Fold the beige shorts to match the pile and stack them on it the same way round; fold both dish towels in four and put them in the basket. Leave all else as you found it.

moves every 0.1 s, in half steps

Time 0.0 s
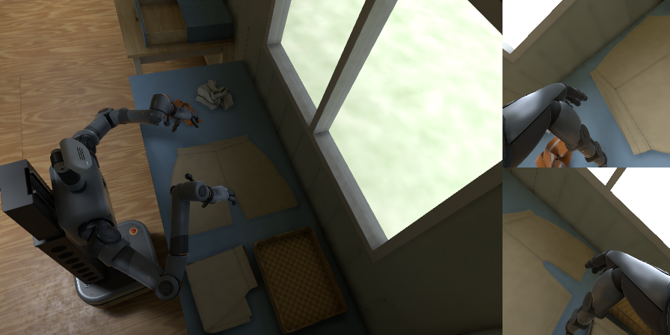C558 R505831406501600500592499540096t517487622i529606624m506607625r482607621e465827317 L459848514500600500409500459096t517513622i529394623m506393625r482393621e364852519

hold
R500496500 L500496500
R500486500e500486500 L500486500e500486500
R500474500e500472500 L500474500e498472500
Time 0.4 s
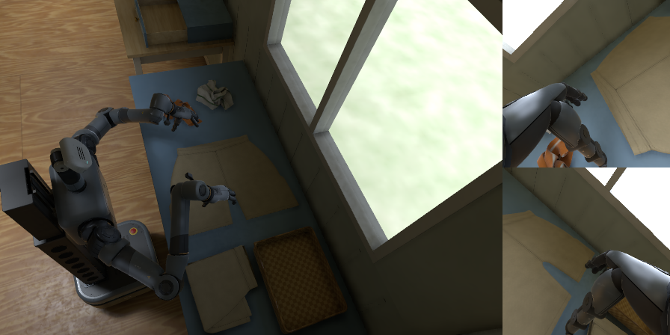C558 R505829406500600500592499540096t517487622i529606624m506607625r482607621e465826317 L459846514500600500409500459096t517513622i529394623m506393625r482393621e364851519

R500462500e500462500 L500462500e500462500
R498452500e502458502 L498452500e504458500
R500448500e502454502 L500448500e504454502
R500456500e500458500 L500456500e502458502
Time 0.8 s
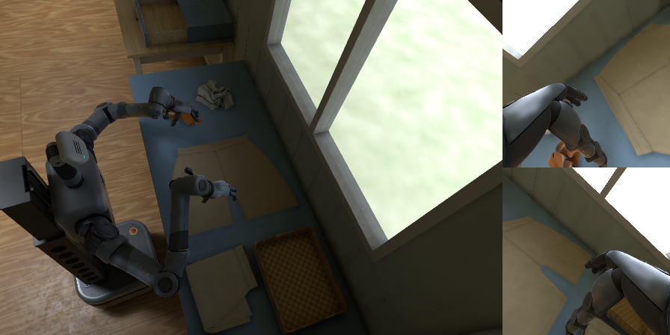C558 R505819406500600500592499540096t517487622i529606624m506607625r482607621e465817317 L459836514500600500409500459096t517513622i529394623m506393625r482393621e365842519

R500462500e500464500 L500464500e500462500
R500462500e500462500 L500462500e500462500
R500460500e500462500 L500460500e500462500
R500462500e500462498 L500462500e500462500
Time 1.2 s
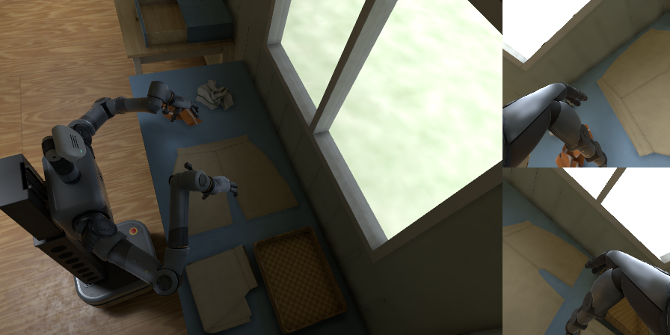C558 R505810406501600500592499540096t517487622i529606624m506607625r482607621e465808318 L459827514500600500409500459096t517513622i529394623m506393625r482393621e365833519

R500464500e500462500 L500464500e500462500
R500462500e500462500 L500462500e500462500
R500462500e500462500 L500462500e500462500
R500464500e500464498 L500464500e498464498
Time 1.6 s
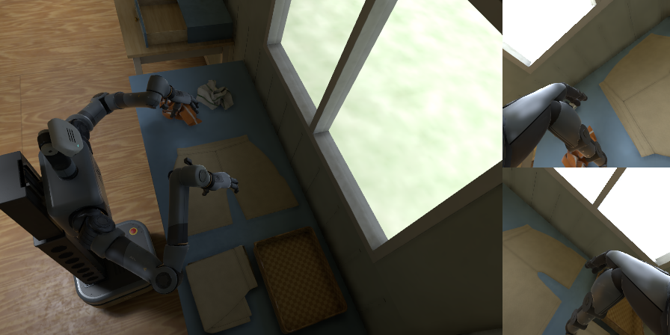C558 R505802406501600500592499540096t517487622i529606624m506607625r482607621e465800318 L459819514500600500409500459096t517513622i529394623m506393625r482393621e365825519

R500462500e500460498 L500462500e498460498
R500460500e498458498 L500460500e498458500
R500466500e498462496 L498466500e496462500
R498478500e498472496 L498478500e494472498
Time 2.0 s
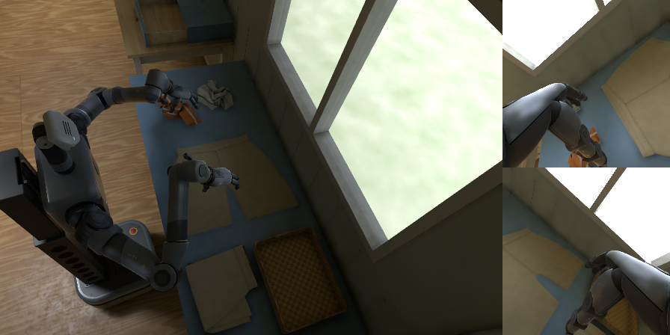C558 R505794406501600501592499540096t517487622i529606624m506607625r482607621e465791317 L459811514500600500409500459096t517513622i529394623m506393625r482393621e364816519

hold
R500498500
hold
R502498500 L502496500
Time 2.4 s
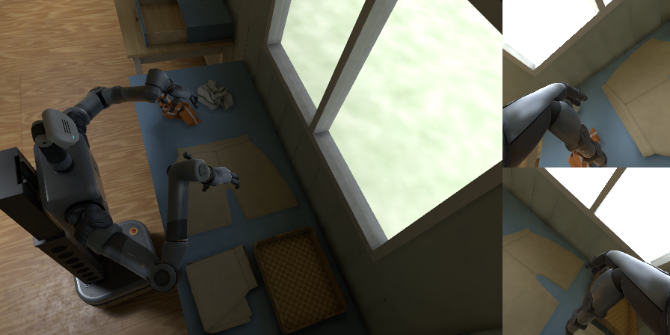C558 R505794406501600500592499540096t517487622i529606624m506607625r482607621e465790317 L459811514500600500409500459096t517513622i529394623m506393625r482393621e364815519

hold
B501500500
B508500500
B522500500
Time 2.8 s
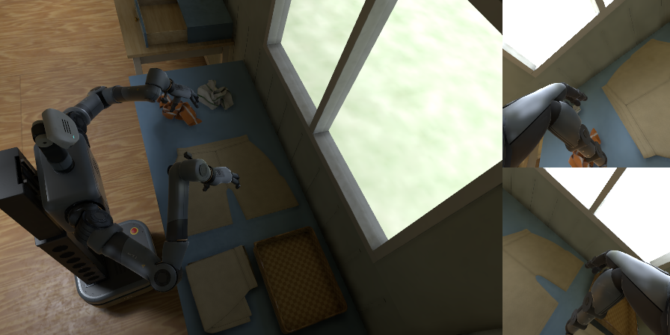C558 R506793406501600501592499540096t517487622i529606624m506607625r482607621e466790318 L460810514501600500409501459096t517513622i529394623m506393625r482393621e365815520

B537500500
B548500500
B555500500
B555500500
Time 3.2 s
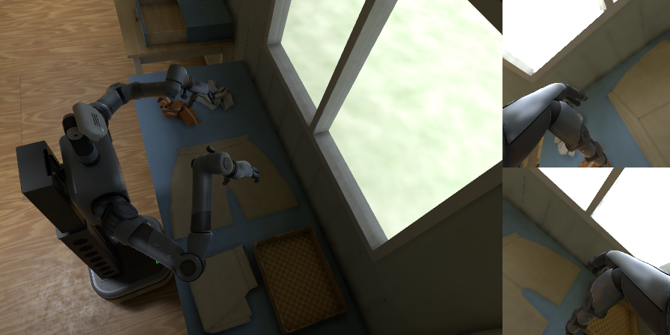C558 R527794416500600500592499540096t517487622i529606623m506607625r482607621e484790325 L482811524500600500409500459096t517513622i529394623m506393625r482393621e383815527

B550500500
B542500500
B529500500
B514500500
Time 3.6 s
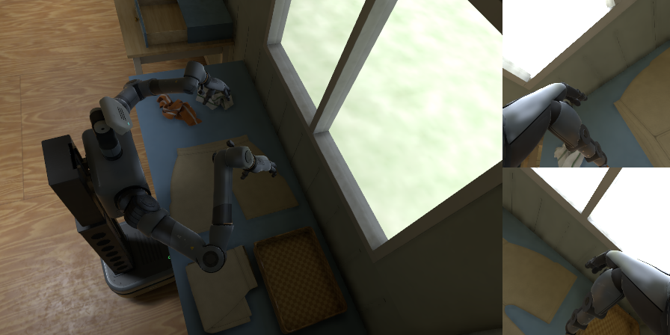C558 R542794422500600500592500540096t517487622i529606623m506607625r482607621e501790333 L497811530500600500409500459096t517513622i529394623m506393625r482393621e400815535

hold
hold
hold
hold
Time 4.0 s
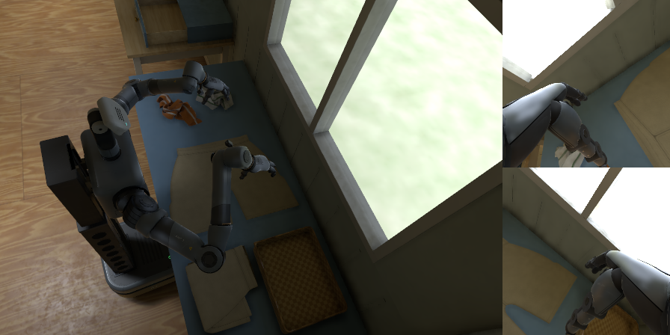C558 R541793422501600501592499540096t517487622i529606623m506607625r482607621e502789333 L495810530501600500409501459096t517513622i529394623m506393625r482393621e401815535

hold
R518512505t500502500i500499500m500499500r500499500 L514510500t500498500i500501500m500501500r500501500
R530522509t500507502i500496501m500498500r500496500 L522516495500502500500t500493502i500504501m500502500r500504500
R549536517500502500500t500503501m500497500 L534526495t500497501m500503500
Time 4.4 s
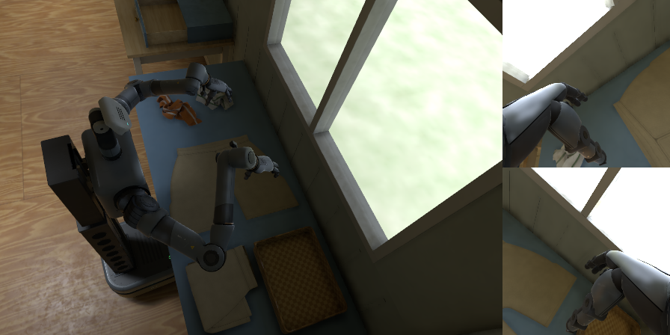C558 R546797423500600500592499540096t517491623i529603624m506606625r482604621e502791334 L499813529500600500408500460096t517509623i529397624m506394625r482396621e402815535

R565548522500504500500t500503501i500496501r500498500 L546536495500502500500t500497501i500504501
R571556522t500503501m500499500r500497500 L550542497500504500500t500497501m500501500r500503500
R567558520500502500500t500509502i500496501m500499500r500495500 L548546497500504500500t500491502i500504501m500501500r500505500
R561558518t500503500i500498500m500498500r500498500 L544544495t500497500i500502500m500502500r500502500
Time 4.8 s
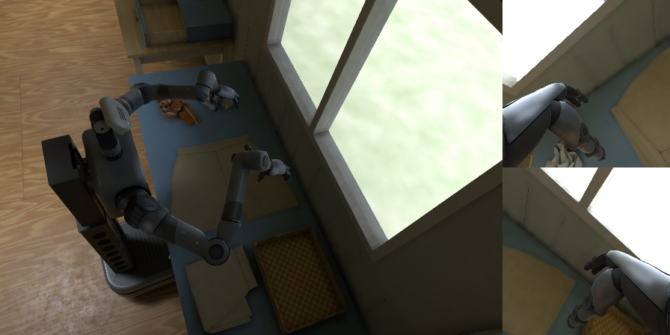C558 R561809428499600500593501538088t517497625i528599625m506604625r483599621e504795340 L510823529499600500407499462088t517503625i528401625m506396625r483400621e408817533

R559558518500504498500t500503499i500496500m500495500r500495500 L540544493500502498500t500497499i500504500m500505500r500505500
R557562516i500497500m500495500 L540546495500504498500i500503500m500505500
R555564516t500503500i500496500m500495500r500495500 L540550497500504500500t500497500i500504500m500505500r500505500
R551564517502502500500t500503500i500496500m500495500r500496500 L538550497i500504500m500505500r500504500
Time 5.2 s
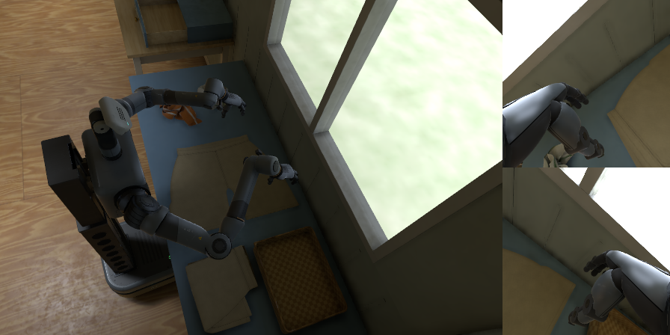C558 R573823431500600500593501536080t517499624i528594625m506598624r483595621e506800346 L518833528499600500407499464080t517501624i528406625m506402624r483405621e412820530

R549564517500504500500t500505500m500495500r500495500 L536550495500502500500t500495500m500505500r500505500
R546566515500504498500i500497500m500495500r500496500 L532550495500504498500i500503500m500505500r500504500
R542566513t500505500i500497500m500495500r500495500 L532552497500504498500t500497500i500504500m500505500r500505500
R540568511500502500500i500497500m500495500e501516528 L530554497t499496500m500505500
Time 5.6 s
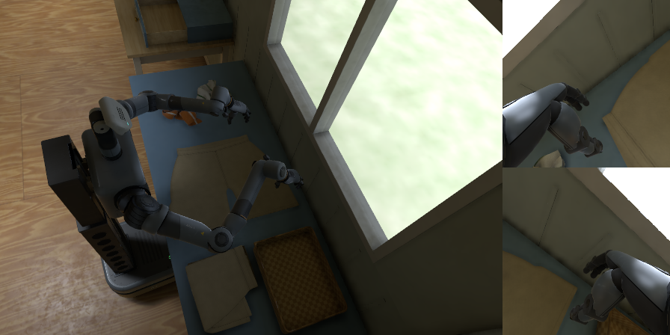C558 R583837434499600499594501534070t517505624i528590625m506591624r484589621e506804353 L526845527500600500406499467071t517496624i527410625m506409624r484411621e416823527

R538570511502504500500t500505500i500497500m500495500r500495500e501516530 L528554495500502500500t499496500i500504500m500505500r500505500
R536572511i500497500m500495500e499518530 L526554497t500496500i500503500m500505500r500504500
R532574509500502498500t499504500i500496500m500495500r500495500 L526556497500502498500t500496500i500504500m500505500r500505500
R528574509t499504500i500496500m500495500r500496500 L524558497t500496500i500504500m500505500r500504500
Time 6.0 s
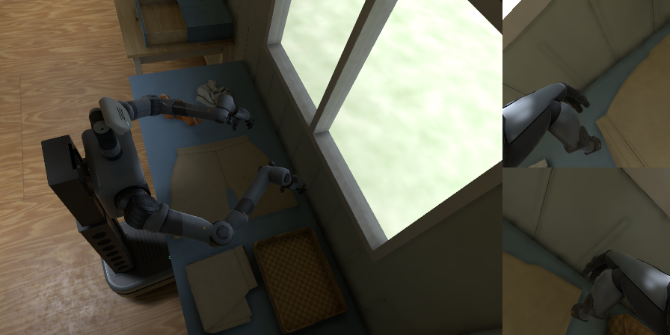C558 R591853437499600500595501532060t517509624i527586625m506585625r484584621e507808361 L532857526500600500405500468060t517492624i527414625m506415624r484416621e420825524

R526576509t500504500i500496500m500495500r500495500 L520560497t500496500i500504500m500505500r500505500
R522572505t500504500i500496500m500495500 L518556497t500496500i500504500m500505500
R516564504t500504500i500496500m500496500r500497500 L514550500t500496500i500504500m500504500r500503500
R512548504i500496500m500497500r500498500 L510536500t500496500i500504500m500503500
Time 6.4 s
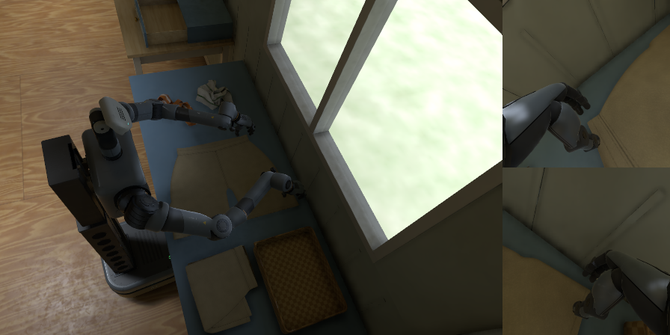C558 R595868438499600500595501532050t517514624i527581625m506580625r484580621e505812369 L535869526500600500405500468050t517487624i527419625m506420625r484420621e422828520

R508532502t500503500i500499500m500499500 L506526498t500493499i500504499
R504516502t501511499i500494499m500496499 L502512498t500499500i500502500
Rt500502500i500498500m500499500 L500504500t500495500i500504500m500502500
Rt500498500i500499500 Lt500502500i500499500m500501500
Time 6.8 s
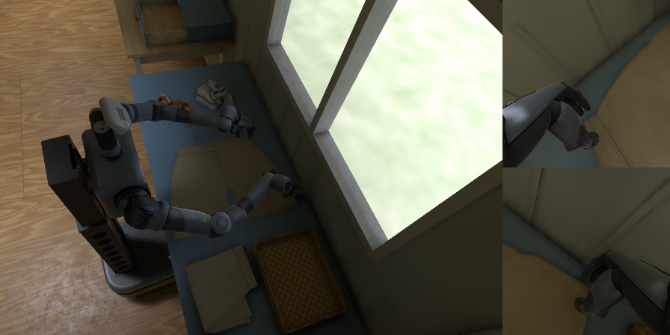C558 R596871438500600500595500532041t517520623i526578625m506577624r485579621e505814372 L536871526500600500405500468043t517482624i526423625m506422625r485421621e423829519

Li500499500m500499500
Rm500501500 Lm500499500
R500504498 L498504500
R500512498t500499500 L496512500
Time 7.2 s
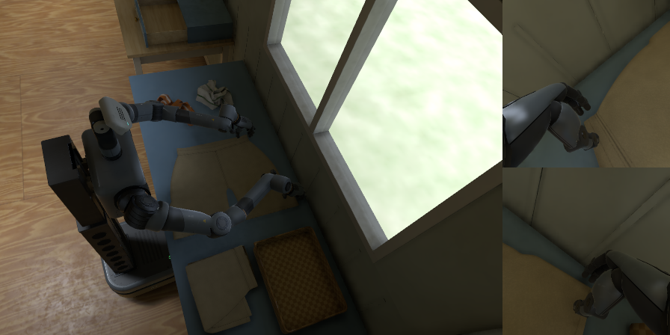C558 R596872438500600500595500532046t517516623i526578625m506578624r485579621e505814371 L536872526500600500405500468047t517485623i526422625m506422625r485421621e422829519

R498520498 L496520498
R498524498 L494524496
R500522498 L494522496
R500520500502500500500 L496518496
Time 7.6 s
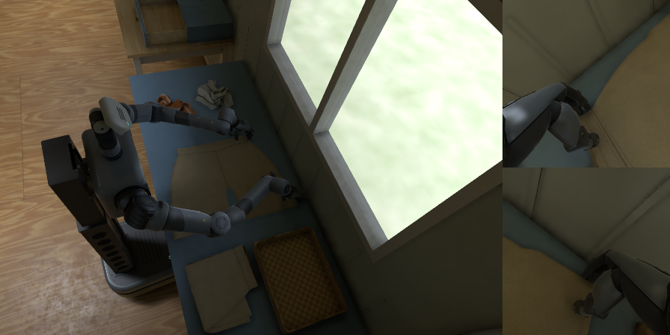C558 R596877438500600500595500532046t517515623i526578625m506578624r485579621e504815372 L534877525500600500405500468047t517485623i526422625m506422625r485421621e421831518

R500514500 L496516498
R500510498 L498512498
hold
R500502500
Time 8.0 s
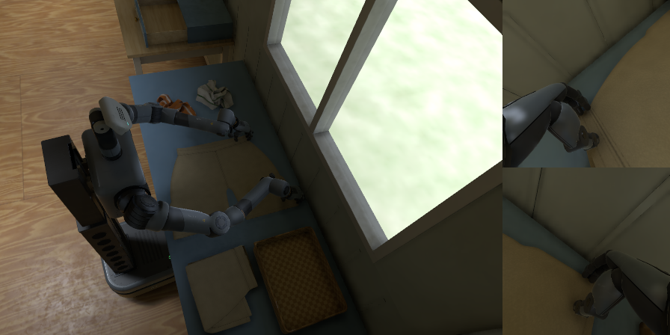C558 R596879437500600500595500532046t517515623i526578625m506578624r485579621e503816373 L534879525500600500405500468047t517485623i526422625m506422625r485421621e421832517

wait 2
L500500500
R500502500 L500502500
R500506500 L498506500
R500508500 L498508500
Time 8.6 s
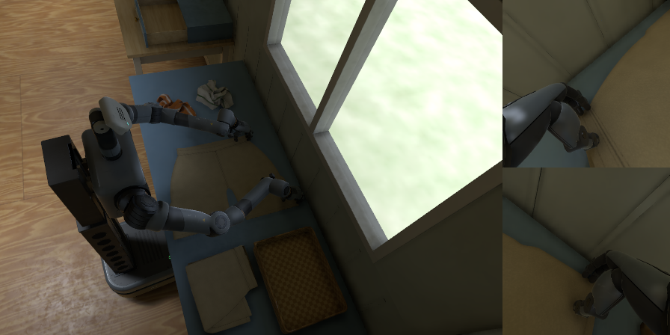C558 R596879437500600500595500532046t517515623i526578625m506578624r485579621e503816374 L534880525500600500405500468047t517485623i526422625m506422625r485421621e421832517

R500508500 L500508500
R500506500 L500506500
R498506500 L500506500
R498508500 L500508500
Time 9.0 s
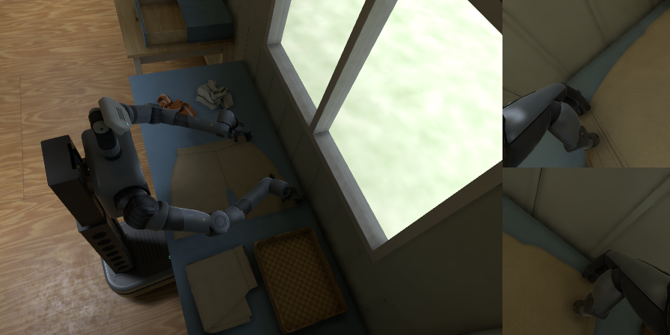C558 R596880437500600501595500532046t517515623i526578625m506578624r485579621e503817374 L534881525500600500405500468047t517485623i526422625m506422624r485421621e421832517

R500508500t500502500i500498500m500498500r500497500 L500508500t500498500i500502500m500502500r500503500
Rt500507500i500496500r501494500 L500510500t500492500i500504500r501506500
R500510500t501515498i499492499m500496499 Lt501484498i499508499m500504499
Rt502521496i499489498m500494499r500496500 L500508500500500502500t502479496i499511498m500506499r500505500
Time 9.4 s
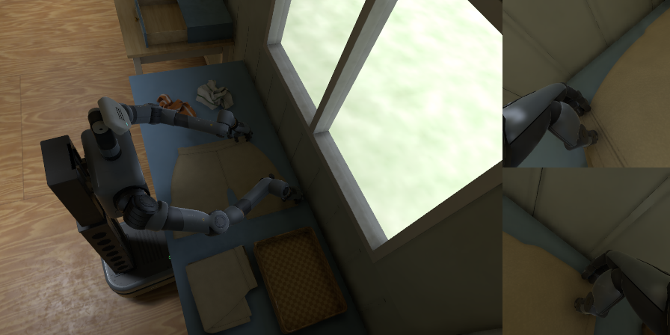C558 R596880438500600501595500532034t517523623i526573624m506575624r485573621e503817374 L534881525501600500405500468034t517476623i526427624m506424624r485426621e421833517

Rt502519496i499489498m500494499r500496500 Lt502480496i499511498m500507499r500504500
Rt501511498m500495500r500495500 L502508502t501489498m500506500r500505500
Rt500501500i500497500r500495500 L500508502t500499500i500504500r500505500
R500508498t499496502m500498501r500495500 Lt499504502m500502501r500505500
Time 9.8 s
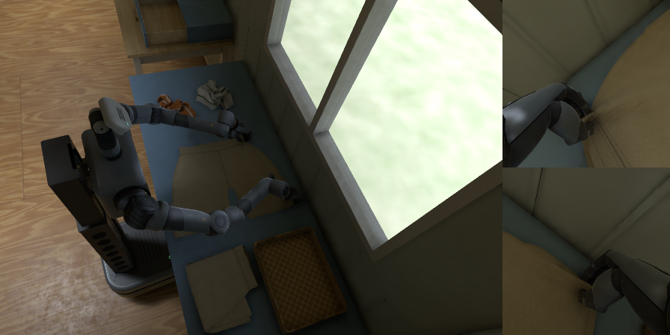C558 R596880438500600501595500532015t518536621i525565623m506569623r486568621e503817374 L534881525501600500405501468015t518464621i525434623m506431623r486432621e421833516

Rt499494502i500501501r500496500 L498508502t499506502i500500501r500504500
Rt499494502r500497500 L498510502t499505502r500504500
R500510498r500498500 Lt499504501m500501501
Rt499495502i500502501r500501500 Lt500505501i500499501m500500501r500499500
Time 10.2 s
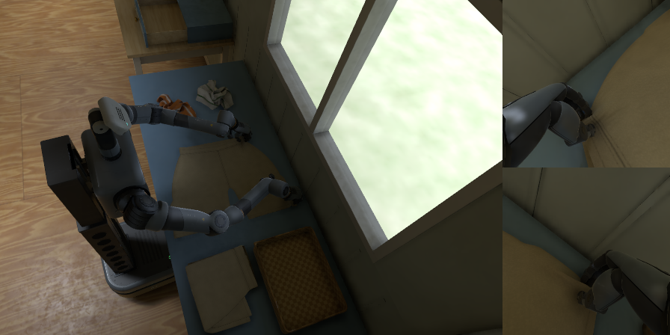C558 R596880438500600501595499532018t518532622i525565624m506568624r486564621e503817375 L534881525501600500405501468019t517468622i525434624m506432624r486436621e421833516

Rt499492502i500504501m500502501r500504500 Lt500507501i500496501m500498501r500495500
Rt499490502i500505501m500503501r499507500 Lt500509501i500495500m500497500r499492500
Rt499490501i500505501 Li501494500
Rt499490501i500505501m500503501 Lt499507501m500497501
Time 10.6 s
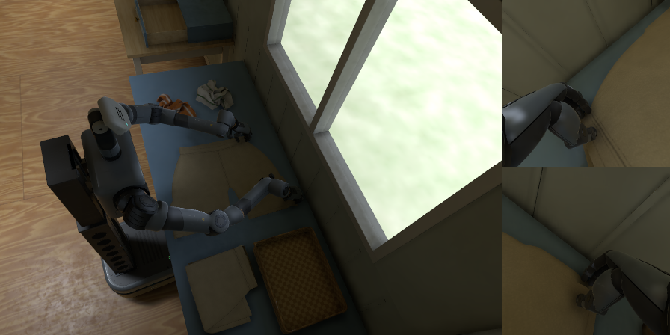C558 R596880438500600501595499532027t517526623i526570625m506570624r485571621e503817375 L534881525501600500405501468028t517474623i526430624m506430624r485429621e421833516

Rt500491500i500504500 L500510502t499506501i500496501m500497501
Lt499506501i500497501
Rt500499500i500499500m500499500r500498500 Lt500502501i500500501m500500501r500502500
R500510498t500507500i500495500r501494500 Lt500496500i500501500r501506500
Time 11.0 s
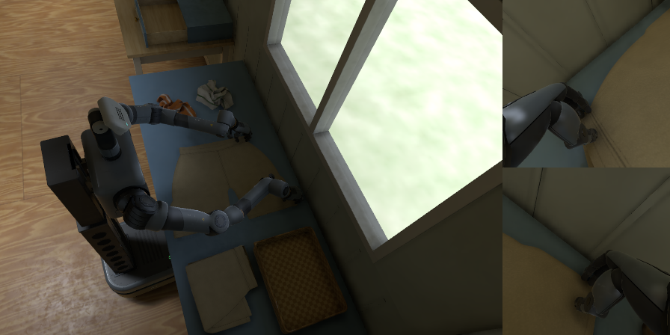C558 R596880438500600501595499532033t517522623i526571625m506571624r485570621e503817375 L534881525500600500405500468031t517477624i526429625m506430624r485429621e421833516

Rt501517497i499490498m500496499 Lt501488498i500505499m500503500
R502512498t502526493i499486496m500493498 Lt501482496i499509498m500505499
Rt502524492i499487496m500492498r500497500 L500510502t502483495i499510498m500505499r500502500
Rt501514495r500497500 Lt501485495i499510498m500506499r500503500
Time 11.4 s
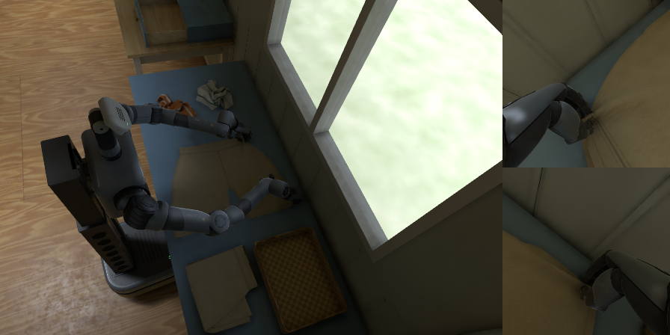C558 R596881438500600501595500532002t518543618i525559622m506564622r486564621e503817375 L534881525500600500405500468008t518460620i525437623m506434623r486435621e421833516

Rt501508498m500496500r500496500 Lt501488496i499509498m500505499r500503500
R500508498t501507498i499494499r500497500 L498508502m500505499r500503500
Rt501505499r500497500 Lt501493498r500503500
R500510498t500501501i500496500r500497500 L498510502t500496499i500505499m500503500r500503500
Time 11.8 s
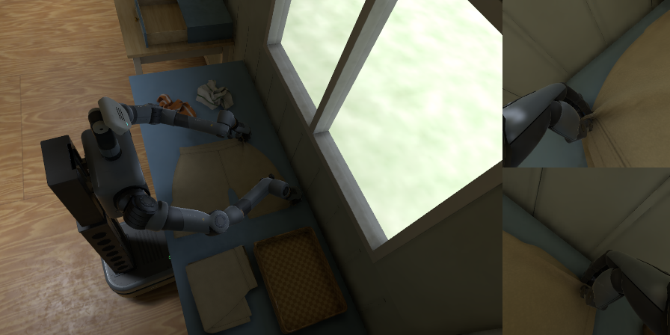C558 R596881438500600501595499532001t518543619i525559623m506562623r486560621e503817375 L534881524501600500405501468004t518458620i525438623m506437623r486439621e421833516

Rt500500501m500498501r500497500 Lt500495499i500506499m500503500
Lt500493497i499507498m500504499r500502500
Rt500504499i500495499m500497500r500498500 Lt501489496i499509497m500505499
Rt501509497i499492498m500496499r500498500 Lt502483492i499513495m500507498r500502500
Rt501512495i499490497m500495499 Lt502482492m500507498r500501500
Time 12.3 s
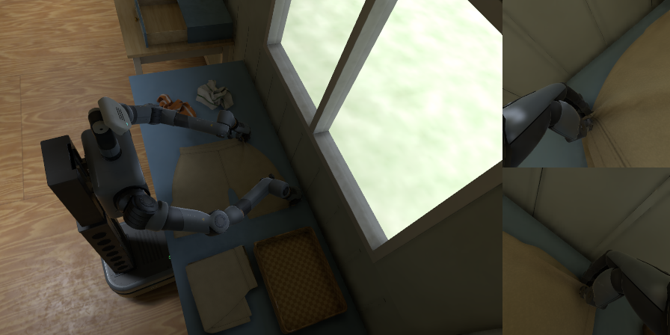C558 R596880438500600501595499532000t518543621i525558624m506558623r487557621e503817375 L534881524501600500405501468001t518457620i525439623m506439623r486442621e421833516

Rt502519491i499486495m500494498r500498500 L500512502t502481491i499514495m500507498
Rt502520491i499485495m500494498
Ri499485494r500498500 Lt502481491i499514495m500507498r500501500
Rt503520491i499484494m500494498 L498510504
Rt503521490m500493498r500498500 Li499515495m500508498r500501500
R500510498 Lt502481491r500501500
Ri499483493m500493497r500498500 Lr500501500
Rt503522489 Lt502480490i499516494m500508497r500501500
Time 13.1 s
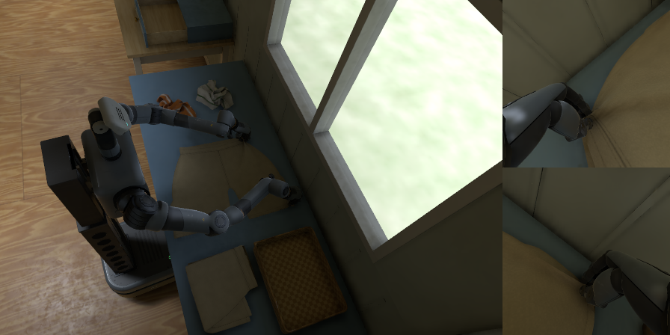C558 R596880438500600501595499532000t518544621i524558624m506556624r487553621e503817375 L534881524501600500405501468000t518457620i525440624m506441624r487444621e421833516

R500512498 Lr500501500
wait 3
Lt502479490
hold
R500504496498500500500 L498506502r500501500
R498490496500500498500 L496498502502500500500
R496470496500500496500m500493497 L494486502502500496500i499517494m500508497
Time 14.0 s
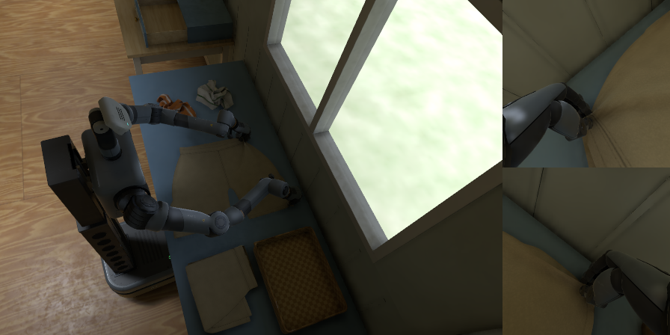C558 R596879438501600501595499532000t518544621i524558624m506556624r487552621e503817373 L534881524501600500405501468000t518456621i525440624m506441624r487445621e420833517

R492448496502500494500 L490472500502500494500
R488436496502500492500 L488466498504500492500t502479490m500508497
R484438494502500492500 L488466500504500492500r500501500
R484442494502500492500i499482493 L492470500502500492500i499517493
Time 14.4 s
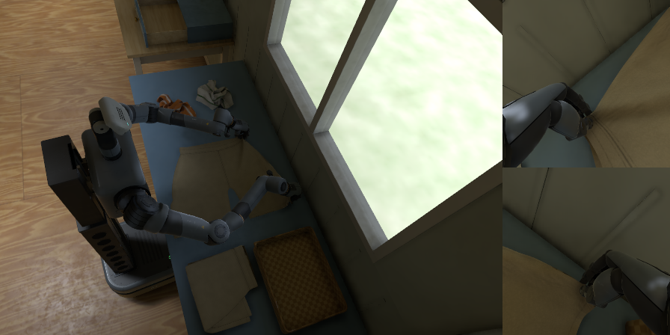C558 R593867437507600502594493532000t518544621i524558624m506556624r487552621e503816364 L532874524507600503405507468000t518456621i525440625m506442624r487445621e416833518

R484444494502500492500 L492474498502500494500t502478489m500508496
R480442493502500494500 L492474498502500494500
R476440491502500494500t503523489m500493497r500499500e501484462 L492474498502500494500
R472442491504500494500e501484462 L492476496502500494500
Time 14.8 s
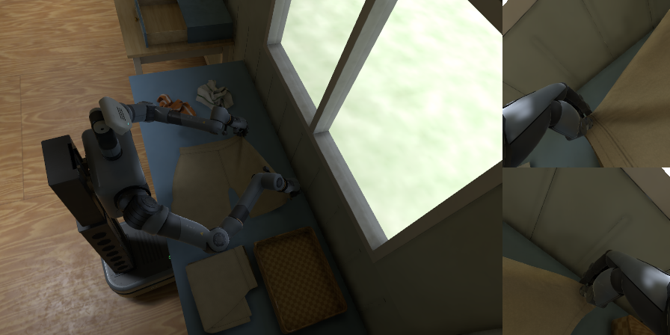C558 R589854435513599503594487532000t517543621i524557625m506556624r487552621e503814355 L531868524511599504406512468000t518456621i525440625m506442624r487446621e412833520

R472444491502500496500m500492497 L492478496502500494500
R470446489502500496500i498481492r500499500 L492480498502500494500
R468446489502500494500m500492496 L492482500502500494500
R466450489502500494500t503524488m500492496 L492484498502500492500
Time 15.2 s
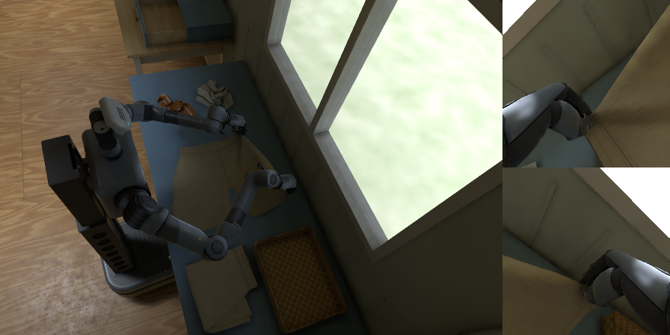C558 R582842433517598505593482532000t517543621i524557625m506556624r487551621e502812347 L529864523516599505407517469000t518456621i525440625m506442624r487446621e409834520

R464454489502500494500 L490484496504500492500
R464456487502500494500 L490488496504500494500
R462458485502500494500 L492488498502500494500
R460458485504500492500 L492490498502500492500
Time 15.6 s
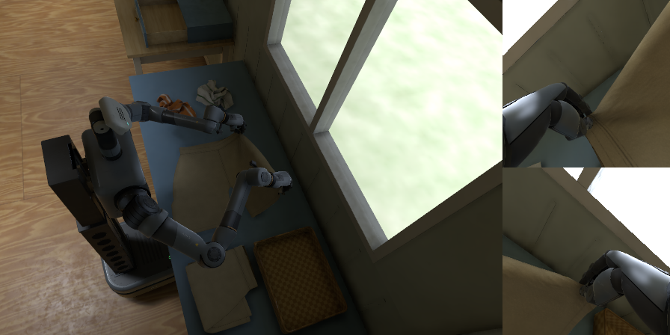C558 R574832431522597507592477531000t517543621i524557625m506556624r487551621e500810340 L527861523521597508408523469000t518456621i525440625m506442624r487446621e406835521

R456462485504500492500e487488464 L490490496502500492500
R451462483502500494500 L490490498504500492500
R449464481502500494500 L490492498504500492500
R451468483502500494500 L492494498502500492500
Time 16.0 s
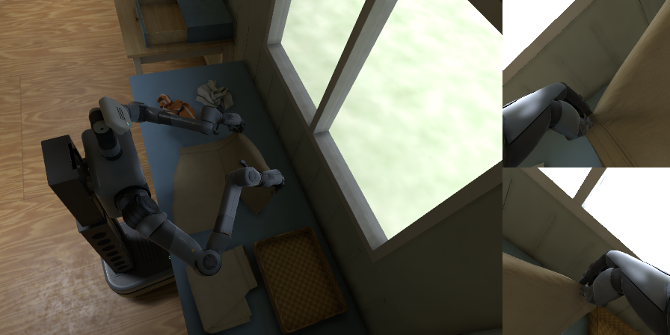C558 R564824427528596509590471531000t517544621i524557625m506556624r487551621e496808333 L525858522528596510409529470000t518456621i525440625m506441624r487446621e402836520

R458474485502500494500 L492496498502500494500
R466478487502500494500 L494498498502500496500
R474484489 L496498500502500496500
R484492492
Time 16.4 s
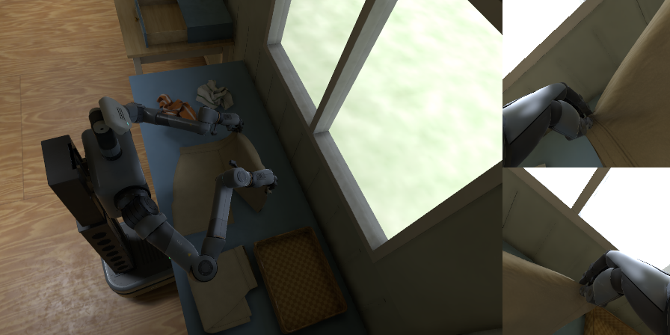C558 R556819425532594511589467530000t517544621i524557625m506556624r487551621e494807328 L524858522531594511410533470000t518456621i525440625m506441624r487446621e399837519

hold
R500500500500500500500
hold
hold
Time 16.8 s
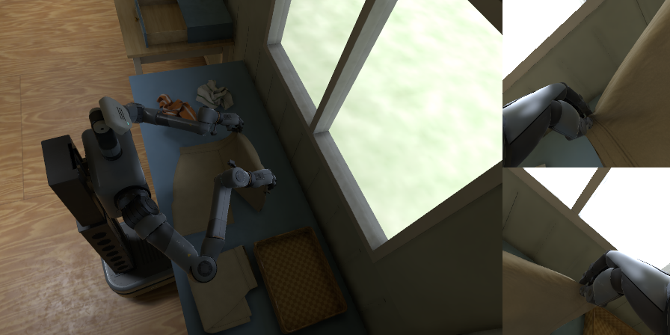C558 R555819424532594510589466530000t517544621i524557625m506556624r487551621e493807327 L524858522532594511411534470000t518456621i525440625m506441624r487446621e399837519

L498500500
hold
hold
R498502504500500498500 L496498502500498498500
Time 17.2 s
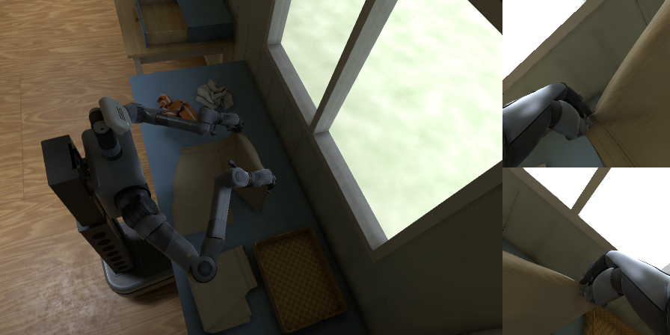C558 R555819424532594510589466530000t517544621i524557625m506556624r487551621e493807327 L524858522532594511411533470000t518456621i525440625m506441624r487446621e399837519

R496506510 L492494500
R494508514502500496500 L490492500502500498500
R494508514 L490492500502500496500
R494510512502500498500 L490492500
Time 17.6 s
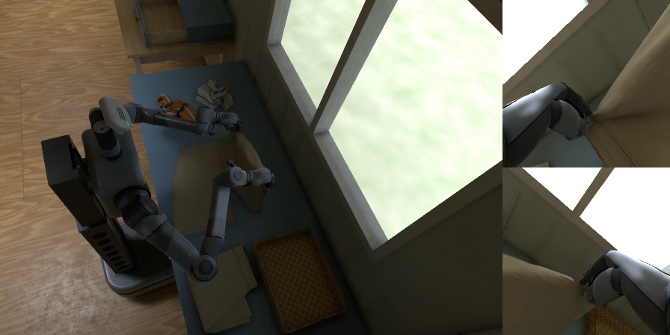C558 R554821427534593511588464530000t517544621i524557625m506556624r487551621e494809329 L522856522534593512411536470000t518456621i525440625m506441624r487446621e397838519

R494508512502500496500 L492490500500500496500
R496506508
L498498500
hold
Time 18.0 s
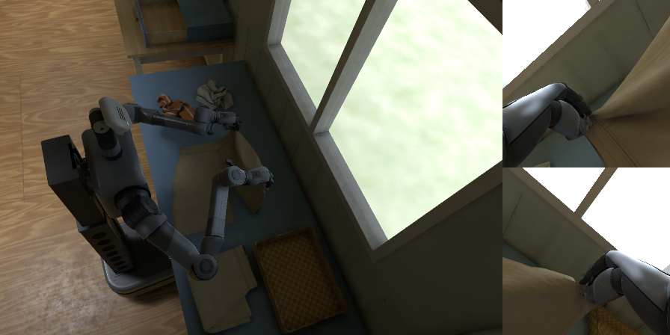C558 R554822429536593512588462530000t517544621i524557625m506556624r487551621e494811330 L521855522535593512412537470000t518456621i525440625m506441624r487446621e395838519

hold
hold
B499500500
B492500500
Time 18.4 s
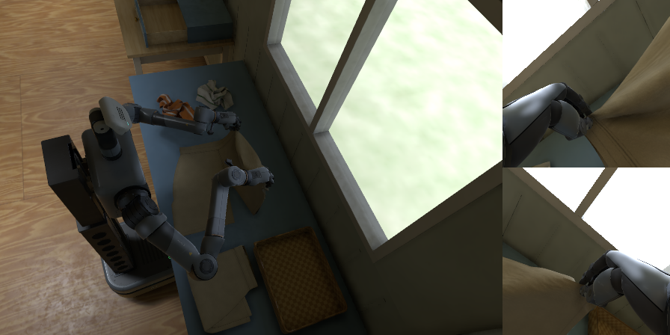C558 R554822429536593512588463530000t517544621i524557625m506556624r487551621e494811330 L521855522535593512412537470000t518456621i525440625m506441624r487446621e395838519

B480500500
B467500500
B455500500
B446500500
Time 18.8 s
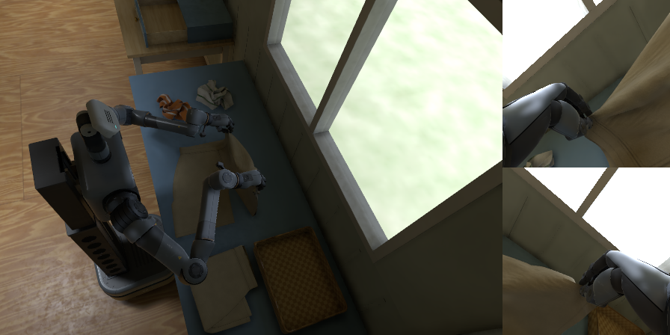C558 R542822424535593512588463530000t517544621i524557625m506556624r487551621e482810325 L510855517535593512412537470000t518456621i525440625m506441624r487446621e383838514

B440500500
B439500499
B442500499
B448500500
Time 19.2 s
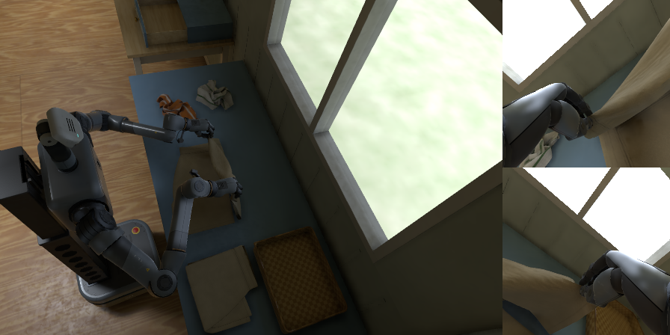C558 R517822413536593512588462530000t517544621i524557625m506556624r487551621e458811314 L485855506535593512412537470000t518456621i525440625m506441624r487446621e359838503

B457500500
L504504502 B468500500
B481500500
hold
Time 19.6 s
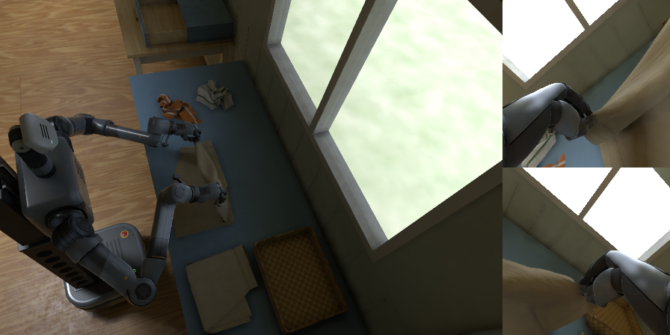C558 R503821406536593512588462530000t517544621i524557625m506556624r487551621e444811308 L471854500536593512412538470000t518456621i525440625m506441624r487446621e346838497

hold
hold
hold
hold
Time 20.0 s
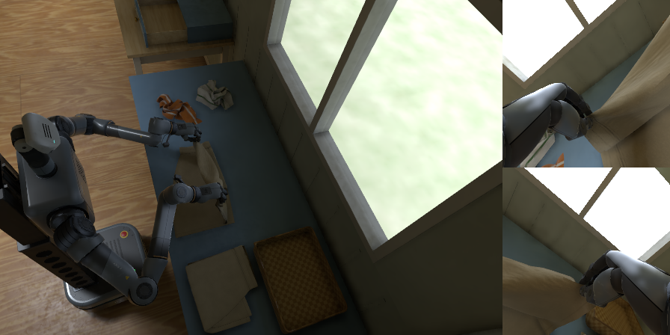C558 R505822407535593512588463530000t517544621i524557625m506556624r487551621e444811308 L472855500535593512412537470000t518456621i525440625m506441624r487446621e346838497

hold
hold
hold
hold
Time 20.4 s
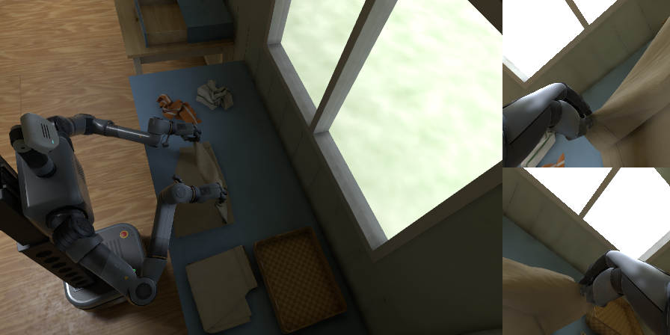C558 R504822407536593512588463530000t517544621i524557625m506556624r487551621e444811308 L472855500535593512412537470000t518456621i525440625m506441624r487446621e346838497

hold
hold
hold
hold
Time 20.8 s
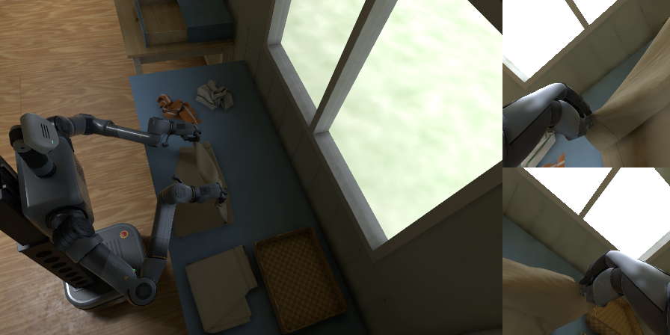C558 R504822407536593512588462530000t517544621i524557625m506556624r487551621e444811308 L472855500535593512412537470000t518456621i525440625m506441624r487446621e346838497

hold
hold
hold
hold
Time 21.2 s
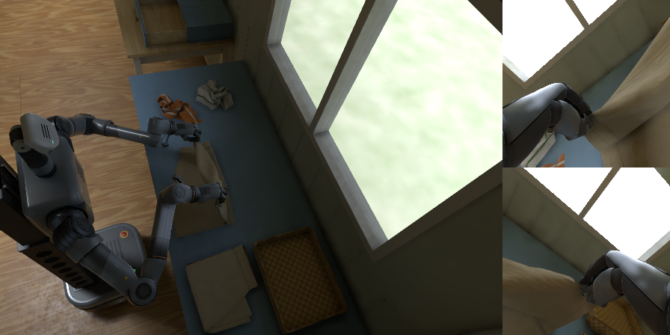C558 R504822407536593512588462530000t517544621i524557625m506556624r487551621e444811308 L472855500535593512412537470000t518456621i525440625m506441624r487446621e346838497

hold
hold
R490506496 L498502500
R480516493500500498500 L496506500500500498500
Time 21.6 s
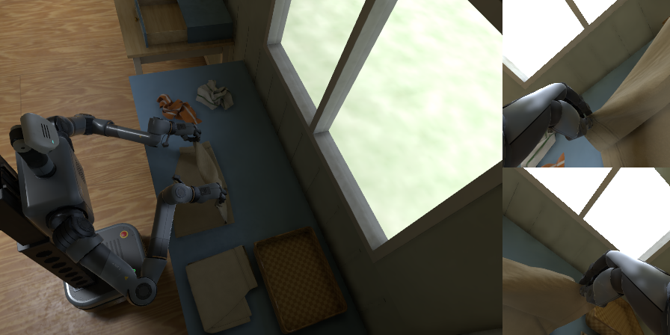C558 R504823407536593512588463530000t517544621i524557625m506556624r487551621e444811308 L472855500535593512412537470000t518456621i525440625m506441624r487446621e346838497

R468526489502500496500 L492508498502500496500
R462534487502500496500 L492512498502500494500
R458538487502500496500 L492514500502500494500
R460540489502500496500 L492514500502500496500
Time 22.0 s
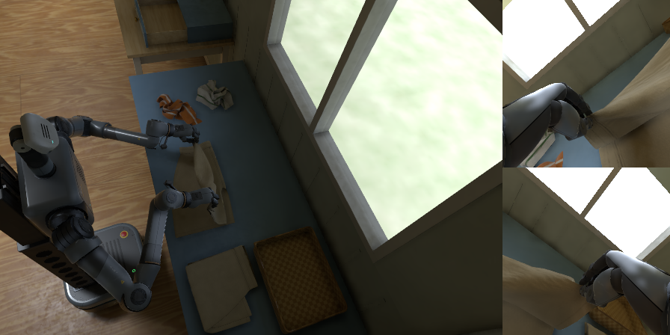C558 R496829404538591513587459529000t517544621i524557625m506556624r487551621e438814303 L470858500539591513413541471000t518456621i525440625m506441624r487446621e342840495

R462542489502500496500 L490514500502500496500
R462542489502500496500 L490516500502500496500
R462542489502500496500e473512481 L492514500502500496500
R462542489502500496500e473510483 L492514500502500494500
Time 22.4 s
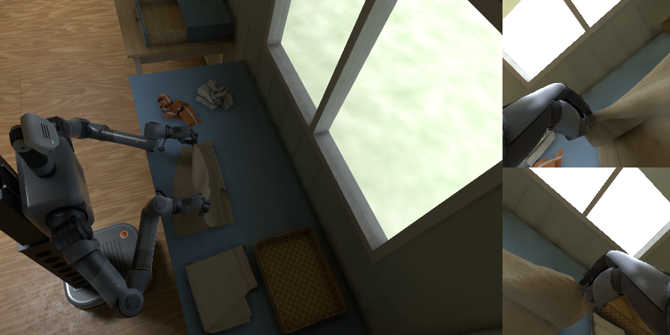C558 R487839402542590514585456529000t517544621i524557625m506556624r487551621e432818299 L468861500541590514415543471000t518456621i525440625m506441624r487446621e339842493

R464546491500500496500e472516485 L492516500
R466548491500500496500e472516489 L492518500500500496500
R466548491502500496500e472516489 L492516502502500496500
R466548493502500496500e472516489 L492516502502500496500
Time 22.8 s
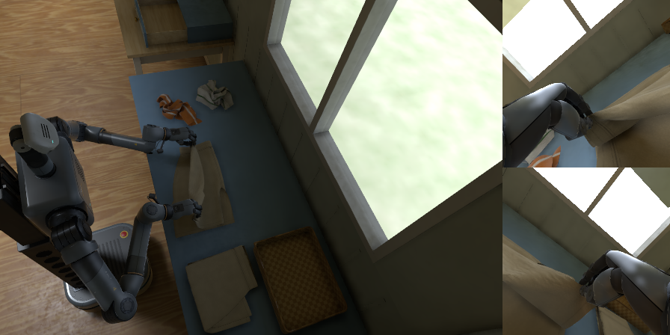C558 R480849400545588515584453528000t517544621i524557625m506556624r487551621e426821296 L467865500544588515416547472000t518456621i525440625m506441624r487446621e336843490

R468548493502500496500e472518493 L492516500502500496500
R468548493502500496500e474516493 L492518498502500494500
R470550493502500496500 L492518500
R472550493 L492518500500500496500
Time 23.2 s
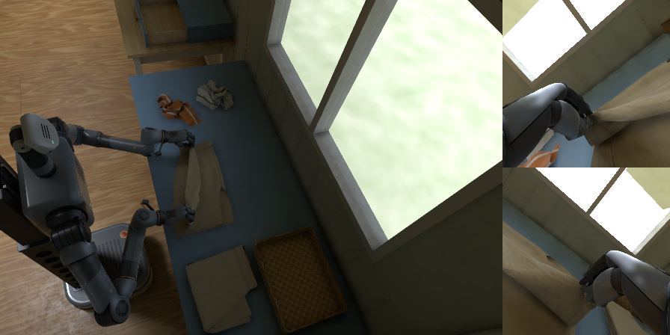C558 R473859399548587516582450528000t517544621i524557625m506556624r487551621e420825294 L465868500547587516418550473000t518456621i525440625m506441624r487446621e333846487

R472550493500500498500 L492518500
R474548493500500496500 L492518500502500496500
R478546493 L494516500
R480540495502500498500e488506498 L496514500
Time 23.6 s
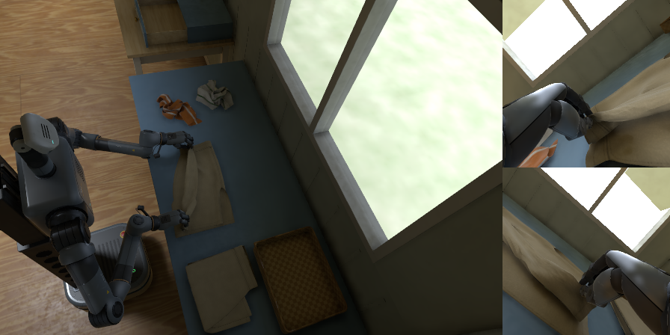C558 R467870397549585516581448528000t517544621i524557625m506556624r487551621e414828294 L464872500549585516419552473000t518456621i525440625m506441624r487446621e331848483

R486532496 L496512500500500498500
R492522496 L498510500
R494510498 L498504500
R498502500
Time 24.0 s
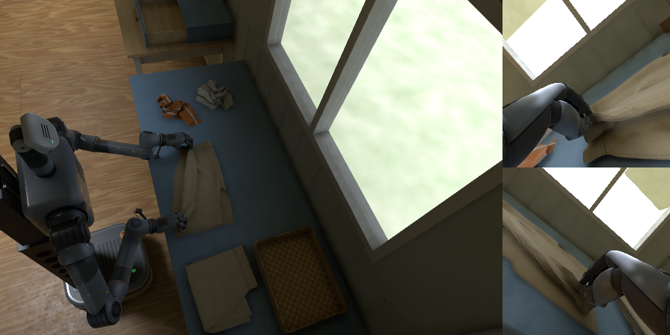C558 R465875396550585517581447527000t517544621i524557625m506556624r487551621e413829294 L463874500550585516419553473000t518456621i525440625m506441624r487446621e331849481

L500500500
hold
hold
hold
R506484502 L500494500
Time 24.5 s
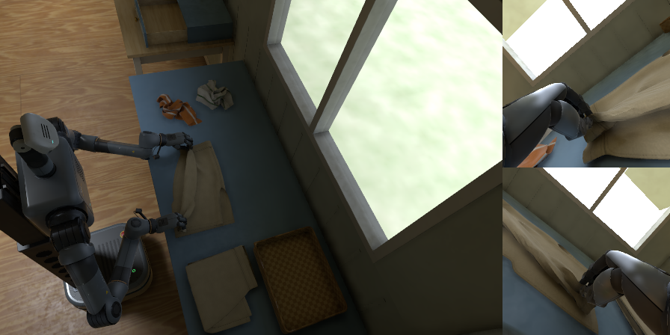C558 R465875396550585517581448527000t517544621i524557625m506556624r487551621e413829294 L463874500550585516419553473000t518456621i525440625m506441624r487446621e331849481

R514468504 L502490500
R524452505498500502500 L506484500500500502500
R530440507498500504500 L508480500500498504500
R534434509e532480503 L508478502498500504500
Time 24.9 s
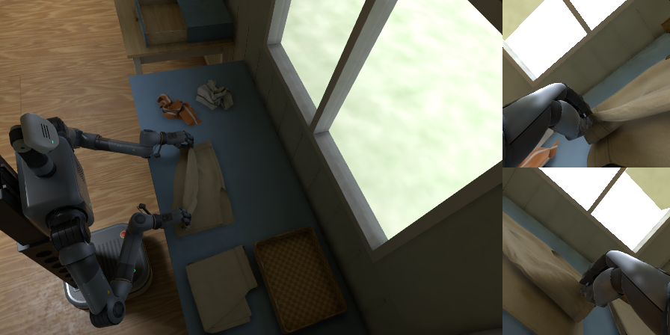C558 R471863398548586516582449528000t517544621i524557625m506556624r487551621e416827294 L464870500548586517419551472000t518456621i525440625m506441624r487446621e332847483

R538436509500500502500e536478505 L510480502498500504500
R540438511498500504500e534480509 L512478502500500504500
R540442511e532484513 L512478502500500504500
R542446511498500502500e532484513 L512478504498500504500
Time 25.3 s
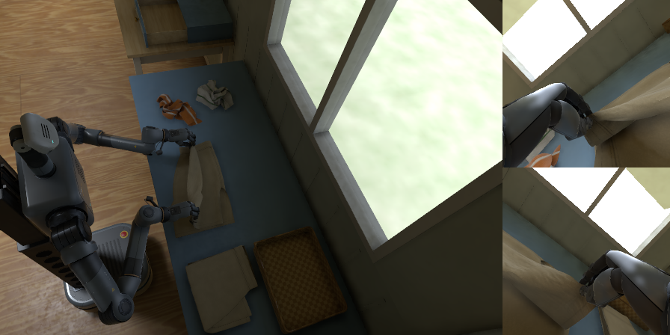C558 R479850400546587515583451528000t517544621i524557625m506556624r487551621e424822295 L467866501546587516417548472000t518456621i525440625m506441624r487446621e335845488

R544448513498500502500e534484515 L514478504498500504500
R546450515498500504500 L516478502500500504500
R548456515498500506500 L518478503500500504500
R550458515 L518480503498500506500
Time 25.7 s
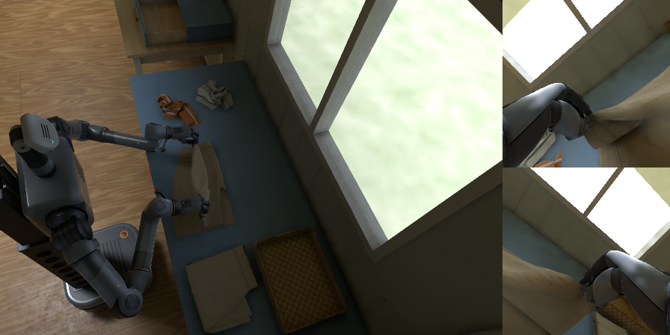C558 R490840403543589514584455529000t517544621i524557625m506556624r487551621e431819299 L470861501543589515416546472000t518456621i525440625m506441624r487446621e340843492

R552456514498500504500 L520478505496500506500
R555458516498500506500 L522478507498500506500
R559460516498500506500e539478529 L524478507498500506500e533480521
R561462518498500506500e537478529 L526480507498500506500e535480521
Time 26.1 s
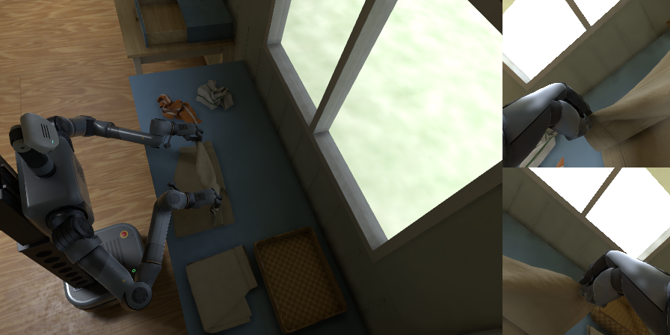C558 R502831406539591513586459529000t517544621i524557625m506556624r487551621e439816305 L475856503539591514414541471000t518456621i525440625m506441624r487446621e346839496

R563464518498500504500e535480533 L528478507498500506500
R563468520498500504500e533482535 L530478507498500506500
R565468520498500504500 L532478509498500506500
R559474518500500504500 L530482509498500504500
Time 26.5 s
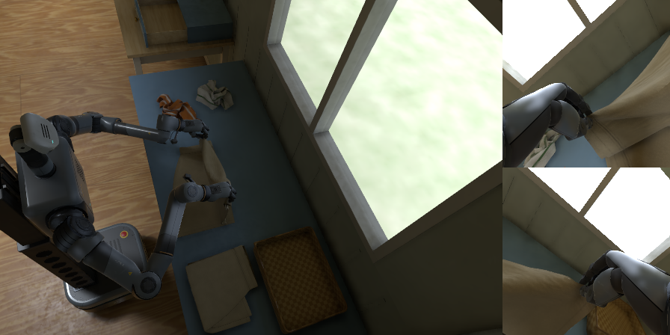C558 R516824411535593511588463530000t517544621i524557625m506556624r487551621e447811313 L482852505534593512412537470000t518456621i525440625m506441624r487446621e355835499

R553478516500500504500 L524484507498500504500
R540484513 L518486503
R526488507500500502500 L514490504500500502500
R512494504
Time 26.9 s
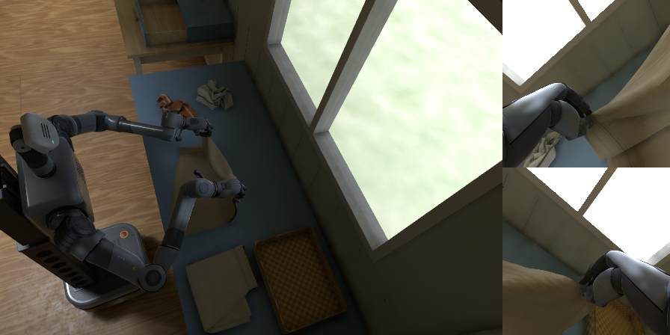C558 R524822413533594511589466530000t517544621i524557625m506556624r487551621e451809319 L486850506532594512411534470000t518456621i525440625m506441624r487446621e360833499

hold
R500500500
hold
hold
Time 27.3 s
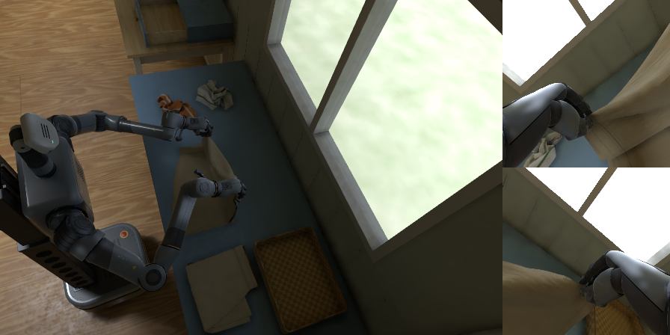C558 R524822413533594511589465530000t517544621i524557625m506556624r487551621e451809320 L486850506532594512411535470000t518456621i525440625m506441624r487446621e361833499

hold
hold
hold
hold
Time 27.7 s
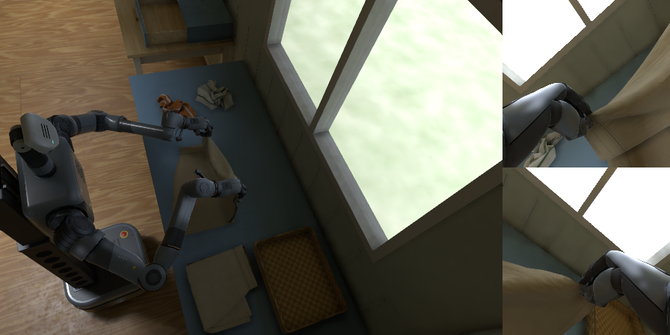C558 R524822413533594511589465530000t517544621i524557625m506556624r487551621e451809320 L486850506533594512411535470000t518456621i525440625m506441624r487446621e361833499

hold
hold
hold
hold
hold
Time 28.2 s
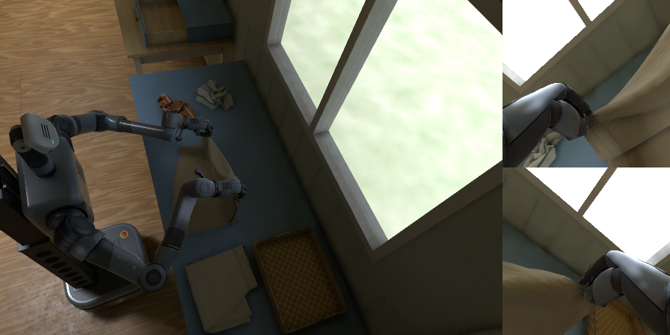C558 R524822413533594511589465530000t517544621i524557625m506556624r487551621e451809320 L486850506533594512411535470000t518456621i525440625m506441624r487446621e361833499

hold
hold
R504494500 L506494502
R510488504 L514488506
R514482508 L522484509
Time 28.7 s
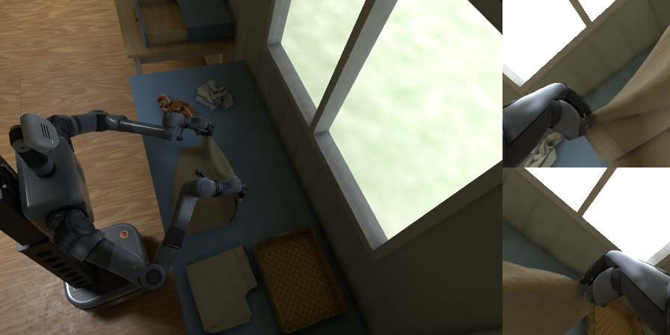C558 R525820414533594511589465530000t517544621i524557625m506556624r487551621e452809320 L487849506533594512411535470000t518456621i525440625m506441624r487446621e362832500

R518478507498500500500 L526480511
R520474507 L528476511
R518474509 L528474511
R516476508 L526478509
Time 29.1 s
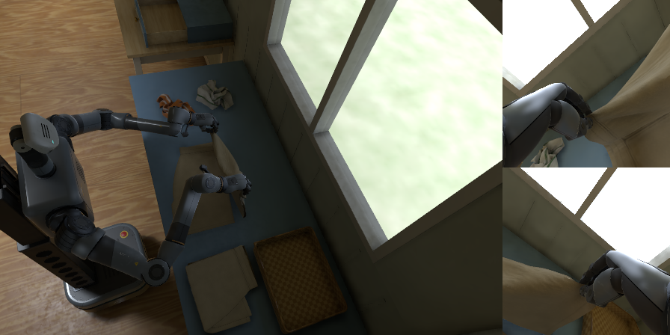C558 R529815415533594511589466530000t517544621i524557625m506556624r487551621e454806324 L493844509532594511411534470000t518456621i525440625m506441624r487446621e369829500

R514480506 L522482509
R510486504 L516486508498500500500
R506490504 L510488504
R504494502 L504494502
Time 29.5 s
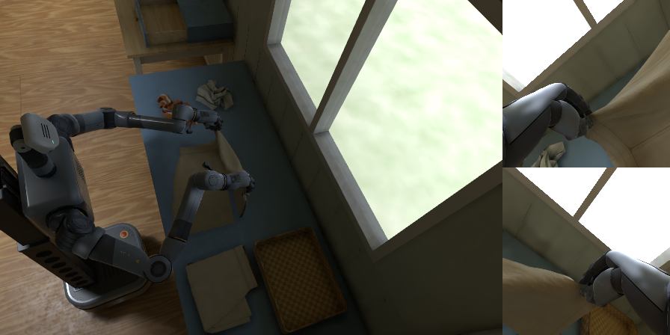C558 R532812416533594511589466530000t517544621i524557625m506556624r487551621e455805326 L497841510532594511411534469000t518456621i525440625m506441624r487446621e373826500

hold
hold
hold
hold
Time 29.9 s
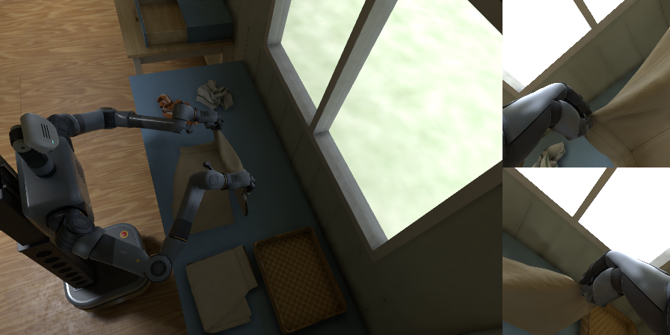C558 R532812417533594511589466530000t517544621i524557625m506556624r487551621e455805327 L497841510532594511411534470000t518456621i525440625m506441624r487446621e373826500

hold
hold
hold
hold
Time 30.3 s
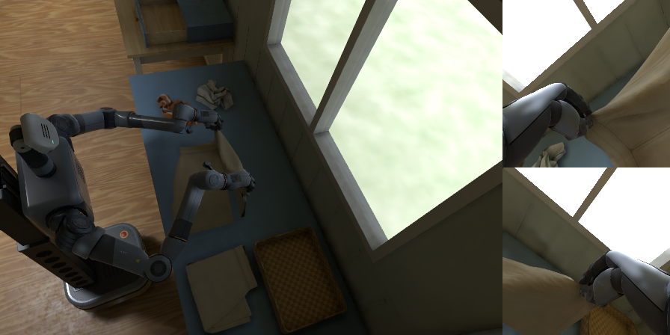C558 R532812417533594511589466530000t517544621i524557625m506556624r487551621e455805327 L497841510532594511411534470000t518456621i525440625m506441624r487446621e373826500

hold
hold
hold
hold
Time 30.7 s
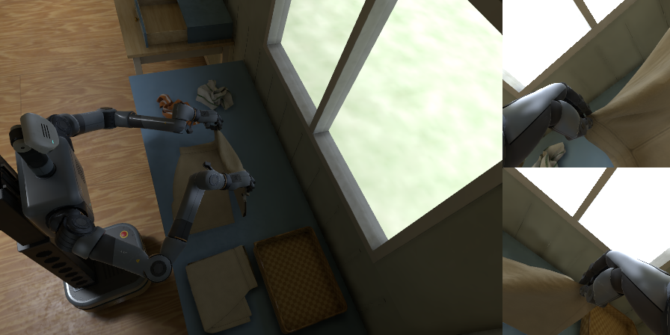C558 R532812417533594511589466530000t517544621i524557625m506556624r487551621e455805327 L497841510532594511411534470000t518456621i525440625m506441624r487446621e373826500

hold
hold
hold
hold
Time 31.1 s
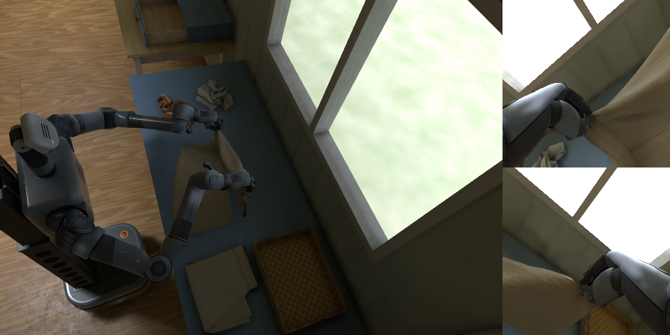C558 R532812417533594511589466530000t517544621i524557625m506556624r487551621e455805327 L497841510532594511411534470000t518456621i525440625m506441624r487446621e373826500

hold
hold
hold
hold
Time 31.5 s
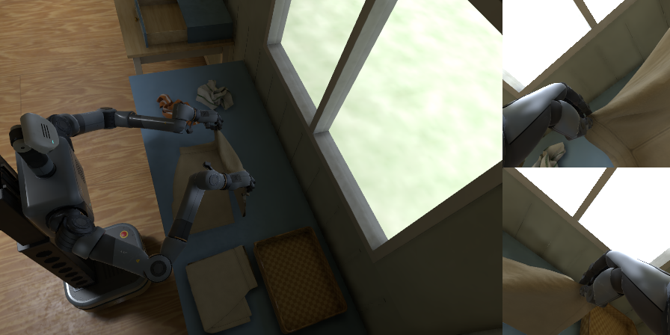C558 R532812417533594511589466530000t517544621i524557625m506556624r487551621e455805327 L497841510532594511411534470000t518456621i525440625m506441624r487446621e373826500

hold
hold
R488500496 L494500498
R476502491e493500480 L488502496500500498500
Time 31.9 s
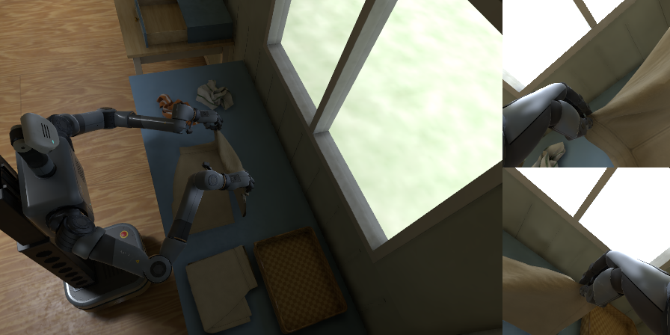C558 R530812416533594511589466530000t517544621i524557625m506556624r487551621e455805326 L497841510532594511411534470000t518456621i525440625m506441624r487446621e372826500

R462506485e489502470 L480504495502500498500
R453512483502500498500e485510468 L476506493502500498500
R453520483e481516467 L474510491
R458526485e481516471 L476514493502500498500
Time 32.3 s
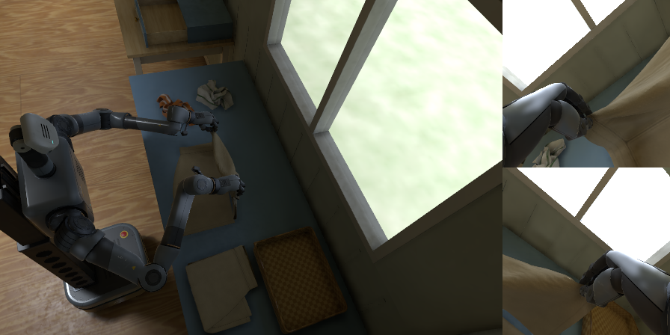C558 R521816413534593512588464530000t517544621i524557625m506556624r487551621e452807319 L492843508534593512412536470000t518456621i525440625m506441624r487446621e367829500

R460532489500500498500e481516475 L478514495
R464538489e481516475 L478516495500502496500
R462540489502500498500 L476518495
R462538489502500496500 L476520495500500496500
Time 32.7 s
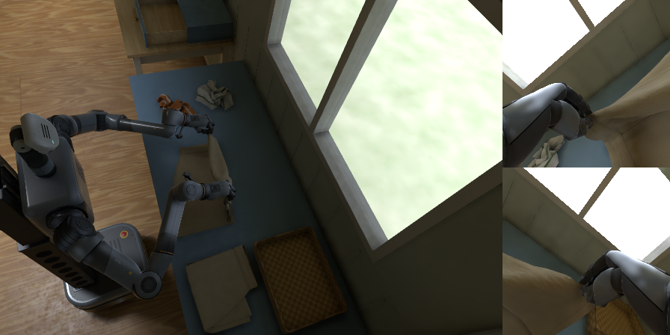C558 R512824411536592513588462530000t517544621i524557625m506556624r487551621e448811313 L487846507536592512412538471000t518456621i525440625m506441624r487446621e361832500

R462538487502502496500 L478518493502500496500
R462536487502502496500 L478520493502500496500
R462536489502500496500 L478520493502500496500
R460536489502498496500 L478522493502500494500
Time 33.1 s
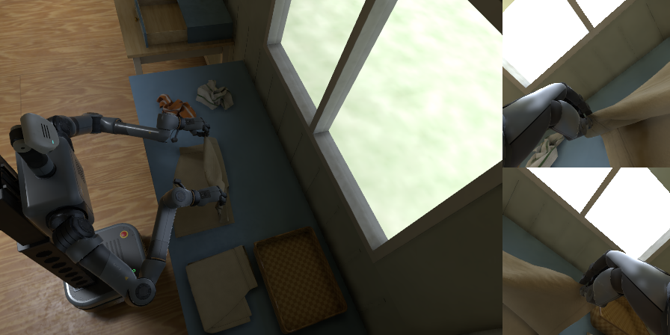C558 R504832408539591514586458529000t517544621i524557625m506556624r487551621e442815308 L482851506540591514414542471000t518456621i525440625m506441624r487446621e355836498

R462536489502500496500 L480522493
R462538487500500496500e475512481 L480522493502500496500e472512493
R464538489500500496500e475510481 L480522495502500496500e472510491
R464538489502500496500e475514483 L480524497500500496500e474512489
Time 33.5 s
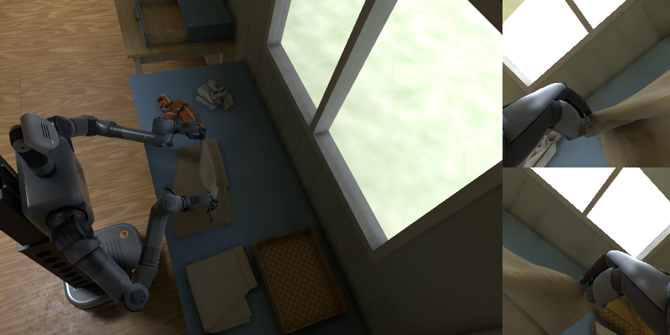C558 R496840406542589514585455528000t517544621i524557625m506556624r487551621e436818304 L478856504543589515415545472000t518456621i525440625m506441624r487446621e349839496

R464538489502500496500e473516483 L480522495500500496500e476514487
R464540489500500496500e474516485 L480520495502500496500e476514487
R464540489502500496500e474514487 L482520497502500496500e478512485
R464542489502500496500 L482522497502500496500e478512485
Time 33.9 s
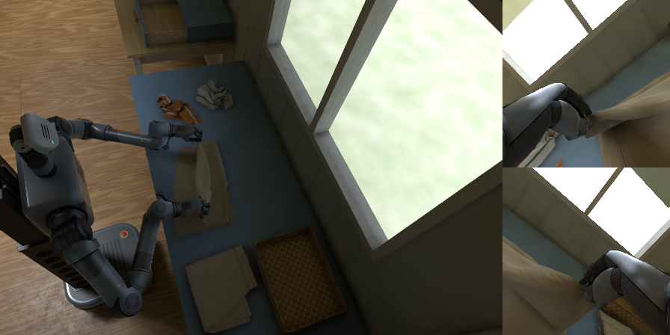C558 R488849403545588515583452528000t517544621i524557625m506556624r487551621e430822300 L474860503545588515417548473000t518456621i525440625m506441624r487446621e343842493

R466542489 L484522496500500496500e477512483
R466540491502500498500 L484522496500500496500e479514483
R468542491502500496500 L482522497502498496500e477514481
R468542489502500496500 L482522495502500496500
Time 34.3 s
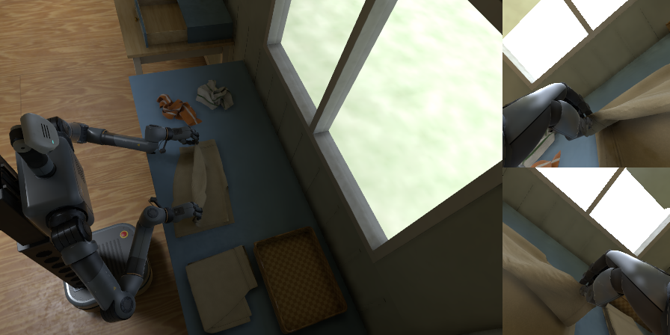C558 R481858401548586516582450527000t517544621i524557625m506556624r487551621e424825298 L470865503548586516418551473000t518456621i525440625m506441624r487446621e338845489

R468542489502500496500 L484522494502500494500
R468544491500500496500 L484522496
R468544491500500496500 L486522496502500496500
R470544491502500496500 L486522496502500494500
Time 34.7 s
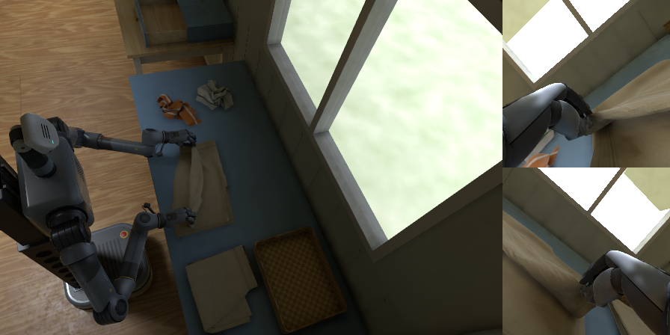C558 R474867399550585517580447527000t517544621i524557625m506556624r487551621e418828296 L467870502551584517420554473000t518456621i525440625m506441624r487446621e334847484

R474538491502500496500e482506495 L486520496
R476534491502500496500e488504496 L486518496500500498500
R482526495 L492512498502500496500
R490518496500500498500 L494510498
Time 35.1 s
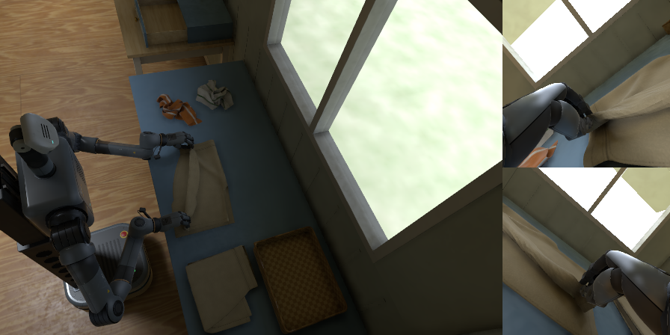C558 R469874398553583518579445527000t517544621i524557625m506556624r487551621e415830295 L464874501553583518422556474000t518456621i525440625m506441624r487446621e331850479

R496508498
R498504500
hold
hold
R502500496500500502500 L498500502498500502500
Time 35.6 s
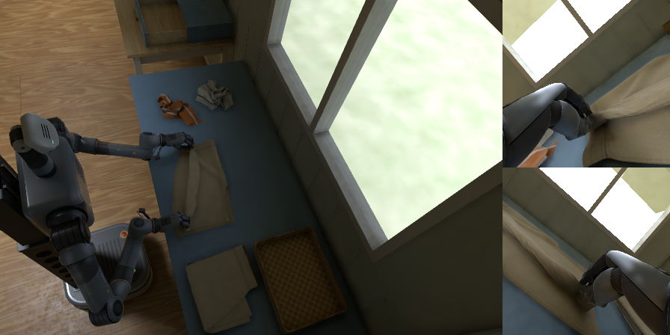C558 R469875398553583518579444527000t517544621i524557625m506556624r487551621e414830295 L464874501553583518422556474000t518456621i525440625m506441624r487446621e331850478

R502500494 L498500504
R502500494500500502500 L498498504498500502500
R504498494500500504500 L496498504498500504500
R504498494 L496498504
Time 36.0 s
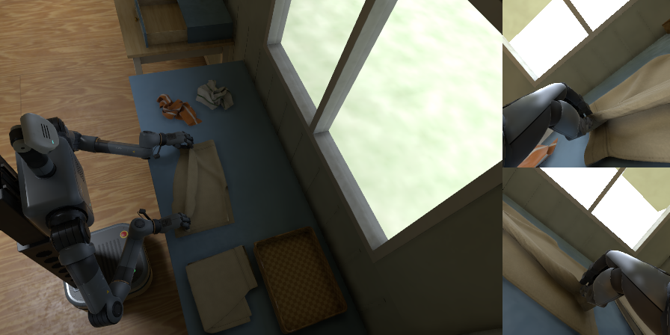C558 R469875396551584518580446527000t517544621i524557625m506556624r487551621e414829294 L463874502551584517420554473000t518456621i525440625m506441624r487446621e331849481

R502498494498500502500 L498500504500500504500
L498500504
hold
hold
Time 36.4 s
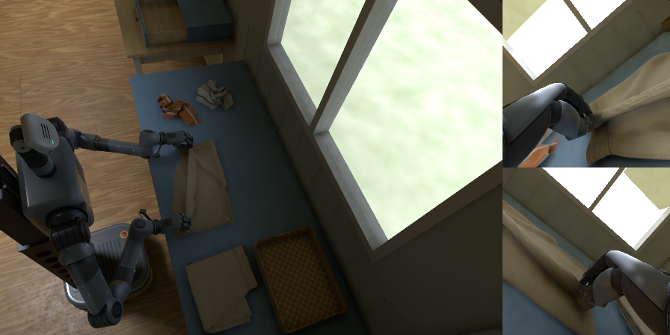C558 R470875396550585517580447527000t517544621i524557625m506556624r487551621e414828294 L463874502550585517419553473000t518456621i525440625m506441624r487446621e331848482

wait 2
Rt503523489 Lt502480490
Rt502514494i499487495m500495498r500502500 Lt501488495i499513496m500506498r500499500
Rt501500500i500496498m500500499r499506500 L500500500t499501501i499506499m500503500r500497500
Rt500492502i500501500m500502500r499507500 Lt499508503i500502500m500501500r500496500
Rt499491502m500503500 Lt499509503
Rt499492502i500501500r500503500 Lt499507502r500498500
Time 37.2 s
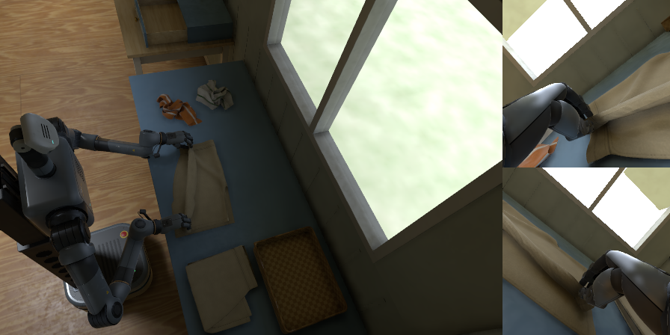C558 R470875396550585517580447527003t517537623i524558625m506557624r487557621e414828294 L463874502550585517419553473005t517463623i525442625m506442625r486443621e331848482

Rt499494501i500504500m500504501r500504500 Lt499508501i500498500m500497500r500496500
Rt500497500m500503500 Lt500504500i500497500
Rm500502500 L500498500t500501499
hold
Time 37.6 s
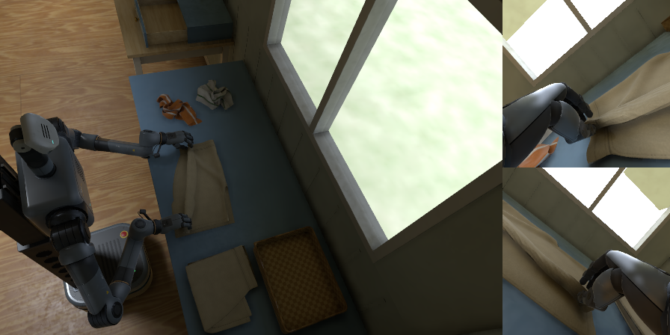C558 R470875396550585517580447527012t517532624i525561625m506561624r486561621e414828294 L463874502550585517419553473013t517469624i525439625m506439625r486439621e331848482

R500498500t500497500i500503500m500503500r500503500 Lt500501500i500497500m500497500r500497500
Rr500504500 L500498500t500503500i500497500m500497500r500497500
R500496500t500497500m500503500 L500496500i500497500m500497500r500497500
R500494500t500496500i500504500m500504500r500504500 L500494500t500505500i500496500m500495500r500495500
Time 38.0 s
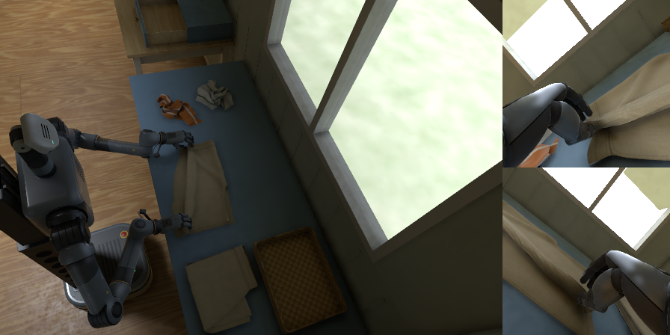C558 R470874396550585517580447527018t517529624i525564625m506564624r486564621e414828293 L463873502550585517419553473018t517471624i525436625m506436625r486436621e331848483

R500492500t500497500i500503500 L500492500t500503500m500497500r500497500
R500492500t500494500i501506500m500506500r499506500 L500492500t500506500i501494500m500494500r499494500
R500488500500500502500t500497500i500502500m500502500r500502500 L500490500t500502500i500497500m500498500r500498500
R502482502498500504500t500495500i500505500m500505500r500505500 L498484500498500504500t500505500i500495500m500495500r500495500
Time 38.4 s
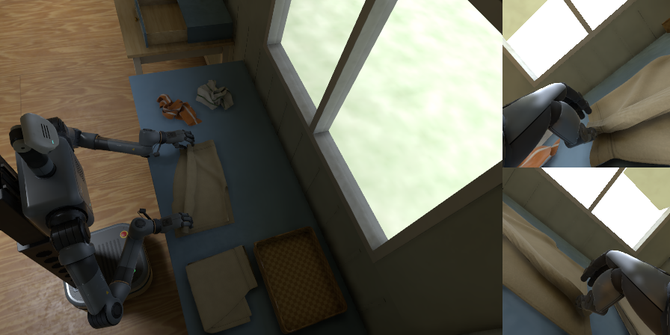C558 R470872396550585517581447527028t516524624i526569625m506569624r485570621e415827293 L463871502550585517419553473029t517476624i526431625m506431625r485430621e331847484

R504474502496500508500t500498500i500502500m500502500r500502500 L496476500496500508500t500502500i500498500m500498500r500498500
R506462504496500512500t500493500i501507500m500507500r499507500 L496466502494500512500t500507500i501493500m500493500r499493500
R510456506494500516500t500498500i500502500m500502500r500502500e526480501 L496460502494500516500t500502500i500498500m500498500r500498500
R514456506494500516500t500493500i501506500m500507500r499506500e532480505 L498460504495500518500t500507500i501494500m500494500r499494500
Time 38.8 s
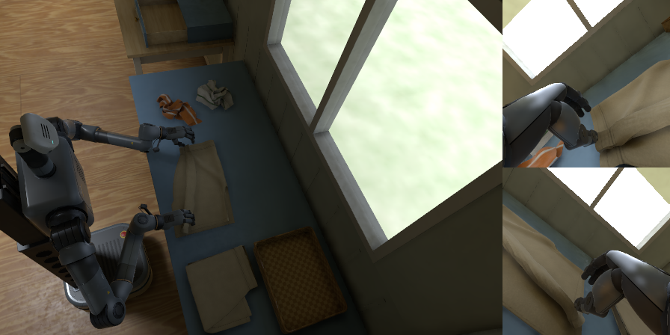C558 R471865396542590514585456529038t516519624i526574625m506574624r485575621e418824293 L462865503543589514415545471039t517481624i526425625m506425625r485425621e332841492

R520458507494500516500t500498500i500502500m500502500r500502500e532482509 L500460508494500516500t500502500i500498500m500498500r500498500
R524460509494500516500t500495500i500505500m500505500r500505500 L502462510494500516500t500505500i500495500m500495500r500495500
R528462509494500514500t500498500i500502500m500502500r500502500 L504464512494500516500t500502500i500498500m500498500r500498500
R530470509494500512500t500496500i500503500m500503500r500503500 L506468514496500514500t500504500i500497500m500497500r500497500e525464535
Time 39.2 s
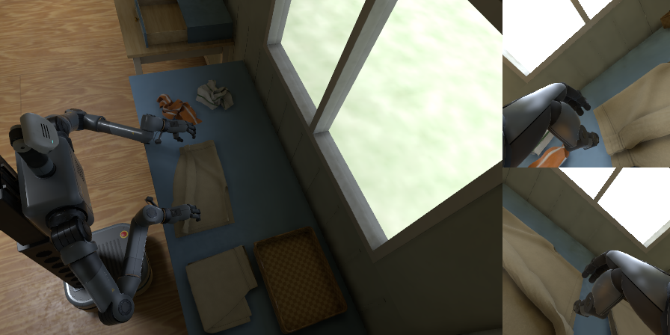C558 R476856398531594511589467530047t516515624i526579625m506579625r485579621e425821295 L462857504531594510411533469047t516485624i526421625m506421625r485421621e337833501

R528474511496500510500i500502500m500502500r500502500 L508472514496500512500m500498500r500498500
R522482507496500508500 L506482512498500508500
R516488506498500506500 L504488508498500506500i500499500
R508494502
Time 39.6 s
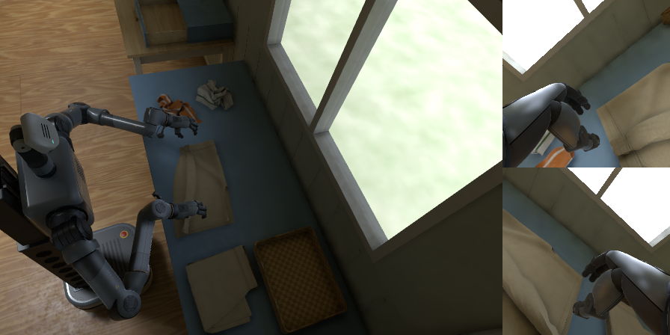C558 R480852400525597508591474531051t516513624i527580625m506581625r484581621e430819298 L463852507525597508409526469051t516487624i527420625m506419625r484419621e341828506

hold
hold
hold
R498500510498500504500t501499500i500502500m500501500r500501500 L506502490500502504500t500501500i500499500m500499500r500499500
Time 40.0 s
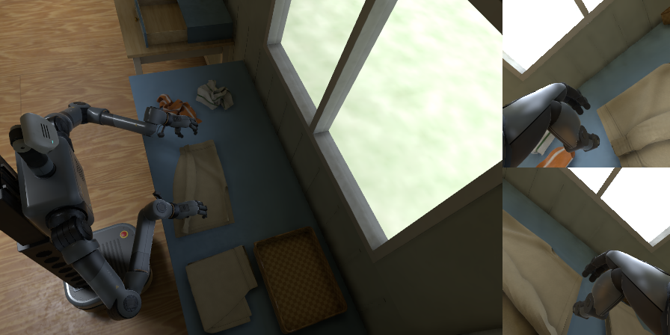C558 R481852400524597508592474531051t516513624i527580625m506581625r484581621e430819298 L463852507524597508408525469051t516487624i527419625m506419625r484419621e341828506

R499502522496502510500t501498500i500503500m500502500r500503500 L511504478498504510500t500503500i500498500m500497500r500497500
R497506534495502518500t500497500i500503500m500503500r500503500 L517506465497508518500i500497500m500497500r500497500
R495508542495502522500 L519508457495510522500
R493510544493504524500t500496500i500503500m500503500r500503500 L519510455495508524500t500503500i500497500m500497500r500497500
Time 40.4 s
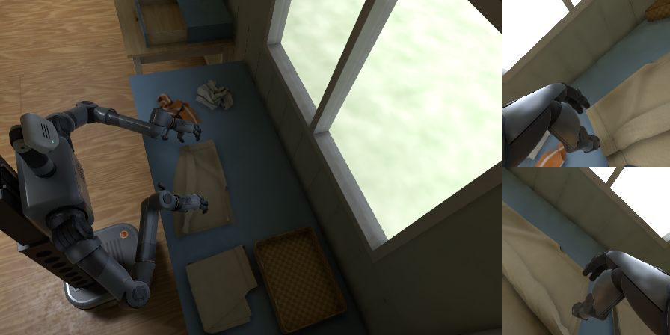C558 R479853407511599504595489530057t517510624i527583625m506584625r484584621e436823307 L467854499511599504404511474057t516490624i527416625m506416625r484416621e349827506

R493512540493504524500t500497500e534510557 L517514455495508524500
R493514536493502522500t500496500i500504500m500504500r500504500 L515514460495510524500t501504500i500496500m500496500r500496500
R493516532493502522500 L515516464495510524500
R493520530493504524500t500496500i500504500m500504500r500504500 L513518468497510524500t500504500i500496500m500496500r500496500
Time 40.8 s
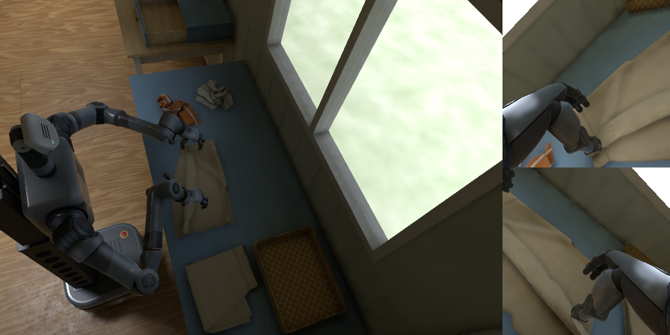C558 R477857415493600498596507527065t517506624i527588625m506588625r484588621e442825319 L469857490492600500402493480065t517494624i527413625m506412625r484412621e361825505

R495520526493504524500m500503500 L511520470497510524500
R497522522495504524500t500496500i500504500m500504500r500504500 L507520474495510524500t500504500i500496500m500496500r500496500
R497522518495502522500t500497500 L505522478495508524500
R498524512493502522500t500496500i500504500m500504500r500504500 L504524484495508522500t500504500i500496500m500496500r500496500
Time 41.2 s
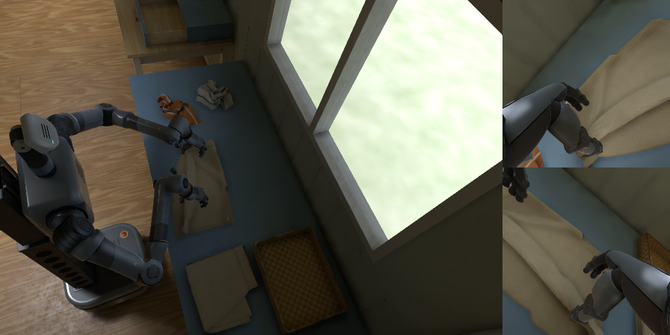C558 R476862419475597494593526524073t517502624i528592625m506592625r483592621e444827328 L470862484474597498404474487073t517498624i528408625m506408625r483408621e371824503

R500526508493504522500 L502526488495508520500
R496532504 L500530492496506512500
R494538500 L496536492500502504500t500501500
R488540496500500500500 L492538492
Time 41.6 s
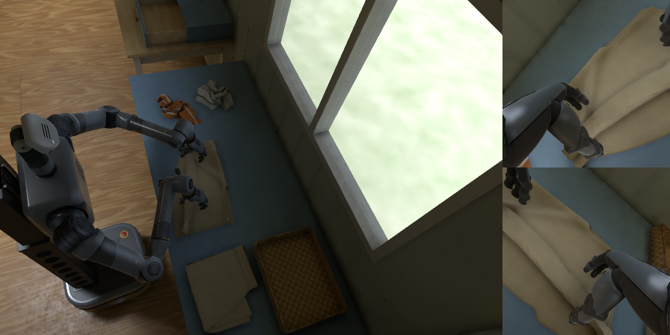C558 R475870420467594492591534522078t516500624i528594625m506594625r483594621e444829331 L469869482466594497406466491078t517500624i528406625m506406625r483406621e375824500

R484538494 L490534494
R482526495 L486524494
R478512495 L480512495
R470504493 L470504495
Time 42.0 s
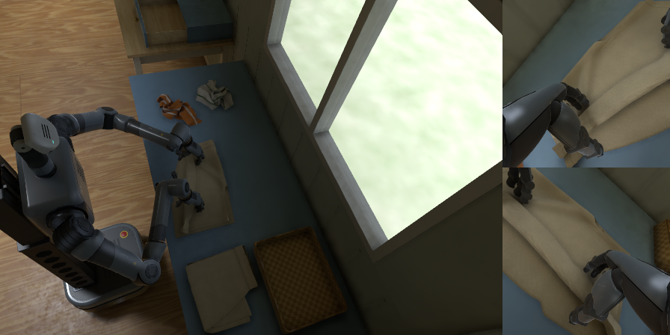C558 R470874419467594492591534522078t516500624i528594625m506594625r483594621e441831329 L466874481467594497406467491078t517500624i528406625m506406625r483406621e372827500

R464502493 L460500493
R462500493e492502486 L458500491
R462498493 L458500493
R464500493 L460500493
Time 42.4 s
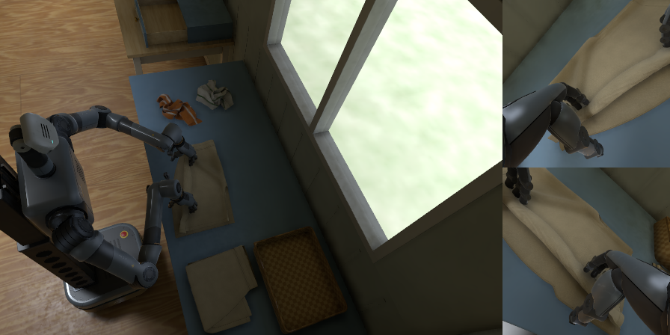C558 R462874417467594492591534522078t516500624i528594625m506594625r483594621e439832326 L457874479467594497406467491078t517501624i528406625m506406625r483406621e364828502

R466500493 L462500493
R466500493 L462500493e470496513
R466500493 L462500493
R470498493 L466500493498500502500
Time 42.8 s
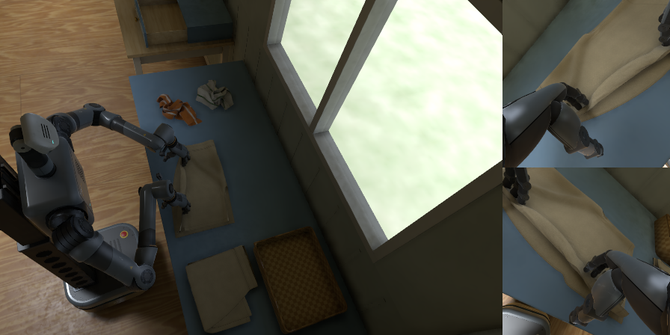C558 R455874416467594492591534522078t516500624i528594625m506594625r483594621e437834324 L448874478467594497406467491078t517501624i528406625m506406625r483406621e356828505

R474496495 L472498495
R480498497 L478500497
R486500496 L484500498
hold
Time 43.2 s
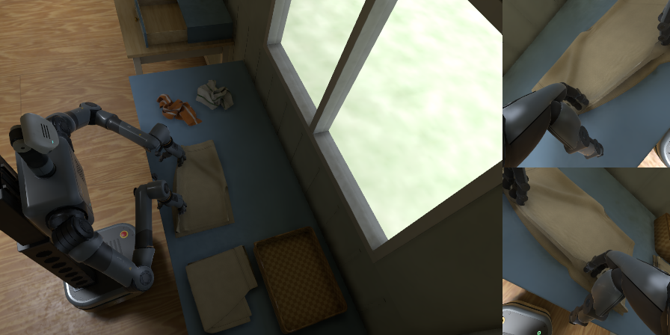C558 R451874415467594492591534522078t516500624i528594625m506594625r483594621e435835323 L444874477466594497406466491078t517501624i528406625m506406625r483406621e352828506

hold
hold
hold
R498500500 L498500500
R494500498 L492498498
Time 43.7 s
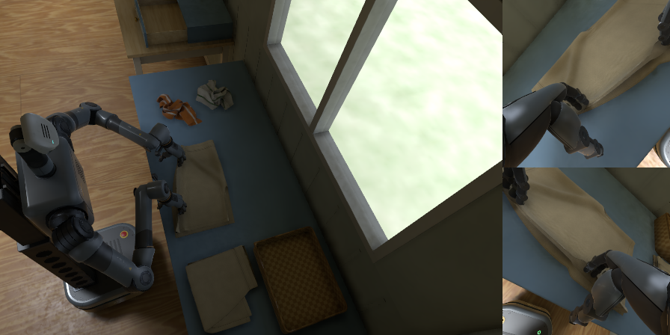C558 R451874415467594492591534522078t516500624i528594625m506594625r483594621e435835323 L444874477466594497406466491078t517501624i528406625m506406625r483406621e352828506

R486500496 L484498498
R480498495 L474498497
R474496495 L466496495
R468496493 L466494495
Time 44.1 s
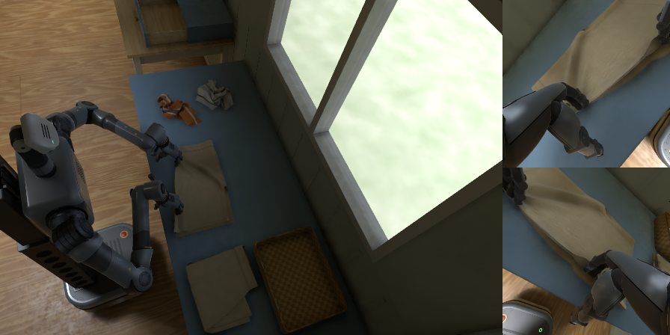C558 R447874414467594492591534522078t516500624i528594625m506594625r483594621e434836322 L439873477466594497406466491078t517501624i528406625m506406625r483405621e347827507

R466494491 L468492495r500501500
R468490489 L470488495500498502500
R470488491e498498492 L474484497
R480486495 L482482501r500502500
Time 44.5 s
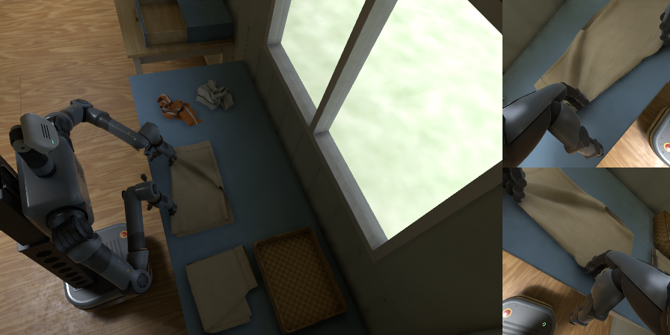C558 R439872412467594492591534522078t516500624i528594625m506594625r483594621e432836321 L432870476466594497407466490078t517501624i528406625m506406625r483405621e342826508

R494482498 L492480506
R502476500 L498478510r500501500
R506472498 L500476512r500499500
R510468500 L502470514
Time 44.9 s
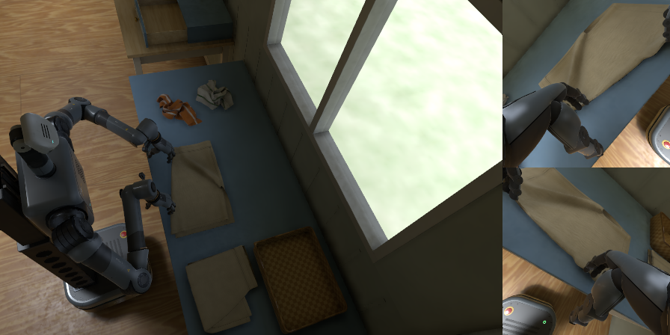C558 R439867411467594492591534522078t516500624i528594625m506594625r483594621e433836321 L431866478466594496407466490078t516501624i528406625m506406625r483407621e341824509

R512466500 L504468514
R516466500 L508470516
R518468499 L508472516
R516474502 L508478514
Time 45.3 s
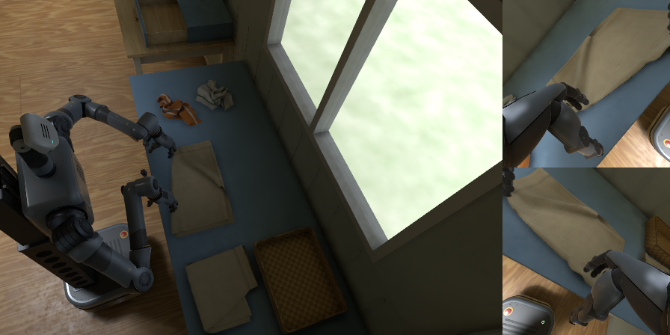C558 R442860411467594492591534522078t516500624i528594625m506594625r483594621e435834323 L433859481466594497407466490078t516501624i528406625m506406625r483406621e342821510

R514482502 L508484510
R508490500 L504492504
hold
L500500500
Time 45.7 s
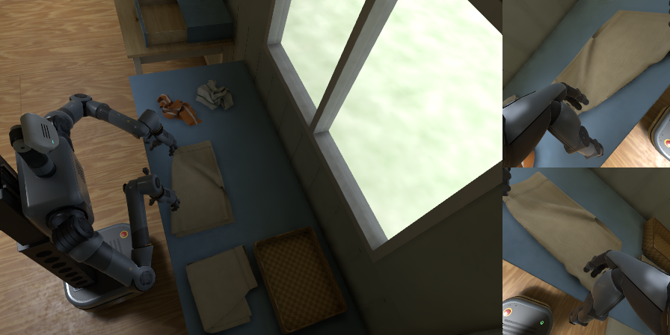C558 R444857411467594492591534522078t516500624i528594625m506594625r483594621e436834324 L434857482466594496407466490078t516501624i528406625m506406625r483406621e343821511

hold
R502502502 L502500502
R514502508 L512500508
R530500515 L526500513500498498500
R547502523 L541502523502496498500
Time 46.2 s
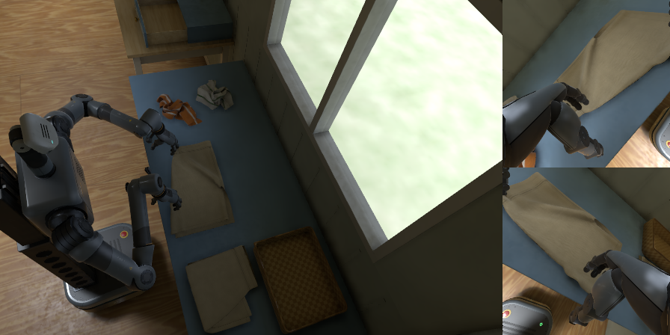C558 R447857413467594492591534522078t516500624i528594625m506594625r483594621e438833325 L437857484466594496406466490078t517501624i528406625m506406625r483406621e346821511

R559504530502500498500 L549504529502494498500
R561506532 L553504528500492498500
R557508530 L551506529500494498500
R553510528e519486521 L547508527500494498500
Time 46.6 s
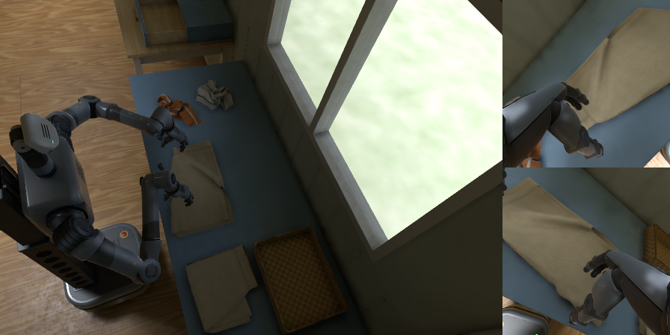C558 R460858420467594492592534522078t516500624i528594625m506594625r483594621e441831331 L448858490467594495407467485078t517501624i528406625m506406625r483406621e354821510

R549512527502500498500e519486519 L545508523502494498500
R547514525502500496500 L543510523502494496500
R543514523 L541512521500494496500
R539514523 L537512519500494498500
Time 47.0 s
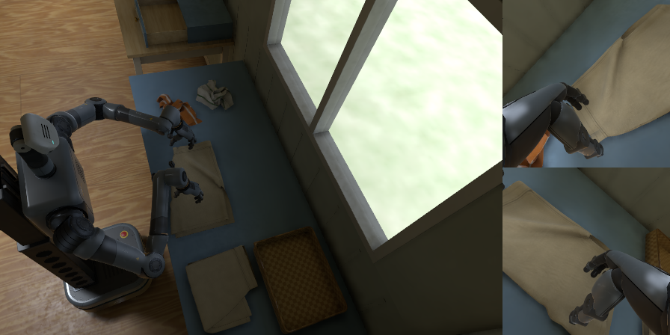C558 R471861425469595493592532523078t516500624i528594625m506594625r483594621e445829336 L457860495469595494407468481078t517501624i528406625m506406625r483406621e361821508

R535518523500500498500 L535514517502494498500
R533524521 L532522515
R529532517 L530532513500498498500
R522536515502500498500 L526540511
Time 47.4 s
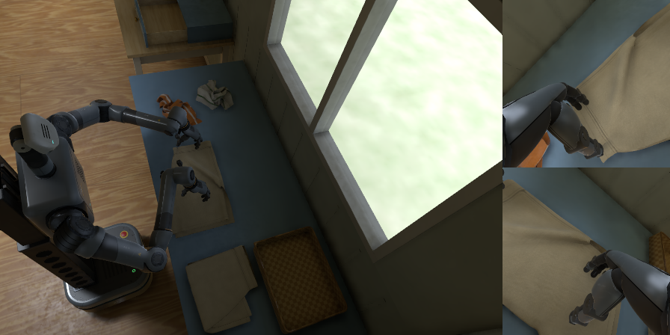C558 R478866430469595492592532523078t516500624i528594625m506594625r483594621e446828340 L464865498470595493407469478078t517501624i528406625m506406625r483406621e367822506

R518536513 L520542509
R512530510 L514534506
R506522506 L508524504
R502512502 L504512500
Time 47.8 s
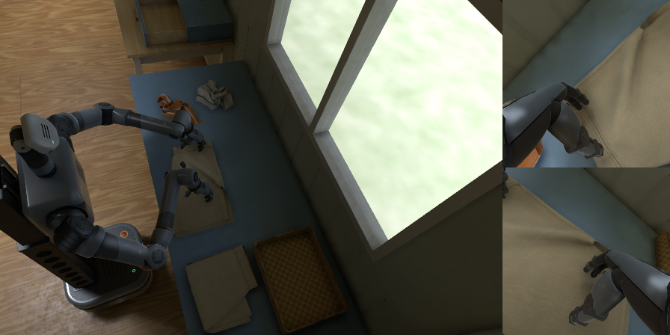C558 R481873432470595493592531523078t516500624i528594625m506594625r483594621e445829343 L468873500470595493407469478078t517501624i528406625m506406625r483406621e370824503

L500504500
hold
hold
R500502500 L500504500
R500506500 L500508500
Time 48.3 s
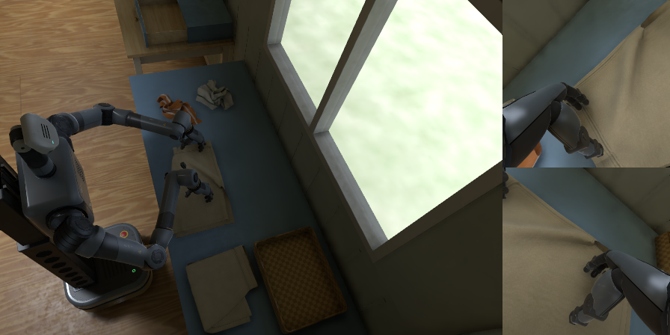C558 R481874432470595493592531523078t516500624i528594625m506594625r483594621e445829342 L468873500470595493407469478078t517501624i528406625m506406625r483406621e370824503

R500510500 L500508500
R500508500 L500508500
R500504500
hold
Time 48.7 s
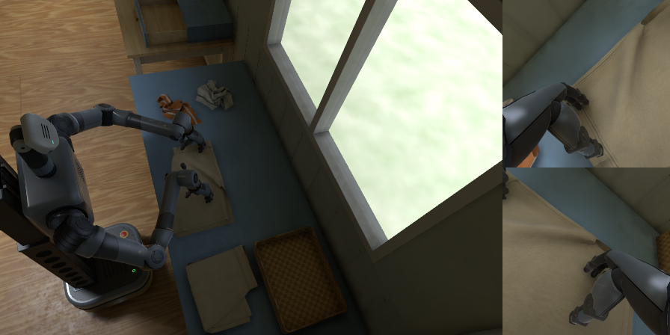C558 R481875432470595493592531523078t516500624i528594625m506594625r483594621e445830343 L468875500470595493407469478078t517501624i528406625m506406625r483406621e369825503

hold
R500502500 L500502500
R500504500
L500502500
hold
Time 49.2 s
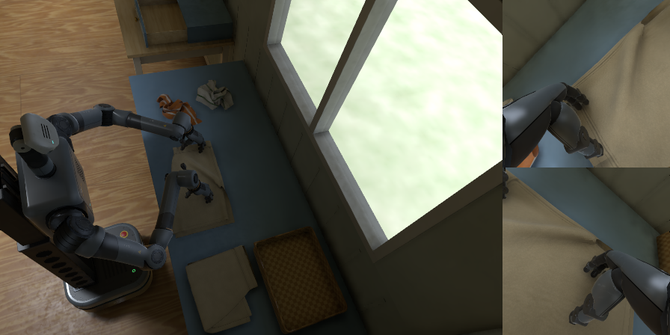C558 R481876432470595493592531523078t516500624i528594625m506594625r483594621e445830343 L468875500470595493407469478078t517501624i528406625m506406625r483406621e369825503

hold
R500502500 L500502500
Ri500499500
R500502500 L500502500
hold
Ri500500499
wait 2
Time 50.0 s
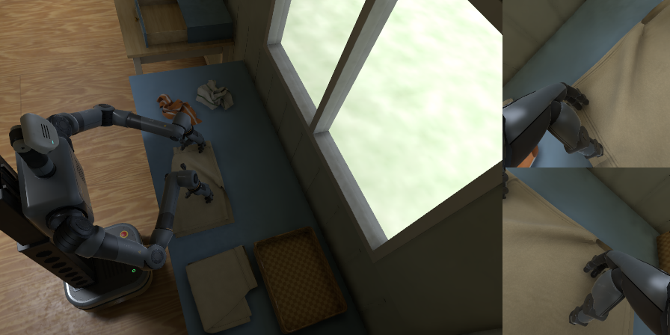C558 R481876432470595493592531523078t516499624i528594624m506594624r483594621e445830343 L468876500470595493407470478078t517501624i528406625m506406625r483406621e369825503

R500502500 L500502500
R500504500
Ri500500501 L500502500
L500502500
hold
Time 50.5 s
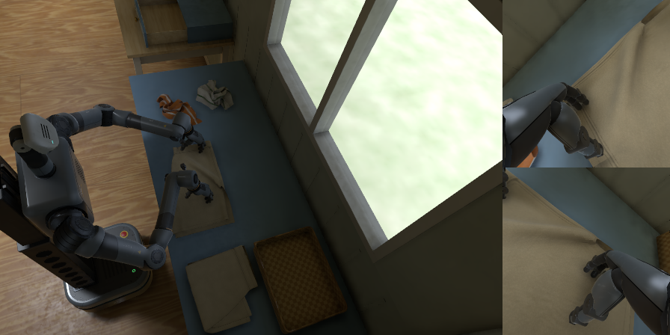C558 R481876432470595493593530523077t516499624i528594625m506594624r483594621e445830343 L468876500470595493407470478078t517501624i528406625m506406625r483406621e369825503

hold
R504502500 L504502502
R506502500 L510502504
R508502502 L512500504
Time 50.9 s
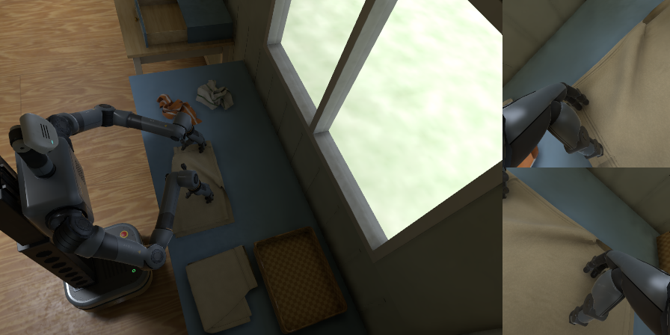C558 R482876432470595493592530523077t516499624i528593625m506593624r483594621e445830343 L469876500470595493407470478077t517501624i528406625m506407625r483406621e370825502

R510502502 L512500504
R510502502 L512502504
R510502502i500502500 L512502504
R510502502m500502501 L512502504m500498500
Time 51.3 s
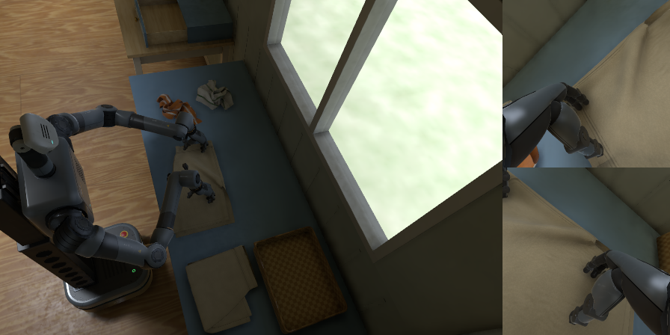C558 R483876432470595493592530523076t516499624i528592625m506593624r483594621e445830343 L471876501470595493407469478077t517501624i528406625m506407625r483406621e373824502

R510502500i500503500 L512502504
R506502500i500503499m500503500 L508502502
R504502500
hold
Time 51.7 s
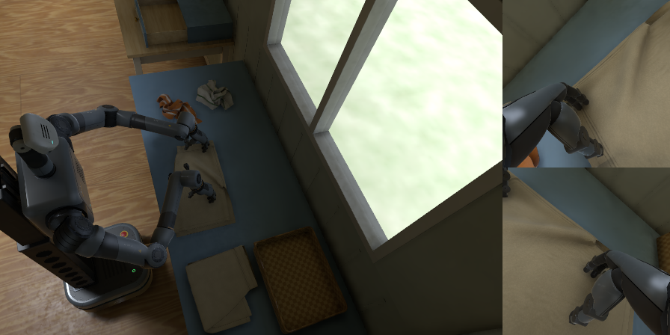C558 R484876432470595493592530523077t516499624i528594625m506594625r483594621e445829344 L473876501470595493407470478077t517501624i528406625m506407625r483406621e374824501

Rm500503500 Li500500499m500498500
L502500502m500497500
R502496500 L504496502
R504492502 L506492504
R504494502 L506494502i500500501
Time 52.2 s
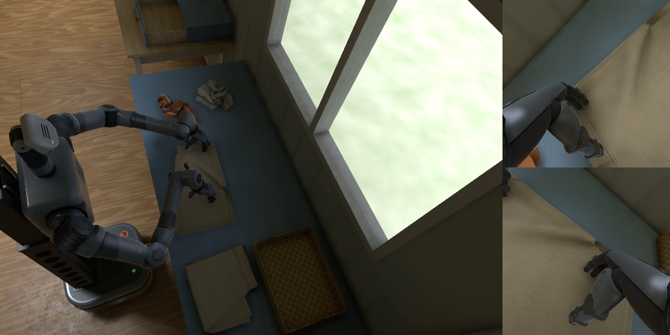C558 R485875432470595493592531523079t516499624i528595624m506596625r483594621e446829344 L473875502470595493407469478078t517501624i528407624m506405625r483406621e375823501

Ri500499500m500499500 Lm500500499
R500498500 Lm500501500
hold
Rm500499500
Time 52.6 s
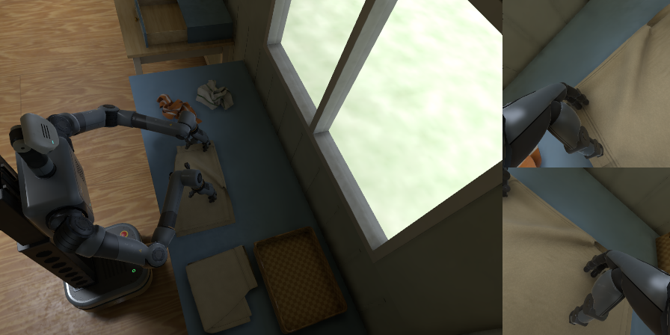C558 R485875433470595493592531523078t516499624i528594624m506595625r483594621e446829344 L474875502470595493407469478078t517501624i528407625m506405624r483406621e375823501

R500500502 L502500500m500501500
R504500506 L506500502
R508500508 L512500504
R512500510 L514500506
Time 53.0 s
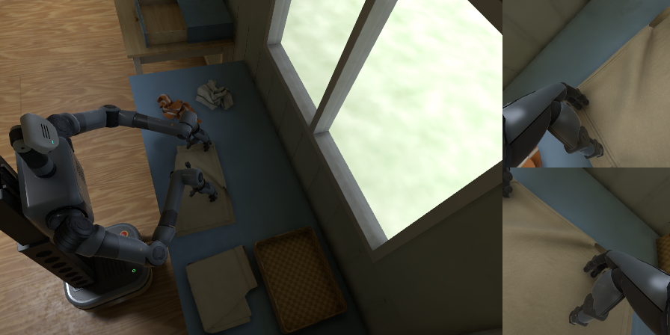C558 R486875434470595493592531523078t516499624i528594624m506594625r483594621e446828345 L475875502470595493407469478078t517501624i528407625m506406624r483406621e377823500

R512500510 L514500506
R510500510 L514500506
R510500510 L514500506
R510500510 L512500506
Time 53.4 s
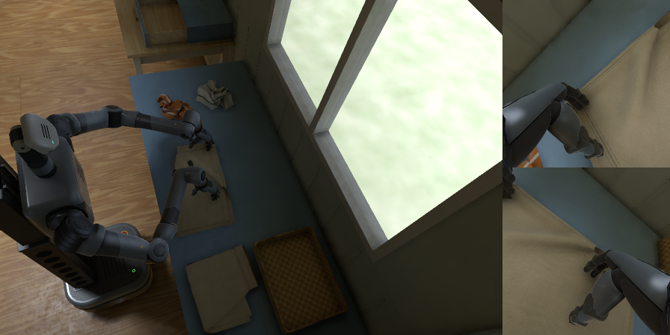C558 R489875436470595493592531523078t516499624i528594624m506594625r483594621e447828348 L478875503470595493407469478078t517501624i528407625m506406624r483406621e380822499

R510500510 L514500506
R510500510 L514500504
R510500508 L512500504
L508498502
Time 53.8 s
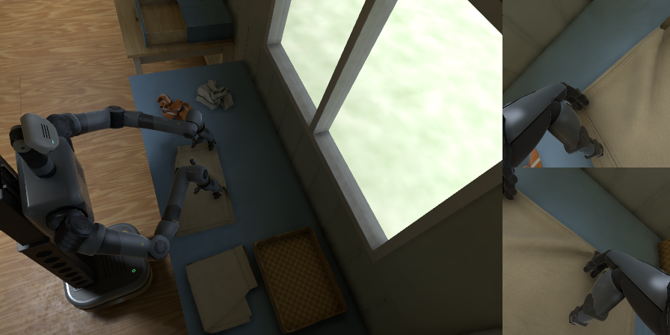C558 R491875438470595493592531523078t516499624i528594624m506594625r483594621e447827351 L481875504470595493407469478078t517501624i528407625m506406624r483406621e383821498

R502500502
hold
hold
hold
R498482496500500496500i500498501r500498500e506492490 L494482498502500494500t500497500i500502500m500503500r500503500
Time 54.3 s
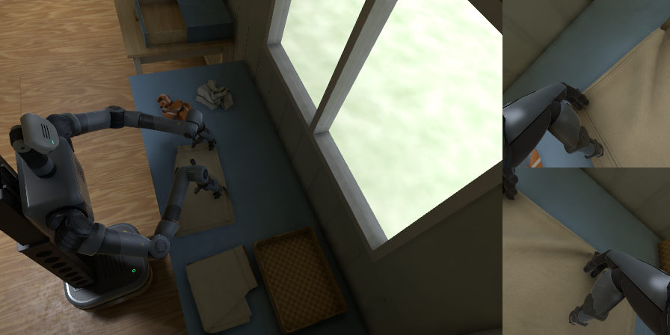C558 R491875438470595493592531523078t516499624i528594624m506594625r483594621e447827351 L481874504471595493407470478077t517500624i528407625m506406624r483406621e383820498

R496464492502500492500t500505501i500495501m500499500r501494500 L486462496504498488500t500496500i500501500m500502500r501506500
R492448486504500488500t500501500i500497500m500498500r500498500 L474452495505498482500t501486501i500506501m500504500
R491442478504500484500t500503500i500499500m500499500r500497500 L464454491505500478500t500497500i500503500m500504500e431506534
R493446470504496484500t501512500i500495500m500496500r500498500 L458472489505500478500t500498499i499507499m500505500r500505500e425510528
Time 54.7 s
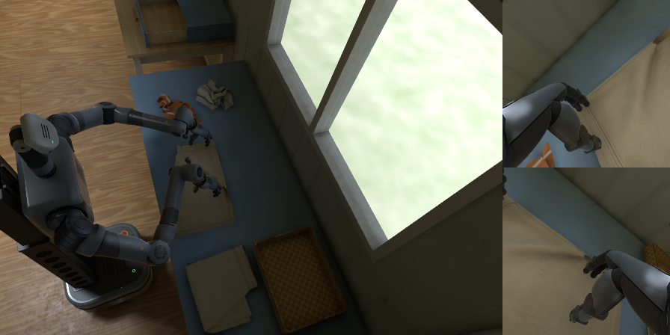C558 R490863434481598495595520524072t517503624i528591625m506593625r484590621e449825345 L476865503485599497404485476064t517492624i527412625m506411624r484412621e372822504

R497456462504490486500t500501500i500498500m500496500r500498500 L454490489503500480500t500498499i499507499m500505500r500505500
R501464450504488488500t500501500i500498500m500498500 L452502487503500480500t500497499i499508499m500505500r500505500
R502466442504490490500t500507500i500494500m500496500r500499500 L448504486503500480500t500495500m500507500r500505500
R504470432504490490500t500498500i500501500m500499500 L441504484503500480500t500495500i500505500m500505500r500505500
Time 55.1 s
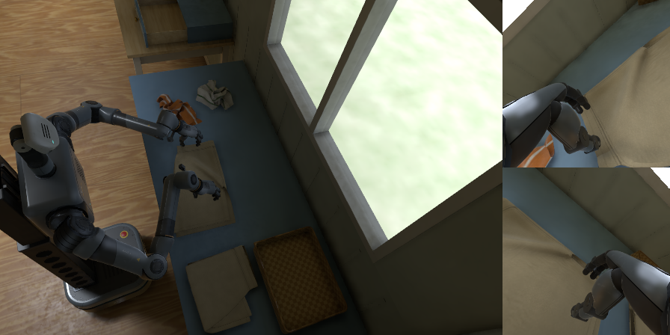C558 R490855423490599497594510532060t517510624i527585625m506588625r484588621e448824332 L465865500501600500403501476053t517489623i527420624m506418624r484418621e354826507

R508474426504488488500t500506500i500496500m500497500r500498500 L437504484505500480500t500495500i500505500m500505500r500505500
R508482424504490490500t500497499i500502500 L439504484505500482500t500496500i500505500m500505500r500505500
R508490430504492492500t500503500i500497500e476478423 L446504486504500484500t500496500i500504500m500505500r500505500
R508496444502494494500t500497500i500501500 L458506489502500488500t500496500m500505500r500504500
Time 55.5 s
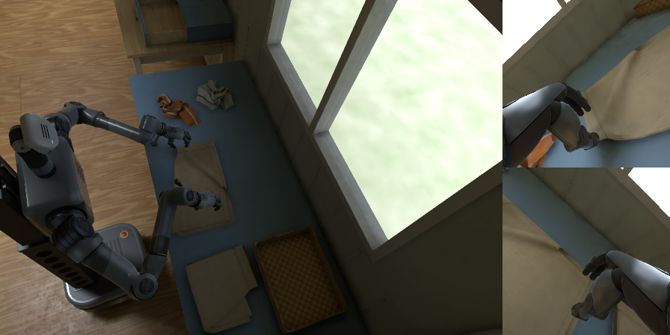C558 R492852407498600500592502539059t517510624i527585625m506587625r484587621e443820314 L453865497515599504404515476042t517484623i526426624m506424624r485424621e335828505

R507498460502496496500t500498500 L472504493502500492500t500496500r500503500
R503500480 L486504496t500499500i500501500m500501500
Lt500490498i500506499m500502499
Lt500499500i500500501m500501500
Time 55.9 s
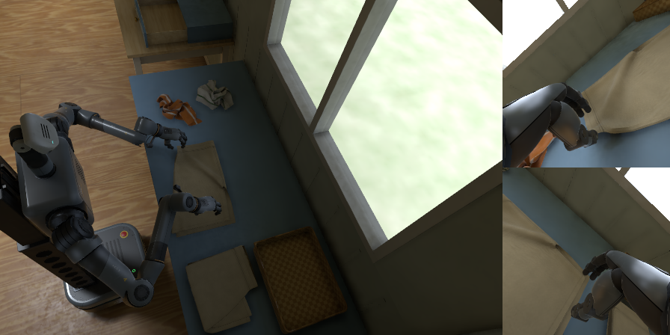C558 R493852404500600500592500540062t517507624i527586625m506586625r484587621e440818308 L450866496517598505404518477033t517477623i526429624m506427624r485426621e330829504

R500500500 Lt500492499i500503500m500503500
Lt500503501i500497501m500500501 B501500500
B509500500
Li500498500 B523500500
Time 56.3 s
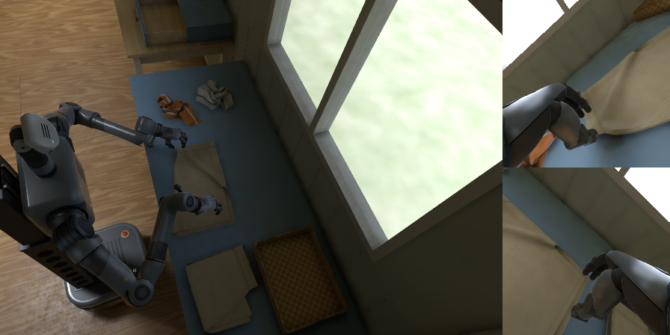C558 R494851404500600500592500540062t517507624i527586625m506586625r484587621e441818309 L452865497517598505405518477035t517478623i526427625m506428625r485427621e331829505

Lm500499500 B538500500
B548500500
B553500500
B552500500
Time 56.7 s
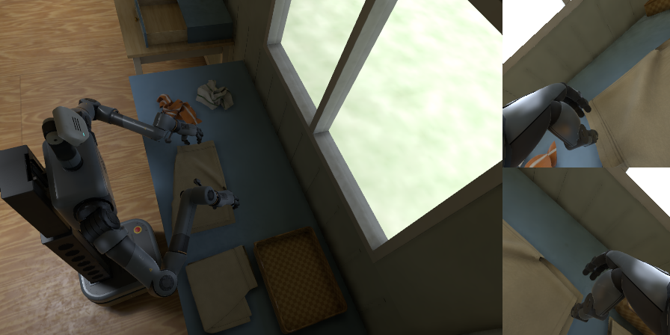C558 R515852413499600500592501540062t517507624i527586625m506586625r484587621e459818317 L473866506517598505404517476036t517479623i526427625m506427625r485427621e349829512

B544500500
B532500500
R496496498500500498500 B516500500
hold
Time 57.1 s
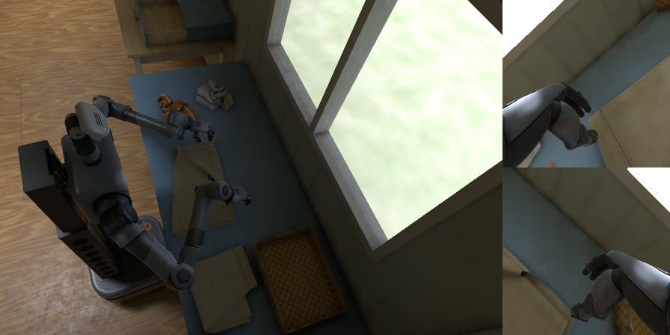C558 R526852418499600500592501540062t517507624i527586625m506586625r484587621e472818323 L484867511516599504404517476036t517479623i526427625m506427625r485427621e362829518

hold
hold
hold
hold
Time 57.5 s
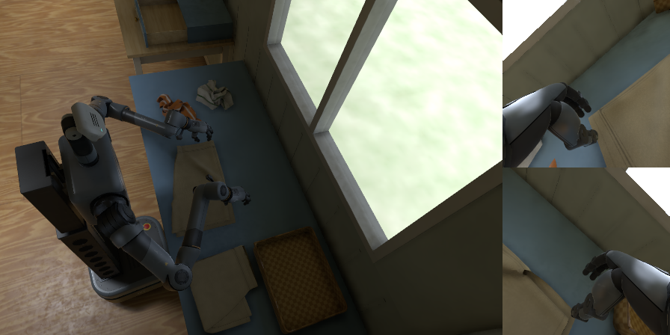C558 R525852417500600500592500540062t517507624i527586625m506586625r484587621e472818322 L482866510517598505404518476036t517479623i526427625m506427625r485427621e362829518

hold
hold
R488498506500494500500t500499500m500499500r500499500 L500496502500506502500
R480500517500488500500t500501500r500498500 L502496506500514502500
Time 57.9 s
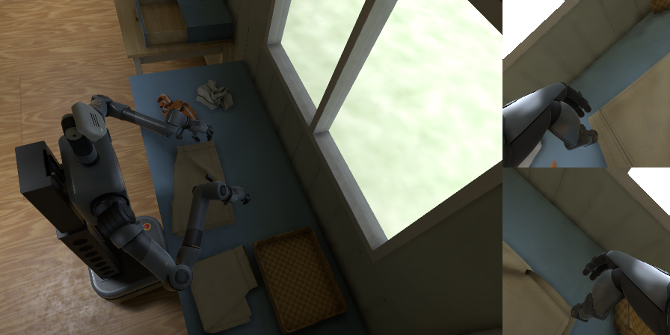C558 R523852418500600500590500543062t517507624i527586625m506586625r484586621e472818323 L482866511516599504404517480036t517479623i526427625m506427625r485427621e362828519

R471502529500482500500t501509500i500495500m500497500 L506494512500522504500
R463502537500476500500t500503500i500498500m500498500r500498500 L506492514500526506500
R459502541500474500500t500505500i500497500m500497500 L506492514502528506500
R457502543500472500500t500498500i500500499r500498500 L506494512502530506500t500501500i500499500m500499500r500499500
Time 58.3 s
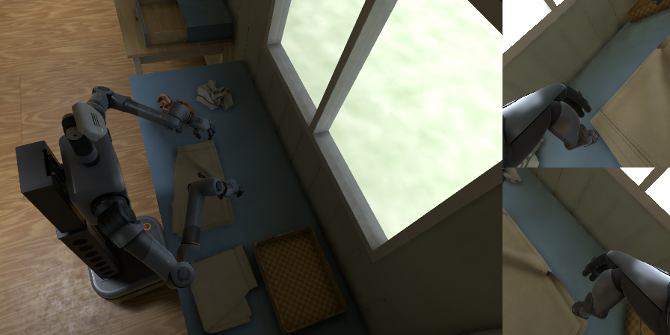C558 R515852427500600500582500558054t517513624i527582625m506583625r484584621e473820325 L484864513513599503401513499036t517479623i526427625m506427625r485427621e364820524

R455504545500472500500t500502500i500498500 L506494510500530506500
R457506545500474500500t500498500i500500499r500498500 L506496510500530506500
R457506547502474500500t500503499i500498500m500498499 L506496510500530506500
R457506549502474500500t500500499i500499500m500498500r500498500 L504496508500530506500t500501500
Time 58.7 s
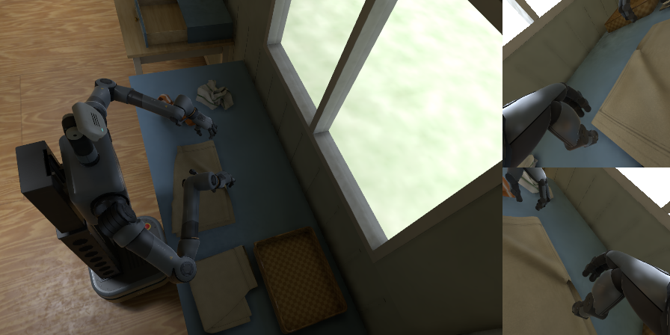C558 R506853437501600500568499573051t517513624i527581624m506581624r484582621e474822330 L485863516509600501403508522038t517480623i526426625m506426625r485426621e368812529

R457506549500474502500t500503499i500497500 L504496506500528506500
R457508549500474502500t499500500i500500501m500500501r500498500 L504498506500528506500
R458508553500474500500i500499500m500499500 L504500504500530506500
R456508555500472500500r500498500e515502540 L504500502500530506500i500499500m500499500
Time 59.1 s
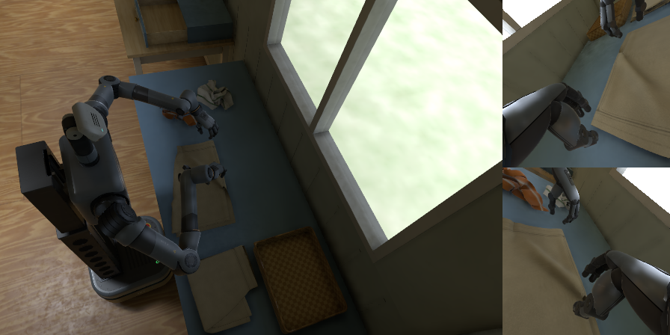C558 R496855449500600499552500586050t516514623i527580625m506580625r484580621e477824338 L486863516504600500410504543038t517481623i526426625m506426625r485426621e374808530

R456508555502472500500t500504500i500497499m500498499 L504498502502530506500
R458508555502474500500t500502500i500499500m500498500r500498500 L504498502502530506500
R458508557500474500500t501504500i500498500m500498500 L502498500500530504500
R458510559500472500500t501500500i500499500 L500500500500528502500
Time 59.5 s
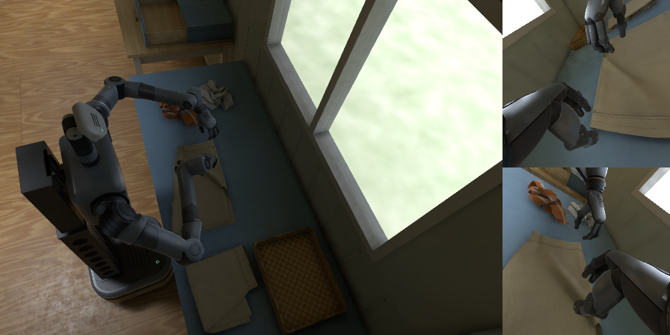C558 R487857461500600499533500594044t517517623i526578624m506578625r485578621e480824348 L486863517501600500422501562039t517481623i526425625m506425625r485426621e380808530

R458512561502470500500t500503500i500498500r500499500 L500504500500528502500
R456512563502470500500t500499500i500500501r500499500 L502506498500530500500
R456514565500470500500t499500500i500499500m500499500r500499500 L502506496500530500500
R456518567500470502500t500499500r500498500 L502508496500528500500
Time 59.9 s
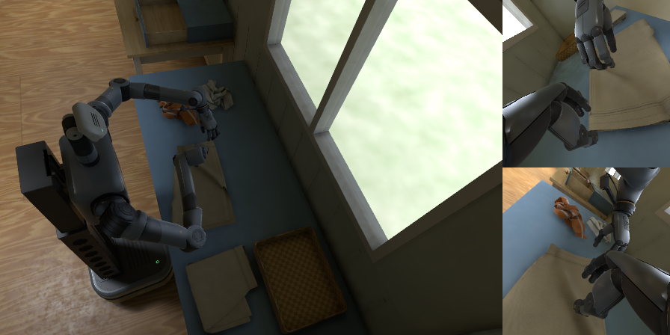C558 R477860475500600499511501599043t517517623i526576625m506577625r485577621e481824360 L487864516500600500437500578039t517481623i526425625m506425625r485426621e385810529

R454518569502470502500t500501500m500498500r500499500 L502510494500528500500
R454518571502472500500t501500500m500499500r500499500 L504512492500528500500
R454520573500472500500t500504500i500498500r500499500 L504514492500528500500
R456520571500472500500t500501500i500499500m500499500 L502514492500528500500
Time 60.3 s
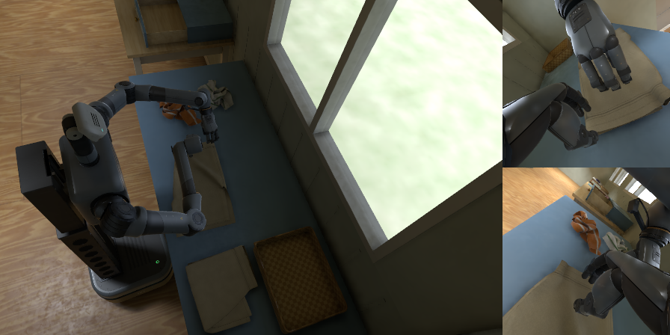C558 R468865491500600499489501599040t517519623i526575624m506576625r485576621e480823377 L487867514500600500456501590039t517481623i526425625m506425625r485426621e391811528

R458520565502474500500t500504500i500498500m500498500 L502512492500526500500
R464518559502476500500t500499500i500500501m500499500 L502512494502522500500
R473514545502482500500t500499500 L502510494502518500500
R483508531502488500500i500501500 L502506496500512500500
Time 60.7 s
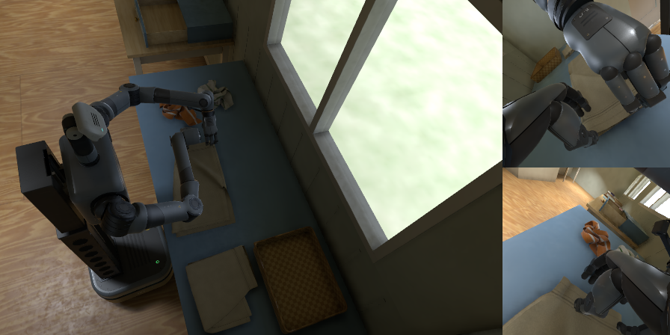C558 R461868503500600500473500596039t517519623i526575625m506575625r485576621e476821390 L487869513500600500470500595039t517481623i526425625m506425625r485426621e396812526

R490504516
L500500498
hold
hold
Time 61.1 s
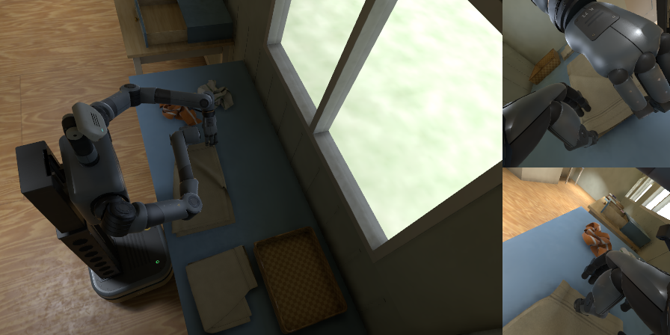C558 R460869504500600500471500596040t517518623i526575625m506575625r485576621e475820393 L488870513501600500471500596039t517481623i526425625m506425625r485426621e397813525

R500504498498500500500 L500504500498500500500
R500510498496500498500 L500510500
R502518500494500498500 L502516500496500500500
R502522500494500498500 L502520500492500498500
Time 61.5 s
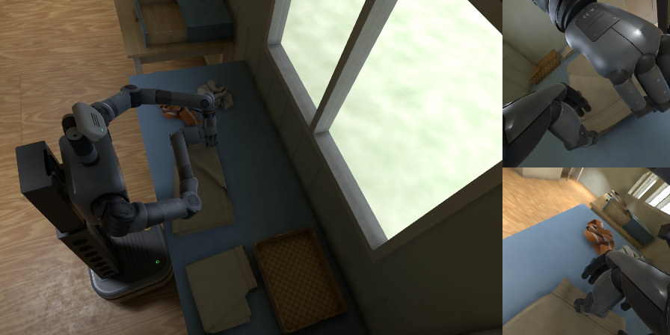C558 R460871504501600497471503596040t517518623i526575625m506575625r485576621e474820394 L488872513501600497471503596039t517481623i526425625m506425625r485426621e398814525

R500524498494500498500 L502522500492500498500e504504496
R500524498492500498500 L500522500494500498500
R500522498492500498500 L500518500494500498500
R500518498494500496500 L500518500494500498500
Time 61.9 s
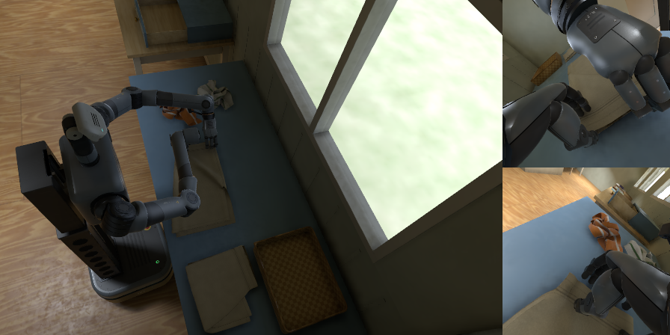C558 R460877503502600491472509595040t517518623i526575625m506575625r485576621e473820396 L488877512502600492471508595039t517481623i526425625m506425625r485426621e399815524

R500514500 L502512500496500498500
R500510500498500500500 L500508500
R500506498498500500500 L500504500498500500500
hold
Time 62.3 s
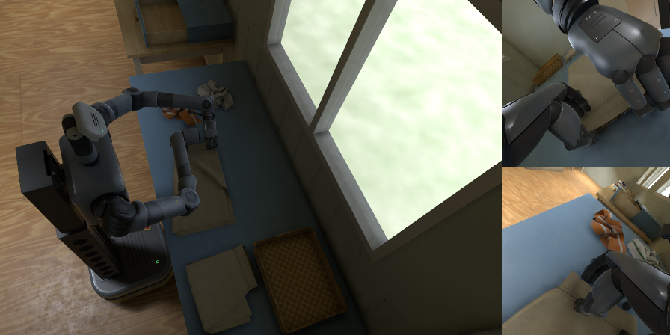C558 R460878503503599490472511595040t517518623i526575625m506575625r485576621e472821397 L488878512502599490472510595039t517481623i526425625m506425625r485426621e399816523

R500500500
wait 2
R500502500 L500502498
R500506500 L500506498
R500508498 L500508498
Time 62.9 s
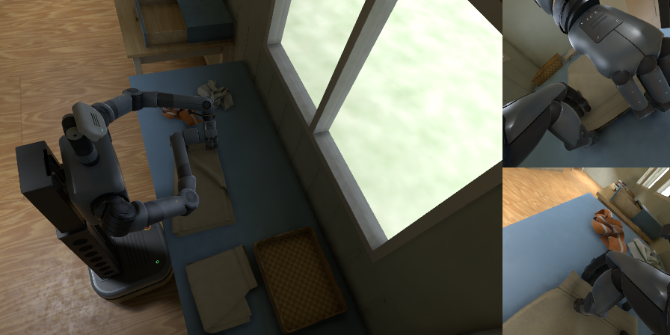C558 R460879503503599490472511595040t517518623i526575625m506575625r485576621e472821397 L488879512502599490471510595039t517481623i526425625m506425625r485426621e400817523

R500508498 L500508500
R500508500 L500508500
R500508500 L500508498
R500508498 L500508498
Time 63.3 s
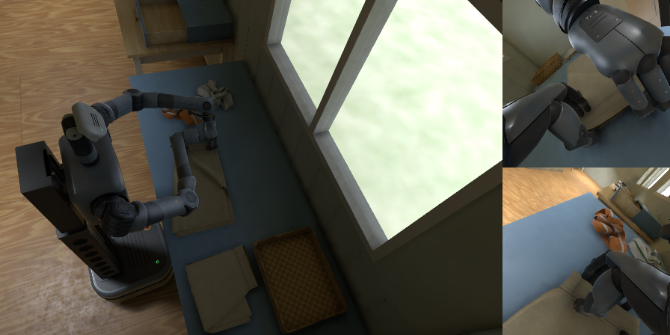C558 R460880503503599490472510595040t517518623i526575624m506575625r485576621e472821397 L488880512503599490471510595039t517481623i526425625m506425625r485426621e400817522

Rt500503500i500498500m500498500r500497500 Lt500498500i500502500m500502500r500502500
Rt500505500r501494500 L500508500t500493499i500504499r500505500
R500510498t501513498i499493499m500496499r501494500 L500510500t501486498i499507499m500504499
Rt502520495i499488498m500494498r500495500 Lt501481496i499510498m500505498r500504500
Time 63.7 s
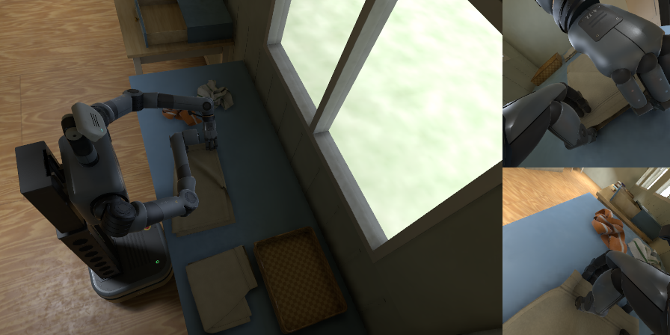C558 R460880503503600491472510595030t517525623i526572624m506572624r485570621e472821397 L488881512503599490472510595027t517473622i526429624m506428624r485430621e400817522

R502508498t502518496i499488498r500497500 L500506500t502482495i499510498m500506498r500503500
Rt502515496i499491498m500495499r500496500 L500506502t501487496i499509498m500506499r500504500
R500506502t501507499i500496500r500496500 L500508502t500496499i500505499m500504500r500504500
Rt500501501i500500501m500498501r500496500 Lt499503502i500501501m500502501
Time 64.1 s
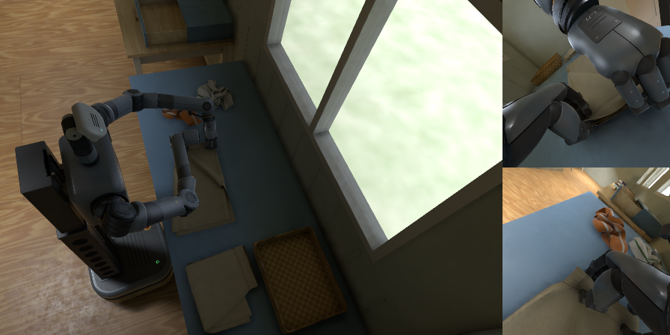C558 R461881503503599490472511595012t517535621i525562623m506567623r486566621e472821397 L488881511503599490472511595010t518462620i525436623m506433623r486434621e400817522

R498508500t500498501r500496500 L500508502t499506503i500500501r500503500
Rt500497501i500501501m500498501r500496500 Lt499505502i500499501r500503500
R500508500 Lt500504501
Rt500496501i500502500m500499500r500499499 L500510504t500504501i500498501m500500501r500501500
Rt500495502i500503501r500502499 Lt499505501i500497501r500497500
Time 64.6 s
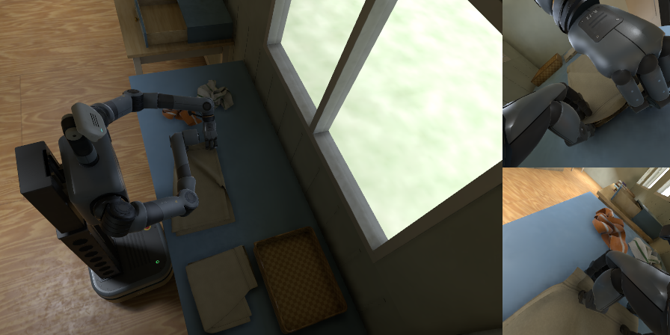C558 R460881503504599490471511595014t517534621i525563624m506565624r486563621e471821397 L488881512503599489472511595017t518468622i525436624m506434623r486437621e400817522

Rt500494502i500503501m500501500r500504500 Lt499504501r500496500
Rt500497502i500500501m500499501r500501500 Lt500501501i500499501m500501501r500499500
Rt501503500i500498500m500498500r500496500 Lt500497500m500500501r500503500
Rt502512497i499493498m500495499r501494500 L498510502t501487496i500506498m500503499r500504500
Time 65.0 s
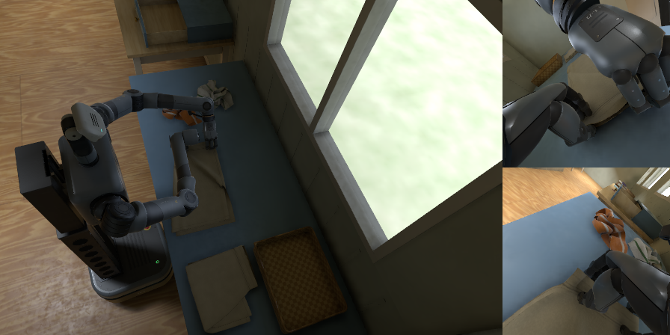C558 R460880503504599490471511595015t516532623i525563624m506565625r486564621e471821397 L488880512503599489472511595019t517470623i525436624m506433624r486435621e400817522

Rt502515495i499491497m500494498r500495500 Lt502477492i499511496m500507498r500504500
R500510500t502515495r500496500 L500508504t503477491i499513496m500507498
Rt502513496i500495499m500495499 L500508504t502481492i499512496m500506498
Rt503514495i499494498m500496498 L500510504t502484493i499512496m500506498r500502500
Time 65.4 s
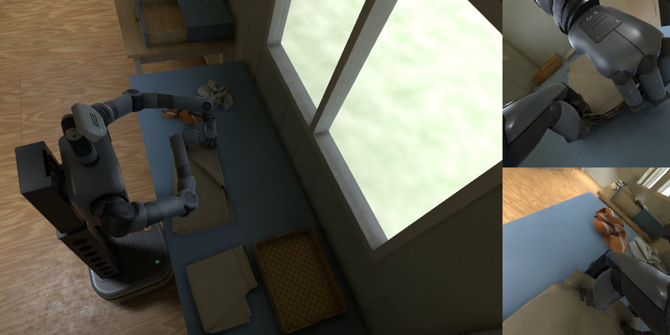C558 R460881503504599490472511595003t516539621i524557623m506561624r486559621e471821397 L488881512503599490472511595001t518457619i525441623m506438623r486439621e400817522

Rt504520491i499489496m500494497 Lt502484493r500502500
Rt504521491i499489496m500493498r500498499 Lt502483492i499513495m500506498r500503500
Ri499488496 Li499514495
Rt504520491r500498500 Lt502483492m500506498r500502500
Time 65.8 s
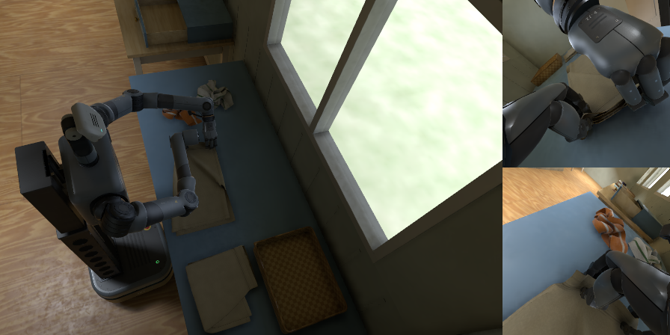C558 R460881503504599490472511595000t516542621i524557623m506558623r486558621e471821397 L488881512503599490472511595000t518456620i525440623m506440623r486441621e400817522

R500508500t504521490i499487495m500493498r500497500
Rt504522490i499486494r500496500 Lt502482492i499515495r500502500
hold
Rm500493497 L500508502m500506498
R500510500t505522490 Lt502481491i499516494m500507498r500502500
Rr500498499
hold
Ri499485494 Lt502480491
Rr500498500 Lr500501499
Rt505523489 Lm500507498
Rm500492497 Lt502480490i499517494r500502500
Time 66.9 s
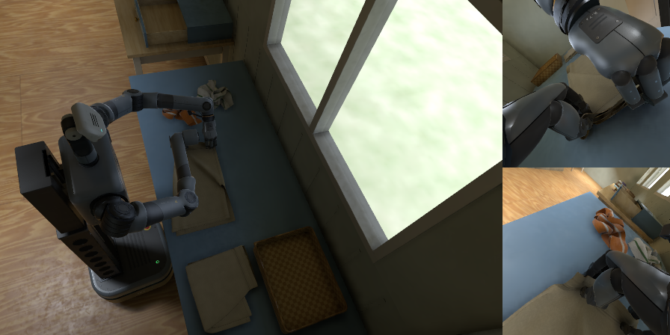C558 R460881503504599490472511595000t516542621i524557624m506557624r487555622e471821397 L488880512503599490472511595000t518456621i525441624m506441624r487444621e400817522

Rr500498499 Lr500502500
R500508500 Lt502479490m500508497
R502500500500500502500r500498499 L502504502i499517493
R502492498502500502500 L502494500504500502500i499518493r500502499
R502480496504500502500 L504482498
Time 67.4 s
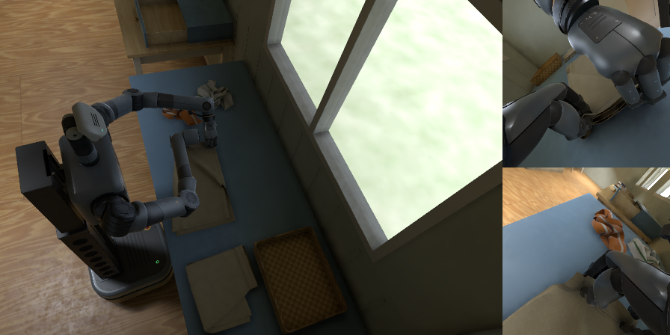C558 R461879503503600491471509595000t516542621i524557624m506557624r487554621e472821396 L488879511502600491472509596000t518456621i525441625m506442624r487446621e400817522

R504468494504500504500r500498500 L504470496506498502500t503478489
R502462492504500504500 L504464492m500508497r500501500
R504462490504500502500 L504464490504500500500
R504464490504500500500 L504464490504500500500
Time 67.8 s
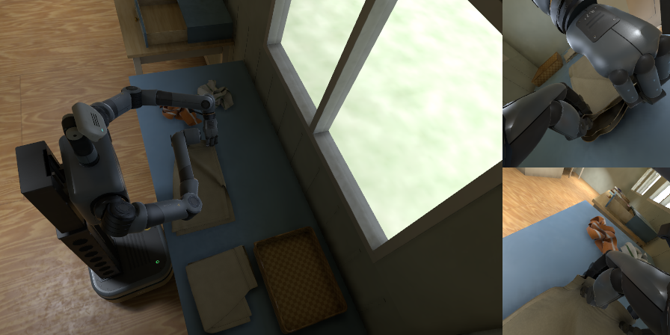C558 R461871501501600494471506596000t516542621i524557624m506557624r487554622e475821393 L489872510502600494471506596000t518457621i525441625m506443624r487447621e399815524

R504466488 L506464488504500502500
R504466486504500502500 L506466484504500502500t503477489
R505466482 L505468482504500502500
R505468480502500502500 L505468482504500500500i498519493
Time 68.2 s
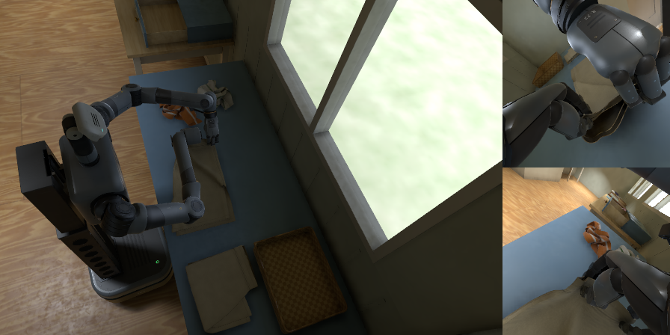C558 R462864498501600497471503596000t516543621i524557624m506557624r487553622e478820388 L490864506500600498471502596000t518456621i525441625m506442624r487447621e399812525

R505468480504500502500 L507468480504500500500m500508496r500501500
R505472480 L505472480
R505476482502500502500 L505476482502500502500t503476488i498519492
R504482486 L504482486m500508496r500501500
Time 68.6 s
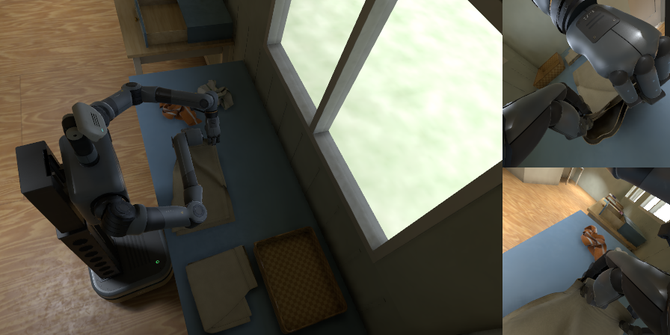C558 R464858494499600500471500596000t516543621i524557624m506557624r487553622e480819383 L491858502500600500471500596000t518457622i525441625m506443624r487448621e400810526

R502488490 L502488490502500500500
R502494494500500500500 L502494494
hold
L500500500
hold
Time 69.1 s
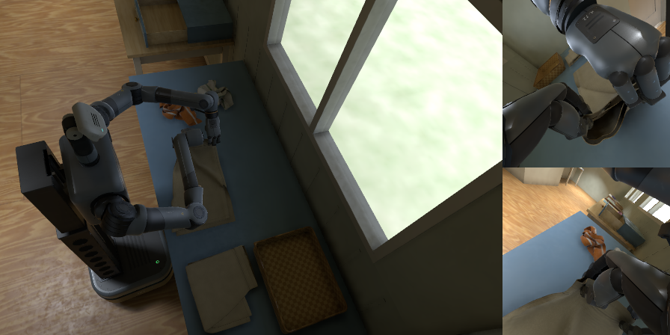C558 R464857492499600500471500596000t516543621i524557624m506557624r487553622e481819382 L492857501500600500471500596000t518457622i525441625m506443624r487448621e400810526

hold
hold
R502488494 L502488494
R504474484502500500500 L504474486e506486504
R507460474 L507460474
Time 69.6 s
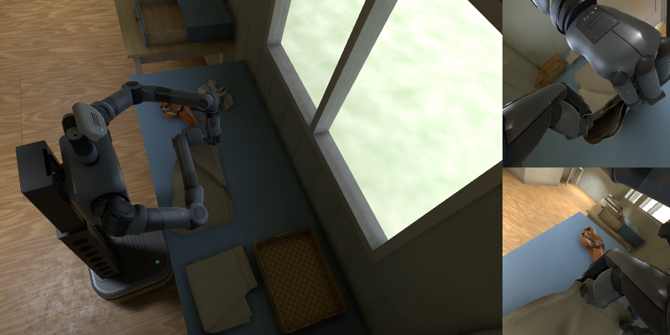C558 R464854491499600500471500596000t516543621i524557624m506557624r487553622e482818380 L492854500500600500471500596000t518457622i525441625m506443624r487448621e401808526

R509452466502500500500 L507450466
R511448464502500500500 L509446462
R511450462502500502500 L511450462
R511452460502500502500 L513452460
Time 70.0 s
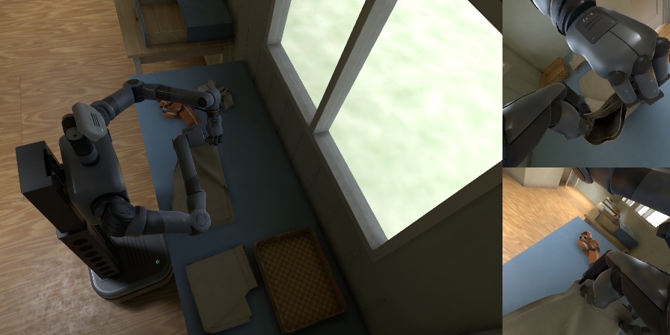C558 R466843483499600502471498596000t516543621i524557624m506557624r487553622e485816373 L494843492500600500471500596000t518457622i525442625m506443624r487448621e403805526

R513456460502500500500 L511456458
R513458458502500500500 L511458458
R513460458502500502500i499484494 L511460458
R513464456502500502500e509484456 L513464456
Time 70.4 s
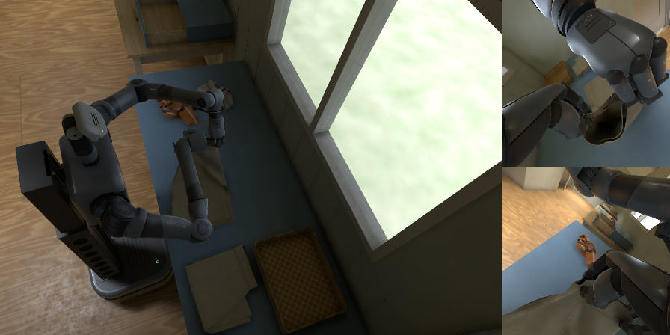C558 R469834474499600505471495596000t516543621i524556624m506557624r487553621e487813364 L497834483500600500471500596000t517457622i525442625m506443624r487448621e408803525

R515466454504500502500 L513466454
R515468452504500502500t505524489m500492496 L513468452
R515470450506500502500 L515470450
R516472447506500502500 L516472447
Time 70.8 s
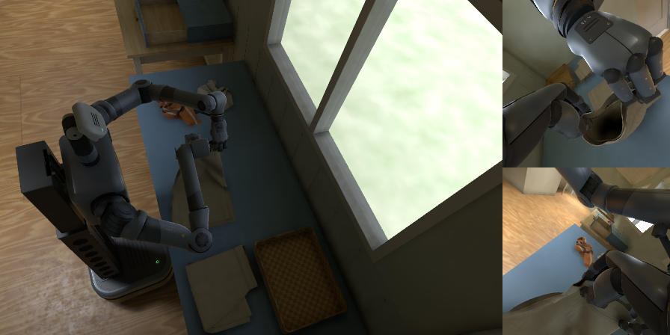C558 R472827464498600509472491595000t516543621i524556624m506557624r487553621e488811353 L500827472500600500471500596000t517457622i525442625m506443624r487448621e414801522

R516474447506500502500i499483493m500491496r500499500 L516474447
R516476445506500502500t505524488 L516476445e532484483
R516478443506500502500r500498499 L516478445
R516482447506500502500 L515480450
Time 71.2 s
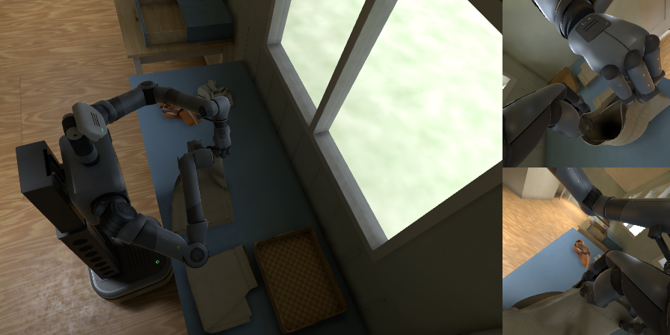C558 R476821452497599514472486595000t516543622i524556624m506557624r487552621e485811340 L503821460500600500471500596000t517457622i525442625m506443624r487448621e421798518

R515484454504500502500 L513484454
R511488466502500502500r500499500 L509488466
R507494476502500502500 L507494478
R504498488 L504498490
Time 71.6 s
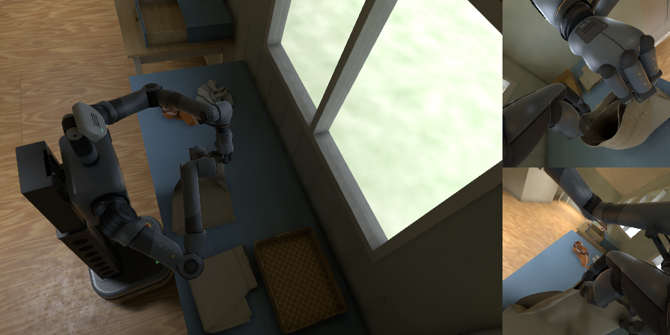C558 R478819444496598517472482594000t516543622i524556624m506557624r487551621e482810331 L506819452500600500471500596000t517457622i525442625m506443624r487448621e426797514

hold
hold
hold
L500498500500502500500
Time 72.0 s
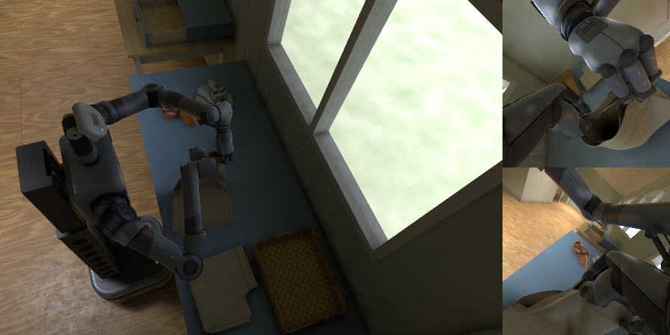C558 R478819443495598517472483594000t516543622i524556624m506557624r487551621e481810331 L506819452500600500471500596000t517457622i525442625m506443624r487448621e426797514

hold
hold
hold
L500500498
R502502492 L502504490
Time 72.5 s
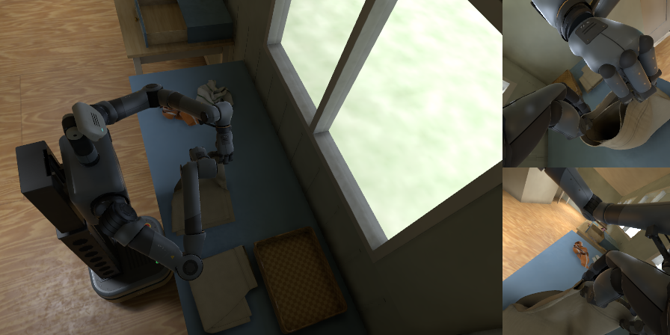C558 R478819443495598517472483594000t516543622i524556624m506557624r487551621e481810331 L506819452500600500472500596000t517457622i525442625m506443624r487448621e427797514

R505508480502500502500 L505510480502500502500
R511516468504500502500 L509518468504500502500
R515522460504500502500 L511522458506500500500
R515528456504500502500 L513526456506500500500
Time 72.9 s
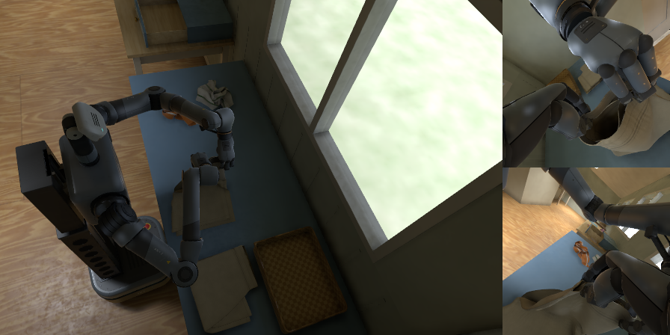C558 R480822437494598519472480594000t516543622i524556624m506557624r487551621e477811324 L508822446499600503472497596000t517457622i525442625m506443624r487448621e430798510

R513530458506500502500 L511528458504500500500
R511532460506500502500 L511532460504500502500
R511532462506500502500 L511534462504500502500
R511534462504500502500 L511534462504500500500
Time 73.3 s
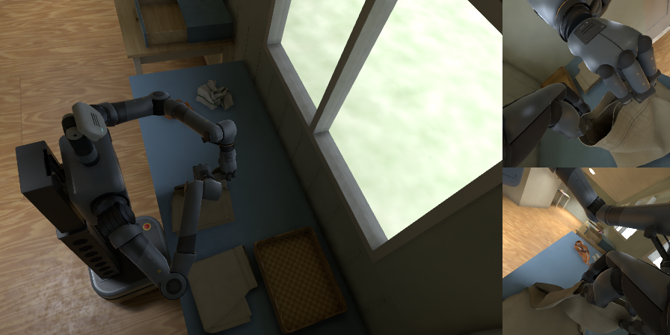C558 R483829428493597524473475593000t516543622i524556624m506557624r487551621e468813314 L510829437497600506472494596000t517457622i525442625m506443624r487448621e434799504

R511536462504500502500 L511534464504500500500
R511534464504500502500 L511534464504500500500
R511534464504500502500 L509534462504500500500
R511534462504500502500 L509534462504500500500
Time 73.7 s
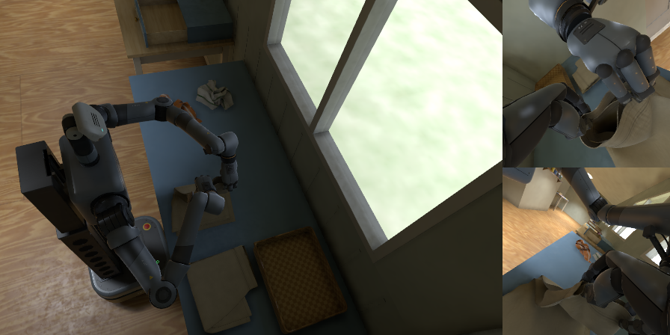C558 R485837420492596527473472592000t516543622i524556624m506557624r487551621e460815308 L512837429497600509472490596000t517457622i525442625m506443624r487448621e438801498

R511536462504500502500 L511534464
R511534464504500500500 L511534464502500500500
R511534464504500500500 L511534464504500500500
R511536464504500502500 L511536464504500500500e515500468
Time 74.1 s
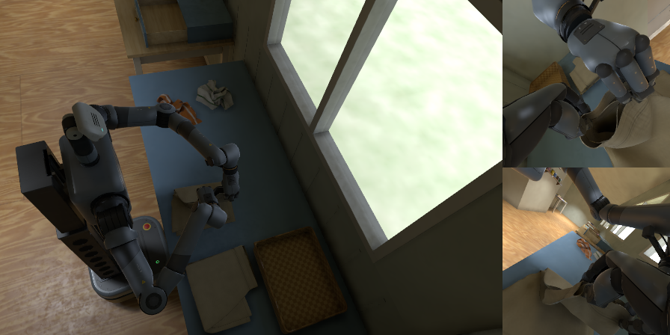C558 R488844412491595530473468591000t516543622i524556624m506557624r487551621e452817303 L515845421496599512472488595000t517457622i525442625m506443624r487448621e441803491

R511536464 L511536464502500500500
R511536464502500502500 L511534464502500500500
R511536464504500500500 L509534464504500500500
R511536464504500500500 L509536464
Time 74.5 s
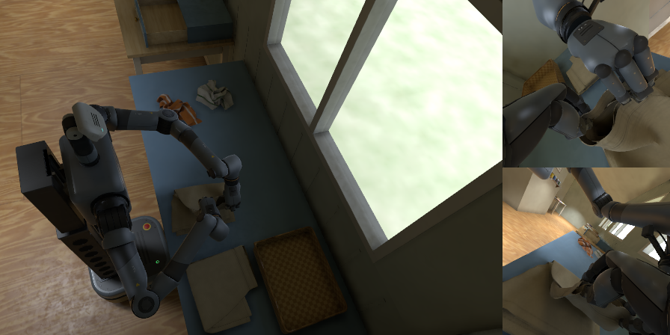C558 R490853404490594533473465590000t516543622i524556624m506557624r487551621e446819301 L517852413496599514472485595000t517457622i525442625m506443624r487448621e444803483

R509536466502500502500 L509538466502500500500
R509538466502500502500 L511538466
R511538466504500502500 L511536466502500500500
R511538466 L509536466
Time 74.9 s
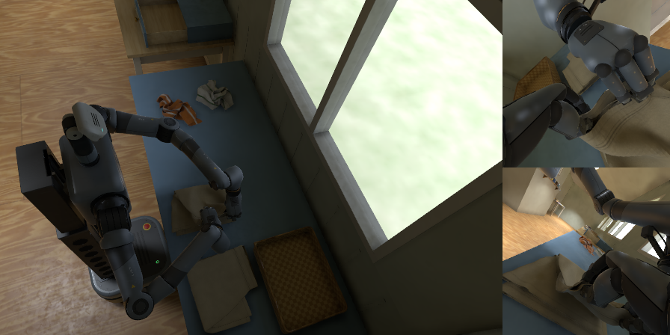C558 R492861397489593536474462589000t516543622i524556624m506557624r487551621e441821300 L519861405495599516472484595000t517457622i525442625m506443624r487448621e446805473

R509538466502500500500e486504496 L509536466502500500500
R509538466504500500500e488504498 L509538466e507492450
R509536468 L509538468e507486452
R509534470502500502500 L509534472e507488452
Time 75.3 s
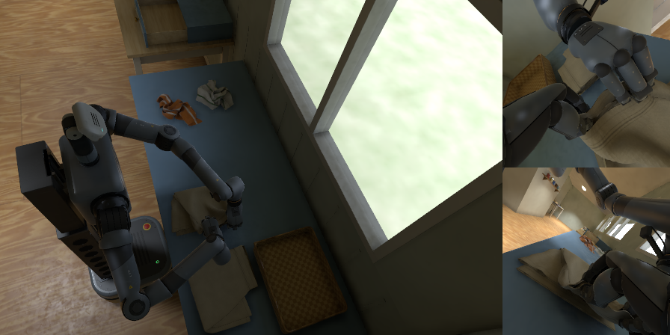C558 R494869389489592538474460588000t516543622i524556624m506557624r487551621e438822300 L521869398495598517472483595000t517457622i525442625m506443624r487448621e447804462

R507530474502500502500 L507530476e505490454
R505522482502500500500 L505522482e503492462
R504516488502500500500 L506514488e499494468
R502508494 L502506494e502496484
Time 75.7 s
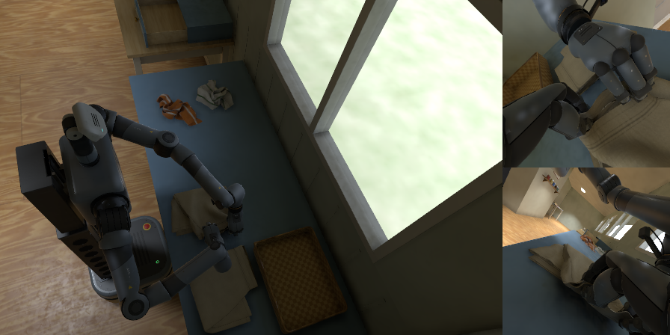C558 R496874385488591540474458587000t516543622i524556624m506557624r487551621e437824301 L523874394495598517472483595000t517457622i525442625m506443624r487448621e447802453

hold
L500500500
hold
hold
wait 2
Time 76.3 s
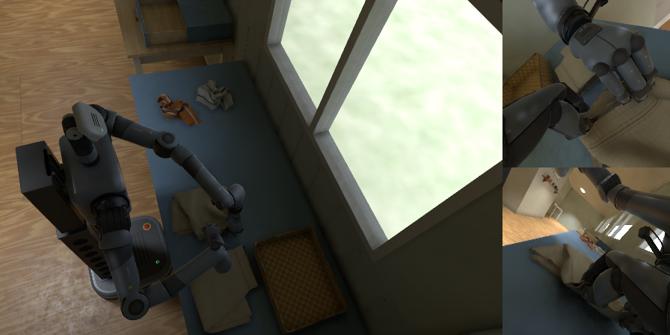C558 R496875385488591540474458587000t516543622i524556624m506557624r487551621e437824301 L523875393495599516472483595000t517457622i525442625m506443624r487448621e447802453

hold
R500500498 L502502500498500500500
R502502498 L504504498496500498500
R504504498 L506504496492500496500e502500504
R504504498 L508504496490498496500
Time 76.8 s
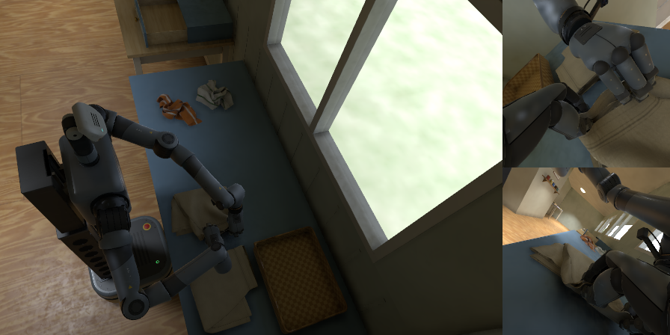C558 R496875384488591540474458587000t516543622i524556624m506557624r487551621e437824301 L524875393496599513472486595000t517457622i525442625m506443624r487448621e447802453

R504504498500498498500 L508504498490498496500
L506506496490500498500e500498500
R502502498500500500500 L504504496492500498500
L504502496494500498500
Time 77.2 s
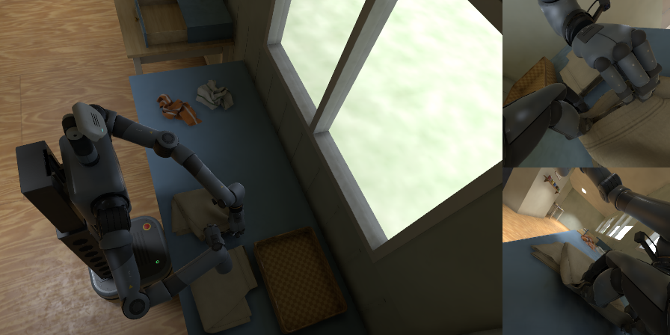C558 R497876384488591540474458587000t516543622i524556624m506557624r487551621e438825301 L525876392498600506471493596000t517457622i525442625m506443624r487448621e447802454

L502502500
hold
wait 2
Rt504522490i499485494r500501500 Lt503479490i499517493m500508497r500499500
Rt503511496i499491497m500496498r500503500 Lt501490496i499511496m500504499r500497500
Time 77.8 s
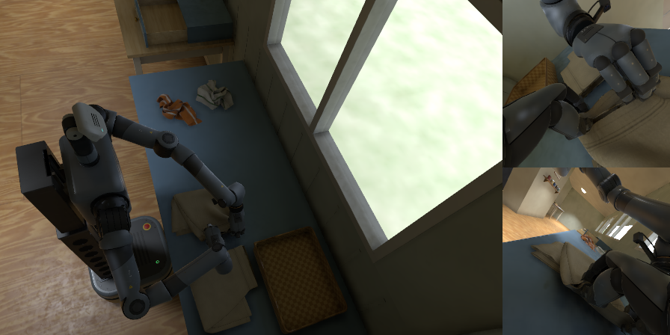C558 R497876384488591540474458587000t516543622i524557625m506557624r487552621e438825301 L525877391498600505471495596000t517457622i525442625m506443624r487448621e447803453

Rt501495501i500502500m500503500r499507500 L500498500t500506501i500500499m500498500r499492500
R500498500t501490502i500505500m500505500r499507500 L500496500t500511502i500497500m500496501r499492500
R500496500t501489502i500505500m500505500r499509500 L500496500t499512502i500496500m500495500r499493500
R500494500t501488501i501507500m500506500r499508500 L500494500t499512501i501494500m500494500r499494500
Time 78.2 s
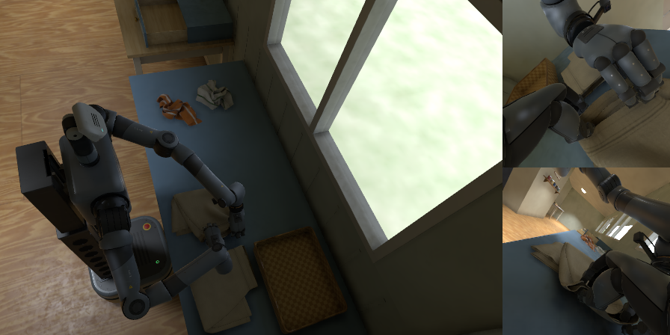C558 R497875384488591540474458587012t517532624i525561625m506562624r486561621e438825301 L525876391498600505471495596012t517467623i525439625m506439625r486439621e447802454

R500492500t500494500i500504500m500503500 L500492500t500506501
R500490500t500495500i501505500m500505500r500506500 L500490502t500505500i501495500m500495500r499494500
R500484500 L500484500e504486508
R500474500496500498500t500496500i500505500m500505500r500505500 L502476498498500500500t500505500i500495500m500495500r500494500e504478512
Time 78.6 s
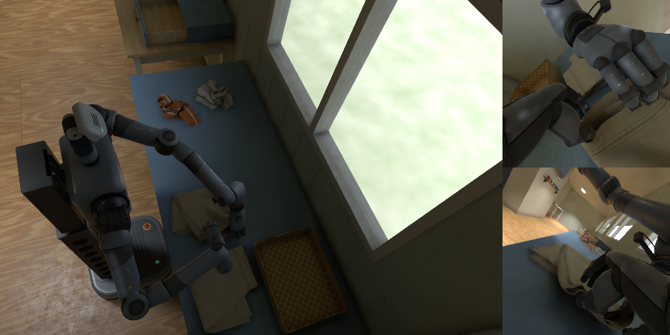C558 R497872384488591540474459587024t517526624i525567625m506567624r486568621e438824301 L525873391498600505471495596023t517473624i525433625m506433624r486433621e448801455

R500462498492500498500t500496500i500504500m500504500 L502466498496500498500e507476522
R502452496490500498500t500492500i501508500m500508500r499507500 L502454500494500498500t500508500i501492500m500492500r499493500e505478534
R502450494488504498500t500496500i500504500m500504500r500503500 L502452502494498498500t500504500i500496500m500496500r500497500e507474532
R500454492488514498500t500495500i501505500m500505500r500505500 L502460504t500506500i501494500m500494500r500495500e505472526
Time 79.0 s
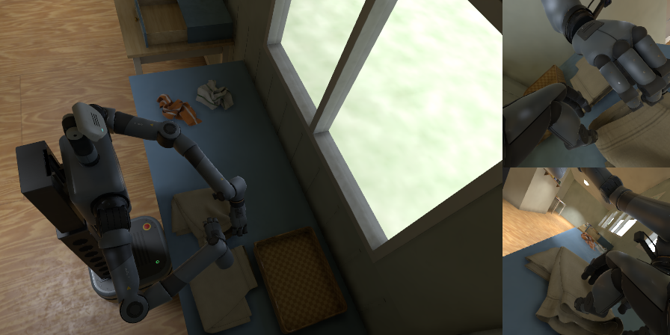C558 R497862383491594532475466591037t517520624i526574625m506574624r485573621e439818297 L526863391500600501470499596036t517479624i526427625m506426624r485427621e449795461

R498460488488522498500 L500464506498496500500t500503500i500498500m500498500e503474526
R497464482488524500500t500496500i500503500m500503500r500504500 L496466510498494500500t500504500i500497500m500497500r500496500e503478532
R497466480488524500500t500497500i500503500m500503500r500503500 L494468516500494500500t500503500i500497500m500497500r500497500
R495468480488524500500 L493472522500494500500
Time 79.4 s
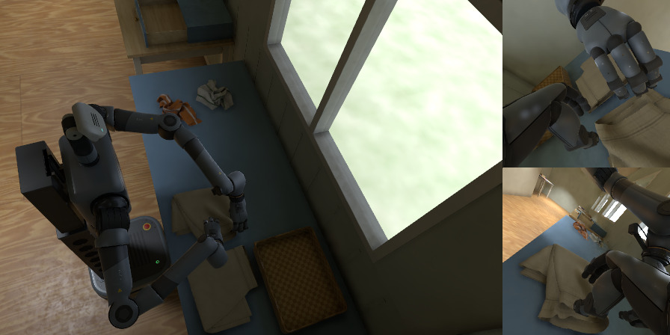C558 R497855378496597525493475597045t517516624i526577625m506578624r485578621e433809292 L525856394500600500467500594045t517484624i526423625m506422624r485422621e450790468

R495470476488526500500t500498500i500502500m500502500r500502500 L493474526t500503500i500498500m500498500r500498500
R493474470490526500500 L491476530500496500500t500502500
R493476466488524500500t500498500i500502500m500502500r500502500 L487478534500494500500t500502500i500498500m500498500r500498500
R493480462488524500500 L485482538500494502500
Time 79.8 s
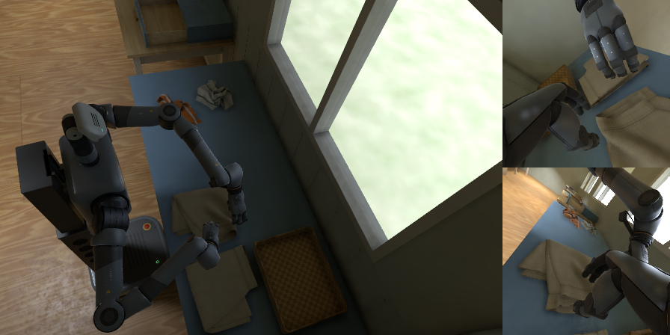C558 R496849371500599517511484598048t517514624i527579625m506580624r484580621e425804289 L523851401501600500463500593049t517486624i527421625m506420624r484420621e449786478

R493486464488524500500t500498500r500502500 L485486540500496502500t500502500
R493492466490520500500i500501500r500501500 L485492538500496500500i500499500m500499500r500499500e489482540
R493494470492516500500m500501500r500501500 L487496534500496500500
R495498478494512500500 L491498526
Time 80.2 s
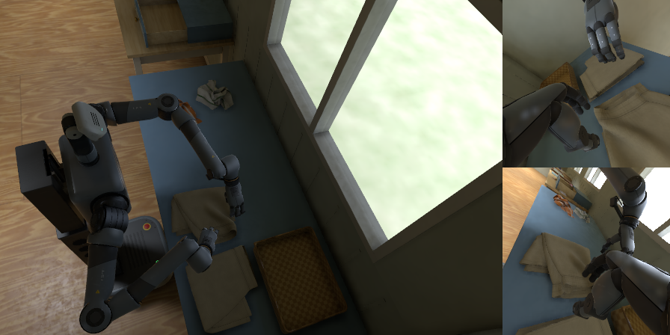C558 R494847364502599510526490596051t516513624i527580625m506581624r484581621e416801287 L520849409500600500460500592051t516487624i527420625m506419624r484419621e446782487

R498500486496508500500 L494500516
hold
R500500498 L500500500
L500500498500498500500
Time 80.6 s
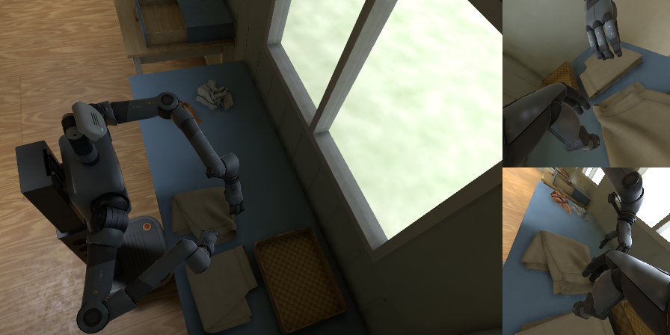C558 R494847363502600509528491596051t516513624i527580625m506581624r484581621e414801287 L520849410500600500460500592051t516487624i527420625m506419624r484419621e446782489

hold
L500500500500500500500
L500500502 B497500496
B490500484
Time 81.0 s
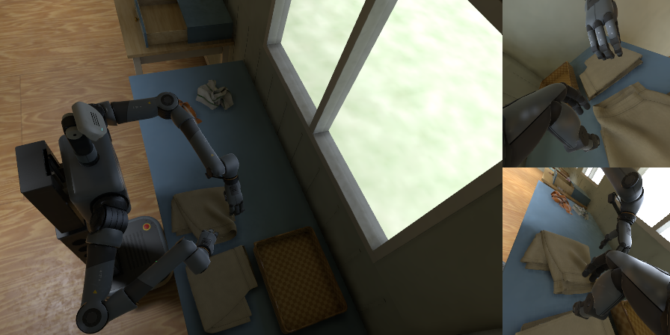C558 R493847362502600509528491595051t516513624i527580625m506581624r484581621e413801287 L519850409500600500460500592051t516487624i527420625m506419624r484419621e445782488

B480501466
R494498494 L494496492 B471501448
B464502438
L496496494 B461503433
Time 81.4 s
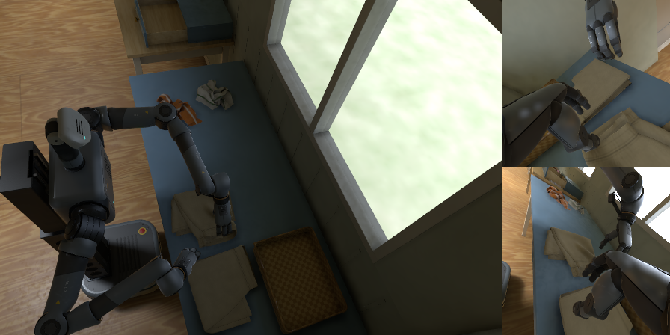C558 R473847339503600508543491590051t516513624i527580625m506581624r484581621e386801279 L506849381500600500475500597051t516487624i527420625m506419624r484419621e445782475

R496498500 L498498500 B461503434
B464502442
R502500504 B470501454
B480501468
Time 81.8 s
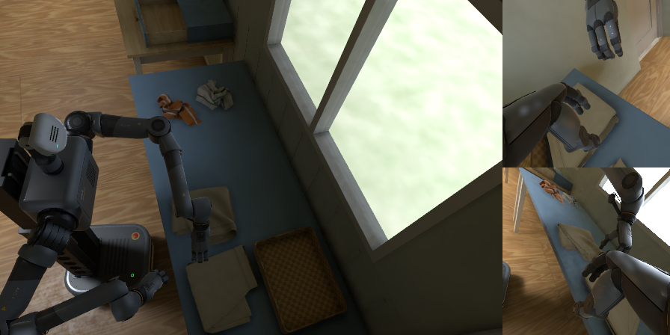C558 R446847320505600508557491581051t516513624i527580625m506581624r484581621e349801275 L486849356500600500492500600051t516487624i527420625m506419624r484419621e443782456

L506502504 B490501483
R508502504 L508504506
hold
hold
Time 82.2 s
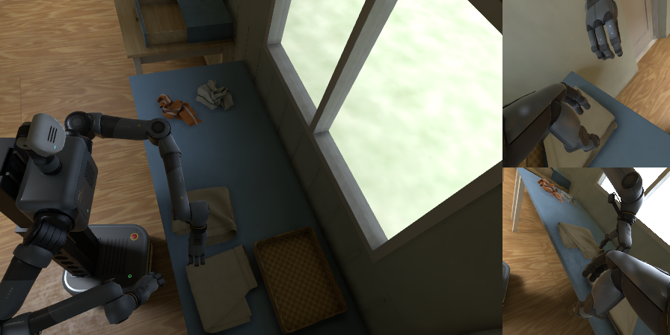C558 R445847319505600508559491580051t516513624i527580625m506581624r484581621e343801275 L485850355500600500493500600051t516487624i527420625m506419624r484419621e442782454

hold
hold
hold
hold
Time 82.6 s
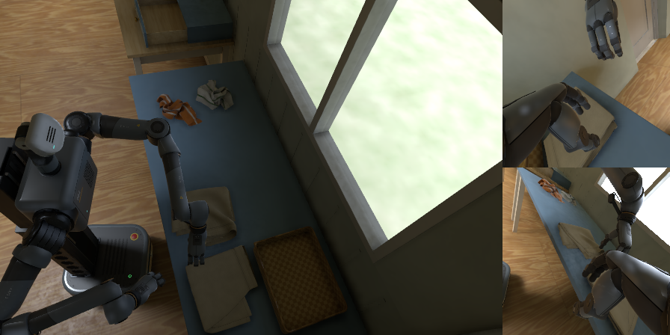C558 R444847319505600508559491580051t516513624i527580625m506581624r484581621e343801275 L485849354500600500493500600051t516487624i527420625m506419624r484419621e442782454

hold
L500500500
B500500500
R510500506500502500500 L502498516
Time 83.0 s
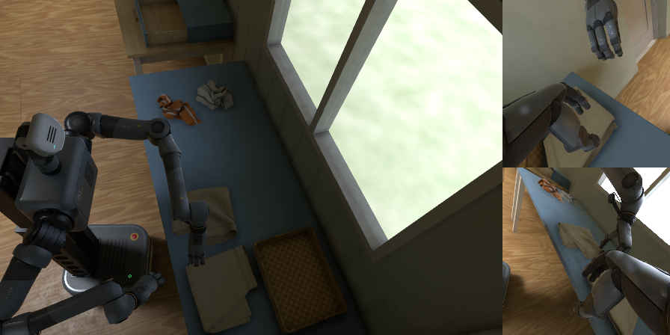C558 R444847319505600508559491580051t516513624i527580625m506581624r484581621e343801275 L485849354500600500494500600051t516487624i527420625m506419624r484419621e442782454

R526500513500506500500 L507498540500498500500
R547500523498510502500 L514498568500496500500
R563500530498514502500 L519498591500494500500
R571500536498516502500 L519498603500494502500e484490578
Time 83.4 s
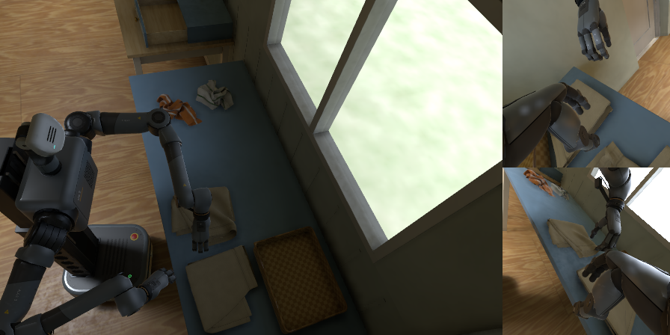C558 R455847324504600506566493575051t516513624i527580625m506581624r484581621e353798272 L488849371501600500490500599051t516487624i527420625m506419624r484419621e440782465

R571500538498518502500e587454481 L519498603500496502500e480490575
R567500538498518500500 L519498597500496500500e478496569
R565500538498516500500 L519498595500494500500
R563500536498518500500 L517500594500494502500
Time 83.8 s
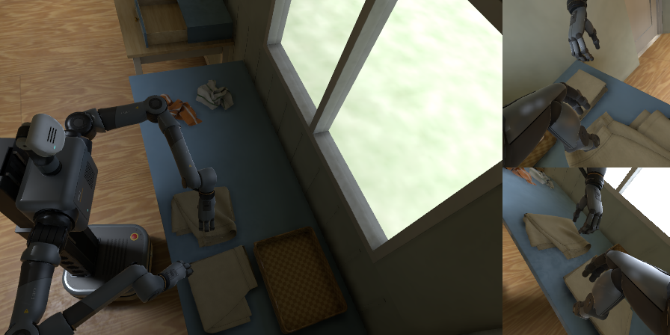C558 R470847332503600504575495566051t516513624i527580625m506581624r484581621e373788269 L492848392501600500486500599051t516487624i527420625m506419624r484419621e435781481

R559500534498518500500 L517498588500494502500
R553502534498516500500 L516500582e477496543
R549502535498516502500 L516498578502496500500e479492537
R545502535498518502500 L514498570502494500500e479494533
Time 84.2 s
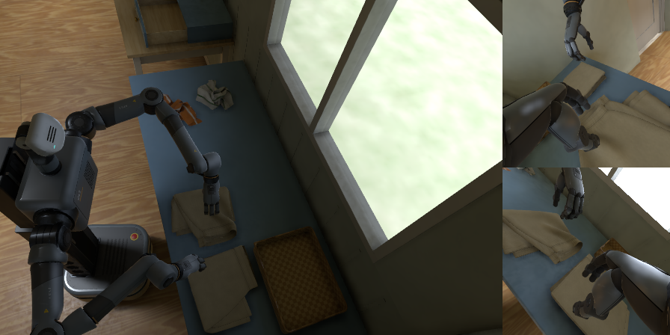C558 R482848339501600502583498556051t516513624i527580625m506581624r484581621e387794271 L496848410501600500482500598051t516487624i527420625m506419624r484419621e430780491

R541502533498518500500 L514500566500494502500e481502529
R533500531498516500500 L514500558500494502500e485502522
R527502529498516500500 L514500552500494500500e487496518
R519502525498518500500 L509500542500496500500e490496514
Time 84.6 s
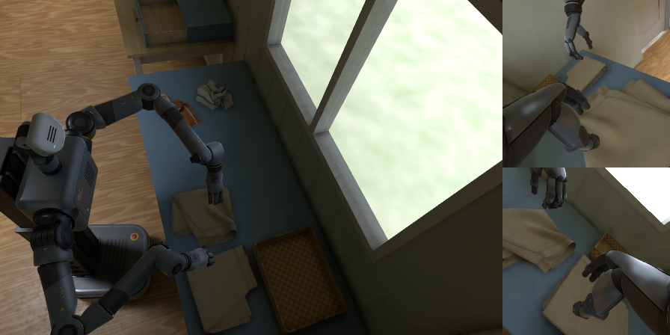C558 R489848346501600500590499545051t516513624i527580625m506581624r484581621e397804276 L498848423500600500478500598051t516487624i527420625m506419624r484419621e426780497

R513502522500518500500 L509500534500496500500e492502512
R507502522500522500500 L509500528500498500500
R501504526498526498500 L509502526498502500500
R497506532498528496500 L509504524496504500500
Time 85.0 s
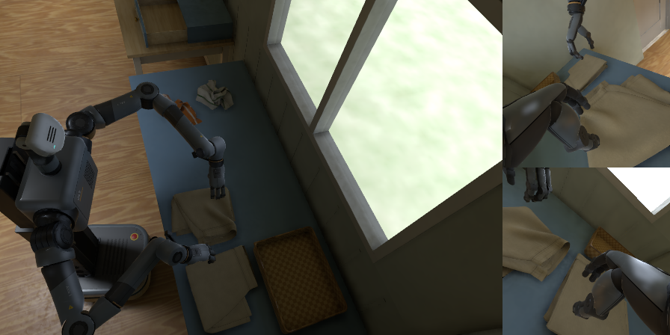C558 R490849351501600499596499528051t516513624i527580625m506581624r484581621e401810280 L500848429500600499478501598051t516487624i527420625m506419624r484419621e424781499

R495508536498528496500 L509506524496504498500
R493508540500528496500 L509506522498504498500
R489508546500528496500 L509508522498504500500
R488510552498528496500 L509510520496504500500
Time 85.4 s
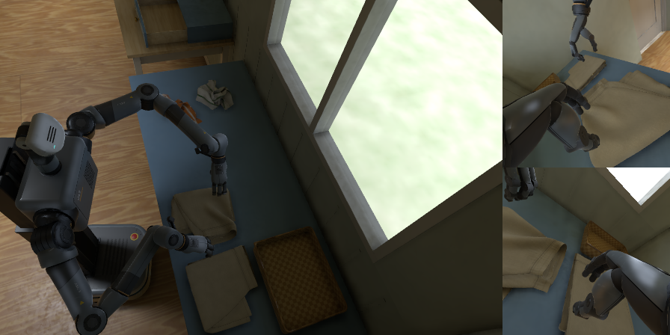C558 R488850360504600499600496506051t516513624i527580625m506581624r484581621e406818287 L502850434501600496481504598051t516487624i527420625m506419624r484419621e424783499

R486510556498528496500 L507512520
R482514563498528498500 L507514520498502500500
R478514565500528498500m500499500 L507512518496504500500
R478516569500528496500 L506514516496504500500
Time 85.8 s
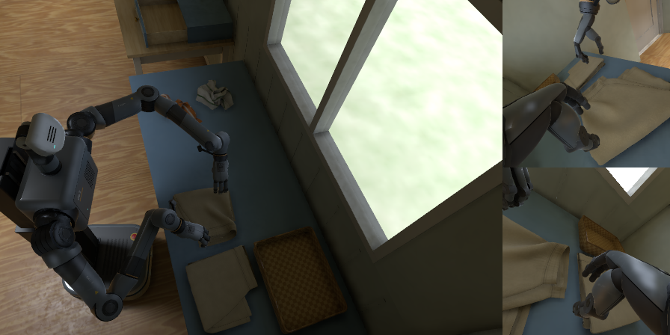C558 R484853374506600497599494485051t516513624i527580625m506581624r484581621e414827299 L504853438501600493483507598051t516487624i527420625m506419624r484419621e424786499

R476518571498528496500 L506516516498504500500
R472518577498528498500e532528583 L506518516498504498500
R470516579500526498500e529524587 L504518514496504498500
R468518583500528496500e523524595 L504520512
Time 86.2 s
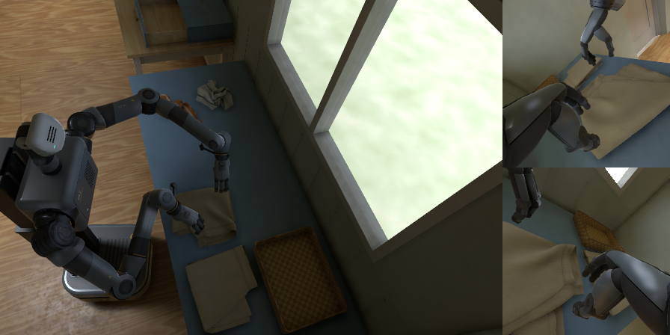C558 R478857391507600495593491464051t516513624i527580625m506580624r484581621e420834317 L505857441501600491486509599051t516487624i527420625m506419624r484419621e424789498

R467520585498528496500e513524602 L504520512498502500500
R476514561498518498500e522498563 L502514508498502500500
R491504524e540464509 L500506502498502500500
R500500500e549442479
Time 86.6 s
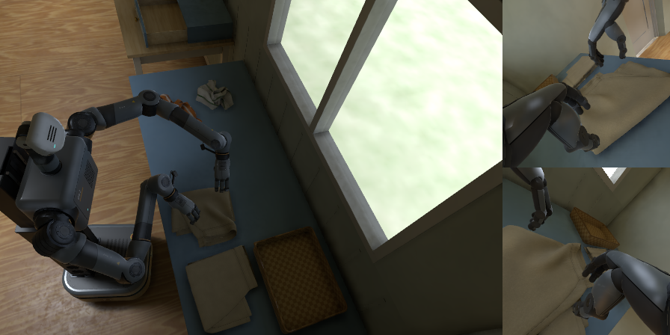C558 R474860402509599493588489454051t517513624i527580625m506580624r484581621e426833330 L505859442501599490488510599051t516487624i527420625m506419624r484419621e424792498

Re549434477
R500500498e547430481
Re544426487
Re542422491
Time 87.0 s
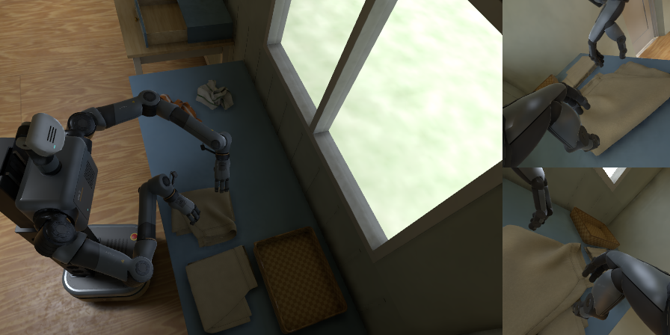C558 R474860401509599493588489454051t517513624i527580625m506580624r484581621e437818326 L505859442501599490488510599051t516487624i527420625m506419624r484419621e424792497

Re538420497
R500500498e534418503
Re530414509
Re526412513
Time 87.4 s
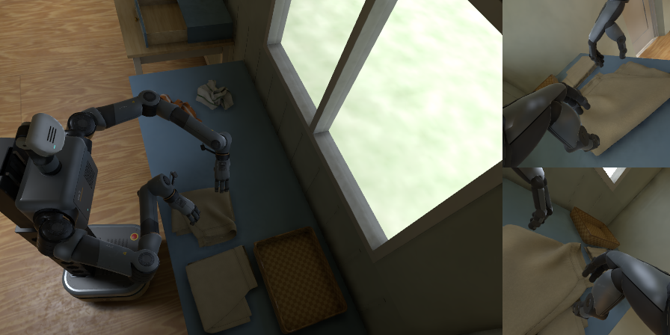C558 R474860401508599494588489454051t517513624i527580625m506580624r484581621e444800326 L505859442501599490488510599051t516487624i527420625m506419624r484419621e424792497

Re521414517
Re517410528
Re511410532 Le500504500
R500500498e505414536 Le500494500
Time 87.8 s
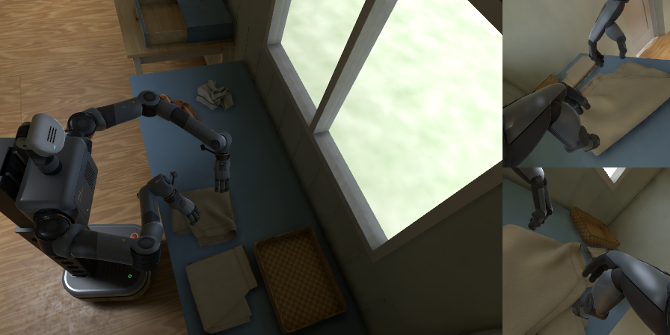C558 R474860401508599494588490454051t517513624i527580625m506580624r484581621e448781332 L505859442501599490488510599051t516487624i527420625m506419624r484419621e424792498

Re499414542
Re493416548
R496500512500504500500t500501500r500499500e492436558 L500502500t500499500m500501500
R483508547498516498500e496484582 L502510504498502500500
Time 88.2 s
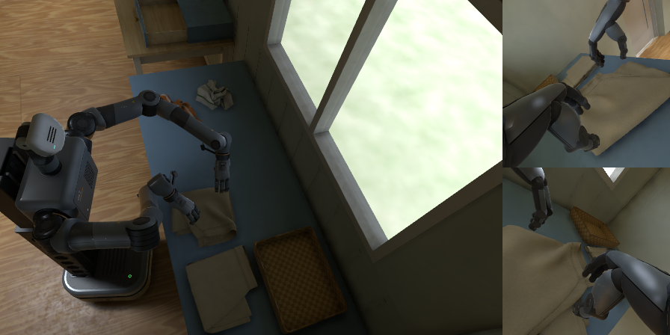C558 R474860403508599494587489451051t517513624i527580625m506580624r484581621e447764342 L505860442501599490488510599051t516487624i527420625m506420624r484419621e425791497

R468518579498524496500e499532598 L502520508
R461524595498528496500e493554602 L504524508496504498500
R459522595500528498500e483554603 L502524506
R463518585500524498500e477548589 L502520504498504500500
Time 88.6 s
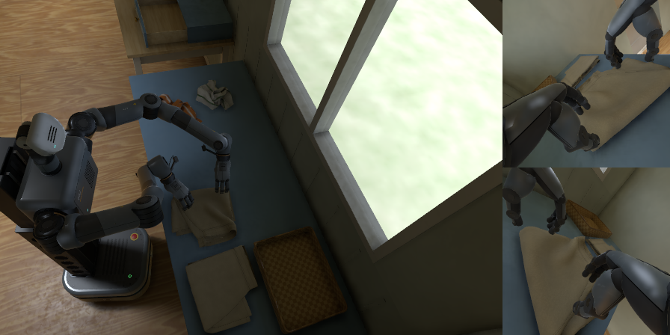C558 R466865423509599491575487435050t517513624i527580625m506580624r484580621e445773364 L506865444501599487490513599050t517487624i527420625m506420624r484419621e425794496

R466516571500520496500e472544579 L500516502
R474512553500516498500e476528559 L500514498498502500500
R483508535500510500500e481510541 L500510500
R494504516e491500520
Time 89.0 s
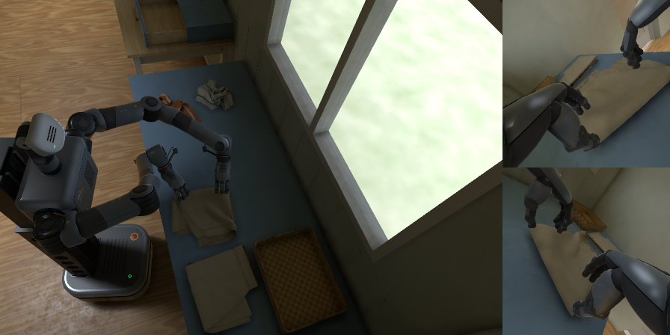C558 R461867433509599489567486427050t517513624i527580625m506580624r484580621e440779378 L506867444501599486492514599050t517487624i527420625m506420624r484419621e426796494

R498502504e496498506
hold
hold
R502504500500500498500 L500504500
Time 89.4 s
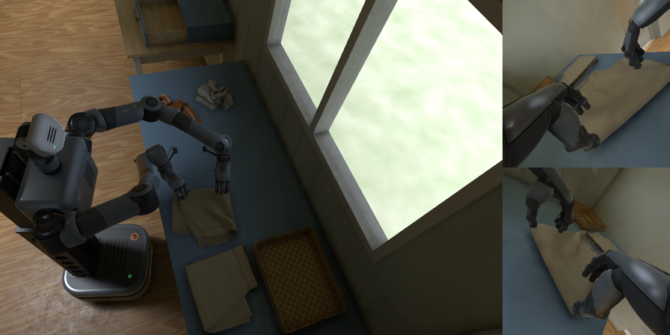C558 R461868433509599489567486427050t517513624i527580625m506580624r484580621e439779379 L506867444501599486492514599050t517487624i527420625m506420624r484419621e426797494

R504510500e502520496 L500512500498500498500
R504518500e502528496 L500520500
R506524500500500498500e500530496 L502524498498500500500
R506526500498498498500e498534500 L500526498498500500500
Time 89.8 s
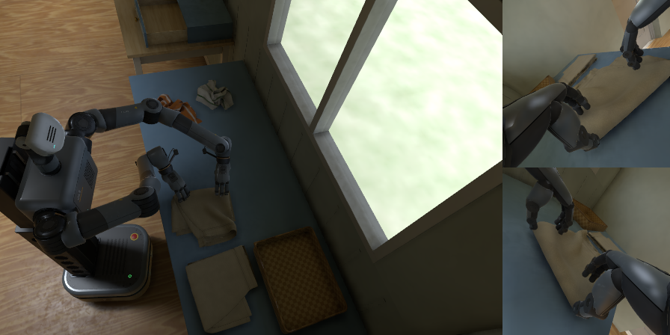C558 R462872433510599489567485428050t517513624i527580625m506580624r484580621e439784378 L506872443501599485492515599050t517487624i527420625m506420624r484419621e426799493

R504526498498498498500e498528498 L500526500498498500500
R504522500e498526498 L500522500
R504520500500500498500e498530496 L500518498498500498500
R504514500e498524498 L502514498
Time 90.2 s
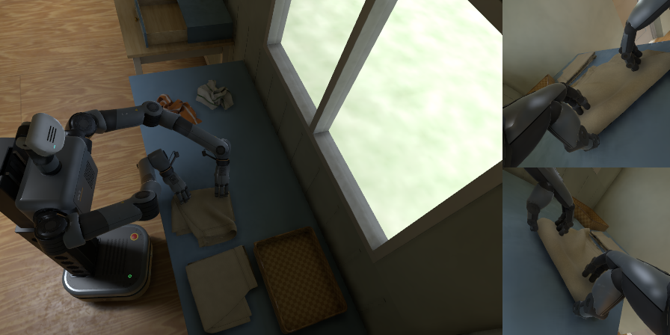C558 R463877433512599488567483428050t517513624i527580625m506580624r484580621e439790378 L506876443502599483491517598050t517487624i527420625m506420624r484419621e426802491

R502510500500500498500e498518498 L502510500498500500500
L500506500
hold
hold
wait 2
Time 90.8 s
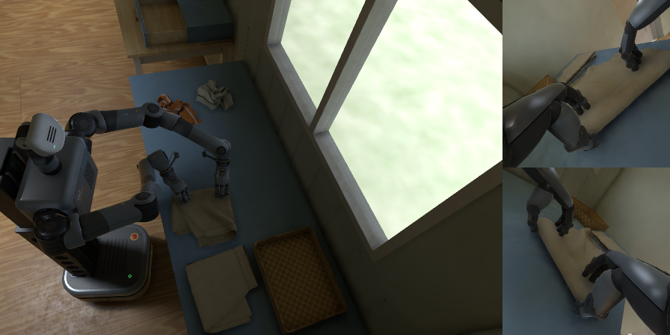C558 R463877433512599488567483428050t517513624i527580625m506580624r484580621e439793378 L506877443502598483491517598050t517487624i527420625m506420624r484419621e427803490

R500504498 L500504500
R500506498 L500506500
R500506500 L500508500
R500506500 L500506498
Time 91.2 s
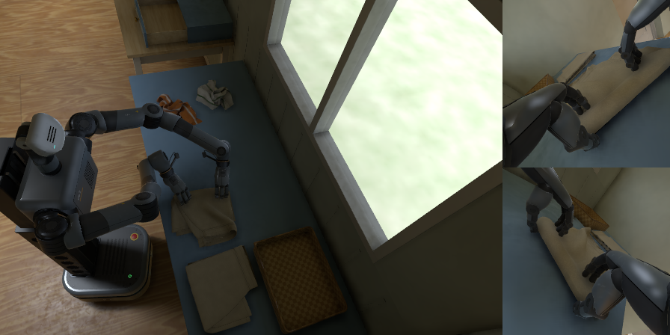C558 R463879433512599488567483428050t517513624i527580625m506580624r484580621e439793378 L506879443502598483491517598050t517487624i527420625m506420624r484419621e427803490

R502508498 L500506498
R502508498 L500508498
R500506498 L500508498
R502508498t500502500i500497500m500498500r500498500 L500510498t500498500i500503500m500502500r500503500
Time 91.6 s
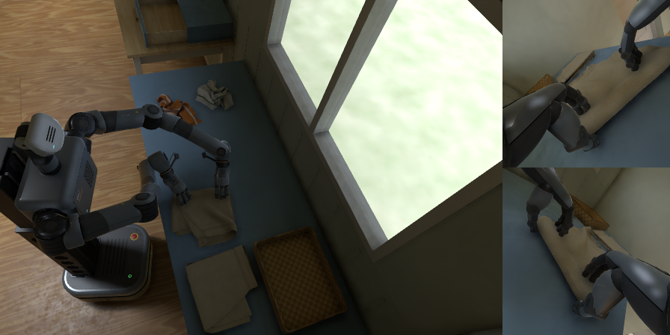C558 R463879433512599488567483428050t517514624i527580625m506580624r484580621e438794378 L506879443502599483491517598050t516487624i527420625m506420624r484419621e427804489

R502508498498500500500t500506500r501494500 Lt501494500r501506500
Rt501514498i499492499m500496499 Lt501485498i499508499m500504499
Rt502522496i499489498m500494499 L500508498t502477496i499512499m500506499r500504500
Rt501515497i499491499r500496500 Lt502475494i499514498m500508499r500504500
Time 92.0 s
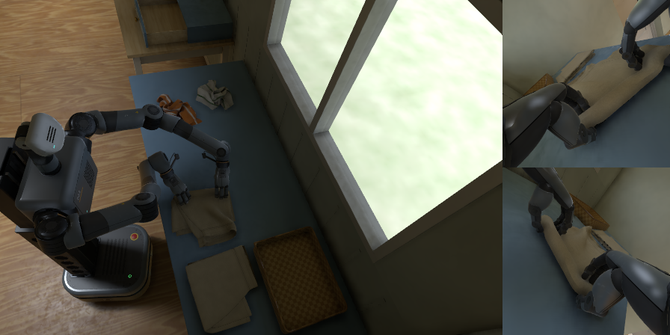C558 R464880433512598488567483428028t518529621i526572624m506575624r485574621e438794378 L507880443502599483491517598027t518470621i526428624m506425624r485425621e427804489

Rt500509499i499493500m500494500r500495500 L500504500i499511498m500508499r501506500
R498502502t499500501i500496500r500495500 L500504502t500495500i499507499m500507500r501507500
R500506502t499497501r500495500 L500506502t499503502i500503500r501507500
Rt499496501m500497500r500495500 L502508502t499506502i500501500r501506500
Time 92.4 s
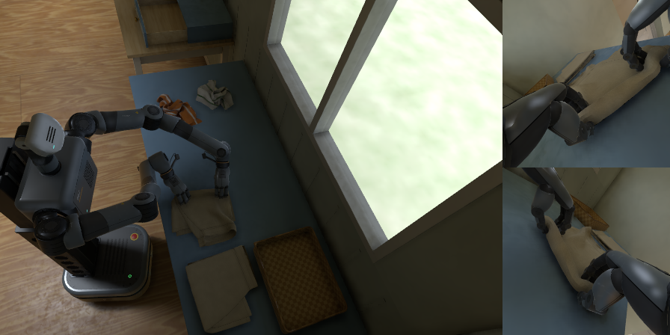C558 R464880432513598487567482428023t518531622i526570624m506572624r485568621e438794378 L506880442502598482492518598016t518465621i525434624m506431624r486432621e427804489

Rt500496501i500498500 Lt499505501i500501500r500505500
R498506500t500497501i500499500 Lt499504501
R498508502t500497501m500499500 L500508504t499503502i500499501m500501501r500503500
Rt499497501 L500510504t500503502
Rt499496501r500499500 Lt500502501
Ri500500501
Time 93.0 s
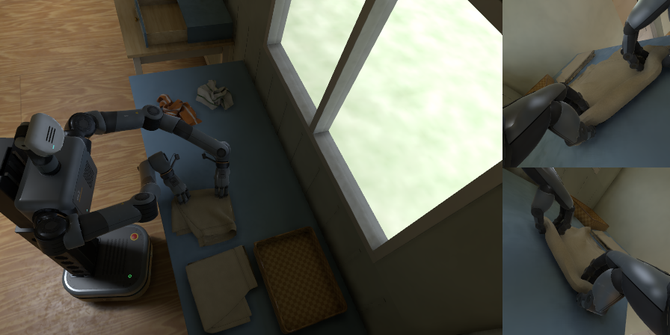C558 R464880432513598487567482428025t518529622i526570624m506571624r486566621e438794378 L506880442502598482492518598021t517470623i525434624m506432624r486435622e427805489

Rt499495501i500501500m500500501r500501500 Lt500504500i500498500m500499500r500499500
Rt499493501i500502500m500501500r500505500 Lt500507500i500495500m500497500r499494500
Rt499492501i500503500m500502500r499507500 Lt500509500i501494500m500495500r499492499
Rt499491501 Lt499509501i501494501r499492499
Rt499490501 Lt499509502i500495501m500496501
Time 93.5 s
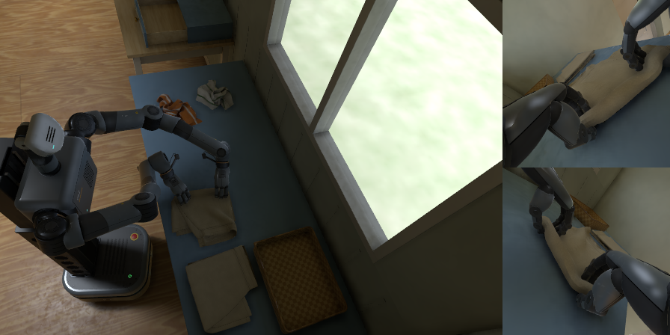C558 R464880433513598487567482428028t518528622i526572624m506573624r485572621e438794378 L506880442502598482492518598029t517474622i526429624m506428624r485428621e427805489

Rt499494501r500498500 Lt499504501i500498500m500499500r500502500
Rt500500501i500498500m500499500r500495500 L502510504t499505501i500501500m500501501r500503500
Rt500505500i500496500m500498500 Lt499506501i500502500
Rt500510498i499493499m500496499 Lt499503501i500500501m500499500r500502500
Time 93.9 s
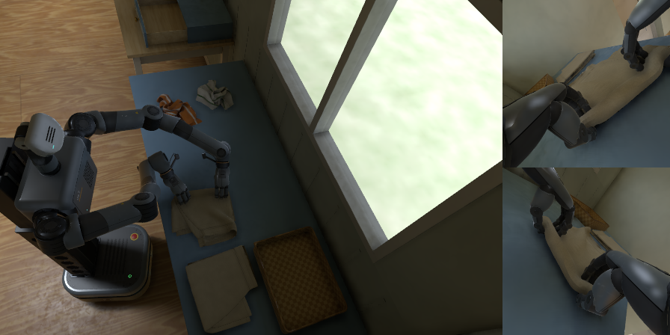C558 R464880433513598488567482428028t518528623i526572625m506573624r485569621e438794378 L506880442502598483491518598029t517474623i526428625m506428625r485429621e427804488

Rr500498500 Lt500497500i500502500m500501500r500504500
Rt500504499i500495499r500498500 L500510504t500493499i500504499m500502499
Rt500501500i500495499m500497500r500498500 Lt500491498i500506498m500503499r500503500
Rt500503500i500494499m500497500 L500508502t501486496i499509498m500505499r500503500
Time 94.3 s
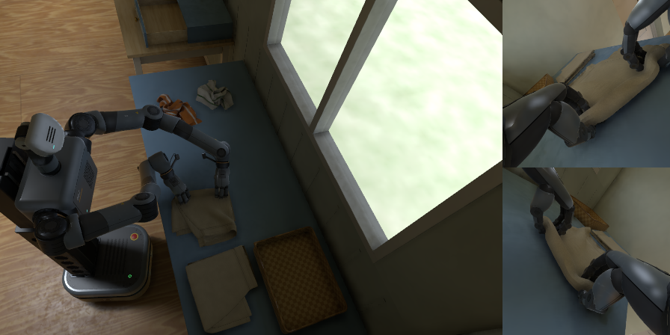C558 R464880432513598487567482428019t518534621i526570624m506571624r486567621e438795378 L506880442502598483492518598023t517469622i526430624m506429624r486432621e427805489

R498508502t501507498i499492498m500495499r500498500 Lt501485495i499510498m500506499
Rt502516494i499486496m500493498 L500508504t502480492i499514496m500508498
Ri499487497m500493499r500498500 Lt502484494i499512497r500502500
Rt501510497 L502510504t501489497i499510498m500506499r500503500
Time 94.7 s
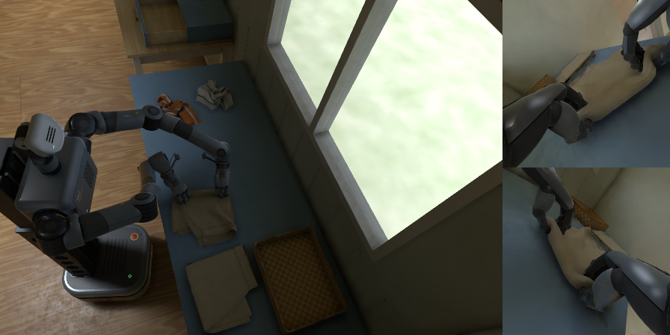C558 R464880432513598487567481428007t519543619i525566623m506567623r486565621e438795378 L506880442502598482492518598007t518458619i525435623m506433623r486434621e427805489

Rt501510497i499488497m500494499r500498500 Lt501489496i499511497m500506499r500503500
R498510502t501511496i499486496m500493498r500498500 Lt501488496i499512497m500507499r500504500
Rt501513495i499485496m500492498r500497500 Lt502486494i499513496m500508498r500504500
Rt501515493i499484495m500491497 Lt502484493i499514496m500508498
Ri499484495r500497500 Lt502483492i499515495m500509497r500504499
Rt501516493i499483495
Rm500491498 L502510508i499515495
Rr500498499 Lt502483492
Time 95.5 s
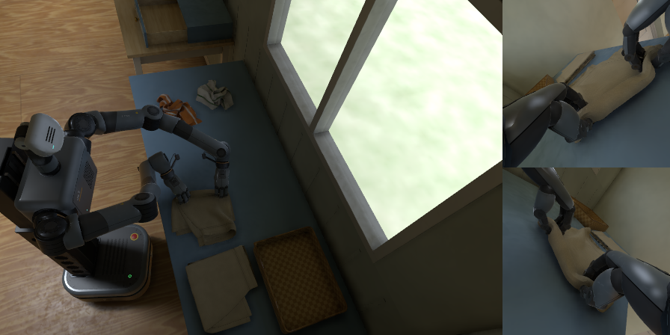C558 R464880432514598487567481428005t519544620i525564624m506565624r486561621e438795378 L506880442502598482492518598005t518457620i525437624m506435624r486437621e427805489

R496510504t502517492m500490497r500497499 Lr500504499
Ri499482494 L502512506t502482492
R496510502 Lm500509497
R496510502
Rt502518491m500490497 L502510506i499516495
hold
hold
Rr500498500
hold
hold
hold
Rr500498499
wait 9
R498498500e506508486 L502500504
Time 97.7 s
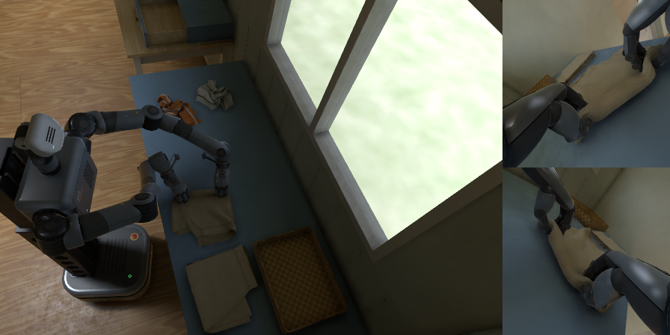C558 R464880432514598487567481428004t519543620i525564624m506565625r486560621e438794378 L506880442502598482492518598004t518457620i525437624m506436624r486438621e427805489

R500484496502500504500e511506476 L502486500
R506466490502500504500t502519491e517484473 L502468494502498502500t502481491r500504500
R508452484500500504500r500498500e519462473 L502452486504498502500m500508497
R507446480502500504500i499483494m500491497e521460469 L501444482i499516494
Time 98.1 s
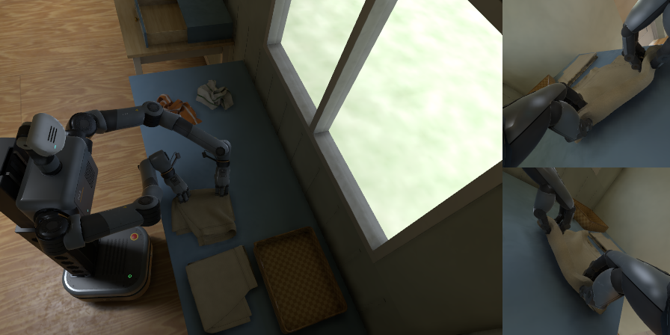C558 R465873430511599488568483428004t519543620i525563624m506563624r486559621e441791373 L507874440501599484491516598003t518457620i525438624m506437624r486439622e427801492

R507444480502500504500e519464465 L501444480504500500500
R509446478502500504500t502520491i499482494e517464465 L505446478
R507448476m500491496r500498499 L507448476504500502500m500508497
R507448474502500502500t502521490 L507450474
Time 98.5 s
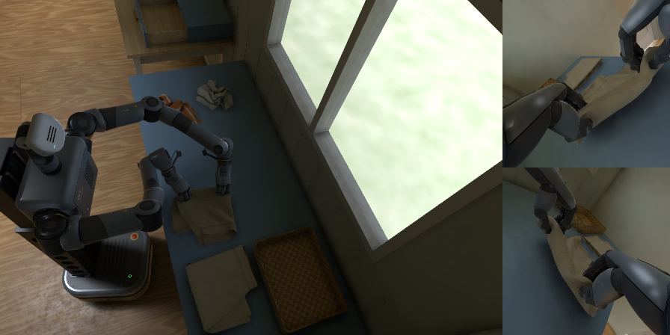C558 R467861425509599490568487428004t519542621i525562625m506563625r486559621e445783365 L508862436501599486490514599003t518457620i525438624m506437624r486439622e428794493

R507450472502500502500m500490496e511452464 L505448472504500500500
R507450472502500502500r500498500e505430472 L505448474
R507448472502500504500e501432476 L507446474504498500500
R505448474e501450466 L507448474
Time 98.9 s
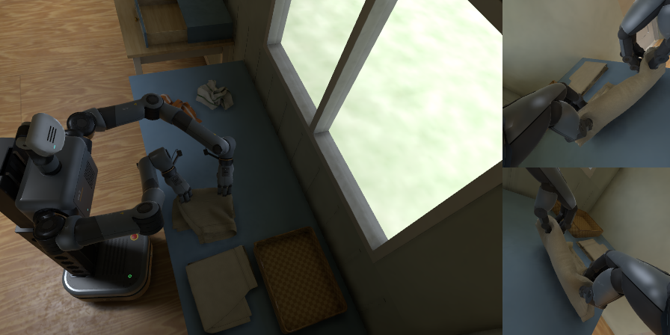C558 R468850419507599492569489428003t519542621i525562625m506563625r486558621e447771358 L509850430501599489490511599003t518457620i525438624m506437624r486439622e429789491

R507448474502498502500e497448470 L507448474504500500500
R507448474502498502500e493440470 L505448474504498500500
R507448474500498504500e493450468 L505446476502496500500r500503499
R505446474500496504500e493460462 L505446478502496500500
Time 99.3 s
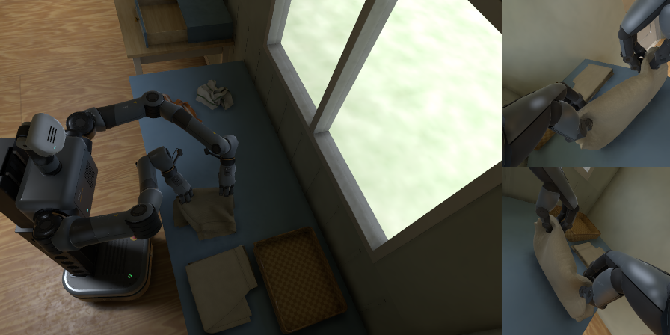C558 R469839414505600494570492429003t519542621i525562625m506563625r487557621e446760351 L510839424501600491488509599003t518457620i525438624m506437624r486440622e431783490

R507446476502496502500i499482493 L505446478502496500500
R507446474502496502500 L505446476502496500500
R507446474500496502500 L507444476502496500500
R505448474500496502500 L505446478504496500500e510470484
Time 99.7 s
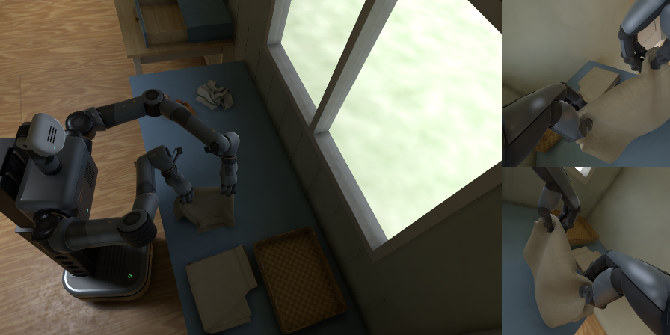C558 R471827408504600496572494431003t519542621i525562625m506562625r487557621e444753342 L512827419501600493485507599003t518457620i525438624m506437624r486440622e433778487

R507448474500496502500 L503448482504496500500e506466486
R507450472500496502500 L503450482502496500500
R509452470502494502500 L503452482502494500500
R511456468502490504500 L502456484502488500500
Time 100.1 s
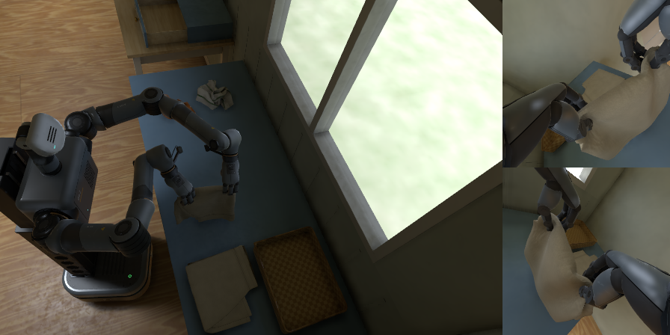C558 R473816402503600497575496434003t519542621i525562625m506562625r487557621e441748332 L513816415501600495482505598003t518457620i525438624m506437624r486440622e434772484

R513458466502484504500 L502458484504484502500t503480491
R513460462502480504500 L502458488504480502500
R515460460502476504500 L500460488504478500500
R515466462502478504500e472490441 L498466490504478500500m500509497e492466500
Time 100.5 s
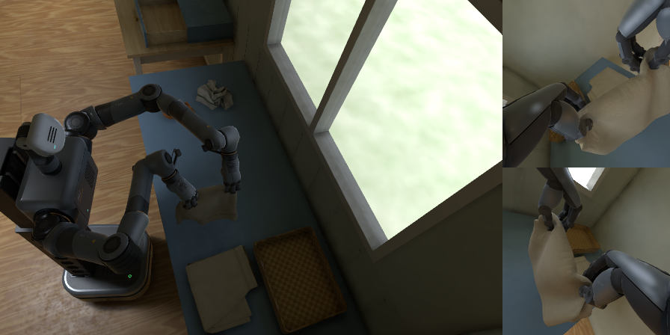C558 R476807394500600499584499446003t519542621i525562625m506562625r487557621e436746319 L513807412500600498468502595003t518457620i525438624m506437624r486440622e433766484

R513472466502482502500e475492451 L500472492504480500500
R511480474502486502500e479496463 L500478496504486500500i499516494
R507488482502490502500 L500486498502490500500r500503499
R504494492 L500494500
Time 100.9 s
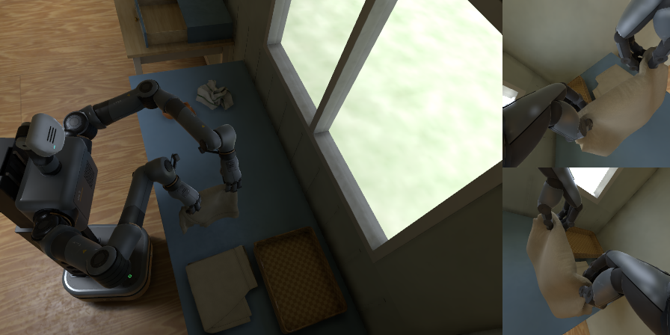C558 R478803388498600501590502456003t519542621i525562625m506562625r487557621e431745311 L513803411500600501457499590003t518457621i525438624m506438624r486440622e432761483

R502496498
Lt503479490
hold
hold
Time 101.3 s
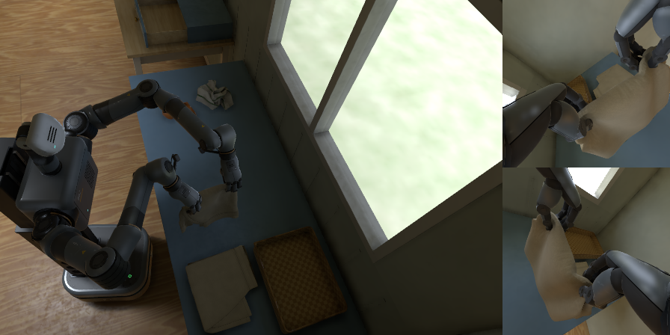C558 R478802387498600501590502456003t519542621i525562625m506562625r487557621e431745310 L513802411500600501456499590003t517457621i525438624m506438624r486440622e432761483

hold
hold
hold
hold
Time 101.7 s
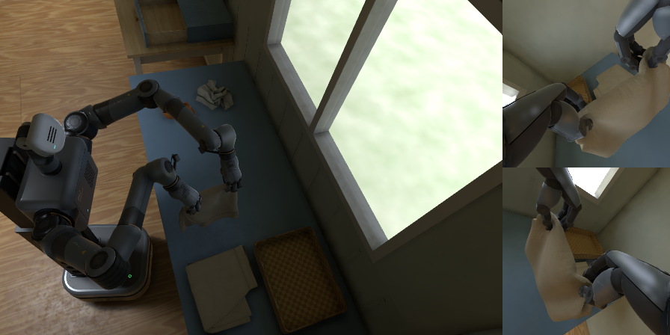C558 R478802387498600501590502456003t519542621i525562625m506562625r487557621e431745310 L513802411500600501456499590003t517457621i525438624m506438624r486440622e432761483

hold
hold
hold
hold
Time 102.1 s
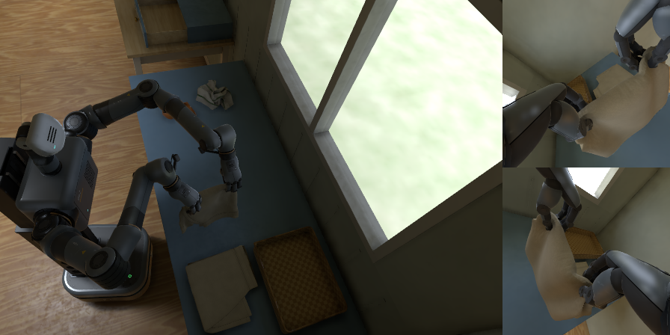C558 R478802387498600501590502456003t519542621i525562625m506562625r487557621e431745310 L513802411500600501456499590003t517457621i525438624m506438624r486440622e432761483

hold
hold
hold
hold
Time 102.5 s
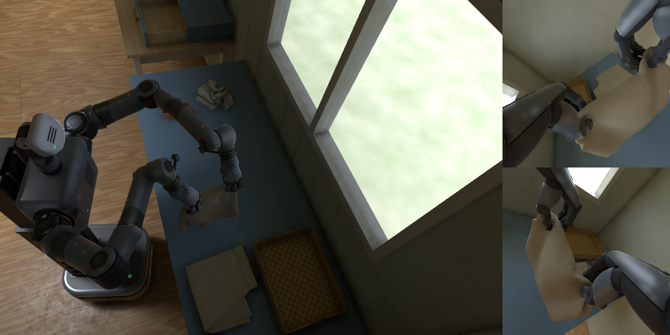C558 R478802387498600501590502456003t519542621i525562625m506562625r487557621e431745310 L513802411500600501456499590003t517457621i525438624m506438624r486440622e432761483

hold
hold
hold
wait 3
B503500495
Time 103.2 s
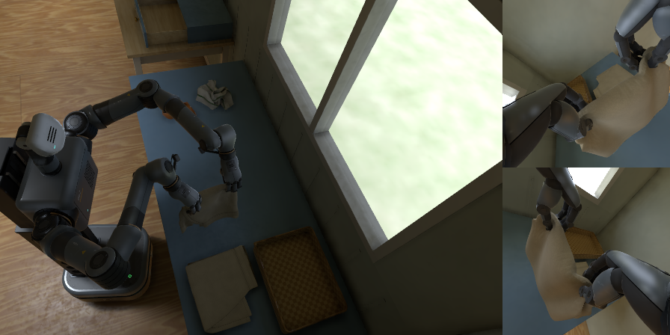C558 R478802387499600501590502456003t519542621i525562625m506562625r487557621e431745310 L513802411500600501456499590003t517457621i525438624m506438624r486440622e432761483

B510500484
B518499468
R506502496 L506502494 B526499453
B532498443
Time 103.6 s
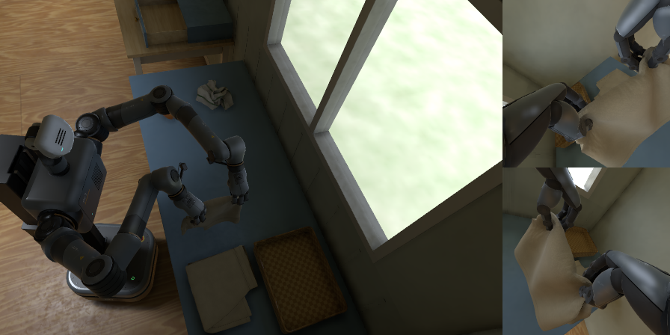C558 R485802374499600500584501447003t519542621i525562625m506562625r487557621e431745304 L522802394500600500466500594003t517457621i525438624m506438624r486440622e446761476

B538498435
R500500496 L500500496 B541497430
B543497428
L498498498 B542497429
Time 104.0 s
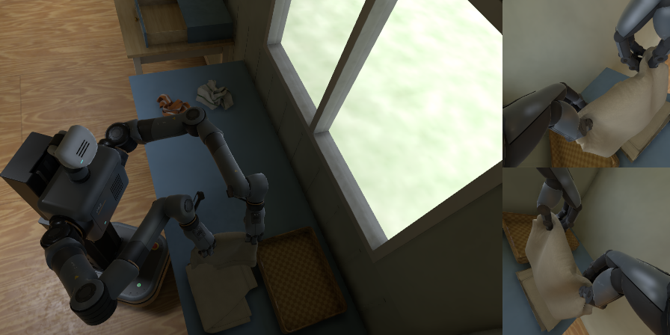C558 R496802344499600501571502429003t519542621i525562625m506562625r487557621e427745288 L536802355500600500487500599003t518457621i525438624m506438624r486440622e478761454

B539497435
B535498441
Rt502522489 B529498451
L496496504 B522499464
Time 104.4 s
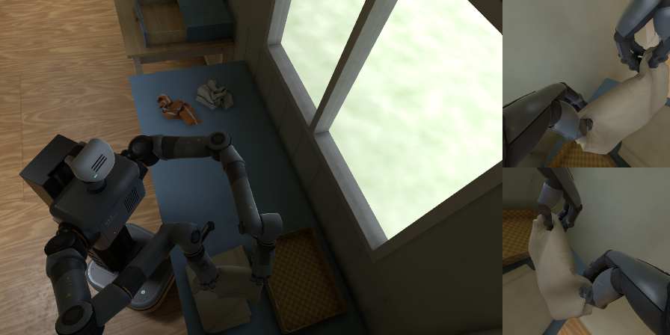C558 R499803319499600502558502418003t518542621i525562625m506562625r487557621e421745275 L541803323500600501505499600003t518457621i525438624m506438624r486440622e502761428

L496496506 B514499477
R498496506 L498496508
R498496508
hold
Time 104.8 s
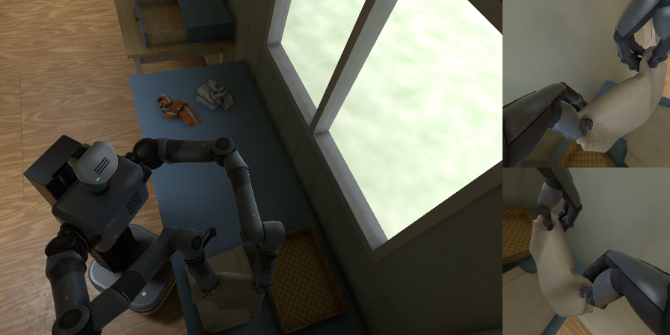C558 R500802316499600501556502417003t518542621i525562625m506562625r487557621e420745273 L541802319500600501507499600003t518457621i525438624m506438624r486440622e507761423

hold
hold
hold
B500500500
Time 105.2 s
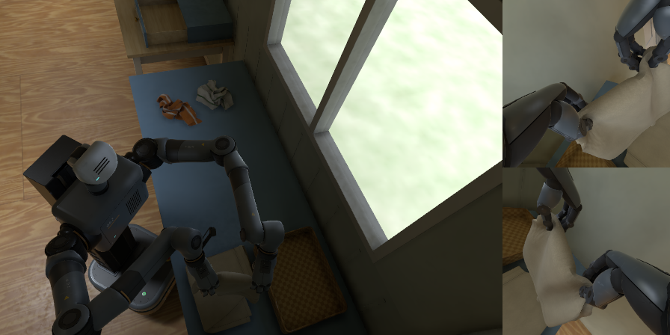C558 R500802316499600501556502417003t518542621i525562625m506562625r487557621e420745273 L541803319500600501507499600003t518457621i525438624m506438624r486440622e507761423

hold
R498498502500496500500 L496496508500496500500
R500498498500490500500 L494498514500490500500
R504500494500482500500 L495500524500482500500
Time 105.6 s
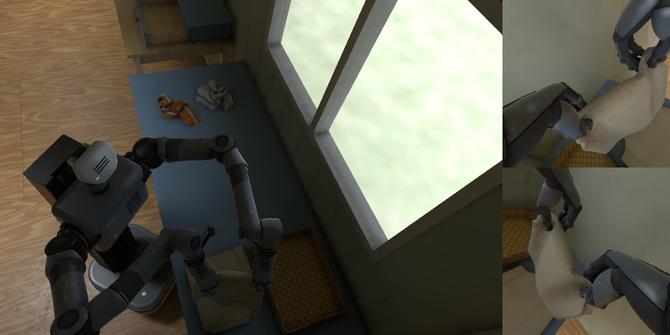C558 R500802316499600501560502420003t518542621i525562625m506562625r487557621e420745272 L541802322500600501501499600003t518457621i525438624m506438624r486440622e507760425

R506500494500474500500 L491498534500474500500
R508498494500470498500 L489496540500470500500
R508498494500470498500 L487498540500470500500
R510498496500470500500 L489500538500472500500
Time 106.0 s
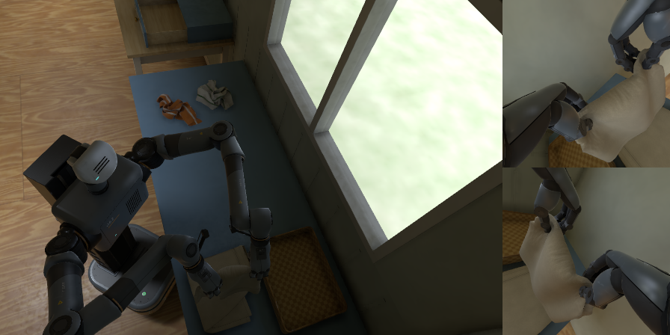C558 R502802315499600501576501436003t518542621i525562625m506562625r487557621e415747269 L539802330500600500479500598003t518457621i525438624m506438624r486440622e505757436

R514500494500470500500 L491498536500470500500
R516500496500470498500 L491498534500470500500e483478539
R516498498502470498500 L491498534500470500500
R514498498502470500500 L491498534500470500500
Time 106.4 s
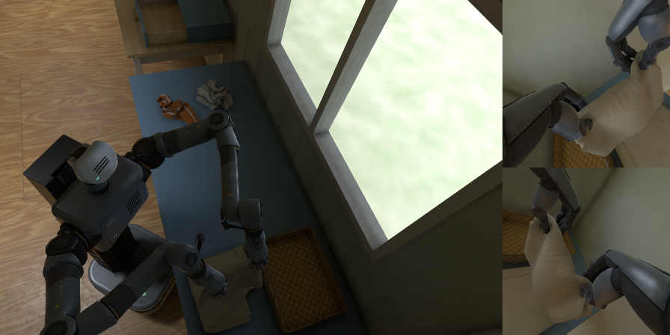C558 R505802314499600501589501455003t519542621i525562625m506562625r487557621e412750267 L537802338500600500458500591003t517457621i525438624m506438624r486440622e501753446

R516498498500470500500 L493500532500470500500
R518500497500470498500e492502496 L495498530502470500500
R520500499500470498500 L497498530502470500500
R520498499500470500500 L497500526500470500500
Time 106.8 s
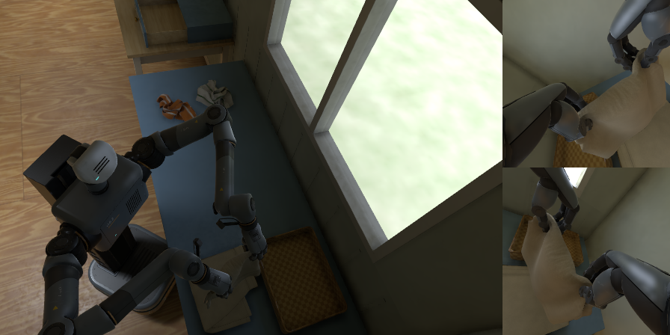C558 R509802313500600500597500476003t519542621i525562625m506562625r487557621e411751266 L536802344500600500438500579003t517457621i525438624m506438624r486440622e499751451

R520500499500470500500 L497498524500470500500
R520500501502470498500 L497498524500470500500
R520500501502470498500 L497498522500470500500
R522498501500470500500 L499500520502470500500
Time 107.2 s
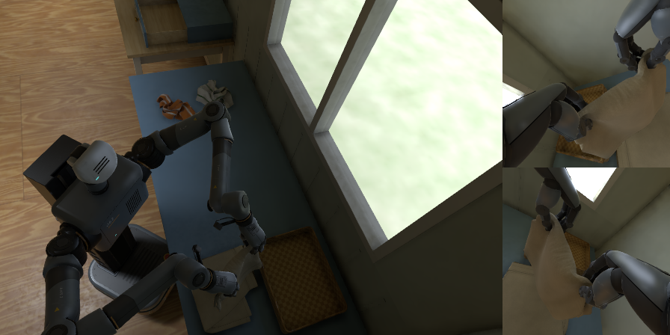C558 R514802313500600500600500499003t519542621i525562625m506562625r487557621e411753265 L535802349500600500422500563003t517457621i525438624m506438624r486440622e497751454

R524498503500470500500 L499500520502470498500
R528500505500470500500 L499500520500470498500
R530502505500470500500 L501500520500470500500e494488498
R532502507500470498500 L501500518502470500500e496488494
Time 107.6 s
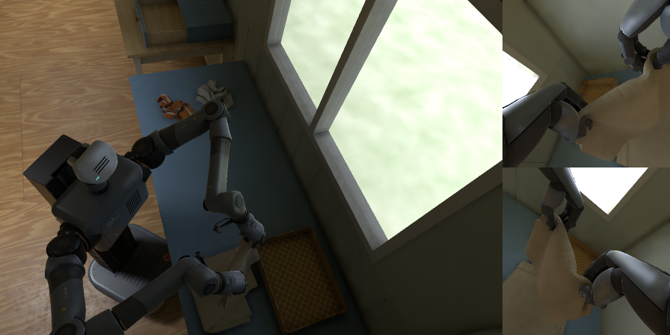C558 R520803314499600500598501522003t519542621i525562625m506562625r487557621e416755266 L535802354500600500410500543003t517457621i525438624m506438624r486440622e496750455

R536502509500470498500e530506513 L499500518502470500500
R538502509500470500500 L499502518500470500500i499516494
R540502511500470500500 L500502516500470500500
R544502513500470500500 L500504516502470500500
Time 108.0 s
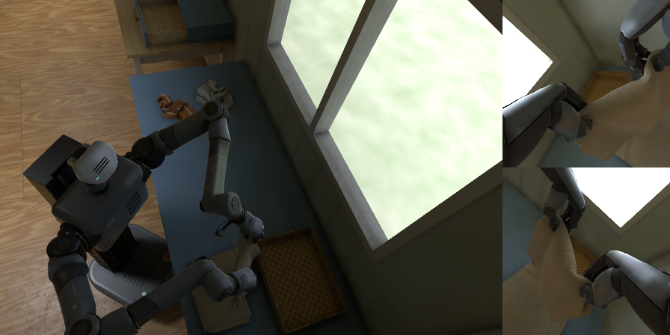C558 R529803317499600500590501543003t519542621i525562625m506562625r487557621e424757269 L535803357500600500402500522003t517457621i525438624m506438624r486440622e496749454

R546502513500468500500 L502504514502470500500
R548502515500468500500 L502504514500470500500
R550504515500470498500 L502502514500470500500
R553502518500470498500 L500502512502470500500
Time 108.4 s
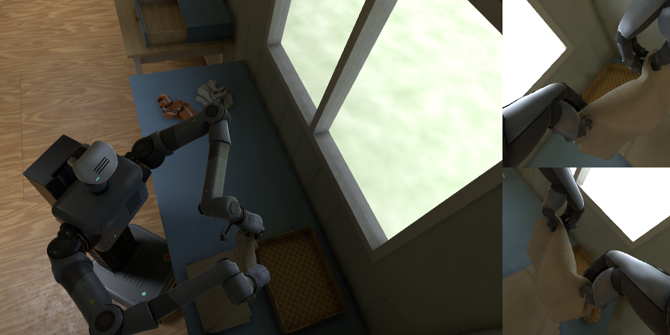C558 R540804320499600500578500563003t519542621i525562625m506562625r487557621e436762276 L536804360500600500400500499003t517457621i525439624m506438624r486440622e497748451

R553504518500470498500 L502502510502470500500
R551504517500472498500 L504502510500472498500
R546502515500476500500 L504504508500474498500e503492482
R536500511500480500500 L502502506502480500500
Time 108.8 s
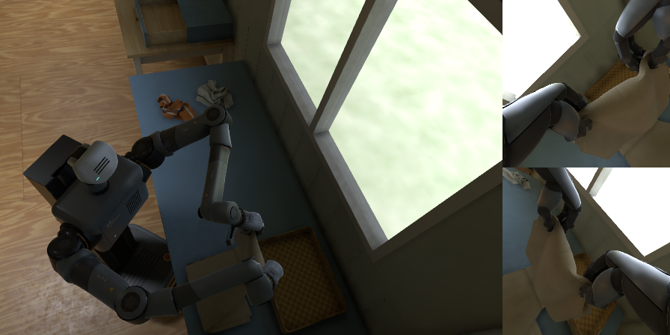C558 R551805323499600500563500577003t519542621i525562625m506562625r487557621e449767290 L537805362500600500402500478003t517457621i525439624m506438624r486440622e498747448

R524500509500486498500 L500500504502486500500
R514500504500492498500 L498500500500492500500
L498498500500496500500
L500498500
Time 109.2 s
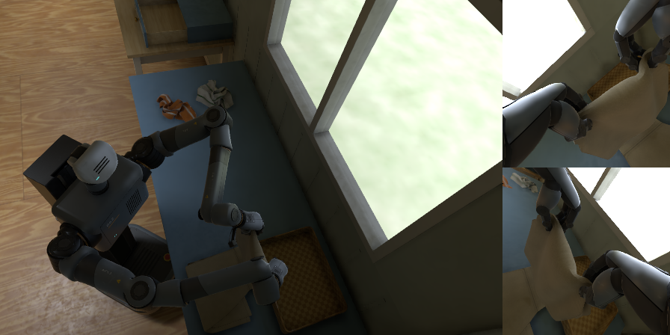C558 R553805324500600501559500581003t519542621i525562625m506562625r487557621e454768299 L537805362500600500404500473003t517457621i525439624m506438624r486440622e499747446

hold
hold
hold
hold
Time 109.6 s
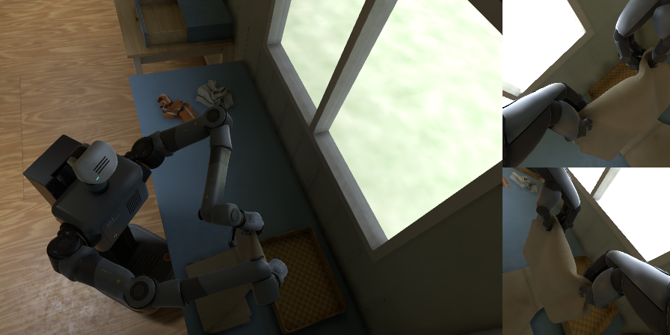C558 R553805324500600500559500580003t519542621i525562625m506562625r487557621e454768298 L537805362500600500404500473003t517457621i525439624m506438624r486440622e499747446

hold
hold
hold
hold
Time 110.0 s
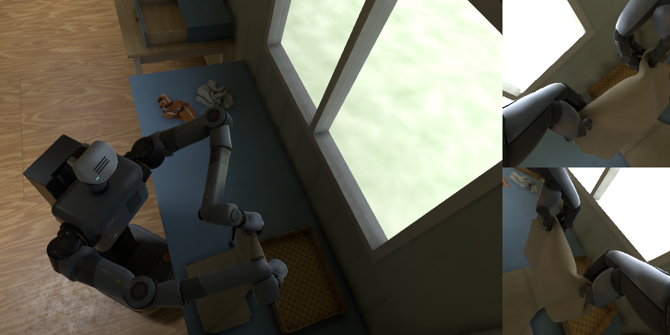C558 R553805324500600500559500580003t519542621i525562625m506562625r487557621e454768298 L537805362500600500404500473003t517457621i525439624m506438624r486440622e499747446

hold
hold
hold
hold
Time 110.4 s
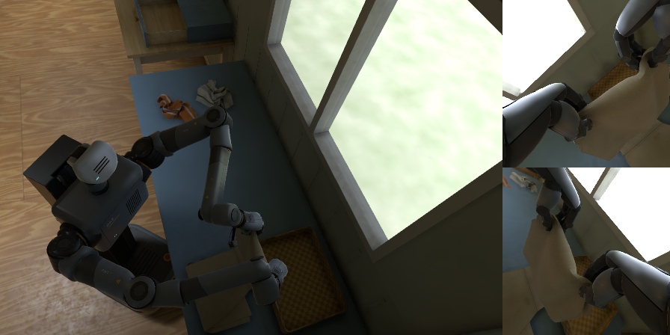C558 R553805324500600500559500580003t519542621i525562625m506562625r487557621e454768298 L537805362500600500404500473003t517457621i525439624m506438624r486440622e499747446

hold
hold
hold
hold
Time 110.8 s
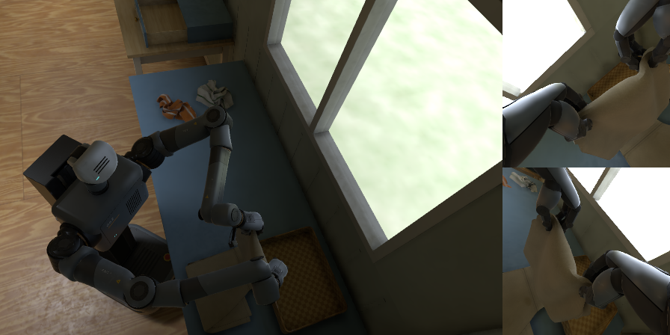C558 R553805324500600500559500580003t519542621i525562625m506562625r487557621e454768298 L537805362500600500404500473003t517457621i525439624m506438624r486440622e499747446

hold
hold
hold
hold
hold
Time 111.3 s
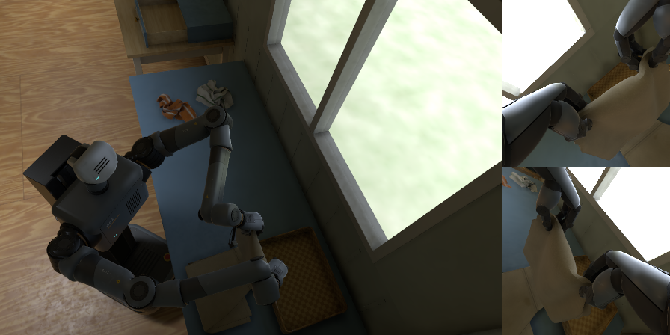C558 R553805324500600500559500580003t519542621i525562625m506562625r487557621e454768298 L537805362500600500404500473003t517457621i525439624m506438624r486440622e499747446

hold
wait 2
R498510502 L496510502
R494522504 L492520504
R490534502 L488532504
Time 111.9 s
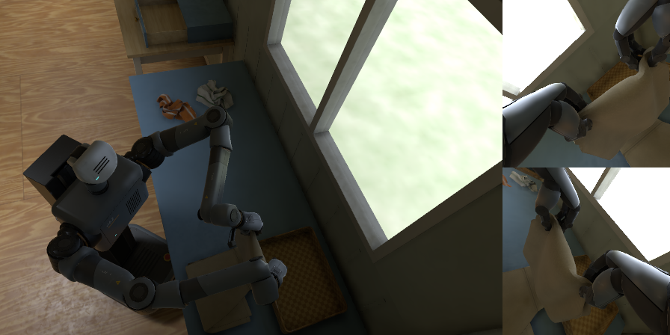C558 R553807325500600500559500580003t519542621i525562625m506562625r487557621e453769297 L536807363500600501404500473003t517457621i525439624m506438624r486440622e499748446

R486540502e487510472 L486538502498500500500
R482540499 L480542501498500498500
R478538495500500498500 L478540497500500496500
R472538491502500498500 L472538491
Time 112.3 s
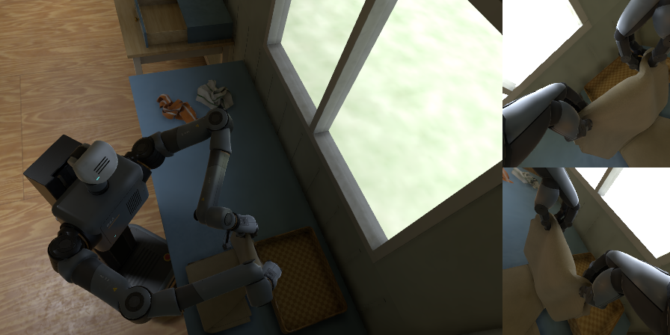C558 R550816324500600500559500580003t519542621i525562625m506562625r487557621e450772290 L533816363501600500404501473003t517457621i525439624m506438624r486440622e500751446

R468536487504500498500 L468536487502500498500e507500480
R466536485504498498500 L466536485502500496500e509502476
R466534485504498498500 L468534487e509508476
R468534485502500498500 L466532487500500498500
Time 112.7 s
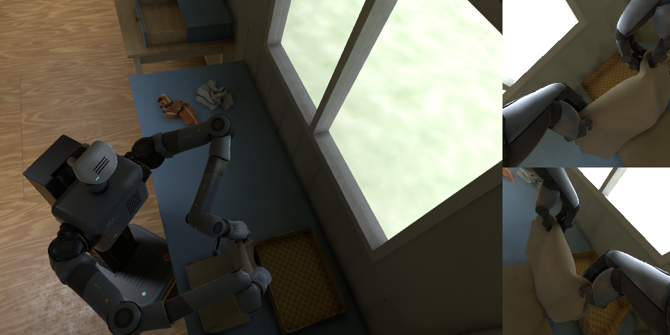C558 R542824321502600503559496581003t519542621i525562625m506562625r487557621e443775280 L526824360503600501404503473003t517457621i525439624m506438624r486440622e502752441

R468532487502500498500 L466532487500500498500
R466532485 L466530487502500496500
R463530483502500500500 L466530485
R463530483504500500500 L465530483500500498500
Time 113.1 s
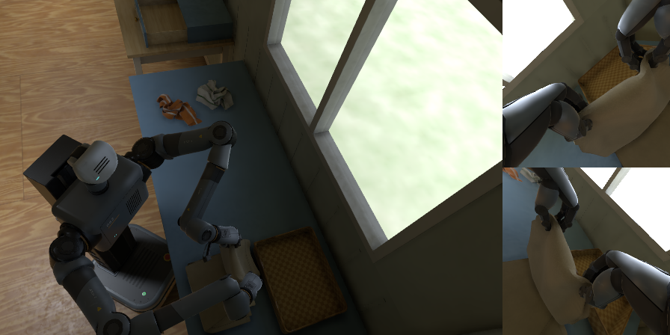C558 R535831318503600504559495581003t519542621i525562625m506562625r487557621e436778273 L518831357506600501404506473003t517457621i525439624m506438624r486440622e504755434

R466530485504500498500 L466530485500500498500
R468532485 L466532487
R468534485502500498500 L466532487502500498500
R468534487e471504481 L468532487502500496500
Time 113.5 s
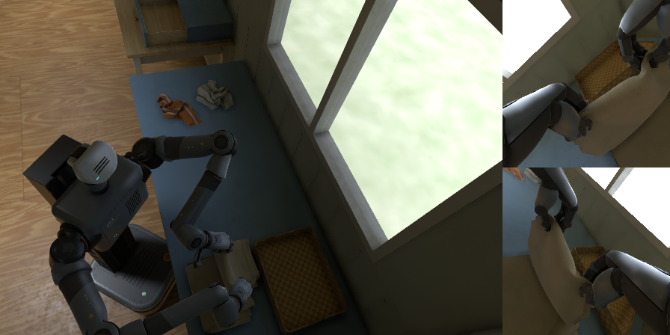C558 R528839315505600506559492580003t519542621i525562625m506562625r487557621e429782268 L511838353507600502404507473003t517457621i525438624m506438624r486440622e506758427

R468532485502500500500 L468534485500500496500
R468532485504500498500 L468534487500500496500e503514462
R468534487 L470534487e499514456
R468534485502500498500 L470532487500500498500e499518460
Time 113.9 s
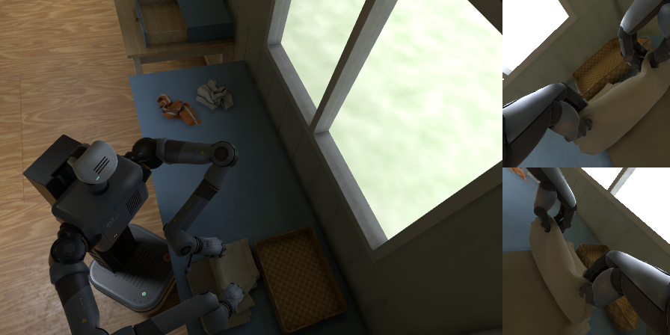C558 R521846312506600508559490580003t519542621i525562625m506562625r487557621e422783264 L504846350510599502404510473003t517457621i525438624m506438624r486440622e507762418

R470534485 L468532487500500498500
R468534487504498498500 L468534487502500496500
R468532487 L468532487502500496500
R468534485504500498500 L466532485500500496500
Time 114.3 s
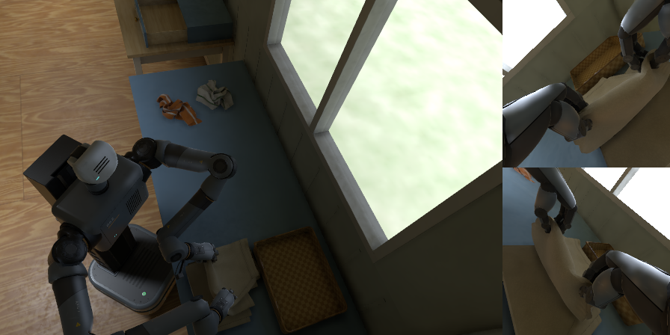C558 R514854309508599510558488580003t519542621i525562625m506562625r487557621e416786261 L497854347512599503405513473003t517457621i525438624m506438624r486440622e506768409

R468534485504500498500 L466532485500500496500
R466534485504500498500 L466532485502500496500
R466532485504500498500 L466532485502500496500
R468532485504500498500 L468532485500502496500
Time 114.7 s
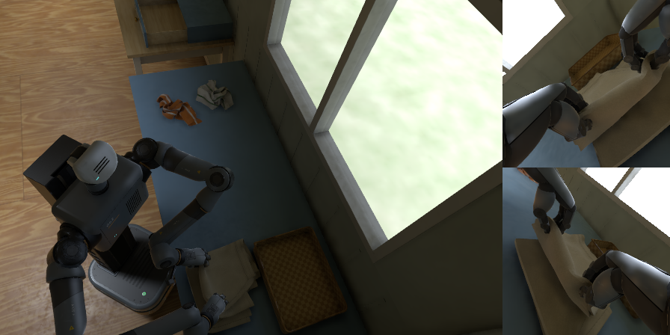C558 R507861306510599513558484580003t519542621i525562625m506562625r487557621e409790259 L490861344515599504405516473002t517457621i525438624m506438624r486440622e504774399

R468532485 L468532487
R470530489 L472530489500500498500
R474524491e484500496 L474526489e487520470
R482518493 L480518491e489514480
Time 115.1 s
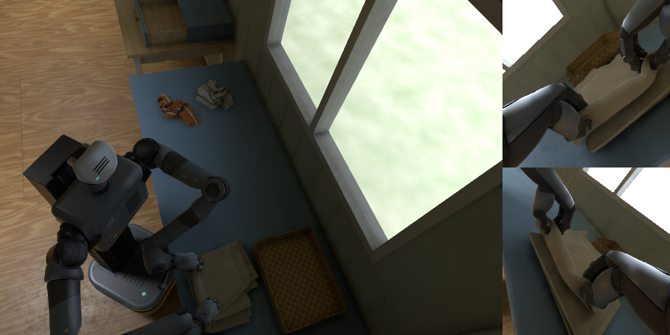C558 R500868303510599513558483579003t519542621i525562625m506562625r487557621e404791258 L484867341517598504405518473003t517457621i525438624m506438624r486440622e501780392

R488514492 L486512494e492508484
R492508496 L494506498e496506492
hold
hold
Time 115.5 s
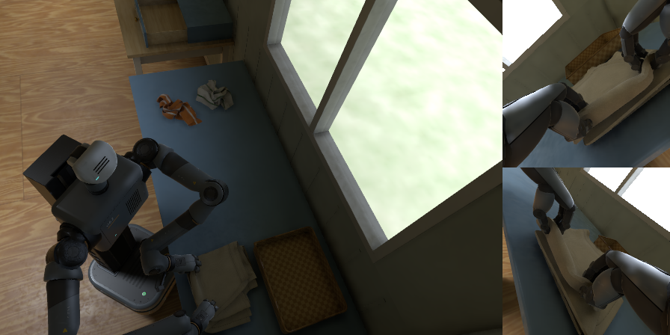C558 R499869302510599513558483579003t519542621i525562625m506562625r487557621e402792258 L482869341517598504405518473003t517457621i525438624m506438624r486440622e500782390

hold
R502500500 L502500498500500502500
R504500498 L502502496
R506502496 L504502496500500502500
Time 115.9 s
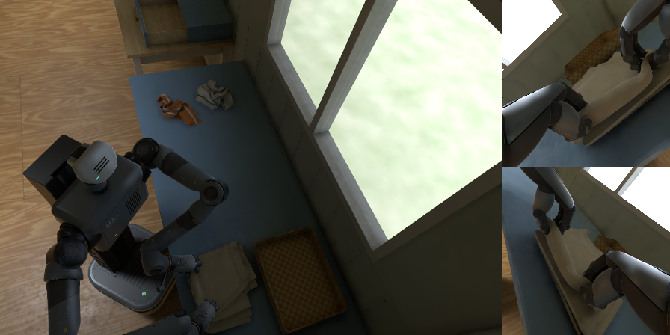C558 R499869302510599513558483579003t519542621i525562625m506562625r487557621e403792258 L482869340516599504405517473003t517457621i525438624m506438624r486440622e500782391

R506504496498500502500 L506504494500500504500
R506504496 L508504492
R506504496498500502500 L508504494498500504500
R506504496 L506502496
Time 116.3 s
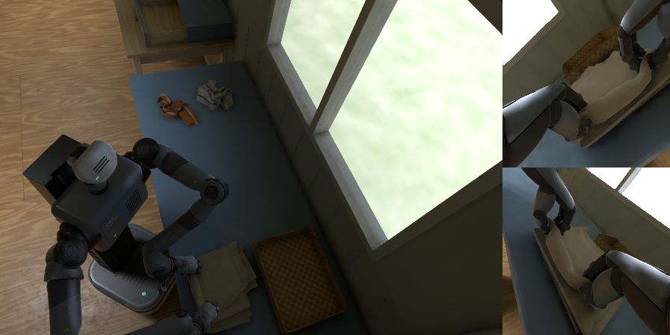C558 R500870301509599512559485580003t519542621i525562625m506562625r487557621e404792258 L483870339513599504405514473002t517457621i525438624m506438624r486441622e501782392

R504502496498500500500 L504502496
hold
hold
R502502500
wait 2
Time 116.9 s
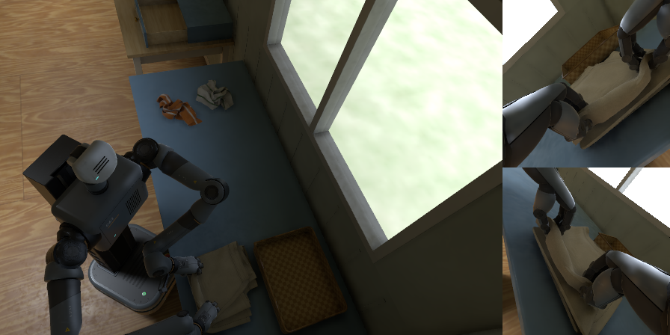C558 R501870301509599511559486580003t519542621i525562625m506562625r487557621e405792258 L484870339513599504405514473003t517457621i525438624m506438624r486441622e501782392

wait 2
Rt502520491i499483494 Lt503481491i499515495
Rt500510496i499489497m500494498r500502500 Lt502491496i499510497m500505498r500500499
Rt499496501i500497499m500499499r499506500 Lt501505502i500502500m500501500r500497499
Rt498489502i500501500m500501500r499507500 Lt500512503i500498500m500499500r500496499
Rt498488502i500502500m500502500 Lt500512502r500496500
Rt499490501 Lt500510501i500498500r500498500
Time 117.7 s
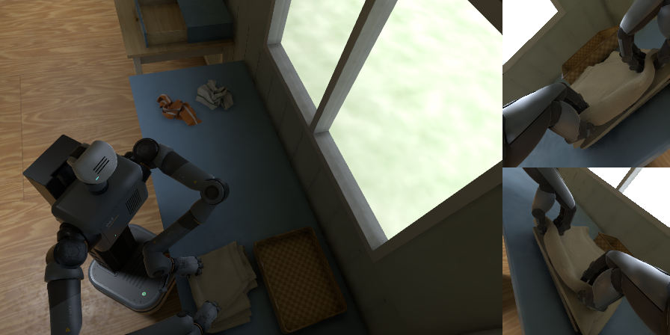C558 R501870301509599511559486580014t517532623i525563625m506563624r486563621e405792258 L484870338513599504405514473014t517468623i525437624m506437624r486437621e501782392

Rt499491501i500504500m500505500r500503500 Lt500509500i500496500m500496500r500497500
Rt500497500m500504500r500503500 Lt500504500r500497500
Rm500502500 Lt500501500
Lt500498500
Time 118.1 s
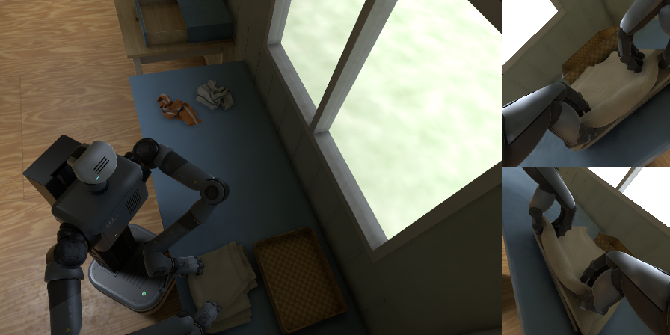C558 R501870300509599511559486580024t516526624i525566625m506567624r486566621e405792258 L484870338513599504405514473025t517475623i525434624m506434624r486433621e501782392

Rt500498500i500503500m500503500r500504500 Lt500501500i500497500m500497500r500497500
R500498500 L500498500r500497500
R500496500t500496500i500504500m500504500r500504500 L500496500t500504500i500495500m500495500r500495500
R500494500t500496500i500504500m500504500r500504500 L500494500t500504500i500496500m500496500r500496500
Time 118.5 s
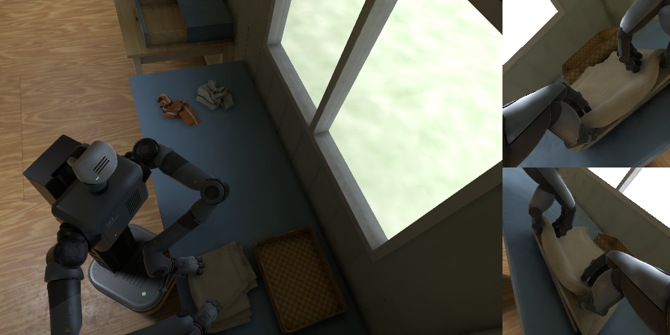C558 R501870301509599512559486580030t516523624i526570625m506570624r485571621e405792258 L484870338513599504405514473031t517477623i526430624m506430624r485429621e501782392

R500492500i500504500m500504500 L500492500t500504500i500496500m500496500r500496500
R500490500t500495500i500505500m500505500r500505500 L500490500t500505500i500495500m500495500r500495500
R500484500498500502500t500497500r500503500 L502484502500500502500
R502474500494500504500t500495500i500504500m500504500r500504500 L506472504500500506500t500504500i500496500m500496500r500496500
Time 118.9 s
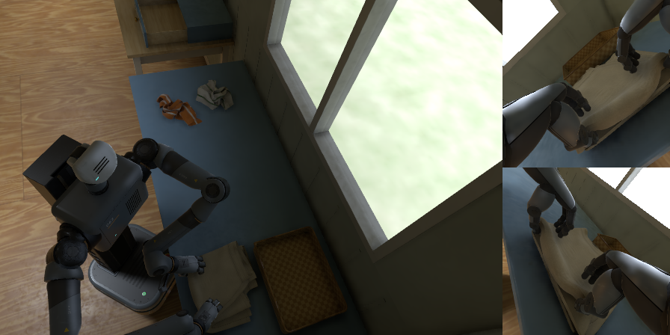C558 R501867300508599510559487580040t516519624i526575625m506575624r485575621e404791258 L484867339512599504404513473041t517482623i526424624m506424624r485424621e501780393

R504464500492502506500r500503500 L510462506498502508500t500503500i500497500m500497500r500497500
R506454500490506508500t500495500i500504500m500504500r500504500 L514454510496506512500t500504500i500496500m500496500r500496500
R508450500490512508500r500503500e502458500 L521452517496510512500e518456556
R506452500494520506500e496458498 L527458523498518508500e514452558
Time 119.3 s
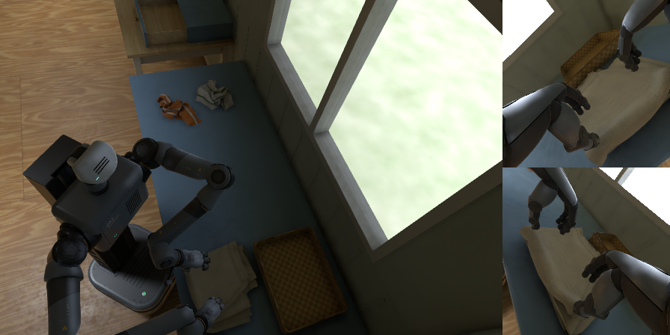C558 R502857300503600504565495576049t516514624i526579625m506579624r485579621e405784258 L488857341504600501402504479049t517486624i527420624m506420624r484420621e505773402

R504456498496528504500i500502500m500501500r500502500 L531462529500526504500r500499500
R504460498498532502500i500501500m500501500r500501500 L535466537500528504500t500501500
R504464498498530502500 L541470545500528504500
R504468500498530502500 L548476553500526504500
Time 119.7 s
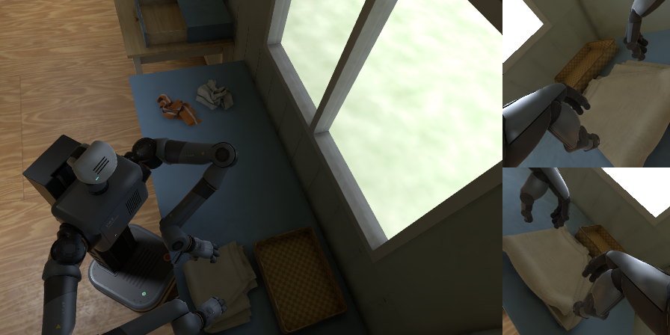C558 R503848299501600501580498560050t516513624i527580625m506580624r484581621e403777257 L496850350502600500400502500050t517487624i527420624m506420624r484420621e507764420

R504474500498530502500t501499500 L548480557500526504500i500499500m500499500
R504482498498528502500 L546486557500524502500
R502490498498522502500 L533492541500520502500e487512592
R500496498500512500500 L517498520500514502500e496574576
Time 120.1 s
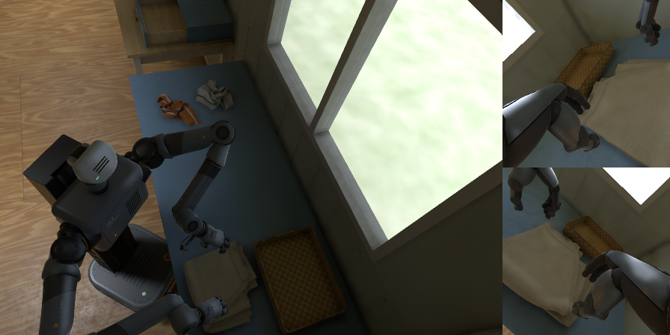C558 R503845299500600500590500544051t517513624i527580625m506580624r484581621e401774257 L504847360500600500401500517051t517487624i527419624m506419624r484419621e505762443

R500500498500506500500 L514500514e498612572
R500502498500506500500 L516500516500502500500e492600560
R500500500e500502500 L514500516500502500500e485572544
R500498500500502500500e502496500 L508500510e491542526
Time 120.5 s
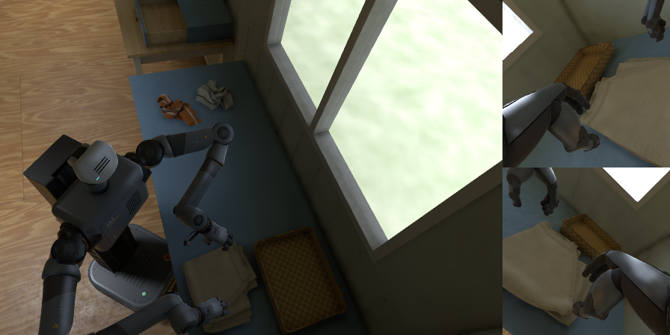C558 R503845299500600500591500541051t517513624i527580625m506580624r484581621e400775257 L507847363500600500402500520051t517487624i527419624m506419624r484419621e503782455

hold
hold
hold
R500500500 L500500500
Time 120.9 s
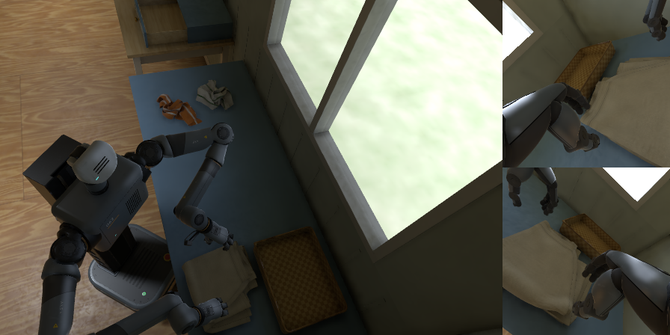C558 R503845299500600500591500541051t517513624i527580625m506580624r484581621e401774257 L508847363500600500402500520051t517487624i527419624m506419624r484419621e503784457

B493500500
B479500500
B463500500
B454500500
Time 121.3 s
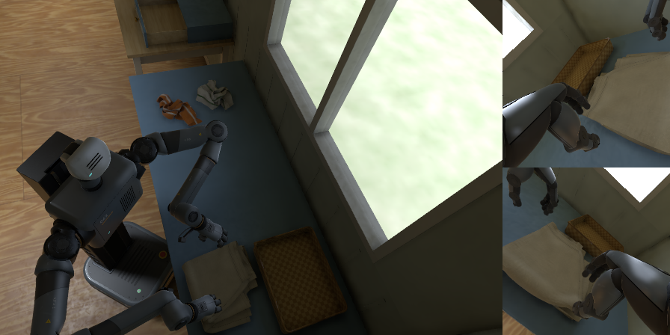C558 R495845303500600501591500541051t517513624i527580625m506580624r484581621e393774261 L499848368499600501402499520051t517487624i527419624m506419624r484419621e495784460

B454500500
B461500500
B475500500
B492500501
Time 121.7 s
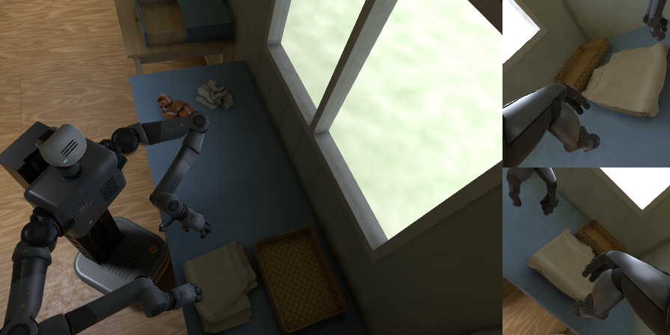C558 R479844311501600500591499541051t517513624i527580625m506580624r484581621e378774268 L484846375501600500402501520051t517487624i527419624m506419624r484419621e480784468

B501500508
R506506496500500502500 B502500519
R500500502 L500500502e492546510 B500500532
R496494508 Le492546510 B500500543
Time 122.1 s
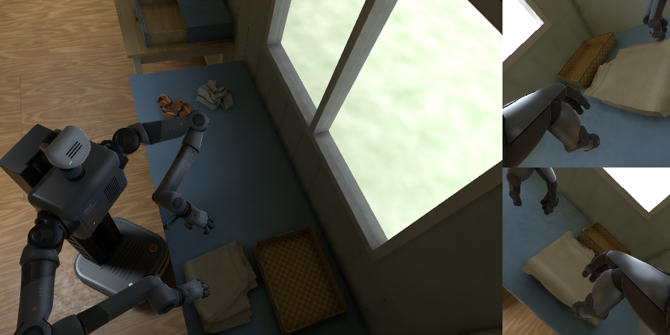C558 R487845317500600500589500546051t517513624i527580625m506580624r484581621e385774269 L487847382500600501401500513051t517487624i527419624m506419624r484419621e477788473

L496500508 B500500553
R504500502 B500500560
Le498508500 B500500566
L500500500 B500500572
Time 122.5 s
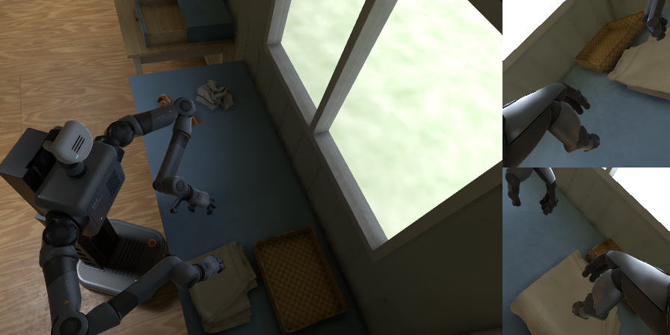C558 R500845340500600500578500562051t517513624i527580625m506580624r484581621e407774273 L488847404500600501400500494051t517487624i527419624m506419624r484419621e461790491

B500500576
R498498504 B500500578
B500500579
R500500500 B500500578
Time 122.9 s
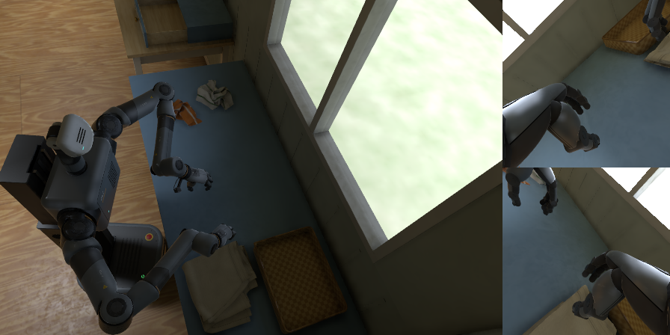C558 R510845373500600500562500579051t517513624i527580625m506580624r484581621e435774285 L483847432500600500404500471051t517487624i527419624m506419624r484419621e437791510

B500500576
B500500571
B500500565
B500500556
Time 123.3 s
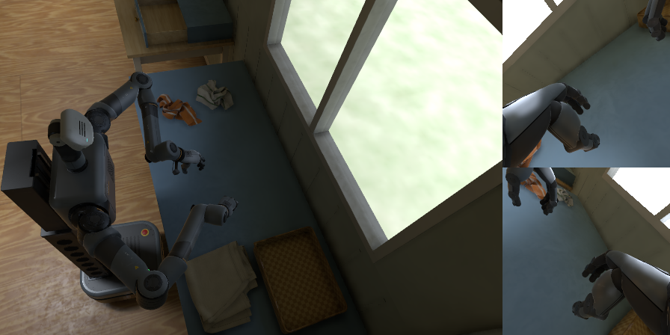C558 R512845403500600500544500590051t517513624i527580625m506580624r484581621e458774302 L473847455500600500412500452051t517487624i527419624m506419624r484419621e411791522

R500500498 B500500547
B500500538
R500500496 B500500528
L502500498 B500500517
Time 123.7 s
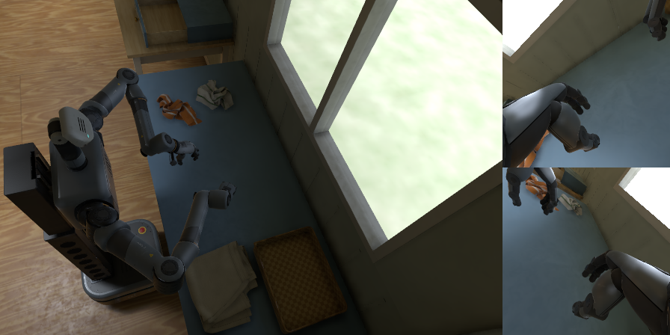C558 R511845417500600500534500594051t517513624i527580625m506580624r484581621e469774313 L467847465500600500418500443051t517487624i527419624m506419624r484419621e396791526

R500500496 L502500496e518448497
R502500496
hold
hold
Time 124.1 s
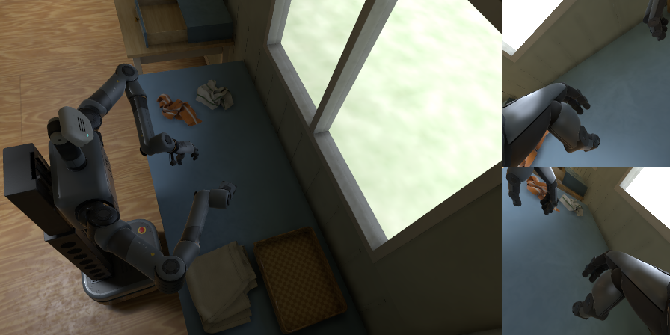C558 R511845417500600500534500594051t517513624i527580625m506580624r484581621e470774314 L467847465500600500418500443051t517487624i527419624m506419624r484419621e396784526

hold
L500500506
L501496522
L501490542498502502500i500501500m500501500e456492513
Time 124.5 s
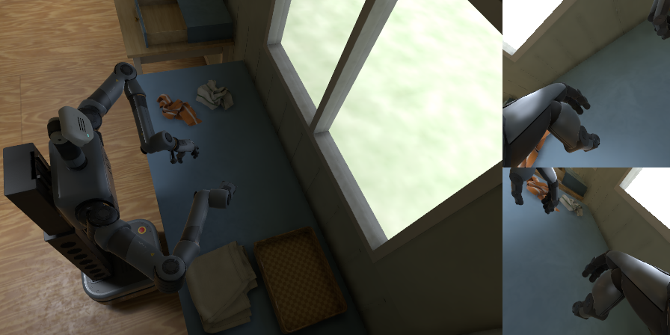C558 R511845417500600500534500594051t517513624i527580625m506580624r484581621e470774314 L467846468499600500418500443051t517487624i527419624m506419624r484419621e395783527

L498486570498504502500e427484520
L495484592498506502500t500499500i500500501m500500501r500501500e410464517
L493482598496506504500i500501500m500501500e412452509
L493482596496506504500i500500501m500501500e418448502
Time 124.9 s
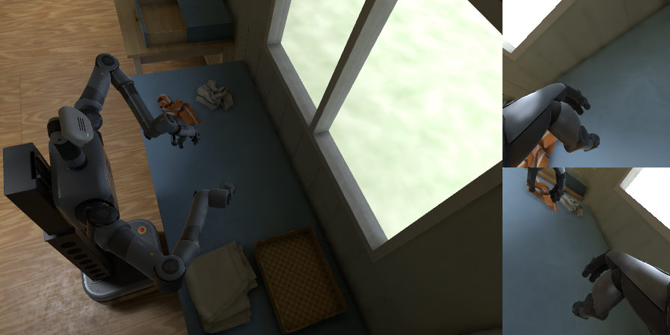C558 R511844417500600500534500594051t517513624i527580625m506580624r484581621e470774314 L466843488497600498416496447050t517486624i527420625m506420625r484420621e377777530

L489484596498506504500t500495500i500503500e422450496
L485484596498504502500t500499500i500501500r500501500
L479486593498504502500m500501500
L475488591498506504500t500501500
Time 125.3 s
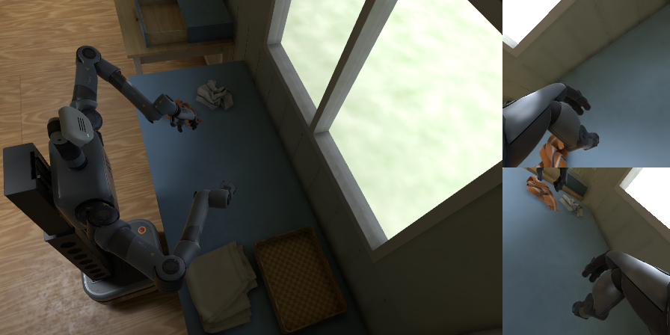C558 R511845417500600500534500594051t517513624i527580625m506580624r484581621e470774314 L462840509494600497414493450047t517485624i526421625m506421625r485421621e362767528

L471490589498506504500m500501500
L467490589498504504500i500501500r500501500
L463492587498504504500m500501500
L461492587498504504500t500499500r500501500
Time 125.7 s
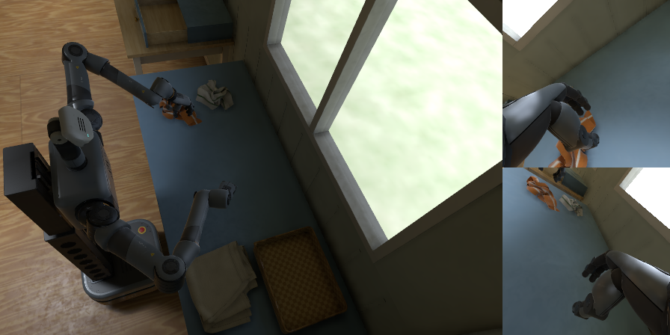C558 R511845417500600500534500594051t517513624i527580625m506580624r484581621e470774314 L454837528491599495412490454047t517485624i526422625m506422625r485422621e351760524

L457494585498502504500t500495500i500502500m500501500
L455494585498502504500t501500500i500501500r500501500
L452494583498504506500t501500500m500501500
L450494582498504506500t500501500r500501500
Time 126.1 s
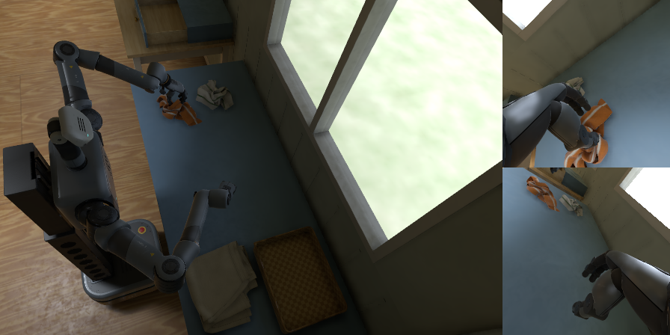C558 R511845417500600500534500594051t517513624i527580625m506580624r484581621e470774314 L444836547487599494411486456044t517484624i526423625m506423625r485422621e345757520

L448494580498504504500
L444494580498504504500i500501500r500501500
L440496580498504506500t500499500m500501500
L438496576498504506500m500501500
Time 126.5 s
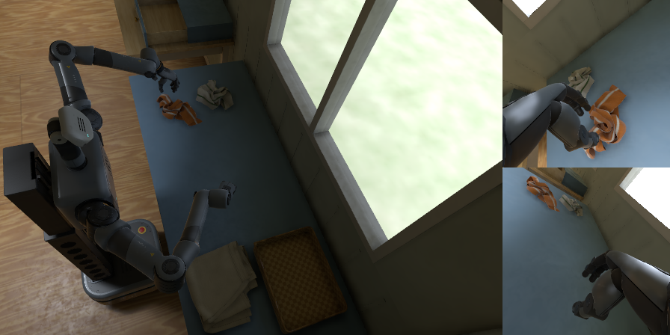C558 R511845417500600500534500594051t517513624i527580625m506580624r484581621e470774314 L432835564484598492411482459043t517483624i526424625m506423625r485423621e342755518

L442498568498502504500
L448498558498502504500
L459498543
L471498531500502502500
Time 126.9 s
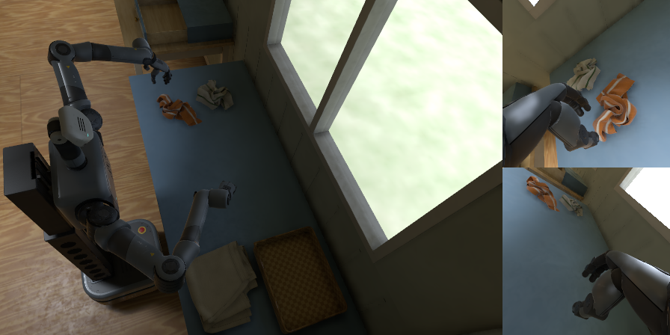C558 R511845417500600500534500594051t517513624i527580625m506580624r484581621e470774314 L421834575482598491410480460042t517483624i526424625m506424624r485423621e342755518

L484500514
hold
L500500500
hold
L502502500i500501500r500501500
L514506502500506500500t500499500m500501500
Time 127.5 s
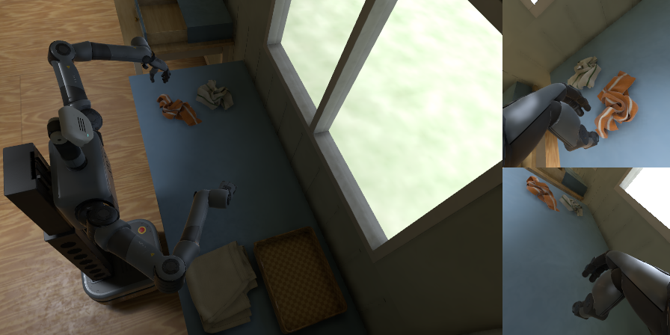C558 R511845417500600500534500594051t517513624i527580625m506580624r484581621e470774314 L420835577481598491410480461042t517483624i526424625m506424624r485424621e342755518

L530512505502512496500t500498500i500502500m500502500r500502500
L548520509502520494500t500496500i500503500m500501500
L558528510502524492500t500498500i500502500m500502500r500502500
L560534510502526492500t500496500i500503500r500501500
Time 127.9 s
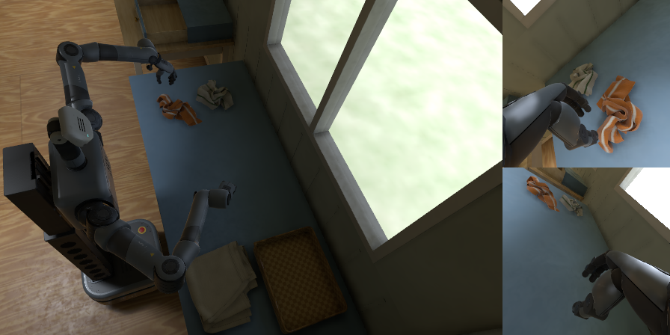C558 R511845417500600500534500594051t517513624i527580625m506580624r484581621e470774314 L429839578484599495405483473037t517480624i526427625m506425624r485425621e349759523

L554536510502528492500t500499500i500501500r500501500
L550538507502528492500m500501500r500501500
L546540505502526490500m500499500r500502500e549524517
L542544505502526490500m500501500
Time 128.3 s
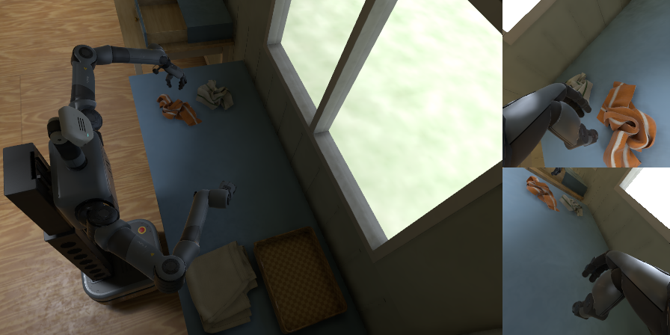C558 R511845417500600500534500594051t517513624i527580625m506580624r484581621e470774314 L441848580490599498401489493035t517479624i526428625m506427624r485427621e359766527

L540544505502526490500t500499500i500501500m500502500
L532554501502526492500t500496500i500503500m500501500
L530554501500528492500t500499500i500501500m500502500r500501500
L524552501500526494500t500497500i500502500m500501500
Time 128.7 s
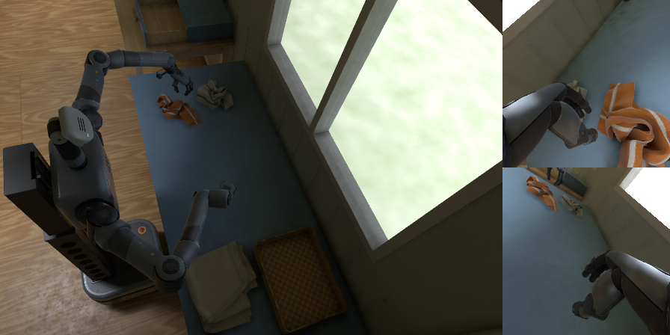C558 R511845417500600500534500594051t517513624i527580625m506580624r484581621e470774314 L449858581496600500401496513031t517477624i526430625m506428624r485428621e370774530

L520548499500520494500t500501500i500499500
L512536500500516494500
L508524500500510496500i500499500
L504514498500506498500
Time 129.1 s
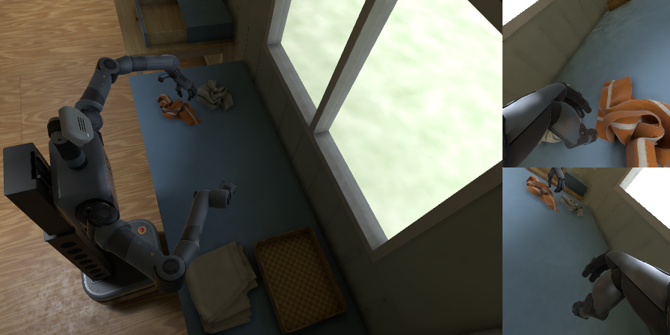C558 R511845417500600500534500594051t517513624i527580625m506580624r484581621e470774314 L452867581500600500403500526032t517477624i526429625m506429624r485429621e377782530

hold
hold
hold
hold
L502506502i500501500
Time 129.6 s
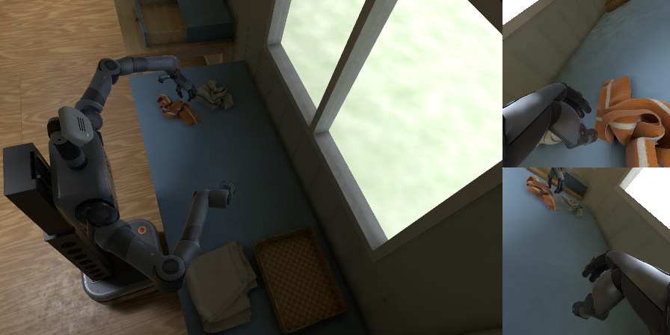C558 R511845417500600500534500594051t517513624i527580625m506580624r484581621e470774314 L452868581500600500404500527032t517477624i526429625m506429624r485429621e377783530

L504512504t500499500r500501500
L504520504500498500500m500501500
L504526504
L502530502
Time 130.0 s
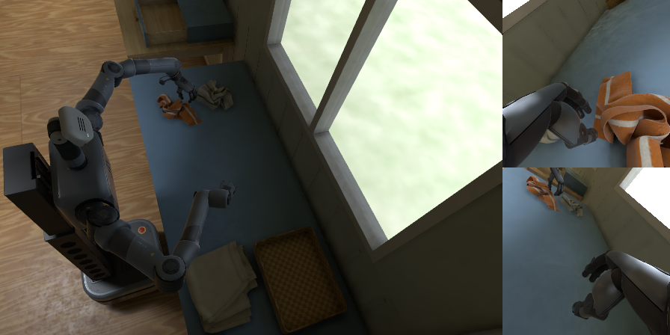C558 R511845417500600500534500594051t517513624i527580625m506580624r484581621e470774314 L453872581500600500403500526030t517477624i526430625m506430624r485430621e380786530

L502530500
L500526500
L498524498
L498518498
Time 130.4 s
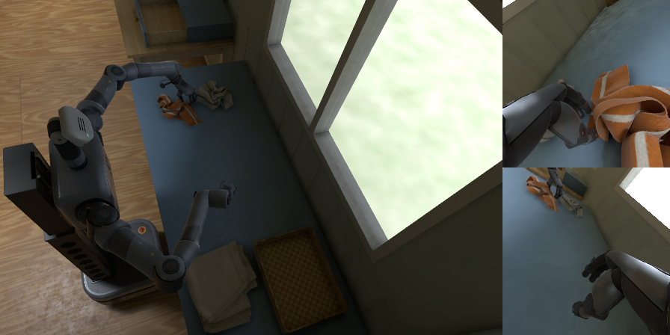C558 R511845417500600500534500594051t517513624i527580625m506580624r484581621e470774314 L453878581500600500403500526030t517477624i526430625m506430624r485430621e382790529

L500512498
hold
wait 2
L498500500
L498504500
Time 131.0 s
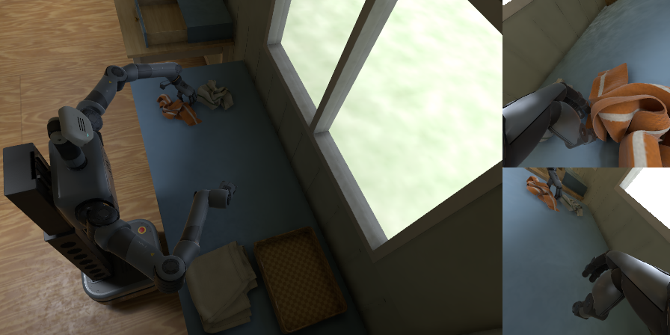C558 R511845417500600500534500594051t517513624i527580625m506580624r484581621e470774314 L453879581500600500403500526030t517477624i526430625m506430624r485430621e383791529

L500506500
L500506500
L500506500
L500506500
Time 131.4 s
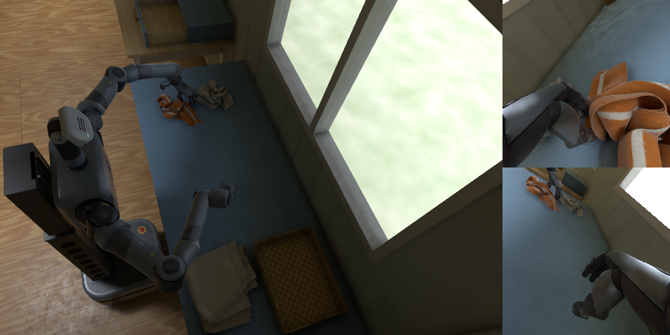C558 R511845417500600500534500594051t517513624i527580625m506580624r484581621e470774314 L453880581500600500403500526030t517477624i526430625m506430624r485430621e383792529

L500508500t500497500i500502500r500505500
Lt500490498i500505499m500502499r501506500
Lt501484496i499509498m500504499
Lt501485496i499509498m500505499r500503500
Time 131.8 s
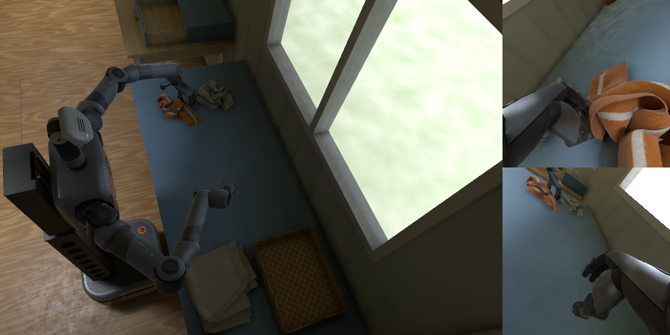C558 R511845417500600500534500594051t517513624i527580625m506580624r484581621e470774314 L453881581500600500403500526019t517468622i525435624m506432624r486435621e384793528

Lt502485495i499510498m500506499r500502500
Lt501491497r500502500
R500500500 L498506500t500496499m500503499r500503500
L498506500t498514505i501493502m500497501r500501500
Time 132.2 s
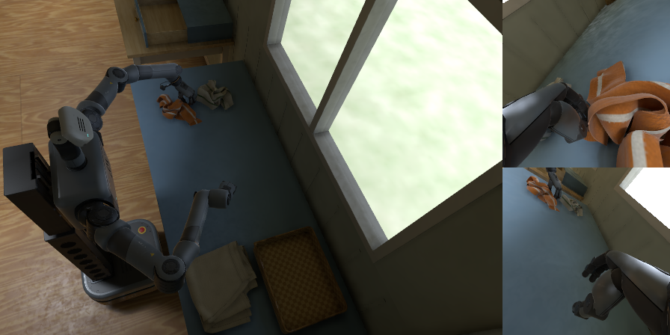C558 R511845417500600500534500594051t517513624i527580625m506580624r484581621e470774314 L453881581500600500403500526000t519456618i524443622m506437623r486438621e384793528

Lt499508503i500497501m500499501r500503500
Lt499511504i500495503m500499502r500499500
Lt499505502i500497502m500503501r500501500
Lt499504502m500503501
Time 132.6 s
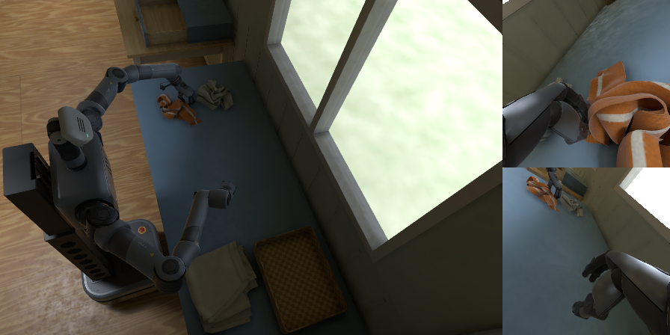C558 R511845417500600500534500594051t517513624i527580625m506580624r484581621e470774314 L453881581500600500403500526008t518464622i524442623m506436624r486439621e384793528

Lt500494499i500501500m500502499r500503500
Lt501484495i499506498m500504498r500503500
Lt502477491i499511496m500506498r500503500
Lt502483492m500505498r500503500
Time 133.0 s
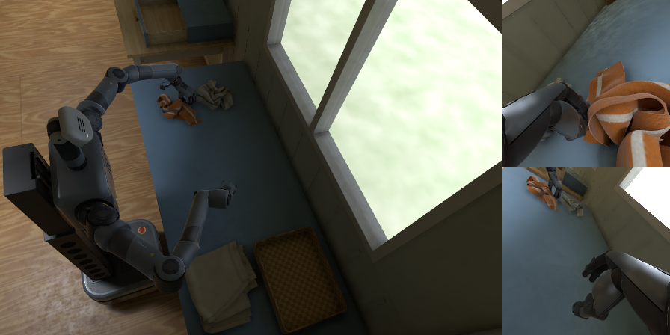C558 R511845417500600500534500594051t517513624i527580625m506580624r484581621e470774314 L453881581500600500403500526000t517454620i524445622m506441623r486442621e384793528

Lt503484492i499511496m500505498
L500502502500500500500t500510504i500496502m500498502r500500499
Lt501508503i500497501m500497502r500501500
Lt502495499i500504499m500501501r500502500
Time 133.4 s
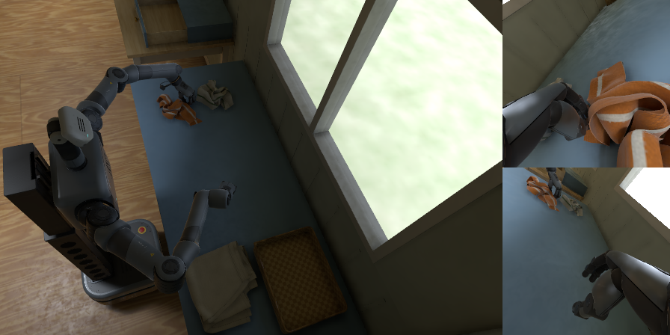C558 R511845417500600500534500594051t517513624i527580625m506580624r484581621e470774314 L453881581500600500403500526000t517458622i524444623m506442624r487444620e384793528

Lt503480491i499511496m500506498
L500502500t503478489i499512495m500507497
Lt503482491r500501500
Lt503487494i499509496m500503499r500501500
L500504500t500506504i500500501m500501502r500505500
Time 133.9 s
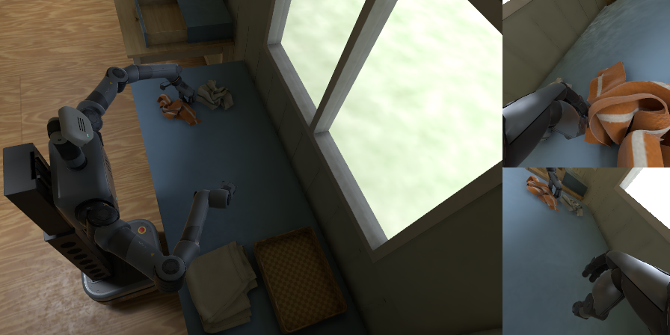C558 R511845417500600500534500594051t517513624i527580625m506580624r484581621e470774314 L453881581500600500403500526000t516452620i524445623m506445623r487446621e384793528

Li500500502
L500506500t500503503i500501501m500503501r500505500
Lt501498501i500503501m500505500
L500506500t501497501i500504501m500505500r500502500
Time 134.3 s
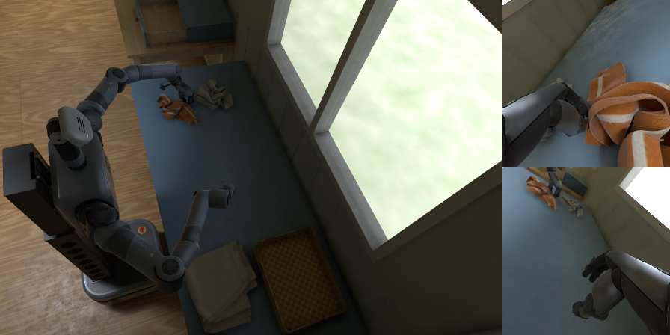C558 R511845417500600500534500594051t517513624i527580625m506580624r484581621e470774314 L453880581500600500403500526000t516457624i524446625m506447625r487451621e384793528

Li500505500m500506500
Lt501495499m500503499
Lt502482493i499511495m500507496
Lt504470487i498518492m500510494
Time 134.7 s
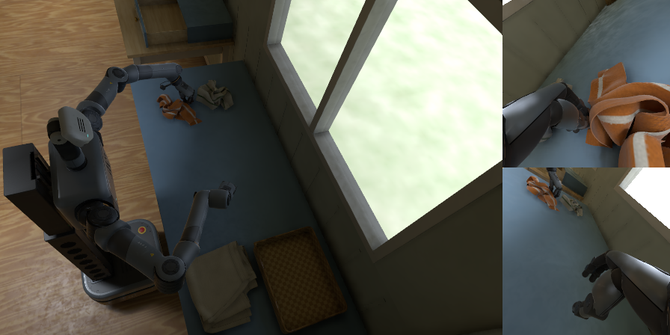C558 R511845417500600500534500594051t517513624i527580625m506580624r484581621e470774314 L453880581500600500403500526000t516456624i524448625m506449626r487452621e384793528

Lt505466484i498520491m500512494
Lt506467484
L500502502
L500500502
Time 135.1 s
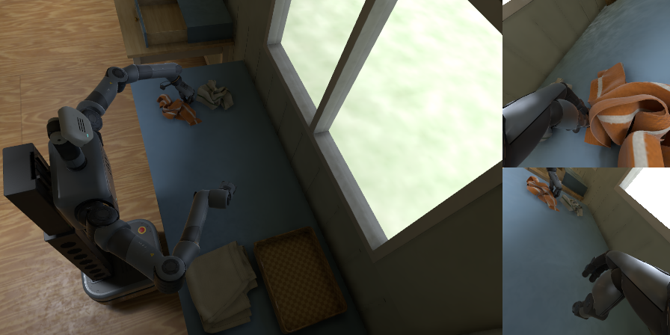C558 R511845417500600500534500594051t517513624i527580625m506580624r484581621e470774314 L453880581500600500403500526000t515453624i524448625m506449626r487452621e384793528

L500496502
L502488502
L502476502m500512493
L502470502
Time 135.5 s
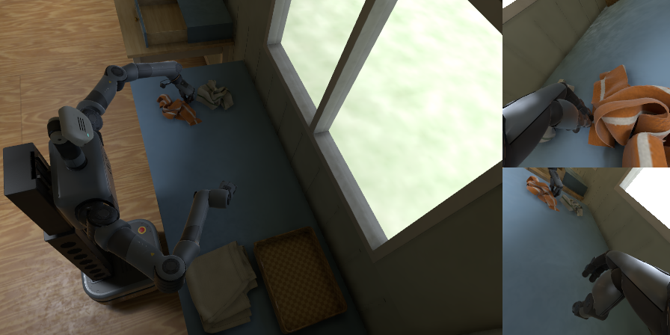C558 R511845417500600500534500594051t517513624i527580625m506580624r484581621e470774314 L454877582500600500403500526000t515453624i524448625m506449626r487452621e383791529

L502468504
L504470502t502504500i500501499m500500499r500496500
L504470504
L502472504t501504499i500500499m500499499
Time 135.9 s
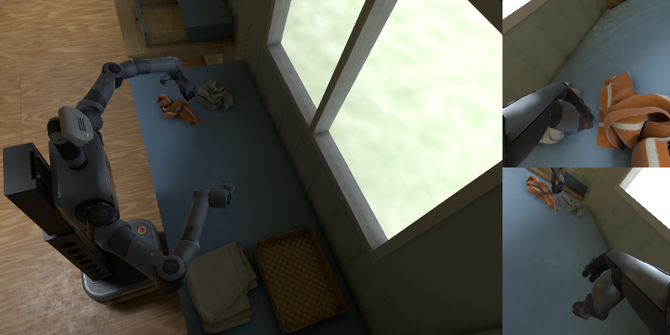C558 R511845417500600500534500594051t517513624i527580625m506580624r484581621e470774314 L454870582500600500403500526000t516458624i524447625m506449625r487449621e381788529

L502476502
L502480502t500498499i500502500m500500499
L502486502t501496499i500503500m500501500
L502492502i500503499m500502500
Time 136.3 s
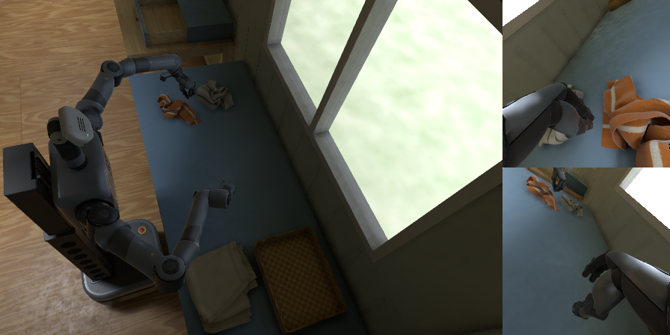C558 R511845417500600500534500594051t517513624i527580625m506580624r484581621e470774314 L455866583500600500403500526000t516458623i524448625m506448625r487449621e380786530

Lt501496499
Lt501497499i500502499
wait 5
L498504498m500501499
L498508496t500498499i500501499m500500499r500499500
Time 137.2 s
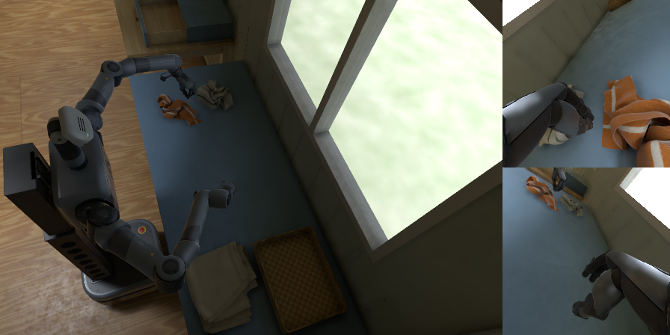C558 R511845417500600500534500594051t517513624i527580625m506580624r484581621e470774314 L455867583500600500403500526000t516458623i524448625m506449625r487449621e380786530

L496512496t500505500i501493501m500494500r499494500
L496516496500500498500t500504500i500496500m500497500r500497500
L496518496t500509500i501491501m500492500r499492500
L498518496t500504500i500498499m500497500r500497500
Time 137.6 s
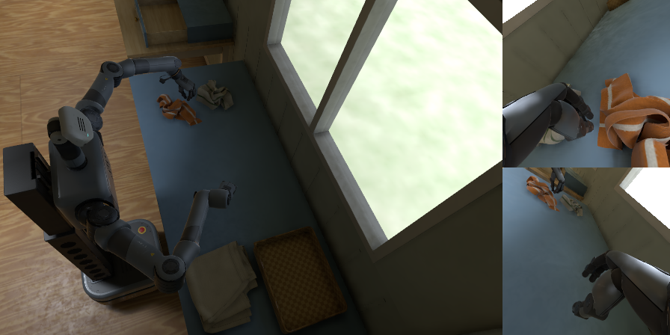C558 R511845417500600500534500594051t517513624i527580625m506580624r484581621e470774314 L454870582501600500403501526003t516463623i524442625m506444625r487444621e379787530

L498518496498500498500t501507500i501494499m500493500r499493500
L498518496t501502501i500499499m500497500r500497500
L498518498t501507501i501493500m500492500r499493500
L498518498t500503500i500497500m500497500r500497500
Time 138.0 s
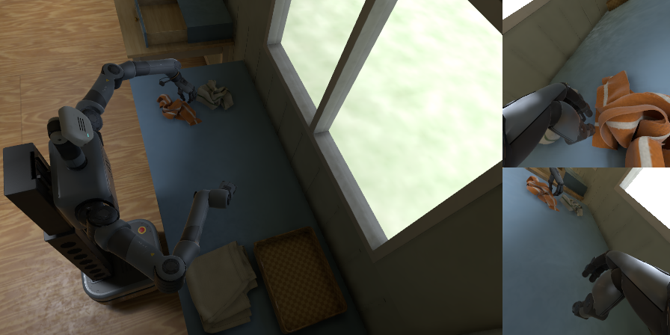C558 R511845417500600500534500594051t517513624i527580625m506580624r484581621e470774314 L454874581502600499403502526015t517469624i525438624m506437625r486437621e380789529

L498520496t500507500i501493500m500493500r499493500
L498518496t500502500i500499500m500499500r500498500
L500516498t500506500i500495500m500495500r500495500
L500514498500500498500t500502500i500498500m500498500r500498500
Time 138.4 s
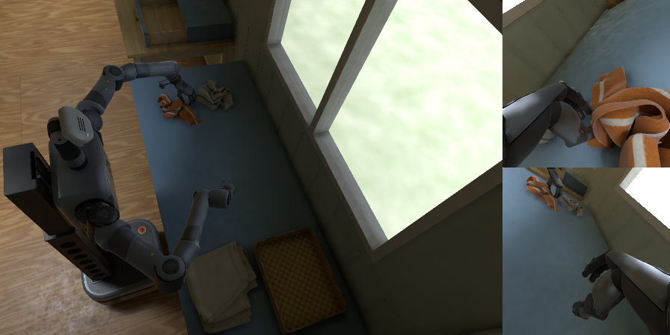C558 R511845417500600500534500594051t517513624i527580625m506580624r484581621e470774314 L453878581502600499403502526025t517474624i525433624m506432625r486432621e381792529

L500512498t500504500i500496500m500496500r500497500
L498508498t500502500
hold
L500500500
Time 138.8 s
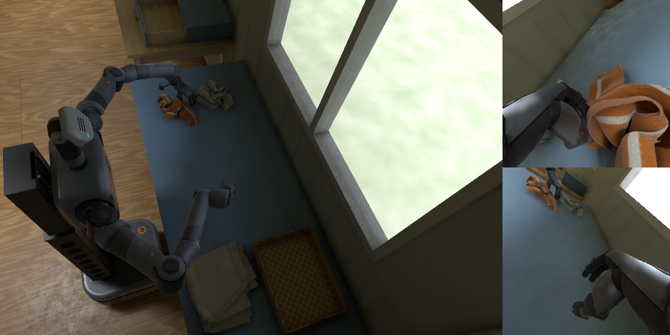C558 R511845417500600500534500594051t517513624i527580625m506580624r484581621e470774314 L453880580503600499403503526032t516478624i526429624m506429625r485429621e381793529

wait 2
L500502500
L500504500
L500506500
L500508500
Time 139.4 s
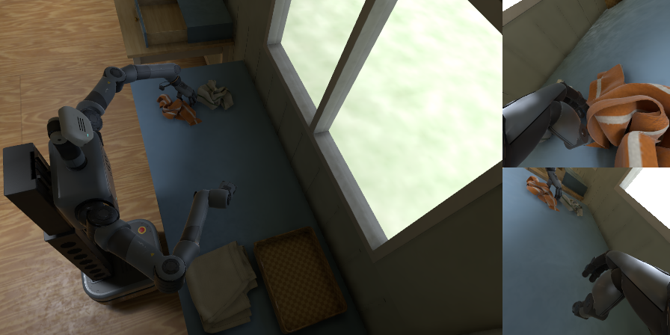C558 R511845417500600500534500594051t517513624i527580625m506580624r484581621e470774314 L453880580503600499403503526032t517478624i526429624m506429625r485429621e381793529

L500510500
hold
hold
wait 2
L500510500500502500500
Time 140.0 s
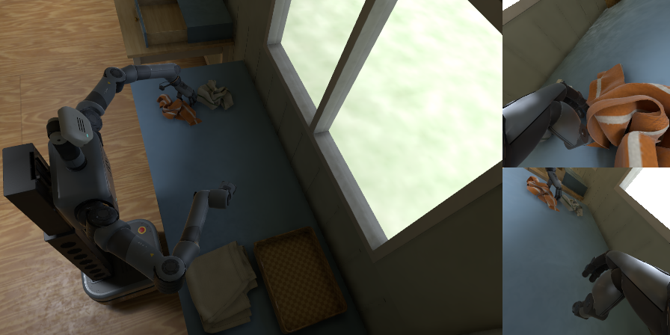C558 R511845417500600500534500594051t517513624i527580625m506580624r484581621e470774314 L453880580502600499403503526032t517477623i526429624m506429625r485429621e382794529

hold
hold
hold
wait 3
L500510498502500498500
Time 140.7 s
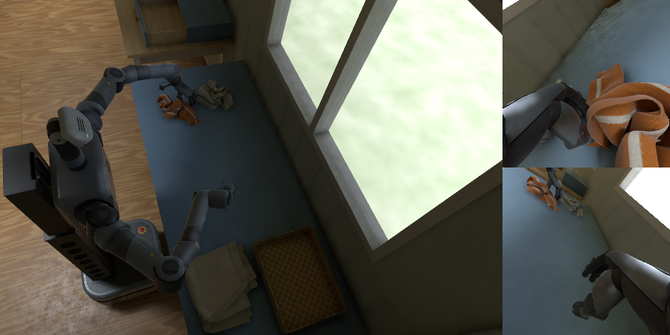C558 R511845417500600500534500594051t517513624i527580625m506580624r484581621e470774314 L453880580502600500404502526032t517478623i526429624m506429625r485429621e382794529

L500510498510500496500
L498512498512500496500
L498510498
hold
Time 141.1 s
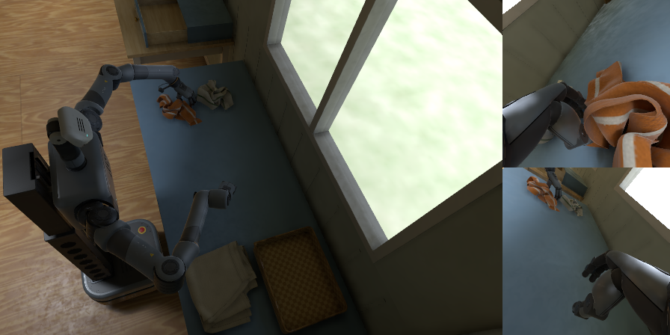C558 R511845417500600500534500594051t517513624i527580625m506580624r484581621e470774314 L453880580504600506404502526033t517478623i526429624m506429625r485429621e378791529

L500512500
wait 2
Lt500497500i500501500m500501500r500503500
Lt501491498i500504499m500503499r500505500
Lt501484497i499508499m500505499
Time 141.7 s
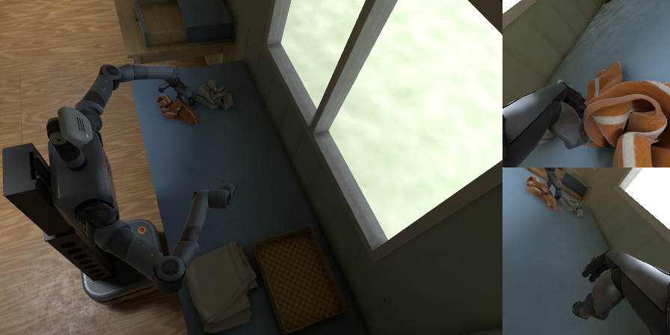C558 R511845417500600500534500594051t517513624i527580625m506580624r484581621e470774314 L453880580504600506404502526027t517475623i526431624m506430624r486432621e378791529

Lt501483496i499508499
Lt502481494i499511497m500506498r500502500
Lt501489497i499508498m500505499r500503500
L496510500t500495499r500504500
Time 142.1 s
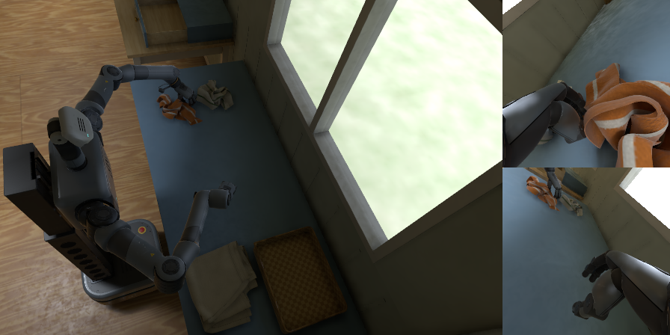C558 R511845417500600500534500594051t517513624i527580625m506580624r484581621e470774314 L454881580505600506404503526001t518456618i525440622m506437623r486436621e378792529

Lt500501502i500501501r500504500
L498510500t499504502i500500501m500501501r500503500
L498512500t499506502i500499501r500503500
Lt499506502r500503500
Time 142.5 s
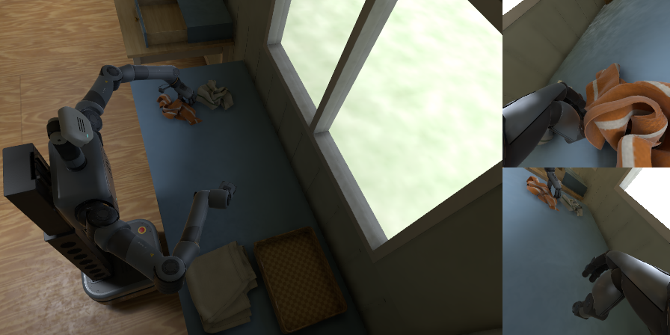C558 R511845417500600500534500594051t517513624i527580625m506580624r484581621e470774314 L454881580505600506404503526004t518460620i525441622m506438624r486440621e378792529

Lt500506502i500497501
Li500497502r500501500
Lt500507503i500496502m500499501r500497500
Lt499509503r500495500
Lt499510503i500495502
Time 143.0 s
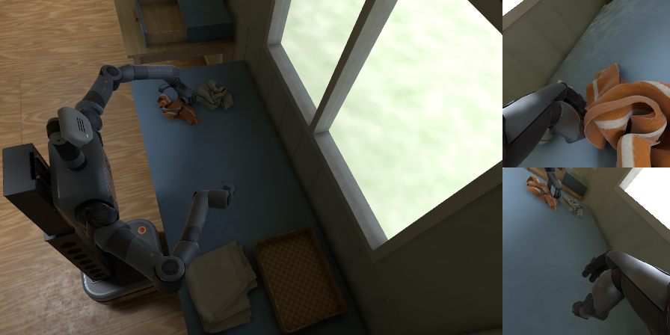C558 R511845417500600500534500594051t517513624i527580625m506580624r484581621e470774314 L454881580505600506404503526007t518462622i525440623m506437625r486439621e378792529

Lt499504501i500497501r500502500
Lt500499500i500500501m500502499r500505500
L498514500t500494498i500503499m500503499
hold
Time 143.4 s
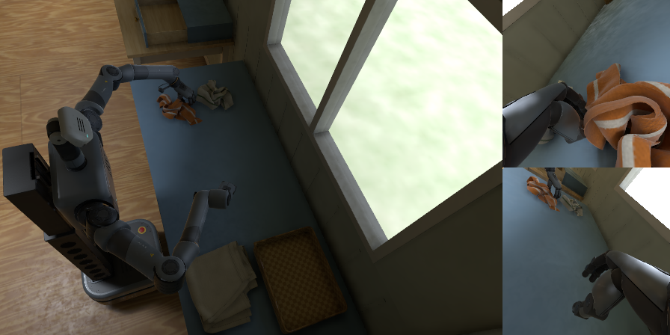C558 R511845417500600500534500594051t517513624i527580625m506580624r484581621e470774314 L454880580505600506404503526006t517462622i525440624m506439624r486441621e378792529

L496512502t501490497i500505498m500503499r500501500
Lt501489496i500506498m500504498
L496512500t502484493i499510497m500505498
Lt503482491i499511496m500506498r500501500
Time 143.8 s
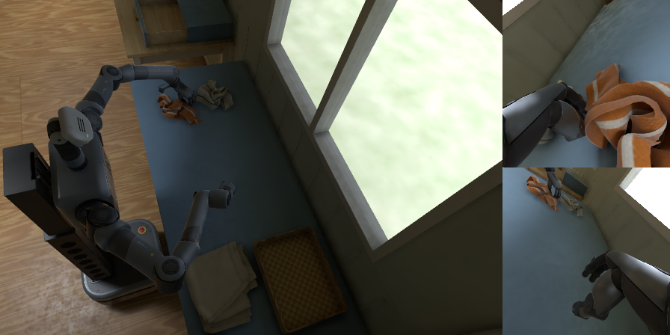C558 R511845417500600500534500594051t517513624i527580625m506580624r484581621e470774314 L454881580505600506404504526000t517456620i525442623m506442622r486442621e378792529

Lt503481491i499512496
Li499513496m500504499r500502500
Lt503481491
Lt503480490i499514495m500505498r500502500
hold
Li499515494m500505498
Lr500501500
hold
Lm500505498
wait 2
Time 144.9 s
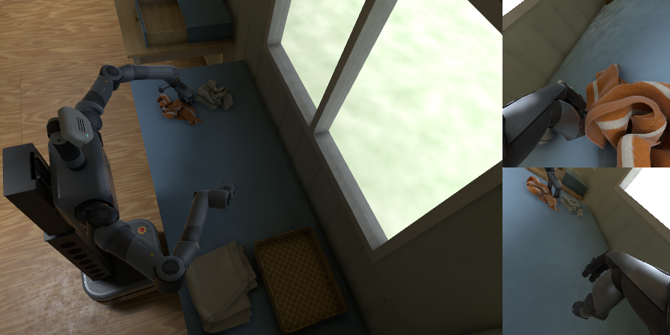C558 R511845417500600500534500594051t517513624i527580625m506580624r484581621e470774314 L454881580505600506404504526000t516455620i525442623m506444623r487446621e378792529

L500498504
L502490506500500504500
L506476508500500504500t504480490
L506460504498500504500
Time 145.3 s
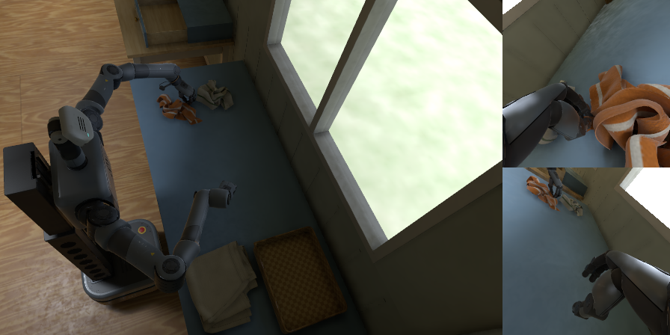C558 R511845418500600500534500594051t517513624i527580625m506580624r484581621e470774314 L454877581503600505404501526000t516455620i525442624m506444623r487446621e378790529

L504454502
L504454500498498502500
L506458496498496502500
L508458492498496502500
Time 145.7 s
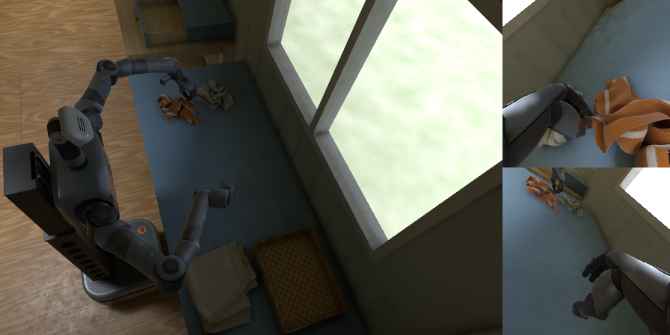C558 R511845417500600500534500594051t517513624i527580625m506580624r484581621e470774314 L456867581501600504403500524000t516455620i525442624m506444623r487446621e376785530

L508458488496496502500
L508456484
L509456480498496502500
L511458478496496502500
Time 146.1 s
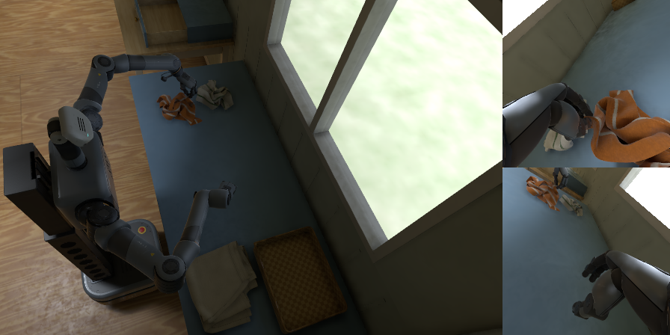C558 R511845417500600500534500594051t517513624i527580625m506580624r484581621e470774314 L457858577500600502402499522000t516455620i525442624m506444623r487446621e373779530

L511464478e494472498
L509470478498498500500e490476498
L509476482498496500500e490484498
L506486488
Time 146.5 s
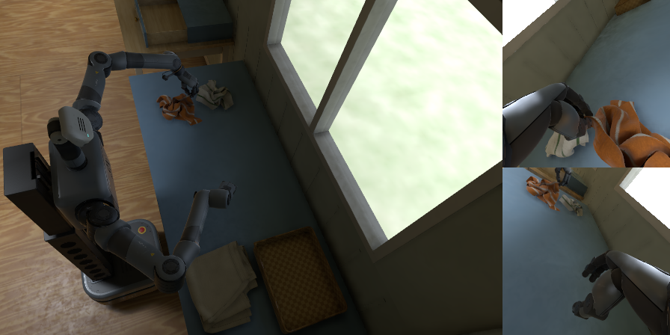C558 R511845417500600500534500594051t517513624i527580625m506580624r484581621e470774314 L460852572499600500402499520000t516455620i525442624m506444623r487446621e370774530

L504492496
L500498498
hold
L500500500
hold
L500496498
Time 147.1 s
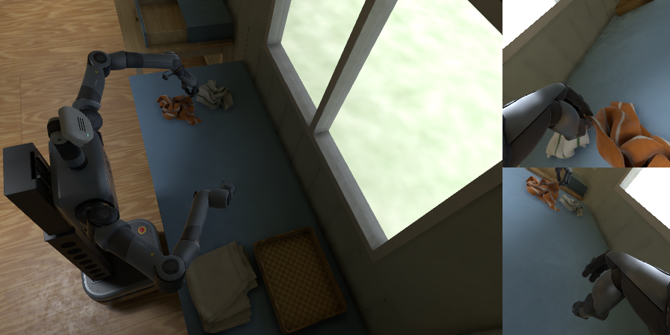C558 R511845417500600500534500594051t517513624i527580625m506580624r484581621e470774314 L460851572499600500402499520000t516455620i525442624m506444623r487446621e370774530

L498478496500500498500
L496456492498500494500
L496430484498500488500
L495414478498500484500
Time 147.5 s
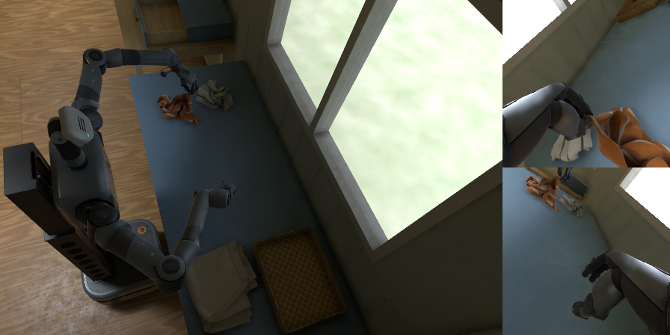C558 R511845417500600500534500594051t517513624i527580625m506580624r484581621e470774314 L459842570504600499402504520000t516455620i525442624m506444623r487446621e365770529

L495410474496500484500
L497410472496500484500
L501412472496500484500
L505412470496500484500
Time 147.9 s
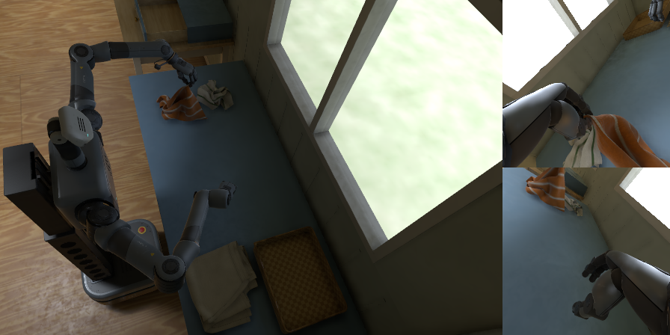C558 R511845417500600500534500594051t517513624i527580625m506580624r484581621e470774314 L459822564517599497403517519000t516455620i525442624m506444623r487446621e356762526

L505416470496500484500
L507416468496500484500
L509418468496500484500
L511422466496500484500
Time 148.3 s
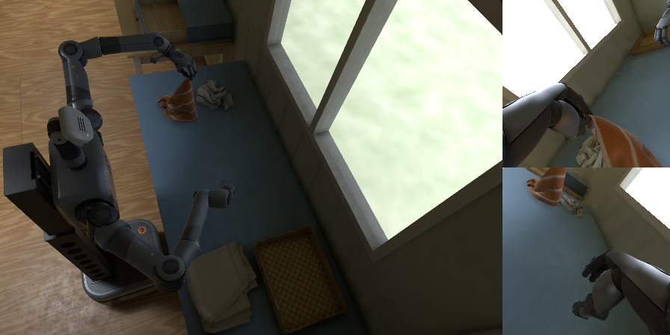C558 R511845417500600500534500594051t517513624i527580625m506580624r484581621e470774314 L461804557528596495406529519000t516455620i525442624m506445623r487446621e350757522

L513422464496500484500
L515422464498500486500
L519420461498500486500m500505498
L521422455498500486500
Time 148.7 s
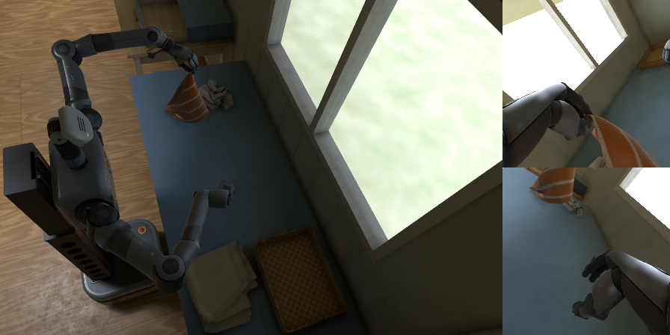C558 R511845417500600500534500594051t517513624i527580625m506580624r484581621e470774314 L465786549539592492410540518000t516455620i525442624m506445623r487446621e346754520

L523422453496500486500
L525422451496500486500
L526426447498500486500
L528428445498500486500
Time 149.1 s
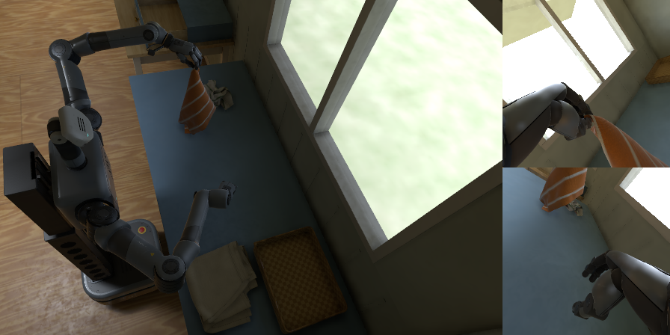C558 R511845417500600500534500594051t517513624i527580625m506580624r484581621e470774314 L470769538548587491414549517000t516455620i525442624m506445623r487446621e345753519

L528430443498500486500
L530434441498500484500
L530438439498500484500
L530444439496500486500
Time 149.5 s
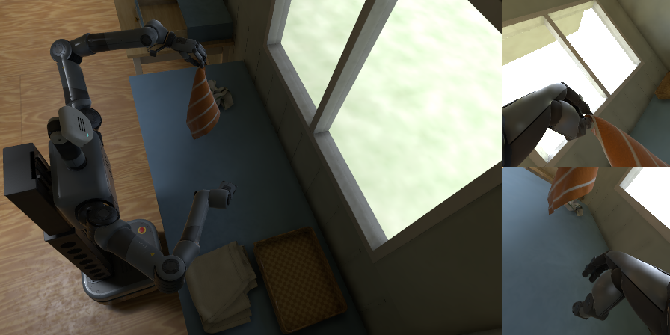C558 R511845417500600500534500594051t517513624i527580625m506580624r484581621e470774314 L477754525557581489420558516000t516455620i525442624m506445623r487446621e347753520

L532450439496500488500
L534456437498500488500m500505498
L536458433500500490500
L538462429500500492500
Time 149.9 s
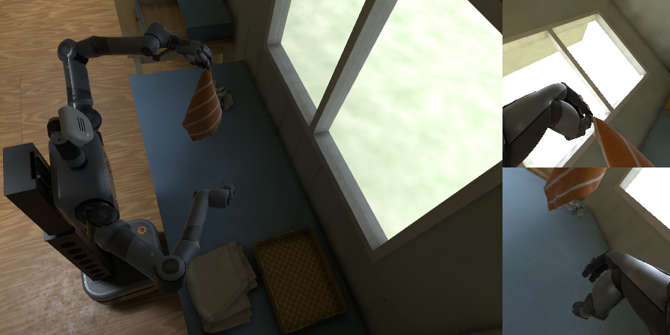C558 R511845417500600500534500594051t517513624i527580625m506580624r484581621e470774314 L484744511564576488425565515000t516455620i525442624m506445623r487446621e353755523

L540466425498500492500e549510517
L540468427498500492500e552504512
L536472429500500492500
L532480439500500494500
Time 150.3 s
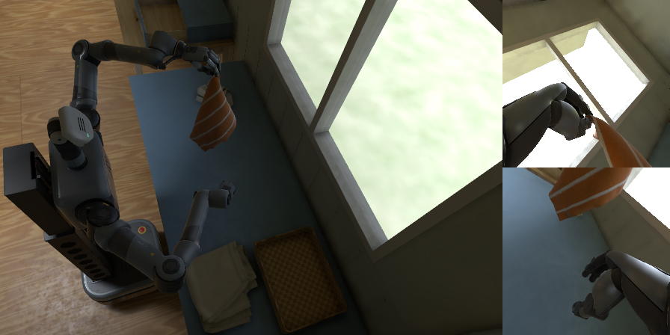C558 R511845417500600500534500594051t517513624i527580625m506580624r484581621e470774314 L493737495567573487429569514000t516455620i525442624m506445623r487446621e365757526

L525488455498500496500
L517492469498500496500
L508496486
L500498496
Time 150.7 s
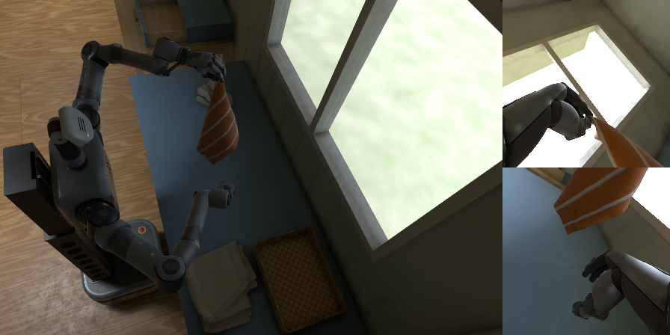C558 R511845417500600500534500594051t517513624i527580625m506580624r484581621e470774314 L497735487569571486430570514000t516455620i525442624m506445623r487446621e372758527

hold
hold
L500500500
hold
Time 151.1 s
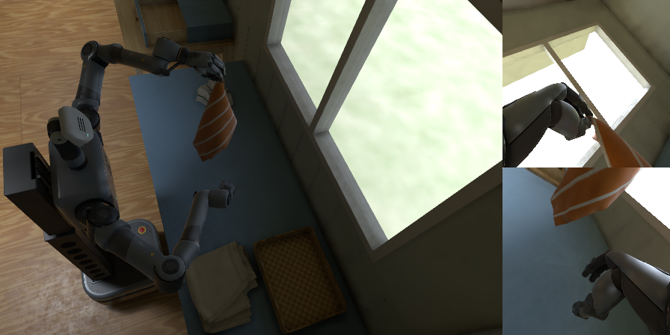C558 R511845417500600500534500594051t517513624i527580625m506580624r484581621e470774314 L497735487569571486430571514000t516455620i525442624m506445623r487446621e372758527

hold
hold
hold
hold
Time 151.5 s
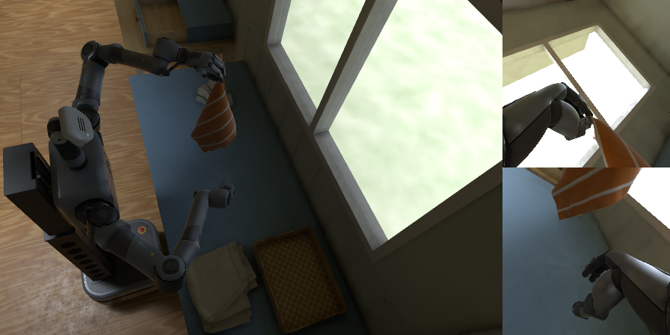C558 R511845417500600500534500594051t517513624i527580625m506580624r484581621e470774314 L497735487569571486430570514000t516455620i525442624m506445623r487446621e372758527

hold
hold
hold
hold
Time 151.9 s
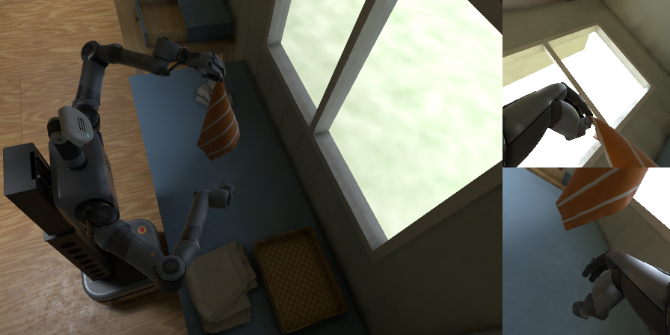C558 R511845417500600500534500594051t517513624i527580625m506580624r484581621e470774314 L497735487569571486430570514000t516455620i525442624m506445623r487446621e372758527

hold
hold
hold
hold
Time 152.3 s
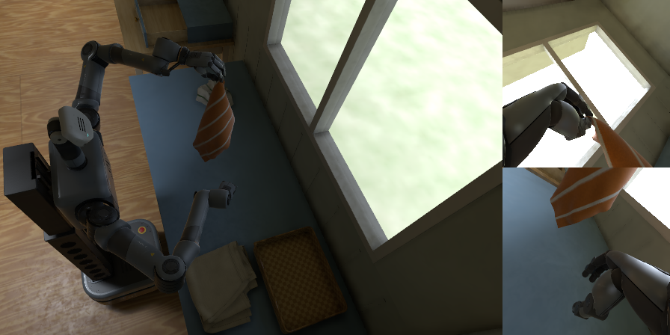C558 R511845417500600500534500594051t517513624i527580625m506580624r484581621e470774314 L497735487569571486430570514000t516455620i525442624m506445623r487446621e372758527

hold
hold
hold
hold
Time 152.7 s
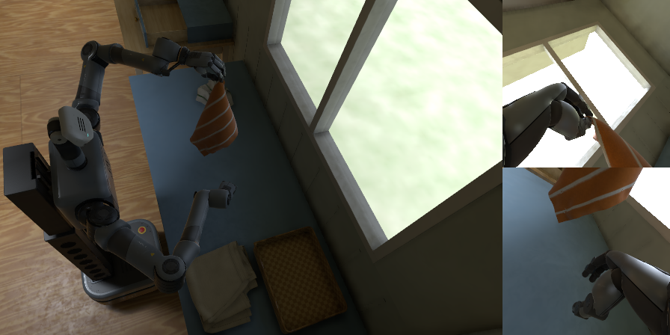C558 R511845417500600500534500594051t517513624i527580625m506580624r484581621e470774314 L497735487569571486430570514000t516455620i525442624m506445623r487446621e372758527

hold
hold
hold
hold
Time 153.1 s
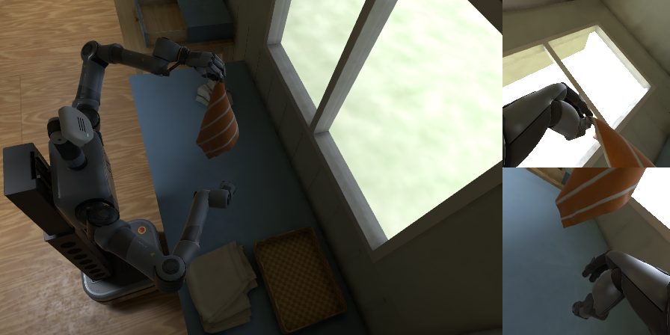C558 R511845417500600500534500594051t517513624i527580625m506580624r484581621e470774314 L497735487569571486430570514000t516455620i525442624m506445623r487446621e372758527

hold
hold
hold
hold
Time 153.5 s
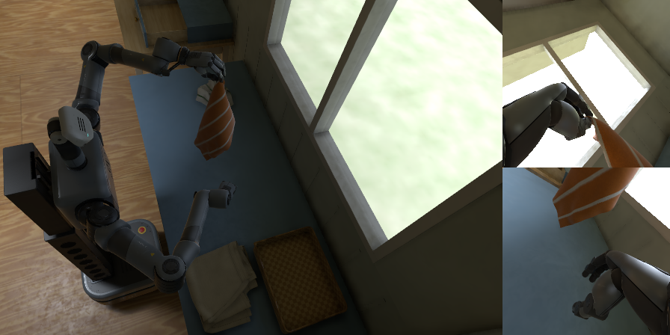C558 R511845417500600500534500594051t517513624i527580625m506580624r484581621e470774314 L497735487569571486430570514000t516455620i525442624m506445623r487446621e372758527

hold
hold
hold
hold
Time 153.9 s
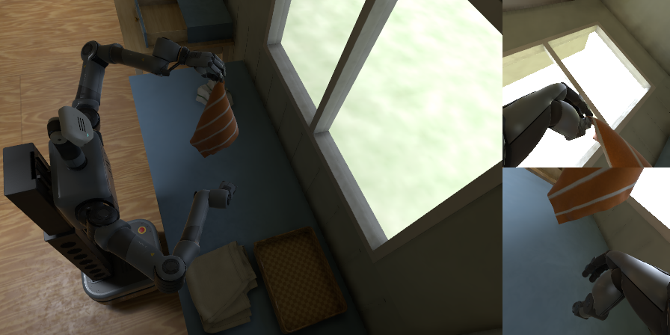C558 R511845417500600500534500594051t517513624i527580625m506580624r484581621e470774314 L497735487569571486430570514000t516455620i525442624m506445623r487446621e372758527

hold
hold
hold
hold
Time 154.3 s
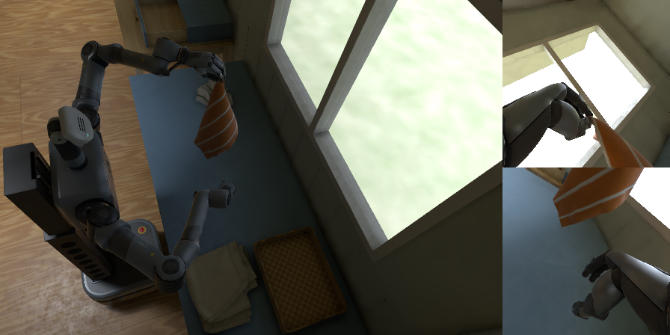C558 R511845417500600500534500594051t517513624i527580625m506580624r484581621e470774314 L497735487569571486430570514000t516455620i525442624m506445623r487446621e372758527

hold
hold
hold
hold
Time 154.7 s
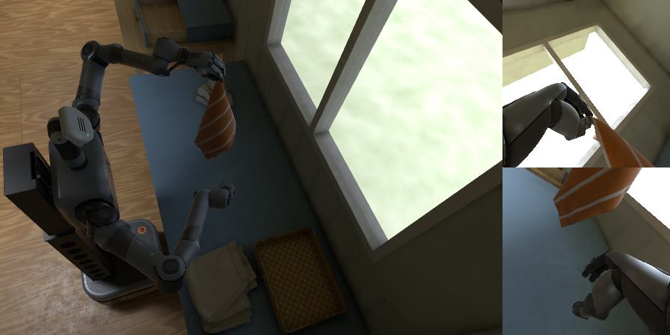C558 R511845417500600500534500594051t517513624i527580625m506580624r484581621e470774314 L497735487569571486430570514000t516455620i525442624m506445623r487446621e372758527

hold
hold
hold
hold
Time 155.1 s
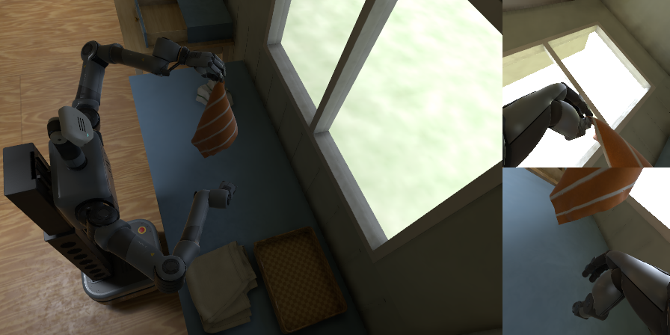C558 R511845417500600500534500594051t517513624i527580625m506580624r484581621e470774314 L497735487569571486430570514000t516455620i525442624m506445623r487446621e372758527

hold
hold
hold
hold
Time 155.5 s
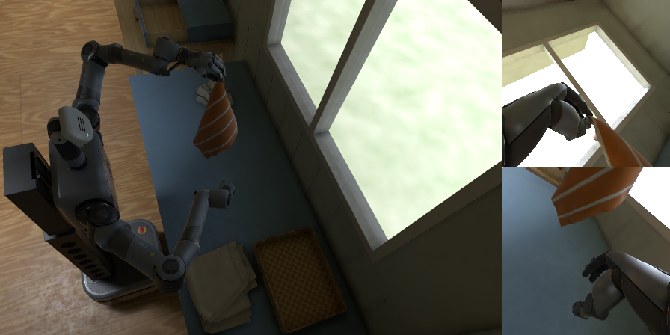C558 R511845417500600500534500594051t517513624i527580625m506580624r484581621e470774314 L497735487569571486430570514000t516455620i525442624m506445623r487446621e372758527

hold
hold
hold
hold
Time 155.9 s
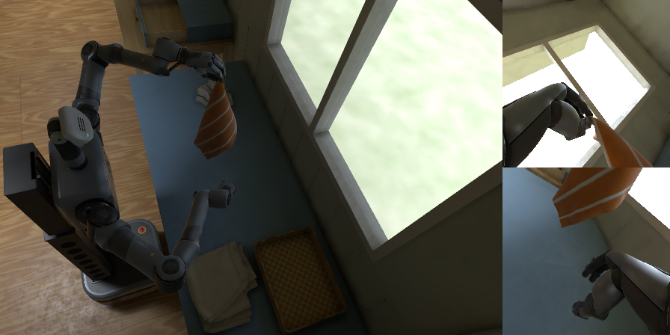C558 R511845417500600500534500594051t517513624i527580625m506580624r484581621e470774314 L497735487569571486430570514000t516455620i525442624m506445623r487446621e372758527

hold
hold
hold
hold
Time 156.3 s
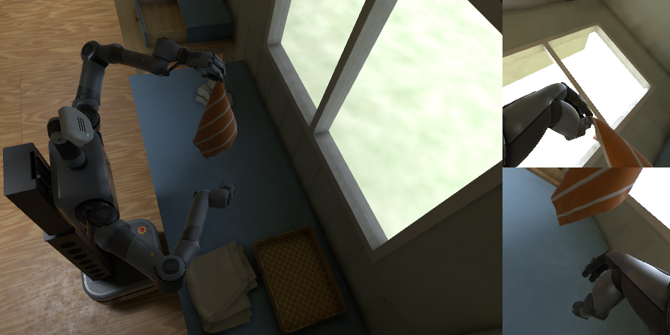C558 R511845417500600500534500594051t517513624i527580625m506580624r484581621e470774314 L497735487569571486430570514000t516455620i525442624m506445623r487446621e372758527

hold
hold
hold
hold
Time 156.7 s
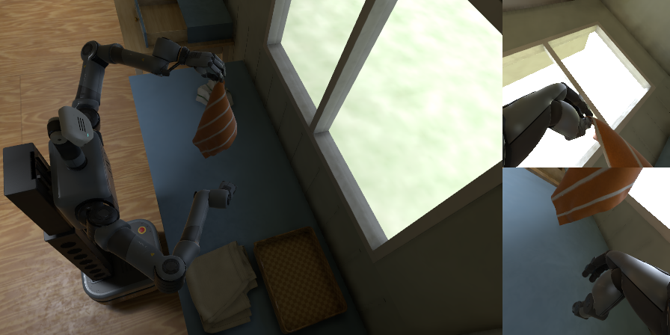C558 R511845417500600500534500594051t517513624i527580625m506580624r484581621e470774314 L497735487569571486430570514000t516455620i525442624m506445623r487446621e372758527

hold
hold
hold
hold
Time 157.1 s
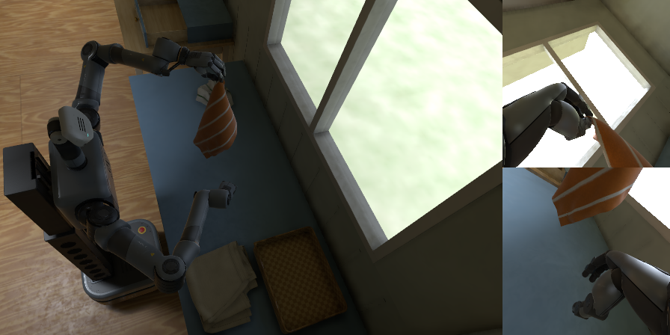C558 R511845417500600500534500594051t517513624i527580625m506580624r484581621e470774314 L497735487569571486430570514000t516455620i525442624m506445623r487446621e372758527

hold
hold
hold
hold
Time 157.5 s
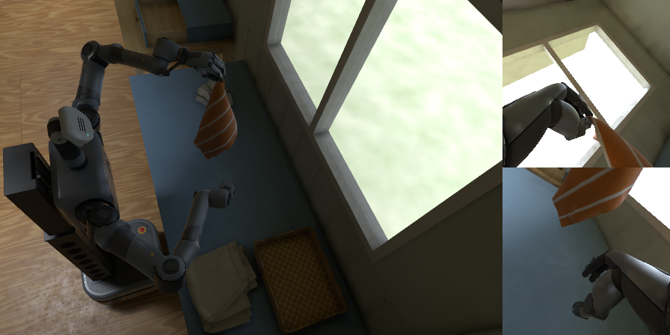C558 R511845417500600500534500594051t517513624i527580625m506580624r484581621e470774314 L497735487569571486430570514000t516455620i525442624m506445623r487446621e372758527

hold
hold
hold
hold
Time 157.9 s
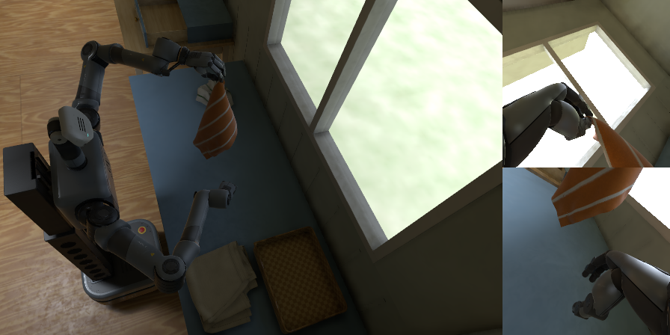C558 R511845417500600500534500594051t517513624i527580625m506580624r484581621e470774314 L497735487569571486430570514000t516455620i525442624m506445623r487446621e372758527

hold
hold
hold
hold
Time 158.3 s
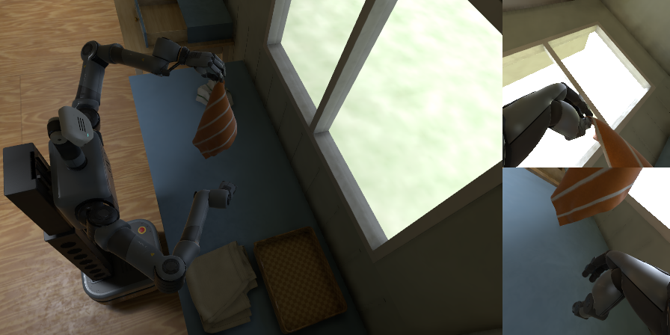C558 R511845417500600500534500594051t517513624i527580625m506580624r484581621e470774314 L497735487569571486430570514000t516455620i525442624m506445623r487446621e372758527

hold
hold
R498498488500502500500 L504500492500504500500
R495496472500504500500t500501500 L508500484500510500500
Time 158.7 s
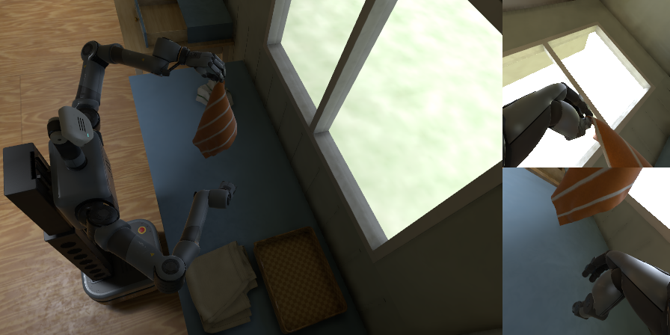C558 R511845416500600500534500594051t517513624i527580625m506580624r484581621e469774313 L497735487569571485430570514000t516455620i525442624m506445623r487446621e372758527

R493494456500506500500 L511500474500516500500
R490494446500508500500r500499500 L513500464500520500500
R492494444500510500500i500499500m500499500 L515500462500522500500
R492492446500510500500t500501500 L517502463500522500500
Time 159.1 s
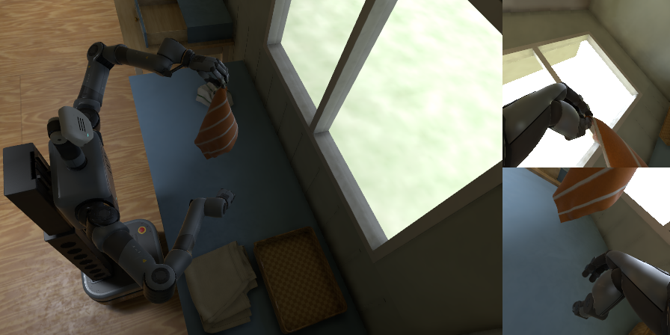C558 R509843406500600500540500592050t517513624i527580625m506580624r484580621e462771305 L500735480566571476433570524000t516455620i525442623m506445623r487446621e378759527

R492494448500508500500t500504500i500498500r500499500 L517502463500522500500
R493494450500508500500t500502500m500498500r500499500 L517502463500522500500
R493494452500508502500t500504500i500497500m500499500 L517504463500522500500
R493494454498508502500t499500500i500499500m500498500r500499500 L517504461500522500500
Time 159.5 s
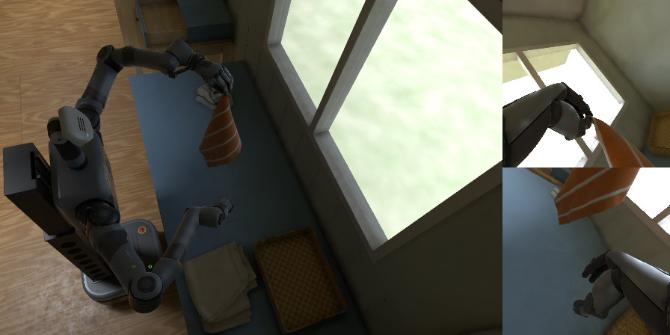C558 R507842395500600500546499589046t517516624i526578625m506579624r485579621e454767298 L504736471561571465438570535000t516455620i524442623m506445623r487446621e387762526

R493494456498510500500m500499500r500499500 L517504461500520500500e540510493
R493494458500510500500t499500500i500499500m500499500r500498500 L519504463500520498500e540510491
R495494458500508500500 L517504463500522498500e544514489
R495496462500508500500i500499500 L517504461500522500500
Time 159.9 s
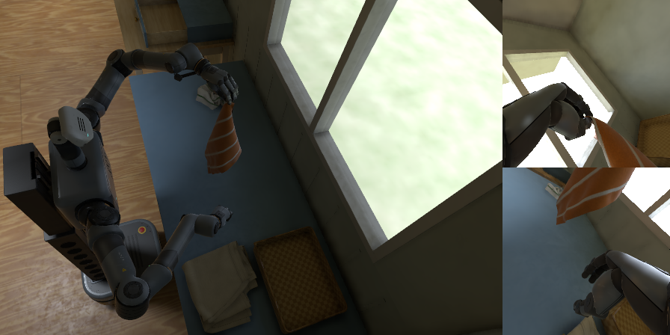C558 R506840385501600500552500586044t516516624i526577625m506578624r485577621e446764294 L507737463555571456445571545000t516455620i524442623m506445623r487446621e397764524

R497496464500510500500t501504500i500498500m500499500 L519506461500522500500t504479490
R497496466500510502500t501501500i500499500m500498500r500499500 L519506461500522500500
R497496470500508502500t501504500i500498500m500499500 L519506463500520500500r500501500
R497496472500508500500t500500499i500499500m500499500r500498500 L519506461500520500500i499515494m500506497
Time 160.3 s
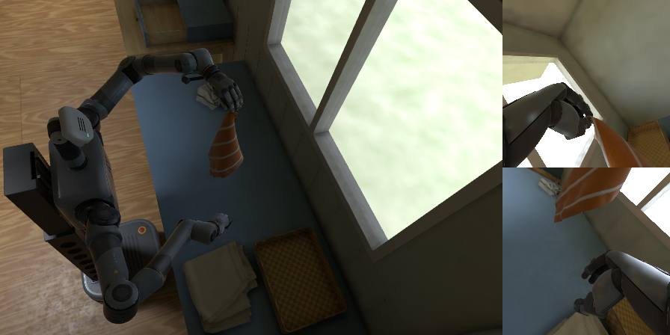C558 R505840378500600500557500582040t517519624i526575625m506576624r485577621e440761291 L511738454547571448453570553000t516454621i524442624m506444623r487446621e408768519

R497498474500508500500t499500500 L519508459498518500500m500507497
R497498476500508500500t500499500m500498500 L521512455500514500500i499516494
R497498476498508500500m500499500 L523514451500512500500e533500475
R497496476498508500500t500501500i500499500m500499500r500499500 L523518449500512500500t505479489
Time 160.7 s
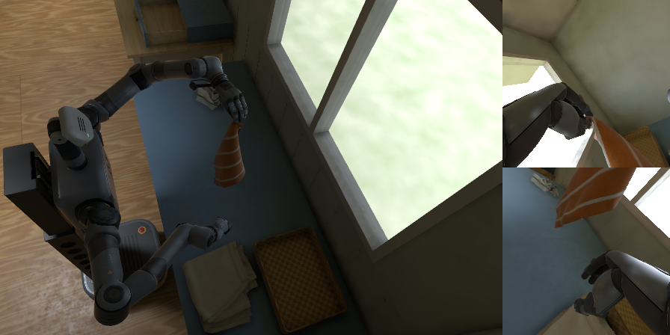C558 R504839373500600500562500578039t517519623i526575625m506575624r485575621e435759290 L516741444540571442459570558000t515455621i524443624m506444623r487447621e417769514

R497496478500508500500t500504500i500497500 L523522449500512500500r500501500
R497498480500508500500t500502500i500499500m500499500r500498500 L525526449500512500500t505478489
R499498482500508500500t500504500i500498500 L523528451500512500500
R502498484500508500500t500500501i500499500m500498500 L521530457500510500500
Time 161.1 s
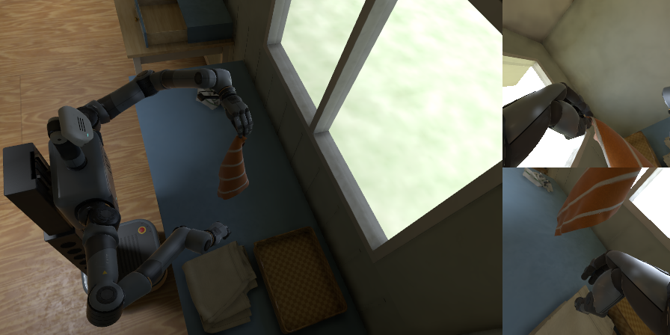C558 R504838368500600500567500574035t517521623i526573625m506574624r485573621e431758289 L521746433535571439465570562000t515455621i524443624m506444623r487448621e426772506

R502498486500508500500t500502500i500498500m500499500 L517532465500510500500
R500498488500508500500t500499500i500501500m500499500r500499500 L511534474500512500500m500508497
R500500490500506500500i500501500 L508534484498510500500
R502500492500504500500t500499500 L504536492498508500500
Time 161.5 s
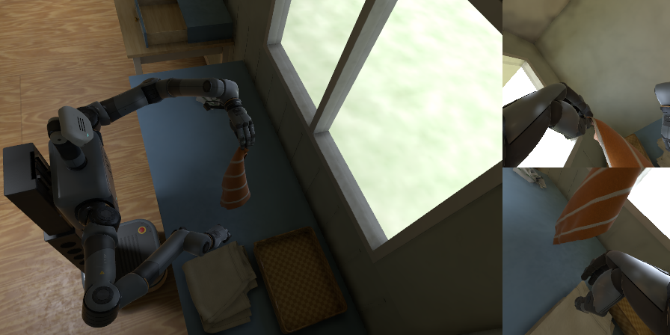C558 R504838365500600500571500570034t517522624i526572625m506573624r485573621e428757289 L524754426530571436470570564000t515455621i524443624m506444624r487448621e430776501

R502500494500504500500 L500542500i499516494e498520504
R502500496 L498546504e490520512
R500498498 L496544508i499516493r500501500
R502498498 L496540508i499516493
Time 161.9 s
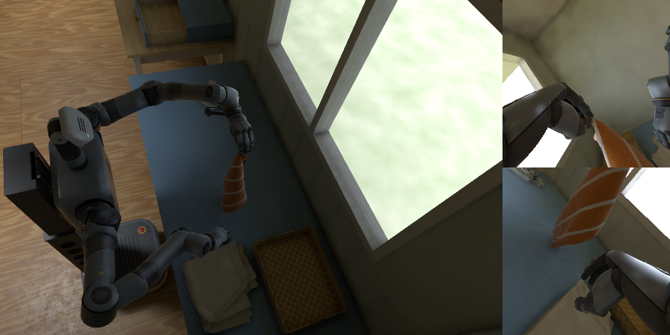C558 R504838364500600500572500569035t517521624i526573625m506573624r485572621e428757289 L523763427529571435471571565000t515455621i524443624m506445624r487448621e429781503

L496534508t505477488
L496522508
L498510504
hold
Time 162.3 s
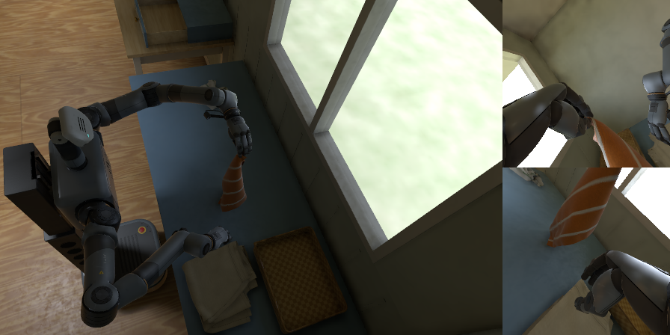C558 R505838364500600500572500569035t517521624i526573625m506573624r485572621e428757289 L523769428529571435471571565000t515455621i524443624m506445624r487449621e428785504

hold
hold
hold
hold
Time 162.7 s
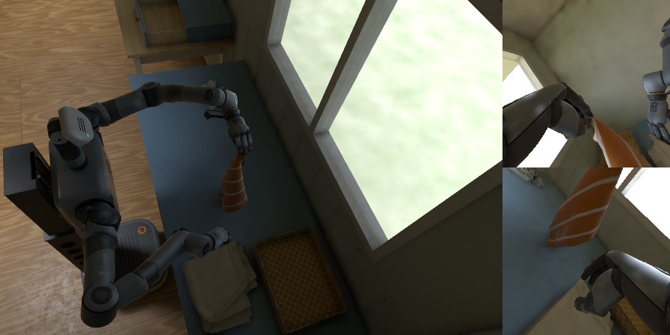C558 R505838364500600500572500569035t517521624i526573625m506573624r485572621e428757289 L523769428528571435471571565000t515455621i524443624m506445624r487449621e428785504

hold
hold
hold
hold
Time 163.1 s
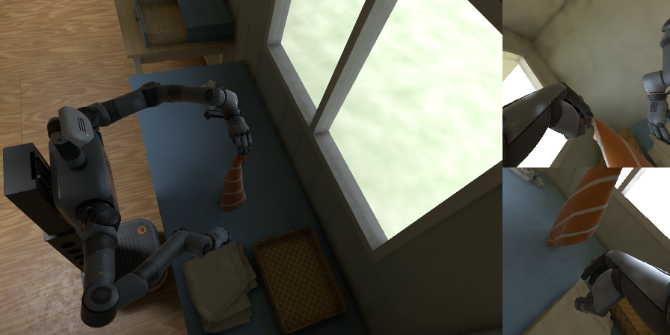C558 R505838364500600500572500569035t517521624i526573625m506573624r485572621e428757289 L523769428528571435471571565000t515455621i524443624m506445624r487449621e428784504

hold
hold
hold
hold
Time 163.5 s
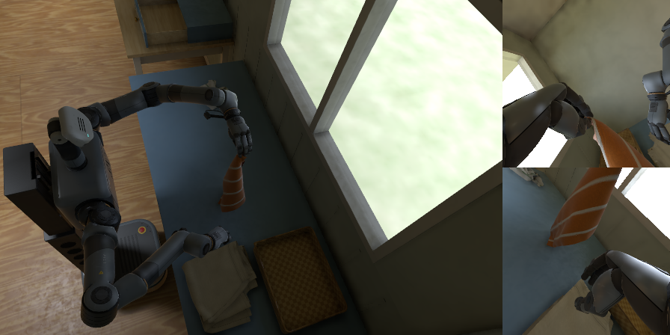C558 R505838364500600500572500569035t517521624i526573625m506573624r485572621e428757289 L523769428528571435471571565000t515455621i524443624m506445624r487449621e428784504

hold
hold
hold
hold
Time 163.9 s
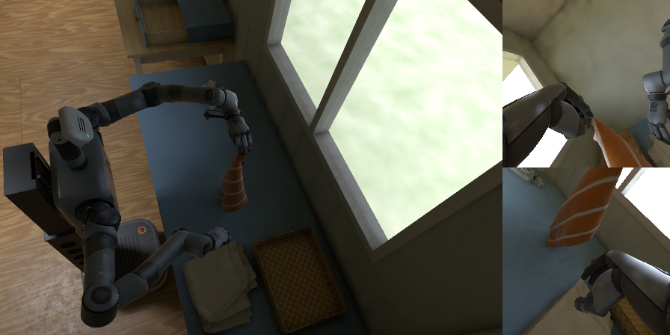C558 R505838364500600500572500569035t517521624i526573625m506573624r485572621e428757289 L523769428528571435471571565000t515455621i524443624m506445624r487449621e428784504

hold
hold
hold
hold
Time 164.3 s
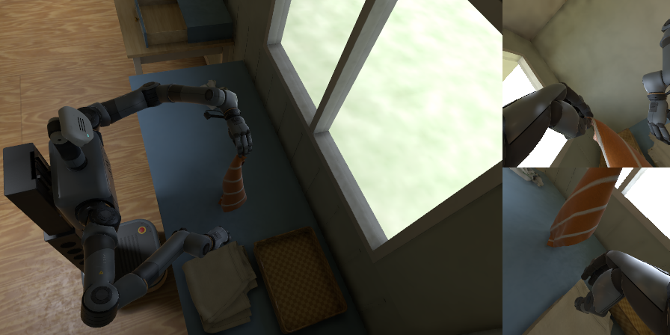C558 R505838364500600500572500569035t517521624i526573625m506573624r485572621e428757289 L523769428528571435471571565000t515455621i524443624m506445624r487449621e428784504

hold
hold
hold
hold
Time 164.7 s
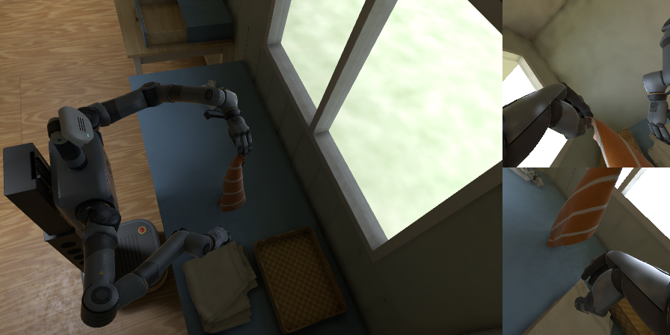C558 R505838364500600500572500569035t517521624i526573625m506573624r485572621e428757289 L523769428528571435471571565000t515455621i524443624m506445624r487449621e428784504

hold
hold
hold
hold
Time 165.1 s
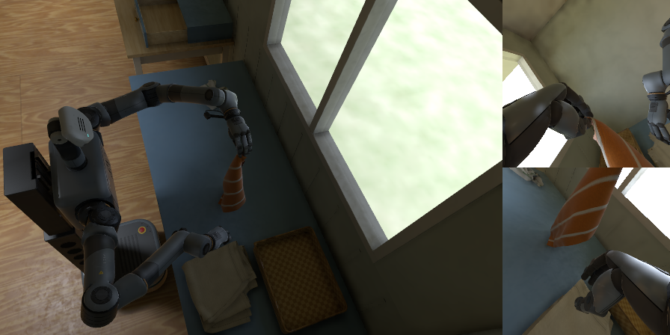C558 R505838364500600500572500569035t517521624i526573625m506573624r485572621e428757289 L523769428528571435471571565000t515455621i524443624m506445624r487449621e428784504

hold
hold
hold
hold
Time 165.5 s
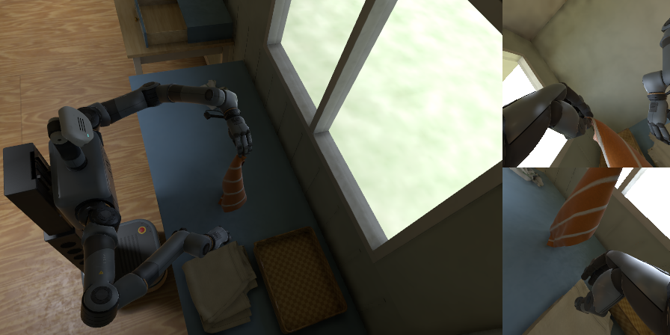C558 R505838364500600500572500569035t517521624i526573625m506573624r485572621e428757289 L523769428528571435471571565000t515455621i524443624m506445624r487449621e428784504

hold
hold
hold
hold
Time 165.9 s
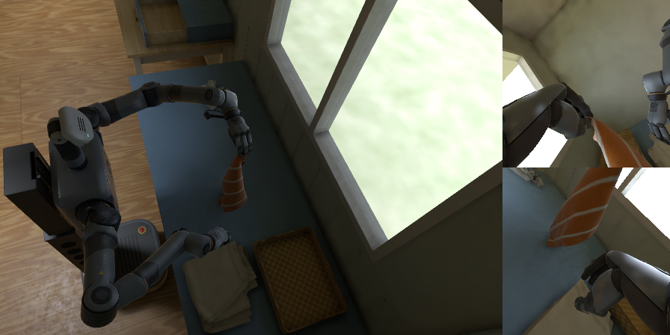C558 R505838364500600500572500569035t517521624i526573625m506573624r485572621e428757289 L523769428528571435471571565000t515455621i524443624m506445624r487449621e428784504

hold
hold
hold
hold
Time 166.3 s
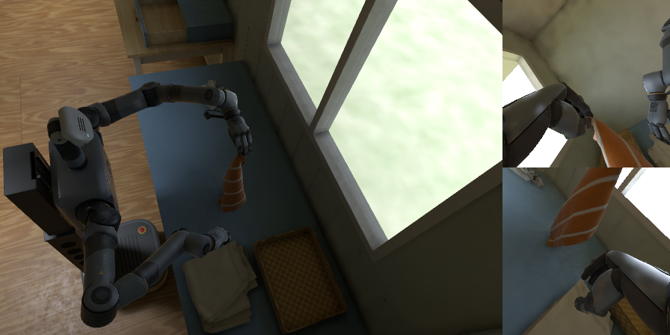C558 R505838364500600500572500569035t517521624i526573625m506573624r485572621e428757289 L523769428528571435471571565000t515455621i524443624m506445624r487449621e428784504

hold
hold
L494508510
L489518520
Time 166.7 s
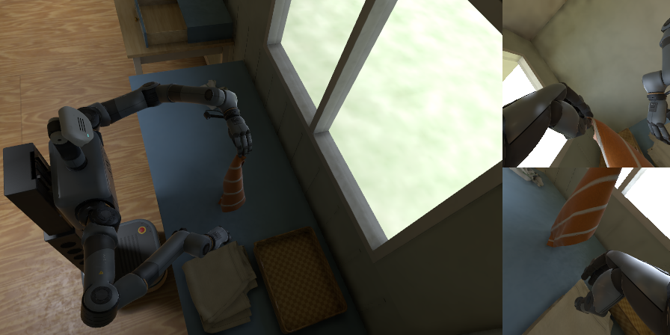C558 R505838364500600500572500569035t517521624i526573625m506573624r485572621e428757289 L522769429528571436471570565000t515455621i524443624m506445624r487449621e427785505

L485528532500502498500
L481534541
L481538547e471522525
L481538545e473520523
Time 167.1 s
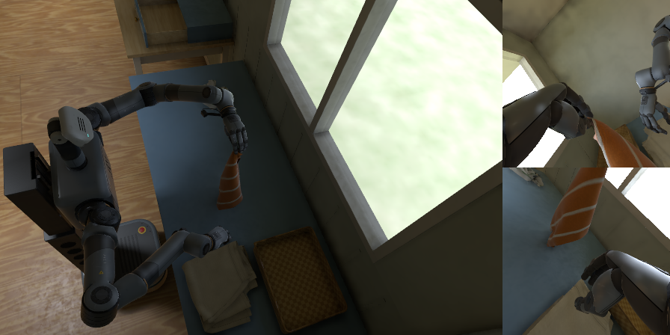C558 R505838364500600500572500569035t517521624i526573625m506573624r485572621e428757289 L519776437529571435472571565000t515455621i524443624m506445624r487449621e422790510

L481540543e469520523
L479542541502502502500e473520519
L481540543504502502500
L483542543504500502500
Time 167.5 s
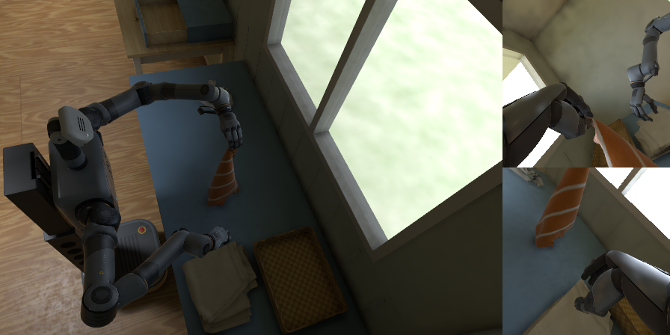C558 R505838364500600500572500569035t517521624i526573625m506573624r485572621e428756289 L515785447528572436472570566000t515455621i524443624m506445624r487449621e416795514

L481542543504500502500
L481542541
L483542541504500502500
L483544541
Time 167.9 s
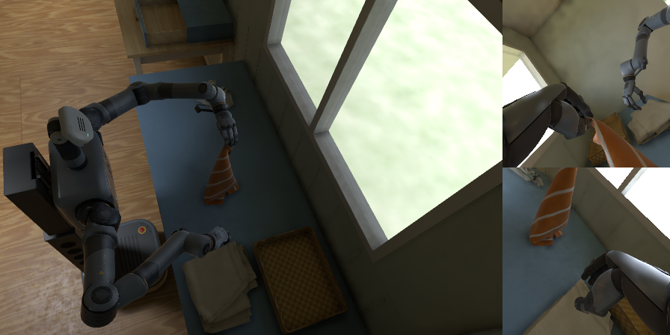C558 R505838364500600500572500569035t517521624i526573625m506573624r485572621e428757289 L511795456527574438471568568000t515455621i524443624m506445624r487449621e410799517

L483542541504500502500
L483544541504500502500e476506513
L481542541504500502500
L481542541504500502500
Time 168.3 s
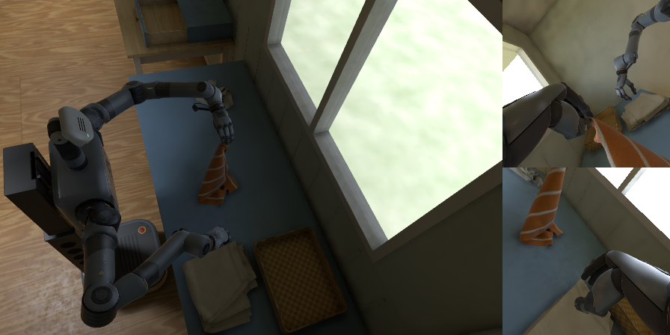C558 R505838364500600500572500569035t517521624i526573625m506573624r485572621e428757289 L507804465527576440470565570000t515455621i524443624m506445624r487449621e404801520

L483542541504500504500
L483544541504500504500
L483544541506498504500
L483544541506496504500
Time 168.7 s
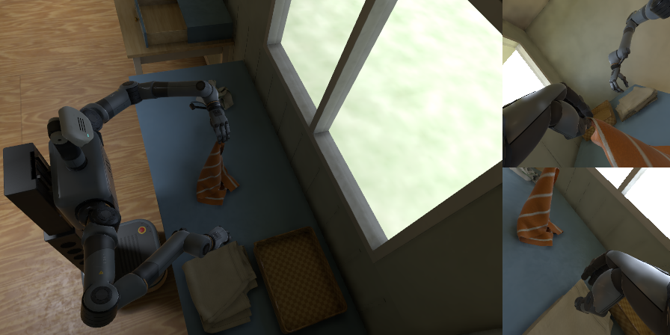C558 R505838364500600500572500569035t517521624i526573625m506573624r485572621e428757289 L503814474525578443468562572000t515455621i524443624m506445624r487449621e399804521

L483542539506496502500
L483544539506498502500e478502507
L483544539506498504500
L483544539506496504500
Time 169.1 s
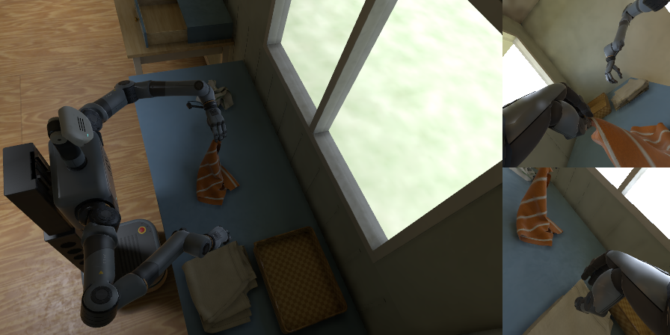C558 R505838364500600500572500569035t517521624i526573625m506573624r485572621e428757289 L499824483525581447465558573000t515455621i524443624m506445624r487449621e395805523

L483544539506496504500t505477489
L481544541508496504500
L481542541508496504500
L483542539506498502500i499517493m500508496
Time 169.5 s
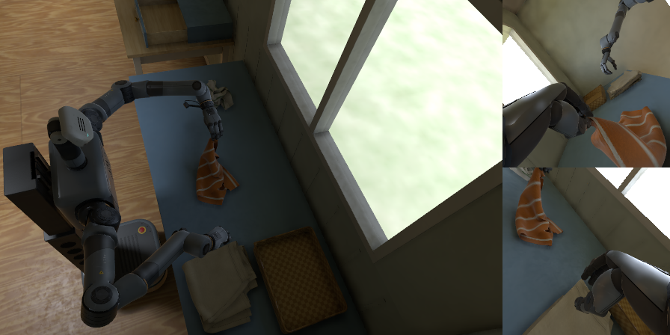C558 R505838364500600500572500569035t517521624i526573625m506573624r485572621e428757289 L495834492525585453461553575000t515454621i524443624m506444624r487449621e390806524

L483542539506498502500
L483542541506496504500m500509496e488498504
L483542543504496504500r500501500
L481542543504496502500
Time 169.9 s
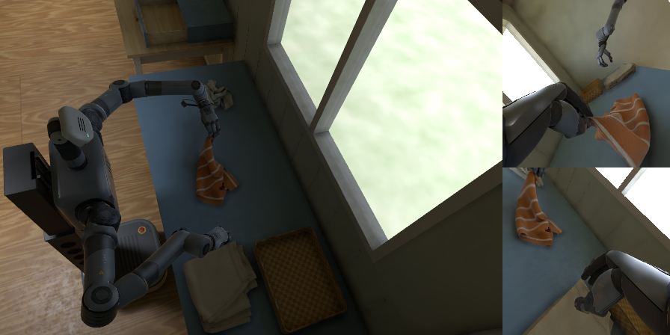C558 R505838364500600500572500569035t517521624i526573625m506573624r485572621e428757289 L492843501524587456458550576000t515454621i524443625m506445624r487449621e388807524

L481540541504496502500t505477488
L483540543504496502500
L481540543504496504500
L481540543506494504500
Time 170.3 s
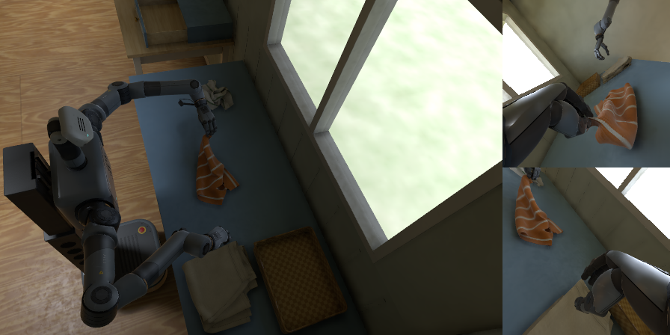C558 R505838364500600500572500569035t517521624i526573625m506573624r485572621e428757289 L487852510524588460455547576000t515454621i524443625m506445624r487450621e386809524

L481538543
L481538543504496502500
L483536539504496502500
L487530532504496502500e500498500
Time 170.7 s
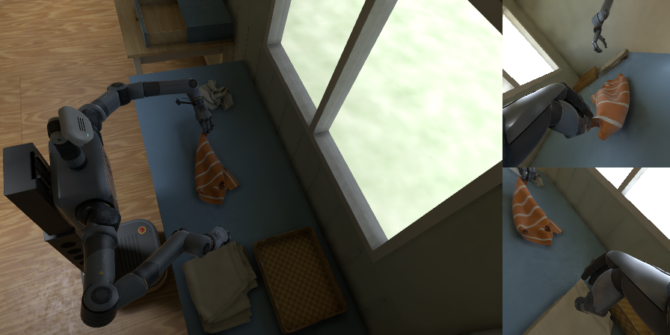C558 R505838364500600500572500569035t517521624i526573625m506573624r485572621e428757289 L483860520524590463452544576000t515454621i524443625m506445624r487450621e385811523

L491522524
L493514518502498502500
L494510508
hold
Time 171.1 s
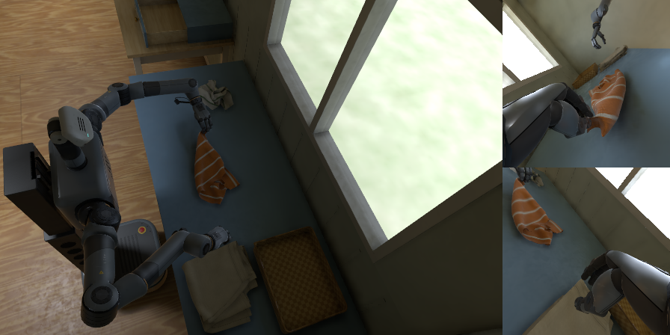C558 R505838364500600500572500569035t517521624i526573625m506573624r485572621e428757289 L482864524523591465450542576000t515454621i524443625m506445624r487450621e385810523

L500500500
hold
hold
hold
hold
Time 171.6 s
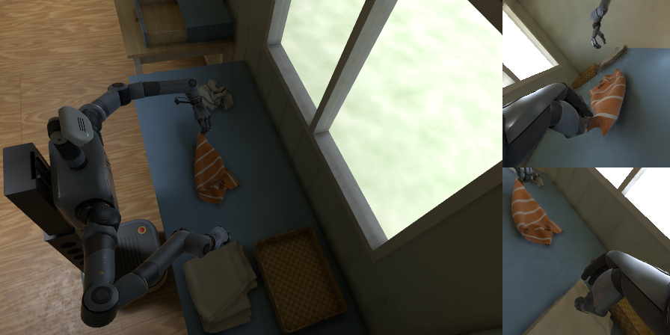C558 R505838364500600500572500569035t517521624i526573625m506573624r485572621e428757289 L482864524523591465450542576000t515454621i524443625m506445624r487450621e385810523

R504502514502496498500t500501500i500499500
R511504532506490496500m500499500r500499500
R518508552510484494500t500504499i500498499
R520512565514482492500t500501500i500499500m500498500
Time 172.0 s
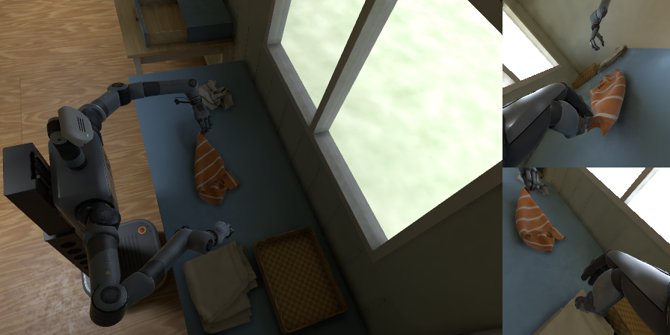C558 R508839372504600505566493575031t517523623i526571624m506572624r485571621e433759289 L482864524523591465450542576000t515454621i524443625m506445624r487450621e385810523

R520514569516480492500t500503500i500498500m500500501
R520516567516480492500t500499500i500500501m500499500r500499500
R520518567514480490500t500503500i500499500
R518520567514480490500t500499500r500499500
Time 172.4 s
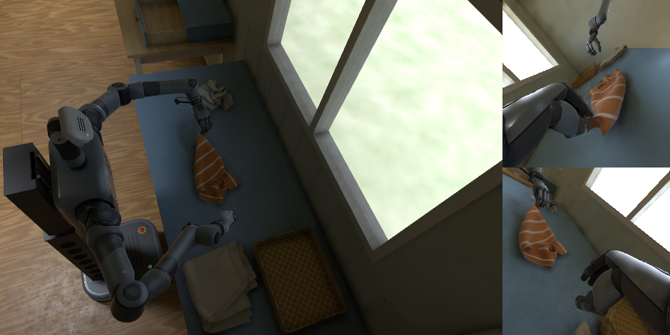C558 R512843388508598517553481583029t517525623i526570625m506571624r485571621e445765293 L482864524523591465450542576000t515454621i524443625m506445624r487450621e385810523

R516522566516480490500m500499500
R514524564516478490500t500499500i500499500m500498500r500499500
R514524562514480492500t500504500i500498500m500499500e547526531
R512524564514480492500t500501500i500499500m500499500
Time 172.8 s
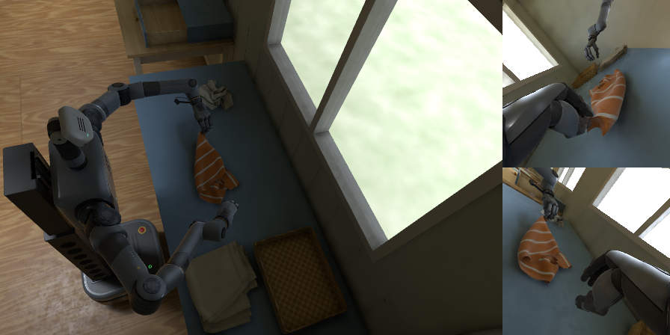C558 R515848403511595529538469587027t517526623i525569625m506569624r485570621e456773299 L482864524523591465450542576000t515454621i524443625m506445624r487450621e385810523

R510526562514484492500
R510530562514488494500i500501500
R510534560514492498500
R510538560514492498500
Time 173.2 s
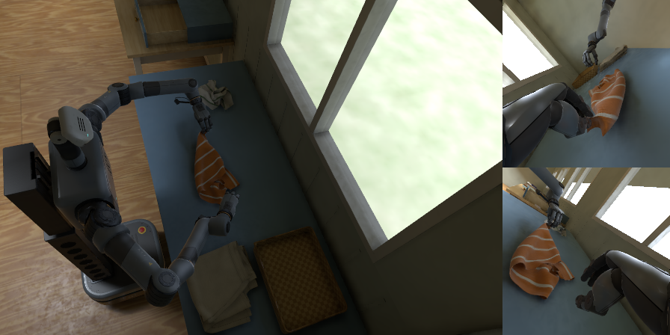C558 R517855417512591539528459587027t517525623i526569625m506569624r485570621e464783306 L482864524523591465450542576000t515454621i524443625m506445624r487450621e385810523

R508542558514490496500
R506544558514490496500
R506546558514492496500
R504548556514492496500
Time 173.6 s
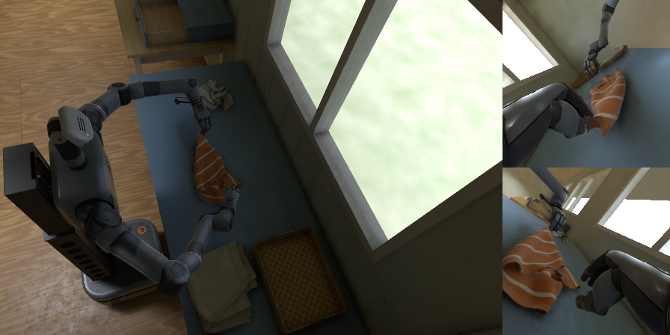C558 R519865430511586550520449584028t517525623i526569625m506569624r485570621e470794316 L482864524523591465450542576000t515454621i524443625m506445624r487450621e385810523

R501546550512492496500
R501540542510492498500
R499532532508494498500
R499520522
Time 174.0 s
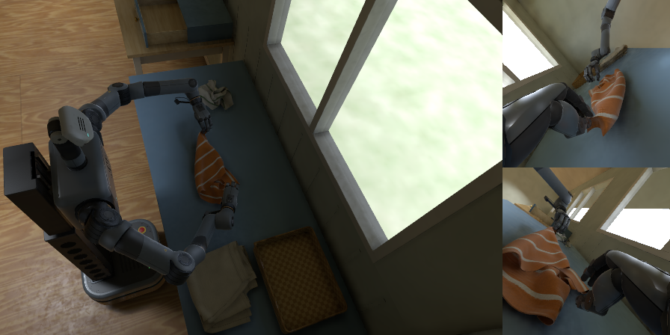C558 R519873439510582556515443581028t517525623i526569625m506569624r485570621e474802326 L482864524523591465450542576000t515454621i524443625m506445624r487450621e385810523

R498510510502500498500
hold
hold
hold
R502506500
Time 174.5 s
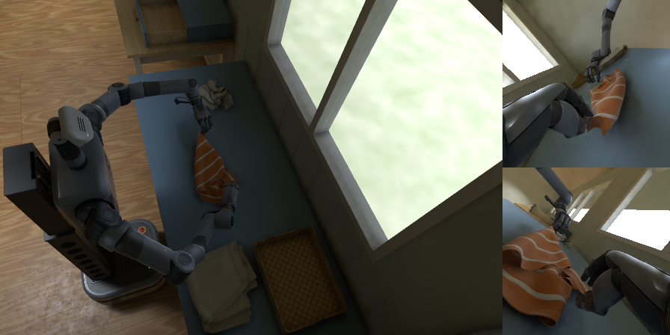C558 R519874439511582556515443581028t517525623i526569625m506569624r485570621e473804327 L482864524523591465450542576000t515454621i524443625m506445624r487450621e385810523

R504510502
R506514504
R508516504
R506512506
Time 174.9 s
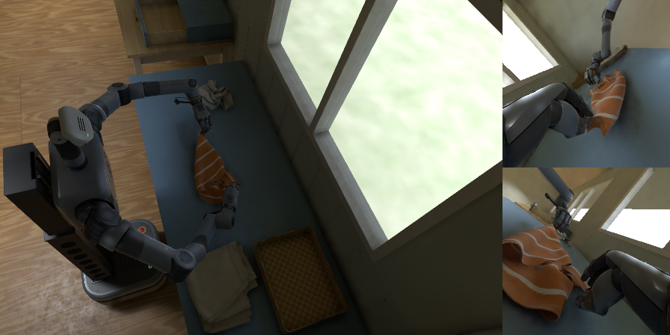C558 R520877440510582556515443581028t517525623i526569625m506569624r485570621e474805330 L482864524523591465450542576000t515454621i524443625m506445624r487450621e385810523

R508508508
R506506510
R504504512
R504504516
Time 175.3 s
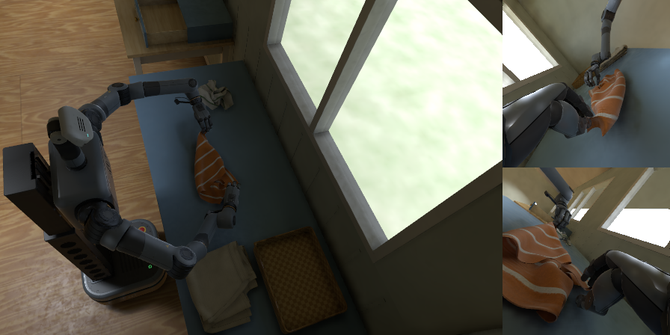C558 R521878442510582556515443581026t517526623i526569625m506569624r485570621e475805332 L482864524523591465450542576000t515454621i524443625m506445624r487450621e385810523

R507504520t500498500
R505504522
R503504518t500497501
R502504514
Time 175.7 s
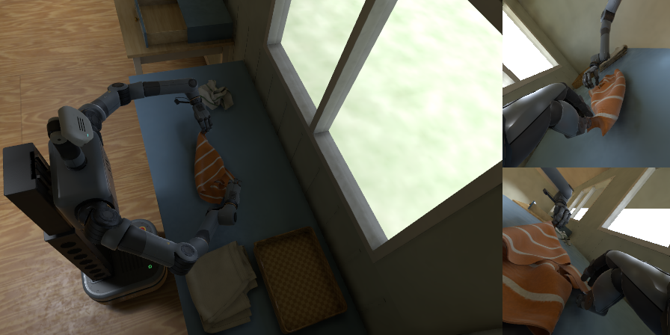C558 R522878446510582556515443581026t517526623i526569625m506569624r485570621e476806336 L482864524523591465450542576000t515454621i524443625m506445624r487450621e385810523

R500504512t500496501
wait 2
Rt499496501
hold
Rt500500501i500498500m500498500r500497500
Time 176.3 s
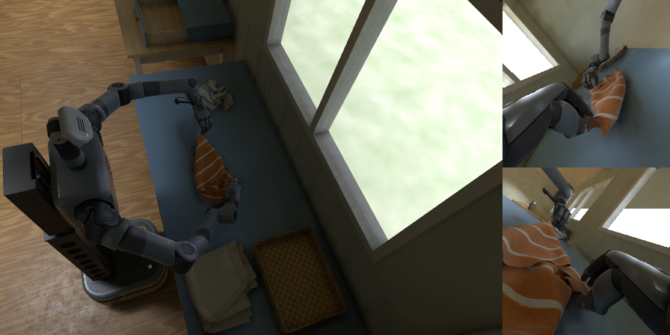C558 R522877447511582556515443581027t517526624i526569625m506569624r485570621e476807337 L482864524523591465450542576000t515454621i524443625m506445624r487450621e385810523

Rt500503500m500499500r501494500
Rt501510498i500494499m500497500
R500504502502500502500t501517495i499490498m500495499r500495500
Rt500497500i500500501m500499500r500502500
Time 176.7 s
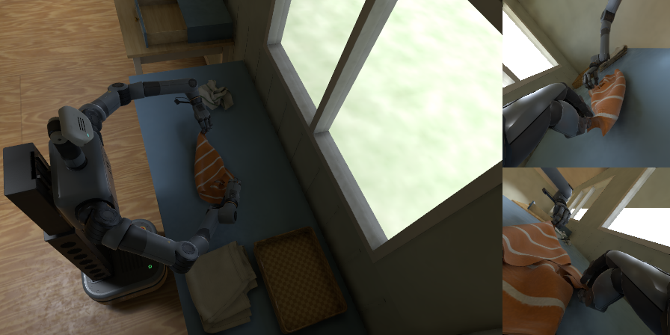C558 R523878448510582557515443580008t518538621i525561623m506565624r486563621e476807337 L482864524523591465450542576000t515454621i524443625m506445624r487450621e385810523

Ri500503501
hold
R500500500t500499501i500499500r500496500
Rt500507499i500494499m500498500r501493500
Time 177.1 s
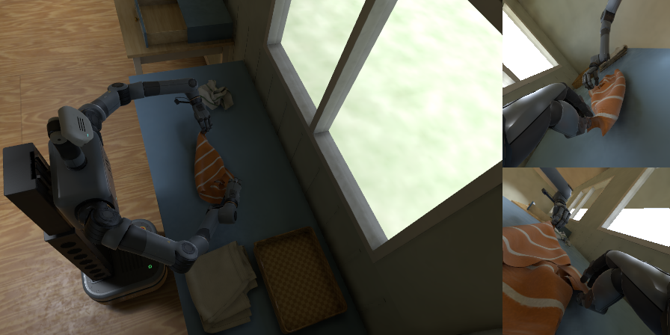C558 R522878448510582557515442580019t517530623i525565625m506566624r486564621e476807337 L482864524523591465450542576000t515454621i524443625m506445624r487450621e385810523

Rt501514497i499491498m500496499
Rt501517495i499490497m500495499
Rt502515494i499491497m500495498r500498500
Rt499491503i500504502m500499501r500502500
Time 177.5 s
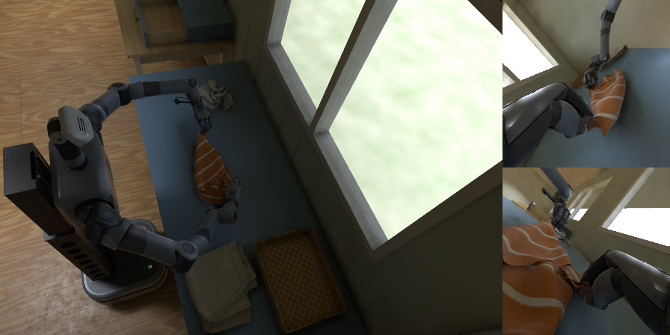C558 R523878448510582557515442580001t518542620i524557623m506561623r486559621e476807338 L482864524523591465450542576000t515454621i524443625m506445624r487450621e385810523

Rt500496502i500501501m500501501r500499500
Rt500505499i500496499m500498500r500498500
Rt502519493i499488496m500494498r500496500
Rt502521491i499488495m500493497
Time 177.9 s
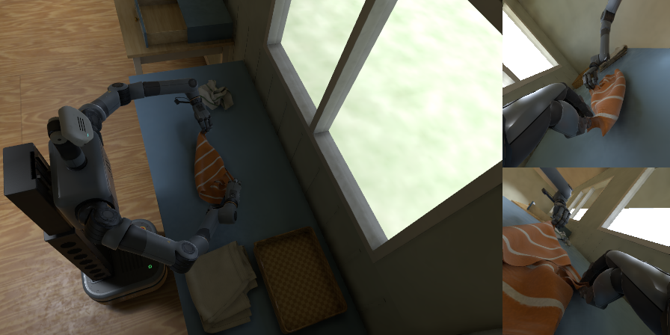C558 R523878448510582557515442580000t517542621i524556623m506560624r487557621e476807338 L482864524523591465450542576000t515454621i524443625m506445624r487450621e385810523

Rt502517493i499489496m500494498r500498500
Rt502515494i499490496m500495498r500498500
Rt503520491i499487495m500493498
Rt503521490i499485494m500492497
Rt503522489
Ri499485494m500491497r500499500
Ri499485494
hold
Rt504523489i499484493m500491496r500499500
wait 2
R500500500498500498500t503520490i499486494
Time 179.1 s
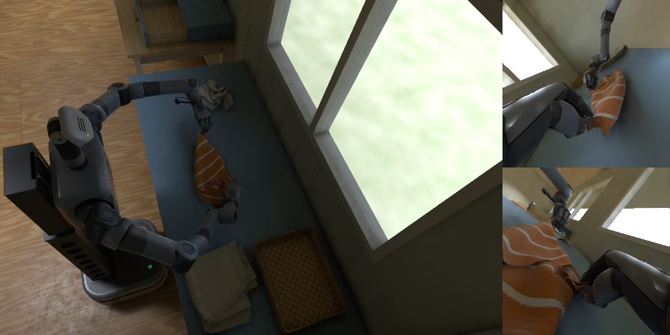C558 R523878448510582557515442580000t517543621i524556624m506560624r487553621e476807337 L482864524523591465450542576000t515454621i524443625m506445624r487450621e385810523

R500500498t502509496i499493497m500495498r500503500
Rt500493501i500503500m500501500r499508500
R500500496t500490502i500504501
R500498494t500486503i501508501m500504500r499507500
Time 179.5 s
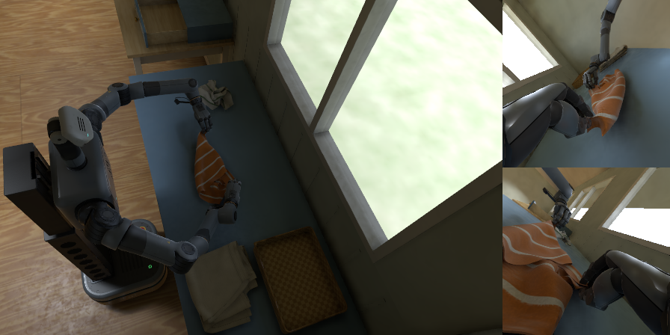C558 R522878447510582556515443581007t517536623i525559624m506561624r486560621e476807337 L482864524523591465450542576000t515454621i524443625m506445624r487450621e385810523

R498496492t500491502i501506501
R498496490t500496500i500503500
R498496492
hold
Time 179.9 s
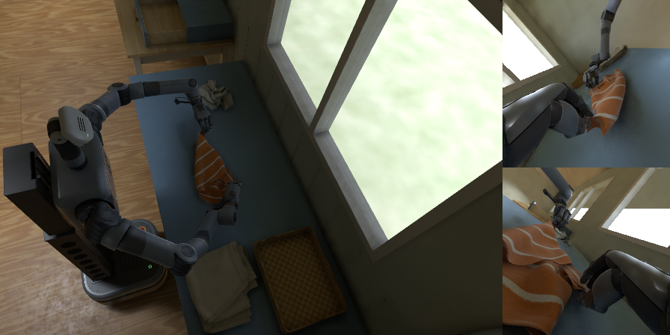C558 R522877445511582556515443581017t517530623i525564625m506564624r486563621e475806335 L482864524523591465450542576000t515454621i524443625m506445624r487450621e385810523

hold
hold
R500494496
R500490494
R500490496502498500500
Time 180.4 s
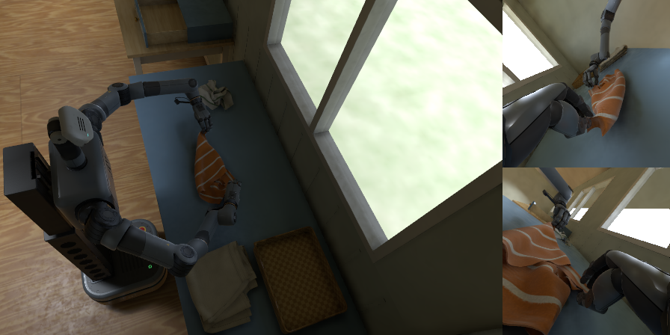C558 R522876445510582556515443581017t517530623i525563625m506564624r486563621e475806334 L482864524523591465450542576000t515454621i524443625m506445624r487450621e385810523

R500492498
R500496500
R500498506
R500498510
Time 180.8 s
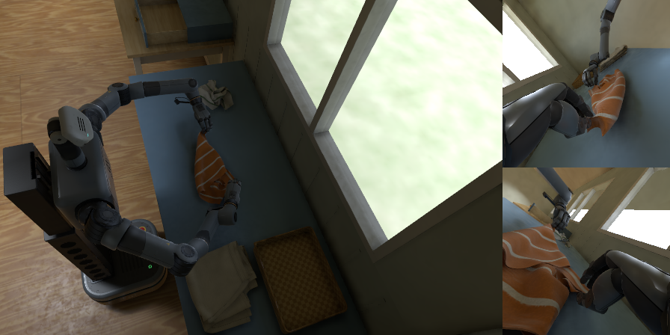C558 R522875445510582557514442580017t517530623i525563625m506564624r486563621e476805334 L482864524523591465450542576000t515454621i524443625m506445624r487450621e385810523

R500498510
hold
R502500502
hold
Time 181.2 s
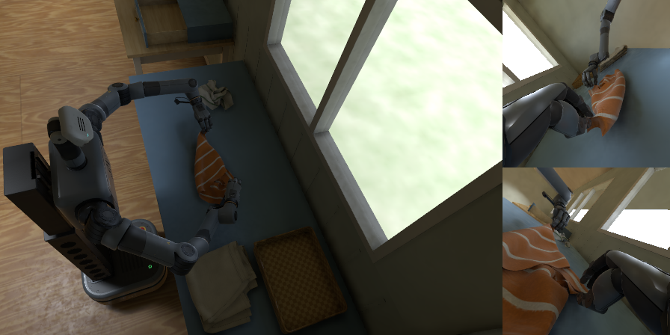C558 R522875446510582557514442580017t517530623i525563625m506564624r486563621e476805335 L482864524523591465450542576000t515454621i524443625m506445624r487450621e385810523

hold
R500500504498502500500
R500500508
R500500508
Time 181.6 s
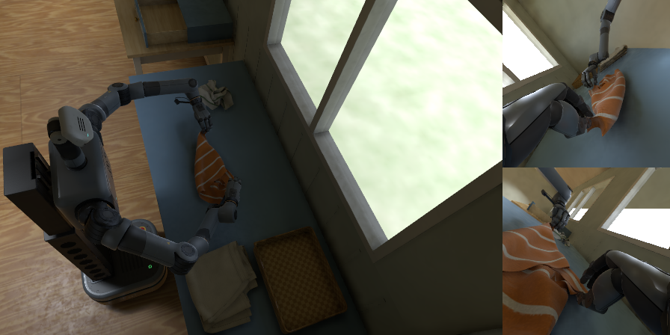C558 R522875447510582556515443581017t517530623i525563625m506564624r486563621e476806336 L482864524523591465450542576000t515454621i524443625m506445624r487450621e385810523

R500500506t500502500i500497500m500497500r500498500
R500502504i500498500m500499500r500495500
Rt501510497i500494498m500497499r500495500
R500502498t500503500i500497500m500496500r500497500
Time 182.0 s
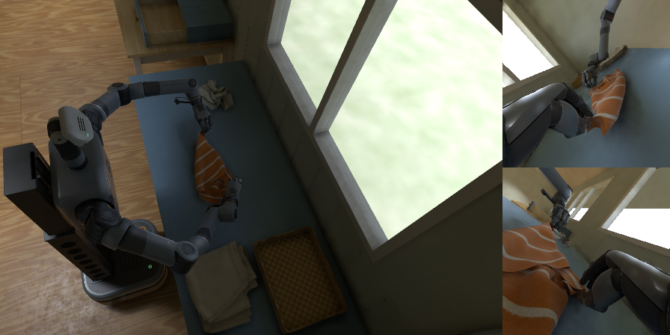C558 R523875448510582556515443581008t517535622i525559624m506561624r486559621e476806336 L482864524523591465450542576000t515454621i524443625m506445624r487450621e385810523

R500502498i500496500m500496500r500496500
R500504496t499499502i500498501m500496501r501494500
Rt500502501i500496500m500495500
Rt500504500i500495500m500495500r501494499
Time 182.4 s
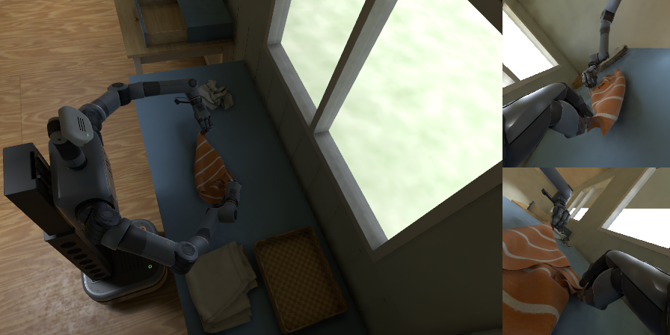C558 R523876448510582556515443581003t517535624i524556625m506555625r487553621e476806336 L482864524523591465450542576000t515454621i524443625m506445624r487450621e385810523

R498500498t500505500i500495500m500495500r501494499
Rt500505500i500495500m500495500
R500500500t500504500i500495499m500495500
Rt500506500i500494499m500495500
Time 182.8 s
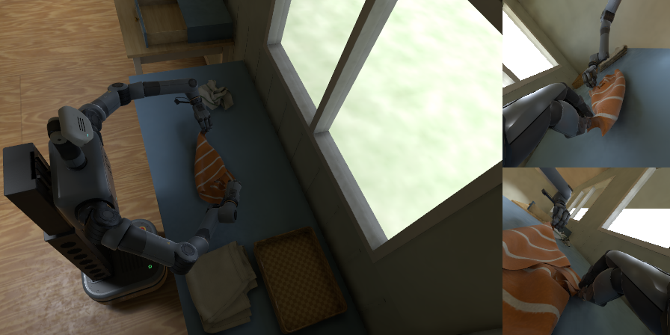C558 R522876447510582556515443581000t517538624i524552625m506550625r487548620e476806336 L482864524523591465450542576000t515454621i524443625m506445624r487450621e385810523

Rt500507500
Rt501512496i499493498m500496498
Rt503525490i499485494m500492496
Rt505535483i498478490m500489494
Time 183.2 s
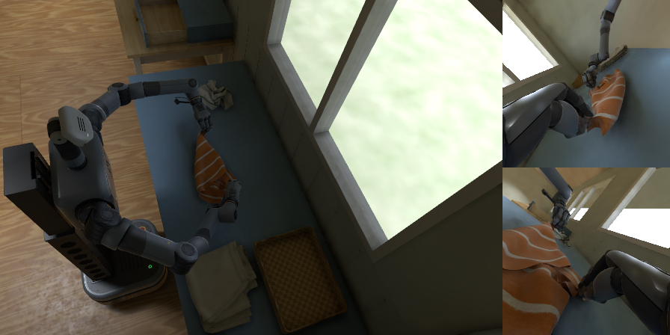C558 R522876448510582556515443581000t516542624i524551625m506546624r487548620e476806336 L482864524523591465450542576000t515454621i524443625m506445624r487450621e385810523

Rt505534483
hold
hold
R502494500
R502488500
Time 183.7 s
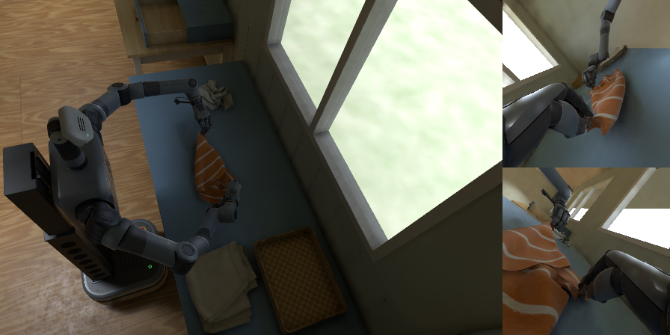C558 R523875448510582556515443581000t516544624i524551625m506546625r487548620e476806336 L482864524523591465450542576000t515454621i524443625m506445624r487450621e385810523

R504480502
R506474502
R506470500
R504472500e508476498
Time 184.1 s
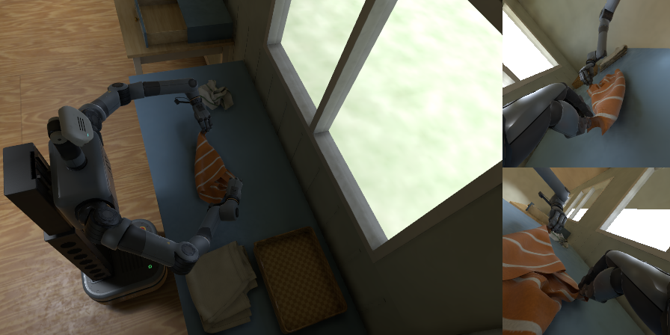C558 R524870448510582556515443581000t516544624i524551625m506546625r487548620e477803335 L482864524523591465450542576000t515454621i524443625m506445624r487450621e385810523

R504472500
R504470500498500502500
R506470498
R506472498498500500500
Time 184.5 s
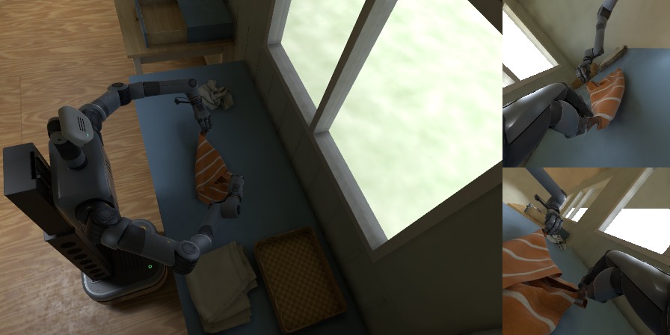C558 R525863448510583555515444581000t516544624i524551625m506546625r487548620e478797334 L482864524523591465450542576000t515454621i524443625m506445624r487450621e385810523

R506472498496500500500
R506472496
R504474496498500500500
R502480496
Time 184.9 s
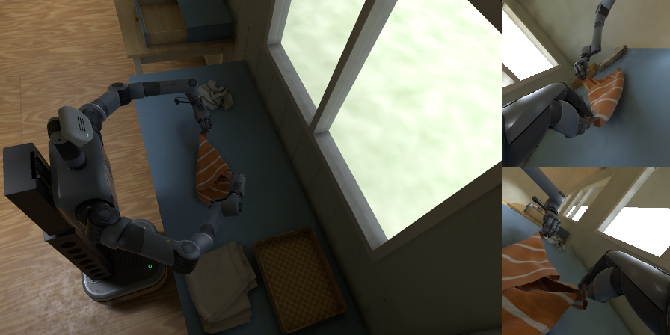C558 R526858447510584553515446583000t516544624i524551625m506547625r487548620e478792333 L482864524523591465450542576000t515454621i524443625m506445624r487450621e385810523

R502482498498500500500
R502488498
hold
hold
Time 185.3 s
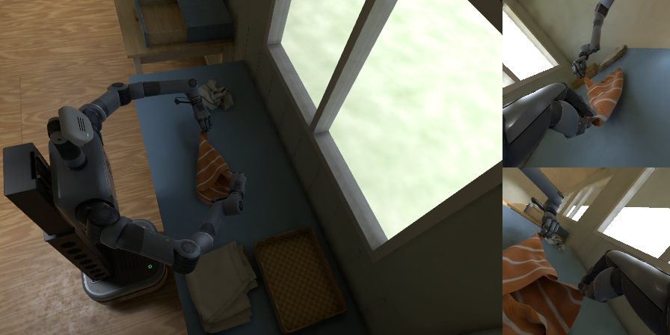C558 R526856446510584553515446583000t516544624i524551625m506547625r487548620e479789333 L482864524523591465450542576000t515454621i524443625m506445624r487450621e385810523

hold
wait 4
R500492498 L502488500500496498500
R500482494 L504474498498494498500
R502470490498500502500 L504460496496490498500
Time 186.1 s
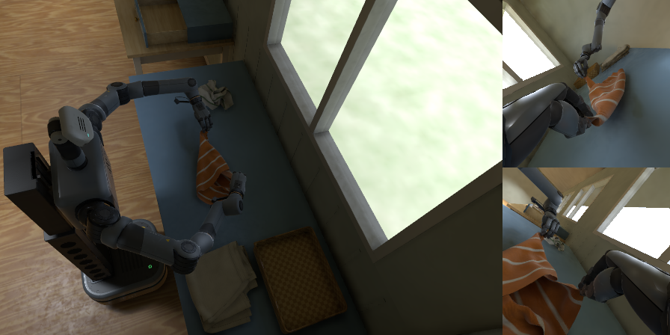C558 R526854446510584553515446583000t516544624i524551625m506547625r487548620e479788332 L482862523525590465449543574000t515454621i524443625m506445624r487450621e384810524

R504462490 L504450494496486498500
R504458490 L504446494496486496500
R504458488 L506444494496486496500e470474513
R504456488 L506446494498486498500
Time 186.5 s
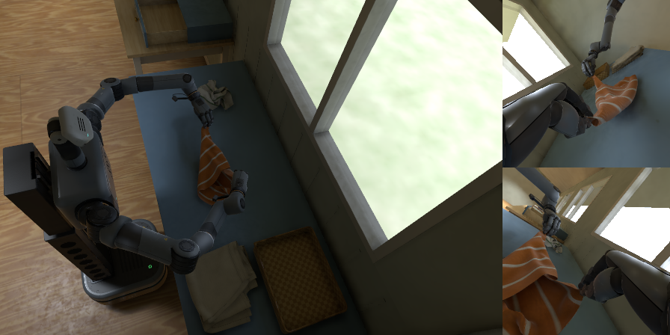C558 R527845444509585552516447583000t516544624i524551625m506546625r487548620e478780330 L484850522530589465442546568000t515454621i524443625m506445624r487450621e377805526

R504456488 L506446494498486498500
R504456488500502500500 L506446494496490496500
R504456488 L508446494496492496500
R504454488502502500500 L508446492498492498500
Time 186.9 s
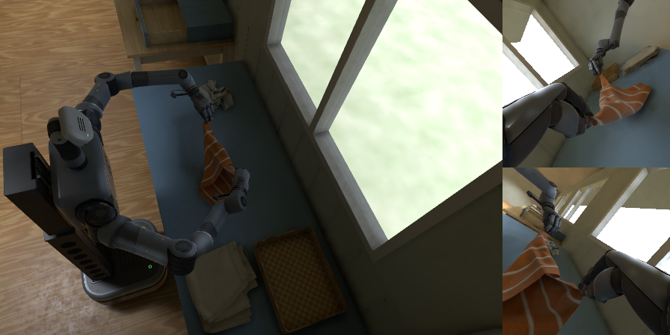C558 R528836441510585552517447583000t516544623i524551625m506547625r487548620e477773327 L485838521535587466438548562000t515454621i524443625m506445624r487450621e373801528

R504454488502502500500 L508446494498492498500
R504452486502504500500 L508446492498492496500e492472506
R502452488 L508446492498494496500
R504454486502502500500 L508448492498494496500t505477488
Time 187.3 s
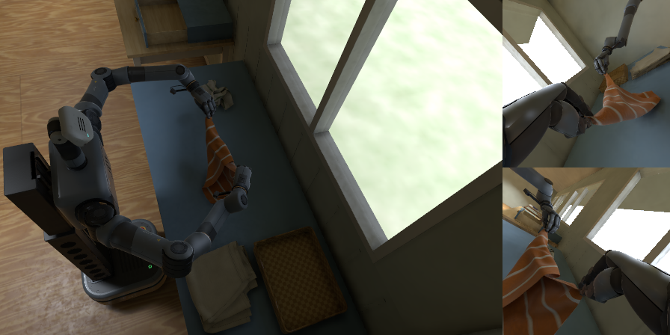C558 R528825438511584553518446582000t516544623i524551625m506546625r487548620e475767324 L487826519538586467436551557000t515454621i524443625m506445624r487450621e370795529

R504452486502504500500 L508448492496492498500
R504452486 L508446492496492498500
R504450486500502500500 L508446492498492496500
R504448488502502500500 L508446492498492496500
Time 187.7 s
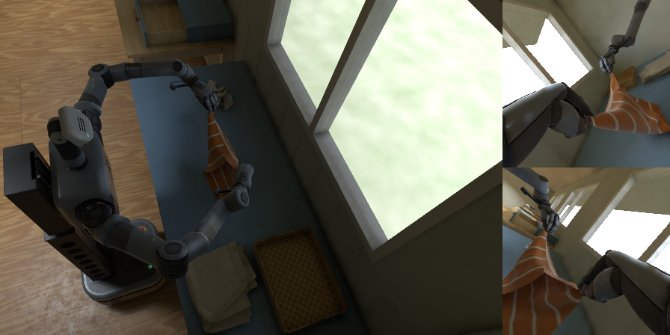C558 R529815435512584553520445581000t516544623i524551625m506547625r487548620e472760322 L489815517542585468433553552000t515454621i524443625m506446624r487450621e369791530

R506448486502504500500 L508446490498492498500
R506448486 L510446490498494498500e498472502
R504448484500504498500 L510448488498494496500e496470502
R504446486502504498500 L510446490498492496500
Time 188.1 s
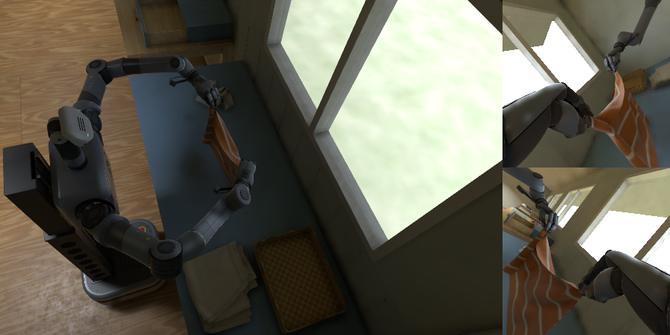C558 R530803432514583554521444580000t516544623i524551625m506547625r487548620e468753319 L491803515545583469432555548000t515454621i524443625m506446624r487450621e368785530

R504448486e480464495 L508448490498492498500
R504450486502502500500 L508454490498494498500
R504456488 L508460492498494496500
R502468492500502500500 L506470494
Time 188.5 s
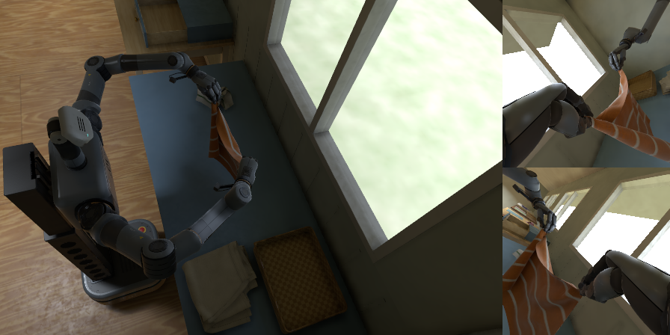C558 R531793429515582555523443579000t516544623i524551625m506547625r487548620e464747318 L493793513548582470431557544000t515454621i524443625m506446624r487450621e368781530

R502478494500502500500 L506476496500496498500
R502490496 L502490496
L500498498
hold
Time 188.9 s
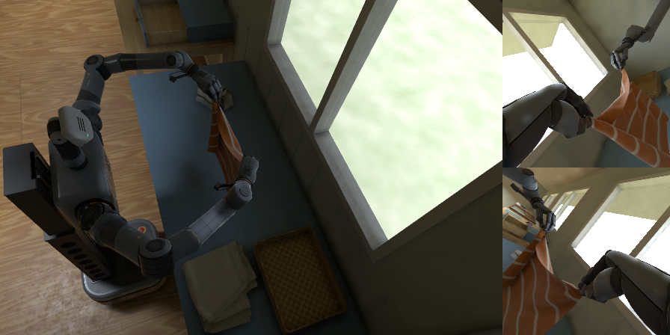C558 R531790428516582555523443579000t516544623i524551625m506547625r487548620e463745318 L494789512550582470430558543000t515454621i524443625m506446624r487450621e368779530

hold
hold
hold
hold
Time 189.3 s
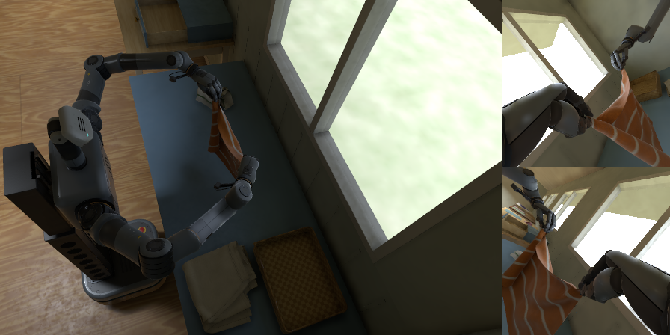C558 R531790428516582555523443579000t516544623i524551625m506547625r487548620e463745318 L494789512550582470430558543000t515454621i524443625m506446624r487450621e368779530

hold
hold
hold
hold
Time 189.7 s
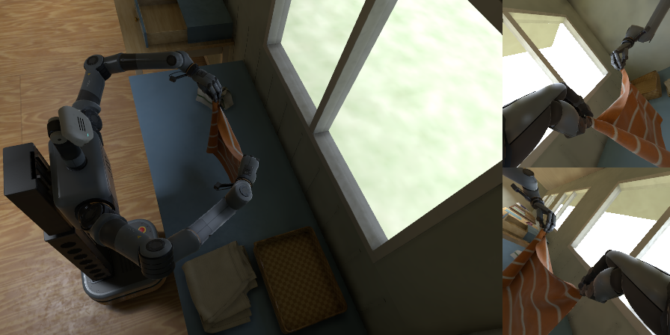C558 R531790428516582555523443579000t516544623i524551625m506547625r487548620e463745318 L494789512550582470430558543000t515454621i524443625m506446624r487450621e368779530

hold
hold
hold
hold
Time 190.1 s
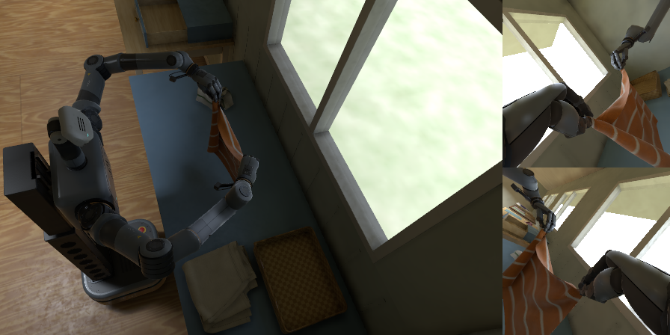C558 R531790428516582555523443579000t516544623i524551625m506547625r487548620e463745318 L494789512550582470430558543000t515454621i524443625m506446624r487450621e368779530

hold
hold
hold
hold
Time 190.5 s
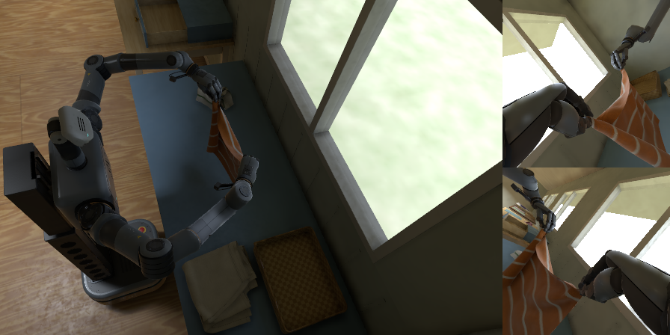C558 R531790428516582555523443579000t516544623i524551625m506547625r487548620e463745318 L494789512550582470430558543000t515454621i524443625m506446624r487450621e368779530

hold
hold
hold
hold
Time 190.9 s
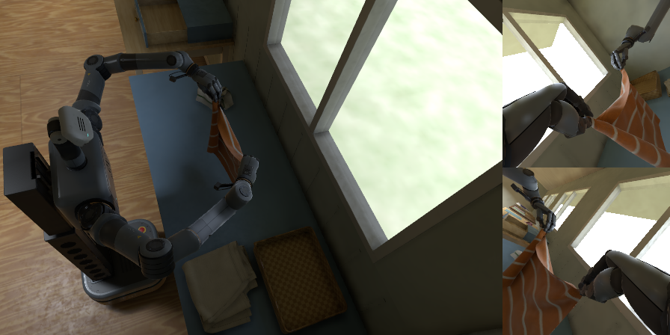C558 R531790428516582555523443579000t516544623i524551625m506547625r487548620e463745318 L494789512550582470430558543000t515454621i524443625m506446624r487450621e368779530

hold
hold
hold
hold
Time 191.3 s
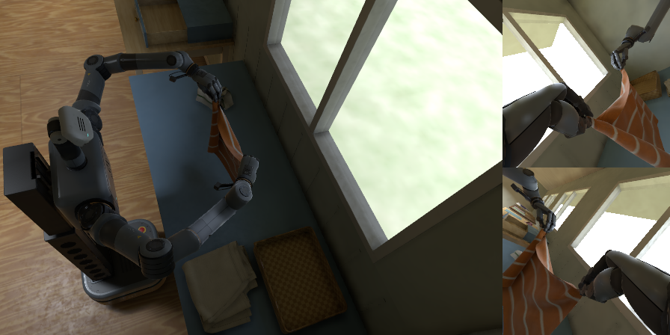C558 R531790428516582555523443579000t516544623i524551625m506547625r487548620e463745318 L494789512550582470430558543000t515454621i524443625m506446624r487450621e368779530

hold
hold
hold
hold
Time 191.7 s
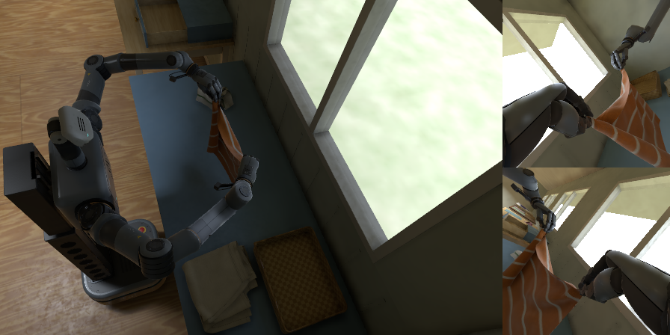C558 R531790428516582555523443579000t516544623i524551625m506547625r487548620e463745318 L494789512550582470430558543000t515454621i524443625m506446624r487450621e368779530

R500498498 L500500502500504500500
R500498496 L498500504500510500500
R502500494 L498498508500516500500
R502500494 L498498510500520500500
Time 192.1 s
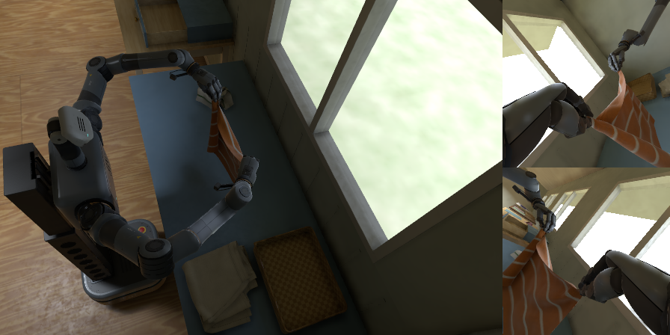C558 R531790427516582555523443579000t516544623i524551625m506547625r487548620e462745318 L493789513548582467433558547000t515454621i524443625m506446624r487450621e371782530

R504500494 L498500510500520502500
R504500492 L498500508500520502500
R504500490 L498500508500520500500
R504500492 L498500510500522500500
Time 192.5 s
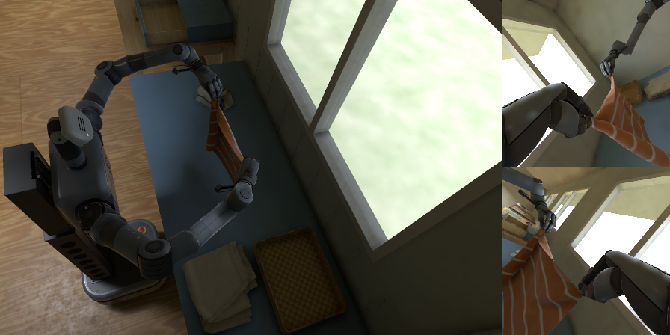C558 R532790426516582555523443579000t516544623i524551625m506547625r487548620e462745317 L493789515541582460441558557000t515454621i524443625m506445624r487450621e378786530

R504500492 L498500510500522500500
R502500492 L498500508500520500500
R502498492 L498500508500520500500
R502498492e500510492 L498498510500520502500
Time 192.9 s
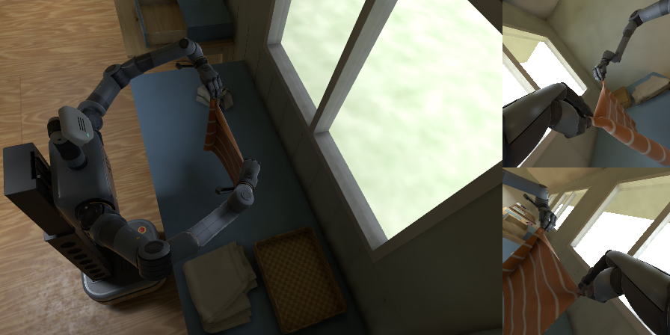C558 R532789424516582555523443579000t516544623i524551625m506547625r487548620e462745317 L492790517535582454451558566000t515454621i524443625m506445624r487450621e387788528

R504500492 L498498510500518502500
R504502492 L500498508500516500500
R502500496 L500500506500512500500
R500498498 L498500504500508500500
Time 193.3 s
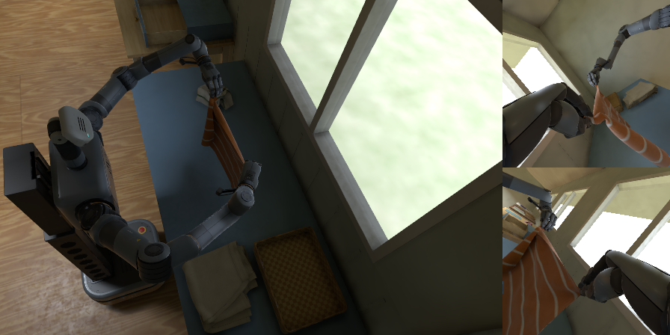C558 R533790423516582555523443579000t516544623i524551625m506547625r487548620e462746315 L492790518528582450459558571000t515454621i524443625m506445624r487450621e395788526

hold
R500500498
hold
hold
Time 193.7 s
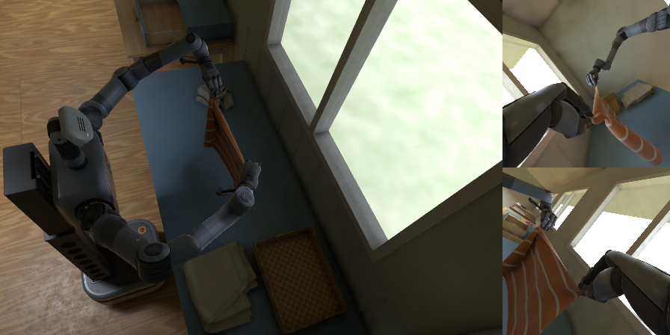C558 R533790423516582555523443579000t516544623i524551625m506547625r487548620e462746315 L491789518528582449460558571000t515454621i524443625m506445624r487450621e395788526

hold
hold
hold
hold
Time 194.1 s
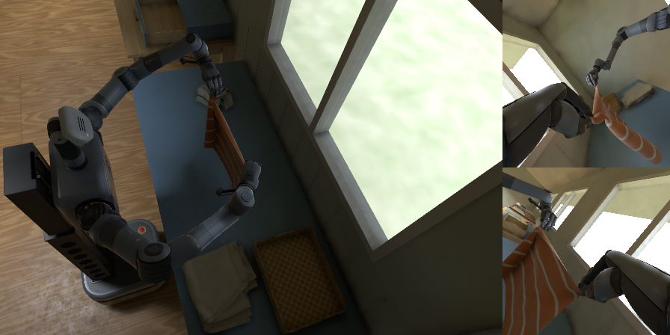C558 R533790423516582555523443579000t516544623i524551625m506547625r487548620e462746315 L492789518528582449460558571000t515454621i524443625m506445624r487450621e395788526

hold
L500500500
hold
hold
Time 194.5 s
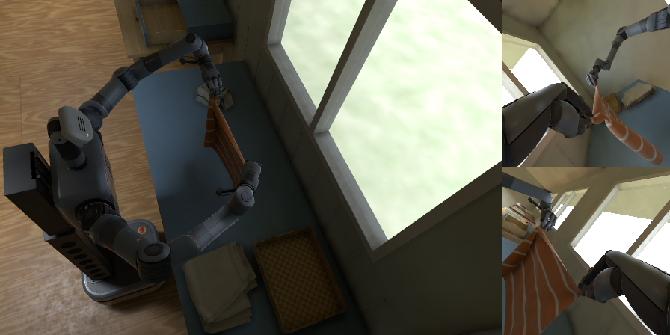C558 R533790423516582555523443579000t516544623i524551625m506547625r487548620e462746315 L492790518528582449460558571000t515454621i524443625m506445624r487450621e395788526

hold
hold
hold
hold
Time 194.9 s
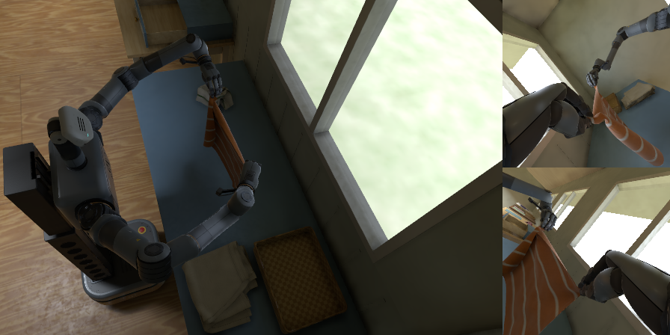C558 R533790423516582555523443579000t516544623i524551625m506547625r487548620e462746315 L492790518528582449460558571000t515454621i524443625m506445624r487450621e395788526

hold
hold
hold
hold
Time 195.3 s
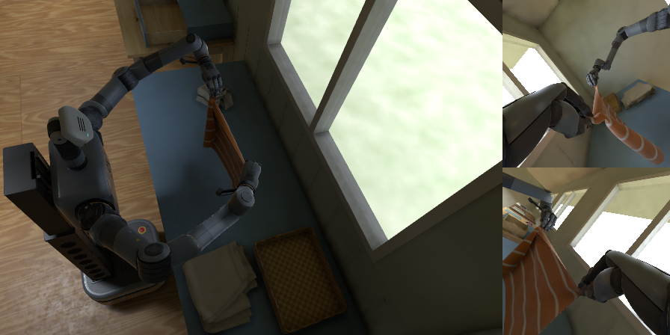C558 R533790423516582555523443579000t516544623i524551625m506547625r487548620e462746315 L492790518528582449460558571000t515454621i524443625m506445624r487450621e395788526

hold
hold
hold
hold
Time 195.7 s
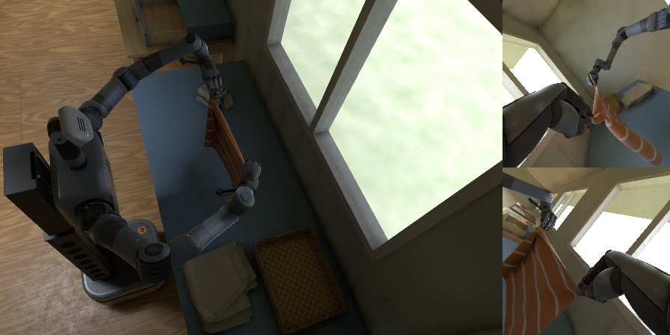C558 R533790423516582555523443579000t516544623i524551625m506547625r487548620e462746315 L492790518528582449460558571000t515454621i524443625m506445624r487450621e395788526

hold
hold
hold
hold
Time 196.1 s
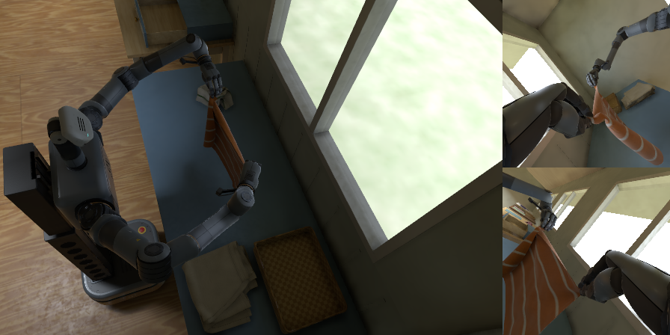C558 R533790423516582555523443579000t516544623i524551625m506547625r487548620e462746315 L492790518528582449460558571000t515454621i524443625m506445624r487450621e395788526

hold
hold
hold
hold
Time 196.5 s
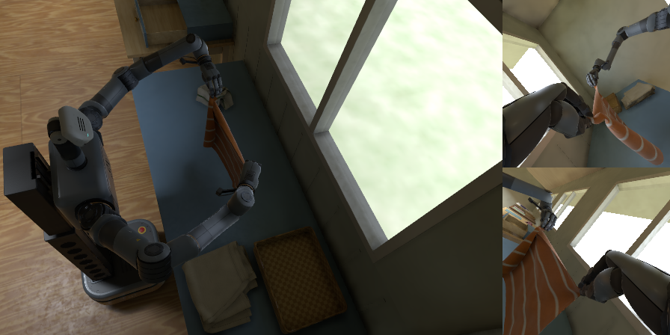C558 R533790423516582555523443579000t516544623i524551625m506547625r487548620e462746315 L492790518528582449460558571000t515454621i524443625m506445624r487450621e395788526

hold
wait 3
R509500524500498498500 L492500514
R520500551500494498500 L485500530500496500500
R526502577500492500500 L479502547500492500500e480492507
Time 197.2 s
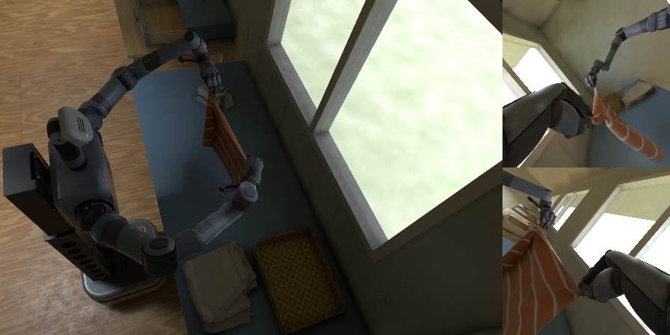C558 R536790429515582555521443579000t516544623i524551625m506547625r487548620e465746320 L490789522529582450459558571000t515454621i524443625m506445624r487450621e395788526

R529504593500490500500 L476506557500488500500e474490509
R527506591500488500500 L474506555500488500500
R520506581502488500500 L475508547500488500500
R516508568502488500500 L479510537500488502500
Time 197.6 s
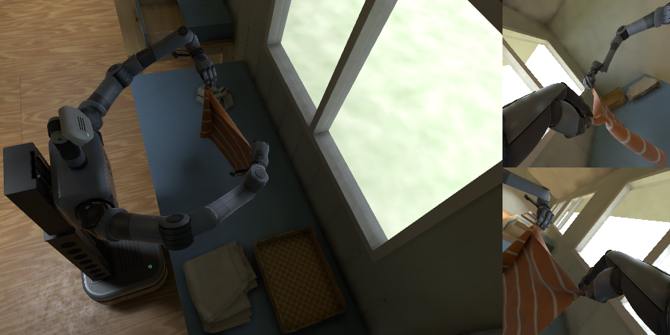C558 R541791449509582556513443581000t516544623i524550625m506547625r487548620e474748339 L484791534533582453452558566000t515454621i524443625m506445624r487450621e389786528

R514512556502490498500 L481510531502488500500
R509514546502490498500 L483514525502490500500
R505516536500488500500 L483516519500490500500
R503518524500488500500 L486518510500488500500
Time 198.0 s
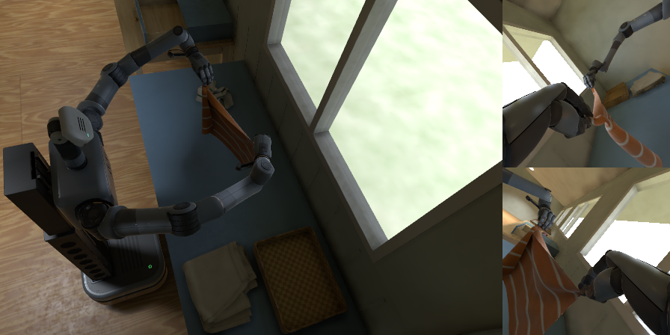C558 R543794458504582557506443582000t515544623i524550625m506547625r487548620e478753351 L481795539537582457447557563000t515454621i524443625m506445624r487450621e383787529

R500522514500490500500 L488520504500488500500
R494528502502492500500 L486528494500492500500
R488538490e504510492 L482538487e458504503
R479548481 L477548479e454510499
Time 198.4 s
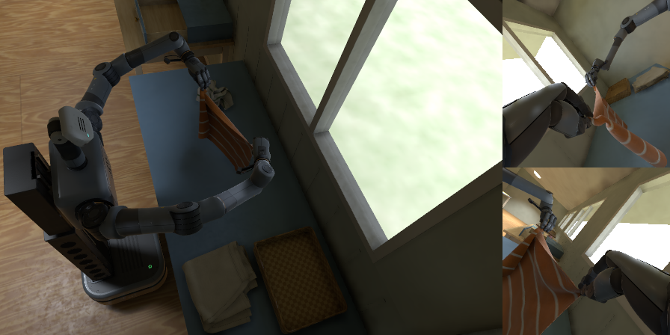C558 R541802458502582558502442582000t515544623i524550625m506547625r487548620e479757354 L478802537539582459444557560000t515454621i524443625m506445624r487450621e374788530

R471554477 L473552475498500500500e458528497
R467552473 L469552473e454540493
R467546473 L469550473e456532493
R467544473 L467544473e456528491
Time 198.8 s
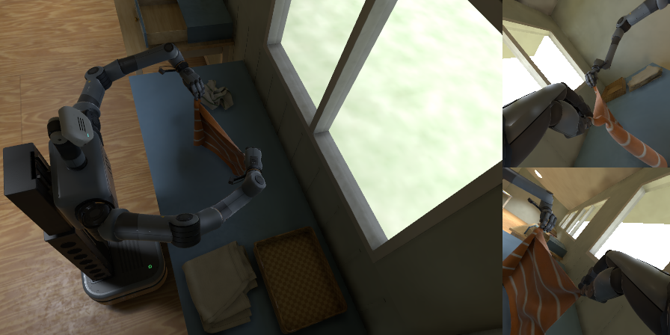C558 R534813452502581558502442581000t515544623i524550625m506547625r487548620e479759345 L471813532539582459444557560000t515454621i524443625m506445624r487450621e365795529

R467544473 L465542471e456530489
R465542471498498500500 L463544471e454528487
R463540469 L463542471
R461540469 L461540469e453526483
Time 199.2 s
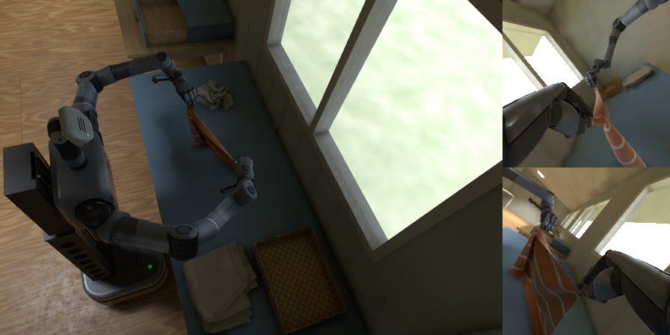C558 R526822446502582557502443582000t515544623i524550625m506547625r487548620e478762336 L463822525539582459444557560000t515454621i524443625m506445624r487450621e355800527

R461542469 L461540469e455530481
R461540469 L461540467
R461540469 L463540467
R463540469 L463538469
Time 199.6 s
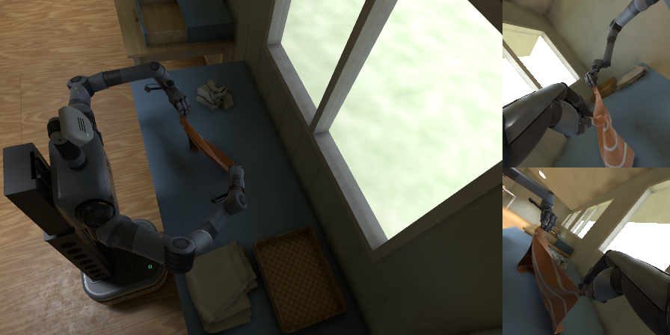C558 R518831440502582557502443582000t515544623i524550625m506547625r487548620e476767327 L455831518539582459444557560000t515454621i524443625m506445624r487450621e345805523

R461540469 L463538469
R461540469 L463538469
R463540469 L463540469e461506479
R463542471 L467538469e465504481
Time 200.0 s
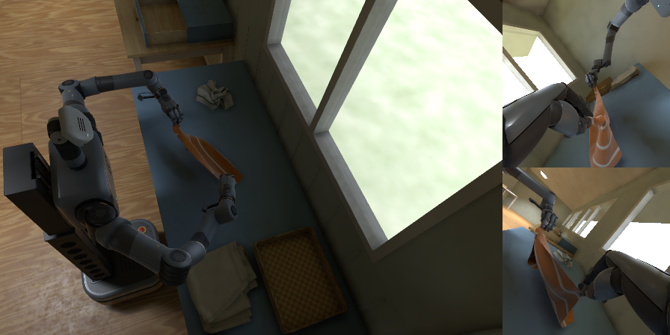C558 R510840433502582557502443582000t515544623i524550625m506547625r487548620e473772319 L447840512539582459443557560000t515454621i524443625m506445624r487450621e336807518

R463542471 L469538469e465508479
R463542471 L469538469e465510477
R463540471 L467538469e467506477
R465542471 L469536467e469508477
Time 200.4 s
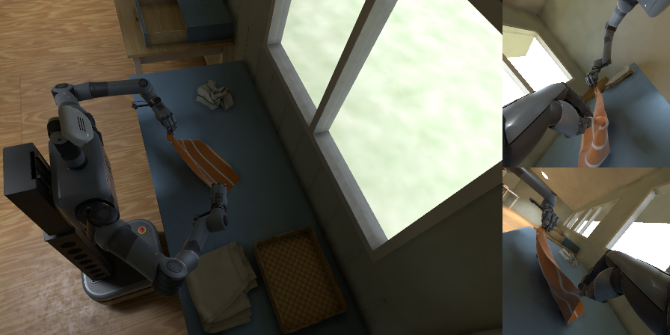C558 R502849426502582557502443582000t515544623i524550625m506547625r487548620e469777313 L440848505539582459443557560000t515454621i524443625m506445624r487450621e329809513

R463542471 L469536467e469506477
R463542471 L469536469e471504479
R463542471 L469538469500500500500e473504477
R465542471 L471536467e475504477
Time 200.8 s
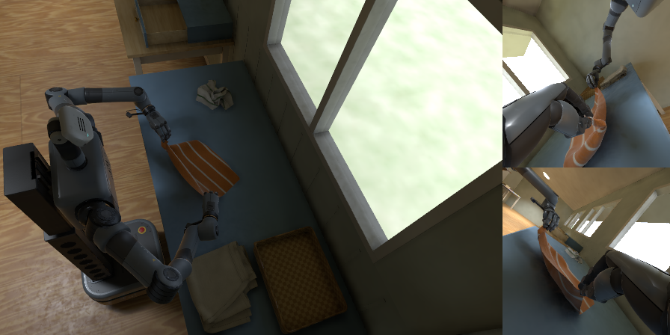C558 R494858420502582557502443582000t515544623i524550625m506547625r487548620e466781308 L433856498539582459443557560000t515454621i524443625m506445624r487450621e323810508

R463540471 L473534467e477504479
R463542471 L471534467e477504479
R463542471 L471536469e477502479
R467538473 L475532471e481502481
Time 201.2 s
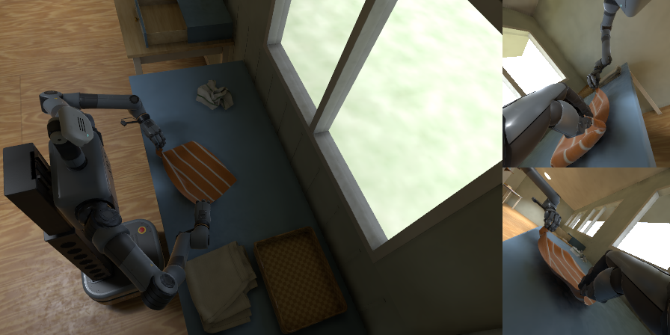C558 R486867414502582557502443582000t515544623i524550625m506547625r487548620e462785304 L427864491539582459443557560000t515454621i524443625m506445624r487450621e318811504

R473532479 L479526475e485502482
R480524485 L483520480e490502486
R486516488 L490514486e492500492
R492510494 Le494500496
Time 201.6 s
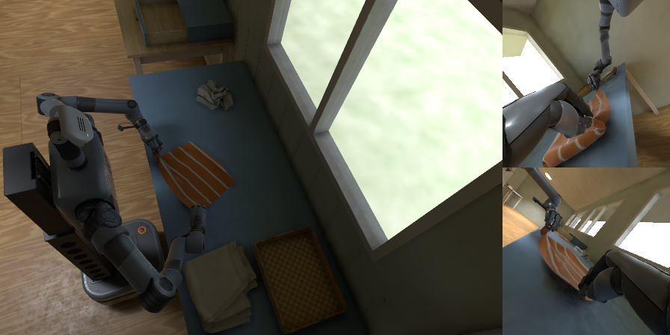C558 R482872410502582557502443582000t515544623i524550625m506547625r487548620e460787302 L424868487539582459443557560000t515454621i524443625m506445624r487450621e315811501

hold
hold
L500500500
hold
Re490510490
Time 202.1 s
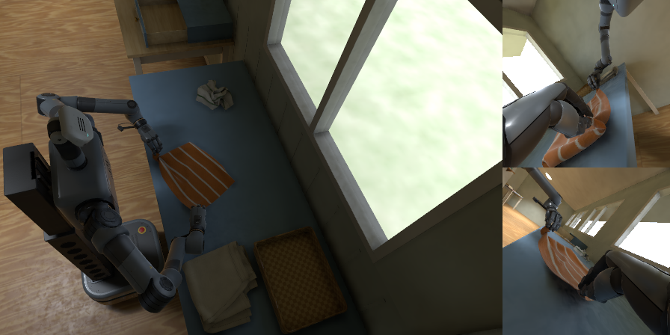C558 R482872411502582557501443582000t515544623i524550625m506547625r487548620e460788302 L424868487539582459443557560000t515454621i524443625m506445624r487450621e315812501

R500500500502500500500e480530485
Re473536481
Re473534483
Re473530483
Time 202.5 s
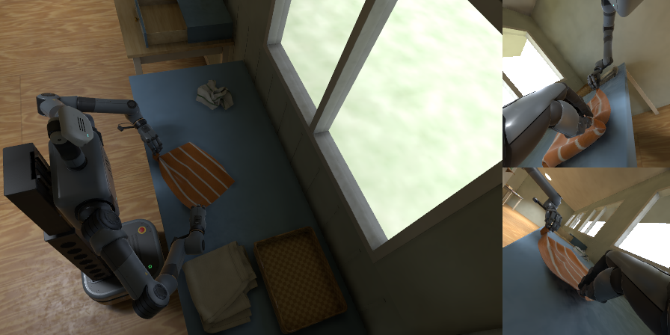C558 R482872411502582558501442582000t515544623i524550625m506547625r487548620e455794299 L424868487539582459443557560000t515454621i524443625m506445624r487450621e315811501

R500498500e476530487
Re474536489
Re474536491
Re476534493
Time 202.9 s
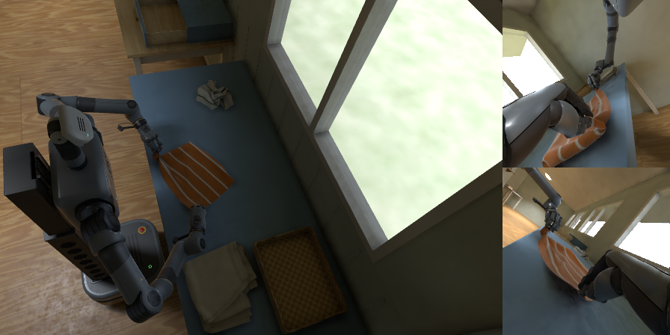C558 R482872410502582557501443582000t515544623i524550625m506547625r487548620e450801296 L424868487539582459443557560000t515454621i524443625m506445624r487450621e315811501

Re476534495
Re474534495
Re476532497
R502500500e476534499
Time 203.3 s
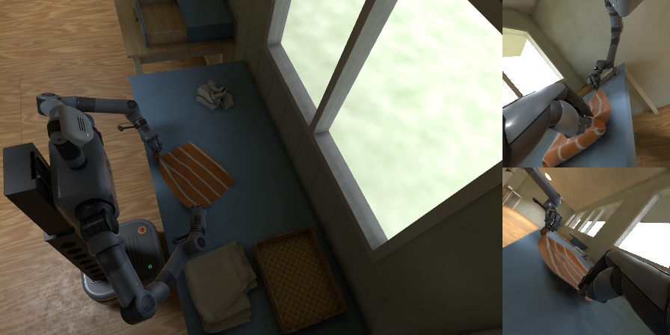C558 R482872411502582557501443582000t515544623i524550625m506547625r487548620e444808295 L424868487539582459443557560000t515454621i524443625m506445624r487450621e315811501

R502500502502500500500e474536501
R500500500e472536501
Re470538503
Re470538505
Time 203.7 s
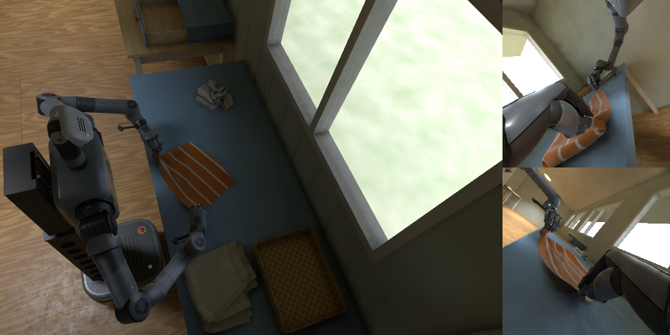C558 R482872411502582558502442582000t515544623i524550625m506547625r487548620e438816296 L424868487539582459443557560000t515454621i524443625m506445624r487450621e315812501

Re468540507
Re466542511
Re464544515
R500498500e464542517
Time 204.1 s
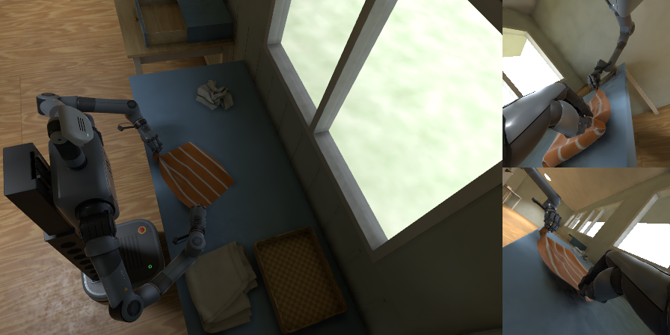C558 R482872411502582558502442582000t515544623i524550625m506547625r487548620e431825298 L424868487539582459443557560000t515454621i524443625m506445624r487450621e315811501

R500490502500502500500e478524509 L502492506500500498500
R502478504e496502498 L506480512500502498500
R502464506500502500500 L513468518498504500500
R502454508500504500500 L515458522498506500500
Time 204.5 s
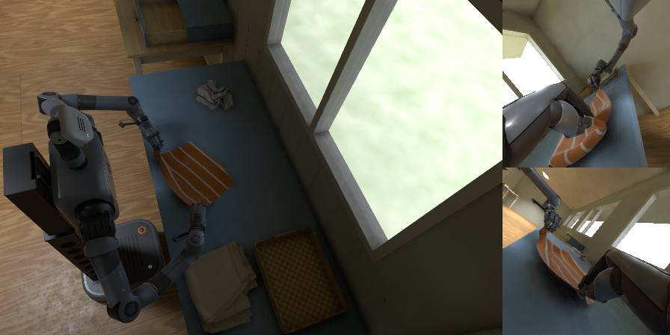C558 R482866411503582558503442582000t515544623i524550625m506547625r487548620e429827298 L426863490538582457445557561000t515454621i524443625m506445624r487450621e316811502

R502450508500506500500 L515454524500506500500e515486522
R500448508500506500500 L515454524500504500500e517484524
R498448508500506500500 L515454524500504500500
R498448508502506502500 L513454524500506500500
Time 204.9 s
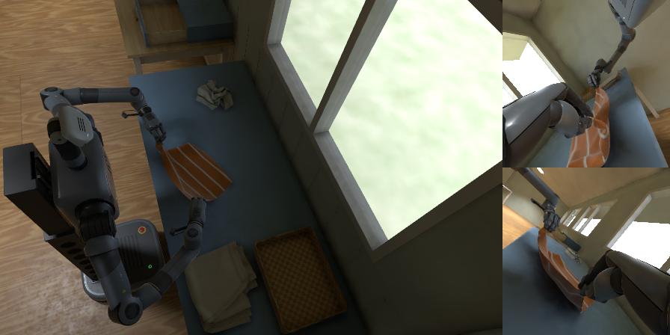C558 R482855413506582557507443582000t515544623i524550625m506547625r487548620e432821295 L429853495537582456447557563000t515454621i524443625m506445624r487450621e319808506

R498448508502506502500 L513454524500506500500
R498450508500504500500 L511454524500506500500
R498448508500504500500 L511452524500506498500e515488518
R496448508500506500500 L509452522e514488516
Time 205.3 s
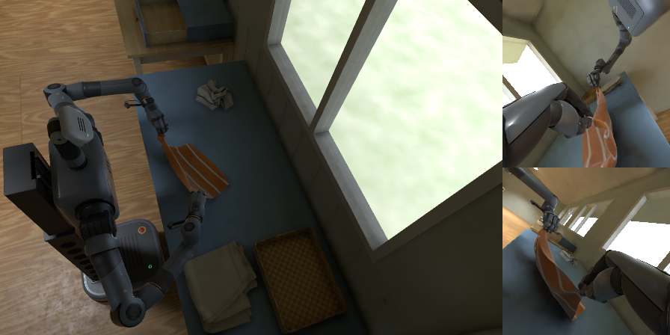C558 R482844415507582557511442581000t516544623i524550625m506547625r487548620e436813292 L431842500535582455451558565000t515454621i524443625m506445624r487450621e323806510

R496448508500506500500 L509452522498504500500e514488516
R496448508502506500500 L507452522500506500500e519488517
R494448510502506500500 L507452522500506500500
R492448510500506500500 L505452524500506500500e520500513
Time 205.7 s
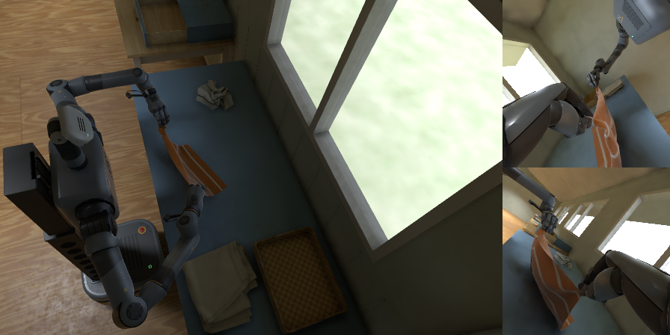C558 R481832417510581557514442580000t516544623i524551625m506547625r487548620e439804290 L433831505533582453453558567000t515454621i524443625m506445624r487450621e326804514

R490448510500506500500e516448496 L505452524500508500500e522512511
R488448510500506500500e514448498 L505452524500506500500e526508513
R488448510500506500500e516440502 L503452524500506500500
R488448510500506500500e512434500 L503452524500506500500e524496515
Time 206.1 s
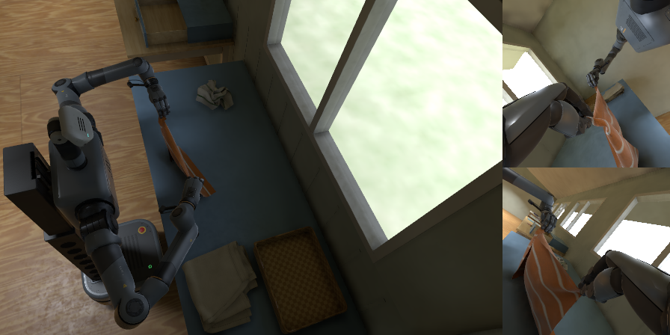C558 R478821419513582556518442580000t516544623i524551625m506547625r487548620e443791290 L433821510531582451457558569000t515454621i524443625m506445624r487450621e331805516

R486448508500506500500 L503452522500506500500e526510511
R486448508500506500500 L503450520500506500500e524506511
R488448508500506502500 L500450516500506500500e526504511
R488448506500506502500 L498450512500506500500e528508511
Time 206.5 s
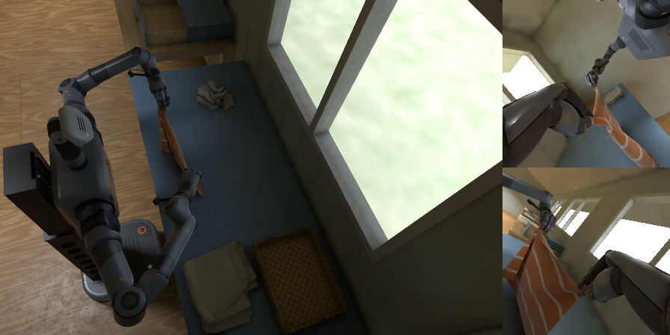C558 R476809421515582555522443579000t516544623i524551625m506547625r487548620e444775291 L434809514529582450460558571000t515454621i524443625m506445624r487450621e337806519

R490446504 L498448510500504500500e522502509
R492448502 L496448506e514490510
R492452500 L496452504e506484508
R494458500 L496460502e506484508
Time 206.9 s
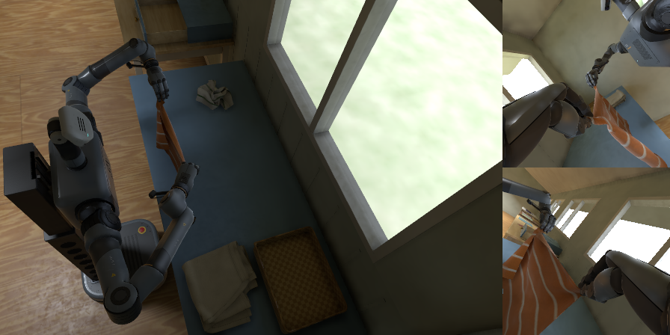C558 R474798421516582555523443579000t516544623i524551625m506547625r487548620e441765291 L433799515528582450461558572000t515454621i524443625m506445624r487450621e340804521

R496468500 L498468500
R498478502 L498478500
R498490502 L500488500
R500496500
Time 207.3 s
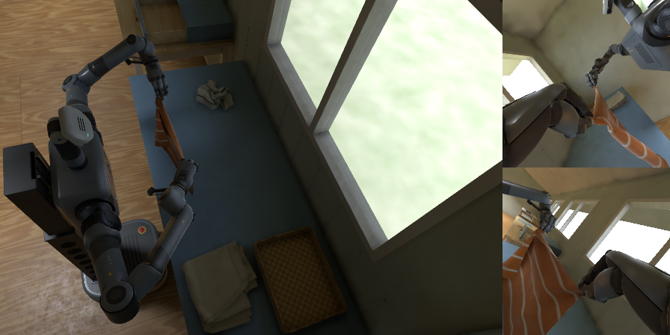C558 R473794422515582555523443579000t516544623i524551625m506547625r487548620e440762291 L433795515528582450461558572000t515454621i524443625m506445624r487450621e341803522

hold
hold
hold
hold
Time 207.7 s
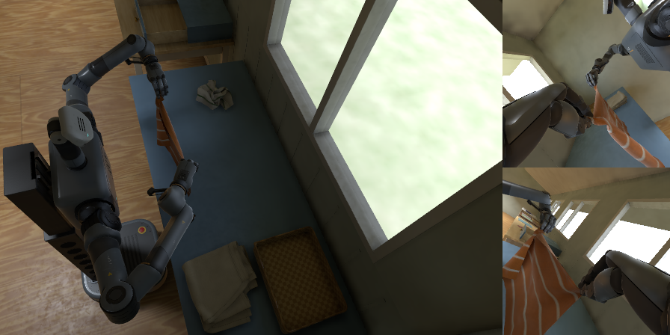C558 R473794422515582555523443579000t516544623i524551625m506547625r487548620e440762291 L433795515528582450461558572000t515454621i524443625m506445624r487450621e341803522

hold
hold
hold
hold
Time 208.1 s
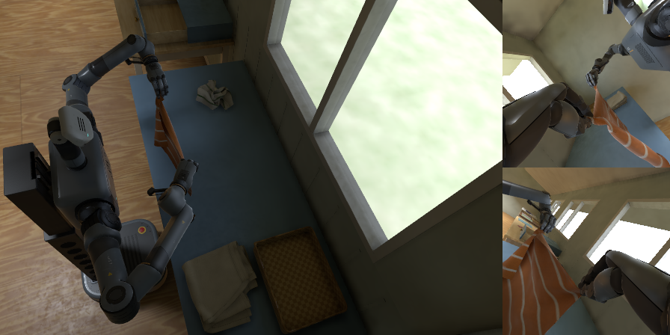C558 R473794422515582555523443579000t516544623i524551625m506547625r487548620e440762291 L433795515528582450461558572000t515454621i524443625m506445624r487450621e341803522

hold
hold
hold
hold
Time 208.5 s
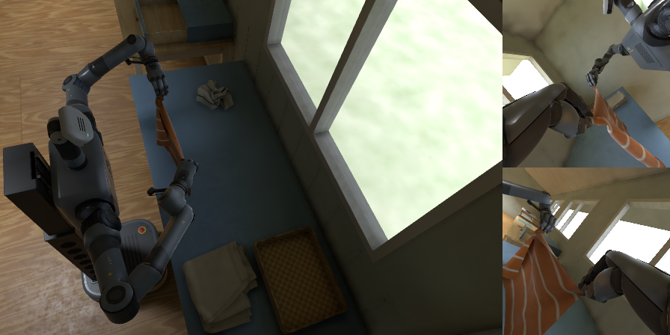C558 R473794422515582555523443579000t516544623i524551625m506547625r487548620e440762291 L433795515528582450461558572000t515454621i524443625m506445624r487450621e341803522

hold
hold
hold
hold
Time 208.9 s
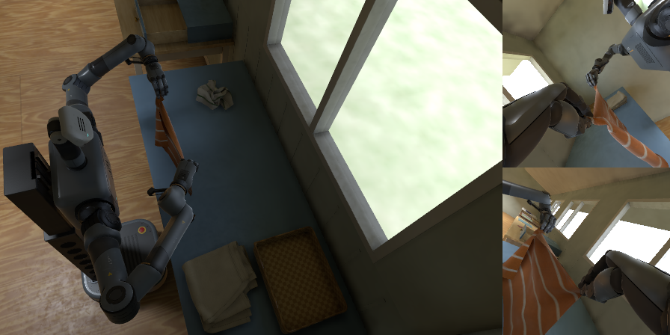C558 R473794422515582555523443579000t516544623i524551625m506547625r487548620e440762291 L433795515528582450461558572000t515454621i524443625m506445624r487450621e341803522

hold
hold
hold
hold
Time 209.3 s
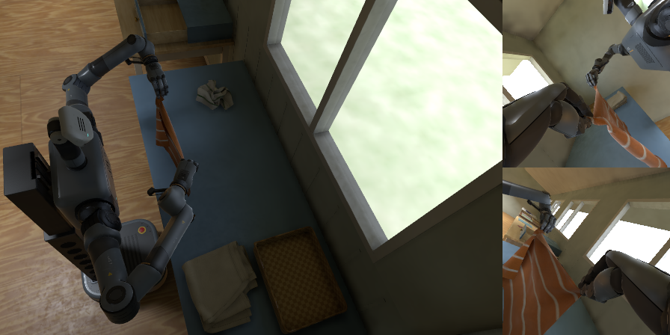C558 R473794422515582555523443579000t516544623i524551625m506547625r487548620e440762291 L433795515528582450461558572000t515454621i524443625m506445624r487450621e341803522

hold
hold
hold
hold
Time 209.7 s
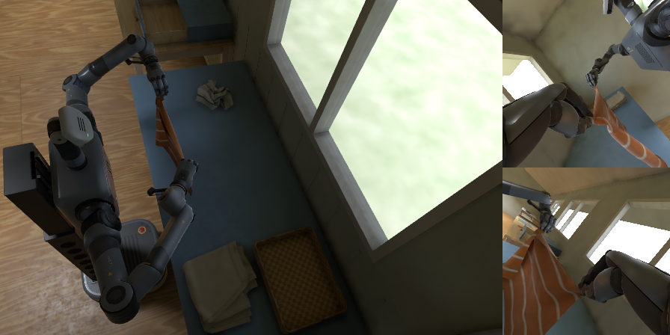C558 R473794422515582555523443579000t516544623i524551625m506547625r487548620e440762291 L433795515528582450461558572000t515454621i524443625m506445624r487450621e341803522

hold
R504512500 L504510500
R510526502500502498500 L510524500
R520540505 L522538501500502500500
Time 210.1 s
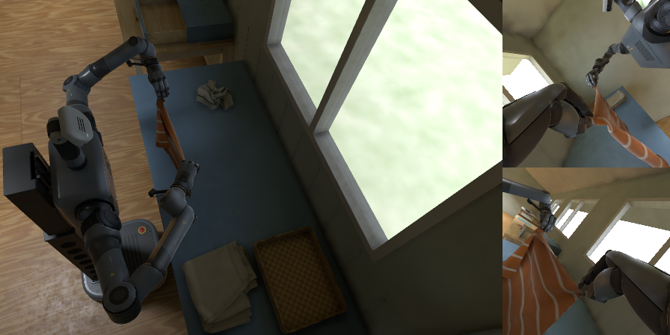C558 R475798422517582555523442578000t516544623i524551625m506547625r487548620e441763291 L434798515528582450461558572000t515454621i524443625m506445624r487450621e341804522

R530546507 L530546505
R538544509498502500500 L538544509500498502500e518498507
R542538511496504500500 L542538509500496502500
R544534515494504502500 L544534513502494500500
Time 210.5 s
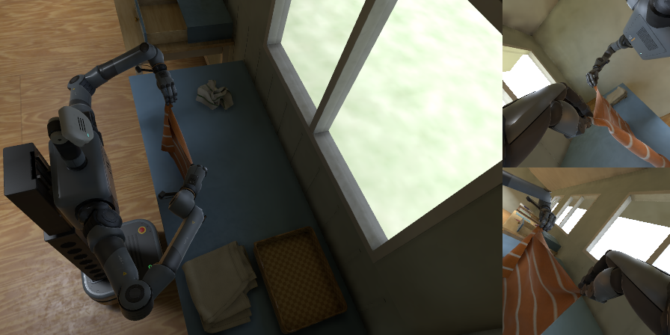C558 R483807424517583554525444579000t516544623i524551625m506547625r487548620e449769294 L443807517528582450460557571000t515454621i524443625m506445624r487450621e346804523

R546534515494506502500 L546534515502492498500
R546536515492506502500 L546536515500492498500
R544536513492506502500 L544538513500492500500
R542536513492506504500e533480533 L540538511500492500500e524508503
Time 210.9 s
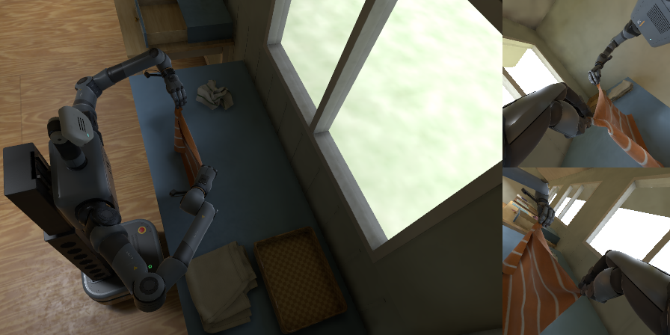C558 R493816427517586549529448580000t516544623i524551625m506547625r487548620e457771300 L453816520531582452456557569000t515454621i524443625m506445624r487450621e352807524

R542536513492508504500e533456541 L538536511500492500500e524506503
R542536513492508502500e531454545 L538536513500492500500
R542538513492506502500e527464545 L540538513500490498500
R544540513492506502500 L540540513502490498500
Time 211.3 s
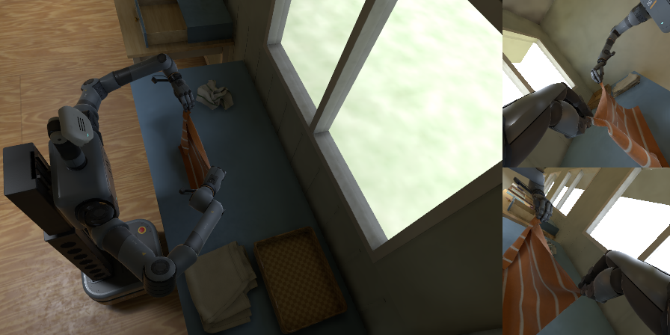C558 R502824431517589543535454582000t516545623i524551625m506547625r487548620e464763309 L462824523534582453452558566000t515454621i524443625m506445624r487450621e358809524

R546542511492508502500 L540540511502490500500
R544540511492508502500 L540540511500492500500
R544538513492506502500 L540540513500492500500
R542542513490506504500 L538540513500492500500
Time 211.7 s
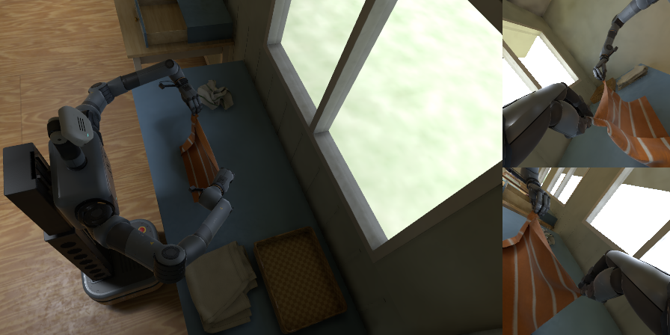C558 R512833433517592537540460582000t516545623i524551625m506547625r487548620e470762319 L470833526536582456448557563000t515454621i524443625m506445624r487450621e365813524

R542542513492508504500 L538540511500490500500
R544540515492508502500 L540540511502490500500
R542540515492506502500 L538540513502492498500
R542542513490508504500 L538538513500490498500
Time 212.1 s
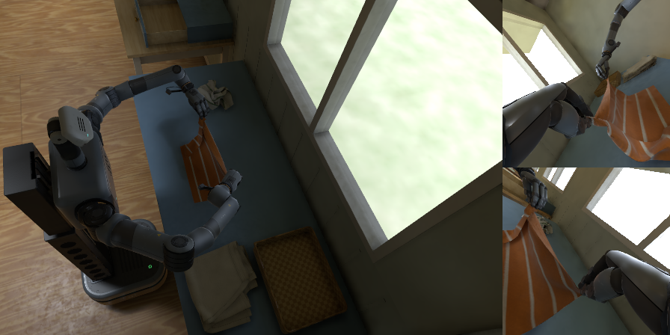C558 R521842436516594530545466583000t516545623i524551625m506547625r487548620e476764328 L479842528540582458444558559000t515454621i524443625m506445624r487450621e372817522

R542542513490508506500 L538538511500490500500
R542540515490508506500e517506550 L538540511502490500500e532506495
R540544513490508506500 L538540513500490500500
R548542513488510504500 L536538513500490500500
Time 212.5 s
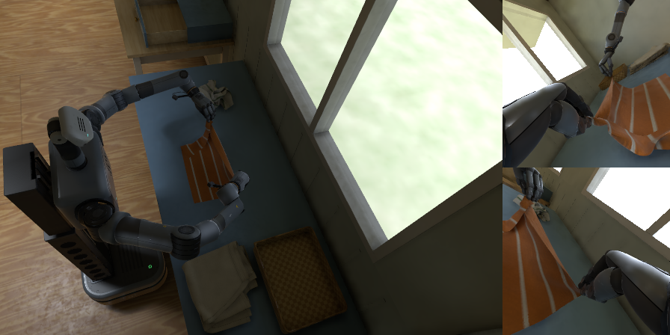C558 R530851439512597522551475582000t516545623i524551625m506547625r487548620e480767338 L488851531542582461439558555000t515454621i524443625m506445624r487450621e380819520

R542544515488510506500 L538540511500490500500
R541542517490510506500 L538540513502490500500
R538544515490508506500 L538540513502490500500
R538544515488508506500 L536538513502488500500
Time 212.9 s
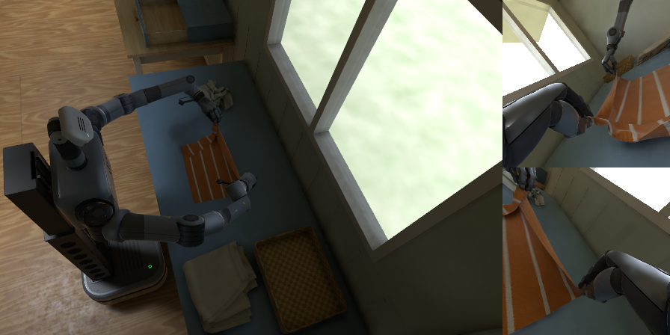C558 R539861442508599513558485580000t516545623i524551625m506547625r487548620e482773349 L496860534545582464436557551000t515454621i524443625m506446624r487450621e389820517

R540544515488510506500e504528560 L536538511500488500500
R540544515490510506500e500532560 L536540513500490498500e550494485
R539544517490508504500 L536540513500490498500
R534542515490508504500 L534536513502490500500
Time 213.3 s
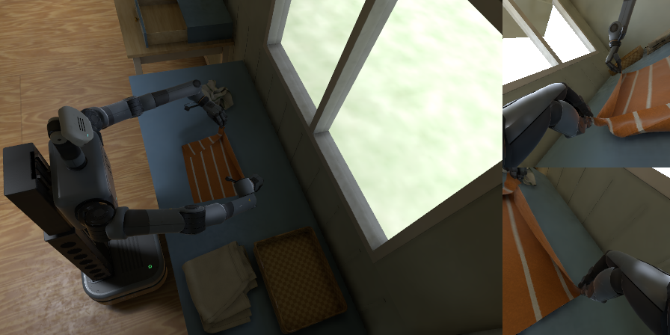C558 R547871445503600505563494577000t516545623i524551625m506547625r487548620e482781363 L504868536548581467432558545000t515454621i524443625m506446624r487450621e399820513

R532532513492506504500 L530528511502492500500
R524526507494506504500 L522522513502494500500
R516518506496504502500 L516514508
R508508502 L508508498500498502500
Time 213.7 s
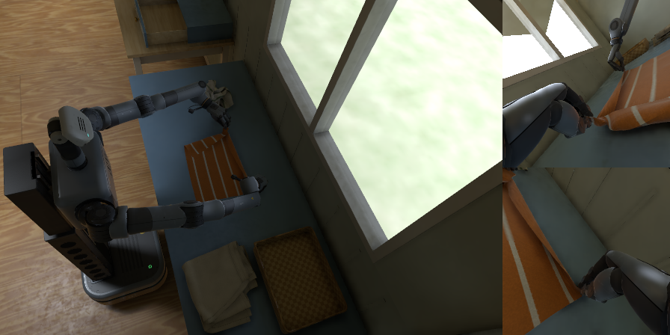C558 R552876447500600501566499575000t516545623i524551625m506547625r487548620e480790371 L509873538549582470431558543000t515454621i524443625m506446624r487450621e414811509

R502502500498500498500
hold
hold
hold
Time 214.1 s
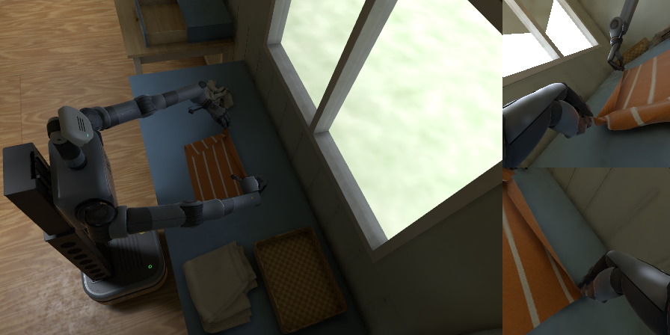C558 R552876447501600500566499575000t516545623i524551625m506547625r487548620e480791372 L508873538549582470430557543000t515454621i524443625m506446624r487450621e415811508

hold
R500500500
hold
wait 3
R504508500500504502500 L498500502t505480490i499516493m500507497
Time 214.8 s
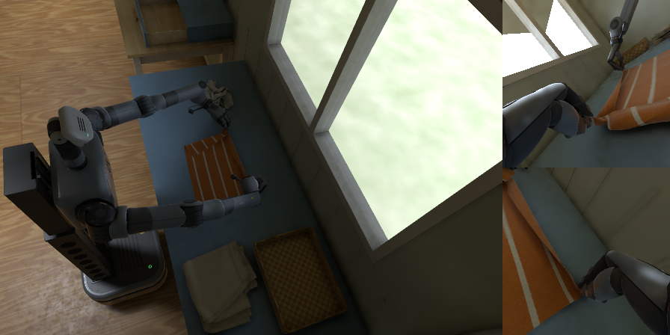C558 R552876447501600500566499575000t516545623i524551625m506547625r487548620e480791372 L509873538549582470430557543000t515454621i524443625m506446624r487450621e415811508

R508516502500508502500t505529485m500492495 Lt503491496i499509496m500503498r500497500e490510502
R510516504500512502500t504520490i499487495m500497497r500503501 L498502500t502508501i500499499m500496500r499493500
R512510504500512500500t502508497i499493497m500501499 L498502500t501510502i500499500r499493500
R512506504500508500500t501493500i501505499m500508501r499510500 L498498500t501517503i501494500m500491501r499490500
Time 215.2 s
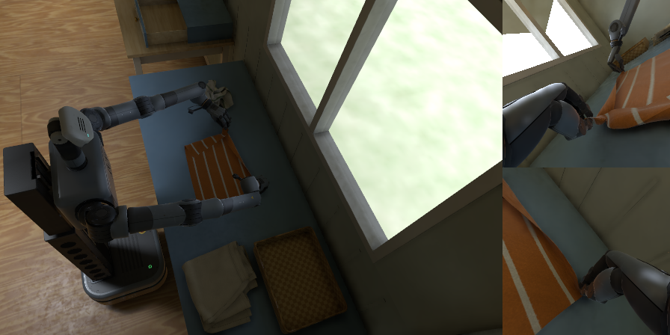C558 R554879448499600500571500570000t516544623i524551625m506548624r487550621e478795376 L508873538549582470430557543001t517459622i525442624m506443624r487444621e413813509

R512504504t501497500i500501499m500504500r500503500 L496498500t500511502i500496501m500496501r500495500
R514502506t501491501i501506499m500507500r499507500 L492500502t500510500i501493500m500493500r499492500
R512502506t501495501r500501500 L490500504t500502500i500498500m500498500r500497500
R510504502498502500500t501489500i501509498m500512500r499507500e477538525 L480502505t500505500i501494500m500494500r499493500
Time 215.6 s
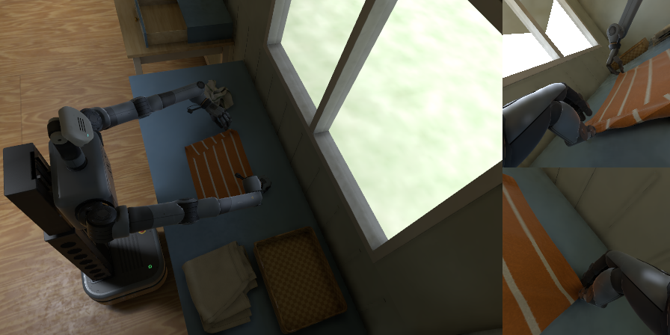C558 R557879449499600500572500569002t517537624i524557624m506555624r487557621e475803380 L507873538549582470430557543020t517472623i525436625m506436624r486435621e409816510

R508496506500500498500t500489500i501512499m500515500r499508500e481530519 L472500507t500502500i500498500m500498500r500498500
R507484520506496494500t500492500i501509501m500510501r499509500e478532513 L462496509t500505500i501495500m500494500r500495500
R510490508508500492500i500504501m500504500e476538515 L460492509m500496500
R510498496m500499500r500503500e482522511 L474496507r500497500
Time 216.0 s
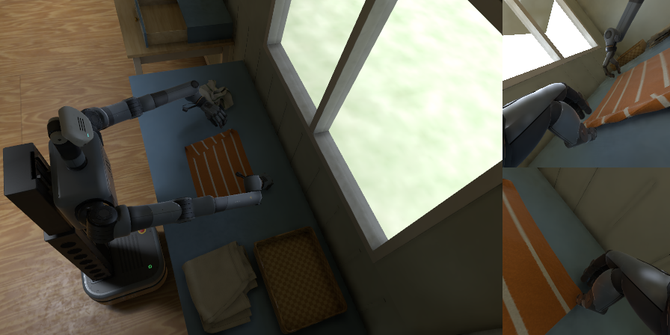C558 R559878451502600503572496569024t517527624i525568624m506568625r486565621e470810384 L499872540549582470430557543029t517476624i526431625m506430625r485431621e397821513

R508504488502502498500i500499500e494506506 L492498502
Re496500506
R502504496t500499500i500501500m500501500r500501500e504492498 L498498500
R500500492i500501500e535460465 L486490502
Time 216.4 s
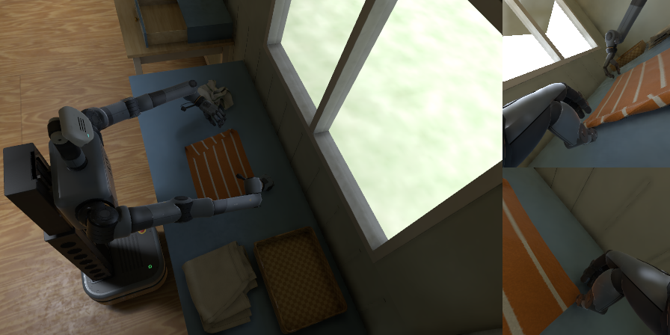C558 R560879449503600504572495569023t517527624i525567624m506567624r486567621e469810384 L498872541549582470430557543031t517477624i526430625m506429625r485429621e396822514

R500478498504498496500r500501500e548442443 L476478507
R500456502506494494500t500499500i500501500m500501500r500502500 L472466507502502502500
R496448496504490496500m500501500 L474450505506504510500
R490444484500484500500t500498500i500502500m500502500r500502500 L482440499511508518500
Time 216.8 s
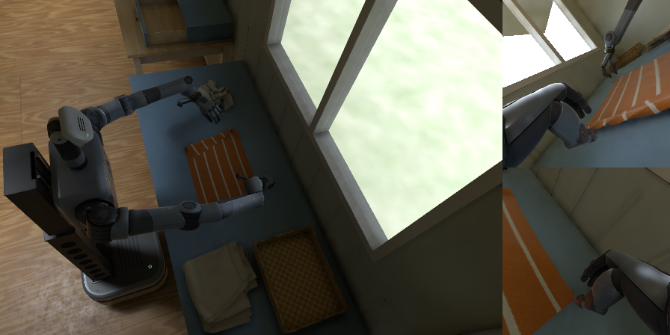C558 R560872449506600507569491571026t517526624i525568624m506568624r485569621e478798373 L493865542546584471429554545031t517477624i526430625m506429625r485429621e387821517

R481434477498478502500 L493430482515514522500
R471434471496476504500t500498500i500502500m500502500r500502500 L501432468515516522500
R465446469494476506500 L507448464513516518500
R467462473494480506500t500499500 L507466470510512514500
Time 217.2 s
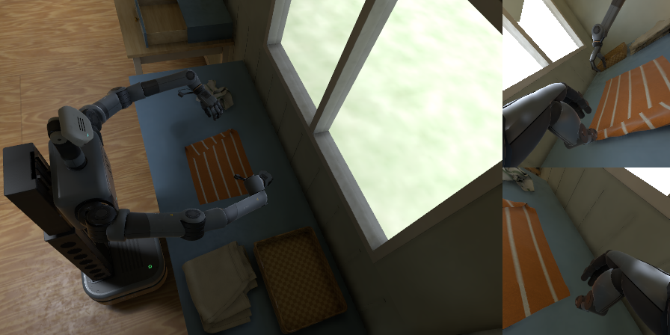C558 R554858443504600505556494582030t517524624i526570624m506570624r485571621e482786359 L492851537530593477428538558031t517477624i526430625m506429625r485429621e386814521

R482484487496488504500 L504484486
hold
R498502502
hold
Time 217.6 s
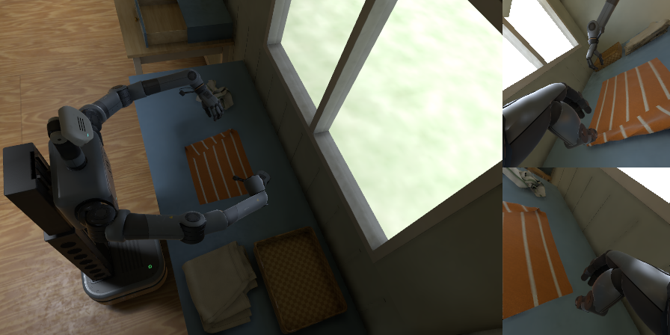C558 R551856441502600503552496585030t517523624i526571624m506570624r485571621e483784357 L492849535526594478428534560031t517477624i526430625m506429625r485429621e386812522

L500500498500502500500
L500500498
hold
R492500502500498500500
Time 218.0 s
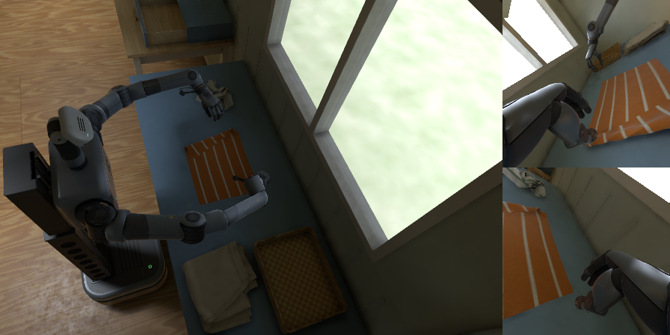C558 R551856441502600503552496585030t517523624i526571624m506570624r485571621e483784357 L492849535526594478428534561031t517477624i526430625m506429625r485429621e387812522

R474502507500492500500 L502502496502500502500
R454502513500484500500 L502504492
R431502520500474500500 L502506488504502504500
R415502525500470500500 L502508484506504506500
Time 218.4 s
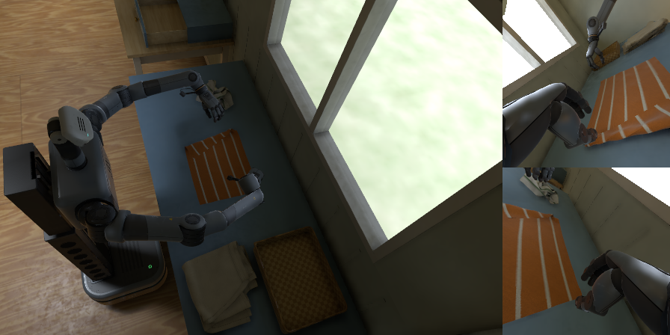C558 R541856444501600503541496591030t517523624i526571624m506570624r485571621e483782353 L493850534524595480428531562031t517477624i526430625m506429625r485429621e387812522

R411504527500468500500 L502508484506504506500
R409504529500468502500 L502510486504502506500
R409504527498468502500 L502510486504502506500e500492504
R411504527500468500500 L502508486506504506500e502492504
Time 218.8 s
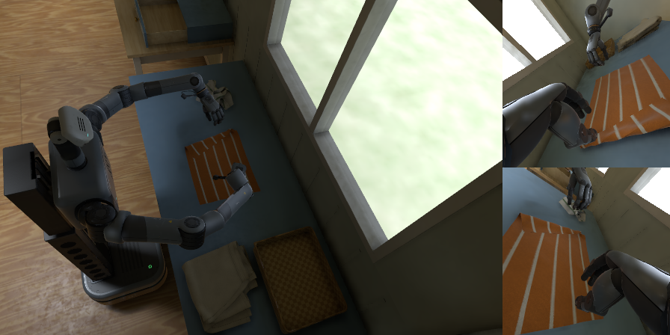C558 R522857450501600503519497598031t517523624i526571624m506570624r485571621e483781351 L493853530519597483428526565031t517477624i526430625m506429625r485429621e388812522

R409504527500466500500 L502508486506504506500
R409504527500466502500i500499500r500499500 L502510484506502506500m500501500
R411502529500468502500 L502510484506502506500
R411504527500470502500 L502510486504502506500
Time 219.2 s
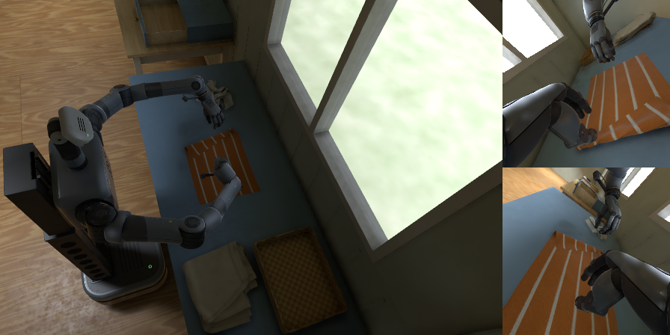C558 R502858456500600503494497600030t517523624i526570624m506570624r485570621e483782352 L493855527514598487429519567031t517477624i526430625m506430625r485429621e388812522

R409504527500468500500 L502508486504504504500
R409504529500468500500 L502508484506504506500
R409502529500468500500 L502510484506502506500
R409504527500468502500m500499500 L502510484504502506500t500499500r500501500
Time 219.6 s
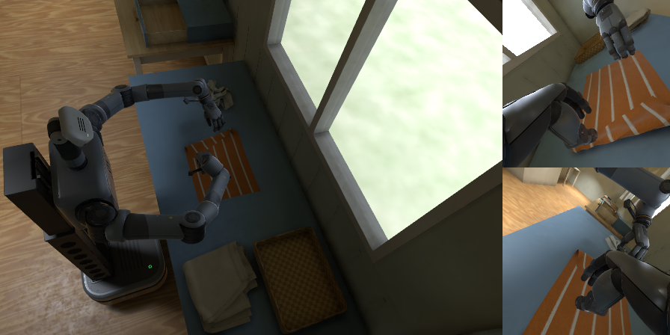C558 R482859463499600503470497595030t517523624i526570624m506570624r485570621e483783357 L494857524510599491429514570031t517477624i526430625m506430625r485429621e390811522

R411504527500468502500 L502510486504504506500
R411504527500468500500 L504508486506504506500
R409502527500468500500 L504508486506502506500
R415502527500470500500 L502508486506502506500
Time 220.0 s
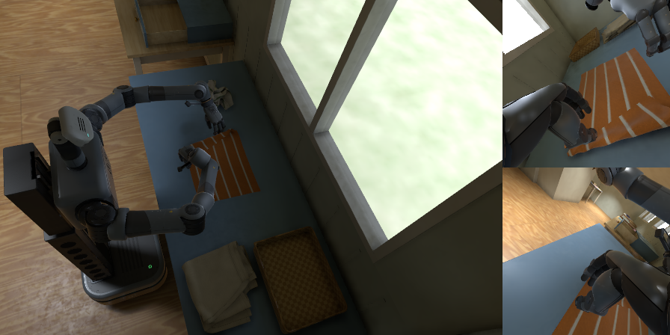C558 R462860469499600502448497585030t517523624i526570624m506570624r485570621e482785366 L494859521505600495431507572030t517476624i526430625m506430625r485430621e391811521

R423504524500472500500 L500508486504502504500
R437504520500476500500 L500508488504502504500
R452502513500484500500 L502506492
R468500509500490502500 L502502494502502502500
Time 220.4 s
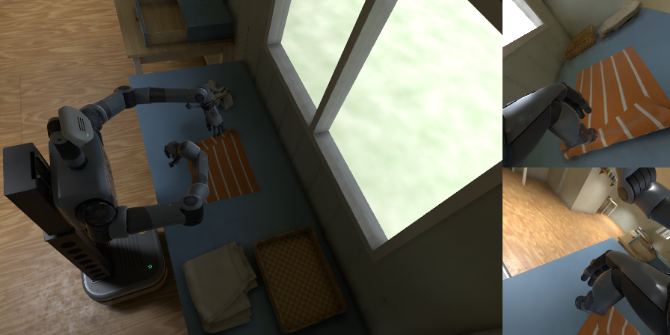C558 R448860473498600502433498575030t517523624i526570624m506570624r485570621e480787375 L494860519502600498431503573030t517476624i526430625m506430625r485430621e392812521

R486500502
R496500500500498500500 L500500500500500500500
hold
L500500500
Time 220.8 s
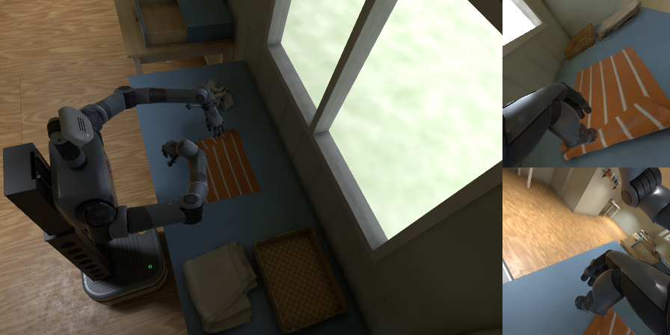C558 R446860474498600502432497573030t517523624i526570624m506570624r485570621e479788376 L494861518502600498432503573030t517476624i526430625m506430625r485430621e393812521

B501500498
B503500488
B507500473
R504500498 L504500498 B511500456
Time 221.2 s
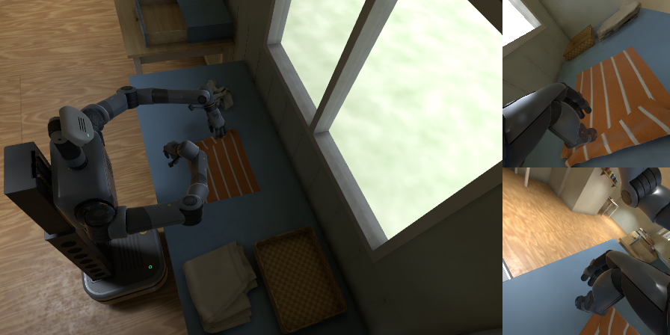C558 R449860472498600502434498575030t517523624i526570624m506570624r485570621e480788373 L499860515502600498434503575030t517476624i526430625m506430625r485430621e398812520

L508500496 B515499443
R506500496 B517499434
L502500496 B518499431
B518499430
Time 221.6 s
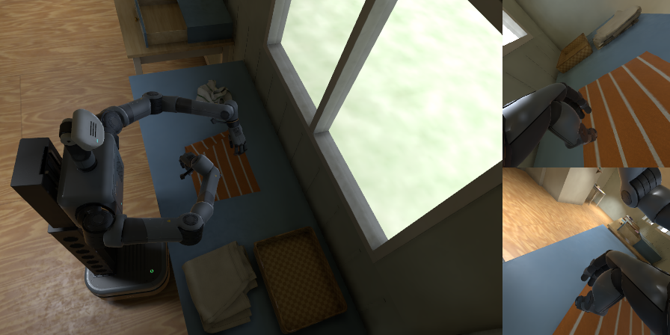C558 R470860457498600502449497586030t517523624i526570624m506570624r485570621e480787354 L526861490501600497449503586030t517476624i526430625m506430625r485430621e428812515

L498500500 B518499432
R498500500 B517499437
B514499447
B510499460
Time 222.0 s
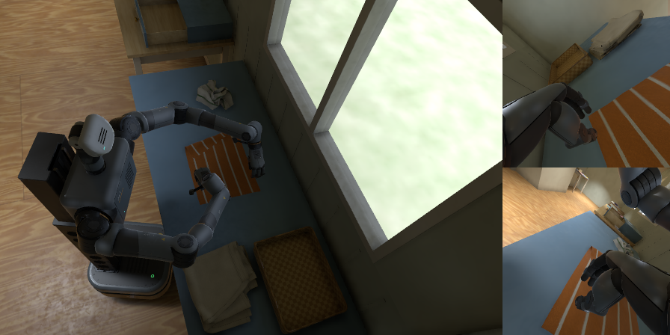C558 R486861439499600503467497594030t517523624i526570624m506570624r485570621e477788336 L548861460501600497467503594030t517476624i526430625m506430625r485430621e456812503

B507500475
R496498504 L494496504 B503500491
R496498506 L496498506
L498500506
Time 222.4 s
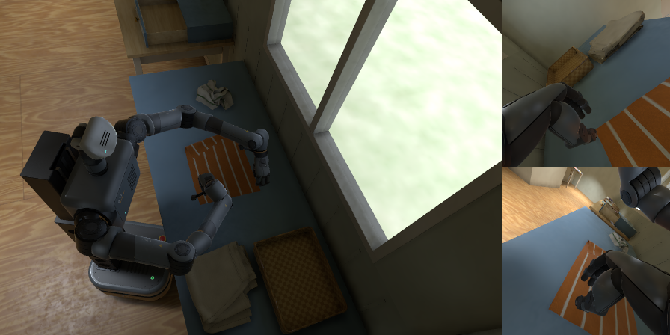C558 R489860434499600503471497596030t517523624i526570624m506570624r485570621e475788332 L552861453501600497471503596030t517476624i526430625m506430625r485430621e462812500

hold
hold
hold
hold
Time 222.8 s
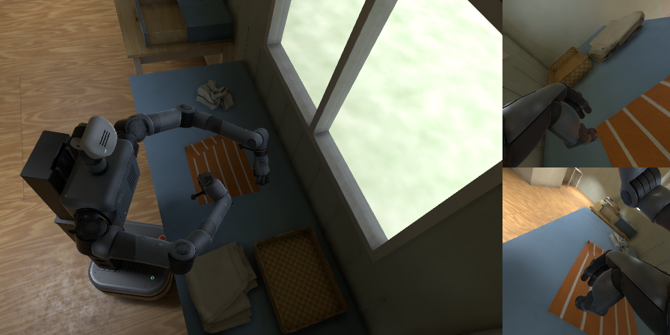C558 R489860434499600502471497596030t517523624i526570624m506570624r485570621e475787332 L552861453501600497471503596030t517476624i526430625m506430625r485430621e462812500

hold
R500510500 L500510500
R500522498 L500522500
R500536498 L498536502
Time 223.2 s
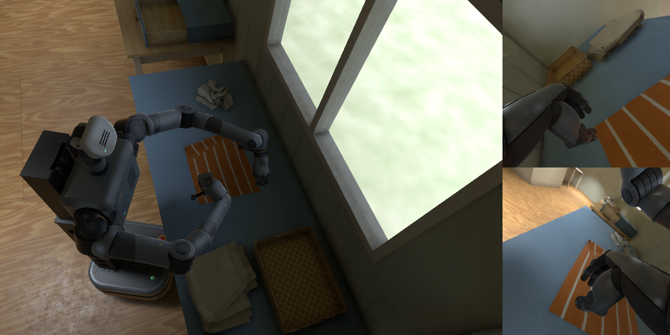C558 R489863434499600502471497596030t517523624i526570624m506570624r485570621e475789332 L552863454501600497471503596030t517476624i526430625m506430625r485430621e462813500

R500546498 L498544502
R500550498 L498550502
R498550498 L498548502
R500546496 L498542502
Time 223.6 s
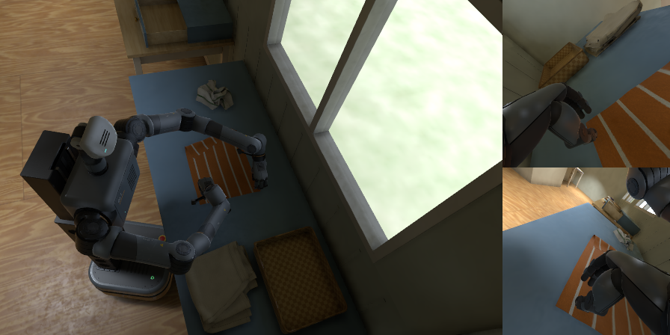C558 R489873434499600502471497596030t517523624i526570624m506570624r485570621e474795333 L551873454501600497471503596030t517476624i526430625m506430625r485430621e461816498

R500538496 L500536502
R498528498 L500528502
R500518500 L498518502
R500510500 L498510500
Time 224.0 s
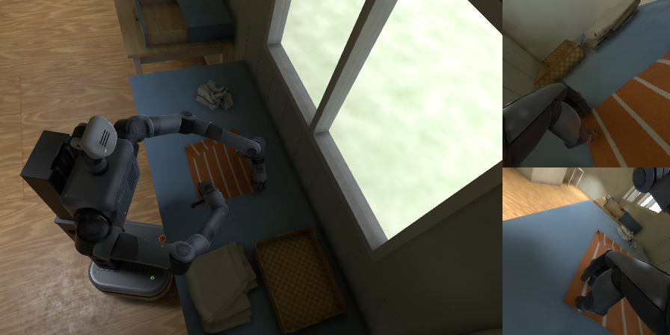C558 R489880433499600502471497596030t517523624i526570624m506570624r485570621e473800334 L551879454501600497471503596030t517476624i526430625m506430625r485430621e461818496

hold
L500500500
L500498502
hold
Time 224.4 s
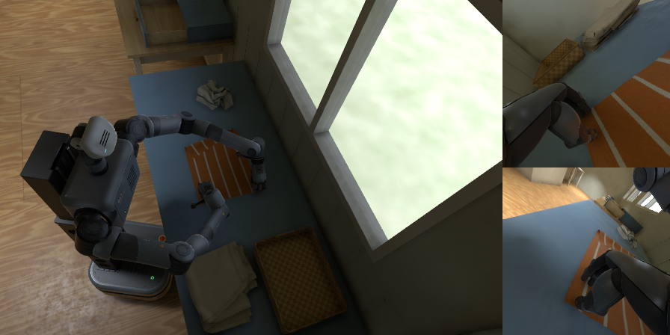C558 R489880433499600502471497596030t517523624i526570624m506570624r485570621e473800334 L551880455501600497471503596030t517476624i526430625m506430625r485430621e461818496

hold
R500500500 L500502500
R500504500 L500506498
R500506500 L500508498
R500508500 L500508498
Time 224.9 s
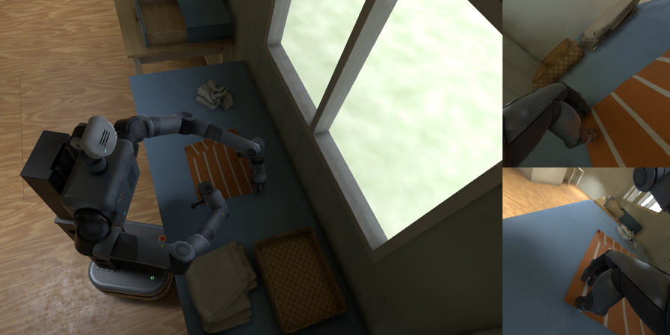C558 R489880433499600502471497596030t517523624i526570624m506570624r485570621e473800334 L551881454501600497471503596030t517476624i526430625m506430625r485430621e461819496

Rt500501500 L500508500
R500508500 L500510500
hold
Rt501501500
hold
Rt501502500
hold
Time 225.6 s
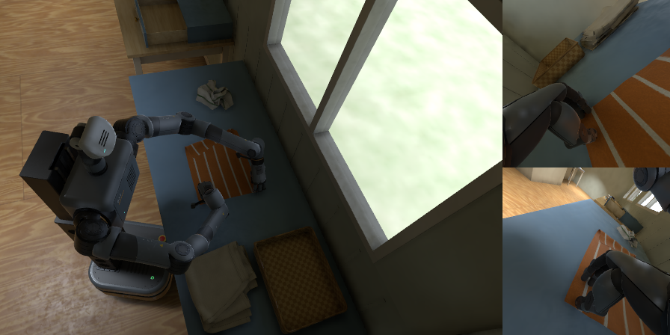C558 R489881433499600502471498596030t516523624i526570624m506570624r485570621e473800335 L551881454501600498471502596030t517476623i526430625m506430625r485430621e461819495

Lt501500500
hold
Rt501502500
Rr500496500 L500510500t500497500i500502500m500501500r500504500
Rt501507499i500497500m500499500r500495500 Lt501489498i499506499m500503499r500505500
Rt500502500i500499500m500498500r500499500 Lt502480495i499511497m500506498
Rt501505499i500498500m500499500r500497500 L500510500t502480494i499511497m500506498r500503500
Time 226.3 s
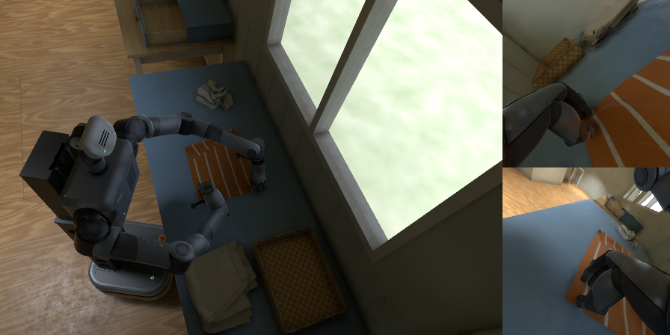C558 R489881434499600502471498596026t517526623i525568624m506568624r486567621e473800335 L551881454501600498471502596011t518463621i525438623m506435623r486435621e461819495

Rt501512497i500495499m500497499r500497500 Lt501483495i499509498m500506499r500503500
Rt500501500i500499500m500499500r500498500 L500506502t500493498r500503500
Rt501508498i500496499m500497499r500498500 L500508502t500499500i500503500r500504500
Rt502514496i499491498m500495499r500498500 L500510504t500502501i500501500r500504500
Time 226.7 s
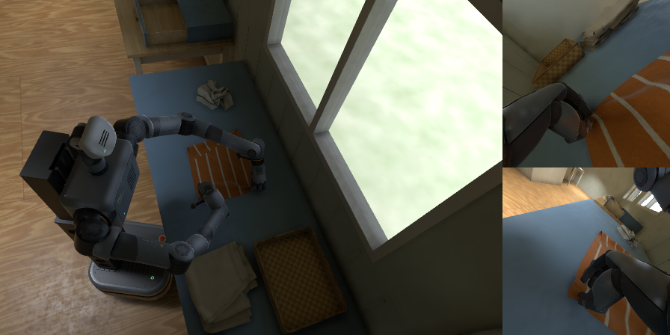C558 R488881433499600502471498596016t517533622i525564624m506566624r486564621e473800335 L551881454501600497471503596001t518458619i525442622m506439623r486439621e462819495

R500508500t502517495i499490498m500494499 Lt500504502i500500501m500501501
Rt501510497i499493498r500498500 Lt499506502i500498501m500500501r500502500
R502508500t500502500i500497500r500497500 Lt499506502r500502500
Rt500498501i500500501r500497500 Lt499505502i500497501
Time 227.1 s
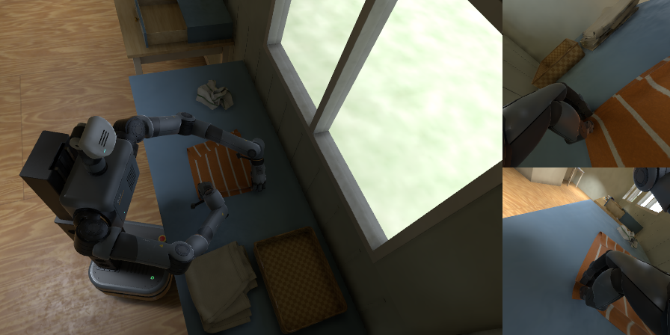C558 R488881434499600503471497596001t518542620i525558623m506561623r486561621e473801335 L551881454501600497471503596005t517462621i525442623m506439623r486442621e462819495

Rt499495502i500501501m500500501r500497500 Lt500505502m500499501
Rt499495502i500502501 L500512504i500497501
R504508498m500501501 L500512502t500506502i500497501
Rt499494502i500504501m500502501r500502500 Lt499507502i500496501m500498501r500497500
Rt499492503i500504502r500504500 Li500497501r500495500
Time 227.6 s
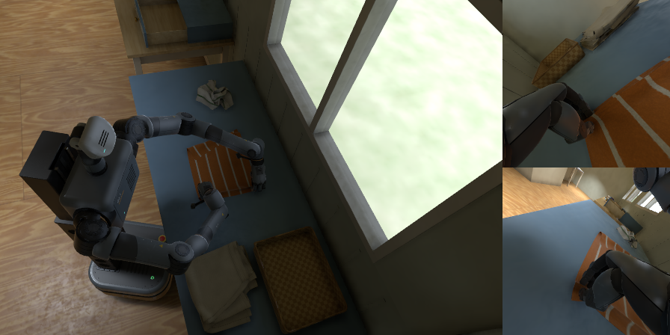C558 R488881434499600503471497596005t517538621i525559623m506561624r486560621e473801335 L551881454501600497471503596008t517463622i525439624m506439624r486441621e462819495

Rt499491503i500505502m500502501 Lt499508502i500497501
Rt500496502i500502501m500501501r500498500 L500512504t499505502i500497501r500501500
Rt501506499i500496499m500497500r500495500 Lt500496500i500501500m500501500r500504500
Rt501513496i499492497m500495498 Lt501488496i500506498m500504499
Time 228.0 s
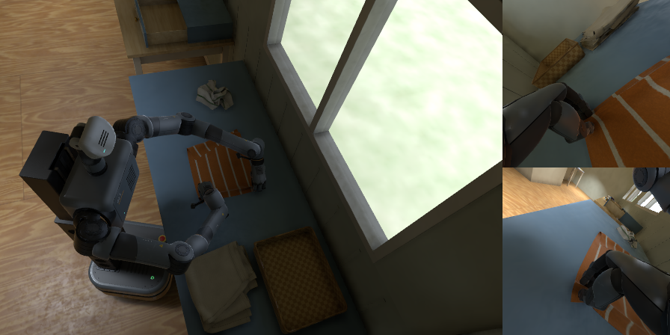C558 R488881434499600503471497596005t517539622i525559624m506561624r486558621e473801335 L551881454501600497471503596007t517462622i525439624m506438624r486441621e462819495

Rt501511497r500497500 L500512504t502484494i499510497m500506498
R502508500t501511496i499493498m500496499r500498500 Lt502482492i499511496m500507498r500502500
hold
Rt502518492i499488496m500494498 Lt503481491i499512496m500506498
Rt503520490i499487495m500493497r500499500 Lt503480491
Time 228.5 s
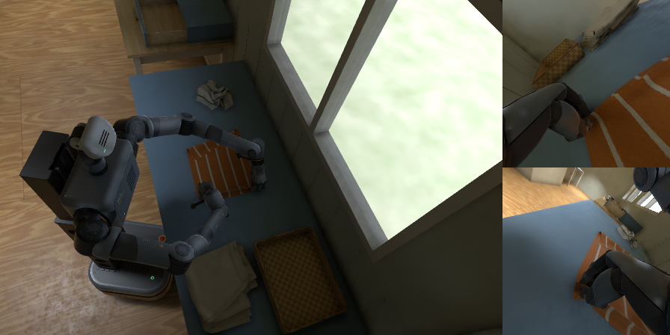C558 R488881434499600503471497596000t517542621i524558624m506558624r487556621e473801335 L551881454501600497471503596000t518457621i525442623m506442623r487444621e462819495

Rt503522489i499486494r500498500 L498512504t503479490i499513495m500506497r500501500
Rm500493497 Li499514495m500506498
Rt503522489i499485494 Lm500506498r500501500
Rt503523489m500492497 Lt503479490r500501500
Li499515495m500506498r500501500
L500512504r500501500
R502510498 Lt503478489m500507497r500501500
Li499516494r500501500
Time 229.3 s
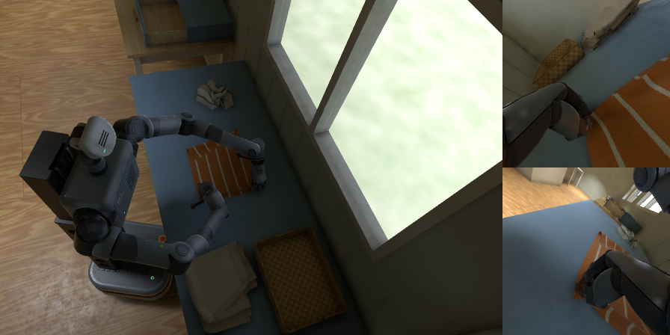C558 R488881434499600503471497596000t517542621i524558624m506558624r487555621e473801335 L551881454501600497471504596000t517457621i525442624m506444623r487446621e462819495

L500512504r500501500
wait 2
R502496500 L498500504
R500482502496500498500 L498486506504498502500
R500464506496500498500i499484494r500499500 L500464506504498502500
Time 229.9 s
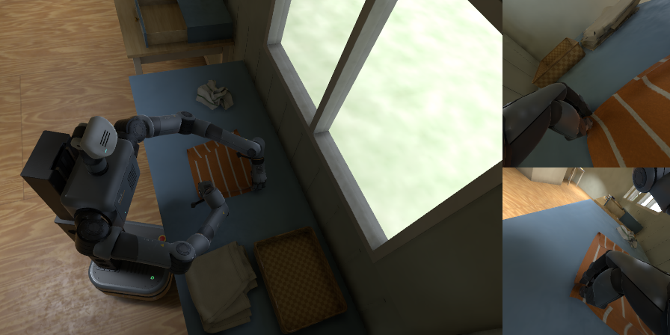C558 R489878434500600501471499596000t517542621i525558624m506558624r487554621e474799335 L551879455500600498470502595000t517456621i525442624m506444623r487446621e461819496

R496448506496498498500 L498446504504500502500t503478489
R496442506 L496440504504500500500
R498442506498500500500t503524489m500492497 L498442504m500507497
R498444508 L498444508r500501500
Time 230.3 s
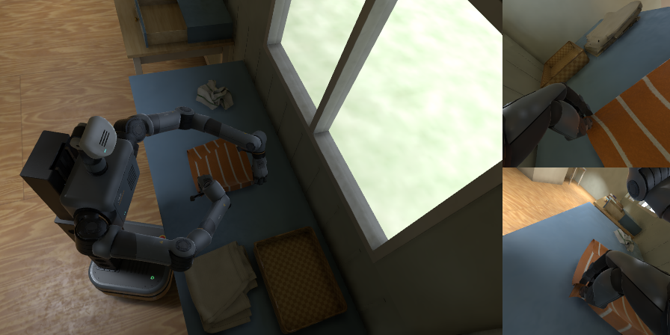C558 R488866435500600500470500596000t517542622i524558624m506558624r487554621e475790335 L551866456500600500470500595000t517456621i525442624m506444623r487447621e461814500

R498444510i499484493r500499499 L498444508500500502500
R496444510i499483493m500491496 L498444510
R496444510t503524488 L496444510
R496444510r500499500 L496444510
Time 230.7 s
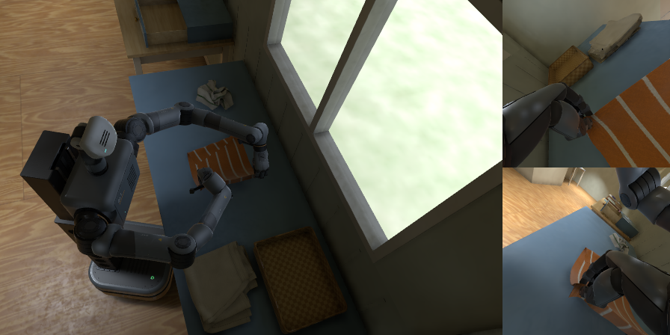C558 R487854438500600500470500596000t517542622i524558624m506558624r487553621e476782335 L550854458500600500470499595000t517456621i525442624m506444623r487447621e460810502

R496444510 L498444508
R498444508 L498444508
R498444506 L498444506
R498444504 L498444504e504472508
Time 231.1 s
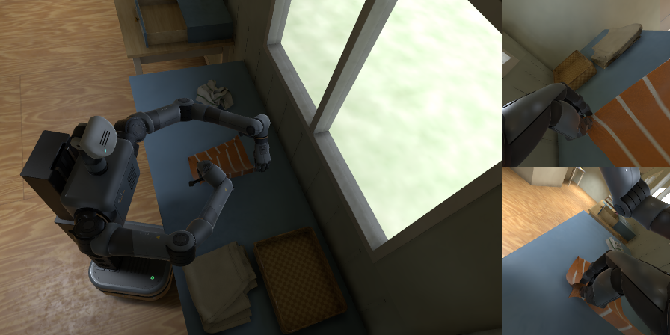C558 R487841439500600500470500596000t517542622i524558624m506558624r487553621e476775335 L550841460500600500470500595000t517456621i525442624m506444623r487447621e461806504

R498444504 L498444502
R500444502 L500442502
R500442500 L500444500
R500442498 L502442498
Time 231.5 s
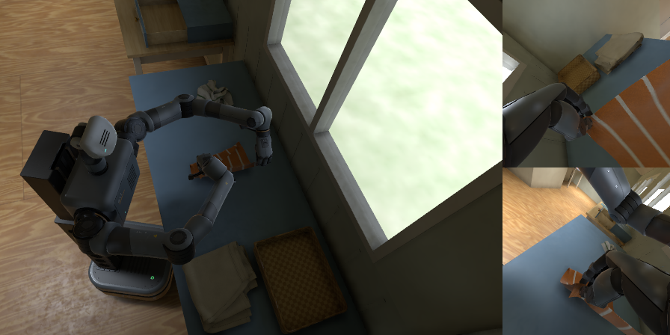C558 R487828440500600500470500596000t517542622i524558624m506558624r487553621e475768335 L549829460500600500470500595000t517456621i525442624m506444623r487447621e462800505

R500444498 L502444496
R502444498 L502442496
R502444496 L500442498502500500500
R502444496 L502444496
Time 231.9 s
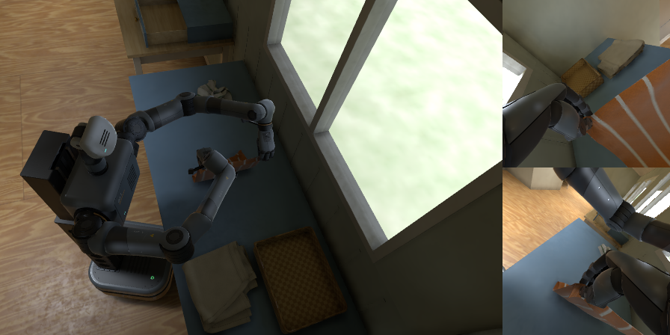C558 R487816439500600500470500596000t517542622i524558624m506558624r487553621e474762334 L550816459500600501470499595000t517456621i525442624m506444623r487447621e464796505

R502442496 L502442494
R502442496 L502442494
R500444496 L502444494
R502444496 L502444494
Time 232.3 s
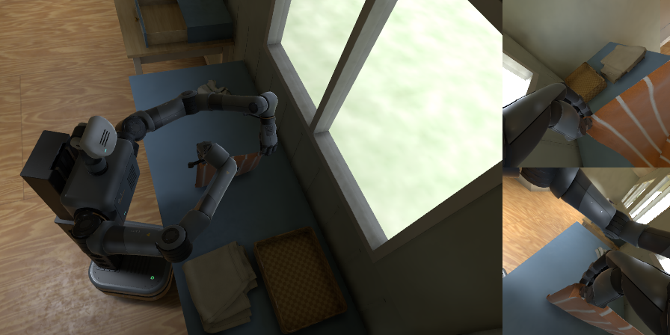C558 R487804438500600500470500595000t517542622i524558624m506558624r487553621e473757333 L550804458500600501470499595000t517456621i525442624m506444623r487447621e467791502

R502442494 L502444496
R502442494 L502444494
R502444494 L502444494
R502444494 L502442494
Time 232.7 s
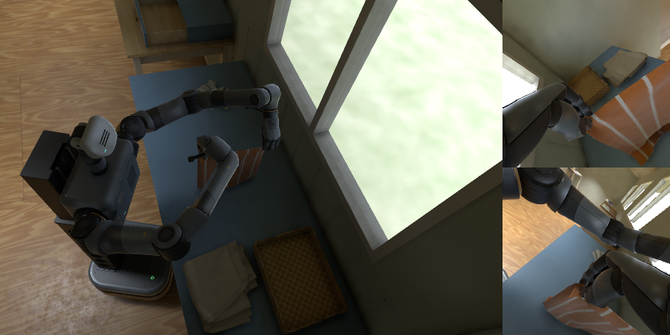C558 R487791437500600500470500595000t517542622i524558624m506558624r487553621e471752333 L551791457500600501470499595000t517456621i525442624m506444623r487447621e471785500

R502444494 L504442492e514466486
R502450494 L502450492
R502456494 L502456494
R502466496 L502468494
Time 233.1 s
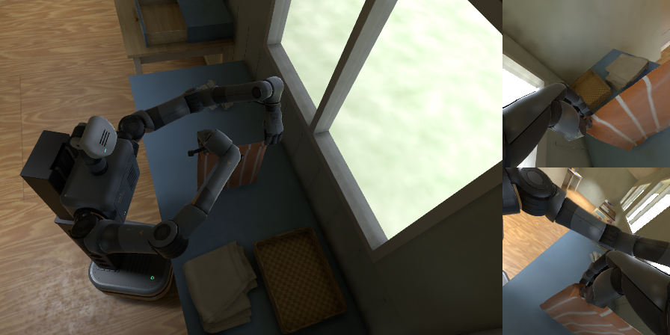C558 R488780436500600500470500596000t517542622i524558624m506558624r487553621e469748333 L551781455499600501470499595000t517456621i525442624m506444623r487447621e474779496

R502478496 L502478496
R502490498 L500488500
L500496500
hold
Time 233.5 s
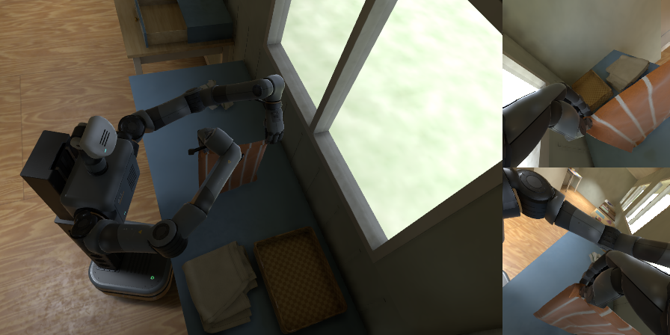C558 R488778435500600500470500596000t517542622i524558624m506558624r487553621e469746333 L551779455499600501470499595000t517456621i525442624m506444623r487447621e474777495

hold
R498500500
hold
hold
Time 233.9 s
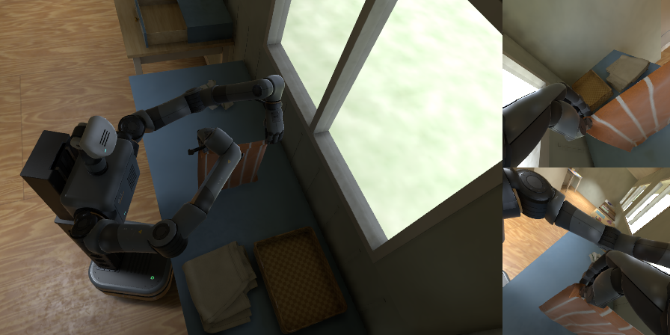C558 R488778435500600500470500596000t517542622i524558624m506558624r487553621e469746333 L551779455499600501470499595000t517456621i525442624m506444623r487447621e474777495

hold
hold
hold
hold
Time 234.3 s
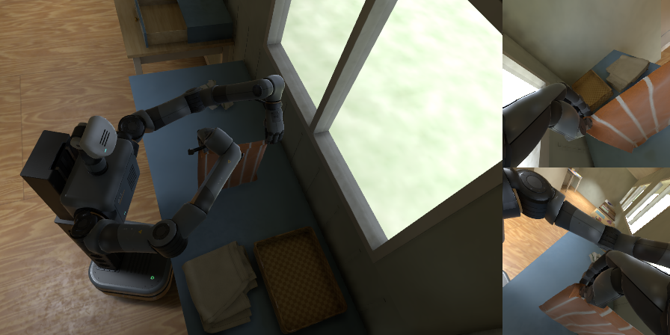C558 R488778435500600500470500596000t517542622i524558624m506558624r487553621e469746333 L551779455499600501470499595000t517456621i525442624m506444623r487447621e474777495

hold
hold
hold
hold
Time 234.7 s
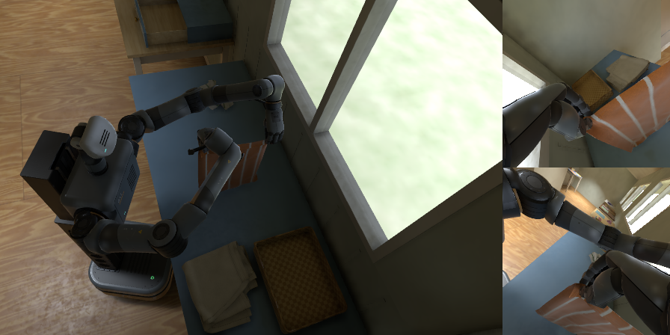C558 R488778435500600500470500596000t517542622i524558624m506558624r487553621e469746333 L551779455499600501470499595000t517456621i525442624m506444623r487447621e474777495

hold
hold
hold
hold
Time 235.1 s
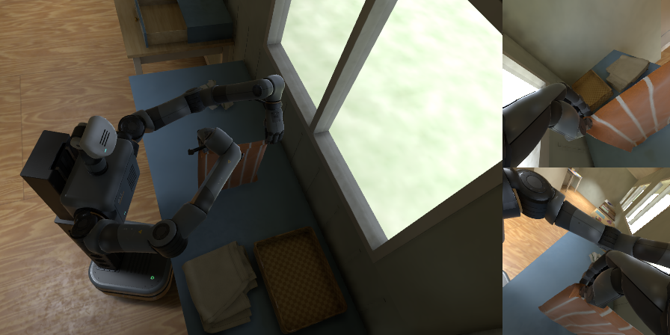C558 R488778435500600500470500596000t517542622i524558624m506558624r487553621e469746333 L551779455499600501470499595000t517456621i525442624m506444623r487447621e474777495

hold
hold
hold
hold
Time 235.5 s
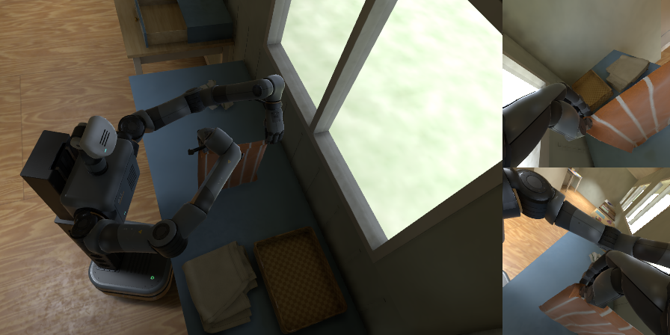C558 R488778435500600500470500596000t517542622i524558624m506558624r487553621e469746333 L551779455499600501470499595000t517456621i525442624m506444623r487447621e474777495

hold
hold
hold
hold
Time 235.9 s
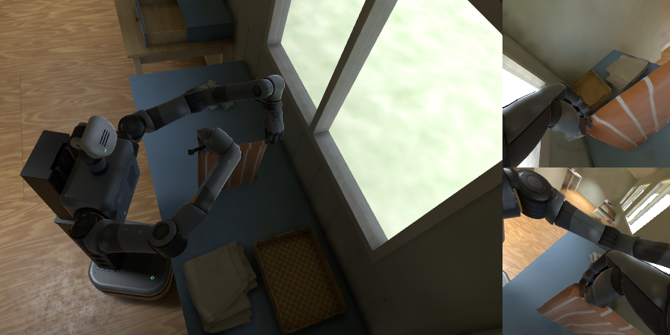C558 R488778435500600500470500596000t517542622i524558624m506558624r487553621e469746333 L551779455499600501470499595000t517456621i525442624m506444623r487447621e474777495

hold
R502498494 L500498498
R502498488 L500498492498500498500
R503500482 L504500484
R507502474 L507502476
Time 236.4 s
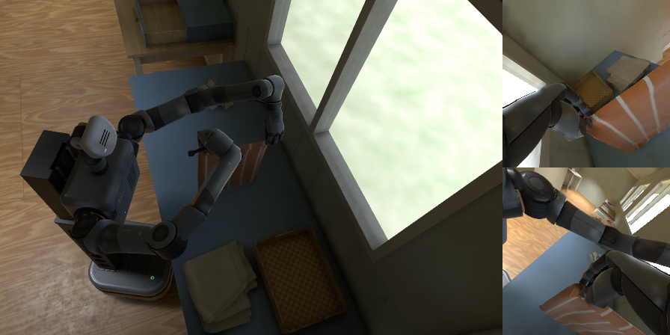C558 R488778433500600500470500596000t517542622i524558624m506558624r487553621e468747331 L551779453500600500470500595000t517456621i525442624m506444623r487447621e475777495

R511504468 L509502468
R513504462 L511504462
R513504460 L513504460
R511504462 L513504460
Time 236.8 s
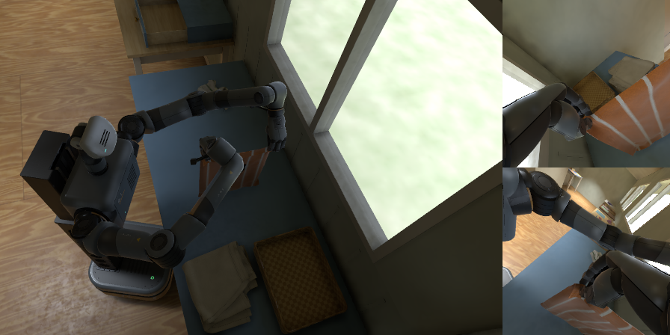C558 R491779425500600500470500596000t517542622i524558624m506558624r487553621e467748325 L554779445500600500470500595000t517456621i525442624m506444623r487447621e477777490

R511504466 L511504466
R511504470 L507504470
R507504476 L507504476
R503504482 L505504482
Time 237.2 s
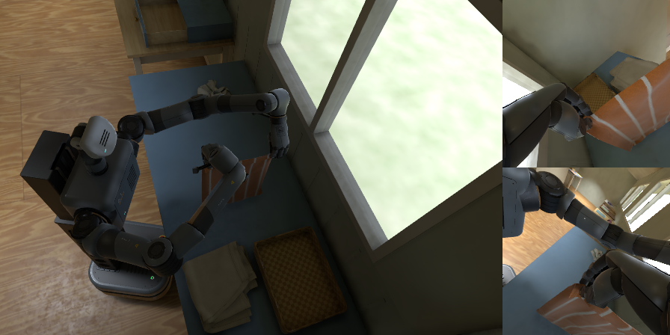C558 R493780418500600500470500596000t517542622i524558624m506558624r487553621e466749320 L556780438500600500470500595000t517456621i525442624m506444623r487447621e480777486

R502504494 L502504494
R500506502 L498506502
R496514510 L496514510
R494522514 L496522514
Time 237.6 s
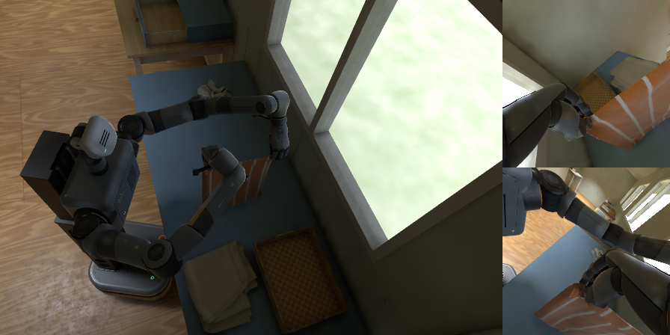C558 R493782418500600500470500596000t517542622i524558624m506558624r487553621e466750320 L556782438500600500470500595000t517456621i525442624m506444623r487447621e480779487

R495522518 L495524520
R493520522 L493520522
R491516524 L491514524
R491510524 L491510524
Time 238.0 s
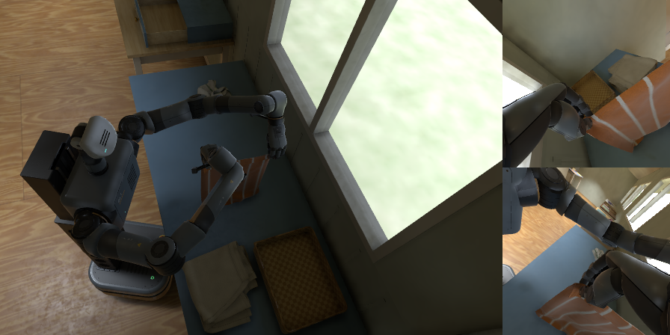C558 R492787423500600500470500596000t517542622i524558624m506558624r487553621e468751322 L555787443500600500470500595000t517456621i525442624m506444623r487447621e477782491

R491508526 L491508524
R493506526 L493508526
R491506528 L493506530e487496520
R491506530 L491506530
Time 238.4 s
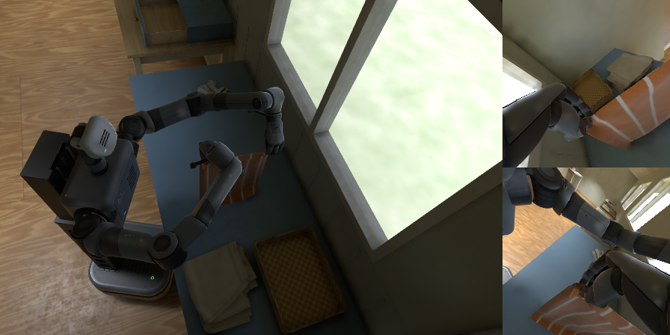C558 R490788429500600499470501596000t517542622i524558624m506558624r487553621e469751327 L553788449500600500470500595000t517456621i525442624m506444623r487447621e474782495

R489510530 L489508530
R489512530 L489512530
R489516530 L491516530
R491522530 L491522530
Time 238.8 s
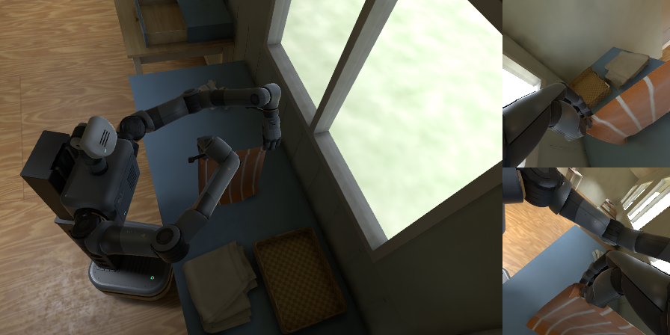C558 R488791435500600499470501596000t517542622i524558624m506558624r487553621e470752332 L551791455501600500470500595000t517456621i525442624m506444623r487447621e471784499

R491528532 L489528532
R489532534 L489534534
R487538536 L489538538
R487542540 L487542540
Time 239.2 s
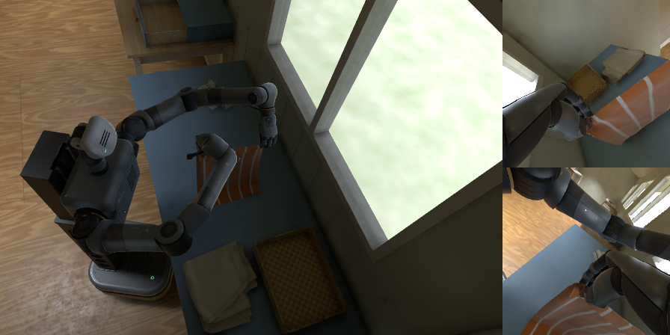C558 R485798443500600499470501596000t517542622i524558624m506558624r487553621e472754338 L548798463501600500470500595000t517456621i525442624m506444623r487447621e466787504

R485544542 L487542542
R485546542 L487544542500502502500
R485544542 L485544544
R487542542 L485544544
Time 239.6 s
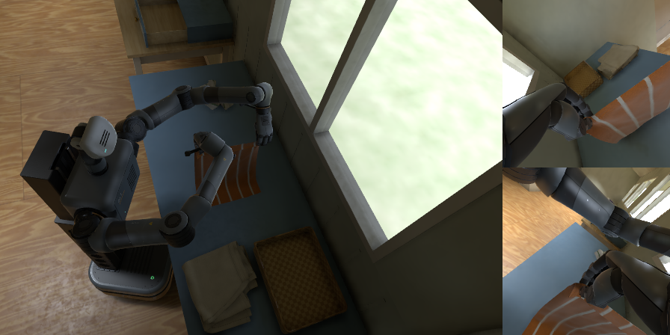C558 R482808452500600499470501595000t517542622i524558624m506558624r487553621e474757346 L545808473500600500471500596000t517456621i525442624m506444623r487447621e460791509

R487542542 L487544542
R485542542 L487542542
R485544542 L485544542
R485544542 L485544542
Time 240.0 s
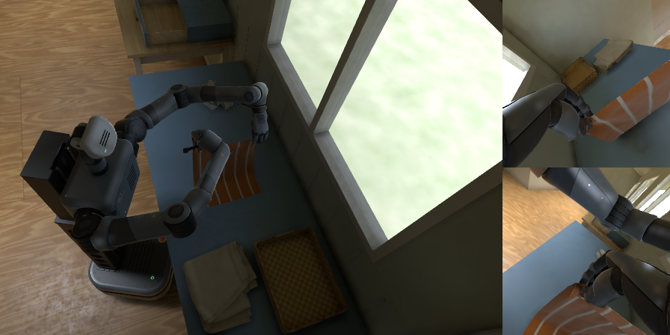C558 R480817462500600499470501596000t517542622i524558624m506558624r487553621e474761355 L543817482500600500471500596000t517456621i525442624m506444623r487447621e454793513

R485544542 L487544542
R487542542 L487542542
R487540538 L487540540
R487538536 L489540536e480504509
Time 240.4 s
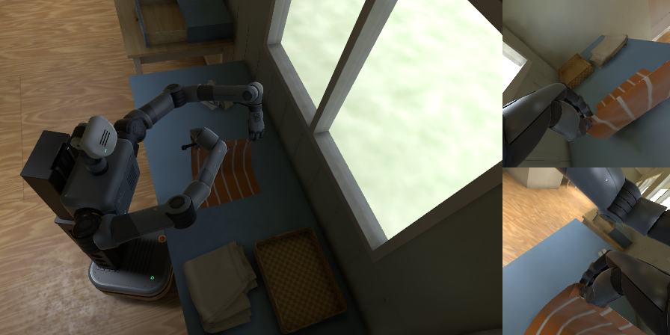C558 R477827471500600499470501595000t517542622i524558624m506558624r487553621e473767364 L540827491500600500471500596000t517456621i525442624m506444623r487447621e450796515

R489534534 L489534534e484500508
R489530530 L489530530
R491526524 L493524524
R495518518 L495518518
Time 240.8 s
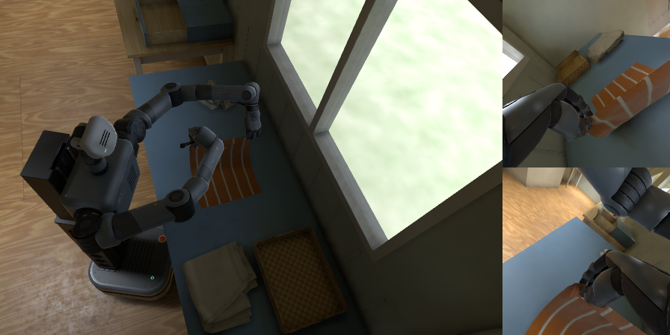C558 R474834478500600499470501595000t517542622i524558624m506558624r487553621e471771371 L538834498500600500471500596000t517456621i525442624m506444623r487447621e447796517

R496510508 L496510508
hold
hold
hold
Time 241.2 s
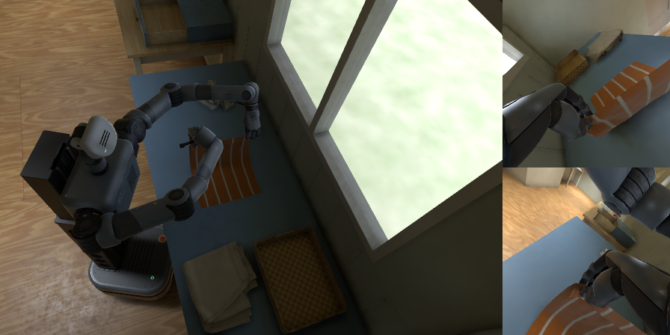C558 R474835479500600500470500596000t517542622i524558624m506558624r487553621e471772372 L537835499500600500471500596000t517456621i525442624m506444623r487447621e446797517

hold
hold
hold
R504506494 L504506494
R506512486 L506512486
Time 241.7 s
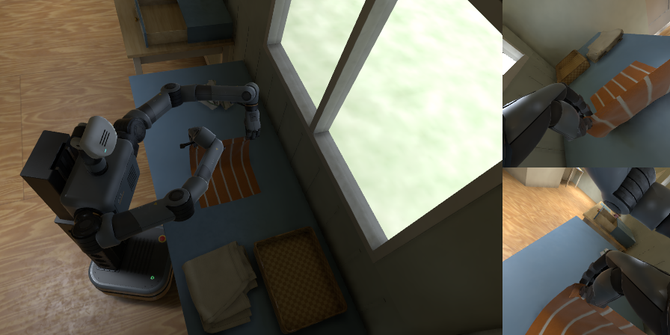C558 R474836478500600500470500596000t517542622i524558624m506558624r487553621e471772372 L538836498500600500471500596000t517456621i525442624m506444623r487447621e447797517

R509520478 L509520476
R511524472 L511526470
R513526468 L511526468
R511526466502500502500 L511524466
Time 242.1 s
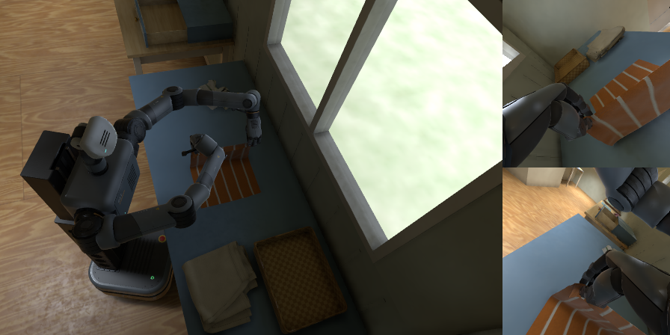C558 R477841472500600500470500596000t517542622i524558624m506558624r487553621e473774367 L540841492500600500471500596000t517456621i525442624m506444623r487447621e448800515

R513524466 L511524466500498498500
R511524466500500500500 L511522464
R509524464 L511522466
R511522464 L511522466
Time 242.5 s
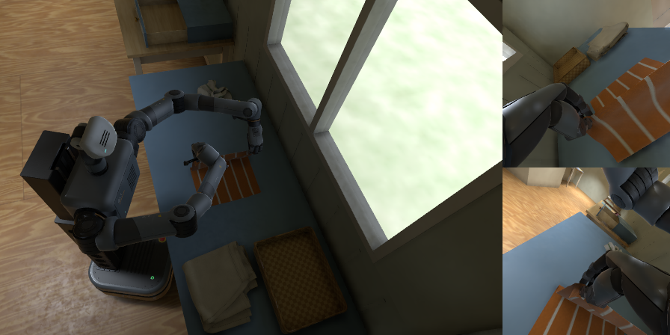C558 R479846464500600500470499596000t517542622i524558624m506558624r487553621e475777359 L542846484500600500470500595000t517456621i525442624m506444623r487447621e450803513

R511524466 L509524466
R509526468 L509526466t504478489
R509526468 L509528468
R509528470 L509528470
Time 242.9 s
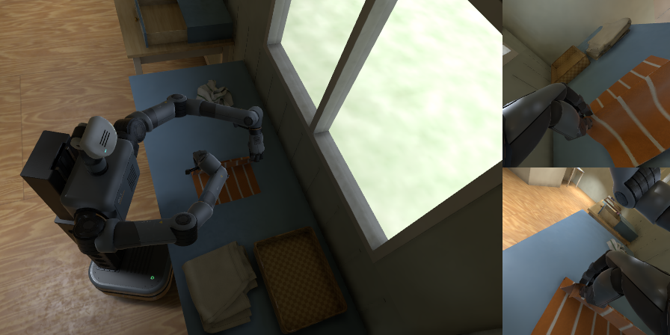C558 R481852457500600501470499596000t517542622i524558624m506558624r487553621e476780353 L544852477500600500470500595000t517456621i525442624m506444623r487447621e452807510

R511530470 L509528470
R509532470 L511530470
R509532472 L509532472
R507532474 L507532472
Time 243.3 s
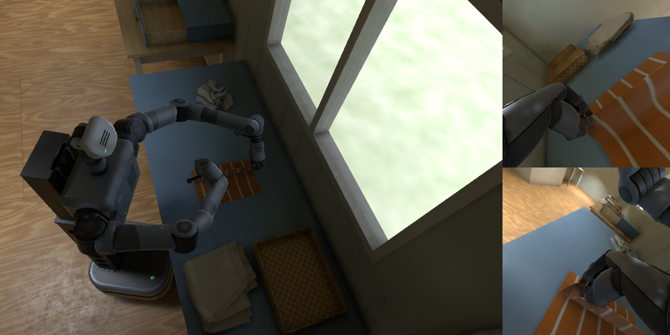C558 R483859451500600500470499596000t517542622i524558624m506558624r487553621e477784348 L547859471500600500470500595000t517456621i525442624m506444623r487447621e455810507

R507532472 L507530472
R507532472 L509532472
R509532474 L509532474
R509532474 L507532474
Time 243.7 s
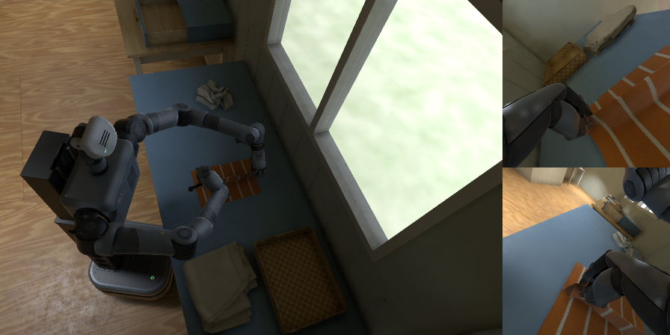C558 R485866445500600500470499596000t517542622i524558624m506558624r487553621e476788344 L548866465500600500470500595000t517456621i525442624m506444623r487447621e457814503

R507534474 L507534474e510508486
R507534474 L509532474
R507530478 L507530476
R507526480 L505526480
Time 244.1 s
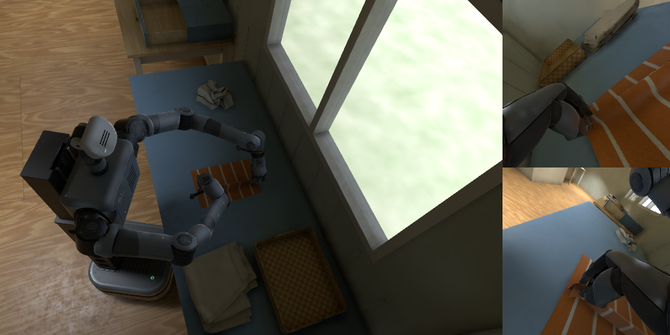C558 R487873439500600500470499595000t517542622i524558624m506558624r487553621e476792340 L550873459500600500470500595000t517456621i525442624m506444623r487447621e459816500

R504520486 L504520486
R502514490 L504514490
hold
hold
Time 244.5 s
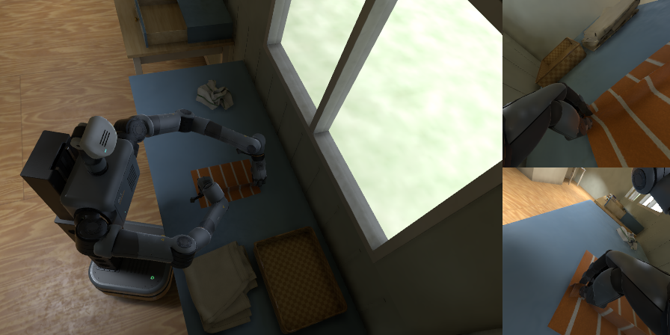C558 R487876437500600500470500596000t517542622i524558624m506558624r487553621e475794338 L551876457500600500470500595000t517456621i525442624m506444623r487447621e460817498

R500500500
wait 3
R500500498 L500502496500502500500
R502502494 L498506492
R502504492t502518492i499487495m500493497r500501500 L500506490t502485493i499513495m500505498r500499500
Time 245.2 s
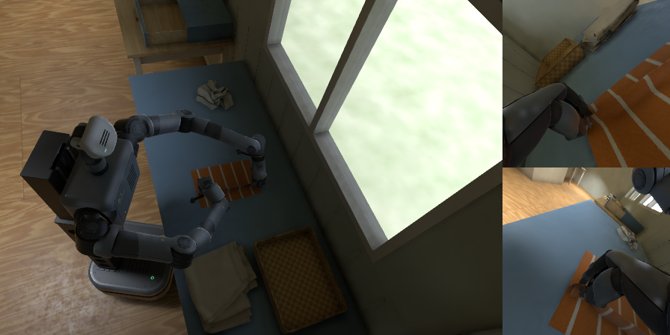C558 R488876437500600500470500596000t517542622i524558624m506558624r487553621e475794338 L551876457500600500471500596000t517456621i525442624m506444623r487447621e461817497

R502502492t500503498i500496498m500499499r500505500 L502504492t501499500i500504499m500499500r500494500
R502500494t500492501i500502500m500503500r499508500 L502500496t500510502i500498500m500495501r499492500
R502500494t499491502 L500500496t500511503
R502500496t500487502i501507501m500506501r499507500 Lt500515502i501493500m500492501r499493500
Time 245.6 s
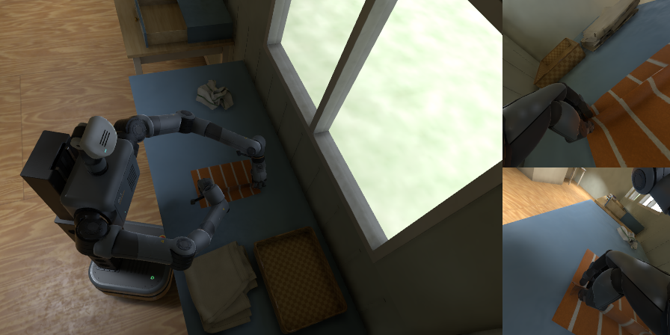C558 R488876435500600500470500596008t517535623i525559624m506560624r486560621e475795337 L551877455500600500471500596008t517465623i525440624m506440624r486440621e461818497

R502500498t500494501i500504500m500503500r500503500 L500500498t500507501i500497500m500497500r500497500
Rt500493500i501507500m500506500r499506500 L502498498t500507500i501493500m500494500r499493500
R500498498t500499500i500502500m500502500r500502500 Lt500502500i500498500m500498500r500497500
R500496498t500494500i501507500m500507500r499507500 L500496498t500507500i501493500m500493500r499493500
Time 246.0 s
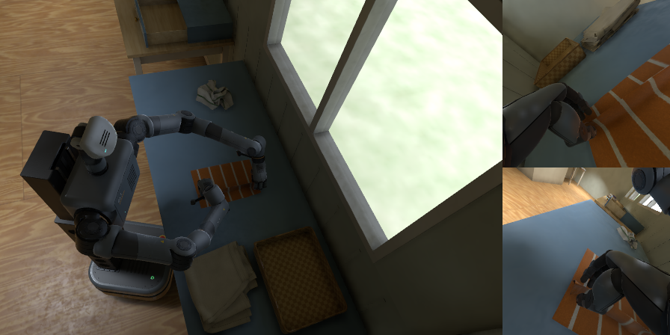C558 R488876435500600500470500596021t517528623i525566624m506566624r486566621e475795336 L551876455500600500471500596022t517472623i525434624m506434624r486434621e461818496

R500494500t500497500i500502500m500503500r500503500 L500494500t500502500i500498500m500497500r500498500
R500494500t500492500i501507500m500507500r499507500 L500492500t500507500i501493500m500493500r499493500
R500492500t500498500i500502500m500502500r500502500 L500492500t500502500i500498500m500498500r500498500
R500486500t500493500i501507500m500507500r499507500 L500488500t500507500i501493500m500493500r499493500
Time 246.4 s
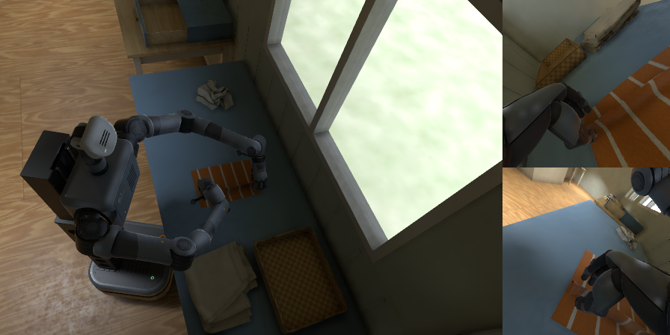C558 R488875435500600500470500596033t517522624i526571624m506572624r485572621e475794336 L551875455500600500471500596033t517478623i526428624m506428624r485428621e461817497

R500482500t500498500i500502500m500502500r500502500 L500482500t500502500i500498500m500498500r500498500
R500474500t500493500i501507500m500507500r499507500 L500474500t500507500i501493500m500493500r499493500
R500466500t500498500i500502500m500502500r500502500 L500466500t500502500i500498500m500498500r500498500
R500456500t500494500i501506500m500506500r499506500 L500454500t500506500i501494500m500494500r499494500
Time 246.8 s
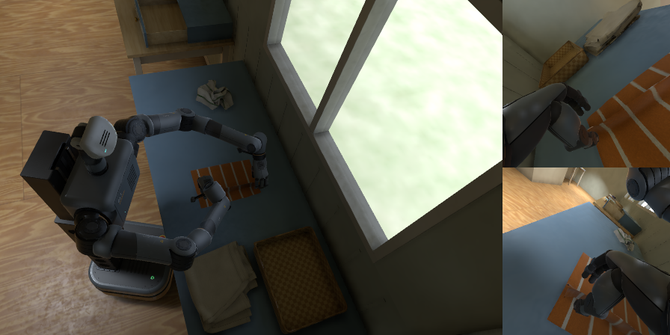C558 R488868435500600500470500596043t517517624i526577624m506577625r485577621e476790335 L551868455500600500471500596044t517483624i526423624m506422625r485422621e461816498

R498450500 L498448500
R500450500t500496500 L500450500t500504500m500497500r500497500
R500458500 L500458500
R500474500 L500474500
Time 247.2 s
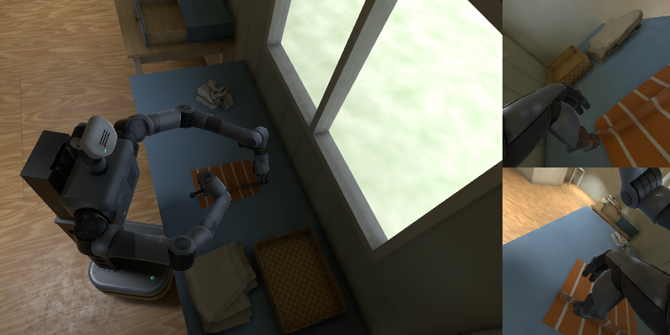C558 R488858435500600500470500596051t517513624i527581624m506581625r484581621e476783334 L551858455501600500471500596052t517487624i527419624m506419625r484419621e461812500

hold
hold
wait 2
B500500501
B498500509
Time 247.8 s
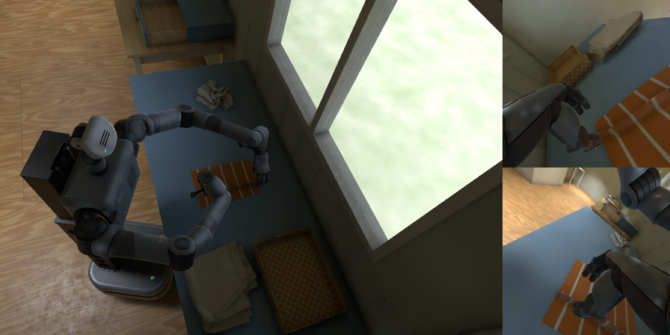C558 R488858435500600500470500596051t517513624i527581624m506581625r484581621e476782334 L551858455500600500471500596052t517487624i527419624m506419625r484419621e461812500

B494500523
L498500504 B489500540
L496498506498500500500 B485499555
R494498506 L494498506 B482499565
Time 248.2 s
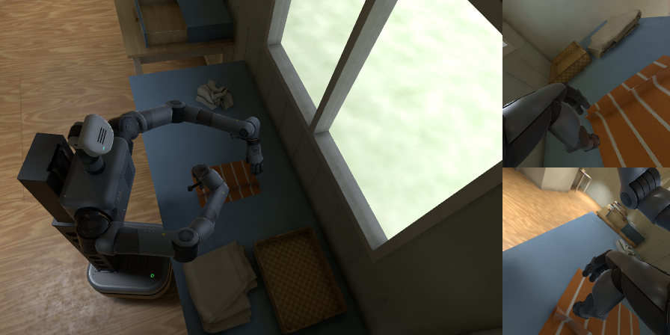C558 R480858445499600500461499592051t517513624i527581624m506581625r484581621e478783343 L541858472500600500461500592052t517487624i527419624m506419625r484419621e446812508

B481499569
B481499570
L500498498 B481499568
B483499562
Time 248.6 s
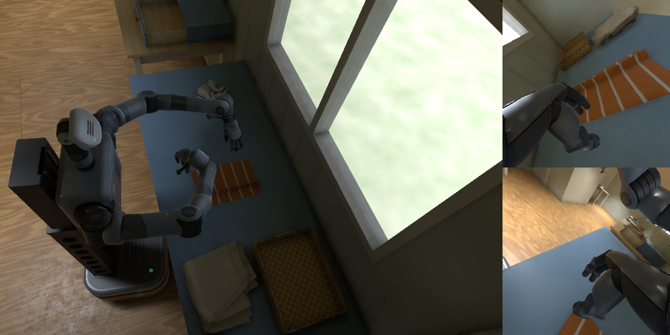C558 R460858464500600500442500582051t517513624i527581624m506581625r484581621e480783364 L513858503500600499443501582052t517487624i527419624m506419625r484419621e414812518

B486499552
B489499539
R504500498 L504502498 B493500522
L506500496
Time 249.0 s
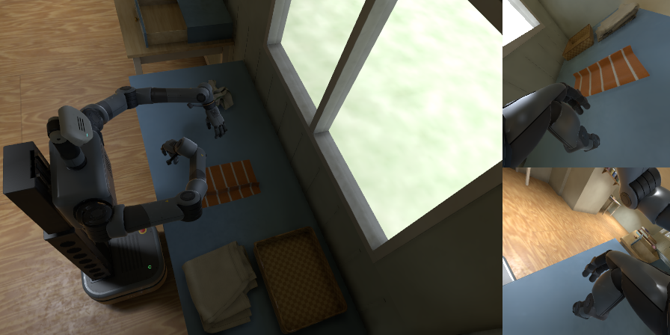C558 R446858473500600500433500574051t517513624i527581624m506581625r484581621e479782376 L494858518501600499433501574052t517487624i527419624m506419625r484419621e394812521

R506500496500502500500 L508500494
hold
L500502500
hold
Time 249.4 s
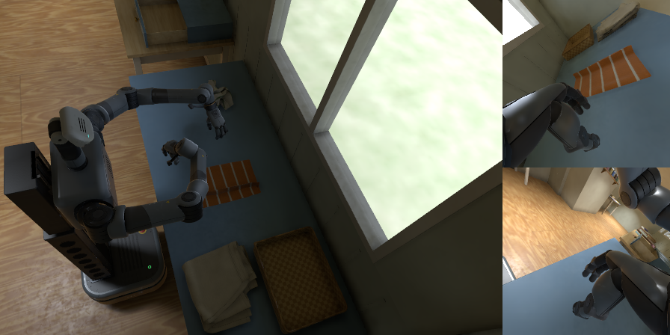C558 R447858472500600500434500575051t517513624i527581624m506581625r484581621e479782375 L496858517500600500433500575052t517487624i527419624m506419625r484419621e395812520

hold
hold
hold
R506500490502506500500
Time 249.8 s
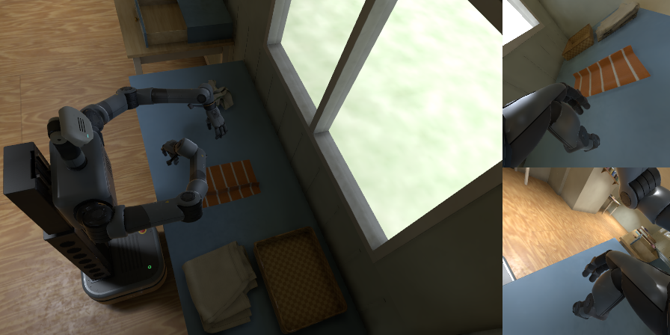C558 R447858472500600500433500575051t517513624i527581624m506581625r484581621e479782375 L496858517500600500433500574052t517487624i527419624m506419625r484419621e395812520

R507500482506514498500i500499500m500499500r500499500
R511500470510524498500
R515500462512530498500t500501500i500500501m500499500
R519500459514532498500i500499500
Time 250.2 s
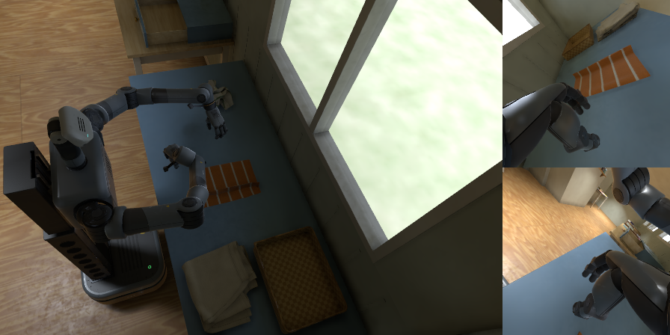C558 R449858467502600506447496584051t517513624i527580625m506580625r484580621e481777366 L495858517500600500433501574052t517487624i527419624m506419625r484419621e395812520

R517500461514532498500i500499500r500499500
R515502466512532500500t500505500i500497500m500499500
R515502466512532500500t500502500i500499500r500499500
R515502466512532498500t500504500i500498500m500498500r500499500e473396529
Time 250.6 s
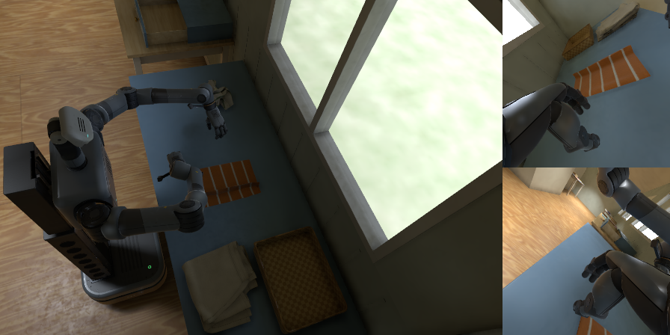C558 R453858459506599516469487594046t517516624i526578625m506580625r484580621e480764360 L495858517500600500433500574052t517487624i527419624m506419625r484419621e395812520

R515502468514532498500t500499500i500499500m500499500r500499500e463398547
R521502469514534498500t500499500m500499500r500499500e467428539 L500500500
R521502469512534498500t500499500m500499500r500499500e481462519
R521502469512532496500r500499500e494486502
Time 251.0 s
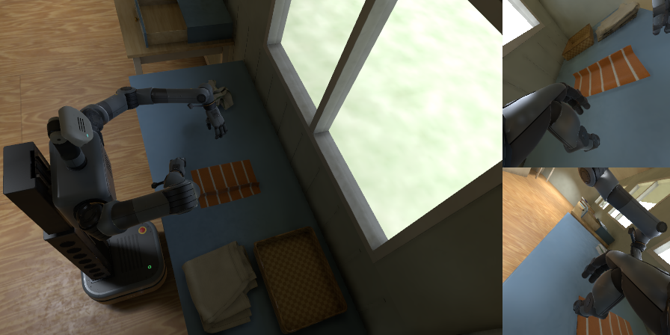C558 R457858452512596524493477597046t517516624i526577625m506578625r485579621e474748367 L495858517500600499433501574052t517487624i527419624m506419625r484419621e395812520

R519504471514532496500i500499500r500499500e506506490
R517504473514532498500t500501500m500499500r500499500e513522480
R515504476512532498500m500499500r500499500e517534473
R515504476512534498500t500505500i500498500m500499500r500499500e519542469
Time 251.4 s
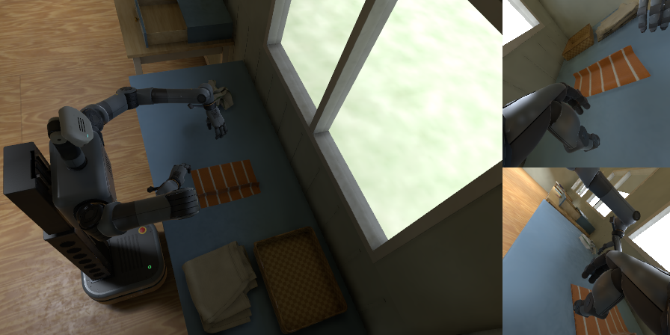C558 R461859447520593529516468593044t517516624i526577625m506577625r485578621e476752363 L496858517500600500433501574052t517487624i527419624m506419625r484419621e395812520

R513506476514534496500t500501500i500499500r500499500e521552467
R515506480514532496500m500499500r500499500e519558467
R515506482514532498500t501500500i500499500r500499500e517562467
R515506482514532498500t500501500i500499500m500499500r500499500e513566470
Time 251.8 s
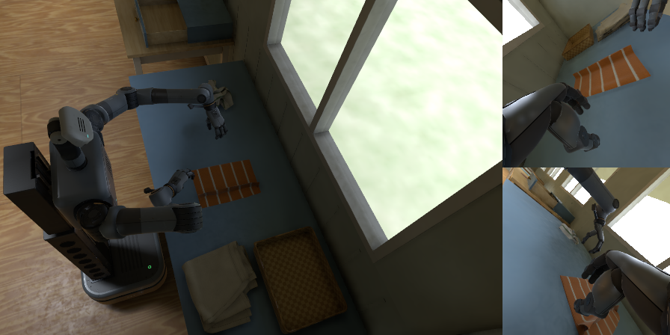C558 R465860442530590532537458583041t517518624i526575625m506576625r485577621e480764356 L496858517500600500433500574052t517487624i527419624m506419625r484419621e395812520

R513506482514532498500t500501500r500499500e511572466
R514506484514532498500m500499500r500499500e507574468 L498500500
R514506484514532498500m500500501r500499500e501578472
R514506486512532496500m500499500r500499500e497580476
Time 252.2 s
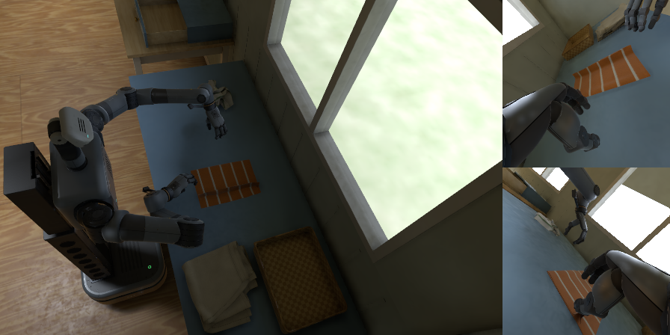C558 R468861438539586532555450567040t517518624i526575625m506575625r485576621e481780349 L495858517500600500433500574052t517487624i527419624m506419625r484419621e395812520

R516508486514532496500r500499500e493576482
R514510488514532498500t500501500i500499500r500499500
R516510490514534498500m500499500
R516516492512532494500
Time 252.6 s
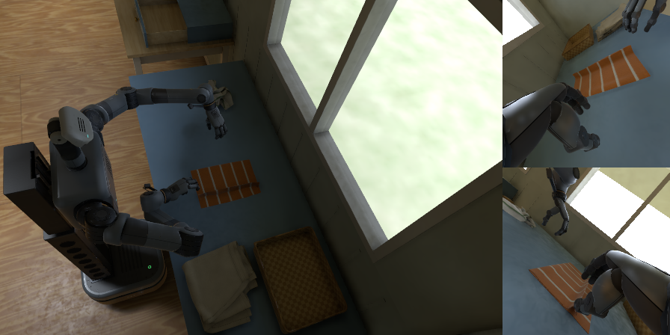C558 R472863435549582530568443546039t517519624i526574625m506575625r485575621e480795347 L495858517500600500433500574052t517487624i527419624m506419625r484419621e395812520

R516526494510532490500
R516538498508528490500e483562533
R514548500506524490500e477566525
R512542502504518490500e474562511
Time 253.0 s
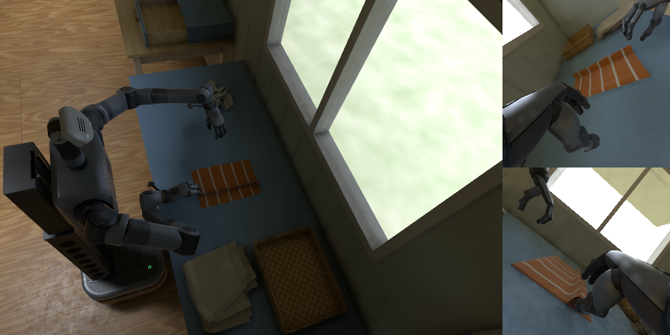C558 R476871434560576523572435527038t517519624i526574625m506574625r485574621e476809352 L495858517500600500433500574052t517487624i527419624m506419625r484419621e395812520

R508528500502512494500e480544503 L502500500
R504516498
R500506500500502500500
R500500500
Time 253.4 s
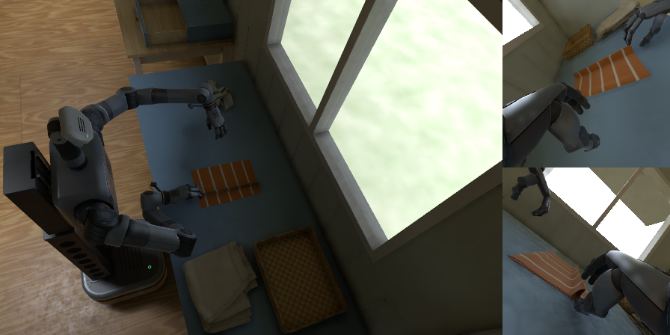C558 R477875433564575520571433522038t517519624i526574625m506574625r485574621e473815353 L496858517500600500433500574052t517487624i527419624m506419625r484419621e395812520

hold
hold
hold
R510502500500500498500
R520502499
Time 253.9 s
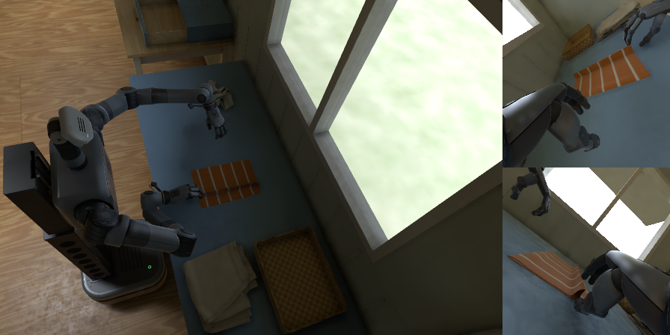C558 R478875433564574520571433522038t517519624i526574625m506574625r485574621e473815353 L496858517500600500433501574052t517487624i527419624m506419625r484419621e395812520

R524502501
R524502503
R522500505
R522500507 L498500500
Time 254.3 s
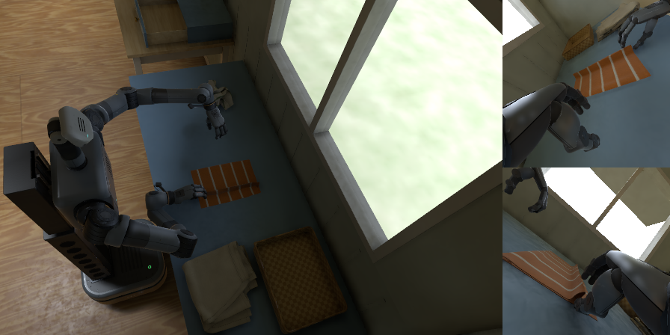C558 R484875434564574520571433522038t517519624i526574625m506574625r485574621e474813352 L496858517500600500433500574052t517487624i527419624m506419625r484419621e395812520

R522500507
R522498505
R520498503e506488502
R520498503e506486502
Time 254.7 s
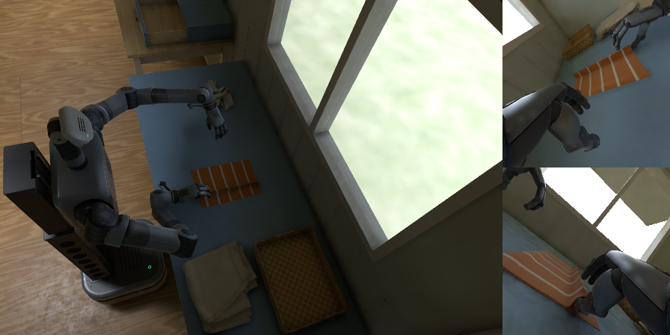C558 R488875435564574520571433522038t517519624i526574625m506574625r485574621e475812352 L495858517500600500433501574052t517487624i527419624m506419625r484419621e395812520

R518496501
R516496496
R514494490 L500500498
R512492488
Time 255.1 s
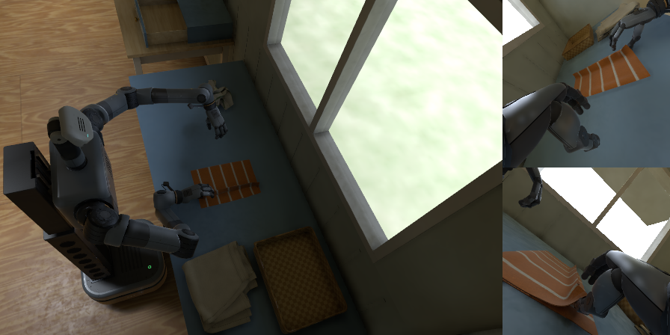C558 R492874435564574520571433522038t517519624i526574625m506574625r485574621e476810350 L495858517500600500433501574052t517487624i527419624m506419625r484419621e395812520

R510492484
R507494482
R507496480
R507498480
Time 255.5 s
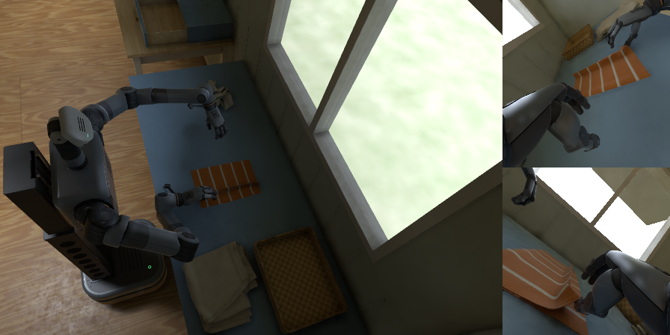C558 R494873431564574520571433522038t517519624i526574625m506574625r485574621e476807346 L495858517500600500433501574052t517487624i527419624m506419625r484419621e395812520

R507500478e504488486
R505502478
R503502478
R501504476
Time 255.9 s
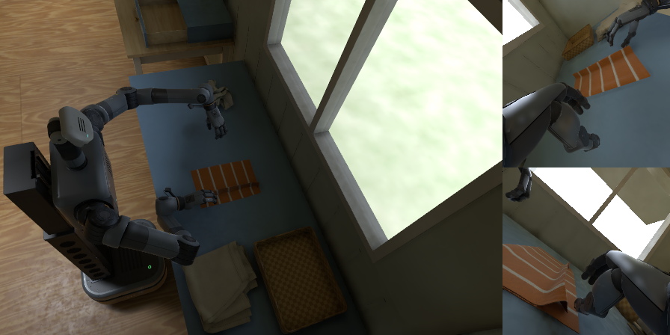C558 R495873426564574520571433522038t517519624i526574625m506574625r485574621e476805343 L495858517500600500433501574052t517487624i527419624m506419625r484419621e395812520

R501504476
R501504476
R499502476
R499502476e500490486
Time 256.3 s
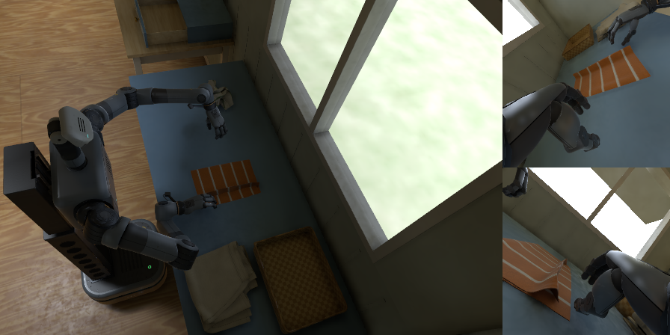C558 R495874421564574520571433522038t517519624i526574625m506574625r485574621e476805338 L495858517500600500433501574052t517487624i527419624m506419625r484419621e395812520

R497498480
R496496486
R498498492
L500500502
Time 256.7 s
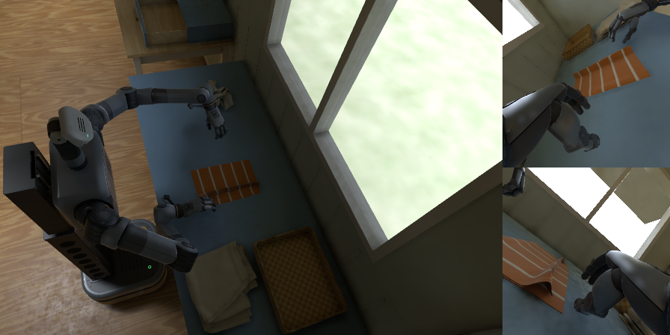C558 R494873417564574520571433522038t517519624i526574625m506574625r485574621e476803336 L495858517500600500433500574052t517487624i527419624m506419625r484419621e395812520

R500500500
L500500500
L500500496t500501500m500499500r500499500
R500498496 L495500478500502500500
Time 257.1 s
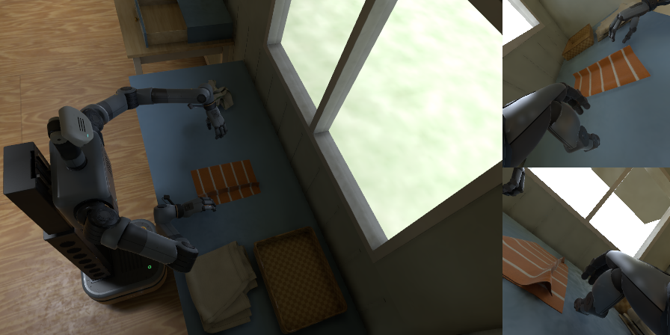C558 R494873417564574520571433522038t517519624i526574625m506574625r485574621e476803336 L495858517500600500433501574052t517487624i527419624m506419625r484419621e395812520

R502496492 L495500456498506500500t500502500i500498500m500498500r500498500
R506496488 L492500432498510498500
R508494484 L489500414498512498500t500502500i500498500m500498500r500498500
R507494482 L487502410498512498500t500502500i500498500m500498500r500498500
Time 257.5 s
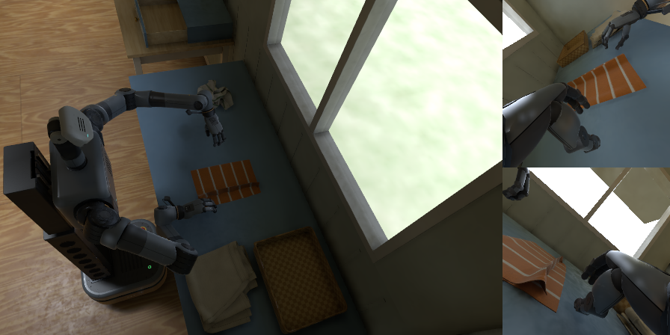C558 R496872415564574520571433522038t517519624i526574625m506574625r485574621e476802334 L494858503501600498438502579056t517489624i527417624m506417625r484417621e393815520

R505494482 L489502414498512498500t500502500i500498500m500498500r500498500
R507494482 L490504418496512500500t500503500i500498500m500498500r500498500
R509494482 L492504418496512498500i500498500m500498500r500498500
R509496480 L494504424498512498500t500503500i500497500m500498500r500498500
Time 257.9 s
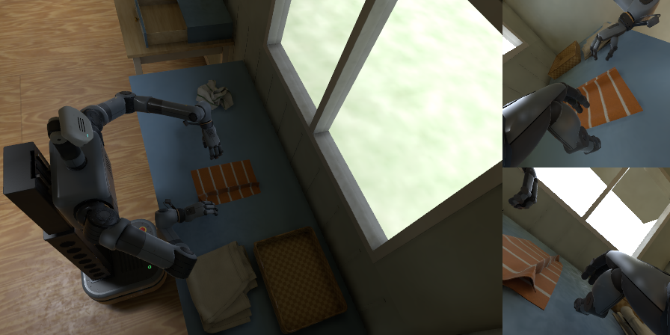C558 R497871411564574520571433522038t517519624i526574625m506574625r485574621e475799330 L492859485502600497446504584061t517492624i527415624m506415624r484415621e392818518

R507496478 L494504426498512498500m500498500r500498500
R509494478e491492472 L496504430496512498500t500503500i500498500m500497500r500497500
R509494478e489494468 L498506432496512498500i500498500
R509496476 L500508436498512498500t500503500i500497500m500497500r500497500
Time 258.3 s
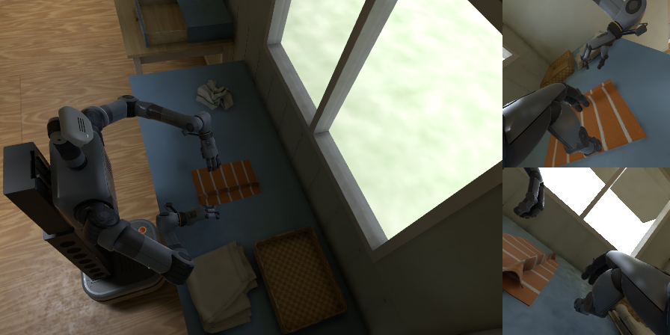C558 R499870406564574520571433522038t517519624i526574625m506574625r485574621e473797324 L491860469503600494453506588066t516495624i527412624m506412624r484412621e395821515

R511494476 L500508438498512498500
R511494476 L502510442496512498500t500503500i500498500m500498500r500498500
R509496476 L504514446496512500500i500498500m500498500r500498500
R509496474e487490474 L507524450496512498500t500503500i500497500m500497500r500497500
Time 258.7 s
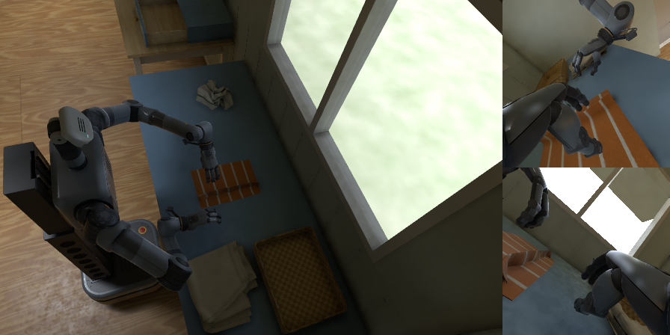C558 R501869400564574520571433522038t517519624i526574625m506574625r485574621e471794319 L491863456503600492462508592072t516498624i528409624m506409624r483409621e400824511

R511496472e481494467 L507536452494510496500
R509496470e481492467 L507546458494508498500t500503500i500497500m500497500r500497500
R507496474 L505552466494508498500
R507496482 L505542478496508498500m500498500r500498500
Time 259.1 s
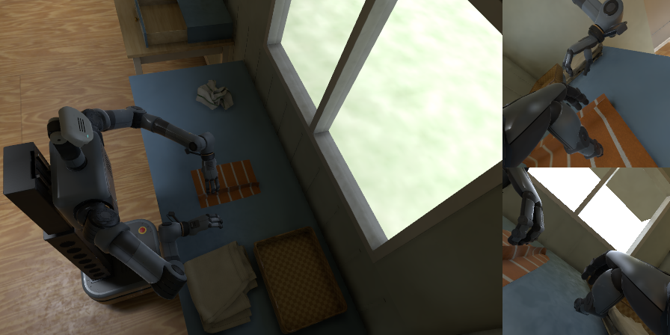C558 R503868394564574520571433522038t517519624i526574625m506574625r485574621e468792313 L493872446504599488469513594078t516501624i528406624m506406625r483406621e403829505

R506498488 L502532486496504498500
L502514494498502498500
hold
hold
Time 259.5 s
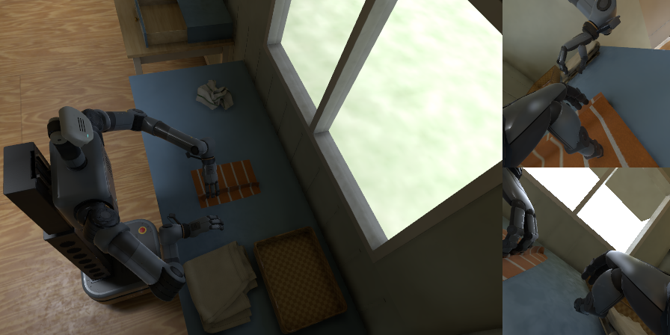C558 R504868393564574520571433522038t517519624i526574625m506574625r485574621e467791311 L493876445504599486471515595080t516501624i528406624m506405624r483405621e404830503

L500500500
L500502500
L500506500498498500500
R500500498 L500510500
L500510500498500500500
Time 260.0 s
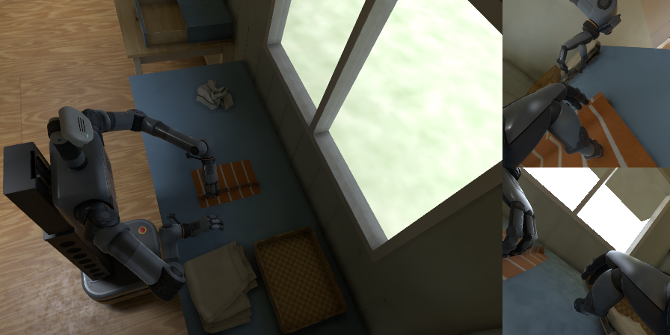C558 R504868393564574520571433522038t517519624i526574625m506574625r485574621e467791311 L493878445505599485470515594080t516501624i528406624m506405624r483405621e403831503

L500508502t501498500i500502500m500502500r500502500
L500504502t501496501i500504501
L498502504t500498500i500503500m500502500r500502500
L498502504t500496500i500503500r500503500
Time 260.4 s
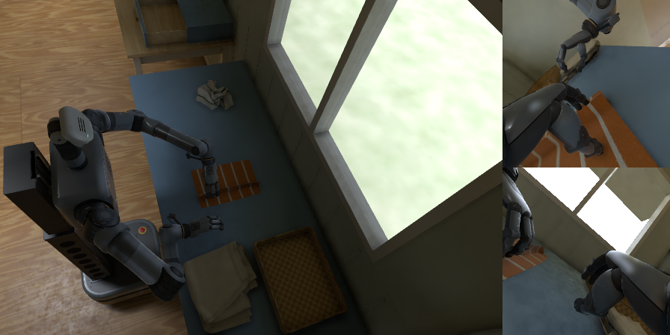C558 R504868392564574520571433522038t517519624i526574625m506574625r485574621e467791311 L493879445504599485471516594074t517499624i528409625m506407624r483407621e403831503

L498500506498500500500t500488500i500506500m500503500r500505500
L498500506t500498500i500503500m500505500
L498500506t500497500i500503500m500503500r501507500
L498500506498500498500t501488499i499509500m500505500r501507500
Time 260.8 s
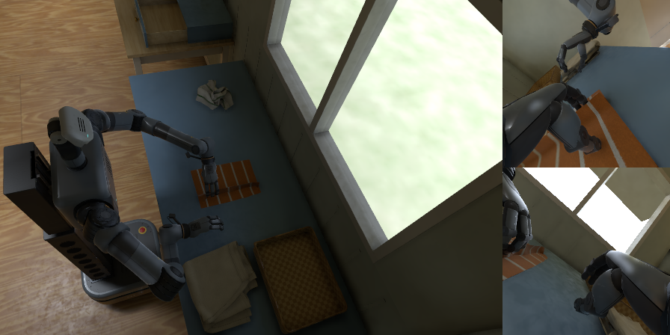C558 R504868392564574520571433522038t517519624i526574625m506574625r485574621e467791311 L493879446504599484471517594064t517493624i527413625m506411624r484412621e402831503

L498500506t500498500i500504500m500504500r500504500
L498500506498500500500t500500499m500505500
L498498506496500500500t500496500i500504500r500505500
L498500506496500498500t500499500i500501500r500502500
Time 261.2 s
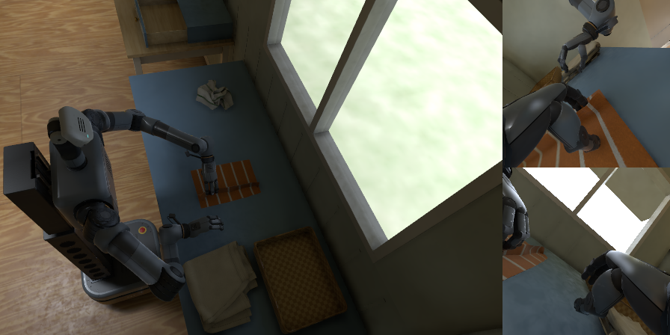C558 R504868392564574520571433522038t517519624i526574625m506574625r485574621e467791311 L492879447505598481471519594054t517488624i527418625m506416625r484417621e401831504

R500500502 L498500506494500498500t500498500i500502500m500501500r500504500
L496498506494500498500t500490498i500506499m500505499r500505500
L496500508494500498500t500497500i500504500m500505500r500504500
L498500506494500498500i500502500m500505500r500502500
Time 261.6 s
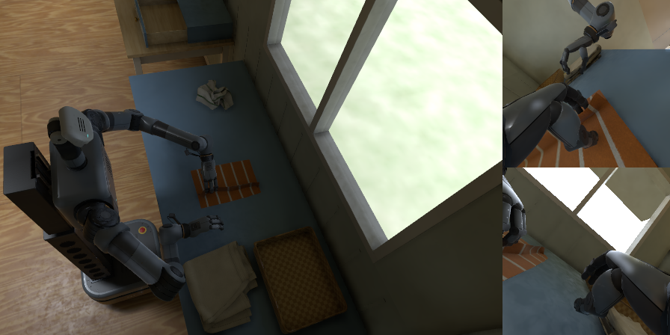C558 R504868393564574520571433522038t517519624i526574625m506574625r485574621e467791312 L492879449507597477471524593042t517480623i526424624m506420624r485423621e399832504

L498498506494500498500t500501501i500502501m500504501r500502500
L498498506494500498500t500501500i500501500m500501500r500503500
L498500506494500498500t500493499i500504499m500501500r500505500
R500500498 Lt500498500i500503500m500503500r500502500
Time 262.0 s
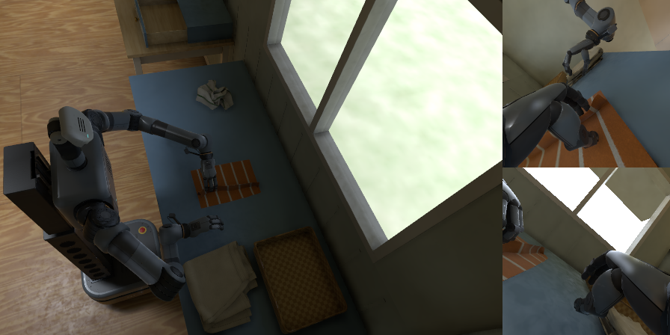C558 R504868393564574520571433522038t517519624i526574625m506574625r485574621e467791312 L492878450508596473472528592040t517481623i526426625m506423625r485426621e398833504

L498502504498500500500t500496500i500504500m500505500r500504500
L498502504t500497500i500503500m500505500
L498502504i500505500m500505500r500505500
L500502504506500502500t500497500m500505500e502490508
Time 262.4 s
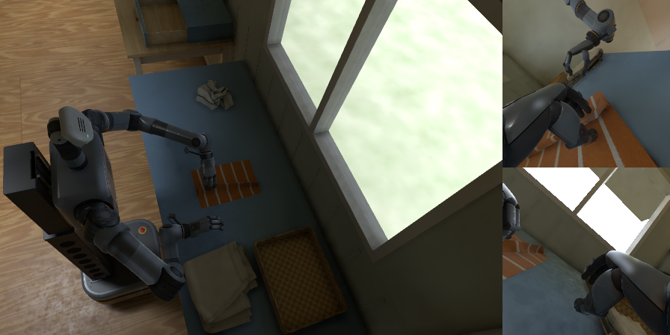C558 R504868392564574520571433522038t517519624i526574625m506574625r485574621e467791311 L491879451508596472472529591030t517476623i526430625m506428625r485430621e397833504

L500502504512500504500t500497500i500504500m500505500r500505500
L500502502520500505500t500497500i500504500m500505500
L498506500526500507500t500497500m500504500
L500502498520500505500t500497500r500501500
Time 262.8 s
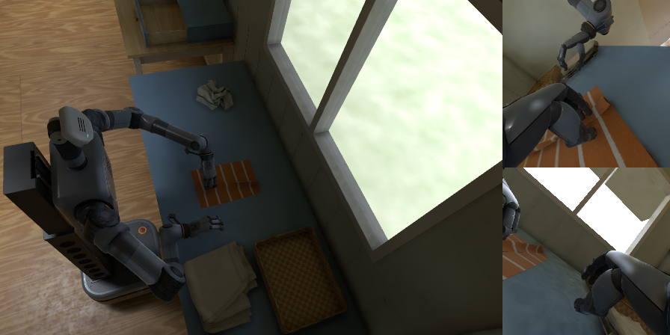C558 R504868392564574520571433522038t517519624i526574625m506574625r485574621e467791311 L491880452504599486471515594022t517473623i525435625m506435625r486435621e400830506

Lt500493499i500504499m500502499
L500500500t500499500i500501500m500501500
R498500502 Lt500498500i500502500m500501500r500504500
Lt500501501i500498501m500500501r500501500
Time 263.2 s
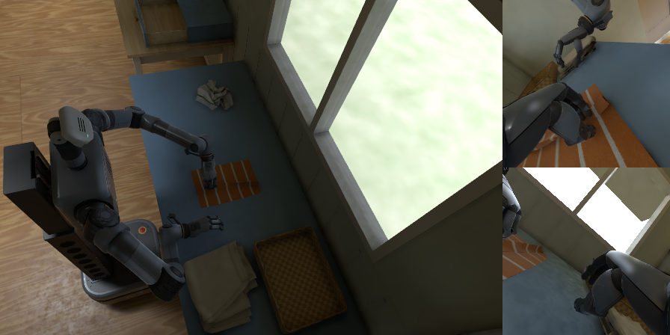C558 R504868393564574520571433522038t517519624i526574625m506574625r485574621e467791311 L491880452503599489471511595016t517470623i525437624m506436624r486436621e401829506

Lr500499500
L500500500i500499500r500498500
L500502500504500502500
L500504500506500502500
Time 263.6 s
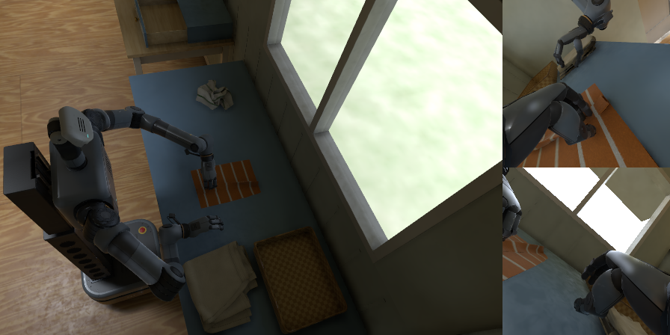C558 R504868393564574520571433522038t517519624i526574625m506574625r485574621e467791311 L491880452503599490470510595017t517470624i525436625m506436625r486436621e401829506

L502506498
hold
L500506500
R502500500
L500504500t499500500
Lt499502500i500498500m500498500r500498500
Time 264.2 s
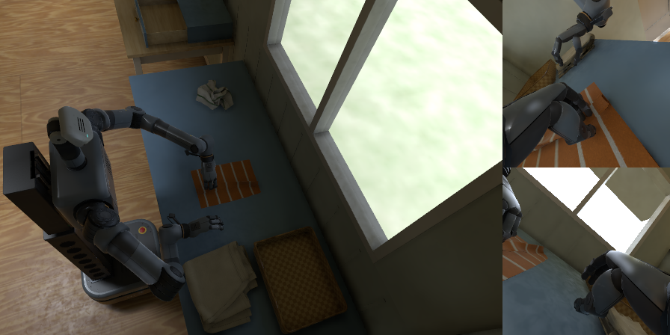C558 R504868393564574520571433522038t517519624i526574625m506574625r485574621e467791311 L491880452503600492470508595017t517470624i525437625m506436625r486436621e402829506

L500504498502500502500t499503500
R500500500 L502504496
L502502496t500506500i500497500m500497500r500498500
L502504496502500500500i500498500
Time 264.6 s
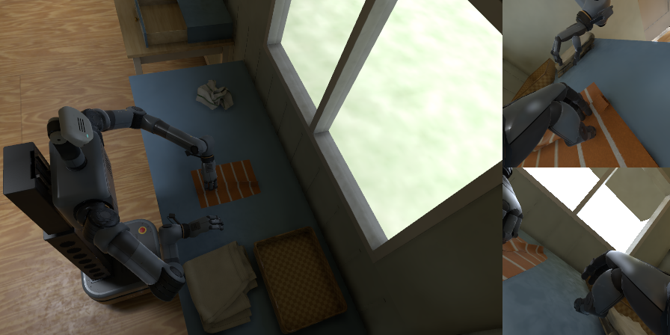C558 R504868392564574520571433522038t517519624i526574625m506574625r485574621e467791311 L491881451502600493470507595021t517472624i525434625m506434625r486434621e403829506

L502504494t500507499i500496500m500494499r500496500
L500502496502502502500t500506500m500495500r500498500
L500504496t500508500i501494500m500493500r500496500
L502504496502500500500t500507500i501494500m500496500r500496500
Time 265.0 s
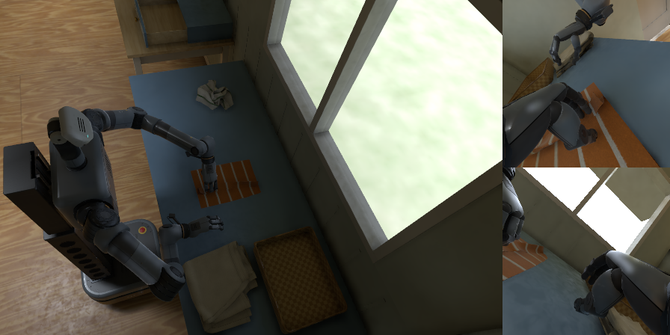C558 R504868392564574520571433522038t517519624i526574625m506574625r485574621e467791311 L492881450501600495471505596032t517478623i526431624m506429624r485430621e404828505

Lt500508500i501492500m500495500r500496500
L500504498t500508500i501493500r500496500
L502504496t500508500i501493500r500496500
L502504496502500502500t500509500i500497500m500497500r500495500
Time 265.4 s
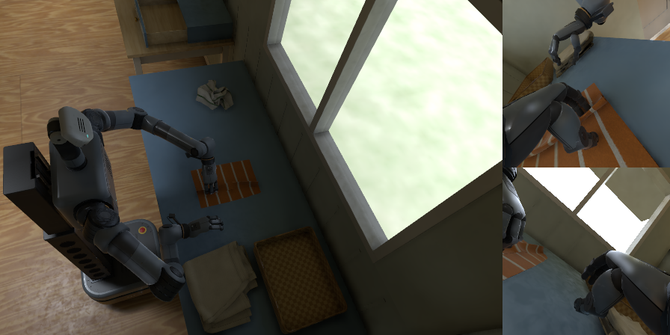C558 R504868392564574520571433522038t517519624i526574625m506574625r485574621e467791311 L492881449502600496471505596044t517484623i526422624m506424624r485425621e404828505

L502504496
L500502496t500508500i500499500m500496500r500496500
L500502496t500506501
R500500502 L502504498500500500500t500506501i500497500m500496500r500496500
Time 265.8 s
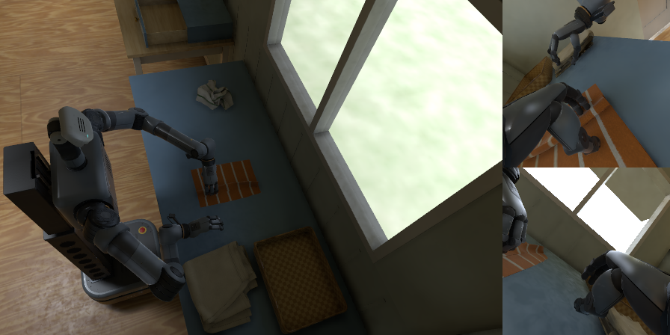C558 R504868392564574520571433522038t517519624i526574625m506574625r485574621e467791311 L492881448501600497471503596054t516491623i527420624m506421624r484420621e405828504

L502504496
Lt500505500i500496500m500496500r500496500
L502504498500500500500
L502504496t501505500i500496500m500496500r500496500
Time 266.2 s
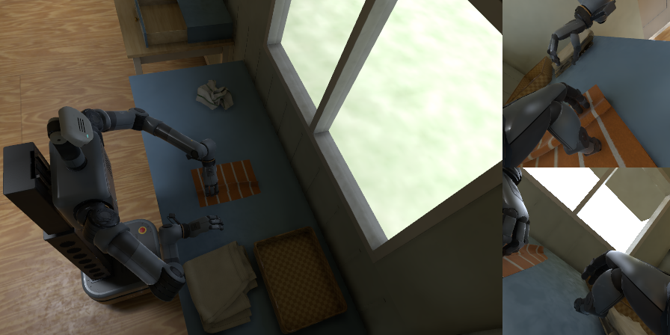C558 R504868393564574520571433522038t517519624i526574625m506574625r485574621e467791311 L493881447501600497471503596062t517495623i527416624m506416624r484416621e406828503

hold
L500504498t500504500i500497500m500496500r500497500
L502504496i500497500r500497500
L502504496t500504500i500496500m500496500r500496500
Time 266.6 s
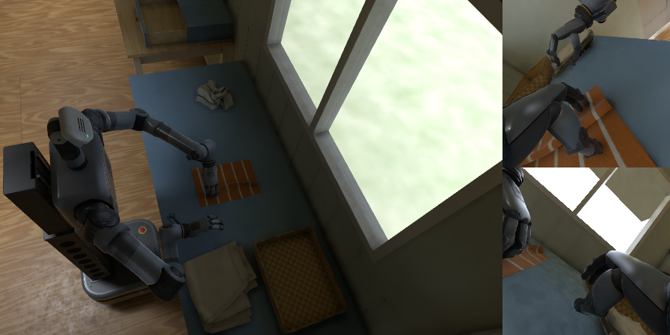C558 R504868393564574520571433522038t517519624i526574625m506574625r485574621e467791311 L493881446501600498471503596070t517499623i527412625m506412624r484412621e406829503

L502504496500500500500
L502504496t500503500i500497500m500496500r500497500
R500500498 L502504496i500497500m500496500r500497500
L502504496t500503500i500497500m500495500r500496500
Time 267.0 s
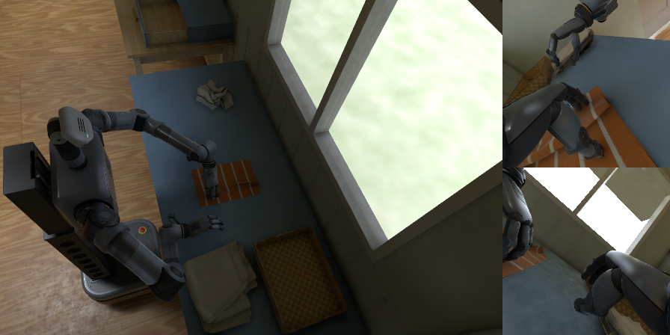C558 R504868392564574520571433522038t517519624i526574625m506574625r485574621e467791311 L493881445501600498471502596078t517502623i528408625m506408624r483408621e407829502

L502504496t500503500i500497500m500495501
Lm500496501r500498500
L500504498t500500501m500497500
Lt500499500i500499500
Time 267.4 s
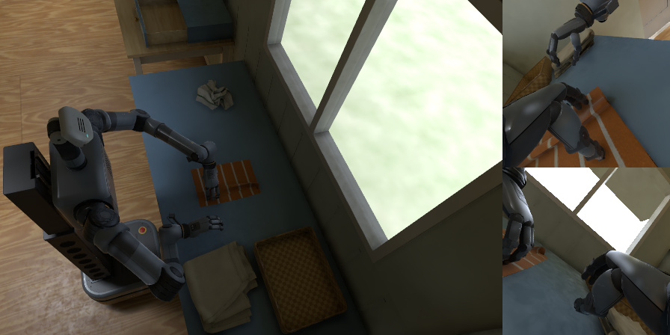C558 R504868392564574520571433522038t517519624i526574625m506574625r485574621e467791311 L494881444501600498471502596083t517505624i528406625m506404625r483405621e407829502

Lt500498500m500498500
Lt500496500i500503500m500501500r500504500
Lt500489502i499507501m500504500r501506500
Lt500484502i499510501m500506500
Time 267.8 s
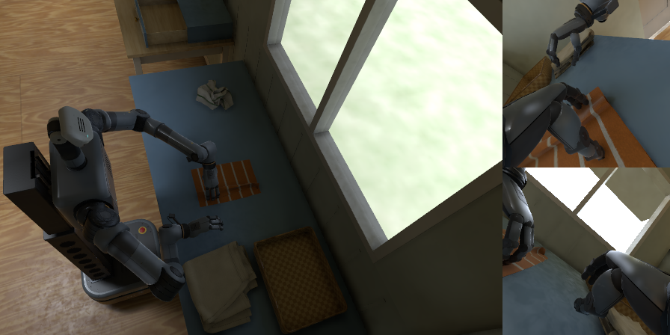C558 R504868392564574520571433522038t517519624i526574625m506574625r485574621e467791311 L493881444501600498471502596081t517503624i528408625m506404624r483409621e407829502

Lt500488501i500506500r500504500
Lt501494500i500502500m500502500
Lm500502500r500503500
Li500500499m500502500r500504500
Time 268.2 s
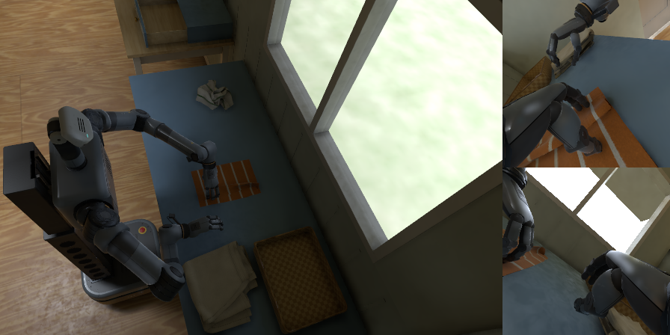C558 R504868392564574520571433522038t517519624i526574625m506574625r485574621e467791311 L494881444501600498471502596068t517496624i527414625m506409624r484413621e407829502

Lt500499500
L500500500500500500500t501500500r500503500
L500494500m500502500r500502500
L500488502m500501500
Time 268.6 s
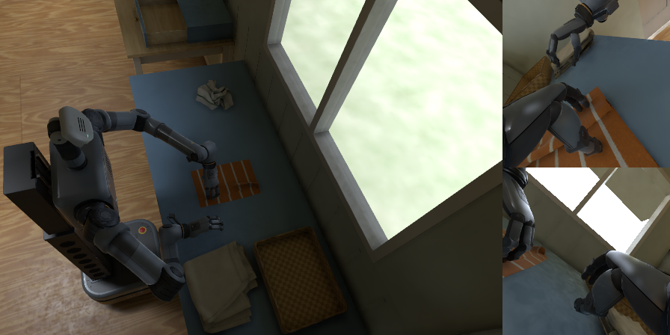C558 R504868392564574520571433522038t517519624i526574625m506574625r485574621e467791311 L493880444501600499471502596067t517496624i527414624m506411624r484417621e407829502

L500476502498500500500t500501500i500498501m500499500r500498500
L500466500t499504500i501494501m500496500r499492500
L504462502t499505499i501492500m500494500r499489500
L506466506r499491500
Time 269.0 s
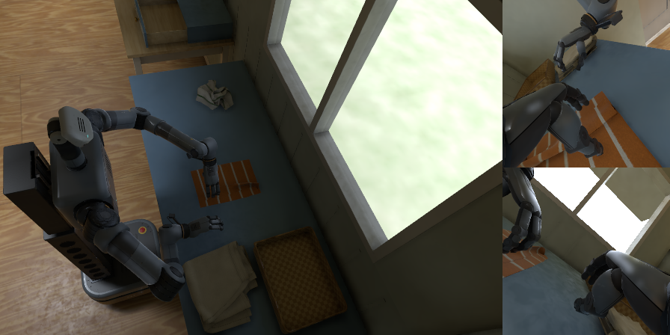C558 R504868392564574520571433522038t517519624i526574625m506574625r485574621e467791311 L494873445501600498471502596076t517500624i528407625m506407625r483408621e408827503

L510466510
L512468514t500501500
L514470516
L514476514
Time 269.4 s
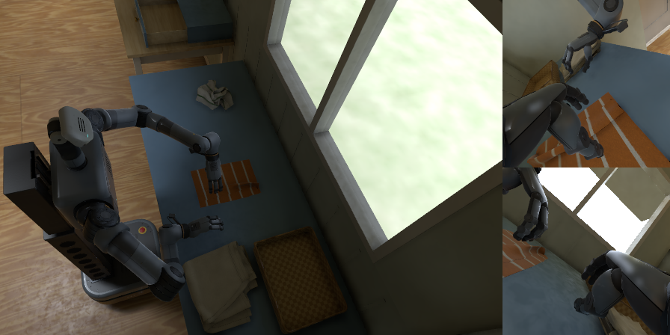C558 R504868392564574520571433522038t517519624i526574625m506574625r485574621e467791311 L497866447501600498471502596079t516501623i528406624m506405624r483405621e410824505

L512482512
L508488510
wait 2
L500500500
hold
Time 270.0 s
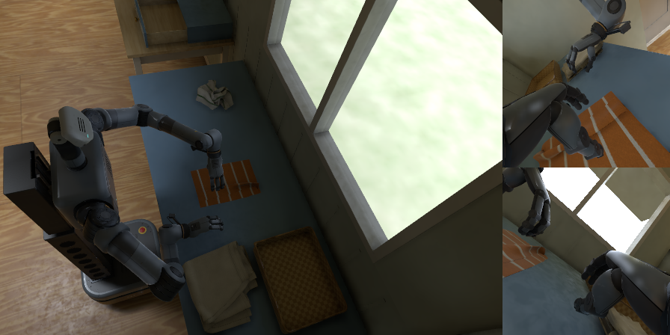C558 R504868392564574520571433522038t517519624i526574625m506574625r485574621e467791311 L498864449501600498471502596079t516501623i528406624m506405624r483405621e411822505

B501500500
B509500500
B524500500
B539500499
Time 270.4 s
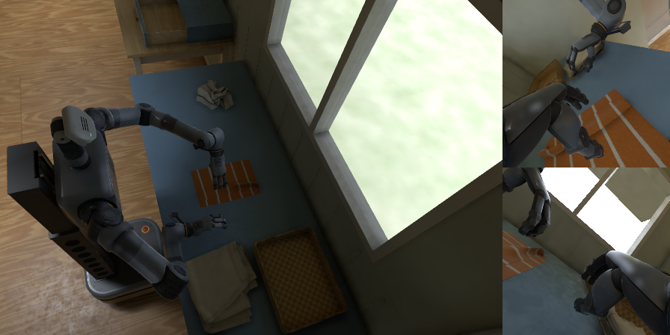C558 R509867395565573520570432522038t517519624i526574625m506574625r485574621e472791313 L503863452502600498471502596079t516501623i528406624m506405624r483405621e415822506

B547500497
B548500497
B541500497
B527500497
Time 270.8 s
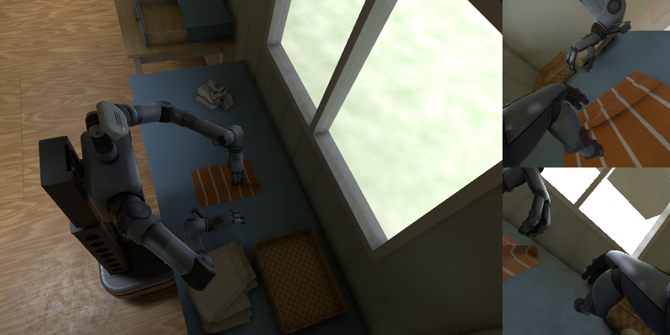C558 R529868402564574520571433522038t517519624i526574625m506574625r485574621e490791320 L524865458500600498471502596079t516501623i528406624m506405624r483405621e434822513

hold
hold
R494496498
hold
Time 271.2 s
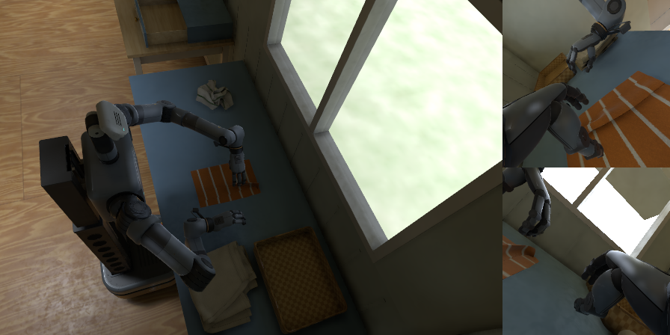C558 R529867400565574519571433522038t517519624i526574625m506574625r485574621e492791320 L523864457501600498472502596079t516501623i528406624m506405624r483405621e437822513

hold
hold
hold
hold
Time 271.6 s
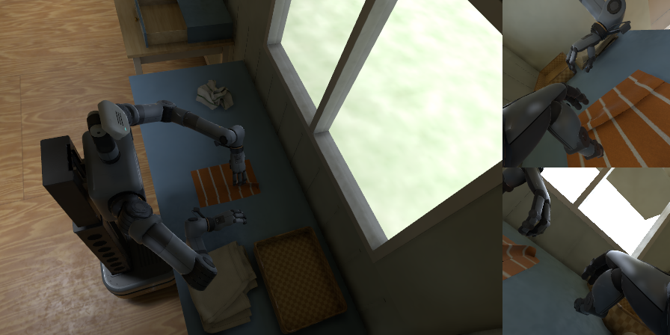C558 R529868401564574519571433522038t517519624i526574625m506574625r485574621e492791320 L524864458501600498471502596079t516501623i528406624m506405624r483405621e437822514

hold
hold
L512502500498500500500
L524502499494500498500t500499500r500501500
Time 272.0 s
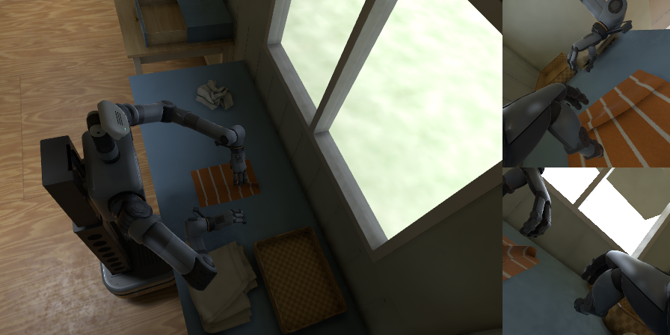C558 R529868401564574520571433522038t517519624i526574625m506574625r485574621e492791320 L525864458501600496471504596079t516501623i528406624m506405624r483405621e437822513

L536506501492500496500
L544512501490500496500i500502500
L542518503490498496500i500501500m500501500
L536522505490498496500t500499500
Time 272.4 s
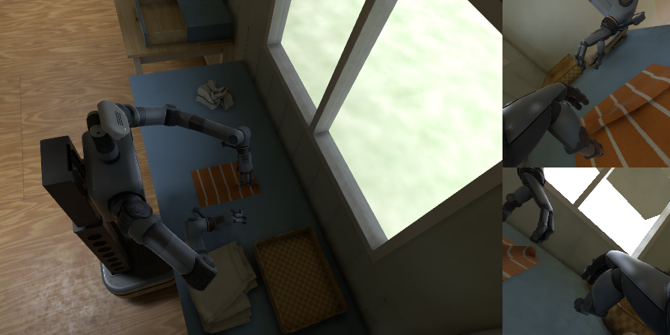C558 R529868401564574520571433522038t517519624i526574625m506574625r485574621e492791320 L534868458503599489471511595078t517500623i528407624m506406624r483406621e442822508

L530524507492500498500
L522526507494500498500
L516530506
L512532506
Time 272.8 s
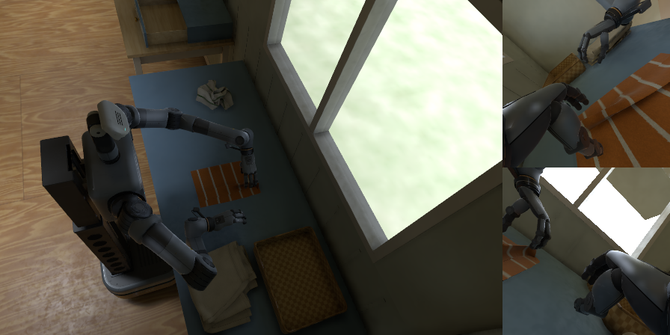C558 R529868401564574520571433522038t517519624i526574625m506574625r485574621e492791320 L539874459504599485471515594077t517500624i528407624m506406624r483406621e446823504

L508526504
L504518502
L502510500
hold
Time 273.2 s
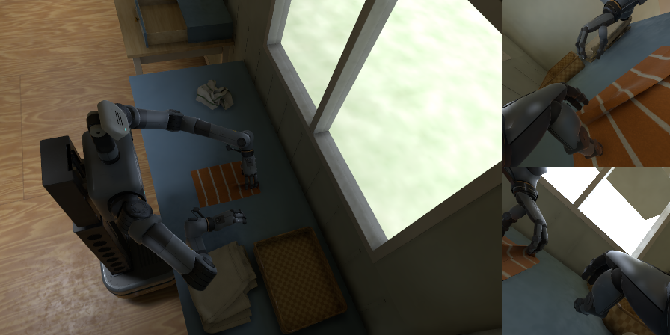C558 R529868401564574520571433522038t517519624i526574625m506574625r485574621e492791320 L540877459504599485471515594077t517500624i528407624m506406624r483406621e447823502

hold
hold
L498502502
L498506502498500498500i500501500m500501500r500501500
L500506502496500498500
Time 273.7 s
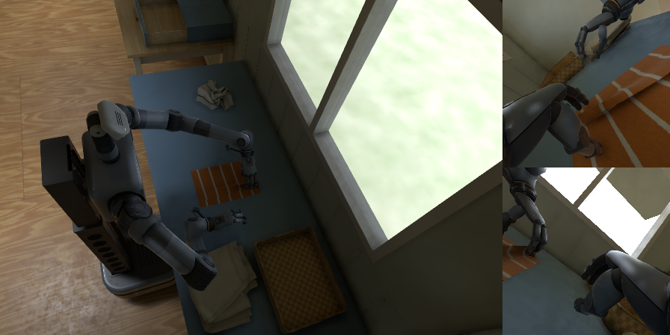C558 R529868401564574520571433522038t517519624i526574625m506574625r485574621e492791320 L539878460505599485471516594076t517500624i528407624m506407624r483406621e447824502

L500506500t500498500i500503500m500503500r500502500
L498504502t500495500i500503500m500501500r500502500
L498502504t500498500i500503500m500502500
L498500506t500496500i500503500m500502500r500504500
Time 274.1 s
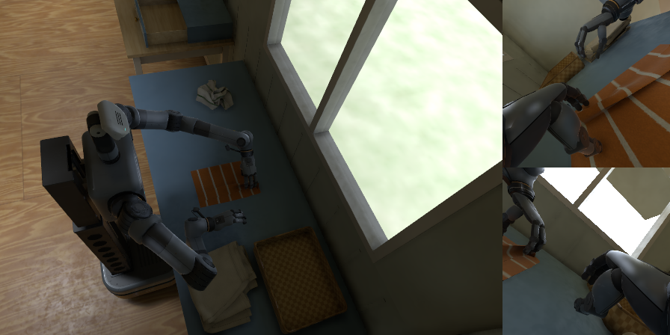C558 R529868401564574520571433522038t517519624i526574625m506574625r485574621e492791320 L539879460505599484471517594070t517496624i527410624m506409624r483408621e446824502

L498500506t500489500i499508500m500505500r500505500
L498500506t500497500i500503500r500503500
L498502504t500494500i500505500r501507500
L498502504t501487499i499509500m500505500r501508500
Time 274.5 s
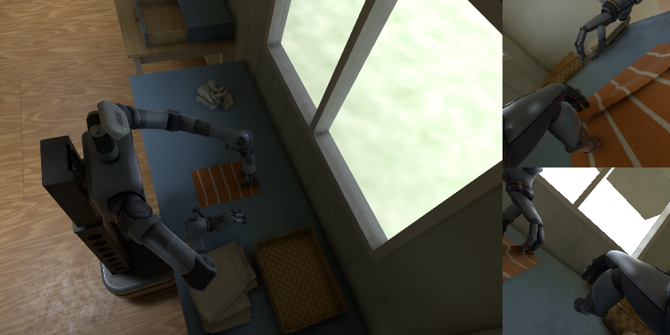C558 R529868401564574520571433522038t517519624i526574625m506574625r485574621e492791320 L539879461505599484471517594058t517489624i527416624m506413624r484415621e446824502

L498500504498500500500t500498500i500503500r500503500
L498500506t500501500i500501500m500501500r500503500
L498500506498500498500t500503500i500499500m500502500
L498500504t500499500i500501500m500501500r500505500
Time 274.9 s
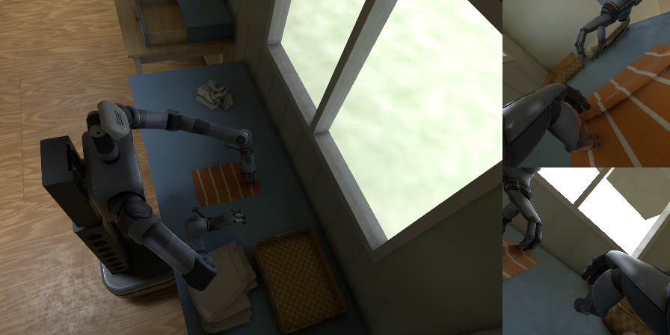C558 R529868401564574520571433522038t517519624i526574625m506574625r485574621e492791320 L539879462506598482471519594051t517486623i527420624m506417625r484420621e445824503

L498500504498500500500t500492500i500505500m500502500r500505500
L498500504t500498500i500503500m500504500r500502500
L500500504t500497500i500504500m500505500r500503500
L500500506m500505500
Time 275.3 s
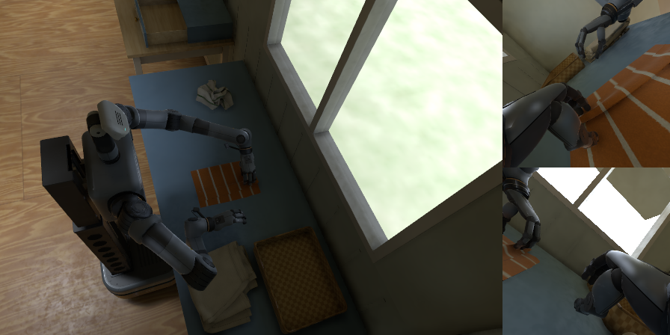C558 R529868401564574520571433522038t517519624i526574625m506574625r485574621e492791320 L538879463506598482471519594043t517482623i526424625m506421625r485424621e445824503

L498500506t500497500i500504500m500505500r500504500
L498500504502500500500m500505500
L498500504504500500500t500496500m500501500r500504500
L498502504504500502500t501487498i499507499m500503499r500504500
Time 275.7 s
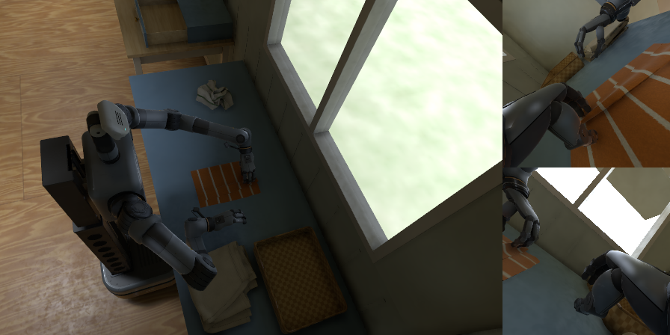C558 R529868401564574520571433522038t517519624i526574625m506574625r485574621e492791320 L538879465506598483471518594035t517478623i526427624m506425625r485428621e445824503

L498502504506500502500t500497500i500504500m500505500r500505500
L500502504510500504500t500498500i500504500
L500502504512500504500t499502501m500504501
L500502500508500502500t500495500i500502500m500501500r500503500
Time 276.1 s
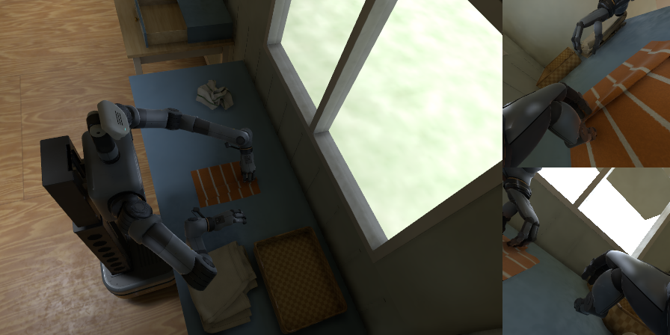C558 R529868401564574520571433522038t517519624i526574625m506574625r485574621e492791320 L538880465503599490471510595026t517474623i525432624m506431625r486432621e445823504

Lt501488497i500506499m500502499r500504500
Lt500501500i500500501m500501500r500499500
Li500498501
hold
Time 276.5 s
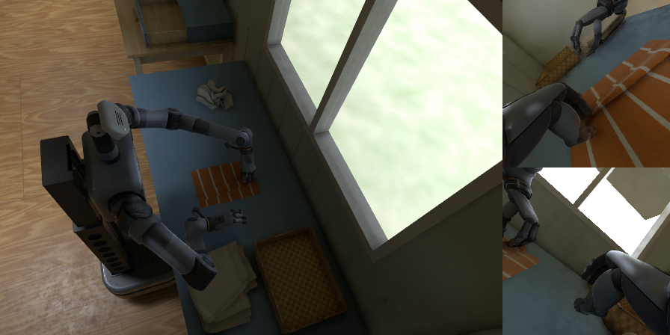C558 R529868401564574520571433522038t517519624i526574625m506574625r485574621e492791320 L538880465503600491471510595023t517472623i525433625m506432625r486432621e446823504

Li500499500
hold
L498500500502500502500t500499500i500502500m500501500r500503500
L498504500504500502500t500495499i500504499m500502499r501507500
L500506500506500502500t500499500i500501500m500501500r500502500
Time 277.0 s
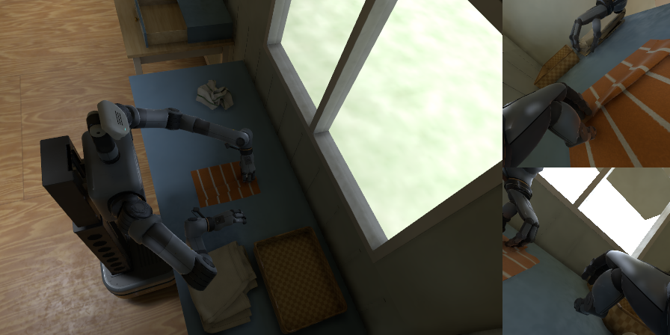C558 R529868401564574520571433522038t517519624i526574625m506574625r485574621e492791320 L538880465502600493471508595021t517471623i525435625m506433624r486436622e446823503

L500504500504500502500m500501500r500499499
L500502500
Lr500498500
L500504500t500503500i500497500m500498500r500497500
L500504498502500500500i500496500
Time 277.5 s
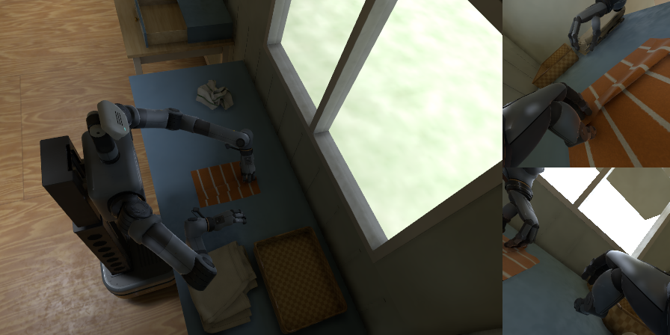C558 R529868401564574520571433522038t517519624i526574625m506574625r485574621e492791320 L538881465502600494471506595022t517472623i525434625m506433624r486433621e446823503

L500502496t500505501i501494500m500496500r500497500
L502502496502500502500t500507501i501494500m500495500r500497500
L502504496t500507501i501494500m500495501r500497500
L502504496t500508500i501494500m500494500r500497500
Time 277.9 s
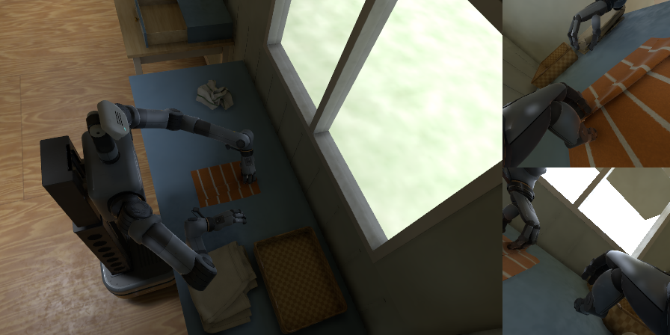C558 R529868401564574520571433522038t517519624i526574625m506574625r485574621e492791320 L538881465501600495471505595031t517476624i526428625m506429624r485429621e447823502

L500502496t500508500i500498500m500495500r500497500
L500504496502500500500t500509500i500499500m500494500r500496500
L502504496t500509500i500499500m500497500r500496500
L502502494t500509500i500498500r500496500
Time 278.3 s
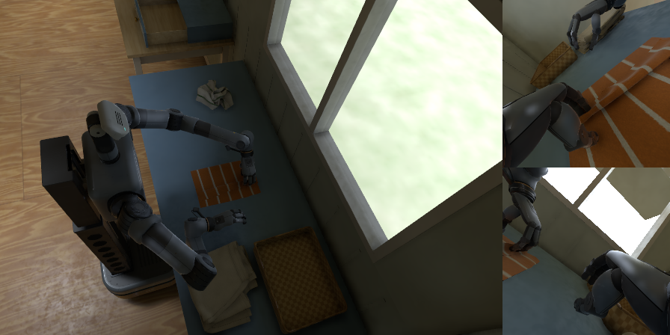C558 R529868401564574520571433522038t517519624i526574625m506574625r485574621e492791320 L538881463501600497471504596043t517483623i526425625m506423624r485425621e447823502

L502502496t500509500i500496500m500498500r500496500
L502502496t500507500m500498500r500496500
L502502496t500507500i500496500m500497500r500496500
Li500496500m500497500r500497500
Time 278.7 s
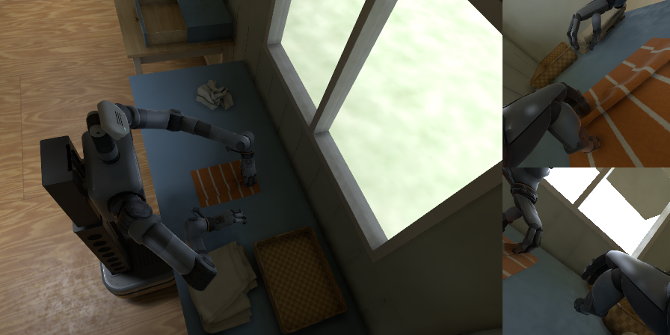C558 R529868401564574520571433522038t517519624i526574625m506574625r485574621e492791320 L539881462501600497471503596054t517491623i526421625m506420624r484420621e448823501

L502502498500500502500t500506499i500496500m500496500r500496500
L502502496i500497500
L502502494500500500500t500505499i500496500m500495500r500495500
Lt501503500
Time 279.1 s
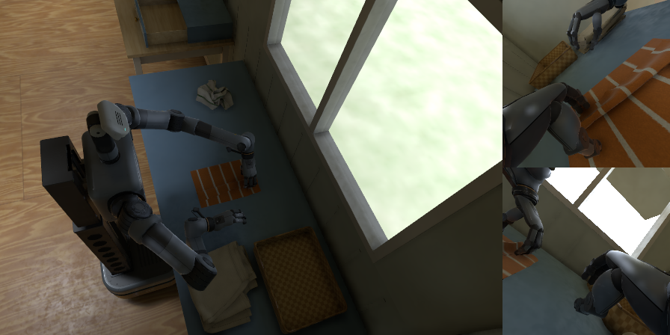C558 R529868401564574520571433522038t517519624i526574625m506574625r485574621e492791320 L539881461500600497471503596063t517496622i527416625m506416624r484416621e448822501

L500502496t501504500i500495500m500495500r500495500
L502502494500500500500t500503501
L502502494t500504501i500496500m500496500r500496500
L502502496i500497500
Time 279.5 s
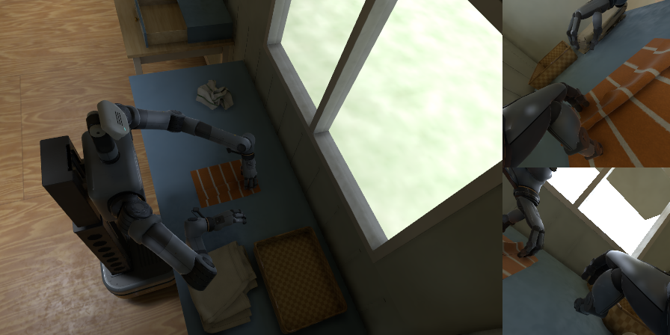C558 R529868401564574520571433522038t517519624i526574625m506574625r485574621e492791320 L539881460500600497471502596072t517500623i527411625m506411624r484411621e449822500

L502502496500500500500t501503500i500496500m500496500r500496500
L502502496
L502502496t500504500i500496500m500496500r500496500
L502502496i500497500m500497500r500497500
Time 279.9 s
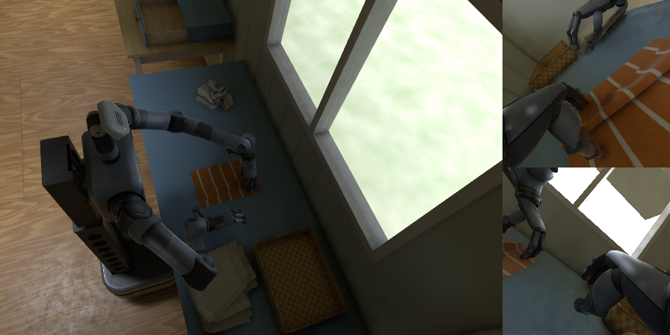C558 R529868401564574520571433522038t517519624i526574625m506574625r485574621e492791320 L540881459500600498471502596080t517503623i528407625m506407624r483407621e449822499

L500502496t500504500i500496500m500496500r500496500
L500502496i500497500m500497500r500497500
L502502496t500504499i500496500m500496500r500496500
L502502496t500504499i500497500m500496500r500497500
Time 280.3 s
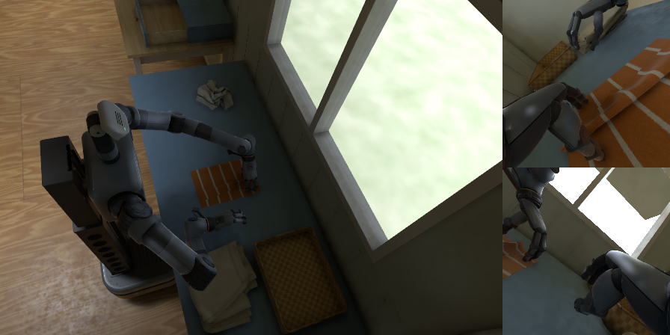C558 R529868401564574520571433522038t517519624i526574625m506574625r485574621e492791320 L540881458500600498471502596088t517507623i528402625m506403625r483402621e450822499

L502502496t500504499i500496500m500496500r500496500
L502502496t500504499m500496500r500497500
L502502496i500498500r500497500
L502502496t500504499i500497500m500495500r500497500
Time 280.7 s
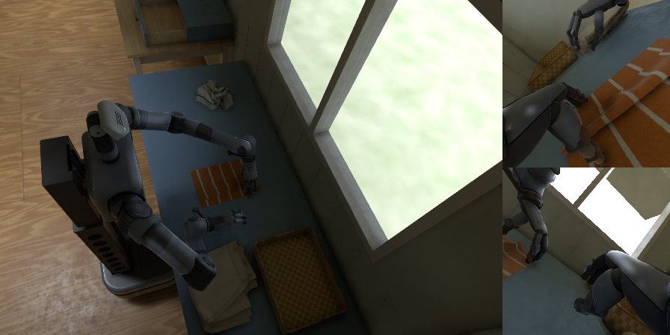C558 R529868401564574520571433522038t517519624i526574625m506574625r485574621e492791320 L540881457500600498471502596096t517511622i529398625m506398625r482398621e450822498

L502502496m500495500
Lt500502499r500498500
Lm500497500
Lt500494502i500503501m500504500r500505500
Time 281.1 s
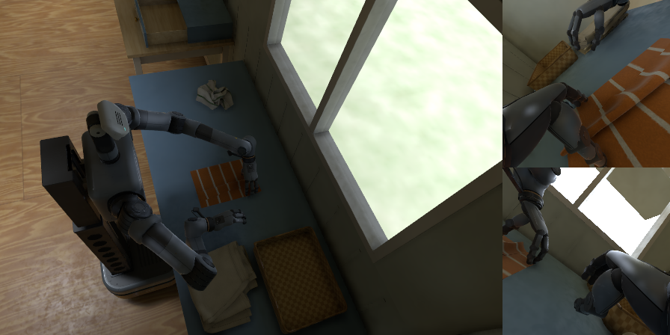C558 R529868401564574520571433522038t517519624i526574625m506574625r485574621e492791320 L540881457500600498471502596096t517513622i529397625m506395625r482396621e450822498

Lt500488503i500506501m500507500r501510500
Lt500490503
Lt500493502
Lt500497501r500503500
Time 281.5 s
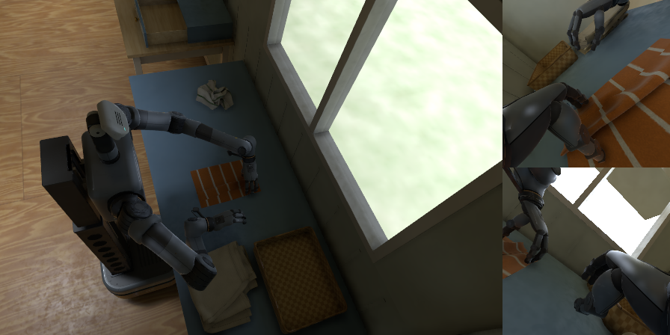C558 R529868401564574520571433522038t517519624i526574625m506574625r485574621e492791320 L540881457500600498471502596088t517507624i528403626m506401625r483405621e450822498

L500504498500500500500
Lt500499500i500499499
hold
Lt500499500
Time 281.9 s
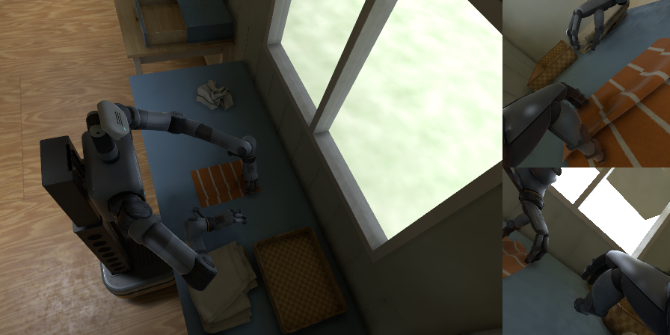C558 R529868401564574520571433522038t517519624i526574625m506574625r485574621e492791320 L540881457500600498471502596089t517508623i528403625m506402625r483407621e450822498

Lm500501500r500501500
L500498500500500500500t500498501
L500488500t500499500i500499500m500499500r500498500
L500476500i500498500m500498500r499494500
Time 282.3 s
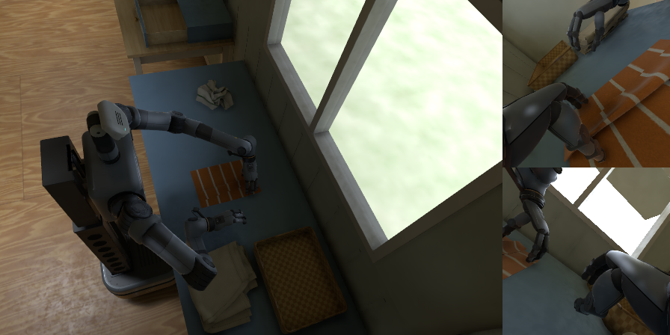C558 R529868401564574520571433522038t517519624i526574625m506574625r485574621e492791320 L540880457500600498471502596088t517507624i528402625m506402625r483406621e450822498

L498464502t500501500i500497500m500497500r499492500
L494462508t500496500i500503500m500503500r500499500
L486468514t500494501i500504501m500502500
L477474521t500486502i499508501m500504500r501506500
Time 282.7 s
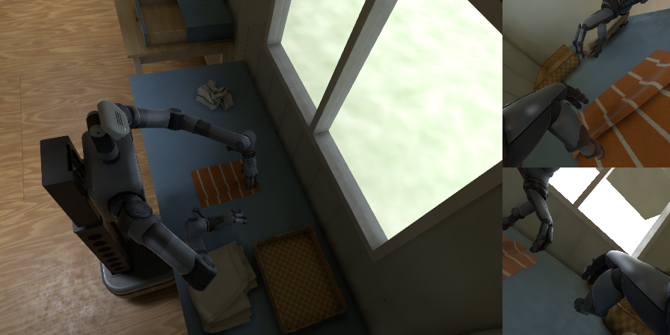C558 R529868401564574520571433522038t517519624i526574625m506574625r485574621e492791320 L538872459501600498471502596083t517502624i528404625m506402625r483404621e449821502

L465480529t500497500i500503500m500504500r500503500
L457484533t500496499i500505499m500508500r501507500
L451488535t500495499i499508499m500511500r500504500
L453492533t500492499i499510500m500507500r501507500
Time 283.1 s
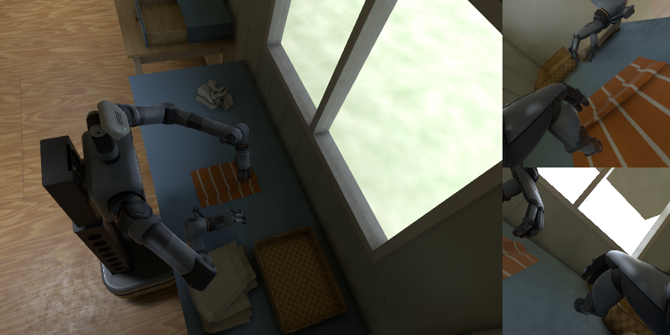C558 R529868401564574520571433522038t517519624i526574625m506574625r485574621e492791320 L529869466501600498470502596065t517494624i527413625m506412625r484410621e440823511

L457498529t500490500i499505500m500505500r501510500
L461504527t500490500i499506500m500507500r501511500
L463514525t500490500i499510500m500512500r501511500
L465522525t500496500i500504500m500502500r500504500
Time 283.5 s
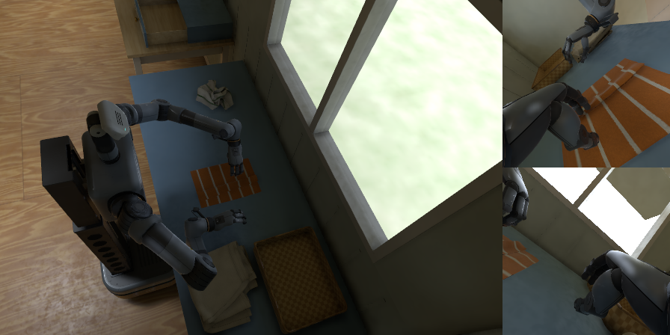C558 R529868401564574520571433522038t517519624i526574625m506574625r485574621e492791320 L520871472501600498471502596044t517483624i526423625m506422625r485423621e431824516

L469524523t501485498i499510499m500504499r500504500
L472524517t500499500i500504500m500504500r500504500
L480520513t500498500i500505500m500510500r500505500
L486514508t500499500i500504500m500505500r500506500
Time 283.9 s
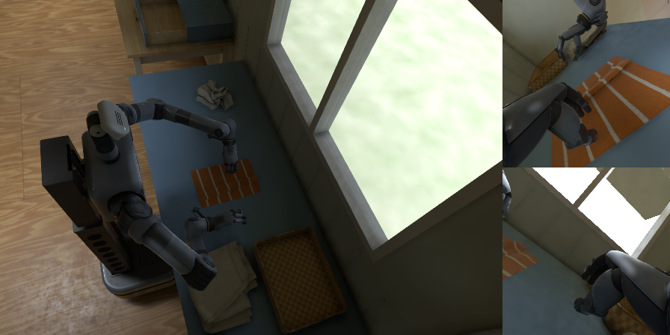C558 R529868401564574520571433522038t517519624i526574625m506574625r485574621e492791320 L515875476501600498471502596033t517478624i526428625m506428625r485428621e425826519

L492508504t500497500m500505500r500505500
Lt500496499i500503499m500501499
Lt501487497i499508498m500504499
Lt500499500i500501500m500501500
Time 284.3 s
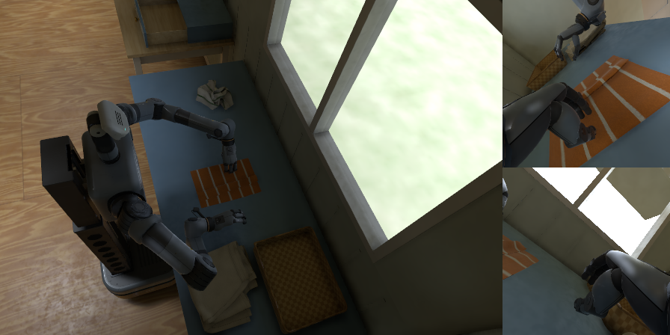C558 R529868401564574520571433522038t517519624i526574625m506574625r485574621e492791320 L514876476501600498471502596019t518469622i525435623m506432624r486432621e424826519

Ri500501500 Lt500493499i500504500m500503500
Rt518509500i501514500m500506502r500501500 Lt501486496i499508498m500505499
Rt543529492i504536495m500527503r499513502 Lt502480493i499512497m500507498
Rt551549476i506553483m500548497r497535498 Li499508497
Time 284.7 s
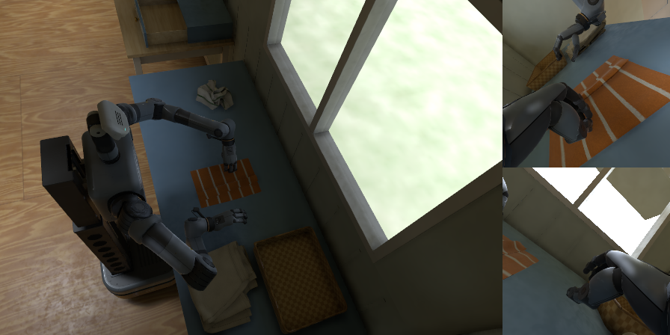C558 R529868401564574520571433522043t549535621i528599623m506591628r484583623e492791320 L514876476500600498471502596000t519455618i524443622m506437623r486432621e424826519

Rt533562460i505549476m500560483r495551488 Lt501493497i500503499
Rt500558458i504532478m500545480r495548481 Lt500496499
Ri502514488m500524485r497534479
Rt487516489i501506493m500510491
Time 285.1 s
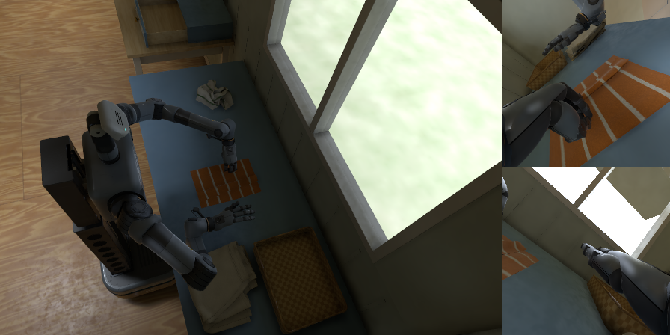C558 R529868401564574520571433522027t563600576i533640599m506646609r479639603e492791320 L514876476501600498471502596000t518454618i525443622m506439622r486432621e424826519

Rt493505497m500508492r499508492 Lt501497499
Rt496503499i500502498 Lt499518506i501492503m500496503r500503500
Rm500504496 Lt499521506i501489503m500493503r500500499
Lm500494502r500499500
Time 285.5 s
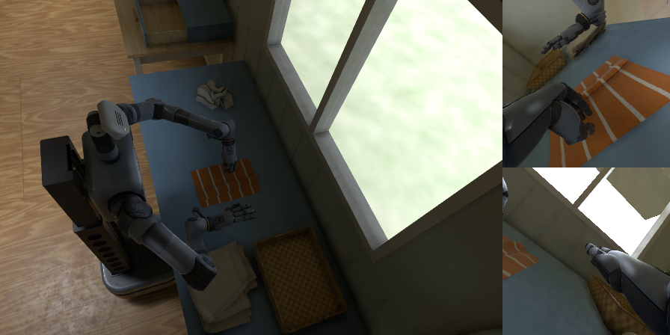C558 R529868401564574520571433522028t559603574i533643596m506652602r478644597e492791320 L514876476501600498471502596019t517469623i525434625m506434625r486433621e424826519

hold
Li500499500
hold
Re485514482
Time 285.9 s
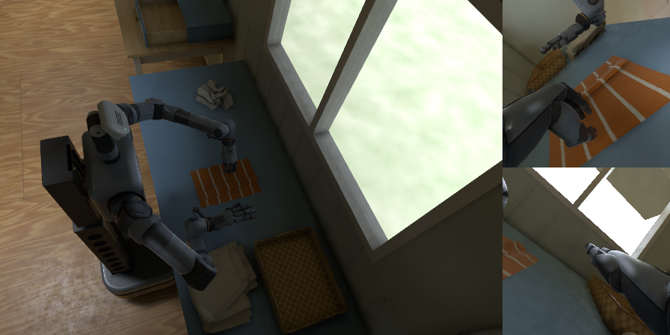C558 R529868401564574520571433522028t558603574i533643597m506653601r478644597e492791320 L514876476501600498471502596026t517474624i525432625m506432625r486432621e424826519

Re473528473
Re469530469
Re469530473
Re469530475
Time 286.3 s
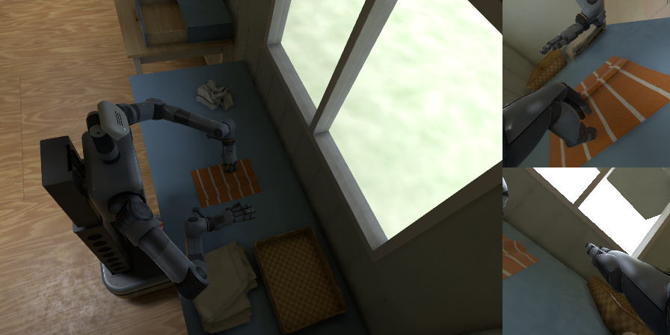C558 R529868401564574519571433522028t558603574i533643597m506653601r478644597e486797314 L514876476501600498471502596026t517474624i525432625m506432625r486432621e424826519

Re469528477
Re467530479
R496500502500496502500e473520483 L502500500
R488502508498490504500e484506486 L504500502
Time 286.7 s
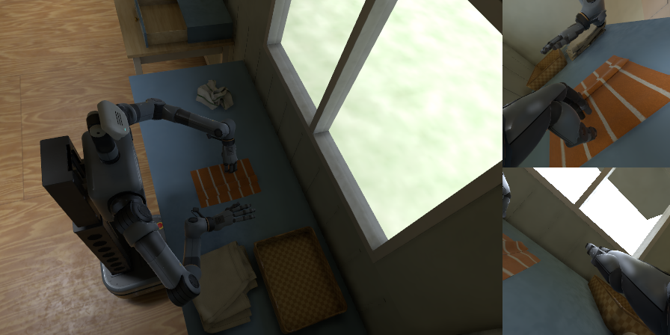C558 R528868402563575520571434524028t558603574i533643597m506653601r478644597e480803310 L514876476501600498471502596026t517474624i525432625m506432625r486432621e424826519

R480502515496484506500 L506500504
R475504521494476508500 L506500504
R475504525494474508500 L506500504
R479506525494474510500 L508500504
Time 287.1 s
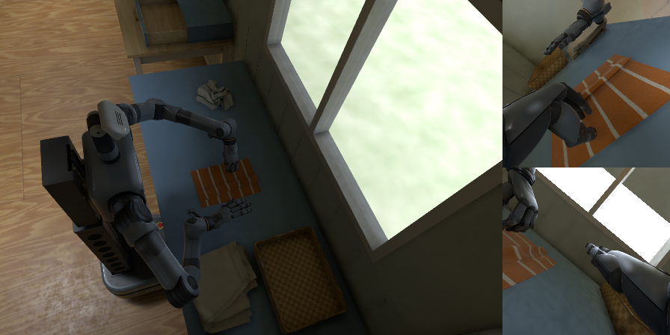C558 R523869407554579527569439539028t558603574i533643597m506653601r478644597e479800308 L516876477500600498471502596026t517474624i525432625m506432625r486432621e425826519

R481504525494472510500 L508500504
R483504523492472510500 L508500504498500500500
R485506522492472512500 L506500504
R489504522494474512500 L506500504
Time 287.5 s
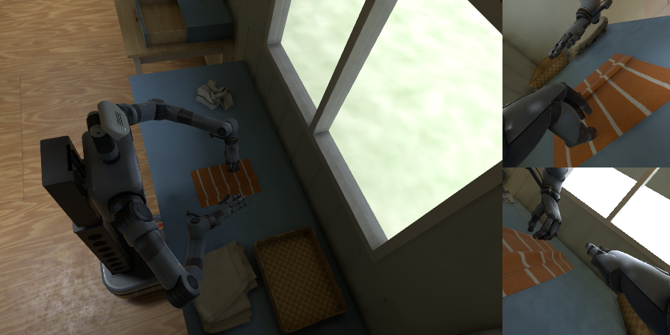C558 R519870412541585532564448556028t558603574i533643597m506653601r478644597e479796307 L518876478500600498471503596026t517474624i525432625m506432625r486432621e426826518

R493504522494474510500 L506502504
R493504522494472510500 L506502504
R495504518492472510500e512482510 L504500504
R497504518492474508500 L504500504
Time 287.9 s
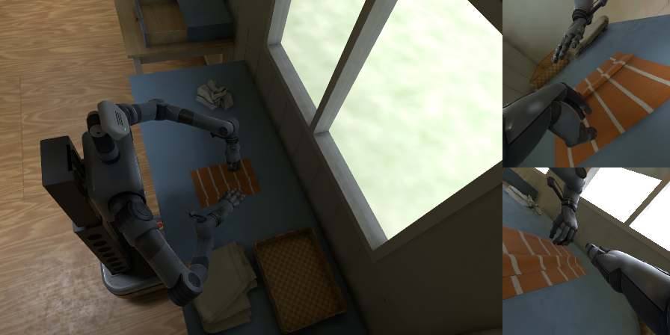C558 R517871416528589535554455571028t558603574i533643597m506653601r478644597e481793308 L519876478500600498471503596026t517474624i525432625m506432625r486432621e428825518

R500504516490474508500 L504502504
R505504518490474506500 L504502502
R515502520490474504500 L504500502
R521502521488474504500 L504500502
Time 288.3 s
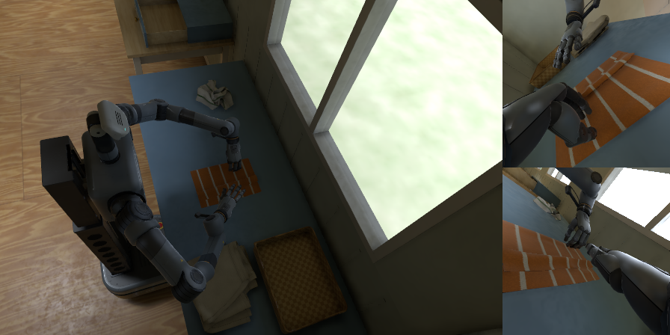C558 R519873420518593532541464584028t558603574i533643597m506653601r478644597e484792311 L520876479500600498471502596026t517474624i525432625m506432625r486432621e428825517

R525502523488472504500 L504500502
R527502525488472504500 L504502502
R529504521488474504500 L504502502
R529502523488474504500 L504502502
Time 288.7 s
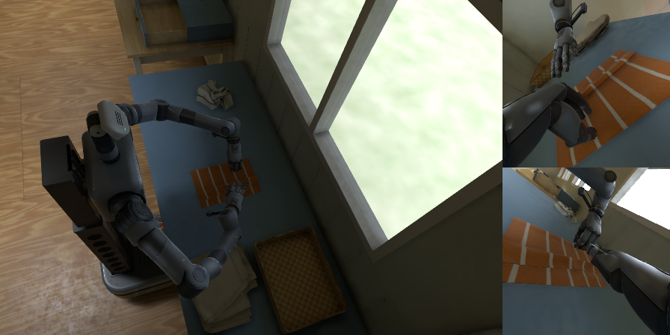C558 R525874425509596525523473594028t558603574i533643597m506653601r478644597e486799315 L521877479500600498471502596026t517474624i525432625m506432625r486432621e429825517

R527504523488474502500 L502502502
R525506525488474502500 L502504502
R519508523488474504500 L502504502
R513508524488474504500 L502504502
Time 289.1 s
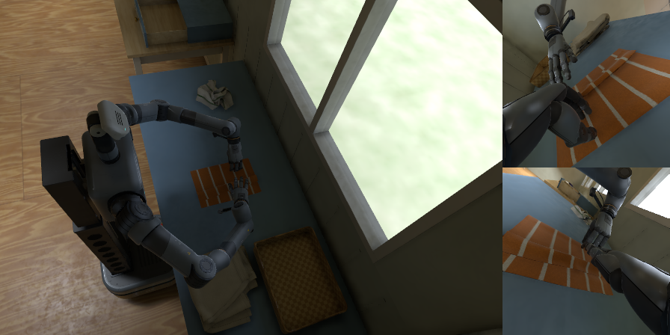C558 R529875430501598517504483598028t558603574i533643597m506653601r478644597e492803324 L521877480500600497471503596026t517474624i525432625m506432625r486432621e430825516

R505516522490482502500 L500508502
R499528520494490500500 L500510500
R496534516 L500510500
R496530512 L500510500
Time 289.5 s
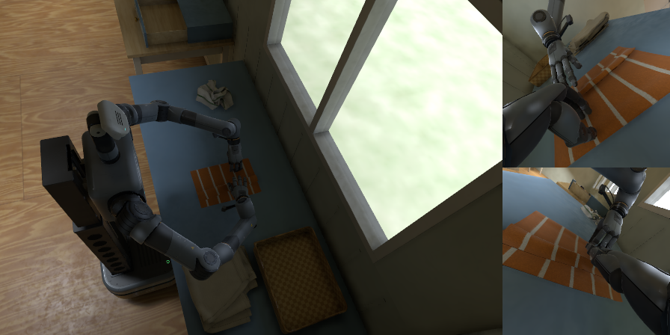C558 R529881434500599513497487599028t558603574i533643597m506653601r478644597e495806331 L521879480500600498471503596026t517474624i525432625m506432625r486432621e430825516

R496520506
R498510502
R500502500
hold
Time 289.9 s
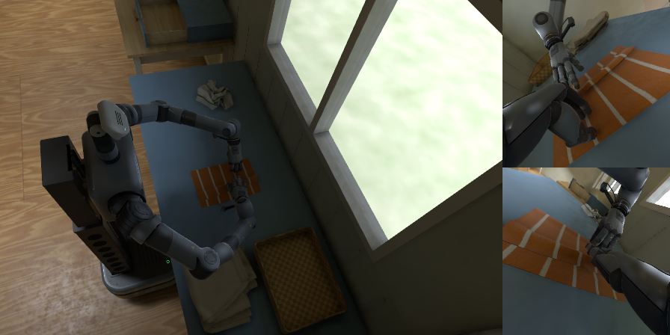C558 R529883435500599514497486599028t558603574i533643597m506653601r478644597e495808333 L521880480500600498471502596026t517474624i525432625m506432625r486432621e430826516

hold
L500502500
L500504500
L500506500
L500506500
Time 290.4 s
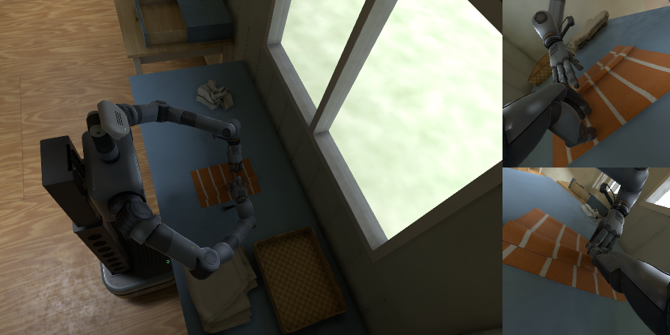C558 R529883435500599514497486599028t558603574i533643597m506653601r478644597e495807333 L521881480500600498471502596025t517474624i525432625m506432625r486432621e430826516

L500508498
hold
hold
L500506500
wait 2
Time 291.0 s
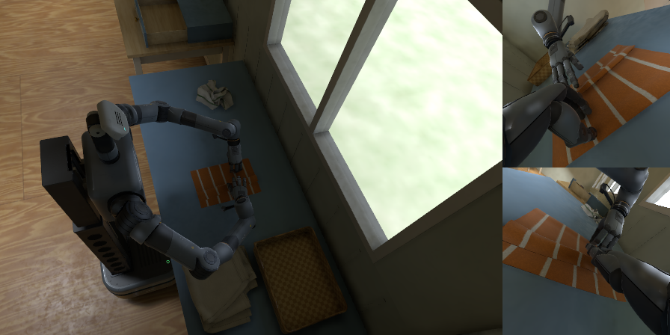C558 R529883435500599514497486599028t558603574i533643597m506653601r478644597e495808333 L521881480501600498471502596026t517474624i525432625m506432625r486432621e430826515

hold
R502504498
R502510496
R502514494
R502516494 Lm500499499
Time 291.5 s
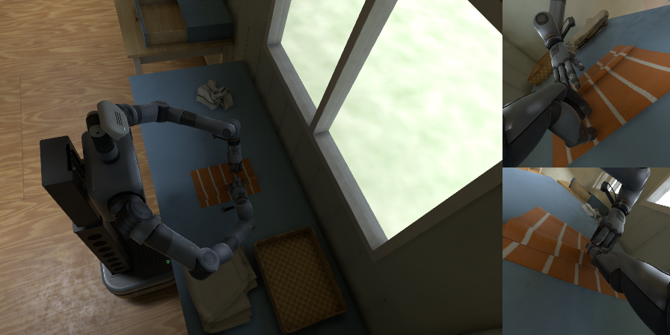C558 R529885434500599514497486599028t558603574i533643597m506653601r478644597e495809332 L521881480501600498471502596026t517474624i525432625m506432625r486432621e430826515

R502516494
R502514496 Lt499500500m500499500
R502512496 Lm500500501
R502508498
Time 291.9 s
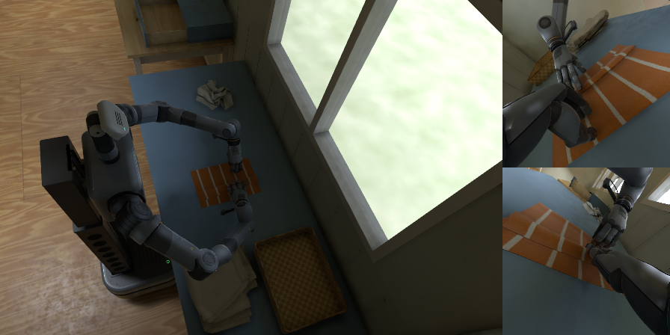C558 R529888432500599514497486599028t558603574i533643597m506653601r478644597e494810332 L521881480501600498471502596026t517474624i525432625m506431624r486432621e430826515

hold
hold
R500504500
R500506500500500502500
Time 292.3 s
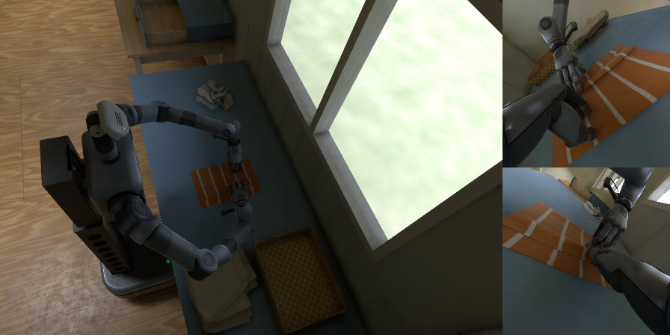C558 R529888432500599514497486599028t558603574i533643597m506653601r478644597e493811332 L521881480501600498471502596026t517474624i525432625m506432625r486432621e430826515

R502508500m500499501
hold
R500504500500500500500
R500504500 Lm500501499
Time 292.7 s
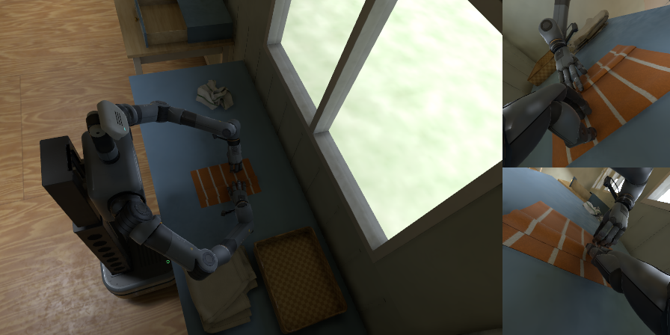C558 R529889432499599514497486599028t558603574i533643597m506653601r478644597e493812333 L521881480501600498471502596026t517474624i525432625m506432625r486432621e430826515

R500504500
R502504500 Lt500501500
R502506500
R502506500 Lm500499501
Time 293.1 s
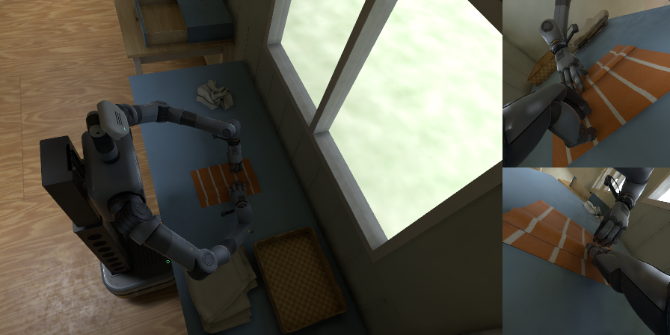C558 R529890432499599514497486599028t558603574i533643597m506653601r478644597e493812333 L521881480501600498471502596026t517475623i525432625m506433624r486432621e430826515

R500506500
Rm500500501
R500504500
R502504500
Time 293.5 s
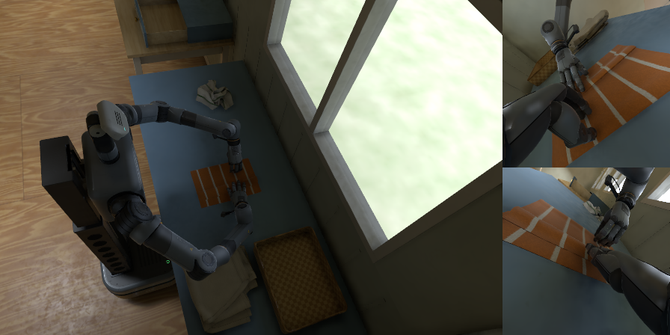C558 R529891432499599515497485599029t558603574i533643597m506655600r478644597e493813333 L521881480501600498471502596026t517475623i525432625m506432625r486432621e430826515

R504504496
R504504494m500498502
R504504492m500497503
R504504490 L500508500
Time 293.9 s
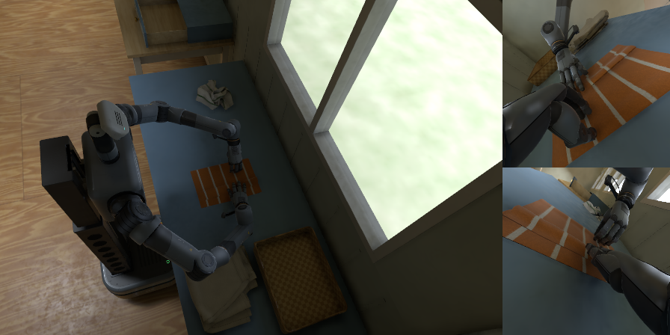C558 R530891431499599515497485599029t558603574i533643596m506655599r478644597e492813332 L521881480501600498471502596026t517475623i525432625m506432625r486432621e430826515

R504506490m500496504 Li500499500
R504506490 L500506500
R506504490 Lt501500500
R506506490m500495505
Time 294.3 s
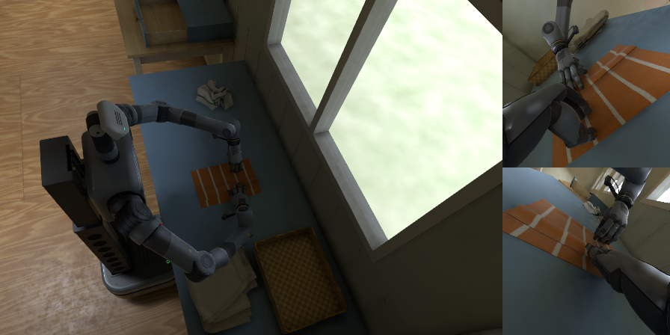C558 R530891429499599515497485599029t558603574i533643596m506655599r478645597e492813331 L521881480501600498471502596026t517475623i525432625m506432625r486432621e430826515

R504506490m500495506 Lm500500499
R504506488
R504506488m500494507 Lt500500501
R506506490
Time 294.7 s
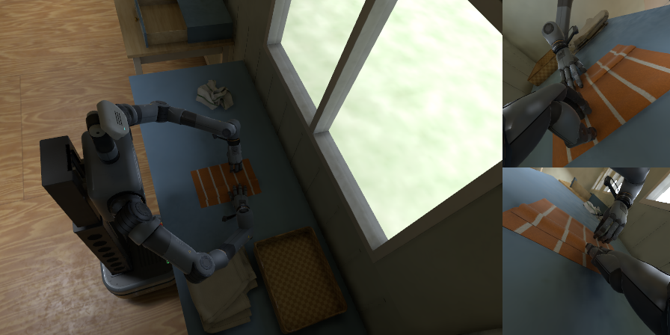C558 R531891427499599515497485599029t558603574i533643596m506655599r478645597e491813330 L521881480501600498471502596026t517474624i525431625m506432624r486432621e430826515

R504506490m500493508 Li500501500m500500501
R504506488r500499500 L500508500
R506506488m500493508 Lt500501500
R506506488m500493508
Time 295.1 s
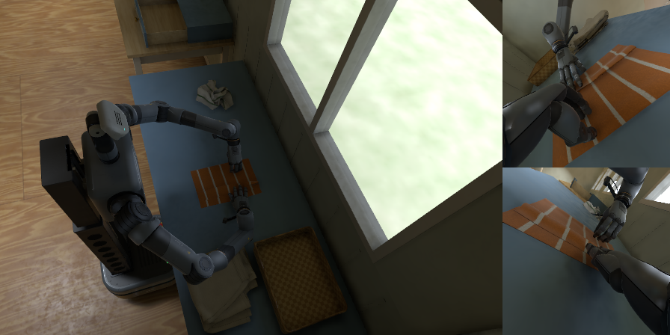C558 R531891425499599516497484599029t558603574i533643596m506654600r478644597e490813329 L521881480501600498471502596025t517474624i525432625m506432625r486432621e430826515

R506508488m500492508
R506506490 L500506500
R506506490m500492509
R504508488m500492509 L500508500
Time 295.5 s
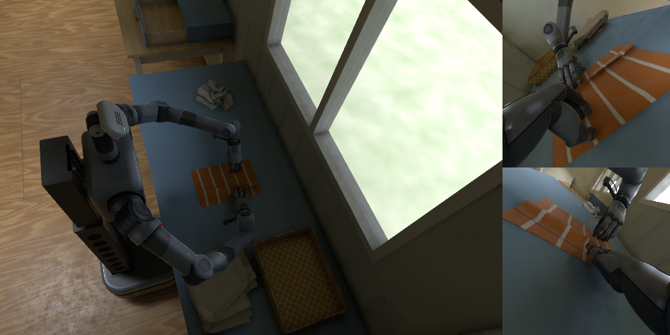C558 R532891424500599516497484599029t558603574i533643596m506654600r478644597e490813328 L521881480501600498471502596026t517474624i525432625m506432625r486432621e430826515

R504508488
R504506488
R506506488m500491509
R506508488m500491509
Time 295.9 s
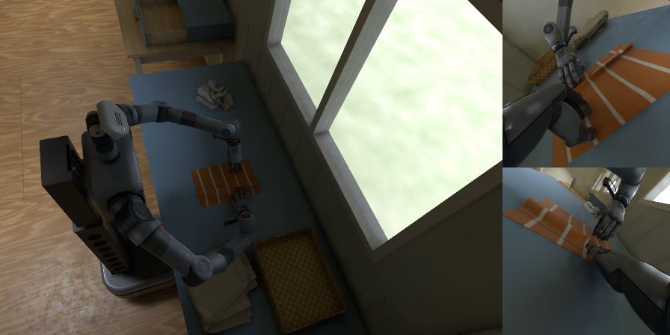C558 R533891422499599516497484599028t558603574i533643596m506653601r478644597e489813327 L521881480501600498471502596026t517474624i525432625m506432625r486432621e430826515

R506508488m500491509
R504508488 Lt501501500
R504508488
R506508488m500491510
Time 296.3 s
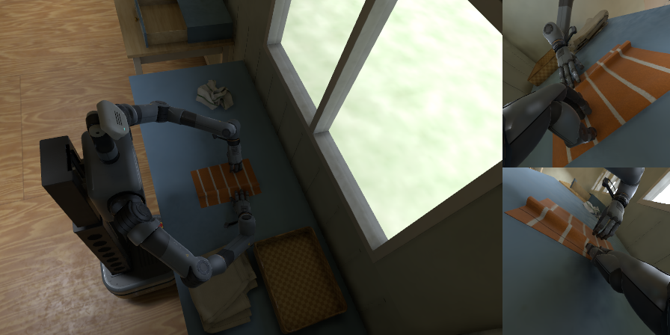C558 R533891420499599516497484599028t558603574i533643596m506653601r478644597e489813326 L521881480501600498471502596026t517474624i525432625m506432625r486432621e430826515

R506506488 L500506500
R504506490m500490510
L500508500
Lt500502500
hold
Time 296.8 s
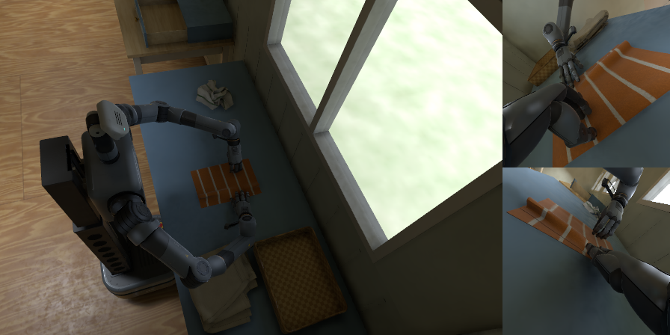C558 R534891419500599516497484599028t558603574i533643596m506653602r478644597e488813325 L521881480501600498471502596026t517474623i525432625m506432625r486432621e430826515

Lm500500499
hold
hold
hold
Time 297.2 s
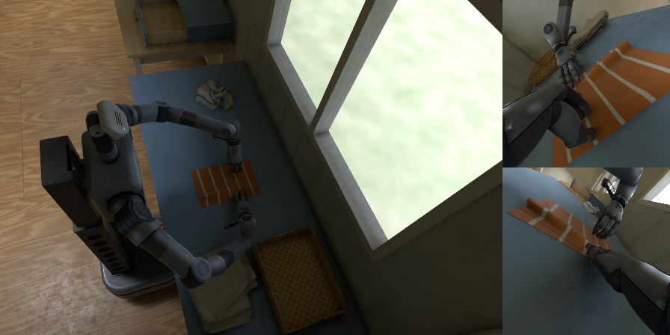C558 R534891419500599516497484599028t558603574i533643596m506653602r478644597e488813325 L521881480501600498471502596026t517475623i525432625m506432624r486432621e430826515

R500494496 L498496500i500499500m500500501
R498478494 L496486500
R494466494494500500500 L494476498t500500501
R486464494494500500500m500498502 L488476496t500499500
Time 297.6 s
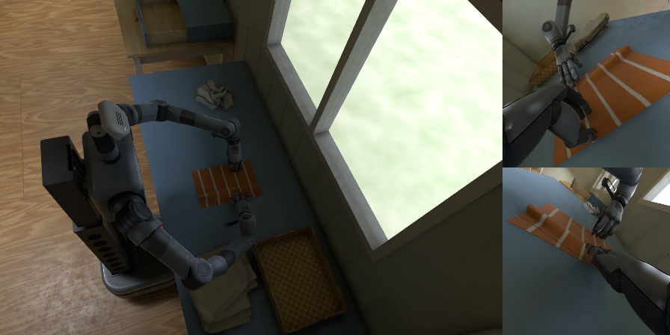C558 R533886418500599513497487599024t558603574i533643596m506644610r478644597e489809323 L520877479501600498471502596028t517476624i525431625m506432625r486432621e429826516

R476472493m500506494 L476484495
R466486489m500508492 L468494491i500501500
R456494487m500507493 L458500487
R448494486 L449500483
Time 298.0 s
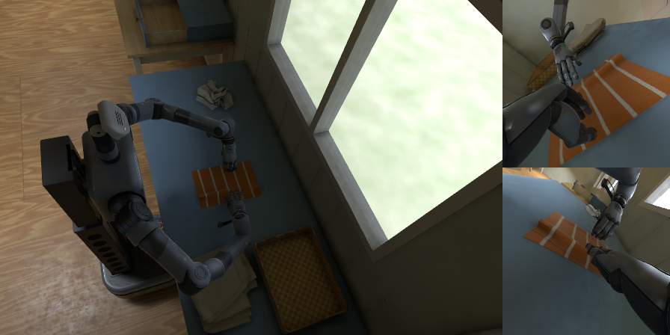C558 R524883415499599512497488599028t558603574i533643596m506652602r478644597e487804318 L512876477501600498471502596026t517475623i525432625m506432625r486432621e423826519

R440494486 L441500484
R433496484 L439500482
R429498484 L439502480
R430498486 L439502478
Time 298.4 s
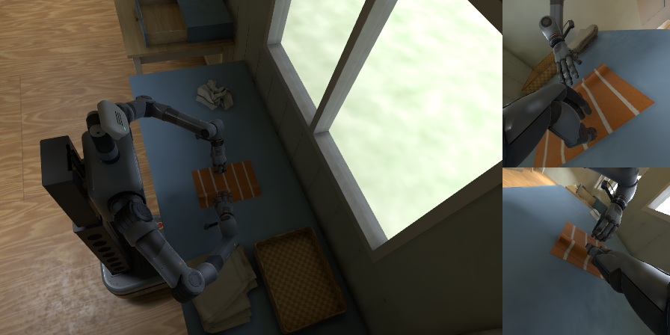C558 R510882412500599512497488599028t558603574i533643596m506653601r478644597e483800311 L499876473501600498471502596026t517475623i525432625m506432625r486432621e411827523

R432498486 L441500478
R438500488 L447500480
R446506492 L458510485
R456510495 L470520487
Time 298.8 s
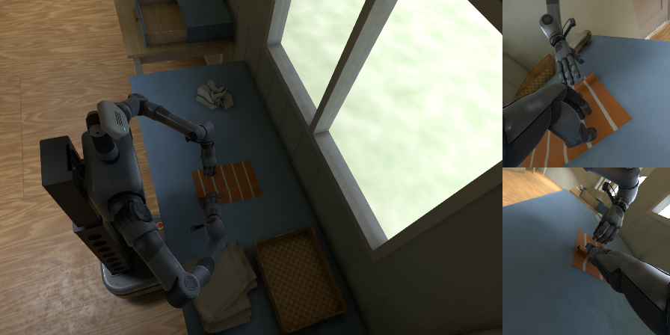C558 R497882410500599513497487599028t558603574i533643596m506653601r478644597e479796307 L489877469501600498471502596026t517475623i525432625m506432625r486432621e402827524

R470512497 L480522491
R480510499 L488520494
R490506498 L494512496
L498504498
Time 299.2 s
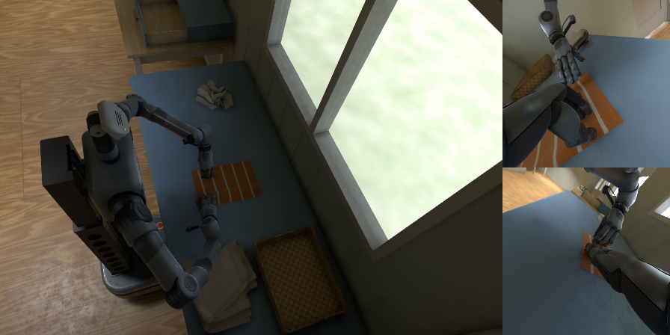C558 R493884409499599512497488599028t558603574i533643596m506653601r478644597e478796307 L486881468501600498471502596026t517475623i525432625m506432625r486432621e399828524

hold
hold
hold
L500502500
L500504500
L500506500
Lt500499500
L500506500
Li500499500
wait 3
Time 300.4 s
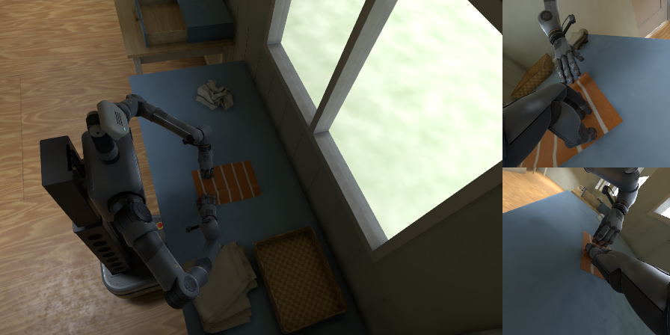C558 R493884409499599512497487599028t558603574i533643596m506653601r478644597e478796307 L486881468501600498471502596026t517475623i525432625m506432625r486432621e399828524

R500506498
R500512498502500500500
R502516498 Lm500499499
R502516498
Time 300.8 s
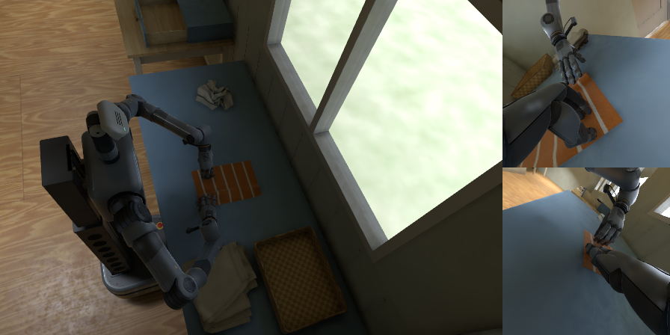C558 R493887409499599513497487599028t558603574i533643596m506653601r478644597e478798306 L486881468501600498471502596026t517475623i525432625m506432624r486432621e399828524

R502510498 Lt500499501m500499500
Lm500500501
hold
L500506500t500499500
hold
L500504500
R500502500
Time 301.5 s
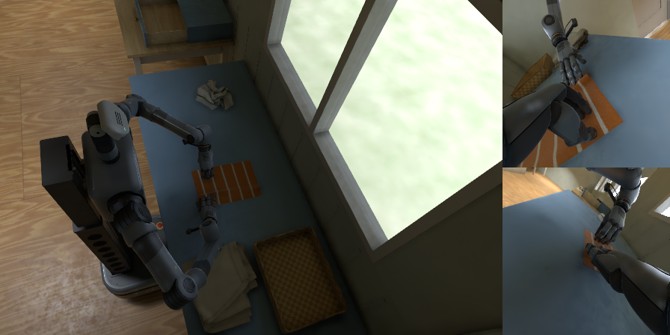C558 R493887409499599514497486599028t558603574i533643596m506653601r478644597e477799306 L486881468501600498471502596026t517475624i525432625m506432625r486432621e399828524

R500504500i500499500 L500506500t500499499
R500506502
hold
R502504500500500500500
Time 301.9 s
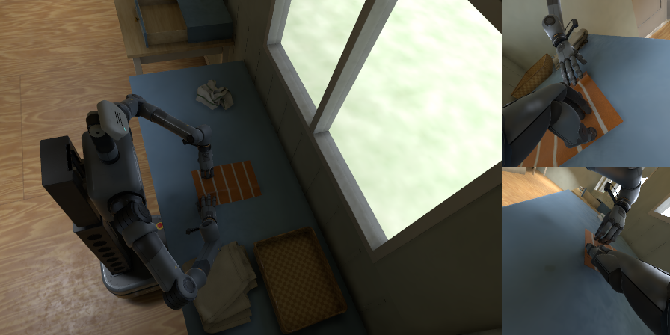C558 R493888409499599514497486599028t558603574i533643595m506653601r478644597e477799306 L486881468501600498471502596026t517474623i525432625m506432625r486432621e399828524

R502504498i500499502
hold
Ri500498503
R500504500 L500506500t501499500
Ri500497503 Lm500501499
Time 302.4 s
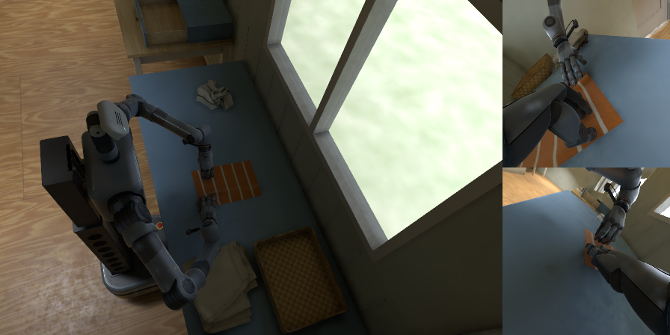C558 R493888409499599514497486599029t558603574i533644595m506653601r478644597e477800306 L486881468501600498471502596026t517474623i525432625m506432625r486432621e399828524

R502504498i500497504
R504504494
R504504492i499496504m500499501
R504504490i499496505 Li500501500
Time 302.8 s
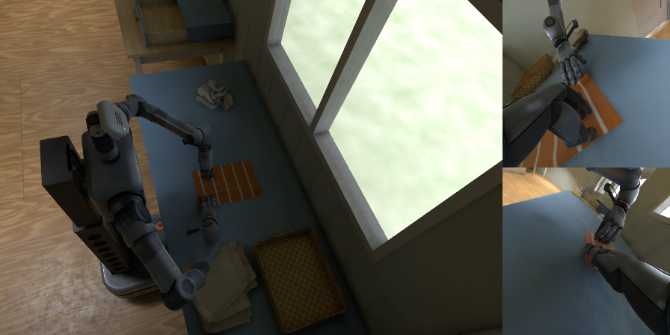C558 R493888408499599515497485599029t558603574i533644595m506653601r478644597e476800306 L486881468501600498471502596026t517474623i525432625m506433624r486432621e399828524

R504504490i499496504 Lm500499500
R504504490i500499501
R504502492i500502498
R504502492
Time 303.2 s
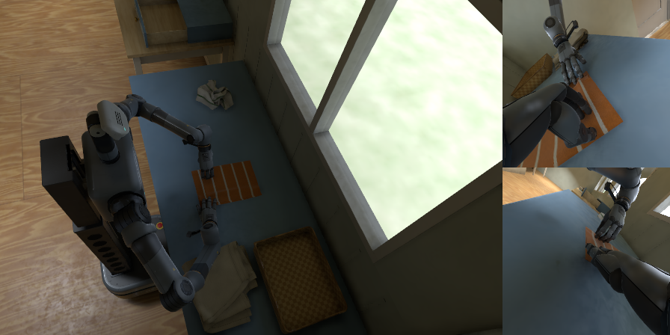C558 R494889406499599514497486599027t558603574i533641598m506653602r478644597e475800305 L486881468501600498471502596026t517474623i525432625m506432624r486432621e399828524

R504504492
R504504490i500500499 Lt501500501m500500501
R504504490
R504504492
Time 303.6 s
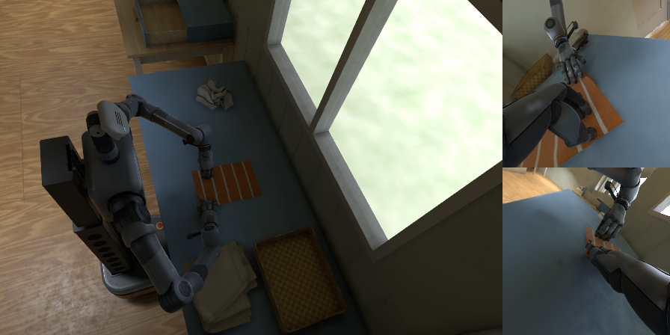C558 R494890404499599514497486599028t558603574i533642597m506653602r478644597e474800304 L486881468501600498471502596026t517474624i525432625m506432625r486432621e399828524

R504506492
R504506492 Li500499500
R504504492
R504504490 L500506500
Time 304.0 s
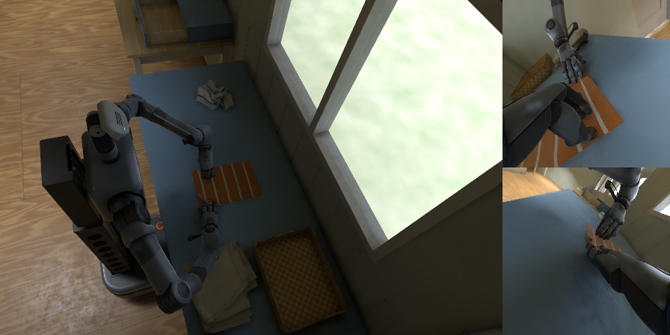C558 R495890402499599514497486599028t558603574i533642596m506653601r478644597e472801303 L486881468501600498471502596026t517474624i525432625m506432625r486432621e399828524

R504504492m500499501
Lt500500499
hold
R500502500m500498503
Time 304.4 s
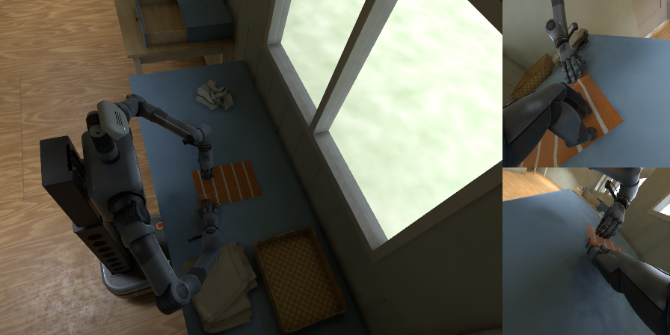C558 R495891401499599514497486599028t558603574i533642596m506654600r478644597e472801303 L486881468501600498471502596026t517475623i525432625m506432625r486432621e399828524

hold
Rm500497504
hold
R500496500m500497503
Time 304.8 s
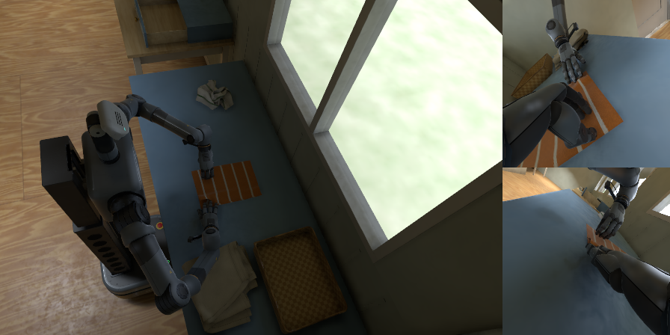C558 R495891401499599514497486599028t558603574i533642596m506654601r478644597e471801303 L486881468501600498471502596026t517475623i525432625m506432625r486432621e399828524

R502490498m500496503
R502482494m500497503 Li500501500
R504472492m500499501 L498506500
R506466492m500502498
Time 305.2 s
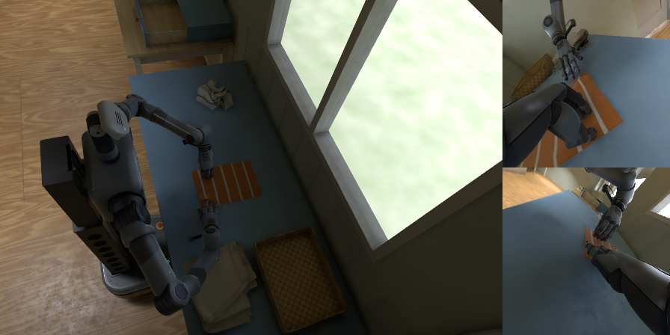C558 R496886400499599514497486599027t558603574i533642596m506651604r478644597e471797301 L486881468501600498471502596026t517475623i525432625m506432625r486432621e399828524

R510466492 Lt500499501
R512468492m500502498
R514472490 Lm500500499
R512478492
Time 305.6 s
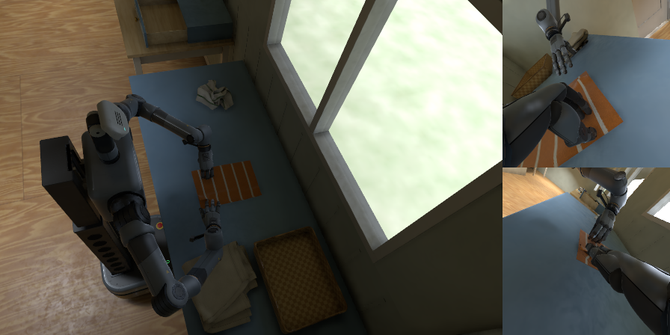C558 R498879398500599514497486599028t558603574i533642596m506653601r478644597e470792300 L486881468501600498471502596026t516474624i525433625m506432624r486432621e399828524

R510486494 Li500499500
R506492498 L500506502m500500501
Lm500500501
R502500500 Lt501500500
L500506500
hold
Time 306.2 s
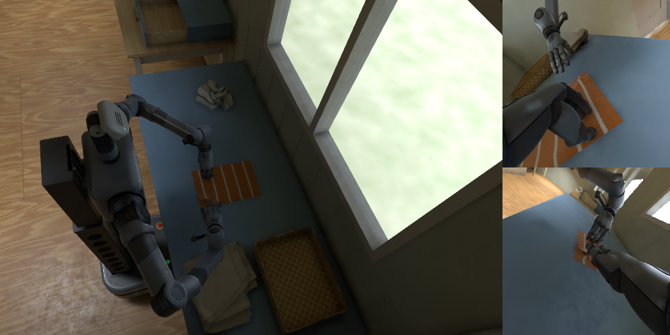C558 R499877397499599514497486599028t558603574i533642596m506653601r478644597e470790299 L486881468501600498471502596026t517474624i525432625m506432625r486432621e399828524

hold
R482512503500502498500
R464526505 Lt500500499
R456530505
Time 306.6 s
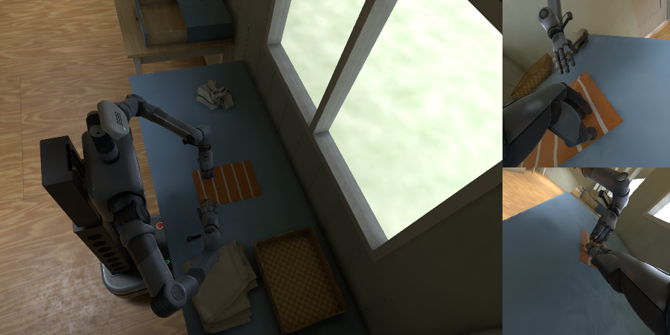C558 R494881398500599514498486599028t558603574i533642596m506653601r478644597e469791299 L486881468501600498471502596026t517474623i525432625m506432625r486432621e399828524

R456528505
R462524509
R470520513 Lt501500500
R482512517 L500506500
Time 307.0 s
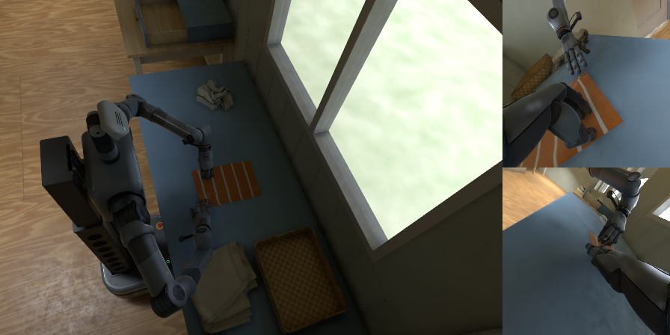C558 R487886400500599514498486599028t558603574i533642596m506653601r478644597e469794300 L486881468501600498471502596026t517475623i525432625m506432625r486432621e399828524

R491506520
R495504520 Lr500502500
R497504518 Lt500496500i500502500m500501500r501506500
R495504518 Lt501492499i500504499m500502499
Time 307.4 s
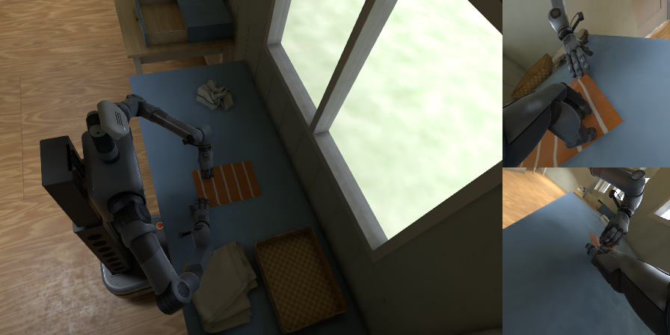C558 R485887404500599514498486599028t558603574i533642596m506653601r478644597e473795302 L486881468501600498471502596024t517474623i525433624m506433624r486435621e399828524

R495504518 Lt501491498i500505499m500503499
R496506516 Lt500495499r500502500
R496508514 Lt500499500i500501500
R496508510 Lt500502501r500502500
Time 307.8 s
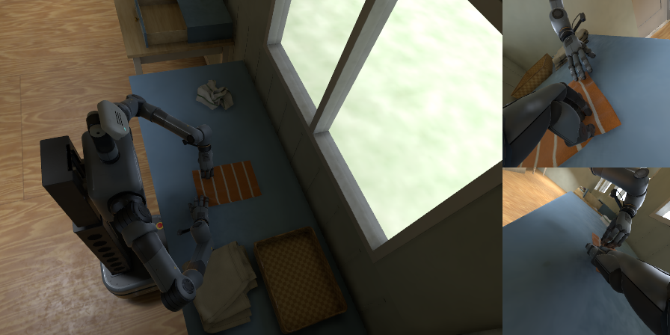C558 R484888408500599514498486599028t558603574i533642596m506653601r478644597e476797305 L486881468501600498471502596016t517468622i525436624m506435624r486438621e399829524

R500508506 L498506502t500503501i500499501m500500501
R500506504
hold
Lm500501500r500501500
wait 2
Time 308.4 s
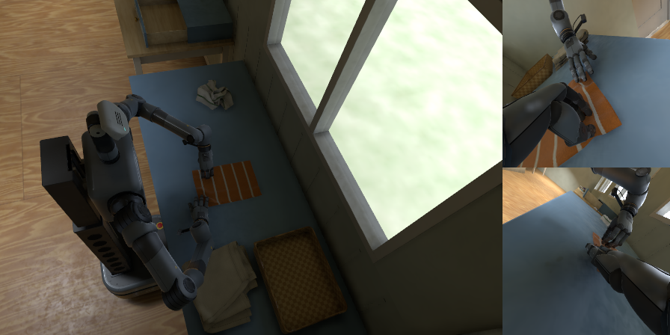C558 R484889408500599514498486599028t558603574i533642596m506653601r478644597e477798306 L486881468501600498471503596017t517469622i525436624m506435624r486440621e399829524

R500502500500498502500 Lt500503501
R500504498
hold
R500504500 Lr500501500
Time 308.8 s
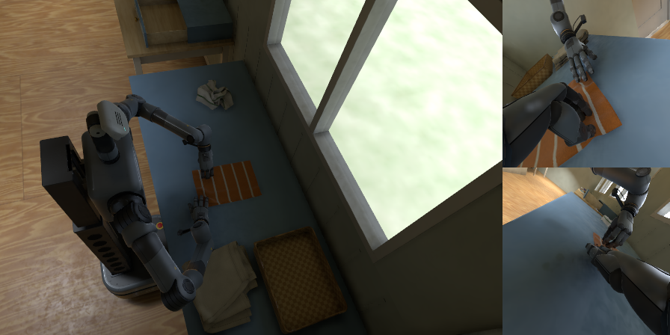C558 R484890408499599514497486599028t558603574i533642596m506653601r478644597e476799305 L486881468501600498471503596017t517469623i525436624m506436624r486440621e399829524

R500506500
R500506500
hold
R502504500 L500506502
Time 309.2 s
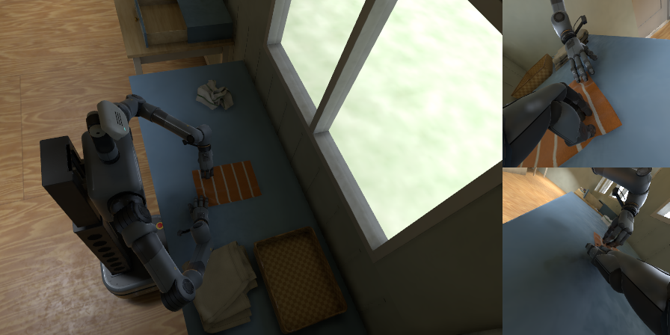C558 R484890408500599514497486599028t558603574i533642596m506654600r478644597e476799305 L486881468501600498471502596017t517469623i525436624m506436624r486441621e399829524

hold
Rm500498502
R502504498
R502504494m500498503
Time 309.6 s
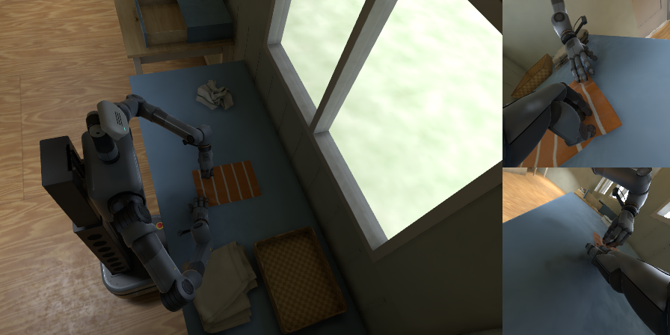C558 R484891408500599515497485599028t558603574i533642596m506654600r478644597e475800305 L486881468501600498471502596017t517469623i525436624m506436624r486441621e399829524

R504504492
R504504490m500497504
R506504490m500496505
R504504490m500495505
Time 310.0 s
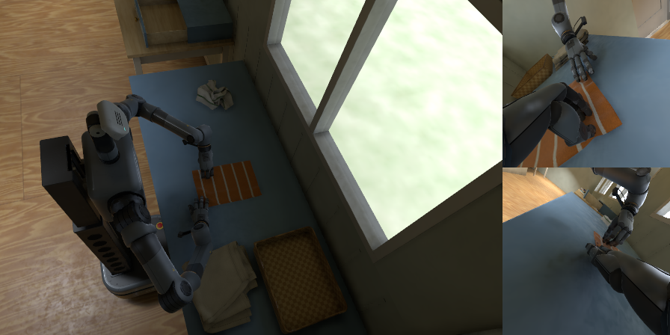C558 R485891406500599515497485599029t558603574i533642596m506655599r478644597e474800304 L486881468501600498471502596017t517469623i525436624m506436624r486441621e399829524

R504504490
R504504490m500494506r500500501
R504506488
R506504488m500494507
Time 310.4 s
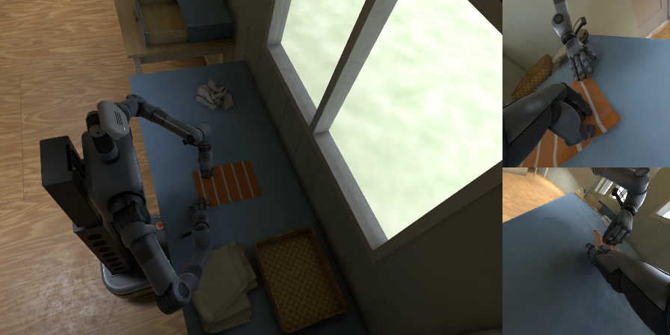C558 R485891405500599515497485599029t558603574i533642596m506655599r478644597e472800303 L486881468501600498471503596018t517470623i525435625m506436624r486441621e399829524

R506504488
R506506488
R506506488m500493507 Li500501500
R504506488m500493508
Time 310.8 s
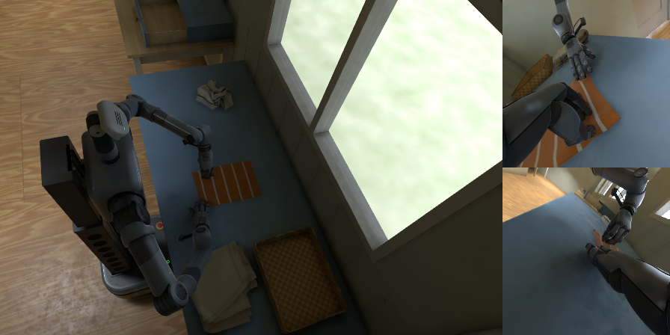C558 R486891403500599515497485599029t558603574i533642596m506654599r478644597e470800302 L486881468501600498471503596018t517470623i525435625m506436624r486441621e399829524

R504506488m500492508
R506506488m500492509
R506504486
R506506486
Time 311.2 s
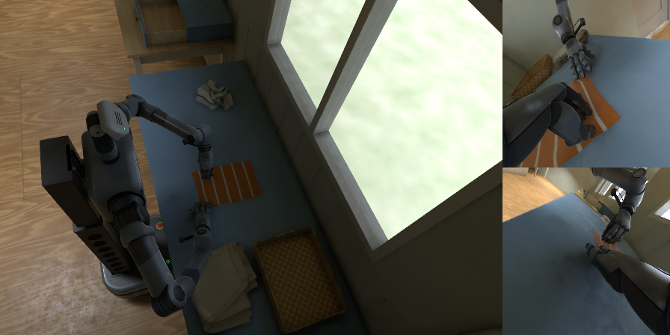C558 R486891401500599515496485599029t558603574i533642596m506654600r478644597e469800301 L486881468501600497471503596018t517470623i525435625m506436624r486441621e399829524

R506506488m500491510
R506506488
R504506488m500490510
R504506488
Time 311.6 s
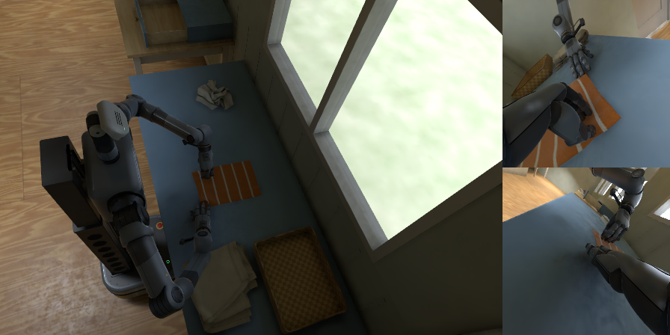C558 R487891399500599516497484599028t558603574i533642596m506653601r478644597e467800300 L486881468501600497471503596018t517470623i525435625m506436624r486441621e399829524

R504506486
R504506486
R504506490
R504506492
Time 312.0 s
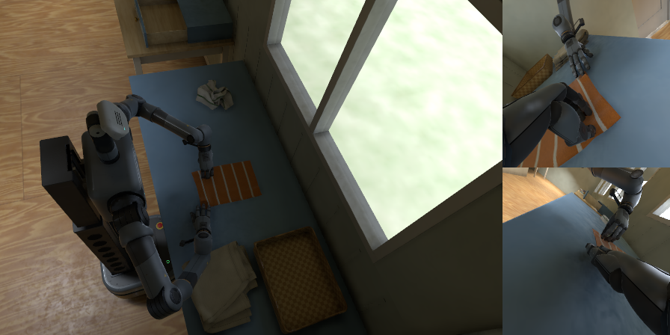C558 R487891397500599516497484599028t558603574i533642596m506653601r478644597e466799299 L486881468501600497471503596018t517470623i525435625m506436624r486441621e399829524

hold
hold
hold
Rt503498501i500499502m500500501
Rt516484510i499492510m500494506r500498502
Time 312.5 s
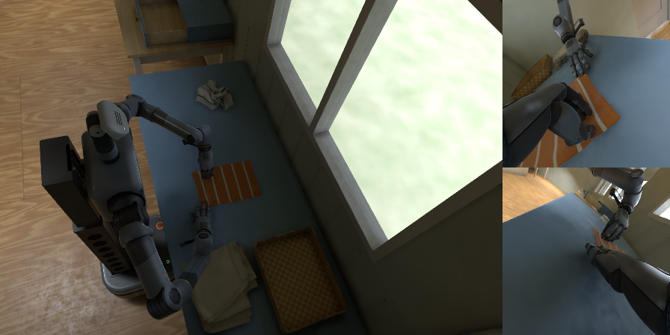C558 R487891397499599515497485599030t560602575i533642597m506655600r478644597e466799299 L486881468501600497471503596018t517470623i525435625m506436624r486441621e399829524

Rt521455528i498480519m500482515r501490510
Rt502427543i497471522m500466522r503476518
Rt461411540i496469520m500458522r503471519
Rt443416527m500465515
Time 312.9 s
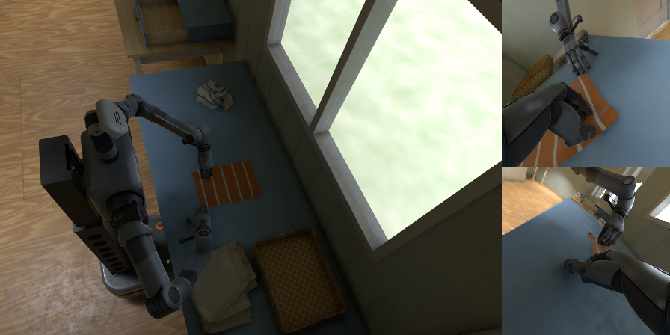C558 R486886400495598518498482598044t570557608i530613620m506624620r481618617e466798299 L485881468501600497471503596018t517470623i525434625m506436624r486441621e399828524

R506504498500500500500t439430518i498480508m500464509r502475508 L506502498
R510510494500500498500t435454510i497464502m500448500r503467504
R514528488498498490500t443472502i497470501m500463498r503469501
R520540483t452476496i498482498m500483498r502480499
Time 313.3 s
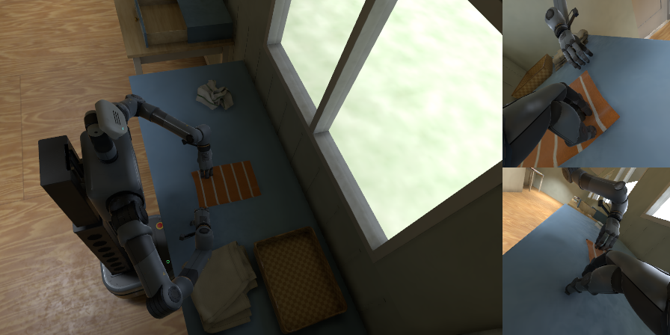C558 R483881401488597519501481598028t536531625i526577625m506573623r484582622e467795299 L485881468501600498471502596019t517472623i525435625m506436624r486441621e399829524

Rt464481495m500501501
R510506500500500500500t473486490r500497499
Rt481487491
Rt493492497
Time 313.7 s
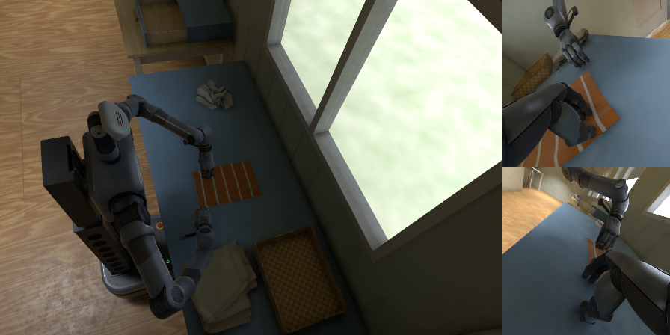C558 R485881401487598518501482598041t507518616i526576624m506576624r485577621e468794299 L487881468500600498471502596019t518472623i525436625m506436624r486441621e400829524

Rt504499503 Lt499500500
Rt504501504 L496502502
Rt508502504
Rt508498503i500503500m500503500r500503500
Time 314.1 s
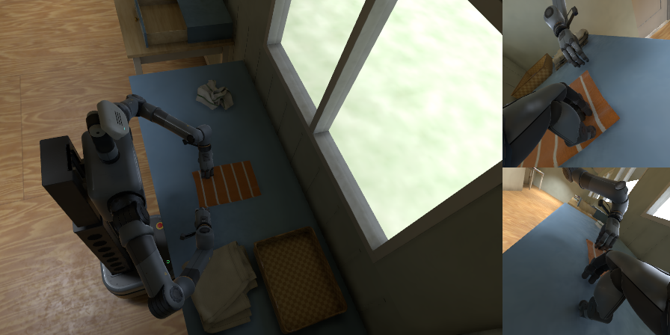C558 R485880401488598518501482598040t510519620i526576624m506576624r485577621e468794299 L486881468501600498471502596019t517471623i525436625m506436624r486441621e400829524

R498494500t509493504i500505500m500505500r500505500 L500492500r500499500
R496476500t508494503i500501500m500501500r500501500 L500476500i500499500r500497500
R498462500t504494502i500502500m500502500r500502500 L500462500500496500500t500504500i500495500m500495500r499491500
R500458500t500499501m500501500r500500501 L500458502498488500500t500501500i500498500m500497500r499494500
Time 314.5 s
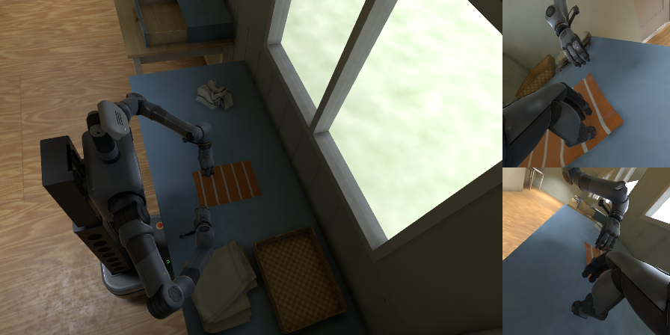C558 R484875401488598518501481598050t519512624i526579624m506579624r484580621e467790298 L486875468501600498468502595023t517473623i525433625m506434624r486436621e399827525

R500464502498500498500t498501500i500501500m500501500 L502464510498478500500t500504500i500496500m500495500r499492500
R502472502496500496500r500499500 L505470518500470502500t500501500i500499500m500499500r500498500
R504480502496500496500t499503500i500499500m500499500 L507476526500468502500t500503500i500497500m500497500r500496500
R504482504498500496500t500507500i500496500m500498500r500498499 L509480534498468502500t500501500i500499500m500500501r500499500
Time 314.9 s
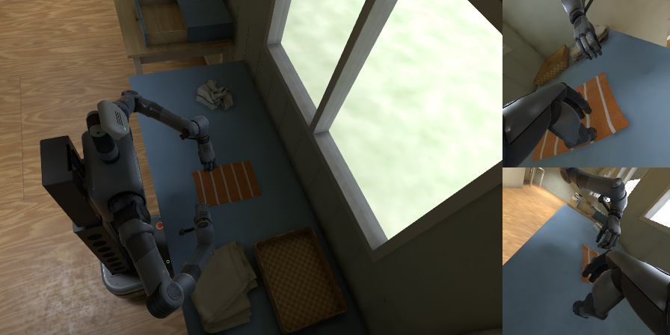C558 R485869401491598516500484599048t517515624i527579624m506580624r485579621e467784298 L488868473500600497448503586028t517475623i526431625m506430624r485431621e395825527

R506486504498500496500t500503500i500499500m500499500r500499500 L511482536498466502500t500502500i500498500m500498500r500498500
R508488504496500496500t500508499i500496500m500497500r500499500 L511484536500466502500t500501500i500499500m500499500
R508488504496500496500t500498500i500499500m500499500r500499500 L513486534500468502500t500502500i500499500m500498500r500498500
R506490504496500496500t500498500i500500501 L515488532500468502500t500501500m500499500r500499500
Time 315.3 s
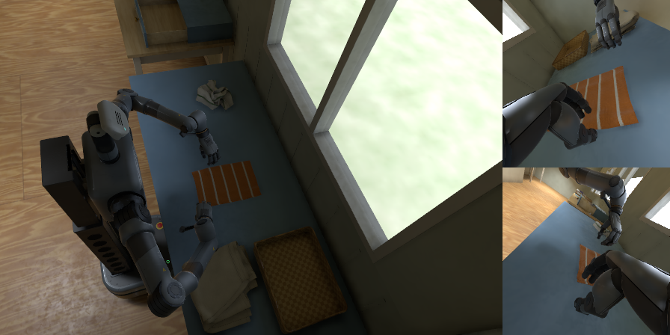C558 R487866402494599513500487599041t517519623i526576624m506577624r485578621e469782298 L490865480500600496429502570031t517477623i526429625m506429625r485429621e391823527

R506490504496502496500i500501500m500499500r500499500 L517490524500466500500t500502500i500499500m500499500r500499500
R508490504t500499500i500499500m500499500 L516492516498466500500t500501500
R508490504498502498500r500499500 L516492510498468500500i500499500r500499500
R508490504498504500500 L518492507500466500500
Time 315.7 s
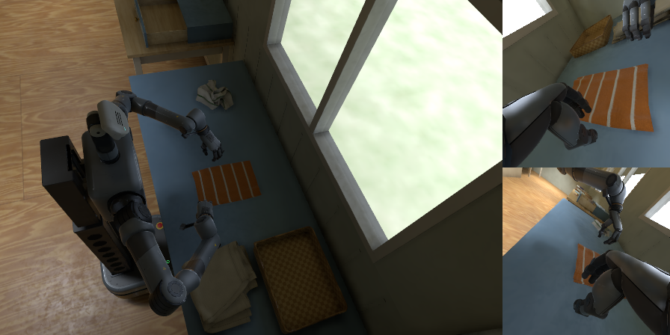C558 R488864403496599511502489599042t517517623i526576625m506577624r485577621e470780299 L494863483500600495413503549033t517478623i526428625m506428625r485428621e389825526

R508490506498504500500t500503500i500499500r500499500 L518492505500466500500
R508490506498504500500t500507500i500497500m500498500r500498500 L516492506498468500500t500501500m500499500
R508490506t500502500i500499500m500499500 L516494504498468500500
R508492506500504500500r500499500 L518494503500466500500i500499500
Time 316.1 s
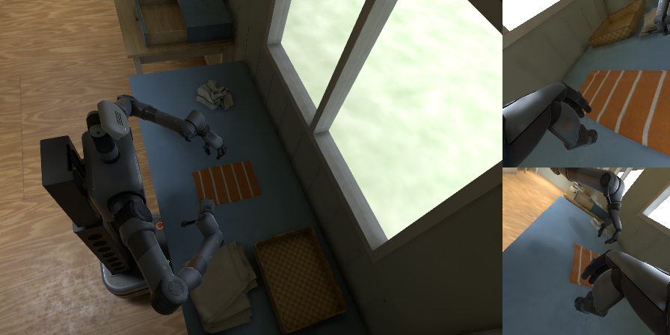C558 R490861404496599510504490599037t517521624i526574625m506575624r485575621e471779300 L498861484501600494403503526034t517479623i526428625m506428625r485428621e390829523

R508492506500504500500m500499500r500499500 L518494501500466500500r500499500
R508492506498504500500i500499500m500500501 L520494499498466500500
R508494506498504500500i500499500m500499500r500499500 L520496495498468500500
R508494506498504500500 L520496495500468500500t500501500
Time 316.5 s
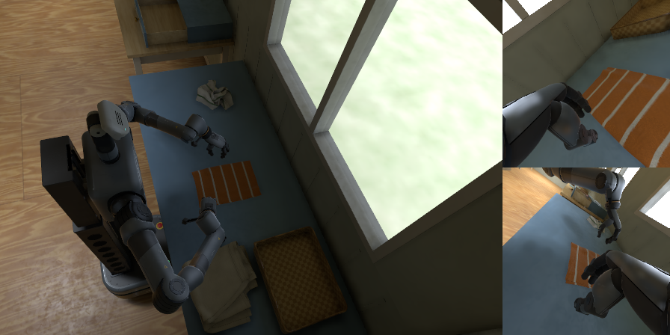C558 R492860405497599510508491599038t517520623i526574625m506575625r485574621e472779300 L502860484503600493400503501035t517479623i526427625m506427625r485427621e394834519

R508494506500504500500m500498500r500499500 L520496493500470500500
R508496508500504500500m500499500 L518498491500472500500
R506496506 L514500492500478500500
R504498504 L512500494500484500500
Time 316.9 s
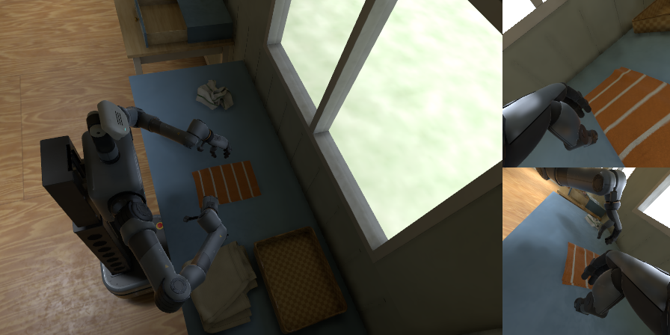C558 R493859407497600509510491599037t517520623i526574625m506574625r485574621e473779301 L506860482504600493402503482035t516479623i526427625m506427625r485427621e399839514

R502498502498502500500 L506500496500490500500
L502500498
R500500500500500500500
hold
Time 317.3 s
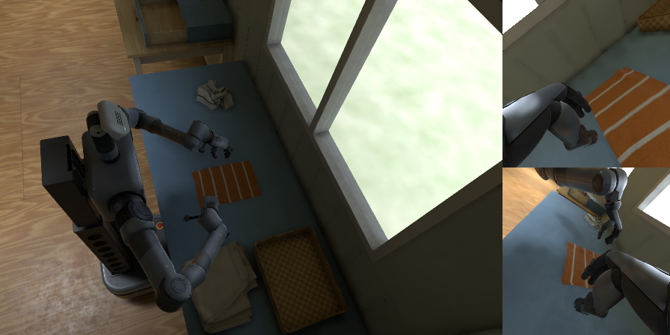C558 R494859407497600509511492599037t517520623i526574625m506574625r485574621e473779301 L506860482504600494402503478035t516479623i526427625m506427625r485427621e400840513

hold
hold
R500498504502500500500
R502490516508502500500
R505478534516504500500
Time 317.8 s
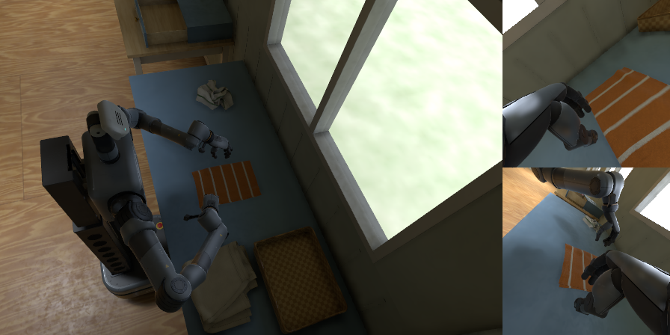C558 R494857409497599513511487599037t517520623i526574625m506574625r485574621e473779302 L506860482504600494402503479035t516479623i526427625m506427625r485427621e400840513

R510464556526506499500
R518450573534510499500e518522509
R532436583542518497500e520526515
R545426585546526497500e523530519
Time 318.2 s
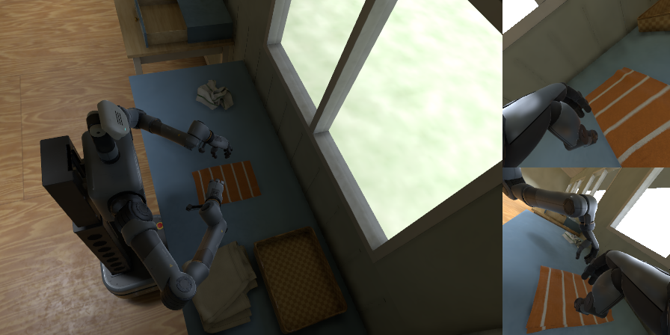C558 R500845426501592539521461590037t517520623i526574625m506574625r485574621e477784304 L506859482504600494402503479035t516479623i526427625m506427625r485427621e400839513

R558422580546534499500e523536519
R572426570542542499500e523544521
R586438553534548503500e523548527
R591462533522554507500e521552529
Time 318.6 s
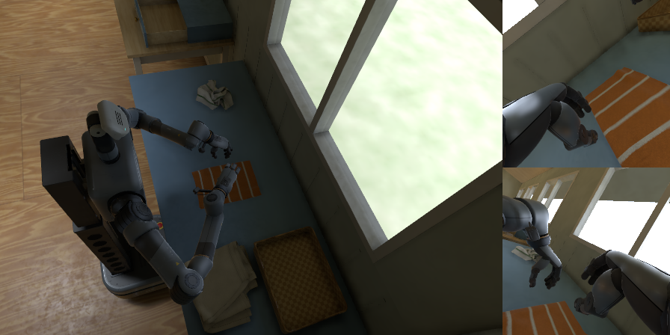C558 R517830441516578560546440565037t517520623i526574625m506574625r485574621e482792309 L506860482504600494402503479035t516479623i526427625m506427625r485427621e400840513

R589488517510558512500e521552533
R578518502499558518500e521548535
R560544490485552522500e519546537
R536564483475544527500e515544538
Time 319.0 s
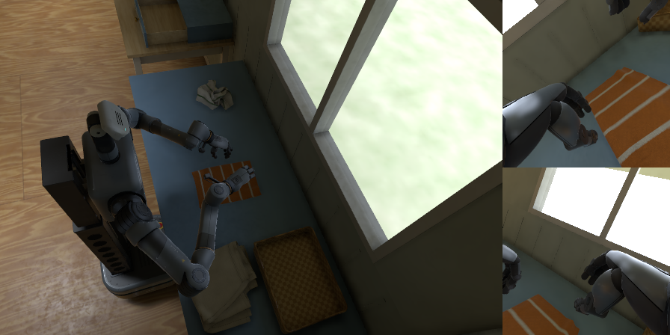C558 R532835440526584548576452543037t517520623i526574625m506574625r485574621e487802316 L506860482504600494402503479035t516479623i526427625m506427625r485427621e400840513

R511576478467536531500e513540536
R489578474463526531500e511536534
R473574475463516531500e509530532
R467562479467510527500e507524528
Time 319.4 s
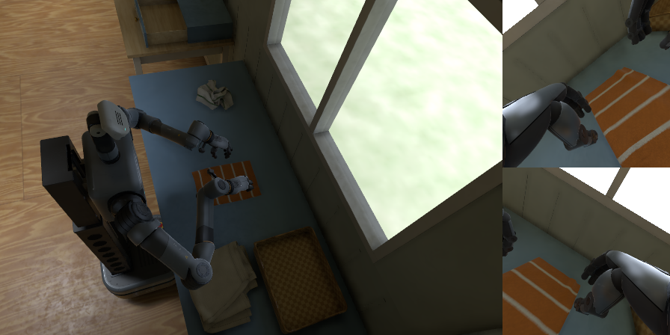C558 R529852434511597521591482537037t517520623i526574625m506574625r485574621e489809323 L506860482504600494402503479035t516479623i526427625m506427625r485427621e400840513

R467548483471504523500e505520524
R472532487478502517500e505514518
R482518493488500510500e502508510
R492506496494500504500
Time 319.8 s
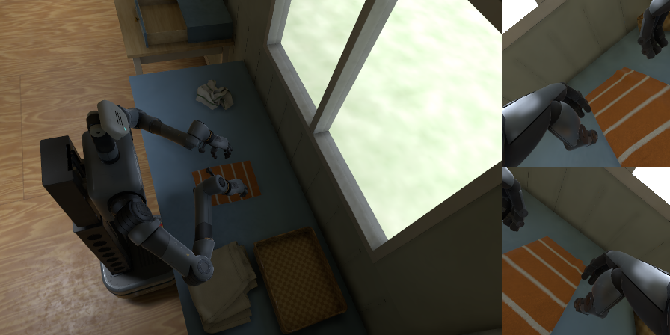C558 R523858431500600508593497537037t517520623i526574625m506574625r485574621e490813327 L506860482504600494402503479035t516479623i526427625m506427625r485427621e400840513

hold
R500500500
hold
Rt500501500
R498506506 L502504496
R496514512 L506512490
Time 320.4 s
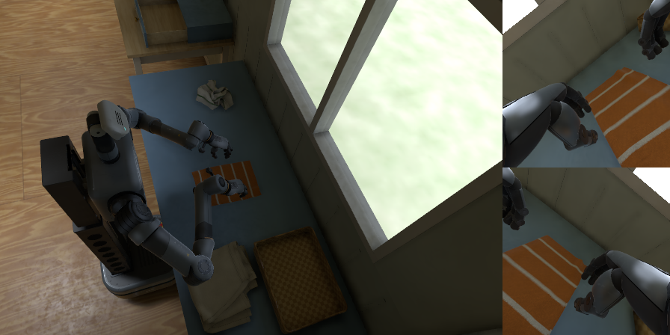C558 R523859432500600507593497537037t517520623i526574625m506574625r485574621e490813328 L506860482504600494402503479035t516479623i526427625m506427625r485427621e400840513

R494526516 L510522484
R493536518i500499500m500499500 L511532480
R493540520 L511536482
R494542516 L508538484
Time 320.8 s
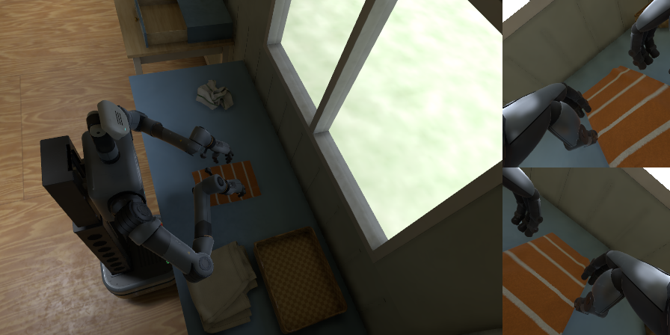C558 R522866435500600507593497537036t517520623i526573625m506573625r485574621e489818332 L509866478504600494402503479036t516479623i526427625m506427625r485427621e402842510

R496542510 L504540492
R498542504 L502540496
R500540502 L502538498
R500536500e496508502 L500536498
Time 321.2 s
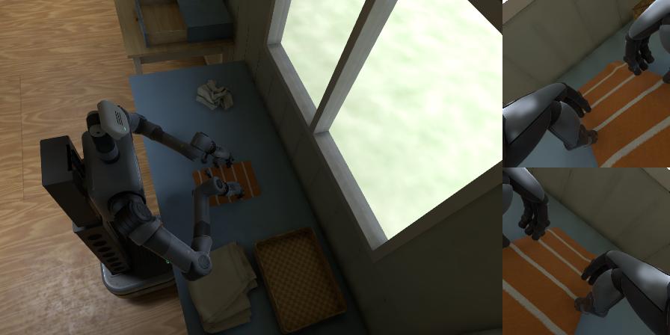C558 R522875437500600507593497537036t517520623i526573625m506573625r485574621e488822334 L509875477504600494402503479036t516479623i526427625m506427625r485427621e401843508

R500528500 L498530500
R500518500 L500520500
R498512500 L500510500
hold
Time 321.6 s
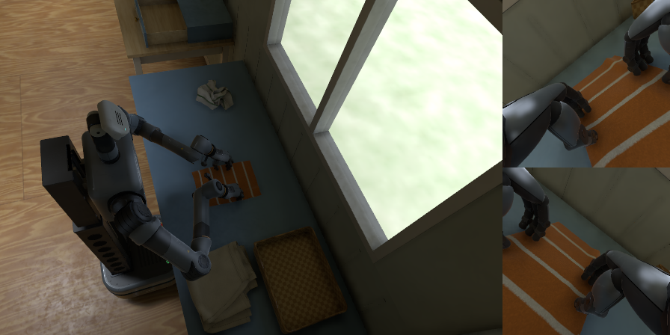C558 R522880437500600507593497537036t517520623i526573625m506573625r485574621e487823334 L509880477504600494402503479036t516479623i526427625m506427625r485427621e400844507

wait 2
R500500500
R500504500 L500504500
R500506500 L500508500
R500508500 L500508500
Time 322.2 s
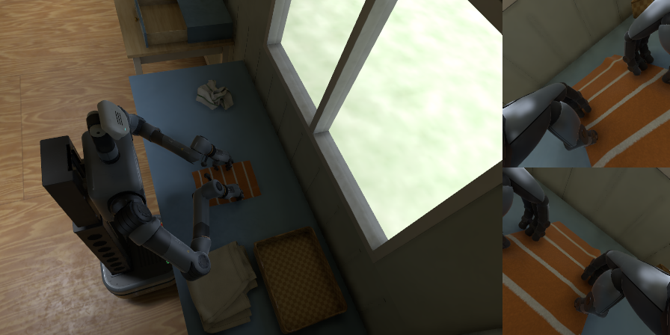C558 R522880437500600507593497537035t517520623i526573625m506573624r485574621e487823334 L509880477504600494402503479036t516479623i526427625m506427625r485427621e399844507

R500510500 L500508498
R500508500500500502500 L502508498
Rm500501500 L502510500
R500510500
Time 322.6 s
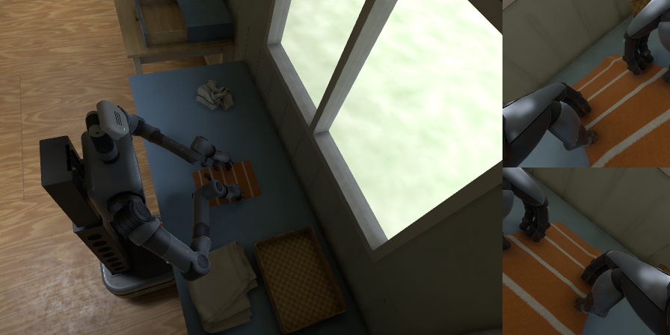C558 R521880437500600508593497537035t517521623i526573625m506573624r485574621e487823334 L509881477504600494402503479036t516480623i526427625m506428624r485427621e400844507

L500510500t501499501
Lm500499500
Rm500500501
Lt502500500
L500510500
L500508500
Rt500501500r500496500 Lt501499500i500501500r500503500
R500508500t501509499i500495500m500498500r501494500 Lt501492499i500505499m500502500r501506500
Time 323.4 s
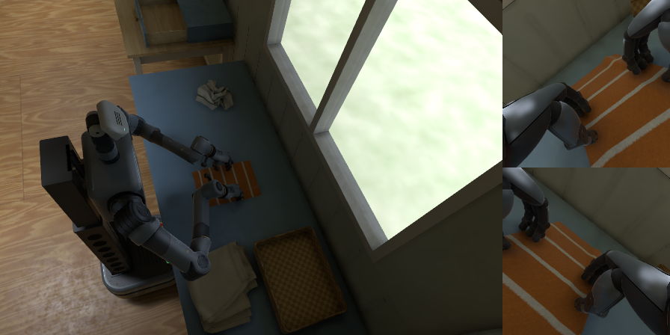C558 R521880437500600508593497537035t516521623i526572625m506573624r485572621e487823334 L509881477504600494402503479035t516479623i526428625m506427624r485428621e400844507

Rt502516497i499491498m500496499 Lt501485497i499508498m500504499
Rt502519496i499490498m500494499r500496500 L502508500t502482496i499509498m500505499
Rt501516496i499491498m500493499r500496500 L502508500t502482495i499509498m500506499r500503500
R500508498t500507498i500495499r500496500 Lt501490497m500505499r500503500
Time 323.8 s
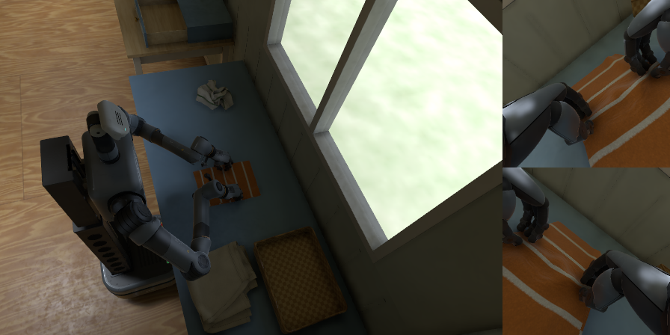C558 R522881437500600508593497537006t518540619i525561623m506566623r486566621e487824334 L510881477505600494402503479008t518460619i525438622m506432623r486434621e400845506

R498508498t500499501i500499500r500496500 L498508498t500498500i500503500m500504500r500504500
R498508498t499494502i500502501m500499501r500496500 Lt499505503i500500501m500502501
Rt499493502 Lt499507503i500498501m500501501r500503500
R500510500t499494502i500502501r500498500 L498510500t499506502i500498501r500503500
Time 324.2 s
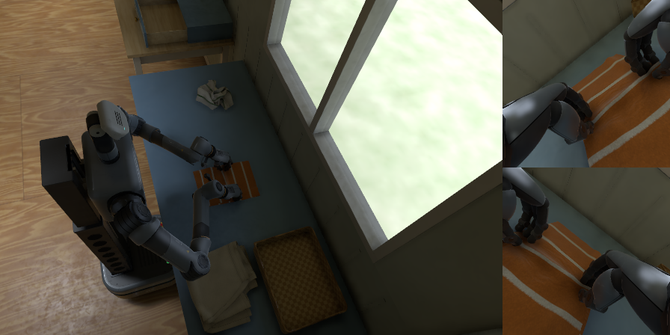C558 R522881437500600508593497537011t517536621i525562623m506564623r486561621e487824334 L510881477505600494402504479010t518463621i525438623m506435623r486438621e399845506

Rt500495502i500502501 Lt499505501r500503500
Rt500495502r500499500 Lt499505502i500499501
Lm500500501
Rt499494501i500502500m500502501r500502500 Lt500506502i500498501r500498500
Rt499492502i500503501m500503502r499506500 L498512500t499509501i500496500m500498501r499494500
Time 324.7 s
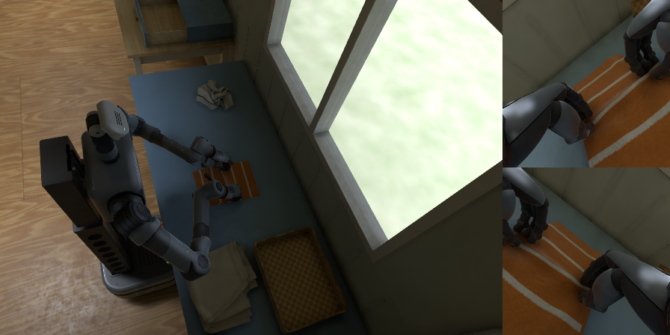C558 R522881437500600508593497537013t518534622i525564624m506564623r486562621e487824334 L510881477505600494402504479012t517464622i525437624m506435624r486439621e399845506

Rt499492502i500504501m500504502r499507500 Lt499510501i500495500r499493500
Rt499491502 Lt499510502
Rt499490502m500504502 L498510500t499510502m500497501
R500510498t499492502i500499500m500503502r500499500 Lt500505501m500498501r500503500
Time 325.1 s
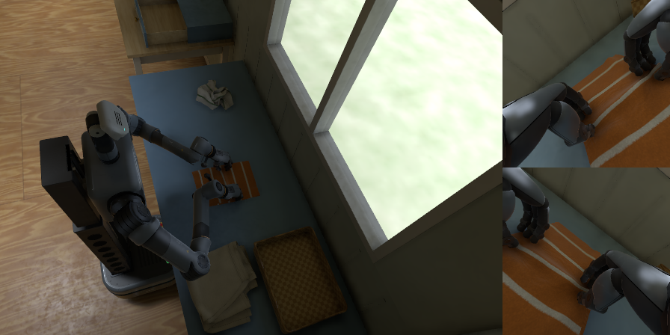C558 R522880437500600508593497537018t517531623i525567625m506565624r486568621e487824334 L510881476505600494402504479018t517468622i525433624m506434624r486433621e399845506

Rt499491502 Lt500499500i500503499m500500501r500505500
Lt501493499i500506499m500502500
Rt499492502 Lt501487496i499509498m500503499
Rt499498501i500498500m500501501r500496500 Lt502482494i499510498m500505499
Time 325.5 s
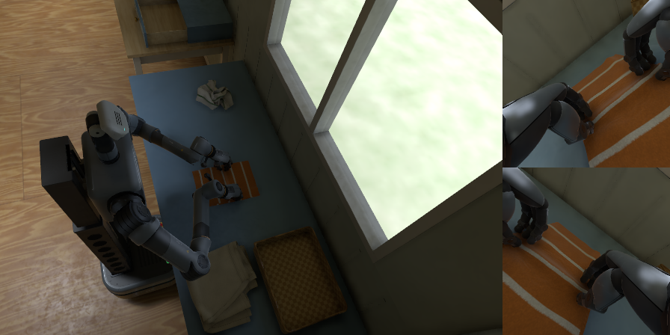C558 R522880437500600508593497537019t517530624i525565625m506565624r486566621e487824334 L509882477505600494402504479005t518460620i525440623m506436623r486438621e399845506

R500510498t500505499i500495499m500499500r501493500 L500510500t501484494i499509497m500505499r500502500
Rt501511497i499493498m500497499 Lt501492498i500505499
Rt500509497r500496500 Lt500499500i500502499m500503500r500503500
Rt501510497i500495498m500496499 L498510500t500500501i500502500
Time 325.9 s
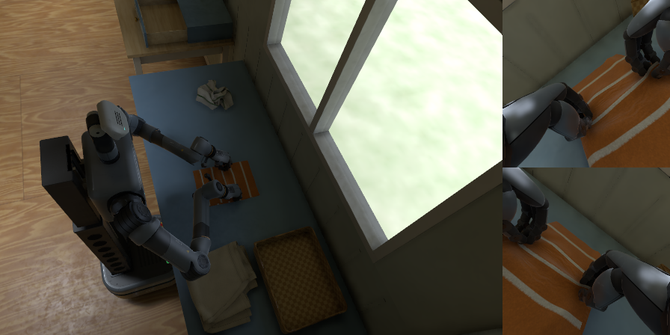C558 R522881437500600508593497537006t518538621i525559623m506562623r486559621e487824334 L510882477505600494402504479000t518454619i525442622m506439622r486440621e399845506

Rt501509497i500495499m500497500r500499500 Lt500502501i500502500m500502501r500502500
R498508498m500497500 Lt500503502i500501500m500501501r500502500
Rr500499500 Lt500504502i500500501r500502500
R498510498t500503499i500497499r500498500 L498512500t499505502i500498501
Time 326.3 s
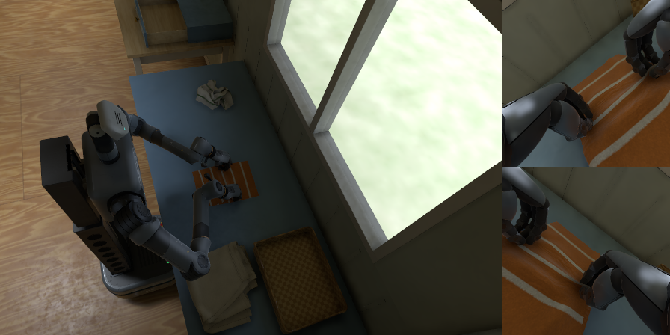C558 R522881437500600508593497537001t518541621i524557623m506560623r486558621e487824334 L510882477505600494402504479000t518458621i524443623m506441622r487443621e399845506

Rt500500501i500499500m500499501 Lt499505502m500499502r500501500
Rt500498501i500500501m500500501 Lt499505502r500501500
R500512498t499497501i500501500 Lt499506502i500497501
Rt500501500i500498500m500499501r500499500
Rt500501500 L498512500t499506502r500499500
R500510498t500505499i500496499m500498501 Lr500498500
Rt501513495i499492497m500496499r500499500 Lt499500500i500501500m500499501r500501500
Rm500496499 L496510500t500494498i500504499m500501500
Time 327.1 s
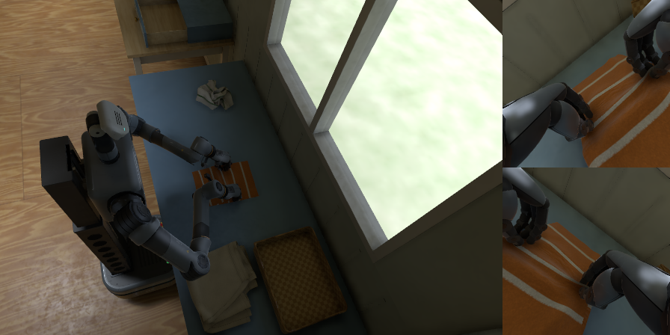C558 R522881437500600508593497537000t518541621i524557624m506559623r487555621e487824334 L510881477505600494402504479002t518459622i525442624m506441623r487443621e400845506

Rt501511496r500499500 Lt501490496i499506498m500502500
Rt502516494i499490496m500495499 L498510500t502485494i499509497m500504499
Rt502518492i499488495m500494498 Lt502483492i499510496m500505499
Rt503522490i499486494m500493498 L498510500t503482491i499511495m500505498
Rt503522489i499485494r500499500 L498512500t503482491i499511495m500506498r500501500
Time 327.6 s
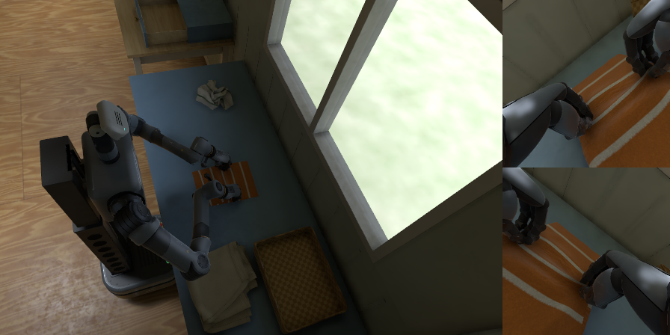C558 R522881437500600508593497538000t518542621i524557624m506558623r487554621e487824334 L510882476505600494402504479000t517453620i524445623m506442623r487444621e399845506

Rm500493498 Li499512495
Rt503523489m500492498 Lt504482491
Ri499484494 L498510500
Rr500499500 Lm500507498
Rm500492497 Lt504482491
Rt503524488i499484493r500499500 L498512500r500501500
hold
Rm500492497
hold
Li499513495
hold
R498512498498500500500
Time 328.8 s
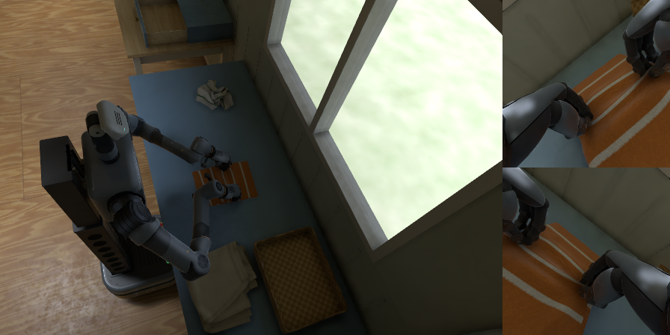C558 R522881437500600508593497538000t518542622i524556624m506557623r487552621e487824334 L510881476505600494402504479000t517453620i524445623m506442623r487446621e399845506

R498512498500500498500 L498512500500500500500t504481490
R498512498500500496500t502519492i499487495m500493498 L498512500502500500500t503486494i499510496m500506499
R498512498498500498500t501514495i499490497m500495499 Lt502491496i499507497m500504499
Rt501512496i499491497m500496499 L498512500500500502500t502493497i500506497m500504499
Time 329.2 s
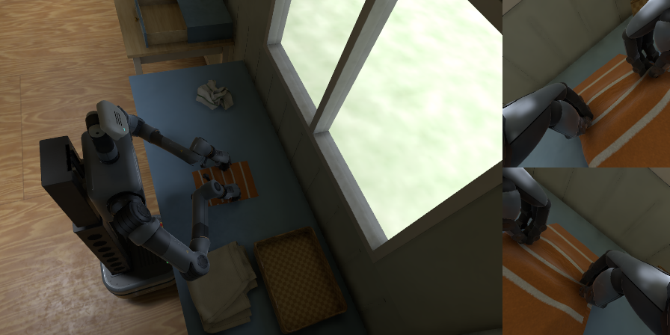C558 R521880437503600508592494538000t518541622i524557625m506557624r487552621e486824334 L510881476507600495402505479000t517453620i524445624m506442623r487446621e399845506

R500512498496502502500t500506498i500494498m500498499r500502500 L498512500500500502500t501499500i500503499m500502500r500498500
Rt500496500i500501499m500502500r499507500 L498512500502500502500t500510502i500497500m500498501r499494500
R500512498496500500500t499491501i500504500m500504500r499508500 Lt500514503i501494501m500496501r499493500
Rt499490502i500505500m500505501r499507500 Lt500515503i501492502m500495502r499493500
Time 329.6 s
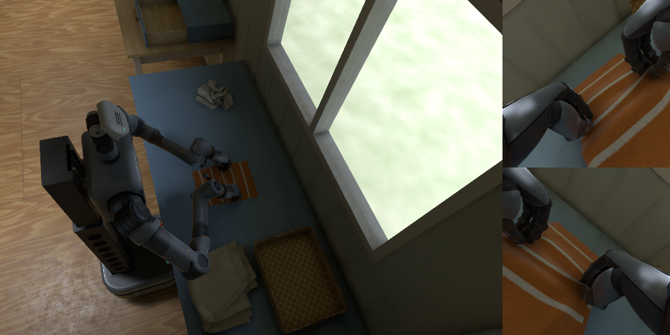C558 R521881437504600506593494538002t517540621i525559624m506559623r486559621e487824335 L510882476507600497402506479000t517459621i524442623m506442623r486440621e399845506

Rt499487503i501507501m500507502r500506500 L498512500500500504500t500516503i501491502m500493502r500495500
R502510498498500502500t499484503i501508501m500508502r500505500 Lt500518503i501491501m500491502r500496500
R502512498t499483502i500505500m500508501r500504500 L500514500500500504500t499519503i501490501m500490502r500497500
R500512498496500502500t499482502m500508501r500503500 Lt499520503i501491501m500491502r500497500
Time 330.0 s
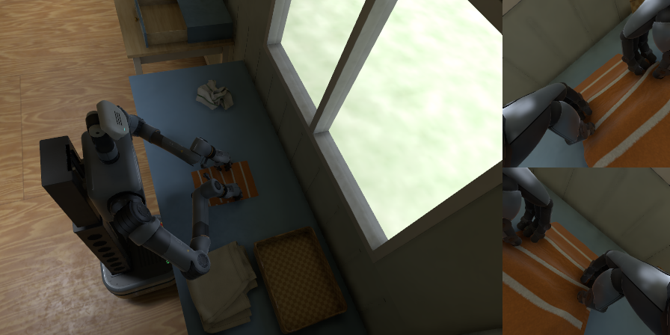C558 R522880438503600506592495538017t517532623i525567625m506566624r486565621e487824335 L510881476506600497402505479016t518466622i525433625m506435624r486435621e400845506

Rt499482501i500501500m500507501r500503500 L498514500500500504500t499521502i501493500m500491501r500497500
R500514496498500502500t499481501i500503500m500508501r500504500 L496512500t499523501i501493499m500491501r500496500
R500514496t499483501 L496514500500500504500t498522501i500500499m500493501r500496500
R500514496498502502500t499483501i500504500m500507501r500504500 Lt498520500i500501500m500493500r500496500
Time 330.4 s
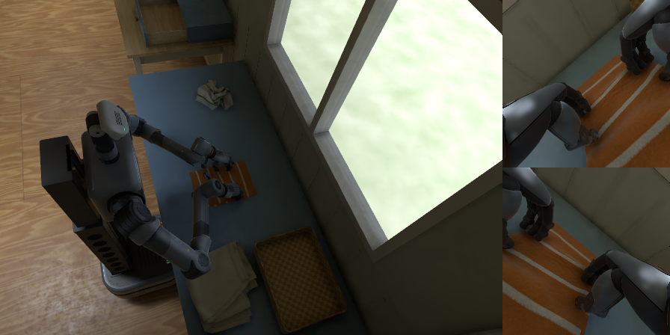C558 R522880438502600505592496538032t517522623i526569625m506572625r485569621e487824336 L510881476504600497402504479036t518480623i526427624m506427625r485431621e400845506

R500512496t499485501 L498512500t498513500i500499500m500496500
R500512496498500502500t499484500i500504500m500507500r500504500 L496512502500500504500t498510500r500499500
Rt499487500 Lt499497501i500499500m500502500r500497500
Rt499487500i500504500m500508500r500504500 L498512502t499495501i500503500r500502500
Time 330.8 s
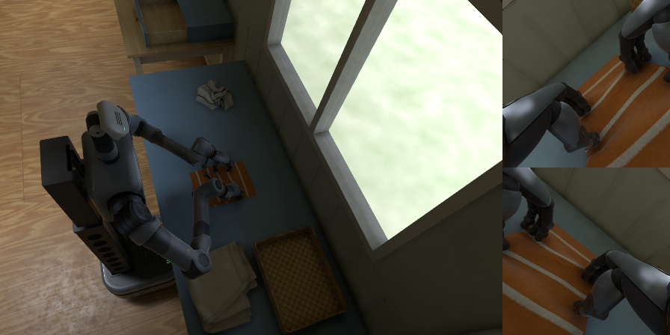C558 R522880438502600504593497538043t517515623i526573625m506575624r485573621e487824336 L510881476503600497402502479042t518484623i526426624m506425625r485428621e401845506

Lt499490499i499506499m500503499
R500512496498500502500t499488500i500504500m500509501r500504500
R502512498t499490500 Lt499497500i500499500m500499500r500498500
Rt499489500i500504500m500509501r500504500 L502514502t499505501i501493501m500496501r499493500
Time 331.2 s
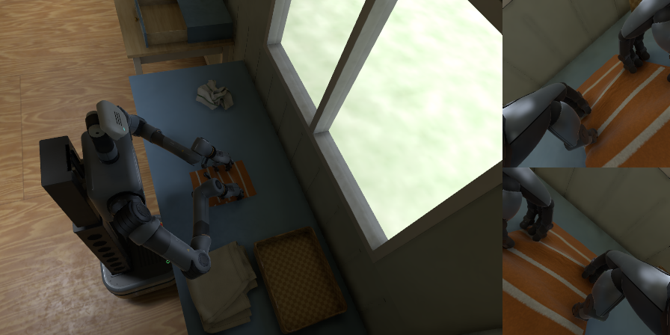C558 R521880437501600504593498538051t517510623i526577625m506578624r485577621e487824336 L509881476503600497402502479033t518477623i526430624m506426624r485429621e401845506

Ri500504500m500510501 Lt499509501i501489501m500494501r499490500
Rt500490499i501506500m500512501r500504500 L500514502498500502500t499508501i501493501m500496501r499494500
Rt500491499m500512501 Lt499513500i501494500m500492500r499494500
Rt500490499i501507500m500514501r500504500 Lt499511501i500498500m500495501r500498500
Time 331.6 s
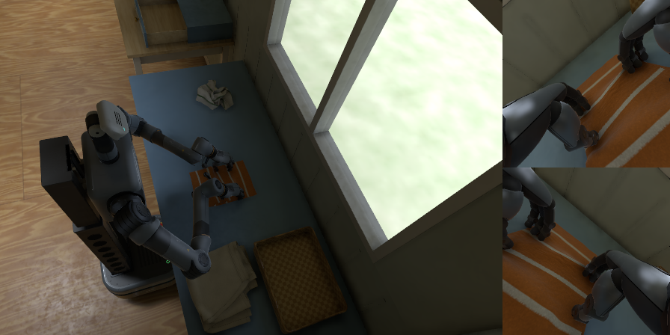C558 R521880438501600504592498538058t516507623i527583625m506582624r484582621e487824336 L510881476502600496402502479045t518482623i527420625m506421624r484420621e401845506

Rm500514501 Lt498516501i500495500m500490501r500495500
Rt500491500i501506500m500515500r500504500 L498514502t498514501i500498500m500493501r500498500
Ri500502500m500509500 Lt498519500i500495500m500489500r500495500
Rt500499500m500503500r500503500 Lt498515499i500499500m500493500r500498500
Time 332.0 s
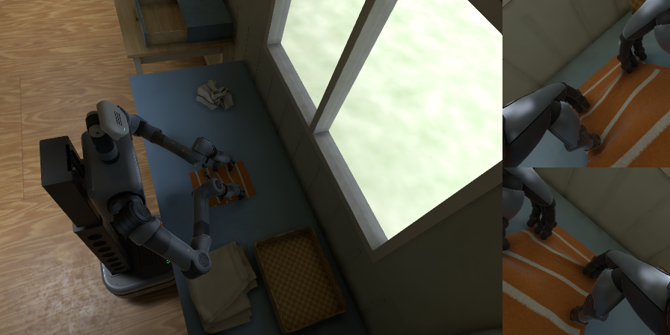C558 R521880438501600504592498538068t517503624i527587625m506589624r484586621e487824336 L510881476502600496402501479058t518489624i527416625m506413624r484416621e402845506

Rt500502500i500499500m500500501r500499500 Lt498518498i500496500m500492500r500496500
Rt500509500i500495500m500497500r500496500 Lt497515498
Rt501516500i499491500m500495500r500495500 Lt497515498
R504510496498502502500t501514500r500496500 Lt498511499i500501500
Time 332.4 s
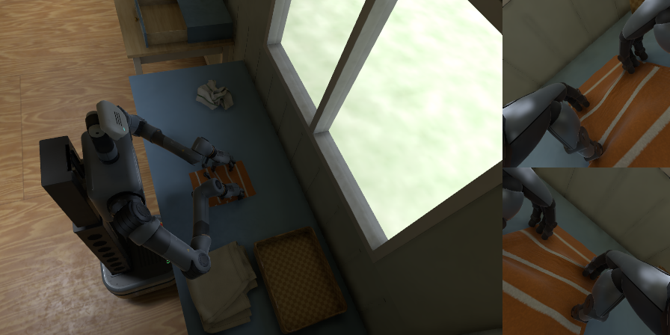C558 R521880437500600504592498538057t517509624i527580625m506586624r484582621e487824336 L510881476502600496402502479074t516502623i527413625m506410624r484413621e401845506

Rt501510500m500495500r500496500 Lt500491501i500505500m500502500r500505500
R504512498500500500500t500505500i500498500m500495501r501494500 Lt502475501i499511500m500507500
Ri500498500r501494500 Lt502463498i499516499m500510500
Rt500502500i500499500m500496500 Lt502467497i499514499m500510500r500503500
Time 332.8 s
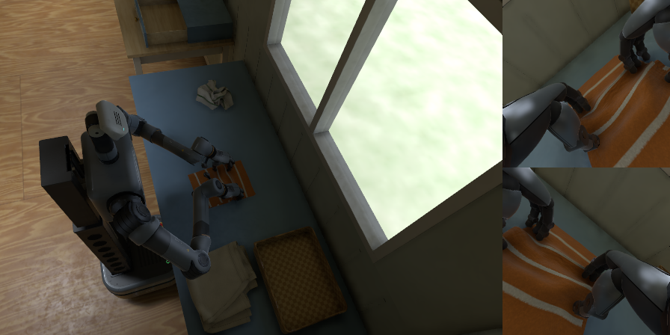C558 R521880437500600504592498538049t517514624i526577625m506582625r485576621e487824336 L509881476502600496402501479042t516480623i526427624m506417624r484418621e401845506

R504512500i500499500r500497500 Lt502480497i499509499m500509500r501507500
Rm500497500r500498500 Lt501492498i499507499m500511500r501512500
Rr500498500 Lt500501500m500510500r501513500
Rt500502500 Lt499504501i500502500r501510500
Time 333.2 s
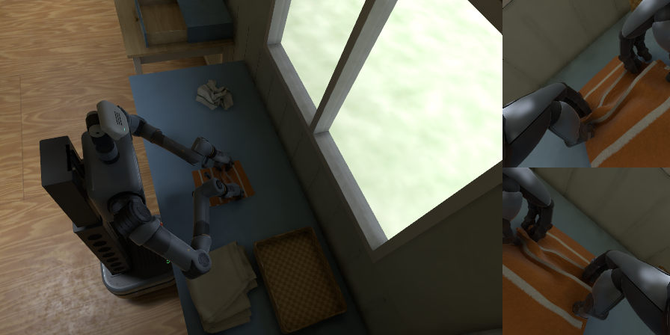C558 R521880437500600504592498538049t517513624i526576625m506580624r485573621e488824336 L510881476503600497402502480021t518468621i525435623m506427623r485431621e401845506

Lt499505502m500505501r501507500
Lt499506502
Li500499501
Rt500501500 Li500500501m500503500r500502500
Lr500502500
Lm500503500r500502500
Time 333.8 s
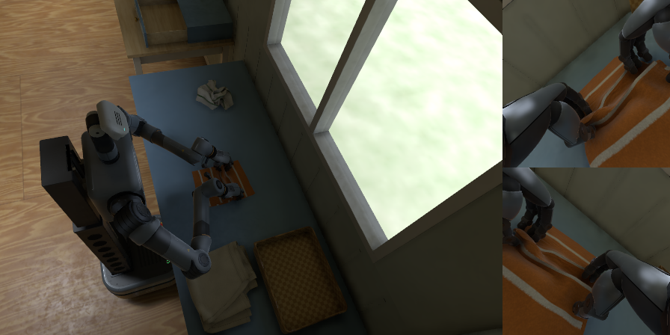C558 R521880438500600504592498538049t517513624i526576625m506580624r485573621e488824336 L510881476503600497402502480022t517471622i525435625m506430624r486437621e401845506

R502502496i500501500r500501500 L498506502t500506501i500498500m500501500r500499500
R502488496t500497500i501505500m500503500r499507501 L498490502t499513502i501490501m500493501r499489501
R502472500i501507500m500504500r499510500 L498474500500500502500t500508501i501493500m500497500r499490500
R500458500500496500500t500491500i501511500m500509500r499514500 L498458498500504500500t500510500i501489500m500491500r499490500
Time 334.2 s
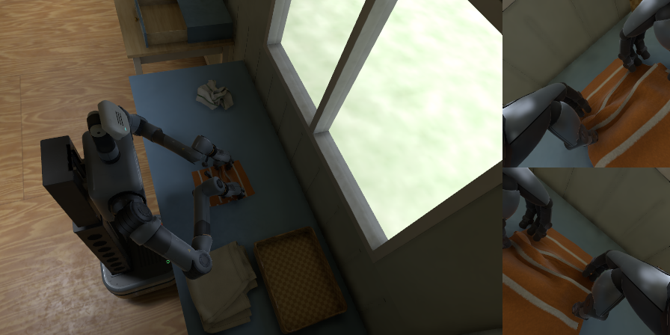C558 R521876437500600504592499538055t517510624i527582625m506583624r484581621e488823335 L509877476502600496402501480037t517481624i526427625m506426625r485428622e402844507

R496460498500488498500t500497500i500504500m500503500r499506500 L498460500500512498500t500502500i500497500m500499500
R492474498502478496500t500495500i501506500m500505500r499507500 L498474502500522496500t500506500i501493500m500494500r499492500
R488486496502470496500i500503500 L498484504500528496500t500502500i500498500m500498500r500495499
R482490493502468496500t500497500i500503500m500503500 L496488506500532496500t500507500i501493500m500492500r499492499
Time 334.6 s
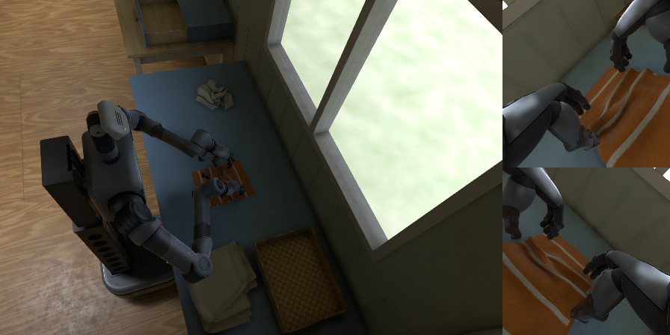C558 R519871437502600505584496554067t517505624i527589625m506589624r484589621e489819331 L509872477504600496400503497048t517486624i526421625m506421625r485421621e401841511

R472492491504468498500t500498500i500502500m500502500e497470464 L494488508500532494500t500503500i500498500m500497500r500497500
R466492489504468498500i500501500r500501500e495470464 L492490510500532494500t500507500i501493500m500493500r499493500
R460492487504468496500t500499500i500501500 L490492512500532496500t500503500i500497500m500498500r500497500
R453494483502468496500 L488492514500530496500t500508500i501492500m500493500r499493500
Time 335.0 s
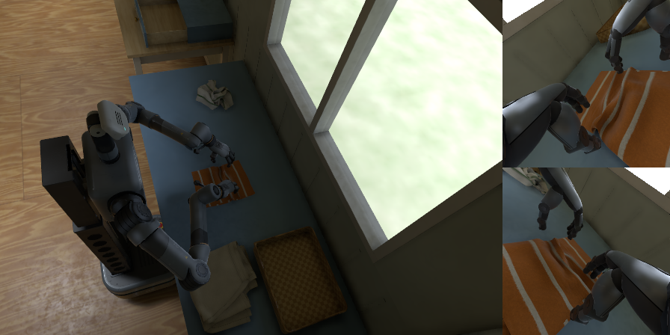C558 R511869434503600508568492573070t517503624i528590625m506590624r484590621e487813323 L507870479506600495403507521061t517492624i527415625m506415625r484414621e398835518

R447494482502468496500 L488494514500530496500
R441496482504468498500 L486496516500532496500
R435498480504468498500t500499500i500501500m500501500r500501500 L485496520500532496500m500498500r500498500
R431498476502468496500 L485498522500530496500
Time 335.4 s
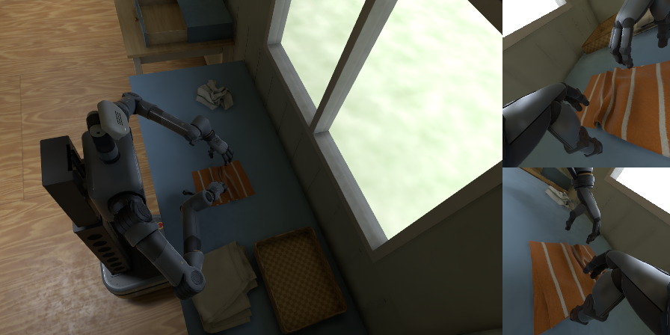C558 R498868430504599511548489587071t517503624i528591625m506591624r483591621e483808315 L504869483508599494411510544071t517497624i528409625m506410625r483409621e395827525

R431498476502470496500 L485498522500528494500
R435498478502472498500 L485498520500526496500
R445500482502478500500 L486500516500522498500m500499500
R458500487502484500500e502470492 L492500512500516498500
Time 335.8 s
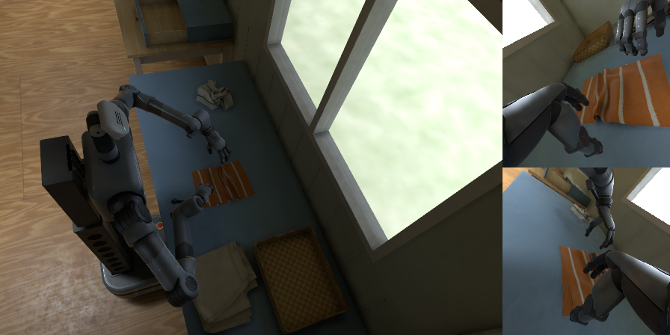C558 R485868426504599513531486594072t517502624i528591625m506591624r483591621e478804309 L502868487510599492420513559072t517497624i528409625m506409625r483409621e393820530

R474500493500490500500e514466500 L496500508500510498500
R492500496e510480502
Re504494502
hold
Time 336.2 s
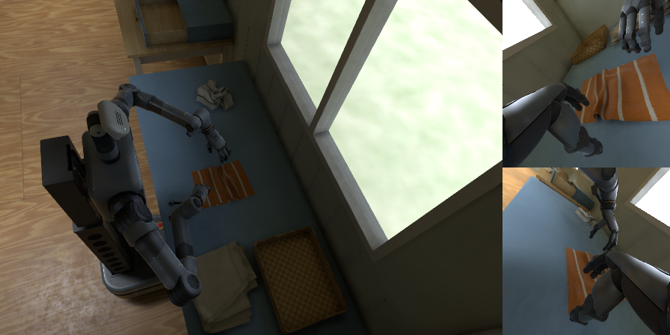C558 R483868425504599513528487595072t517502624i528591625m506591624r483591621e480800309 L501868488511599492422514562072t517497624i528409625m506409625r483409621e393818530

hold
Lt505498501i500496499
Lt532480500i502482496m500491500r500496500
Lt553454487i503468488m500469497r498484498
Lt550432468i505459478m500455489r497467492
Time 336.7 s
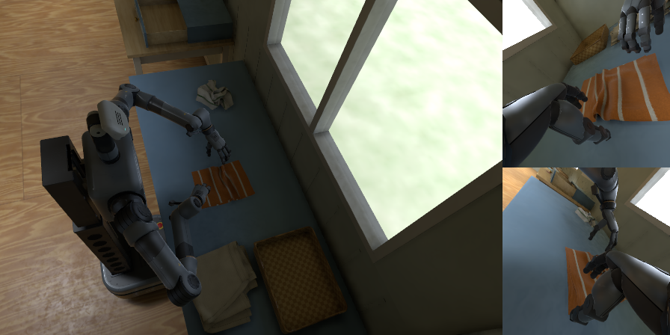C558 R483868425504599513528487595072t517502624i528591625m506591624r483591621e480800309 L501868488511599492422514561069t549479624i529391621m506396625r483403621e393818530

Lt517424455i504469478m500453479r495455479
Lt488441462i502481483m500474484r496466479
Lt480467479i501492492m500488489
Li500496496m500494493r499494493
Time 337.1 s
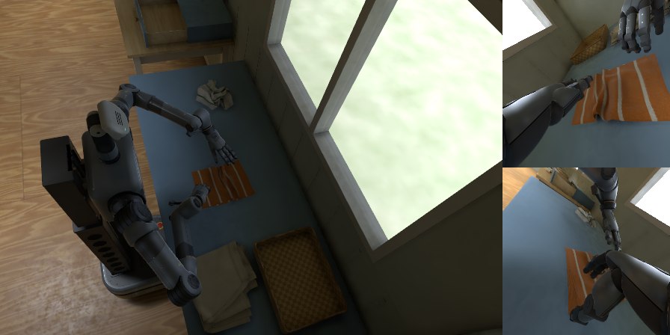C558 R483868425504599513528487595072t517502624i528591625m506591624r483591621e480800309 L501868488511599492422514561029t565401576i533359598m506352606r478359600e393818530

Lt493496498m500496496
Rt505502501i500503499m500501500 Lt499499499
Rt532520500i501515497m500511501r500504500 Lt499499500m500499499
Rt553545487i503532488m500531497r498516498
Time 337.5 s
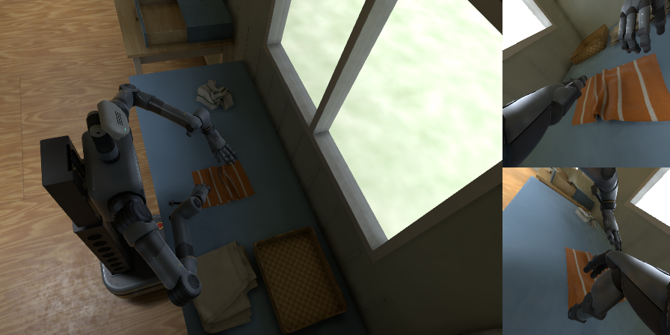C558 R483868425504599513528487595072t527507625i528596624m506594625r483592621e480800309 L501868488511599492422514561028t560397574i533357596m506348602r478356597e393818530

Rt550568468i505541478m500544489r496537489
Rt517576455m500546479r496543480
Rt487560462i502516487m500530481r497533480
Rt480533479i501509492m500513489r498516487
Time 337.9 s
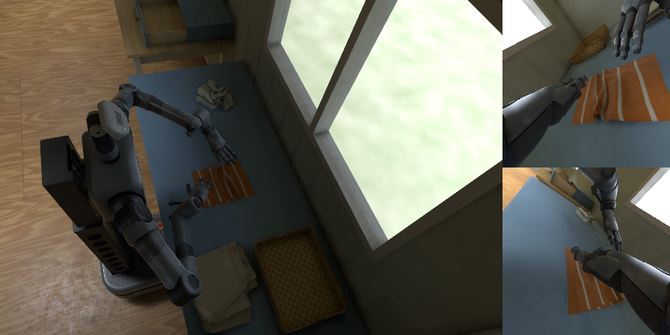C558 R483868425504599513528487595035t573590581i533636603m506648607r479637604e480800309 L501868488511599492422514561028t559397574i533357596m506347601r478356597e393818530

Rt487512493i501506494m500505494r499507493
Rt494504498
R498504502498498500500i500502498 L504502502500502502500
R498508508496494500500t498501500 L512506506504504506500
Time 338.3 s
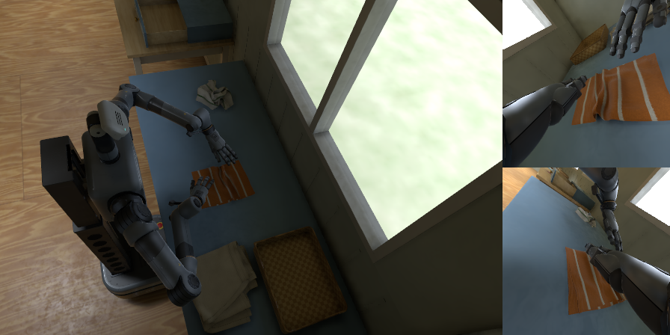C558 R482868425504599512528487595028t559603574i533642597m506652601r478644597e480800309 L502868488510599492423513562028t559397574i533357596m506347601r478356597e393818530

R498514514494490500500 L524512509506510508500
R499522518490486502500 L532518513510514510500
R497528518488484504500 L532522511512516514500
R496530516486484502500 L528524509512516514500
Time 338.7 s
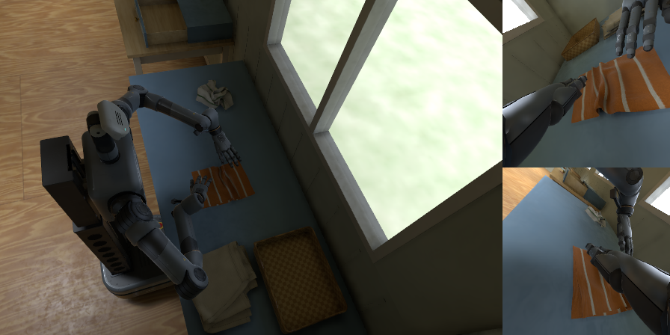C558 R482873428501600506518494598028t558603574i533643596m506653601r478644597e486801316 L507872491502600499428502569028t559397574i533357596m506347601r478356597e404819530

R496532512490486502500 L518528505510514510500
R496536508494492502500 L508532502506508506500
R496536504498496500500 L504534500502504504500
R496536502 L502534500
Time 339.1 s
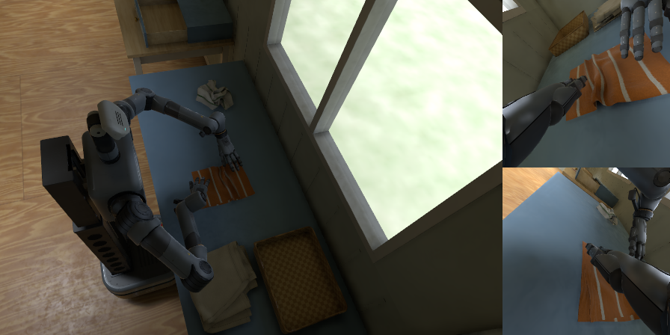C558 R481880430500600500511500599028t558603574i533643596m506653601r478644597e490804321 L510879491496600503433494574028t559397574i533357596m506347601r478356597e412820527

R496530502500500500500 L502530500
R498524500 L500524500
R498514500 L500514500
hold
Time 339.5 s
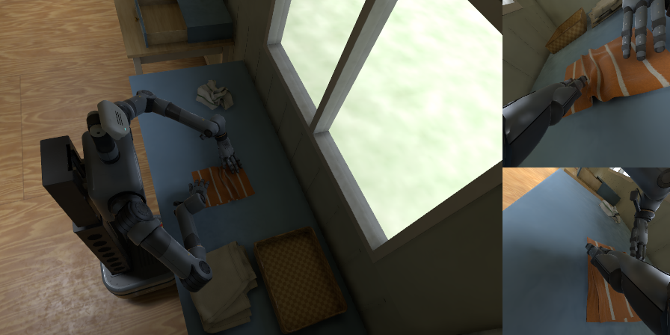C558 R481886430500600500511500599028t558603574i533643596m506653601r478644597e489808322 L510884491496600503434494574028t559397574i533357596m506347601r478356597e412822526

hold
L500500500
hold
R500502500
R500504500
R500506500
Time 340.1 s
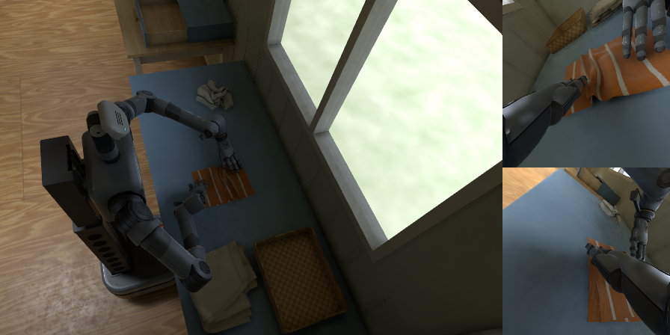C558 R481886430500600500511500599028t558603574i533643596m506653601r478644597e489808322 L510884491496600503433495574028t559397574i533357596m506347601r478356597e412822526

R500506500
R500506500
R500508500
R500508500
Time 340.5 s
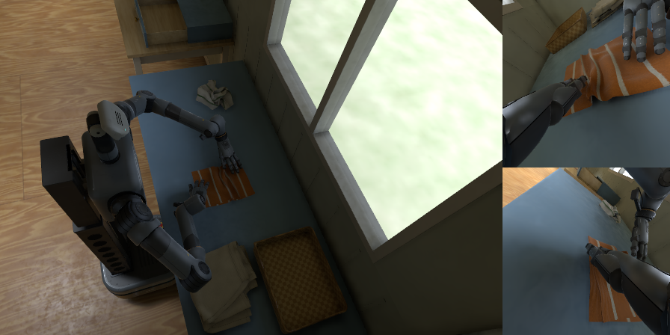C558 R481887430500600501511499599029t558603574i533643596m506654599r478644597e488809322 L510884491496600503433495574028t559397574i533357596m506347601r478356597e412822526

Rm500499503
hold
R500504500m500497504
R500506500m500496505
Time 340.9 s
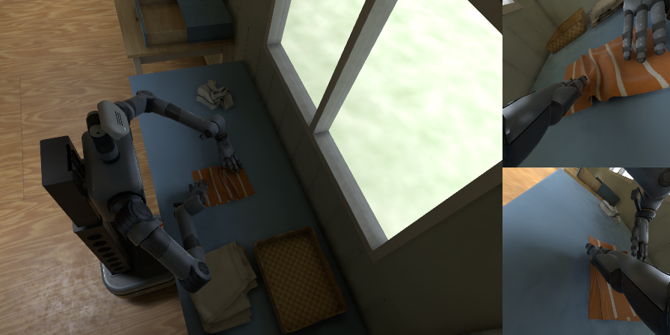C558 R481888430500600501511499599029t558603574i533643596m506655599r478644597e488810322 L510884491496600503433495574028t559397574i533357596m506347601r478356597e412822526

hold
Rm500495505
hold
Rm500495506
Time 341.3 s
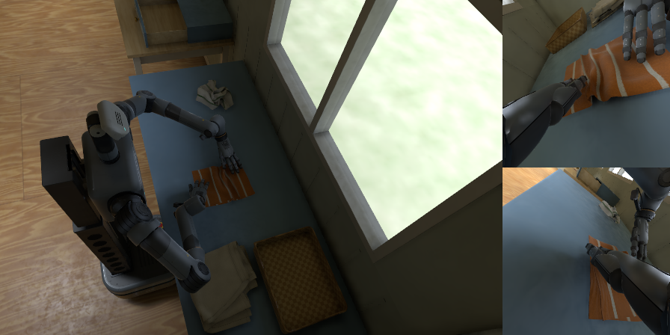C558 R481888431500600502511498599029t558603574i533643596m506655599r478644597e488810322 L510884491496600503433495574028t559397574i533357596m506347601r478356597e412822526

R500506498m500494507
hold
Rm500493507
Rm500493508 L502502500
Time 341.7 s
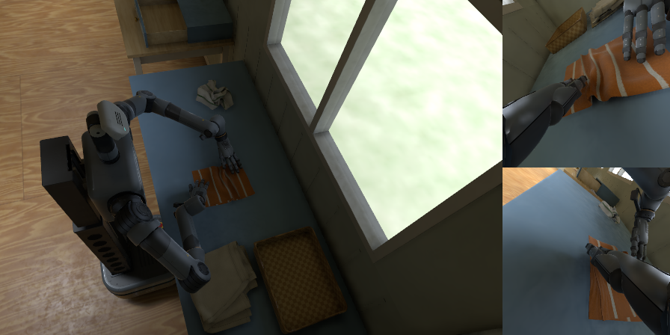C558 R481888431501600502511498599029t558603574i533643596m506655599r478644597e487810322 L510884491496600503433495574028t559397574i533357596m506347601r478356597e412822526

R500508498 L502504500502500498500
Rm500493508 L502504500
Rm500492508 L500506500
Rm500492509 L500506500
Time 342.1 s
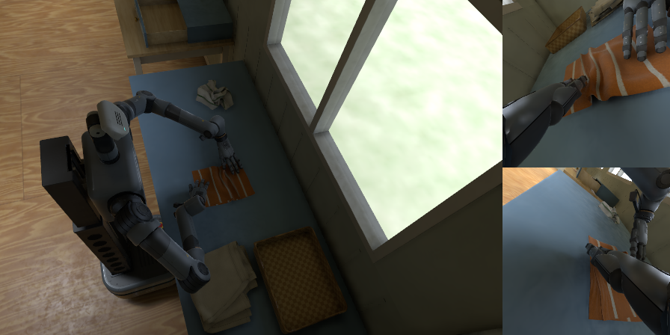C558 R481888431501600503511497599029t558603574i533643596m506654599r478644597e487810322 L510885491497600504433495574028t559397574i533357596m506347601r478356597e412823526

L500506500
Rm500491509 L500508500
Rm500491509 L500508500m500500501
hold
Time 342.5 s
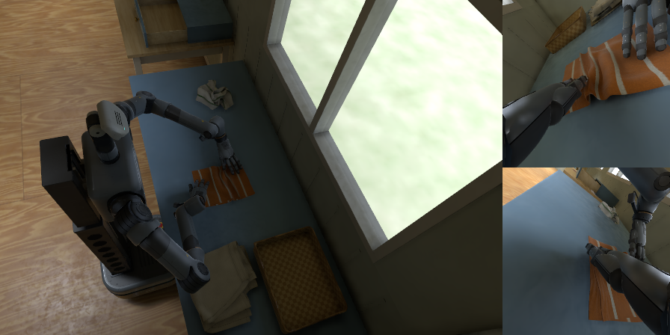C558 R481888431501600503511497599028t558603574i533643596m506654600r478644597e487810322 L510886491497600504433495574029t558397574i533357596m506345599r478356597e412823526

L500506500m500502503
Rm500491509 Lm500503504
Rm500491510 L500506500
L502506502m500504505
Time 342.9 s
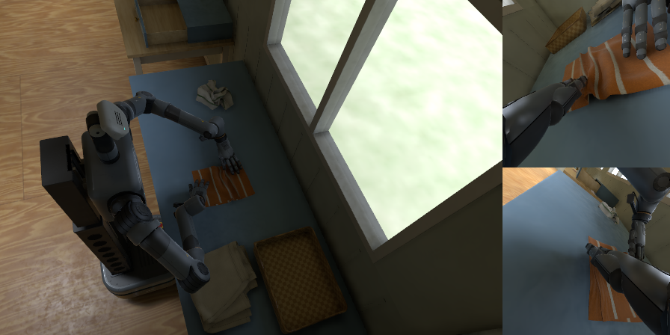C558 R481888431501600503511497599028t558603574i533643596m506654601r478644597e487810322 L510886491498600504433496574029t558397574i533357596m506345599r478356597e411823526

L506506502
L510506504m500505505
Rm500490510 L512506506m500505506
L512506506m500506506
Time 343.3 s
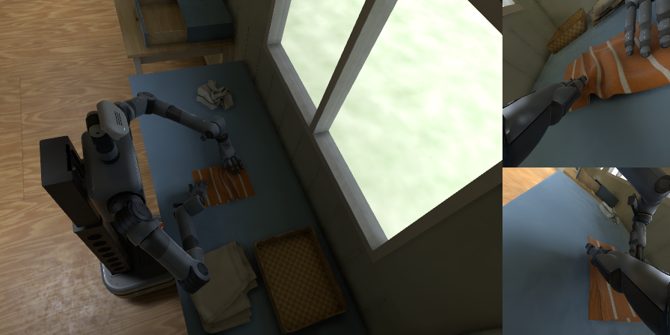C558 R481888431501600503511497599028t558603574i533643596m506653601r478644597e487810322 L512886492498600503434496575029t558397574i533357596m506345599r478356597e413824525

L512506506m500506507
L510508504m500507507
L510508506
L512508506m500507507
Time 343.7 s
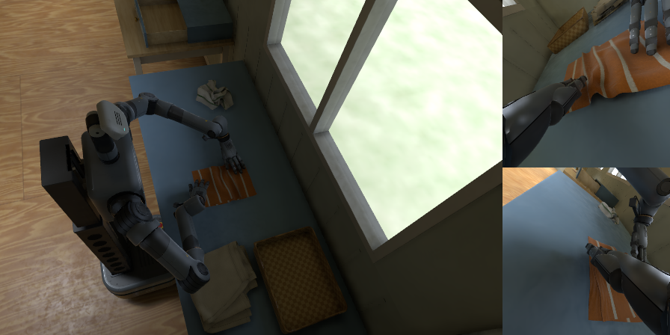C558 R481887431501600503511497599028t558603574i533643596m506653601r478644597e487810322 L515886492499600503434497575028t558397574i533357596m506346600r478356597e415824524

L512508506
L512508506m500506507
L510508508
L510508506m500506507
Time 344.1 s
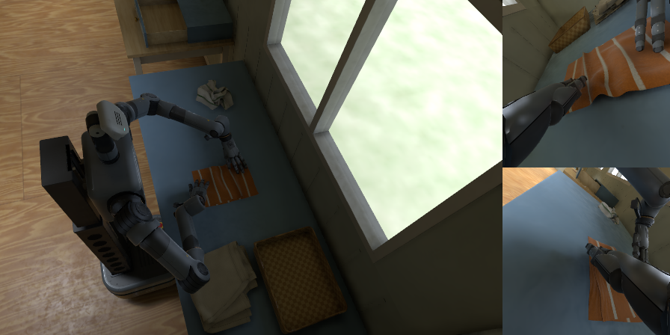C558 R481887431501600503511497599028t558603574i533643596m506653601r478644597e487810322 L517886493499600503434497575028t558397574i533357596m506347601r478356597e417824524

L512508506
L512508506
L510508506m500506507
L510508506
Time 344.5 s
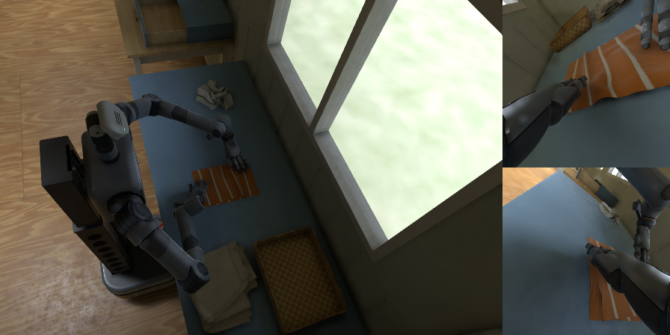C558 R481887431501600503511497599028t558603574i533643596m506653601r478644597e487810322 L519886494499600503434497575028t558397574i533357596m506347601r478356597e419824523

L512508506
Rm500490509 L512508506m500507507
L510508506
L510508506
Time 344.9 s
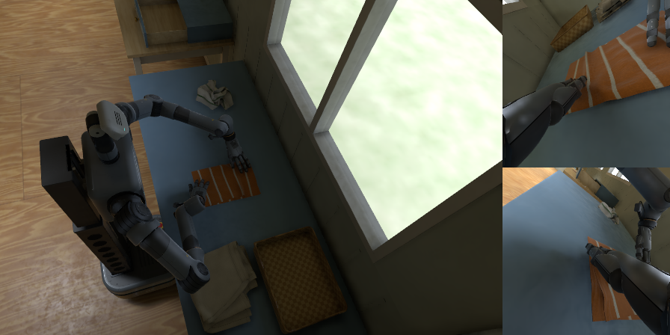C558 R481887431501600503511497599028t558603574i533643596m506652601r478644597e487810322 L522886494499600503434497575028t558397574i533357596m506348602r478356597e422824522

L512508508
L510508506
Lm500505506
L502510504
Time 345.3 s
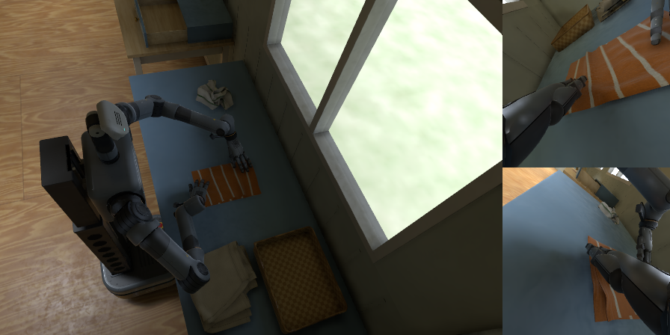C558 R481887431501600503511497599028t558603574i533643596m506652601r478644597e487810322 L523886495499600503434497575028t558397574i533357596m506348602r478356597e423824521

L502510504m500505505
Rm500491510 Lm500505505
hold
Rm500491510
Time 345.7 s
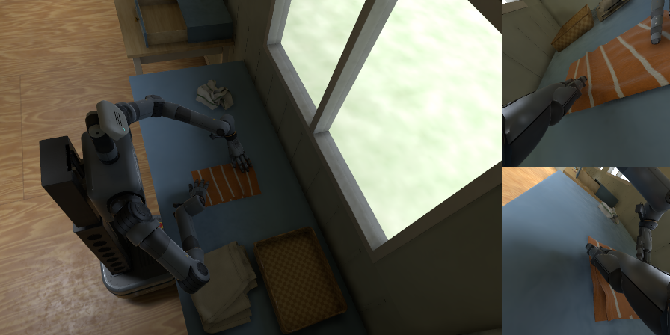C558 R481887431501600503511497599028t558603574i533643596m506653602r478644597e487810321 L523886495499600503434497575028t558397574i533357596m506348602r478356597e423824521

hold
R504502498492496502500m500491509 L502500502
R510488496490490502500 L502486502504498506500
R516476494490484502500m500492508 L502474502504498508500m500504504
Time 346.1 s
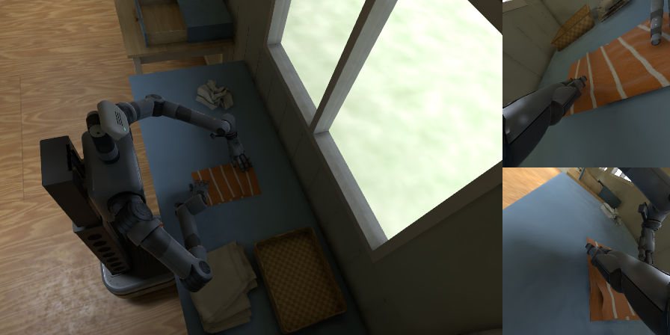C558 R482885430500600501507499600026t558603574i533643596m506648607r478644597e489807322 L523884495497600504434495575026t558397574i533357596m506351606r478356597e423823522

R522466489490480502500m500495505 L502464500504498506500m500501501
R519470479494482502500m500501500 L502470490504498504500m500496496
R517486469m500506494 L503486480m500495495
R515496460 L507498460
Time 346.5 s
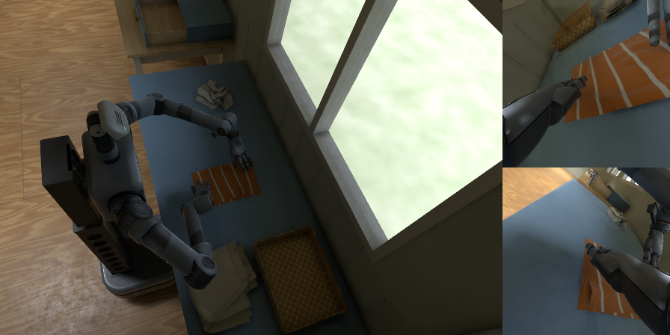C558 R486881425500600498497502600026t558603574i533643596m506648607r478644597e493795322 L524879492494600506433492574028t558397574i533357596m506348603r478356597e425821522

R517498451m500504494 L512500444
R518498447 L514502432
R518500447 L516502427
R517500451 L514502432
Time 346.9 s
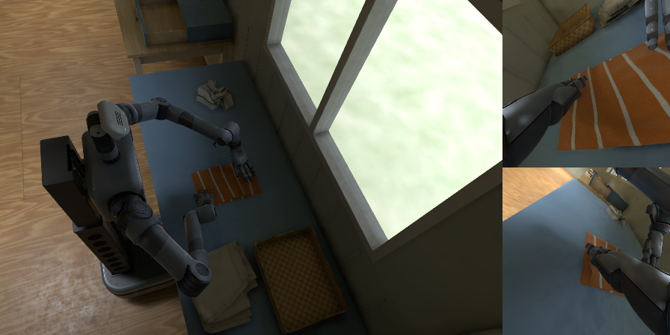C558 R490880414500600498497502600026t558603574i533643596m506650606r478644597e488788315 L527879477494600506433492574028t558397574i533357596m506347602r478356597e430823518

R513500458 L514500444
R511510466 L511510458
R507524476 L507526472
R504530484 L505532482
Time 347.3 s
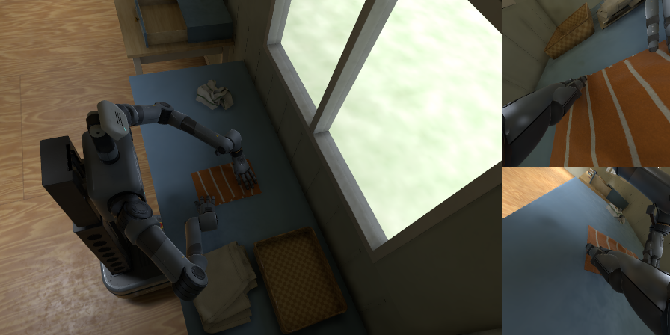C558 R492883407499600498497502600026t558603574i533643596m506650606r478644597e485784311 L529883469494600506433492574028t558397574i533357596m506347602r478356597e433826513

R502528490m500499500 L504528490
R500518494m500503496 L500518494
R500510496m500499500 L498510498
Rm500500499
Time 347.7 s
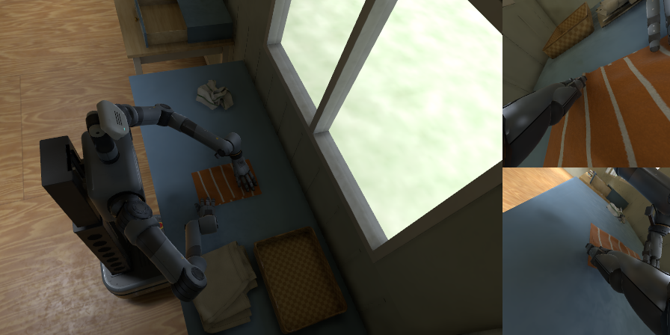C558 R492886406500600499497501600027t558603574i533643596m506652603r478644597e485786311 L530885468495600505433493574029t558397574i533357596m506345599r478356597e434827512

Rm500500499 Lm500503503
Rm500500498
Rm500501497 Lm500504504
Rm500501496 L498506502
Rm500501496 L498508502m500504505
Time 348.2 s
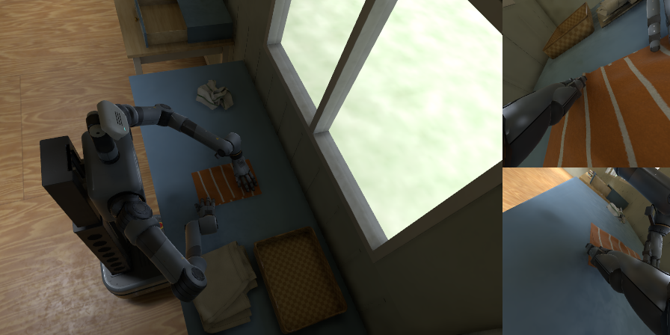C558 R492886406500600499497501600028t558603574i533643596m506654600r478644597e485786311 L530886468496600505433493574029t558397574i533357596m506345599r478356597e434827512

Rm500502494
L498508502m500505506
Rm500502498 L498510502
Rm500502500 Lm500506507
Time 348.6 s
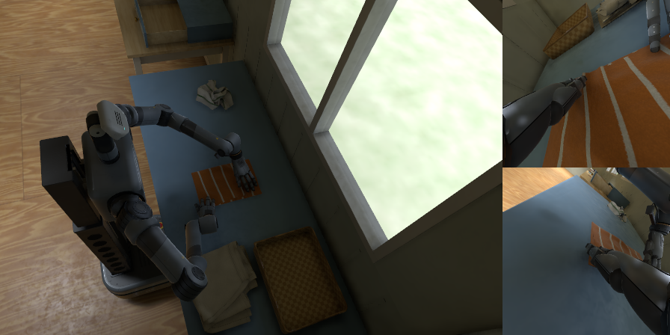C558 R492887406500600498497502600030t558603574i533643596m506656596r478644597e485786311 L530886468496600504433494574029t558397574i533357596m506345599r478356597e433827512

Rm500501501
Rm500498504 Lm500506507
Rm500496505 Lm500507508
L498510502
Rm500497504 Lm500507508
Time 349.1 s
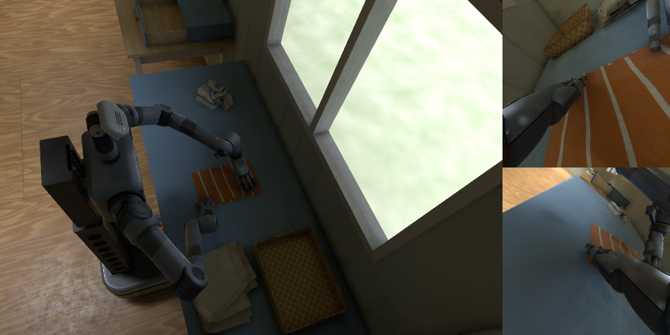C558 R492886406500600498497502600029t558603574i533643596m506654599r478644597e485786311 L530886468497600504433495574029t558397574i533357596m506346600r478356597e433828512

hold
Lm500508508
Rm500497503
Rm500497504 Lm500508508
Lm500508509
Rm500497504
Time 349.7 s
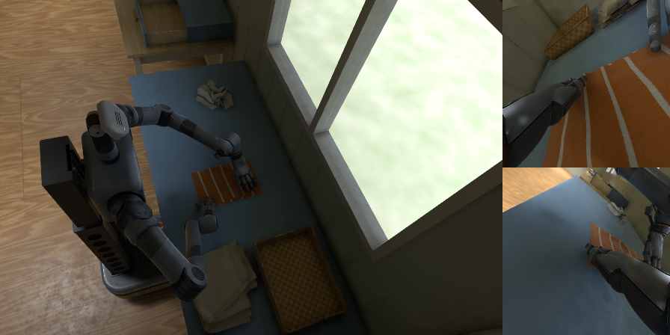C558 R492886406500600498497502600029t558603574i533643596m506654600r478644597e485786311 L530886467497600504433495574028t558397574i533357596m506346600r478356597e433828512

R502504502
R504504504500500500500m500497502
hold
R502504500500502500500m500497503 Lm500509509
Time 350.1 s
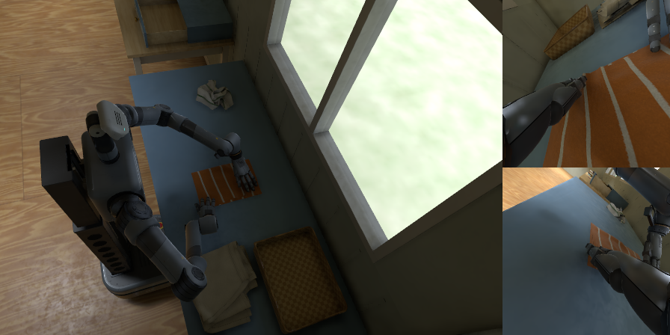C558 R492886406500600499497501600028t558603574i533643596m506653601r478644597e485787311 L530886467497600504433495574028t558397574i533357596m506346601r478356597e433828512

hold
R502502500
R502504502
hold
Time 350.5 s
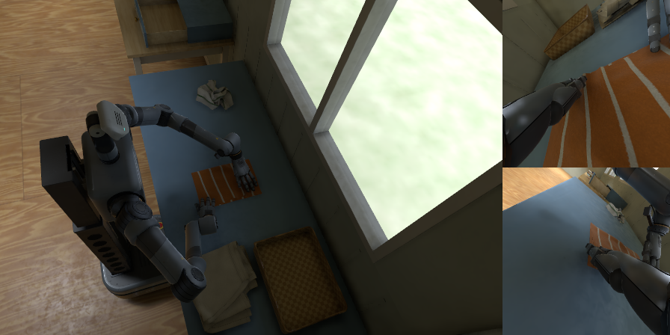C558 R492887406500600500497500600028t558603574i533643596m506653601r478644597e484787311 L530886467497600504433495574028t558397574i533357596m506347601r478356597e433828512

R502504500498500502500 Lm500509509
hold
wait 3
R502504500
R500504498 Lm500509510
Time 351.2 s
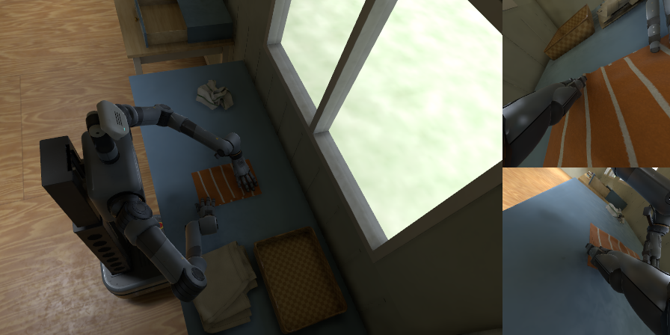C558 R492887406499600500497500600028t558603574i533643596m506653601r478644597e485787311 L530886467497600504433495574028t558397574i533357596m506347601r478356597e433828512

R496504496
R492504496
R490504496
R490504494
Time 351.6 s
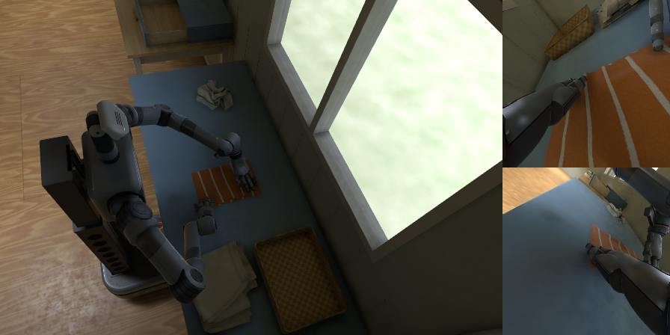C558 R491887405500600500498500600028t558603574i533643596m506654601r478644597e484787310 L530886467497600504433496574028t558397574i533357596m506347602r478356597e433828512

R490504494m500496504
R490504496
R490506496
R490504494m500496505
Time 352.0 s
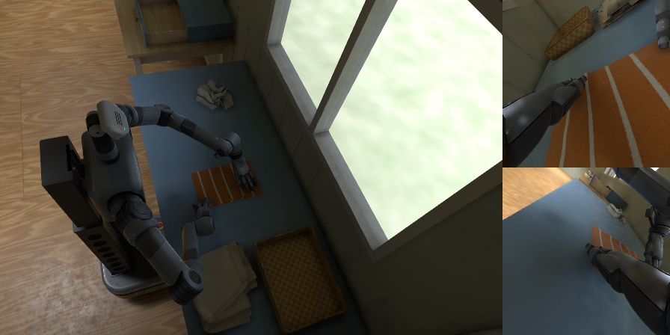C558 R489887405499600500498500600028t558603574i533643596m506654600r478644597e482788309 L530886467497600503433496574028t558397574i533357596m506347601r478356597e433828512

R490504494
R490504496 Lm500510509
R490504496
R492506496
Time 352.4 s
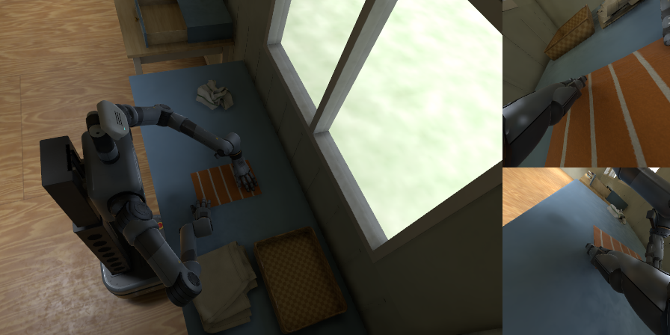C558 R487887404500600500498500600029t558603574i533643596m506654600r478644597e481788307 L530886467497600503433496574028t558397574i533357596m506347601r478356597e433828512

Rm500495506
R498504498 Lm500509509
Rm500494506
Rm500494506
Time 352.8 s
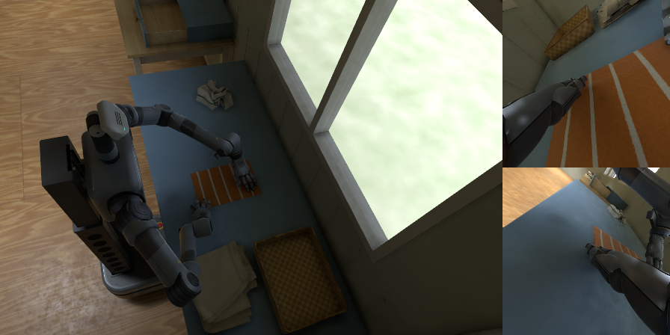C558 R487887403500600500498500600028t558603574i533643596m506653601r478644597e481788307 L530886467497600504433495574028t558397574i533357596m506347601r478356597e433828512

Rm500494506
hold
R498492500 L496498504
R498474500m500494506 L496480504
R502460502498506500500 L496464504504494504500m500507507
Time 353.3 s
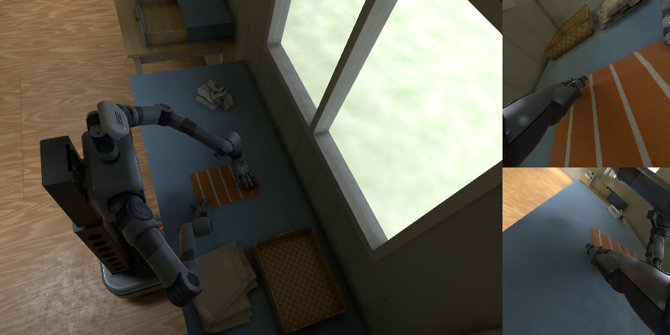C558 R486884403499600500498500600026t558603574i533643596m506649606r478644597e480786307 L530884467496600504433494574025t558397574i533357596m506353607r478356597e433827512

R506452504498514500500m500502498 L496454506502486502500m500502503
R514454512498524500500m500505496 L488454510500476500500m500495495
R529462519500532500500m500505495 L476462517498470500500m500493493
R541472525500534500500 L469472525498468500500m500494493
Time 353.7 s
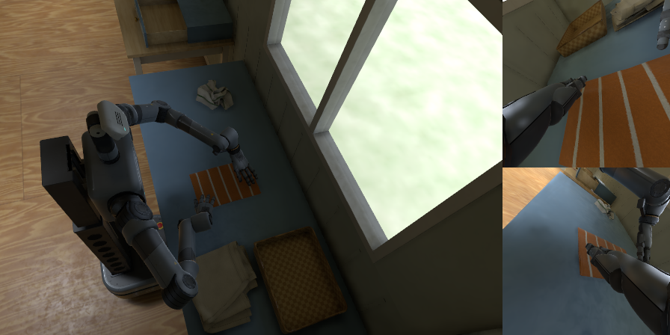C558 R490875406499600499515501599028t558603574i533643596m506653602r478644597e478784305 L527874470495600503422494562026t558397574i533357596m506351605r478356597e429826516

R549476533500534500500 L465476529498468498500m500496496
R553478536500536500500 L463478527498466498500
R555480536500536500500m500499500 L463480525498466498500
R549482533500534500500 L467480519500468498500
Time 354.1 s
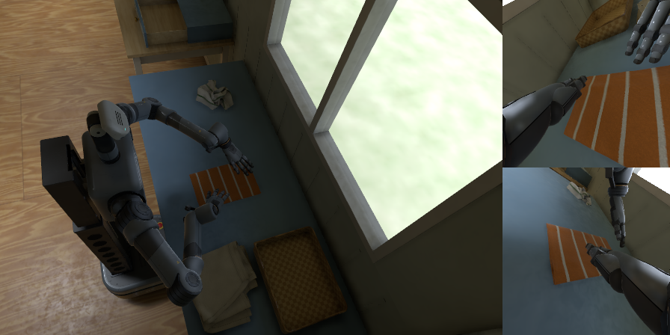C558 R501870413498600499541502591026t558603574i533643596m506649606r478644597e482788308 L519869476497600501409497540028t558397574i533357596m506347601r478356597e417828521

R543482531502534498500m500504495 L470482511500468500500
R539482531502536498500e521524525 L476484507498468500500
R535484533502536500500e525522531 L478486505498468498500
R533484537502534500500 L480486503500468498500
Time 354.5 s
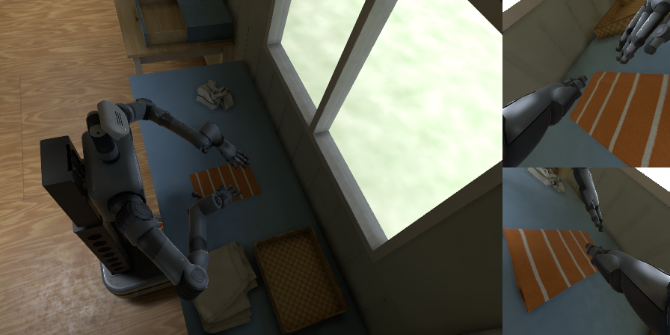C558 R510866420498600501564501577027t558603574i533643596m506650605r478644597e487793314 L513866478498600499401498517028t558397574i533357596m506347601r478356597e410830521

R531486537502534498500m500499500 L480486501500468498500
R529488537502534498500 L482486501500468498500
R529488537502534498500m500503496 L482488499498470500500
R527490537502532498500 L484490496498472500500
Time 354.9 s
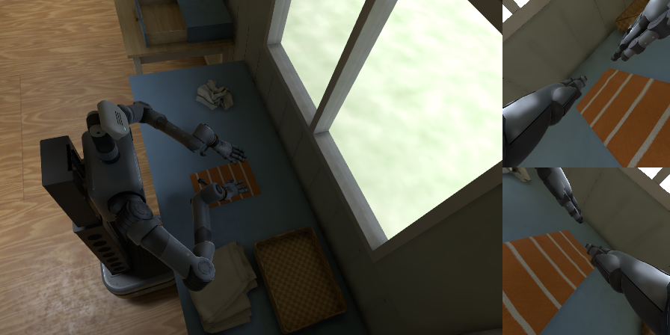C558 R517863428499600503582499558025t558603574i533643596m506647608r478644597e492800323 L509862478500600497400500492028t558397574i533357596m506347601r478356597e407834518

R521492533502528500500m500506493 L486492498500474500500
R517496528502522500500 L488496498500480500500
R511498520502516498500 L492498498500486500500
R506498512500508498500m500499500 L496498498500492500500
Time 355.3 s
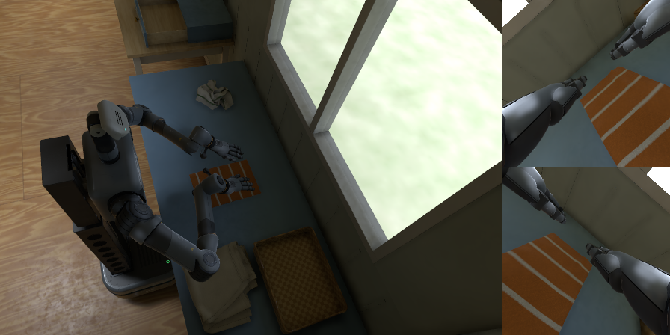C558 R521862434500600505590498543027t558603574i533643596m506650605r478644597e495805330 L507861477501600497403500477028t558397574i533357596m506347601r478356597e406837516

R502498504
R500500500500500500500
Rm500505493
hold
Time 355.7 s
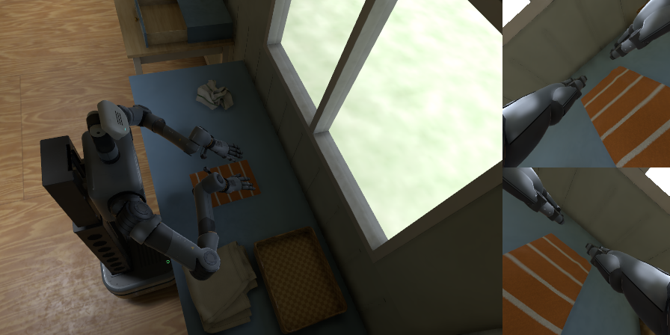C558 R521862435500600504591498541025t558603574i533643596m506647608r478644597e495805331 L507861477501600497403500475028t558397574i533357596m506347601r478356597e406837515

Lt505503501i500502503m500501501
Lt520523514i499512512m500508507r500503504
Lt519552532i497521519m500524517r501510510
Lt493579545i497529522m500532518r502523519
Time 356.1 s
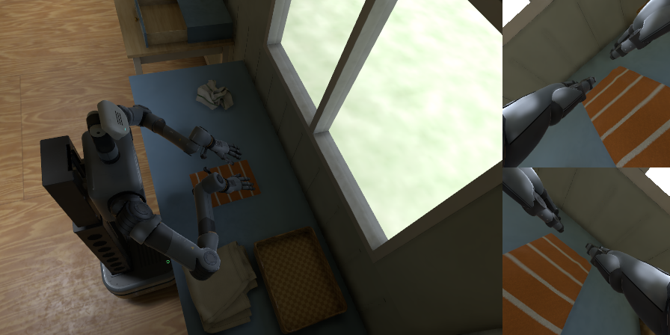C558 R521862435500600504591498541026t558603574i533643596m506650606r478644597e495805331 L507861477501600497403500475038t576418588i532368608m506357610r479360601e406837515

Rm500499500 Lt449590536i498521513m500531513r503531519
Rm500503496 Lt442566518i498514507m500522507
Rm500504495 Lt463534503i499508504m500513504r501515506
Lt487516497m500506502
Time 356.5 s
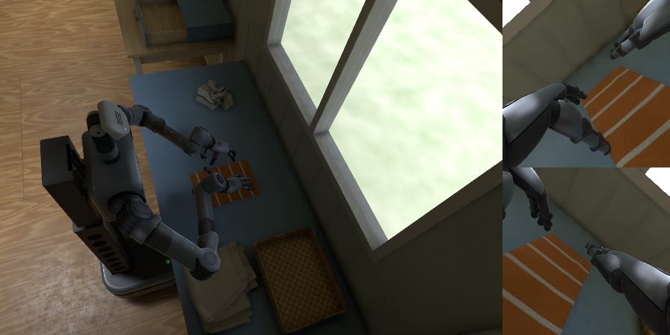C558 R521862435500600504591498542026t558603574i533643596m506649607r478644597e495805331 L507861477501600497403500475096t525505624i529391622m506390624r482390620e406837515

Lt492507497
Rm500504495
Rt507495503i500497504m500503496
Rt521473517i498488513m500497503r500496504
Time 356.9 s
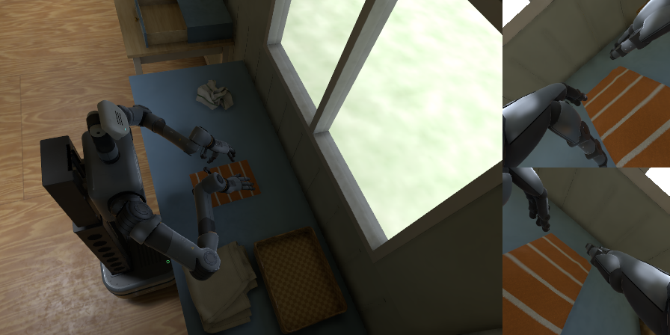C558 R521862435500600504591498542027t559602575i533643597m506650605r478644597e495805331 L507861477501600497403500475096t517513621i529394624m506392625r482393621e406837515

Rt517444535i497478519m500477515r501488511
Rt488419544i497472520m500467517r503473520
Rt443410532i498480512m500467512r503476516
Rt448438515i498485507r502477512
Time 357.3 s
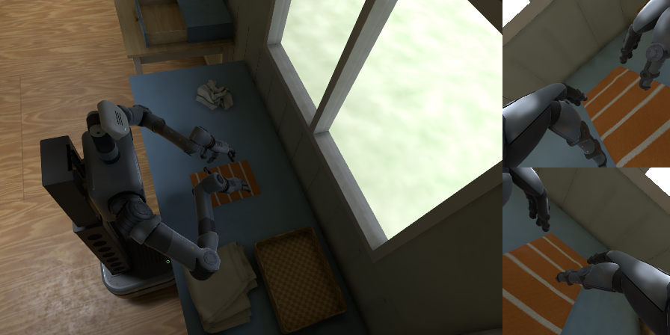C558 R521862435500600504591498542078t557521622i530614620m506617623r481621615e495805331 L507861477501600497403500475096t517513621i529394624m506392625r482393621e406837515

Rt462468501i499492504m500490501r501486506
Rt485487497
Rt492494498
hold
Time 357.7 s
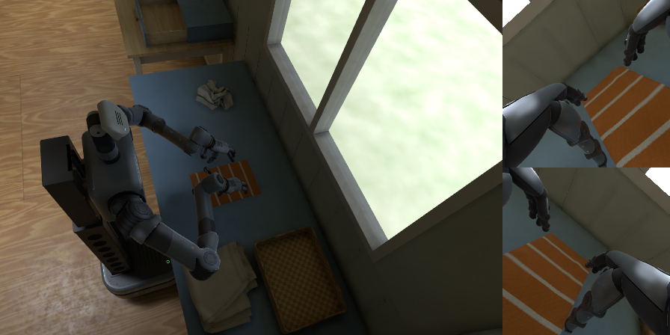C558 R521862435500600504591498542096t518488622i529607623m506608624r482607621e495805331 L507861477501600497403500475096t517513621i529394624m506392625r482393621e406837515

Rt498502500i500497501m500497500r500498500 Lt500497502i500502501m500503500r500502500
R500504502t500503501i500498501m500498501r500497500 L500504498t500495503m500501500r500503500
R502508504t500510503i500495502m500497501r500495500 L500510496500498498500t500490503i500504501m500502500r500506500
R502516508t500507501i499493501m500495500r500497500 L502518494t500496501m500503500r500503500
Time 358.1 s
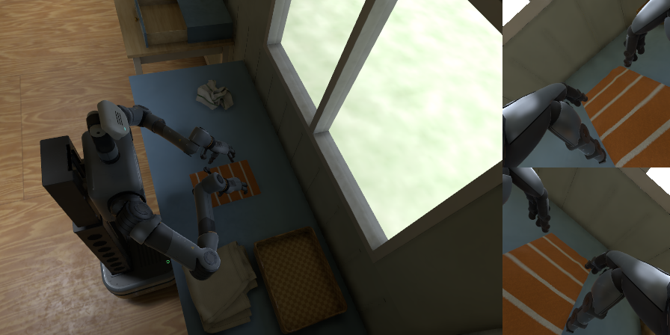C558 R521863435500600504591498542096t517492623i529604624m506605625r482604621e495806332 L507862477501600497403500475094t517506624i529397624m506394625r482397621e406837515

R502522510t500507500m500494499r500494500 L500524492502496498500t500495500i499507501m500506500r500505500
R502524510500498500500t500502499i499492499m500490499r501490500 L500526492502494498500i499511500m500511499r501509500
R502524508t500504499i499491499m500488500r501489500e502506510 L500526494t500495500i499511500m500511500r501511500
R500524506500498500500t500509500i499489500m500487501r501489500 L500524494500496498500t499492500i499509500m500512500r501511500
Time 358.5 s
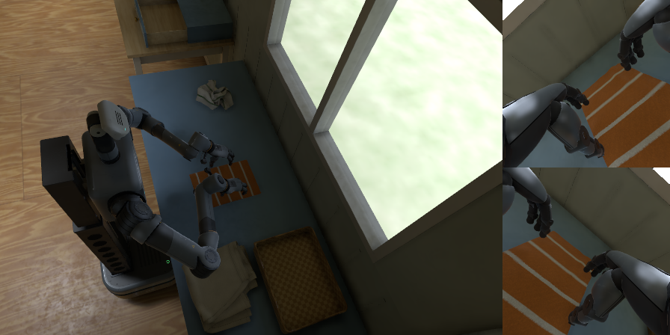C558 R522868437500600504591498542077t517499623i528592625m506594624r483593621e496808334 L507868475502600498404502472077t517501624i528409625m506405624r483407621e405839513

R500522506t500505500i500498500m500499500r501494500 L500524496t499490499i499509499m500512500r501511500
R500524502t500515500i499493500m500497500r501494500 L500526498500496498500t500490500i500503500m500510500r500504500
R500526500t500504500i500496500m500496500r500498500 L500526500t500497500i500503500m500505500r500504500e494500498
R500526500t500504500i500495500m500495500r500495500 L500526500i500501500m500501500r500503500
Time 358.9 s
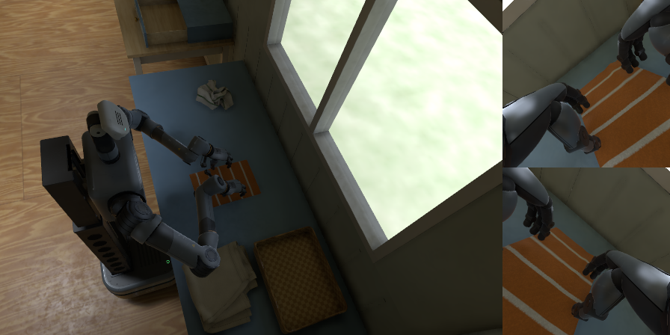C558 R522873438500600504590498543058t517511624i527584625m506588625r484585621e495810335 L507873475504600498405503470058t517490624i527415625m506417625r484415621e403840512

R500524500t500501500i500498500m500495500 L500524500t500493500i500506500m500501500
R500522500t500506500i500496500m500499500 L500522500t500500499i500501500
R500520500500500498500t501517498i499490499m500496499 L500520500t500498500i500502500m500502500
R500516500t500501500i500499500m500499500 L500516500t500501500i500499500m500501500
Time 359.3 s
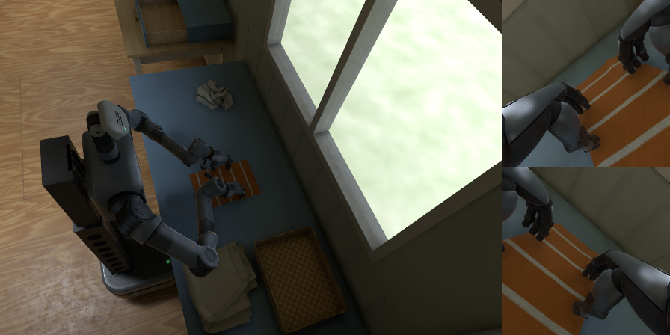C558 R522878438501600504590498543047t517517623i526579625m506583624r484582621e494813336 L507878475504600498405503470054t517489624i527419625m506418625r484418621e402841511

R500512500t499494500i500503500m500498500 L500512500
Rt499491501
hold
hold
R500500500
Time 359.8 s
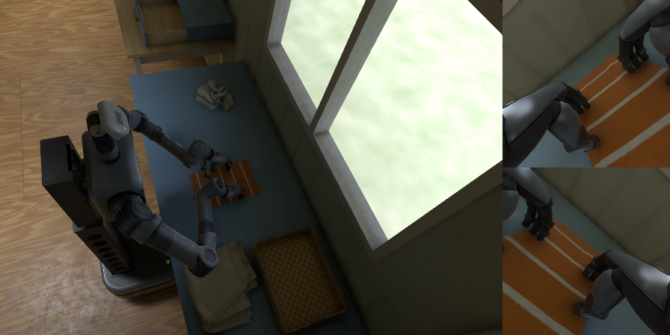C558 R522879438501600504590498543053t517512624i527581625m506582624r484582621e494814336 L507880475504600498405503470054t517489624i527418625m506419625r484418621e402841511

R500504500 L500504500
R500508500 L500508500
R500510500 L500510500
R500512500 L500510500
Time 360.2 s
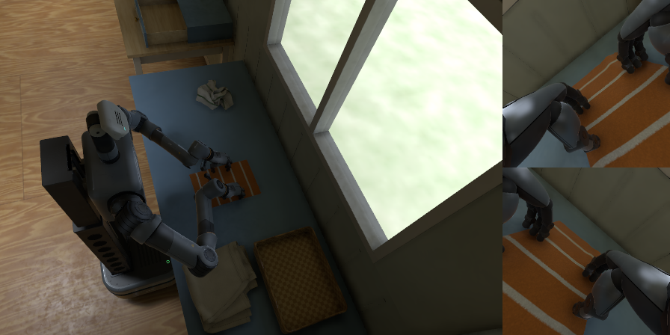C558 R522880438501600504590497543053t516512624i527581625m506582624r484582621e494814336 L507881475504600498405503470054t517489624i527418625m506419625r484418621e402841510

L500512500
Rt501500500
hold
Rt502500500 L500514502
R500512498500500500500t502500500m500501500
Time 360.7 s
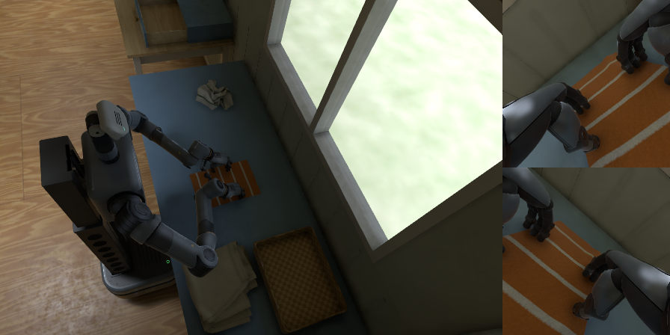C558 R522880438501600504590498543053t516512623i527581625m506582624r484582621e494814336 L507881475504600498405503470054t516489624i527418625m506419625r484418621e402841510

L500512502
hold
Lt501499500
Rt502499500m500500501
Lt502499500
Rt503499500
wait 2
Rt502500501
L500512500500500502500
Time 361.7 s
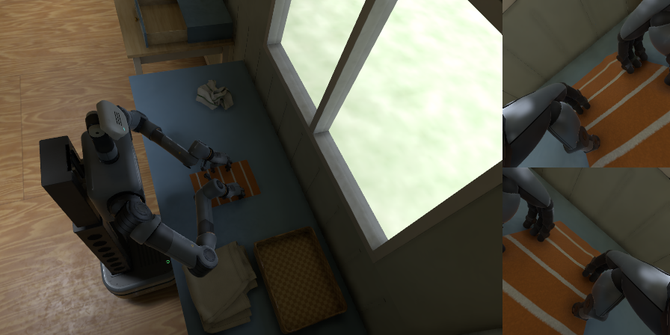C558 R522880438501600504590497543053t517511623i527581625m506581625r484582621e494814336 L507881475503600498405503470054t517489623i527418625m506419625r484418621e402841510

R500512498498500502500t501500501m500501500 L500512502498498506500
hold
R500512498500502502500 L500510502498500502500
L498510502m500499501
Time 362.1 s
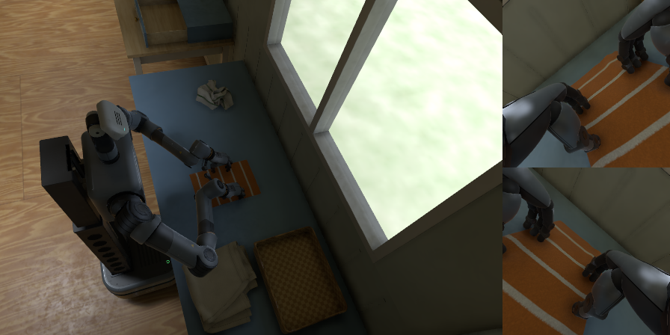C558 R522880438500600504590498543053t517512624i527581625m506582624r484582621e494814336 L507881475502600496405500470053t518488623i527418625m506419624r484418621e403841510

R500510498 L498512502
Rt500503500i500498500m500499500r500495500 Lt500496500i500502500m500501500r500505500
R498512496t500511499i500494500m500497500r501494500 L496512500t500489499i500505499m500503500r501506500
R496512496t501521497i499488499m500494499 L494512500t500480498i499511499m500505500
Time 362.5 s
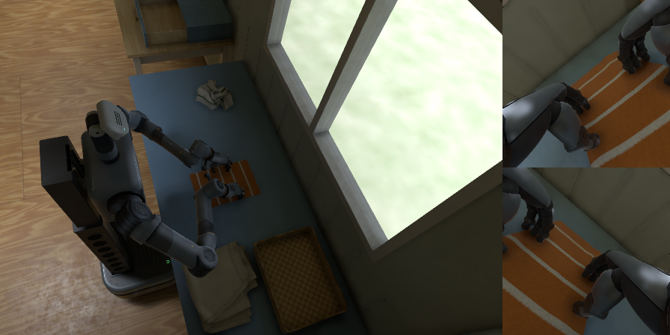C558 R521880438500600504590498543047t517516624i526577625m506581624r485577621e494814336 L507881474502600496405501470046t517483623i526422624m506419624r485423621e402841510

R496510496t502531492i499483497m500490498r500496500 L494512500t502470494i499516498m500509499r500503500
R498510496t502528492i499484496m500489498r500495500 L496512500t502473492i499516497m500511498r500504500
R498510496t501513497i499491499m500491500r501493500 L494510498500500504500t501485496i499511498m500510499r501507500
R496508496t500497502i500498501m500494501r501492500 L492510498t500497499i500505499
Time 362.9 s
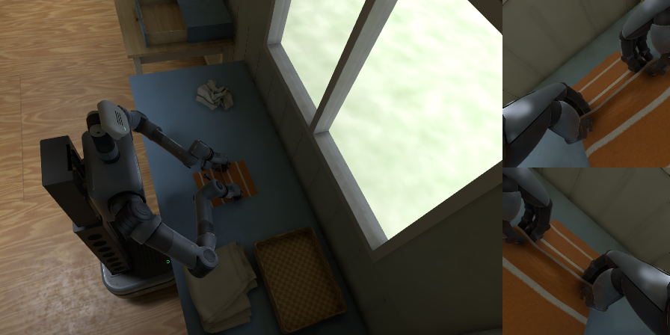C558 R521881437500600504590498543007t518542618i525562622m506570622r485571621e493815336 L506882474501600497405500470006t519456617i525437622m506431622r485429621e402842510

R494508496t499492504i500501502r501493500 L492508498t499510504i500497501m500500502r500502500
R494510496t499492503i500502501m500498501 L494510498t498518505i501493502m500498502
R494512496500500500500t499491503i500505501m500501501r500501500 L494512498t498519505i501492502m500497502r500498500
R494512494t499489503i501506501m500501502r500503500 L494512498t499511503i500494502m500500502r500501500
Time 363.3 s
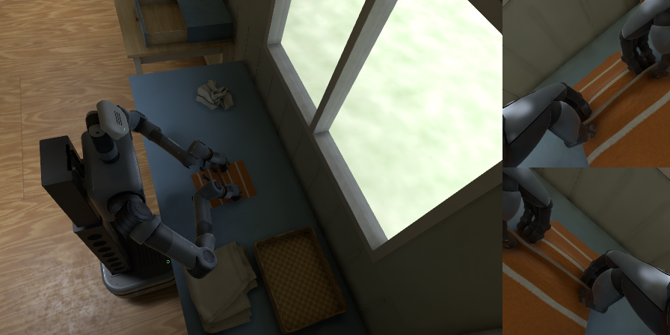C558 R520881437502600505590497543015t518535621i525565624m506569623r486567621e493815335 L505881474501600497405500470023t517471622i525433624m506430623r485429621e401842510

R494512494t499489502i500506501r500504500 L494512498t499507502i500495502m500500502
R494512494t499494502i500502501m500502501r500499500 L494514500t500502501i500500501m500503501r500504500
R494514494t499493502m500498501r500499500 L492514500t501493499i500503499m500501500r500505500
Rt500499501i500499500m500499500r500496500 Lt501484496i499508498m500503499
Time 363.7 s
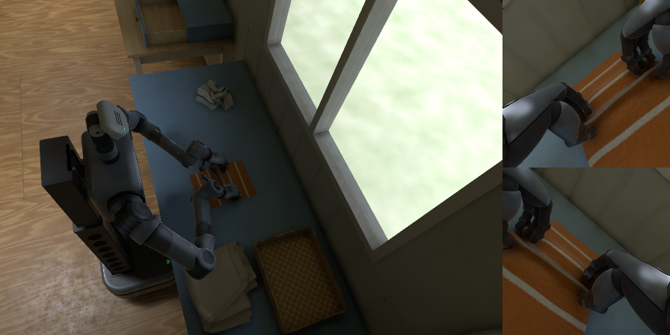C558 R519880437502600505590496543021t517531623i525568625m506570624r486567621e492815334 L504881474501600497405500470022t517470623i525433624m506431624r486434621e400842510

R496514496t500503500i500497499m500498500r500496500 Lt502481495i499510498m500504499
Rt500505499i500495499m500498500 L498512500t501488497i500506499r500502500
Rt500503499i500497499 Lt500496499r500502500
Rt500501500i500499500 Lt500501501i500501500m500501501r500503500
Rt500498501r500499500 Lt500504501i500500501
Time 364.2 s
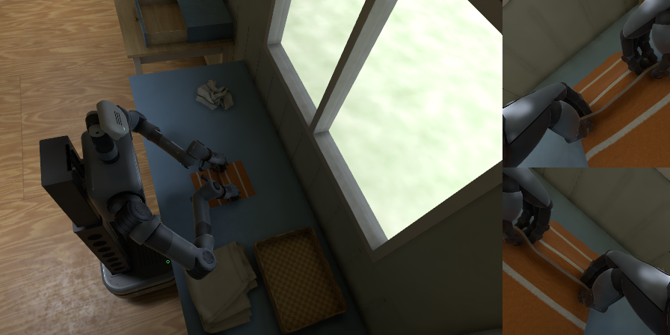C558 R519881437501600505590497543015t517535622i525564624m506568624r486564621e492815334 L504881474501600497405500470007t518459620i525438623m506434623r486437621e400842510

Rt500497501i500502500 Lt500505502i500499501m500500501r500502500
Ri500502500 Lt499505502
Rt500496501 Lr500501500
Ri500501501m500500501 Lt499503501i500498501m500500501r500501500
hold
Rt500499500i500498500m500499500 Lt500503501
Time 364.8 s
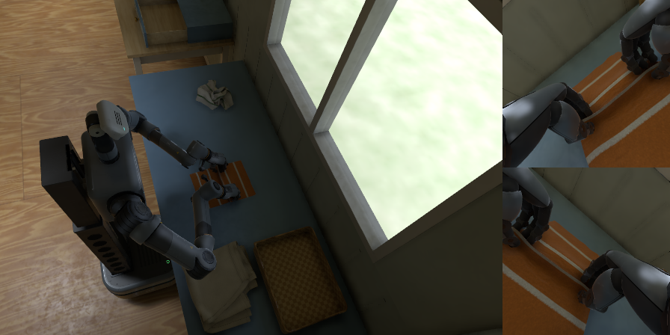C558 R519881437501600505590497543016t517534622i525567625m506567624r486563621e492815334 L504881474501600497405500470012t517464622i525438624m506434624r486439621e400842510

R498512496t500506499i500494499m500498500 L496510502t500504501r500499500
R496510494498500502500t501514496i499490497m500495499r500499500 L492508500i500500501m500503501
R496508494t503523491i499486495m500492498 L492508500
R496508494498500500500t503522490i499488495m500491497r500498500 L492508500t499499501i500504500m500504501r500502500
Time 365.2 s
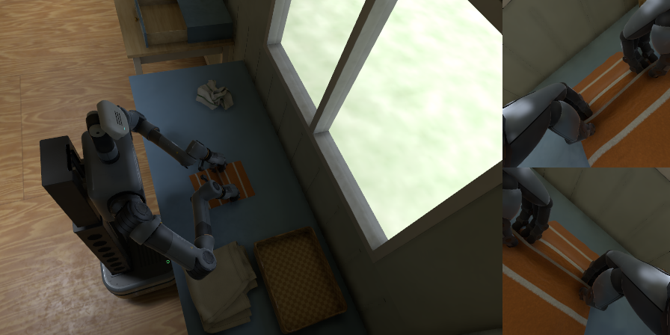C558 R518881436501600505590497543005t518541621i525560623m506566624r486563621e492815334 L503881473501600497405500470014t517467623i525438625m506435624r486438621e399842510

R494506494 L492508500m500505500
R494506494500502500500i499488496m500492498r500497499 L492508500500498502500t500496500i499507499m500505500r501506500
R498508494t502519491m500492498 L492508500t500495500m500505500r501506500
R498508494 Lt500495500i500505500m500505500r501506499
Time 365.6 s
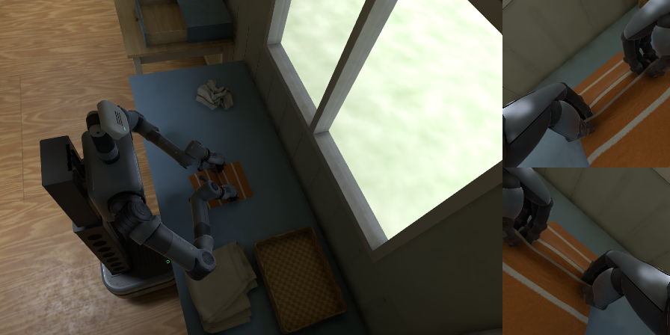C558 R517881436502600505590496543003t518542620i525560623m506564623r486561621e492815334 L502881473501600496405500469007t517465624i524443625m506440625r487444622e399842510

Rt502520491i499487496m500492498r500498500 Lt500495500i500505500m500500499r501506499
Rr500498500 Li499506500m500499500r501506500
Ri499486495m500492498r500498500 Lt500497499m500501500r500503500
Rt502521490m500491497r500497500 Lt501488496i499508497m500504499
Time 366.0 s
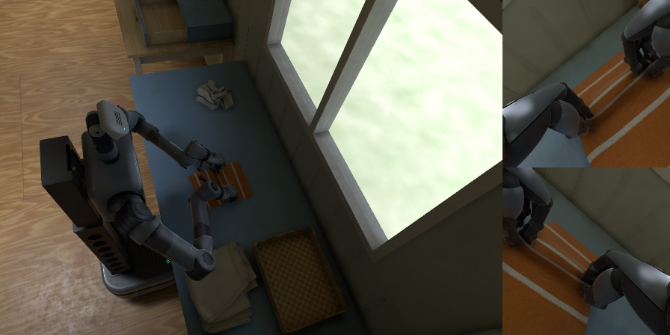C558 R517881436502600505590496543003t518542621i525560624m506563624r486560621e492815333 L502881473501600496405500469005t517464625i524444626m506440625r487450621e398842510

Ri499485494 L498508504t502477491i499514493m500508497r500501499
Lt504467485i498520490m500510496
Lt504467484i498521490
hold
hold
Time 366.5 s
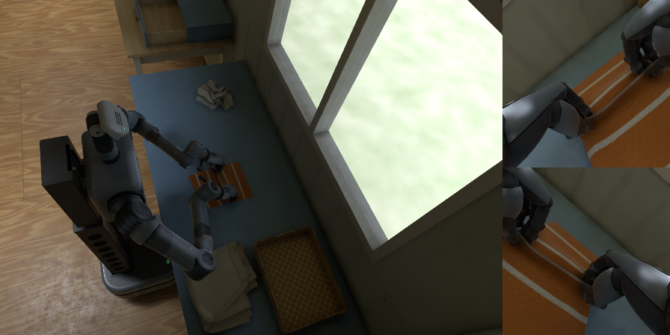C558 R517881436502600505590496543002t518542621i525560624m506563624r486558622e492815333 L502881473501600496405500469000t517460623i524444626m506443624r487449621e398842510

R502500496498500502500 L498496502
R502488496498500504500 L498486502
R502474496498500504500 L502472504
R502462498496500504500 L502460504
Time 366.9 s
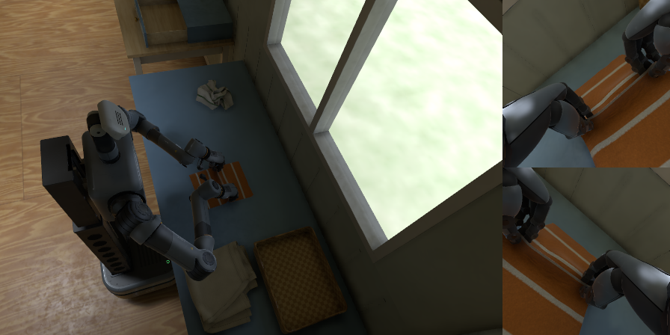C558 R517877435500600504590499544002t518542621i525560624m506562624r487557621e492814333 L502877473501600496405499469000t516460623i524444626m506443624r487449621e399842511

R500456498496500504500m500492497 L500456502502502502500
R502456498 L500456502
R502458498 L500456502
R502456498e510474498 L500454500500500500500
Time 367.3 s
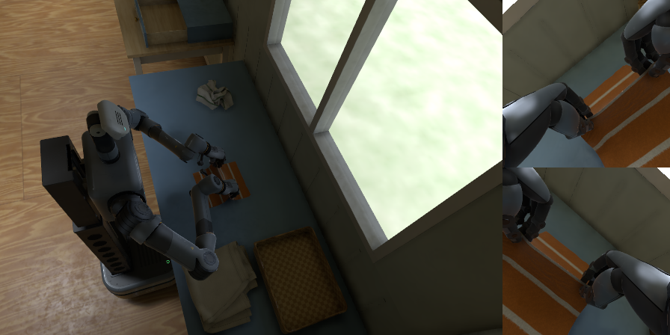C558 R517867435498600503590500544002t518542621i525560624m506561624r487557621e494810332 L502867473500600497405499470000t516460623i524444626m506443624r487449621e402840512

R502456498 L500456500
R502456498 L500456502
R502456500 L500454502
R502454500 L500454502
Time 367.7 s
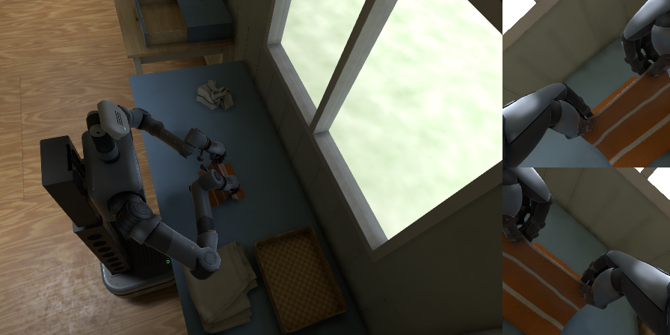C558 R517857436498600503590500544002t518542621i525560624m506561624r487557621e496805332 L502857473500600497405499470000t516460623i524444626m506443624r487449621e405839513

R502454498 L500456500e520488509
R502456498 L500456500
R502456500 L500454502
R502454500 L500456502
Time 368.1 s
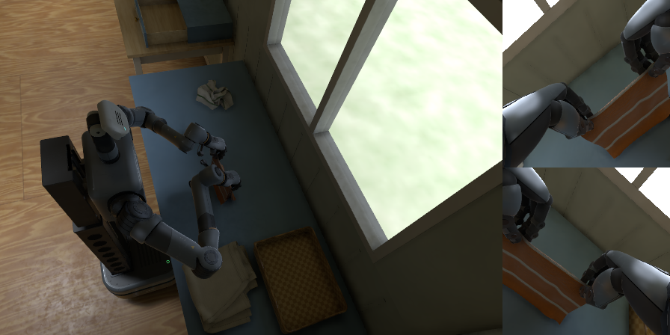C558 R517848436498600503590500544002t518542621i525560624m506561624r487557621e497801332 L502847473500600497405499469000t516460623i524444626m506443624r487449621e410837514

R500456498e508470502 L500456502
R502456498e508470502 L500456500
R502456498 L500454500
R502454500 L500454502
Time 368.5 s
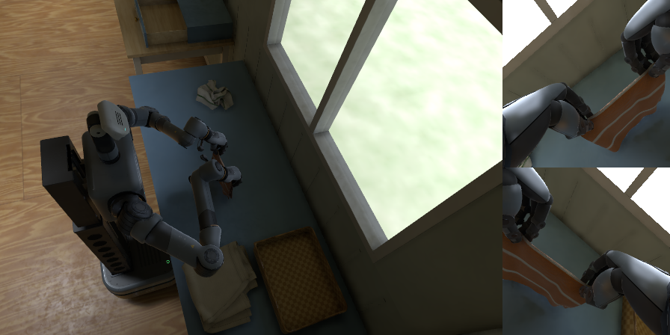C558 R517838436498600503590500544002t518542621i525560624m506561624r487557621e498795332 L502837473500600497405499469000t516460623i524444626m506443624r487449621e415836514

R502454500 L500456500
R502456500 L500456500
R502460498 L500460502
R500466498 L500464502
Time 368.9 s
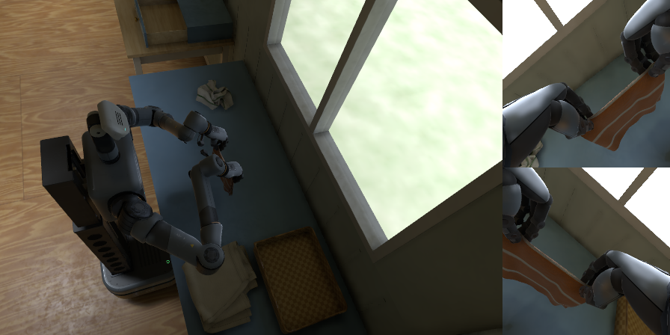C558 R517829436498600503590500544002t518542621i525560624m506561624r487557621e499791332 L502828473500600496405499469000t516460623i524444626m506443624r487449621e421834514

R500474500 L500474500
R502482500 L500482500
R502490500 L500490500
hold
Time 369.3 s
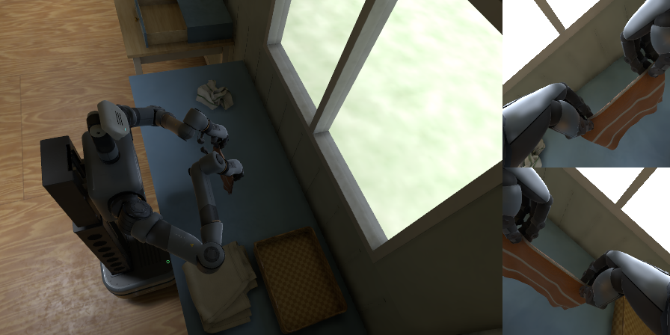C558 R517825436498600503590500543002t518542621i525560624m506561624r487557621e500789332 L502825473500600496405499469000t516460623i524444626m506443624r487449621e424832513

hold
hold
hold
hold
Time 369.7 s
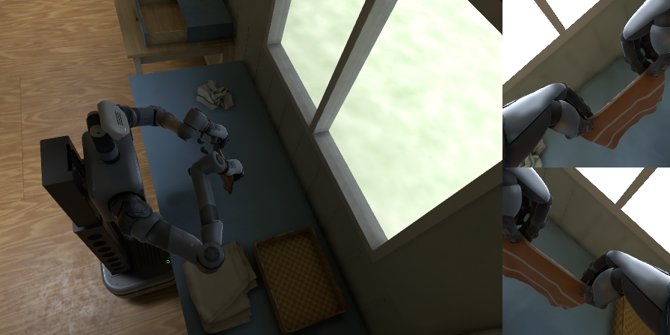C558 R517825436498600503590500543002t518542621i525560624m506561624r487557621e500789332 L502825473500600496405499469000t516460623i524444626m506443624r487449621e424832513

hold
hold
hold
hold
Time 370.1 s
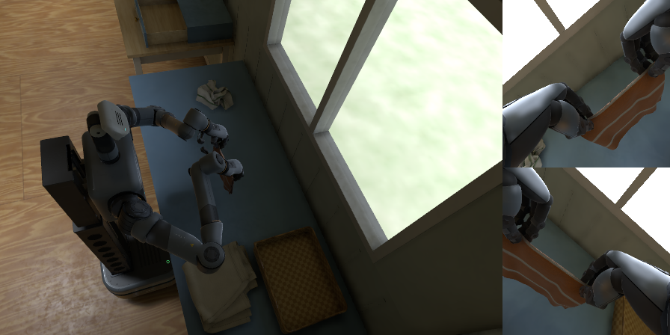C558 R517825436498600503590500543002t518542621i525560624m506561624r487557621e500789332 L502825473500600496405499469000t516460623i524444626m506443624r487449621e424832513

hold
hold
R502498500 L502498502
R506494502 L504494502
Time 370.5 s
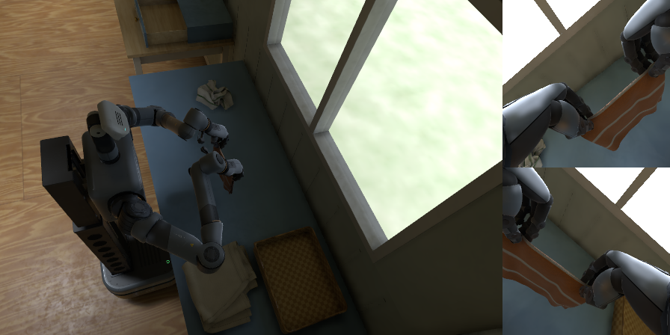C558 R517825436498600503590500544002t518542621i525560624m506561624r487557621e500789332 L503825473500600496405499469000t516460623i524444626m506443624r487449621e424832513

R508488504 L506488504
R510484506 L510486504502500498500
R510484506 L510486504
R508486506 L508488504
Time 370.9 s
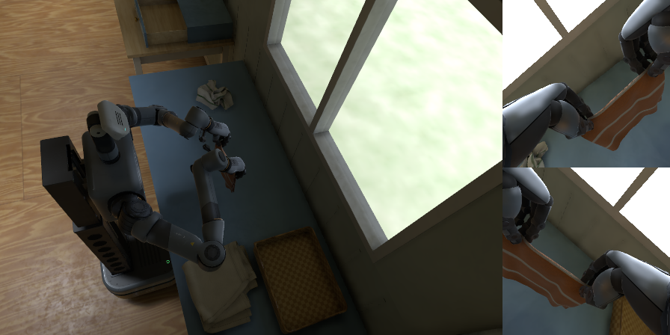C558 R519822437498600503590500543002t518542621i525560624m506561624r487557621e500788334 L505822474501600497405500469000t516460623i524444626m506443624r487449621e427831513

R506490504 L506490502
R504494502 L504492500
L502496500
R500498500
Rr500499500
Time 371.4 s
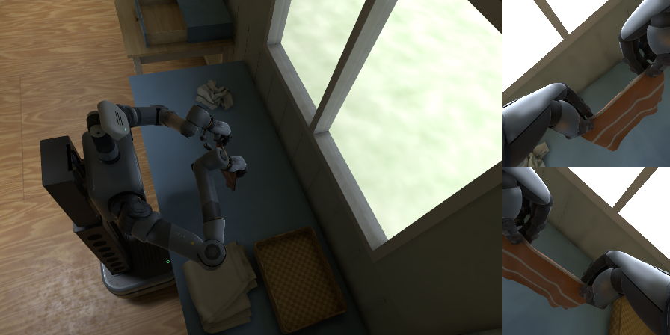C558 R520820437498600503590500543002t518542621i525560624m506561624r487557621e501788334 L505820474501600497405500469000t516460623i524444626m506443624r487449621e428830513

hold
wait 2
B500500494
B500500484
B500500471
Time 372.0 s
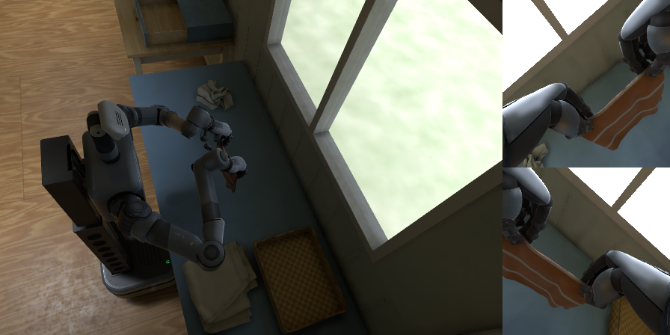C558 R521820435498600502591500542002t518542621i525560624m506561624r487556621e500788333 L506820472501600497404500471000t516460623i524444626m506443624r487449621e430830513

R502500496502500502500 L502500496 B500500461
B500500452
R500500496 B500500444
L500498498 B500500437
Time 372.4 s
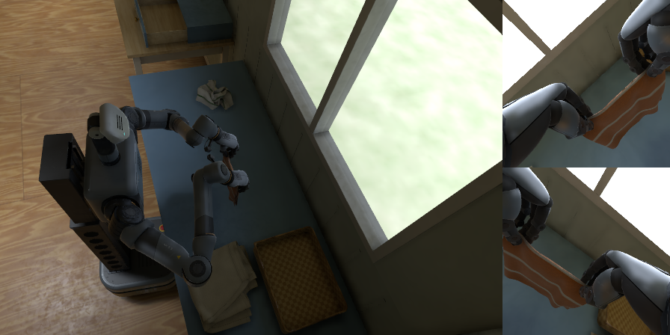C558 R523821417498600504596501529002t518542621i525560624m506562624r487556621e488788318 L515821456501600497401500484000t516460623i524444626m506443624r487449621e444830507

Lt505469485 B500500431
L500500498500502500500 B500500427
R500500498500502500500t503522489m500492497 B500500422
B500500420
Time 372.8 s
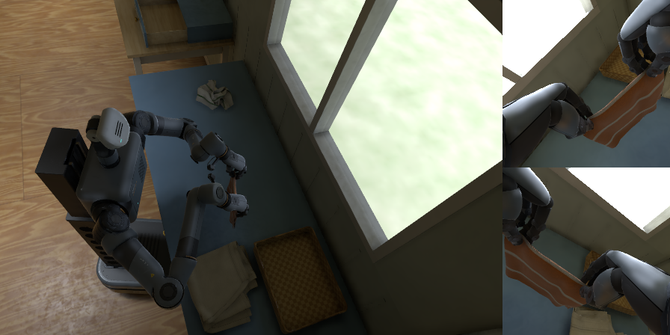C558 R522821389499600504600501507002t517542621i525560624m506562624r487556621e466788300 L522821429500600497400500507000t516460623i524444626m506443624r487449621e465830494

Rt503522490 B500500420
B500500422
B500500424
Rt504522489i499484494m500491496 B500500428
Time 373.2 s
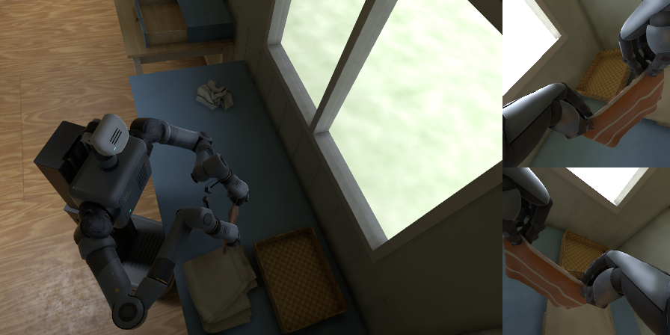C558 R514821360500600504599501483002t516543621i525560624m506562624r487556621e439788287 L524821398499600497405500531000t517460623i524444626m506443624r487450621e483830475

Lr500501500 B500500434
B500500441
Rt504523489m500490496r500499500 B500500448
B500500457
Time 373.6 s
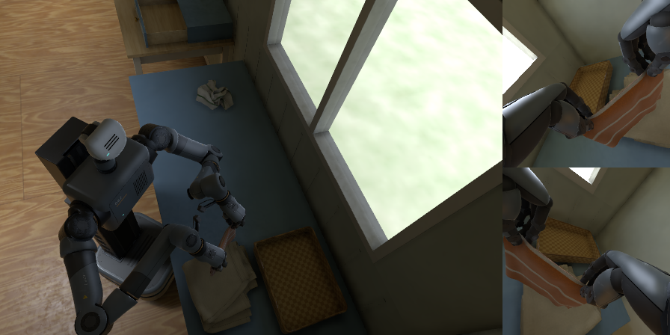C558 R504821338501600504594501465002t516543621i525559624m506562624r487556621e416788281 L520820374499600497412500548000t517460623i524444626m506443625r487450621e494830458

R500500502 L500500502 B500500467
L502500504 B500500478
R502500502498498500500i499484494 B500500489
R502498504 L502500504 B504500497
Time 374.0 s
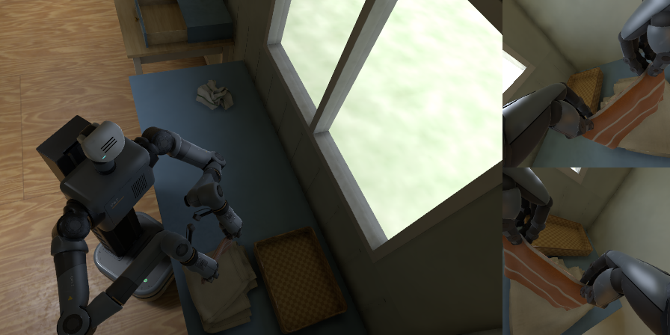C558 R498821331501600504591500459002t516542621i525559624m506562625r487555621e407788280 L517820366499600498416500554000t517460623i524444626m506443625r487450621e497830450

B516500500
L502500500500498500500 B531500501
B544500501
B550500500
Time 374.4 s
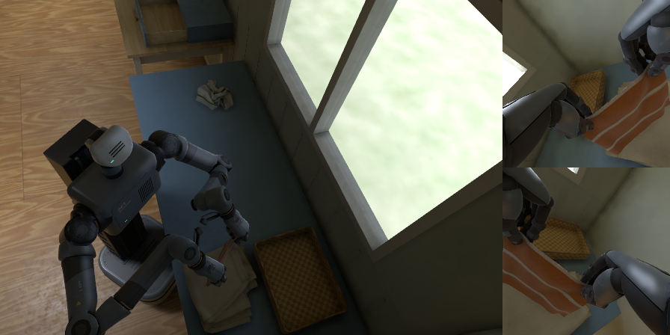C558 R508820326501600503591500459002t515542621i525559624m506562625r487555621e417788274 L526820360499600497415501553000t517460623i524444626m506443625r487450621e507830444

R506504496 B549500500
B540500500
B527500500
B511500501
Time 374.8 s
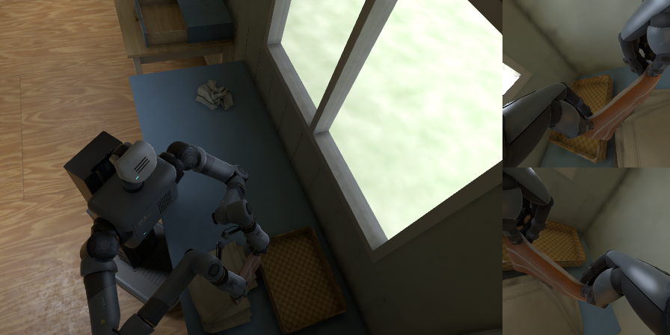C558 R525821315501600503591501459002t515542621i525559624m506562625r487555621e432788265 L543821350498600498415500553000t517460623i524444626m506443625r487450621e523830435

B502500509
B502500523
L500498504 B505500540
R508504502 L508504502 B508500554
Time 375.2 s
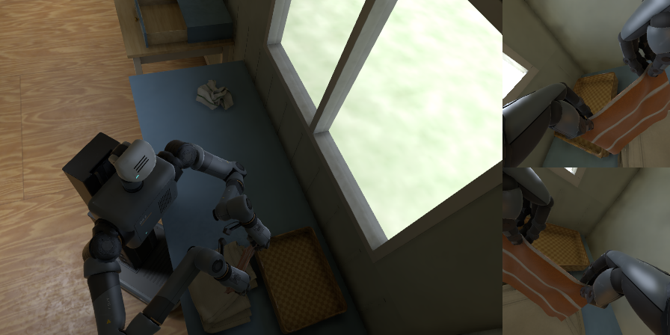C558 R529820322501600503594500465002t516542621i525559624m506562625r487555621e441788265 L545820357499600497412501548000t517460623i524444626m506443625r487450621e521830440

B509500564
L502502504 B510501569
B510501571
B511501571
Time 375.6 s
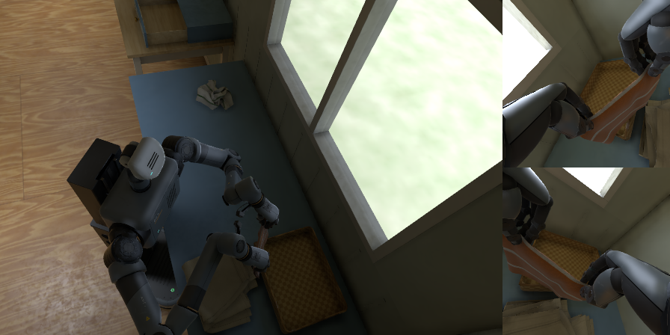C558 R545821343500600503599500484002t516542621i525559624m506562625r487555621e471788270 L554821382499600497404500529000t517460623i524444626m506443625r487450621e513830458

B510501566
R502500500 L502500500 B509500558
B507500546
B505500533
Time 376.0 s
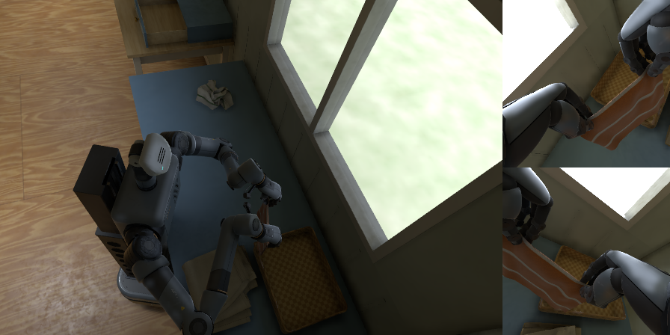C558 R556821365499600503600501502002t516542622i525559624m506562624r487555621e495788279 L558821404500600497401500512000t517460623i524444626m506443625r487450621e503830472

R496498496 L498498496 B502500518
Rm500490496
hold
R500500496
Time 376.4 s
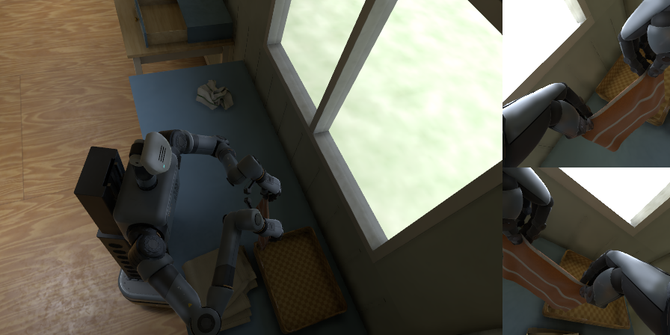C558 R557820369499600503600500505001t517542622i525559624m506562624r487555621e499788281 L557820408500600497400500508000t516460623i524444626m506443625r487450621e501830474

L500500500
L500500500
hold
hold
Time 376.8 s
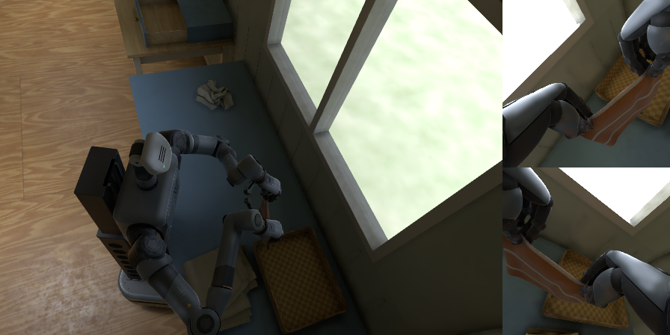C558 R557820368499600503600500505001t517542622i525559624m506562624r487555621e499788281 L558820408500600497400500509000t516460623i524444626m506443625r487450621e501830474

hold
hold
hold
hold
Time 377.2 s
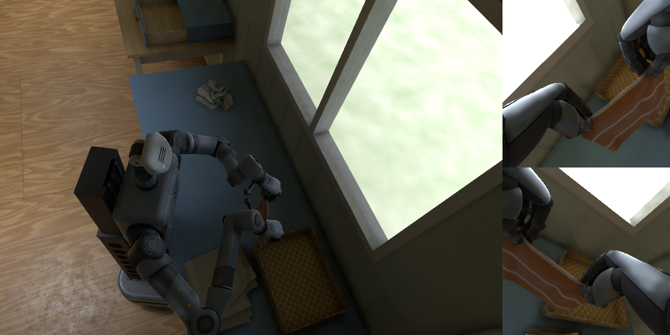C558 R557820368499600503600500505001t517542622i525559624m506562624r487555621e499788281 L558820408500600497400500509000t516460623i524444626m506443625r487450621e501830474

hold
hold
hold
hold
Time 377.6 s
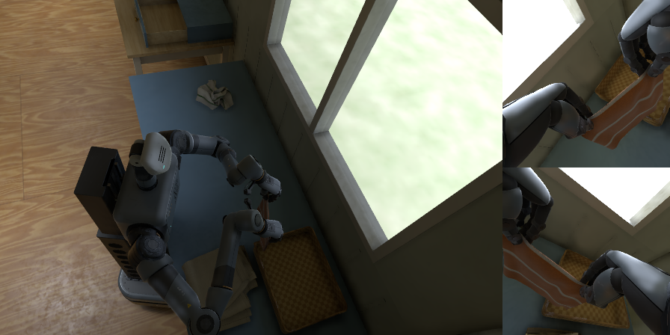C558 R557820368499600503600500505001t517542622i525559624m506562624r487555621e499788281 L558820408500600497400500509000t516460623i524444626m506443625r487450621e501830474

hold
hold
hold
hold
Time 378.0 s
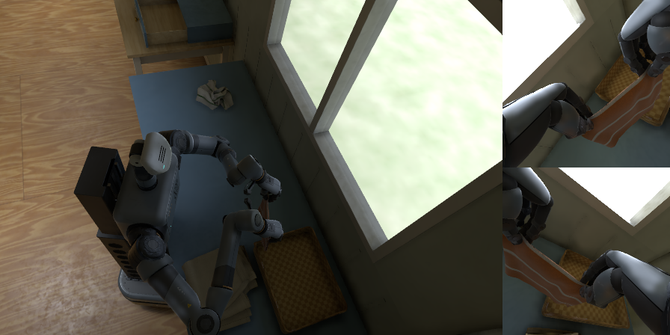C558 R557820368499600503600500505001t517542622i525559624m506562624r487555621e499788281 L558820408500600497400500509000t516460623i524444626m506443625r487450621e501830474

hold
hold
hold
hold
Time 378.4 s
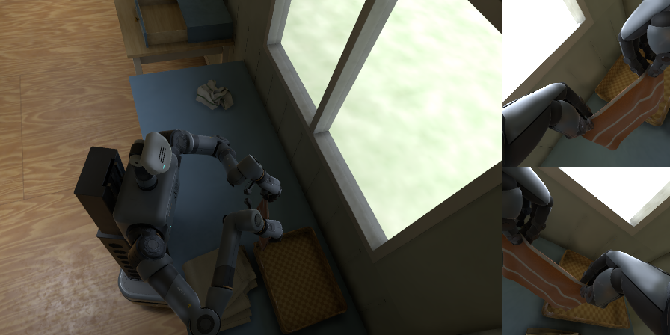C558 R557820368499600503600500505001t517542622i525559624m506562624r487555621e499788281 L558820408500600497400500509000t516460623i524444626m506443625r487450621e501830474

hold
hold
hold
R504500492500498500500 L502500492500498500500
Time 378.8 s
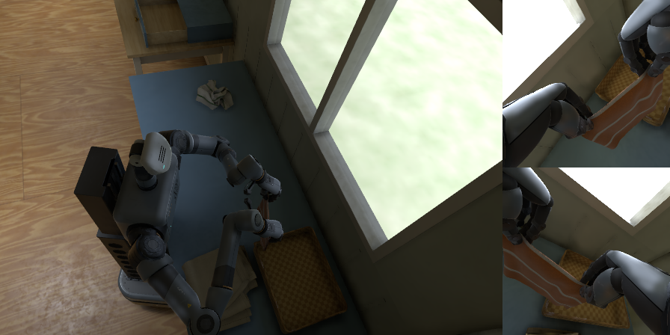C558 R557820368499600503600500505001t517542622i525559624m506562624r487555621e499788281 L558820408500600497400500509000t516460623i524444626m506443625r487450621e501830474

R507500482500496500500 L501500480500496500500
R513502470500494500500 L503502468500494500500
R515504460500492500500 L505502460500492500500
R517502457502492500500 L507502458500492500500
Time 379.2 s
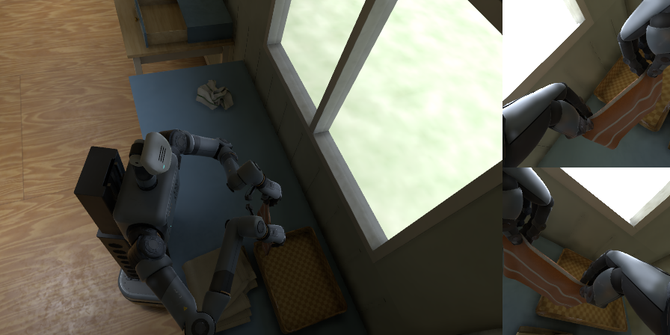C558 R559821362499600503600500509001t517542622i525559624m506562624r487555621e495787277 L558821402500600497400500504000t516460623i524444626m506443625r487450621e505829469

R519502457502492500500 L507502456500492500500
R519502459500492500500 L505504458500492500500
R517504459500492500500 L505502460498492500500
R517502459500492498500 L507502458498492500500
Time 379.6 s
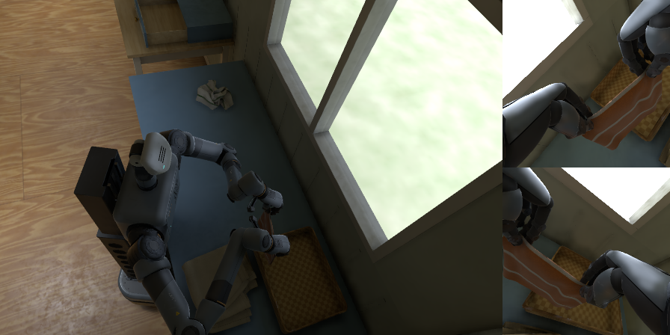C558 R563822353499600504599500516001t517542622i525559624m506562624r487555621e488786272 L560821392500600497400500498000t516460623i524444626m506443625r487450621e509828461

R517502459500492498500 L507502458500492500500
R517502457500492500500 L505502458500492500500
R519502457500490500500 L505502458500492500500e521482471
R519502459500490500500 L507504458500492500500e523474477
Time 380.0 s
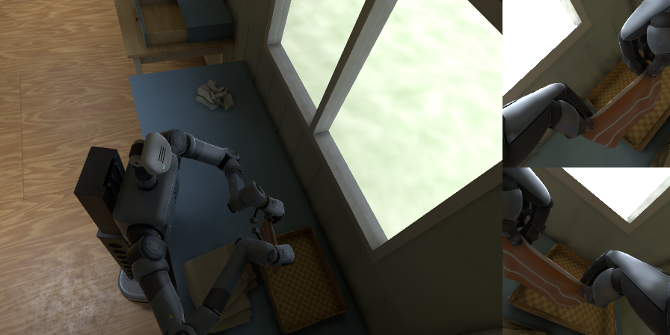C558 R567822344499600503598500522001t517542622i525559624m506562624r487555621e483784269 L561822383500600497400500492000t516460623i524444626m506443625r487450621e513825453

R517502459500492500500 L507502458500492498500e521472477
R517502459500492500500 L505502456498492498500e519474473
R517502457500492500500 L505502456498492500500e519476469
R521502453500492500500 L507502452500492500500e517478461
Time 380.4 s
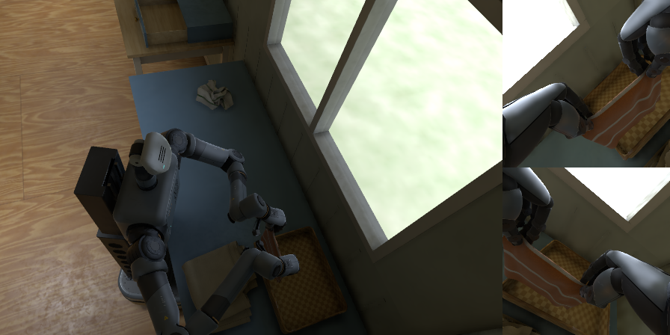C558 R571822335499600503596500528001t517542622i525559624m506562624r487555621e479782267 L562823373501600496401500485000t516460623i524444626m506443625r487450621e518820448

R523502451500492500500 L508502448500492500500e515478454
R523502449500492500500 L508502444500492500500
R521502449500492500500 L508500446500492500500
R519502455500492500500 L507502452500492500500e509476460
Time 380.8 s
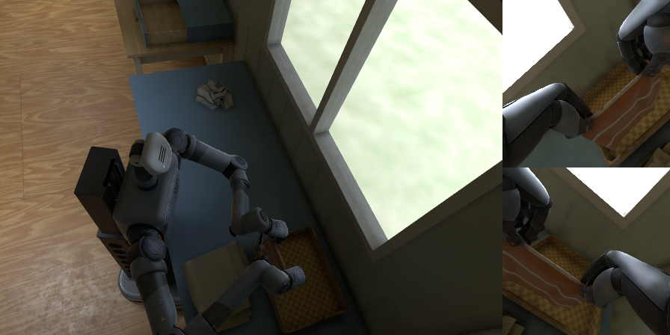C558 R576823324499600503594500534001t517542622i525559624m506562624r487555621e477781266 L564823361500600497402500479000t516460623i524444626m506443625r487450621e520815437

R515504464500492500500r500499500 L505504462498492498500e513468474
R509508478500494500500 L503506476498492498500e510476488
R504514490500496500500 L500512490e506486498
R498528498500496500500 L496528498500498500500e504494510
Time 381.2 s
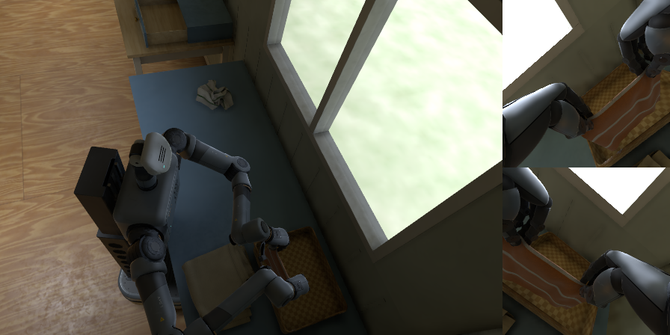C558 R578825318499600503592500539001t517542622i525559624m506561624r487554621e476781266 L565825355501600497403500474000t516460623i524444626m506443625r487449621e522810433

R496542500 L498544502e498508514
R498550500 L498550500e494516510
R500550500t503524488 L500550500
R500544500 L500544500
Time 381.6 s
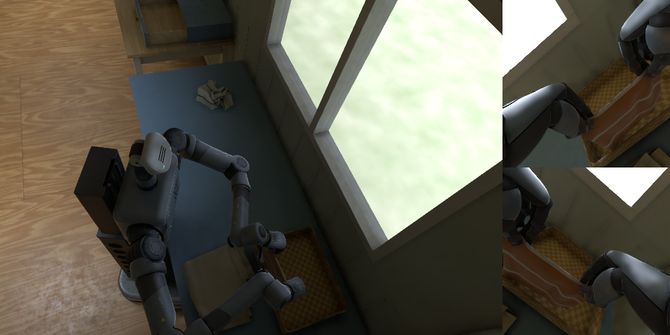C558 R577835318499600503592500540001t517542622i525559624m506561624r487554621e476785265 L565835355501600497403500474000t516460623i524444626m506443625r487449621e522813436

R498536500e500506500 L500536500
R500524500 L498524500
R500518500 L498518502
R500518502 L500518502
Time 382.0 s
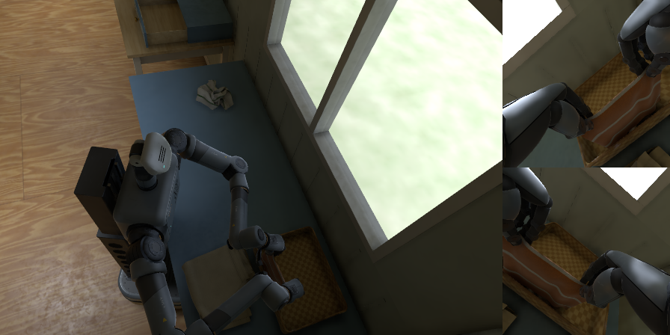C558 R577841318499600503592500540001t517542622i525559624m506561624r487554621e476786266 L564841355501600497403500474000t516460623i524444626m506443625r487449621e520815437

R502520502 L502520502
R506520502 L506518502
R508518504 L510518504
R512514506 L514516506
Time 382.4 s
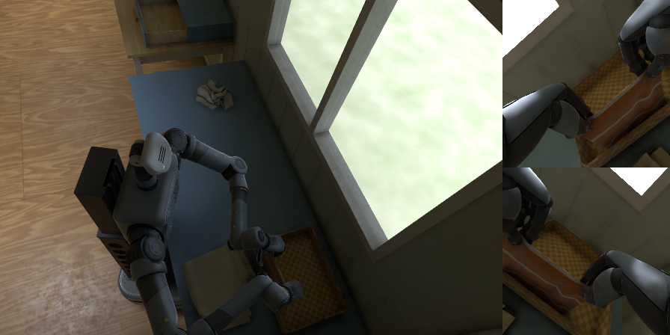C558 R579845319498600503592500540001t517542622i525559624m506561624r487554621e477789266 L566845356501600497403500474000t516460623i524444626m506443625r487449621e520817437

R516512506 L516512506
R520508507 L518508505
R520508507 L520508507
R522508507 L522508509
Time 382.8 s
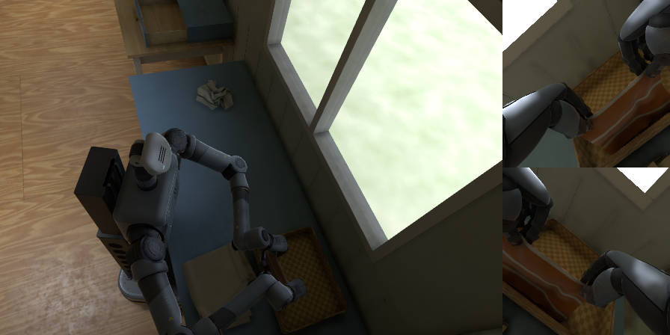C558 R583848320498600503592500540001t517542622i525559624m506561624r487554621e481791268 L570848357501600497403500474000t516460623i524444626m506443625r487449621e520817438

R524508509 L522508507
R524510509 L524512507
R524514507 L526516509e504492506
R526520509 L526520511
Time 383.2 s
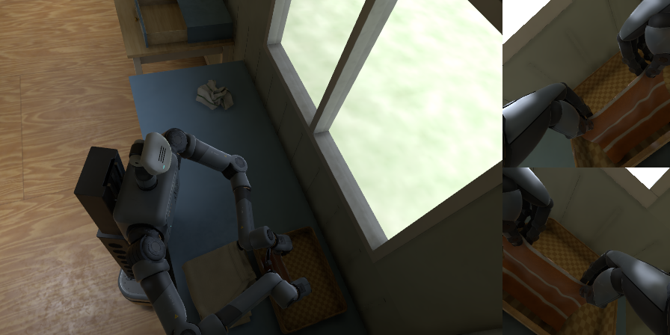C558 R588850322498600503592500540001t517542622i525559624m506561624r487554621e486794272 L575850359501600497403500474000t516460623i524444626m506443625r487449621e520816439

R528524511 L528522511
R528528511498500500500 L528526509498500502500
R530530511498500502500 L530530509498500504500
R530532511498500506500 L532532511498500506500
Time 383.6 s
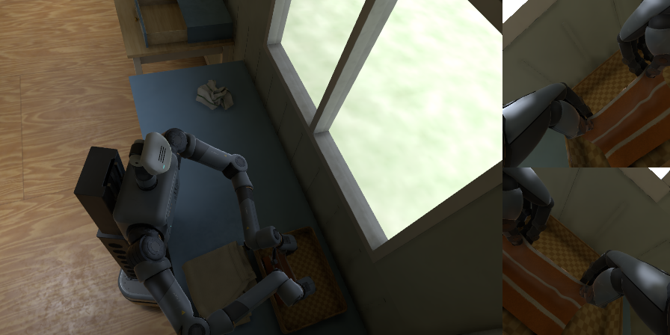C558 R594856324497600503592501540001t517542622i525559624m506561624r487554621e492798277 L581856361499600496403498474000t516460623i524444626m506443625r487449621e520816439

R532532511496500508500 L532534513498500508500
R532534513496500508500 L532534513496500508500
R534534513496500506500 L534534511496500508500
R532534511496500506500 L532534511498500508500
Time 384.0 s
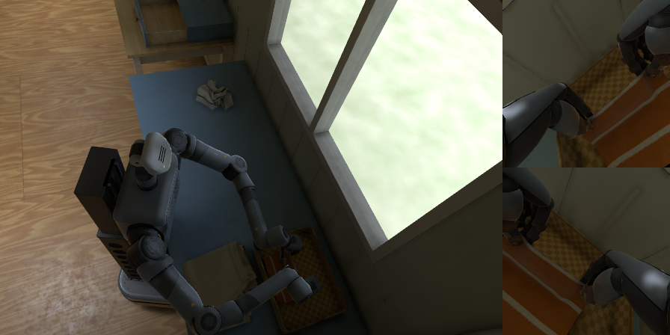C558 R602864327491600500592508539001t517542622i525559624m506561624r487554621e500802286 L589864364493600494404491474000t516460623i524444626m506443625r487449621e520816438

R532532511496500508500 L532532511498500508500
R532532511496500508500 L532532511496500508500
R532530513496500506500 L532530511496500508500
R528530511496500506500 L528528511498500506500
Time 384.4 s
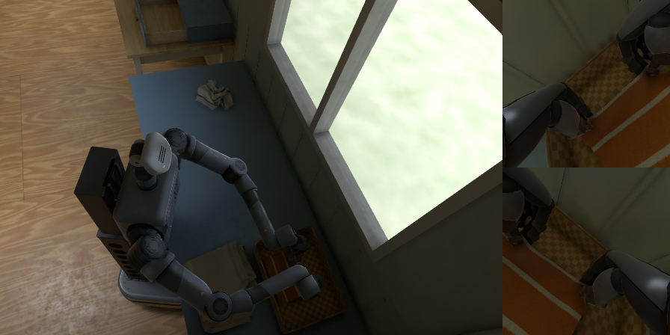C558 R608871329485599498591515539001t517542622i525559624m506561624r487554621e509804298 L595871366486599493405484474000t516460623i524444626m506443625r487449621e520816434

R526526509496498504500 L526526509498500504500
R524522507496498502500 L522524507498500504500
R520520507498500502500 L520520507
R516516506 L516514506
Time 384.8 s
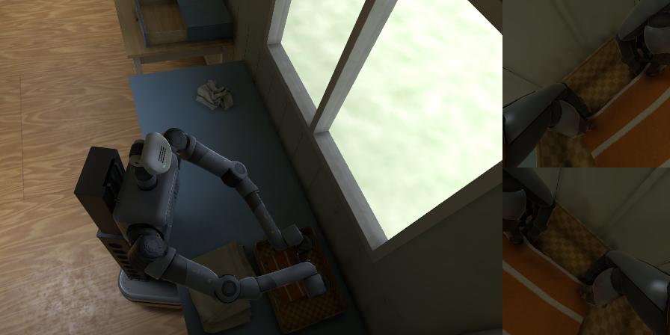C558 R613876331482598496590518540001t517542622i525559624m506561624r487554621e515804313 L600876368483598492405481475000t516460623i524444626m506443625r487449621e520815429

R510510504 L510510504500500500500
R504506502 L504506502
R502502500i499483493m500490496
L500500500
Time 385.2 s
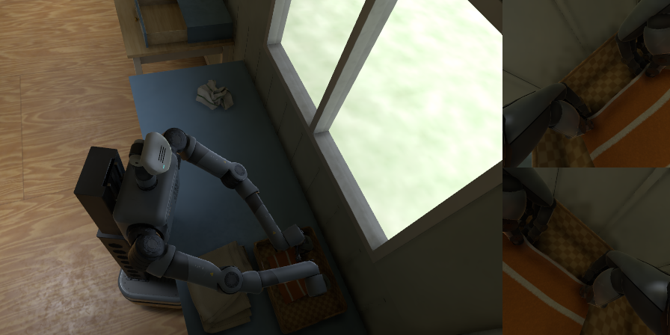C558 R615877331482598496590518539001t517542622i525559624m506562625r487554621e516804318 L602878368483598492405481475000t516460623i524444626m506443625r487449621e520814428

hold
R500502500500500502500
Rt502516493i499488495m500493497r500502500 L502500500t503479491i499515494m500506497r500498500
R500500500498500502500t501502499i500496499m500497499r500505500 L502498500t502492497i499506497m500503499r500496500
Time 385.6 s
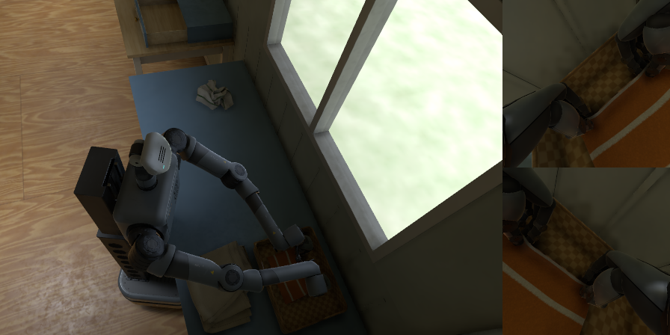C558 R615877331481598496590519539002t517542622i525559624m506561625r487555621e517804320 L602878368483598492405481475000t516460623i524444626m506442625r487449621e520814428

R500500500500500500500t500487502i500505500m500503500r499508499 L500498500502500498500t501508500i501494499m500496500r499493500
R500498500502500496500t500490502i500502500m500500499r499506500 L500498500502500496500t501503500i500499499m500501500r500495499
R500498496504502492500t499486501i501507500m500505500r499507500 L500498500502500492500t500508500i501494499m500496499r499492499
R500496498506502488500t499493500i500504500 L500496498504500488500t500509500i501493500m500493500r499492500
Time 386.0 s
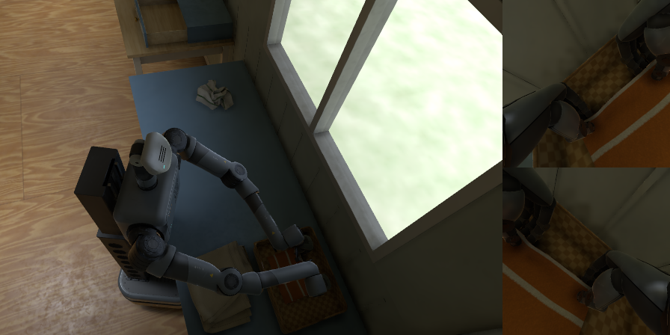C558 R615877331484599497591516539015t517531623i525563624m506563624r486563621e515805315 L602877368486599493405484475008t517465623i525441625m506441625r486441621e520815429

R504496502508500484500 L504496502504500484500t500508500m500493500r499492500
R510496506507500482500t500500501m500501500 L510496506505500480500t500504500e502502516
R512496506509502478500t500501500 L514496506507498476500r500498500
R512496504511502476500e479512461 L512496504507498474500
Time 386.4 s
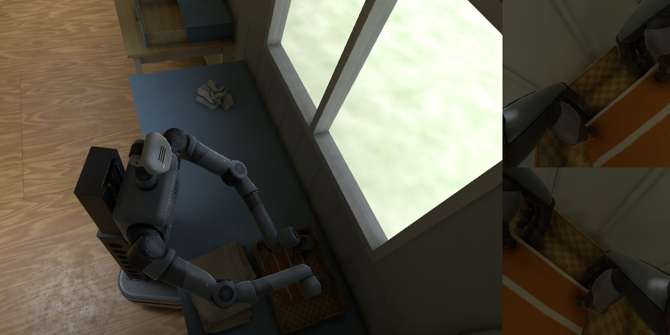C558 R617876332498600502592501539022t516527624i525566624m506566624r486566621e511808306 L605876369501600497404500474022t517473623i525434625m506434625r486434621e520816431

R512498502511500474500 L510496504507500474500
R510498504511500476500 L510496504505500474500
R508500504511500480500 L510500506505500478500
R510500504509500482500 L508502504505500482500
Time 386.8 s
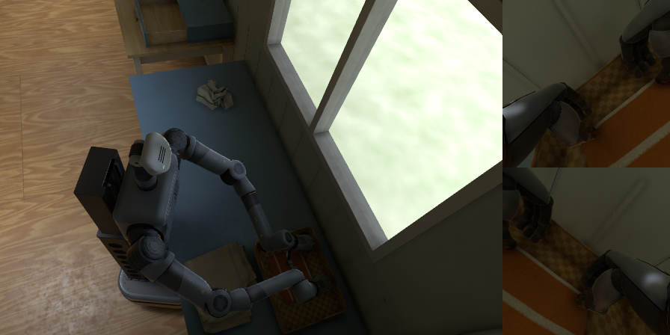C558 R620876333515598511591482538021t517528623i525566624m506566624r486566621e507811301 L608875370519598502405519474022t517473623i525434625m506434625r486434621e519818433

R508502502506502488500 L506502502504500488500
R504502502502502494500 L506502500502500494500
R504494502500500496500 L504496500500500496500
R502486502 L500486500
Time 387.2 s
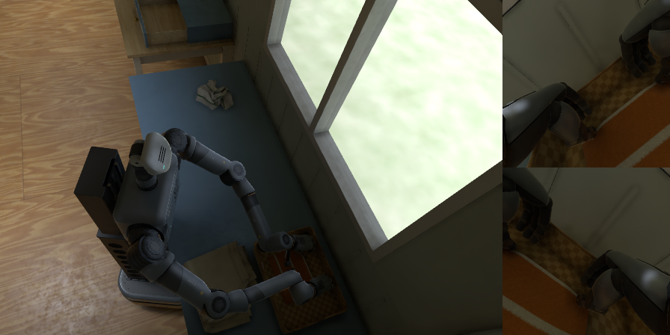C558 R622876334522597513589475537021t517528623i525566624m506566624r486566621e506813300 L609875371526597504407526474022t517473623i525434625m506434625r486434621e518818433

R498474500500500502500 L498474502498500502500
R496462498498500504500 L496462500498500506500
R494448498496500510500 L494448498498500510500
R490438496494500514500t500498500i500502500m500502500r500502500 L490438496496500516500t500502500i500498500m500498500r500498500e516472514
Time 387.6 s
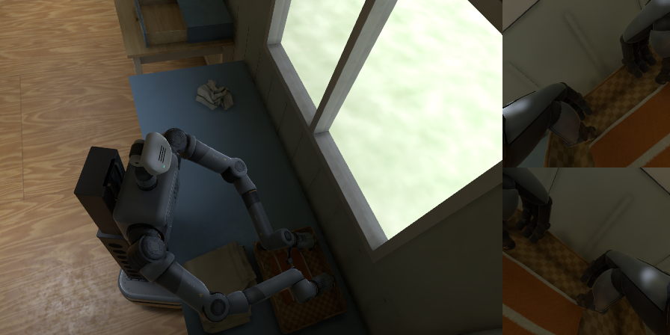C558 R621868333518598511590479537021t517528623i525566624m506566624r486566621e506809297 L608867371522597503406522474022t517473623i525434625m506434625r486434621e520816436

R482428495492498516500 L482430493497500518500e516468514
R476424491493498518500t500496500i500503500m500503500r500504500 L476424491497500518500t500502500i500498500m500497500r500498500
R468426487493500518500t500496500i500503500m500503500e495448470 L466426487495500518500t500503500i500497500m500497500r500497500
R458434485493500518500r500503500 L458432485495500518500
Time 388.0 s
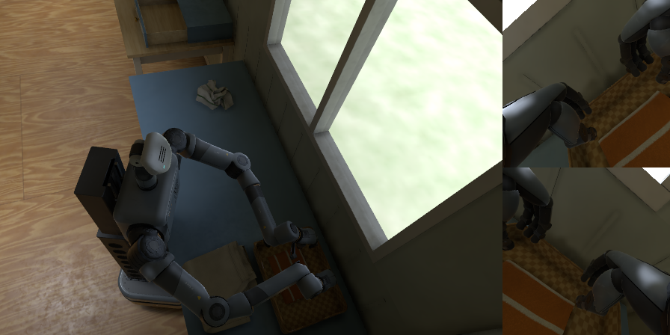C558 R616852331506600506592492539028t516524623i526569624m506569624r485570621e506800291 L603852368509600499404508474027t517475623i525431625m506431625r485431621e523810438

R456448485494498514500 L456448485496500514500
R462462487496498510500 L462464487498502510500
R476482491 L478482493
hold
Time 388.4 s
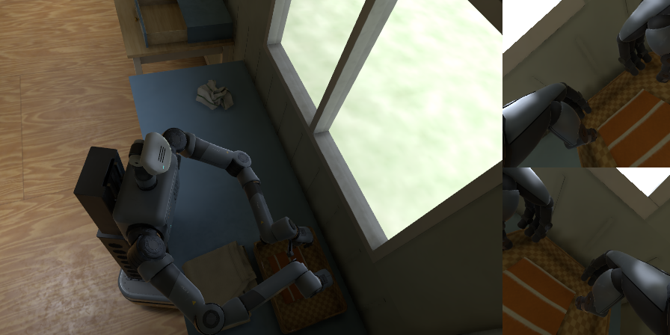C558 R607843328498600503592500539031t516523623i526570624m506571625r485571621e502794285 L594843366501600497403500474030t517477623i526430625m506430625r485429621e524809439

L500502500
hold
hold
hold
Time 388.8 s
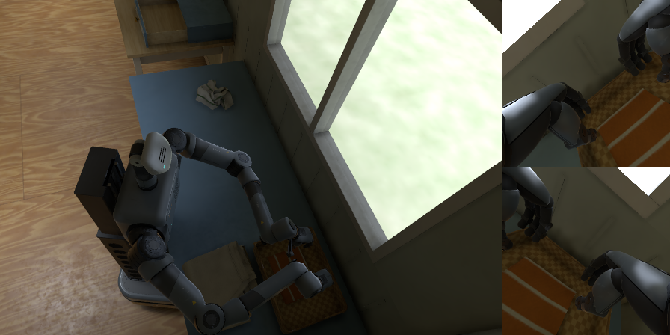C558 R607844328498600503592501539031t516523623i526570624m506571625r485571621e502794285 L594843366501600497403500474030t517477623i526430625m506430625r485429621e524809439

R486496508500502500500 L490498516500504500500
R473494519500504498500 L483494537500510500500
R455490529500506498500 L472490559502516498500
R441486538500508496500 L464488571502522496500e485510594
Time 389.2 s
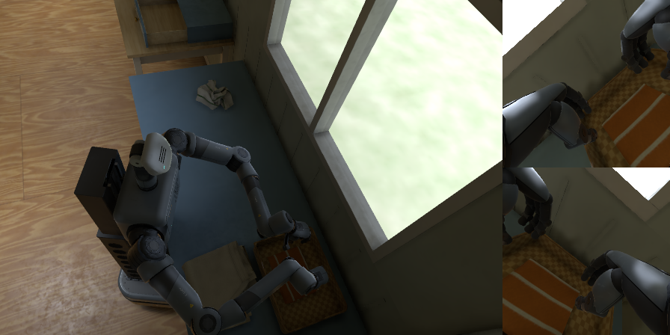C558 R602842332499600503593500537031t516523623i526570624m506571625r485571621e499794282 L591842373502600497402501481030t517477623i526430625m506430625r485429621e522811449

R435486540500510496500 L460488577500524498500e477506603
R437486538500508496500 L460486579500524498500e469504599
R439486538500508496500 L460488577502522498500e463500595
R439488538500508498500 L460488577502522498500
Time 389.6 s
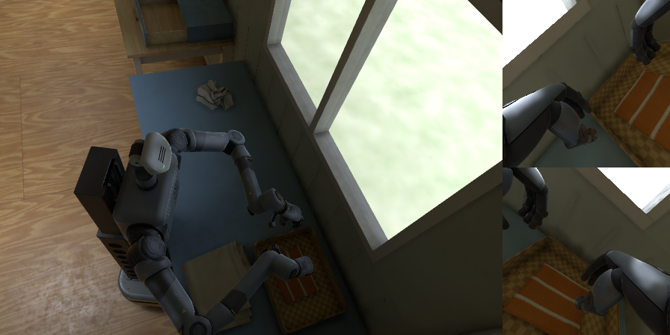C558 R588839341503600503595496530031t516523623i526570624m506571625r485571621e492794276 L582839390504600497400504499030t517477623i526430625m506430625r485429621e516812471

R437488540500508498500 L462488577502524498500
R437486540500508496500 L462488577502524498500
R437486540500508496500 L460488577502524498500
R439488538500508498500 L460488577500522498500
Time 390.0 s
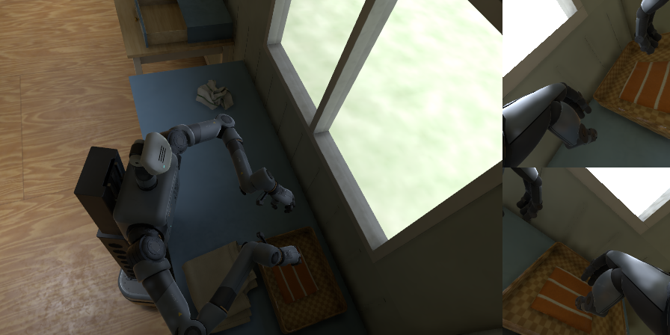C558 R574836350506600502597493524031t516523623i526570624m506571625r485571621e488795273 L574837407507600498402507517030t517477623i526430625m506430625r485429621e503809491

R445488536500508498500 L466488569500520498500
R453490529500506498500e500498500 L472490559502518500500
R465494523500504498500 L479494545502514500500
R476496515500504500500 L485496530500508500500e465470529
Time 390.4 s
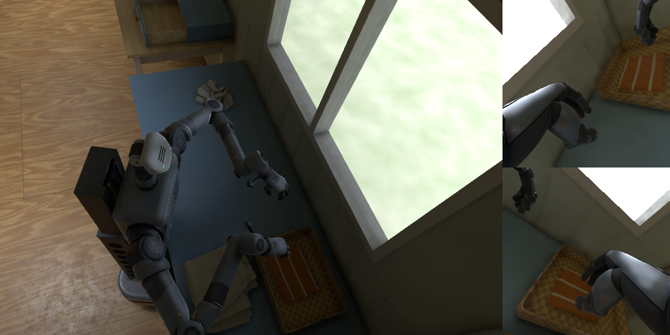C558 R564834356509600502598491520031t516523623i526570624m506571625r485571621e488795273 L567834420508600498405508530030t517477623i526430625m506430625r485429621e490802504

R486500508 L492498516500504500500
hold
hold
hold
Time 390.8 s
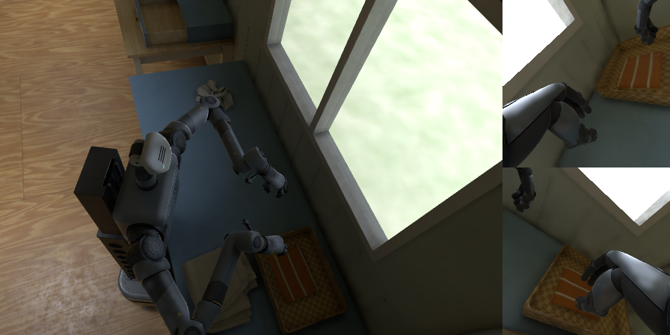C558 R562834357508600502598491518031t516523623i526570624m506571625r485571621e488795273 L567834422508600497406509532030t517477623i526430625m506430625r485429621e488800506

hold
B497500507
B493500519
B488500534
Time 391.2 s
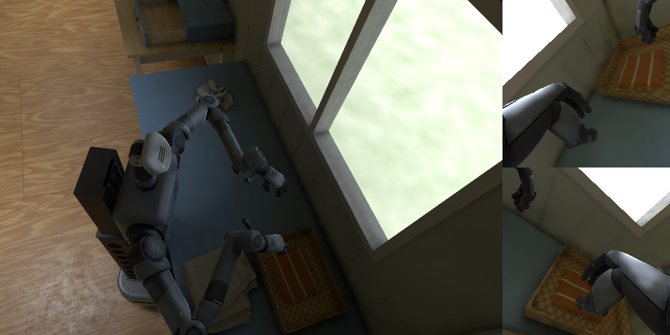C558 R562834360508600502598492521031t516523623i526570624m506571625r485571621e489795274 L565834425508600498405508530030t517477623i526430625m506430625r485429621e484800507

L496498504 B483499547
R496498504 B479499557
R498498504 L496498504 B476499565
B474498570
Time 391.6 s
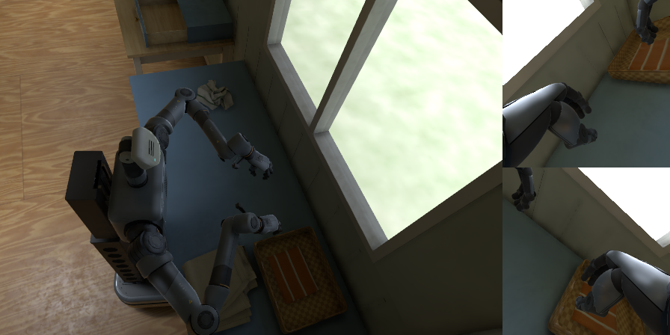C558 R556834382508600503593492536031t516523623i526570624m506571625r485571621e498795286 L548834447508600499401508514030t517477623i526430625m506430625r485429621e455800514

B473498575
B472498574
B472498572
B474498568
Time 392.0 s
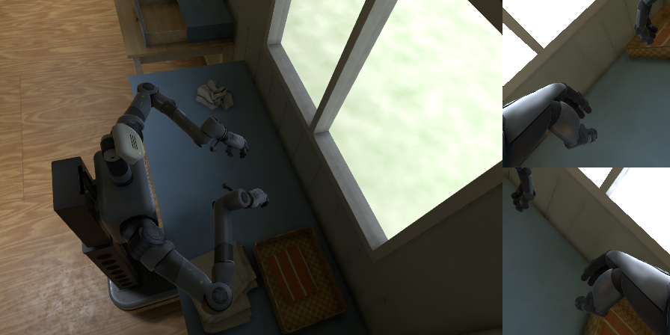C558 R542834410507600505582492556031t516523623i526570624m506571625r485571621e508795303 L520834471508600501401508492030t517477623i526430625m506430625r485429621e414800516

B477498562
B481499552
B485499540
L504502498 B489499528
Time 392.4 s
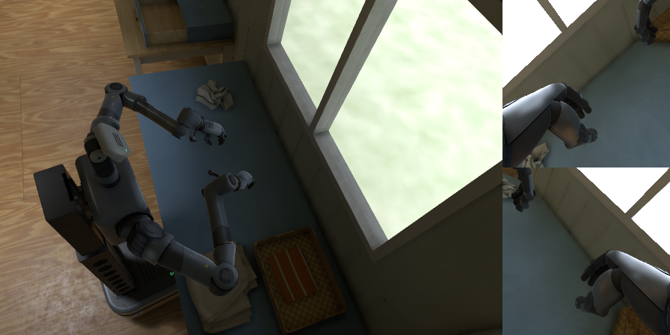C558 R528834429506600506572491569031t516523623i526570624m506571625r485571621e512795317 L496834485508600502403509475030t517477623i526430625m506430625r485429621e385800512

B494499516
R502500496 L504500498 B498499507
B500499507
B500499514
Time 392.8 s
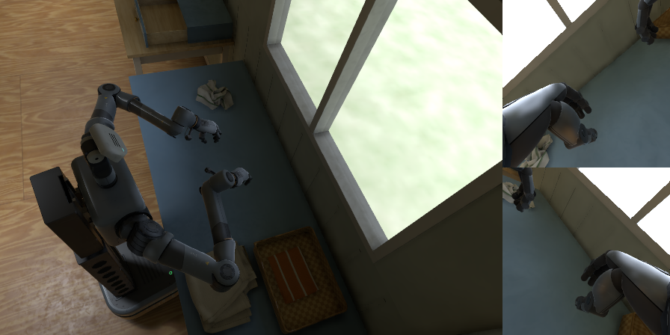C558 R525834431506600506570491571031t516523623i526570624m506571625r485571621e513795320 L492834487508600503404509472030t517477623i526430625m506430625r485429621e379800510

B500499524
B500499533
R498500504 L496500502 B500499540
B500499546
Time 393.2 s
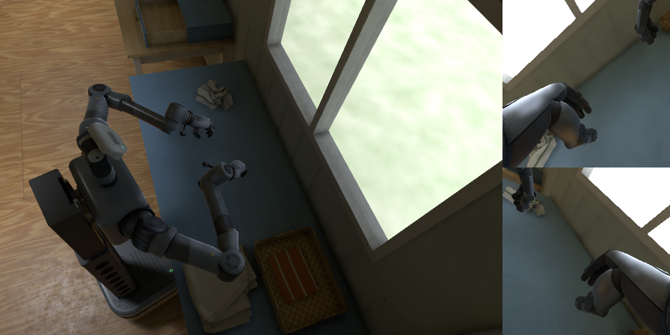C558 R520834443505600507563491577031t516523623i526570624m506571625r485571621e518795330 L482834495508600503407508464030t517477623i526430625m506430625r485429621e368800508

B500499552
B500499558
R498498500 L498500500 B500499563
B501499568
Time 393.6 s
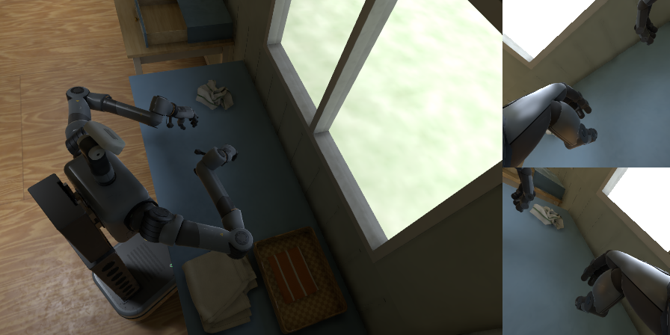C558 R508834463504600507549492587031t516523623i526570624m506571625r485571621e525795351 L461834507507600505415508448030t517477623i526430625m506430625r485429621e347800501

B501499573
B500499576
R498500500 L498500500 B500499579
B501499581
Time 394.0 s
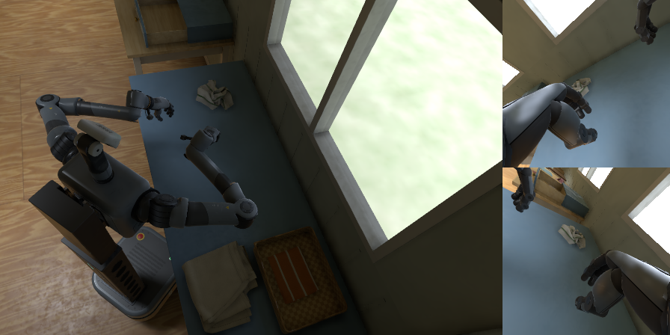C558 R487834485502600508528492596031t516523623i526570624m506571625r485571621e528795381 L431834518506600506429508430030t517477623i526430625m506430625r485429621e321800485

R498500500 B501499583
R500500500500498500500 B501499585
R500500500 B501499583
B501499582
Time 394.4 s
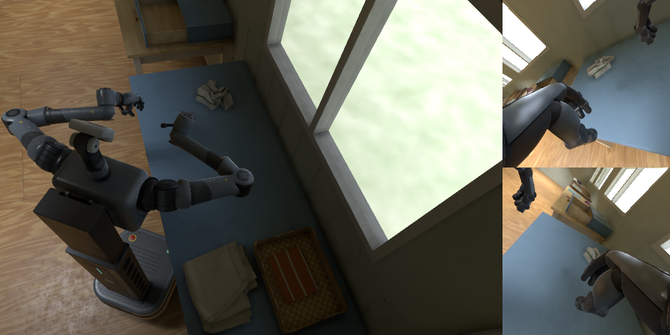C558 R458834504500600508502492600031t516523623i526570624m506571625r485571621e524795413 L395834522504600507448508415030t517477623i526430625m506430625r485429621e297800462

B500499580
B501499578
B501499574
B501499570
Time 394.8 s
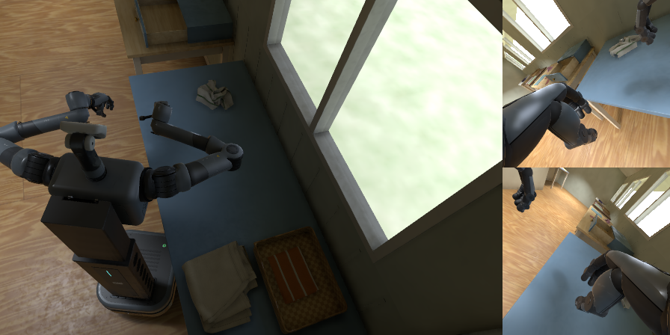C558 R427834514498600508479492597031t516523623i526570624m506571625r485571621e513795442 L363834517503600508470508405030t517477623i526430625m506430625r485429621e281800436

B501499566
B501499559
R502500500 L502498500 B501499553
B501499547
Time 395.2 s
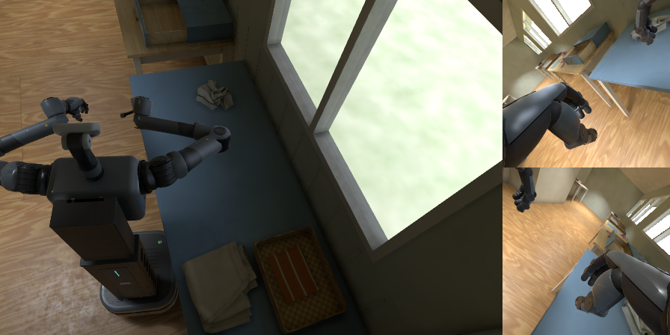C558 R402834517497600508461492592031t516523623i526570624m506571625r485571621e500795462 L338834508501600508488508401030t517477623i526430625m506430625r485429621e273800413

B501499541
R502500500 B501499534
B501499526
R502500500 L502500500 B501499518
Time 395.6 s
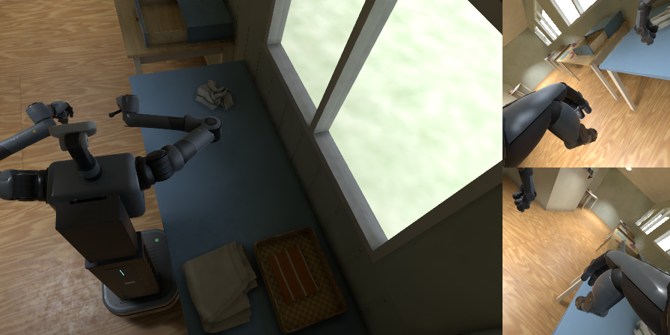C558 R388834517496600507451492587031t516523623i526570624m506571625r485571621e491795472 L325834501500600508499508400030t517477623i526430625m506430625r485429621e270800400

R502500500500502500500 B501499511
R504500500 L504500502 B502499504
R502500500 L502500502 B510499500
B522499499
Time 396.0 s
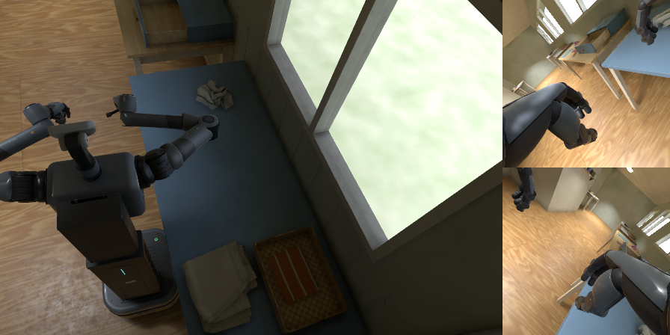C558 R386834517496600508451491587031t516523623i526570624m506571625r485571621e490795475 L324834501500600509500509400030t517477623i526430625m506430625r485429621e270800400

B536499504
B546500511
B555500512
B559501511
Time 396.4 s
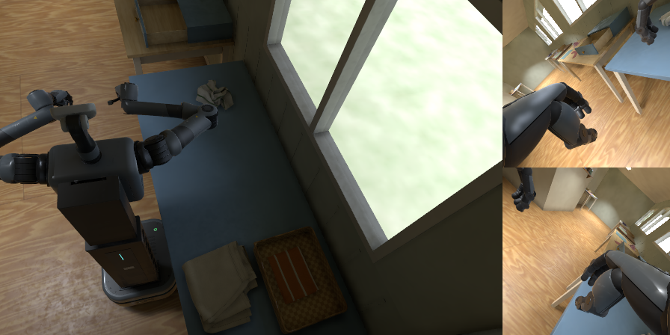C558 R383834537496600507452492587031t516523623i526570624m506571625r485571621e486795492 L320834521500600508499508400030t517477623i526430625m506430625r485429621e265800420

B562501510
B562502509
B558502507
B552502506
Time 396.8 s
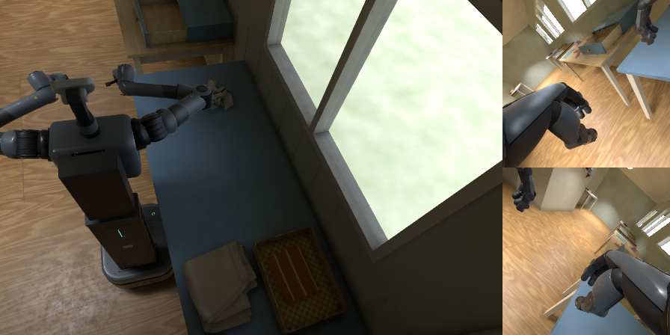C558 R375834563496600507451492587031t516523623i526570624m506571625r485571621e479795519 L312834546500600508500508400030t517477623i526430625m506430625r485429621e258800444

B543502503
B533502503
B520502501
B508502499
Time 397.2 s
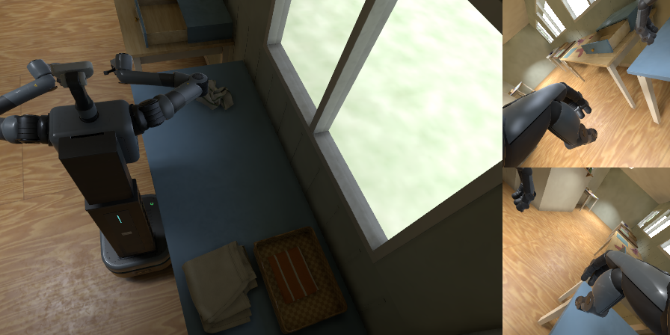C558 R370835578496600507450492586031t516523623i526570624m506571625r485571621e474795534 L307835560500600508501508400030t517477623i526430625m506430625r485429621e254800458

B501502493
B501502484
B503502474
R502502506 L502502506 B504502465
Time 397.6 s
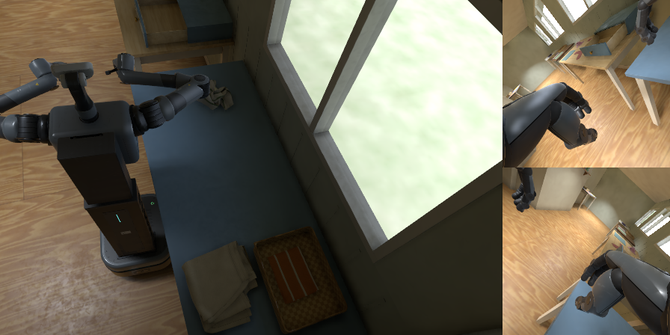C558 R374834577496600508453491588031t516523623i526570624m506571625r485571621e477795532 L311834562500600509497509400030t517477623i526430625m506430625r485429621e255800463

B505502457
B506501450
R502498496 L502498498 B507501444
R502500498 B508501438
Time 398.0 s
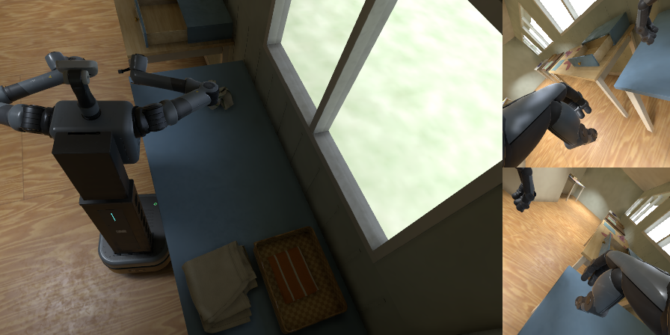C558 R393834580497600508466492594031t516523623i526570624m506571625r485571621e488795520 L329834574501600508483508402030t517477623i526430625m506430625r485429621e259800484

B509501431
R502502502 L502502502 B509501425
B509501421
B510501417
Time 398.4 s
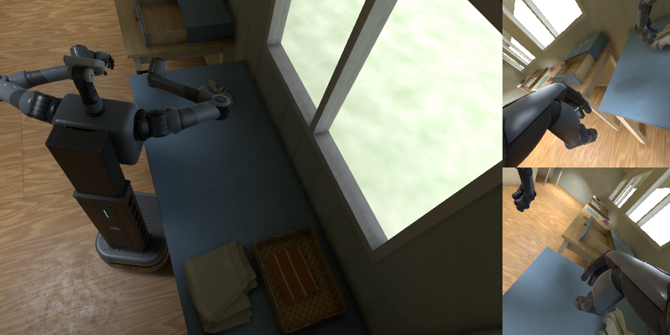C558 R422834579499600508487492599031t516523623i526570624m506571625r485571621e502795500 L357834587503600508463508407030t517477623i526430625m506430625r485429621e270800513

B511501415
B511501413
B511501413
B511501413
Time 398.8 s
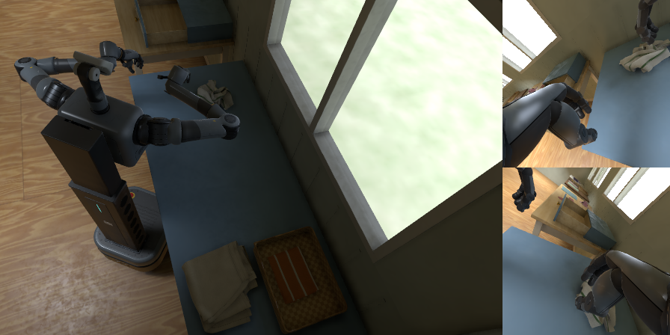C558 R453834570501600508511492599031t516523623i526570624m506571625r485571621e512795474 L393834593505600507442508419030t517477623i526430625m506430625r485429621e290800542

R502498498 L502498498 B511501415
B510501418
B510501422
R498500500 L498500500 B509501428
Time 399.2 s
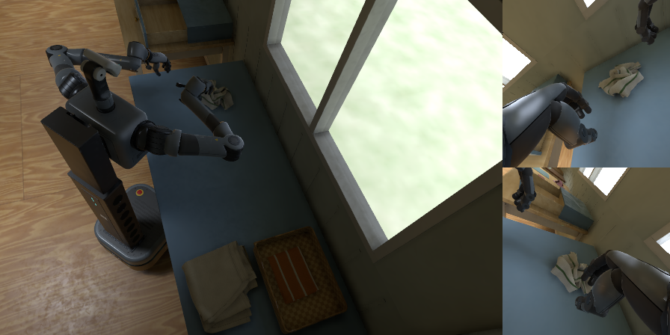C558 R480834554503600508533492594031t516523623i526570624m506571625r485571621e515795447 L427834590506600506425508435030t517477623i526430625m506430625r485429621e315800565

B509501434
B508501441
B507501449
L498500500 B506501457
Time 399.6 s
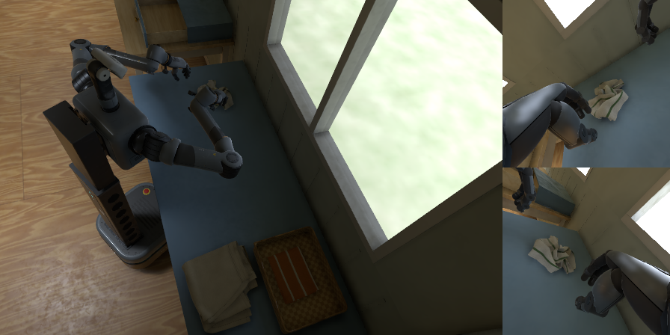C558 R497834539504600507549492587031t516523623i526570624m506571625r485571621e513795427 L451834584507600504415508449030t517477623i526430625m506430625r485429621e336800578

R498500500 B505501467
B504501476
R498500502 L498500502 B503501487
L496500502
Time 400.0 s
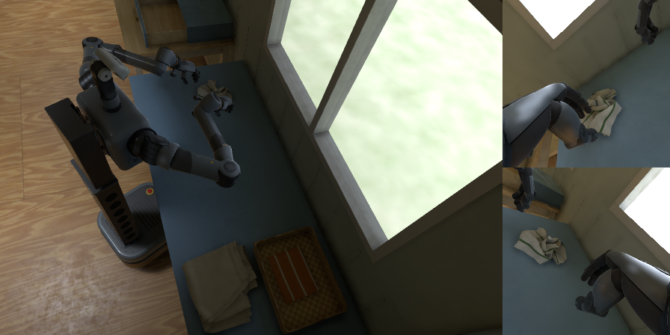C558 R504834531504600507556492583031t516523623i526570624m506571625r485571621e511795419 L461834579507600504411508455030t517477623i526430625m506430625r485429621e346800582

R498498502
hold
hold
hold
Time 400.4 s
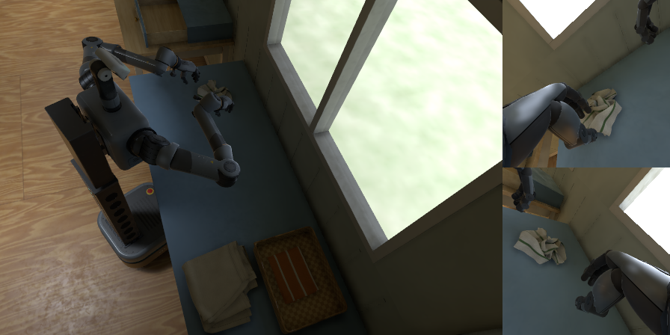C558 R504834532505600507555492583031t516523623i526570624m506571625r485571621e512795419 L461834580507600504411508455030t517477623i526430625m506430625r485429621e346800582

hold
R496502506 L500500516500502500500 B500500500
R492502516500498500500 L503500536500504500500
R487506526500496500500 L506504556500504502500
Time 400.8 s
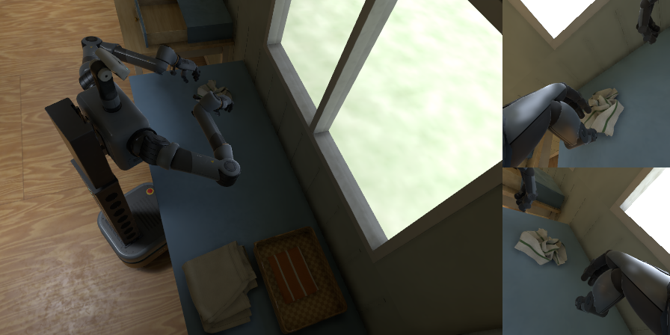C558 R503834533504600507555492583031t516523623i526570624m506571625r485571621e512796421 L461834584507600504410508457030t517477623i526430625m506430625r485429621e345799582

R483510533500494500500 L508506570498506502500
R481512537500494500500 L510508574498508500500
R479512537500496500500 L510510574500508500500
R477516537500496500500 L510512572500508502500
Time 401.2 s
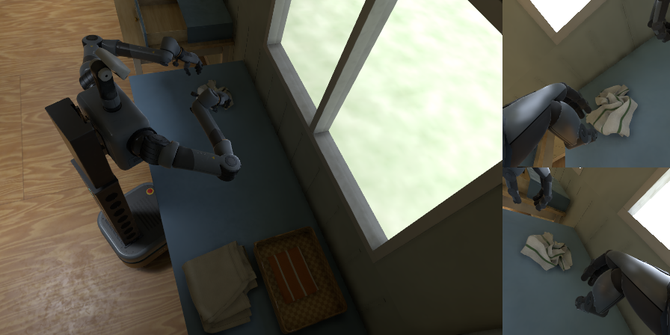C558 R499837541504600507552492585031t516523623i526570624m506571625r485571621e512800429 L463836599506600503408507461030t517477623i526430625m506430625r485429621e347798583

R477516539502494498500 L512514570500506502500
R477518541502494498500 L514516570500506500500
R477520541500496500500 L514518568500508500500
R475520541500494500500 L514518566500510500500
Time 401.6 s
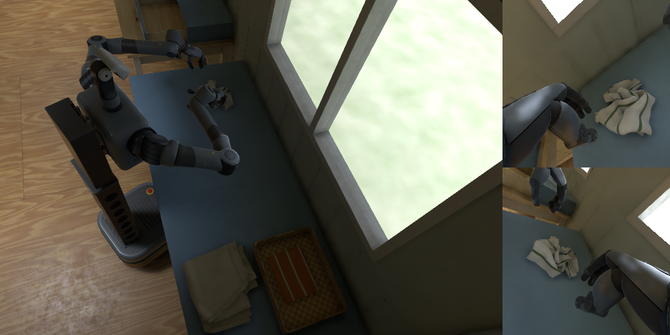C558 R494841550504600507548491587031t516523623i526570624m506571625r485571621e511803439 L466839614505600502406506467030t517477623i526430625m506430625r485429621e353799584

R473520541500492500500e493508540 L514520566500512500500
R473522543502492500500e491508540 L514524564502514500500
R469528545502492500500 L516528564502514500500
R469530545500492500500 L518534561500514500500
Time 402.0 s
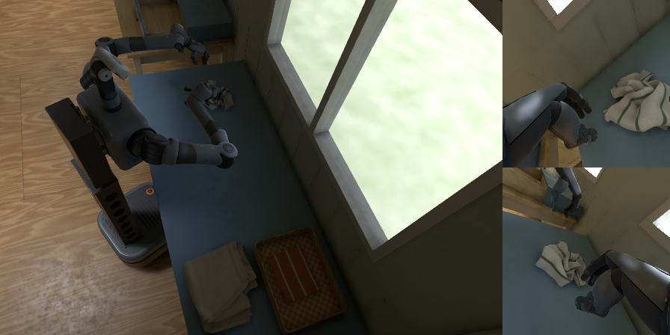C558 R488846559504600508543491590031t516523623i526570624m506571625r485571621e508806448 L469845628505600501403505476030t517477623i526430625m506430625r485429621e362801585

R467530545500492500500 L518538559500516500500
R469530543500492500500 L516538552502516500500
R473526537502492500500 L515532546502512500500
R479520529 L511524536502508500500
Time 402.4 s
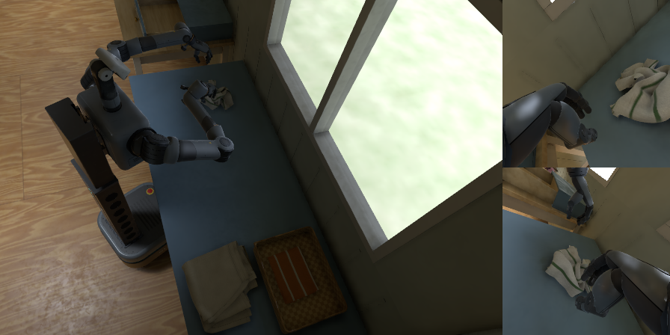C558 R482852569504600508537491592031t516523623i526570624m506571625r485571621e504809457 L473853640505600500401505487030t517477623i526430625m506430625r485429621e376803585

R487514518500498500500 L507518522502506500500
R494506508500498500500 L502510510
hold
R500500500
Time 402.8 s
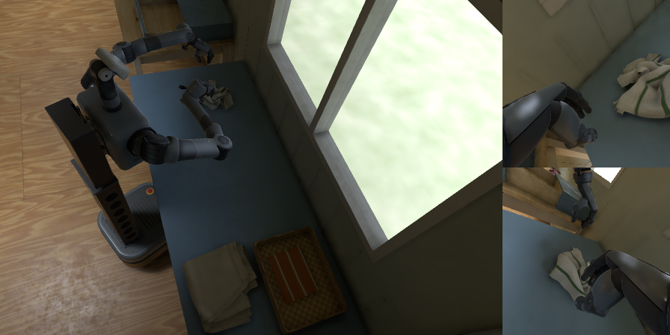C558 R480854571504600508536491593031t516523623i526570624m506571625r485571621e503810460 L474856643505600500401505490030t517477623i526430625m506430625r485429621e381803584

hold
R502500498 L498500498t500501500i500499500m500499500r500499500
R508496492500498500500 L494500488500504494500
R514492484502496500500 L485500474500508488500t500502500i500498500m500498500r500498500
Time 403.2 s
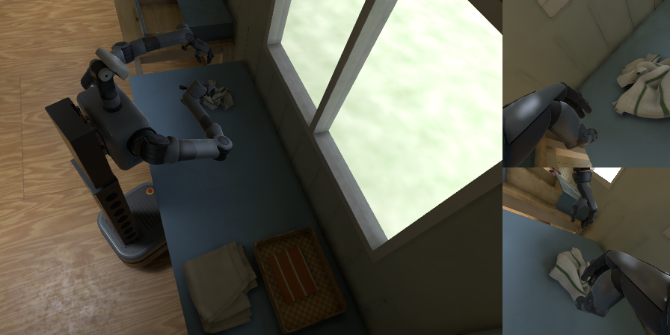C558 R481854571503600508536491593031t516523623i526570624m506571625r485571621e503810459 L473856642507600501401507491032t517477623i526429625m506429625r485429621e378804584

R519490475504494500500e517490465 L475502459500512484500t500502500
R527488467504492500500e521484457 L470504447499516480500t500503500i500498500m500498500r500498500
R529490465502492500500 L470506443499518476500i500498500m500498500r500498500
R531492467502492500500 L474508443497518476500t500503500i500498500m500498500r500498500e434518488
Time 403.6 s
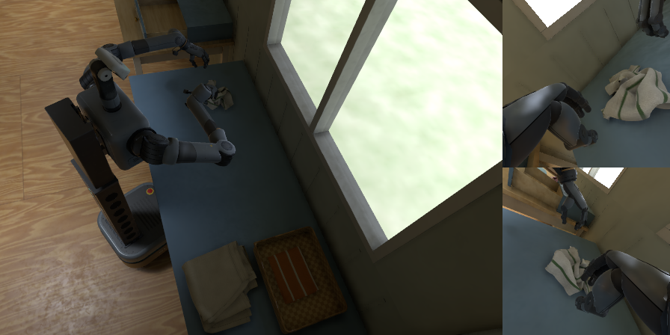C558 R486852564503599511530489595031t516523623i526570624m506571625r485571621e507808450 L468856632521598500402521502037t516480623i526427625m506427625r485426621e363809583

R529492471504492500500 L476510445497518476500i500498500m500498500r500498500
R529494473504492500500 L480512449497518476500t500502500i500498500m500498500r500498500
R527498475504492500500 L482514448495518476500t500502500m500498500
R525500477502492500500 L484512448493516476500i500498500m500498500r500498500
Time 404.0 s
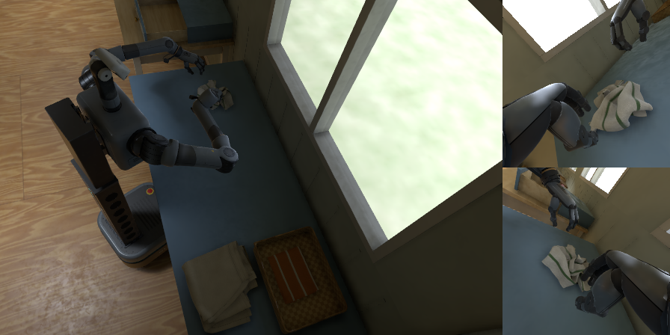C558 R492851558503599514525486596031t516523623i526570624m506571625r485571621e510806441 L464858620538592494409538514041t516482623i526424625m506424625r485424621e352814579

R525500479502492500500 L486514448493516476500
R525500479502492500500 L488518448493516476500t500502500i500498500m500499500r500498500
R523500481502494498500 L493520450493516476500i500499500m500499500r500499500
R523500481502494498500 L495524452493516476500i500499500m500499500r500499500
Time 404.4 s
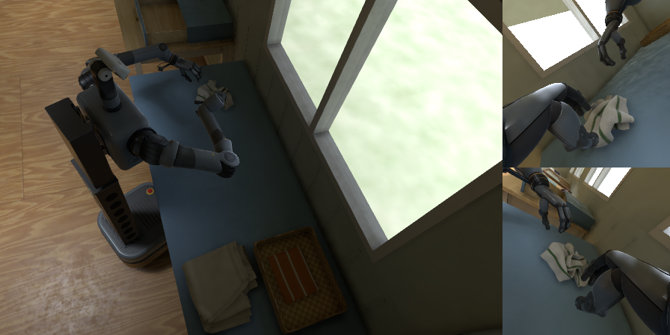C558 R497851554503599516519484597031t516523623i526570624m506571625r485571621e511804434 L462862608553584485419555523045t516484623i526422625m506423625r485422621e347823573

R523500481502492500500 L497528462493516476500
R523500481502492500500 L501532472493514478500
R521504481502494500500 L509536482496508488500
R520506483500494500500e503482482 L514538490498504496500
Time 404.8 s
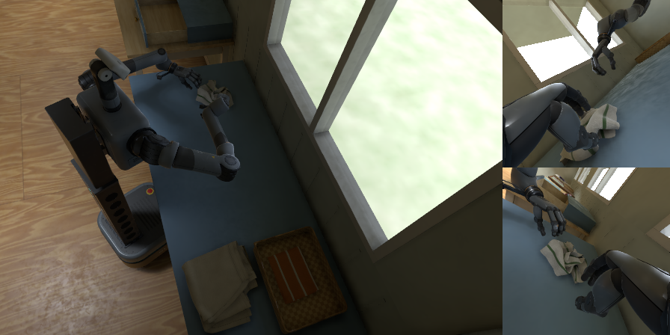C558 R502851550502598517514482597031t516523623i526570624m506571625r485571621e511801428 L462869601563574476431567527046t516484623i526422625m506422625r485422621e351832567

R516506488 L512532494
R512504492500498500500 L510526498
R504504496 L504514500
hold
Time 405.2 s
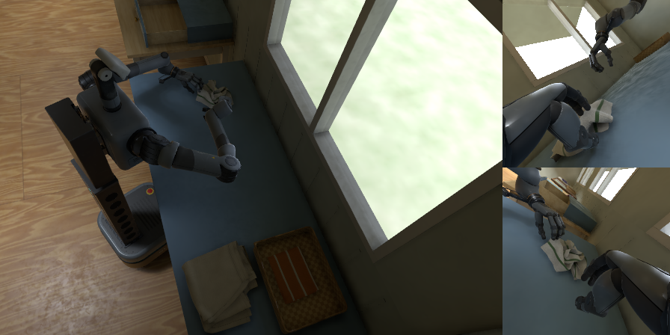C558 R505852548502598517511482598031t516523623i526570624m506571625r485571621e512799427 L465874600563574475431567527046t516484623i526422625m506422625r485422621e355834566

L500500500
hold
R500500502500498502500i500501500
R504504508504496502500
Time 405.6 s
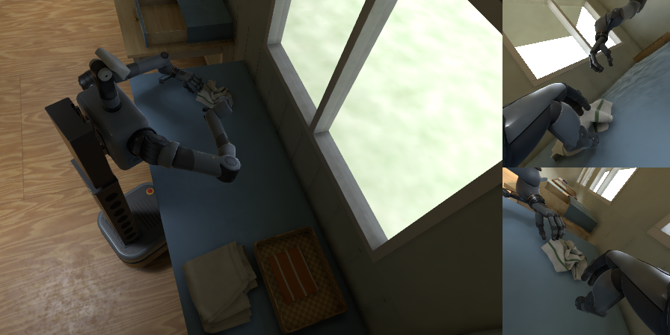C558 R505852548501598518510482598031t516523623i526571624m506571625r485571621e512799427 L465874600562574476431567527046t516484623i526422625m506422625r485422621e355834566

R509510518510492500500t500499500i500501500m500501500r500501500
R513520528516488500500
R515526536520484501500t500498500i500501500m500502500r500501500
R517530538522482501500m500501500r500501500
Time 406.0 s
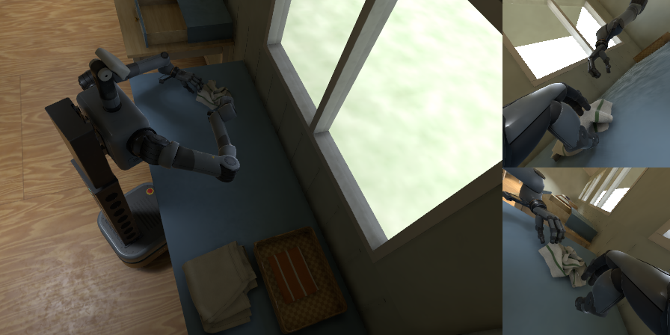C558 R508856555498595530501470595034t516522623i526572624m506572625r485572621e511802429 L465874600562574476431567527046t516484623i526422625m506422625r485422621e355834566

R517530540522480501500i500502500m500501500r500501500
R515530536522482501500m500501500r500501500
R513532536522482501500t500499500r500501500
R513536534522482501500m500501500r500501500
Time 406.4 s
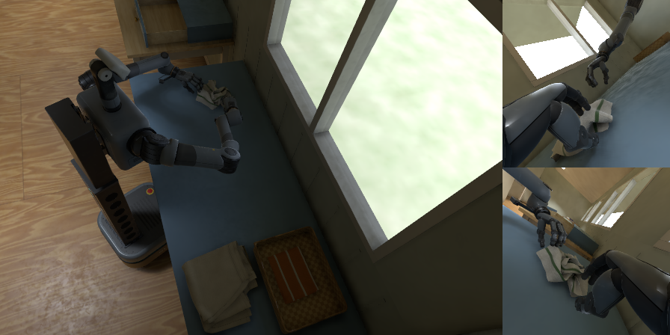C558 R510863564492589544488455588036t516521623i526573624m506573625r485573621e512800437 L465874600562574476431567527046t516484623i526422625m506422625r485422621e355834566

R521532533522484501500
R523534533520486503500
R517536530518486505500
R511538524518486505500
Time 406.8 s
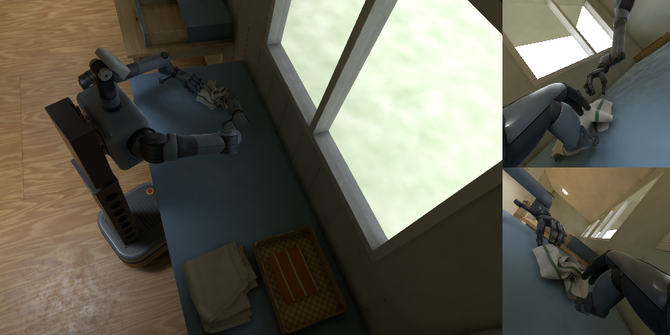C558 R514871571484581556479442579036t516520623i526573624m506574625r485574621e510794455 L465874601562574476431567527046t516484623i526422625m506422625r485422621e355834566

R509534520516488504500
R506526516510492502500
R504516512506494502500
R502508506
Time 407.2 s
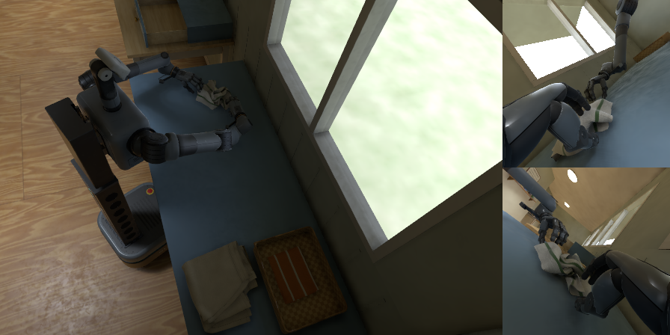C558 R515875574479577560475436573036t516520623i526573624m506574625r485574621e504803464 L465874601562574476431567527046t516484623i526422625m506422625r485422621e355834566

R500502502502500500500
hold
hold
hold
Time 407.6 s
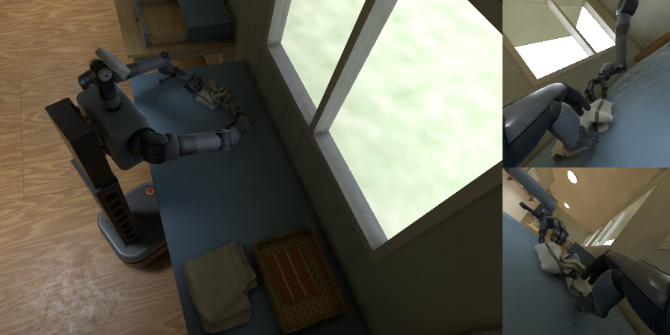C558 R515876574479577561476436573036t516520623i526573624m506574625r485574621e504804464 L465874600562574476431567527046t516484623i526422625m506422625r485422621e355834566

R500502504500498500500 L504500498
R498502506500494500500 L508502496
R496502508500492500500 L512502496e502496506
R496500508 L512500498e502494506
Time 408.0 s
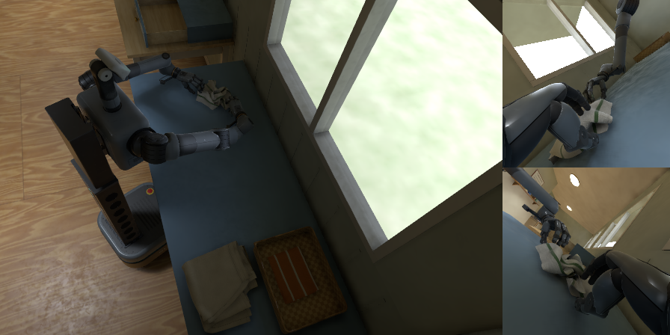C558 R515876576476577560473436572036t516520623i526573624m506574625r485574621e502805467 L466874600562574476431567527046t516484623i526422625m506422625r485422621e356833567

R494500508500498500500 L510500498e504498502
R494498508 L510502494e504500498
R494500508 L510502494e504502498
R496500508 L510500496e504502498
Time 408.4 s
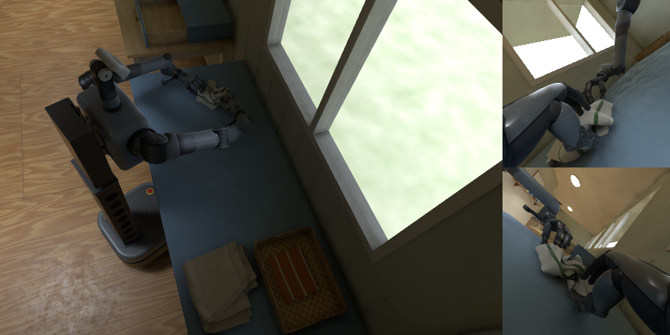C558 R514876577476577560472436571036t516520623i526573624m506574625r485574621e500806469 L469875599562574476431567527046t516484623i526422625m506422625r485422621e357833567

R496500508 L510500496e504502498
R496500508 L510500496
R496500508 L510500496
R496500508 L510500496
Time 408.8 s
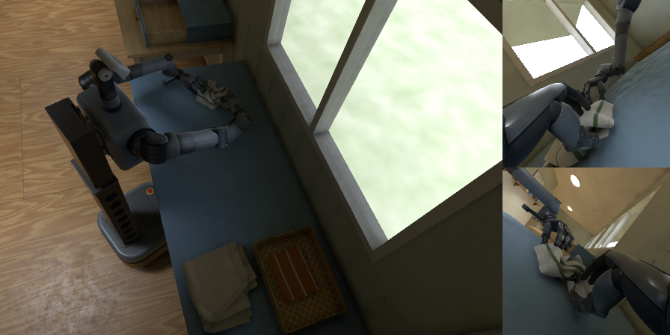C558 R513876579476577560472436571036t516520623i526573624m506574625r485574621e499806470 L471875598562574476431567527046t516484623i526422625m506422625r485422621e358834567

R496500508 L510500496
R496502508 L510500494
R494502508 L510500494
R494500508 L510500494
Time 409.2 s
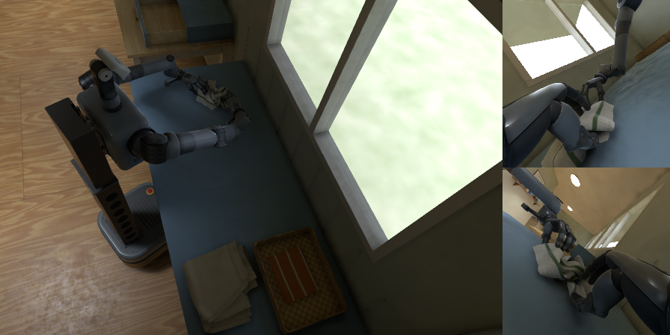C558 R512876581476577560472436571036t516520623i526573624m506574625r485574621e498807471 L473875597562574476431567527046t516484623i526422625m506422625r485422621e359834567

R494498508 L510500496
R496498508 L510500496
R496498510 L510500494
R496500510 L510498494
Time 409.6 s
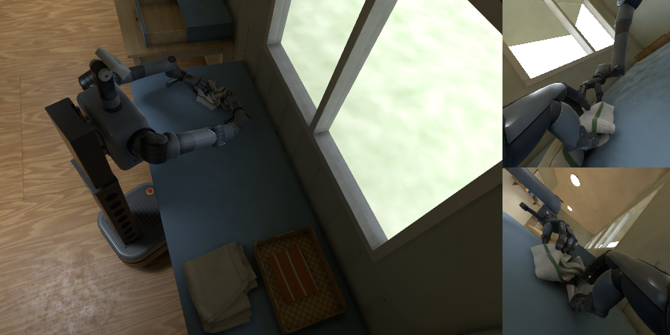C558 R511876583476577560472436571036t516520623i526573624m506574625r485574621e497808473 L475875595562574476431567527046t516484623i526422625m506422625r485422621e361834567

R494500510 L510498494500498500500
R494498510 L508498492
R494498508 L506498492
R494498510 L504498492
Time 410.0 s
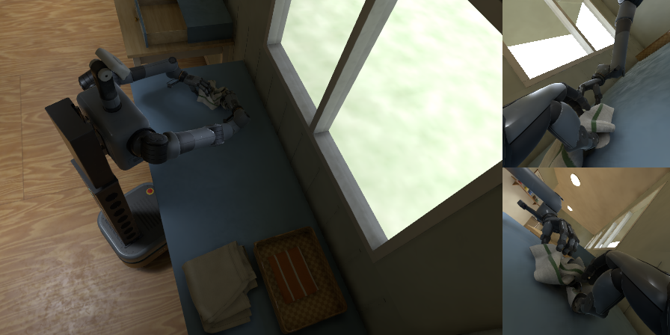C558 R510876585476577560472436571036t516520623i526573624m506574625r485574621e495809474 L477874594563574476431567527046t516484623i526422625m506422625r485422621e361835566

R494498510 L502498490
R494498508 L498500490
R496496506 L498500494
hold
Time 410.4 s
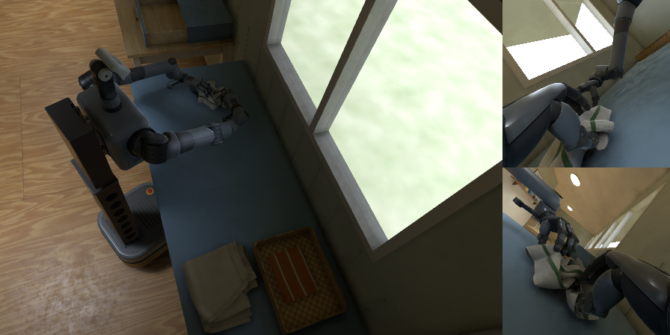C558 R509875587476577560472436571036t516520623i526573624m506574625r485574621e494809476 L477874592563574476431567527046t516484623i526422625m506422625r485422621e360835566

hold
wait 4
R498500502500498498500 L502500498
L506500496500502500500t501498500i500502500m500502500r500502500
R498500504 Lt501494500i500503500r501506500
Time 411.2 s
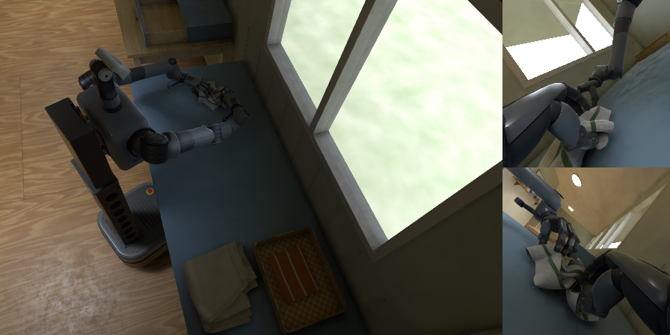C558 R508875587476577559471436571036t516520623i526573624m506574625r485574621e493810476 L477874592562574476431567527045t516484623i526422625m506422625r485422621e360835566

R500500504t501502500i500498500m500498500r500498500 L500504500t501486498i499507499m500504499
R498502500t501506500i500497500r501494500 Lt502477495i499513498m500507498r500505500
R500502498t501514498i499493499m500496499 L498504500t502472491i499517496m500510497r500504500
R502502498t502524494i499488497m500493498r500495500 L498504500t502478493i499514497m500510498r500505500
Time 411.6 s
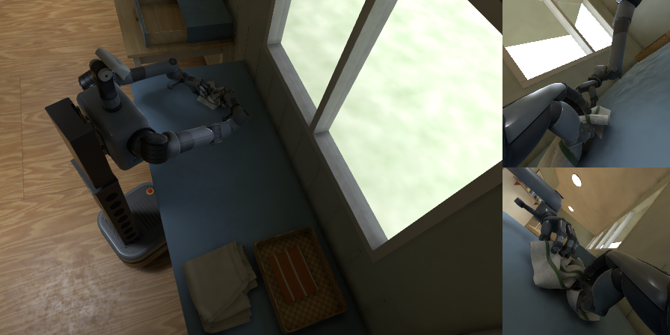C558 R508875588476577559471436571027t517526623i526570624m506571624r485569621e493810477 L477875592562574476431567527012t518462619i525436623m506430623r485429621e361835566

R502504496t503526491i499485496m500491497r500496500 L496504502t501488496i499509498m500508499r501506500
R502504496t502518493i499489497m500492498r500496500 L496504502t500497500m500505500r501506500
R502502496t500506498i500495499r500496500 L496504502t500498500i500505499m500504500r501506500
R502502498t500502501m500497501r500496500 L496504502t500500501i500504499r500505500
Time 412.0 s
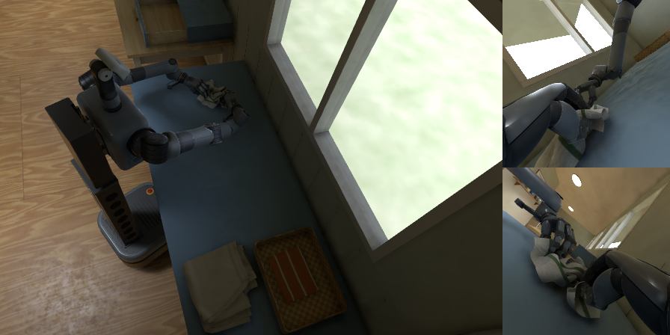C558 R509876587476577559471436571000t518547617i525559622m506562622r486564621e493810476 L476876592562574476431567527000t519455618i525440623m506437622r486436621e361836566

R502502498t501503500i500494499m500497501r500496500 L496504502t500498500i500506499m500503500r500504500
R500504496t501504499i499493499m500496500r500496500 L496504502t500496500i499507499m500503500r500503500
R502504496t501508497i499491498m500495499r500496500 L496502502t501492498i499509498m500504500
R502504496r500496500 L496502500t502486494i499512495m500506498r500503500
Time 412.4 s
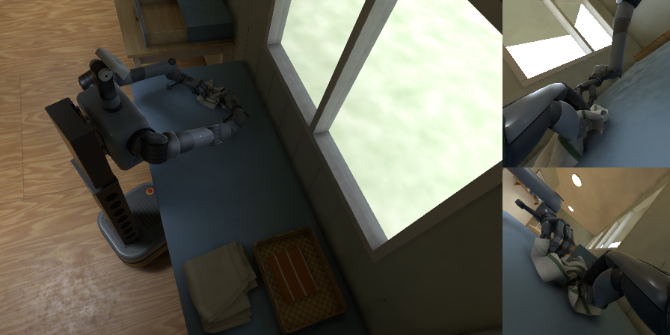C558 R509877586476577560471436571000t518548618i524556622m506557622r486559621e493811476 L476877593562574476431567527000t518456619i525440624m506440623r486440621e360836565

R502504496t502509496i499491497m500496499 L494504502t502484493i499514495m500507498r500503500
R502504494t502512495i499489496m500495499r500497500 L494506502m500507498r500503500
R504506492i499488496 L494506502t502483492i499515494
Rt503513494i499487495m500495499r500498500 Lt502482492i499516494m500507498r500502500
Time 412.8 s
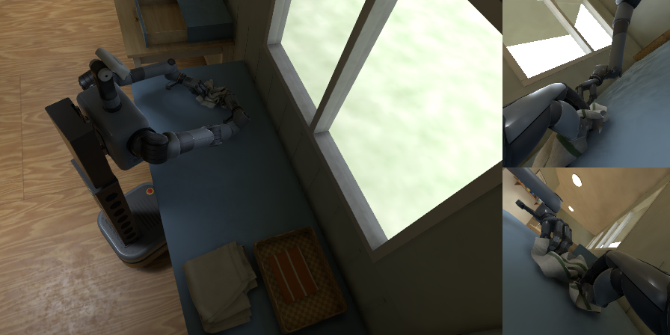C558 R509878585476577560471436571000t517550618i524556623m506555622r487556621e493811475 L474878593562574476431567527000t518455620i525440624m506442623r487444621e360836565

Rt503513493i499486494m500495498r500498500 L498500500i499517494r500502500
Rt504514493m500494498r500498500 Lm500507497
Rr500498500 Lt502481491i499518493m500508497r500502500
hold
Ri499486494
Rr500499500 Li498518493r500501500
Rt504515493 Lt503480490m500508496
R500498500 L500498500
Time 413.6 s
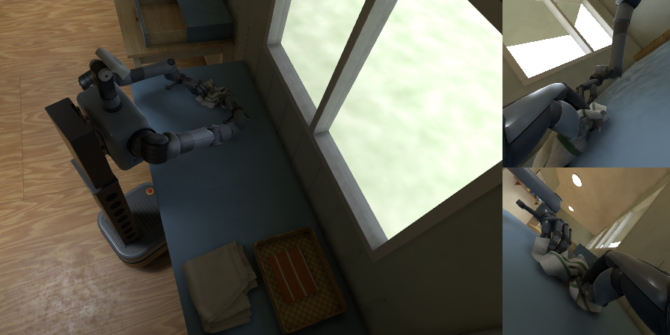C558 R510878585476577559471436571000t517550618i524556623m506554623r487552621e493812475 L474878593562574476431567527000t518455620i525440625m506443624r487447621e360836565

R500484498i499485494 L500484500
R500468496m500494497 L500468498500502500500i498519492
R500448494502500500500r500499500e541442477 L498450496500504502500e482478517
R498436490t504515492i499484493m500493497 L496436494500504500500e479474521
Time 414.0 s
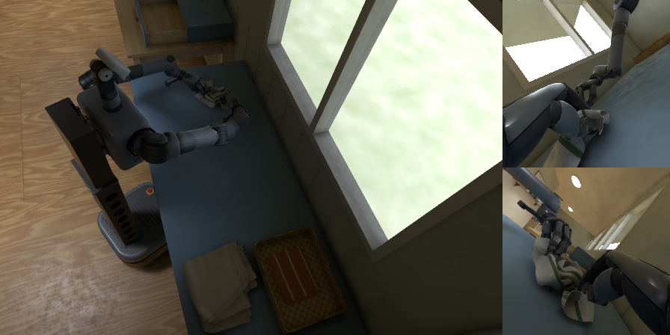C558 R510870584477576560471435571000t517550619i524556624m506554623r487552621e499804472 L474869593561575475431566529000t518455620i525440625m506443624r487447621e358834567

R498434486t500490505i500500501m500500502r500497500 L496434494498506498500
R498460490500500502500t500492505i500497501m500498502r500496500 L496462496498504500500
Rt500494504i500496500m500496501
Rt501501500i500495498m500497499r500502500
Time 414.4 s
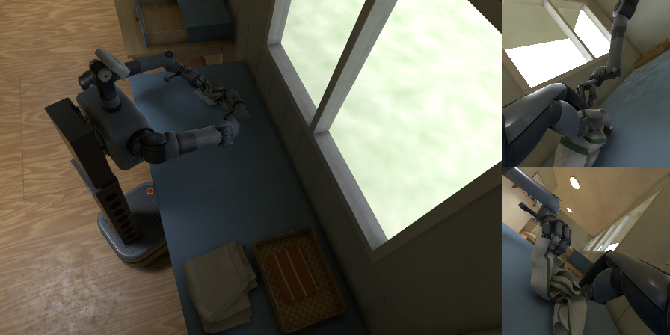C558 R509863582476576560472435571000t516543623i524554625m506552625r487548621e504796467 L473863592561574473432567530000t518455620i525441625m506443624r487447621e355831569

Rt502512495i499491496m500495497
Rt501504499i500496499m500498499
Rt501502499 L500498498
Rt501502500
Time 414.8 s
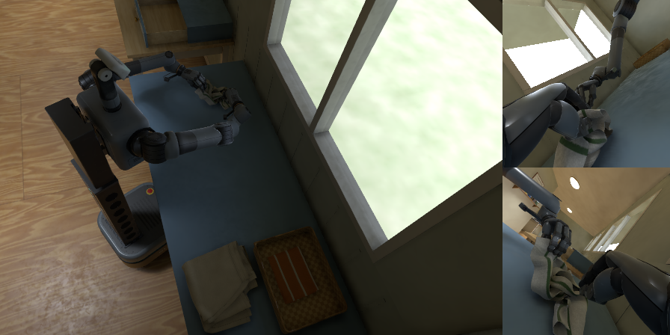C558 R509863582476576560472435571000t517543623i524554625m506552625r487551621e504796467 L473862592561574473432567530000t518455620i525441625m506443624r487447621e355831569

L500500500
Rt500502499i500497499
Ri500498499
hold
R500498498i500497499 L500498500
R502494490 L500486500
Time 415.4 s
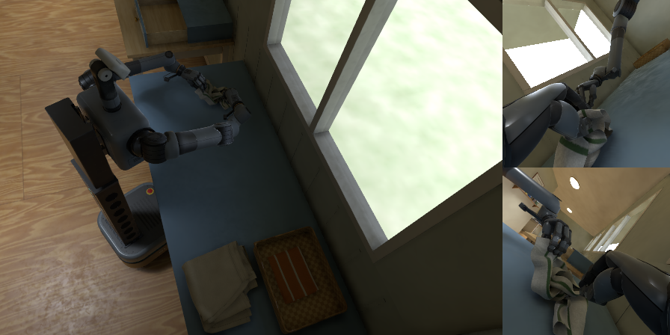C558 R509863582476576560472435571000t516543623i524554625m506551625r487551621e504796467 L473863592561574473432567530000t518455620i525441625m506443624r487447621e355831569

R505486478502500500500 L500470500500500498500
R509478462506498502500t500501499i500499499m500500499r500501500 L500450498500500496500
R512472448506496504500t500499500i500500499m500501499r500502500 L500434496498500496500
R514472442506496504500t500491500i501507500m500508500r499507500 L500424494498500496500
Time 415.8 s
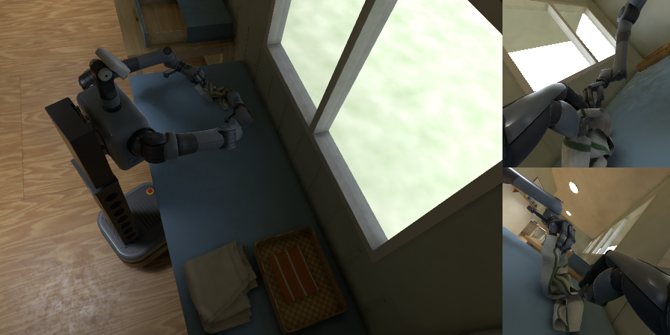C558 R511858574474574562472433568000t516542623i524554624m506552624r487552621e509792459 L473852592563573472433569529000t518455620i525441625m506443624r487447621e353828570

R518472439508496504500t500495501i500502500m500504500r500504500 L500424494498498494500e484476514
R520476437508496504500t501492501i501506501m500507501r499508500 L502426494498498494500
R522480435506496504500t501497500i500502500m500503500r500503500 L502426494498500494500
R524482431508496504500t500493500i501507500m500507500r499507500e511478454 L502424492498500494500
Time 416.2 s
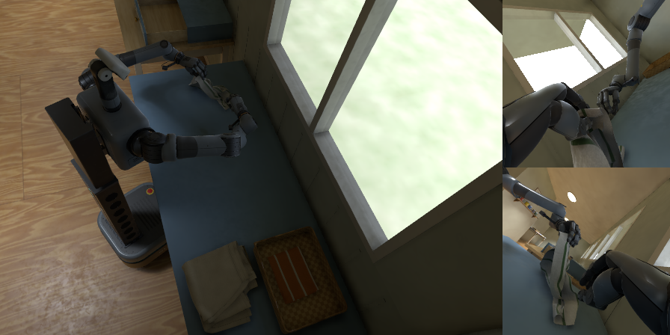C558 R515853561471570566472428564008t517534623i525559625m506559625r486560621e513788447 L474836591566570472436572528000t518455620i525441625m506443624r487447621e350823573

R528482427508496506500t500499500i500501500m500501500r500501500 L502424488498500494500
R530482427508496506500t500495500i501505500m500505500r500505500 L502424486498500494500
R530486425508494504500t500498500i500501500m500502500r500502500 L502426484496498494500e492476512
R532486425508496504500t500493500i501507500m500507500r499507500 L502426484496498494500e490472512
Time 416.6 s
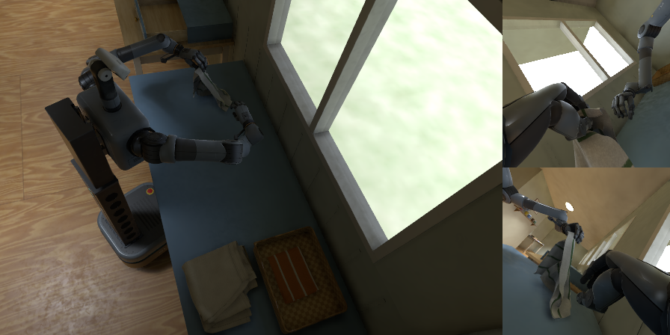C558 R521849545467564569472423558017t517530623i525564625m506564625r486564621e514785437 L474819588569566471439575526000t518455620i525441625m506443624r487447621e348819576

R530486427506496504500t500498500i500502500m500501500r500501500 L501426482498500494500
R524488433506496504500t500494500i501506500m500506500r499506500 L503428480498500494500
R522490439508496506500t500499500i500501500m500501500r500501500 L503428478498500494500
R518488447508496506500t500493500i501506500m500507500r499506500 L503430478498498494500
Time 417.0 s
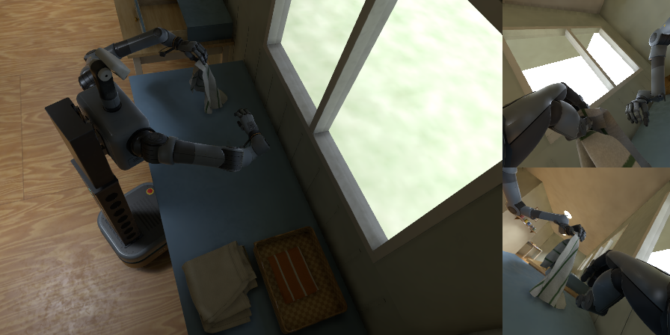C558 R527846530464559572473419553027t517525623i526569625m506569625r485569621e514783428 L475803583572563470442578524000t518455620i525441625m506443624r487447621e347814578

R515488454506496504500t500499500i500501500m500501500r500501500 L503432478498498494500e496472512
R511490458506496504500t500494500i501506500m500506500r499506500 L503432474496498492500e496470512
R507490460506496504500t500499500i500501500m500501500r500501500 L505434470496498492500
R505490460506496504500t500494500i501506500m500506500r499506500e498494484 L507434466498498492500
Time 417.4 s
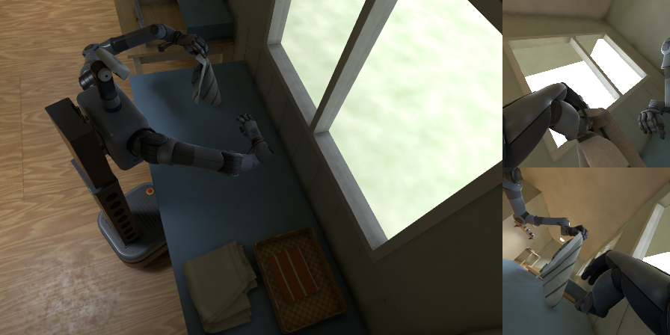C558 R529843520460555574474416548036t517521623i526573625m506574625r485574621e514783423 L476787577575559470446581522000t518455620i525441625m506443624r487447621e346807580

R501490462506494504500t500499500i500501500m500501500r500501500e498490490 L507436464498498492500
R499490466506496504500t500494500i500505500m500505500r500505500e500496488 L507436460496498492500
R495492470506496504500t500498500i500501500m500501500r500501500 L507438458496498492500
R493494474506496502500t500495500i500504500m500504500r500504500 L507444462498498494500
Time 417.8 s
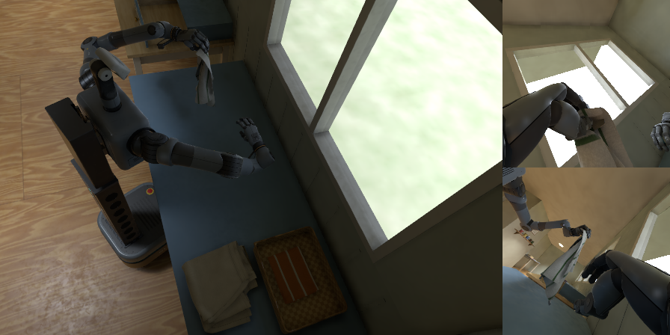C558 R529841512456550575475413543044t517516623i526577625m506578625r485577621e513782420 L478773569579553470450585519000t518455620i525441625m506443624r487447621e346799583

R493494478504496502500t500499500i500501500m500501500r500501500 L507452464498498494500
R494494484504498502500t500497500i500503500m500503500r500503500 L505460472
R494498490502498502500 L503472480498500496500
R496498496i500502500 L502486490
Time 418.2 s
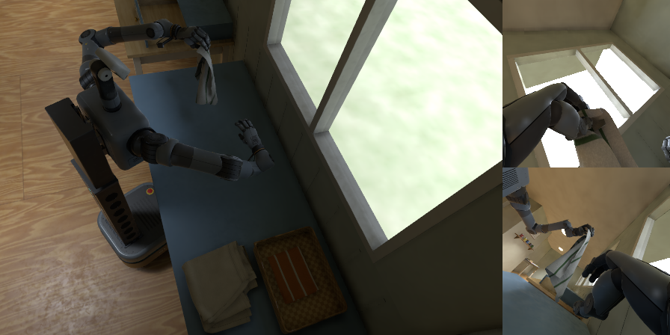C558 R527840509454547575475412540050t516514623i527580625m506580625r484580621e513782418 L479764562581551470453586518000t518455620i525441625m506443624r487447621e346791584

hold
L500500500
R500500500
hold
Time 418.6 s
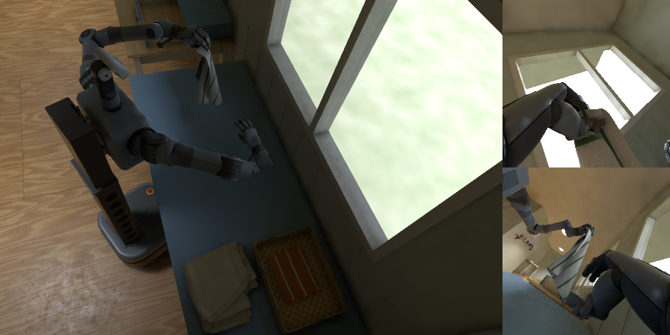C558 R527840509454547575475412541051t516513623i527581625m506581625r484581621e513782418 L479764562581550469453587517000t518455620i525441625m506443624r487447621e346791584

hold
hold
hold
hold
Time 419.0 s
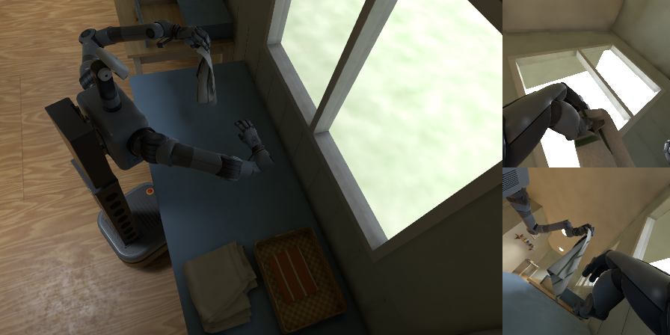C558 R527840508454547575475412541051t516513623i527581625m506581625r484581621e513782418 L479764562581550469453587517000t518455620i525441625m506443624r487447621e346791584

hold
hold
hold
hold
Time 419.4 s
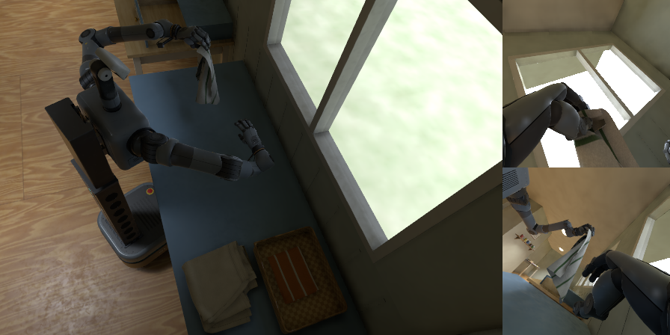C558 R527840508454547575475412540051t516513623i527581625m506581625r484581621e513782418 L479764562581550469453587517000t518455620i525441625m506443624r487447621e346791584

L500500500
B499500497
B496500489
B491500475
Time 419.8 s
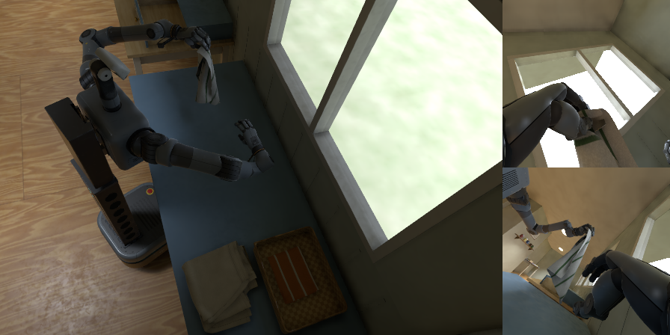C558 R527840507455548575476412541051t516513623i527581625m506581625r484581621e512782416 L480764561581550468453587518000t518455620i525441625m506443624r487447621e347791584

R500500496 L500498496 B486501459
R500498492 L500498492 B482501447
L500498492 B478501438
B476502433
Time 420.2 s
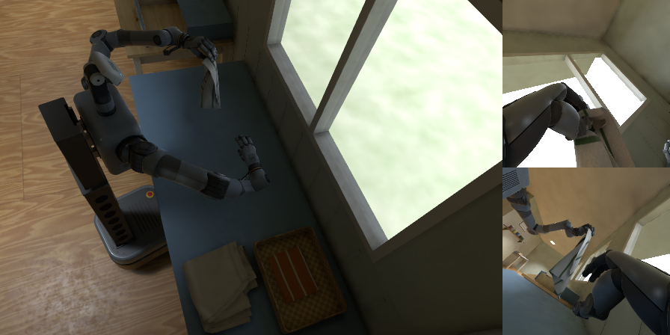C558 R527840481466547581482412544051t516513623i527581625m506581625r484581621e498782394 L488764541575550457456587524000t518455620i525441625m506443624r487447621e360791584

R498498500 L498498500 B474502427
B473502426
R498500498 B474502428
B476502432
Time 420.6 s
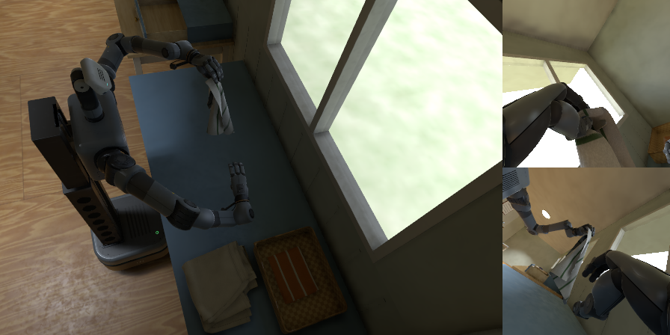C558 R518840443485547587492412547051t516513623i527581625m506581625r484581621e471782364 L494764510564550441463587534000t518455620i525441625m506443624r487447621e379791581

B477502438
B480501448
B485501459
R502500504 B489501471
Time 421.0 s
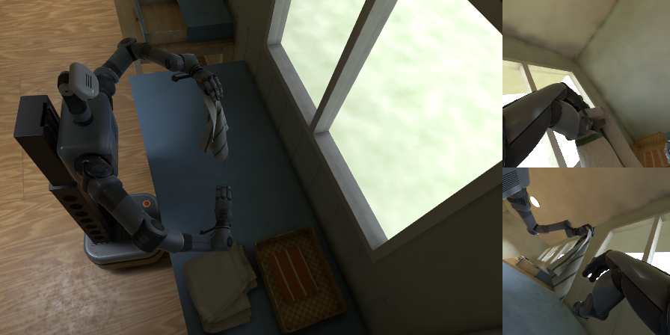C558 R506840416500547588500412547051t516513623i527581625m506581625r484581621e447782347 L494763486553550432469587539000t518455620i525441625m506443624r487447621e393790576

L502502506 B494500483
R504502506 L502502506
R502500506
hold
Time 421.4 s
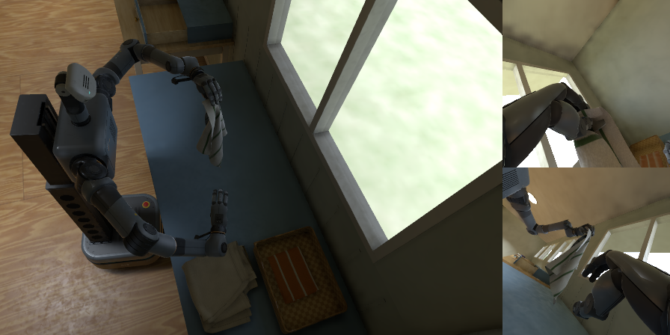C558 R504840413503547588501412547051t516513623i527581625m506581625r484581621e443782344 L494764483551550430470587540000t518455620i525441625m506443624r487447621e394791575

hold
hold
hold
hold
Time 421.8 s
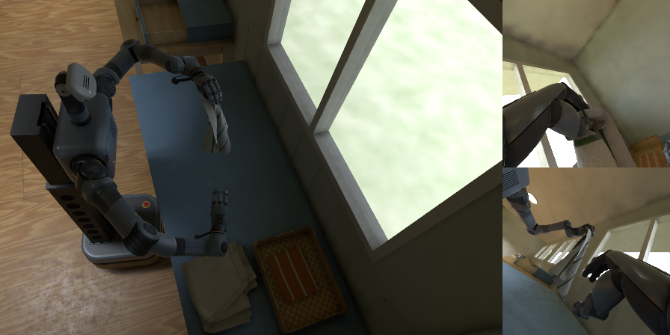C558 R504840412503547588501412547051t516513623i527581625m506581625r484581621e443782344 L494764483551550430470587540000t518455620i525441625m506443624r487447621e394791575

hold
hold
hold
hold
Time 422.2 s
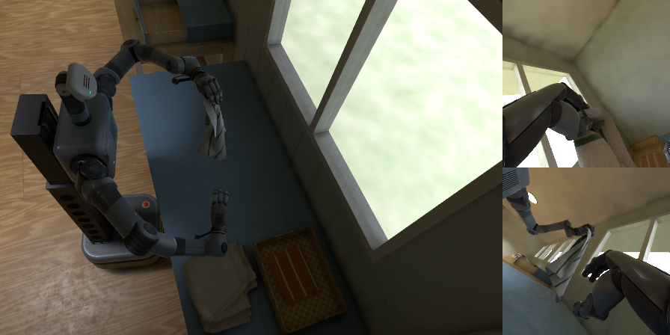C558 R504840412503547588501412547051t516513623i527581625m506581625r484581621e443782344 L494764483551550430470587540000t518455620i525441625m506443624r487447621e395791575

hold
hold
hold
R500500502
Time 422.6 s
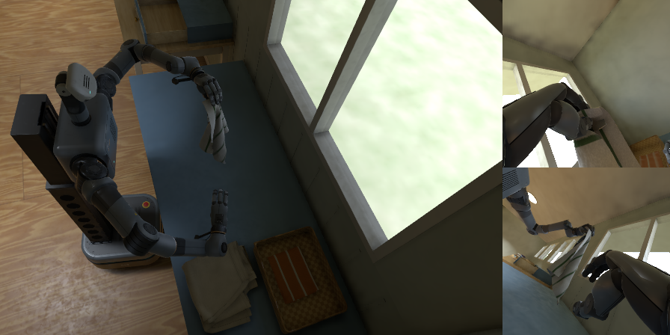C558 R504840412503547588501412547051t516513623i527581625m506581625r484581621e442782344 L494764483551550430470587540000t518455620i525441625m506443624r487447621e395791575

hold
L500500502
hold
hold
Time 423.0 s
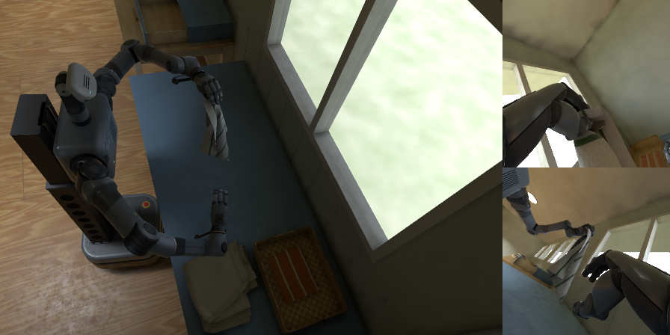C558 R504840413503547588501412547051t516513623i527581625m506581625r484581621e443782344 L494764483551550430470587540000t518455620i525441625m506443624r487447621e395791574

hold
hold
hold
hold
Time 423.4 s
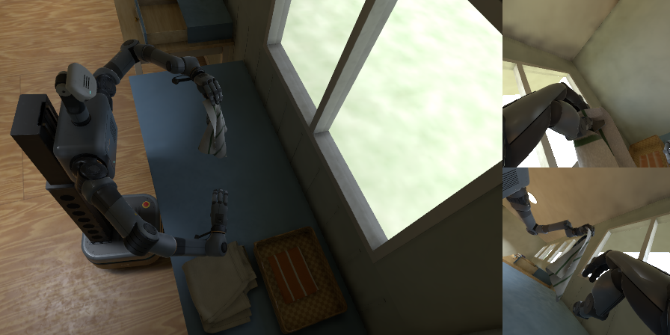C558 R504840413503547588501412547051t516513623i527581625m506581625r484581621e443782344 L494764483551550430470587540000t518455620i525441625m506443624r487447621e395791574

hold
hold
hold
hold
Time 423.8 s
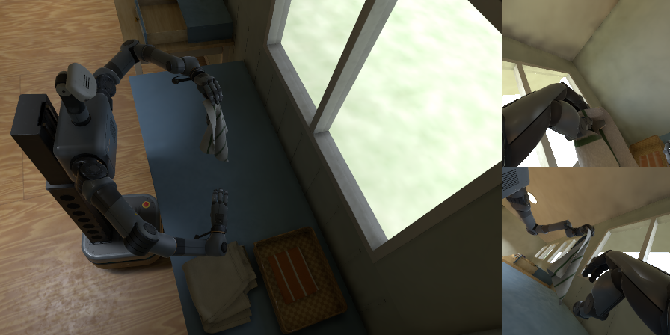C558 R504840413503547588501412547051t516513623i527581625m506581625r484581621e443782344 L494764483551550430470587540000t518455620i525441625m506443624r487447621e395791574

hold
hold
hold
hold
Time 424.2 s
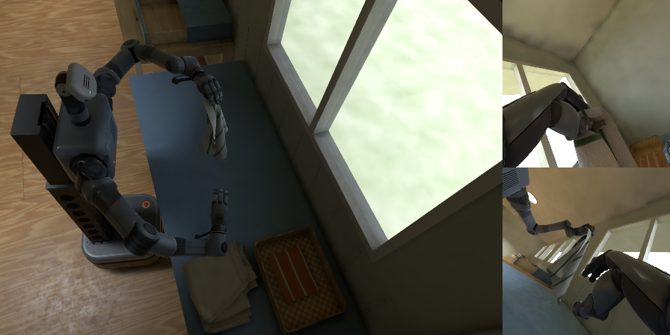C558 R504840413503547588501412547051t516513623i527581625m506581625r484581621e443782344 L494764483551550430470587540000t518455620i525441625m506443624r487447621e395791574

hold
hold
hold
hold
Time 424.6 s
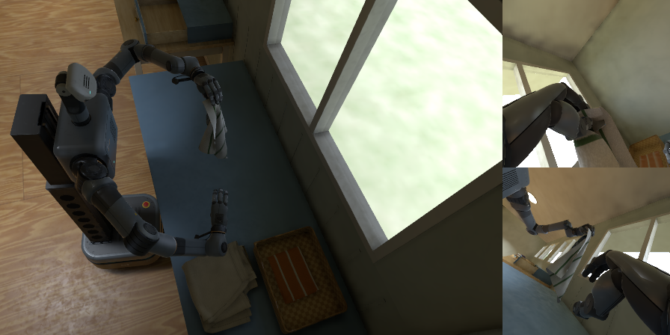C558 R504840413503547588501412547051t516513623i527581625m506581625r484581621e443782344 L494764483551550430470587540000t518455620i525441625m506443624r487447621e395791574

hold
hold
hold
hold
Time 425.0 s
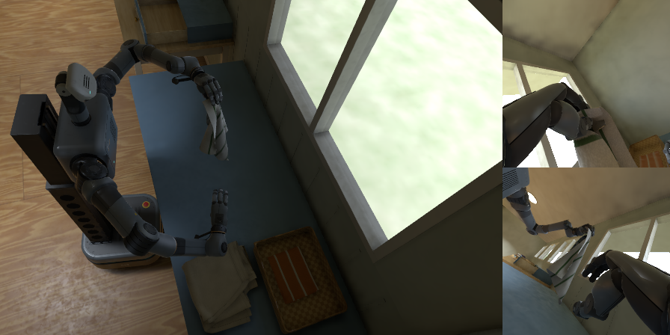C558 R504840413503547588501412547051t516513623i527581625m506581625r484581621e443782344 L494764483551550430470587540000t518455620i525441625m506443624r487447621e395791574

hold
hold
hold
hold
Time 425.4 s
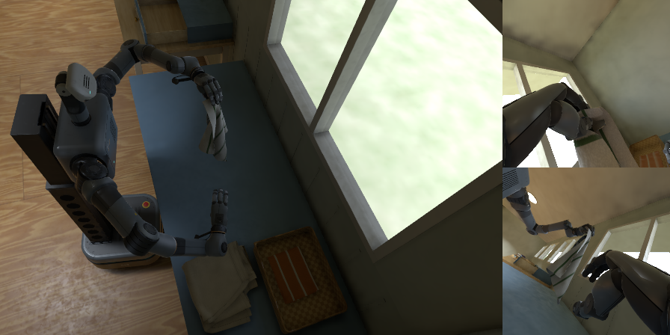C558 R504840413503547588501412547051t516513623i527581625m506581625r484581621e443782344 L494764483551550430470587540000t518455620i525441625m506443624r487447621e395791574

hold
hold
hold
hold
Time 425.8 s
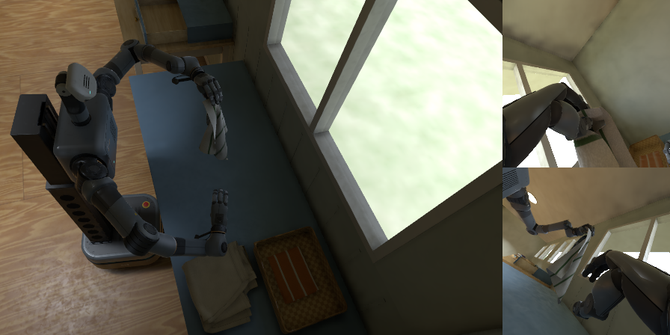C558 R504840413503547588501412547051t516513623i527581625m506581625r484581621e443782344 L494764483551550430470587540000t518455620i525441625m506443624r487447621e395791574

hold
hold
R500498504498500506500 L500500500500502500500
R502496512496500514500 L500498500500506500500
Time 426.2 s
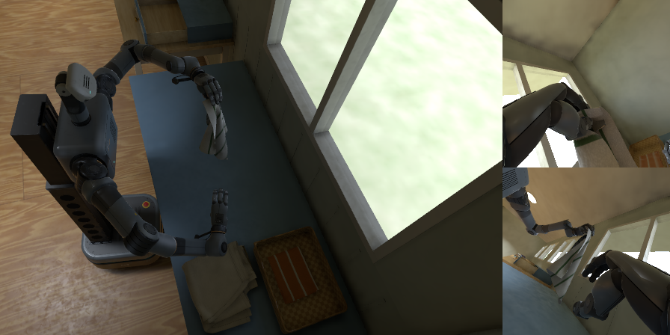C558 R504840413502548588503412548051t516513623i527581625m506581625r484581621e443782344 L494764483551550430470587540000t518455620i525441625m506443624r487447621e395792574

R505492518495498520500 L500498500500510500500
R507492524493498526500 L502500500500512500500
R507492526493498528500 L502500502500514500500
R507490526493498530500 L500500502500514500500
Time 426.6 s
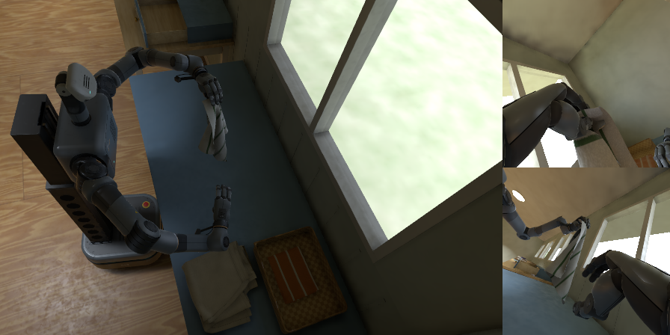C558 R505838418491551585518416552051t516513623i527581625m506581625r484581621e444780346 L494764483544550426474587543000t518455620i525441625m506443624r487447621e400800571

R505492526493500530500 L500500500500514500500
R505492526493500528500 L502498500500514500500
R505492524493498528500 L502498500500514500500
R507490526493498528500t500501500i500499500m500499500r500499500e512484516 L502500500500514500500
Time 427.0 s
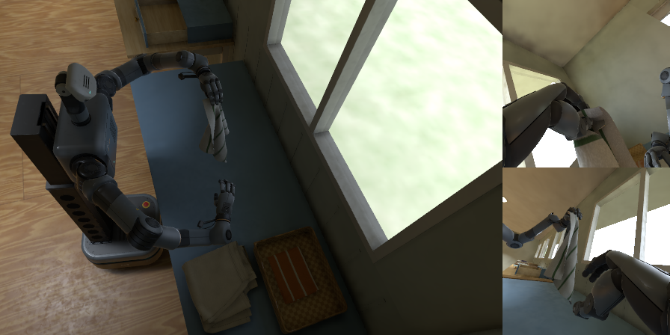C558 R506836423479552582536426557051t516513623i527581625m506581625r484581621e446777348 L494764483536550421479587545000t518455620i525441625m506443624r487447621e405805567

R507492526493500528500 L502500502500514500500
R507492526493500528500 L500498502500514500500
R505492524493498528500e506498508 L500498500500514500500
R505492524493498528500e506500508 L502500500500512500500
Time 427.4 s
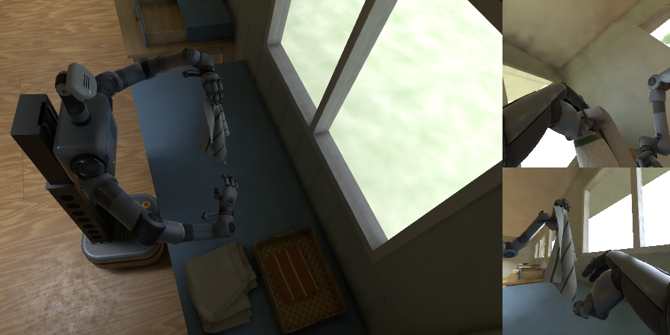C558 R507834429467551579550438561049t517514623i527580625m506580625r484580621e448775351 L494764483528550418483587547000t518455620i525441625m506443624r487447621e410807564

R507494526491500530500 L502500500500512500500
R507494526491500528500 L502500500500514500500
R507492526493498528500 L502500502500514500500
R507492526493498528500t500501500 L502500502500514500500
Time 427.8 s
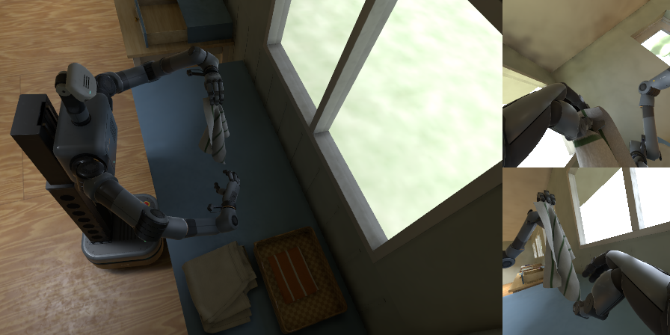C558 R508833434455547576562455565049t517514623i527580625m506580625r484580621e451774354 L494764483519550415488587548000t518455620i525441625m506443624r487447621e414808560

R507492524493500528500i500499500m500499500 L502500500500514500500r500501500
R505494524493500528500e510498516 L500498500500514498500
R505494526493498528500e508504514 L500498500502514498500
R505494526493498528500t500501500r500499500e508510512 L502498500500514500500
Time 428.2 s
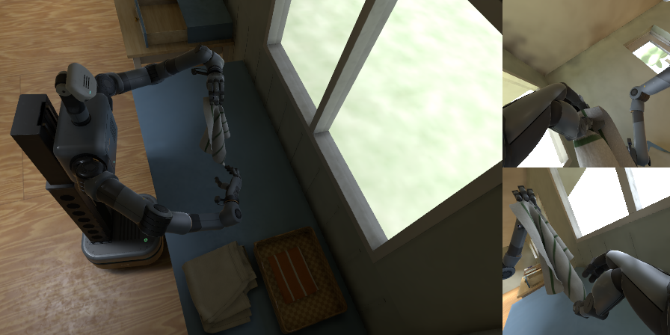C558 R509831440444540573569473567048t517515623i526579625m506579625r484580621e453774358 L494764483510550414494587550000t518455620i525441625m506443624r487448621e419808557

R505492526493500528500 L502500500500512500500
R507492524493500528500 L502500500500512500500
R505494522493498526500 L500500500500512500500
R503496520495498522500 L502500500500510500500
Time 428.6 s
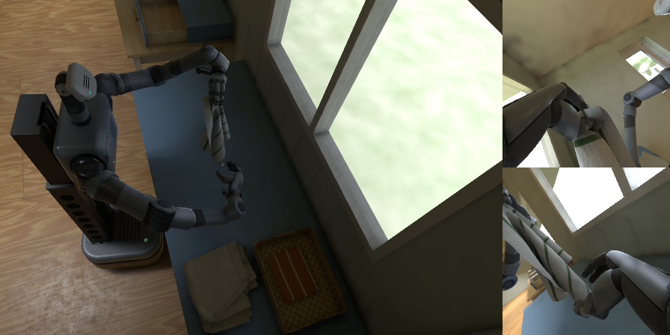C558 R510829445436531571572492569047t517515623i526579625m506579625r485579621e456774362 L494764483502550413499587550000t518455620i525441625m506443624r487448621e423807554

R500498516496500516500 L502498500500508500500
R502498510496500512500 L500498500500506500500
R502498504498500506500 L500500500
hold
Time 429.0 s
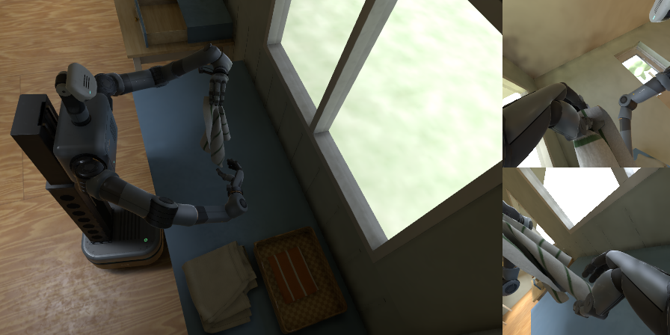C558 R510829447433526570572500569047t517515623i526579625m506579625r485579621e457773365 L494764483498550413501587550000t518455620i525441625m506443624r487448621e425806552

hold
hold
hold
hold
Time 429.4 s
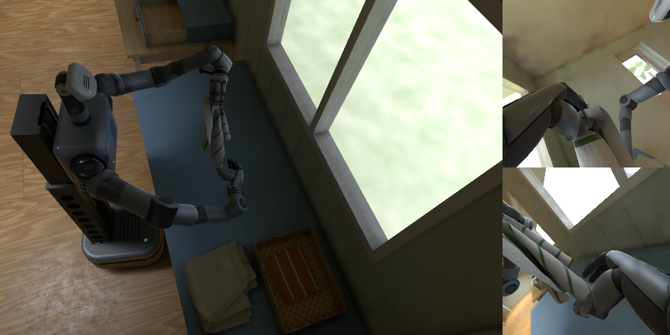C558 R510829447433526570572500569047t517515623i526579625m506579625r485579621e457773365 L494764483498550413501587550000t518455620i525441625m506443624r487448621e425806552

hold
hold
hold
hold
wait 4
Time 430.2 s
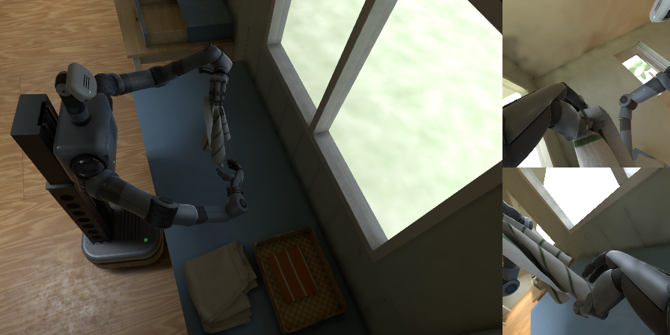C558 R510829447433526570572500569047t517515623i526579625m506579625r485579621e457773365 L494764483498550413501587550000t518455620i525441625m506443624r487448621e425806552

hold
hold
hold
hold
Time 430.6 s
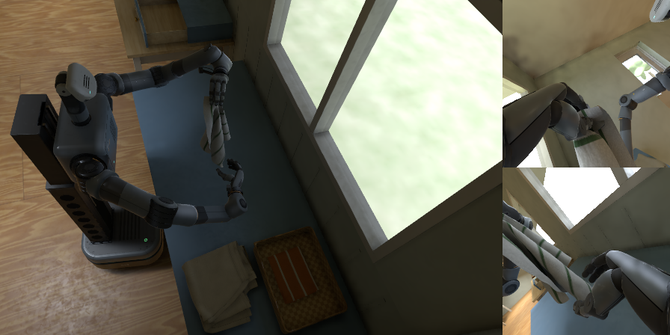C558 R510829447433526570572500569047t517515623i526579625m506579625r485579621e457773365 L494764483498550413501587550000t518455620i525441625m506443624r487448621e425806552

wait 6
R498500500i500499500m500499500
R492502502
R484504506r500499500
R478508511
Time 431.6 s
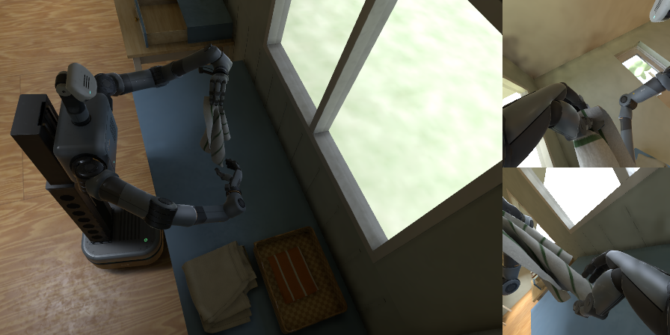C558 R508830448433526570572500569046t517515623i526578625m506578625r485579621e456773364 L494764483498550413501587550000t518455620i525441625m506443624r487448621e425806552

R472510515502498502500m500499500
R470512517t500501500i500499500
R471512519t500500501r500499499
R473510519t500501500
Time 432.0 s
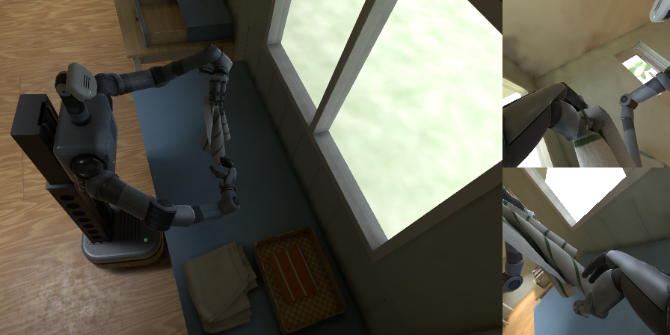C558 R502832452432525569572500570045t517515624i526578625m506577625r485577621e456774362 L494764483498550413501587550000t518455620i525441625m506443624r487448621e425806552

R473508519500498500500r500499500
R473508523502498502500i500499500
R475510525502498502500r500499500
R477510527502496502500t500504500i500497500m500498500
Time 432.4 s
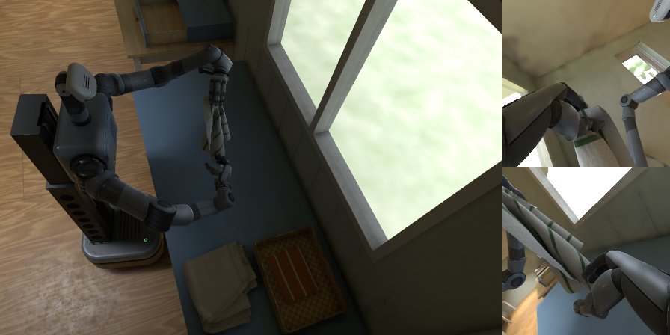C558 R496834457431523569570500571044t517517623i526577625m506577625r485577621e456774362 L494764483498550413501587550000t518455620i525441625m506443624r487448621e425806552

R479508527t500501500i500499500m500499500
R483506527500496500500m500499500
R489504526500496500500
R503502526500496500500
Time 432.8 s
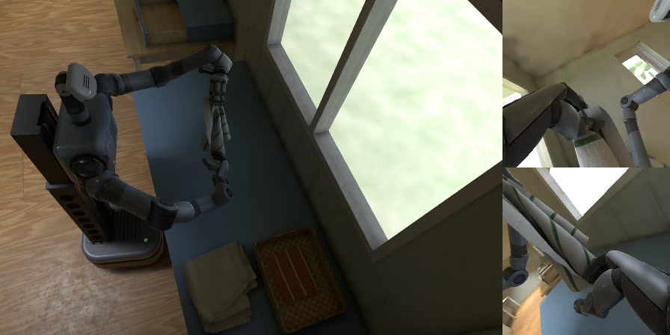C558 R493835463429523567568500573041t517518624i526576625m506576625r485576621e457776364 L494764483498550413501587550000t518455620i525441625m506443624r487448621e425806552

R513502524
R515502520500498500500 L500500500
R512500514
R506500506
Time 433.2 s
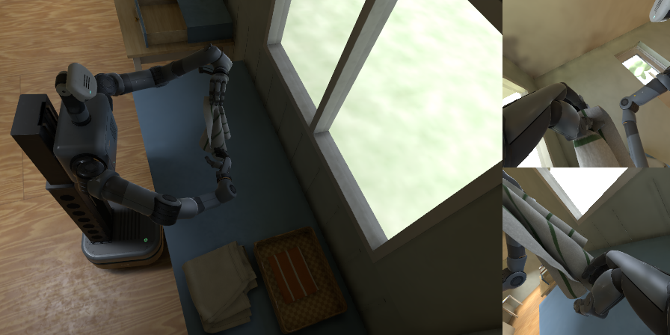C558 R496836466428523566567500574042t517518623i526576625m506576625r485576621e459778369 L494764483498550413501587550000t518455620i525441625m506443624r487448621e425806552

hold
R500500500
hold
hold
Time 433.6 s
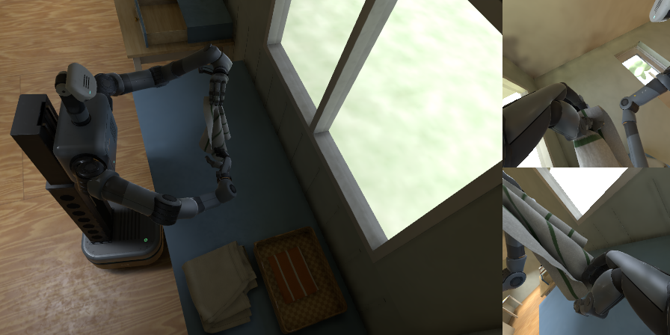C558 R496836467428523566567500574042t517518623i526576625m506576625r485576621e459778369 L494764483498550413501587550000t518455620i525441625m506443624r487448621e425806552

hold
hold
hold
hold
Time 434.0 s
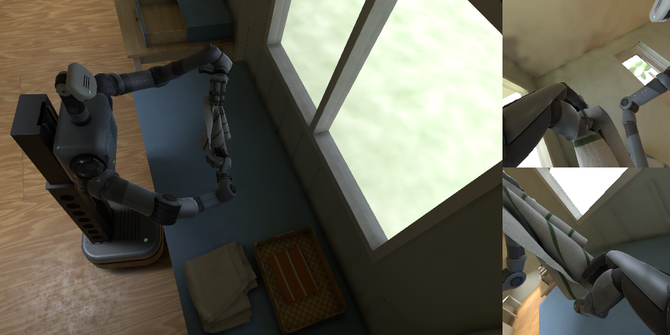C558 R496836467428523566567500574042t517518623i526576625m506576625r485576621e459778369 L494764483498550413501587550000t518455620i525441625m506443624r487448621e425806552

hold
hold
hold
hold
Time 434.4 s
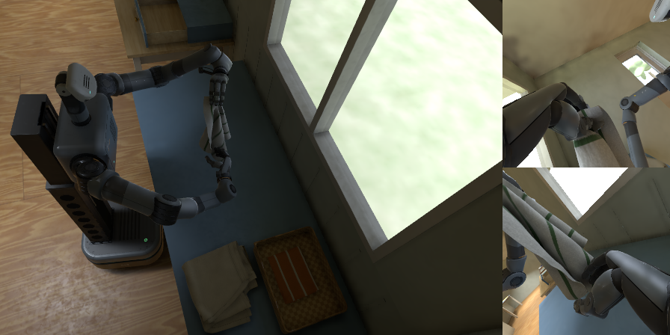C558 R496836467428523566567500574042t517518623i526576625m506576625r485576621e459778369 L494764483498550413501587550000t518455620i525441625m506443624r487448621e425806552

hold
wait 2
R500500506
R500500512502498502500
R499500518502496502500
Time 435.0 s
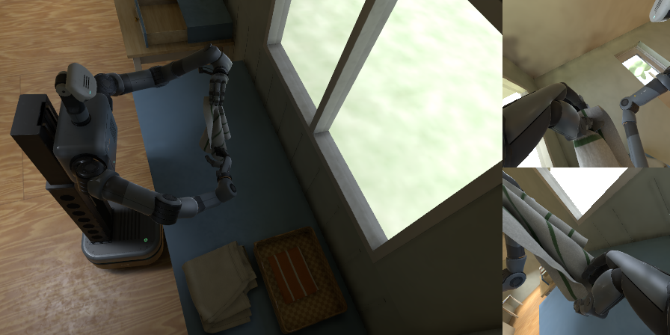C558 R496836468428522565567500574042t517518623i526576625m506576625r485576621e460778370 L494764483498550413501587550000t518455620i525441625m506443624r487448621e425806552

R497500520500494500500i500499500m500499500r500498500
R493500522500494500500t500501500r500499500
R493500520500496500500t500500501r500498500
R489502520500496500500t500501500r500499500
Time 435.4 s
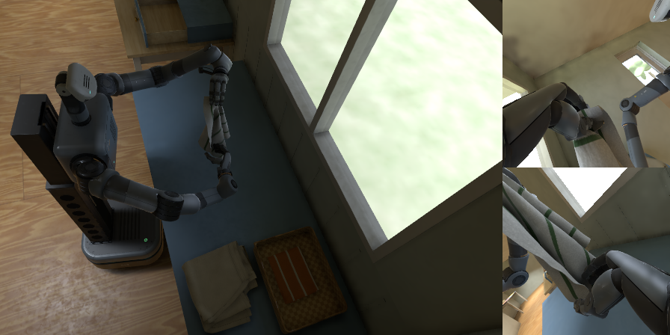C558 R495836472425522562564500577040t517518624i526575625m506575625r485575621e461779374 L494764483498550413501587550000t518455620i525441625m506443624r487448621e425806552

R487500518500494500500i500499500r500499500
R486500514t500502500m500499500
R486502512500496500500t500501500r500499500
R488502508
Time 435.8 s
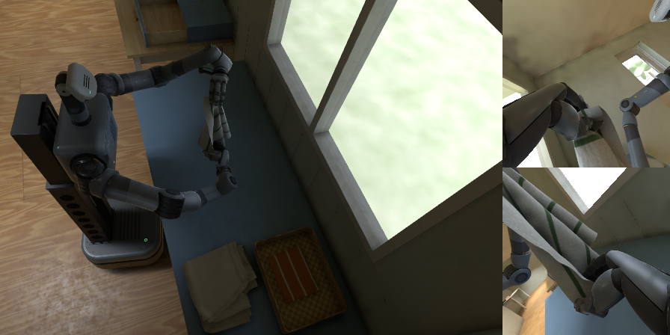C558 R492836476423522560561500579038t517519624i526574625m506574625r485574621e462780376 L494764483498550413501587550000t518455620i525441625m506443624r487448621e425806552

R490500506
hold
hold
Rr500501500
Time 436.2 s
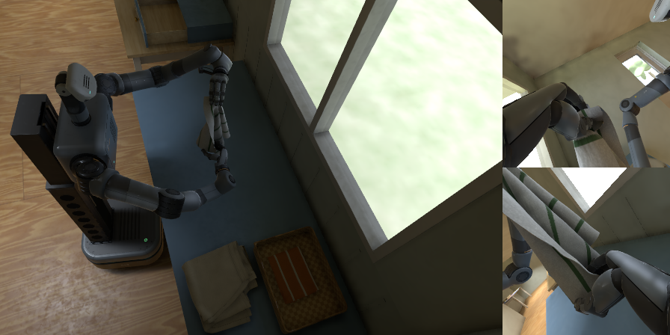C558 R490836476423522559561500579038t517519624i526574625m506574625r485573621e462780376 L494764483498550413501587550000t518455620i525441625m506443624r487448621e425806552

hold
hold
hold
hold
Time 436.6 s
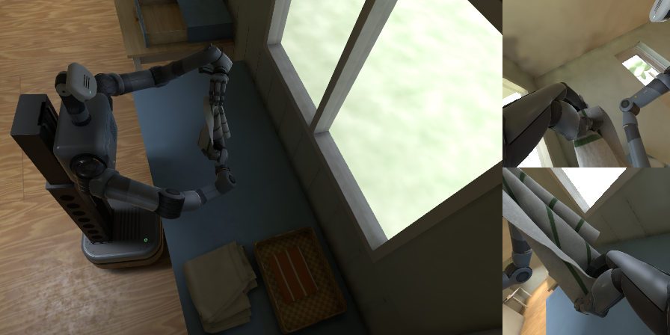C558 R491836476423522559561500579038t517520624i526574625m506574625r485574621e462780376 L494764483498550413501587550000t518455620i525441625m506443624r487448621e425806552

hold
hold
hold
hold
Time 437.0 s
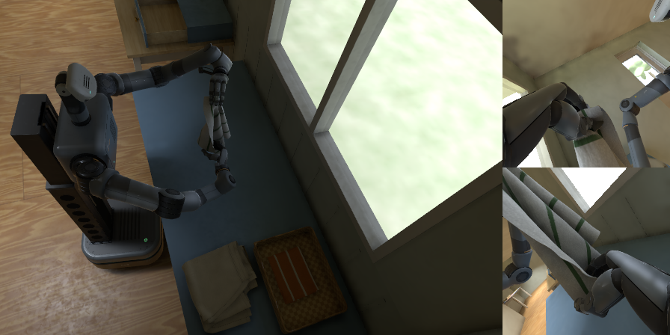C558 R491836476423522559561500579038t517520624i526574625m506574625r485574621e462780376 L494764483498550413501587550000t518455620i525441625m506443624r487448621e425806552

hold
hold
hold
hold
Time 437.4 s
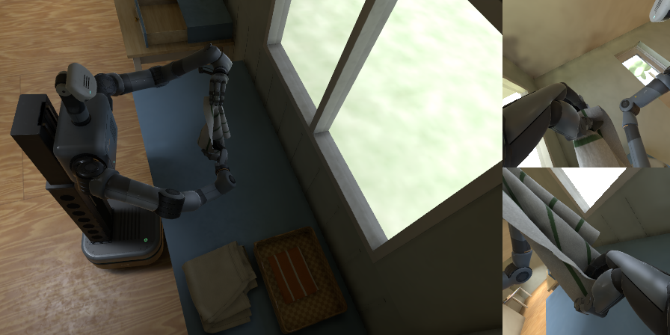C558 R491836476423522559561500579038t517520624i526574625m506574625r485574621e462780376 L494764483498550413501587550000t518455620i525441625m506443624r487448621e425806552

hold
hold
hold
hold
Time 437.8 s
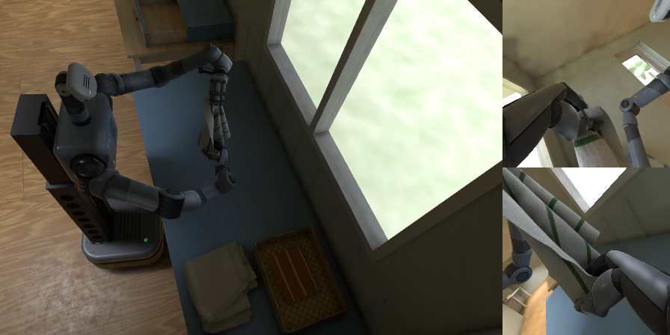C558 R491836476423522559561500579038t517520624i526574625m506574625r485574621e462780376 L494764483498550413501587550000t518455620i525441625m506443624r487448621e425806552

hold
hold
hold
Rt500504500i500496500m500496500r500497500
Rt500505499i500497499m500499499r501494500
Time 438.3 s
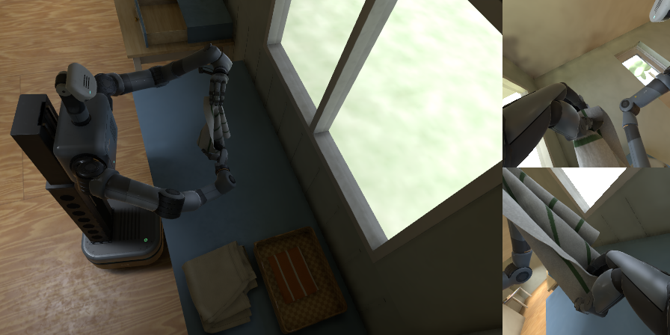C558 R491836476423522559561500579034t517521624i526572625m506572625r485573621e462780376 L494764483498550413501587550000t518455620i525441625m506443624r487448621e425806552

Rt501515497i499492498m500496499r501494500
Rt500502500i500498500m500499500r500497500
Rt501509498i500495499m500496499r500497500
Rt499494501i500502501m500499500r500501500
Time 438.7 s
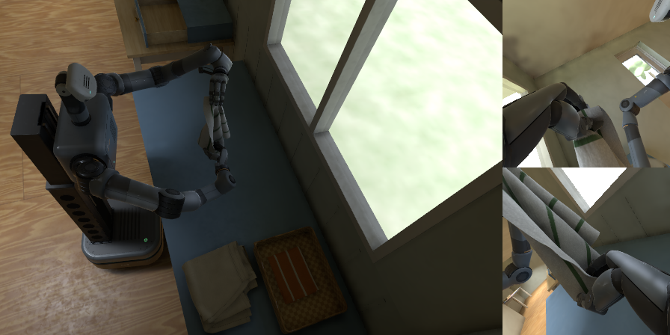C558 R491836476423522559561500579021t518530622i525567624m506569624r486568621e462780376 L494764483498550413501587550000t518455620i525441625m506443624r487448621e425806552

Rt500502500i500499500r500497500
Rt500510498i500495499m500497500
Rt500500501i500497501m500497501r500498500
Rt500498501i500501501m500500501r500498500
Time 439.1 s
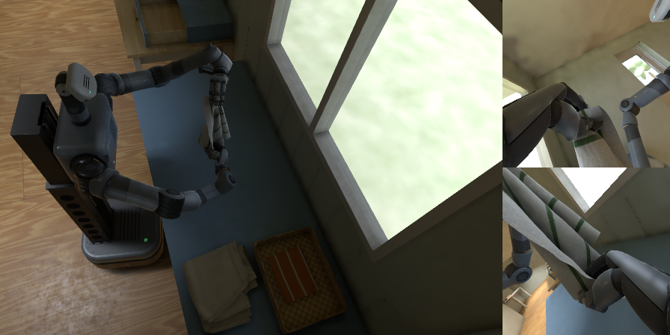C558 R491836476423522559561500579017t517532622i525565624m506567624r486566621e462780376 L494764483498550413501587550000t518455620i525441625m506443624r487448621e425806552

Rt501506498i500496499m500498499r500497500
Rt500497501i500501500m500498500r500501500
Rt499499501i500498500m500497500r500498500
Rt499498502i500498501m500496501r500498500
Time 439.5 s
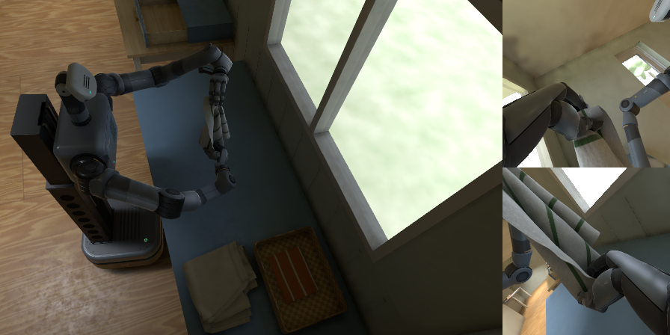C558 R491836476423522559561500579017t517531623i525564624m506565624r486564621e462780376 L494764483498550413501587550000t518455620i525441625m506443624r487448621e425806552

Rt500499500i500501500m500501500r500496500
Rt501513496i500494498m500496499r500495500
Rt502524492i499488496m500493498
Rt503529488i499484495m500490497r500497500
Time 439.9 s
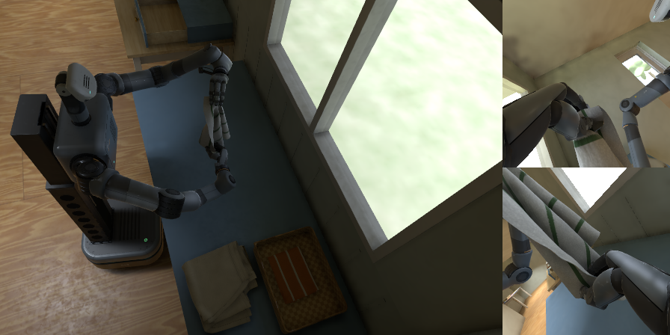C558 R491836476423522559561500579000t518544620i525558623m506560623r486559621e462780376 L494764483498550413501587550000t518455620i525441625m506443624r487448621e425806552

Rt503519491
Rt503518491i499487495r500498500
Ri499486495m500494498r500498500
Rt503518491r500498500
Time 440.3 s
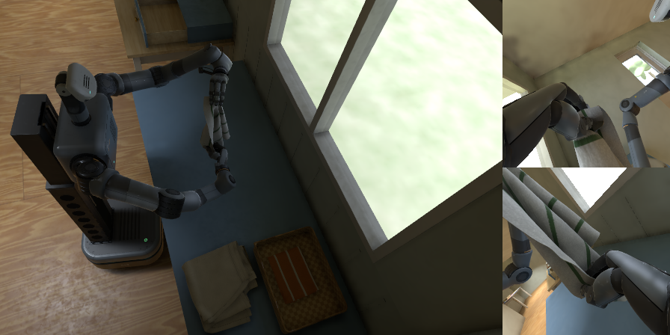C558 R491836476423522559561500579000t518545620i525558623m506558623r487556621e462780376 L494764483498550413501587550000t518455620i525441625m506443624r487448621e425806552

Rm500493497
Rt503519491i499485494r500498500
Rm500493497
hold
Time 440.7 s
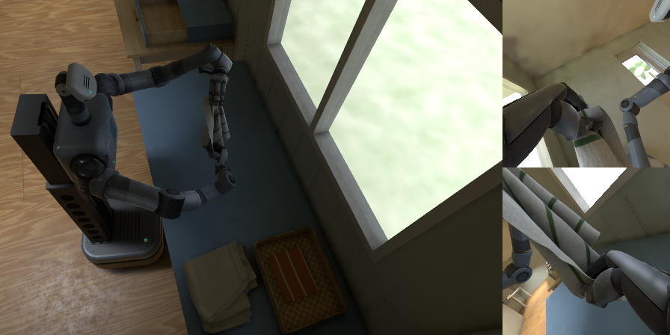C558 R491836476423522559561500579000t518545620i525558624m506558624r487554621e462780376 L494764483498550413501587550000t518455620i525441625m506443624r487448621e425806552

hold
Rt503519490i499484494
hold
hold
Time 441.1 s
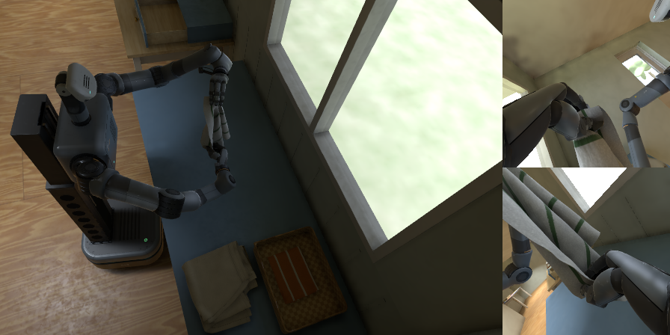C558 R491836476423522559561500579000t518545620i525558624m506558624r487554621e462780376 L494764483498550413501587550000t518455620i525441625m506443624r487448621e425806552

Rt503520490m500492497
hold
Rr500499500
hold
R502498496500500498500 L500498502
R508494488496504494500 L504496504502498500500
R513488478494508490500 L508494508502496500500
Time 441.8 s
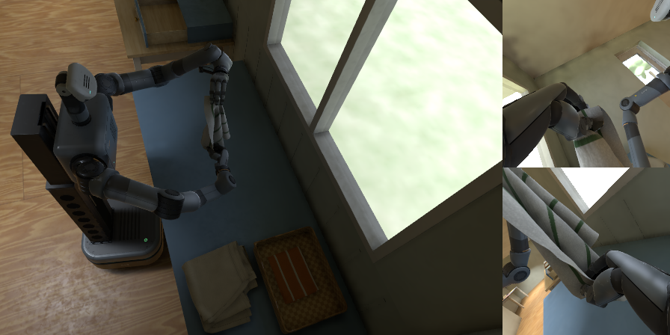C558 R492835475425525561563500578000t518545620i525558624m506558624r487553621e461779375 L495763484499550414501586550000t518455620i525441625m506443624r487448621e425806552

R519480463492512484500 L514492512500492500500
R525476455487516478500 L516490514500490500500
R527474453485518478500 L518492515502492500500
R527474455487518478500 L518496515502492500500e498482510
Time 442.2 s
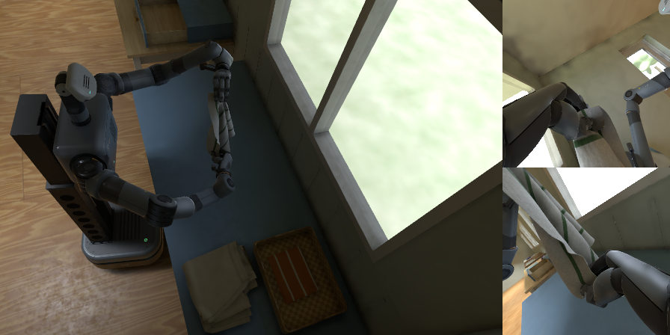C558 R498831465437541566572497570000t518545620i525558624m506558624r487553621e457771365 L499762487504551414497586551000t518455620i525441625m506443624r487448621e425804553

R527472455487516478500 L518498515502490502500e496488510
R527472457487516478500 L518498515502490502500e498494504
R525472457487516478500 L518500513502490500500e496496504
R527472457487518478500 L518502511502490500500
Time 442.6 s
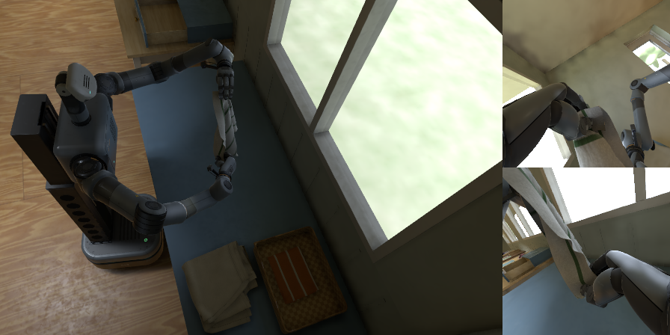C558 R504825456455557568579490561000t518545620i525558624m506558624r487553621e450764356 L503761490511552415493585552000t518455620i525441625m506443624r487448621e425802555

R527472457487518478500 L518504511502490500500
R525470459487518478500 L518504511502490500500
R525472461487516480500 L518508511502492500500
R525472463487516478500 L518510509502492500500
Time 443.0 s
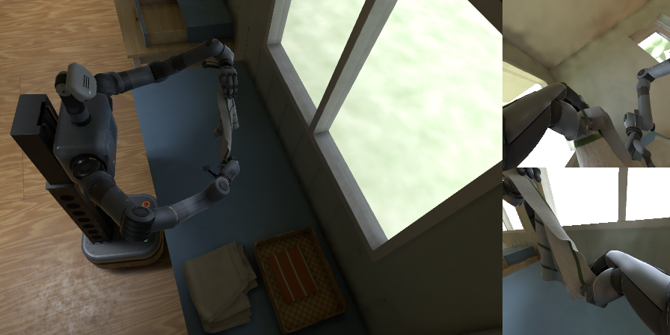C558 R510820447474569567584482551000t518545620i525558624m506558624r487553621e442759348 L507763493516553417489585552000t518455620i525441625m506443624r487448621e425801555

R527472463485518478500i499484493 L518514507500490500500
R525470463485518478500 L518516507500490500500
R525470465487518478500 L516516508502492500500
R525472467487516478500 L518518507502490500500
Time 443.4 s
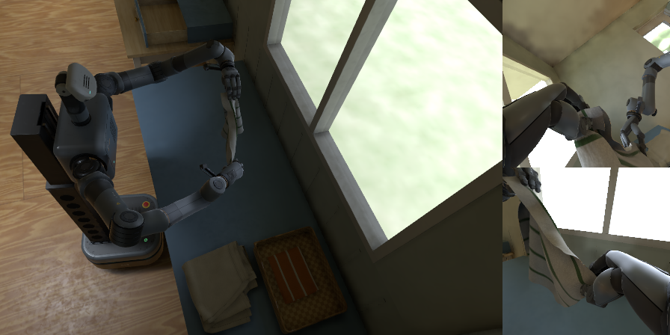C558 R517813439495579562587473541000t518545620i525558624m506558624r487553621e436757343 L512766495522554419486584552000t518455620i525441625m506443624r487448621e424802555

R525474467487516480500 L520522505502490500500
R525474469487518478500 L520526503502492500500
R525472471487518478500 L520528501502490500500
R523474473487518478500 L518528499502490500500
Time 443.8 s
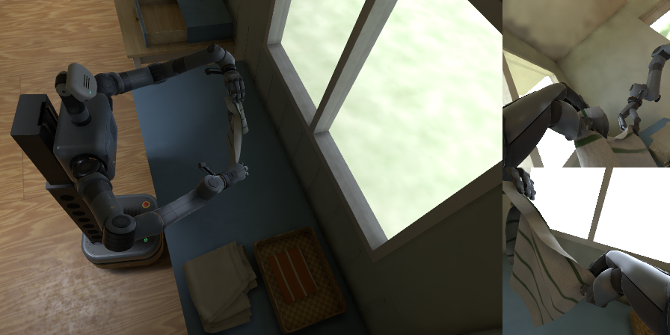C558 R523808432516583553587463533000t518545620i525558624m506558624r487553621e431757340 L516772495527555421482583552000t518455620i525441625m506443624r487448621e423804555

R523474475487518478500 L518528499502490500500e494506502
R525476475487518478500 L518530499500490502500e494508502
R527474475487518478500 L520532497500490502500e498508500
R525476477487516478500 L520536495502492500500
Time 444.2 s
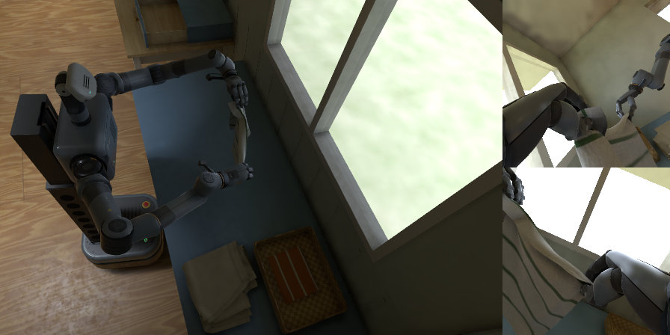C558 R529802426536584541584451525000t518545620i525558624m506557624r487553621e429759338 L521779495532556424477583551000t518455620i525441625m506443624r487448621e422806555

R523476479487518478500 L520534493502492500500
R523476481487518478500 L520536493502490500500
R524476483487518478500 L520538491502490500500
R524476485487516478500 L520536489502490500500
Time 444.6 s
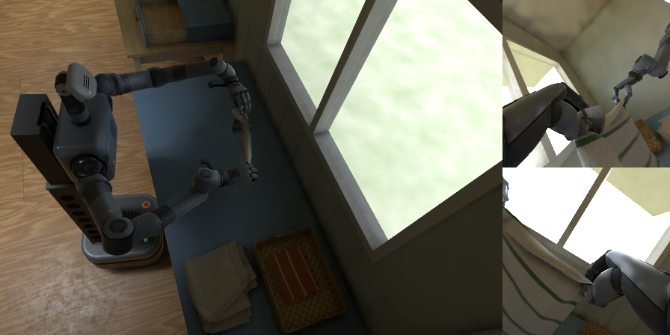C558 R535797421554580527578440520000t518546620i525558624m506557624r487553621e430760338 L525787493537557427474582551000t518455620i525441625m506443624r487448621e422809554

R522480489487514480500 L518532489502492500500
R518484489490514484500 L516528492502494500500
R512488492494510488500 L512522494500494500500
R508492496496506492500 L506514496500496500500
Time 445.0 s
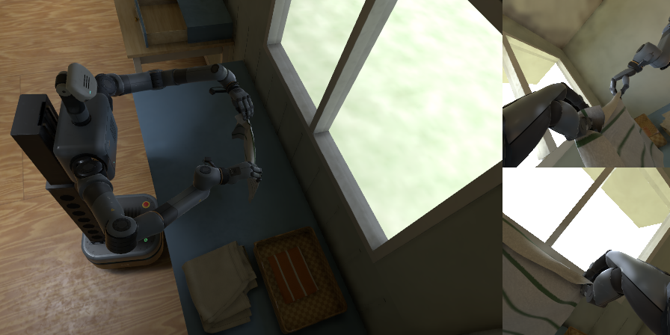C558 R539793419565575517572433518000t518546620i525558624m506557624r487553621e432760339 L529793492541558429471582550000t518455620i525441625m506443624r487448621e422812552

R504496498 L502506498
hold
hold
hold
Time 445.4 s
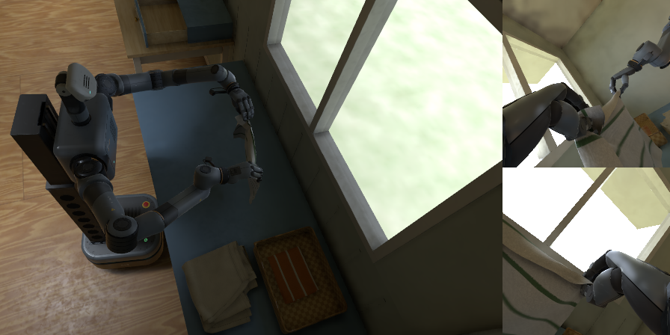C558 R539793419565574516572433518000t518546620i525558624m506557624r487553621e432760339 L529793492541558429471582550000t518455620i525441625m506443624r487448621e422812552

hold
hold
hold
L500500500
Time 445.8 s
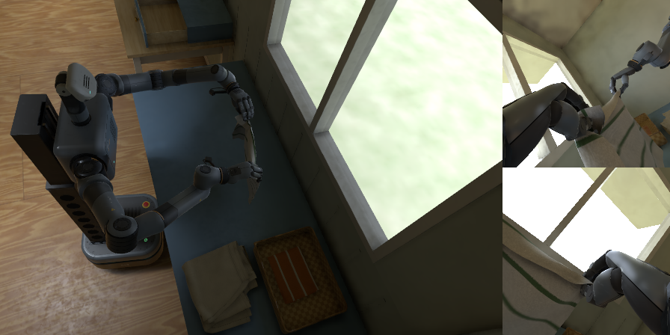C558 R539793419565574516572433518000t518546620i525558624m506557624r487553621e432760339 L529793492541558429471582550000t518455620i525441625m506443624r487448621e422812552

hold
hold
hold
hold
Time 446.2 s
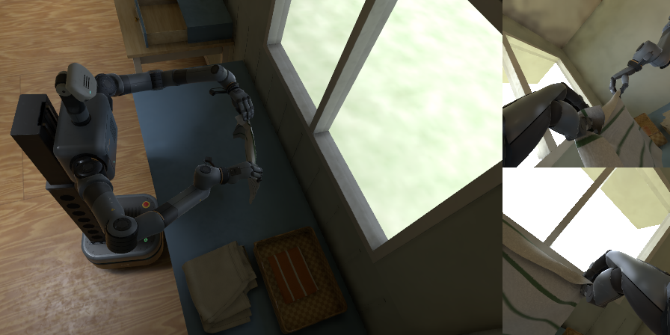C558 R539793419565574516572433518000t518546620i525558624m506557624r487553621e432760339 L529793492541558429471582550000t518455620i525441625m506443624r487448621e422812552

hold
hold
hold
hold
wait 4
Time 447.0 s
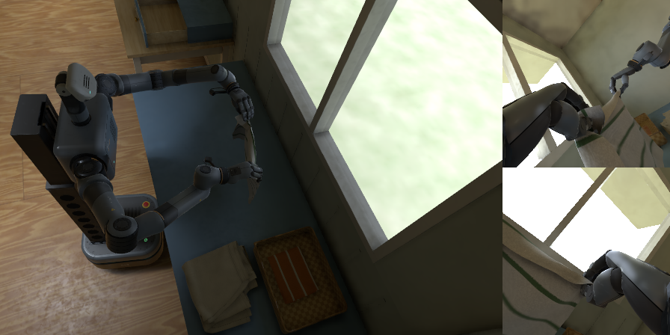C558 R539793419565574516572433518000t518546620i525558624m506557624r487553621e432760339 L529793492541558429471582550000t518455620i525441625m506443624r487448621e422812552

R496486504500500498500 L496502502
R490470508498500496500 L492506502498500500500
R484454514498498496500 L486508504
R481442521496496496500 L482510507498498498500e480510513
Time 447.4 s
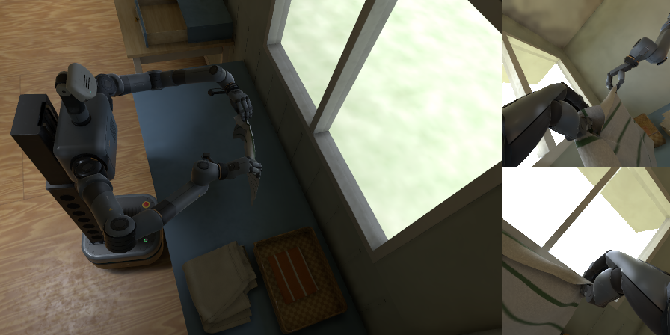C558 R537786421567573515570432519000t518546620i525558624m506557624r487553621e431758339 L527795492541557429471582549000t518455620i525441625m506443624r487448621e420813553

R479440525496496494500 L480514507496498498500e476512513
R477440525496496494500 L480516507496500498500
R479440525496496494500 L482516505498500498500
R479442529496496494500 L482518503498500498500
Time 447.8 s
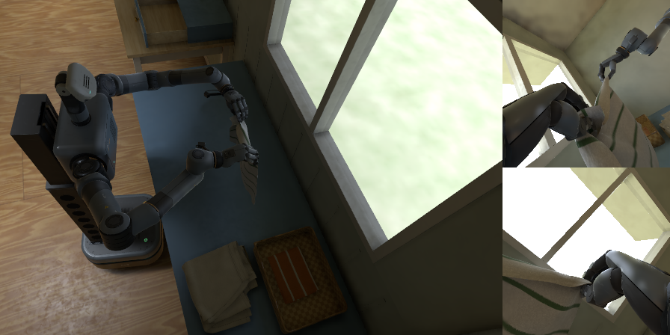C558 R532772427569570515567429524000t518545620i525558624m506557624r487553621e430755340 L523798493543555428472584547000t518455620i525441625m506443624r487448621e415816555

R477444531498496494500 L482518501496500498500
R475446535498494494500 L480520497
R473448539496494494500 L482524495498498498500
R473452541496496494500 L482526493496498498500
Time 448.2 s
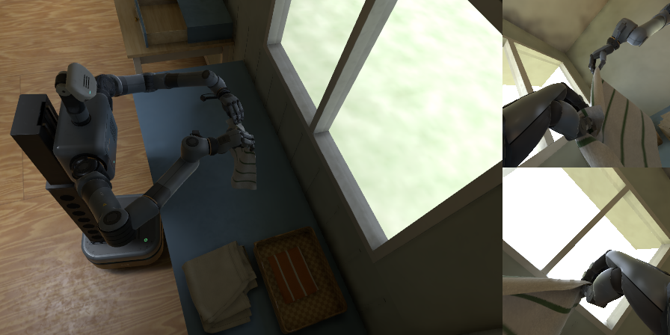C558 R527761434572568516563427528000t518545620i525558624m506557624r487553621e430751342 L519803493544553427473585545000t518455620i525441625m506443624r487448621e411821556

R473456545496496492500e509478518 L482528491
R471460549496496492500e511476522 L482528489498500498500
R470464553496494494500e513478524 L480530485496500498500
R470470553496494494500 L479532483496498498500
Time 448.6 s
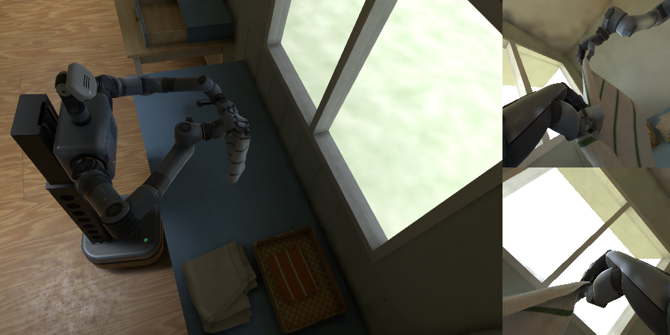C558 R521753445574565517558425533000t518545620i524558624m506557624r487553621e433746346 L515809490545550426474587542000t518455620i525441625m506443624r487448621e406826555

R472476555496496492500 L481532481496498498500
R470480557496496492500 L483530478
R474486553496494494500 L483526478498500498500
R477490547498496494500 L485522482498500498500
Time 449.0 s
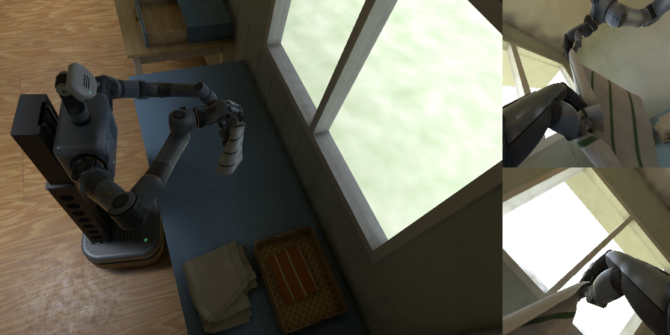C558 R515749457577561517553424537000t518545620i524558624m506557624r487553621e437744352 L511816485546548425475588540000t518455620i525441625m506443624r487448621e402831553

R481492535498498496500e511486522 L490518486
R487496524498498496500e506488516 L494512488498500500500
R492498512500498498500 Lt503479490
R498498502
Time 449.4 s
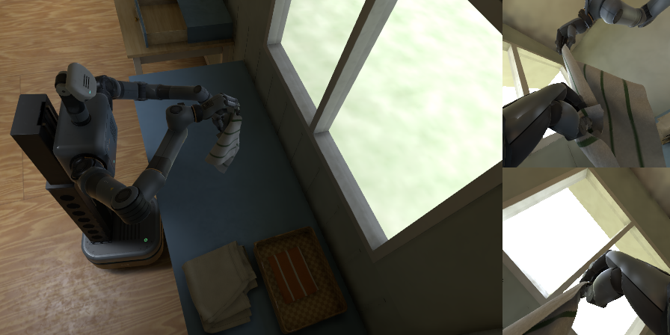C558 R513748462578560517551423538000t518545620i524558624m506557624r487553621e439742356 L510817483547547425475589539000t517455620i525441625m506442624r487448621e400833551

L500502500
hold
hold
hold
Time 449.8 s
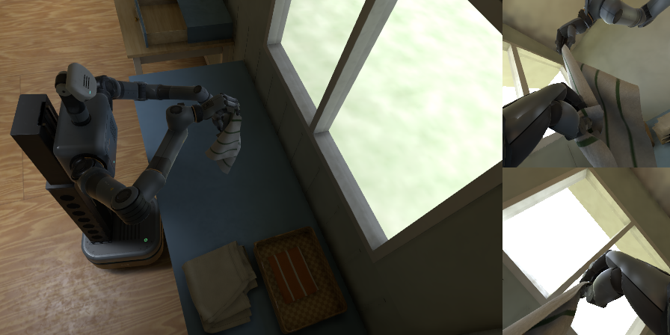C558 R513748462578560518551423538000t518545620i524558624m506557624r487553621e439742356 L510818483547547425475588539000t517455621i525441625m506442624r487448621e400833551

L498504506t503481490i499517493r500499500
L494506514502498500500t502489496i499512496m500506498r500497500e490496510
L491508524500496504500t500507501i500499499m500496500r499490500e481492519
L487510532498494510500t500511503i500499500m500498500r499492500e475492521
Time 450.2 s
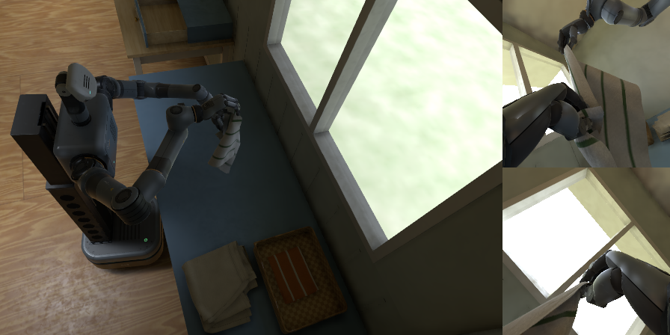C558 R513748462578560518551423538000t518545620i524558624m506557624r487553621e439742356 L508819487547548426472588539001t517458621i525441624m506440624r486442621e398833553

L483508537498494512500t500518503i501493500m500492500r499492499
L483504537498494510500t500511502i500496500m500497500r500497500
L485504534496494510500t500509500i501493500m500493500r499493500
L485504534496494512500t500502500i500499500m500499500r500497500
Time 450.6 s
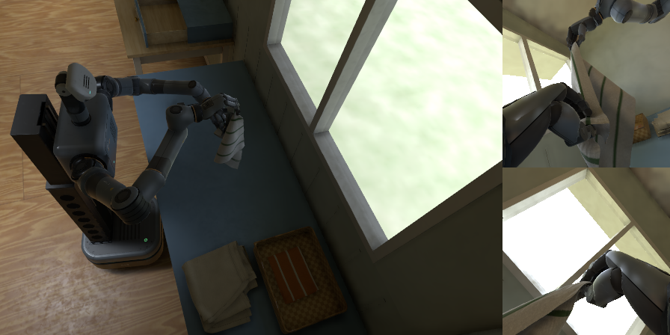C558 R513748462578560518551423538000t518545620i524558624m506557624r487553621e439742356 L505820495547550427463586536022t517473623i525434625m506434624r486435621e391831557

L487502534498494512500t500506500i501494500m500494500r499493500
L487504530498496512500t500502500i500498500m500498500r500497500
L489506528496496516500t500507500i501493500m500493500r499493500
L489508526495494520500t500510500i501491500m500490500r499491500
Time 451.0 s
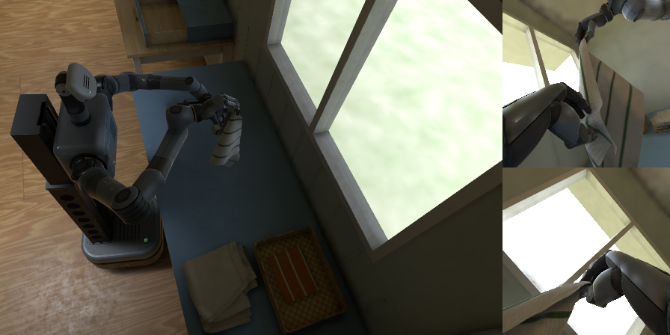C558 R513748462578560518551423538000t518545620i524558624m506557624r487553621e439742356 L502821502544554428453582532033t517478624i526428625m506428624r485428621e386828561

L491508524495494524500t500509500e483466529
L493510524495496526500m500495500e489460528
L493512524495496528500r500498500
L493514524495496528500
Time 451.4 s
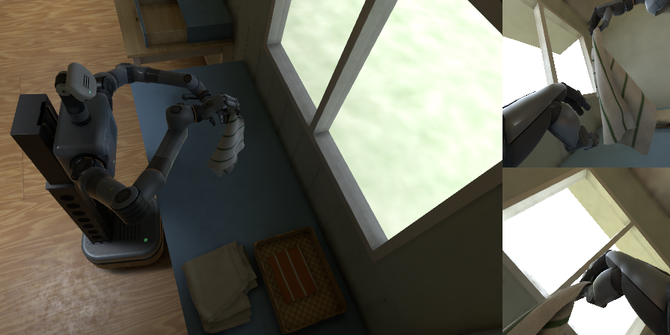C558 R513748462578560518551423538000t518545620i524558624m506557624r487553621e439741356 L500824507535558427436572527047t517485623i526422625m506422624r485422621e383820567

L493514522495496528500
L493514520493496528500
L495514520493496528500
L495516520495496528500
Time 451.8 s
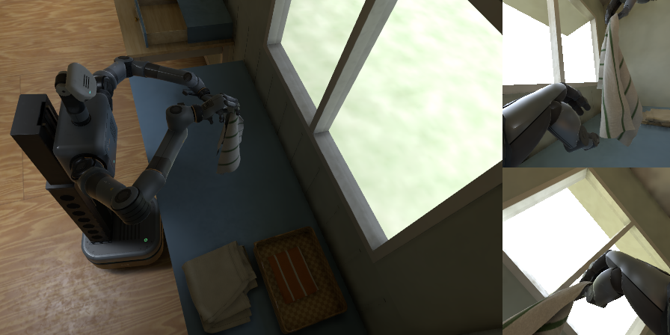C558 R513748462578560518551423538000t518545620i524558624m506557624r487553621e439741356 L498827512524561424421558521047t517485623i526422625m506421624r485421621e382814571

L495518518495496528500
L496518516495496528500
L496516512495498526500e506468512
L496514510497498522500
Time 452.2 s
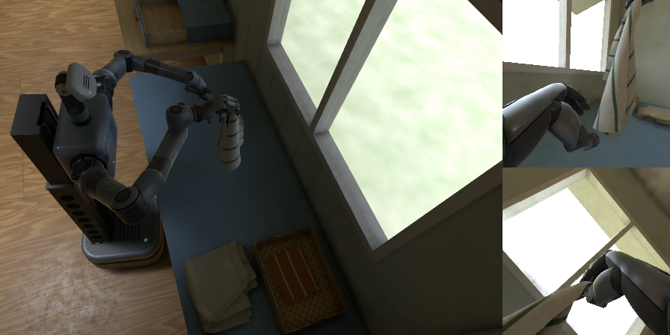C558 R513748462578560518551423538000t518545620i524558624m506557624r487553621e439742356 L497831515514562422411541517047t517485623i526422625m506421624r485421621e382807573

L498510508498498516500
L500508504498498510500
L500504502
hold
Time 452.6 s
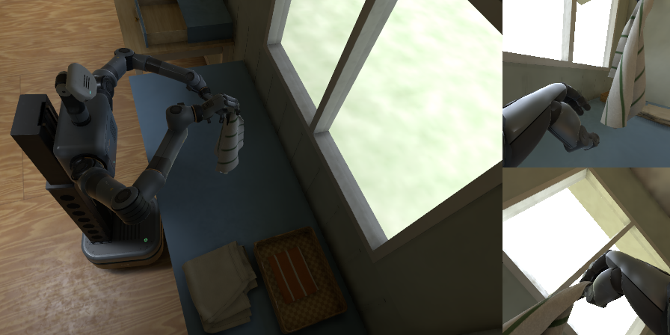C558 R513748462578560518551423538000t518545620i524558624m506557624r487553621e439742356 L497832516510561422408536516047t517485623i526422625m506421624r485421621e383805574

hold
hold
hold
hold
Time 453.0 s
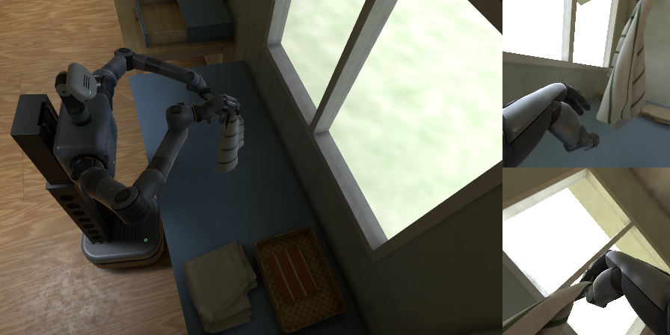C558 R513748462578560518551423538000t518545620i524558624m506557624r487553621e439742356 L497832516511561422408536516047t517485623i526422625m506421624r485421621e383805574

hold
hold
hold
hold
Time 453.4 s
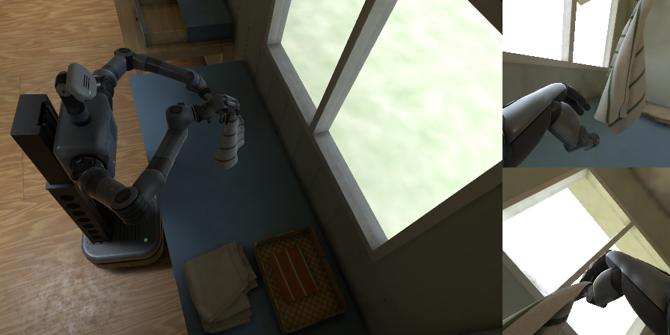C558 R513748462578560518551423538000t518545620i524558624m506557624r487553621e439742356 L497832516511562422408536516047t517485623i526422625m506421624r485421621e383805574

hold
hold
hold
hold
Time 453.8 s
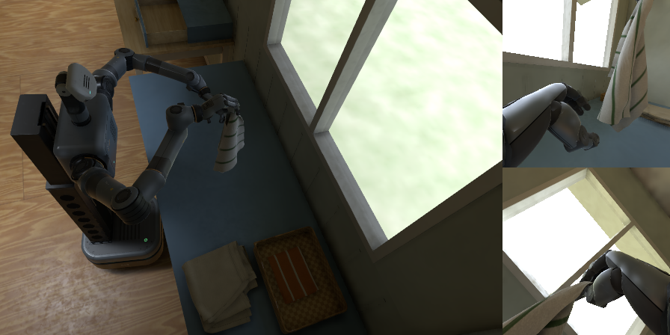C558 R513748462578560518551423538000t518545620i524558624m506557624r487553621e439742356 L497832516511562422408536516047t517485623i526422625m506421624r485421621e383805574

hold
hold
hold
hold
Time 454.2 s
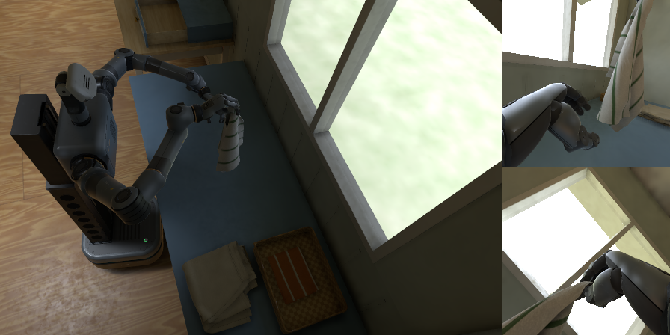C558 R513748462578560518551423538000t518545620i524558624m506557624r487553621e439742356 L497832516511561422408536516047t517485623i526422625m506421624r485421621e383805574

hold
hold
hold
hold
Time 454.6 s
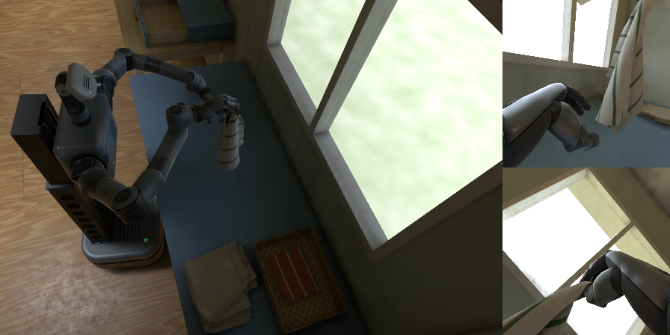C558 R513748462578560518551423538000t518545620i524558624m506557624r487553621e439742356 L497832516511561422408536516047t517485623i526422625m506421624r485421621e383805574

hold
hold
hold
hold
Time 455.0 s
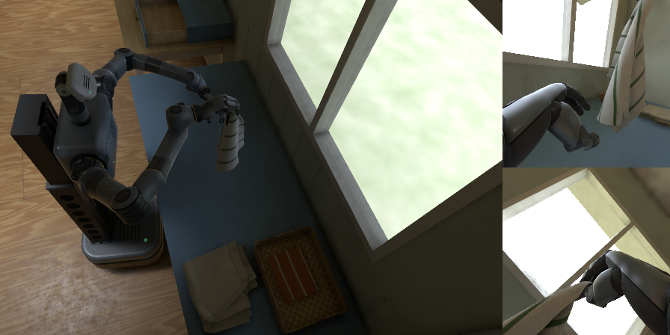C558 R513748462578560518551423538000t518545620i524558624m506557624r487553621e439742356 L497832516511561422408536516047t517485623i526422625m506421624r485421621e383805574

hold
hold
hold
hold
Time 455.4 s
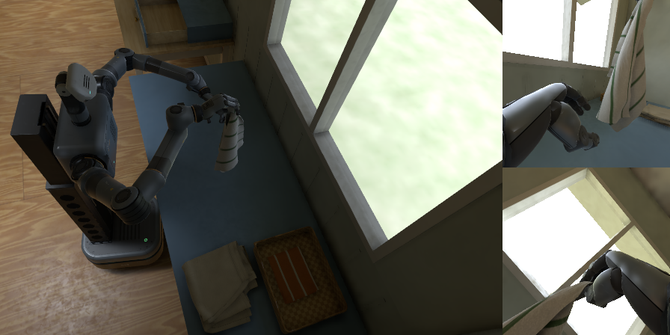C558 R513748462578560518551423538000t518545620i524558624m506557624r487553621e439742356 L497832516511561422408536516047t517485623i526422625m506421624r485421621e383805574

hold
hold
hold
hold
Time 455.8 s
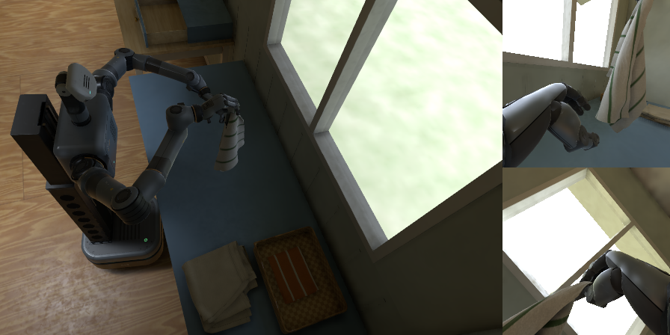C558 R513748462578560518551423538000t518545620i524558624m506557624r487553621e439742356 L497832516511562422408536516047t517485623i526422625m506421624r485421621e383805574

hold
hold
hold
hold
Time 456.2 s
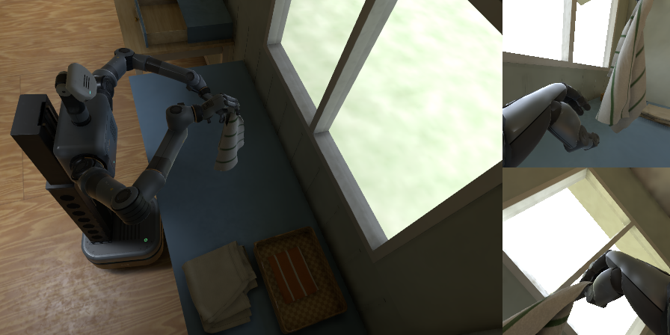C558 R513748462578560518551423538000t518545620i524558624m506557624r487553621e439742356 L497832516511562422408536516047t517485623i526422625m506421624r485421621e383805574

hold
hold
hold
hold
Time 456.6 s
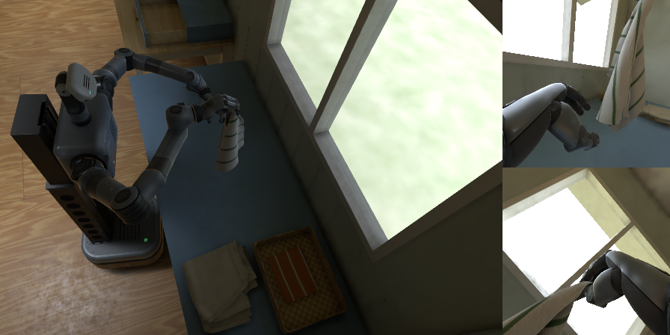C558 R513748462578560518551423538000t518545620i524558624m506557624r487553621e439742356 L497832516511562422408536516047t517485623i526422625m506421624r485421621e383805574

hold
hold
hold
hold
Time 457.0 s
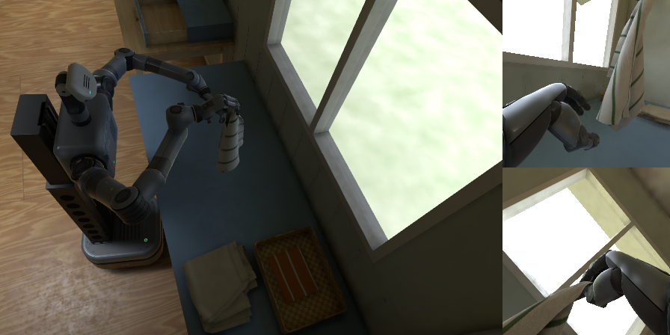C558 R513748462578560518551423538000t518545620i524558624m506557624r487553621e439742356 L497832516511561422408536516047t517485623i526422625m506421624r485421621e383805574

hold
hold
Le496524492
Le494546484
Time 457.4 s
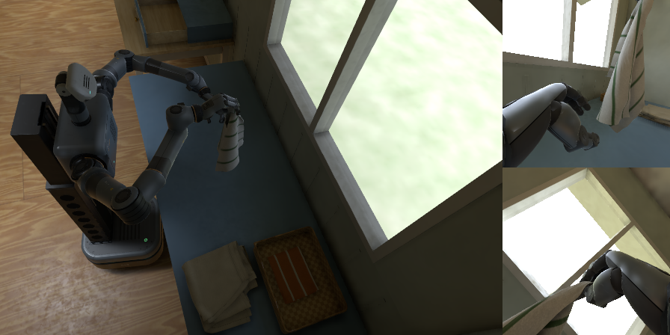C558 R513748462578560518551423538000t518545620i524558624m506557624r487553621e439742356 L497832516511561422408536516047t517485623i526422625m506421624r485421621e383807574

Le491554480
Le495556476
L500500498e497556472
R500500500500502500500 L496498496498496502500e489536482
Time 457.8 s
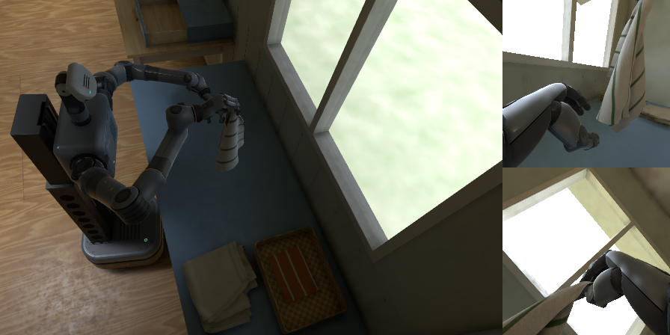C558 R513748462578560518551423538000t518545620i524558624m506557624r487553621e439742356 L497832516511561422408535515047t517485623i526422625m506421624r485421621e382819568

R500500500500506500500 L492498492496490502500e480510497
R498498502500510500500 L486498488494482502500e466490509
R498498504500514500500 L480496485494476504500e456476515
R500500502500516500500 L477496481492474506500e457464519
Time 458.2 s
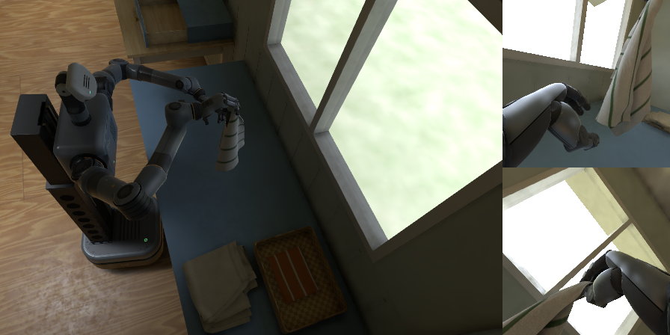C558 R513748462579560511554423534000t518545620i524558624m506557624r487553621e440740358 L494831513520559422406533500047t517485623i526422625m506421624r485421621e375818570

R500500502500516500500 L477498479490474504500
R500498500500516500500 L479498479490476504500e464494503
R500500502500516500500 L479496477490478504500e461552473
R500500502500516500500 L481494477490476504500e460594443
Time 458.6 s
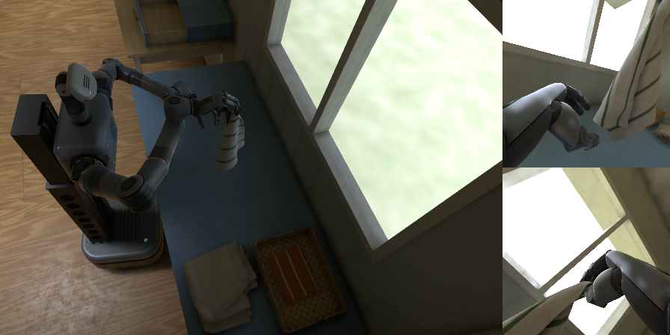C558 R513748462580560502558423527000t518545620i524558624m506557624r487553621e442738364 L489831508532554422406529481047t517485623i526422625m506421624r485421621e366818569

R498498502500516500500 L485494478492474502500e464604425
R498498502498516498500 L485496480492474502500
R500500502498516500500 L485498480492474504500
R502500502500516500500 L487498480492474504500
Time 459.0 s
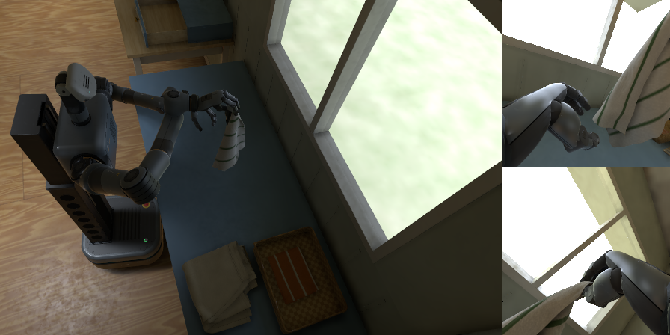C558 R513748462579560492560423520000t518546620i524558624m506557624r487553621e444736370 L486830504546550427411524461047t517485623i526422625m506421624r485421621e359838552

R500498502500516500500 L489496480492474504500
R500500502500516500500 L491498482492474504500
R498498502500516500500 L491498480492474504500
R500500502500516500500 L493500480492474504500
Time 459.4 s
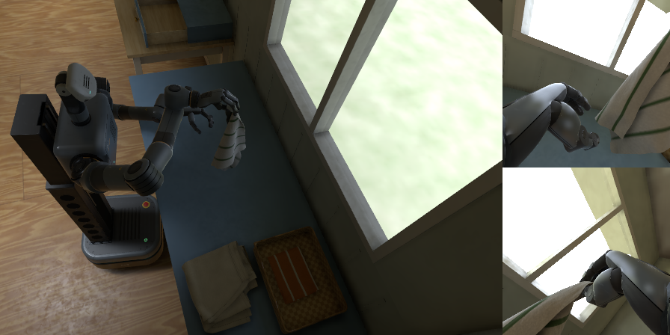C558 R513748462578560482563423513000t518546620i524558624m506557624r487553621e446734376 L484830500558548434420518443047t517485623i526422625m506421624r485421621e357850531

R500500502500514498500e501490530 L495498482492476504500
R502500502500516500500 L497498482492476504500e500518428
R500498502500516500500 L499500482492474504500e502510444
R500498504500516500500 L502502484492474500500e499506452
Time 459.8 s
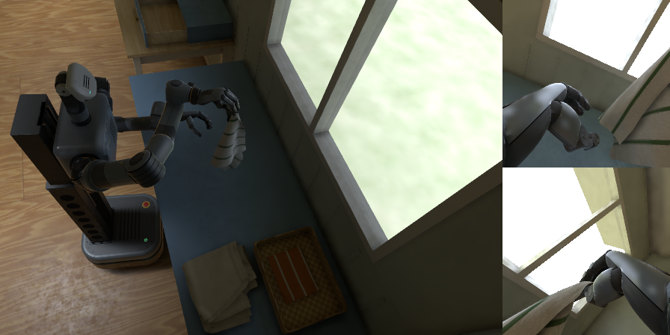C558 R513748462575560473563423505000t518546620i525558624m506557624r487553621e447732382 L484830496569546443432512427047t517485623i526422625m506421624r485421621e356855515

R500500504500518500500 L502500484492474496500e495504454
R500500502500518500500 L501502482494474494500e495502456
R500498502498518500500 L501502482494474494500e497502458
R500498502498518500500 L503502482494476492500e501500464
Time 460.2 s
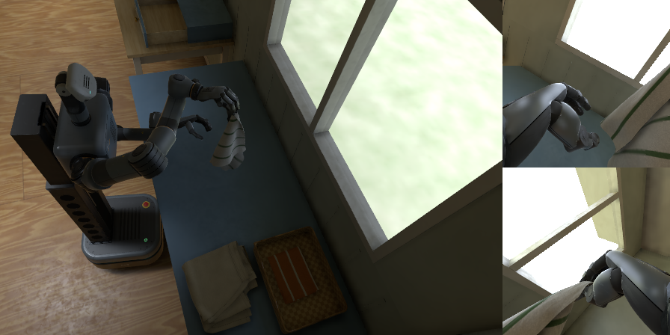C558 R513747462571560463564423497000t518546620i524558624m506557624r487553621e448732390 L485830493580540456448510415047t517485623i526422625m506421624r485421621e355855506

R500500502500518500500 L503502482494476492500e503500470
R502500502500518498500 L503502480494474494500e509500478
R502500502500518498500e497494536 L505502480494474494500e518502483
R502500502500518500500e491490538 L505504480494476494500e522504491
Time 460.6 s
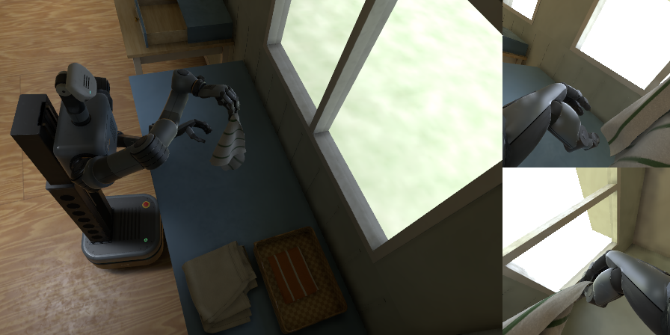C558 R513748462565560454562423488000t518546620i524558624m506557624r487553621e448731397 L486830489589534471466508406047t517485623i526422625m506421624r485421621e357855500

R500498502500518500500 L505506480494474494500e528504497
R500498504500518500500e491492536 L505504478494474492500e536504499
R502500502500518500500 L505504478494476492500e540504499
R502498502500518500500e487494538 L507506480492476494500e546504497
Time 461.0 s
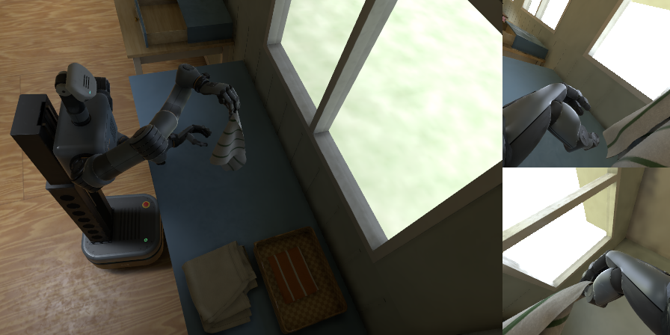C558 R513747462558560445560423479000t517546620i525558624m506557624r487553621e446730405 L488831485595528487485505401047t517485623i526422625m506421624r485421621e365856499

R502498502500518500500e483490541 L507506478492474494500e550502493
R500498502500518500500e483490539 L505504478494476494500e550500495
R500500500500516500500e483490535 L505504482496480496500e548498497
R500500502500512500500e483492527 L506504486496486498500e540498499
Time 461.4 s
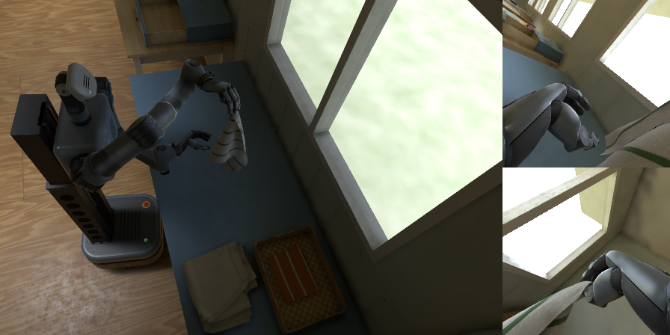C558 R513747462551560438557423472000t517546620i525558624m506557624r487553621e443728414 L489832481597524503503501400047t517485623i526422625m506421624r485421621e375856498

R500498502500508500500 L504502490498490498500e530498499
Re492496510 L502500492498494498500e518498497
L502500496
hold
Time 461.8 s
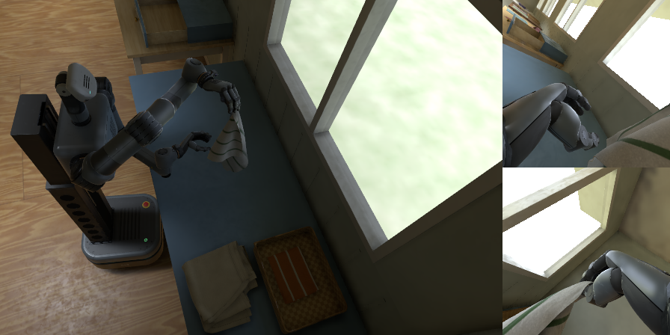C558 R513747463549560437556423470000t517546620i525558624m506557624r487553621e441727416 L490832480597523506507500400047t517485623i526422625m506421624r485421621e379856498

hold
hold
hold
hold
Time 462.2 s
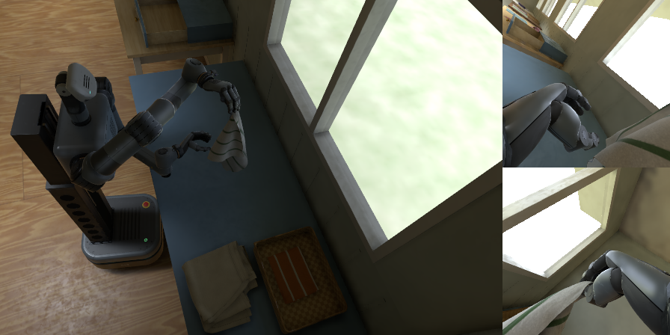C558 R513747463549560437556423470000t517546620i525558624m506557624r487553621e441727416 L490832480597523506506500400047t517485623i526422625m506421624r485421621e379856498

hold
hold
hold
hold
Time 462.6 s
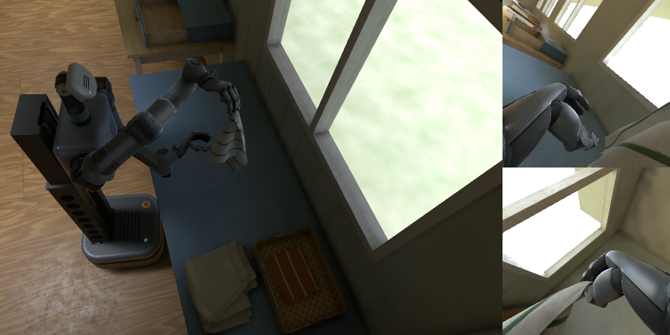C558 R513747463549560437556423470000t517546620i525558624m506557624r487553621e441727416 L490832480597523506506500400047t517485623i526422625m506421624r485421621e379856498

hold
hold
hold
hold
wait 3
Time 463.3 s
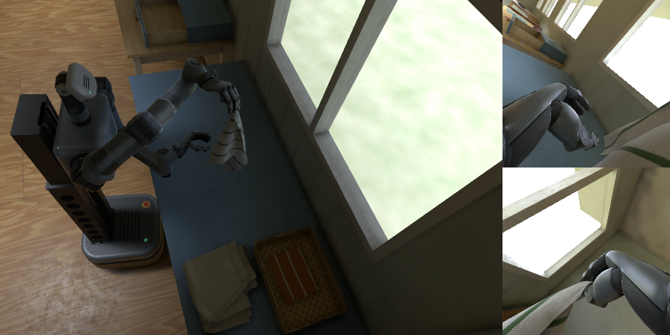C558 R513747463549560437556423470000t517546620i525558624m506557624r487553621e441727416 L490832480597523506506500400047t517485623i526422625m506421624r485421621e379856498

hold
hold
hold
hold
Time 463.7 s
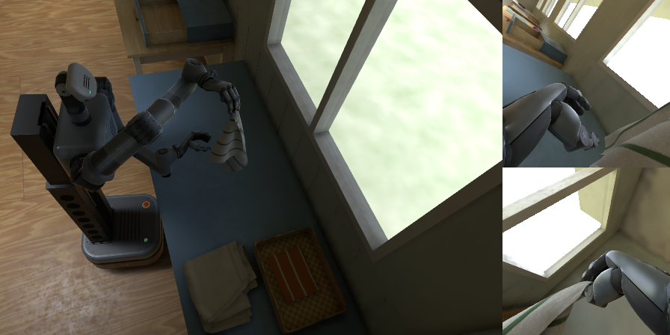C558 R513747463549560437556423470000t517546620i525558624m506557624r487553621e441727416 L490832480597523506506500400047t517485623i526422625m506421624r485421621e379856498

hold
hold
hold
hold
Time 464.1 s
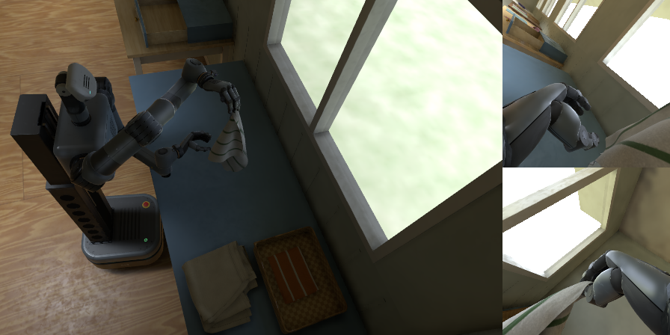C558 R513747463549560437556423470000t517546620i525558624m506557624r487553621e441727416 L490832480597523506506500400047t517485623i526422625m506421624r485421621e379856498

hold
hold
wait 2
L504504498500498500500e510498504
L512508496e520498509
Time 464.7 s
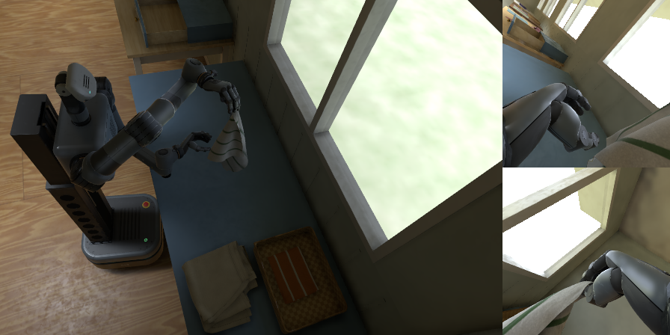C558 R513747463549560437556423470000t517546620i525558624m506557624r487553621e441727416 L490833480597523507507500400047t517485623i526422625m506421624r485421621e380856498

L520510493500498500500e530496511
L524512491e532496505
L524514487500498500500e536494505
L524512487502496500500e540492509
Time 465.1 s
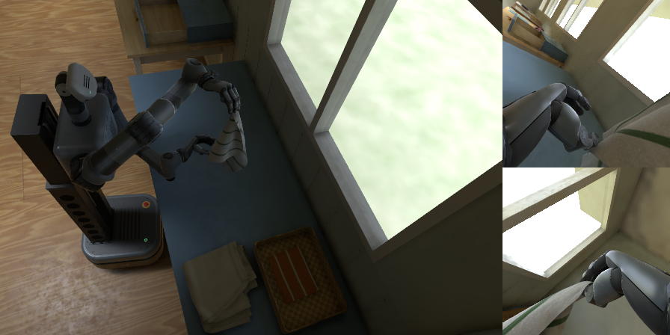C558 R513747463549560437556423470000t517546620i525558624m506557624r487553621e441727416 L495835478597523509509500400047t517485623i526422625m506421624r485421621e387855500

L526510487e536490503
L526512487e534490503
L524510485e536490505
L524508485e532490501
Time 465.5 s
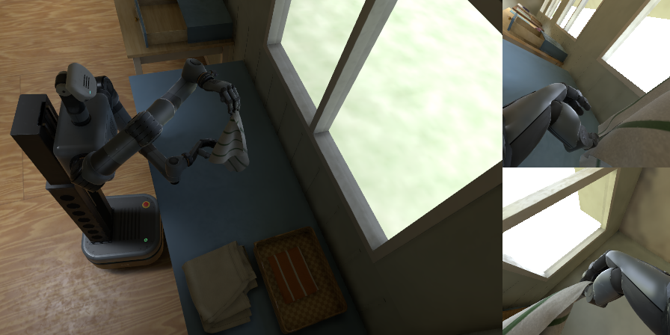C558 R513747463549560437556423470000t517546620i525558624m506557624r487553621e441727416 L501837475597522510510500401047t517485623i526422625m506421624r485421621e395853501

L522508487e528490497
L518506487e524492499
L514504490500500500500e522492501
L510502494e518492503
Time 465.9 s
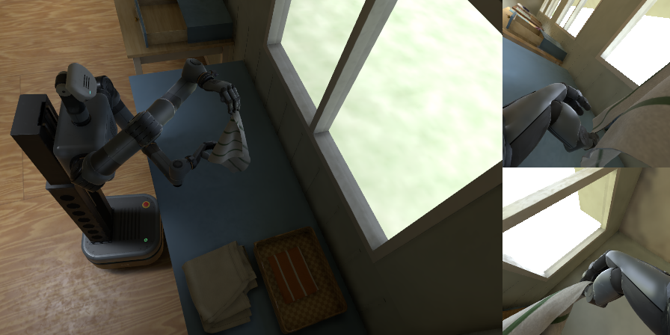C558 R513747463549560437556423470000t517546620i525558624m506557624r487553621e441727416 L505839472597522510510500401047t517485623i526422625m506421624r485421621e401851501

R500500500 Le510496504
hold
L500500500
hold
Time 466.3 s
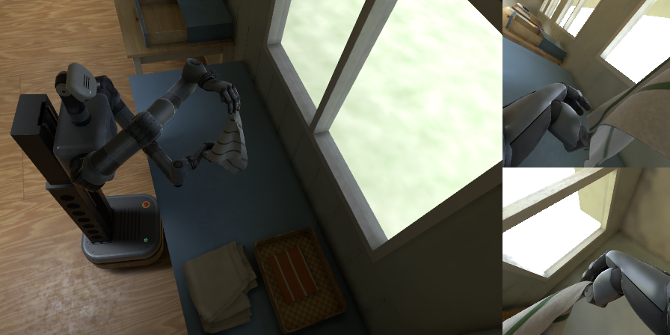C558 R513747463549560437556423470000t517546620i525558624m506557624r487553621e441727416 L505839472597522510510500401047t517485623i526422625m506421624r485421621e402851502

hold
hold
hold
hold
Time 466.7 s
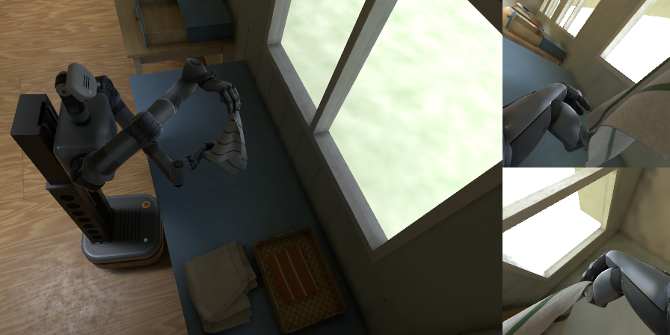C558 R513747463549560437556423470000t517546620i525558624m506557624r487553621e441727416 L505839472597522510510500401047t517485623i526422625m506421624r485421621e402851502

hold
hold
hold
hold
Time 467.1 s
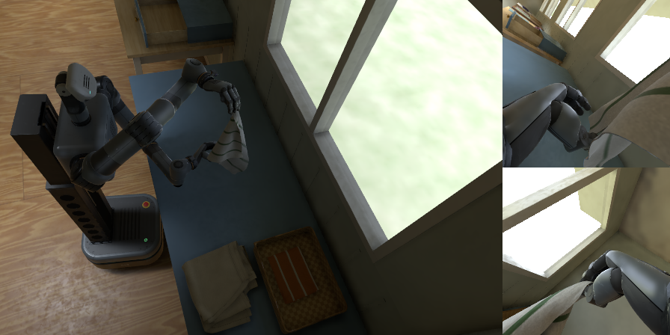C558 R513747463549560437556423470000t517546620i525558624m506557624r487553621e441727416 L505839472597522510510500401047t517485623i526422625m506421624r485421621e402851502

hold
hold
hold
hold
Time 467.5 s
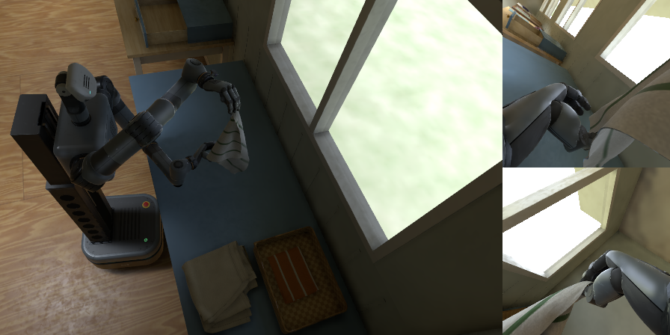C558 R513747463549560437556423470000t517546620i525558624m506557624r487553621e441727416 L505839472597522510510500401047t517485623i526422625m506421624r485421621e402851502

hold
hold
hold
hold
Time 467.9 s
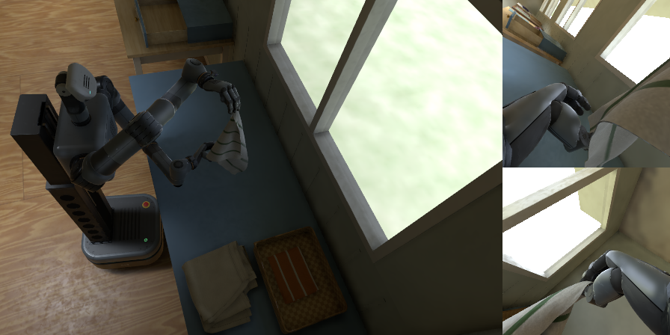C558 R513747463549560437556423470000t517546620i525558624m506557624r487553621e441727416 L505839472597522510510500401047t517485623i526422625m506421624r485421621e402851502

hold
hold
hold
hold
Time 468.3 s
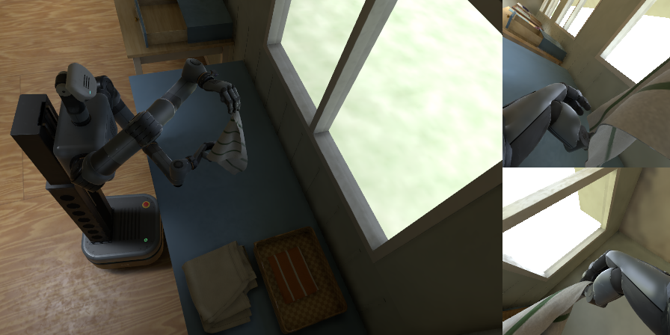C558 R513747463549560437556423470000t517546620i525558624m506557624r487553621e441727416 L505839472597522510510500401047t517485623i526422625m506421624r485421621e402851502

hold
hold
hold
hold
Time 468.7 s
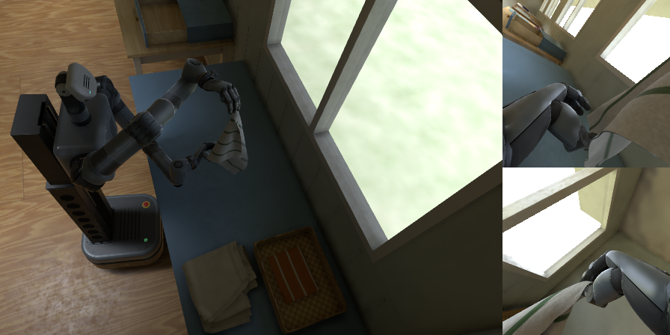C558 R513747463549560437556423470000t517546620i525558624m506557624r487553621e441727416 L505839472597522510510500401047t517485623i526422625m506421624r485421621e402851502

hold
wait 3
L500502494500498500500
L502502488
L504502484500496500500e514492490
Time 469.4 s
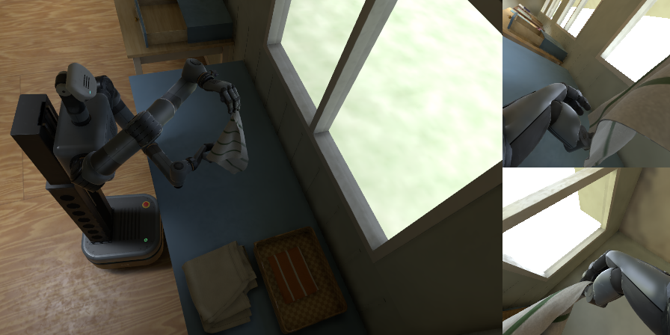C558 R513747463549560437556423470000t517546620i525558624m506557624r487553621e441727416 L505839471597522511511500401047t517485623i526422625m506421624r485421621e402850500

L506504484500496500500e520490491
L508504488e520490495
L512504494500498500500e520490499
L516504502e520490503
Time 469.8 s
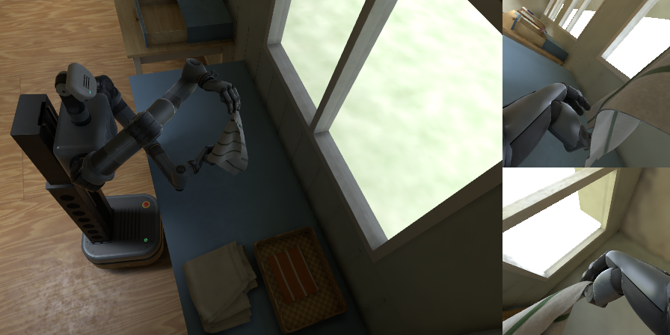C558 R513747463549560437556423470000t517546620i525558624m506557624r487553621e441727416 L507840469597522513514500401047t517485623i526422625m506421624r485421621e407848499

L518502505e520490507
L518502507e514492508
L516500510
L514500512
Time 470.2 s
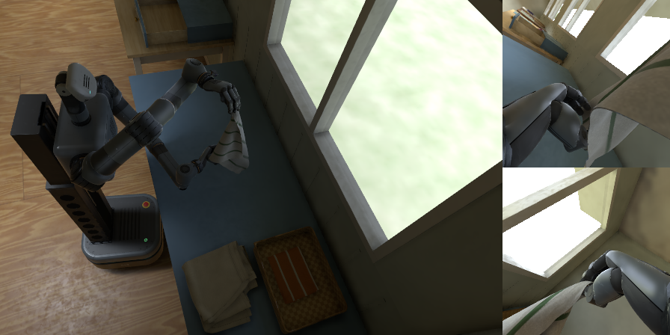C558 R513747463549560437556423470000t517546620i525558624m506557624r487553621e441727416 L511840470597522513514500401047t517485623i526422625m506421624r485421621e410846500

L510500510
L508500508
L506500506
L502500504
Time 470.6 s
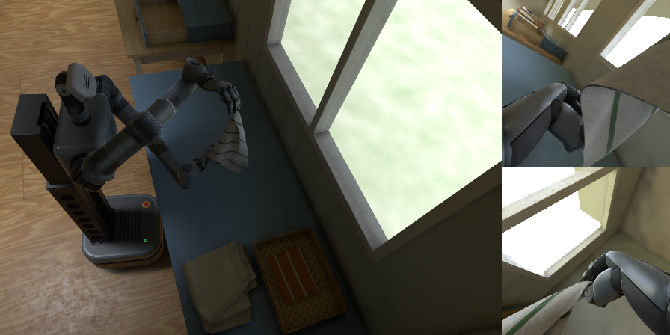C558 R513747463549560437556423470000t517546620i525558624m506557624r487553621e441727416 L513840472597522513514500401047t517485623i526422625m506421624r485421621e411846501

hold
hold
hold
hold
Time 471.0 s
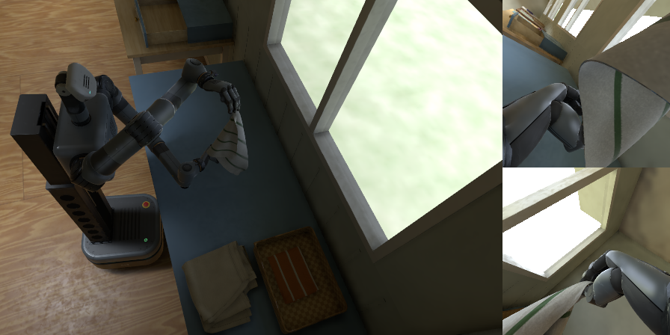C558 R513747463549560437556423470000t517546620i525558624m506557624r487553621e441727416 L513840472597522513514500401047t517485623i526422625m506421624r485421621e411846501

hold
hold
hold
hold
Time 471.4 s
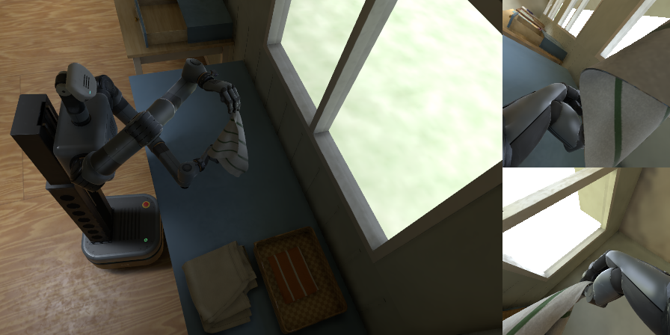C558 R513747463549560437556423470000t517546620i525558624m506557624r487553621e441727416 L513840472597522513514500401047t517485623i526422625m506421624r485421621e411846501

hold
hold
hold
hold
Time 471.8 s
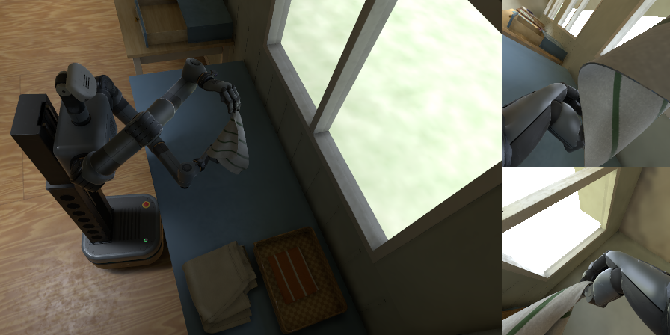C558 R513747463549560437556423470000t517546620i525558624m506557624r487553621e441727416 L513840472597522513514500401047t517485623i526422625m506421624r485421621e411846501

hold
hold
hold
hold
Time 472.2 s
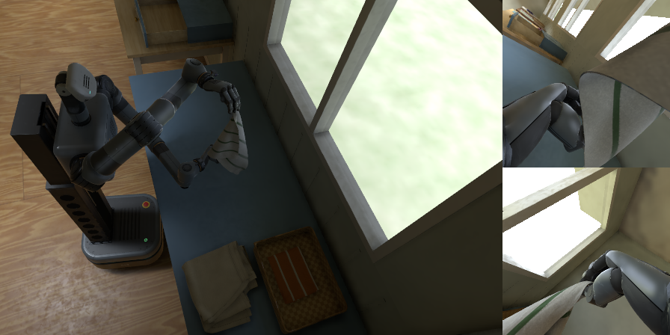C558 R513747463549560437556423470000t517546620i524558624m506557624r487553621e441727416 L513840472597522513514500401047t517485623i526422625m506421624r485421621e411846501

hold
hold
hold
hold
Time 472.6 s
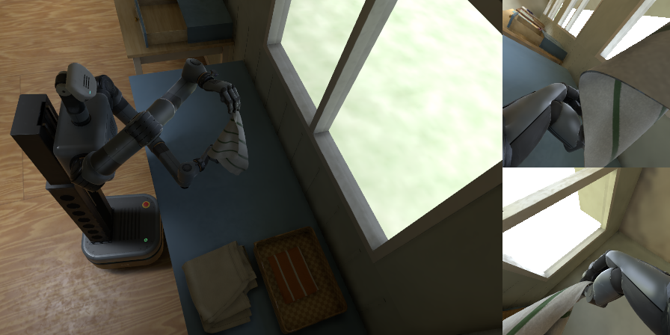C558 R513747463549560437556423470000t517546620i524558624m506557624r487553621e441727416 L513840472597522513514500401047t517485623i526422625m506421624r485421621e411846501

hold
hold
hold
hold
hold
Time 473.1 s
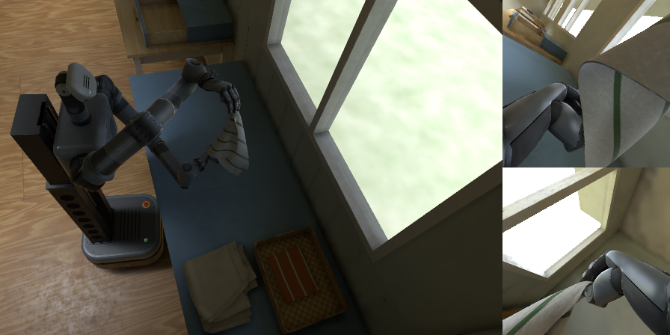C558 R513747463549560437556423470000t517546620i525558624m506557624r487553621e441727416 L513840472597522513514500401047t517485623i526422625m506421624r485421621e411846501

hold
hold
hold
hold
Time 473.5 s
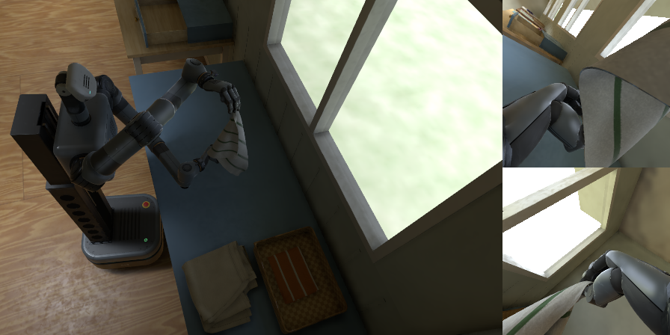C558 R513747463549560437556423470000t517546620i525558624m506557624r487553621e441727416 L513840472597522513514500401047t517485623i526422625m506421624r485421621e411846501

hold
hold
hold
hold
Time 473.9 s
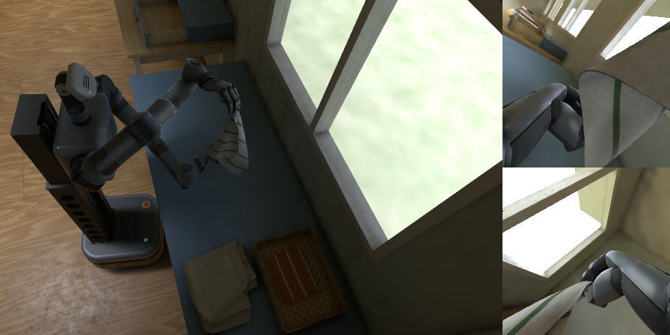C558 R513747463549560437556423470000t517546620i525558624m506557624r487553621e441727416 L513840472597522513514500401047t517485623i526422625m506421624r485421621e411846501

hold
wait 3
L502500500t500499500r500504500
Lt501488499i500506500m500503500r501506500
L504500500t502476495i499513498m500506499
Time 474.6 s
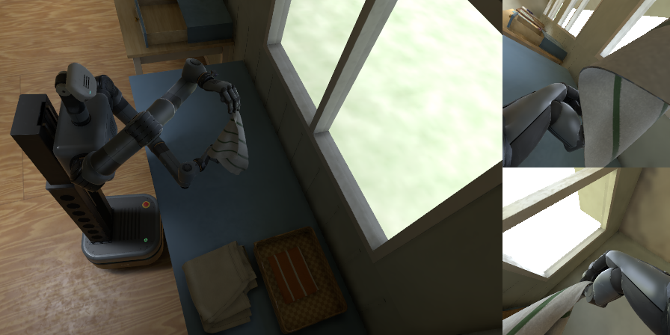C558 R513747463549560437556423470000t517546620i525558624m506557624r487553621e441727416 L513840472597522513514500401043t517482623i526423625m506422624r485425621e411846501

Lt502468491i499518496m500510498r500504500
Lt502475492i499516496m500511498r500505500
Lt501485495i499511498m500509499r501506500
Lt501493498i499507499m500508499r501507500
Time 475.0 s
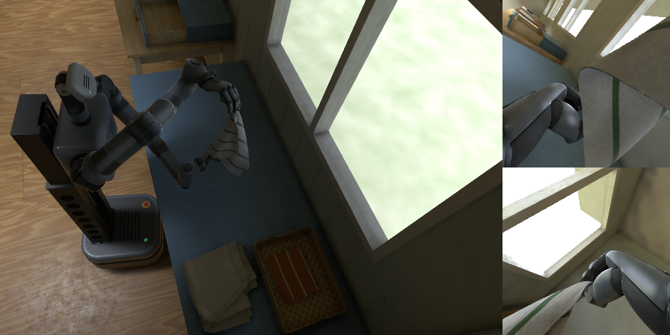C558 R513747463549560437556423470000t517546620i525558624m506557624r487553621e441727416 L514840472597522513514500401001t519454617i525439622m506434622r485431621e411846501

Lt501491497i499509498m500506499r501507500
Lt501490496i499511497m500506499r501506500
Lt501489495i499512496m500505499r500505500
Lt502488495i499513496m500504500r500504500
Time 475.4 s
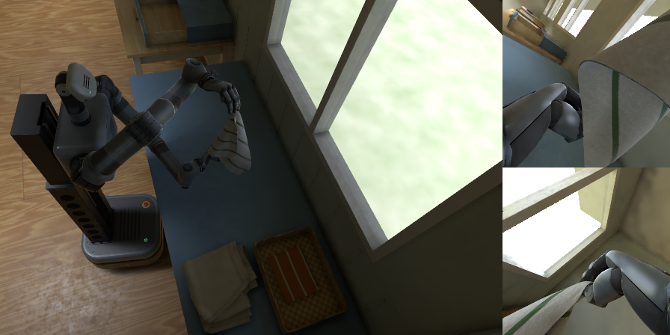C558 R513747463549560437556423470000t517546620i525558624m506557624r487553621e441727416 L514840472597522513514500401000t518453618i525440623m506441622r486439621e411846501

Lt502487495i499513496m500504500r500503500
Li499514495r500503500
Lt502486494i499515495m500505499r500503500
Lt502485493i499516494m500505498r500503500
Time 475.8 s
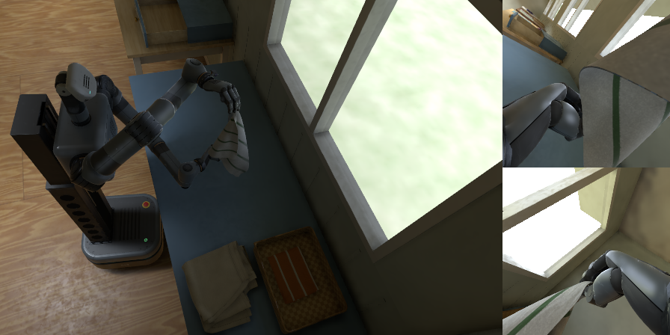C558 R513747463549560437556423470000t517546620i525558624m506557624r487553621e441727416 L514840472597522513514500401000t518453619i525440624m506443623r487443621e411846501

Lm500505498
Lt502484493i499517494m500506498r500502500
hold
Lt503483492r500502500
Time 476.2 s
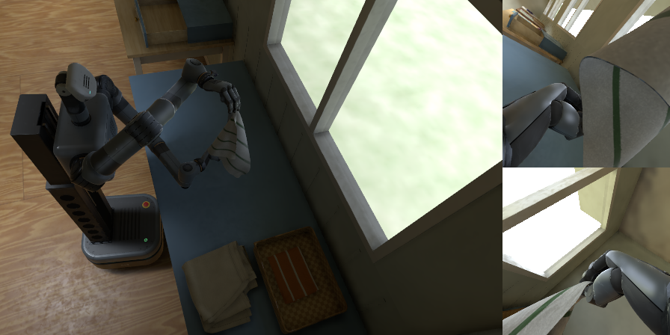C558 R513747463549560437556423470000t517546620i524558624m506557624r487553621e441727416 L514840472597522513514500401000t518453619i525441625m506443623r487445621e411846501

Lt503482491i499518493m500507497r500502500
hold
hold
Lm500507497r500501500
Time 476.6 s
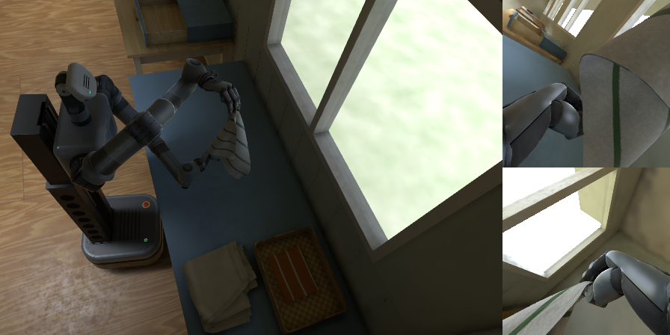C558 R513747463549560437556423470000t517546620i524558624m506557624r487553621e441727416 L514840472597522513514500401000t518453620i525442625m506444623r487447621e411846501

hold
hold
Lt503481491m500507497
hold
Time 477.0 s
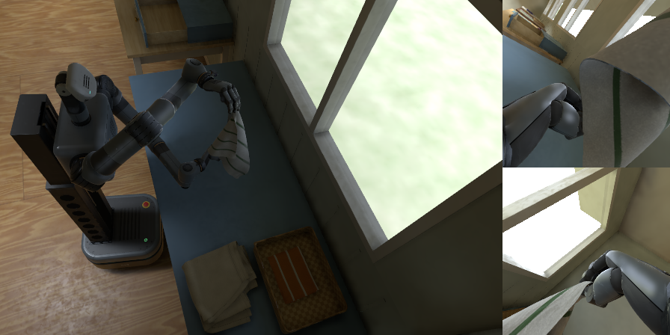C558 R513747463549560437556423470000t517546620i524558624m506557624r487553621e441727416 L514840472597522513514500401000t518453620i525442625m506444624r487448621e411846501

hold
Lt503481490i498519492m500508496r500501500
hold
hold
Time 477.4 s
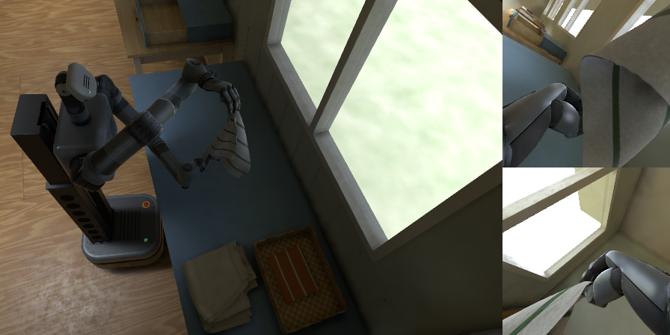C558 R513747463549560437556423470000t517546620i525558624m506557624r487553621e441727416 L514840472597522513514500401000t518452620i525441625m506444624r487448621e411846501

hold
hold
hold
hold
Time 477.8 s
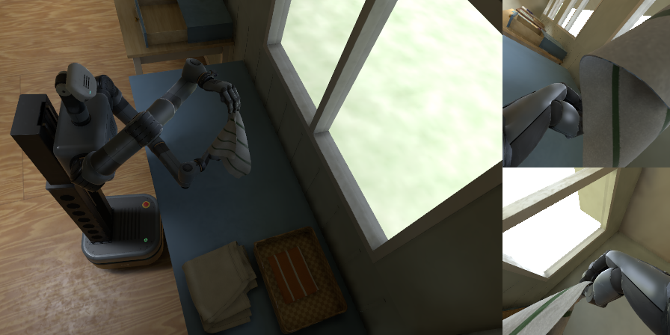C558 R513747463549560437556423470000t517546620i525558624m506557624r487553621e441727416 L514840472597522513514500401000t518452620i525441625m506444624r487449621e411846501

hold
hold
hold
hold
hold
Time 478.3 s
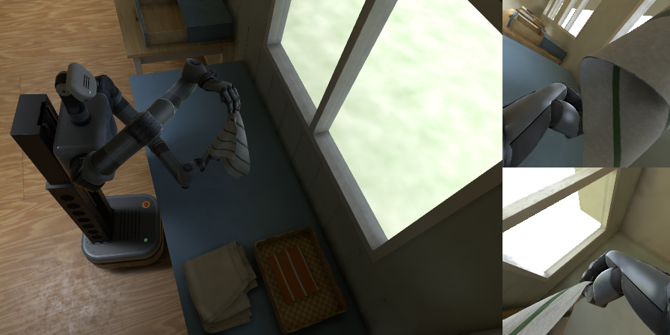C558 R513747463549560437556423470000t517546620i524558624m506557624r487553621e441727416 L514840472597522513514500401000t518452620i525441625m506444624r487449621e411846501

hold
hold
hold
hold
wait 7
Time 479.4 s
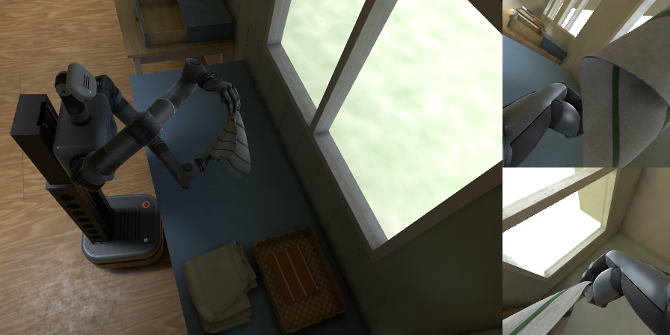C558 R513747463549560437556423470000t517546620i524558624m506557624r487553621e441727416 L514840472597522513514500401000t518452620i525441625m506444624r487449621e411846501

R504500492500498500500 L502496508504502502500
R507500482502494500500e491486478 L503492518510506506500
R511500470504490500500e491480460 L505490526514510508500
R513500464504486500500 L505486532518512507500
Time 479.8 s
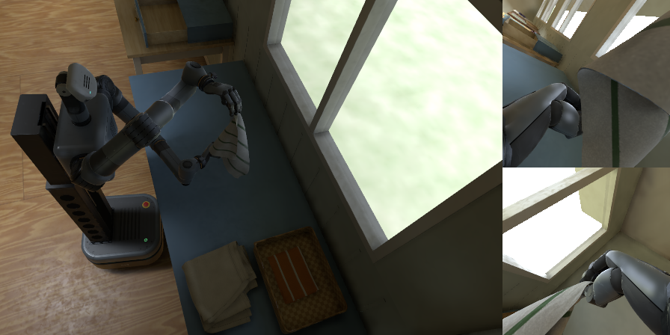C558 R515747459552561440557423472000t517546620i525558624m506557624r487553621e440725412 L514839476596525511509507401000t517452620i525441625m506444624r487449621e411846506

R515502462504484502500 L505482534522514507500
R517504461504484502500 L507482534522514509500
R517506461504486502500 L507482534522512509500
R517506461504486502500 L507482536520512507500
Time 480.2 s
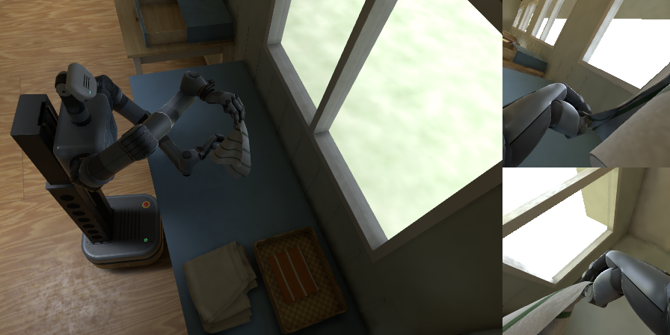C558 R519748451558563448561424477000t517546620i524558624m506557624r487553621e440723398 L516835483595530506498524403000t517452620i525442625m506444624r487449621e409846516

R515508464504484502500e494496444 L507480534520514507500e498488554
R515510466504484502500e492498444 L505478534522514509500m500508497
R515512466504486500500e494504446 L505476532522512509500
R517516465504486500500e494508446 L507478532520512509500
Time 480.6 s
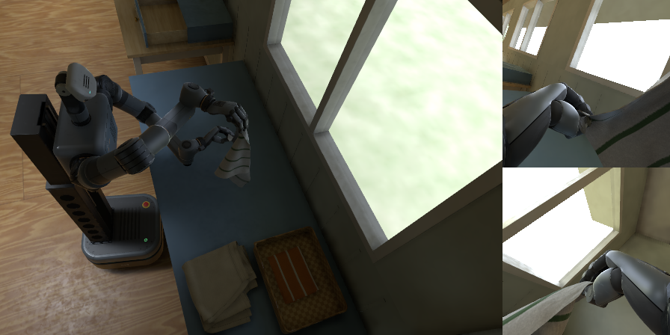C558 R522750443563565457564425482000t517546620i524558624m506557624r487553621e439723386 L517831490593536502487538409000t517452620i524442625m506444624r487449621e408843528

R517518465504484502500 L509476530520514509500
R515520466504484502500 L509474530520514507500
R515522468504486502500 L507474528522514507500
R515524470504486502500 L507476526522512509500
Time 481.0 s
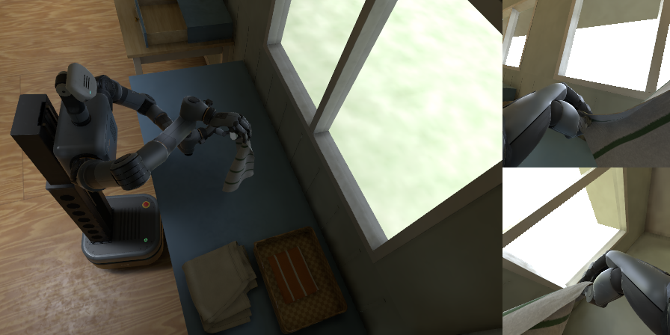C558 R526755436567566466567427487000t517546620i524558624m506557624r487553621e438726374 L519826496591542498475551418000t517452620i524442625m506444624r487449621e407839537

R515526472504484502500 L507474526520512509500
R515526470506484500500 L509472526520514507500m500508496
R515528472506486500500 L509474524522514507500
R515532474504486502500e491518462 L507474522522512509500e499466540
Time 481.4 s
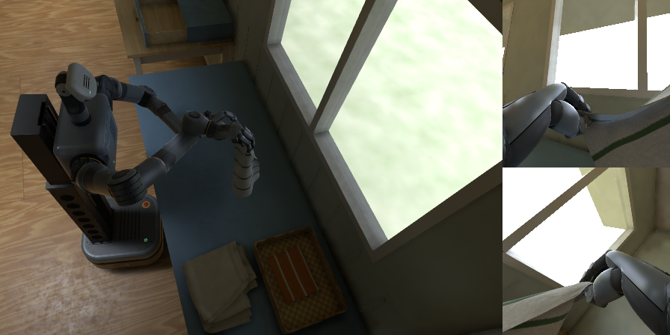C558 R529761430570568476568427493000t517546620i524558624m506557624r487553621e436731364 L521820502587548497463562430000t517452620i524442625m506444624r487449621e406834546

R515532476504484502500e489518464 L507472522520512509500
R515534478504484502500 L509472520520514509500
R515538478504484502500 L509472518520514509500
R515538478504484500500 L508474516520512509500t504481490
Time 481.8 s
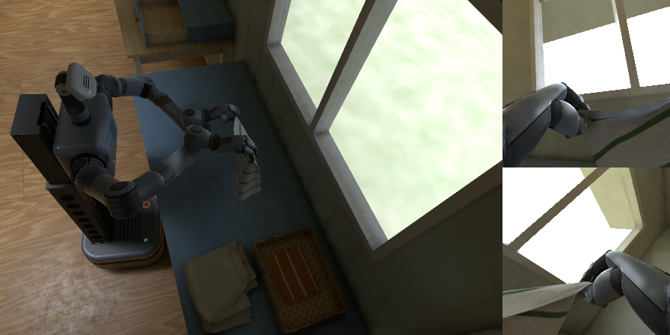C558 R533769426571569487570428499000t517546620i524558624m506557624r487553621e434736356 L522814506583555496452568445000t517452620i524442625m506444624r487449621e407826554

R515540480504486500500 L510472514522512507500
R515540482504486502500 L510472514522514507500
R516542484504484502500 L508472514520514509500
R514542486504484500500e497538470 L508470512520514509500
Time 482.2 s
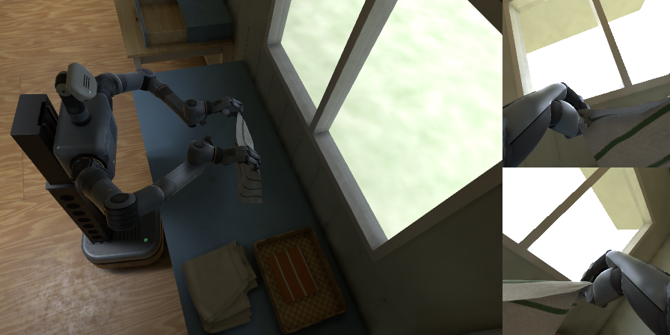C558 R536778422571570496570429505000t517546620i524558624m506557624r487553621e434742350 L524808509579561498443573462000t517452620i524443625m506444624r487449621e407819559

R514544488506484500500e501542474 L510472508522514509500
R514544486506486502500e499536478 L512474506522512509500
R514544488504486502500e500528484 L512474504520512509500
R514544492504484502500e502524488 L510472504520514509500
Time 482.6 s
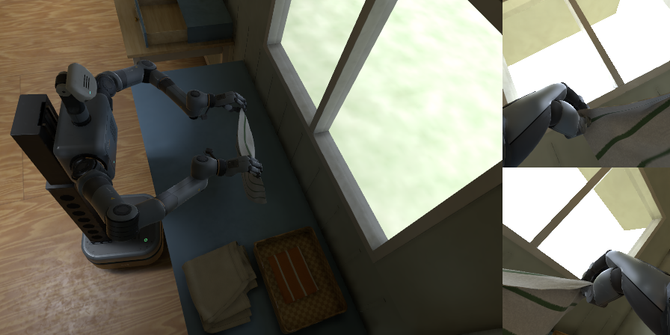C558 R539787420571571507570429511000t517546620i524557624m506557624r487553621e434750345 L527803511575567501435573479000t517452620i524443625m506444624r487449621e409810564

R512542494504486500500e502522490 L508474504518512507500
R510538496504488500500e504520494 L508478502516510508500
R508530498502490502500 L506484502512508506500
R506518498502494500500 L504488502508506504500
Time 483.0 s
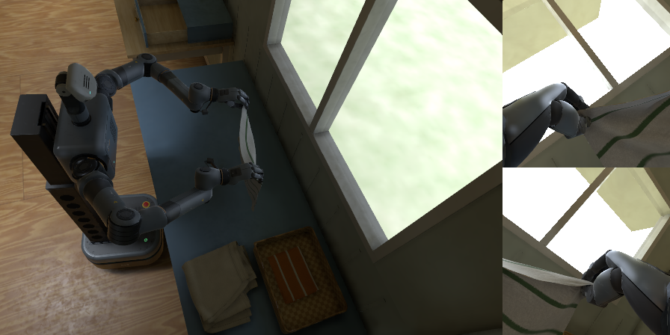C558 R541796419569571515569429516000t517546620i524557624m506557624r487553621e434754344 L528798511571570503430571494000t516452620i524443625m506444624r487449621e410802566

R502508498502496500500i499484494
hold
hold
Rt504521490m500493497
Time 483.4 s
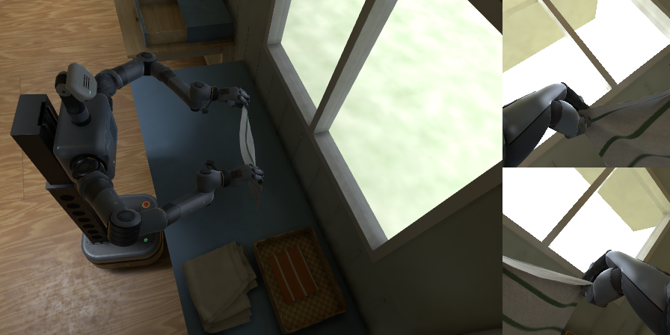C558 R542797419569571516569429516000t517545620i524557624m506557624r487553621e434755343 L528797511570571504429571496000t516452620i524443625m506444624r487449621e410801566

hold
Rr500499500
Ri499483493m500492496
hold
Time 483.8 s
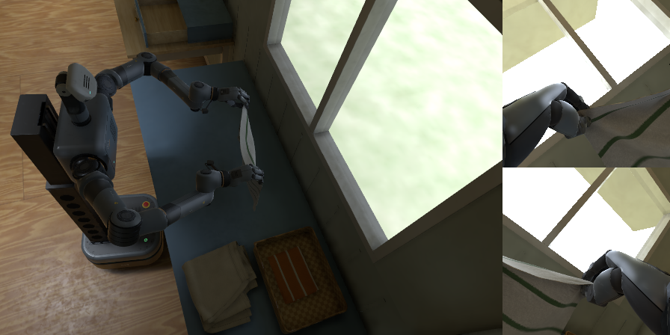C558 R542797419569571516569429516000t517546621i524557624m506557624r487553621e434755343 L529797511570571503429571496000t516452620i524443625m506444624r487449621e410801566

Rt504521489
hold
hold
hold
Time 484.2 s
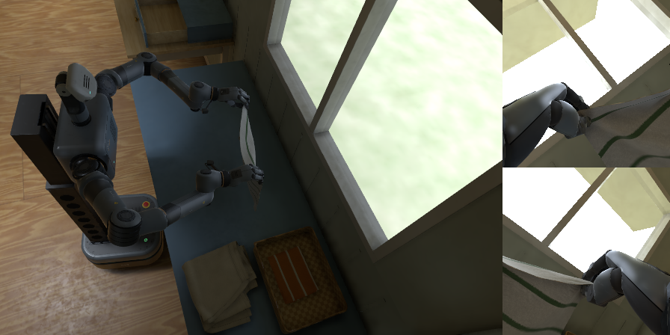C558 R542797419569571516569429516000t517546621i524557624m506557624r487552621e434755343 L529797511570571503429571496000t516452620i524443625m506444624r487449621e410801566

hold
hold
hold
hold
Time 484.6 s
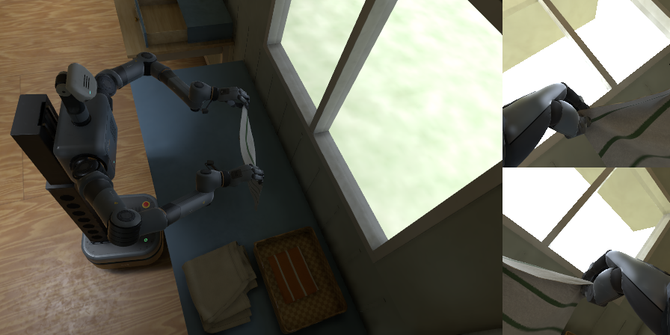C558 R542797419569571516569429516000t517546621i524557624m506557624r487552621e434755343 L529797511570571503429571496000t516452620i524443625m506444624r487449621e410801566

hold
hold
hold
hold
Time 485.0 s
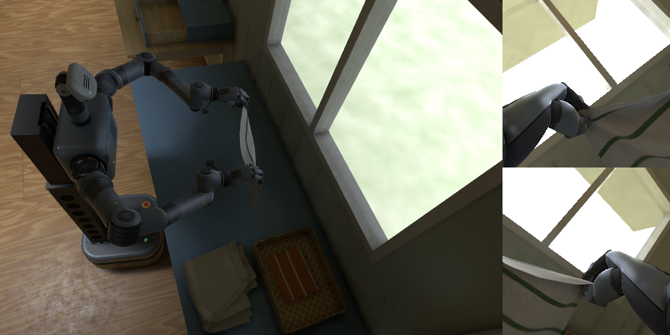C558 R542797419569571516569429516000t517546621i524557624m506557624r487552621e434755343 L529797511570571503429571496000t516452620i524443625m506444624r487449621e410801566

hold
hold
hold
hold
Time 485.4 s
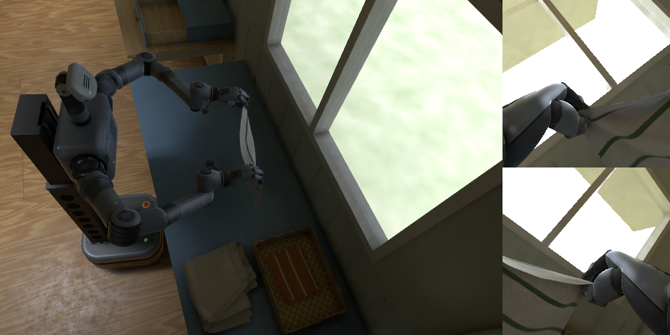C558 R542797419569571516569429516000t517546621i524557624m506557624r487552621e434755343 L529797511570571503429571496000t516452620i524443625m506444624r487449621e410801566

hold
R506506502 L506504500502500500500
R514514504 L514512502e506502496
R524524503 L524522503e510506492
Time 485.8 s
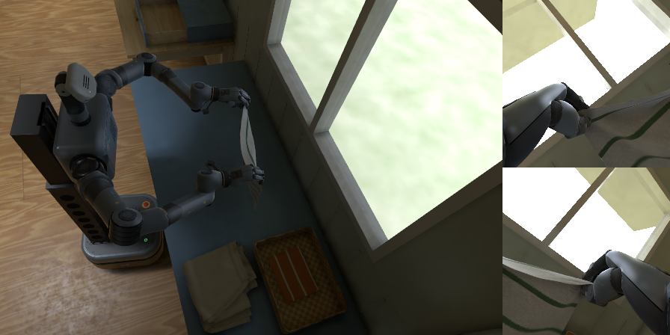C558 R543798419569571516569429516000t517546621i524557624m506557624r487552621e436755344 L530798512570571504429571496000t516452620i524443625m506444624r487449621e411801566

R528530503 L528528503e512510490
R528534501500502500500 L528532505
R526536501 L524534505
R524536501 L522536505
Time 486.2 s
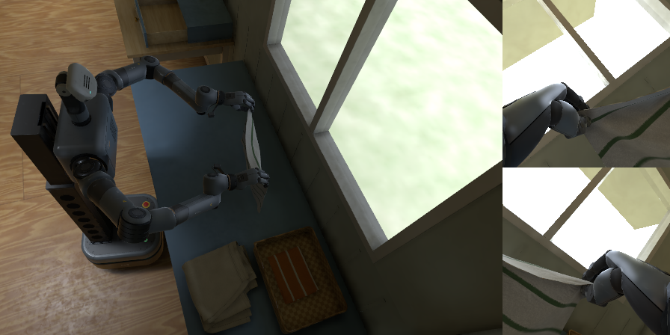C558 R549805419569571516569429516000t517546621i524557624m506557624r487552621e441759347 L536805513570571504429570496000t516452620i524443625m506444624r487449621e413804563

R518540501 L518538505
R504540500e512514508 L504540502
R488536496e502506500 L488536500
R472522493 L472524497
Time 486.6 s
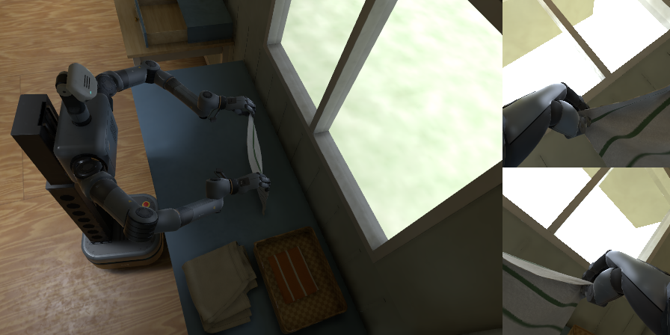C558 R551814419569571516569429516000t517546621i524557624m506557624r487552621e444762349 L537814513570571504429570496000t516452620i524443625m506444624r487449621e412809562

R460512491 L460512495
R456508493 L456508495
R456510493 L456508493e470498517
R458514495 L458514493
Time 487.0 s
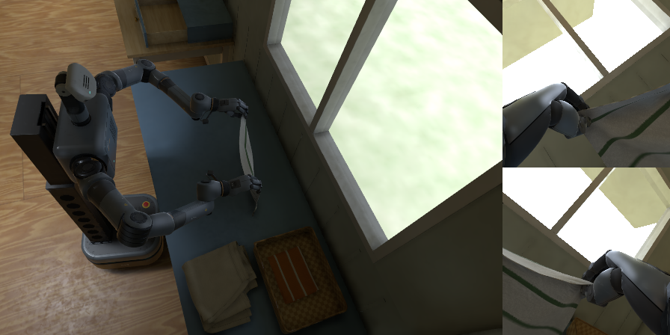C558 R541817418569571516569429516000t517546621i524557624m506557624r487552621e440762345 L528816512571571504429571496000t516452620i524443625m506444624r487449621e406810564

R462518495 L462520495
R464524493 L462524495
R464526495 L464524495
R464526495 L466526495
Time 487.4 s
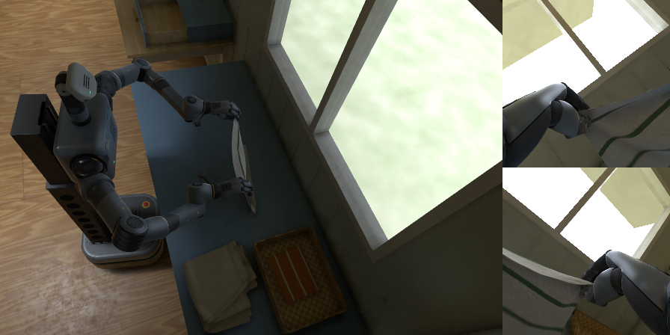C558 R533821417569571516569429516000t517546621i524557624m506557624r487552621e437764342 L520821511571571504429571496000t516452620i524443625m506444624r487449621e400813566

R466528495e492504492 L466528495
R468530495e496504496 L466528495
R468528495 L468530497
R468530495 L468530495e476506505
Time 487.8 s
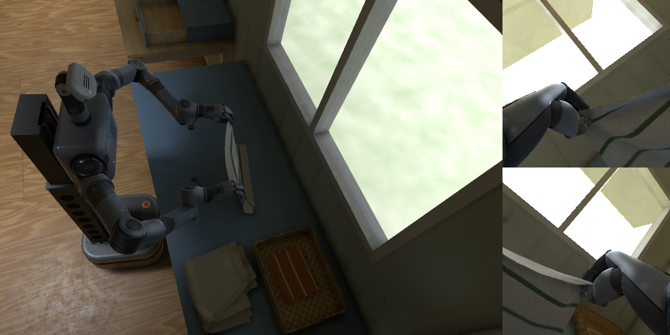C558 R526827416569571516569429516000t517546621i524557624m506557624r487552621e435765340 L512827510571571504429571496000t516452620i524443625m506444624r487449621e394815567

R468532495 L468532495e476506505
R468532495 L470530495
R468532497 L470530497
R468530495e492524490 L468532497
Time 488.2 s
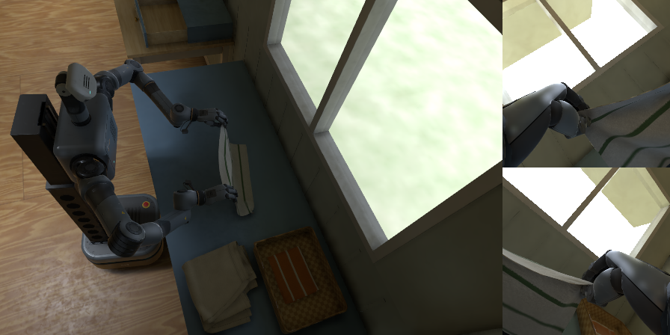C558 R519835415569571516569429516000t517546621i524557624m506557624r487552621e434768339 L505834509570571504429571496000t516452620i524443625m506444624r487449621e389817568

R468530495e492522490 L468532497
R468530495 L468530495
R470530497 L468530495
R470532495 L470530497
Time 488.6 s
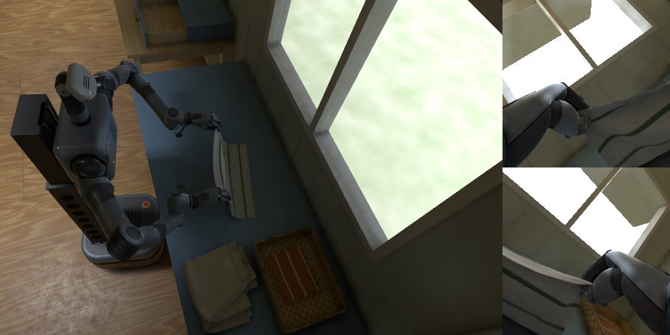C558 R512841414569571516569429516000t517546621i524557624m506557624r487552621e433772337 L498841508571571504429571497000t516452620i524443625m506444624r487449621e383819568

R468532495 L470532495
R468532495 L468532495e478502501
R468532497 L468532495
R470530497e496522494 L470530497
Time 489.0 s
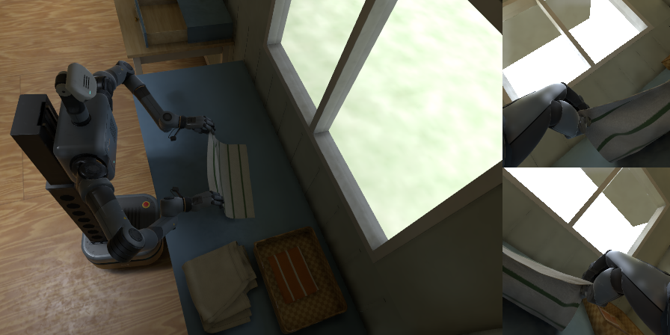C558 R505848413569571516569429516000t517546621i524557624m506557624r487552621e433775337 L491848507570571504429571497000t516452620i524443625m506444624r487449621e378821568

R470532495e494526494 L470532497
R468530495 L470530495
R468530495 L468530495
R468530495 L468530495
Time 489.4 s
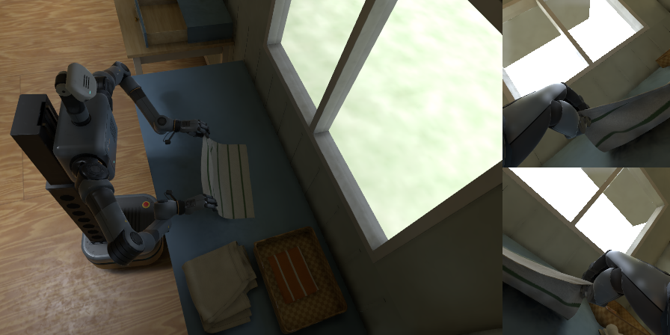C558 R498855412569571516569429516000t517546621i524557624m506557624r487552621e432780336 L484855506570571504429571497000t516452620i524443625m506444624r487449621e373822567

R468530495 L468530497
R468530495 L468530497
R468530495 L468530495
R468530495e494526496 L468530495e486502498
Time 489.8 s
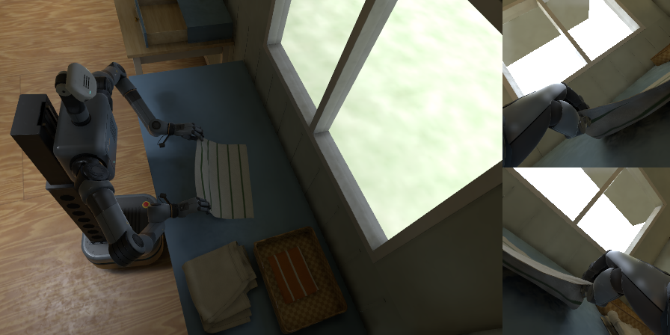C558 R491862410569571516569429516000t517546621i524557624m506557624r487552621e432784336 L477861505570571504429571497000t516452620i524443625m506444624r487449621e368823566

R468530495e492528496 L468530495e486500498
R472526495 L472526497e486500498
R476522497 L476522497e488502496
R482518499 L482518499e492502498
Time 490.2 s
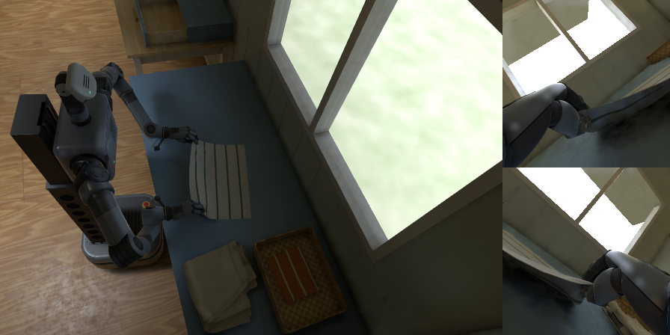C558 R485867409569571516569429516000t517546621i524557624m506557624r487552621e431789336 L471867504570571504429571497000t516452620i524443625m506444624r487449621e365823566

R486512498 L488512498
L494506500
R498502500
hold
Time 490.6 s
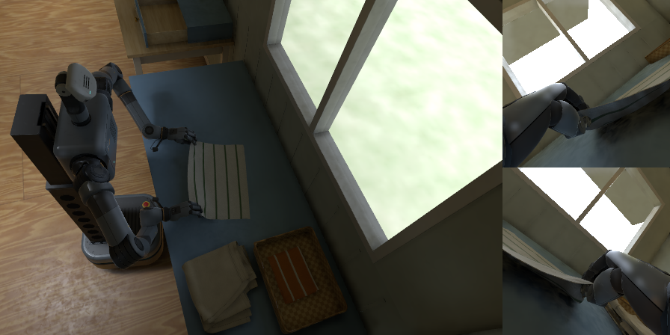C558 R483869409569571516569429516000t517546621i524557624m506557624r487552621e431790336 L469869504570571504429570497000t516452620i524443625m506444624r487449621e364823566

hold
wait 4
R498504498 L496506498
R494510498 L492512496498500498500
R488516498 L490516496
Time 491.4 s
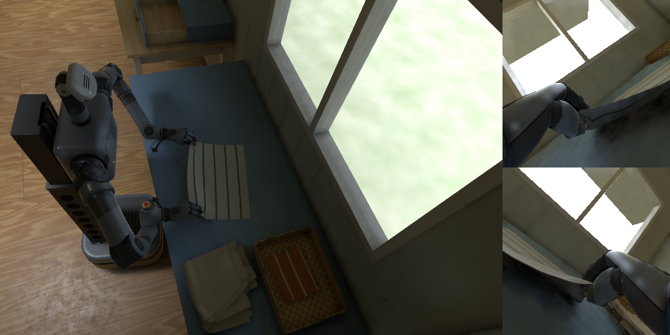C558 R482870409569571516569429516000t517546621i524557624m506557624r487552621e431791336 L469870504571571504430571496000t516452620i524443625m506444624r487449621e364824566

R486522496 L488522496
R488524496500498500500 L486526496
R488524498 L486524496
R488522498 L488522498
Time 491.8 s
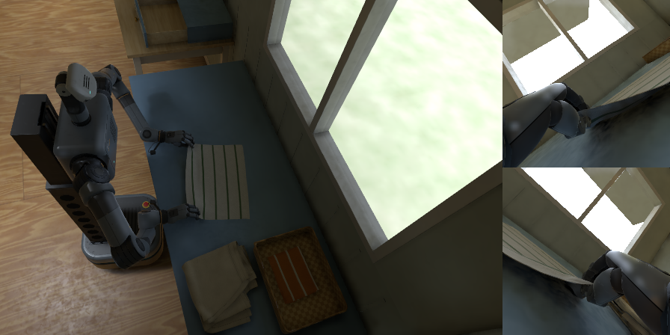C558 R480875409569571516569429517000t517546621i524557624m506557624r487552621e431795337 L466875503571570504430571496000t516452620i524443625m506444624r487449621e363825564

R490520498 L490520498
R494514498 L494516500
R496510500 L496510500
L498504500
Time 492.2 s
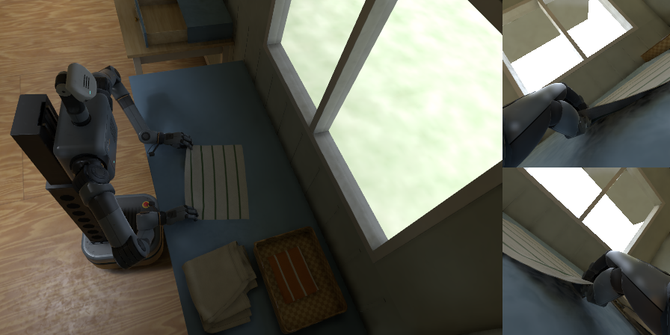C558 R478879408569571516569429517000t517546621i524557624m506557624r487552621e432797337 L464879503571570504430571496000t516452620i524443625m506444624r487449621e362826564

hold
L500500500
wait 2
R504496502t503513494i499488496m500495498r500502500 L504494500t503489495i499513495m500505498r500498500
R506490504t501500500i500496498m500499499r500505500 L508490502500498500500t501502501i500505498m500501499r500495500
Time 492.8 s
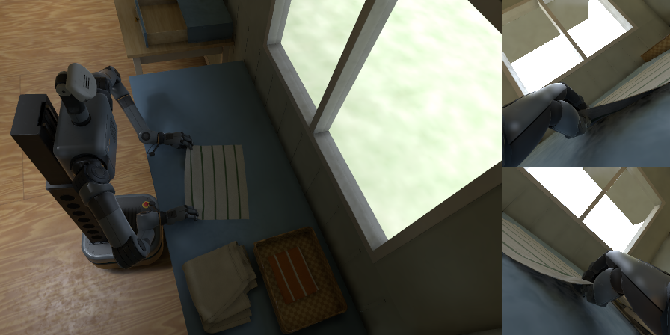C558 R478878409569571516569429517000t517545621i524558624m506557624r487553621e432797337 L465878503571570504430571496000t516452620i524443625m506444624r487448621e362826564

R506490502t500485502i501506500m500507500r499507500 L508490502t500518504i501494500m500492501r499490500
R506494502t500488503i500502500m500502500 L506492500t500514504i500498500m500497500r499494500
R504494502t500483503i501508501m500507501r499509500 L506494500t500519503i501493500m500493500r499491500
R504494502t500493501i500503500m500503500r500505500e506494504 L506496502t500506501i500498500m500499500r500497500
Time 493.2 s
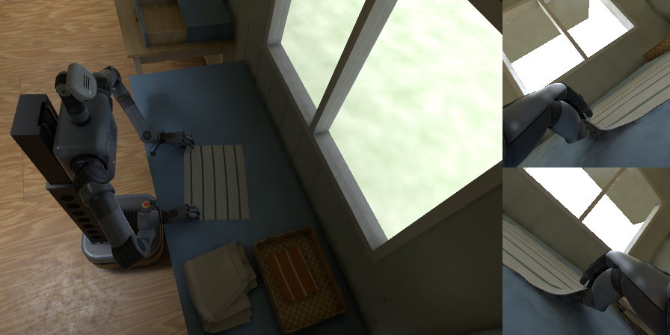C558 R479877409569571516569429517016t517530624i525563625m506563624r486562621e432796337 L466876503571570504430571496016t517470624i525438625m506438624r486438621e363827564

R506496502t500492500i501508500m500508500r499509500 L504496502t500507500i501493500m500494500r499493500
R506496502t500500499i500501500m500501500r500502500 L504496500t500500499i500498500m500498500r500498500
Rt500495500i501505500m500505500r499506500 L504496500t500505499i501494500m500493500r499493500
Rt500495500i500505500m500505500r500505500 Lt500506500i501494500m500494500r499494500
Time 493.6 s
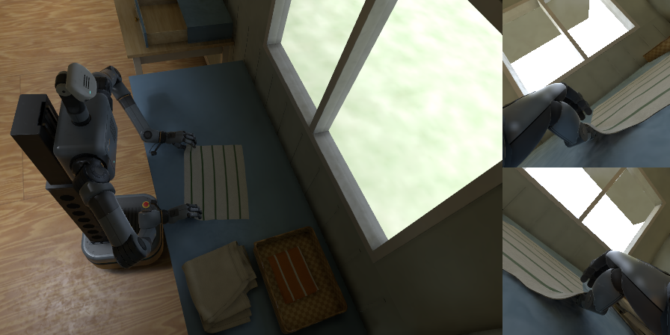C558 R480876409569571516569429517026t517526623i525568625m506568624r485569621e432795337 L467876503571570504430571496025t517474623i525432625m506432624r486432621e363826564

R500498500
hold
L500500500m500499500
hold
L498500500
R494500494 L492500502
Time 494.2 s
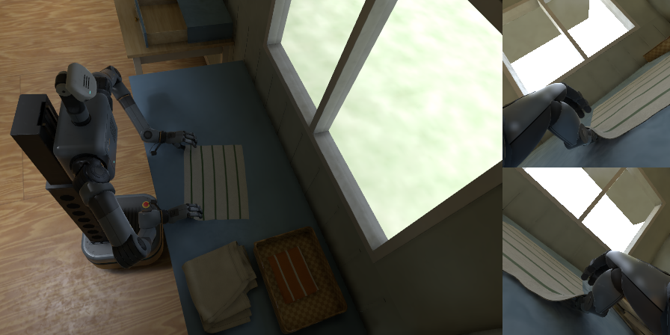C558 R480876409569571516569429517033t517522624i526572625m506572624r485572621e432795337 L467876503571570504430571496033t516478624i526428625m506428625r485428621e363826564

R488500490 L484500504
R480500485502502498500 L474498507500502502500
R471500479 L466498511
R467500475500500500500e469498479 L462498515e486470516
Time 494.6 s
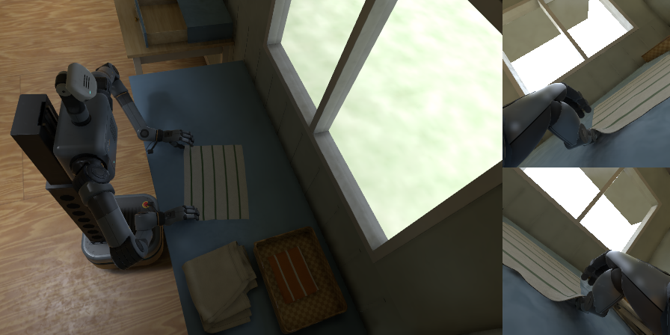C558 R476876406569570516568429515033t517522624i526572625m506572624r485572621e430795336 L462876505570571504429570496033t516478624i526428625m506428625r485428621e360823566

R467498475 L462498515
R473496479 L468496513
R484492484 L478494511
R490486490 L488486508
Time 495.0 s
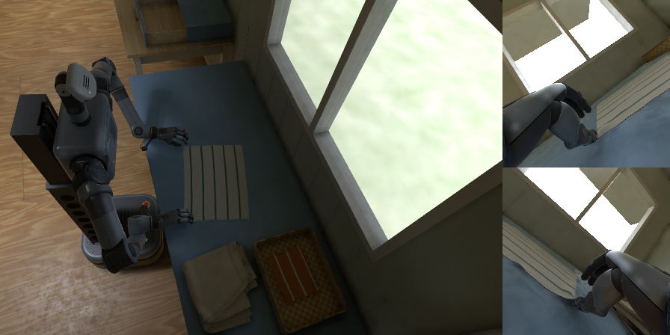C558 R470875401569570516568429516033t517522624i526572625m506572624r485572621e425793332 L455874508570571504429570496033t516478624i526428625m506428625r485428621e357817569

R494478492 L492480506
R498470494 L496468504
R498462496 L496462502
R498460498 L498460502
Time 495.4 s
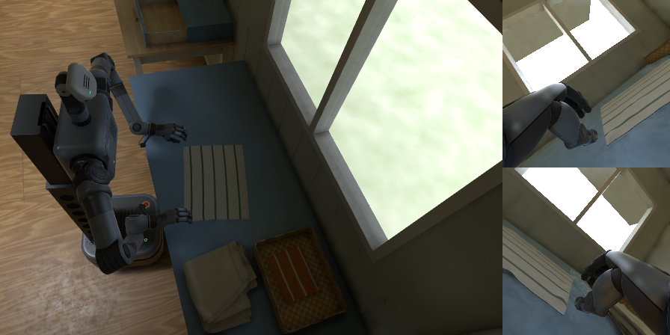C558 R469868400569570516569429516033t517522624i526572625m506572624r485572621e421787330 L454868508570571504429570496033t516478624i526428625m506428625r485428621e356812571

R500462498 L498462502
R500470498 L500470502
R500478500 L500478500
R500488500 L500488498
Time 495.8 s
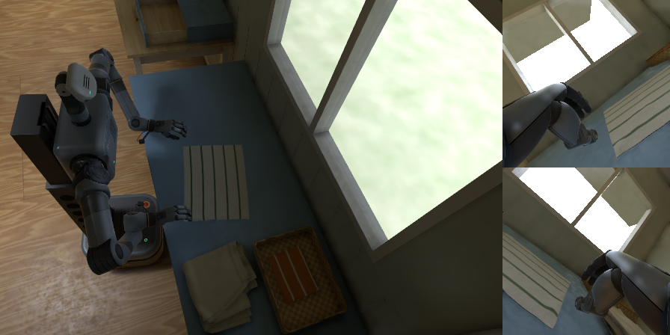C558 R469861400569570516569429516033t517522624i526572625m506572624r485572621e417781328 L453861509570571503429570496033t516478624i526428625m506428625r485428621e356807572

R500496500 L500496500
hold
hold
B501500499
B509500489
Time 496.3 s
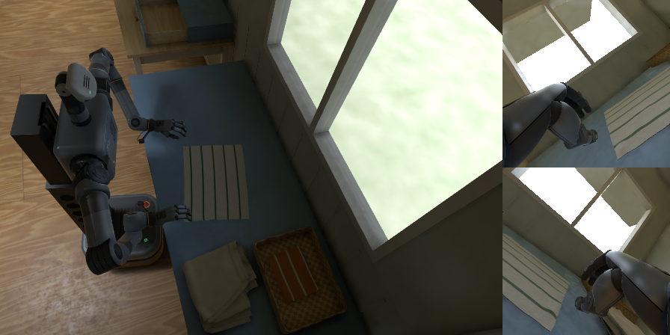C558 R469861400569570516569429516033t517522624i526572625m506572624r485572621e417781328 L454861509570571504429570496033t516478624i526428625m506428625r485428621e356807572

B523499472
R506504498 L508502498 B534499457
B536499455
R506504498 B528499466
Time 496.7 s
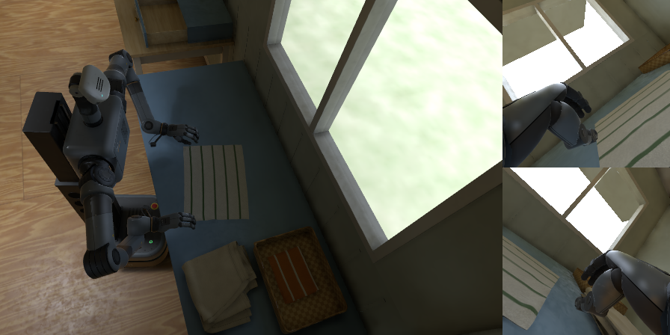C558 R476861389570571508570429508033t517522624i526572625m506572624r485572621e416781324 L473861499570571496429570504033t516478624i526428625m506428624r485428621e382807573

B514500484
R488494502
hold
L496500504
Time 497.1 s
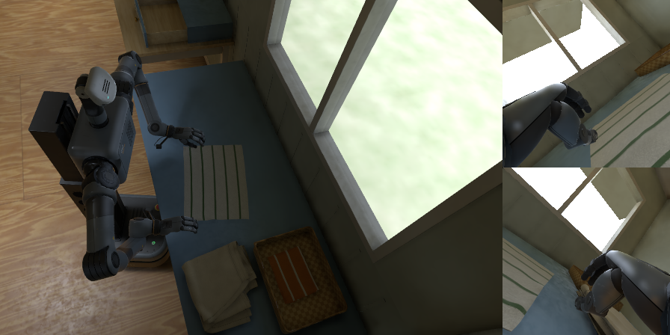C558 R477861387571570507570429506033t517522624i526572625m506572624r485572621e416781323 L476861497570571494429570506033t516478624i526428625m506428625r485428621e389807573

hold
R506502498
hold
L496498500
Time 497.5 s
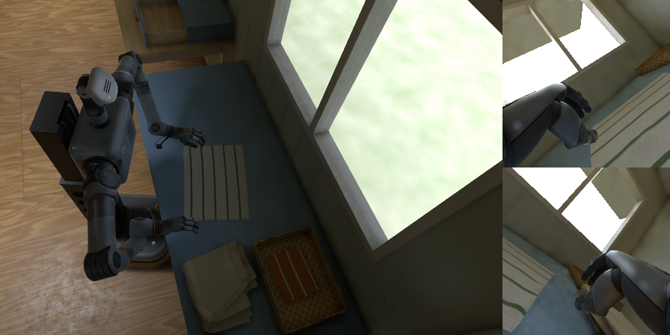C558 R478861387571570507570429506033t517522624i526572625m506572624r485572621e416781323 L477861497570571494429570506033t516478624i526428625m506428625r485428621e389807573

hold
hold
R500500510498494502500 L516500498502506502500
R497500524494488504500 L530500497504510506500
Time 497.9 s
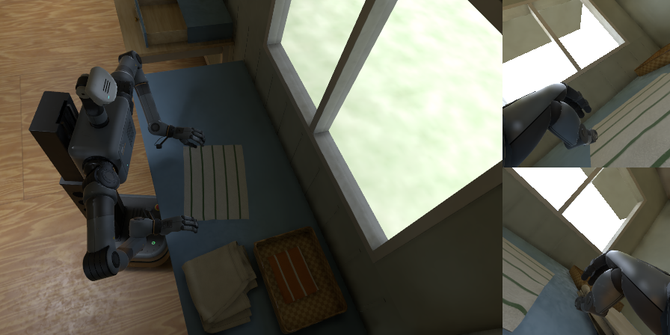C558 R478861388570571507570429508033t517522624i526572625m506572624r485572621e416781323 L478861496570572493429570508033t516478624i526428625m506428625r485428621e390807573

R495498538492480508500 L546498495506516508500
R495498546490474510500 L558500492508522510500
R495498548490472510500 L560500490508524512500
R495498550490472510500t500501500i500499500m500499500r500499500 L560498490508524512500t500499500i500501500
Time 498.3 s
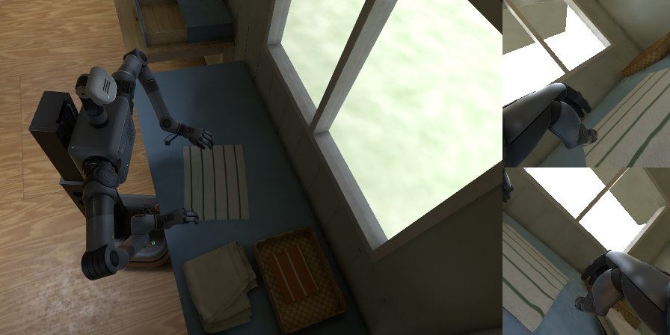C558 R476861397563576514572435525033t517522624i526572625m506572624r485572621e416779323 L490861495563577488426564522034t516478624i526428625m506428624r485428621e397805574

R495498548490472510500 L556498488510524512500
R495498548490472510500 L552498488510524512500e544486501
R495498548490472510500 L550498487508524510500e546488499
R495498546488472510500 L550498487508524510500m500501500r500501500
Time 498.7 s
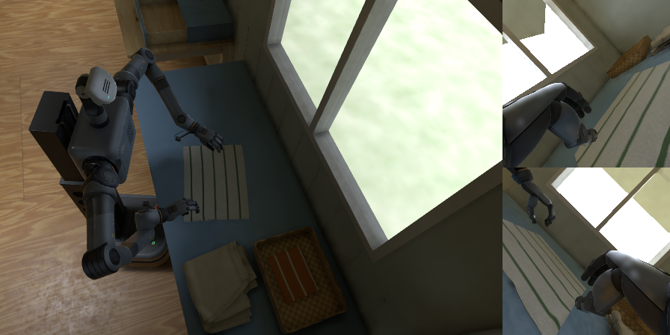C558 R475861408554582520569444545031t517523624i526571625m506571624r485571621e417777323 L501861492553583483427555540032t516477624i526429625m506428625r485428621e406802574

R495498544488472510500 L546500485508524512500
R495498546490474512500 L544498483508522512500
R495498546490472512500e528494511 L541498481510522512500
R497500544490472510500 L539500481510524512500
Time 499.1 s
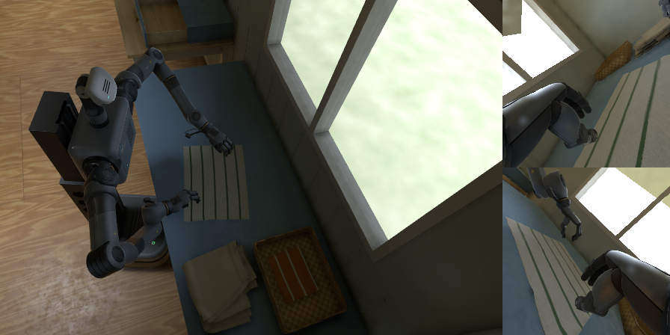C558 R473861418542588523562454563031t517523624i526571625m506571624r485571621e421776324 L511861488542588481431545556032t516477624i526429625m506429624r485429621e418799572

R499500542490472510500 L539500481508524512500
R497498542490474510500 L537498479508524512500
R497496542488474510500 L533498479510524510500
R495498542488472510500r500499500 L531498479510524510500t500499500
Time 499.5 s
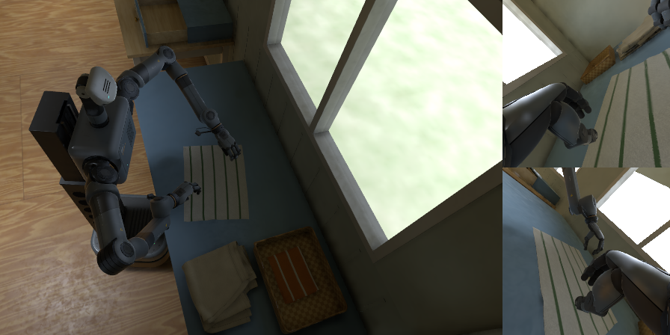C558 R473861428530593522551464578031t517523624i526571625m506571624r485571621e429775327 L518861483531593480439535571032t516477624i526429625m506429624r485429621e432791568

R495498542490472510500i500499500m500499500 L531498477508522512500i500501500
R497500540490472510500 L529498475508522512500
R499500540490472510500 L527498475510524512500
R497498540488474510500t500501500 L525498475510524512500t500499500r500501500
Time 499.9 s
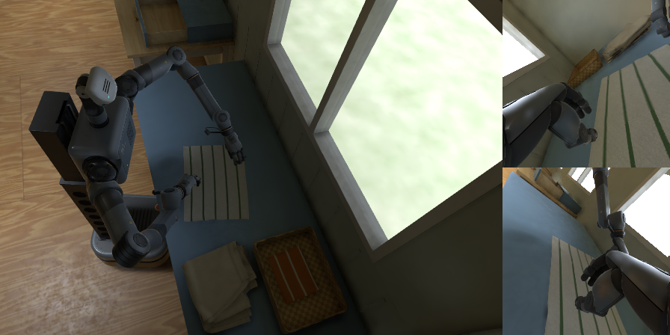C558 R472861437518596520535475590030t517523624i526570625m506570624r485570621e440772333 L524861478519597482450525583030t517477624i526430625m506429624r485429621e446783560

R497498540488474510500 L523498475508522510500m500501500
R497498540490472510500 L521498473508522510500
R499500538490472510500 L519500471510524512500
R499500538488474510500 L517500469510524512500
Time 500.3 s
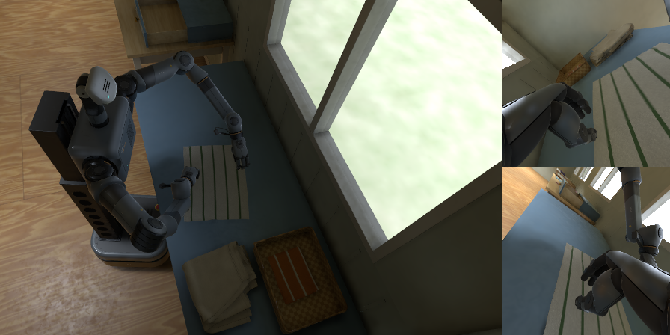C558 R471861445506599515517485597030t517523624i526570625m506570624r485570621e452767344 L529861472508599487464515592029t517476624i526430625m506430624r485430621e456780550

R497508538488474508500 L515506470512524510500
R497518538486474504500 L513518470512524506500
R497534534488476502500 L507536470512522504500
R497546526488480500500 L503546472512520504500
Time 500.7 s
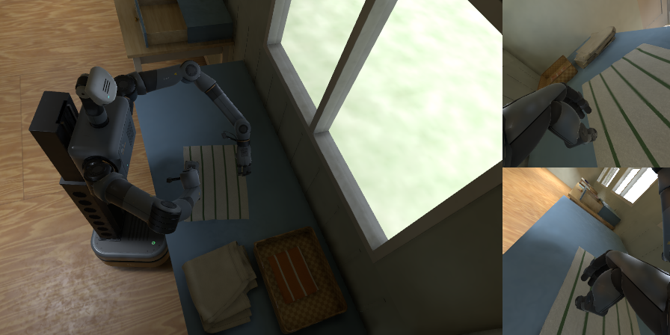C558 R470865453500600505498495600030t517523624i526570625m506570624r485570621e462765358 L531865466501600495481505598029t517476624i526430625m506430624r485430621e464782537

R497542518492486500500 L501542478510516502500
R498528514494490500500 L500530486506510500500
R498514508 L498514494
R498504502500498498500 L498504498
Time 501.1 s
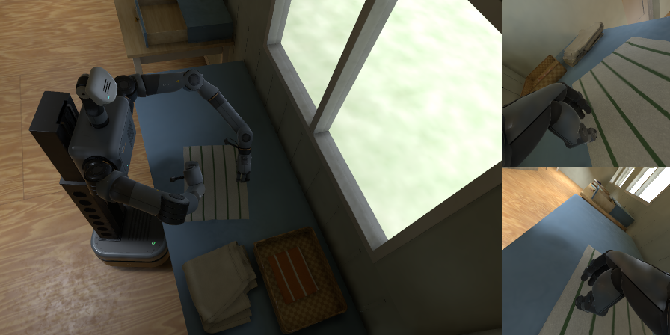C558 R470872456499600500490500599030t517523624i526570625m506570624r485570621e467768366 L531872462500600500489500599029t517476624i526430625m506430624r485430621e467786531

L500500500500500500500
R500500500500500500500 L500500500
hold
L500500500
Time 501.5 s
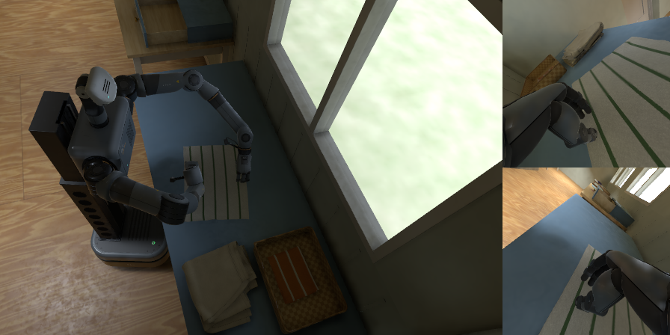C558 R470872456500600500490500599030t517523624i526570625m506570624r485570621e467768366 L531872462500600500489500599029t517476624i526430625m506430624r485430621e467786530

R500500500
R500504498 L500504498
R500512496 L500510496
R500520496 L500518496
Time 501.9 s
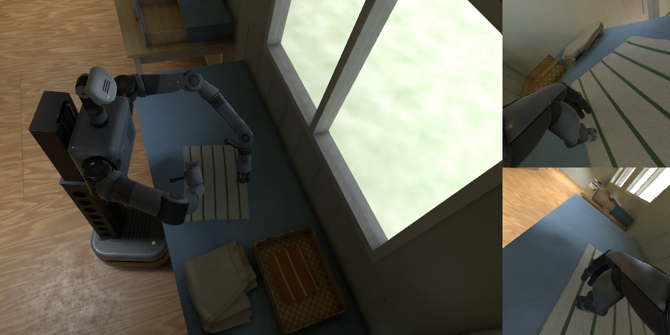C558 R470873456500600500490500599030t517523624i526570625m506570624r485570621e467769366 L531873462500600500489500599029t517476624i526430625m506430624r485430621e467787530

R500522496 L500522496
R500522496 L500522496
R500520496 L500520496
R500514496 L500514498
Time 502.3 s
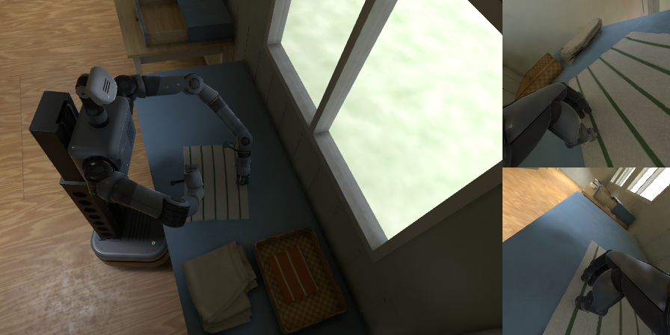C558 R470878455500600500490500599030t517523624i526570625m506570624r485570621e467773365 L531878461500600500489500599029t517476624i526430625m506430624r485430621e467790528

R498510498 L500510498
hold
hold
R500500500
hold
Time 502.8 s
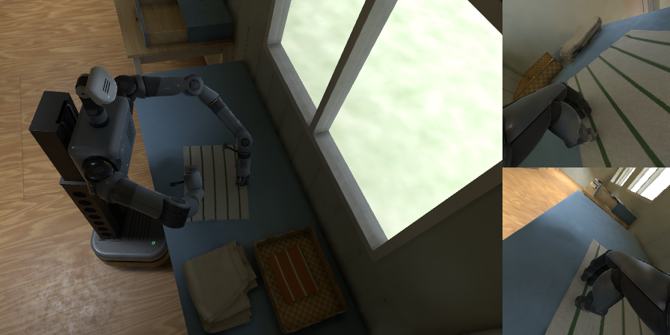C558 R470879455500600500490500599030t517523624i526570625m506570624r485570621e467774365 L531879461500600500489500599029t517476624i526430625m506430624r485430621e468791528

hold
R500502500 L500504500
R500506500 L500506500
R500508500 L500508500
R500506500 L500508500
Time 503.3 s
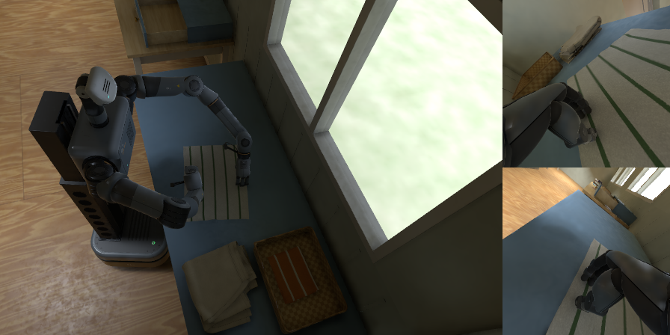C558 R469880455500600500490500599030t517523624i526570625m506570624r485570621e467775365 L531880461500600500489500599029t517476624i526430625m506430624r485430621e467792528

R500506500 L498508500
R500508500 L498508500
L500510500500502500500t500501500
Lt501501500
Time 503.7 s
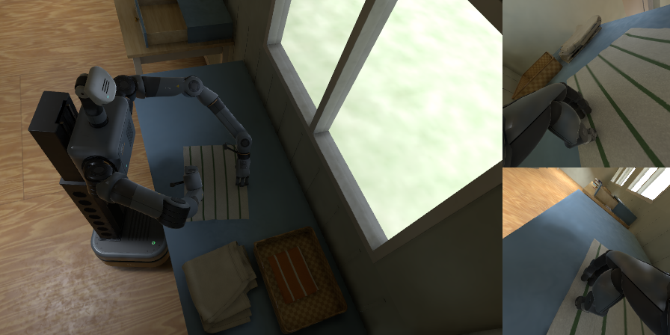C558 R469881455500600500490500599030t516523624i526570624m506570624r485570621e468775366 L531881461500600500489500599029t517476624i526430625m506430624r485430621e468792527

R502506498
hold
R502508498500500500500t501501500
L498508500
Lm500499501
R502506500
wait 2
Rt500502500 Lm500498501
Ri500500501
R500508498t500504499i500499500r500496500 Lt500497500i500501500m500501500r500504500
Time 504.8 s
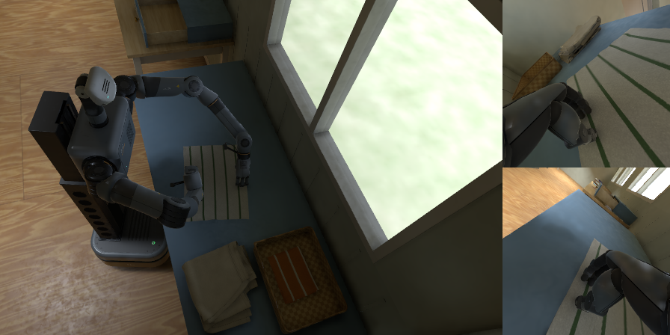C558 R469881455500600500490500599029t517524624i526569625m506570624r485570621e468775366 L531881461500600500490500599029t517476624i526431624m506431625r485430621e467792527

Rt501513497i499494498m500497499r501494500 L500510500t501490498i500505499m500503499r501506500
R502508498t502521494i499489497m500494498 Lt501483496i499509498m500505499
Lt502483496i499509498m500505499r500503500
Rt502517494i499489498m500494499r500498500 Lt502483495i499510498m500506499r500502500
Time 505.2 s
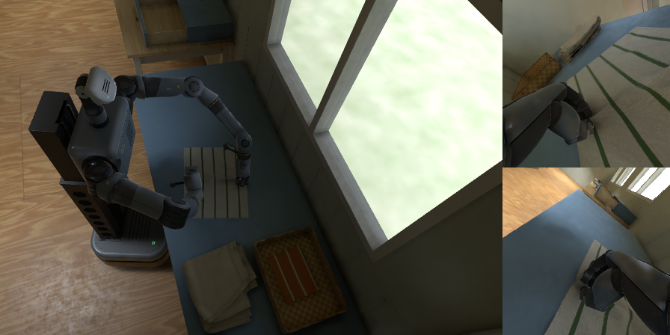C558 R469881455500600500490500599003t518542619i525560622m506564622r486564621e467776366 L531881461500600500490500599006t518460620i525439623m506436623r486436621e468793527

Rt501509497r500497500 Lt501490497r500503500
R500506500t500504499i500495499m500497500r500497500 Lt500498500i500502500r500504500
Rt500500501i500497500m500498501r500496500 L498508504t499503502m500501501r500504500
Rt500498502i500499501m500499501 Lt499505502i500499501r500503500
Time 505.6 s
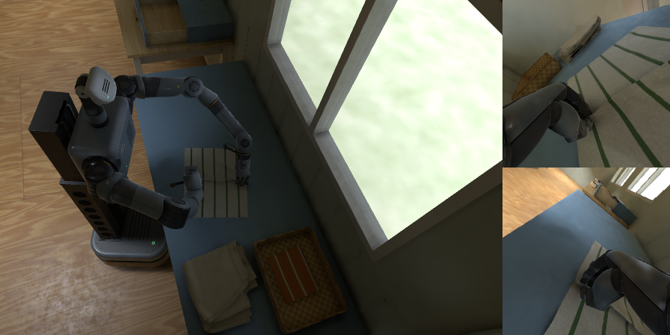C558 R469881455500600500490500599002t518541620i525559623m506561623r486560621e467776366 L531881461500600499490501599001t518458620i525442623m506440623r486441621e467793527

Rt500496502i500500501m500500501r500497500 Lt499506502r500503500
R502508498t500496502i500501501r500497500 L500510504t499505502m500500501
Lt499512503i501492502m500493502r499492500
R502502500500500500500t499497501i500502501 L502502500500500500500i501490502m500492502
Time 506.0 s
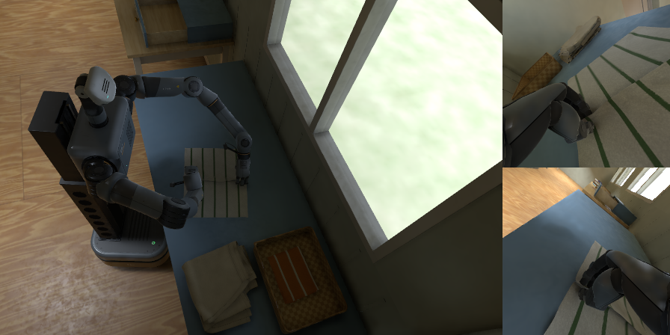C558 R469881455500600501490499599005t518538622i525558623m506561624r487557621e467776366 L531881461500600499490501599010t517465623i525439624m506438624r486438621e467793527

Rr500499500 Lt500512502i501490502m500491502
R502502500 Lt500509501i501493501m500494501
Lt500507501
Lt500505500
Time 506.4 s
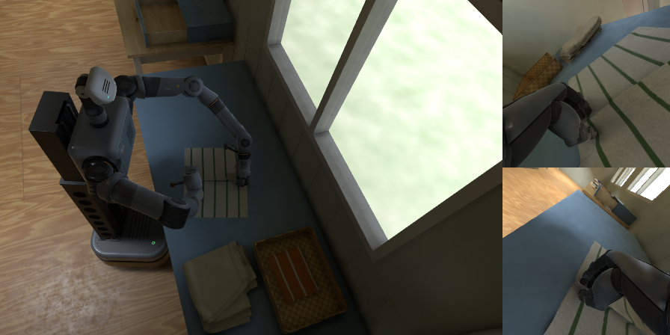C558 R469881455500600501490499599007t517537622i525559624m506561624r487557621e467776365 L531880461501600499490501599027t517474624i526430625m506431625r486434621e467793527

Li500499500m500499500
Rt500498501 Li500501500m500501500
Ri500502501 Lt500501500
Li500502500
R502504500t500502499i500499500m500499500 Lt500499500i500502500m500502500
R502506500t501506498i500497499m500497500r500499500 L500508502t500498500i500503500
Lm500502500
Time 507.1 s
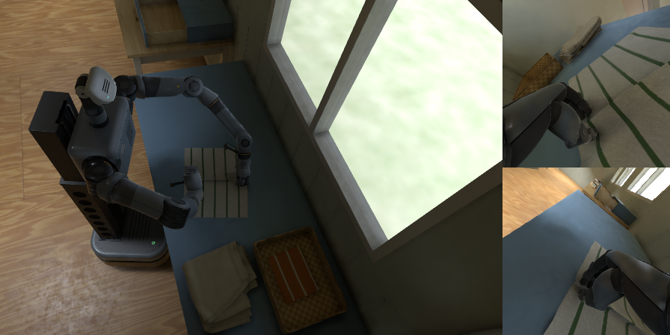C558 R469881455500600501490499599004t517538622i525558624m506560624r487556621e467776366 L532880461501600499490501599027t517476624i525432625m506433625r486434621e467793527

L498510502t500497500i500503500
R502506498 Lm500501500
R502508498t500502500i500499500 Lt500497500i500502499
Rt500501500 Lt500497500i500502499
hold
Rt500499500i500500501r500499500 L500510500i500499500
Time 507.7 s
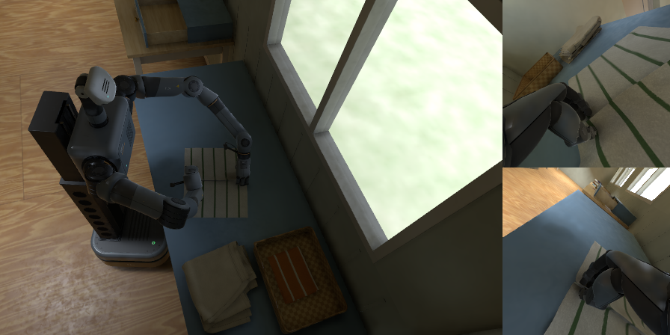C558 R469881455500600501490499599003t517538622i524557624m506558624r487555621e467776366 L531880461501600499489501599022t517473624i525435624m506434625r486434621e467793527

Lt500497500i500500501m500501500r500501500
Rt500504499i500498500m500499500 Lt500496499i500501500r501506500
R502508498t501511496i500495498m500497499 Lt501492498i500504499m500503499
Rt501512496i500494498 Lt501491498i500505499m500503499r500506500
Rt501512496m500497499r500499500 Lt501494499
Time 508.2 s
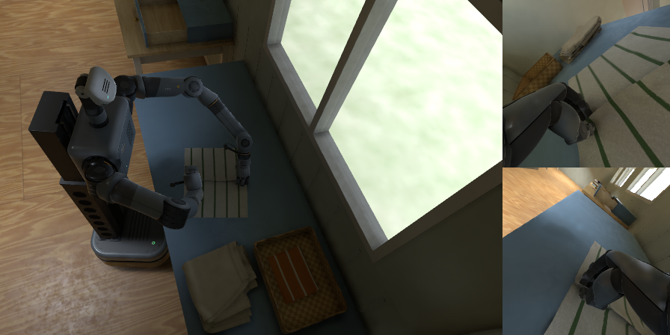C558 R469881455500600501490499599000t517540621i524557624m506558624r487555621e467776366 L531881461501600499490501599011t517465622i525438624m506437624r486440621e467793527

Rt503519492i499489496m500495498 Lt501492498i500505499m500503500
Rt503524489i499486494m500493497 Lt501489496i499507498m500504499r500501500
L500510502t501486494i499509497m500505498r500501500
R502506498m500493497 Lt501490497i500506498m500504499r500502500
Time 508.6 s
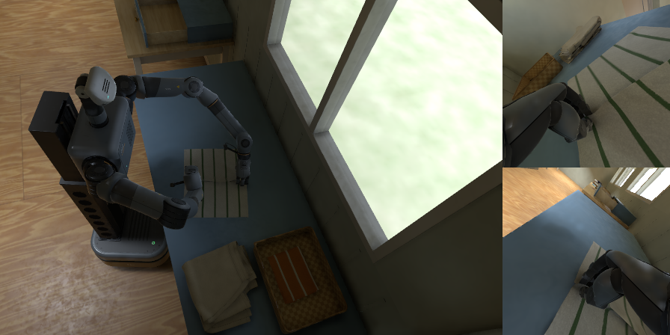C558 R469881455500600501490499599000t517542621i524557624m506557624r487554621e467776365 L531881461500600499490501599000t518457620i524443623m506441622r486442621e467793527

Ri499485494r500499500 Lt501493498i500504499m500502500
R502508498t504523489m500492497 L500510502i500505499m500502500
Lt501490497i499507498m500503500r500502500
Lt501490496i499508497m500504499
Ri499484494 Lt502482492i499512495m500506498
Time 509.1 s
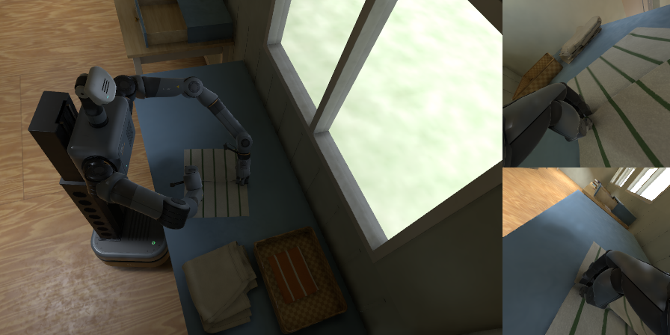C558 R469881455500600501490499599000t517542621i524557624m506557624r487553621e467776366 L531881461501600499490501599000t518457620i524443623m506443623r487444621e467793527

Rr500499500 Lt502482491i499513495r500501500
Rt504524489 Lt503481491i499514495m500506498r500501500
Lt503480491
Rm500492496 Lr500501500
R502508498t504525488i499484493 Lt503479490i499515494m500506497r500502500
Rm500491496r500499500 L500510502m500507497
R502506498
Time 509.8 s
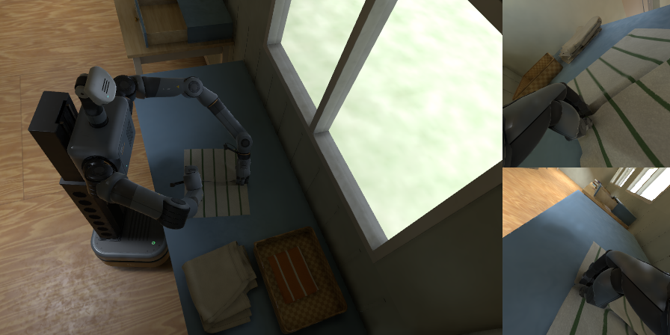C558 R469881455500600501490499599000t517542622i524557624m506557624r487552621e467776365 L531881461500600499490501599000t517456621i524443624m506444623r487447621e467793527

hold
R502508498
hold
Lt503478490
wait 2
R502496498 L500498504i499516494r500501500
R500482496 L500484504502500502500t503478489m500508497
R502462496498500500500 L502464502i499517493
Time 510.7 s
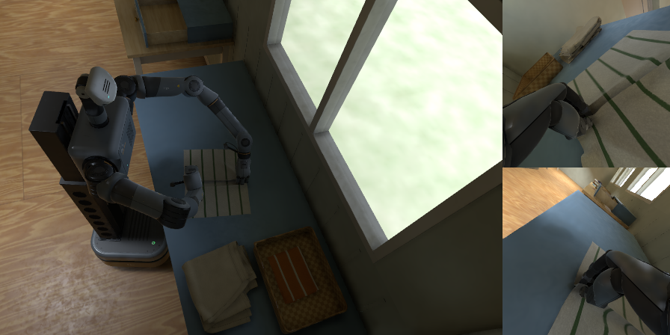C558 R470879455500600501490499599000t516542622i524557624m506556624r487552621e467774365 L531880461500600499490501599000t517456621i524443624m506444624r487448621e467792528

R498448496 L502448502502500500500r500501500
R498442494 L500442498i499517493
R502444492 L500442494502500500500m500508496
R506444490 L504444490
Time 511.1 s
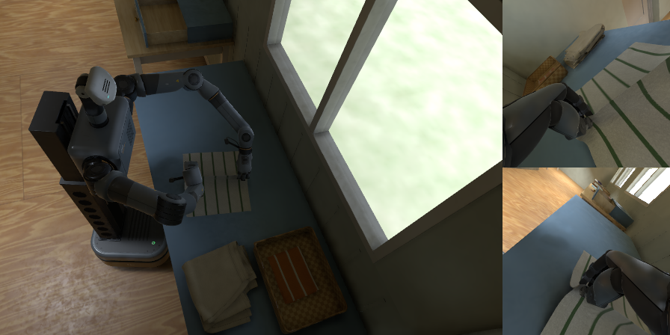C558 R470867453500600500490500599000t516542622i524557624m506556624r487552621e465763363 L532868461500600501490499599000t517456621i524443624m506445624r487449621e468783530

R506444488 L506444486
R506446488 L506446486
R504446486 L504446484
R503446482 L503446482
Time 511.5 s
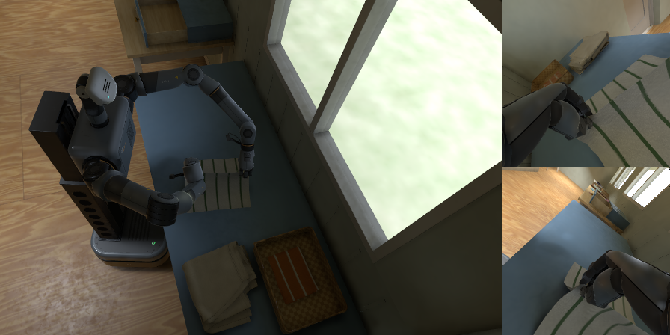C558 R471855451500600500490500599000t516542622i524557624m506556624r487552621e459754359 L533855458500600501490499599000t517456621i524443624m506445624r487449621e468776529

R505446480 L505446480
R505448476 L507448476
R507448472 L507448470
R507452470 L507450468
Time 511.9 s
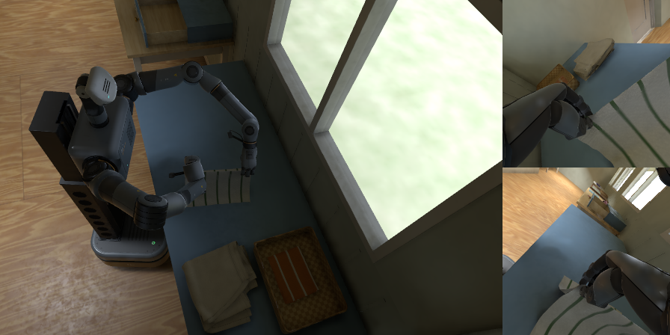C558 R472843445500600500490500599000t516542622i524557624m506556624r487552621e452748353 L534844452500600501490499599000t517456621i524443624m506445624r487449621e468770526

R507452468 L507450466
R507456466 L505456466
R507460464e463500465 L505462464
R507464462e463510461 L507464460
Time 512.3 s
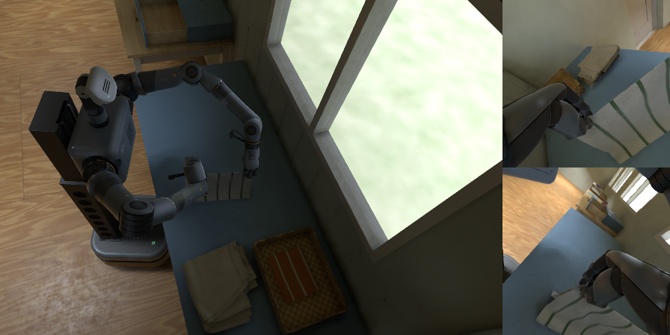C558 R473833438500600500490500599000t516542622i524557624m506556624r487552621e443745346 L535834445500600501490499599000t517456621i524443624m506445624r487449621e469766521

R507468458e463510465 L509468458
R507472454e461516465 L509472454
R507474452e461518467 L507476452
R507480454 L505480454
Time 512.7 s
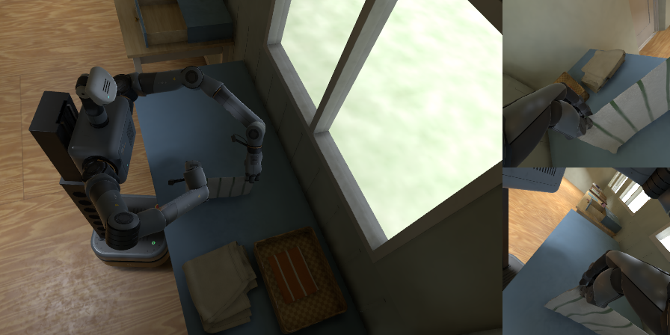C558 R475827428500600500490500599000t516542622i524557624m506556624r487552621e434748337 L537828435499600501490499599000t517456621i524443624m506445624r487449621e471765512

R507484458 L505482456
R505488468 L505488468
R503492478 L503492478
R502496490 L502498490
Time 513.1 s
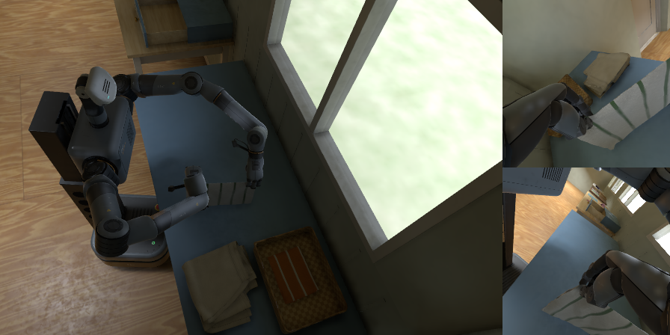C558 R476824420500600500490500599000t516542622i524557624m506556624r487552621e428750334 L538825427499600501490499599000t517456621i524443624m506445624r487449621e471765505

hold
L500500500
hold
hold
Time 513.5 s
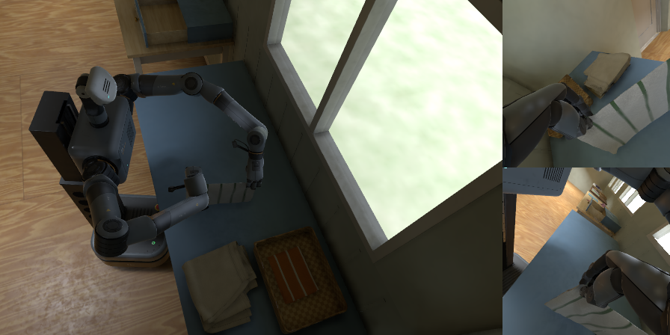C558 R476824420500600500490500599000t516542622i524557624m506556624r487552621e428750334 L538825427500600501490499599000t517456621i524443624m506445624r487449621e471765505

hold
R500500500
hold
hold
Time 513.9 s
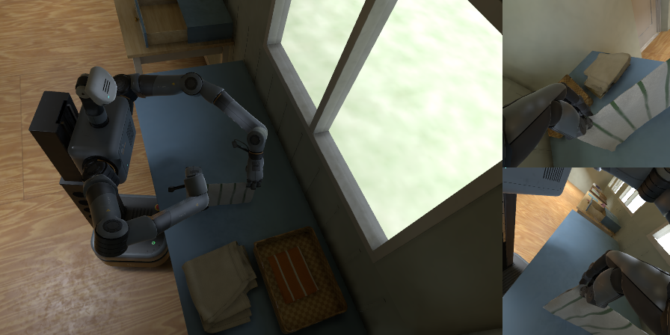C558 R476824420500600500490500599000t516542622i524557624m506556624r487552621e428750334 L538825427500600501490499599000t517456621i524443624m506445624r487449621e471765505

hold
hold
hold
hold
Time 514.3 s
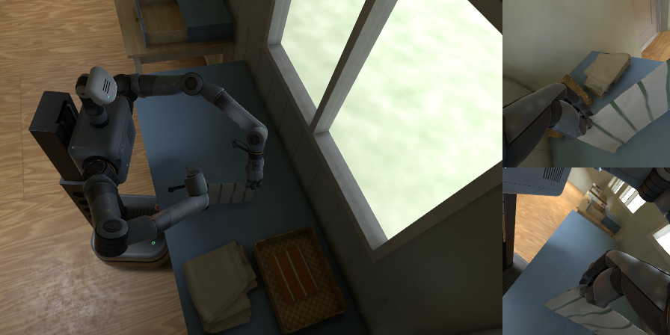C558 R476824420500600500490500599000t516542622i524557624m506556624r487552621e428750334 L538825427500600501490499599000t517456621i524443624m506445624r487449621e471765505

R500500500
hold
hold
hold
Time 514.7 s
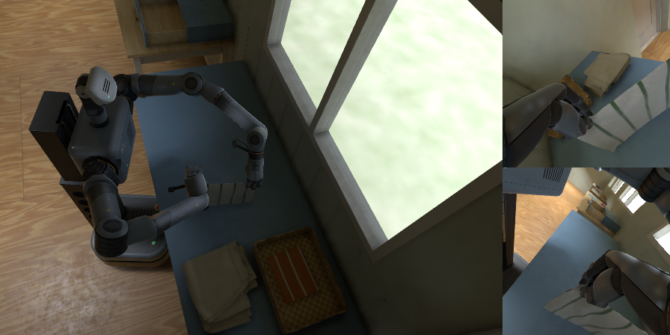C558 R476824420500600500490500599000t516542622i524557624m506556624r487552621e428750334 L538825427500600501490499599000t517456621i524443624m506445624r487449621e471765505

hold
hold
hold
hold
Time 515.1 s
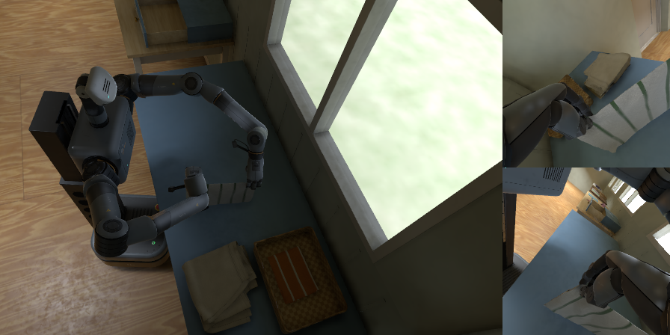C558 R476824420500600500490500599000t516542622i524557624m506556624r487552621e428750334 L538825427500600501490499599000t517456621i524443624m506445624r487449621e471765505

hold
hold
hold
hold
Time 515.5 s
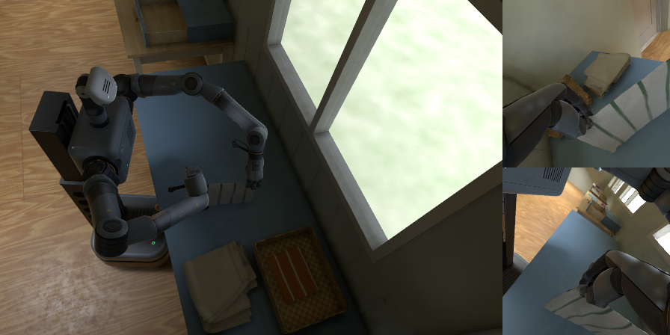C558 R476824420500600500490500599000t516542622i524557624m506556624r487552621e428750334 L538825427500600501490499599000t517456621i524443624m506445624r487449621e471765505

hold
hold
hold
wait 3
R500502500 L500502500
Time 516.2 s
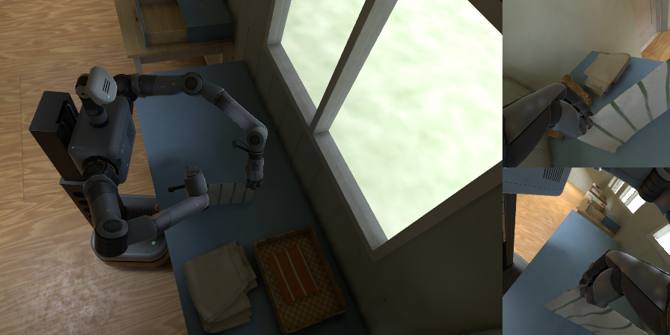C558 R476824420500600500490500599000t516542622i524557624m506556624r487552621e428750334 L538825427500600501490499599000t517456621i524443624m506445624r487449621e471765505

R500510502 L500508502
R498518504 L500516506
R496526510 L498524512
R496528516 L497526518
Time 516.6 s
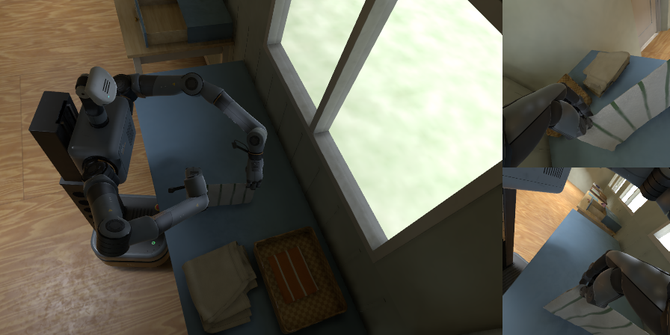C558 R475828421500600500490500599000t516542622i524557624m506556624r487552621e430751334 L538828428500600501490499599000t517456621i524443624m506445624r487449621e472767506

R497524524 L497522526
R495518532 L497516532498500498500
R495514538498500500500 L495514536496500498500
R495512538 L495512540494500500500
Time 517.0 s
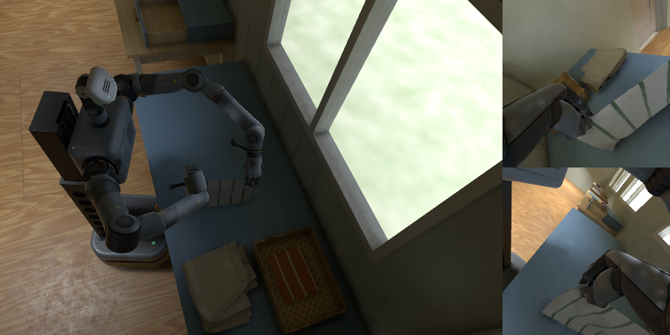C558 R475832428500600499490501599000t516542622i524557624m506556624r487552621e436750338 L537832434501600499490501599000t517456621i524443624m506445624r487449621e471767513

R495510538496500498500 L495510540492500500500
R495512538494500498500 L495512538490500500500
R497514534492500498500 L497516534490500498500
R497520532492500498500 L497522532490500500500
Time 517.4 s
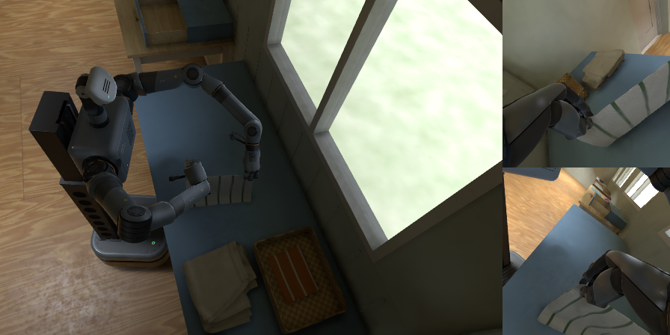C558 R474835435500600494490506599000t516542622i524557624m506556624r487552621e444748345 L536835442501600492490508599000t517456621i524443624m506445624r487449621e469770523

R495524530494500498500 L497524530488500500500
R495528528494500500500 L495526530488500498500
R497528528492500500500 L495528530488500498500
R497528530492500498500 L497530530488500498500
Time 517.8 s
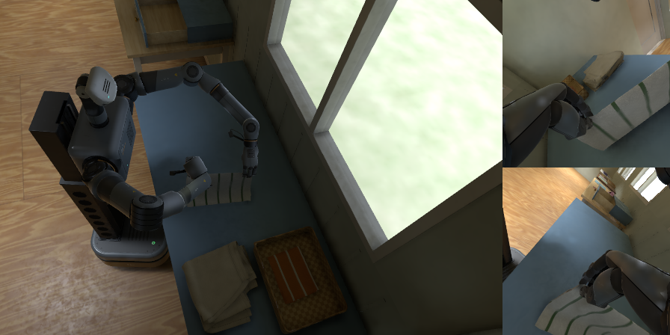C558 R473841442501599489490511599000t516543622i524557624m506556624r487552621e451746354 L535841449502599484490516598000t517456621i524443624m506445624r487449621e467776530

R495528530492500498500 L497530530488500498500
R497528528494500498500 L497528528490500500500
R497526528494500498500 L497526528490500500500
R497526528494500498500 L497526528488500498500
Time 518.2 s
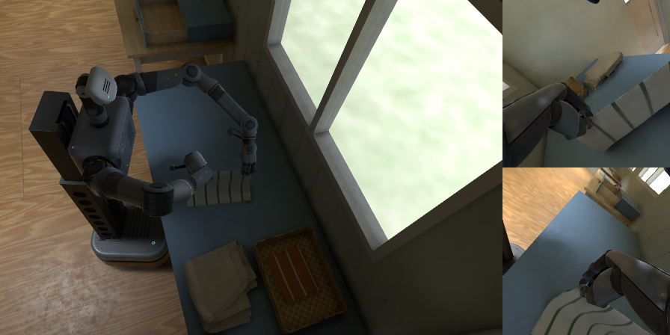C558 R472847448502599483490517598000t516543622i524557624m506556624r487552621e458745365 L535847455502597475490525596000t517456621i524443624m506445624r487449621e465783536

R497526528494500498500 L497528528488500498500
R495528528492500500500 L497528530490500498500
R495528528492500500500 L497528530490500498500
R497526528494500498500 L497528528488500500500
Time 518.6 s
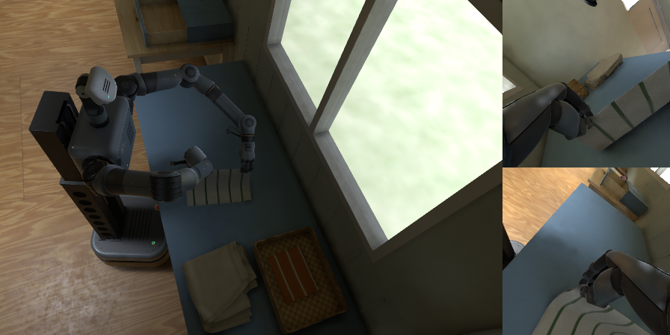C558 R472853454502597478490523597000t516543622i524557624m506556624r487552621e463745376 L534853461504594467490533594000t517456621i524443624m506445624r487449621e461790541

R497526528494500498500 L497528528488500500500
R497526528494500498500 L497528528490500498500t503477489
R497528528494500498500 L497528528490498498500
R497528528494500498500 L495528528490500498500e490522508
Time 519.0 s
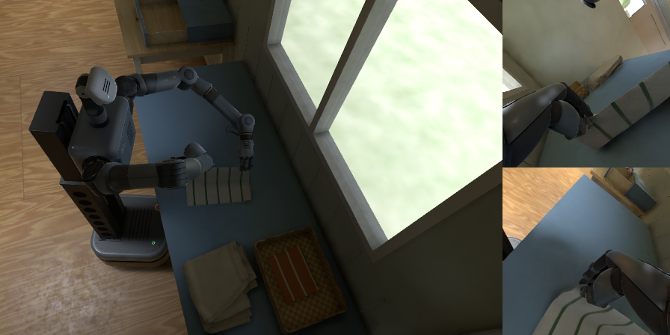C558 R471859460503596473490527596000t516543621i524557624m506556624r487552621e465746388 L534859467505591460490541591000t517456621i524443624m506445624r487449621e458796544

R497528528492500500500 L497528528488500498500i499518493
R495528528492500500500 L497528528488500498500t504477488m500509496r500501500
R495528528494500498500 L497528528490500500500
R497526528494500498500 L497528528490500500500t504476488
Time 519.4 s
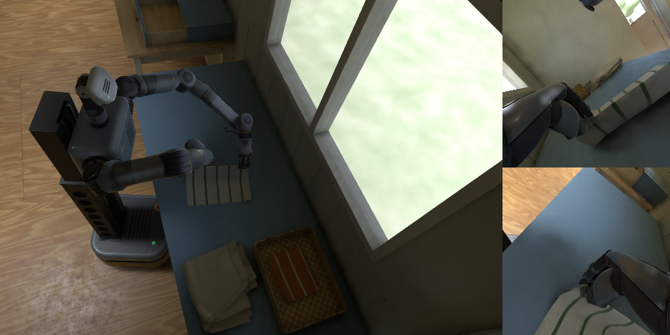C558 R470865466503594467490533594000t516543621i524557624m506556624r487552621e467748400 L533865473505588452491548587000t517456622i524444625m506445624r487450621e456802545

R497526528492500498500 L497528528488500498500
R495528528492500498500 L497528528488500498500
R497528528494500498500 L497528528490500498500
R497528528494500498500 L497528528490500498500
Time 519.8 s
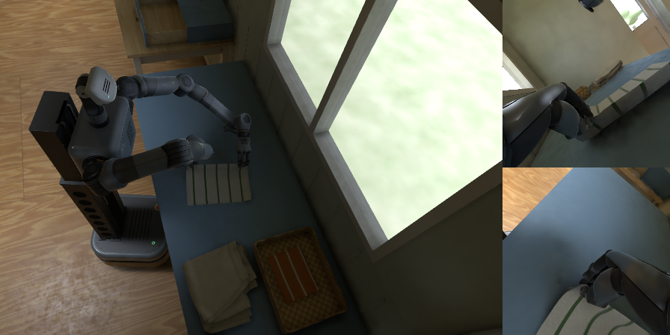C558 R470871472504592462490538592000t516543621i524557624m506556624r487552621e466752411 L532871479506583445491556583000t517456622i524444625m506445624r487450621e454809543

R497526528494500500500 L497528526492500500500
R495526528496500500500 L497526526494500500500
R497524524 L497524526496500500500
R497520520498498498500 L499522522496500500500
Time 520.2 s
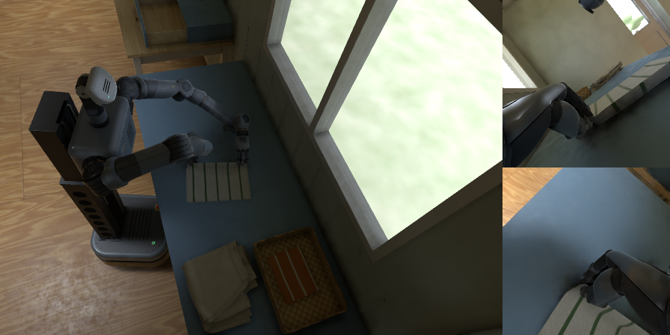C558 R469877478504591459491542590000t516543621i524557624m506556624r487552621e466757419 L532877485506580440492560580000t517456622i524444625m506445624r487450621e453814541

R496516516 L498516516
R498512512500500500500 L498512510498500500500
hold
hold
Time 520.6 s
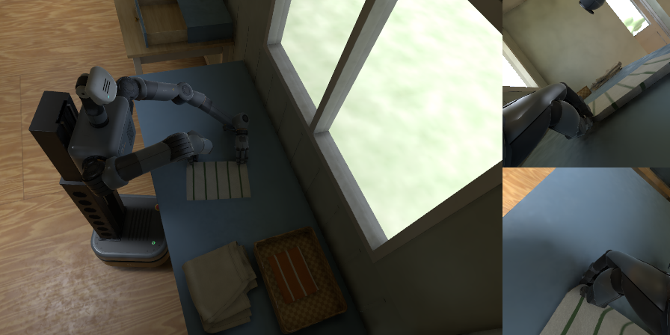C558 R469879481504591458490542590000t516543621i524557624m506556624r487552621e465760422 L531879488506579439491562578000t517456622i524444625m506445624r487450621e453817538

hold
hold
R500496496 L500496496
R502494490t503517493i499488496m500495498r500502500 L502492492t502483492i499513494m500506497r500498500
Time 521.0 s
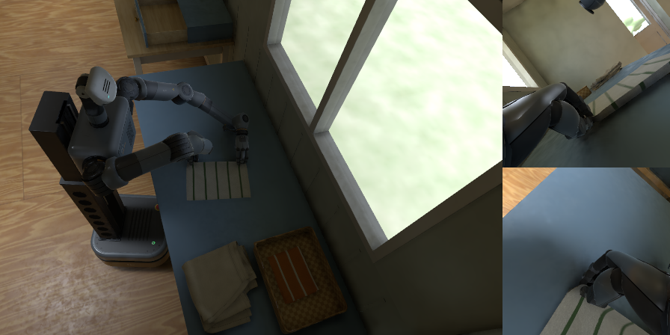C558 R469879480504591458490542590000t516543621i524557624m506556624r487552621e465759422 L531879487506579439491561578000t517456622i524444625m506445624r487450621e453816538

R502494490t502500499i500499499m500502500r499508500 L502492494t501500499i500502498m500498499r499492500
Rt501489502i501505501m500506501r499510500 Lt500511502i501494500m500493500r499491500
Rt501488502i501506500m500507500r499508500 L500498500t500514502i501494500m500492500r499493499
Rt500488502i501506500r500505500 Lt500513502i501493501m500494501r499493500
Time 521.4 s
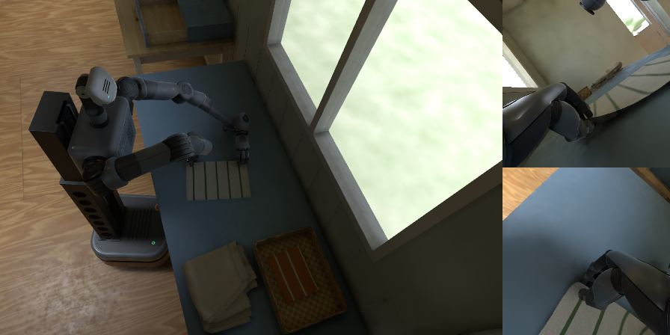C558 R469878479505591458490542590009t517535623i525560625m506561625r486561621e466758421 L531878486506579439491561579009t517464623i525439624m506439624r486442621e453816539

Rt500495501i500503500m500502500 L500500500t500506501i500497501
Rt500497500i500502500m500502500r500503500 Lt500502500i500498500m500498500r500495501
R500498500t500499500r500502500
R500498502m500501500 L500498502m500499500r500499500
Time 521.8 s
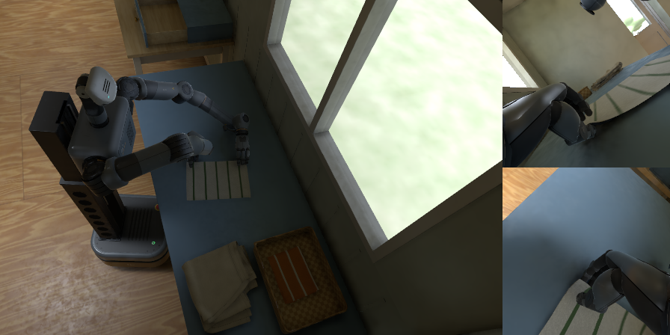C558 R469878479504591458490542590018t517529624i525564624m506564624r486564621e466758421 L532878486506579439491561578018t517471624i525436625m506436624r486436621e453816539

R498500506 L498498506
R498500510 L498498510
R498500514 L498500514
R499500518 L499500518
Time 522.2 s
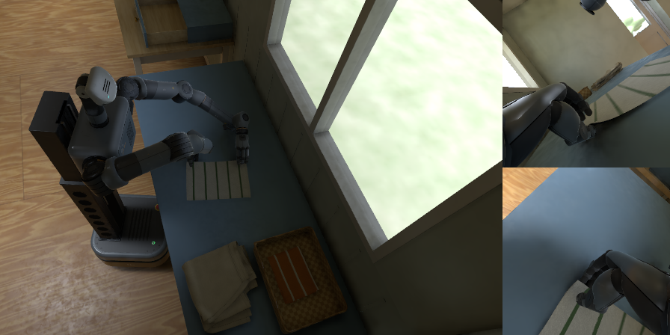C558 R469878481505591458490542590019t517529624i525564624m506565624r486565621e465759422 L531878488506579439491561579018t517470623i525436624m506435624r486436621e453815540

R497500518 L497500518
R497498518t500499500i500501500m500501500r500501500 L499498518t500501500i500499500m500499500r500499500
R498488516504500500500 L498490516502500500500
R498478512508500500500 L498480512506500500500t500501500r500499500
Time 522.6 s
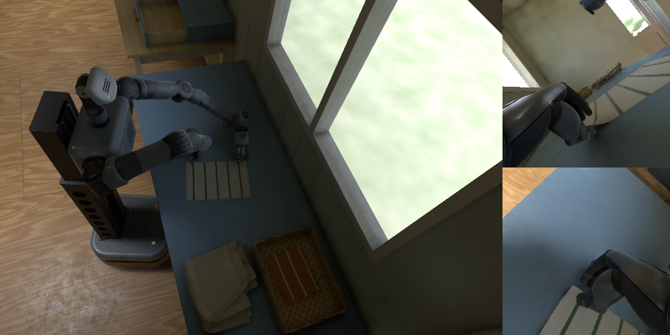C558 R468877485504591459490541591020t517528624i525565624m506565624r486565621e464759424 L531877492506579439491561579020t517471623i525435624m506435624r486435621e452815541

R498466506514500502500 L498466508510500500500t500501500
R500458502516500502500 L498456504512500500500
R500452498518500501500 L498450498512500502500
R502450494518500501500 L500450494512500502500
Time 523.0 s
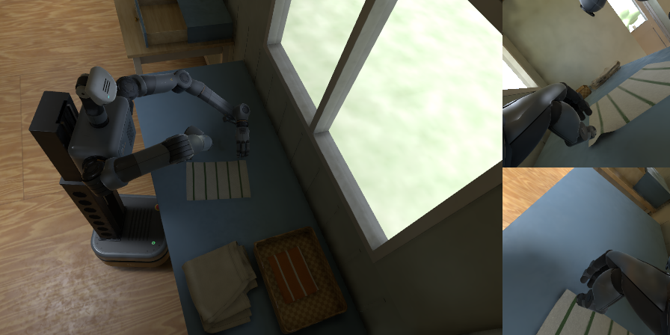C558 R468869486504595470490531595020t517528624i525565624m506566624r486566621e466754416 L531868494506584446491554584021t517472623i525435624m506434624r486435621e451806549

R502456492514500504500 L500458492510500502500
R502468490510500502500 L502466492506502502500
R502484494 L502480494
R500494498 L500494498500500500500
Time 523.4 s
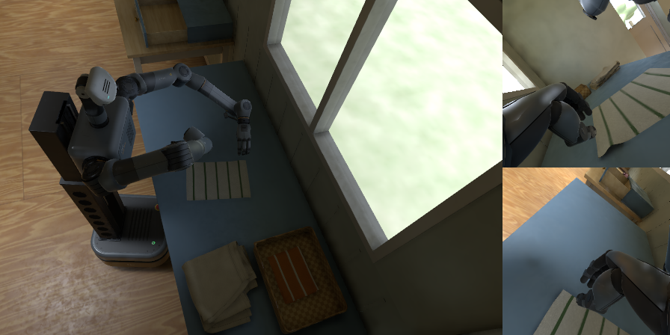C558 R469862485503597478490522597020t517528624i525565624m506566624r486566621e467751408 L531861492505587451491549587021t517472623i525435624m506434624r486435621e451800552

hold
L500500502
R502500498i500501500r500501500 Li500499500r500499500
R506496488502506500500 L496498500502494500500
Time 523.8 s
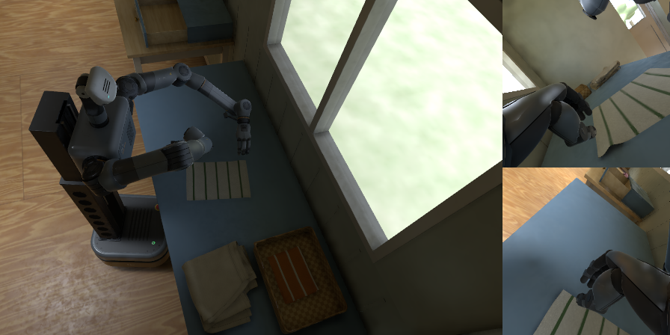C558 R468861485503597477490523597020t517528624i525565624m506566624r486566621e467751407 L531861492505587451491549586021t517472623i525434624m506434624r486434621e451800552

R511492478504514500500t500498500i500502500m500502500r500502500 L490494504504486502500t500502500i500498500m500498500r500498500
R515490466506520500500r500501500 L484490506506480504500i500499500
R519488455508526498500t500497500i500502500m500502500r500502500 L480490507508474506500t500503500i500498500m500498500r500498500
R523486451508528498500 L480490507508472506500
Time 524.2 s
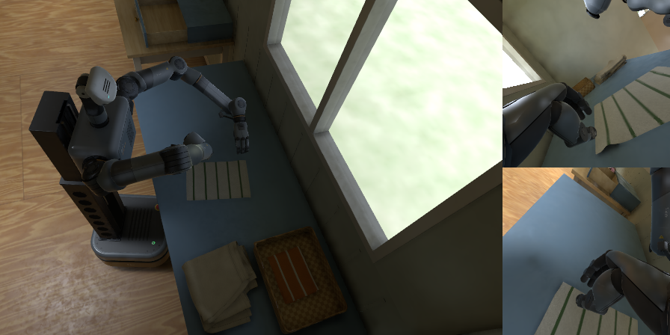C558 R472859478501598482504518598024t517526624i525567624m506567624r486568621e466747401 L528860494510589456477545586025t517474623i525433625m506433624r486432621e444795559

R523488451508528498500t500498500i500502500m500502500r500502500 L480490505508472504500t500502500i500498500m500498500r500498500e459466535
R523492453508528498500 L480492503508472504500e465466529
R523494455506528498500t500498500i500503500m500503500r500502500 L480494503508470506500t500502500i500498500m500497500r500498500
R523496457506528498500m500502500 L478498501508470506500m500498500
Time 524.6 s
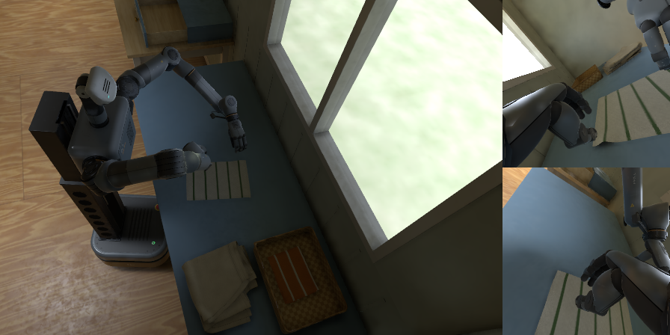C558 R476857468499599488525512596028t517524624i526569624m506570624r485570621e463741393 L524858495515592465457538582029t517476623i526431625m506430624r485430621e436788566

R523496459508528498500t500497500i500502500m500502500r500502500 L478498499508472506500t500502500i500498500m500498500r500498500
R521496459508528498500t500498500 L480496499510472506500t500502500
R521498459508528498500t500498500i500502500m500502500r500502500 L482496497510472504500t500503500i500498500m500498500r500498500
R521500463508528498500e493496474 L482498493508472504500t500502500i500498500r500498500
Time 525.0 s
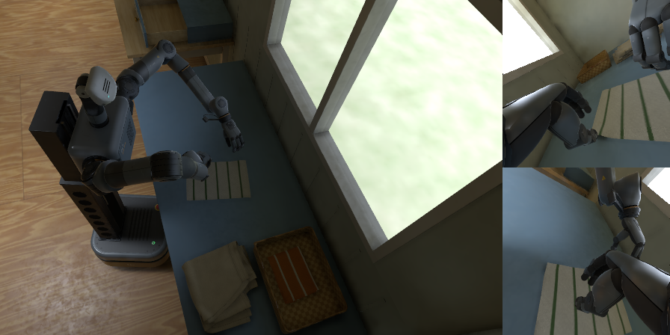C558 R481857459499600494545506589033t517522624i526572624m506572624r485572621e461737388 L520857495519595475439531573033t517478623i526429625m506428625r485428621e431782569

R519500465506528498500t500498500i500502500m500502500r500503500e495498470 L482500493508472506500t500502500i500497500m500498500r500497500
R519500465506528498500t500498500r500502500e493496474 L482500493508472506500i500498500r500498500
R519502469506528498500t500497500i500502500m500502500r500502500e495500480 L482500491508472508500t500503500i500498500m500498500r500498500
R521504473504528498500m500502500e497504482 L482502491506472510500m500498500
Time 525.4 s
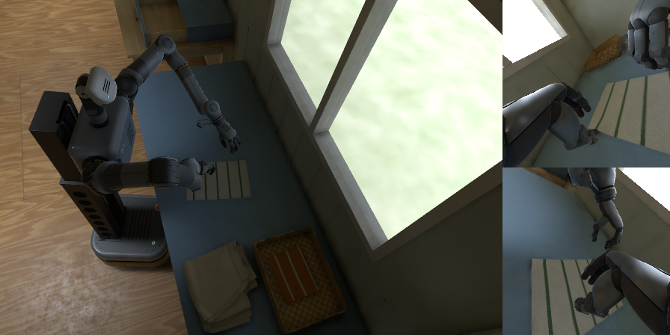C558 R485857452499600500563501577037t516520624i526574624m506574624r485574621e460737382 L516858493518597485423524559038t517480623i526426625m506426625r485425621e432774568

R521506475502530500500t500497500i500503500m500502500r500502500e501508482 L482504491504472510500t500503500i500498500m500497500r500498500
R523510475502530500500m500502500r500502500e506512486 L482510489502472510500
R525514477500528500500t500498500i500502500m500502500r500503500e508514492 L482514487502472510500t500502500i500497500m500498500r500497500
R529518481500530500500t500498500i500502500m500502500e510518494 L480518485502472512500i500498500
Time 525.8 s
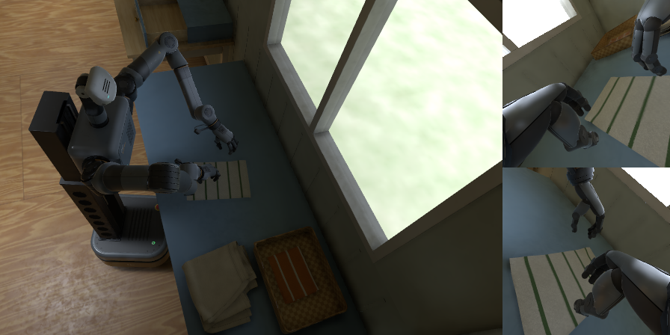C558 R491859447499600501579500561043t516517624i526577624m506577625r485577621e460740379 L512859491514599490410517541043t516483623i526424625m506423625r485423621e436769565

R530520483502530500500t500498500i500502500m500502500r500502500e512524494 L482518485502472512500t500502500i500498500m500498500r500498500
R532524485502530498500t500498500i500502500m500502500r500502500e516532494 L481522483502472510500t500502500i500498500m500498500r500498500
R534526487500530498500t500498500i500502500m500502500r500502500e516534494 L481524481502472510500t500503500i500498500m500498500r500498500
R532528489500528500500t500498500i500502500m500502500r500502500e516538494 L479526479504472510500i500498500m500498500r500498500
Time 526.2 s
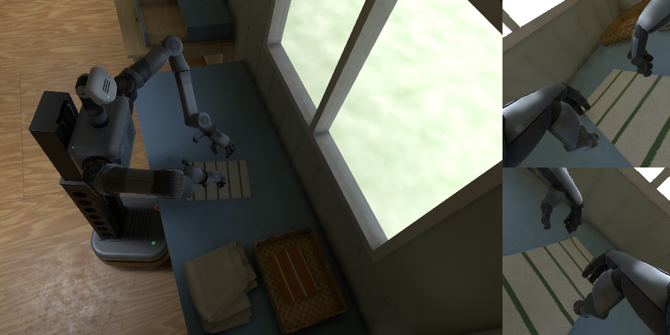C558 R498864444500600503591499542047t516515624i526579624m506579625r485579621e464746378 L507864487507599493403509521048t516485623i526421625m506421625r485421621e442770562

R532528491502528500500t501497500i500502500m500502500r500502500e518544493 L479526479504472510500t500502500i500498500m500498500r500498500
R530528493502526500500i500502500m500502500e516542492 L481524479502474510500t500502500m500498500
R526526495500522500500r500502500e514542492 L485522480502478508500i500498500r500498500
R520518495500518498500t500499500r500501500e510534492 L490518486502484506500i500499500r500499500
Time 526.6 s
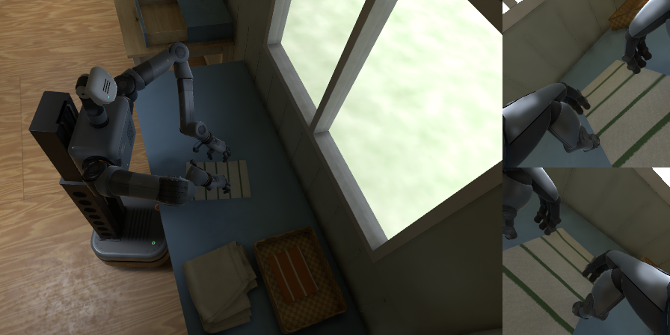C558 R504870442499600503597500523052t517512624i527581624m506581625r484581621e467755376 L503870483501600496400501502052t516487623i527419625m506419625r484419621e449773556

R512512498500512498500e506522492 L492512490500488504500
R506506500 L494506496500494502500
R502502502500502500500
hold
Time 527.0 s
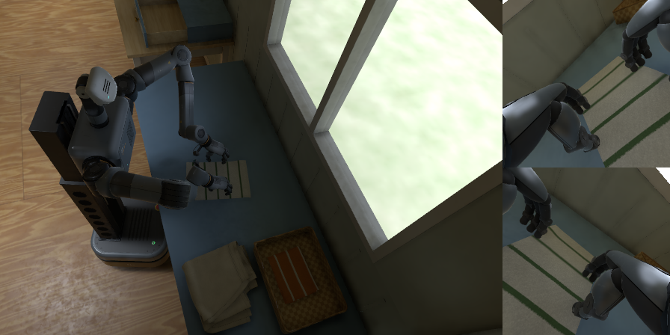C558 R506872441500600503598499517053t517512624i527581624m506581625r484582621e468758375 L502871482500600496400499496053t516488623i527419625m506419625r484418621e451774555

R498500500
hold
R500504498 L502506498
R502510498e502518486 L502512498
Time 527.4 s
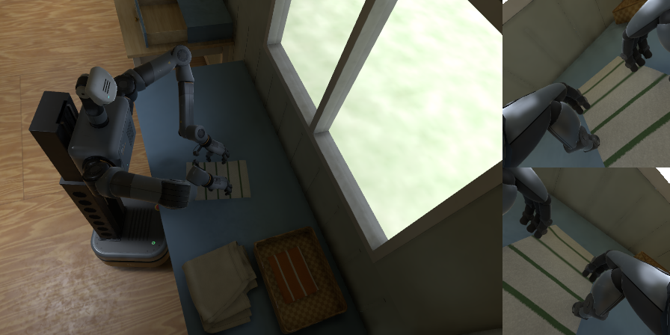C558 R506872441500600503598499517053t517512624i527581624m506581625r484582621e468759375 L502872481500600496400499496053t516488623i527419625m506419625r484418621e451775554

R504518498e503530482 L502518496
R504522496e504532486 L504522496
R504522498502500498500e504530490 L504522496
R502520498e502530488 L502520498500500498500
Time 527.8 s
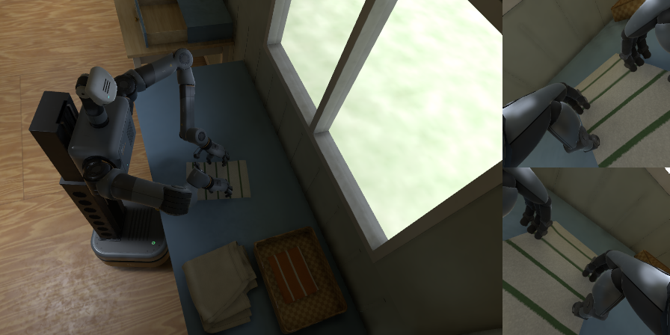C558 R507876441501600504598499517053t517512624i527581624m506581625r484582621e469765372 L503876481499600496400499496053t516488623i527419625m506419625r484418621e453778553

R502514500e500526484 L502514498
R502508500e500518490 L502510498
Re500510496
hold
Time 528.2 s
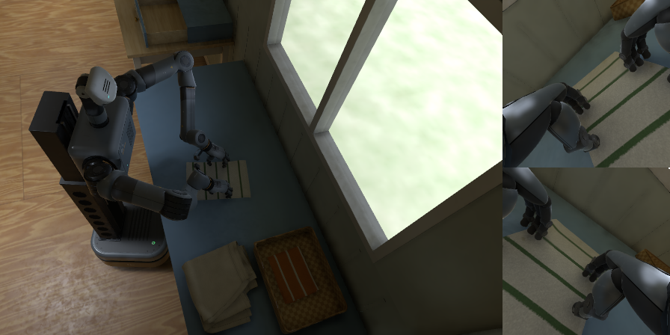C558 R507878441501600504598498517053t517512624i527581624m506581625r484582621e469769370 L503878480500600496400500496053t516488623i527419625m506419625r484418621e454779552

hold
R498502500 L500502500
R500506500 L500506500
R500510500 L500508500
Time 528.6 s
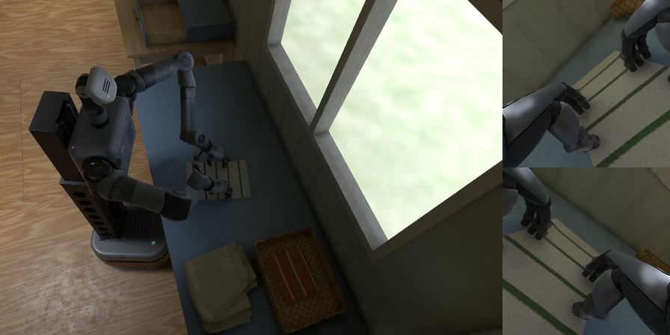C558 R507879441501600504598498517053t517512624i527581624m506581625r484582621e469770370 L503879480500600496400500496053t516488623i527419625m506419625r484418621e454780552

R500510500 L500508500
R500508500 L500508500
R500508500 L500508498
Rm500501500 L500508498
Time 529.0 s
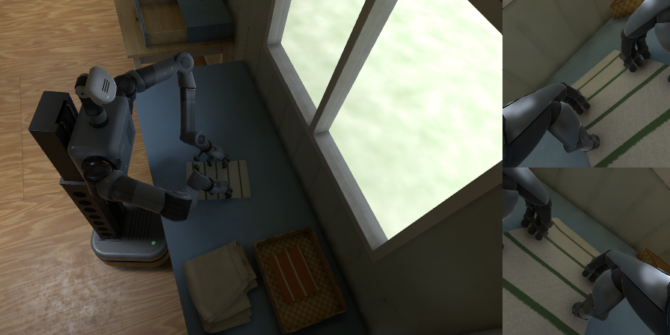C558 R507880441501600504598498517053t517511623i527581624m506581624r484582621e469771370 L503880480501600496400501496053t516488623i527419625m506419624r484418621e454781552

L500510500m500499500
R500510500
Lt501500500
Rm500502501 Lm500499501
hold
Lm500498501
hold
L500510500i500499500
Lt501501501m500498502
hold
Rt501501500m500502501 Lt502501501
Rm500503501 Lm500497501
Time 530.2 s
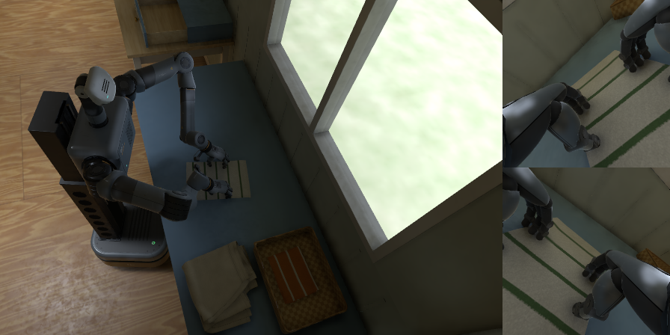C558 R507880441501600504598498517053t516511623i527581624m506581624r484582621e469771370 L503880480502600497400501496053t517488624i527418625m506419625r484418621e454781552

R500510498500498502500t501501501
R502510498500498504500 L498510500m500496501
R502510500 Lt501501499
hold
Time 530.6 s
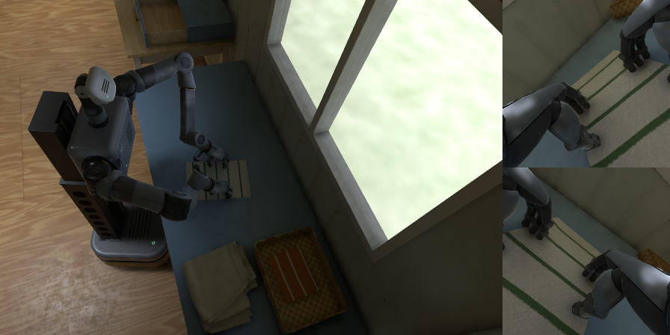C558 R507880441500600504598499518053t517512624i527581624m506581624r484582621e469771370 L503880480501600497400501496053t517488624i527418625m506419625r484418621e454781552

R498510500t500503499i500498500m500500501r500496500 Lt500500499i500501500m500499500r500503500
Rt500510499i500494500m500497500r501494500 L498510500t500491500i500506500m500503500r501506500
R496510498t501520497i499489499m500494499 L496510500500500502500t501480497i499512499m500507499
R494510498t502530493i499483497m500490498r500495500 L494510500t502469494i499517498m500510499r500504500
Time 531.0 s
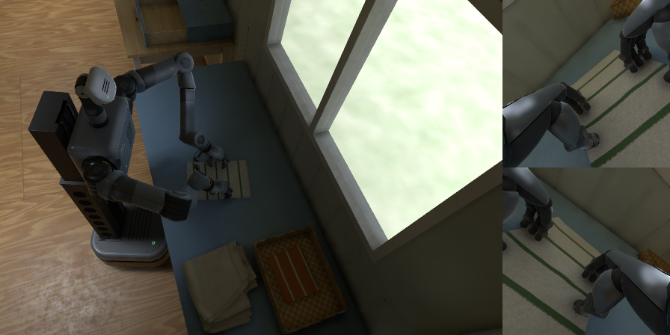C558 R507880441500600504598499518041t517520623i526575624m506579624r485577621e469771370 L503881480502600497400501496043t517481623i526424624m506421624r485423621e454782552

R494510498t502527493i499484497m500489498r500494500 L494510500t502471492i499517497m500512498r500505500
R494508498t501513497i499491499m500491500r501493500 L492510500t501484496m500510499r501508500
R494508498t500498502i500497501m500494501r501492500 L492508500t499499501i500504500m500508500r501509500
R494508496t499492503i500501501r501493500 L492508500t499508504i500499501m500504501r501508500
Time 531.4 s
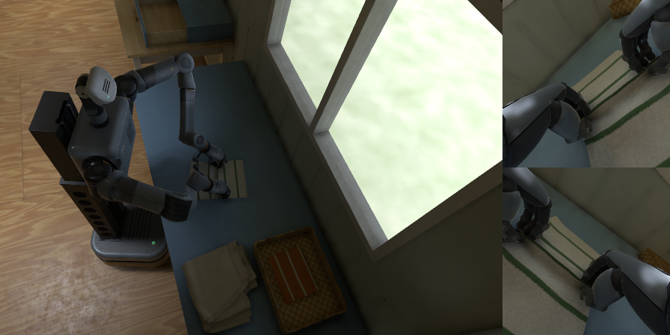C558 R506881441500600504598499518007t518541619i525562623m506569623r485569621e469771370 L502881480502600497400501496004t519457618i525439622m506433622r485431621e454782552

R492510496t499492503m500498501 L492508500t499508503i500498501m500501501r500504500
R492510496t499490502i500505501m500501501r500501500 L492510502t499511503i500495501m500498501r500499500
R492510496t499489503i501506502m500502502r500504500 L492510502t499512503i501494502m500497502r500496500
R492512496t499489503i501506502r500505500 L492510502500500502500t499512503i501494502m500497502r500496500
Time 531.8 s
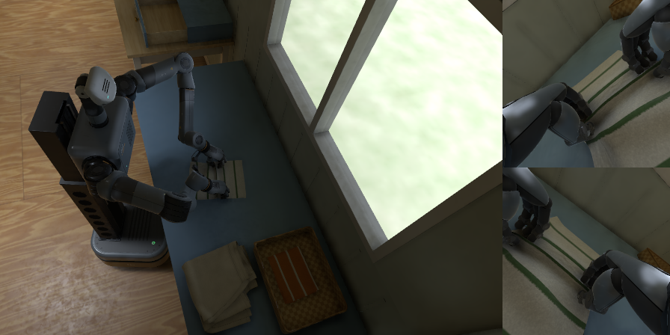C558 R505881441501600504598498518018t518532622i525565624m506568623r486567621e469772369 L501881480502600497400502496015t518466621i525436623m506433623r486433621e454782552

Rt499490502i500505501m500502502 L492512502t499512503i501494502
Rt499491502i500504501 Lt499511502i500494501m500498501
R496514498t499490501i500504500 Lt499511502m500498502
L498514502t498512502i500495501
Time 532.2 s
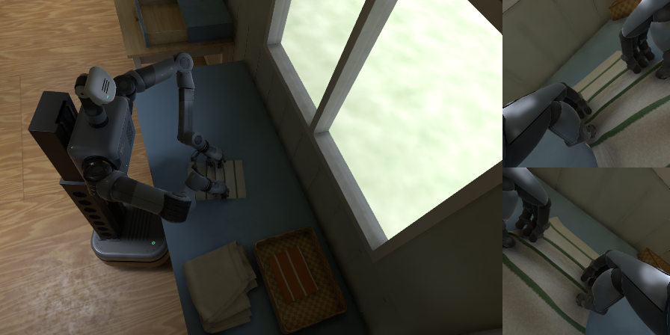C558 R505880441501600504598499518025t517528623i526569625m506569624r485570621e468771369 L500881480502600497400502497023t518471623i525432624m506431624r485431621e453782552

Rt499491501 Lt498513502
Rt499492502m500501502 Lt498513501
Rt499496501m500501501r500498500 Lt498513501
Rt500503499i500497499m500500501r500495500 Li500498500m500497501
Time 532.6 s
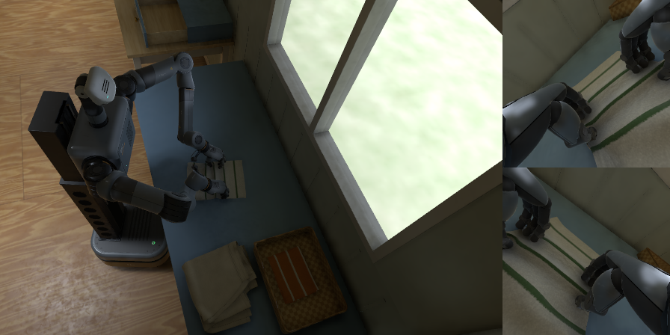C558 R505880441501600504598499518028t517525624i526571625m506568624r485569621e469771369 L500880480502600497400502497028t517475623i526430625m506432624r485431621e454782552

Rt500509498i499494499m500498499 Lt498511501
Rt500508499 Li500499500
Rm500499500 Lm500496501
Rt500502500r500499500
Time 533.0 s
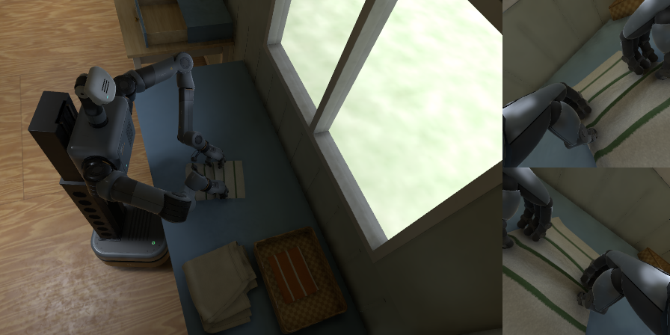C558 R504880441500600504598499518018t517531622i525566624m506567623r486565621e468772369 L500880480502600497400502496029t517476623i526429625m506431624r485431621e454782552

Rt500500501r500498500
Rm500499501 Lt499504501i500503500m500500501r500502500
R498512496t500502500i500499500r500498500 L494514502t500497500i500503499m500501500r500505500
R496512496t500504499i500497500m500498500r500498500 L492512502500500500500t501486497i499509498m500504499r500505500
R496512496t501509497i500494499m500496500 Lt503475492i499515496m500508498r500504500
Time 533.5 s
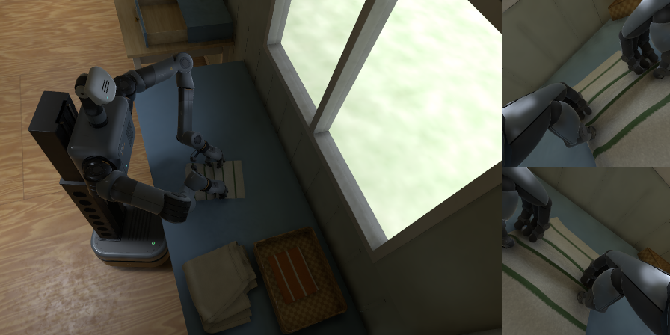C558 R504880441500600504598499518015t517533622i525564624m506566623r486562621e468771369 L499881480502600497400502497018t517469622i525436624m506433624r486435621e453782553

R496510496t501511497i499493499m500495500 L496510502t503473490i499515495m500509497r500503500
R496510496t502517494i499491497m500494499r500499500 L496508502t502480492i499511496m500508498r500503500
R494510496t502518493i499491497m500493498r500498500 L494508502i499509497m500506499r500504500
R492510496t502519492i499489496m500492498 L494508502
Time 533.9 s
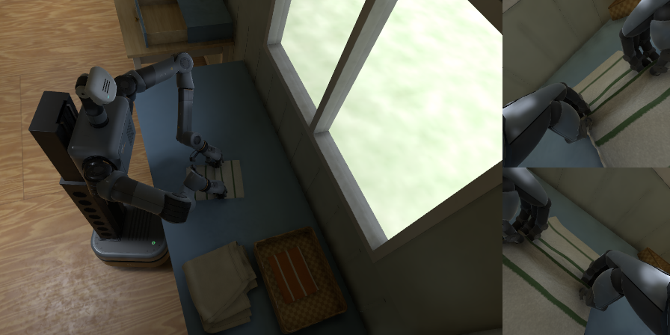C558 R503881440500600504598499519004t517540621i525560623m506562622r486561621e468772369 L499881480503600497400502497000t519456619i525441622m506440622r486439621e453783553

R492510496t502519491m500492498r500498500 L492508500t501486494i499512496m500505499r500504500
R494508496498502504500t503520491i499488496m500493499r500498500 L492510500m500506499
R494510496i499488496r500497500 L492510502500500500500t502485494i499513496r500503500
R490510496500500502500t503520491 L488510502m500506499
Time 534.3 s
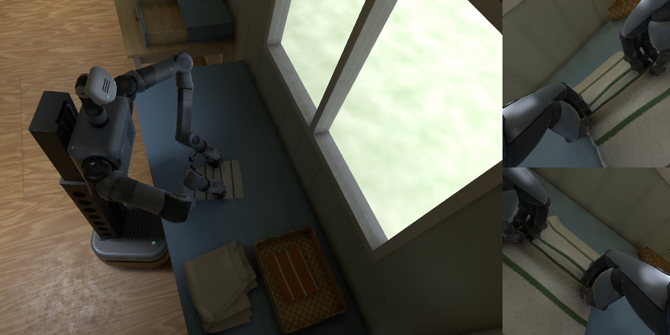C558 R502881440500600503598500518003t517540621i525559623m506561623r486558621e468771369 L498881480504600496400504497000t519456619i525441623m506442623r487443621e453783553

R488510494t503521490i499487495m500492498r500498500 L488512502t502484493i499514495
R490512494r500498500 L490512502t502483492i499515495m500507498r500502500
Rt503522490 L494512502
R498510496i499487495m500492498
Lt502482492i499516495m500507498r500501500
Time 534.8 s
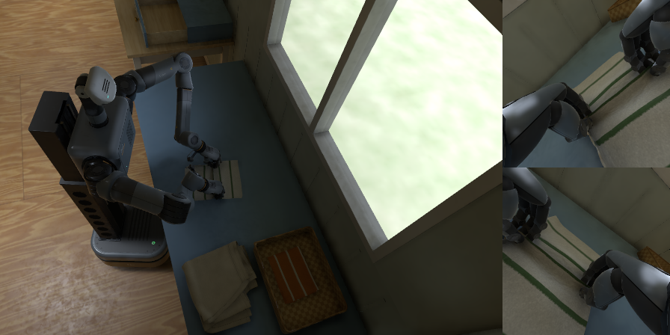C558 R501881440500600504598499518002t517541621i525559623m506561623r487556621e468772368 L497881480504600496400504497000t518457620i525442624m506443623r487445621e452784553

R498512496i499486495m500491498 L496510502i499516494
Lt502481491r500501500
Rr500499500 Lt502480490i499516493m500507497r500502500
Rt503523489m500491497
Ri499486495
hold
R498510496 L498510504
R498502496i499486494r500499500 L498502504500498504500
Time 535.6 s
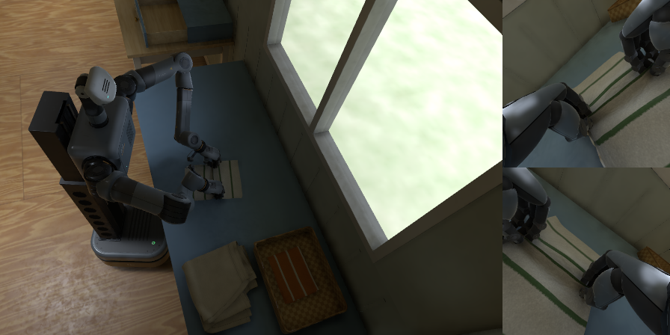C558 R501880440500600504598499518002t517540621i524558624m506560624r487555621e468772368 L497881480503600496400503497000t518457620i525442624m506443623r487447621e452783554

R498492496500502504500e496498490 L498490502500498506500
R500476496t504524489i499486494m500491497e489494476 L500472502500500506500
R500460498e489480482 L500458502500500506500
R502454498498500502500e490470486 L502452502
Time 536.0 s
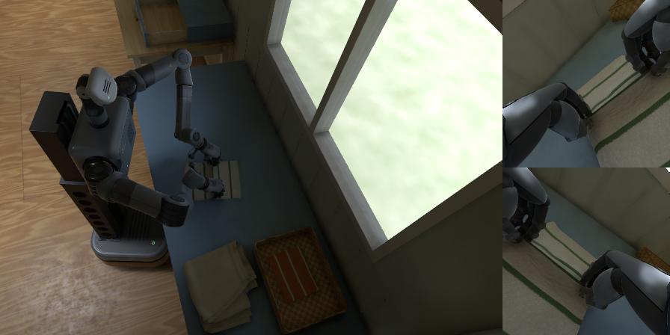C558 R501874440498600504598501518002t517540622i524557623m506560624r487555621e466770365 L497874480499600496400499496000t518457620i525442624m506443623r487447621e451779555

R504452498i499486494m500490496r500499500e490464492 L504452502t502480491
R504454500e490462494 L504456502
R506454498e488462494 L506454502
R506454498t504525488i499485494m500490496e488462496 L506454502t502480490i499517493m500508497
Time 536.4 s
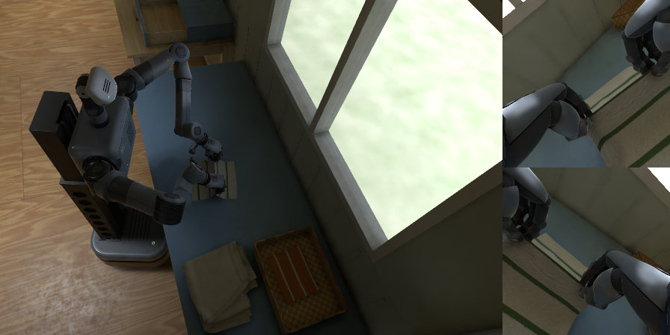C558 R502864440498600503598502518002t517540622i524557623m506560624r487554621e464762363 L498864480499600496400499496000t518456620i525441624m506443624r487447621e449772556

R506454498e486464494 L504454502
R506454500e486464494 L504454504
R506454498e484466494 L504454502t502479490i499518493
R506452498e482462495 L506452502r500501500
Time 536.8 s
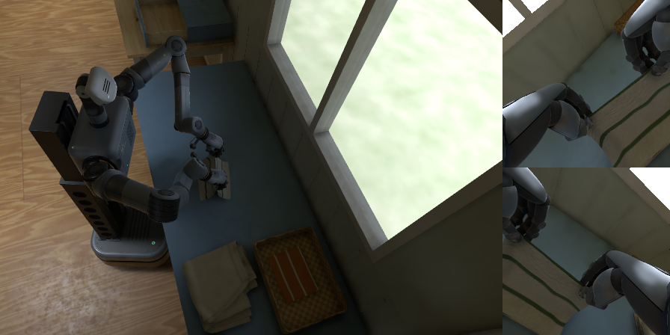C558 R503854440498600503598502518002t517540622i524557624m506560625r487554621e461754362 L499854480499600496400499496000t518457621i525441624m506444624r487447621e446766558

R506454498 L506454502m500508496
R506454498 L506454502
R506452500 L504452502i498519492m500509496
R506452500 L504452502
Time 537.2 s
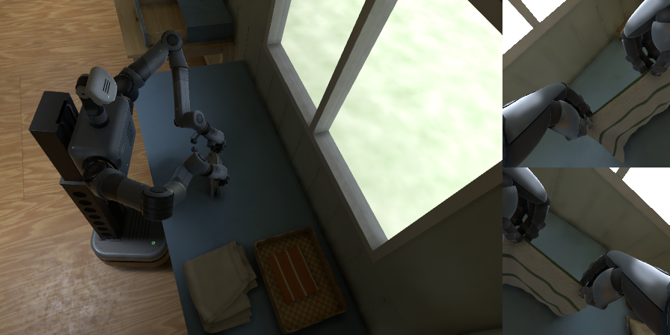C558 R504844440498600503598502518002t517540622i524557624m506560625r487554621e457747361 L500844480499600496400499496000t518457621i525441625m506444624r487448621e443761559

R506454498e480468499 L506454502
R504460498e482470499 L506460502502500500500t502478489
R504464498e484476498 L504464502
R504472498e488482498 L504472502
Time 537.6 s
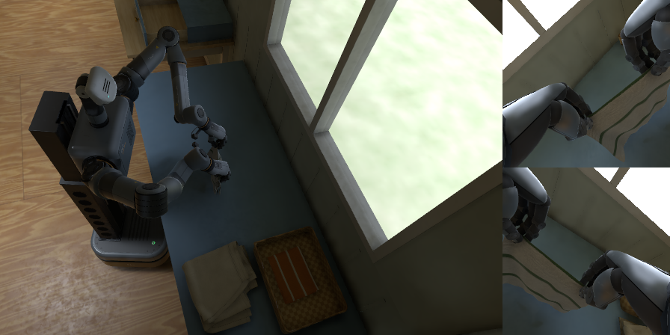C558 R505835440498600504598502518002t517540622i524557624m506560625r487554621e453741361 L501835480499600496400499496000t518457621i525442625m506444624r487448621e440757559

R504482498 L502482502
R502492498 L502490502
R502496498
hold
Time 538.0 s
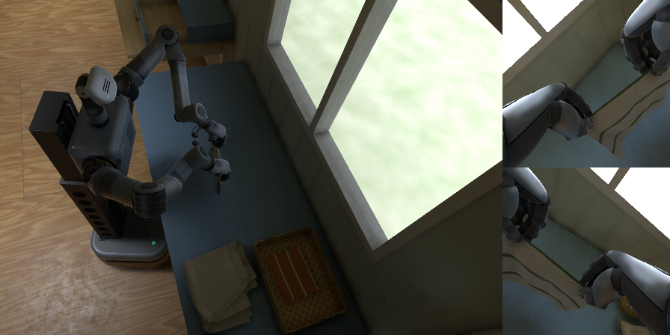C558 R505833440498600503598502518002t517540622i524557624m506560625r487554621e452740360 L501833480499600497400499496000t518457621i525442625m506444624r487448621e439756560

hold
hold
hold
hold
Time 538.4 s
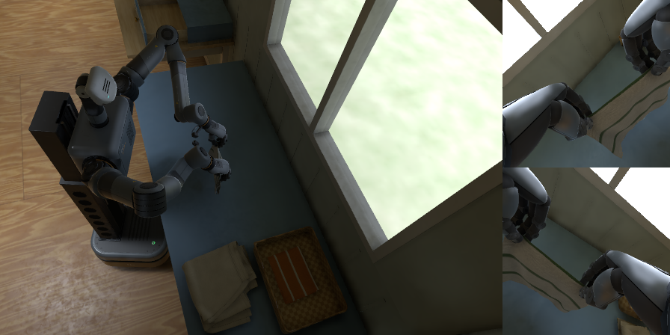C558 R505833440498600503598502518002t517540622i524557624m506560625r487554621e452740360 L501833480499600497400499496000t518457621i525442625m506444624r487448621e439756560

hold
hold
hold
hold
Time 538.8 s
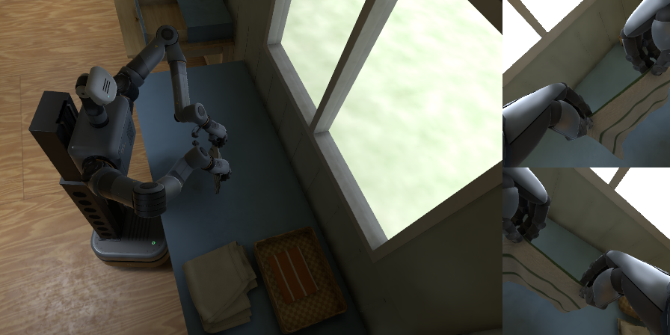C558 R505833440498600503598502518002t517540622i524557624m506560625r487554621e452740360 L501833480499600497400499496000t518457621i525442625m506444624r487448621e439756560

hold
hold
hold
hold
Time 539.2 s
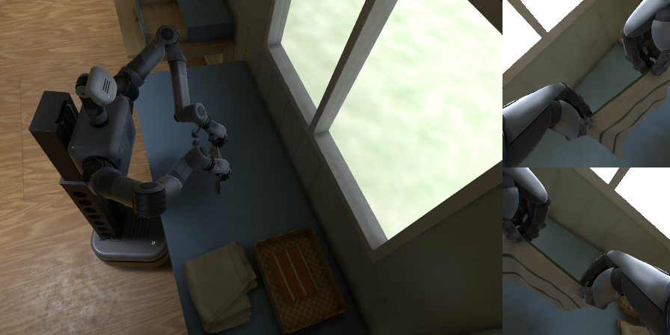C558 R505833440498600503598502518002t517540622i524557624m506560625r487554621e452740360 L501833480499600497400499496000t518457621i525442625m506444624r487448621e439756560

R500490500500502498500 L500490500
R500480502500502496500 L500480496500498498500
R502476500500498496500 L500476492500496498500
R504478498500494498500 L500478486500494500500r500501500
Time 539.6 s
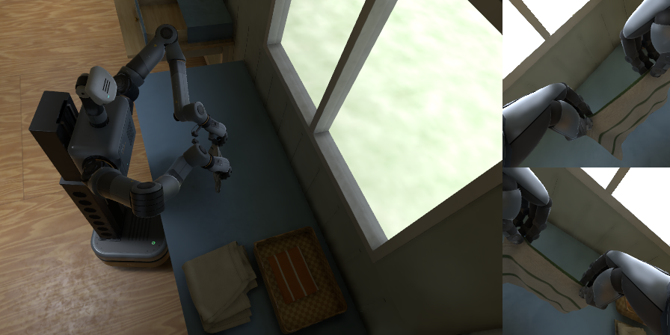C558 R505829440500600503598499518002t517540622i524557624m506560625r487554621e451739360 L501829479500600496400500494000t518457621i524442625m506444624r487448621e439754559

R508480494500492500500 L503480478500492500500e515482482
R510480490500490500500 L507480476500492500500
R512482486500490500500 L507482474500492500500
R511484482500492500500 L507484470502492500500
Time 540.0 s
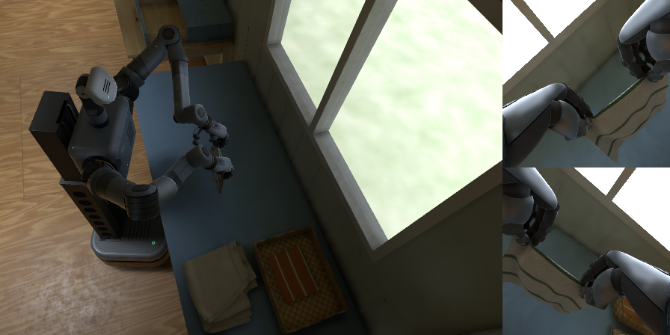C558 R508825438500600503597499525002t517540622i524557624m506560625r487554621e448737357 L502825473500600496401500488000t517456621i524443624m506444624r487449621e443751555

R513484478500492500500 L507486466502492500500
R517486471500492500500 L509486464500492498500
R519488467500492500500 L511488462500492498500
R521490463500494502500e483512472 L513488458500492500500
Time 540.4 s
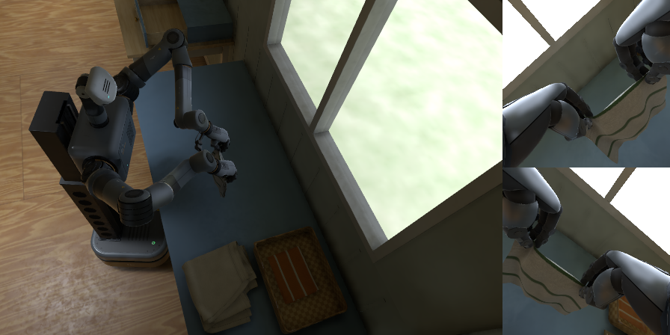C558 R511822432500600504595499531002t517540622i524557624m506560625r487554621e444737352 L504822465501600496402500482000t517456621i524443624m506444624r487449621e449749547

R523490457500492502500 L515488454500492500500e533486451
R525490453498492500500 L515490450502492500500e532484445
R526490447498492500500e481518469 L516492445502492500500
R528492443500494500500e481524467 L516492443500492498500
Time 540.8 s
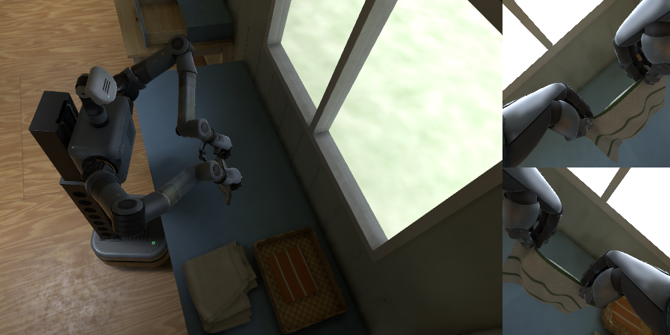C558 R517820421499600504593500537002t517540622i524557624m506560625r487554621e439741346 L507820454500600496403499476000t517456621i524443624m506445624r487449621e457747536

R532494437500494500500 L518494439502492498500
R534496433498492500500 L520494435502492500500
R536496427498492500500 L522496433500490500500
R538496423498492500500m500490496 L522496431500492498500
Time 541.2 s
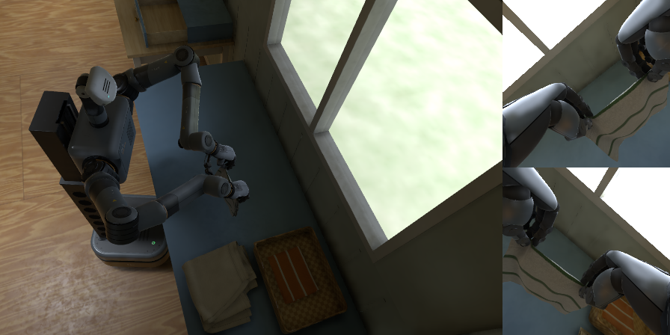C558 R524819405499600503591500542002t518540622i524557624m506560625r487554621e435744341 L512819440501600497405500469000t517456621i524443624m506445624r487449621e463747521

R536496425500494500500 L520498433500494498500e518506431
R532498433500494500500 L518498441500494500500e512504438
R524500447498494500500 L515498456500494500500e509506450
R519498463498496500500m500490496 L509500470e505506468
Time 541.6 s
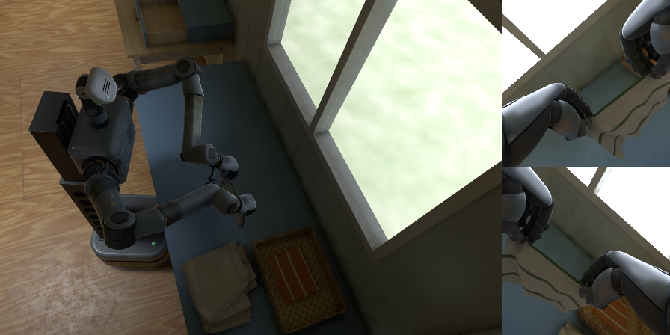C558 R531819392499600503589500546001t518540622i524557624m506559625r487554621e434746339 L515819427501600497406500465000t517456621i524443624m506445624r487449621e466749507

R509498480r500499500 L506500486e502502484
hold
hold
R500500500
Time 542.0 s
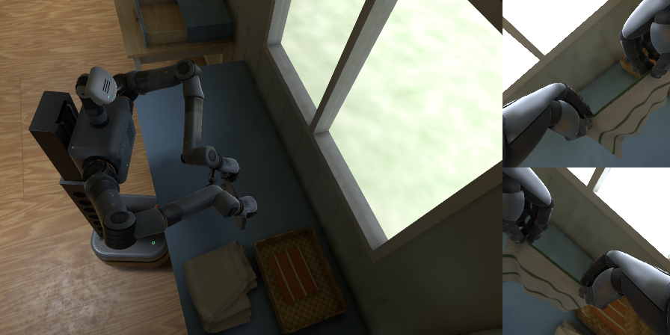C558 R531819391499600503589500546001t518540622i524557624m506559625r487553621e434747338 L516819426501600497406500465000t517456621i524443624m506445624r487449621e467749505

hold
L500502504500500500500
hold
hold
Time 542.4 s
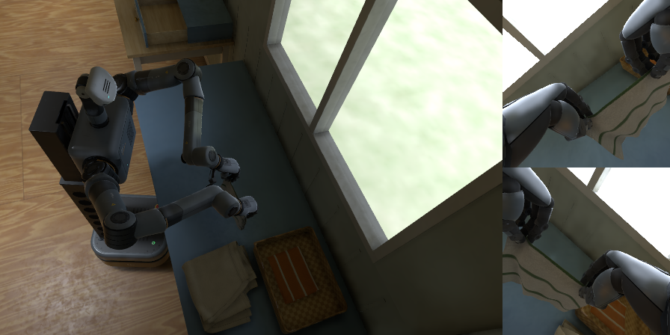C558 R531819391499600503589500546001t518540622i524557624m506559625r487553621e434747338 L516819426501600497406500465000t517456621i524443624m506445624r487449621e467749505

hold
hold
hold
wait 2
B500500499
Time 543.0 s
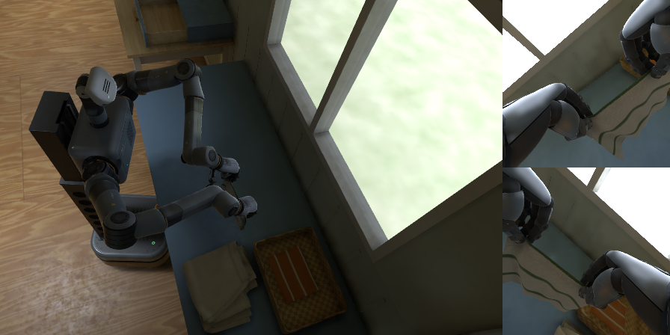C558 R531819391499600503589500546001t518540622i524557624m506559625r487553621e434747338 L516819426501600497406500465000t517456621i524443624m506445624r487449621e467749505

B500500494
B500500485
B500500474
B500500464
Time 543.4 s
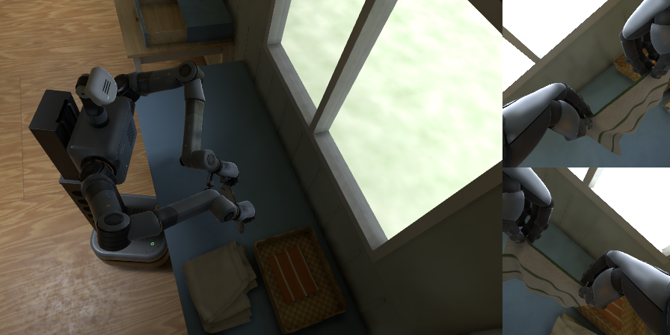C558 R528819383499600503591500542001t518540622i524557624m506559625r487553621e430747336 L515819419501600497405500470000t517456621i524443624m506445624r487449621e469749501

R498500494 L496500500 B500500456
B500500449
L498502502 B500500443
R498498498 B500500437
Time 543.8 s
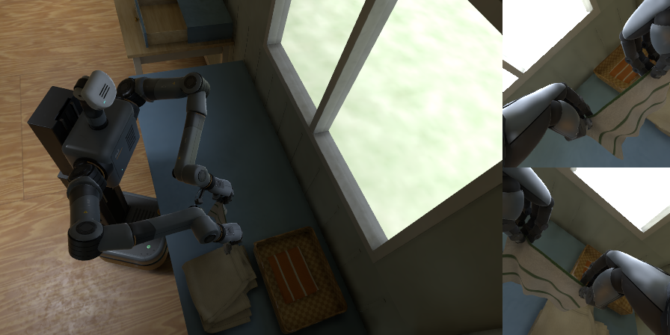C558 R515819359499600503596500527001t517540622i524557624m506559625r487553621e412747330 L508819397500600497401500486000t517456621i524443624m506445624r487449621e475749487

B500500431
B501500426
L498500502 B501500423
R500500498 B500500420
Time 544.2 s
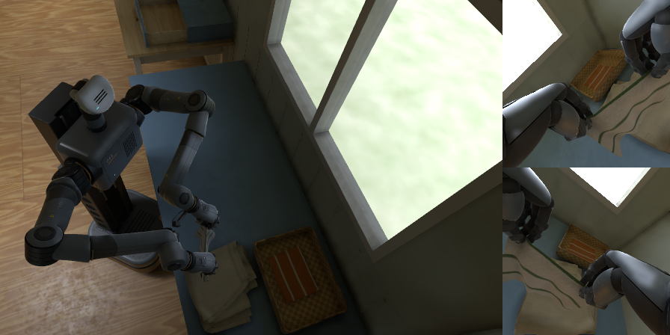C558 R492819331500600503600500505001t517540622i524557624m506559625r487553621e385747325 L493819369500600497400500508000t517456621i524443624m506444624r487449621e481749465

B500500418
B500500418
R498498500m500489495 B501500418
Ri499485494 B501500421
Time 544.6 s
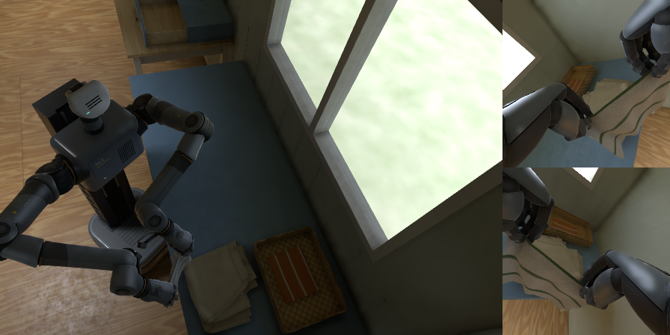C558 R459819306501600503598500480001t516540622i524557624m506559625r487553621e355747327 L470819343499600497405500532000t516456621i524443624m506444624r487449621e482749439

B500500424
B500500428
B500500434
R500498502 B501500441
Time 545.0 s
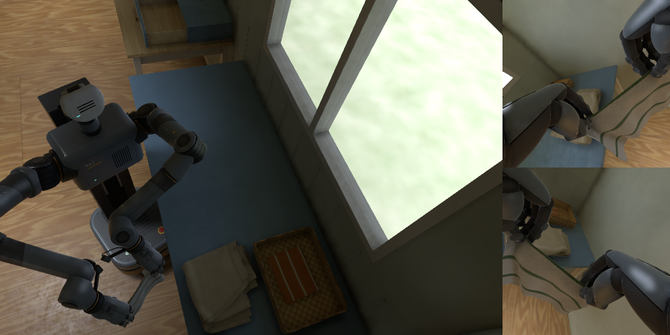C558 R427819292501600503592500460001t516540622i524557624m506559625r487553621e329747335 L445819326498600497414500552000t516456621i524443624m506444624r487449621e477749416

L506502506 B500500448
B500500455
B500500464
R502498502 B501500472
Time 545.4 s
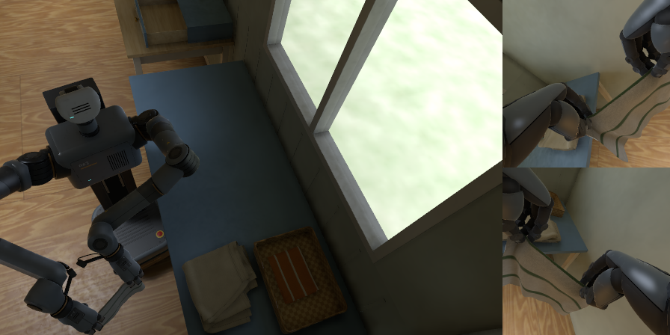C558 R407819287502600503586500448001t516540622i524557624m506559625r487553621e313747343 L429819319498600497422500562000t516456621i524443624m506444624r487449621e472749403

L506500504 B501500481
R504500500 B500500491
L508502504 B504500498
B514500501
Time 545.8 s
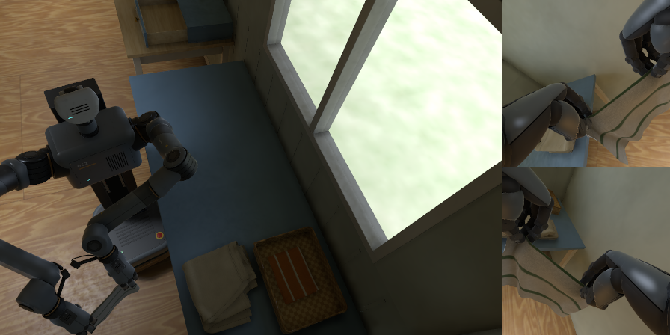C558 R404819286502600502584500446001t516540622i524557624m506559625r487553621e310747345 L427818317498600497423500564000t516456621i524443624m506444624r487449621e471749399

B527500501
R506504492500500500500 B540500499
R506508488 B549500498
B555500498
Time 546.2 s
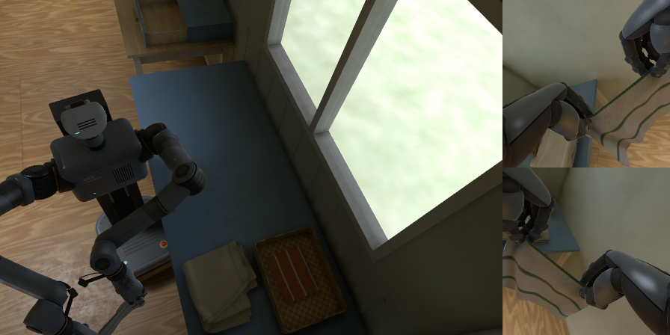C558 R414819270502600502585499447001t516540622i524557624m506559625r487553621e318747331 L437819301498600497423500564000t516456621i524443624m506444624r487449621e479749385

B557500498
B556500498
B551500498
B542500499
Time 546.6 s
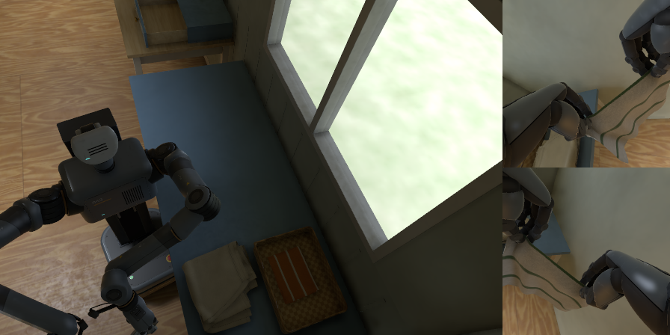C558 R426819249502600503584500446001t516540622i524557624m506559625r487553621e330747310 L449819280498600498423500564000t516456621i524443624m506444624r487449621e491749364

B531500499
B519500499
B507500501
B501500508
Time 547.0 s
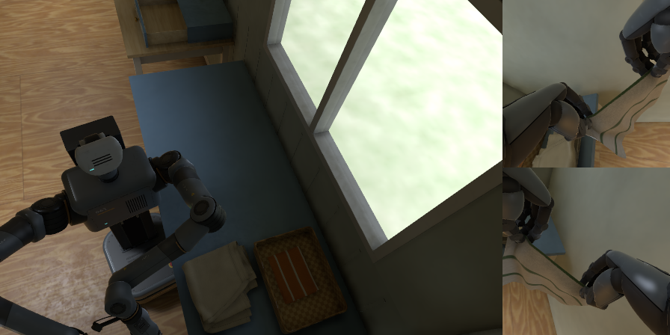C558 R429819243502600503584500446001t516540622i524557624m506559625r487553621e335747302 L452819274498600498423500564000t516456621i524443624m506444624r487449621e496749356

B502500519
R502498500 L506500504 B506500531
B509500541
R510504496 L514506500 B511500549
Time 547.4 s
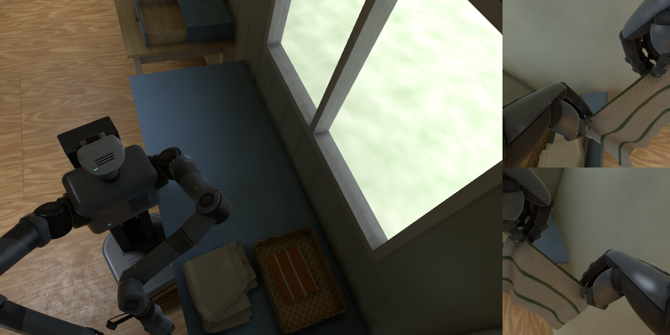C558 R445819244502600503589499454001t516540622i524557624m506559625r487553621e344747295 L465819277498600497418500557000t516456621i524443624m506444624r487449621e500749361

B512500555
B514501561
B515501566
B516501570
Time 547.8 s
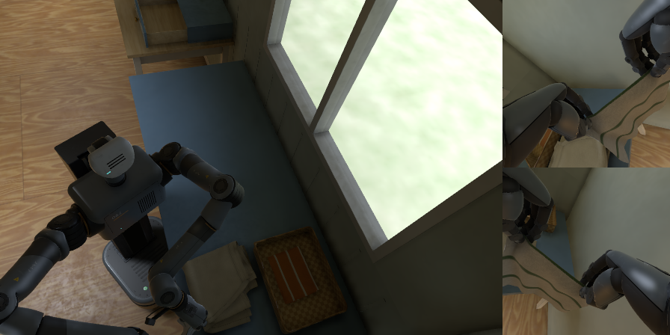C558 R479819250502600503596499472001t516540622i524557624m506559625r487553621e369747282 L492819287499600497408500540000t516456621i524443624m506444624r487449621e511749375

Rt504525488 B518501575
R504500500 L506502504 B518501578
B518501580
B518501579
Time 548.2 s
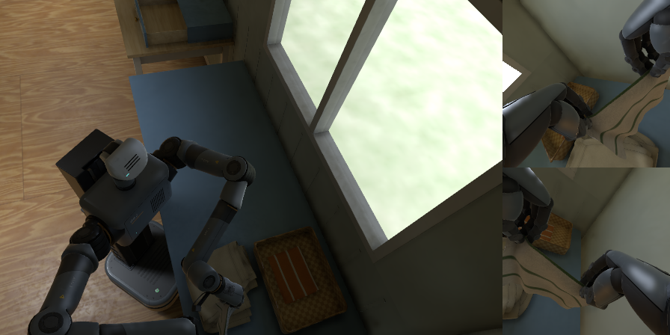C558 R519819266501600503600500496001t517541622i524557624m506559625r487553621e404747271 L524819305499600497401500517000t517456621i524443624m506444624r487449621e519749395

B519501579
Rt504525488 B517501576
B516501572
B515501567
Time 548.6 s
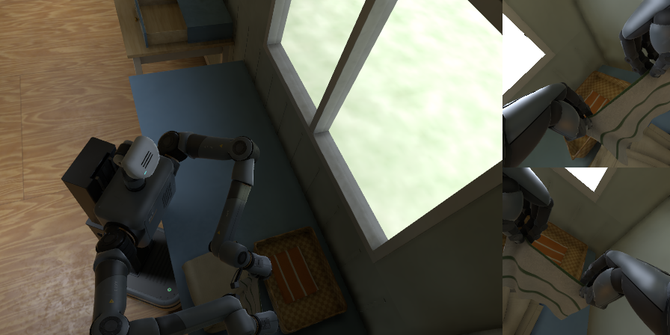C558 R552819290500600503598500519001t517541622i524557624m506559625r487553621e440747269 L548819329500600497400500494000t517456621i524443624m506445624r487449621e523749416

B515501561
R496498500 B513501554
B511501546
B508501537
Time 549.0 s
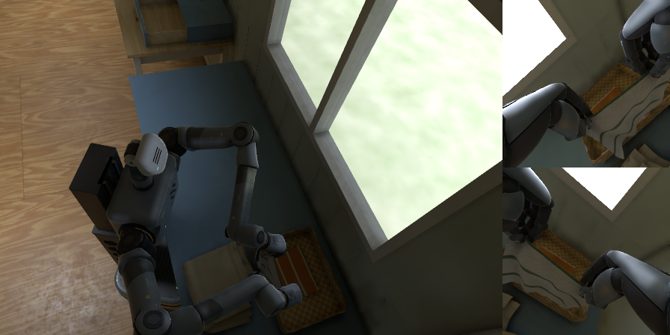C558 R572819311499600503594500534001t517541622i524557624m506559625r487553621e465747272 L561819348501600497402500479000t517456621i524443624m506445624r487449621e523749432

R496498496 L496500502 B506501528
B504500517
R496498496i499484493 L496500500 B502500508
hold
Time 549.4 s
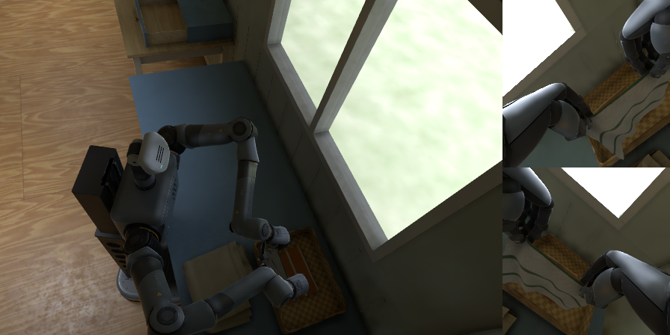C558 R576819318499600503592500538001t517541622i524557624m506559625r487553621e474747274 L564819354501600497403500474000t517456621i524443624m506445624r487449621e522749437

L498500502
hold
hold
hold
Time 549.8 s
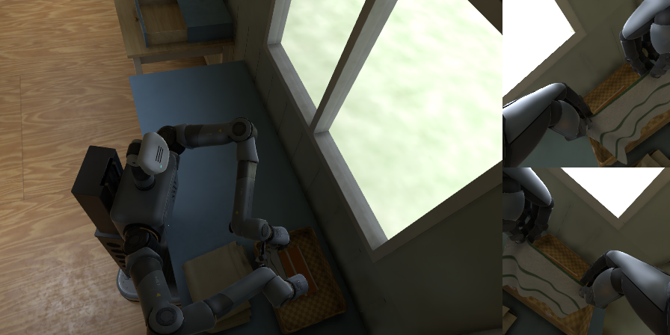C558 R576819317499600503592499538001t517541622i524557624m506559625r487553621e474747274 L564819354501600497403500474000t517456621i524443624m506445624r487449621e522749437

hold
R500500498
hold
hold
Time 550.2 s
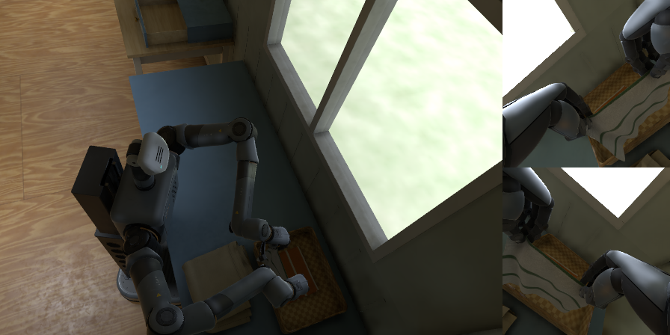C558 R576819317499600503592499538001t517541622i524557624m506559625r487553621e474747274 L564819354501600497403500474000t517456621i524443624m506445624r487449621e522749437

L500500500
R500500500
hold
hold
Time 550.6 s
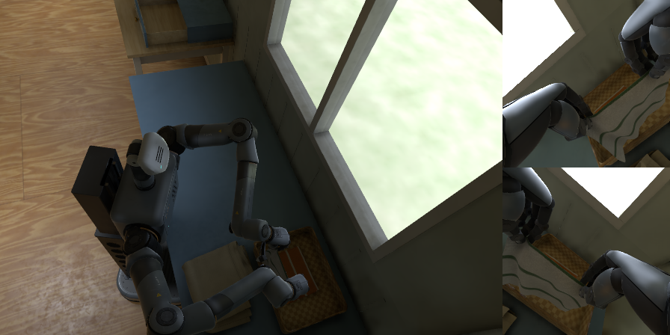C558 R576819317499600503592500538001t517541622i524557624m506559625r487553621e474747274 L564819353501600497403500474000t517456621i524443624m506445624r487449621e522749436

hold
hold
hold
hold
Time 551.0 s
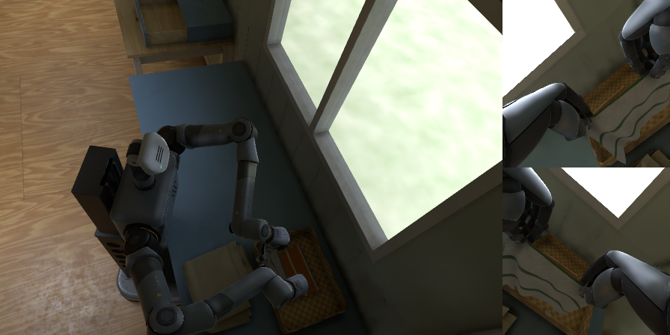C558 R576819317499600503592500538001t517541622i524557624m506559625r487553621e474747274 L564819354501600497403500474000t517456621i524443624m506445624r487449621e522749437

hold
hold
hold
hold
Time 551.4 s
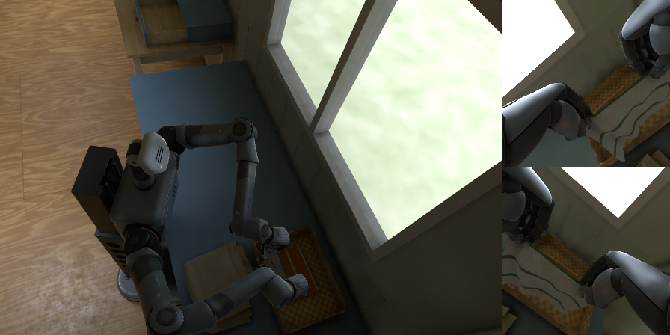C558 R576819317499600503592500538001t517541622i524557624m506559625r487553621e474747274 L564819354501600497403500474000t517456621i524443624m506445624r487449621e522749437

hold
hold
hold
hold
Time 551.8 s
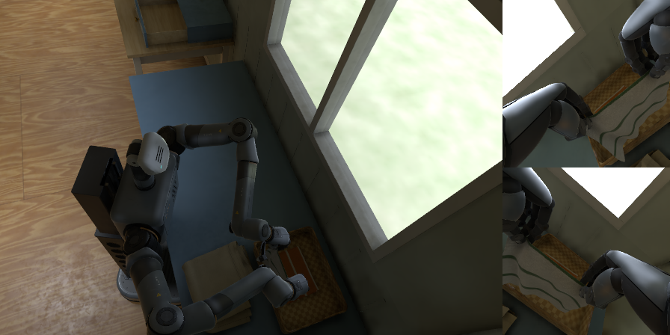C558 R576819317499600503592500538001t517541622i524557624m506559625r487553621e474747274 L564819354501600497403500474000t517456621i524443624m506445624r487449621e522749437

hold
hold
hold
hold
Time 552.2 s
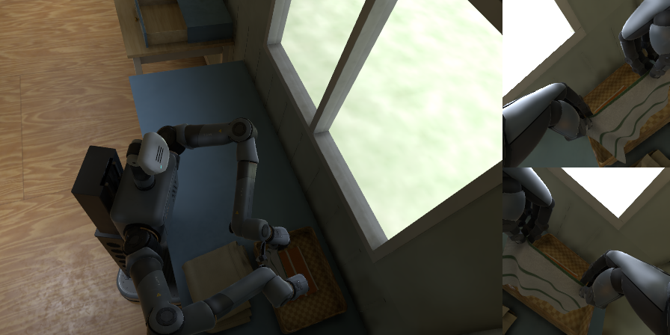C558 R576819317499600503592500538001t517541622i524557624m506559625r487553621e474747274 L564819354501600497403500474000t517456621i524443624m506445624r487449621e522749437

R506500504 L504500506
R512500508 L510500510
R516502512 L514504514
R520506515500498500500 L518506515
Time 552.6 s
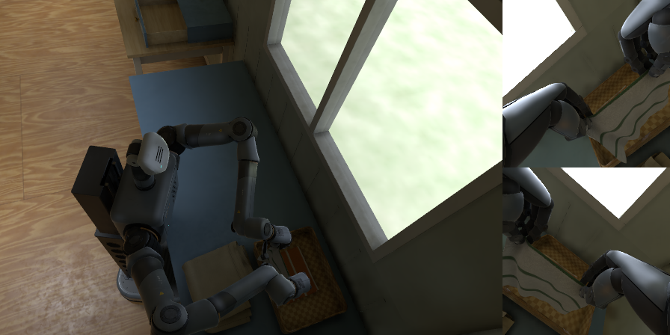C558 R579819319499600503592500538001t517541622i524557624m506559625r487553621e476747275 L566819355501600497403500474000t517456621i524443624m506445624r487449621e522750438

R522508513 L520508515
R520510513 L520508513500500498500
R520510511500498500500 L518510511
R518512509 L516512510
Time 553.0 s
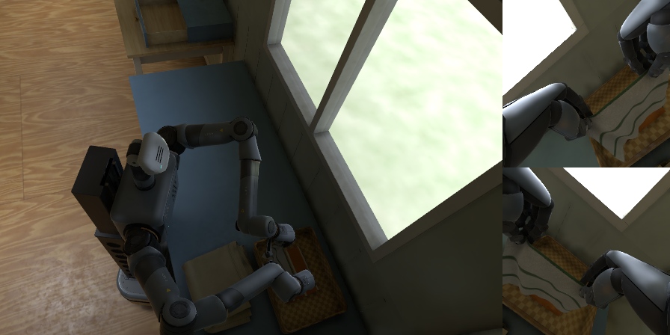C558 R583821322499600503592500540001t517541622i524557624m506559625r487553621e482747278 L571821358501600497403501474000t517456621i524443624m506445624r487449621e523751440

R518516505 L518516507
R518520503 L518520507
R514524504 L514524506
R508524502 L508524504
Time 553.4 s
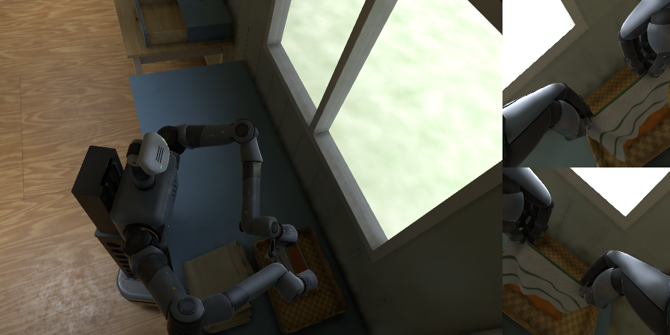C558 R587826323499600503592500540001t517541622i524557624m506559625r487553621e486749280 L574826359501600497403500474000t517456621i524443624m506445624r487449621e524754440

R504526502e512502508 L504526502
R500526500 L500526502
R500524500 L500526502
R500528500 L500526500e502508496
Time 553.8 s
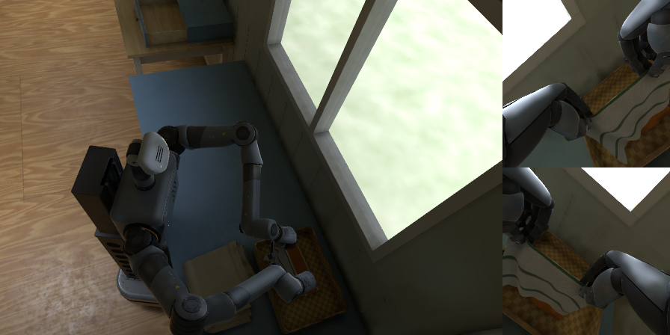C558 R587832323499600503592500540001t517541622i524557624m506559625r487553621e488750281 L574832359501600497403501474000t517456621i524443624m506445624r487449621e525757439

R498526498 L498524500e502506494
R494524496 L494524498e502508496
R488522496 L488522496e502508496
R484520494 L484520494
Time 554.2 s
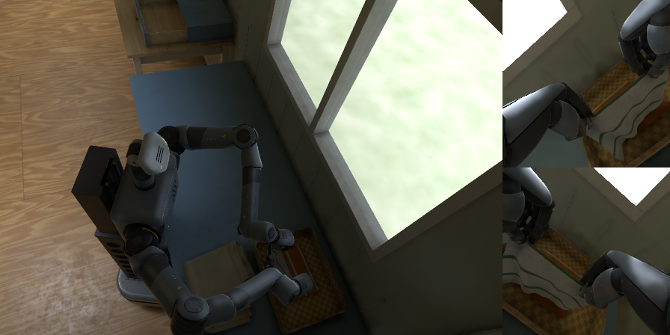C558 R585837323499600503592500540001t517541622i524557624m506559625r487553621e489751281 L573837359502600497403501474000t517456621i524443624m506445624r487449621e526759438

R484518492 L482518495
R482518493 L480520495
R484520494 L484522496
R490520496 L490522498
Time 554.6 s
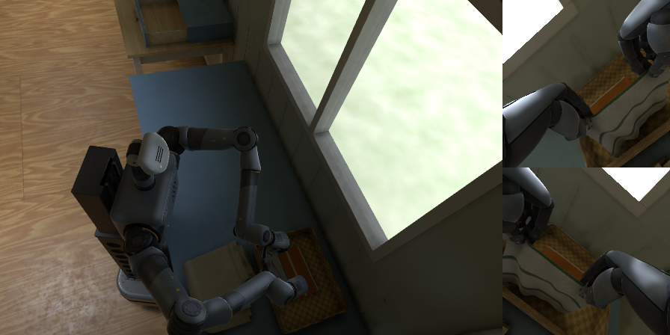C558 R582841321499600503592500540001t517541622i524557624m506559625r487553621e487752279 L569841358502600497403501474000t517456621i524443624m506445624r487449621e526761437

R504520500e506516498 L502518502
R516516506e514520502 L514516506
R522514507 L522512509
R524510509 L524510509
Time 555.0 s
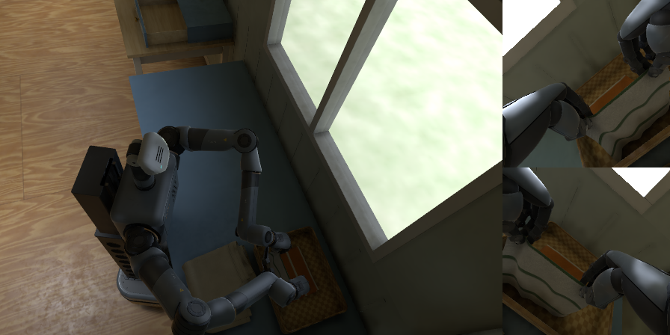C558 R585845322499600503592500540001t517541622i524557624m506559625r487553621e490755280 L572845359501600497403501474000t517456621i524443624m506445624r487449621e527763436

R522508509 L524510509
R520510507 L522510509
R520512505 L522512509
R520514505 L520514507
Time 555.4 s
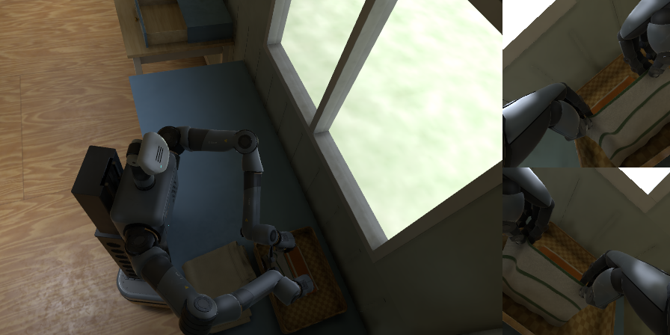C558 R590847324499600503592500540001t517541622i524557624m506559625r487553621e494757283 L577847360501600497403501474000t517456621i524443624m506445624r487449621e527765437

R518516505 L516514506e500504498
R516514506 L514512506
R510510504 L510508504
R506506502 L506508504
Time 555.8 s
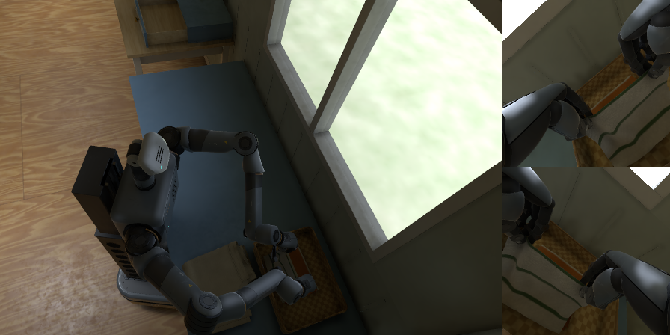C558 R593850325499600503592500540001t517541622i524557624m506559625r487553621e497760285 L580850361501600497403501474000t517456621i524443624m506445624r487449621e527767436

hold
hold
hold
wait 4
R506504500 L504504502
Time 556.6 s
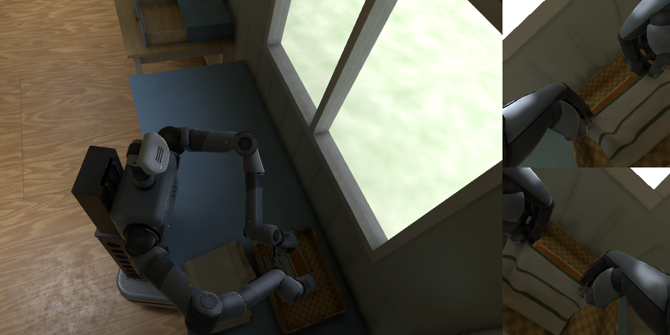C558 R593850325499600503592500540001t517541622i524557624m506559625r487553621e498760285 L580850361502600497403501474000t517456621i524443624m506445624r487449621e527767436

R510510502 L510510504
R516516506 L516516506
R520520505 L520520505498498502500
R522522507 L520522507
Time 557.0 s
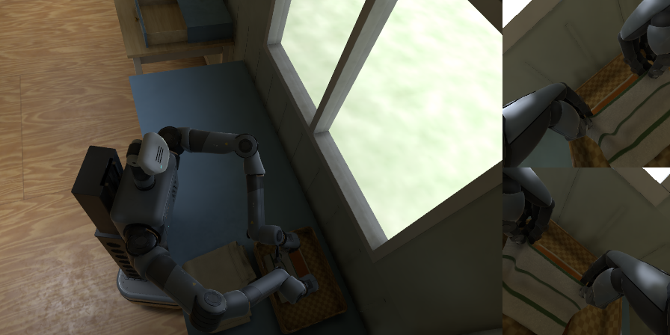C558 R597854326499600503592500540001t517541622i524557624m506559625r487553621e501763287 L584854362501600496404500473000t517456621i524443624m506445624r487449621e528770436

R522522507500502502500 L522522507
R520522507 L520522507500502502500
R520522507498500504500 L520524507498502504500
R520524505 L520522507498500504500
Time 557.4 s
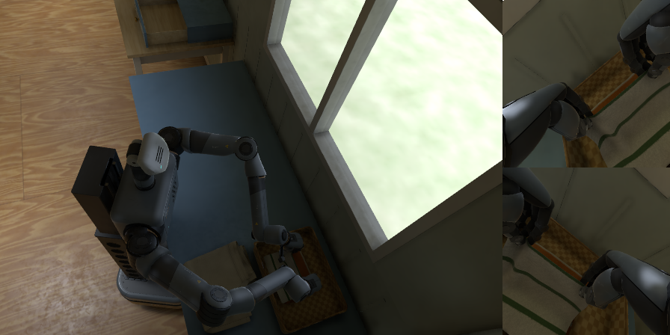C558 R601859328496600503592503539001t517541622i524557624m506559625r487553621e505769291 L589859364499600496403497474000t517456621i524443624m506445624r487449621e528774436

R522524507498500504500 L520522507498500506500
R520522507496500504500e521524527 L520522507498500506500e502514492
R520522507496498504500e521526529 L520524507498500504500e500512494
R520522507498498504500e519528529 L520524507498500504500
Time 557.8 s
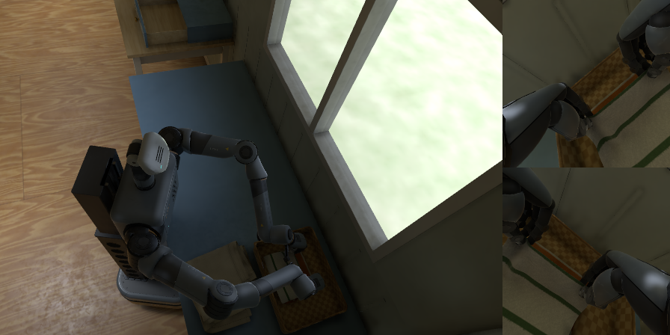C558 R606864329493600501592507540001t517541622i524557624m506559625r487553621e509775297 L593864366494600494404493474000t517456621i524443624m506445624r487449621e528777434

R520524507498500504500 L520524507498500506500
R522522507498500504500 L520522505498500506500
R522524507498500506500 L520524507498500504500
R522522507496500506500 L520522507498500506500
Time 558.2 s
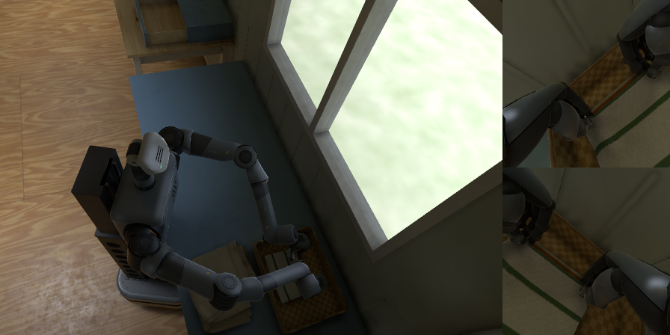C558 R610869331488599499591511539001t517541622i524557624m506559625r487553621e513783304 L597869367490599493404489474000t517456621i524443624m506445624r487449621e528782432

R522520509496500506500 L520522507498500508500
R522518507496500506500 L520518507498500506500
R518516507496498504500 L516516506498500504500
R518506509e510544570 L512514504498500504500
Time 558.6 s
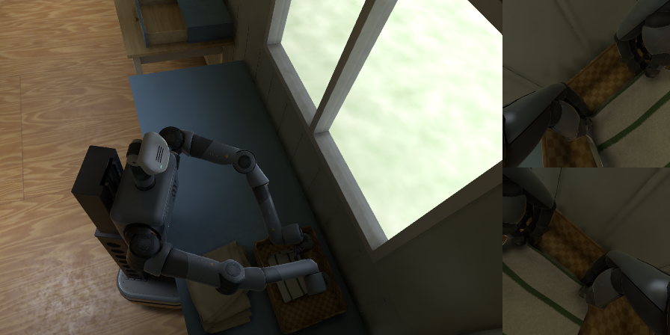C558 R614873333484599497590516540001t517541622i524557624m506559625r487553621e516792318 L601873368485599492405483474000t517456621i524443624m506445624r487449621e527787429

R508506504498500502500e504542568 L506510504
R498510496e501526544 L502504502
R496508494 L502500500
hold
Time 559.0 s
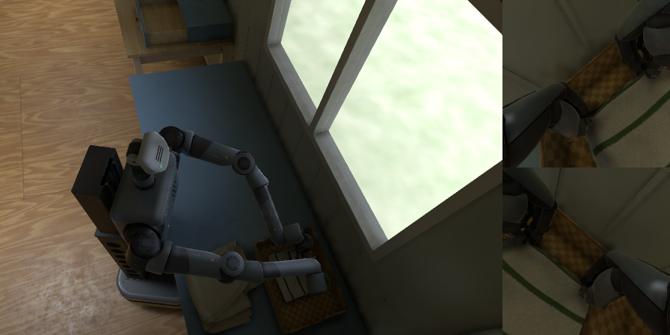C558 R615874333483598496590517540001t517541622i524557624m506559625r487553621e516798327 L602874369484598491405483475000t517456621i524443624m506445624r487449621e527789428

hold
hold
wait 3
R500500500
R500500502500502502500t503522490i499486494m500491496r500501500 L500498502500500502500t503482492i499515494m500507497r500499500
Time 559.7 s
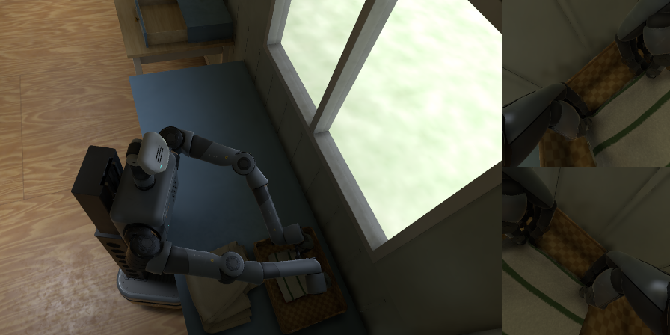C558 R615874332483598496590517539001t517541622i524557624m506559625r487553621e516798327 L602874369485598492405483474000t517456621i524443624m506445624r487449621e527789428

R500498502t501510497i499493498m500496498r500504500e498504492 L500498502502502502500t502493498i499508497m500502499r500495500
Rt500494501i500503500m500503499r499510500 L500498502t500509502i500497500m500494500r499490500
Rt499490502i501506501m500505500r499510500 L500498500500500500500t500513502i501494500m500492500r499492500
Rt499489501i501506500 Lt500515502i501493500m500492500r499492500
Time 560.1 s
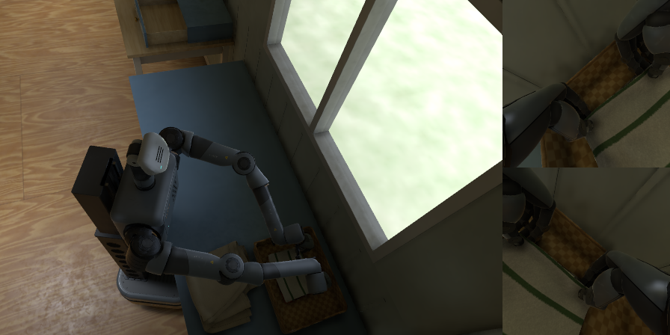C558 R615874333482598496591518539008t517536623i525560624m506561624r486561621e516799326 L602874369484598492405482475006t517463622i525441624m506440624r486441621e527789428

Lt500509502i500496501m500496501
Rt500498500i500501500 Lt500503501m500499501
Rt500498500i500502500m500502500r500502500 Lt500501500i500498500m500499500r500497500
R502498500502500498500t500499500e495498476 L500500500500500498500m500499500
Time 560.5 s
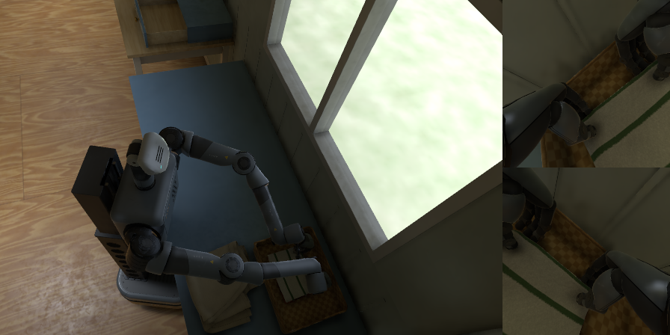C558 R615874333482598496590518539018t516529623i525564625m506564625r486564621e516799326 L602874369484598492405482475019t517471624i525436625m506436625r486436621e527789428

R502498500502500496500m500502500r500502500e493494454 L502498500502500496500t500501500
R502498498502500492500 L502498500504500492500t500501500m500499500r500499500
R500498500506500488500 L500498500504500488500
R502498502508500486500 L504498504504500486500
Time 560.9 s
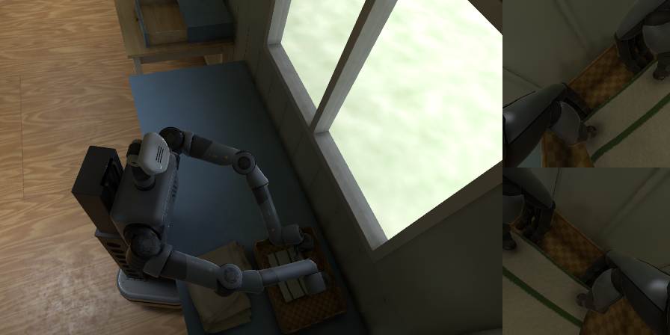C558 R615873333488599499591512539021t516528623i525566624m506566625r486566621e515797315 L603874369489599494404488475021t517472624i525434625m506435625r486434621e527788429

R506500504508500484500 L508498504504500484500
R512498506507502482500 L510498504505500480500e500490498
R512498504509502480500 L512498504505498478500
R510500504509500480500 L512498504505498478500
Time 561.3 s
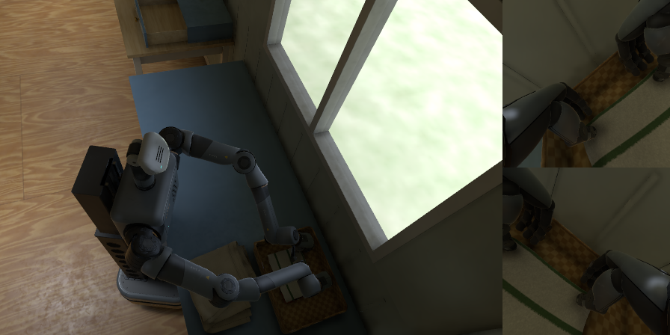C558 R618873334502600504592497538021t516528623i525566624m506566625r486566621e512797307 L605873370504600498404503474021t517472624i525434625m506434624r486434621e527786429

R510500502509500480500 L510500504505500478500
R510498502509502480500 L510498504505500480500
R508498504507502482500 L508500504505500482500
R510498504508500484500 L508500504504500484500
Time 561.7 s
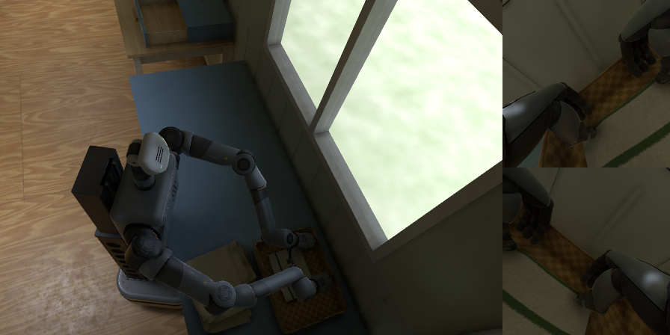C558 R621873335516598510591481537021t516528623i525566624m506566625r486566621e509799302 L608873371519598502405519474021t517472624i525434625m506434624r486434621e527788429

R508498504506500488500 L508498504504500488500
R506494502504500492500 L506492504502498492500
R502486502 L502486502
R498476500500500502500 L500474500500500502500
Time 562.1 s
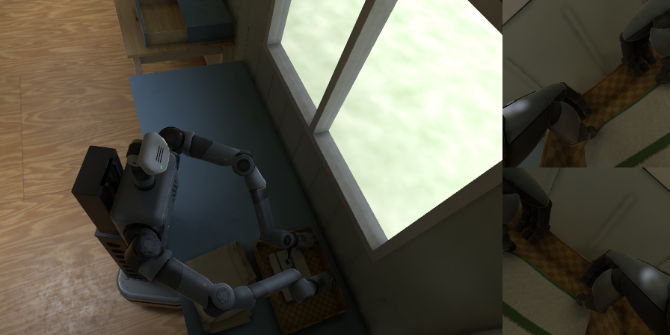C558 R622871335522596514589474537021t516528623i525566624m506566625r486566621e508800301 L609871372526597504407526474021t517472624i525434625m506434624r486434621e527788429

R496464498498500504500 L496464498498500504500
R490450496496500506500e499460478 L490452496498500506500e506456514
R486442494496500508500 L486442494498500508500e504448514
R480438493496500508500 L482438493498500510500e500450516
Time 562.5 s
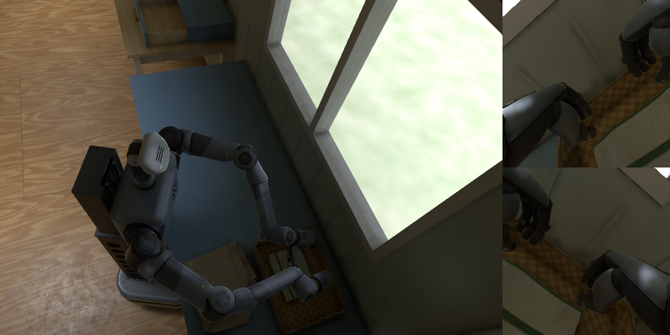C558 R620861335518598512590479537021t516528623i525566624m506566625r486566621e508792296 L608861371521598502406521474021t517472624i525434625m506434624r486434621e528779431

R476444493496500508500 L478444493498500510500e500456514
R480454493496498510500 L480454493498500510500
R484466494496498510500 L484466494498502508500
R492480498 L492482498
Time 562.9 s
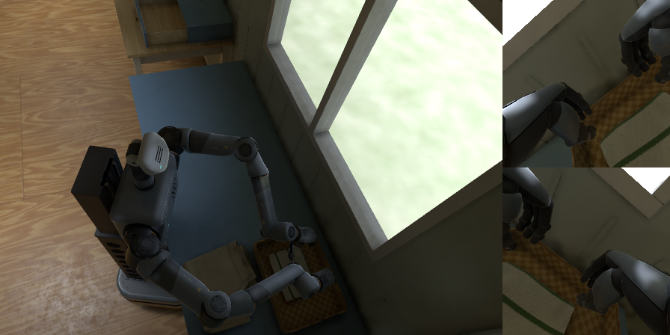C558 R615851333512599509591486538021t516528623i525566624m506566625r486566621e506785291 L603851369515599501405515474021t517472624i525434625m506434624r486434621e528771435

L498496500500500502500
hold
hold
R498506496 L490506500500500502500
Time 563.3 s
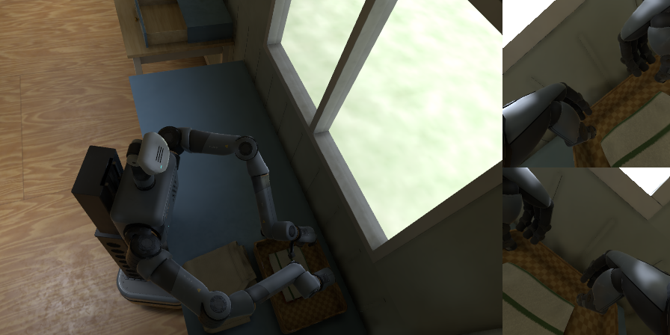C558 R615850333511599508591486538021t516528623i525566624m506566625r486566621e506784291 L603850369514599501404514474021t517472624i525434625m506434624r486434621e528771435

R494512494500500502500 L480512501
R492520490498500504500 L470520499498500504500
R492526490496500504500 L466526499498500506500
R492532490496500504500 L466532499500500506500
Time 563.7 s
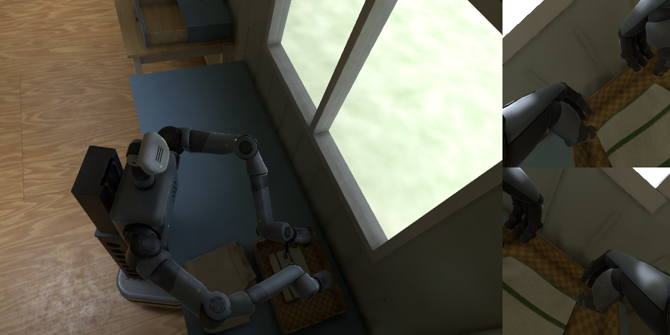C558 R614854331509599507592489538021t516528623i525566624m506566625r486566621e505786291 L597854369511599500404511474021t517472624i525434625m506434624r486434621e528772436

R494532492496500504500 L470532497500500506500e500504496
R496534494496500504500 L476534497500500506500
R496536494498500504500 L482534499500500506500
R496538496498500506500 L490536500498500506500
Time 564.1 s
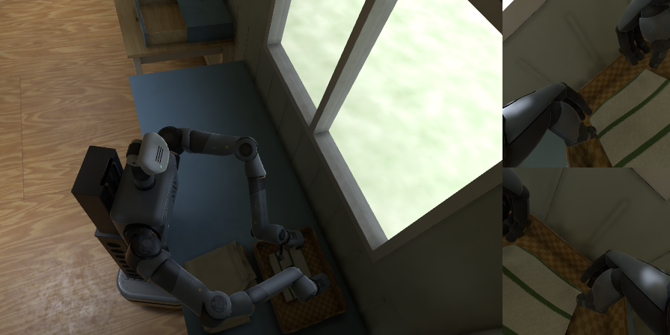C558 R612862329506600505592493539021t516528623i525566624m506566625r486566621e506789292 L591862368507600500404506474021t517472624i525434625m506434624r486434621e528774436

R500536500496500506500 L498536500498500506500
R502534500496500504500 L500536500
R500532500498500504500 L500532502498500504500
R500524500 L500524500
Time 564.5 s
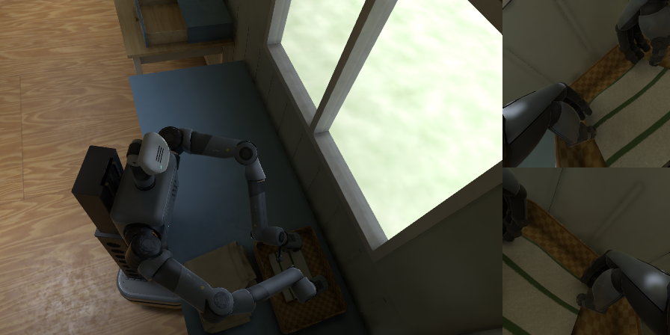C558 R612870329502600503592497539021t516528623i525566624m506566625r486566621e508793296 L591870369503600499403503474021t517472624i525434625m506434624r486434621e528779435

R500516502 L500516500500500502500
R500508500 L498510500500500502500
L500502500
hold
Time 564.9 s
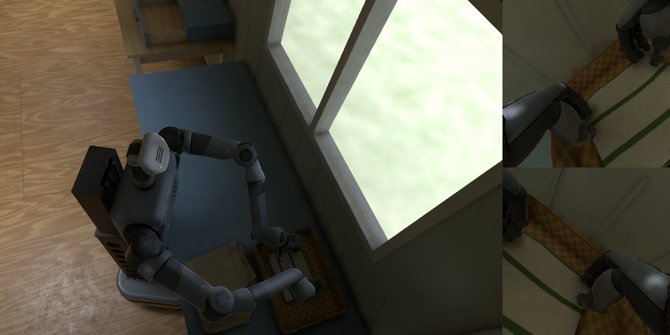C558 R612872329502600503592497539021t516528623i525566624m506566625r486566621e508795297 L591872369502600499404501474021t517472624i525434625m506434624r486434621e528781434

hold
L500500500
R500502500 L500502500
R500504500 L500504500
R500506502 L500504500
R500506502 L500504500
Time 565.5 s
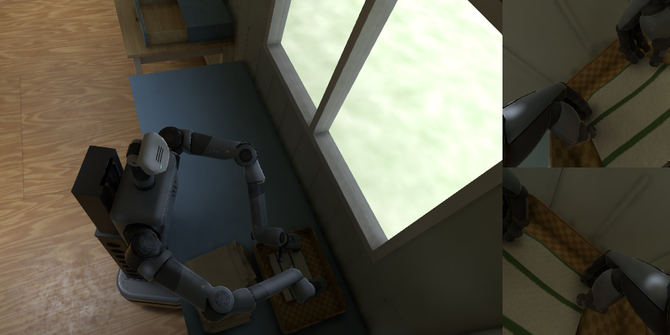C558 R612873329502600503592497539021t516528623i525566624m506566625r486566621e508795297 L591872368502600499404501474021t517472624i525434625m506434624r486434621e528782434

R500504500 L500504500
R500504498 L498506500
R500504500 L498506500
R498506500 L500504500
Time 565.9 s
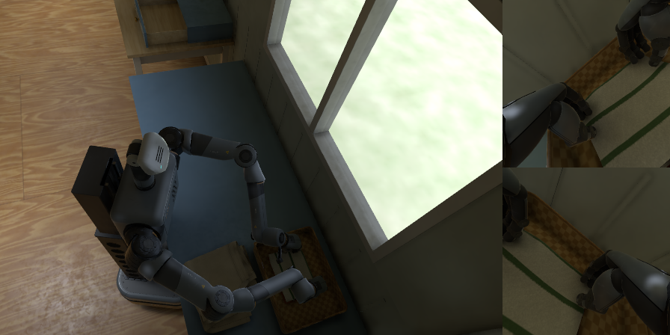C558 R612874329501600503592497539021t516528623i525566624m506566625r486566621e508796298 L591874368502600499403501474021t517472624i525434625m506434624r486434621e528782434

R500506500 L500504500
R500504500 L500506500
R500504500
R500504500 L500504500
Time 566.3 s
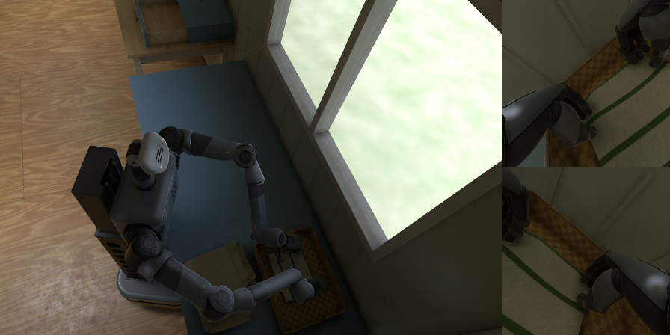C558 R612875329502600503592497539021t516528623i525566624m506566625r486566621e508796298 L591874368502600499404501474022t517472624i525434625m506434624r486434621e528783434

R500504500
R500504500
R500506500 L500502500
R500506502 L500502500
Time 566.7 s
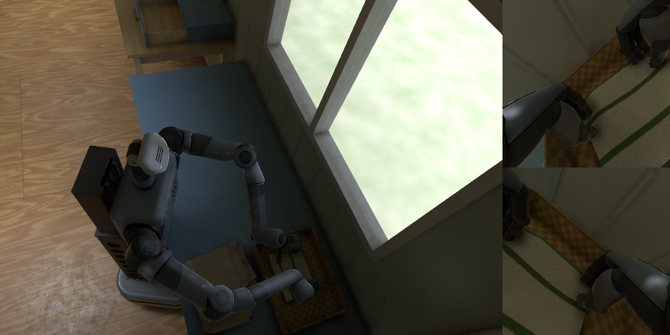C558 R612876329502600503592497539021t516528623i525566624m506566625r486566621e508797298 L591875368502600499404501474022t517472624i525434625m506434624r486434621e528783434

R500506502 L500502500
hold
R500504500500498502500
Rt501499500
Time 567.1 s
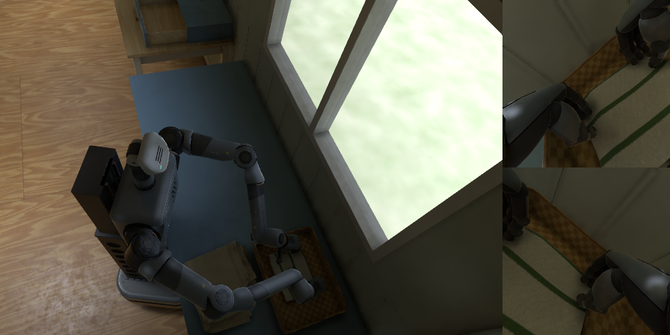C558 R612876330501600503592498539021t516528623i525566624m506566625r486566621e508798299 L591875368502600499404501474021t517472624i525434625m506434624r486434621e528784434

hold
Rm500501500
L500502500
Ri500501500
L500504500
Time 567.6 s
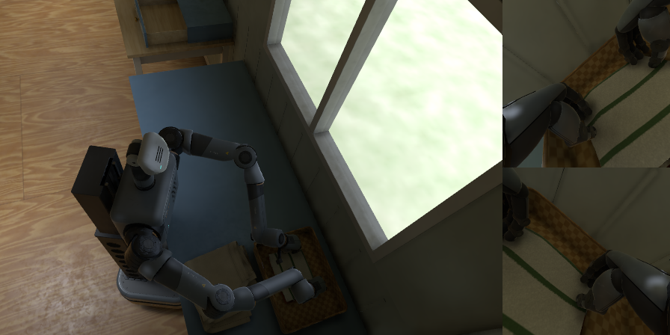C558 R612876330501600503592498540022t517527623i525566624m506566624r486566621e508798299 L591875368502600499404501474021t517472624i525434625m506434624r486434621e528784434

R498506498 L502506500
L502506500
Ri500500501 L500506500
hold
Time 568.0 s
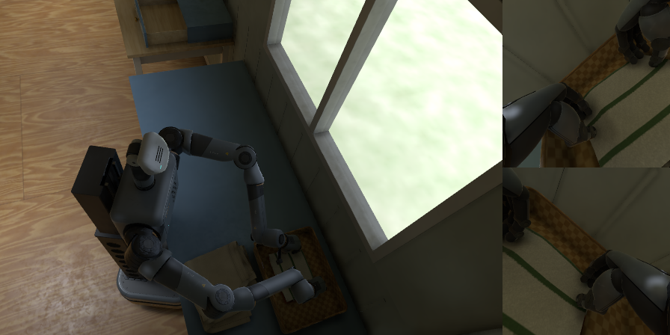C558 R612876330501600503592498540022t517527623i525566625m506566624r486566621e508798299 L591876368502600499404501474021t517472624i525434625m506434624r486434621e528785433

R500506500 L500506500
Rt500500501m500500501 L500506500
L500506500
L500506500
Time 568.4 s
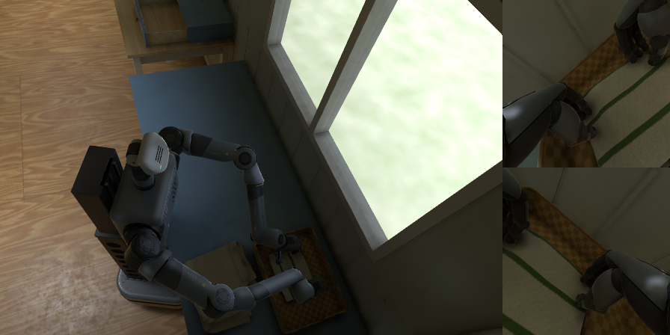C558 R612876330501600503592498540021t517527624i525566625m506566625r486566621e509798299 L591877368502600499404501474021t517472624i525434625m506434624r486434621e528785433

R498508498i500501500
hold
Ri500501499
Rt500500499
Rm500501500
hold
Lt500501500
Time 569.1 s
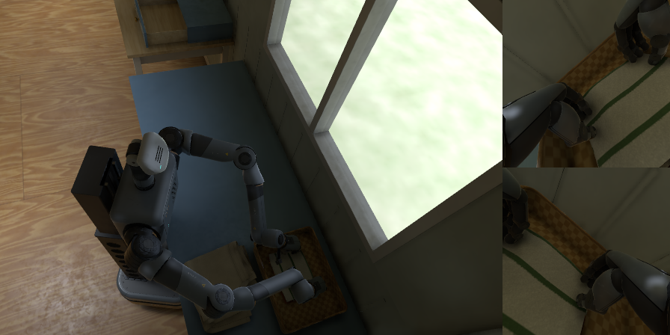C558 R612876330501600503592498540022t517528623i525566624m506566624r486566621e509798299 L591877368502600498404502474021t517472624i525434625m506434624r486434621e528785433

R498504500 L502502500
R498494500t500502500r500496500 L502492500
R500482498t501506499i500498500m500498500 L500478500m500499500r500499500
R500464498t501508498i500497499 L500462500
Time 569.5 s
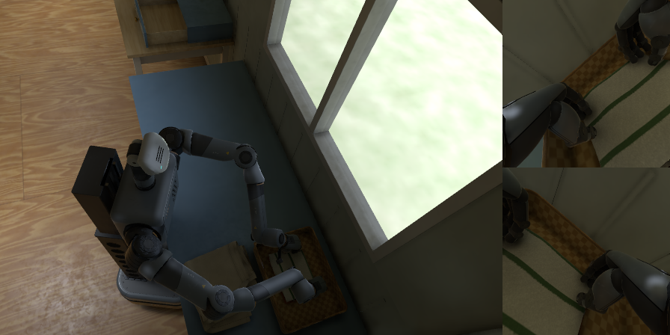C558 R612874329501600503592498540018t517531623i525565624m506565624r486563621e508797298 L591875368502600499404501474022t517473623i525434625m506434624r486434621e528784434

R500448500m500498499r500498500 L500448500t500501500i500498500m500498500r500498500
R498442500t500501500i500499500m500500499r500501500 L498444500e500460512
R494444498t499494501i500503501m500503500r500504500 L496446500t500503500i500497500m500498500r500498500
R492444496t499490502i500505501m500505501r499507500 L496446500t500502500
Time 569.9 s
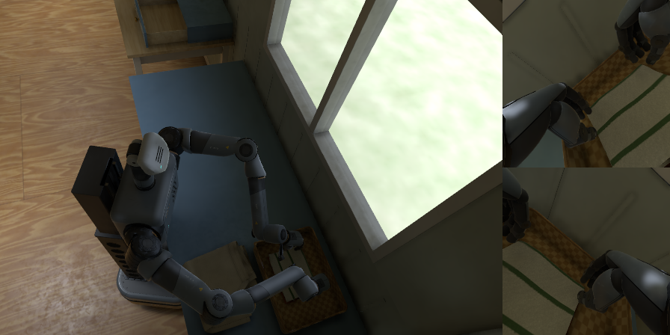C558 R611862329501600503592498539017t517532622i525565624m506566624r486565621e507791294 L590862368502600498403501474027t517475624i525432625m506432625r486432621e528777437

R488448494e489466476 L496446500t500503500i500498500m500498500r500498500
R488452494t500493501i500504501m500503501r500505500e491468480 L494452500
R488458494i500502500m500502500e489472482 L492458500i500499500m500498500r500498500
R490468496i500502500 L494470500i500499500
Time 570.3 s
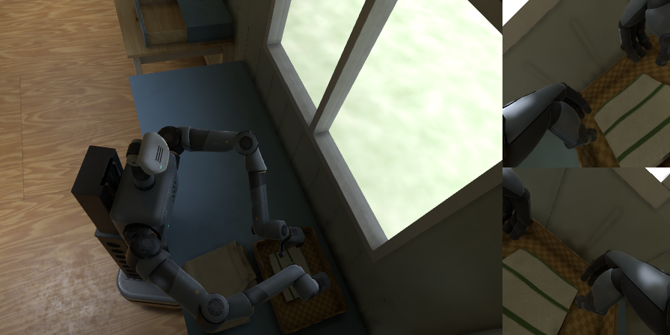C558 R609851328501600503592498539029t517524624i526570625m506570625r485571621e504784289 L589852368502600498403501474030t517477623i526430625m506430625r485430621e528770439

R494480498 L498480500
R498490498 L498490500
hold
hold
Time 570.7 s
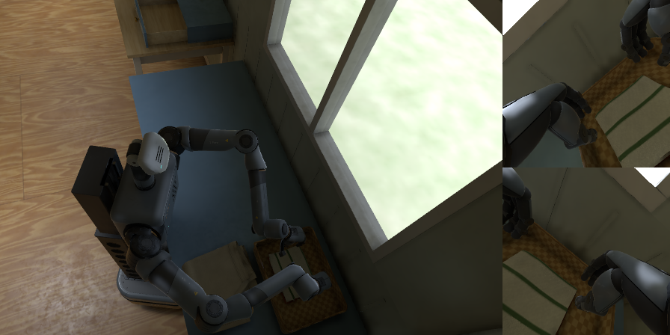C558 R608850328501600503592498539030t517523624i526571625m506570624r485571621e503782288 L588850368502600498403501474031t517477623i526429625m506429625r485429621e528768440

R480490499500504498500t500498500i500502500m500503500r500502500 L494490514502502498500t500502500i500498500m500498500r500498500
R456480497500506496500 L489478532502504496500t500503500i500497500r500497500
R432470496500510494500t500494500i501506500m500506500r499506500 L481466551502506494500t500506500i501494500m500494500r499494500
R414462495500512492500t500498500i500502500m500502500r500502500 L474458565502508492500t500503500i500498500m500498500r500498500e482454571
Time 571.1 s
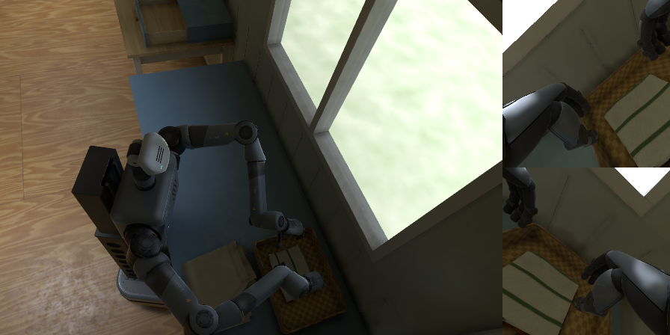C558 R598845327505600502594495534038t517520624i526575625m506575625r485575621e496779280 L586845377505600500403505477039t517481623i526425625m506425625r485425621e527764448

R410462489502512492500t500493500i501506500m500506500r499506500 L472458573502510492500t500507500i501494500m500494500r499494500
R414466485502512492500t500498500i500501500m500501500r500501500 L474462573504510492500t500502500i500498500m500498500r500498500
R421470480502512492500t500493500i501506500m500506500r499507500 L476470575504510494500t500507500i501493500m500493500r499493500
R427474478502512494500t500498500i500501500m500501500r500502500 L476476577504510494500t500502500i500498500m500498500r500499500
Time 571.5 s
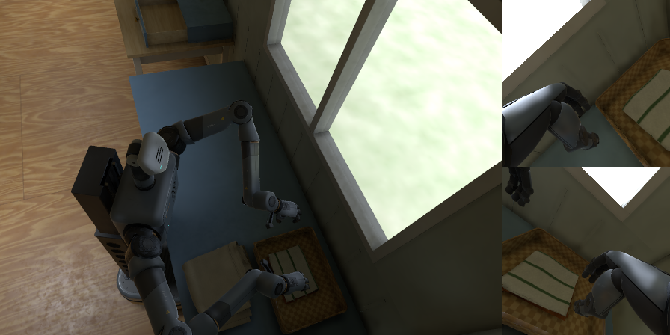C558 R580837324512599503596488525048t517514624i526579625m506579625r484580622e479774268 L580837393512599501402512485050t516486624i527420625m506420625r484420621e521757465

R431478474502512494500t500493500i501507500m500506500r499506499 L474482577502510494500t500507500i501494500m500494500r499494500e456482579
R433482470502512494500t500498500i500502500m500502500r500501499 L474486579502510494500t500502500i500499500m500499500r500499500e450486580
R437482466502512494500t500493500i501507500m500507500r499506500 L474488581502510494500t500507500i501494500m500493500r499493500e444494580
R443484462500512494500t500498500i500501500m500502500r500502500 L476490581500512494500t500502500i500498500m500498500r500498500e436500580
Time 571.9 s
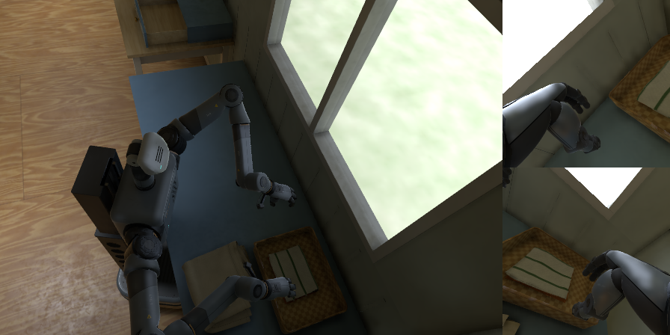C558 R565833317518598502597482516059t517509624i527584625m506585625r484584621e462769263 L575834410518598501402518493060t516492624i527415625m506415625r484415622e510754483

R447488458500512496500t500493500i501506500m500507500r499507500 L479492585500512494500t500507500i501493500m500493500r499493499e426506582
R451488453502512496500t500498500i500502500m500502500r500502500 L479494587500510494500t500502500i500498500m500498500r500498499e420510576
R455488451502512494500t500493500i501507500m500507500r499507500 L479494587500510494500t500507500i501493500m500493500r499493500e412512571
R458490447500512494500t500497500i500503500m500503500r500503500 L479494587500512494500t501503500i500498500m500498500r500498500e406516563
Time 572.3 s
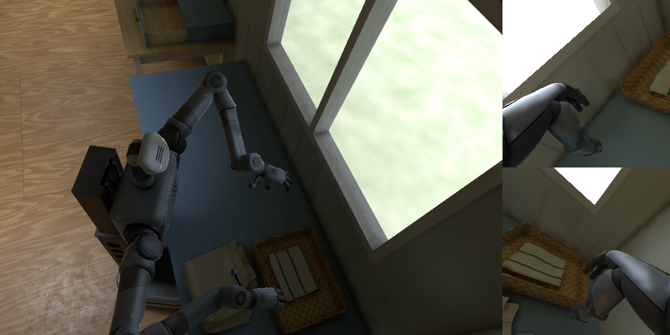C558 R555830307523597501597477507069t516504624i527590625m506590625r484590621e447763262 L571832430523597499403523502071t516497624i528409625m506409625r483409621e493756499

R464494449500512494500t500492500i501508500m500507500r499508500 L480496581500510494500t501507500i501493500m500493500r499493500
R473496455500510496500t500497500i500503500m500503500r500503500 L484498571500508496500t500503500i500497500m500497500r500497500
R481500463500508498500t500492500i501507500m500508500r499507500 L490500554500506498500t500507500i501493500m500492500r499492500
R489502474502504498500t501490499i501509500m500511500r499511500 L495500536500504498500t500510499i501490499m500489500r499492500
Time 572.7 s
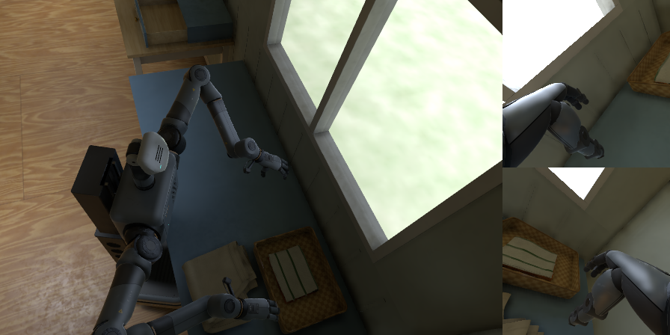C558 R549829298526597499597474500085t516496624i528597625m506597625r483597621e437757265 L567832444526597498404526508085t517504624i528402625m506402625r483402621e475759508

R496502484t501489498i501510499m500512500r499509500 L499502518t500511498i501490499m500489500r499490500
Rr499507500 L500502506r499493500
Ri500503499 Li500498499
hold
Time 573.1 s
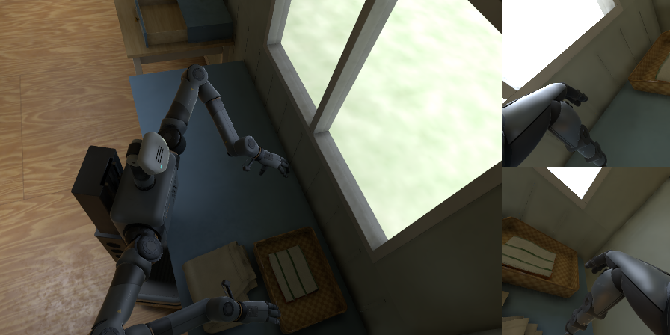C558 R549829296526597500597474500096t517487622i529605624m506607625r482607621e435757265 L567832445526597498404526508096t517513622i529397624m506394625r482393621e472760509

hold
hold
hold
hold
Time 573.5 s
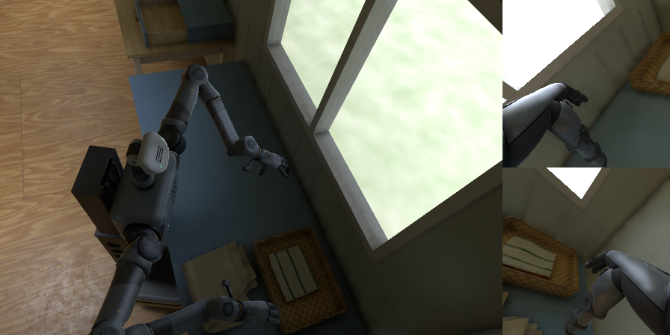C558 R549829296526597500597474500096t517487622i529606623m506607625r482607621e435757265 L567832445526597498404526508096t517513622i529398625m506394625r482393621e472760509

hold
hold
hold
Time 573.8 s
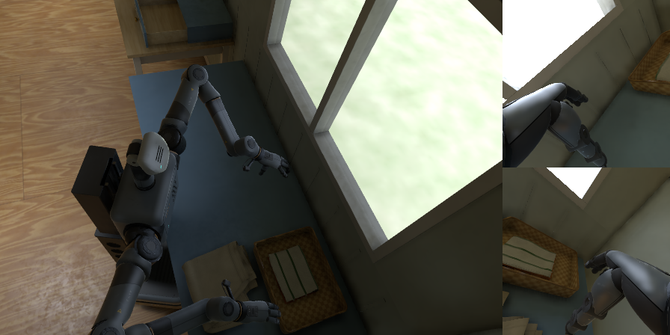C558 R549829296526597500597474500096t517487622i529606623m506607625r482607621e435757265 L567832445526597498404526508096t517513622i529398625m506394625r482393621e472760509

hold
hold
hold
hold
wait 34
done
